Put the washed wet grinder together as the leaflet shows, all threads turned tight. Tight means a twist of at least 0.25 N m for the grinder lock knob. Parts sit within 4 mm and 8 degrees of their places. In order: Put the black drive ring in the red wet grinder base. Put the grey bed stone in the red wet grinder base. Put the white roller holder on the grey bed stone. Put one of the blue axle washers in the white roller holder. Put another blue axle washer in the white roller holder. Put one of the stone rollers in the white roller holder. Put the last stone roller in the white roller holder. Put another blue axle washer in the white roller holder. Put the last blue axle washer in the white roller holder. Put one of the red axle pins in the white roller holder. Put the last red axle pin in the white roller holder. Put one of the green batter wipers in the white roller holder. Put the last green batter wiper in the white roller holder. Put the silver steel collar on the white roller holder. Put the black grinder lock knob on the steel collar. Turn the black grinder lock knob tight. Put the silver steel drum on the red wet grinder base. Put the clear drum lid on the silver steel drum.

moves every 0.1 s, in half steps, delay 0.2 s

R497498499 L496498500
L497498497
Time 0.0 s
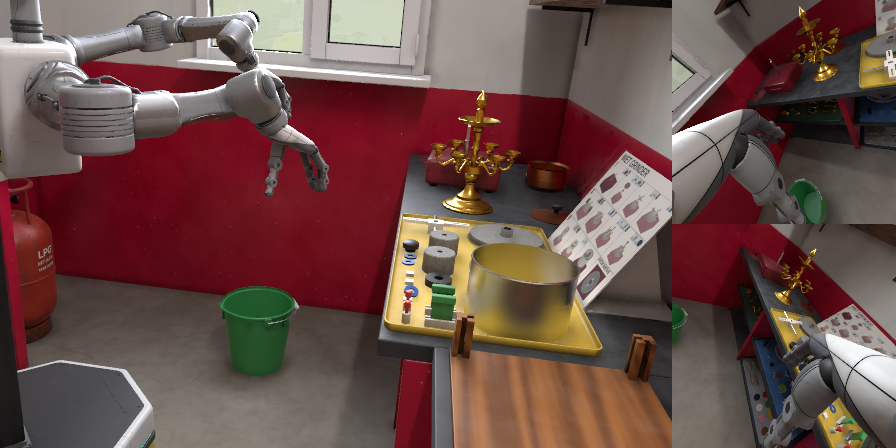C519 R483589567500600500580500560104t509490633i525612635m507613635r489613631e414542476 L457572696500600500420500440104t509510633i525388635m506387635r489387631e364522731

L497502488493498499500
L498506472483498497500e504506498
R496496502 L496508453473496495500e504506498
L493508433463492495500e505508497
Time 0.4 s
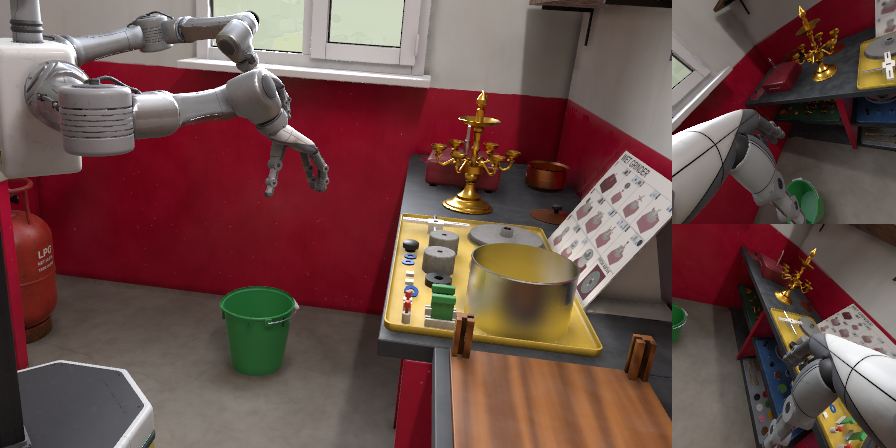C519 R483589567500600500580500560104t509490633i525612635m507613635r489613631e414542476 L457573693501600494420497440104t509510633i525388635m506387635r489387631e364523731

L491506414450488497500e504514500
L488502398438482500500e506518499
L485494386427476503500e506520499
L481480377416470508500e506520499
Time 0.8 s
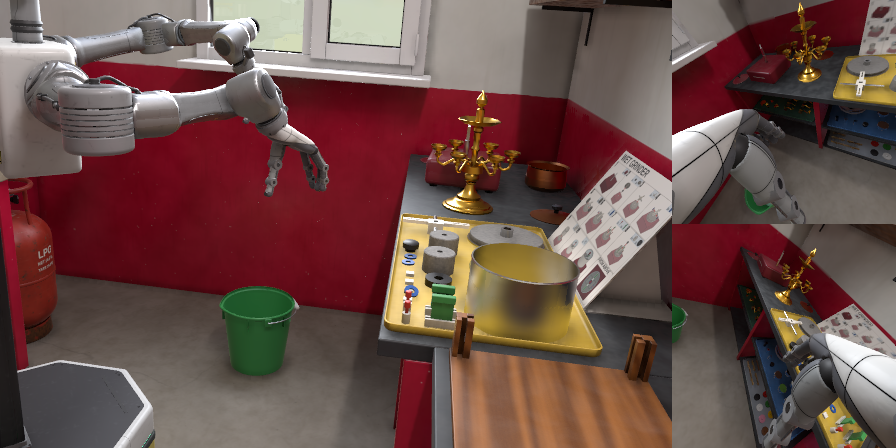C519 R483589567500600500580500560104t509490633i525612635m507613635r489613631e414542476 L456574674505592461426477437104t509510633i525388635m506387635r489387631e364525731

L479464373408464516500e506522499
L479448378400456526500e506524499
L483434387394450538500e505534502
L491422403389446551500e505534502
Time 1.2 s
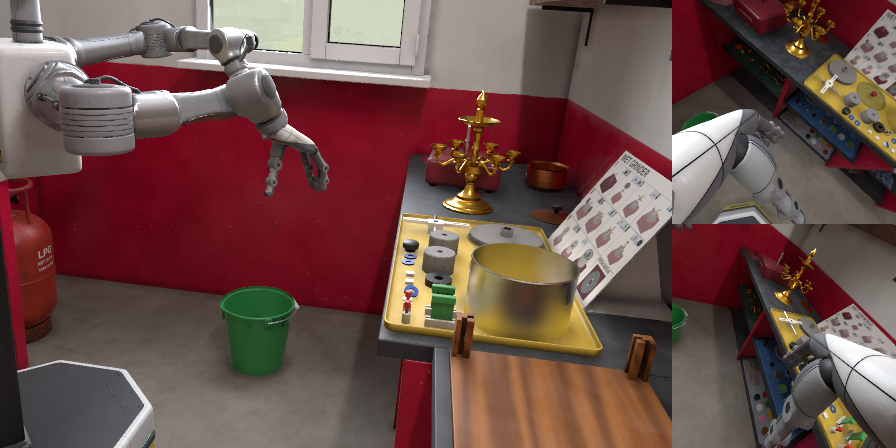C519 R483589567500600500580500560104t509490633i525612635m507613635r489613631e414542476 L453566644515550415448431450104t509510633i525388635m506387635r489387631e365528731

L500416423384442564500e506534499
L512418448384438578500e504534500
L522426472383438591500e504538500
L535440495385440599500e503542503
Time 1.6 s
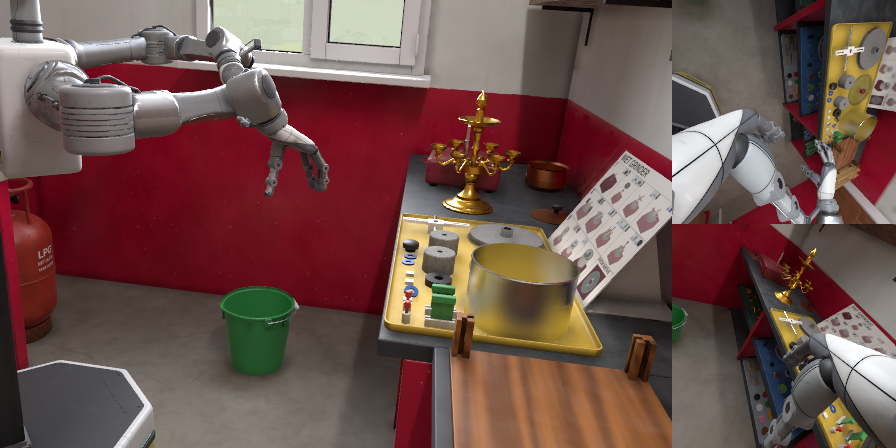C519 R483589567500600500580500560104t509490633i525612635m507613635r489613631e414542476 L455547627549489413500401513104t509510633i525388635m506387635r489387631e366533731

L546456514384440606500e504542500
L558466531382438607500e507542497
L567480544384436606500
L564504552385438605500
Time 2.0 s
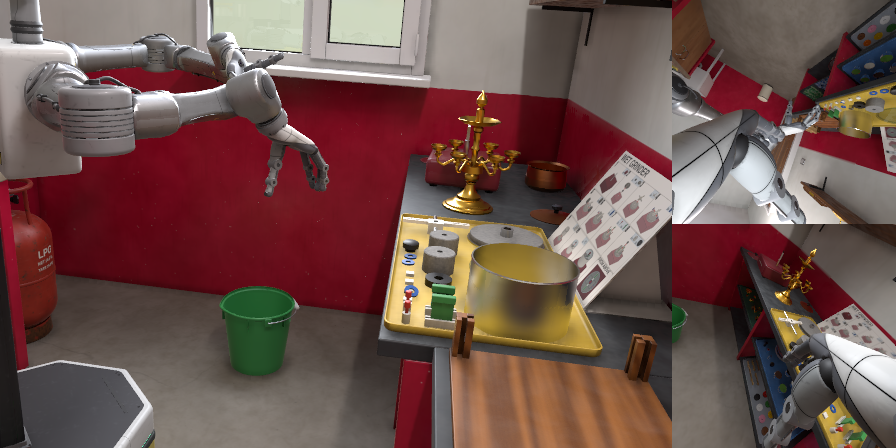C519 R483589567500600500580500560104t509490633i525612635m507613635r489613631e414542476 L467536631592490462533466588104t509510633i525388635m506387635r489387631e367539730

L555532554391438603500
L545550554398438600500e514536487
Re503502501 L529564548411440594500
L511576539422442589500
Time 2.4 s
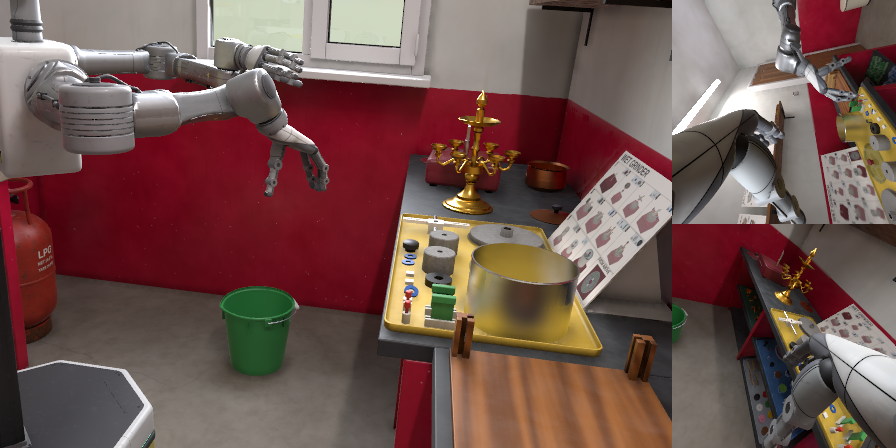C519 R483589567500600500580500560104t509490633i525612635m507613635r489613631e414541476 L480544643587548491480551584104t509510633i525388635m506387635r489387631e369544729

L496580530432444582500
L482580519443446577500
L470578512454452572500
L462570504463458563500e508514490
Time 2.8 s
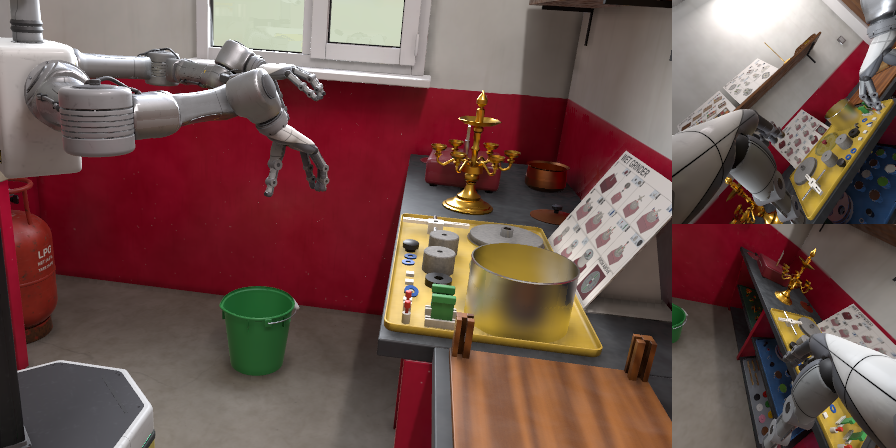C519 R483589567500600500580500560104t509490633i525612635m507613635r489613631e414542476 L479563649548586482420551533104t509510633i525388635m506387635r489387631e371548727

L459560501470464555500e508516490
L460550499478470548500e510508489
L463538497484476538500e510506489
L471528498491482528500
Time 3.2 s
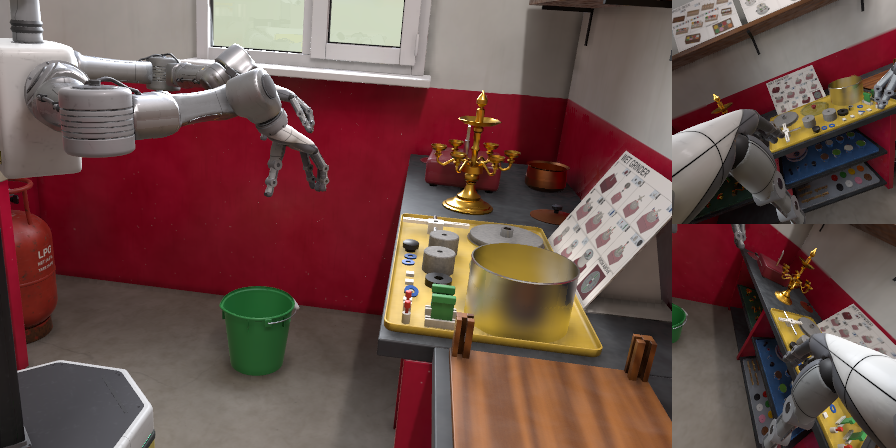C519 R483589567500600500580500560104t509490633i525612635m507613635r489613631e414542476 L470577649515594468401516499104t509510633i525388635m506387635r489387631e372552725

L479516498496488520500
L488506499498494510500
hold
hold
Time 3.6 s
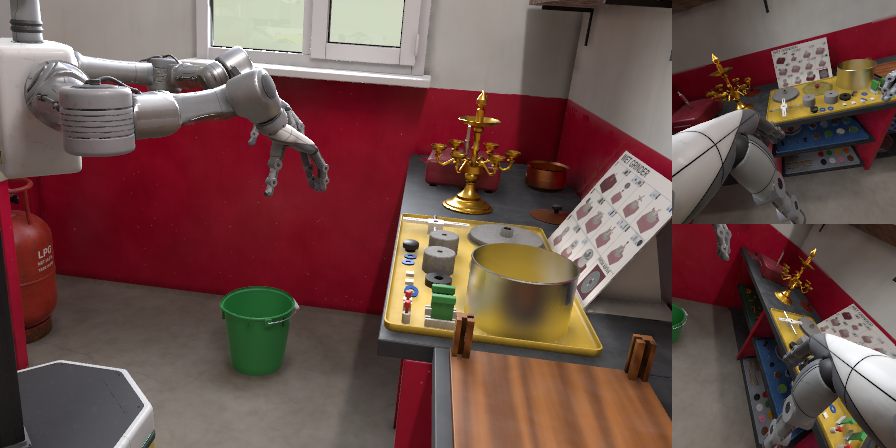C519 R483589567500600500580500560104t509490633i525612635m507613635r489613631e414542476 L466582648504593464401500488104t509510633i525388635m506387635r489387631e373552724

hold
hold
hold
L494496501
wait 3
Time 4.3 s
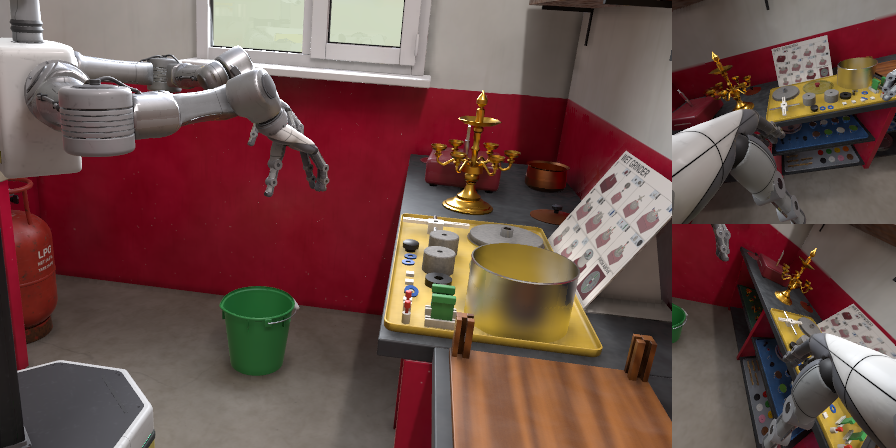C519 R483589567500600500580500560104t509490633i525612635m507613635r489613631e414542476 L465582648504593465401500489104t509510633i525388635m506387635r489387631e373552724

B501500499
B505500495
B512500489
B519500483
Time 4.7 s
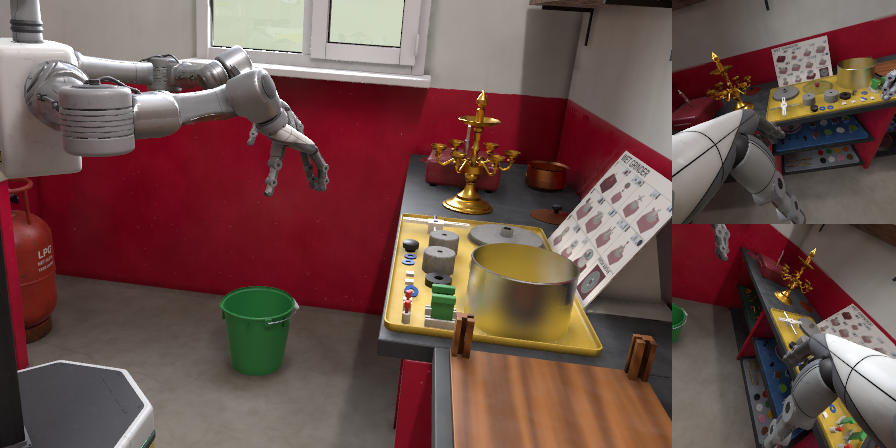C519 R483589566500600500581500559104t509490633i525612635m507613635r489613631e414542476 L466582648504593465401500489104t509510633i525388635m506387635r489387631e374552724

B526501477
B532501471
B537500465
B542499460
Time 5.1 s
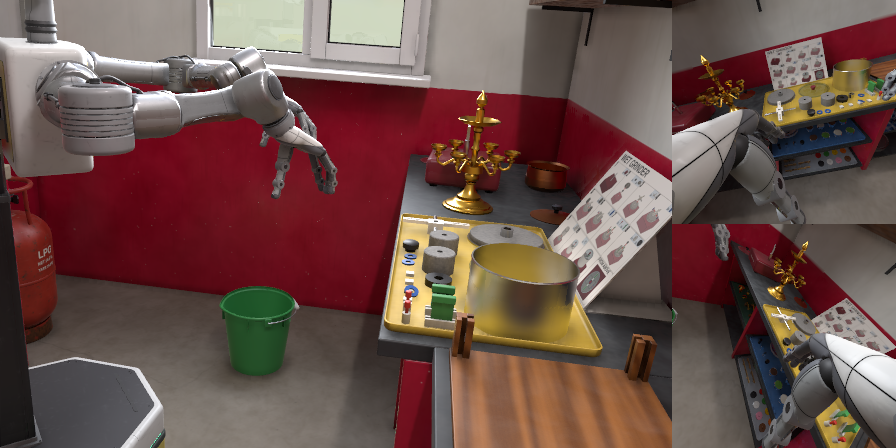C519 R489589562500600500584500554104t509490633i525612635m507613635r489613631e415542477 L478582645502593464400500496104t509510633i525388635m506387635r489387631e391552727

B547499456
B552500452
B556500449
B558499447
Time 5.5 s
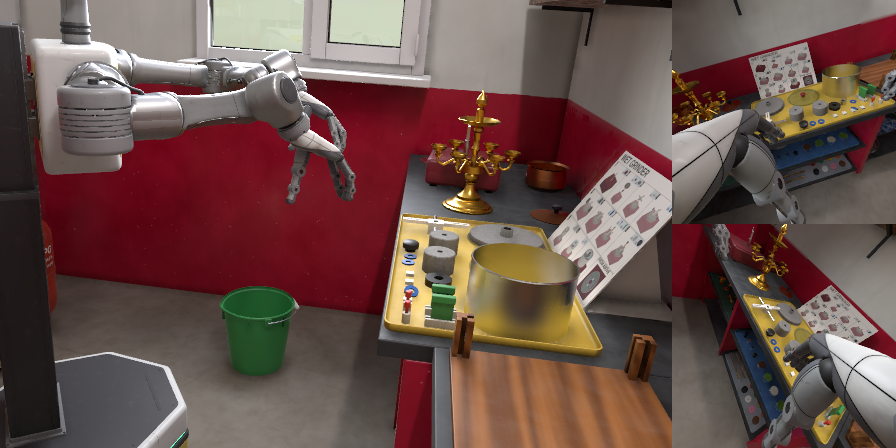C519 R499589551500600500591500542104t509490633i525612635m507613635r489613631e414542477 L499582634497593464400500509104t509510633i525388635m506387635r489387631e424552728

B560498445
B561499443
B561499442
R496498502 B561499443
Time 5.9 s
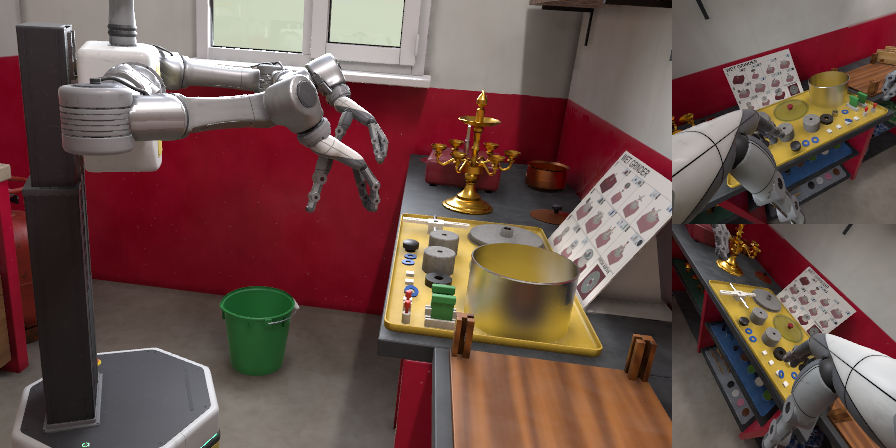C519 R511589536500600500596500526104t509490633i525612635m507613635r489613631e414542477 L524582619491593465403500525104t509510633i525388635m506387635r489387631e465552723

B561499444
B559499445
B556499448
B553499451
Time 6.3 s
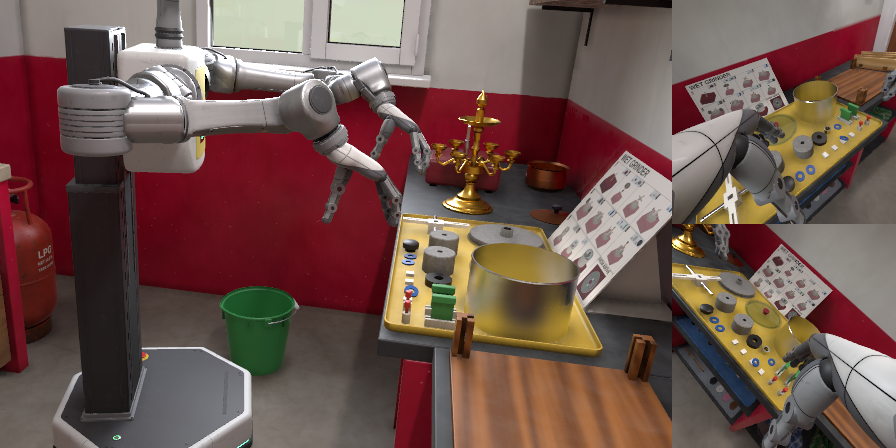C519 R519589520500600500600500510104t509490633i525612635m507613635r489613631e414542477 L546582598485593467409500541104t509510633i525388635m506387635r489387631e506552711

B550499454
B545499458
B540500463
B534500469
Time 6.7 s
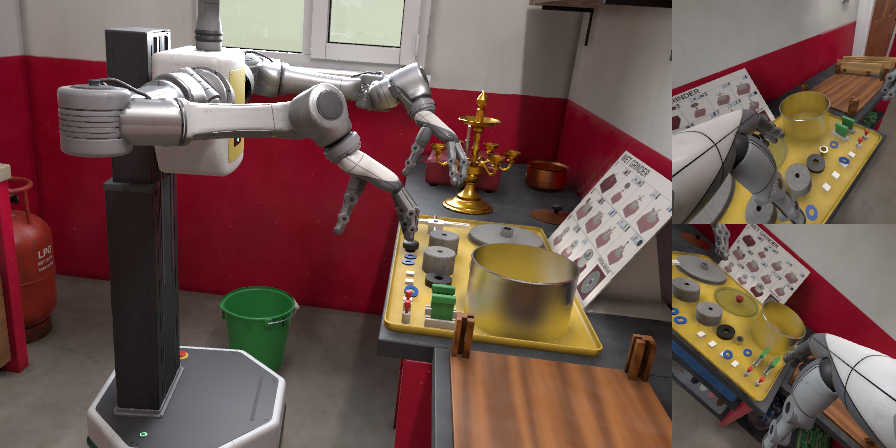C519 R524589504500600500600500496104t509490633i525612635m507613635r489613631e413542477 L562582579481593470416500554104t509510633i525388635m506387635r489387631e538552696

B528500474
B522500480
B515501486
B508500492
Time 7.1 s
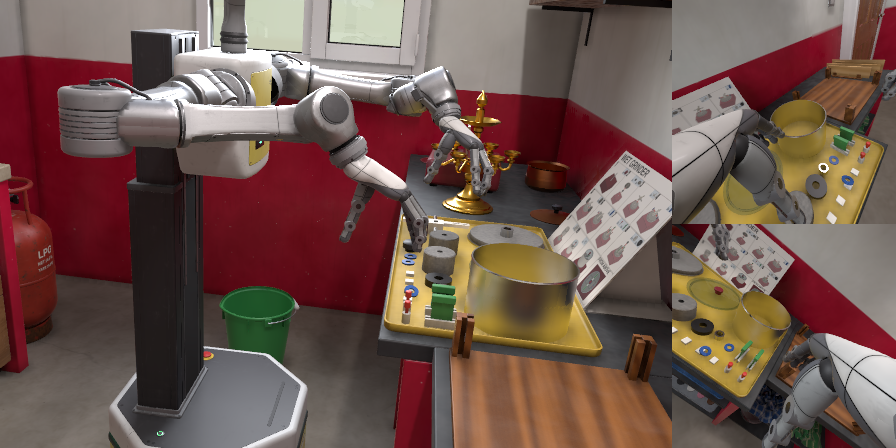C519 R526589495500600500599500488104t509490633i525612635m507613635r489613631e414542477 L570582566478593472420500560104t509510633i525388635m506387635r489387631e555552685

hold
hold
hold
hold
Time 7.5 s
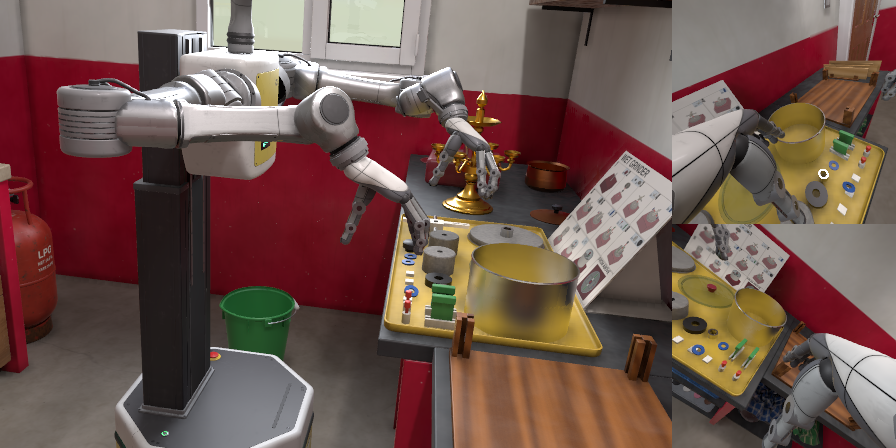C519 R526589494500600500599500486104t509490633i525612635m507613635r489613631e413542477 L570582564478593472421500562104t509510633i525388635m506387635r489387631e558552683

hold
hold
hold
hold
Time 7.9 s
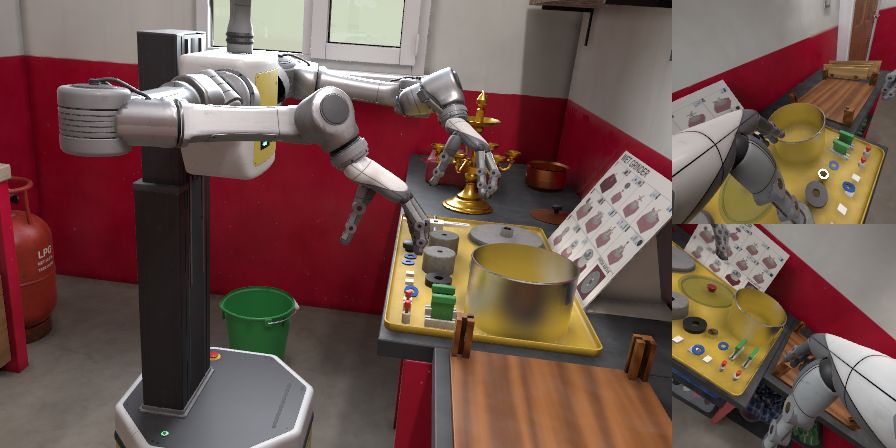C519 R526589494500600500599500486104t509490633i525612635m507613635r489613631e414542477 L571582564478593472421500561104t509510633i525388635m506387635r489387631e558552683

Lr500501500
Lr499519501
Li501500500r499551488
Lr500566456
Lr501547446
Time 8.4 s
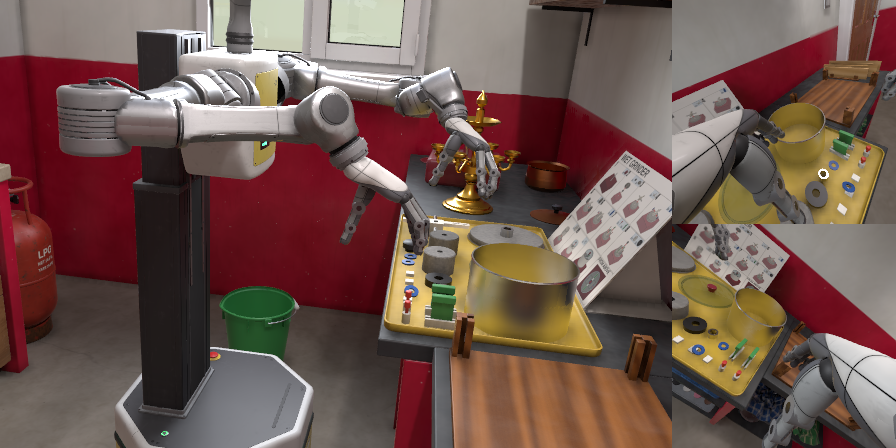C519 R526589494500600500599500486104t509490633i525612635m507613635r489613631e414542477 L571582564478593472421500561104t509510633i525388635m506387635r488398632e558552683

Lr502519458
hold
Lr501501493
R496496502 L499500503t500497501i500502501m500501500r500499495
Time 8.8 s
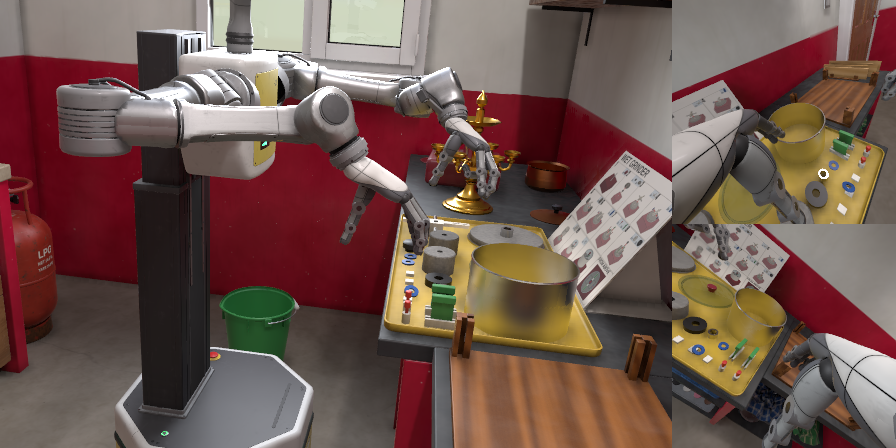C519 R526589494500600500599500486104t509490633i525612635m507613635r489613631e414542477 L571582564478593472421500561104t509510633i526388635m506387635r489457578e558552683

R486484493 L497518499t501493501i500505501m500505500
R470468483 L495542494t502490501i500509501m500508500
R454450471 L493570490t502489500i500509500m500510500
R441436463 L492588486t501491499m500511500
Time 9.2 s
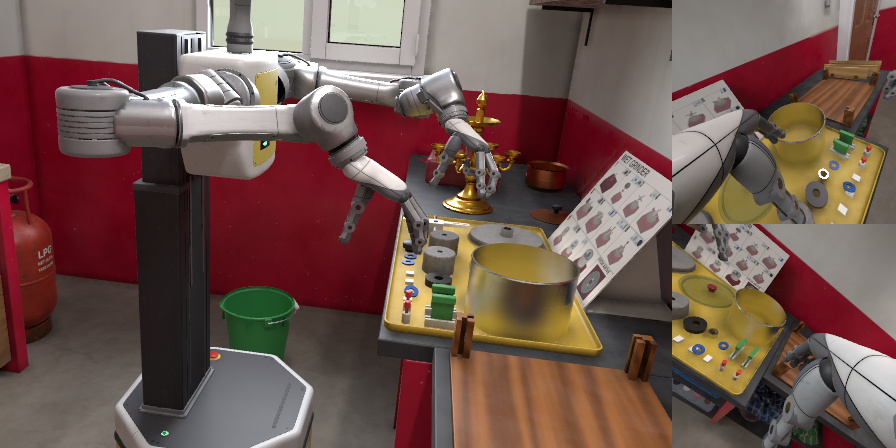C519 R524587492500600500599500486104t509490633i525612635m507613635r489613631e411545478 L571585564478593472421500562097t509505634i526393637m506390635r489457572e558555682

R438430460 L493596485t501497499m500510500
R438430460 L493598485t500497500i500502498m500505500e484562485
R437430459 L493600485t500498500i500502499m500503500e483560482
R438430460 L492596486i500503499
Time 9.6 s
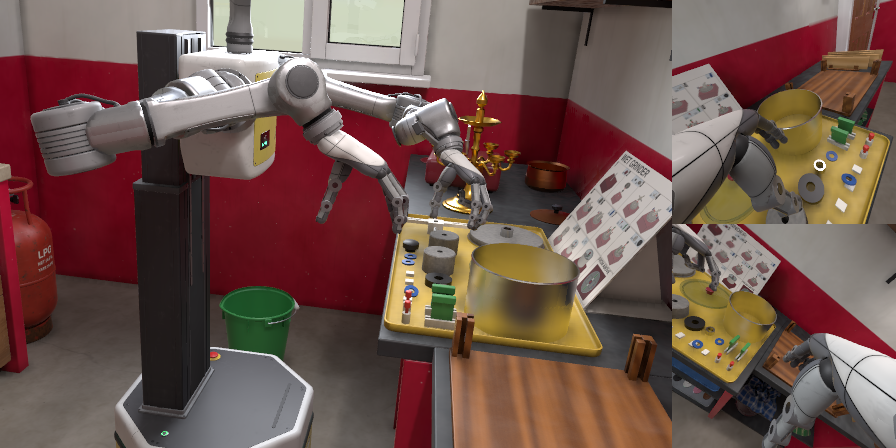C519 R512574484501600500599499486104t509490633i525612635m507613635r489613631e402552481 L570604560478593472421500562078t511495633i526400636m506403635r489457571e555568679

R450444468 L489572490500502500500t500497500i500501500
R467462480 L490544493t500499500i500503500
R482478490 L494522496
hold
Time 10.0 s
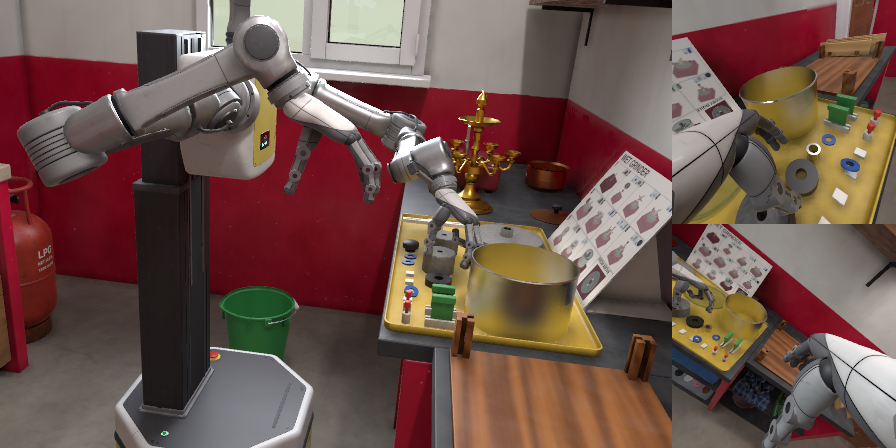C519 R501561476501600500599499486104t509490633i525612635m507613635r489613631e399554483 L568622557477593473422499562072t512493634i525403635m506405635r489457571e552578677

L499500503
hold
R497498503500502500500
hold
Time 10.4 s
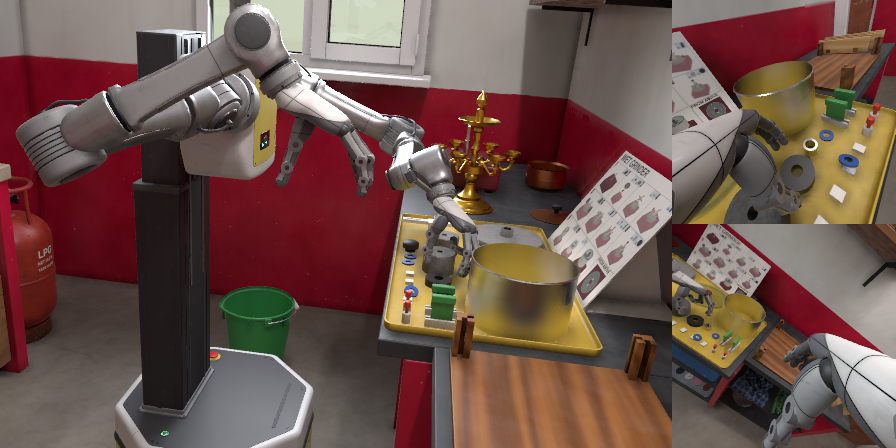C519 R499560475500600500599500486104t509490633i525612635m507613635r489613631e399554483 L567624557477593472422500562071t512492634i525406635m506405635r489457571e551580676

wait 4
R497496503 L498498501
hold
R497496503
hold
hold
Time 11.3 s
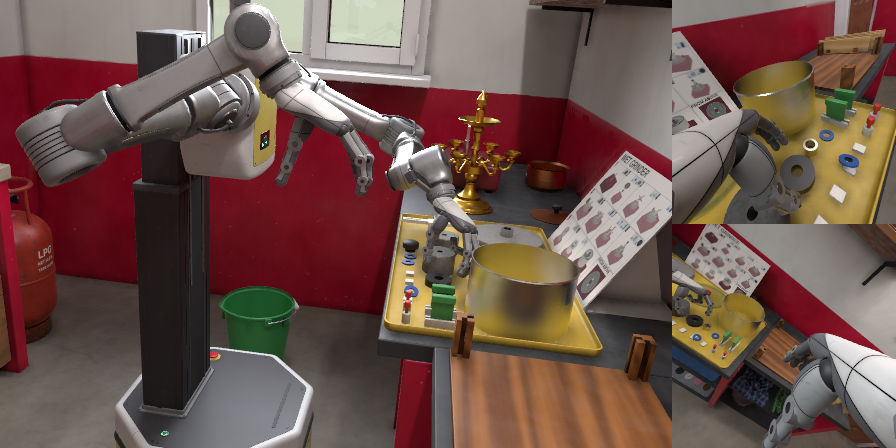C519 R499560475500600500599500485104t509490633i525612635m507613635r489613631e399554483 L567624557478593472422500562071t512492634i525406635m506405635r489457571e551580676

L494514496
L488528492
L488530492
L490524493
L495514498
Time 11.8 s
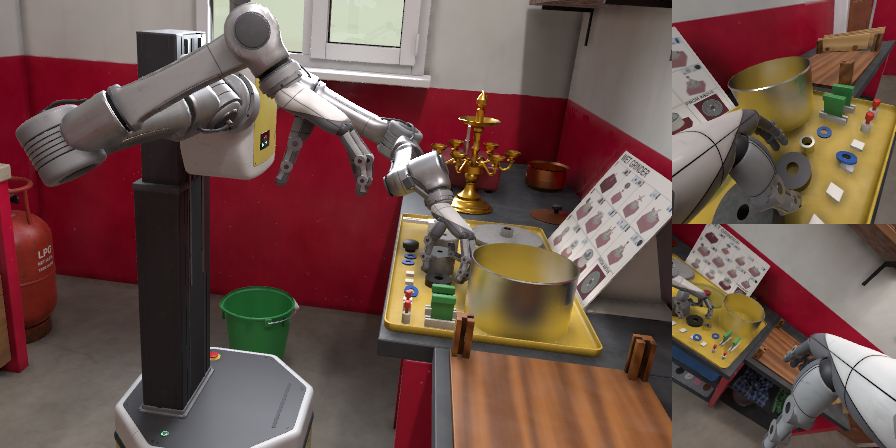C519 R499560475500600500599500485104t509490633i525612635m507613635r489613631e399554483 L566629555477593473422499562071t512492634i525406635m506405635r489457571e550583675

hold
hold
L498502501500500500500
Lm500500501
hold
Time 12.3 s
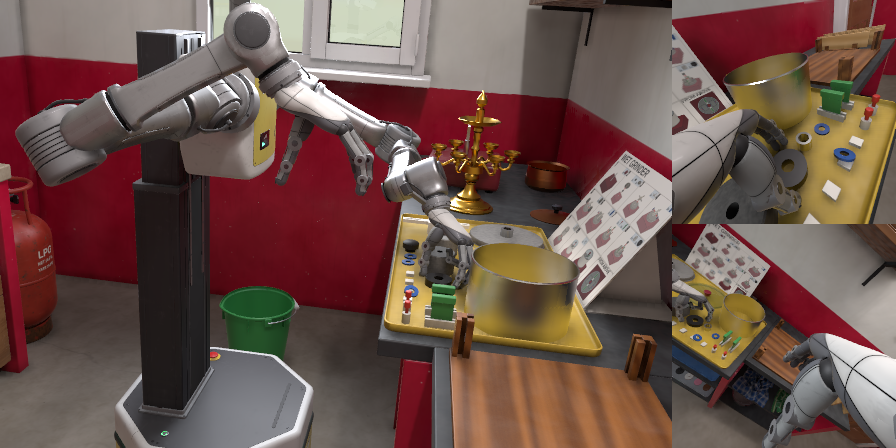C519 R499560475500600500599500485104t509490633i525612635m507613635r489613631e399554483 L566631555478594472422500562071t512492634i525406635m507405635r489457571e549584674

Lt500498500i500503500m500502501
Lt501495500i500506500m500505500
Lt501495500i500506500
Lt501495500i500506500m500505500
Lt501495500i500505500m500505500
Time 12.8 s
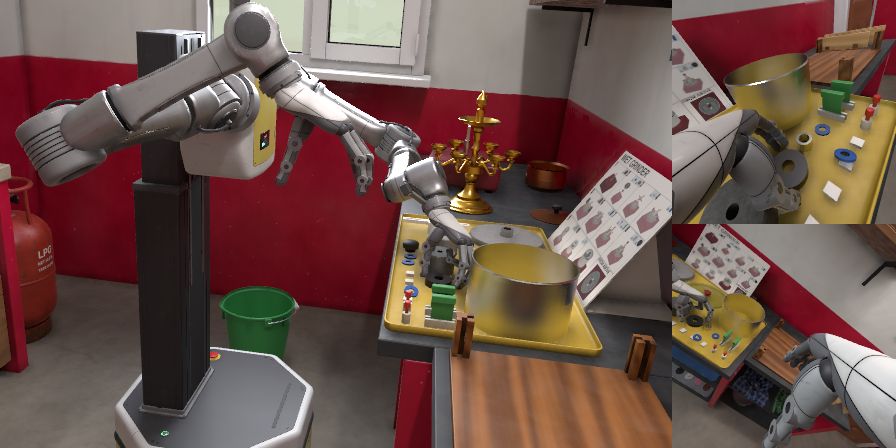C519 R499560475500600500599500485104t509490633i525612635m507613635r489613631e399554483 L566631554479594472422501562063t512489634i525411635m507408635r489457571e549584674

Li500505500
Lt501496500i500505500m500505500
Lt500501500i500500501m499505500
Li500499500
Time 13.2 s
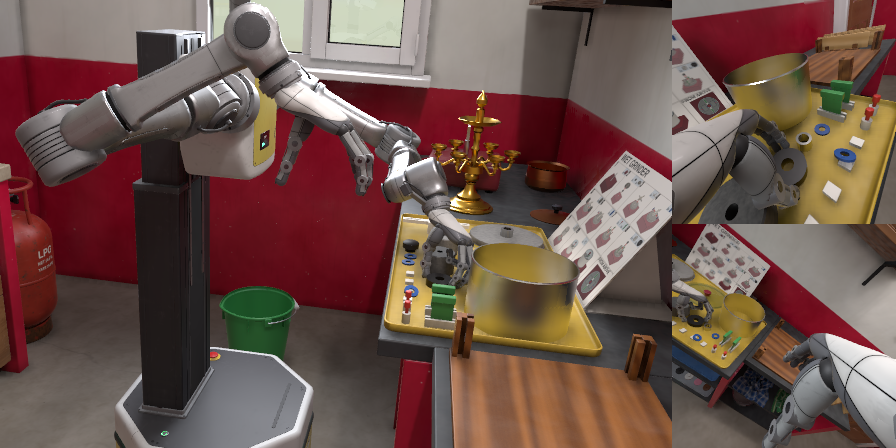C519 R499560475500600500599500485104t509490633i525612635m507613635r489613631e399554483 L566631554478594472422501562056t513485634i526415635m507411635r489457571e549584674

Lm499504501
Lm500504500
Lm500504500
Lm500505500
hold
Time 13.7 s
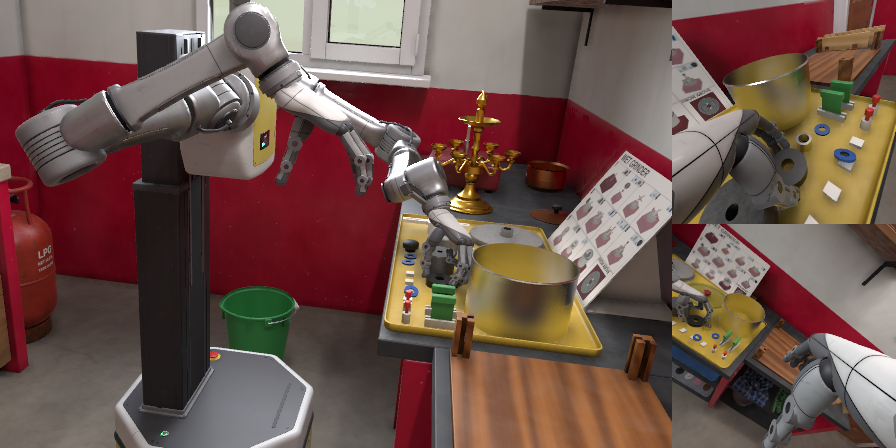C519 R499560475500600500599500485104t509490633i525612635m507613635r489613631e399554483 L566631554478594472422501562055t513486634i526414635m507416635r489457571e549584674

Lm500504500
Lm500504500
Lt500495500i500502500m499501500
Lt501487499i499506500m499504499r500500498
Lt501479497i499510499m499508498r500500497
L497500503t501478497i499510499m499510498r500500497
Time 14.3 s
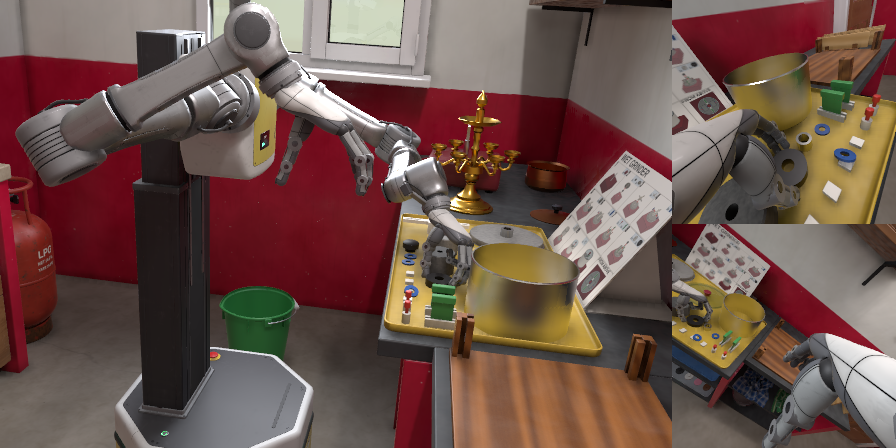C519 R499560475500600500599500485104t509490633i525612635m507613635r489613631e399554483 L566631554478594472422501562052t513485634i526416635m507418635r489457571e549584674

Lt501478496i499512498m499512497r500500497
L497494503t501479496m500513497r500500497
L497486503t501479496r500500497
L498468501t501478496r500500497e509478496
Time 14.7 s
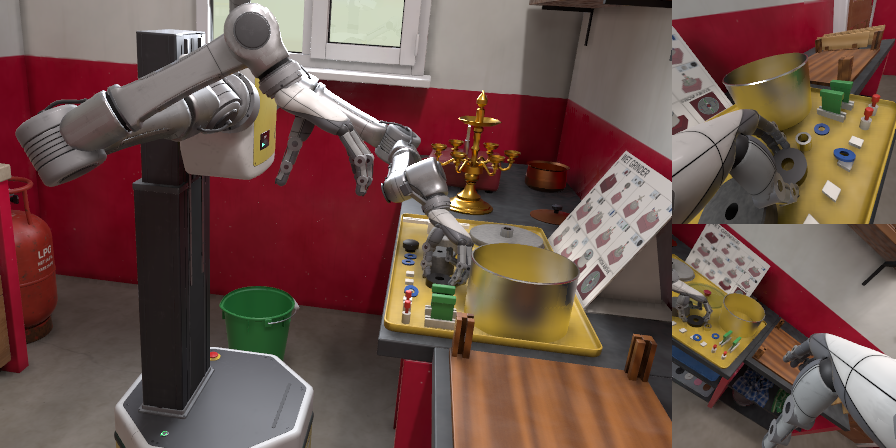C519 R499560475500600500599500485104t509490633i525612635m507613635r489613631e399554483 L566631555478594472422500562049t513483634i525417635m507419635r489456567e549584674

L498448501500496500500t501478496m500511497r500499497e513468494
L499420503500492500500t501478496r500499497e516458497
L499400503500488500500t501478496r500499497e517448494
L498392505500486500500t501478496e518442492
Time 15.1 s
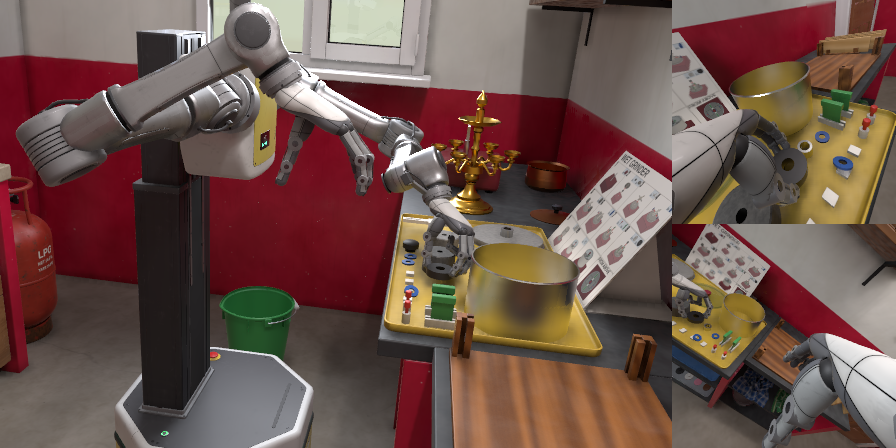C519 R499560475500600500599500485104t509490633i525612635m507613635r489613631e399554483 L566620555479593471420500560049t513484634i526417635m507419635r489456563e551578674

L501390511500484500500t501478496r500499498e517440494
L505394526500484500500t501478496e516442506
L508400542500486500500t500478496r500498499e515444524
L511410559500486500500t500478496e514448535
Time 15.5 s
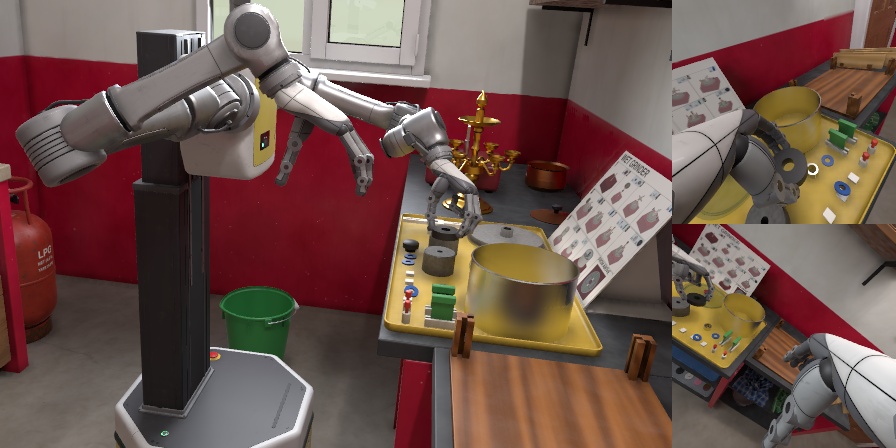C519 R499560475500600500599500485104t509490633i525612635m507613635r489613631e399554483 L566597557483593469413501550049t513484634i526417635m507419635r489455561e555566675

L515418572501484502500t500478496
L517422580501484502500t500478496m499511498
L519428584502486499500t500478496
L520430586502486499500t500478496
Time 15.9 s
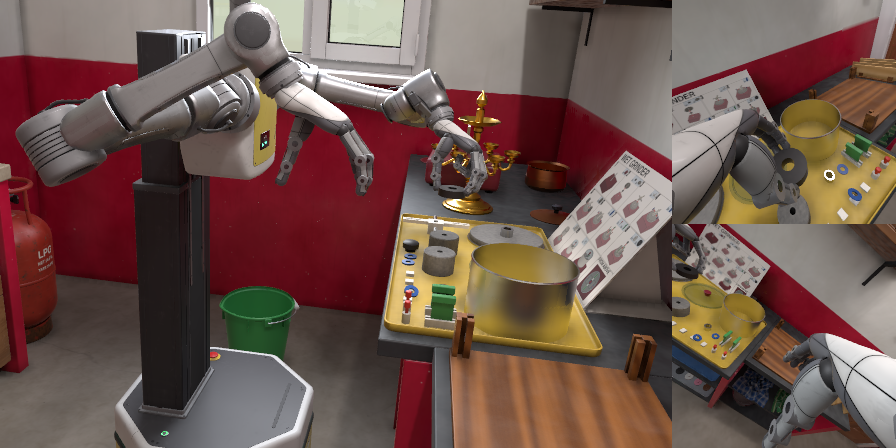C519 R499560475500600500599500485104t509490633i525612635m507613635r489613631e399554483 L570580571486593466408500539049t513484634i526417635m507419635r489453560e558556685

L520432586501484502500t500478496e499458564
L519436590501484502500t500478496m500511497e496456563
L520438592502484499500t500478496e491460568
L521440594502484499500t500478496e490462569
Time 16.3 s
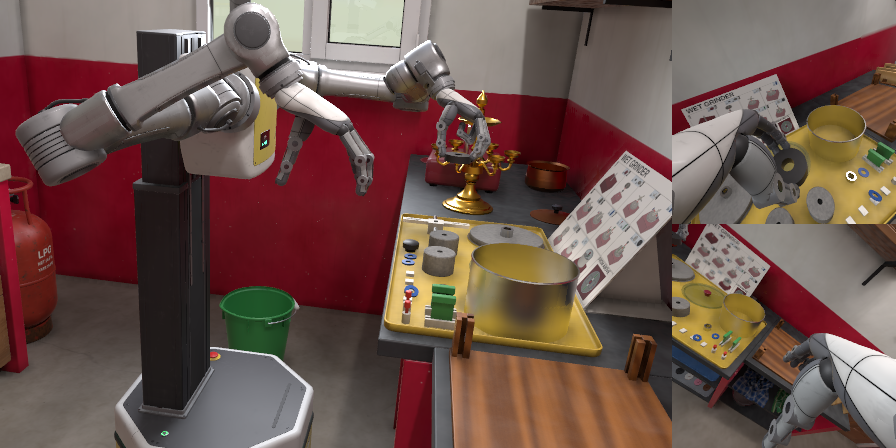C519 R499560475500600500599500485104t509490633i525612635m507613635r489613631e398554483 L574565589490593465404501529049t513484634i526417635m506419635r489453560e557548700

L520440592501486502500t500478496e485464568
L521442594501486502500t499478496e481466568
L521442594500484500500t499478496e477464565
L522444596502484499500t499478496
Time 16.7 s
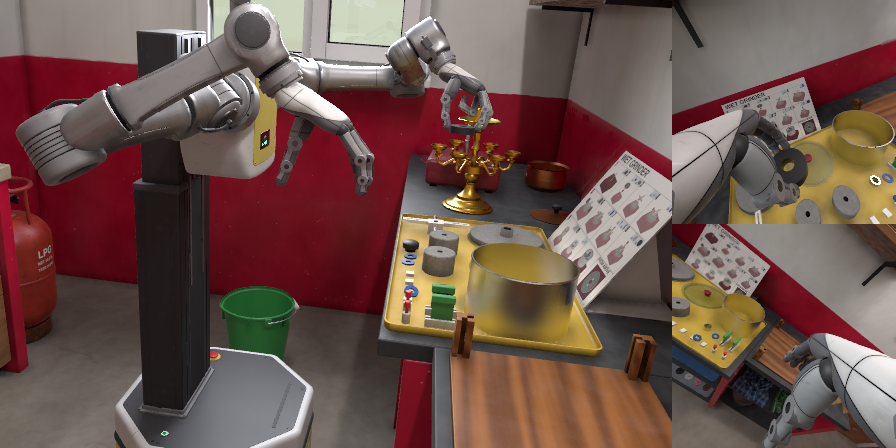C519 R499560475500600500599500485104t509490633i525612635m507613635r489613631e398554483 L579553609494593464402500518049t513484634i526417635m507419635r489453560e554540715

L522446596503484501500t499478496
L523450597501484502500t499478496
L521452598500484500500t499478496
L522456600500486500500t499478496
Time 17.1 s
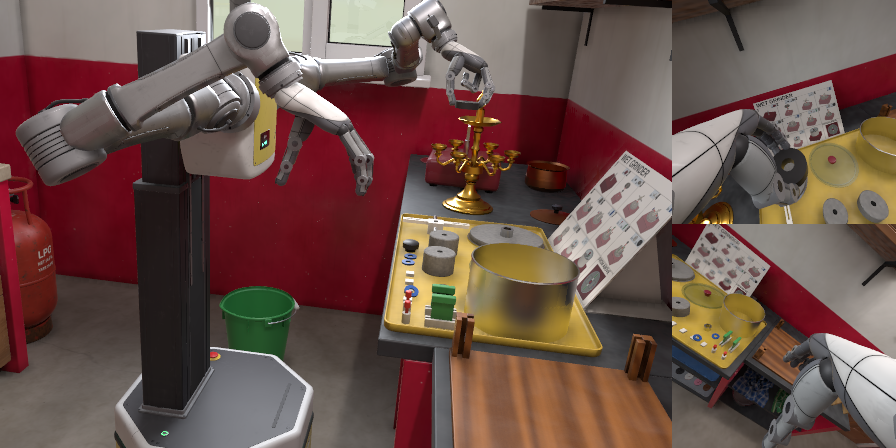C519 R499560475500600500599500485104t509490633i525612635m507613635r489613631e398554483 L584542629498593464400500505049t513484634i526417635m507419635r489453560e547534729

L522458600502486499500t499478496
L523462602502484499500t499478496
L522466596500484500500t499478496
L512478560t498478496
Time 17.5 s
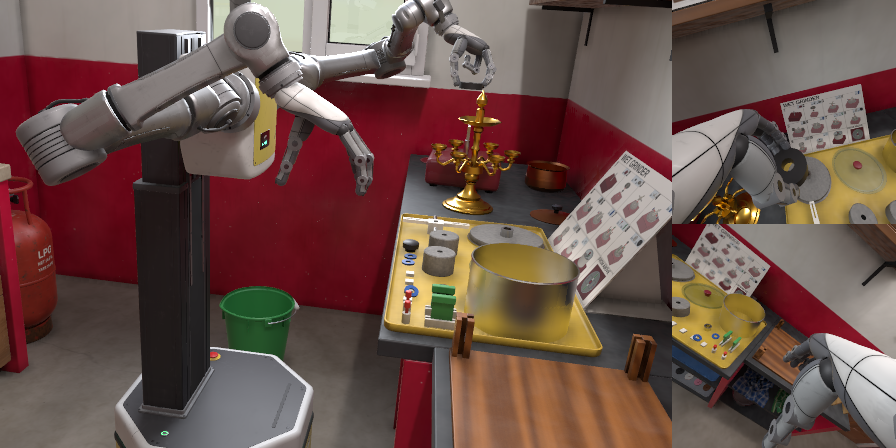C519 R499560475500600500599500485104t509490633i525612635m507613635r489613631e398554483 L590533650503593464400501494049t513484634i526417635m507419635r489453560e539530743

Lt498478496
Lt498478496
Lt498478496
Lt498478496m500511497
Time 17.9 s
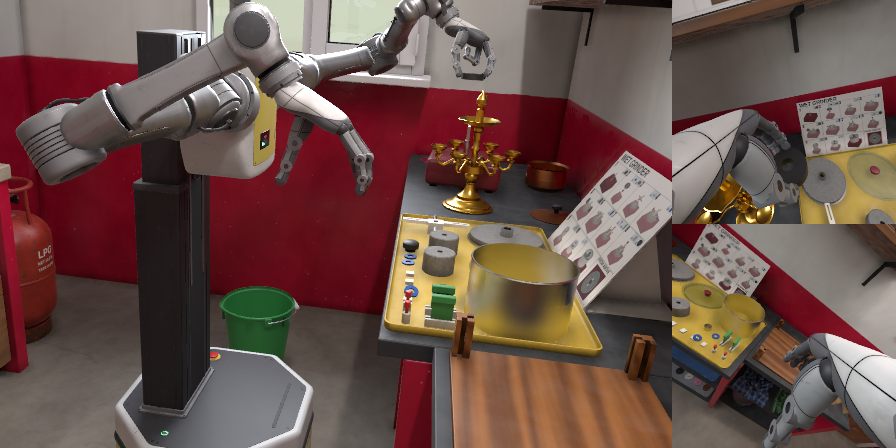C519 R499560475500600500599500485104t509490633i525612635m507613635r489613631e398554483 L592530658504593464400500490049t513484634i526417635m507419635r489453560e535529746

Lt498478496
L504494527500496500500t498478496
L514486568500490500500t498478496
L521482598500486500500t498478496e455486545
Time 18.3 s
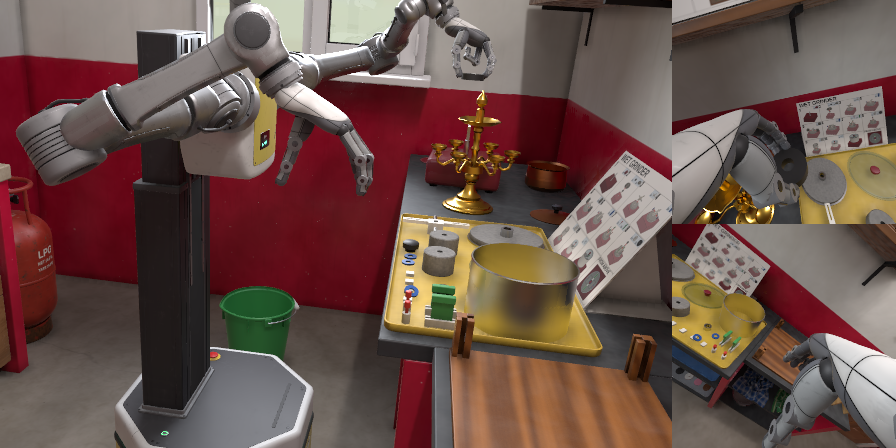C519 R499560475500600500599500485104t509490633i525612635m507613635r489613631e399554483 L592530659504593464401500489049t513484634i526417635m507419635r489453560e535529747

L521482609500484500500t498478496i499510499
L521486609500484500500t498478496
L524494606500484500500t497478496
L524504606502484499500t497478496
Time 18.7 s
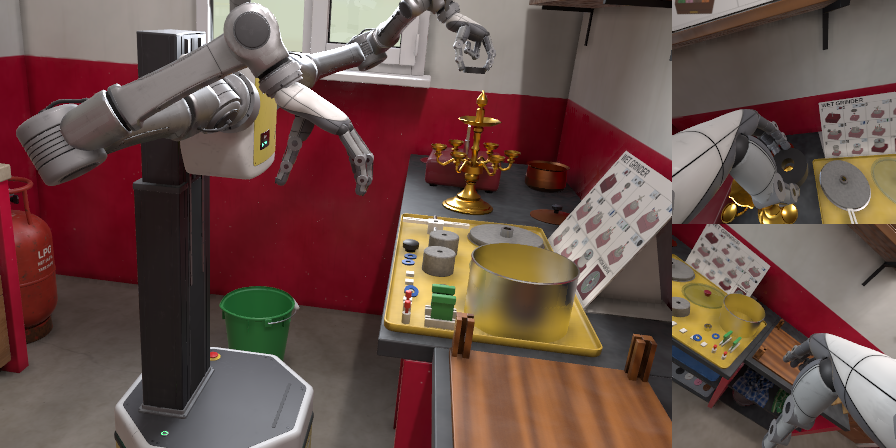C519 R499560475500600500599500485104t509490633i525612635m507613635r489613631e399554483 L598527684508593464403500477049t513484634i526417635m507419635r489453560e524526757

L522508606502484499500t497478496
L522512606500484500500t497478496
L522516605500484500500t497478496
L523524602502482499500t497478496
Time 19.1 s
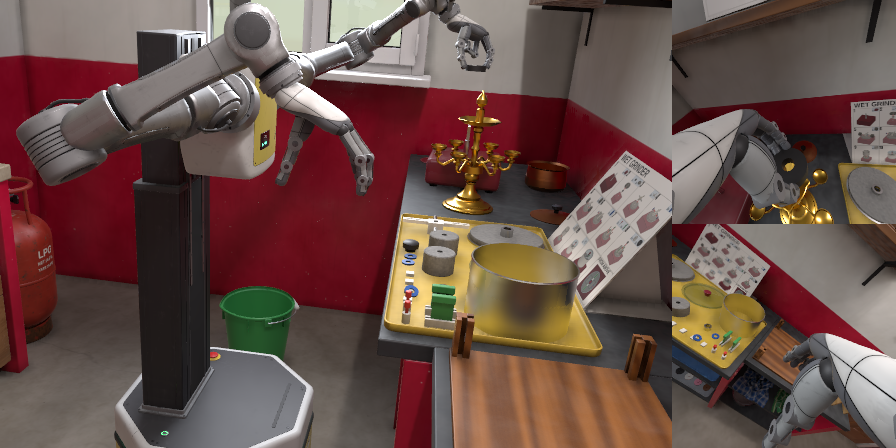C519 R499560475500600500599500485104t509490633i525612635m507613635r489613631e399554483 L603529704512593466406500467049t513484634i526417636m507419635r489453560e514527765

L522532600502482499500t497478496
L521538598502484499500t497478496
L520540596499484498500t497478496e464500518
L520542596499484498500t497478496
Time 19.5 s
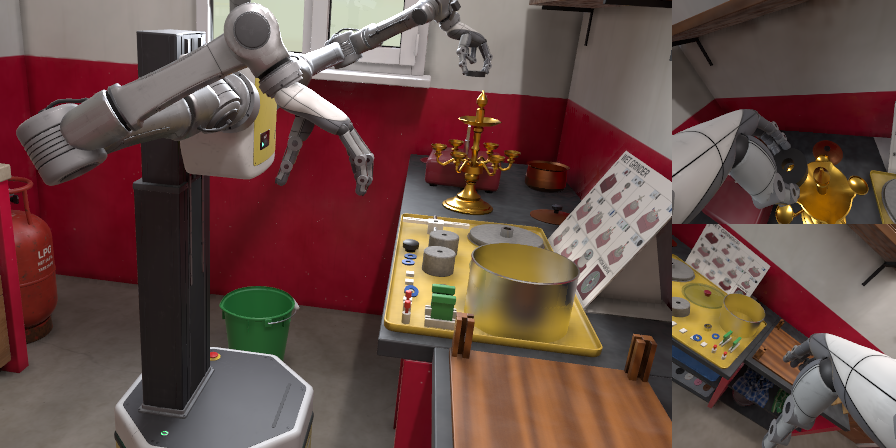C519 R499560475500600500599500485104t509490633i525612635m507613635r489613631e399554483 L608535726515593468410500456049t513484634i526417636m507419635r489453560e506528770

L519546595502484499500t497478496
L520550592502484499500t497478496m500511497
L520552592502484499500t497478496
L520554592500484500500t497478496
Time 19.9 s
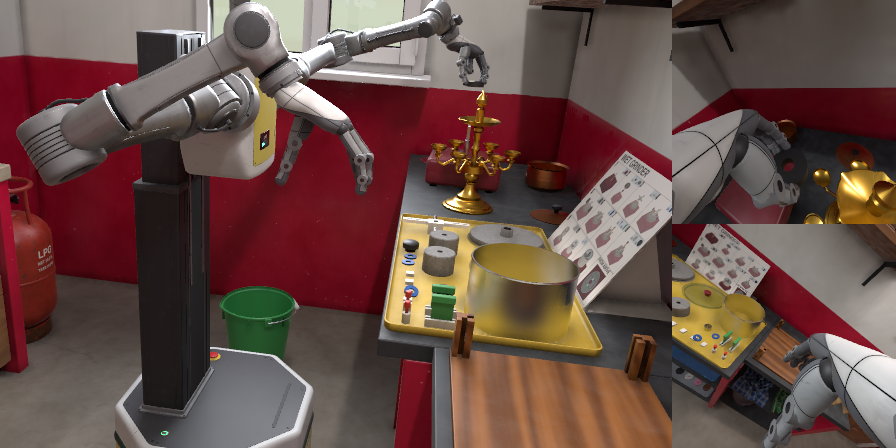C519 R499560476500600500599500485104t509490633i525612635m507613635r489613631e399554483 L613546746519593470416500446049t513484634i526417636m507419635r489453560e501529773

L519554590500482500500t496478496
L519556588501482497500t496478496
L520556587501484497500t496478496
L520560586502484499500t496478496
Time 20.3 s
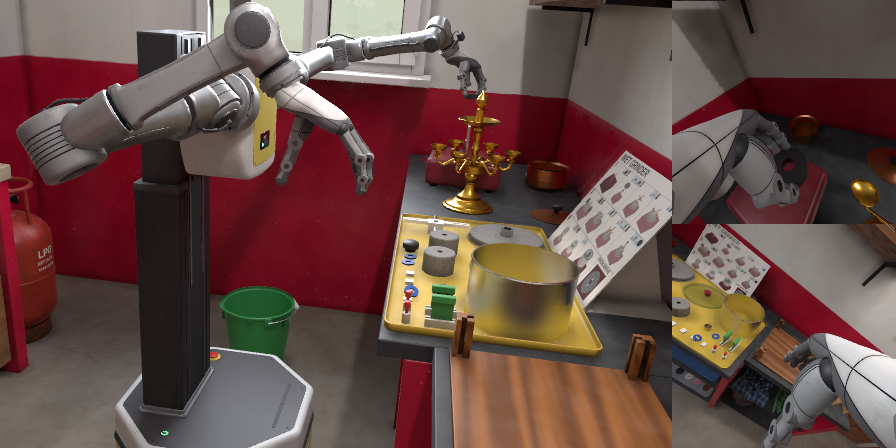C519 R499560476500600500599500485104t509490633i525612635m507613635r489613631e399554483 L618558766523593472423499436050t513484634i526417636m507419635r489453560e500533774

L520566581502484499500t496478496
L515558566502486499500t496478496e515524495
L509544538t496478496e507514497
L502522514t496478496
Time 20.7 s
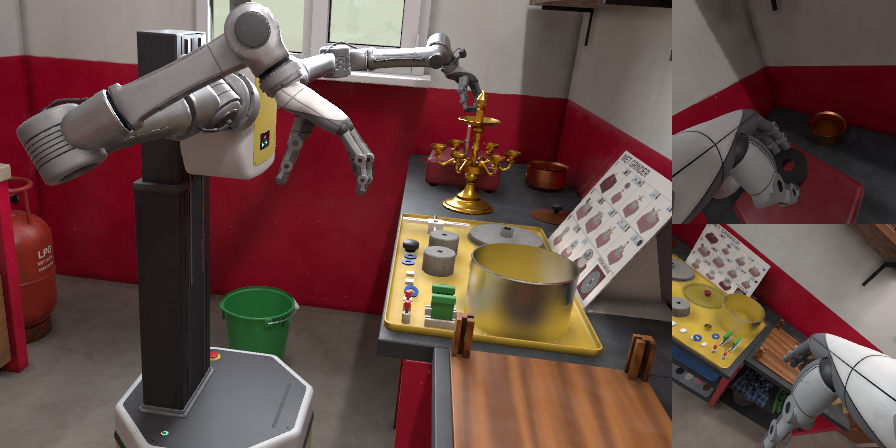C519 R499559476500600500599500485104t509490633i525612635m507613635r489613631e399554483 L622571784525593475430499428050t513484634i526417636m507419635r489453560e503539773

L499510503t496478496
Lt496478496
Lt496478496
Lt496478496
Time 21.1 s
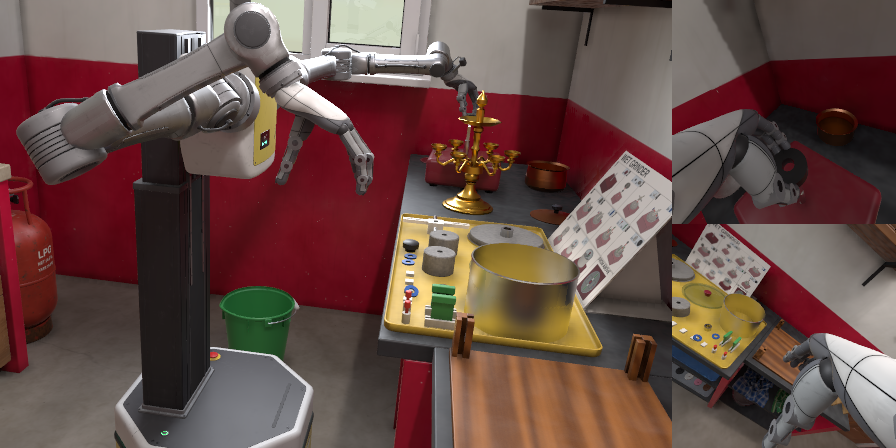C519 R499560476500600500599500485104t509490633i525612635m507613635r489613631e399554483 L623575786526593475431500428050t513484634i526417636m507419635r489453560e503540773

Lt496478496
Lt496478496
Lt496478496
Lt496478496
Lt496478496
Lt496478496
Lt495478496
Lt495478496
L497498499t495478496
Lt495478496
Lt495478496
L497496499t495478496
Lt495478496
L497498499t495478496
L495500494503500501500t495478496
L491506491503500503500t495478496m500511497
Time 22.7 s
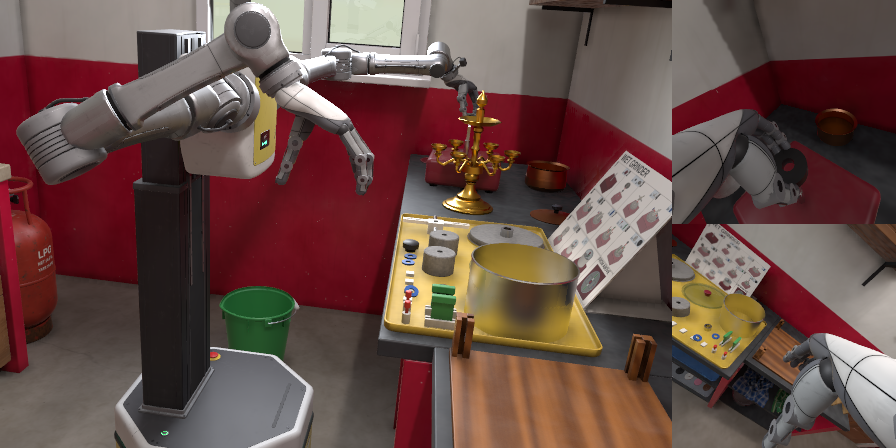C519 R499560476500600500599500485104t509490633i525612635m507613635r489613631e399554483 L623575786526593475431500428050t513484634i526417636m507419635r489453560e503540773

L492524493t495478496
L495542498t495478496
L498550501t495478496
L498552501t495478496
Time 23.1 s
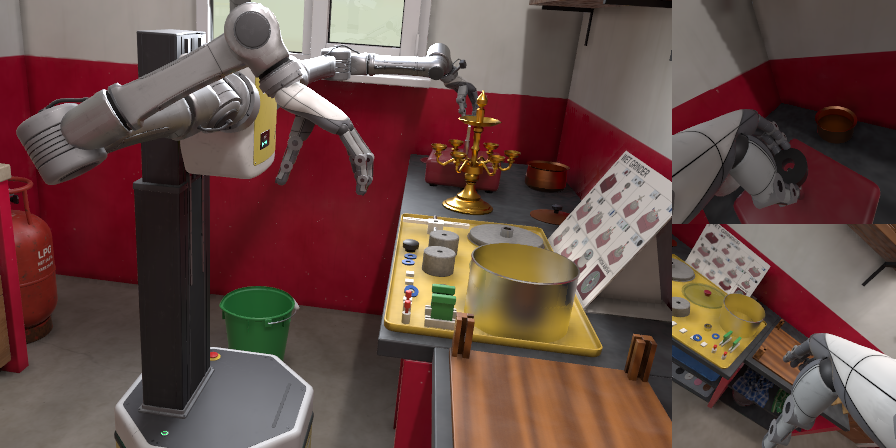C519 R499560476500600500599500485104t509490633i525612635m507613635r489613631e399554483 L622580784525594477431501428050t513484634i526417636m507419635r489453560e502541773

L497552499t495478496
L497552499t495478496
L497550499t495478496
L497552499t495478496
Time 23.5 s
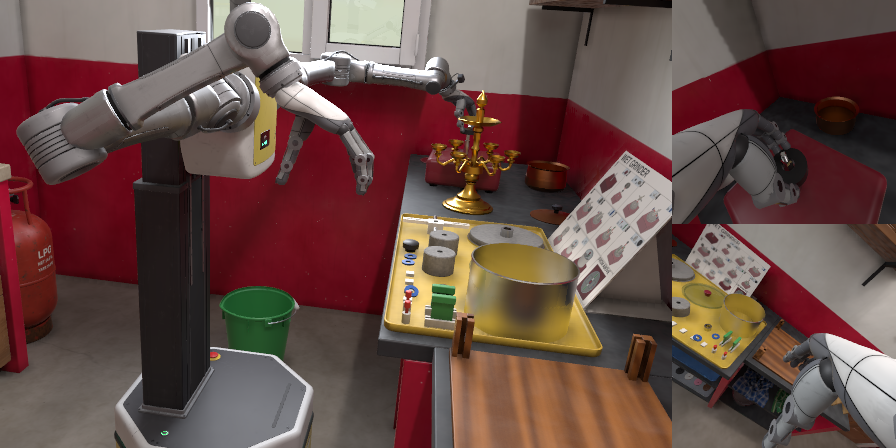C519 R499559476500600500599500485104t509490633i525612635m507613635r489613631e399554483 L622590784525594477431500428050t513484634i526417636m507419635r489453560e502546774

L497554499t495478496
L499550498t495478496
L497538499t495478496
L497524499t495478496
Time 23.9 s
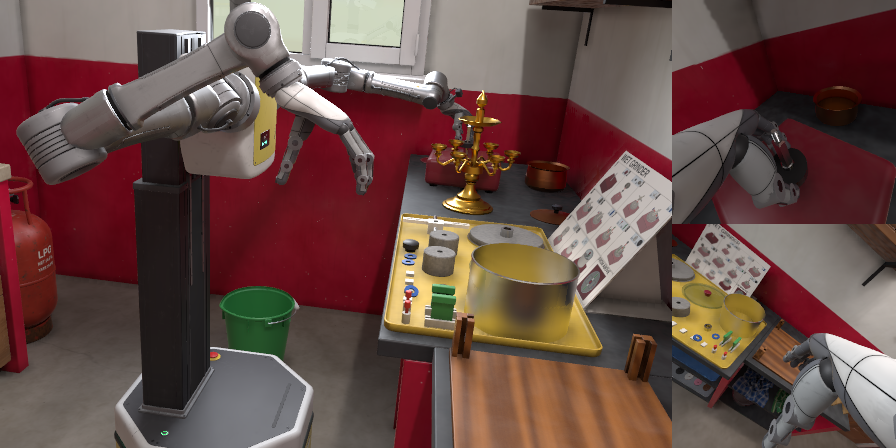C519 R499559476500600500599500485104t509490633i525612635m507613635r489613631e399554483 L622602784525594477431500428050t513484634i526417636m507419635r489453560e502551774

L497510499t495478496
Lt495478496
Lt494478495
Lt494478495
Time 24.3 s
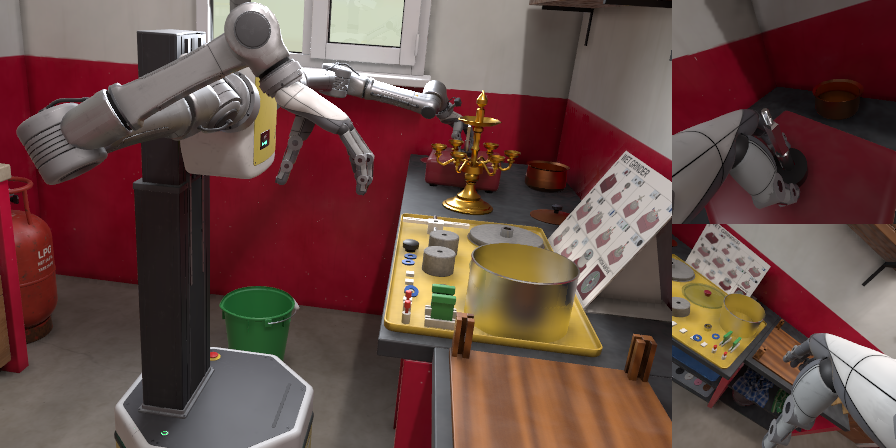C519 R499560476500600500599500485104t509490633i525612635m507613635r489613631e399554483 L622607784525594477431501428050t513484634i526417636m508419635r489453560e502553773

Lt494478495
Lt494478496
Lt495483498i499508499m500508498
Lt498494500i500503500m500503500
Lt500501500i500499500m500499500
hold
Li500499500m500499500
Lt500501500i500499500m500499500
Lt500503500i500497500m500497500
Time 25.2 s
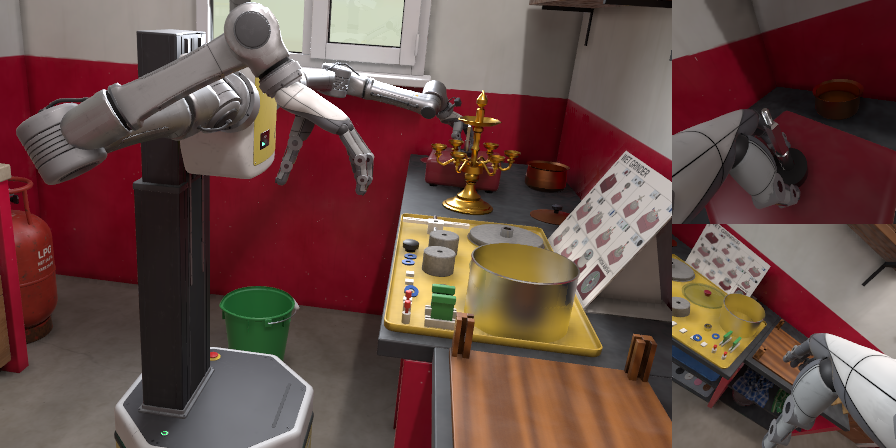C519 R499560476500600500599500485104t509490633i525612635m507613635r489613631e399554483 L622607784525594477431501428053t513486634i526415636m508417635r489453560e502553773

Lt499506500i499493500m500491500r500501503
Lt499507500i499492500m499487500r500503506
Lt499504500m499487500r500503507
Lm499490500r500502507
hold
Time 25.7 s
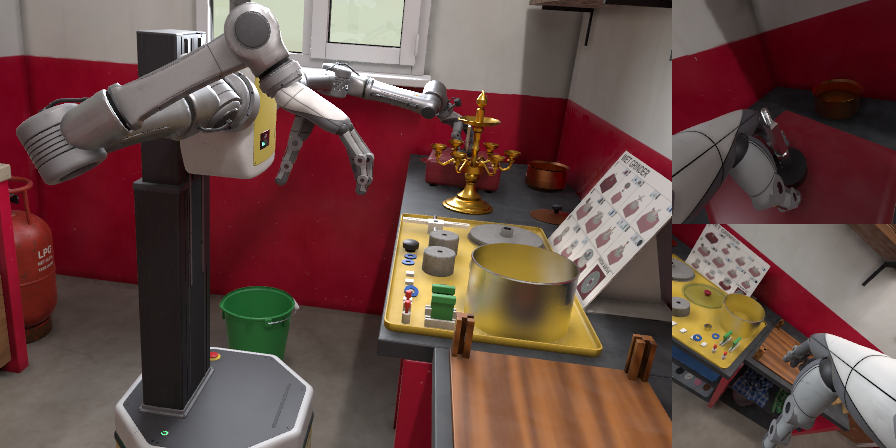C519 R499560476500600500599500485104t509490633i525612635m507613635r489613631e399554483 L622607784525594477431501428068t512492634i525408636m507408635r489455564e502553773

Lr500500503
L498498501m499499501r500500502
L496496502m500501501
L492488506m500502501
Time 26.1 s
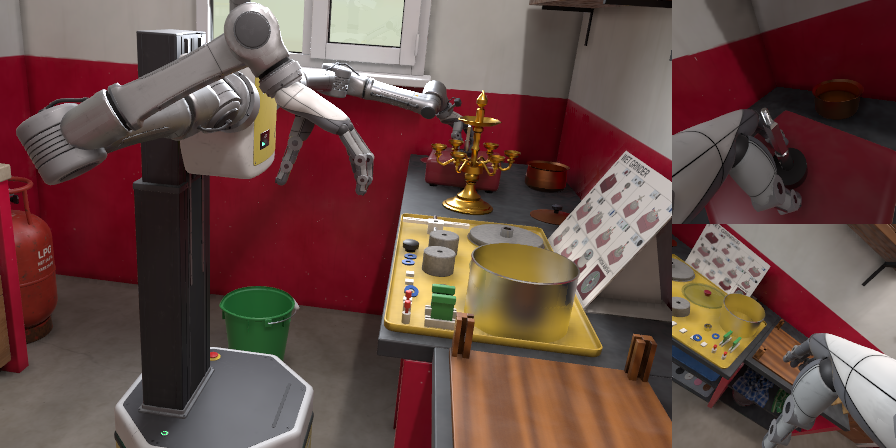C519 R499560476500600500599500485104t509490633i525612635m507613635r489613631e399554483 L622607784525594477431501428073t512492634i525406636m507401635r489457571e502553773

L487480510m500503500
L479466516m500504500
L467454519500502500500
L445442514503508501500
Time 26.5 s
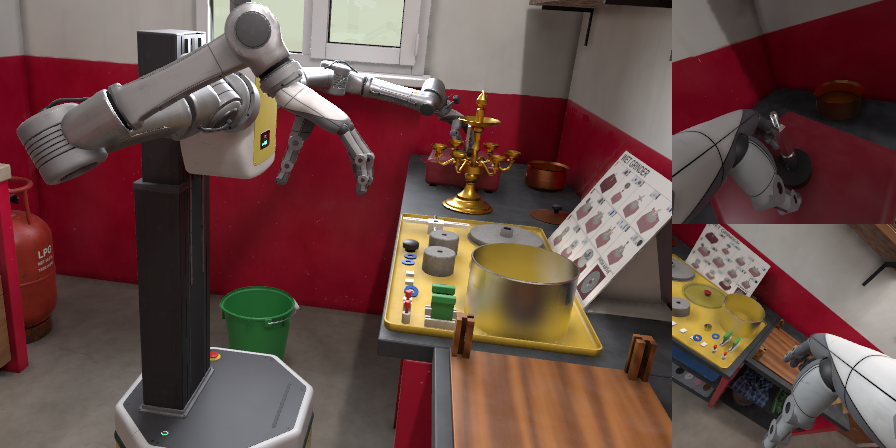C519 R499559476500600500599500485104t509490633i525612635m507613635r489613631e399554483 L619603786525594477431501428071t512492634i525406636m507404635r489457571e499550775

L426434506503516503500
L414432495503520503500
L414434485502520504500
L424436464503520505500
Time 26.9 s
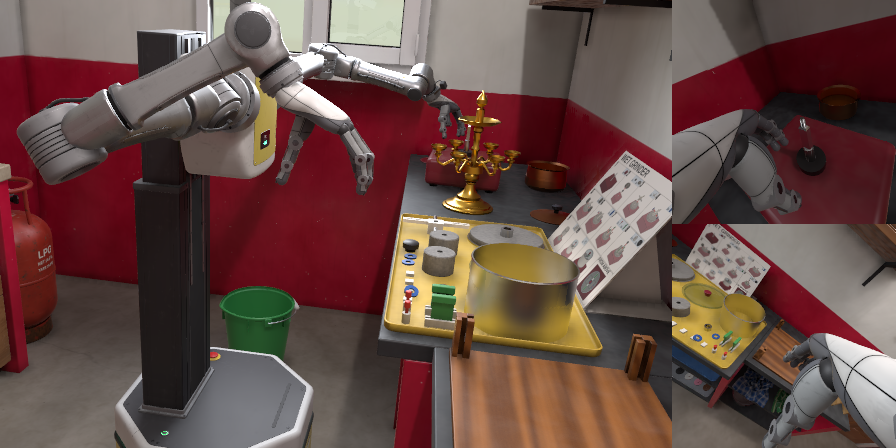C519 R499559476500600500599500485104t509490633i525612635m507613635r489613631e399554483 L605590788522595477424502435070t512492634i525406636m507406636r489457571e486532779

L437438445503520505500
L451440428502522504500
L464442413502522504500e470446483
L475446403502522504500e480470489
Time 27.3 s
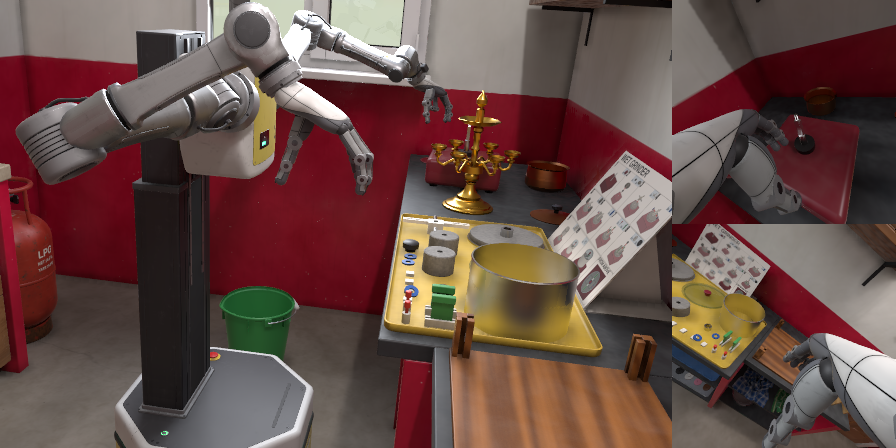C519 R499560476500600500599500485104t509490633i525612635m507613635r489613631e399554483 L592577777516596477415502447070t512492634i525406636m507406636r489457571e474510775

L482450398503522503500e489486494
L488454398503522503500
L492452396503522503500
L495454394502522504500
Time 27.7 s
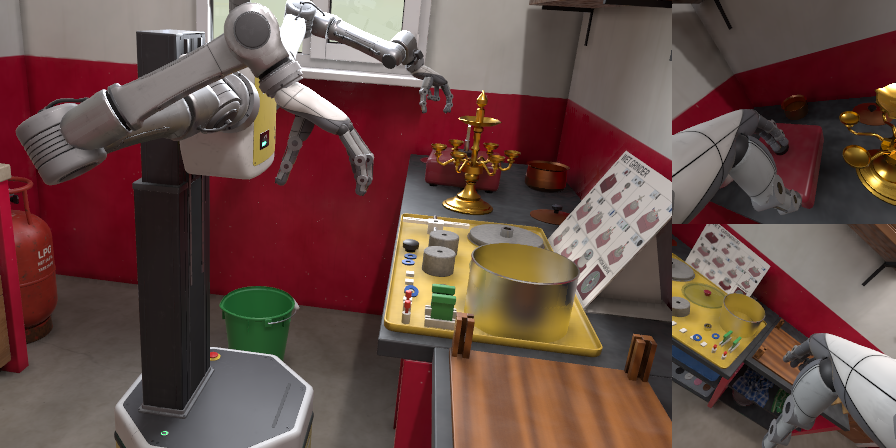C519 R499560475500600500599500485104t509490633i525612635m507613635r489613631e399554482 L588567756511597478408502460070t512492634i525406636m507406636r489457571e471506773

L497458393503522503500
L502460394503522503500
L504462395503522503500
L504464393503522501500
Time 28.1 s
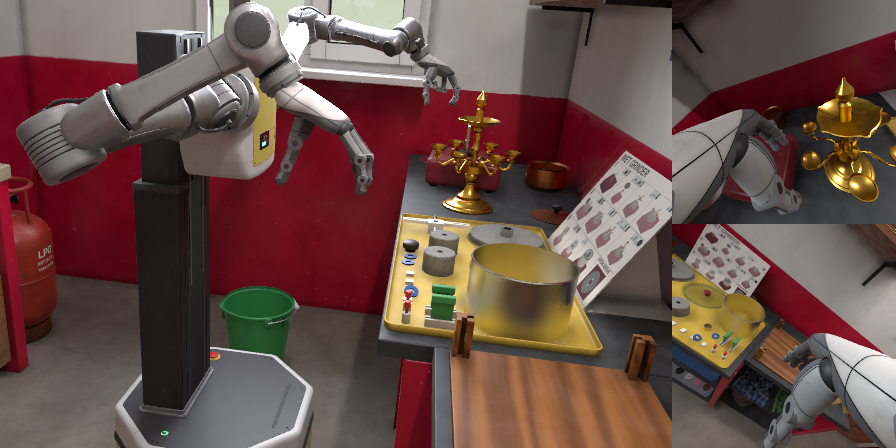C519 R499560475500600500599500485104t509490633i525612635m507613635r489613631e399554482 L587558733506598480403501475070t512492634i525406636m507406636r489457571e478515776

L505466392503522501500e602574486
L508472388504522500500e608562472
L512480387504520500500e612548457
L515490388504520500500
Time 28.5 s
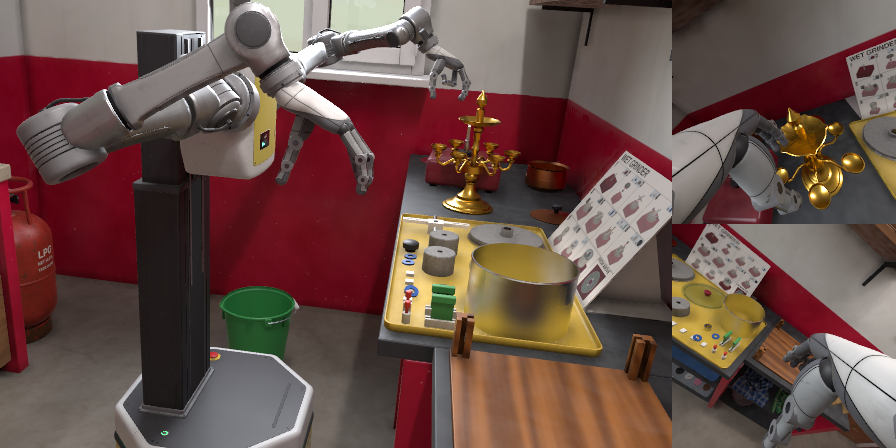C519 R499559476500600500599500485104t509490633i525612635m507613635r489613631e399554483 L589551710503598483400501491070t512492634i525406636m507406636r489457571e499531774

L515498390504522500500
L516508391503522501500
L521518393503520501500
L525530401504520498500
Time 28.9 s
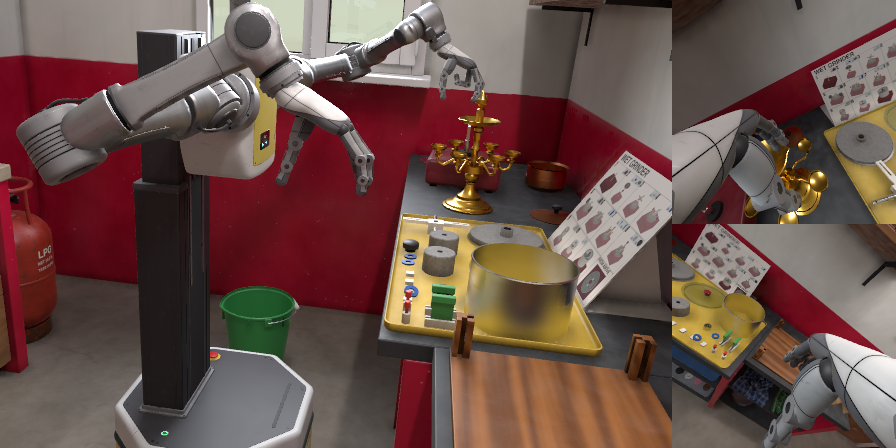C519 R499560475500600500599500485104t509490633i525612635m507613635r489613631e399554483 L592551685499599486400500506070t512492634i525406636m507406636r489457571e521539762

L529542405504522498500
L531554413504522498500
L533564419503520497500
L536574429503520497500
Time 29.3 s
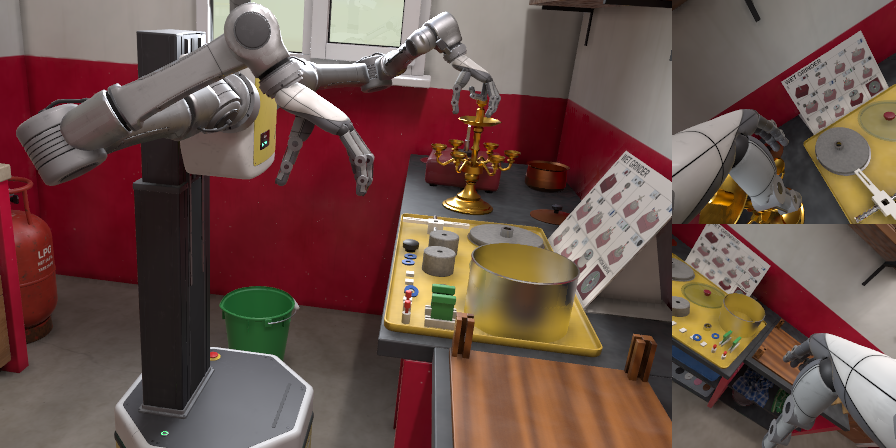C519 R499560475500600500599500485104t509490633i525612635m507613635r489613631e399554483 L600561662497600491403500524070t512492634i525406636m507406636r489457571e536546747

L537582437503520497500
L536586444503520497500
L536590448503520497500
L537592450503520497500
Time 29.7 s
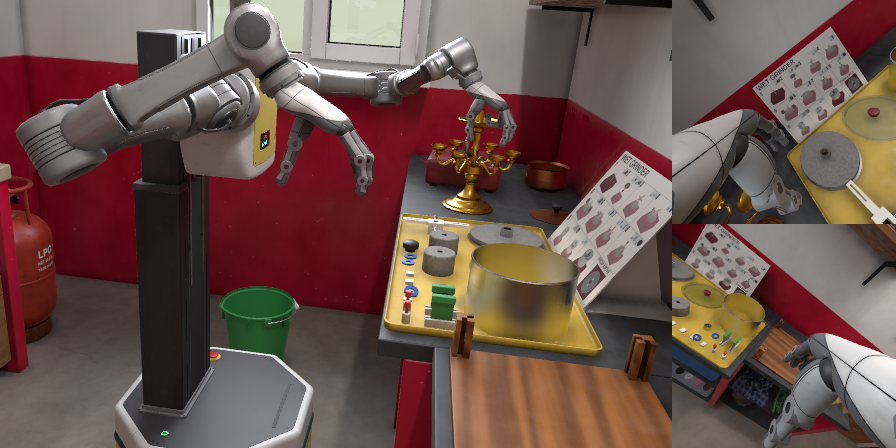C519 R499560475500600500599500485104t509490633i525612635m507613635r489613631e398554483 L607577649497600494407500537070t512492634i525406636m507406636r489457571e544556736

L537592452503520497500e515544456
L536592453503520497500e512542455
L535594456502520495500e510546454
L534598458502520495500e507546453
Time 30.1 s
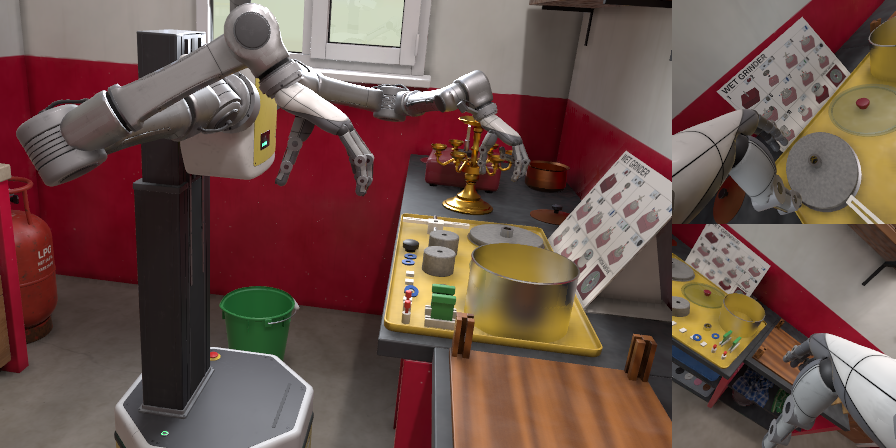C519 R499560475500600500599500485104t509490633i525612635m507613635r489613631e399554483 L615596638498600498414499551070t512492634i525406636m507406636r489457571e548565725

L529596462502518495500
L520572476500512496500
L509548491
L503524501
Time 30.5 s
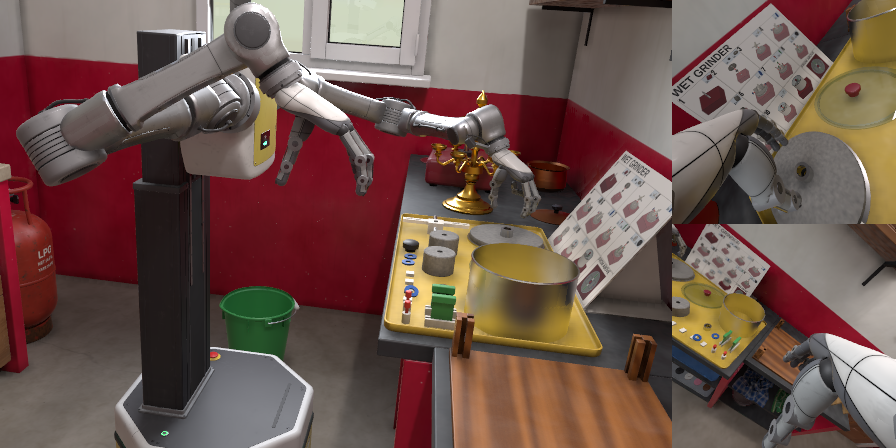C519 R499560475500600500599500485104t509490633i525612635m507613635r489613631e398554483 L622616628500600500422500562070t512492634i525406636m507406636r489457571e549573715

L500510504
hold
hold
hold
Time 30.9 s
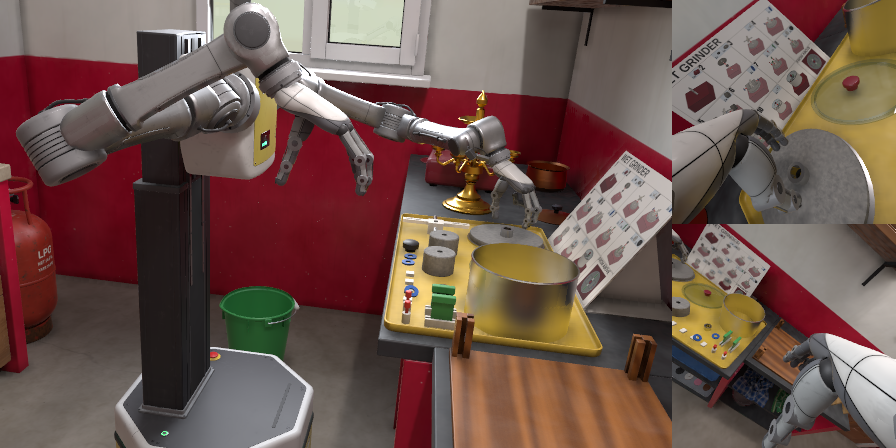C519 R499560475500600500599500485104t509490633i525612635m507613635r489613631e398554483 L622619629500600500422500562070t512492634i525406636m507406636r489457571e548576715

L499498503
hold
L500498504
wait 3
L495518503t501497500i500502500m500504500
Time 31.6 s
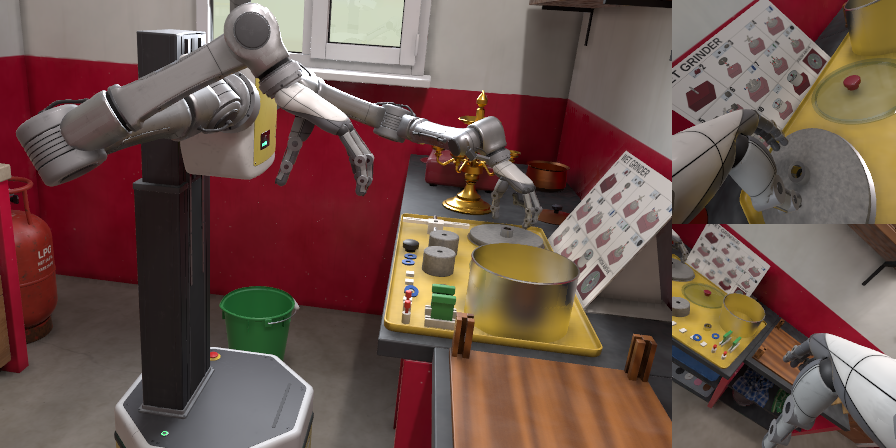C519 R499560475500600500599500485104t509490633i525612635m507613635r489613631e398554483 L622619629500600500422501562070t512492634i525406636m507406636r489457571e548576715

L491534504t501493500i500506500m500507500
L493538503t502490500i500509500m500510500
L497530503t501495500i500510500m500505500
L496516502t501496500i500504500m500505500
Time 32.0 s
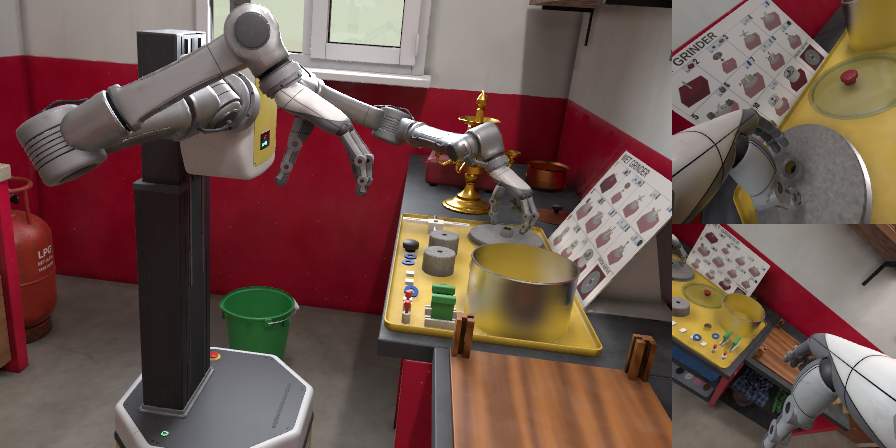C519 R499560475500600500599500485104t509490633i525612635m507613635r489613631e398554483 L621625629500600500421500562058t513486634i525412636m507412636r489457571e547579715

Lt500497501i500503500m500504500
Lt501497501
L499498503501500502500t500497500i500504500
Lt501489498i500507499m500506498r500500498
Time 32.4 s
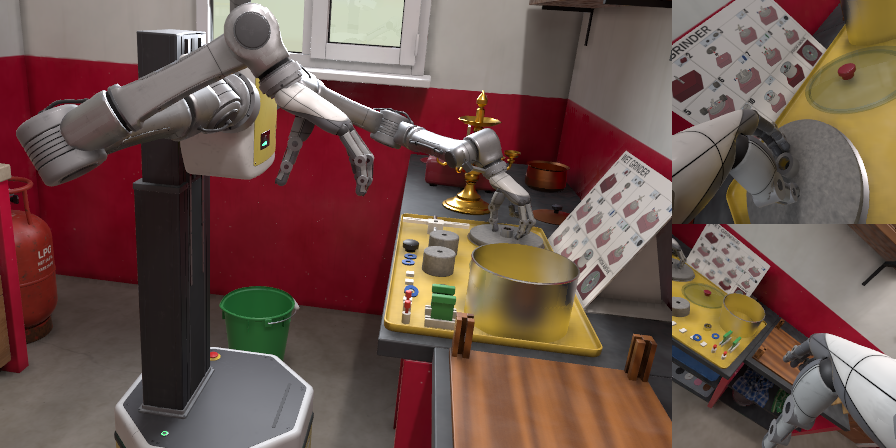C519 R499560475500600500599500485104t509490633i525612635m507613635r489613631e398554483 L621627629501600500422501562048t513482635i525417636m506418636r489457571e547580715

Lt500499500i501500500m501500500r499500500
Lt500499500i500502500m500501500r500500501
Lt500499501i500504500m500503501r500500501
Lt501496500
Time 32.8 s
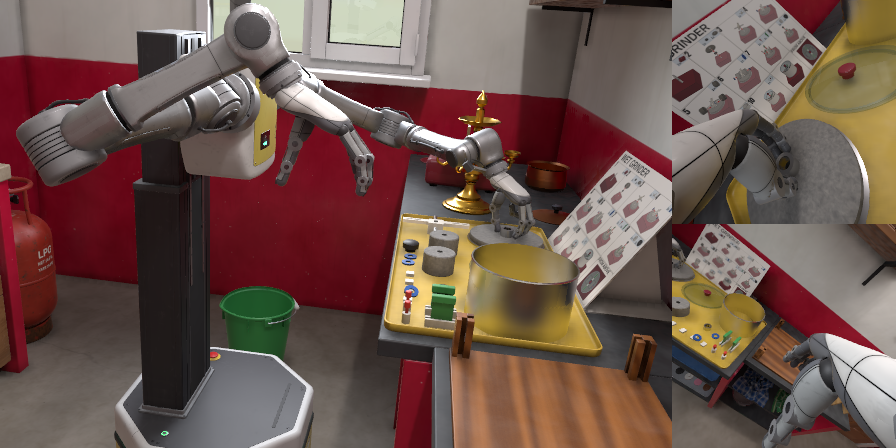C519 R499560475500600500599500485104t509490633i525612635m507613635r489613631e398554483 L621627629500600500422500562041t514478634i526421635m507420635r489457571e547580715

Lt501495500i500505500m500505500
Lt501495500i500505500m500505500
Lt501495500i500505500m500505500
Lt501495500i500505500m500505500
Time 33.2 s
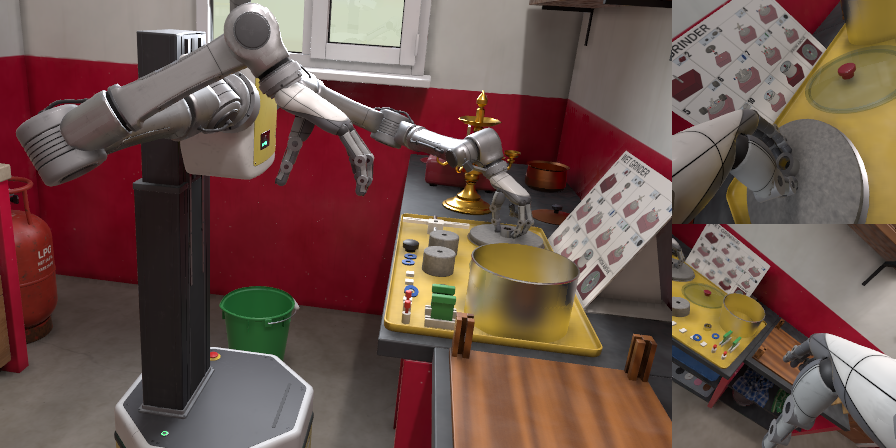C519 R499560475500600500599500485104t509490633i525612635m507613635r489613631e398554483 L621627629500600500422500562030t515473634i525427635m507426635r489457571e547580715

Lt500499500i500500499m500505500
Lt501494499i500504499m500503499
Lt502481494i499509497m500508496r500500497
Lt503471490i498515496m499513494
Lt502477493i498511497m500510496r500500497
Lt502478493i498512497m500511496r500500497
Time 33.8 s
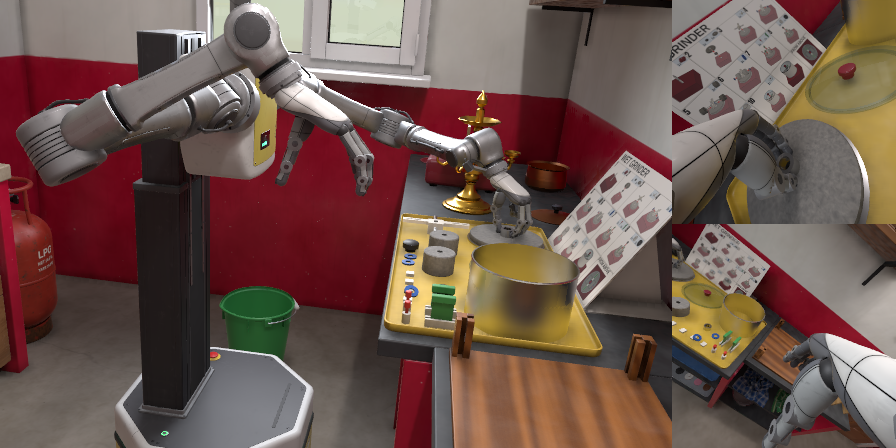C519 R499560475500600500599500485104t509490633i525612635m507613635r489613631e398554483 L621627629500600500422500562024t515470634i526430635m507430635r489457570e547580715

Lt502478493r500500497
Lt502477493r500500497
Lt502477493r500499497
L499496503t502476492r500499497
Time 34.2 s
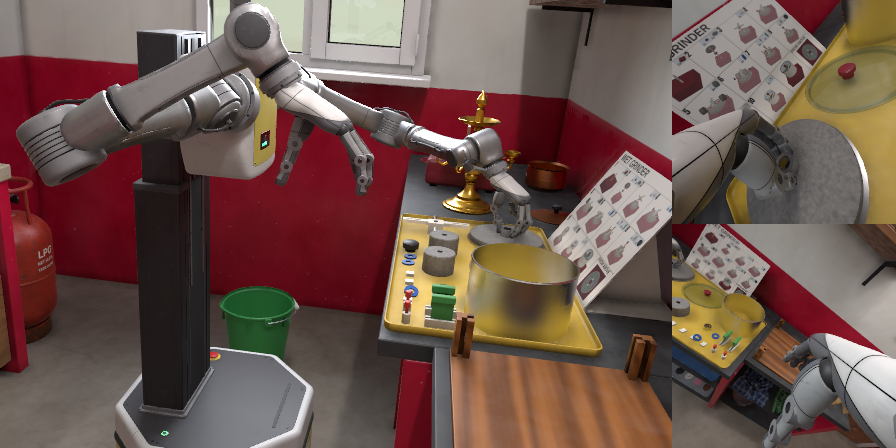C519 R499560475500600500599500485104t509490633i525612635m507613635r489613631e398554483 L621627629500600500422500562023t515469634i526431635m507430635r489457566e547580715

L499494503t502476492m499512495r500499497
L499492503t502475491i498512496r500499497
L499490503t503472490i497514495m499514494
Lt503469488i497516494m500515493r500499499
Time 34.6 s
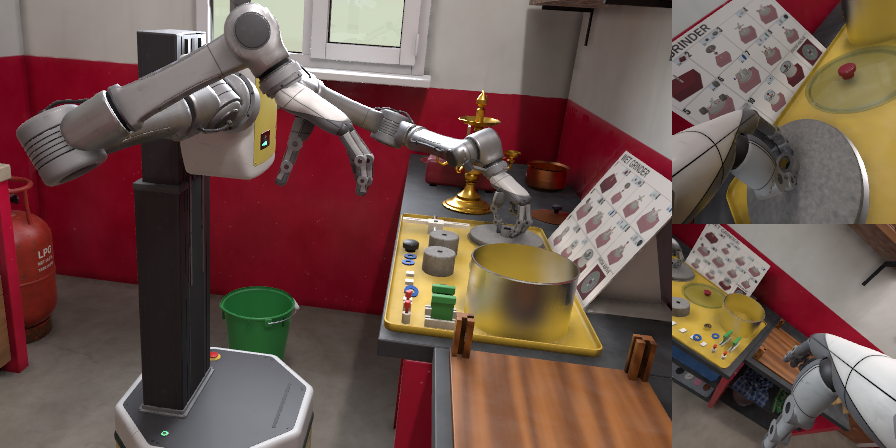C519 R499560475500600500599500485104t509490633i525612635m507613635r489613631e398554483 L621627629500600500421500562023t515469634i526431635m507430635r489455562e547580715

L501488502t503468488r500498499
L501484502t503468488
L500474504t503468488
L500464504t503468488
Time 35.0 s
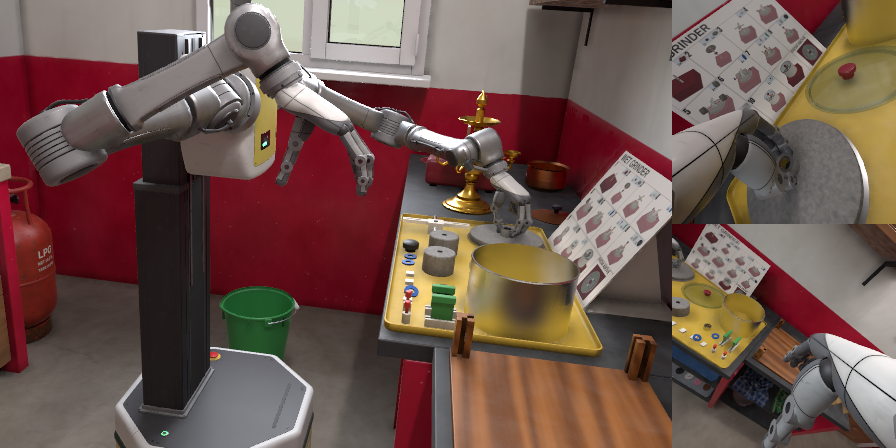C519 R499560475500600500599500485104t509490633i525612635m507613635r489613631e398554483 L621627629499600500421499562023t515469634i526431635m507430635r489454560e547580715

L502448504t503468487
L503428505t503468487
L502410510499494498500t503468487
L502400514500488500500t503468488i497516495e510452508
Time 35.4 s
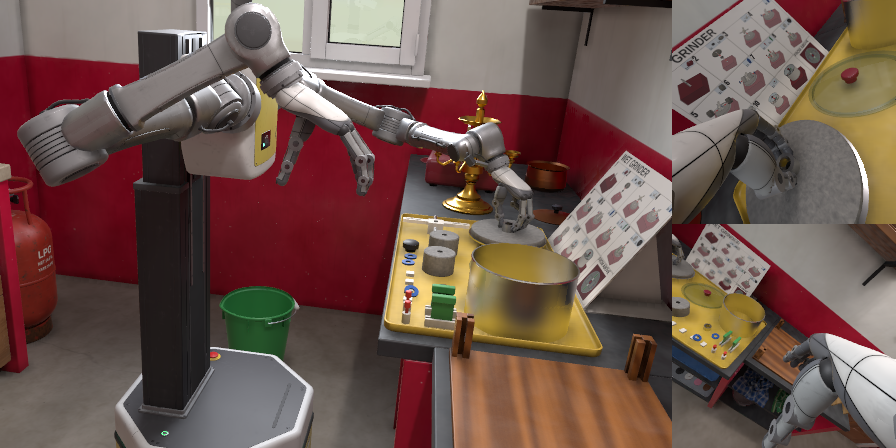C519 R499560475500600500599500485104t509490633i525612635m507613635r489613631e398554483 L622620630500600500421500562023t515469634i526431635m507430635r489453560e548575716

L501396517500486500500t503469488e513446505
L499394518500486500500t503469487e512446503
L499394516500488500500t503469487e512444501
L499396518500488500500t503469487e511444499
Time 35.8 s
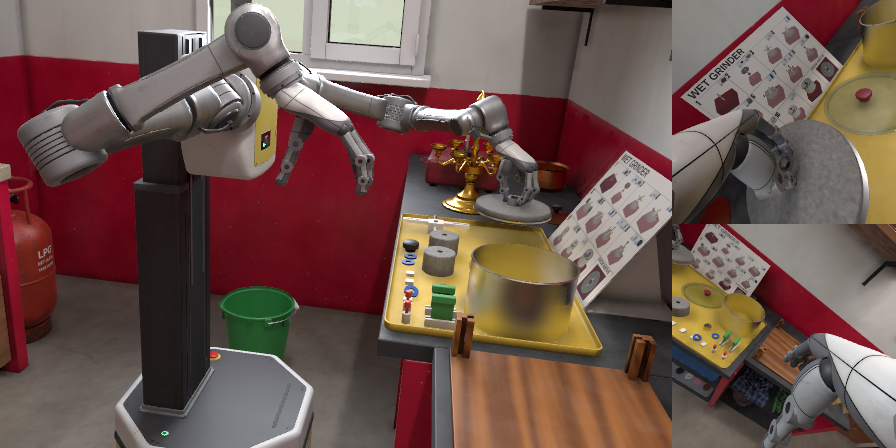C519 R499560475500600500599500485104t509490633i525612635m507613635r489613631e398554483 L623601633500600500417500555023t515469634i526431636m507430635r489453560e550565718

L499396518500486500500t503469488e511444495
L500396520500486500500t503469488e507446497
L499398522500486500500t503469488e508442494
L499398527500486500500t503469488e506442495
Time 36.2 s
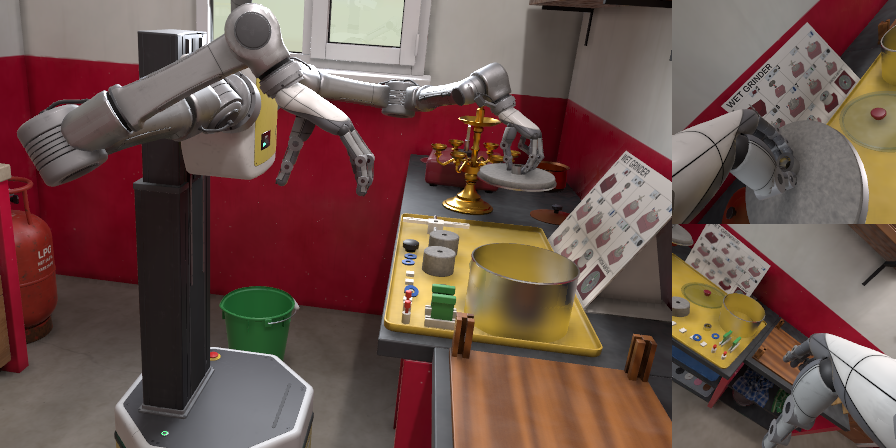C519 R499560475500600500599500485104t509490633i525612635m507613635r489613631e398554483 L624580636500600500411500546023t515469634i526430636m507430635r489453560e552554719

L499400536500486500500t503469488e503444501
L498404543500488500500t503469488e499452507
L499410551500488500500t503469488e493454514
L499414560502486499500t503469488e491448515
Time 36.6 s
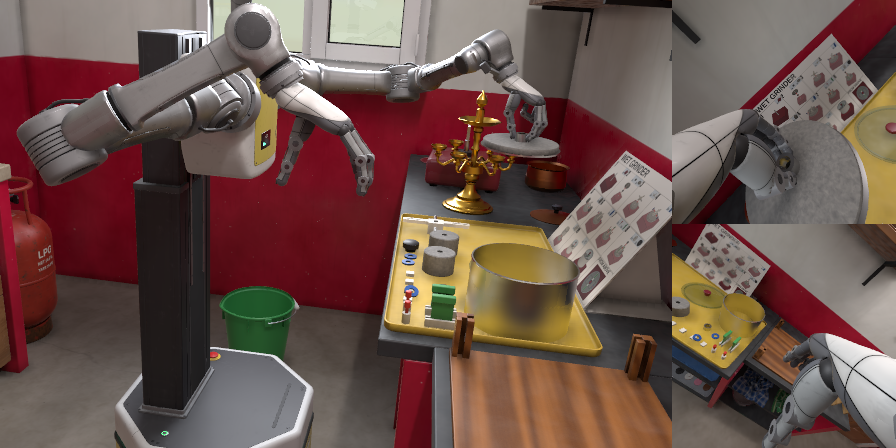C519 R499560475500600500599500485104t509490633i525612635m507613635r489613631e398554483 L624561642500600499407500537023t515469634i526430636m507430635r489453560e552543720

Re504492498 L498420567502486499500t503469488
L498424572500486500500t503469488
L497432576500486500500t503469488
L497442574500488500500t503469488
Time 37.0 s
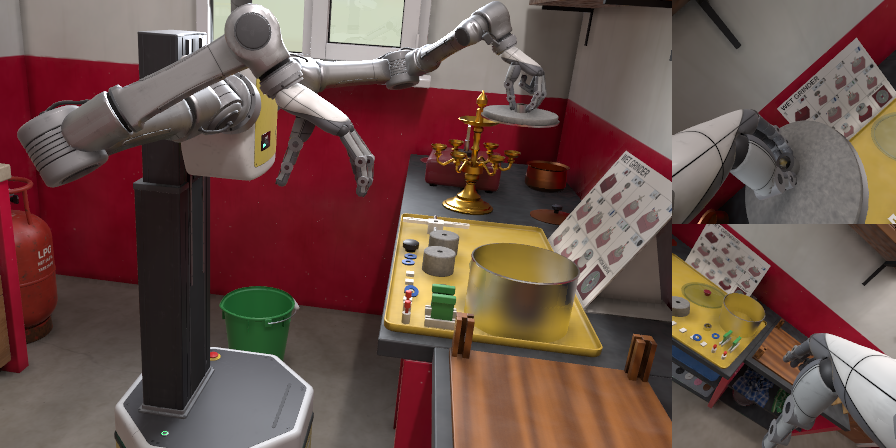C519 R500560475500600500599500485104t509490633i525612635m507613635r489613631e398553483 L624545655500600500404500528023t515469634i526430636m507430635r489453560e549534726

L498460547500492500500t503469488
Lt503469488
Lt503469488
Lt503469488
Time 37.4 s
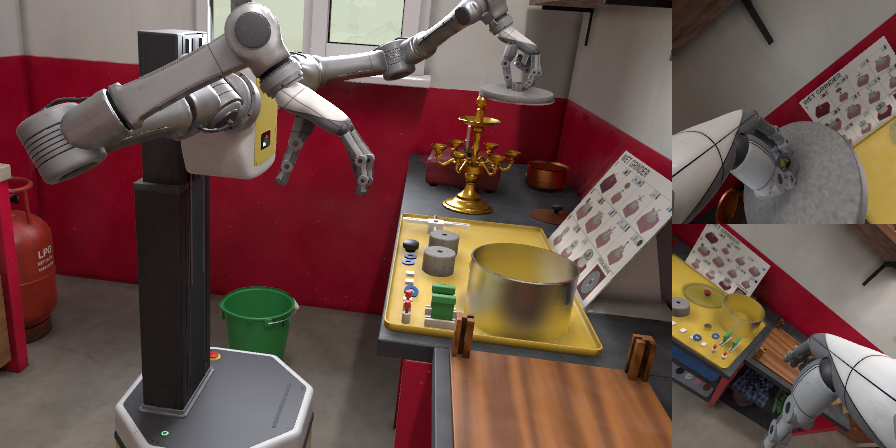C519 R499560476500600500599500485104t509490633i525612635m507613635r489613631e398553483 L624536667500600499402500520023t515469634i526430636m507430635r489453560e547530730

L495490503t503469488
Lt503469488
L495480522500498500500t503469488
L496464554500492500500t503469488
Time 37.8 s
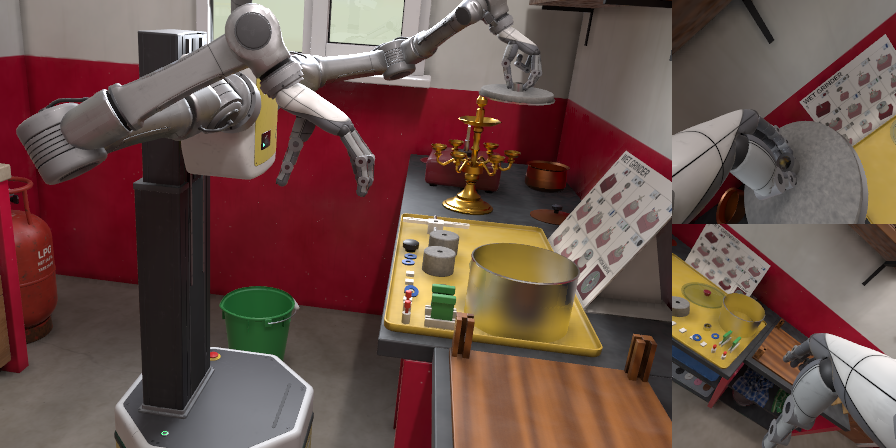C519 R499560475500600500599500485104t509490633i525612635m507613635r489613631e398553483 L624537667500600500402500520023t515469634i526430636m507430635r489453560e547530730

L498452582500488500500t503469488
L496452592500486500500t503469488
L494458593500486500500t503469488
L496464592499486498500t503469488
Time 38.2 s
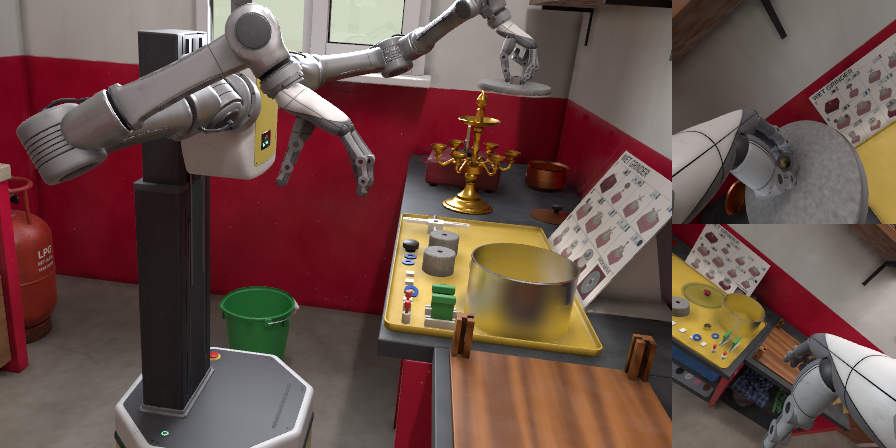C519 R499560475500600500599500485104t509490633i525612635m507613635r489613631e398553483 L625531679499600500401499514023t515469634i526430636m507430635r489453560e543527735

L496468592502486499500t503469488
L494472593502486499500t503469488
L495478595500486500500t503469488
L495484595500486500500t503469488e475492527
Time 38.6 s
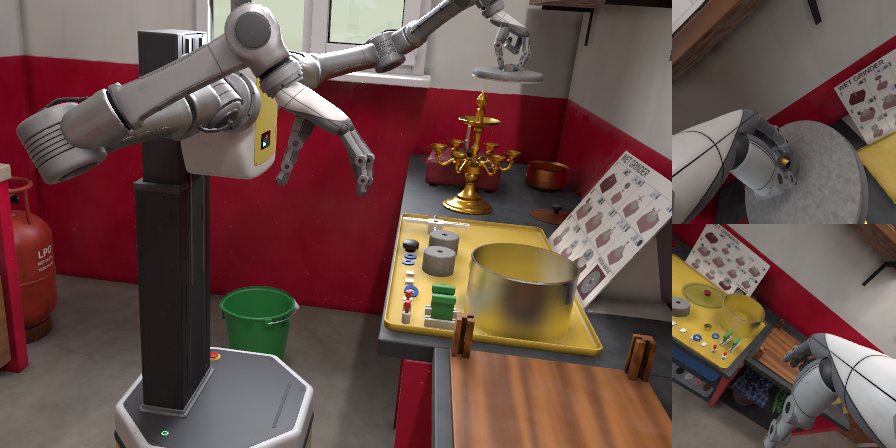C519 R499560476500600500599500485104t509490633i525612635m507613635r489613631e398553483 L624526699500600500400500504023t515469634i526430636m507430635r489453560e537525743

L495490595500486500500t503469488e475490527
L494494593502488499500t503469488
L494502593502488499500t503469488
L495510590502486499500t503469488
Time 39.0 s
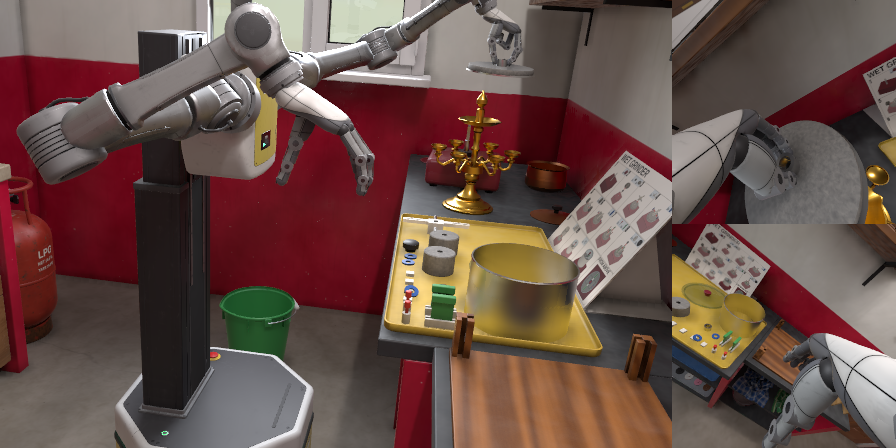C519 R499559476500600500599500485104t509490633i525612635m507613635r489613631e398553483 L624525720499600499400499493022t515469634i526430636m507430635r489453560e531524750

L494516588500486500500t503469488
L494524587500486500500t503469488
L495532584501486497500t503469488
L494538578501486497500t503469488
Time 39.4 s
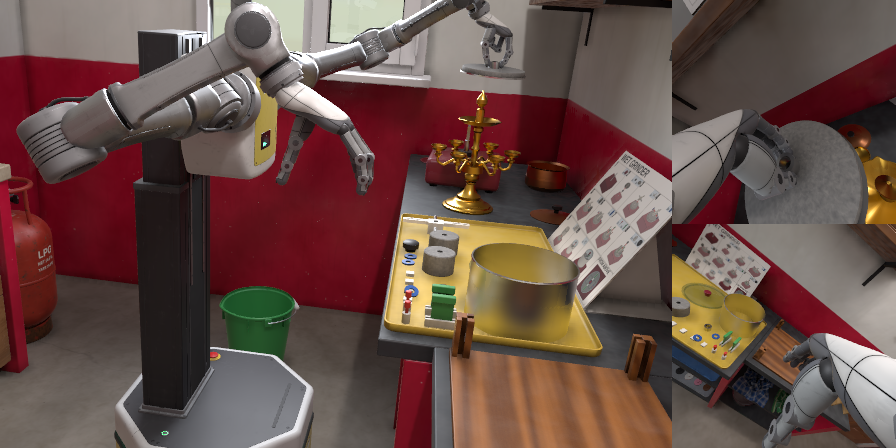C519 R499560476500600500599500485104t509490633i525612635m507613635r489613631e398553483 L624530740499600499401499484022t515469634i526430636m507430635r489453560e526527756

L492544574500486500500t503469488
L491546572500486500500t503469488e479512521
L494550569502486499500t503469488e478512519
L494550569502486499500t503469488
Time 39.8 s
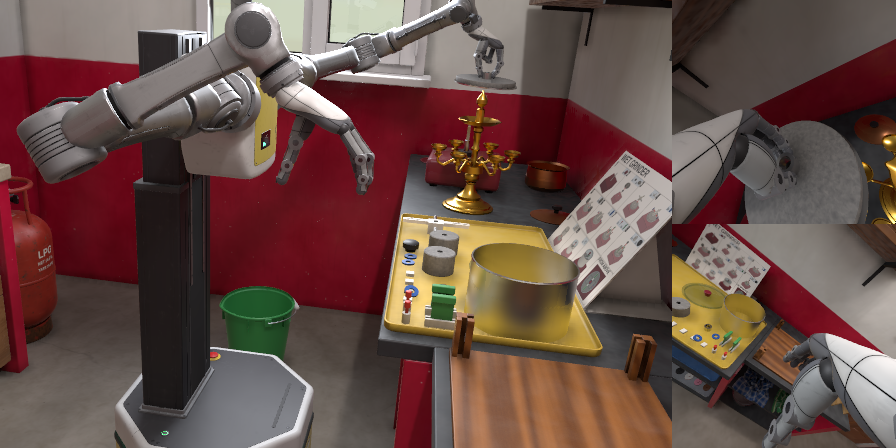C519 R500559476500600500599500485104t509490633i525612635m507613635r489613631e398553483 L623543759499600499404499472023t515469634i526430636m507430635r489453560e519531762

L493552567502486499500t503469488
L492554565501486497500t503469488
L493556561499488498500t503469488
L495558555500488500500t503469488
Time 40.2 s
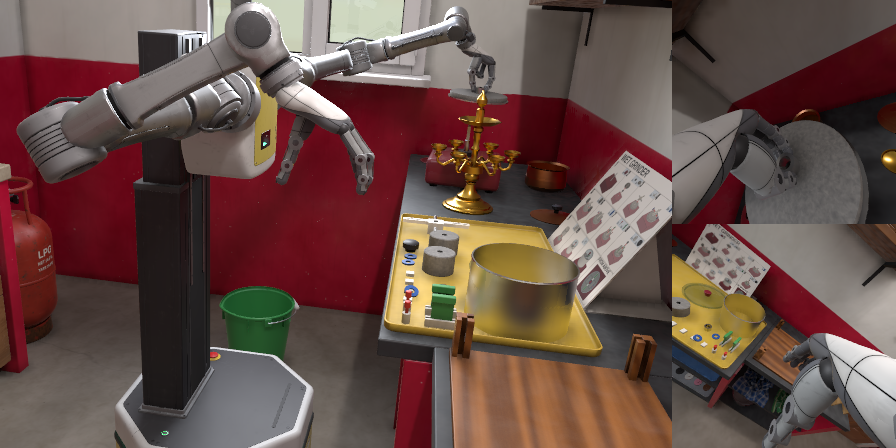C519 R499559476500600500599500485104t509490633i525612635m507613635r489613631e398553483 L623555772500600500407500463023t515469634i526430636m507430635r489453560e515535766

L495550542502490499500t503469488
L495534522502494499500t503469488
L494512507t503469488i498517494
L495498498t503469488m498516493
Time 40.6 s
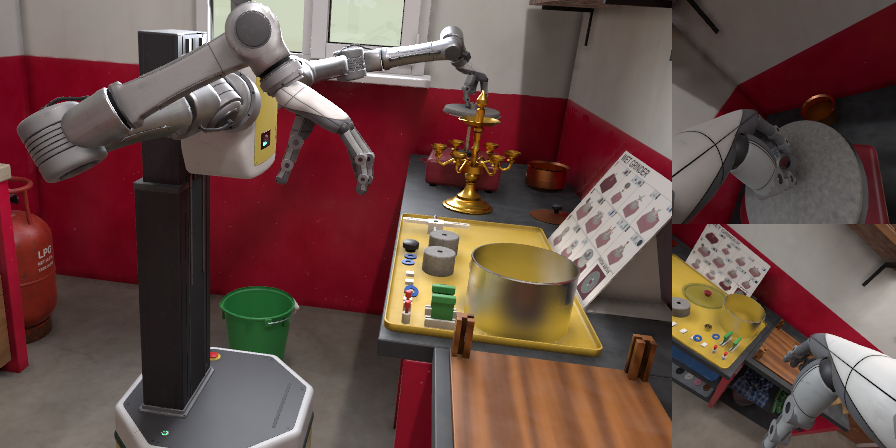C519 R500559476500600500599500485104t509490633i525612635m507613635r489613631e398553483 L622570784500600499410499456022t515469634i526430636m507430635r489453560e513540768

Lt503469488
Lt503470488i496516494
Lt503470488m500513494
Lt503470489i496517494
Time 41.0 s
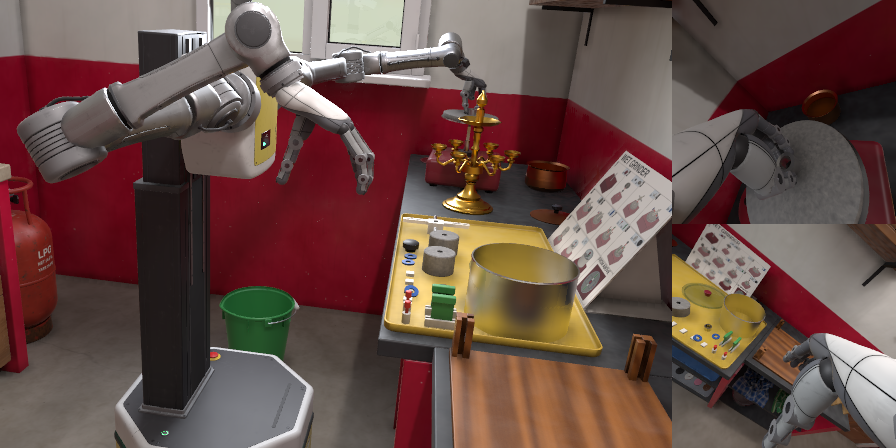C519 R499559476500600500599500485104t509490633i525612635m507613635r489613631e398553483 L622571784500600500410500456021t515468634i528431636m505432635r489453560e512540768

Lt503470488
Lt503470488
Lt503470488
Lt503470488
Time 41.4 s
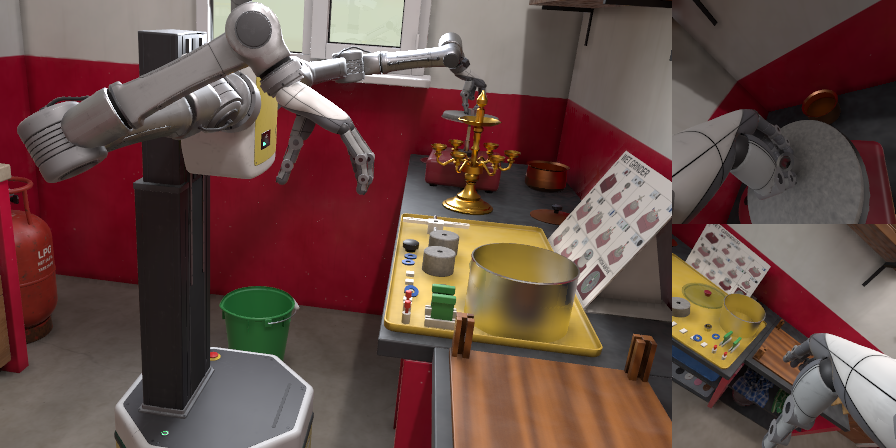C519 R500559476500600500599500485104t509490633i525612635m507613635r489613631e398553483 L622571784500600500410500456021t515468634i527430636m505432635r489453560e512540768

Lt502470488
Lt502470488
Lt502470488i496518493
L495486494t502470488
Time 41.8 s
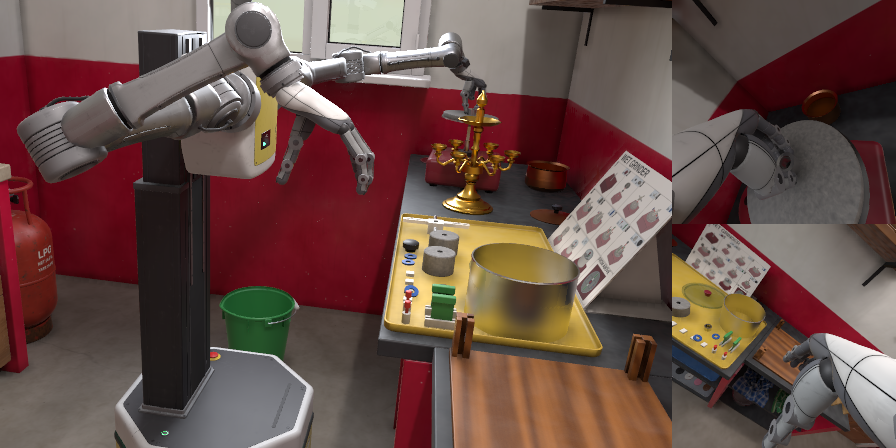C519 R499559476500600500599500485104t509490633i525612635m507613635r489613631e398553483 L622571784500600500410500456021t515468634i527430636m505432635r489453560e512540768

L494484492t502470488
Lt502470488
Lt502470488
Lt502470488
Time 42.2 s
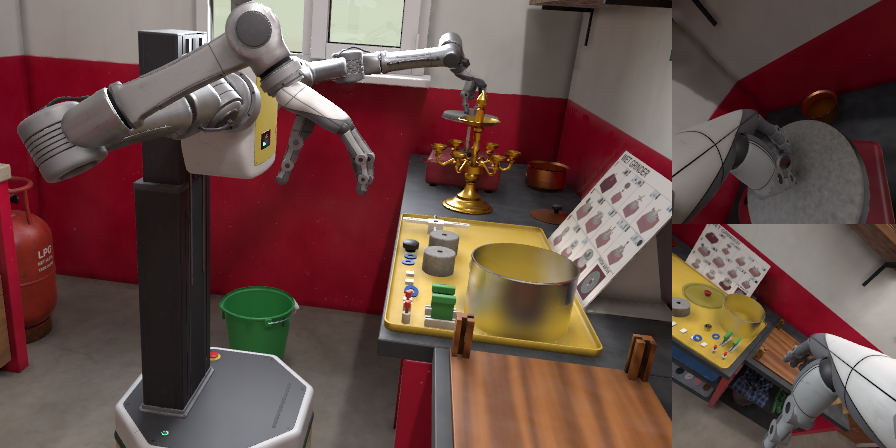C519 R500559476500600500599500485104t509490633i525612635m507613635r489613631e398553483 L622571784500600500410500456021t515468634i527430636m505432635r489453560e512540768

Lt502470488m501512495
L494492496t502470488
L494506496502500495500t502470488
L492522497503500492500t502470488
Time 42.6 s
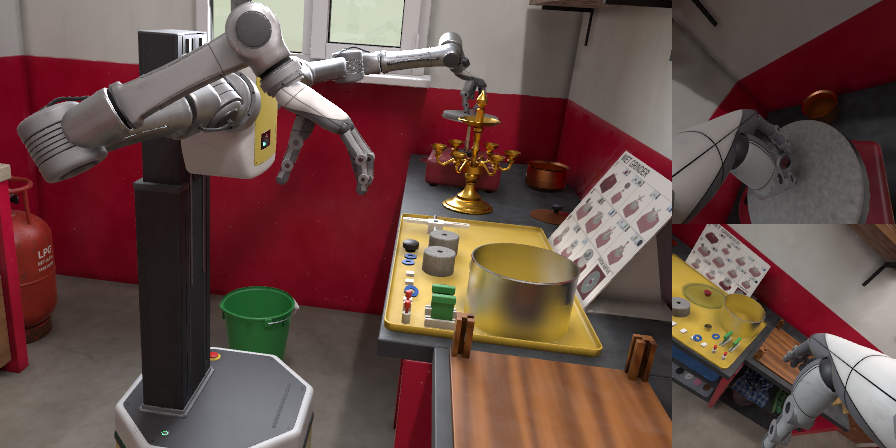C519 R500559476500600500599500485104t509490633i525612635m507613635r489613631e398553483 L622571784500600500410500456021t515468634i527430636m505432635r489453560e512540768

L493538499t502470488
L496546500t502470488
L497554495500500500500t501470488i496519493
L497552495t501471489m501513494e498518501
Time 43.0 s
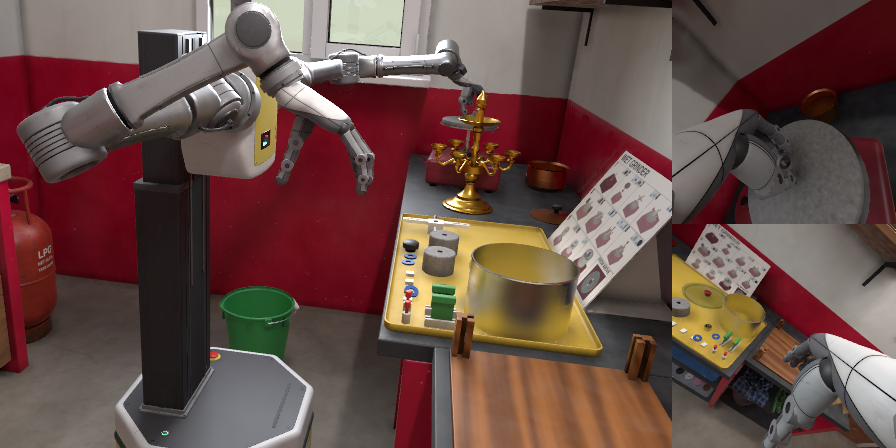C519 R499559476500600500599500485104t509490633i525612635m507613635r489613631e398553483 L622579784503600501410503456021t516468634i527430636m505431635r489453560e509544770

Re502498499 L496550495t501471489e498520501
L494546496t501471489e500520500
L494536496t501471489e502520499
L496520495t501471489e505516497
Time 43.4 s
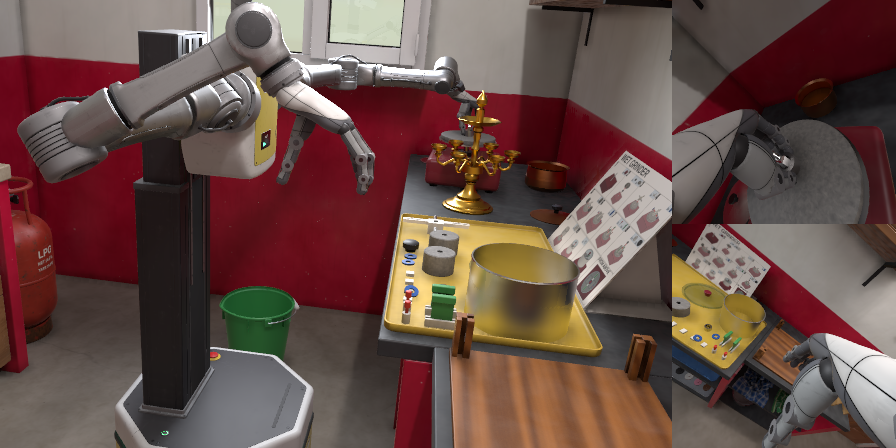C519 R499559476500600500599500485104t509490633i525612635m507613635r489613631e398553483 L622593784503600502410503456021t516468634i527430636m506431635r489453560e508548771

L496504495t501471489e505506497
Lt501471489e504498498
Lt501471489
Lt501472489
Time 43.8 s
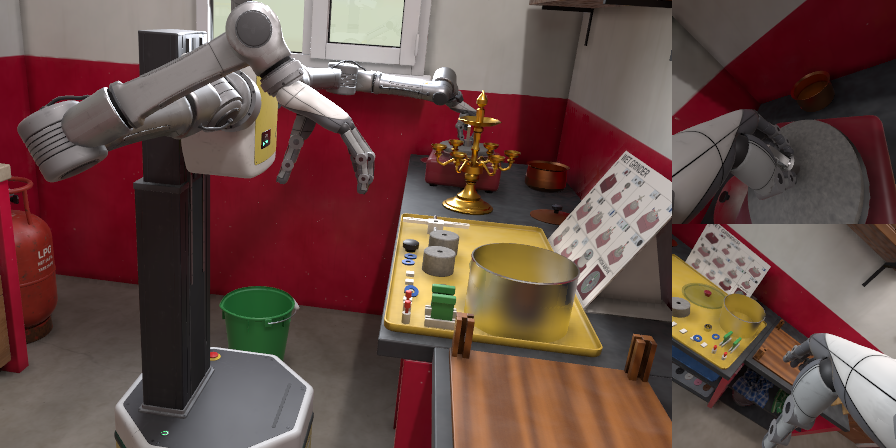C519 R499559476500600500599500485104t509490633i525612635m507613635r489613631e398554483 L622598784503600502410504456021t516468634i527430636m506431635r489453560e508550771

L496498495t500481494i497513496m500509497
Lt500495499i499503499m500502499
L496496495t500501500i500499500m500499500
hold
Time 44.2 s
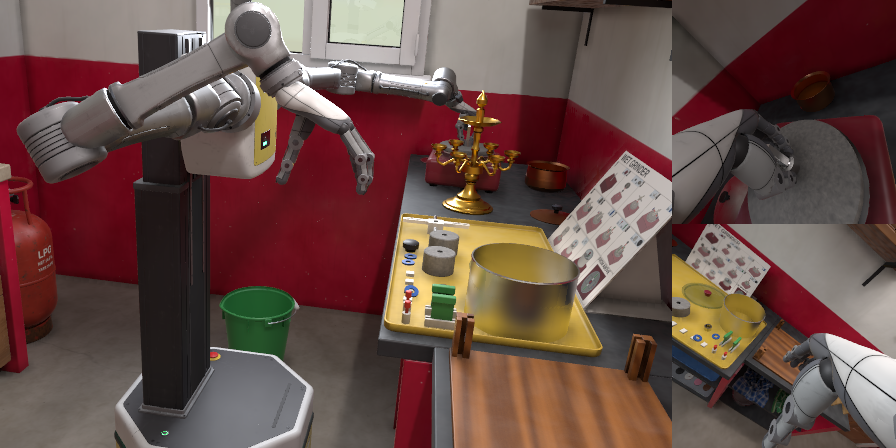C519 R499559476500600500599500485104t509490633i525612635m507613635r489613631e398553483 L622598784503600502410504456022t516468634i527429636m506430635r489453560e508550771

Lt500501500i500500499m500499500
Lt500501500i500500499
Lt499504500i500497500m500497500
Lt499507500i499494500m501493499r500502504
Lt498509500i498491500m501489499r500501505
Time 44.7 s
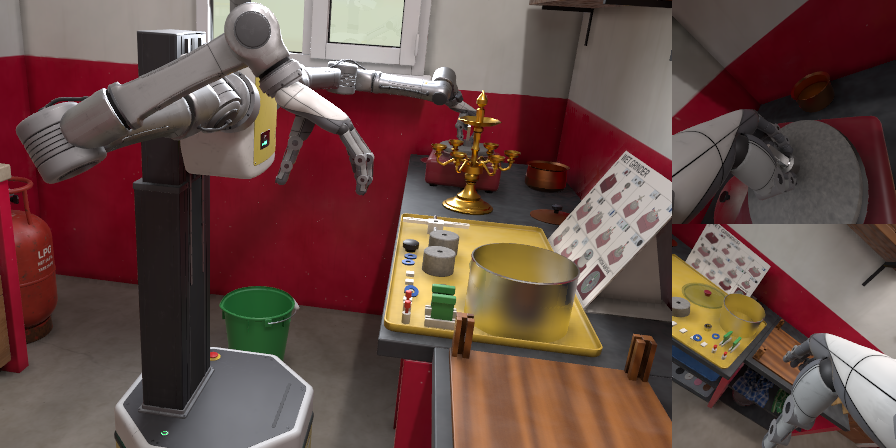C519 R499560476500600500599500485104t509490633i525612635m507613635r489613631e398553483 L622598783503600502410504456027t515470634i527427635m506427636r489453560e508550771

Lt498509500i499491500m501488499r500501506
Li499495500m501495500r500501506
Lr500501505
Lr500502504
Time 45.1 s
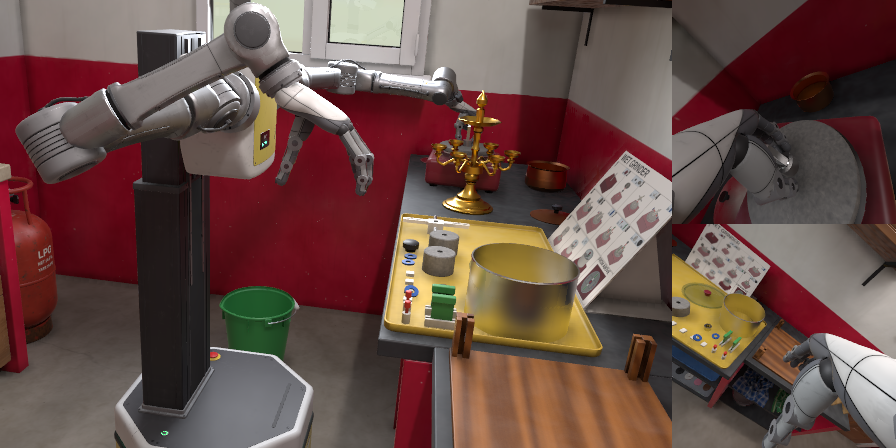C519 R499560476500600500599500485104t509490633i525612635m507613635r489613631e398553483 L622598783503600501410503456048t514480634i526417636m507415635r489454566e508550771

Lr500501503
hold
hold
L497494503
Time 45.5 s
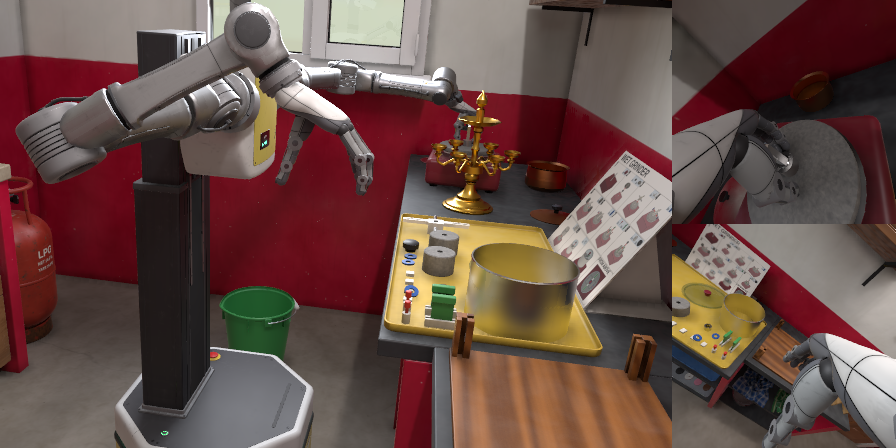C519 R499560476500600500599500485104t509490633i525612635m507613635r489613631e398553483 L622598783503600501410503456050t513482634i526416636m507416635r489456571e508550771

L494486507
L491474513
L487462519
L480450524500504500500
L466434527500514500500
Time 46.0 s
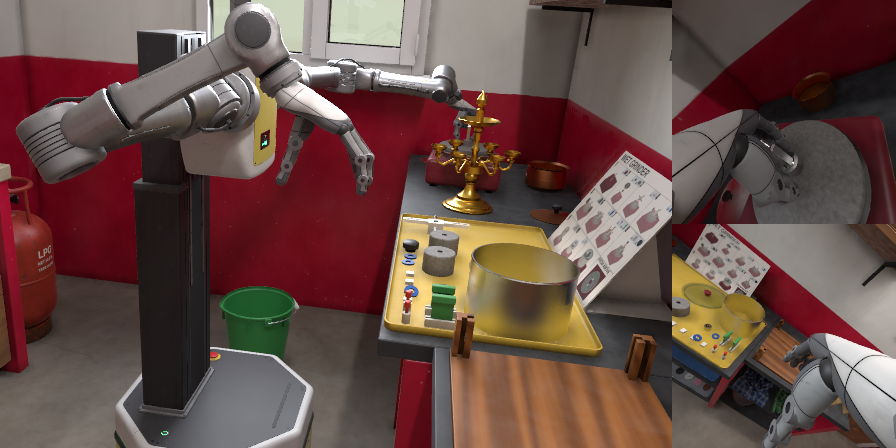C519 R499560476500600500599500485104t509490633i525612635m507613635r489613631e398553483 L621595785503600502410503456050t513482634i526416636m507416635r489456571e506548771

L450422525500524500500
L437416520500532500500
L432420509500536500500
L435432492498534501500
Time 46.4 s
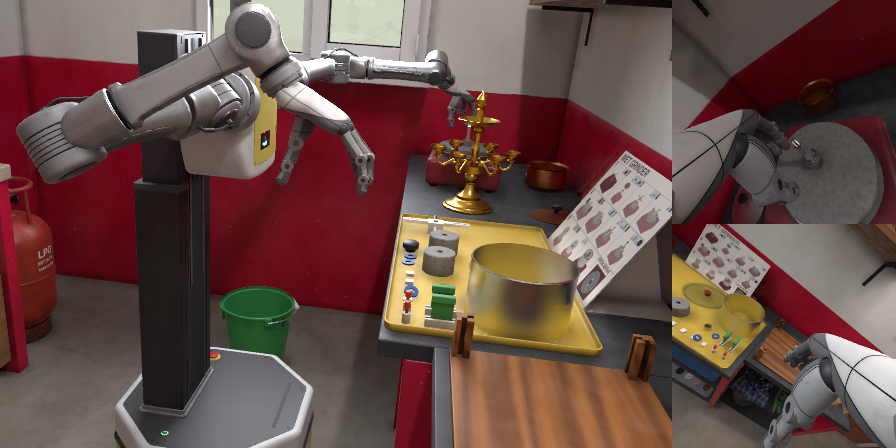C519 R499560476500600500599500485104t509490633i525612635m507613635r489613631e398553483 L613581791503600502405504468050t513482634i526416636m507416635r489456571e496537776

L440446470499532503500
L441462443499532503500
L444476422498534501500
L449486407498538501500
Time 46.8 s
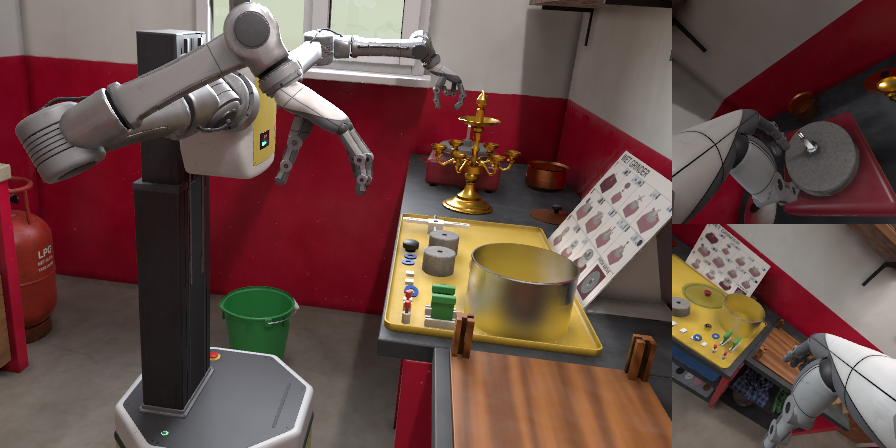C519 R499559476500600500599500485104t509490633i525612635m507613635r489613631e398553483 L599568787504600501400504492050t513482634i525416636m507416635r489456571e483522777

L451496399499540503500
L457504397497538503500
L463510396496538502500
L466514397496540502500
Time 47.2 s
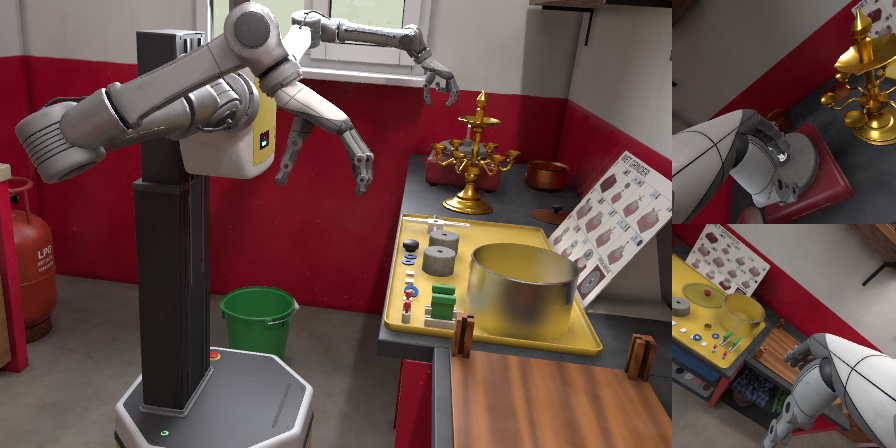C519 R499560476500600500599500485104t509490633i525612635m507613635r489613631e398553483 L589565767503600501402503520050t513482634i525416636m507416635r489456571e475511775

L467516394499540503500
L469516393499538503500
L470518393496538502500
L473522393496540502500
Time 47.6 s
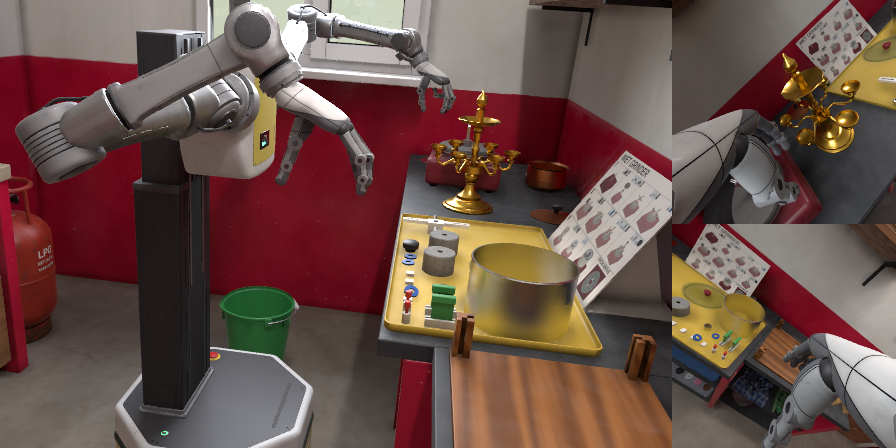C519 R499560476500600500599500485104t509490633i525612635m507613635r489613631e398553483 L582568744502600501412502547050t513482634i525416636m507416635r489456571e474510775

L476526394498540501500
L478528394498538501500
L479528393498538501500e555560505
L483530396498538501500e565564499
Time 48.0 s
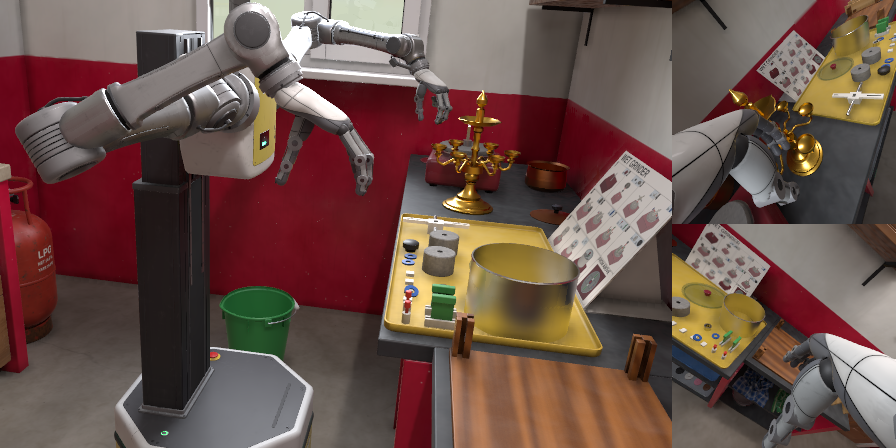C519 R499560475500600500599500485104t509490633i525612635m507613635r489613631e398553483 L577573721502600500429502570050t513482634i525416636m507416635r489456571e481519776

L486532397498540501500
L487536396500540500500
L491538399500538500500
L495542399500538500500
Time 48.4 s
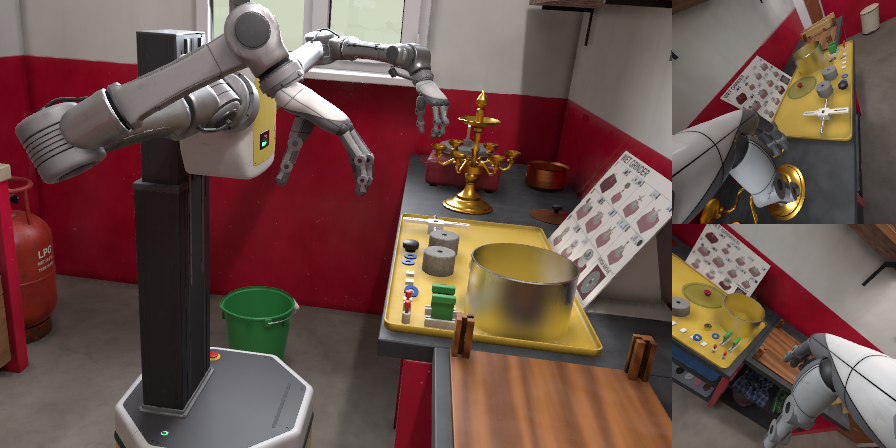C519 R499560475500600500599500485104t509490633i525612635m507613635r489613631e398553483 L574580699501600499452501588050t513482634i525416636m507416635r489456571e496534775

L498544400500538500500
L501548401498538501500
L502550404498538501500
L506552407500536500500
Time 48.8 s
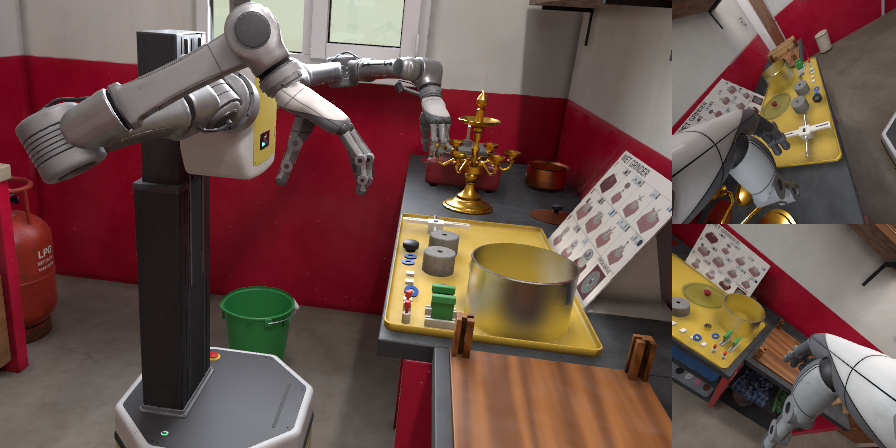C519 R499560475500600500599500485104t509490633i525612635m507613635r489613631e398553483 L573590676500600500479500598050t513482634i525416636m507416635r489456571e516551766

L507554409499536498500
L507558409499538498500e567550421
L506560413499538498500
L505564421500536500500
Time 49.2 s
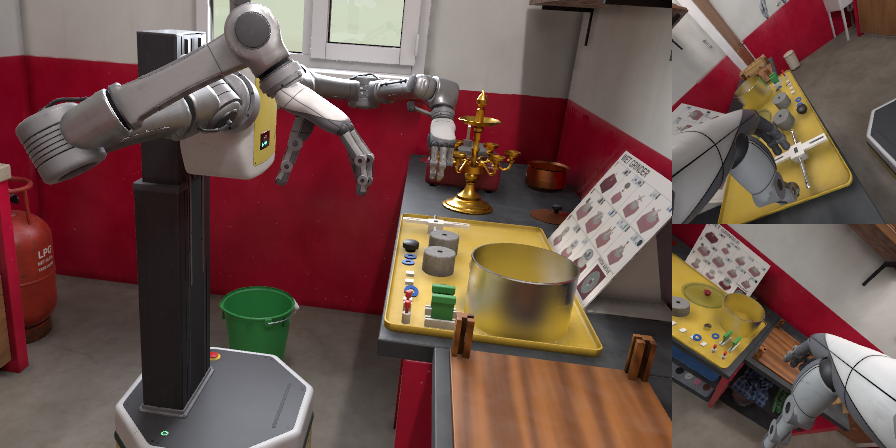C519 R499560475500600500599500485104t509490633i525612635m507613635r489613631e398553483 L575602656500600499507501600050t513482634i525416636m507416635r489456571e532563749

L505562434500528500500
L501546460499516498500
L500530485
L497514499
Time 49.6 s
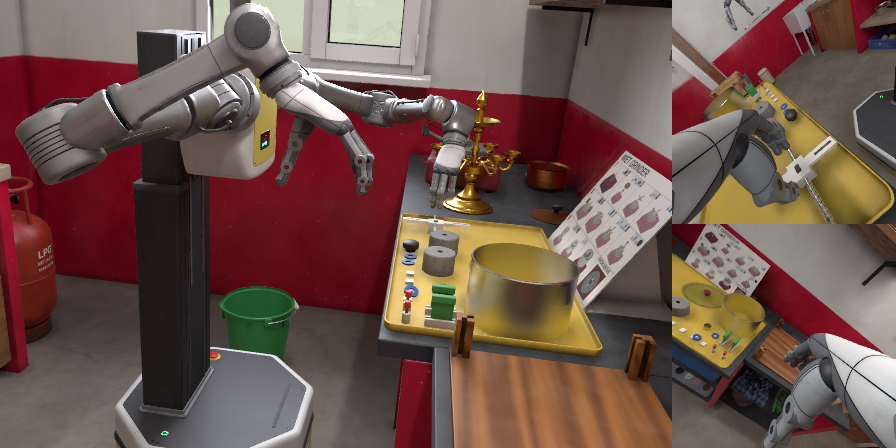C519 R499560475500600500599500485104t509490633i525612635m507613635r489613631e398553483 L577616639499600500531500595050t513482634i525416636m507416635r489456571e540572735

L498504501499500498500
hold
hold
hold
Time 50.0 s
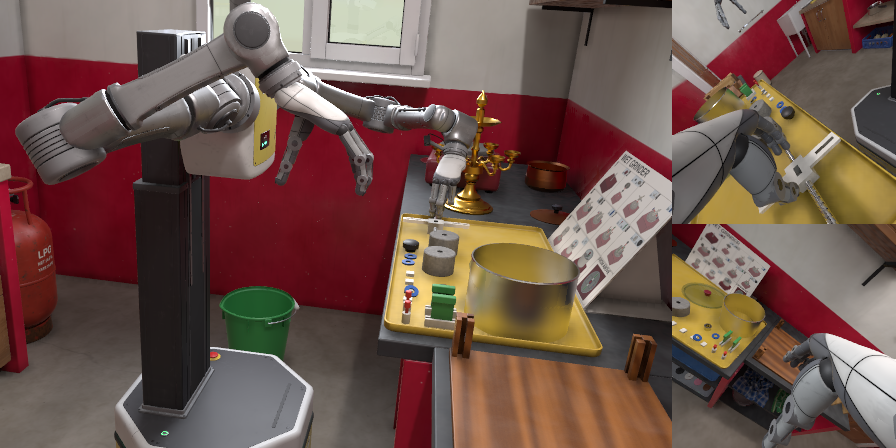C519 R499560475500600500599500485104t509490633i525612635m507613635r489613631e398553483 L577619638500600500532500595050t513482634i525416636m507416635r489456571e540573734

hold
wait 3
L500500504
L501502506
hold
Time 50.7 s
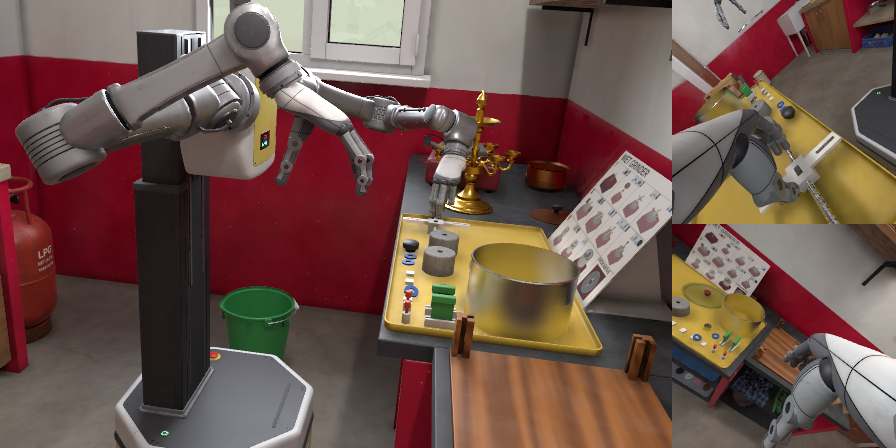C519 R499560475500600500599500485104t509490633i525612635m507613635r489613631e398553483 L577619638500600500532500595050t513482634i525416636m507416635r489456571e540573734

hold
hold
L499516503
L498534505
L498536505
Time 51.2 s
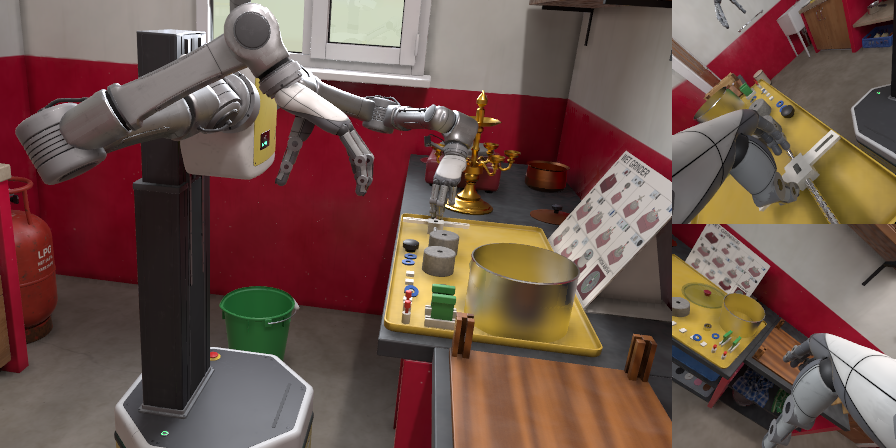C519 R499560475500600500599500485104t509490633i525612635m507613635r489613631e398553483 L577620639500600500532500595050t513482634i525416636m507416635r489456571e540574734

L499528503
L498514501
hold
Lm500500501
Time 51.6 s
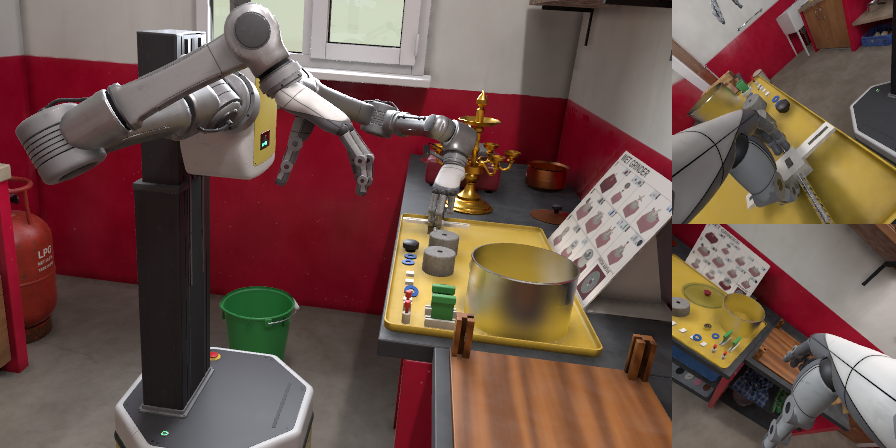C519 R499560475500600500599500485104t509490633i525612635m507613635r489613631e398553483 L577627639500600500532500595050t513482634i526416636m507416635r489456571e539577734

hold
Lt500498500i500502500m500501501
Lt501495500i500505500m500504500
Lm500505500
Lt501496500i500505500m500505500
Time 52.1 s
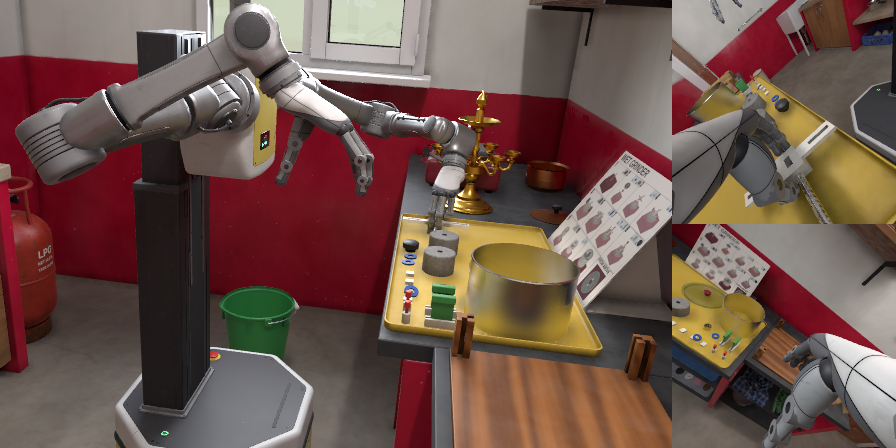C519 R499560475500600500599500485104t509490633i525612635m507613635r489613631e398553483 L577627639500600500532500595046t514480634i526417636m507418635r489456571e539577734

L499500503t501496500i500506500m500505500
Li500506500m500505500
Lt501496500i499506500m500505500
Lt500501500i499502500m500505500
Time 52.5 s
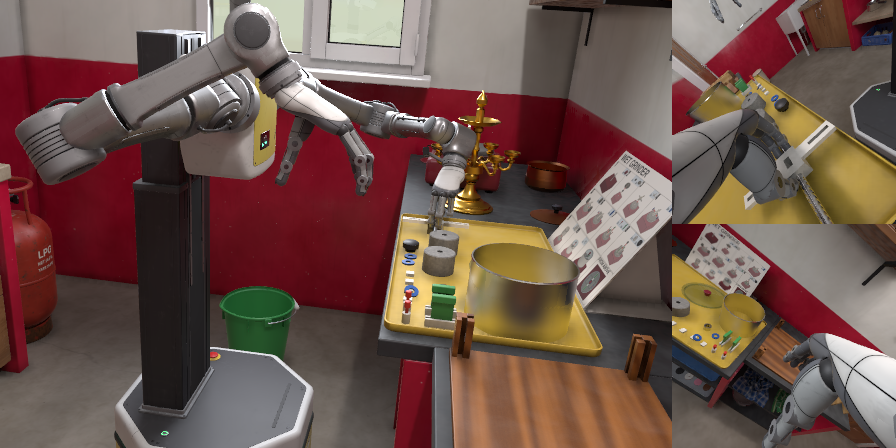C519 R499560475500600500599500485104t509490633i525612635m507613635r489613631e398553483 L577627639500600500532500595036t514476634i526423636m506425635r489456571e539578734

Lm500505500
Lt500495499i499505499m500501499
Lt501486497i499508498m500503498r500500497
Lt502483497i499508498m500503498
L499498503t501485497i499508498m500504498r500500497
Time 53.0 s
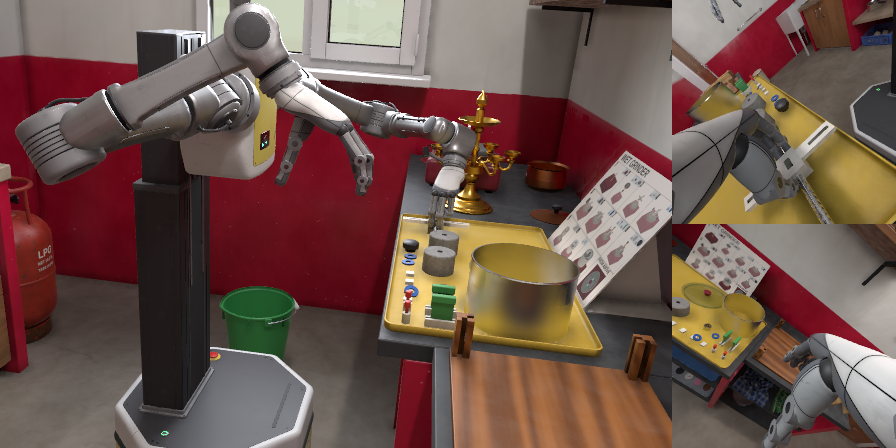C519 R499560475500600500599500485104t509490633i525612635m507613635r489613631e398553483 L577627639500600500532500595035t514477634i526425636m506428635r489456571e539578734

L499492503t501485497m500505498r500500497
L498484501t501486497i499509498r500500497
L498472501t501486497r500500497
L499458503500498500500t501487497m500505499r500499497
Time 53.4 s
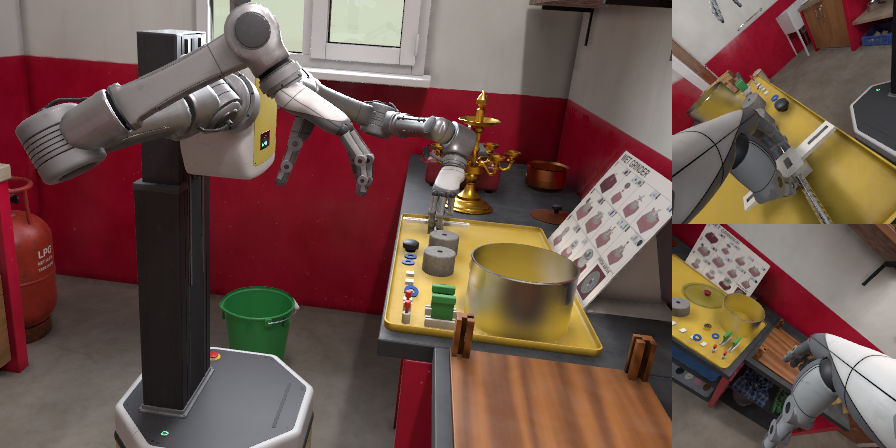C519 R499560475500600500599500485104t509490633i525612635m507613635r489613631e398553483 L577626639500600500532500595033t514475634i526425636m507428635r489456567e539577734

L501432511500486500500t501486497r500499497
L500410515500472500500t501484496i499510498m500506498r500499497
L501402522500464500500t501482496m500507498r500499497
L502404523500462500500t501481495i498511497m500508497e492444535
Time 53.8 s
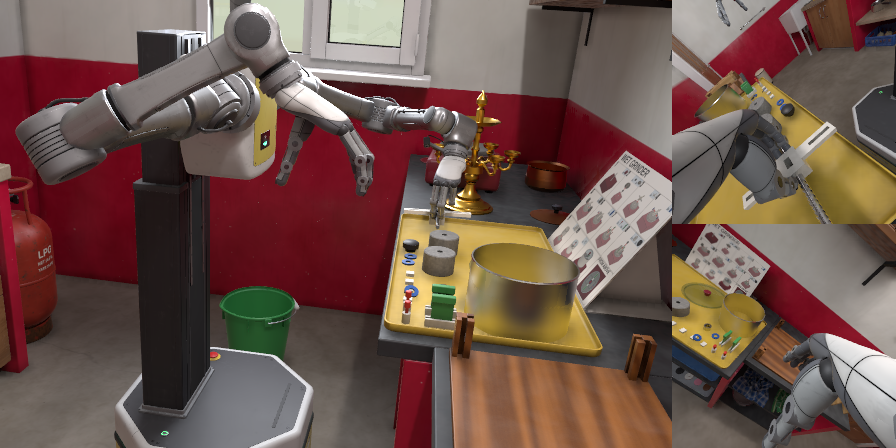C519 R499560475500600500599500485104t509490633i525612635m507613635r489613631e398553483 L577615640500600500525500597033t514475634i526425636m507428635r489455563e539570738

L503406525500462500500t501481495r500499498
L504408527500462500500t501481495r500499499
L505410535498462501500t501481495
L508412541498462501500t501481495
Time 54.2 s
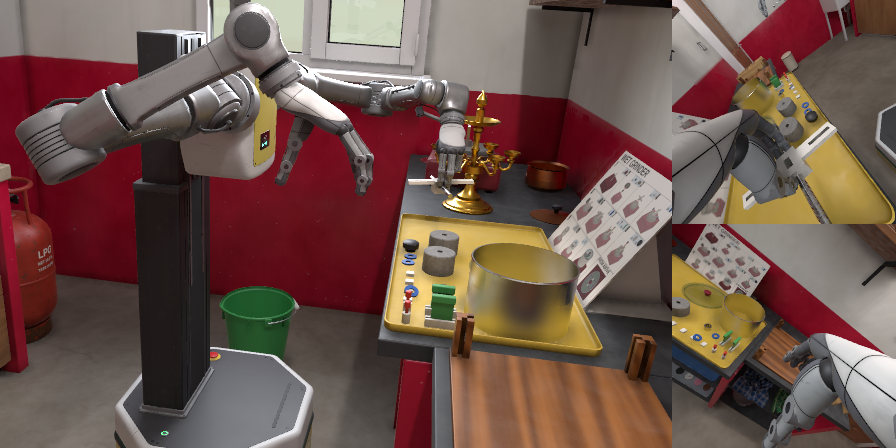C519 R499560475500600500599500485104t509490633i525612635m507613635r489613631e398553483 L578595645500600500496500600032t514475634i526425636m507428635r489454560e536559745

L509416549500462500500t501481495
L512420554500462500500t501481495
L513424558500464500500t501481496
L517426561500464500500t501481496
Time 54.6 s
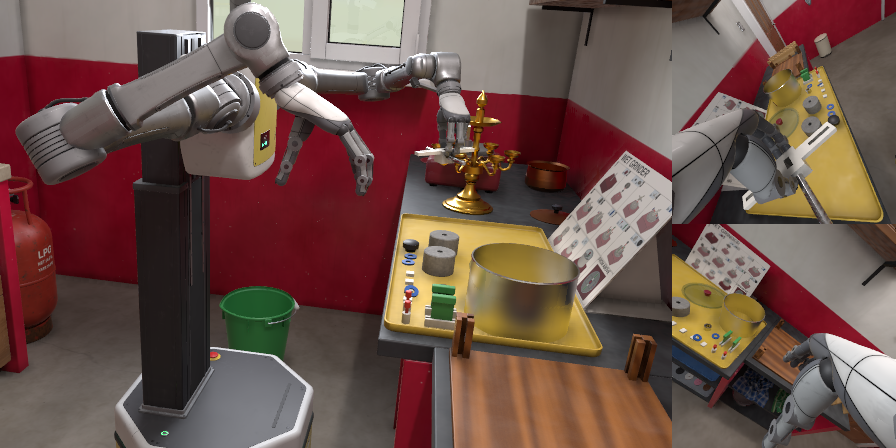C519 R499560475500600500599500485104t509490633i525612635m507613635r489613631e398553483 L580576654500600500468500595032t514474634i526425636m507428635r489454560e531548753

L517428567500462500500t501481495
L518432569500462500500t501481495
L519434570500462500500t501481495
L519438570500462500500t501481495
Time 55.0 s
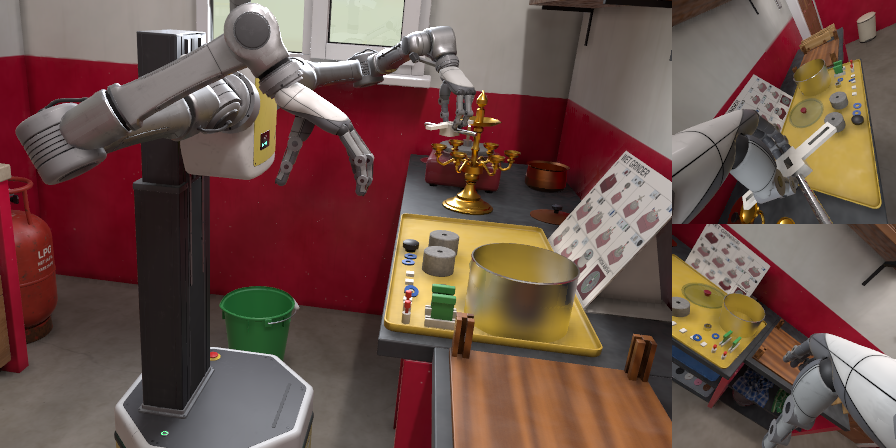C519 R499560475500600500599500485104t509490633i525612635m507613635r489613631e398553483 L584561667500600499442501582032t514475634i526425636m507428635r489454560e524538759

L520440572502462499500t501481495
L521440574502462499500t501481495e472462515
L520440577503462501500t501481495
L520442577500462500500t501481495
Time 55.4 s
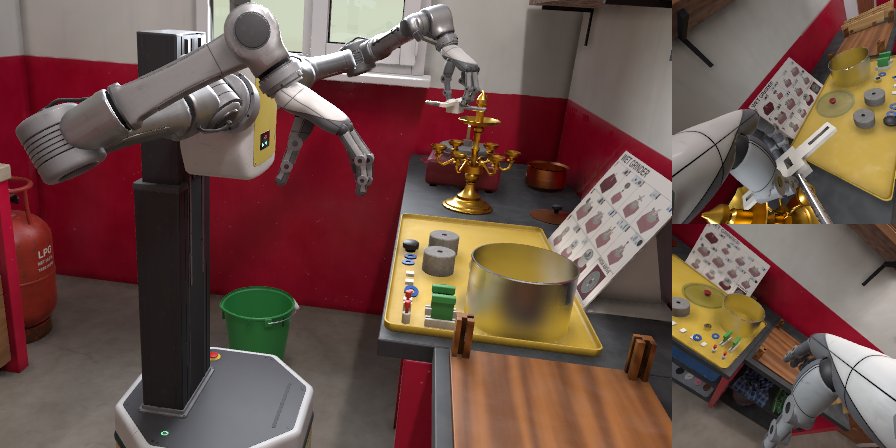C519 R499560475500600500599500485104t509490633i525612635m507613635r489613631e398553483 L589548683500600500421500562032t514474634i526425636m507428635r489454560e517530763

L522446576500462500500t501481495
L523450580502462499500t501481495
L523452580502462499500t501481495
L522454582502462499500t501481495
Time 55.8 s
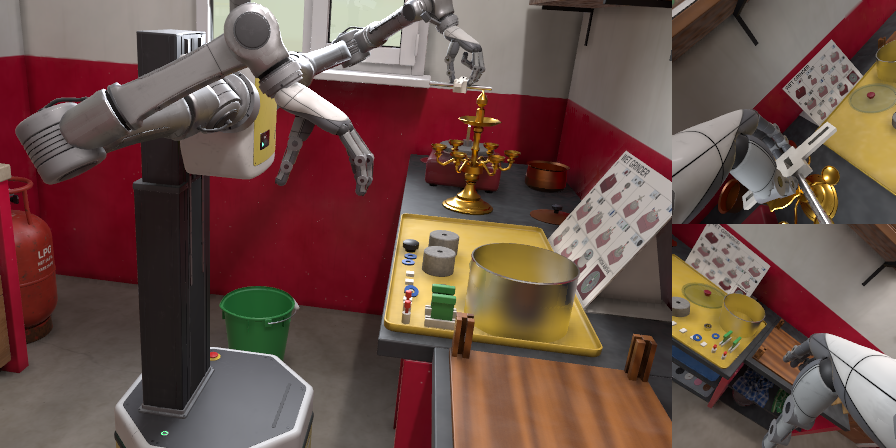C519 R499560475500600500599500485104t509490633i525612635m507613635r489613631e398553483 L594536699500600499407500537032t514474634i526425636m507428635r489454560e513524765

L523458584502462499500t501481495
L526464585502462499500t501481495
L527472587502462499500t501481495
L527482589502462499500t501481495
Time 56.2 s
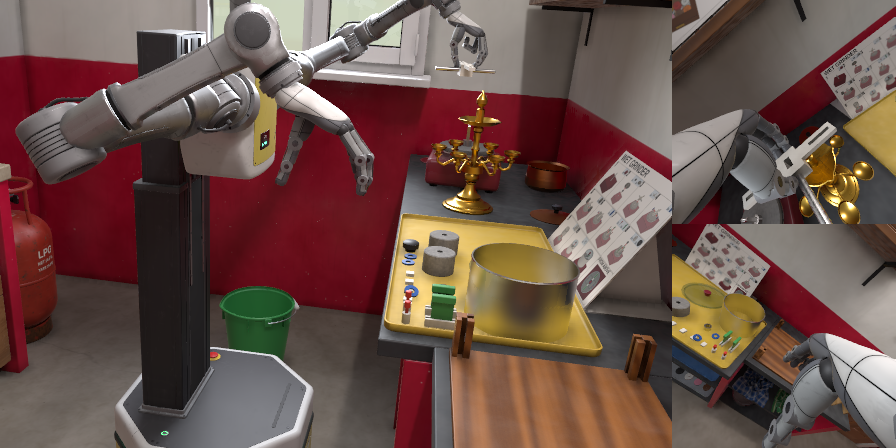C519 R499560475500600500599500485104t509490633i525612635m507613635r489613631e398553483 L600526720500600500400500505032t514474634i526425636m507428635r489454560e512521765

L526492589502462499500t501481495
L526502589502462499500t501481495e504500498
L527514587502462499500t501481495e504502498
L528528584502462499500t501481495e504506498
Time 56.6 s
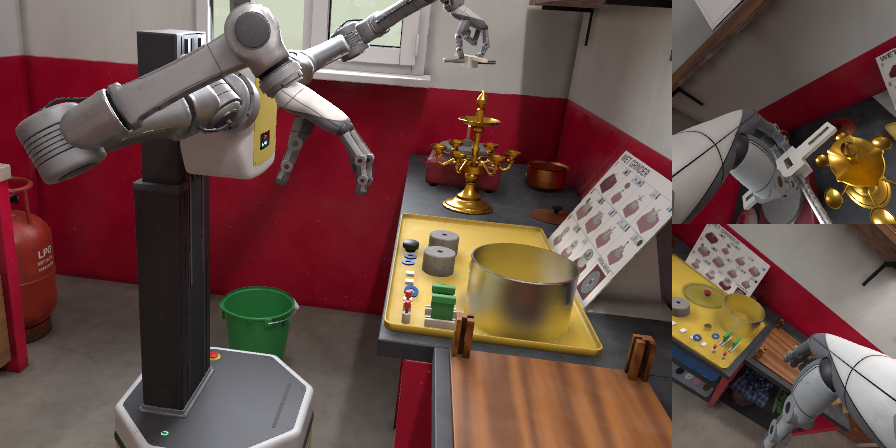C519 R499560475500600500599500485104t509490633i525612635m507613635r489613631e398553483 L605524737500600499402500480032t514474634i526425636m507428635r489454560e512521764

L526540581502462499500t501481495
L525550574502462499500t501481495
L523560569502462499500t501481495
L521568565503462501500t501481495
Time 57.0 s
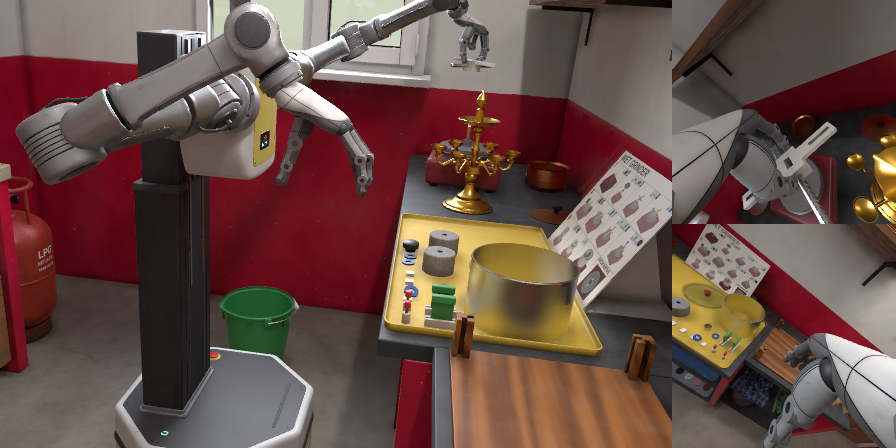C519 R499560476500600500599500485104t509490633i525612635m507613635r489613631e398553483 L611531755500600499412499453032t514474634i526425636m507428635r489454560e513523764

L519570562503460501500t501481495
L520572559502462499500t501481495
L520574557502462499500t501481495
L519576555502462499500t501481495
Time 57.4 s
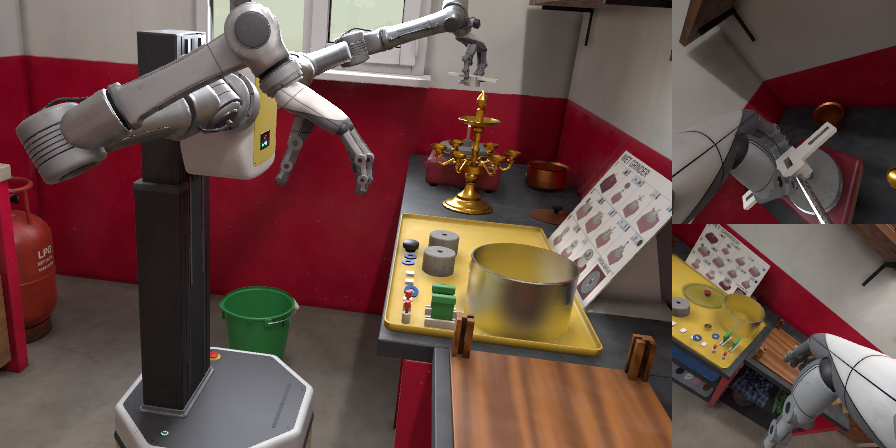C519 R499560476500600500599500485104t509490633i525612635m507613635r489613631e398553483 L616545769500600499429499429032t514474634i526425636m507428635r489454560e516529764

L517580552502462499500t501481495
L515580548502464499500t501481495
L511566533503476501500t501481495
L505546515503490501500t501481495e512514492
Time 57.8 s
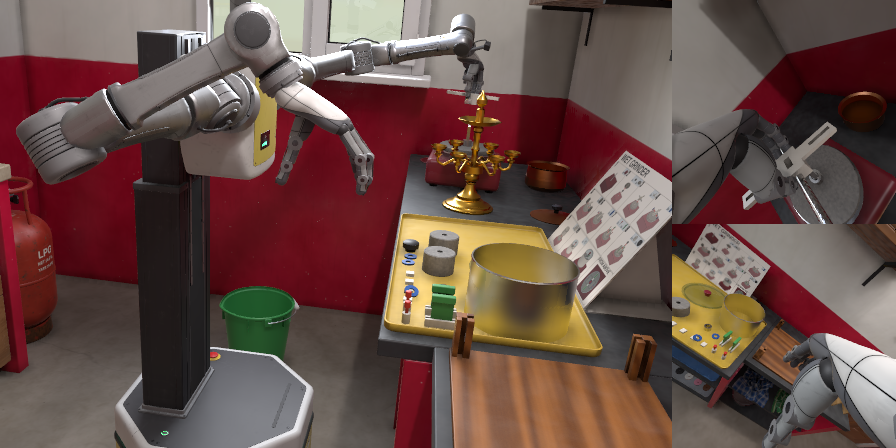C519 R499560476500600500599500485104t509490633i525612635m507613635r489613631e398553483 L620562781500600499452499412032t514474634i526425636m507428635r489454560e522536761

L500522504t501481496m499507498
L497506499t501481496
Lt501481495
Lt501481495
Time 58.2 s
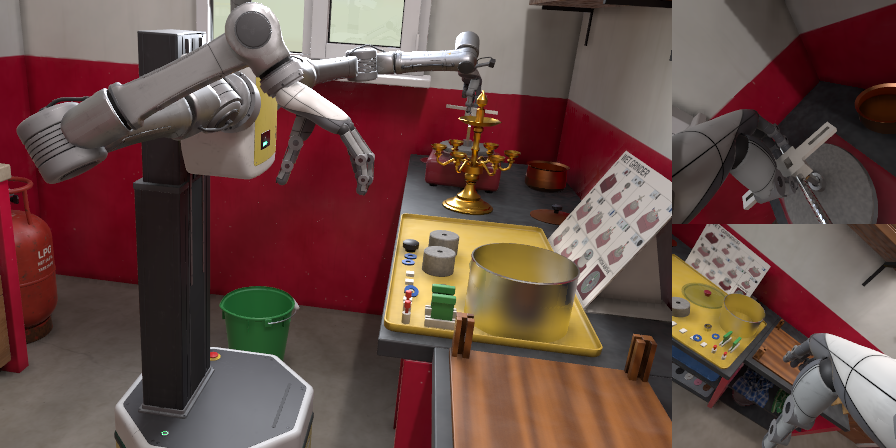C519 R499559476500600500599500485104t509490633i525612635m507613635r489613631e398553483 L622570785500600500459500409032t514474634i526425636m507428635r489454560e523538760

Lt501481495
L498498501t501481495
Lt501481495
Lt501481495
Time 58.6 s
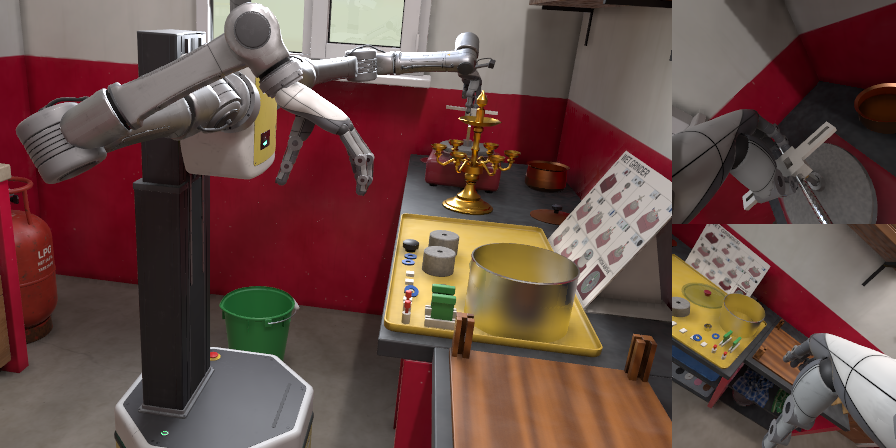C519 R499560476500600500599500485104t509490633i525612635m507613635r489613631e398553483 L622571785500600500459500409032t514474634i526425636m506428635r489454560e523538760

Lt501481495
Lt501481495
Lt501481495
Lt500481495
L497496497t500481495
Lt500481495
Lt500481495
Lt500481495
Lt500481495
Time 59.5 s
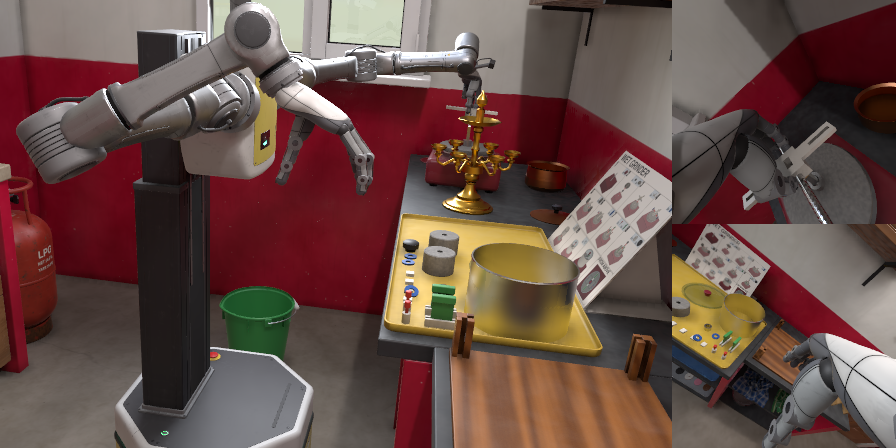C519 R499560476500600500599500485104t509490633i525612635m507613635r489613631e398553483 L622570784500600500459500409032t514474634i526425636m506428635r489454560e523538760

Lt500481495
L497500499499498498500t500481495
L496508500497498495500t500481495
L495516503497498495500t500481495
L495520503t500481495i499511498
L498528501t500481495
L498540501t500481495
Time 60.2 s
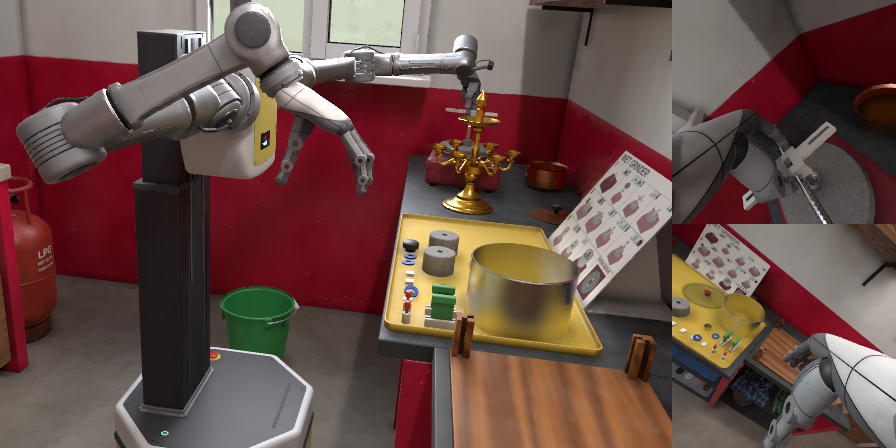C519 R499560476500600500599500485104t509490633i525612635m507613635r489613631e398553483 L621573784502600499460500408032t514474634i526425636m506428635r489454560e521540762

L498548501t500482495
L497552499t500482495
L497546499t500482495
L497534499t500482495
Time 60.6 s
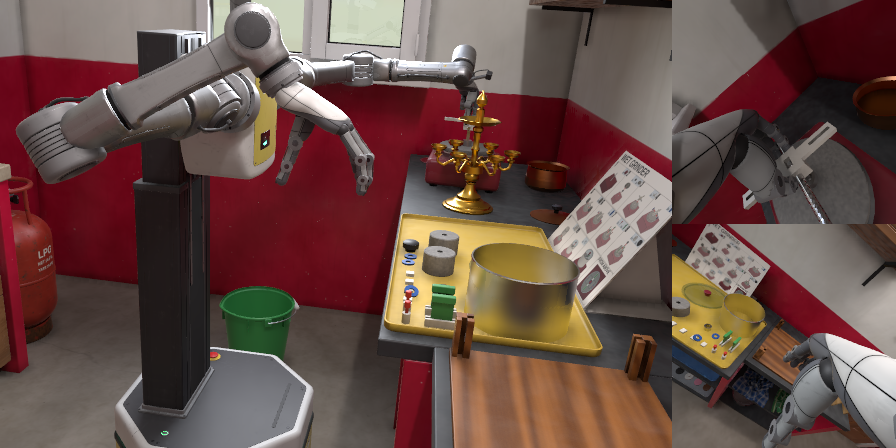C519 R499560476500600500599500485104t509490633i525612635m507613635r489613631e398553483 L622583784502600499460500408032t514474634i526425636m506428635r489454560e520544763

L497520499t499482495
Lt499482495
L497500499t499481495
Lt499481495
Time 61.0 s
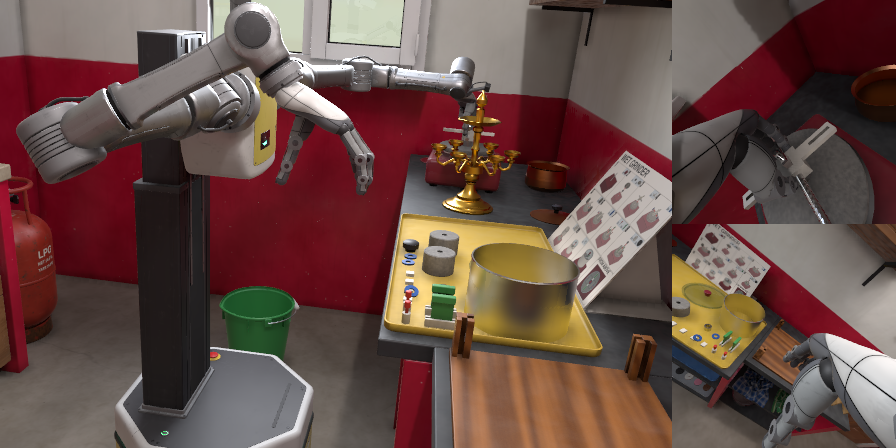C519 R499559476500600500599500485104t509490633i525612635m507613635r489613631e398553483 L621590784502600499460500408032t514474634i526425636m506428635r489454560e520546763

Lt499481495
Lt500491498i499505499m500504499
Lt500501500i500501500m500501500
Li500499500m500499500
hold
Lt500501500i500499500m500499500
Li500499500m500499500
L498500501t499505500i500495500m500494500
Lt499506500i499491499m500489500r500502505
Lt499504500m500489500r500503507
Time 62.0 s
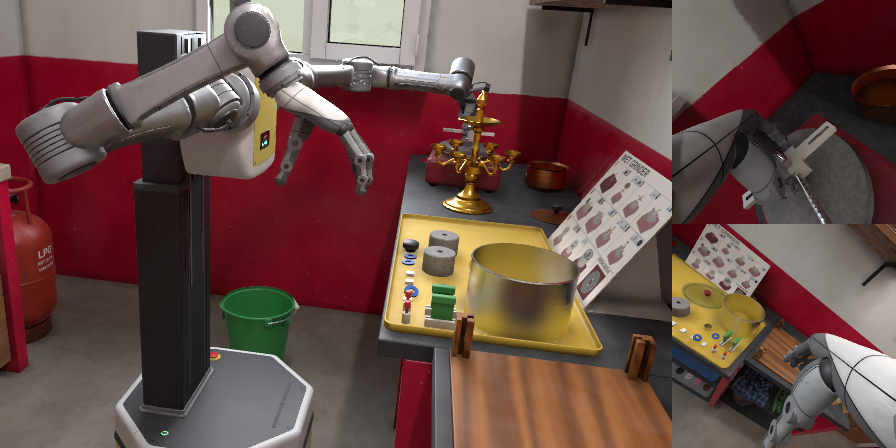C519 R499560476500600500599500485104t509490633i525612635m507613635r489613631e398553483 L621590784502600499460500408037t514477634i527422636m506426635r489454560e520546763

Lt500501500m501491500r500502508
Li499498499m501494500r500501506
Lr500500504
Li499501500
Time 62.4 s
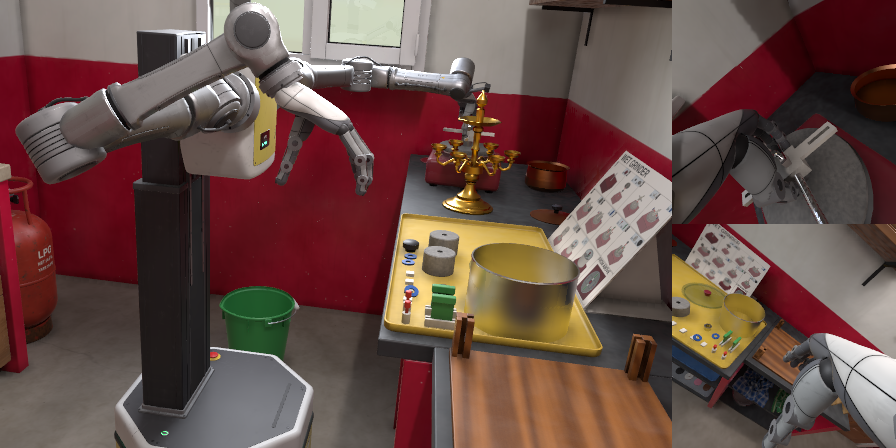C519 R499560475500600500599500485104t509490633i525612635m507613635r489613631e398553483 L621590784502600499460500408050t513481634i526414635m506416635r489456568e520546763

Lm502498501r500500501
Li498502501r500500501
L498498501i498503500m502499501
L495494503i498503500m502500501
L491486504i498504500
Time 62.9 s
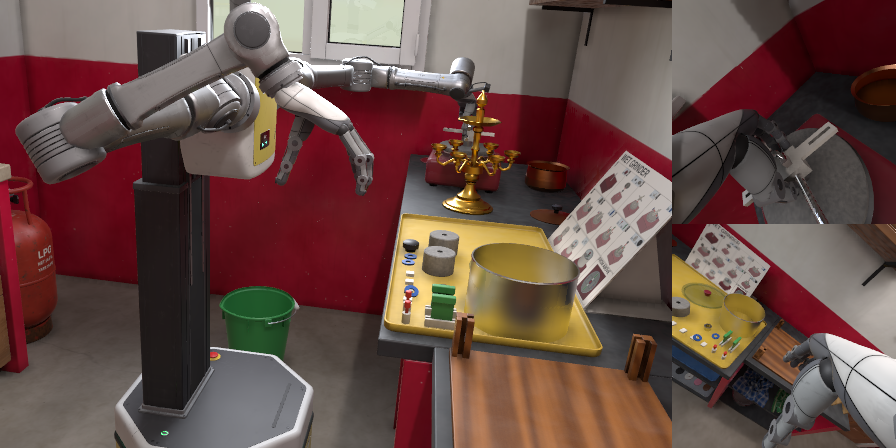C519 R499560475500600500599500485104t509490633i525612635m507613635r489613631e398553483 L621590784502600499460500408050t513481634i526414635m506415635r489456571e520546763

L484474508i498504500
L476464509m500501500
L474454510i501500500
L476444509499504498500m499502499
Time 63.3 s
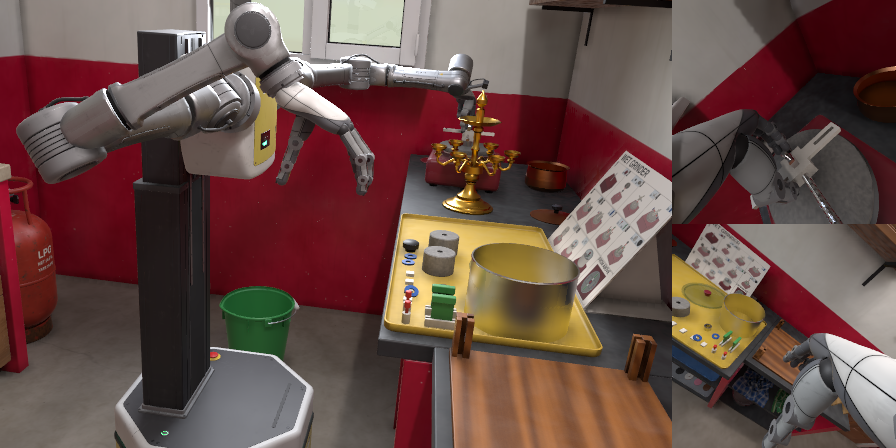C519 R499560476500600500599500485104t509490633i525612635m507613635r489613631e398553483 L618585786503600499460500408048t513481634i524418635m508415636r489456571e517544765

L479444503499506498500i501499500
L483456492498506501500e487474506
L483466468497508499500
L478470442499512498500
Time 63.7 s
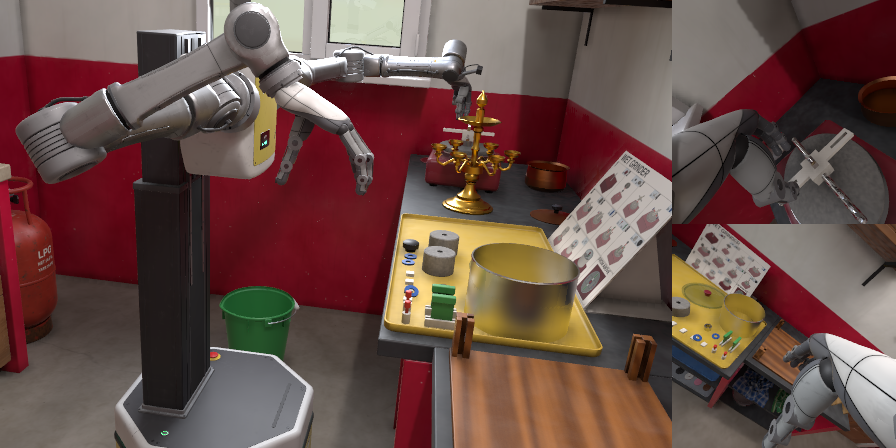C519 R499559476500600500599500485104t509490633i525612635m507613635r489613631e398553483 L614575786503600498457500410048t513481634i525418635m507417635r489456571e513538768

L469476422497514499500
L464480413497514497500
L463484409497516497500
L462486407496516500500
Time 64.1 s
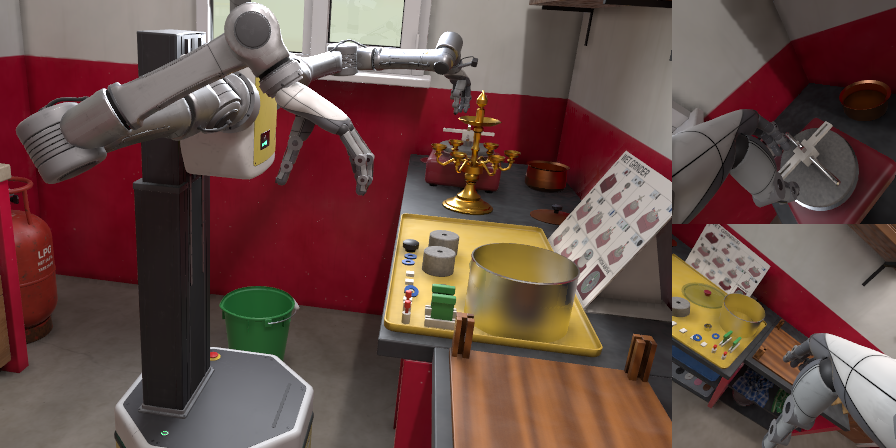C519 R499560476500600500599500485104t509490633i525612635m507613635r489613631e398553483 L609569770505600497449501414048t513481634i525417635m507417635r489456571e506534771

L468490420496514500500
L477492440497510499500
L485494463498506501500
hold
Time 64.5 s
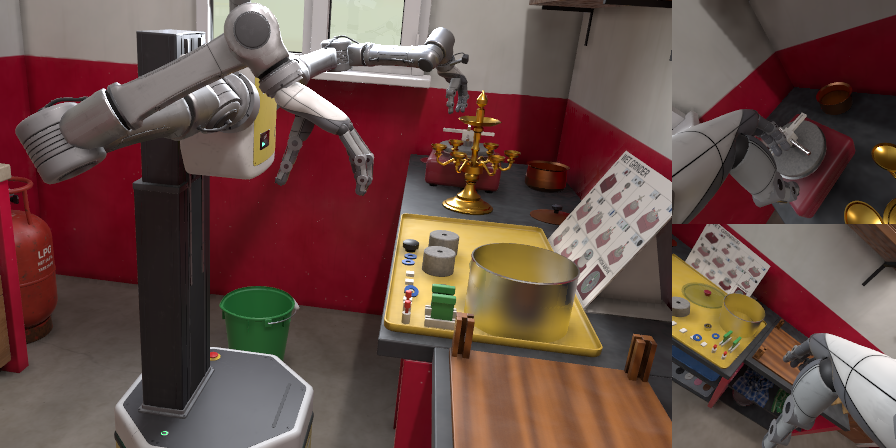C519 R499560475500600500599500485104t509490633i525612635m507613635r489613631e398553483 L602567754507600496441501420048t513481634i525417635m507417635r489456571e503532772

hold
L498500501
hold
B500498501
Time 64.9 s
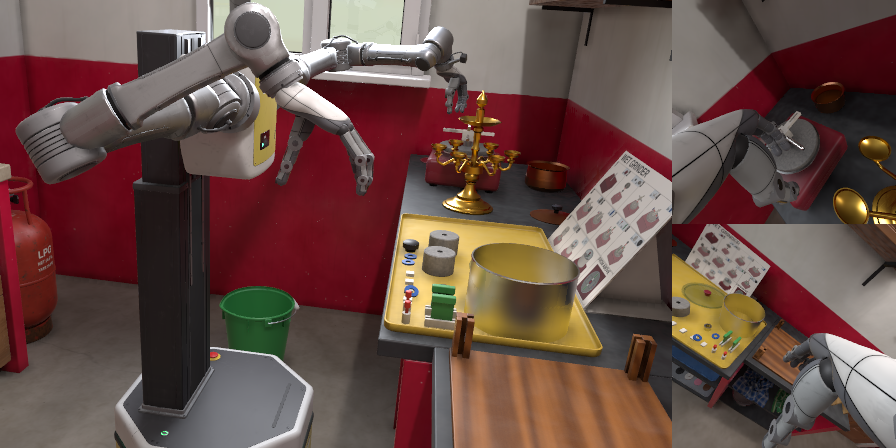C519 R499560476500600500599500485104t509490633i525612635m507613635r489613631e398553483 L602567752506600495440500420048t513481634i525417635m507417635r489456571e503532772

B499490504
B497480508
B496470512
B495460515
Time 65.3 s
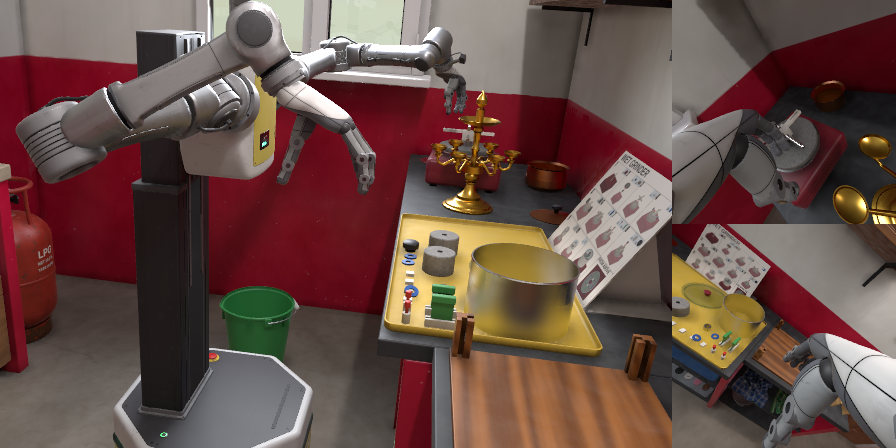C519 R500559473500600500599500487104t509490633i525612635m507613635r489613631e399553478 L600568751506600494441499420048t513481634i525417635m507417635r489456571e500532769

B494451519
B493444522
B492440524
B492436526
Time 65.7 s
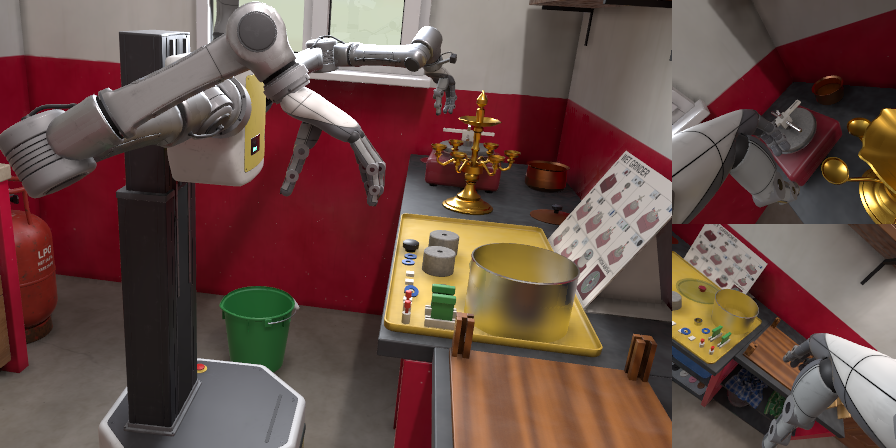C519 R504559457500600500600500492104t509490633i525612635m507613635r489613631e402553457 L587567739506600495445499416048t513481634i525417635m507417635r489456571e487532753

B492433527
B492432527
B492434526
B492437525
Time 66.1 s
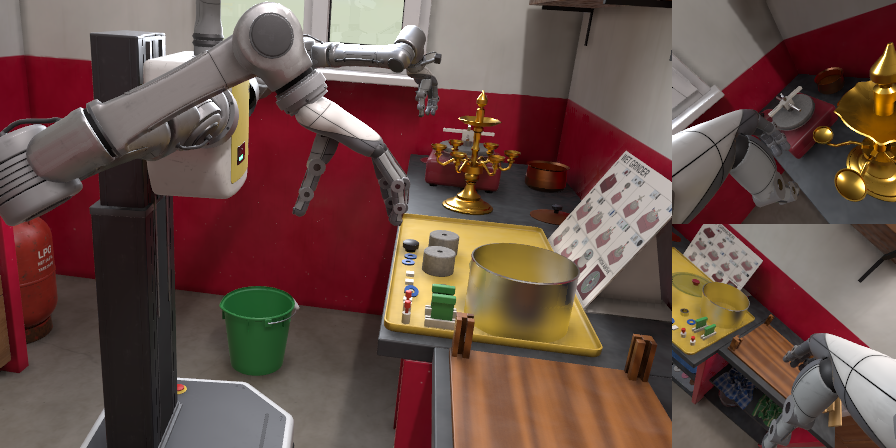C519 R510559435500600500600500500104t509490633i525612635m507613635r489613631e409553427 L571567723506600496452499412048t513481634i525417635m507417635r489456571e470532729

B493442523
B494448521
B495456518
B495465514
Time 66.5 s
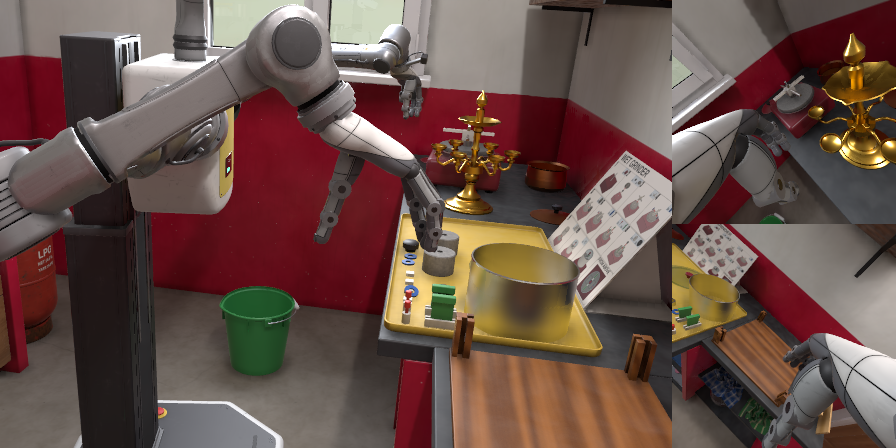C519 R518560416500600501600500507104t509490633i525612635m507613635r489613631e418553401 L558567707507600497458500409048t513481634i525417635m507417635r489456571e457532707

B496475510
B498486506
hold
hold
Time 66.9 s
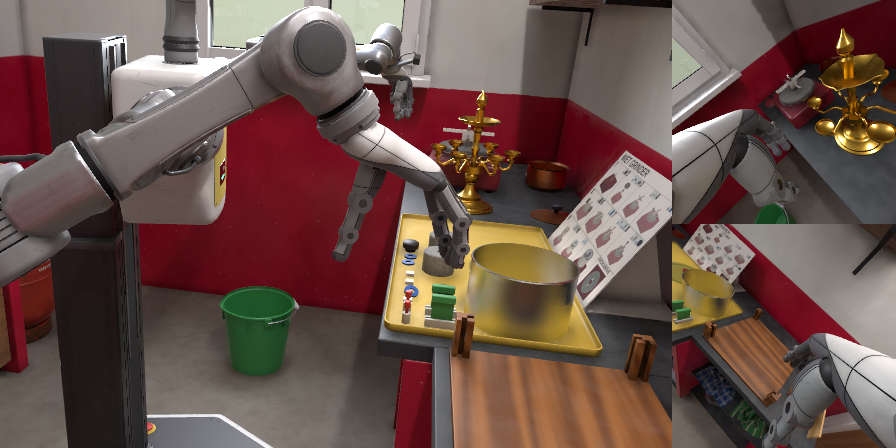C519 R521560407500600501599500510104t509490633i525612635m507613635r489613631e422553390 L552567700507600497461500408048t513481634i525417635m507417635r489456571e452532696

hold
hold
L496494495499500498500
hold
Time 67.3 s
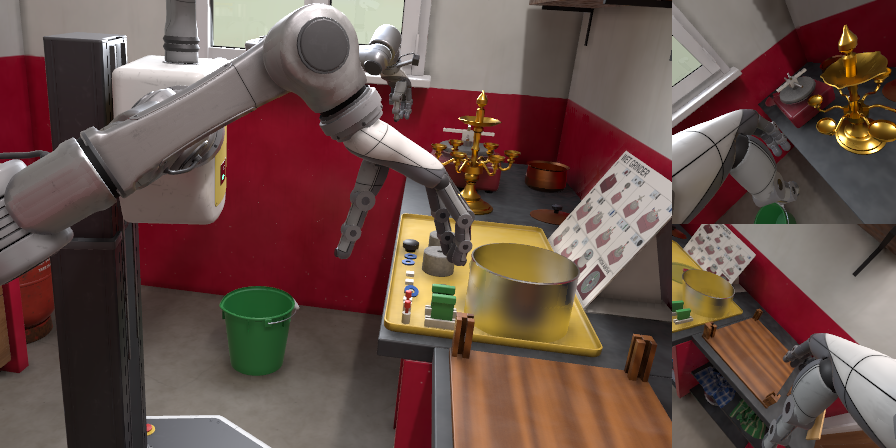C519 R522559408500600500599500510104t509490633i525612635m507613635r489613631e422553390 L553567701507600496461499408048t513481634i525417635m507417635r489456571e452532696

hold
hold
hold
hold
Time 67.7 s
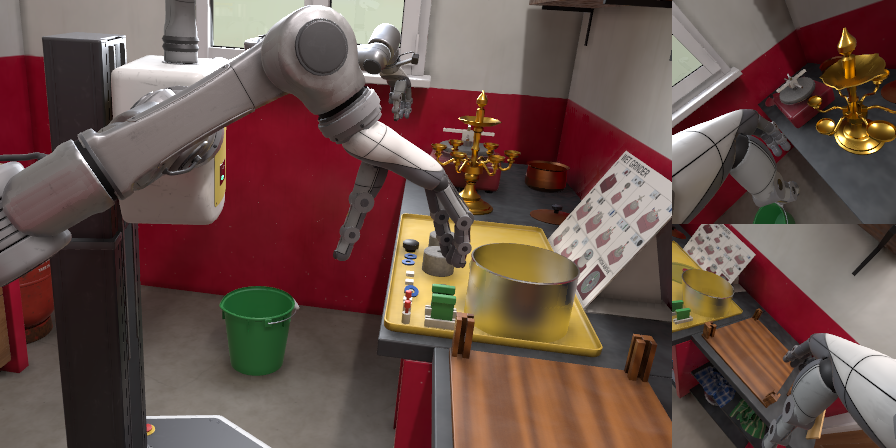C519 R522560408500600500599500510104t509490633i525612635m507613635r489613631e422553390 L552567701507600496461499408048t513481634i525417635m507417635r489456571e451532696

Li500499500
Lt499505501i499493501m499508497
Lt498515502i496483502m498527481
Lt496523500i494475500m499531464
Lt497523498i494478498m501525452
Li495488497m501511469
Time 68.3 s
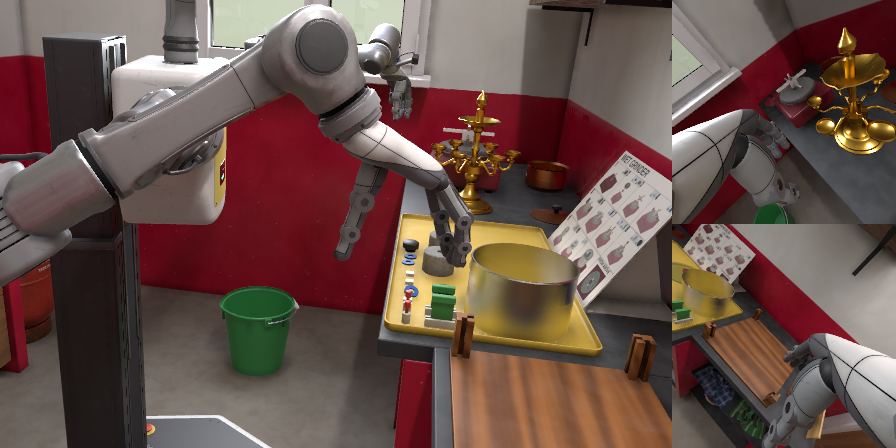C519 R522560408500600500599500510104t509490633i525612635m507613635r489613631e422553390 L552567701507600496461499408055t512491636i523405637m505436623r489456571e451532696

Lm501503483
Lm500500494
Li499500500
L500500491t500496501i499503501
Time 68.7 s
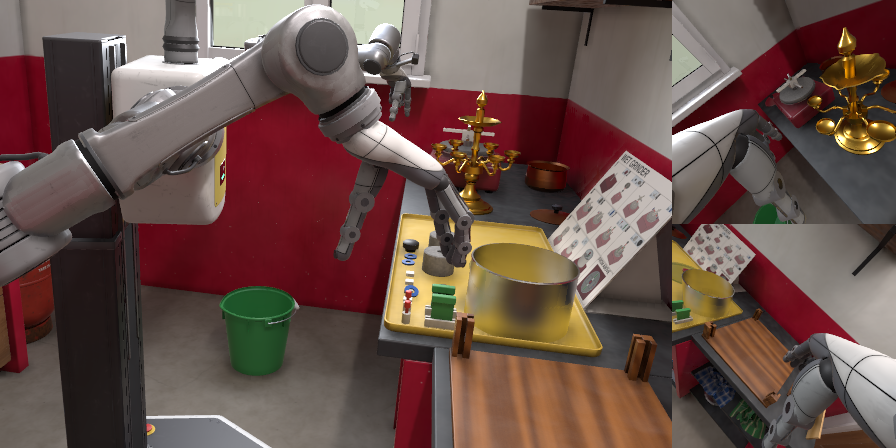C519 R522560408500600500599500510104t509490633i525612635m507613635r489613631e422553390 L552567701507600496461499408073t509509633i517387634m507453583r489456571e451532696

L511504471499504498500t501492500i499506501
L521508446499508498500t502490500i500509501
L532512421499514498500t502490500i500510500
L539516403498518496500t502490500i500510500
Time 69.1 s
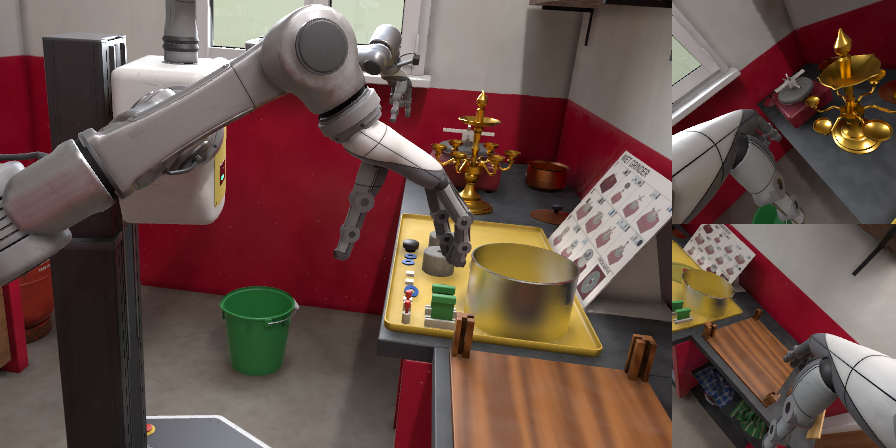C519 R521559408500600500599500510104t509490633i525612635m507613635r489613631e422553390 L554568696508600496460499409065t510504634i516393635m506453580r489456571e454534696

L539518398497520497500t502490500i500510500
L536518400497520497500t502489500i500510500
L531520400497518497500t502489500i500511500e552522483
L526524398496518495500t502489500i500511500
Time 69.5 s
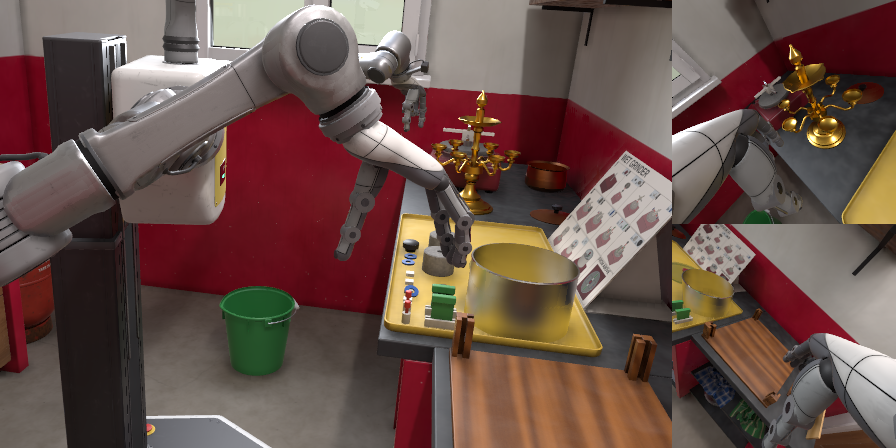C519 R522560408500600500599500510104t509490633i525612635m507613635r489613631e422553390 L563571676509599493448499415046t512491634i516406636m506453580r489456571e466540693

L520528396496520495500t502491500i500511500
L515532398497520497500t500499500i500503500
L511532400497518497500t499505500i500501500
L509532399497518497500t500502500i500503500
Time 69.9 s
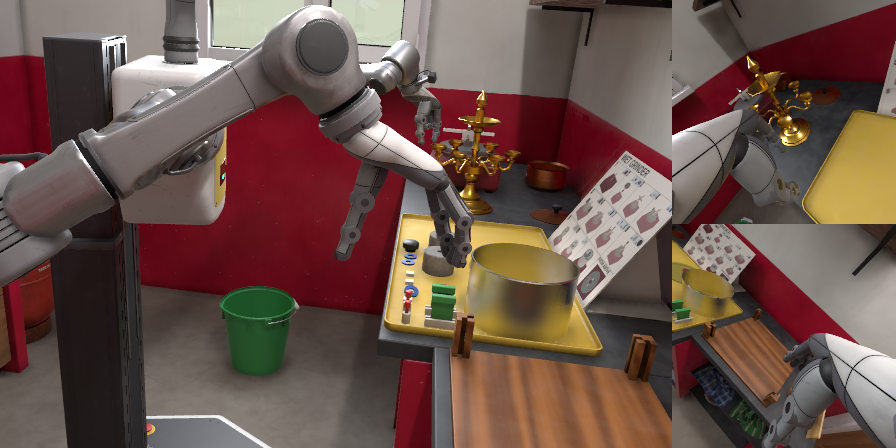C519 R522560408500600500599500510104t509490633i525612635m507613635r489613631e422553390 L569577653510599490436499423027t514479634i516419636m506453580r489456571e476546689

L503536397495520498500t501497500e543530474
L502538398495520498500
L500536399495520498500t500499500
L500536399494518496500t500493499i500508498m500500499r500500499
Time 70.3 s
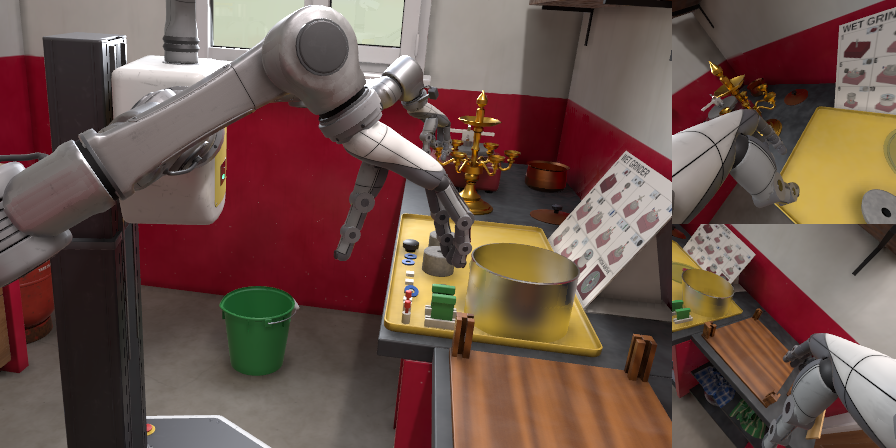C519 R522560408500600500599500510104t509490633i525612635m507613635r489613631e422554390 L571585631510599486426498433027t514480634i517421636m506453580r489456571e486553683

L496540401494518496500t500501500i499500500m501500500r500501500
L494540401497520497500t500500501i499500500m500500501r500501500
L493540402497520497500t500501501i500496501m500500501r500500501e539534456
L489538399495520498500
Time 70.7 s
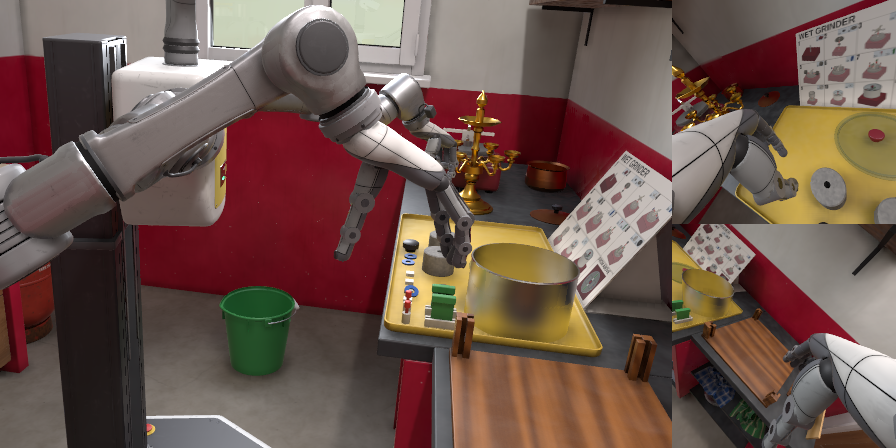C519 R522560408500600500599500510104t509490633i525612635m507613635r489613631e422554390 L571594608510598482417498444022t514477634i516424635m507453580r489457571e495562674

L487538400495520498500r500499500
L484540402495518498500
L479540402495518498500e531538448
L474538404496520500500e528534450
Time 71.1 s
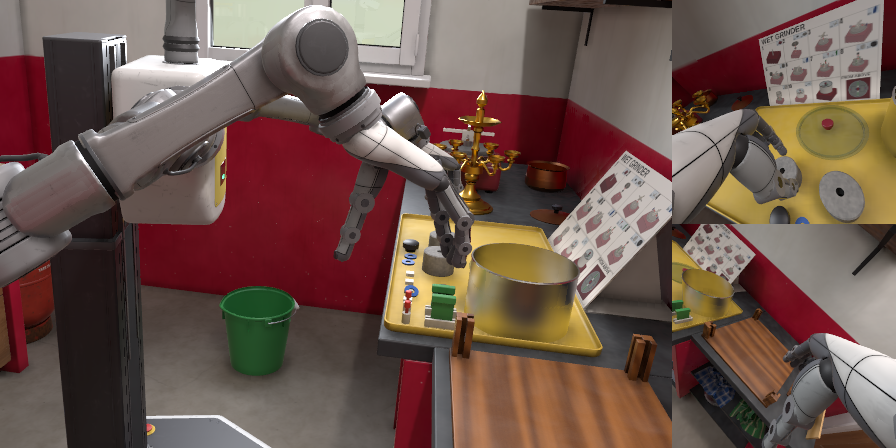C519 R522560408500600500599500510104t509490633i525612635m507613635r489613631e422553390 L569602586508597478410498457024t514477634i517422636m507453580r489456572e503571663

L466536406496520500500e523536450
L456536408493518499500e517540450
L449538413493518499500e511542453
L447542419496518500500e508544455
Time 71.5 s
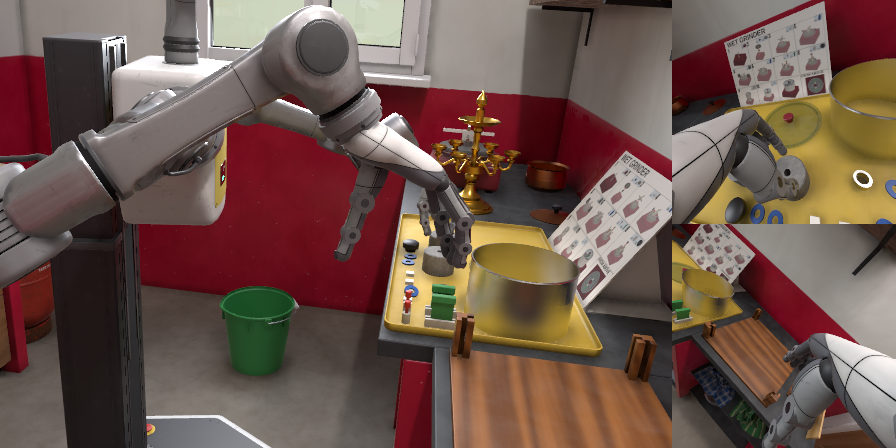C519 R522560408500600500599500510104t509490633i525612635m507613635r489613631e422553390 L563611564505597474405497470024t514477634i517422636m507453580r489456571e508578652

L451550426496518500500e502544457
L461550439496514500500e499540465
L476538463496508500500
L488524483
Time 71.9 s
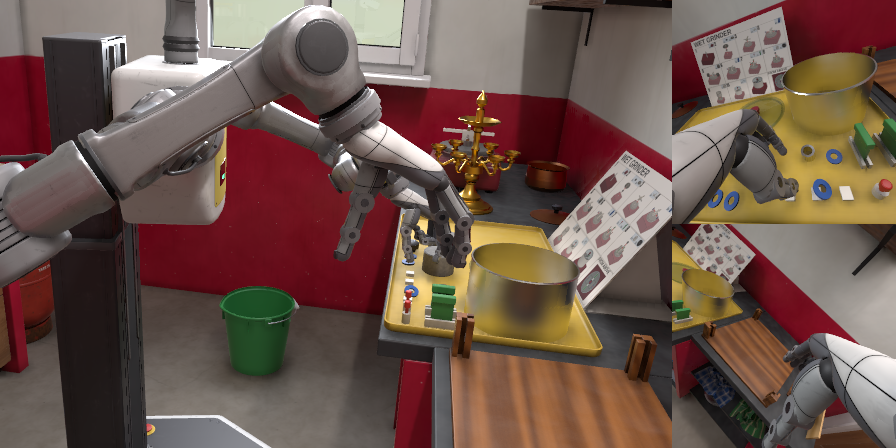C519 R522560408500600500599500510104t509490633i525612635m507613635r489613631e422553390 L552621547502596471402497483024t514477634i517422636m507453580r489456571e510587643

L497512497
L498504501
L498500501
hold
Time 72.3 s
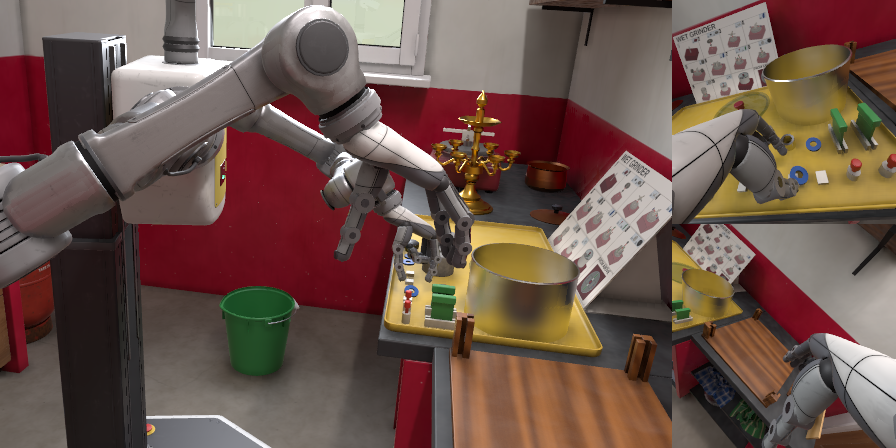C519 R522560408500600500599500510104t509490633i525612635m507613635r489613631e422553390 L550626543501595469401496485024t514477634i517422636m507453580r489456571e509590642

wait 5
L497498503
hold
L499498503
hold
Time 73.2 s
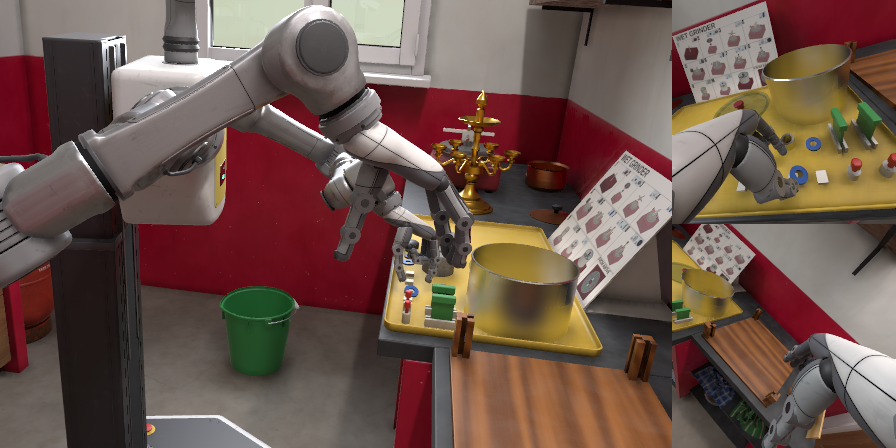C519 R522560408500600500599500510104t509490633i525612635m507613635r489613631e422553390 L550626543501595469401496485024t514477634i517422636m507453580r489456571e509590642

hold
L492512493501502502500
L489524485500502504500
L492526486
L497520493
L498512496
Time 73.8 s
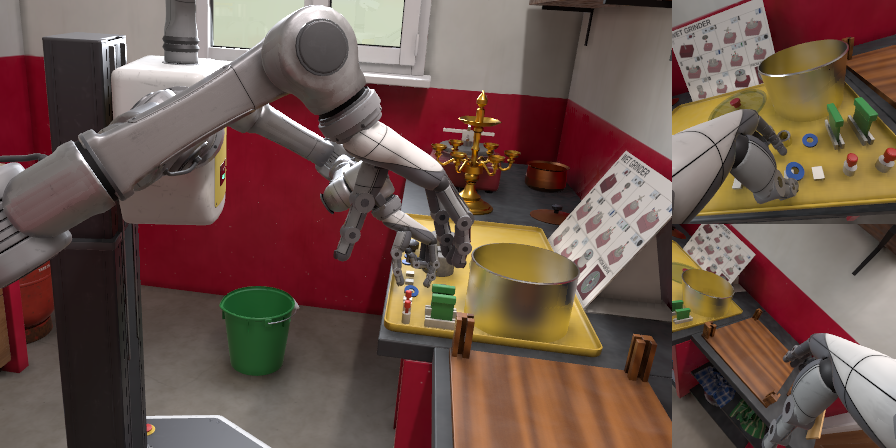C519 R522560408500600500599500510104t509490633i525612635m507613635r489613631e422553390 L549629541499595469401494486024t514477634i517422636m507453580r489456571e508593640

hold
hold
hold
L497502499t501495500i500503500
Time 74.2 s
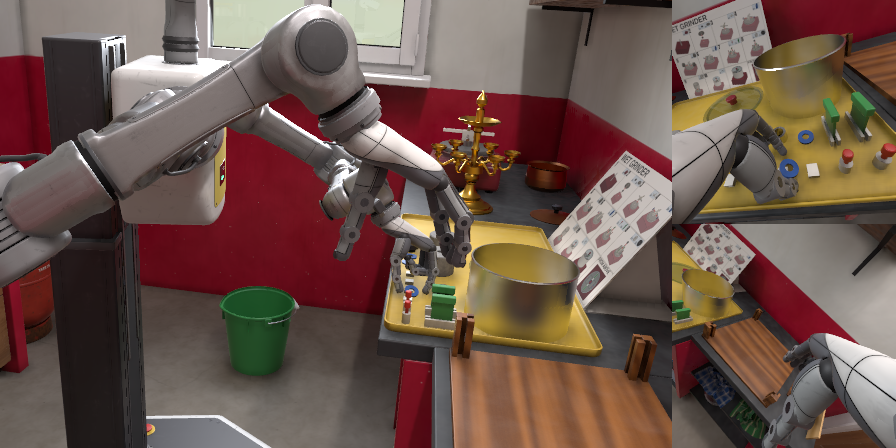C519 R522560408500600500599500510104t509490633i525612635m507613635r489613631e422553390 L549631540500595470401495485023t514477634i517422635m507453580r489456571e508594639

L496500500t501494500i500504500
Lt501494500i500505500
Lt501495500i500505500
Lt501496500i500505500
Lt500499500i500501500
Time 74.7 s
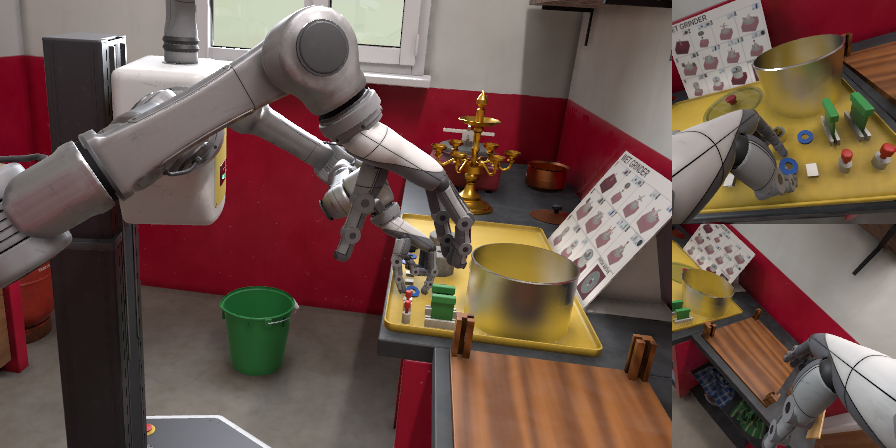C519 R522560408500600500599500510104t509490633i525612635m507613635r489613631e422553390 L549631540499595470401495486015t515471634i517426636m507453580r489456571e508594639

L498498501t500496499i500505499m500500499r500500499
L498494501t501491497i501509497m500500497r500500497
L498486501t501489497i501511497m500500496
L499476503t500495499i500504499r500500497
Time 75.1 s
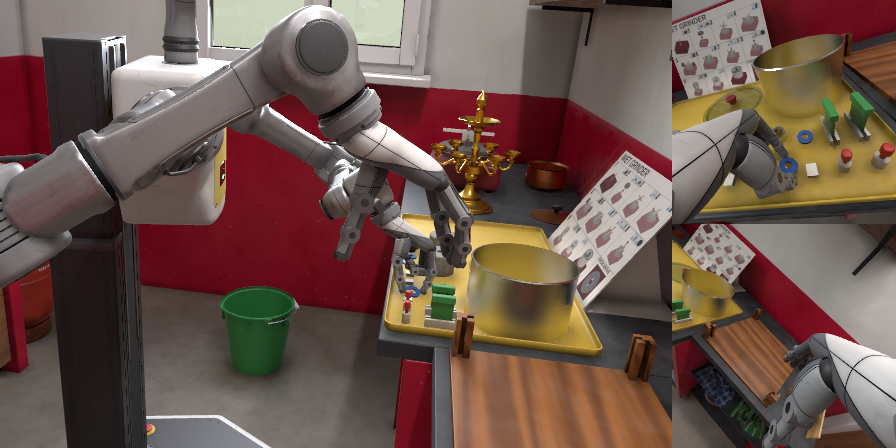C519 R522560408500600500599500510104t509490633i525612635m507613635r489613631e422553390 L549631540499595469401494486010t516468634i517429635m507453579r489456570e508594639

L499458503502500499500t499500500m500500497r500500497e517472499
L498436501505502497500t499500500m500500497r500500497e527458492
L497418499509504496500t499498500i500503500m500500497r500500497e534446489
L498404501511504495500t500497500m500500497r500499498e538438482
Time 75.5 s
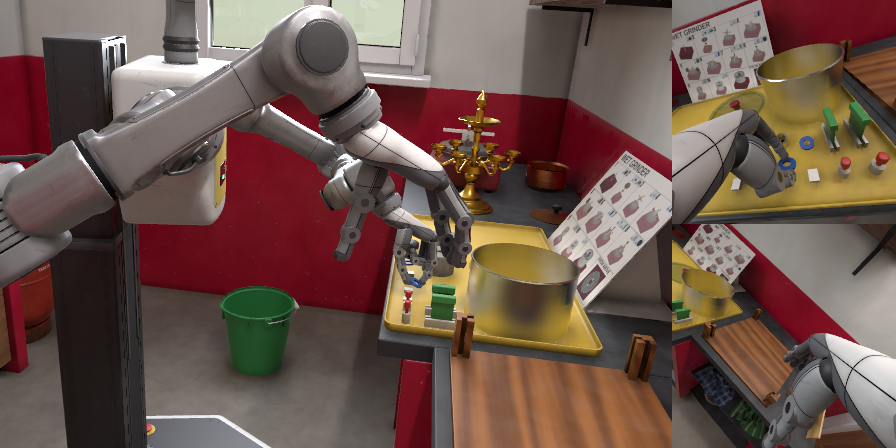C519 R522560408500600500599500510104t509490633i525612635m507613635r489613631e422553390 L549622540500596471401496486007t516466633i517432634m507453575r489456566e511588639

L505402511511502495500t500496499i501503499r500499498e534432489
L514402520513502494500t500496499i501504499m500499497r500499498e529428500
L520406528513504494500t500496499i501505499r500499498e522426505
L524408533513504494500t500497499i500505499r500499499e517428512
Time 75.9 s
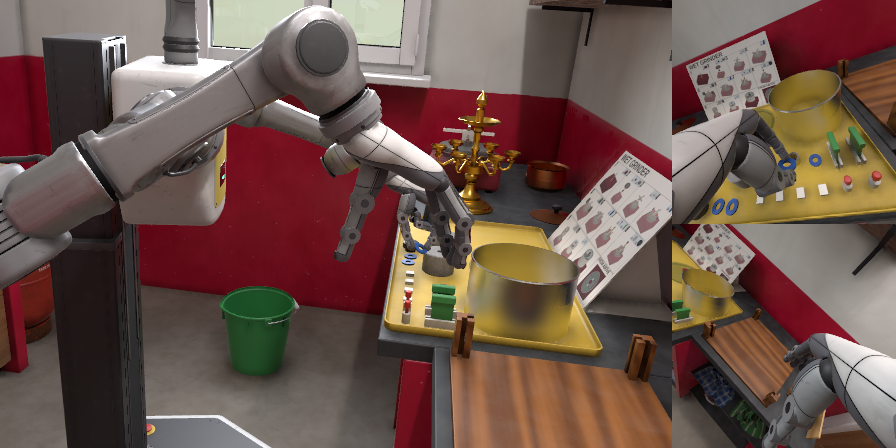C519 R522560408500600500599500510104t509490633i525612635m507613635r489613631e422553390 L551602542503598479401501488007t516465634i517432635m507453572r489455564e518574637

L528412538513504494500t500497499i500504499e511430515
L530414541511504495500t500498500i500503499m500500502r500500501e506430517
L532414545510502493500t499498500r500501502
L531418543512502492500t499498500m500501502
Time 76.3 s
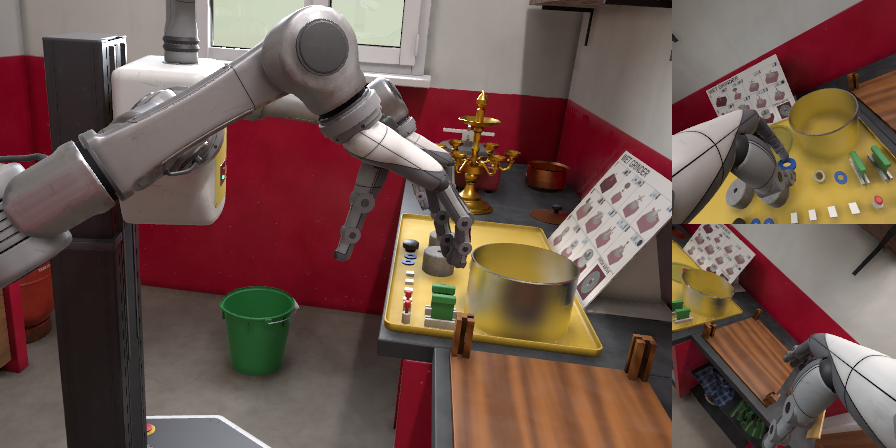C519 R522560408500600500599500510104t509490633i525612635m507613635r489613631e422553390 L557583550507599487401506491007t516465633i517432635m507452571r489454563e520559641

L523436536510502493500m500500502r500501502
L516456526507502497500t500498500i500502500m500500502
L508478514t500499500i500501500m500500502r500500502
Lt499500500m500500502r500500502
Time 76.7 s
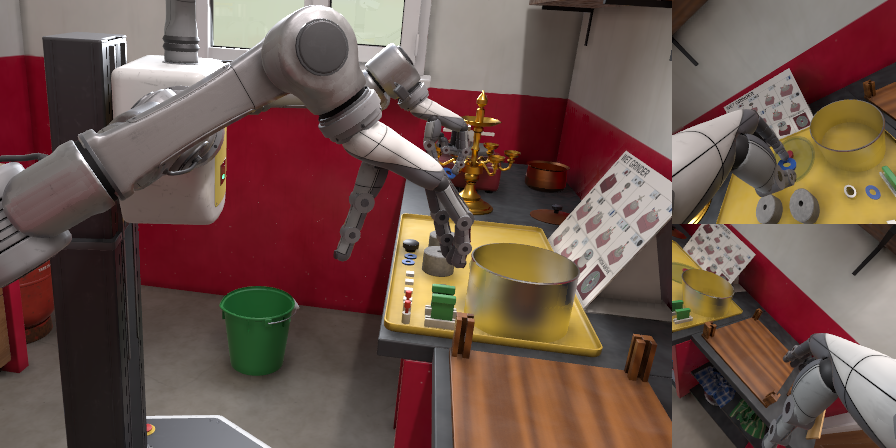C519 R522560408500600500599500510104t509490633i525612635m507613635r489613631e422553390 L563569558511599495401510494007t516465634i517432635m507452573r489456565e520549644

L496498502499500498500t499500500i500501500m500500503r500500502
L496498502t499499500r500501502
L500496500m499500502
L515484495497506499500m499500502r500500502
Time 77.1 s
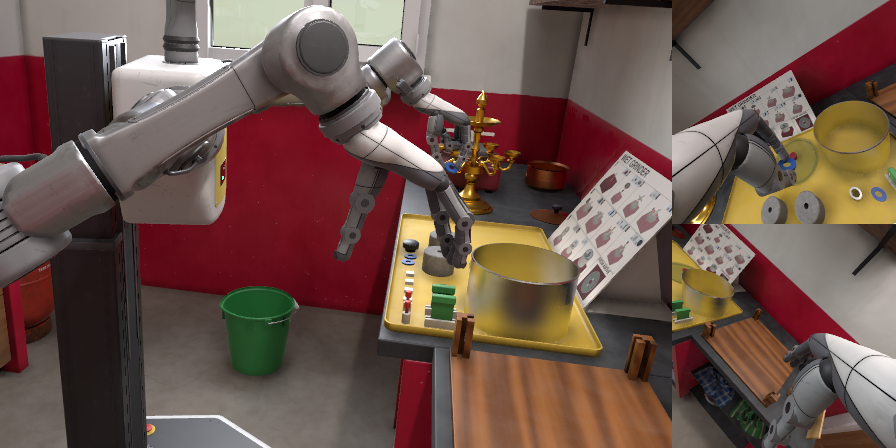C519 R522560408500600500599500510104t509490633i525612635m507613635r489613631e422553390 L563569558511599494401511494007t516466634i517432635m507453576r489456567e520548645

L535472486495512498500
L554458478491520495500r500500501
L565452470489528494500
L563460469489528494500e506490489
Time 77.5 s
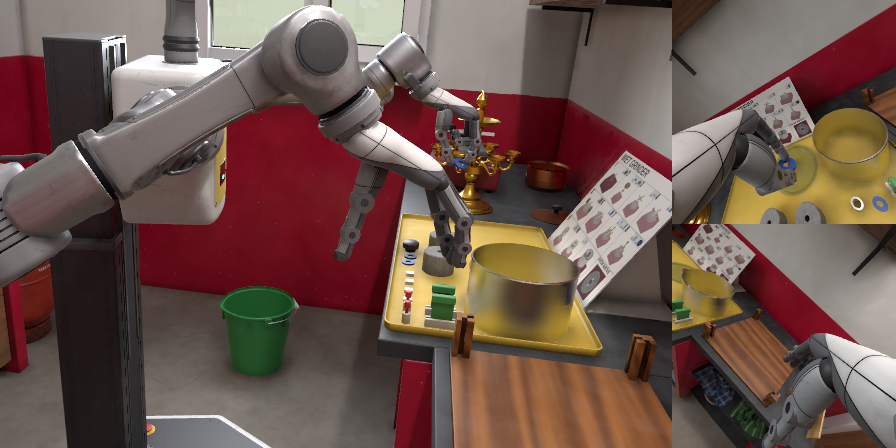C519 R522560408500600500599500510104t509490633i525612635m507613635r489613631e422553390 L573562554512599489401512505007t516465634i517431635m506453578r489456569e521546643

L553478471489524494500m500500501
L537502474489520494500
L521526475489518494500r500500501
L505554478488522497500
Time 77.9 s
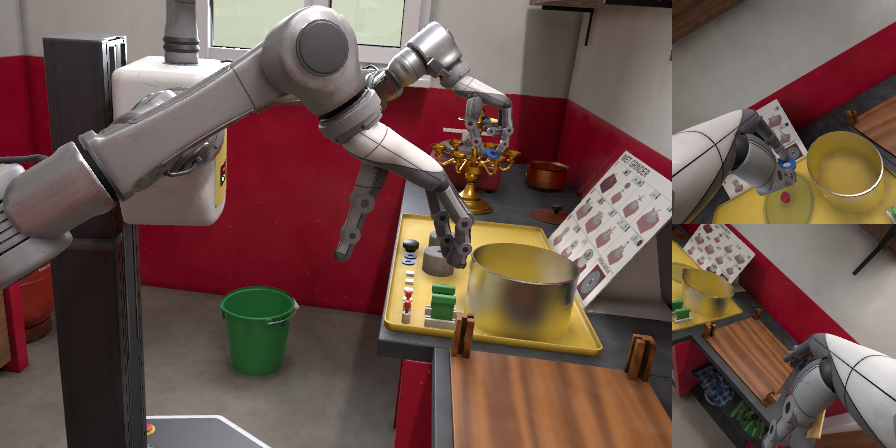C519 R522560408500600500599500510104t509490633i525612635m507613635r489613631e422554390 L583559548512598481403515519007t516465634i517431635m506453578r489456569e522546641

L490578478486528498500
L476590480485530496500
L464592484483532497500
L454590486482534499500
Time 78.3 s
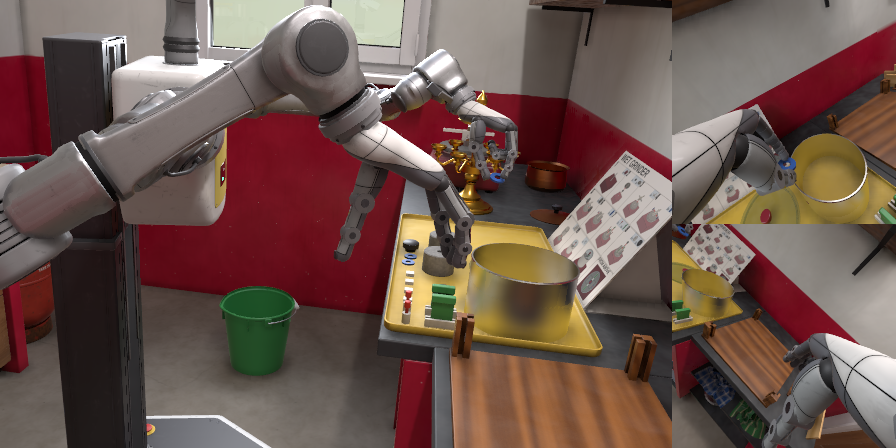C519 R522560408500600500599500510104t509490633i525612635m507613635r489613631e422554390 L582574543509595471409520536007t516465634i517431635m507453579r489456570e519560644

L448586487483534501500e463568530
L441582485484532503500e462558528
L435580488484532503500
L433580489485534505500
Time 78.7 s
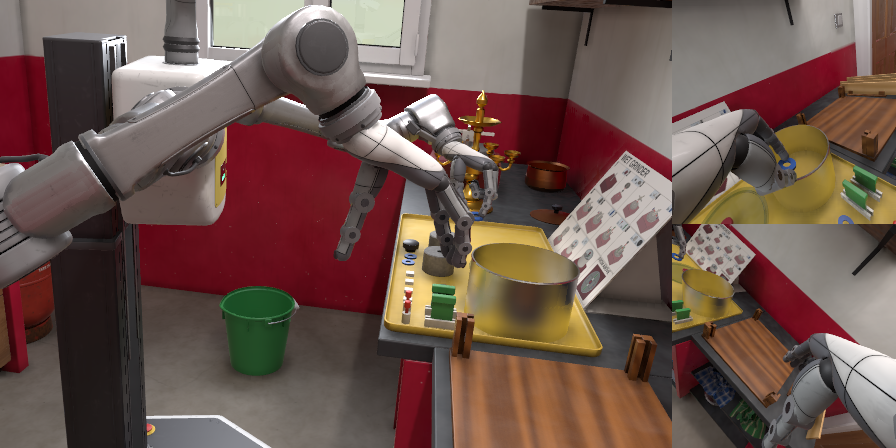C519 R522560408500600500599500510104t509490633i525612635m507613635r489613631e422553390 L571592539500591459420525554007t516465634i517431635m507453579r489456570e511575650

L431578490485534505500
L434576491485532507500
L437578492485532507500
L441582492485532507500
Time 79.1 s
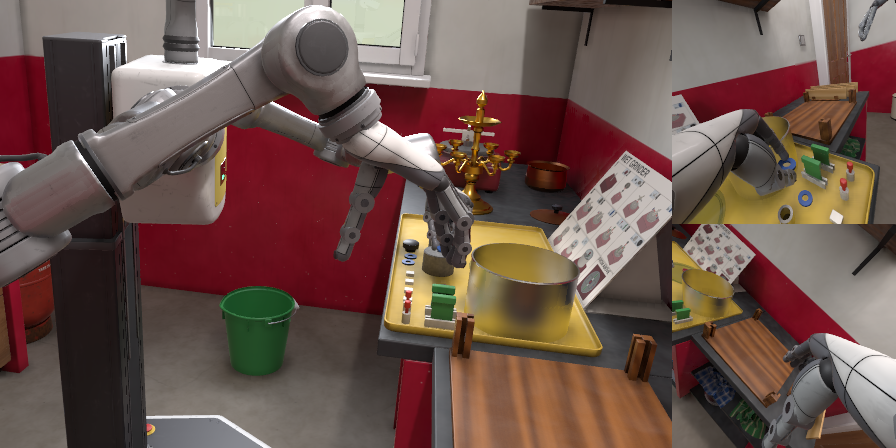C519 R522560408500600500599500510104t509490633i525612635m507613635r489613631e422553390 L557609536487586451434529569007t516465634i517431635m507453579r489456570e504584655

L448580493488530508500
L464562494492520506500
L481540498497510503500
L489522501
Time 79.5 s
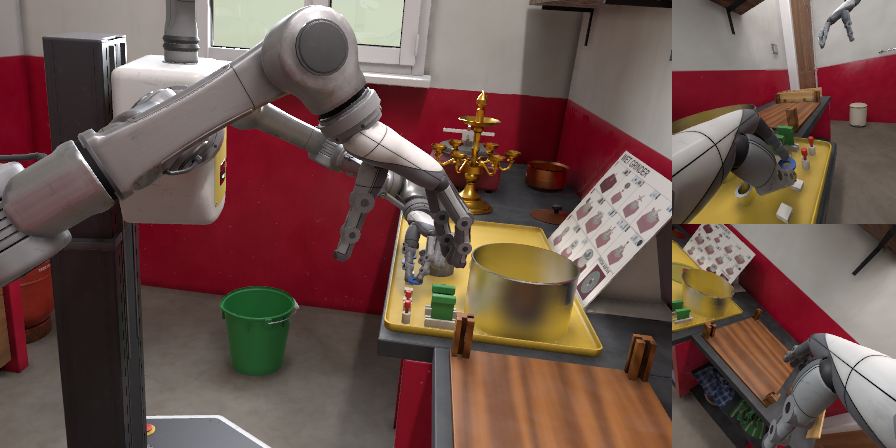C519 R522560408500600500599500510104t509490633i525612635m507613635r489613631e422553390 L547624534473581448447533578007t516465634i517431635m507453579r489456570e502587655

L494508501
hold
hold
hold
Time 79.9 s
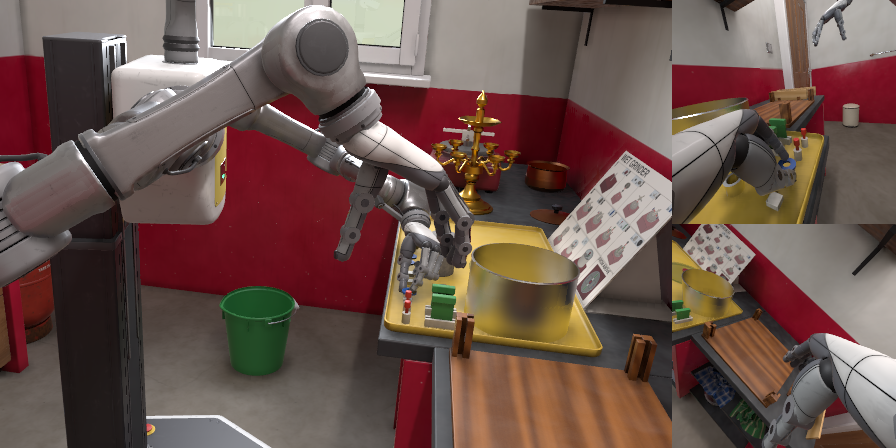C519 R522560408500600500599500510104t509490633i525612635m507613635r489613631e422553390 L546628533472581448448532579007t516465634i517431635m507453579r489456570e502588654

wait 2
L496504502498500501500
L496510502
L496512502
L496512502
L498508501499500498500
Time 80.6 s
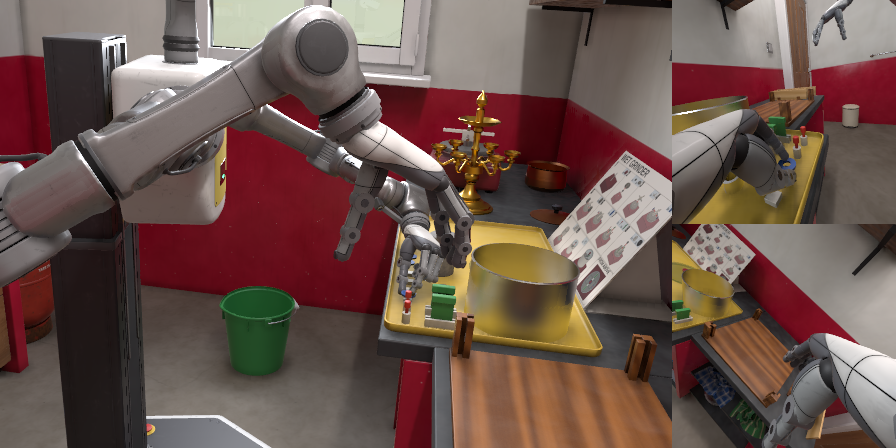C519 R522560408500600500599500510104t509490633i525612635m507613635r489613631e422553390 L545629533471580448448533579007t516465634i517431635m507453579r489456570e502589654

hold
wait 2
Li500501500
Li500501500
Li500499500
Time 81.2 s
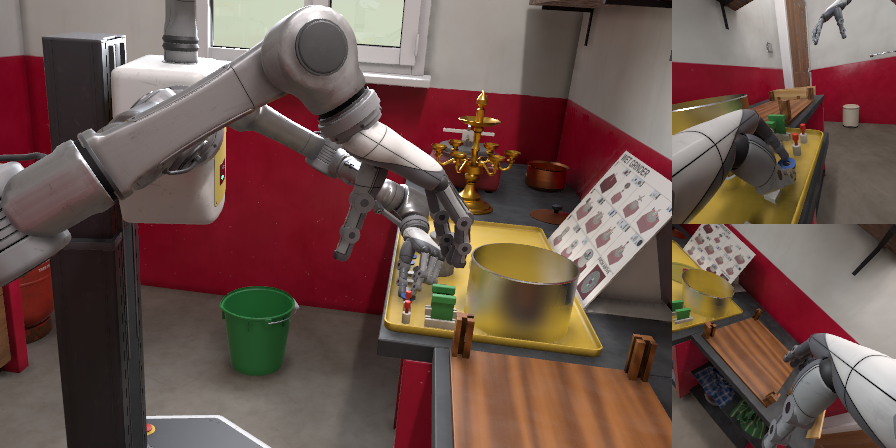C519 R522560408500600500599500510104t509490633i525612635m507613635r489613631e422553390 L545630533472580448448533579006t516464634i517431636m507453579r489456570e501590654

Lt500502500
Li500499500
Lt500503500i500498500
Lt499508501i500495500
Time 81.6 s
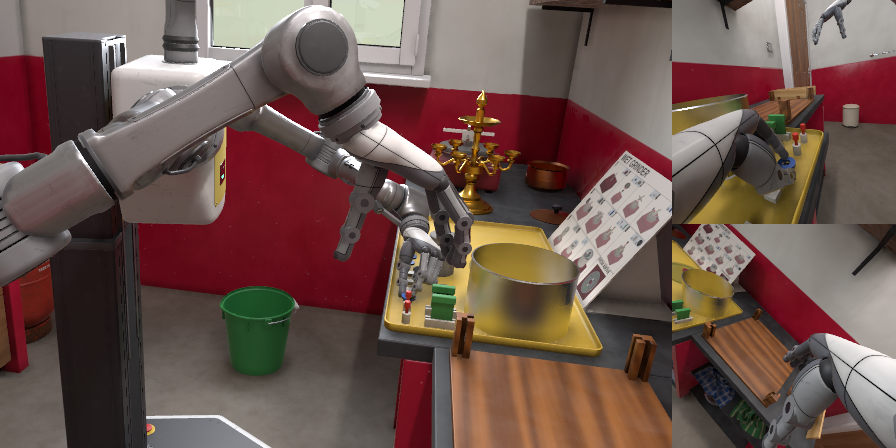C519 R522560408500600500599500510104t509490633i525612635m507613635r489613631e422553390 L545630533472580448448533579006t516463634i517430636m507453579r489456570e501590654

Lt498515501i500492500m500500501
Lt497519501i500492500r500500501
Lt496521500i499496499
Lt496521500
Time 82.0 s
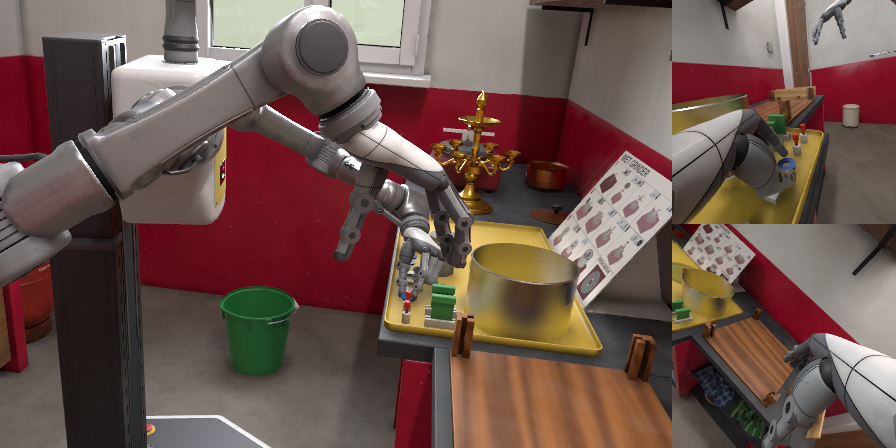C519 R522560408500600500599500510104t509490633i525612635m507613635r489613631e422553390 L546630533472580447448533579014t516468633i517422636m507453579r489456570e501590654

Lt497520501
Lt497519501
Lt497518502
Lt497519502
L495506504
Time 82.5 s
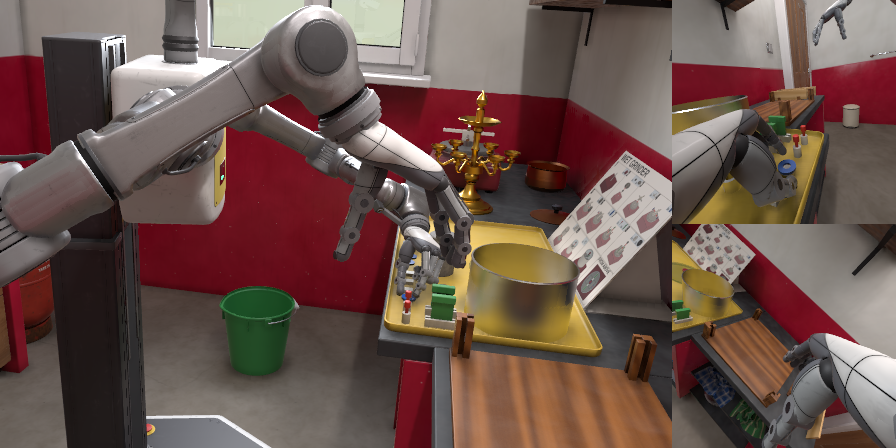C519 R521560408500600500599500510104t509490633i525612635m507613635r489613631e422553390 L546630533472580447448533579022t515475632i516421635m507453580r489456571e502590654

L495500504t497519502
L497492503501500502500t497519502
L502488504503496507500t497517501
L507492506510490517500t498512500
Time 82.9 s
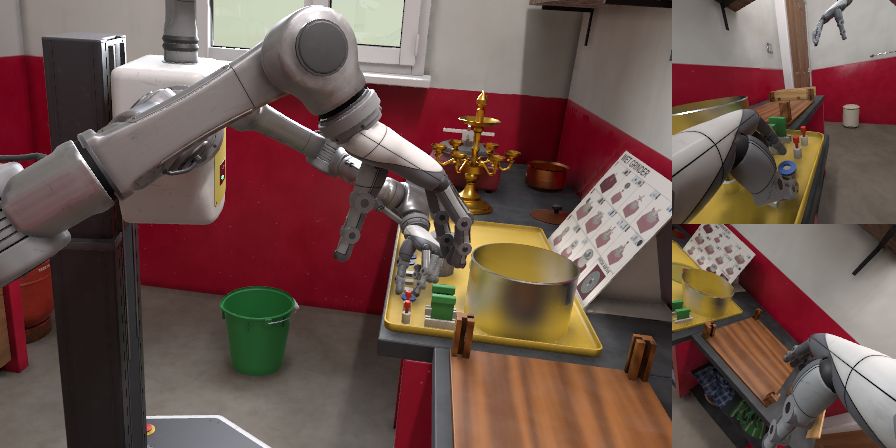C519 R522560408500600500599500510104t509490633i525612635m507613635r489613631e422553390 L546628533471580448448533579030t513483634i516421635m507453580r489456571e502589654

L510494508513486523500t499504500
L512492508512486525500t501493500
L512492508511486528500t502486500
L511492506509486529500t502486499
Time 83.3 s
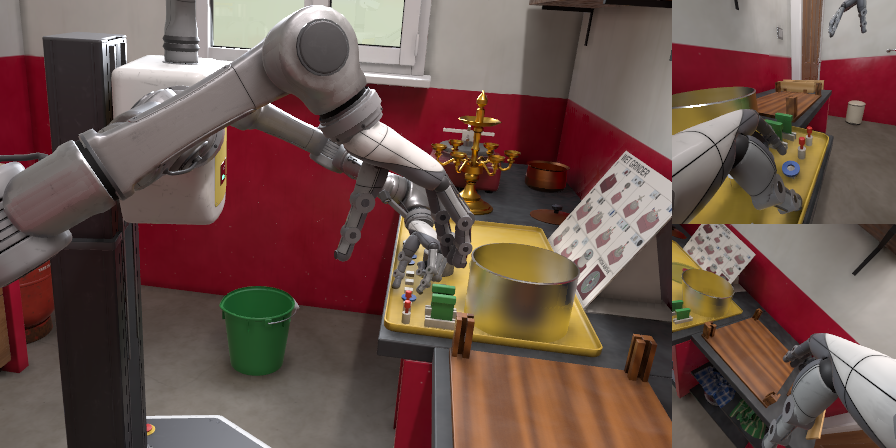C519 R522560408500600500599500510104t509490633i525612635m507613635r489613631e422553390 L548627535463579451437517576039t511492635i516421635m507453580r489456571e504585653

L510494507506488523500
L507496506504492514500
L503498503503496505500t500498500
hold
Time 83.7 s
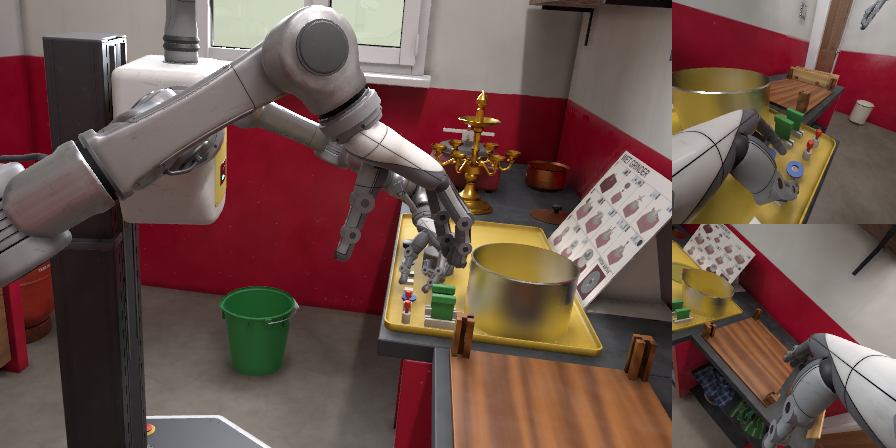C519 R522560408500600500599500510104t509490633i525612635m507613635r489613631e422553390 L550626536454574452429502571026t514479634i516421635m507453580r489456571e507582652

hold
hold
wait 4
L491512489
L484524479
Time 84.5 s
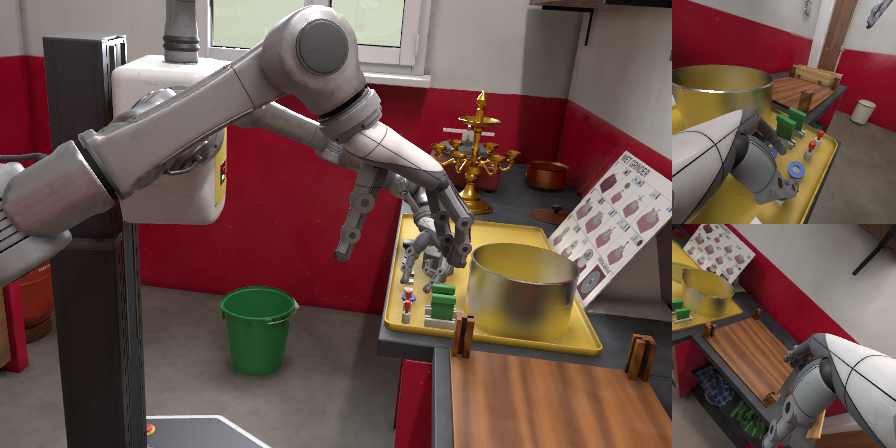C519 R522560408500600500599500510104t509490633i525612635m507613635r489613631e422553390 L550626536454574452429501570025t514478634i516421635m507453580r489456571e507582652

L482524480
L485520487e500510491
L489510494
hold
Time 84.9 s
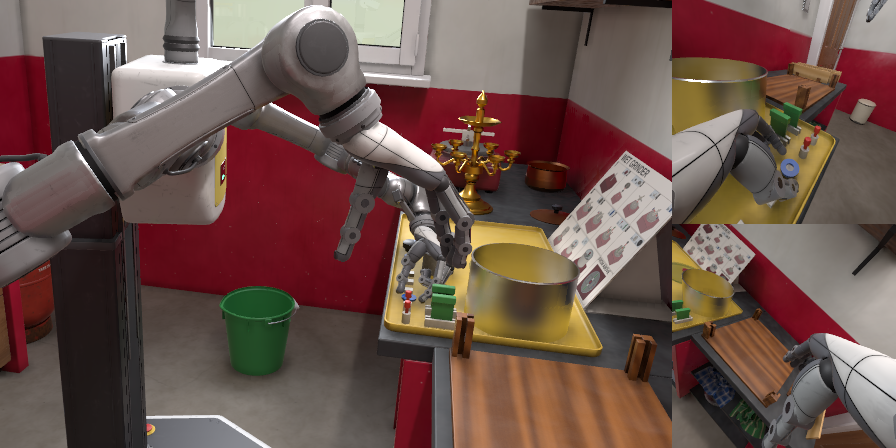C519 R522560408500600500599500510104t509490633i525612635m507613635r489613631e422553390 L547631531453574452429501570025t514478634i516421635m507453580r489456571e507586649

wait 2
Lt500498500i500502500
Lt501494500i500505500
Lt501491500i500509500
L498502501t500498500i500501500
Lt500494499i500505499m500500499r500500498
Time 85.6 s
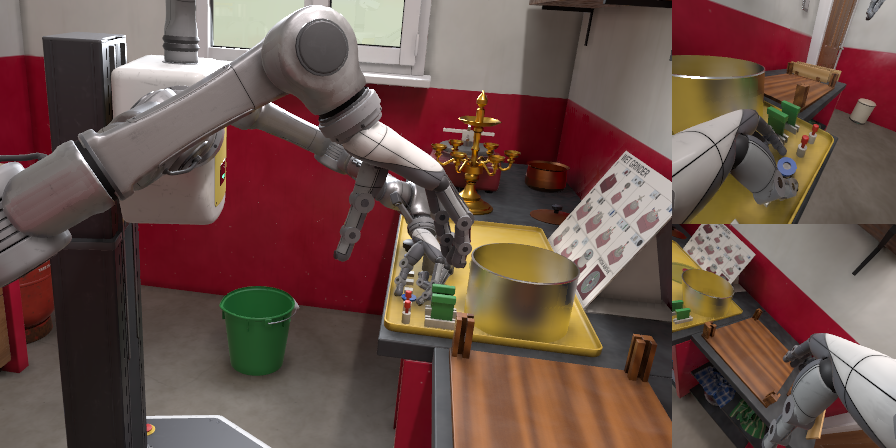C519 R522560408500600500599500510104t509490633i525612635m507613635r489613631e422553390 L547631531453574452429501570020t514474634i516424635m507453580r489456571e507585649

Lt500490498i501509498m500500496r500500497
L498500501t501489498i501511498r500500497
L498496501t500490498m500500497r500500497
L498490501t501489497m500500497r500500497
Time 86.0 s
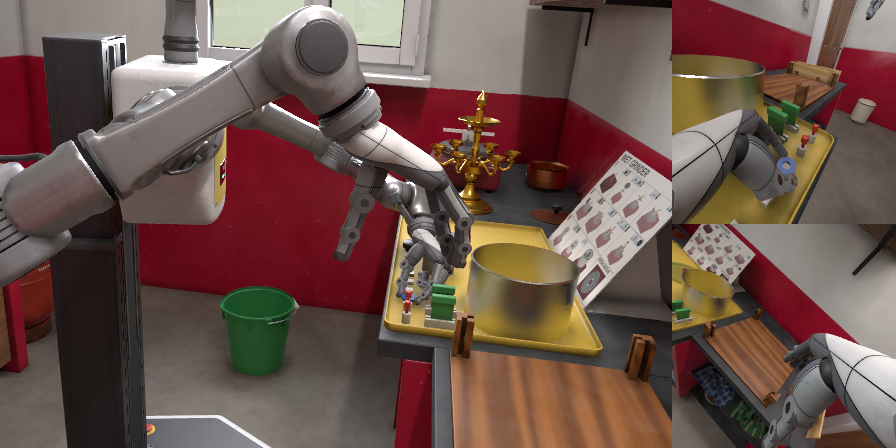C519 R522560408500600500599500510104t509490633i525612635m507613635r489613631e422553390 L547631531453574452429501570013t515470634i517429634m507453577r489456569e507585649

L498482501t501491498i501507499m500500497r500500497
L496464502501500497500t500495499i500504499m500500497r500500497
L496438502504498494500t500497499i501503499m500500497r500499497
L500426509506494489500t500496499i501504499
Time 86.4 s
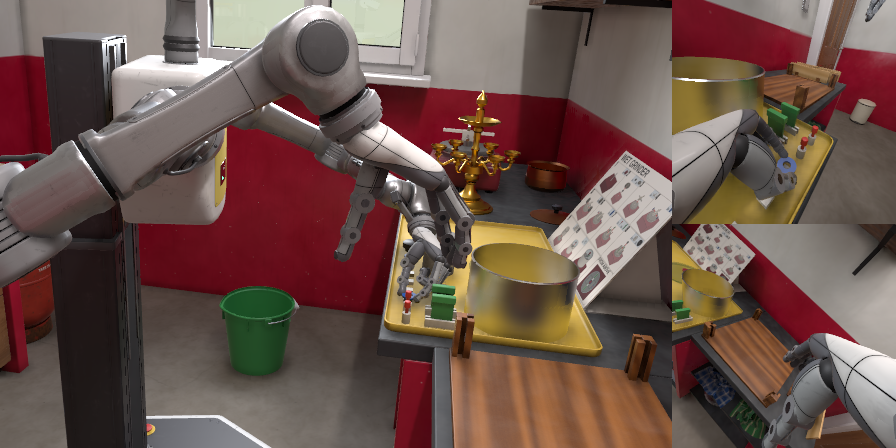C519 R522560408500600500599500510104t509490633i525612635m507613635r489613631e422553390 L547629531454574452429501570012t515469634i517429635m507453573r489456565e507584650

L506430522507494486500t500495499i501505499r500499499
L515436542510494484500t500493499i500507499m500499499r500499499
L526438561511492482500t500492498i500508498m500499498r500499498
L532438575512490479500t501491498i501509498m500499498
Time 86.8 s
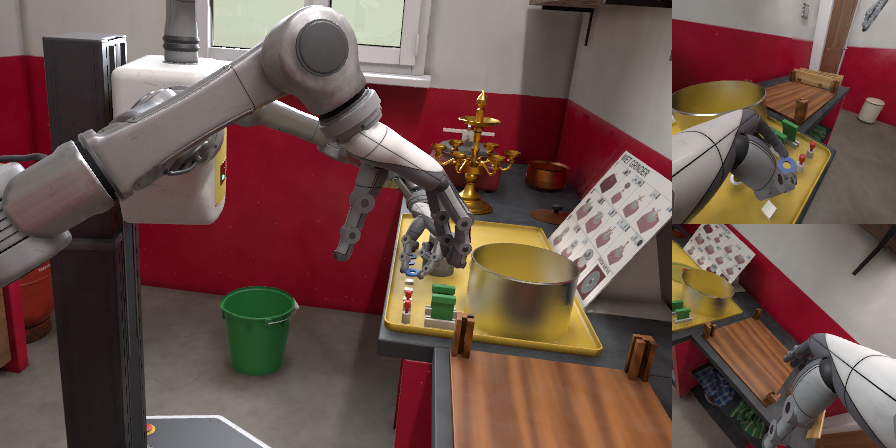C519 R522560408500600500599500510104t509490633i525612635m507613635r489613631e422553390 L548615534462581454426504568013t515469634i517429635m507453571r489455563e508575655

L533440582512490479500t501490497i502510497
L533442582515490480500t500490498m500500499r500499499
L535444581515490480500t500489497i501510497
L537444580515490480500t501489498i501510498m500500499e476442539
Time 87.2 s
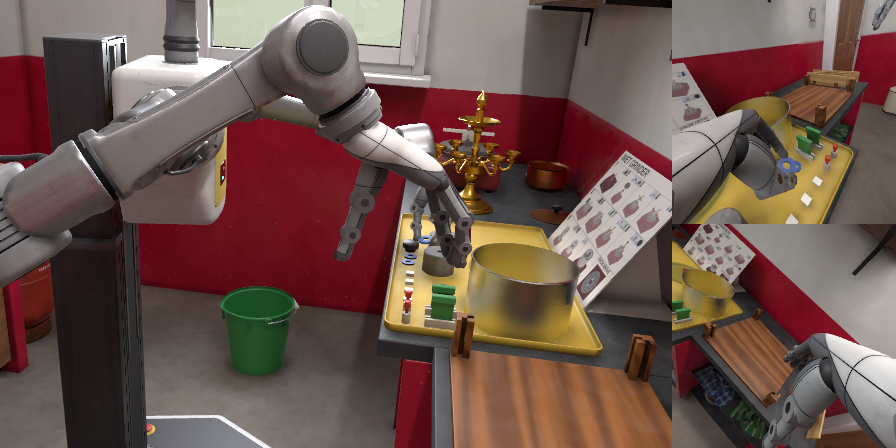C519 R522560408500600500599500510104t509490633i525612635m507613635r489613631e422553390 L556602551479589460422510562012t515469634i517429635m507452569r489454561e503564666

L536448583515490480500t501491498i501508499
L536448583517492479500t501492498i501507499
L536448583517492479500t500496499i500504499m500500501r500500501
L536448583517490479500t500496499i500505499m500500502r500501502
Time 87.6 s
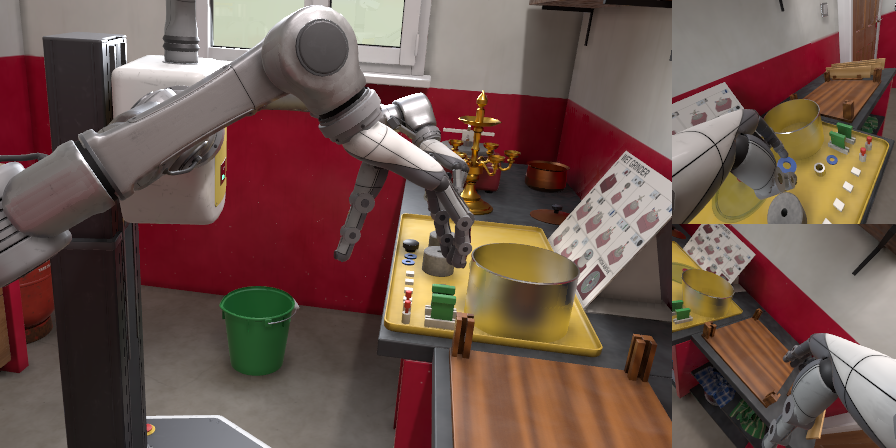C519 R522560408500600500599500510104t509490633i525612635m507613635r489613631e422553390 L565591569496595470420515558012t515469634i517429635m507452568r489453560e497553674

L537448584515488480500t500495499m500501503
L537448584515490480500t500495499r500501502
L536450583518490481500t500496499m500500502
L531458572516490482500
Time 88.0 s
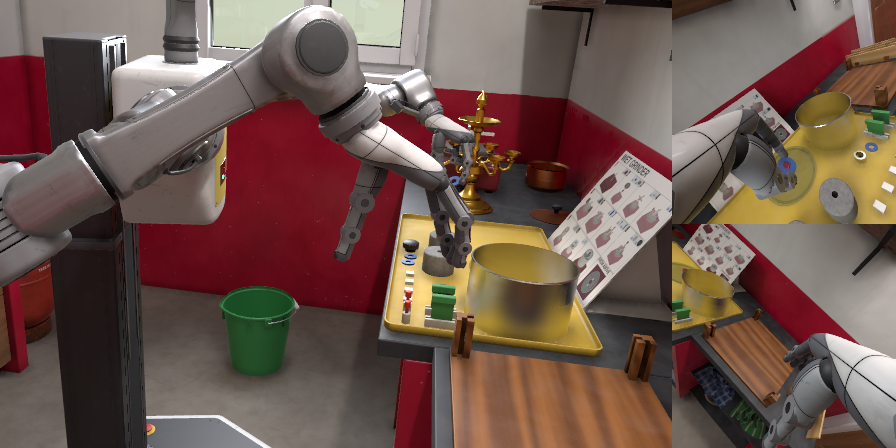C519 R522560408500600500599500510104t509490633i525612635m507613635r489613631e422553390 L574580587513597481418521554013t515469634i516429636m507452570r489454562e491545680

L523468555511494486500
L514480535507496492500t500494499i501506498
L505490515t500495499i501505499
Lt500495499m500500501r500500501
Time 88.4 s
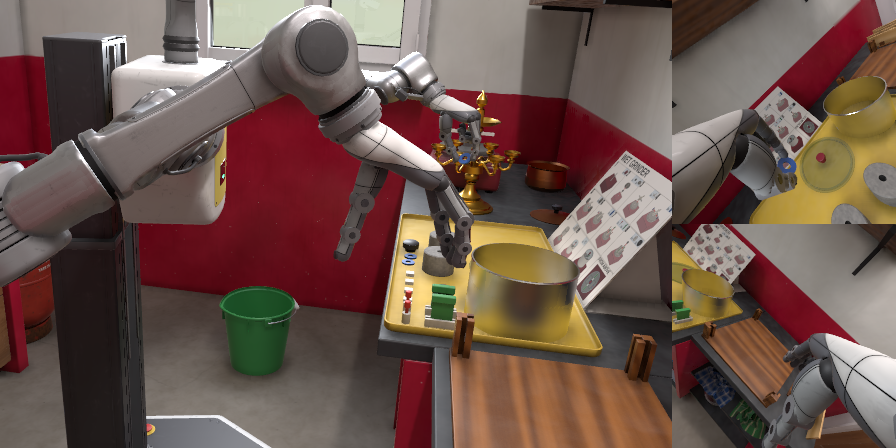C519 R522560408500600500599500510104t509490633i525612635m507613635r489613631e422553390 L581572601524597492418525551013t515469634i516429635m507452571r489454563e487541682

Lt500495499
Lt500495499
hold
hold
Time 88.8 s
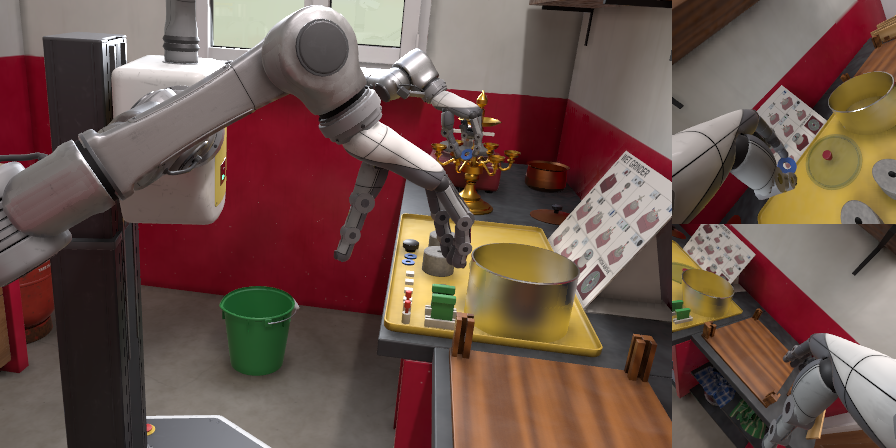C519 R522560408500600500599500510104t509490633i525612635m507613635r489613631e422553390 L581571602525597493418525551013t515469634i517429635m507452572r489454564e487541682

B505506506
B514516516
L502502508 B524526527
B532535536
B537542543
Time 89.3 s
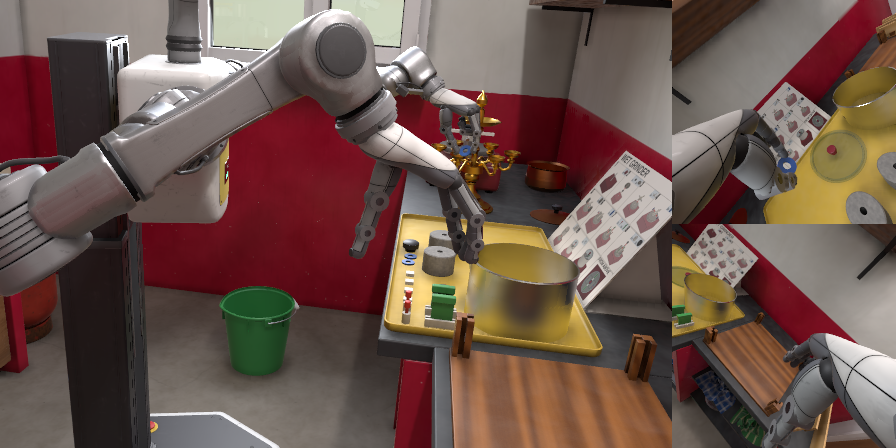C519 R532560418500600501599499515104t509490633i525612635m507613635r489613631e434553397 L583571615525597495415525547013t515469634i517429635m507452572r489454564e485541692

B539545546
B538544546
B535540542
B530534536
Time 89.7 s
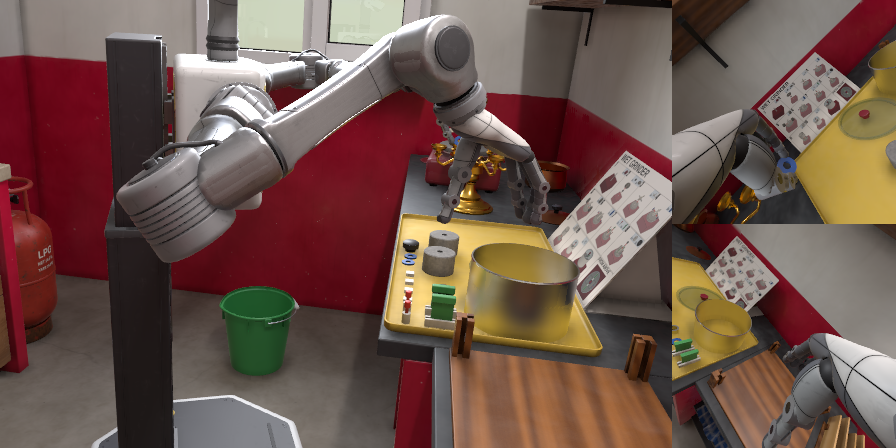C519 R562560457500600500596500528104t509490633i525612635m507613635r489613631e466553421 L586572659525597498410525536013t515469634i517429635m507452572r489454564e478541721

B523525527
B513515516
hold
hold
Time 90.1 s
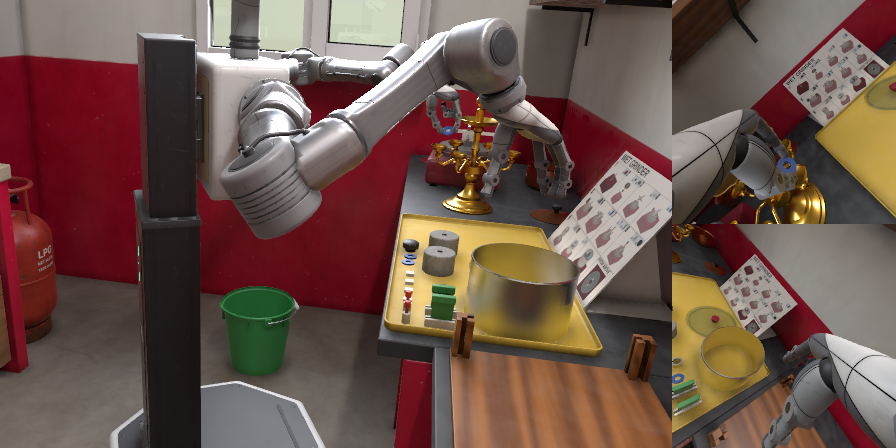C519 R577559482500600500593500536104t509490633i525612635m507613635r489613631e484553438 L584572685526597499407525528013t515469634i517429635m507452572r489454564e472541737

hold
hold
hold
hold
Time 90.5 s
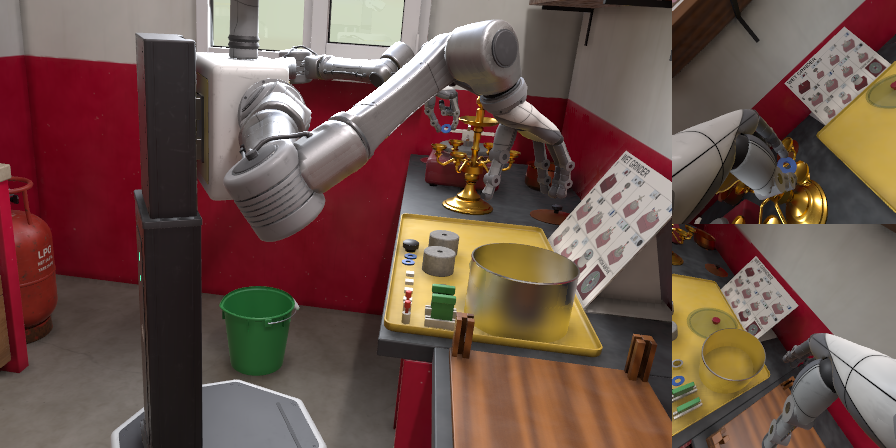C519 R576560481500600501593500536104t509490633i525612635m507613635r489613631e485553438 L583571684526597500407525528013t515469634i517429635m507452572r489454564e472541737

hold
hold
hold
hold
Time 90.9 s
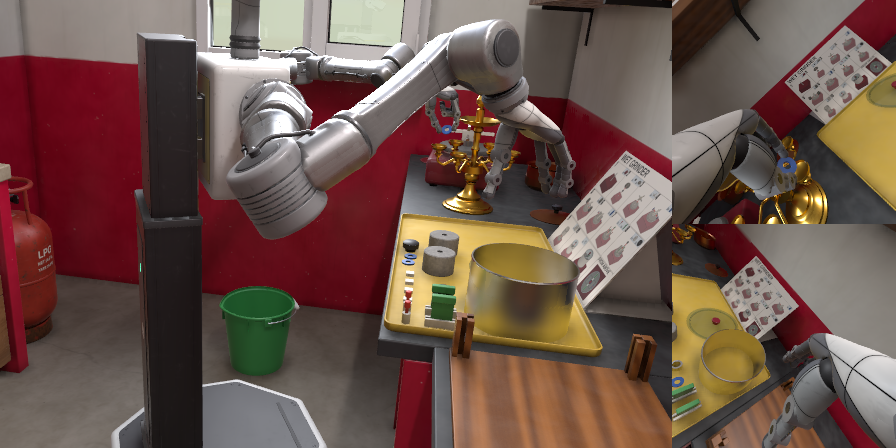C519 R576560481500600500593500536104t509490633i525612635m507613635r489613631e485553438 L584571684526597500407525528013t515469634i517429635m507452572r489454564e472541737

L495490522504498498500
L490476546506496495500
L485464568511494491500
L486460584517492490500
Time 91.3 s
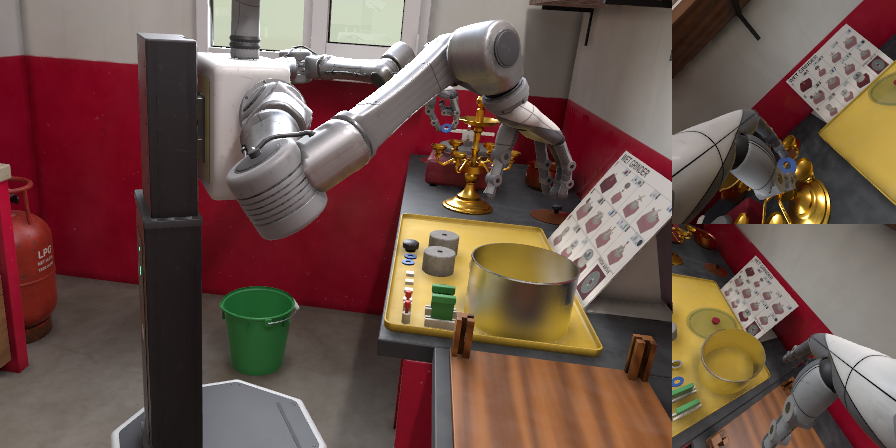C519 R576560481500600500593500536104t509490633i525612635m507613635r489613631e485553438 L583569689527596503407526527013t515469634i517429635m507452572r489454564e469539738

L494458593521490488500
L507458592521490488500
L519462590521490488500t500495499i500506498
L529468588521490488500t500495499
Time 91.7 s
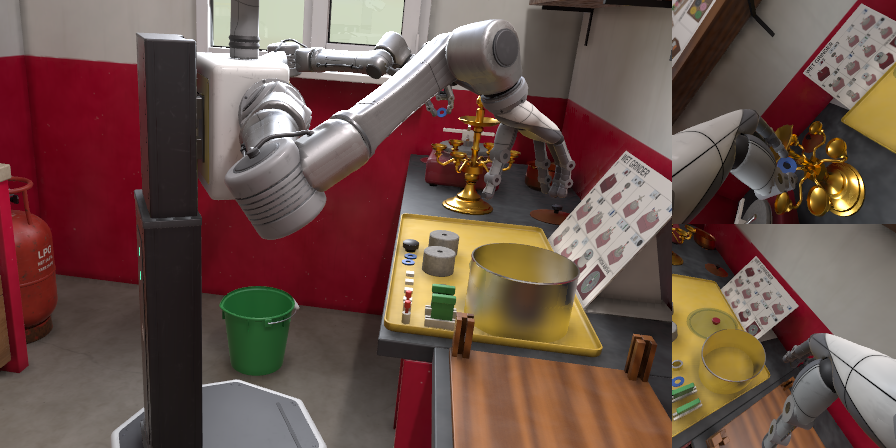C519 R576560481500600500593500536104t509490633i525612635m507613635r489613631e485553438 L583560708534592518408530525013t515469634i517429635m507452572r489454564e462536740

L537484584521490488500t500494499m500500499r500500499
L543502579521490488500t500492498i501507498m500500498e524516495
L549524574521490488500t500491498i501508498m500499497r500500498
L554542570521490488500t501490498i502509498r500499498
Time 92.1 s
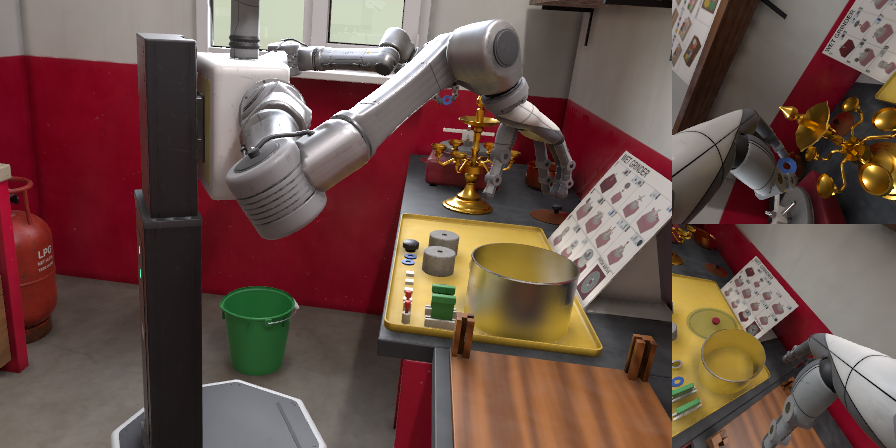C519 R576560481500600500593500536104t509490633i525612635m507613635r489613631e485553438 L591556727540585534409533523013t515470634i516430635m507452571r489454563e464537739

L555558563521490488500t501489497i502510497m500499498r500499498
L555566558523490487500t501489497r500499498
L554570555523492487500t501489497i501511497
L553572553524492489500t501489497
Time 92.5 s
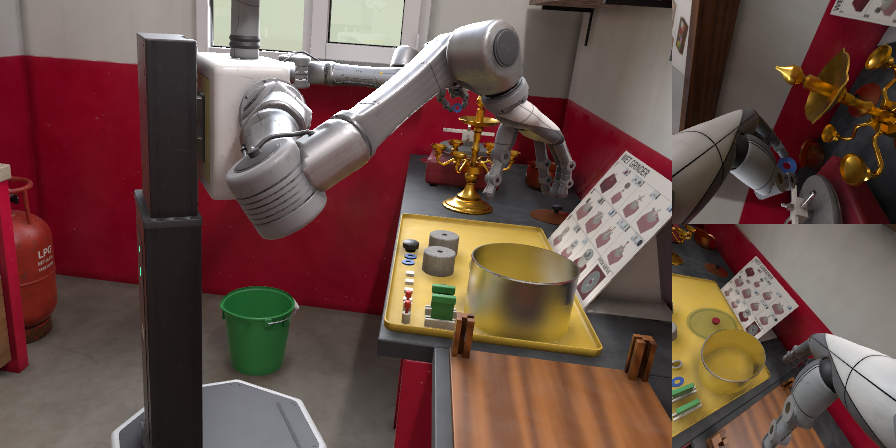C519 R576560481500600500593500536104t509490633i525612635m507613635r489613631e485553438 L603567742543576549410537522012t515469634i517430635m507451568r489453561e473548737

L548572553524490489500t501489498i501510498
L544572552521490488500t501489498
L528558542514494492500t501489497
L514538526507498497500t501489497
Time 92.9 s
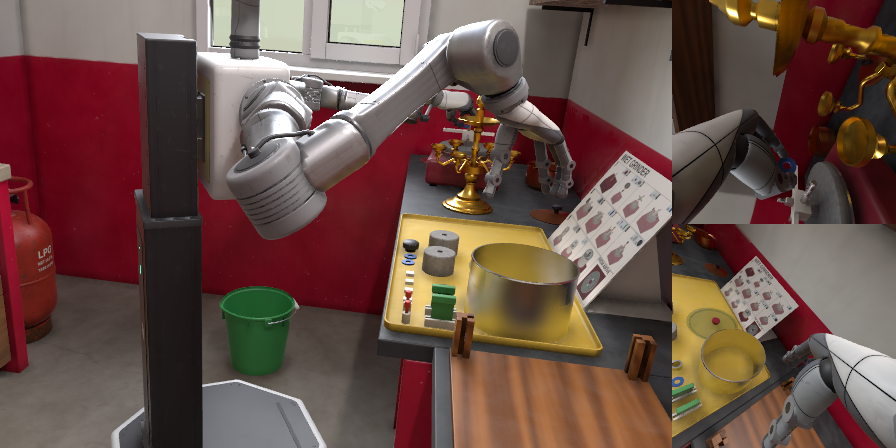C519 R576560481500600500593500536104t509490633i525612635m507613635r489613631e484553438 L614582755544564563411539522012t515469634i516429635m507451568r489453560e482564731

L504516514t500491498i501509498
Lt500493498i501508498
L498500501501500497500t500497499i501505499r500500501
Lt500496499m500501502r500501502
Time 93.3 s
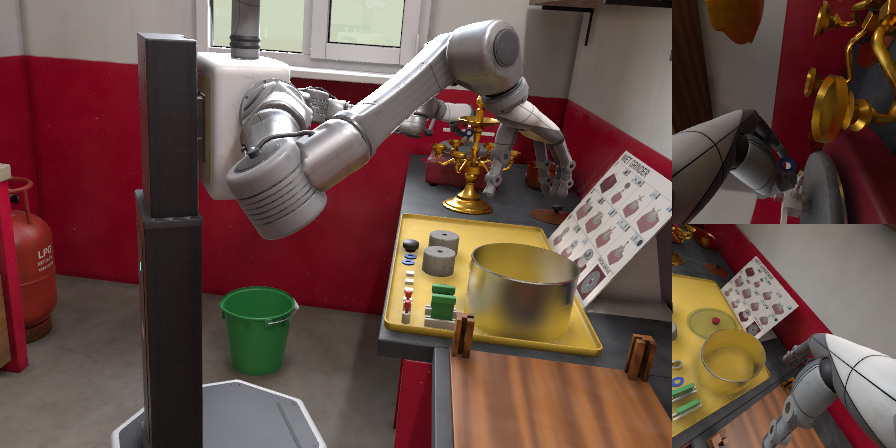C519 R576560481500600500593500536104t509490633i525612635m507613635r489613631e484553438 L617587759544562565411540522013t515469634i516429635m507451568r489453560e485569728

Lt500495499m500501503r500501503
Lt500495499m500501503r500501502
hold
hold
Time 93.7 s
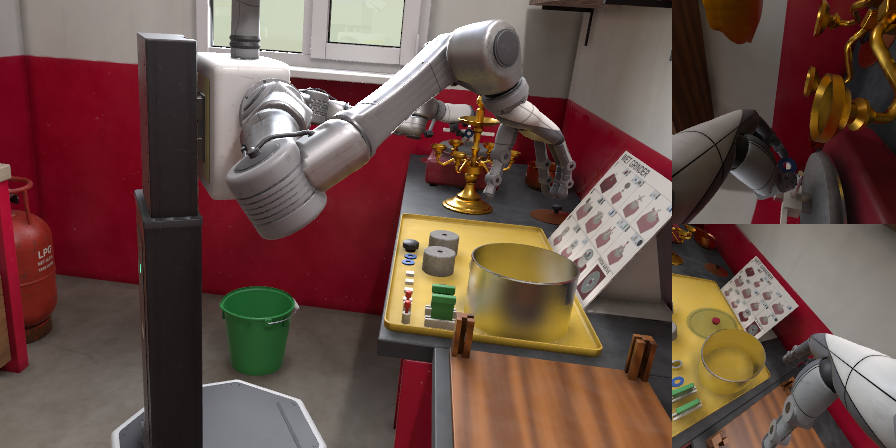C519 R576560481500600500593500536104t509490633i525612635m507613635r489613631e484553438 L617587759544561566411540523013t515470634i517429635m507452571r489454563e485570728

L498520501500496500500
L497538503498494501500
L499532507t500494499m500500501r500501501
L500512509t500495499
L500500513t500495499i500505499
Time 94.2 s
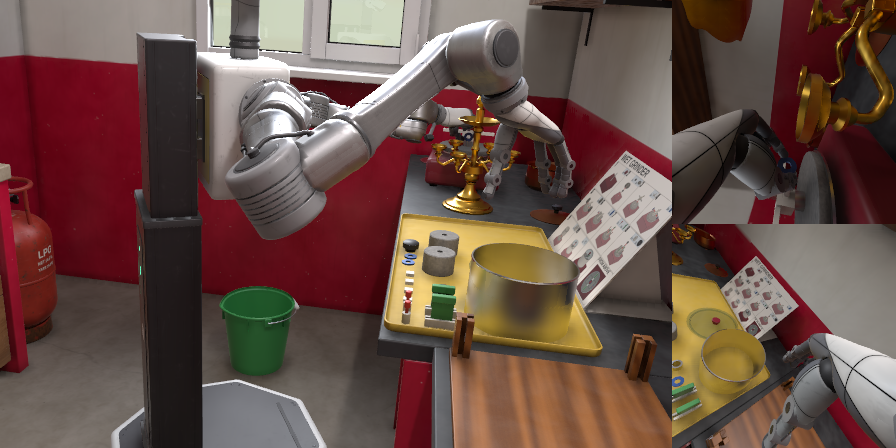C519 R576560481500600500593500536104t509490633i525612635m507613635r489613631e484553438 L617592759542562566410540520013t515470634i517429635m507452571r489454563e486574726

L501498522t500495499
L504498533
L507498545
L508498551
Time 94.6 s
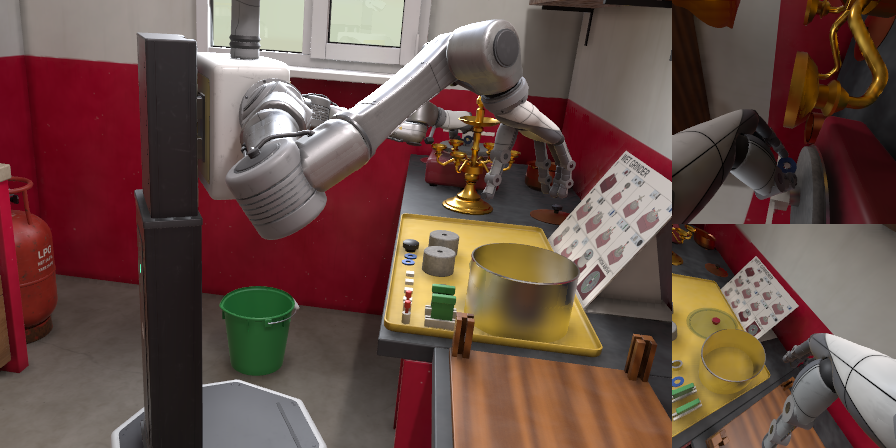C519 R576560481500600500593500536104t509490633i525612635m507613635r489613631e484553438 L618593763542562566410540520013t515470634i516429635m507453572r489455564e487573726

L508498551
L505498540t500493498i501507498r500499499
L504496527t500492498i501508498m500500499
L500498513t500494498i501507498m500499498r500499498
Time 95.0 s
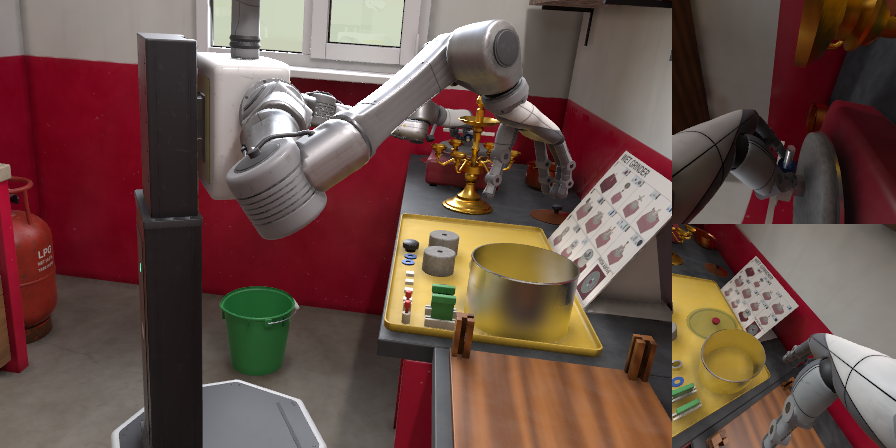C519 R576560481500600500593500536104t509490633i525612635m507613635r489613631e484553438 L620593774542562566410540520013t515470634i516429635m507453572r489455564e492570723

Lt500496499i501505499r500500499
Lt500495499m499500500
Lt500495499i500504499m500501501r500500501
Lt500496499m500500501
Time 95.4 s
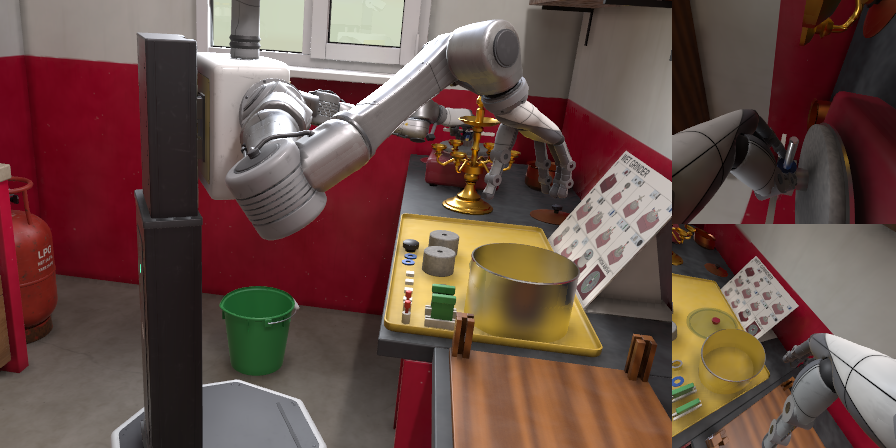C519 R576560481500600500593500536104t509490633i525612635m507613635r489613631e484553438 L620593776542562566411540520013t515470634i517430635m507452570r489454562e493570723

Lt500499500i500501500
Lt500501500i501500500m500499499r500500499
Li500499500
Lt500501500i500499500
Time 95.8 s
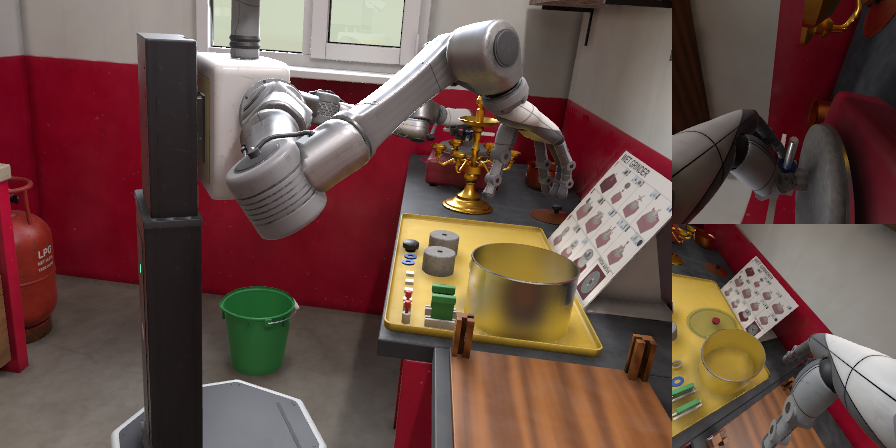C519 R576560481500600500593500536104t509490633i525612635m507613635r489613631e484553438 L620593776542562566410540520014t515471634i517429635m507452571r489454563e493570723

Lt500501500i500499500
Lt500503500i500497500
hold
Lm500501504r500501504
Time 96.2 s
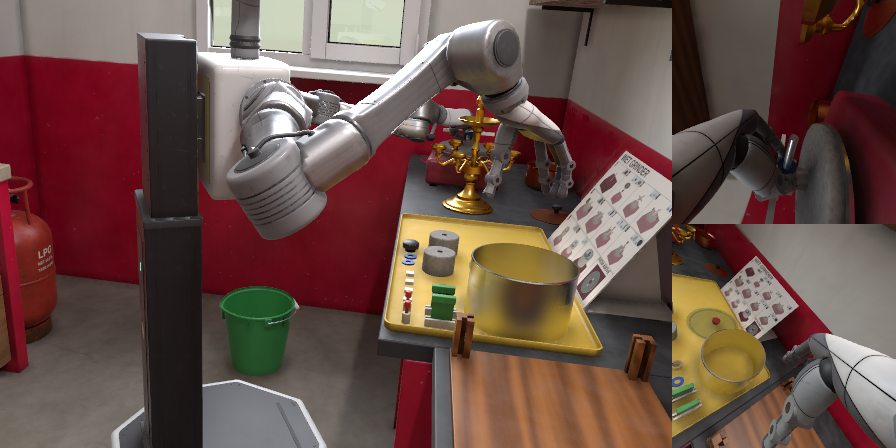C519 R576560481500600500593500536104t509490633i525612635m507613635r489613631e484553438 L620593776542562566411540520016t515472634i517428635m507451570r489454562e493570723

Li500499500m500501506r500501506
Li500499500m500500506r500502507
L497498497m500500506r500501505
L495498494m500501504
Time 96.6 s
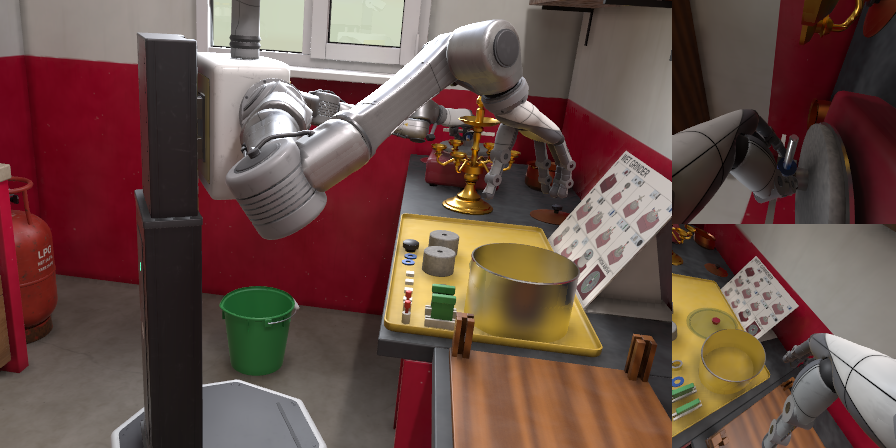C519 R576560481500600500593500536104t509490633i525612635m507613635r489613631e484553438 L620593776542562566411540520019t515474634i517425635m507453575r489456567e493570723

L495498489r500500502
L493498485m500500501
L493498490
hold
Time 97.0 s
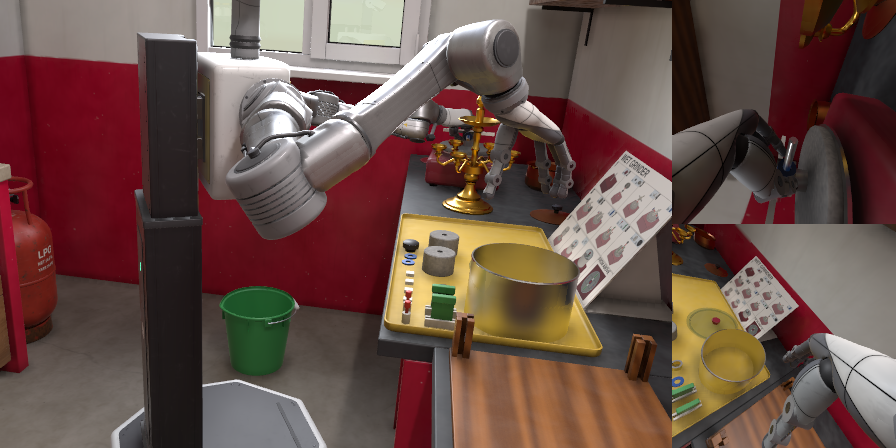C519 R576560481500600500593500536104t509490633i525612635m507613635r489613631e484553438 L620593774542562566411540520019t514474634i517424635m507453579r489457571e492571724

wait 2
Lt500499500i499501500
Lt501495500i500504500
L497498499i500508500
Lt501496500i500505500
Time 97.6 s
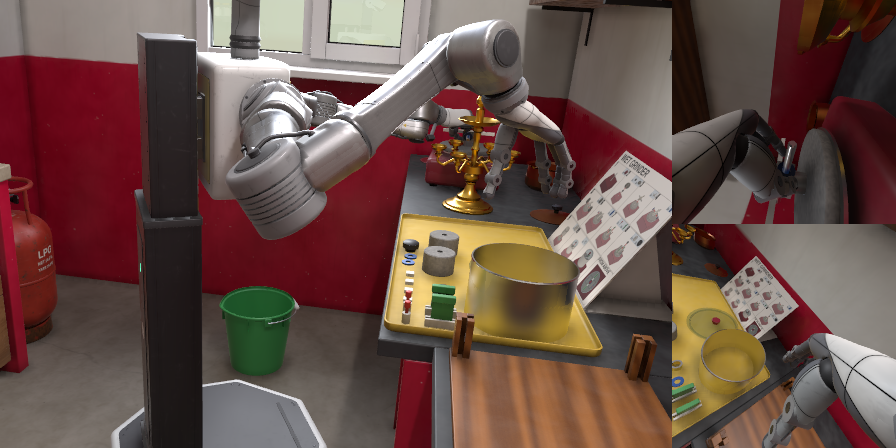C519 R576560481500600500593500536104t509490633i525612635m507613635r489613631e484553438 L620593773542562566411540520019t515474634i516424635m507453580r489457571e491571724

Lt501496500i500505500
Li500504500
Lt500497500
hold
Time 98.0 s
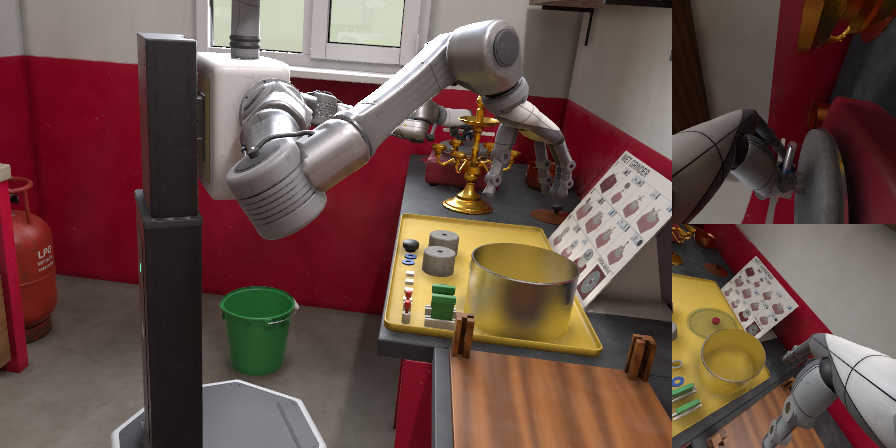C519 R576560481500600500593500536104t509490633i525612635m507613635r489613631e484553438 L620593773542562566411540520010t515468634i517431635m507453580r489457571e491571724

Lt500494498i501506498m500500499r500500498
Lt500499500i499500500m499500501r500500501
Lt500498499i500503499m499500500r500500499
Lt500495499i501506499m500500498r500500498
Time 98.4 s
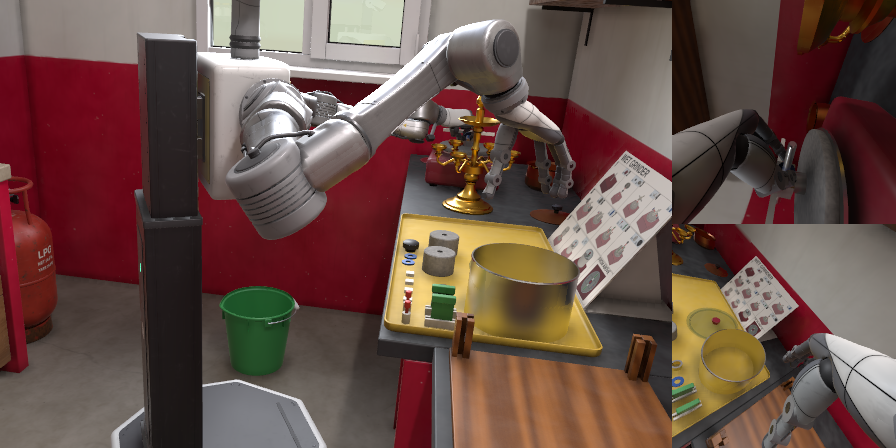C519 R576560481500600500593500536104t509490633i525612635m507613635r489613631e484553438 L620593773542562566411540520003t516464633i517436635m507453579r489456570e491571724

Lt501491498i502510497m500500496r500500497
L496498502t500492498r500500497
L497498503t500493498i501507498m500500497r500500497
L499498507t500496499i500504499m500500497r500500497
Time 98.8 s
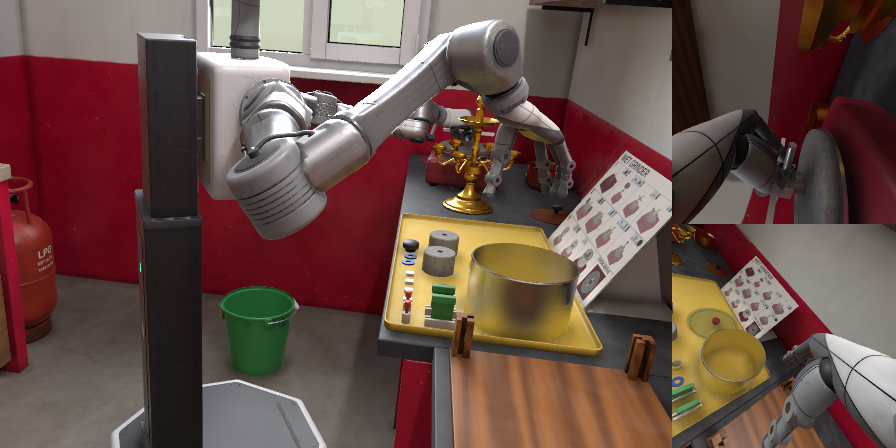C519 R576560481500600500593500536104t509490633i525612635m507613635r489613631e484553438 L620593773542562566411540520000t517462633i518438635m507453577r489456568e491571724

L501498511t500498500i500502500m500500497r500500497
L500500515t500499500i500501500m500500497r500499498
L500500513t500499500i500499500
L497500508t500499500m500500501r500499501
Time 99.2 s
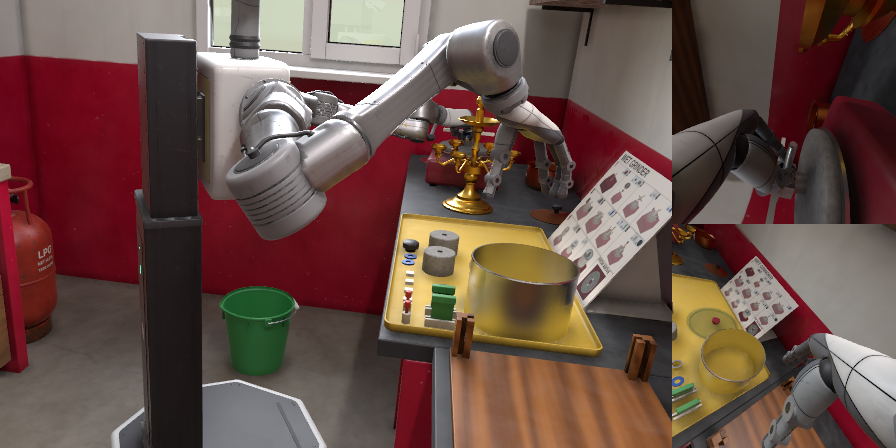C519 R576560481500600500593500536104t509490633i525612635m507613635r489613631e484553438 L620593774542562566411540520002t516463634i518439635m507453574r489456565e493570723

Lt500500499i499498500m500500503r500500502
Lt500501500r500500503
L497498503m500500503r500501503
hold
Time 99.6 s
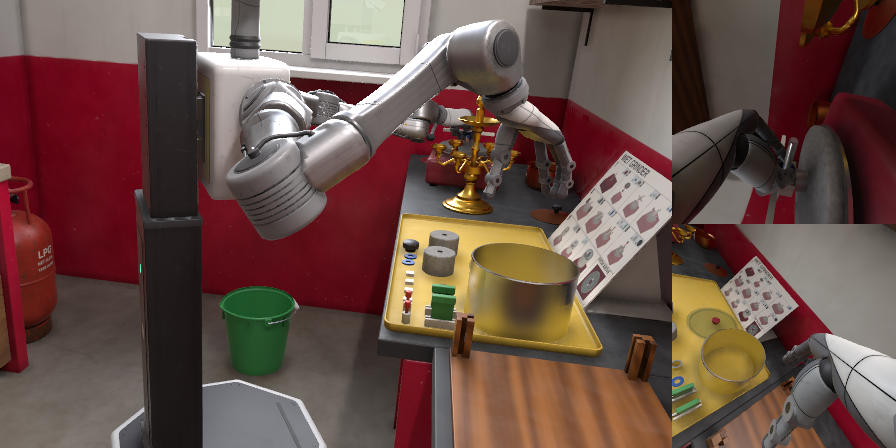C519 R576560481500600500593500536104t509490633i525612635m507613635r489613631e484553438 L620593775542562566411540520003t516464633i517438634m507453575r489456566e493570723

L494494501t500497500i500502500
L488488492m500500499r500500499e489492509
L483476482500498500500t500498500i500501500m500500498e480486518
L479466474i500501500e474482521
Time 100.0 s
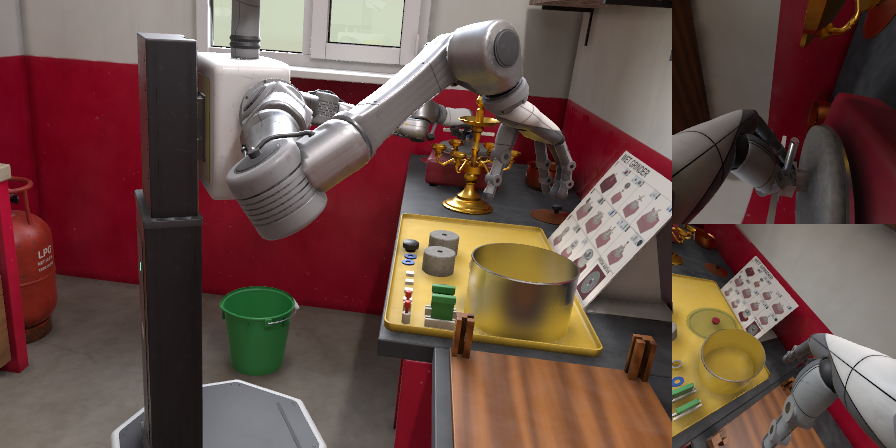C519 R576560481500600500593500536104t509490633i525612635m507613635r489613631e484553438 L620592775542562566410540520002t516463634i517438635m507453577r489456568e491569724

L482446475496498502500t499503501i499495501m500500502r500500504
L487418482493496503500
L490402483490494507500t500502500
L488398479490494507500m500500502
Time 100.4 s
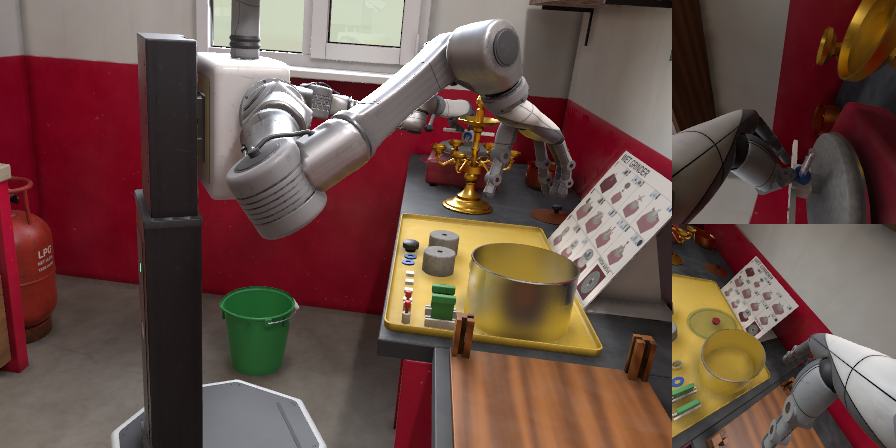C519 R576560481500600500593500536104t509490633i525612635m507613635r489613631e484553438 L616580770540563566410540517004t516464635i517435635m507453577r489456570e487561729

L484402465490494507500m500500502
L477410449488492508500
L473416436488492508500m500500501
L469420428488492508500e494438501
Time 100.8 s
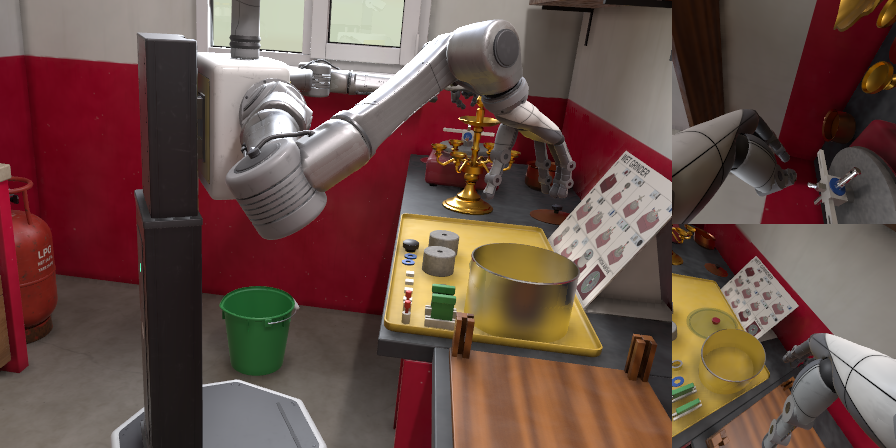C519 R576560481500600500593500536104t509490633i525612635m507613635r489613631e484553438 L613560762534570563407536510005t516465634i517434636m507453579r489456571e485546732

L468424425487492506500
L466430421487492506500
L470440430490494507500
L478456446492496506500
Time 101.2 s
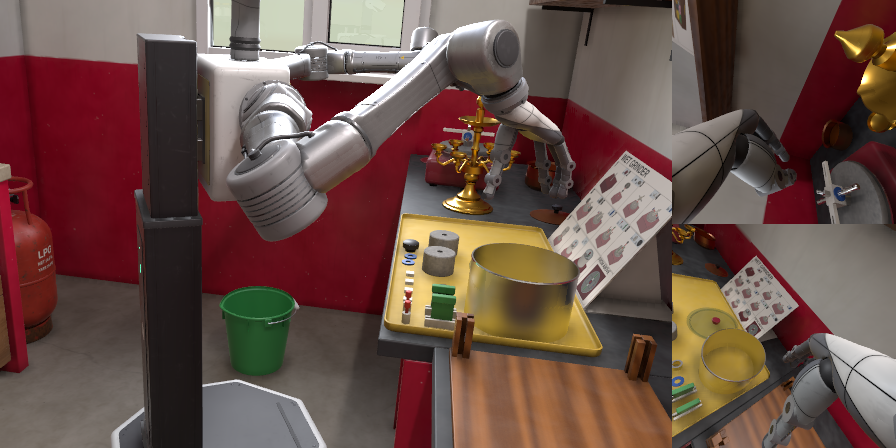C519 R576560481500600500593500536104t509490633i525612635m507613635r489613631e485554438 L606545746527577558406533501005t516465634i517434636m507453580r489456571e484534732

L486474469495496503500
L492488488
hold
L498498501
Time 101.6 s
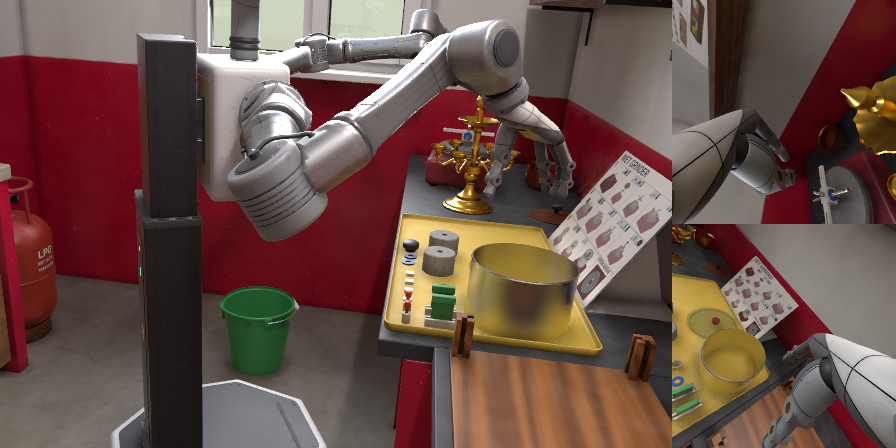C519 R576560481500600500593500536104t509490633i525612635m507613635r489613631e485554438 L603539738524579556405531498005t516465634i517434636m507453580r489456571e484530731

hold
B499499500
B497494500
B493487500
B489479501
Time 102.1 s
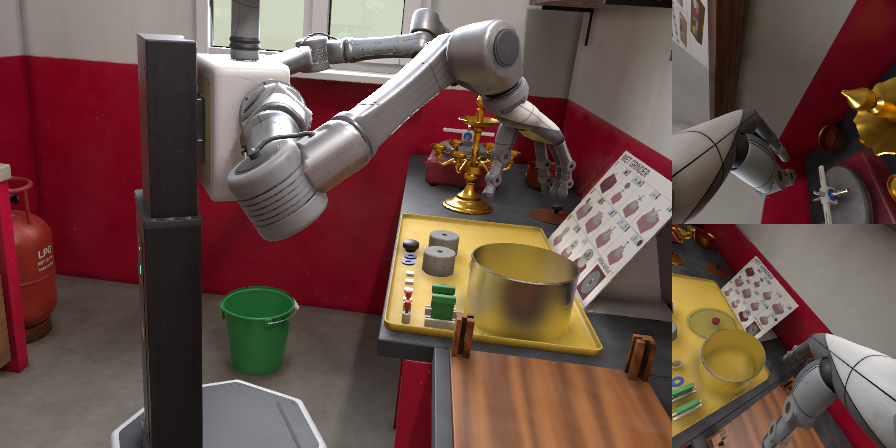C519 R576560481500600500593500536104t509490633i525612635m507613635r489613631e485554437 L603539738524579556405530498005t516465634i517434636m507453580r489456571e484530730

B485472501
B482466501
B479461501
B476456501
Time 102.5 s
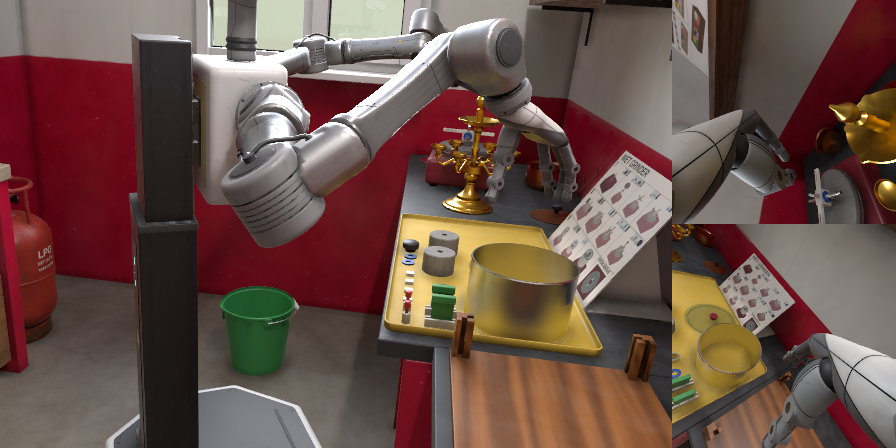C519 R575559470500600500593500536104t509490633i525612635m507613635r489613631e483554424 L601539727524579556405530498005t516465634i517434636m507453580r489456571e482530717

B473451501
B471446501
B469443501
B467440501
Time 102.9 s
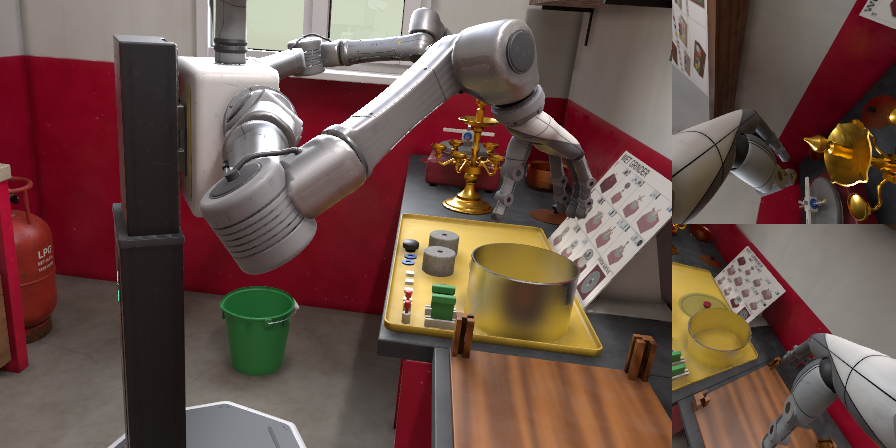C519 R573559448500600500593500536104t509490633i525612635m507613635r489613631e481554401 L598539705524579556405530497005t516465634i517434636m507453580r489456571e479530694

B466438501
B466437502
B466437502
B467438501
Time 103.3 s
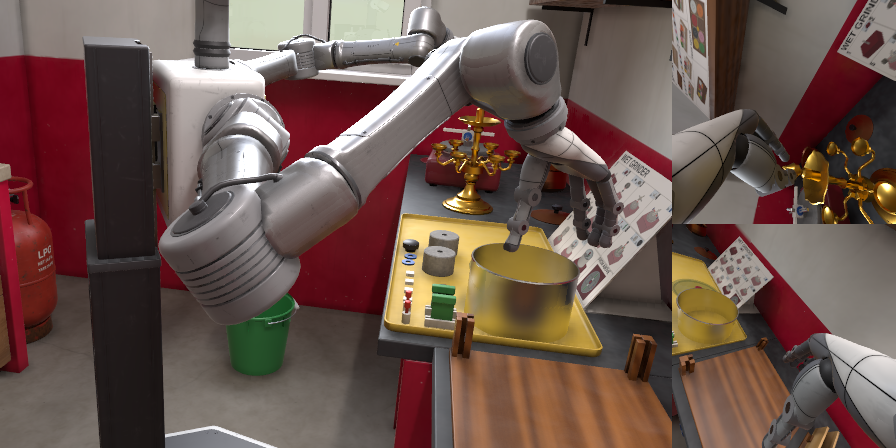C519 R569560418500600500593500536104t509490633i525612635m507613635r489613631e478554371 L594538675524579556405530497005t516465634i517434636m507453580r489456571e475530664

B467439501
B468441501
B470444501
B472448501
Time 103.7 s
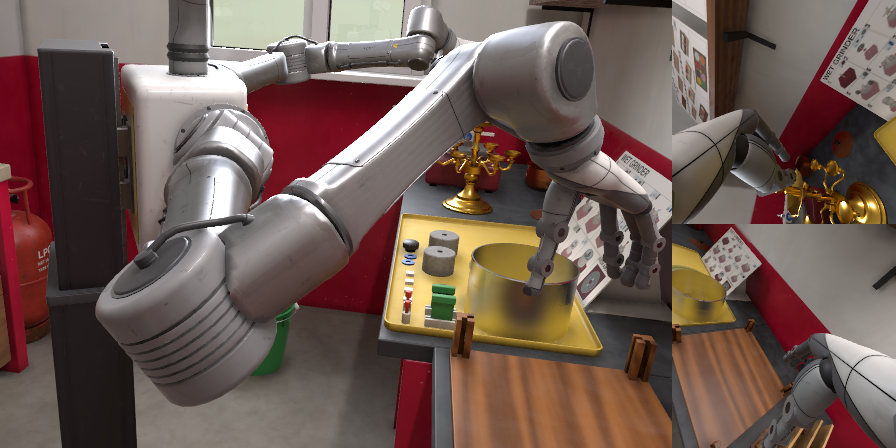C519 R567560389500600500593500537104t509490633i525612635m507613635r489613631e475554341 L590539646523579556405530497005t516465634i517434636m507453580r489456571e471530634

B474453501
B477458501
B480463501
B484469501
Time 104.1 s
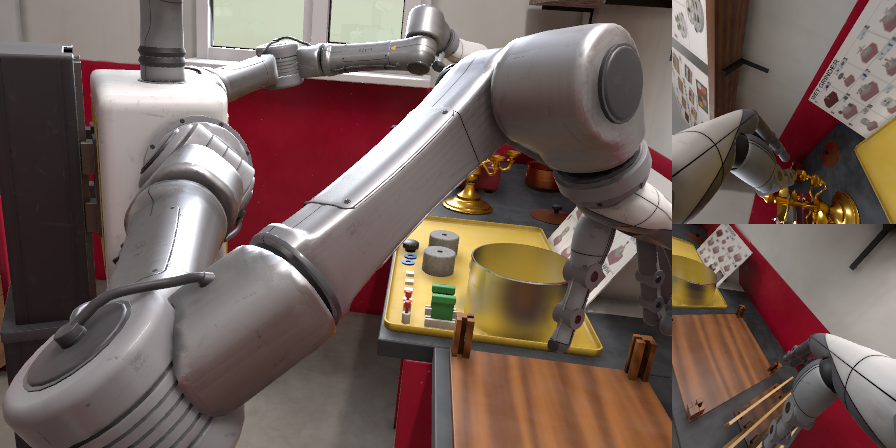C519 R564560364500600500593500537104t509490633i525612635m507613635r489613631e473554318 L587538621523579556405530496005t516465634i517434636m507453580r489456571e468530611

B487476501
B490483500
B494490500
hold
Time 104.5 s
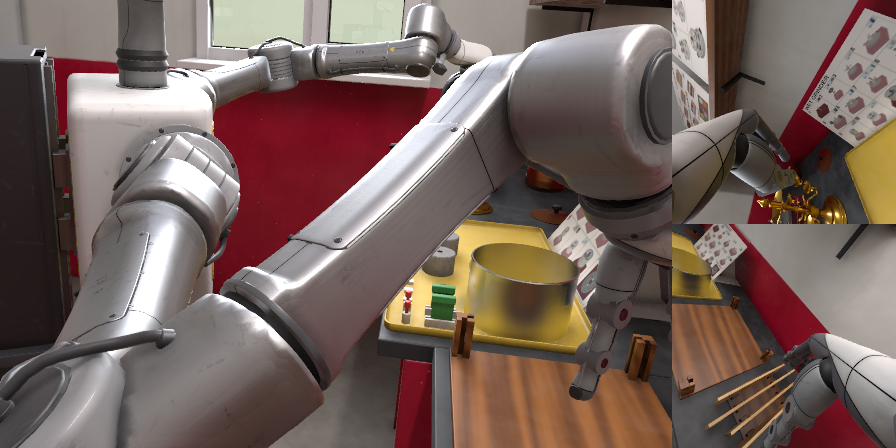C519 R563560351500600501593500537104t509490633i525612635m507613635r489613631e472553305 L585538608523579557405530496005t516465634i517434636m507453580r489456571e466530598

hold
hold
hold
hold
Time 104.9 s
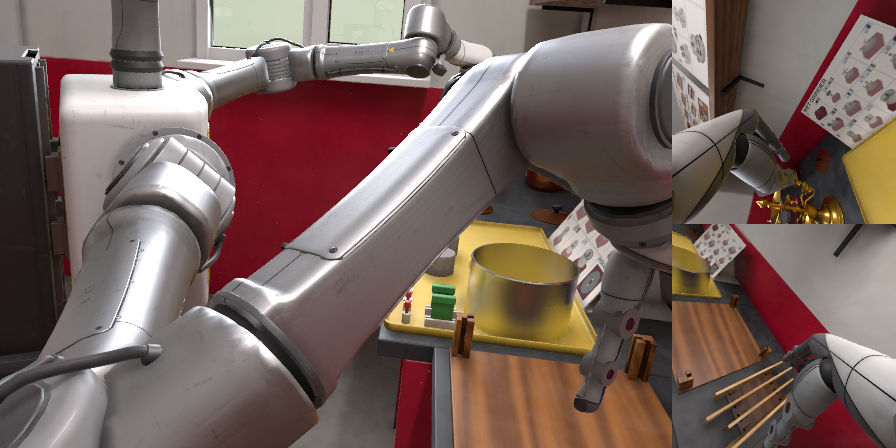C519 R563560350500600500593500537104t509490633i525612635m507613635r489613631e472554304 L585539607523579556405530496005t516465634i517434636m507453580r489456571e466530597

Lt500501500i500499500
Lt499507502i499491502
L497500503t497518503i499478503
Lt494533501i498462499
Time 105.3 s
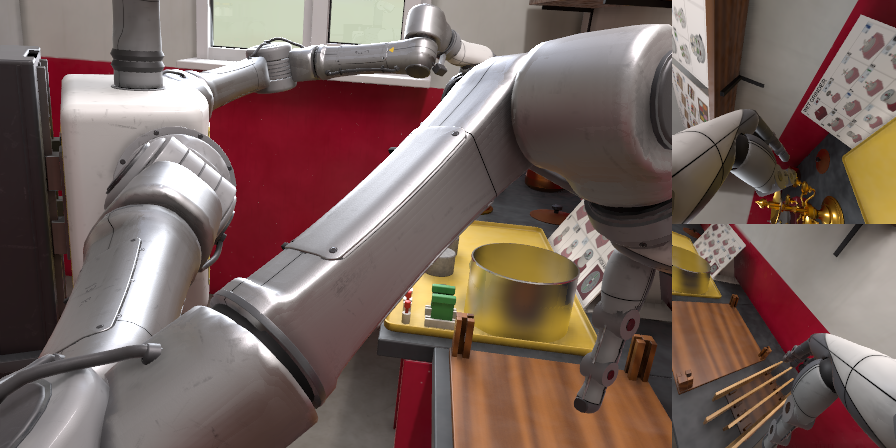C519 R563560349500600500593500537104t509490633i525612635m507613635r489613631e472554304 L585538606523579556405530496006t516465634i517433636m507453580r489456571e466530597

Lt494535498i499466497
Lt496525497i501477496
Lt498515497i502490498
hold
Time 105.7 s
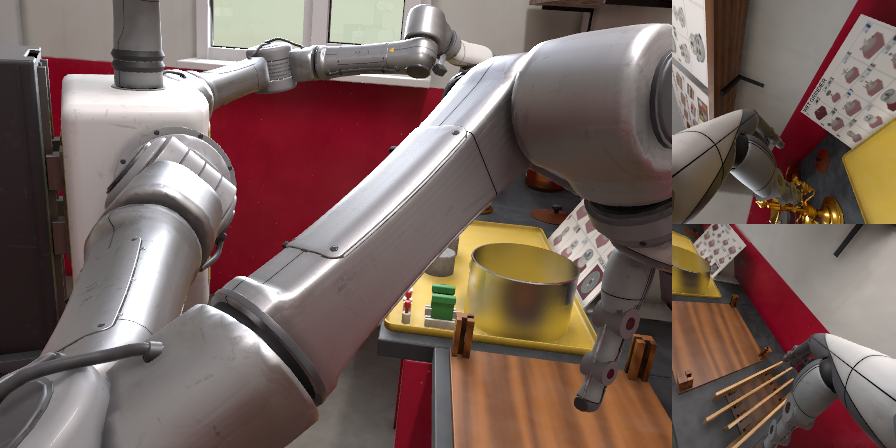C519 R563560349500600500593500537104t509490633i525612635m507613635r489613631e472554304 L585539606523579556405530496061t510500635i515394636m507453580r489456571e466530597

hold
L479508488498498501500t500498500i500503501
L460520470495496503500t501494501i500507501
L446532454491494504500t502491501i500510501
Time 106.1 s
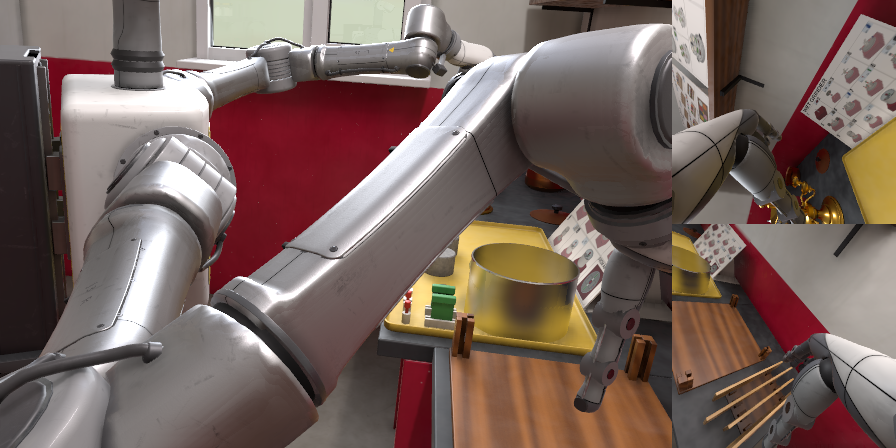C519 R563560349500600500593500537104t509490633i525612635m507613635r489613631e472554304 L584539605523580556405530496072t509509633i517389635m507453580r489456571e465530598

L439544444487492506500t502490500i500510500
L446560439485492507500t502490500i500509500
L456572437484490508500t502491498i500510497e494520505
L465580437484490508500t502491495i500511493e504522500
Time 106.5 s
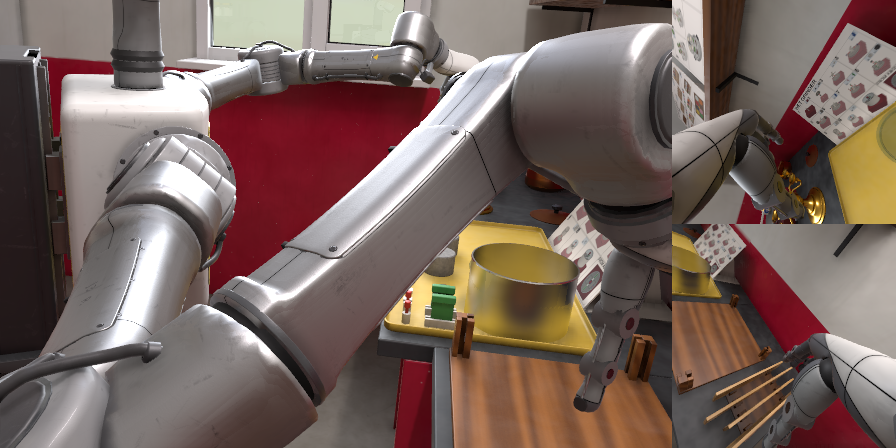C519 R563560349500600500593500537104t509490633i525612635m507613635r489613631e472554304 L573547595519584552404528490056t511499634i517400636m507453580r489456571e460534601

L471584441484490508500t502490492i499510490
L473584442483490506500t503490490i500509491
L476586443483492506500t502490493i500504495
L478586442483492506500t501498497i501504498
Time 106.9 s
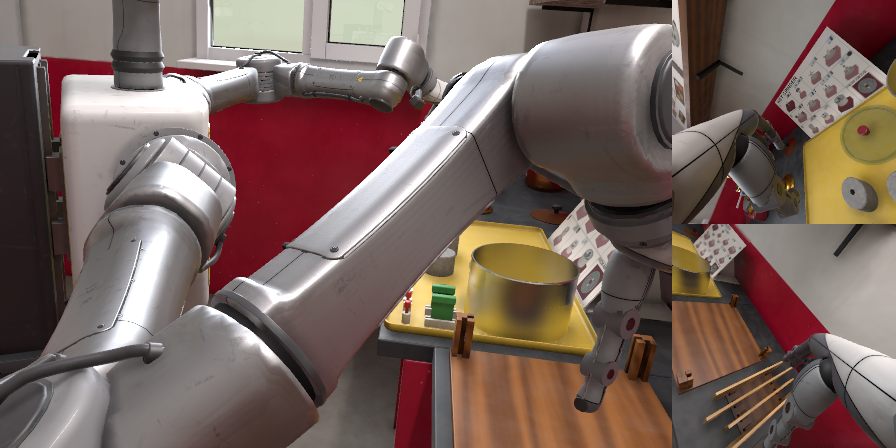C519 R563560349500600500593500537104t509490633i525612635m507613635r489613631e472554304 L566565581512590543404522480036t513486628i516415627m507453580r489456571e461540601

L480586441485490505500t500500499i500503500
L481584440485490505500t500501499e526546486
L483584439485492505500t500498499e526548484
L485584439485492505500t500497500e527552481
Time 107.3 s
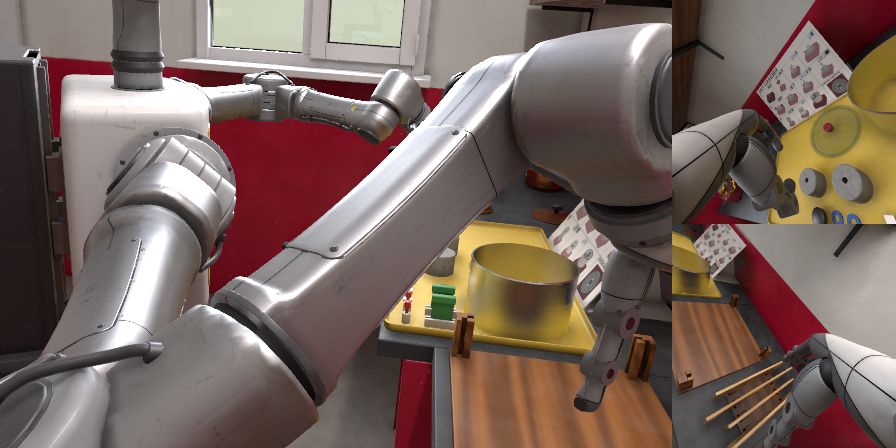C519 R563560349500600500593500537104t509490633i525612635m507613635r489613631e472554304 L562584568506594532406516471029t514482623i517420624m507453580r489456571e465551599

L488582435485492505500t500499501i501502499e528554479
L491578432484492503500t500497500i501505498m500500498r500500498e531556472
L496574429484492503500t500499500i500500499m500500501r500501500e531558471
L502570422484492503500i499500500m500500501e538556463
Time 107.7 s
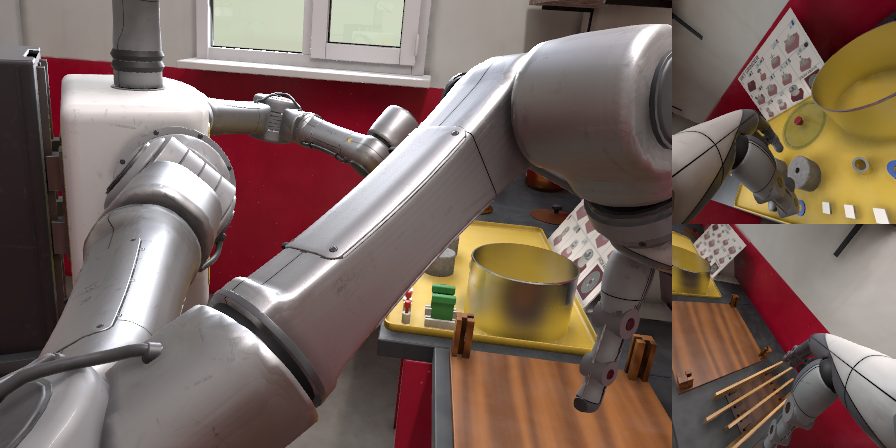C519 R563560349500600500593500537104t509490633i525612635m507613635r489613631e472554304 L559602554501598521407509464026t515479623i517422624m507453580r489456571e470562594

L507564420484490503500t500499500i499497501r500500501
L509564428486492502500
L506566442487494501500
L502552466493496499500
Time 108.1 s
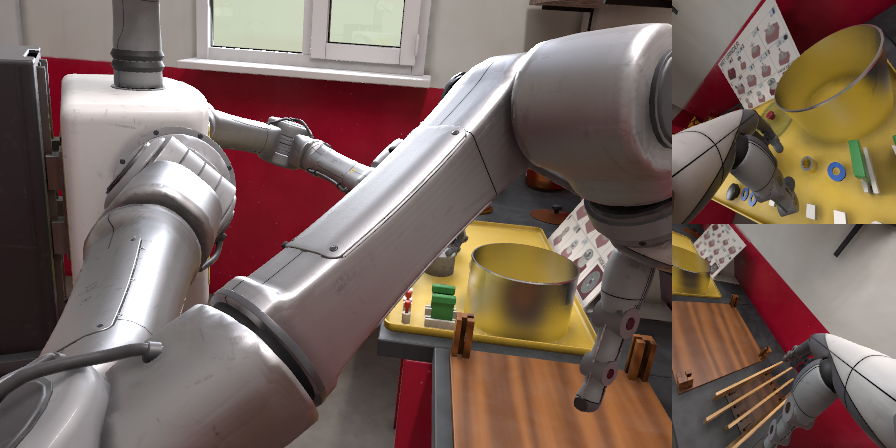C519 R563560349500600500593500537104t509490633i525612635m507613635r489613631e472554304 L561617536498600510410502457024t515478622i517422623m507453580r489457571e478575586

L500534487
L498518496
hold
hold
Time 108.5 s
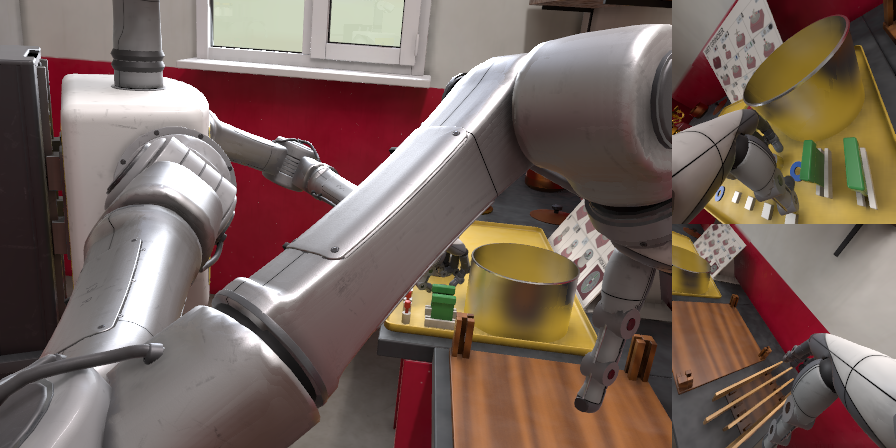C519 R563560349500600500593500537104t509490633i525612635m507613635r489613631e472554304 L562628530498600505411500455024t515477622i517421624m507453580r489457571e480581582

L498500501498500501500
hold
hold
hold
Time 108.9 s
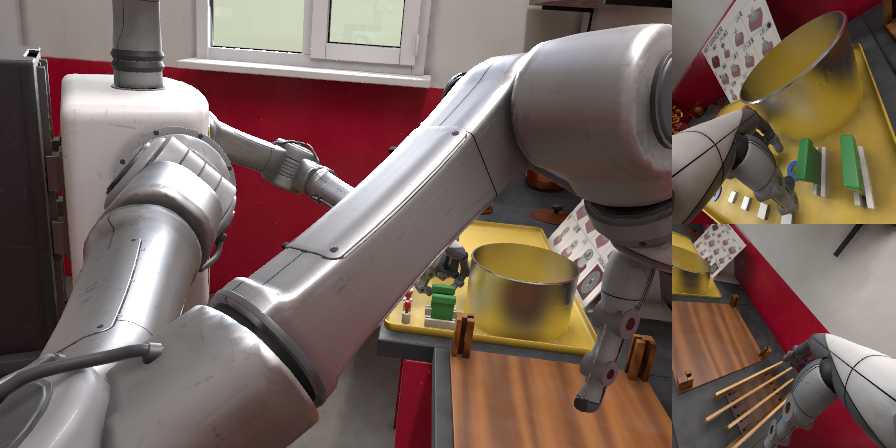C519 R563560349500600500593500537104t509490633i525612635m507613635r489613631e472554304 L561628529497600505411500455024t515477622i517421624m507453580r489457571e479581582

L496514500
L495530498e497512497
L495532498499500498500
L497524499
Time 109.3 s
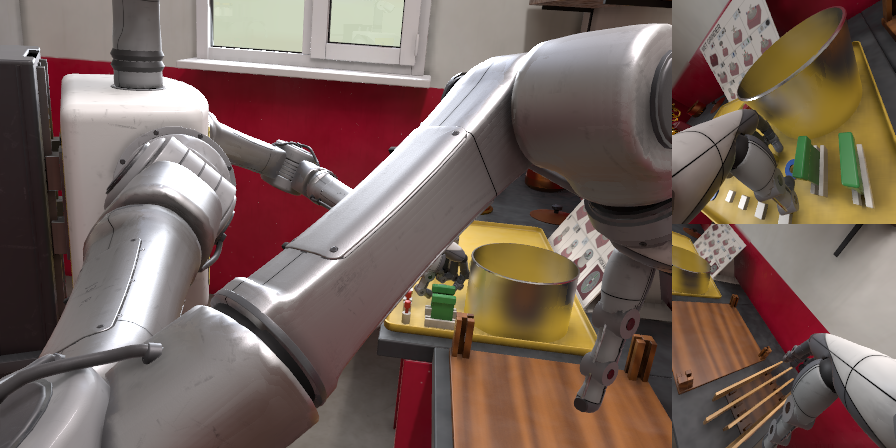C519 R563560349500600500593500537104t509490633i525612635m507613635r489613631e472554304 L561632529497600505411499455024t515477622i517421624m507453580r489457571e479583582

hold
L496506500500500500500
hold
hold
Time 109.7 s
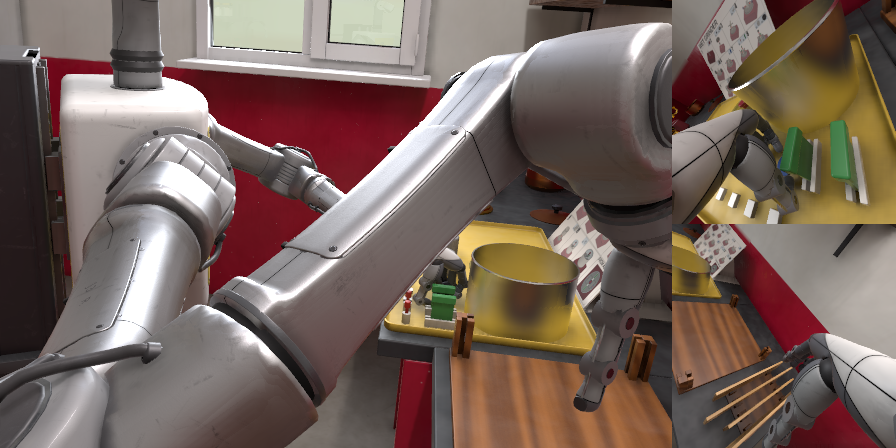C519 R563560349500600500593500537104t509490633i525612635m507613635r489613631e472554304 L561635529498600505411501455024t515477622i517421623m507453580r489457571e478584581

L498502501t500497500i500503500
L498500501t501495500i501504500
hold
Lt501495500i501504500
Lt501496500i500504501
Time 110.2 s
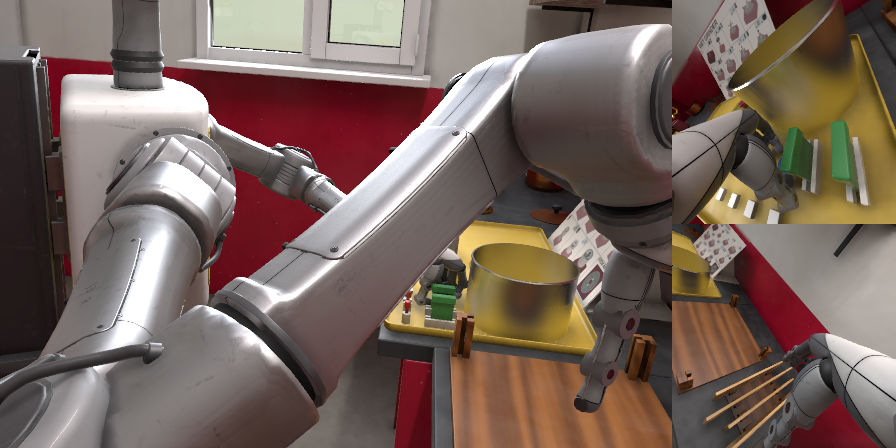C519 R563560349500600500593500537104t509490633i525612635m507613635r489613631e472554304 L561635529498600505411500455019t516473622i517424623m507453580r489457571e478584581

Lt501496500i500504501
Lt501496500i500504501
Lt501496500i501505500
Lt501496500i501505500
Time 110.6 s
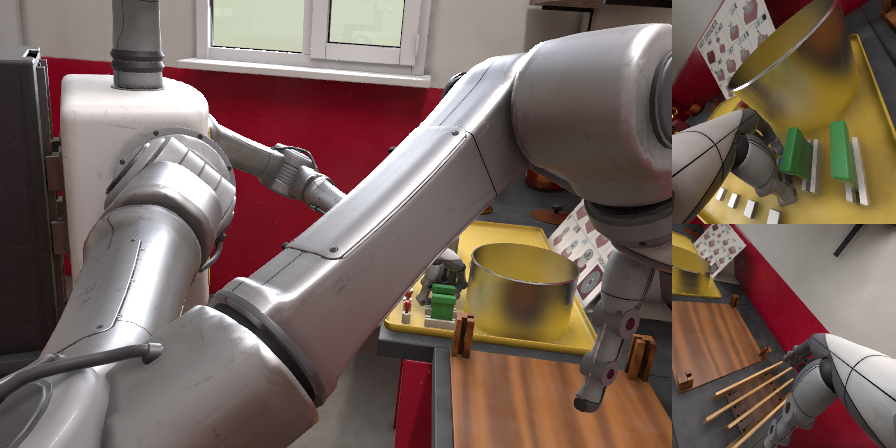C519 R563560349500600500593500537104t509490633i525612635m507613635r489613631e472554304 L561634529498600505411500455012t517468622i518428624m507453580r489457571e478584581

Lt500499499i500502499
L496498502t500495498i500504498m500500497r500500498
L496496502t500495498r500500497
L498488501m500500496r500500497
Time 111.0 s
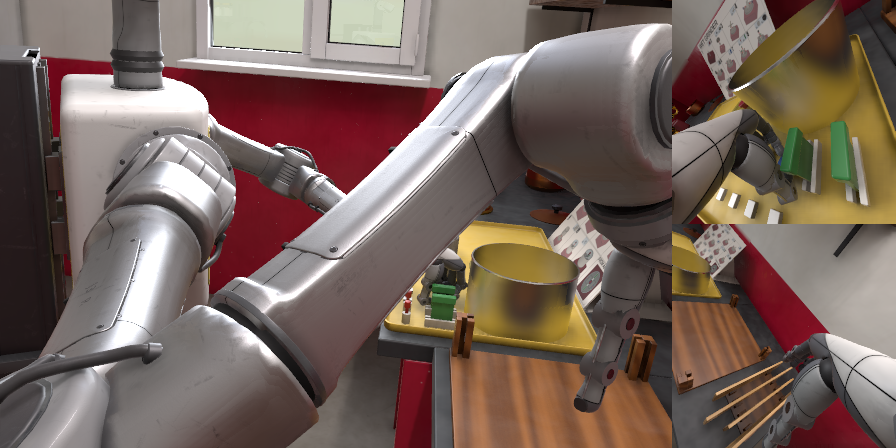C519 R563560349500600500593500537104t509490633i525612635m507613635r489613631e472554304 L561634529498600505411500455010t517468622i518430623m507453580r489456571e478584581

L498480501t501494499i501505499m500500497r500500497
L495472503m500500497r500500497
L493468508500506500500m500500497r500500497
L485468516500520500500
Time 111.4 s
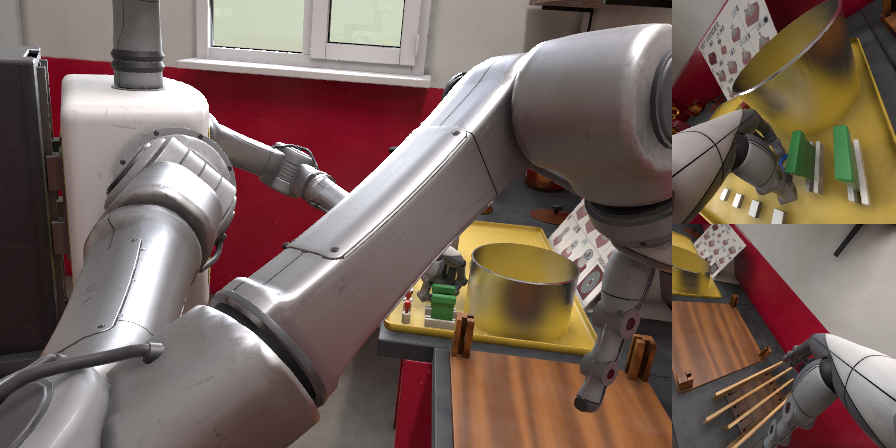C519 R563560349500600500593500537104t509490633i525612635m507613635r489613631e472554304 L561631529498600505411500455010t517467622i518430624m507453575r489456567e479583582

L479472525500532500500t501494498i501507497m500500497r500499497e463464543
L474476530497536499500e452460549
L475474531497538499500m500500497r500499497
L478468528498538501500
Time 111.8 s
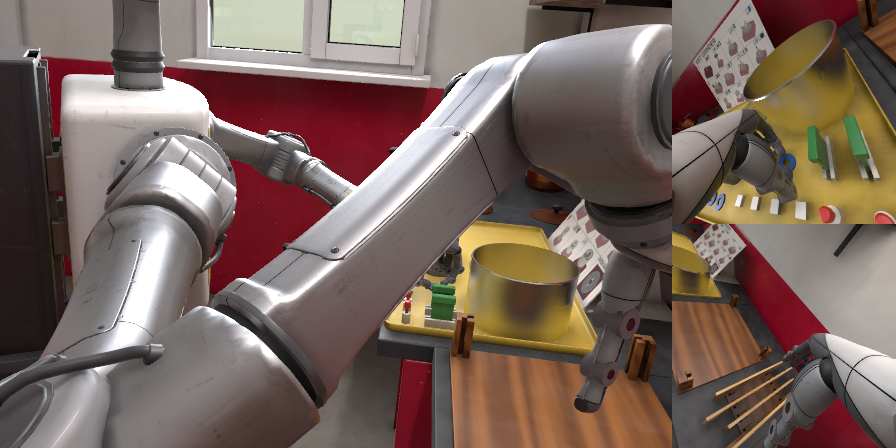C519 R563560349500600500593500537104t509490633i525612635m507613635r489613631e472554304 L557625534499600505404501473009t517467622i518430624m507452572r489456563e471576590

L482462524498538501500i501506498m500500497r500499498
R498498501 L486458517497538499500
L488456517497538499500
L491454515498540501500m500499499r500499499
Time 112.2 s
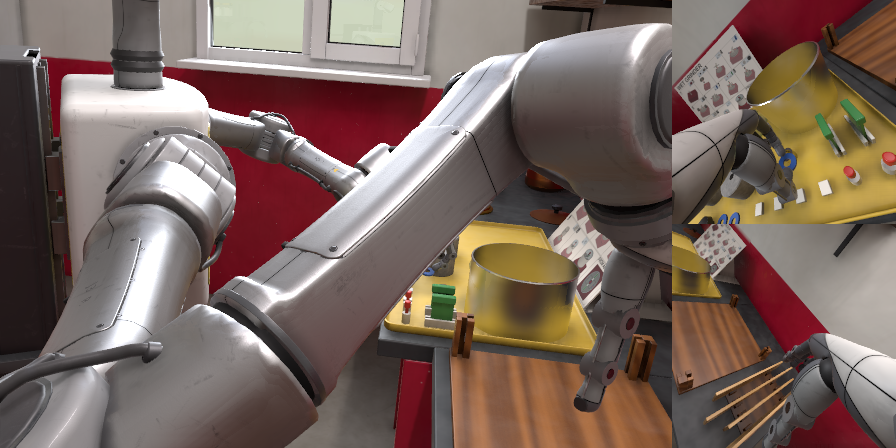C519 R563560349500600500593500537104t509490633i525612635m507613635r489613631e472554304 L554618538500600504400500502009t517467622i518430624m507452569r489455561e462566598

L492454512498540501500
L492454512498538501500
L491456515496538502500
L489464520496536502500
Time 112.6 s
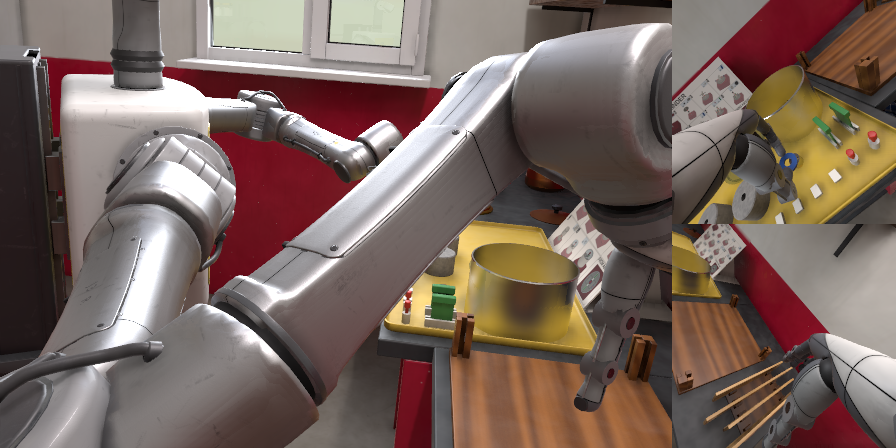C519 R563560349500600500593500537104t509490633i525612635m507613635r489613631e472554304 L552608541501600504405500531010t517467622i518430624m507452568r489454560e457555602

L489474525498534501500
L490496527498532501500
L492518526498534501500e495484503
L492534526498536501500
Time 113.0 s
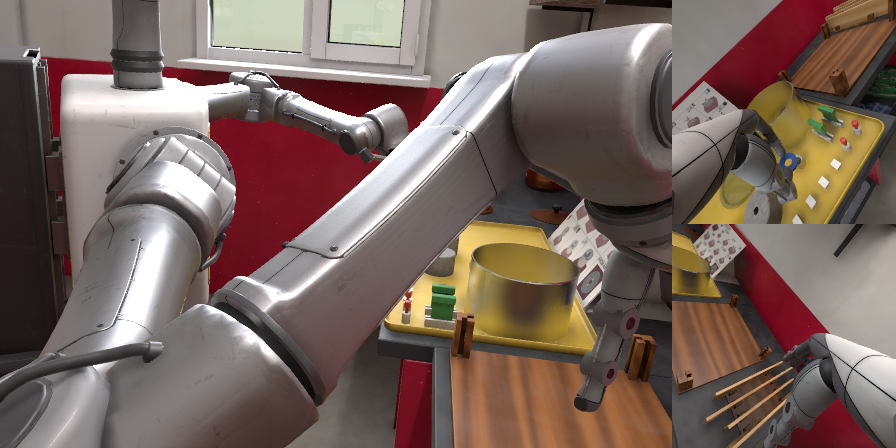C519 R563560349500600500593500537104t509490633i525612635m507613635r489613631e472554304 L550603545502600502416500555010t517467622i518430624m507452568r489454560e453547604

L494538520498538501500
L494540516498538501500
L494540516501538502500
L494542516501538502500
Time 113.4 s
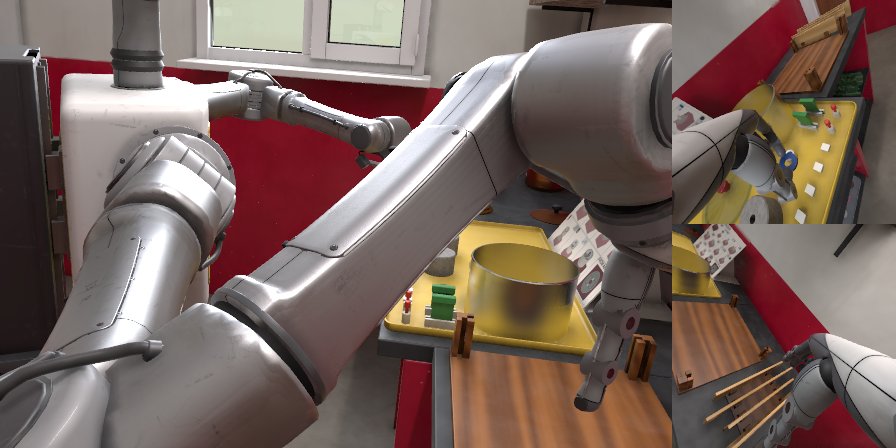C519 R563560349500600500593500537104t509490633i525612635m507613635r489613631e472553304 L549612550501600500435501576010t517467622i518430624m507452568r489454560e454548603

L496542515500538500500
L496542515500538500500
L494542511499536503500
L495540509501526502500
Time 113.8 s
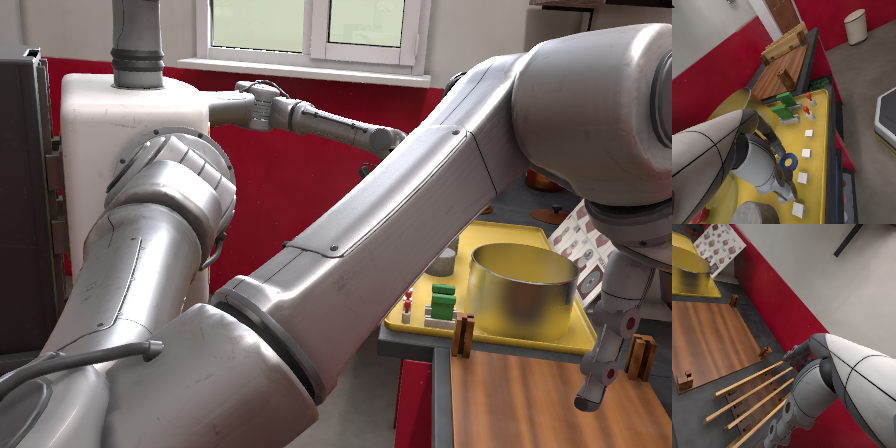C519 R563560349500600500593500537104t509490633i525612635m507613635r489613631e472553304 L549621553501600500459500591010t517467622i518430624m507452568r489454560e458554601

L497536508500514500500
L497522503
L498508501
hold
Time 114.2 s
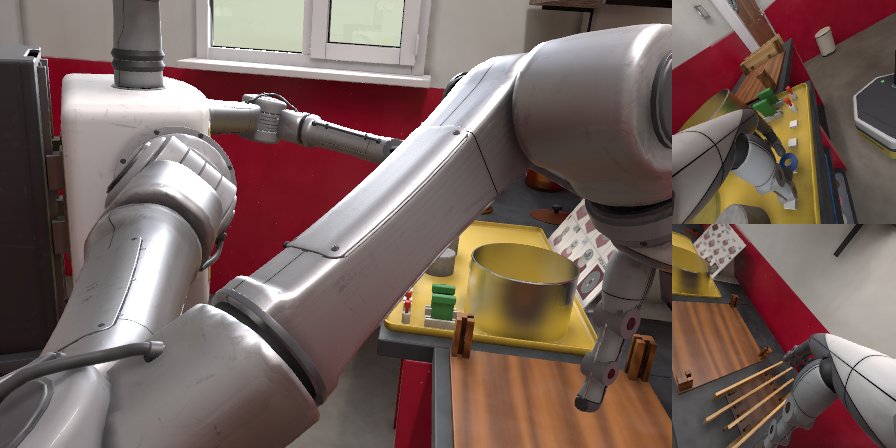C519 R563560349500600500593500537104t509490633i525612635m507613635r489613631e472554304 L548629554500600499471501596010t517467622i518430624m507452568r489454560e461560599

hold
hold
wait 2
L505502502494500511500
L512506503486500522500
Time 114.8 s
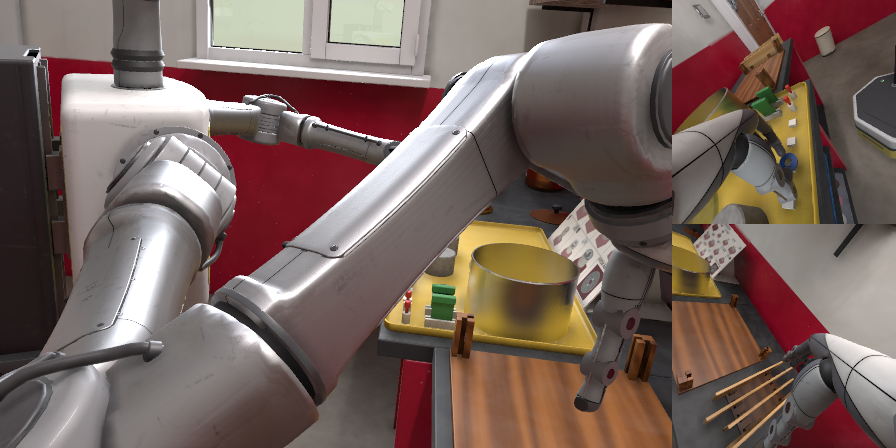C519 R563560349500600500593500537104t509490633i525612635m507613635r489613631e472554304 L548629554500600500471500596010t517467622i518430624m507452568r489454560e461560599

L510512502488500517500
L503514501496500506500
L496508500
hold
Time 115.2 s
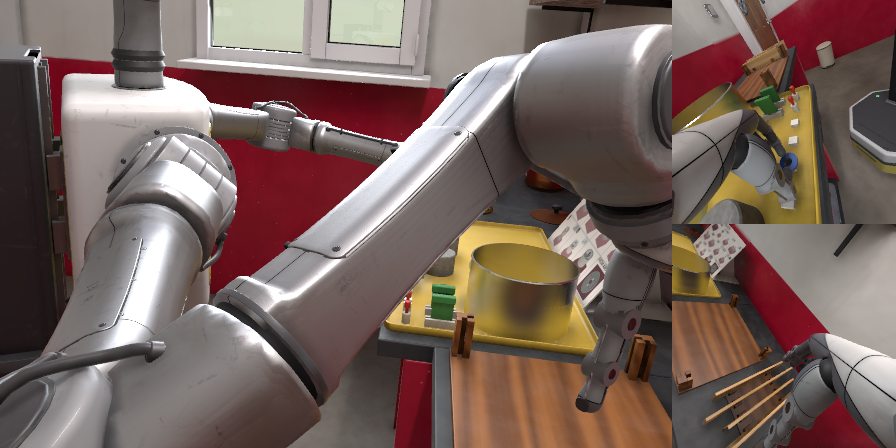C519 R563560349500600500593500537104t509490633i525612635m507613635r489613631e472553304 L550632554490599493470504595009t517467622i518430624m507452568r489454560e467563596

hold
hold
Lt501496499i501504498
Lt500499500i500502500
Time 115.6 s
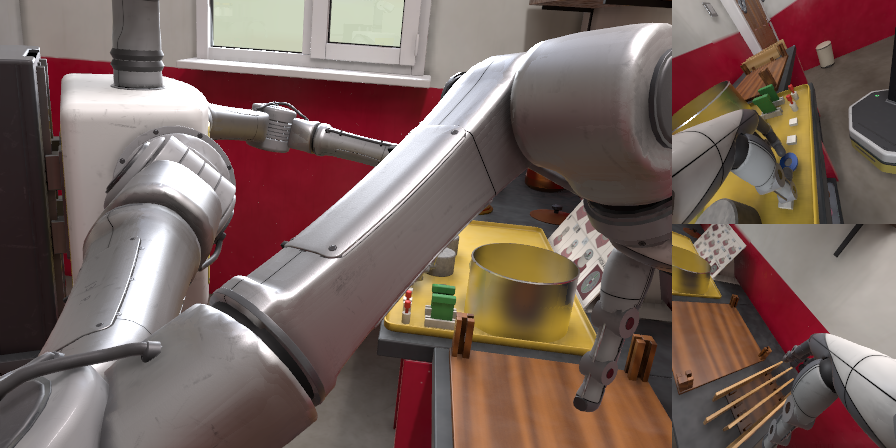C519 R563560349500600500593500537104t509490633i525612635m507613635r489613631e472554304 L550632554490599493470504595009t517467622i518430624m507452568r489454560e467563596

L498498501t500501500i500499500
hold
Lt500502500i500498500
Lt499504500i499496500m500501504r500501504
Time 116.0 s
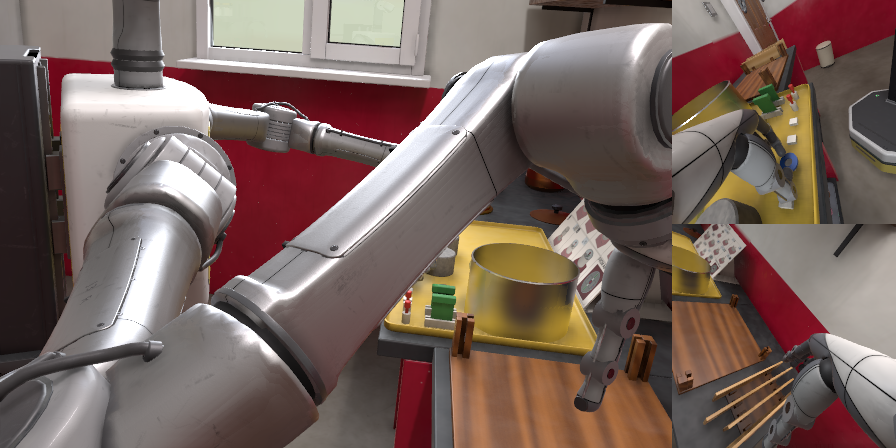C519 R563560349500600500593500537104t509490633i525612635m507613635r489613631e472554304 L550632554490599493470504595010t517467622i518430624m507452568r489454560e467563596

Lt499507500i499495500m500502507r500503507
Lm500502508r500503507
Lm500500507r500501506
Lm500499505r500500505
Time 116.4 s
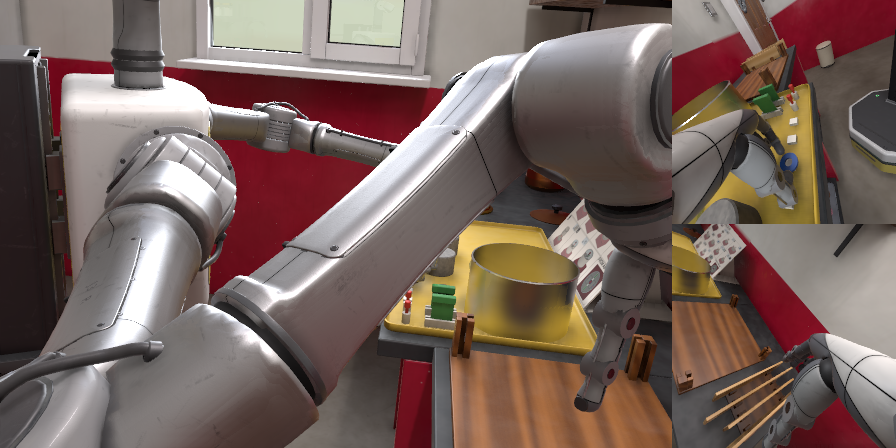C519 R563560349500600500593500537104t509490633i525612635m507613635r489613631e472554304 L550632554490599493470504595018t516473622i517425624m507454574r489456566e467563596

Lm500499504
hold
hold
hold
L498496501
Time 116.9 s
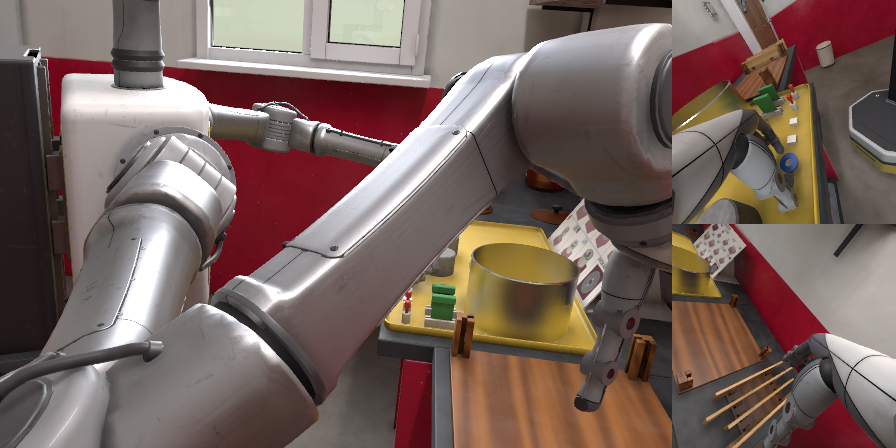C519 R563560349500600500593500537104t509490633i525612635m507613635r489613631e472554304 L550632554490599493470504595020t516474622i517424624m507453580r489456571e467563596

L498492501e504490500
L498482501
L498462501
L496448502
L496452502
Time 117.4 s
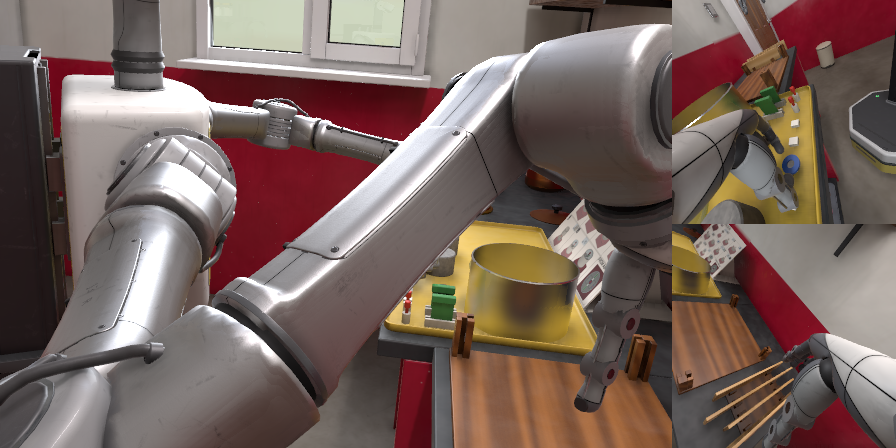C519 R563560349500600500593500537104t509490633i525612635m507613635r489613631e472554304 L550628554490599493470504595020t516474622i517424624m507453580r489456571e467560597

L497466499
L497482499
hold
hold
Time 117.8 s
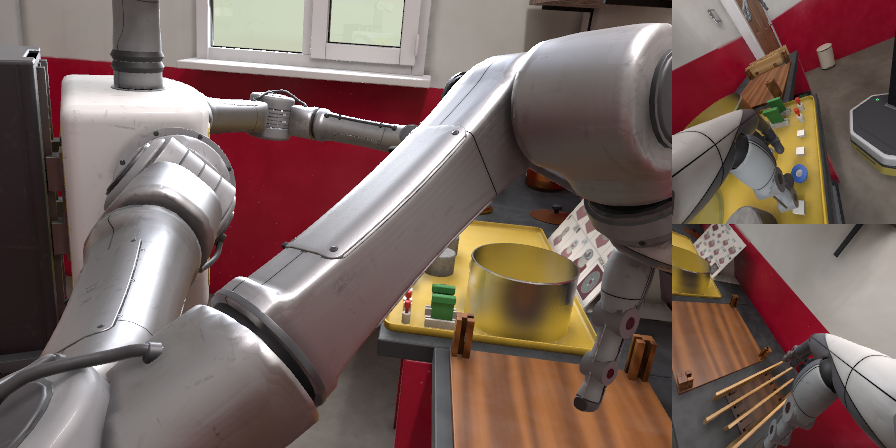C519 R563560349500600500593500537104t509490633i525612635m507613635r489613631e472554304 L550620554490599493470504595020t516474622i517424624m507453580r489456571e467557597

hold
L498498501t500501501i500498501
Lt498506507i498491508
Lt496519512i498477512
Lt494529510i499470509
Lt495527504i501475502
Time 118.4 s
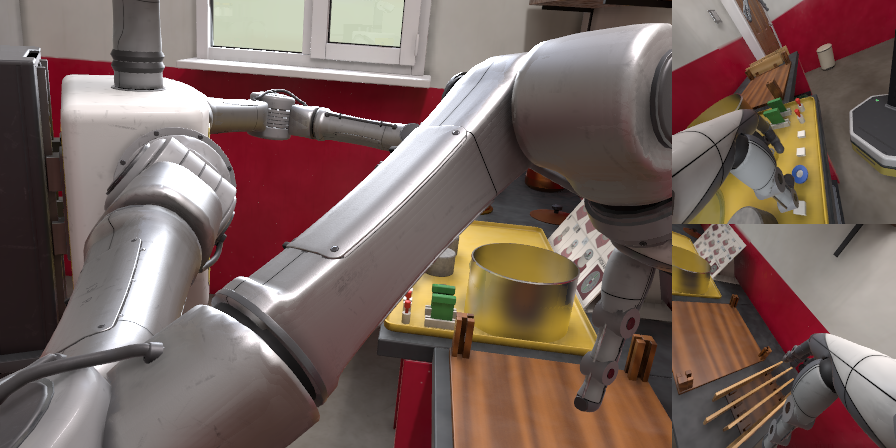C519 R563560349500600500593500537104t509490633i525612635m507613635r489613631e472554304 L550620554490599493470504595027t515478626i516418629m507453580r489456571e467557597

hold
Lt499508499
hold
hold
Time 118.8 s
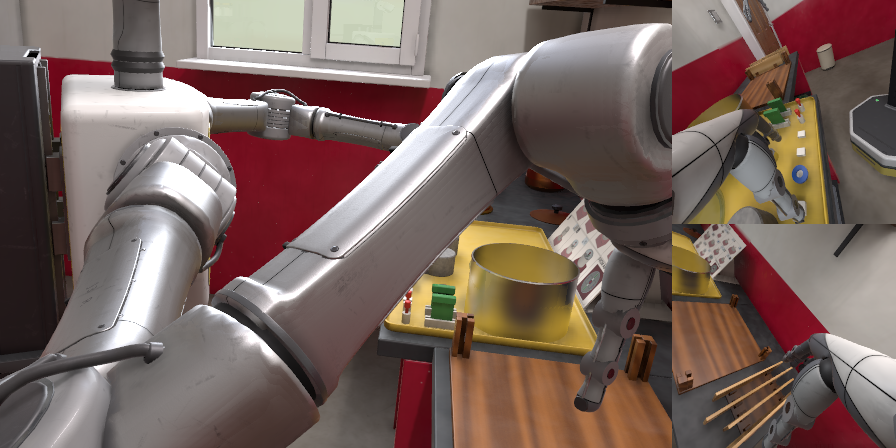C519 R563560349500600500593500537104t509490633i525612635m507613635r489613631e472554304 L550620554490599493470504595071t509508634i516389634m507453580r489456571e467557597

L487498501501502493500t501495501i500503501
L477498502503502488500t501492501i500507501
L472498502505504478500t502490500i500510501
L476500500506508471500t502490500i500510500
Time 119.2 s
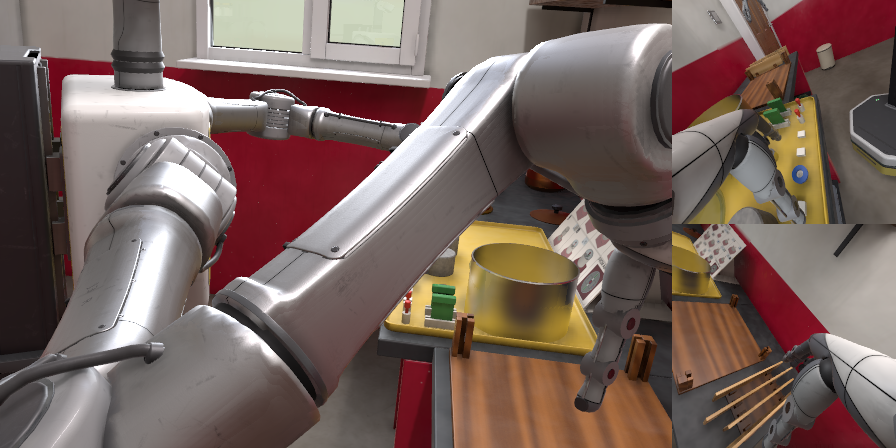C519 R563560349500600500593500537104t509490633i525612635m507613635r489613631e472554304 L549620554493600494471504596069t509507634i516390635m507453580r489456571e463556599

L478502499507508468500t502491500i500510500e449496519
L480502500507508466500t502491500i500510500e447498518
L480504500505508467500t502490500i500511500e446502516
L480506500505508467500t502490500i500510500e451502514
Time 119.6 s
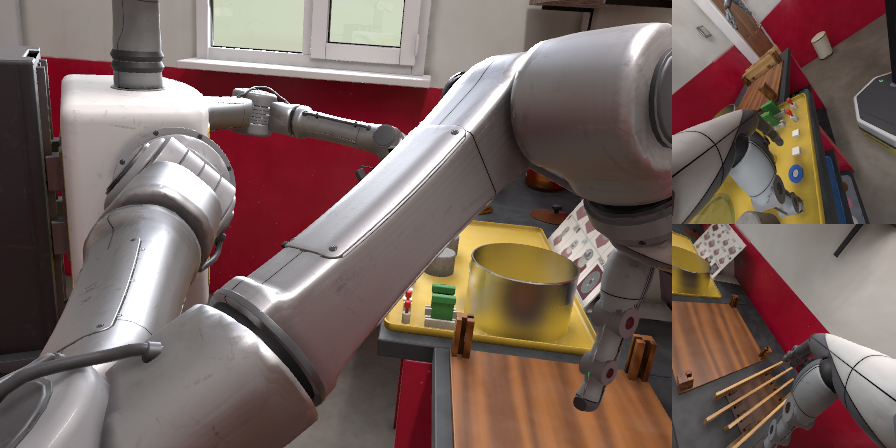C519 R563559349500600500593500537104t509490633i525612635m507613635r489613631e472553304 L545620554514599499477504597050t511494634i516404636m507453580r489456571e452555604

L480506500504508465500t502490500i500510500e450504512
L480508500504508465500t502491500i500510500e445512510
L482506499504508465500t501492500i500505500
L482508499502508466500t499502500i500503500
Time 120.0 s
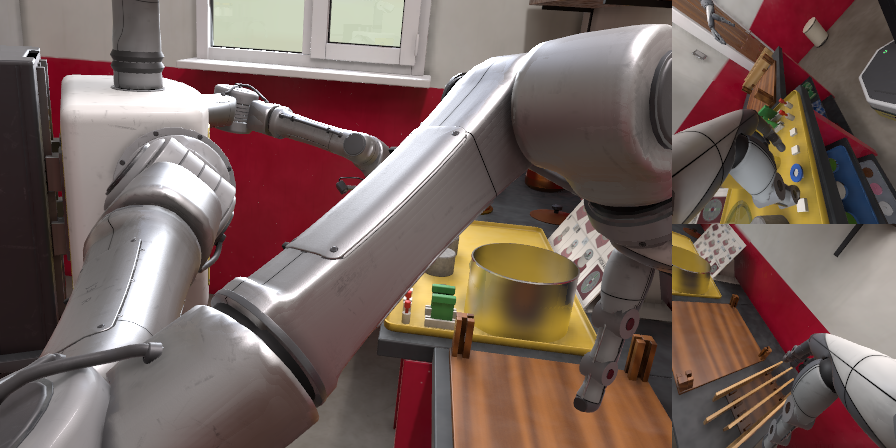C519 R563560349500600500593500537104t509490633i525612635m507613635r489613631e472553304 L542622554538592501484505599031t513482634i516417636m507453580r489456571e440556606

L482510499502508466500t500498500i501507499m500500498r500500499
L485510500502508466500t500501500i500502500m499500500r500500501
L489514501502508466500t500500499
L496516500501508469500t500498500m500500501r500500501
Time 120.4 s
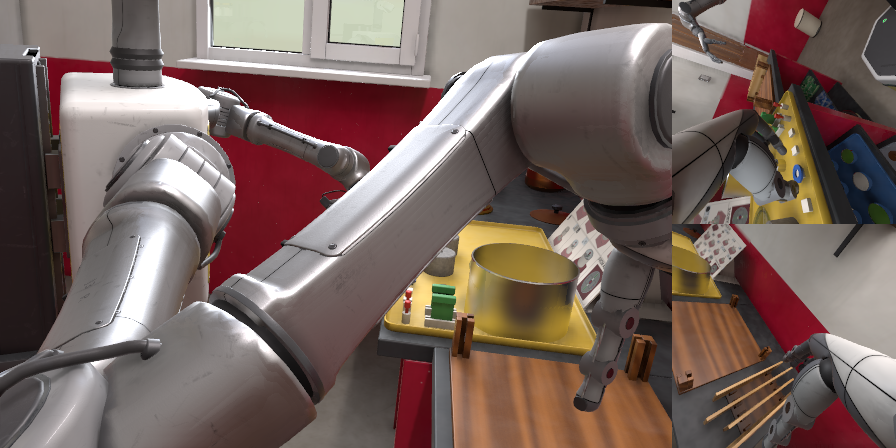C519 R563560349500600500593500537104t509490633i525612635m507613635r489613631e472553304 L540623554560580500492506599025t514479634i517424635m507453579r489456571e430560607

L504518498501506478500
L511516499
L511510499
L504504500
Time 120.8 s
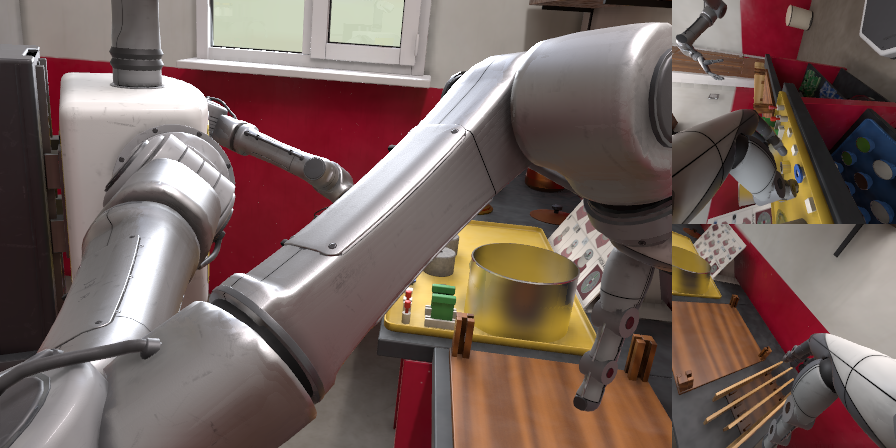C519 R563560349500600500593500537104t509490633i525612635m507613635r489613631e472553304 L541626554574567498497506600023t514477634i517423636m507453580r489456572e426566606

hold
hold
hold
hold
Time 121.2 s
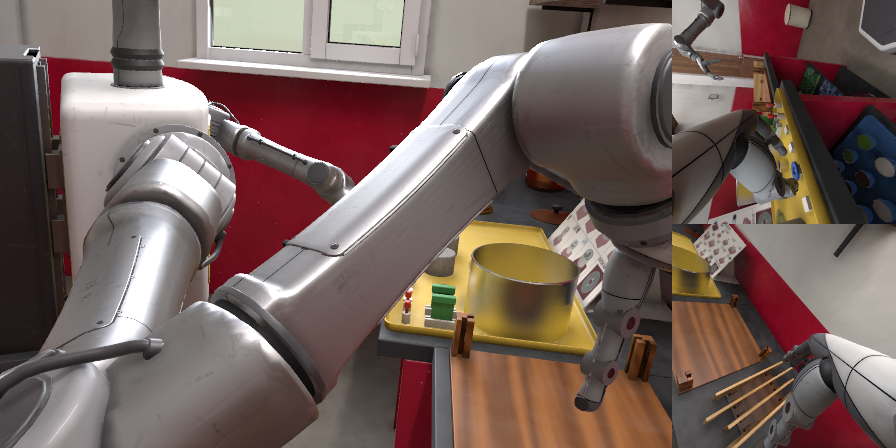C519 R563560349500600500593500537104t509490633i525612635m507613635r489613631e472553304 L542627554574567498497506600023t514477634i517423636m507453580r489456572e427566606

hold
L513510499499500498500
L525518497
L525520497e526520495
L520516500e522510496
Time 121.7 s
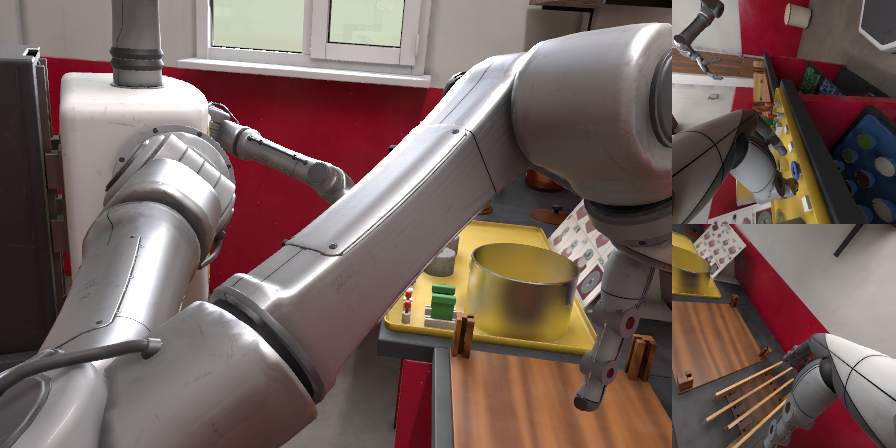C519 R563560349500600500593500537104t509490633i525612635m507613635r489613631e472553304 L544629553575567498498506600023t514477634i517423636m507453580r489456572e430569605

Le514506498
L500500500
hold
hold
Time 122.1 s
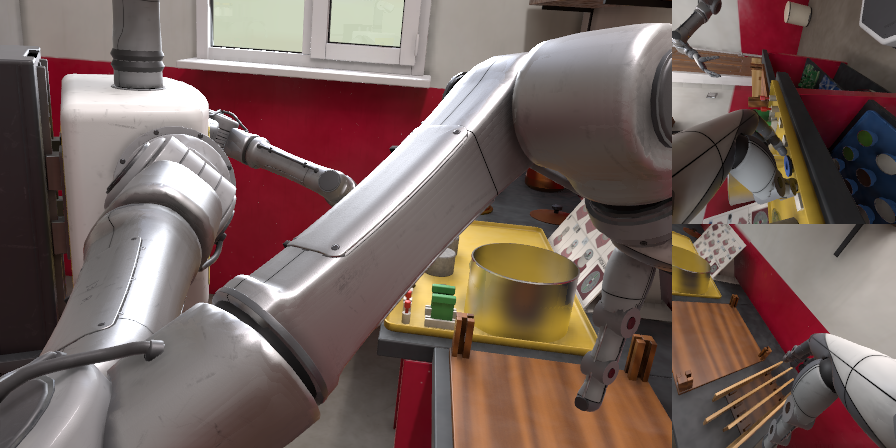C519 R563560349500600500593500537104t509490633i525612635m507613635r489613631e472554304 L548632553575567498498506600023t514477634i517423636m507453580r489456572e432571605

Lt500498500i499503500
Lt501495500i500506500
Li500506500
Lt501496500i500506499
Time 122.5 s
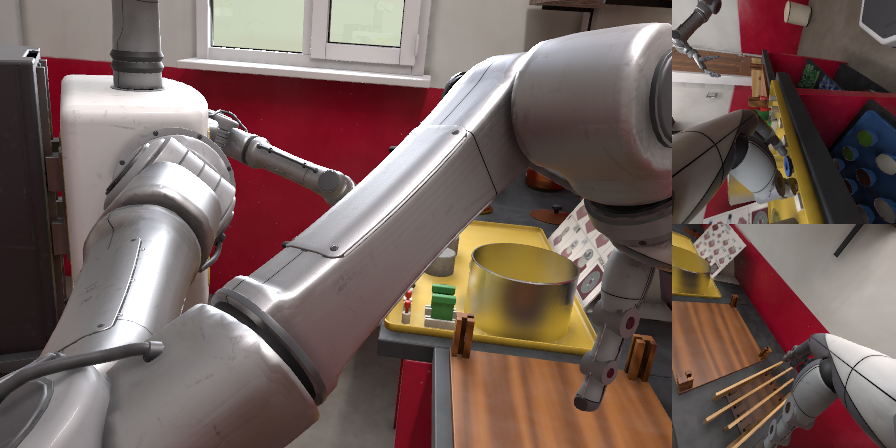C519 R563560349500600500593500537104t509490633i525612635m507613635r489613631e472554304 L548632553575567498498506600020t514475634i516425636m507453580r489456572e432570605

Lt501496500
Lt500499499
Lt500494499i501507499m500500499r500500498
Lt501490497i502511497m500500496r500500497
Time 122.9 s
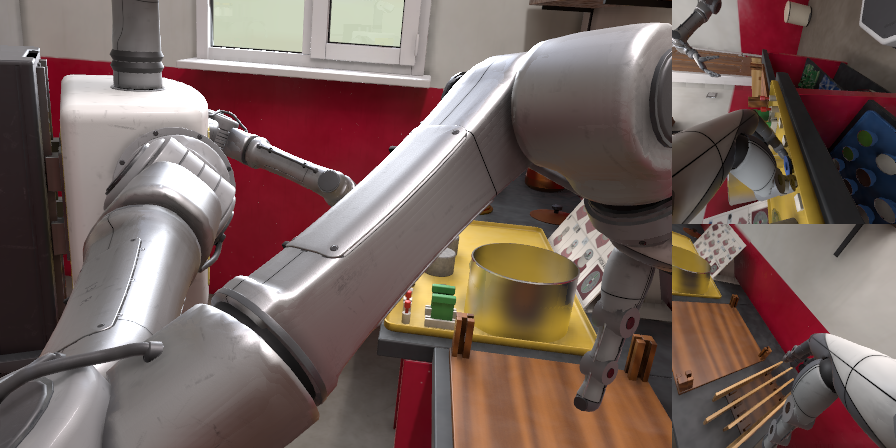C519 R563560349500600500593500537104t509490633i525612635m507613635r489613631e472554304 L548632553575567498498506600015t515472634i516429635m507453580r489456572e432570605

Lt501489497i502512497r500500497
L498496501t501488497m500500497r500500497
L498490501t501488498m500500497r500500497
L498484501t500489498m500500497r500500497
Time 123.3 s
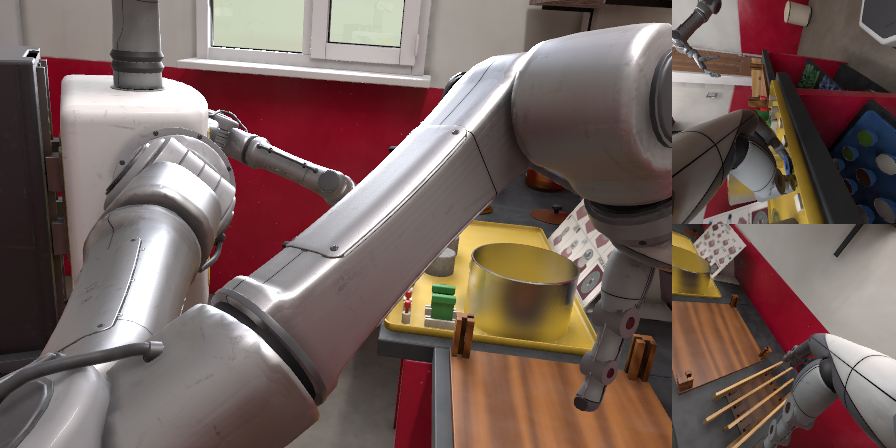C519 R563560349500600500593500537104t509490633i525612635m507613635r489613631e472554304 L548632553575567498498506600013t515471634i517431635m507453576r489456568e432570605

L498474501t500489498m500500497r500500497
L498448501t500489497m500500497r500499497
L497420499t500489497m500500497r500499497
L497402499t500489497m500500497r500499497
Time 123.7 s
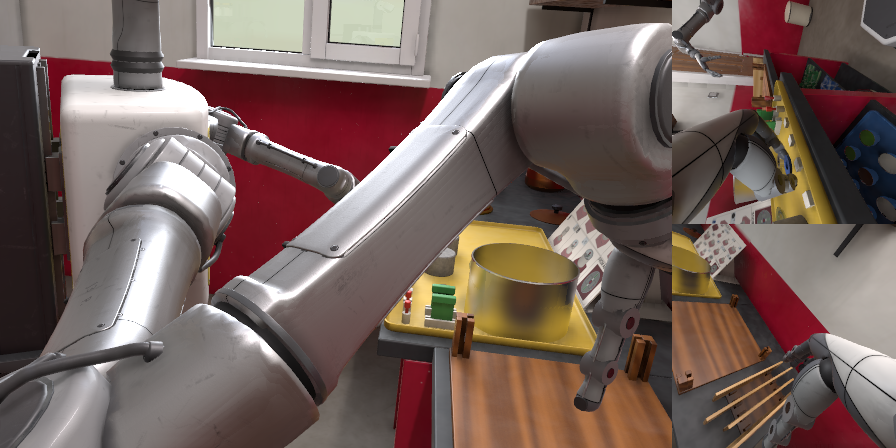C519 R563560349500600500593500537104t509490633i525612635m507613635r489613631e472554304 L548625553575566498497506600013t515471634i517431635m507453572r489456564e432567606

L497392499t500489497m500500497e497440508
L500388500t500489497m500499498r500499498e494440507
L498388501t500489497m500499498e495444504
L497390499t500489498r500499499e497446503
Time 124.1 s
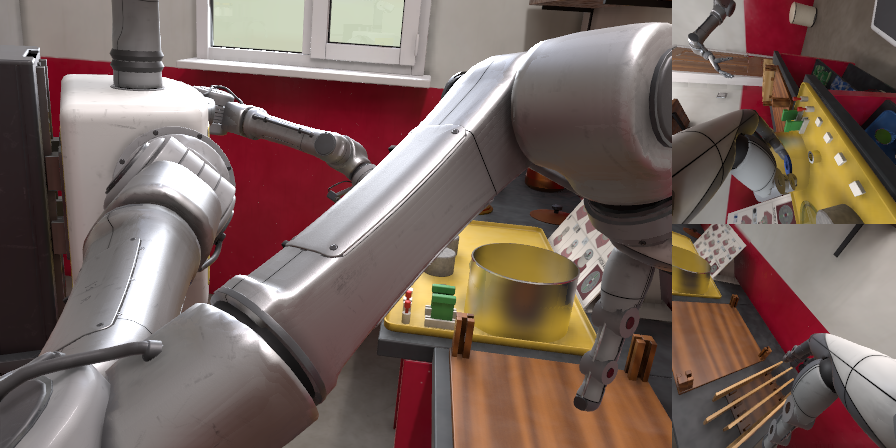C519 R563559349500600500593500537104t509490633i525612635m507613635r489613631e472553304 L547603553575566498497506600013t515471634i517431635m507452569r489455561e430554608

L497390499t500489498r500499499
L498388501t500489498
L498386501t500489497
L498388501t500489497e507456497
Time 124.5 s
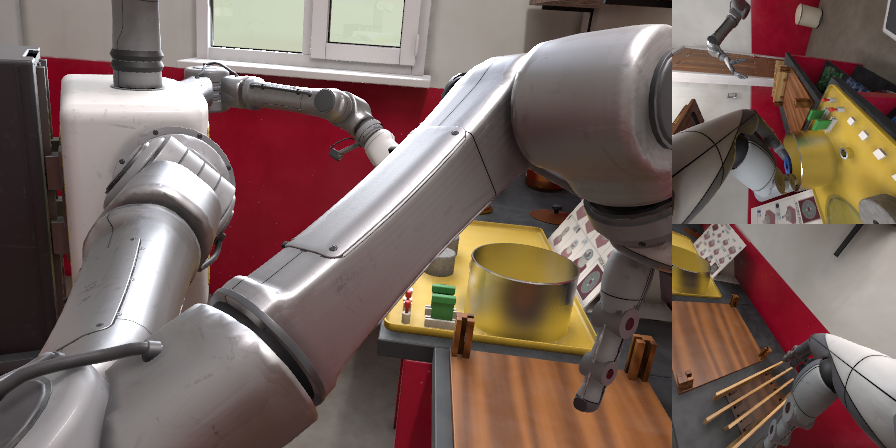C519 R563560349500600500593500537104t509490633i525612635m507613635r489613631e472553304 L547579553575566498497506600014t515471634i517431635m507451568r489454560e429543608

L498388501t500489497e509456496
L498388501t500489497e509462496
L497394499t500489497e515468495
L497414499t500491498i501509498e515474495
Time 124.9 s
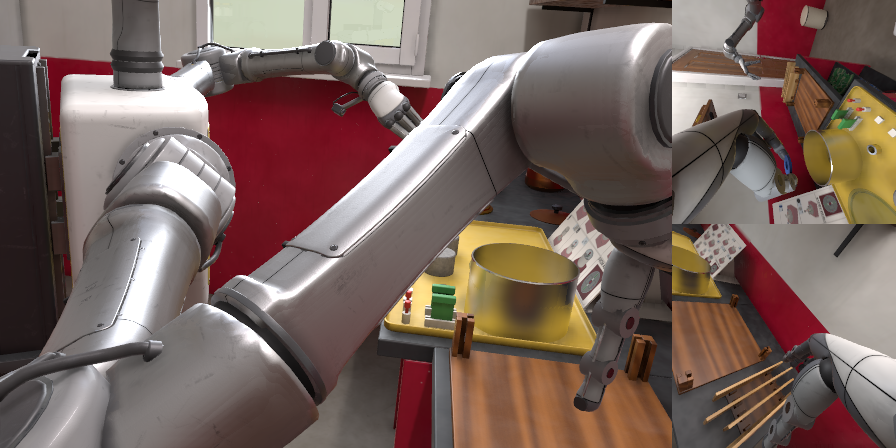C519 R563560349500600500593500537104t509490633i525612635m507613635r489613631e472553304 L547555553575566498497506600014t515471634i517431635m507451568r489453560e430534607

L498440501t500495499i500505499m500500501r500500501
L499468503t500496499i500504499m500500502r500501502
L498490501t500496499m500501503r500501503
Lt500495499i501505499m500501503
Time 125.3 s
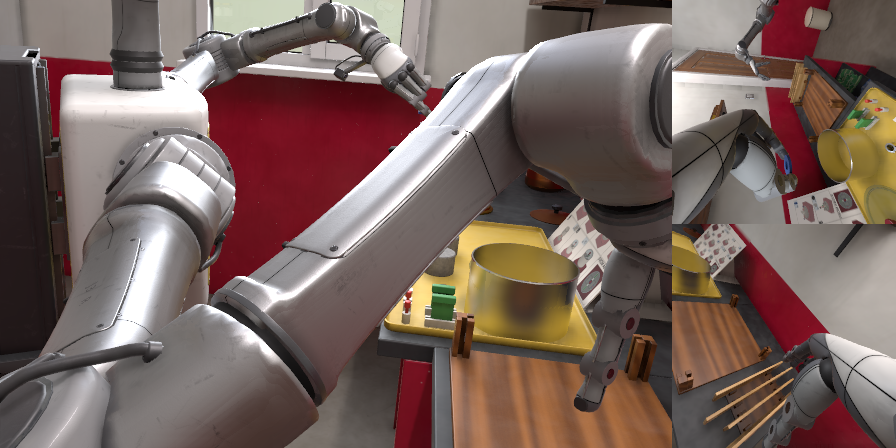C519 R563560349500600500593500537104t509490633i525612635m507613635r489613631e472554304 L547541553575567498497506600014t515471634i516430635m507452568r489454561e432529606

Lt500495499r500501502
hold
B501502499
B502507497
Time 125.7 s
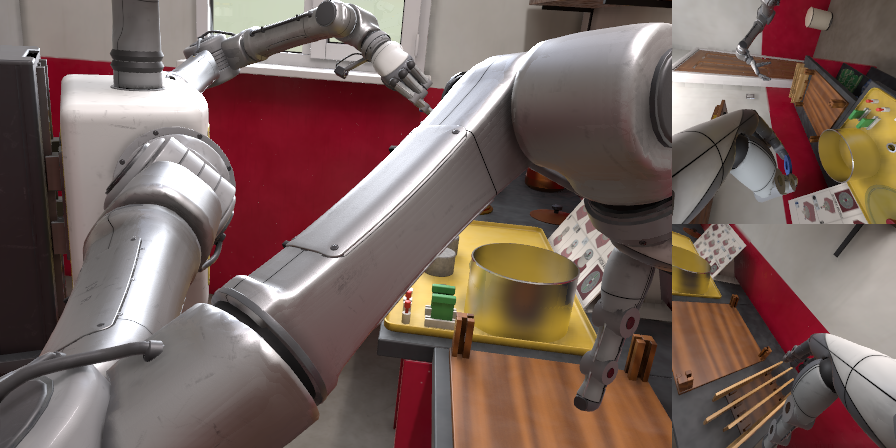C519 R563560349500600500593500537104t509490633i525612635m507613635r489613631e472554304 L547541553575567498498506600014t515471634i517430635m507453571r489455564e432529606

B504512496
B506517494
B508522492
B509527490
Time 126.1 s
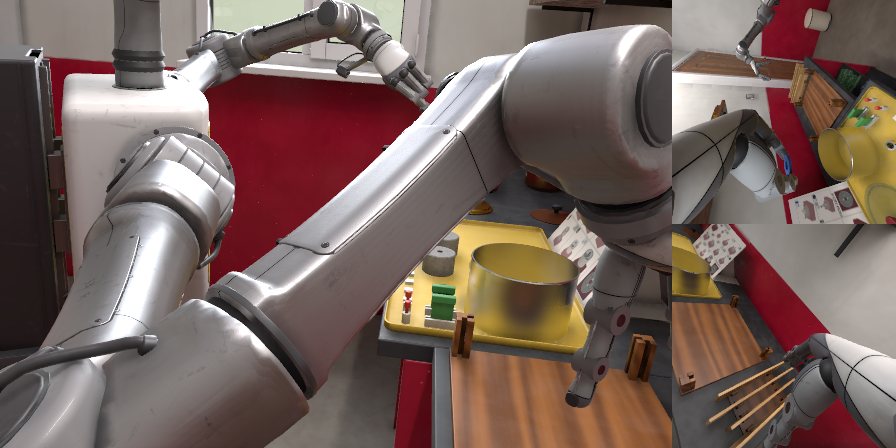C519 R561560352500600500593500536104t509490633i525612635m507613635r489613631e470553309 L548541556575566497499506600014t515471634i517430635m507453571r489455564e434530611

B511532489
B513536487
B514540485
B516545484
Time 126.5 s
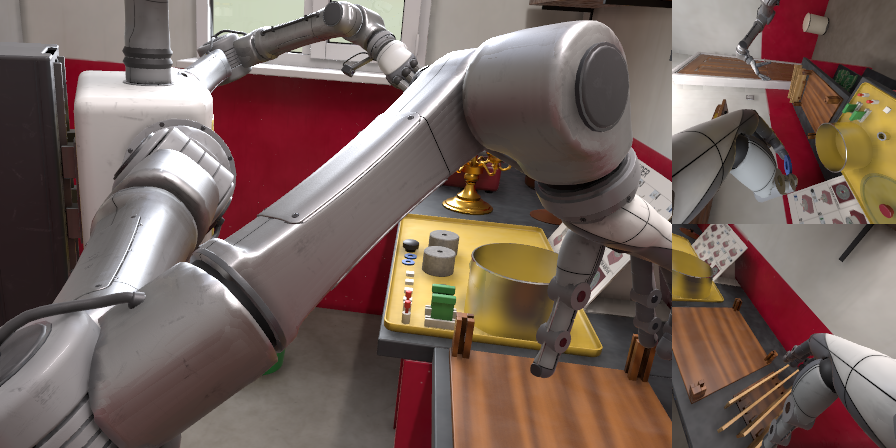C519 R556560364500600500595500533104t509490633i525612635m507613635r489613631e465553322 L552541568574566494503506600014t515471634i517430635m507453571r489455564e438530625

B517549482
B519552481
B520555480
B521558479
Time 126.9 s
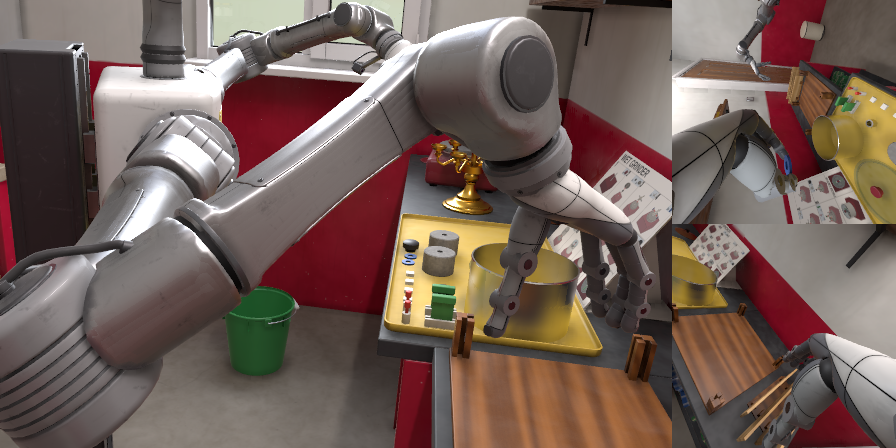C519 R551560377500600500596500528104t509490633i525612635m507613635r489613631e457554342 L556541582574567490507506600014t515471634i517430635m507453571r489455564e447530646

B522561478
B523563477
B523565476
B524567475
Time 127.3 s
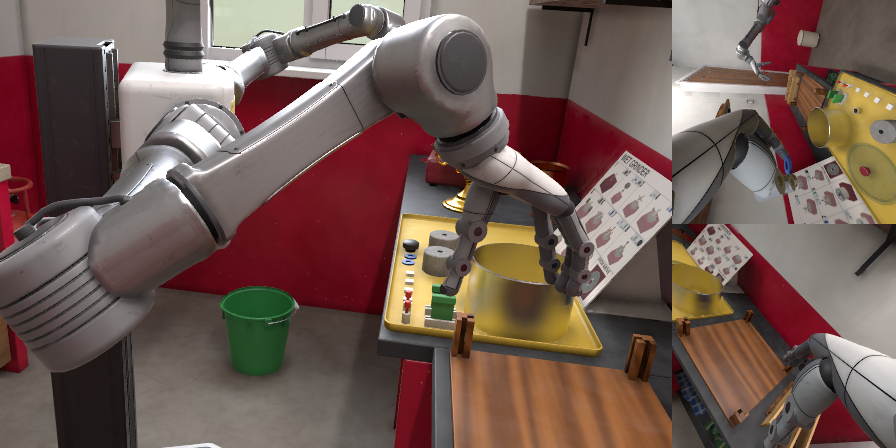C519 R546560397500600500598500522104t509490633i525612635m507613635r489613631e449554368 L564541600573567485514506599014t515471634i517430635m507453571r489455564e459530672

B525569475
B525570475
B526570474
B526570474
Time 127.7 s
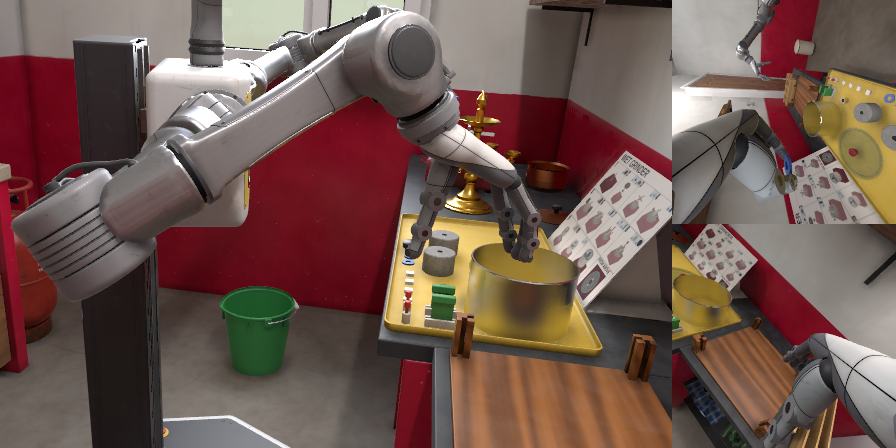C519 R540560419500600500599500514104t509490633i525612635m507613635r489613631e442554398 L574541621572567480521506597014t515471634i517430635m507453571r489455564e475530700

B526570474
B525570474
B525569475
B525568476
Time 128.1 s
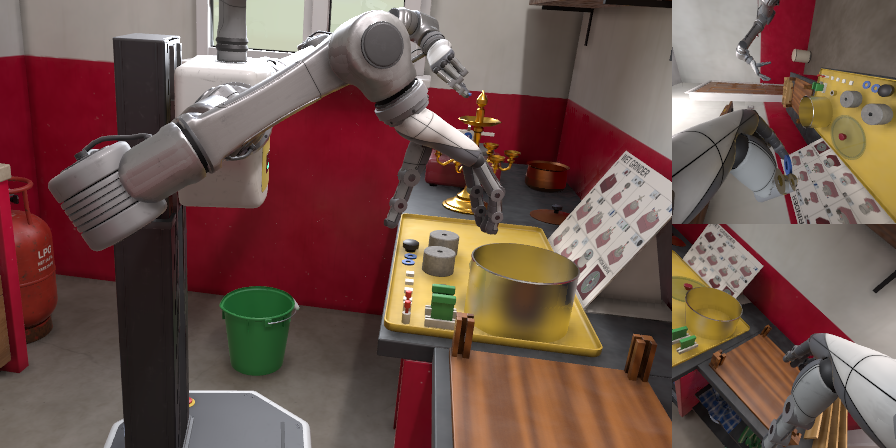C519 R537560443500600500600500506104t509490633i525612635m507613635r489613631e437554429 L586541641570567474529506595014t515471634i517430635m507453571r489455564e494530728

B524566476
B523564476
B522562477
B521560478
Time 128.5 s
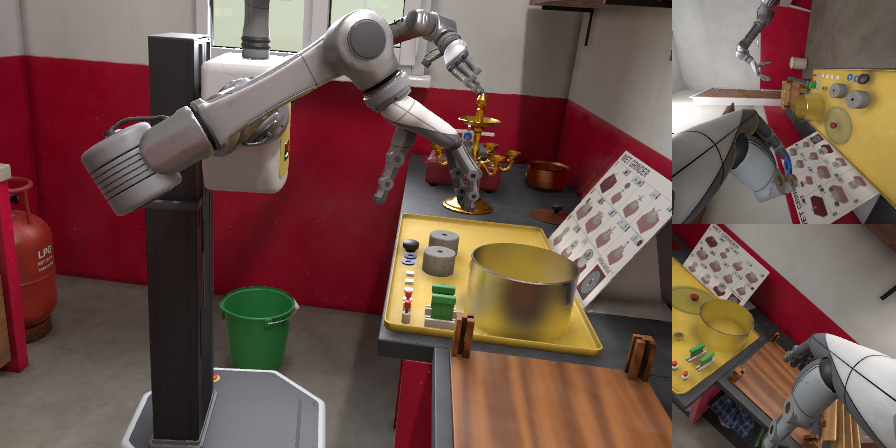C519 R535559466500600500600500499104t509490633i525612635m507613635r489613631e434554459 L599541660568567469536506593014t515471634i517430635m507453571r489455564e513530753

B521557479
B520554481
B518550482
B516546483
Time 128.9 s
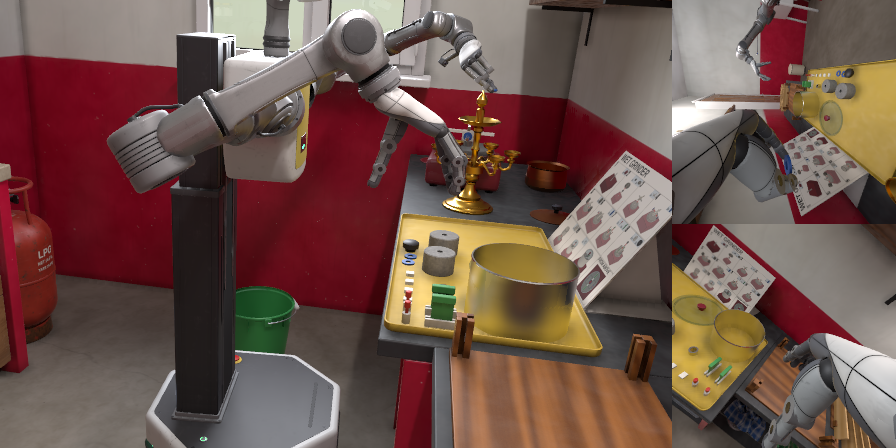C519 R535559485500600500600500493104t509490633i525612635m507613635r489613631e434554485 L611541675566566465542506591014t515471634i517430635m507453571r489455564e531529774

B515543484
B513539486
B512534488
B511529489
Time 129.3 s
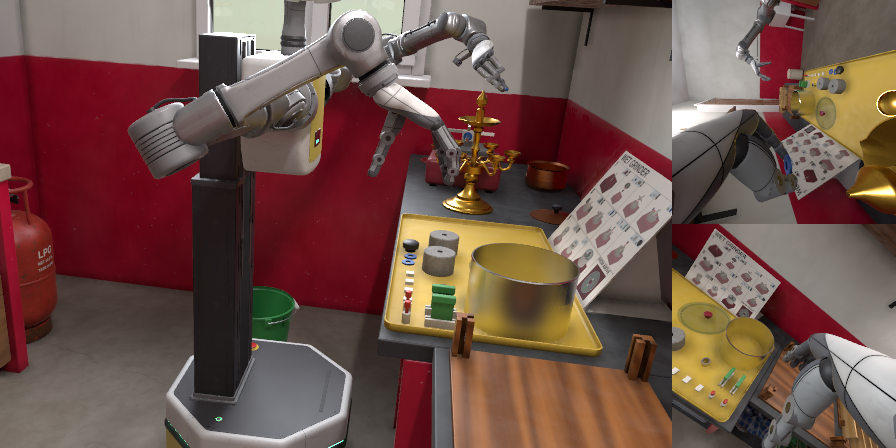C519 R536559500500600500599500488104t509490633i525612635m507613635r489613631e435554504 L621541686564566462546506589014t515471634i517430635m507453571r489455564e546529788

B509524491
B507520493
B505515495
B503510496
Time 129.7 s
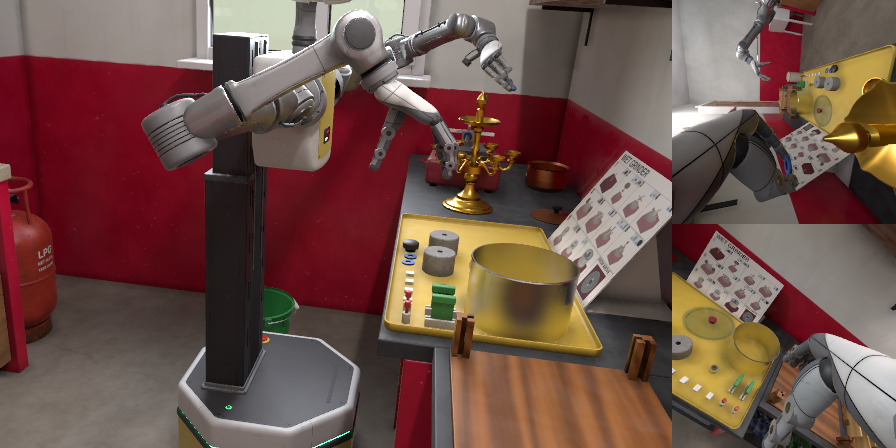C519 R537560509500600500599500485104t509490633i525612635m507613635r489613631e436554516 L627541692563567460549507587014t515471634i517430635m507453571r489455564e555529796

hold
hold
Lt500495499m500500501
Lt500495499
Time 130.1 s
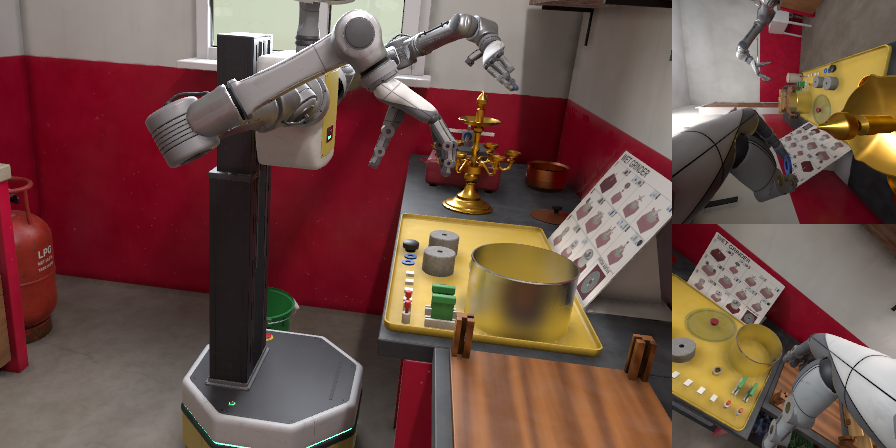C519 R537559511500600500599500485104t509490633i525612635m507613635r489613631e436554518 L628541693563566460549506587014t515471634i517430635m507453571r489455564e557529798

Lt500495499
Lt500495499
Lt500495499
Lt500495499
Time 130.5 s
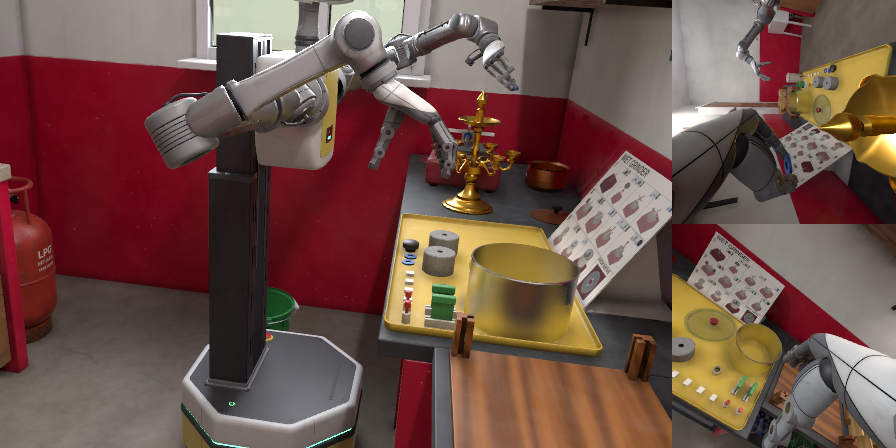C519 R537560510500600500599500485104t509490633i525612635m507613635r489613631e436554518 L628541693563567460549506587014t515471634i517430635m507453572r489455564e557530798

Lt500495499
Lt500495499
Lt500495499
L488484508501496502500t500495499
L475464513504492505500t499495499
L460440518509484509500t499495499
L449422523511476515500t499495499
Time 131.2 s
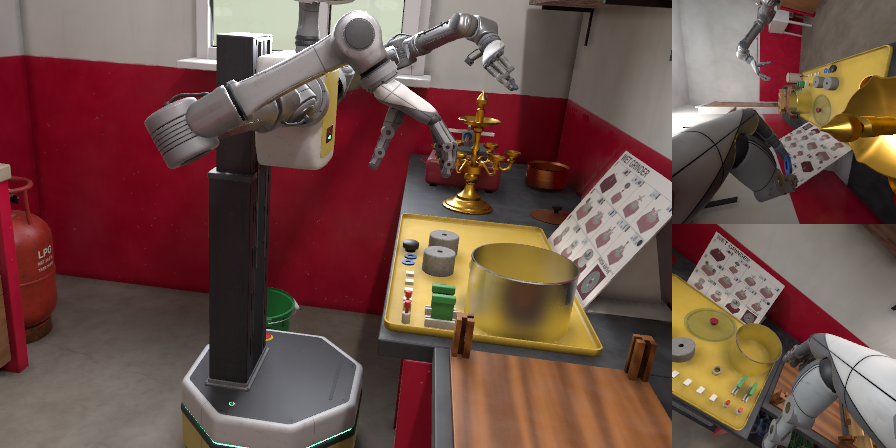C519 R537560510500600500599500485104t509490633i525612635m507613635r489613631e436554518 L627539694563567461547506588014t515471634i517430635m507453572r489455564e555527799

L446414527512470517500t500494499i501506499
L446414527513470518500t500493499i501507499m500499499
L447414529511470519500t500492498i501509498r500499499
L446414531509470520500t500491498i501510497m500499498r500499498e488450488
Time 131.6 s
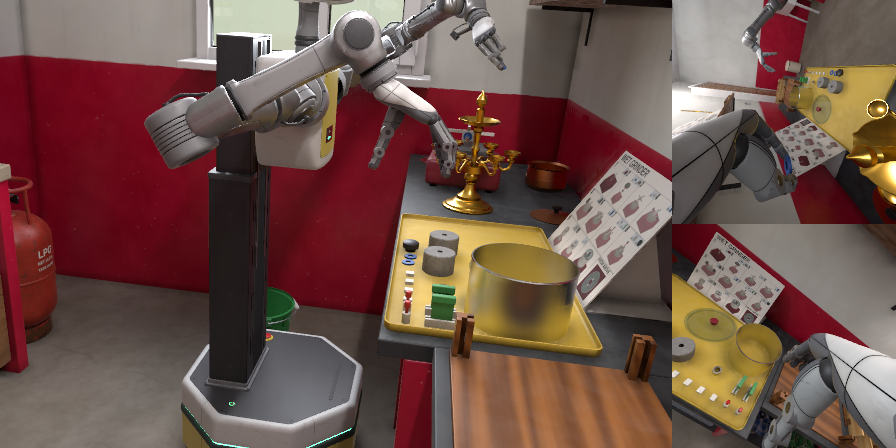C519 R537560510500600500599500484104t509490633i525612635m507613635r489613631e436554518 L616523699561576479530503595014t515471634i517430636m507453572r489455564e550516799

L446418540510470522500t500490498i501511497m500500498
L446426549508470523500t500489498m500500498r500499498
L449442561506470522500t500488497
L454460576506470522500t500488497m500499499
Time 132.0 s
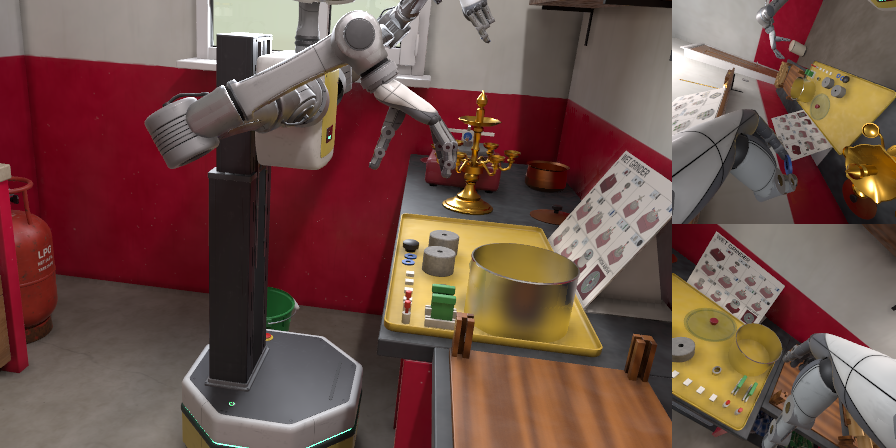C519 R537560510500600500599500485104t509490633i525612635m507613635r489613631e436554518 L605506708551586497507499600014t515471634i516431635m507452569r489454562e547507797

L461480588506470522500t500489497
L469500596504470522500t500490498r500500499
L479518598505470524500t500493499i501507498
L485532597503470525500t499506502i499491502m499502512r500503511
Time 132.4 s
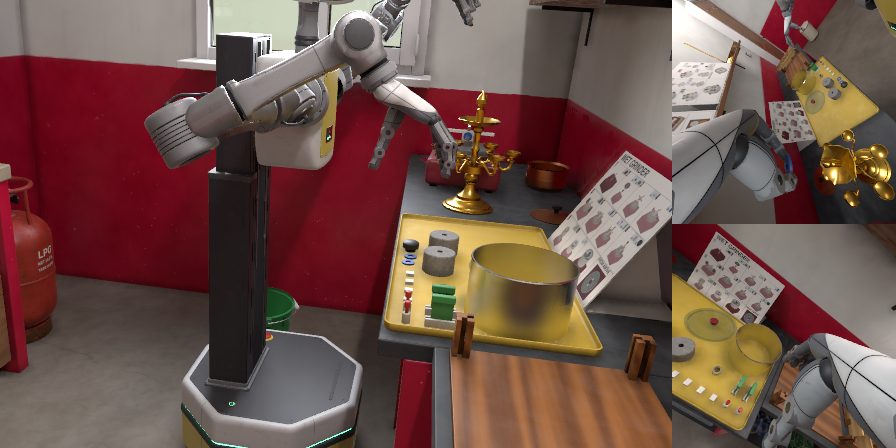C519 R537560510500600500599500485104t509490633i525612635m507613635r489613631e436554518 L595499724536593510485495599002t517463632i517438634m507451568r489454561e537505801

L491540595502470523500
L492546594499470522500t499507502
L495540575499476518500
L498520538
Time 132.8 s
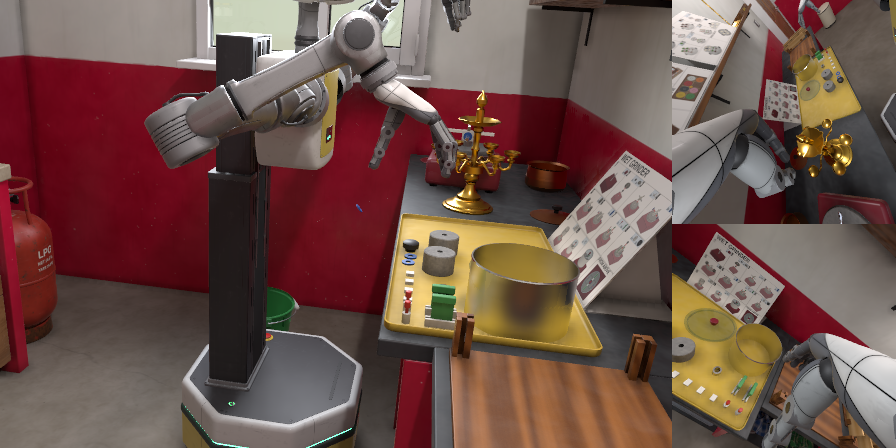C519 R537560510500600500599500485104t509490633i525612635m507613635r489613631e436554518 L591506745516597517465490593008t516466633i517432635m507453579r489457570e525508807

hold
hold
hold
hold
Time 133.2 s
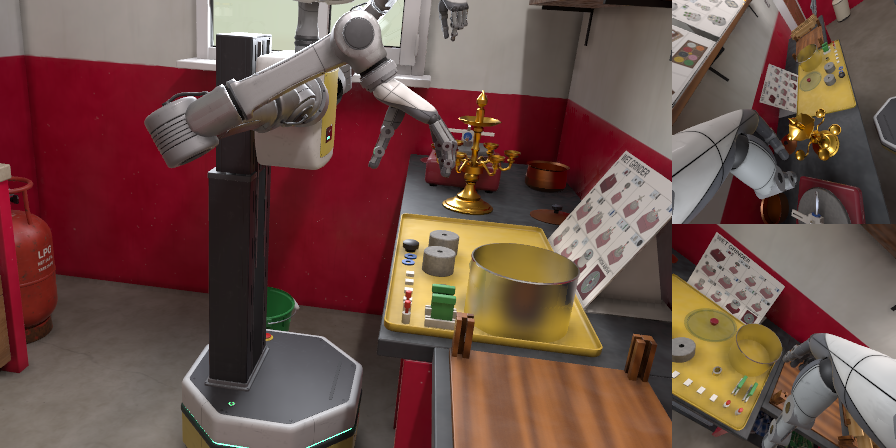C519 R537559510500600500599500485104t509490633i525612635m507613635r489613631e436553518 L591511752509598517458488590010t515468634i517431635m507453580r489457572e522509808

hold
hold
hold
hold
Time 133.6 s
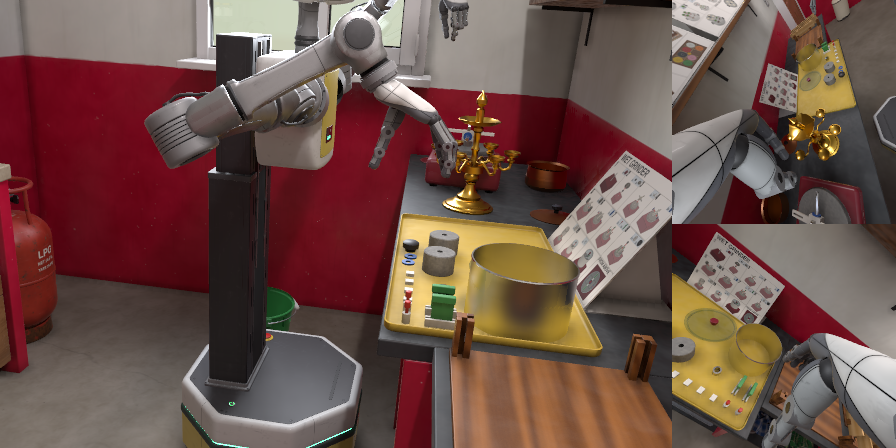C519 R537560510500600500599500485104t509490633i525612635m507613635r489613631e436553518 L591510752509598517458488590010t515468634i517431635m507453580r489457572e522509808

hold
hold
hold
hold
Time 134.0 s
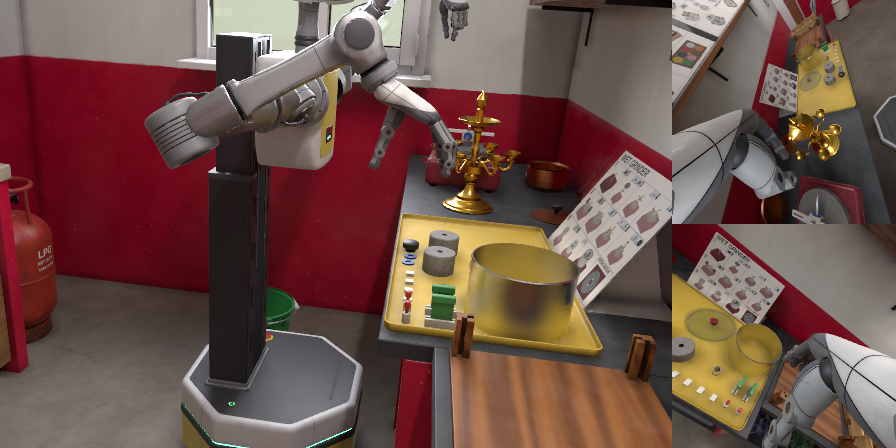C519 R537560510500600500599500485104t509490633i525612635m507613635r489613631e436553518 L591510752509598518458488590010t515468634i517431635m507453580r489457572e522509808

hold
hold
hold
hold
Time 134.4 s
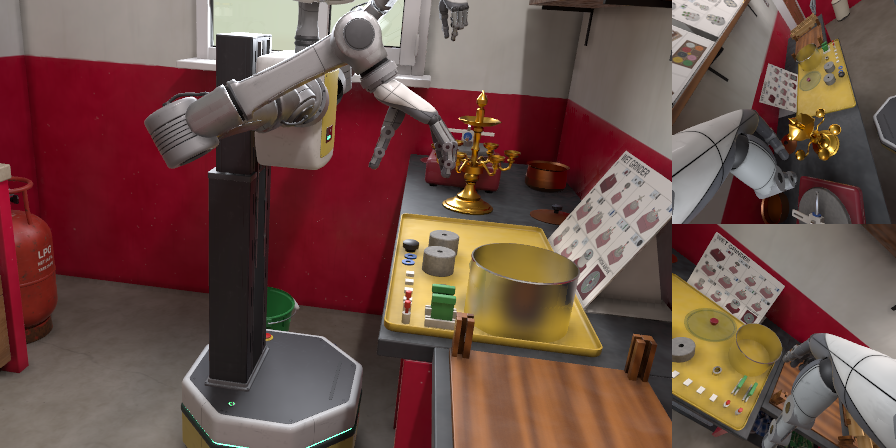C519 R537560510500600500599500485104t509490633i525612635m507613635r489613631e436553518 L591510752509598518458488590010t515468634i517431635m507453580r489457572e522509808

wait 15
R481498493500504500500 L498516519503494501500t499503500i499497500
R465498485500506500500 L496538539505486502500t499506500i499494500
R451498479500508500500 L493556556506478504500t499509500i500491500
R440498475500512500500 L492570570508472503500t499508500i500492500
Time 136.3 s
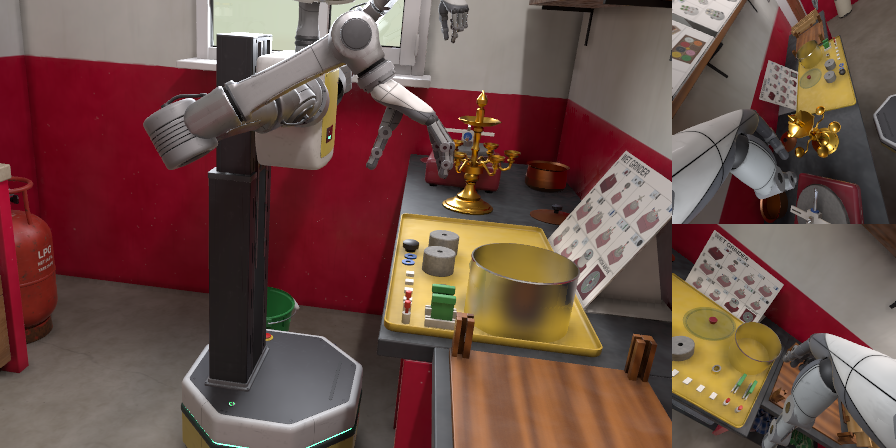C519 R533560508500600500598500482104t509490633i525612635m507613635r489613631e434555519 L591515756507598520454486588014t515471634i516428635m507453580r489457572e518510809

R437498472500514500500 L492576574509470505500
R437498472500512500500 L492578574509470505500
R438500471498512501500 L491580572509470505500
R438500471499512503500 L489580571509470505500
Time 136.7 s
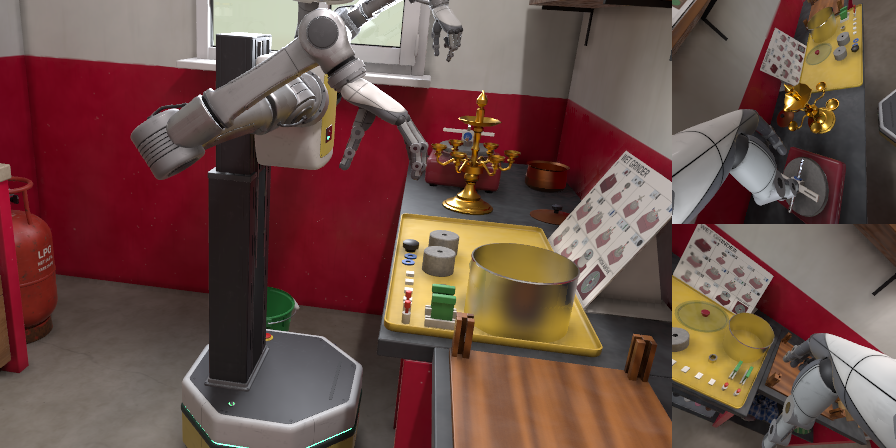C519 R520559503501600501596499473104t509490633i525612635m507613635r489613631e427562524 L589531772498597526437479575026t514478634i517420635m507453580r489457572e503510810

R437498469501512502500 L486580570509470505500
R437498469500512500500 L485580568509468505500e456498496
R437500472498514501500 L484582567509468505500
R437500472501514502500 L483584567509468505500
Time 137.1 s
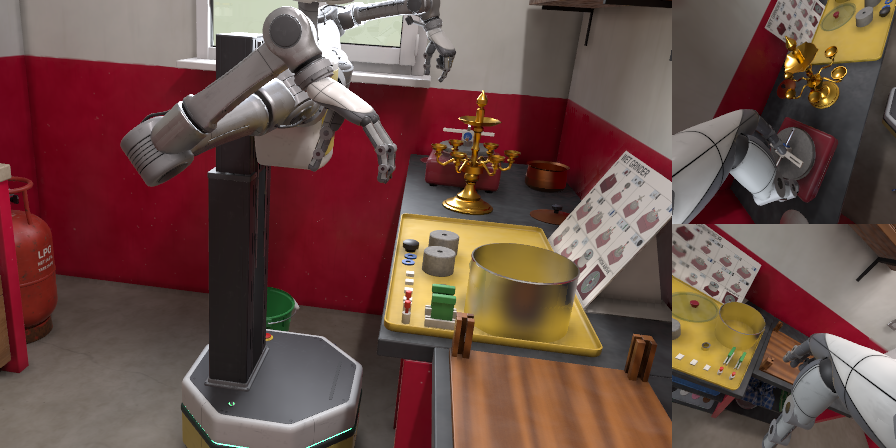C519 R507560496501600500594499465104t509490633i525612635m507613635r489613631e421566528 L586548787487594530423471557026t514478634i517420635m507453580r489456572e492509810

R438498471501512502500 L480584566509466505500
R440498470499512503500e472502521 L478584563509466505500
R447500476499510503500 L475586560507466506500
R461498483500508500500 L472588559507466506500
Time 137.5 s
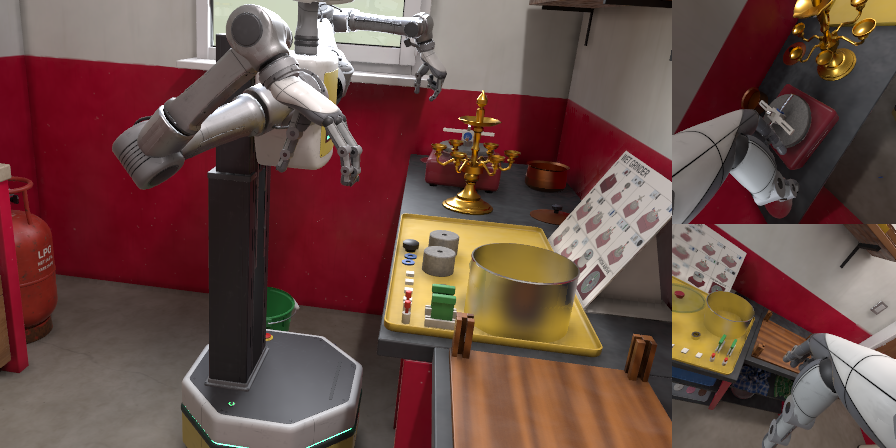C519 R494560489500600501590500456104t509490633i525612635m507613635r489613631e416568533 L581567801475592531413465534026t514479634i517420635m507453580r489456572e487507808

R478500490 L471588557509466505500
L470588554508466503500
L463590550506464504500e506498499
L460590547506464504500e512504503
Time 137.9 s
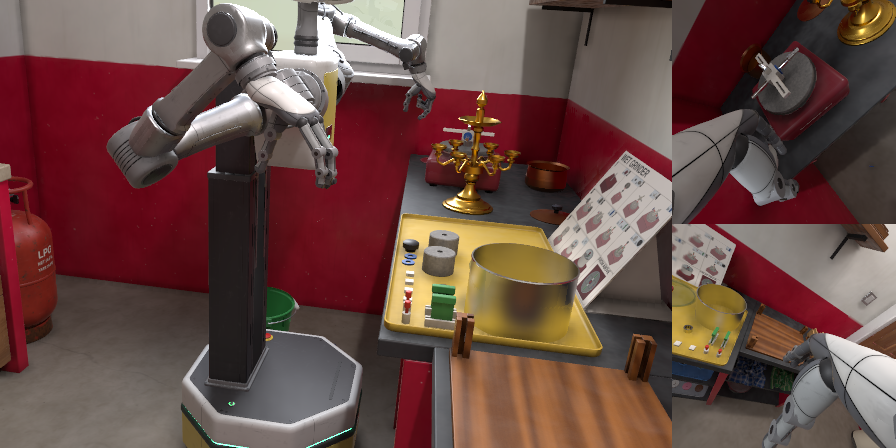C519 R488560487501600501588500452104t509490633i525612635m507613635r489613631e414568535 L574586814463589527409460509026t514479634i516420635m507453580r489456572e487504807

L456590542509464505500e515504504
R500498500 L451590538509464505500
L449590532508464503500
L444588528508464503500
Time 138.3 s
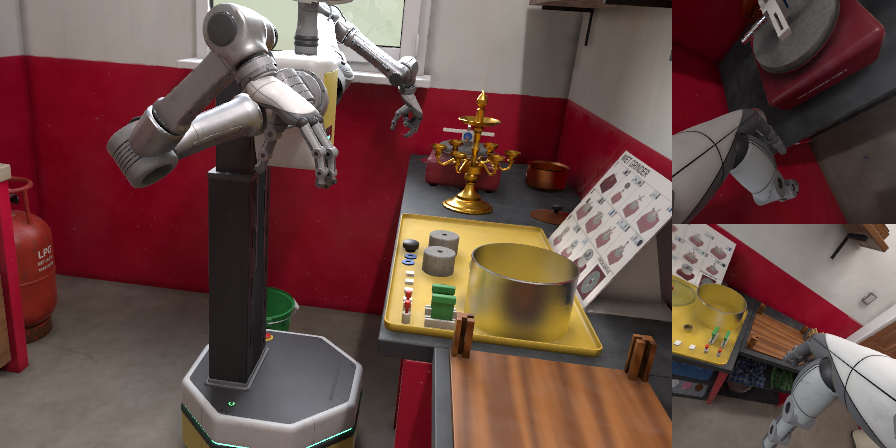C519 R488560487500600501588500452104t509490633i525612635m507613635r489613631e414568535 L564605823453586520412456482026t514479634i517420635m507453580r489456572e490505807

L442588522508464503500
L439590517508466503500
L440590512510468502500
L442590509512470501500
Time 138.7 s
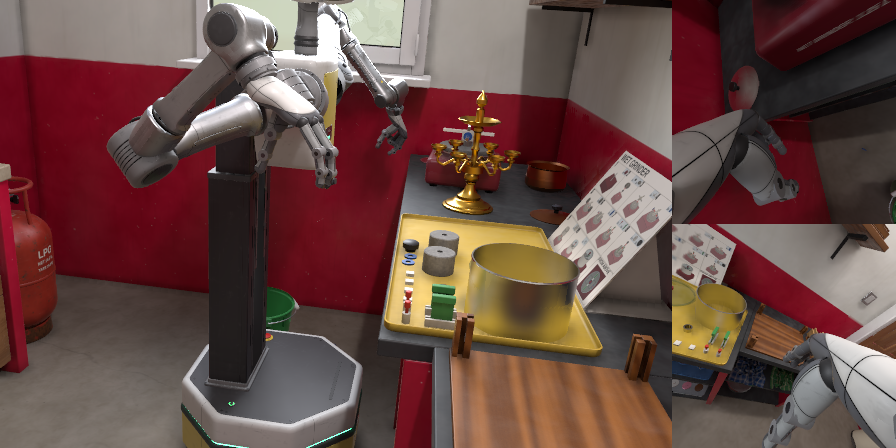C519 R488560487500600501588500452104t509490633i525612635m507613635r489613631e414568535 L551624827446584511422455457026t514479634i516420635m507453580r489456572e496507809

L445592505511474499500
L447596500511478499500
L450596497513480499500
L455598492516484497500
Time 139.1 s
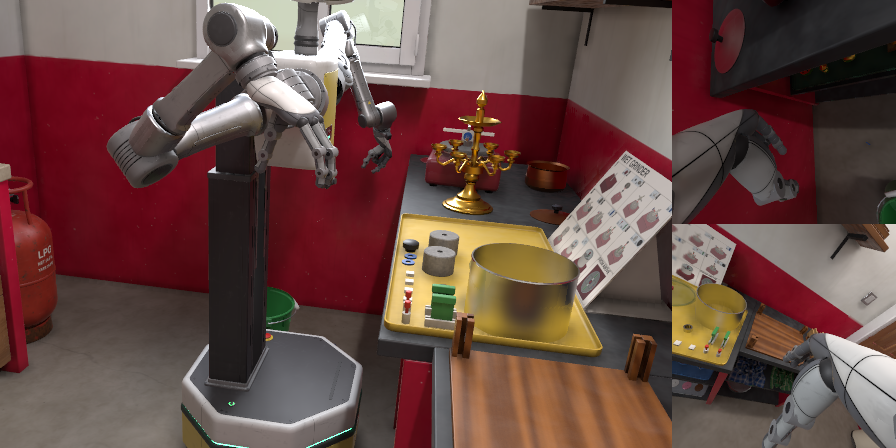C519 R488560487500600501588500452104t509490633i525612635m507613635r489613631e414568535 L539644828444582506433459439026t514479634i516420635m507453580r489456572e505515812

L457598489518488496500
L459600483518490496500
L465600481518494496500
L469600475519498493500
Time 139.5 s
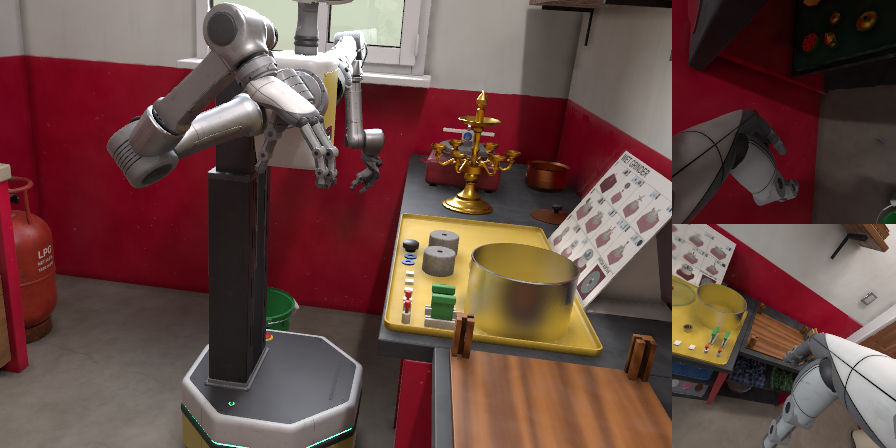C519 R488560487500600501588500452104t509490633i525612635m507613635r489613631e414568535 L530666826444582511439468428026t514479634i516420635m507453580r489456572e518532815

L471600471521500493500
L474602468523504494500e543632483
L477602464523508494500e536638473
L480602461525510493500e526644462
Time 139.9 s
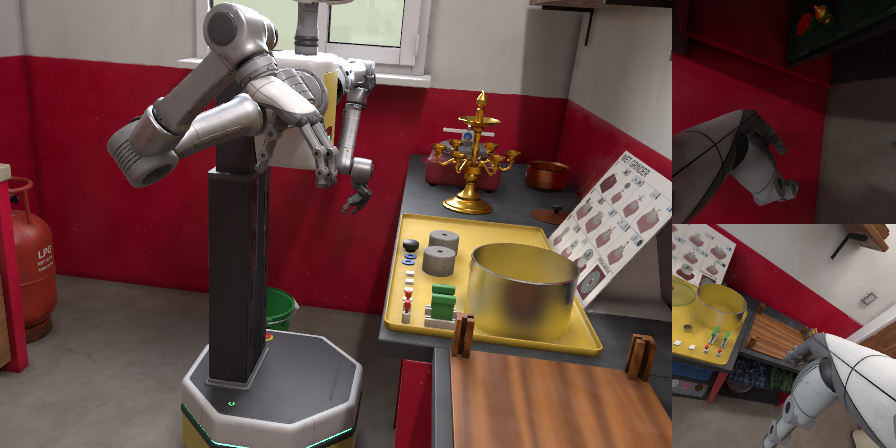C519 R488560487500600501588500452104t509490633i525612635m507613635r489613631e414568535 L523688821448582523438482424026t514479634i516420635m507453580r489456572e527557814

L482602460527512492500
L487596458525516493500e487642449
L490576465521514493500
L493552475515510493500
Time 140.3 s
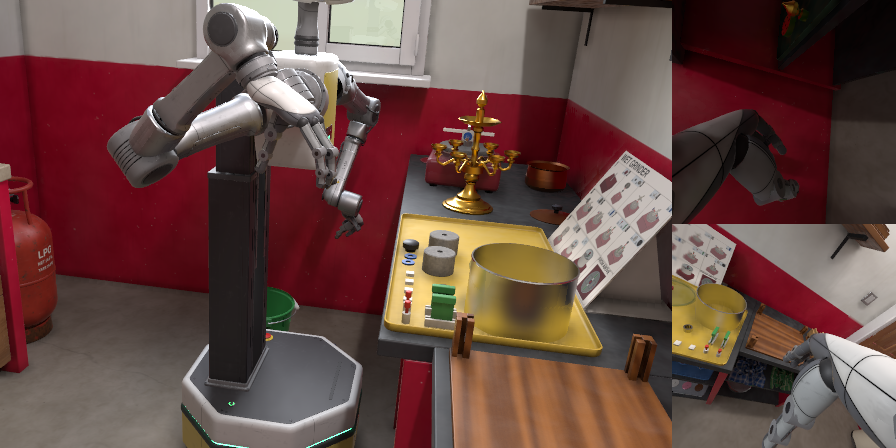C519 R488560487500600501588500452104t509490633i525612635m507613635r489613631e414568535 L520710813455579542430499428026t514479634i516420635m507453580r489456572e529588804

L497526488509506496500
L499508498
hold
L500500500
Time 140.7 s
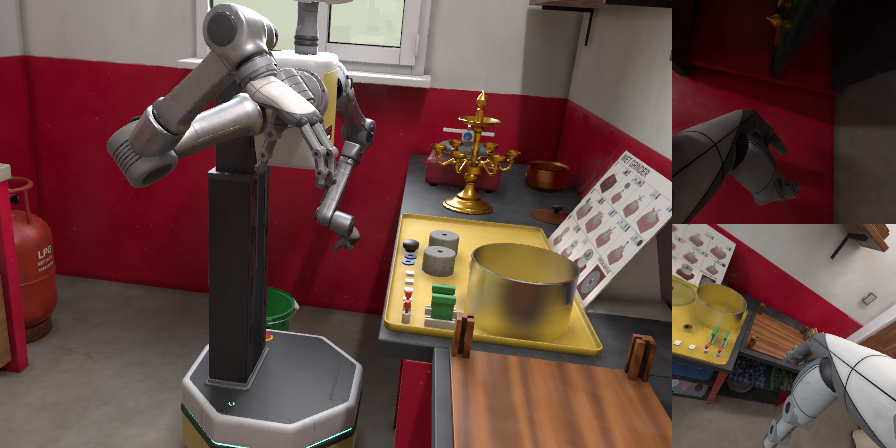C519 R488560487500600501588500452104t509490633i525612635m507613635r489613631e414568535 L519717810460577550427507432026t514479634i516420635m507453580r489456572e527599799

hold
hold
L500500500
R500500500 L502502499
hold
L500500500
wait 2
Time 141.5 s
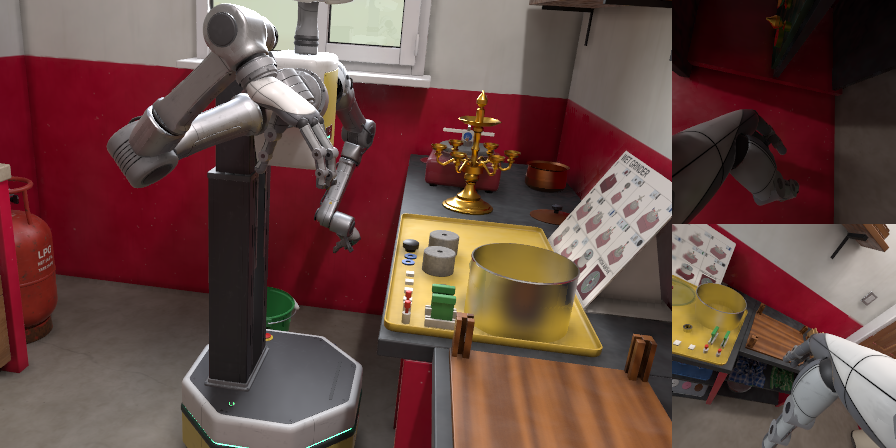C519 R488560487500600501588500452104t509490633i525612635m507613635r489613631e414568535 L520717810460577550427507432026t514479634i516420635m507453580r489456572e527599799

R500500500 L500502500
R500504500e500506500 L500506500e503506501
R500512500e500512500 L500512500e503512501
R501520502e500520500 L500520500e501520502
R499526503e500528500 L501526502e500526500
R498532501e500534500 L500534500e500534500
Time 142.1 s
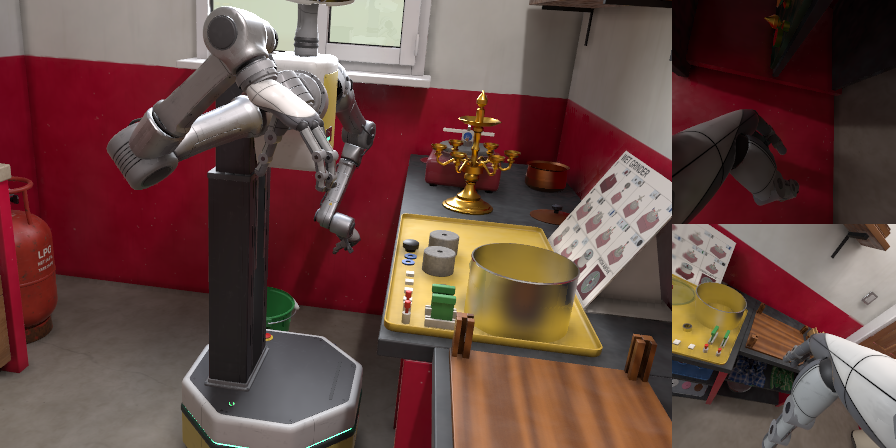C519 R488562486500600501588500452104t509490633i525612635m507613635r489613631e414571535 L520719810460577550427507432026t514479634i516420635m507453580r489456572e527602799

R500538500e500538500 L500540500e500540500
R500544500e500544500 L498546501e499544498
R499550503e499548503 L498550501e498548496
R499548503e499546503 L500548500e499546498
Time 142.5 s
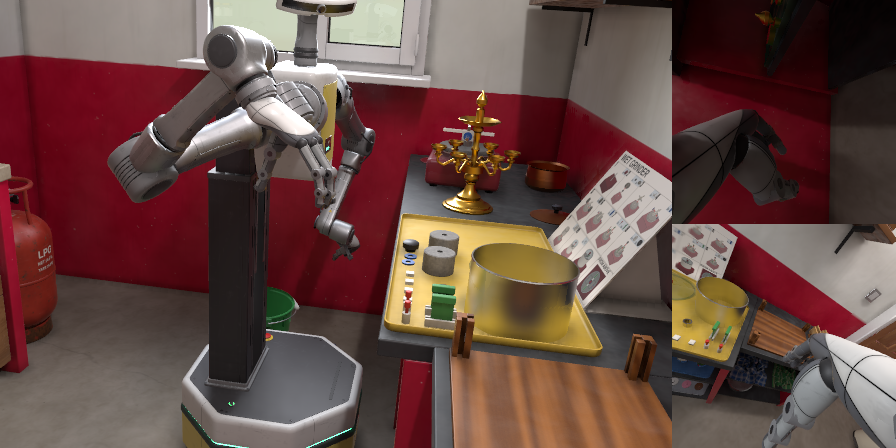C519 R488570486500600501588500452104t509490633i525612635m507613635r489613631e414579535 L520727810460577550427507432026t514479634i516420635m507453580r489456572e527610799

R500544500e500544500 L501544502e500544500
R500542500e502542499 L501544502e498542501
R500542500e500542500 L500542500e498542501
R499540503e500542500 L500542500e500542500
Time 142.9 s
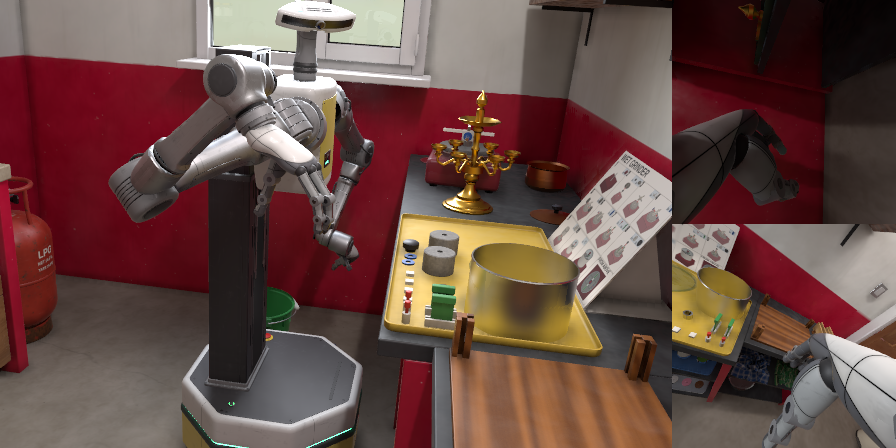C519 R488580486500600500588500452104t509490633i525612635m507613635r489613631e413589535 L520738810460577550427507432026t514479634i516420635m507453580r489456572e527620798

R499540503e500542500 L500542500e500542500
R500538500e502540499 L500540500e501540502
R500540500e500542500 L500540500e501540502
R498544501e500544500 L500544500e500542500
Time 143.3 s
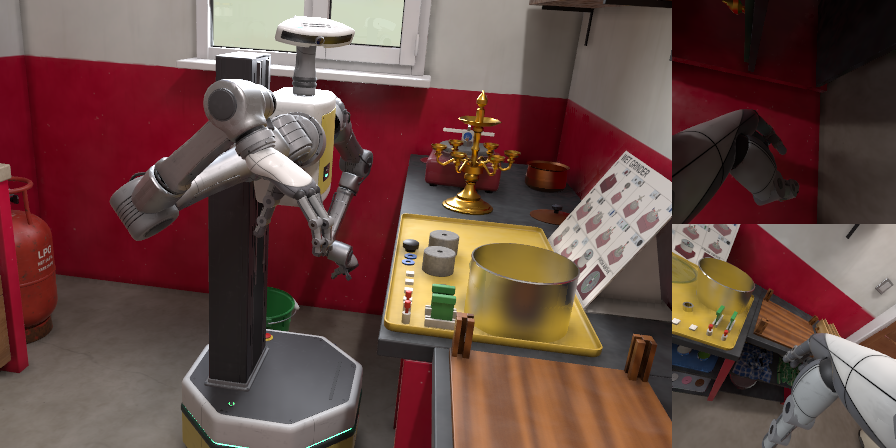C519 R488590487500600501588500452104t509490633i525612635m507613635r489613631e413598535 L520747810460577550427507432026t514479634i516420635m507453580r489456572e527630798

R498542501e500542500 L498542501e500542500
R500538500e502540499 L498540501e501540502
R501540502e500542500 L500542500e500542500
R501540502e500542500 L500542500e500542500
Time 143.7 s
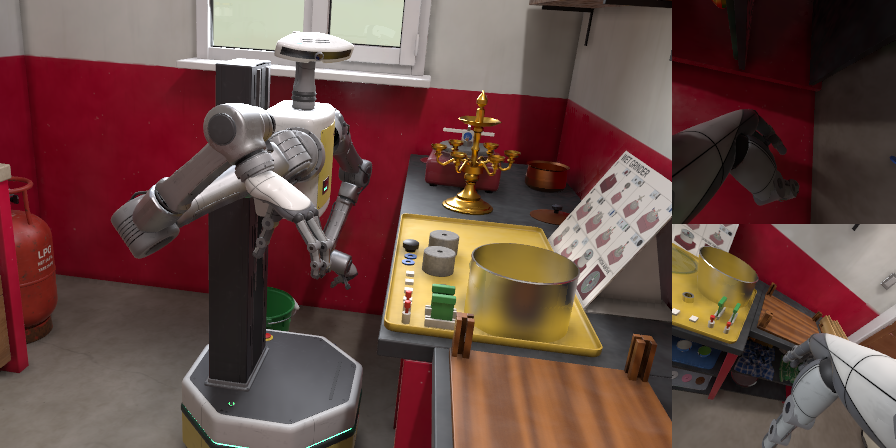C519 R488599486500600501588500452104t509490633i525612635m507613635r489613631e413607535 L519756810460577550427507432026t514479634i516420635m507453580r489456572e527639798

R498542501e500542500 L500544500e500542500
R498542501e500542500 L501542502e500542500
R500540500e500540500 L500540500e501540502
R500542500e502542499 L500542500e500542500
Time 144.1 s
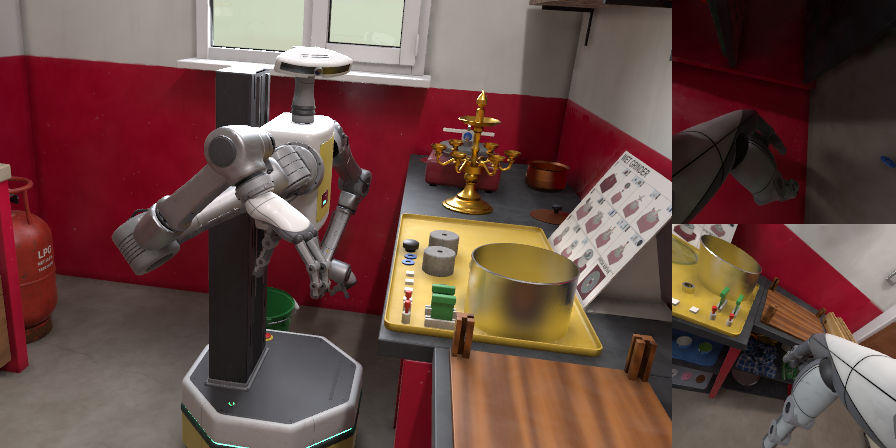C519 R488608487500600501588500452104t509490633i525612635m507613635r489613631e413617535 L519766810460577550427507432026t514479634i516420635m507453580r489456572e527648798

R500540500e502542499 L500542500e500542500
R501540502e500542500 L500542500e500542500
R499540503e500540500 L500540500e501540502
R498540501e500542500 L500542500e501540502
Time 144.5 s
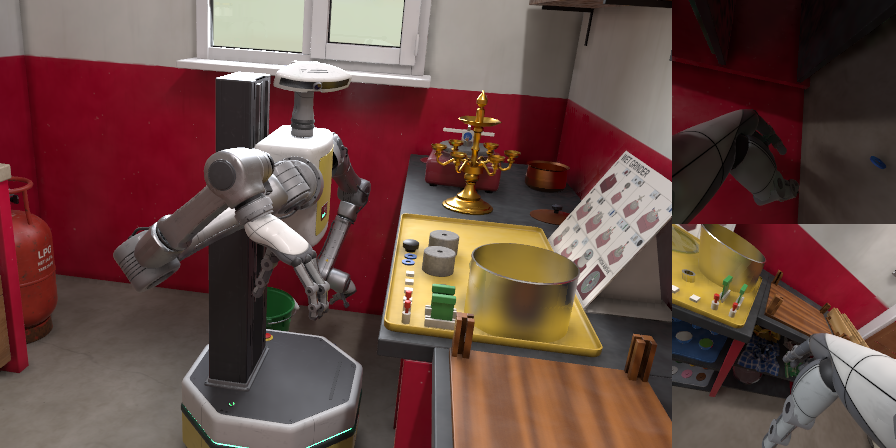C519 R488617486500600501588500452104t509490633i525612635m507613635r489613631e413626535 L519775810460576550427507432026t514479634i516420635m507453580r489456572e527657798

R500542500e502542499 L500542500e500542500
R500542500e500542500 L500542500e500542500
R500540500e500542500 L500542500e500540500
R498538501e500540500 L500540500e500540500
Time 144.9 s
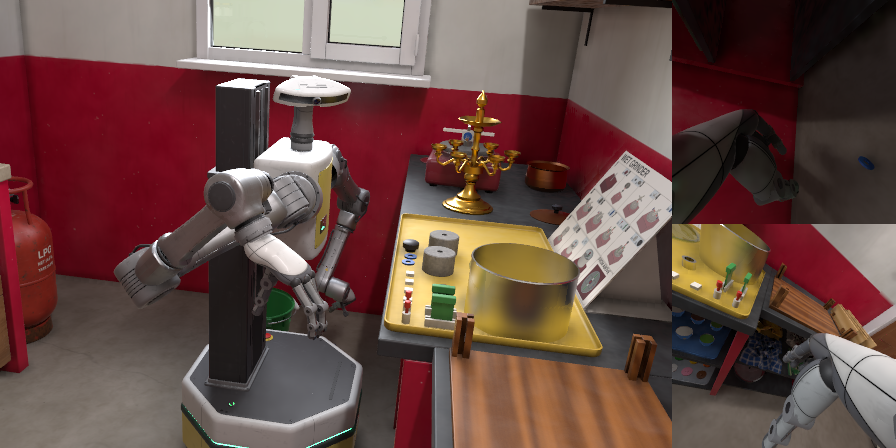C519 R488628486500600501588500452104t509490633i525612635m507613635r489613631e413635535 L520785810460577550427507432026t514479634i516420635m507453580r489456572e527666798

R499540503e500540500 L500542500e500540500
R501542502e500542500 L500542500e500542500
R500540500e502542499 L498542501e500540500
R500536500e502538499 L500538500e501538502
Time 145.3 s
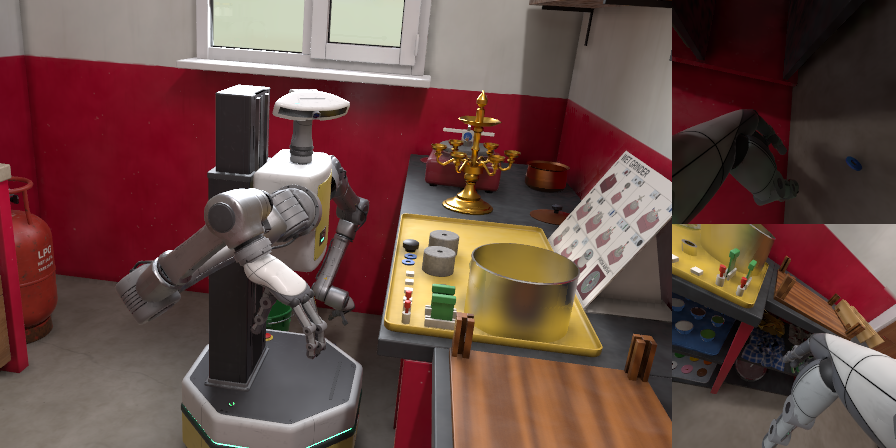C519 R488636487500600501588500452104t509490633i525612635m507613635r489613631e413644535 L520793810460577550427507432026t514479634i516420635m507453580r489456572e527676798

R498538501e500540500 L500540500e501540502
R500542500e500542500 L500542500e501542502
R500540500e502542499 L501538502e499540503
R501532502e501536497 L500532500e500534504
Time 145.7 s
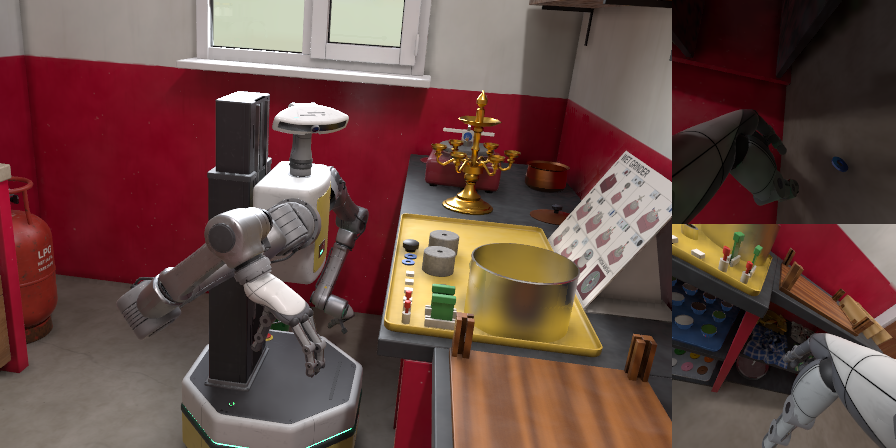C519 R488644487500600501588500452104t509490633i525612635m507613635r489613631e413653535 L519802810460577550427507432026t514479634i516420635m507453580r489456572e527684798

R499524503e501530497 L500526500e502528504
R498518501e501522497 L500522500e501522502
R500512500e500514500 L500514500e500514500
hold
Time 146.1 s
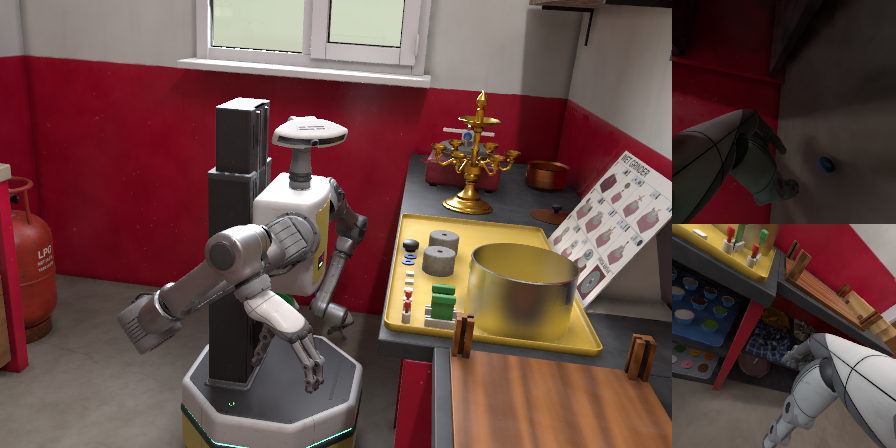C519 R488651487500600501588500452104t509490633i525612635m507613635r489613631e414660535 L520808810460577550427507432026t514479634i516420635m507453580r489456572e527691799

L500502500
hold
hold
hold
L498516501
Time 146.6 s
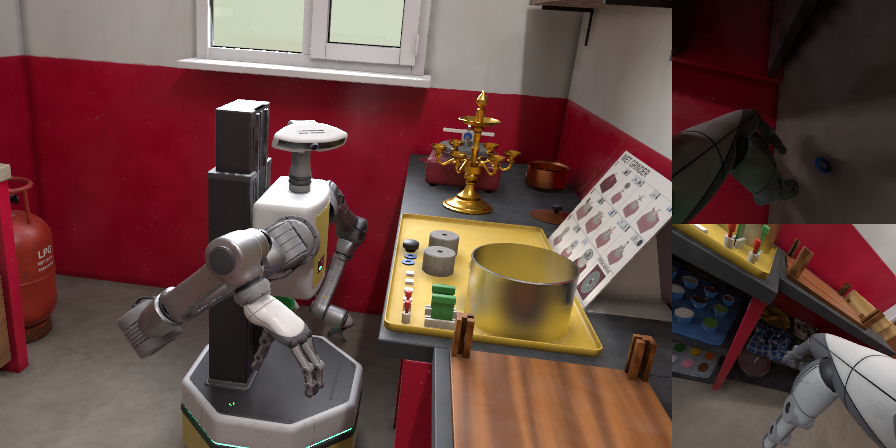C519 R488652487500600501588500452104t509490633i525612635m507613635r489613631e414660535 L520809810460577550427507432026t514479634i516420635m507453580r489456572e527691799

L499532503
L499538503
L498536501
L501534502
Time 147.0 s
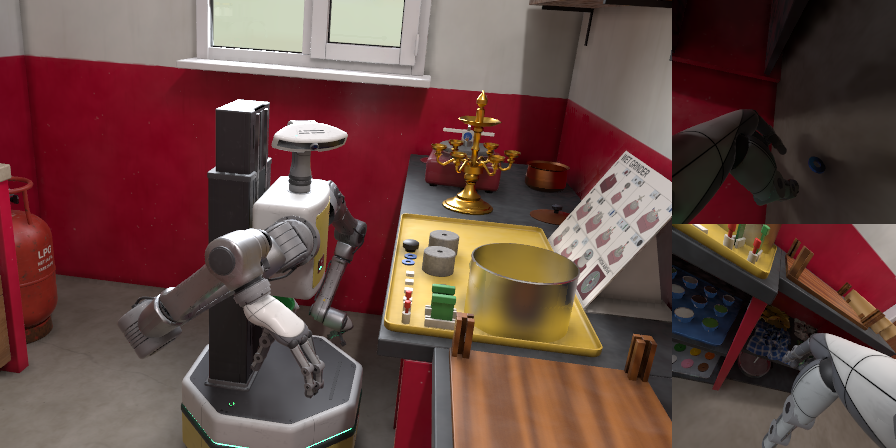C519 R488652487500600501588500452104t509490633i525612635m507613635r489613631e414660535 L519815810460576550427506432026t514479634i516420635m507453580r489456572e526696796

L501534502
L499522503e502516486
Le506504495
hold
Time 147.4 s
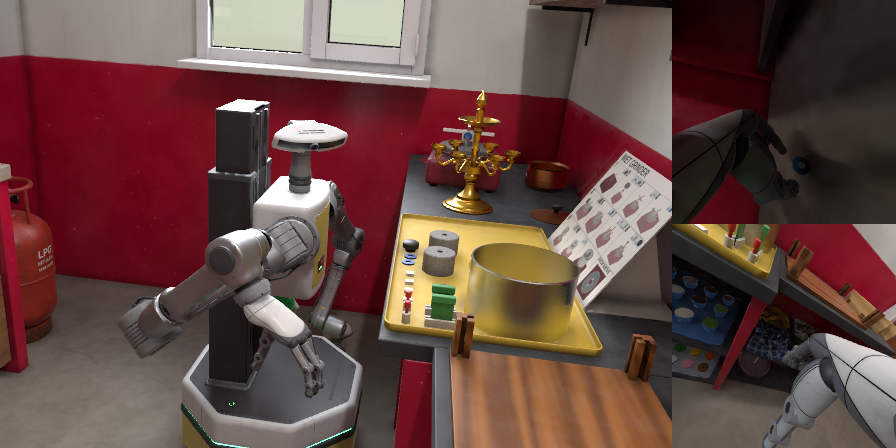C519 R488652487500600501588500452104t509490633i525612635m507613635r489613631e414660535 L519821811460576550427507432026t514479634i516420635m507453580r489456572e525701793

hold
L500512500
L500526500
L499528498
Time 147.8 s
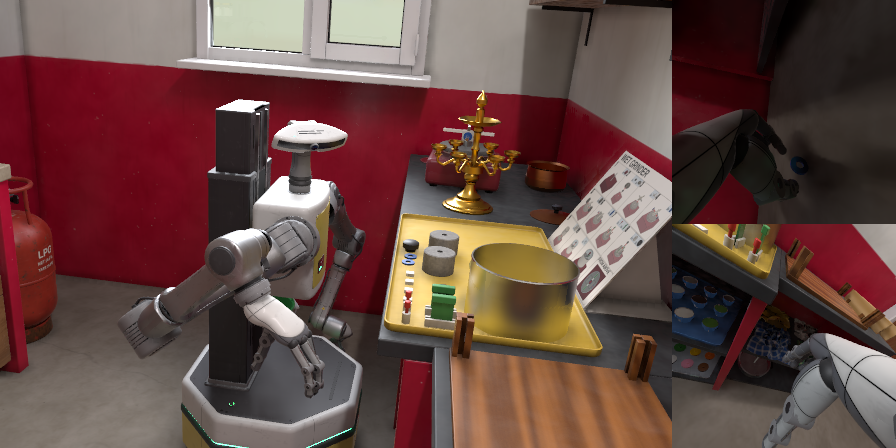C519 R488652487500600501588500452104t509490633i525612635m507613635r489613631e414660535 L519822811460577550427507432026t514479634i516420635m507453580r489456572e525701792

L500520500
L502510499
hold
L500500500
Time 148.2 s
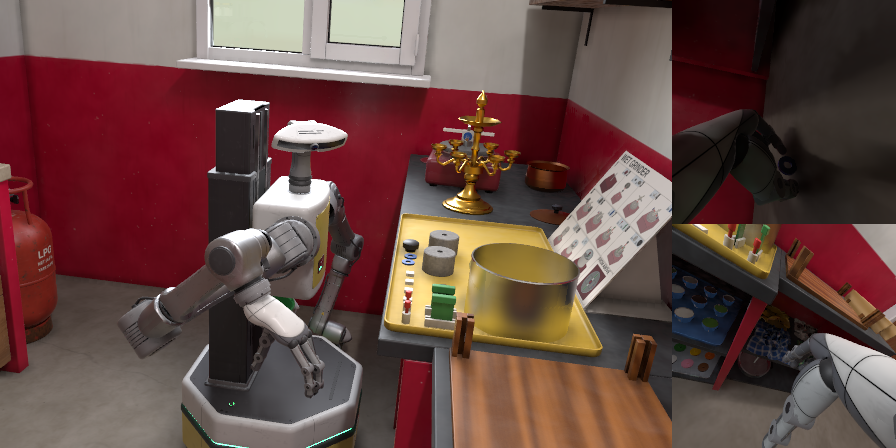C519 R488652487500600501588500452104t509490633i525612635m507613635r489613631e414660535 L519827811460576550427506432026t514479634i516420635m507453580r489456572e524705789

hold
Lt501497500i500501500
Lt501493500i500505500
Li500508500
Lt501495500i500510500
Lt501496500i500504500
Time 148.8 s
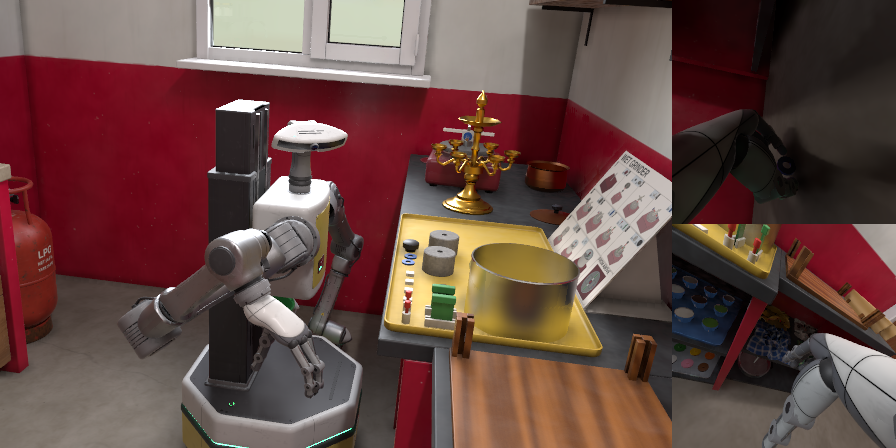C519 R488652487500600501588500452104t509490633i525612635m507613635r489613631e414660535 L519827811460577550427507432017t515472634i517426635m507453580r489456572e524705789

Lt501496500i500504500
Lt500498499i500502499
Lt500495498i500507498m500500498r500500498
Lt500491498i501511497m500500496r500500497
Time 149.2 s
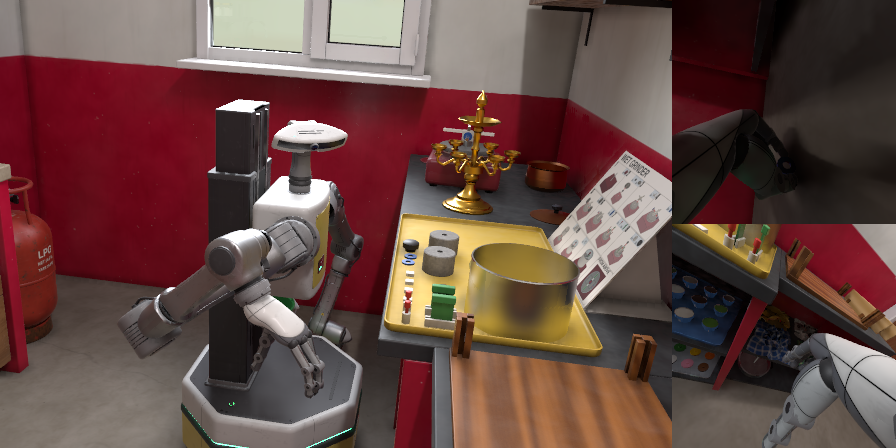C519 R488652487500600501588500452104t509490633i525612635m507613635r489613631e414660535 L519827811460577550427507432013t515470634i517429636m507453580r489456572e524705789

Lt500490498r500500497
Lt500490498m500500497r500500497
Lt501489497i502510497m500500497r500500497
Lt500489497m500500497r500500497
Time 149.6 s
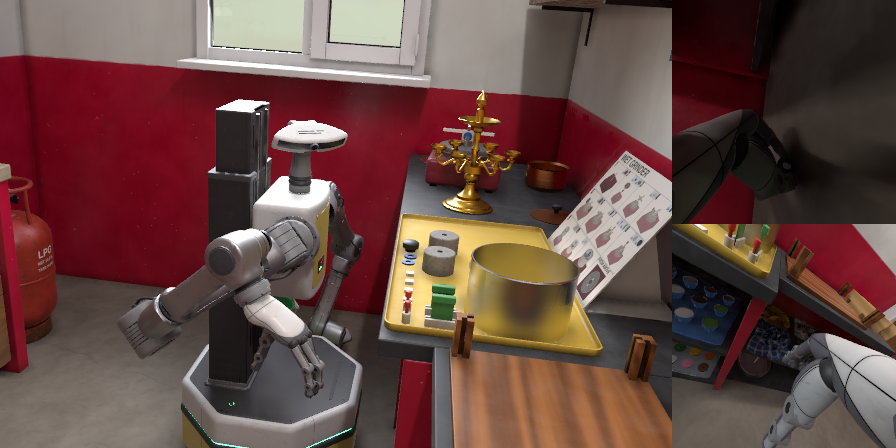C519 R488652487500600501588500452104t509490633i525612635m507613635r489613631e414660535 L519827811460577550427507432012t515470634i516431635m507453576r489456568e524705789

Lt500489497m500500497r500500497
Lt501489498i501510498m500500497r500499497
Lt501489498m500500497r500499497
Lt501489498m500500497r500499497
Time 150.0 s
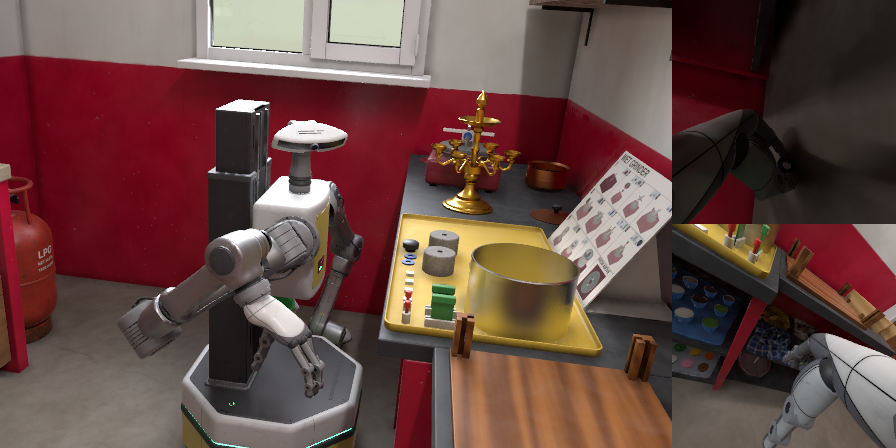C519 R488652487500600501588500452104t509490633i525612635m507613635r489613631e414660535 L519827811460577550427507432012t515470634i517431635m507453572r489456564e524705789

L500494500t500490497m500500497
L500488500t500490497i501511497m500499498r500499498
L500476500t500490497m500499498
L500464500t500490498m500499499r500498499
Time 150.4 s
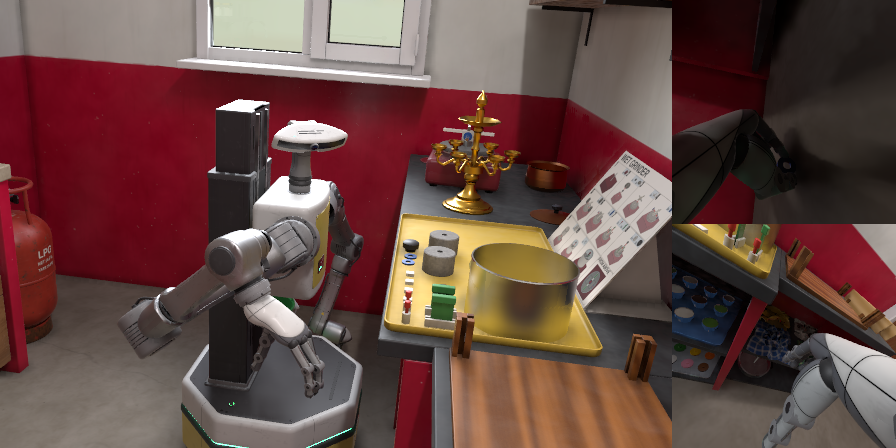C519 R488652487500600501588500452104t509490633i525612635m507613635r489613631e414660535 L519826811460576550427507432012t515470634i517430635m507453569r489455561e524704790

L500450500t500490498e515458528
L500442500t500490498
L500444500t500489497
L500456500t500489497
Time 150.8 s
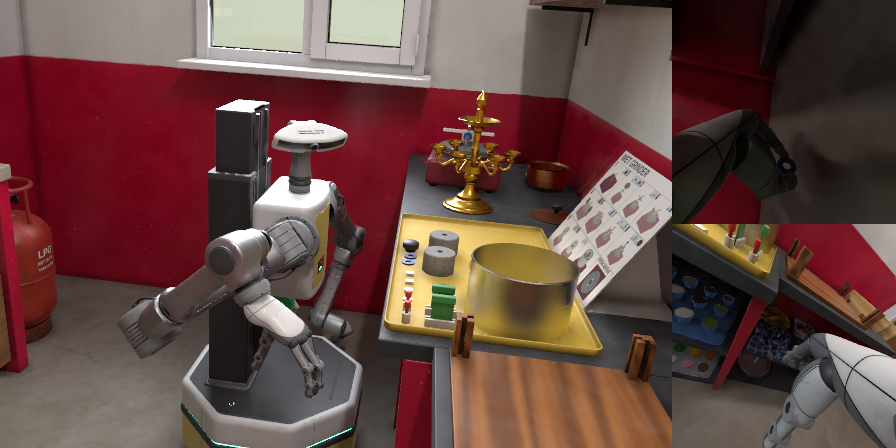C519 R488652487500600500588500452104t509490633i525612635m507613635r489613631e414660535 L519815811460577550427507432013t515470634i516431635m507452568r489453560e526696796

L498476501t500489497
Lt500490497
Lt500490498
Lt500490498
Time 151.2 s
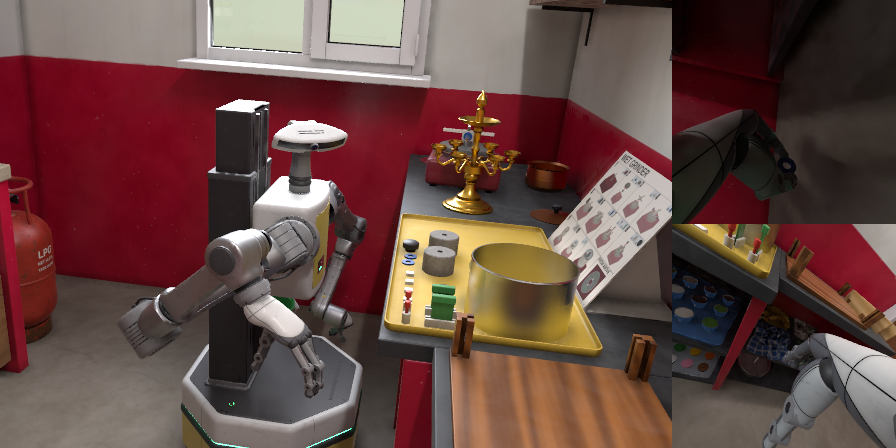C519 R488652487500600501588500452104t509490633i525612635m507613635r489613631e414660535 L519809811460577550427507432012t515470634i516431635m507452568r489453560e527691800

L500500500t500490498
R500496500 L500496500t500489497
R500490500e500490500 L500490500t500489497e504490498
R498482501e500482500 L501484502t500489497e505482497
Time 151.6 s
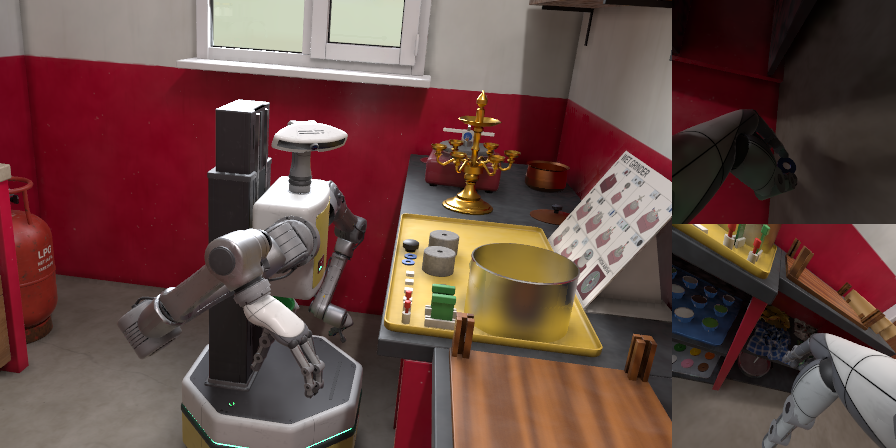C519 R488652487500600501588500452104t509490633i525612635m507613635r489613631e414660534 L519809811460577550427507432013t515470634i516431635m507452568r489453560e527691800

R498474501e500476500 L501478502t500490497e502476499
R500468500e500470500 L500470500t500490498e500470500
R500462500e500462500 L500462500t500490498e500462500
R500458500e500458500 L500456500t500490498e501456502
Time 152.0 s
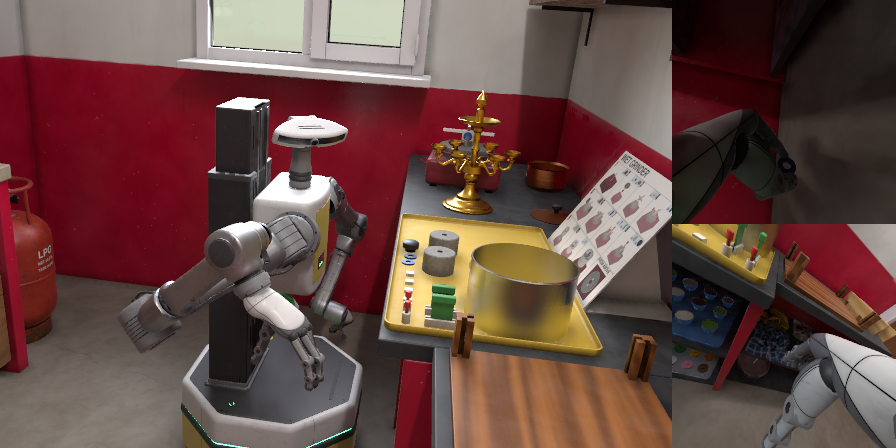C519 R488647487500600501588500452104t509490633i525612635m507613635r489613631e414655534 L519804811460577550427507432013t515470634i516431635m507452568r489453560e527686799

R501452502e501454497 L500452500t500489497e500452504
R501450502e503454497 L500452500t500489497e500452504
R498456501e502458499 L500458500t500489497e500456500
R498454501e500456500 L500456500t500490497e500456500
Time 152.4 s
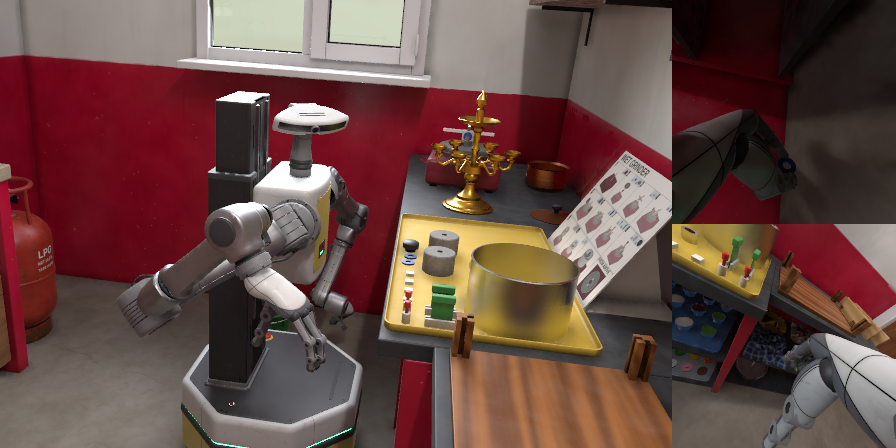C519 R488637487500600500588500452104t509490633i525612635m507613635r489613631e414645534 L519794811460577550427507432012t515470634i516431635m507452568r489453560e527676800

R500456500e500456500 L498456501t500490498e500456500
R500456500e500456500 L500458500t500490498e500456500
R500458500e500458500 L500458500t500490498e500458500
R499456503e500458500 L500458500t500489497e501458502
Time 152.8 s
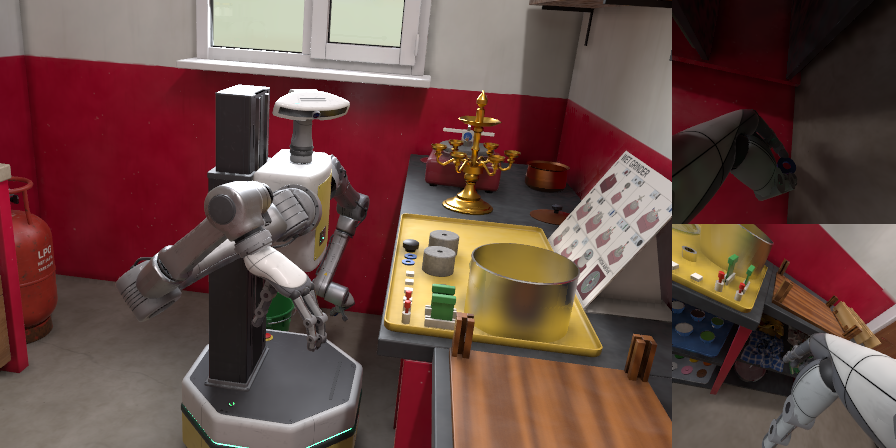C519 R488627486500600501588500452104t509490633i525612635m507613635r489613631e414636534 L519784811460577550427507432013t515470634i516431635m507452568r489453560e527666800

R499458503e500460500 L500460500t500489497e501460502
R500460500e500462500 L500462500t500489497e500460500
R500462500e500462500 L500462500t499490498e499460498
R500458500e500458500 L500458500t499490498e500458500
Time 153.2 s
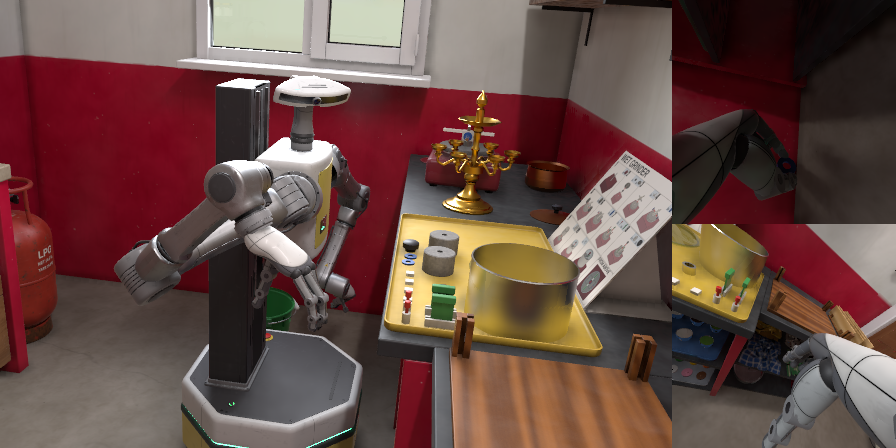C519 R488618487500600500588500452104t509490633i525612635m507613635r489613631e414627534 L519776811460577550427507432012t515470634i516431635m507452568r489453560e527658800

R500458500e500458500 L500458500t499490498e500458500
R500458500e500458500 L500460500t499489497e500458500
R499460503e500460500 L498462501t499490497e500460500
R499460503e500462500 L498460501t499490497e500460500
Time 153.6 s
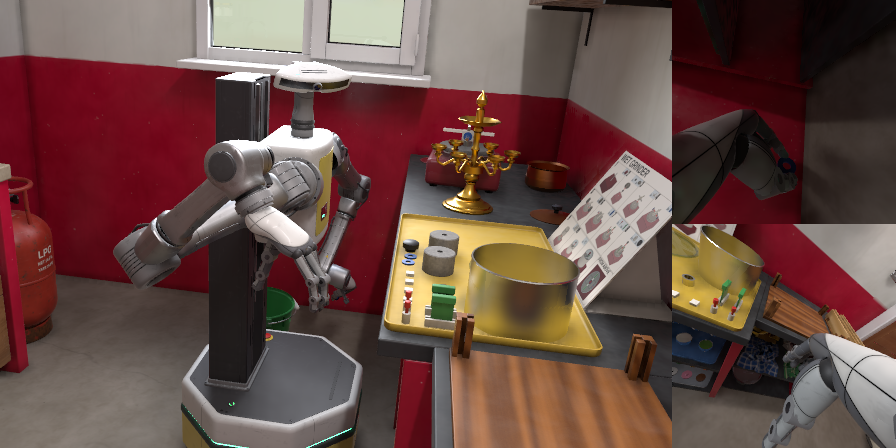C519 R488610486500600501588500452104t509490633i525612635m507613635r489613631e414618534 L519767811460577550427507432013t515470634i516431635m507452568r489453560e527649800

R500456500e502458499 L500456500t499490497e501456502
R500456500e500458500 L500458500t499490498e500456500
R500456500e500456500 L500458500t499490498e500456500
R498458501e500458500 L500458500t499490498e500458500
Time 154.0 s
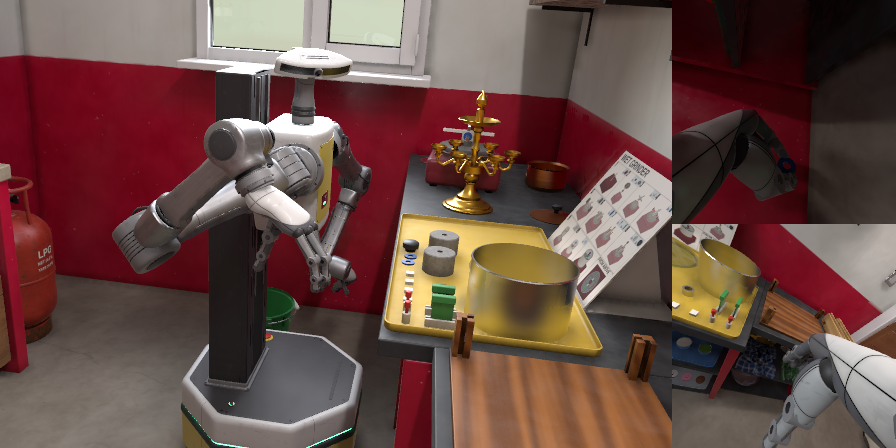C519 R488601487500600501588500452104t509490633i525612635m507613635r489613631e414609534 L519758811460577550427507432013t515470634i516431635m507452568r489453560e527640800

R498460501e500460500 L500460500t499489497e500458500
R501458502e500458500 L500458500t499489497e500458500
R501454502e500456500 L500456500t499489497e501456502
R498458501e500458500 L501460502t499490497e500458500
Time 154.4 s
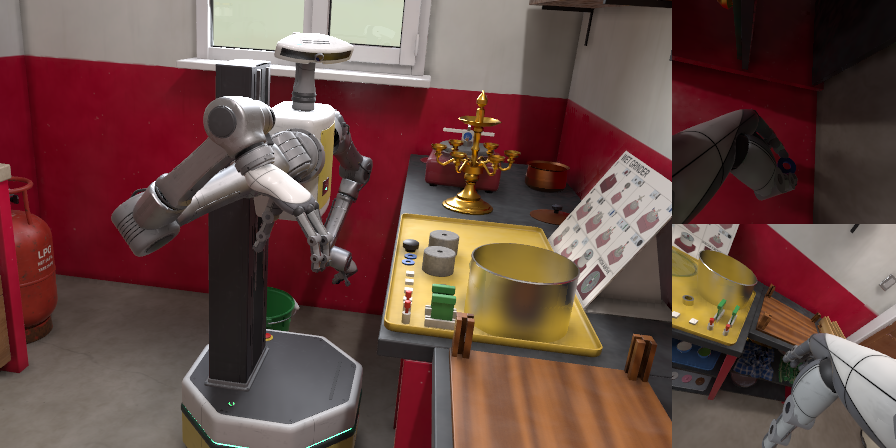C519 R488592487500600501588500452104t509490633i525612635m507613635r489613631e414600534 L519749810460577550427507432013t515470634i516431635m507452568r489453560e527631800

R498460501e500460500 L501460502t499490497e500460500
R500462500e500462500 L500462500t499490498e500462500
R500460500e502462499 L500462500t499490498e500462500
R501460502e500460500 L498462501t499489498e500460500
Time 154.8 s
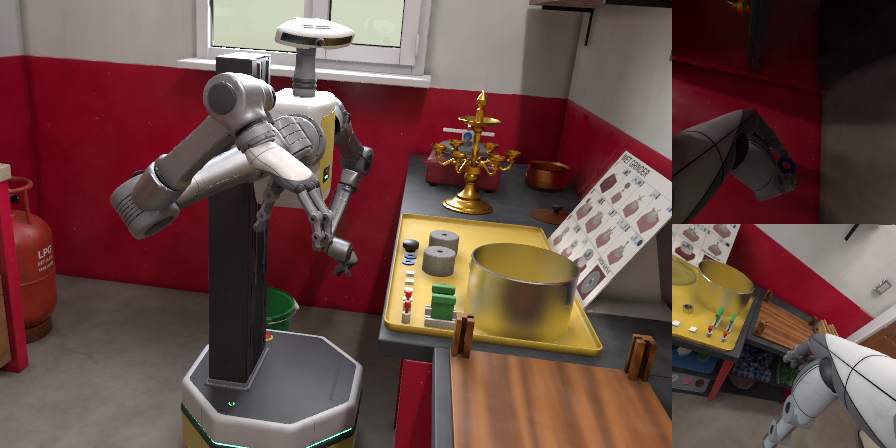C519 R488583487500600501588500452104t509490633i525612635m507613635r489613631e414592534 L519740811460577550427507432013t515470634i517431635m507452568r489453560e527622800

R501458502e500458500 L498460501t499489497e500458500
R498458501e500458500 L500460500t499489497e500458500
R498456501e500458500 L500458500t499490497e500458500
R498458501e500458500 L500458500t499490497e500458500
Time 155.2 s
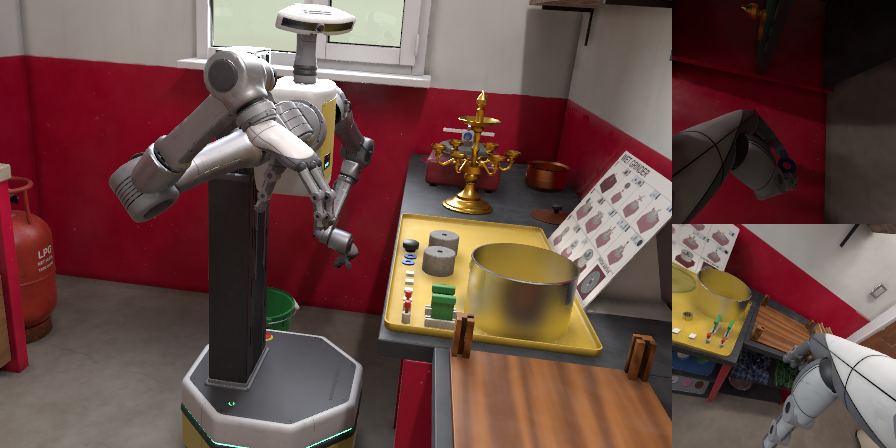C519 R488574487500600501588500452104t509490633i525612635m507613635r489613631e414583534 L519731811460577550427507432013t515470634i516431635m507452568r489453560e527613800

R500458500e500460500 L500458500t499490498e500458500
R500460500e500460500 L500460500t499489498e500460500
R501462502e500462500 L500464500t499490498e499462498
R499468503e499466503 L500470500t499489497e499468494
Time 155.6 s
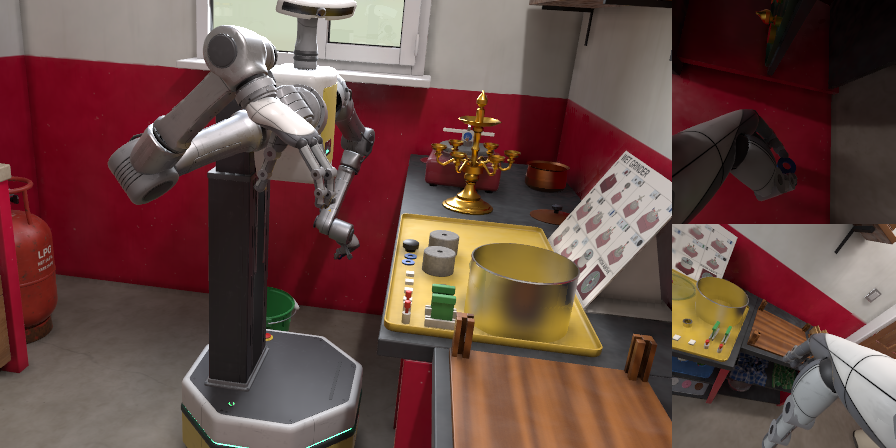C519 R488565486500600501588500452104t509490633i525612635m507613635r489613631e414574534 L519722811460577550427507432013t515470634i517431635m507452568r489453560e527604800

R498476501e499474503 L498478501t499490497e500474496
R500484500e498484501 L498484501t499490497e499484498
R500490500 Lt498490497
Lt498490498
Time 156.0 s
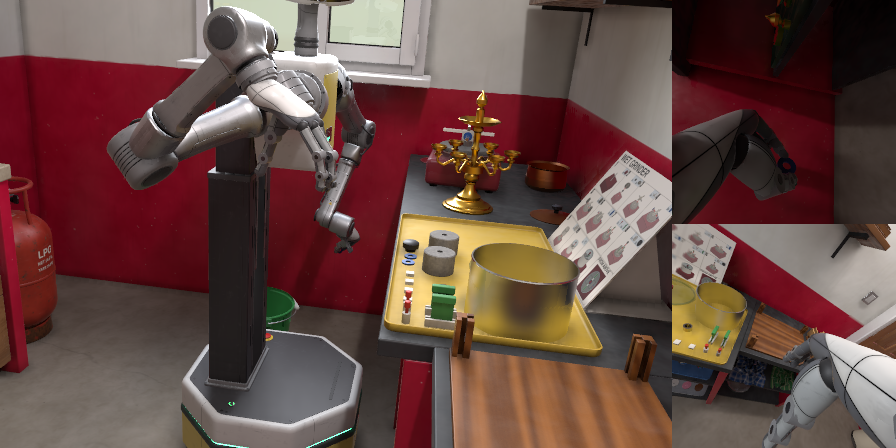C519 R488560487500600501588500452104t509490633i525612635m507613635r489613631e414568535 L519717811460577550427507432013t515470634i517431635m507452568r489453560e527599799

L500498500t498489498
Lt498489498
Lt498489497
Lt498490497
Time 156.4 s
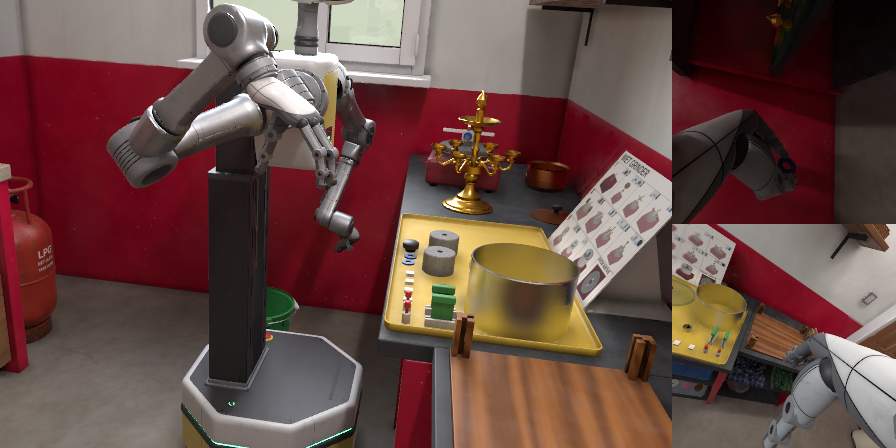C519 R488560486500600501588500452104t509490633i525612635m507613635r489613631e414568535 L519717811460577550427507432013t515470634i517431635m507452568r489453560e527599799

L502488504498496501500t498490497i502510497
L504466509495490504500t498490497
L507440515492484506500t498490497
L511420519490480507500t498489497e512406541
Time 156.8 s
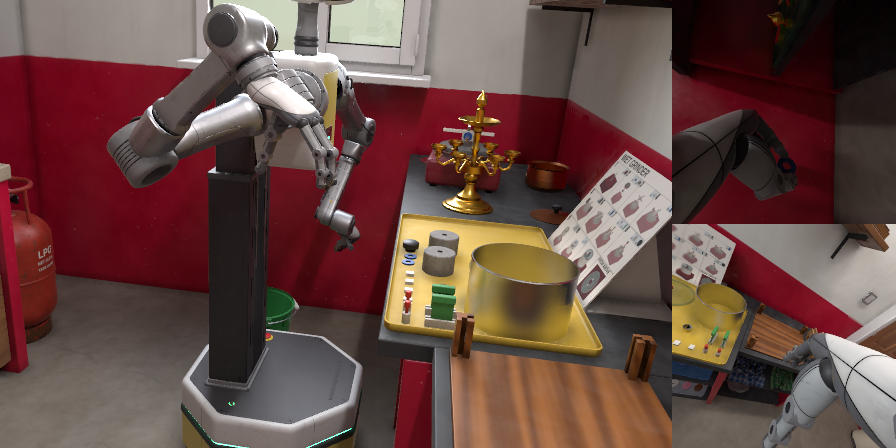C519 R488560486500600501588500452104t509490633i525612635m507613635r489613631e414568535 L519714811457577548429505429013t515470634i517431635m507452568r489453560e528595801

L514408520488476508500t498489497e512390541
L514402520486474508500t498489497e504384538
L514402520486474508500t498489497e495384533
L515402519486472508500t498489497e488382527
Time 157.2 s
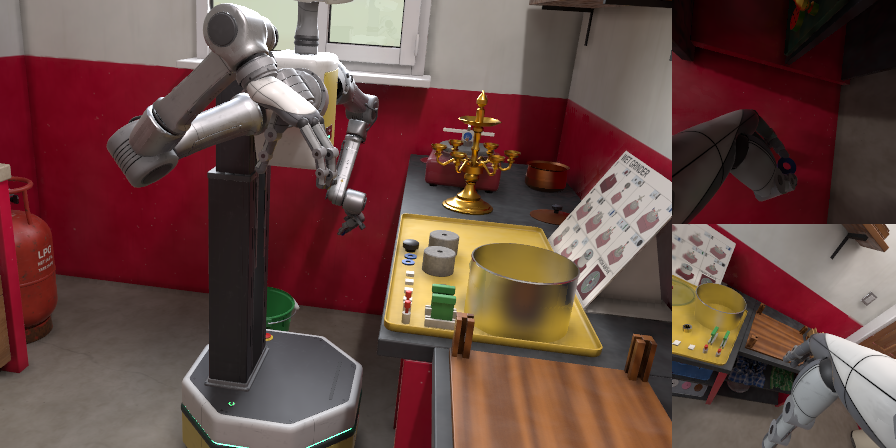C519 R488560486500600500588500452104t509490633i525612635m507613635r489613631e414568535 L521695815447578533442495419013t515470634i517431635m507452568r489453560e529573810

L515402519485472507500t498489497e482388519
Re498498501 L516402517485472507500t498489498e477388513
L518402516485472505500t498489498e472396506
L522404514486472502500t498489498e468400502
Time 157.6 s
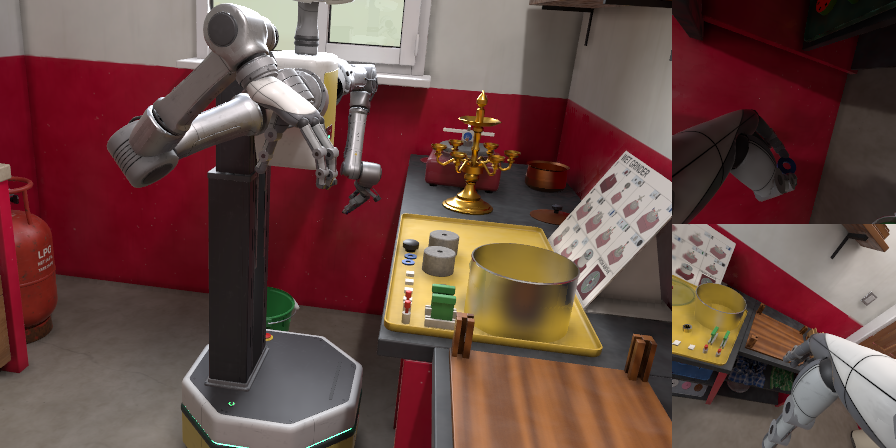C519 R488560487500600500588500452104t509490633i525612635m507613635r489613631e414568535 L524674818438578513460484410013t515470634i517431635m507452568r489453560e525548815

L523404512486472502500t499489497
L524404509486472502500t499489497
L527404505485472500500t499489497
L530404504486470498500t499489497
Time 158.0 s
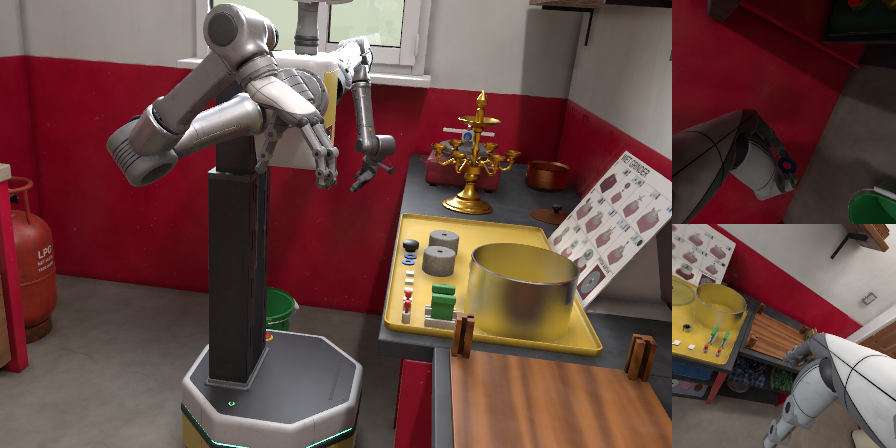C519 R488560487500600500588500452104t509490633i525612635m507613635r489613631e414568535 L529654819437578492479473406013t515470634i517431635m507452568r489453560e517528814

L533406500486470498500t499489497
L536410497487470495500t499489497
L540412491488470492500t499489497
L542414487488468492500t499490497
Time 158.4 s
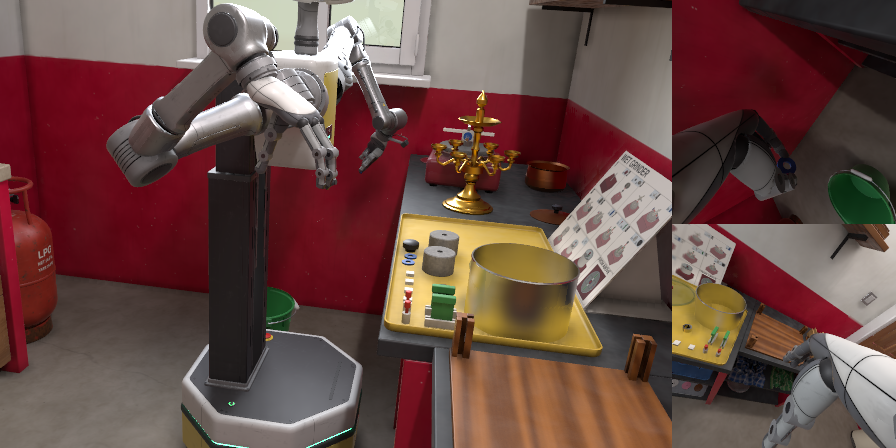C519 R488560487500600500588500452104t509490633i525612635m507613635r489613631e414568535 L536634818444578471498464407013t515470634i517431635m507452568r489453560e507515812

L548418480490468492500t499490497
L554424473492470488500t499489497
L557428470494470487500t499489498
L559434466494468487500t499489498e489502501
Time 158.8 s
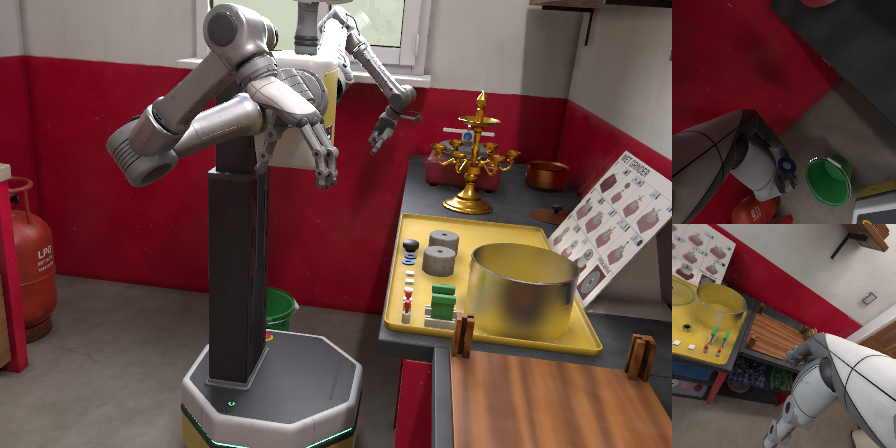C519 R488560487500600500588500452104t509490633i525612635m507613635r489613631e414568535 L547616813459579455516458411013t515470634i517431635m507452568r489453560e501509810

L564438466494468487500t499489498
L567440469495468489500t499489497
L570444475495468489500t499489497
L572448480493468490500t499489497
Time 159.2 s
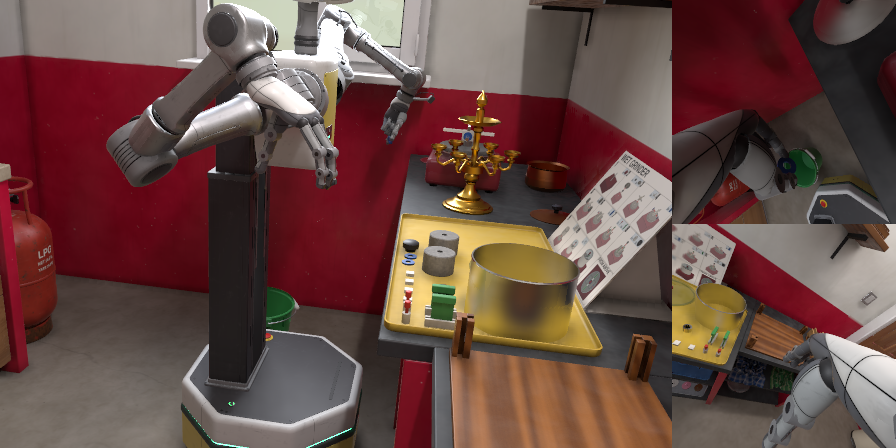C519 R488560487500600500588500452104t509490633i525612635m507613635r489613631e414568535 L561603805479581445532453418013t515470634i517431635m507452568r489453560e499509810

L573450486492468493500t499489497
L574454493490468493500t499489497
L575460501487470495500t499489497
L577466509485470496500t499490497
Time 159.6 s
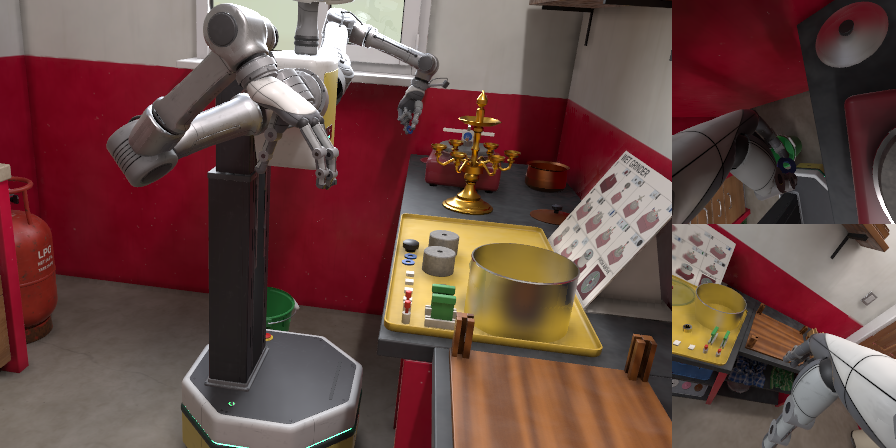C519 R488560486500600501588500452104t509490633i525612635m507613635r489613631e414568535 L578592802498579439547446430013t515470634i517431635m507452568r489453560e505512811

L578472517486470498500t499490497
L578480526482472499500t499489497
L578486530479472498500t499489498
L575490534480474496500t499489498
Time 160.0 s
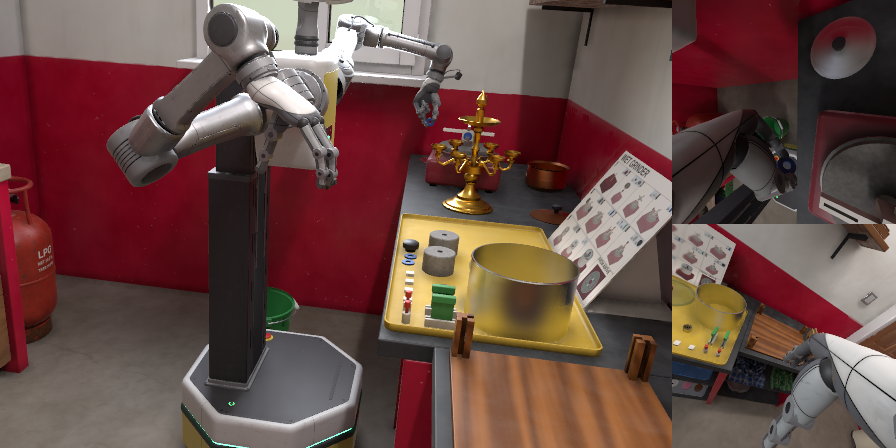C519 R488560486500600501588500452104t509490633i525612635m507613635r489613631e414568535 L595585805514571431560438449013t515470634i517431635m507452568r489453560e518517811

L576492531480474496500t499489498
L576496527480474496500t499489497
L570502518482476495500t499489497
L558508506487480495500t499489497e553520482
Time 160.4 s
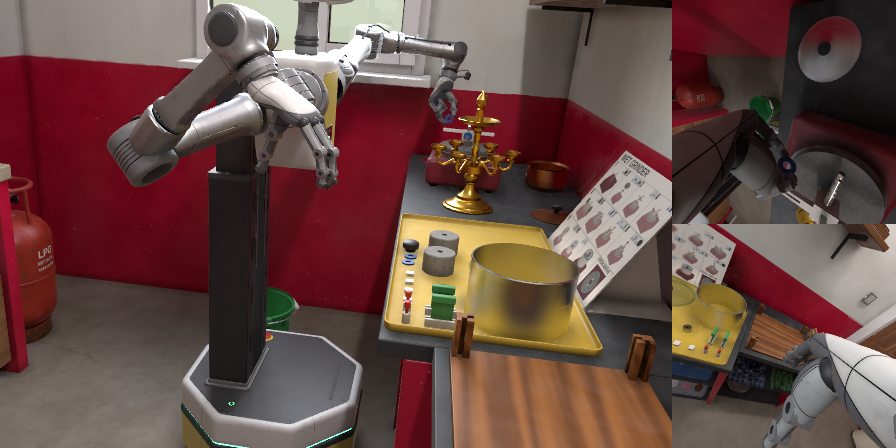C519 R489560487500600501588500452104t509490633i525612635m507613635r489613631e413568535 L613583811529559425567431472013t515470634i517431635m507452568r489453560e534524809

L538510496492486497500t499489497
L518508492497494497500t499489497
L506504493t499489497
Lt499489497
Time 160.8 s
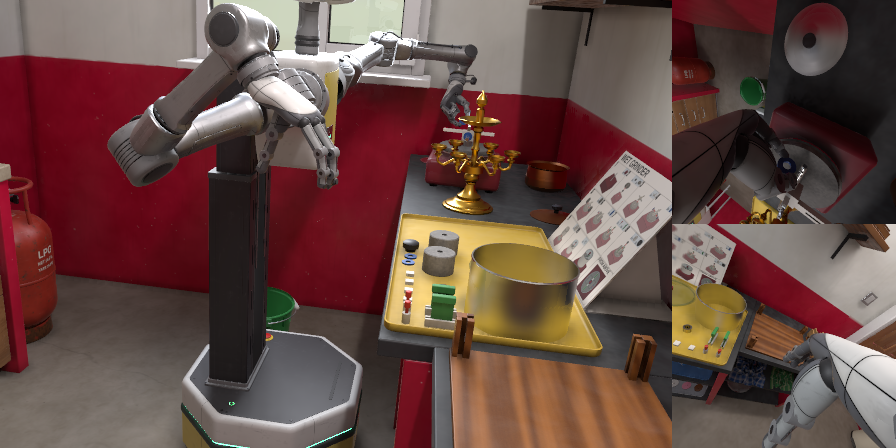C519 R489560487500600500588500452104t509490633i525612635m507613635r489613631e413568535 L623586811538553424568428484013t515470634i517431635m507452568r489453560e542527806

R498500501 L499500498t499489497
Lt499489497
Lt499489497
Lt499490497i501510497
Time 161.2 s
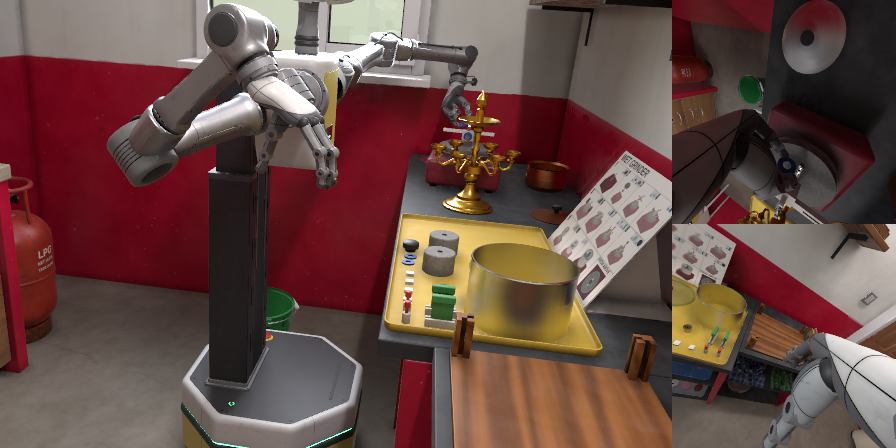C519 R489560487500600500588500452104t509490633i525612635m507613635r489613631e413568535 L623586811538553424567428484013t515470634i517431635m507452568r489453560e542527806

Lt500490497
Lt500489497
Lt500489497
Lt499489497
Lt499489498
Lt499489498
Lt499489498
L497496499t500489497
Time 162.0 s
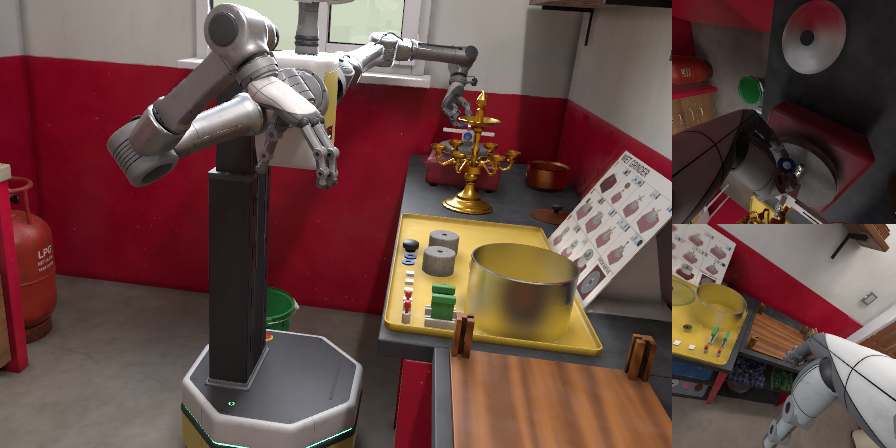C519 R489560487500600500588500452104t509490633i525612635m507613635r489613631e413568535 L623586811538553424567428484013t515470634i517431635m507452568r489453560e542527806

L496496500t500489497
Lt500489497
Lt499489497
Lt499489497
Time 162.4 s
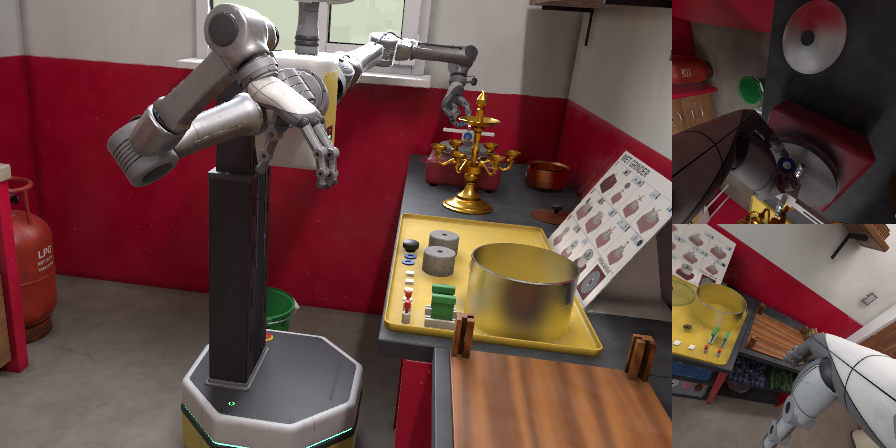C519 R489560487500600500588500452104t509490633i525612635m507613635r489613631e413568535 L623586811538553424567428484013t515470634i517431635m507452568r489453560e542527806

L502502499t499489497
L514522496t499489497
L524540491498500501500t499489497
L524538491t499489497
L516524491t499489497
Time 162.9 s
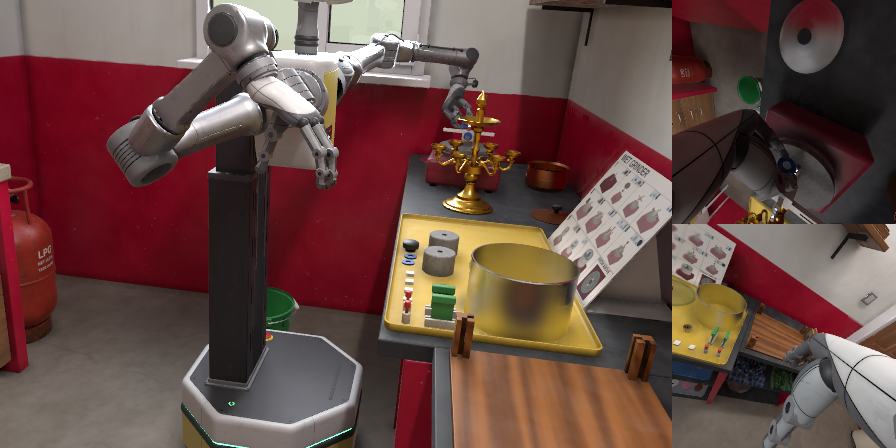C519 R488560487500600501588500452104t509490633i525612635m507613635r489613631e413568535 L626590810538552424567428484013t515470634i517431635m507452568r489453560e546530805

L503508488t499490497
L493500485t499490497
L492498482t500489497
L492498477t500489498
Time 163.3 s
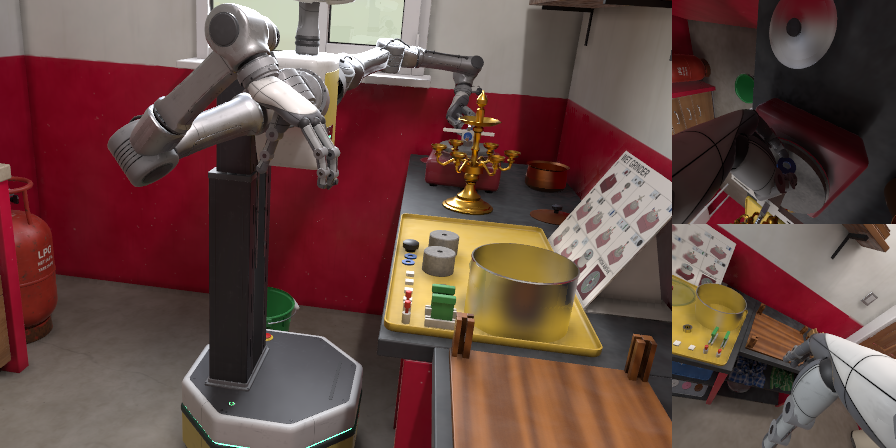C519 R489560487500600500588500452104t509490633i525612635m507613635r489613631e413568535 L628594807538552424567428484013t515470634i517431635m507452568r489453560e547531804

L491498467t500489498
L487498458t500489498
L484498450t500489497
L483498448t500489497
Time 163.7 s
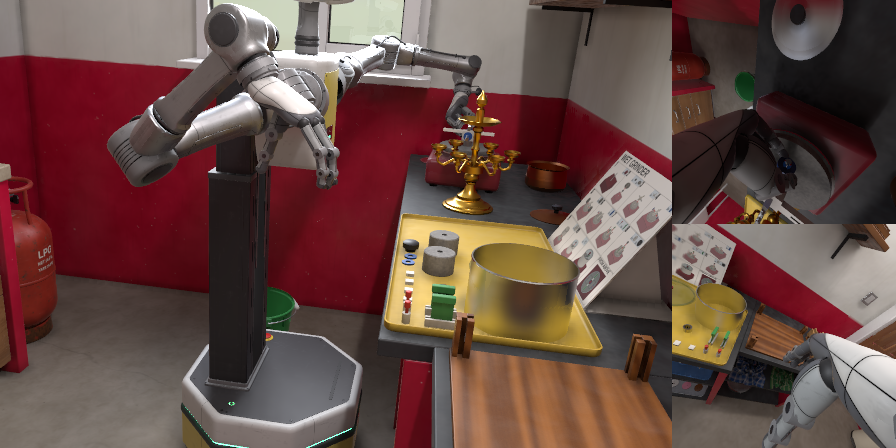C519 R489560487500600500588500452104t509490633i525612635m507613635r489613631e413568535 L626594800538552424567428484013t515470634i517431635m507452568r489453560e542529806

L485498458t500489497
L490498474t500489497
L494500487t500489497
L497500493t500489498
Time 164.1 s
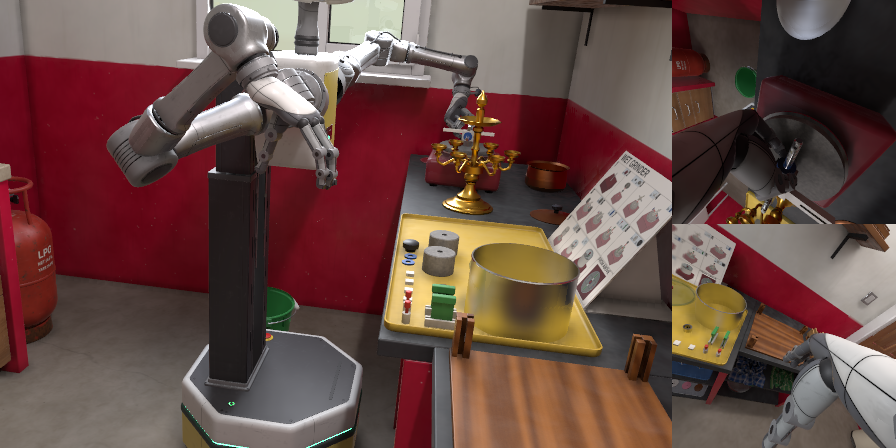C519 R489560487500600501588500452104t509490633i525612635m507613635r489613631e413568535 L624594792538553424567428484013t515470634i517431635m507452568r489453560e538527808

Lt500489498
Lt500489498
Lt500492498i501507498
L497498495t500497499i500502499
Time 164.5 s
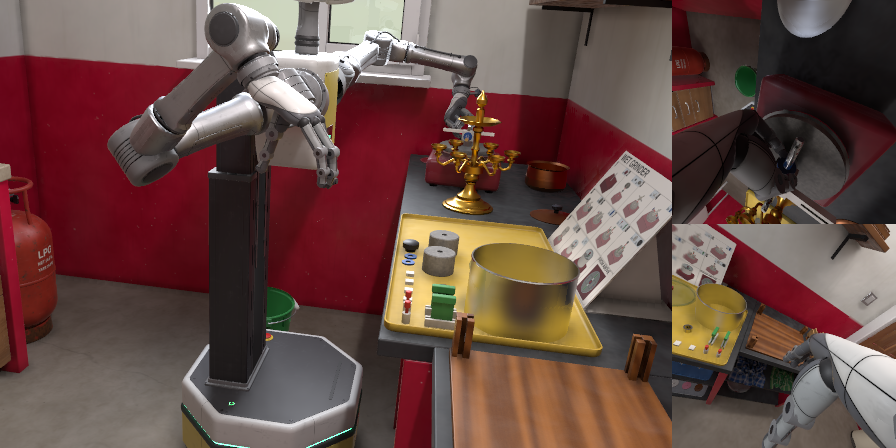C519 R489560487500600500588500452104t509490633i525612635m507613635r489613631e413568535 L624594792539552424568428485013t515471634i517432635m507452568r489453560e537526808

Lt500501500i500499500
hold
Lt500501500i500499500
Lt500502500i500499500
Lt499504500i500497500
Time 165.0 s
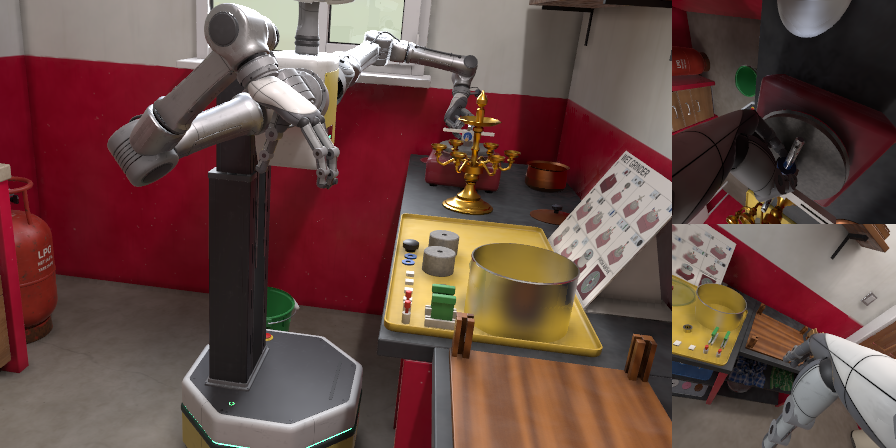C519 R489560487500600500588500452104t509490633i525612635m507613635r489613631e413568535 L624594792538552424568428485014t515471634i517430635m507452568r489453560e537527808

Lt499505500
hold
Lt499505501
hold
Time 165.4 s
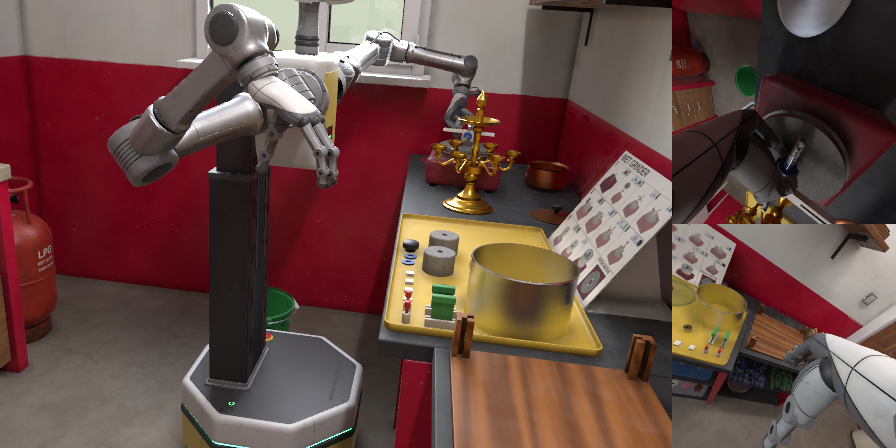C519 R489560487500600500588500452104t509490633i525612635m507613635r489613631e413568535 L624594792538552424568428485018t515473633i517427635m507452568r489453560e537527808

L499498498
L500498500t499505501
L502496508
L502496514
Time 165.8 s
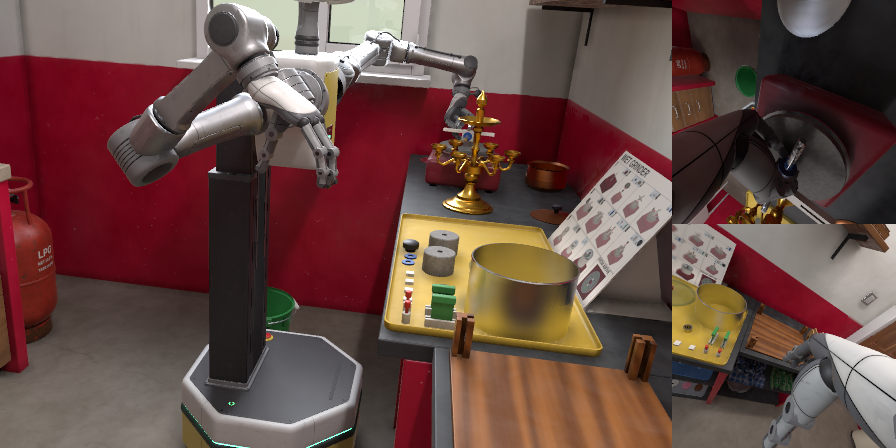C519 R489560487500600500588500452104t509490633i525612635m507613635r489613631e413568535 L624594792538552424568428485020t514476634i517427635m507452568r489453560e538527808

Lt500498500i500499500m500501505r500502504
L500500504t501497500i500498501m500501506r500503507
Lm500500506r500503507
Li499498500m500500507r500501506
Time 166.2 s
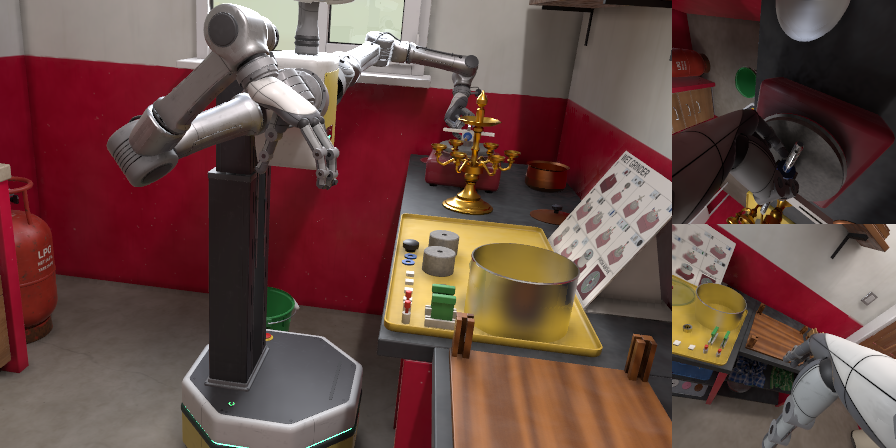C519 R489560487500600500588500452104t509490633i525612635m507613635r489613631e413568535 L624594794538552424567428484021t514477634i517426635m507453572r489455564e539527808

Lt500497500i499502500m500500507r500500505
Lt501494500i499506500
L498498501i500505500r500500502
Lt501495500i500506500
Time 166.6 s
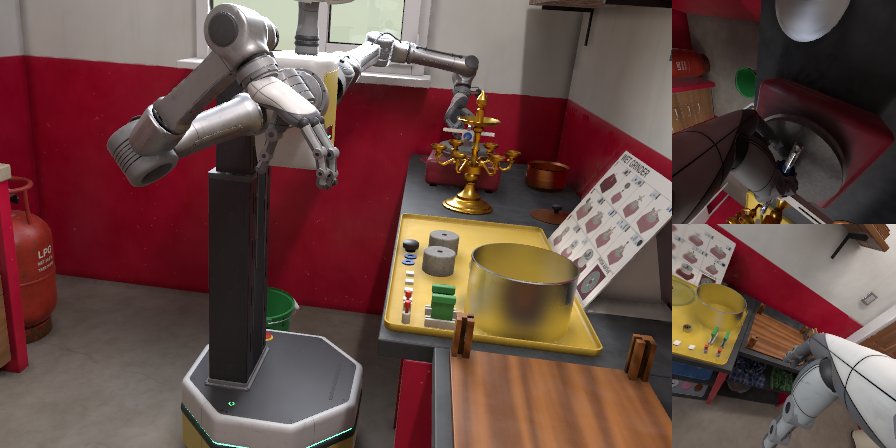C519 R489560487500600500588500452104t509490633i525612635m507613635r489613631e413568535 L624594794538552424567428484017t515473634i516426636m507453580r489456571e539527808

Lt500499500i500503500
Lt500496499i500505499m500500499r500500499
Lt501491498i502509498m500500497r500500497
Lt501490497i502510497m500500496
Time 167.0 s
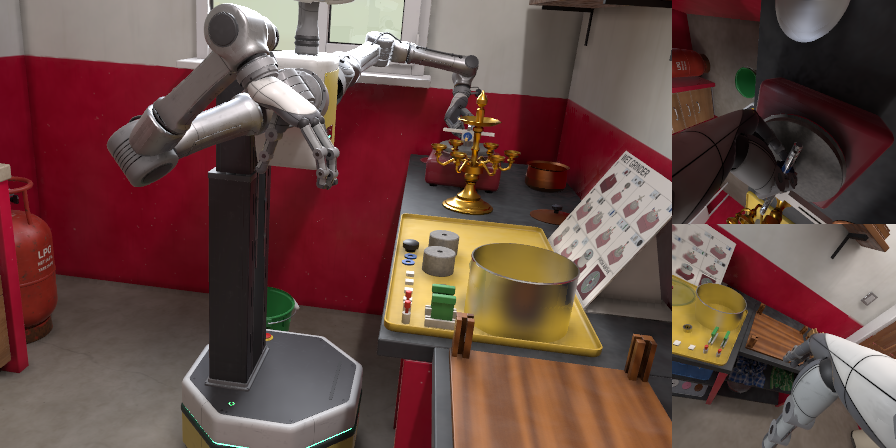C519 R489560487500600500588500452104t509490633i525612635m507613635r489613631e413568535 L624594794538552424567428484011t515469634i516432636m507453580r489456571e539527808

Lt500501501i500499501m500500501r500500501
Lt499502501i499498501
Lt500497499i500502499m500500501r500500501
L497498499t500499500i499498500m500500501r500500501
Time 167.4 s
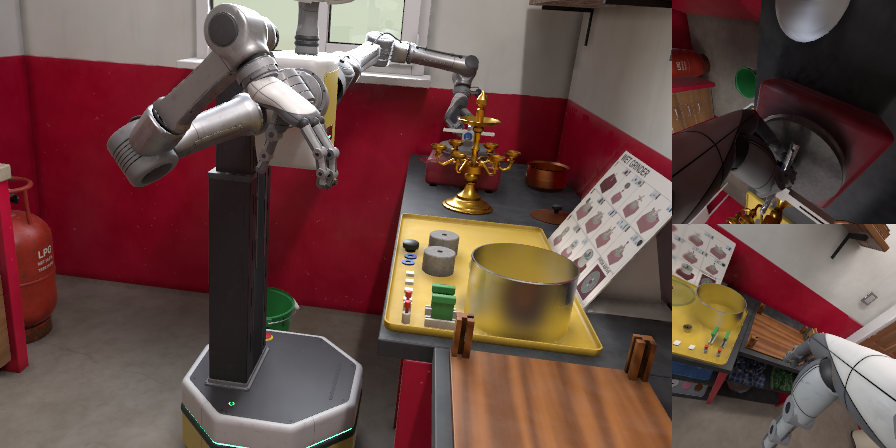C519 R489560487500600501588500452104t509490633i525612635m507613635r489613631e413568535 L624594794538552424567428484006t516466634i517436635m507453579r489456571e539527808

hold
L496498495
L496498491
L495498489
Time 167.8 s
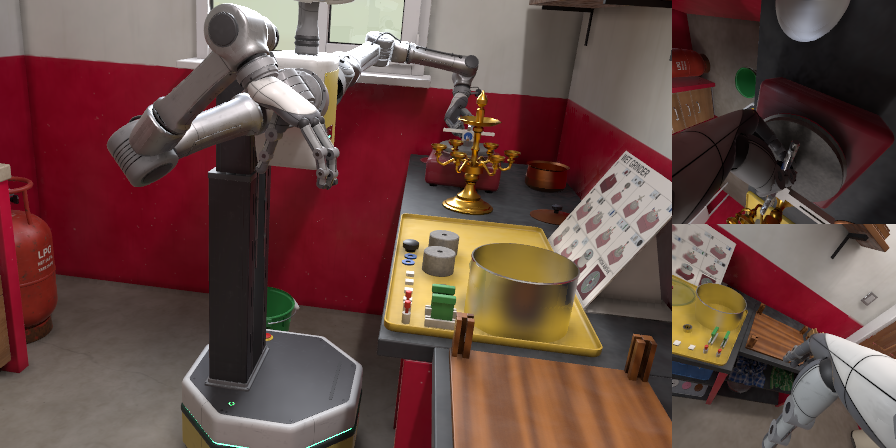C519 R489560487500600500588500452104t509490633i525612635m507613635r489613631e413568535 L624594793538552424567428484005t516465634i517435635m507453580r489456571e538527808

L495498489
hold
hold
L497498495
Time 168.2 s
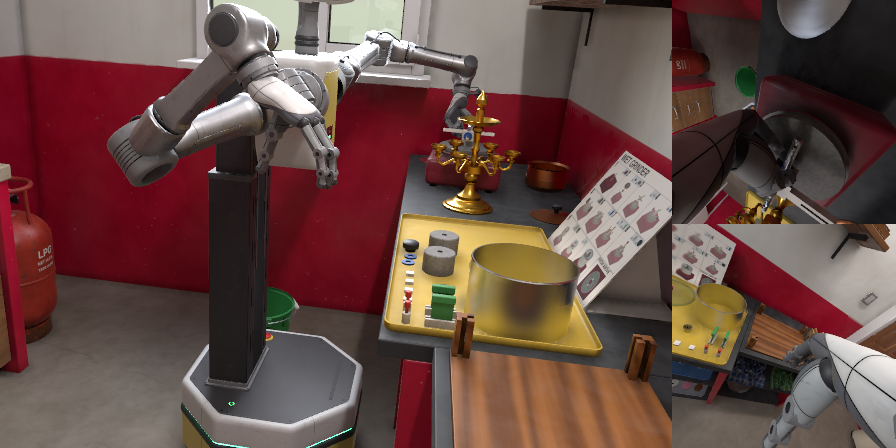C519 R489560487500600500588500452104t509490633i525612635m507613635r489613631e413568535 L624594792538552424568428484005t516465634i517435635m507453580r489456571e538527808

hold
L496498495
L493492503
L487484515
L483472525501504497500
L484464532503508497500
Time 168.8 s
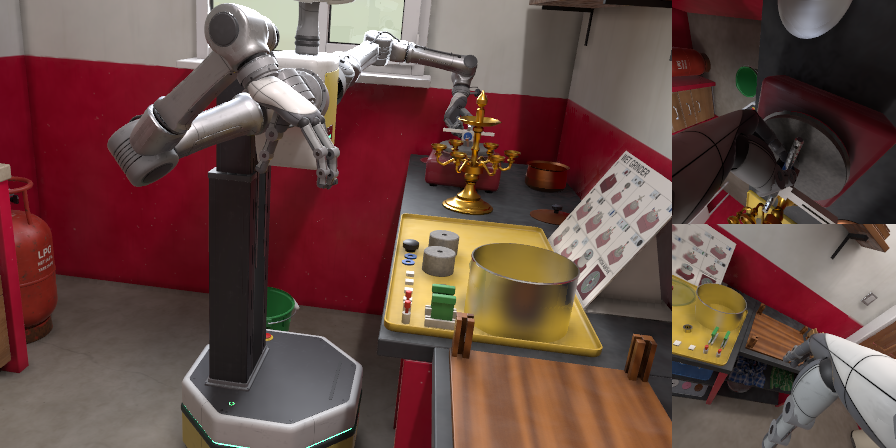C519 R489560487500600500588500452104t509490633i525612635m507613635r489613631e413568535 L623592793538552424568428484006t516465634i517434635m507453580r489456571e537526808

L491456524511516495500
L497448512517526490500
L503448501518530487500
L505450496517532485500
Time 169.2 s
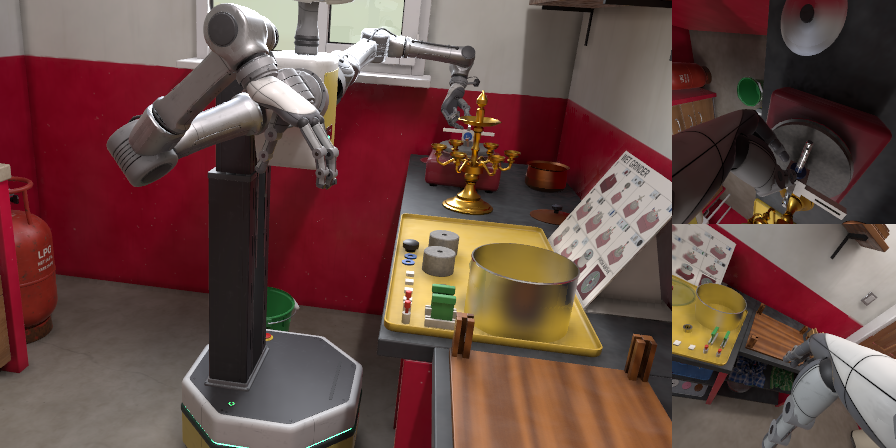C519 R489560487500600500588500452104t509490633i525612635m507613635r489613631e413568535 L620584798531556423561427471005t516465634i517434635m507453580r489456571e535524808

L507452490517532484500
L506454489517532484500
L508458479515532484500
L512462468515532484500
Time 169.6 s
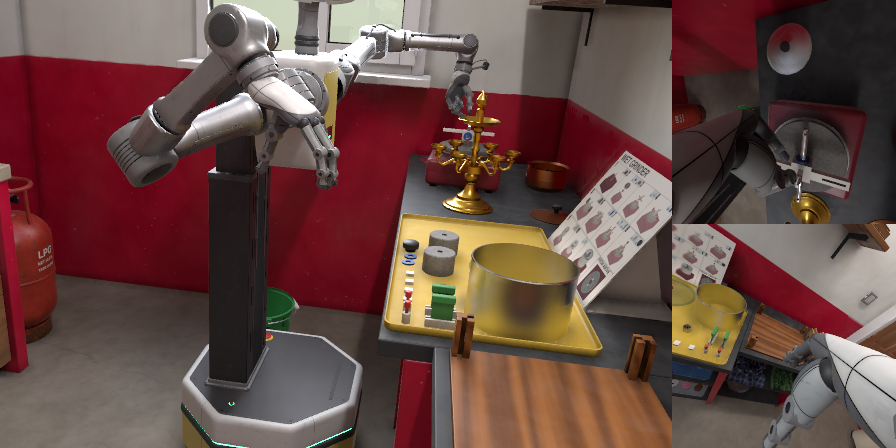C519 R489560487500600500588500452104t509490633i525612635m507613635r489613631e413568535 L622574797520563425543426449005t516465634i517434635m507453580r489456571e534521808

L515466456513532485500e506486493
L515470447514532487500
L516472438516532486500
L517476431516532486500
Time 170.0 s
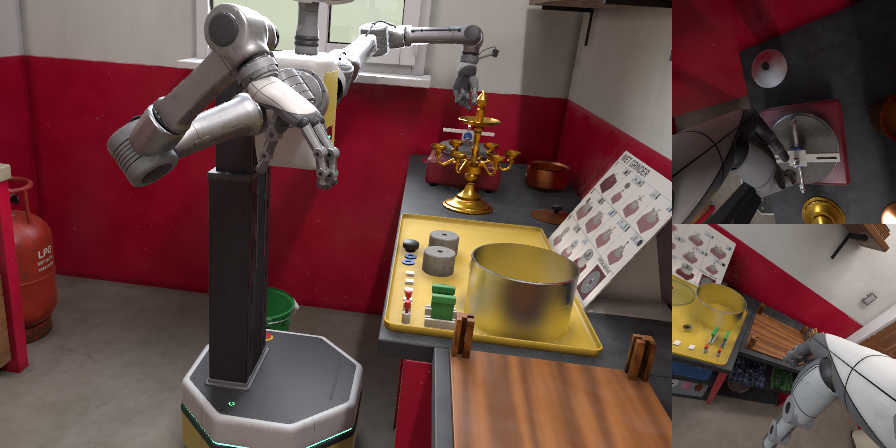C519 R489560487500600500588500452104t509490633i525612635m507613635r489613631e413568535 L624567788509570429521429433005t516465634i517434635m507453580r489456571e536519807

L520476423516532486500
L521480416515532489500
L521482411517532488500
L522484404516532486500
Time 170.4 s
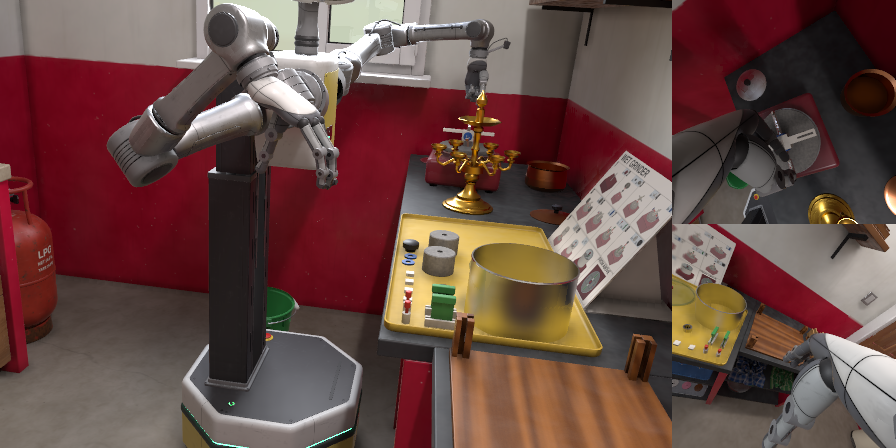C519 R489560487500600500588500452104t509490633i525612635m507613635r489613631e413568535 L629562772499578437497437422005t516465634i517434635m507453580r489456571e541518804

L522486400516532486500
L521488398516532486500
L522490395516532486500
L521490393515532484500e556496459
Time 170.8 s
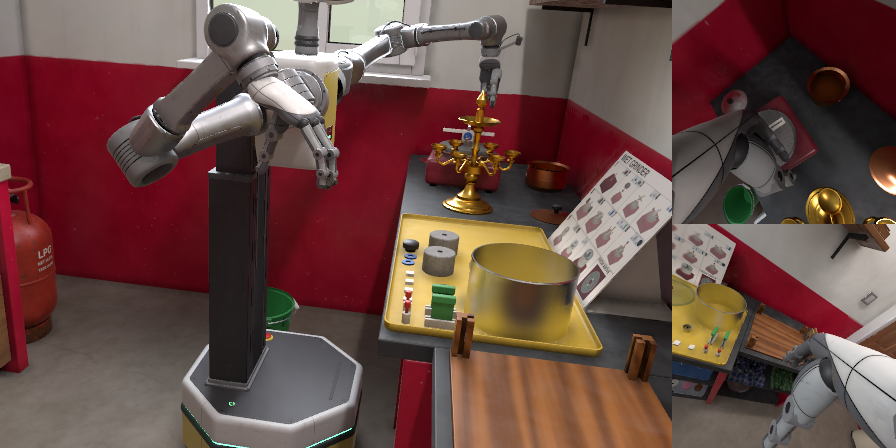C519 R489560487500600500588500452104t509490633i525612635m507613635r489613631e413568535 L634560751493586449471449419005t516465634i517434635m507453580r489456571e552519798

L520492390514530483500e556494454
L517494389514530483500
L515498390514532483500
L512498391515532484500
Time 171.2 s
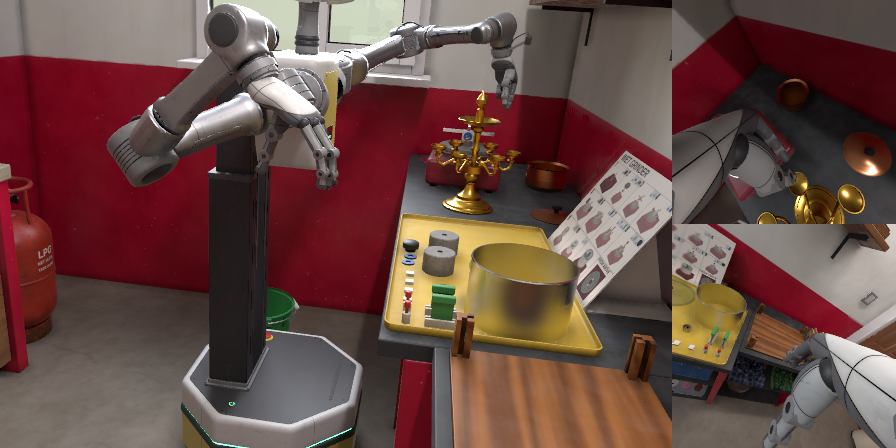C519 R489560486500600501588500452104t509490633i525612635m507613635r489613631e413568535 L639559727493592461447464423005t516465634i517434635m507453580r489456571e565519789

L505498392515532484500
L501500392512532483500e547498439
L497502393512532483500
L492504396513532485500
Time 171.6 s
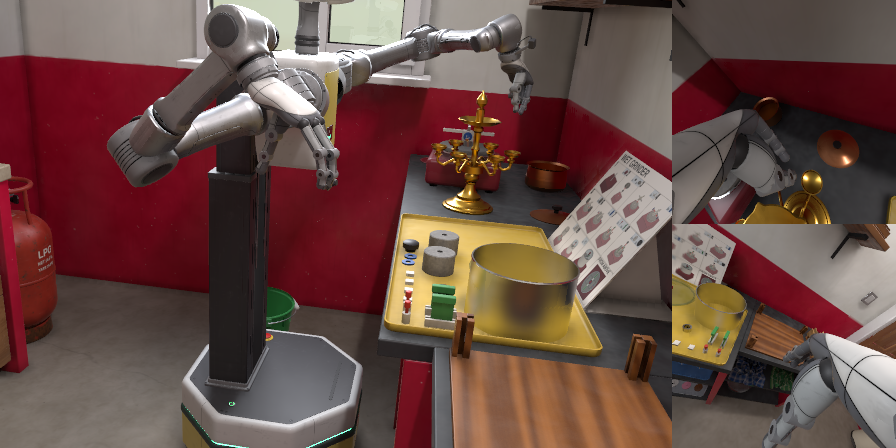C519 R489560486500600501588500452104t509490633i525612635m507613635r489613631e413568535 L641559704496596474426479435005t516465634i517434635m507453580r489456571e576519776

L486506398513532485500
L483508400515532484500
L476508401515532484500e533498432
L473510402513532485500e529496429
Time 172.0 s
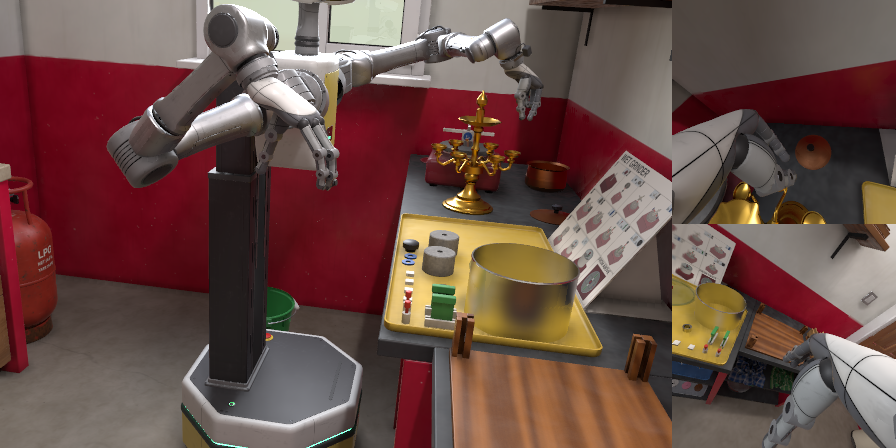C519 R489560486500600501588500452104t509490633i525612635m507613635r489613631e413568535 L639560681502599486411495454005t516465634i517434635m507453580r489456571e585520761

L469512404515532484500e527498428
L466512412514530487500
L476508447507518492500
L491502484
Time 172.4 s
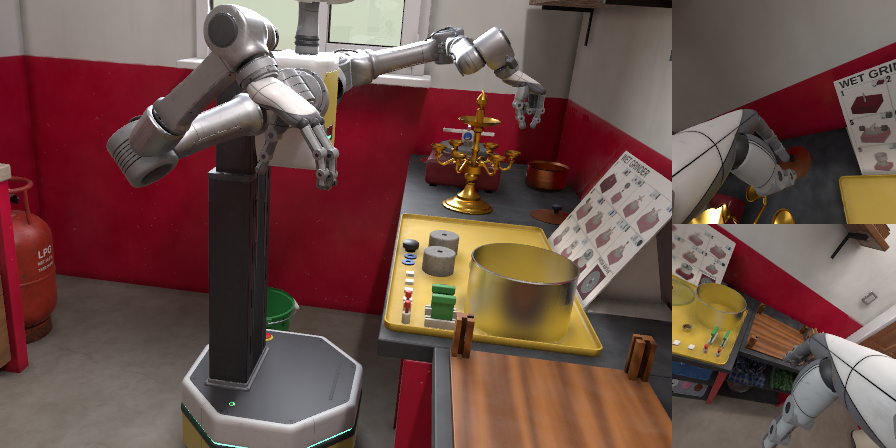C519 R489560486500600501588500452104t509490633i525612635m507613635r489613631e413568535 L633563660510599496403509476005t516465634i517434635m507453580r489456571e591519746

hold
L499498507500500500500
L499498503
L495500494502502499500
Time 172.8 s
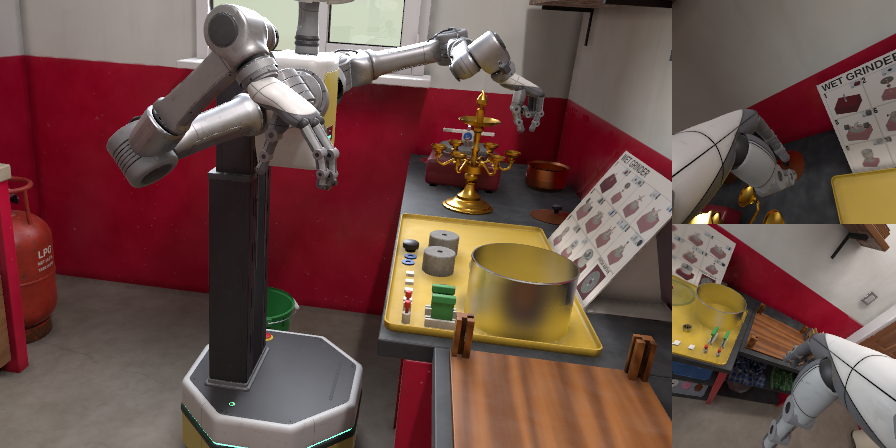C519 R489560487500600500588500452104t509490633i525612635m507613635r489613631e413568535 L632563658511599497403510479005t516465634i517434635m507453580r489456571e591519744

L481506463506514493500
L463512429514524487500
L449518413517530485500e513496417
L444520411518530483500e508494413
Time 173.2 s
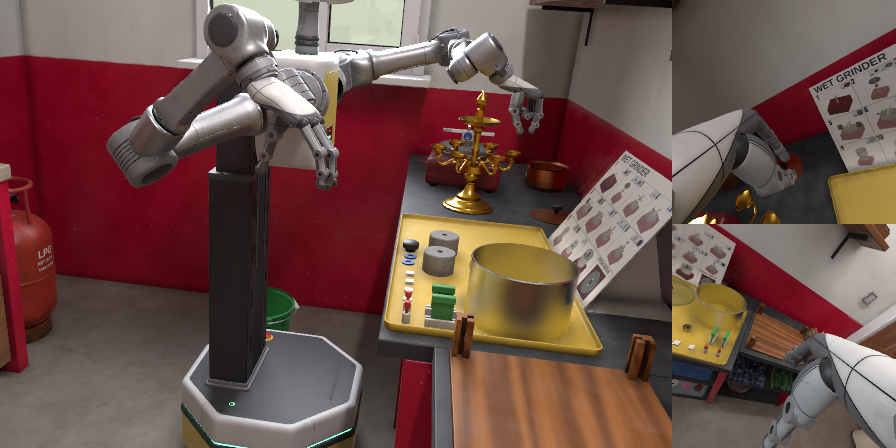C519 R489560487500600500588500452104t509490633i525612635m507613635r489613631e413568535 L629565650516599501402516489005t516465634i517434635m507453580r489456572e593519737

L442520417518530483500e505496414
L441522424517530484500e501500416
L441524428517530484500e498500419
L441526433517532484500e495502423
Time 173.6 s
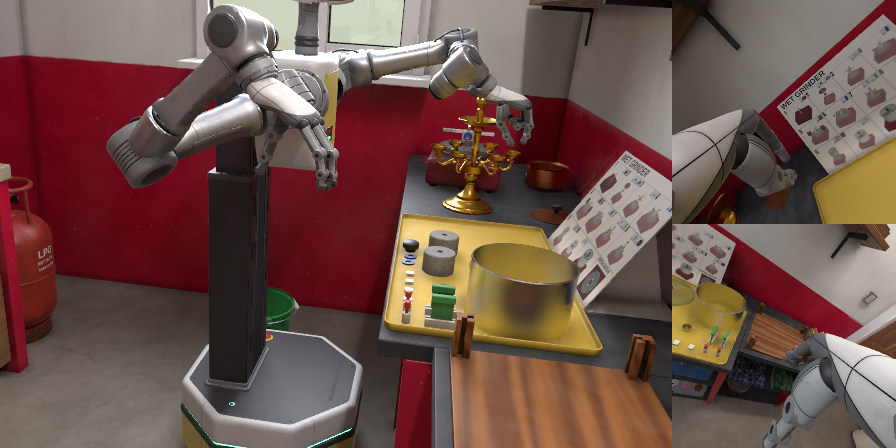C519 R489560486500600501588500452104t509490633i525612635m507613635r489613631e413568535 L617570632529595510405528514005t516465634i517434635m507453580r489456572e594518719

L442526436516532486500e492502429
L442526441514532487500
L444526449514532487500
L445528457514534487500
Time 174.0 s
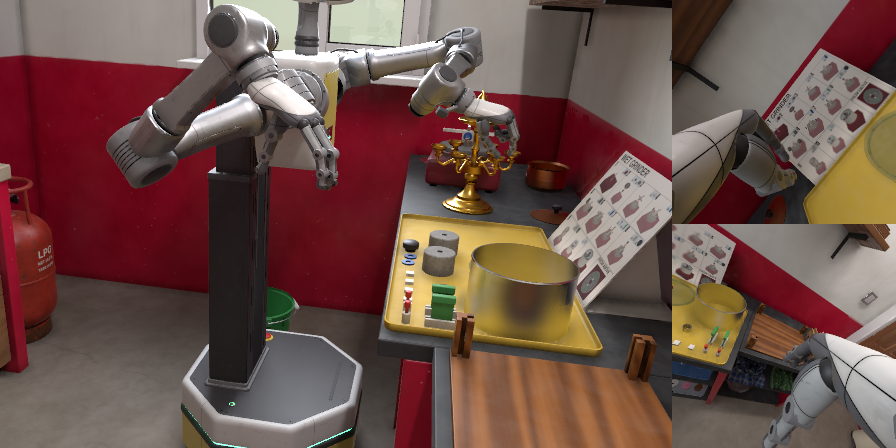C519 R489560486500600501588500452104t509490633i525612635m507613635r489613631e413568535 L606575617543589513415535540005t516465634i517434635m507453580r489456572e593518703

L448530462514534487500
L449530466512534488500e488498459
L449528471513534490500e488496464
L450528477513534490500
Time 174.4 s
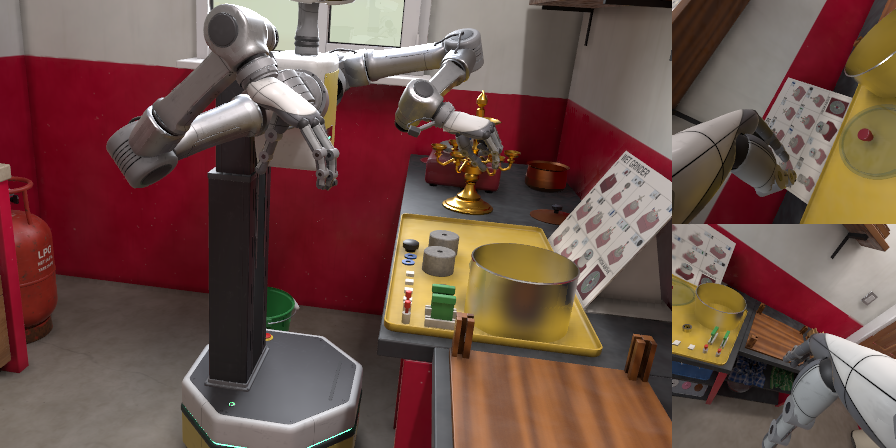C519 R489560486500600501588500452104t509490633i525612635m507613635r489613631e413568535 L595582608555583511432537563005t516465634i517434635m507453580r489456572e590519693

L453530484513536490500
L456532490514536492500
L458532495514534492500
L459532501516534491500e494496487
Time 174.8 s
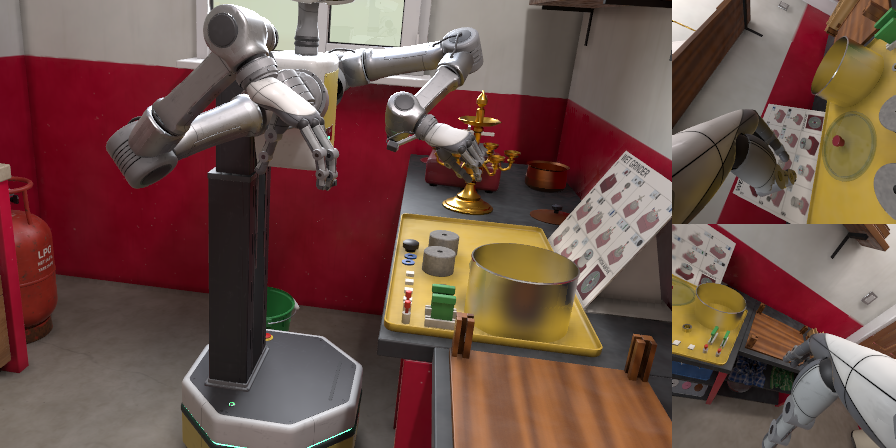C519 R489560486500600501588500452104t509490633i525612635m507613635r489613631e413568535 L585588603563578504454534582005t516465634i517434635m507453580r489456572e589520688

L459532506516534491500
L460530509516534491500
L463532515516534491500
L464532518515534489500e498500496
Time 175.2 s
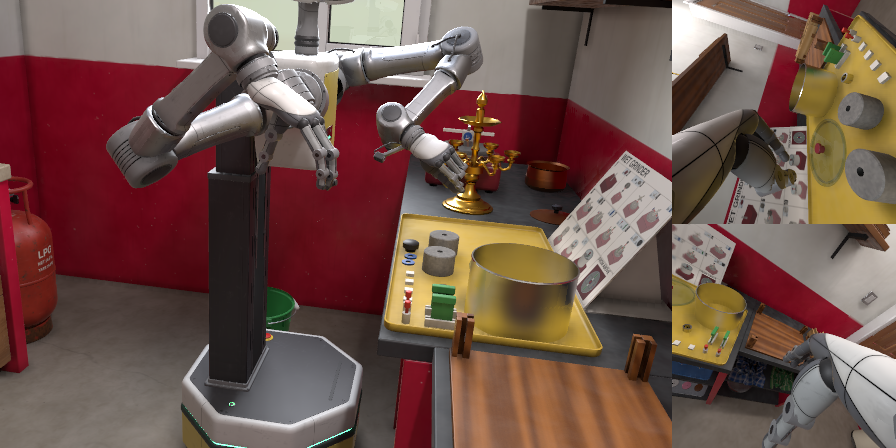C519 R488560486500600501588500452104t509490633i525612635m507613635r489613631e413568535 L577595603569572496479526594005t516465634i517434635m507453580r489456572e588519686

L464534518512532488500e499500494
L466534518512532488500e496502491
L466536518514534487500
L466536518513534485500
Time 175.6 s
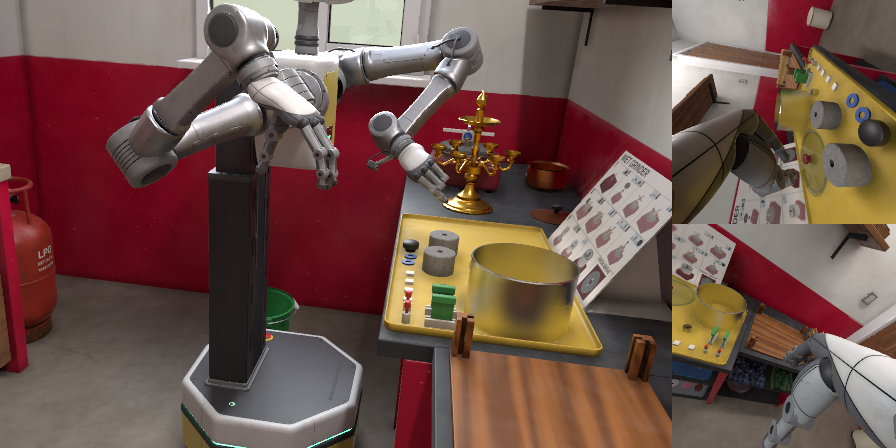C519 R489560486500600501588500452104t509490633i525612635m507613635r489613631e413568535 L570603606573566485505517598005t516465634i517434635m507453580r489456572e588520685

L469536519510532484500e511536504
L471536518508532483500e521562521
L476540515508532483500e521568528
L482538513506530484500e516558526
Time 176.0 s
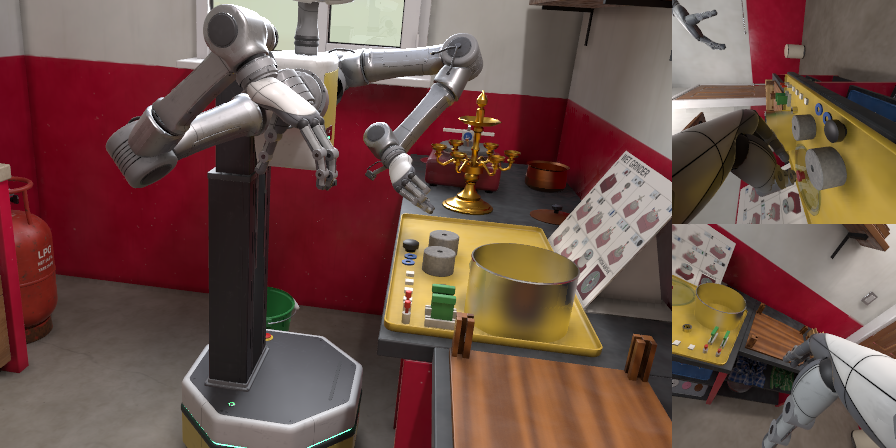C519 R488560486500600501588500452104t509490633i525612635m507613635r489613631e413568535 L563610609576559471531506595005t516465634i517434635m507453580r489456572e590527687

L490528507504522489500e510542522
L498518501502512495500e508528518
hold
L501500502
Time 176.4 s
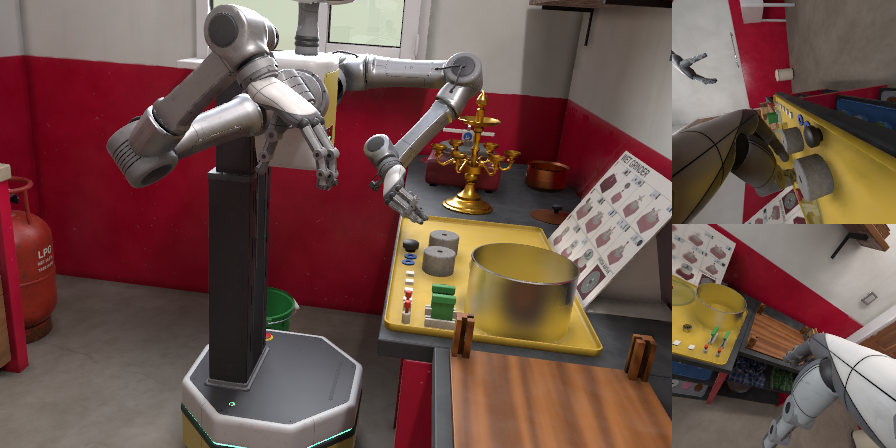C519 R489560486500600501588500452104t509490633i525612635m507613635r489613631e413568535 L561617610575553461546500589005t516465634i517434635m507453580r489456572e593537691

hold
hold
hold
hold
hold
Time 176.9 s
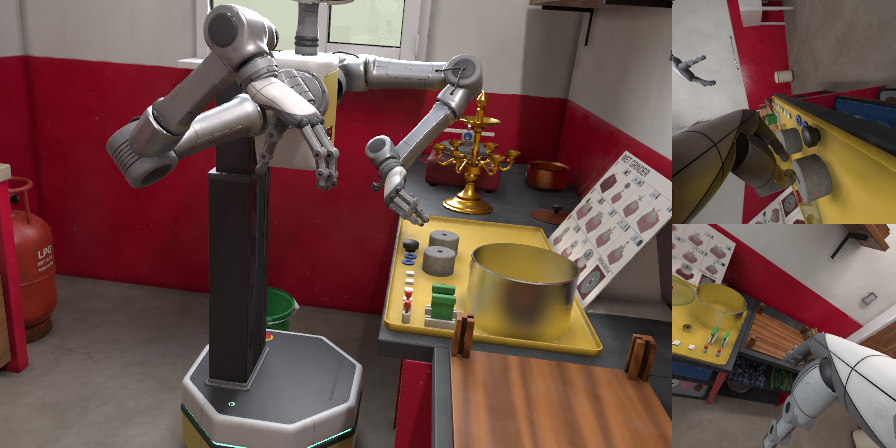C519 R489560486500600501588500452104t509490633i525612635m507613635r489613631e413568535 L561617610575553461547500588005t516465634i517434635m507453580r489456572e593537692

L499498503
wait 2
Lt500501501i500497501m500500501
Lt498510502i500489502m499502510
Lt496522503i502472503m498488535
Lt494536500i505466501m497462550
Lt495531498i505470498m500443541
Lt497522496i507479496m502448520
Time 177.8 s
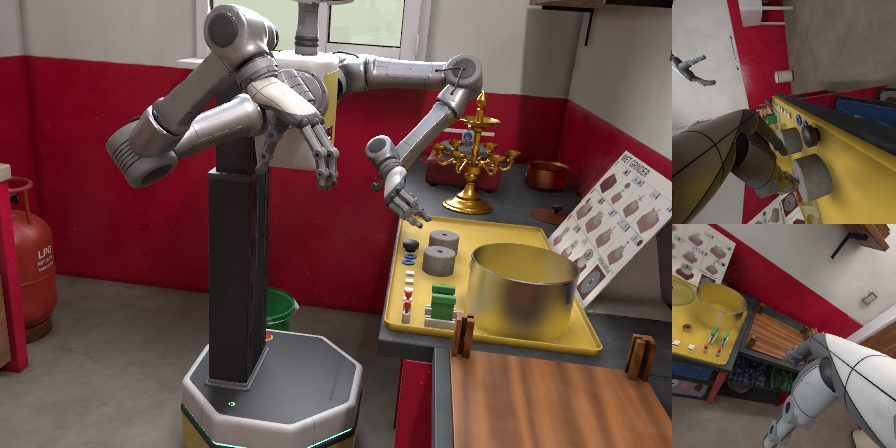C519 R489560486500600501588500452104t509490633i525612635m507613635r489613631e413568535 L561617610575553461547500588045t512486637i518408639m505442616r489456572e593537692

Lt498512497
Lm501486500
hold
hold
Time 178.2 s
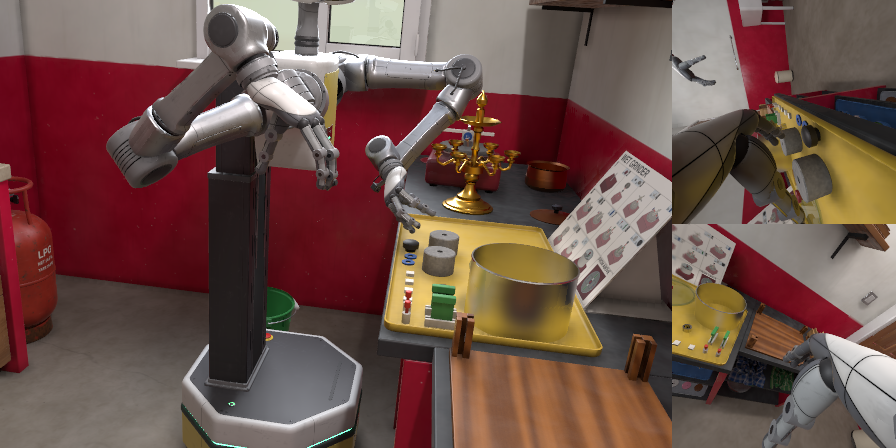C519 R489560486500600501588500452104t509490633i525612635m507613635r489613631e413568535 L561617610575553461547500588104t509510633i525388635m507390636r489456572e593537692

Le489476476
Le480452456
L497500503e474444448
Le476458458
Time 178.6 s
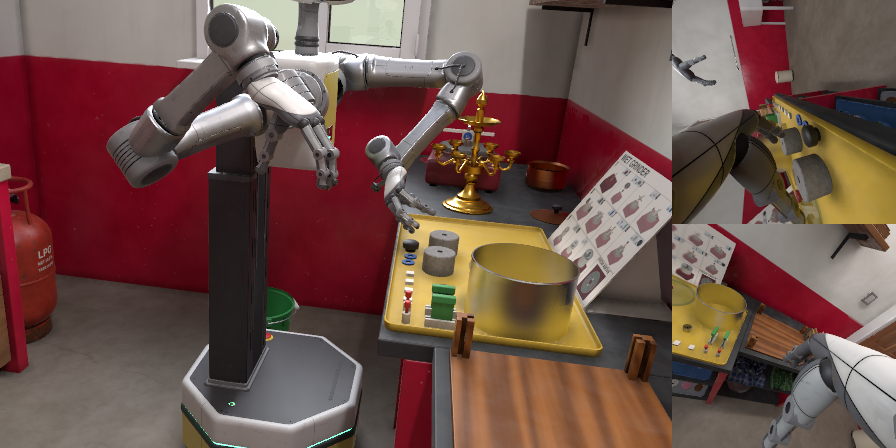C519 R489560486500600501588500452104t509490633i525612635m507613635r489613631e413568535 L561617610575553460547500588104t509510633i525387635m507387635r489456572e591532688

L499498503
hold
hold
hold
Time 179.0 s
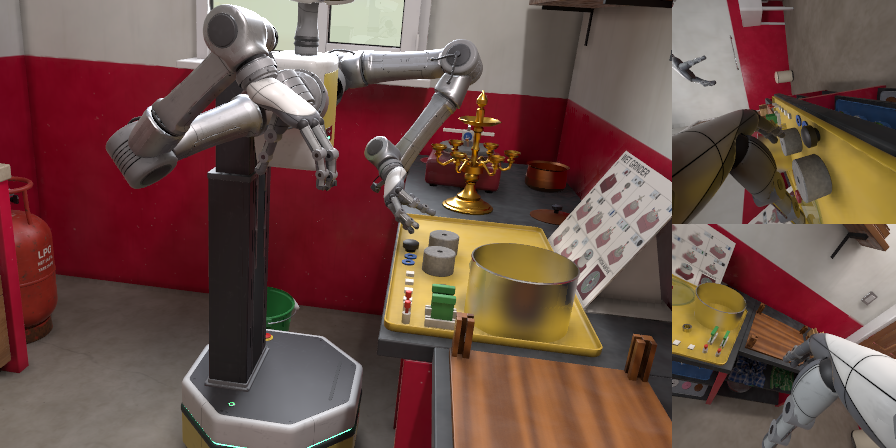C519 R489560486500600501588500452104t509490633i525612635m507613635r489613631e413568535 L561617610575553461547500588104t509510633i525387635m507387635r489456572e588527683

hold
L516516491499500498500t501495501i500505501m500503500e513536518
L530532484t501493501i500508501m500506500e524564537
L524524491m500509500e516550530
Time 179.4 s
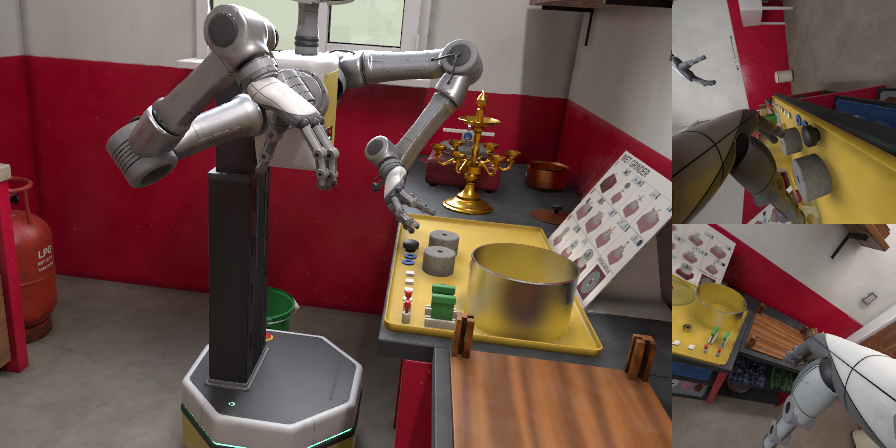C519 R488560486500600501588500452104t509490633i525612635m507613635r489613631e413568535 L562618609575553461547500588104t509509633i525388635m507388635r489456572e589529685

L506508499t501496500i500504500m500505500e505520511
Lt501496500i500503500m500505500e500504500
Li500503500
Lt500497500i500501500m500503500r500500499
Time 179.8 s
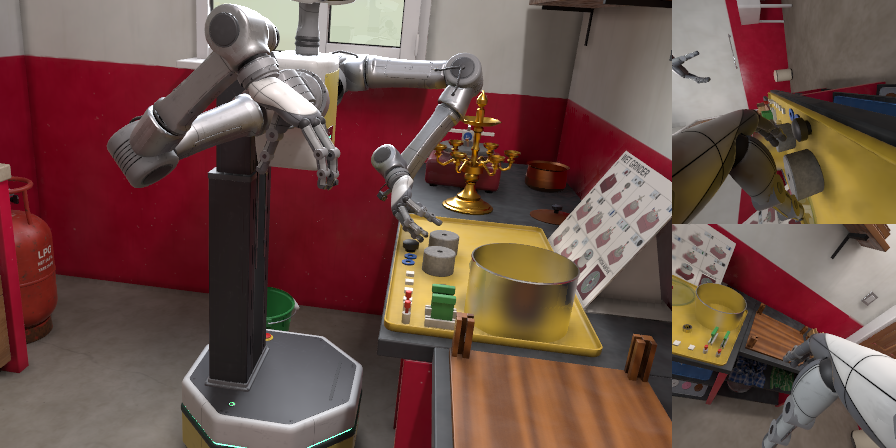C519 R489560486500600501588500452104t509490633i525612635m507613635r489613631e413568535 L565622607575553461547500588089t510502634i525397636m507396635r489456572e592536689

Lt500500499m500501500r500501500
L502498504t500498500i500501500m500501500r500500499 B500500499
L503498505498498501500t500501500i500501500r500500501 B500500497
L503498512 B500500493
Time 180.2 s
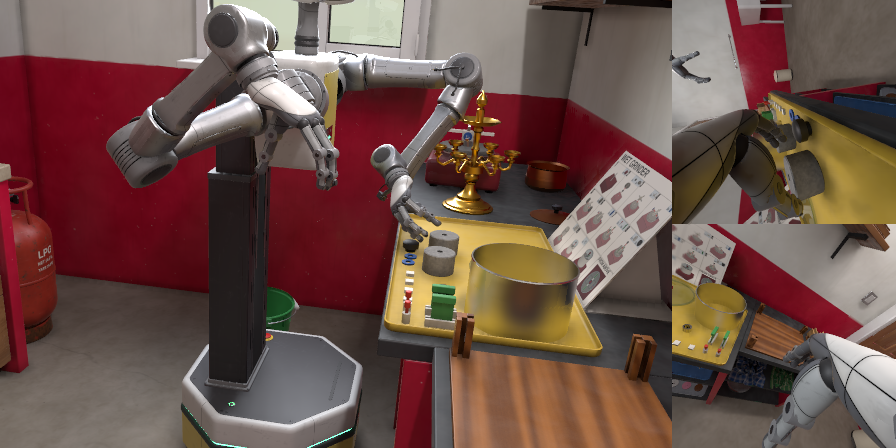C519 R488560486500600501588500452104t509490633i525612635m507613635r489613631e413568535 L565622607575553460547500588085t510499634i525398636m507398635r489457571e592536689

L506498517500496500500 B500500489
L509498520500494500500 B500500486
L513498523500492500500t500499500e502500510 B500500484
L514498526500492500500r500500499e502496510 B500500481
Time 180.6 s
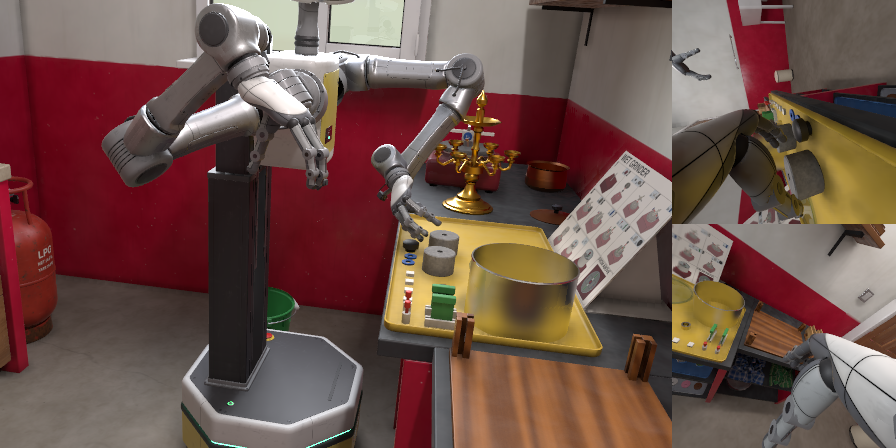C519 R483560486500600501586500450104t509490633i525612635m507613635r489613631e409568537 L565622608575553460547500588085t510500634i525399636m507399635r489457572e593536688

L515498528499492498500 B500500479
L514500531499492498500 B500500479
L514500531500490500500 B500500479
L516498530500490500500e508498516 B500500478
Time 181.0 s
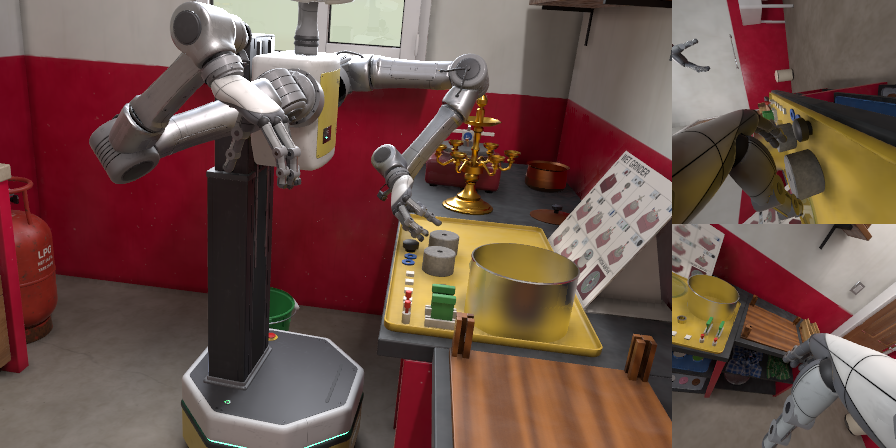C519 R472560485500600501583500445104t509490633i525612635m507613635r489613631e402568541 L565622608575553460547500588084t510499634i525399636m507399635r489456571e596536684

L515498528500492500500e504498514 B500500479
L514498526502492499500e503498512 B500500481
L513498523502492499500e505498511 B500500483
L509498520499494498500e504504509 B500500486
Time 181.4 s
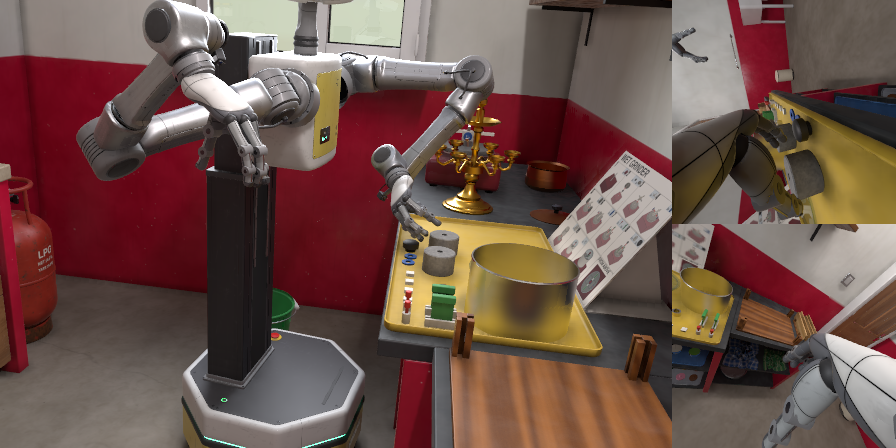C519 R460560486501600501579500439104t509490633i525612635m507613635r489613631e394568545 L565622608575553461547500589084t510499634i525399636m507399635r489457571e598536680

L508500516499496498500e503504505 B500500489
L505500511500498500500 B500500493
L501498506500498500500
hold
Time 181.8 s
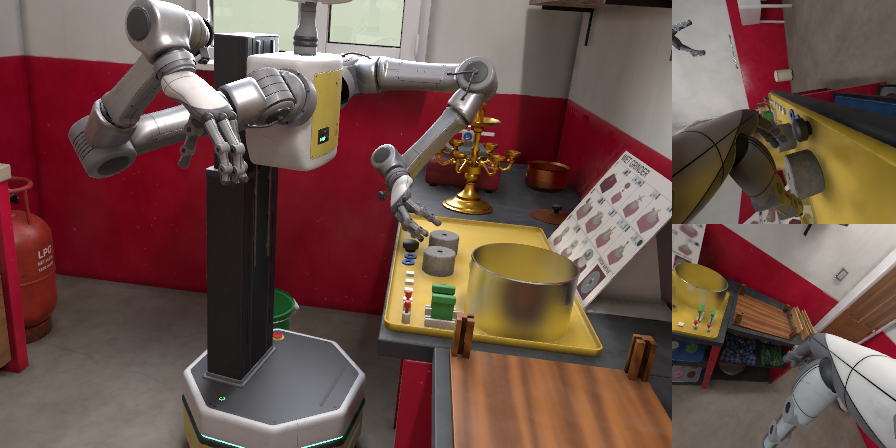C519 R455560486501600501578500437104t509490633i525612635m507613635r489613631e390568548 L565622608575553460547500588084t510499634i525399636m507399635r489457571e600537677

hold
L511508495e509514516
L523516487500502500500e517532536
L530518484e519538542
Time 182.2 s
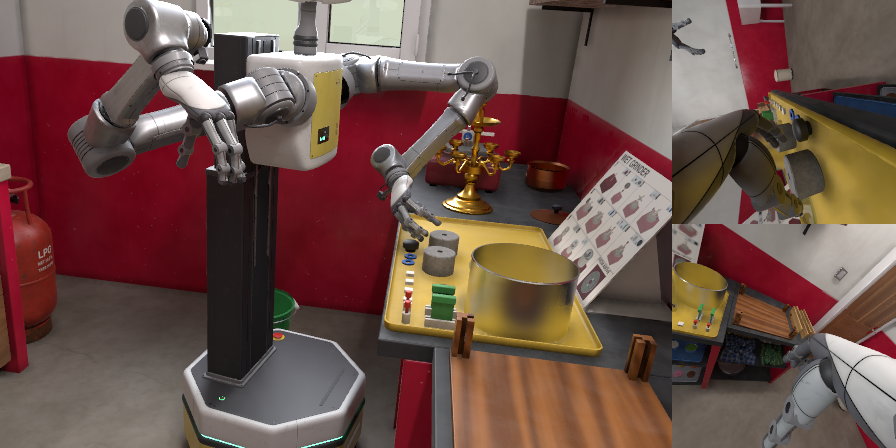C519 R455560486501600501578500437104t509490633i525612635m507613635r489613631e390568548 L566623607575553461546500589084t510499634i525399636m507399635r489457571e600538679

L529518487m500499500e513538538
L524516489
L516514492
L509504496
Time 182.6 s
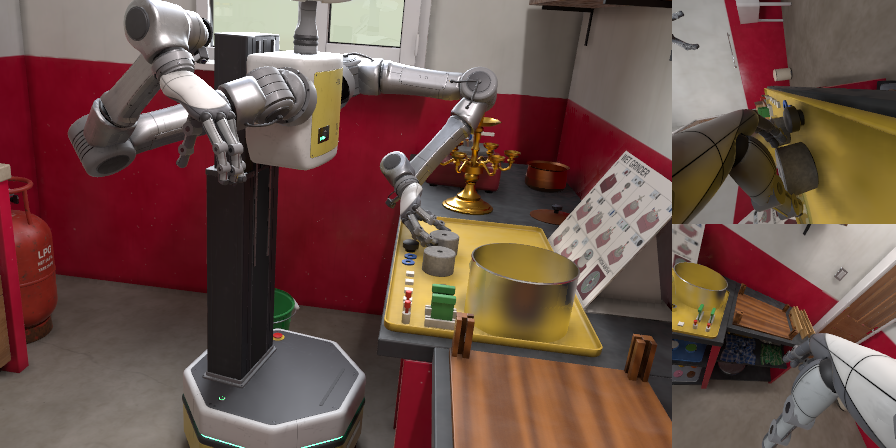C519 R455560486500600500578500437104t509490633i525612635m507613635r489613631e390568548 L573627604575553460547500588085t510499634i525399636m507398635r489457571e603545686

L503500501
hold
hold
hold
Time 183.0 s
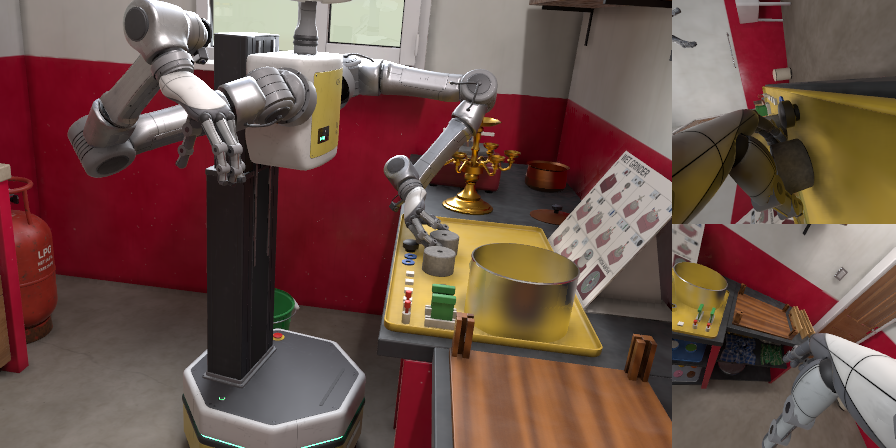C519 R455560486500600501578500437104t509490633i525612635m507613635r489613631e390568548 L574628603575553460547500588085t510499634i525399636m507398635r489457571e603546687

hold
L498498501e490470469
Le478440438
Le468432426
Le461436424
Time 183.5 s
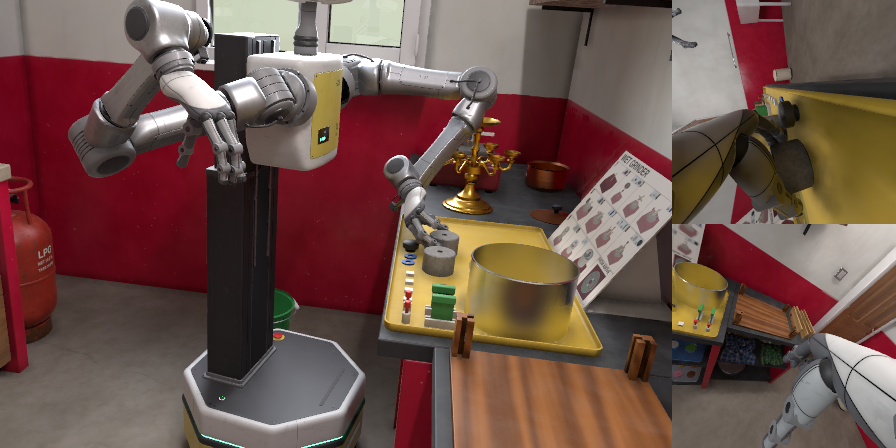C519 R455560486500600500578500437104t509490633i525612635m507613635r489613631e390568548 L574628603575553460547500588085t510499634i525399636m507398635r489457571e601540680

Le458440427
Le467456447
hold
hold
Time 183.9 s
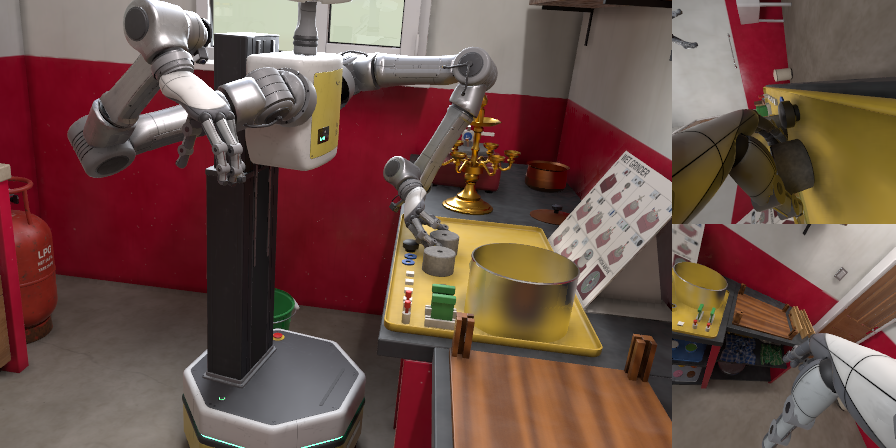C519 R455560486500600501578500437104t509490633i525612635m507613635r489613631e390568548 L574628603575553460547500588085t510499634i525399636m507398635r489457571e593528667

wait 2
Lt500499500m500501500
Lt501495500i500504500m500505500
hold
Lt501495500i500504500m500505500
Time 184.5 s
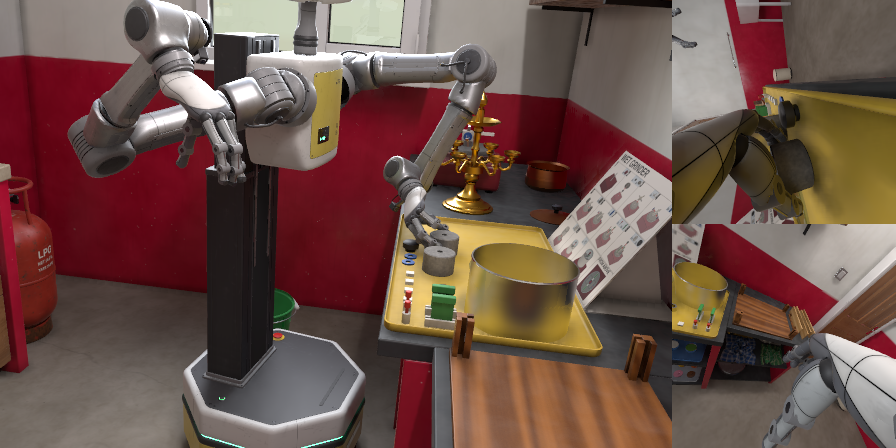C519 R455560486500600501578500437104t509490633i525612635m507613635r489613631e390568548 L574628603575553460547500588084t511499634i525399636m507398635r489457571e593528666

Lt501495500i500504500m500505500
Lt501495500i500504500m500505500
Lt501495500i500504500m500505500
Lt500501500i500504500m500505500
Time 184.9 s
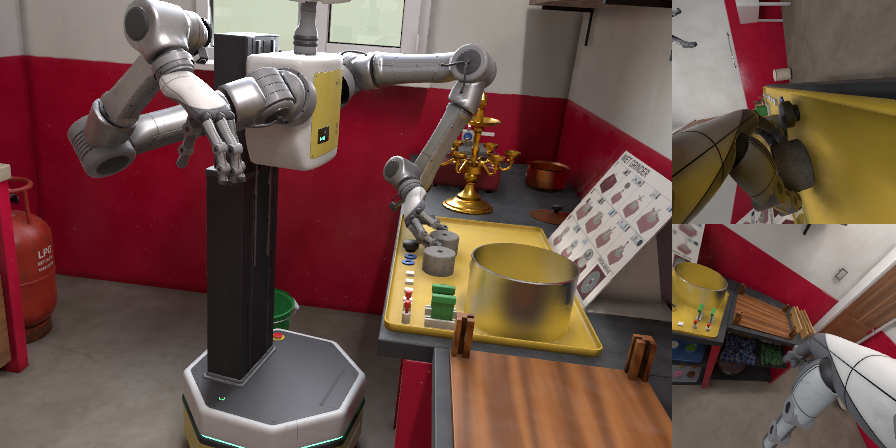C519 R455560486500600501578500437104t509490633i525612635m507613635r489613631e390568548 L574628603575553460547500588072t512493634i525405636m506405635r489457571e593528666

Lt500501500i500504500m501500500
Lt500494500i500501500m500502500
Lt501480499i500506500m500507499r500500498
Lt502469496i499511499m499513497r500500497
Lt502467495i499514499m500515497r500500497
Lt502468495i499516499m500517497r500500497
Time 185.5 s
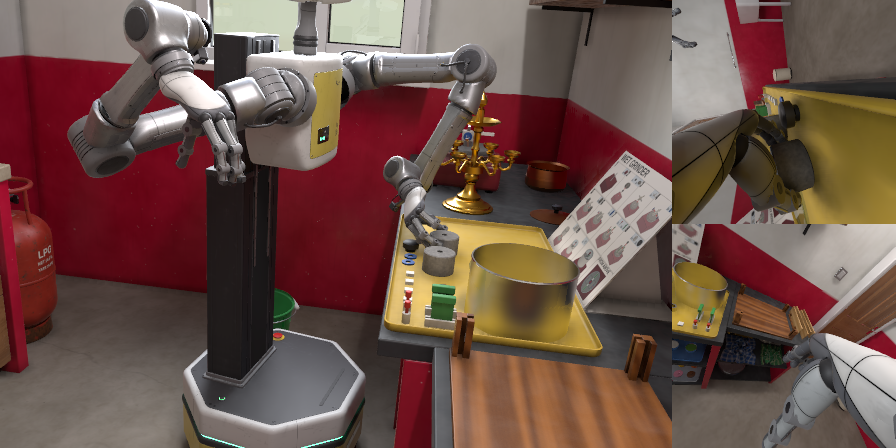C519 R455560486500600501578500437104t509490633i525612635m507613635r489613631e390568548 L574628603575553460547500588067t512490634i525407636m507408635r489456570e593528666

Lt502468495r500500497
Lt502468495r500500497
Lt502467495r500499497
L499494503t502467495r500499497
L499486503t502467494r500499497e510498517
L501472502500498500500t502467495r500499497e517496532
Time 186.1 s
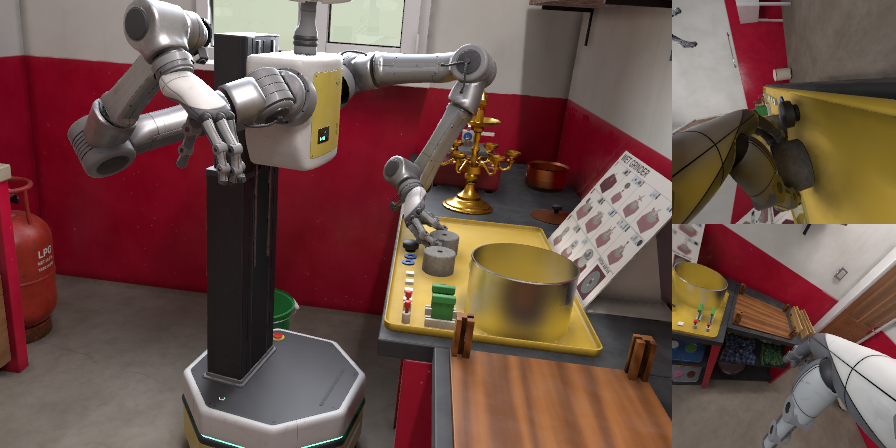C519 R455560486500600501578500437104t509490633i525612635m507613635r489613631e390568548 L574628603575553460547500588065t512490634i526408635m507409635r489456564e593528666

L503456503499496498500t502467495e517488536
L513434499500486491500t503468495r500499499e515486537
L526420495504472485500t503468495r500499499e506478522
L533418496506466484500t503468495e490454498
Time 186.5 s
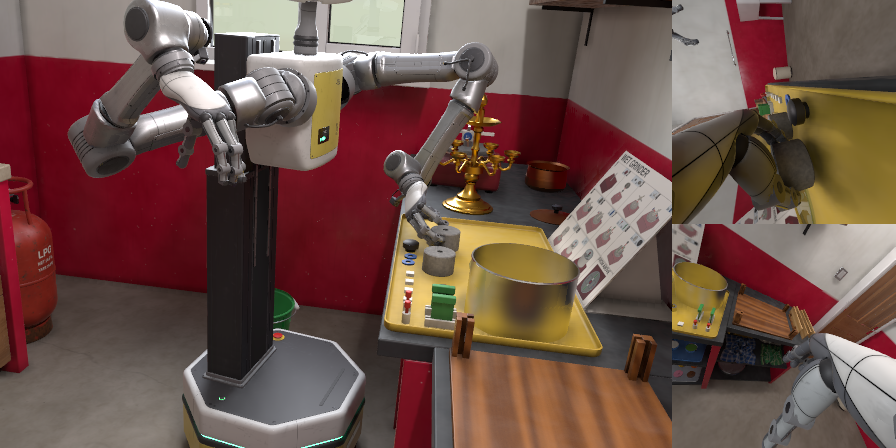C519 R455560486500600501578500437104t509490633i525612635m507613635r489613631e390568548 L575621603576552462545499590065t512490634i526408636m507409635r489455561e597526674

L533422496506466484500t503468495e474442477
L532426494508466483500t503468495e466440469
L534428493508466483500t503468495e463442468
L535430495508466483500t503468495e462444469
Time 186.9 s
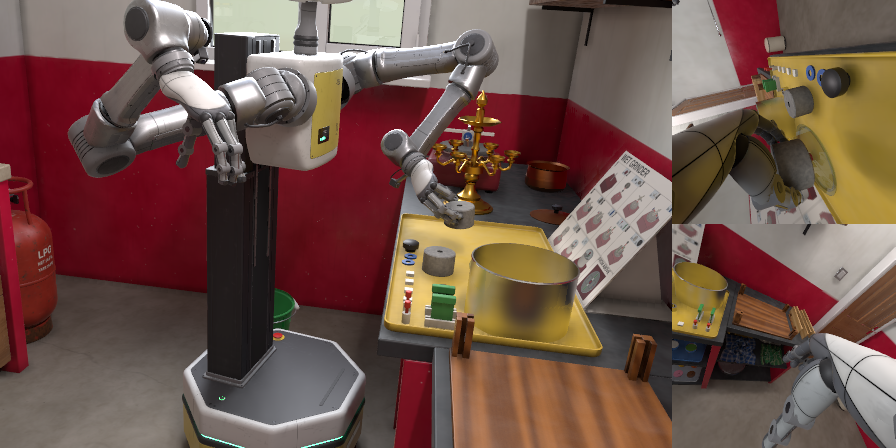C519 R455560486500600501578500437104t509490633i525612635m507613635r489613631e390568548 L583605602588545485521491597065t512490634i526408636m507409635r489454560e593515672

L536432497509466485500t503468495e461446472
L538434500509464487500t503468495
L537438505510466489500t503468495
L525458506506478493500t503468495
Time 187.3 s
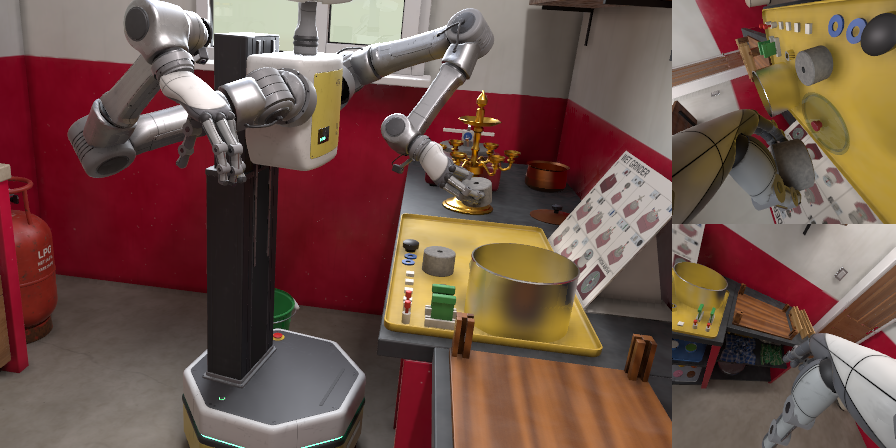C519 R455560486500600500578500437104t509490633i525612635m507613635r489613631e390568548 L591590602593535511495483598065t512490634i526408636m507409635r489454560e586504667

Lt503468495
L502494504499498498500t503468495
Lt503468495
L499494503t504468495
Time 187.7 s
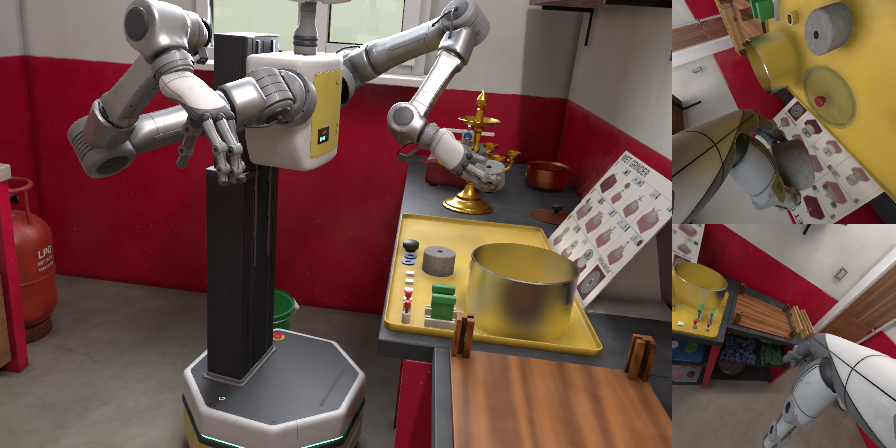C519 R455560486500600501578500437104t509490633i525612635m507613635r489613631e390568548 L596584603592531525481479596065t512490634i526408636m507409635r489454560e584500667

L507488510500498500500t504468495
L521482521500494500500t504468495
L542474544499484503500t504468495e511480539
L561470566496472506500t504468495e518476558
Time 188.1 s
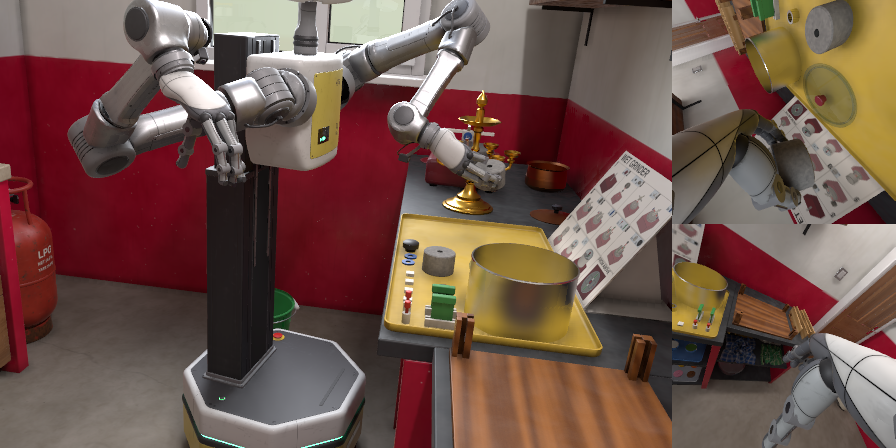C519 R455560486500600501578500437104t509490633i525612635m507613635r489613631e390568548 L597582605591531526480479596065t512490634i526408636m507409635r489454560e584499669

L572470579494466507500t504468495e519478566
L572472581495464509500t504468495e519484566
L572474579494462507500t504468495e516486563
L571476578494462507500t504468495e514490560
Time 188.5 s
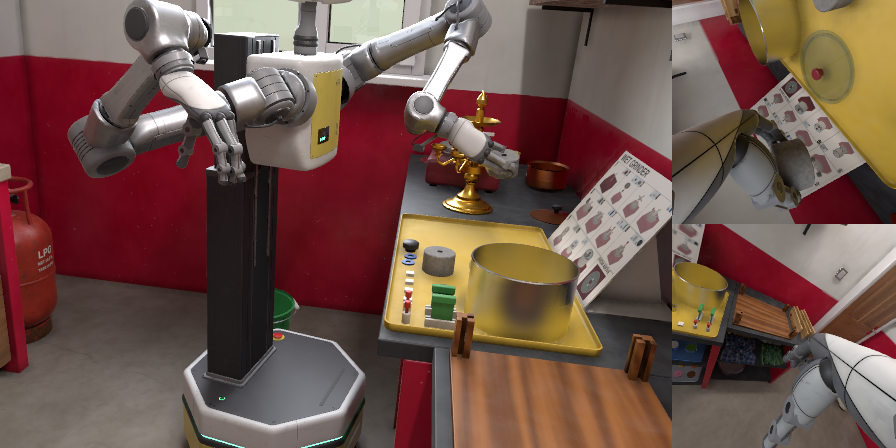C519 R455560486500600501578500437104t509490633i525612635m507613635r489613631e390568548 L610577619583536543461480590065t512490634i526408636m507409635r489454560e589495684

L570478580494462507500t504468495e512492560
L571478582493464508500t504468495e511494563
L568480586491464509500t504468495e510498566
L567482588490464511500t504468495e507498567
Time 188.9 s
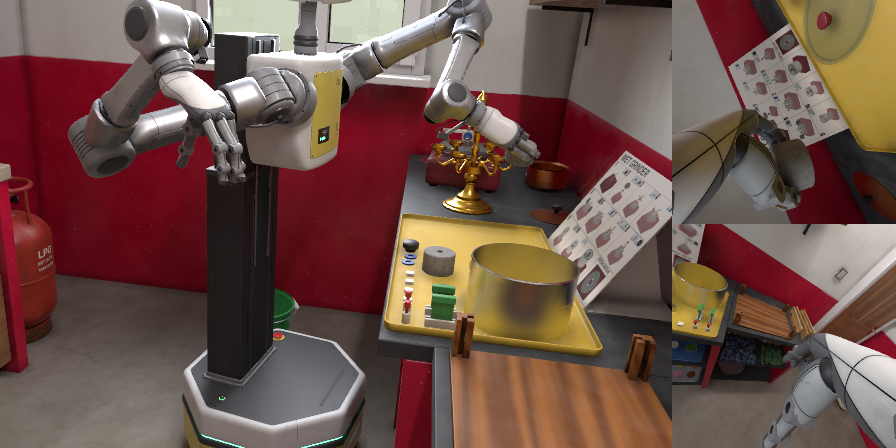C519 R455560486501600501578500437104t509490633i525612635m507613635r489613631e390568548 L627573639563545564437481575065t512490634i526408636m507409635r489454560e592493698

L566484591490464511500t504468495e506500570
L564484592488466512500t505468495e504502571
L563486594486468513500t505468495e502504572
L562488597486468513500e498506573
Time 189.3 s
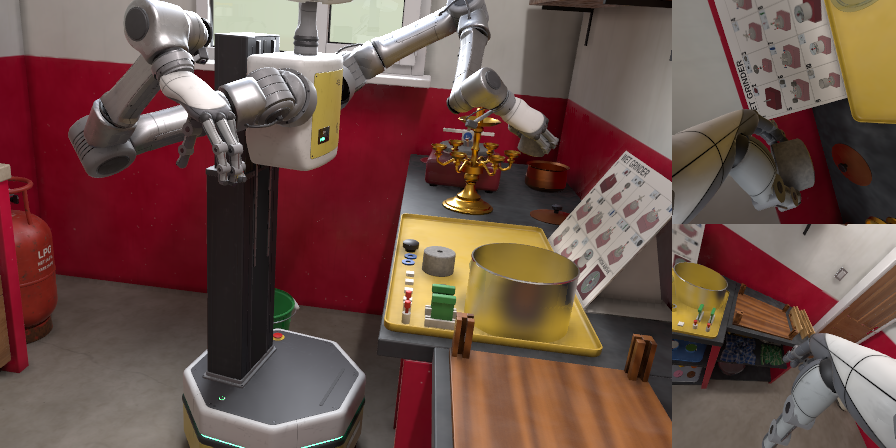C519 R455560486501600501578500437104t509490633i525612635m507613635r489613631e390568548 L639571657542553573422480559065t512489634i526408636m507409635r489454560e593493714

L558488599483470512500e498510572
L557490599482470513500e495512571
L557490599482470513500e493514567
L555492600480472514500e493516561
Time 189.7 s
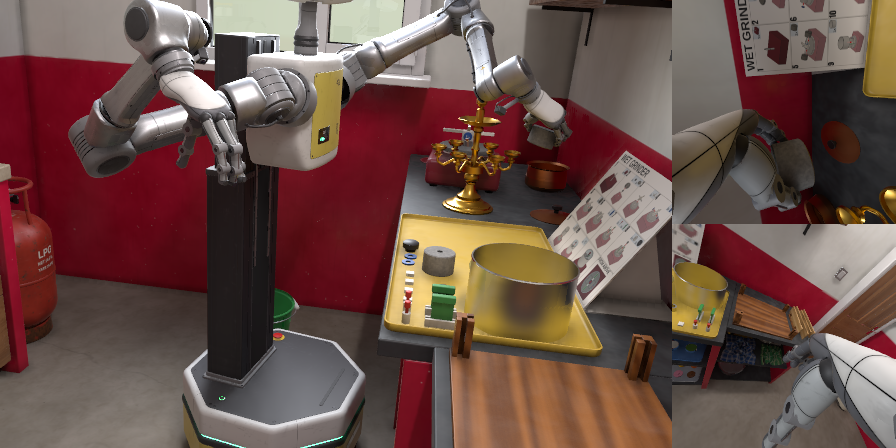C519 R455560486500600501578500437104t509490633i525612635m507613635r489613631e390568548 L652570678518565573412477542065t512489634i526408636m507409636r489454560e592495731

L554492603479472512500e492516559
L553494606479472512500e492518554
L551494606476474511500e492520550
L549496607476474511500e493522543
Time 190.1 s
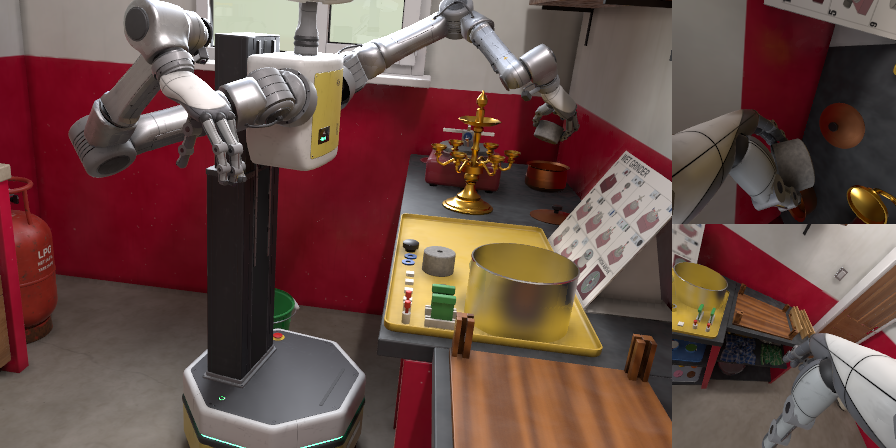C519 R455560486500600501578500437104t509490633i525612635m507613635r489613631e390568548 L665570702492578562407472524065t512489634i526408636m507409636r489454560e591498744

L547496606476474509500e495524537
L545498607474474510500e499526531
L542500611473476508500e500528529
L536502613473476508500e500530524
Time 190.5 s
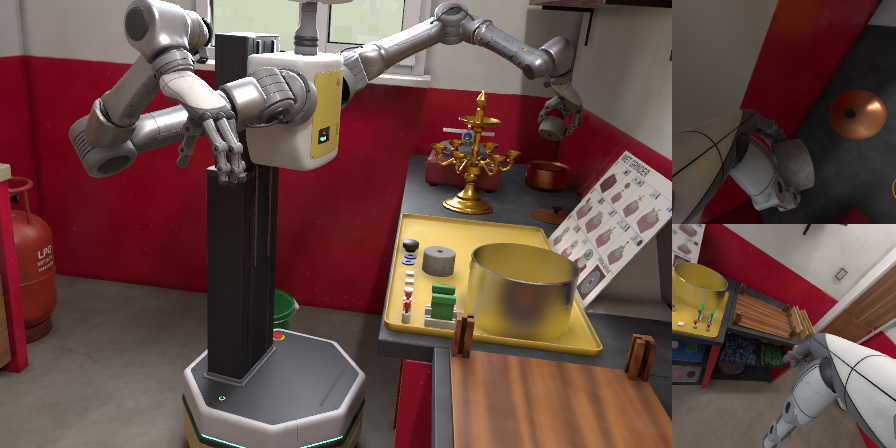C519 R455560486500600501578500437104t509490633i525612635m507613635r489613631e390568548 L673570721476586546406468512065t512489634i526408636m507408636r489454560e589504753

L528504615472478506500e502532523
L520504616472478506500e502534519
L510506617473480504500e505534520
L502508616472482502500e506536517
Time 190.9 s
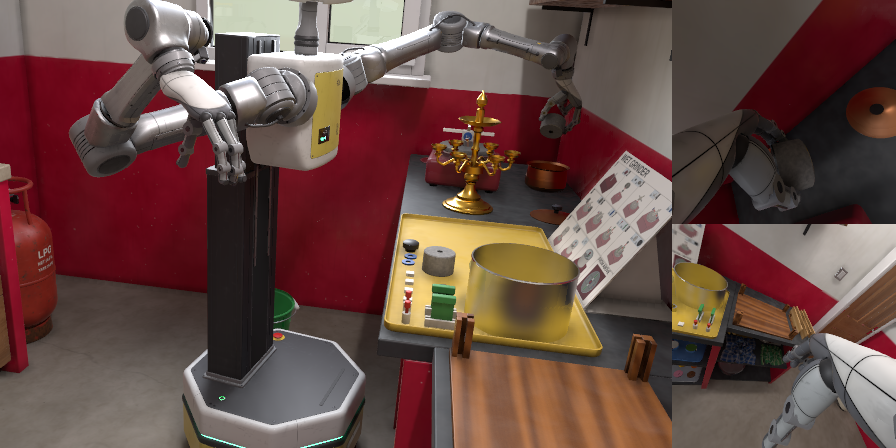C519 R455560486500600500578500437104t509490633i525612635m507613635r489613631e390568548 L680572745464591521407463503065t512489634i526408636m507408636r489454560e590511758

L492510616472484502500
L482514614472486502500
L467516610474490501500
L453518603476494500500
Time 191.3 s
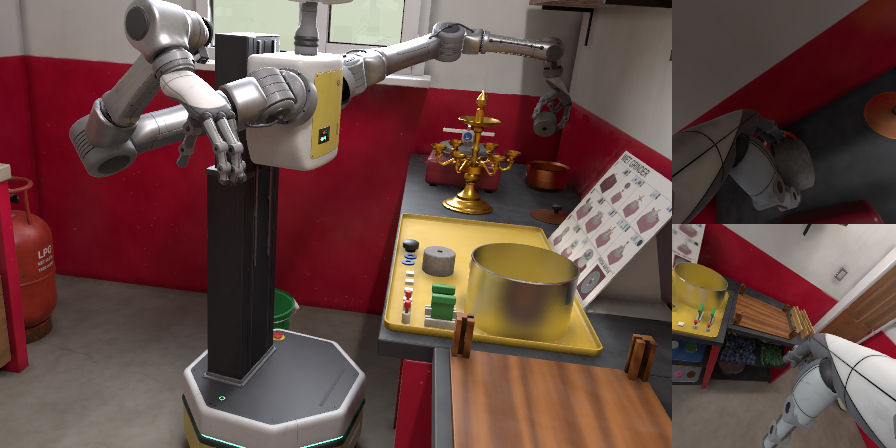C519 R455560486500600500578500437104t509490633i525612635m507613635r489613631e390568548 L680575769460592496408460500065t512489634i526408636m507408636r489454560e590519762

L440518596478496499500
L430520587479500498500
L421520582481502498500e458510561
L416522576481504498500e454508558
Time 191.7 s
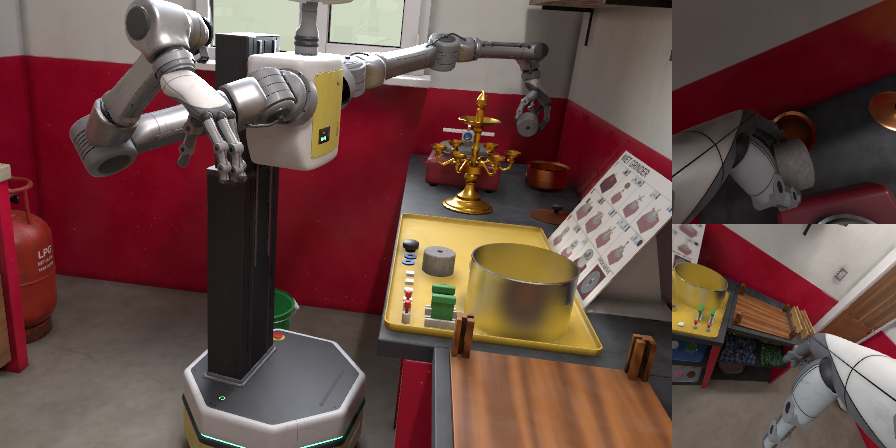C519 R455560487500600500578500437104t509490633i525612635m507613635r489613631e390568548 L670580790461589478408461503065t512489634i526408636m507408636r489454560e584525773

L414522570482506499500e455512551
L412522567482506499500e461516544
L410522563480506500500e466522536
L409522560480506500500
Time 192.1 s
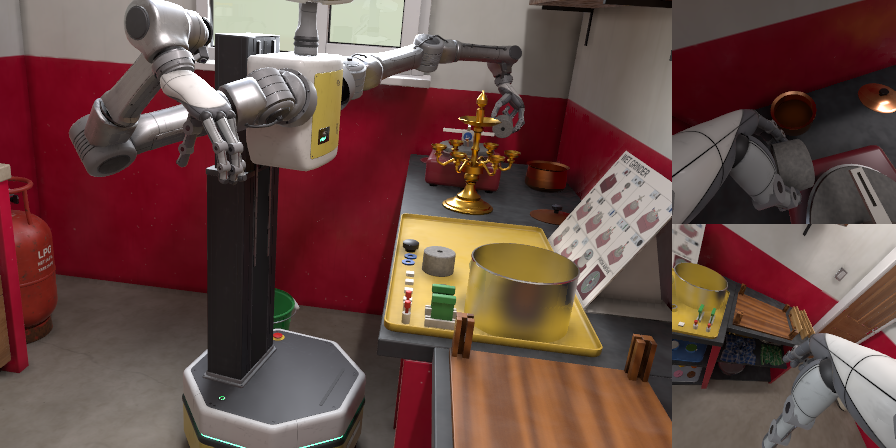C519 R455560487500600500578500437104t509490633i525612635m507613635r489613631e390568548 L653586806461586467408463512065t512489634i526408636m507408636r489454560e574528785

L416520543485506500500
L430516525487504501500
L454506506492504502500
L477500493496502500500
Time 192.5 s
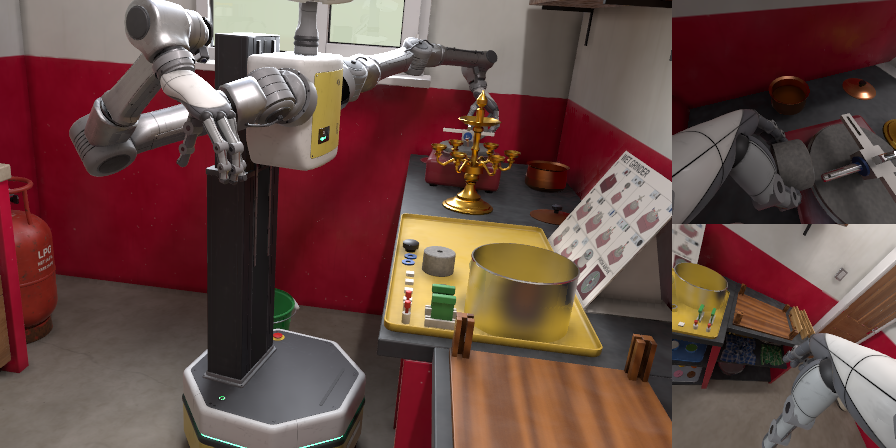C519 R455560487500600500578500437104t509490633i525612635m507613635r489613631e390568548 L635592817460582458408466520065t512489634i526408636m507408636r489454560e565530792

L491496489
hold
hold
L497496499
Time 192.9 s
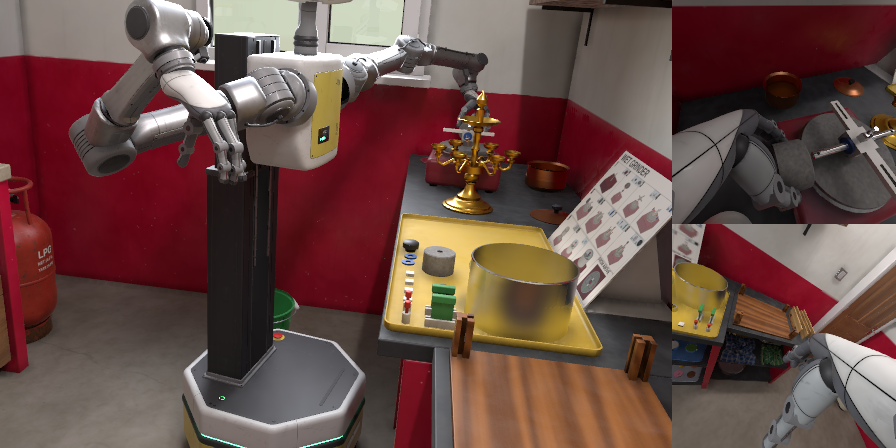C519 R455560487500600500578500437104t509490633i525612635m507613635r489613631e390568548 L630593816460580456408467523065t512489634i526408636m507408636r489454560e561529795

hold
hold
L497494499498500501500
hold
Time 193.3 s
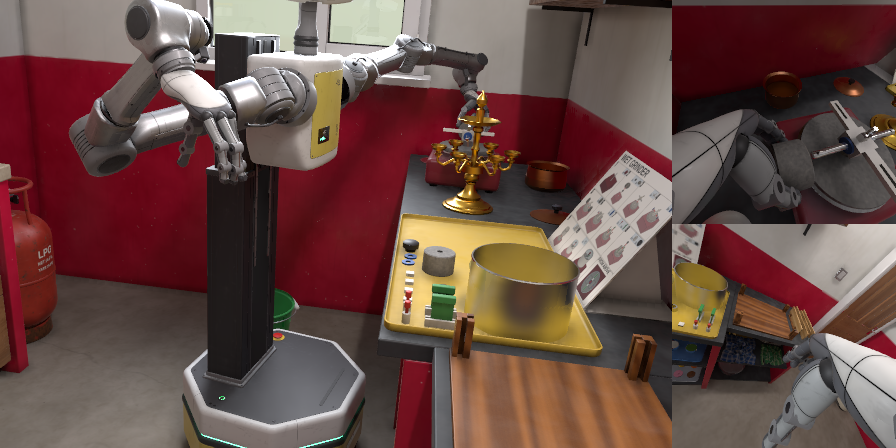C519 R455560487500600500578500437104t509490633i525612635m507613635r489613631e390568548 L630593816460580456408467522065t512489634i526408636m507408636r489454560e561529795

L497494499
hold
hold
L498492496496498502500
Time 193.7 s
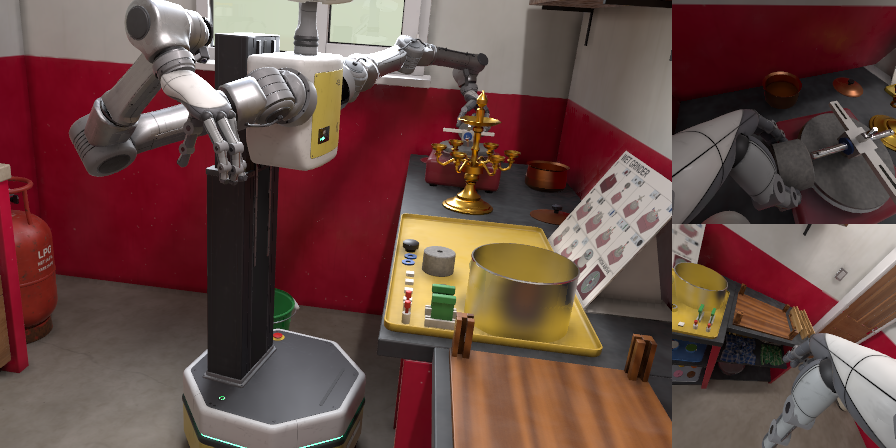C519 R455560487500600500578500437104t509490633i525612635m507613635r489613631e390568548 L630593816459580455409466523065t512489634i526408636m507408636r489454560e562529794

L501492493490496502500
L499494487492496502500
L493496481e475492518
L491494476
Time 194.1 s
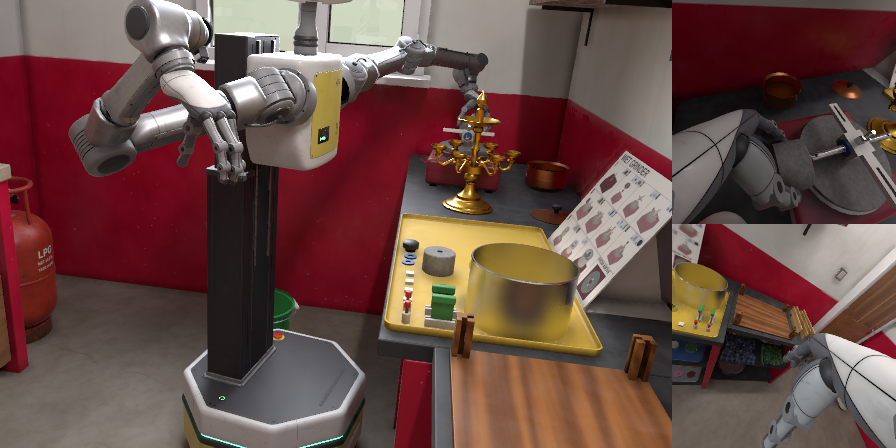C519 R455560487500600500578500437104t509490633i525612635m507613635r489613631e390568548 L631592815460577451409466522065t512489634i526408636m507408636r489454560e563531794

L489492472
L489496457
L486498440
L483498433
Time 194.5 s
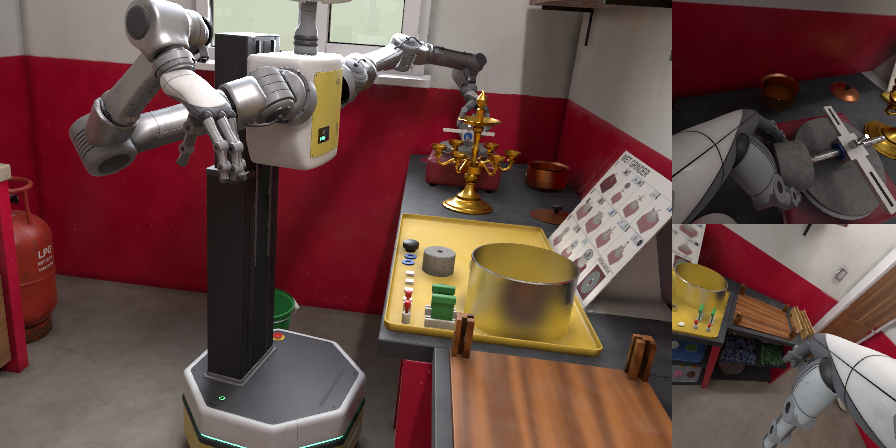C519 R455559487500600500578500437104t509490633i525612635m507613635r489613631e390568548 L629592811460577451408466521065t512489634i525409635m506409635r489454560e555526798

L480498432
L485502434t502468494
L488504444t502468495r499500499
L487504449t502468495
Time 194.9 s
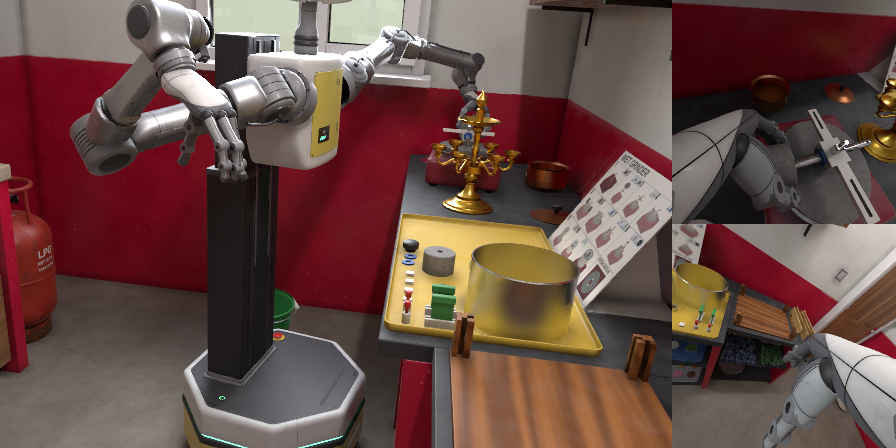C519 R455559487500600500578500437104t509490633i525612635m507613635r489613631e390568548 L627591804461578451408467520062t512489634i526414636m506408635r490453561e547521800

L486504451496504502500t502467495
Lt502467495
Lt502468495
L492504468t502467495
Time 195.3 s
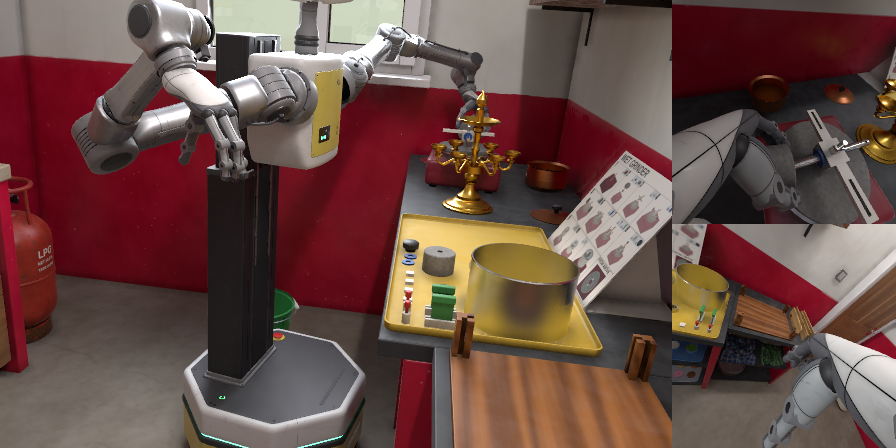C519 R455559487500600500578500437104t509490633i525612635m507613635r489613631e390568548 L627591801461578451408466521062t512490634i526415636m506408635r490453561e546520800

Lt502467495
Lt502467495
Lt502467495
L493502475t502467495
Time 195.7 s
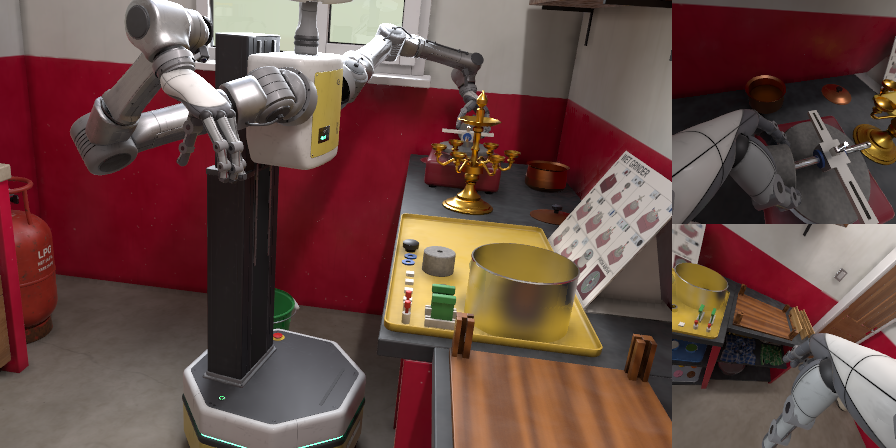C519 R455559487500600500578500437104t509490633i525612635m507613635r489613631e390568548 L627591800460577451408467521062t512490634i526415636m506408635r490453561e546520800

L493502479t502467495
L493500485500500500500t502468495
L494498492t502468495
L496496495t502468495
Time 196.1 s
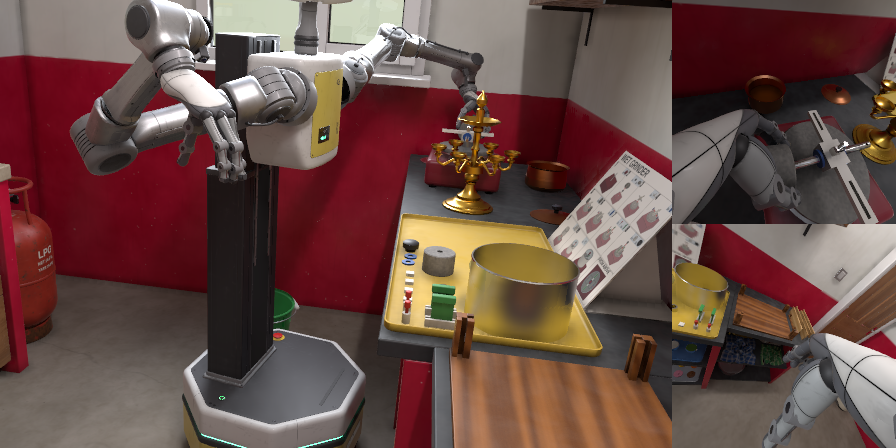C519 R455559487500600500578500437104t509490633i525612635m507613635r489613631e390568548 L627591800460577450408466521062t512489634i526414636m506408635r490453561e547520800

L497496499500500500500t502468495
L498496501t502468495
L496494502t502468494
Lt502468494
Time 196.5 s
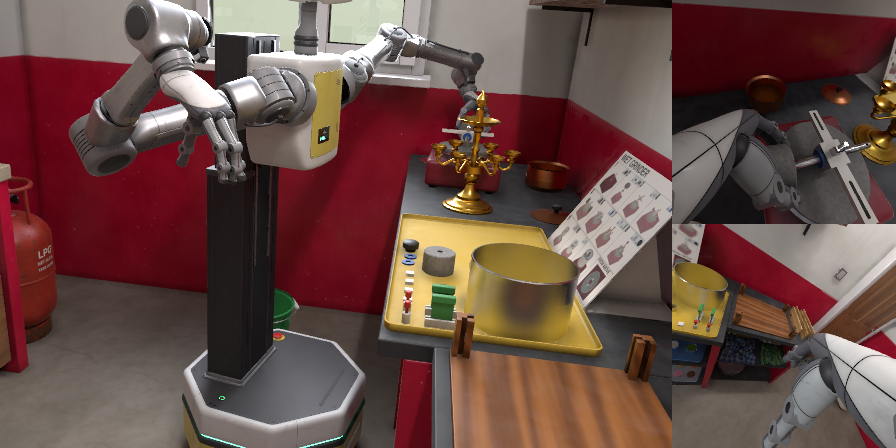C519 R455560486500600500578500437104t509490633i525612635m507613635r489613631e390568548 L627591800460577450408466521062t512489634i526414636m506408636r489453561e547521800

Lt502468494
L499496503502500499500t502468495
Lt502469494
Lt502469494
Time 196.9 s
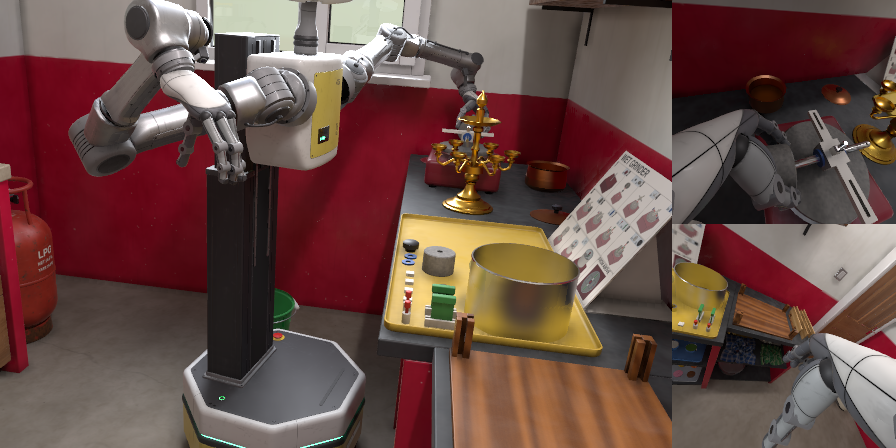C519 R455560487500600500578500437104t509490633i525612635m507613635r489613631e390568548 L626591801460577450408466521062t512489634i527414636m506408636r489453561e547521800

L497494499500498500500t502468494
L497494499498496501500t502469494
L496496502496494500500t502469494
L497496503494494501500t502469494
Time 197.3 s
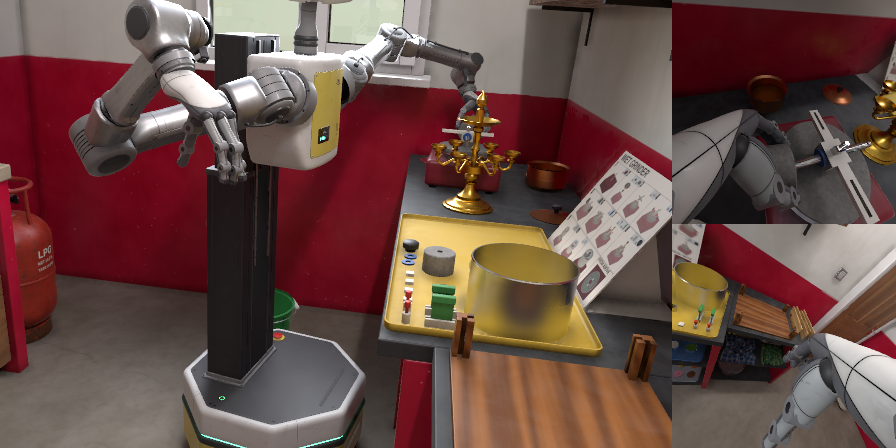C519 R455560487500600500578500437104t509490633i525612635m507613635r489613631e390568548 L626591801461577449408466520062t512489634i527414636m506408636r489453561e547521800

L497496503492494502500t502469495
L498496501492494502500t502469495
L498496501494494501500t502469495
L498496501496496502500t502468494
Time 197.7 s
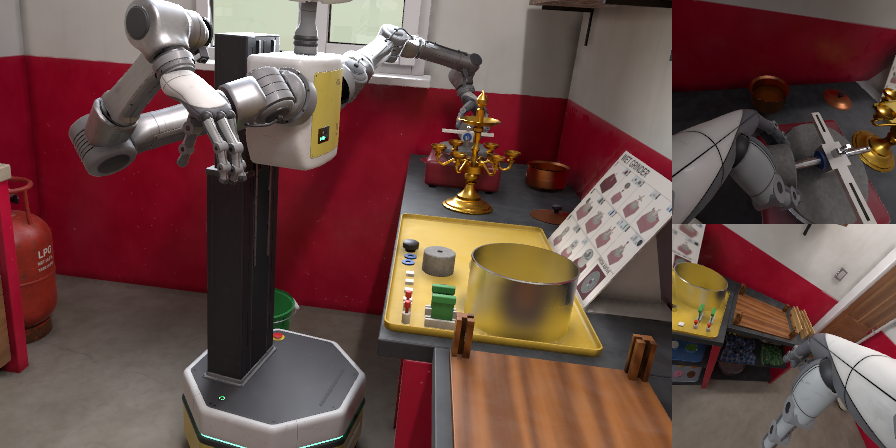C519 R455560487500600500578500437104t509490633i525612635m507613635r489613631e390568548 L626591801463573443407466518062t512489634i527414636m506408636r489453561e548522800

L497496499498498501500t502468494
Lt502468494
L496494495t502468494
L497494493500500500500t502468494
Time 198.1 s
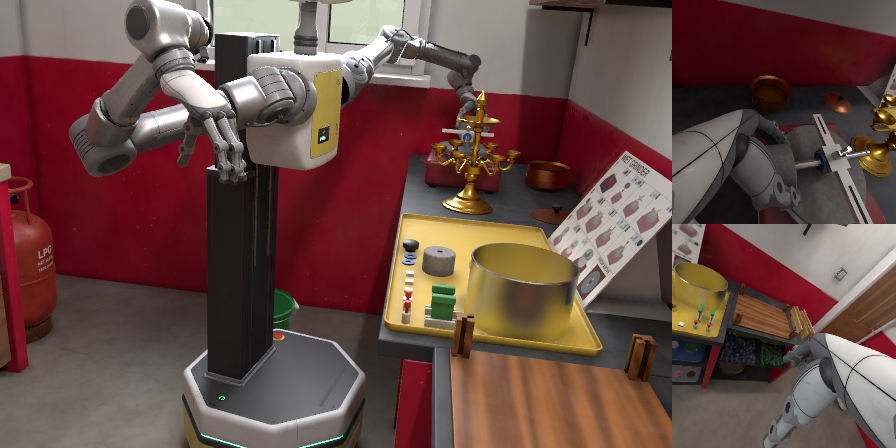C519 R455560487500600500578500437104t509490633i525612635m507613635r489613631e390568548 L626591801463571440407466516062t512489634i527414636m506408636r489453561e548522800

L497494493t502468494
Lt502469494
L497494497t502469494
L497496497t502468494
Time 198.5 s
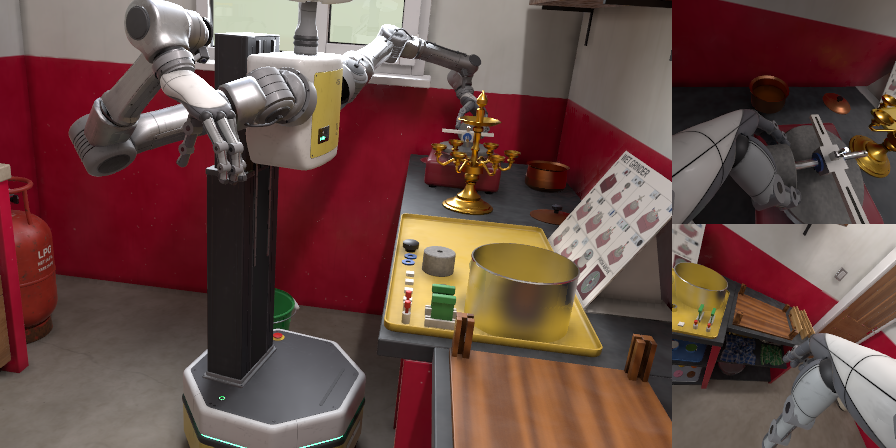C519 R455560487500600500578500437104t509490633i525612635m507613635r489613631e390568548 L626591800463571440407466517062t512489634i527414636m506408636r489453561e548522800

Lt502469495
Lt502469495
Lt502469494
Lt502468494
Lt502468494
L497494497t502469495
Lt502469495
Lt502469494
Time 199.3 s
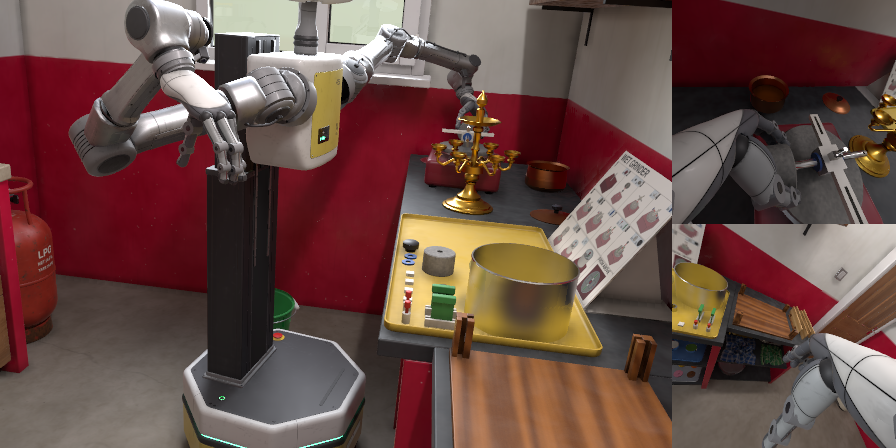C519 R455560487500600500578500437104t509490633i525612635m507613635r489613631e390568548 L626591799463571440407466517062t512489634i527414636m506408636r489453561e547521800

Lt502468494
Lt502468494
Lt502469495
L498494496t502469494
L497494493t502469494
L494494487t502468494
L492494484t502468495
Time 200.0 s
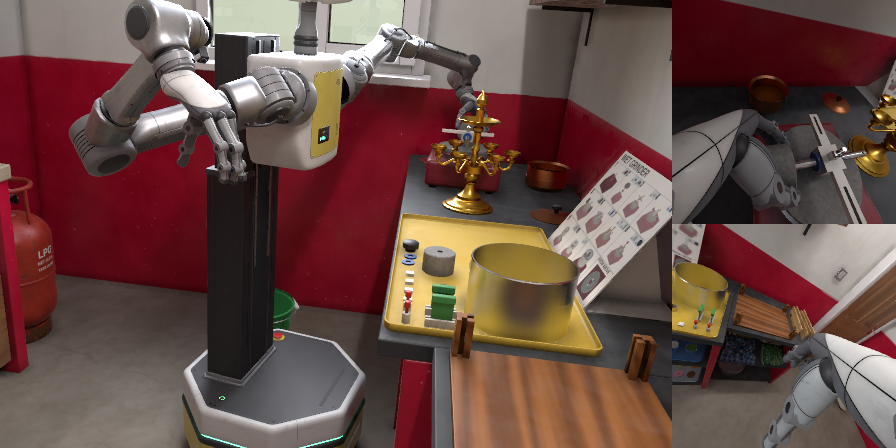C519 R455560487500600500578500437104t509490633i525612635m507613635r489613631e390568548 L626591799463571440407466517062t512489634i527414636m506408636r489453561e547521800

L493496481t502469494
L493496481t503469494
L495494485t503468494
L495494489t503468494
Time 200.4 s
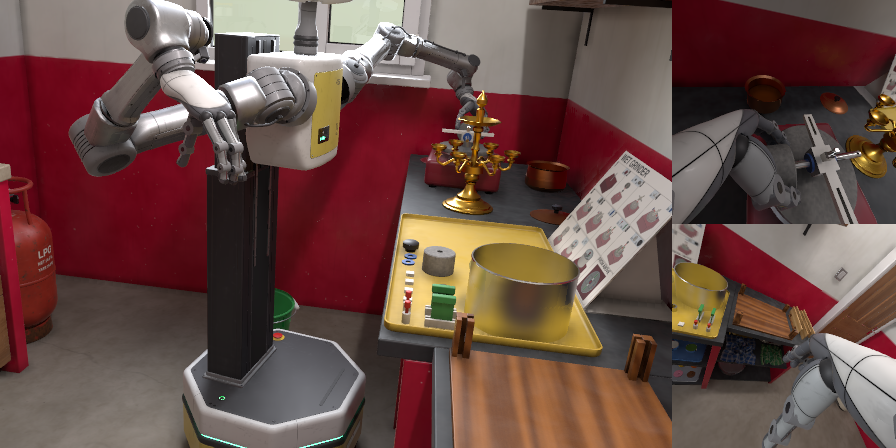C519 R455560487500600500578500437104t509490633i525612635m507613635r489613631e390568548 L625591795463571440407466517062t512489634i527414636m506408636r489453561e545519801

L497496493t503469494
Lt503469494
Lt503469494
L497494499t503469495
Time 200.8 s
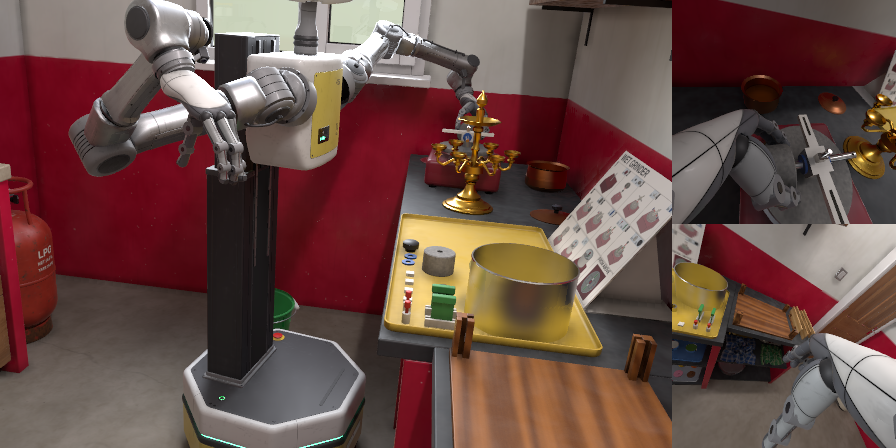C519 R455560487500600500578500437104t509490633i525612635m507613635r489613631e390568548 L624591793463571440407466517062t512489634i527414636m506408636r489453561e544519801

Lt503469495
L497494495t503469495
L496496491t503468494
L494496487t503468494
L495494485t503468494
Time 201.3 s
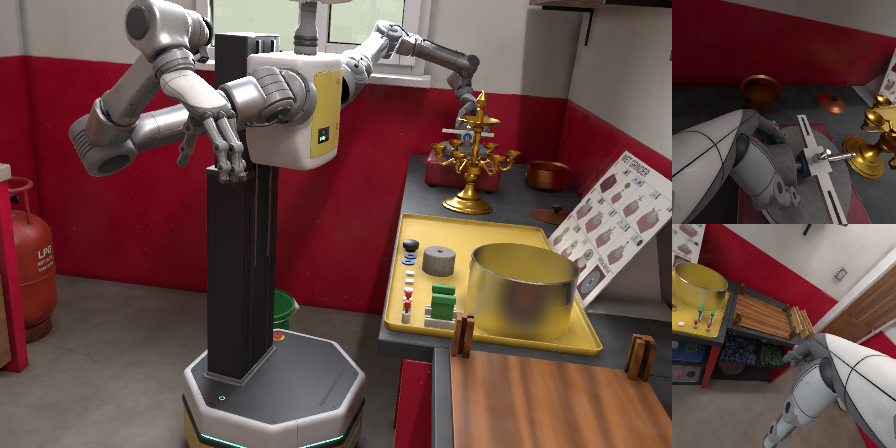C519 R455560487500600500578500437104t509490633i525612635m507613635r489613631e390568548 L624591792463571440407466517062t512489634i527414636m506408636r489453561e543518801

L494494483t503469494
L493494485t503468494m500517496
L495496489t503468494
L496496491t503469495
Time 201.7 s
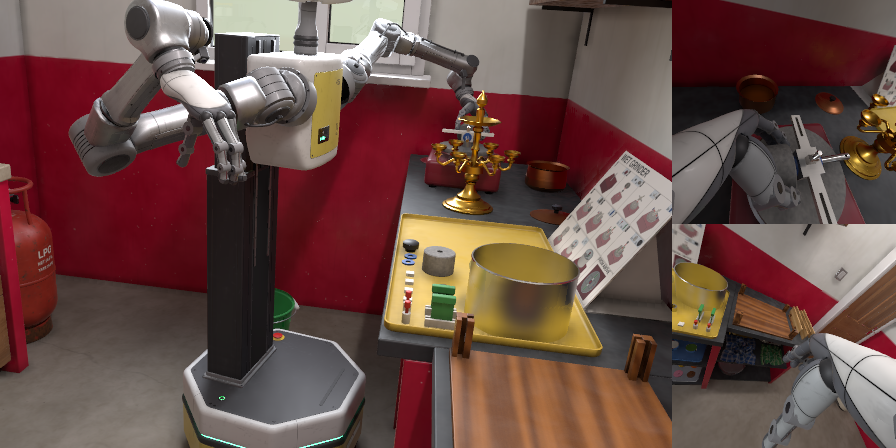C519 R455560487500600500578500437104t509490633i525612635m507613635r489613631e390568548 L623591789463571440407466517062t512489634i527414636m506408636r489453561e541517801

L497496493t503469495
Lt503469495
Lt503469495
Lt503469495
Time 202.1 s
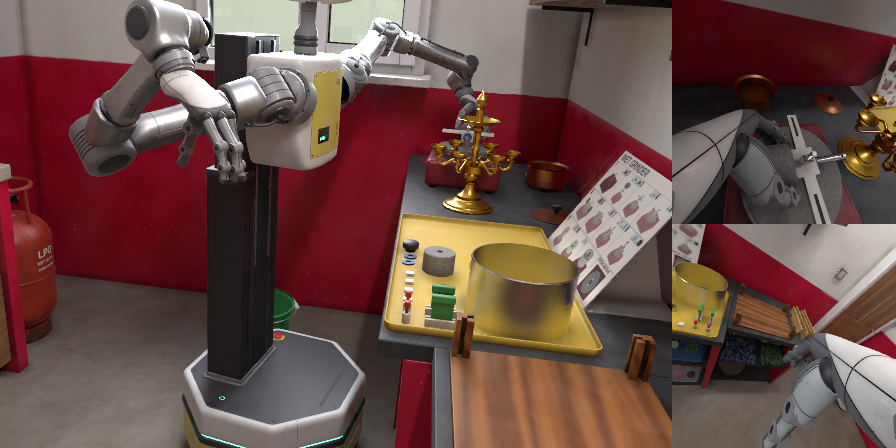C519 R455560487500600500578500437104t509490633i525612635m507613635r489613631e390568548 L623591787463571440407466517062t512489634i527414636m506408635r489453561e541517801

Lt503469495
Lt503469495
L497496499t502473496i498509499m500515497
Lt501489499i499504499m500506499
Lt500501500i500499500m500500501r500500499
Lm500499500r500500499
Li500499500r500500501
Lt500501500m500500499r500500501
Lt500502500i500498500m500499500
Lt499506500i499493500m500495500r500501502
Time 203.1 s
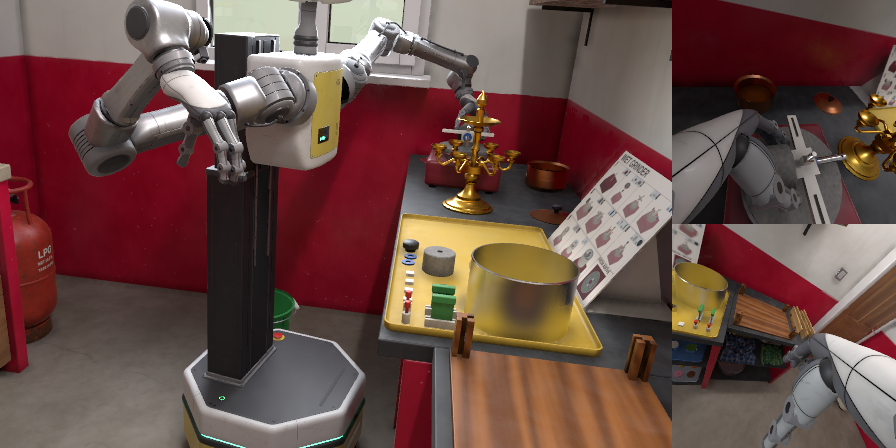C519 R455560487500600500578500437104t509490633i525612635m507613635r489613631e390568548 L623591787463571440407466516066t512491634i527412636m506405636r489453561e541517801

Lt499507500i499488500m500491500r500503504
Lt499508500i499487500m501489500r500503509
Lt499504500i499493500m501494500
Li499498500m500499500r499500508
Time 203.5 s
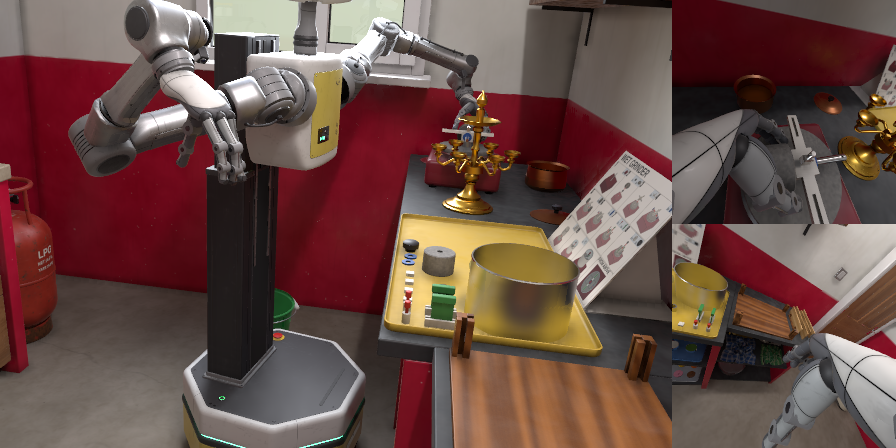C519 R455560486500600500578500437104t509490633i525612635m507613635r489613631e390568548 L623591787463571440407466516084t511498634i526400636m506396636r489456565e541517801

Li500501500m500502500r500500507
L498500496m500503500r500501507
Lm500503500
hold
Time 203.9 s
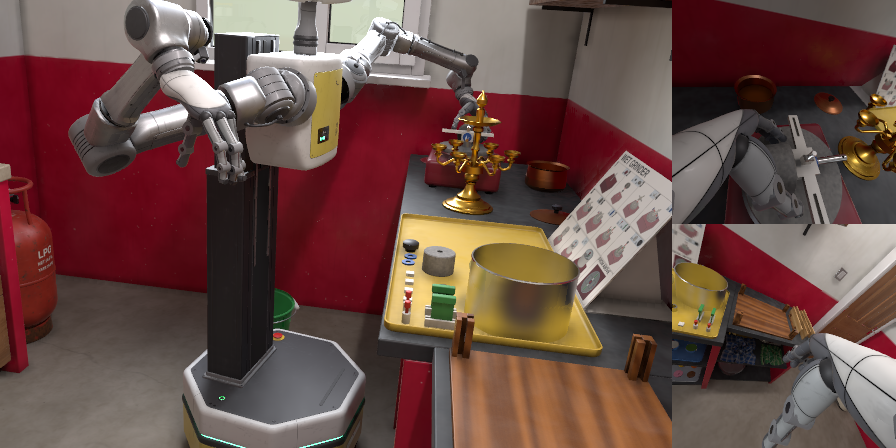C519 R455560487500600500578500437104t509490633i525612635m507613635r489613631e390568548 L623591788463572440407466516087t510500634i526398636m507396636r489457573e541517801

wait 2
Lr500500502
hold
Lr500500501
hold
Lr500500501
Lr500499500
L498498496
L501492502
L506484508r500499500
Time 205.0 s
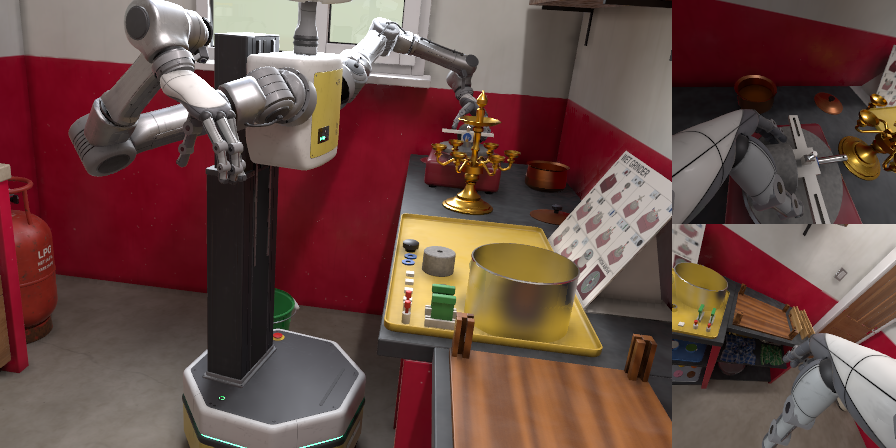C519 R455560487500600500578500437104t509490633i525612635m507613635r489613631e390568548 L623591788463571440407466516086t510500634i526398636m507398636r489457573e541517801

L510474517r500499499
L516466526r500500498
L518456529499502498500
L514450526499504498500
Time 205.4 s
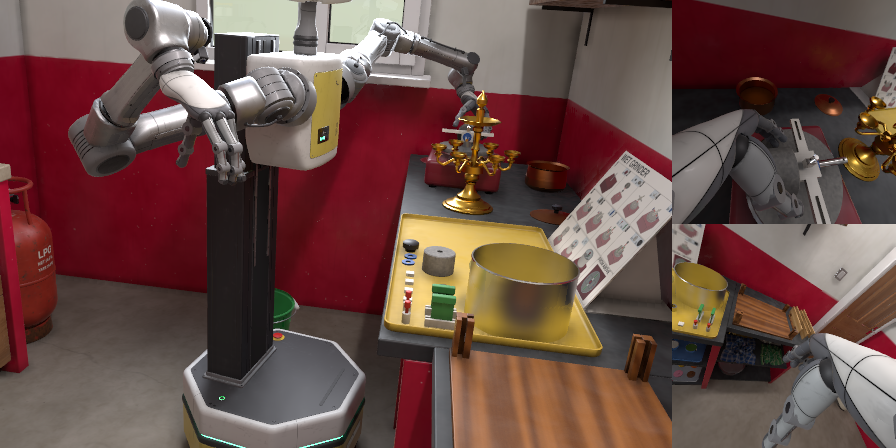C519 R455560486500600500578500437104t509490633i525612635m507613635r489613631e390568548 L625587790463571440407466516086t510500634i526398636m507398636r489456572e543518801

L507454510499506498500
L499464487499508498500
L491472456497512499500
L485478428497516499500
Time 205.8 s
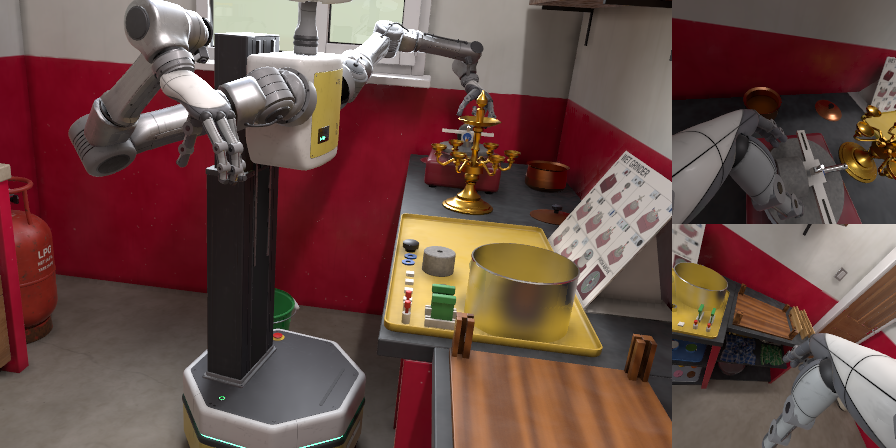C519 R455560487500600500578500437104t509490633i525612635m507613635r489613631e390568548 L628578794462572441408467520086t510500634i526398636m507398636r489457571e544518800

L482484407498518496500
L477486398497520495500
L476488394496522495500
L477490396495520498500
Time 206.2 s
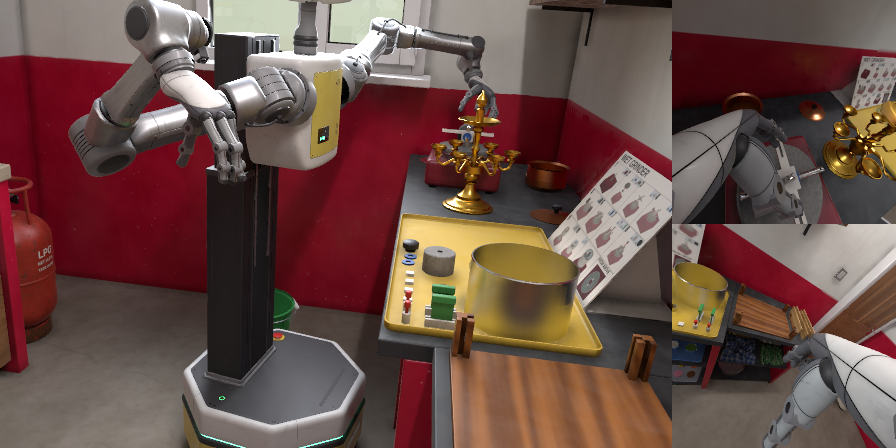C519 R455560486500600500578500437104t509490633i525612635m507613635r489613631e390568548 L625574778457572446410469531086t510500634i526398636m507398636r489457571e540515801

L478492395495520498500
L478494395494520496500
L482494413497516497500
L485496439497512499500
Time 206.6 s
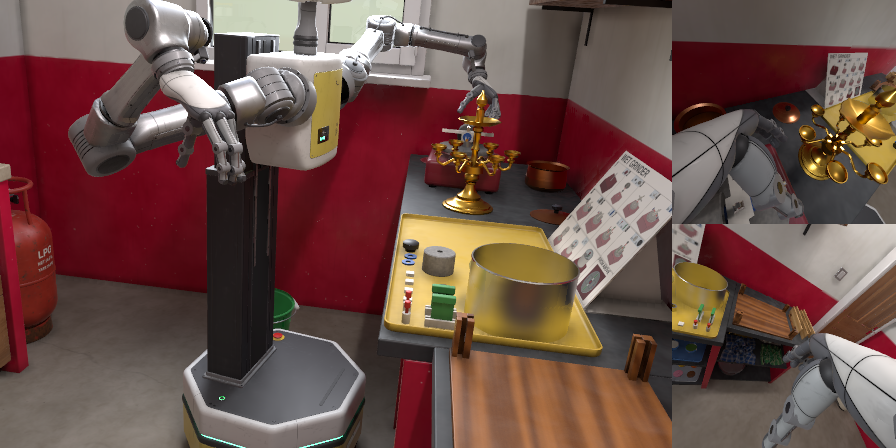C519 R455560486500600500578500437104t509490633i525612635m507613635r489613631e390568548 L620572755450571451416472546086t510500634i526398636m507398636r489457571e540514800

L492496468
L496498491497502499500
hold
L498500501
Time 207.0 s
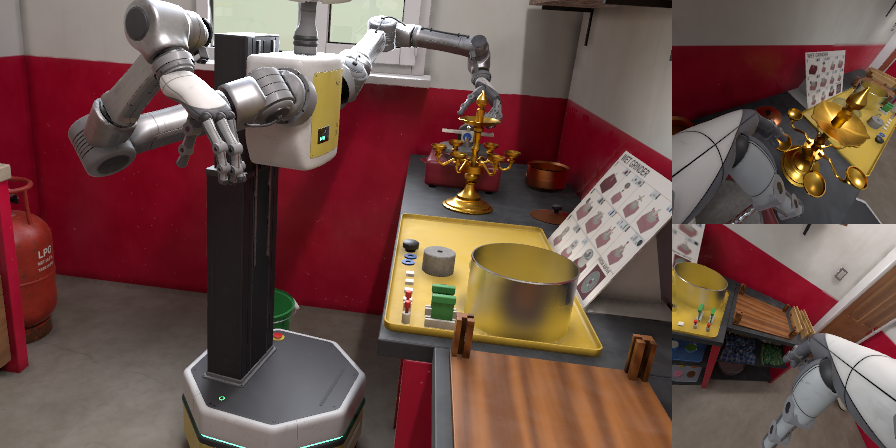C519 R455560486500600500578500437104t509490633i525612635m507613635r489613631e390568548 L617571744447571454419474552086t510500634i526398636m507398636r489457571e541514800

hold
hold
hold
L499500503
hold
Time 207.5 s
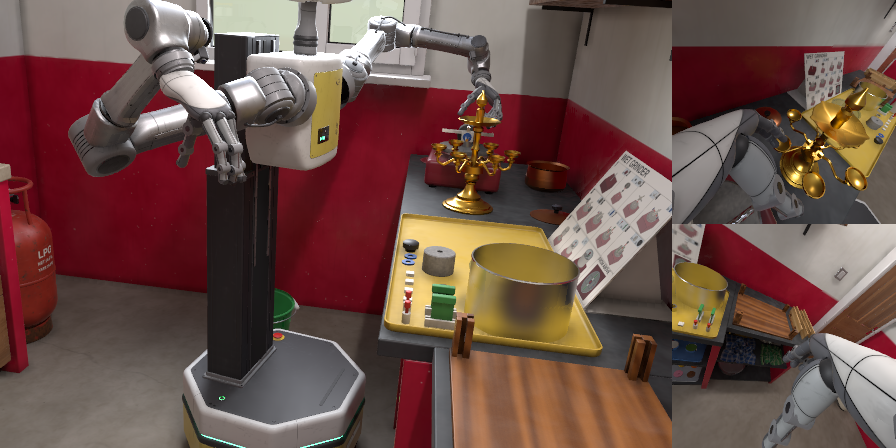C519 R455560486500600500578500437104t509490633i525612635m507613635r489613631e390568548 L617571744447571454419474553086t510500634i526398636m507398636r489457571e541514800

L500500500
hold
hold
B500498501
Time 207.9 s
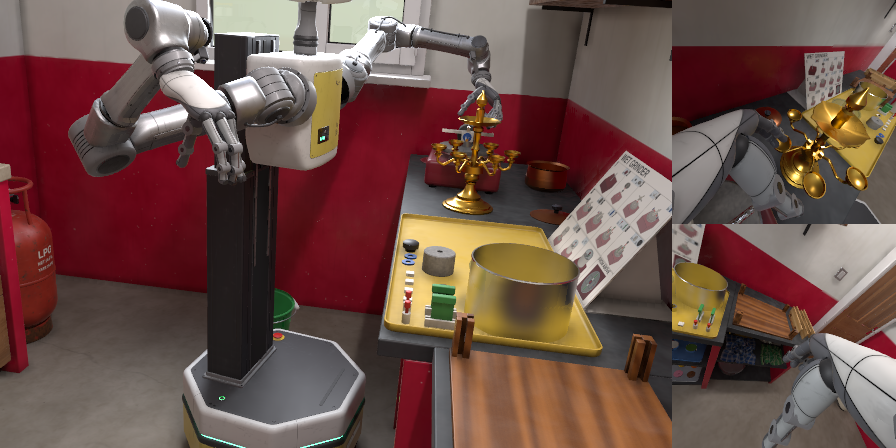C519 R455560486500600500578500437104t509490633i525612635m507613635r489613631e390568548 L618572744447571454419474553086t510500634i526398636m507398636r489457571e541514800

B498491508
B495481518
B493469528
B491458537
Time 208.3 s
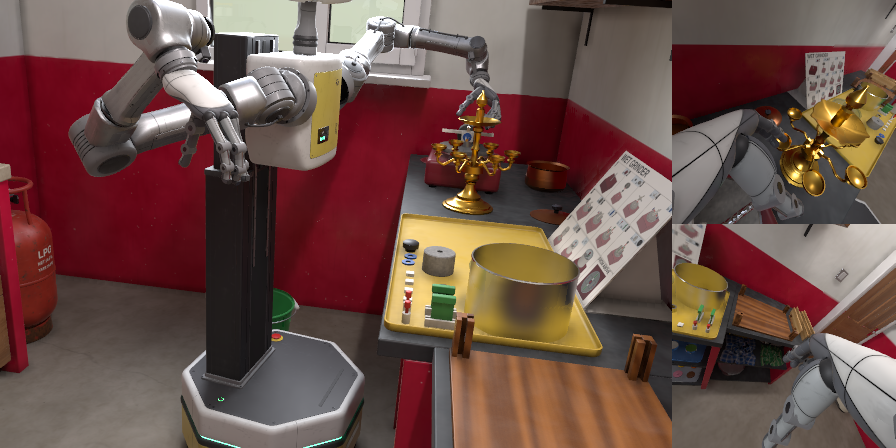C519 R458559484500600500579500439104t509490633i525612635m507613635r489613631e391568542 L614572745448571452418474551086t510500634i526398636m507398636r489457571e535514799

B490449546
B489443552
B488439556
B487436558
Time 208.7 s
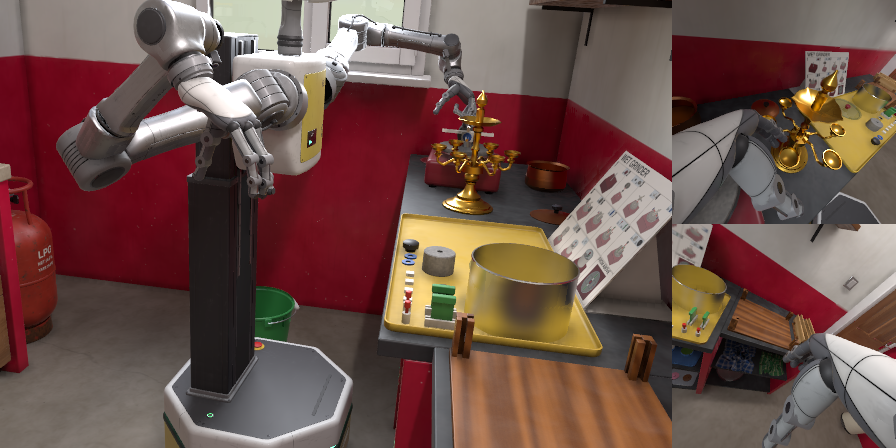C519 R471560464501600500587500450104t509490633i525612635m507613635r489613631e398568514 L591572744455571446412475539086t510500634i526398636m507398636r489457571e507514787

B488436558
B488439555
B489444551
B490450545
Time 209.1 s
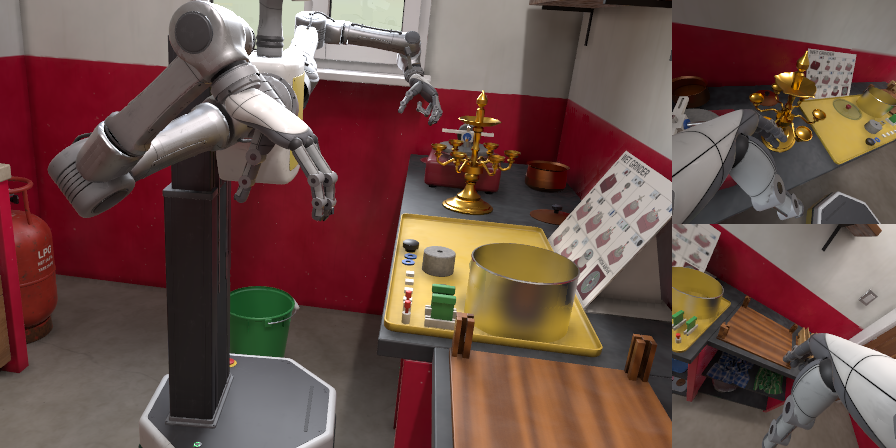C519 R492560442500600501594500465104t509490633i525612635m507613635r489613631e411568480 L563571739465571439406475524086t510500634i526398636m507398636r489457571e473514767

B491459537
B493470527
B496482517
hold
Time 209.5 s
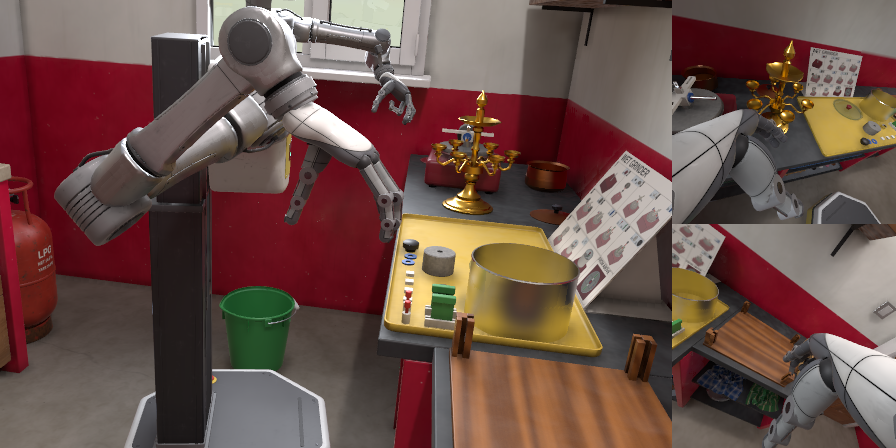C519 R509560429500600501597500477104t509490633i525612635m507613635r489613631e424568458 L544571732473571435404475512086t510500634i526398636m507398636r489457571e452514751

hold
hold
hold
hold
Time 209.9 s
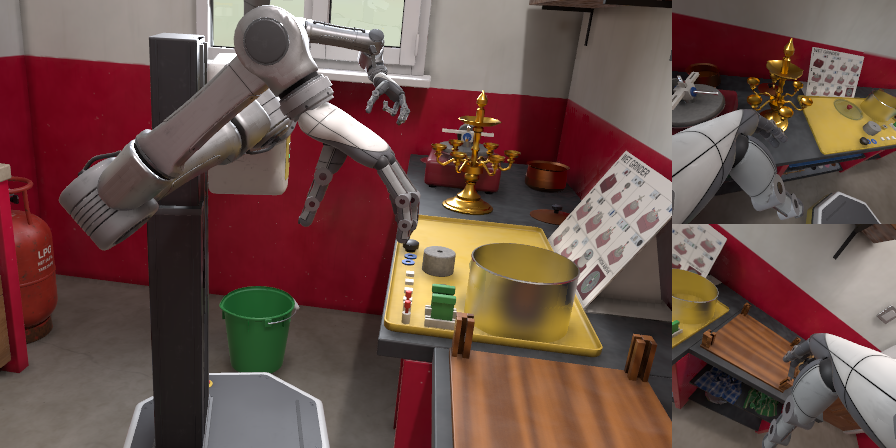C519 R511559430500600500597500478104t509490633i525612635m507613635r489613631e425568456 L543572733473571435404474512086t510500634i526398636m507398636r489457571e450514749

L505502473500504500500
L512510450499508498500
L520518425498514496500
L525520407497520495500
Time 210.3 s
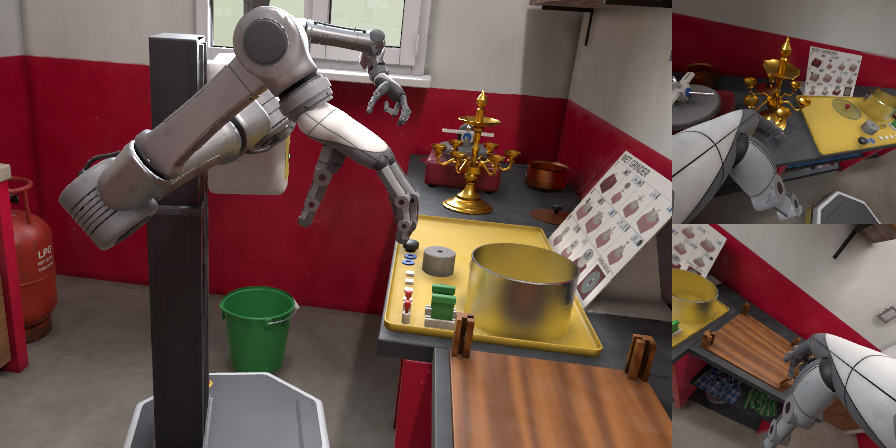C519 R510560429500600501597500477104t509490633i525612635m507613635r489613631e425568456 L545573727471571436404475515086t510500634i526398636m507398636r489457571e452515750

L527522400496522495500
L526524398496522495500
L526526398496522495500
L526524398496522495500
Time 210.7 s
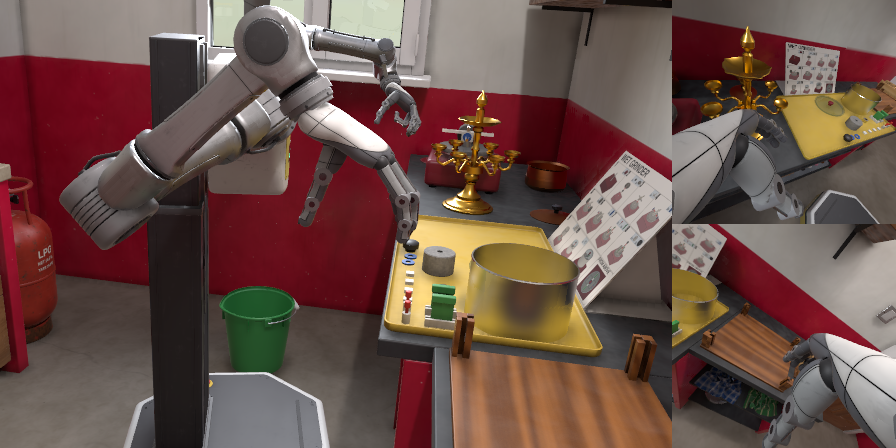C519 R511560429500600501597500477104t509490633i525612635m507613635r489613631e425568456 L551578707463571439407478530086t510500634i526398636m507398636r489457571e461520752

L524524399496522495500
L524526399496522495500e573532497
L524526399496522495500e582532491
L524526399496522495500
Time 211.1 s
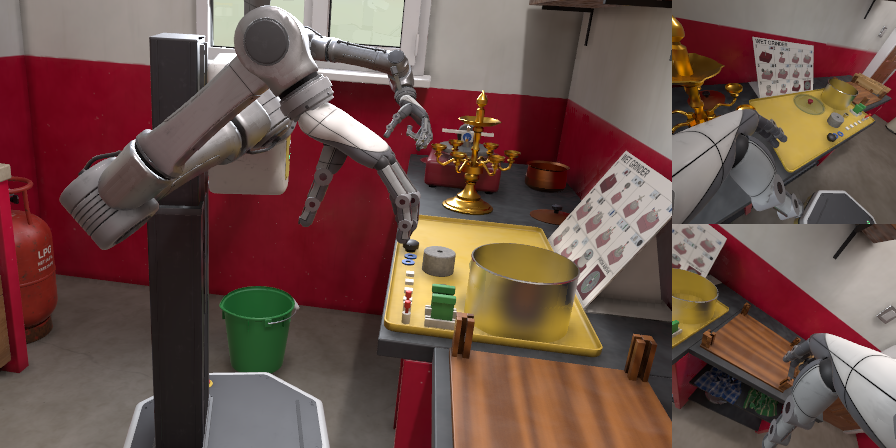C519 R511560429500600501597500477104t509490633i525612635m507613635r489613631e425568456 L556584685455570444413482547086t510500634i526398636m507398636r489457571e476528752

L525526401494522496500
L524526399495522498500
L524526399495522498500e592538466
L525526401494522496500
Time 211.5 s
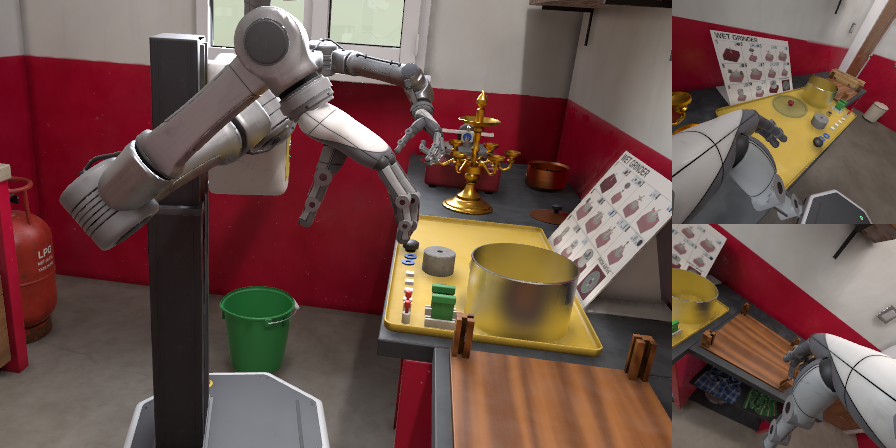C519 R511560429500600501597500477104t509490633i525612635m507613635r489613631e425568456 L562590663447569451423485562086t510500634i526398636m507398636r489457571e496537748

L525526401494522496500
L524528399494522496500
L522528400495522498500e589544435
L523530401495520498500e586536428
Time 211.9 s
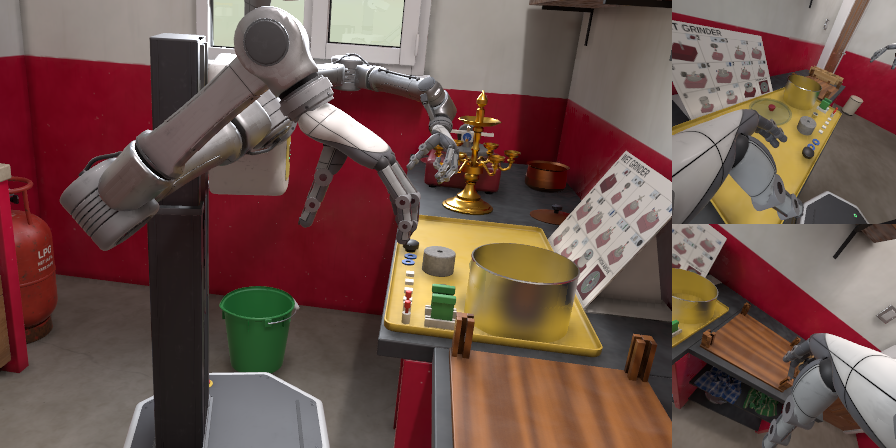C519 R511560429500600501597500477104t509490633i525612635m507613635r489613631e425568456 L567596641440568458435489575086t510500634i526398636m507398636r489457571e516546738

L525530401495520498500
L522528400495522498500
L522528400495522498500
L523530401495522498500e564538400
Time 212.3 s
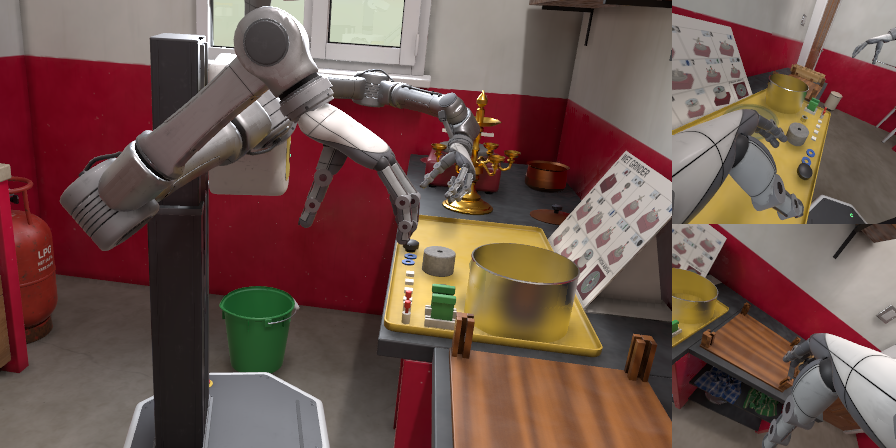C519 R511560429500600501597500477104t509490633i525612635m507613635r489613631e425568456 L573602619433567466449492585086t510500634i526398636m507398636r489457571e534555720

L521532402495520498500e560536391
L520534400495520498500e552538384
L516534400493522499500e544538376
L512536402493522499500
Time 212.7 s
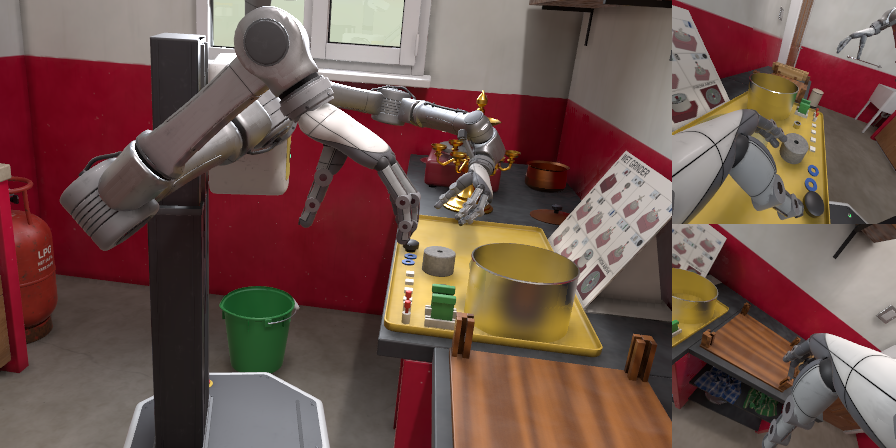C519 R511560429500600501597500477104t509490633i525612635m507613635r489613631e425568456 L578610597429565475464496593086t510500634i526398636m507398636r489457571e547564697

L506538412496518500500
L496538425497516499500
L489530452
L486518478499502498500
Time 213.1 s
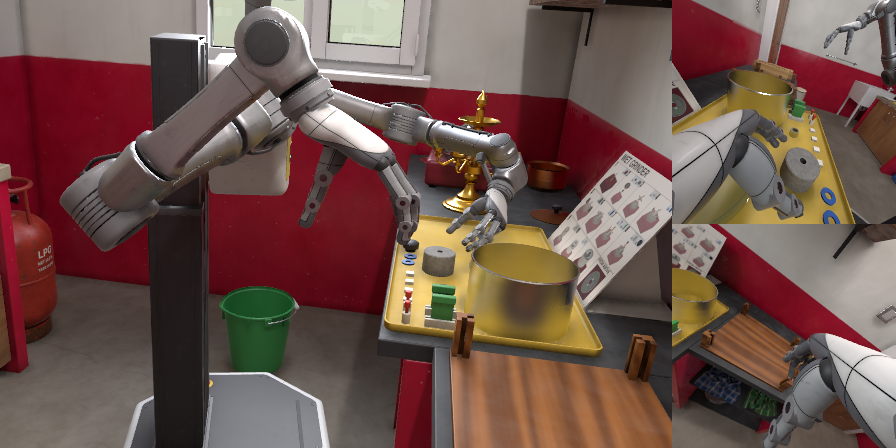C519 R511560429500600501597500477104t509490633i525612635m507613635r489613631e425568456 L579618578425564484479499598086t510500634i526398636m507398636r489457571e552571671

L489508496
hold
L498500501
hold
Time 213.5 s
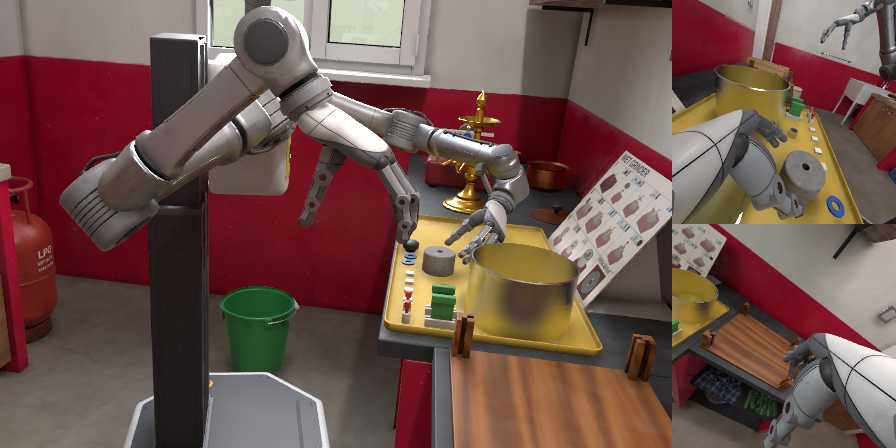C519 R511560429500600501597500477104t509490633i525612635m507613635r489613631e425568456 L577621575425564485480499598086t510500634i526398636m507398636r489457571e552573669

hold
hold
hold
hold
L497496503
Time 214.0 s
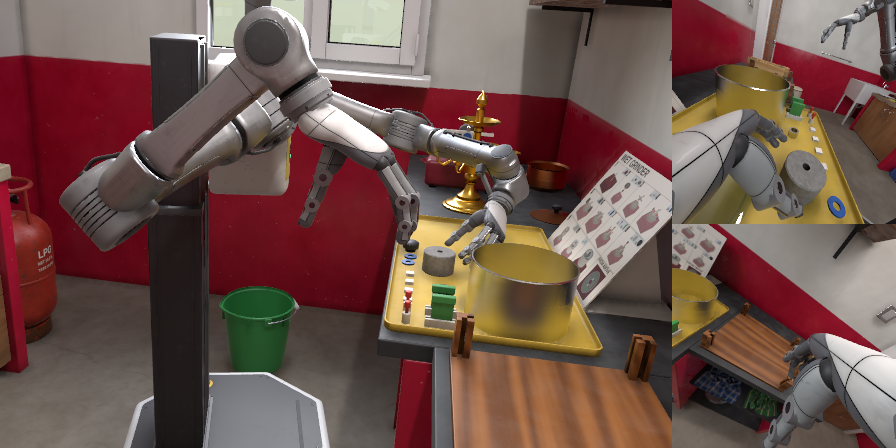C519 R511560429500600501597500477104t509490633i525612635m507613635r489613631e425568456 L578621575425564485479499598086t510500634i526398636m507398636r489457571e552573669

L496496506
hold
hold
hold
L484508499
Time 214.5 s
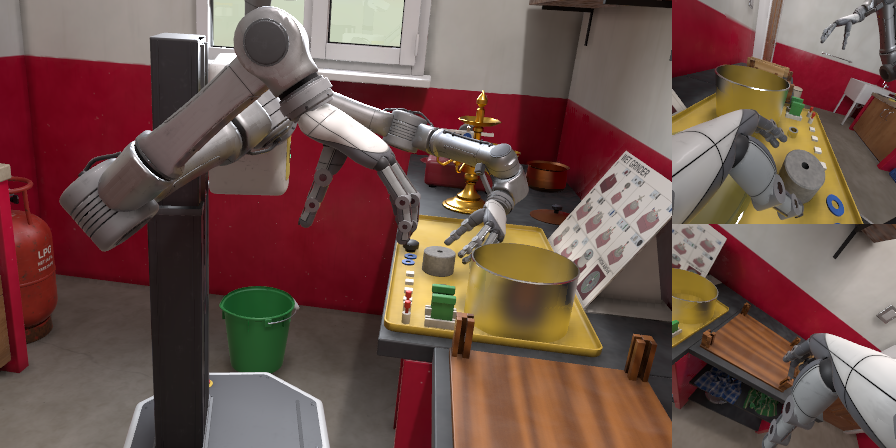C519 R511560429500600501597500477104t509490633i525612635m507613635r489613631e425568456 L577621575425564485479499598086t510500634i526398636m507398636r489457571e552573670

L472518495e495508509
L467522495e495510509
L468522497
L472518497
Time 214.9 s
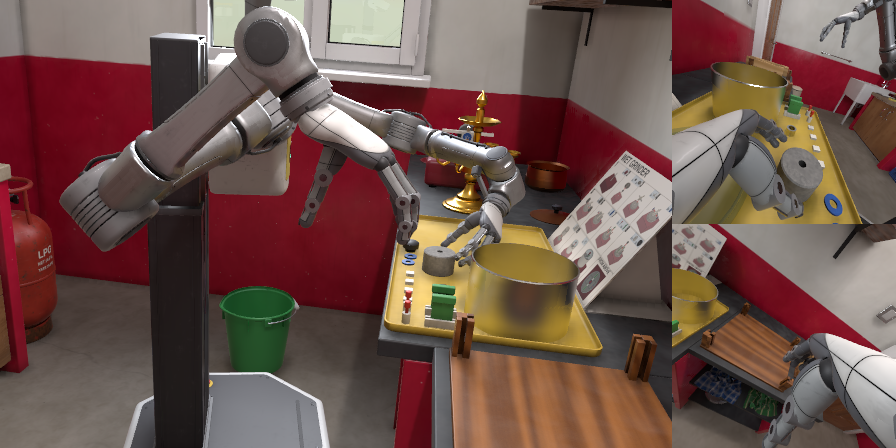C519 R511560429500600501597500477104t509490633i525612635m507613635r489613631e425568456 L574623575425565485480499598086t510500634i526398636m507398636r489457571e551575671

L479514498
L487508500
hold
L498498501
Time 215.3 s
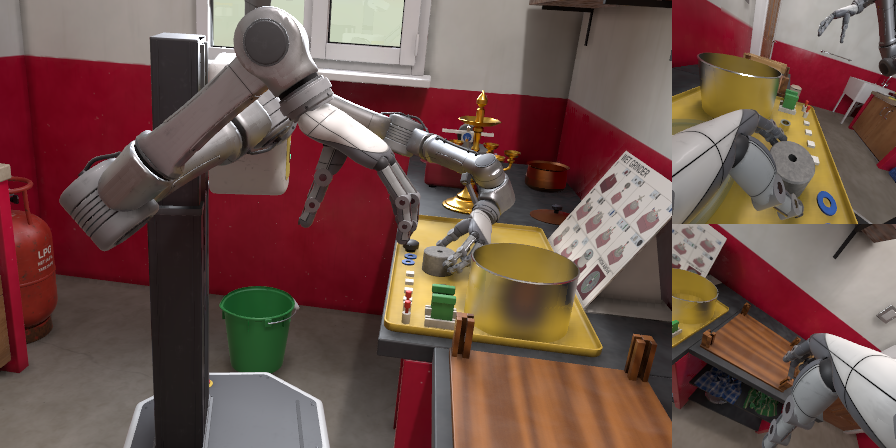C519 R511560429500600501597500477104t509490633i525612635m507613635r489613631e425568456 L569628574425564485479499598086t510500634i526398636m507398636r489457571e550577673

hold
Lm500501500
Lt501496500i500504500m500505500
hold
Lm500505500
Lt501496500i500504500m500505500
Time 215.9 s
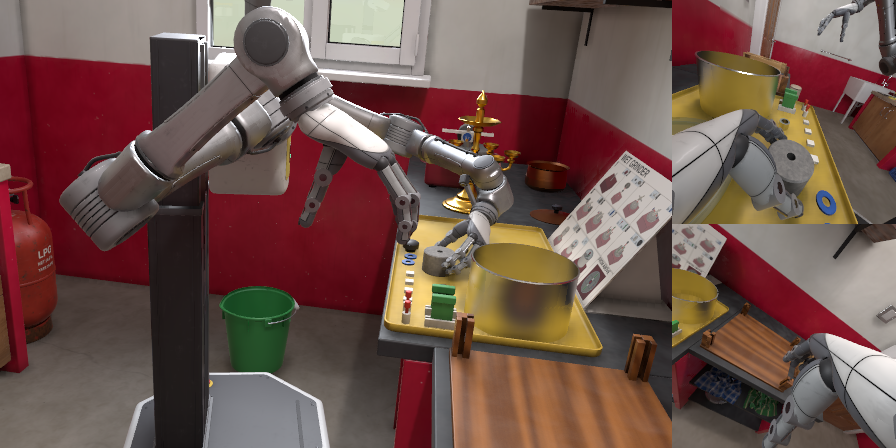C519 R511560429500600501597500477104t509490633i525612635m507613635r489613631e425568456 L569628574425564485479499598081t511498634i526400636m507401636r489457571e550577673

Lm500505500
Lt501496500i500504500m500505500
Lt501496500i500504500m500505500
Lt501496500i500504500m500500499
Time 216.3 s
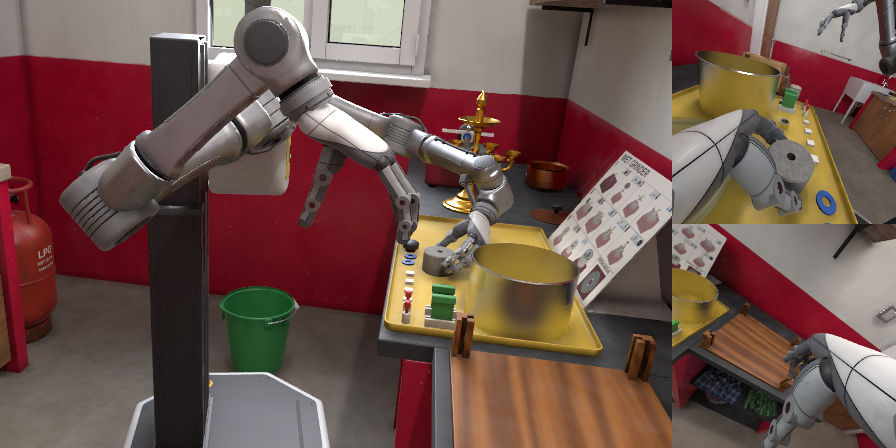C519 R511560429500600501597500477104t509490633i525612635m507613635r489613631e425568456 L569628574425564485479499598071t511493634i526405636m507407636r489457571e550577673

Lt500501500i500504500
Lt500495500i500501500m500503499
Lt501483499i499507500m500510499r500499498
Lt502471496i499513499m500515498r500500497
Lt502469496i499515499m500515498r500500497
Lt502468495i499516498m500517497r500500497
Lt502468495r500500497
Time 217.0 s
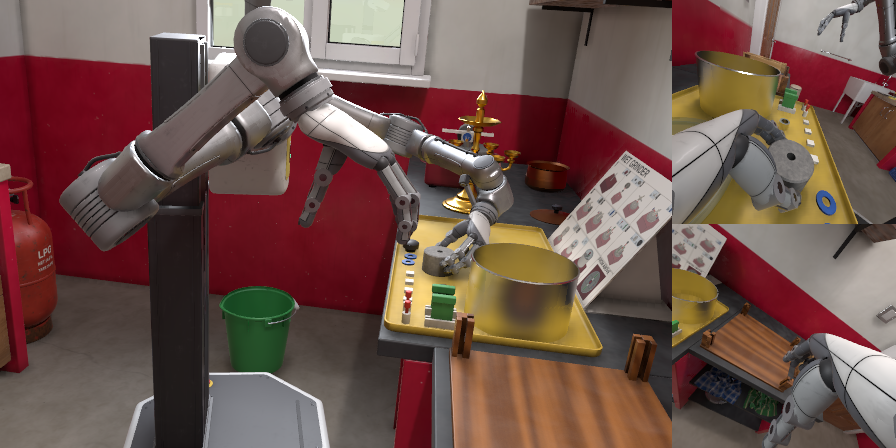C519 R511560429500600501597500477104t509490633i525612635m507613635r489613631e425568456 L569628574425564485479499598065t512490634i526409636m507409635r489456569e550577673

Lt502468495r500500497
Lt502468495m499517497r500499497
L499496503t502468495r500499497
L499492503t502468495r500499497
L499484503t502468495r500499497
L497472503t502467495
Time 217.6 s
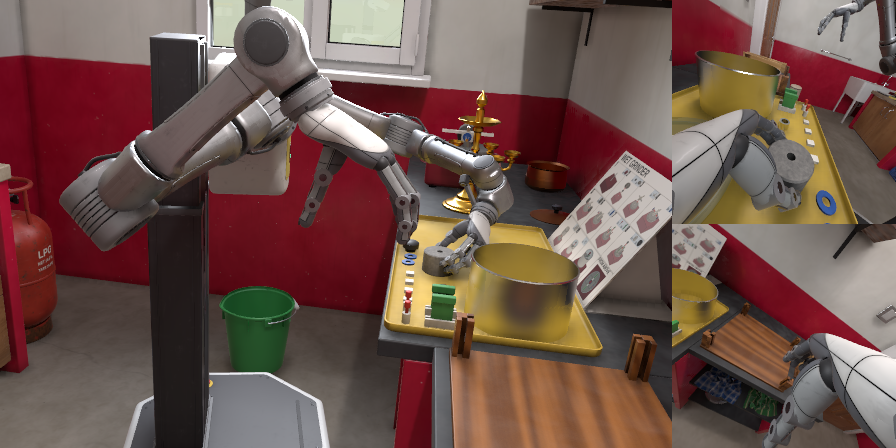C519 R511560429500600501597500477104t509490633i525612635m507613635r489613631e425568456 L569628574425565485479499598065t512490634i526409635m507409635r489455563e550577673

L496458511499500498500t502467495m500516497r500499498
L499436536500494491500t502467494r500499499e504454553
L500420562502488486500t502467494e494438593
L499418580502484481500t502467494e484430609
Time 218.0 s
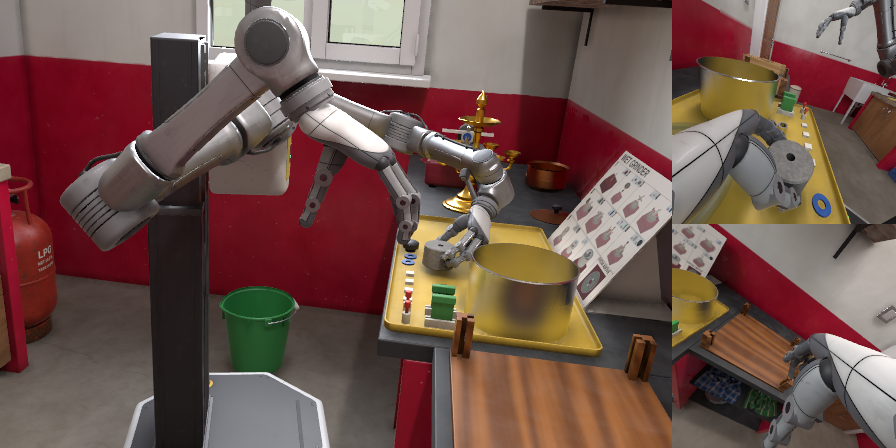C519 R511560429500600501597500477104t509490633i525612635m507613635r489613631e425568456 L569621575426566484479500598065t512490634i526409635m507409635r489454561e551572680

L497420585502482481500t502468495e476426606
L496420588502484481500t502468495e467424601
L496422588504484480500t502468495
L498424587504484480500t502467495
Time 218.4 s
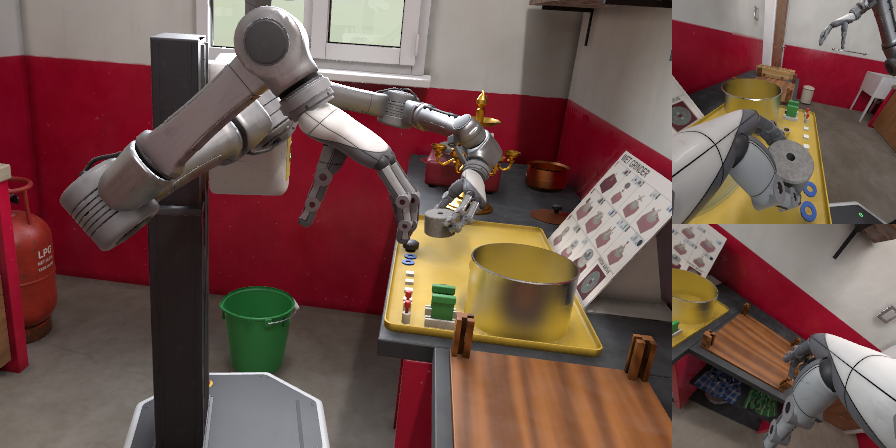C519 R511560429500600501597500477104t509490633i525612635m507613635r489613631e425568456 L569605592439576477467501594065t512490634i526409635m507409635r489454560e545556704

L499424589505484482500t502467495
L500426590507484481500t502468495
L500428590509484481500t502468495e433430570
L500428590509484481500t502467495e430432563
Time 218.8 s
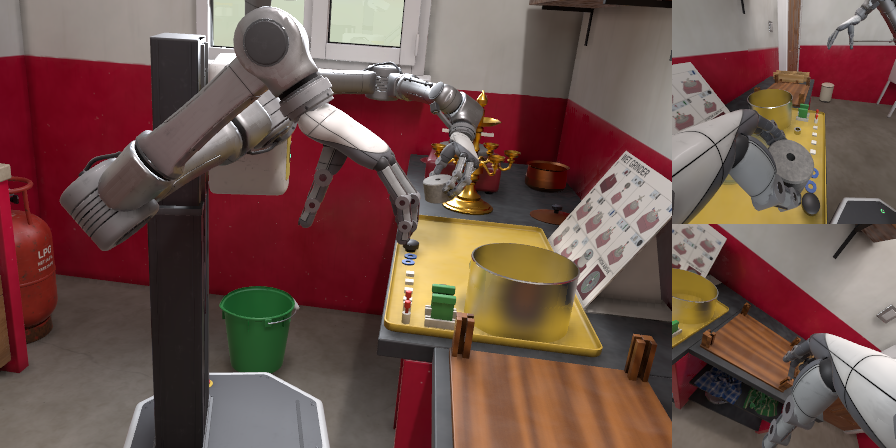C519 R511560429500600501597500477104t509490633i525612635m507613635r489613631e425568456 L570590610454585473455504589065t512490634i526409635m507409635r489454560e533541722

L503430589508484483500t502467495e432446553
L506432590510484482500t502467495e429450548
L509432591510482482500t502467495e429454541
L511432592510484482500t502467495e431458536
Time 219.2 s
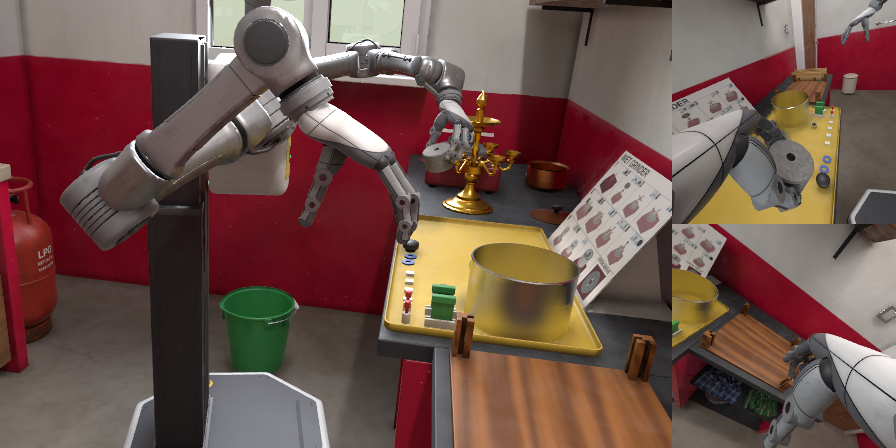C519 R511560429500600501597500477104t509490633i525612635m507613635r489613631e425568456 L571576630470592474445506583065t512490634i526409635m507409635r489454560e517528735

L511434592512484483500t502467495e433462531
L513436591512484483500t502467495e437466525
L514438593512484483500t502467495e439472521
L518438591514482483500t502467495i498515499e444476517
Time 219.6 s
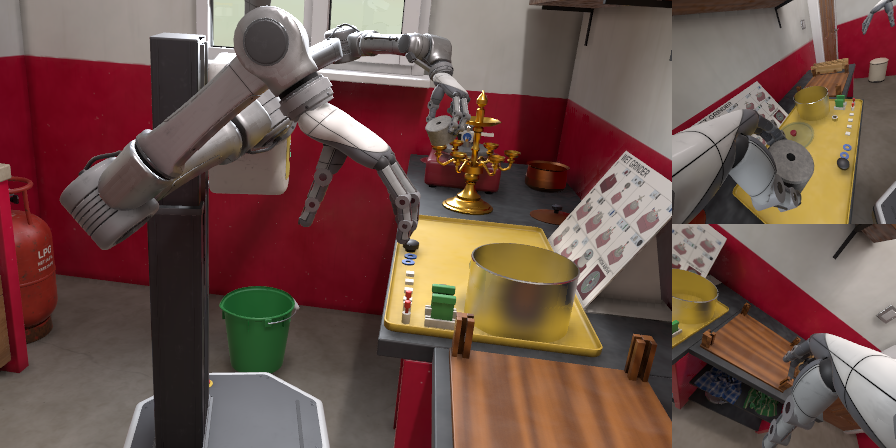C519 R511560429500600501597500477104t509490633i525612635m507613635r489613631e425568456 L574562649486597479435508576065t512490634i526409635m507409635r489454560e501520742

L518438591514482483500t502467495e450476512
L520440592515484484500t502467495
L523442593515484484500t502468495
L525446592515482484500t502468495
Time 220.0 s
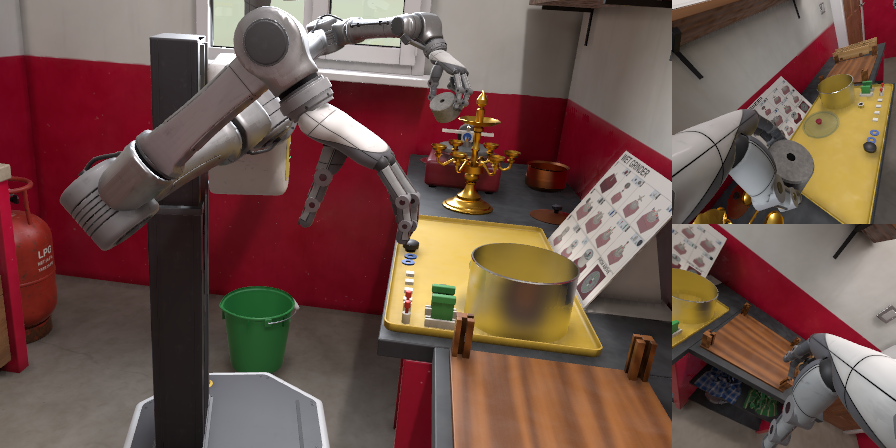C519 R511560429500600501597500477104t509490633i525612635m507613635r489613631e425568456 L579550669501599487427510568065t512490634i526409635m507409635r489454560e490515746

L526446591515482484500t502468495
L528448590516482486500t501468495
L529452592517482485500t501467495
L534460594517482485500t501467495
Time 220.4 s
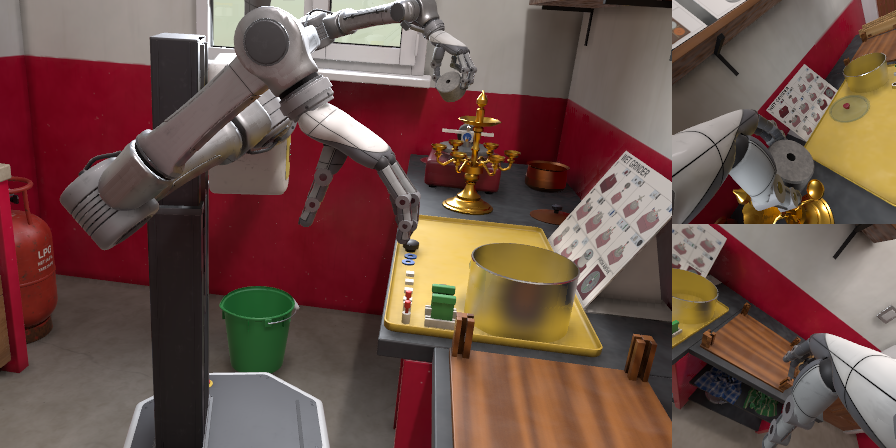C519 R511560429500600501597500477104t509490633i525612635m507613635r489613631e425568456 L585539690513599498420511559065t512490634i526409635m507409635r489454560e484513747

L537468595517484485500t501468495e497496499
L542484595518484487500t501468495e504498498
L544500592518482487500t501468495
L550522585518482487500t501467495
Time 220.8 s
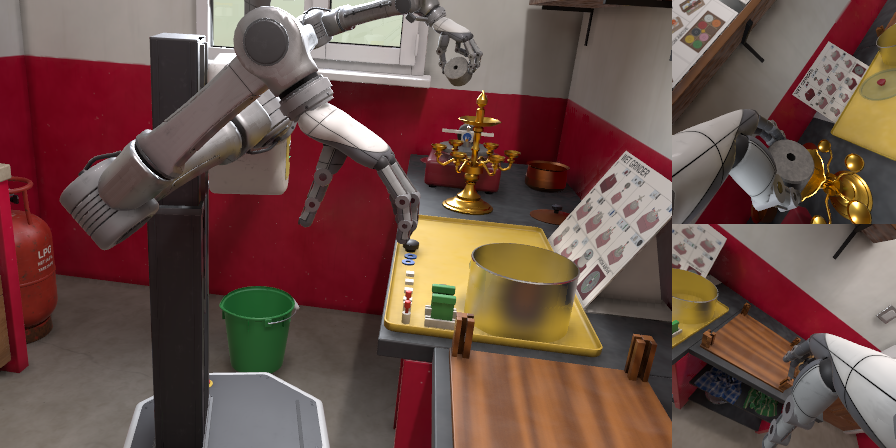C519 R511560429500600501597500477104t509490633i525612635m507613635r489613631e425568456 L593531711522597513414513550065t512490634i526409635m507409635r489454560e483513747

L553542577521482488500t501467495
L553562562521482488500t501468495
L549580546519482489500t501468495
L544592533521484488500t501467495
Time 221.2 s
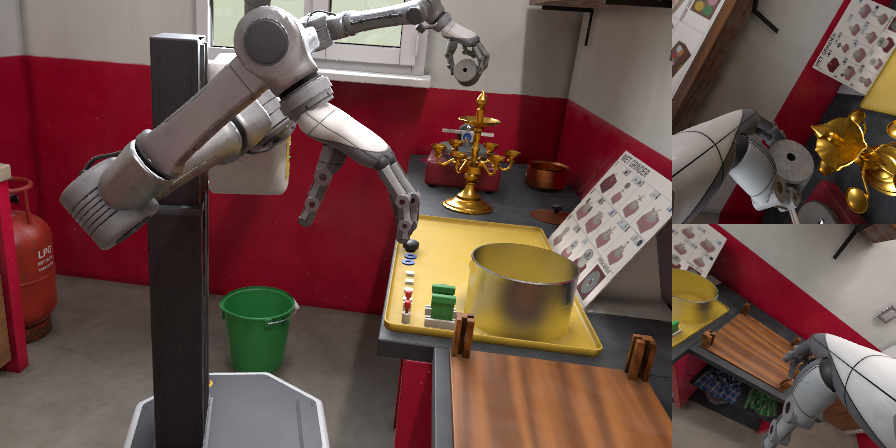C519 R511560430500600501597500477104t509490633i525612635m507613635r489613631e425568456 L604538730527592529409514539065t512490634i526409635m507409635r489454560e487517747

L540596526521484488500t501467495
L539600524520484491500t501468495e537550499
L538602525520484491500t501468495e538550496
L530602528520484491500t501468495
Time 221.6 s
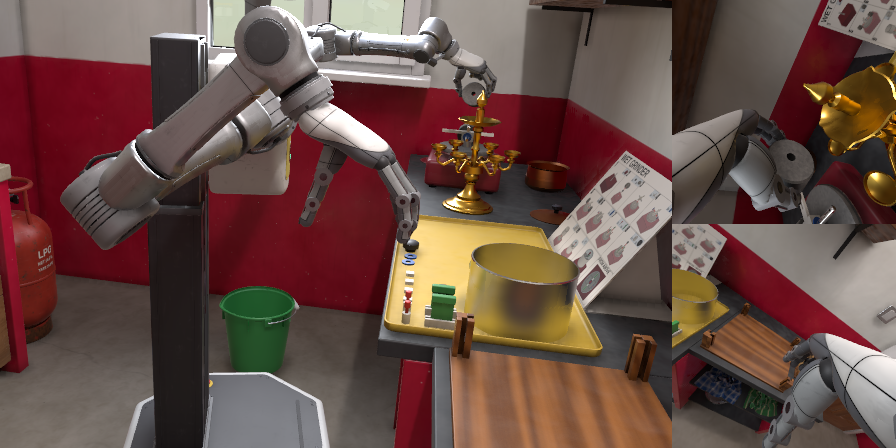C519 R511560430500600501597500477104t509490633i525612635m507613635r489613631e425568456 L614557738528585545406516530065t512490634i526409635m507409635r489454560e493526748

L522594529519484493500t501467495i499515499
L511570524514490496500t501467495
L500542515t501467495
L495518509t501468495
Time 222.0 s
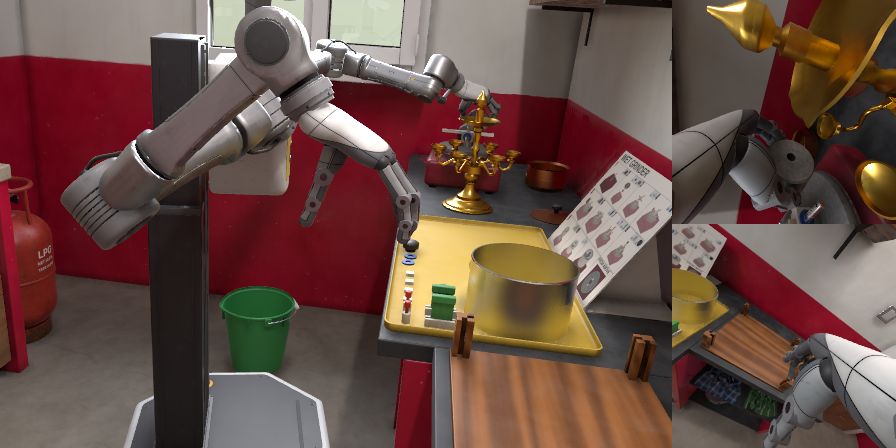C519 R511560430500600501597500477104t509490633i525612635m507613635r489613631e425568456 L621578745526577559404517520065t512490634i526409636m507409635r489454560e499537747

Lt501468495
L497498499t501468495
Lt501467495
Lt501467495
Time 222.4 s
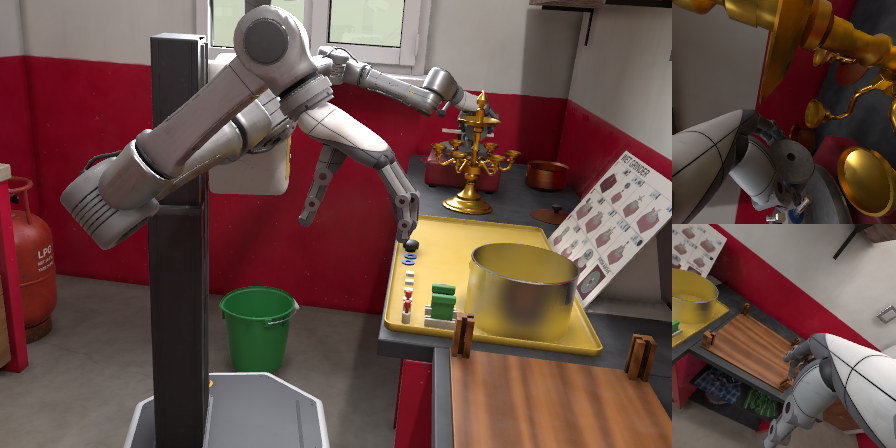C519 R510560430500600501597500477104t509490633i525612635m507613635r489613631e425568456 L620582747526576560404517520065t512490634i527409636m507409635r489454560e499539747

Lt501467495
Lt501468495
Lt501468495
Lt501468495
Lt501467495
Lt501467495
Lt501467495
L497494497t501468495
Lt501468495
L497494497t501467495
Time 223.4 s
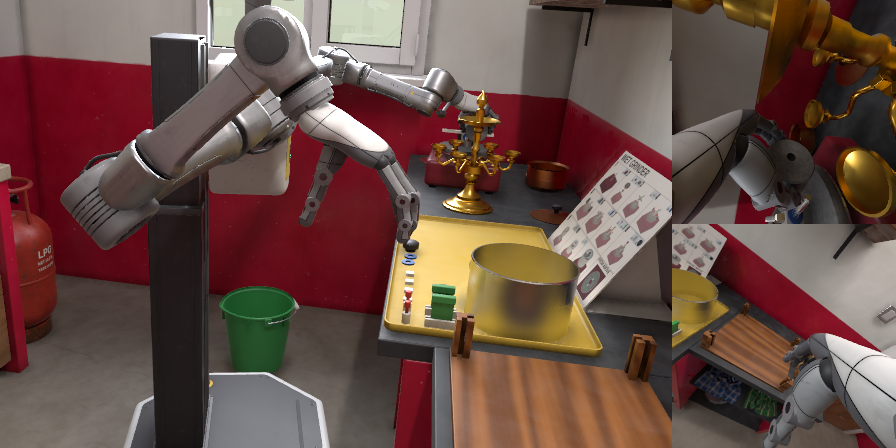C519 R511560430500600501597500477104t509490633i525612635m507613635r489613631e425568456 L620582747526576560404517520065t512490634i527409636m507409635r489454560e499539747

Lt501467495
Lt502467495
Lt502468495
L489506501502500499500t502468495
L479526503t502467495
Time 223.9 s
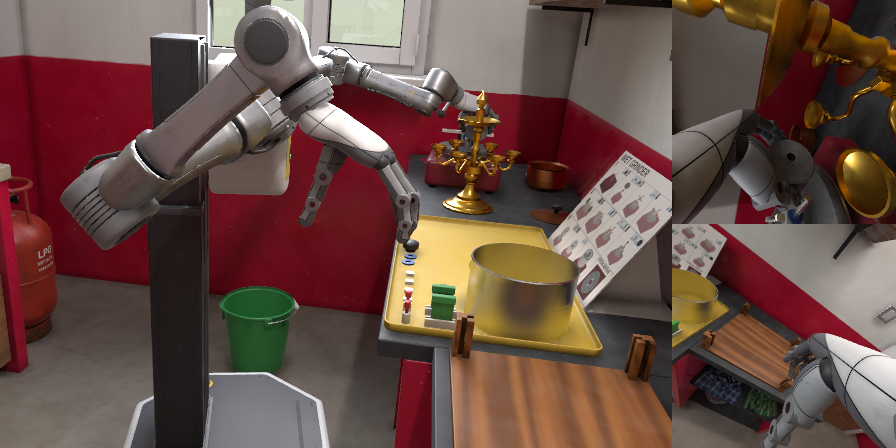C519 R511560430500600501597500477104t509490633i525612635m507613635r489613631e425568456 L620582747526576560404517520065t512490634i527409636m507409635r489454560e499539747

L470540507504500498500t502467495
L468544508t502467495
L474534505502500499500t502468495
L486516504t502468495
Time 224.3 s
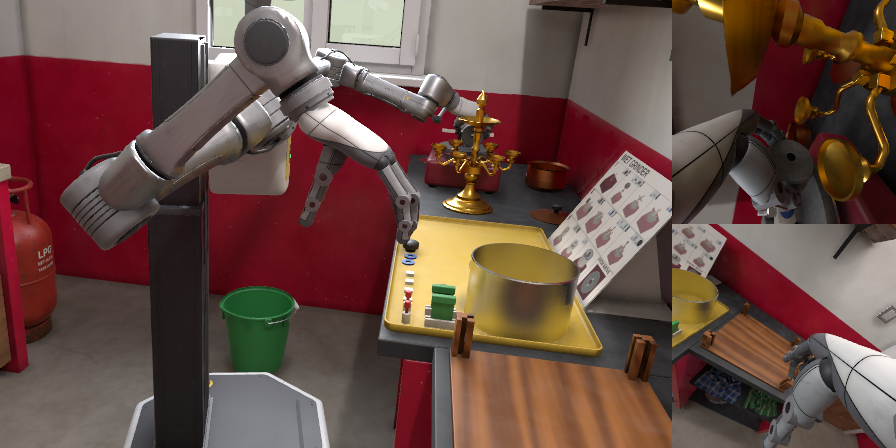C519 R511560429500600501597500477104t509490633i525612635m507613635r489613631e425568456 L616588748527574561404517521065t512490634i527409636m507409635r489454560e494542749

L494502501t502467495
L497498499t502467495
Lt502467495
Lt502468495
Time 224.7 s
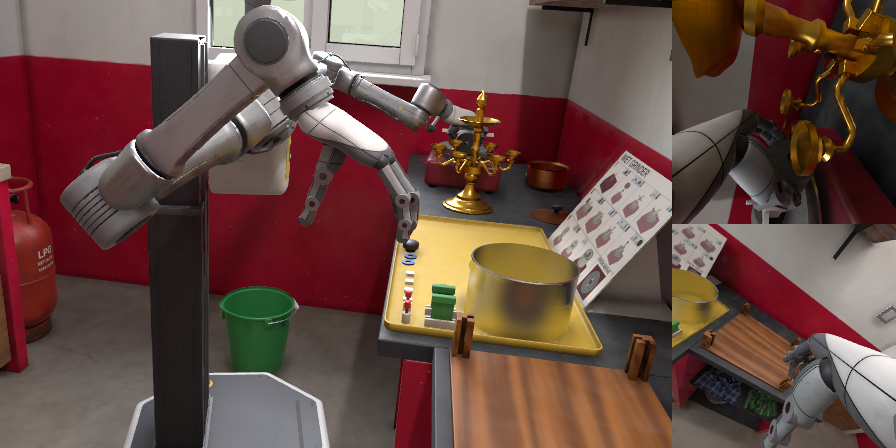C519 R511560430500600501597500477104t509490633i525612635m507613635r489613631e425568456 L614593749527574562404517521065t512490634i527409636m507409635r489454560e493543749

Lt502468495
Lt502467495
Lt502467495
L498494501t502467495
L498494505t502468495
L500494509t502468495
L500494513t502467495
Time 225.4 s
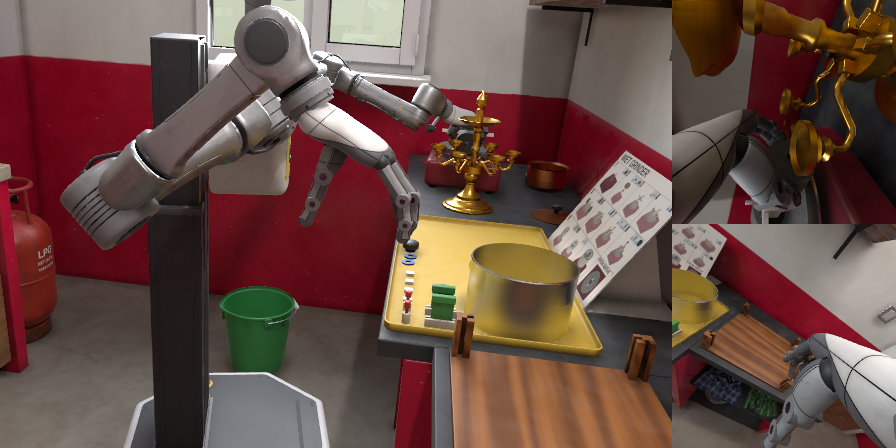C519 R511560430500600501597500477104t509490633i525612635m507613635r489613631e425568456 L614593749527574562404517521065t512490634i527409636m507409635r489454560e493543749

L500494513t502467495
L500494515t502467495
L502494514t502467495
L501496517t502467495
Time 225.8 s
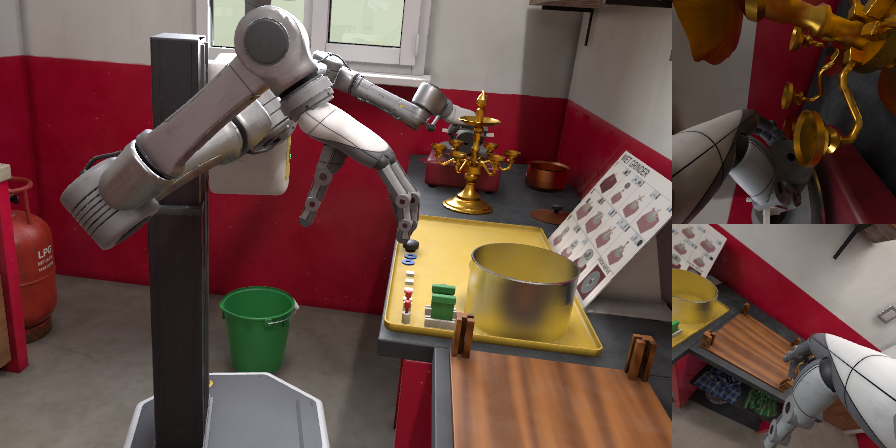C519 R511560430500600501597500477104t509490633i525612635m507613635r489613631e425568456 L615593752526574562404517521065t512490634i527409636m507409635r489454560e493543749

L500496513t502467495
Lt502468494
Lt502468494
Lt502467495i498515499
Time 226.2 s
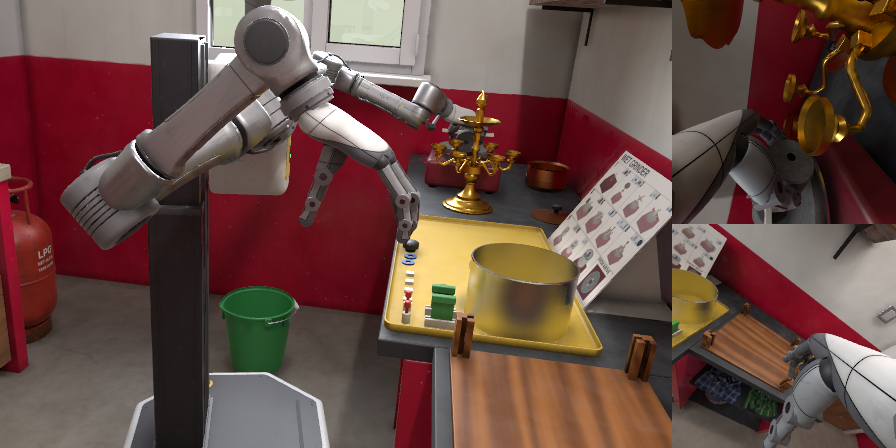C519 R511560430500600501597500477104t509490633i525612635m507613635r489613631e425568456 L615593755527574562404517521065t512490634i527409636m507409635r489454560e493543749

Lt502468495
L499494503t502468495
L500494509t502468494
L502496519t502467494
L504496529t503468494e505494497
L506496532t502468495
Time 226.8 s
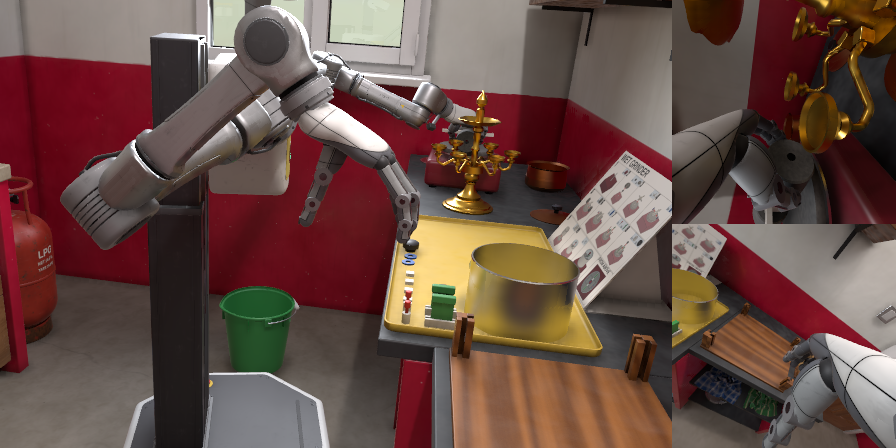C519 R511560430500600501597500477104t509490633i525612635m507613635r489613631e425568456 L616592757527574562404517521065t512490634i526409636m507409635r489454560e493544749

L504494533t502468495
L504494527t503468495
L501494522t503468494m499517496
L500494515t503468494
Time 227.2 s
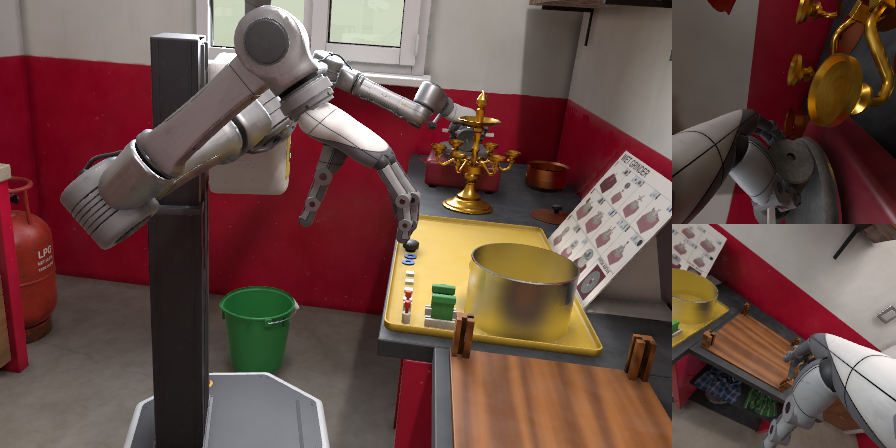C519 R511560430500600501597500477104t509490633i525612635m507613635r489613631e425568456 L617593764526574562404517521065t512490634i526409636m507409635r489454560e494543749

L501494511502500499500t503468495
L501494506t503468495
Lt503468495
Lt503468495
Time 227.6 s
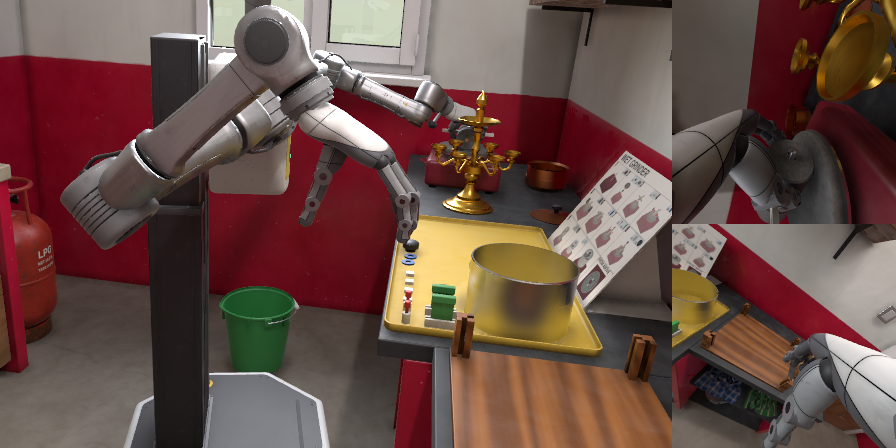C519 R511560430500600501597500477104t509490633i525612635m507613635r489613631e425568456 L618593767527574562404517521065t512490634i526409636m507409635r489454560e494543749

Lt503468495
Lt503468495
Lt503468495
Lt503468495
L496498500t502477497i498511499m500512498
Lt500493500i500503500m500504500
Lt500501500i500499500m500499500
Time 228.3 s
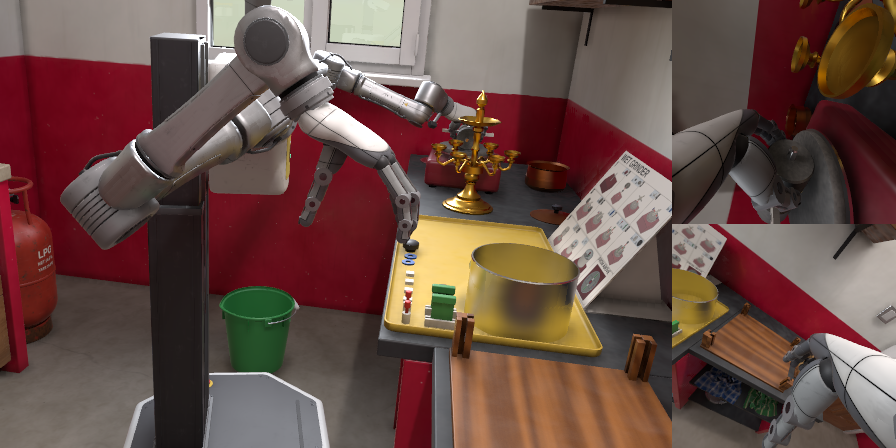C519 R511560430500600501597500477104t509490633i525612635m507613635r489613631e425568456 L618593767527574562404517521065t512490634i526409636m507409635r489454560e494543749

hold
Li500499500m500499500
Lt500501500i500499500m500499500
Lt500503500i500497500m500497500
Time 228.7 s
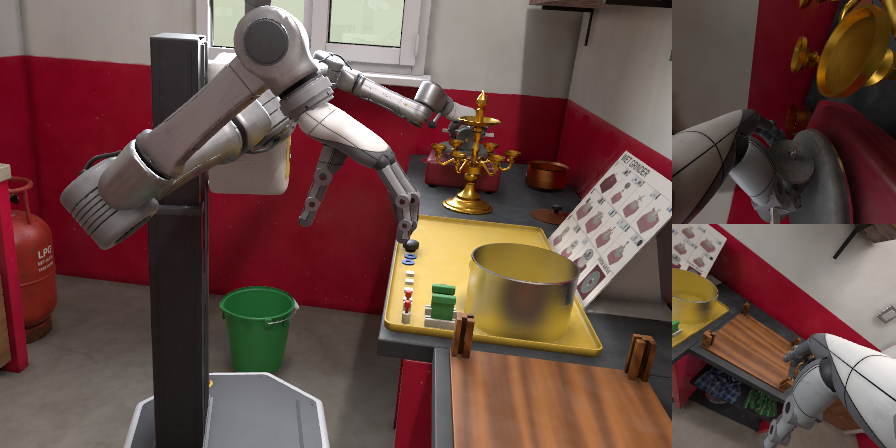C519 R511560429500600501597500477104t509490633i525612635m507613635r489613631e425568456 L618592767527574562404517521070t512493634i527407636m507407635r489454560e494543749

Lt499507500i500493500m500493500r500501504
Lt499508500i499490500m500491500r500501506
Lt499505500i499493500r500501506
Li499498500m499498500r500501506
Lr500501505
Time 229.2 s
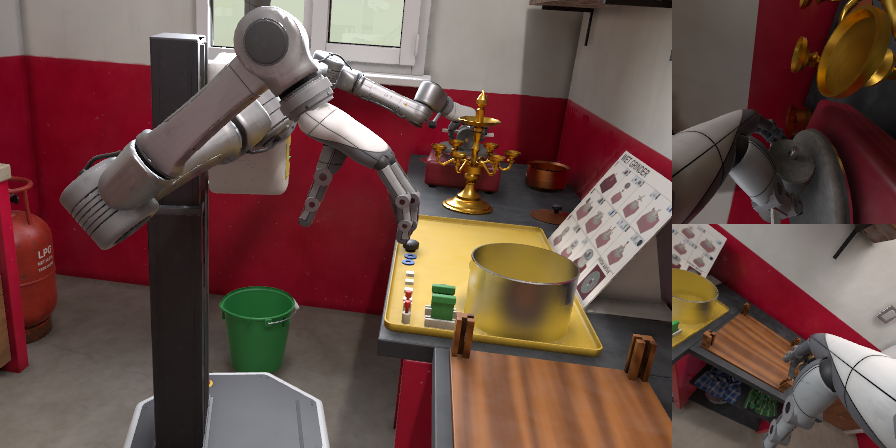C519 R511560429500600501597500477104t509490633i525612635m507613635r489613631e425568456 L618592767527574562404517521086t510500634i526398636m507398635r489455566e494543749

Lt500499500r500501504
Lr500501502
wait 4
L497494499
L495488494
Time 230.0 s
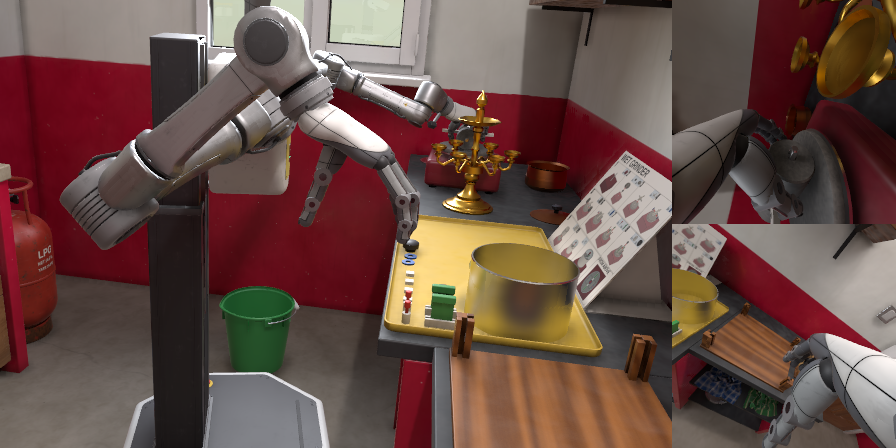C519 R511560429500600501597500477104t509490633i525612635m507613635r489613631e425568456 L618592767527574562404517521085t510500634i525398636m506398635r489457571e494543749

L492482486
L488474479
L481464473499502503500
L466456465499510507500
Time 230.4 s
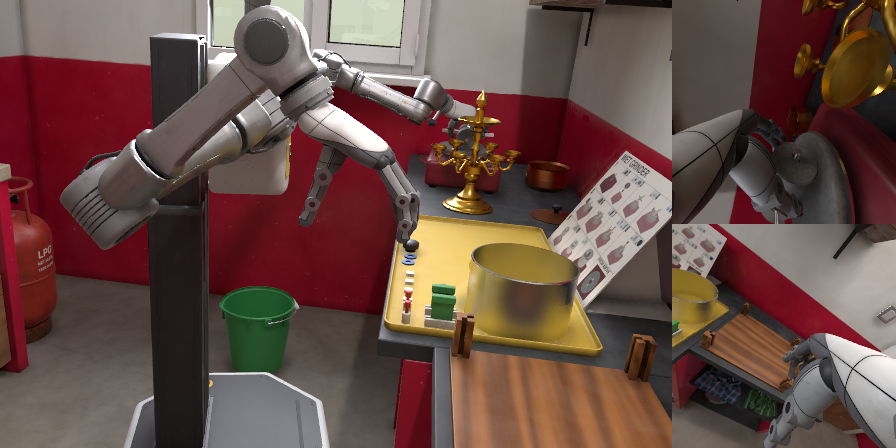C519 R511560429500600501597500477104t509490633i525612635m507613635r489613631e425568456 L617589765527574562404517521085t510500634i525398636m506398635r489457571e493541750

L452448458498516510500
L441448457497520512500
L439452458496522515500
L452464467498518514500
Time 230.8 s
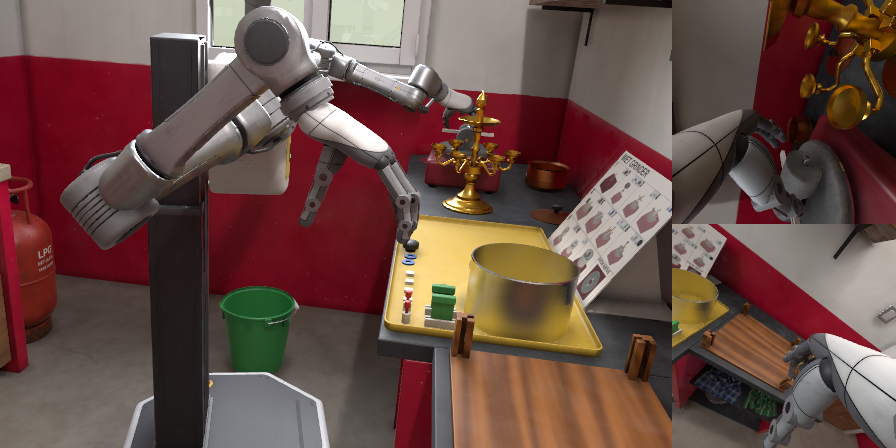C519 R511560429500600501597500477104t509490633i525612635m507613635r489613631e425568456 L608579756528576559406512531085t510500634i525398636m506398635r489457571e484532751

L466476478498512510500
L482488490498506505500
hold
L498500501
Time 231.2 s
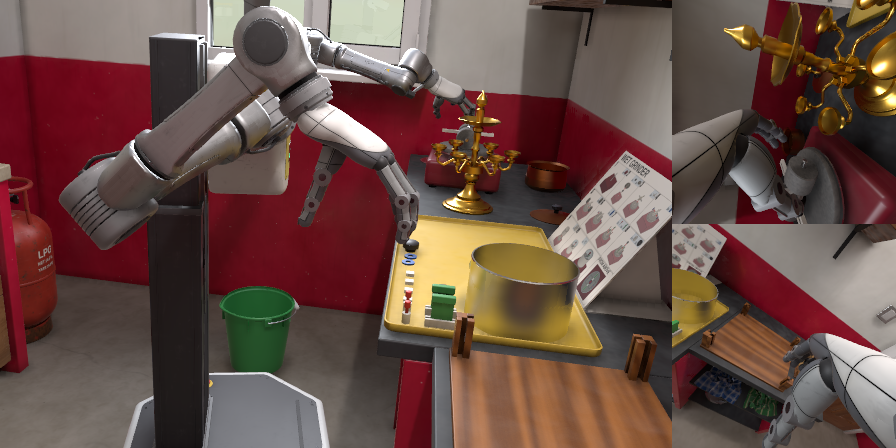C519 R511560429500600501597500477104t509490633i525612635m507613635r489613631e425568456 L600574750529578555409506540085t510500634i525398636m506398635r489457571e478526752

hold
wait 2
Lm500502500
Lt499503500i497497500m499518495
Lt499507500i494493499m499543478
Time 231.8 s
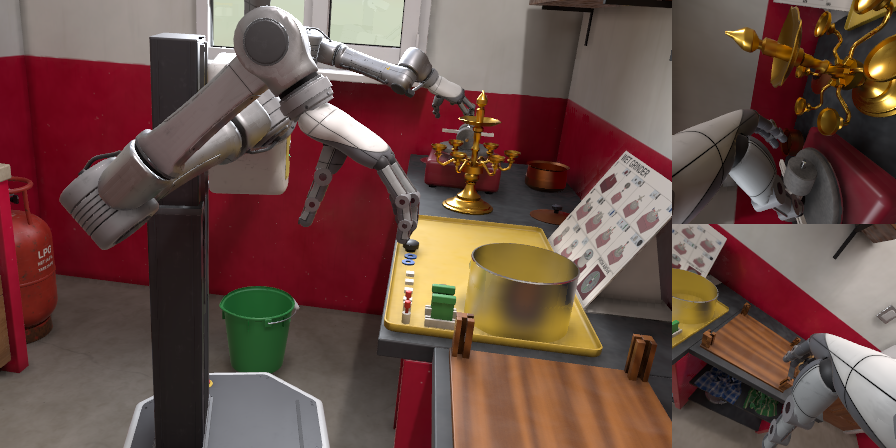C519 R511560429500600501597500477104t509490633i525612635m507613635r489613631e425568456 L600574750528579555408505540085t510500634i525398636m506399635r489457571e478526752

Lt499509500i493491499m500548461
Lt499507499i494493499m501533457
Lm501513468
Lm501503484
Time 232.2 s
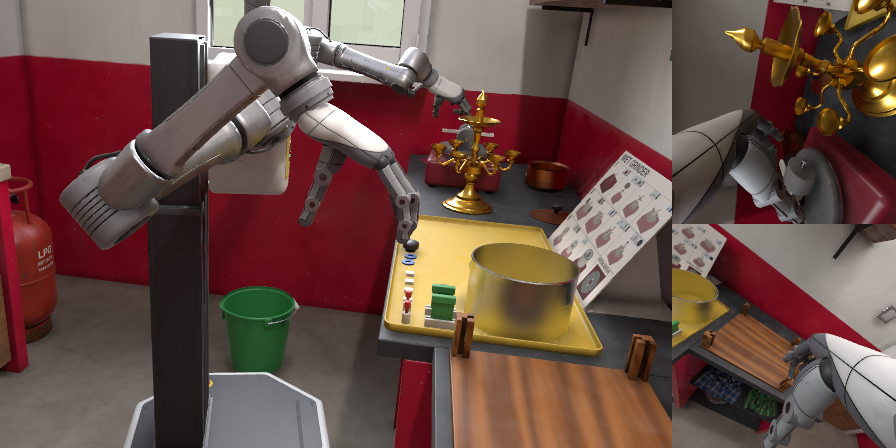C519 R511560429500600501597500477104t509490633i525612635m507613635r489613631e425568456 L600574750528579555408505540074t509509633i518388635m506450598r489457571e478526752

Lm500501493
hold
hold
hold
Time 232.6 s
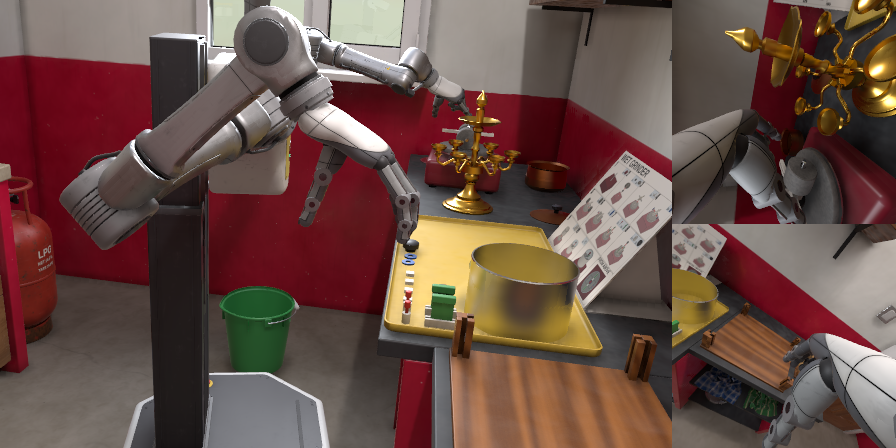C519 R511560429500600501597500477104t509490633i525612635m507613635r489613631e425568456 L600574750528579555408505540073t509510633i517388634m506453581r489457571e478526752

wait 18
L482488489499504503500t501495501i500507501
L462478474498508505500t501493501i499509501
L440470459498518510500i500508501
L426470448498526514500t501496500i500506500
L425474442498530519500t500497500i500505500
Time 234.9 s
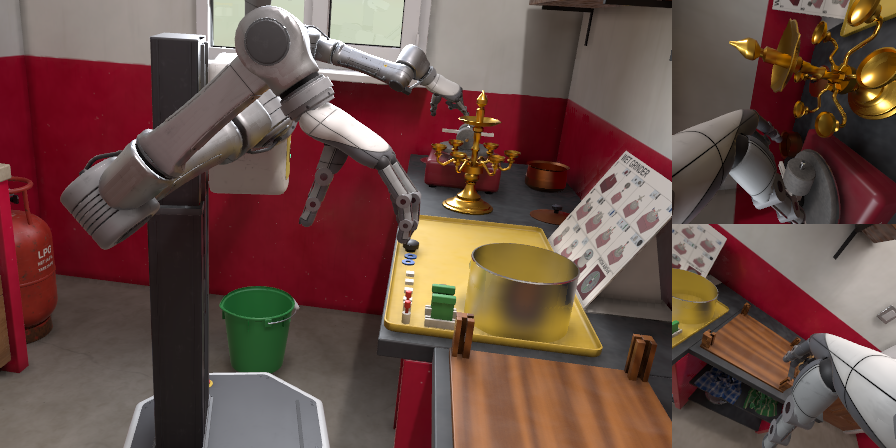C519 R511560430500600501597500477104t509490633i525612635m507613635r489613631e425568456 L595571746529580553410503544064t510504634i516396635m506453581r489457571e471522752

L433482440497532521500t501496500i500505500
L446490435495534522500t501496500i500505500
L457498425494534520500t501496500i500505499
L466504417497532521500t501496500i500505498
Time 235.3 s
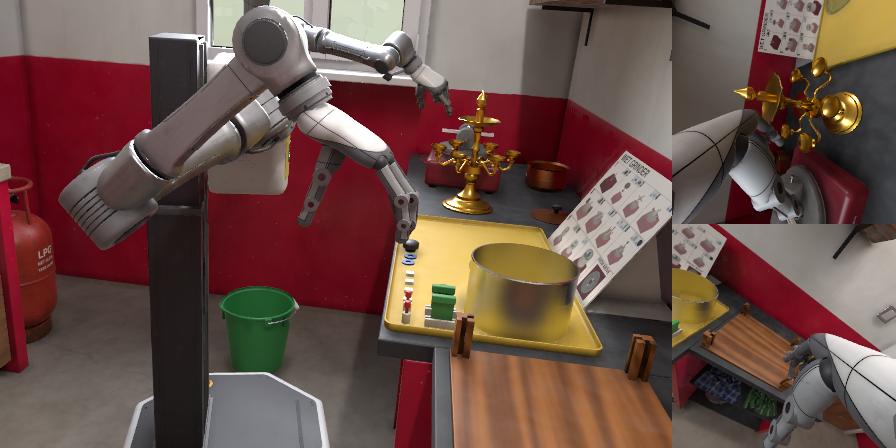C519 R510560429500600501597500477104t509490633i525612635m507613635r489613631e425568456 L580566734530584545423493563056t510500634i516402635m506453581r489457571e463517751

L472510410497532521500t501496500i500506495
L478516404495532522500t501496500i500505495e544494495
L484520402497532523500t501496498i500504495
L486522398497532523500t501496497i500504495
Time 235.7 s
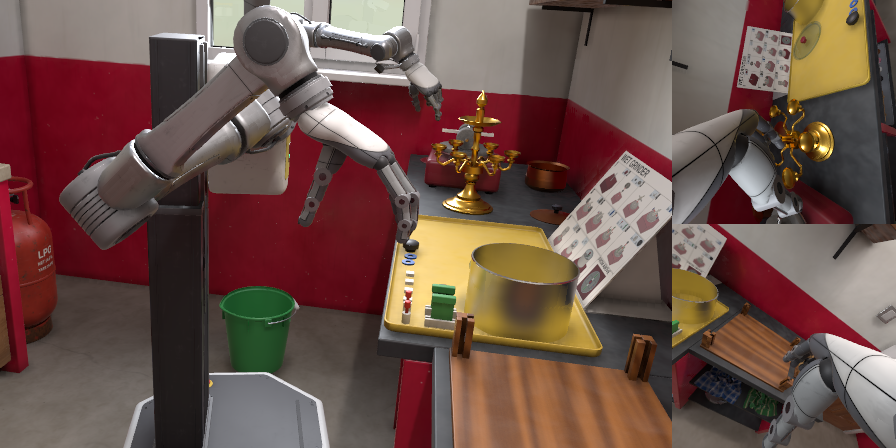C519 R511560429500600501597500477104t509490633i525612635m507613635r489613631e425568456 L574568715527589537442485580047t511495634i516410632m506453581r489457571e468516750

L489526395497532523500t501495495i500504495
L490528397498532521500t501495495i500504496
L489530399498532519500t501495495i500504498
L487532400495534518500t501496495i500505499e581506476
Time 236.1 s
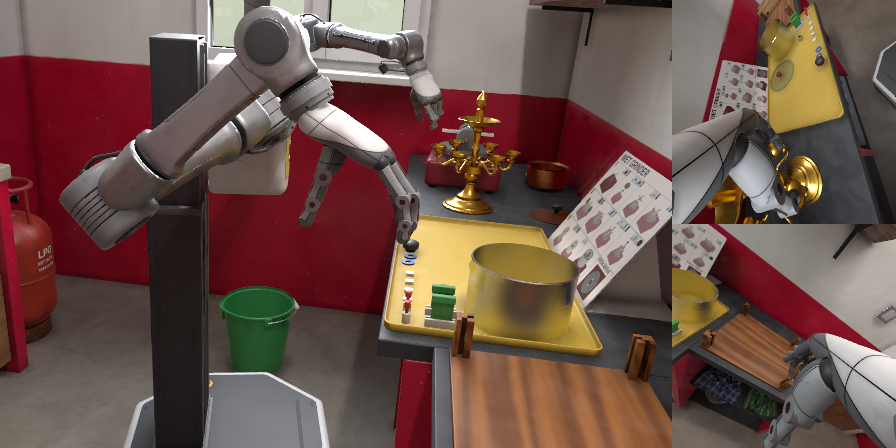C519 R511560429500600501597500477104t509490633i525612635m507613635r489613631e425568456 L571574693520593530465478591038t513489630i517416625m506453581r489457571e484517748

L485534401495534518500t501496495
L484536404495532518500t501497496i501504499
L485538406495532518500t501497498i501505500
L485538406495534518500t501497499i501505500
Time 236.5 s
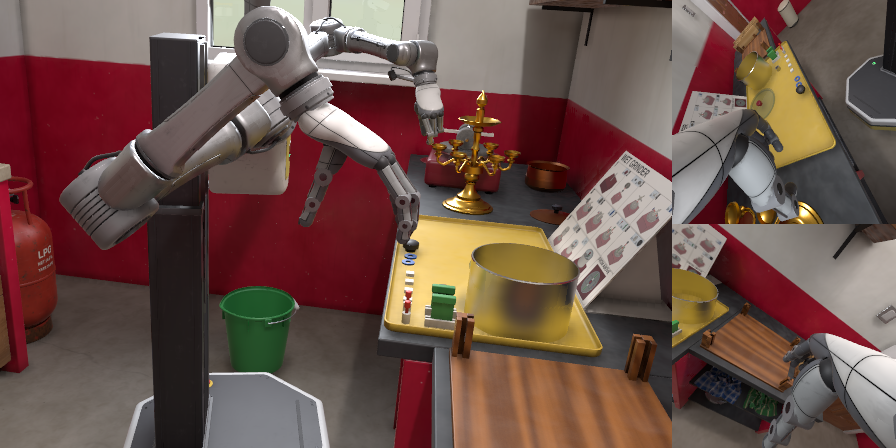C519 R511560429500600501597500477104t509490633i525612635m507613635r489613631e425568456 L568581671514596524492477597030t514483623i517421624m506453581r489457571e502519742

L485540406496534515500t500496500i500505500e587524449
L484542408496534515500t500496500i500505500e584526444
L482540409497532517500t500497500i500505500e584532437
L483542411497532517500t501496500i501505500e581538432
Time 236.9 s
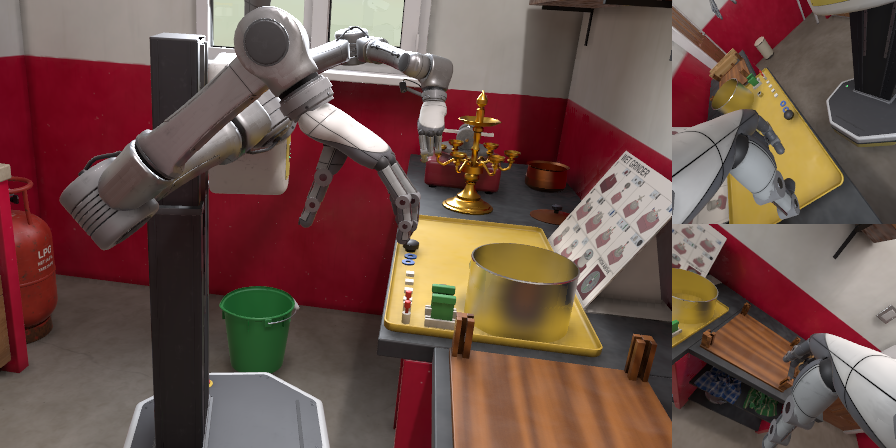C519 R511560429500600501597500477104t509490633i525612635m507613635r489613631e425568456 L565590650507598519519480596023t515479622i518427624m506453581r489457571e521525731

L483544411497532517500t501495500i501505500e577542427
L483544411497532517500t501495500i501505500e574542417
L483544411497534517500t501495500i500505500e569546411
L482546409499534518500t501495500i500505500e566550399
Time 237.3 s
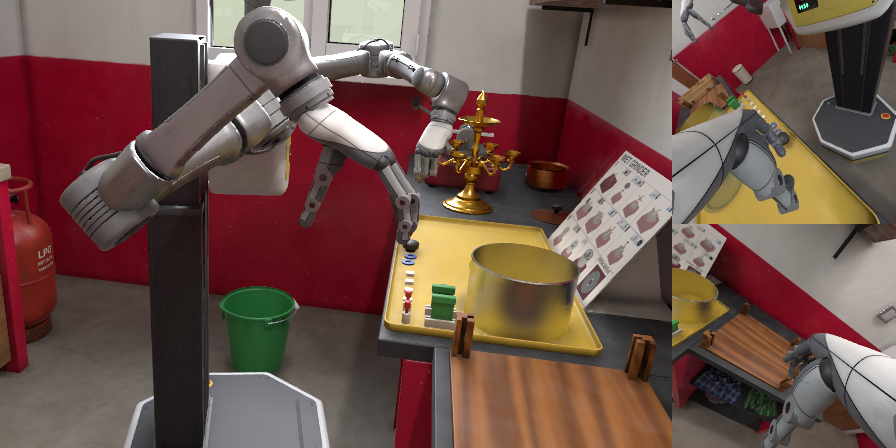C519 R511560429500600501597500477104t509490633i525612635m507613635r489613631e425568456 L562600629498599516545486588015t516474622i519432624m506453580r489457571e538533715

L482548409501532517500t501495500i500505500e560552391
L483552411502532514500t501495500i501506500e551550386
L484556413502532514500t501495500i501506500e541554382
L484560417502530514500t501495500i501506499e531556380
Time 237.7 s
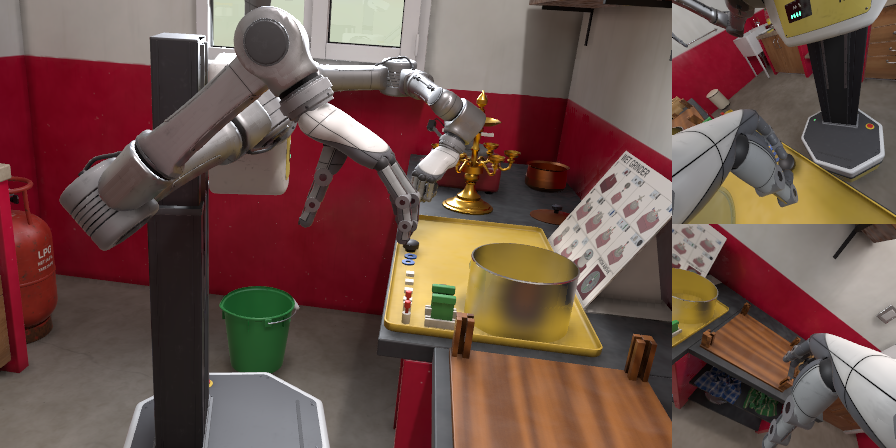C519 R511560429500600501597500477104t509490633i525612635m507613635r489613631e425568456 L558610609489598518567494574007t517468622i519437624m506454580r489457571e551544692

L485558428503526512500t501495500i500505499
L490546454503516507500t501495500
L495528480501506502500t501495500
L497514497t501496500
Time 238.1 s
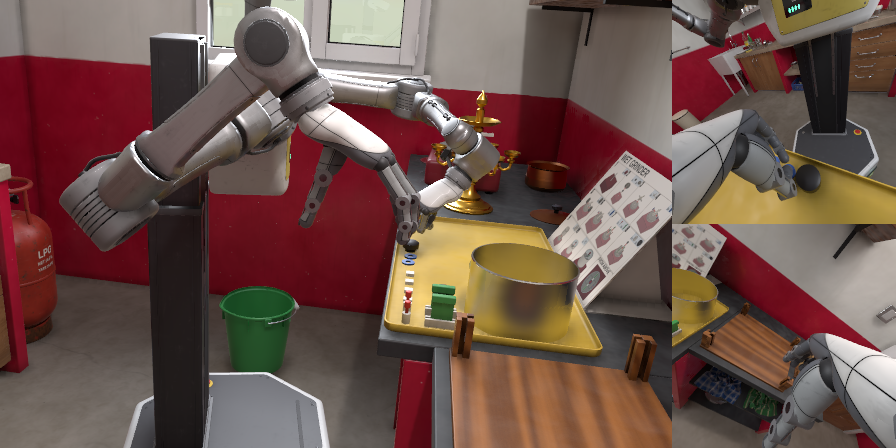C519 R511560429500600501597500477104t509490633i525612635m507613635r489613631e425568456 L555623593483596524581500558000t518462622i520444624m506453580r489457571e556555670

L499504503499500498500t501496500
Lt501495500
Lt500499500
Lt500497499i501504498m500500498r500500498
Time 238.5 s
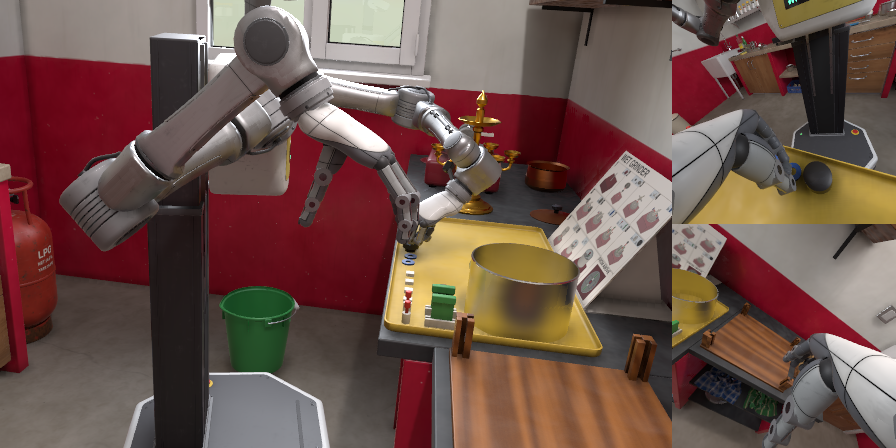C519 R511560429500600501597500477104t509490633i525612635m507613635r489613631e425568456 L555626592483596524582500557000t518458622i520444624m506453580r489457571e556557668

Lm500500497r500500497
L496498502m500500496r500500497
Lm500500497r500500497
Lm500500497r500499498
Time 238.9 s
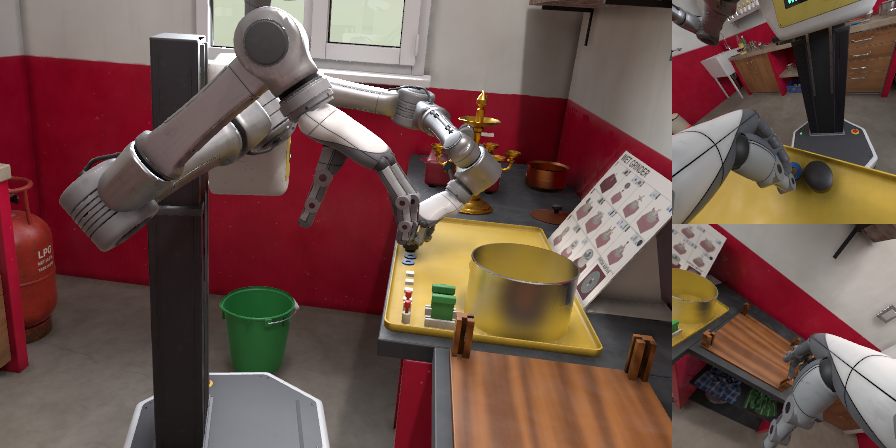C519 R511560429500600501597500477104t509490633i525612635m507613635r489613631e425568456 L555626591483596524582500557000t518457623i520445624m506453578r489457569e556557668

Lm500500497r500499498
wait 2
L499498503i501503499
hold
L499500503i501502499
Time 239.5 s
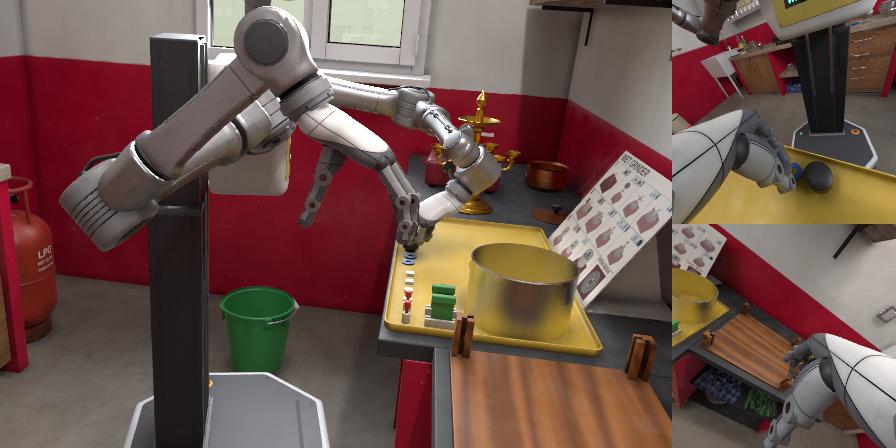C519 R511560429500600501597500477104t509490633i525612635m507613635r489613631e425568456 L555626591483596524582500557000t518457623i520445624m507453574r489456566e556557669

Li500502498
Lt500498499
hold
L496504502
L495514503
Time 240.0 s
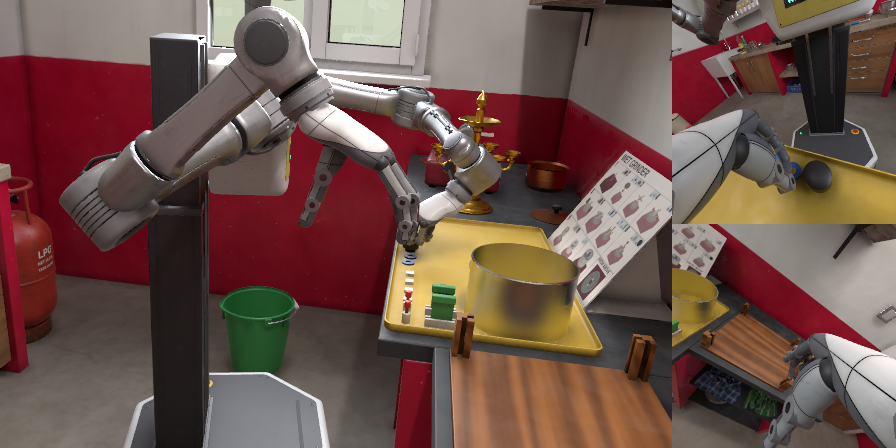C519 R511560429500600501597500477104t509490633i525612635m507613635r489613631e425568456 L555626592483596524582500557000t518457622i520444623m507453574r489456566e556557669

L494526505
L494534505
L497530503
L504518500
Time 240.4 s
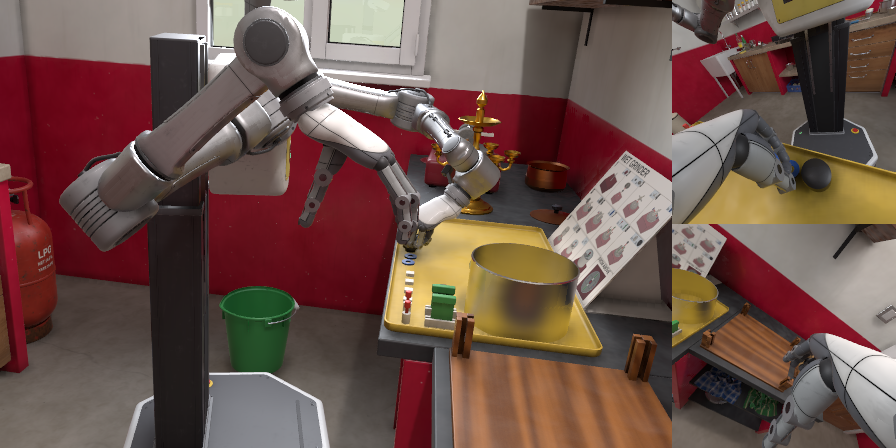C519 R511560429500600501597500477104t509490633i525612635m507613635r489613631e425568456 L555631592483596524582500557000t518457622i520445623m507453574r489456566e555560669

L513508499
L519504498t501496498i501505497e502496481
L526502499t502489496i502512493m500499500r500500499
L528502498t502488495i503514492m500500497r500499497
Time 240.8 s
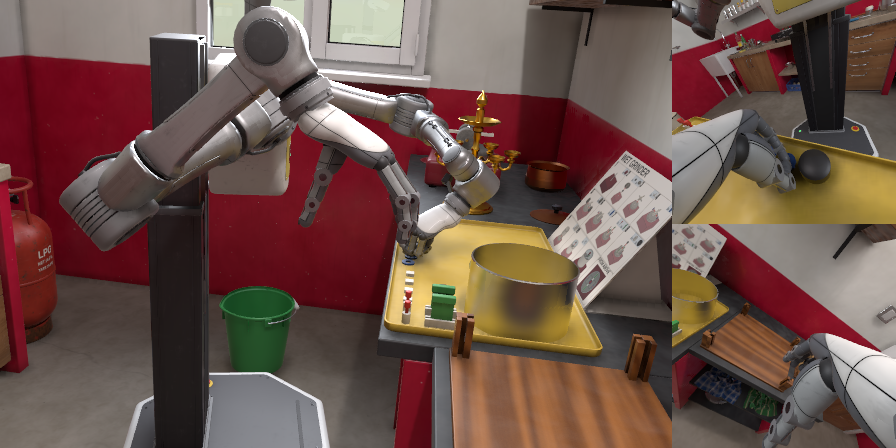C519 R510560429500600501597500477104t509490633i525612635m507613635r489613631e425568456 L557634592483596524582500557000t519456621i520444623m507453574r489456566e555561666

L528502498t503483493i504519488
L528502498m500500497r500499497
L525502497m500499497r500499497
L521502497
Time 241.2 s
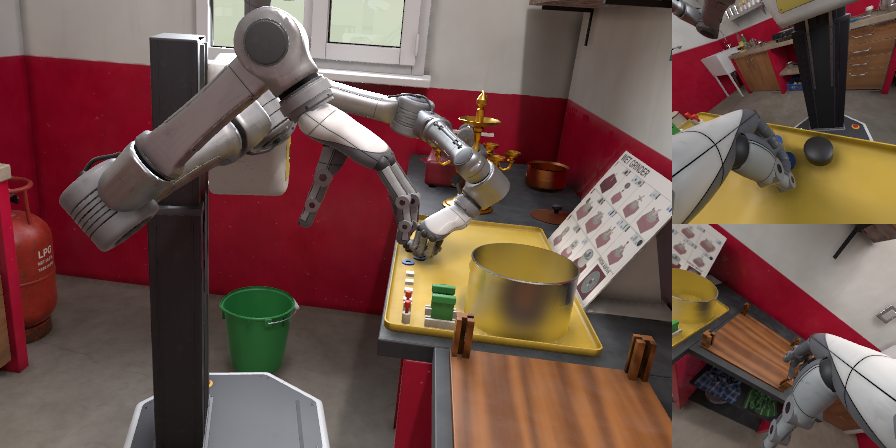C519 R511560429500600501597500477104t509490633i525612635m507613635r489613631e425568456 L563634591483596524582500557000t519455621i520445623m507453571r489455563e555562663

L513502500t503483492m500499498
L505502502t502482492i504519488
L502494504t502482492
L499480503t502482492
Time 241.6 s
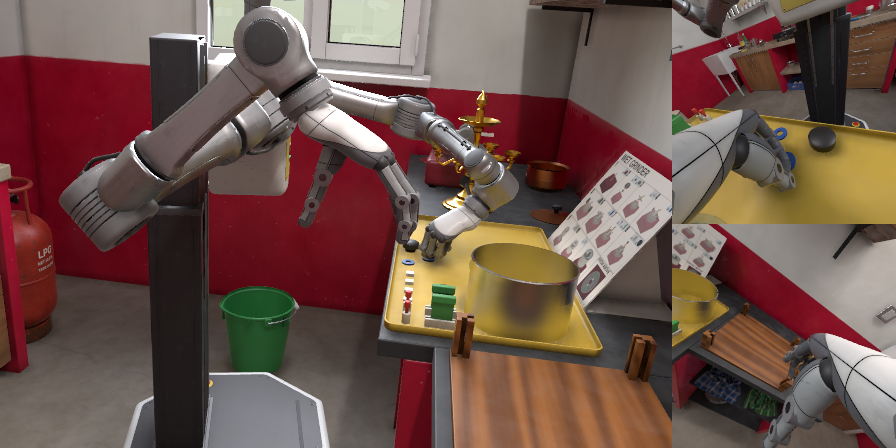C519 R511560429500600501597500477104t509490633i525612635m507613635r489613631e425568456 L566634590483596524582500557000t519455621i520445623m507452568r489454560e555562660

L498468501t501484493i503516490
L498462501t502482492i504517489
L496470502t502481492i504518488
Lt502481492
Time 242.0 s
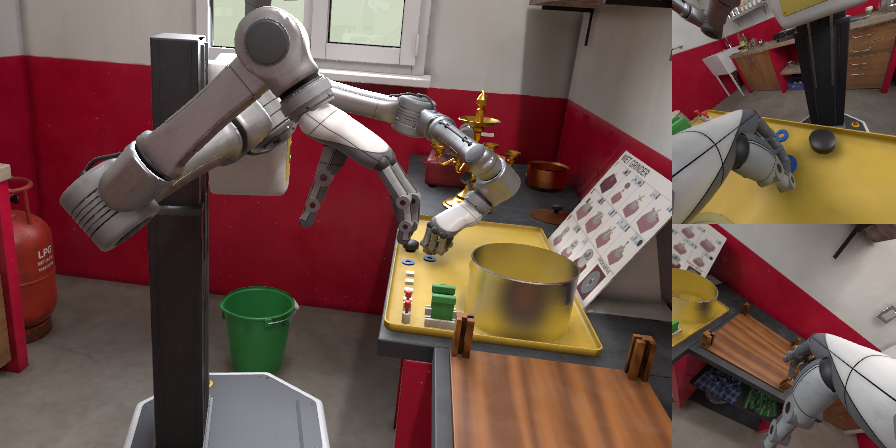C519 R511560429500600501597500477104t509490633i525612635m507613635r489613631e425568456 L567630590483596524582500557000t519456621i520446623m507452568r489454560e556559662

Lt502482492
Lt502482492
Li504517488
L496498502497498499500t503487493i504513490m500500501r500500501e501492502
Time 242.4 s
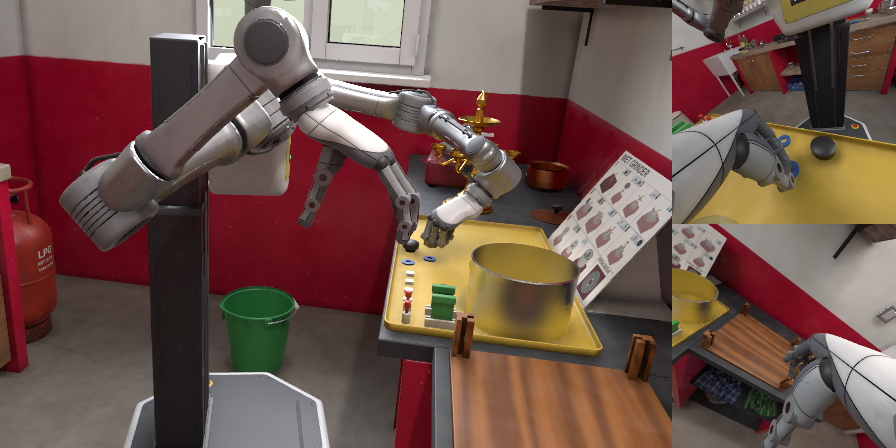C519 R511560429500600501597500477104t509490633i525612635m507613635r489613631e425568456 L567627590483596524582500557000t519455621i520446623m507452568r489454560e556558662

L493498503493494494500t500502498i501498497m500502503r500501504e500494520
L491498504486490489500t497519501i498479501m500500506r500500507e498498543
L492500506480484485500t496524502i497473502m500501507r500502509
L492500506479480483500i497478502r500502507
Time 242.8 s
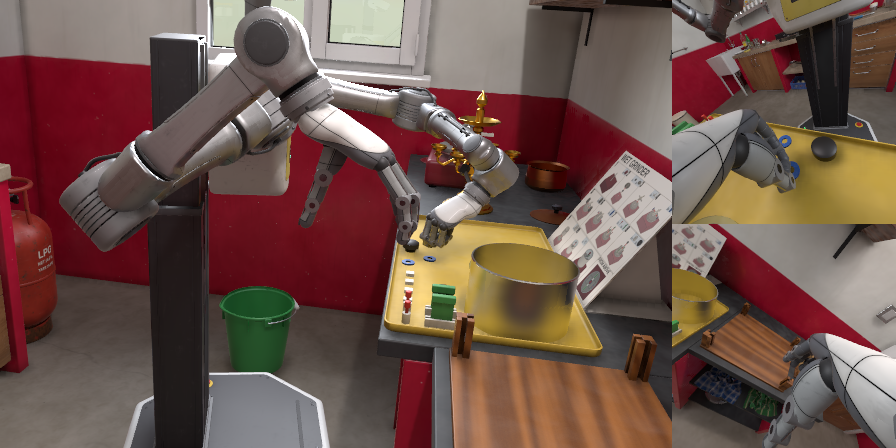C519 R511560429500600501597500477104t509490633i525612635m507613635r489613631e425568456 L566627590486597519580499561000t518459620i520441622m507453571r489455564e556557667

L494500505478480481500m500500506
L493498503477480480500t500502500i500499500m500500505
L493500503477480480500
L494502505481482482500i500501500
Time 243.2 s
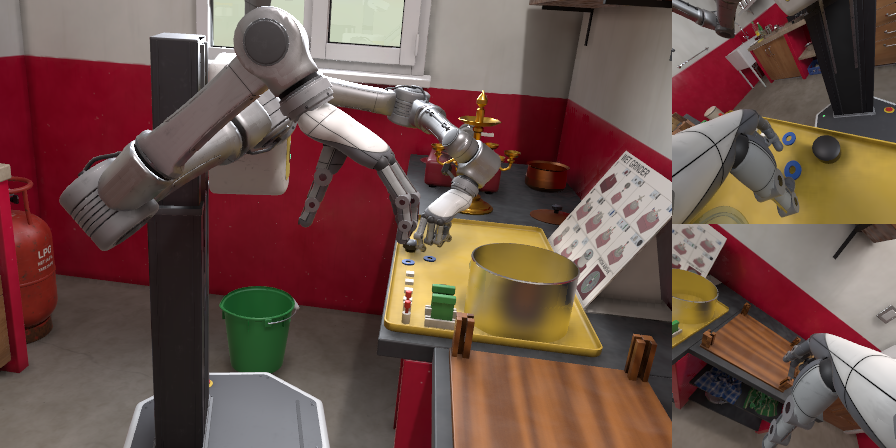C519 R511560429500600501597500477104t509490633i525612635m507613635r489613631e425568456 L565628590499600502570499572027t515479622i517419624m507453579r489457571e553558682

L495500504487488486500t500499500
L495502504492492493500
L496502502i500501500
Lt500499500
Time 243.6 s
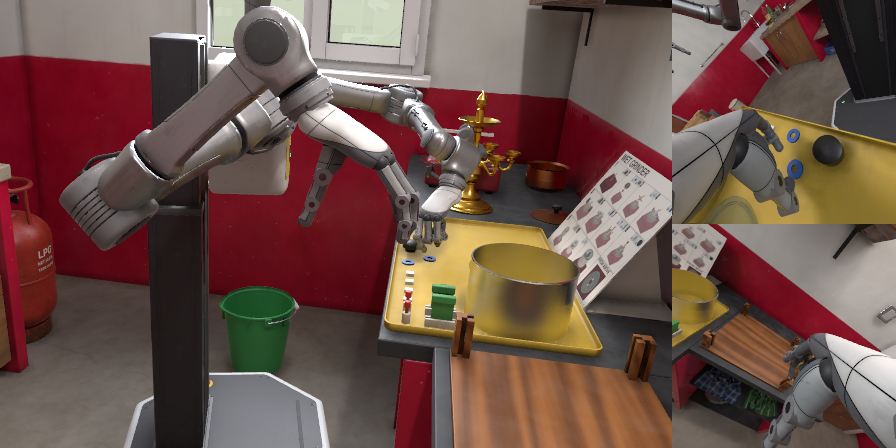C519 R511560429500600501597500477104t509490633i525612635m507613635r489613631e425568456 L565628590509599493562500578026t515478622i517420624m507453580r489457571e550559691

L498500501
hold
hold
hold
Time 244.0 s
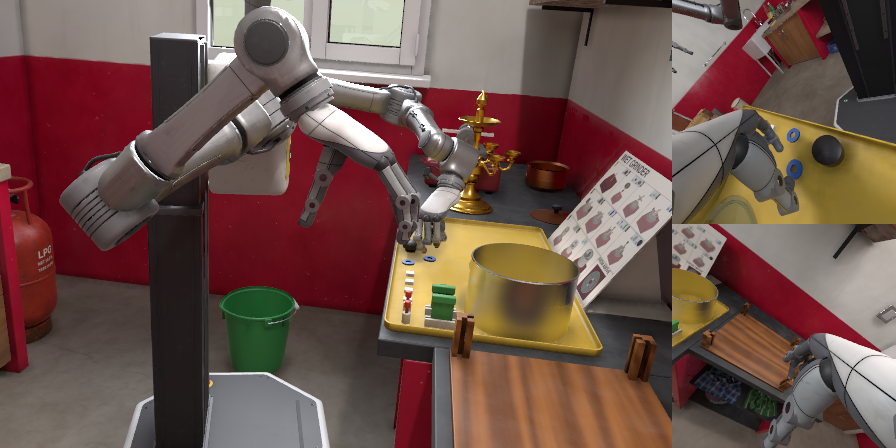C519 R511560429500600501597500477104t509490633i525612635m507613635r489613631e425568456 L565629590509599493562500579024t515477622i517421624m507453580r489457571e550559692

hold
L498514501e502502495
L499528503499500498500
L499528503
L498522501
L498512501
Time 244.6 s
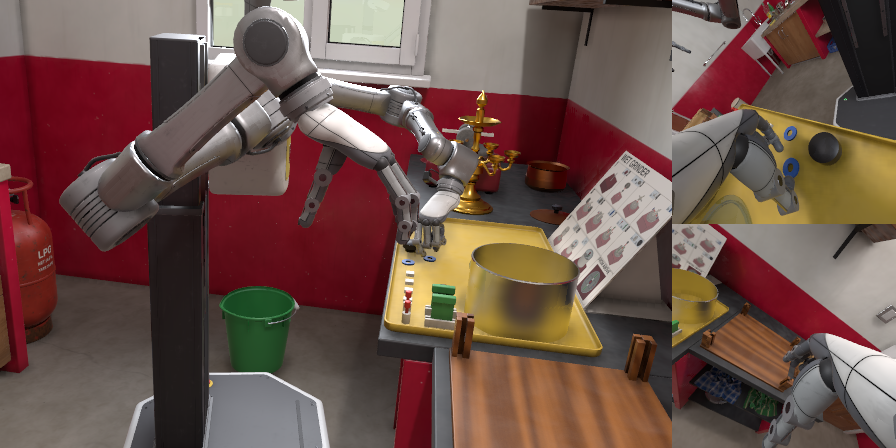C519 R511560429500600501597500477104t509490633i525612635m507613635r489613631e425568456 L565633590510599493562500578024t515477622i517421624m507453580r489457571e550561691

hold
L499504503
hold
Lt500498500i499501501
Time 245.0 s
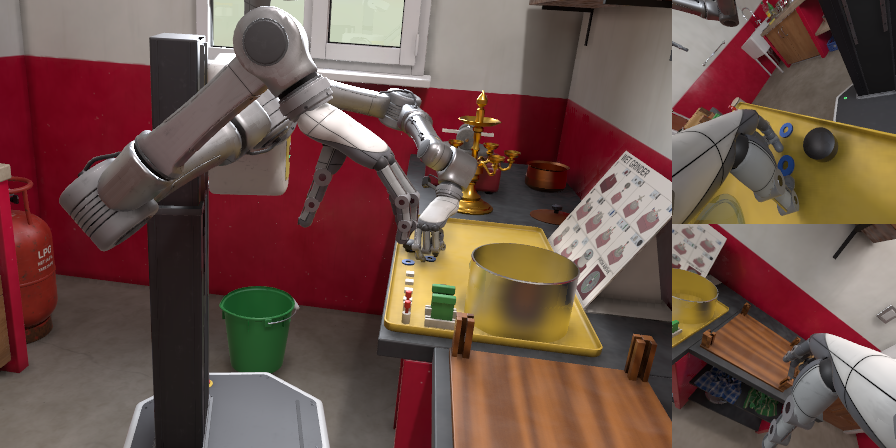C519 R511560429500600501597500477104t509490633i525612635m507613635r489613631e425568456 L565634590510599492562500579024t515477622i517421623m507453580r489457571e550562691

L499502503t501495500i500504501
hold
Lt501495500i501505500
L499502503t501495500i501505500
Lt501495500i501505500
Lt501495500i501504500
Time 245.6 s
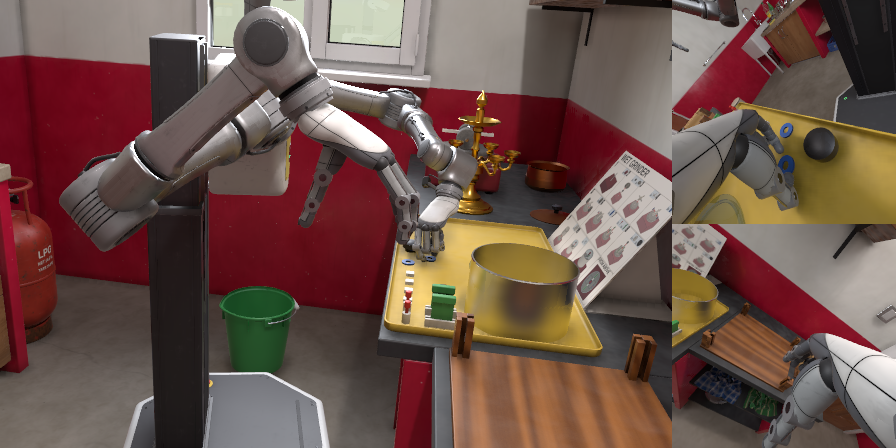C519 R511560429500600501597500477104t509490633i525612635m507613635r489613631e425568456 L565634590509599492562500579017t516472622i517425623m507453580r489457571e550562691

Lt501495500i500504501
Lt500500501i500501501
Lt500498499i500502499m500500499
Lt500496498i500504498m500500497r500500497
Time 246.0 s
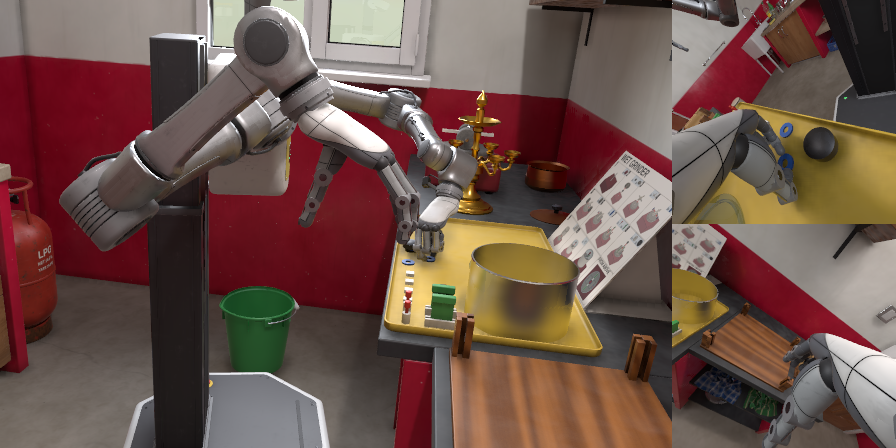C519 R511560429500600501597500477104t509490633i525612635m507613635r489613631e425568456 L565634590510599492562500579010t517467622i518429624m507453580r489457571e550562691

L499500503m500500496
L499494503t500495499i501505499r500500497
L498488501t500495499i501506499m500500497r500500497
L498482501t500494499m500500497r500500497
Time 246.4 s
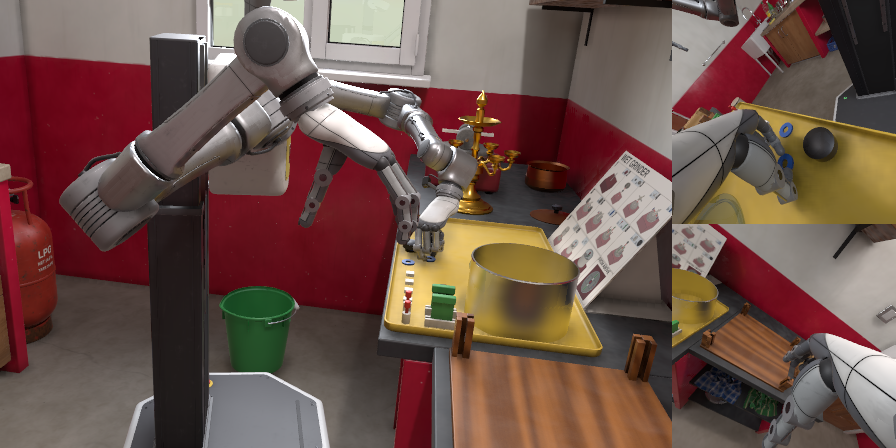C519 R511560429500600501597500477104t509490633i525612635m507613635r489613631e425568456 L565634590510599492562500579010t517467622i518429623m507453576r489456568e550562691

L497474499t500494499i501506498m500500497r500500497
L499466494500498500500t500494499m500500497r500499497
L502462479501492502500
L501464460502486504500t500494498m500500497r500499497
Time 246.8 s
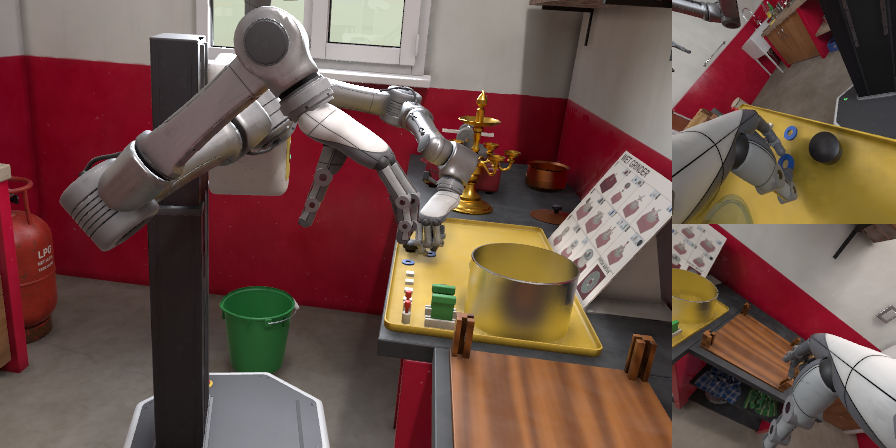C519 R511560429500600501597500477104t509490633i525612635m507613635r489613631e425568456 L565629589510599492561500579010t517467623i518429624m507453573r489456565e550559691

L499470435504480505500e520472447
L491474414505474506500t500494498m500500497r500499498
L474480409503472507500
L455488415503472505500t500494498m500499498r500499499
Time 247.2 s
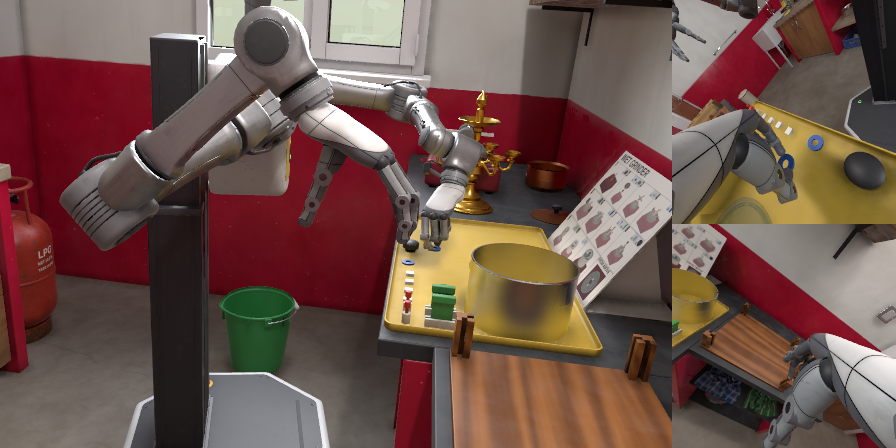C519 R511560429500600501597500477104t509490633i525612635m507613635r489613631e425568456 L565623576507600497549500587010t517467623i518429624m507453570r489455562e554554680

L441496424500472504500
L437504430500474504500
L446518445500478504500
L462528465500484504500
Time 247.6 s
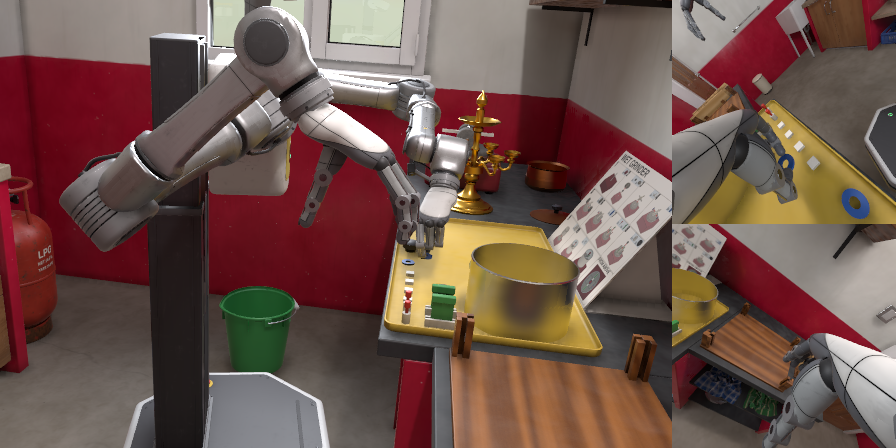C519 R511560429500600501597500477104t509490633i525612635m507613635r489613631e425568456 L554622559502600500531499595010t517467623i518429624m507452568r489454561e556552668

L479530483499492503500
L490526493
L495516498
L496506502
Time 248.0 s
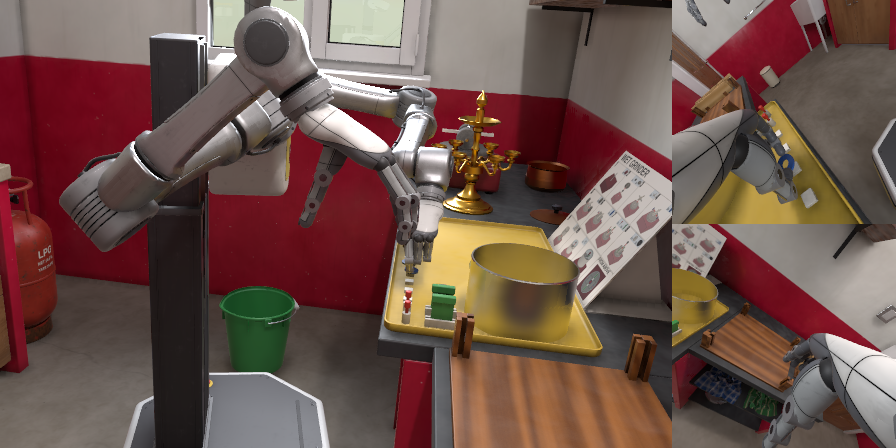C519 R511560429500600501597500477104t509490633i525612635m507613635r489613631e425568456 L549628553500600501524499597010t517467623i518429624m507452568r489454561e556558663

hold
hold
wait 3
L497504503498500490500
L495508504497500484500
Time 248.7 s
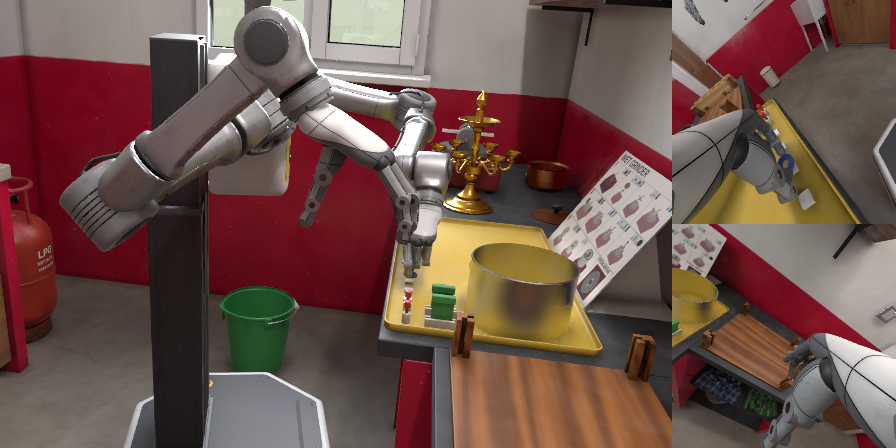C519 R511560429500600501597500477104t509490633i525612635m507613635r489613631e425568456 L549629553500600500524500597010t517467623i518429624m507452568r489454561e556559663

L495512504497500488500e498510501
L497512503
L496508502t500494498m500499500r500499499
Lt500494498
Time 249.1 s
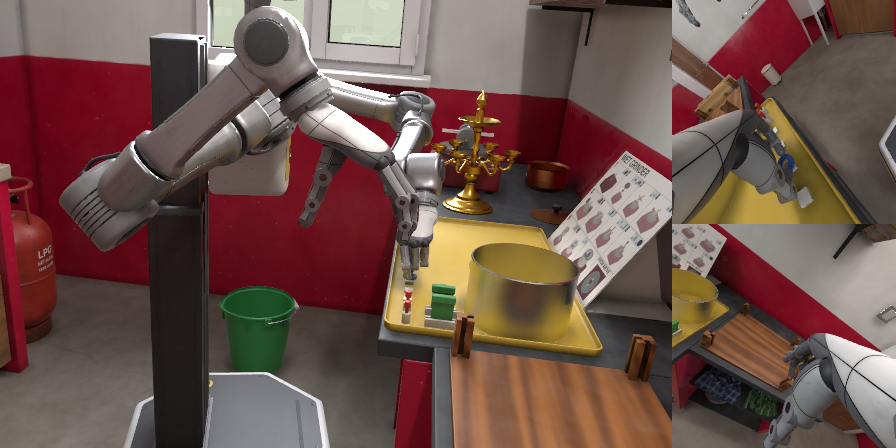C519 R511560429500600501597500477104t509490633i525612635m507613635r489613631e425568456 L549631554508600499523499597010t517467623i518429624m507452568r489454561e555561664

Lt500494498
Lt500494498
Lt500496499i501505498
Lt500499500i500502500
Lt500501500i500499500
hold
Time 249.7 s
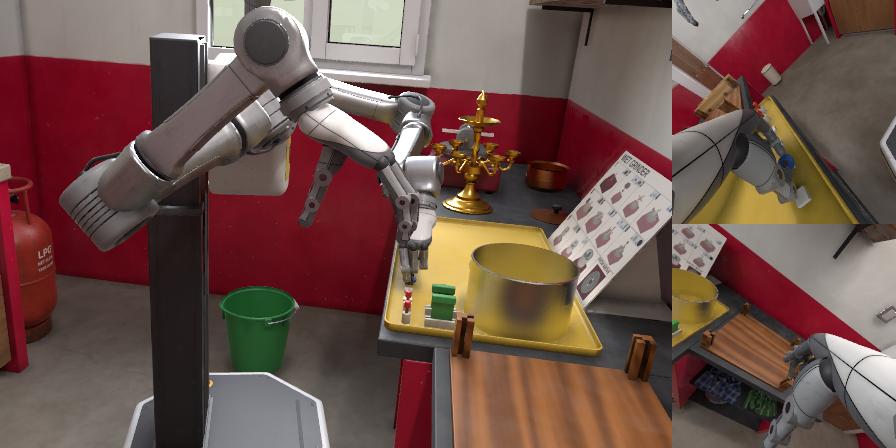C519 R511560429500600501597500477104t509490633i525612635m507613635r489613631e425568456 L549632554508600499523500597011t517467623i518429624m507451568r489453560e555561664

Lt500501500i500498500
Lt499505500i499496500m500501505r500502505
Lt499509500i499493500m500501506
Lt499509500m500500506r500501506
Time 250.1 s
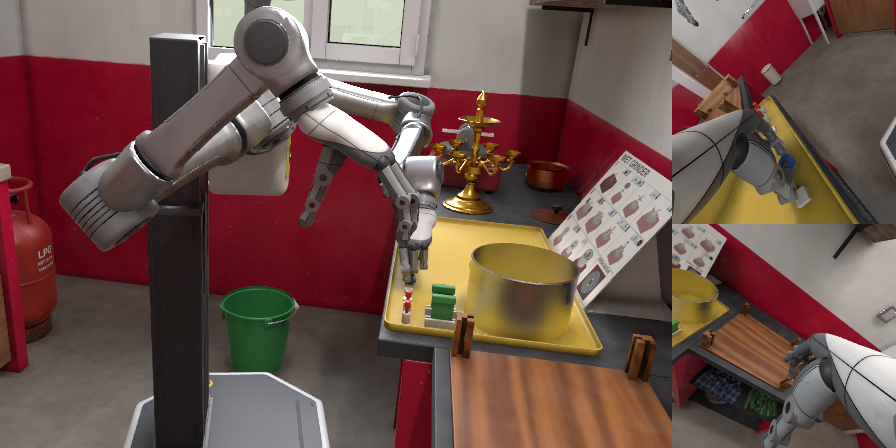C519 R511560429500600501597500477104t509490633i525612635m507613635r489613631e425568456 L549632554508600499523500597012t517468623i518428624m507451568r489453560e555561664

Lm500500506r500501506
Lm500501506r500501506
Lm500501505
Lr500501502
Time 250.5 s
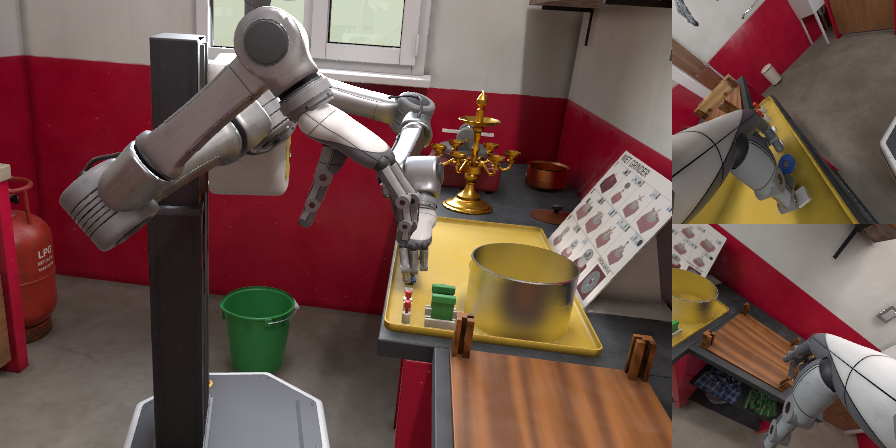C519 R511560429500600501597500477104t509490633i525612635m507613635r489613631e425568456 L549632554508600499523500597024t515477623i517421624m507452576r489456568e555561664

hold
hold
L498494501
L499484503
L499474503
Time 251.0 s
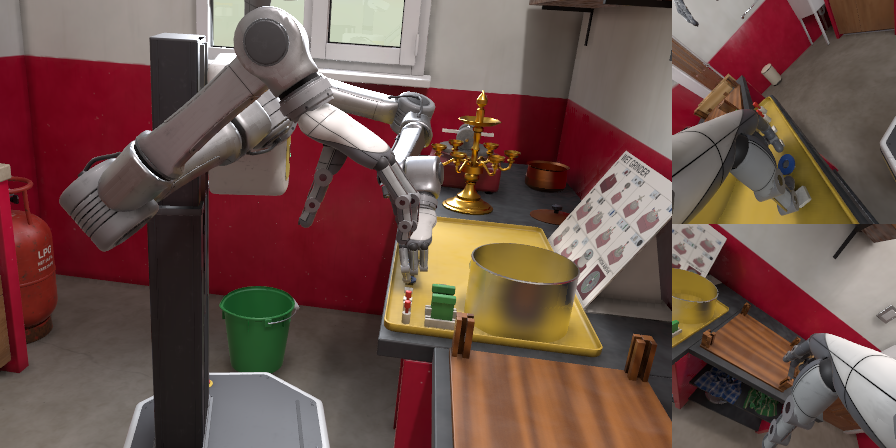C519 R511560429500600501597500477104t509490633i525612635m507613635r489613631e425568456 L549632554508600499523500597024t515477623i517421624m507453580r489457571e555561664

L500470509
L498472521499502498500
L501482550499504498500
L506488581499506498500
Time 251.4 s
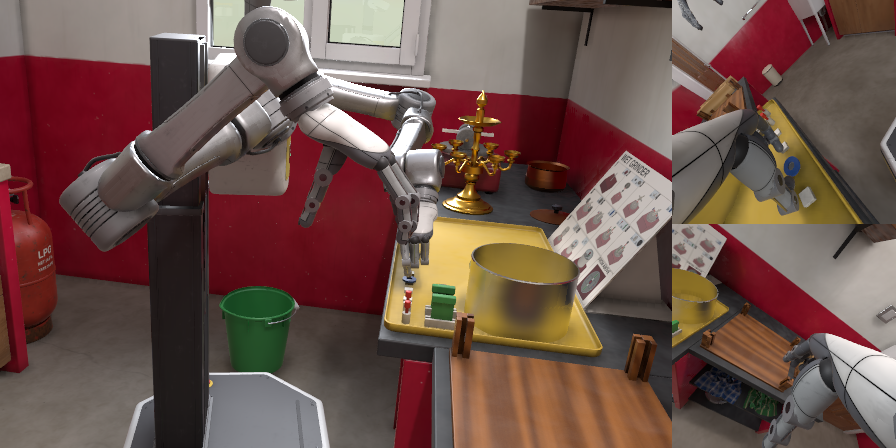C519 R511560429500600501597500477104t509490633i525612635m507613635r489613631e425568456 L549627555508600498524500597024t515477623i517421624m507453580r489457571e556557667

L507492596498508496500
L504496595498508496500
L503500582499506498500
L503506565502504499500
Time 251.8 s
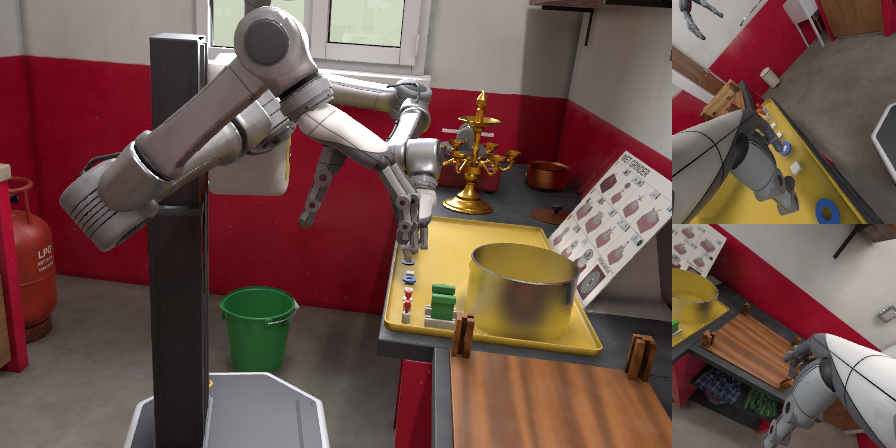C519 R511560429500600501597500477104t509490633i525612635m507613635r489613631e425568456 L551624572511599496528501596024t515477623i517421624m507453580r489457571e553553685

L501518537502504499500
L500526513
L497520503
hold
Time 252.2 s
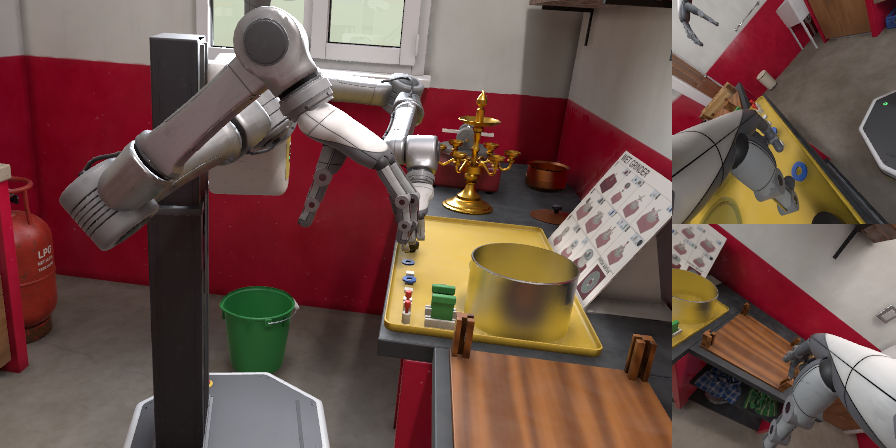C519 R511560429500600501597500477104t509490633i525612635m507613635r489613631e425568456 L551627583512599496531500595024t515477623i517421624m507453580r489457571e551554692

hold
hold
hold
hold
hold
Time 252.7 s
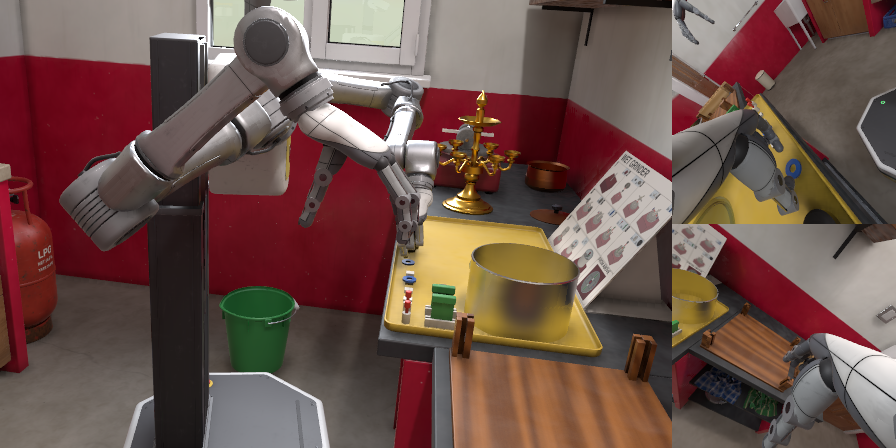C519 R511560429500600501597500477104t509490633i525612635m507613635r489613631e425568456 L551629583512599496531500595024t515477623i517421624m507453580r489457571e551554692

L500514500
L502530499
L500530500
L498520501
L498510501
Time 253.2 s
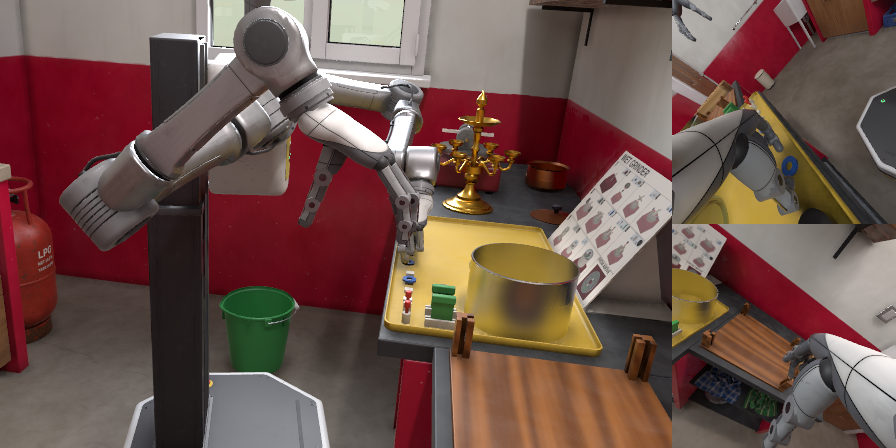C519 R511560429500600501597500477104t509490633i525612635m507613635r489613631e425568456 L552634582511599496531500595024t515477623i517421624m507453580r489457571e550558691

L497506503
hold
hold
L497504503t500496500i500503501
L499502503t501495500i501504501
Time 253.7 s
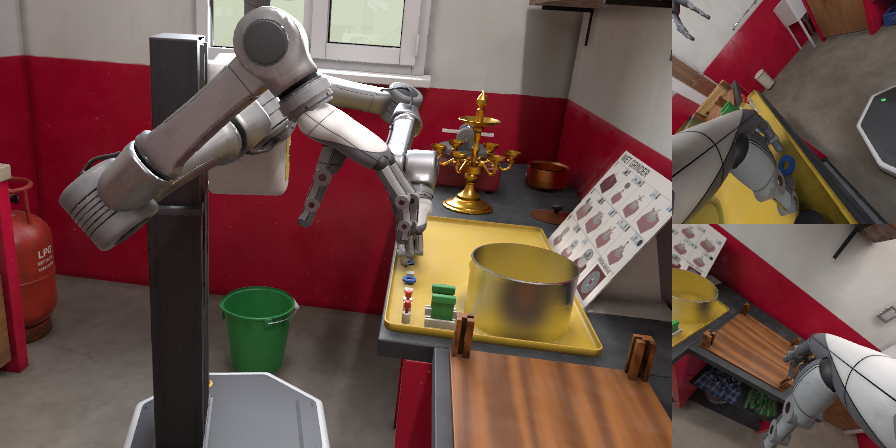C519 R511560429500600501597500477104t509490633i525612635m507613635r489613631e425568456 L552634582512599496531500595024t515478622i517421623m507453580r489457571e550559691

Lt501495500
Lt501495500i501505500
Lt501495500i500505500
Lt501495500i500505500
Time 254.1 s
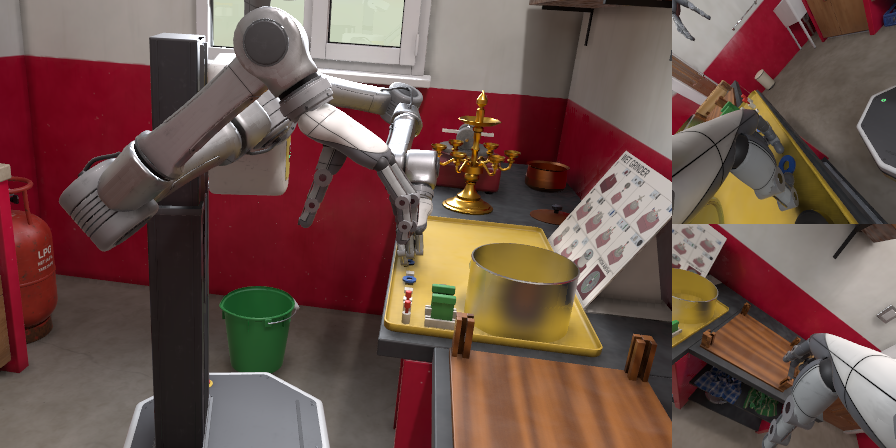C519 R511560429500600501597500477104t509490633i525612635m507613635r489613631e425568456 L552634582512599496531500595017t516472622i518425623m507453580r489457571e550559691

Lt501495500i500504500
Lt501495500i501504501
Lt501495500i501504501
Lt500498499i500502499
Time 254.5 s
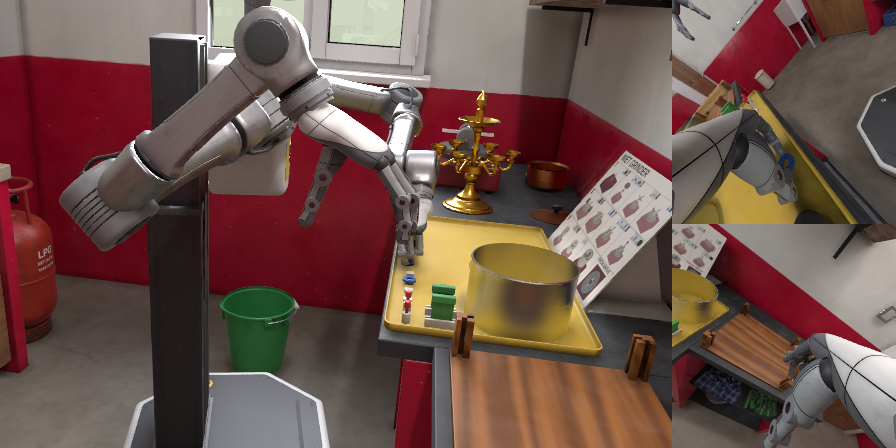C519 R511560429500600501597500477104t509490633i525612635m507613635r489613631e425568456 L552634582512599496531500595010t517467622i518429623m507453580r489457571e550559691

L498502505t500496498i500504498m500500497r500499497
L498498505t500496498r500500497
L497490503t501495499i501506499m500500496r500500497
L498484501t500494499m500500497r500500497
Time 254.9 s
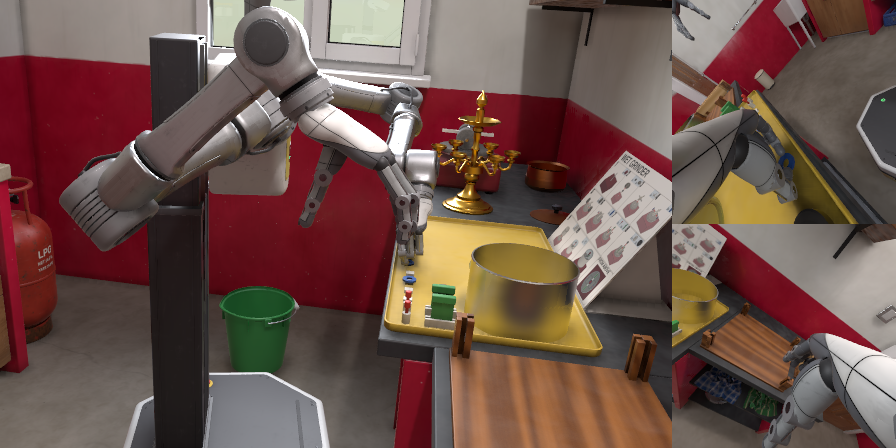C519 R511560429500600501597500477104t509490633i525612635m507613635r489613631e425568456 L552634583512599496531500595009t517467622i518429623m507453578r489456569e550559691

L500478500t500495499m500500497r500500497
L503474497500498500500t500496499i500503499m500500497r500500497
L517470488499488503500t500497499m500500497r500499498
L530466480500478504500m500500499e508484483
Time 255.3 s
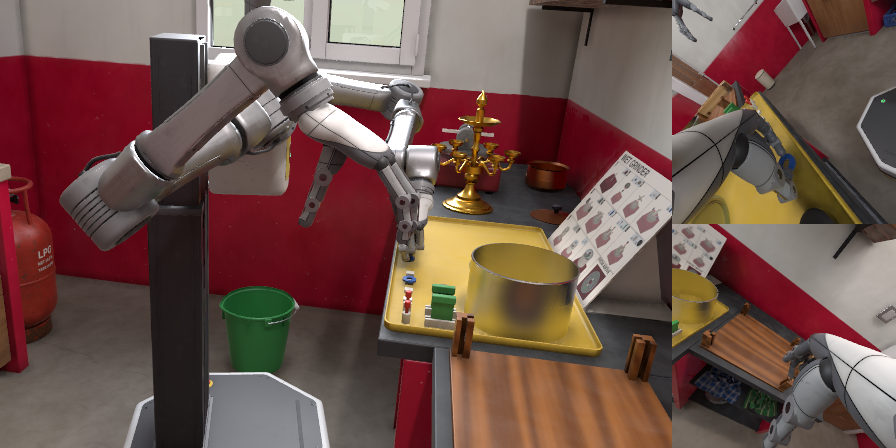C519 R511560429500600501597500477104t509490633i525612635m507613635r489613631e425568456 L552630582512599496531500595009t517466623i518430624m507453574r489456565e551556691

L542466472501472506500r500499500
L548466465501468506500
L543470465500470504500
L531476466500472504500
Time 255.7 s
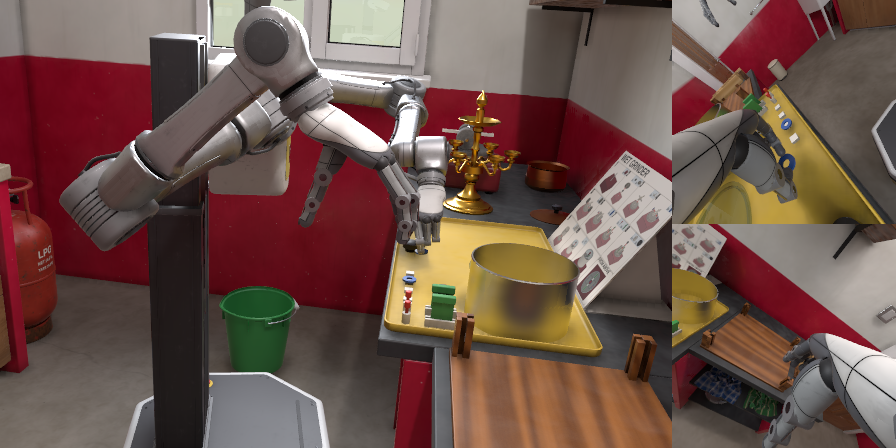C519 R511560429500600501597500477104t509490633i525612635m507613635r489613631e425568456 L561623576507600499511500599009t517466623i518429624m507453573r489455564e552553687

L508486470499476503500t500496499i501505498
L484498474499478503500t500495499m500500499r500500499
L460512479500476504500t500494498i501506497m500499498r500499498
L446520479500470504500t500493498m500500497
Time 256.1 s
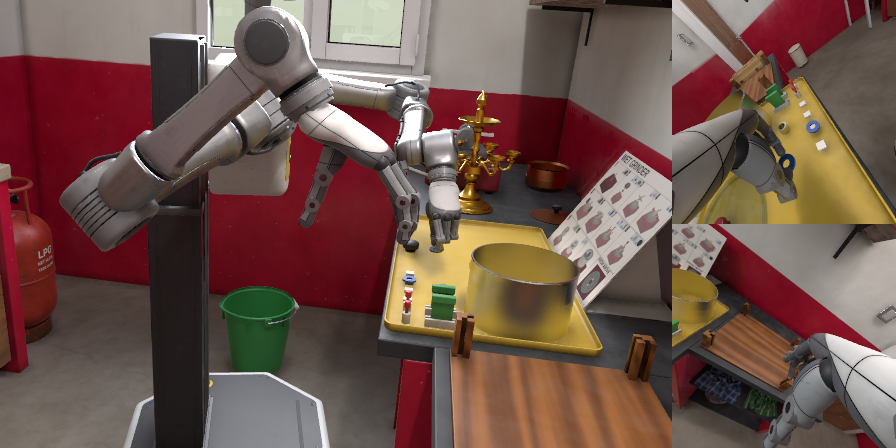C519 R511560429500600501597500477104t509490633i525612635m507613635r489613631e425568456 L563620569504600500493500600009t517467623i518430624m507453573r489455564e554556681

L445526481499472503500t501493498m500500497r500499498
L451530485497476503500t500494498m500499497r500499498
L467526491t500494498
L484518499500496500500
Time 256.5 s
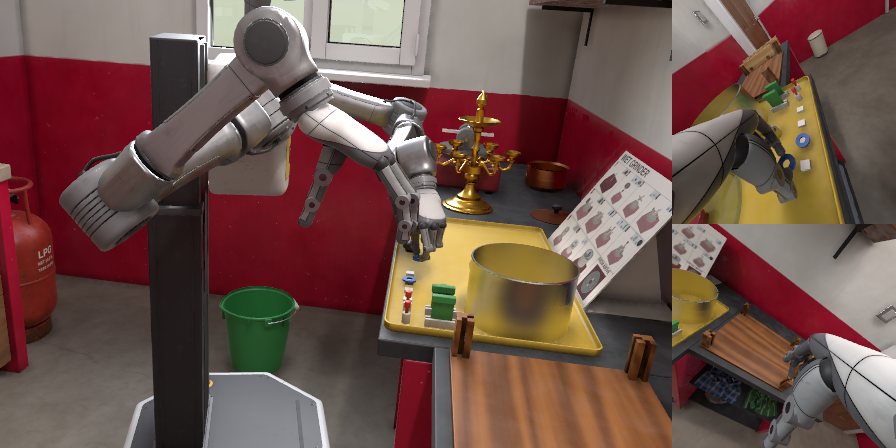C519 R511560429500600501597500477104t509490633i525612635m507613635r489613631e425568456 L553626565500600500472500596010t517467623i518430623m507452569r489454562e551571678

L494510501t500495498i501505498
Lt500496499i500503499m500501501r500501501
Lt500497499m500501503r500501502
Lm500501504r500501503
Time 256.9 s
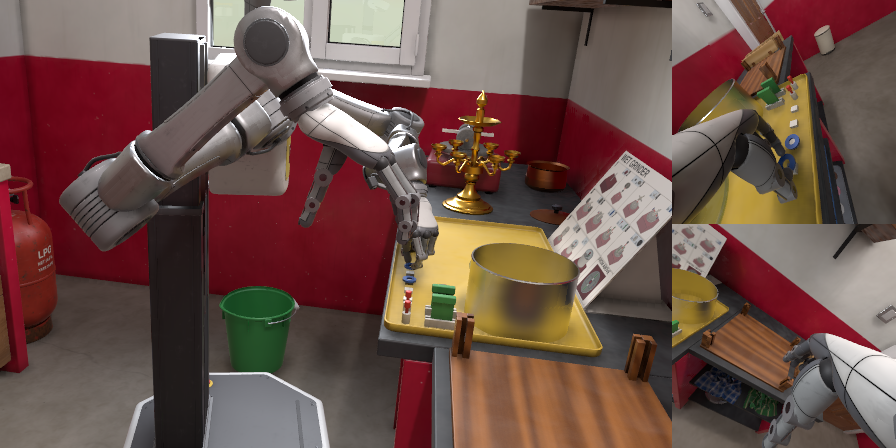C519 R511560429500600501597500477104t509490633i525612635m507613635r489613631e425568456 L551629564500600500471500596010t517467623i518430623m507451568r489454561e551574677

Lr500501503
hold
hold
L500502504497500503500
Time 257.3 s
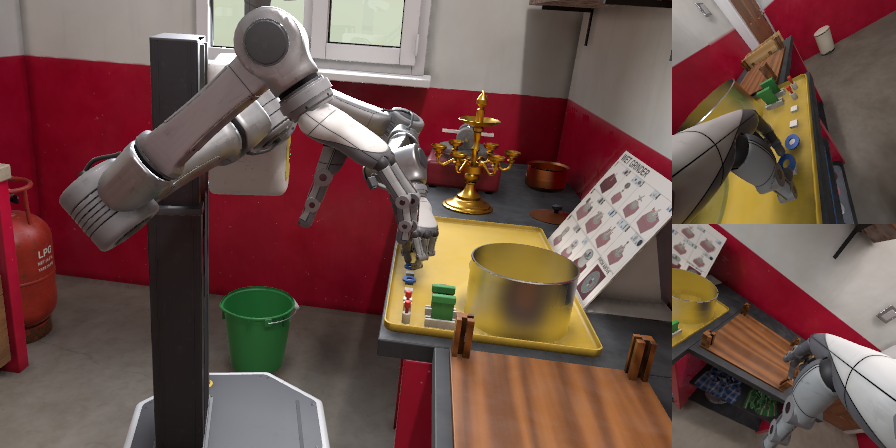C519 R511560429500600501597500477104t509490633i525612635m507613635r489613631e425568456 L551629564500600500471500596010t517467623i518430623m507452572r489455564e551574677

L501504506496500506500m500500501
L500510504498500505500
L498514501
L498510501
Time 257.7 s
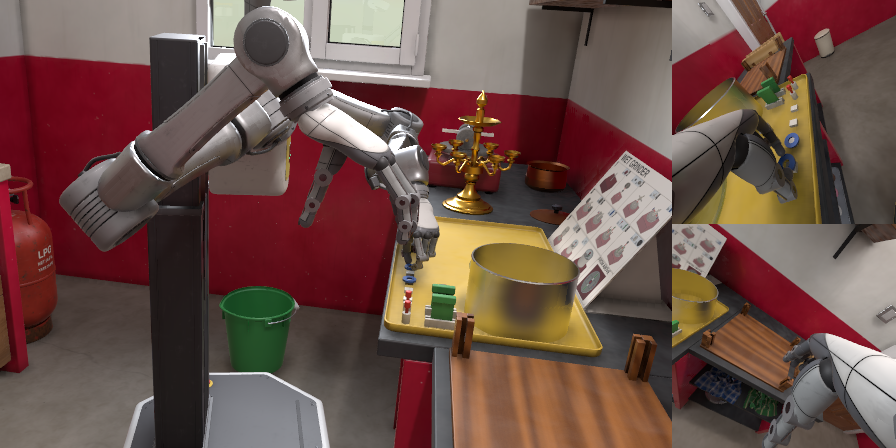C519 R511560429500600501597500477104t509490633i525612635m507613635r489613631e425568456 L551630565497600498471501596010t517467623i518430623m507452573r489455565e550575679

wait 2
Li500502499
Lt500499500i500501500
Lt500501500i500499500
hold
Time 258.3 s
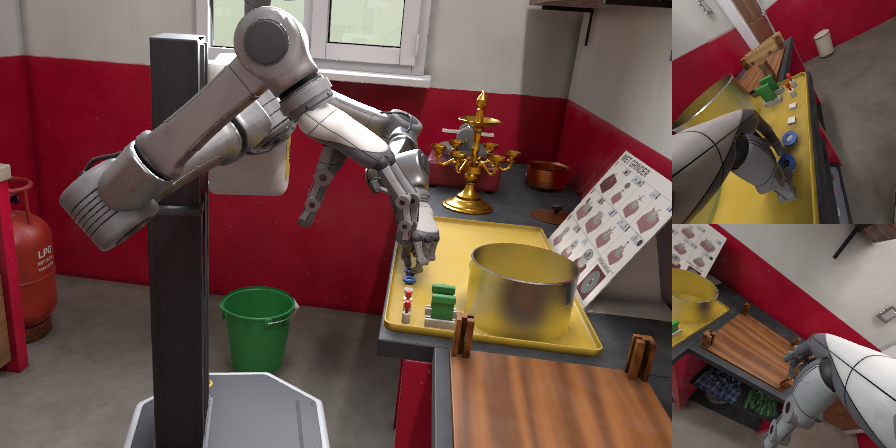C519 R511560429500600501597500477104t509490633i525612635m507613635r489613631e425568456 L551632565497600498471500596010t517467623i518429623m507452573r489455565e550576679

Lt500502500i500498500
Lt499505500i499496500m500500503r500501503
Lt499507500i499494500m500501505r500501504
Li499496500m500501505r500501505
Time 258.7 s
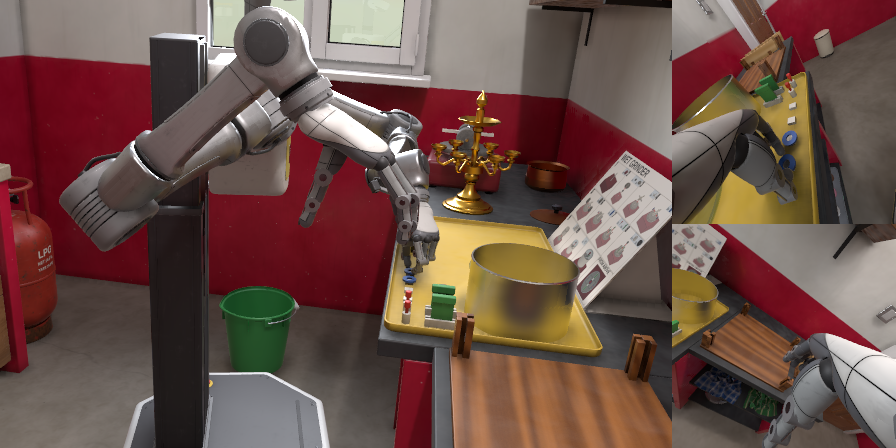C519 R511560429500600501597500477104t509490633i525612635m507613635r489613631e425568456 L551632565497600498471500596013t516469623i518427624m507452574r489456565e550576679

Li500499500m500500504
Lr500500502
Lr500500501
Lm500500501r500500501
hold
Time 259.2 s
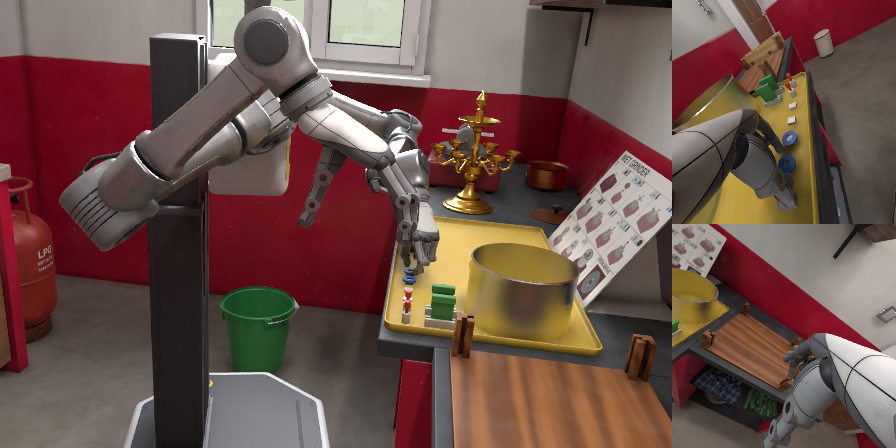C519 R511560429500600501597500477104t509490633i525612635m507613635r489613631e425568456 L551632565497600498471500596020t516474623i517424624m507453580r489457571e550576679

hold
L498496501
L496492502
L496482502
L498464501
L498450501
L498452501
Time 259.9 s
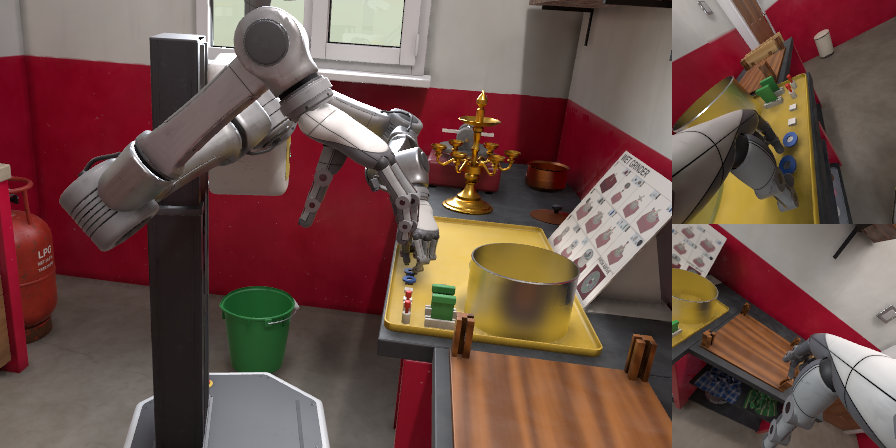C519 R511560429500600501597500477104t509490633i525612635m507613635r489613631e425568456 L551629565497600498471501596020t516474623i517424624m507453580r489457571e551573679

L499464503
L499482503
hold
hold
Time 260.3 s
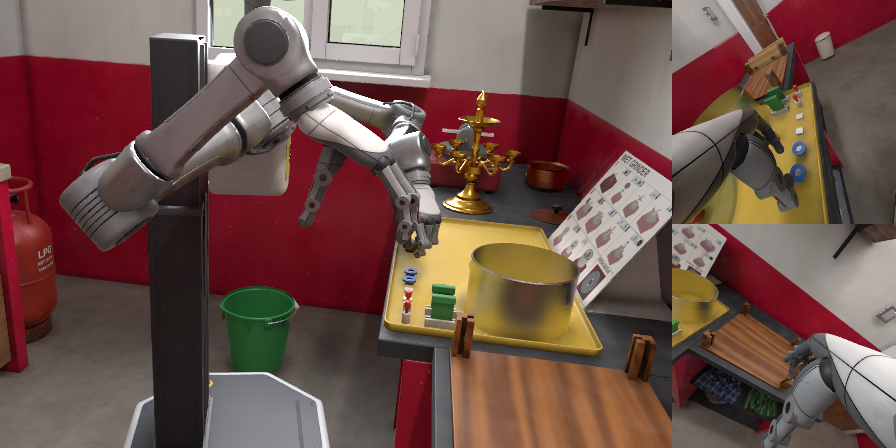C519 R511560429500600501597500477104t509490633i525612635m507613635r489613631e425568456 L551620565497600498471501596020t516474623i517424624m507453580r489457571e552568679

hold
Lt499502502i499496504
Lt497512509i498484510
Lt495525511i499472511
Lt494530508i500471506
Lt496524501i501484501
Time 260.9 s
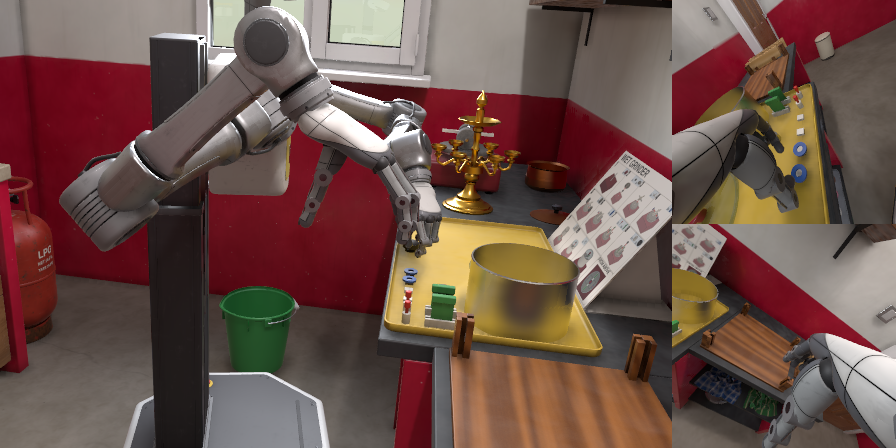C519 R511560429500600501597500477104t509490633i525612635m507613635r489613631e425568456 L551620565497600499471500596032t514481629i515413632m507453580r489457571e552568679

Lt498512499i501492499
Lt499505499
hold
L498496501498500501500t501497500i500501500
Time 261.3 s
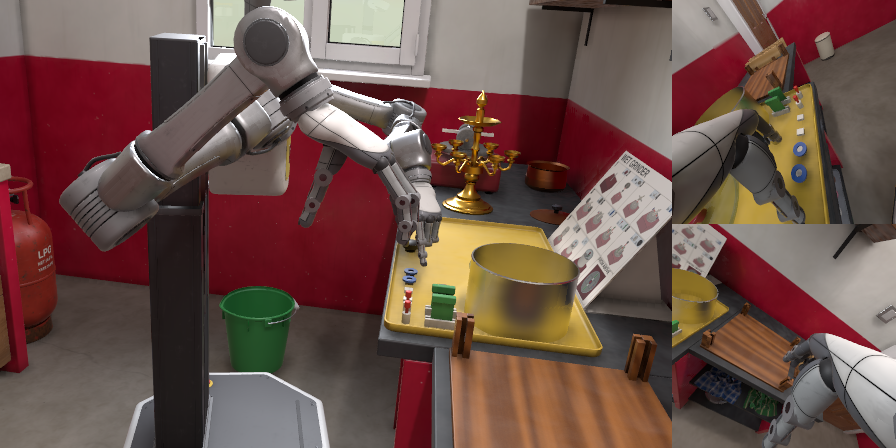C519 R511560429500600501597500477104t509490633i525612635m507613635r489613631e425568456 L551620565497600498471500596071t509509633i516392635m507453580r489457571e552568679

L504494494498496505500t501493501i500505501
L507492486497492512500t502490500i500508500
L509494485492488521500t502490500i500507499e500502496
L507496490488482527500t502490500
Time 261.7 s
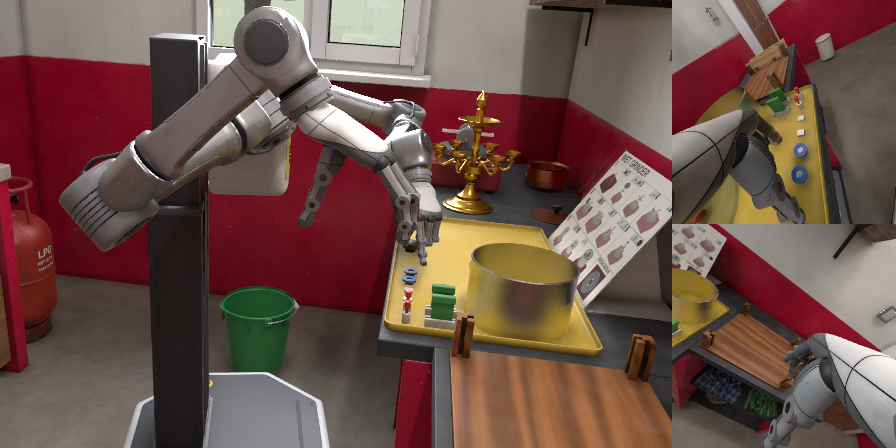C519 R511560429500600501597500477104t509490633i525612635m507613635r489613631e425568456 L551620564494600497469501595064t510505634i517397637m507453580r489457571e552568678

L506496495487480530500t502490500i500505499
L504496494486480531500t502489500i500507500
L506496493485480529500t502489500i500510500
L504500494484480527500t502489500i500511500
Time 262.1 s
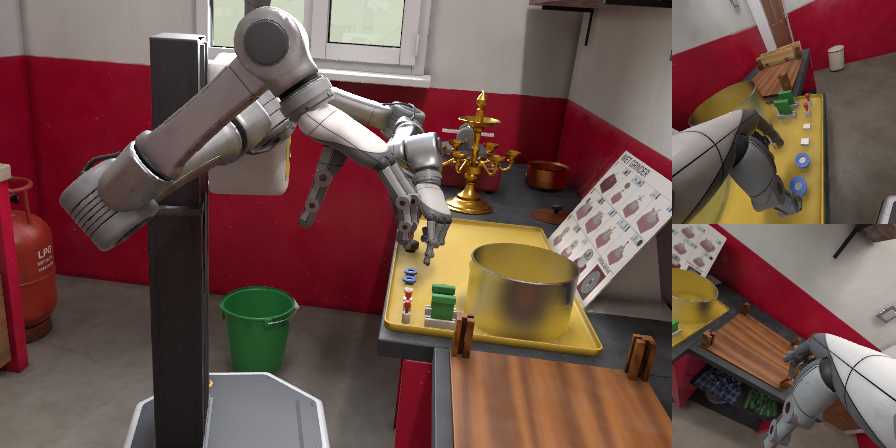C519 R511560429500600501597500477104t509490633i525612635m507613635r489613631e425568456 L552619561474596487457500590047t512492634i517404635m507453580r489457571e551572680

L504502494482480528500t502491500i500511500
L502506495480480529500t500501500i500501500
L498508496479480527500t500497500i500505500m500500498r500500499
L497512499480480524500t500502500i500502500m499500500r500500501
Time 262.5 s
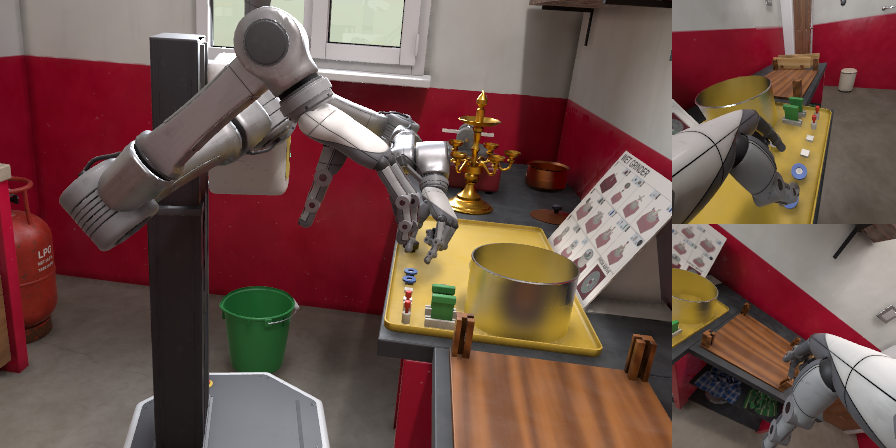C519 R511560429500600501597500477104t509490633i525612635m507613635r489613631e425568456 L553619558457586471444500583028t514479634i517417635m507453580r489457571e546581683

L498514501478480523500t500498500i499505500
L496516502478482523500t500501500i500501500m500500501r500500501
L496518500483486516500t500495499i500506499m501500499r500500499
L495520498491492509500t500500501i500501500m500500501r500500499
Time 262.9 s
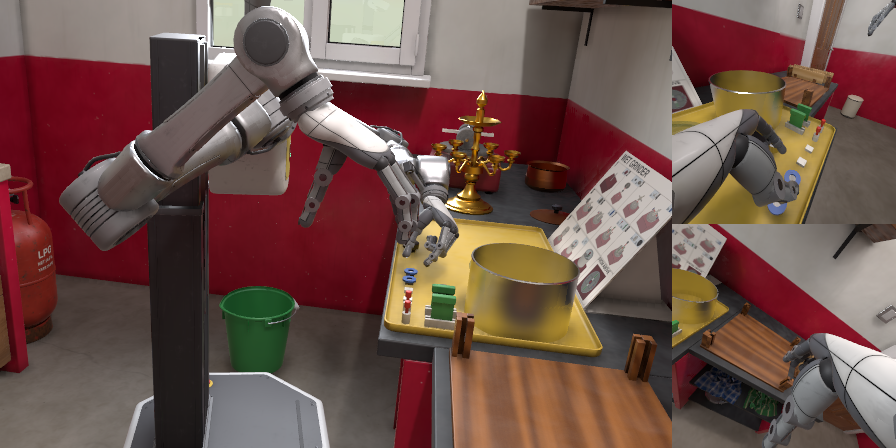C519 R511560429500600501597500477104t509490633i525612635m507613635r489613631e425568456 L553621557448570452432500574028t514480634i516419635m506453580r489457572e538595687

L494514496t500501500
L496506500t500497500i500504500m500500499r500500499
Lt500498500i500499500m500499500r500500501
Li500499500r500500501
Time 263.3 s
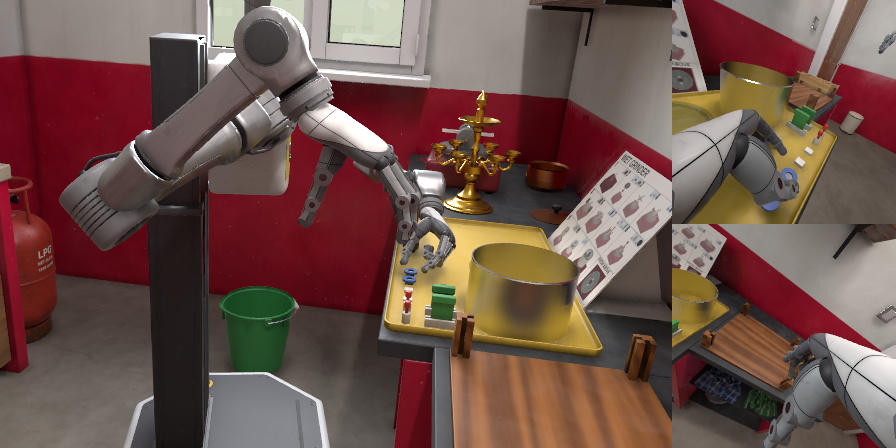C519 R511560429500600501597500477104t509490633i525612635m507613635r489613631e425568456 L552624556446564445429500570027t514480634i516421635m506453580r489457571e535599687

L498498501m500500501
hold
hold
hold
L492516497
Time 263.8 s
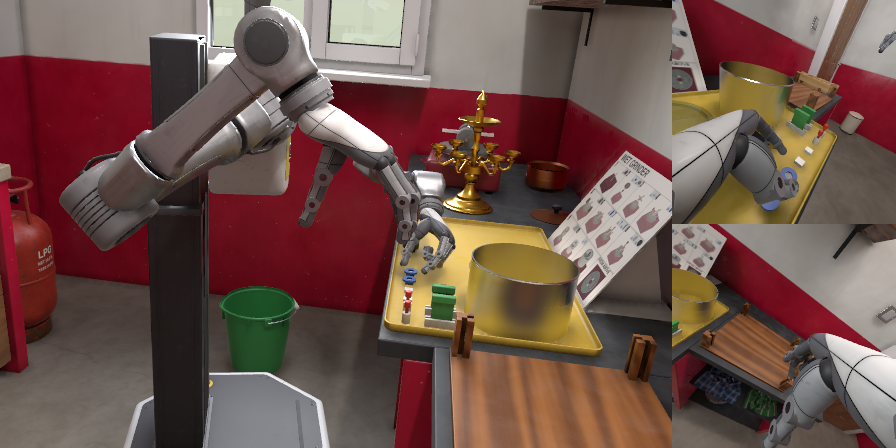C519 R511560429500600501597500477104t509490633i525612635m507613635r489613631e425568456 L552625556446564445429500570025t514478634i517421635m507453580r489457572e535600687

L488530492
L489532490
L490524493
L492514497
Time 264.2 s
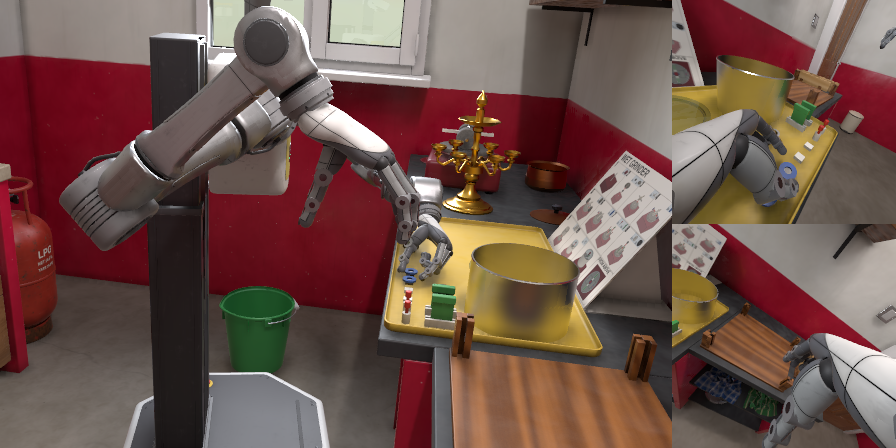C519 R511560429500600501597500477104t509490633i525612635m507613635r489613631e425568456 L550630555446564445429500570025t514478634i517421635m507453580r489457572e533603685

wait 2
Lt500501500
Lt500498500i499502500
L499502503t501495500i500505500
L499504503i500508500
L501504502i500505500
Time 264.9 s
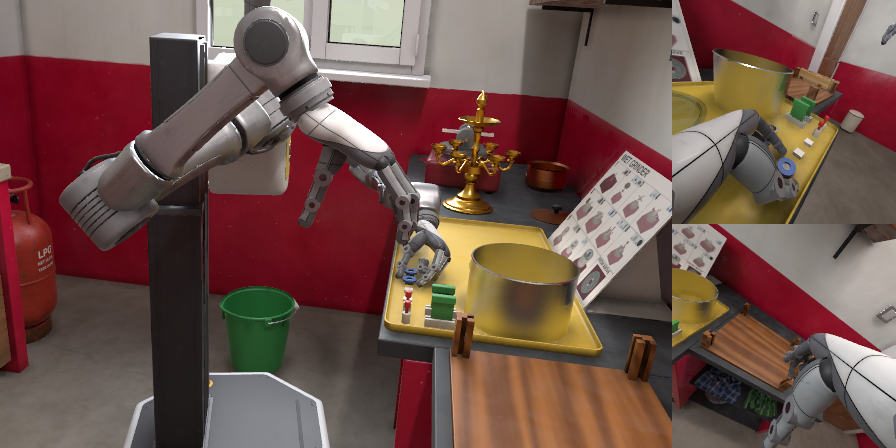C519 R511560429500600501597500477104t509490633i525612635m507613635r489613631e425568456 L550631554446564445429500570024t514477634i516421635m507453580r489457572e533604685

Lt501496500i500505500
Lt501496500i500504500
Lt501495500
L499500503t501495500
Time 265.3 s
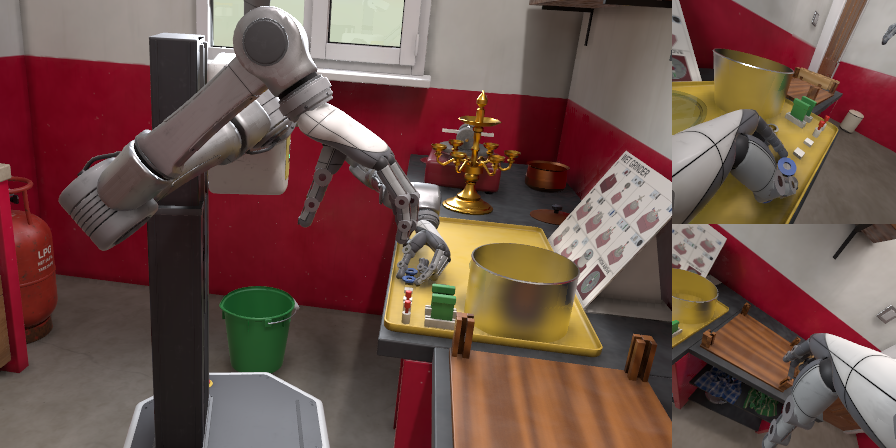C519 R510560429500600501597500477104t509490633i525612635m507613635r489613631e425568456 L550631554446564445429500570017t514474634i516428636m507453580r489457572e533604685

L499496503t500497499i500503499
L498488501t501493498i501508498m500500498r500500498
L499476503t500491498i501512497m500500496r500500497
L505452511503498497500t500494499i501507498r500500497
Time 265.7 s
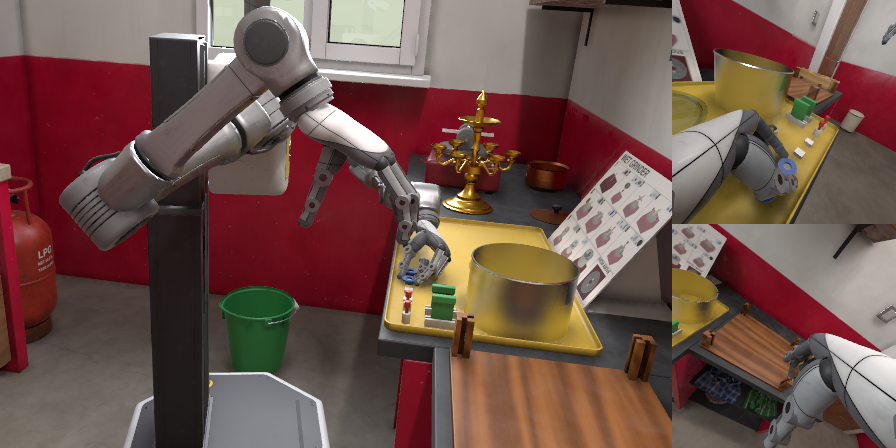C519 R511560429500600501597500477104t509490633i525612635m507613635r489613631e425568456 L550631554446564445429500570015t515472634i516429636m507453580r489457572e533604685

L511430519506496495500t500496499i501505499m500500497r500500497
L520412530509496491500t500494499m500500497r500500497e533440520
L526404538510494489500t500493499i500506499m500500497r500500497e538424526
L531400543512494488500t500492498i500507498m500500497r500500497e537416527
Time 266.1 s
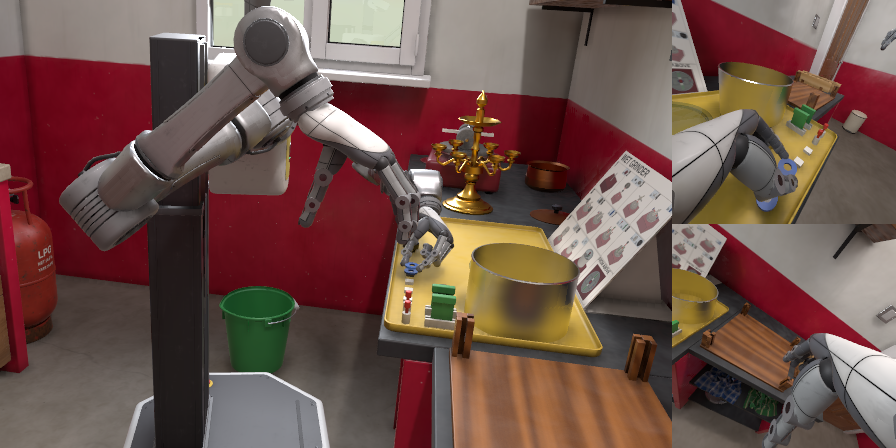C519 R511560429500600501597500477104t509490633i525612635m507613635r489613631e425568456 L552620557449567446427500569014t515472634i517431635m507453576r489456568e537596688

L534402546514494487500t500491498i501509497m500500497r500499497
L534404550514494487500t501490498i502510497m500500497r500499497
L534410555512494488500t501489498i502511497m500500497r500499497
L534416564512494488500t500489497m500499497r500499498
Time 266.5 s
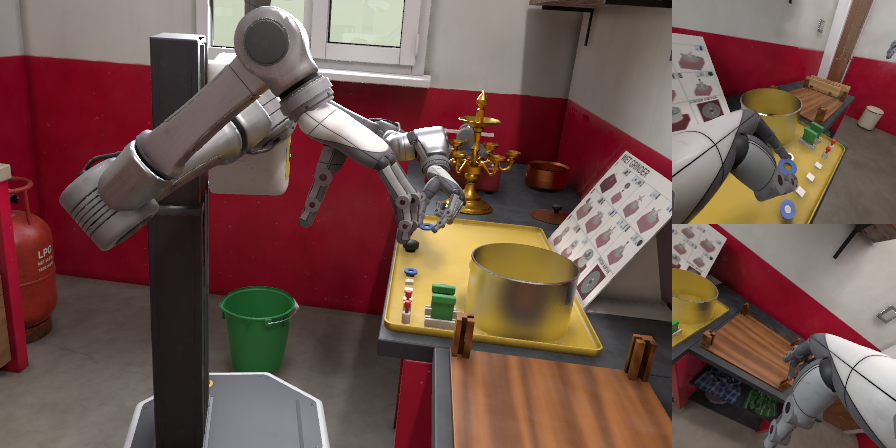C519 R511560429500600501597500477104t509490633i525612635m507613635r489613631e425568456 L560599567459577451424501565013t515472634i517431635m507453572r489456564e544578695

L533422573515494489500t500489497r500499498
L534428579515494489500t500489497r500499499
L533434582515494489500t500490498m500499499r500499499
L533436586515494489500t500490498
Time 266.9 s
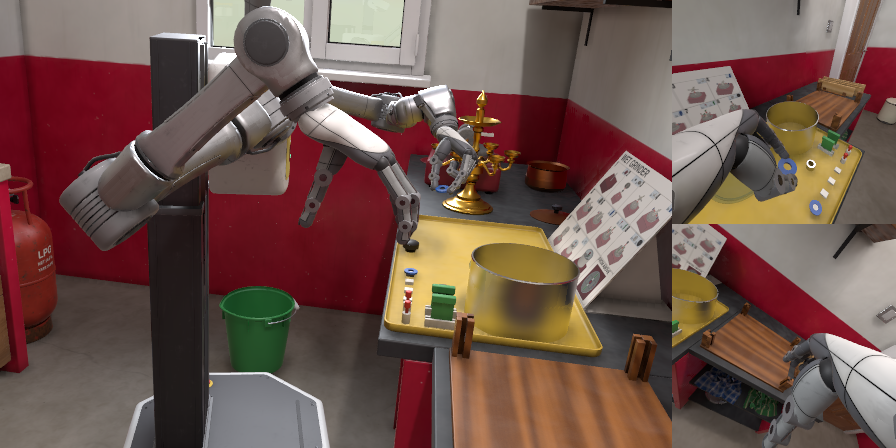C519 R511560429500600501597500477104t509490633i525612635m507613635r489613631e425568456 L568582581469584457421502561013t515471634i517431635m507452568r489455561e544560705

L532440589515494489500t500490498
L533444591515494489500t500489498
L533446591515494489500t500489498
L532450593516492491500t500489498e466442540
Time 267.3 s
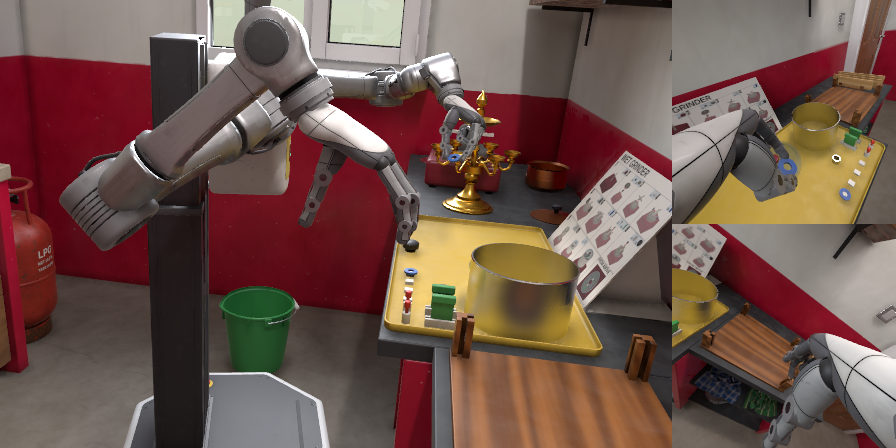C519 R511560429500600501597500477104t509490633i525612635m507613635r489613631e425568456 L576569600478591464418503557014t515471634i517432635m507451568r489454560e538546717

L530452594516492491500t500489497e460444543
L530454594516494491500t500491497i501509497
L530454594516494491500t500492498i501508498
L529456597516492491500t500491498i501509497
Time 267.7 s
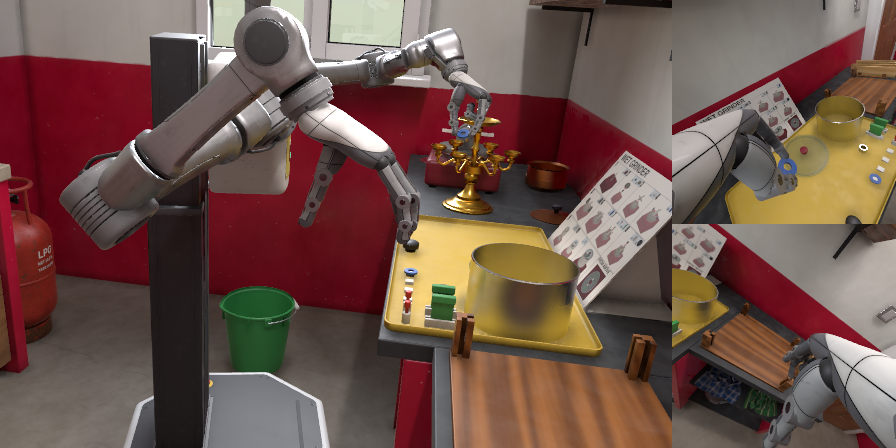C519 R511560429500600501597500477104t509490633i525612635m507613635r489613631e425568456 L583559620487595473415503552014t515471634i517431635m507451568r489454560e529534726

L526460591516494491500t500489498i501510497
L515476557510496493500t500490498i501509497
L505490520t500489497i501510497
Lt500491498i501509498
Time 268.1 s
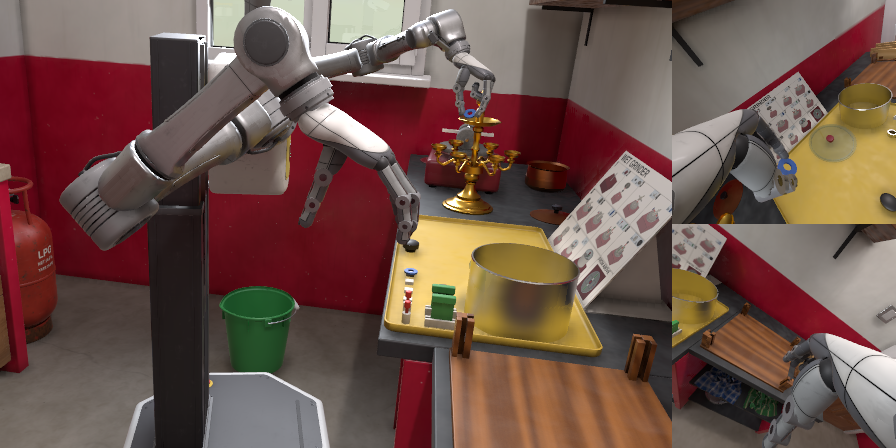C519 R511560429500600501597500477104t509490633i525612635m507613635r489613631e425568456 L590551640494598483413503549014t515472634i517432635m507451568r489454560e522529731

Lt500495499i501505499
Lt500496499i501504499m500501502r500500502
Lt500496500m500501503r500501502
Lt499496499m500501503r500501503
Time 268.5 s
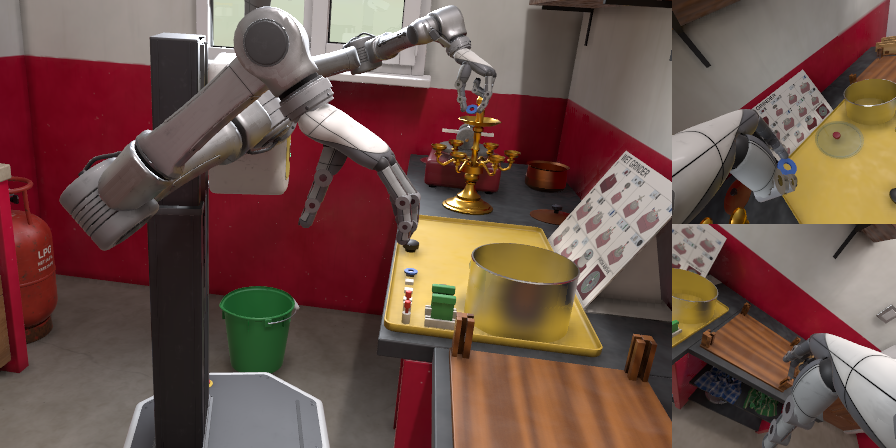C519 R511560429500600501597500477104t509490633i525612635m507613635r489613631e425568456 L591550641495599484413503548014t515472634i517431635m507451568r489454560e522529731

L496500502t499496499m500500503
Lt499495499
hold
hold
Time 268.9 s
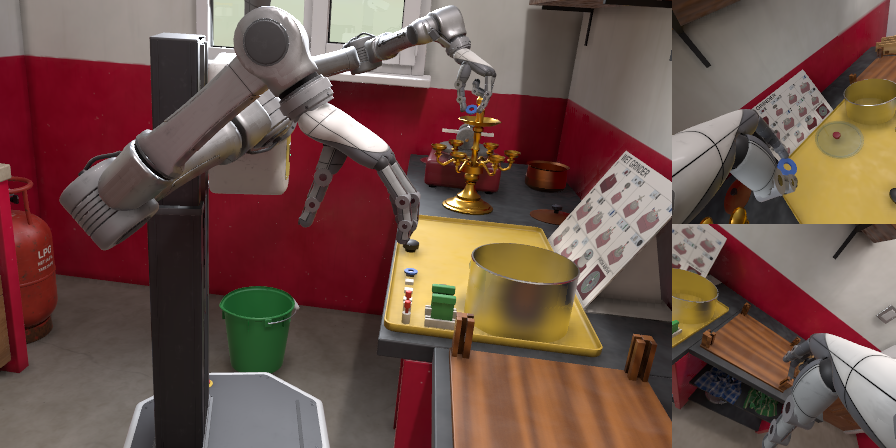C519 R511560429500600501597500477104t509490633i525612635m507613635r489613631e425568456 L590550641495599484413503548015t515472634i517431635m507452571r489455563e522529731

L511482543507498497500
L523466584514494492500
L526460600516492491500
L529462601516492491500t500494499i501506499
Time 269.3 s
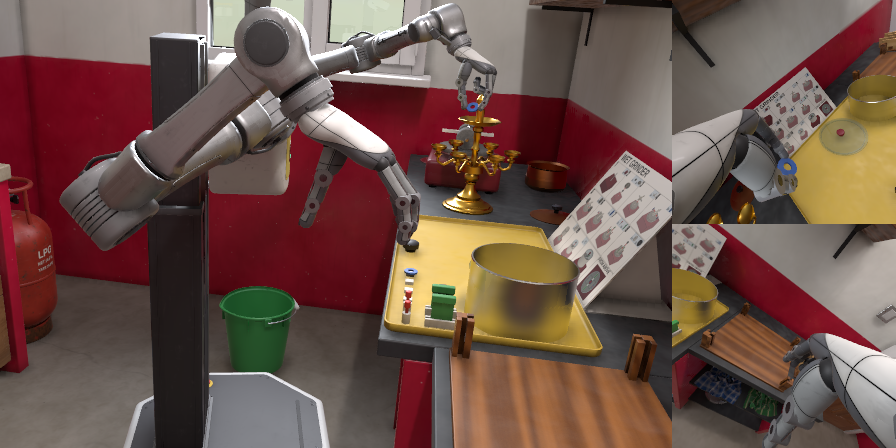C519 R511560429500600501597500477104t509490633i525612635m507613635r489613631e425568456 L593547649498599489412503547014t515472634i517431635m507452572r489455564e519527733

L531466600516494491500t500493498i501507498m500500499r500500499
L530468599516494491500t500492498i501508498m500500498
L529470601518492492500t500491498i501510497m500500497r500499498e478482510
L527470602518492492500t500490498i501510497m500499497r500499498e481480507
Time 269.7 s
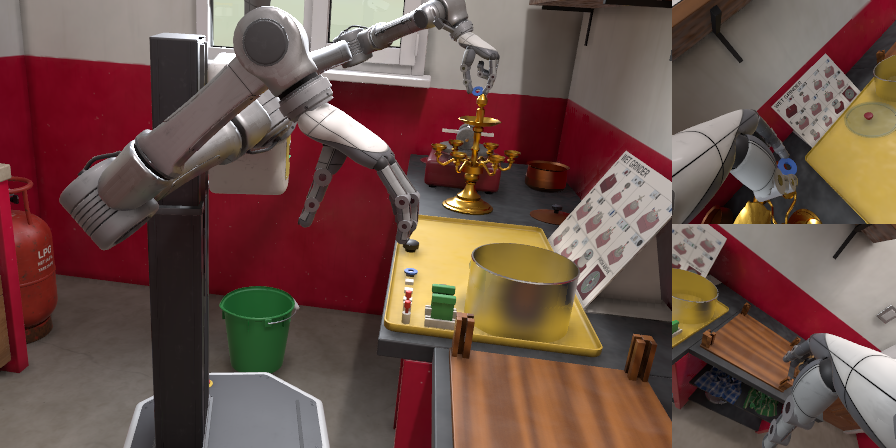C519 R511560429500600501597500477104t509490633i525612635m507613635r489613631e425568456 L600540671505600500410504543014t515472634i517431635m507452571r489455563e513524737

L527474602518492492500t500489498i501511497
L528480604516492492500t500489497
L528486604516492491500t500489497r500500499
L526492605518492492500t500489497
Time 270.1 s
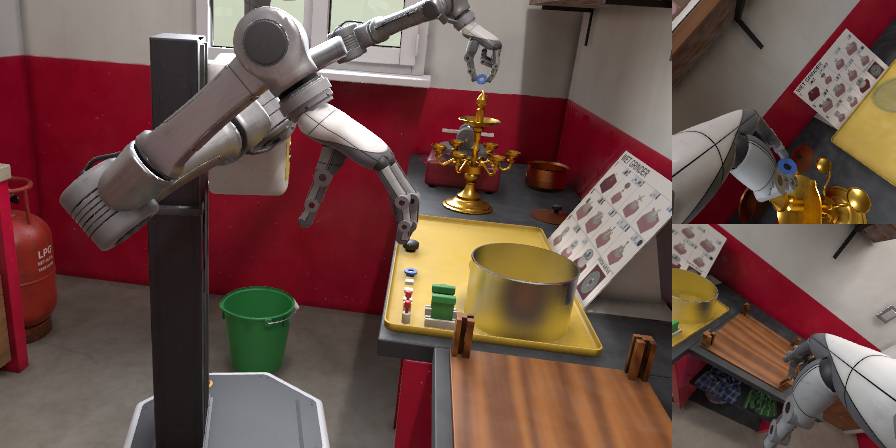C519 R511560429500600501597500477104t509490633i525612635m507613635r489613631e425568456 L607534694510599512408504538014t515471634i517431635m507451568r489454561e509521738

L526500605518492492500t500490498
L523508604518492492500t500490498
L522524600518494492500t500490498e485510511
L518538597518494492500t500490498
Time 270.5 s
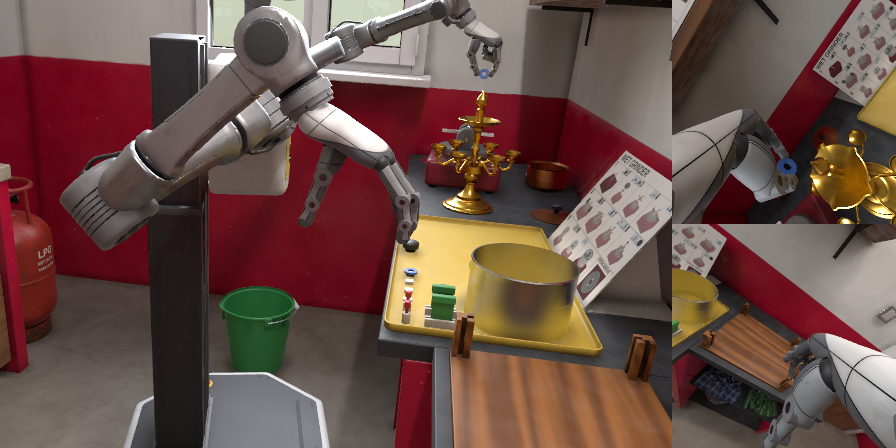C519 R511560429500600501597500477104t509490633i525612635m507613635r489613631e425568456 L613534717514596525406505533014t515471634i517431635m507451568r489454560e507522740

L512560585518492492500t500489498
L504578571519492493500t500489498
L498594554519492493500t500489497
L494602540516492492500t500489497
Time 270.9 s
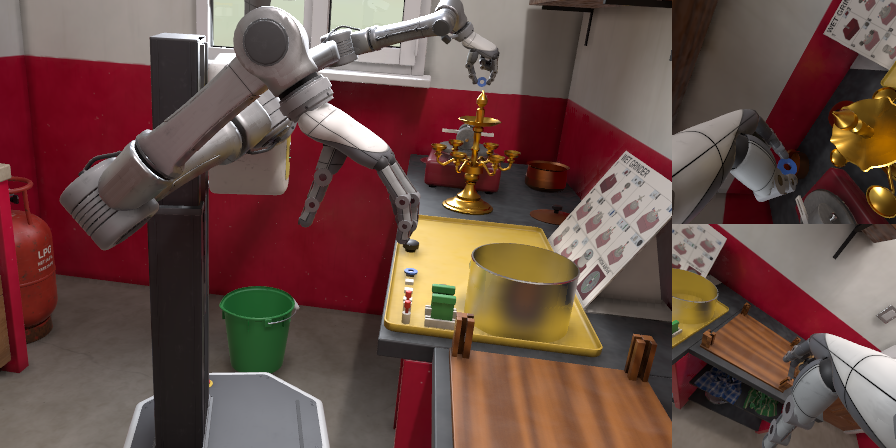C519 R511560429500600501597500477104t509490633i525612635m507613635r489613631e425568456 L616546736516591538404505529014t515471634i517432635m507451568r489454560e503527743

L489608529516494492500t500489497
L488608526517494494500t499491498i501509498
L488608527518494496500t499495499i501505499e485544511
L490606531517494494500t499496499m500501501r500500501e488546508
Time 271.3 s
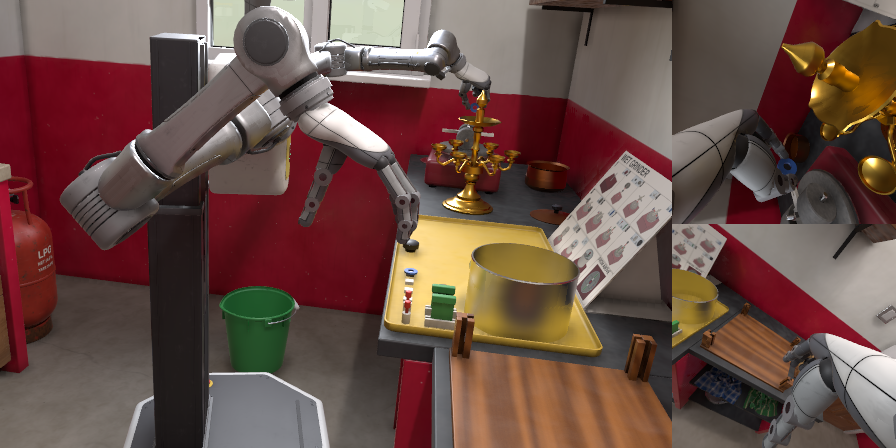C519 R511560429500600501597500477104t509490633i525612635m507613635r489613631e425568456 L615569744518584550403506525014t515471634i517431635m507451568r489454560e497537747

L493596536515494495500t499495499i501506498m500501502r500501502e490544507
Re503500497 L496584539514494496500t499494499i501507498e496544502
L498550534t499496499i500505499
L499524527t499494499m500500501r500500501
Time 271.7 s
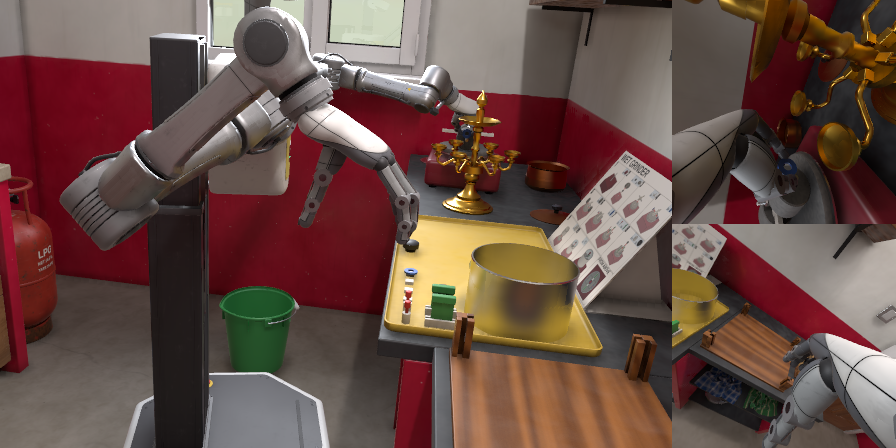C519 R511560429500600501597500477104t509490633i525612635m507613635r489613631e425568456 L614589752518577561402506521014t515472634i517431635m507452570r489455562e495546749

L499504516502500499500t499495499i500504499m500500502r500500501
L498500505t499495499i501505499
Lt499496499r500500501
Lt499496499
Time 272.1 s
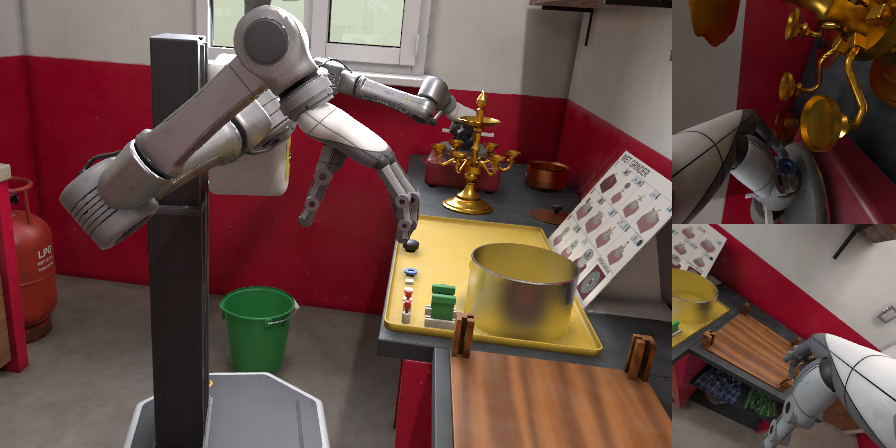C519 R511560429500600501597500477104t509490633i525612635m507613635r489613631e425568456 L614592755518576562402506521014t515472634i516431635m507452571r489455563e495548749

Lt499496499
L498498501t499495499
Lt499495499
Lt499495499
Lt499495499
Lt499495499
Lt499495499
Lt499495499
Lt499495499
Lt499495499
Lt499495499
Lt499495499
Lt499495499
Lt499495499
L503500501t499495499
L507500501500504500500t499495499
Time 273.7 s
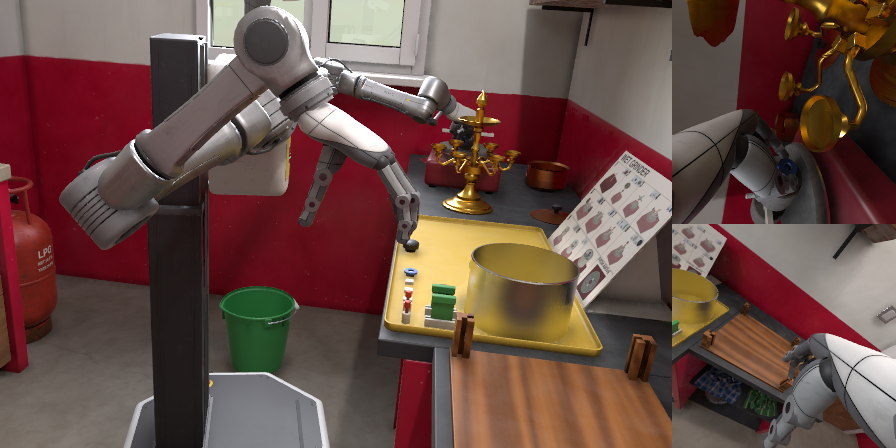C519 R511560429500600501597500477104t509490633i525612635m507613635r489613631e425568456 L614593755518576562402506521014t515472634i517431636m507452572r489455564e495548749

L510500507498506501500t499495499
L507498515t499495499
L504498518t499495499
L502498519t499495499
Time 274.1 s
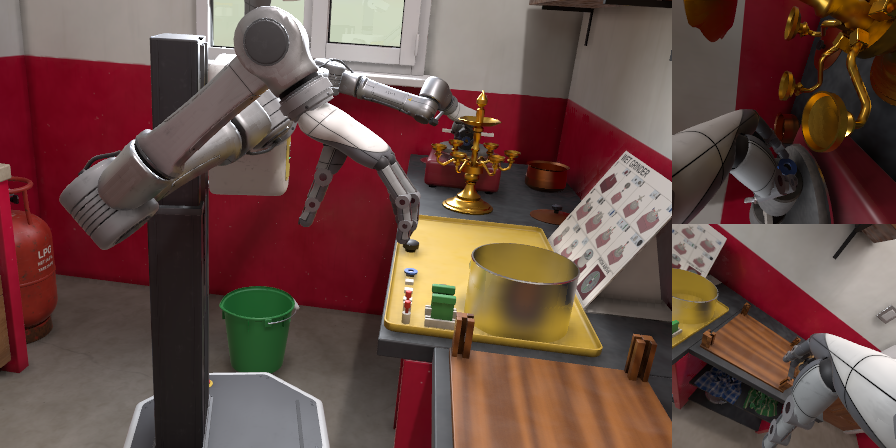C519 R511560429500600501597500477104t509490633i525612635m507613635r489613631e425568456 L616593757519577561403506523014t515472634i517431636m507452572r489455564e496548748

L500498515t499495499
Lt499495499
Lt499495499
Lt499494499i500507498
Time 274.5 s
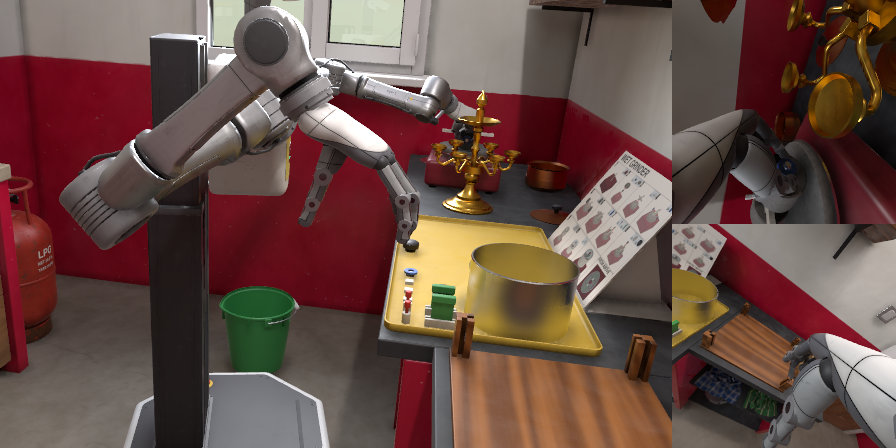C519 R511560429500600501597500477104t509490633i525612635m507613635r489613631e425568456 L617593759519577561403506523014t515472634i517431636m507452572r489455564e496548748

Lt499494499i500506498
Lt499497499i500503499
Lt500500499i501500500
Lt500501500i501499500
Li500499500
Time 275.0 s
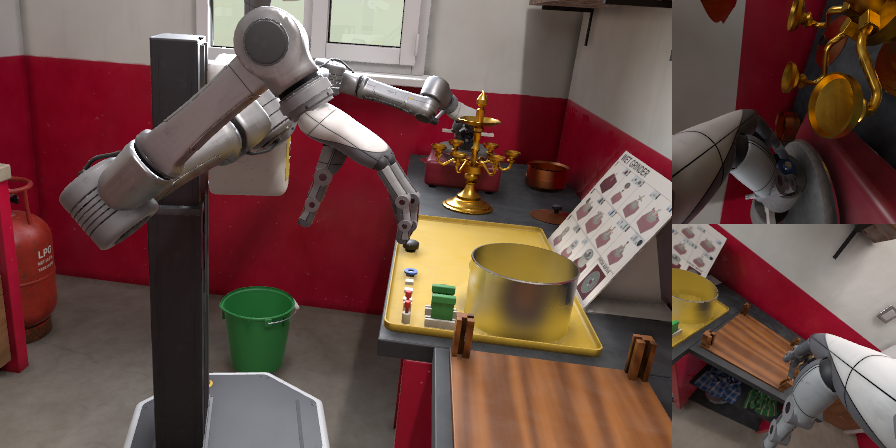C519 R511560429500600501597500477104t509490633i525612635m507613635r489613631e425568456 L617593759519577561403506523014t515472634i516431635m507452572r489455564e496548748

Lt500501500i500499500
Lt500502500i500498500
Lt499505500i500496500
Li500497500
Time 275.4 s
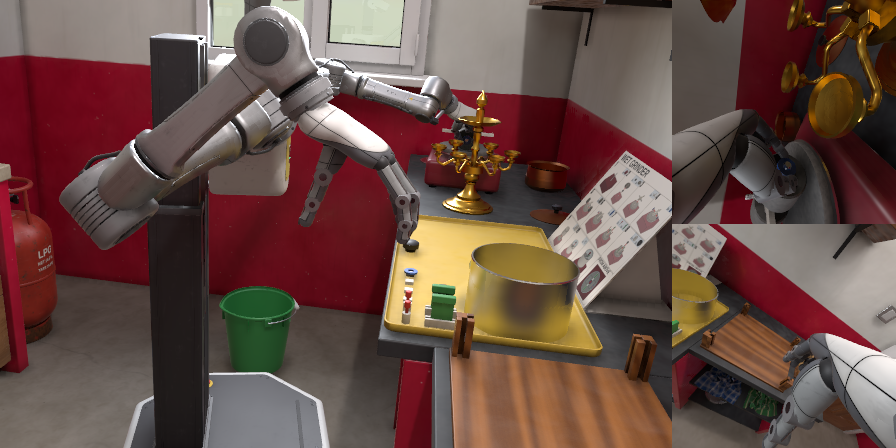C519 R511560429500600501597500477104t509490633i525612635m507613635r489613631e425568456 L617593759519577561403506523016t515473634i517429635m507452572r489455564e496548748

Lt499505500
Lt499504500
L498498501t499504501
L497498497
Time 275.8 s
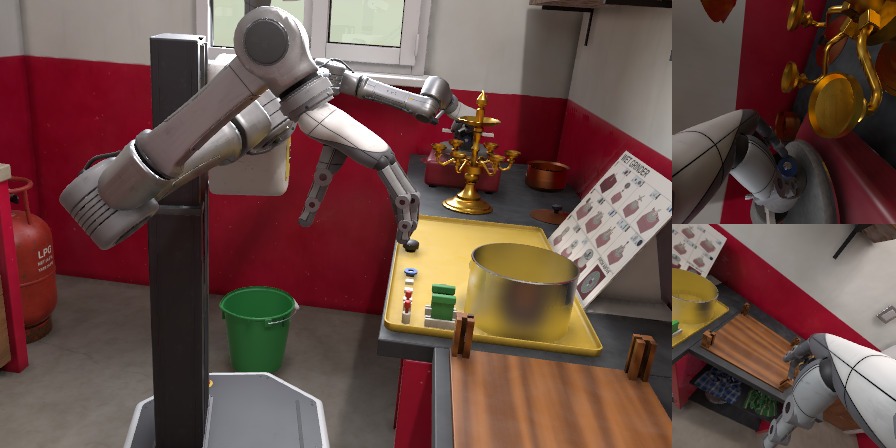C519 R511560429500600501597500477104t509490633i525612635m507613635r489613631e425568456 L617593759519577561403506523021t514476633i517426635m507452572r489455564e496548748

L497498493
L494500487t500499500i500499500m500500501r500500501
L495498485t501497500i500498500m500501505r500501504
L497498493t501496500m500501506r500501505
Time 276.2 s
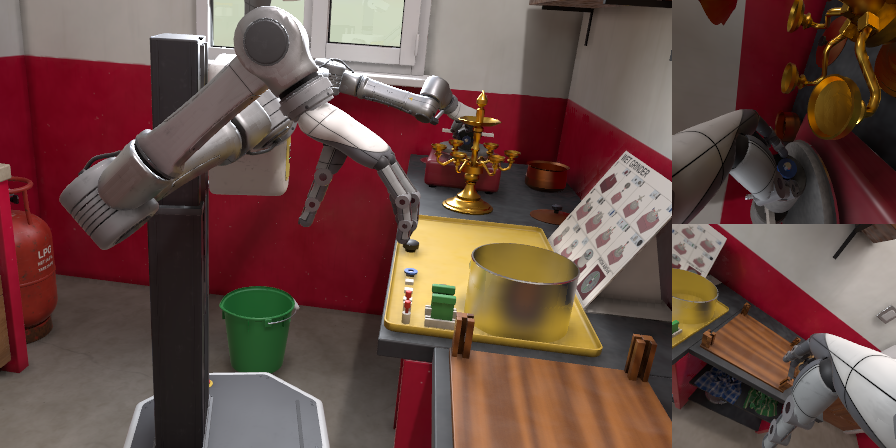C519 R511560429500600501597500477104t509490633i525612635m507613635r489613631e425568456 L616593758519577561403506523024t514480634i517426635m507452572r489455564e496548748

Li499499500m499500506r500501505
Lt500498500r500501504
Lm500500502
Lt500498500i500502500m500500502
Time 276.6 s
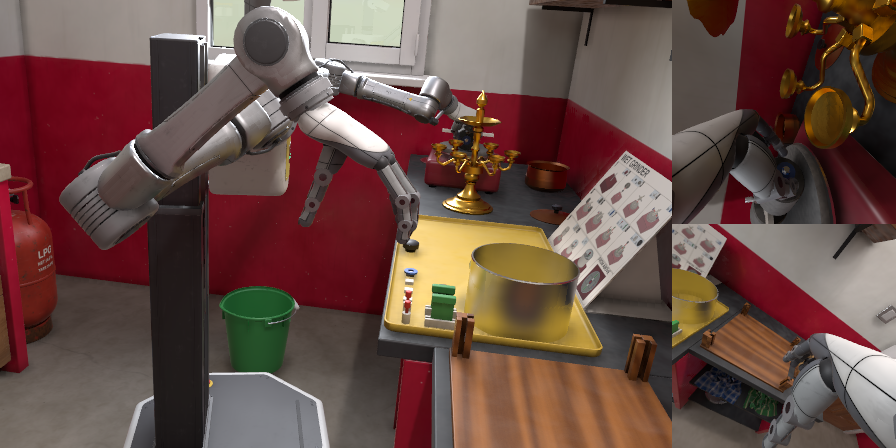C519 R511560429500600501597500477104t509490633i525612635m507613635r489613631e425568456 L616593757519577561403506523021t514476634i516424635m507453579r489456570e496548748

Lt501495500i500505500
L497498499t501495500i500505500
Lt501495500i500505500
Lt501496500i500505500
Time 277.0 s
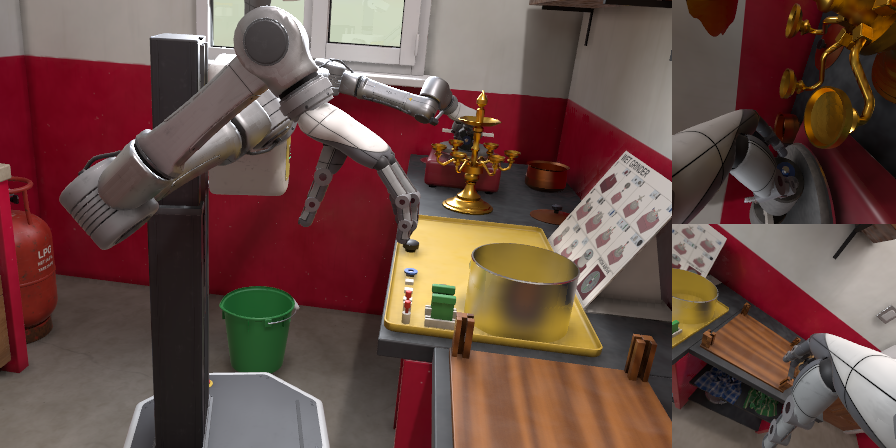C519 R511560429500600501597500477104t509490633i525612635m507613635r489613631e425568456 L616593757519577561403506523016t515472634i516427636m507453580r489457571e496548748

Lt501496500i500505500
Lt501496500
Lt500497499i500504499m500500499
Lt500499500i500501500m500500499
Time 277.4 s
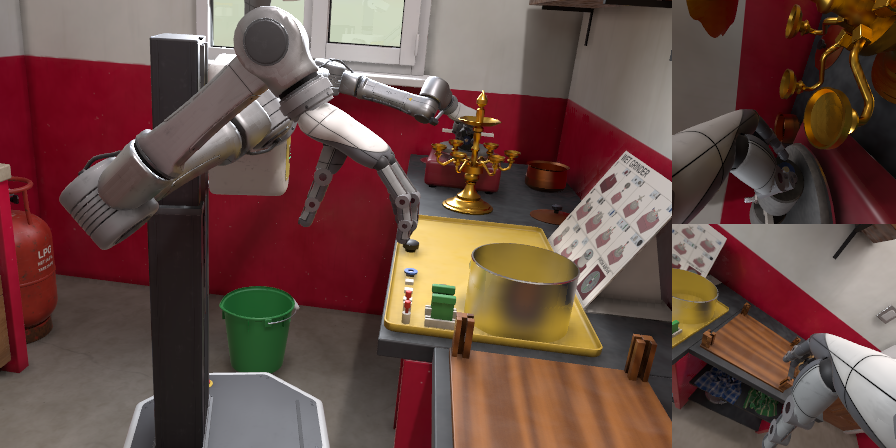C519 R511560429500600501597500477104t509490633i525612635m507613635r489613631e425568456 L616593757519577561403506523008t516467634i517432636m507453580r489457571e496548748

Lt500499500m500499500
Lm500500501
L499498503
hold
L498498505
L500498509
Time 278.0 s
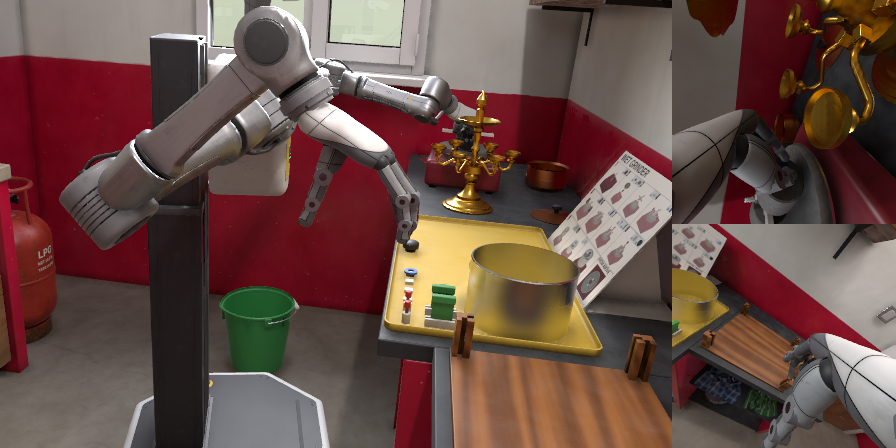C519 R511560429500600501597500477104t509490633i525612635m507613635r489613631e425568456 L616593757519577561403506523005t516465634i517434636m507453581r489457571e496548748

L501498513
L501498513
hold
hold
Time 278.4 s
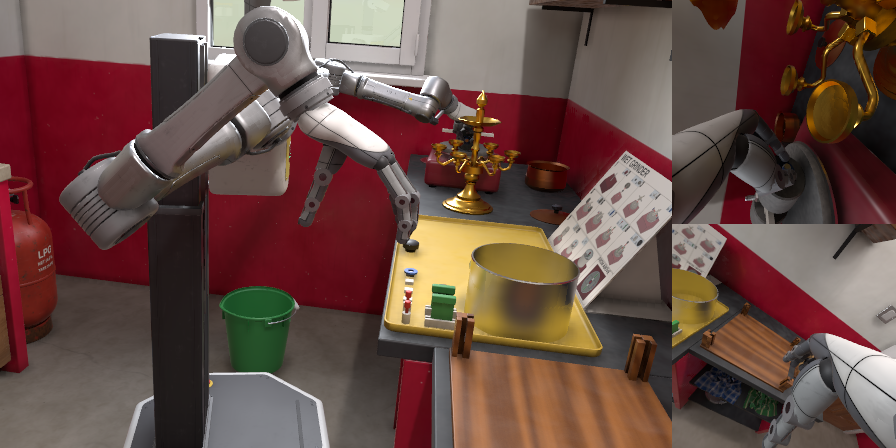C519 R511560429500600501597500477104t509490633i525612635m507613635r489613631e425568456 L617593759519577561403506523005t516465634i517434636m507453581r489457571e496548748

L495490494t500502500i500498500
L493478485t499506500i499495500
L487460471497502499500t498509500i499492500
L477444460494504501500t498510500i499489500
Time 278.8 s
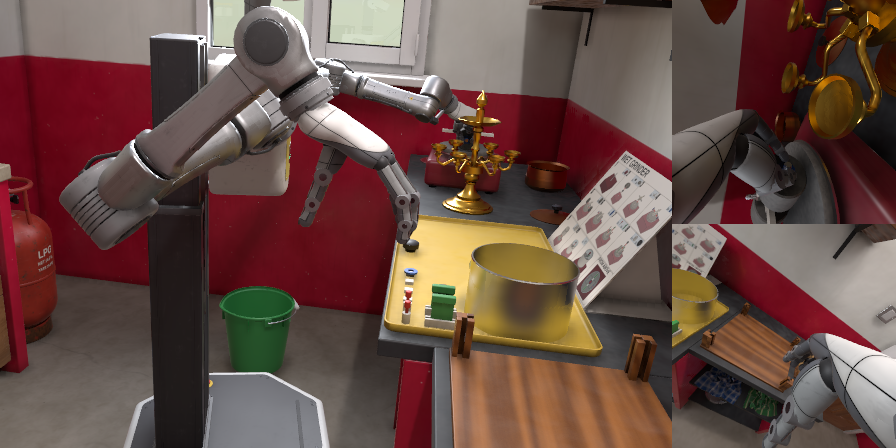C519 R511560429500600501597500477104t509490633i525612635m507613635r489613631e425568456 L616591758519577561403506523007t516466634i517433636m507453581r489457571e496547748

L467428451488508503500t499508500i500491500
L459418449483510506500
L452416449479512507500
L452416447477514508500e469442503
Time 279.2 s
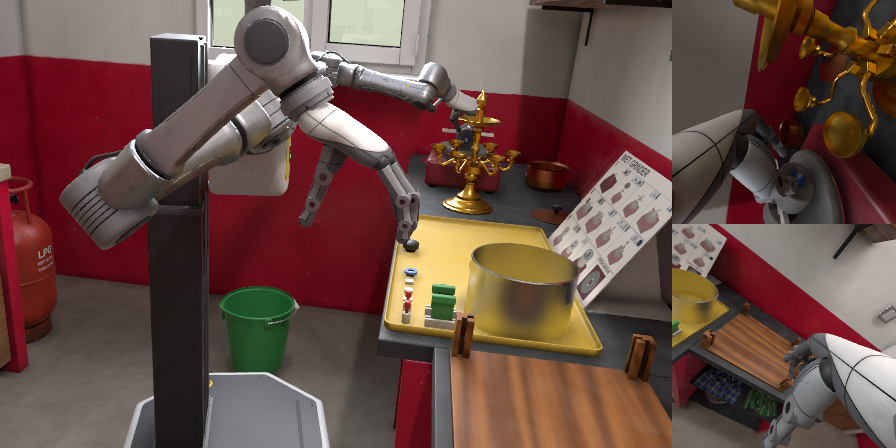C519 R511560429500600501597500477104t509490633i525612635m507613635r489613631e425568456 L611579749521581555404507527023t514477634i516422636m507453581r489457571e490538750

L450420444478514510500e470444501
L449426437478512510500
L451440426478512510500
L454454418478514510500
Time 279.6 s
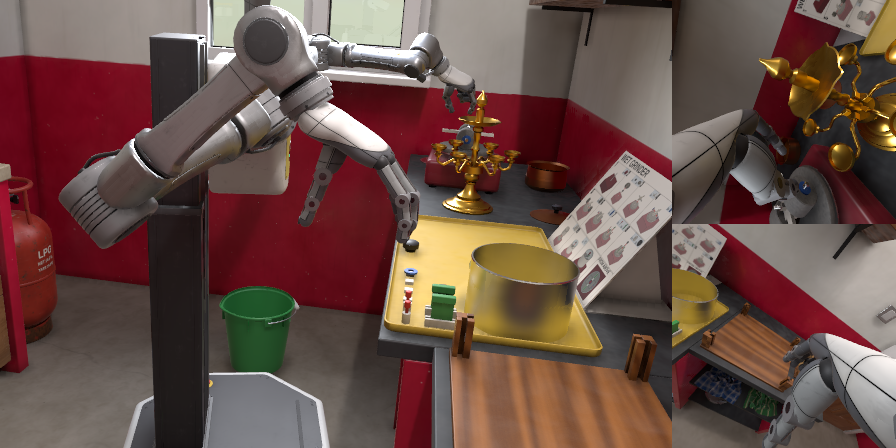C519 R511560429500600501597500477104t509490633i525612635m507613635r489613631e425567456 L601562736521589541407506535025t514478634i516421636m507453581r489457571e483527751

L455472411479514512500
L457486405479514512500
L460500404479514512500
L462508403479514512500
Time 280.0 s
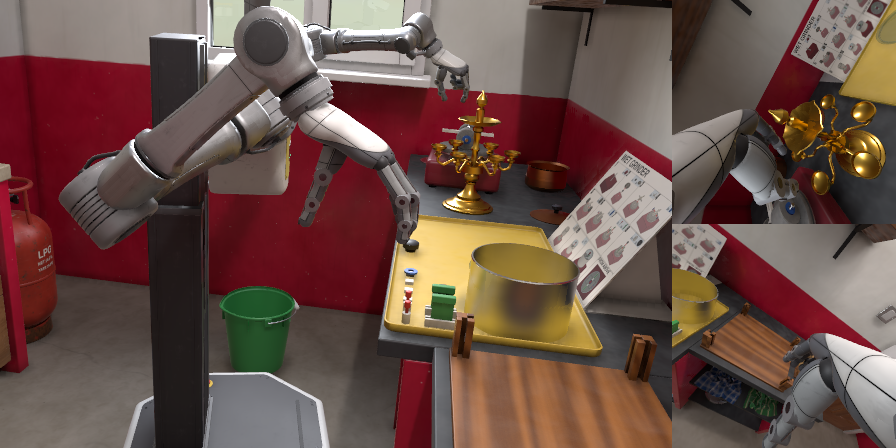C519 R511560429500600501597500477104t509490633i525612635m507613635r489613631e425567456 L591554718518595526410505543025t514478634i516421636m507453581r489457571e481523750

L466520401480512514500
L468526402480512514500e522500494
L472532405480514514500e526506495
L474534404480514514500
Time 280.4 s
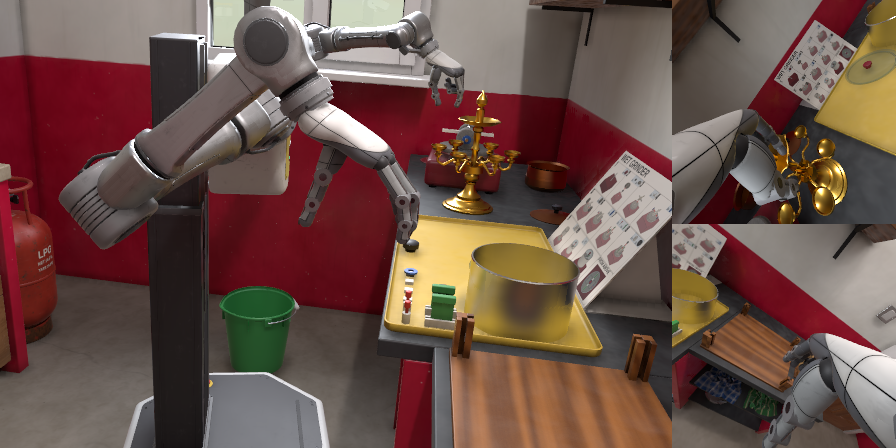C519 R511560429500600501597500477104t509490633i525612635m507613635r489613631e425567456 L584557696511599511414504551025t514478634i516421636m507453581r489457571e484524750

L474538404480514514500
L476540405480514514500
L479540406483514515500
L479542406483512515500
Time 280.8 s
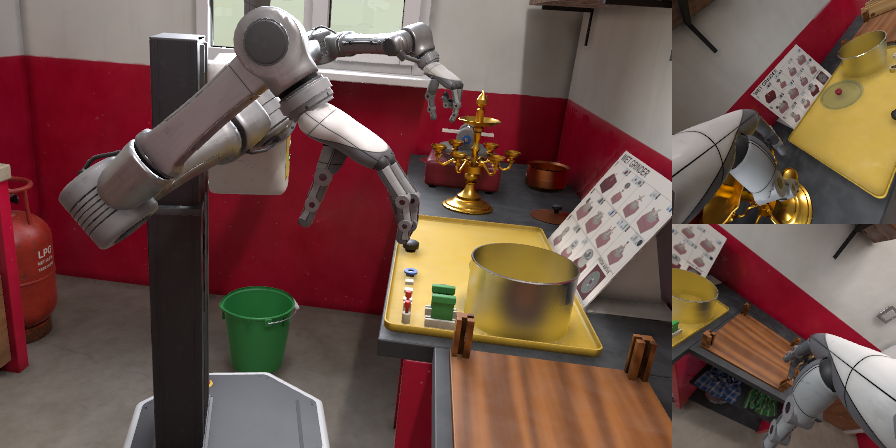C519 R511560429500600501597500477104t509490633i525612635m507613635r489613631e425567456 L578565674502600496419504559025t514478634i516421636m507453581r489457571e492528748

L479544406483512515500
L482544407483514515500e556534479
L482546409483514515500e560538472
L484546408484512514500e561546470
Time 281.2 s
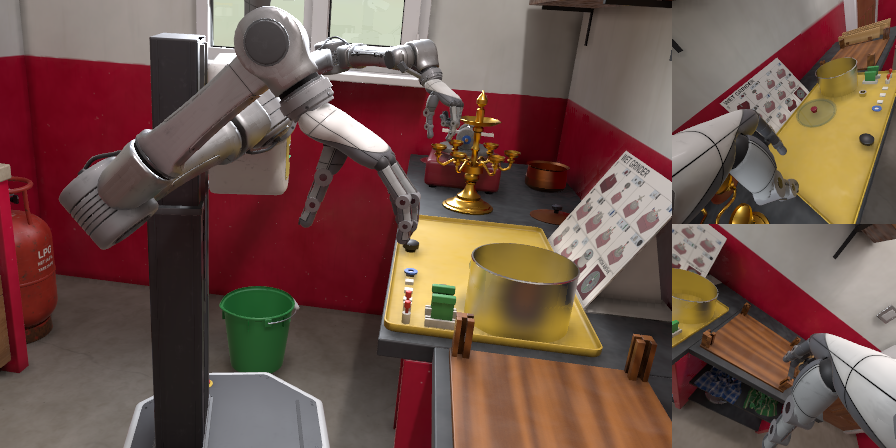C519 R511560429500600501597500477104t509490633i525612635m507613635r489613631e425567456 L574575653490598485425503566025t514478634i516421636m507453581r489457571e504535744

L487548409485512516500e563550465
L488550411485512516500e562550458
L488552411485512516500
L490550410485512516500
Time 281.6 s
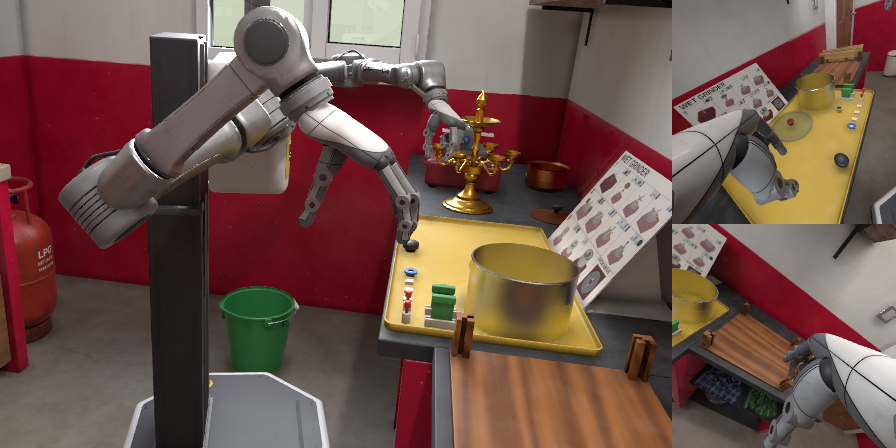C519 R511560429500600501597500477104t509490633i525612635m507613635r489613631e425567456 L571585633476594476431502573025t514478634i516421636m507453581r489457571e518545736

L490550410485512516500
L490554410485512516500
L490554410486512517500
L490554410488512517500
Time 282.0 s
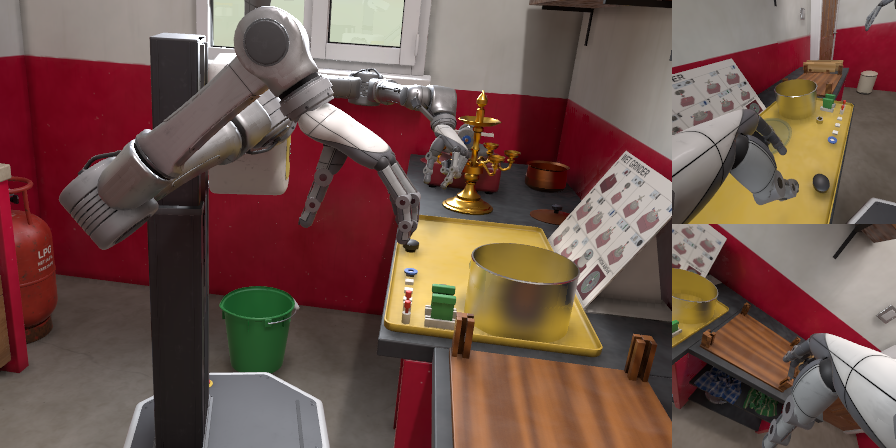C519 R511560429500600501597500477104t509490633i525612635m507613635r489613631e425567456 L568596612462587469439501579025t514478634i516421636m507453581r489457571e530558724

L490556412488512517500
L490556412488512517500e538556419
L488558411490512518500
L484558413490512518500
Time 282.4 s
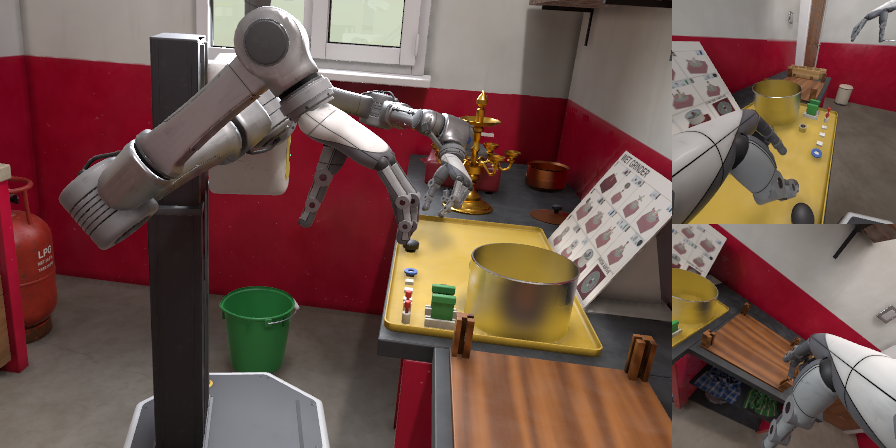C519 R511560429500600501597500477104t509490633i525612635m507613635r489613631e425567456 L565610590446577466448501585025t514478634i516421636m507453581r489457571e539571707

L480560414490512518500
L479558421490510516500
L479544444493506510500
L481528469497502503500
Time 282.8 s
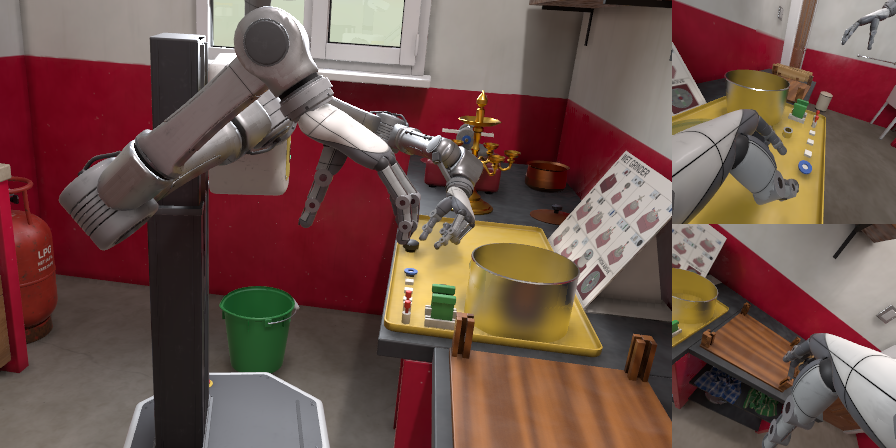C519 R511560429500600501597500477104t509490633i525612635m507613635r489613631e425567456 L562621573433567467455500589025t514478634i516421636m507453581r489457571e543585688

L488514488
L494504496
hold
hold
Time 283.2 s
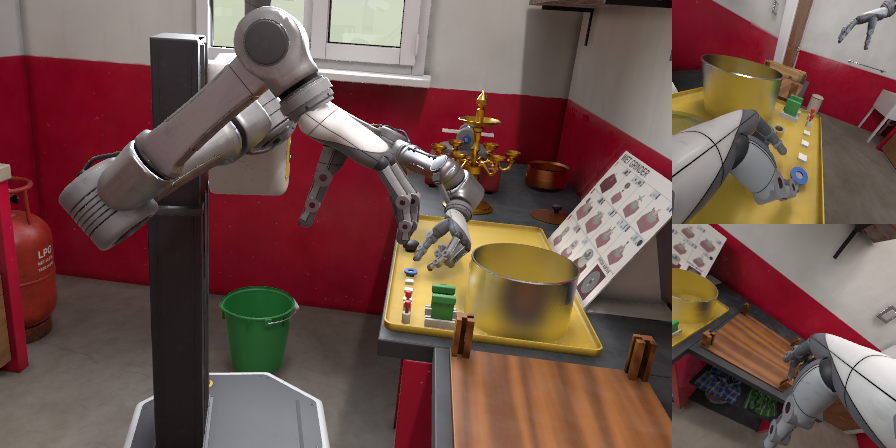C519 R511560429500600501597500477104t509490633i525612635m507613635r489613631e425567456 L559627566431564467457500590025t514478634i516421636m507453581r489457571e543589684

L499500503
hold
hold
hold
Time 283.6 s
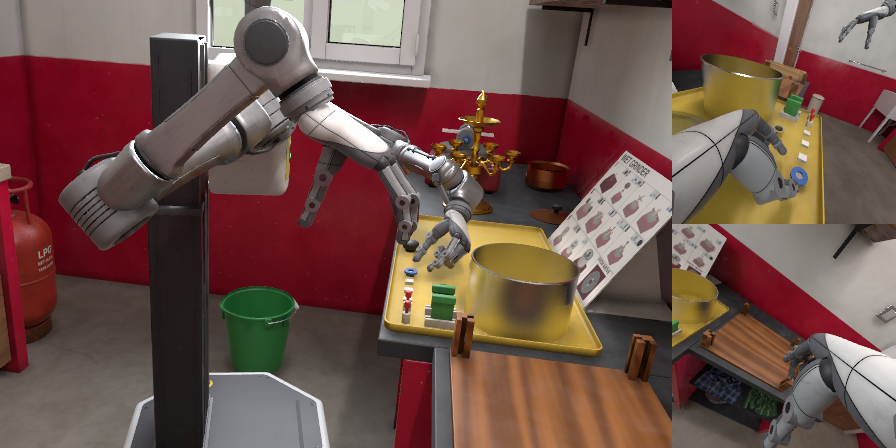C519 R511560429500600501597500477104t509490633i525612635m507613635r489613631e425567456 L559627566431564467457500590025t514478634i516421636m507453581r489457571e543589684

hold
hold
hold
hold
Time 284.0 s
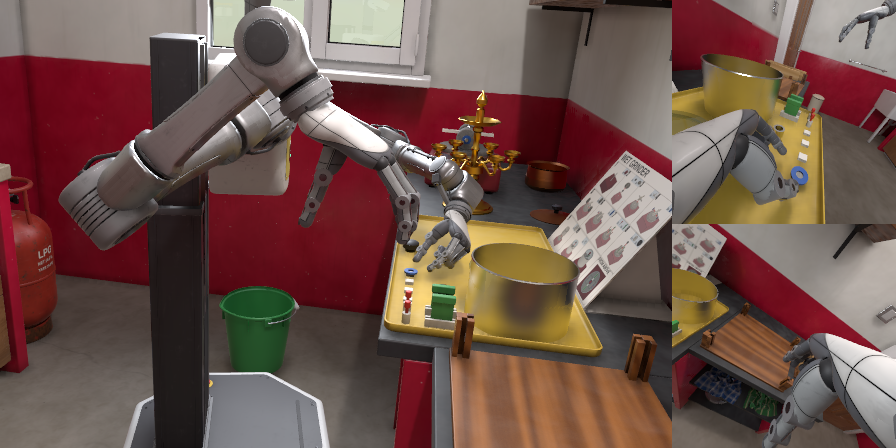C519 R511560429500600501597500477104t509490633i525612635m507613635r489613631e425567456 L559627566431564467457500590025t514478634i516421636m507453581r489457571e543589684

hold
hold
hold
hold
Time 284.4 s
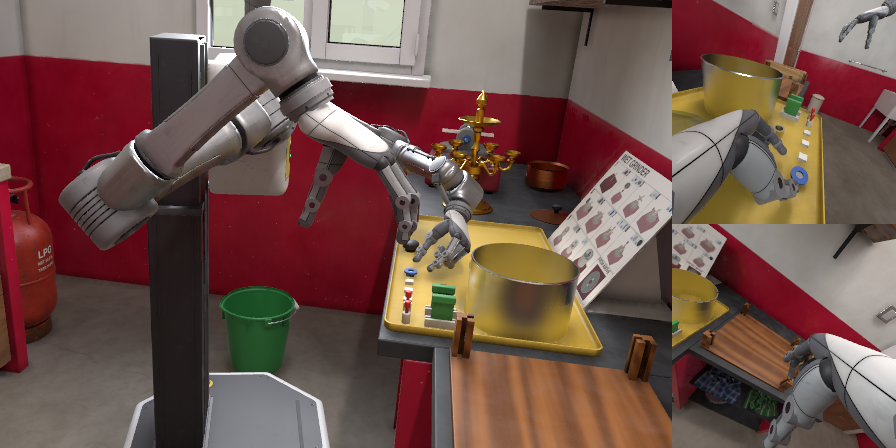C519 R511560429500600501597500477104t509490633i525612635m507613635r489613631e425567456 L559627566431564467457500590025t514478634i516421636m507453581r489457571e543589684

hold
hold
hold
hold
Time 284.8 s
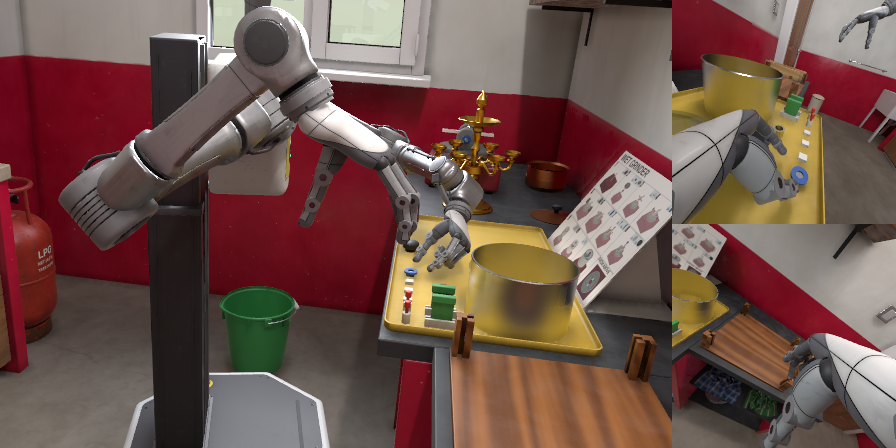C519 R511560429500600501597500477104t509490633i525612635m507613635r489613631e425567456 L559627566431564467457500590025t514478634i516421636m507453581r489457571e543589684

hold
hold
hold
hold
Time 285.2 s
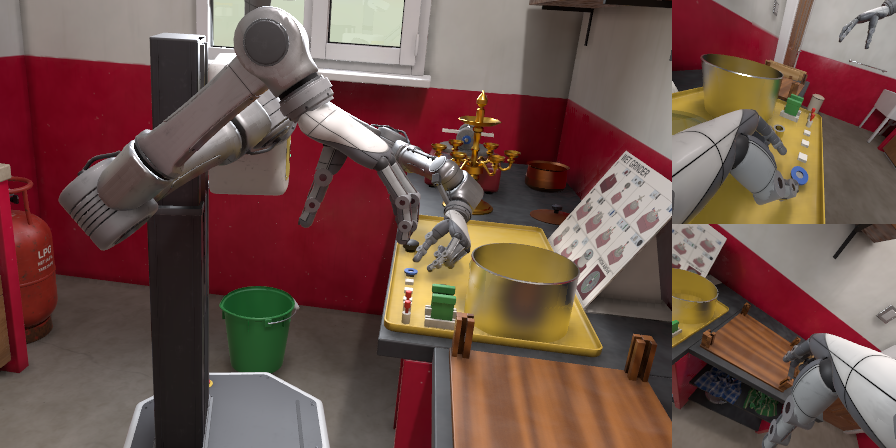C519 R511560429500600501597500477104t509490633i525612635m507613635r489613631e425567456 L559627566431564467457500590025t514478634i516421636m507453581r489457571e543589684

hold
hold
hold
hold
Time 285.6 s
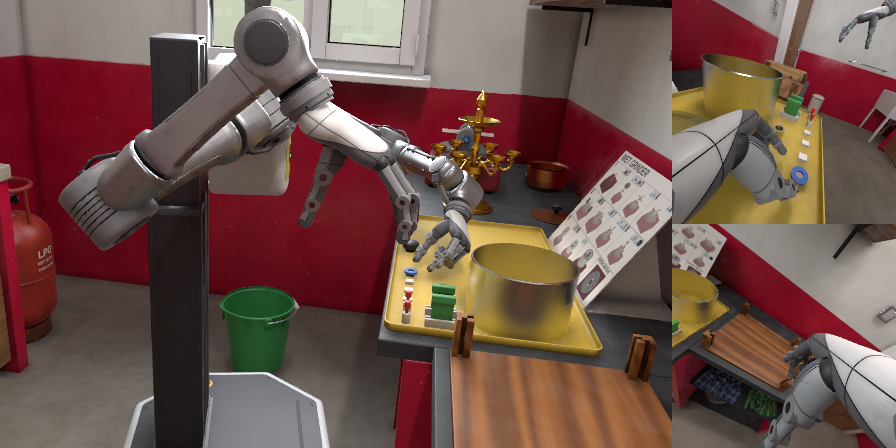C519 R511560429500600501597500477104t509490633i525612635m507613635r489613631e425567456 L559627566431564467457500590025t514478634i516421636m507453581r489457571e543589684

hold
hold
hold
hold
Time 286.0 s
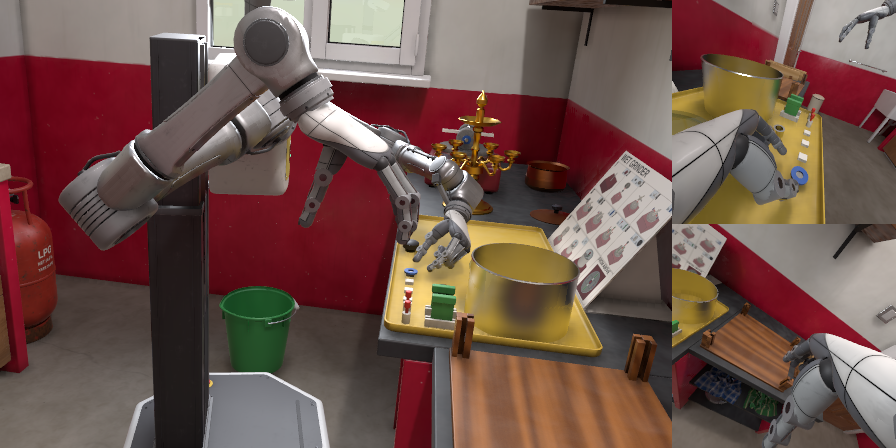C519 R511560429500600501597500477104t509490633i525612635m507613635r489613631e425567456 L559627566431564467457500590025t514478634i516421636m507453581r489457571e543589684

hold
hold
hold
hold
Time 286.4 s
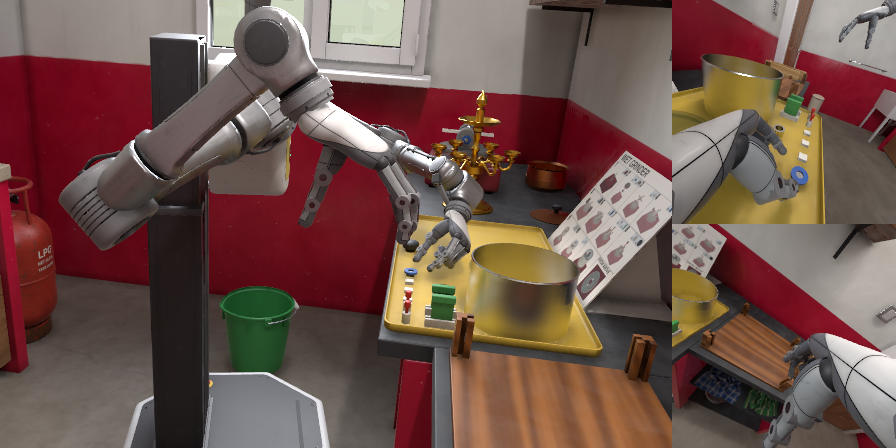C519 R511560429500600501597500477104t509490633i525612635m507613635r489613631e425567456 L559627566431564467457500590025t514478634i516421636m507453581r489457571e543589684

hold
hold
hold
hold
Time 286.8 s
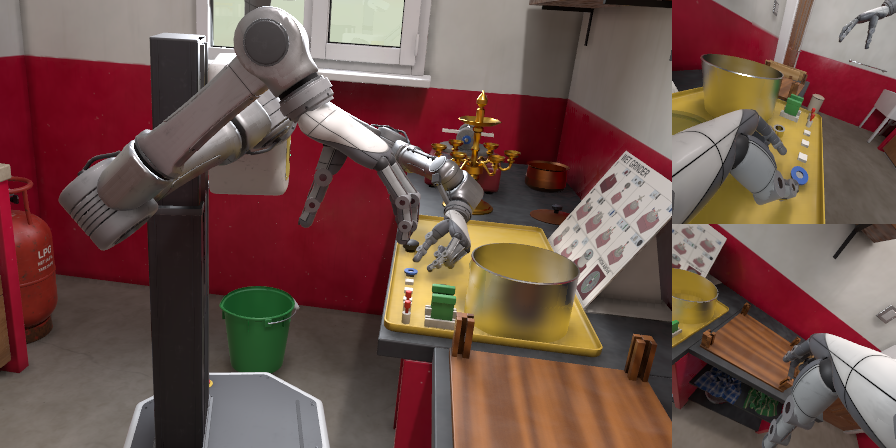C519 R511560429500600501597500477104t509490633i525612635m507613635r489613631e425567456 L559627566431564467457500590025t514478634i516421636m507453581r489457571e543589684

L481508502
L467518500
L465520496
L475518494e498506496
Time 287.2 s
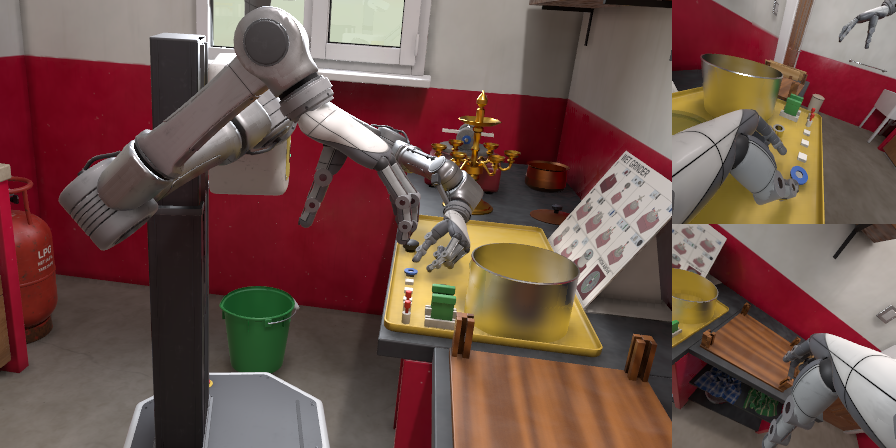C519 R511560429500600501597500477104t509490633i525612635m507613635r489613631e425567456 L556628566431564467457500590025t514478634i516421636m507453581r489457571e542590685

L485510496
hold
hold
hold
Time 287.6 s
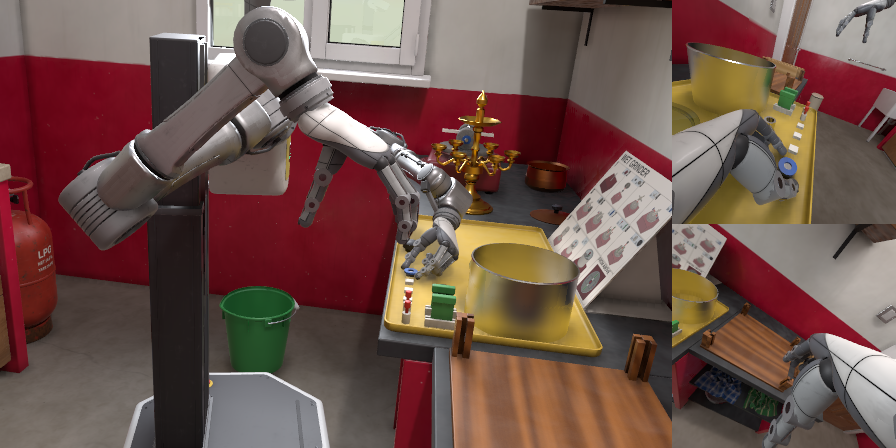C519 R511560429500600501597500477104t509490633i525612635m507613635r489613631e425567456 L552631565431564467457500590025t514478634i516421636m507453581r489457571e541591685

hold
hold
hold
L496502502t501496500i500504500
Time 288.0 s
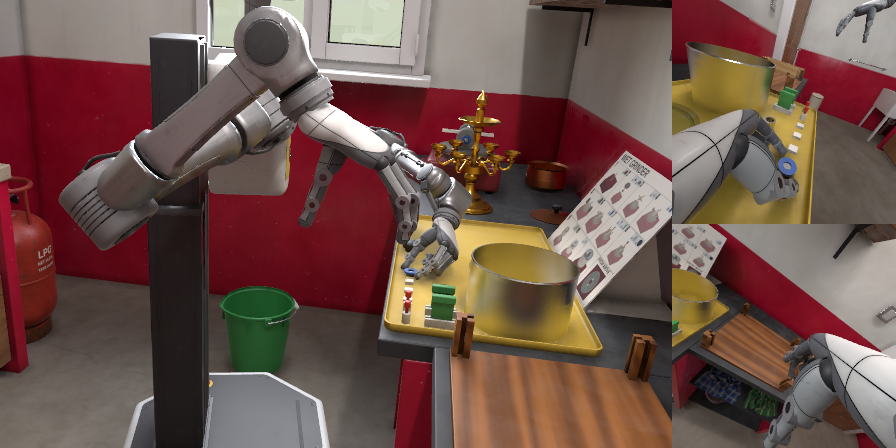C519 R511560429500600501597500477104t509490633i525612635m507613635r489613631e425567456 L552631565431564467457500590025t514478634i516421636m507453581r489457571e541591685

Lt501495500i500506500
Li500506500
L497502499t501495500i500506500
Lt501496500i500505500
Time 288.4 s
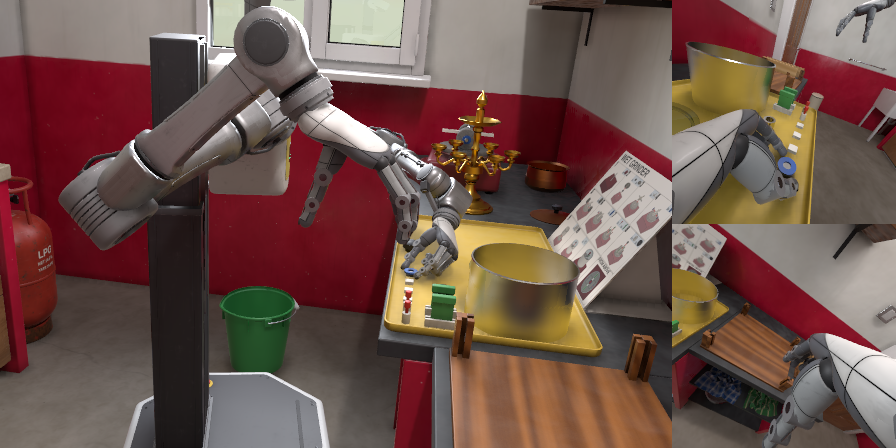C519 R511560429500600501597500477104t509490633i525612635m507613635r489613631e425567456 L552631565431564467457500590020t514475634i516425636m507453581r489457571e541591685

Lt501496500
L498498501t501495500
L498494501t500498499i500503499
L498486501t500495499i501508498m500500498r500500499
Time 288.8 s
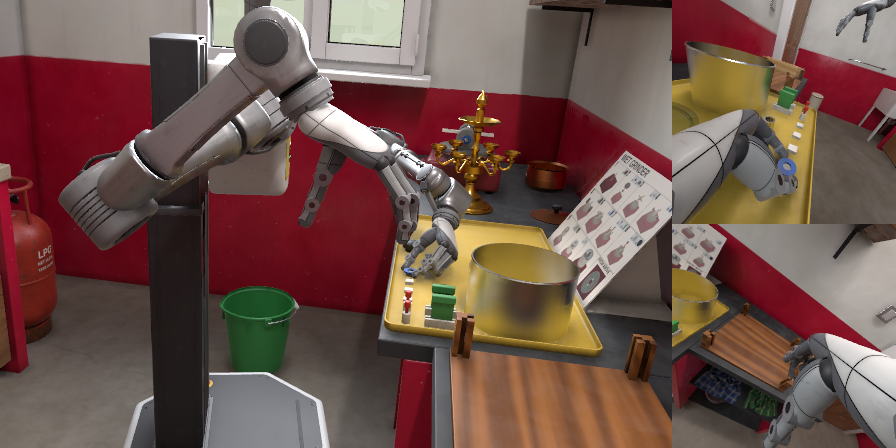C519 R511560429500600501597500477104t509490633i525612635m507613635r489613631e425567456 L552631565431564467457500590015t515472634i517430636m507453581r489457571e541591685

L499476503t500495499i501509498m500500496r500500497
L497452503502496499500t500495499i500506499
L497426503503490497500t500494499m500500497r500500497
L496406506506484495500t500493499m500500497r500500497
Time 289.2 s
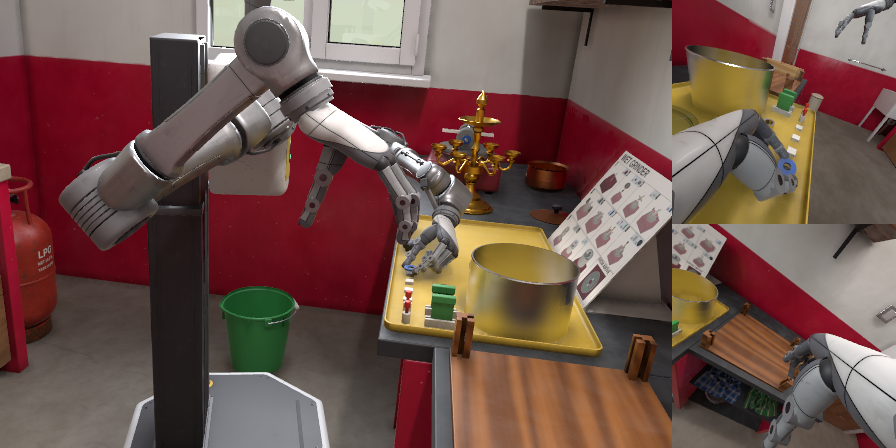C519 R511560429500600501597500477104t509490633i525612635m507613635r489613631e425567456 L552628565431564467456500590014t515472634i517432635m507453578r489456569e543588686

L498398514509480496500t500493498i501506498m500500497r500500497
L501396526509480496500t500492498i501507498m500500497r500500497
L505398535507480497500t500493498m500500497r500499497
L507400543507478497500t500491498i501509498m500500497
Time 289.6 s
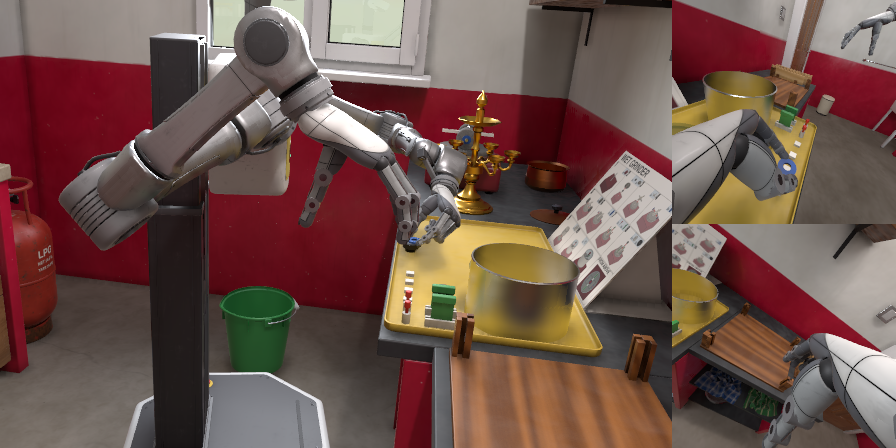C519 R511560429500600501597500477104t509490633i525612635m507613635r489613631e425567456 L552608567438569462445497584013t515472634i516432635m507453574r489456565e546572694

L507402545509478496500t501489497i502511497m500500497r500499498e496424544
L508404547510480498500t501488497m500500497r500499498e494418540
L508404547510480498500t501487497i502511497m500499497e492418535
L509404549509480500500t500488498r500499498e487416534
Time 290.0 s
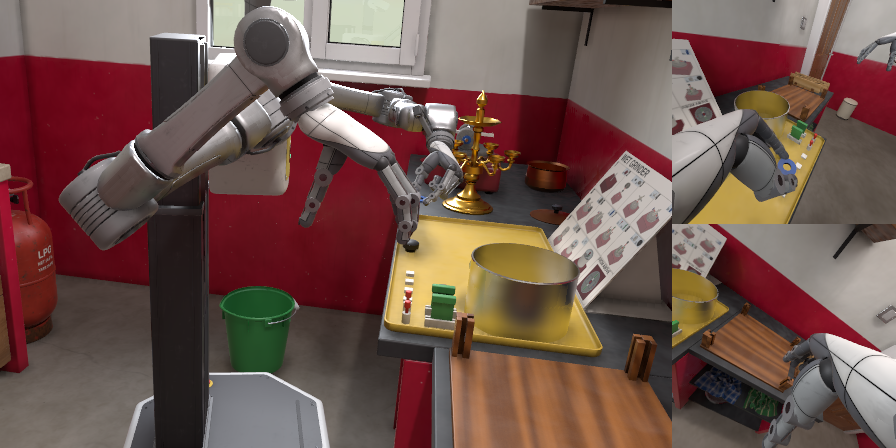C519 R511560429500600501597500477104t509490633i525612635m507613635r489613631e425567456 L555587576447573457432494573013t515471634i517432635m507453571r489455562e545556704

L510404550509480500500t500488498r500499499e482414533
L510404550511480499500t500488497e479420532
L508402551511478499500t500490497i501510497e475416527
L508404551511478499500t500492498i501508498
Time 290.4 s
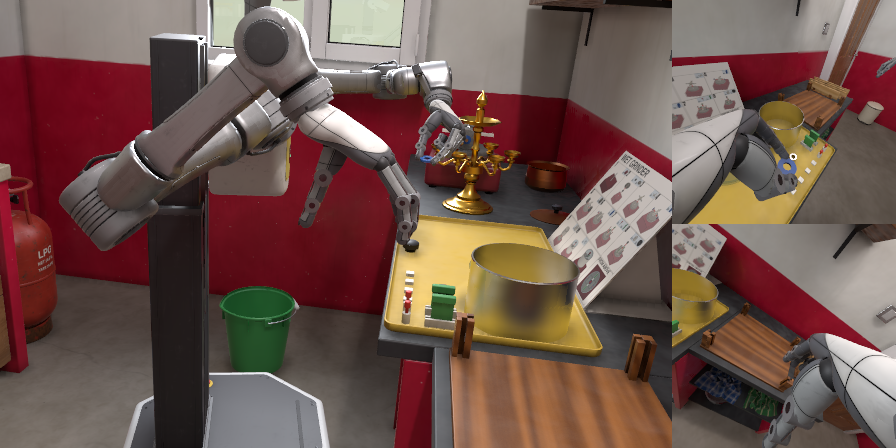C519 R511560429500600501597500477104t509490633i525612635m507613635r489613631e425567456 L558566586455577454421490561013t515471634i517432636m507452568r489454560e541538712

L510406550512480501500t500493498i501507498
L512406550512480501500t500491498i501508498
L512408550512480501500t500490498i501509497
L508426541509484500500t500488498i501511497
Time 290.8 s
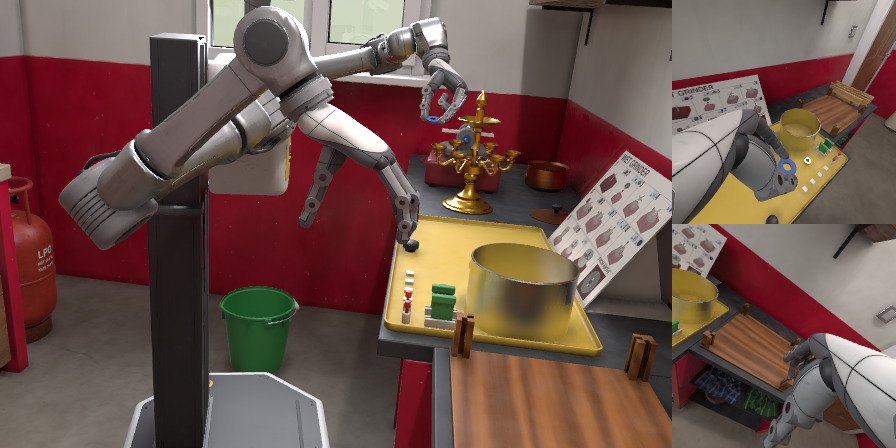C519 R511560429500600501597500477104t509490633i525612635m507613635r489613631e425567456 L560546597463580454412485546014t515472634i517432636m507452568r489454560e534521717

L504448529505490502500t500488497
L500472515t501487497
Lt500492498i501507498
L499500503502500499500t500496499i501505499m500500501r500500501
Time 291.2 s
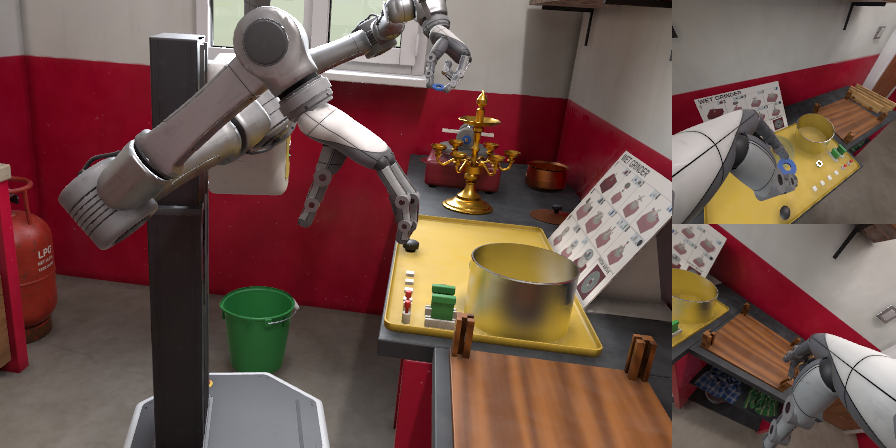C519 R510560429500600501597500477104t509490633i525612635m507613635r489613631e425567456 L562532604467582454408483535013t515471634i516432635m507452568r489454560e530513719

Lt500496499m500501503r500501503
Lt500495499m500501504
L496498502t500495499r500501503
hold
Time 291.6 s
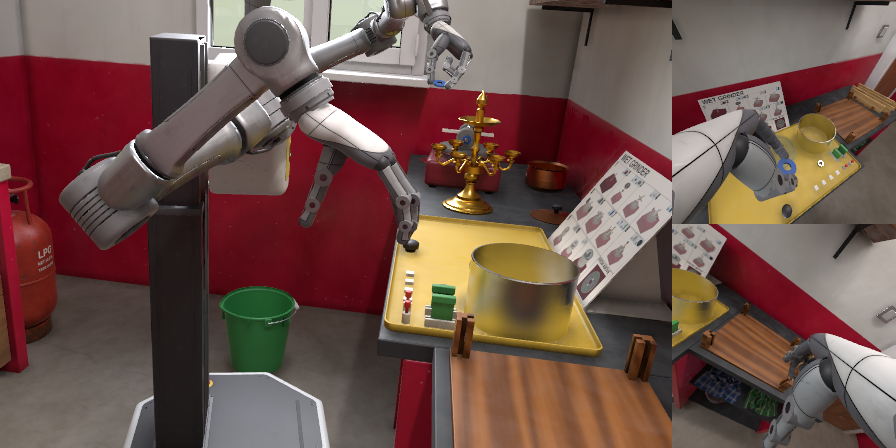C519 R511560429500600501597500477104t509490633i525612635m507613635r489613631e425567456 L562532604467583455408482535014t515472634i517431636m507452570r489454562e530513719

hold
hold
hold
hold
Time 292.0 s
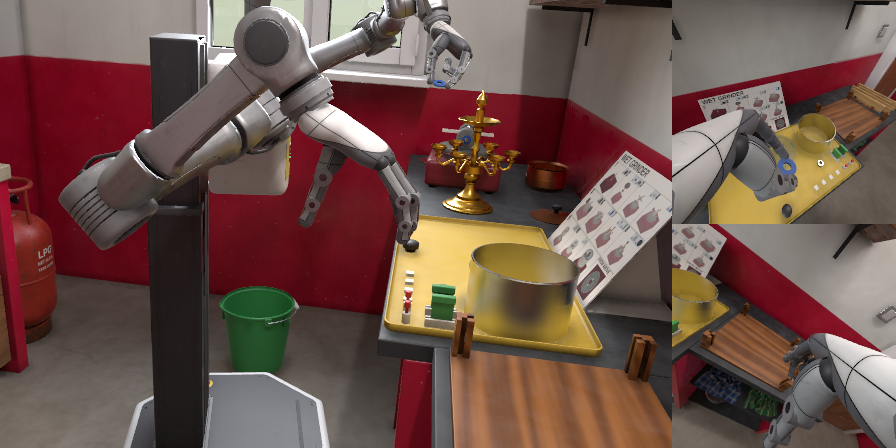C519 R511560429500600501597500477104t509490633i525612635m507613635r489613631e425567456 L562532604467583455408482535013t515472634i517431636m507453572r489455564e530513719

Lt500495499m500500502r500500501
B503505500
B508515500
B514526500
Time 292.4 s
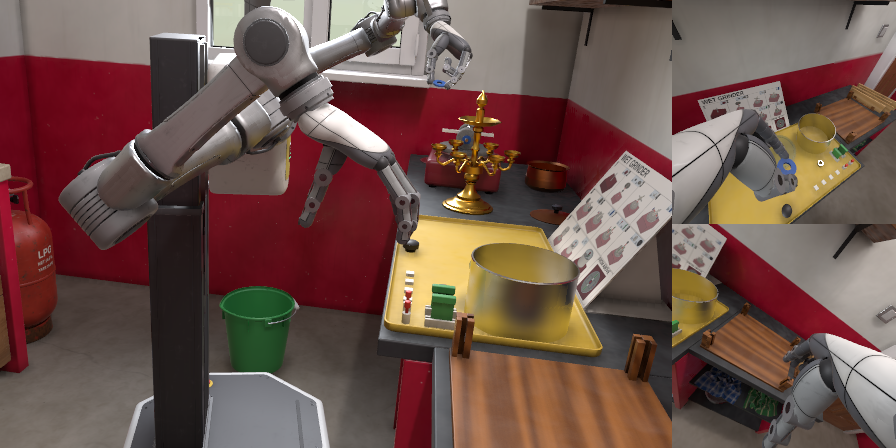C519 R511560429500600501597500477104t509490633i525612635m507613635r489613631e425567457 L562532604467583455408482535013t515472634i517431636m507453573r489455565e530513719

B519536500
B523544500
B526550500
B529554500
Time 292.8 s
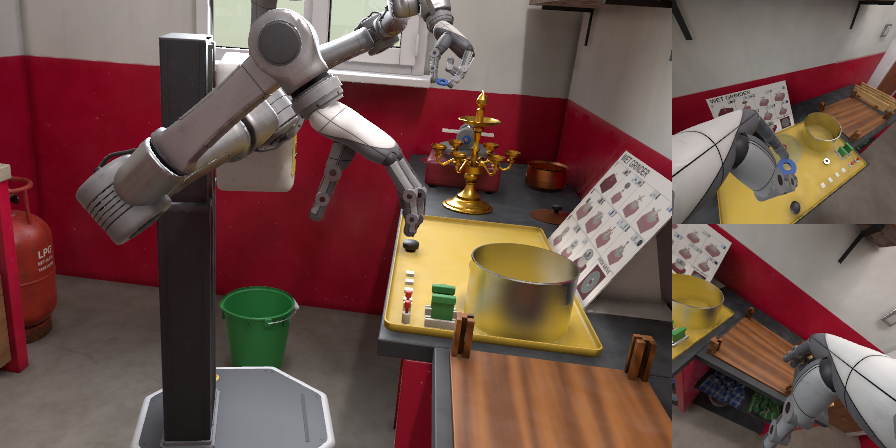C519 R516560443500600501597500477104t509490633i525612635m507613635r489613631e431567472 L567532618467583455408482535013t515472634i517431636m507453574r489455565e535513735

B531557500
B531557500
Lt500495499 B529555500
Lt500495499 B527551500
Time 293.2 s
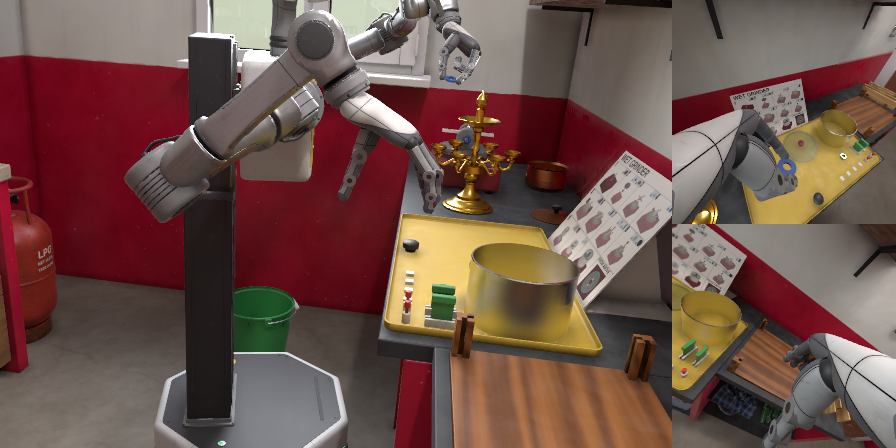C519 R526560468500600501597500477104t509490633i525612635m507613635r489613631e441567498 L577532643467583455408482535013t515472634i517431636m507453574r489455565e546513760

Lt500495499 B524545500
Lt500495499 B520537499
Lt500495499 B514528499
Lt500495499 B509517500
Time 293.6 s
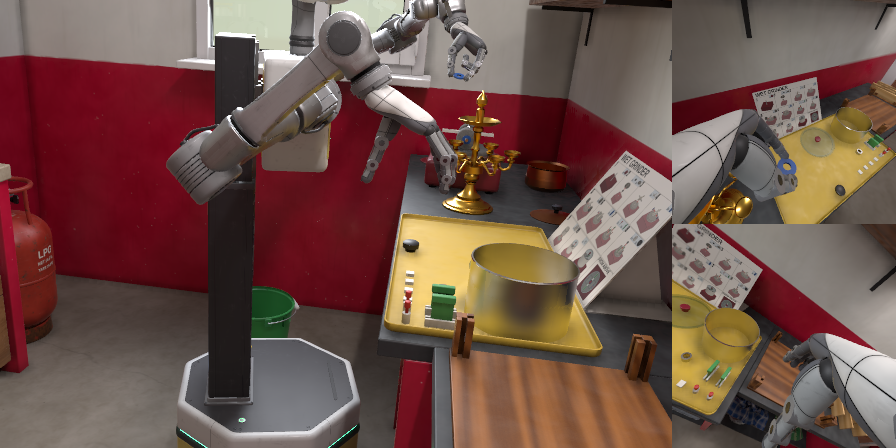C519 R534560490500600500597500477104t509490633i525612635m507613635r489613631e449567519 L586532665467583455408482535013t515472634i517431636m507453574r489455565e554513781

Lt499495499
Lt499495499
Lt499495499
Lt499495499
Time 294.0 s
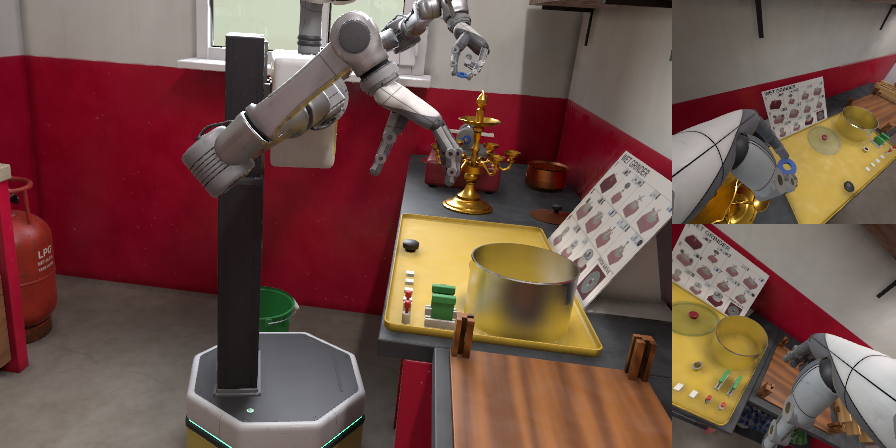C519 R536560497500600500597500477104t509490633i525612635m507613635r489613631e451568523 L588532672467583455408483535013t515472634i517431636m507453574r489455565e556513785

Lt499495499
Lt499495499
Lt499495499
Lt499495499
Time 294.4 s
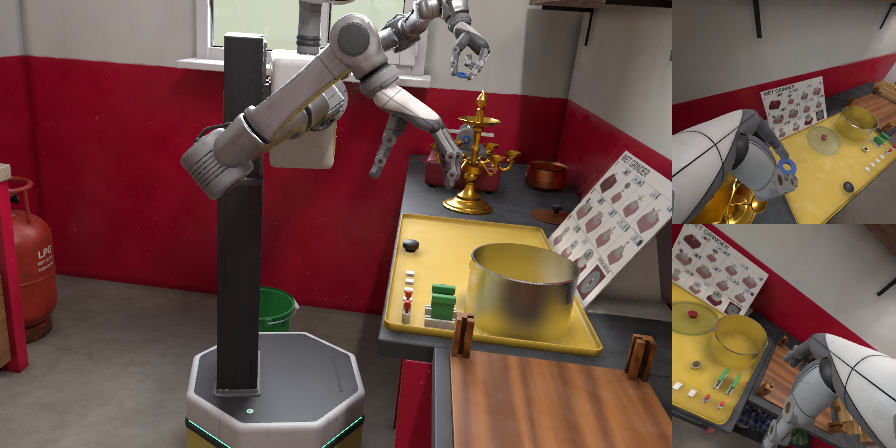C519 R536560496500600501597500477104t509490633i525612635m507613635r489613631e451567523 L588532671467583455408482535013t515472634i517431636m507453574r489455565e556513785

Lt499495499
Lt499495499
Lt499495499
Lt499495499
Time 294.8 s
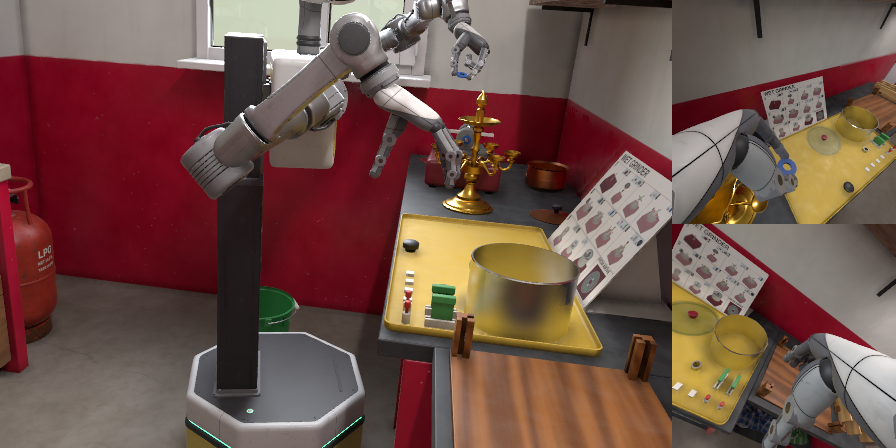C519 R536560496500600501597500477104t509490633i525612635m507613635r489613631e451567523 L588532671467583455408482535014t515472634i517431636m507453574r489455565e556513785

Lt499495499
Lt499495499
Lt499495499
L489490514502496499500t499495499
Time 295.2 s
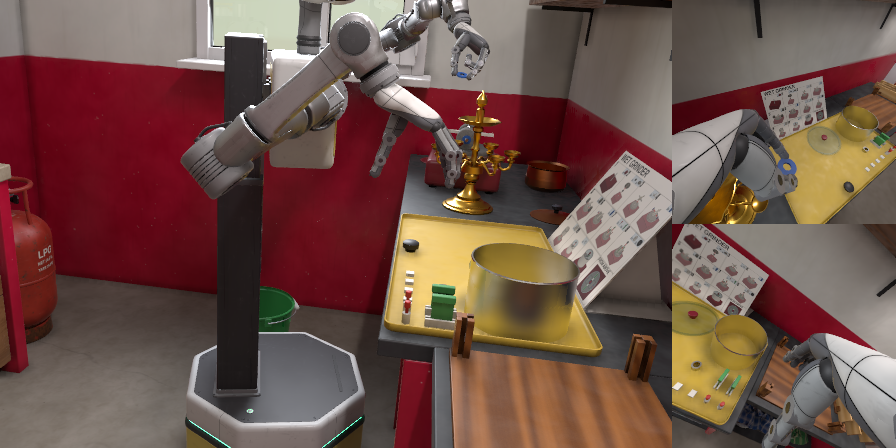C519 R536560496500600501597500477104t509490633i525612635m507613635r489613631e451567523 L588532671467583455408482535014t515472634i517431636m507453574r489455565e556513785

L478480528504490500500t499495499
L467472544508480503500t499495499
L463468554513472505500t500494499
L470476564516468506500t500493499i501507498m500500499
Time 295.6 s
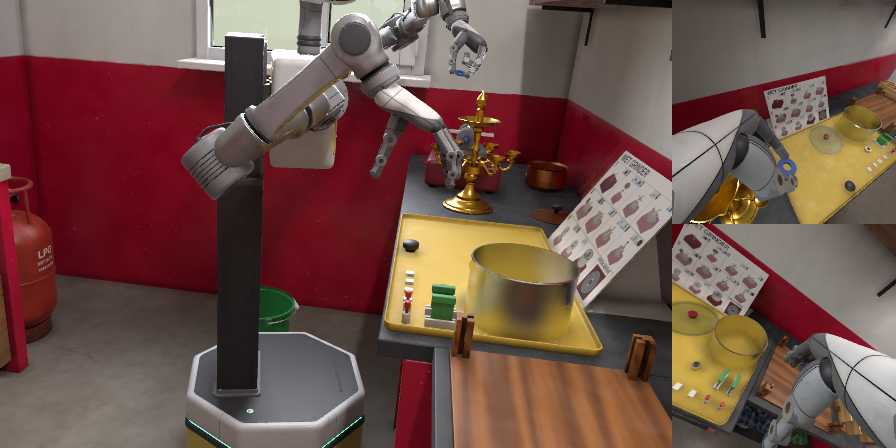C519 R536560496500600501597500477104t509490633i525612635m507613635r489613631e451567523 L586530675469584455406481530014t515472634i517431636m507453574r489455565e551509789

L483492574514466507500t500493499r500500499
L496506579515466509500t500492498i501508498m500499498r500500498
L504514580516466510500t500491498i501508498m500499498r500499497
L507518578514466511500t500491498m500499497
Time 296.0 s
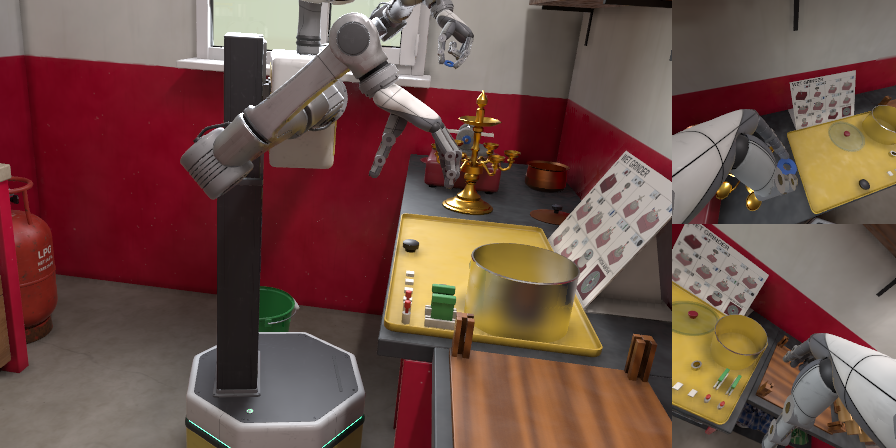C519 R536560496500600501597500477104t509490633i525612635m507613635r489613631e451567523 L581527689476587456403475504013t515472634i517432635m507453573r489455565e540503795

L511522576514466511500t500491498r500499498
L511524576513464514500t500492498m500500498
L513524576513464514500t500492498
L513526576511466515500t500492498
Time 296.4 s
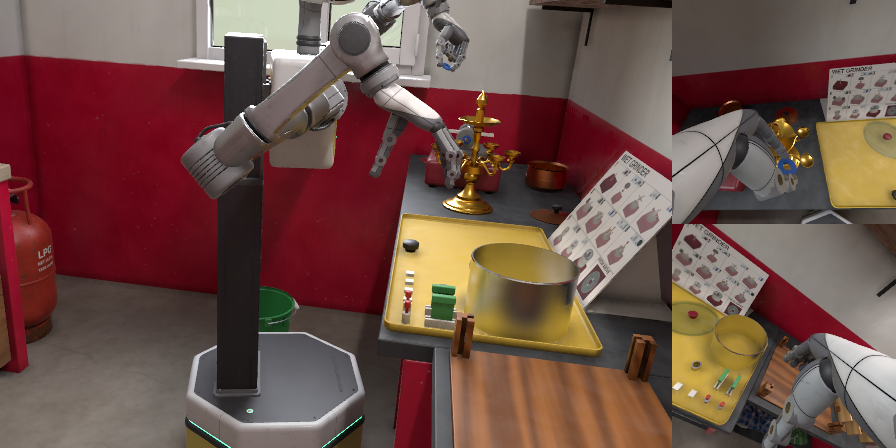C519 R536560496500600501597500477104t509490633i525612635m507613635r489613631e451567523 L583531705480589459408468477014t515471634i517432636m507452570r489454562e533503799

L515528577509466516500t500491498e479502512
L517528576509464516500t500490498i501509498r500500499
L517528576508464514500t500490498m500500499
L517528576507464515500t500491498
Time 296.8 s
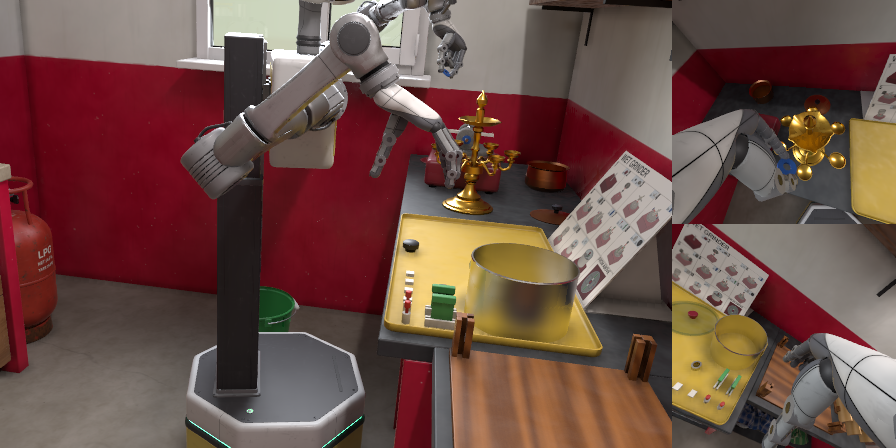C519 R536560496500600501597500477104t509490633i525612635m507613635r489613631e451568523 L587537721480589460422461452013t515471634i517432636m507452569r489454562e528504803

L517530576506464517500t500493499i501508498
L517530576503464516500t500494499i501507498
L517532576501466517500t499495499i500505498m499500502r500500502
L517532576501466517500t499496499i500504499m499501503r500501503
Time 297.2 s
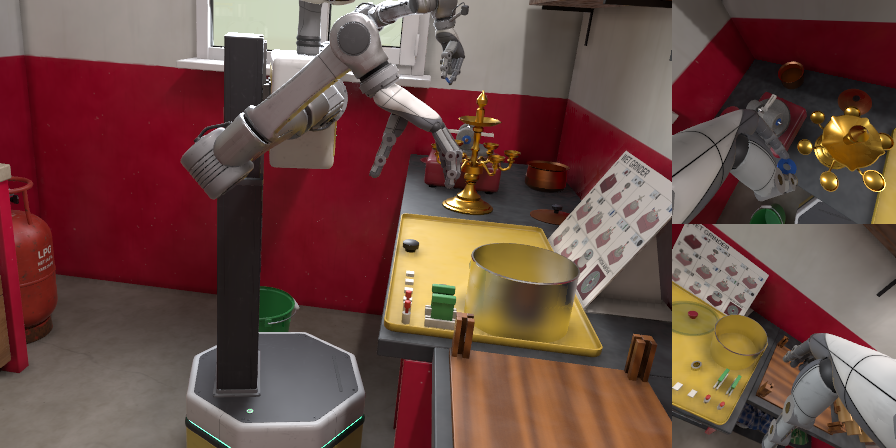C519 R536560496500600501597500477104t509490633i525612635m507613635r489613631e451567523 L591543737480588458443455432014t515471634i517432636m507452568r489454561e525506805

L518532573500464515500t499496499m500501504r500501504
L518532573499464516500t500492498i501507498
L518532573497466517500t500491498i502509498m500499500r500500499
L519532575496466515500t500491498i502510498m500499498
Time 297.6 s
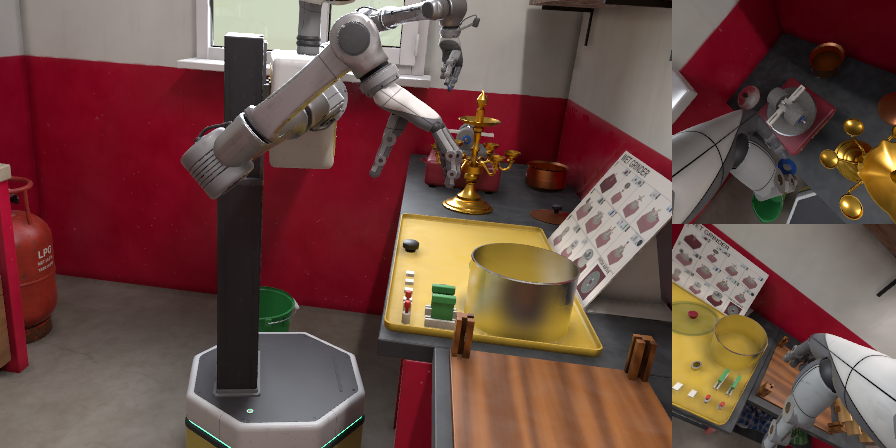C519 R536560496500600501597500477104t509490633i525612635m507613635r489613631e451568523 L595550753481586452468448420014t515472634i516431636m507453571r489455564e524510807

L518532573495464513500t500489497i502511497r500499497e500510504
L518534573493464514500t500490498i501510497m500499498e502510504
L518532573493466514500t500492499i501508498
L518534573492466512500t499493499i500507498m500500499
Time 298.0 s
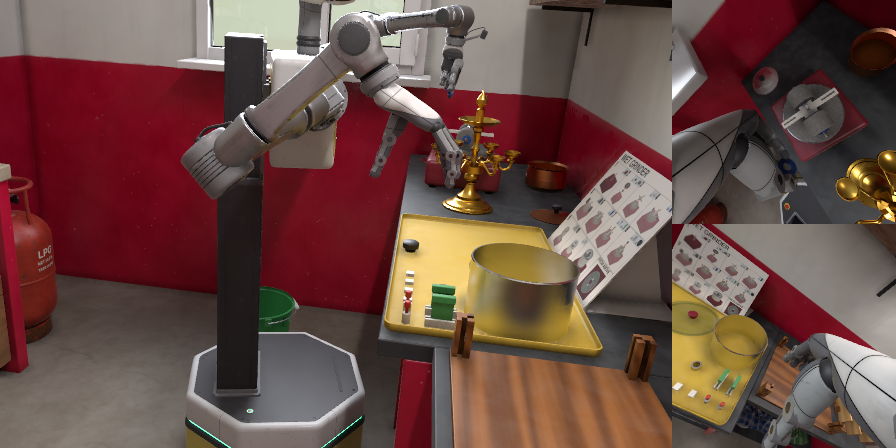C519 R536560496500600501597500477104t509490633i525612635m507613635r489613631e451567523 L600557768485581443497442418013t515471634i517432636m507452570r489454562e524513809

L519536570490464511500t499493498i500506498m500501500
L519536570490464511500t499494499i500505499m500501502r500501501
L518534569490466511500t500495499i501504499m500501503r500501502
L520536568489466509500t500493499i501506499m500500503r500501503
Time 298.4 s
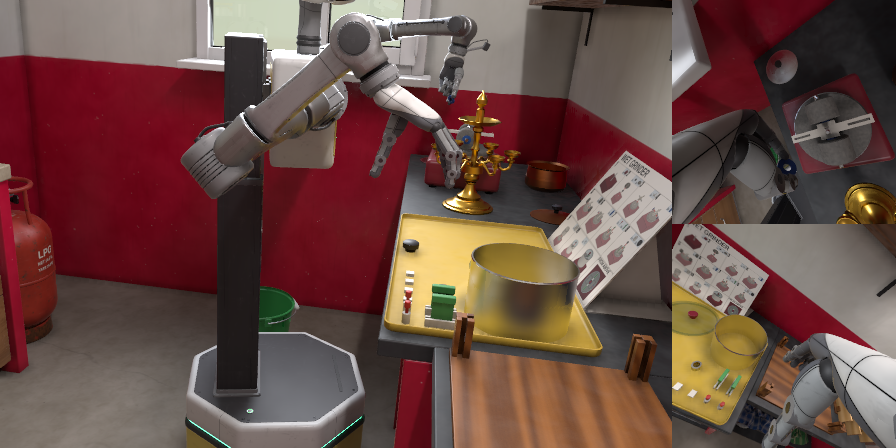C519 R536560496500600501597500477104t509490633i525612635m507613635r489613631e451567523 L605564783493575434524437426014t515472634i516432635m507452569r489454562e526517809

L522538567488464508500t499494499
L523540564487464506500t499495499i500505499
L524542562485466505500t499496499m500500502r500500501
L528544556485466505500t499497499i500504499r500501502
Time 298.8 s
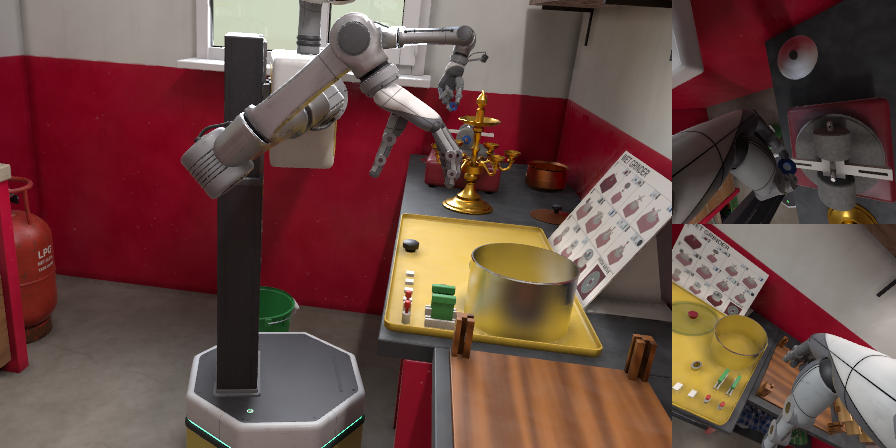C519 R536560496500600501597500477104t509490633i525612635m507613635r489613631e451567523 L610572798506568427546434441014t515472635i517431636m507452572r489455564e531523808

L531548549486464504500t500497499i501503499m500500503
L536552536486464502500t500497499r500501502
L540556521485466500500t500496499m499500503r500500502
L537552503487470500500t500493499i501506499m499500501r500500501
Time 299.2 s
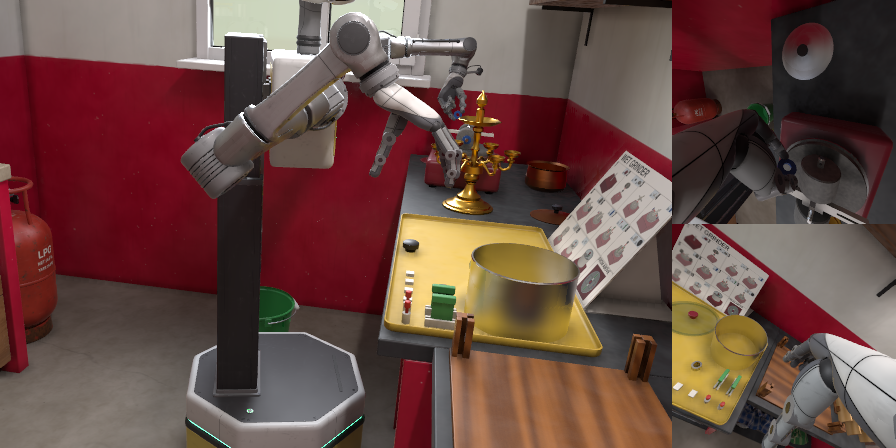C519 R536560496500600501597500477104t509490633i525612635m507613635r489613631e451567523 L617582809523560423561430464014t515472634i517431636m507453575r489456566e540531804

L527540487491476500500t500489498i501511497m500500498r500499498
L514524478496486500500t500487497i501513496m500500497e500506500
L501510478499494498500t500490498i501511497m500500497r500500497
L497500484t500491498i501508498m500500497r500499497
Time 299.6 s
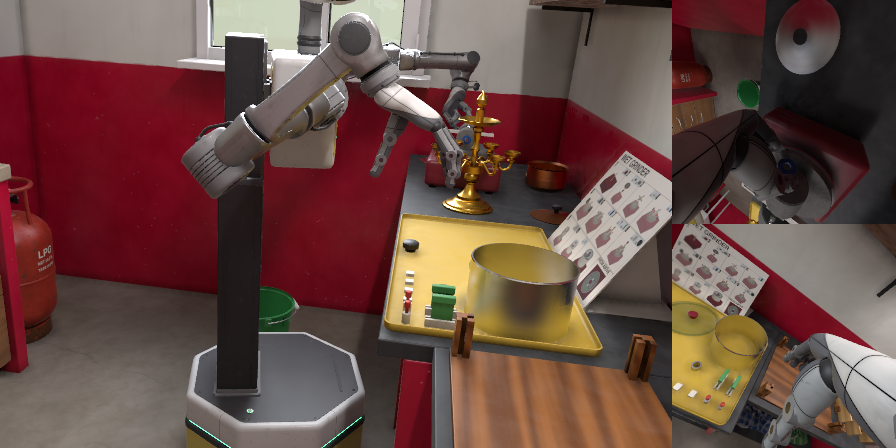C519 R536560496500600501597500477104t509490633i525612635m507613635r489613631e451567523 L625592809538553424567428483013t515471634i517432636m507453575r489456566e545536802

Lt500492498m500500497
Lt500494499i501505499m500500497r500499498
Lt500495499m500500499r499500500
Lt500495499m500500501r500501501
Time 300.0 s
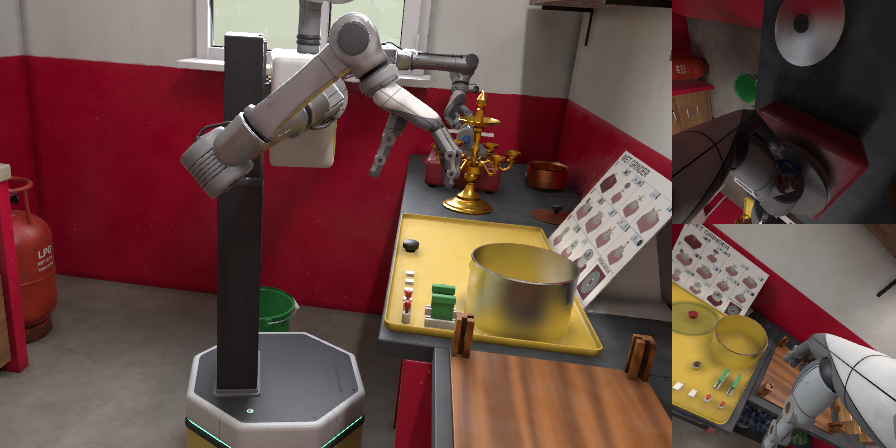C519 R536560496500600501597500477104t509490633i525612635m507613635r489613631e450567523 L626593806540553425567427484013t515471634i516432636m507452571r489454563e542536804

L497498499t499495499i500505499m500500503r500501502
Lt499496499i500504499m500500503r500501502
Lt499497499m500500503r500500502
Lt499497499i500504499m500500503r500500502
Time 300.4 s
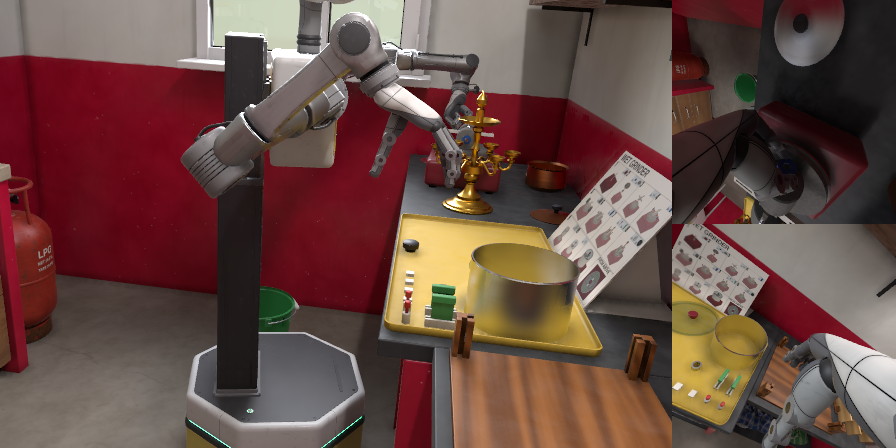C519 R536560496500600501597500477104t509490633i525612635m507613635r489613631e450567523 L626593806539553425567427484014t515472634i516431636m507453572r489455564e542535804

Lt499496499r500500502
Lt500494499i501505499
Lt500494499m500500499
Lt500494499r500500499
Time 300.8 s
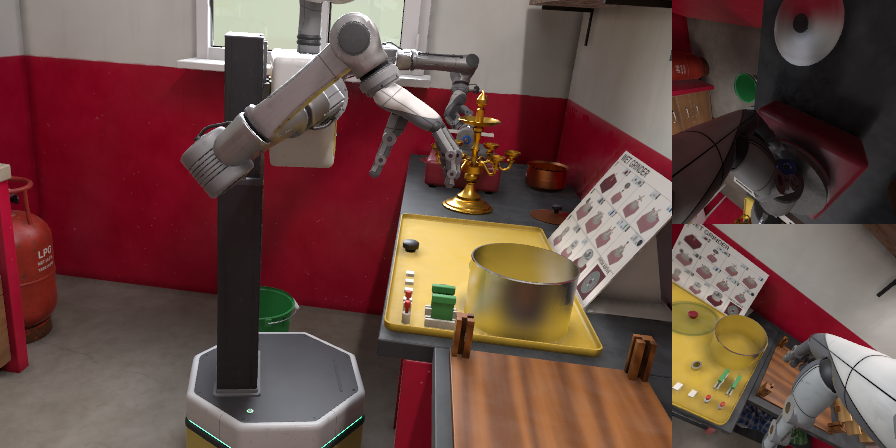C519 R536560496500600501597500477104t509490633i525612635m507613635r489613631e450567523 L626593806539553425567427484014t515472634i516432636m507453575r489456566e542536804

L497498497t499494499
Lt499494499
Lt499495499
Lt499495499
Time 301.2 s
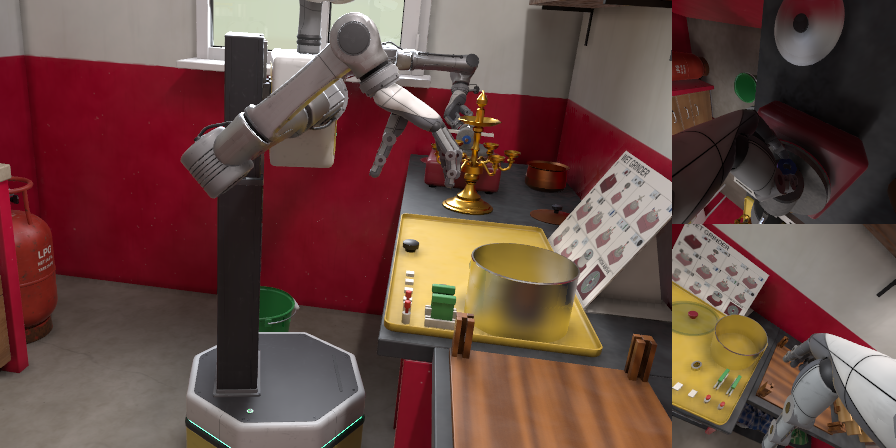C519 R536560496500600501597500477104t509490633i525612635m507613635r489613631e450567523 L626593806539553425567427484013t515472634i517431636m507453574r489456566e542535804

Lt499495499
Lt499495499
Lt499496499
Lt499496499
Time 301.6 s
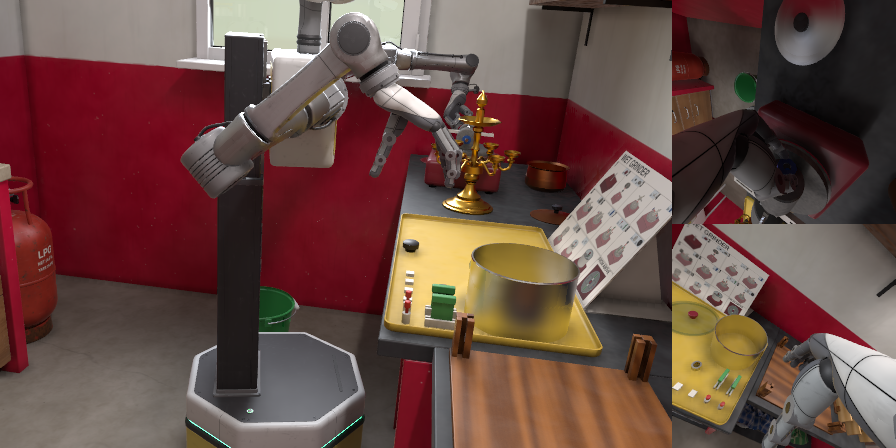C519 R536560496500600501597500477104t509490633i525612635m507613635r489613631e450567523 L626593806539553425567427484013t515472634i517431636m507453574r489456566e542535804

Lt499496499i500504499m500500501r500500501
Lt499496499
L499502498t499496499
L500504496500502500500t500495499i501505499
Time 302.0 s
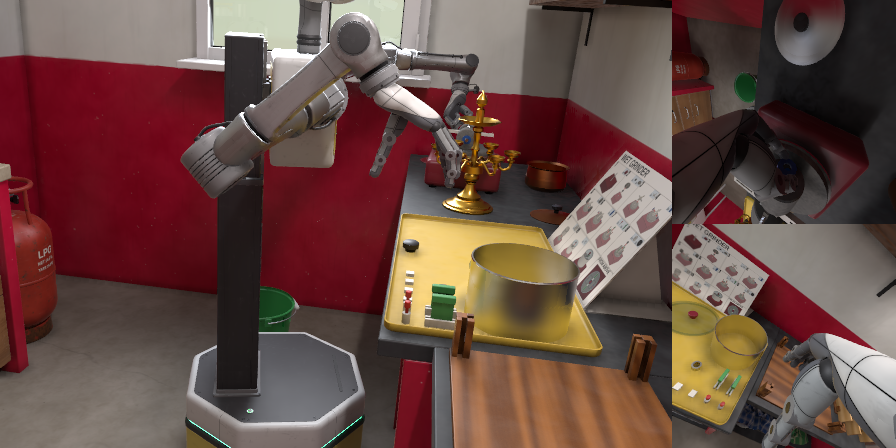C519 R536560496500600501597500477104t509490633i525612635m507613635r489613631e450567523 L626593806539553425567427484014t515472634i517432636m507453575r489456566e542535804

L500504491t499494499
L498500486t500494499m500500499r500500499
L493498481t499494499
L491498480t499495499
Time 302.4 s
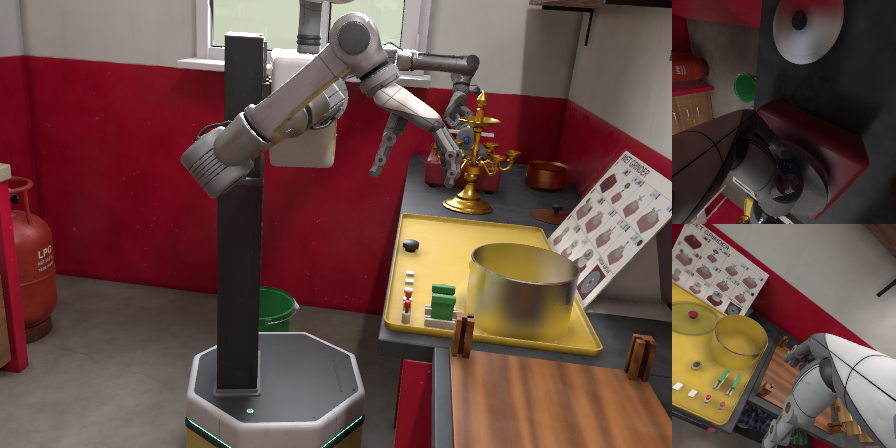C519 R536560496500600501597500477104t509490633i525612635m507613635r489613631e450567523 L626594804539553424567428484014t515472634i517432636m507453575r489456567e542536804

L492498486t499495499
Lt499495499
Lt499496500i500504499
Lt499496499m500500501r500500501
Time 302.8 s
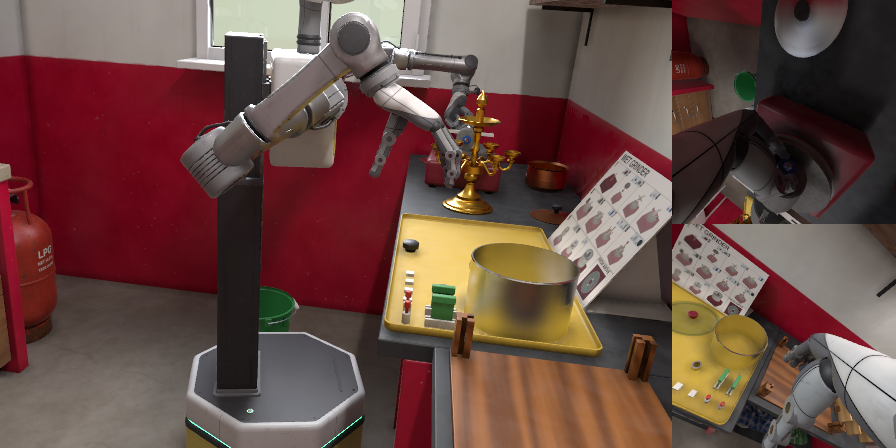C519 R536560496500600501597500477104t509490633i525612635m507613635r489613631e451567523 L625594801539553425567427484014t515472634i517432636m507453574r489456566e539535806

Lt499497499i500503499
Lt499497499m500500502r500500502
Lt500498500i500502500m500500501r500500501
Lt500500501i500501500m500500499r500500499
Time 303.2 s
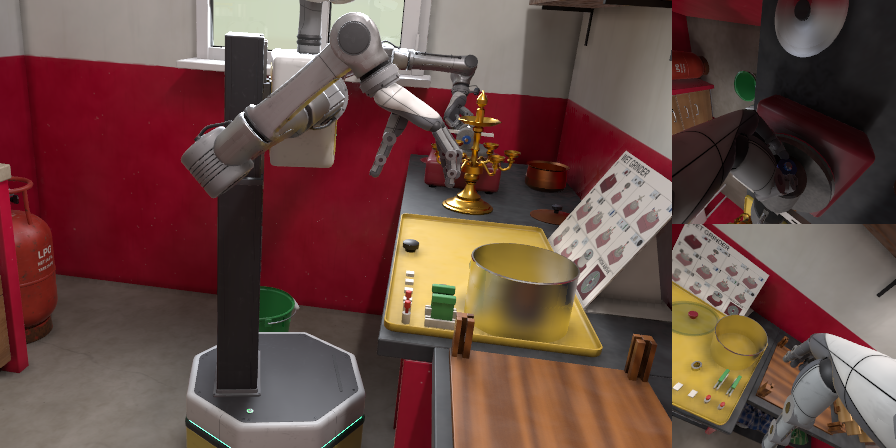C519 R536560496500600501597500477104t509490633i525612635m507613635r489613631e450567523 L625594801539553425567427484014t515472634i517432636m507453575r489456567e539535806

L499498498i500499500
Lt500501500
Lt500501500i500499500
Lt500502500i500499500
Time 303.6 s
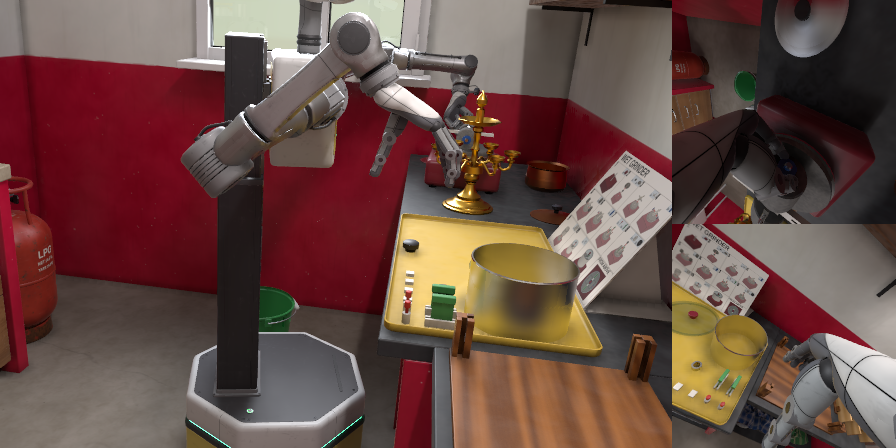C519 R536560496500600501597500477104t509490633i525612635m507613635r489613631e450567523 L625594801539553424567428484015t515473635i517431636m507453574r489456566e540535805

Lt499506500i500496500
Lt499507499i500493499m500500502r500501502
Lt499507499r500501504
Lt499506500m499500502r500501504
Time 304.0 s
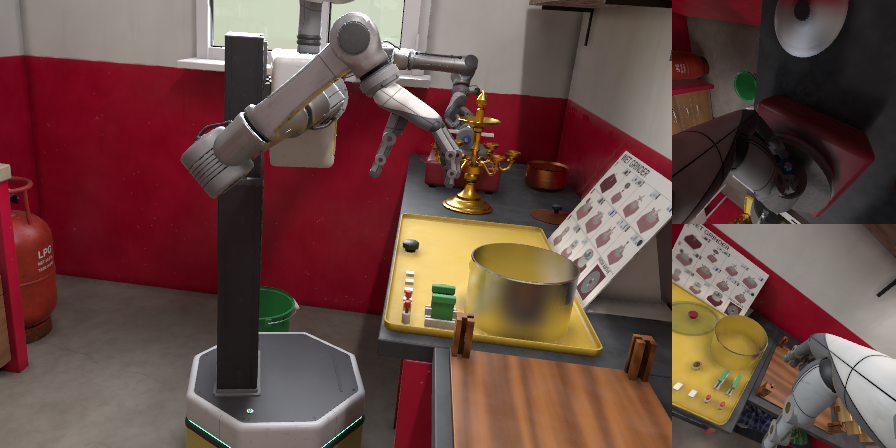C519 R536560496500600501597500477104t509490633i525612635m507613635r489613631e450567523 L625594801539553424567428484018t514474634i517428636m507453574r489456566e540535805

Lm499500504r500500503
L499498503
L501498506i500501500
L501498513t500501500
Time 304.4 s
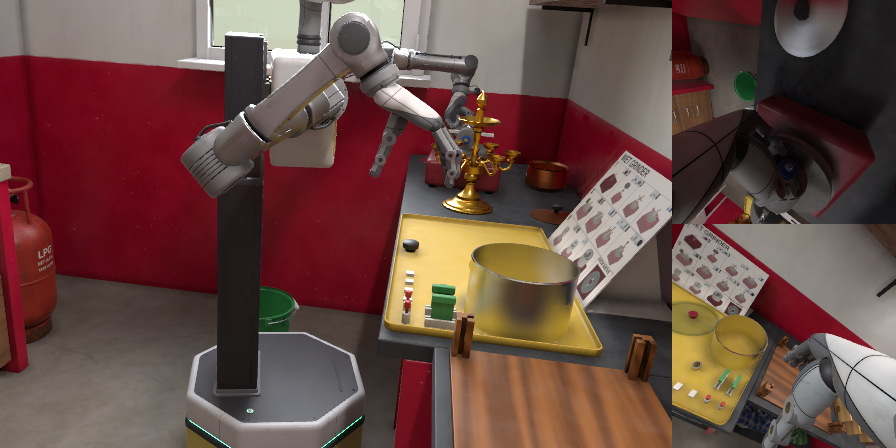C519 R536560496500600501597500477104t509490633i525612635m507613635r489613631e450567523 L625594801539553424567428484025t514479634i517423635m507453578r489457570e540535805

L500500513t501496500m500500501
L500500509t501495500
Lt501495500
hold
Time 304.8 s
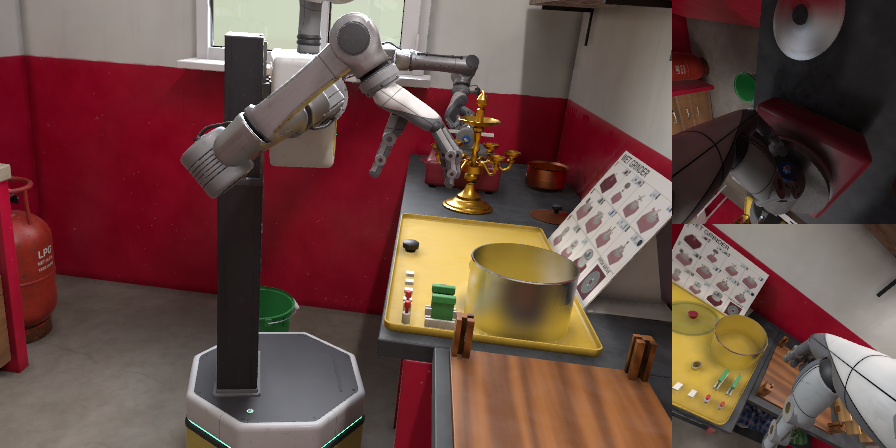C519 R536560496500600501597500477104t509490633i525612635m507613635r489613631e450567523 L626594803539553424567428484025t514479634i517424635m506453580r489457571e542536804

hold
Lt500499500r500500501
Lt501496500i500504500
L498498501t501492500i499507500
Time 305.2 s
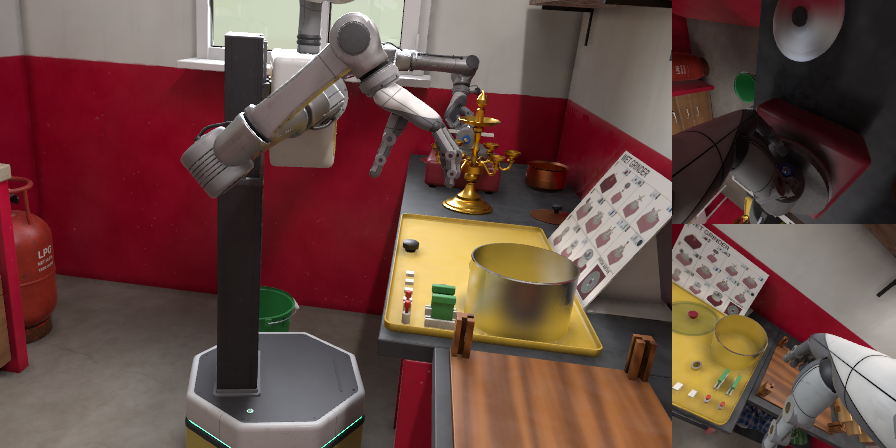C519 R536560496500600501597500477104t509490633i525612635m507613635r489613631e450567523 L626594803539553424567428484021t514475634i517424635m507453580r489457571e542536804

Lt502490500i500510500
L498498501t500496499i500503499m500500499r500500499
Lt500501500i499500500m500499500r501500500
Lt500499500i500501500
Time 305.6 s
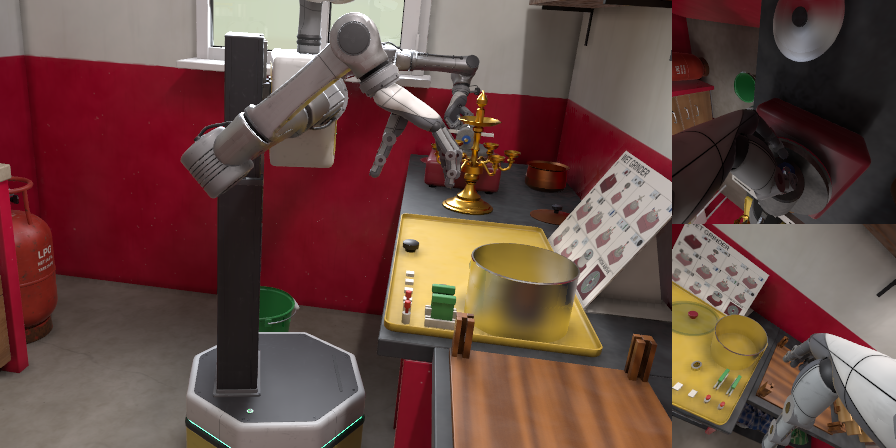C519 R536560496500600501597500477104t509490633i525612635m507613635r489613631e450567523 L626594804539553424567428484009t516467634i517431635m507453580r489457572e542536804

Lt499500500i500501500
Lt500494499i501506499m500500498r500500498
Lt500499500i500501500m500501500r499500500
Lt500499500
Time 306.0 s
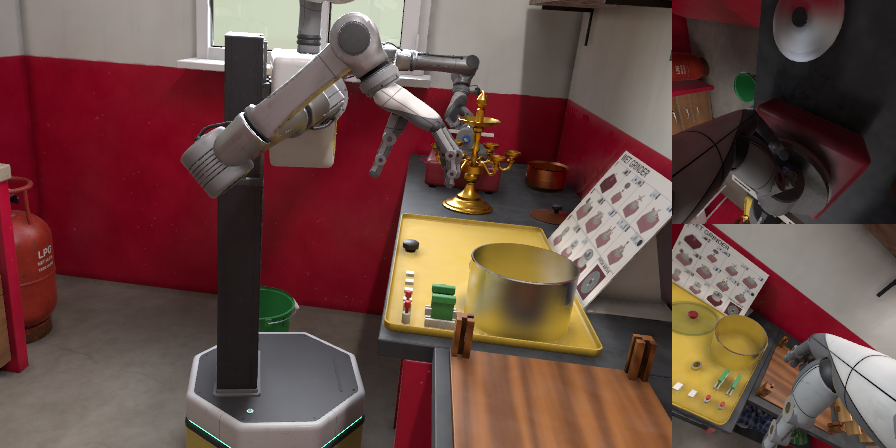C519 R536560496500600501597500477104t509490633i525612635m507613635r489613631e450567523 L626594804539553424567427484009t516467634i517432635m507452580r490457571e542536804

Lt500495499i500503499m500500499r500500499
Lt501490497i501509497m500500496r500500497
Lt500502501i500499501m500500501r500500501
Lt499501500i499497501r500500502
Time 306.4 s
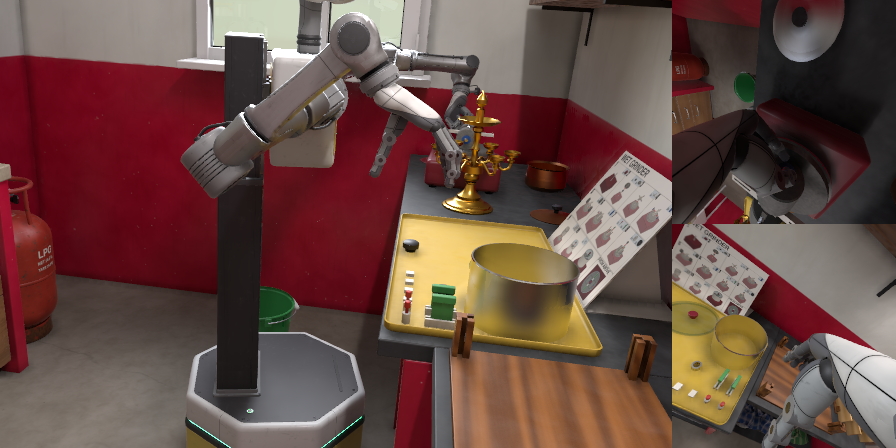C519 R536560496500600501597500477104t509490633i525612635m507613635r489613631e450567523 L626594804539553424567427484004t516464634i517435634m507453579r489457570e542536804

Lt500499500i500499500m500500501r500500501
Lt500501501i500499501m500499501r500500501
Li500499501
Lm500500501
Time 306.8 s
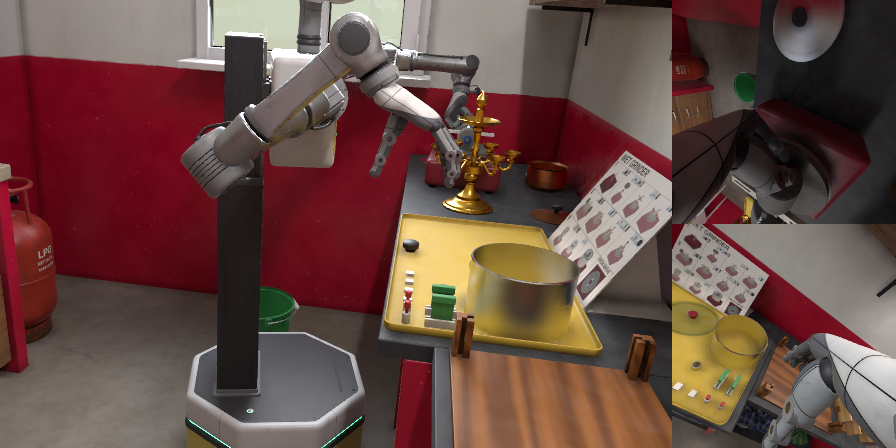C519 R536560496500600501597500477104t509490633i525612635m507613635r489613631e450567523 L626594804539553424567427484001t517462633i517436634m507453579r489457571e542536804

L497498499
L497498497
L496498495r500500499
L494498492
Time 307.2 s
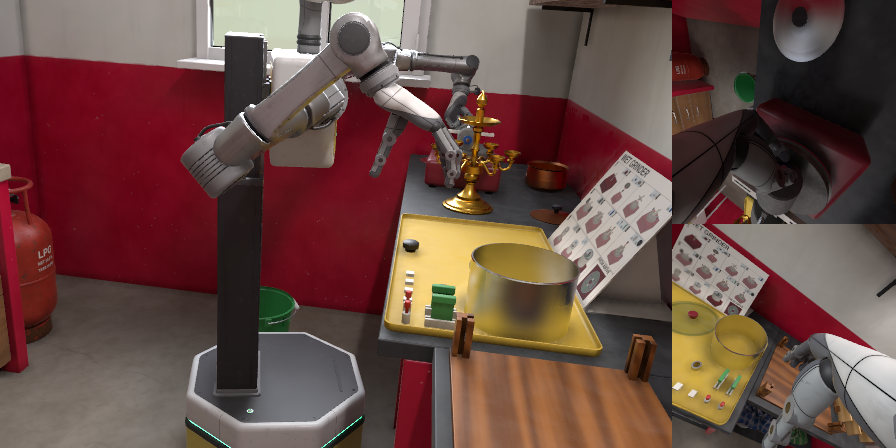C519 R536560496500600501597500477104t509490633i525612635m507613635r489613631e450567523 L626594803539553424567427484005t516465635i517434636m507453580r489457572e542536804

L495498489
L495498489
hold
hold
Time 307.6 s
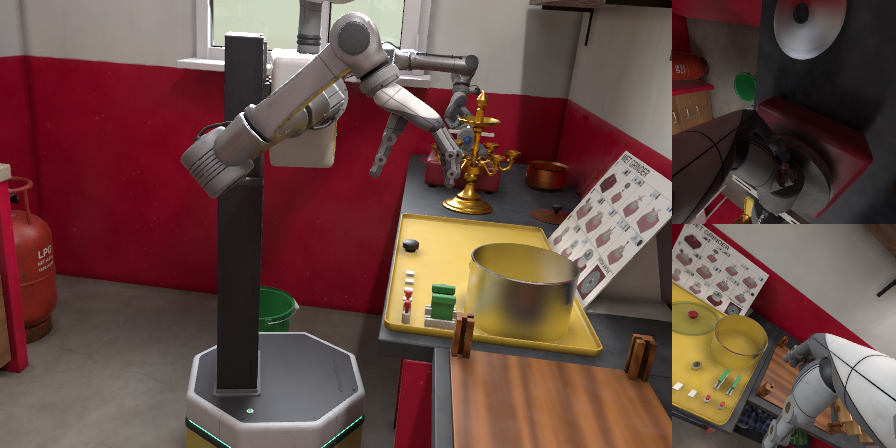C519 R536560496500600501597500477104t509490633i525612635m507613635r489613631e450567523 L625594802539553424567428484005t516465635i517434636m507453580r489457571e540535805

hold
Lt500501500
Lt500501499
hold
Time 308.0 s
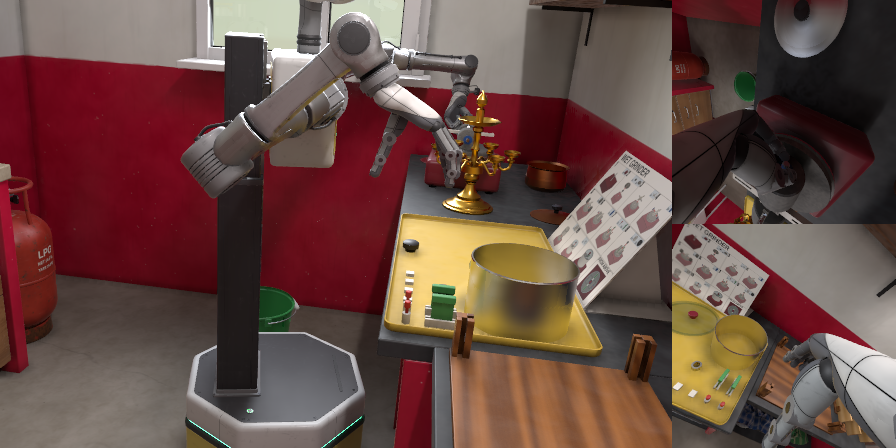C519 R536560496500600501597500477104t509490633i525612635m507613635r489613631e451567523 L625594801539553424567427484005t516465635i517434636m507453580r489457571e540535805

hold
hold
hold
hold
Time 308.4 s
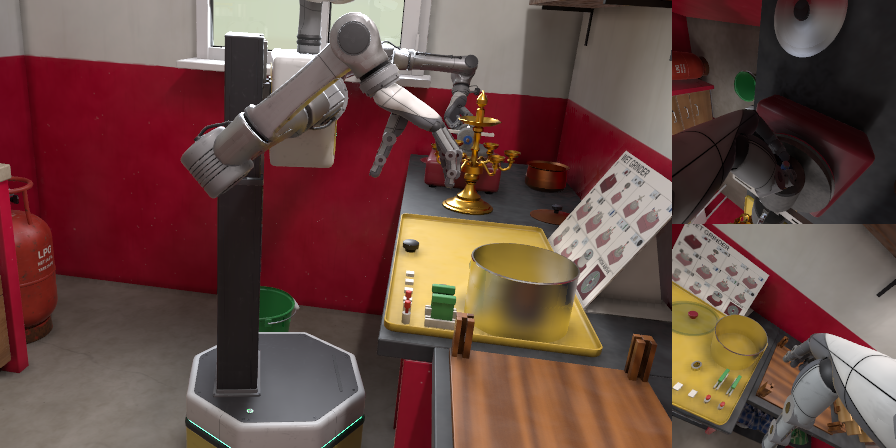C519 R536560496500600501597500477104t509490633i525612635m507613635r489613631e450567523 L625594801539553424567428484005t516465634i517434636m507453580r489457571e540535805

Lt500500501
L496496502
L492492510
L489484518
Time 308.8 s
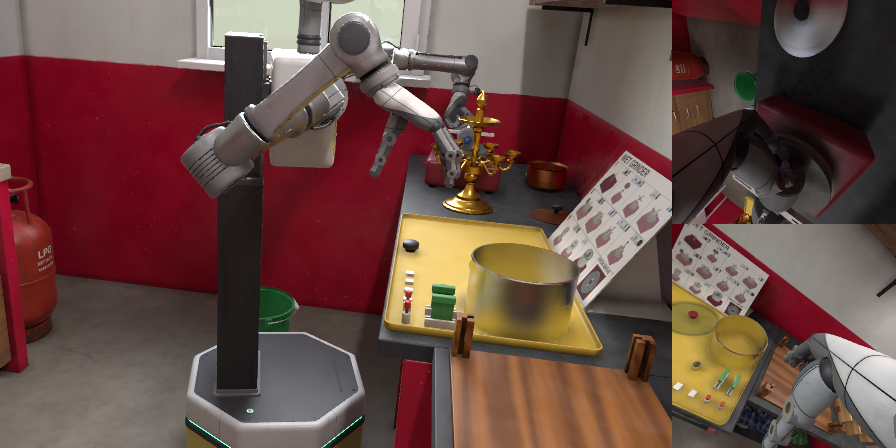C519 R536560496500600501597500477104t509490633i525612635m507613635r489613631e450567523 L625594801539553424567428484005t516465634i517434636m507453580r489457571e540535805

L484478527
L482470528
L487458524
L490442516
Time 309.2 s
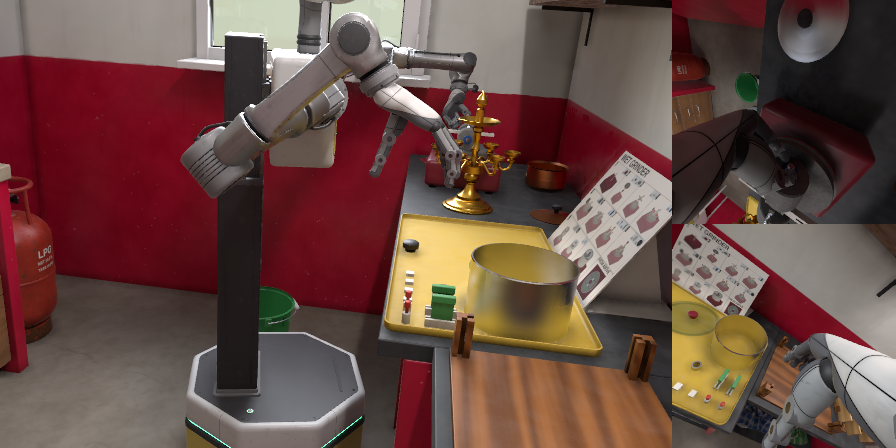C519 R536560496500600501597500477104t509490633i525612635m507613635r489613631e450567523 L623590806539553424567427484005t516465635i517434636m507453580r489457571e538534806

L493428508
L496424502
L498440501e511472486
L498462501
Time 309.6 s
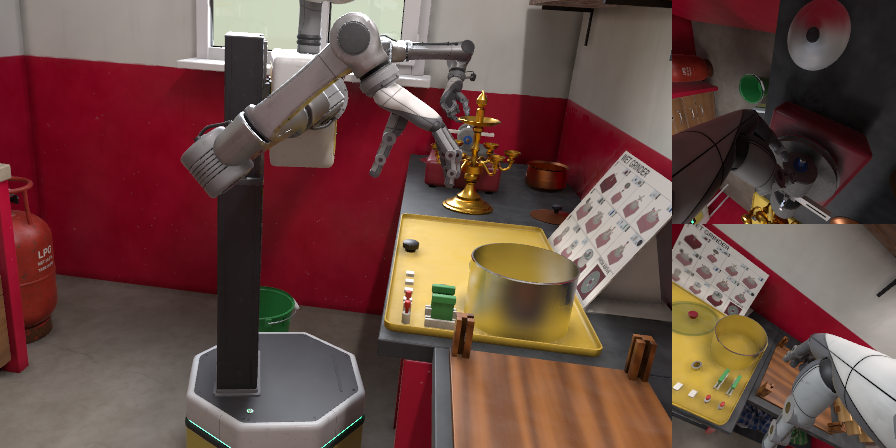C519 R536560496500600501597500477104t509490633i525612635m507613635r489613631e450567523 L621577809539553425567427484005t516465635i517434636m507453580r489457571e538528805

hold
L498496501
hold
hold
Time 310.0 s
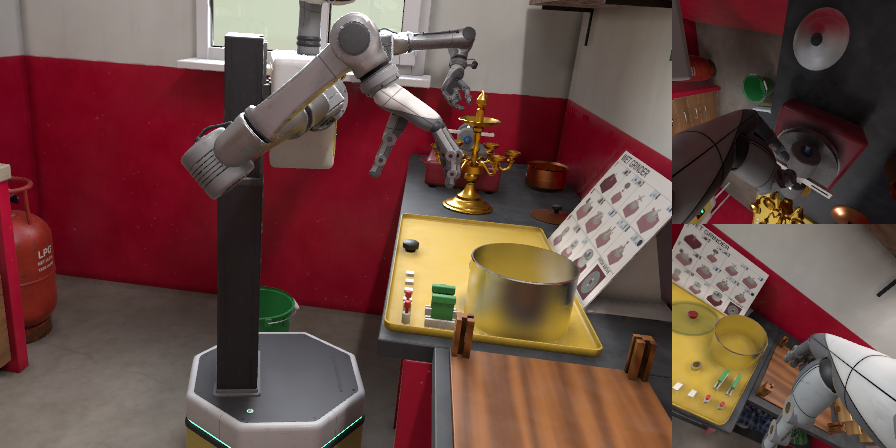C519 R536560496500600501597500477104t509490633i525612635m507613635r489613631e451567523 L621570809539553425567427484005t516465635i517434636m507453580r489457571e539525804

L497498499
hold
hold
hold
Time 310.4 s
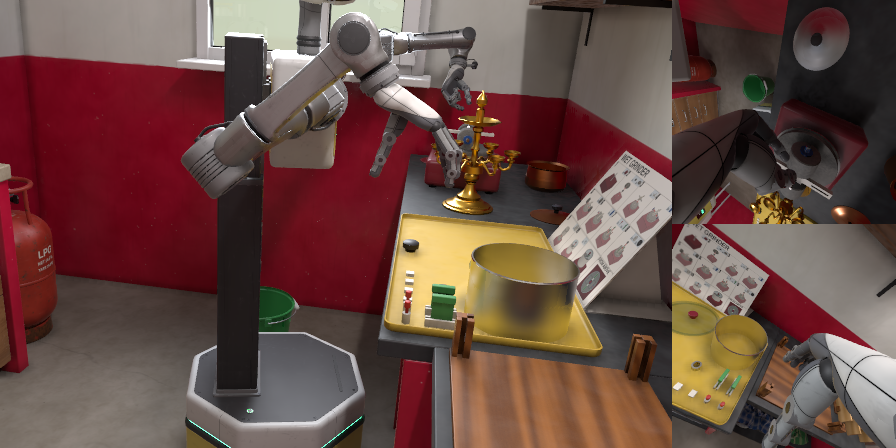C519 R536560496500600501597500477104t509490633i525612635m507613635r489613631e451568523 L621570809539553424567427484005t516465635i517434636m507453580r489457571e539525804

hold
hold
hold
hold
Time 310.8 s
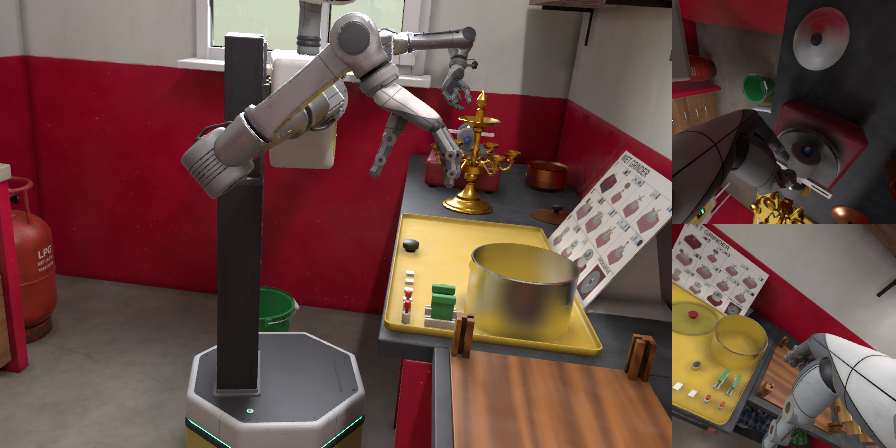C519 R536560496500600501597500477104t509490633i525612635m507613635r489613631e451568523 L621570809539553424567427484005t516465635i517434636m507453580r489457571e539525804

hold
hold
hold
hold
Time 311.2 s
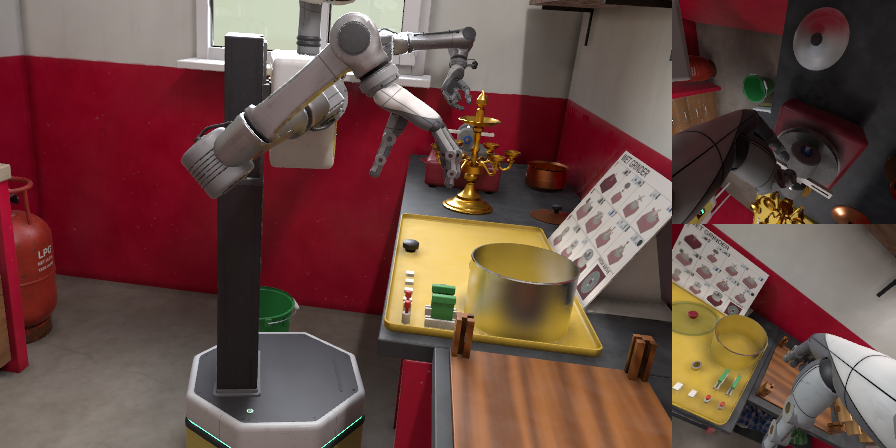C519 R536560496500600501597500477104t509490633i525612635m507613635r489613631e451568523 L621570809539553424567427484005t516465635i517434636m507453580r489457571e539525804

hold
hold
hold
hold
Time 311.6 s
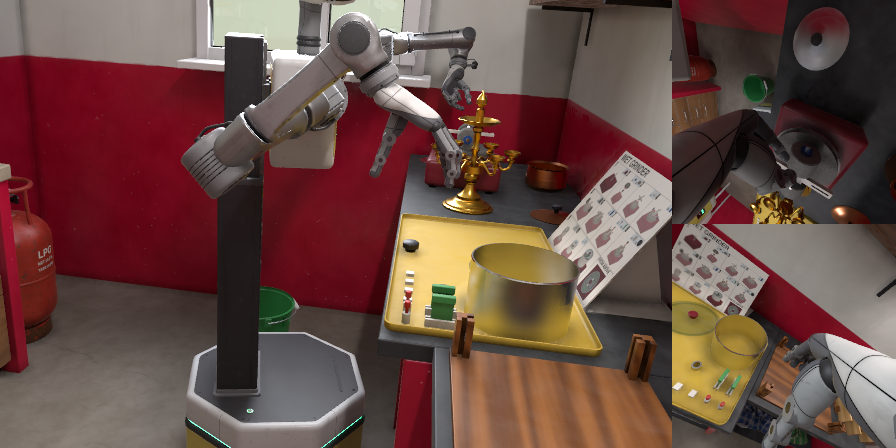C519 R536560496500600501597500477104t509490633i525612635m507613635r489613631e451568523 L621570809539553424567427484005t516465635i517434636m507453580r489457571e539525804

hold
hold
hold
hold
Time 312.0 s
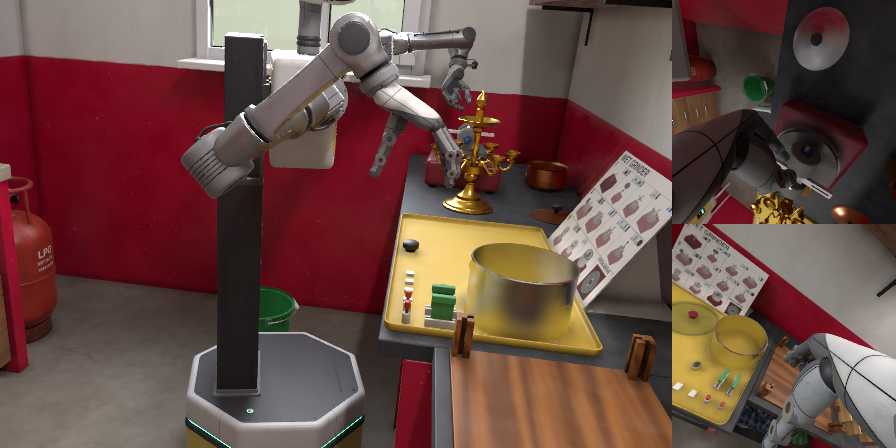C519 R536560496500600501597500477104t509490633i525612635m507613635r489613631e451568523 L621570809539553424567427484005t516465635i517434636m507453580r489457571e539525804

hold
hold
hold
hold
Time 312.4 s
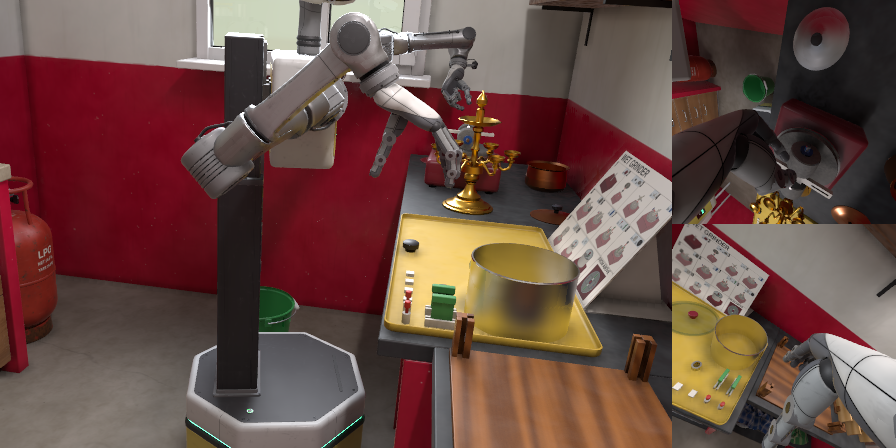C519 R536560496500600501597500477104t509490633i525612635m507613635r489613631e451568523 L621570809539553424567427484005t516465635i517434636m507453580r489457571e539525804

B500500499
B498495492
B495487480
B492478466
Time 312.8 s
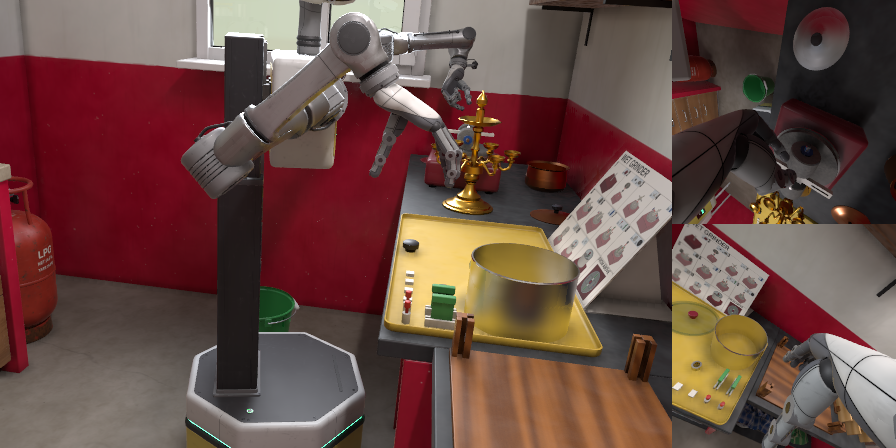C519 R536560496500600501597500477104t509490633i525612635m507613635r489613631e449568523 L622571808538553424567427483005t516465635i517434636m507453580r489457571e540525803

B489470452
B486463441
B484459434
B482456430
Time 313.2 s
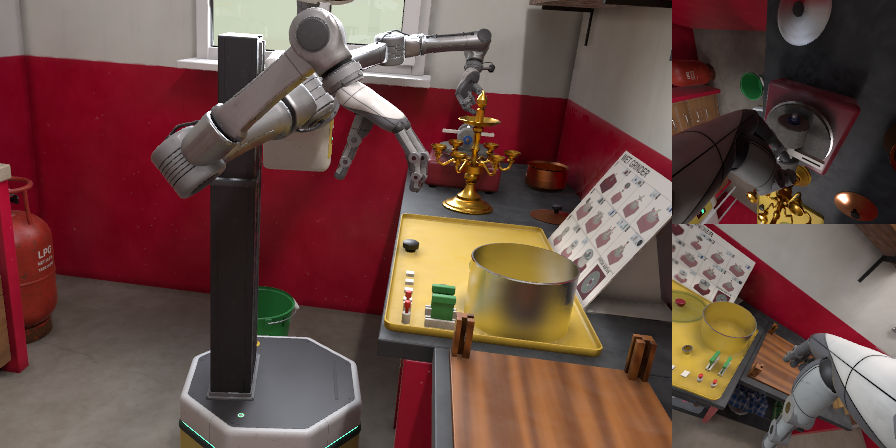C519 R513560479500600500594500466104t509490633i525612635m507613635r489613631e427568514 L635571779529553420564427476005t516465635i517434636m507453580r489457571e554525780

B481455427
B482456429
B484459434
B486464442
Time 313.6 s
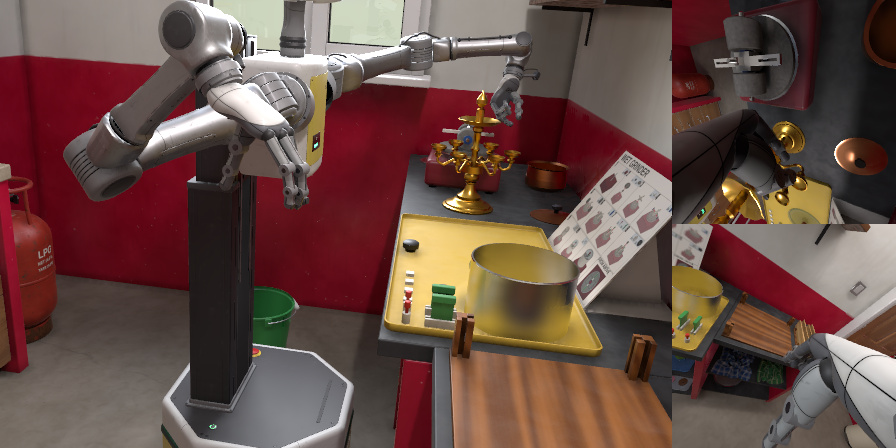C519 R466560454500600501585500447104t509490633i525612635m507613635r489613631e389568508 L649570722512553416558428463005t516465635i517434636m507453580r489457571e571525740

B489471453
B492479467
B496488481
hold
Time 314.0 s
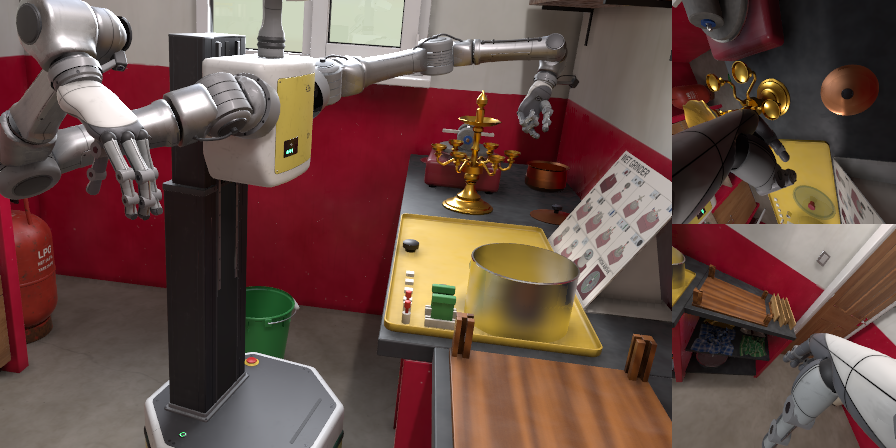C519 R428560443501600501575500434104t509490633i525612635m507613635r489613631e364568508 L651570677498553415551428453005t516465635i517434636m507453580r489457571e577525711

hold
hold
hold
hold
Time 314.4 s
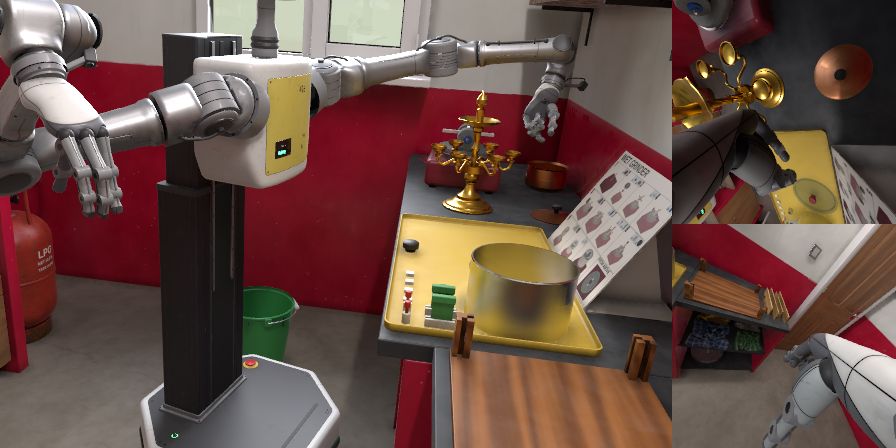C519 R423560442500600500574500432104t509490633i525612635m507613635r489613631e362567508 L651571672496553415550428453005t516465635i517434636m507453580r489457571e577525709

hold
L499500503
hold
hold
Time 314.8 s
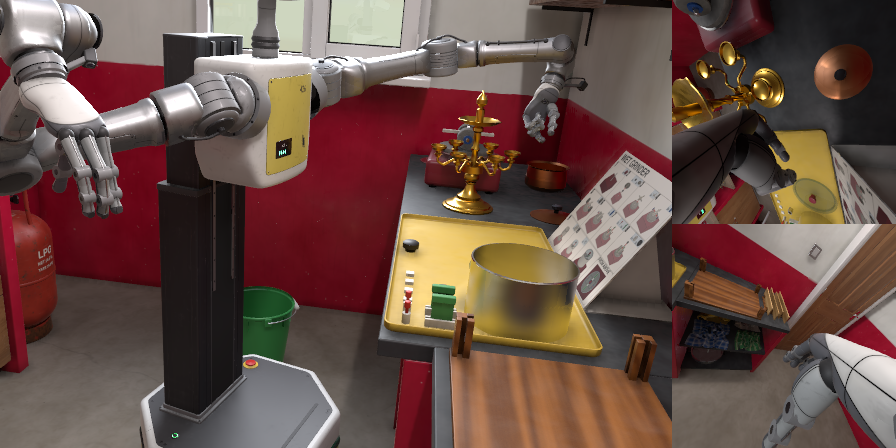C519 R423560442501600500574500432104t509490633i525612635m507613635r489613631e362568508 L651570672496553415550427453005t516465635i517434636m507453580r489457571e577525709

hold
hold
hold
hold
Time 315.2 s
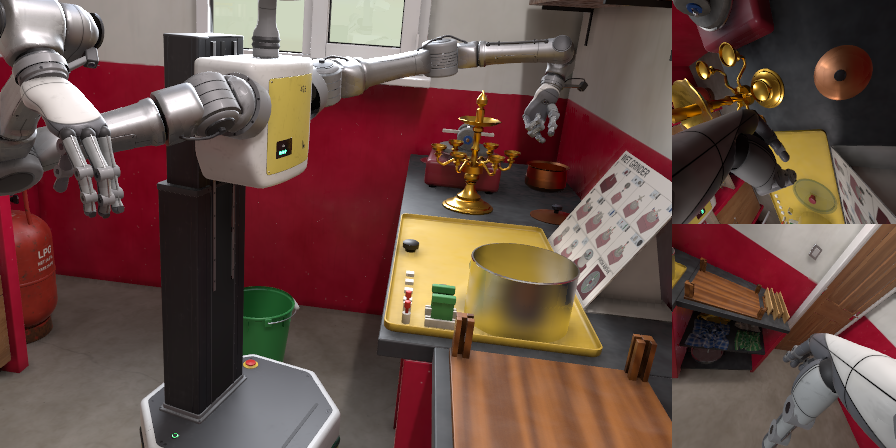C519 R423560442500600500574500432104t509490633i525612635m507613635r489613631e362568508 L651571672496553415550427453005t516465635i517434636m507453580r489457571e577525709

hold
hold
hold
hold
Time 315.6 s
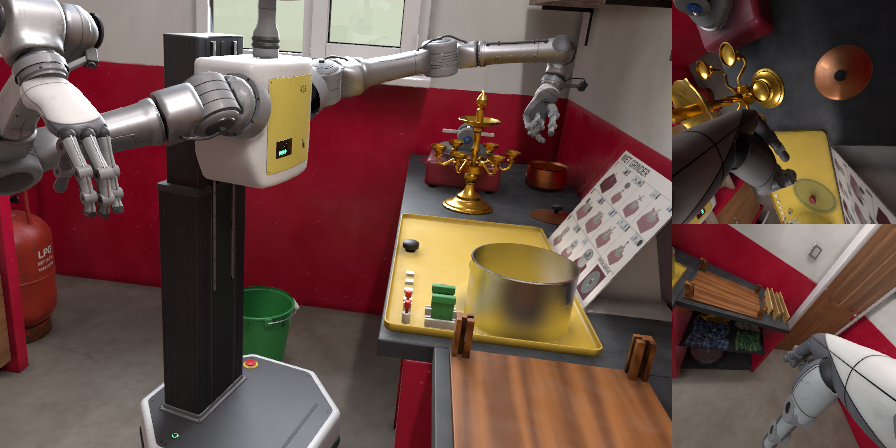C519 R423560442500600500574500432104t509490633i525612635m507613635r489613631e362568508 L651571672496553415550427453005t516465635i517434636m507453580r489457571e577525709

hold
hold
hold
hold
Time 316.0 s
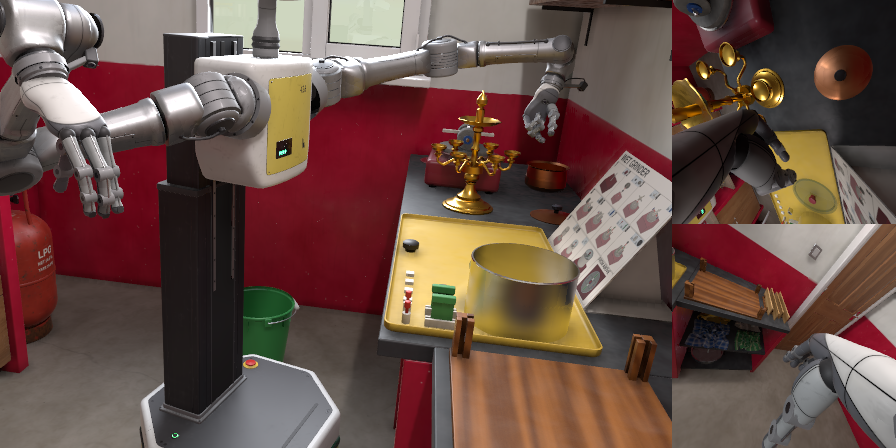C519 R423560442500600500574500432104t509490633i525612635m507613635r489613631e362568508 L651571672496553415550427453005t516465635i517434636m507453580r489457571e577525709

hold
hold
hold
hold
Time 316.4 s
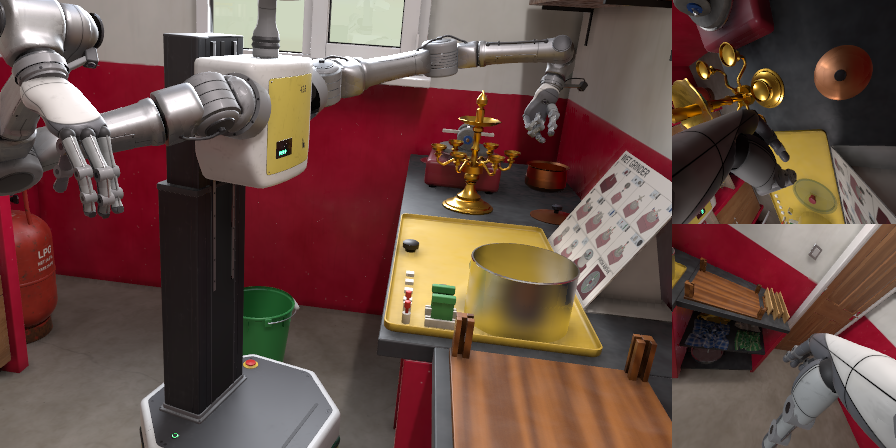C519 R423560442500600500574500432104t509490633i525612635m507613635r489613631e362568508 L651571672496553415550427453005t516465635i517434636m507453580r489457571e577525709

hold
hold
hold
hold
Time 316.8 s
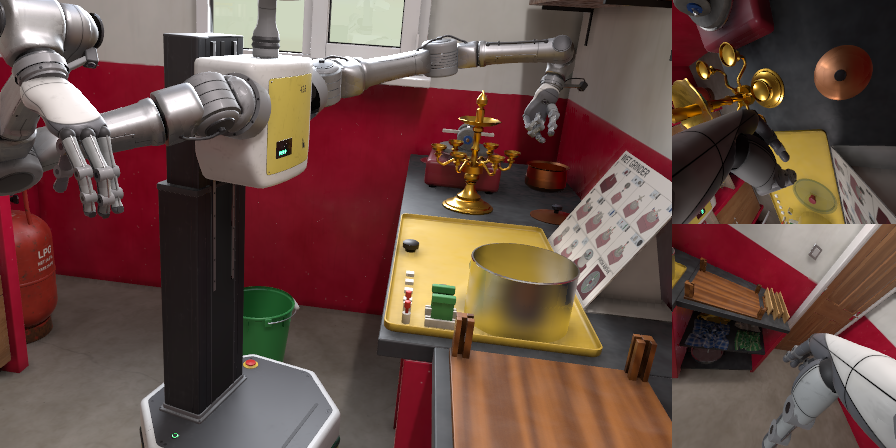C519 R423560442500600500574500432104t509490633i525612635m507613635r489613631e362568508 L651571672496553415550427453005t516465635i517434636m507453580r489457571e577525709

hold
L485510491502506499500i500499500
L471522480504514500500t499504500i499496500
L462528471507524501500t499505500i499494500
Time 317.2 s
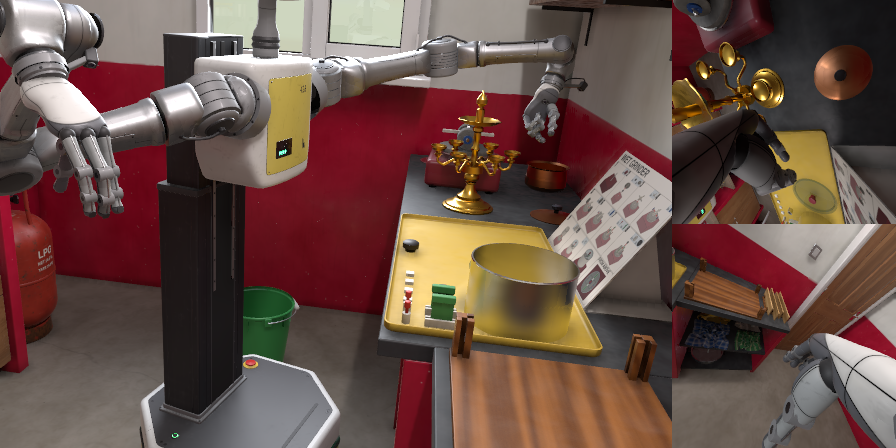C519 R423560442500600500574500432104t509490633i525612635m507613635r489613631e362568508 L651571672496553415550428452005t516465635i517434636m507453580r489457571e577526710

L457528460507532501500
L457522449509536500500
L457516445510536498500
L458512442510536498500
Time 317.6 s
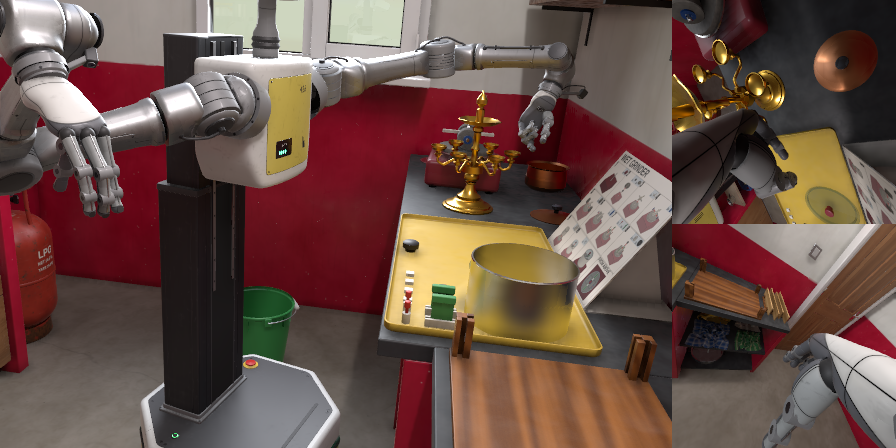C519 R423560442500600500574500432104t509490633i525612635m507613635r489613631e362568508 L642577665480557420540430440013t515470635i516429636m507453580r489457571e576527711

L459510440508538498500
R499498503 L459508440508538498500
L461508439509536496500e515492467
L458508438509536496500
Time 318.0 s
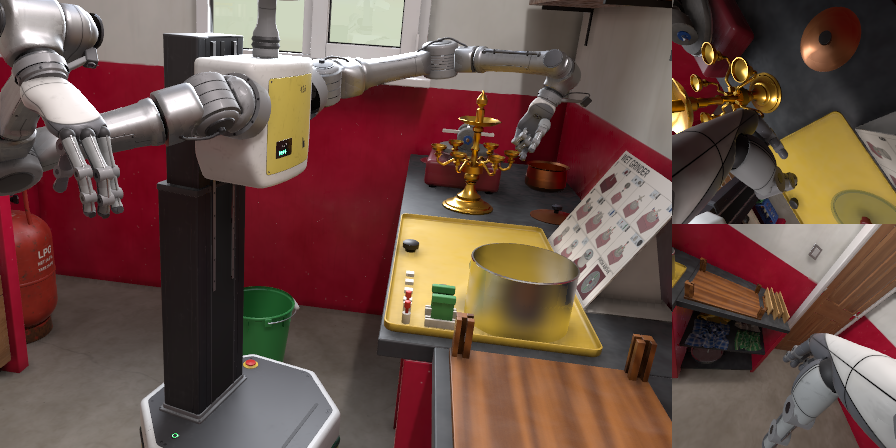C519 R423560442500600500574500432104t509490633i525612635m507613635r489613631e362568508 L633580652460563433520435427013t515470635i516429636m507453580r489457571e579527706

L458506438509536496500
L458506438506538495500e515492460
L461506439506538495500e512480455
L460506437506536495500e511482453
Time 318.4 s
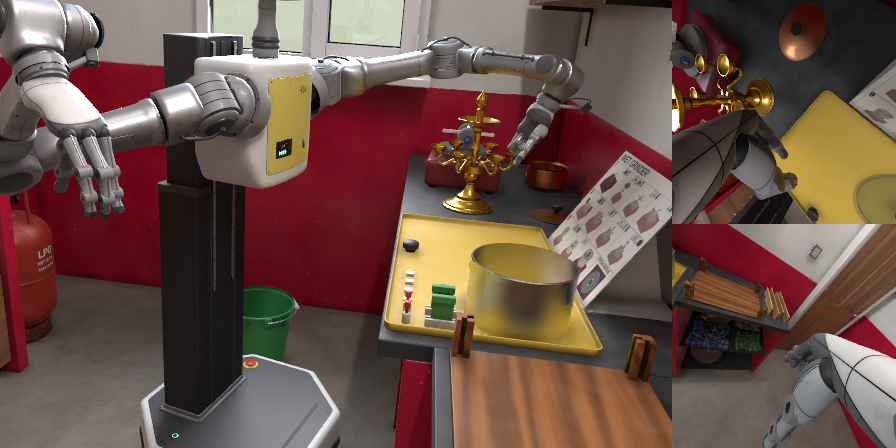C519 R423560442500600500574500432104t509490633i525612635m507613635r489613631e362568508 L623583639446569451496440420013t515470635i516429636m507453580r489457571e581525699

L458506438506536493500e512490455
L458506438506536493500e511488451
L458506438506536493500e508478446
L457506436505536491500e507480444
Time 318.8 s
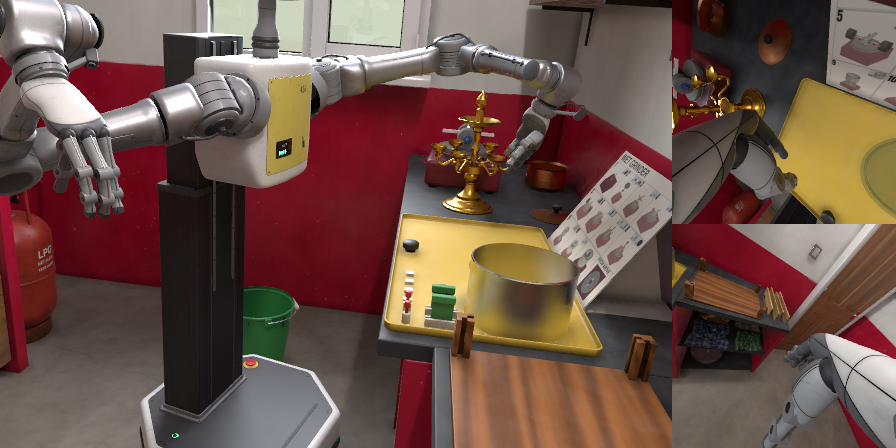C519 R423560442500600500574500432104t509490633i525612635m507613635r489613631e362567508 L614584626439573471471445422013t515470635i516429636m507453580r489457571e584521689

L456506437505536491500e506488447
L456506439503536492500
L458504438503536492500
L456504439502536490500
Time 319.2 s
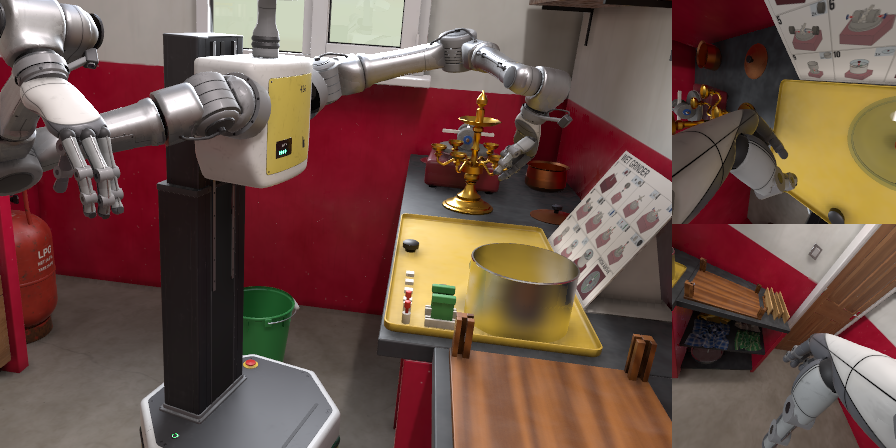C519 R423560442500600500574500432104t509490633i525612635m507613635r489613631e362567508 L605586612438578492447451431013t515470635i516429636m507453580r489457571e585518677

L456504439502536490500
L456506439500536491500
L456506437500536491500
L456504439498536490500
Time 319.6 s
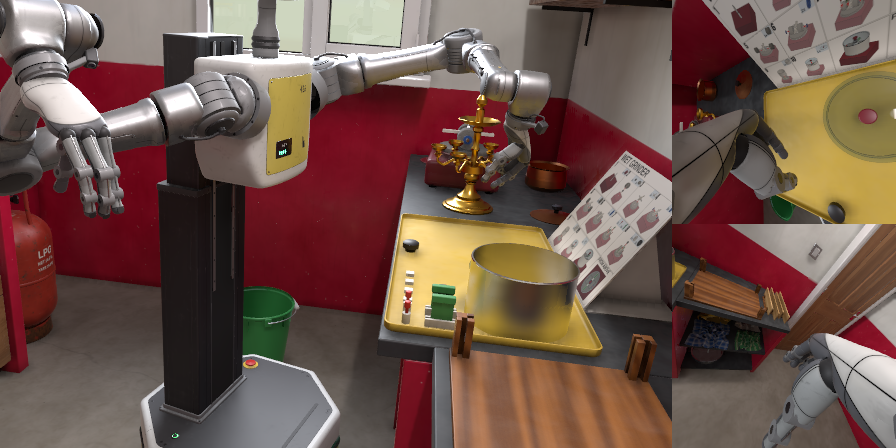C519 R423560442500600500574500432104t509490633i525612635m507613635r489613631e362567508 L597588599444582510427456447013t515470635i516429636m507453580r489457571e586518665

L455504439498536490500
L455506441498536492500e491496438
L455506439498536492500
L455506439496536491500
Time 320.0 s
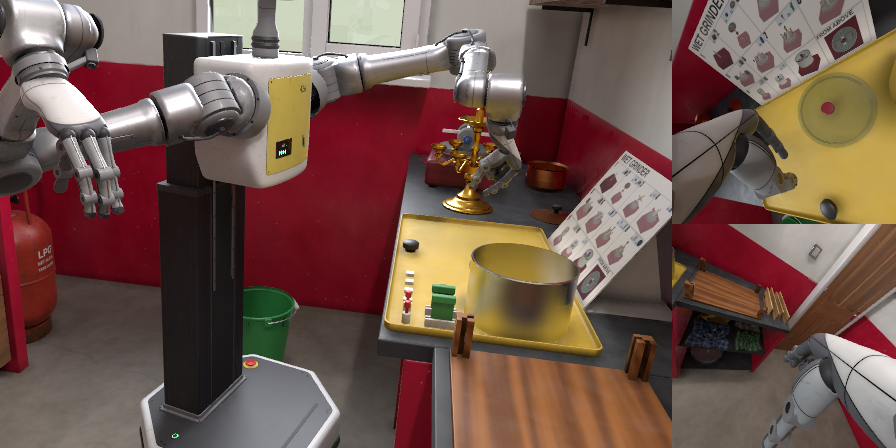C519 R423560442500600500574500432104t509490633i525612635m507613635r489613631e362567508 L587589586454586524413462470013t515470635i516429636m507453580r489457571e585518652

L455506441496536491500
L455506441496536491500
L455506441494536492500
L454506442494536492500
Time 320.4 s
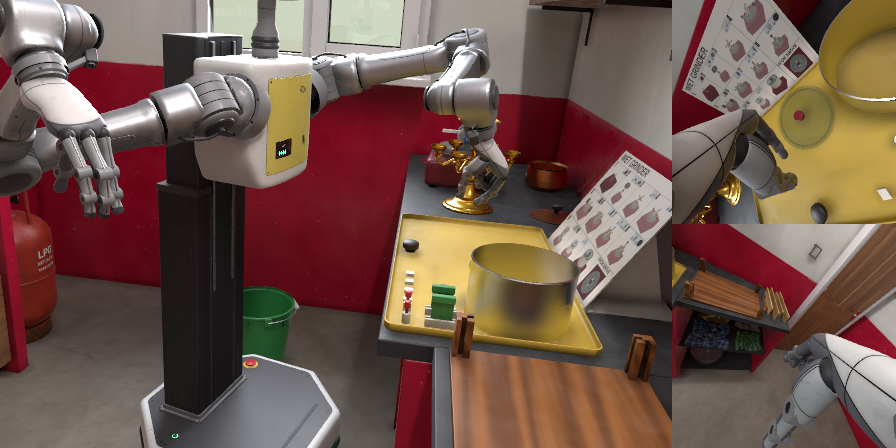C519 R423560442500600500574500432104t509490633i525612635m507613635r489613631e362567508 L579591572468589534405468496013t515470635i516429636m507453580r489457571e582518640

L454506442494536492500
L455508441492536493500
L456508443492536493500
L456508443491538495500e480502456
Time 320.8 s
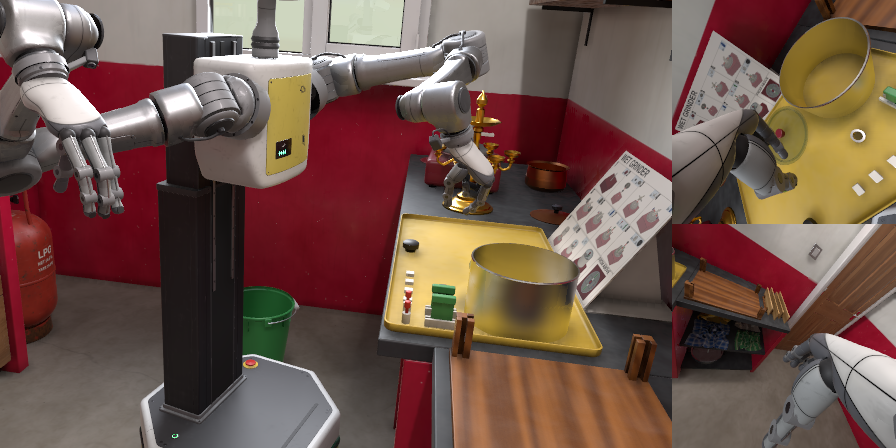C519 R423560442500600500574500432104t509490633i525612635m507613635r489613631e362567508 L570593559484591538406474523013t515470635i516429636m507453580r489457571e579519629

L456508443491538495500e481506458
L456508443490536493500e482512460
L459510444491536495500e482516462
L459512444489536496500e484516465
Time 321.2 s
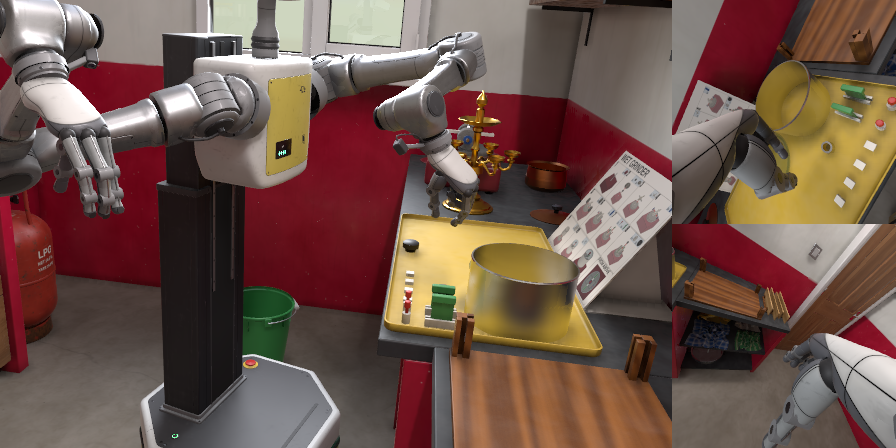C519 R423560442500600500574500432104t509490633i525612635m507613635r489613631e362567508 L561595545499594535416480550013t515470635i516429636m507453580r489457571e575521620

L461512443489536496500
L461514443489536496500
L461516443488536499500
L463518444488538499500
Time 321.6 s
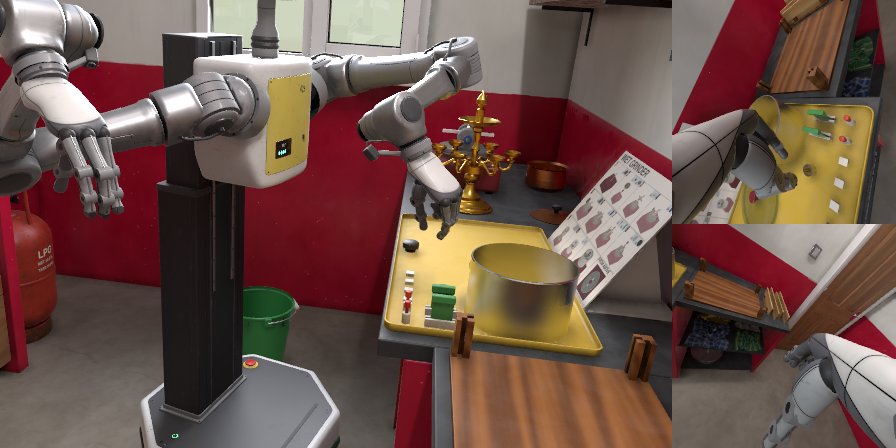C519 R423560442500600500574500432104t509490633i525612635m507613635r489613631e362567508 L553598532511595529432486572013t515470635i516429636m507453580r489457571e571524613

L469522446488538499500
L472532449489536501500e491534480
L480540452487536501500e496542486
L485550458487536501500e502548495
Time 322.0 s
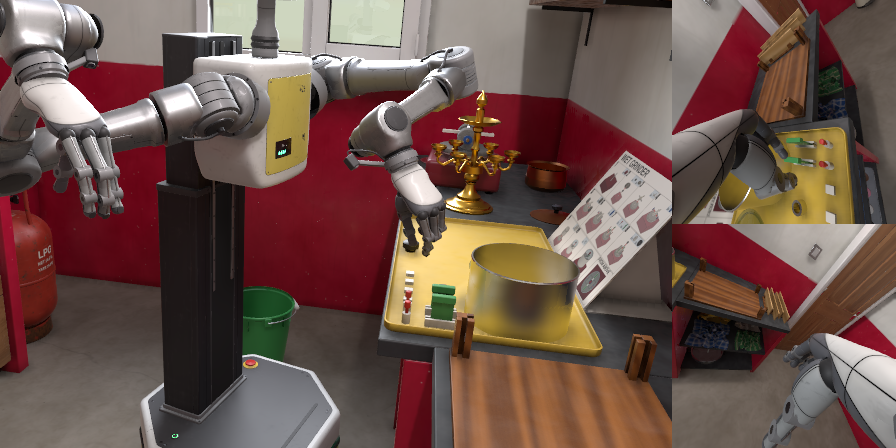C519 R423560442501600500574500432104t509490633i525612635m507613635r489613631e362567508 L545603519519597518454492589013t515470635i516429636m507453580r489457571e569530608

L489556467489532501500e507566501
L493550481492522502500e505566502
L498538492
L502520499496502502500
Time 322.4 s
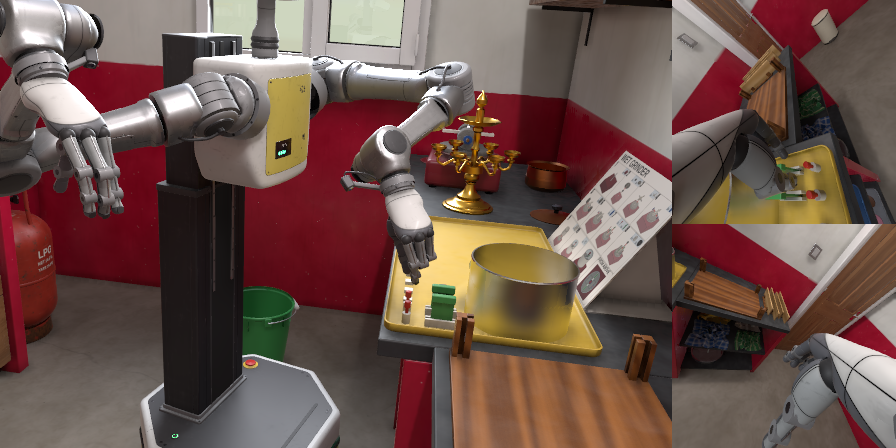C519 R423560442501600500574500432104t509490633i525612635m507613635r489613631e362568508 L542614510521597507478498597013t515470635i516429636m507453580r489457571e569542607

hold
L500500504
L499500503500500500500
hold
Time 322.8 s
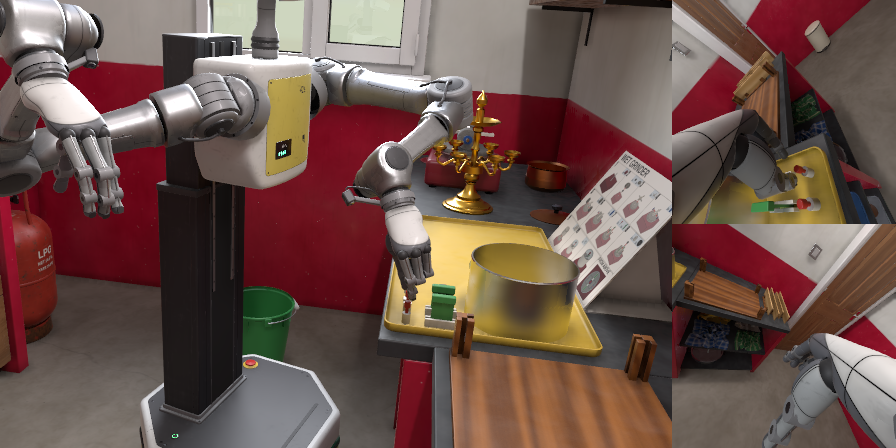C519 R423560442501600500574500432104t509490633i525612635m507613635r489613631e362568508 L542617509521598504480500598013t515470635i516429636m507453580r489457571e569545607

hold
hold
hold
hold
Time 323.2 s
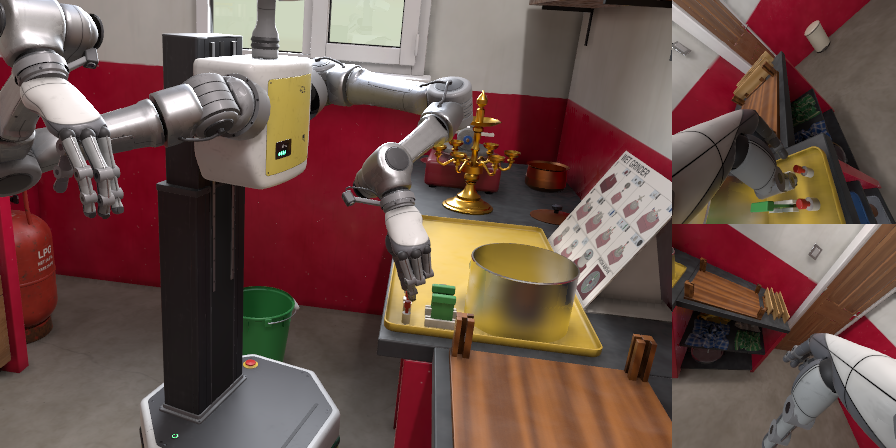C519 R423560442501600501574500432104t509490633i525612635m507613635r489613631e362568508 L542618509521598505480500598013t515470635i516429636m507453580r489457571e569545607

hold
hold
L502514504
L503530503
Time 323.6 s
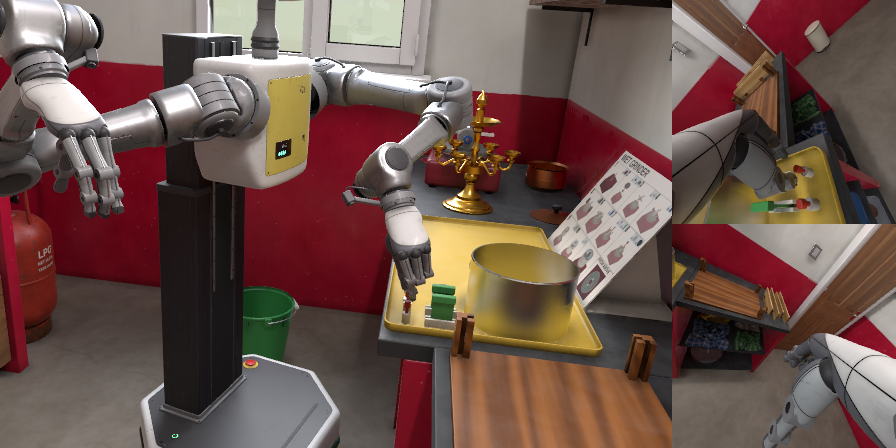C519 R423560442501600500574500432104t509490633i525612635m507613635r489613631e362568508 L542618509521598505480500598013t515470635i516429636m507453580r489457571e569545607

L503532503
L501522502
L497510503
L497502503
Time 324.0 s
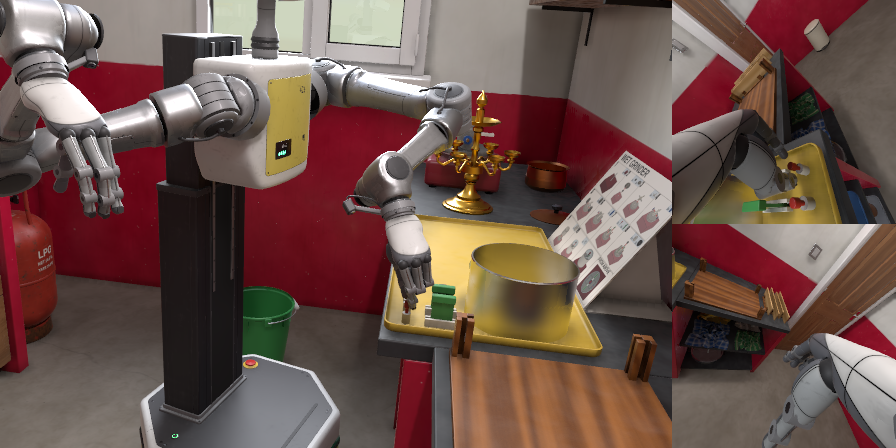C519 R423560442500600500574500432104t509490633i525612635m507613635r489613631e362567508 L543623509521598505480499598013t515470635i516429636m507453580r489457571e569550607

L499498503
hold
hold
hold
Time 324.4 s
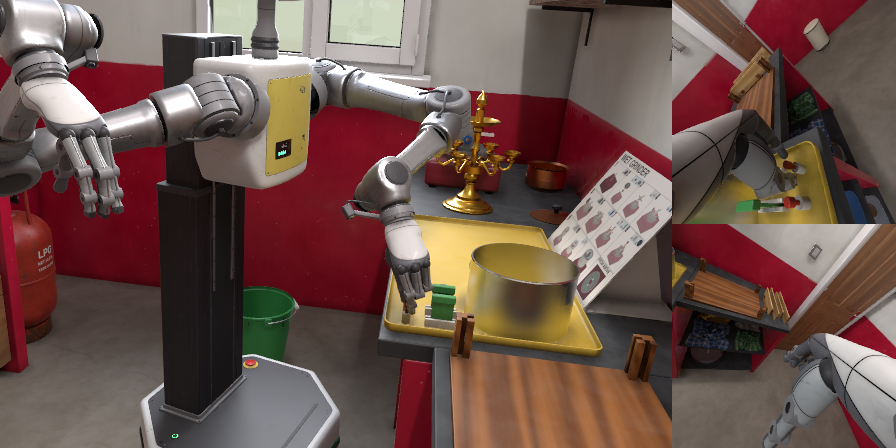C519 R423560442501600500574500432104t509490633i525612635m507613635r489613631e362568508 L542624509521598505480500598013t515470635i516429636m507453580r489457571e569550607

Lt501494500i500504500
Lt501493500i500505500
Lt501493500i500506500
Lt501494500i501506500
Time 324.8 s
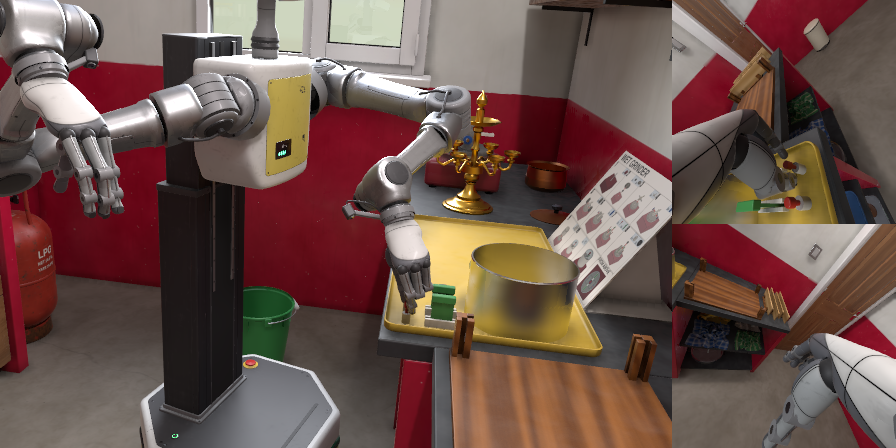C519 R423560442501600500574500432104t509490633i525612635m507613635r489613631e362568508 L542624509521598505480500598010t516468635i516430636m507453580r489457571e569550607

Li501506500
Lt500497499i500504499
Lt501493497i501507497m500500497r500500498
Lt501493498i501506498r500500497
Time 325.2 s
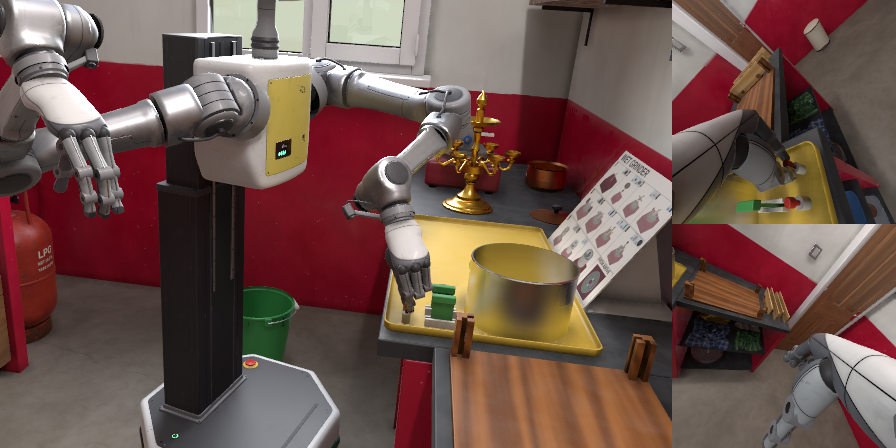C519 R423560442501600500574500432104t509490633i525612635m507613635r489613631e362568508 L542624509521598505480500598001t516462635i517436636m507453580r489457571e569550607

L499496503t501492498m500500496r500500497
L499490503t501493498m500500497r500500497
L499480503t501493498i501507498m500500497r500500497
L499468503t500494498m500500497r500500497
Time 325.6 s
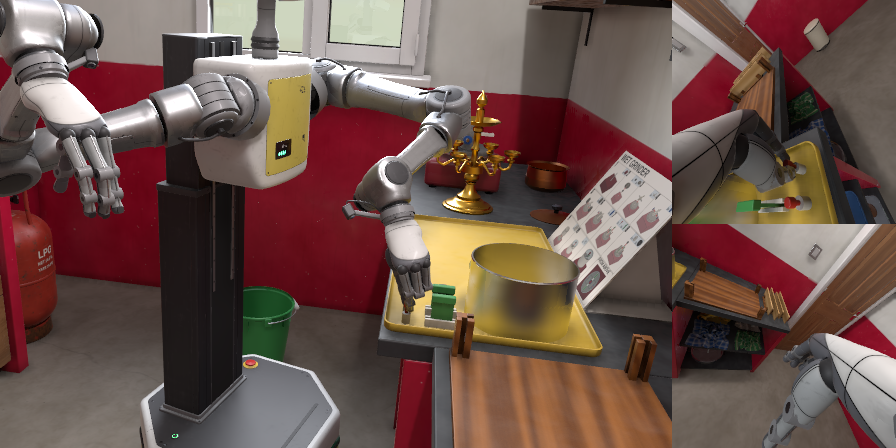C519 R423560442501600500574500432104t509490633i525612635m507613635r489613631e362568508 L542624509521598505480500598000t517460634i517437636m507453576r489457568e569550607

L505454511500498500500t500494498m500500497r500499497e506466508
L513440527500496500500t500493498m500500497e515452519
L521428545500494500500t500493498m500500497r500499498e526444538
L530422561500490500500e529440548
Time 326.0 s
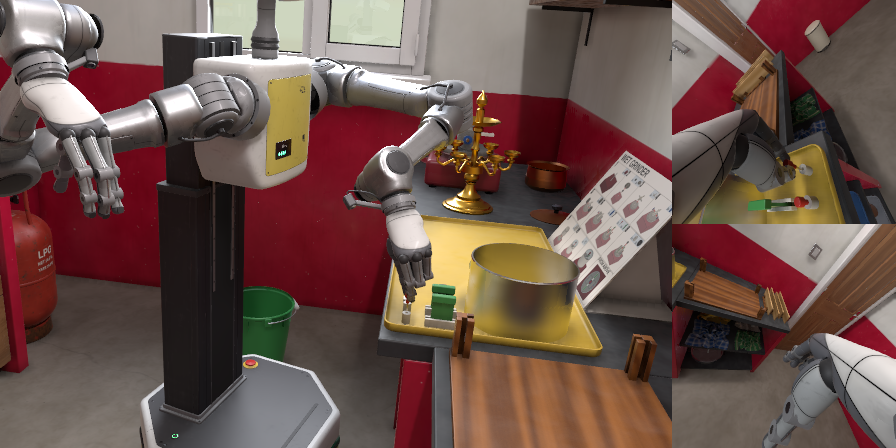C519 R423560442501600501574500432104t509490633i525612635m507613635r489613631e362567508 L543616510521598505479500598000t517461634i517437636m507453573r489456564e571543610

L536420569500488500500t500493498m500499498r500499498
L538418573501490502500
L537420576503490501500
L537420576502488499500
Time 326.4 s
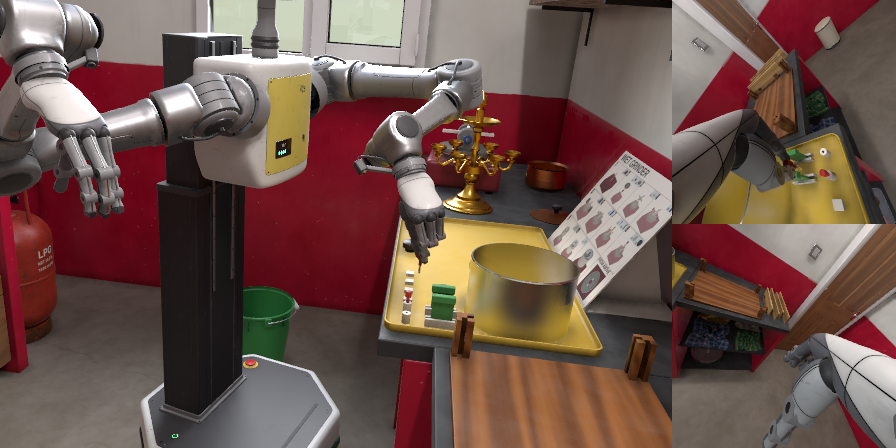C519 R423560442501600501574500432104t509490633i525612635m507613635r489613631e362567508 L550600523520598505472501596000t517460634i517437636m507452570r489455562e578530623

L536422574502488499500e511434567
L539424575503488501500
L539422576503488501500
L540422578502490499500
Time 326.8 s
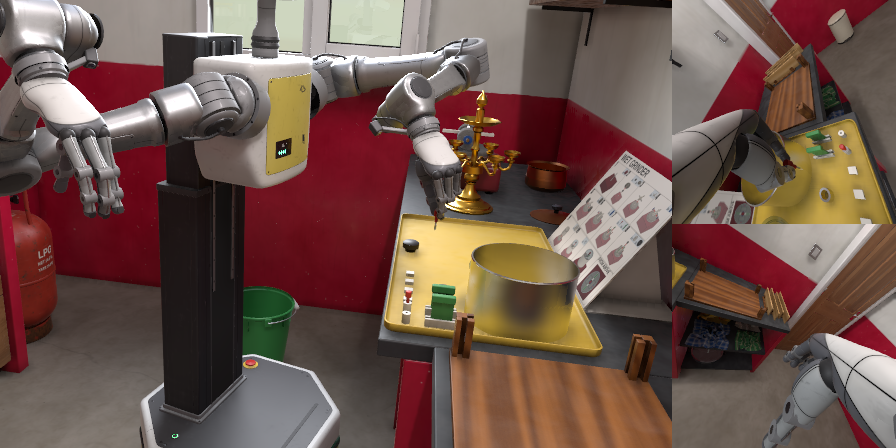C519 R423560442501600501574500432104t509490633i525612635m507613635r489613631e362567508 L558583539520598506465501594000t517460634i517437636m507452570r489455562e582518640

L540424578502490499500
L539426579503488501500
L538428582503488501500e486450584
L538430584502488499500e481452588
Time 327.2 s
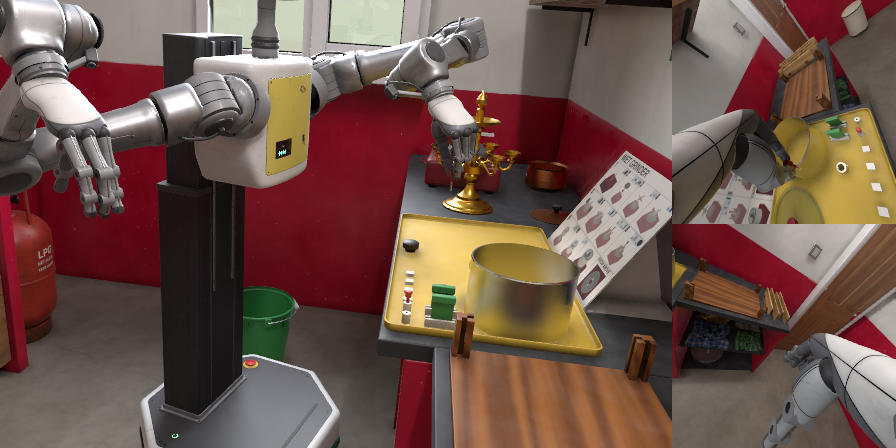C519 R423560442501600501574500432104t509490633i525612635m507613635r489613631e362567508 L567567555519598508458501591000t517460634i517437636m507452570r489455562e582508659

L539432585502488499500
L540436587503488501500
L539440590503488501500
L538442593500490500500
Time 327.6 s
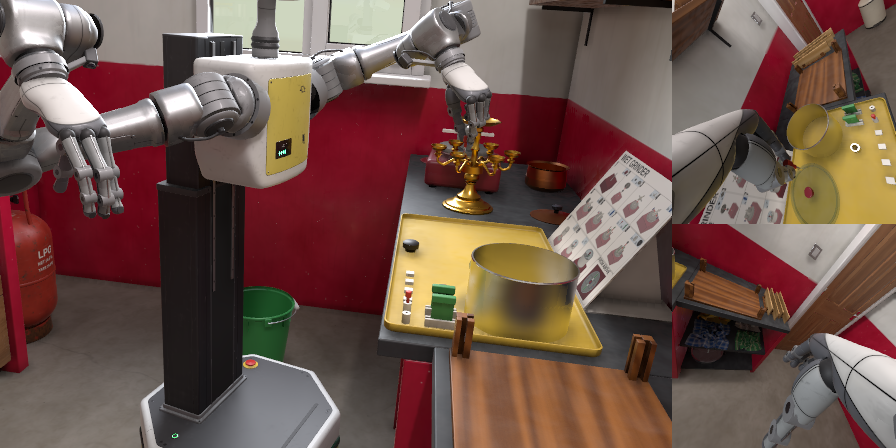C519 R423560442501600501574500432104t509490633i525612635m507613635r489613631e362567508 L575553573519598510450501587000t517460634i517437636m507452570r489455562e578500679

L538446597500490500500
L538450597503488501500e461486588
L539454599503488501500
L537458600502488499500
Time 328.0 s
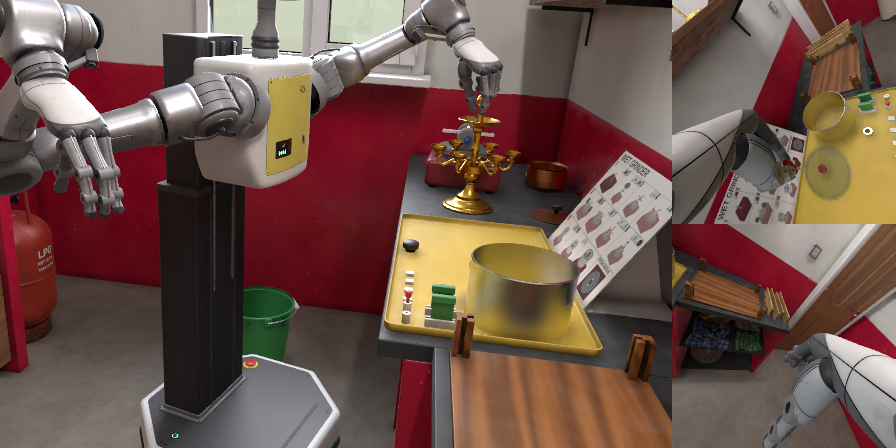C519 R423560442501600501574500432104t509490633i525612635m507613635r489613631e362567508 L583541592518598511443501582000t517460634i517437636m507452570r489455562e571497699

L536462602502488499500
L537464604501488502500
L536468607501488502500
L536472607502490499500
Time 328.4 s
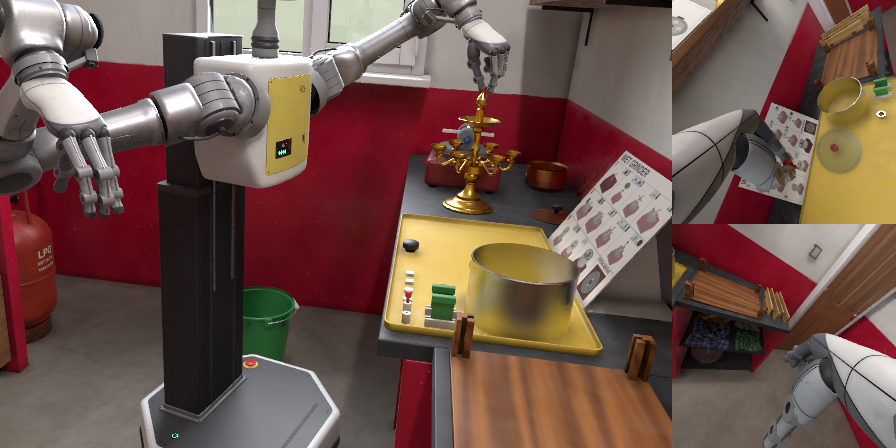C519 R423560442501600501574500432104t509490633i525612635m507613635r489613631e362567508 L591532614516598513437501577000t517460634i517437636m507452570r489455562e561499717

L534476608502490499500e448514564
L534480608502488499500e446514560
L523486584502490499500
L510492542
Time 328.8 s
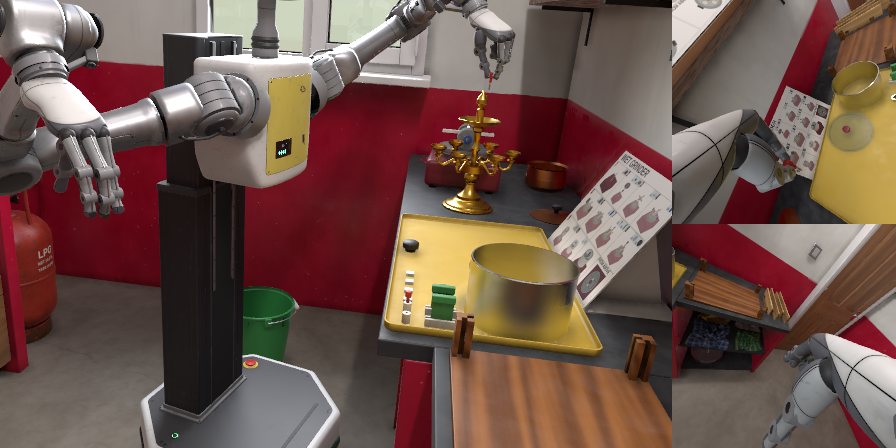C519 R423560442501600501574500432104t509490633i525612635m507613635r489613631e362567508 L599527637515598514431500572000t517460634i517437636m507452570r489455562e550502732

L502498510
hold
hold
hold
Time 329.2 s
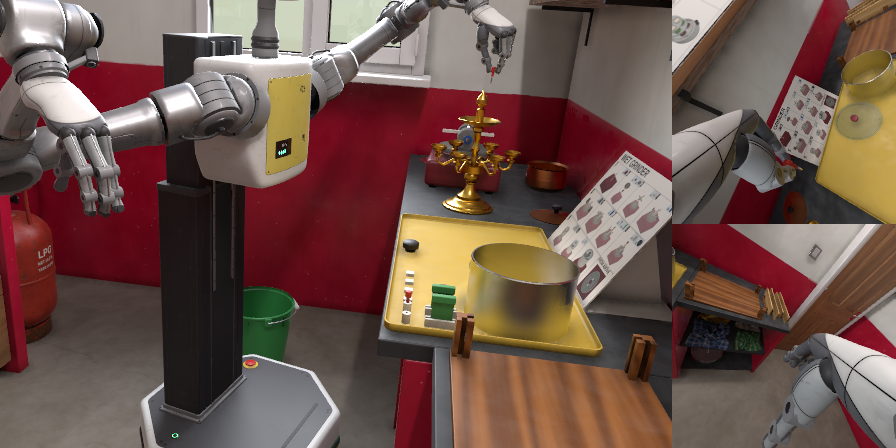C519 R423560442500600500574500432104t509490633i525612635m507613635r489613631e362567507 L601526645515598515428500570000t517460634i517437636m507452570r489455562e547503734

L501498511
L513494547500496500500
L525490588500492500500
L529490610498488501500
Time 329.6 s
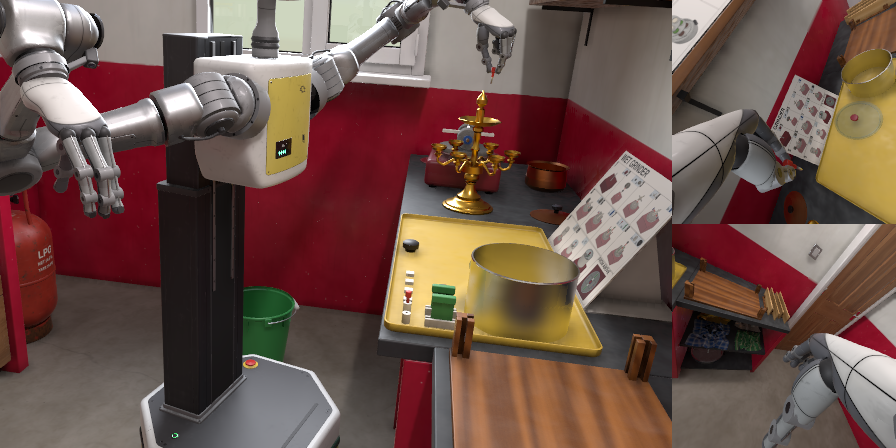C519 R423560442500600501574500432104t509490633i525612635m507613635r489613631e362567508 L602526646515598516428500570000t517460634i517437636m507452570r489455562e546504736

L528492615500488500500
L529494612500488500500
L530496607500490500500
L528500608502490499500
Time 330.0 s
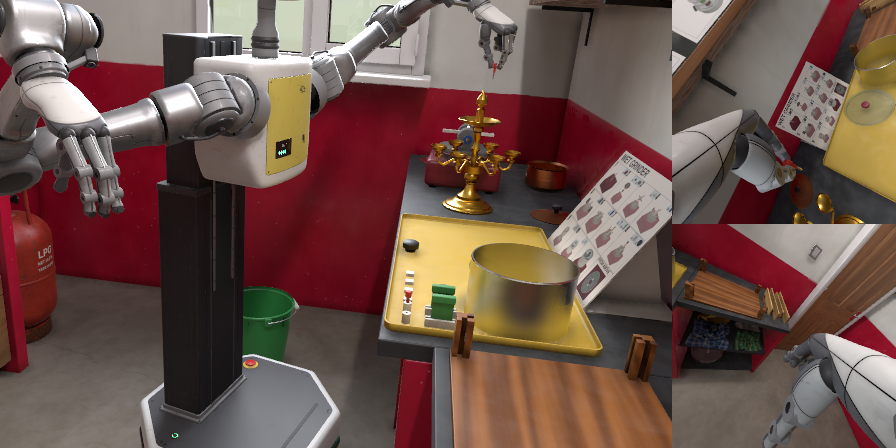C519 R423560442501600500574500432104t509490633i525612635m507613635r489613631e362567508 L608524669513598516423500564000t517460634i517437636m507452570r489455562e535509745

L526502609502488499500
L524506610502488499500
L524508610502488499500
L522510611502488499500
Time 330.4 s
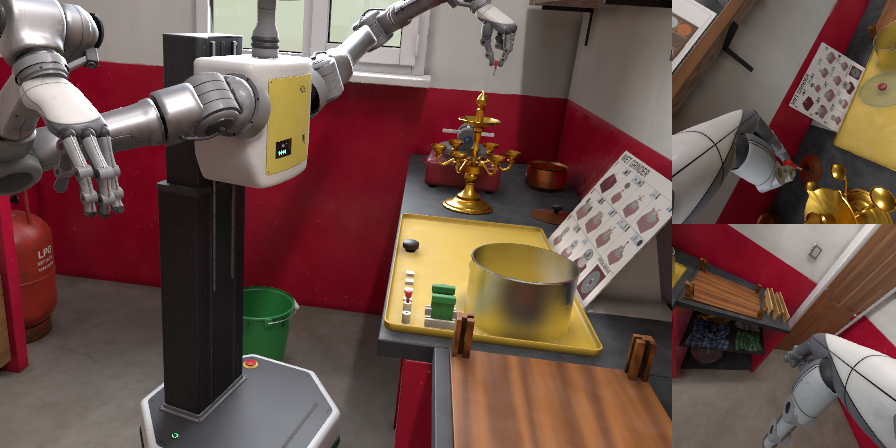C519 R423560442501600500574500432104t509490633i525612635m507613635r489613631e362567508 L614524692512598517418500557000t517460634i517437636m507452570r489455562e527512750

L521514609500490500500
L521518607499490498500e477514513
L519522608502488499500
L517524609502488499500
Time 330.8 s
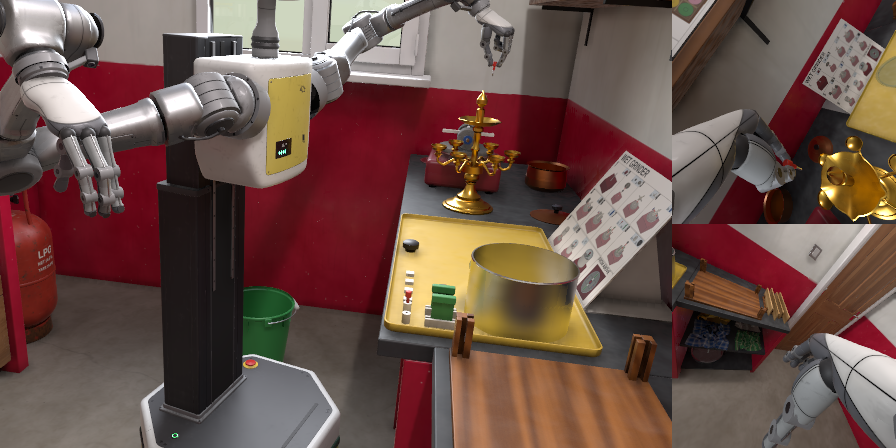C519 R423560442501600500574500432104t509490633i525612635m507613635r489613631e362567508 L619527716510598517414500550000t517460634i517437636m507452570r489455562e520515753

L516528607502488499500
L513534604502488499500
L510538603502490499500
L509544601501490497500
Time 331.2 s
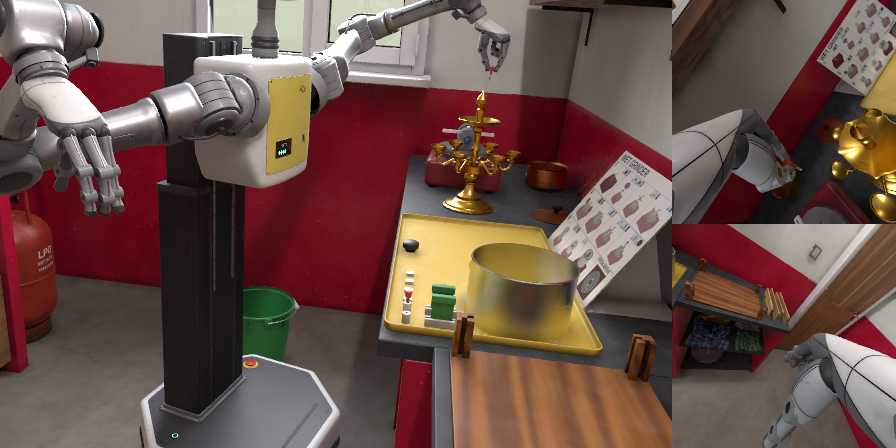C519 R423560442501600500574500432104t509490633i525612635m507613635r489613631e362567508 L623533739508598518410500543000t517460634i517437636m507452570r489455562e517516755

L506550599501488497500
L502554596502488499500
L501556594502490499500e499508503
L500560592502490499500e503510503
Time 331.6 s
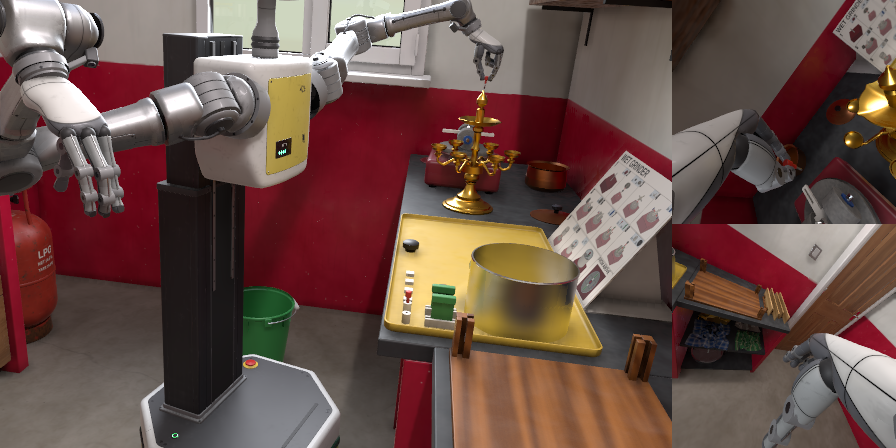C519 R423560443501600500574500432104t509490633i525612635m507613635r489613631e362567508 L625543761507598519406500535000t517460634i517437636m507452570r489455562e515516755

L501562590502488499500
L501564590502488499500
L501568588502488499500
L502570581502490499500
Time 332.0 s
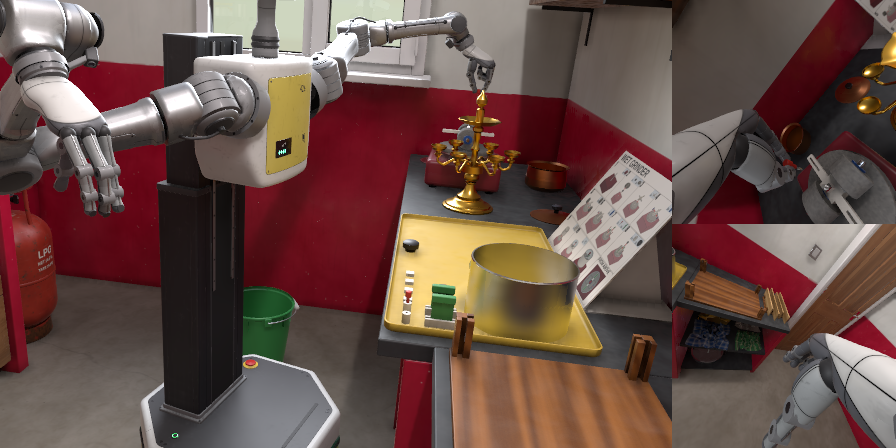C519 R423560443501600500574500432104t509490633i525612635m507613635r489613631e362567508 L625557782505598520404500528000t517460634i517437636m507452570r489455562e517518755

L502570572502490499500
L503556549
L500538524
L501516506
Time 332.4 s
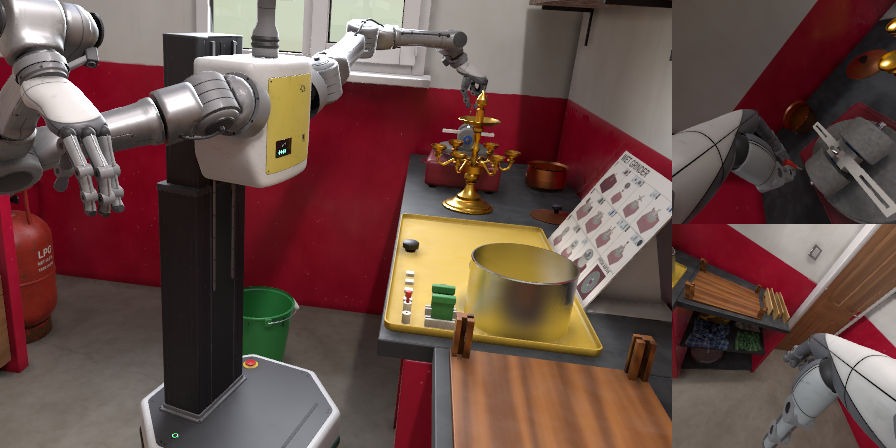C519 R423560443501600500574500432104t509490633i525612635m507613635r489613631e362567508 L625572799504598520402500520000t517460634i517437636m507452570r489455562e524518753

L498504501
hold
hold
hold
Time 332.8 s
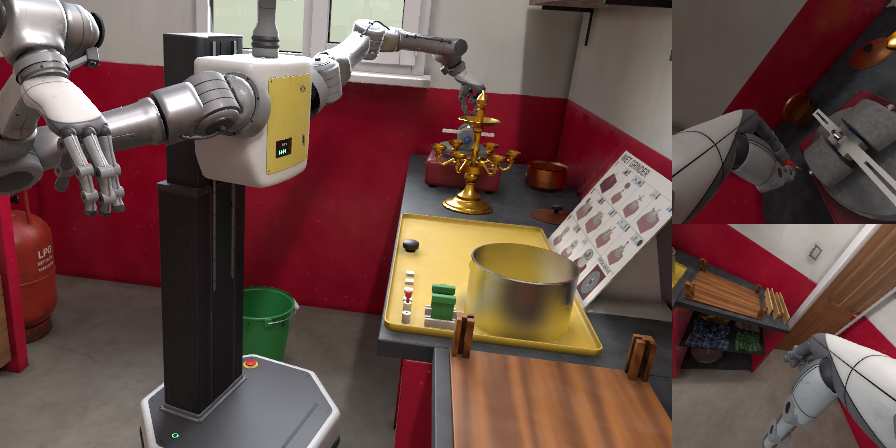C519 R423560443501600500574500432104t509490633i525612635m507613635r489613631e362567508 L625576801504598521402500520000t517460634i517437636m507452570r489455561e525518753

hold
hold
Lt500494498i501508497
hold
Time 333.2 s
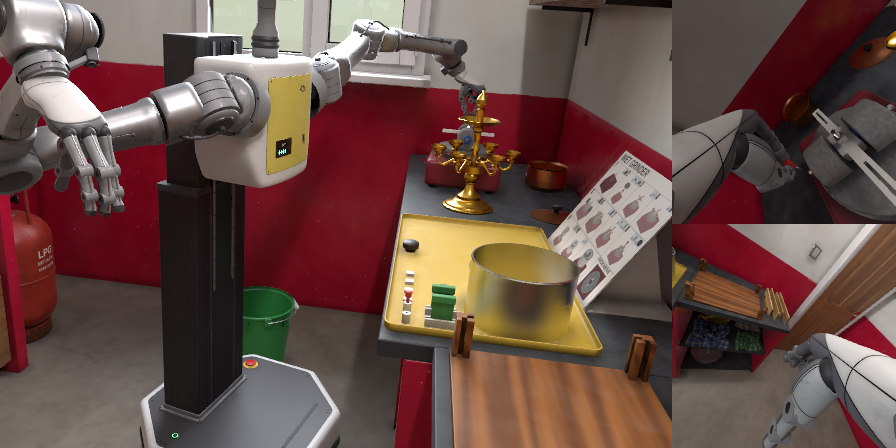C519 R423560443500600500574500432104t509490633i525612635m507613635r489613631e362567508 L625576801504598521402500520000t517460634i517437636m507452570r489455561e525518753

L500498496
hold
hold
hold
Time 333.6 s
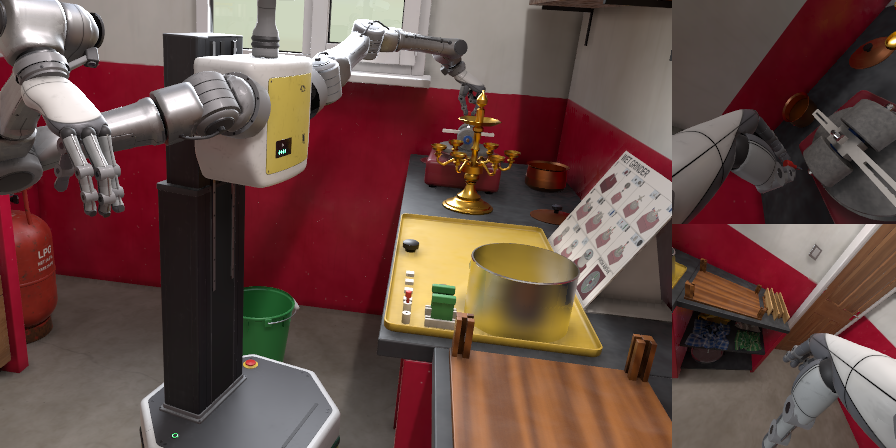C519 R423560443500600500574500432104t509490633i525612635m507613635r489613631e362567508 L625576800504598521402500520000t517461634i517438635m507452570r489455561e525518753

hold
hold
hold
hold
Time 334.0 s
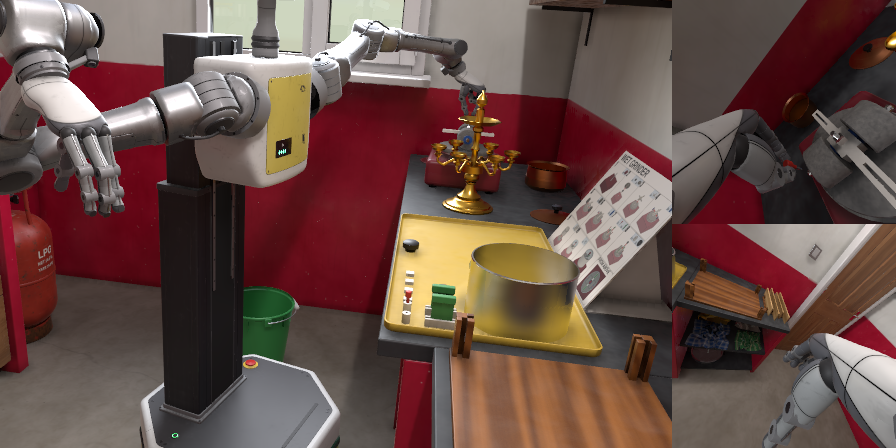C519 R423560443500600500574500432104t509490633i525612635m507613635r489613631e362567508 L625576800504598521402500520000t517461634i517438635m507452570r489455561e525518753

hold
hold
hold
L499502498497500497500
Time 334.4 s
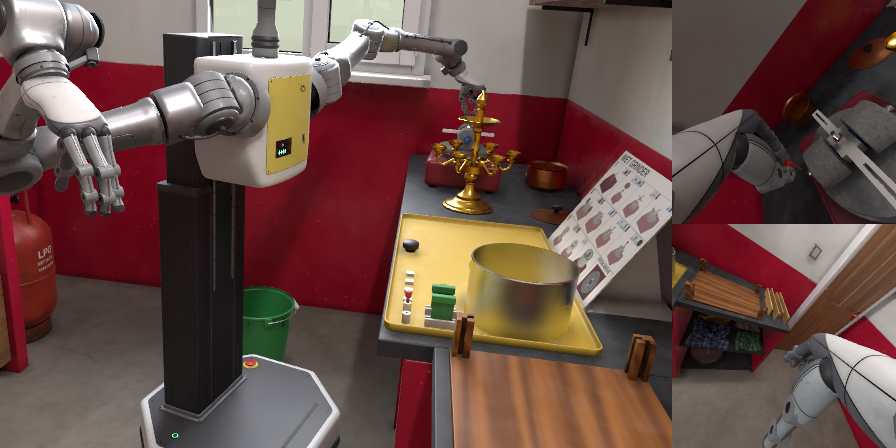C519 R423560443500600500574500432104t509490633i525612635m507613635r489613631e362567508 L625576800504598521402500520000t517461634i517438635m507452570r489455561e525518753

L498506496494500496500
L497516499
L499524503
L500522500
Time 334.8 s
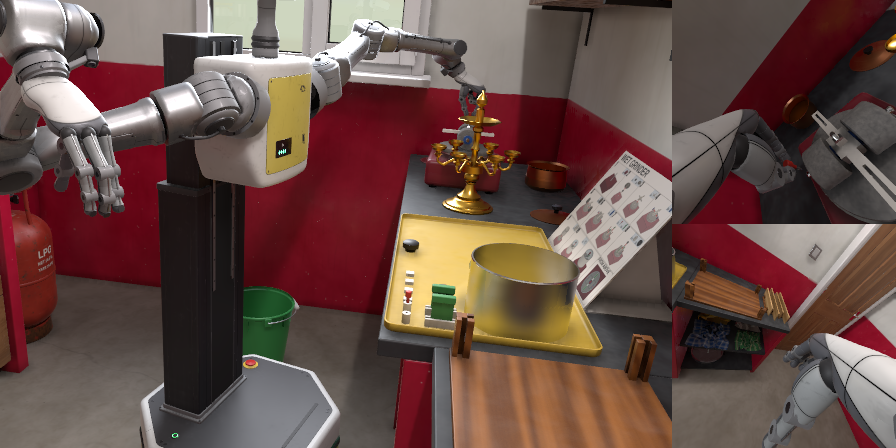C519 R423560443501600500574500432104t509490633i525612635m507613635r489613631e362567508 L625577800506598518402502520000t517461634i517438635m507452570r489455561e525518753

L497516495
L496510495
L497506499t501492498i501506498
L500502500
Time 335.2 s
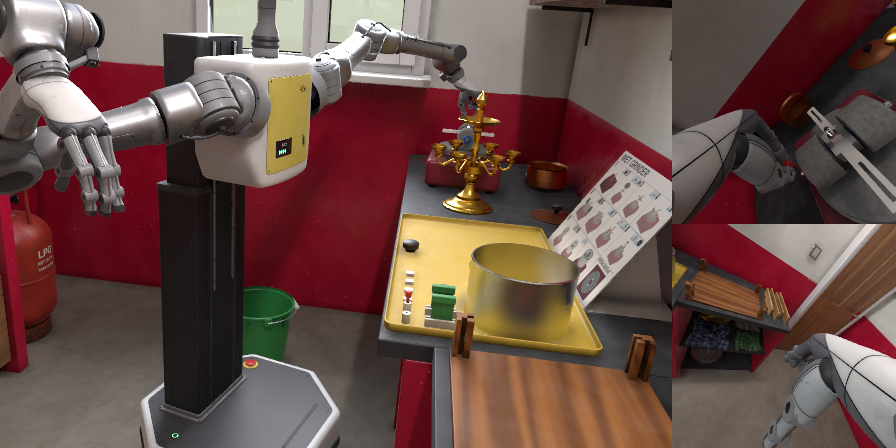C519 R423560443500600500574500432104t509490633i525612635m507613635r489613631e362567508 L625582799506598518402502520000t517461634i517438635m507452570r489455561e526518753

L502500499
L502500499
hold
L497500499
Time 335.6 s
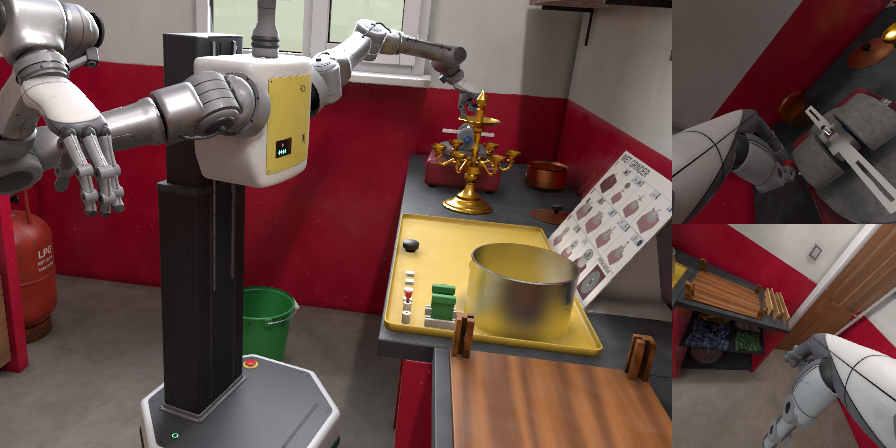C519 R423560443500600500574500432104t509490633i525612635m507613635r489613631e362567508 L625583799506598518402502520000t517461634i517438635m507452570r489455561e527518752

L496500500
hold
hold
hold
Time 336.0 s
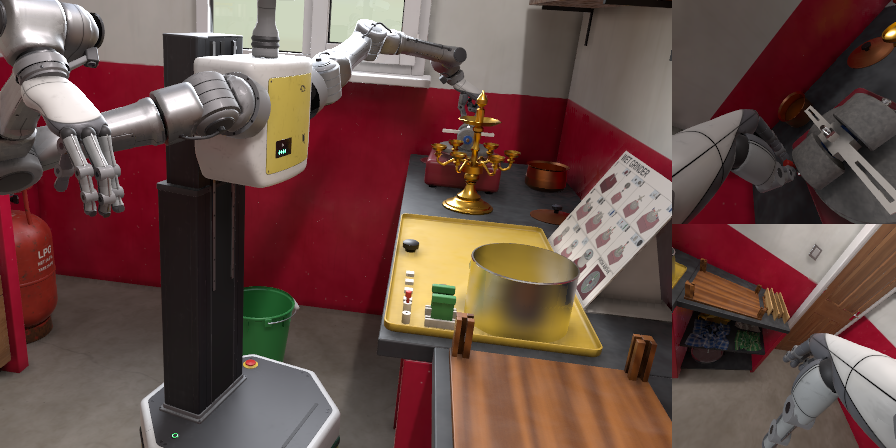C519 R423560443500600500574500432104t509490633i525612635m507613635r489613631e362567508 L625583800506598518402502520000t517461634i517438635m507452570r489455561e526518752

hold
hold
L500504500
L499512503
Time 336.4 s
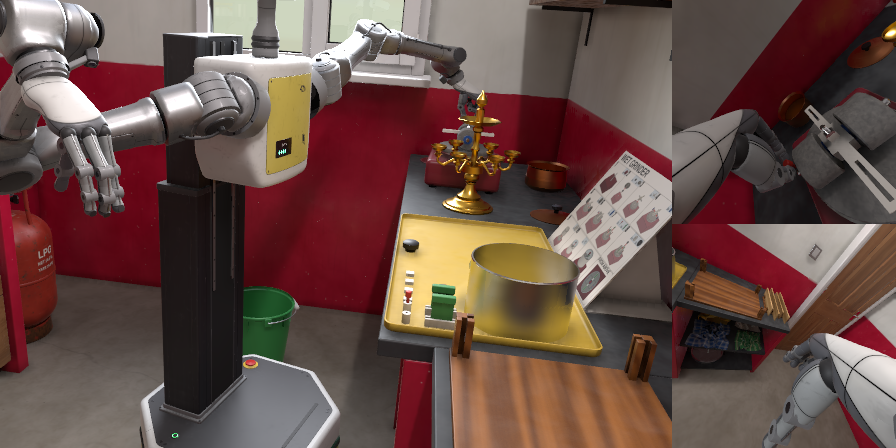C519 R423560443500600500574500432104t509490633i525612635m507613635r489613631e362567508 L625583800506598518402502520000t517461634i517438635m507452570r489455561e526518752

L498514501
L498514496
hold
hold
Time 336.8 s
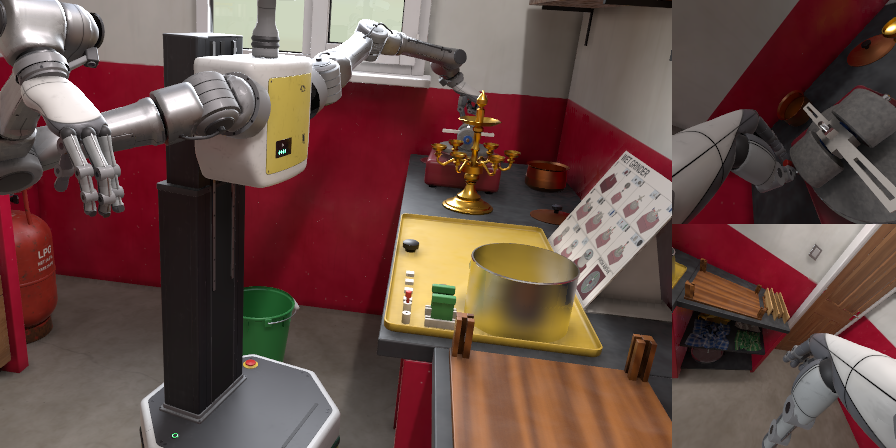C519 R423560443500600500574500432104t509490633i525612635m507613635r489613631e362567508 L625586800506598518402502520000t517461634i517438635m507452570r489455561e527519752

hold
Lt500496499i500503499
Lt500500499i500501500
Lt500501500i500499500
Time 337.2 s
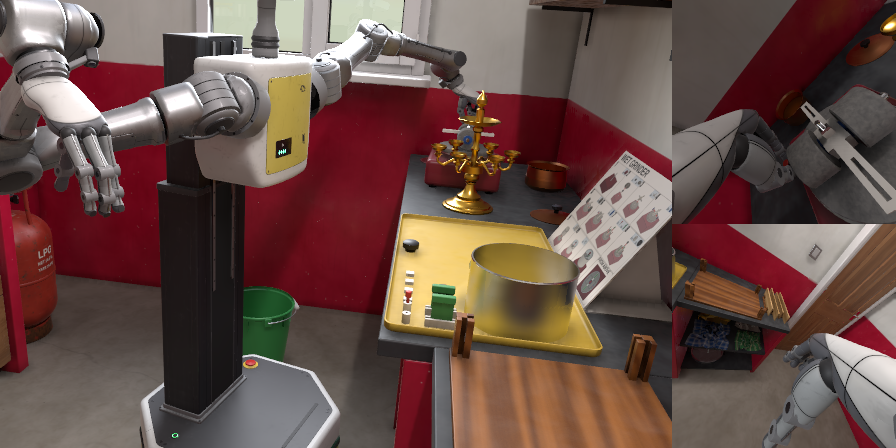C519 R423560443500600500574500432104t509490633i525612635m507613635r489613631e362567508 L625586799506598518402502520000t517461634i517438635m507452570r489455561e527519752

hold
Lt500501500i500499500
Lt500501500i500498500
Lt499505500i499495500m500500501
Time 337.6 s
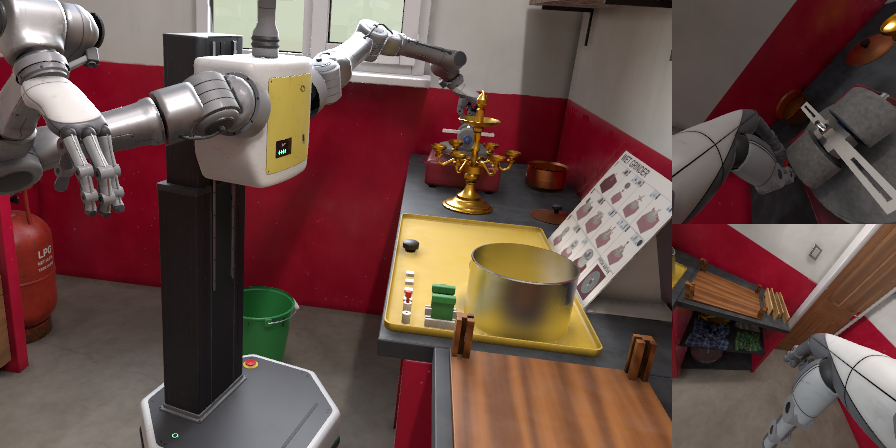C519 R423560443500600500574500432104t509490633i525612635m507613635r489613631e362567508 L625586799506598518402502520003t516463634i517436635m507452570r489455561e527519752

Lt499507500i499493500m500501505r500501505
Lm500500505r500501506
Lm499499504r500501506
Lm499501505r500501505
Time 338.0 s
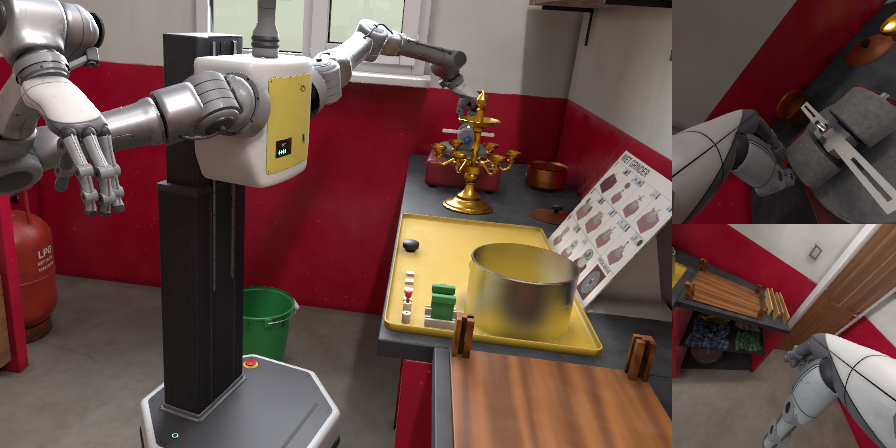C519 R423560443500600500574500432104t509490633i525612635m507613635r489613631e362567508 L625586799506598518402502520010t515468634i516431635m507452573r489455564e527519752

Lr500501504
Lm500501504
hold
hold
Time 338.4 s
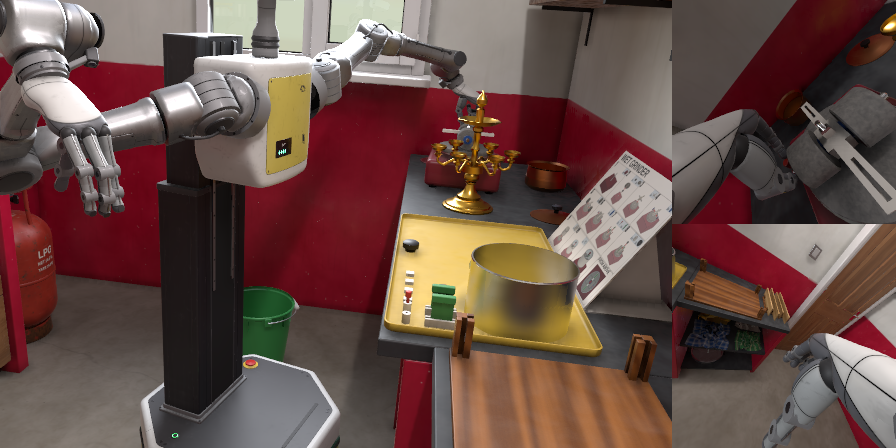C519 R423560443500600500574500432104t509490633i525612635m507613635r489613631e362567508 L625586799506598518402502520013t515470634i516428635m506453578r489457571e527519752

Lm500500501
L499490498
L498480496
L495468489
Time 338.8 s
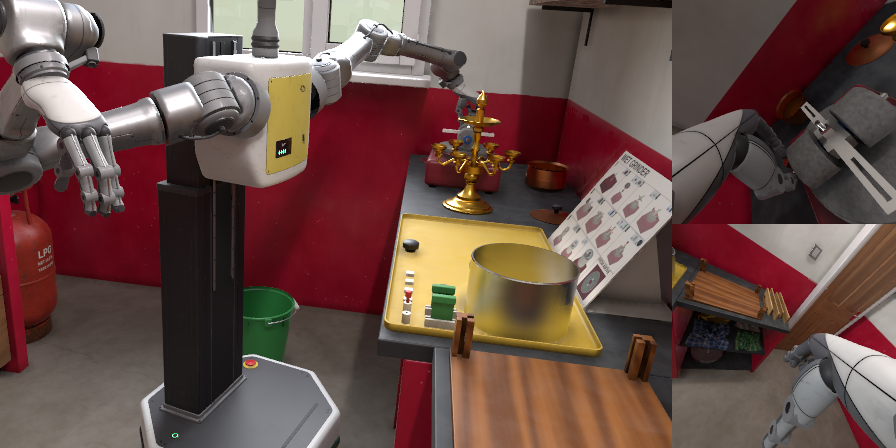C519 R423560443500600500574500432104t509490633i525612635m507613635r489613631e362567508 L625586799506598518402502520013t515470634i516428635m507453580r489457571e527518752

L493456481500502500500
L491446460500508500500
L484440432500518500500
L480438414500524500500e446506516
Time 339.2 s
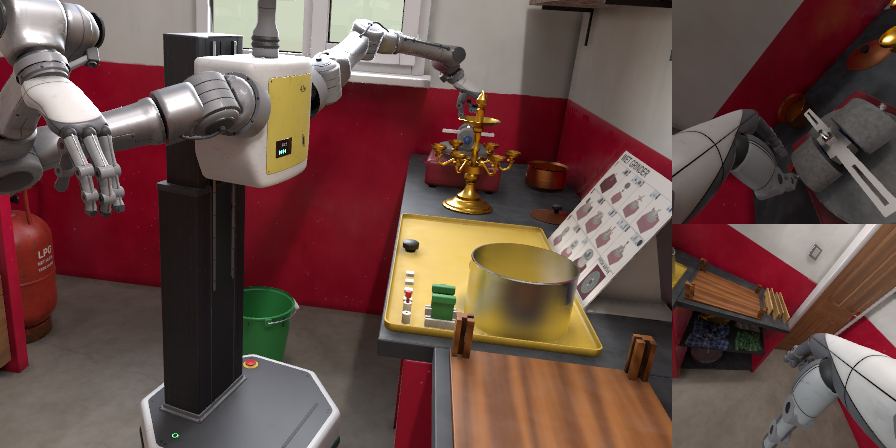C519 R423560443500600500574500432104t509490633i525612635m507613635r489613631e362567508 L625579796506598518402502521013t515470634i516428635m507453580r489457571e521518754

L478440409500528500500e451510514
L479442406498528501500
L481444405498528501500
L480448404499528503500
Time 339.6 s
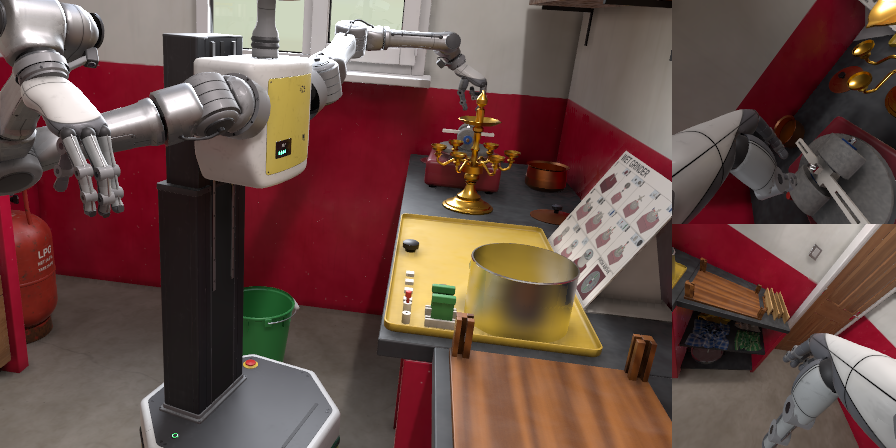C519 R423560442500600500574500432104t509490633i525612635m507613635r489613631e362567508 L621566778510598518408502538013t515470634i516428635m507453580r489457571e510519757

L480448404499528503500
L480448404498528501500
L480448404498528501500
L479450402498528501500e504504500
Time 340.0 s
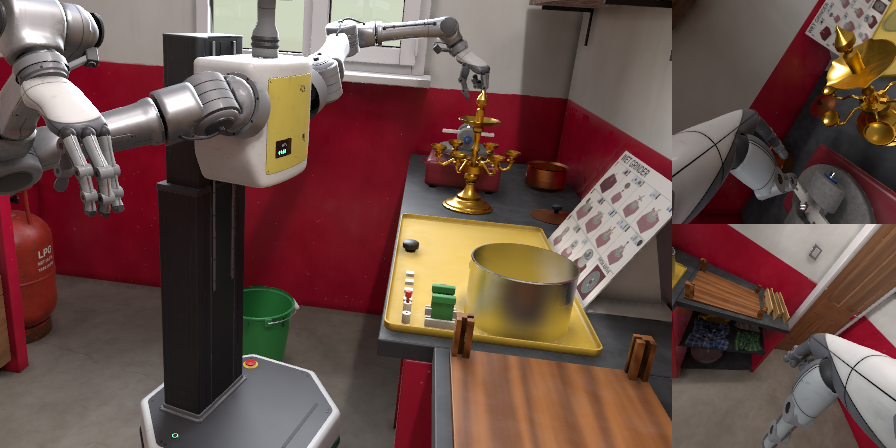C519 R423560442500600500574500432104t509490633i525612635m507613635r489613631e362567508 L617554758513598516417501556013t515470634i516428635m507453580r489457571e506519758

L479452402497528503500e513504499
L479454402497528503500e521500497
L480456399498528501500
L479458397498528501500
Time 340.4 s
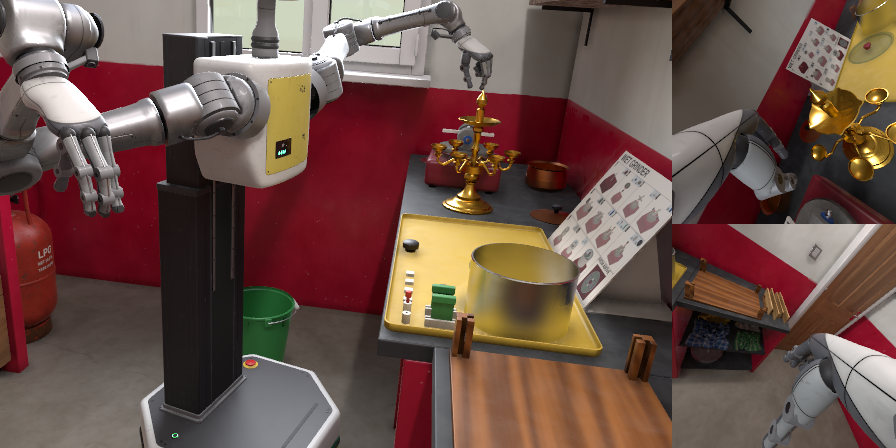C519 R423560442501600500574500432104t509490633i525612635m507613635r489613631e362567508 L613544737515598513430501571013t515470634i516428635m507453580r489457571e507519758

L477462396499528503500
L477466396499528503500
L477472396498528501500
L476476394498528501500
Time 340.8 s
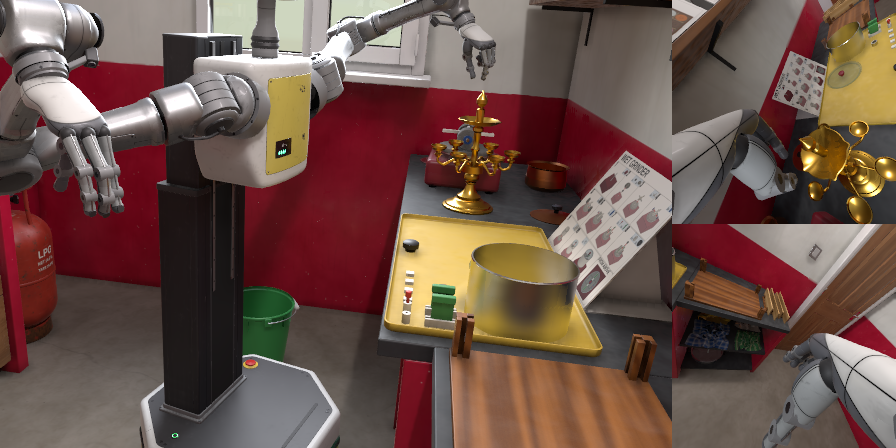C519 R423560442500600500574500432104t509490633i525612635m507613635r489613631e362567508 L608535715518598511446501584013t515470634i516428635m507453580r489457571e512517756

L473480393498528501500
L472484392498528501500
L473488393498528501500
L473494393499528503500
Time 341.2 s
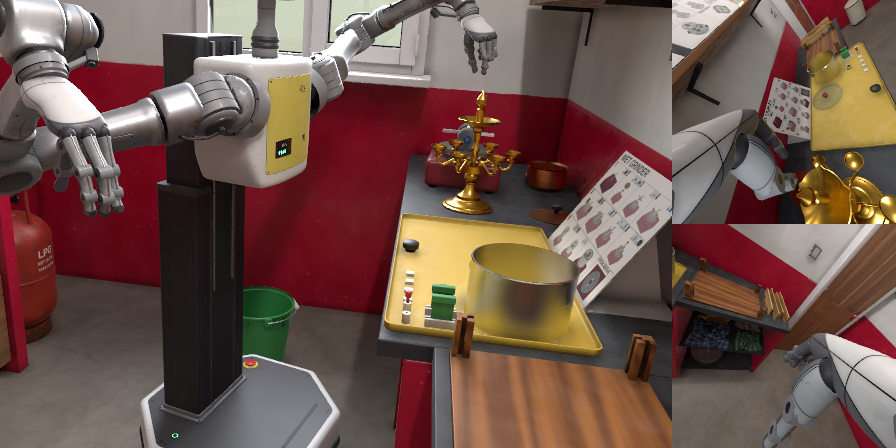C519 R423560442500600500574500432104t509490633i525612635m507613635r489613631e362567508 L603530692520598507464501593013t515470634i516428635m507453580r489457571e520514753

L472500392497528503500
L470508393496528502500
L470514395498528501500
L476514419498522501500
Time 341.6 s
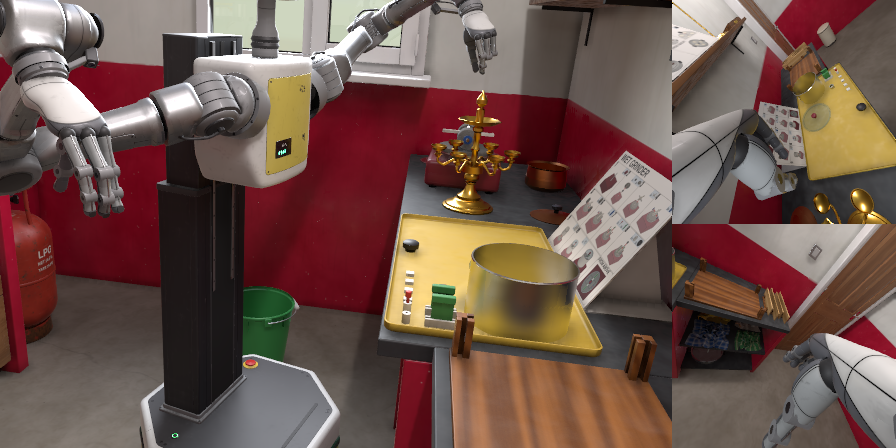C519 R423560442500600500574500432104t509490633i525612635m507613635r489613631e362567508 L597529669520598503483500599013t515470634i516428635m507453580r489457571e530511748

L488508459
hold
hold
hold
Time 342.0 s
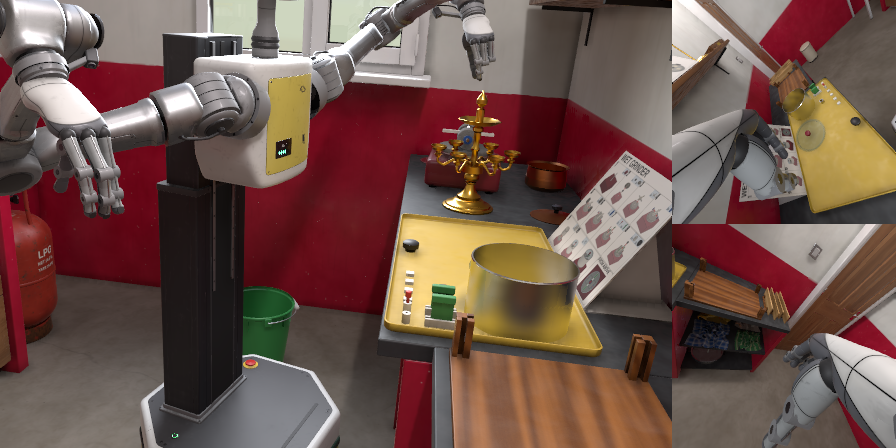C519 R423560442500600501574500432104t509490633i525612635m507613635r489613631e362567508 L594531655520598501495500600013t515470634i516428635m507453580r489457571e535509745

hold
hold
L499500503
hold
hold
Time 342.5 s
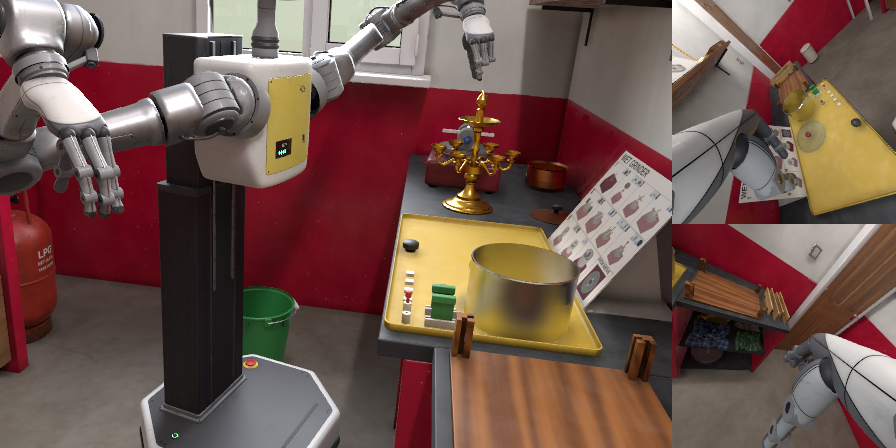C519 R423560442500600500574500432104t509490633i525612635m507613635r489613631e362567508 L594531655520598500495501600013t515470634i516428635m507453580r489457571e535509745

hold
L486510460500512500500
L473522418500524500500e540480468
L469528398502526499500
L469530398499526498500
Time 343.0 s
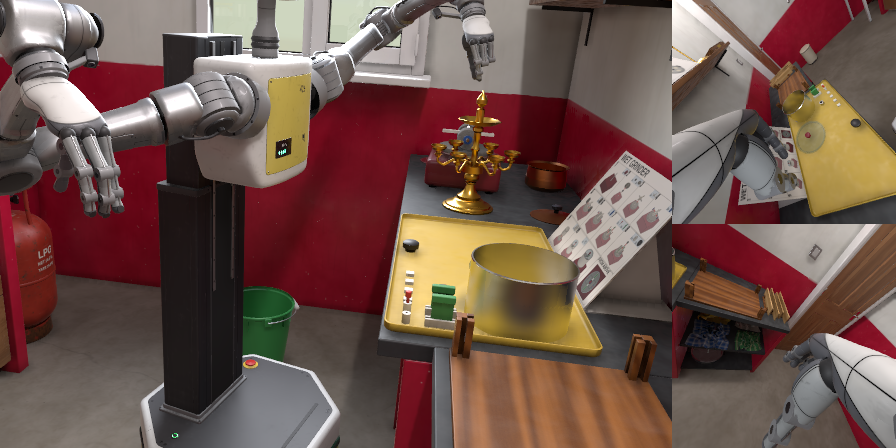C519 R423560443501600500574500432104t509490633i525612635m507613635r489613631e362567508 L592533650520598499501501600013t515470634i516428635m507453580r489457571e539507742

L468536402497528499500
L467538405498528501500
L466540408498528501500e558486438
L466542408497526499500
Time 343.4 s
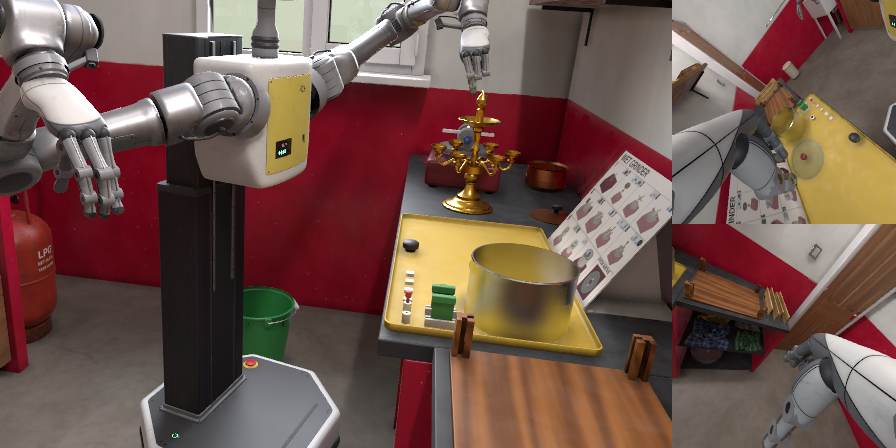C519 R423560442500600500574500432104t509490633i525612635m507613635r489613631e362567508 L585540627520598496521500598013t515470634i516428635m507453580r489457571e552504731

L466544406497526499500
L466546408497528499500
L467548409497528499500e556502417
L465550410498526501500
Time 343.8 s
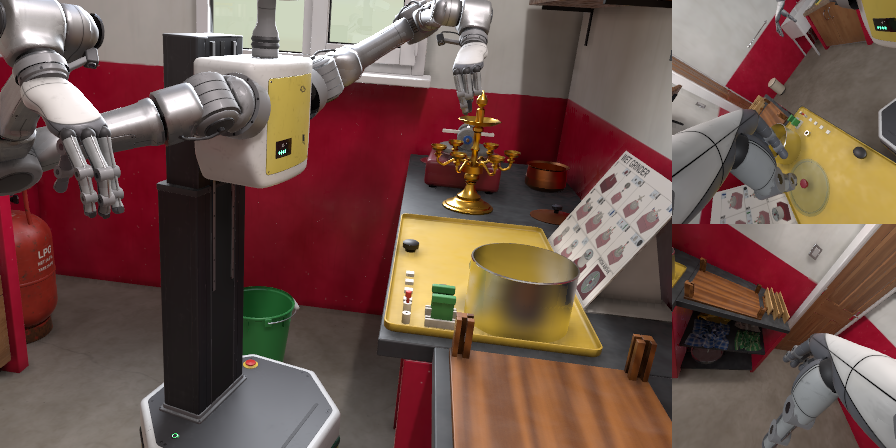C519 R423560442500600500574500432104t509490633i525612635m507613635r489613631e362567508 L579550607518598492540500592013t515470634i516428635m507453580r489457571e565503715

L464550413498526501500
L465554415499528498500
L467556414497528499500e544522403
L465556415497526499500
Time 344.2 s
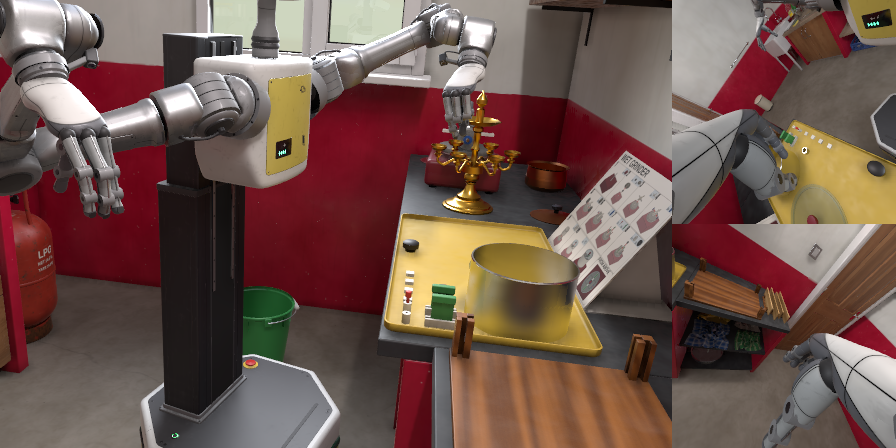C519 R423560442500600500574500432104t509490633i525612635m507613635r489613631e362567508 L572561587516598489557500582013t515470634i516428635m507453580r489457571e576506696

L466556417497526499500
L466560417497528499500
L467562418497528499500e522544395
L467562418497526499500
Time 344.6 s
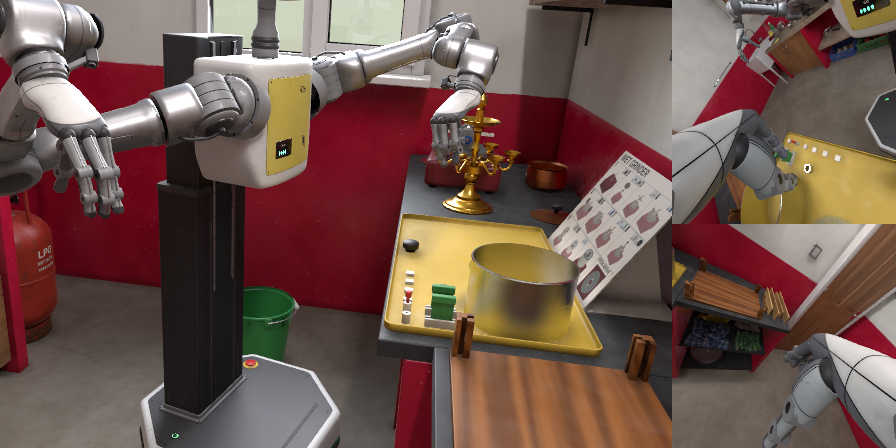C519 R423560442500600500574500432104t509490633i525612635m507613635r489613631e362567508 L565573568514598485573500569013t515470634i516428635m507453580r489457571e584513674

L465562419499526498500
L466562421499526498500
L468564420497526499500e495558397
L468564420497526499500e486558398
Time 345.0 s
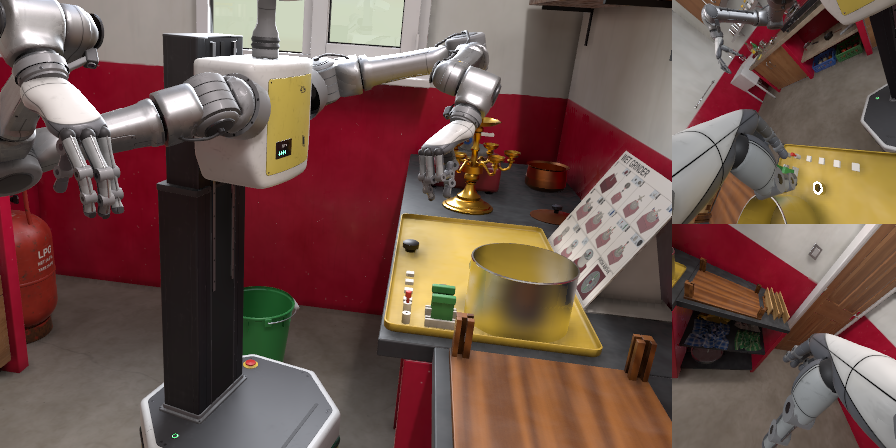C519 R423560442500600500574500432104t509490633i525612635m507613635r489613631e362567508 L557587549511598483585499553013t515470634i516428635m507453580r489457571e586524651

L467566423497526499500e479564397
L468568425497526499500e472570401
L468572426499526498500e463572400
L472572434499526498500e456566408
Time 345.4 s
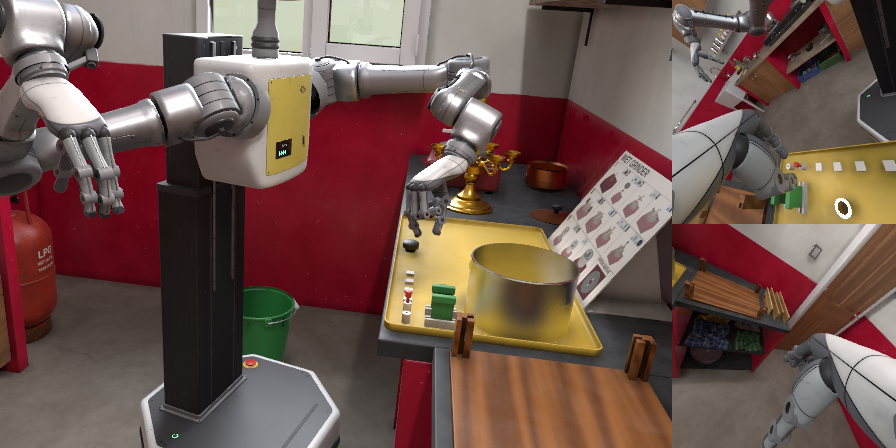C519 R423560442500600500574500432104t509490633i525612635m507613635r489613631e362568508 L550603530507598481595500533013t515470634i516428635m507453580r489457571e582538630

L481558454497516499500e465550437
L490538478497506499500e479526463
L497518495e492516486
L497504499e496508495
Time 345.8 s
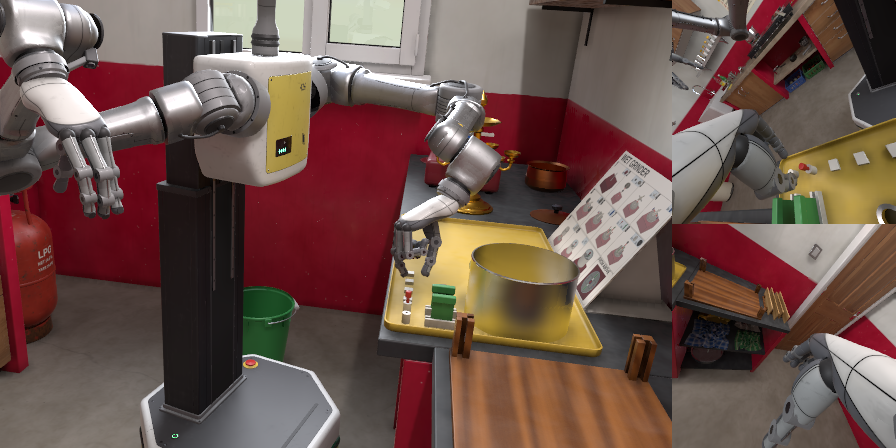C519 R423560442500600501574500432104t509490633i525612635m507613635r489613631e362567508 L545615519504598480598500521013t515470634i516428635m507453580r489457571e575548616

L498500501
hold
hold
hold
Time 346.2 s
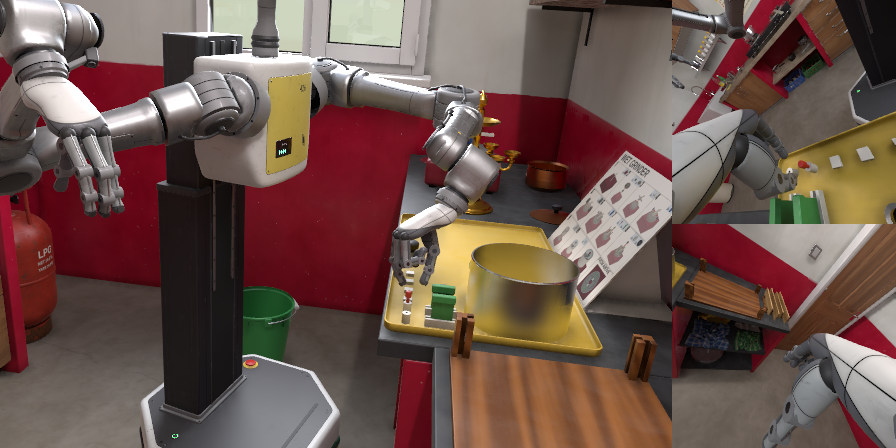C519 R423560442500600500574500432104t509490633i525612635m507613635r489613631e362567508 L545617518504598479598500520013t515470634i516428635m507453580r489457571e575549615

hold
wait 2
L498496505
hold
hold
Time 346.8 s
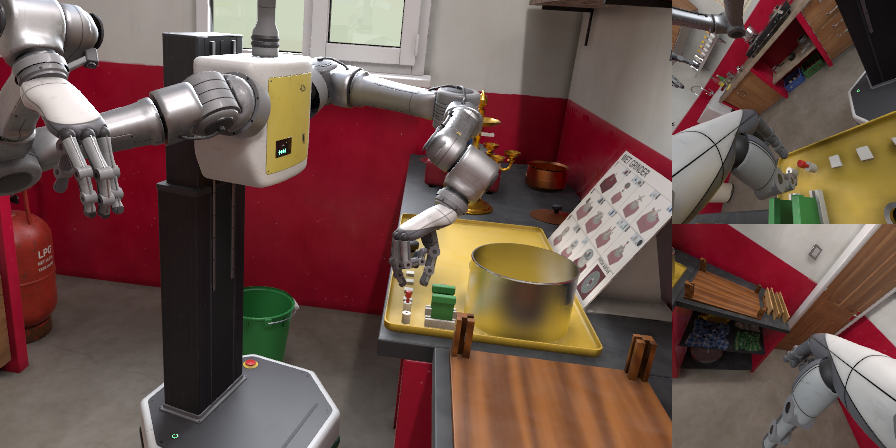C519 R423560442501600500574500432104t509490633i525612635m507613635r489613631e362567508 L545617519505598479598500520013t515470634i516428635m507453580r489457571e575549616

hold
L493516508
L488532512
L492534510
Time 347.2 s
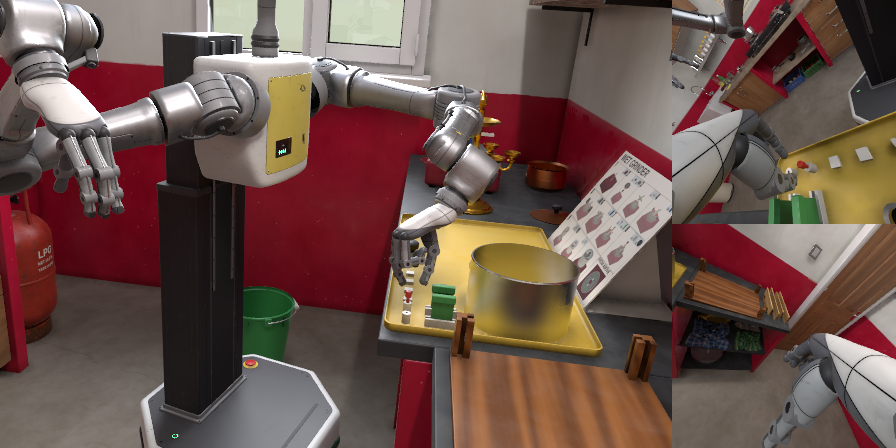C519 R423560442501600500574500432104t509490633i525612635m507613635r489613631e362567508 L545618519505598479598500520013t515470634i516428635m507453580r489457571e575550616

L496526506
L497516503
hold
L499498503500500500500
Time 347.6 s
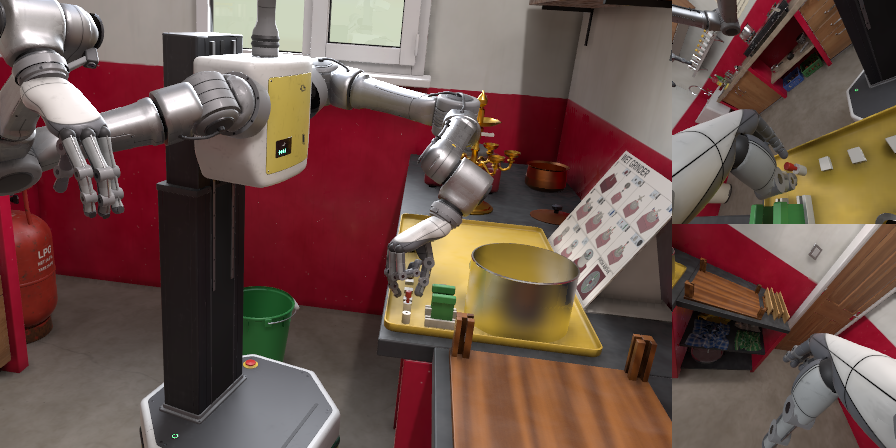C519 R423560442500600500574500432104t509490633i525612635m507613635r489613631e362567508 L544624520504598479598500520013t515470634i516428635m507453580r489457571e575554617

hold
Lt500498500i500501500
Lt501495500i500505500
hold
Lt500496500i500505500
Lt501496500i501505500
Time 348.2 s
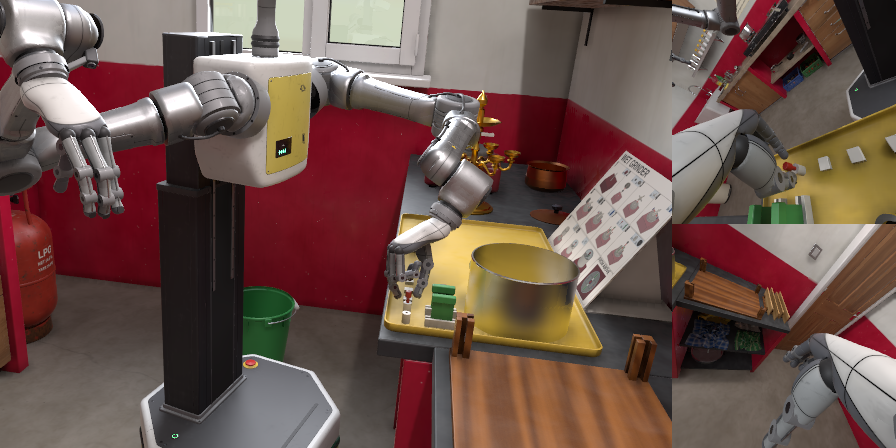C519 R423560442501600500574500432104t509490633i525612635m507613635r489613631e362567508 L544624520504598479598500520007t516466634i517433635m507453580r489457571e575554617

Lt501496500i501505500
Lt501496500i501505500
Lt500499500i500502500
Lt500495498i500506498m500500498r500500499
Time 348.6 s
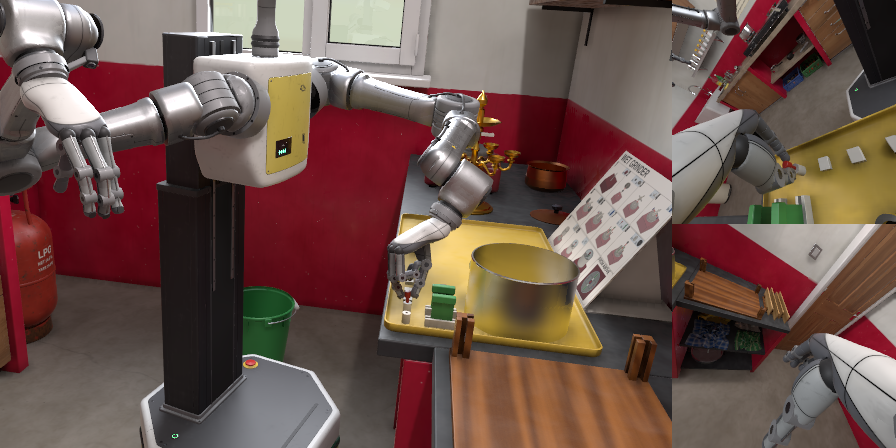C519 R423560442501600500574500432104t509490633i525612635m507613635r489613631e362567508 L544624520504598479598500520001t516463634i517437636m507453580r489457571e575554617

Lt501494497i501507497m500500496r500500497
Lt501492498i501508498
L499492503t501492498i501506498m500500497r500500497
L499484503t501492498m500500497r500500497
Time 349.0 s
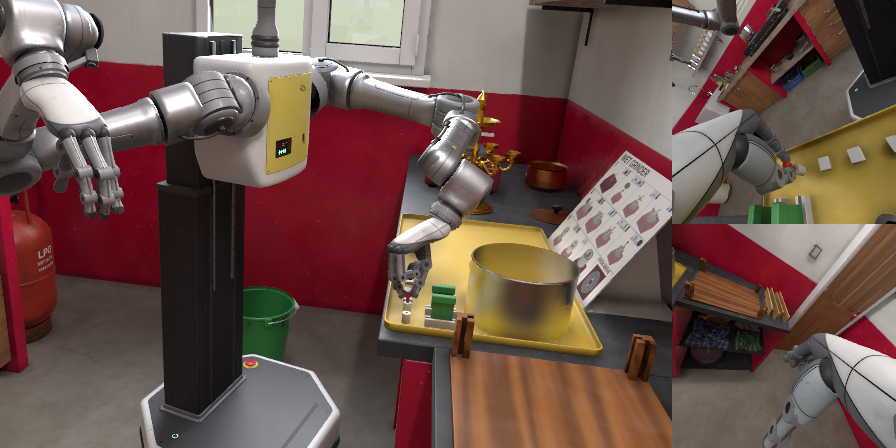C519 R423560442501600500574500432104t509490633i525612635m507613635r489613631e362567508 L544624520504598479598500520000t516462634i517439635m507453577r489457569e575554617

L499474503t500492498i501507498m500500497r500500497e500480496
L501464506t500493498m500500497r500500497e503476501
L507450521500494500500t500493498m500500497r500499497e514466522
L518438540500486500500e527454545
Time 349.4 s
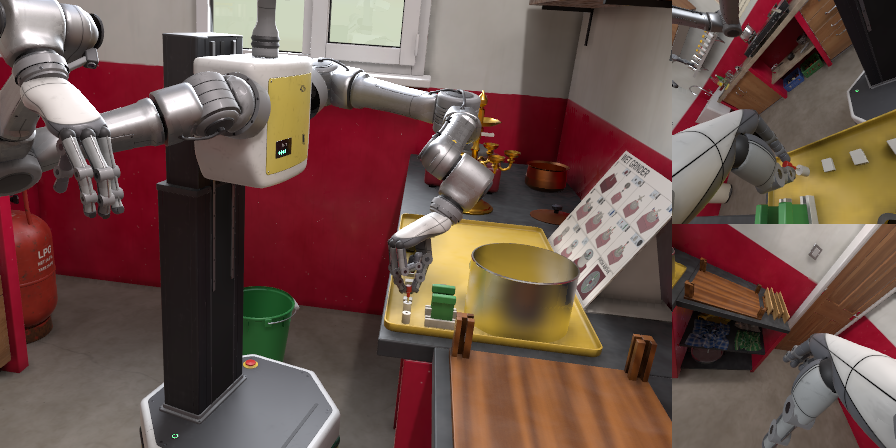C519 R423560442501600501574500432104t509490633i525612635m507613635r489613631e362567508 L544619521505598479598500520000t517462634i517438636m507453573r489457565e576550617

L529430559500478500500t500493498m500499497r500499498e535444567
L535428572501474502500e535436585
L538426577501472502500t500493498r500498499e529430592
L537428580501470502500
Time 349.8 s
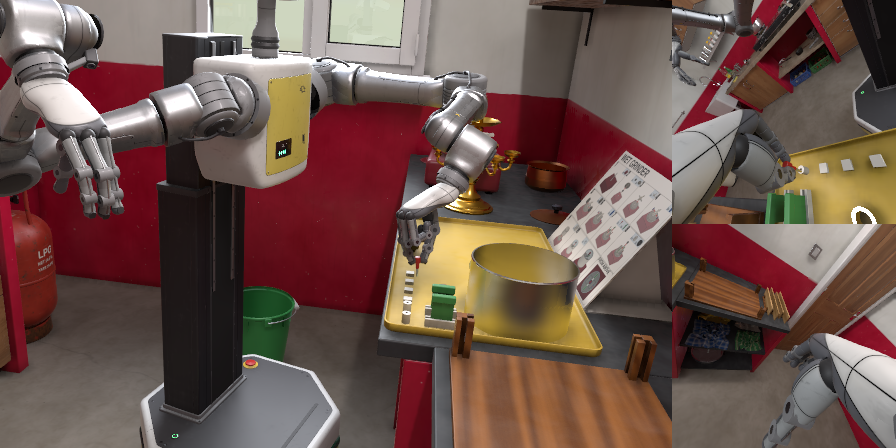C519 R423560442501600500574500432104t509490633i525612635m507613635r489613631e362567508 L550605532508598480594500535000t517462634i517438636m507452570r489455562e583538632

L539428581501470502500
L540430583500472500500e507442598
L541432580500472500500e499438597
L539432581501470502500e491442596
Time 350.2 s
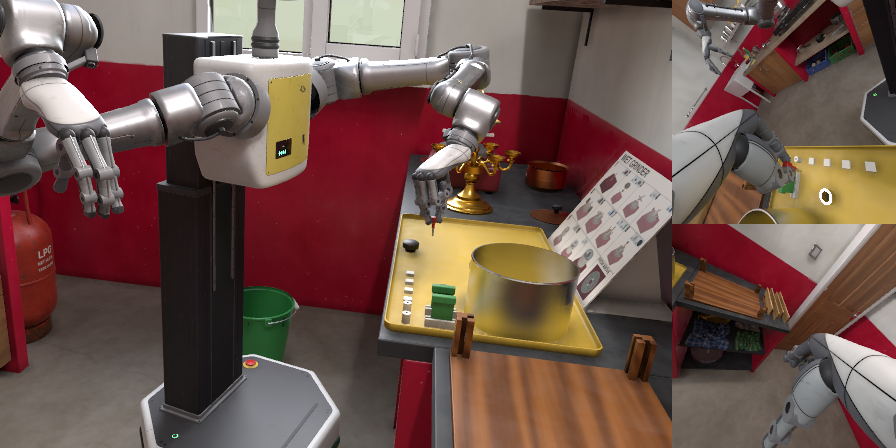C519 R423560442501600501574500432104t509490633i525612635m507613635r489613631e362567508 L558590549512598482584500554001t517462634i517438636m507452570r489454562e586524654

L539432581503470501500e486448594
L541432580503472501500e480452595
L542434582501470502500
L540434583500470500500t500493498
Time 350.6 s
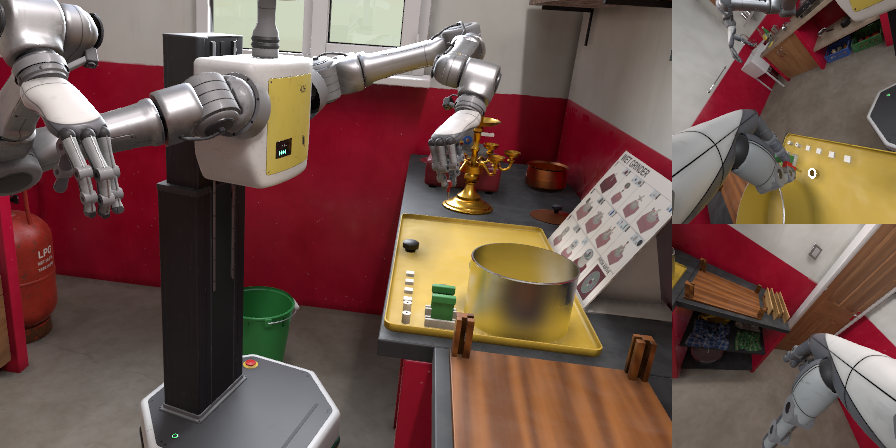C519 R423560442501600501574500432104t509490633i525612635m507613635r489613631e362567508 L567576566515598485570500572001t517462634i517438636m507452570r489454562e583511676

L541434585502472499500t500493498
L541436585502472499500t500493498e460468585
L541438585501470502500t500493498e456472582
L540440587501470502500t500493498e453480581
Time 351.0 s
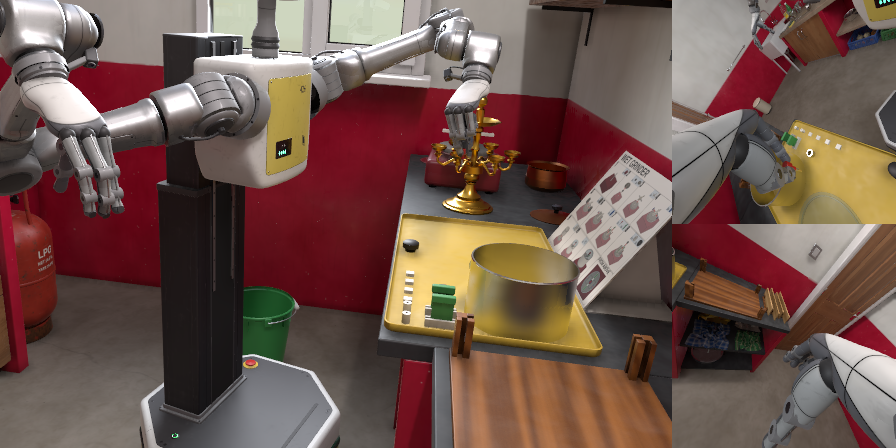C519 R423560442501600501574500432104t509490633i525612635m507613635r489613631e362567508 L576562584518598489552500585001t517462634i517438636m507452570r489454562e575505697

L542442591502470499500t500493498e452486577
L542444591502470499500t500493498e450490574
L540446592502470499500t500493498e450494569
L541450594502472499500t500493498e450498565
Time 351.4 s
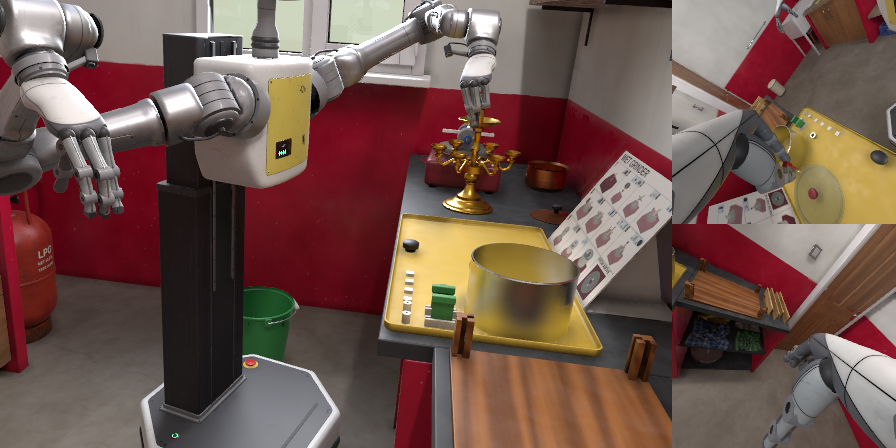C519 R423560442501600501574500432104t509490633i525612635m507613635r489613631e362567508 L585549603520598493532501595001t517462634i517438636m507452570r489454562e565501715

L540452596502472499500t500493498
L541456598503470501500t500493498
L540458601503470501500t500493498
L536462593502472499500t500493498
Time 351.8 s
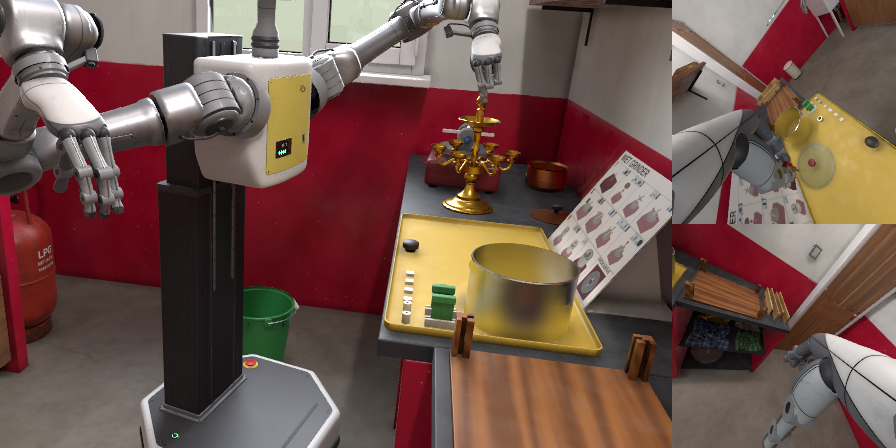C519 R423560442501600501574500432104t509490633i525612635m507613635r489613631e362567508 L594539624521598497510501599001t517462634i517438636m507452570r489454562e553502728

L522476558502482499500t499493498
L508490523t499493498
Lt499493498
Lt499493498
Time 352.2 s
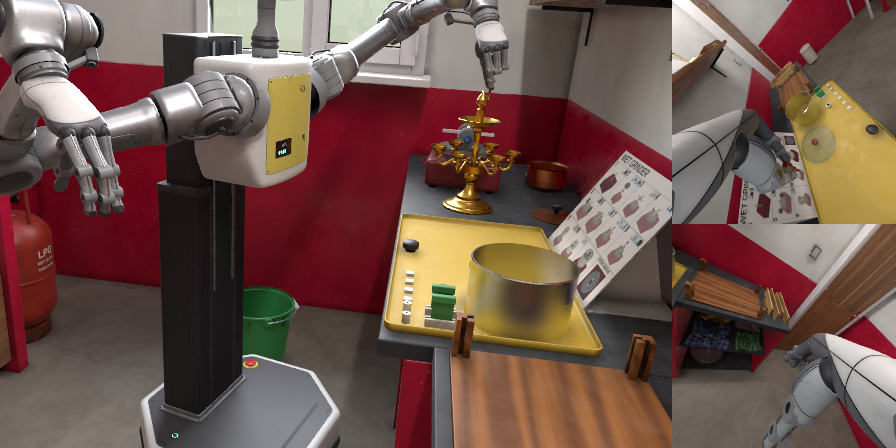C519 R423560442501600500574500432104t509490633i525612635m507613635r489613631e362567508 L599534637521598500497500600001t517462634i517438636m507452570r489454562e547504735

Lt499493498
Lt499493498
L507492525500494500500t499493498
L521482565500482500500t499493498
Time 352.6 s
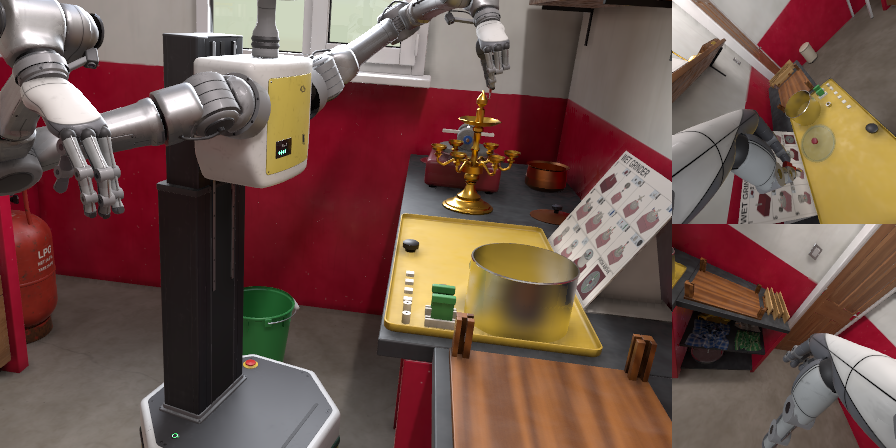C519 R423560442500600500574500432104t509490633i525612635m507613635r489613631e362567508 L599534636521598501497500600001t517462634i517438636m507452570r489454562e548504734

L531476596500472500500t499493498
L534476608500470500500t499493498
L534478608500470500500t499493498
L534482608500470500500t499493498
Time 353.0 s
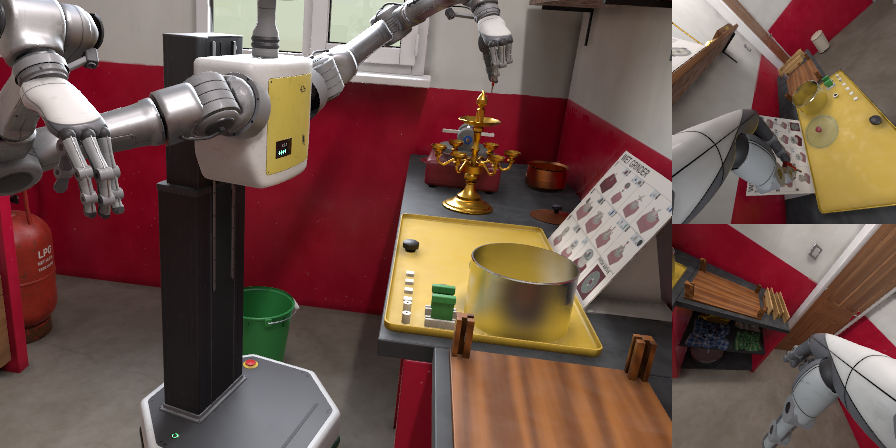C519 R423560442501600500574500432104t509490633i525612635m507613635r489613631e362567508 L605530654520598504480500598001t517462634i517438636m507452570r489454562e540507741

L534486608502470499500t499493498
L532490608502470499500t499493498
L530494609502470499500t499493498
L529498610502470499500t499493498
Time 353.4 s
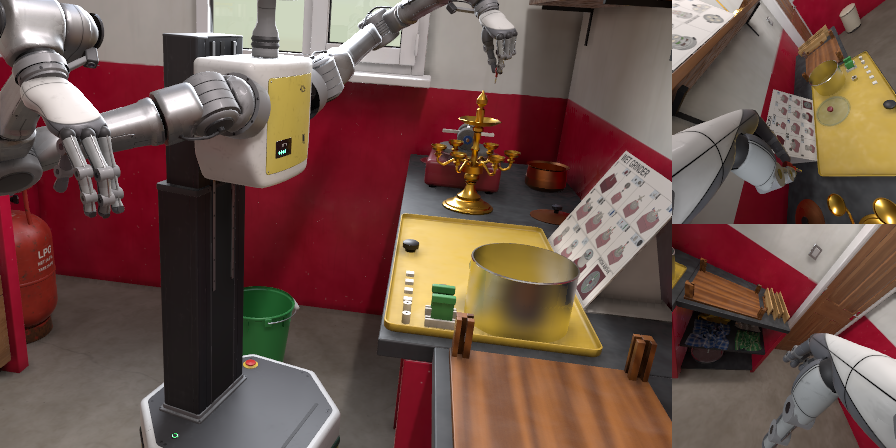C519 R423560442501600501574500432104t509490633i525612635m507613635r489613631e362567508 L612527677519598508459500591001t517462634i517438636m507452570r489454562e532510747

L524502610502470499500t499493498
L524508610502470499500t499493498
L521516609502470499500t499493498e473518517
L520522610502470499500t499493498
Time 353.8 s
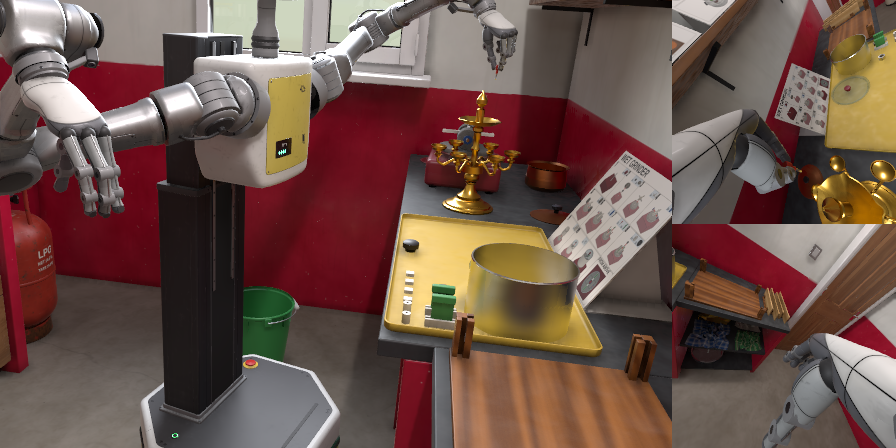C519 R423560442501600500574500432104t509490633i525612635m507613635r489613631e362567508 L618528700516598512440500580001t517462634i517438636m507452570r489454562e525513751

L516528607502470499500t499493498
L511540605502468499500t499493498
L504548599502468499500t499493498
L498558596502470499500t499493498
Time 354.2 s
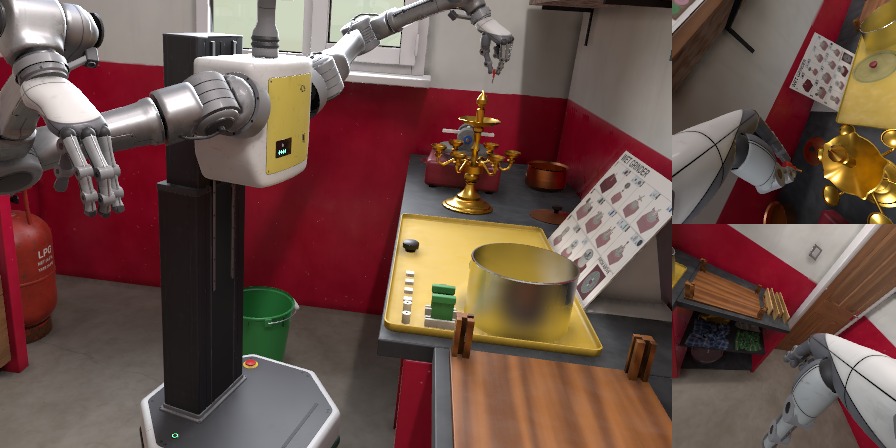C519 R423560442501600500574500432104t509490633i525612635m507613635r489613631e362567508 L621534724513598515423500564001t517462634i517438636m507452570r489454562e519516754

L494566588502470499500t499493498
L489574582502470499500t499493498
L487582577502470499500t499493498e461516511
L485584573502470499500t499493498
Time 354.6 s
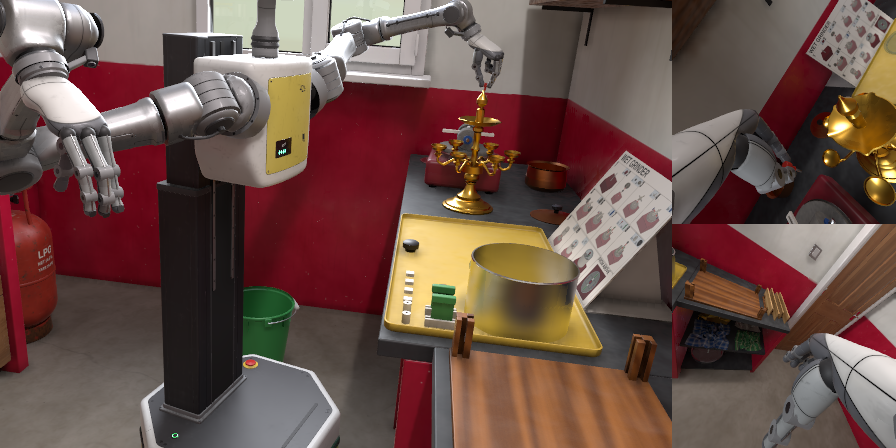C519 R423560442501600500574500432104t509490633i525612635m507613635r489613631e362567508 L620548743509598518411500545001t517462634i517438636m507452570r489454562e510519757

L487588568499472498500t499493498
L487592563499472498500t499493498
L489580549502478499500t499493498
L493558528502488499500t499493498
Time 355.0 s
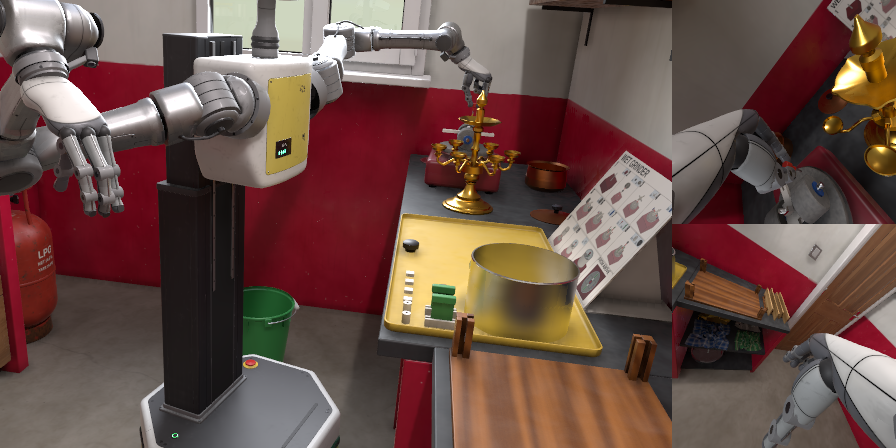C519 R423560442501600500574500432104t509490633i525612635m507613635r489613631e362567508 L617567758505598519403500525001t517462634i517438636m507452570r489454562e503521758

L499534512t499493498
L499516503t499493498
Lt499493498
Lt499493498
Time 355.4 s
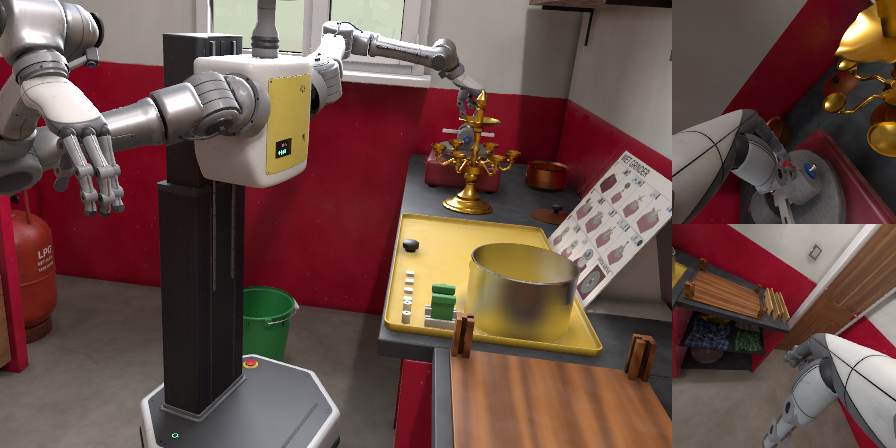C519 R423560442501600500574500432104t509490633i525612635m507613635r489613631e362567508 L616576762504598520402500520001t517462634i517438636m507452570r489454562e503520758

L498500501500498500500t499493498
Lt499493498
Lt499493498
Lt499493498
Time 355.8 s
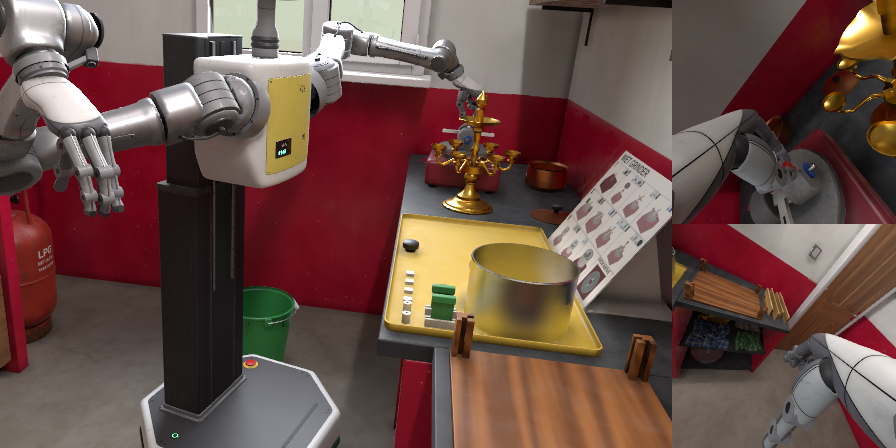C519 R423560442501600500574500432104t509490633i525612635m507613635r489613631e362567508 L616576762504598520402500519001t517462634i517438636m507452570r489454562e502520758

Lt499493498
Lt498493498i501508497
Lt498493498
Lt498493498
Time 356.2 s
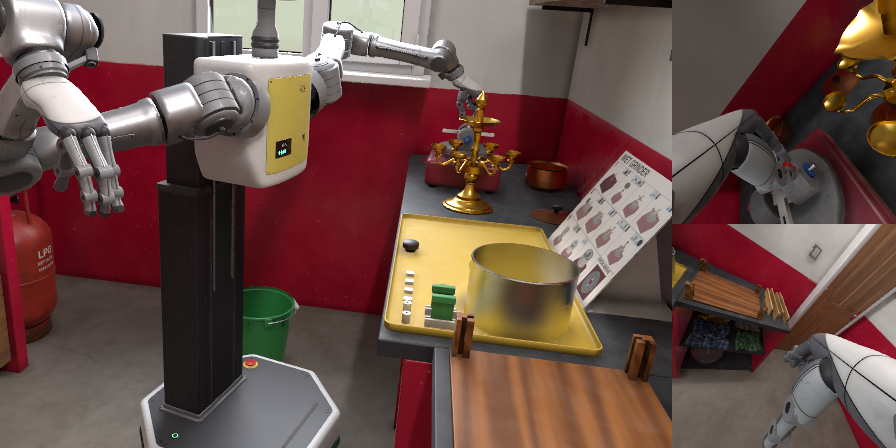C519 R423560442501600500574500432104t509490633i525612635m507613635r489613631e362567508 L616576762504598520402500519001t517462634i517439636m507452570r489454562e502520758

Lt498493498i501507498
L501500497t498493498
L503500497t498493498
Lt498492498e501508502
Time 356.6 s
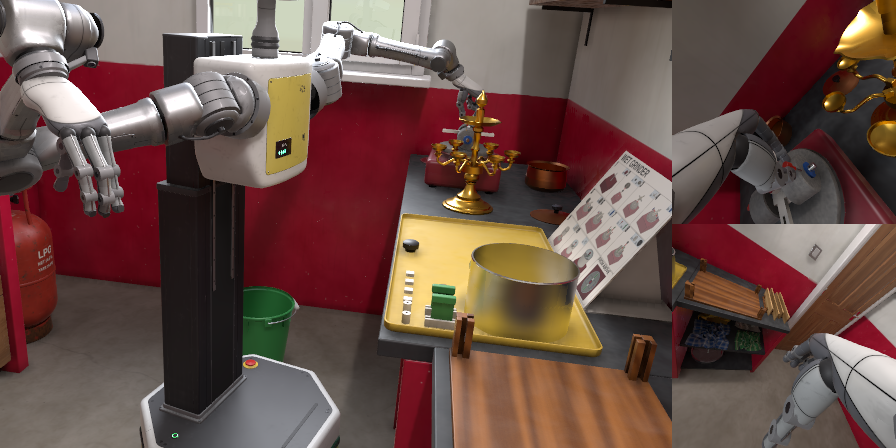C519 R423560442501600500574500432104t509490633i525612635m507613635r489613631e362567508 L616576762504598520402500519001t516462634i517439636m507452570r489454562e503520758

Lt498492498
Lt498492498
Lt498493498
Lt498493498
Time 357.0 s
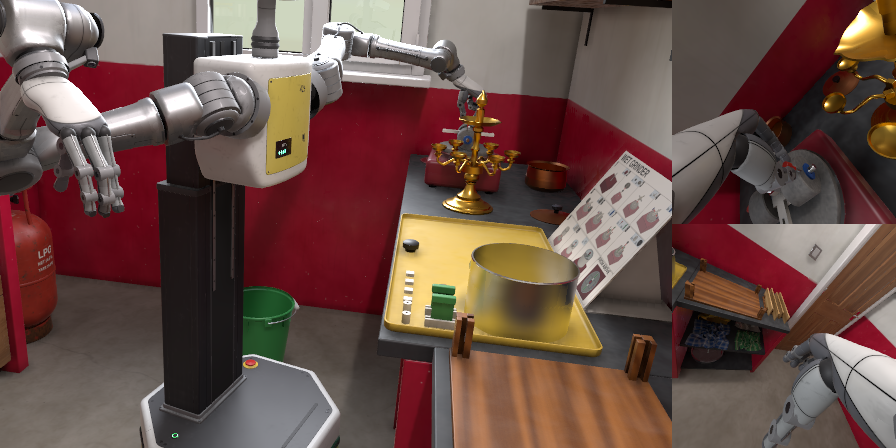C519 R423560443501600500574500432104t509490633i525612635m507613635r489613631e362567508 L617576762504598520402500519001t516462634i517439636m507452570r489454562e503521759

Lt498492498
Lt498492498
Lt498492498
Lt498493498
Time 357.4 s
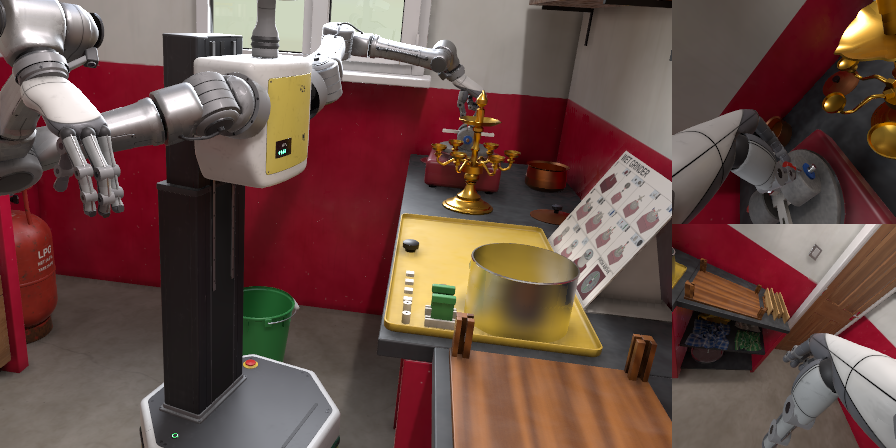C519 R423560442501600500574500432104t509490633i525612635m507613635r489613631e362567508 L617576762504598520402500519001t516462635i517439636m507452570r489454562e503521759

Lt498493497
Lt498492497
Lt498492498
Lt498492498
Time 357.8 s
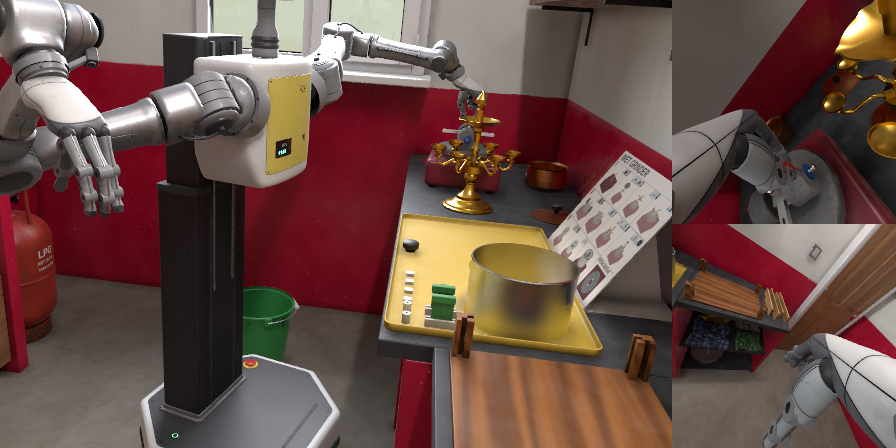C519 R423560442501600500574500432104t509490633i525612635m507613635r489613631e362567508 L617576762504598520402500519001t516462634i517439636m507452570r489454562e503521759

L500500496499500498500t498493498
L505500491496500495500t498492498
L504500494496500495500t498492498
Lt498492498
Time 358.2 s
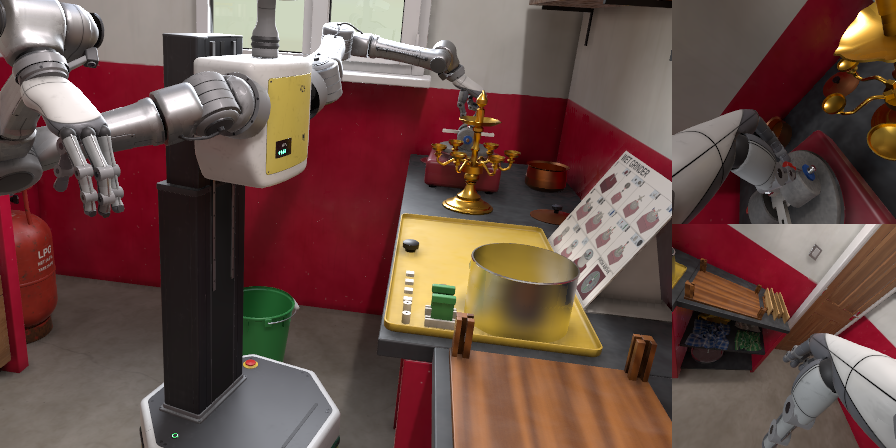C519 R423560442501600500574500432104t509490633i525612635m507613635r489613631e362567508 L617576761505598519402502519001t516462634i517439636m507452570r489454562e503521759

L499498498t498492498
Lt498493497
Lt498493497
Lt498493497
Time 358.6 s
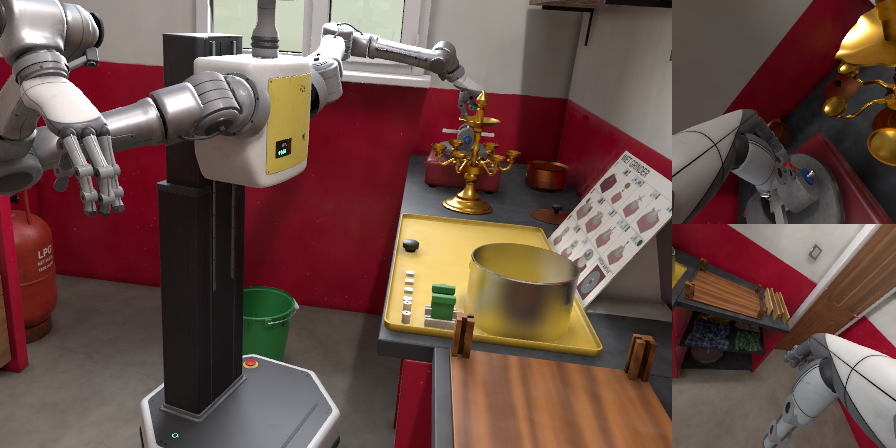C519 R423560442501600500574500432104t509490633i525612635m507613635r489613631e362567508 L617576760506598518402503519001t516462635i517439636m507452570r489454562e502521759

Lt498492498
Lt498492498
Lt498492498
L500508500499500498500t498492498
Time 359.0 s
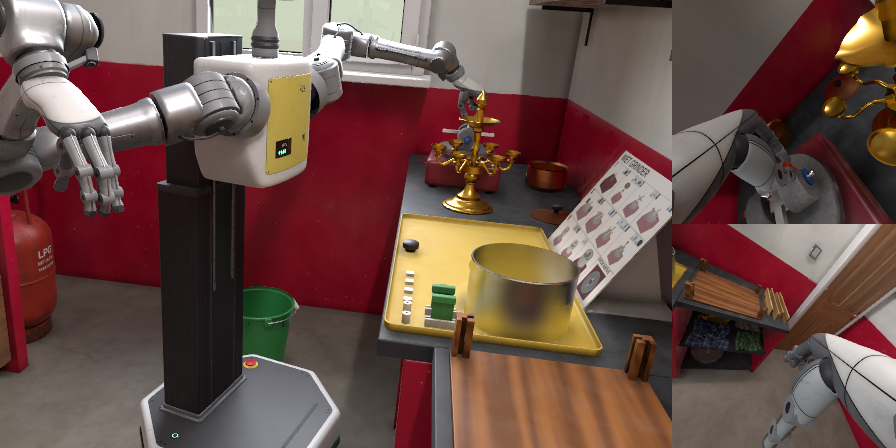C519 R423560442501600500574500432104t509490633i525612635m507613635r489613631e362567508 L617576760506598518402503519001t516462634i517439636m507452570r489454562e502521759

L500518500497500497500t498492498
L499522503t498492498
L499522503t498492498
L499516503t498493498
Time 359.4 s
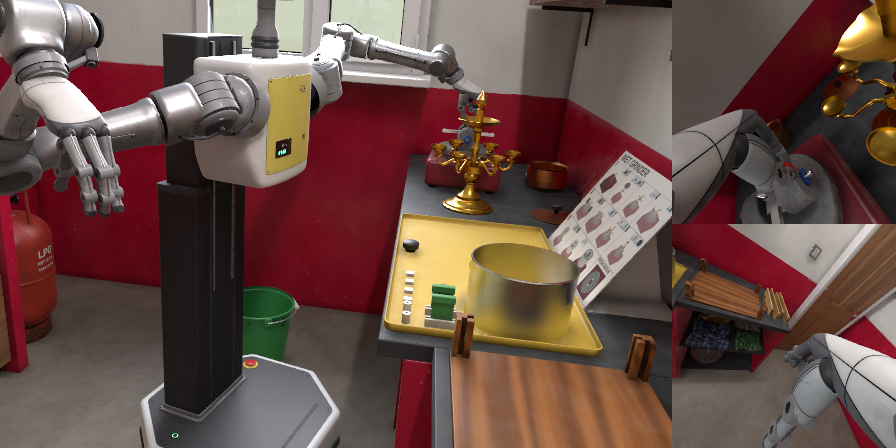C519 R423560442501600500574500432104t509490633i525612635m507613635r489613631e362567508 L618580760508598517402504519001t516462634i517439636m507452570r489454562e502521759

L498510501t498493498
L500506500t498492498
L504502498t498492498
Lt498492498
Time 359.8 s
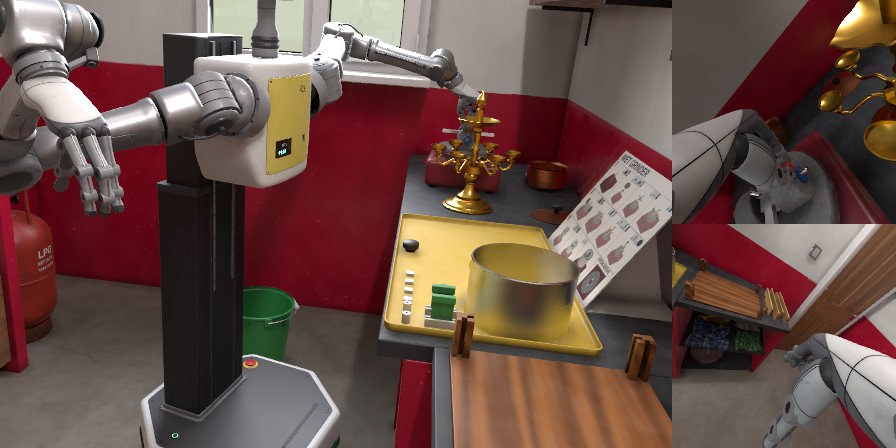C519 R423560442501600500574500432104t509490633i525612635m507613635r489613631e362567508 L618582761508598517402504519001t516462635i517439636m507452570r489454562e503521759

L500502500t498493498
Lt498493498
Lt498493498
L498500501t498493498
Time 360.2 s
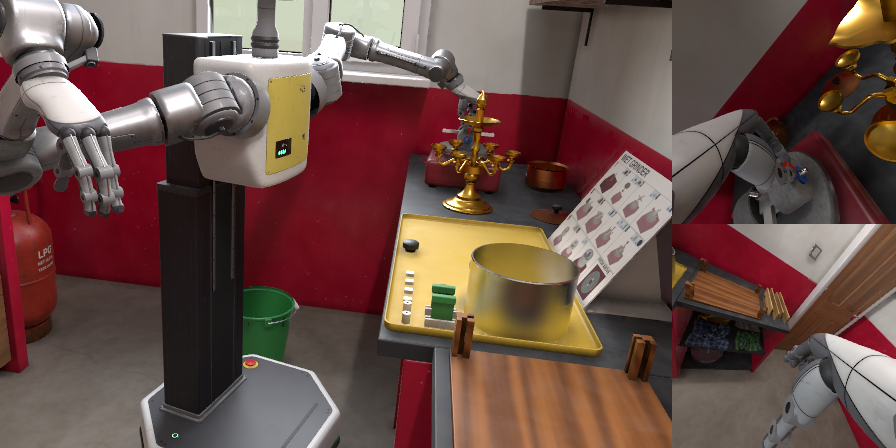C519 R423560442501600500574500432104t509490633i525612635m507613635r489613631e362567508 L618583761508598517402504519001t516462635i517439636m507452570r489454562e503521759

Lt498493498
Lt498493498
Lt498493498
Lt498493498
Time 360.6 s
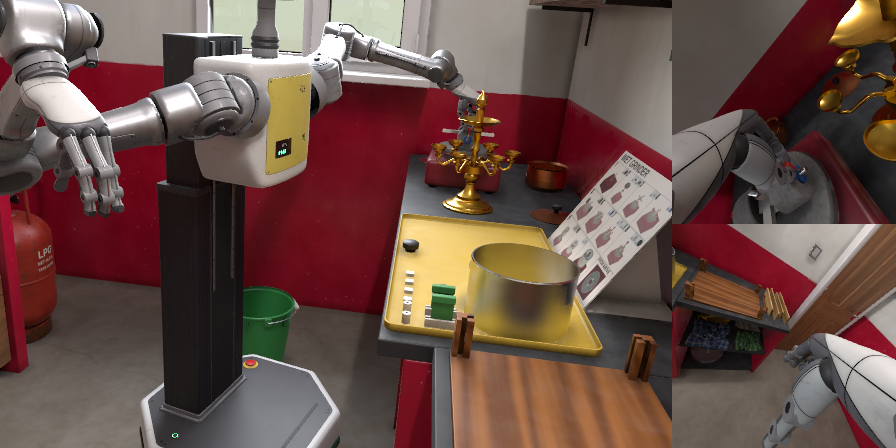C519 R423560442501600500574500432104t509490633i525612635m507613635r489613631e362567508 L618583761508598517402504519001t516462635i517439636m507452570r489454562e503521759

Lt498493498
Lt498493498
Lt498493498
L499502498t498493498
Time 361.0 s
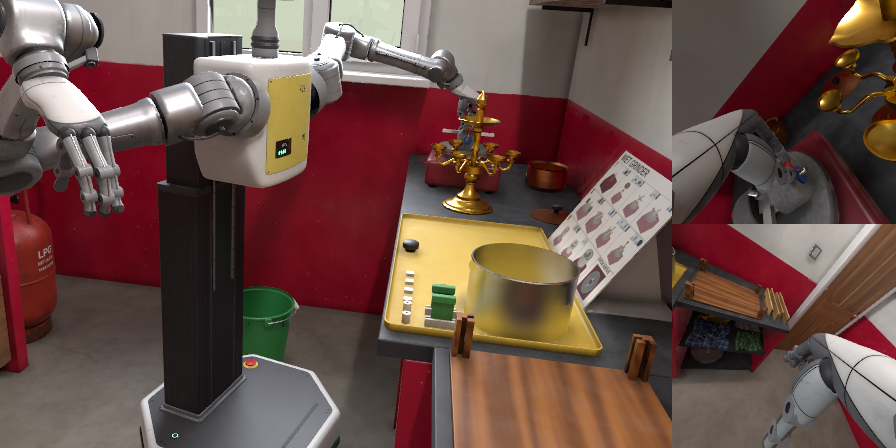C519 R423560442501600500574500432104t509490633i525612635m507613635r489613631e362567508 L618583761508598517402504519001t516462635i517439636m507452570r489454562e503521759

L498510496t498493498
L499514498t498492497
L501514502t498492497
L501512502t498492497
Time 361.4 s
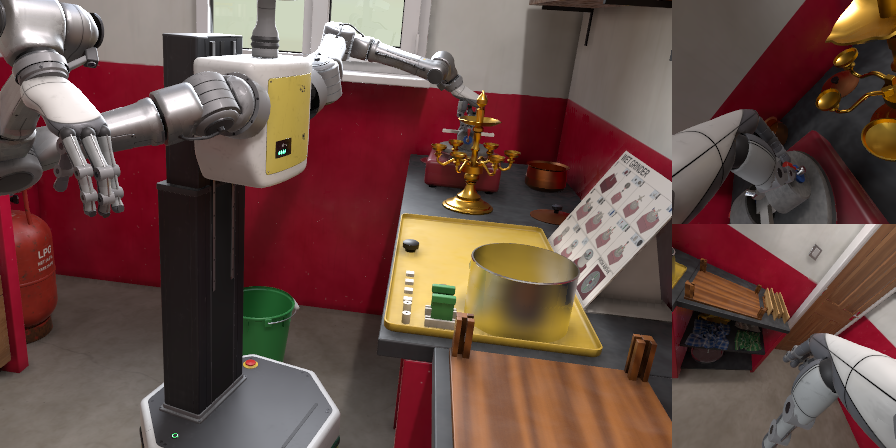C519 R423560442501600500574500432104t509490633i525612635m507613635r489613631e362567508 L618585760508598517402504519001t516462635i517439636m507452570r489454562e503521759

Lt498492498
L498500501t498493498
Lt497493498
Lt498492498
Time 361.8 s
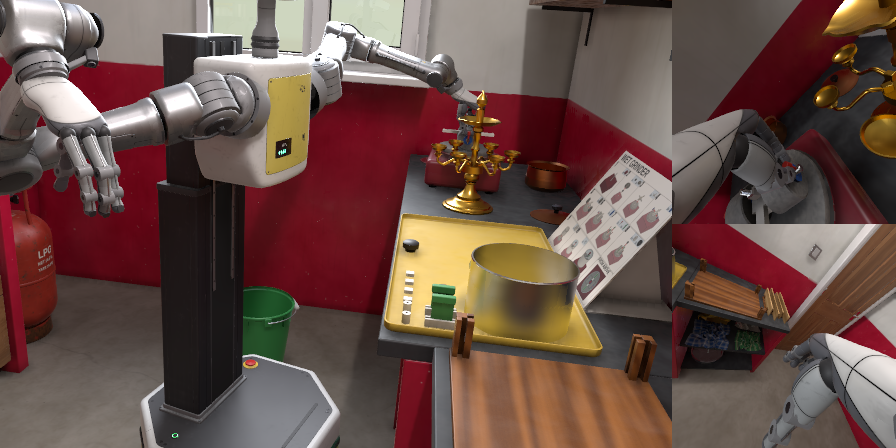C519 R423560442501600500574500432104t509490633i525612635m507613635r489613631e362567508 L618586760508598517402504519001t516462634i517439636m507452570r489454562e504521759

Lt498492498
Lt498492498
Lt497493498
Lt497493498
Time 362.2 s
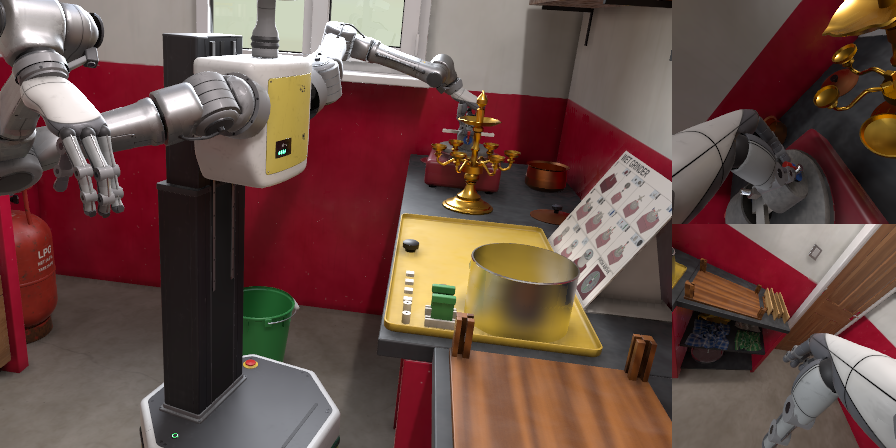C519 R423560442501600500574500432104t509490633i525612635m507613635r489613631e362567508 L618586761508598517402504519001t516462634i517439636m507452570r489454562e503521759

Lt497493498
Lt497492498
Lt497492498
Lt497492498
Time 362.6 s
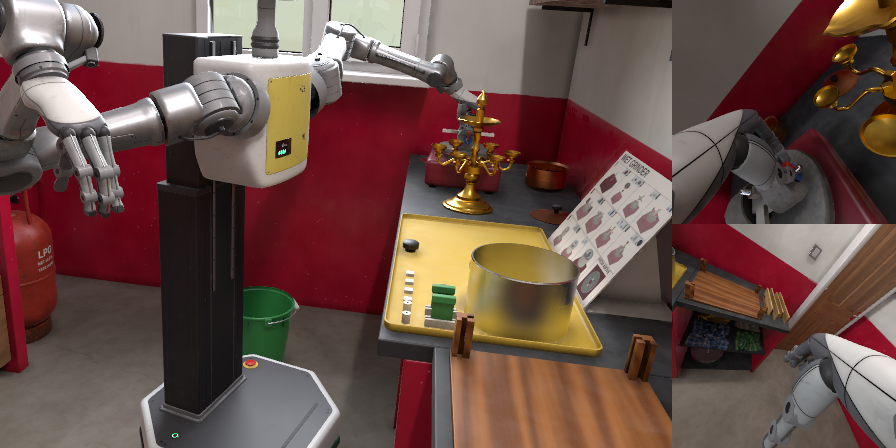C519 R423560442501600500574500432104t509490633i525612635m507613635r489613631e362567508 L618586761508598517402504519001t516462635i517439636m507452570r489454562e503521759

Lt497493498
Lt497493498
Lt497493498
Lt497492498
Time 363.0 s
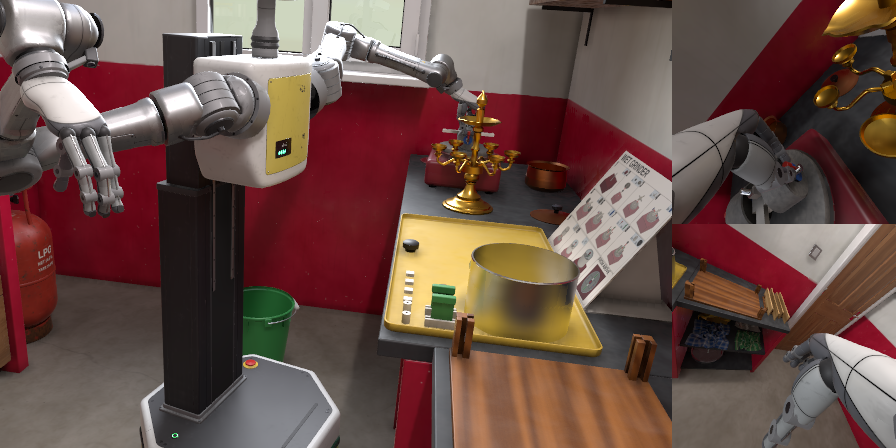C519 R423560442501600500574500432104t509490633i525612635m507613635r489613631e362567508 L618586761508598517402504519001t516462635i517439636m507452570r489454562e503521759

Lt499495499i501504499
Lt500499500i500501500
Lt500501500i500499500
hold
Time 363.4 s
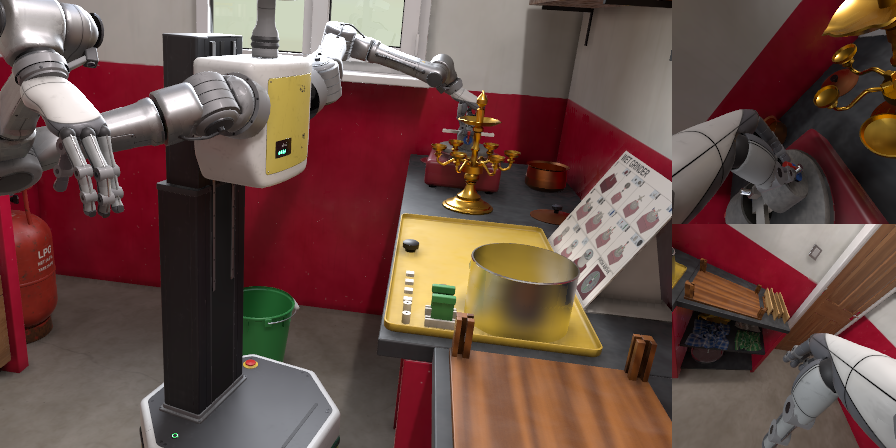C519 R423560442501600500574500432104t509490633i525612635m507613635r489613631e362567508 L618586761508598517402504519001t516462635i517438636m507452570r489454562e503521759

Lt500501500i500499500
Lt500501500i500499500
Lt499505500i499496500
Lt499508499i499492499m500502503r500502504
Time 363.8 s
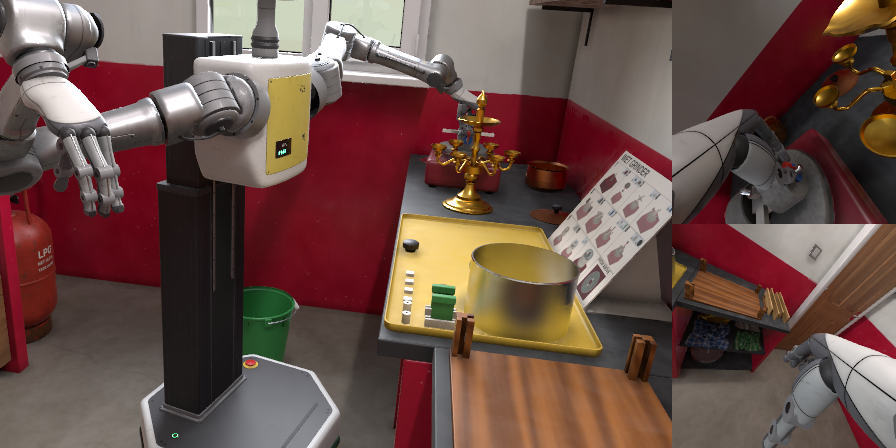C519 R423560442501600500574500432104t509490633i525612635m507613635r489613631e362567508 L618586761508598517402504519003t516464635i517437636m507452570r489454562e503521759

Lt499508499i499494500m500501505r500501505
Lt499506499m500500505r500501506
Lm500500504r500501505
Lr500501504
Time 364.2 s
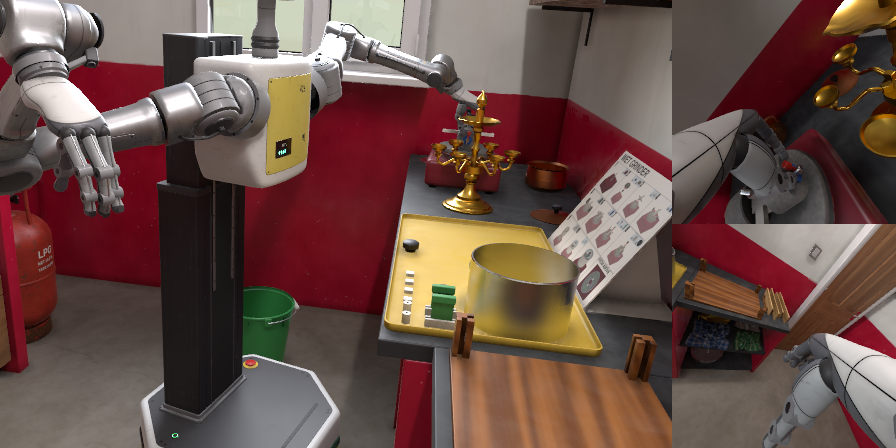C519 R423560442501600500574500432104t509490633i525612635m507613635r489613631e362567508 L618586760508598517402504519013t515470634i516430636m507453574r489455567e504521759

Lt500502500m500500505r500501503
Lt500501501
L500498500t500497500i501505499m500500502r500500499
Lm500500498r500500497
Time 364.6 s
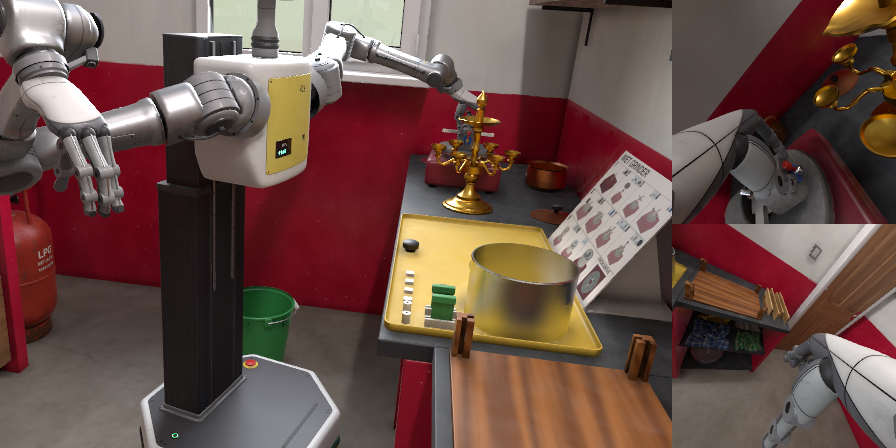C519 R423560442501600500574500432104t509490633i525612635m507613635r489613631e362567508 L618586760508598517402504519014t515472633i516430636m507453579r489456571e504521759

L500494500t500496500m500500497
L499484498t500498500i499497500m500500502r500500502
L497468495t500499501m499500502
L496446491500502500500m499500502
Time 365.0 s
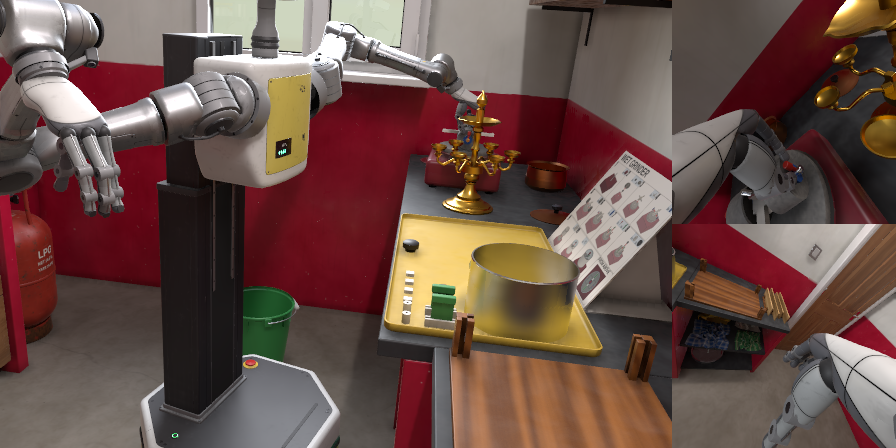C519 R423560443501600500574500432104t509490633i525612635m507613635r489613631e362567508 L618585760508598517402505519008t516468634i517434635m507453578r489456569e503521759

L496424491500506500500m500500501e490506502
L497406495500508500500e496508502
L497398495498510501500e504504500
L497400488499512503500e511502499
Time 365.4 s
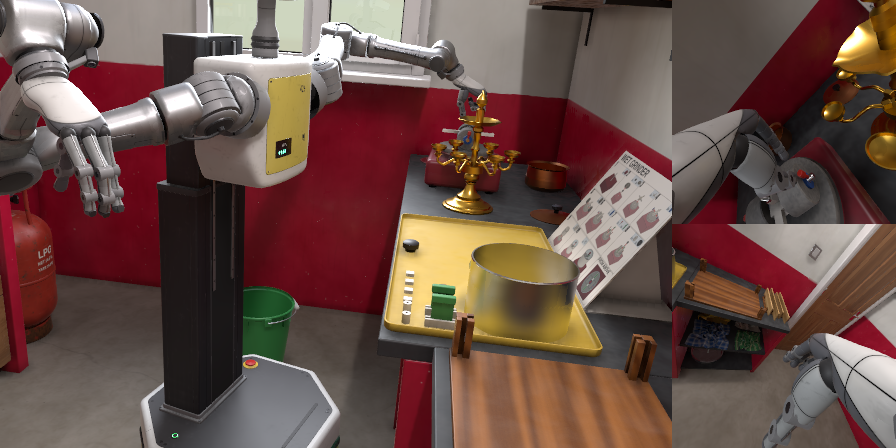C519 R423560442501600500574500432104t509490633i525612635m507613635r489613631e362567508 L617570759509598516403505522010t515468635i516431635m507453580r489456572e501522759

L494408477499512503500
L488420455499512503500
L483432435498512501500
L480440419498512501500
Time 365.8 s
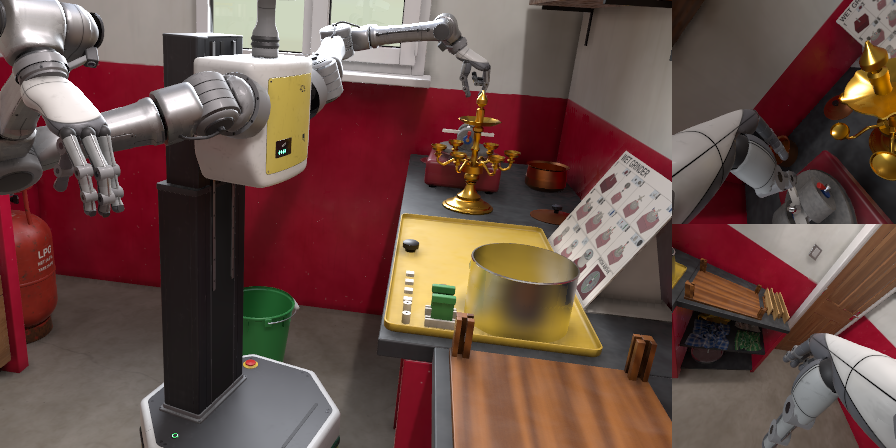C519 R423560443500600500574500432104t509490633i525612635m507613635r489613631e362567508 L616550753509598515405504531010t515468635i516431635m507453580r489456572e503521759

L477446412499512503500
L475452408499512503500
L475458403497514503500e516496497
L475462402497514503500e522498496
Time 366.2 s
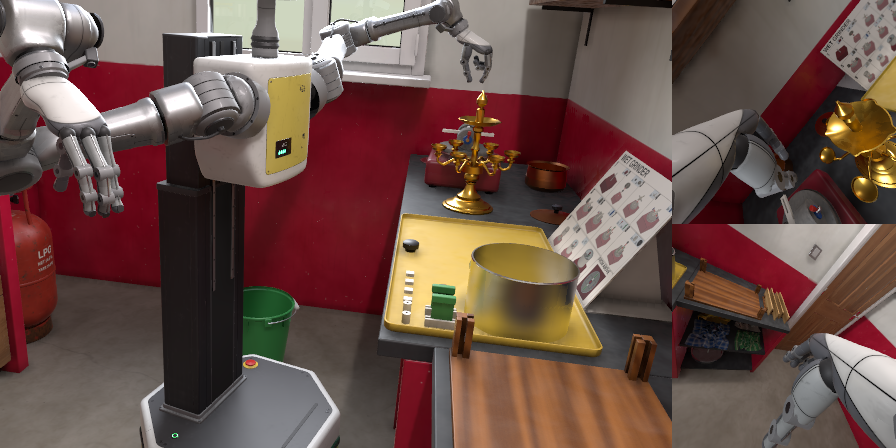C519 R423560442500600500574500432104t509490633i525612635m507613635r489613631e362567508 L611538735510599514408504539010t515468635i516431635m507453580r489456572e504520758

L475466402496512502500e524496495
L476468401498512501500e528494494
L474470400499514503500
L474470400497514503500
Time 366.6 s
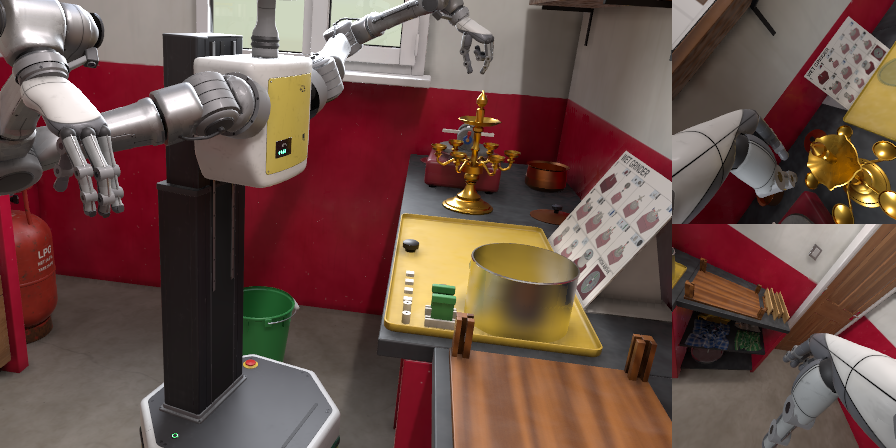C519 R423560442500600500574500432104t509490633i525612635m507613635r489613631e362567508 L606531714511599512412504547010t515468635i516431635m507453580r489456572e509519757

L477474407496512502500
L483480429498510501500
L488488455
L493494481
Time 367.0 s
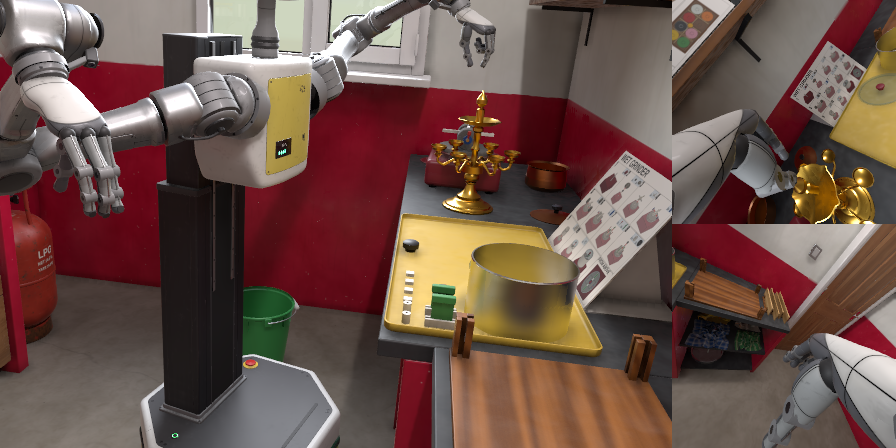C519 R423560442500600500574500432104t509490633i525612635m507613635r489613631e362567508 L601525695511599510416503555010t515468635i516431635m507453580r489456572e516516755

hold
L499500503498502501500
hold
hold
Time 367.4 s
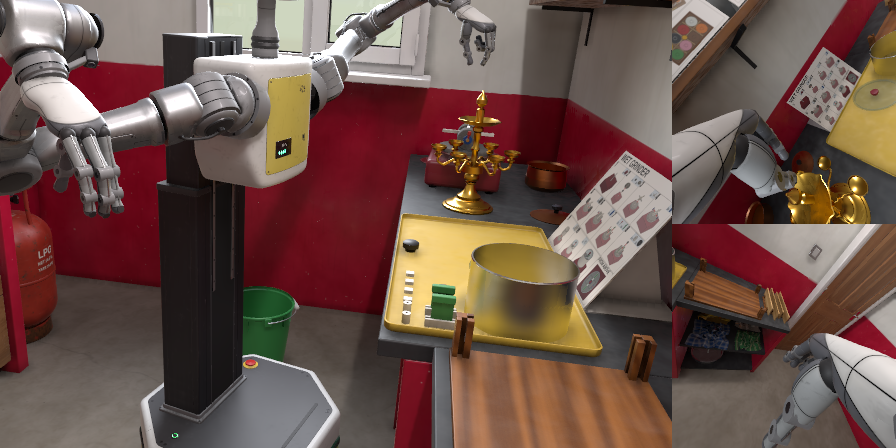C519 R423560442501600500574500432104t509490633i525612635m507613635r489613631e362567508 L601525692511599510417503556010t515468635i516431635m507453580r489456572e517516754

Lt500501500i500499501
Lt499508501i500493501m499500506
Lt497520502i502479503m498492529
Lt494534500i505468501m497464549
Lt495530498i508467498m499441545
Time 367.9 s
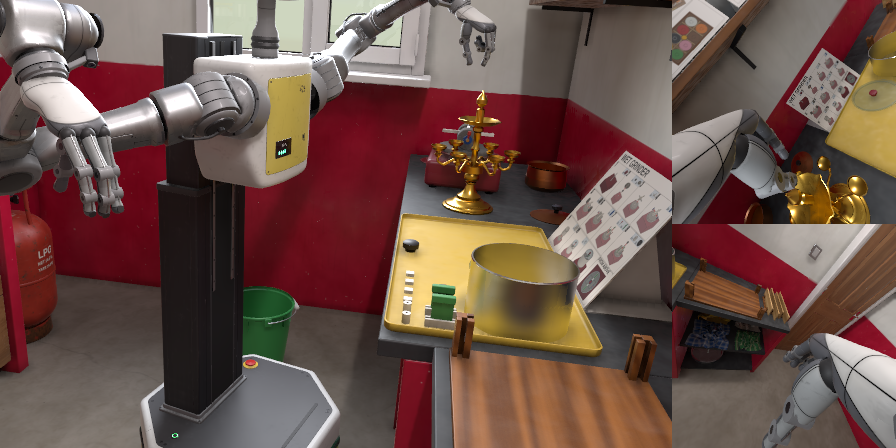C519 R423560442501600500574500432104t509490633i525612635m507613635r489613631e362567508 L601525692510599509417503556022t514476636i517422637m506453590r489456572e517516754

Li506479497m501450524
Lt498511497i505489497m503473505
Li502496499m502486500
hold
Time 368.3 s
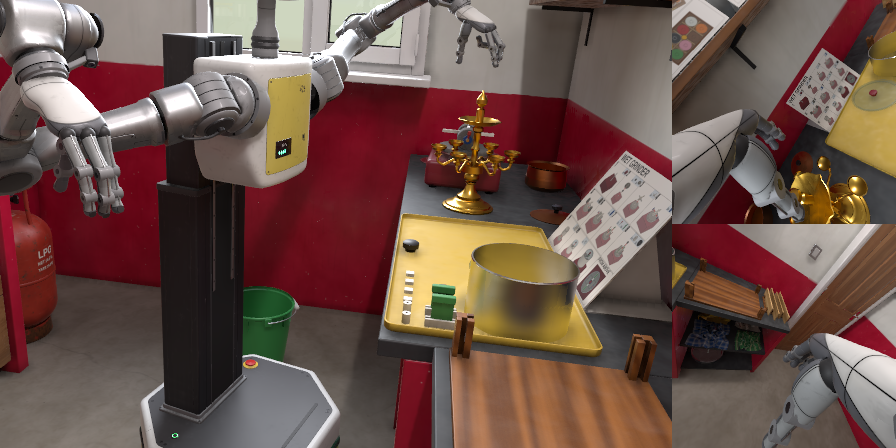C519 R423560442501600500574500432104t509490633i525612635m507613635r489613631e362567508 L601525692510599509417503556097t509506634i524388635m506396635r489456572e517516754

hold
hold
L503504477500502500500t501495501i500502500m500504500
L508508450500506500500t501491501i500506500m500508500
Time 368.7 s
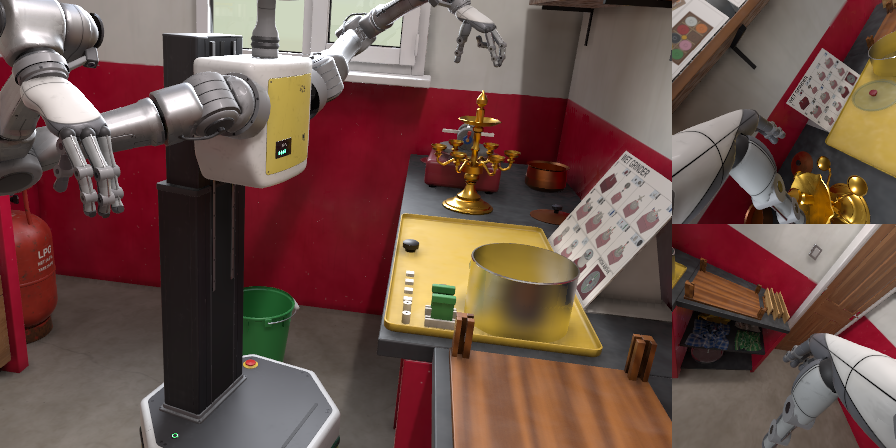C519 R423560442501600500574500432104t509490633i525612635m507613635r489613631e362567508 L601525692510599509417503556104t509510633i525388635m507388635r489456572e517516754

L513512423498510501500t502489501i500509500m500510500
L516516405498514501500t502489500i500508499m500511500
L517520398499516503500t502490500i500508499m500511500
L514520397498516501500t502490500i500509500m500511500
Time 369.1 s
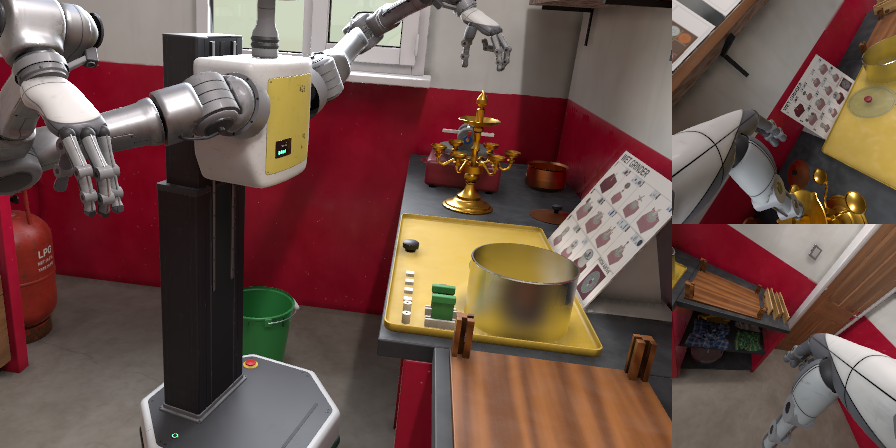C519 R423560442500600500574500432104t509490633i525612635m507613635r489613631e362567508 L604528674510599508422503563081t511496634i525399635m507400635r489456572e526512750

L508520397498516501500t502490500i500510500m500511500
L502522398496516502500t502489500i500511500m500511500
L495524399496516502500t502490500i500511500m500511500e553482458
L492526400498518501500t501491500i500511500m500511500
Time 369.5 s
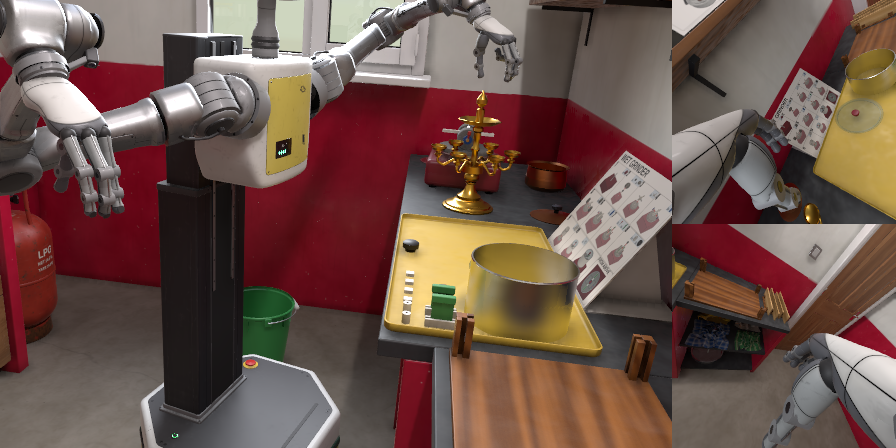C519 R423560442500600500574500432104t509490633i525612635m507613635r489613631e362567508 L606532654509599507429502570058t513485634i525410635m507413635r489456572e541508742

L487526400497518499500t501491500i500511500m500511500
L485528401496516502500t501491500i500511500m500505500
L484528402496516502500t500498500i500504500m500505500
L482528403498516501500t500497500i500504500e552490441
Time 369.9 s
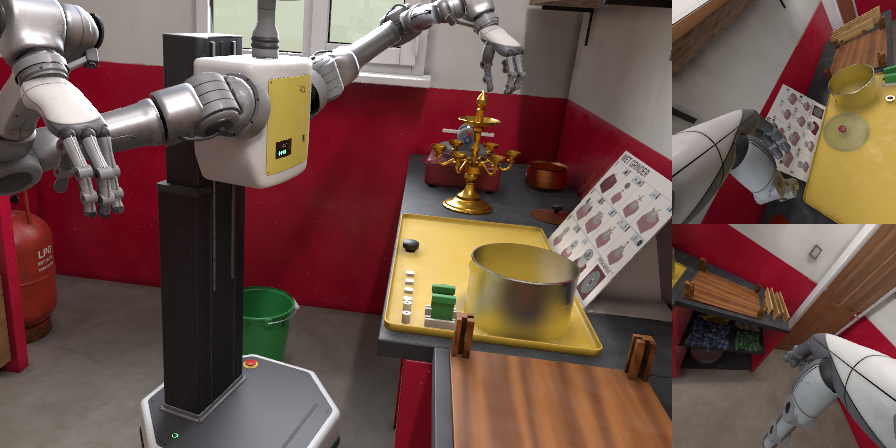C519 R423560442500600500574500432104t509490633i525612635m507613635r489613631e362567507 L604538632509599505439502579034t514474634i525424635m507425635r489456572e553505731

L479528402498516501500t500499500i500501500m500501500
L477528403498516501500t500494499i500503500m500502499r500500498
L475532403496516502500t500499500m500501500r500501500
L475532406496516502500t500498500i500501500
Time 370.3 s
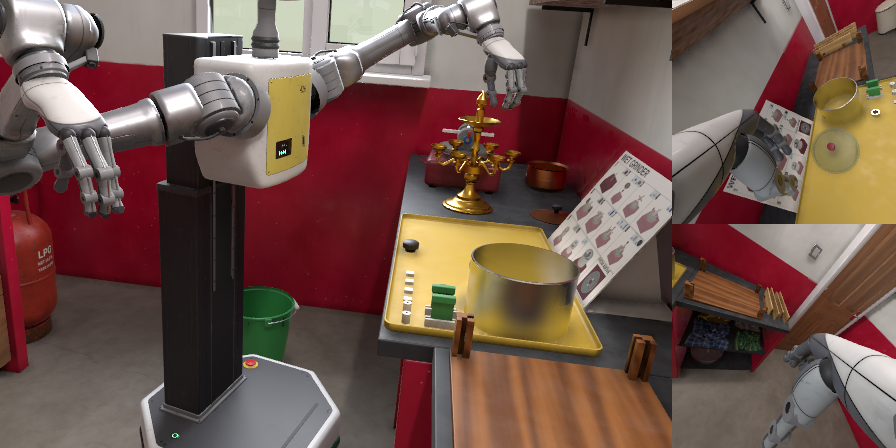C519 R423560442500600500574500432104t509490633i525612635m507613635r489613631e362567508 L600545610508600504448501586028t515471634i525427635m507427635r489456571e565504716

L475532408498516501500t500495499i500502499m500503499r500500498e543504425
L473534407498516501500t500500501i501500500m500500501r500499500e540504420
L471536408498516501500t500501500m500499500e538512421
L472538410496516502500i500499501e535518418
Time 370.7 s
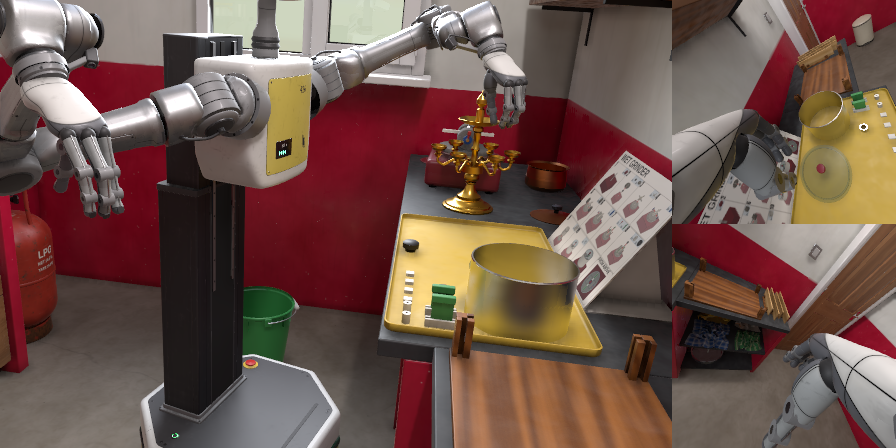C519 R423560442500600500574500432104t509490633i525612635m507613635r489613631e362567508 L594552588507600503459500591022t516467634i525429635m507430635r489456570e575505699

L470540410496516502500r500500501e532522417
L468542411498516501500e529524414
L467546414498518501500e524526414
L467548414498518501500
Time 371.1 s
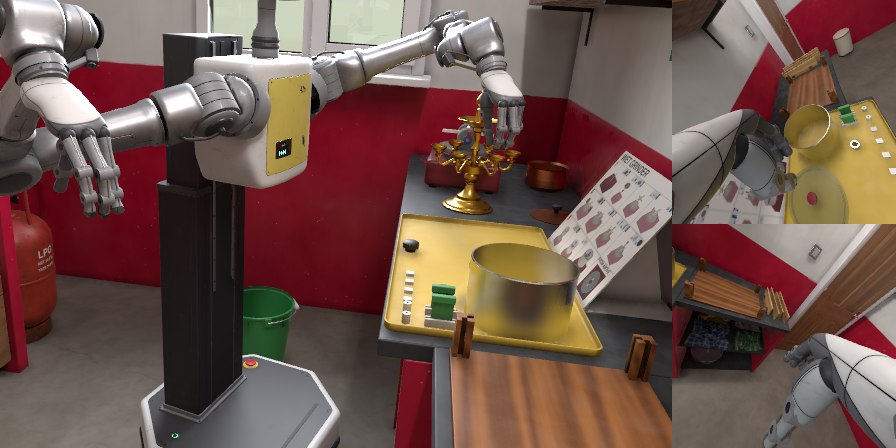C519 R423560442500600500574500432104t509490633i525612635m507613635r489613631e362567508 L588561568505600501470500596026t515470634i525428636m507428635r489456572e582509681

L466548417498516501500
L462550418496516502500
L461554421496516502500
L462556423498516501500e501536416
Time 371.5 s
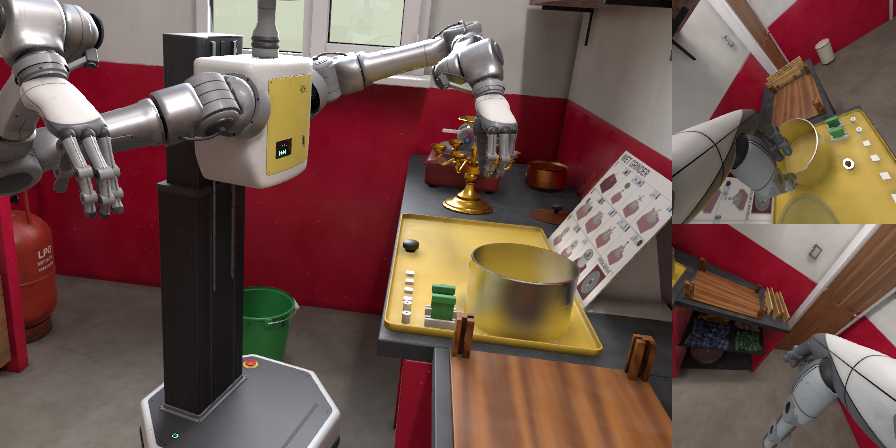C519 R423560442500600500574500432104t509490633i525612635m507613635r489613631e362567508 L580572549504600501483500599026t515470634i525428636m507428635r489456572e585516662

L461558424498516501500
L461558425498516501500
L461560425498516501500
L460560428498516501500
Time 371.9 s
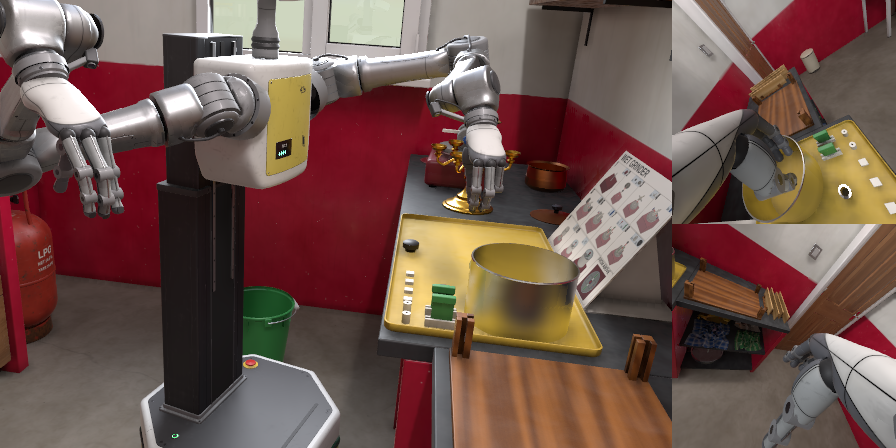C519 R423560442500600500574500432104t509490633i525612635m507613635r489613631e362568508 L571585532502600500495500600026t515470634i525428636m507428635r489456572e585524644

L461564430498516501500
L464566431498514501500e473546418
L466570434498514501500
L470568443498514501500
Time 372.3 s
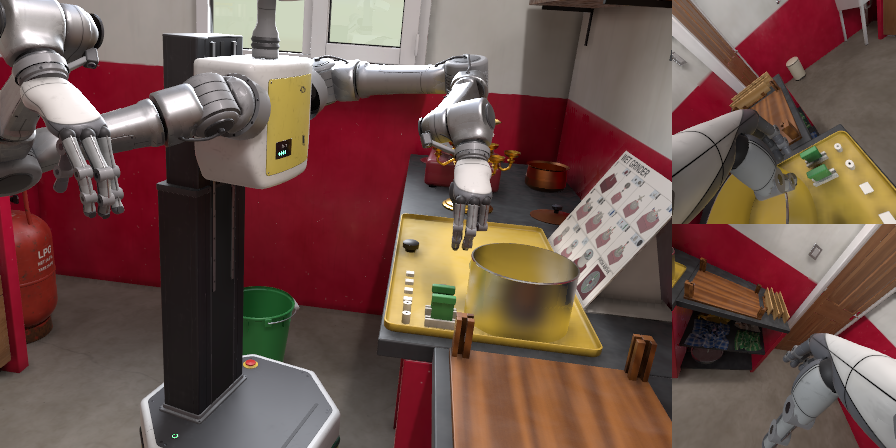C519 R423560442500600500574500432104t509490633i525612635m507613635r489613631e362567508 L563600515501600501507499600026t515470634i525428636m507428635r489456572e580534626

L482554464
L492534484497504499500
L498516496
hold
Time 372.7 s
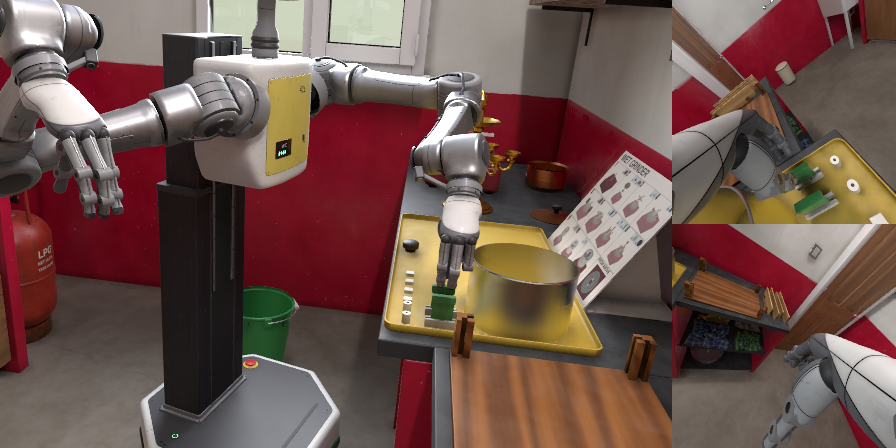C519 R423560442500600501574500432104t509490633i525612635m507613635r489613631e362567508 L558611506500600500514500599026t515470634i525428636m507428635r489456572e576543617

L501500502
hold
hold
hold
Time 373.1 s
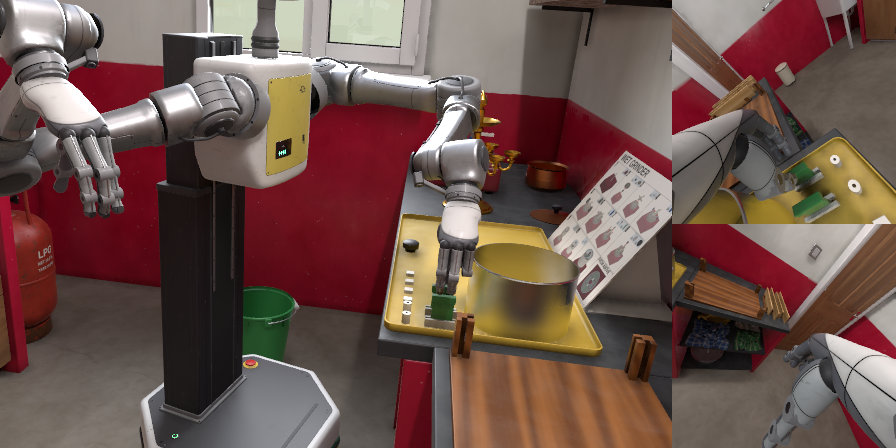C519 R423560442501600501574500432104t509490633i525612635m507613635r489613631e362567508 L558612506500600500515500599026t515470634i525428636m507428635r489456572e576544617

hold
hold
L497498503
L496498506
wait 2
L499496503
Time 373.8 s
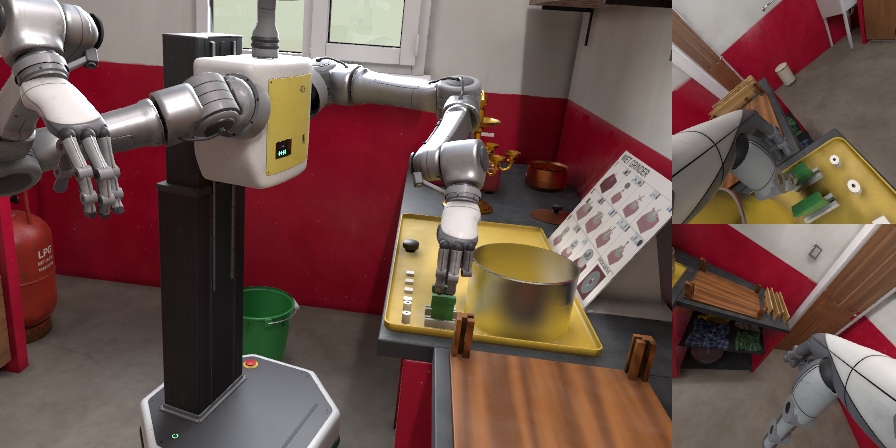C519 R423560442501600501574500432104t509490633i525612635m507613635r489613631e362567508 L558612506500600500514500599026t515470634i525428636m507428635r489456572e576544617

hold
L499500503
L501514502
L503528501
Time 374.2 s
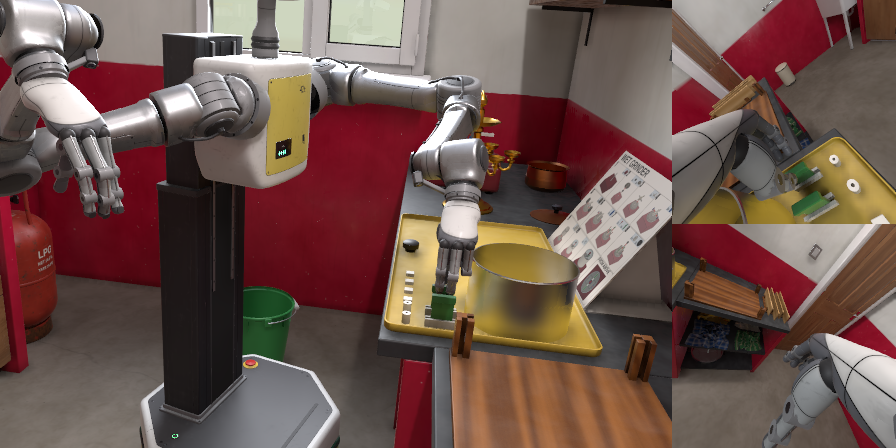C519 R423560442501600500574500432104t509490633i525612635m507613635r489613631e362567508 L558612506500600500514500599026t515470634i525428636m507428635r489456572e576544617

L503532501
L501526502
L499514503
L499504503500500500500
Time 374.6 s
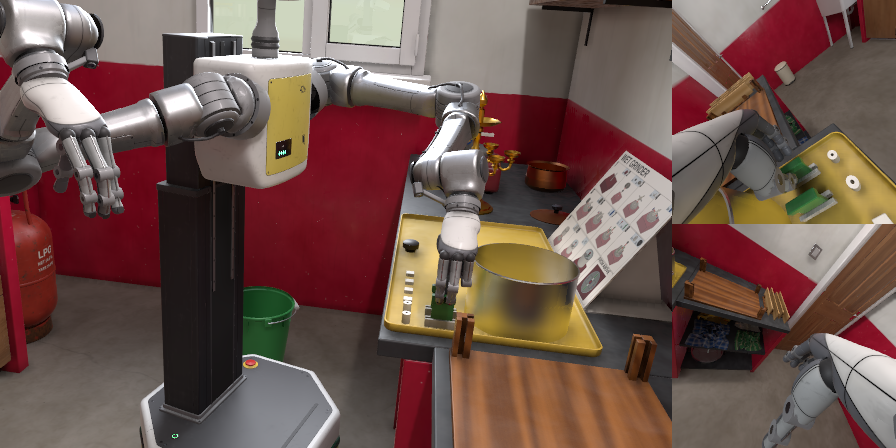C519 R423560442500600500574500432104t509490633i525612635m507613635r489613631e362567508 L558619506500600500515500599026t515470634i525428636m507428635r489456572e575548616

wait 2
Li500502499m500501500
Lt501496501i500506500m500504501
Li500505500m500504500
Lt501496500i500504500m500505500
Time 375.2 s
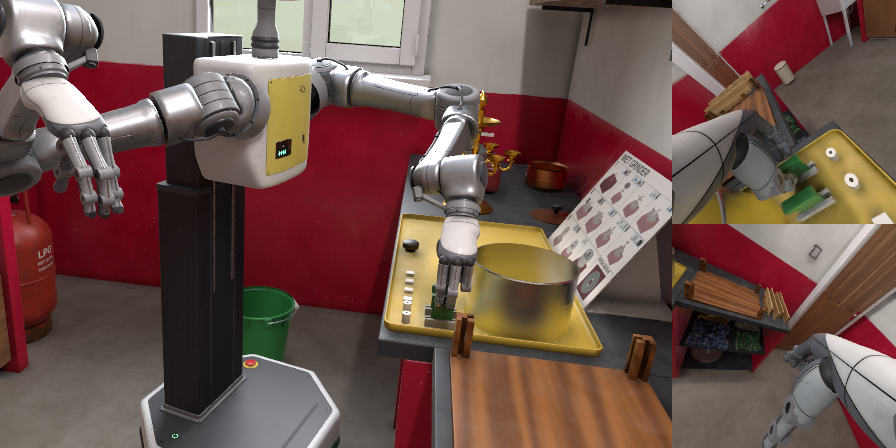C519 R423560442501600500574500432104t509490633i525612635m507613635r489613631e362567508 L559620506500600500515500599025t515470634i525429635m507428635r489456572e575549616

Lt501494500i500505500m500506500
Li500505500
Lt501495500i500505500m500505500
Lt500499500i500504500m500506500
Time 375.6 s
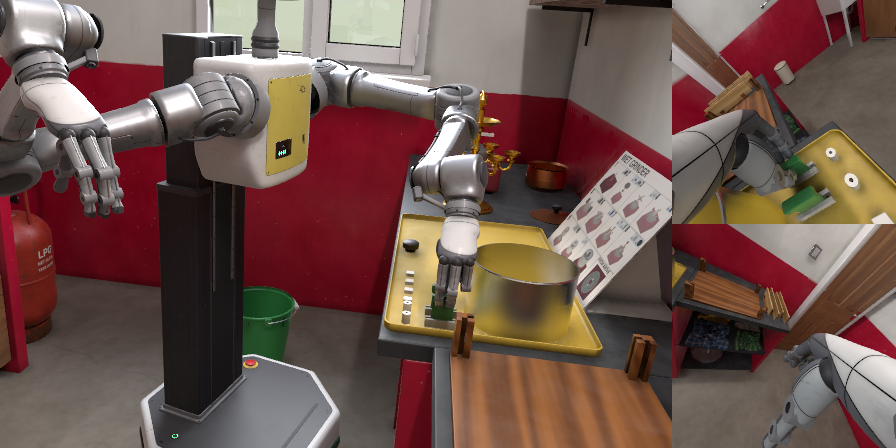C519 R423560442501600500574500432104t509490633i525612635m507613635r489613631e362567508 L558620506500600500515500599012t516464635i526436636m507435636r489456572e575549616

Lt500498499i500502499m500501499
Lt501491497i499504498m500503498r500500499
Lt502483495i499505498m500504497r500500497
Lt502480493i498508497m499508496
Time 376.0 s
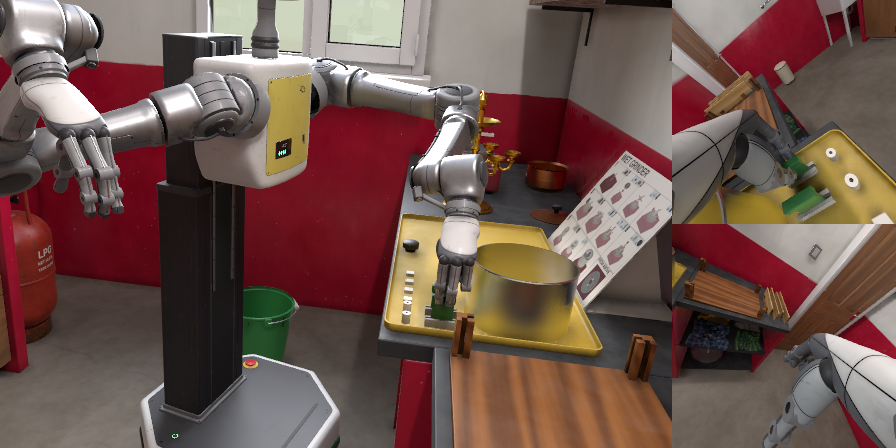C519 R423560442501600500574500432104t509490633i525612635m507613635r489613631e362567508 L558619506500600500515500599010t516464635i526439636m507438636r489456572e575549616

L497496503t502482494r500500497
L497492503t502483494i498510496r500500497
L499486503t501483494r500500497
L499476503t501483494r500500497e498478496
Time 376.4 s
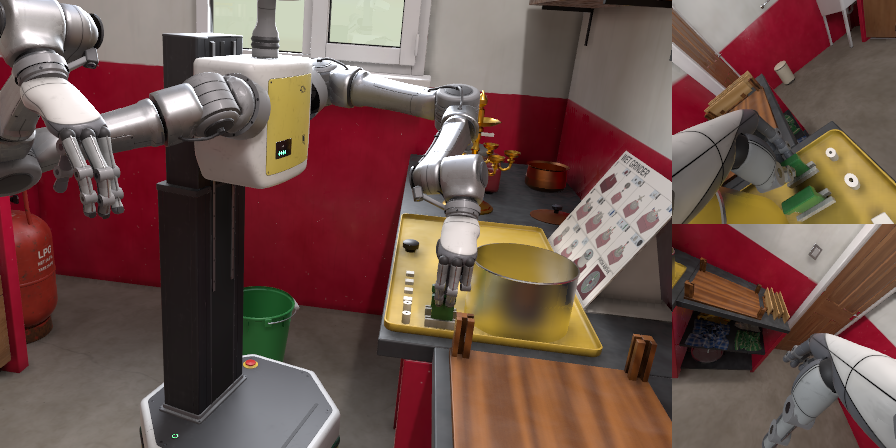C519 R423560442501600500574500432104t509490633i525612635m507613635r489613631e362567508 L558619506500600500515500599007t517461634i525438636m506438635r489456568e575549616

L499464503t501483494i498509497r500499497
L502440510500494500500t501483494r500499497
L504416518500486500500t501483494r500499497
L506402528500478500500t501483494r500499497
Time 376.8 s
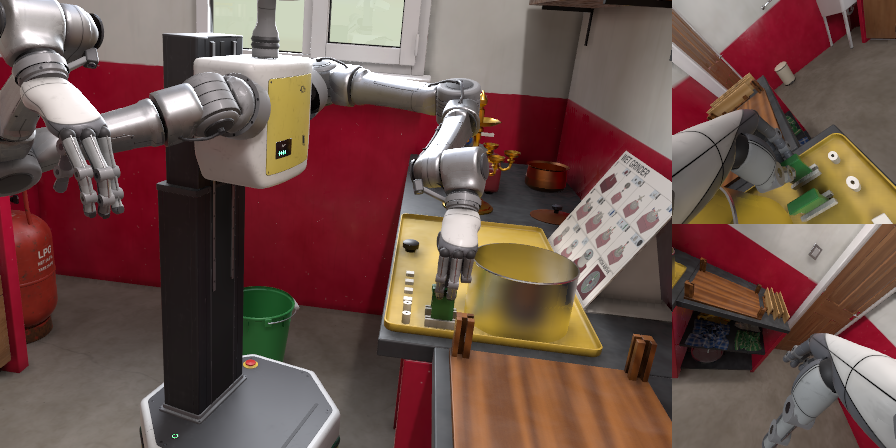C519 R423560442500600501574500432104t509490633i525612635m507613635r489613631e362567508 L558613506500600500514500599007t517461634i525438635m506438635r489455564e576543618

L509396533500474500500t501483494e509428529
L510394537502472499500t501483494r500499498
L511392539503470501500t501483494
L513396542501470502500t501483494
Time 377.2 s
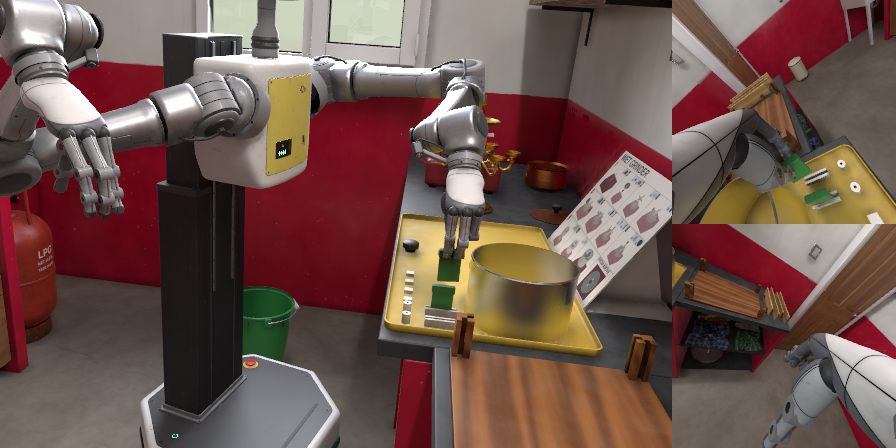C519 R423560442501600501574500432104t509490633i525612635m507613635r489613631e362567508 L560592512500600500497500600007t517461634i525438636m506438635r489454561e579528625

L514400549500470500500t501483494
L518406562502470499500t501483494e498430547
L520412572502470499500t500483494e497432556
L523422580501470502500t500483494e498440567
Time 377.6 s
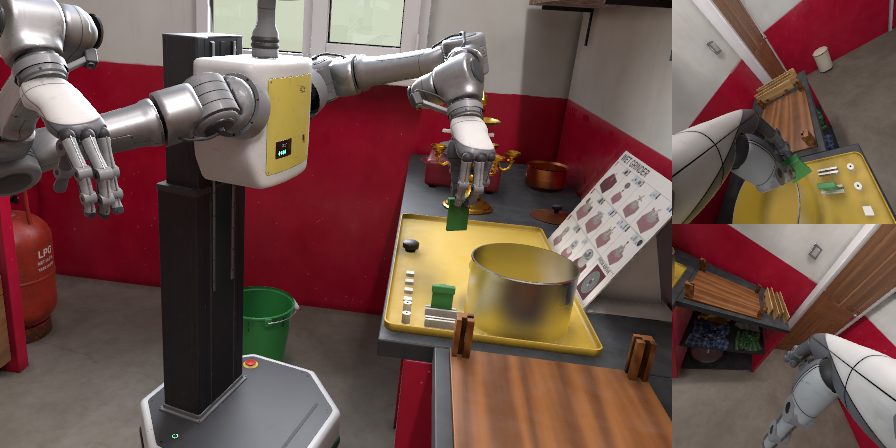C519 R423560442501600501574500432104t509490633i525612635m507613635r489613631e362567508 L563571521500600499475501597007t517461634i525438636m506438635r489454560e579514635

L524432586501470502500t500483494
L526438591502470499500t500483494
L528442595503470501500t500483494
L527446598503472501500t500483494
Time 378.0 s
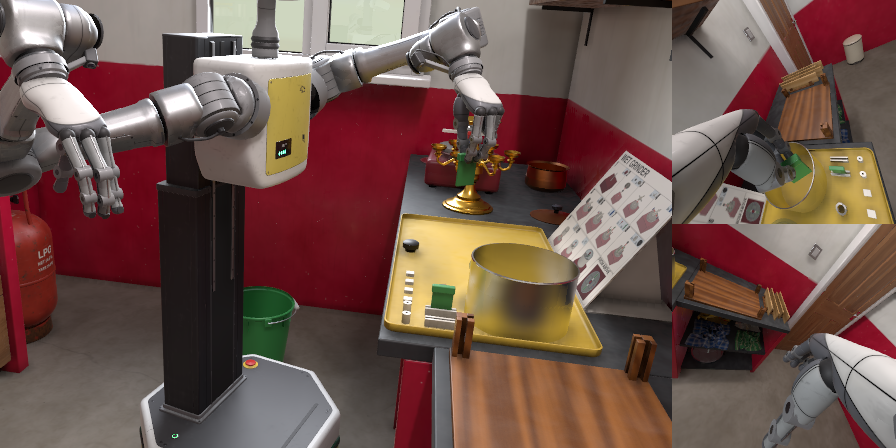C519 R423560442501600501574500432104t509490633i525612635m507613635r489613631e362567508 L568555538500600499454501589007t517461634i525438636m506438635r489454560e579502652

L528452599503472501500t500483494e486462579
L529456601503470501500t500483494
L528458604503470501500t500483494m500507497
L529462606502470499500t500483494
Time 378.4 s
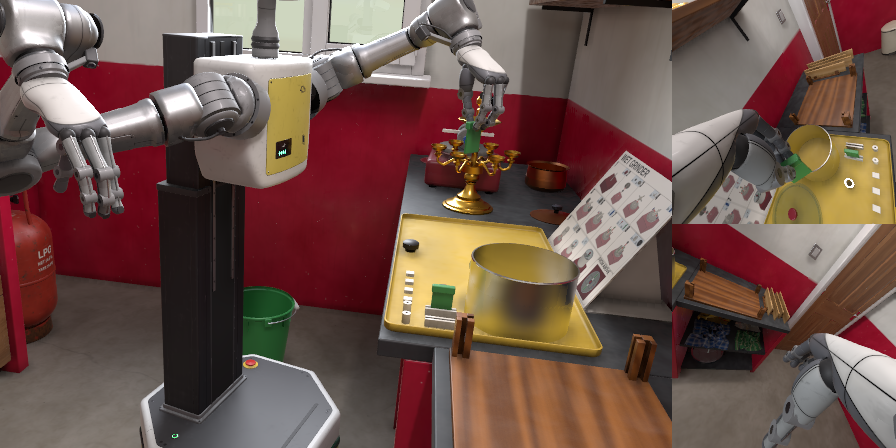C519 R423560442501600501574500432104t509490633i525612635m507613635r489613631e362567508 L575544559500600499435501576007t517461634i525438636m506438635r489454560e577495670

L530464605502470499500t499483494i499510496
L530466605503470501500t499483494e470482578
L530468605503470501500t499483494e465484578
L530468607503470501500t499483494i498509497
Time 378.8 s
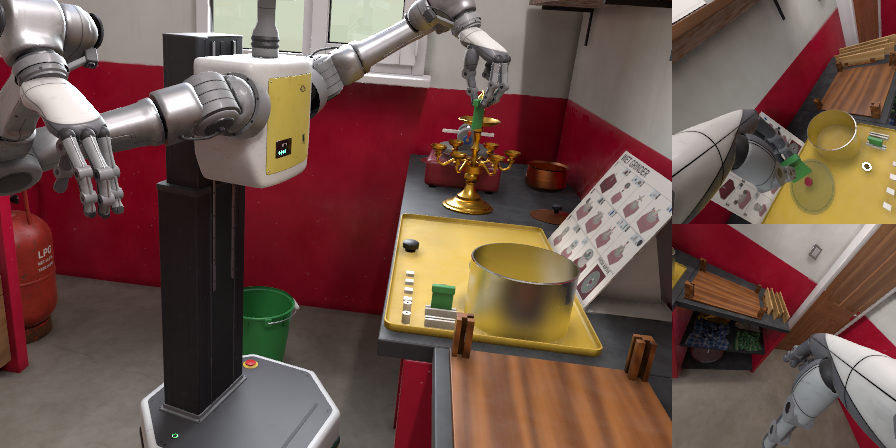C519 R423560442501600501574500432104t509490633i525612635m507613635r489613631e362567508 L581536581500600499420501560007t517461634i526438635m506438635r489454560e571492689

L530470607503470501500t499483494
L530472607503470501500t499483494
L532474608503470501500t499483494
L530476609503470501500t499483494
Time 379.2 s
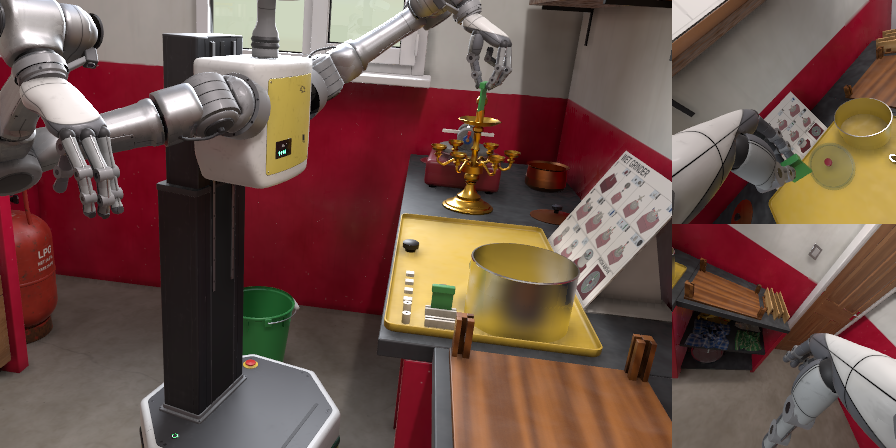C519 R423560442501600501574500432104t509490633i525612635m507613635r489613631e362567508 L587529603500600499409501541007t517461634i526438635m507438635r489454560e564492706

L528478604502472499500t499483494e462506557
L518486569502482499500t499483494
L506496528503492501500t499483494
Lt499483494
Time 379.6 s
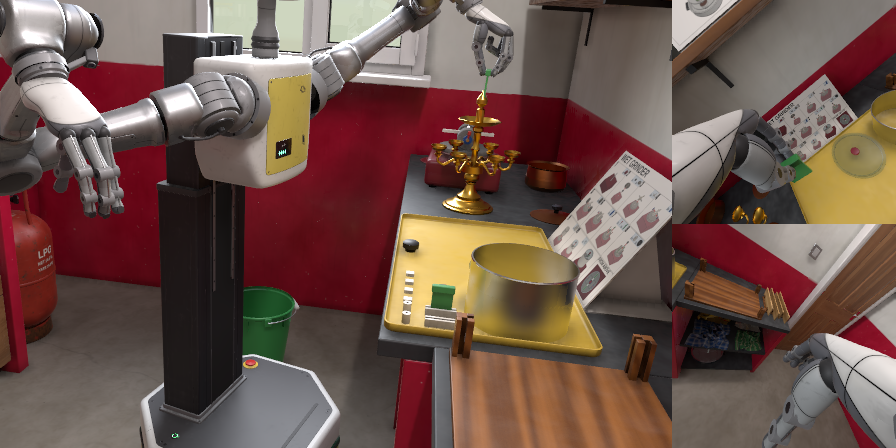C519 R423560442501600501574500432104t509490633i525612635m507613635r489613631e362567508 L594525625500600499402501521007t517461634i526438636m507438635r489454560e556494719

L500500500t499483494
Lt499483494
Lt499483494
Lt499483494
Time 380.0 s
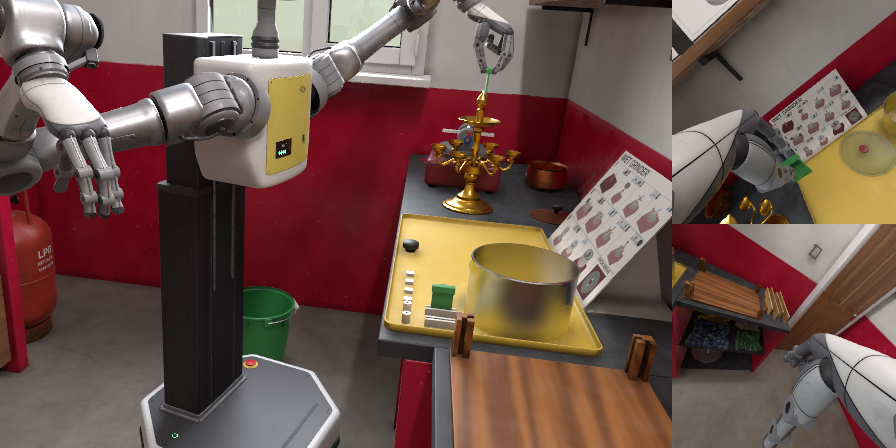C519 R423560442500600501574500432104t509490633i525612635m507613635r489613631e362567508 L594525626500600500402500519007t517461634i526438636m507438635r489454560e556493718

L500500504t499483494
Lt499483494
Lt499483494
Lt499483494
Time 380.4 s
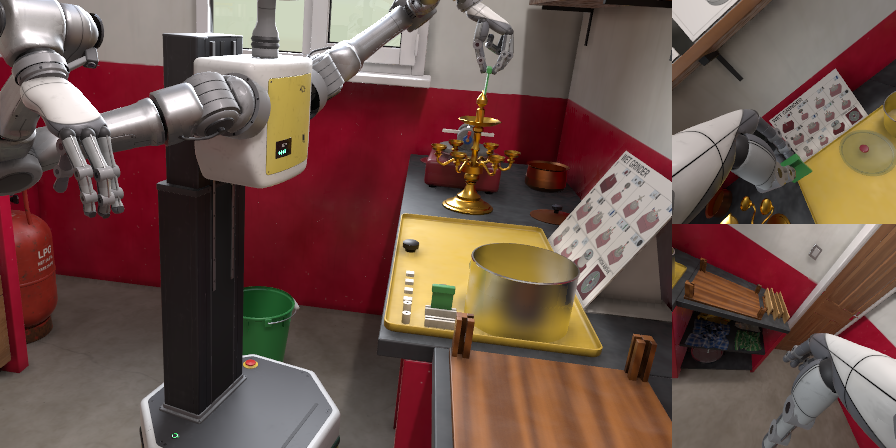C519 R423560442501600500574500432104t509490633i525612635m507613635r489613631e362567508 L594525626500600500402500519007t517461634i526438636m507438635r489454560e556494719

Lt499483494
L505494524500494500500t499483494
L517486565499482498500t499483494
L525482598499474498500t498483494
L529484612500470500500t498484494
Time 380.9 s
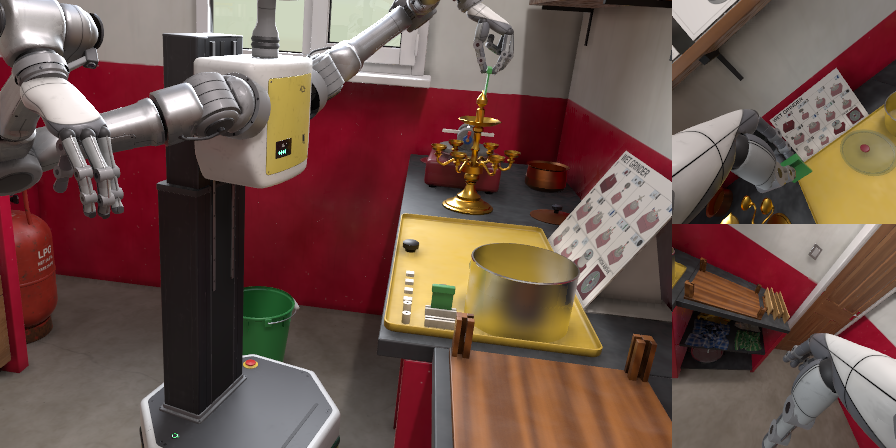C519 R423560442501600501574500432104t509490633i525612635m507613635r489613631e362567508 L595524630500600500401500516007t517461634i526438636m507438635r489454560e554495722

L529486612500470500500t498484494i498510496
L530486607500470500500t498483494
L530488607502470499500t498483494
L530492609502470499500t498483494i498509497
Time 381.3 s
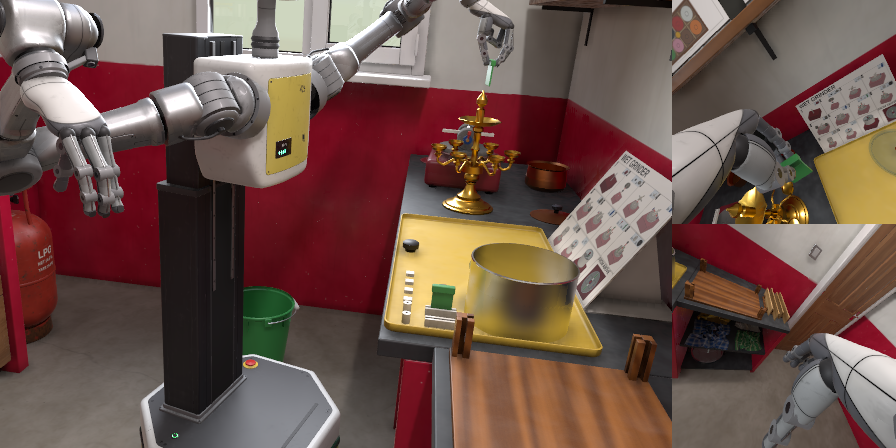C519 R423560442501600500574500432104t509490633i525612635m507613635r489613631e362567508 L602521653500600499400500494007t517461634i526439635m506438635r489454560e547500733

L529498610503470501500t498483494
L529498612502470499500t498483494
L530502609502470499500t498483494
L530508609502470499500t498483494
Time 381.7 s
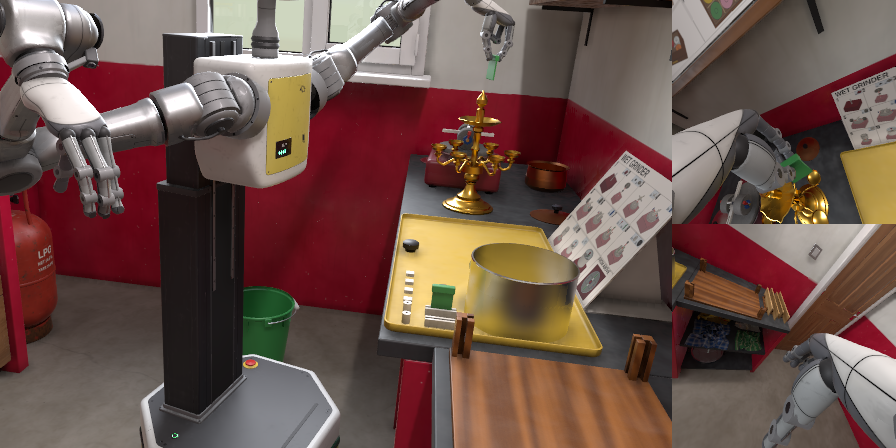C519 R423560442501600501574500432104t509490633i525612635m507613635r489613631e362567508 L608520676500600500404499472007t517461634i525438636m506438635r489454560e540505740

L530512609502470499500t498483494
L528514608502468499500t498483494
L528520608502468499500t498483494
L529526606502470499500t498483494
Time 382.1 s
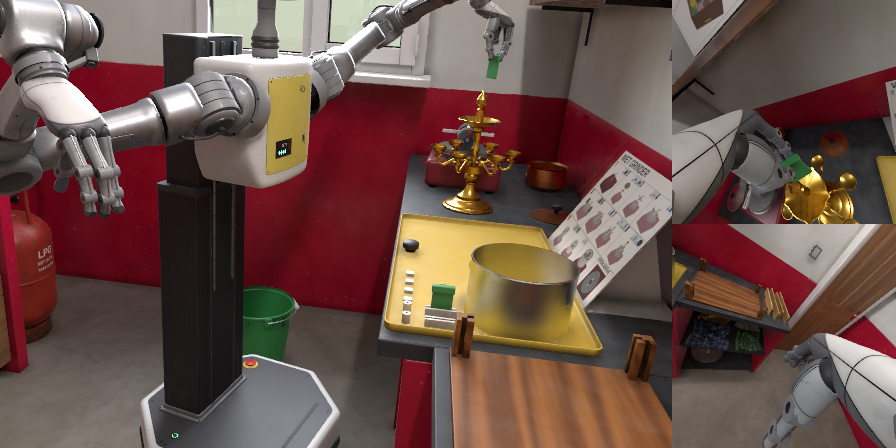C519 R423560442501600500574500432104t509490633i525612635m507613635r489613631e362567508 L615522699500600500412499452007t517461634i525438636m506438635r489454560e535509745

L528534604502470499500t498483494
L527540602502470499500t498483494
L528546599501470497500t498483494
L527550598501470497500t498483494
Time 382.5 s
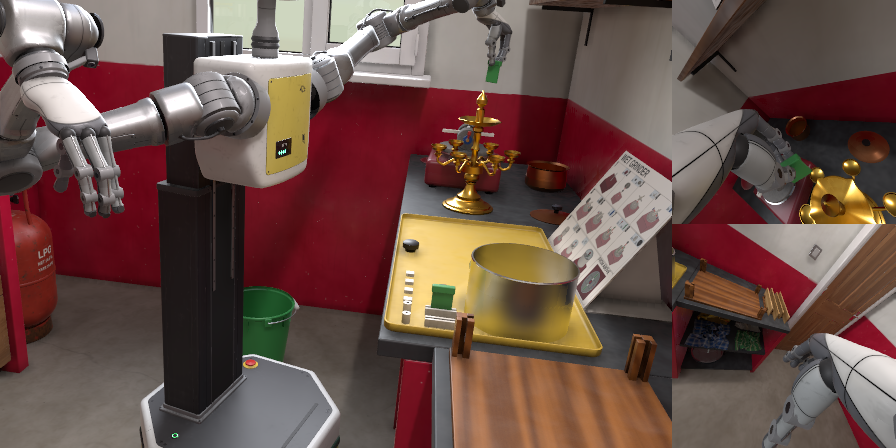C519 R423560442501600500574500432104t509490633i525612635m507613635r489613631e362567508 L621528721499600500426499433007t517461634i525438636m506438635r489454560e531512748

L525554594502470499500t498484494
L525558592502470499500t498484494
L524562590503470497500t498484494
L523564588501470497500t497483494
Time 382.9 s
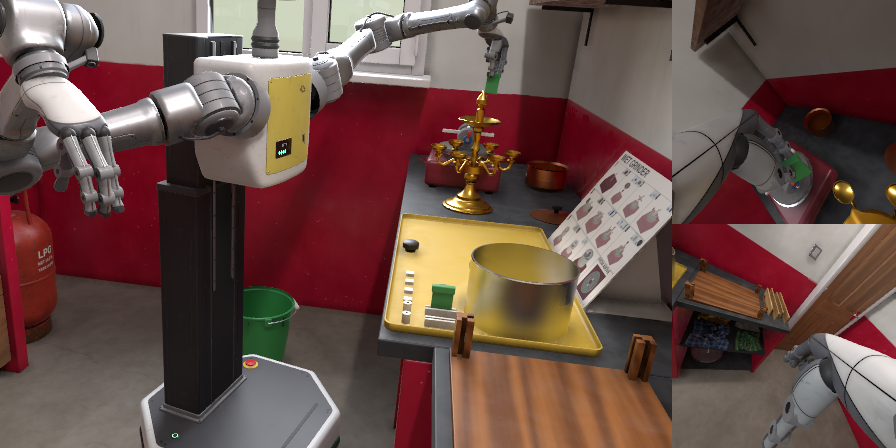C519 R423560442501600500574500432104t509490633i525612635m507613635r489613631e362567508 L627539742499600499442499418007t517461634i525438636m506438635r489454560e531514749

L523564588502470499500t497483494
L524566586502470499500t497483494
L523570584504470498500t497484494e531506486
L521574579503470497500t497484494i498510496e534502482
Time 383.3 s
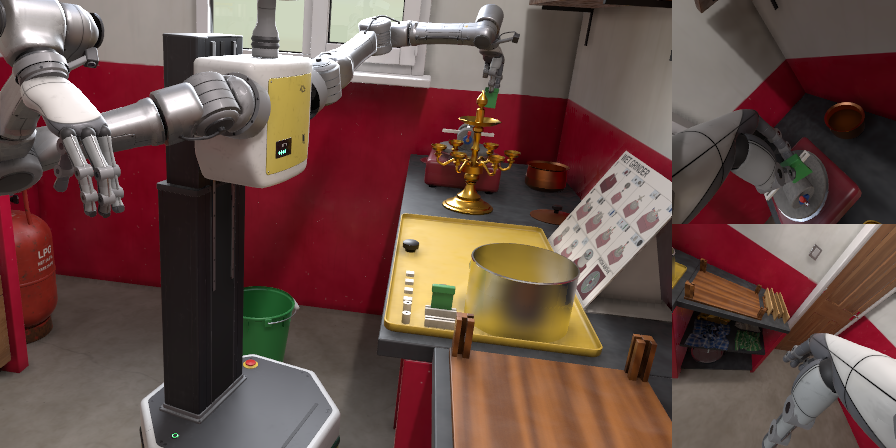C519 R423560442501600500574500432104t509490633i525612635m507613635r489613631e362567508 L632553761499600499462499408007t517461634i525438636m506438635r489454560e535516748

L517566565501476497500t497484494e534506482
L509548540502486499500t497483494
L504530518t497483495
L501514506t497483495
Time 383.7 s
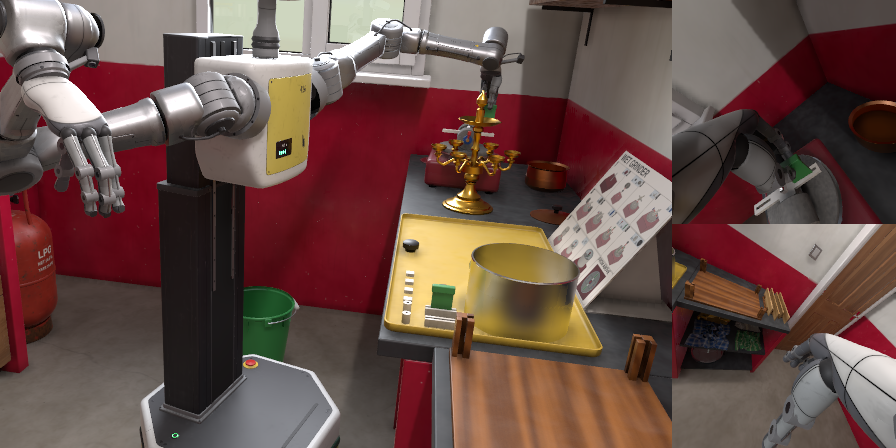C519 R423560442500600500574500432104t509490633i525612635m507613635r489613631e362568507 L636568776499600499480499402007t517462634i525439635m506438635r489454560e542517744

Lt497483495
L498498501501500497500t497483494
Lt497483494i499509497
Lt497483494
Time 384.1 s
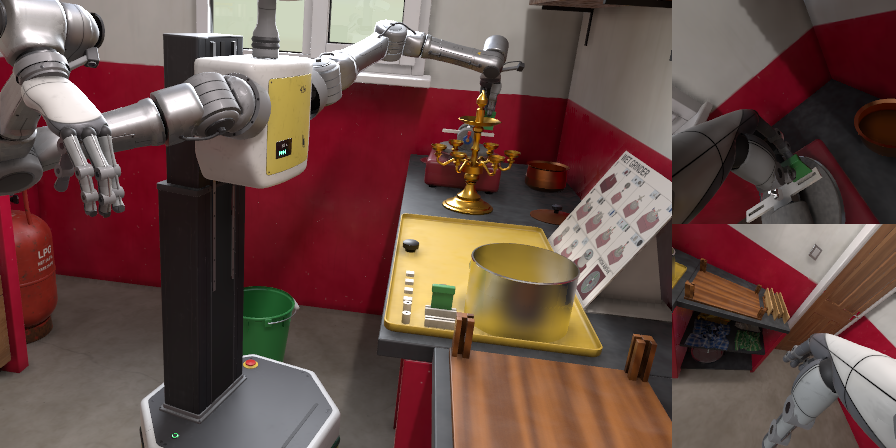C519 R423560442500600500574500432104t509490633i525612635m507613635r489613631e362567507 L637571778500600500481500402007t516462635i525439635m506438635r489454560e542517744

Lt497483494
Lt497483494
L497498499t497483494
Lt497483494
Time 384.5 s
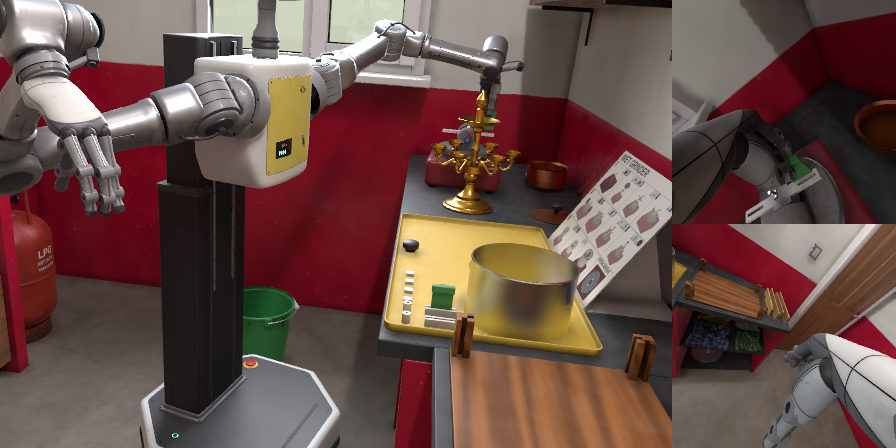C519 R423560442500600500574500432104t509490633i525612635m507613635r489613631e362567507 L637571778500600500481500402007t517462634i526439635m506438635r489454560e542517744

Lt497483494
Lt497483494
Lt497483494
L498498496t497483494
Lt497483494
Lt497483494
Lt497483494
Lt497483494m500506498
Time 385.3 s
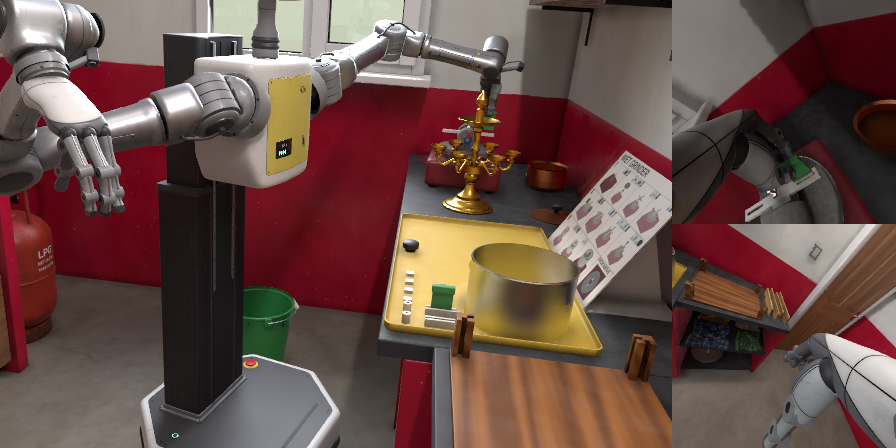C519 R423560442500600500574500432104t509490633i525612635m507613635r489613631e362567507 L637571777500600500481500402007t517462634i526439635m506438635r489454560e542517744

Lt497483494
L497498499t497483494
L495500498501498497500t497483494m500507497
L493506499503498497500t497483494
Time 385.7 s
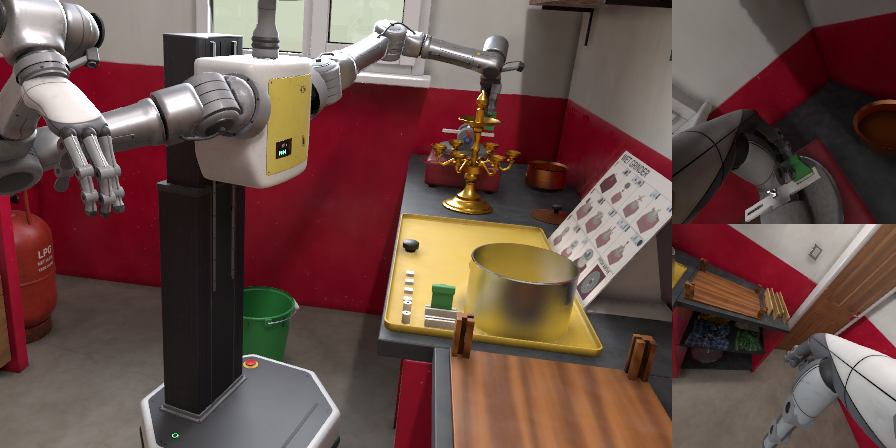C519 R423560442500600500574500432104t509490633i525612635m507613635r489613631e362567507 L637571777500600500481500402007t517461634i526439635m507438636r489454560e542517744

L494510501t497483494
L497514499t497483494
L498512501t497483494
L498508501t497483494m499507497
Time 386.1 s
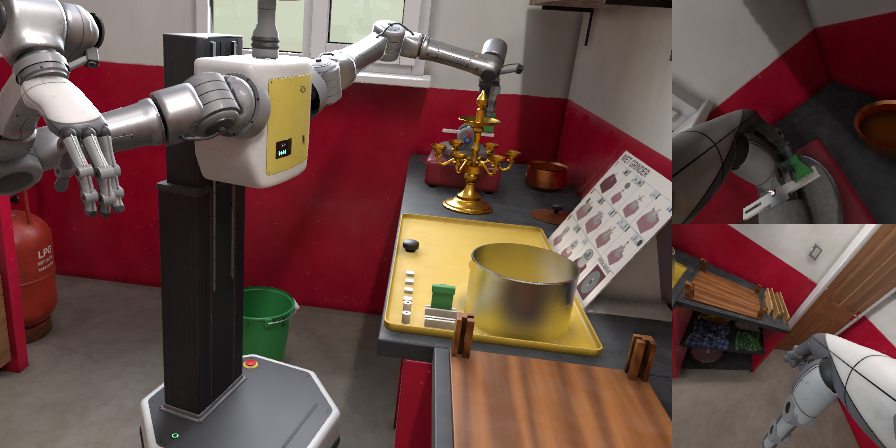C519 R423560442500600500574500432104t509490633i525612635m507613635r489613631e362567507 L636573777502600502482502402007t517461634i526439635m508438636r489454560e541518745

Lt497483494
Lt497483494
Lt497483494
Lt497483494
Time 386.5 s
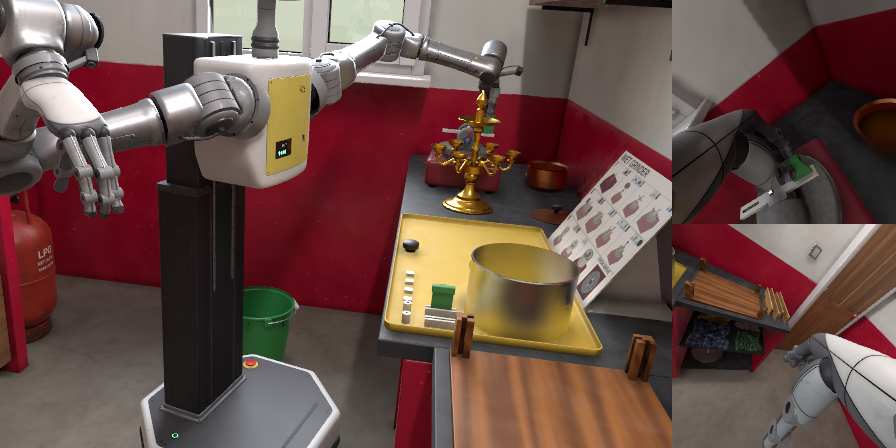C519 R423560442501600500574500432104t509490633i525612635m507613635r489613631e362567507 L636574777502600502482502402007t517461634i526439635m507438636r489454560e541518745

Lt497483494
L498500501t497483494
L498490501t497483494
L498484501t497483494
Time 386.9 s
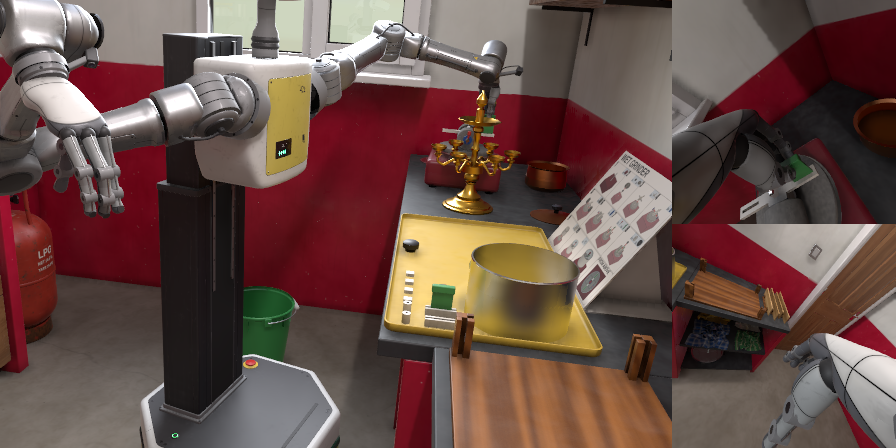C519 R423560442501600500574500432104t509490633i525612635m507613635r489613631e362567507 L636574777502600502482502402007t517461634i526439635m507438636r489454560e541518745

Lt497483494
Lt497483494
Lt497483494
Lt497483494
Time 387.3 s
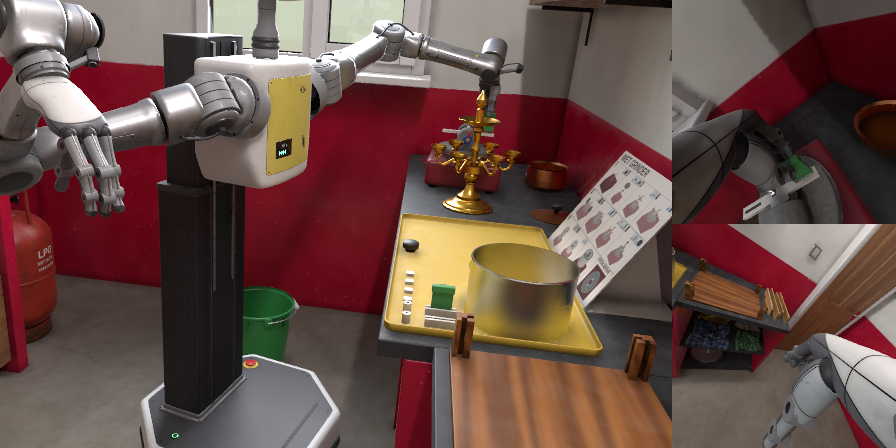C519 R423560442500600500574500432104t509490633i525612635m507613635r489613631e362567507 L636572777502600502482502402007t517461634i526439635m507438636r489454560e541518745

Lt497483494
Lt497483494
Lt497483494
Lt497483494
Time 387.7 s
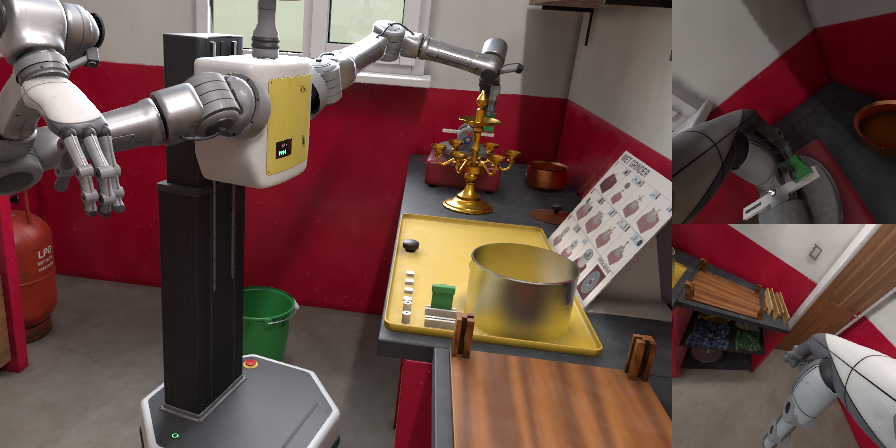C519 R423560442500600500574500432104t509490633i525612635m507613635r489613631e362567507 L636572777502600502482502402007t517461634i526439635m507438636r489454560e541518745

Lt497483494
Lt497483494
Lt497483494
Lt497483494
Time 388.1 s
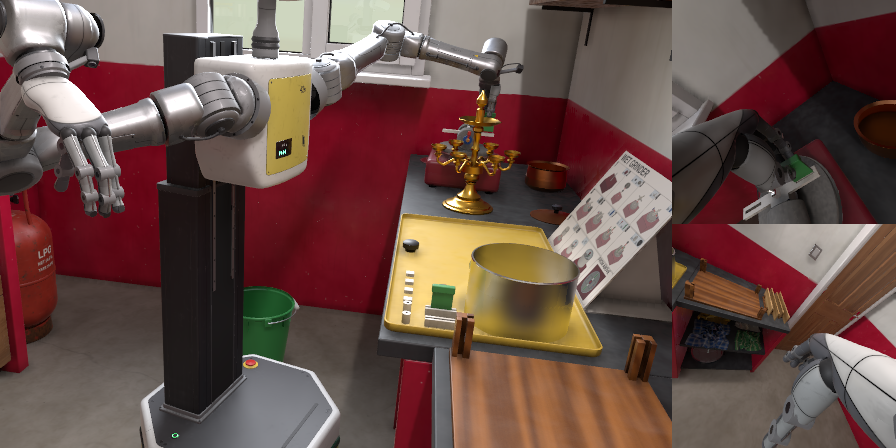C519 R423560442500600500574500432104t509490633i525612635m507613635r489613631e362567507 L636572777502600502482502402007t517461634i526439635m507438636r489454560e541518745

Lt497483494
Lt498483494
Lt498483494
Lt498483494
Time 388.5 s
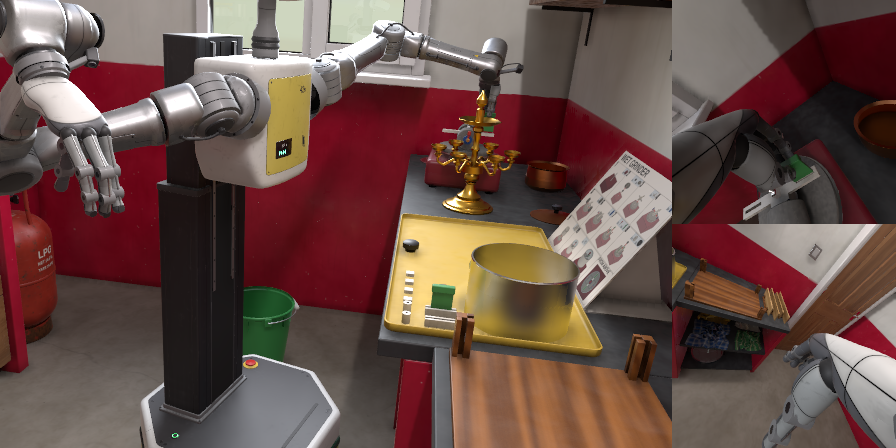C519 R423560442500600500574500432104t509490633i525612635m507613635r489613631e362567507 L636572777502600502482502402007t517461634i526439635m507438636r489454560e541518745

L498500501503498501500t498483494
L498500501505496502500t498483494
L497504499503496503500t498483494
L497508499t498483494
L500508500t498483494
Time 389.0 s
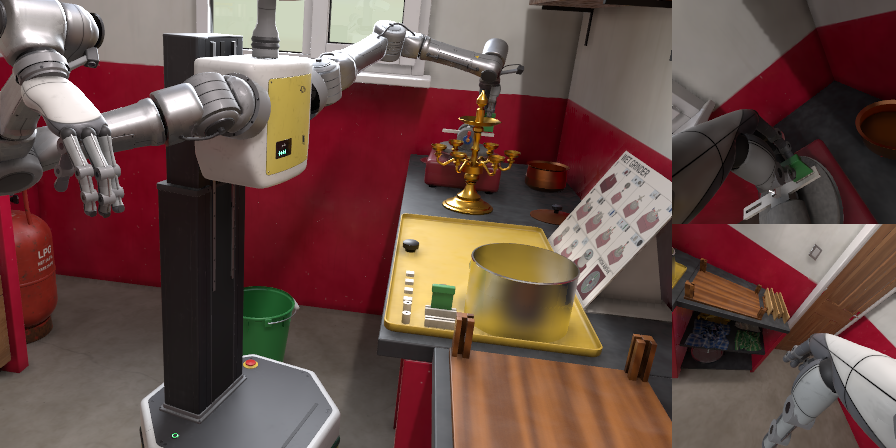C519 R423560442500600500574500432104t509490633i525612635m507613635r489613631e362567507 L636573777501600504484504401007t517461634i526439635m507438636r489454560e542518744

L500506500t498483494
Lt498483494
L497500499t498483494
Lt498483494
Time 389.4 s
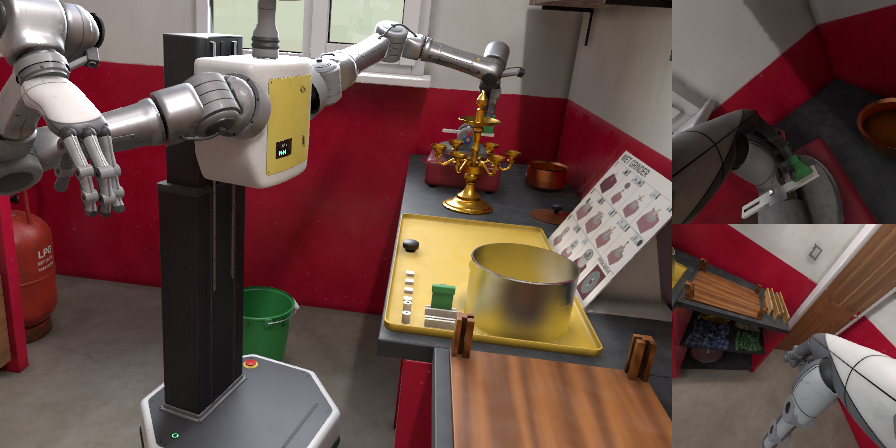C519 R423560442500600500574500432104t509490633i525612635m507613635r489613631e362567507 L636575777500600504484504401007t517461634i526439635m507438636r489454560e542518744

Lt498483494
Lt498483494
L496508502t498483494
L496522502t498483494
L498534501t498483494m499508496
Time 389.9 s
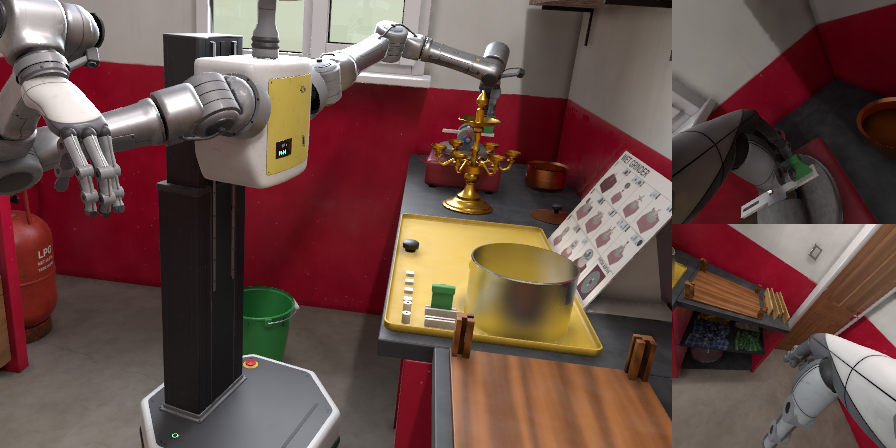C519 R423560442500600500574500432104t509490633i525612635m507613635r489613631e362567507 L636576777500600504484504401007t517461634i526439635m507438636r489454560e542518744

L500540500t498483494
L497538499t498483494
L496530500t498483494
L496516502t498483494m499507497
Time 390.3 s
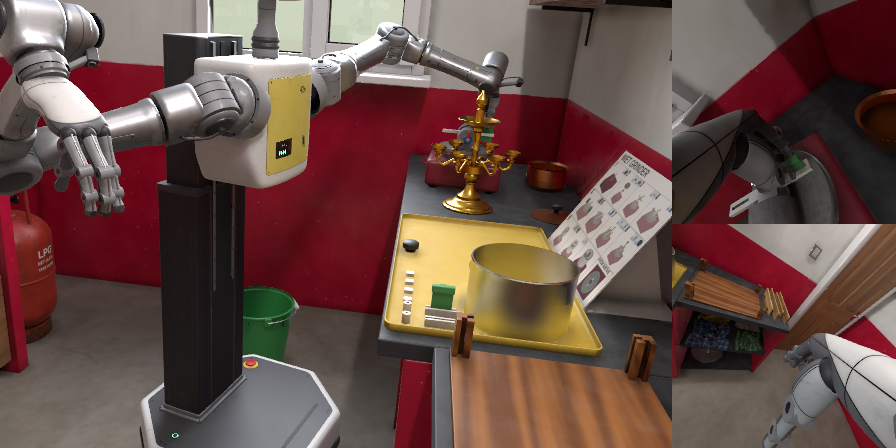C519 R423560442500600500574500432104t509490633i525612635m507613635r489613631e362567507 L636584777500600504484504401007t517461634i526439635m507438635r489454560e543520744

L498504501t498483494
Lt498483494
Lt498483494
Lt498483494
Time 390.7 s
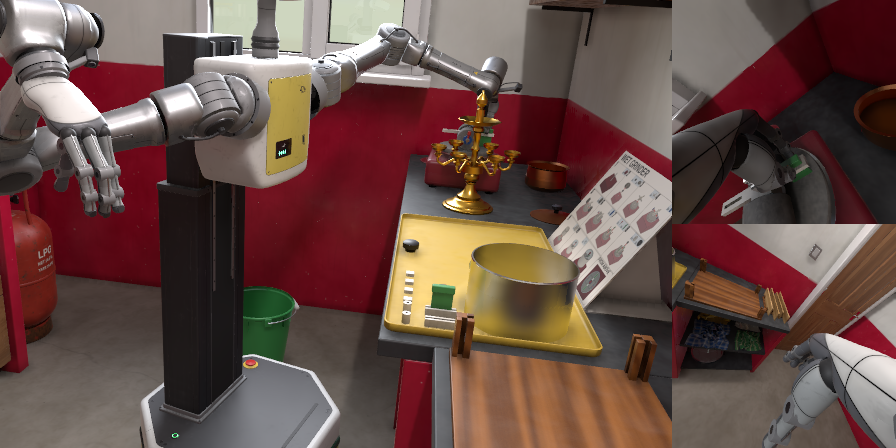C519 R423560442500600500574500432104t509490633i525612635m507613635r489613631e362567507 L636586777500600504484504401007t517462634i526439635m507438635r489454560e543520744

Lt499490497i498506498m500504498
Lt500498500i500501500m500501500
Lt500501500i500499500m500499500
hold
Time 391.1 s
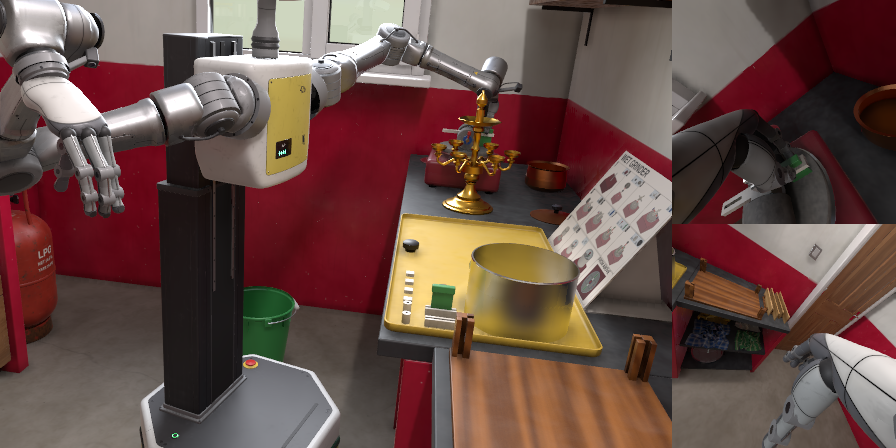C519 R423560442500600500574500432104t509490633i525612635m507613635r489613631e362567507 L636586777500600504484504401008t516462635i526438636m507438635r489454560e543520744

Lt500500499i500499500m500498500
Lt500500499i500498500
Lt500503500i500496500m500495501
Lt499507500i500492500m500492500r500502504
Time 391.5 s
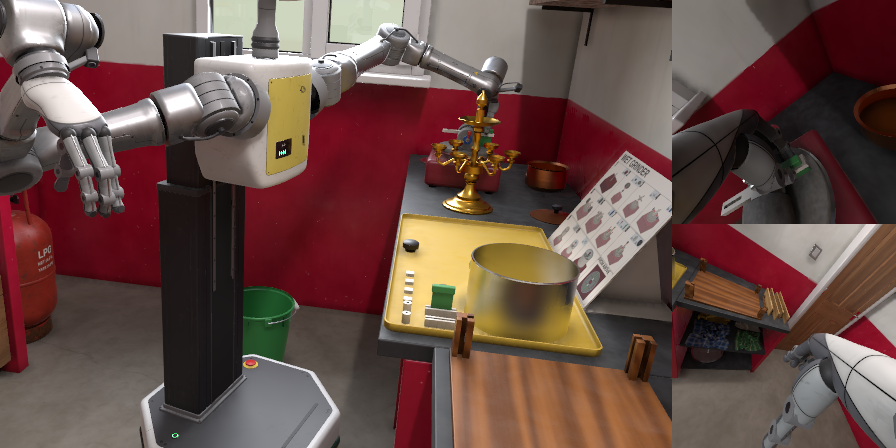C519 R423560442500600500574500432104t509490633i525612635m507613635r489613631e362567507 L636586777500600504484504401011t516464634i526437636m507436635r489454560e543520744

Lr500501506
Li500495500r500500507
Lt500501500r500501506
Lr500501505
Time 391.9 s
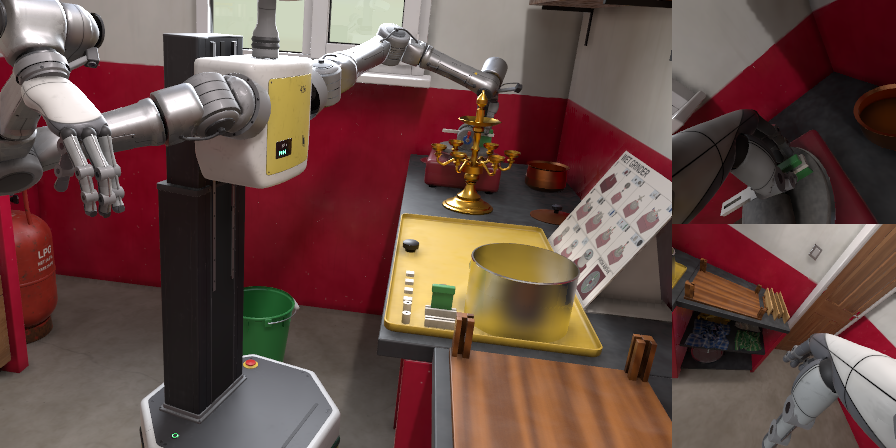C519 R423560442500600500574500432104t509490633i525612635m507613635r489613631e362567507 L636586777500600504484504401026t515470634i526429636m507428635r489455566e543520744

Lr500502504
hold
hold
L497496499
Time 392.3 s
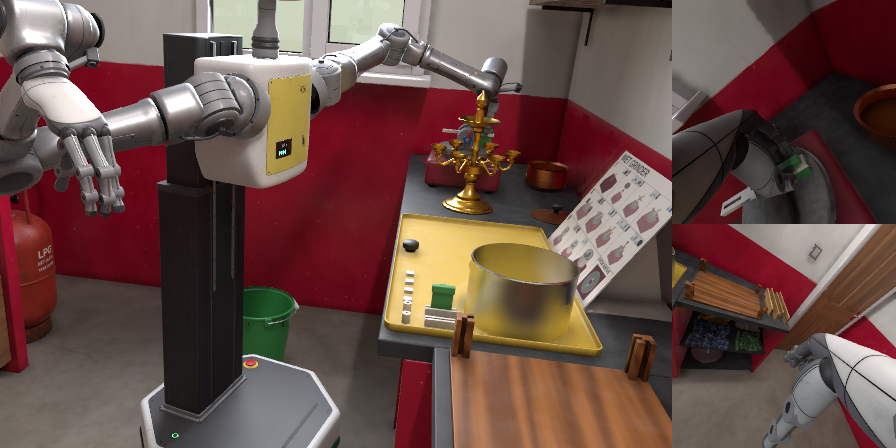C519 R423560442500600500574500432104t509490633i525612635m507613635r489613631e362567507 L636586777500600504484504401026t515470634i526429636m507428635r489457571e543520744

L497492499
L498482501
L499468498
L498454492500502500500
L496442478500508500500
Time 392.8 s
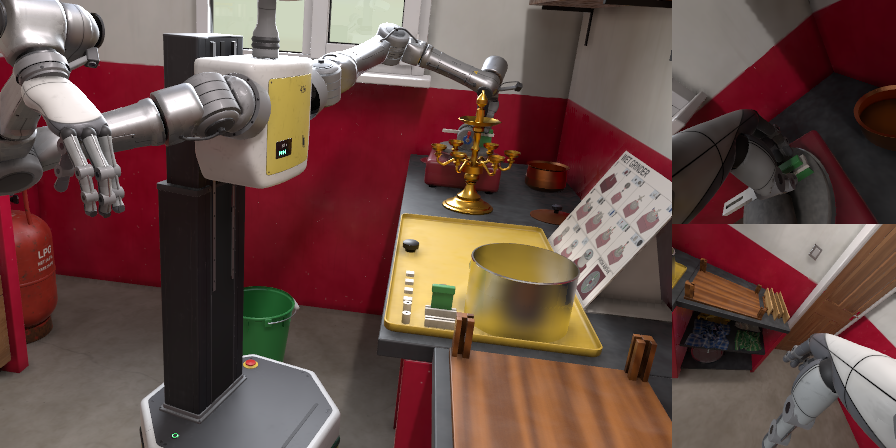C519 R423560442500600500574500432104t509490633i525612635m507613635r489613631e362567507 L636584777500600504484504401026t515470634i526429636m507428635r489457571e543520744

L498430453500518500500
L497424431500528500500
L496424420500532500500
L497426418498532501500
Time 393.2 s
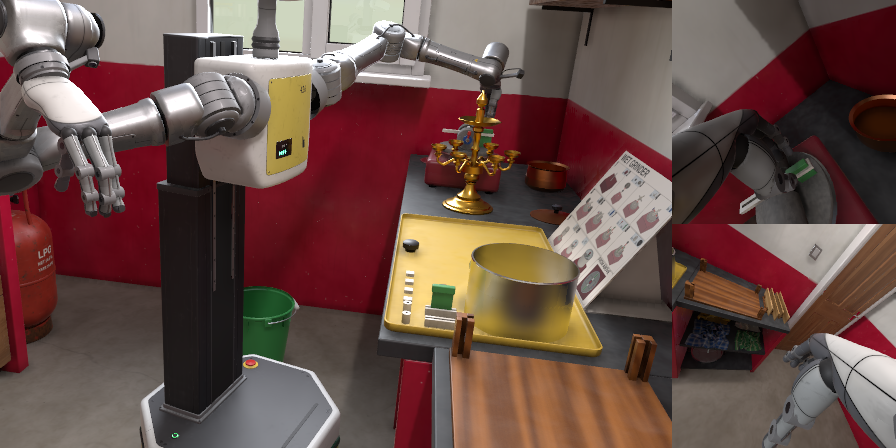C519 R423560443500600500574500432104t509490633i525612635m507613635r489613631e362567507 L636571770501600504475504403026t515470634i526428636m507428635r489457571e538517746

L498428415499532503500
L498432415499532503500
L498434413498532501500
L496438409498532501500
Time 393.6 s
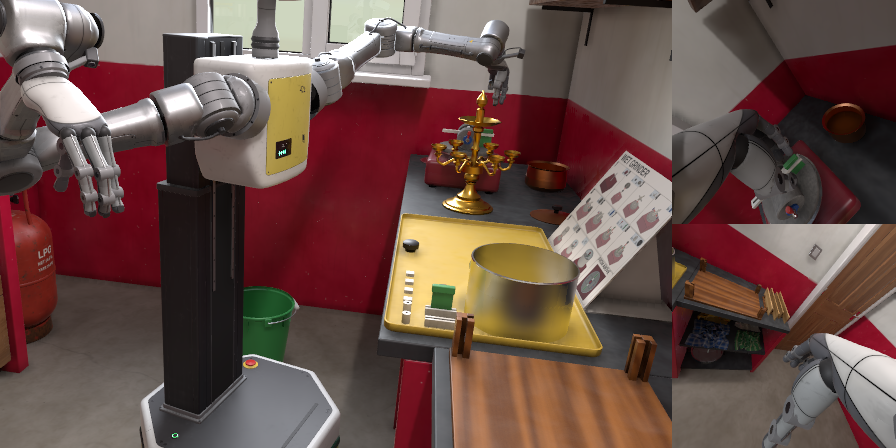C519 R423560442500600500574500432104t509490633i525612635m507613635r489613631e362567507 L636555752501600504452504412026t515470634i526428636m507428635r489457571e536515747

L492442405498532501500
L490450401498532501500
L488456398498532501500e510482489
L486464397498532501500
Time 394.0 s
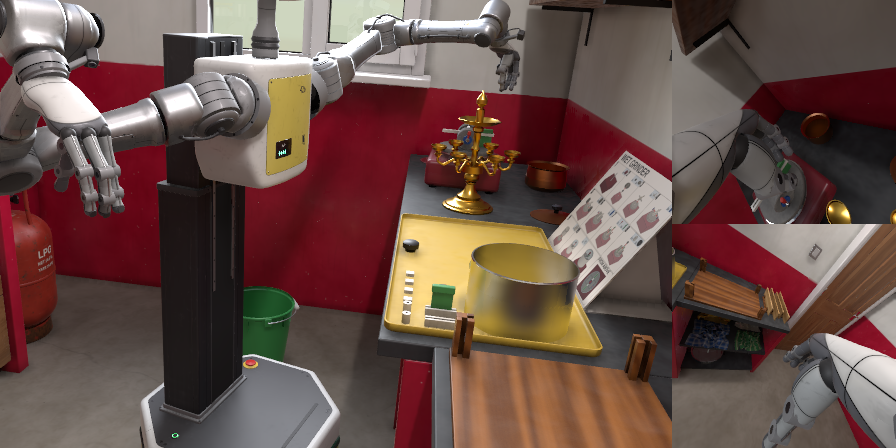C519 R423560442500600500574500432104t509490633i525612635m507613635r489613631e362567507 L635542732502600503433504426026t515470634i526428636m507428635r489457571e537513746

L480472395498532501500
L478480394499532503500
L478484394499532503500
L478490394496532502500
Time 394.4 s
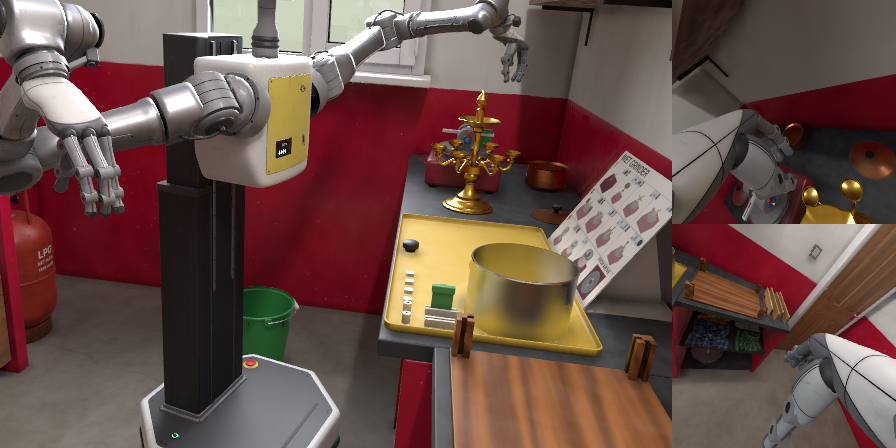C519 R423560442500600500574500432104t509490633i525612635m507613635r489613631e362567508 L632535709503600503418504443026t515470634i526428636m507428635r489457571e539510743

L475492393496532502500
L472496392498532501500e520482477
L472500392498532501500e521480475
L471502394499532503500
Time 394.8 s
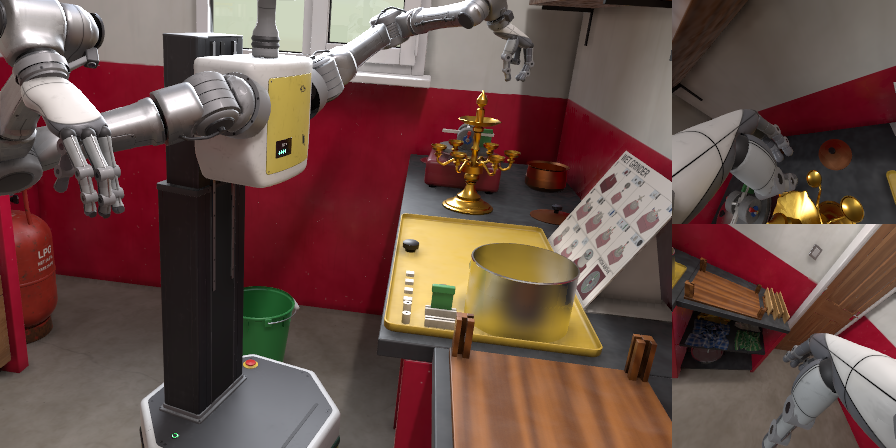C519 R423560442500600500574500432104t509490633i525612635m507613635r489613631e362567508 L627533686503600502407503464026t515470634i526428636m507428635r489457571e544507739

L471504394499534503500
L471508394496534502500
L470512395496532502500
L473512413498526501500
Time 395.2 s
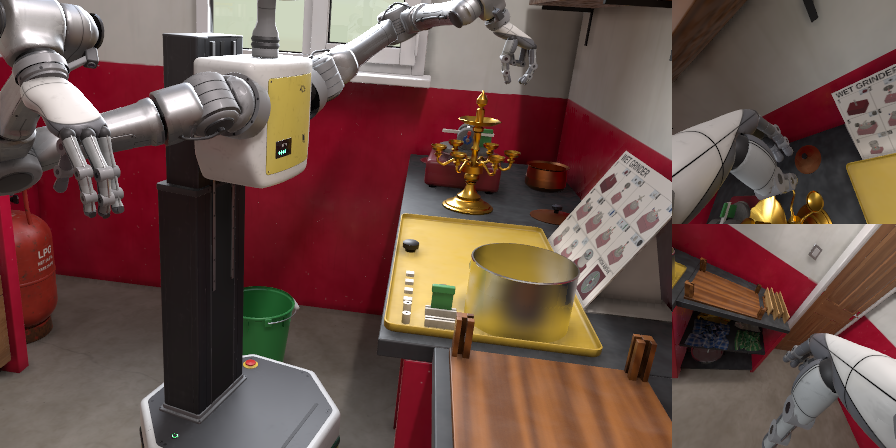C519 R423560442500600500574500432104t509490633i525612635m507613635r489613631e362567508 L622534662503600502401503488026t515470634i526428636m507428635r489457571e550504733

L485506454498514501500
L494502487
L499500503498502501500e496494500
hold
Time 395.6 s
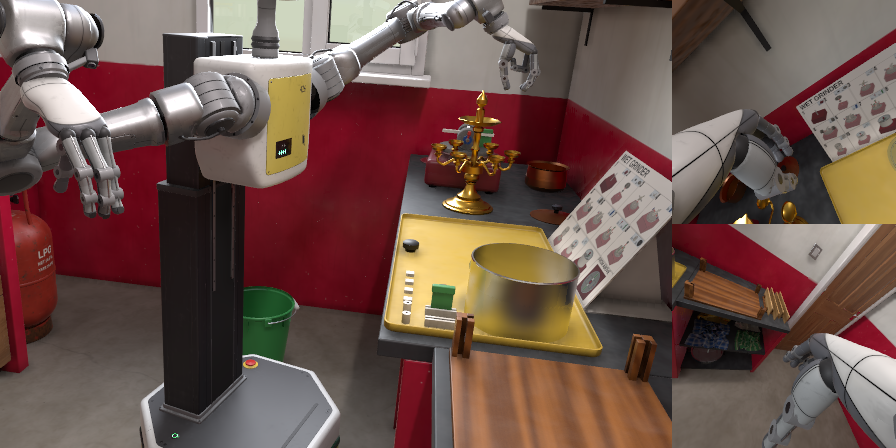C519 R423560442500600501574500432104t509490633i525612635m507613635r489613631e362567508 L617536647502600501400502503026t515470634i526428636m507428635r489457571e554503729

hold
hold
hold
hold
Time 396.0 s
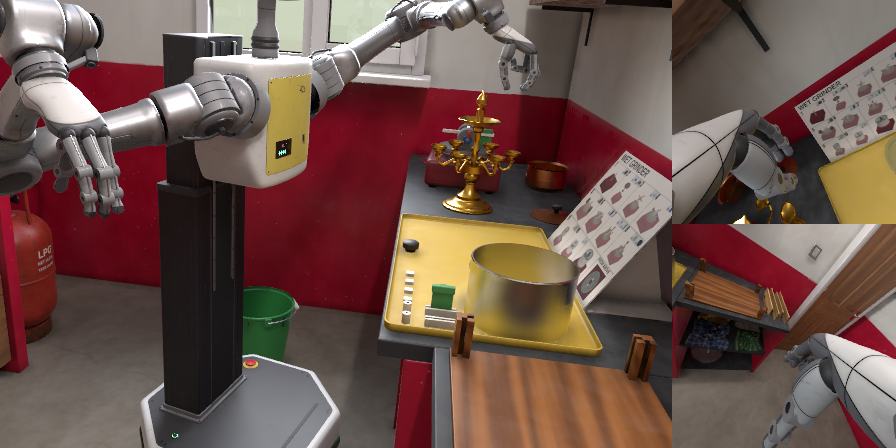C519 R423560442500600500574500432104t509490633i525612635m507613635r489613631e362567508 L618536647502600501400502504026t515470634i526428636m507428635r489457571e553502729

L498500505
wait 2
L499498503
hold
L497498499
L488504468500510500500
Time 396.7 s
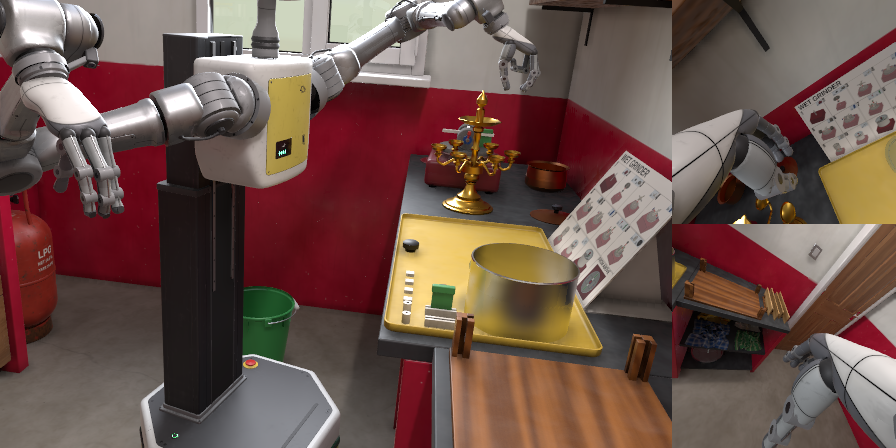C519 R423560442500600500574500432104t509490633i525612635m507613635r489613631e362567508 L618536648502600501400502504026t515470634i526428636m507428635r489457571e553502729

L477510425500524500500
L469514400500530500500
L468516396500532500500
L467518399498532501500e535488447
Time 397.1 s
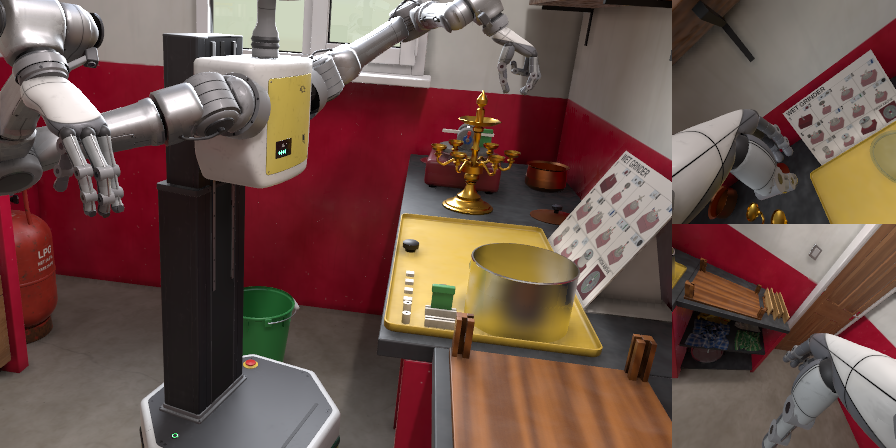C519 R423560442500600500574500432104t509490633i525612635m507613635r489613631e362567508 L614538634502600501402502518026t515470634i526428636m507428635r489457571e558501723

L467520399498532501500e534488445
L466520401498532501500e536494439
L466522401498532501500e537500437
L468522400498532501500e536502435
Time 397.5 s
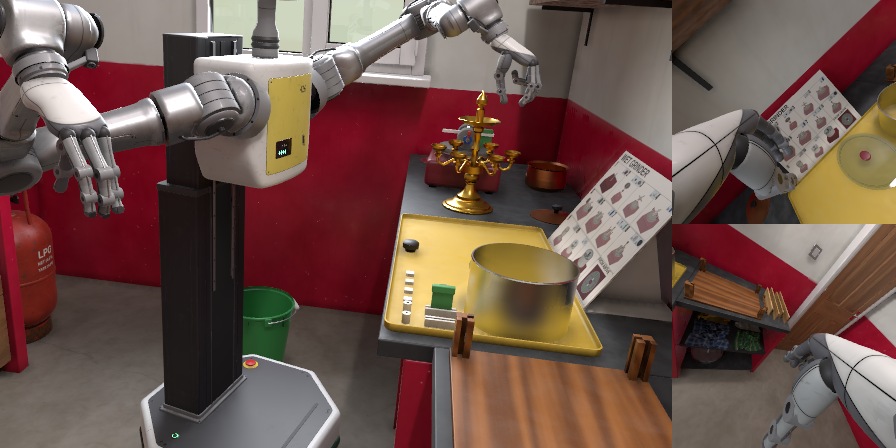C519 R423560442500600500574500432104t509490633i525612635m507613635r489613631e362567508 L607542612502600501409501540026t515470634i526428636m507428635r489457571e566499710

L466524401498532501500e535504431
L464526402498532501500e534508430
L464528402498532501500e532510426
L465532404498532501500e529514425
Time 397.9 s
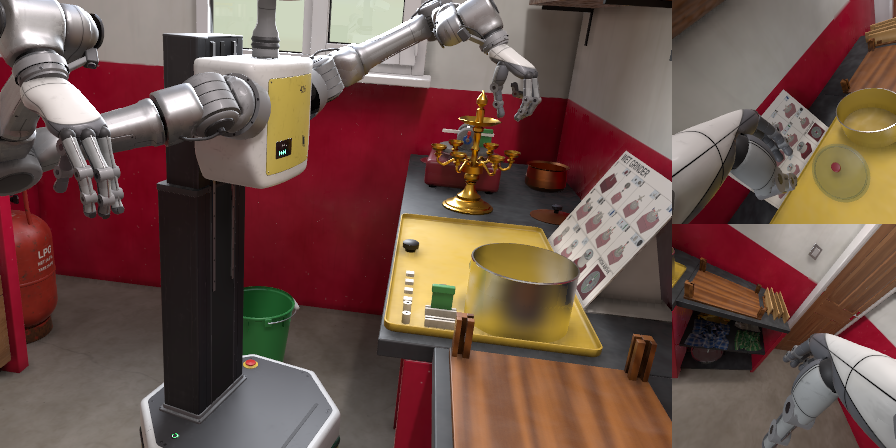C519 R423560442500600500574500432104t509490633i525612635m507613635r489613631e362567508 L600548589501600501421500561026t515470634i526428636m507428635r489457571e573499695

L465534404497532499500e529518423
L463536405497532499500e526522422
L460540408498532501500e523526421
L459544411498532501500e520532418
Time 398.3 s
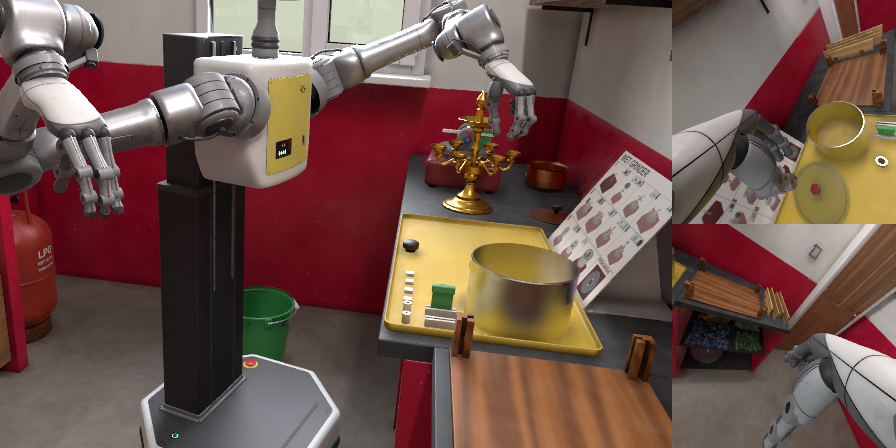C519 R423560442500600500574500432104t509490633i525612635m507613635r489613631e362567508 L592555568501600500437500578026t515470634i526428636m507428635r489457571e579502678

L460546413497532499500e517534422
L460552417497532499500e513538423
L458558423498532501500e511544422
L456566428498532501500e509548428
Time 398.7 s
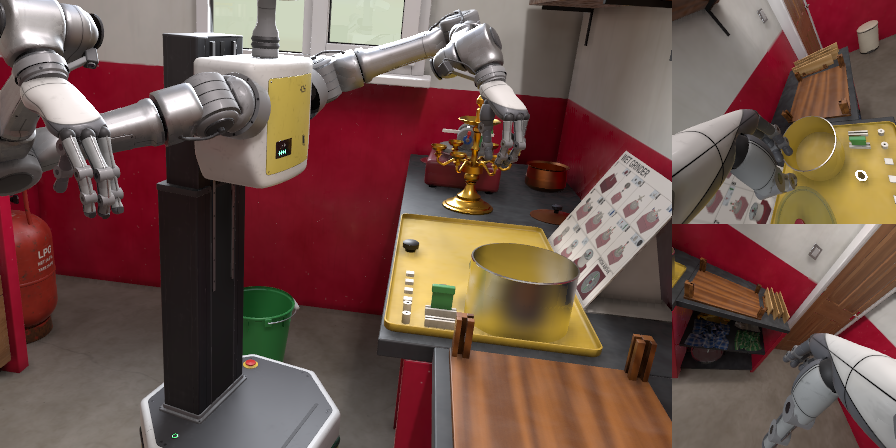C519 R423560442500600500574500432104t509490633i525612635m507613635r489613631e362567508 L583565548501600500458500591026t515470634i526428636m507428635r489457571e583509661

L456572432498532501500
L455578441498532501500
L453582447497532499500
L455584450497532499500
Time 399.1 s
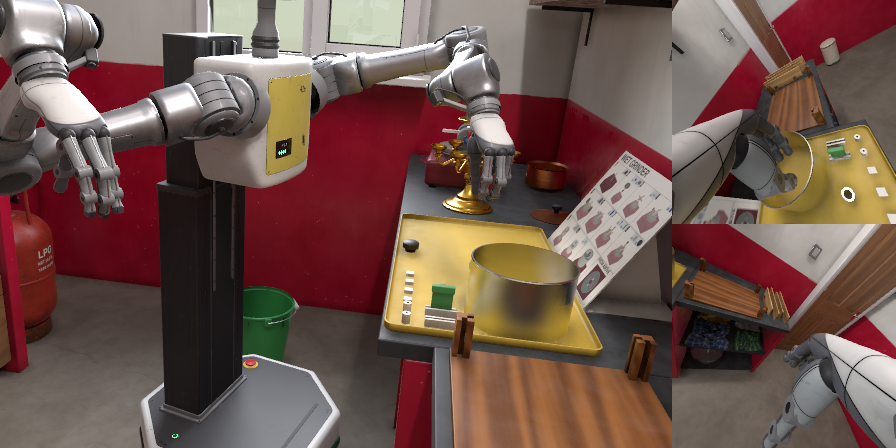C519 R423560442500600500574500432104t509490633i525612635m507613635r489613631e362567508 L574581533500600501481499598026t515470634i526428636m507428635r489457571e584519645

L458586451498532501500e492558440
L461590454498530501500e489558441
L463590458497530499500e486558445
L473574470497522499500e488550459
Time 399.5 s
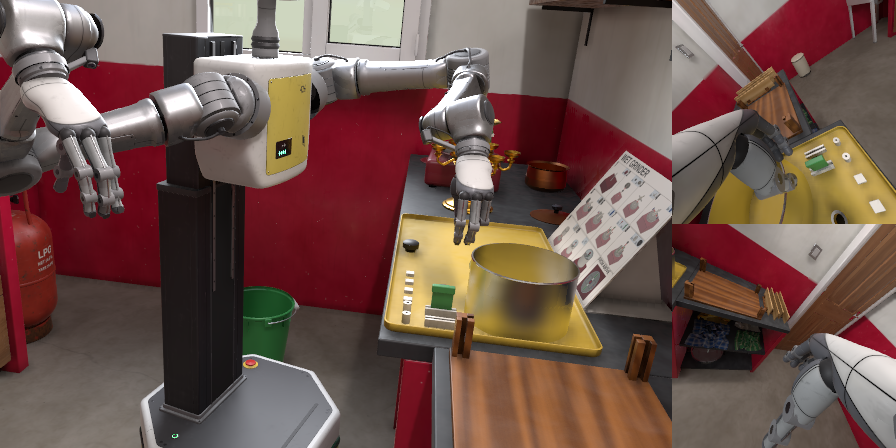C519 R423560442500600500574500432104t509490633i525612635m507613635r489613631e362567508 L564600522500600501504499600026t515470634i526428636m507428635r489457571e583532632

L484550485e492540473
L495526498500502500500
L499512503
hold
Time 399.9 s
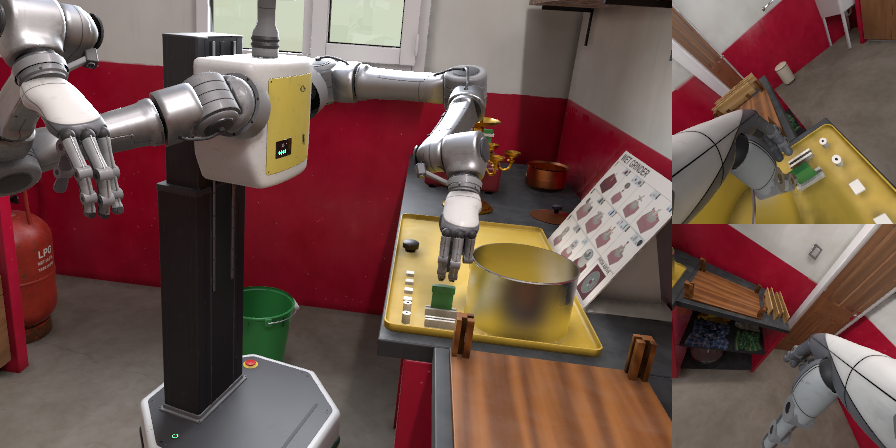C519 R423560442500600500574500432104t509490633i525612635m507613635r489613631e362567508 L560612517500600501514499599026t515470634i526428636m507428635r489457571e581539626

hold
hold
hold
hold
L496514502497502499500
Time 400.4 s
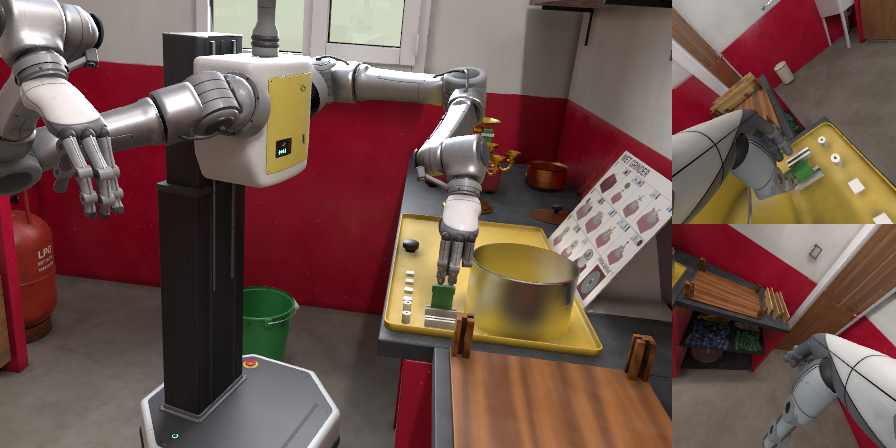C519 R423560442501600501574500432104t509490633i525612635m507613635r489613631e362567508 L560612517500600501514499599026t515470634i526428636m507428635r489457571e581540626

L496530500
L496534502
L499524503
L497514503
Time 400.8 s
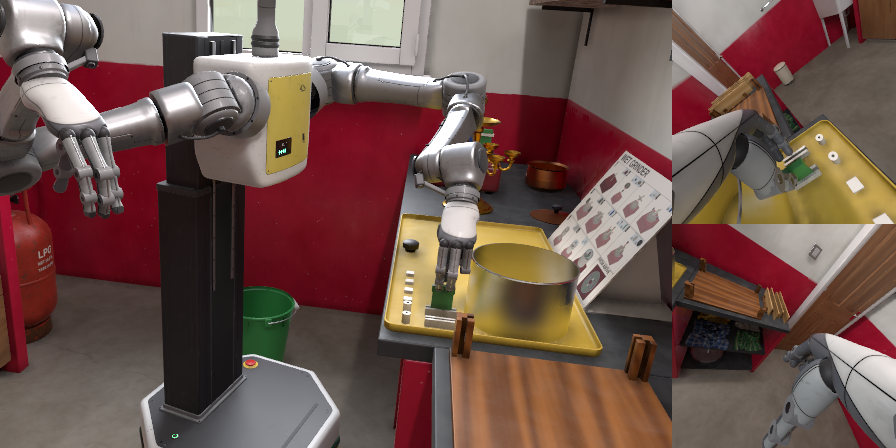C519 R423560442500600500574500432104t509490633i525612635m507613635r489613631e362567508 L560618517500600500515500599026t515470634i526428636m507428635r489457571e581544626

hold
L499498503
hold
hold
hold
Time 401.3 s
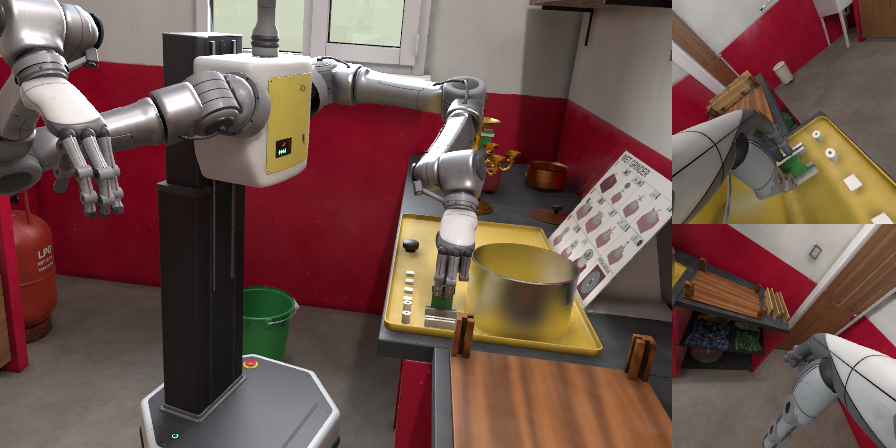C519 R423560442501600500574500432104t509490633i525612635m507613635r489613631e362567508 L560620517500600500515500599026t515470634i526428636m507428635r489457571e581546626

Lt501496500i499504500m500503500
Lt501495500i499506500m500504500
Lt501495500m500504500
Lt501495500i500506500m500505500
Lt501496500i500506500m500505500
Lt501496500i500506500m500505500
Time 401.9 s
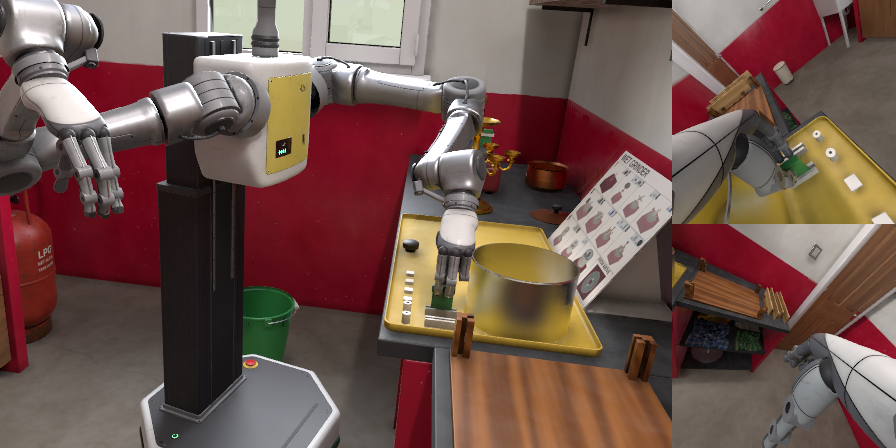C519 R423560442501600500574500432104t509490633i525612635m507613635r489613631e362567508 L560620517500600500515500599016t516465634i525434636m507432635r489457571e581545626

Lt500498500m500505500
Lt500500499i500501499m500505500
Lt500498499i500502499m501500500
Lt501491497i499505498m500501498r500499499
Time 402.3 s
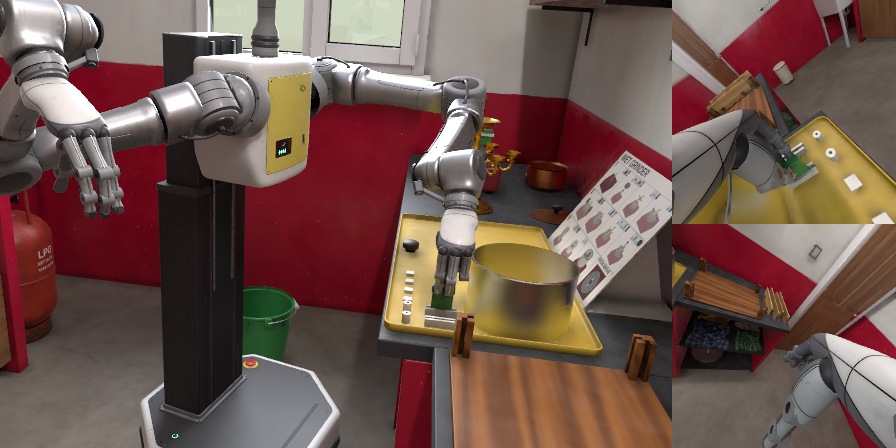C519 R423560442501600500574500432104t509490633i525612635m507613635r489613631e362567508 L560619517500600500515500599010t516464635i526439636m507438635r489457571e581545626

Lt502484496i499508498m500504498r500500497
Lt502480494i498510497m499507497
L499494503t502482494i498511496r500500497
L499490503t502483494m499508496r500500497
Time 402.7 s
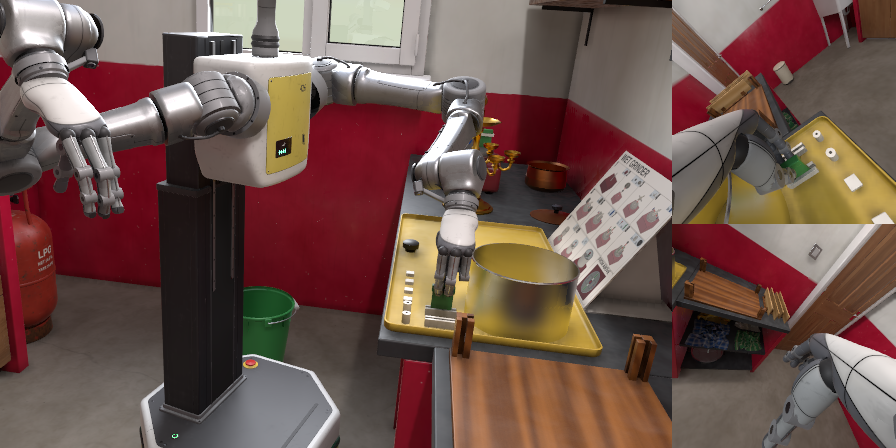C519 R423560442501600500574500432104t509490633i525612635m507613635r489613631e362567508 L560620517500600500515500599008t516462634i526439636m507438635r489457569e581546626

L499480503t502483494r500500497
L499470503t502483494r500500497
L500456509500498500500t502483494r500499497
L502442523500492500500t502483494r500499497
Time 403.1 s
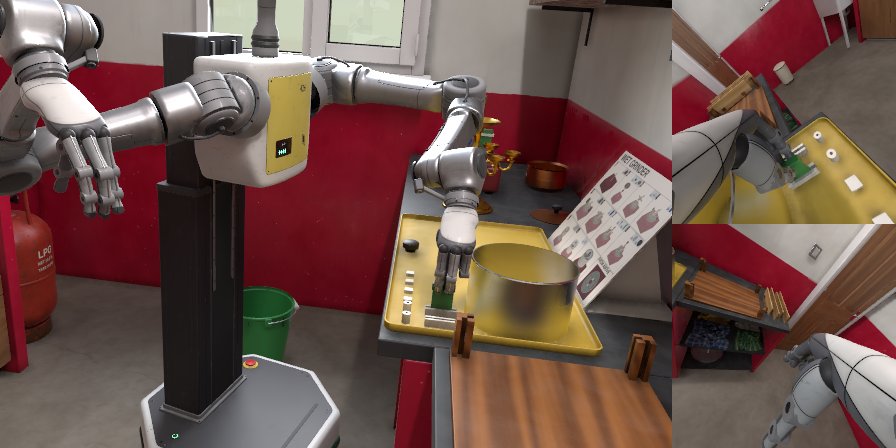C519 R423560442500600501574500432104t509490633i525612635m507613635r489613631e362567508 L560617517500600499515500599007t516462634i526439636m507438635r489457566e581543627

L508428541500484500500t502482494r500499497e512450536
L511420559500476500500t502482494
L516414568500470500500t502482494r500499498
L515414572501468502500t502482494
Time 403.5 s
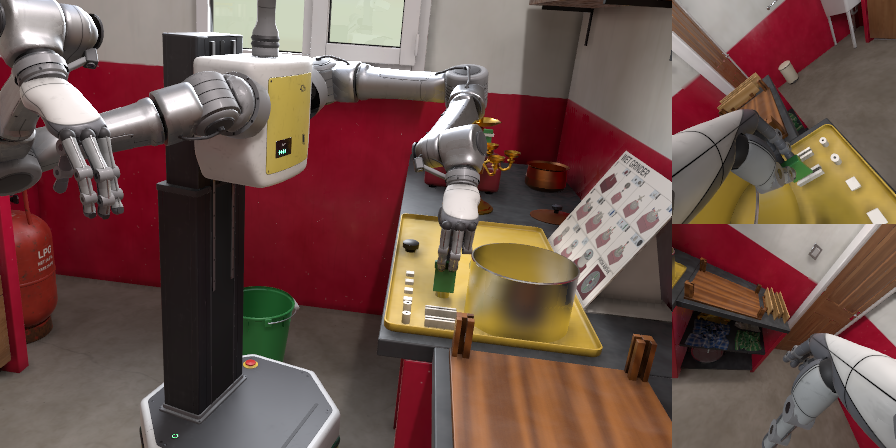C519 R423560442501600501574500432104t509490633i525612635m507613635r489613631e362567508 L561604523501600499507501600007t516462634i526440636m507438635r489456562e584534635

L516418574503470501500t502482494r500498499
L516418574503470501500t502482494m500507497e501438564
L516418574503468501500t502482494e496438563
L515418577503468501500t502482494e491436566
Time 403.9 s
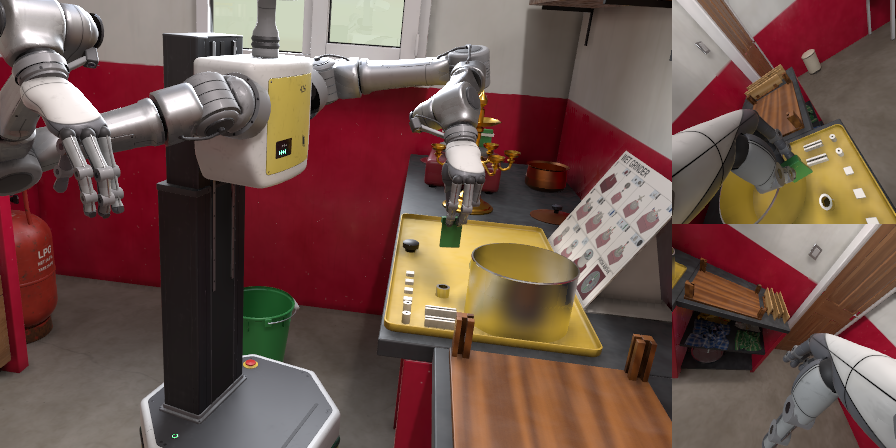C519 R423560442501600501574500432104t509490633i525612635m507613635r489613631e362567508 L565586538500600499484501599007t516462634i526440636m507438635r489454560e586522651

L515418577502470499500t502482494e486438566
L517418576502470499500t502482494e482438566
L518420578503468501500t502482494e477440565
L517422580501468502500t502482494e474444567
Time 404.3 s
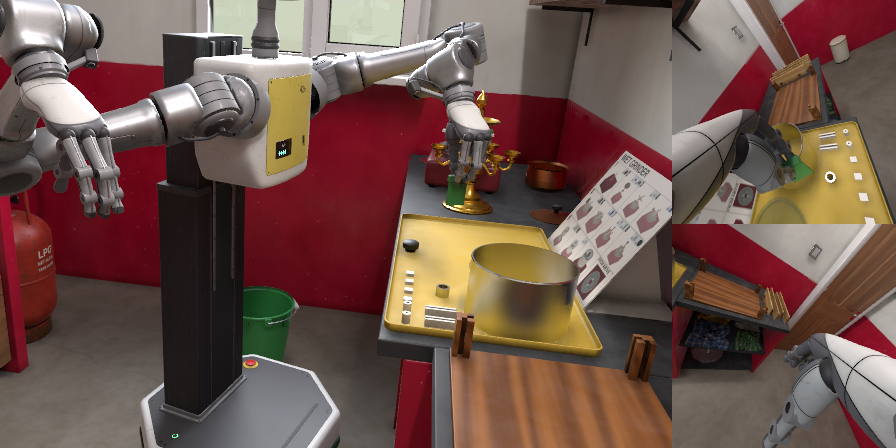C519 R423560442501600501574500432104t509490633i525612635m507613635r489613631e362567508 L569569554501600499461501592007t516462634i526440636m507438635r489453560e583509666

L517424580503468501500t502482494
L518424582502468499500t502482494
L517426585502470499500t502482494
L518430587503470501500t502482494
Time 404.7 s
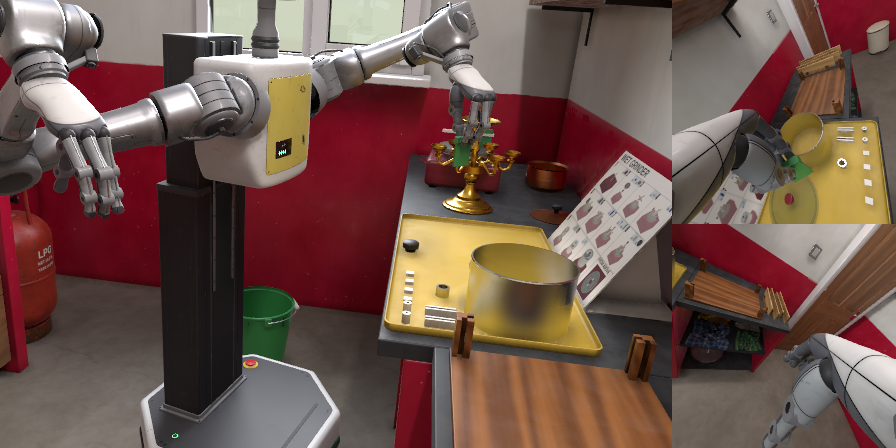C519 R423560442501600501574500432104t509490633i525612635m507613635r489613631e362567508 L572552571500600499441501580007t516462634i526440636m507438635r489453560e577499682

L519434588503468501500t502482494
L520438592503468501500t502482494e457470568
L519442595503468501500t502482494e456476571
L518446597502468499500t502482494e457484568
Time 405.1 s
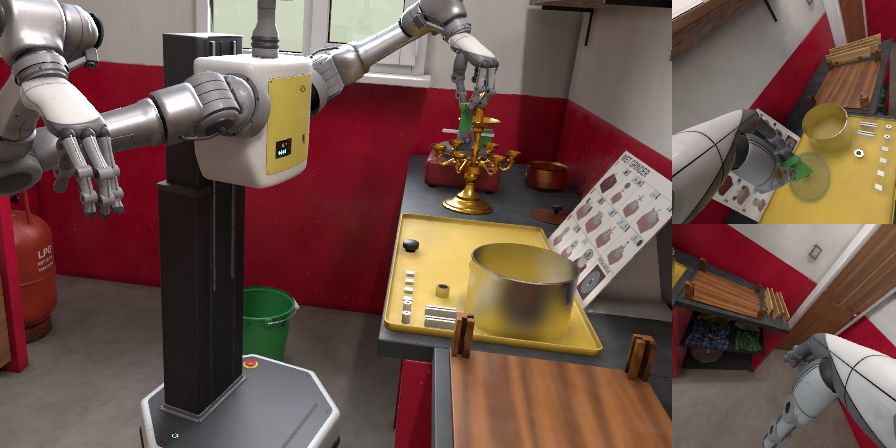C519 R423560442501600501574500432104t509490633i525612635m507613635r489613631e362567508 L577538589500600499424501565007t516462634i526440636m507438635r489453560e568492698

L518450602502468499500t502482494e456492567
L519454604503470501500t502482494e458498566
L520460605503470501500t502482494e459504563
L520468605503468501500e458508561
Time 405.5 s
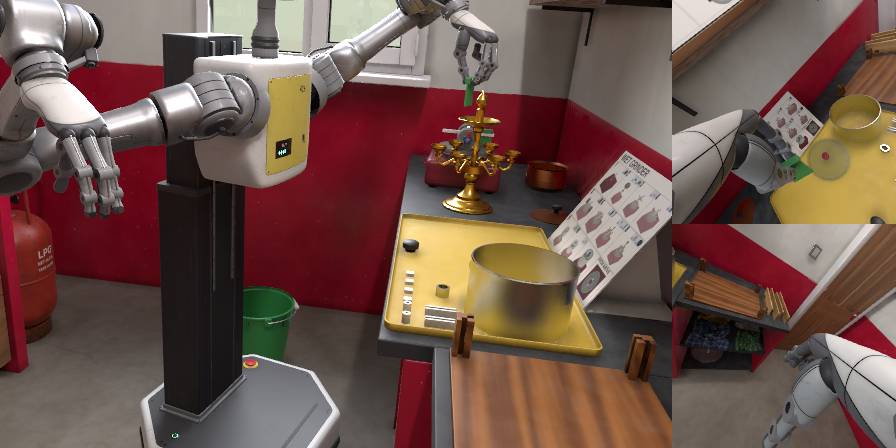C519 R423560442501600501574500432104t509490633i525612635m507613635r489613631e362567508 L581527610501600499411501545007t516462634i526440636m507438635r489453560e559491713

L521476607503468501500
L521480609502468499500
L515488586500476500500
L506496546501488502500
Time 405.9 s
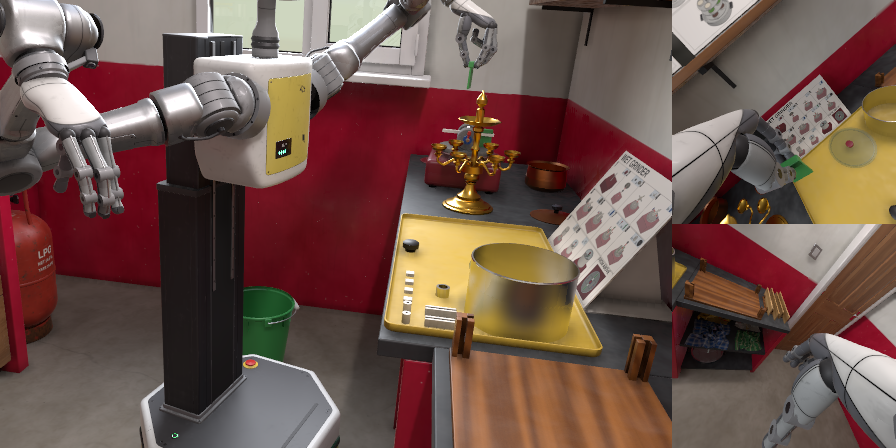C519 R423560442501600501574500432104t509490633i525612635m507613635r489613631e362567508 L585521632500600499403500523007t516462634i526440636m507438635r489453560e549494727

L501500513503496501500
L500500500
hold
hold
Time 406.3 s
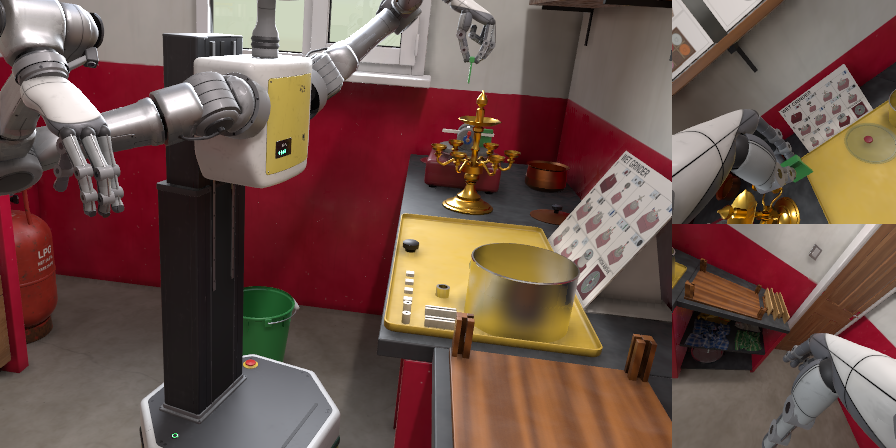C519 R423560442501600500574500432104t509490633i525612635m507613635r489613631e362567508 L586520640500600499401500515007t516462634i526440636m507438635r489453560e547496729

L507498549500486500500
L515498594500474500500
L518500615500470500500
L518504615500468500500
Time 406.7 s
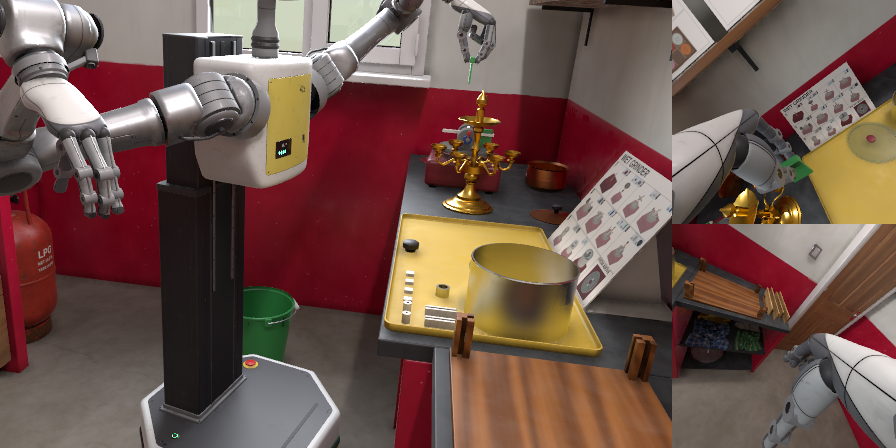C519 R423560442500600501574500432104t509490633i525612635m507613635r489613631e362567508 L588520646500600500400500508007t516462634i526440636m507438635r489453560e544499734

L516508612502468499500
L517512609502468499500
L516516607502468499500
L515520610502468499500
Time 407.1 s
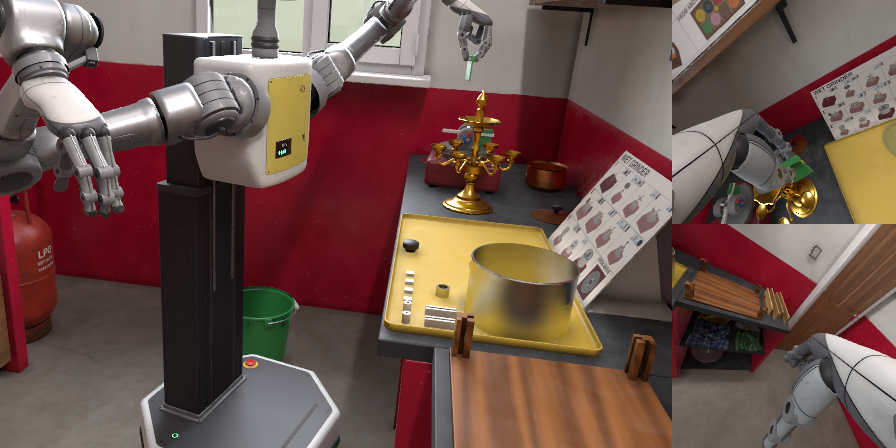C519 R423560442501600500574500432104t509490633i525612635m507613635r489613631e362567508 L592521670500600499401500485007t516462634i526440636m507438635r489453560e534507745

L515522610500468500500
L515526610500468500500
L514528608502468499500e457532526
L513532606502468499500
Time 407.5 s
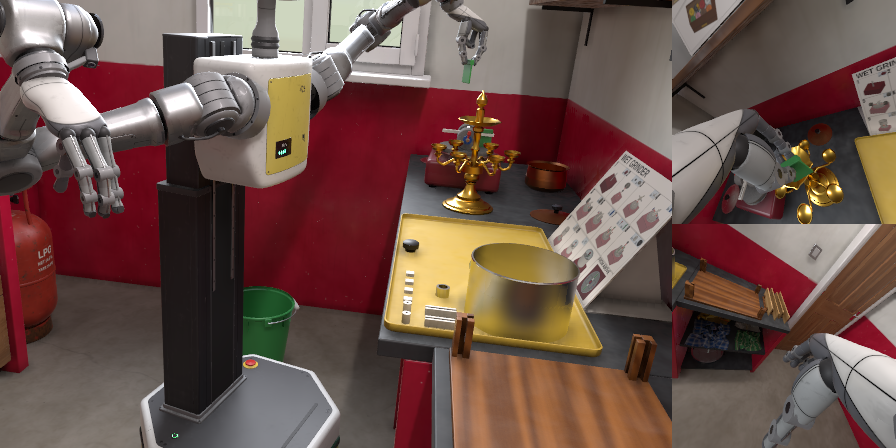C519 R423560442501600501574500432104t509490633i525612635m507613635r489613631e362567508 L595526693500600499407500463007t516462634i526440636m507438635r489453560e524513752

L513534604502470499500
L513538604503470501500
L513540604502468499500
L512542602502468499500e468520512
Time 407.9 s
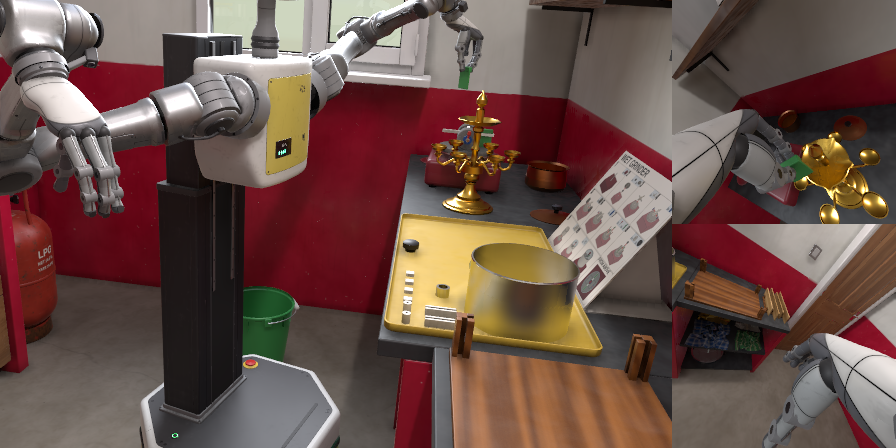C519 R423560442501600500574500432104t509490633i525612635m507613635r489613631e362567508 L598533715500600499418499443007t516462634i526440636m507438635r489453560e515519756

L511544601502468499500
L513548600502468499500
L511550601502468499500
L511550601502468499500m499508496
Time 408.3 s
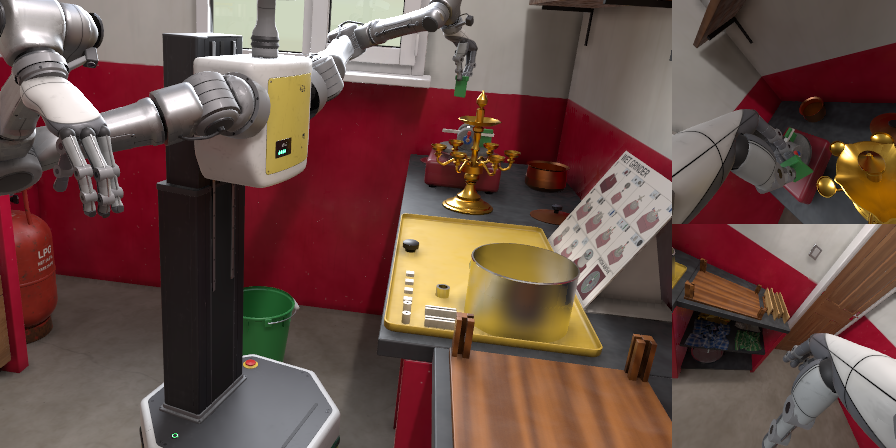C519 R423560442501600500574500432104t509490633i525612635m507613635r489613631e362567508 L601542737500600499434499425007t516462634i526440636m507438635r489453560e509522758

L510550599502468499500
L512552598502468499500e498502501
L511554596501468497500e504504500
L512556593501468497500
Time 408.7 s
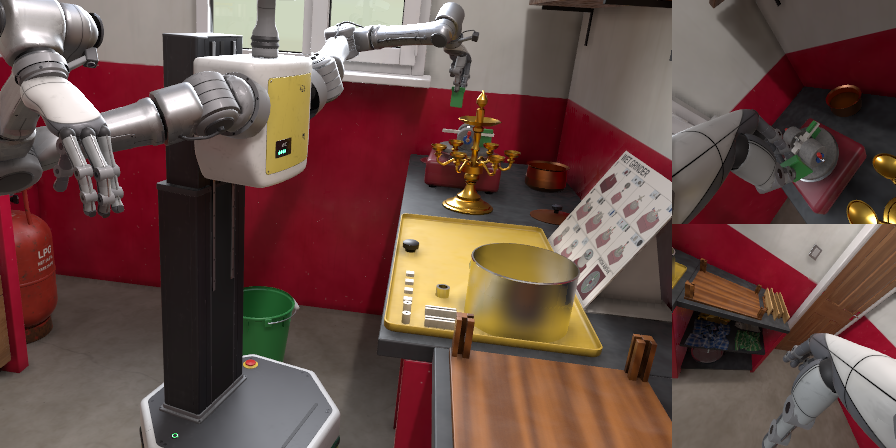C519 R423560442501600500574500432104t509490633i525612635m507613635r489613631e362567508 L603553758499600499453499412007t516462634i526440636m507438635r489453560e507522758

L510560588502470499500
L510562579502472499500
L507550554504482498500
L502534528
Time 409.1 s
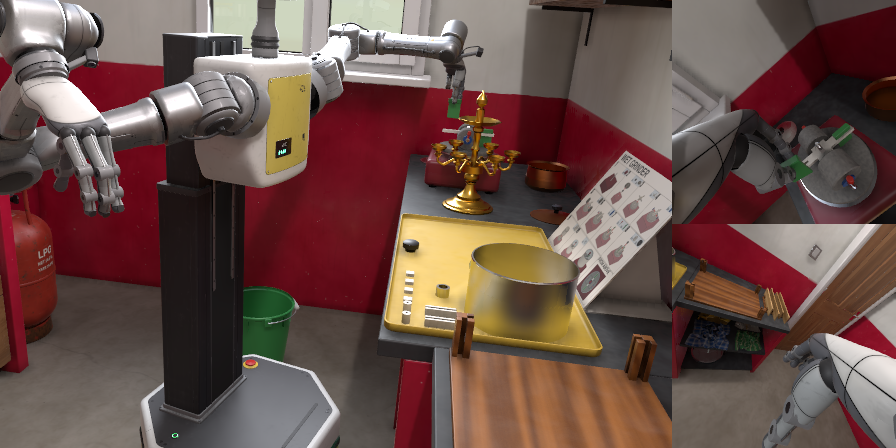C519 R423560443501600500574500432104t509490633i525612635m507613635r489613631e362567508 L606566778499600499474499403007t516462634i526440636m507438635r489453560e510521757

L498516510
L499504503
L500500500
hold
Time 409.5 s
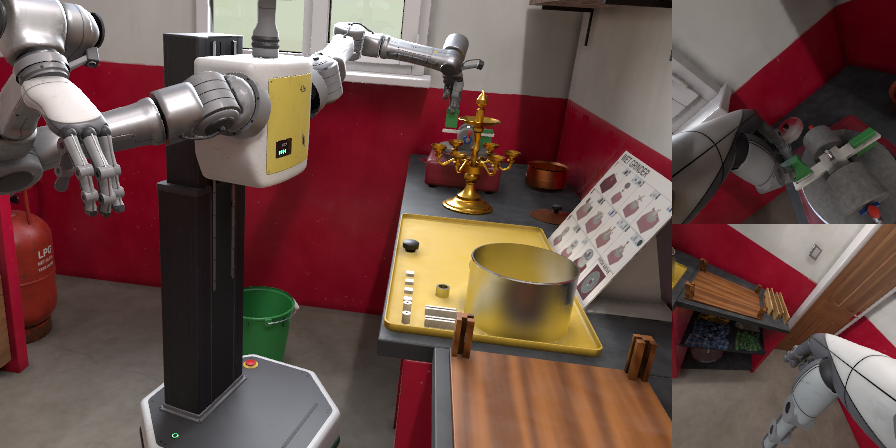C519 R423560443501600500574500432104t509490633i525612635m507613635r489613631e362567508 L606572784500600500480500402007t516462634i526440636m507438635r489453560e511520757

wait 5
L499498498
hold
L499498498
hold
hold
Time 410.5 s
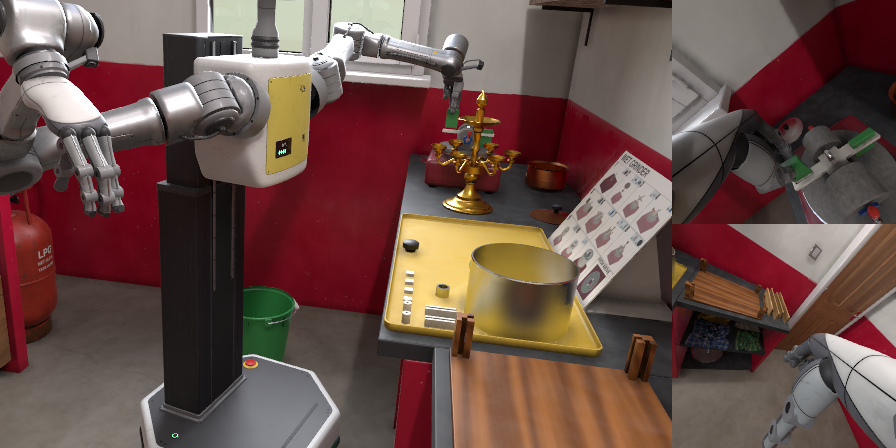C519 R423560442501600500574500432104t509490633i525612635m507613635r489613631e362567508 L606572783500600500480500402007t516462634i526440636m507438635r489453560e511520757

L497502497502494499500
L497504497502490499500
L497506499502492499500
L497508499
L497508499
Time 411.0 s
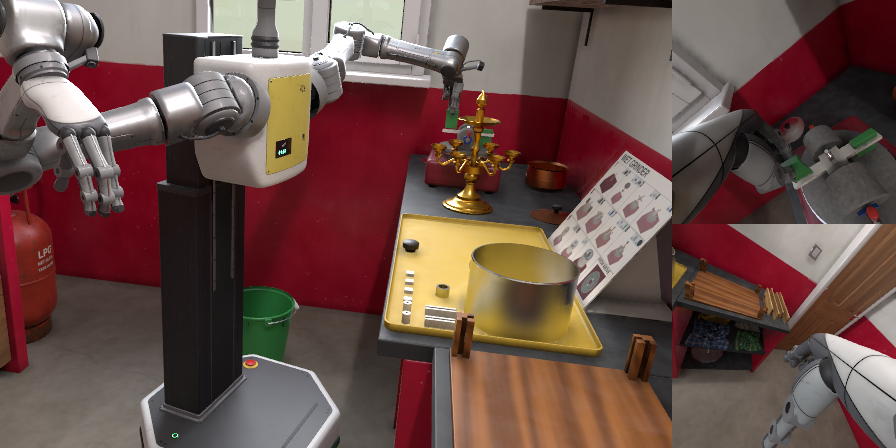C519 R423560442501600500574500432104t509490633i525612635m507613635r489613631e362567508 L606573783501600501484501401007t516462634i526440636m507438635r489453560e512520757

L500506500
L500504500
hold
hold
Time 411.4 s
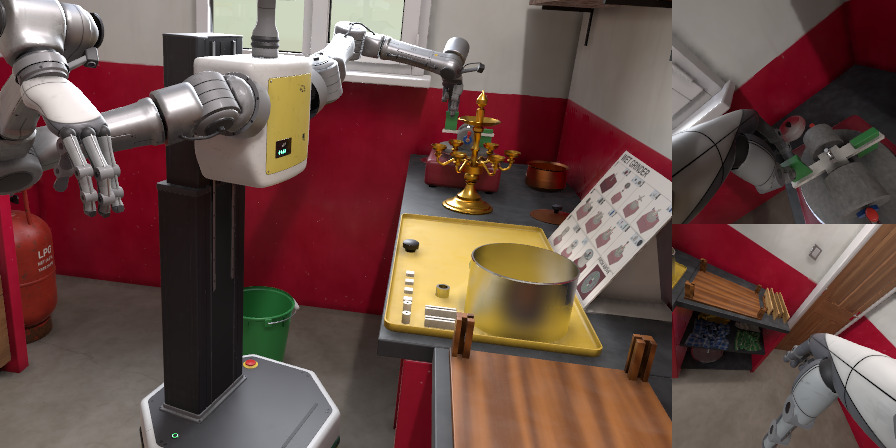C519 R423560442501600500574500432104t509490633i525612635m507613635r489613631e362567508 L606574783501600502485502401007t516462634i526440636m507439635r489453560e512520757

L500494500
L500486500
L498486501
L498492501
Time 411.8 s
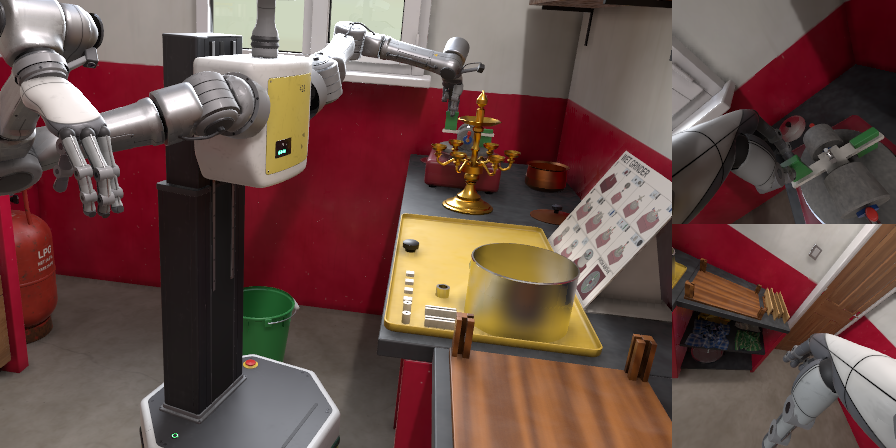C519 R423560442501600500574500432104t509490633i525612635m507613635r489613631e362567508 L606573783501600502485502401007t516462634i526440636m507439635r489453560e512520757

hold
hold
hold
L500504500
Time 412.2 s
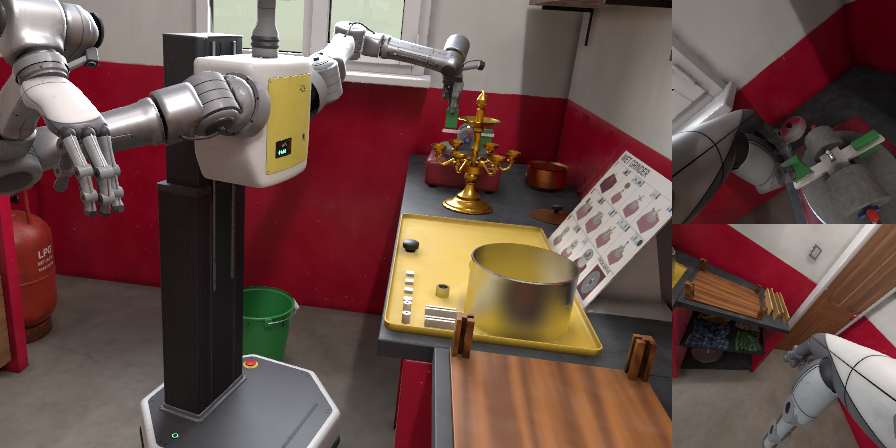C519 R423560442501600500574500432104t509490633i525612635m507613635r489613631e362567508 L606572783501600502485502401007t516462634i526440636m507439635r489453560e512520757

L499508503
L499510503
L498508501
L499504498
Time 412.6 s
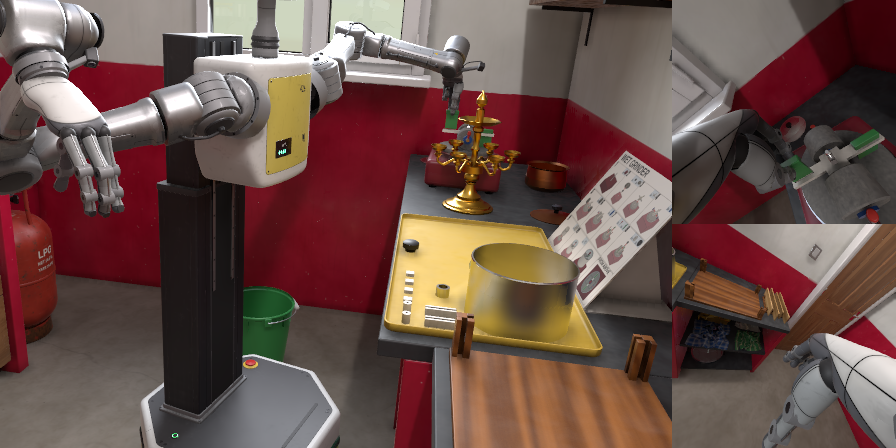C519 R423560442501600500574500432104t509490633i525612635m507613635r489613631e362567508 L606573783501600502485502401007t516462634i526440636m507439635r489453560e512520757

hold
hold
hold
L498512501
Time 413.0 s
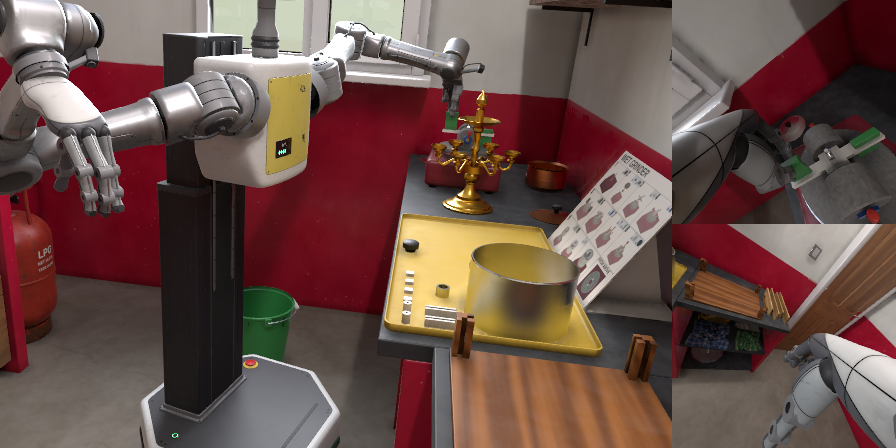C519 R423560442501600500574500432104t509490633i525612635m507613635r489613631e362567508 L606574783501600502485502401007t516462634i526440636m507439635r489453560e512520757

L498526501
L500536500e503508501
L500542500
L500538500
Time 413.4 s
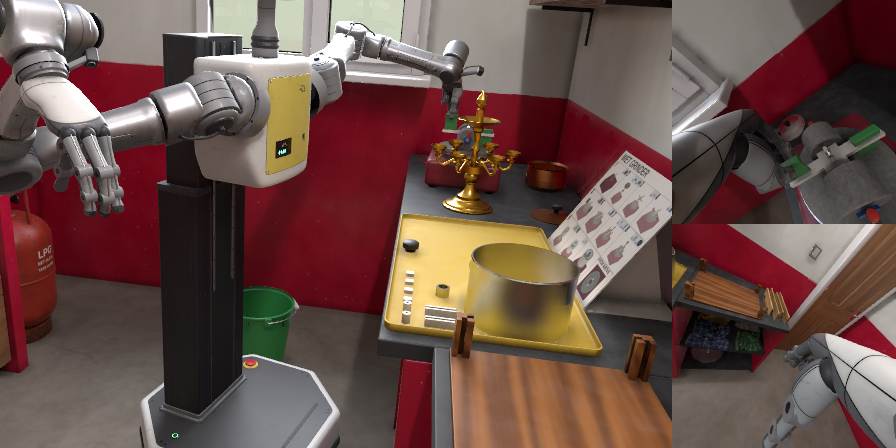C519 R423560442501600500574500432104t509490633i525612635m507613635r489613631e362567508 L606578783500600502485502401007t516462634i526440636m507439635r489453560e512520757

L498528501
L497514499
hold
hold
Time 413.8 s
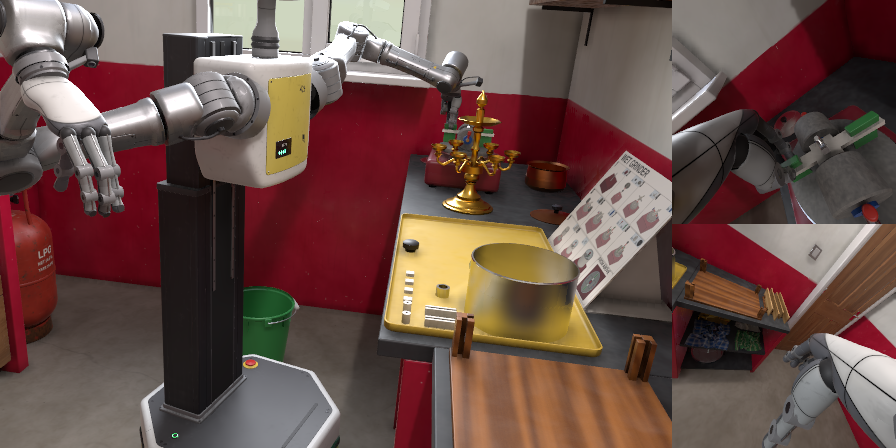C519 R423560443501600500574500432104t509490633i525612635m507613635r489613631e362567508 L606586783500600502485502401007t516462634i526440636m507439635r489453560e513521757

hold
hold
hold
hold
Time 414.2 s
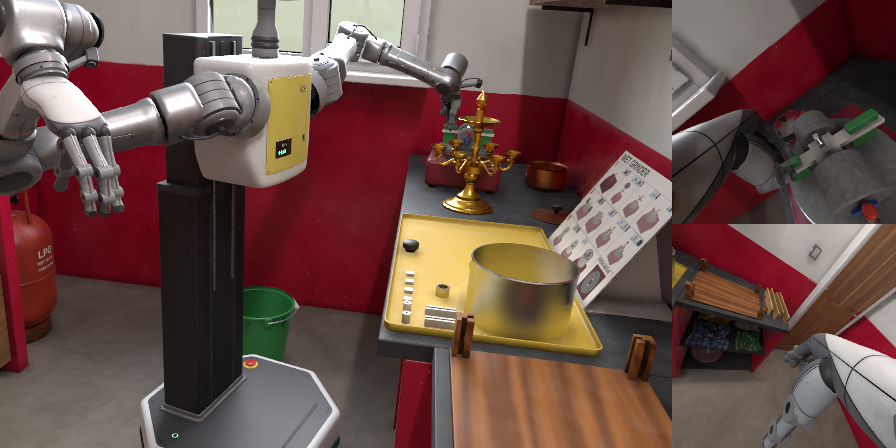C519 R423560443501600500574500432104t509490633i525612635m507613635r489613631e362567508 L606586783501600502485502401007t516462634i526440636m507439635r489453560e513521757

Lt502491497i499505498m500504498
Lt500501500i500501500m500501500
L500498500i500499500m500499500
hold
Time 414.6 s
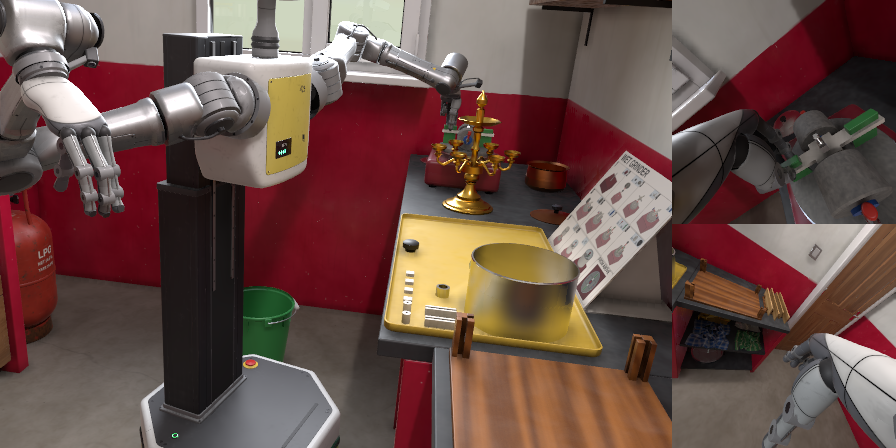C519 R423560443501600500574500432104t509490633i525612635m507613635r489613631e362567508 L606586783501600502485502401008t516463634i526439636m507438635r489453560e513521757

Lt500500499i500499500m500499500
Lt500501500i500499500m500499500
Lt499504500i500494500m500495500
Lt499507500i499490499m500491500r500502505
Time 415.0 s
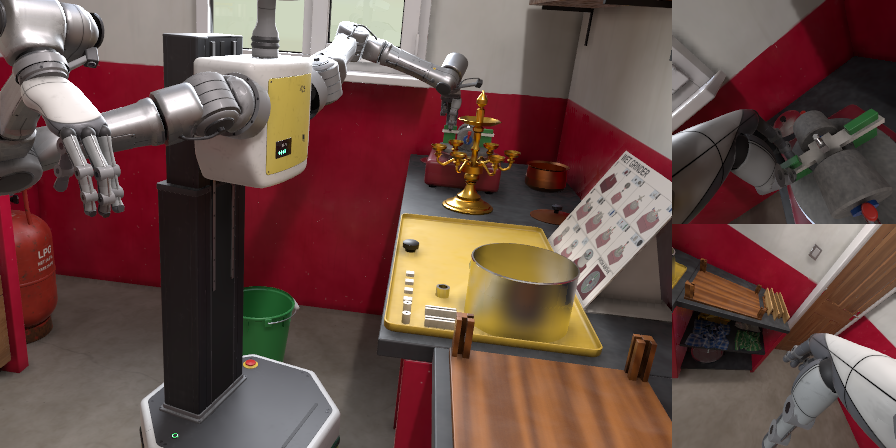C519 R423560443501600500574500432104t509490633i525612635m507613635r489613631e362567508 L606586783501600502485502401011t516465634i526438636m507437635r489453560e513521757

Lt499509499i499488499m500489500r500503507
Lt498510500i500488500m500488501r500503507
Lt499508500i500491500m500492500r500501506
Lr500500504
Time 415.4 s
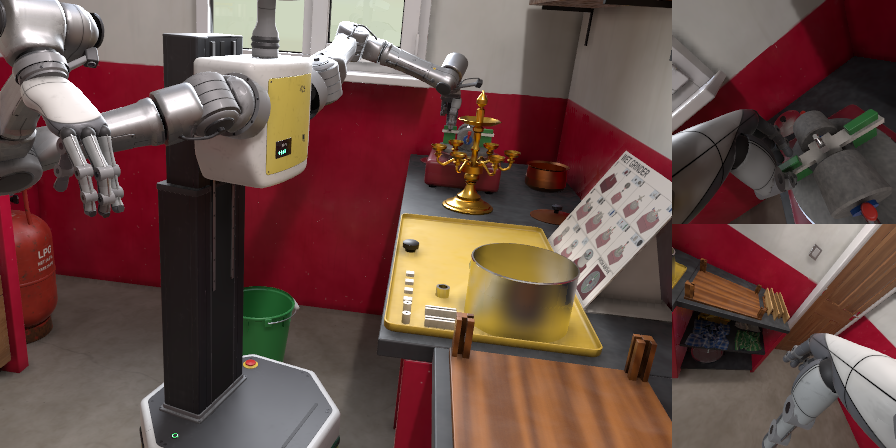C519 R423560442501600500574500432104t509490633i525612635m507613635r489613631e362567508 L606586783501600502485502401029t515472634i525427635m507427635r489456566e513521757

Lr500500503
hold
hold
hold
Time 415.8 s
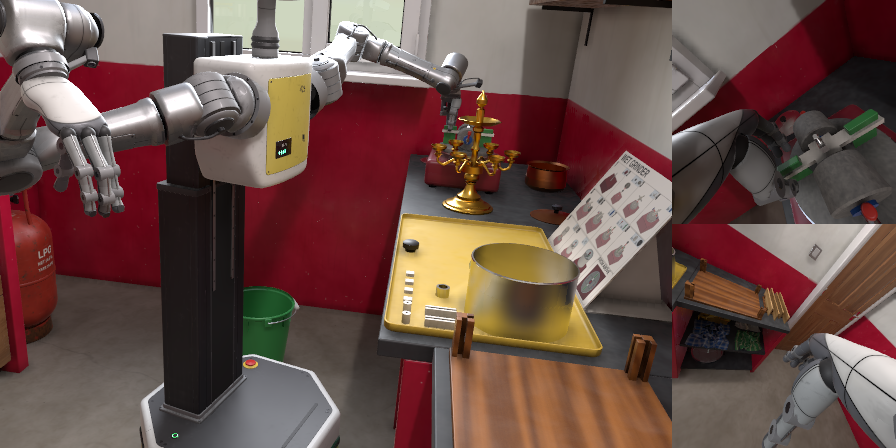C519 R423560442501600500574500432104t509490633i525612635m507613635r489613631e362567508 L606586783501600502485502401042t514478634i526420635m507421635r489457571e513521757

hold
hold
L498492501
L498480501
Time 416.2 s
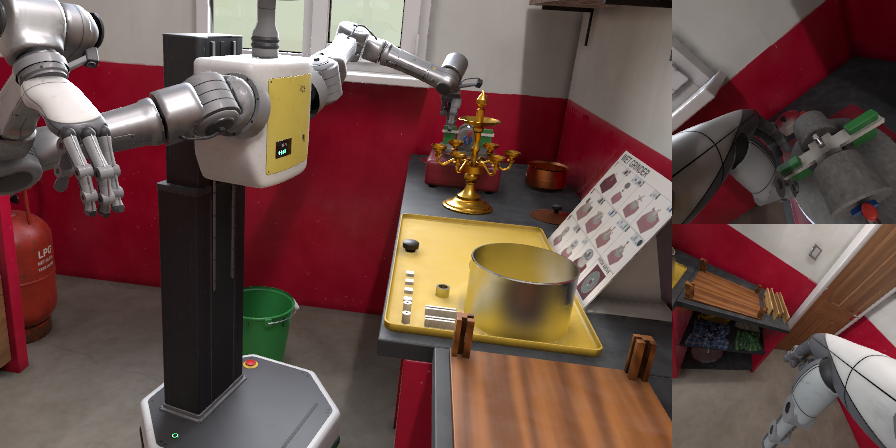C519 R423560442501600500574500432104t509490633i525612635m507613635r489613631e362567508 L606586783501600502485502401042t514479634i526420635m507421635r489457571e513521757

L498466496500502500500
L499454489500504500500
L501442469500512500500
L504434441500526500500
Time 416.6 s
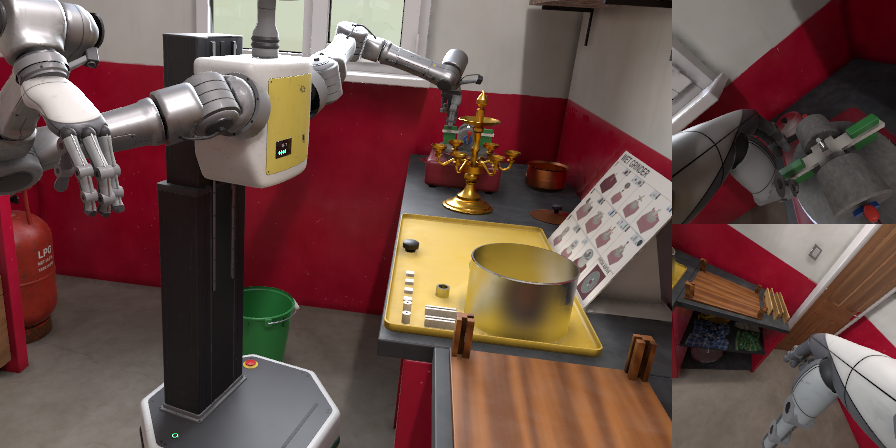C519 R423560443500600500574500432104t509490633i525612635m507613635r489613631e362567508 L606579782501600502483502401042t514479634i526420635m507421635r489457571e512520757

L504430421500534500500
L504432412498538501500e486508504
L504434408499538503500e499510503
L506438407499538503500
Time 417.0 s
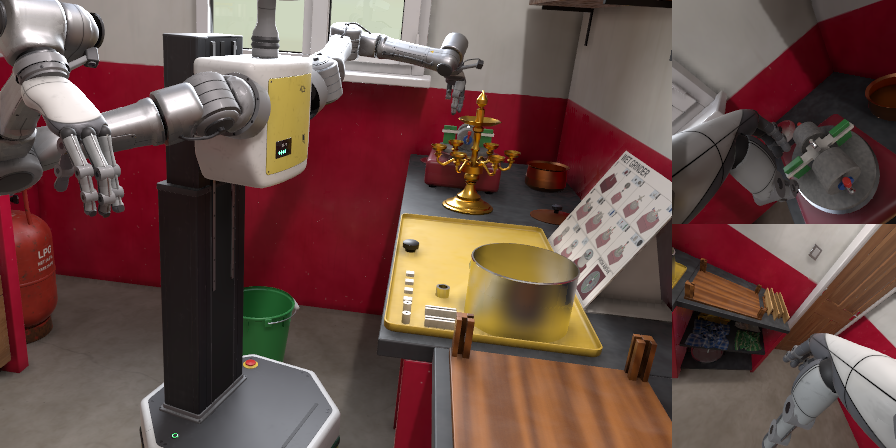C519 R423560442500600500574500432104t509490633i525612635m507613635r489613631e362567508 L607567769502600502465502406042t514479634i526420635m507421635r489457571e508521758

L506438407498540501500
L506440407498540501500
L505440405498538501500
L504442403498538501500
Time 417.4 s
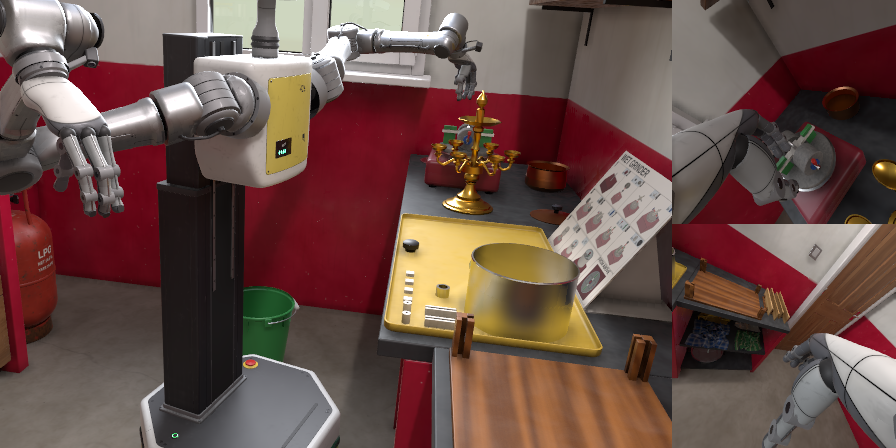C519 R423560442500600500574500432104t509490633i525612635m507613635r489613631e362567508 L608553750501600501439502420042t514479634i526420635m507421635r489457571e509521758

L503444402498540501500
L501448401498540501500
L499452397498540501500
L499456397498540501500
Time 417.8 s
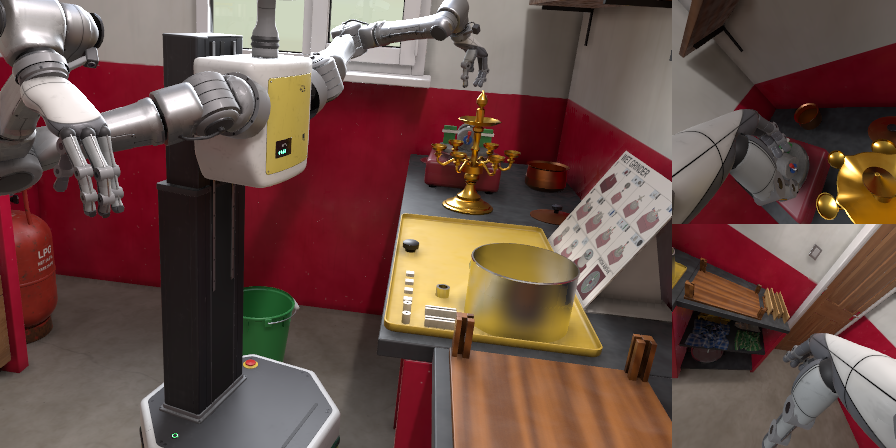C519 R423560442500600500574500432104t509490633i525612635m507613635r489613631e362567508 L609541729502600501419502441042t514479634i526420635m507421635r489457571e515519756

L495458394498540501500
L494462395498538501500
L493466393498538501500
L492470391498540501500
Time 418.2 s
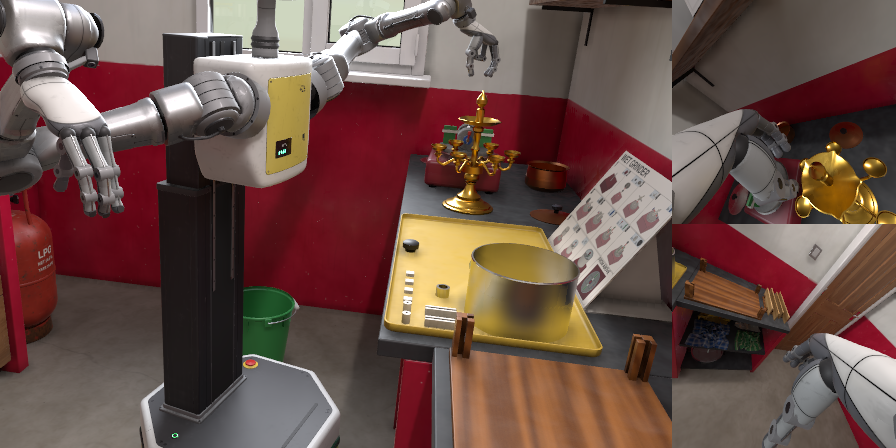C519 R423560442500600500574500432104t509490633i525612635m507613635r489613631e362567508 L609532706502600501406502467042t514479634i526420635m507421635r489457571e523515753

L489474390498540501500
L488476391498540501500
L485480390498540501500
L484486388498540501500e539468465
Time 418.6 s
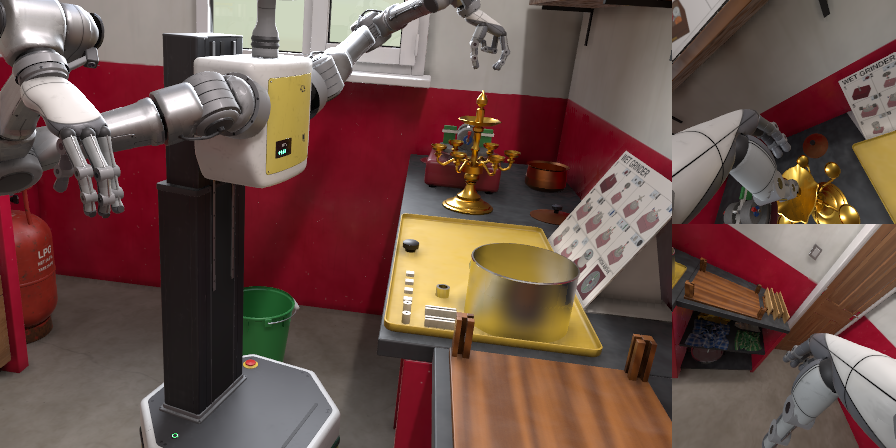C519 R423560442500600500574500432104t509490633i525612635m507613635r489613631e362567508 L607526683501600500400501495042t514479634i526420635m507421635r489457571e532510747

L482490389498538501500
L480490390498538501500
L483498415498530501500
L492500459498516501500
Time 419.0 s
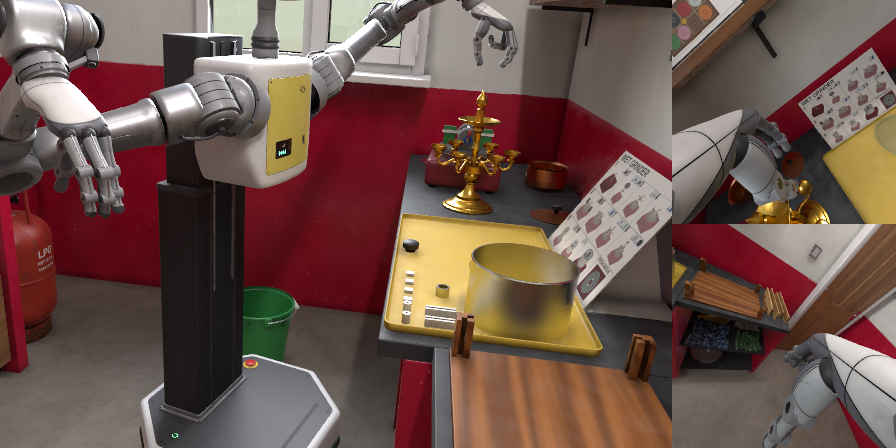C519 R423560442500600500574500432104t509490633i525612635m507613635r489613631e362567507 L603522659501600500403501523042t514479634i526420635m507421635r489457571e541503739

hold
hold
hold
hold
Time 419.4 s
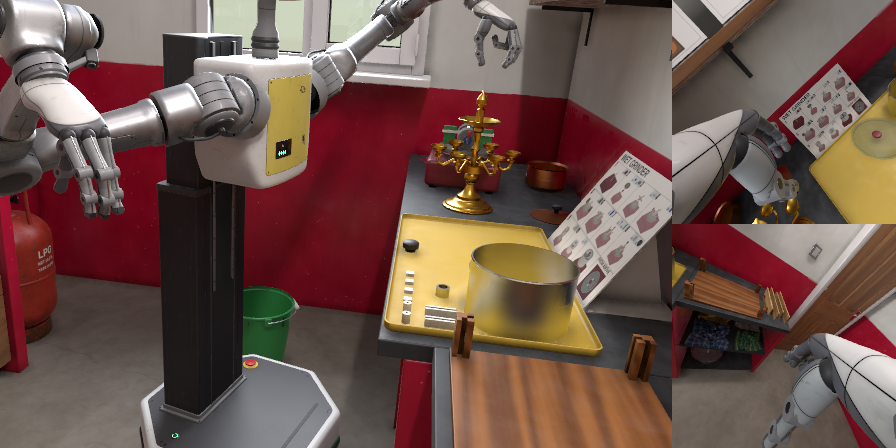C519 R423560442500600500574500432104t509490633i525612635m507613635r489613631e362567508 L602522651501600500406501534042t514479634i526420635m507421635r489457571e543502737

hold
L497500503
hold
hold
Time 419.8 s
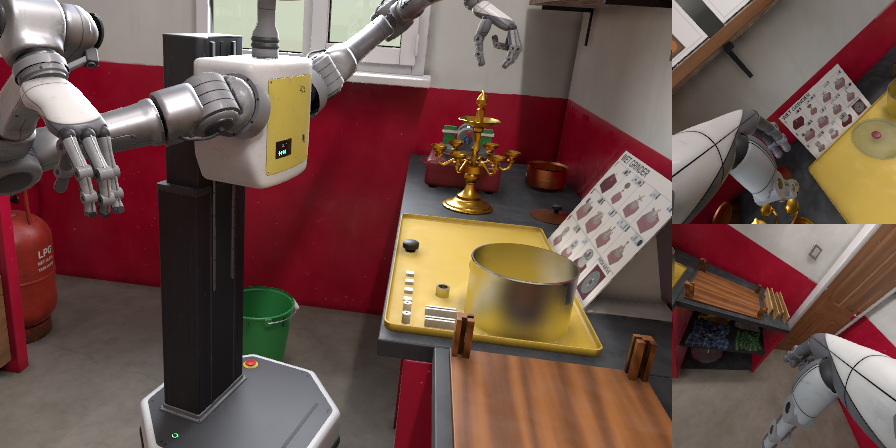C519 R423560442500600500574500432104t509490633i525612635m507613635r489613631e362567507 L602523651501600500406501534042t514479634i526420635m507421635r489457571e543502737

hold
L489502457500516500500
L481506410500532500500
L476512390500538500500
L475520393498540501500e539478451
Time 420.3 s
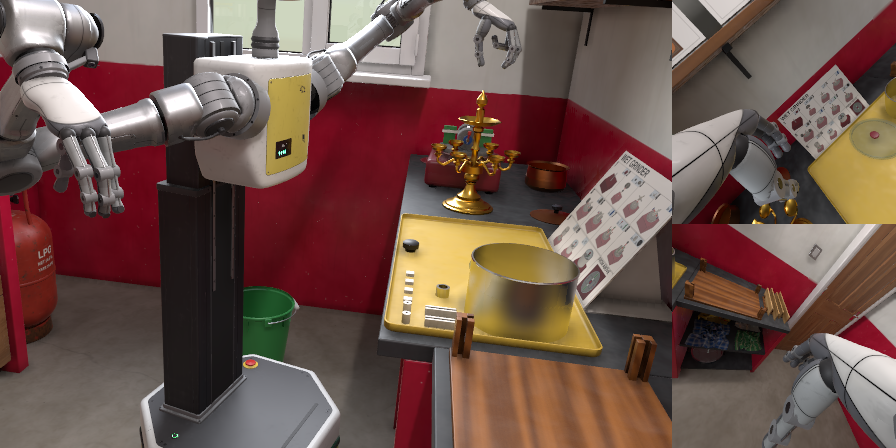C519 R423560443501600500574500432104t509490633i525612635m507613635r489613631e362567508 L601523645501600500409501541042t514479634i526420635m507421635r489457571e547500733

L473530398498540501500
L473536402497538499500
L472544405497538499500
L471550408498540501500
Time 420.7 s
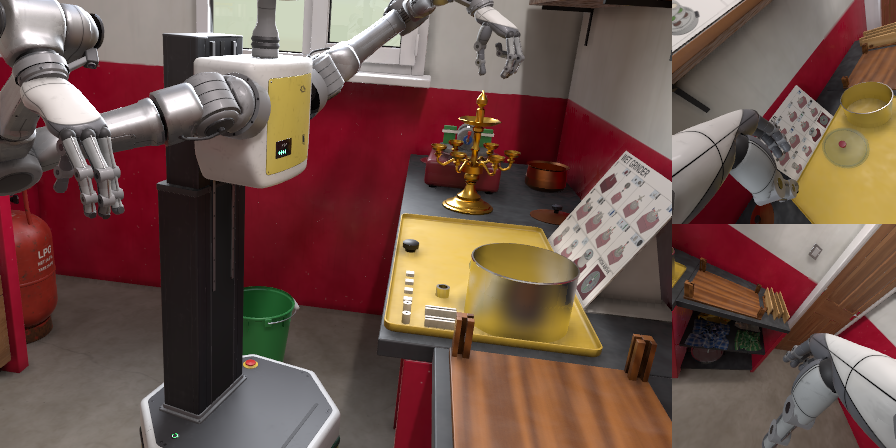C519 R423560442500600500574500432104t509490633i525612635m507613635r489613631e362567508 L596528621500600501424500565042t514479634i526420635m507421635r489457571e556496722

L472556410498540501500e542504443
L471560412498538501500
L470566419498538501500
L469572424496540500500
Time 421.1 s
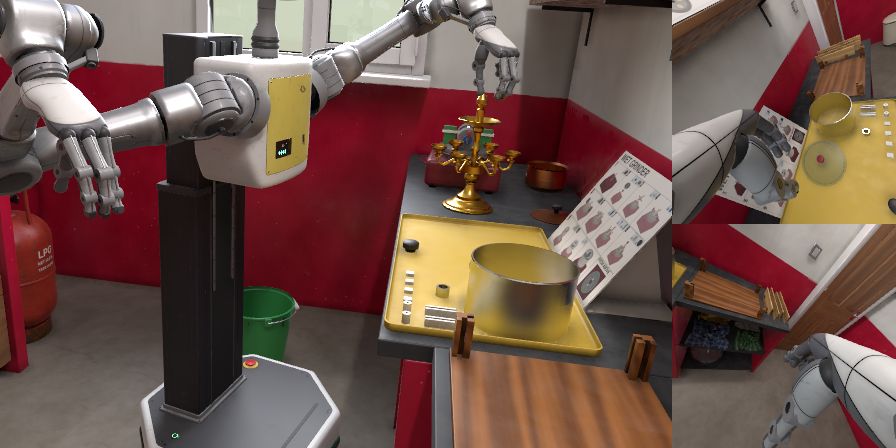C519 R423560442500600500574500432104t509490633i525612635m507613635r489613631e362568508 L590540601500600501446499584042t514479634i526420635m507421635r489457571e566497709

L471576427496540500500
L470580430498540501500e543534436
L471582432498538501500e542536432
L470584435498538501500e541544431
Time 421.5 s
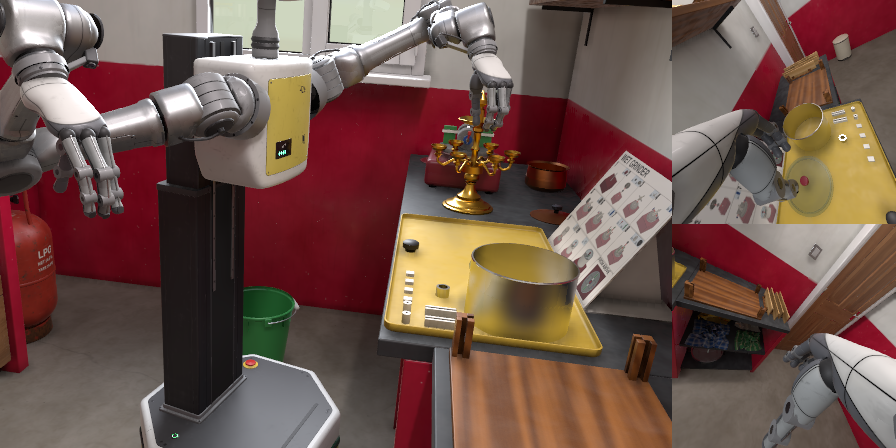C519 R423560442500600500574500432104t509490633i525612635m507613635r489613631e362567508 L584556584500600500473500596042t514479634i526420635m507421635r489457571e575504696

L469586437497538499500e538554430
L470588439497538499500e534556430
L471588441498540501500e529558425
L472588440498540501500e526564422
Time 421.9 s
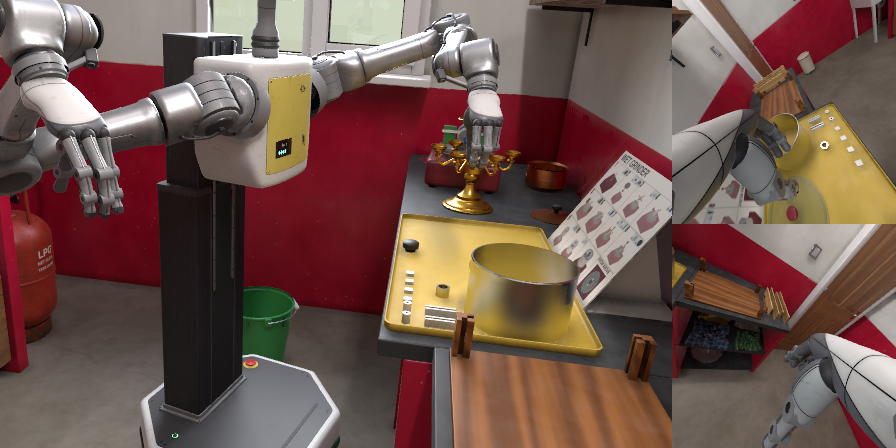C519 R423560442500600500574500432104t509490633i525612635m507613635r489613631e362567508 L578574570500600501501499600042t514479634i526420635m507421635r489457571e583514680

L473590442497538499500e520566425
L471588443497538499500e514566421
L472590444498538501500e509572419
L473590446500538500500
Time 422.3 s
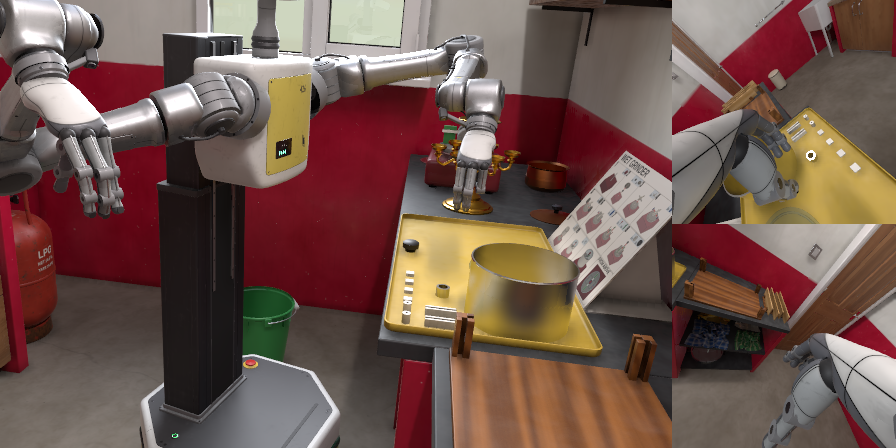C519 R423560442500600500574500432104t509490633i525612635m507613635r489613631e362567508 L572594556500600500530500595042t514479634i526420635m507421635r489457571e588527663

L474592448499538498500
L476588452497536499500
L483568468497524499500
L491544484
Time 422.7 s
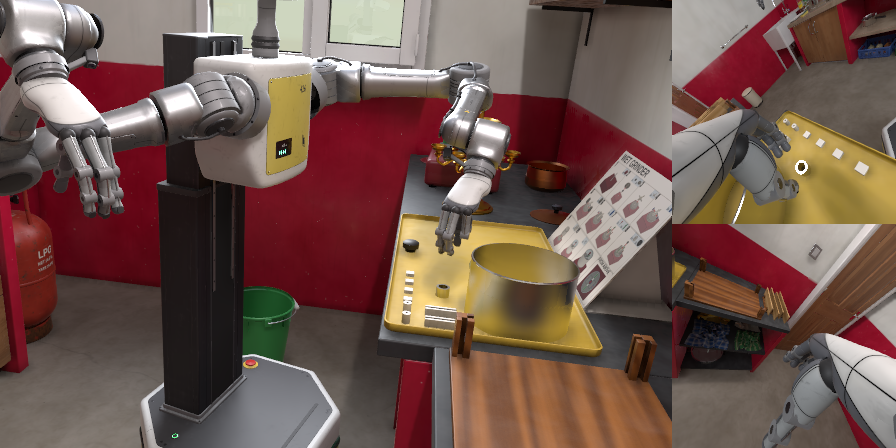C519 R423560442500600500574500432104t509490633i525612635m507613635r489613631e362567508 L566614544499600501556500583042t514479634i526420635m507421635r489457571e587545646

L497522497
L498506501
Le498496492
hold
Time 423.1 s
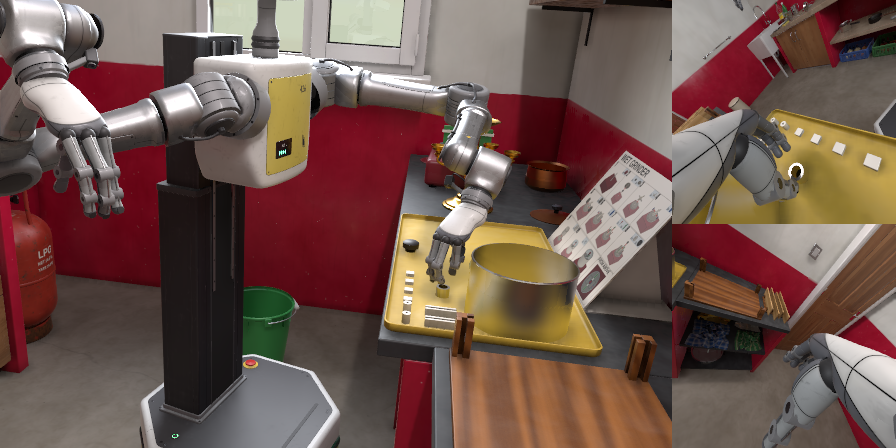C519 R423560442500600500574500432104t509490633i525612635m507613635r489613631e362567508 L565623541500600500562500578042t514479634i526420635m507421635r489457571e586550643

L499498503
hold
hold
L499498503
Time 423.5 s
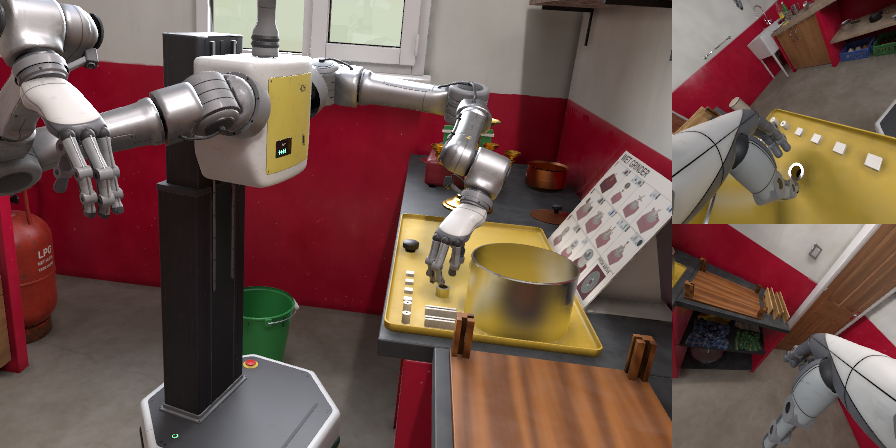C519 R423560442501600501574500432104t509490633i525612635m507613635r489613631e362567508 L565623540500600500562500579042t514479634i526420635m507421635r489457571e586549643

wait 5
L497496503
hold
hold
hold
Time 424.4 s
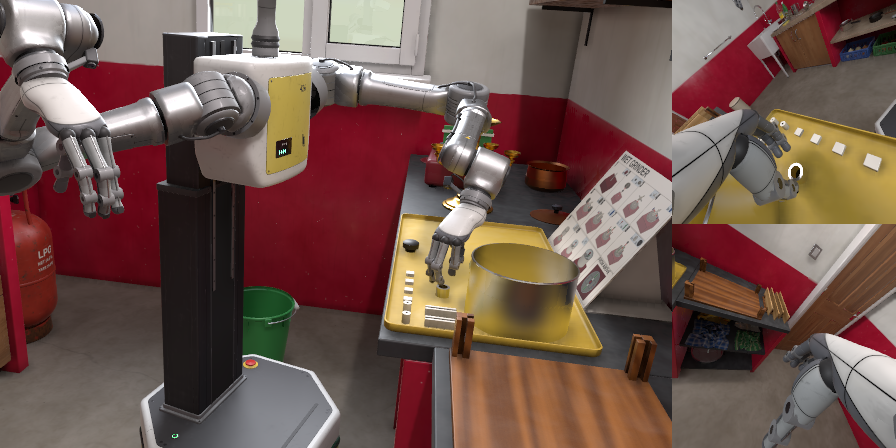C519 R423560442501600500574500432104t509490633i525612635m507613635r489613631e362567508 L564622541500600500562500579042t514479634i526420635m507421635r489457571e586549643

L500518504
L500534504
L499536503
L499526503500502500500
L499514503
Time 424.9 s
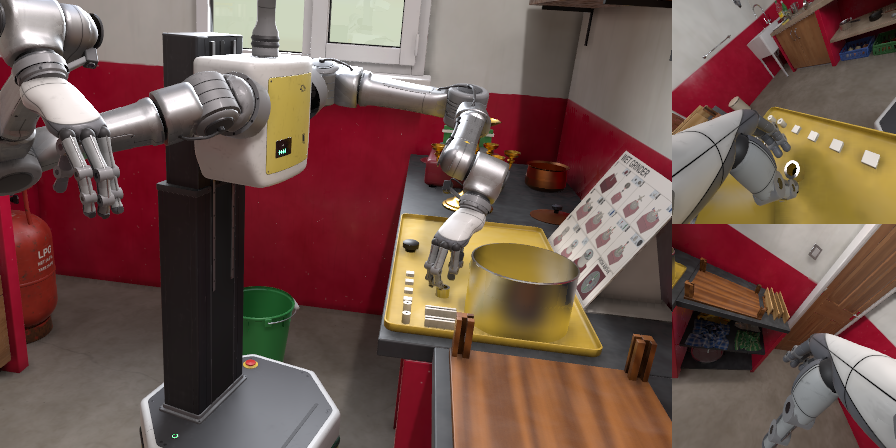C519 R423560442501600500574500432104t509490633i525612635m507613635r489613631e362567508 L565627541500600500562500579042t514479634i526420635m507421635r489457571e586553643

hold
hold
hold
Lt501496500i500503500m500503500
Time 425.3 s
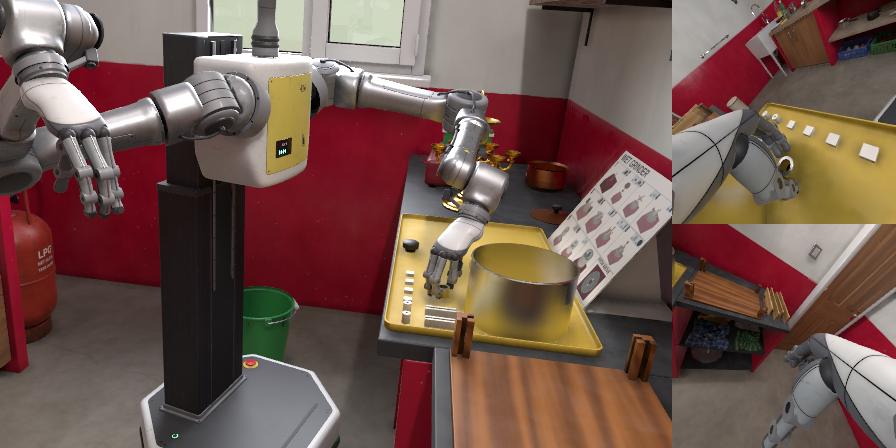C519 R423560442501600500574500432104t509490633i525612635m507613635r489613631e362567508 L564630541500600500563500578042t514479634i526420635m507421635r489457571e586554642

Lt501495500i500504500m500504500
Lt501495500i500504500m500504500
Lt501496500i500504500m500504500
Lt501496500i500504500m500504500
Li500504500m500504500
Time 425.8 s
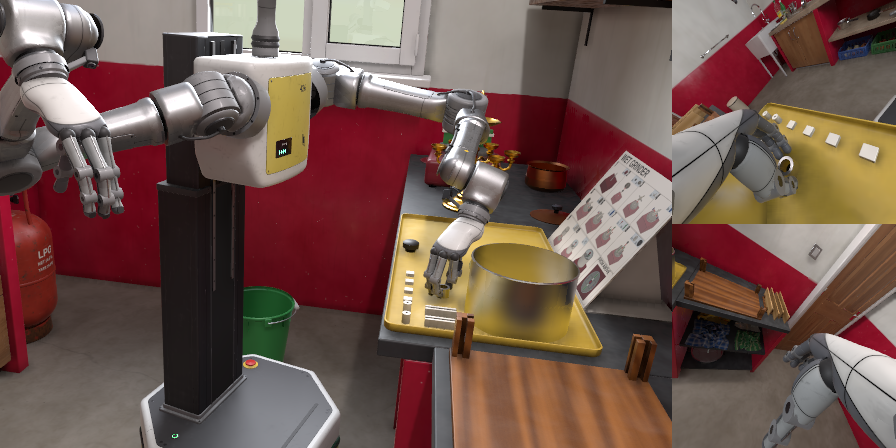C519 R423560442501600500574500432104t509490633i525612635m507613635r489613631e362567508 L564630541500600500563500578032t515473634i526424635m507425635r489457571e586554642

Lt501496500i500504500m500504500
Li500504500m500504500
Lt501496500i500504500m500504500
Lt500501500i500504500m499500500
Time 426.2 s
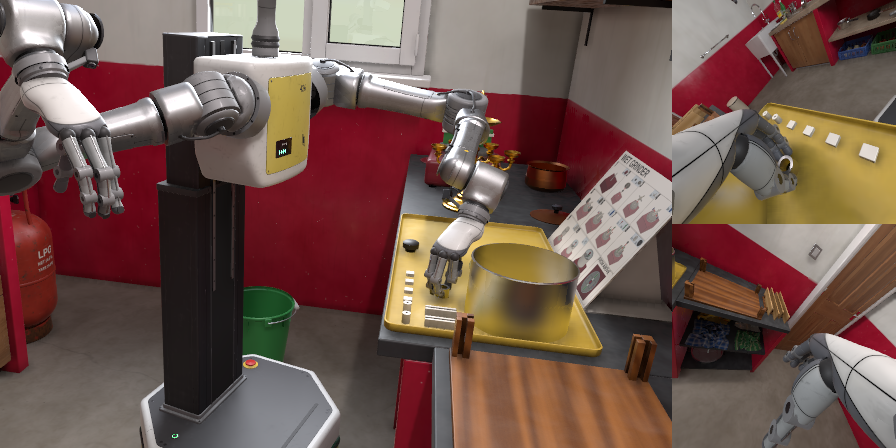C519 R423560442501600500574500432104t509490633i525612635m507613635r489613631e362567508 L565630541500600500563500578024t515470634i526430635m507430635r489457571e586554642

Li500504500
Li500504500m500499500
Lt500496500i500501500m500501500
Lt501491498i499502499m500504499r500500498
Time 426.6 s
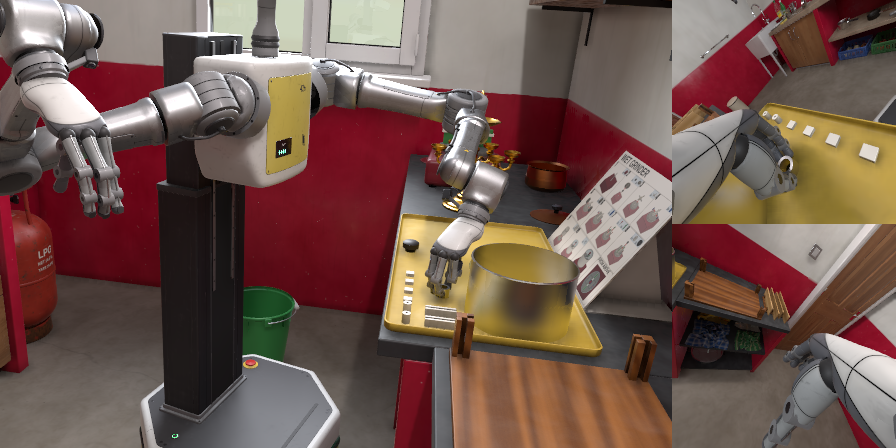C519 R423560442501600500574500432104t509490633i525612635m507613635r489613631e362567508 L564630541500600500563500578023t515471634i526434635m506430635r489457571e586554642

Lt501489498i499502499r500500497
Lt501490497i499505498m500505498r500500497
L499496503t501489497i499506498m500506498r500500497
L499490503t501488497i499507498m500507498r500500497
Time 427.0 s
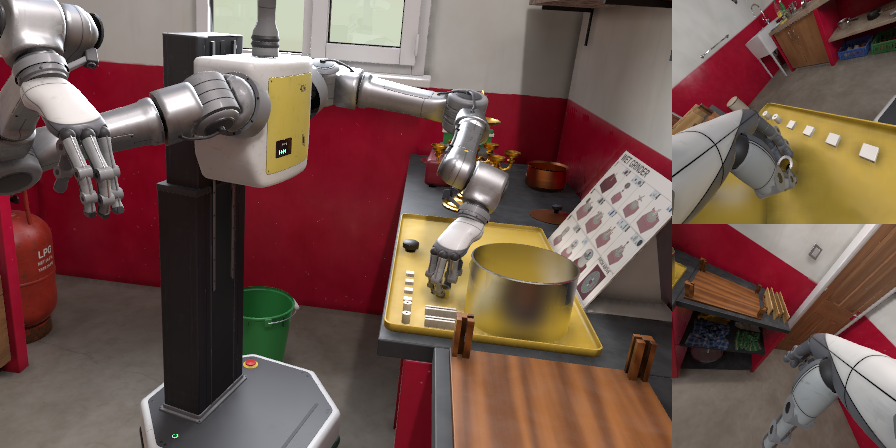C519 R423560442501600500574500432104t509490633i525612635m507613635r489613631e362567508 L565630541500600500563500578020t516468634i525433635m507431635r489457569e586554642

L499474503t501486496i499507498m500508497r500500497
L499456503500498500500t501486496r500500497e503468497
L499432503500496500500t501485496i499507498r500499497e504454505
L498404501500496500500t501485496r500499497e504442505
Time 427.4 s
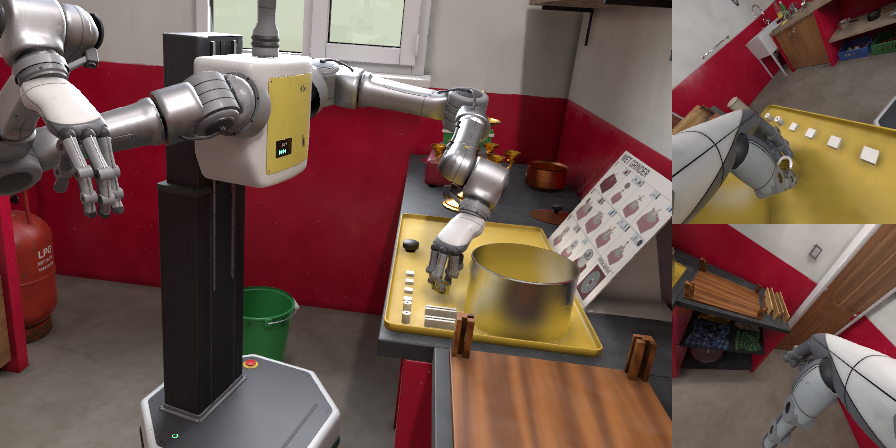C519 R423560442500600500574500432104t509490633i525612635m507613635r489613631e362567508 L565625541500600500562500578019t516468634i526434635m507431635r489457565e586551643

L503388505500494500500t501484496i499508498m499508497e502430510
L505388511500492500500t501482495m499509497r500499498
L513388518500492500500t501481494i498509497m499510496
L519390527501492502500t501481494r500499499
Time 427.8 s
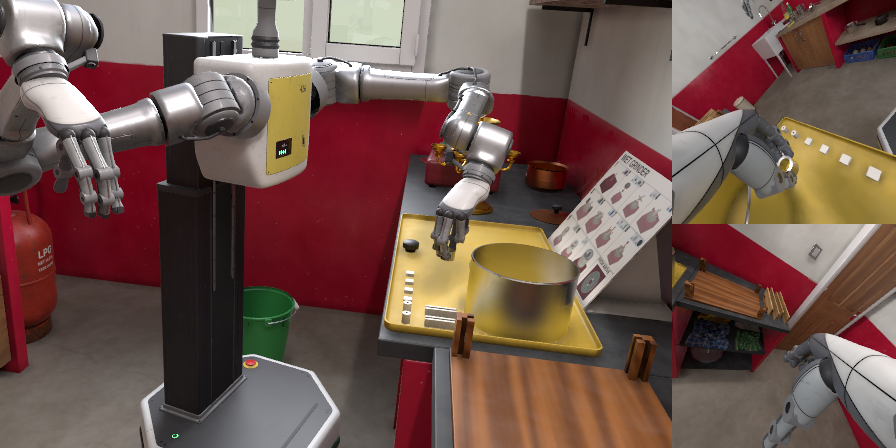C519 R423560442501600501574500432104t509490633i525612635m507613635r489613631e362568508 L565603542500600500558500581019t516468634i526434635m506431635r489455562e587537647

L521392532501494502500t501481494r500498499e497442532
L523394536500494500500t501481494e494440536
L519406533500494500500t501481494e494450529
L516430526501494502500t501481494
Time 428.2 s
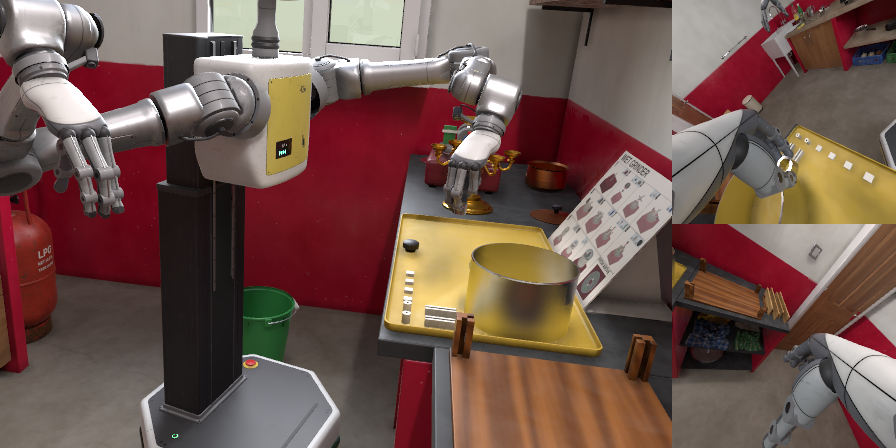C519 R423560442500600501574500432104t509490633i525612635m507613635r489613631e362567508 L570580548500600499554500584018t516467634i525434635m506432635r489453560e587524655

L511458515t500481494
L506482508t500481494
Lt500481494
Lt500481494
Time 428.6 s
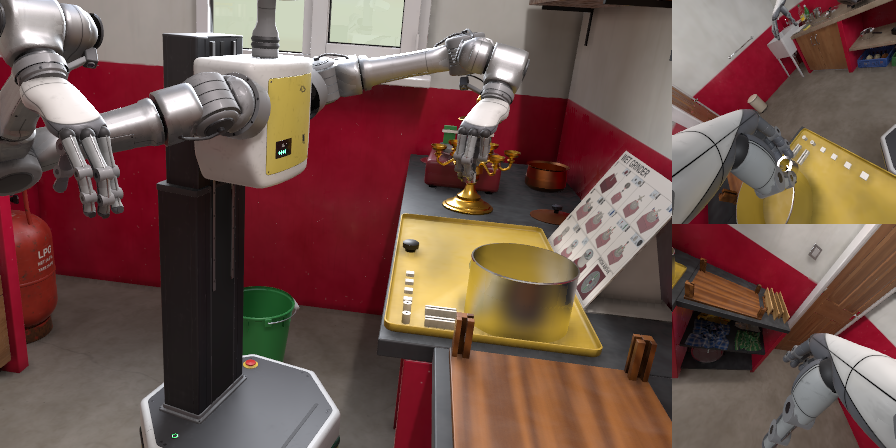C519 R423560442501600501574500432104t509490633i525612635m507613635r489613631e362567508 L572570551500600500552501586018t516467634i525434635m506432635r489453560e586519659

Lt500481494
Lt500481494 B500501503
Lt500481494 B502505513
Lt500481494 B504510527
Lt499481494 B505516542
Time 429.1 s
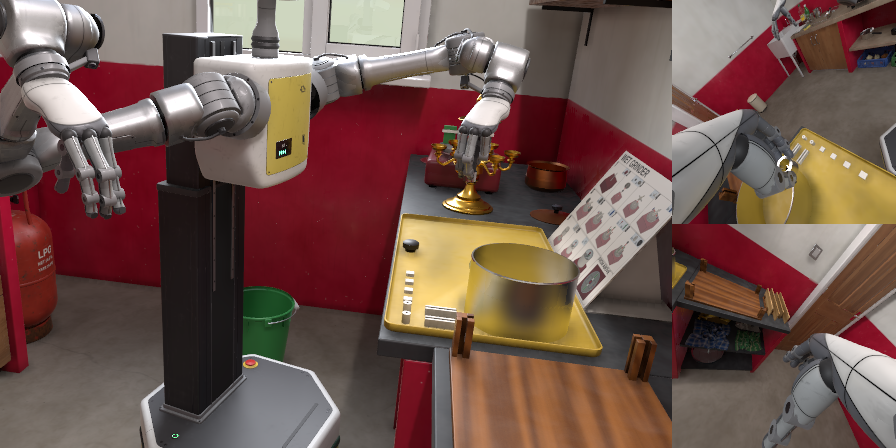C519 R426560442501600501575500433104t509490633i525612635m507613635r489613631e364567507 L573570553500600500550500586018t516467634i525434635m506432635r489453560e586519662

Lt499481494 B506521554
Lt499481494 B507524563
Lt499481494i499509497 B508526569
Lt499481494 B508527572
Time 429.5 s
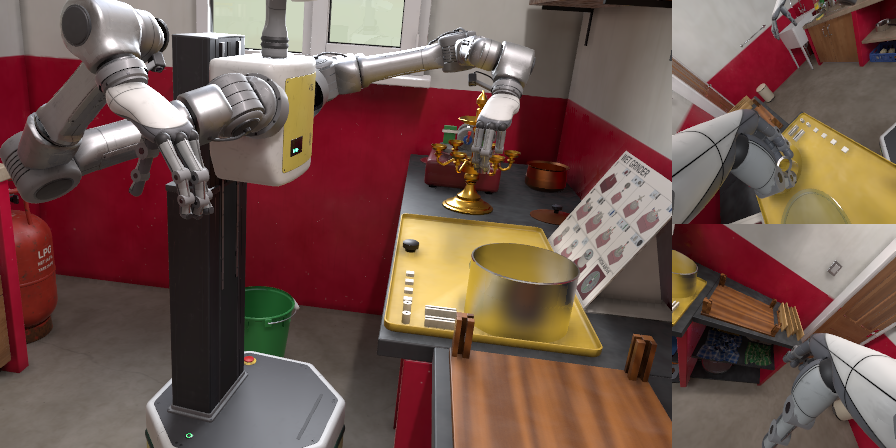C519 R460560448500600501584500446104t509490633i525612635m507613635r489613631e388567502 L589570581499600500536500593018t516467634i525434635m506432635r489453560e583519689

Lt499481494 B507527573
Lt499481494 B507526569
Lt499481494 B507524562
Lt499481494 B506520553
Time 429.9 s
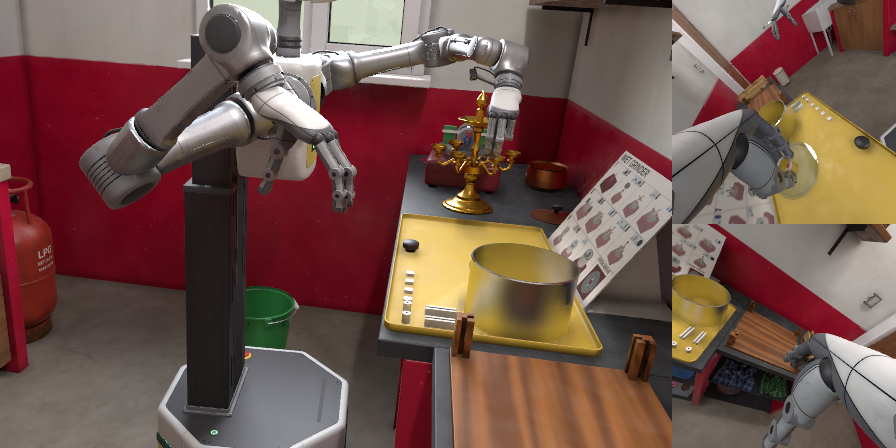C519 R504560464500600501594500465104t509490633i525612635m507613635r489613631e422567502 L601570621500600500516500599018t516467634i526434635m506431635r489453560e573519726

Lt499481494 B505515541
L497498497502500499500t498481494 B503510527
Lt498481494 B502505512
Lt498481494
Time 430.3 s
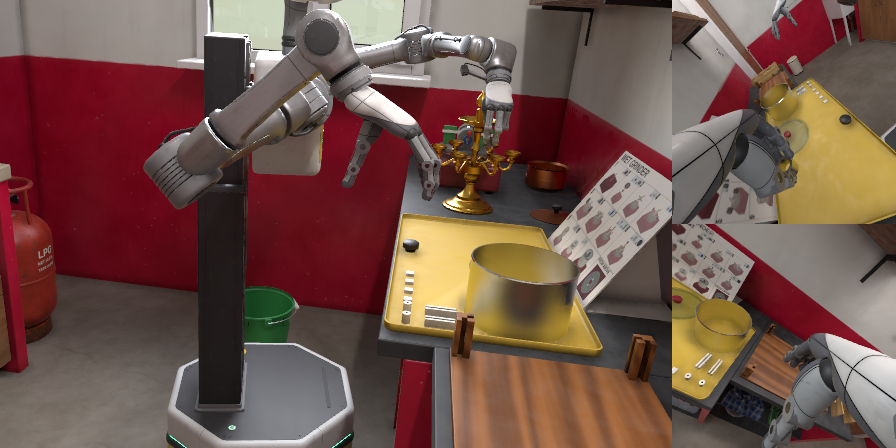C519 R527560478500600500597500477104t509490633i525612635m507613635r489613631e442567505 L604570646500600500503500600018t516467634i526434635m506431635r489453560e563519746

Lt498481494
Lt498481494
Lt498481494
Lt498481494
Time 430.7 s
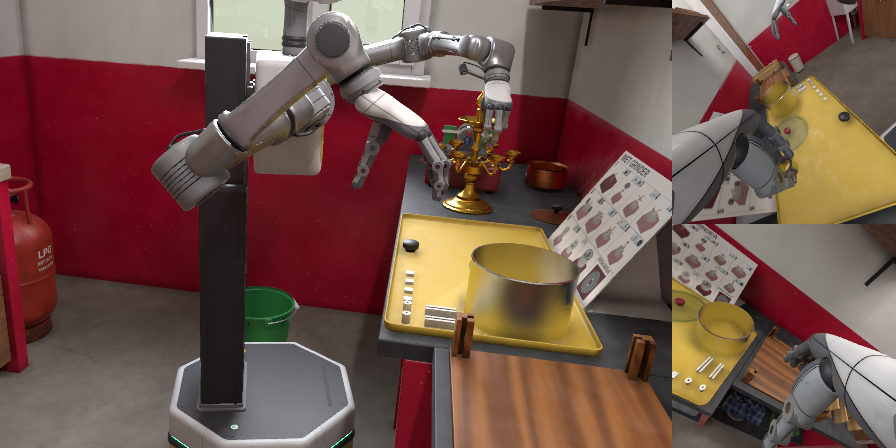C519 R528560478500600501597500477104t509490633i525612635m507613635r489613631e443567505 L604570646500600500503500600018t516467634i526434635m506431635r489453560e563519746

Lt498481494
Lt498481494
Lt498481494
Lt498481494
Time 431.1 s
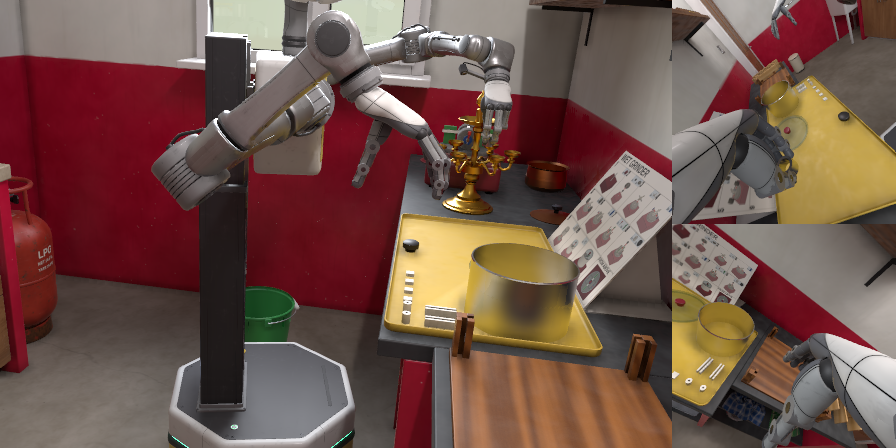C519 R528560478500600501597500477104t509490633i525612635m507613635r489613631e443567505 L604570646500600500503500600018t516467634i526434635m506431635r489453560e563519746

L500496504t497481494
L510488517500496500500t497481494
L527476534500490500500t497481494
L545462554500482500500t497481494
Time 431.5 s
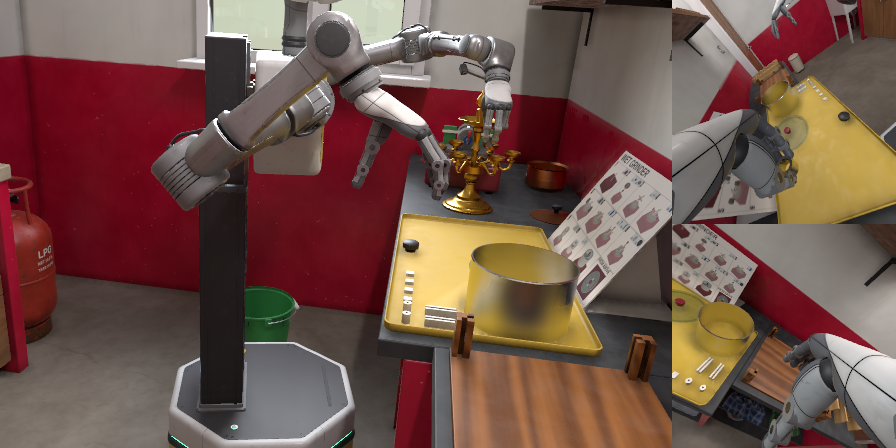C519 R528560478500600501597500477104t509490633i525612635m507613635r489613631e443567505 L605569647500600500502500600018t516467634i526434635m506431635r489453560e563519747

L559454570500474500500t497481494
L561452580500470500500t497481494e479478525
L556454584500470500500t497481494e477476526
L547462593500470500500t497481494e474482534
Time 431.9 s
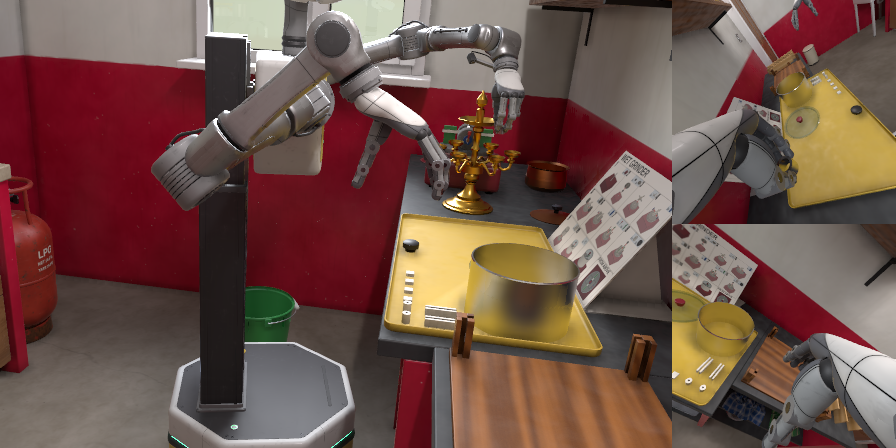C519 R528560478500600501597500477104t509490633i525612635m507613635r489613631e443568505 L617561661499600500484500599018t516467634i526434635m506432635r489453560e559516752

L540472601501470497500t497481494e470488540
L530478605501470497500t497482494e465490544
L525480607500470500500t497482494e465492543
L520486610500470500500t497481494e463494543
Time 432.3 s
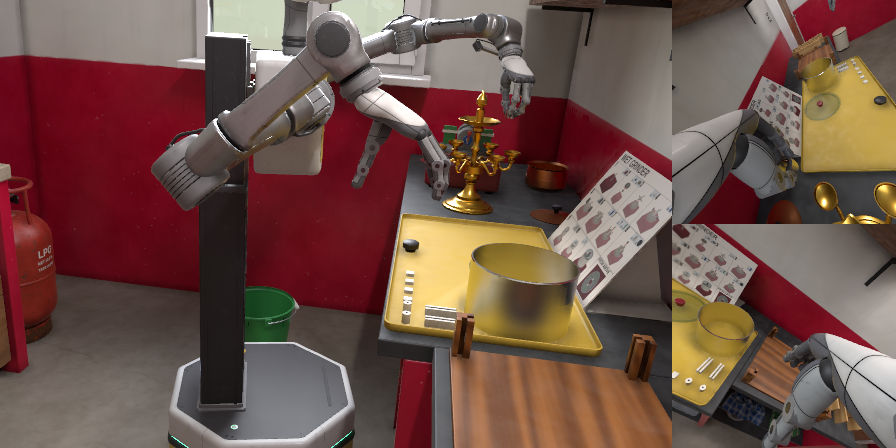C519 R528560478500600501597500477104t509490633i525612635m507613635r489613631e442567505 L627555682500600500462500593018t516467634i526434635m506432635r489453560e552513761

L515492610502470499500t496481494e459498545
L511494610502470499500t496482494e460498543
L507498611500470500500t496482494e459498541
L503502613500470500500t496482494e457500540
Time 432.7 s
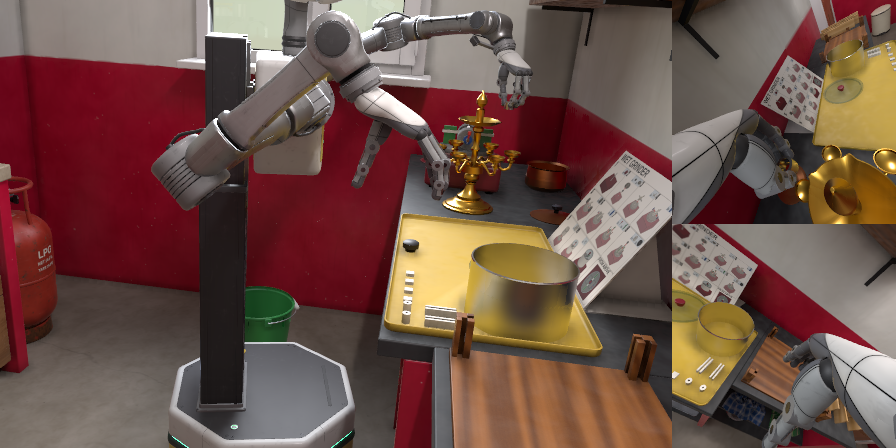C519 R528560478500600501597500477104t509490633i525612635m507613635r489613631e443567505 L631553706500600499442500582018t516467634i526434635m506432635r489453560e543512771

L499504613502470499500t496481494e456502538
L494508611502470499500t496481494e456506538
L491512610500470500500t496481494e455506536
L486516610500470500500t496482494e454506534
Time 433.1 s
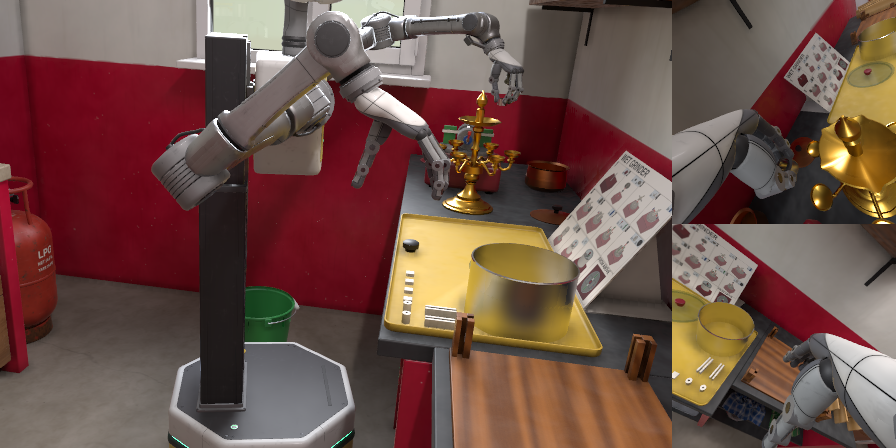C519 R528560478500600501597500477104t509490633i525612635m507613635r489613631e443567505 L631554730500600499425500567018t516467634i526434635m506432635r489453560e533512780

L482520609502470499500t496482494e451506533
L479524607502472499500t496482494e451508531
L476528606500472500500t496482494e452510529
L472532603500470500500t495481494e453510526
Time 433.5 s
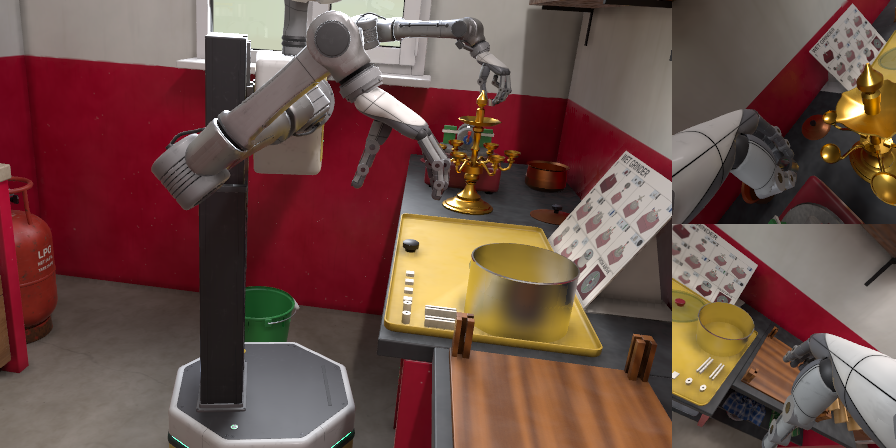C519 R528560478500600501597500477104t509490633i525612635m507613635r489613631e443567505 L628559753500600499413500548018t516467634i526435635m506432635r489453560e522514788

L473536598500470500500t495481494e454514525
L475544590502472499500t495482494e463516521
L480548577502476499500t495482494e470512516
L485542549500486500500t495482494
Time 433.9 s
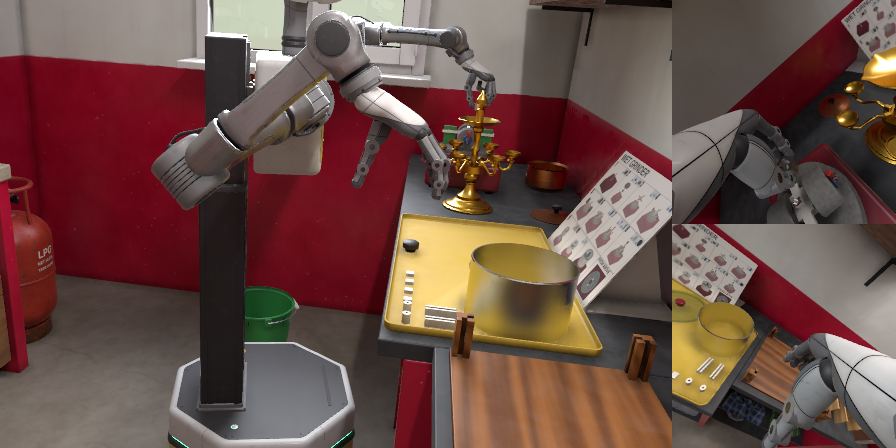C519 R528560478500600501597500477104t509490633i525612635m507613635r489613631e443567505 L622567774500600499404500528018t516467634i526435635m506432635r489453560e512517793

L492528521t495482494
L496514506t495481494m501510496
Lt495481494
L498500501t495481494
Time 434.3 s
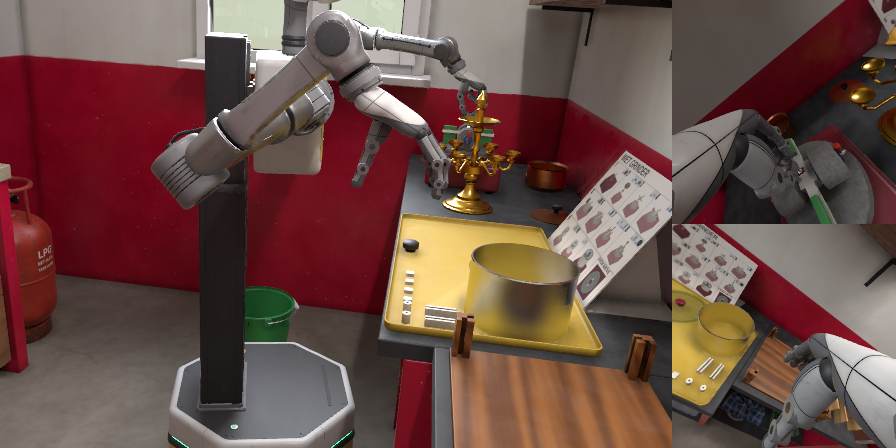C519 R528560478500600501597500477104t509490633i525612635m507613635r489613631e443567505 L621574781500600499403500522018t516467634i526435635m507432635r489453560e509518795

Lt495481494m499509496
Lt495481494
Lt495481494
Lt495481494
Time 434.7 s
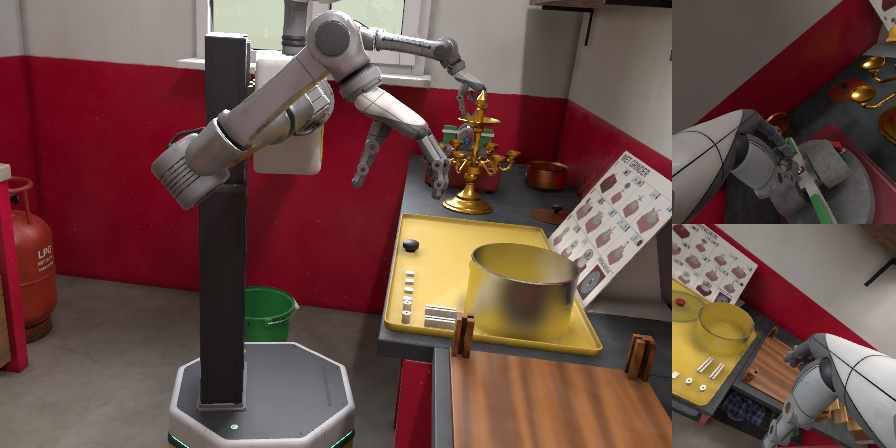C519 R528560478500600501597500477104t509490633i525612635m507613635r489613631e443567505 L621574781500600499403500522018t516467634i526435635m507431635r489453560e509519795

Lt495482494
Lt495482494
Lt495481494
Lt495481494
L497502495499500498500t495481494
L498504490500500496500t495481494
L498512492t495481494
L498518496t495481494
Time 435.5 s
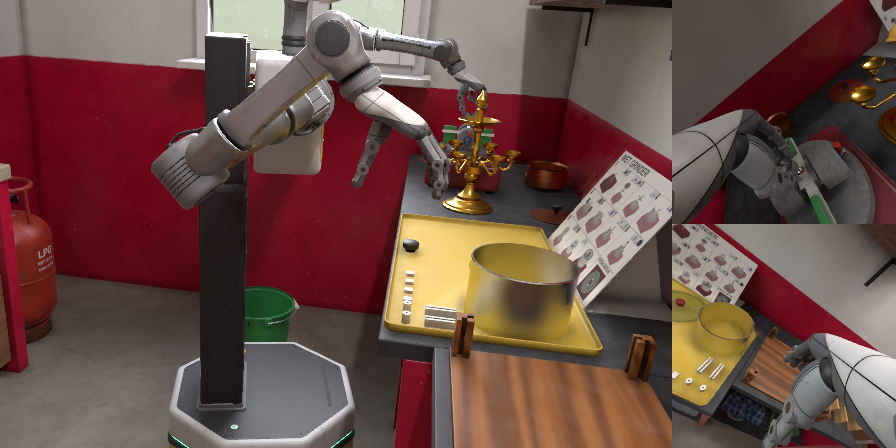C519 R528560478500600501597500477104t509490633i525612635m507613635r489613631e443567505 L621575780501600499403501522018t516468634i526435635m507432635r489453560e509519795

L497530499t494481494
L498536501t494481493
L496534502t494481493
L497524499t494481494
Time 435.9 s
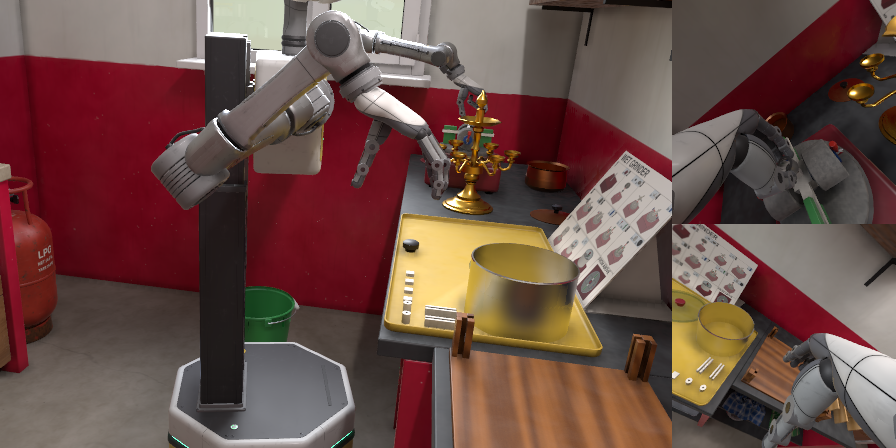C519 R528560478500600501597500477104t509490633i525612635m507613635r489613631e443567505 L621580780502600499403502522018t516468634i526435635m507432635r489453560e509521795

L497514499t494482494
Lt494482494
Lt494481494
Lt494481494
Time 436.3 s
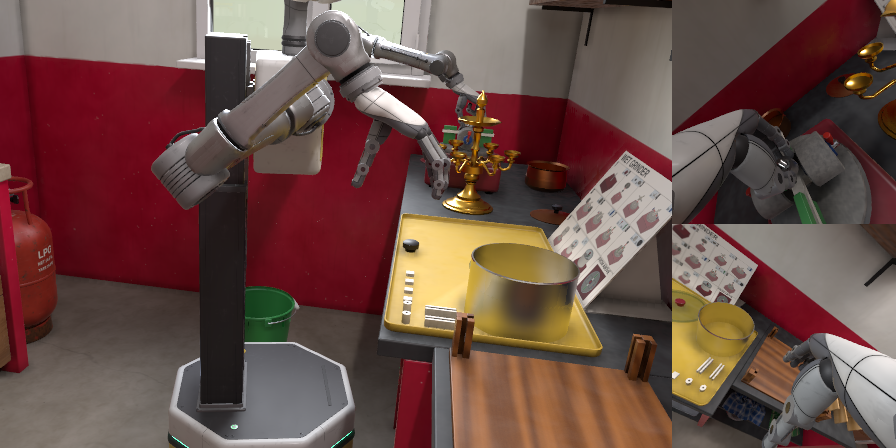C519 R528560478500600501597500477104t509490633i525612635m507613635r489613631e443567505 L621585780502600499403502522018t516468634i526435635m507432635r489453560e509522796

Lt494481494
Lt496490497i499504498m500505498
Lt500499500i500501500m500501500
Lt500501500i500499500m500499500
hold
Lt500500499i500499500m500499500
Lt500501500i500499500m500499500
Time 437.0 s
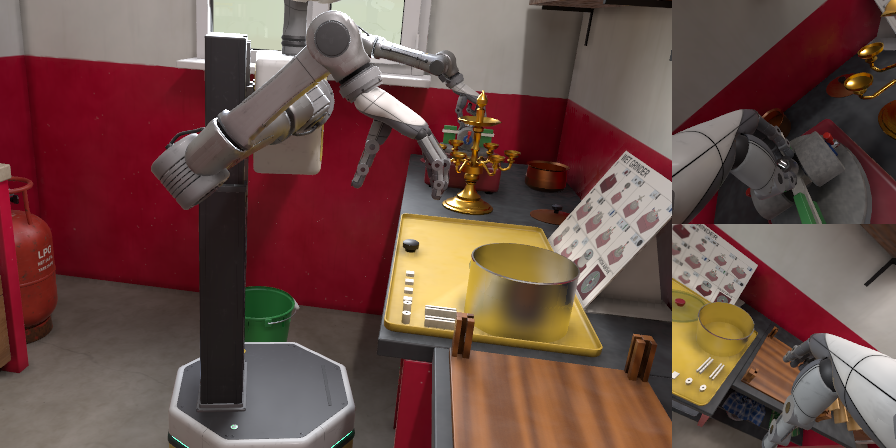C519 R528560478500600501597500477104t509490633i525612635m507613635r489613631e443567505 L621585780502600499403502522022t515470634i526433635m507430635r489453560e509522796

Lt499504500i500495500m500495500
Lt499509500i500490500m500492500r500502505
Lt498510500i500487500m500490500r500503507
Lt498511500i500487500m500489500r500503507
Lt499507500i500491500r500501506
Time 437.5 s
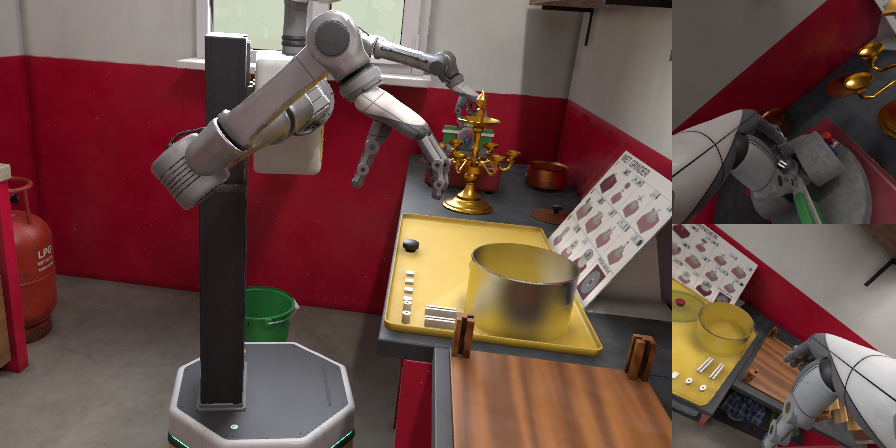C519 R528560478500600501597500477104t509490633i525612635m507613635r489613631e443567505 L621585780502600499403502522035t514476634i526426635m507424635r489454563e509522796

L498498501m500493500
Lt499505500m500493501r500500503
Lt499506500m500493501
Lm500493501
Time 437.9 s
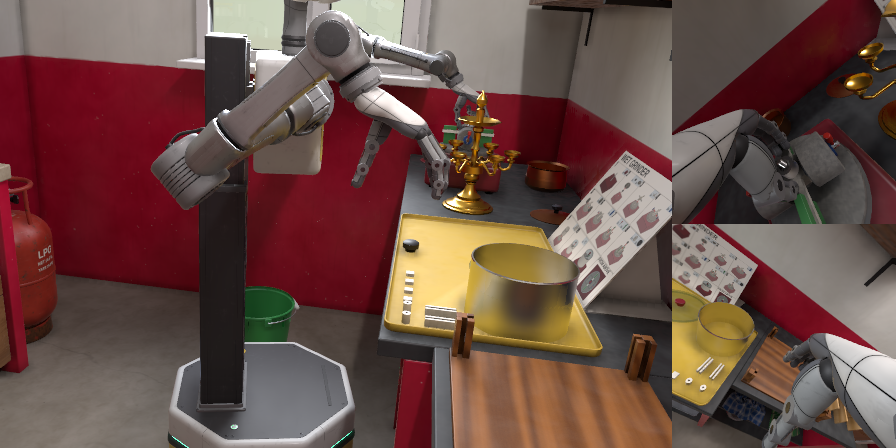C519 R528560478500600501597500477104t509490633i525612635m507613635r489613631e443567505 L621584780502600499403502522048t514480634i526415635m507418634r489456570e509522796

Lt499507500m500493501
Lt499507501m500493501
Lt499508501m500493502
Lm500492502
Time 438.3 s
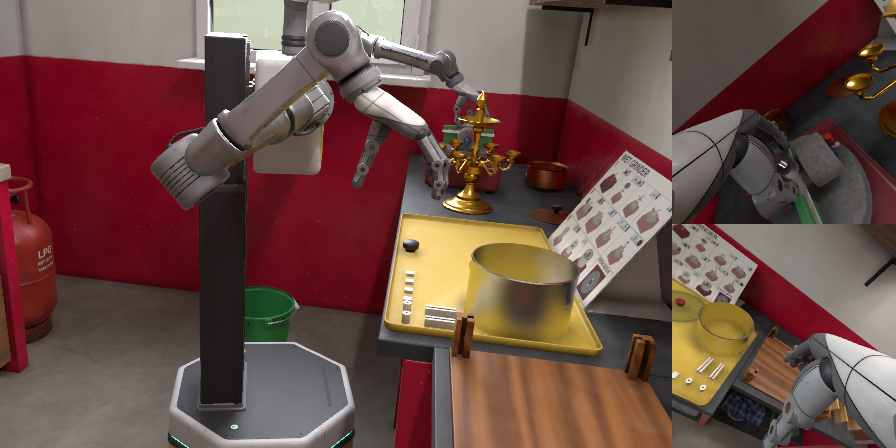C519 R528560478500600501597500477104t509490633i525612635m507613635r489613631e443567505 L621584780502600499403502522049t513481633i526415635m507416634r489456571e509522796

L496502502t499509501
L496498502
L498488501t498510500m500492501
L497472499m500492501
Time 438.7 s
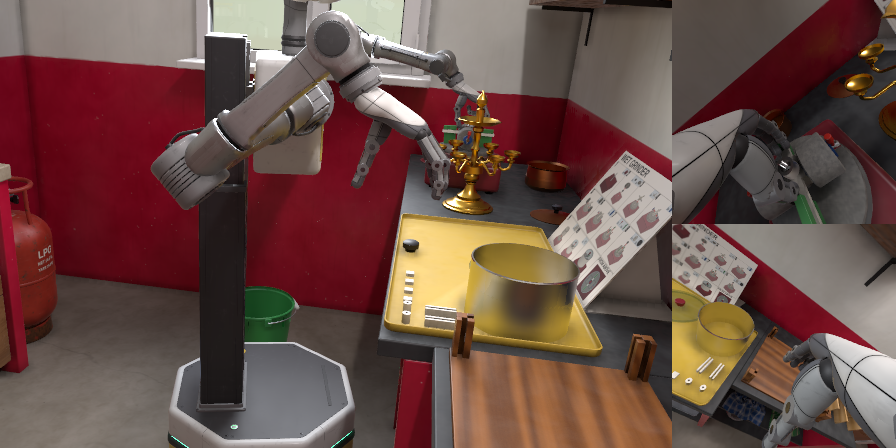C519 R528560478500600501597500477104t509490633i525612635m507613635r489613631e443567505 L621584780502600499403502522050t513482634i526415635m507415635r489456571e509522796

L495452494
L491440476498506501500t500502500m500501500e499476494
L490428450500512500500t501495500m500506499
L489422433500518500500t501494500
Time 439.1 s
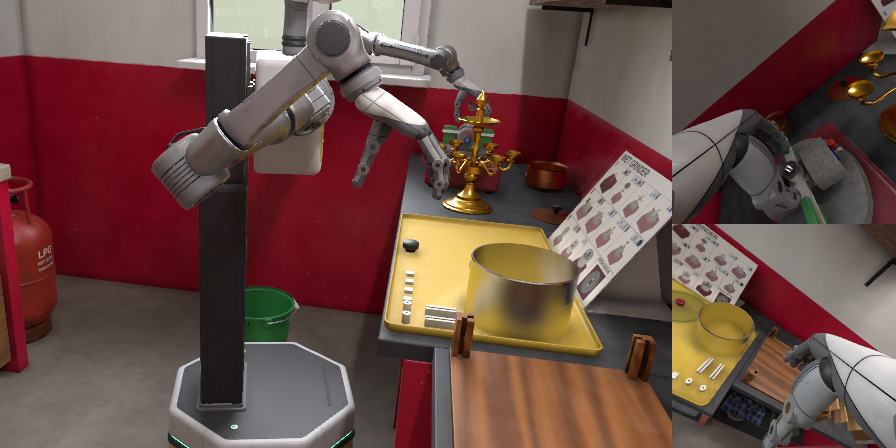C519 R528560478500600501597500477104t509490633i525612635m507613635r489613631e443567505 L621577778502600499403502523063t512491634i526415635m507408636r489456571e508519795

L487422424500520500500
L486424421500520500500
L485426419499520503500t500499500m500501500
L484428417499520503500t500499500
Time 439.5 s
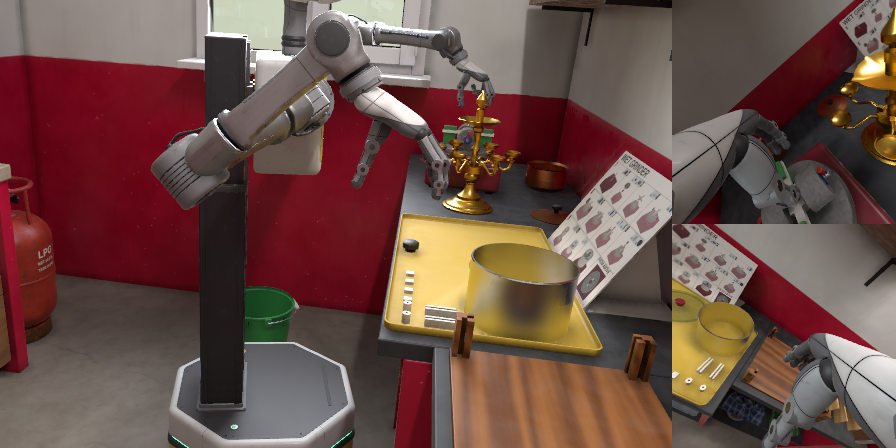C519 R528560478500600501597500477104t509490633i525612635m507613635r489613631e443567505 L619561764502600499406502535055t513485634i526415635m507414635r489456571e509514793

L485430414500520500500e521468479
L482436413500520500500
L481440410498520501500
L479448406498520501500
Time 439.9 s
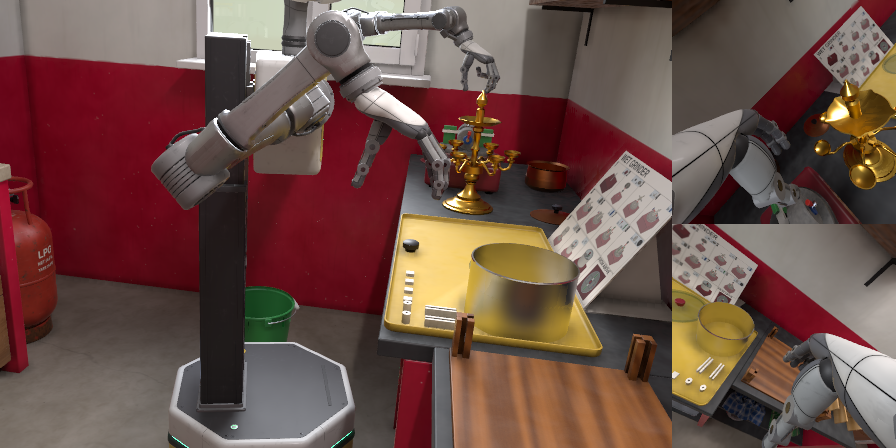C519 R528560478500600501597500477104t509490633i525612635m507613635r489613631e443567505 L616546745502600499413502549054t513484634i526415635m507414635r489456571e513508789

L476460405499520503500
L475470402500520500500
L470480397500520500500e528478474
L469492398498518501500e530480473
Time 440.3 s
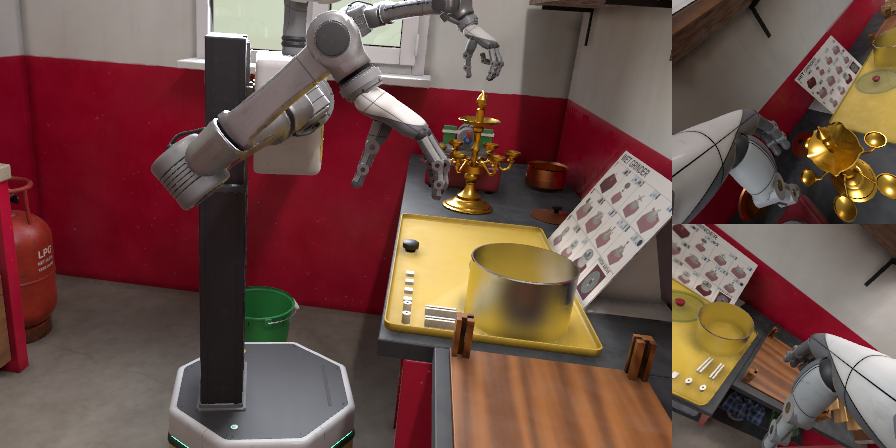C519 R528560478500600501597500477104t509490633i525612635m507613635r489613631e443567505 L611536725501600499421501561053t513484634i526415635m507414635r489456571e519504785

L467502399498518501500e532488474
L467514399498520501500e535492475
L468522400498520501500e538494472
L467528403500520500500e539496471
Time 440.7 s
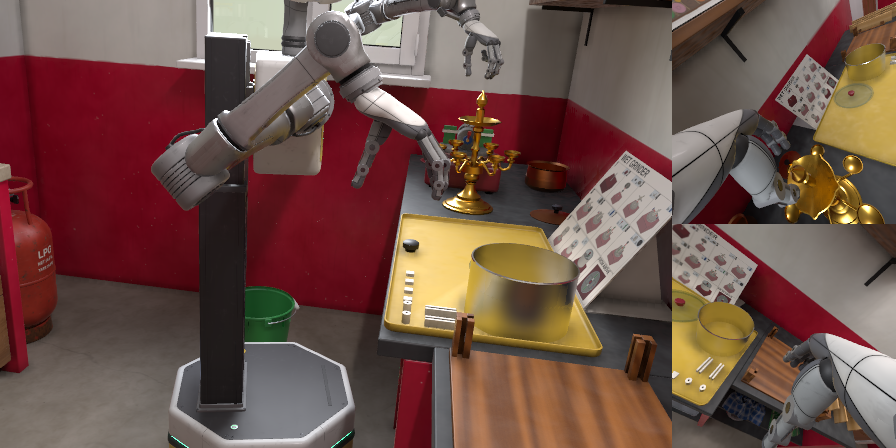C519 R528560478500600501597500477104t509490633i525612635m507613635r489613631e443567505 L605535702500600499430501572053t513484634i526415635m507414635r489456571e526500779

L465532404500520500500e540498468
L464536407497520499500
L465542408498520501500
L465546410498520501500
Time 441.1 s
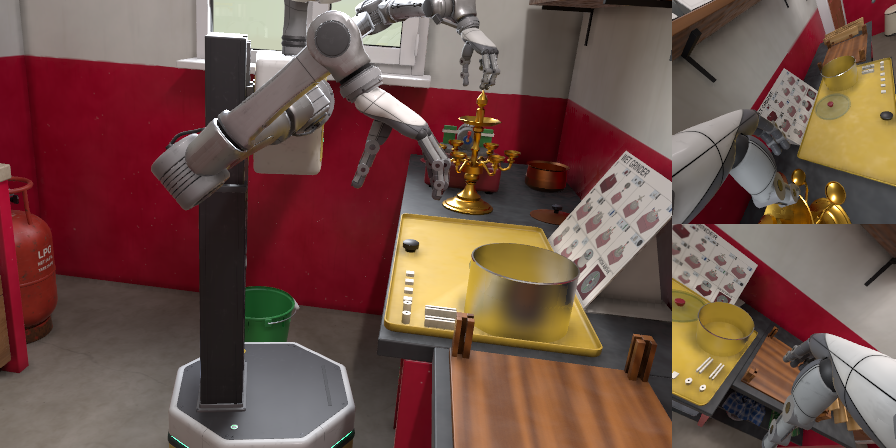C519 R528560478500600501597500477104t509490633i525612635m507613635r489613631e443567505 L598541680500600500442500581053t513484634i526415635m507414635r489456571e535499772

L464548411498518501500
L464550413497518499500e548508451
L464552413497520499500e548510447
L463552414500520500500
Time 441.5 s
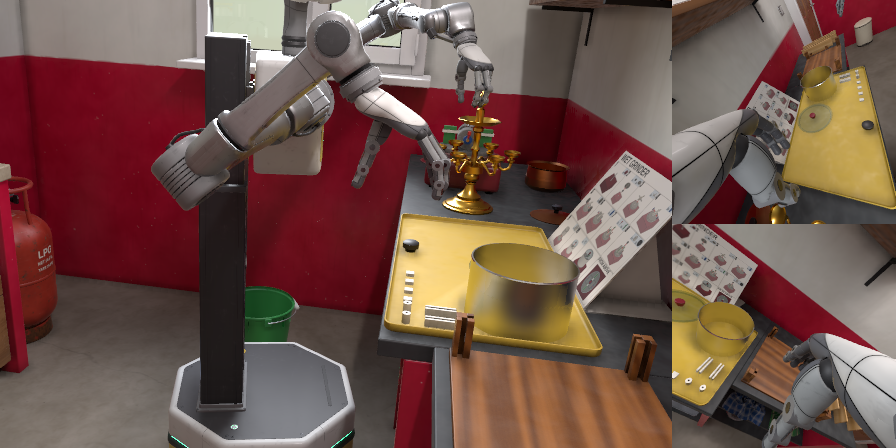C519 R528560478500600501597500477104t509490633i525612635m507613635r489613631e443567505 L591552660500600500454500589053t513484634i526415635m507414635r489456571e546501762

L463556416500520500500
L462556418497520499500
L461558421497518499500
L461560421497518499500
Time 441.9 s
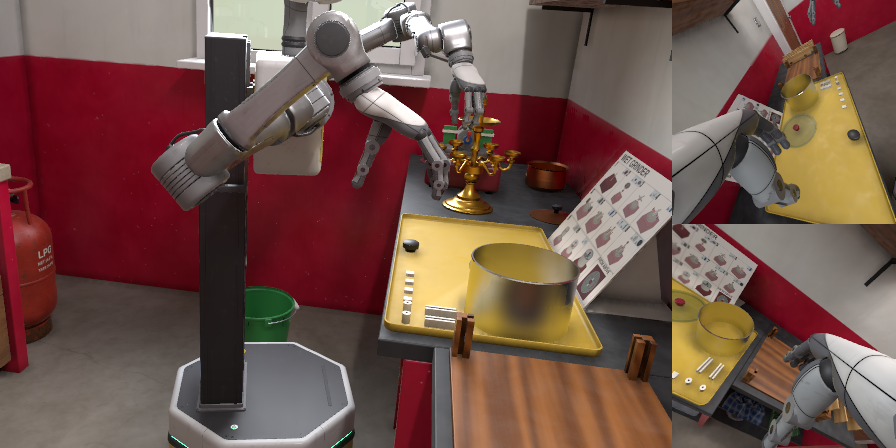C519 R528560478500600501597500477104t509490633i525612635m507613635r489613631e443567505 L584564641500600500468500595053t513484634i526415635m507414635r489456571e557506749

L461562421497520499500e544534427
L461566425500520500500
L459570431500520500500
L457574436497518499500
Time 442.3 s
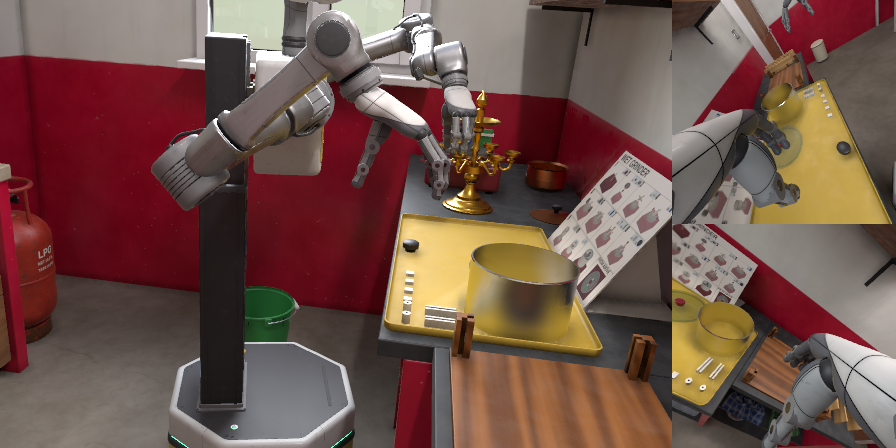C519 R528560478500600501597500477104t509490633i525612635m507613635r489613631e443567505 L576577623500600500482500598053t513484634i526415635m507414635r489456571e566513733

L457578445497518499500
L455586455497520499500
L455592464497520499500
L457596474499518498500
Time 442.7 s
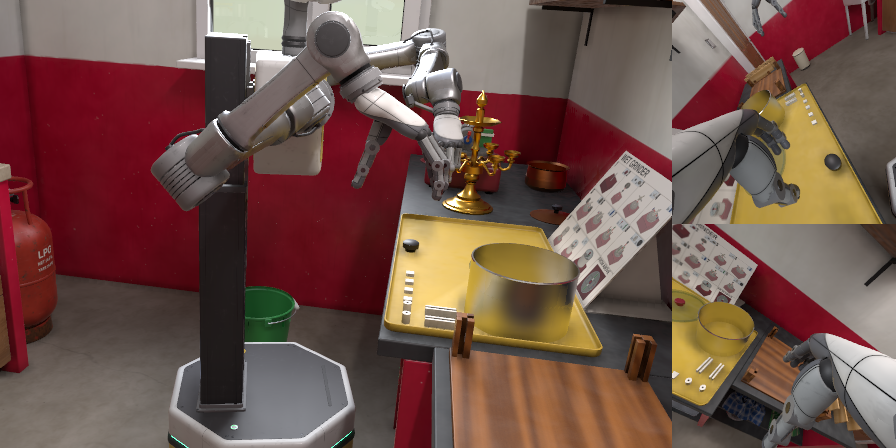C519 R528560478500600501597500477104t509490633i525612635m507613635r489613631e443567505 L567594609499600500497500600053t513484634i526415635m507414635r489456571e572526720

L462598480500518500500e509574463
L470588483500516500500e507566466
Re500496500 L482562490e502550479
L492534497497504499500e500532491
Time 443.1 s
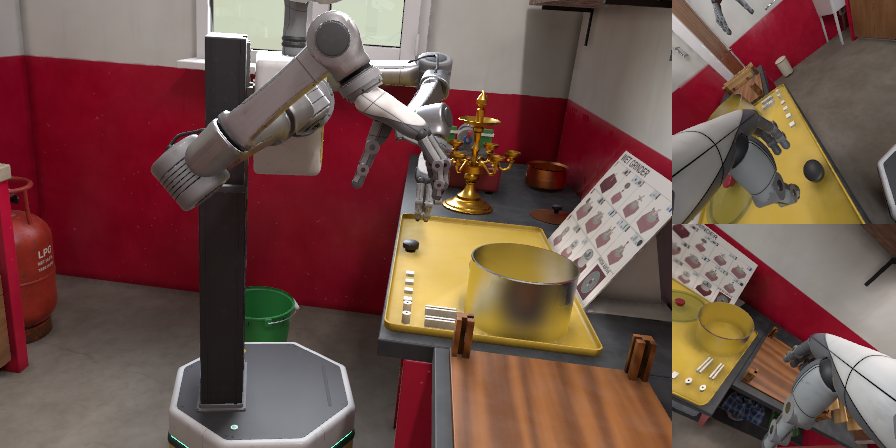C519 R528560478500600501597500477104t509490633i525612635m507613635r489613631e443568505 L558615603499600501511500599053t513484634i526415635m507414635r489456571e575542711

L495516503e500518496
L496504502
hold
hold
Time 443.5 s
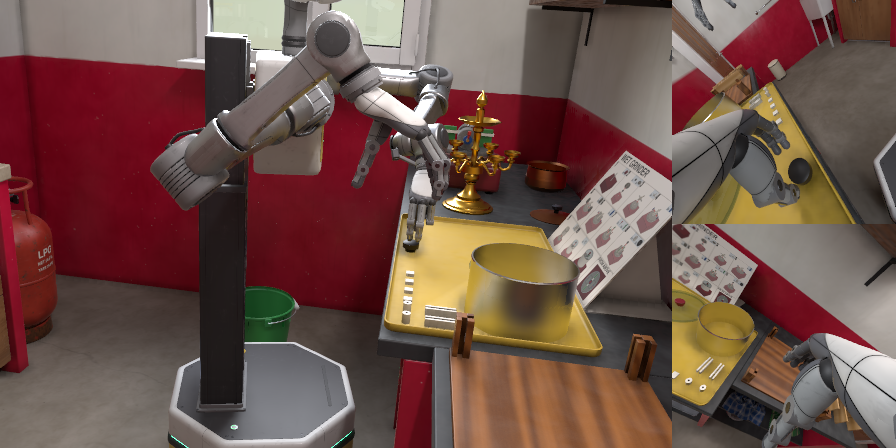C519 R528560478500600501597500477104t509490633i525612635m507613635r489613631e442567505 L556622602500600500514500599053t513484634i526415635m507414635r489456571e575546710

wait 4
L499498503
hold
hold
L494516505
L489534505
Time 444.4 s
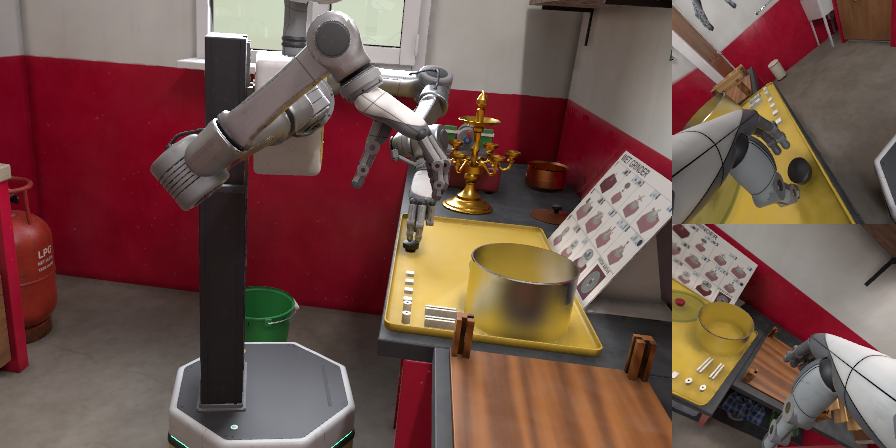C519 R528560478500600501597500477104t509490633i525612635m507613635r489613631e442567505 L557622602500600500514500599053t513484634i526415635m507414635r489456571e575547711

L493536503
L496528502
L496514502
hold
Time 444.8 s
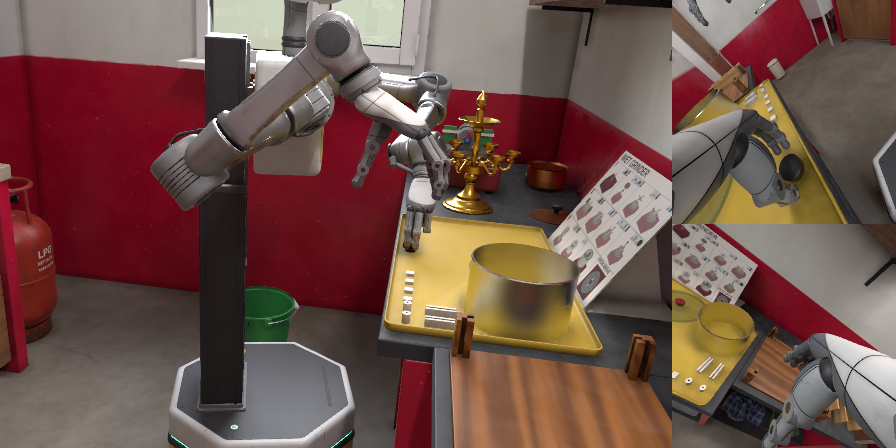C519 R528560478500600501597500477104t509490633i525612635m507613635r489613631e442567505 L556629603500600500514500599053t513484634i526415635m507414635r489456571e574553711

hold
hold
Lt501497500i499503500m500503500
Lt501495500i499505500m500505500
Li500505500m500505500
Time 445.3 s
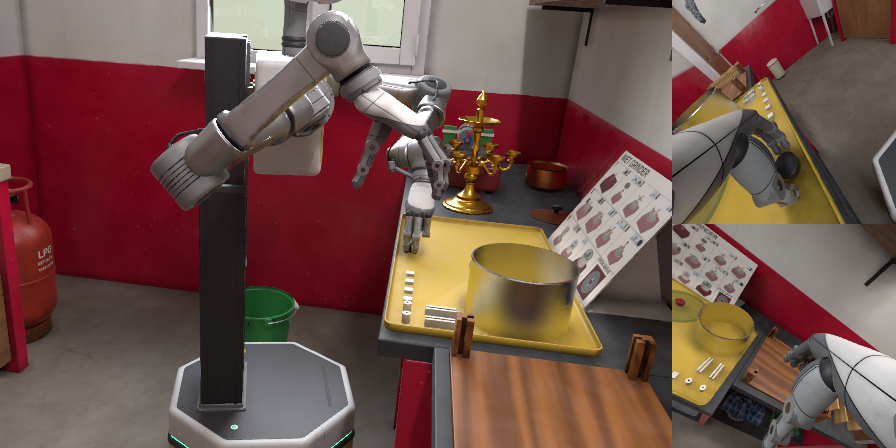C519 R528560478500600501597500477104t509490633i525612635m507613635r489613631e442567505 L555630603500600500514500599052t513484634i526415635m507415635r489456571e574554711

Lt501495500i500504500m500505500
Lt501496500i500504500m500505500
Lt501496500i500504500m500505500
Lt501496500i500504500m500505500
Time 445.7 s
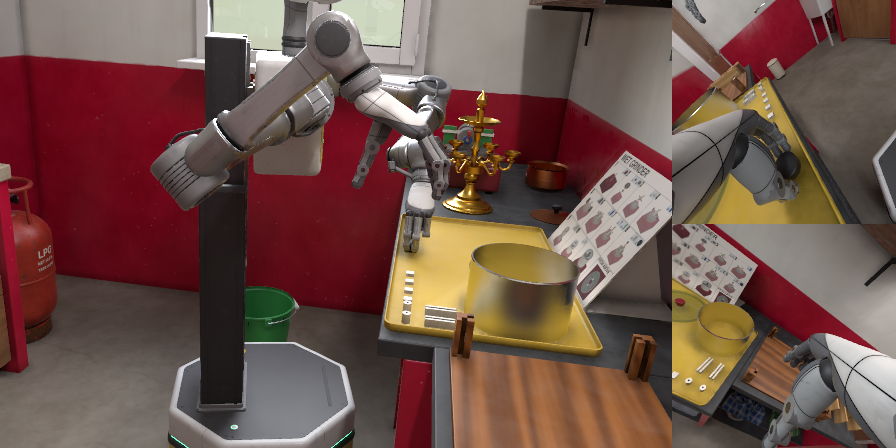C519 R528560478500600501597500477104t509490633i525612635m507613635r489613631e442567505 L555630603500600500514500599040t514478634i525421635m507422635r489456571e574554711

Lt501496500i500504500m500505500
Lt501496500i500504500m500505500
Lt500499500i500499500m500501500
Lt501490498i500503499m500504498r500500499
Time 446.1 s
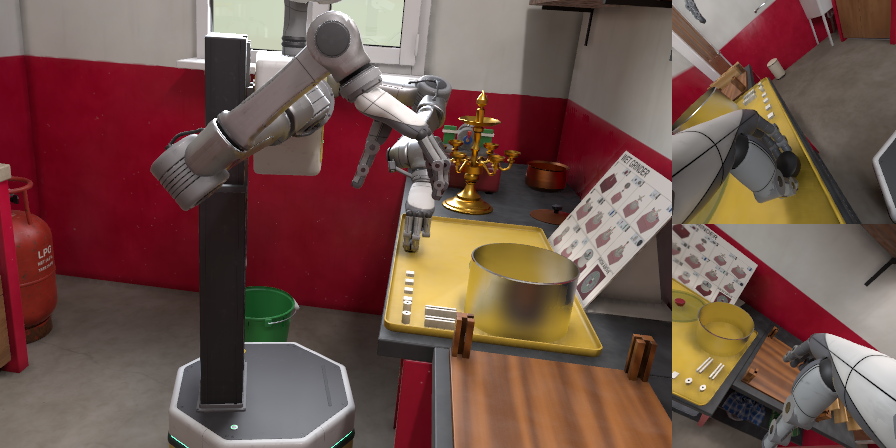C519 R528560478500600501597500477104t509490633i525612635m507613635r489613631e442567505 L555630603500600500514500599033t514476635i526426635m507427636r489456571e574554711

Lt502481495i499507498m500508497r500500497
Lt502475492i499512497m500512495
Lt502477493r500500497
L498496501t502477493i498513497m499513495r500500497
L498490501t502478494r500500497
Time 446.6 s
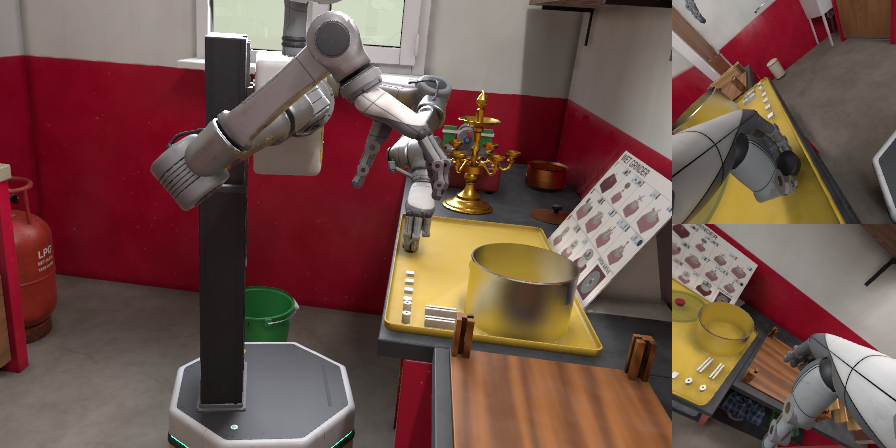C519 R528560478500600501597500477104t509490633i525612635m507613635r489613631e442567505 L555630603500600500514500599030t515472634i526426635m507426635r489456568e574554711

L499478503502498499500t502477494r500500497
L500462504t502477493m500512496r500499497
L504442509499490498500t502477493i499512497r500499497
L510420517500476500500t502476493r500499497
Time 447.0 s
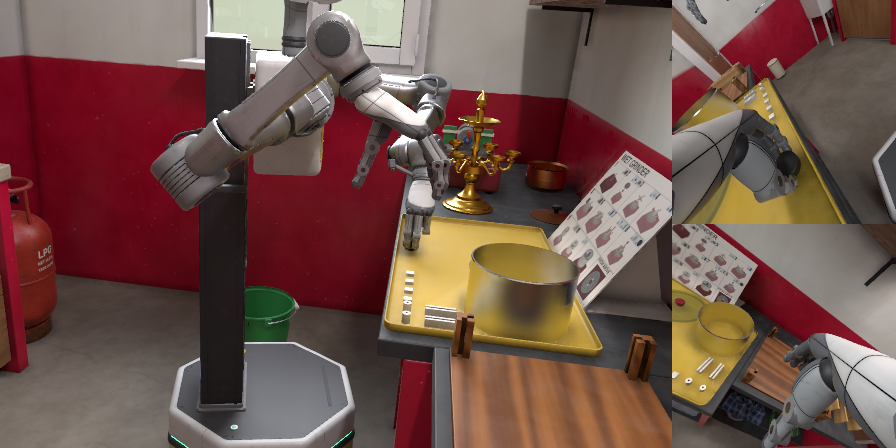C519 R528560478500600501597500477104t509490633i525612635m507613635r489613631e442567505 L555627603500600501513500599030t515473634i525426635m506427635r489456565e575550711

L516408526500466500500t502477493
L519406527500462500500t501477493r500499498e497450532
L519406527500462500500t501477493e495442528
L519406527500462500500t501477493r500498499
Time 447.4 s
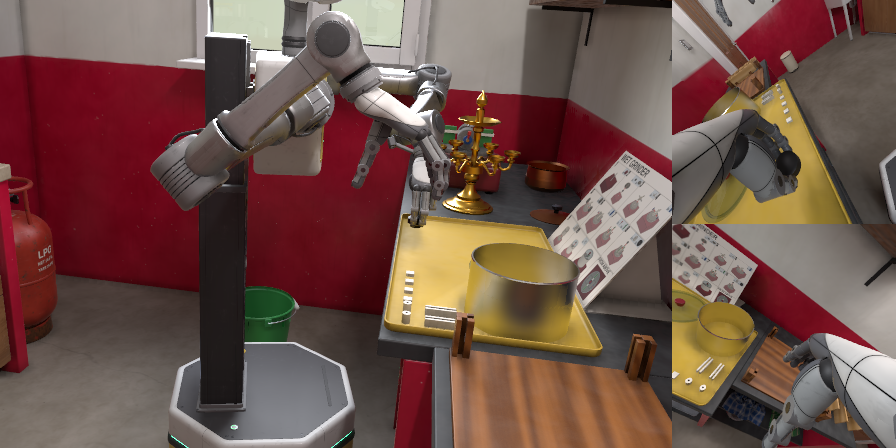C519 R528560478500600501597500477104t509490633i525612635m507613635r489613631e442567505 L558610607500600500494500600030t515473634i526426635m506427635r489455561e574542719

L520406528500462500500t501477493
L520406528502464499500t501477493
L520408528502464499500t501477493
L520408530500462500500t501477493
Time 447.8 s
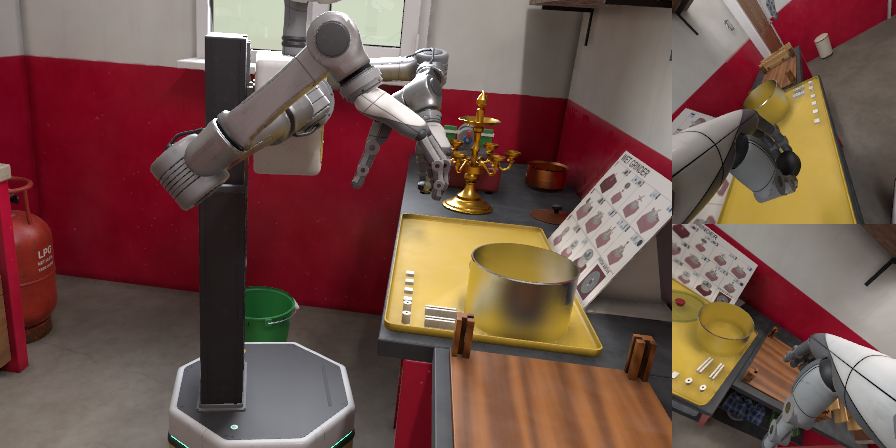C519 R528560478500600501597500477104t509490633i525612635m507613635r489613631e442567505 L563590613500600500466500594030t515473634i526426635m506427635r489453560e572528725

L521408532500462500500t501477493e476420515
L522408534502462499500t501477493
L523410536502462499500t501477493
L524412542502464499500t501477493
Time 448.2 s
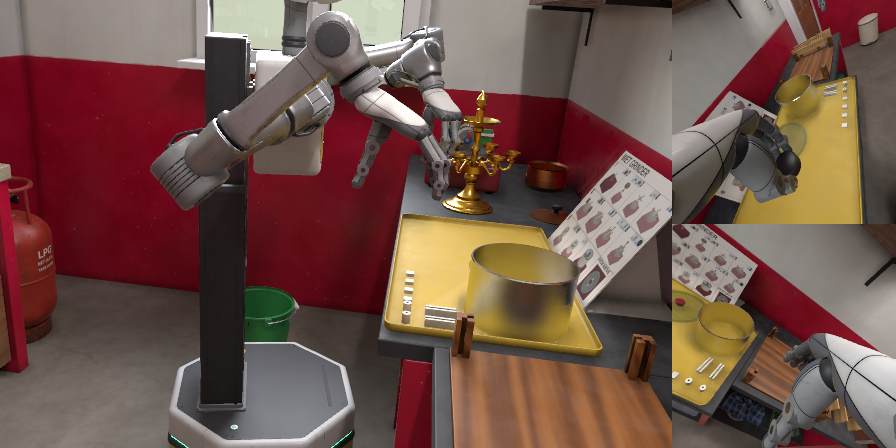C519 R528560478500600501597500477104t509490633i525612635m507613635r489613631e442567505 L568570619500600499441501581030t515473634i526426635m506427635r489453560e567512729

L526414547502464499500t501477493
L528418551500462500500t501477493
L529424557500462500500t501477493
L531430563502462499500t501477493
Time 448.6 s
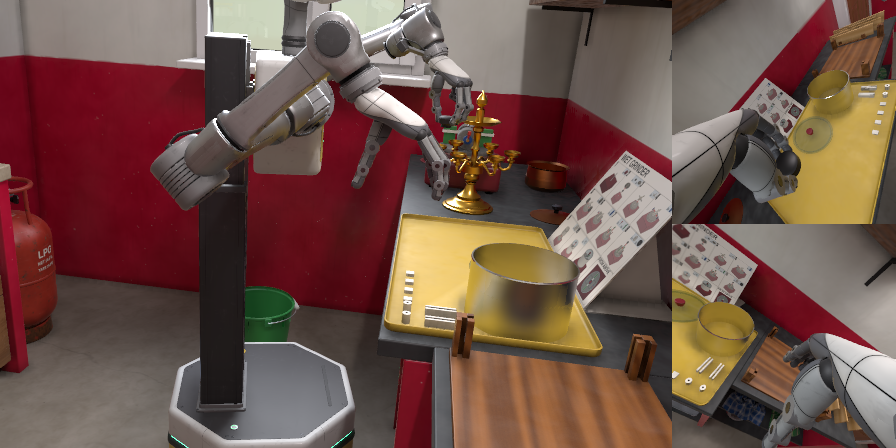C519 R528560478500600501597500477104t509490633i525612635m507613635r489613631e442567505 L574551628500600500421501561030t515473634i526426635m506427635r489453560e560499735

L532436569503462501500t501477493i498512497e459454530
L532444575503462501500t501477493e459462534
L535452581502462499500t501477493e464474536
L535460585502462499500t501477493e467482537
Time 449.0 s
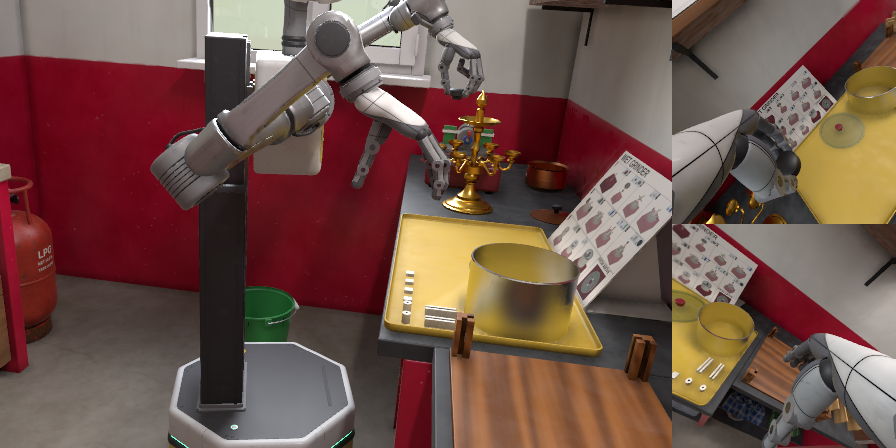C519 R528560478500600501597500477104t509490633i525612635m507613635r489613631e442567505 L581537642500600499407500537030t515473634i526426635m506427635r489453560e551490743

L535468590502462499500t501477493e468486537
L535476590502462499500t501477493e470492536
L526484572502472499500t501477493e479496525
L512492536503486501500t501477493
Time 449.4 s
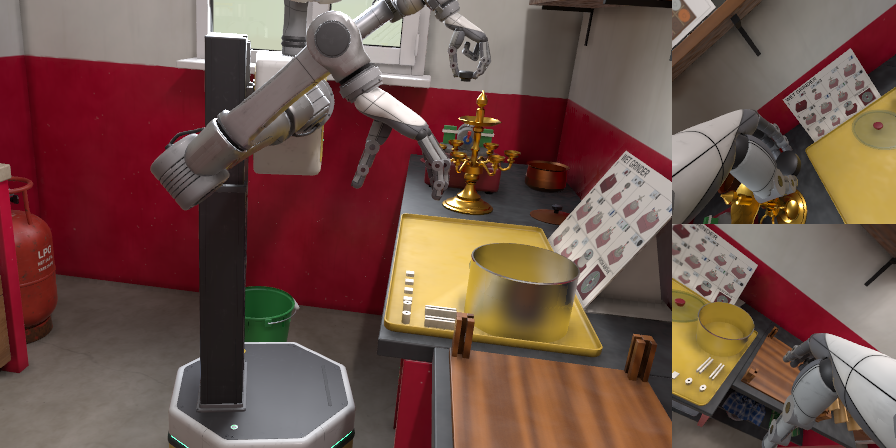C519 R528560478500600501597500477104t509490633i525612635m507613635r489613631e442567505 L589529660500600499400500509030t515473634i526426635m506427635r489453560e543488752

Lt501477493
Lt501477493
Lt500477493
L506498523499492498500t500477493
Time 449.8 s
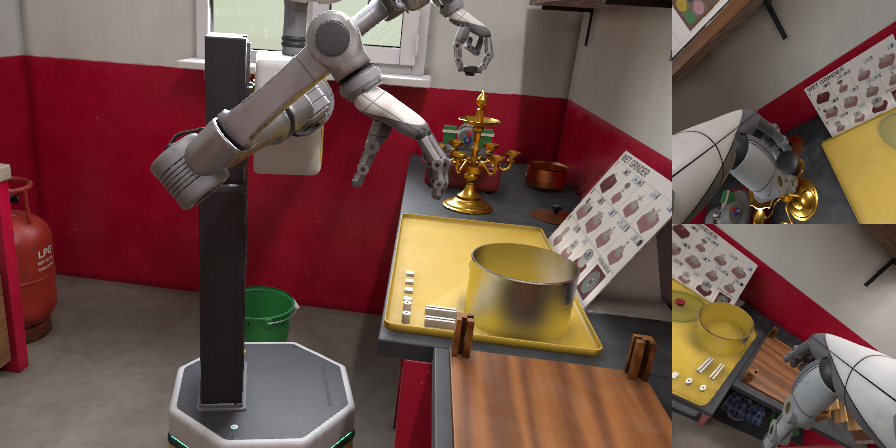C519 R528560478500600501597500477104t509490633i525612635m507613635r489613631e442567505 L591528667500600500400500499030t515473634i526426635m506427635r489453560e542487753

L519496562499476498500t500477493
L529496588500466500500t500477493
L531500596500464500500t500477493
L533502595500462500500t500477493
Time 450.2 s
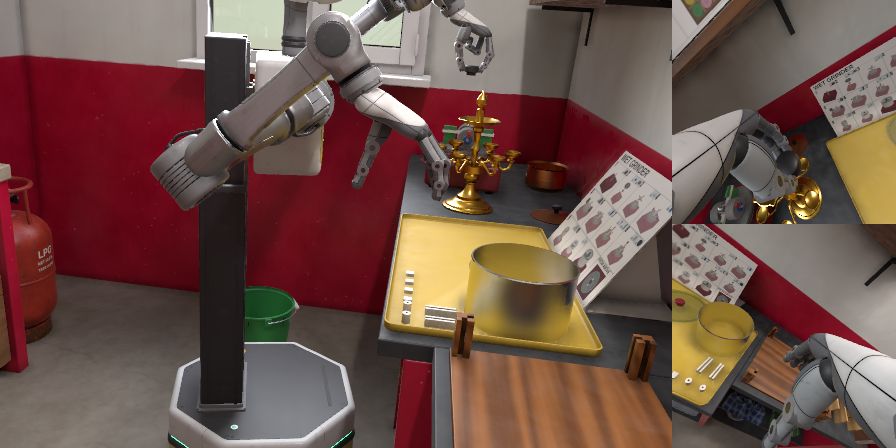C519 R528560478500600501597500477104t509490633i525612635m507613635r489613631e442567505 L594527675500600500401500488030t515473634i526426635m506427635r489453560e539488758

L531506596502462499500t500477493e481506526
L530508594502462499500t500477493
L528510595502462499500t500477493
L528514595502462499500t500477493
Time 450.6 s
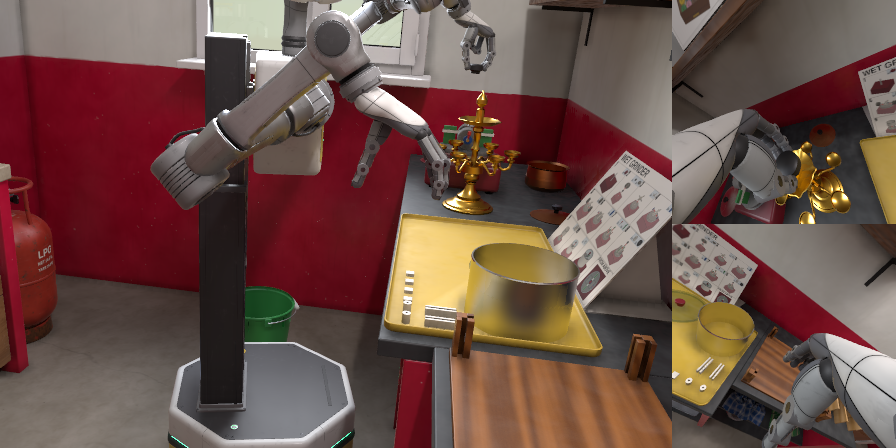C519 R528560478500600501597500477104t509490633i525612635m507613635r489613631e442567505 L602529695500600500408500461030t515473634i526426635m506427635r489453560e535490765

L526516596500462500500t500477493
L525522594500462500500t500477493
L524524595502462499500t500477493e492514517
L523528593502462499500t500477493e493512514
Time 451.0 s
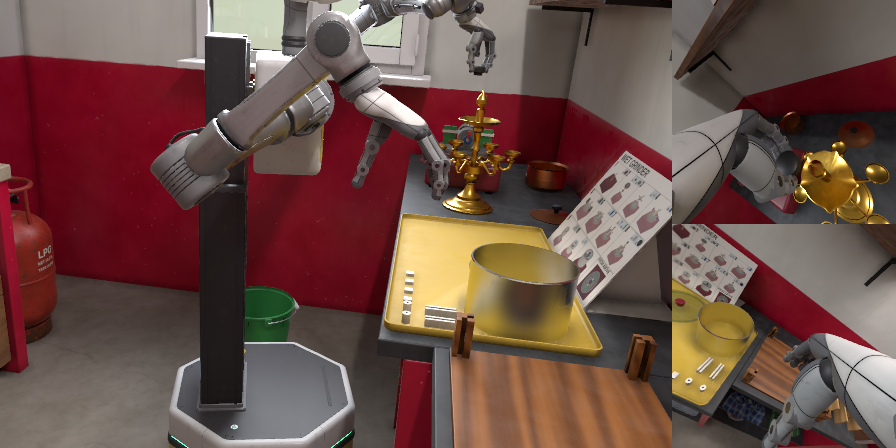C519 R528560478500600501597500477104t509490633i525612635m507613635r489613631e442567505 L608532715500600500423500437030t515473634i526426635m506427635r489453560e533494770

L520530592502462499500t500477494
L519534590502462499500t500477494
L518538591502462499500t500477493
L515544590502462499500t500477493m500511496
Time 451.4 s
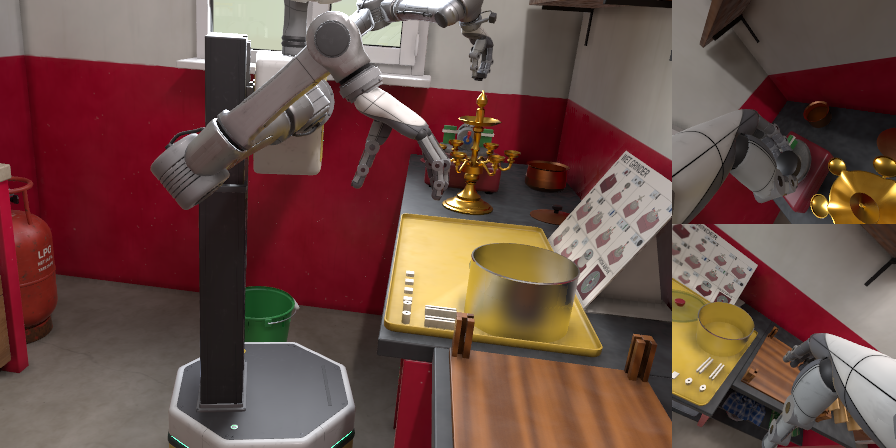C519 R528560478500600501597500477104t509490633i525612635m507613635r489613631e442567505 L613538735500600500443500418030t515473634i526426635m506427635r489453560e532498774

L513548586499462498500t500477493
L512550585501462497500t500477493e506522508
L510552584502462499500t500477493
L509556582502462499500t500477493
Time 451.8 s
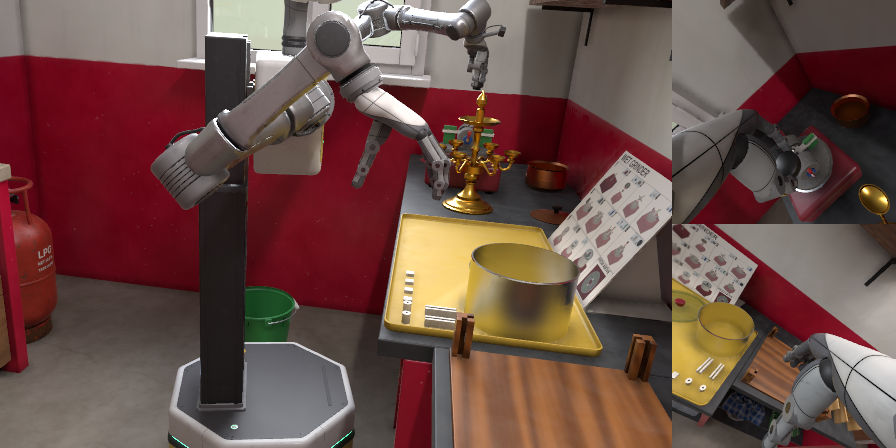C519 R528560478500600501597500477104t509490633i525612635m507613635r489613631e442567505 L617548754500600499469499405030t515473634i526426635m507427635r489453560e532504776

L510560579502462499500t499477493
L508562575500464500500t499477493
L508566569500466500500t499477493
L504558553502472499500t499477493
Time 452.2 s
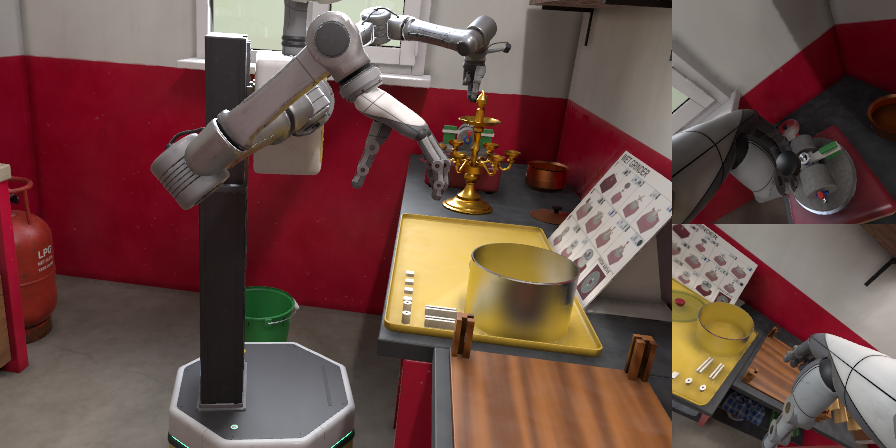C519 R528560478500600501597500477104t509490633i525612635m507613635r489613631e442567505 L619560771500600500497500400030t515473634i526426635m507427635r489453560e535510778

L503542531t499477493e512516497
L500524513501496497500t499477493
L497510503t499477493
L496502502t499477493
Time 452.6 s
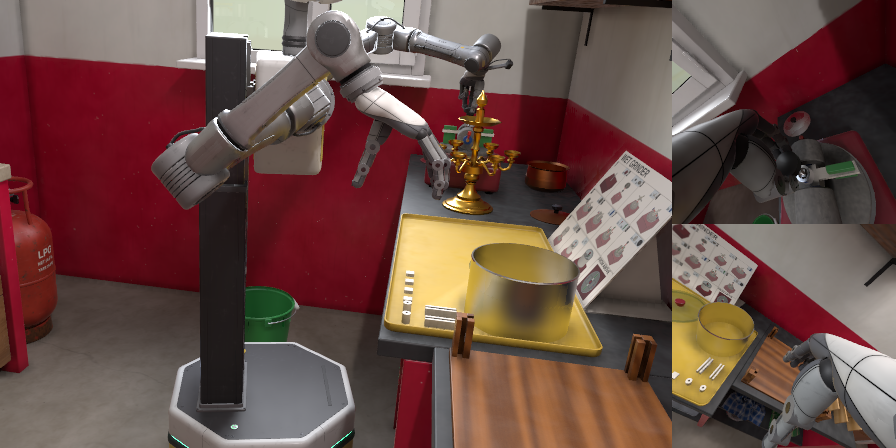C519 R528560478500600501597500477104t509490633i525612635m507613635r489613631e442567505 L621572780500600500513500401030t515473634i526426635m507427635r489453560e537515778

Lt499477493
Lt499477493
Lt499477493
Lt499477493
Lt499477493
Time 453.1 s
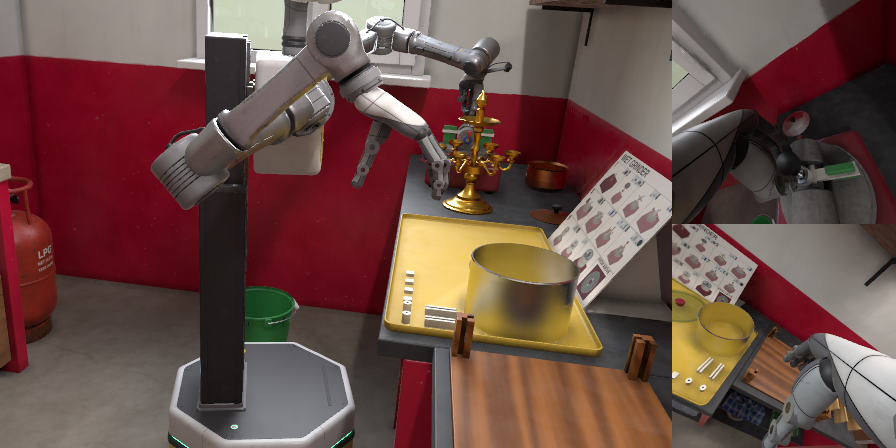C519 R528560478500600501597500477104t509490633i525612635m507613635r489613631e442567505 L621573781500600500513500401030t515473634i526426635m507427635r489453560e537515778

Lt499477493
Lt499477493
Lt499477493
L498500501t499477493
L498504496501500497500t499477493
L498510496503500497500t499477493
L497514499t499477493
L498518501t499477493
L499522503t499477493
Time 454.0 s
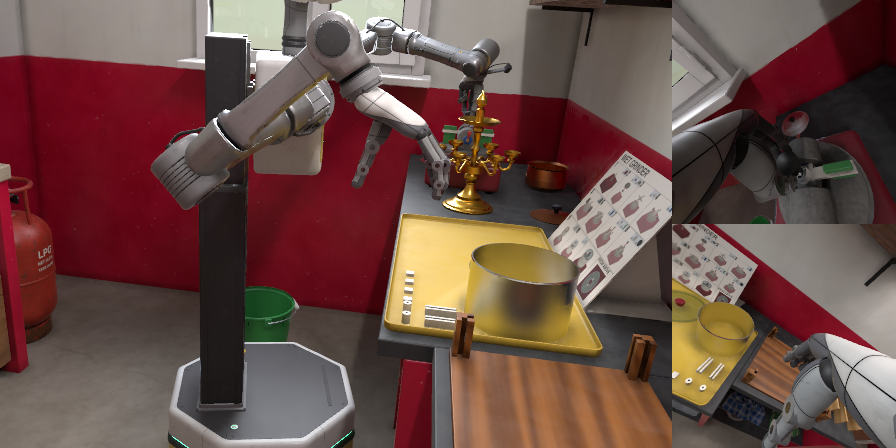C519 R528560478500600501597500477104t509490633i525612635m507613635r489613631e442567505 L621574780502600502513501401030t515473634i526426635m507427635r489453560e537516778

L499516503499500498500t499477493
L496508502t499477493
Lt499477493
Lt499477493
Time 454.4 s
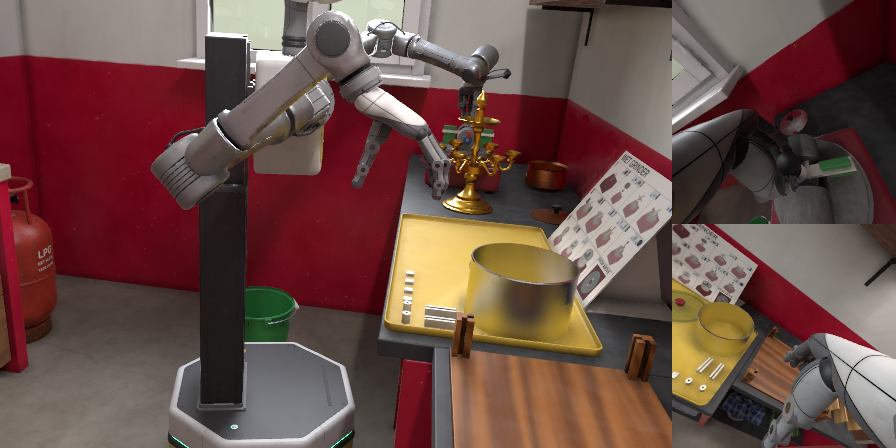C519 R528560478500600501597500477104t509490633i525612635m507613635r489613631e442567505 L621578780502600502513501401030t515473634i526427635m507427635r489453560e537517779

Lt499477493
L498500501499504503500t499477493
L499500503498512505500t499477493
L499500503497536503500t498477493
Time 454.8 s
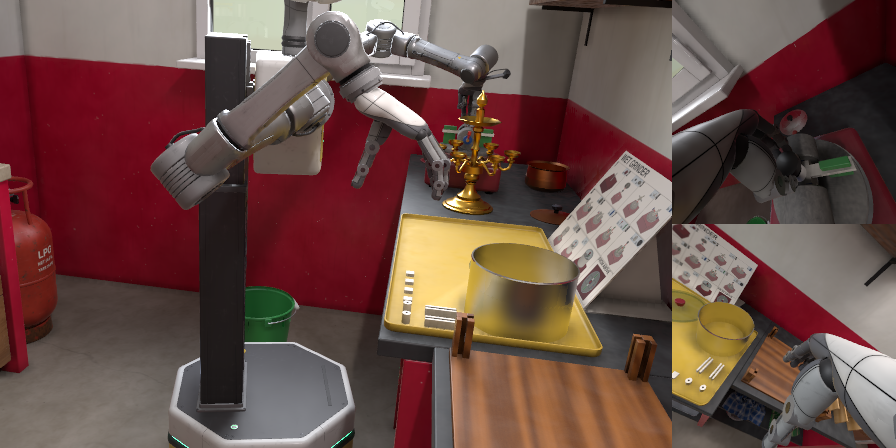C519 R528560478500600501597500477104t509490633i525612635m507613635r489613631e442567505 L621578780502600501513501401030t515473634i526427635m507427635r489453560e537517779

L497502503498574501500t498477493
L497502503498600501500t498477493e422496551
L497502503498608501500t498477493
L497500503497610499500t498477493
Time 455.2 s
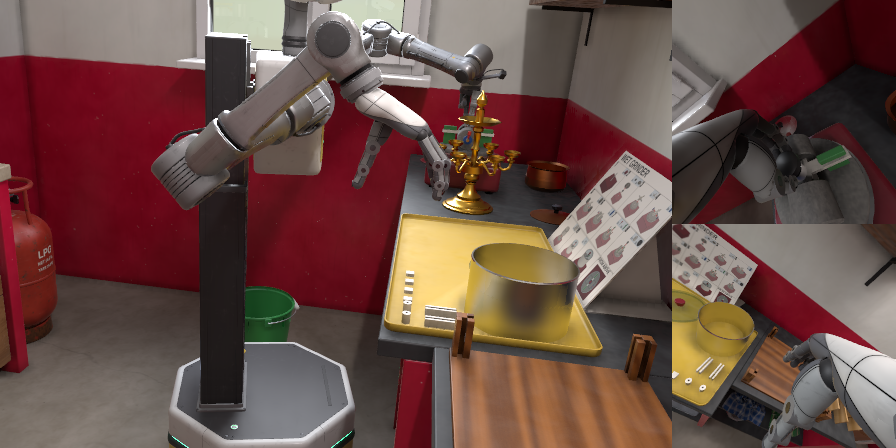C519 R528560478500600501597500477104t509490633i525612635m507613635r489613631e442567505 L621578780500600500474500403030t515473634i526427635m507428635r489453560e527517786

L497502503497610499500t498477493e421502539
L497502503499606498500t498477493
L498500501497602499500t498477493
L499502503497598499500t498477493
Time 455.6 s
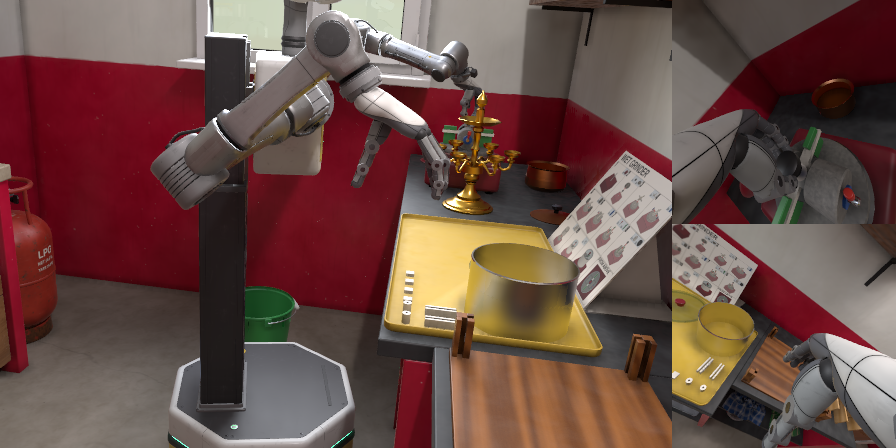C519 R528560478500600501597500477104t509490633i525612635m507613635r489613631e442567505 L621578780499600501412499452030t515473634i526427635m507427635r489453560e512517793

L497502503497592499500t498477493
L499500503497588499500t498477493
L499500503498592501500t498477493e538542496
L499500503498600501500t498477494
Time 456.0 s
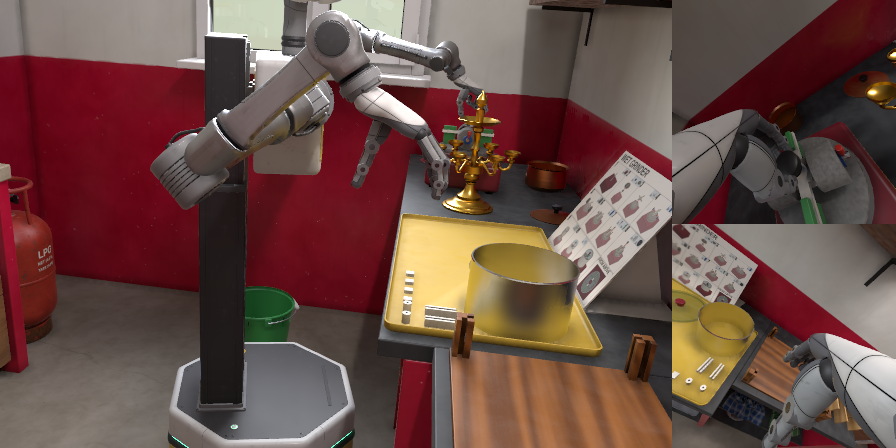C519 R528560478500600501597500477104t509490633i525612635m507613635r489613631e442567505 L621578780499600501402499521030t515473634i526426635m507427635r489453560e511519794

L499502503498606501500t498477493
L500500500498608501500t498477493
L500500500498606501500t498477493
L501502502499602503500t498477493e636516398
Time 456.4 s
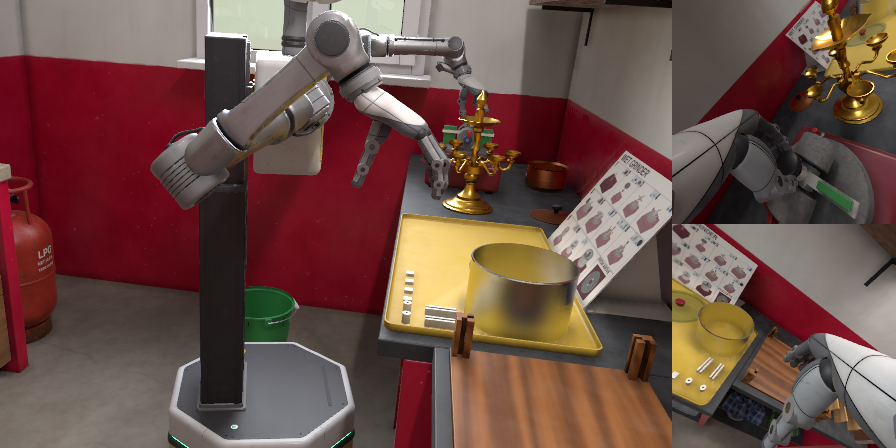C519 R528560478500600501597500477104t509490633i525612635m507613635r489613631e442567505 L621578780500600501442500582030t515473634i526426635m507427635r489453560e527529789

L498502501501578502500t498478493
L497500499501538502500t497479494i498514496
Lt498478494
Lt498478493i498513496
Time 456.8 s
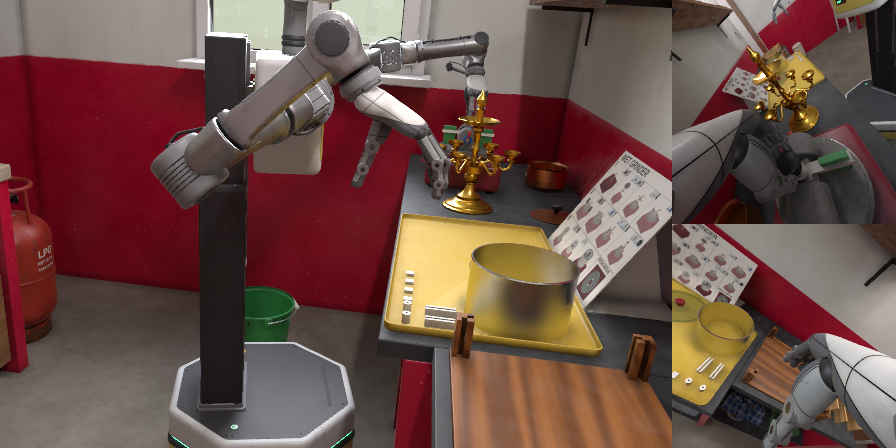C519 R529560478500600501597500477104t509490633i525612635m507613635r489613631e442567505 L622578780501600499502501600030t515472634i526426635m507427635r489453560e547531774

Lt498478493
Lt499488497i499506498m500506498
L496500500500496500500t500499500i500500501m500500501
L496500502500470500500t500501500i500499500m500499500
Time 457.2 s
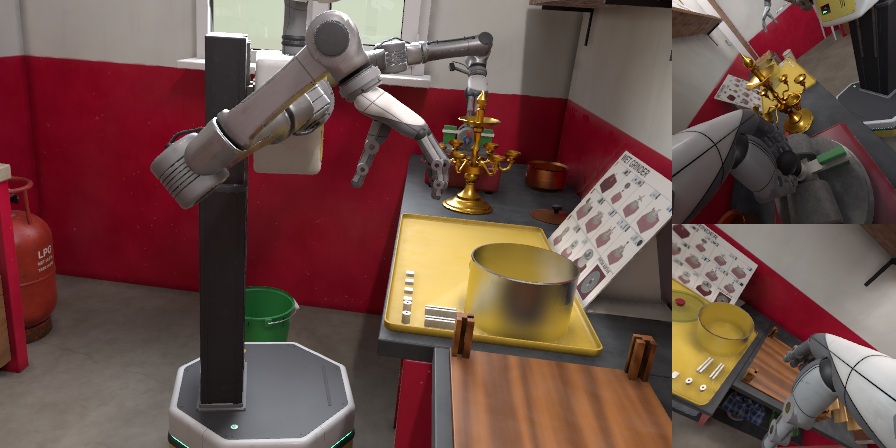C519 R528560478500600501597500477104t509490633i525612635m507613635r489613631e442567505 L622578780500600500503500600030t515473634i526426635m507427635r489453560e548531773

L496500502500432500500m500499500
L495500503500408500500i500499500m500499500e386480583
L494498501499398498500t500501500i500499500m500499500
L496498500499398498500t499504500i500495500m500495500
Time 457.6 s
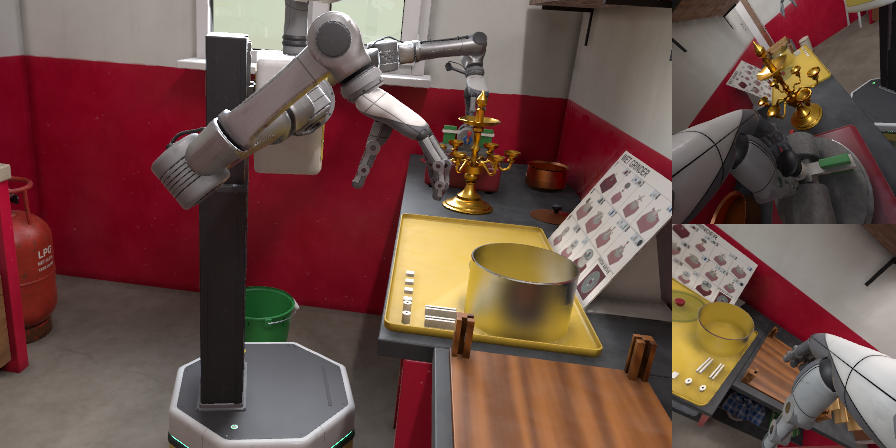C519 R528560478500600501597500477104t509490633i525612635m507613635r489613631e442567505 L622579780499600501470499595034t514475634i526424635m507426635r489453560e532529786

L498498501498400496500t499505500i499495500m500494499r500502505e410460535
L498500501498402496500t499503500
L496498500500406496500i500499500m500498500r500501506
L497498497500410496500i500501500r500501506
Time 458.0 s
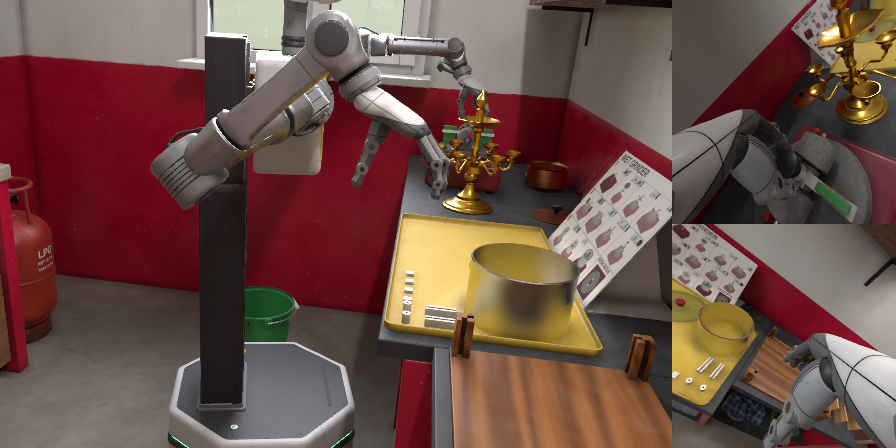C519 R528560478500600501597500477104t509490633i525612635m507613635r489613631e442567505 L621579781498600501413498549043t514479634i526419635m507420635r489454563e513521794

L498498496500410496500m500501500r500501505
L499498498501408497500r500502504
L500500500502402499500r500501502
L500498500502398499500
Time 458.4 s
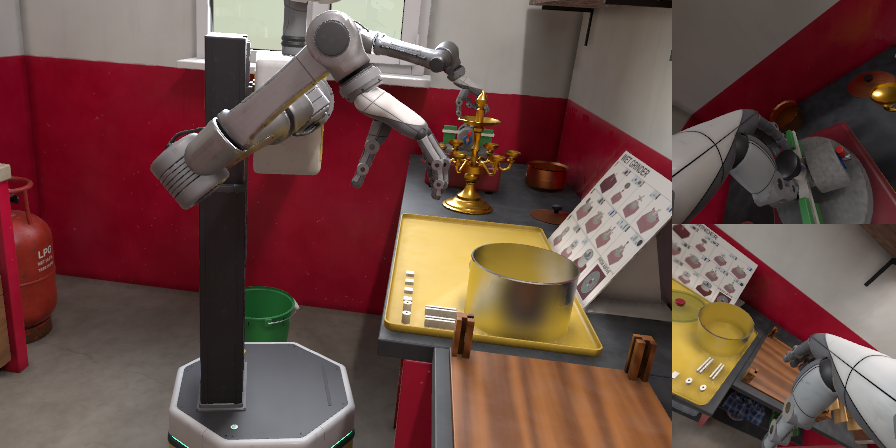C519 R528560478500600501597500477104t509490633i525612635m507613635r489613631e442567505 L621579780499600500401499483044t514479634i526420635m507419635r489456570e510519795

L500498500502398499500e565496470
L498498501502398499500
L498498501503396501500
L498496501503396501500e589498444
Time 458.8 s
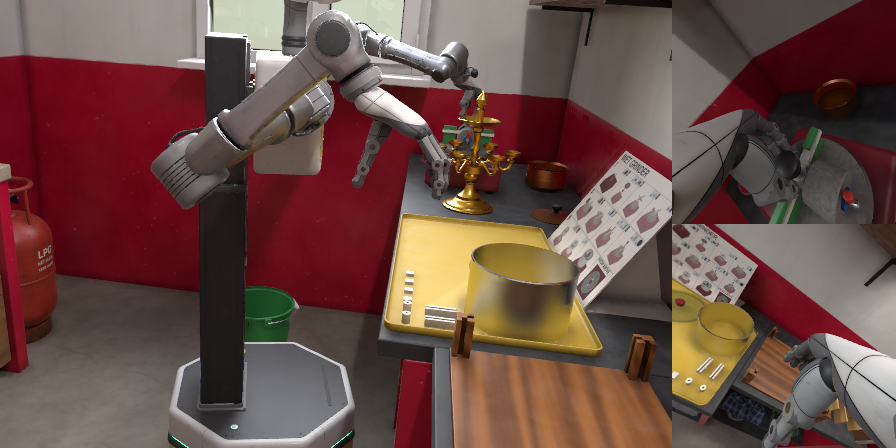C519 R528560478500600501597500477104t509490633i525612635m507613635r489613631e442567505 L621579780500600498439499421044t514479634i526420635m507419635r489457571e522519789

L499496498503396503500
L497496499503402503500e585502435
L497498499503436503500
hold
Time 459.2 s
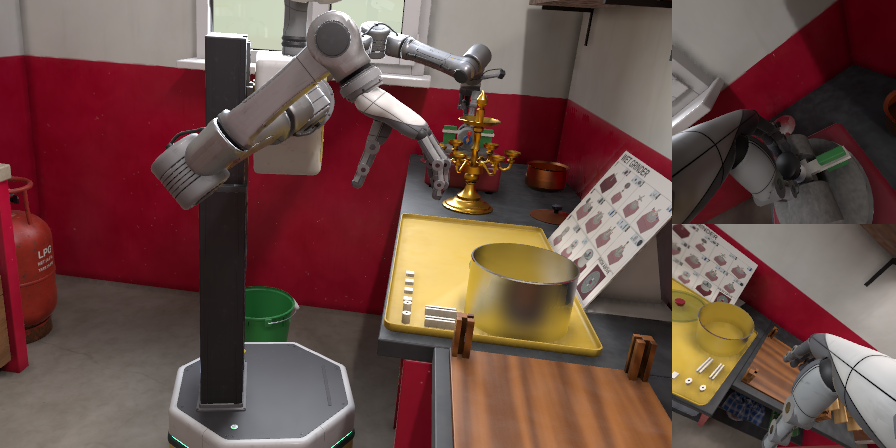C519 R528560478500600501597500477104t509490633i525612635m507613635r489613631e442567505 L621579780501600499511499401044t514479634i526420635m507419635r489457571e539519778

L496498502501494502500
hold
L498498501500500500500
Lt500499500i500501500m500501500
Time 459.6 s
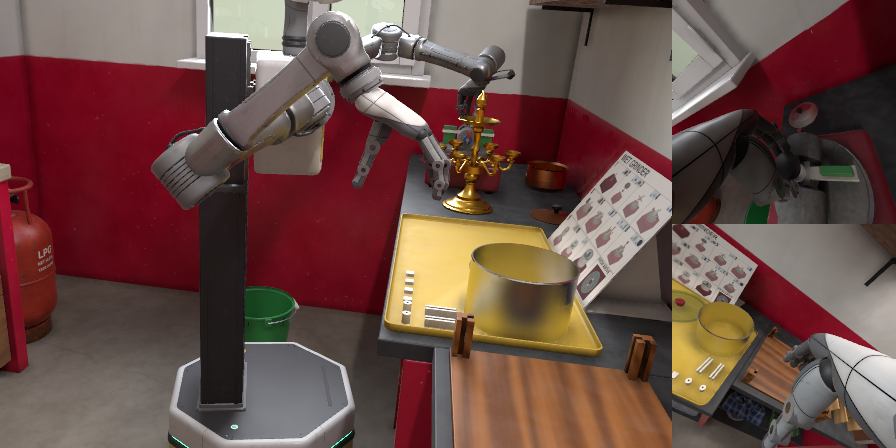C519 R528560478500600501597500477104t509490633i525612635m507613635r489613631e442567505 L621578780500600500531500405044t514479634i526420635m507419635r489457571e542520775

L498500501500504500500t501495500i500505500m500505500
L499500503500512500500
L497498503500544500500i500505500m500505500e469490523
L497498503500580500500t500499500i500501500m500501500
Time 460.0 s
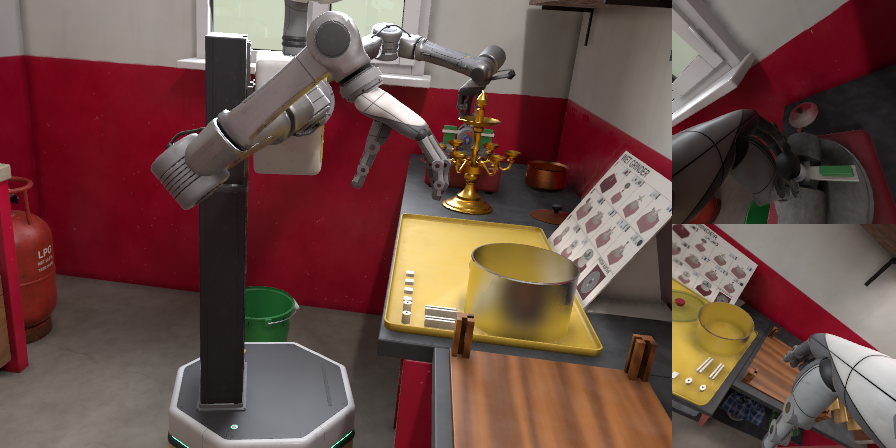C519 R528560478500600501597500477104t509490633i525612635m507613635r489613631e442567505 L621579780500600500528500404038t514477634i526423635m507422635r489457571e542520776

L495498503499598498500t501490498i499504499m500504499r500500499
L496500502497602499500t502479495i499509498m500508497r500500497e418496555
L496500502497604499500t502473492i499513497m500511496
L497500503497604499500t502476493i499511497r500500497
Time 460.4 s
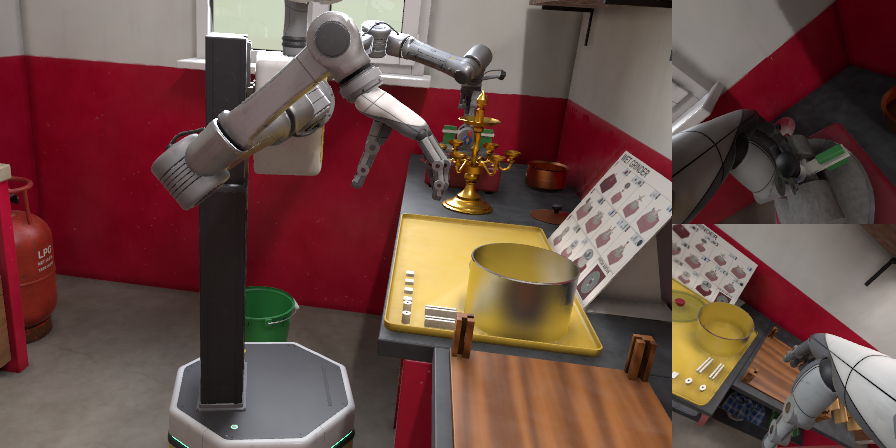C519 R528560478500600501597500477104t509490633i525612635m507613635r489613631e442567505 L621579780499600500471500404033t514474634i525425635m507425635r489457571e527518786

L497500503499604498500t502478494i499512497m499511497r500500497
L497498503499602498500t501480495i498510498m499509497r500500497e439500526
L497498503497600499500t501483496i499508498m500508498r500500497
L497500503497596499500t500487497i499506498m500506498r500499497
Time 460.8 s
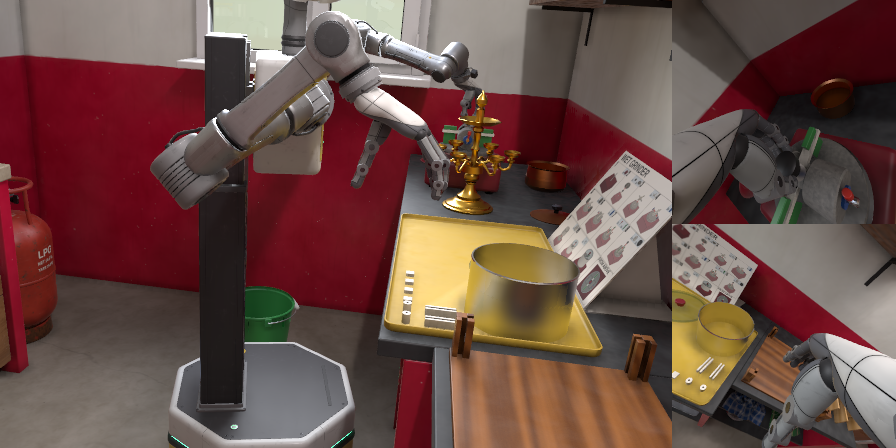C519 R528560478500600501597500477104t509490633i525612635m507613635r489613631e442567505 L621579780499600501412499452031t515473634i526427635m507426635r489457566e512518794

L498500505497592499500t500490498i499505499m500504499r500499497
L498500505497590499500t500492498i499504499r500499497
L500500504497592499500t500492498r500499498e532532494
L499500503497598499500t500492498i499505499
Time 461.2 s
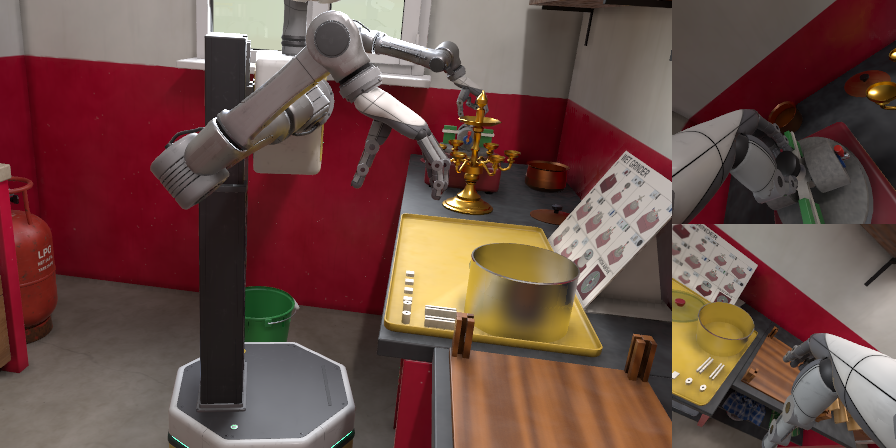C519 R528560478500600501597500477104t509490633i525612635m507613635r489613631e442567505 L621579780499600501402499520032t515474634i526426635m507426635r489456563e511520794

L499498503498602501500t500489498i499506499m500505499r500498499
L501498502498604501500t500486497i499508498m500507498
L501500502498604501500t500485497i499509498m500508498
L501500502498604501500t500486497e635520405
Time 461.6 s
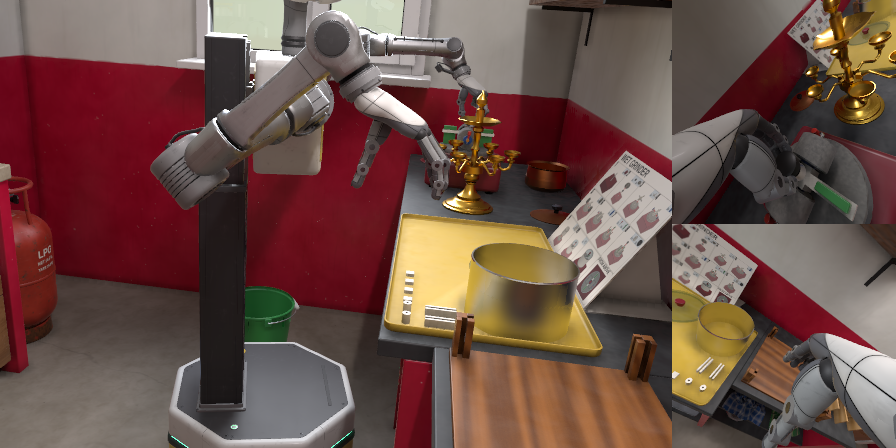C519 R528560478500600501597500477104t509490633i525612635m507613635r489613631e443567505 L621579780500600501440499580032t515473634i526426635m507425635r489454561e526528789

L500500500499584503500t500488498i499508499m500507498
L499500498501544502500t500491498i499507499m500506498
Lt499492498i499506498m500505498
Lt499494499i499504499m500504499
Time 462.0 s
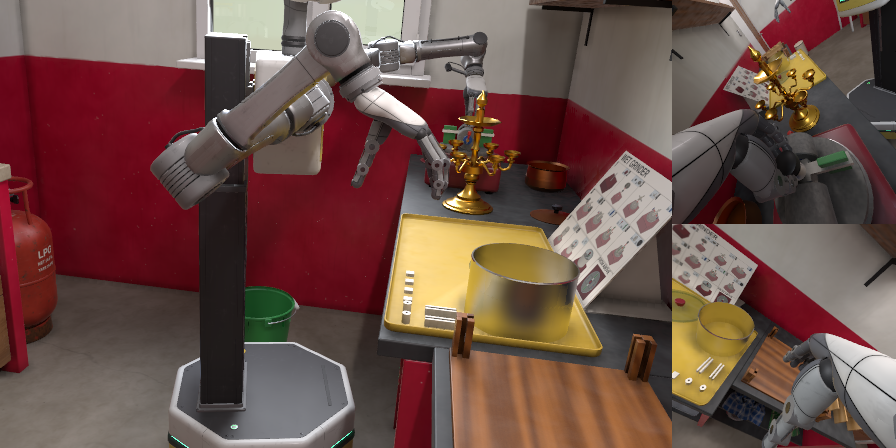C519 R528560478500600501597500477104t509490633i525612635m507613635r489613631e443567505 L621579780501600499502501600031t515473634i526426636m507425635r489453560e546531774

Lt499495499i499503499m500503499
Lt499494499i499505499m500504499r500501501
Lt500496499i499503499m500503499
L497498499500496500500t500499500i500501500m500501500r500499500
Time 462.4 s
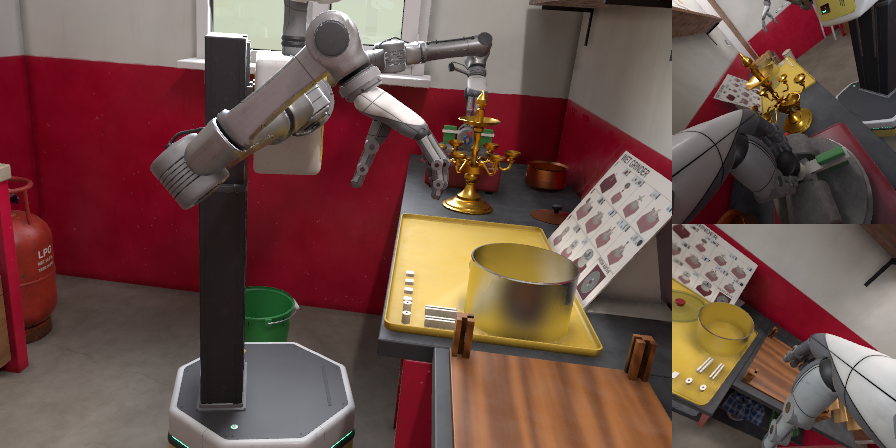C519 R528560478500600501597500477104t509490633i525612635m507613635r489613631e442567505 L621579780500600500503500600032t515474634i526425635m507425635r489453560e547531774

L500498500500474500500t500501500i500499500m500499500r500499499
L501500502500436500500e420484565
L497500503500406500500i500499500m500499500
L492498502499394498500t500501500i500499500m500498500
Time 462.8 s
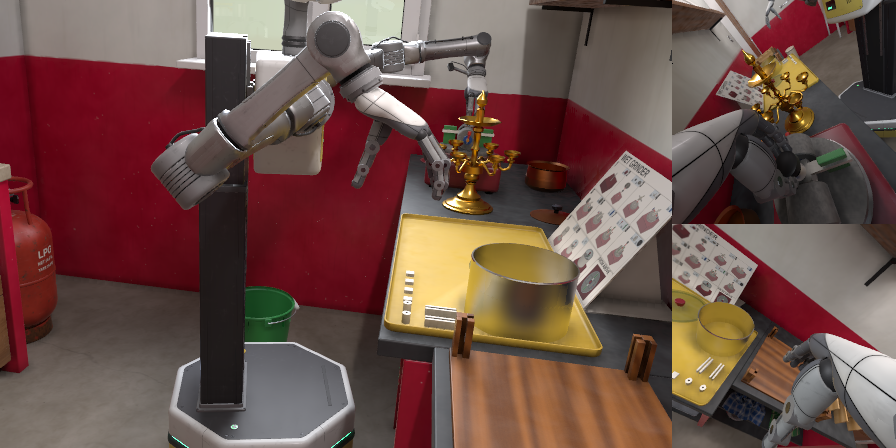C519 R528560478500600501597500477104t509490633i525612635m507613635r489613631e442567505 L622579780500600501489499599035t514475634i526424636m507424635r489453560e539530781

L494496501498396496500t499503500i500496500m500496500e391464555
L496496500498400496500
L497498499498404496500
L499500498498408496500t500501500r500502503
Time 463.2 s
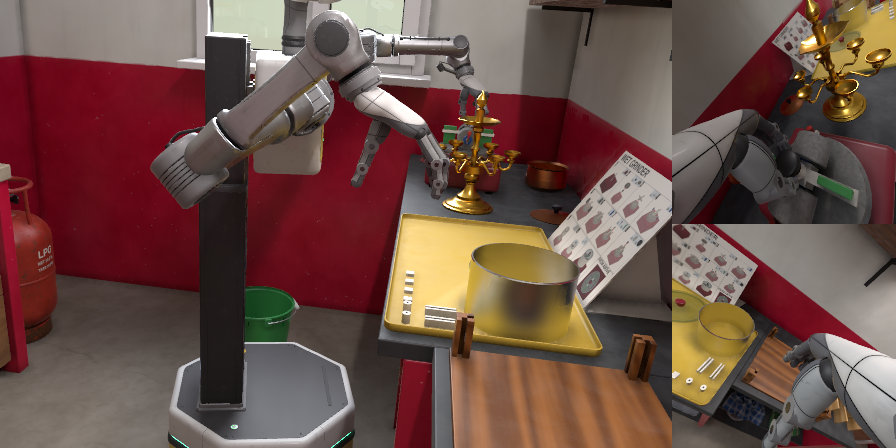C519 R528560478500600501597500477104t509490633i525612635m507613635r489613631e442567505 L621579781498600501424498565039t514477634i526421636m507421635r489453560e517522793

L497498499500410496500t500501500r500503507
L497498497500410496500i499500500r500503507
L498498496501408497500r500501506e506490495
L499500498501402497500r500500504
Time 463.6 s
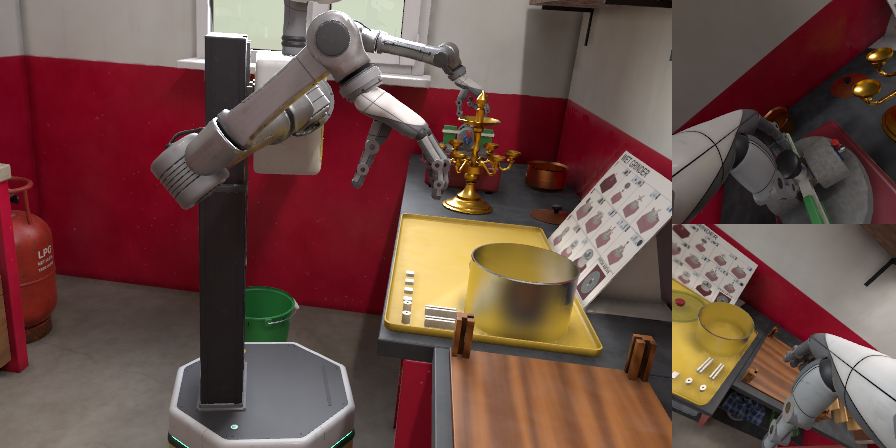C519 R528560478500600501597500477104t509490633i525612635m507613635r489613631e442567505 L621579781498600500400498501042t514478634i526420635m507420635r490456565e509518795

L500498500502398499500r500500503
L501500502502394499500r500500502e567498469
L500498500503394501500
L498498501503394501500e587494449
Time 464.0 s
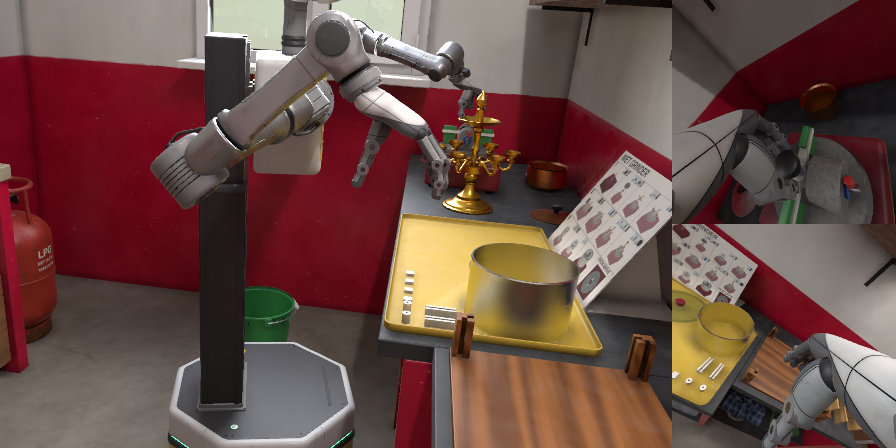C519 R528560478500600501597500477104t509490633i525612635m507613635r489613631e442567505 L621579780500600498425499434042t514479634i525420635m507420635r490456570e518517791

L498496501503394501500
L498496501503394503500
L497498499502394504500e589506430
L497500499502422504500e566498441
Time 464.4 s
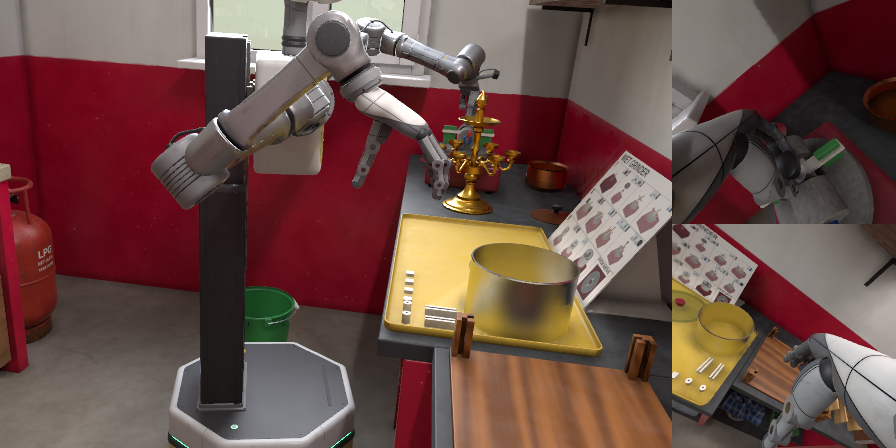C519 R528560478500600501597500477104t509490633i525612635m507613635r489613631e442567505 L621579781501600499494499400043t514479634i525420635m507420635r489456571e536517780

L497496499503464503500
hold
hold
L496500502500500500500
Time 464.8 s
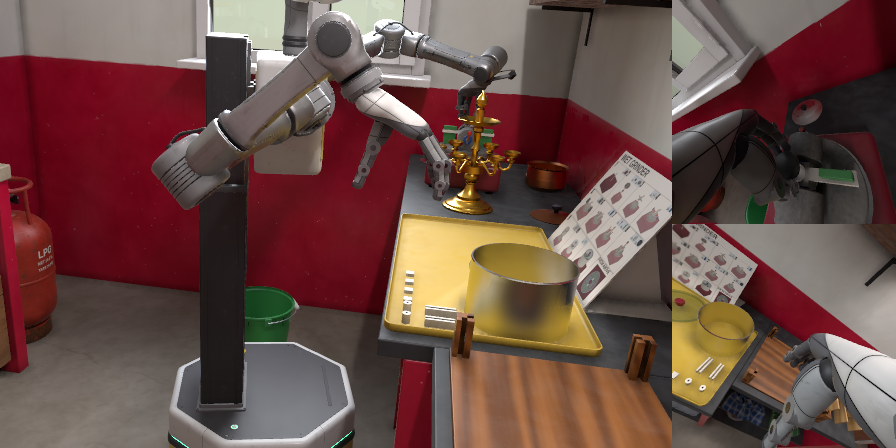C519 R528560478500600501597500477104t509490633i525612635m507613635r489613631e442567505 L621579780500600500538500408043t514479634i525420635m507420635r489456571e544517773

hold
Lt500498500i500502500m500502500
L499498503500504500500t501495500i500505500m500505500
L499498503500516500500
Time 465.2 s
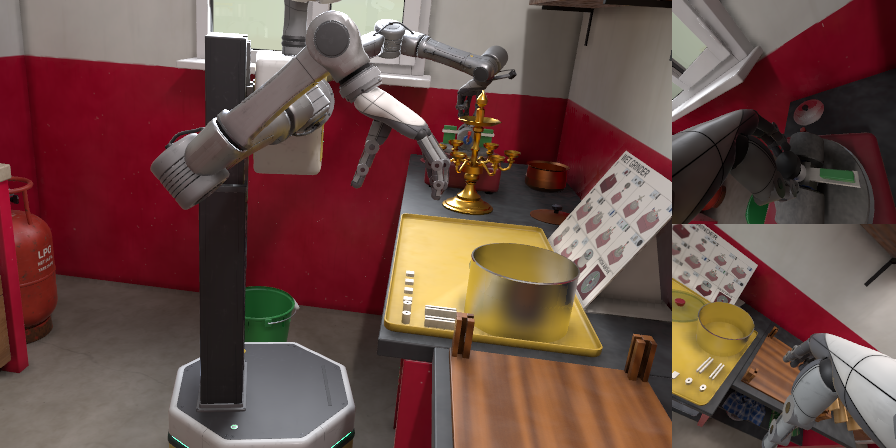C519 R528560478500600501597500477104t509490633i525612635m507613635r489613631e442567505 L621579780500600500538500408043t514479634i525420635m507420635r489456571e544517773

L497500503500552500500t500499500i500501500m499500500
L496500502499588498500t500492498i500503499m500503499r500500499
L496498502499604498500t501484496i499507498m500508497r500500497e419490559
L497498503497606499500t502474493i499512497m500512496
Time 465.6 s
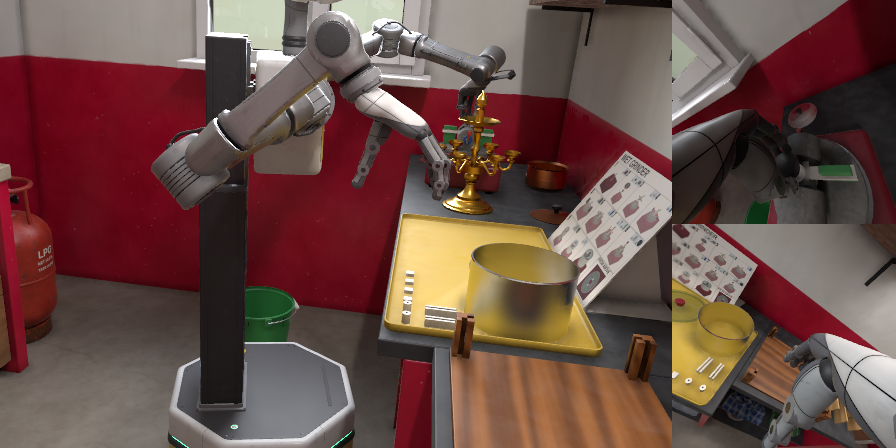C519 R528560478500600501597500477104t509490633i525612635m507613635r489613631e442567505 L621579780499600500513500401036t514476634i525424635m507423635r489456571e536516779

L497498503497606499500t502473492i499512497m499511496r500500497
L497498503499606498500t502473492m499512496r500500497e418504546
L495498504499606498500t502476493i499510498m500511497r500500497
L495498504497604499500t502478494i499508498m500509497r500500497
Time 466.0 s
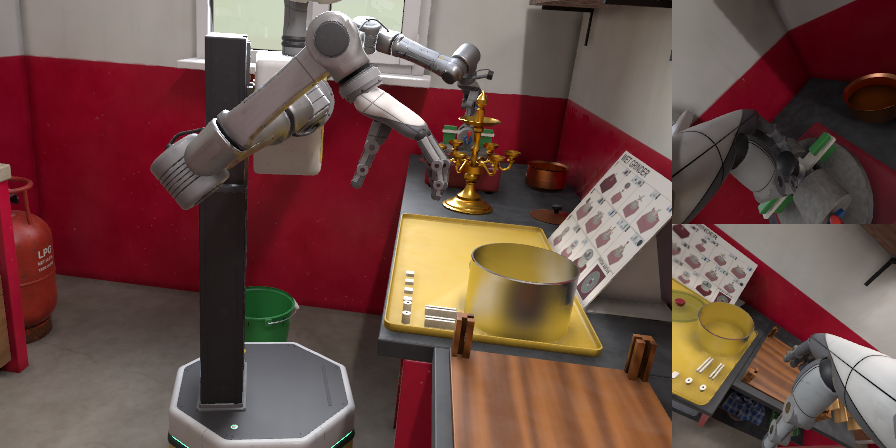C519 R528560478500600501597500477104t509490633i525612635m507613635r489613631e442567505 L621579780499600500438499421030t515473634i526427635m506426634r490456567e519516790

L498498505497598497500t501482495i499507498m500508497r500499497
L498498505497594497500t501487497i499505499m500506498r500499497
L498498505497590499500t500489498i499504500m500505499r500499497
L500498504499586498500t500490498
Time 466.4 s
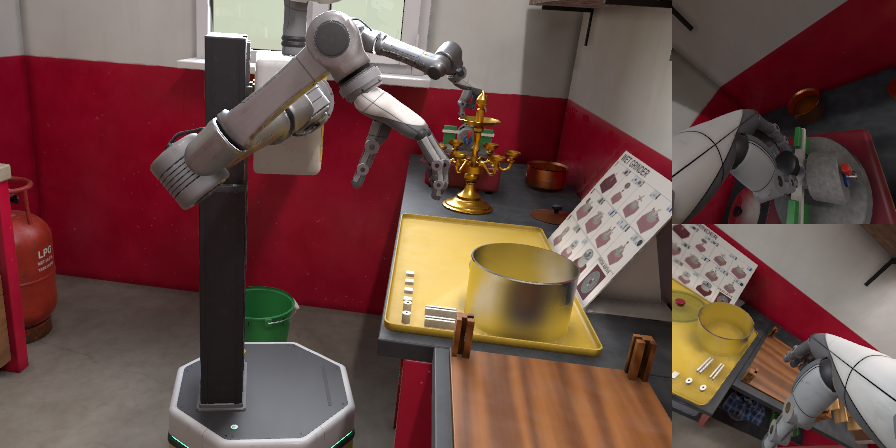C519 R528560478500600501597500477104t509490633i525612635m507613635r489613631e442567505 L621579780499600500401499485031t515473634i526426635m507425635r489456563e510517794

L502498504499588498500t500490498i499504499m500505499r499499498e530534497
L500500504498596501500t500492498i499503499m500504499r499498499
L500500504498602501500t500493498i500502499m500502499
L502498504498606501500t500494499m500503499
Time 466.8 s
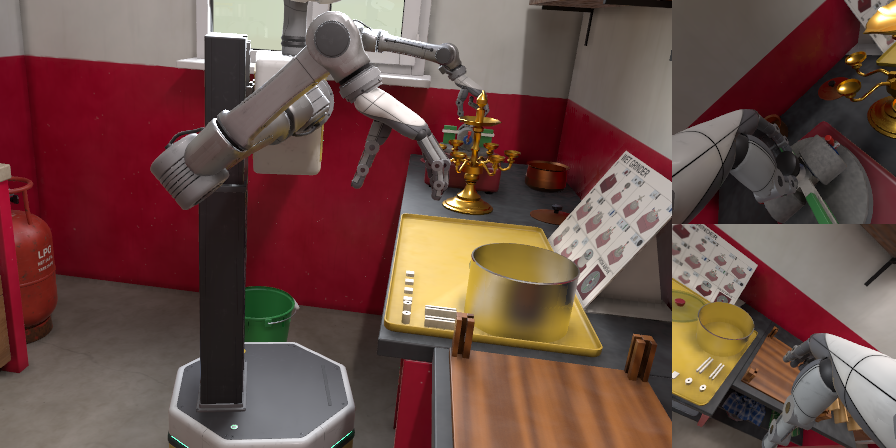C519 R528560478500600501597500477104t509490633i525612635m507613635r489613631e442567505 L621579780500600501413499549032t515473634i526426635m507425635r489455561e516523793

L501498502498606501500t500492498i499504499m500504499r500500501
L500500500498604501500t501488497i499507499m499507498
L500500500499588503500t501485496i498508498m499508497e625512399
L499500498499550503500t501485497i499510498m499509497r500500499
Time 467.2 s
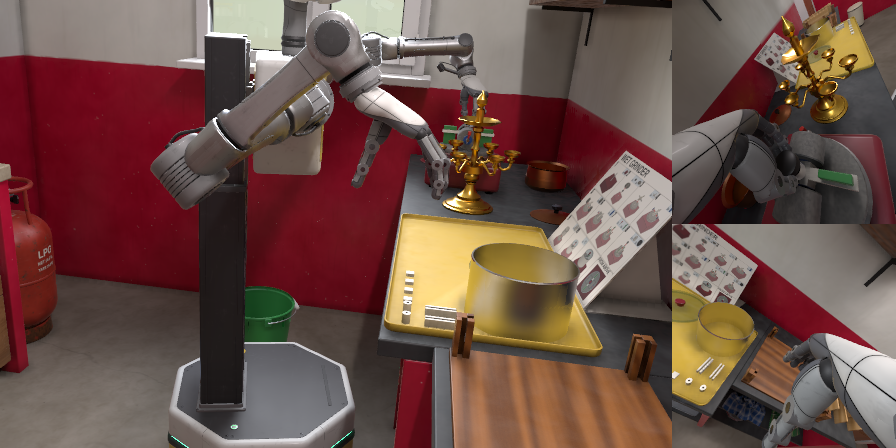C519 R528560478500600501597500477104t509490633i525612635m507613635r489613631e443567505 L621579781501600500481500598032t515472634i526424635m507424635r489453561e537531782

L498498496501518502500t501486497m500510497
Lt501484496
L497498499501500502500t501485496i499508498m500508497
Lt501486497i499507499m500507498
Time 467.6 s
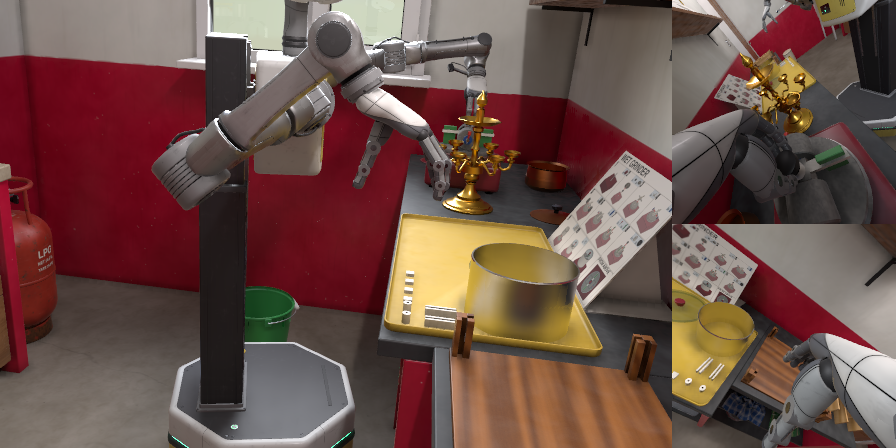C519 R528560478500600501597500477104t509490633i525612635m507613635r489613631e442567505 L621579780501600500504500600031t515473634i526426635m507425635r489453560e547531774

Lt501487497i499506499
Lt501488498i499505499m500506499
L499500498500498500500t500494499i499503499m500503499
L499500498500494500500t500499500i500500499m500500499
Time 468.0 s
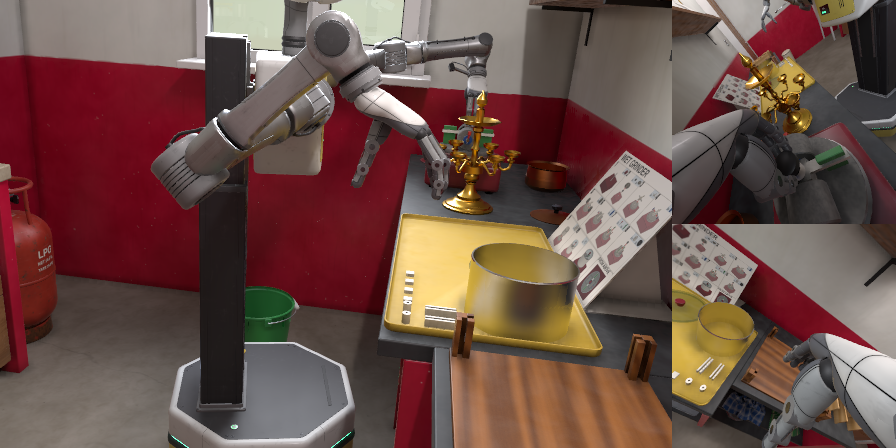C519 R528560478500600501597500477104t509490633i525612635m507613635r489613631e442567505 L621579780500600500504500600031t515473634i526426635m507425635r489453560e547531773

L500498500500466500500t500500499i500499500m500499500
L499498503500428500500i500499500m500499500
L495498504499404498500t500500499i500499500m500499500e381474585
L493498503498394496500t500501500i500499500m500498500
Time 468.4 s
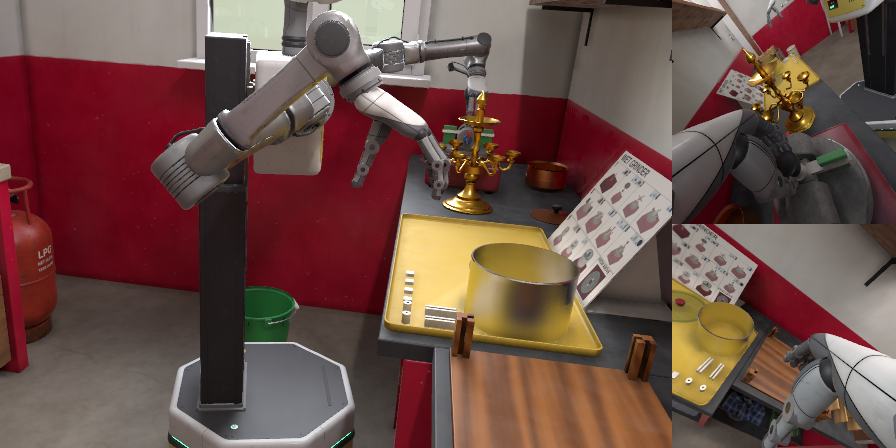C519 R529560478500600501597500477104t509490633i525612635m507613635r489613631e442567505 L622579780499600501485499599035t514475634i526424635m507424635r489453560e538530782

L494498501498396496500t499504501i500496500m500496500
L497498499498400496500m500497500
L497498499498404496500t500502500e436462518
L497498499500408496500m500499500r500502504
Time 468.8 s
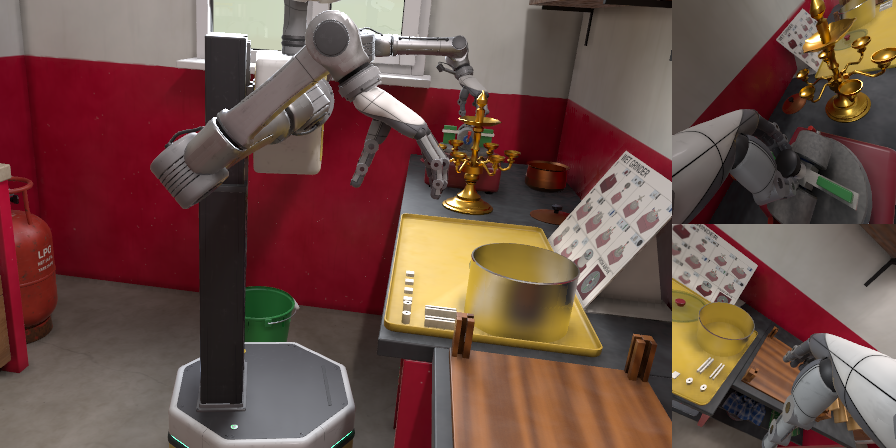C519 R528560478500600501597500477104t509490633i525612635m507613635r489613631e442567505 L621579781498600501421498562040t514477634i526421635m507421635r489453560e516523793

L497498499500412496500r500501505
L497498499501410497500t500501500i499500500r500501507
L497498499501406497500r501501506
L499500498501402497500r501501505
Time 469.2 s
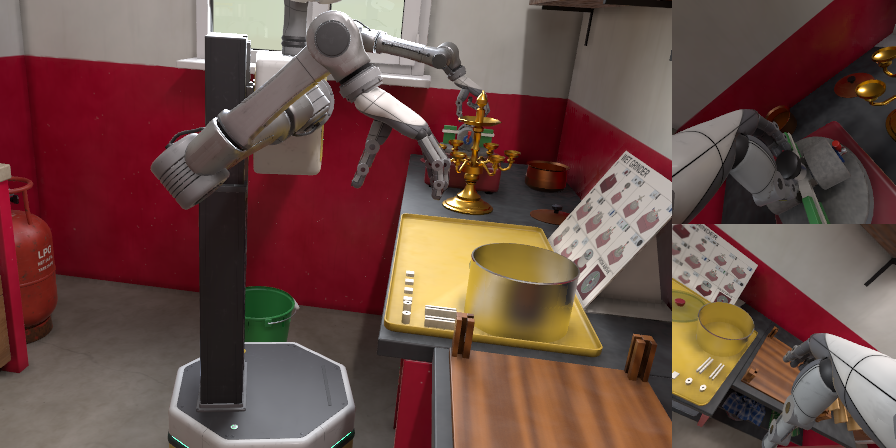C519 R528560478500600501597500477104t509490633i525612635m507613635r489613631e442567505 L621579780499600500400499498042t514478634i526420635m507420635r489455564e510518794

L500500500502396499500r500501504e554498478
L501498502502394499500
L499496503503394501500e581494456
L498498501503394503500
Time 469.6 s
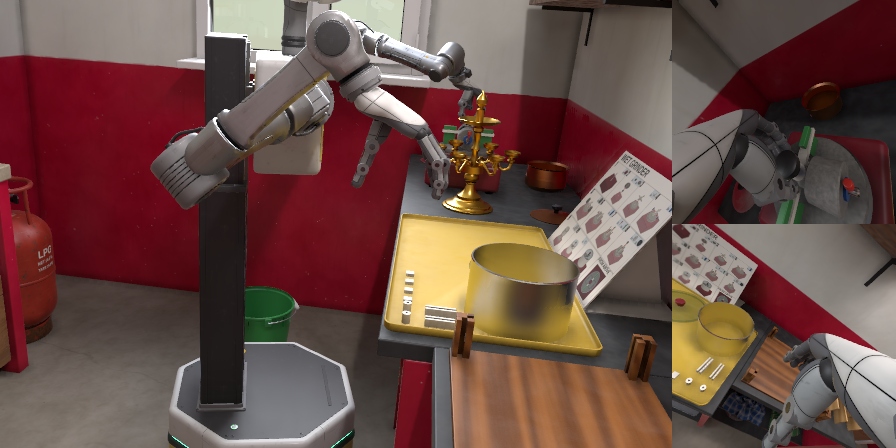C519 R528560478500600501597500477104t509490633i525612635m507613635r489613631e442567505 L621579780500600498428499431043t514479634i525420635m507420635r489456570e519518790

L498496501503394503500
L498498501503394501500e590504437
L497498499503398503500e585500430
L497496499503430503500
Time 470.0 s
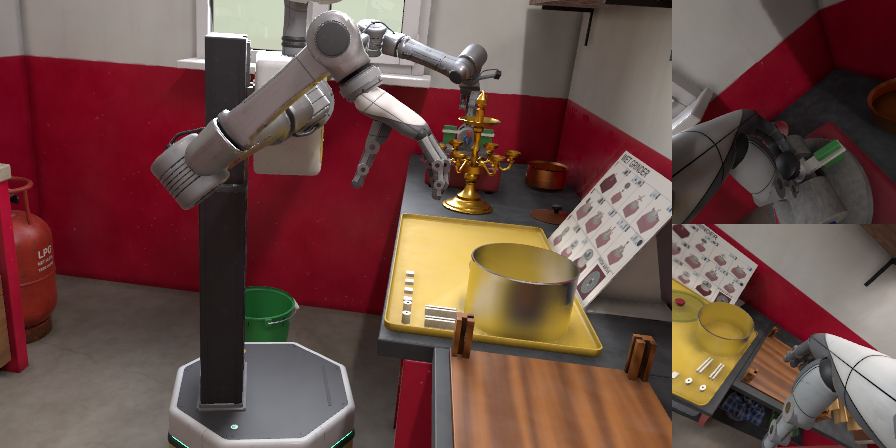C519 R528560478500600501597500477104t509490633i525612635m507613635r489613631e442567505 L621579780501600499508499400043t514479634i525420635m507420635r489456571e537518779

L497498499501470502500
L495498503501494502500
hold
hold
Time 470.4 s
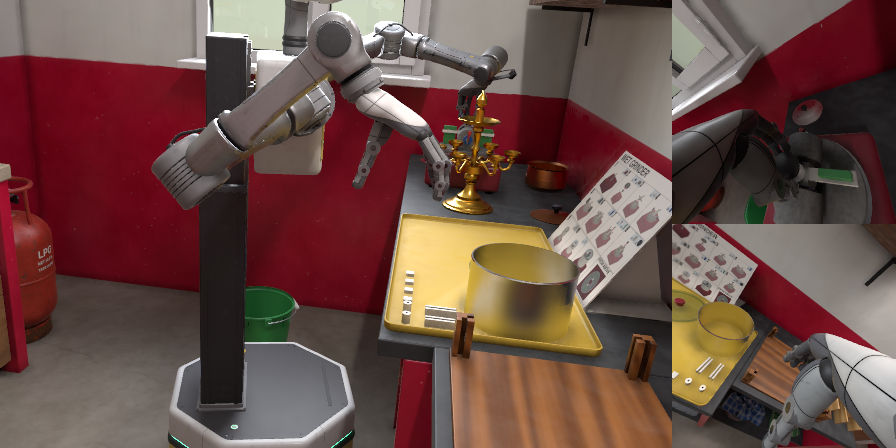C519 R528560478500600501597500477104t509490633i525612635m507613635r489613631e442567505 L621579780500600499539499408043t514479634i525420635m507420635r489456571e544518773

hold
L499500503500504500500t500498500i500502500m500502500
L497500503500514500500t501496500i500504500m500504500
L497500503500548500500i500504500m500504500e466488527
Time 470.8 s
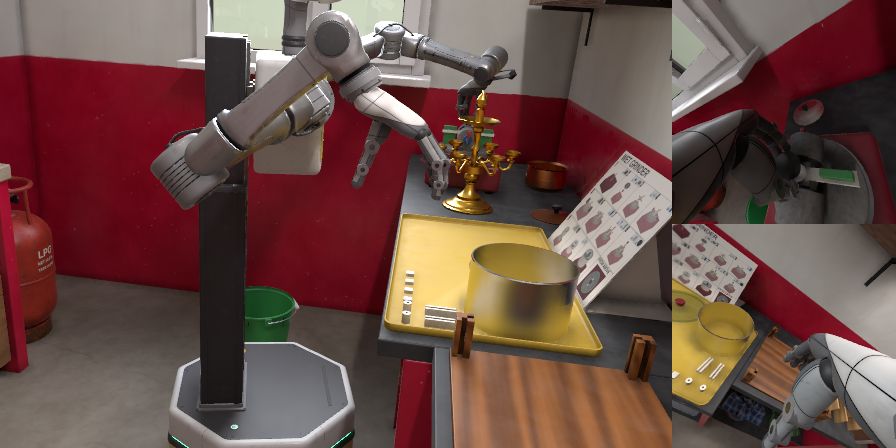C519 R528560478500600501597500477104t509490633i525612635m507613635r489613631e442567505 L621579780500600500538500407043t514479634i525420635m507420635r489456571e544518773

L497498503500584500500t501496500i500504500m500504500
L496498502499602498500t500501500i500499500m500499500
L496498502497606499500t501490498i500504499m500504499r500500499e415498559
L497498503497606499500t502479495i499509498m499509497r500500497
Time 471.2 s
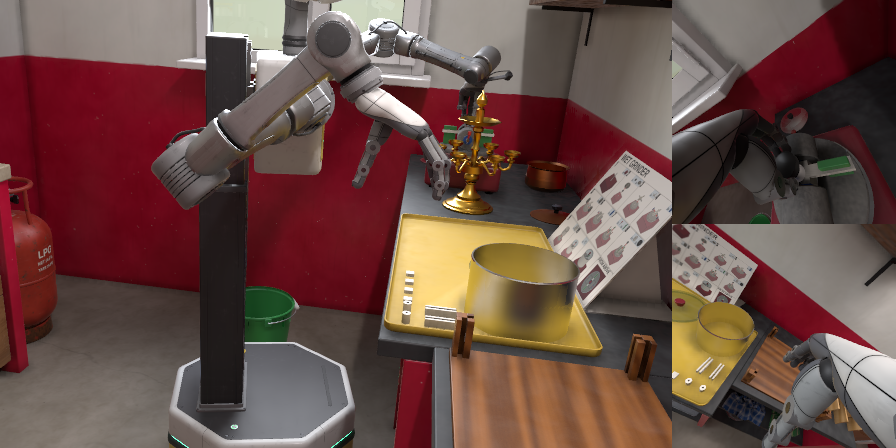C519 R528560478500600501597500477104t509490633i525612635m507613635r489613631e442567505 L621579780499600500495500400035t514476634i525425635m507425635r489456571e533516782

L497498503499606498500t503471492i499513497m499513496
L497498503498606496500t502473492r500500497e423502538
L497498503497604497500t502473492i499512497m500512496r500500497
L497498503497600499500t502476493i499511497m500510497r500500497
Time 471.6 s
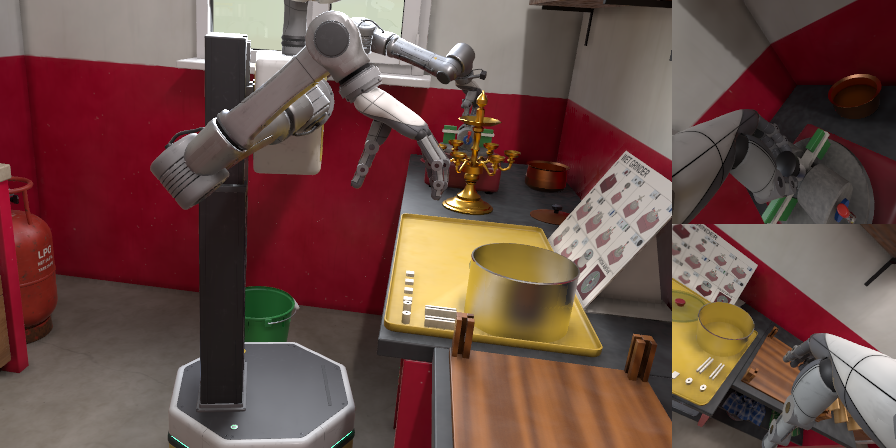C519 R528560478500600501597500477104t509490633i525612635m507613635r489613631e442567505 L621579780499600501426500433030t515473634i525426635m506427634r489456568e516517792

L499498503497594499500t501481495i499509498m500509497r500499497
L499498503497590499500t501484496i499507498m500507498r500499497
L500498504499588498500t500487497i499506499m500505499r500499497
L499498503499590498500t500490498i499505499m500504499r500499497e530536499
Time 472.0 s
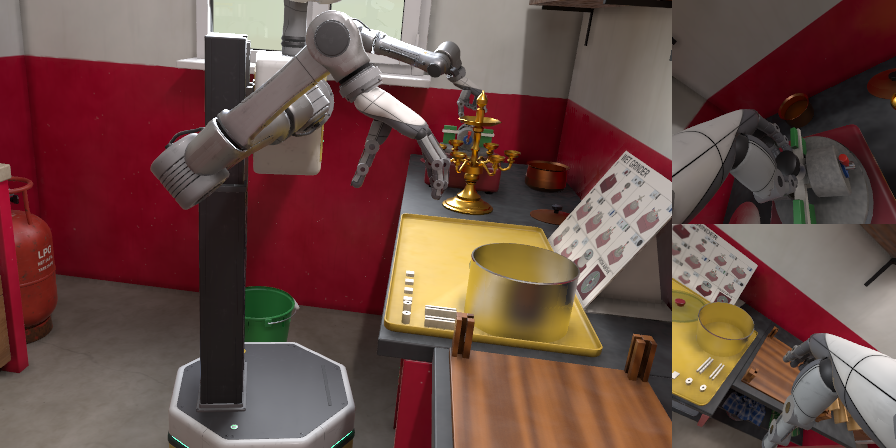C519 R528560478500600501597500477104t509490633i525612635m507613635r489613631e442567505 L621579780498600500400498500030t515473634i526426635m506426635r489456565e510518794

L499498503497598499500t500491498r500499497
L499500503496604500500t500492498i499505499m500504499r500499498
L501498502498606501500t500493498i499505499r500499499
L500498500498606501500t500492498
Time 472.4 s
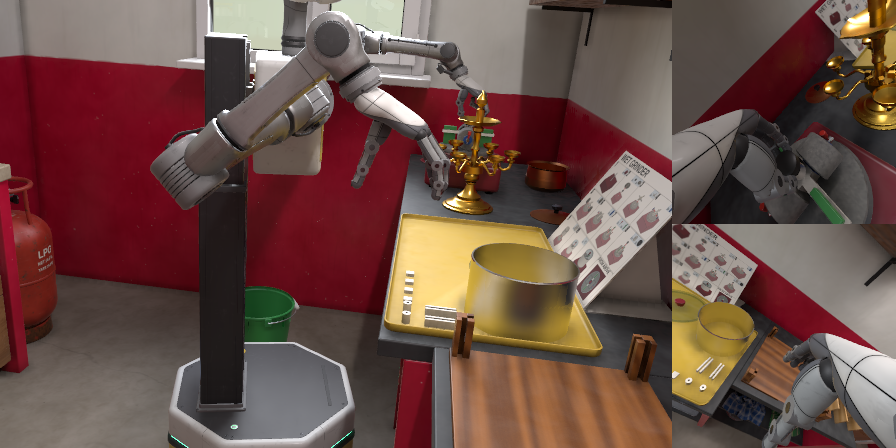C519 R528560478500600501597500477104t509490633i525612635m507613635r489613631e442567505 L621579780500600501423499564031t515473634i526425635m506426635r489454561e520526792

L500500500498604501500t500490498i499507499m500505498
L497500499499590503500t500487497i499508498m500507498e625510399
L497498497502552504500t500487497i499509498
L497498499t500488497
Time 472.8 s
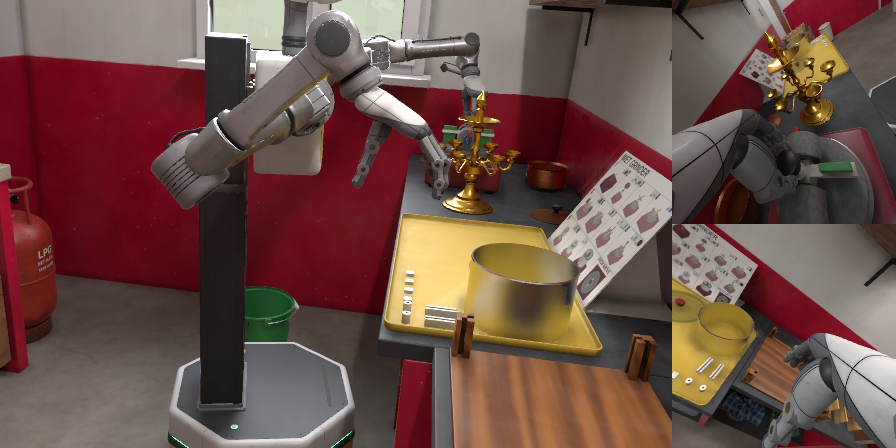C519 R528560478500600501597500477104t509490633i525612635m507613635r489613631e442567505 L622579780501600499489501599031t515472633i526425635m507426635r489453560e544531777

L494498501501502502500t500488497m500505498
Lt499492499i499506499m500504499
Lt499490498
Lt500489498i499507499
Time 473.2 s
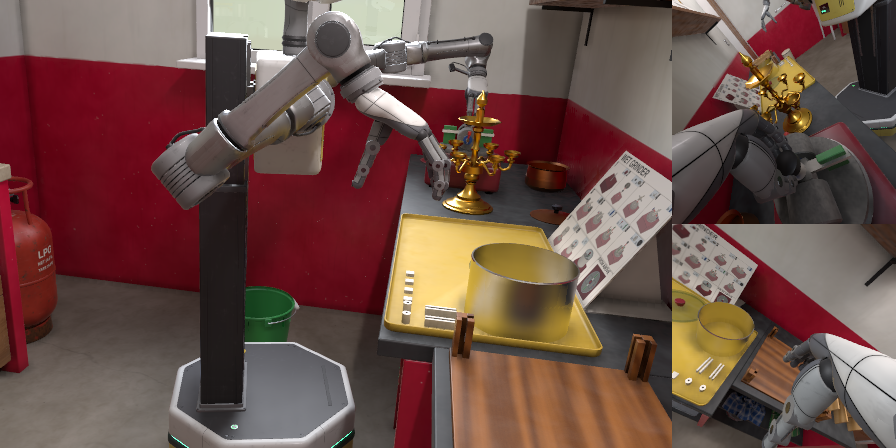C519 R528560478500600501597500477104t509490633i525612635m507613635r489613631e442567505 L621579780500600500504500600031t515473633i526426635m506426635r489453560e547531774

Lt500488497m500505498
Lt500491498i499505499m500504499
L496498502500498500500t500497499i500502499m500501499
L496498502500490500500t500501500i500499500m500499500
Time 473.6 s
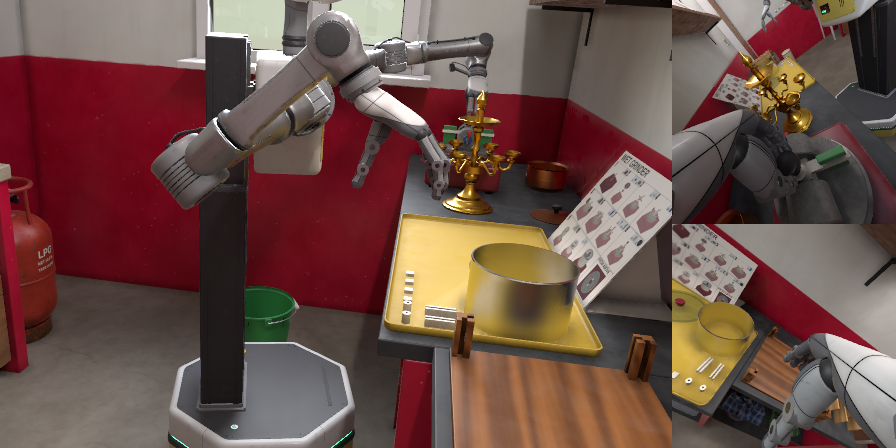C519 R528560478500600501597500477104t509490633i525612635m507613635r489613631e442567505 L621579780500600500504500600031t515473634i526426636m506427635r489453560e547531773

L498500501500454500500
L496498502499416498500t500501500i500499500m500499500
L493498503499398498500t500501500i500499500e375474584
L495496503498396496500t500502500i500497500m500497500e385462561
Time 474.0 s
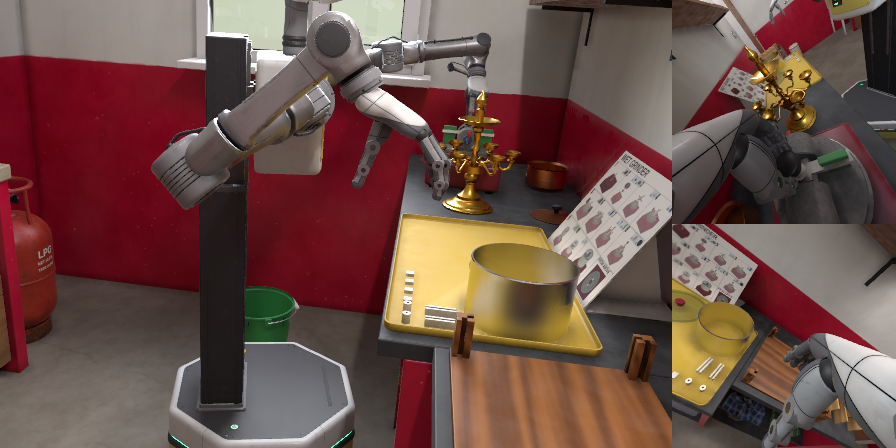C519 R529560478500600501597500477104t509490633i525612635m507613635r489613631e442567505 L622579780499600501480499598034t514475634i526424636m506426635r489453560e535530784

L498498501498398496500t499503500i499496500m500496500
L498498501498400496500
L497500499498406496500r500502504
L497498497500410496500r500503507
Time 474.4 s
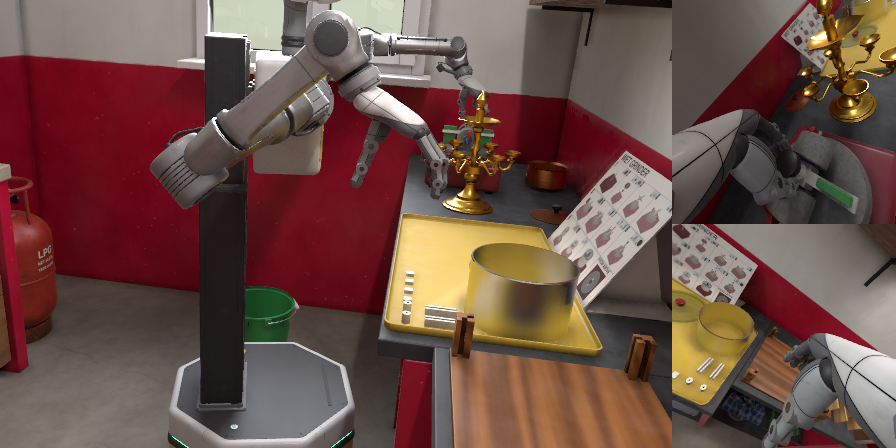C519 R528560478500600501597500477104t509490633i525612635m507613635r489613631e442567505 L621579781498600501418498557041t514477634i525420636m506421635r489453560e515522793

L497498497500410496500i501501500r501503507
L499498498500408496500r500501506
L499498498501406497500r500500504e520494491
L499498498502400499500r500500503
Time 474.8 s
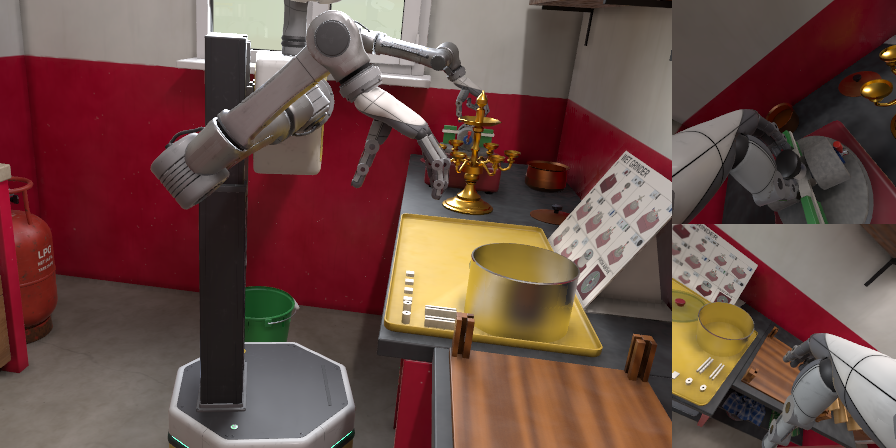C519 R528560478500600501597500477104t509490633i525612635m507613635r489613631e442567505 L621579781499600500400499492043t514478634i526419636m507420635r489457567e510519795

L500498500502396499500
L500498500502394499500e574496464
L500498500502394499500
L499496498503394501500
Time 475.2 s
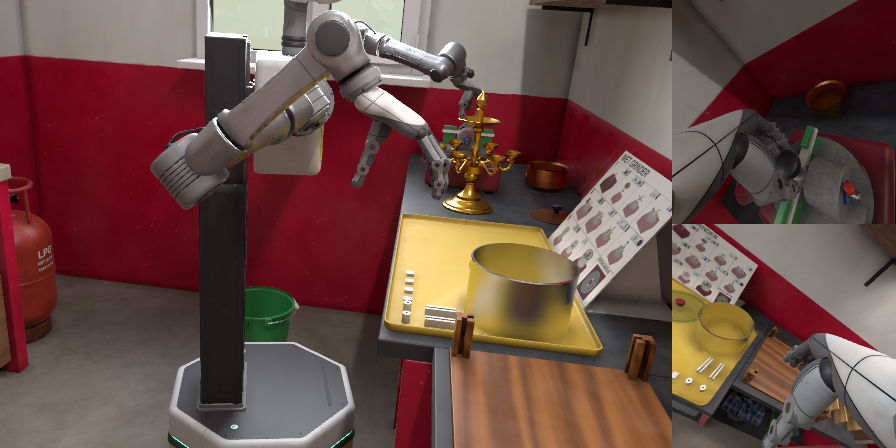C519 R528560478500600501597500477104t509490633i525612635m507613635r489613631e442567505 L621579781500600499432499427042t514478634i526420636m507420635r489457571e520518790

L497498499503394503500e591500439
L497498499503394503500
L497498499503404503500e578494431
L497498499501442502500
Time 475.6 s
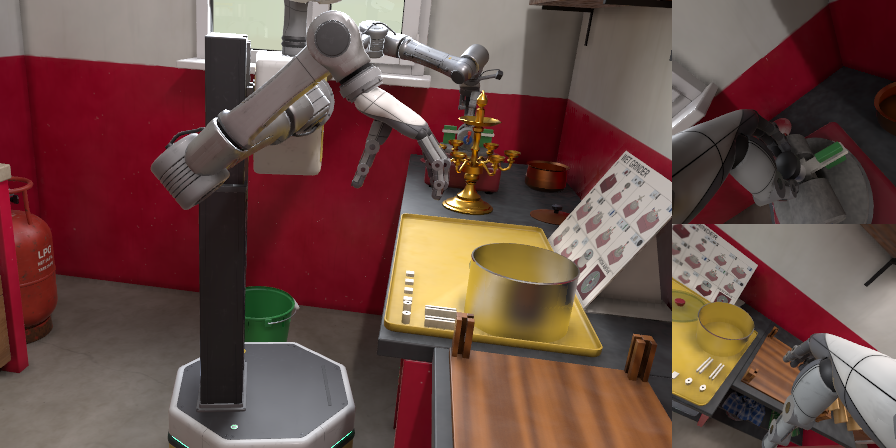C519 R528560478500600501597500477104t509490633i525612635m507613635r489613631e442567505 L621579781501600499504499400042t514479634i526420636m507420635r489457571e538519778

hold
L496498502
hold
Lt500499500i499503500m500502500
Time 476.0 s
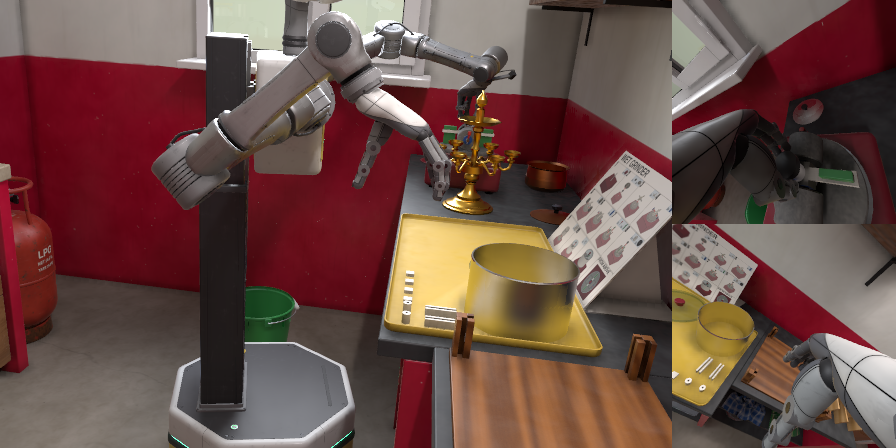C519 R528560478500600501597500477104t509490633i525612635m507613635r489613631e442567505 L621579780500600499539499408042t514479634i526420636m507420635r489457571e544518773

L498498501500504500500t501496500i499506500m500505500
L499498503500516500500i500505500
L497498503500552500500t501496500m500504500e464488527
L497500503500588500500t500499500m501500500
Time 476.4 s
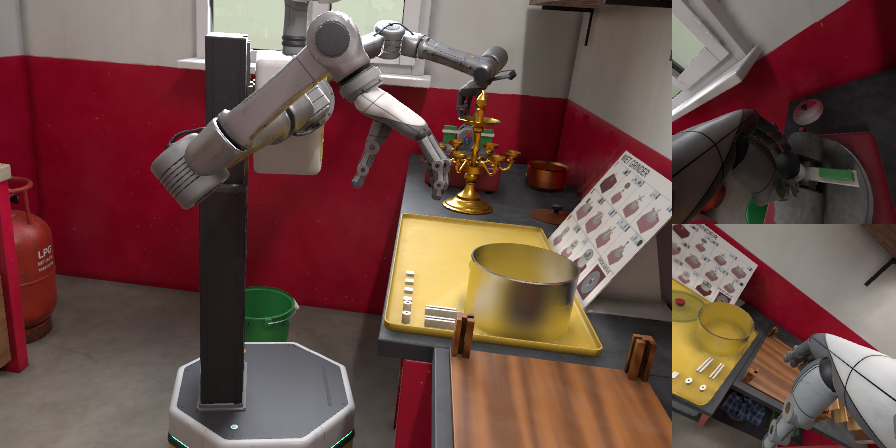C519 R528560478500600501597500477104t509490633i525612635m507613635r489613631e442567505 L621579780500600500536500407037t514477634i525424636m506423635r489457571e543517774

L495498503499604498500t501488497i499506498m500505498r500500499
L496500502499606498500t502478494i498511497m500510496r500500497e417498558
L498500501499606498500t502475493i498513496m499512496
L496498502497606499500t502476494i499513497r500500497
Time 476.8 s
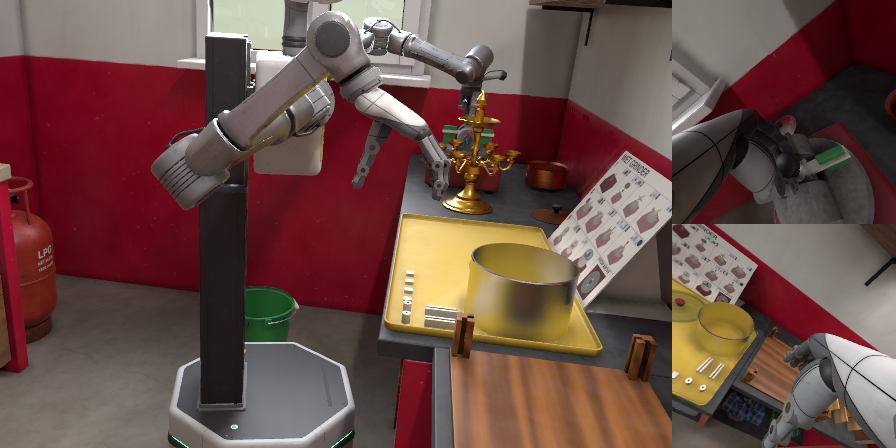C519 R528560478500600501597500477104t509490633i525612635m507613635r489613631e442567505 L621579780499600500474500404033t515474634i526426635m507425635r489457570e528516785

L497498503497606499500t502477494r500500497e423502538
L497498503499604498500t501479494m500510497r500500497
L496500502497598497500t501481495i498511497m500508497r500500497
L497500503497594497500t500486497i498508498m500506498r500499497
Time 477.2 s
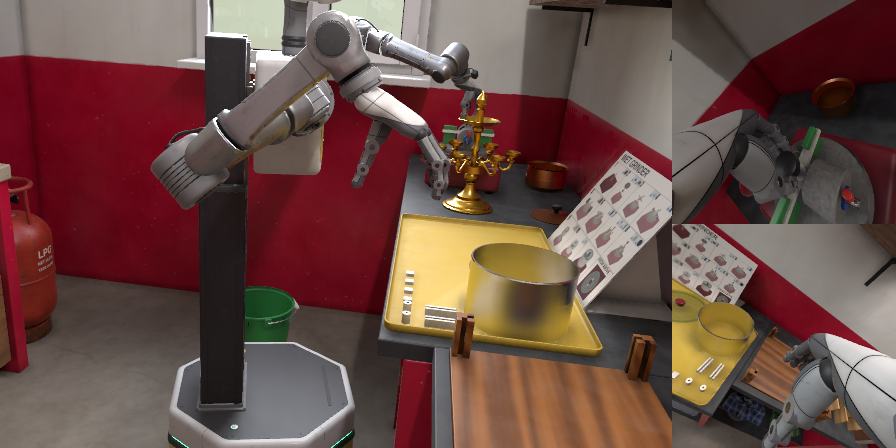C519 R528560478500600501597500477104t509490633i525612635m507613635r489613631e442567505 L621579780498600501413499451031t515473634i526426635m506426635r489457566e513516793

L497500503497590499500t500489498i499507499m500505499r500499497
L497500503500586500500t500490498i499507499r500499497
L499500503500588500500t500490498m500504499r500499498e528536498
L499500503497596499500t500492499i499506499
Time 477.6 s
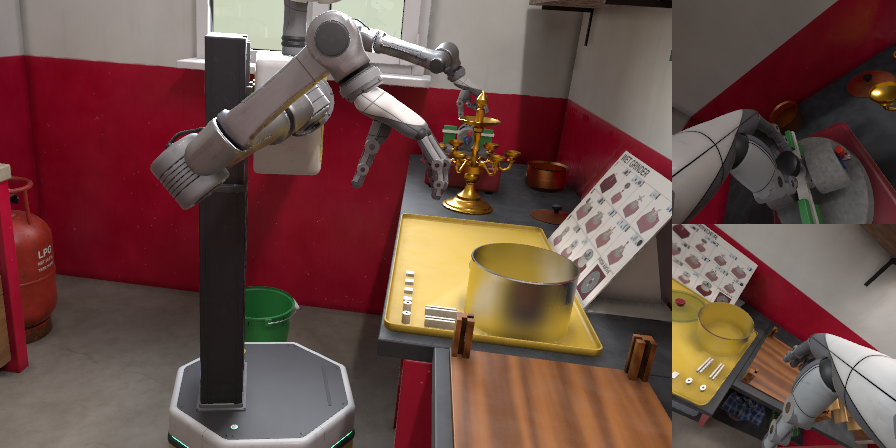C519 R528560478500600501597500477104t509490633i525612635m507613635r489613631e442567505 L621579780499600501402499517032t515474634i526426636m506426635r489456563e511518794

L497500503496602502500t500493499i499505499m500503499r500498499
L499500503498606501500t499494499
L499500503498606501500t499496499i500505499m500502499
L499502503499604503500t499496499i500504499r500500501
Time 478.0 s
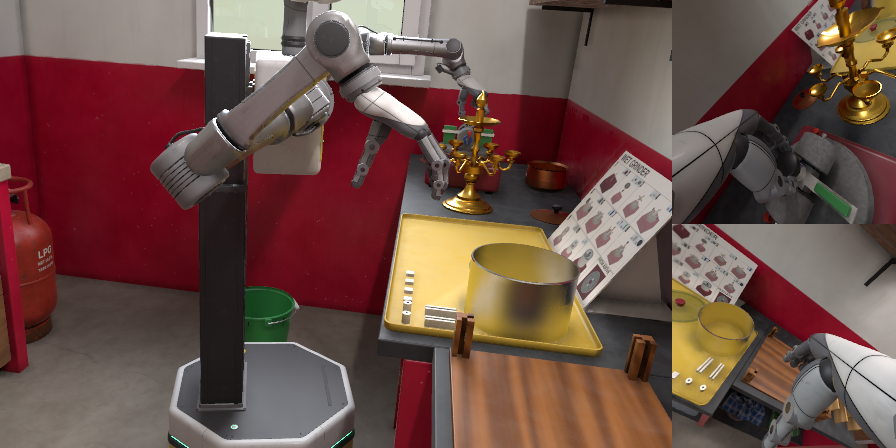C519 R528560478500600501597500477104t509490633i525612635m507613635r489613631e442567505 L621579780500600501437499578033t515474634i526425636m506425635r489454561e525527790

L498500501499590503500t499496499i499506498m500503499e624512397
L497500499499552503500t499495499i499508498m500504499
Lt499491498i499510498m500506499
Lt500486497i498511498m500507498
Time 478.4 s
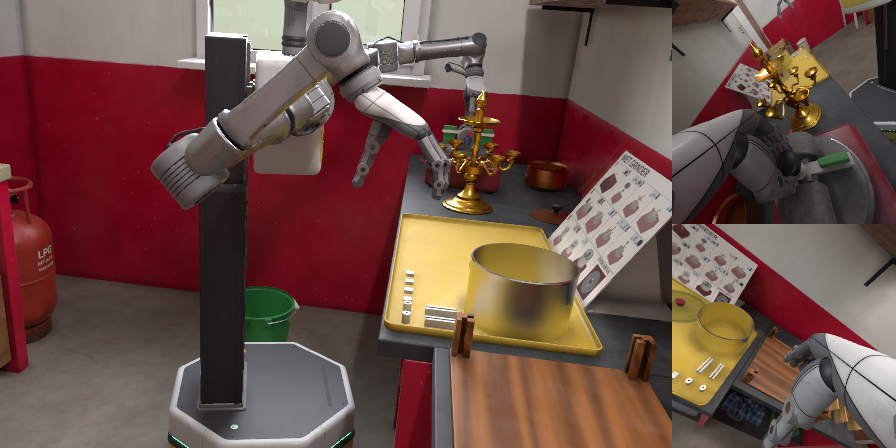C519 R529560478500600501597500477104t509490633i525612635m507613635r489613631e442567505 L622579780501600499501501600033t515474634i526424636m506425635r489454561e547531774

L495500503t500485497r500500499
Lt500487497i498510498m500506498
Lt499489497i499508498m500505498
Lt500493499i500505499m500503499
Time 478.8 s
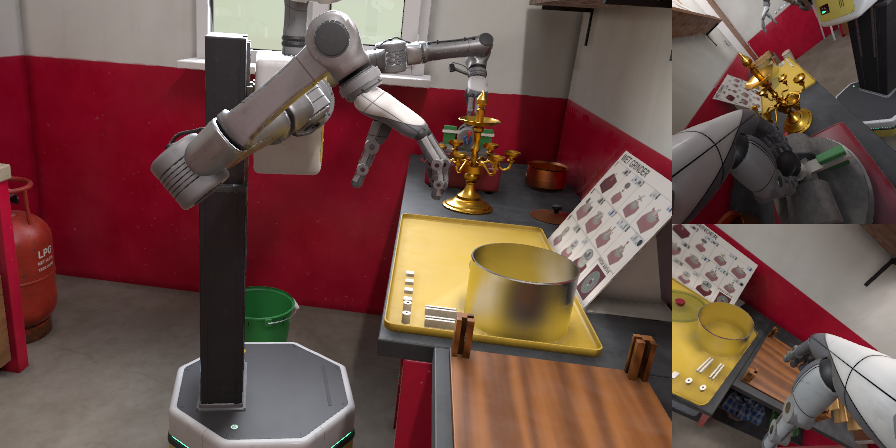C519 R528560478500600501597500477104t509490633i525612635m507613635r489613631e442567505 L622579780500600500504500600032t515474634i526425636m506426635r489454561e547531773

L496500502500496500500t500498500i500501500m500501500
L496500502500480500500t500500501i500499500m500499500r500500501
L497500503500442500500t500501500
L497498503500410500500i499499500m500499500e387482585
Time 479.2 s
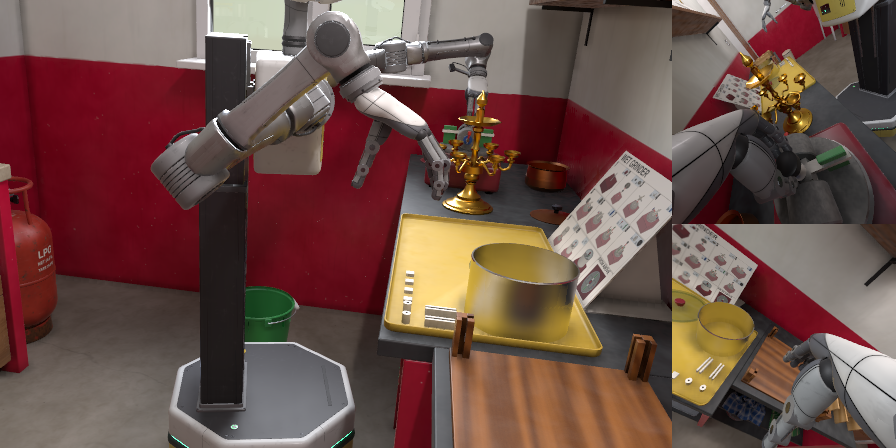C519 R528560478500600501597500477104t509490633i525612635m507613635r489613631e442567505 L622579780500600500501500600034t514475634i526425636m506426635r489454560e545531776

L495496503499398498500t500501499i500499500m500498500
L494496501498396496500t499504500i500496500m500496500e388462558
L497498499498398496500i500496500m500496500
L497498499500402496500t500502500
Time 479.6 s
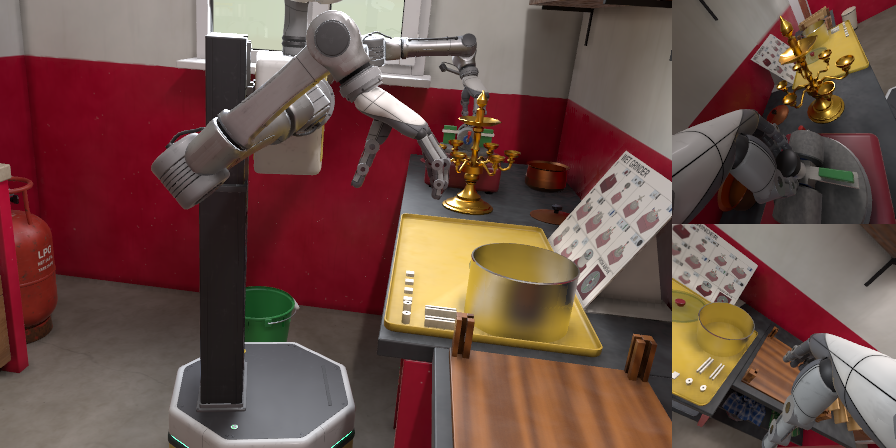C519 R528560478500600501597500477104t509490633i525612635m507613635r489613631e442567505 L621579781498600501440498580037t514476634i526422636m506423635r489454561e522525791

L497498499500406496500r500502504
L497498497500412496500r500501506
L498498496498412496500r500501506
L499498498500408496500t500501500i500501499r500501505
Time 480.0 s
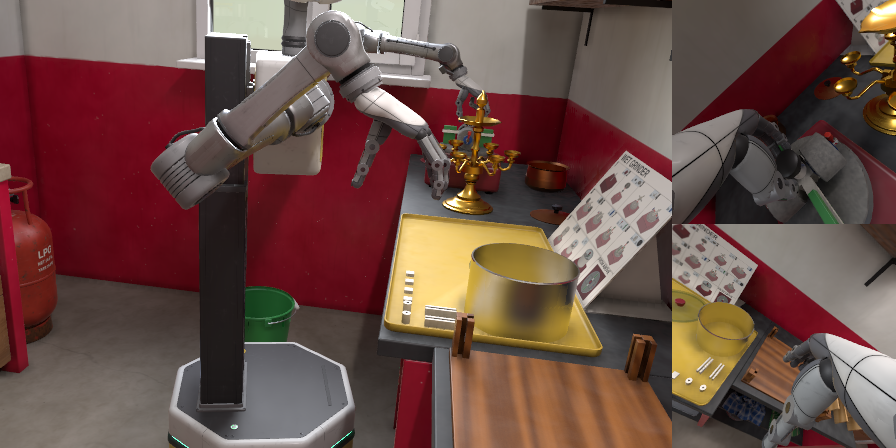C519 R528560478500600501597500477104t509490633i525612635m507613635r489613631e442567505 L621579781498600501402498521043t514478634i526419636m506420635r489455563e510519794

L499498498501402497500r500501504e524494489
L499498498502398499500r500501503
L499498498502396499500
L499498498502396499500e577496462
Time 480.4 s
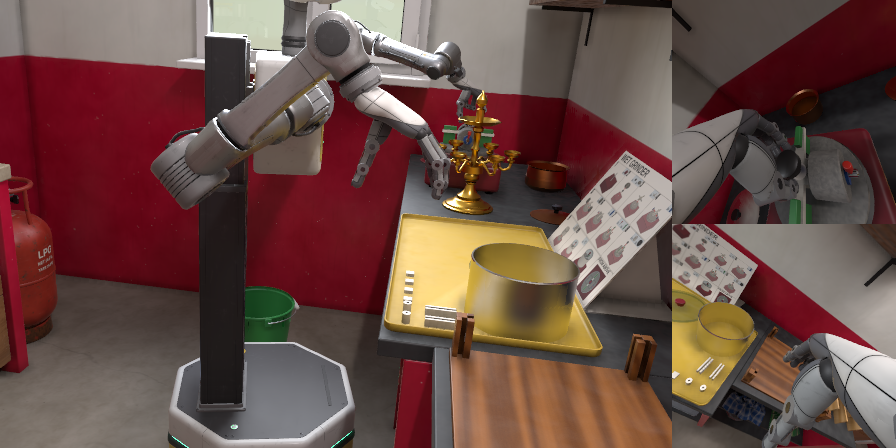C519 R528560478500600501597500477104t509490633i525612635m507613635r489613631e442567505 L621579781499600499412499453043t514479634i526420635m506420635r489456570e514518793

L500498500503394501500
L500496500503394501500
L499498498503394501500e590502437
L497498499502394504500
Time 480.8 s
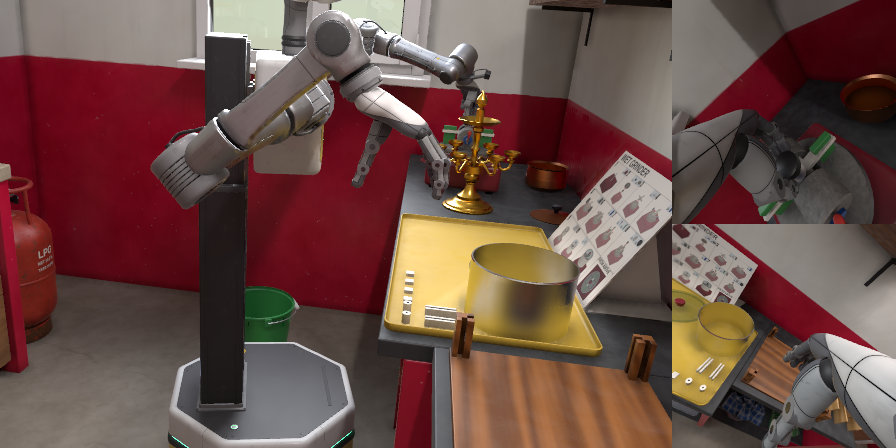C519 R528560478500600501597500477104t509490633i525612635m507613635r489613631e442567505 L621579781501600499471499404043t514479634i526420635m506420635r489456571e530518784

L497496499502414504500e572498436
L497498499502456504500
hold
hold
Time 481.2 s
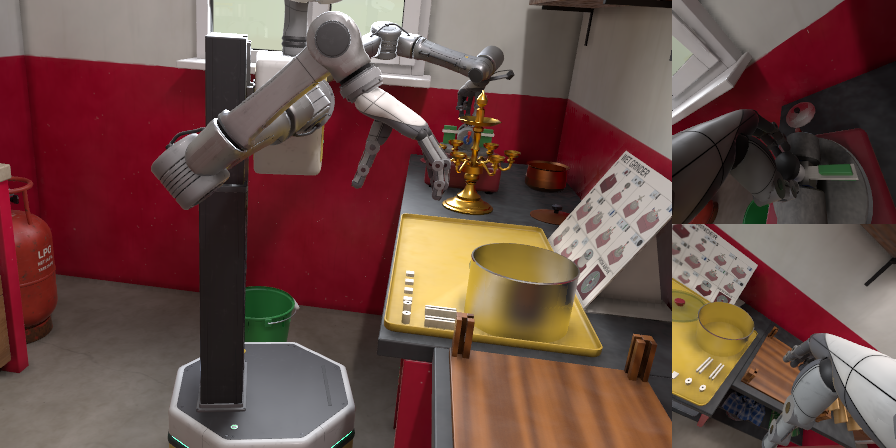C519 R529560478500600501597500477104t509490633i525612635m507613635r489613631e442567505 L621579780500600499537499407043t514479634i526420635m506420635r489456571e543518773

L498498501502500499500
hold
L498498501
L496498502500502500500t500497500i500502500m500503500
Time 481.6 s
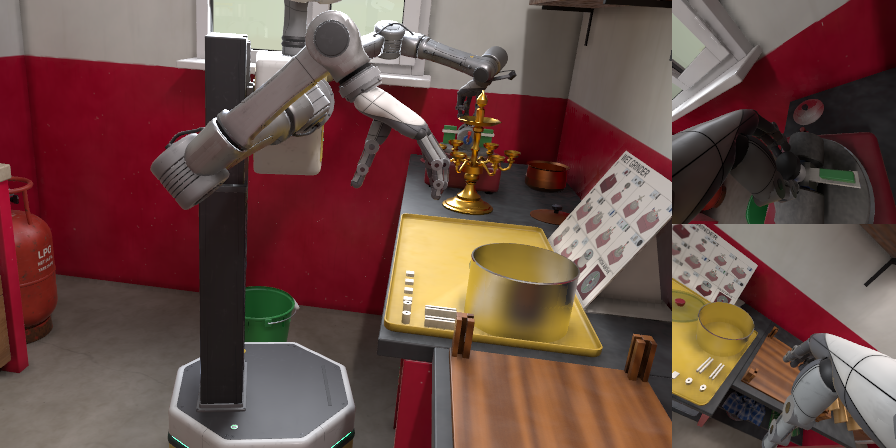C519 R528560478500600501597500477104t509490633i525612635m507613635r489613631e442567505 L621579780500600500538500408043t514479634i526420635m506420635r489456571e544518773

L496498502500504500500t501495500i500504500m500504500
L497498503500526500500m500504500
L499500503498564501500t501496500i500504500m500503500
L497500503497594499500t500495499i500501500
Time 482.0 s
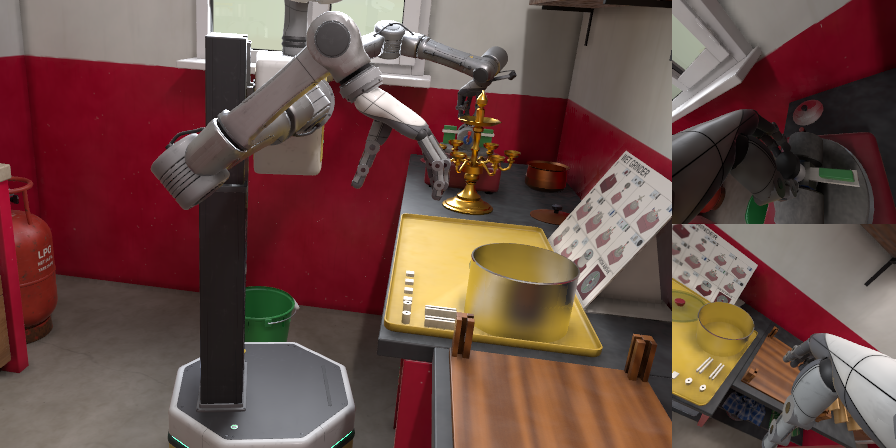C519 R528560478500600501597500477104t509490633i525612635m507613635r489613631e442567505 L621579780500600500535500406037t514476634i526423635m506423635r489456571e542517774

L495498503499604498500t501486497i499505499m500506498r500500497e417492560
L496500502499606498500t502475493i498510498m500511496
L497500503497606499500t502473491i498511497m500511495r500500497
L497500503497606499500t502473492i499512497m500513496r500500497e417504545
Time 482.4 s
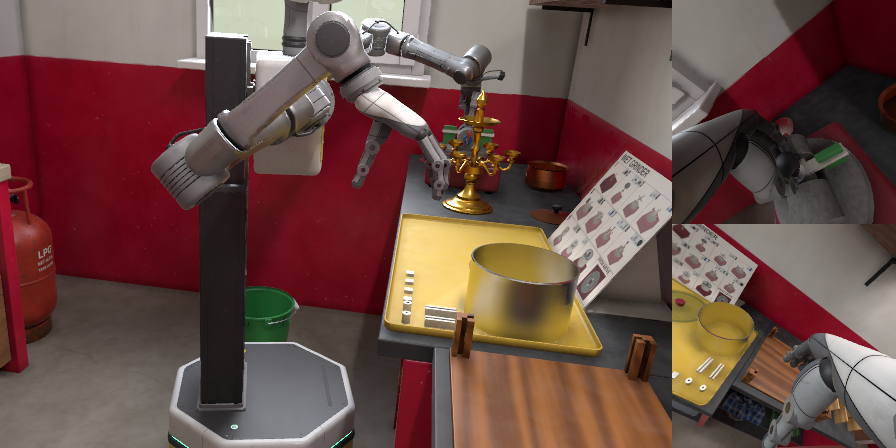C519 R528560478500600501597500477104t509490633i525612635m507613635r489613631e442567505 L621579780499600500468500405032t515474634i525425635m506425635r489456570e527516786

L497500503499606498500t502476493i499511497m500512496r500500497
L496498506499604498500t502477494i499509498m500511497r500500497
L498498505497598499500t501480495i499507499m500509498r500499497
L498500505497594497500t501483496i499506499m500508498r500499497
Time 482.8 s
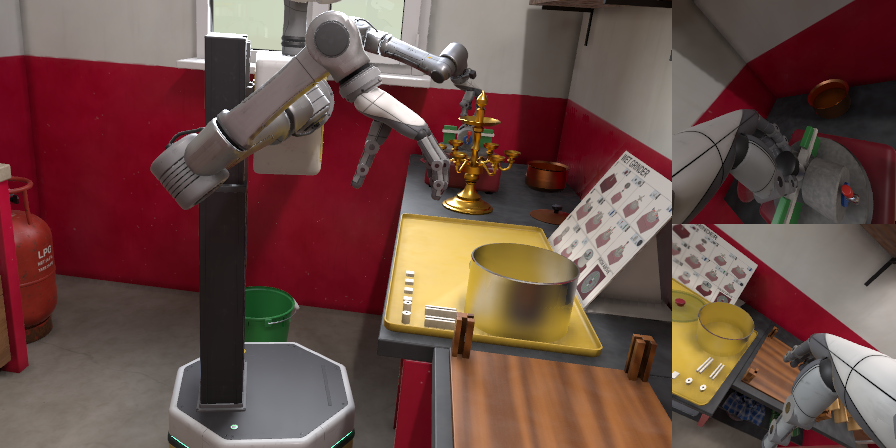C519 R528560478500600501597500477104t509490633i525612635m507613635r489613631e442567505 L621579780499600501410499455030t515473634i526427635m507426635r489456566e512517793

L498500505497588499500t500486497i499505499m500506498r500499497e500500500
L498500505497584499500t500489497i499504499m500505498
L500500504497590499500t500492498i500503499m500504499r500499498e537546499
L500500504497600499500t500493498i500502499
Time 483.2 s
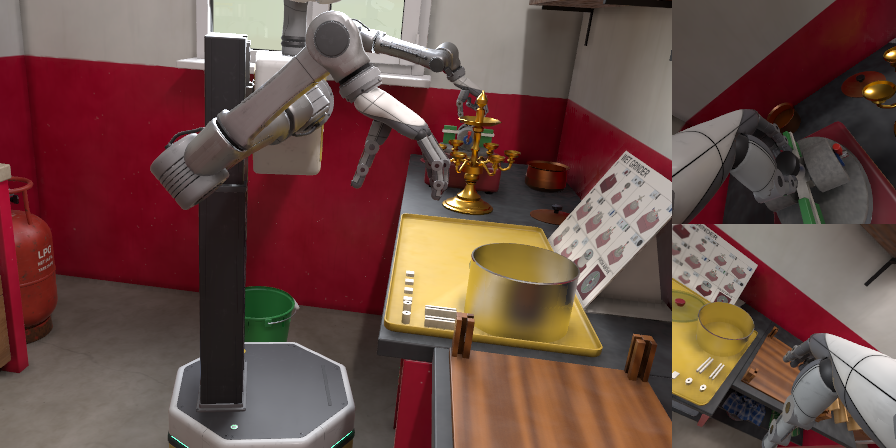C519 R528560478500600501597500477104t509490633i525612635m507613635r489613631e442567505 L621579780499600501402499522031t515473634i525426635m507426635r489455562e511518794

L500500504498604501500t500491499r500498499
L501500502498606501500t500487497i499505499m500507498
L501500502498606501500t501484496i499508498m499509497
L501500502500602500500t501484496e633518406
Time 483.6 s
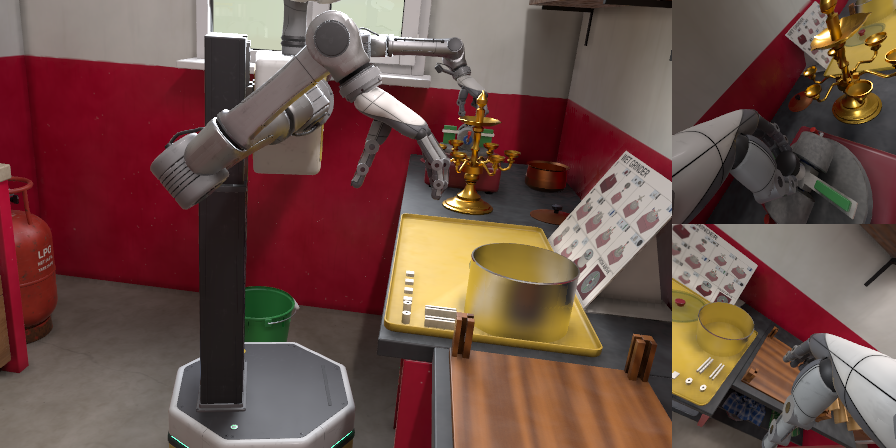C519 R528560478500600501597500477104t509490633i525612635m507613635r489613631e442567505 L621579780500600501442499582032t515473634i526425635m507425635r489454560e527529789

L500500500501578502500t500487497i499508499
L499500498501538502500t500488497
L499500498501512502500t500488497m500509497
Lt500488497i498506498
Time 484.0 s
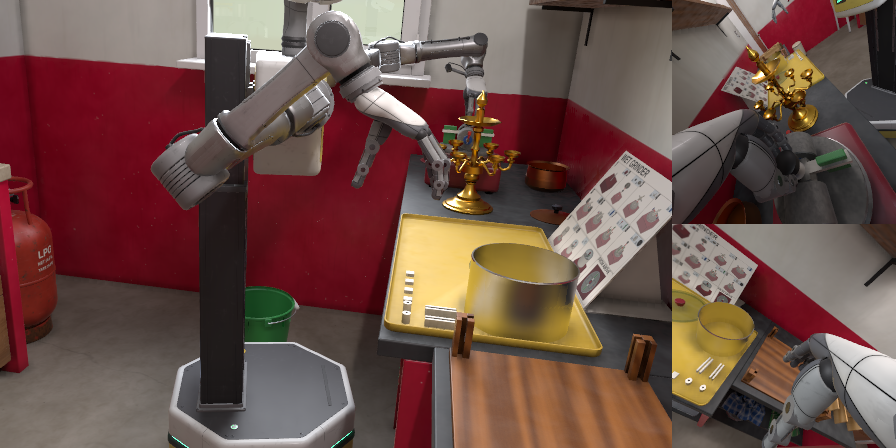C519 R529560478500600501597500477104t509490633i525612635m507613635r489613631e443567505 L621579780501600500502500600031t515472634i526425635m506425635r489453560e546532774

Lt500489498i499505499m500507498
L500500500501498502500t500494499i500503499m500504499
L500500500500494500500t500499500i501500500m499500500
L500500500500470500500t500501500m500499500
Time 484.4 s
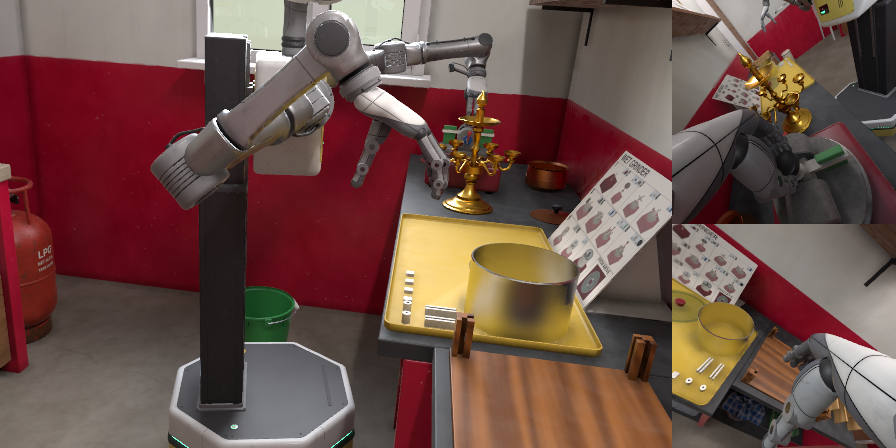C519 R528560478500600501597500477104t509490633i525612635m507613635r489613631e442567505 L621579780500600500504500600032t515473634i526425635m506425635r489453560e547532773

L500500500500430500500i500499500e412484576
L496498502499404498500i499499500m500499500
L493498503498396496500t500501500i499499500m500498500
L494498501498396496500t499503500i500496500m500496500
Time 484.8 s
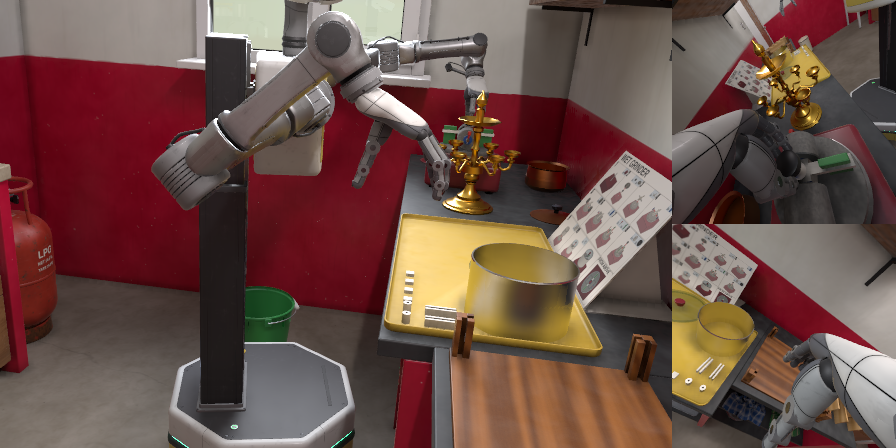C519 R528560478500600501597500477104t509490633i525612635m507613635r489613631e442567505 L622579780499600501460498592035t514475634i527424635m506424635r489453560e532529786

L497498499498400496500t499504500e414460533
L499498498498404496500t500502500
L497498499498408496500t500501500i499499500r500502504
L497498497498410496500t500501500r500501505
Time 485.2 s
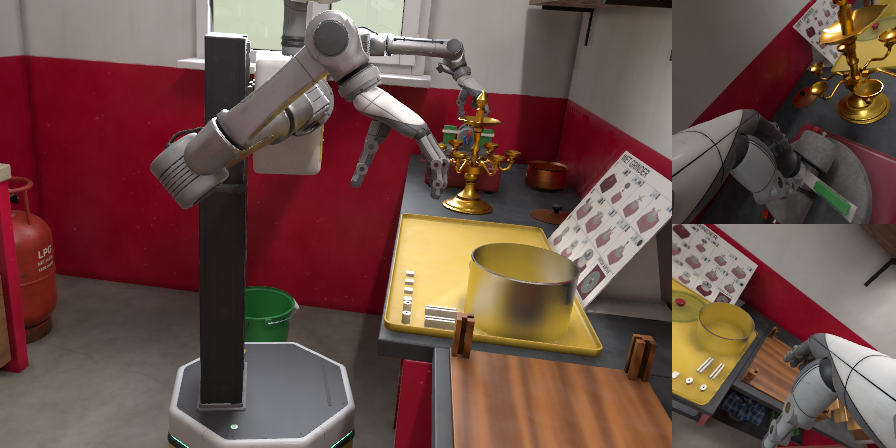C519 R528560478500600501597500477104t509490633i525612635m507613635r489613631e442567505 L621579781498600501412498548041t514478634i527420635m506420635r489453560e513521794

L497498497501410497500r500501506
L499500498501406497500r500501506
L500500500501402497500
L500500500502398499500r500502504e552496478
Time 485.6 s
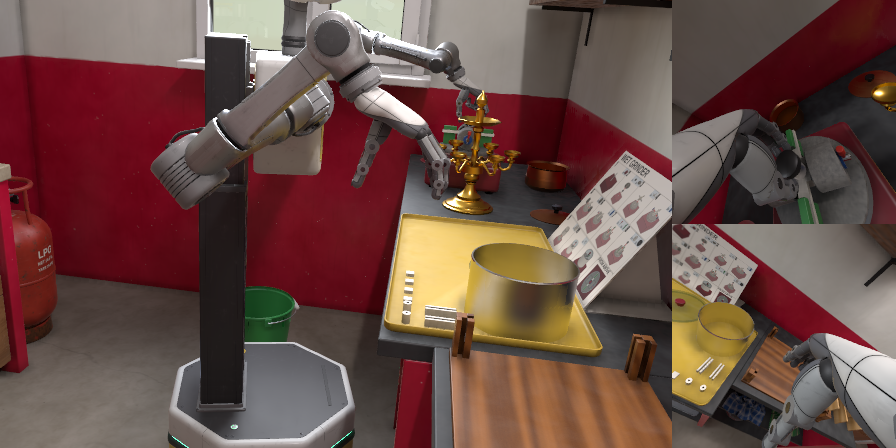C519 R528560478500600501597500477104t509490633i525612635m507613635r489613631e442567505 L621579781498600500402498482043t514479634i526420635m506420635r489455566e510519794

L500498500502396499500
L500498500503394501500
L497498499503394501500e589498448
L497498499503394501500
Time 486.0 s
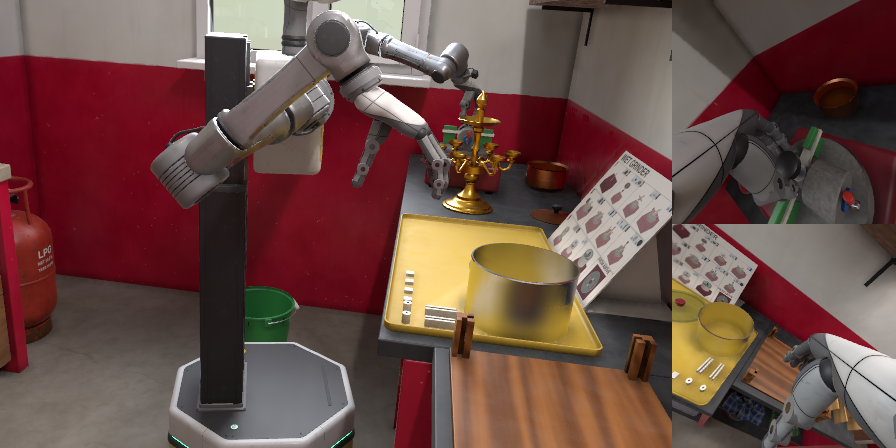C519 R528560478500600501597500477104t509490633i525612635m507613635r489613631e442567505 L621579781500600498441499419043t514479634i526420635m506420635r489457571e523519789

L497498499503394503500
L498500501502394504500e588502429
L499500498502424504500
L499496498503468503500
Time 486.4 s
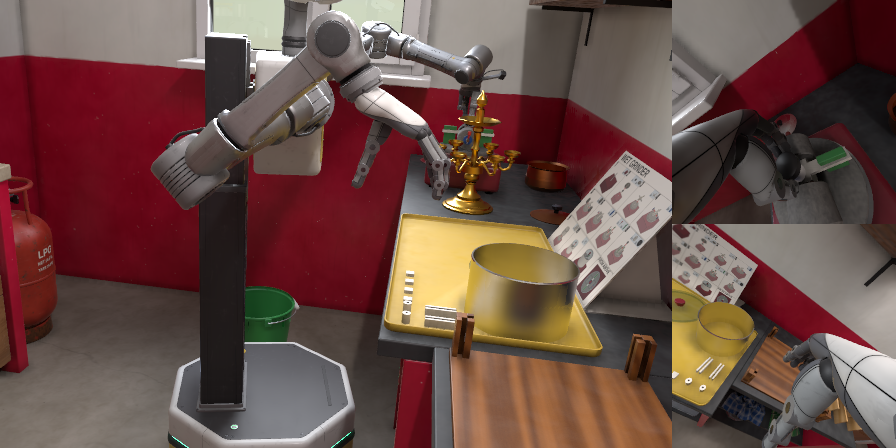C519 R528560478500600501597500477104t509490633i525612635m507613635r489613631e442567505 L621579780501600499515499401043t514479634i526420635m506420635r489457571e540519776

hold
L495498503500500500500
hold
hold
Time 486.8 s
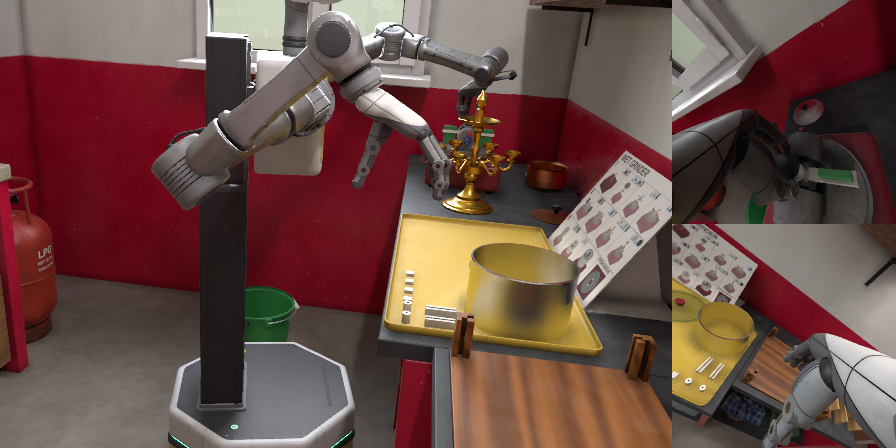C519 R528560478500600501597500477104t509490633i525612635m507613635r489613631e442567505 L621579780500600500538500408043t514479634i526420635m506420635r489457571e544519773

L498500501500502500500t501496500i500504500m500504500
L499500503500508500500t501495500m500505500
L497498503500538500500i500504500
L497498503500576500500t500499500i500500501m501500500e445484543
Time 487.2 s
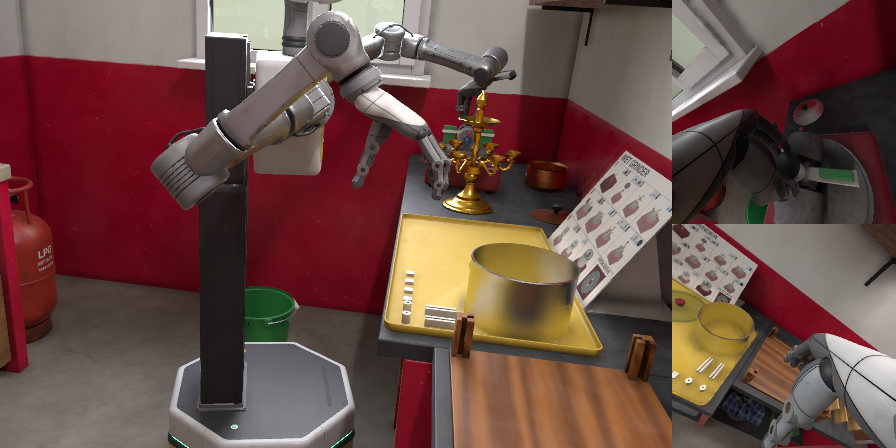C519 R528560478500600501597500477104t509490633i525612635m507613635r489613631e442567505 L621579780500600500537500407039t514477634i526422635m506422635r489457571e544519774

L497498503499598498500t501490498i499504499m500504498r500500499
L495500503499604498500t502479495i499509498m500509497r500500497
L495500503499606498500t503472491i499513496m499512495
L495498504497606499500t502475492i499510497m500511496r500500497e414498548
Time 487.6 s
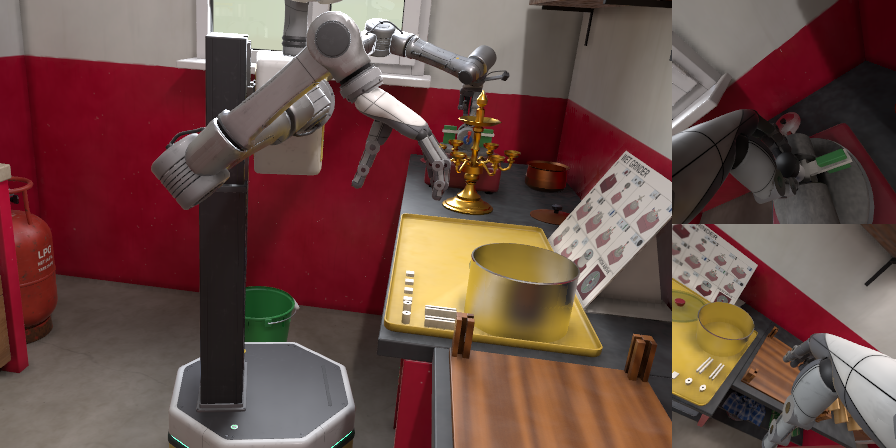C519 R528560478500600501597500477104t509490633i525612635m507613635r489613631e442567505 L622579780499600500481500402033t514474634i525425635m507425634r489457570e530517784

L496500506497606499500t502475493i499510498m500512497r500500497
L496498506499606498500t502477493r500500497
L498498505499602498500t501478494i499508498m500510497r500500497
L498500505497596499500t501482495i499507498m500508497r500499497
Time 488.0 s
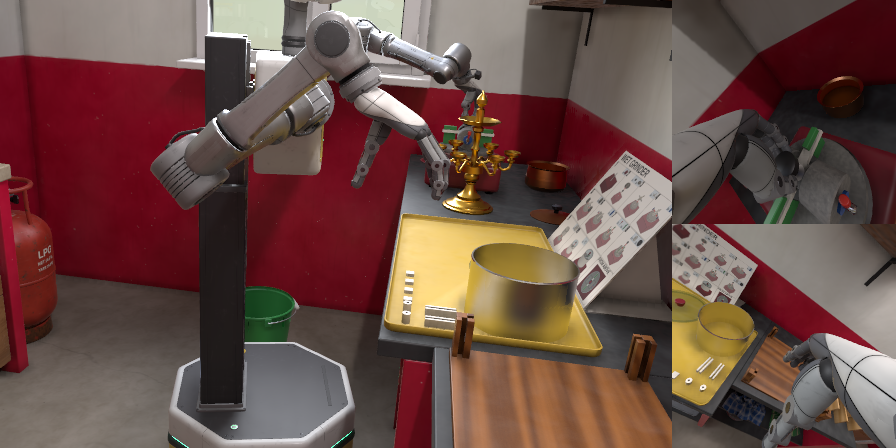C519 R528560478500600501597500477104t509490633i525612635m507613635r489613631e442567505 L621579780499600500417499444030t515473634i526427635m507426634r489457566e514518793

L499500507497592499500t500487497i499504499m500506498r500499497
L499500507497590499500t500490498i499503500m499505499r500499497
L499498507497588499500t500490498i499502500r500499498e523526498
L501498506497594499500t500490498e546548494
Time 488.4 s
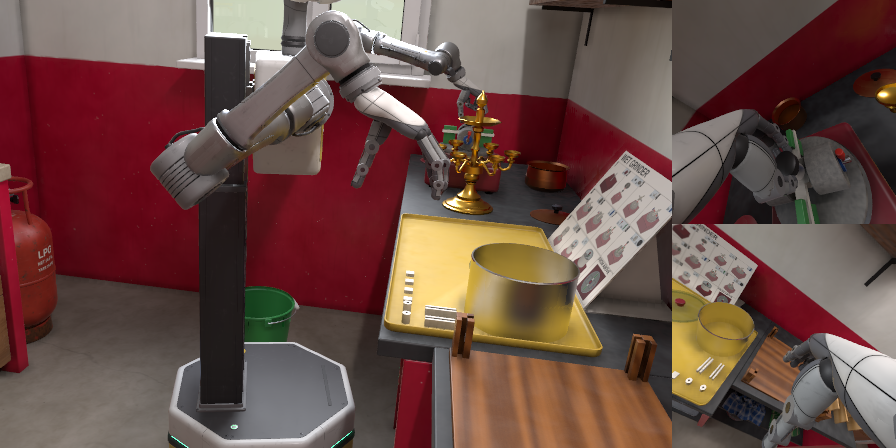C519 R528560478500600501597500477104t509490633i525612635m507613635r489613631e442567505 L621579780499600501402499520031t515473634i526426635m507426635r489456562e510519794

L501500506497602499500t500491498m500504499r500498499
L500500504497606499500t500491498
L502500504498606501500t500492498
L503500503501604502500t500492498
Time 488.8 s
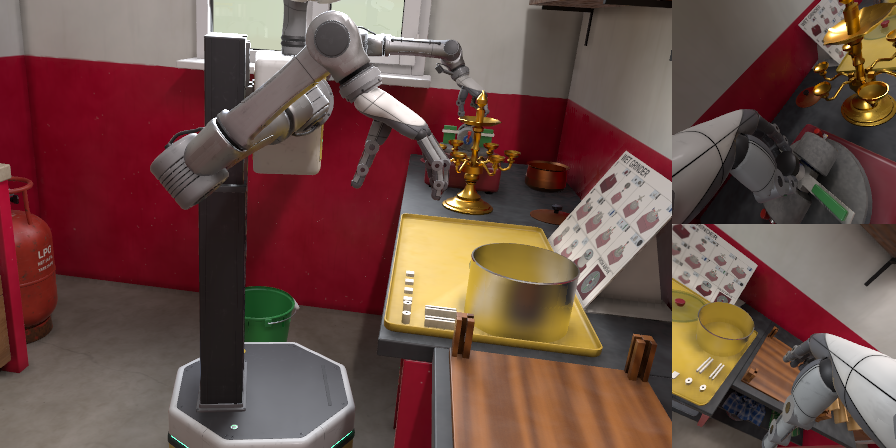C519 R528560478500600501597500477104t509490633i525612635m507613635r489613631e442567505 L621579780500600500433500574032t515473634i525426635m507425635r489454561e523528791

L503500501501598502500t500490498i499505499m500507498e634510394
L499500498499564503500t500488498i499507499m500508498
L499500498501526502500t500487497i499508498m500509497
Lt500486497
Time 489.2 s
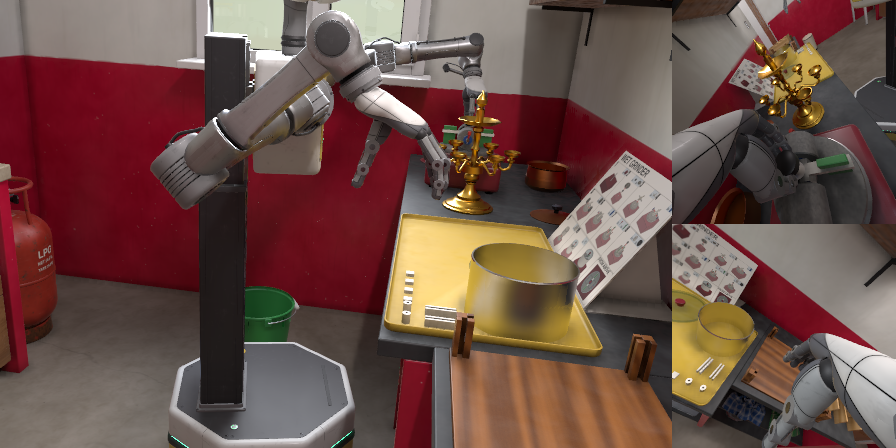C519 R528560478500600501597500477104t509490633i525612635m507613635r489613631e442567505 L621579781501600500499500600032t515473634i525425635m507425635r489454560e546532775

Lt500488497i499506498m500507498
Lt500490498i499505499
Lt500490498m499506498
Lt500492498i499504499m499505498
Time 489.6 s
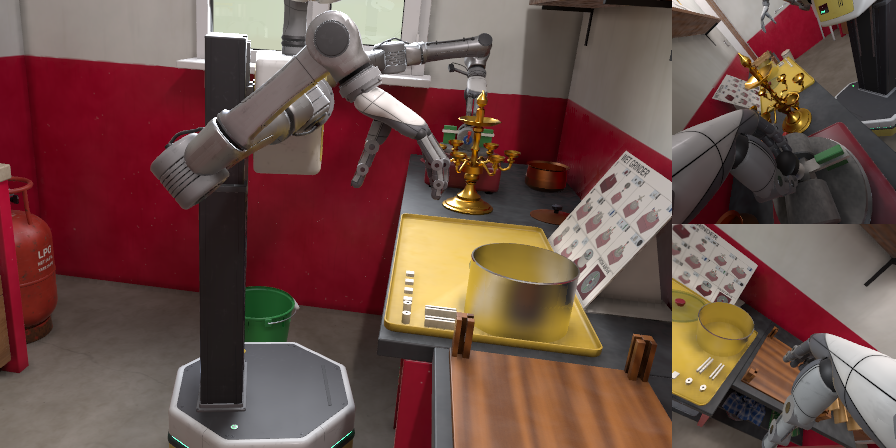C519 R528560478500600501597500477104t509490633i525612635m507613635r489613631e442567505 L621579780500600500504500600031t515473634i526426635m507425635r489454560e547532774

L500500500500496500500t500497500i500502500m500502500
L500500500500488500500t500501500i500500499m501500500
L500500500500456500500i500499500m501499500
L501500502500420500500m500499500e402482578
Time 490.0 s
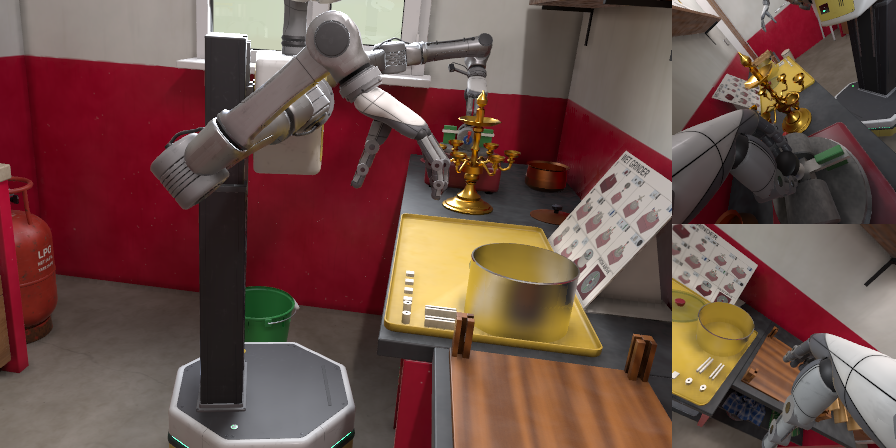C519 R528560478500600501597500477104t509490633i525612635m507613635r489613631e442567505 L621579780500600500502500600033t515474634i526425635m507425635r489454560e546532775

L497498503499400498500t500500499i500499500m500499500
L494496501498396496500t500502500i500498500m500497500
L493496499498398496500t499503500i500496500m500497500
L496498500498400496500e421460530
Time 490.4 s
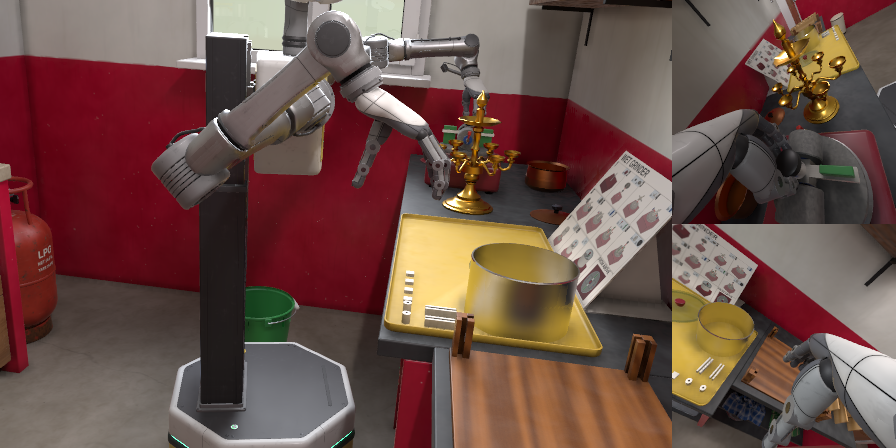C519 R528560478500600501597500477104t509490633i525612635m507613635r489613631e442567505 L622580781498600502446498584036t514475634i526423635m507423635r489454560e524527790

L497498499498404496500i500499500m500499500
L497498499498410496500t500501500m500499500r500502505
L497498499500410496500t500501500r500503507
L499498498501408497500t500501500r500503507
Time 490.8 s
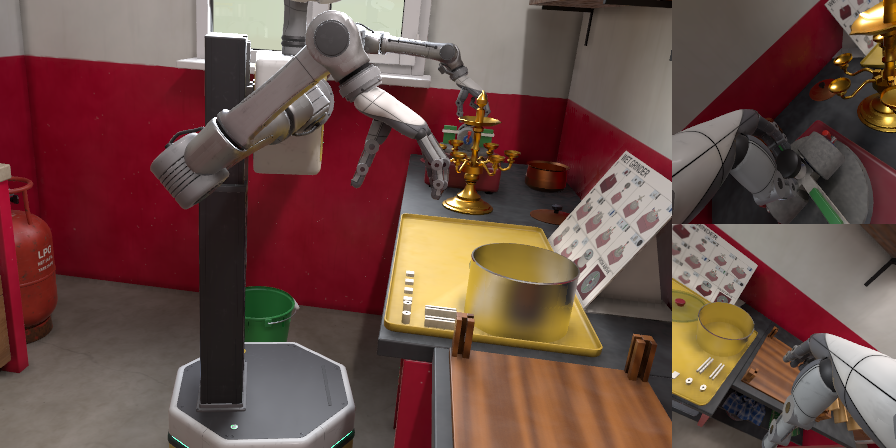C519 R528560478500600501597500477104t509490633i525612635m507613635r489613631e442567505 L621580781498600500404498527041t514477634i526420635m507421635r489454560e511520795

L498498496501406497500r500501506
L499500498501402497500
L500500500502398499500i500499500r500500503e556494474
L500498500502396499500
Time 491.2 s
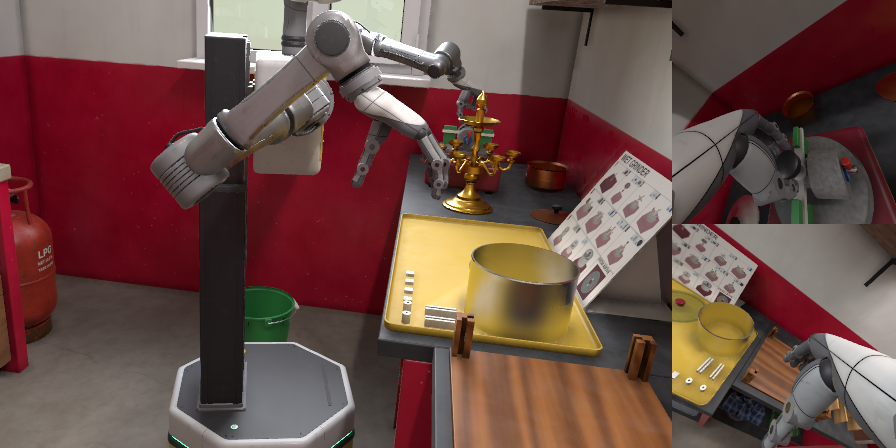C519 R528560478500600501597500477104t509490633i525612635m507613635r489613631e442567505 L621579780499600499409499459042t514478634i526420635m507420635r490457569e513520794

L500496500503396501500m499500500
L498496501503398501500
L498498501503398503500e590500441
L498498501503396503500
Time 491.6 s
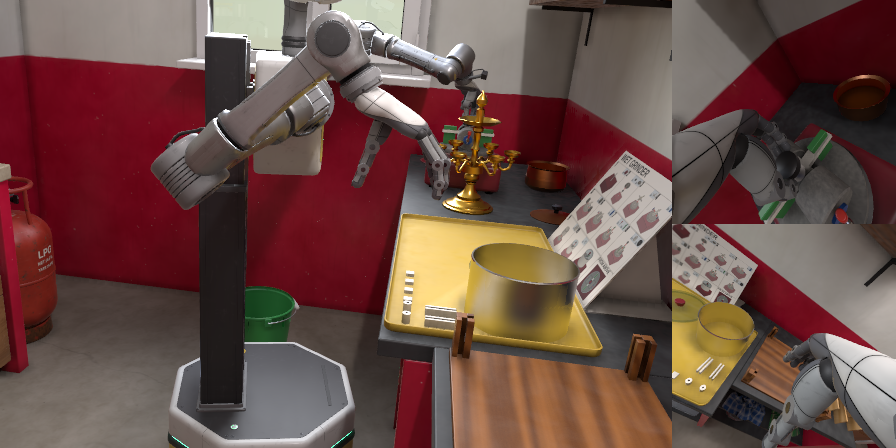C519 R528560478500600501597500477104t509490633i525612635m507613635r489613631e442567505 L621580780501600498462499407043t514478634i526419635m507420635r490457571e528519786

L499496498503412503500
L497498499502452504500
L496498500501484502500
hold
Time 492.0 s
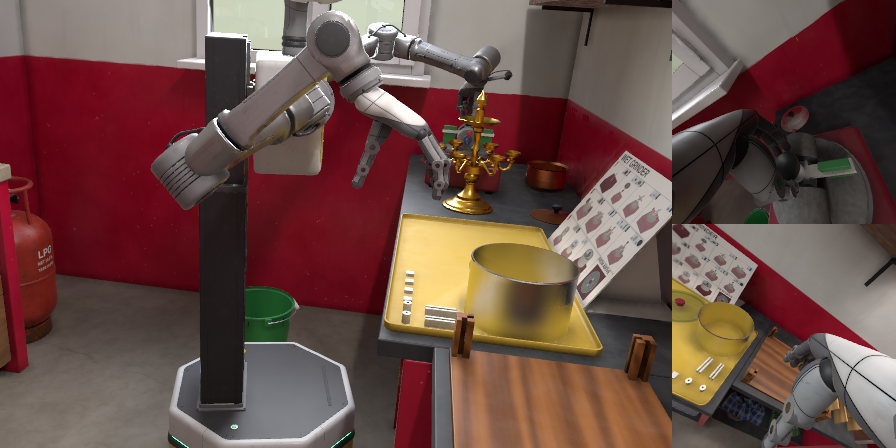C519 R529560478500600501597500477104t509490633i525612635m507613635r489613631e442567505 L621579780500600500528499404043t514479634i526419635m506420635r490457571e542520776

hold
L499500503500504500500t500498500i500502500m500502500
L499500503500514500500t501496500i500505500m500505500
L499500503500546500500t501496500
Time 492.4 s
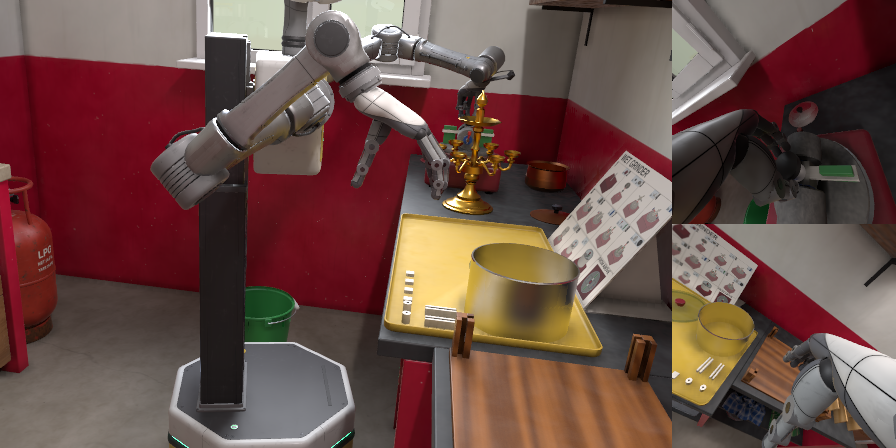C519 R528560478500600501597500477104t509490633i525612635m507613635r489613631e442567505 L621579780500600500530500405043t514479634i526419635m506420635r490457571e542520776

L497498503500578500500t501496500i500505500m500504500e443490544
L495498503499594498500t500496500i499502500
L495498503499598498500t501484497i499506499m500506498r500499498
L497498503499598498500t502474492i498510497m500511496r500500497e421498547
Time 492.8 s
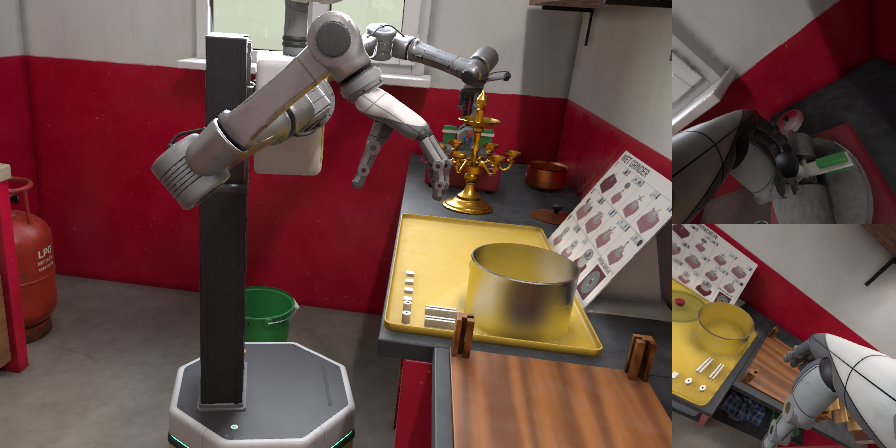C519 R528560478500600501597500477104t509490633i525612635m507613635r489613631e442567505 L622579780499600500490500401035t514476634i526425635m506425635r490457571e532519784

L497498503499598498500t502475492i499510497r500500497
L497498503497598499500t502477494i499510498m500511497r500500497
L498498505497598499500t501480495i499508498m500510497r500500497
L498498505497598499500t501482496r500500497e451496518
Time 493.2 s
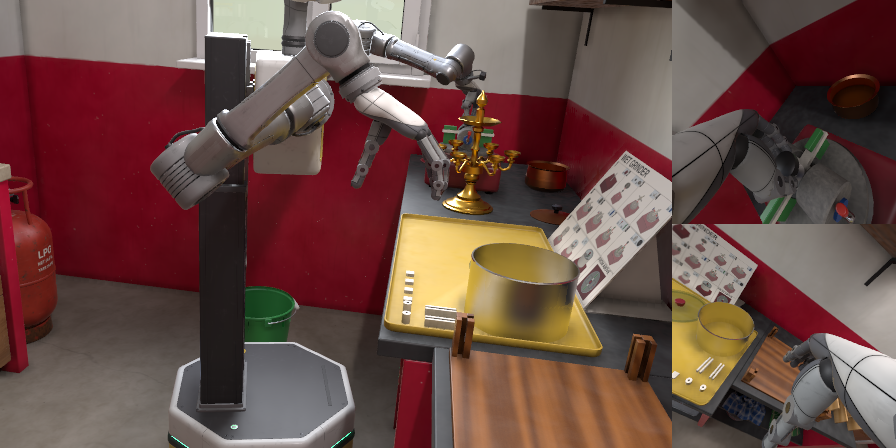C519 R528560478500600501597500477104t509490633i525612635m507613635r489613631e442567505 L621580780499600501426500433031t515473634i525427635m507426635r490457568e516519792

L498498505497598499500t501486497i499505499m500507498r500500497
L498498505497594497500t500489498i500503500m500505499r500499497
L499498507498590496500t500492498i500502500m500503499r500499497
L499498507499590498500t500493499i500502500
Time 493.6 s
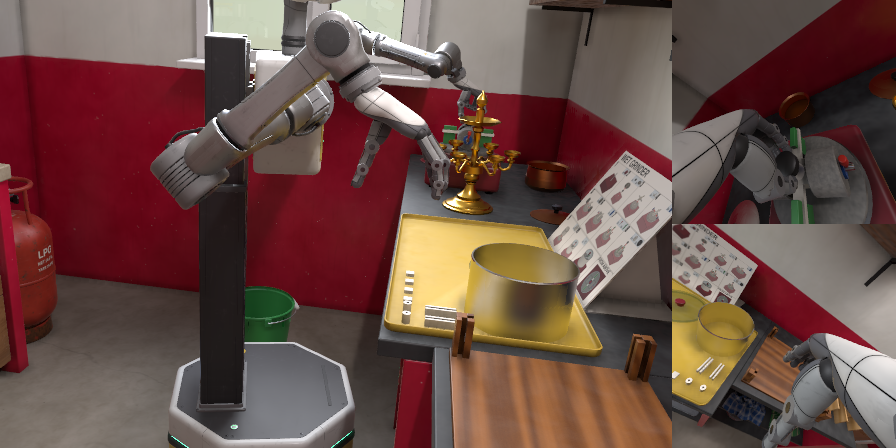C519 R528560478500600501597500477104t509490633i525612635m507613635r489613631e442567505 L621580780498600501400498499031t515474634i525427635m507426635r490456564e510519795

L500498504498592501500t500496499i499501499m500502499r500499499
L502498504498594501500t500496499m500503499r500499500
L502498504497596499500t500495499r500499501e587534464
L500498500497570499500t500491499i500504500m499505499
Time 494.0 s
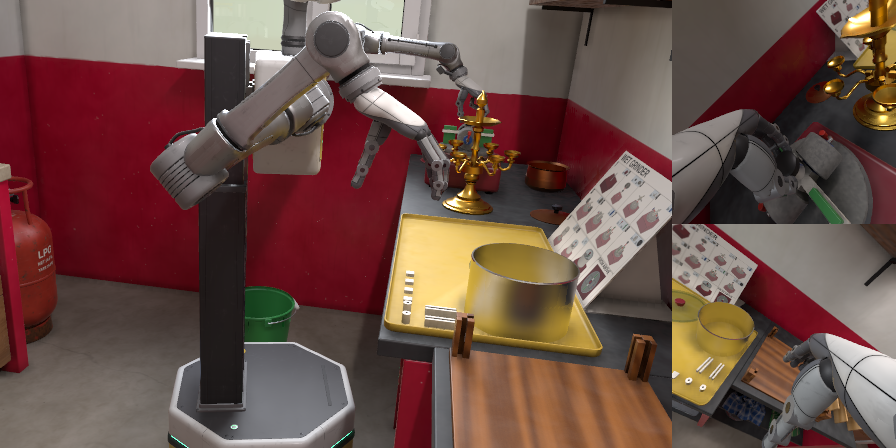C519 R528560478500600501597500477104t509490633i525612635m507613635r489613631e442567505 L621580780499600501422499562033t514474634i526426635m507425635r489455562e519525792

L497498497498530501500t500488497i499509498m499507498
Lt501483496i499510498m500507498r500500499
Lt501486496i499509498m500505498
Lt500489498i500506499m500504499r499499498
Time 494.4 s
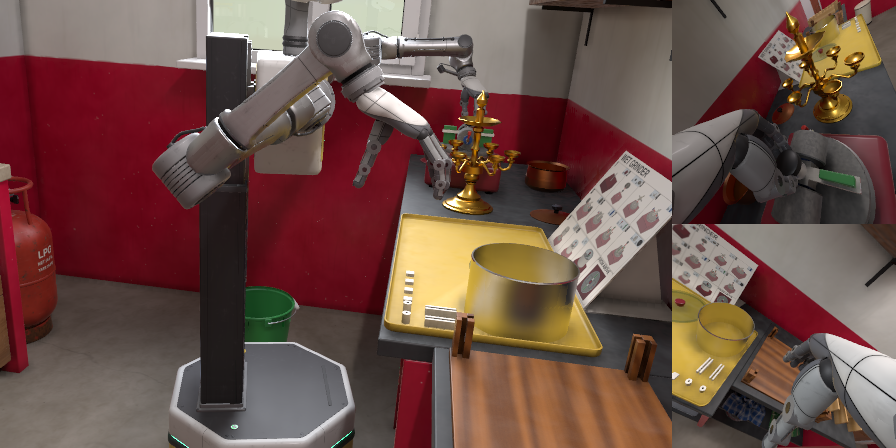C519 R529560478500600501597500477104t509490633i525612635m507613635r489613631e442567505 L622580781501600500452500588030t515473634i525425635m506428635r489454563e527528789

Lt500490498m500503499
L497496499500512500500t501481495i499511497m500508497
L497498499500528500500t502471490i498516495m500513495
L497498499501546502500t502471490i498517495
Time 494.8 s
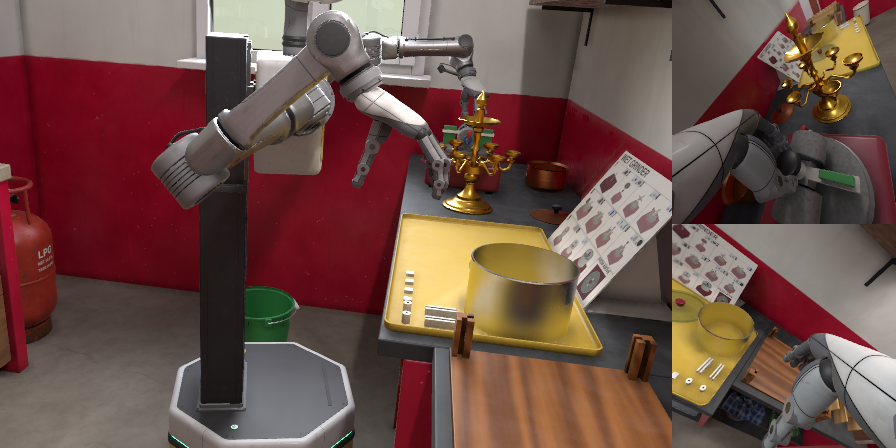C519 R528560478500600501597500477104t509490633i525612635m507613635r489613631e442567505 L622580781500600500453500588030t515473634i526425635m506427635r489453561e529528788

L499498498501562502500t501475492i498515496m500511496
L497498499500562500500t501479494i498513497m500509497r500500499
L497496499500554500500t501476492i498515496m500511496
L498494501503546501500t501475492i498516496
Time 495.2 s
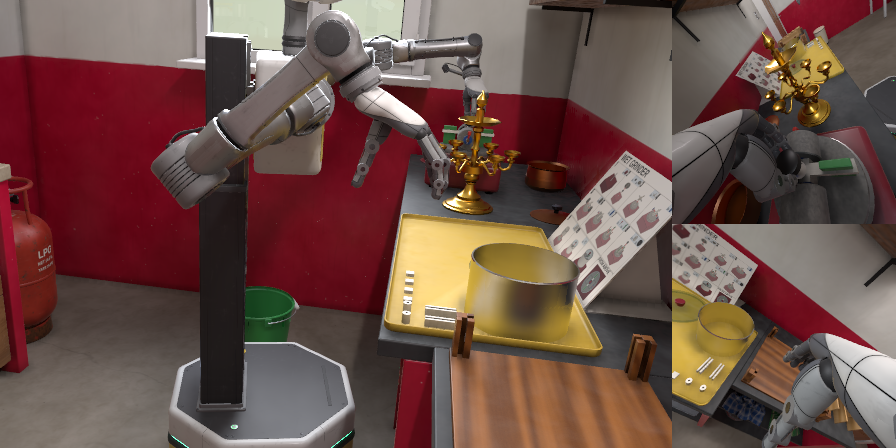C519 R528560478500600501597500477104t509490633i525612635m507613635r489613631e442567505 L622580780501600499493501600029t515472634i526425635m506428635r489453561e543531778

L496494500503536501500t501476493e585496393
L493496499503520501500t501474491i498518495m500513495
Lt501473490i498519494m499515494e522494470
Lt502471490i498518495m499513495
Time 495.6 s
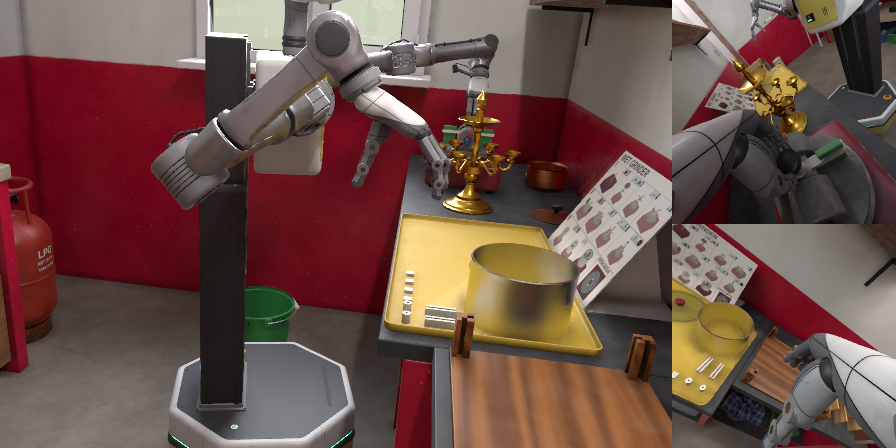C519 R528560478500600501597500477104t509490633i525612635m507613635r489613631e442567505 L622579780501600499518501598029t515471634i526425636m507428635r489453560e557532761

Lt501471490
Lt501471490
Lt501471490
L495494503t501482495i498511497m500508497e495504504
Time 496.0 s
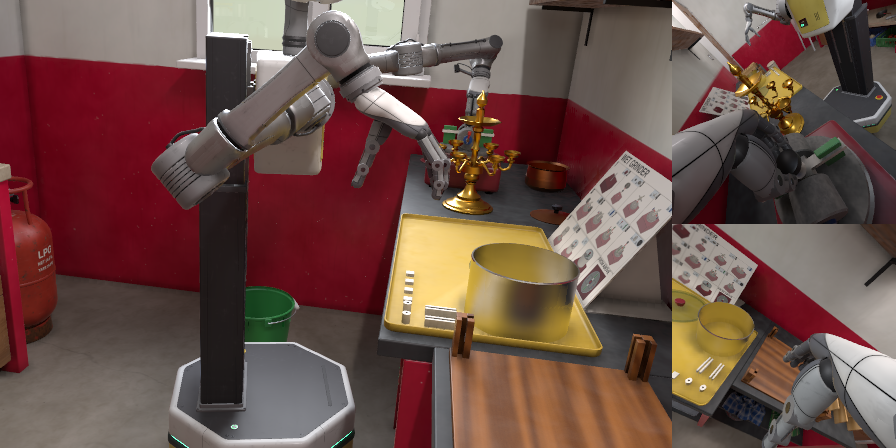C519 R528560478500600501597500477104t509490633i525612635m507613635r489613631e442567505 L622580780500600500520500598028t515471634i527426635m506428635r489453560e558531759

L495496503500494500500t500497500i500502500m500501500e480502524
L494498501500484500500t500501500i500499500m500499500e455502560
L492498502500462500500
L493500503500446500500t500500499i500499500m500499500
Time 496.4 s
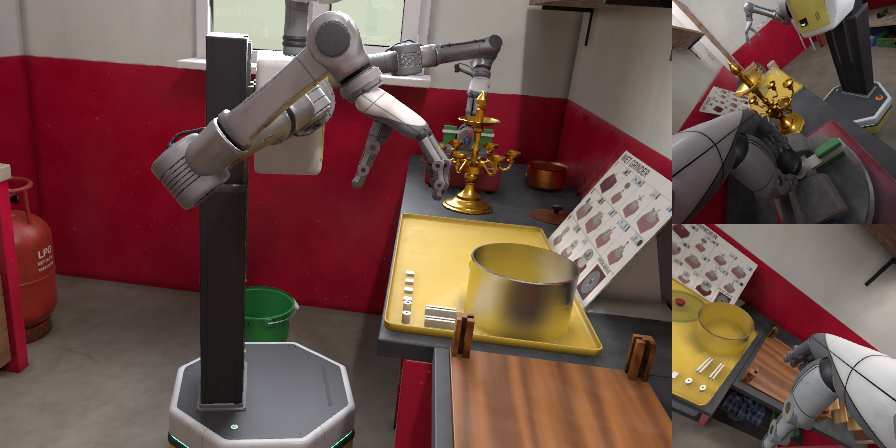C519 R528560478500600501597500477104t509490633i525612635m507613635r489613631e442567505 L622579780500600500517500599030t515472634i527425636m506427635r489453560e554531766

L495498503497436499500i500499500
L496498502498422496500t500503500i500496500m500497500
L496498502498408496500t499506500i499494500m500494500r500502504e389478575
L496498500498402496500i499494499m501494499r500501505
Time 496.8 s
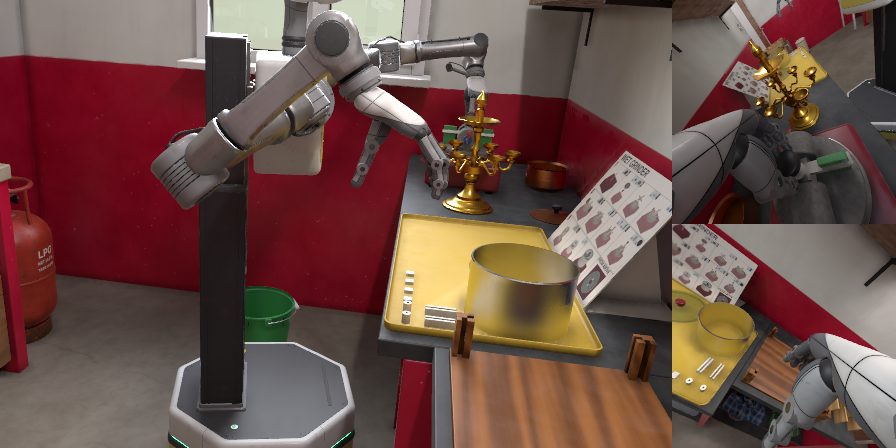C519 R528560478500600501597500477104t509490633i525612635m507613635r489613631e442567505 L622579781499600501476499597035t514475634i527423636m506425636r489453560e534530784

L496498500498402496500t500503500i499498500m501496500r500500507e405462542
L497500499498404496500i500501500m501500500r501501506
L498498496497412495500t500499500m500501500r501501505
L497498495497446495500i500502500r500502504
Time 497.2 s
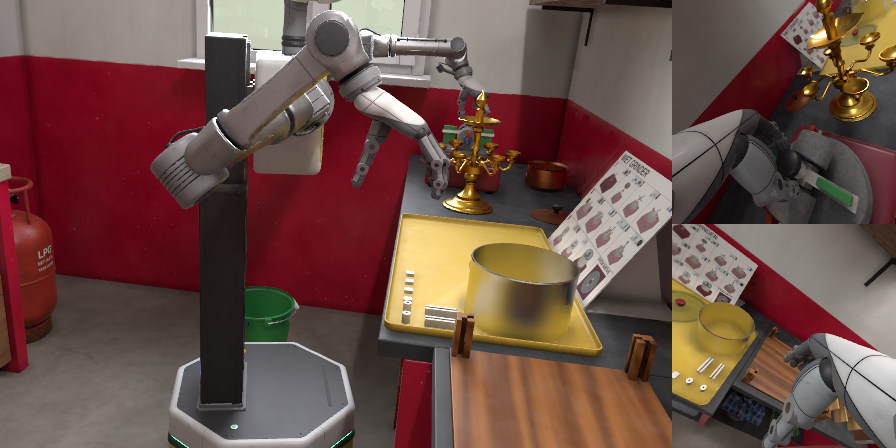C519 R528560478500600501597500477104t509490633i525612635m507613635r489613631e442567505 L621579781498600502419498558046t514480634i526417635m507418635r489454566e515523794

L497498497498480496500
hold
hold
L498498501499502498500t500499500i500502500m500502500
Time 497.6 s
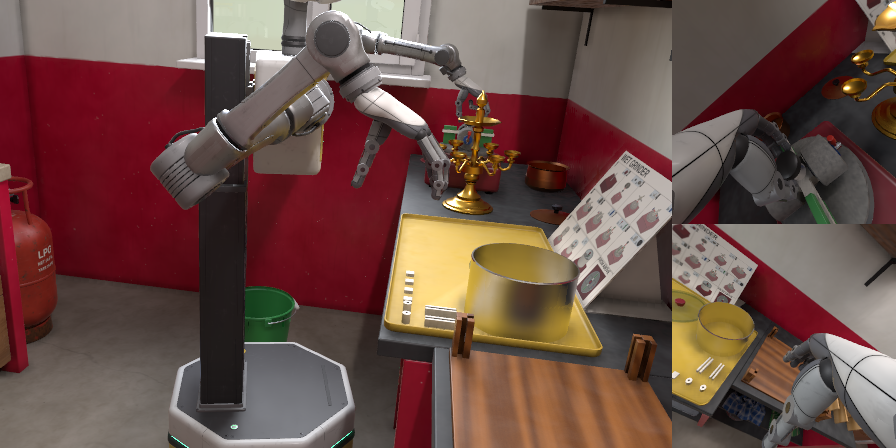C519 R528560478500600501597500477104t509490633i525612635m507613635r489613631e442567505 L621579780499600500404499528044t514479634i526420636m507420635r489457571e511521795

L497498503500504500500t501496500i500506500m500505500
L497498503500504500500
L498500501500504500500t501496500i500506500m500505500
L498500501500506500500t501496500i500501500m500505500
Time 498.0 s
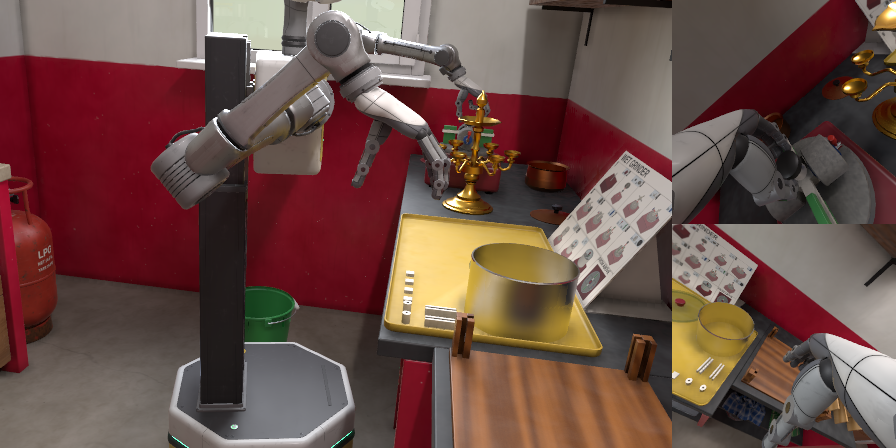C519 R528560478500600501597500477104t509490633i525612635m507613635r489613631e442567505 L621579781500600500405500530038t514477634i526423636m507423635r489457571e511521795

L498498501500514500500m500505500
L498500501500546500500t500501500m500505500e524524495
L497500499498580501500t501490498i499508498m500504498r500500499
L499500498498596501500t502480495i498514497m500509496r500500497
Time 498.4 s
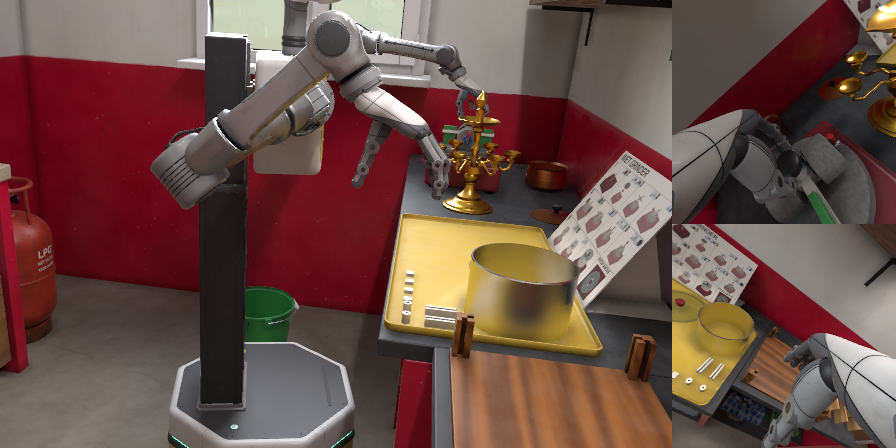C519 R528560478500600501597500477104t509490633i525612635m507613635r489613631e442567505 L621579781500600501408500539033t514475634i526424636m507427636r489457571e513523794

L499500498500598500500t503470490i498519495m500514494
L497498497500566500500t503470490r500500497
Lt503470490i498519494m499514494r500500497
L496498500501504502500t503470490i497518495r500500497
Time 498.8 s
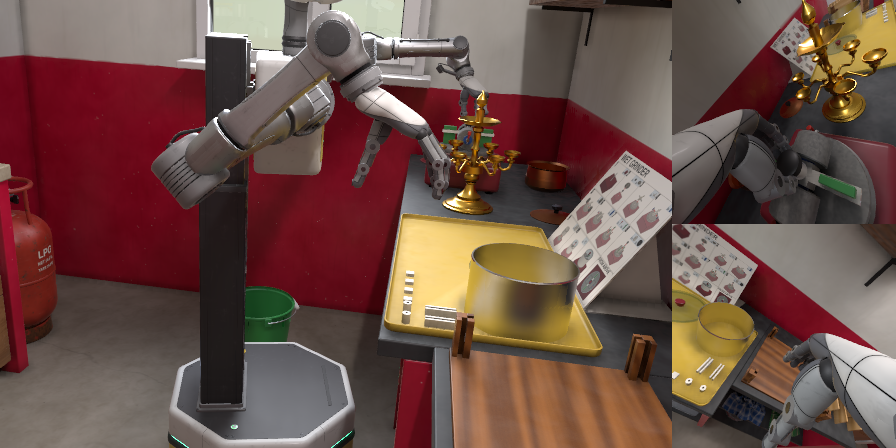C519 R528560478500600501597500477104t509490633i525612635m507613635r489613631e442567505 L622580781501600500452501588030t515473634i526426636m507429635r489457568e529530788

Lt503470490m499513495r500499497
Lt503470490r500499497
L496498500t502476493i498515496m500510496
L496498500500496500500t501491498i500506499m500504499r500501500
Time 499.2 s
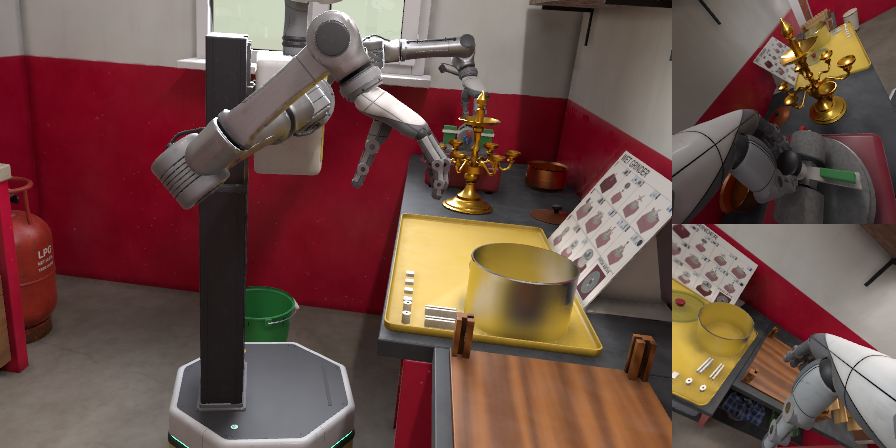C519 R528560478500600501597500477104t509490633i525612635m507613635r489613631e442567505 L622580780500600499457501590029t515473634i526426636m506429635r489456565e530531788

L493498499500488500500t500501500i500499500m500499500r500501502
L494498501503456501500
L495498503503420501500i500499500m500499500e428468535
L495498503502404499500t500500499i500499500m500499500
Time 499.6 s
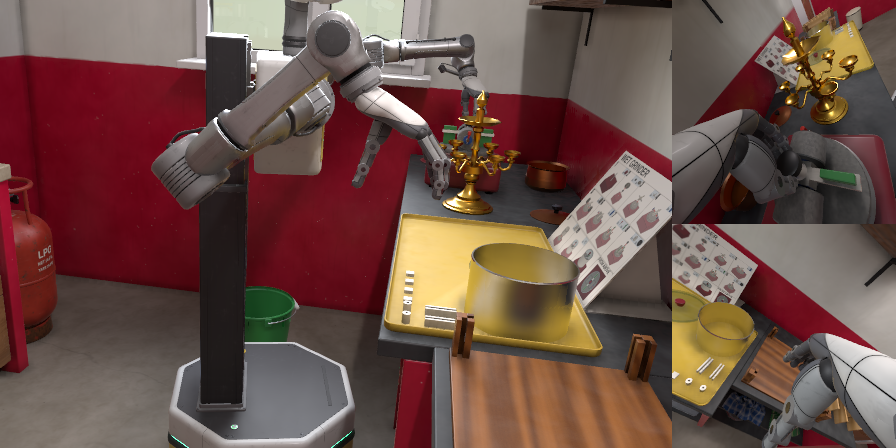C519 R528560478500600501597500477104t509490633i525612635m507613635r489613631e442567505 L622580780500600499450500587032t514475634i526425636m506428635r489457565e525530790

L496498500501404497500t500502500i500497500m500498500
L497498499500408496500t499505500i500494500m500494500r500500502
L498498501500408496500i499494499m501494499r500500504
L497498499501408497500t500503500i500498499r500500504
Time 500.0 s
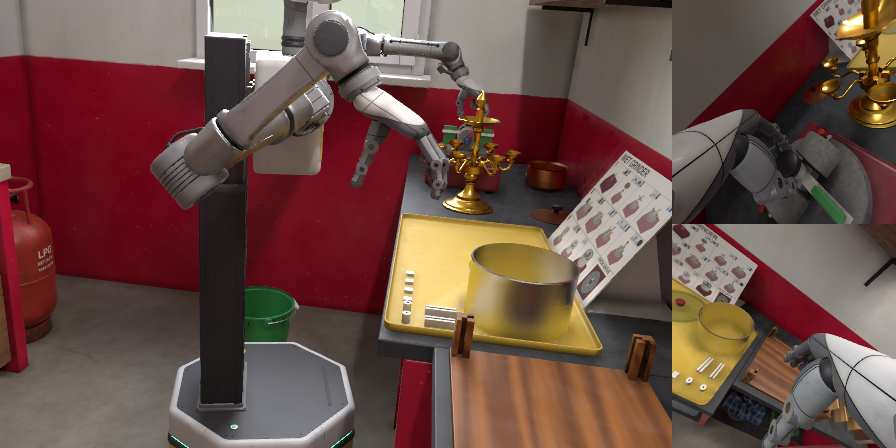C519 R528560478500600501597500477104t509490633i525612635m507613635r489613631e442567505 L621580781498600501407498536037t514476634i526422636m506424635r489457565e511522795

L498498496501404497500i500501500m501498500r500500504
L500498496500402496500t500499500e528498489
L501498497501402497500
L499496498504402498500m500501500
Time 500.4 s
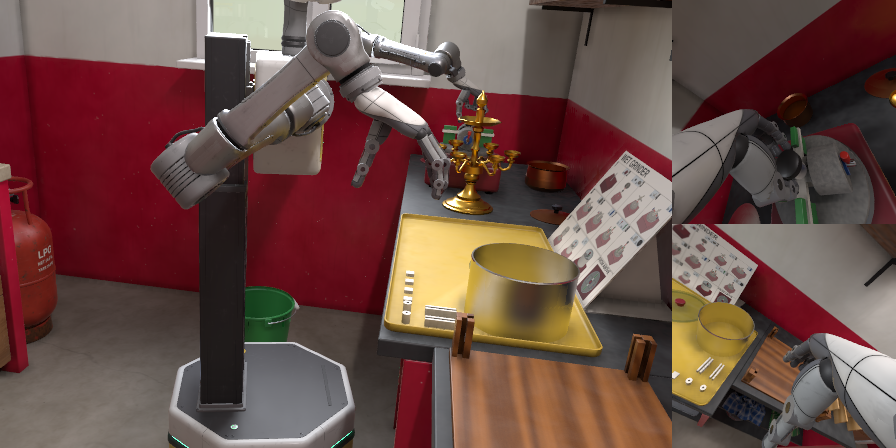C519 R528560478500600501597500477104t509490633i525612635m507613635r489613631e442567505 L621580781498600499406498467045t514480634i526419635m507419635r489457570e512521794

L499498498504400498500e572498465
L499498498502400499500
L499496498502402499500
L499496498504426500500e564500457
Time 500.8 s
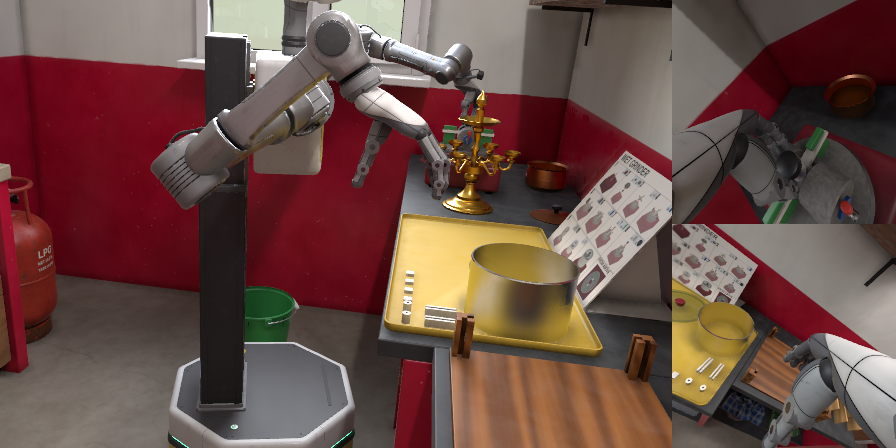C519 R528560478500600501597500477104t509490633i525612635m507613635r489613631e442567505 L621580781500600499452499412043t514479634i526420636m507419635r489457571e526521788

L499496498504466500500
hold
hold
Li500501500
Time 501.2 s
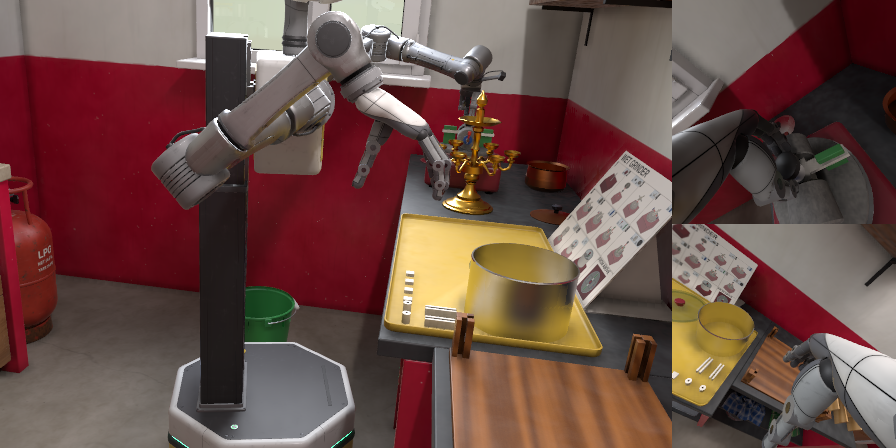C519 R529560478500600501597500477104t509490633i525612635m507613635r489613631e442567505 L621580780500600500493500400043t514479634i526420636m507420635r489457571e534521783

L498498501500502500500t500497500i500505499m500503500
L498498501500504500500t501496500i500506499m500505500
L496498502500504500500i500505500
L496500502499504498500t501496500i500503500m500505500
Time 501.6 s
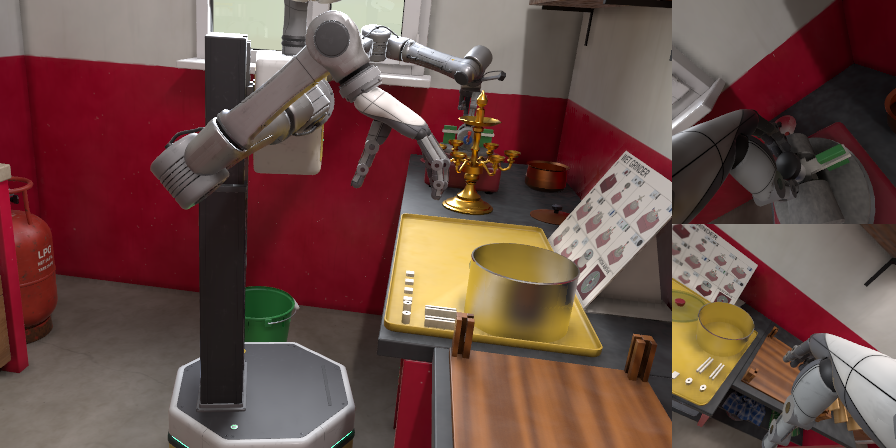C519 R528560478500600501597500477104t509490633i525612635m507613635r489613631e442567505 L621579780500600500492500400040t514478634i526423635m507421635r489457571e534521783

L496500502499506498500t500501500i500503500m500504500
L497498503500516500500i499500500m500505500
L499498503500548500500t500495499i499502499m500502499
L498500501500582500500t502481496i499507498m499505498r500499498
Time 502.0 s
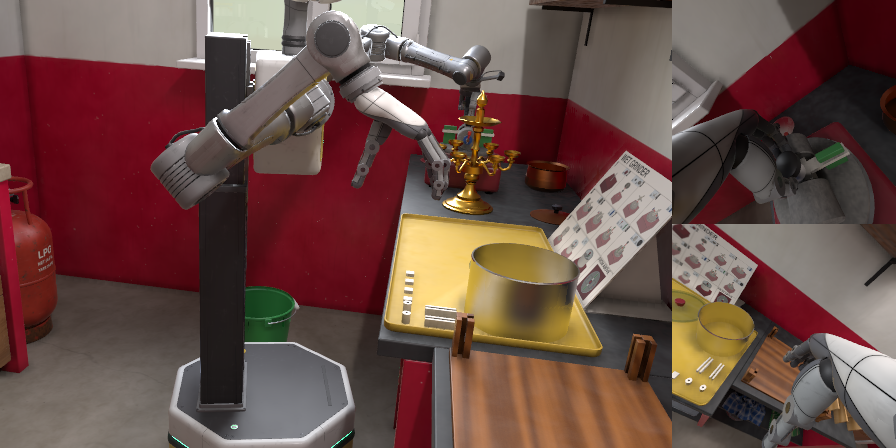C519 R528560478500600501597500477104t509490633i525612635m507613635r489613631e442567505 L621579780500600500487500401034t514476634i526426635m507426635r489457571e532521784

L496500502499600498500t503472493i499513497m499511496r500500497e423496542
L497498503497596499500t503470490i498515496m499514494
L497498503499560498500t502471491r500500497
L499498503499522498500t502471490i498518495m500514494r500500497
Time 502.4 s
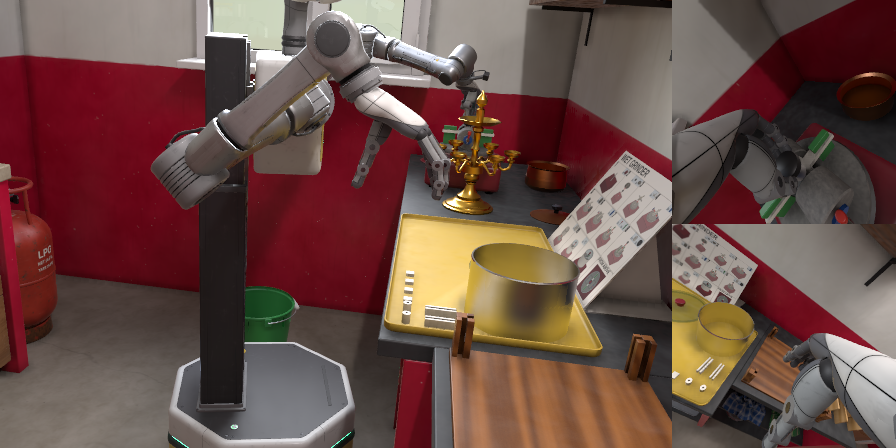C519 R528560478500600501597500477104t509490633i525612635m507613635r489613631e442567505 L621580780499600501433500426030t515473634i526426635m506428635r489456569e518521792

Lt502471490m500514495r500500497
Lt502470490r500499497
Lt502470490m500513495r500499497
Lt502470490i497516495r500499497
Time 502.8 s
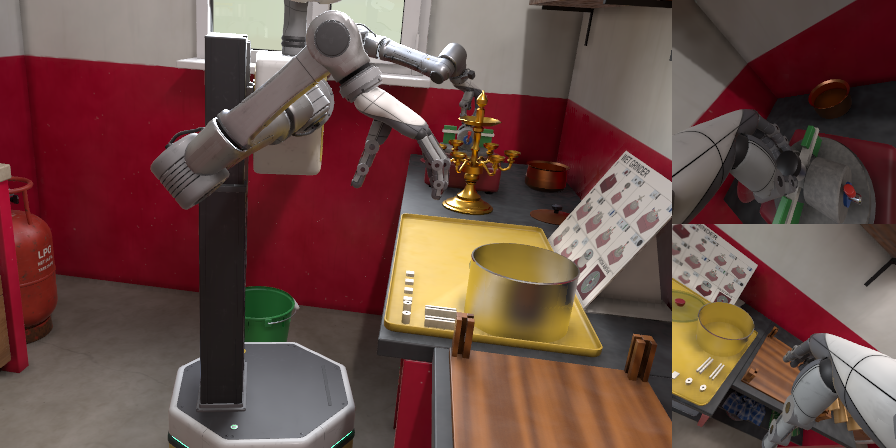C519 R528560478500600501597500477104t509490633i525612635m507613635r489613631e442567505 L621580781500600500421500439029t515473634i526427635m506429634r489456565e515521793

Lt502470490r500499497
L499498503500512500500t502470490
L499498503500528500500t502470490r500499498
L499498503499546498500t502470490r500499499
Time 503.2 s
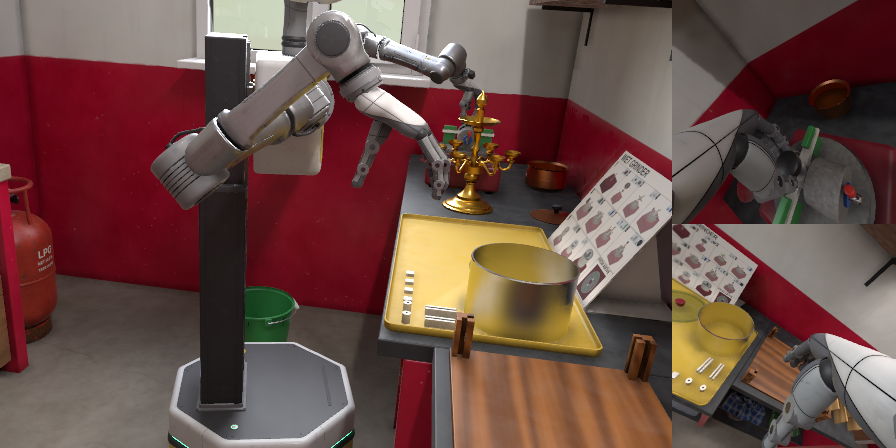C519 R528560478500600501597500477104t509490633i525612635m507613635r489613631e442567505 L621580781500600500420500440029t515473634i525427635m506429635r489455561e515521793

L499498503499562498500t502470490
L499498503500572500500t502470490
L499498503500574500500t502470490
L499498503499554498500t501470490e494494501
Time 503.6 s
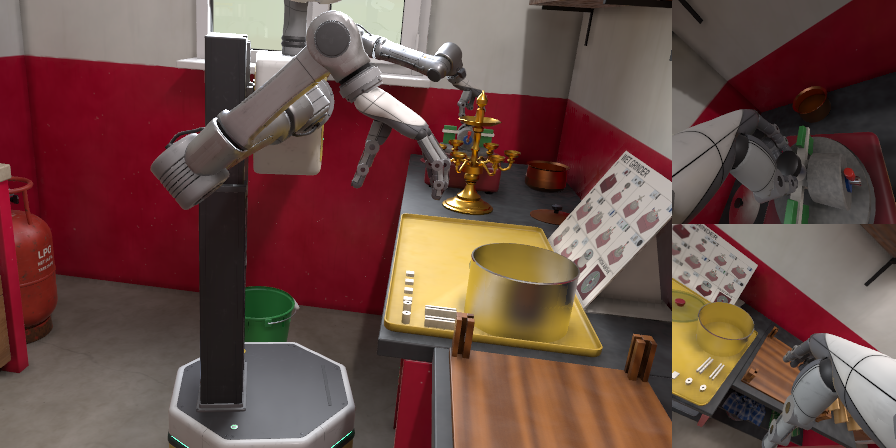C519 R528560478500600501597500477104t509490633i525612635m507613635r489613631e442567505 L621580781500600500404500473029t515473634i525427635m506429635r489454560e510521795

Lt501470490
Lt501470490i498517495
Lt501470489m500512495
Lt501470489
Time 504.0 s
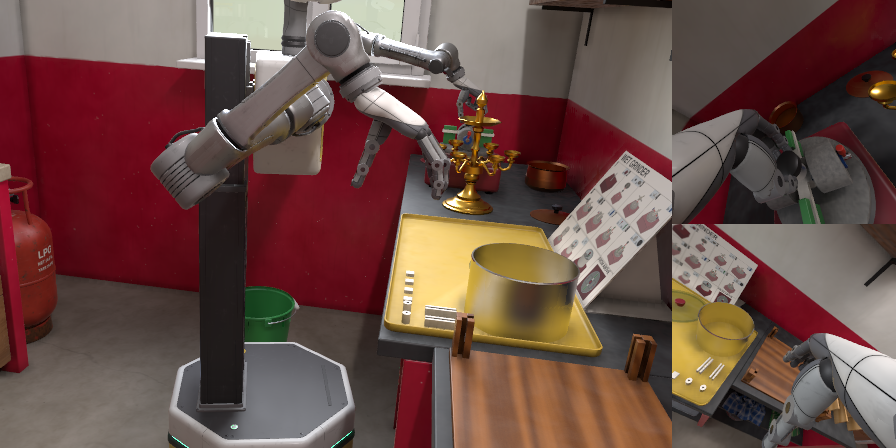C519 R528560478500600501597500477104t509490633i525612635m507613635r489613631e442567505 L621580781500600500400500503029t515473634i525427635m506429635r489454560e509521795

L498498501500502500500t501470489
L498498501500512500500t501470490
L498498501498528501500t501470490
L499498503500546500500t501470490
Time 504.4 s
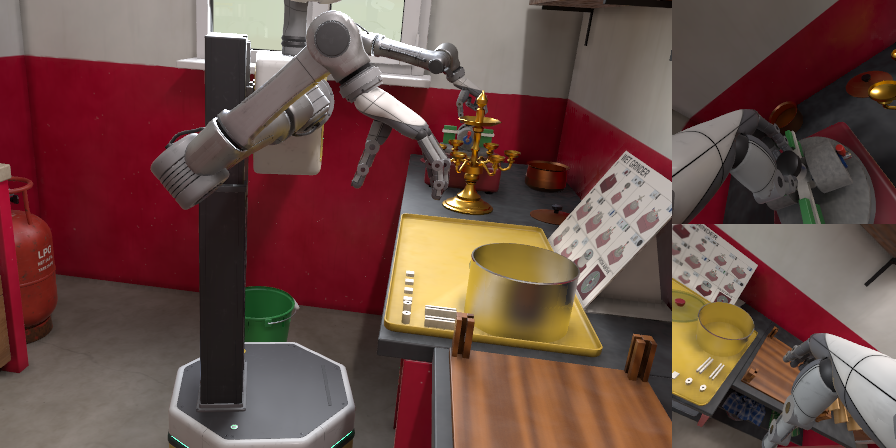C519 R528560478500600501597500477104t509490633i525612635m507613635r489613631e442567505 L621580781500600500400500505029t515473634i525427635m506429635r489454560e509521795

L499498503500560500500t500470490
L499498503500566500500t500470490
L498498501500568500500t500470490
L498498501498550501500t500470490
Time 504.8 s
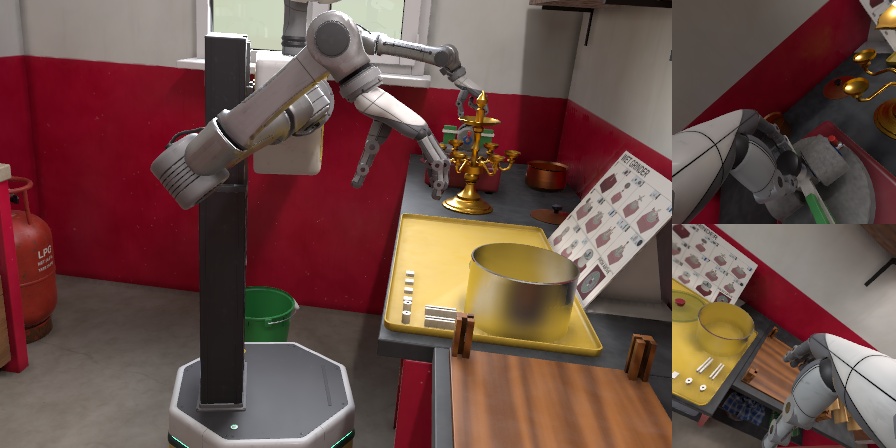C519 R528560478500600501597500477104t509490633i525612635m507613635r489613631e442567505 L622580781500600500408500539029t515473634i525427635m506429635r489454560e513523794

L498498501498524501500t500470490
Lt500470490m500512496
Lt500470490
Lt500470490
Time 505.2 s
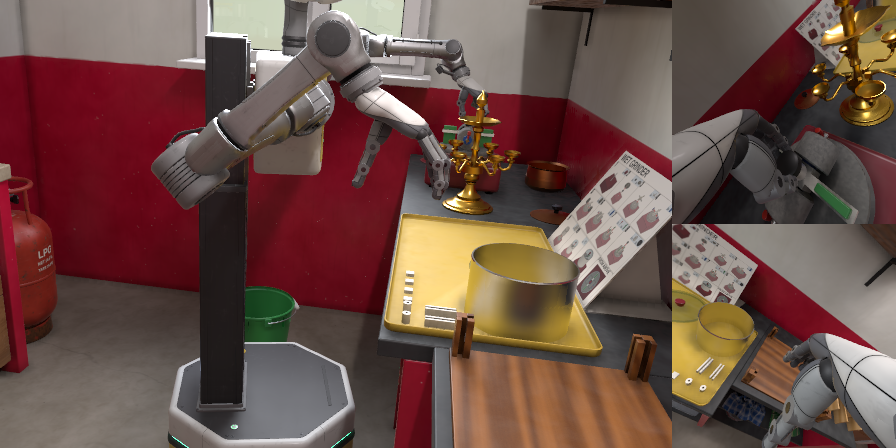C519 R528560478500600501597500477104t509490633i525612635m507613635r489613631e442567505 L622580781500600500423500563029t515473634i525426635m506429635r489454560e517526793

Lt500471490
Lt499471490
L498498501500512500500t499470490
L498498501500526500500t499470490
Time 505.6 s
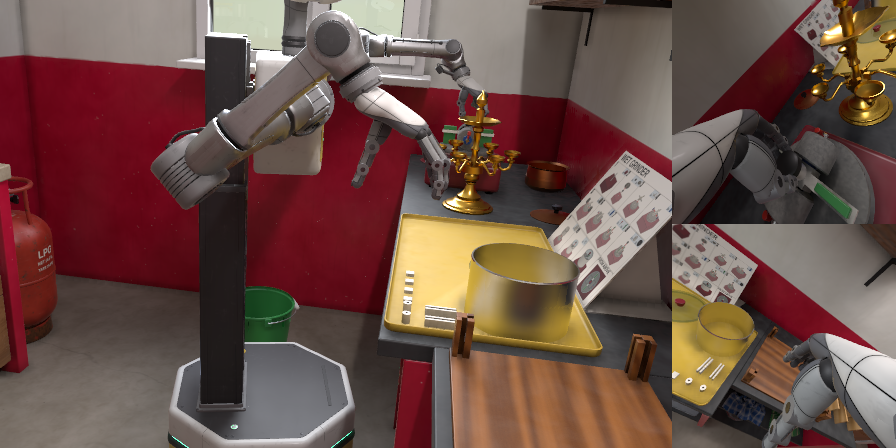C519 R528560478500600501597500477104t509490633i525612635m507613635r489613631e442567505 L622580781500600500422500563029t515473634i525426635m506429635r489454560e517526793

L498498501500546500500t499470490e544510480
L498498501500564500500t499470490
L498498501500574500500t499471490
L497498499501578502500t499471490i498519494
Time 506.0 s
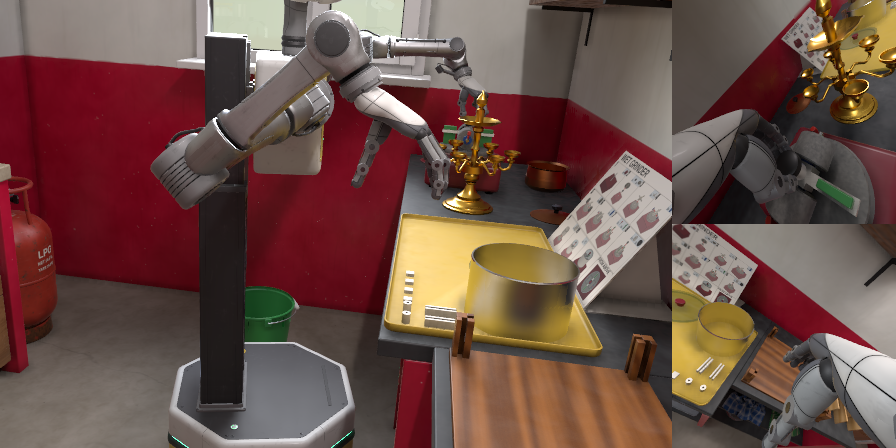C519 R528560478500600501597500477104t509490633i525612635m507613635r489613631e442567505 L622579781500600500439500579029t515473634i525426635m506429635r489454560e525528790

L497498499501560502500t498471490
Lt498472490m501512495
L493498499503510501500t498471490i499521494
L491498500t498471491m501510496
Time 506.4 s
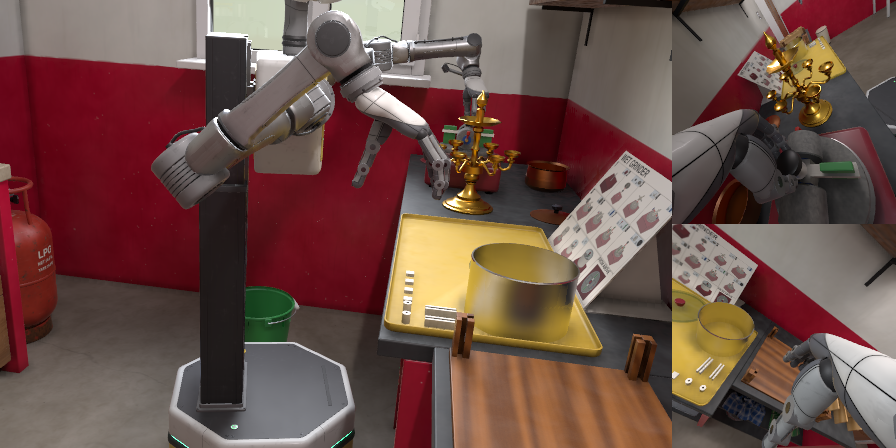C519 R529560478500600501597500477104t509490633i525612635m507613635r489613631e442567505 L622579781500600499479501598029t515473634i524424636m506430635r489454560e538531782

Lt498471490
Lt498471490
Lt498481495i499513497m500506498
Lt499495499i500503499m500501499
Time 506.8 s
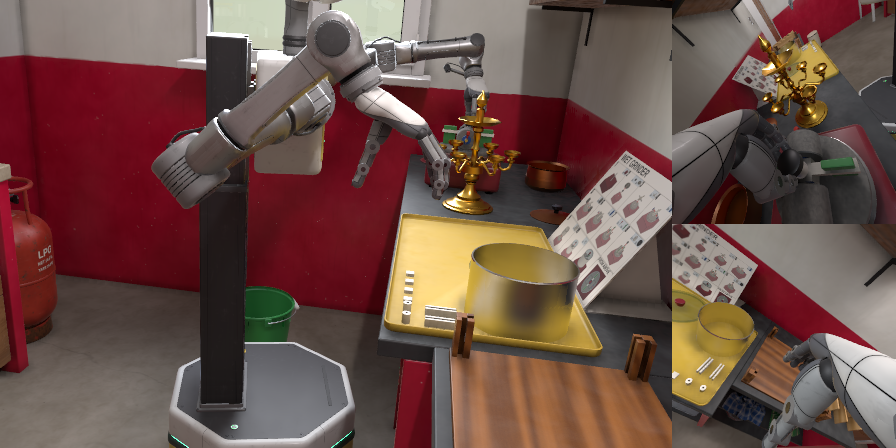C519 R528560478500600501597500477104t509490633i525612635m507613635r489613631e442567505 L623579780500600500481500598029t515473634i525425636m507430635r489454560e539531781

Lt500501500i500499500m500499500
hold
Li500499500m500499500
Lt500500499m500499500
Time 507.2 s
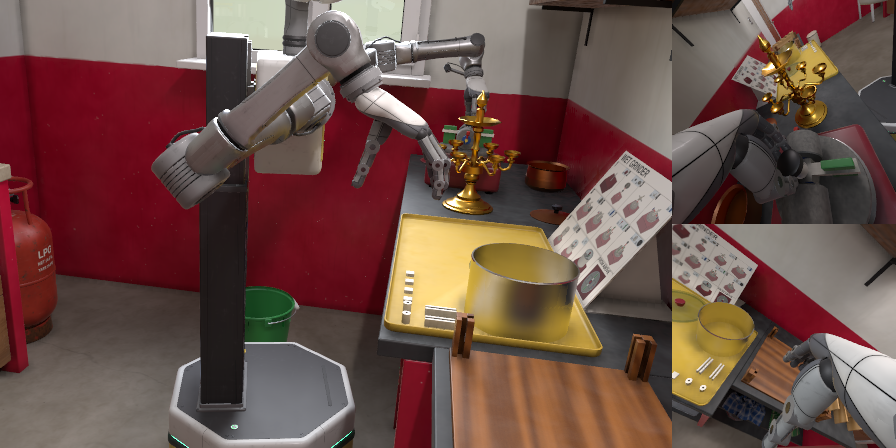C519 R528560478500600501597500477104t509490633i525612635m507613635r489613631e442567505 L622579780500600500481500598033t514475634i525423636m506429635r489454560e539531781

Lt500503500i500497500m501496500
Lt499507500i500493500m501489500r500502504
Lt499508501i500491500m502486500r500501506
Lt499505501i500495500m501489500r500501506
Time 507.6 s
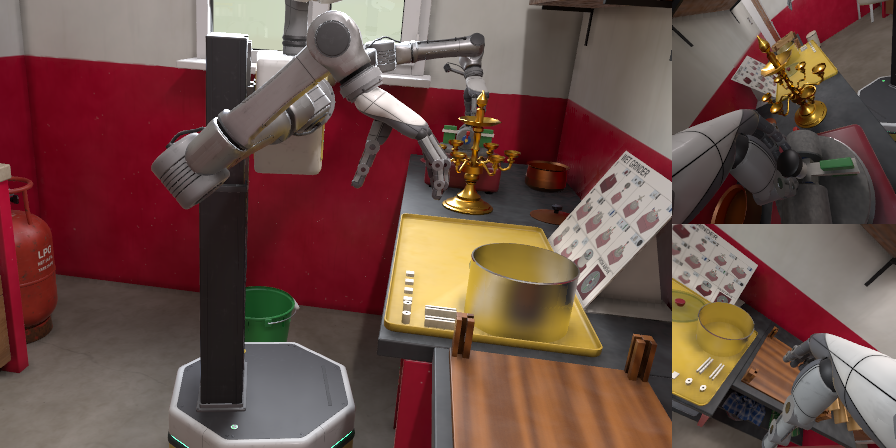C519 R528560478500600501597500477104t509490633i525612635m507613635r489613631e442567505 L622579780500600500482500598037t514477633i525421636m506426635r489454560e539531781

Lt500501500i501500500m500497500r500501506
Lr500501505
Li500502500m500503500
Lr500500502
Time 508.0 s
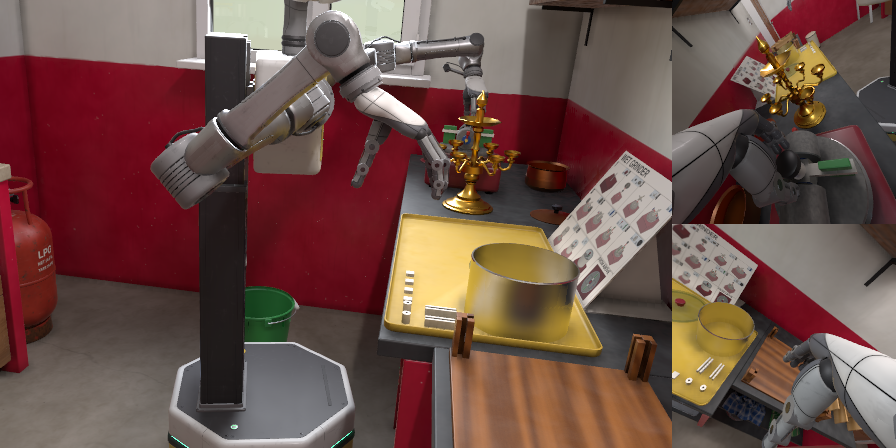C519 R528560478500600501597500477104t509490633i525612635m507613635r489613631e442567505 L622579781500600500482500598052t513482634i526415636m507414635r489456568e539531781

Lm500501500
hold
hold
L498486501
L498470501
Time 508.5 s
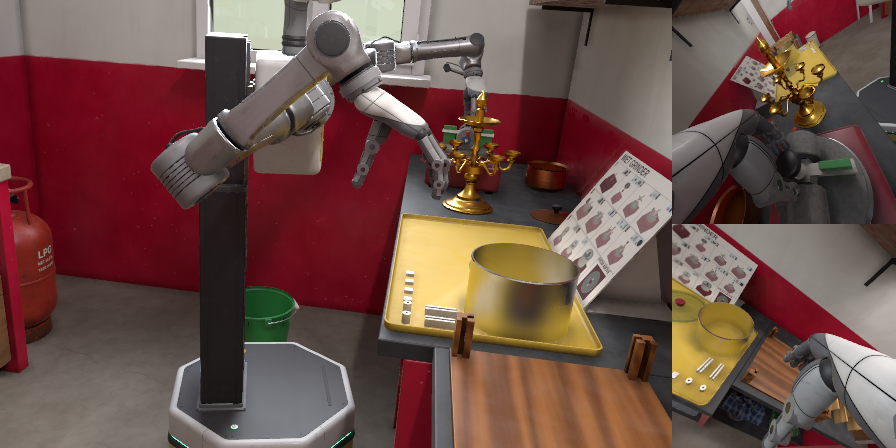C519 R528560478500600501597500477104t509490633i525612635m507613635r489613631e442567505 L622579780500600500482500598049t513482634i525416636m507416635r489456571e539531781

L497444499497498499500
L497426497e509464485
L494426487496496500500e499462489
L491436471496492500500
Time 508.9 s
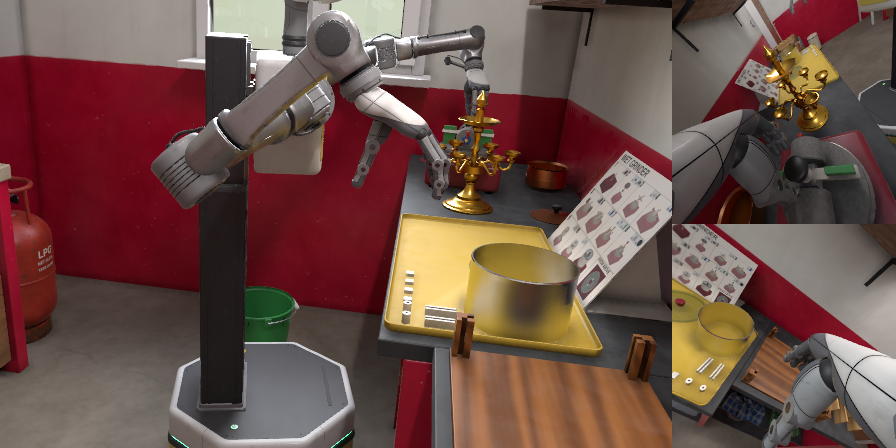C519 R528560478500600501597500477104t509490633i525612635m507613635r489613631e442567505 L622569780500600499481501598049t513482634i525416636m507416635r489456571e539527780

L487444447495490498500
L480446423492490497500
L478450409490490498500
L477452403490490498500e462478518
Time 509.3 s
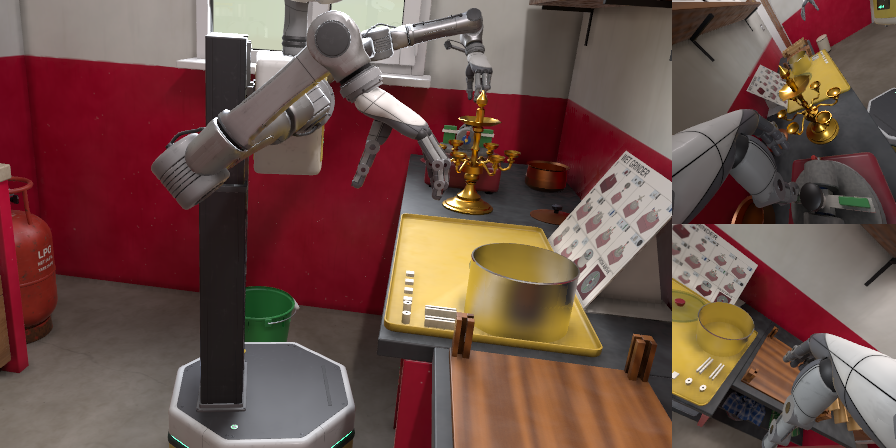C519 R528560478500600501597500477104t509490633i525612635m507613635r489613631e442567505 L620556769501600496474505597049t513482634i525416636m507416635r489456571e532521784

L478452400489490496500e465476514
L476452399489490496500e470478512
L476454401489488496500e477482508
L476456401489488496500e484480503
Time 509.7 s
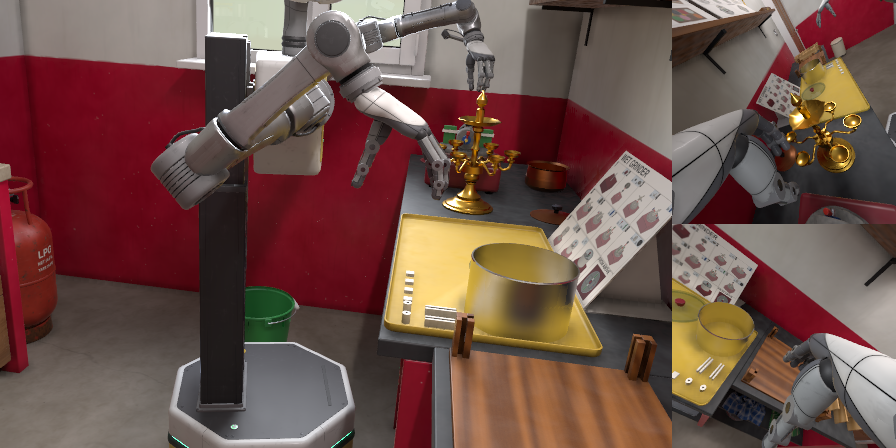C519 R528560478500600501597500477104t509490633i525612635m507613635r489613631e442567505 L615546747504599490467511594049t513482634i525416636m507416635r489456571e524516787

L476456399489490496500e487478500
L477456398489490496500e491476495
L477458398489488496500
L477458403489488496500
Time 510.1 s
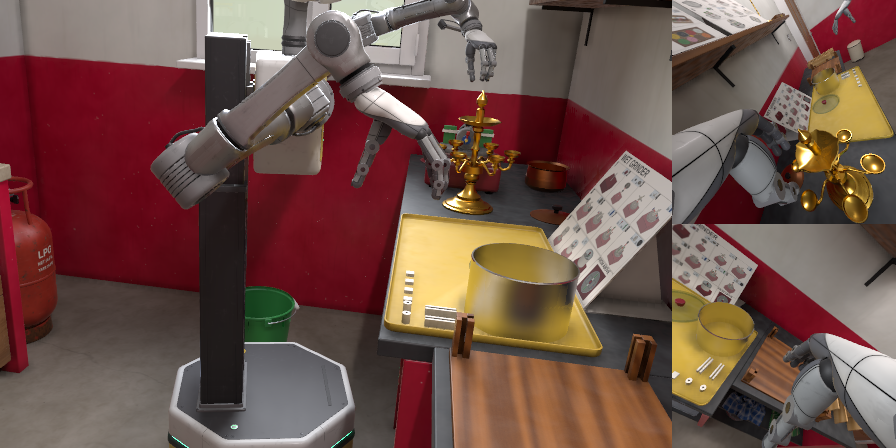C519 R528560478500600501597500477104t509490633i525612635m507613635r489613631e442567505 L611537725507599484460517590049t513482634i525416636m507416635r489456571e521511787

L480466423492492497500
L485476448494496496500
L493488475
L497496495497498499500
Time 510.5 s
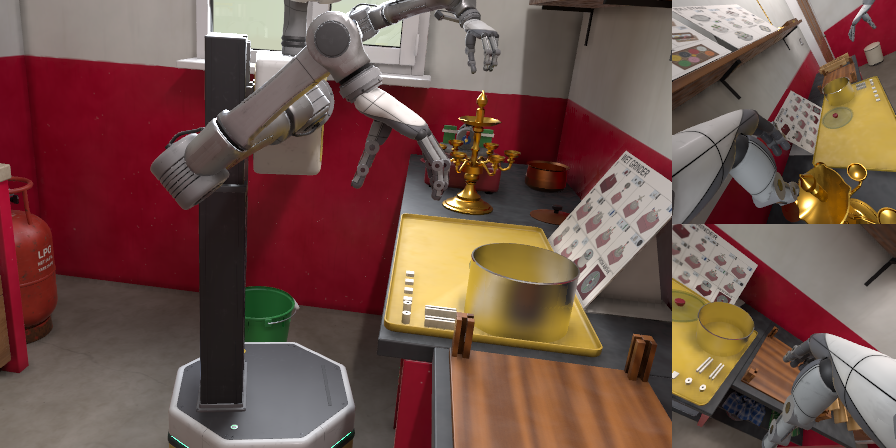C519 R528560478500600501597500477104t509490633i525612635m507613635r489613631e442567505 L608530708510597480454522586049t513482634i525416636m507416635r489456571e521507785

hold
L496498502
B500499499
B497493495
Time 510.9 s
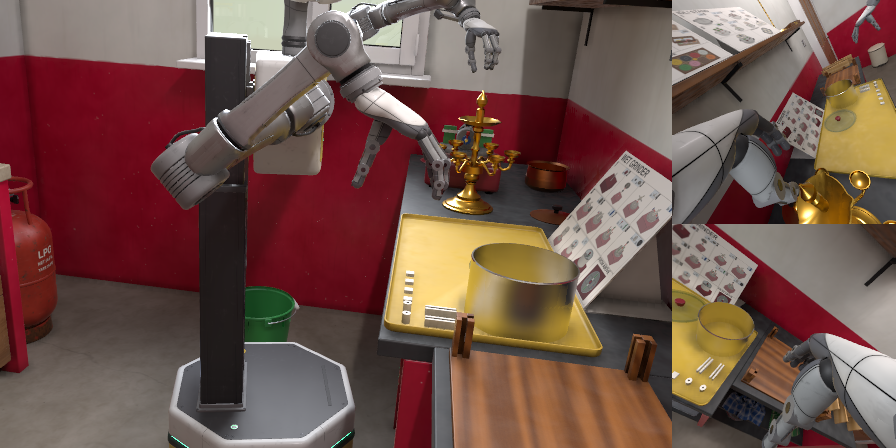C519 R528560478500600501597500477104t509490633i525612635m507613635r489613631e442567505 L608529707511597479454523586049t513482634i525416636m507416635r489456571e521507785

B493482486
B487469476
B483458468
B479450462
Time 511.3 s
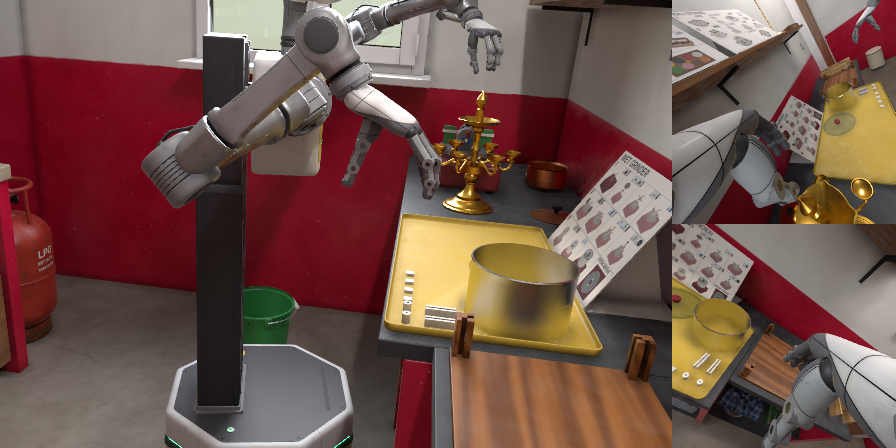C519 R520559470500600500596500473104t509490633i525612635m507613635r489613631e434567498 L608530695510597478457524587049t513482634i525416636m507416635r489456571e524507775

B477445458
B476444457
B477446459
B480452463
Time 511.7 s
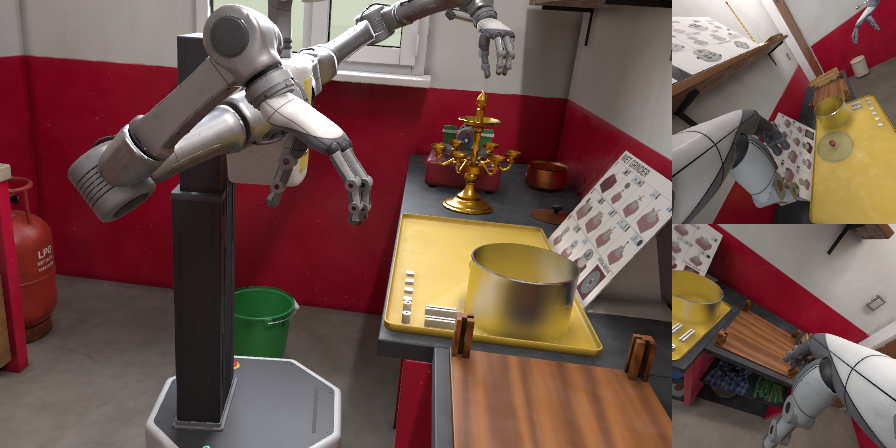C519 R490560438500600501592500462104t509490633i525612635m507613635r489613631e409567479 L605529651507597478468523592049t513482634i525416636m507416635r489456571e532507743

B484461469
B489473478
B494486489
hold
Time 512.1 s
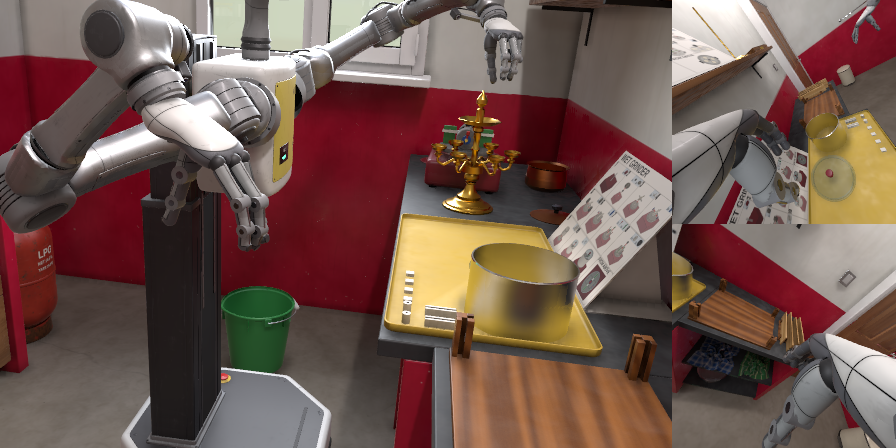C519 R465561418501600501589500454104t509490633i525612635m507613635r489613631e389567467 L599529620506597478477523595049t513482634i525416636m507416635r489456571e536507719

hold
L499500503
hold
hold
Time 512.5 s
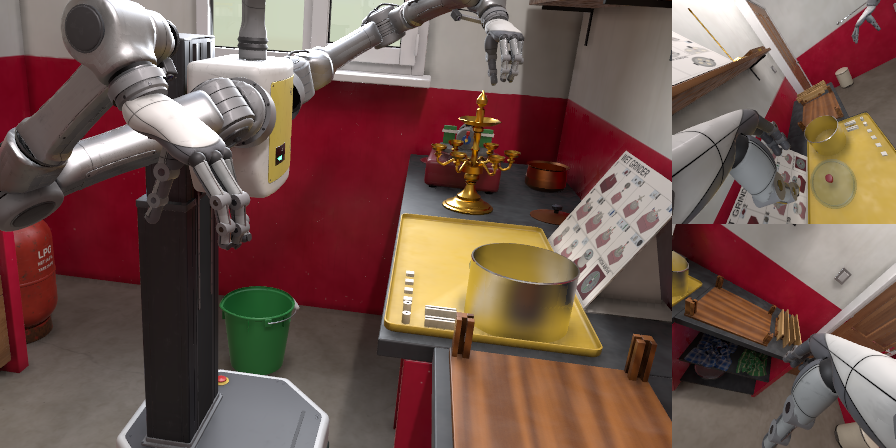C519 R464559419500600500588500453104t509490633i525612635m507613635r489613631e388567466 L600530620505597477477524594049t513482634i525416636m507416635r489456571e536507717

hold
hold
hold
hold
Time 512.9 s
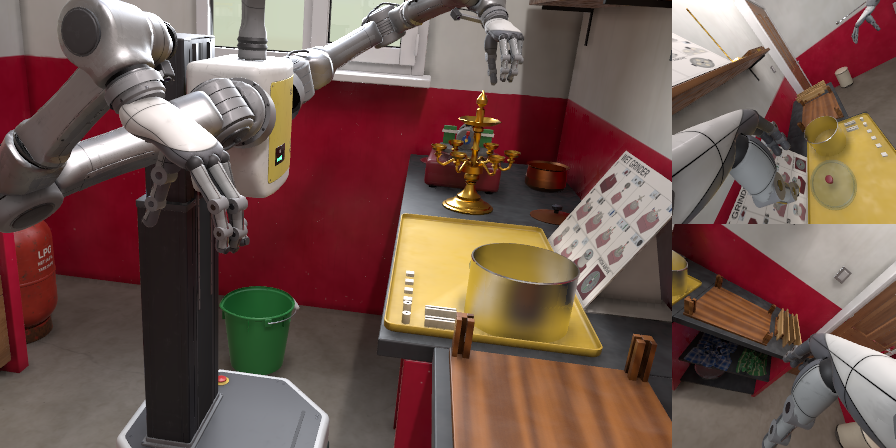C519 R463560418500600501588500453104t509490633i525612635m507613635r489613631e388567466 L599529619505597477477523595049t513482634i525416636m507416635r489456571e536507717

hold
Lt500501500i500498500m500499500
Lt499508502i500491502m500494501r500501506
Lt497518501i500484501m500485501r499497530
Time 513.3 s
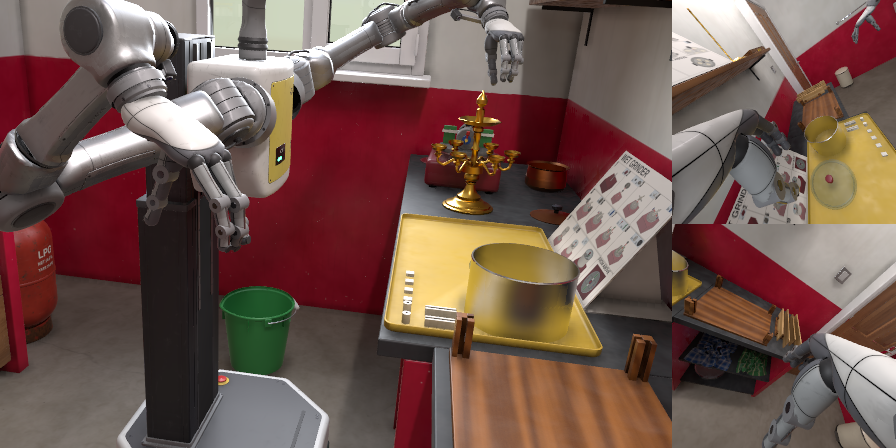C519 R464560418500600501588500453104t509490633i525612635m507613635r489613631e388567466 L599529619505597477477523595050t513482634i525416636m507416635r489456571e536507717

Lt496524499i499477499m500477500r499467556
Lt497520497i499484498m500478499r500436552
Lt498512498i500489498m499485499r501436528
Li500495499r501467506
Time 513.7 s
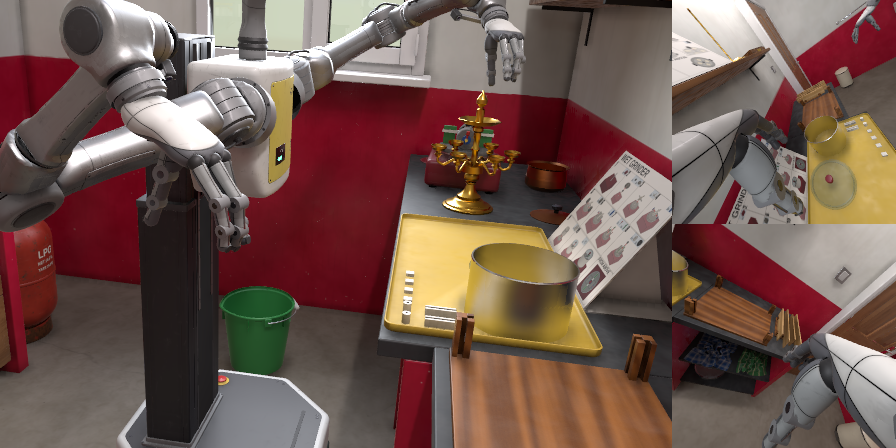C519 R464560418500600501588500453104t509490633i525612635m507613635r489613631e388567466 L599529619505597477477523595096t509505634i525393636m507394636r488428627e536507717

Lm500498500r500485498
Lt500498501i500501500r500497499
L491506491t501494501i500506501m500504500r500501499
L483520473497498499500t501491501i500509500m500507500r500507500
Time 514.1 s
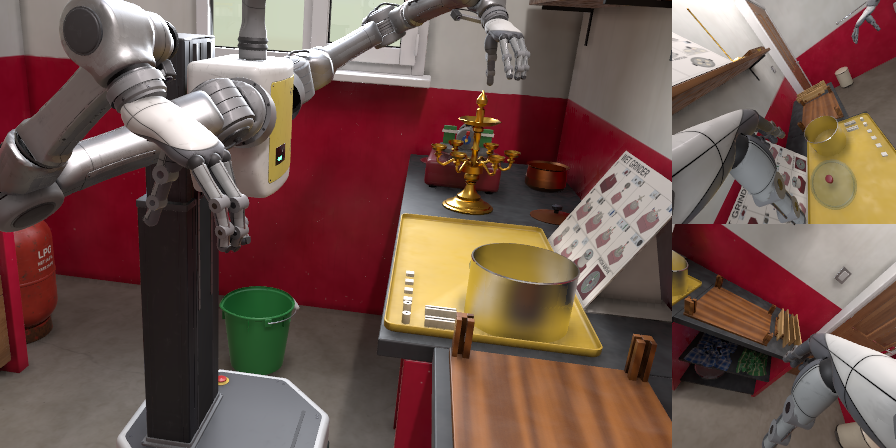C519 R464560418500600501588500453104t509490633i525612635m507613635r489613631e388567466 L599529619505597477477523595104t509510633i525388635m507387635r489389632e536507717

L474532448496494500500t502490500i500510500m500510500r500510500
L467540429495492498500t501493500i500510500m500511500r500511500
L465540415494492496500i500510500m500511500r500511500e518490476
L468534407492490497500t501498499i500511500m500511500r500511500e524484465
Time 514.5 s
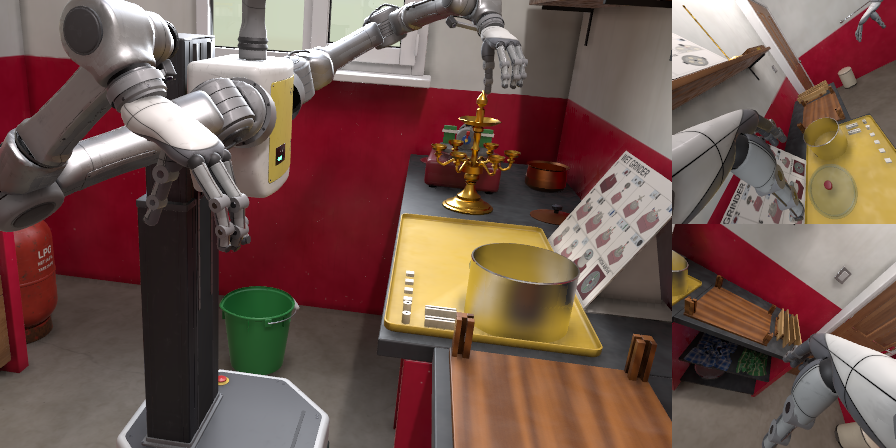C519 R464560418500600501588500453104t509490633i525612635m507613635r489613631e388567466 L595536608507597476474525593083t510498635i525401635m507398635r489400632e538507716

L470528401492490497500t501494500i500511500m500511500r500510500e530484455
L474524400492492497500t501491500i500511500m500511500r500511500e537486446
L475526402492492497500t502490500i500511500m500511500r500511500e544498442
L476536405491490495500t502490500i500511500m500511500r500511500e552520441
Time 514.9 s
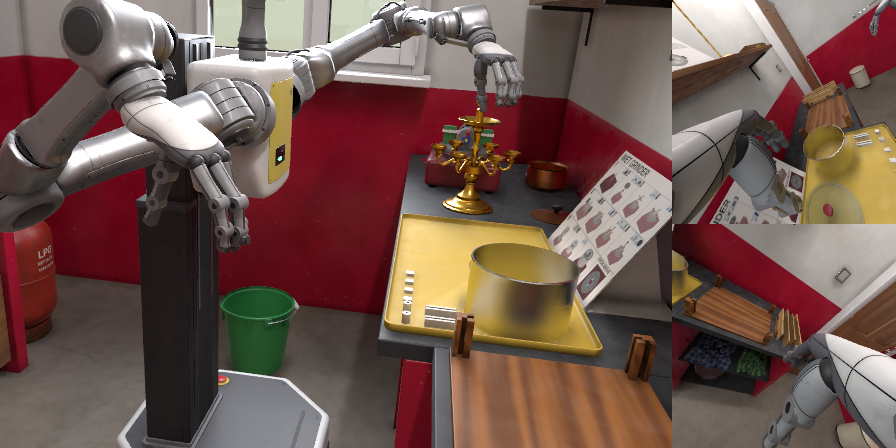C519 R464560418500600501588500453104t509490633i525612635m507613635r489613631e388567466 L589542587510595472468530590064t511493634i525414636m506412635r489413632e544504706

L481548410489490496500t502490500i500505500m500511500r500505500
L484560417489492496500t502489500i500505500m500505500r500505500
L487570424491492495500t502489500i500502500m500504500
L491580432492490497500t500497499i500505499
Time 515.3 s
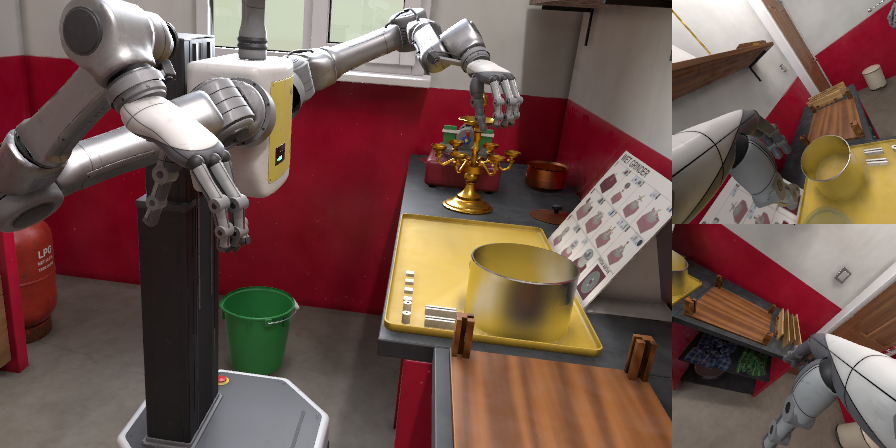C519 R464560418500600501588500453104t509490633i525612635m507613635r489613631e388567466 L585552567514594468463535586040t513481634i525424636m506424635r489423632e556512693

L492586440492490497500t501488498i499509498m500505499
L493590446491490495500t500499500i500499500m500501500
L494592448491490495500t500497500i500499500m500501500
L495594452491490495500t499502501i501495501m500498500e516622444
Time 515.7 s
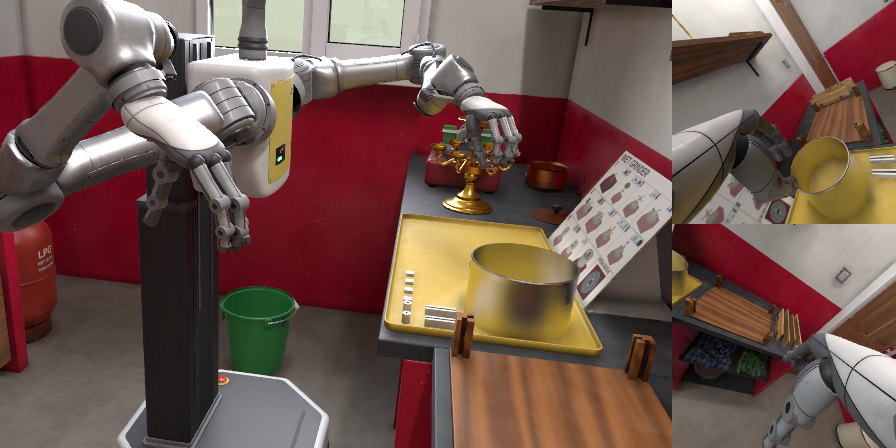C519 R464560418500600501588500453104t509490633i525612635m507613635r489613631e388567466 L584571553518592465458540582025t515470633i524431634m506428635r489426632e566535681

L495598456491492495500e505618449
L495600460493492494500e496616453
L496582471494492496500
L497556484
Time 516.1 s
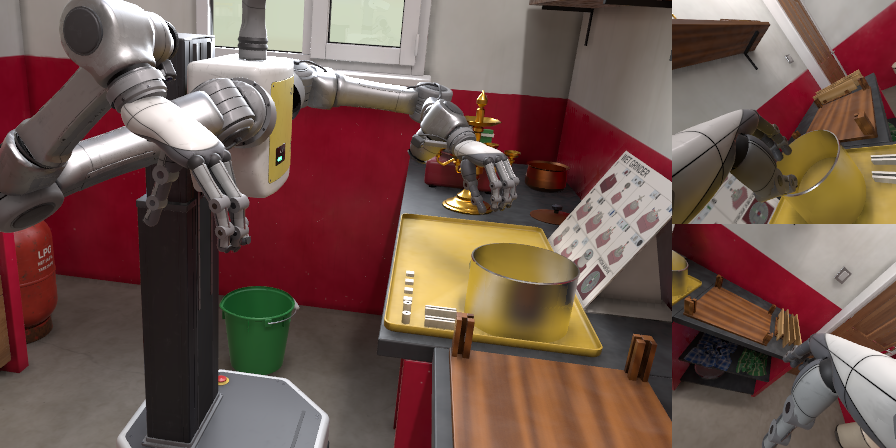C519 R464560418500600501588500453104t509490633i525612635m507613635r489613631e388567466 L583591542523589461454545576030t515472634i525426635m506426635r489426632e568560670

L497530495
L498514501
hold
hold
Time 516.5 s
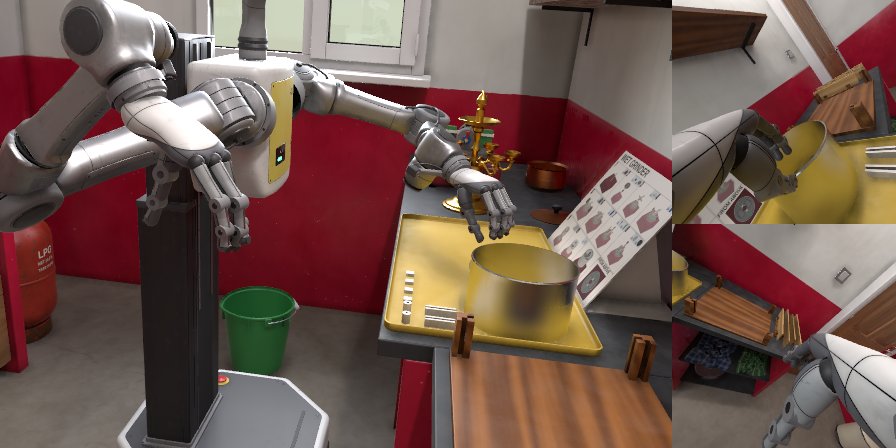C519 R464560418500600501588500453104t509490633i525612635m507613635r489613631e388567466 L583600540525589461453547575030t515472634i525426635m506426635r489426632e566570667

hold
L496508502
L495518503
L493528503
L493534503
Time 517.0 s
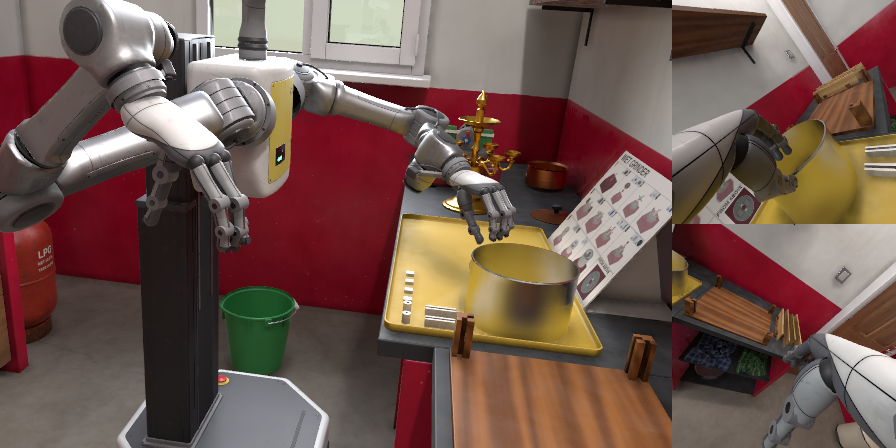C519 R464560418500600501588500453104t509490633i525612635m507613635r489613631e388567466 L583602540525588461453547575030t515472634i525426635m506426635r489426632e566572667

L495536503
L497536503e492524497
L499536503
L499534503
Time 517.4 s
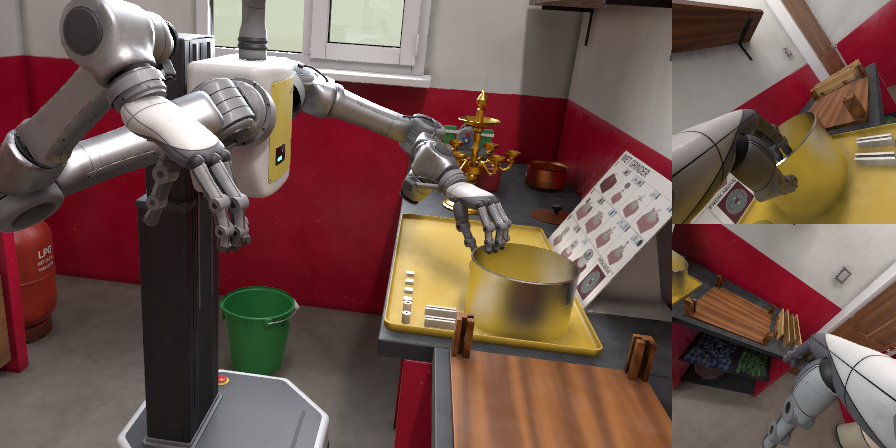C519 R464560418500600501588500453104t509490633i525612635m507613635r489613631e388567466 L582609540525589461453547575030t515472634i525426635m506426635r489426632e564578667

L496524502
L498512501
hold
hold
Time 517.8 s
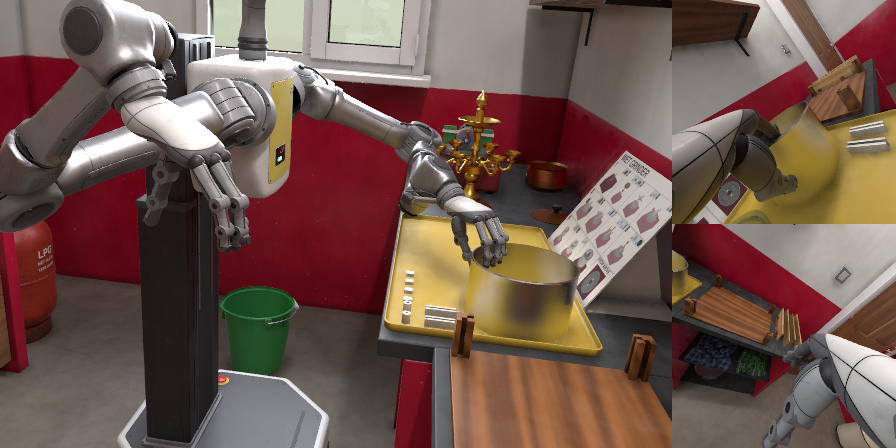C519 R464560418500600501588500453104t509490633i525612635m507613635r489613631e388567466 L582616540525588461453547575030t515472634i525426635m506426635r489426632e562583667

L497498503
hold
Lt500498500i500501500m500501500r500503500
Lt501495500i500505500m500504500r500506500
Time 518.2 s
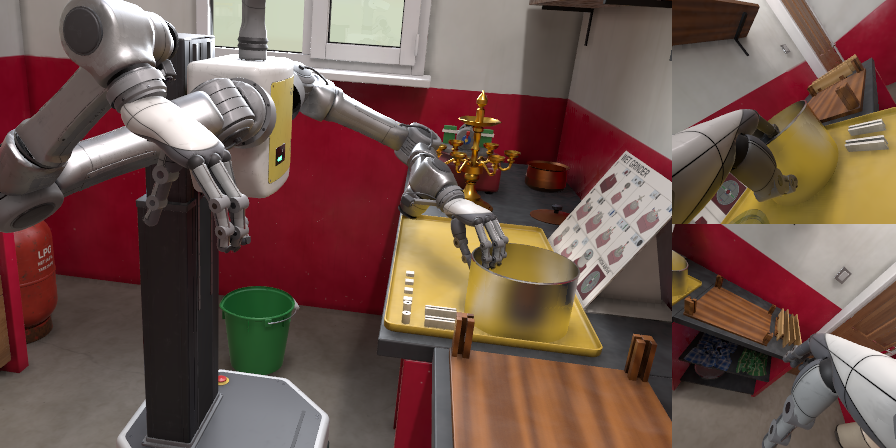C519 R464560418500600501588500453104t509490633i525612635m507613635r489613631e388567466 L582616540525588461453547575030t515472634i525426635m506426635r489426632e562583668

hold
Lt501496500i500505500m500504500r500506500
Lt501497500i500505500m500504500r500506500
Lt500497500i499500500m500504500r500506500
Lt501497500i500499500m500504500r500506500
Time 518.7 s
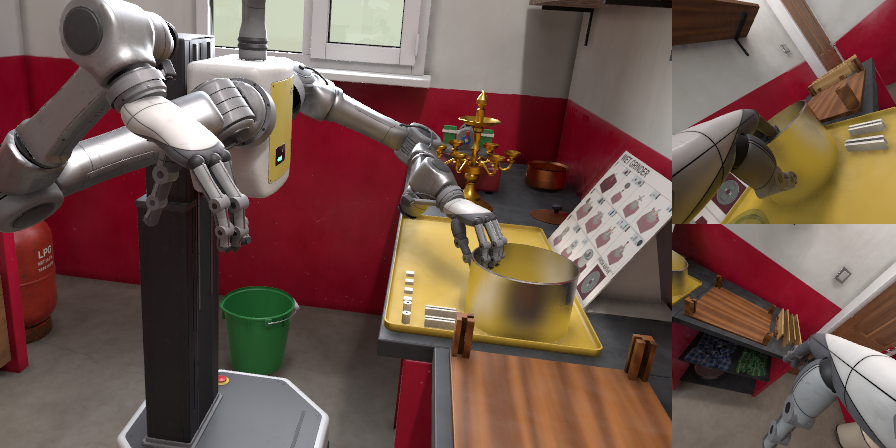C519 R464560418500600501588500453104t509490633i525612635m507613635r489613631e388567466 L582616540525588461453547575020t516467634i525431635m506430635r489433632e562583667

Lt501496500m500504500r500504499
Lm500505500r500501499
Lt501497500m500505500
Lt501497500m500505500
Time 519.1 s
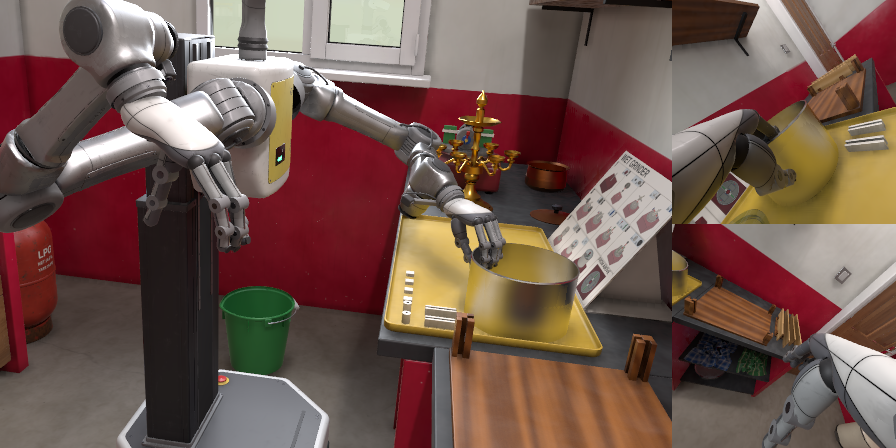C519 R464560418500600501588500453104t509490633i525612635m507613635r489613631e388567466 L582616540525589461453547575014t516463634i525431636m506436635r489437632e562583667

Lt501497500m500505500
Lt500497500m500501500
Lt500497501m500499500
Lt500501500i500501500m500502499
Lt501491496i499507498m500506498r500502499
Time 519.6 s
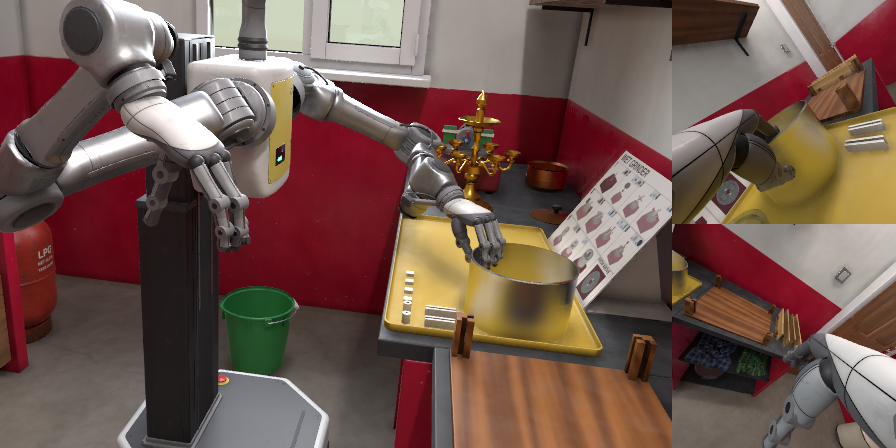C519 R464560418500600501588500453104t509490633i525612635m507613635r489613631e388567466 L582616540525589461453547575008t517459634i525431636m507440636r489436632e562583668

Lt502480491i498513496m500509497r500504499
Lt503473487i498515494m499510495r500505498
Lt502475488i499510496r500505498
Lt502475489i499507498r500505498
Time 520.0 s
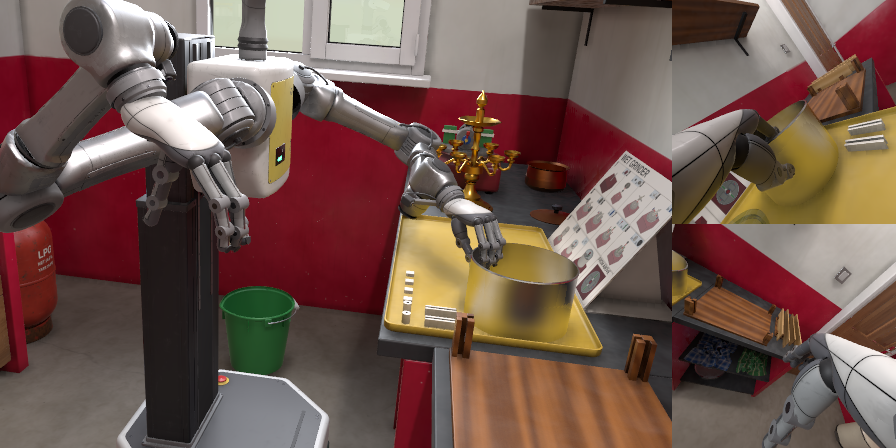C519 R464560418500600501588500453104t509490633i525612635m507613635r489613631e388567466 L582616540525589461453546575001t517457633i524438633m507441636r489437631e562583667

Lt502476489m500510495
Lt502476489
Lt502476489
Lt502476489
Lt502476489m498510495r500505498
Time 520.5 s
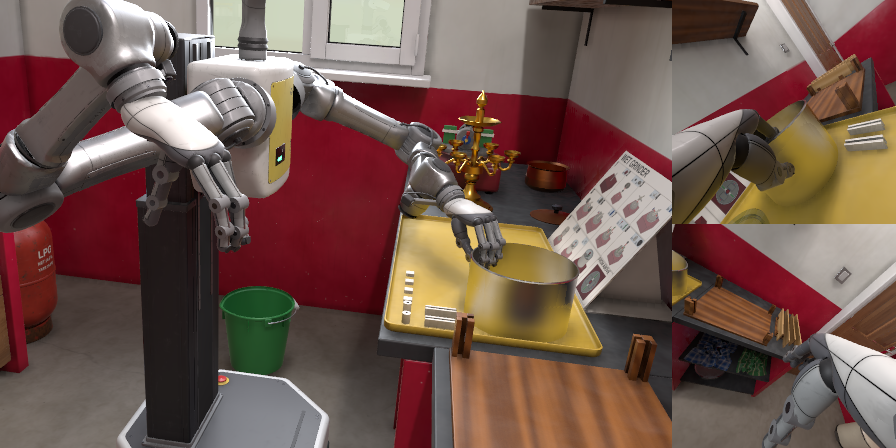C519 R464560418500600501588500453104t509490633i525612635m507613635r489613631e388567466 L582616540524589461453546575000t518456633i524438633m508442635r489438631e562582667

Lt502476489
Lt501476489
Lt501476490
L499496503t501476490
L499492503t501476489
L498484501t501476489
L498472501t501476489r500505498
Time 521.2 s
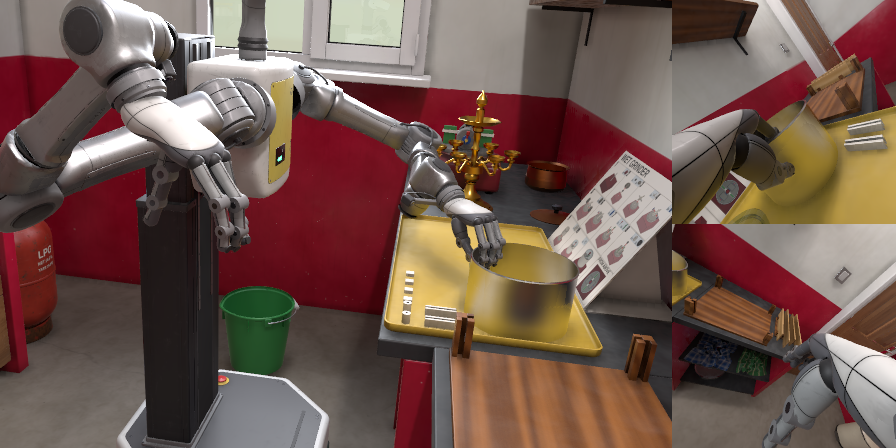C519 R464560418500600501588500453104t509490633i525612635m507613635r489613631e388567466 L582616540524589461453546575000t518456633i524438634m506442636r489438631e562582667

L500460504t501476489i500507498
L505444511497498497500t501476489
L511436515497496497500t501476489e513456509
L510456513t500476489m500510494
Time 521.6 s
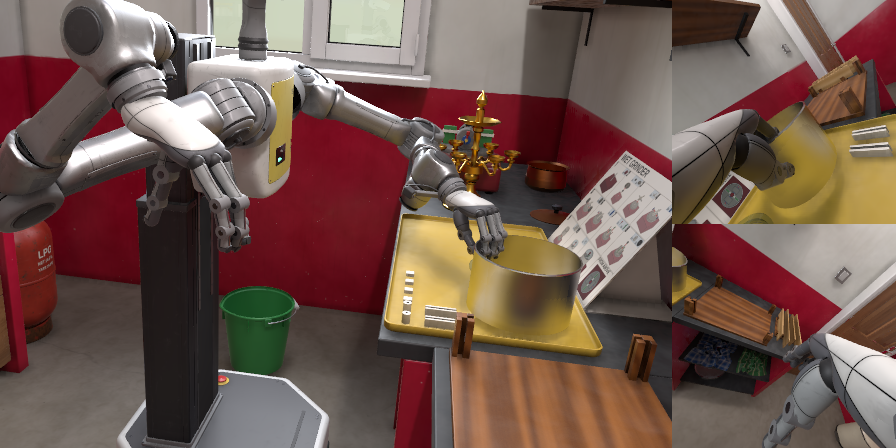C519 R464560418500600501588500453104t509490633i525612635m507613635r489613631e388567466 L582609541524589461452546575000t517456633i524438634m506442635r489439631e564577668

Lt500476489
L499494503t500476489
Lt500476489
Lt500476489i499507498
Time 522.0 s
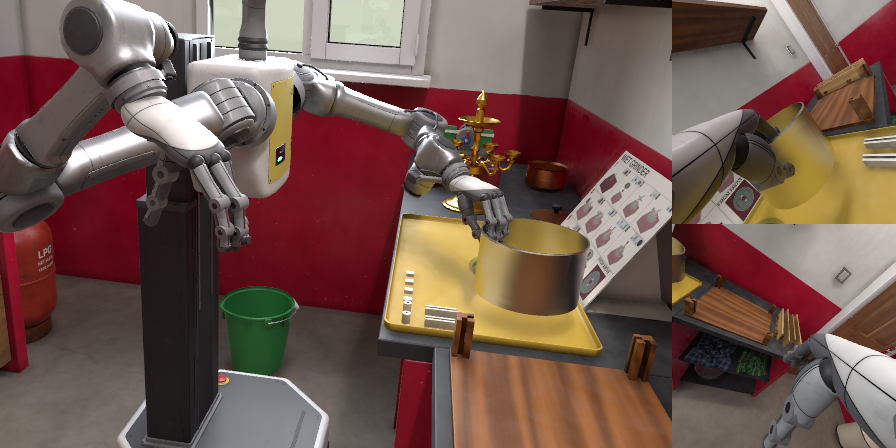C519 R464560418500600501588500453104t509490633i525612635m507613635r489613631e388567466 L584604542525589462451546574000t517457633i525437634m507442635r489440630e565572669

L497494503496500495500t500476489
L502488510496498495500t500476489
L514478520497494497500t500476489
L521468528498492496500t500476489
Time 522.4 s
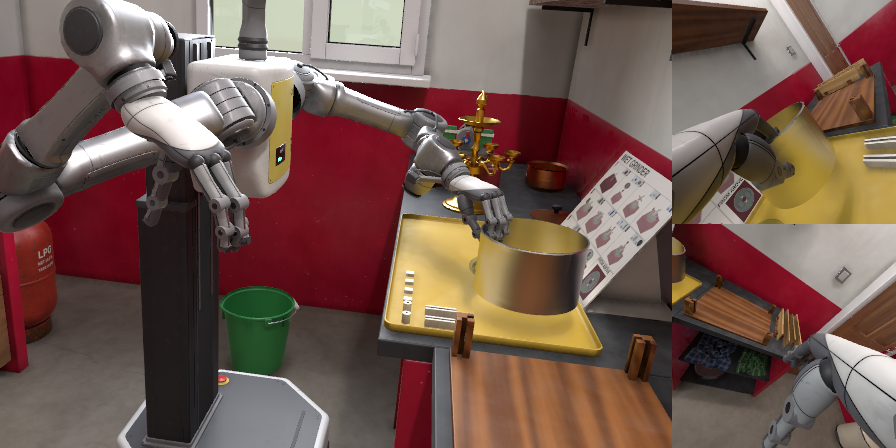C519 R464560418500600501588500453104t509490633i525612635m507613635r489613631e388567466 L584603542526588461451547574001t517457633i524437634m507442635r489439631e565572670

L523462531498490496500t500476489i499506498
L527454545497486499500t500476489
L535442563497482499500t500476489e499454542
L536434578498480496500t500476489e496448553
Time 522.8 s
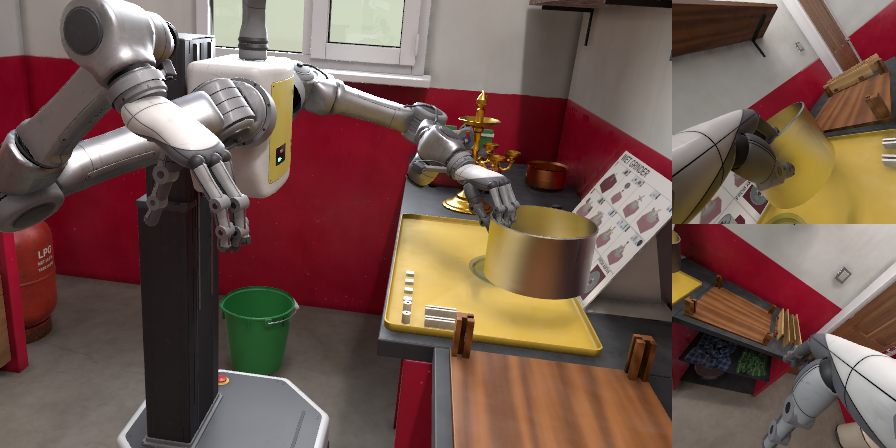C519 R464560418500600501588500453104t509490633i525612635m507613635r489613631e388567466 L590596549529589463445546570001t517457633i524437634m507442635r489439631e566567675

L528434586498480496500t499476489e489454558
L519436590497478497500t499476489m499510494e484456565
L514438593497478497500t499476489i500507498e479456565
L512440593499480498500t499476489e475458564
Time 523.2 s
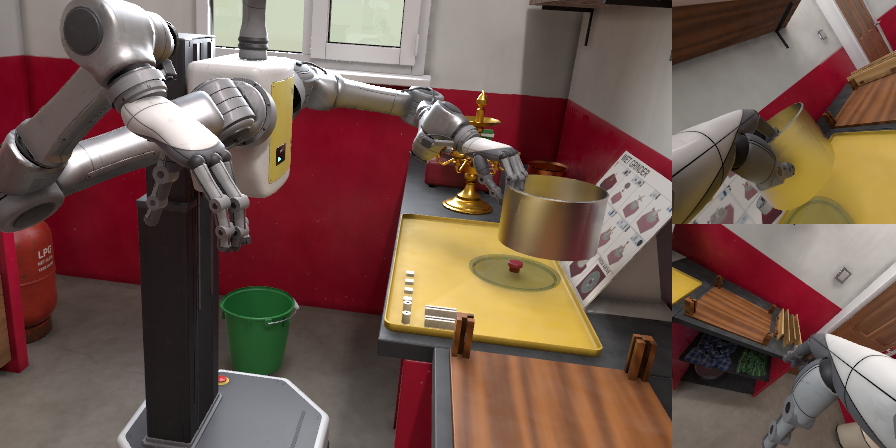C519 R464560418500600501588500453104t509490633i525612635m507613635r489613631e387567466 L597583567534588468435547560001t517456633i524437634m507442635r489440630e563556688

L514442593501482497500t499476489
L517444594501482497500t499476489
L519444595499480498500t499476489
L523444593498480496500t499476489i499506498e459452559
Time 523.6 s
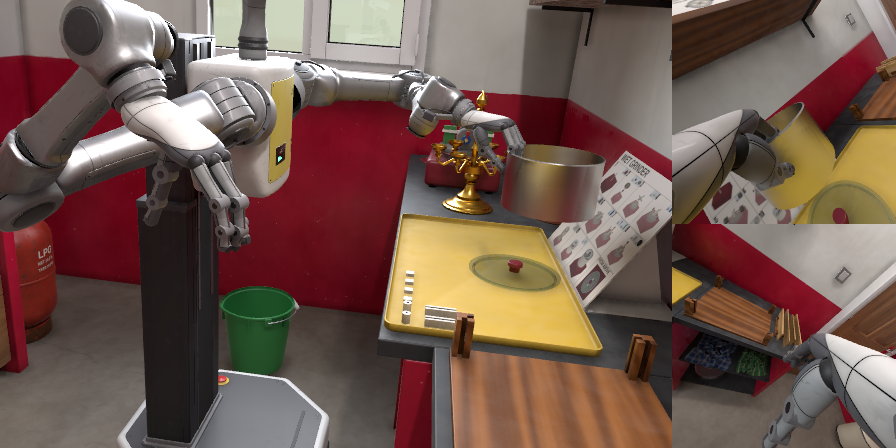C519 R464560418500600501588500453104t509490633i525612635m507613635r489613631e387567467 L601571587538588473427547551001t517457633i525437634m507442635r489440630e557546703

L524444595498480496500t499476489e454448554
L523442593499480498500t499476489e453454555
L523442593499480498500t499477489m499511494
L525442592500482496500t499477489
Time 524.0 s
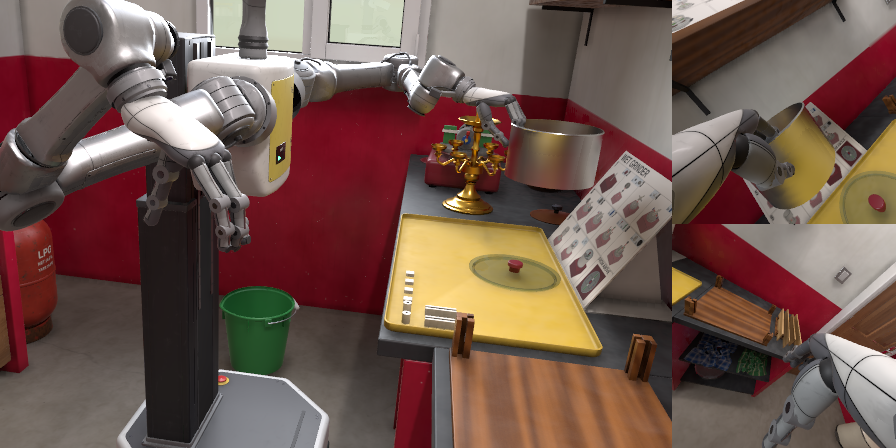C519 R464560418500600501588500453104t509490633i525612635m507613635r489613631e387567467 L606560607541588478421547539001t517456633i524437634m507442635r489440630e547536716

L526440589500482496500t498477489
L526440589500480496500t498476489
L524438590501480497500t498476489
L524438590499482498500t498476490e453462526
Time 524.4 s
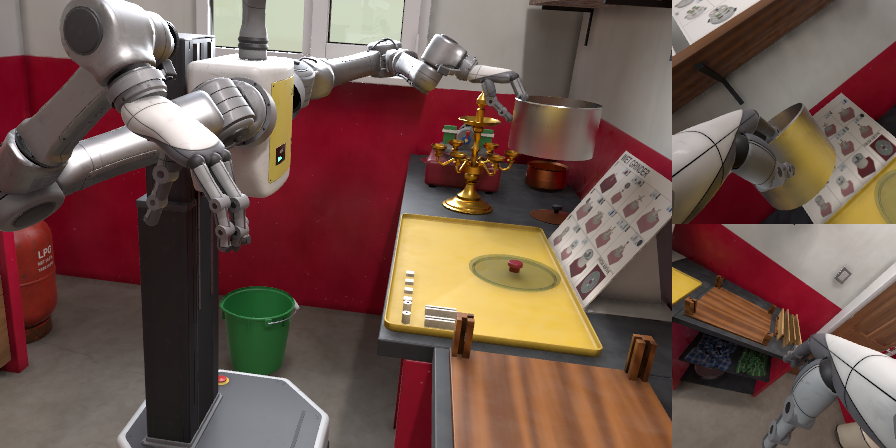C519 R464560418500600501588500453104t509490633i525612635m507613635r489613631e388567466 L612548627544588485416547528001t517457633i524437634m508443635r489440630e536528725

L521438589498482496500t498476490
L519440590500482496500t498476490
L519440590500482496500t498476490
L518442591500480496500t498476489
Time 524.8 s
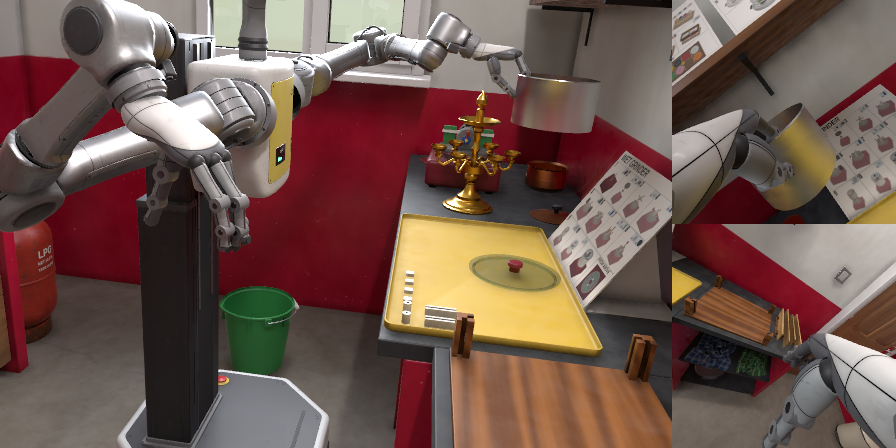C519 R464560418500600501588500453104t509490633i525612635m507613635r489613631e388567466 L618536646545589490413546516001t517457633i524437634m508443635r489440630e526521730

L514442593500480496500t498476489
L510444594501480497500t498476489
L508446595501480497500t498476489m498511493e467480511
L505450597500482496500t498476489
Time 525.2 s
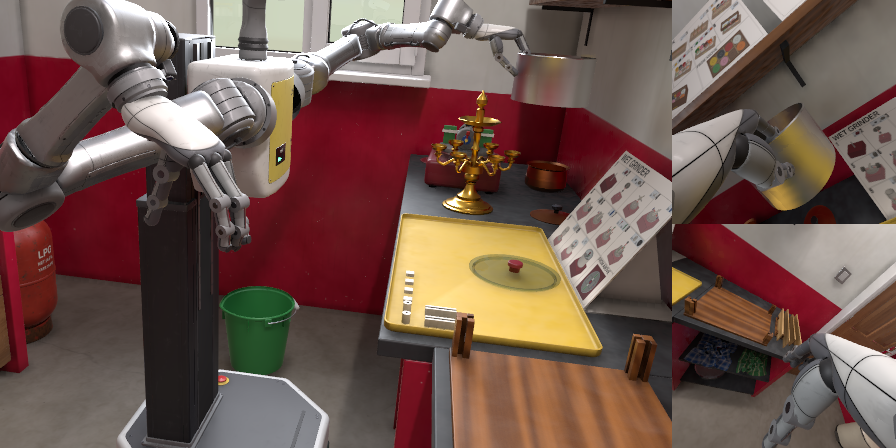C519 R464560418500600501588500453104t509490633i525612635m507613635r489613631e388567466 L622523669546589498411546502001t517457633i524437634m508443635r489440630e519517734

L501454598500482496500t498477489
L498458600503480497500t498477490i500505499
L496464601503480497500t498477490
L495470604501480497500t498476490
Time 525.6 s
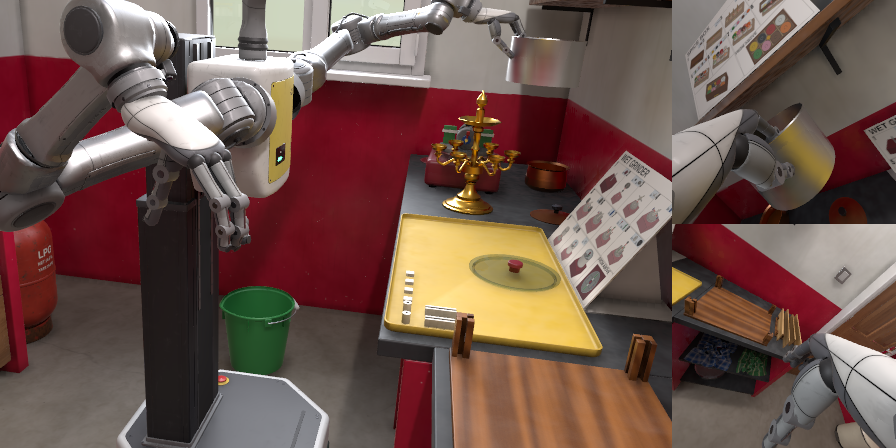C519 R464560419500600501588500453104t509490633i525612635m507613635r489613631e388567466 L623516688546589503412546491001t517457633i524437634m507443635r489440630e511514736

L491476605500480496500t498476489
L487486605502480495500t498476489
L484498604503480497500t498476489
L480512601503480497500t498476489
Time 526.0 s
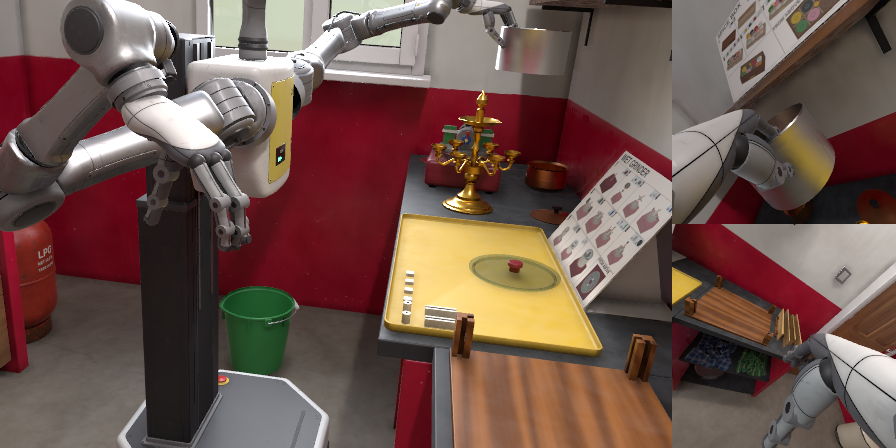C519 R464560419500600501588500453104t509490633i525612635m507613635r489613631e388567466 L621512711545589510414546478001t517457633i525437634m507443635r489440630e504514739

L475526595501480497500t498477489
L470542588501482497500t497477489
L467554581503482497500t497477489
L464564576504482498500t497477490
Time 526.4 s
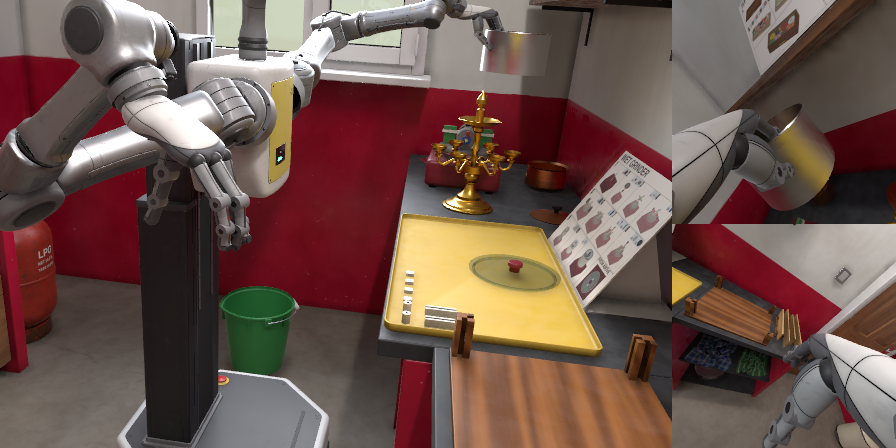C519 R464560419500600501588500453104t509490633i525612635m507613635r489613631e388567466 L617518732543589516418546466001t517457633i525436634m507443634r489440630e493514742

L463568568504482498500t497476490
L464572565503482497500t497477490
L463572563503482497500t497476490
L463574563504482498500t497476490e466500502
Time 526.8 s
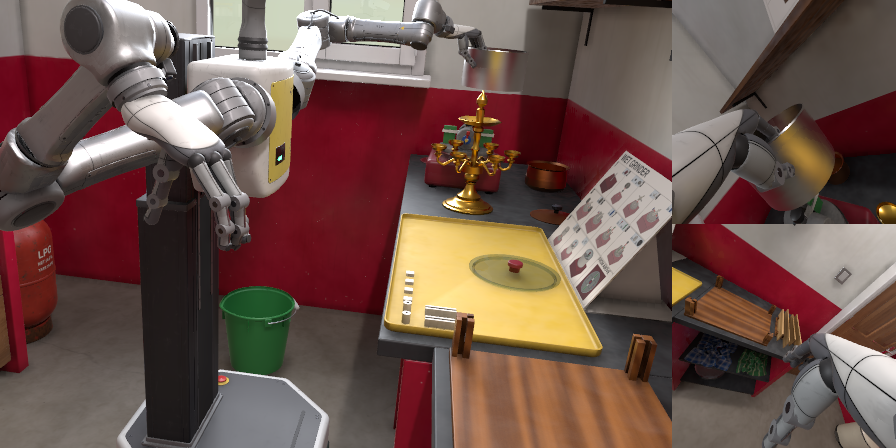C519 R464560419500600501588500453104t509490633i525612635m507613635r489613631e388567466 L610534748541588522423547456001t517457633i525437634m507443634r489440630e482513743

L466576560504482498500t497476490
L474566545504486498500t497476490
L482546528t497476489
L490524511t497476489
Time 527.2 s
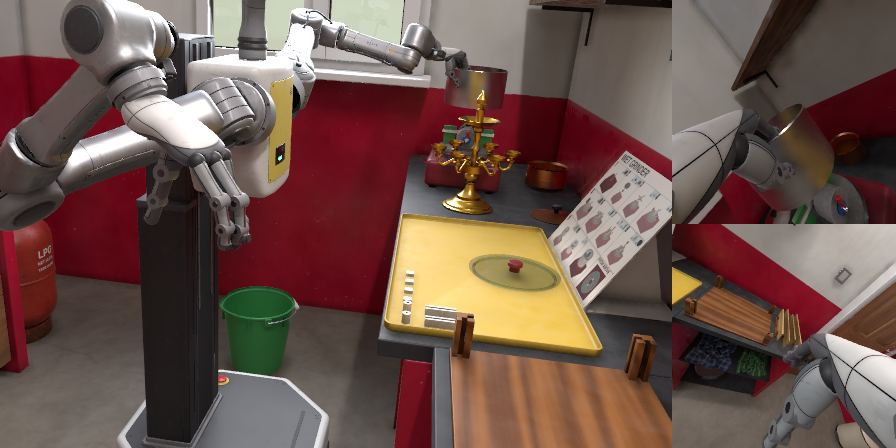C519 R464560419500600500588500453104t509490633i525612635m507613635r489613631e388567466 L603551760537588528429547447001t517457633i525436634m507443634r489441630e477513743

L495508503t497476489
L497498499t497476489
L497494499t497476489
Lt497477489m498511493
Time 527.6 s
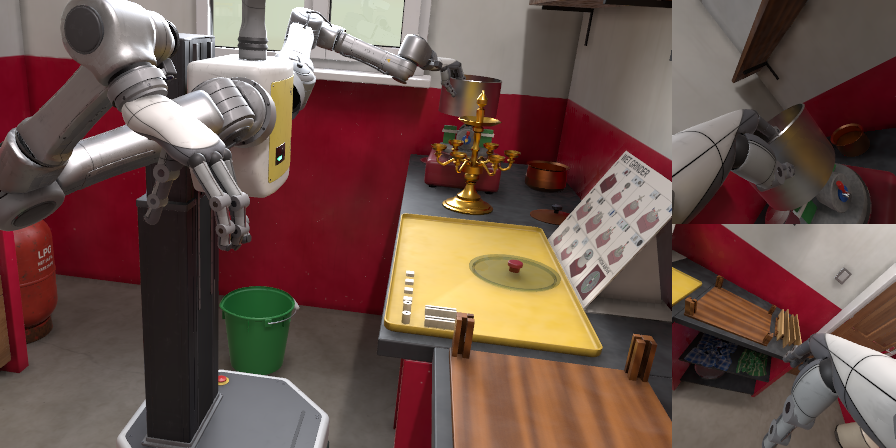C519 R464560419500600500588500453104t509490633i525612635m507613635r489613631e388567466 L602555762537588529429547447001t517457633i525437634m507443634r489440630e477513743

Lt497477489
Lt497477490
Lt497476490m500510494
Lt497476490
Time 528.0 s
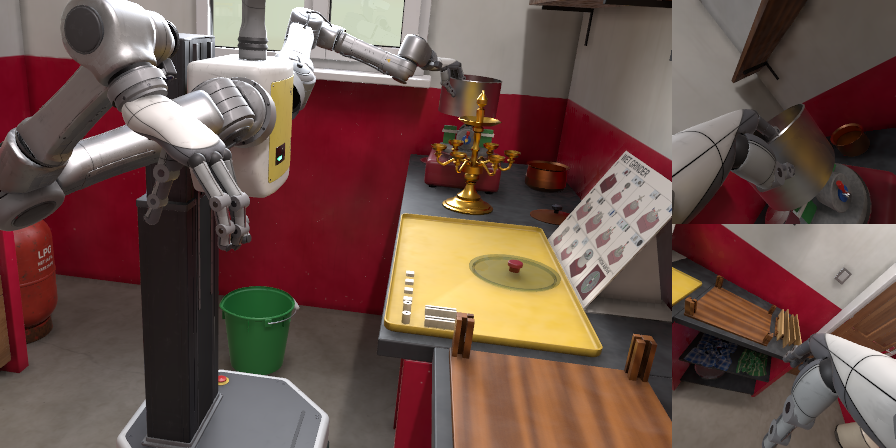C519 R464560419500600500588500453104t509490633i525612635m507613635r489613631e388567466 L602555762537588529429547447001t517457633i525437634m505443634r489440630e477513743

Lt497476490
Lt496476489
Lt496476489
Lt496476489
L496492495t496477489
Lt496477489
Lt496477490
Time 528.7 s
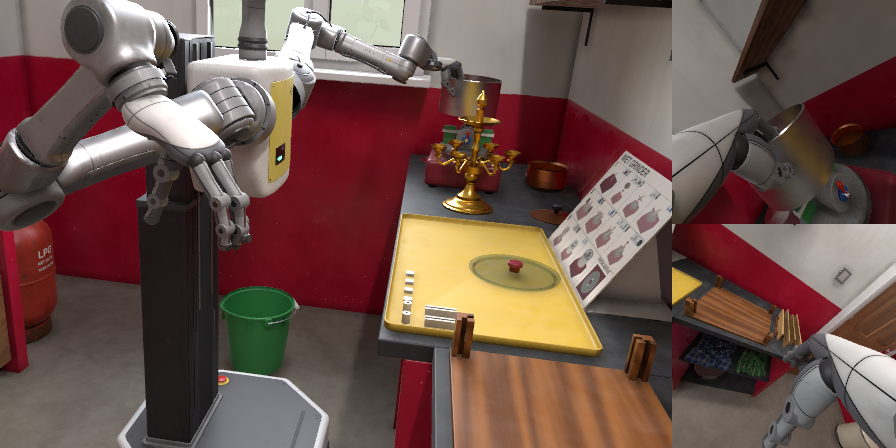C519 R464560419500600500588500453104t509490633i525612635m507613635r489613631e388567466 L602555762537588529429547447001t517457633i525437634m505443634r489441630e476513743

Lt496477490
Lt496477490
L499494498t495476490
L505496496500500496500t495477490
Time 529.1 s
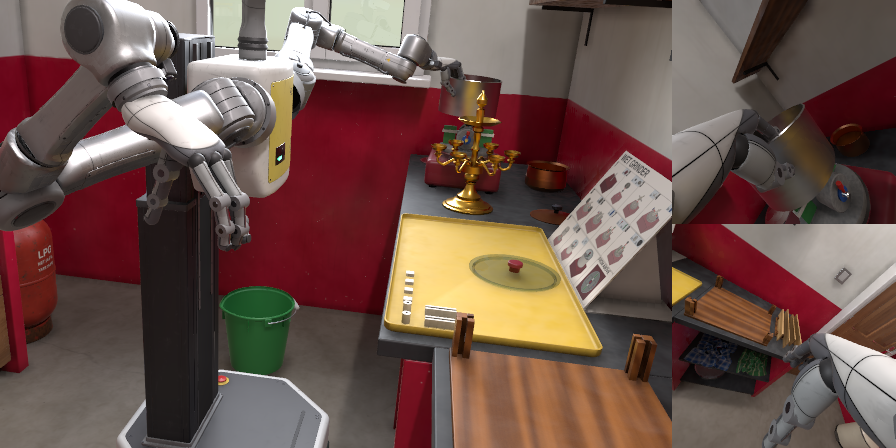C519 R464560419500600500588500453104t509490633i525612635m507613635r489613631e388567466 L602555762537588529429547447001t517457633i525437634m505443634r489441630e476513743

L512500492497500493500t495476490
L510512493t495476490
L503524497t495476490
L499538498t495477489
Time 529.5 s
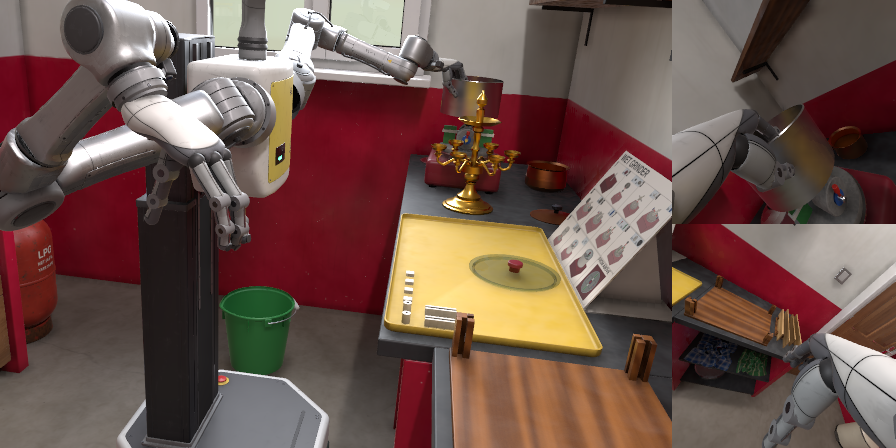C519 R464560419500600500588500453104t509490633i525612635m507613635r489613631e388567466 L604556761539588526430547446001t517457633i525437634m505443634r489441630e478513743

L497548499t495476489
L497552499t495477489
L498554501t494477490
L496554502t494477490
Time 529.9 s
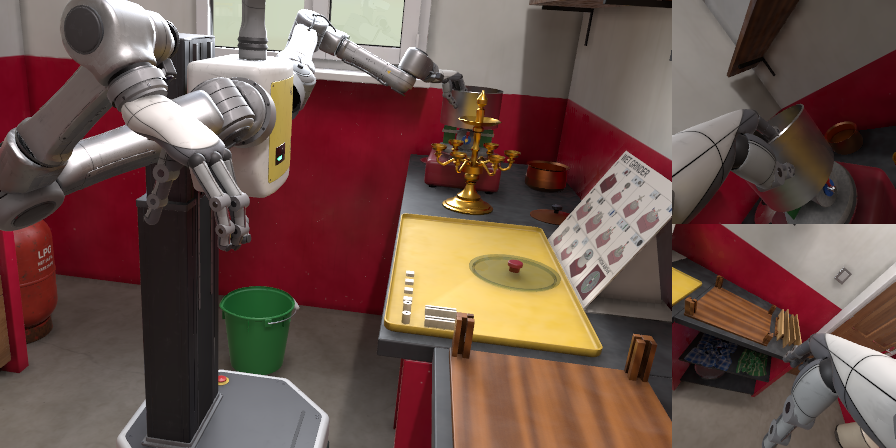C519 R464560419500600500588500453104t509490633i525612635m507613635r489613631e388567466 L604567761539588526430547446001t517457633i525437634m505443634r489441630e481515744

L497552499t494477490
L497552497t494477490
L497552499t494477490
L497542499t494477490
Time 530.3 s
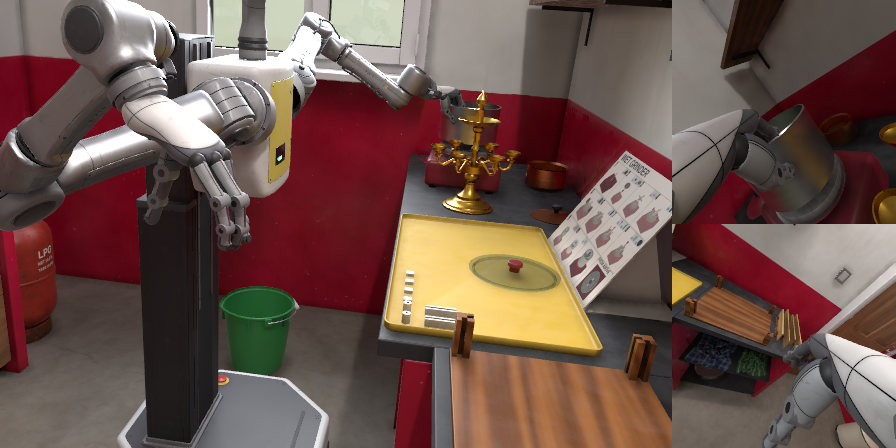C519 R464560419500600500588500453104t509490633i525612635m507613635r489613631e388567466 L604580761539588526430547446001t517457633i525437634m505443634r489441630e484517744

L497526499t494477489
L495510498t494477490
Lt493477490
Lt493477490
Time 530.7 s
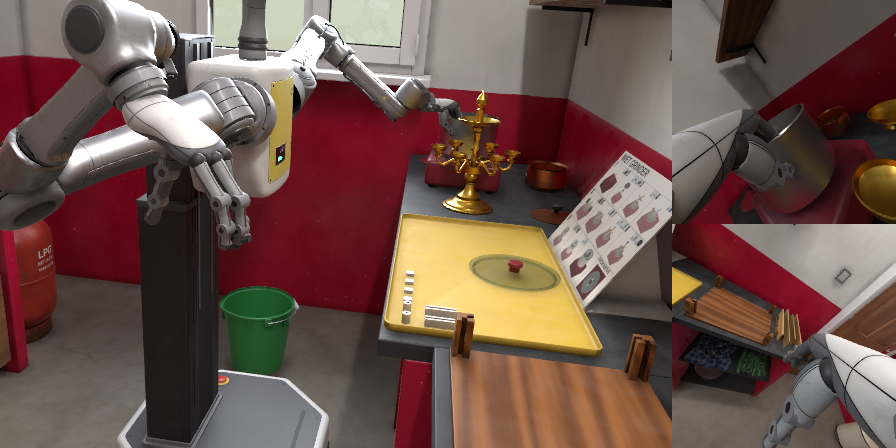C519 R464560419500600500588500453104t509490633i525612635m507613635r489613631e388567466 L604587761539588526431547446001t517457633i525437634m505443634r489441630e487519744

Lt493477490m501511494
L497500499500500500500t495482493i500505499m501509495
Lt497493498i500502500m500503499r500501500
L499498498t500501500i500499500m499500500r500499500
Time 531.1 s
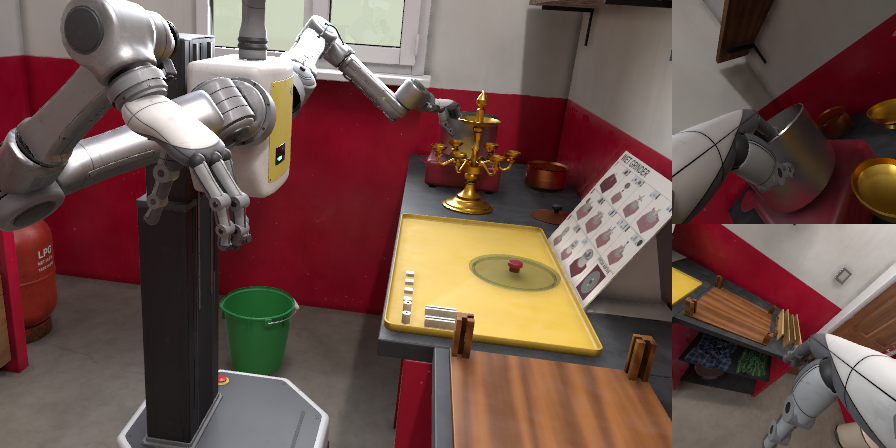C519 R464560419500600500588500453104t509490633i525612635m507613635r489613631e388567466 L604587761539588526430547446001t517457633i525436634m506443634r489441630e487519744

Lm499500500
Lt500501499m499499499r500499500
Li500499500r500499500
Lt500502500i500498500m499497499r500497500
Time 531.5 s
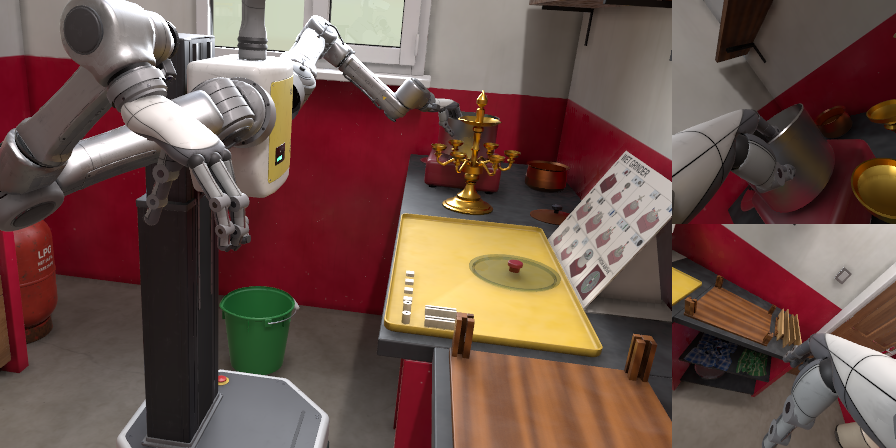C519 R464560419500600500588500453104t509490633i525612635m507613635r489613631e388567466 L604587761539588526430547446005t517459633i525435634m505441635r489439630e487519744

Lt499508501i500493500m500491500r500495500
Lt498511501i500488500m500487500r500494500
L498498501t498510501i500487501m501489501r500493501
Li500495501m502494501r500492501
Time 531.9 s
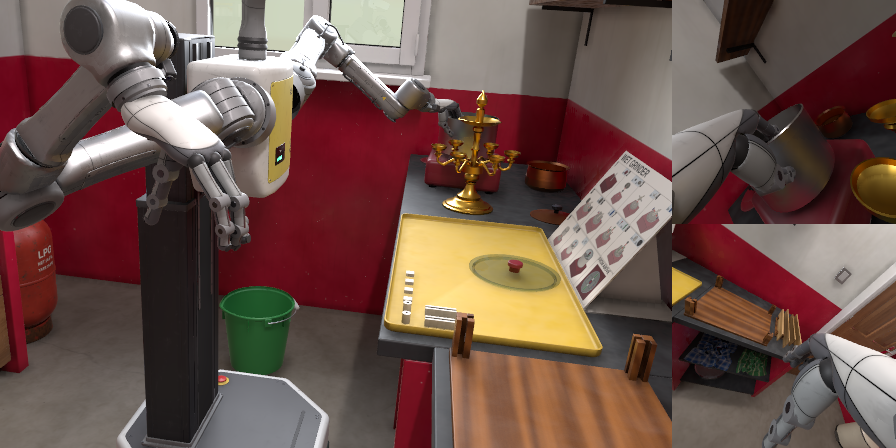C519 R464560419500600500588500453104t509490633i525612635m507613635r489613631e388567466 L604587760539588526430547446019t516466633i525428634m504433634r489435630e487519744

Li500501501
Li500504500
Li500503500
Li500502500
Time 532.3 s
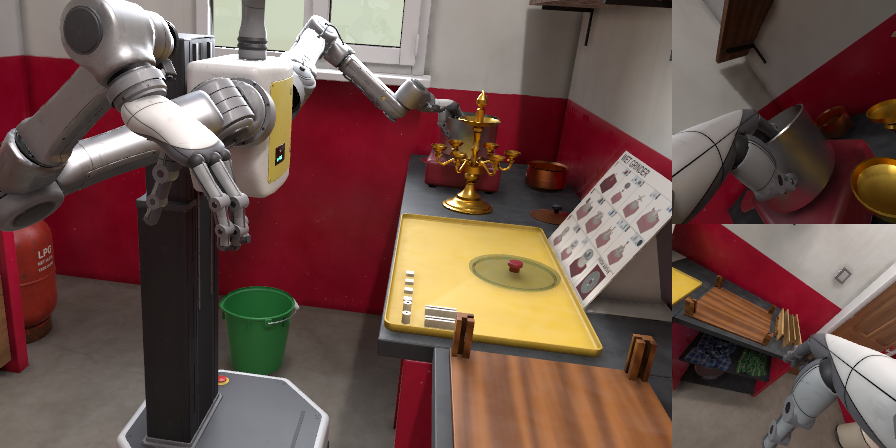C519 R464560419500600500588500453104t509490633i525612635m507613635r489613631e388567466 L604587761539588526430547446030t515471634i525423636m506427635r489427631e487519744

Li500502500
L498496501i500502500
L498486501
L497476499
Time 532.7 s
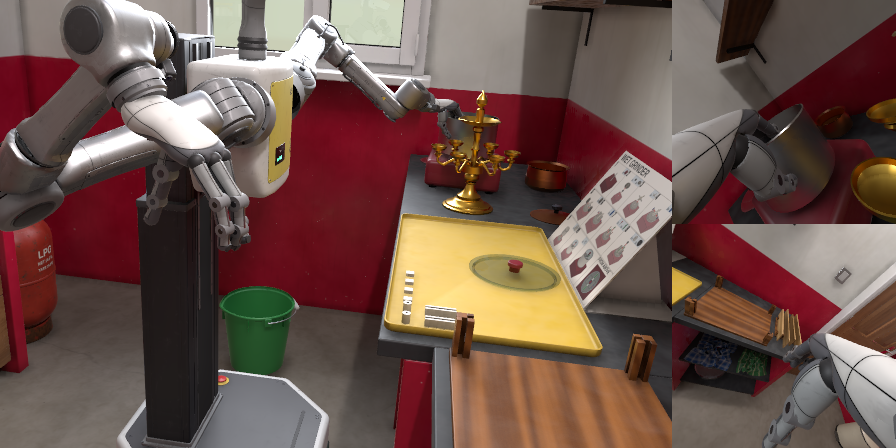C519 R464560419500600500588500453104t509490633i525612635m507613635r489613631e388567466 L604587761539588526430547446029t515471634i525426635m506427635r489427631e487519744

L497462499
L497452499
L498446501
L498444501
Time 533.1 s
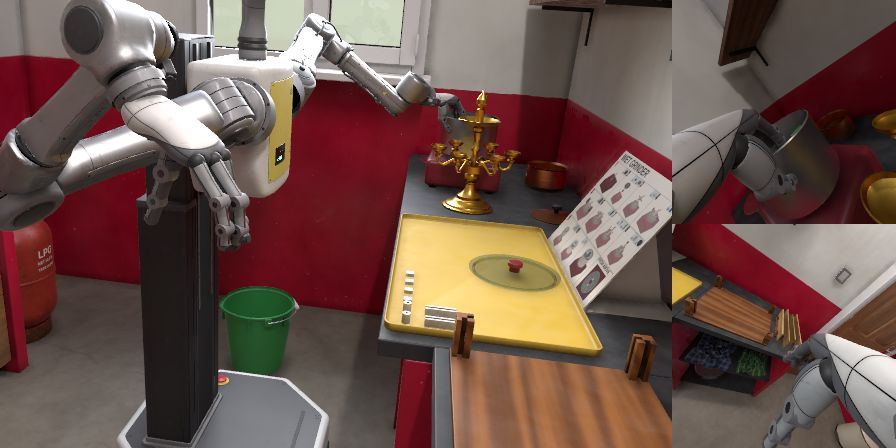C519 R464560419500600500588500453104t509490633i525612635m507613635r489613631e388567466 L604580761539588526431547446028t515471634i525427635m506427635r489427631e484517744

L498430501500508500500
L499416498499516503500
L498422486497520503500e471490498
L499436465497520503500
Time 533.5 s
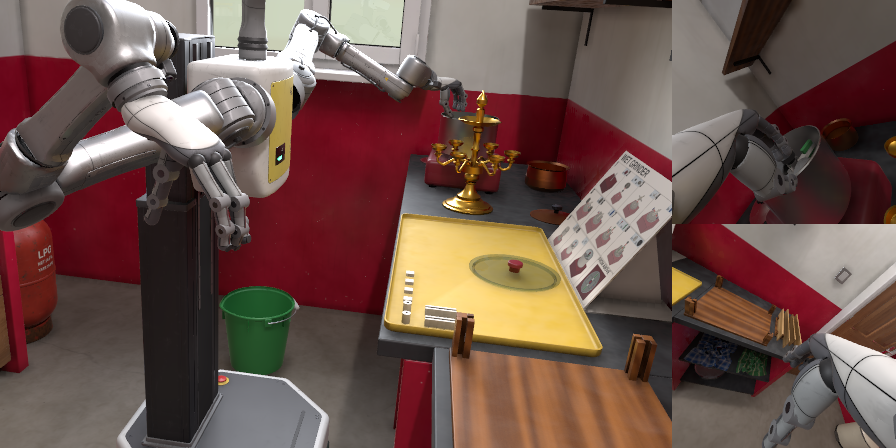C519 R464560419500600500588500453104t509490633i525612635m507613635r489613631e388567466 L604565761540589524427546450028t515471634i525427635m506427635r489427631e479513743

L501446440497524503500
L503450420498528505500
L504450408498530505500
L503454406498532505500
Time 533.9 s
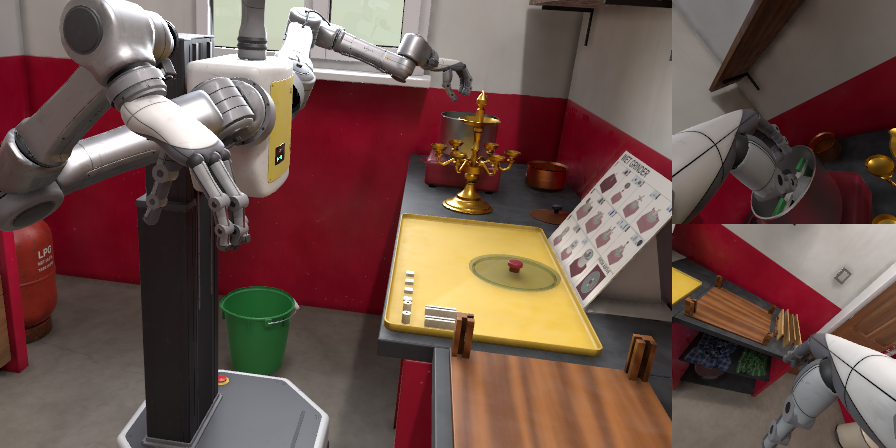C519 R464560419500600500588500453104t509490633i525612635m507613635r489613631e388567466 L605553748540590515418543463028t515471634i525427635m506427635r489427631e475512743

L502458404498532505500
L503460406499530507500
L504468423500526504500
L502478446499518503500
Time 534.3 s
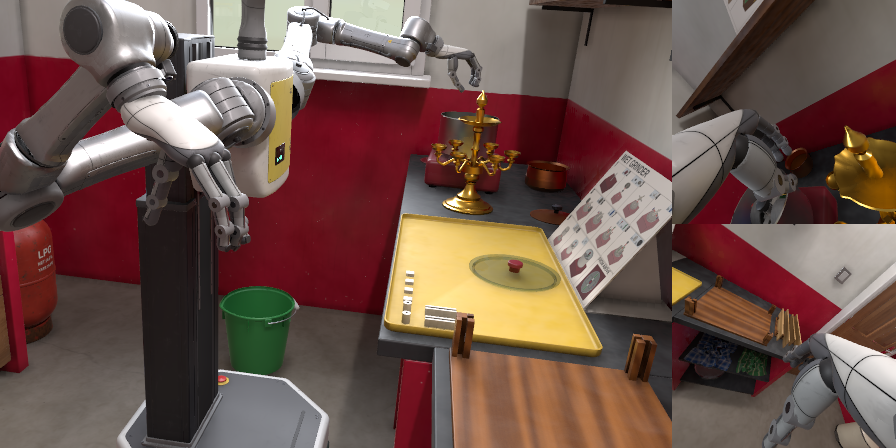C519 R464560419500600500588500453104t509490633i525612635m507613635r489613631e388567466 L606544727539592505409539483028t515471634i525427635m506427635r489427631e477511743

L498488472499510503500
hold
hold
hold
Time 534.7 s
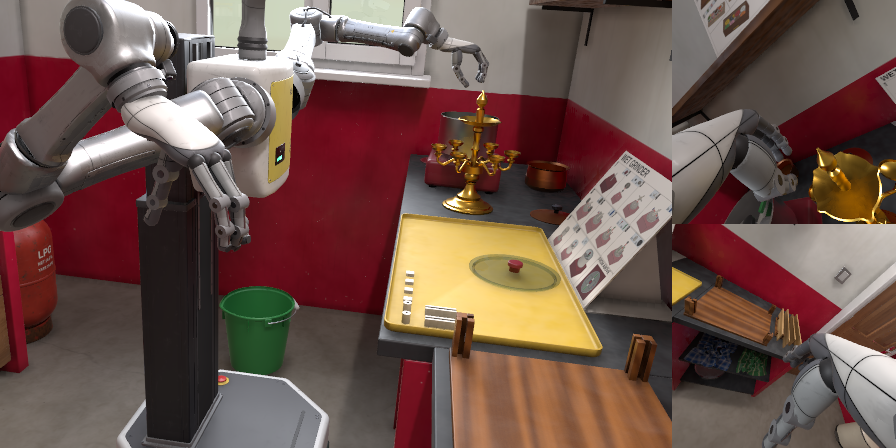C519 R464560419500600501588500453104t509490633i525612635m507613635r489613631e388567466 L606541719537593502408537491028t515471634i525427635m506427635r489427631e479512743

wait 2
L501500502
hold
L499500503
hold
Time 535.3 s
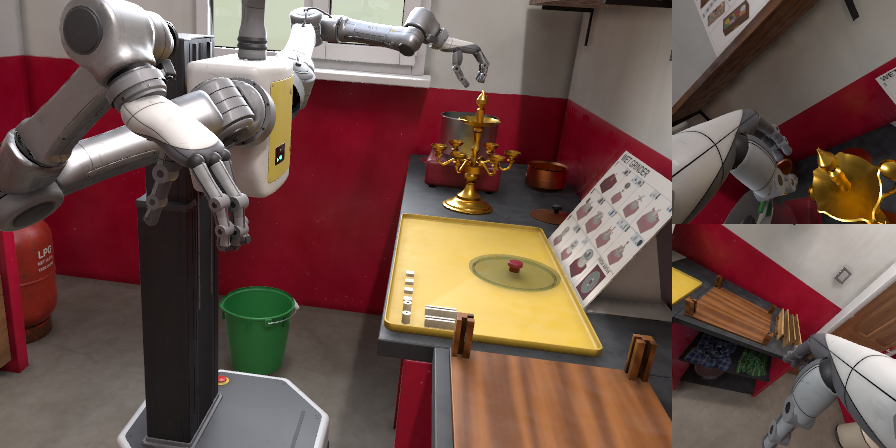C519 R464560419500600501588500453104t509490633i525612635m507613635r489613631e388567466 L606541720537593502408537491028t515471634i525427635m506427635r489427631e479512743

L498500501
hold
Lt500501500i500499500
Lt498508502i500490502m500494501r500504498
Lt496521502i501476502m500482502r499519486
Lt495532500i500471501m500469501r500530465
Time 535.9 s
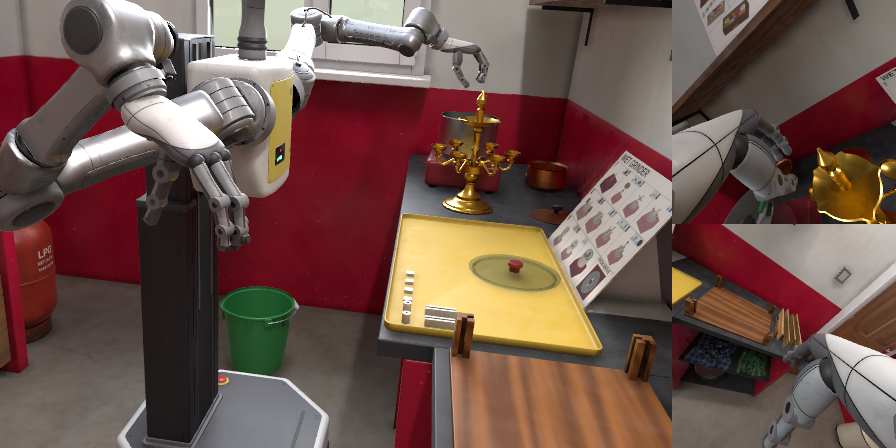C519 R464560419500600501588500453104t509490633i525612635m507613635r489613631e388567466 L606541720537593502408537491029t515472634i525426636m506427635r489427631e479512743

Lt495530497i500475498m500468499r500524453
Li500484497m500478498r501511460
Li500491498
Lr501501492
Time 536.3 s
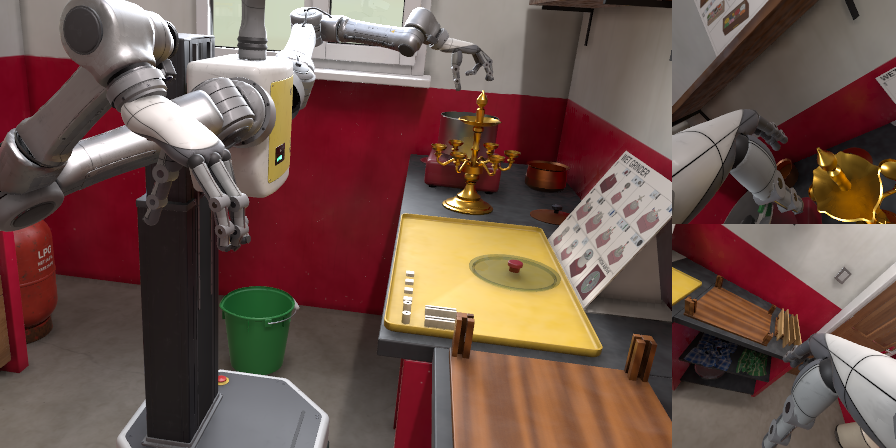C519 R464560419500600501588500453104t509490633i525612635m507613635r489613631e388567466 L606541720537593502408537491095t509505634i525394637m506394636r488458588e479512743

Lr501499495
L500500491500502500500t501494501i500503500m500503500r500499496
L505502467500508500500t501491501i500506500m500507500
L508504441499516503500t502488501i500508500m500510500
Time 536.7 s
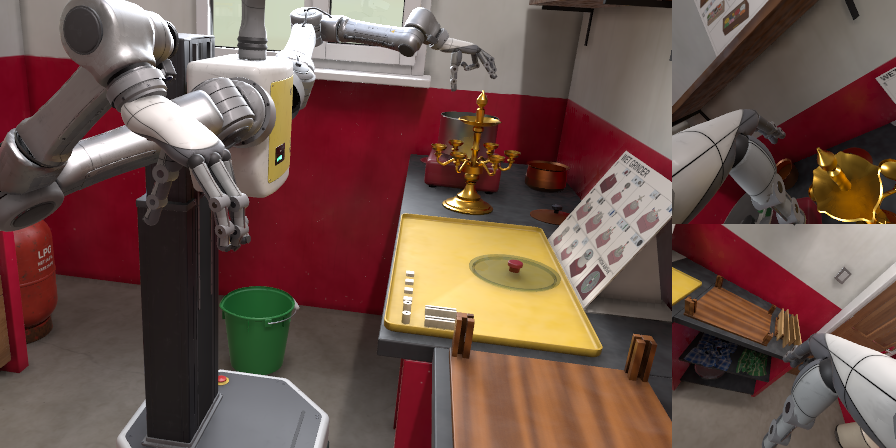C519 R464560419500600501588500453104t509490633i525612635m507613635r489613631e388567466 L606541720537593502408537491104t509510633i525389635m506388635r489457573e480512743

L513508417500526504500t502489500i500507499m500511500
L514512401501534506500t502490500i500507499m500511500
L514516397502536508500t502490500i500508500m500511500
L511520398502536508500t502489500i500509500m500511500
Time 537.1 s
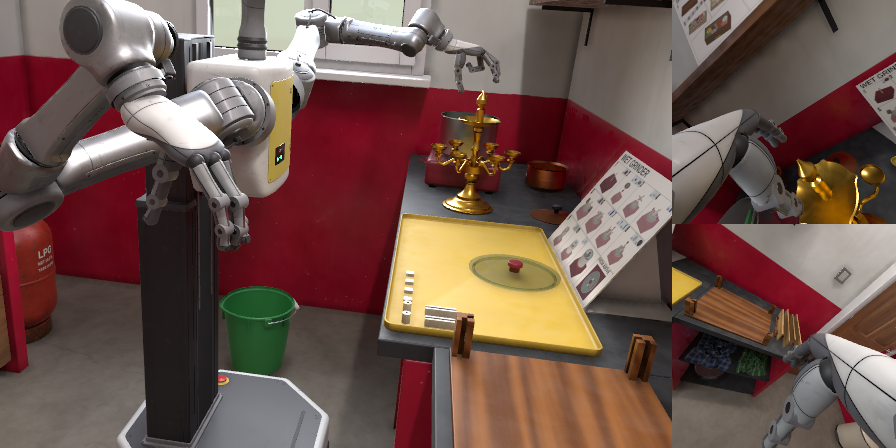C519 R464560419500600500588500453104t509490633i525612635m507613635r489613631e388567466 L609543705535594496406535505080t511495634i525399636m506400635r489457572e488514743

L509524399501538506500t502489500i500510500m500511500
L507526400501538506500t501497500i500511500m500505500
L507528400501536506500t500498500i500504500m500505500e565510483
L507528400503536505500t500498500i500504500m500504500
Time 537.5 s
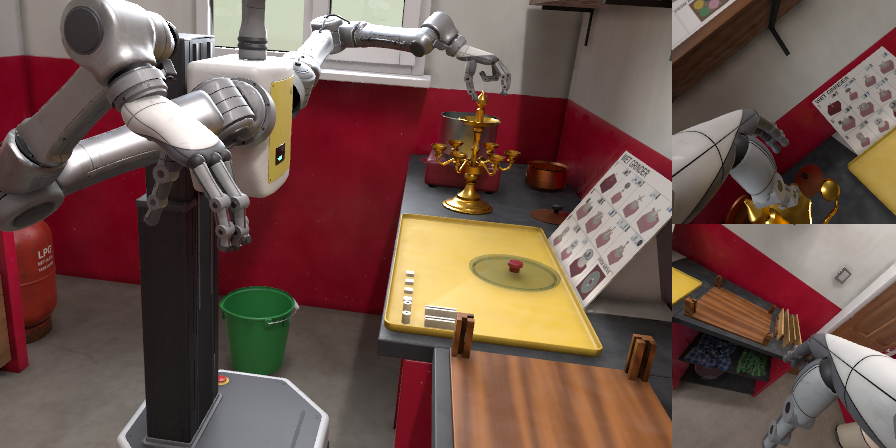C519 R464560418500600501588500453104t509490633i525612635m507613635r489613631e388567466 L611548682527596489410529532054t513483634i525411636m506414635r489457572e501517741

L506528398503536505500t500498500i500501500m500502500r500500499
L505532401503536505500t501488498i500507499m500505498r500499497
L504532403504536505500t500499500i500502500m500501500r500499500
L501534403504536505500t500493499i500504499m500504499r501500500
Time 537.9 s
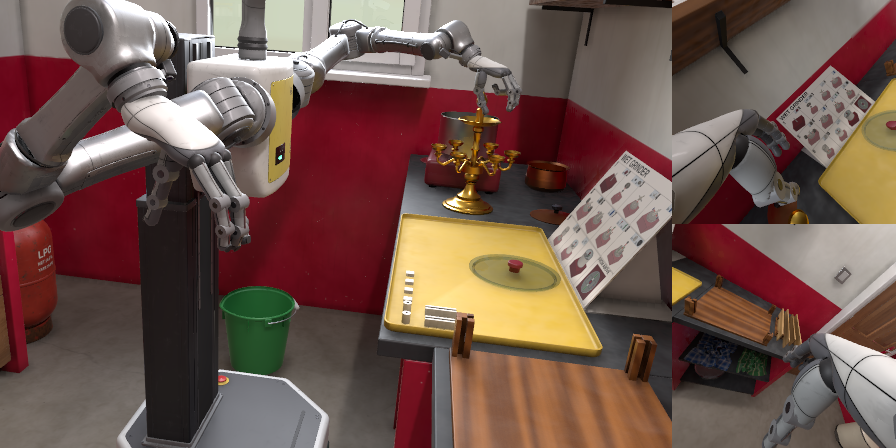C519 R464560418500600501588500453104t509490633i525612635m507613635r489613631e388567466 L613555660519597485420524555049t513481634i525416636m506417635r489457571e517521736

L501538403504536505500t499505501i500499500m500498501r500500502e575520457
L504542403504536505500e576520450
L503546406506536504500e574524446
L502550409505536502500e571530443
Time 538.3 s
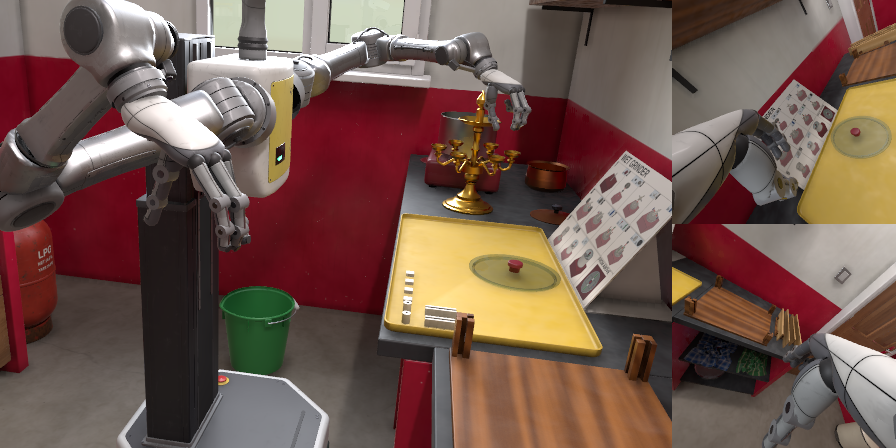C519 R464560418500600500588500453104t509490633i525612635m507613635r489613631e388567466 L614563638511598485438519576042t514477634i525419635m506419635r489456571e533525726

L500554410505536502500e570534437
L499558412505536502500e565536435
L500560414505536502500e562540430
L500562419505536502500e558538425
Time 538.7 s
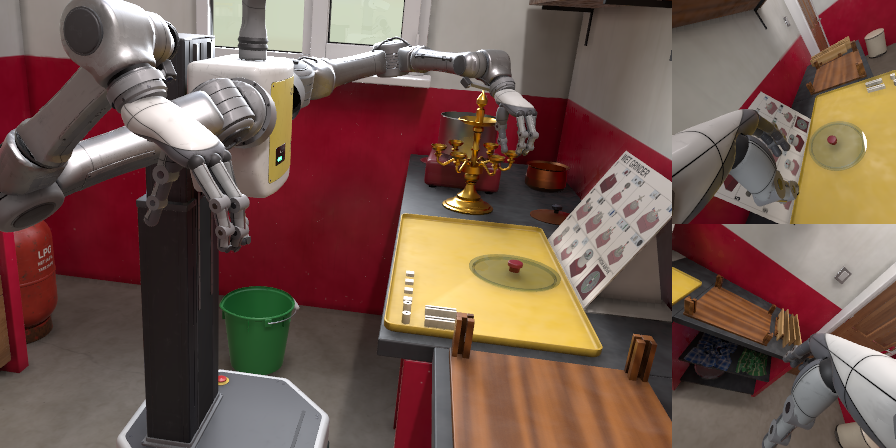C519 R464560418500600501588500453104t509490633i525612635m507613635r489613631e388567466 L614577615504599488464513592046t513480634i525419635m506418635r489456572e549532713

L498566419507536501500
L497570422506536499500
L496572425506536499500
L498574428506534499500
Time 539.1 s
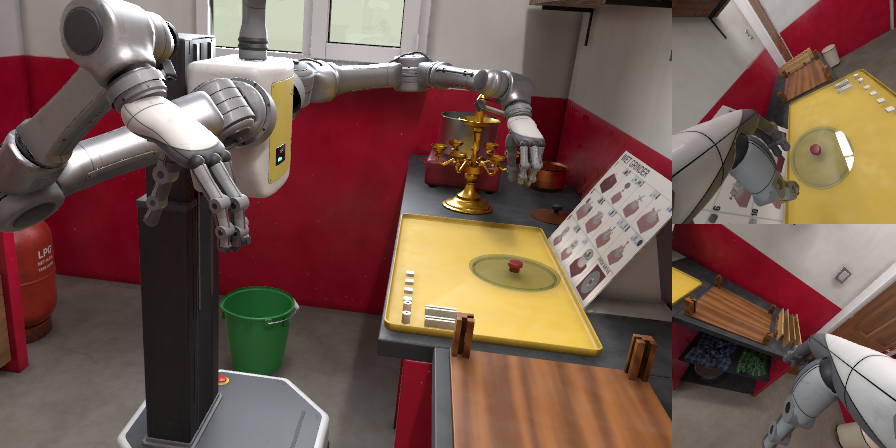C519 R464560418500600501588500453104t509490633i525612635m507613635r489613631e388567466 L614589600500600492487508599046t513480634i525419635m506418635r489456572e561541695

L498574428505534497500
L497578431505536497500
L496582438507534497500e520540400
L497572451505528497500
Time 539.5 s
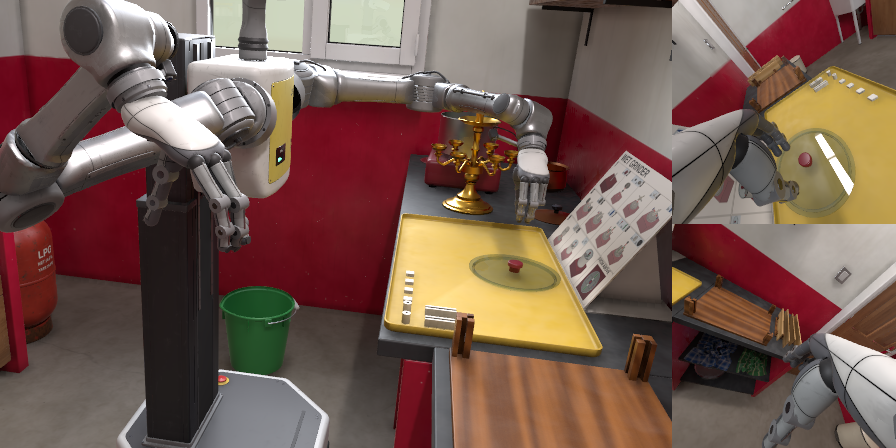C519 R464560418500600500588500453104t509490633i525612635m507613635r489613631e388567466 L614606584499600497514504599046t513480634i525419635m506418635r489456572e568552675

L497550470503516497500
L498530490
L498512501
L498504501
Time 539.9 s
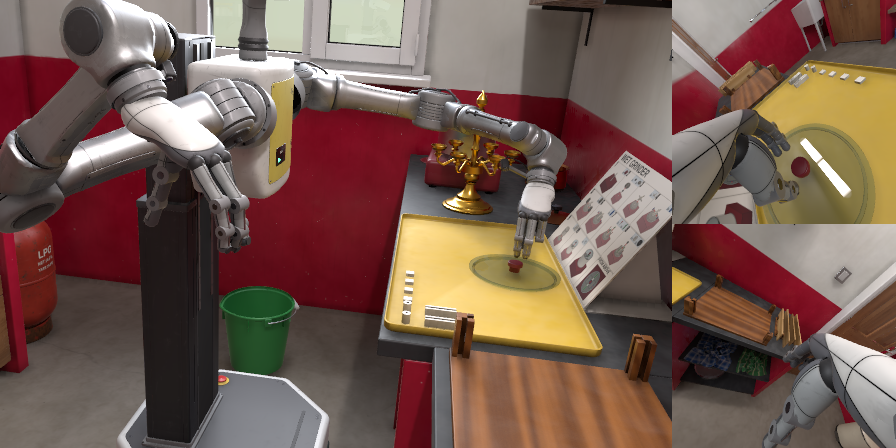C519 R464560418500600501588500453104t509490633i525612635m507613635r489613631e388567466 L614620574500600500531500595046t513480634i525419635m506418635r489456572e569558663

hold
hold
hold
hold
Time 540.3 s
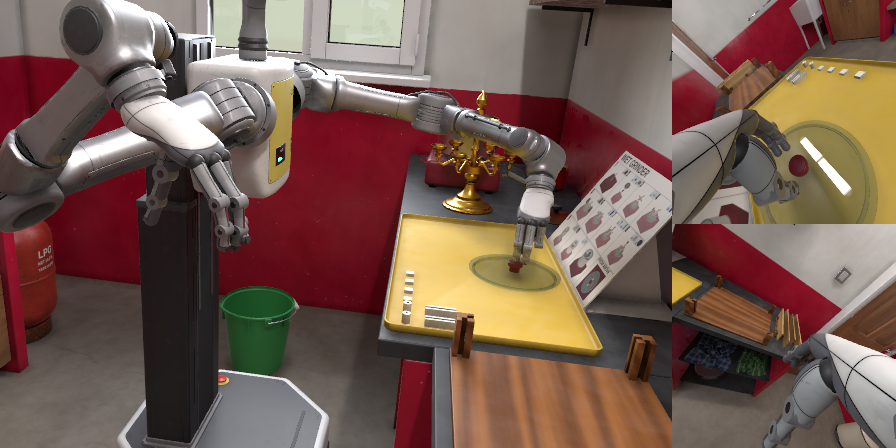C519 R464560418500600501588500453104t509490633i525612635m507613635r489613631e387567466 L614622574500600500530500595046t513480634i525419635m506418635r489456572e569559663

hold
hold
L495516503
L492532502
L494532501500502500500
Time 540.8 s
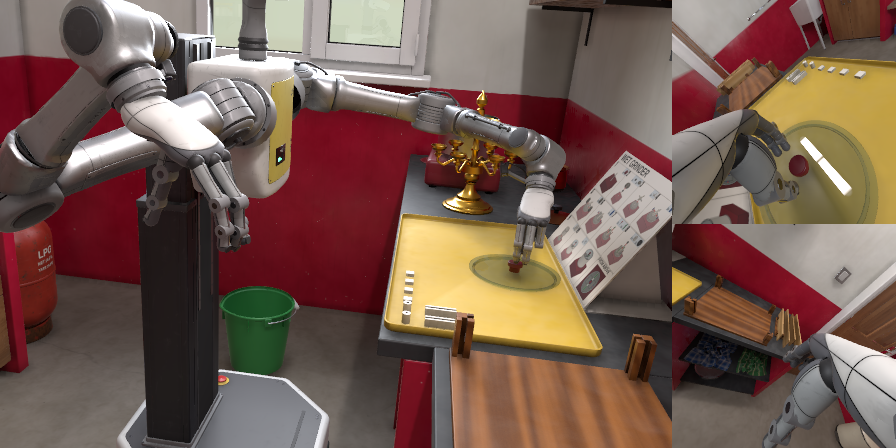C519 R464560418500600501588500453104t509490633i525612635m507613635r489613631e388567466 L614623574500600500530500595046t513480634i525419635m506418635r489456572e569560663

L496524502
L497514503
hold
hold
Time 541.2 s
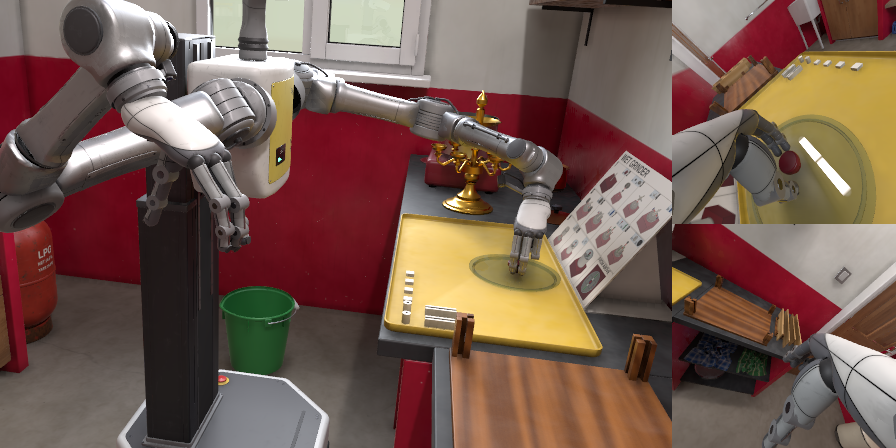C519 R464560418500600501588500453104t509490633i525612635m507613635r489613631e388567466 L613629574500600500531500595046t513480634i525419635m506418635r489456572e568563662

hold
L495498503
L490498502
L490498502
hold
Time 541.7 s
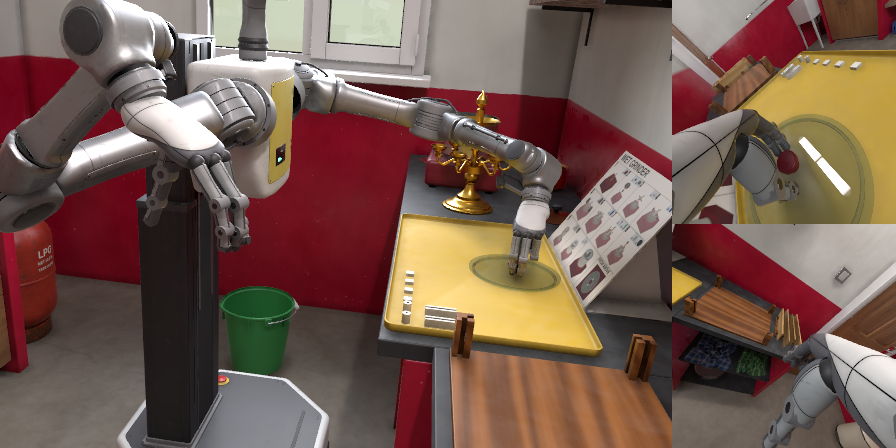C519 R464560418500600501588500453104t509490633i525612635m507613635r489613631e388567466 L612629574500600500531500595046t513480634i525419635m506418635r489456572e568563663

L496498502
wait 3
Lt501496500i500502500m500503500
Lt501494500i500504500m500505500
hold
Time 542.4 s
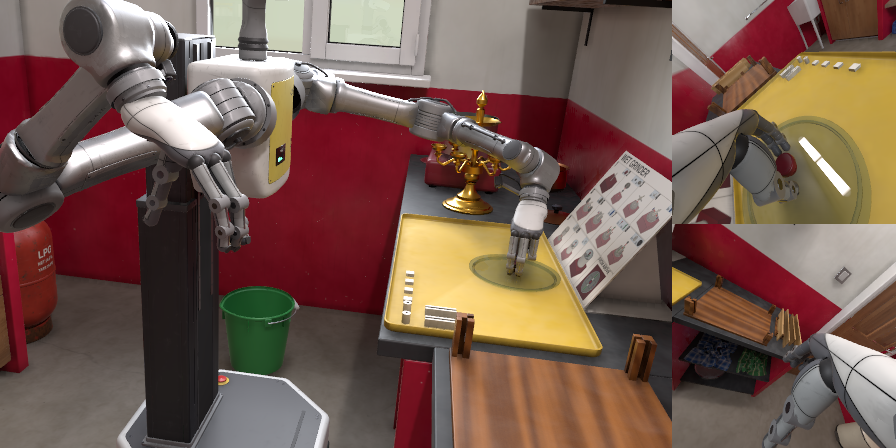C519 R464560418500600501588500453104t509490633i525612635m507613635r489613631e388567466 L611629574500600500531500595045t514480634i525419635m506418635r489456572e568563664

Lt501495500i500504500m500505500
Lt501496500i500504500m501505500
Lt501496500m501505500
Lt501496500i500504500m500505500
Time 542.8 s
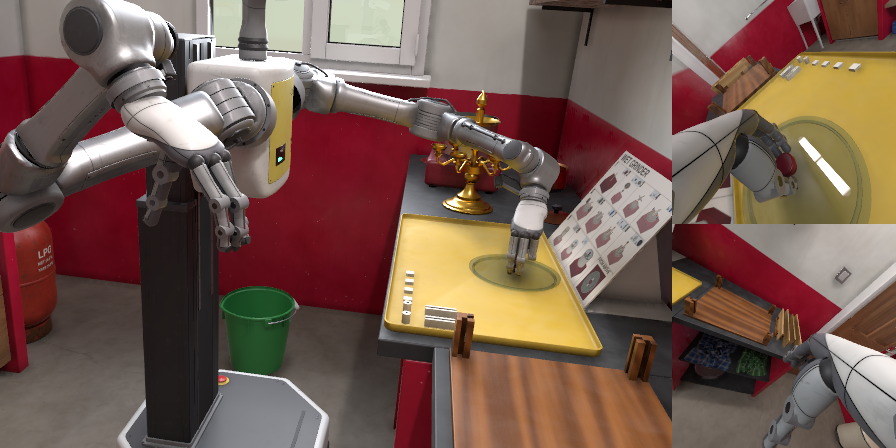C519 R464560418500600501588500453104t509490633i525612635m507613635r489613631e388567466 L612629574500600500531500595033t515474634i525424635m507425635r489456572e568563664

Lt500501500i500504500m500505500
Lm500502500
L499498503i500504500m500499500
Li500504500
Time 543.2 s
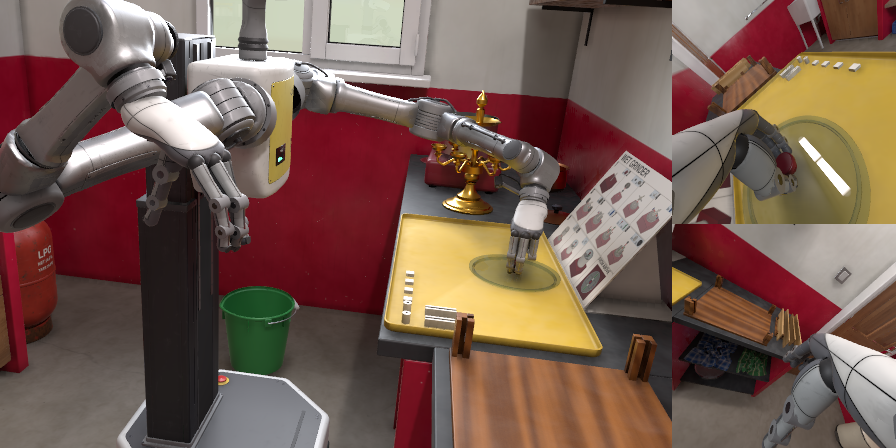C519 R464560418500600501588500453104t509490633i525612635m507613635r489613631e388567466 L611629574500600500531500595029t515474634i525428635m507429636r489456572e568563664

Lt500499500i500499500m500501500
Lt501489498i500503499m500506498r500500498
Lt502482496i499506498m499509497r500500497
L498494501t501485496r500500497
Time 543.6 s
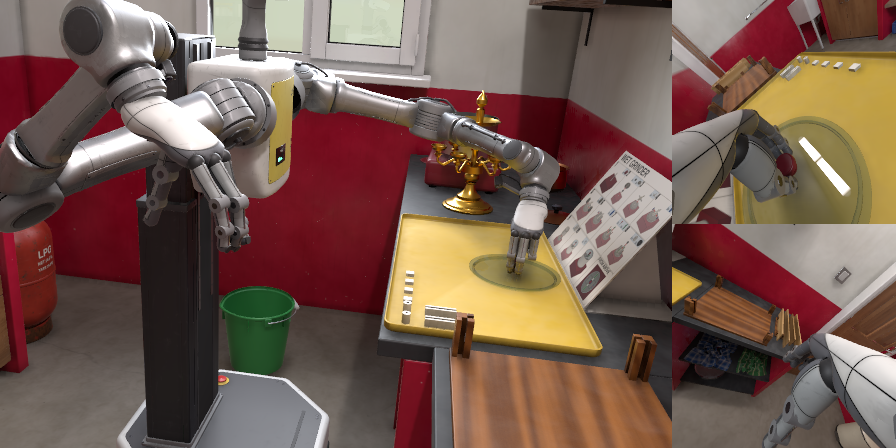C519 R464560418500600501588500453104t509490633i525612635m507613635r489613631e388567466 L612629574500600500531500595028t515473634i525429635m507429635r489456571e568563664

L496488502t501484496i499508498m499508497r500500497
L497480503t501485496m500508497r500500497
L498470505498498501500t501484496i499509498m500509497r500500497
L499454516498492501500t501483495m500509497r500500497e503470521
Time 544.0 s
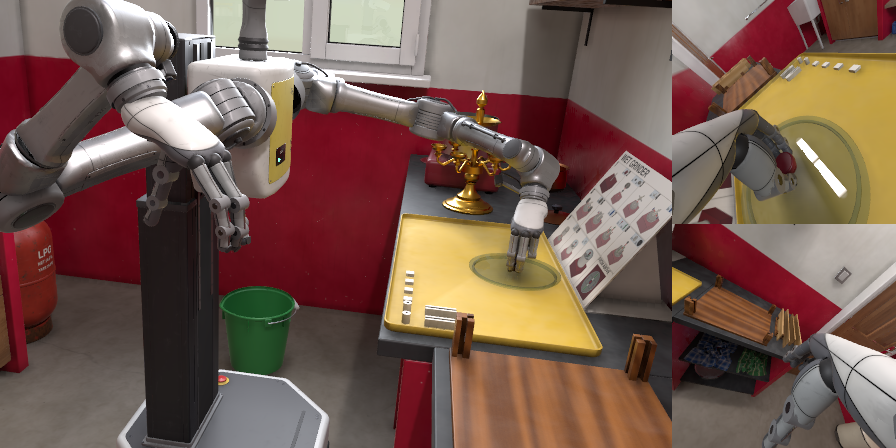C519 R464560418500600501588500453104t509490633i525612635m507613635r489613631e388567466 L611627574500600500531500595024t515471634i525430635m506431635r489456567e568562664

L501436535500484500500t501480494i499510497m500510496r500499497
L502422552500476500500t501478493i498511497m500511496r500499497
L501418565500470500500t501477493r500499497
L500416572500468500500t501477493r500499497
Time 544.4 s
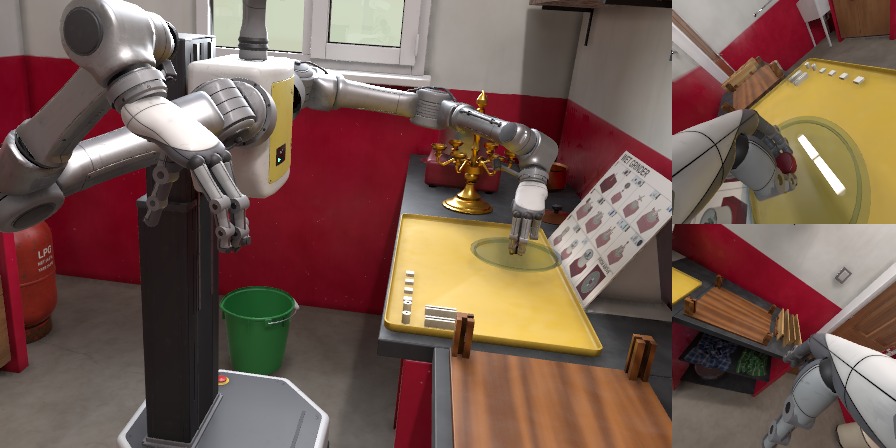C519 R464560418500600501588500453104t509490633i525612635m507613635r489613631e387567466 L612615581500600500520500598023t515470634i526431635m507431635r489455563e568554674

L501416574498468501500t501477493i499512496e476442577
L503416573499468503500t501477493r500499499e470442573
L503416573501466502500t501477493e468442565
L501418574500466500500t501477493i498511497e465444562
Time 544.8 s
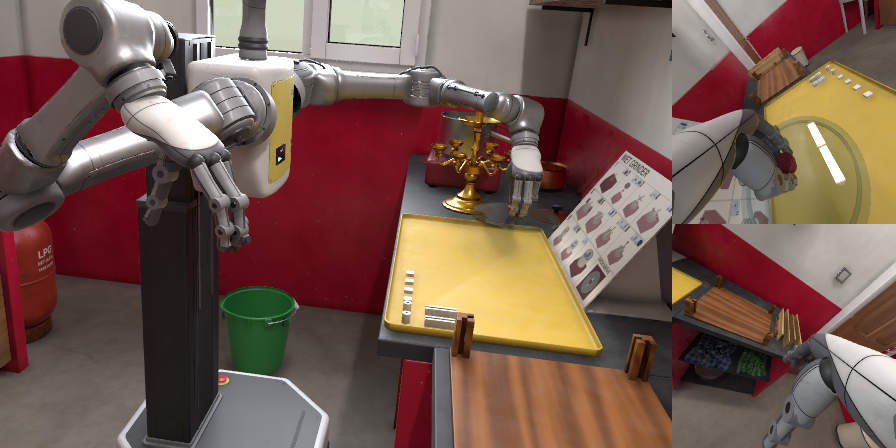C519 R464560418500600501588500453104t509490633i525612635m507613635r489613631e387567467 L612597596500600500496500600023t515470634i526431635m507432635r489454561e562542692

L501418574500468500500t501477493
L502416576500468500500t501477493
L502418576501468502500t501477493
L502420576501468502500t501477493
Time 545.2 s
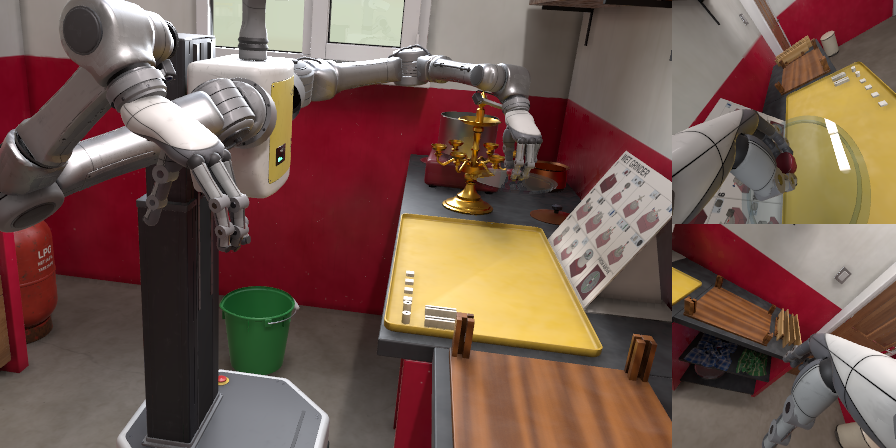C519 R464560418500600501588500453104t509490633i525612635m507613635r489613631e388567466 L613579612501600500471500596023t515470634i526431635m507432635r489454560e553530706

L503420578500468500500t501477493
L501420579500468500500t501477493
L501420579500468500500t501477493e456458533
L502422581501468502500t501477493e456458529
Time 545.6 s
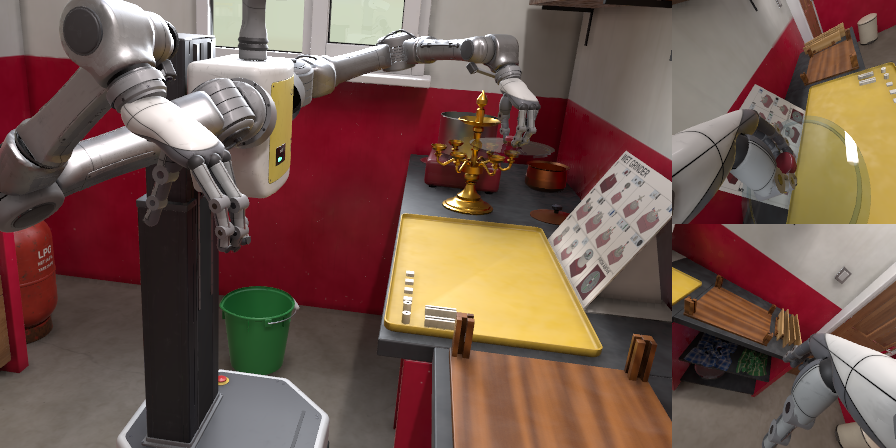C519 R464560418500600501588500453104t509490633i525612635m507613635r489613631e388567466 L614562629500600500448501586023t515470634i526431635m507432635r489454560e543522716

L503424582500468500500t501477493
L503428584502468499500t501477493
L504430586502468499500t500477493
L502432587500468500500t500477493
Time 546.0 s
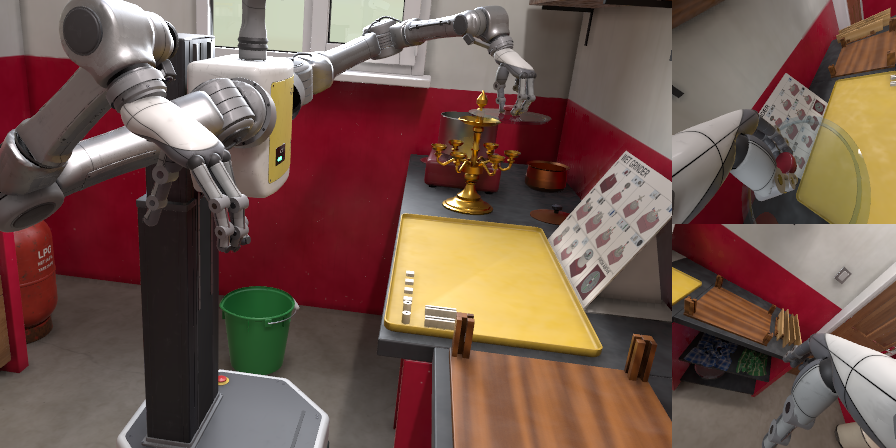C519 R464560418500600501588500453104t509490633i525612635m507613635r489613631e388567466 L615546646500600500429500570023t515470634i526431635m507432635r489454560e534514722

L502434591500468500500t500477493
L501438594501468502500t500477493
L502444596503466501500t500477493
L503450598502466499500t500477493e473486513
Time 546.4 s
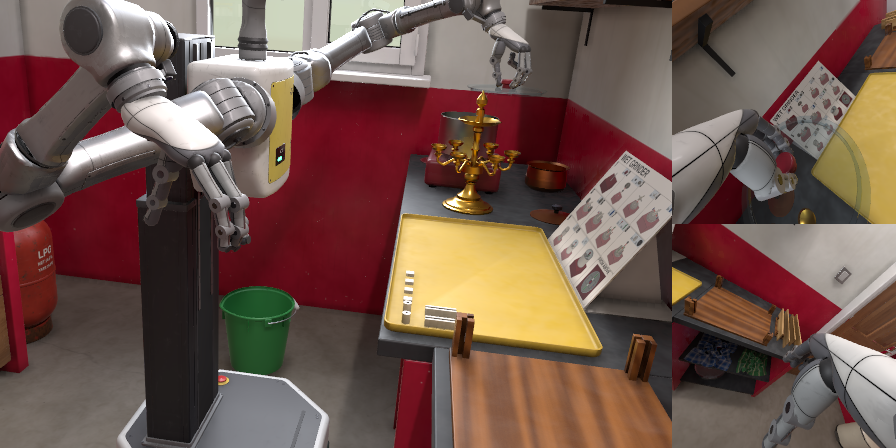C519 R464560418500600501588500453104t509490633i525612635m507613635r489613631e388567466 L615532665500600499414500551023t515470634i526431635m507432635r489454560e526511727

L505456601502468499500t500477493e472484511
L504464604502468499500t500477493
L505472606502466499500t500477493
L504482608500466500500t500477493
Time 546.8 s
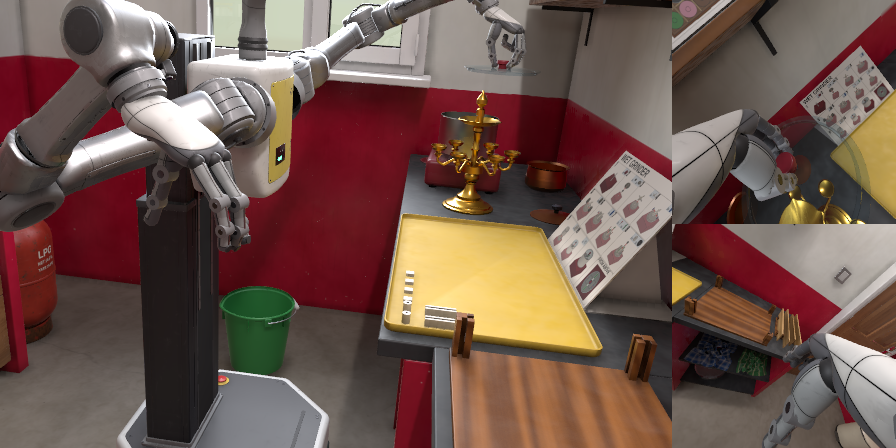C519 R464560418500600501588500453104t509490633i525612635m507613635r489613631e388567466 L617523687500600499404500528023t515470634i526431635m507432635r489454560e520508730

L504490610500466500500t500477493
L504500610503466501500t500477493
L504512608503468501500t500477493
L505522606502468499500t500477493
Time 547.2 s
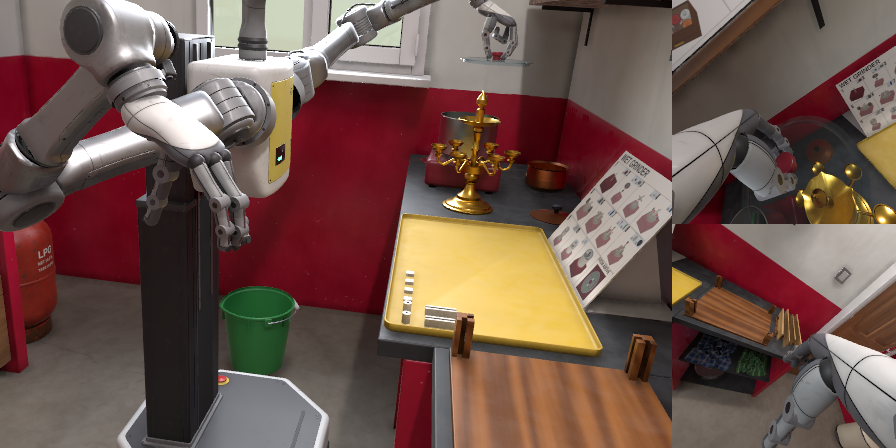C519 R464560419500600501588500453104t509490633i525612635m507613635r489613631e388567466 L618521711500600499400500503023t515470634i526431635m507432635r489454560e516509732

L505532606502466499500t500477493
L505540601502466499500t500477493e489508509
L505548597502468499500t500477493e489508509
L503554593502468499500t500477493
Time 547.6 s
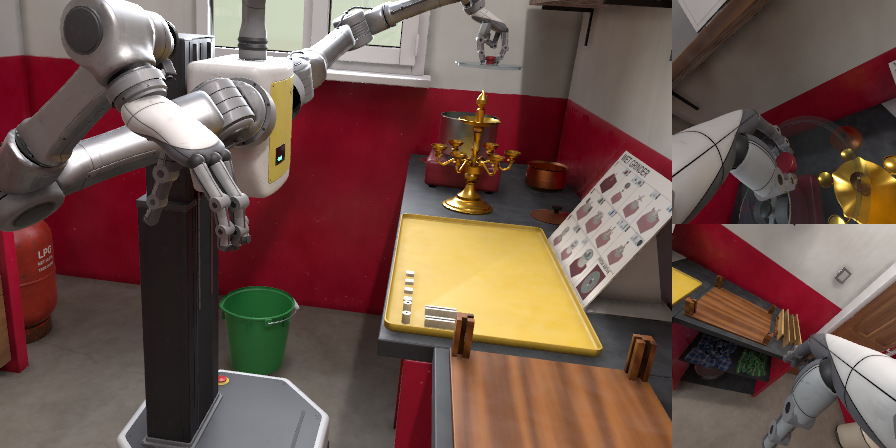C519 R464560419500600501588500453104t509490633i525612635m507613635r489613631e388567466 L619527733500600499402499478023t515470634i526431635m507432635r489454560e513511734

L502562591503468501500t500477493
L504566591503468501500t499477493
L504568586502468499500t499477493
L503570584504468498500t499477493
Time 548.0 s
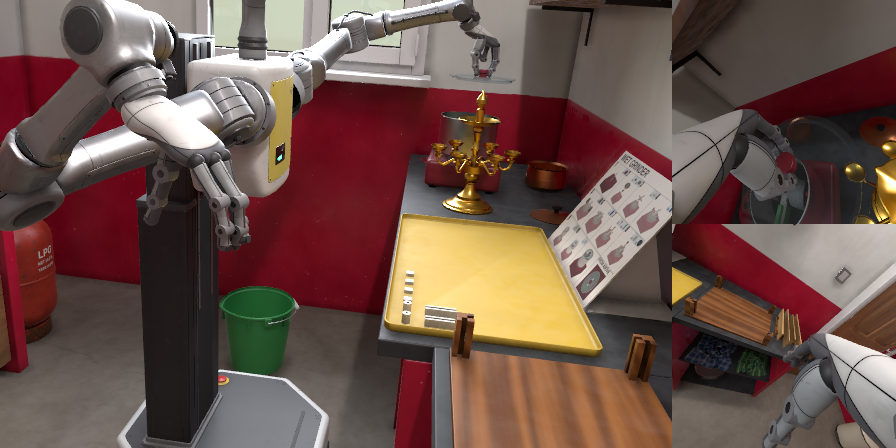C519 R464560419500600501588500453104t509490633i525612635m507613635r489613631e388567466 L620540753499600499411499455023t515470634i526431635m507432635r489454560e512515736

L503570582504468498500t499477493
L505572577502468499500t499477493
L505576573502470499500t499477493
L503568558502476499500t499477493e522520494
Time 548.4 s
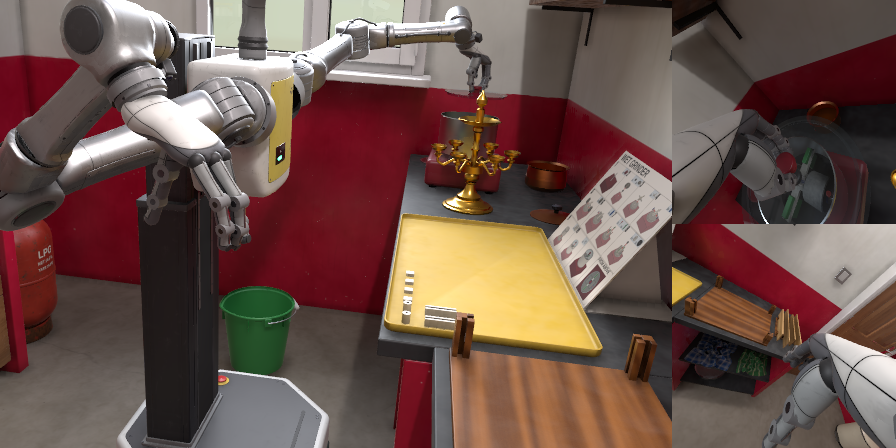C519 R464560419500600501588500453104t509490633i525612635m507613635r489613631e388567466 L621555771500600499424499435023t515470634i526431635m507432635r489454560e515520736

L501550535502488499500t499477493e514512496
L500530515502496499500t499477493
Lt499477493
L497502499t499477493
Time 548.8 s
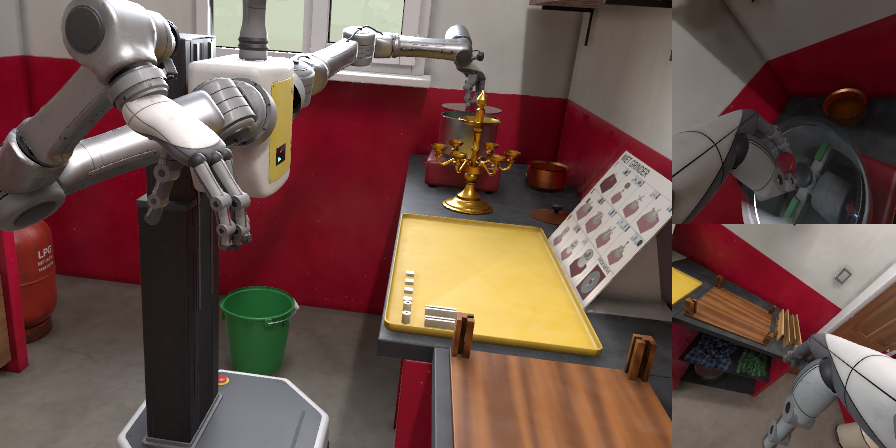C519 R464560419500600500588500453104t509490633i525612635m507613635r489613631e388567466 L621567780500600499432499427023t515470634i526431635m507432635r489454560e518523735

L497500499t499477493
Lt499477493
Lt499477493
Lt499477493
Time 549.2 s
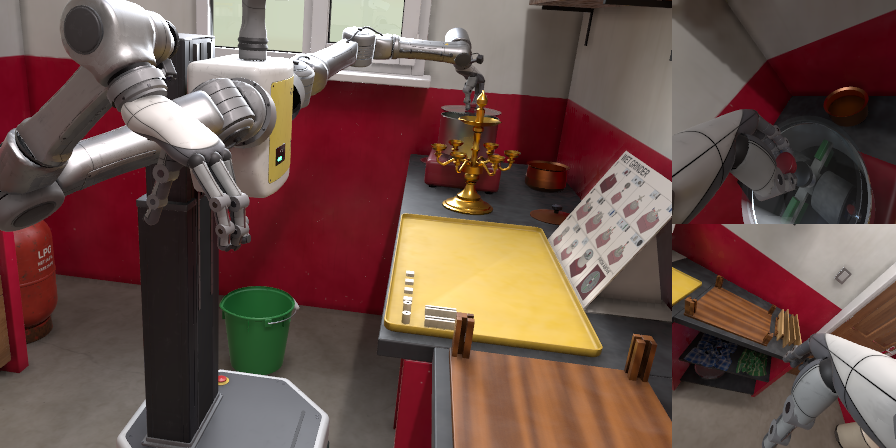C519 R464560419500600500588500453104t509490633i525612635m507613635r489613631e388567466 L621567780500600500432500427023t515470634i526431635m507432635r489454560e518523736

Lt499477493
Lt499477493
Lt499477493
Lt498477493i498512496
Lt498477493
Lt498477493
L497496497t498477493
Lt498477493
Lt498477493
Lt498477493
Lt498477493
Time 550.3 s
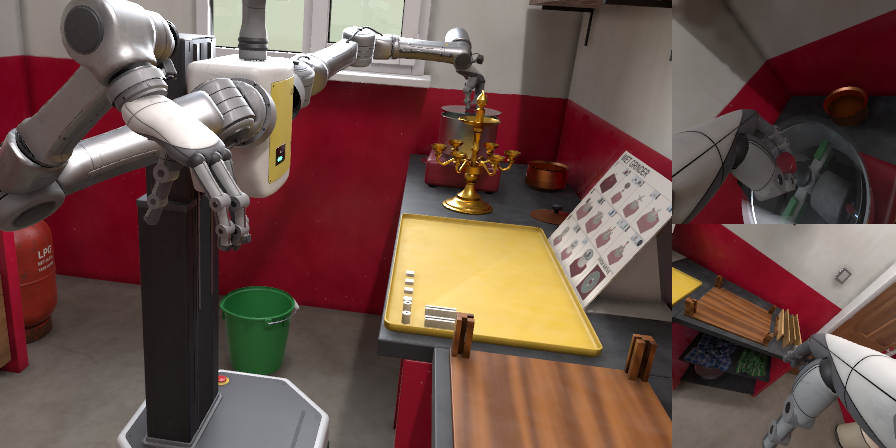C519 R464560419500600500588500453104t509490633i525612635m507613635r489613631e388567466 L621567780500600500432500427023t515470634i526431635m507432635r489454560e518523736

Lt498477493
L497500499t498477493
L496502500498500501500t498477493
L496508500t498477493
L496512500t498477493
L497512499t498477493
L497510499t498477493
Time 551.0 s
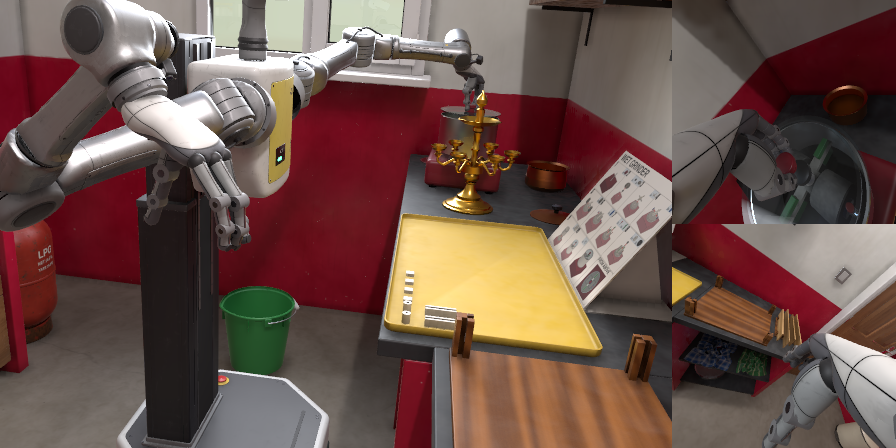C519 R464560419500600500588500453104t509490633i525612635m507613635r489613631e388567466 L621569780500600499432499427023t515470634i526431635m507432635r489454560e518524736

L497506499t498477493
Lt498477493
Lt498477493
Lt498477493
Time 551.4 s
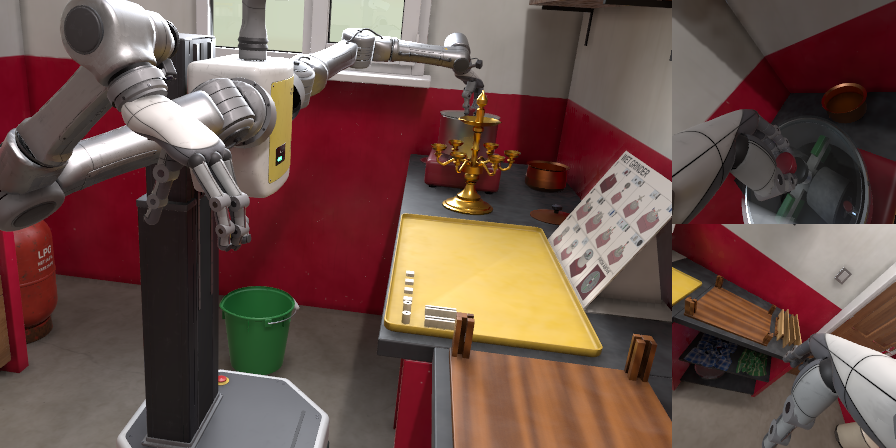C519 R464560419500600500588500453104t509490633i525612635m507613635r489613631e388567466 L621572780500600499432499427023t515470634i526431635m507432635r489454560e518524736

Lt498483495i498509497m500507497
Lt499494499i499503499m500503499
Lt500501500i500499500m500499500
hold
Li500499500
Lt500500499i500499500m500499500
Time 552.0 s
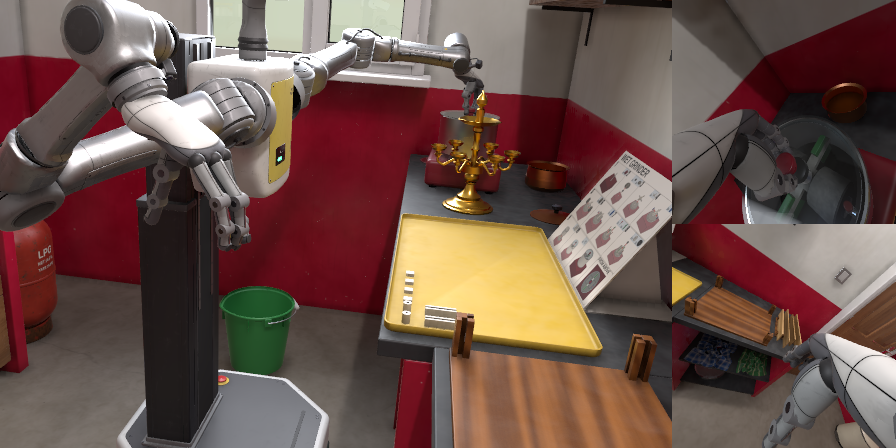C519 R464560419500600500588500453104t509490633i525612635m507613635r489613631e388567466 L621571780500600499432499427026t515473634i526430635m507431635r489454560e518524736

Lt500502500i500497500m500496500
Lt499506500i500492500m500490500r500501503
Lt499509500i500488500m500485499r500502506
L498498501t498510500i500486500m500484499r500503507
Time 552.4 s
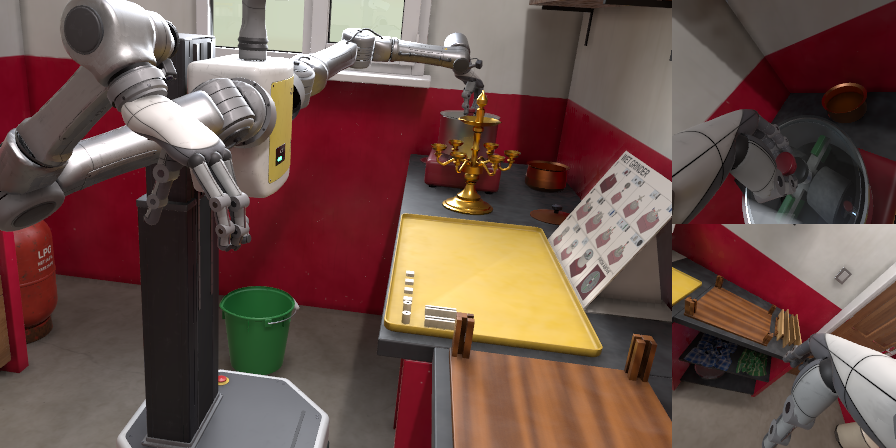C519 R464560419500600500588500453104t509490633i525612635m507613635r489613631e388567466 L621571780500600499432499427036t514476634i526424635m507424635r489454562e518524736

Lt498510500i500489500m500489500r500501506
Lt498511500i500491500m500492501r500500505
Lt498511500i500491500m500492501r500500503
Lt498511500i500490500m500491500
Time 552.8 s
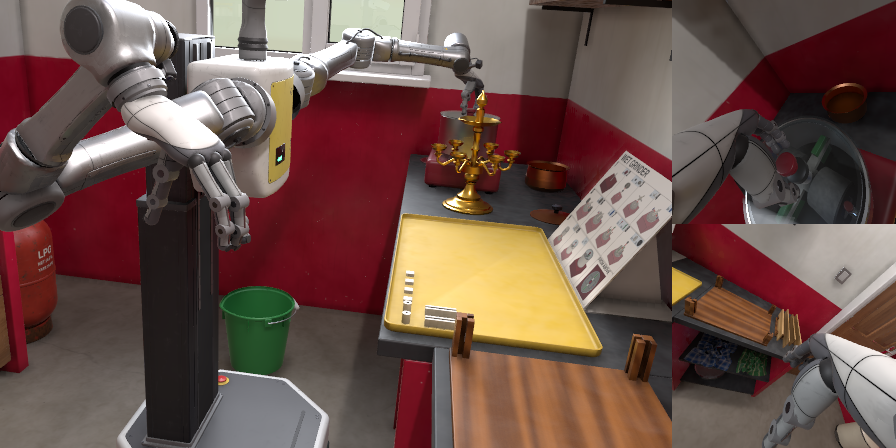C519 R464560419500600500588500453104t509490633i525612635m507613635r489613631e388567466 L621571780500600499432499427063t512489634i526410635m507409635r489456570e518524736

Lt498511500i500489500m500489500r500500501
Lt498511500i500489500m500489500
Lt498511499i500489500m500489500
Lt499509499m500490500
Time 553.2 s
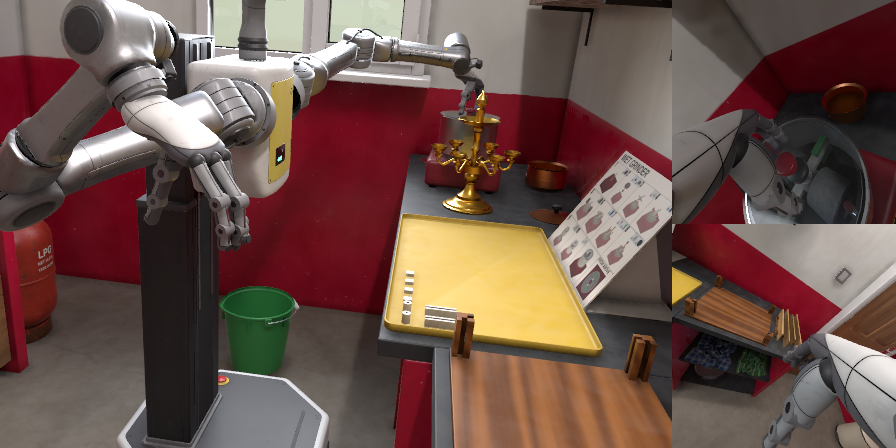C519 R464560419500600500588500453104t509490633i525612635m507613635r489613631e388567466 L621571780500600499432499427088t510501634i526397635m507397636r489456571e518524736

hold
Li500497500
hold
hold
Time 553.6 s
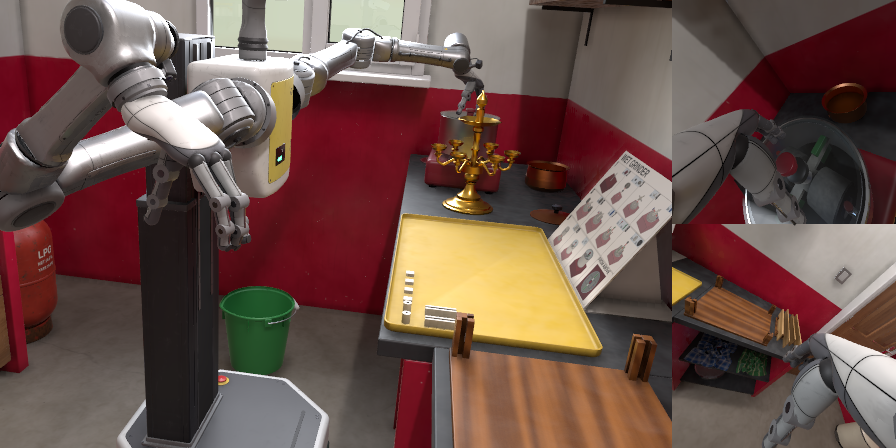C519 R464560419500600500588500453104t509490633i525612635m507613635r489613631e388567466 L621571780500600499432499427104t509510633i526389635m507388636r489456571e518524736

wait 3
L497496499
L497488499
L491460500
L479434503
L454434506
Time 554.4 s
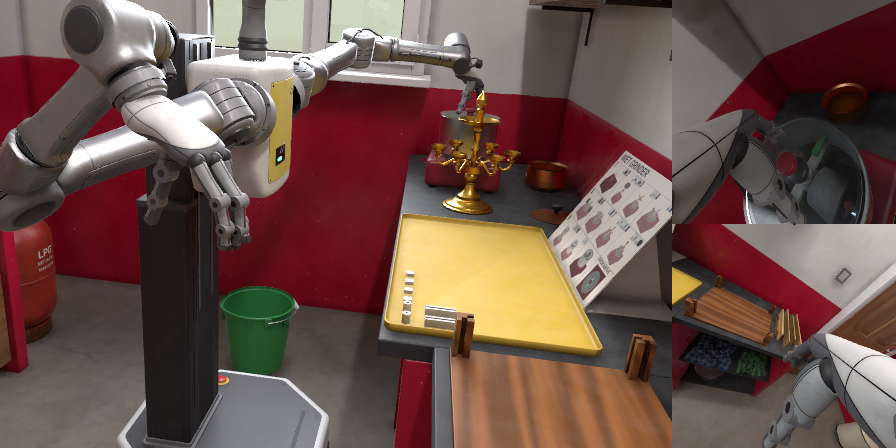C519 R464560419500600500588500453104t509490633i525612635m507613635r489613631e388567466 L621570780500600499432499427104t509510633i526388635m507388636r489456571e517523736

L429448508
L415458512
L418466513
L449480508
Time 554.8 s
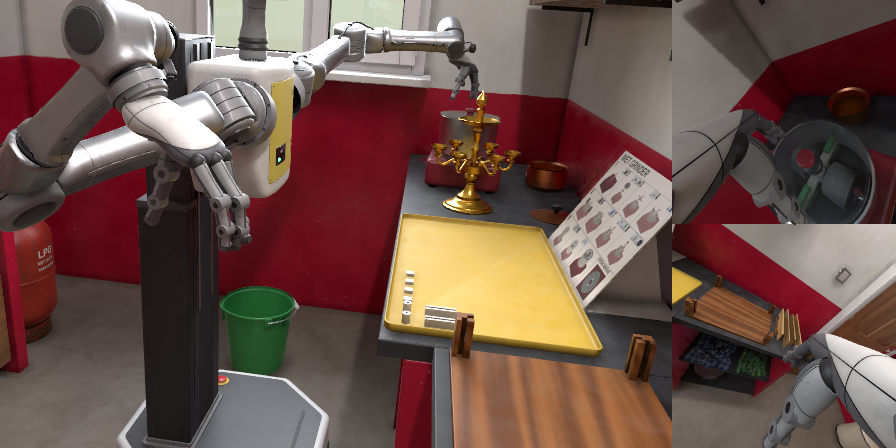C519 R464560419500600500588500453104t509490633i525612635m507613635r489613631e388567466 L610557781500600499432500427104t509510633i526388635m507388636r489456571e504518740

hold
L499500498499500503500
hold
hold
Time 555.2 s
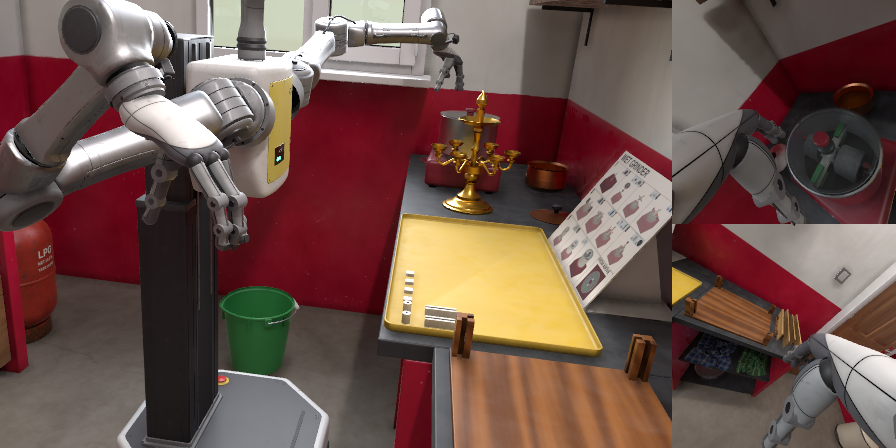C519 R463560419500600500588500453104t509490633i525612635m507613635r489613631e388567466 L601554783500600499432499427104t509510633i526388635m507388636r489456571e498517742

hold
hold
hold
hold
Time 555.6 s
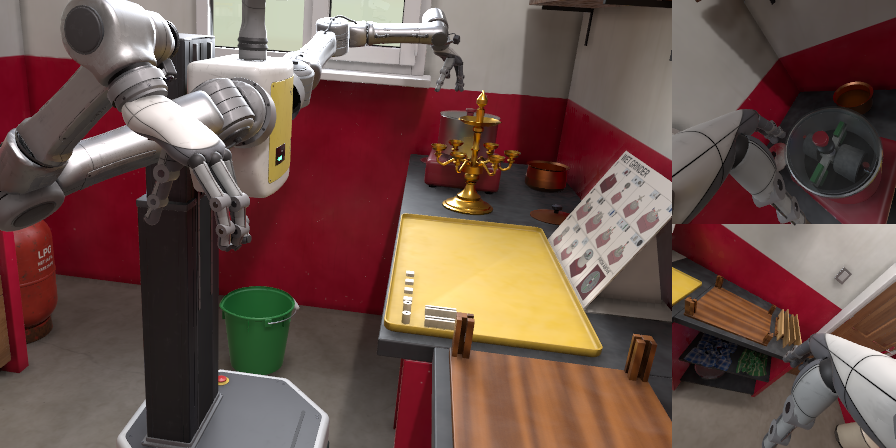C519 R464560419500600500588500453104t509490633i525612635m507613635r489613631e388567466 L601554783499600499432499427104t509510633i526388635m507388636r489456571e499517742

hold
hold
hold
hold
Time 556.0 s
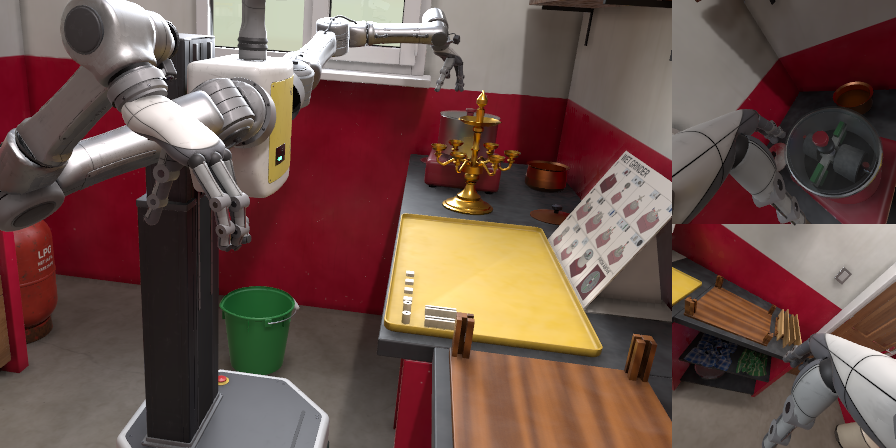C519 R464560419500600500588500453104t509490633i525612635m507613635r489613631e388567466 L601554783499600499432499427104t509510633i526388635m507388636r489456571e499517742

hold
hold
hold
hold
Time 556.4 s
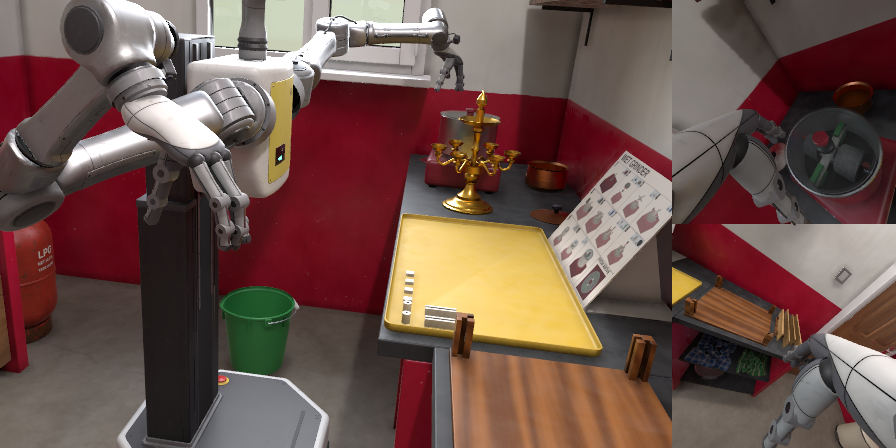C519 R464560419500600500588500453104t509490633i525612635m507613635r489613631e388567466 L601554783499600499432499427104t509510633i526388635m507388636r489456571e499517742

done
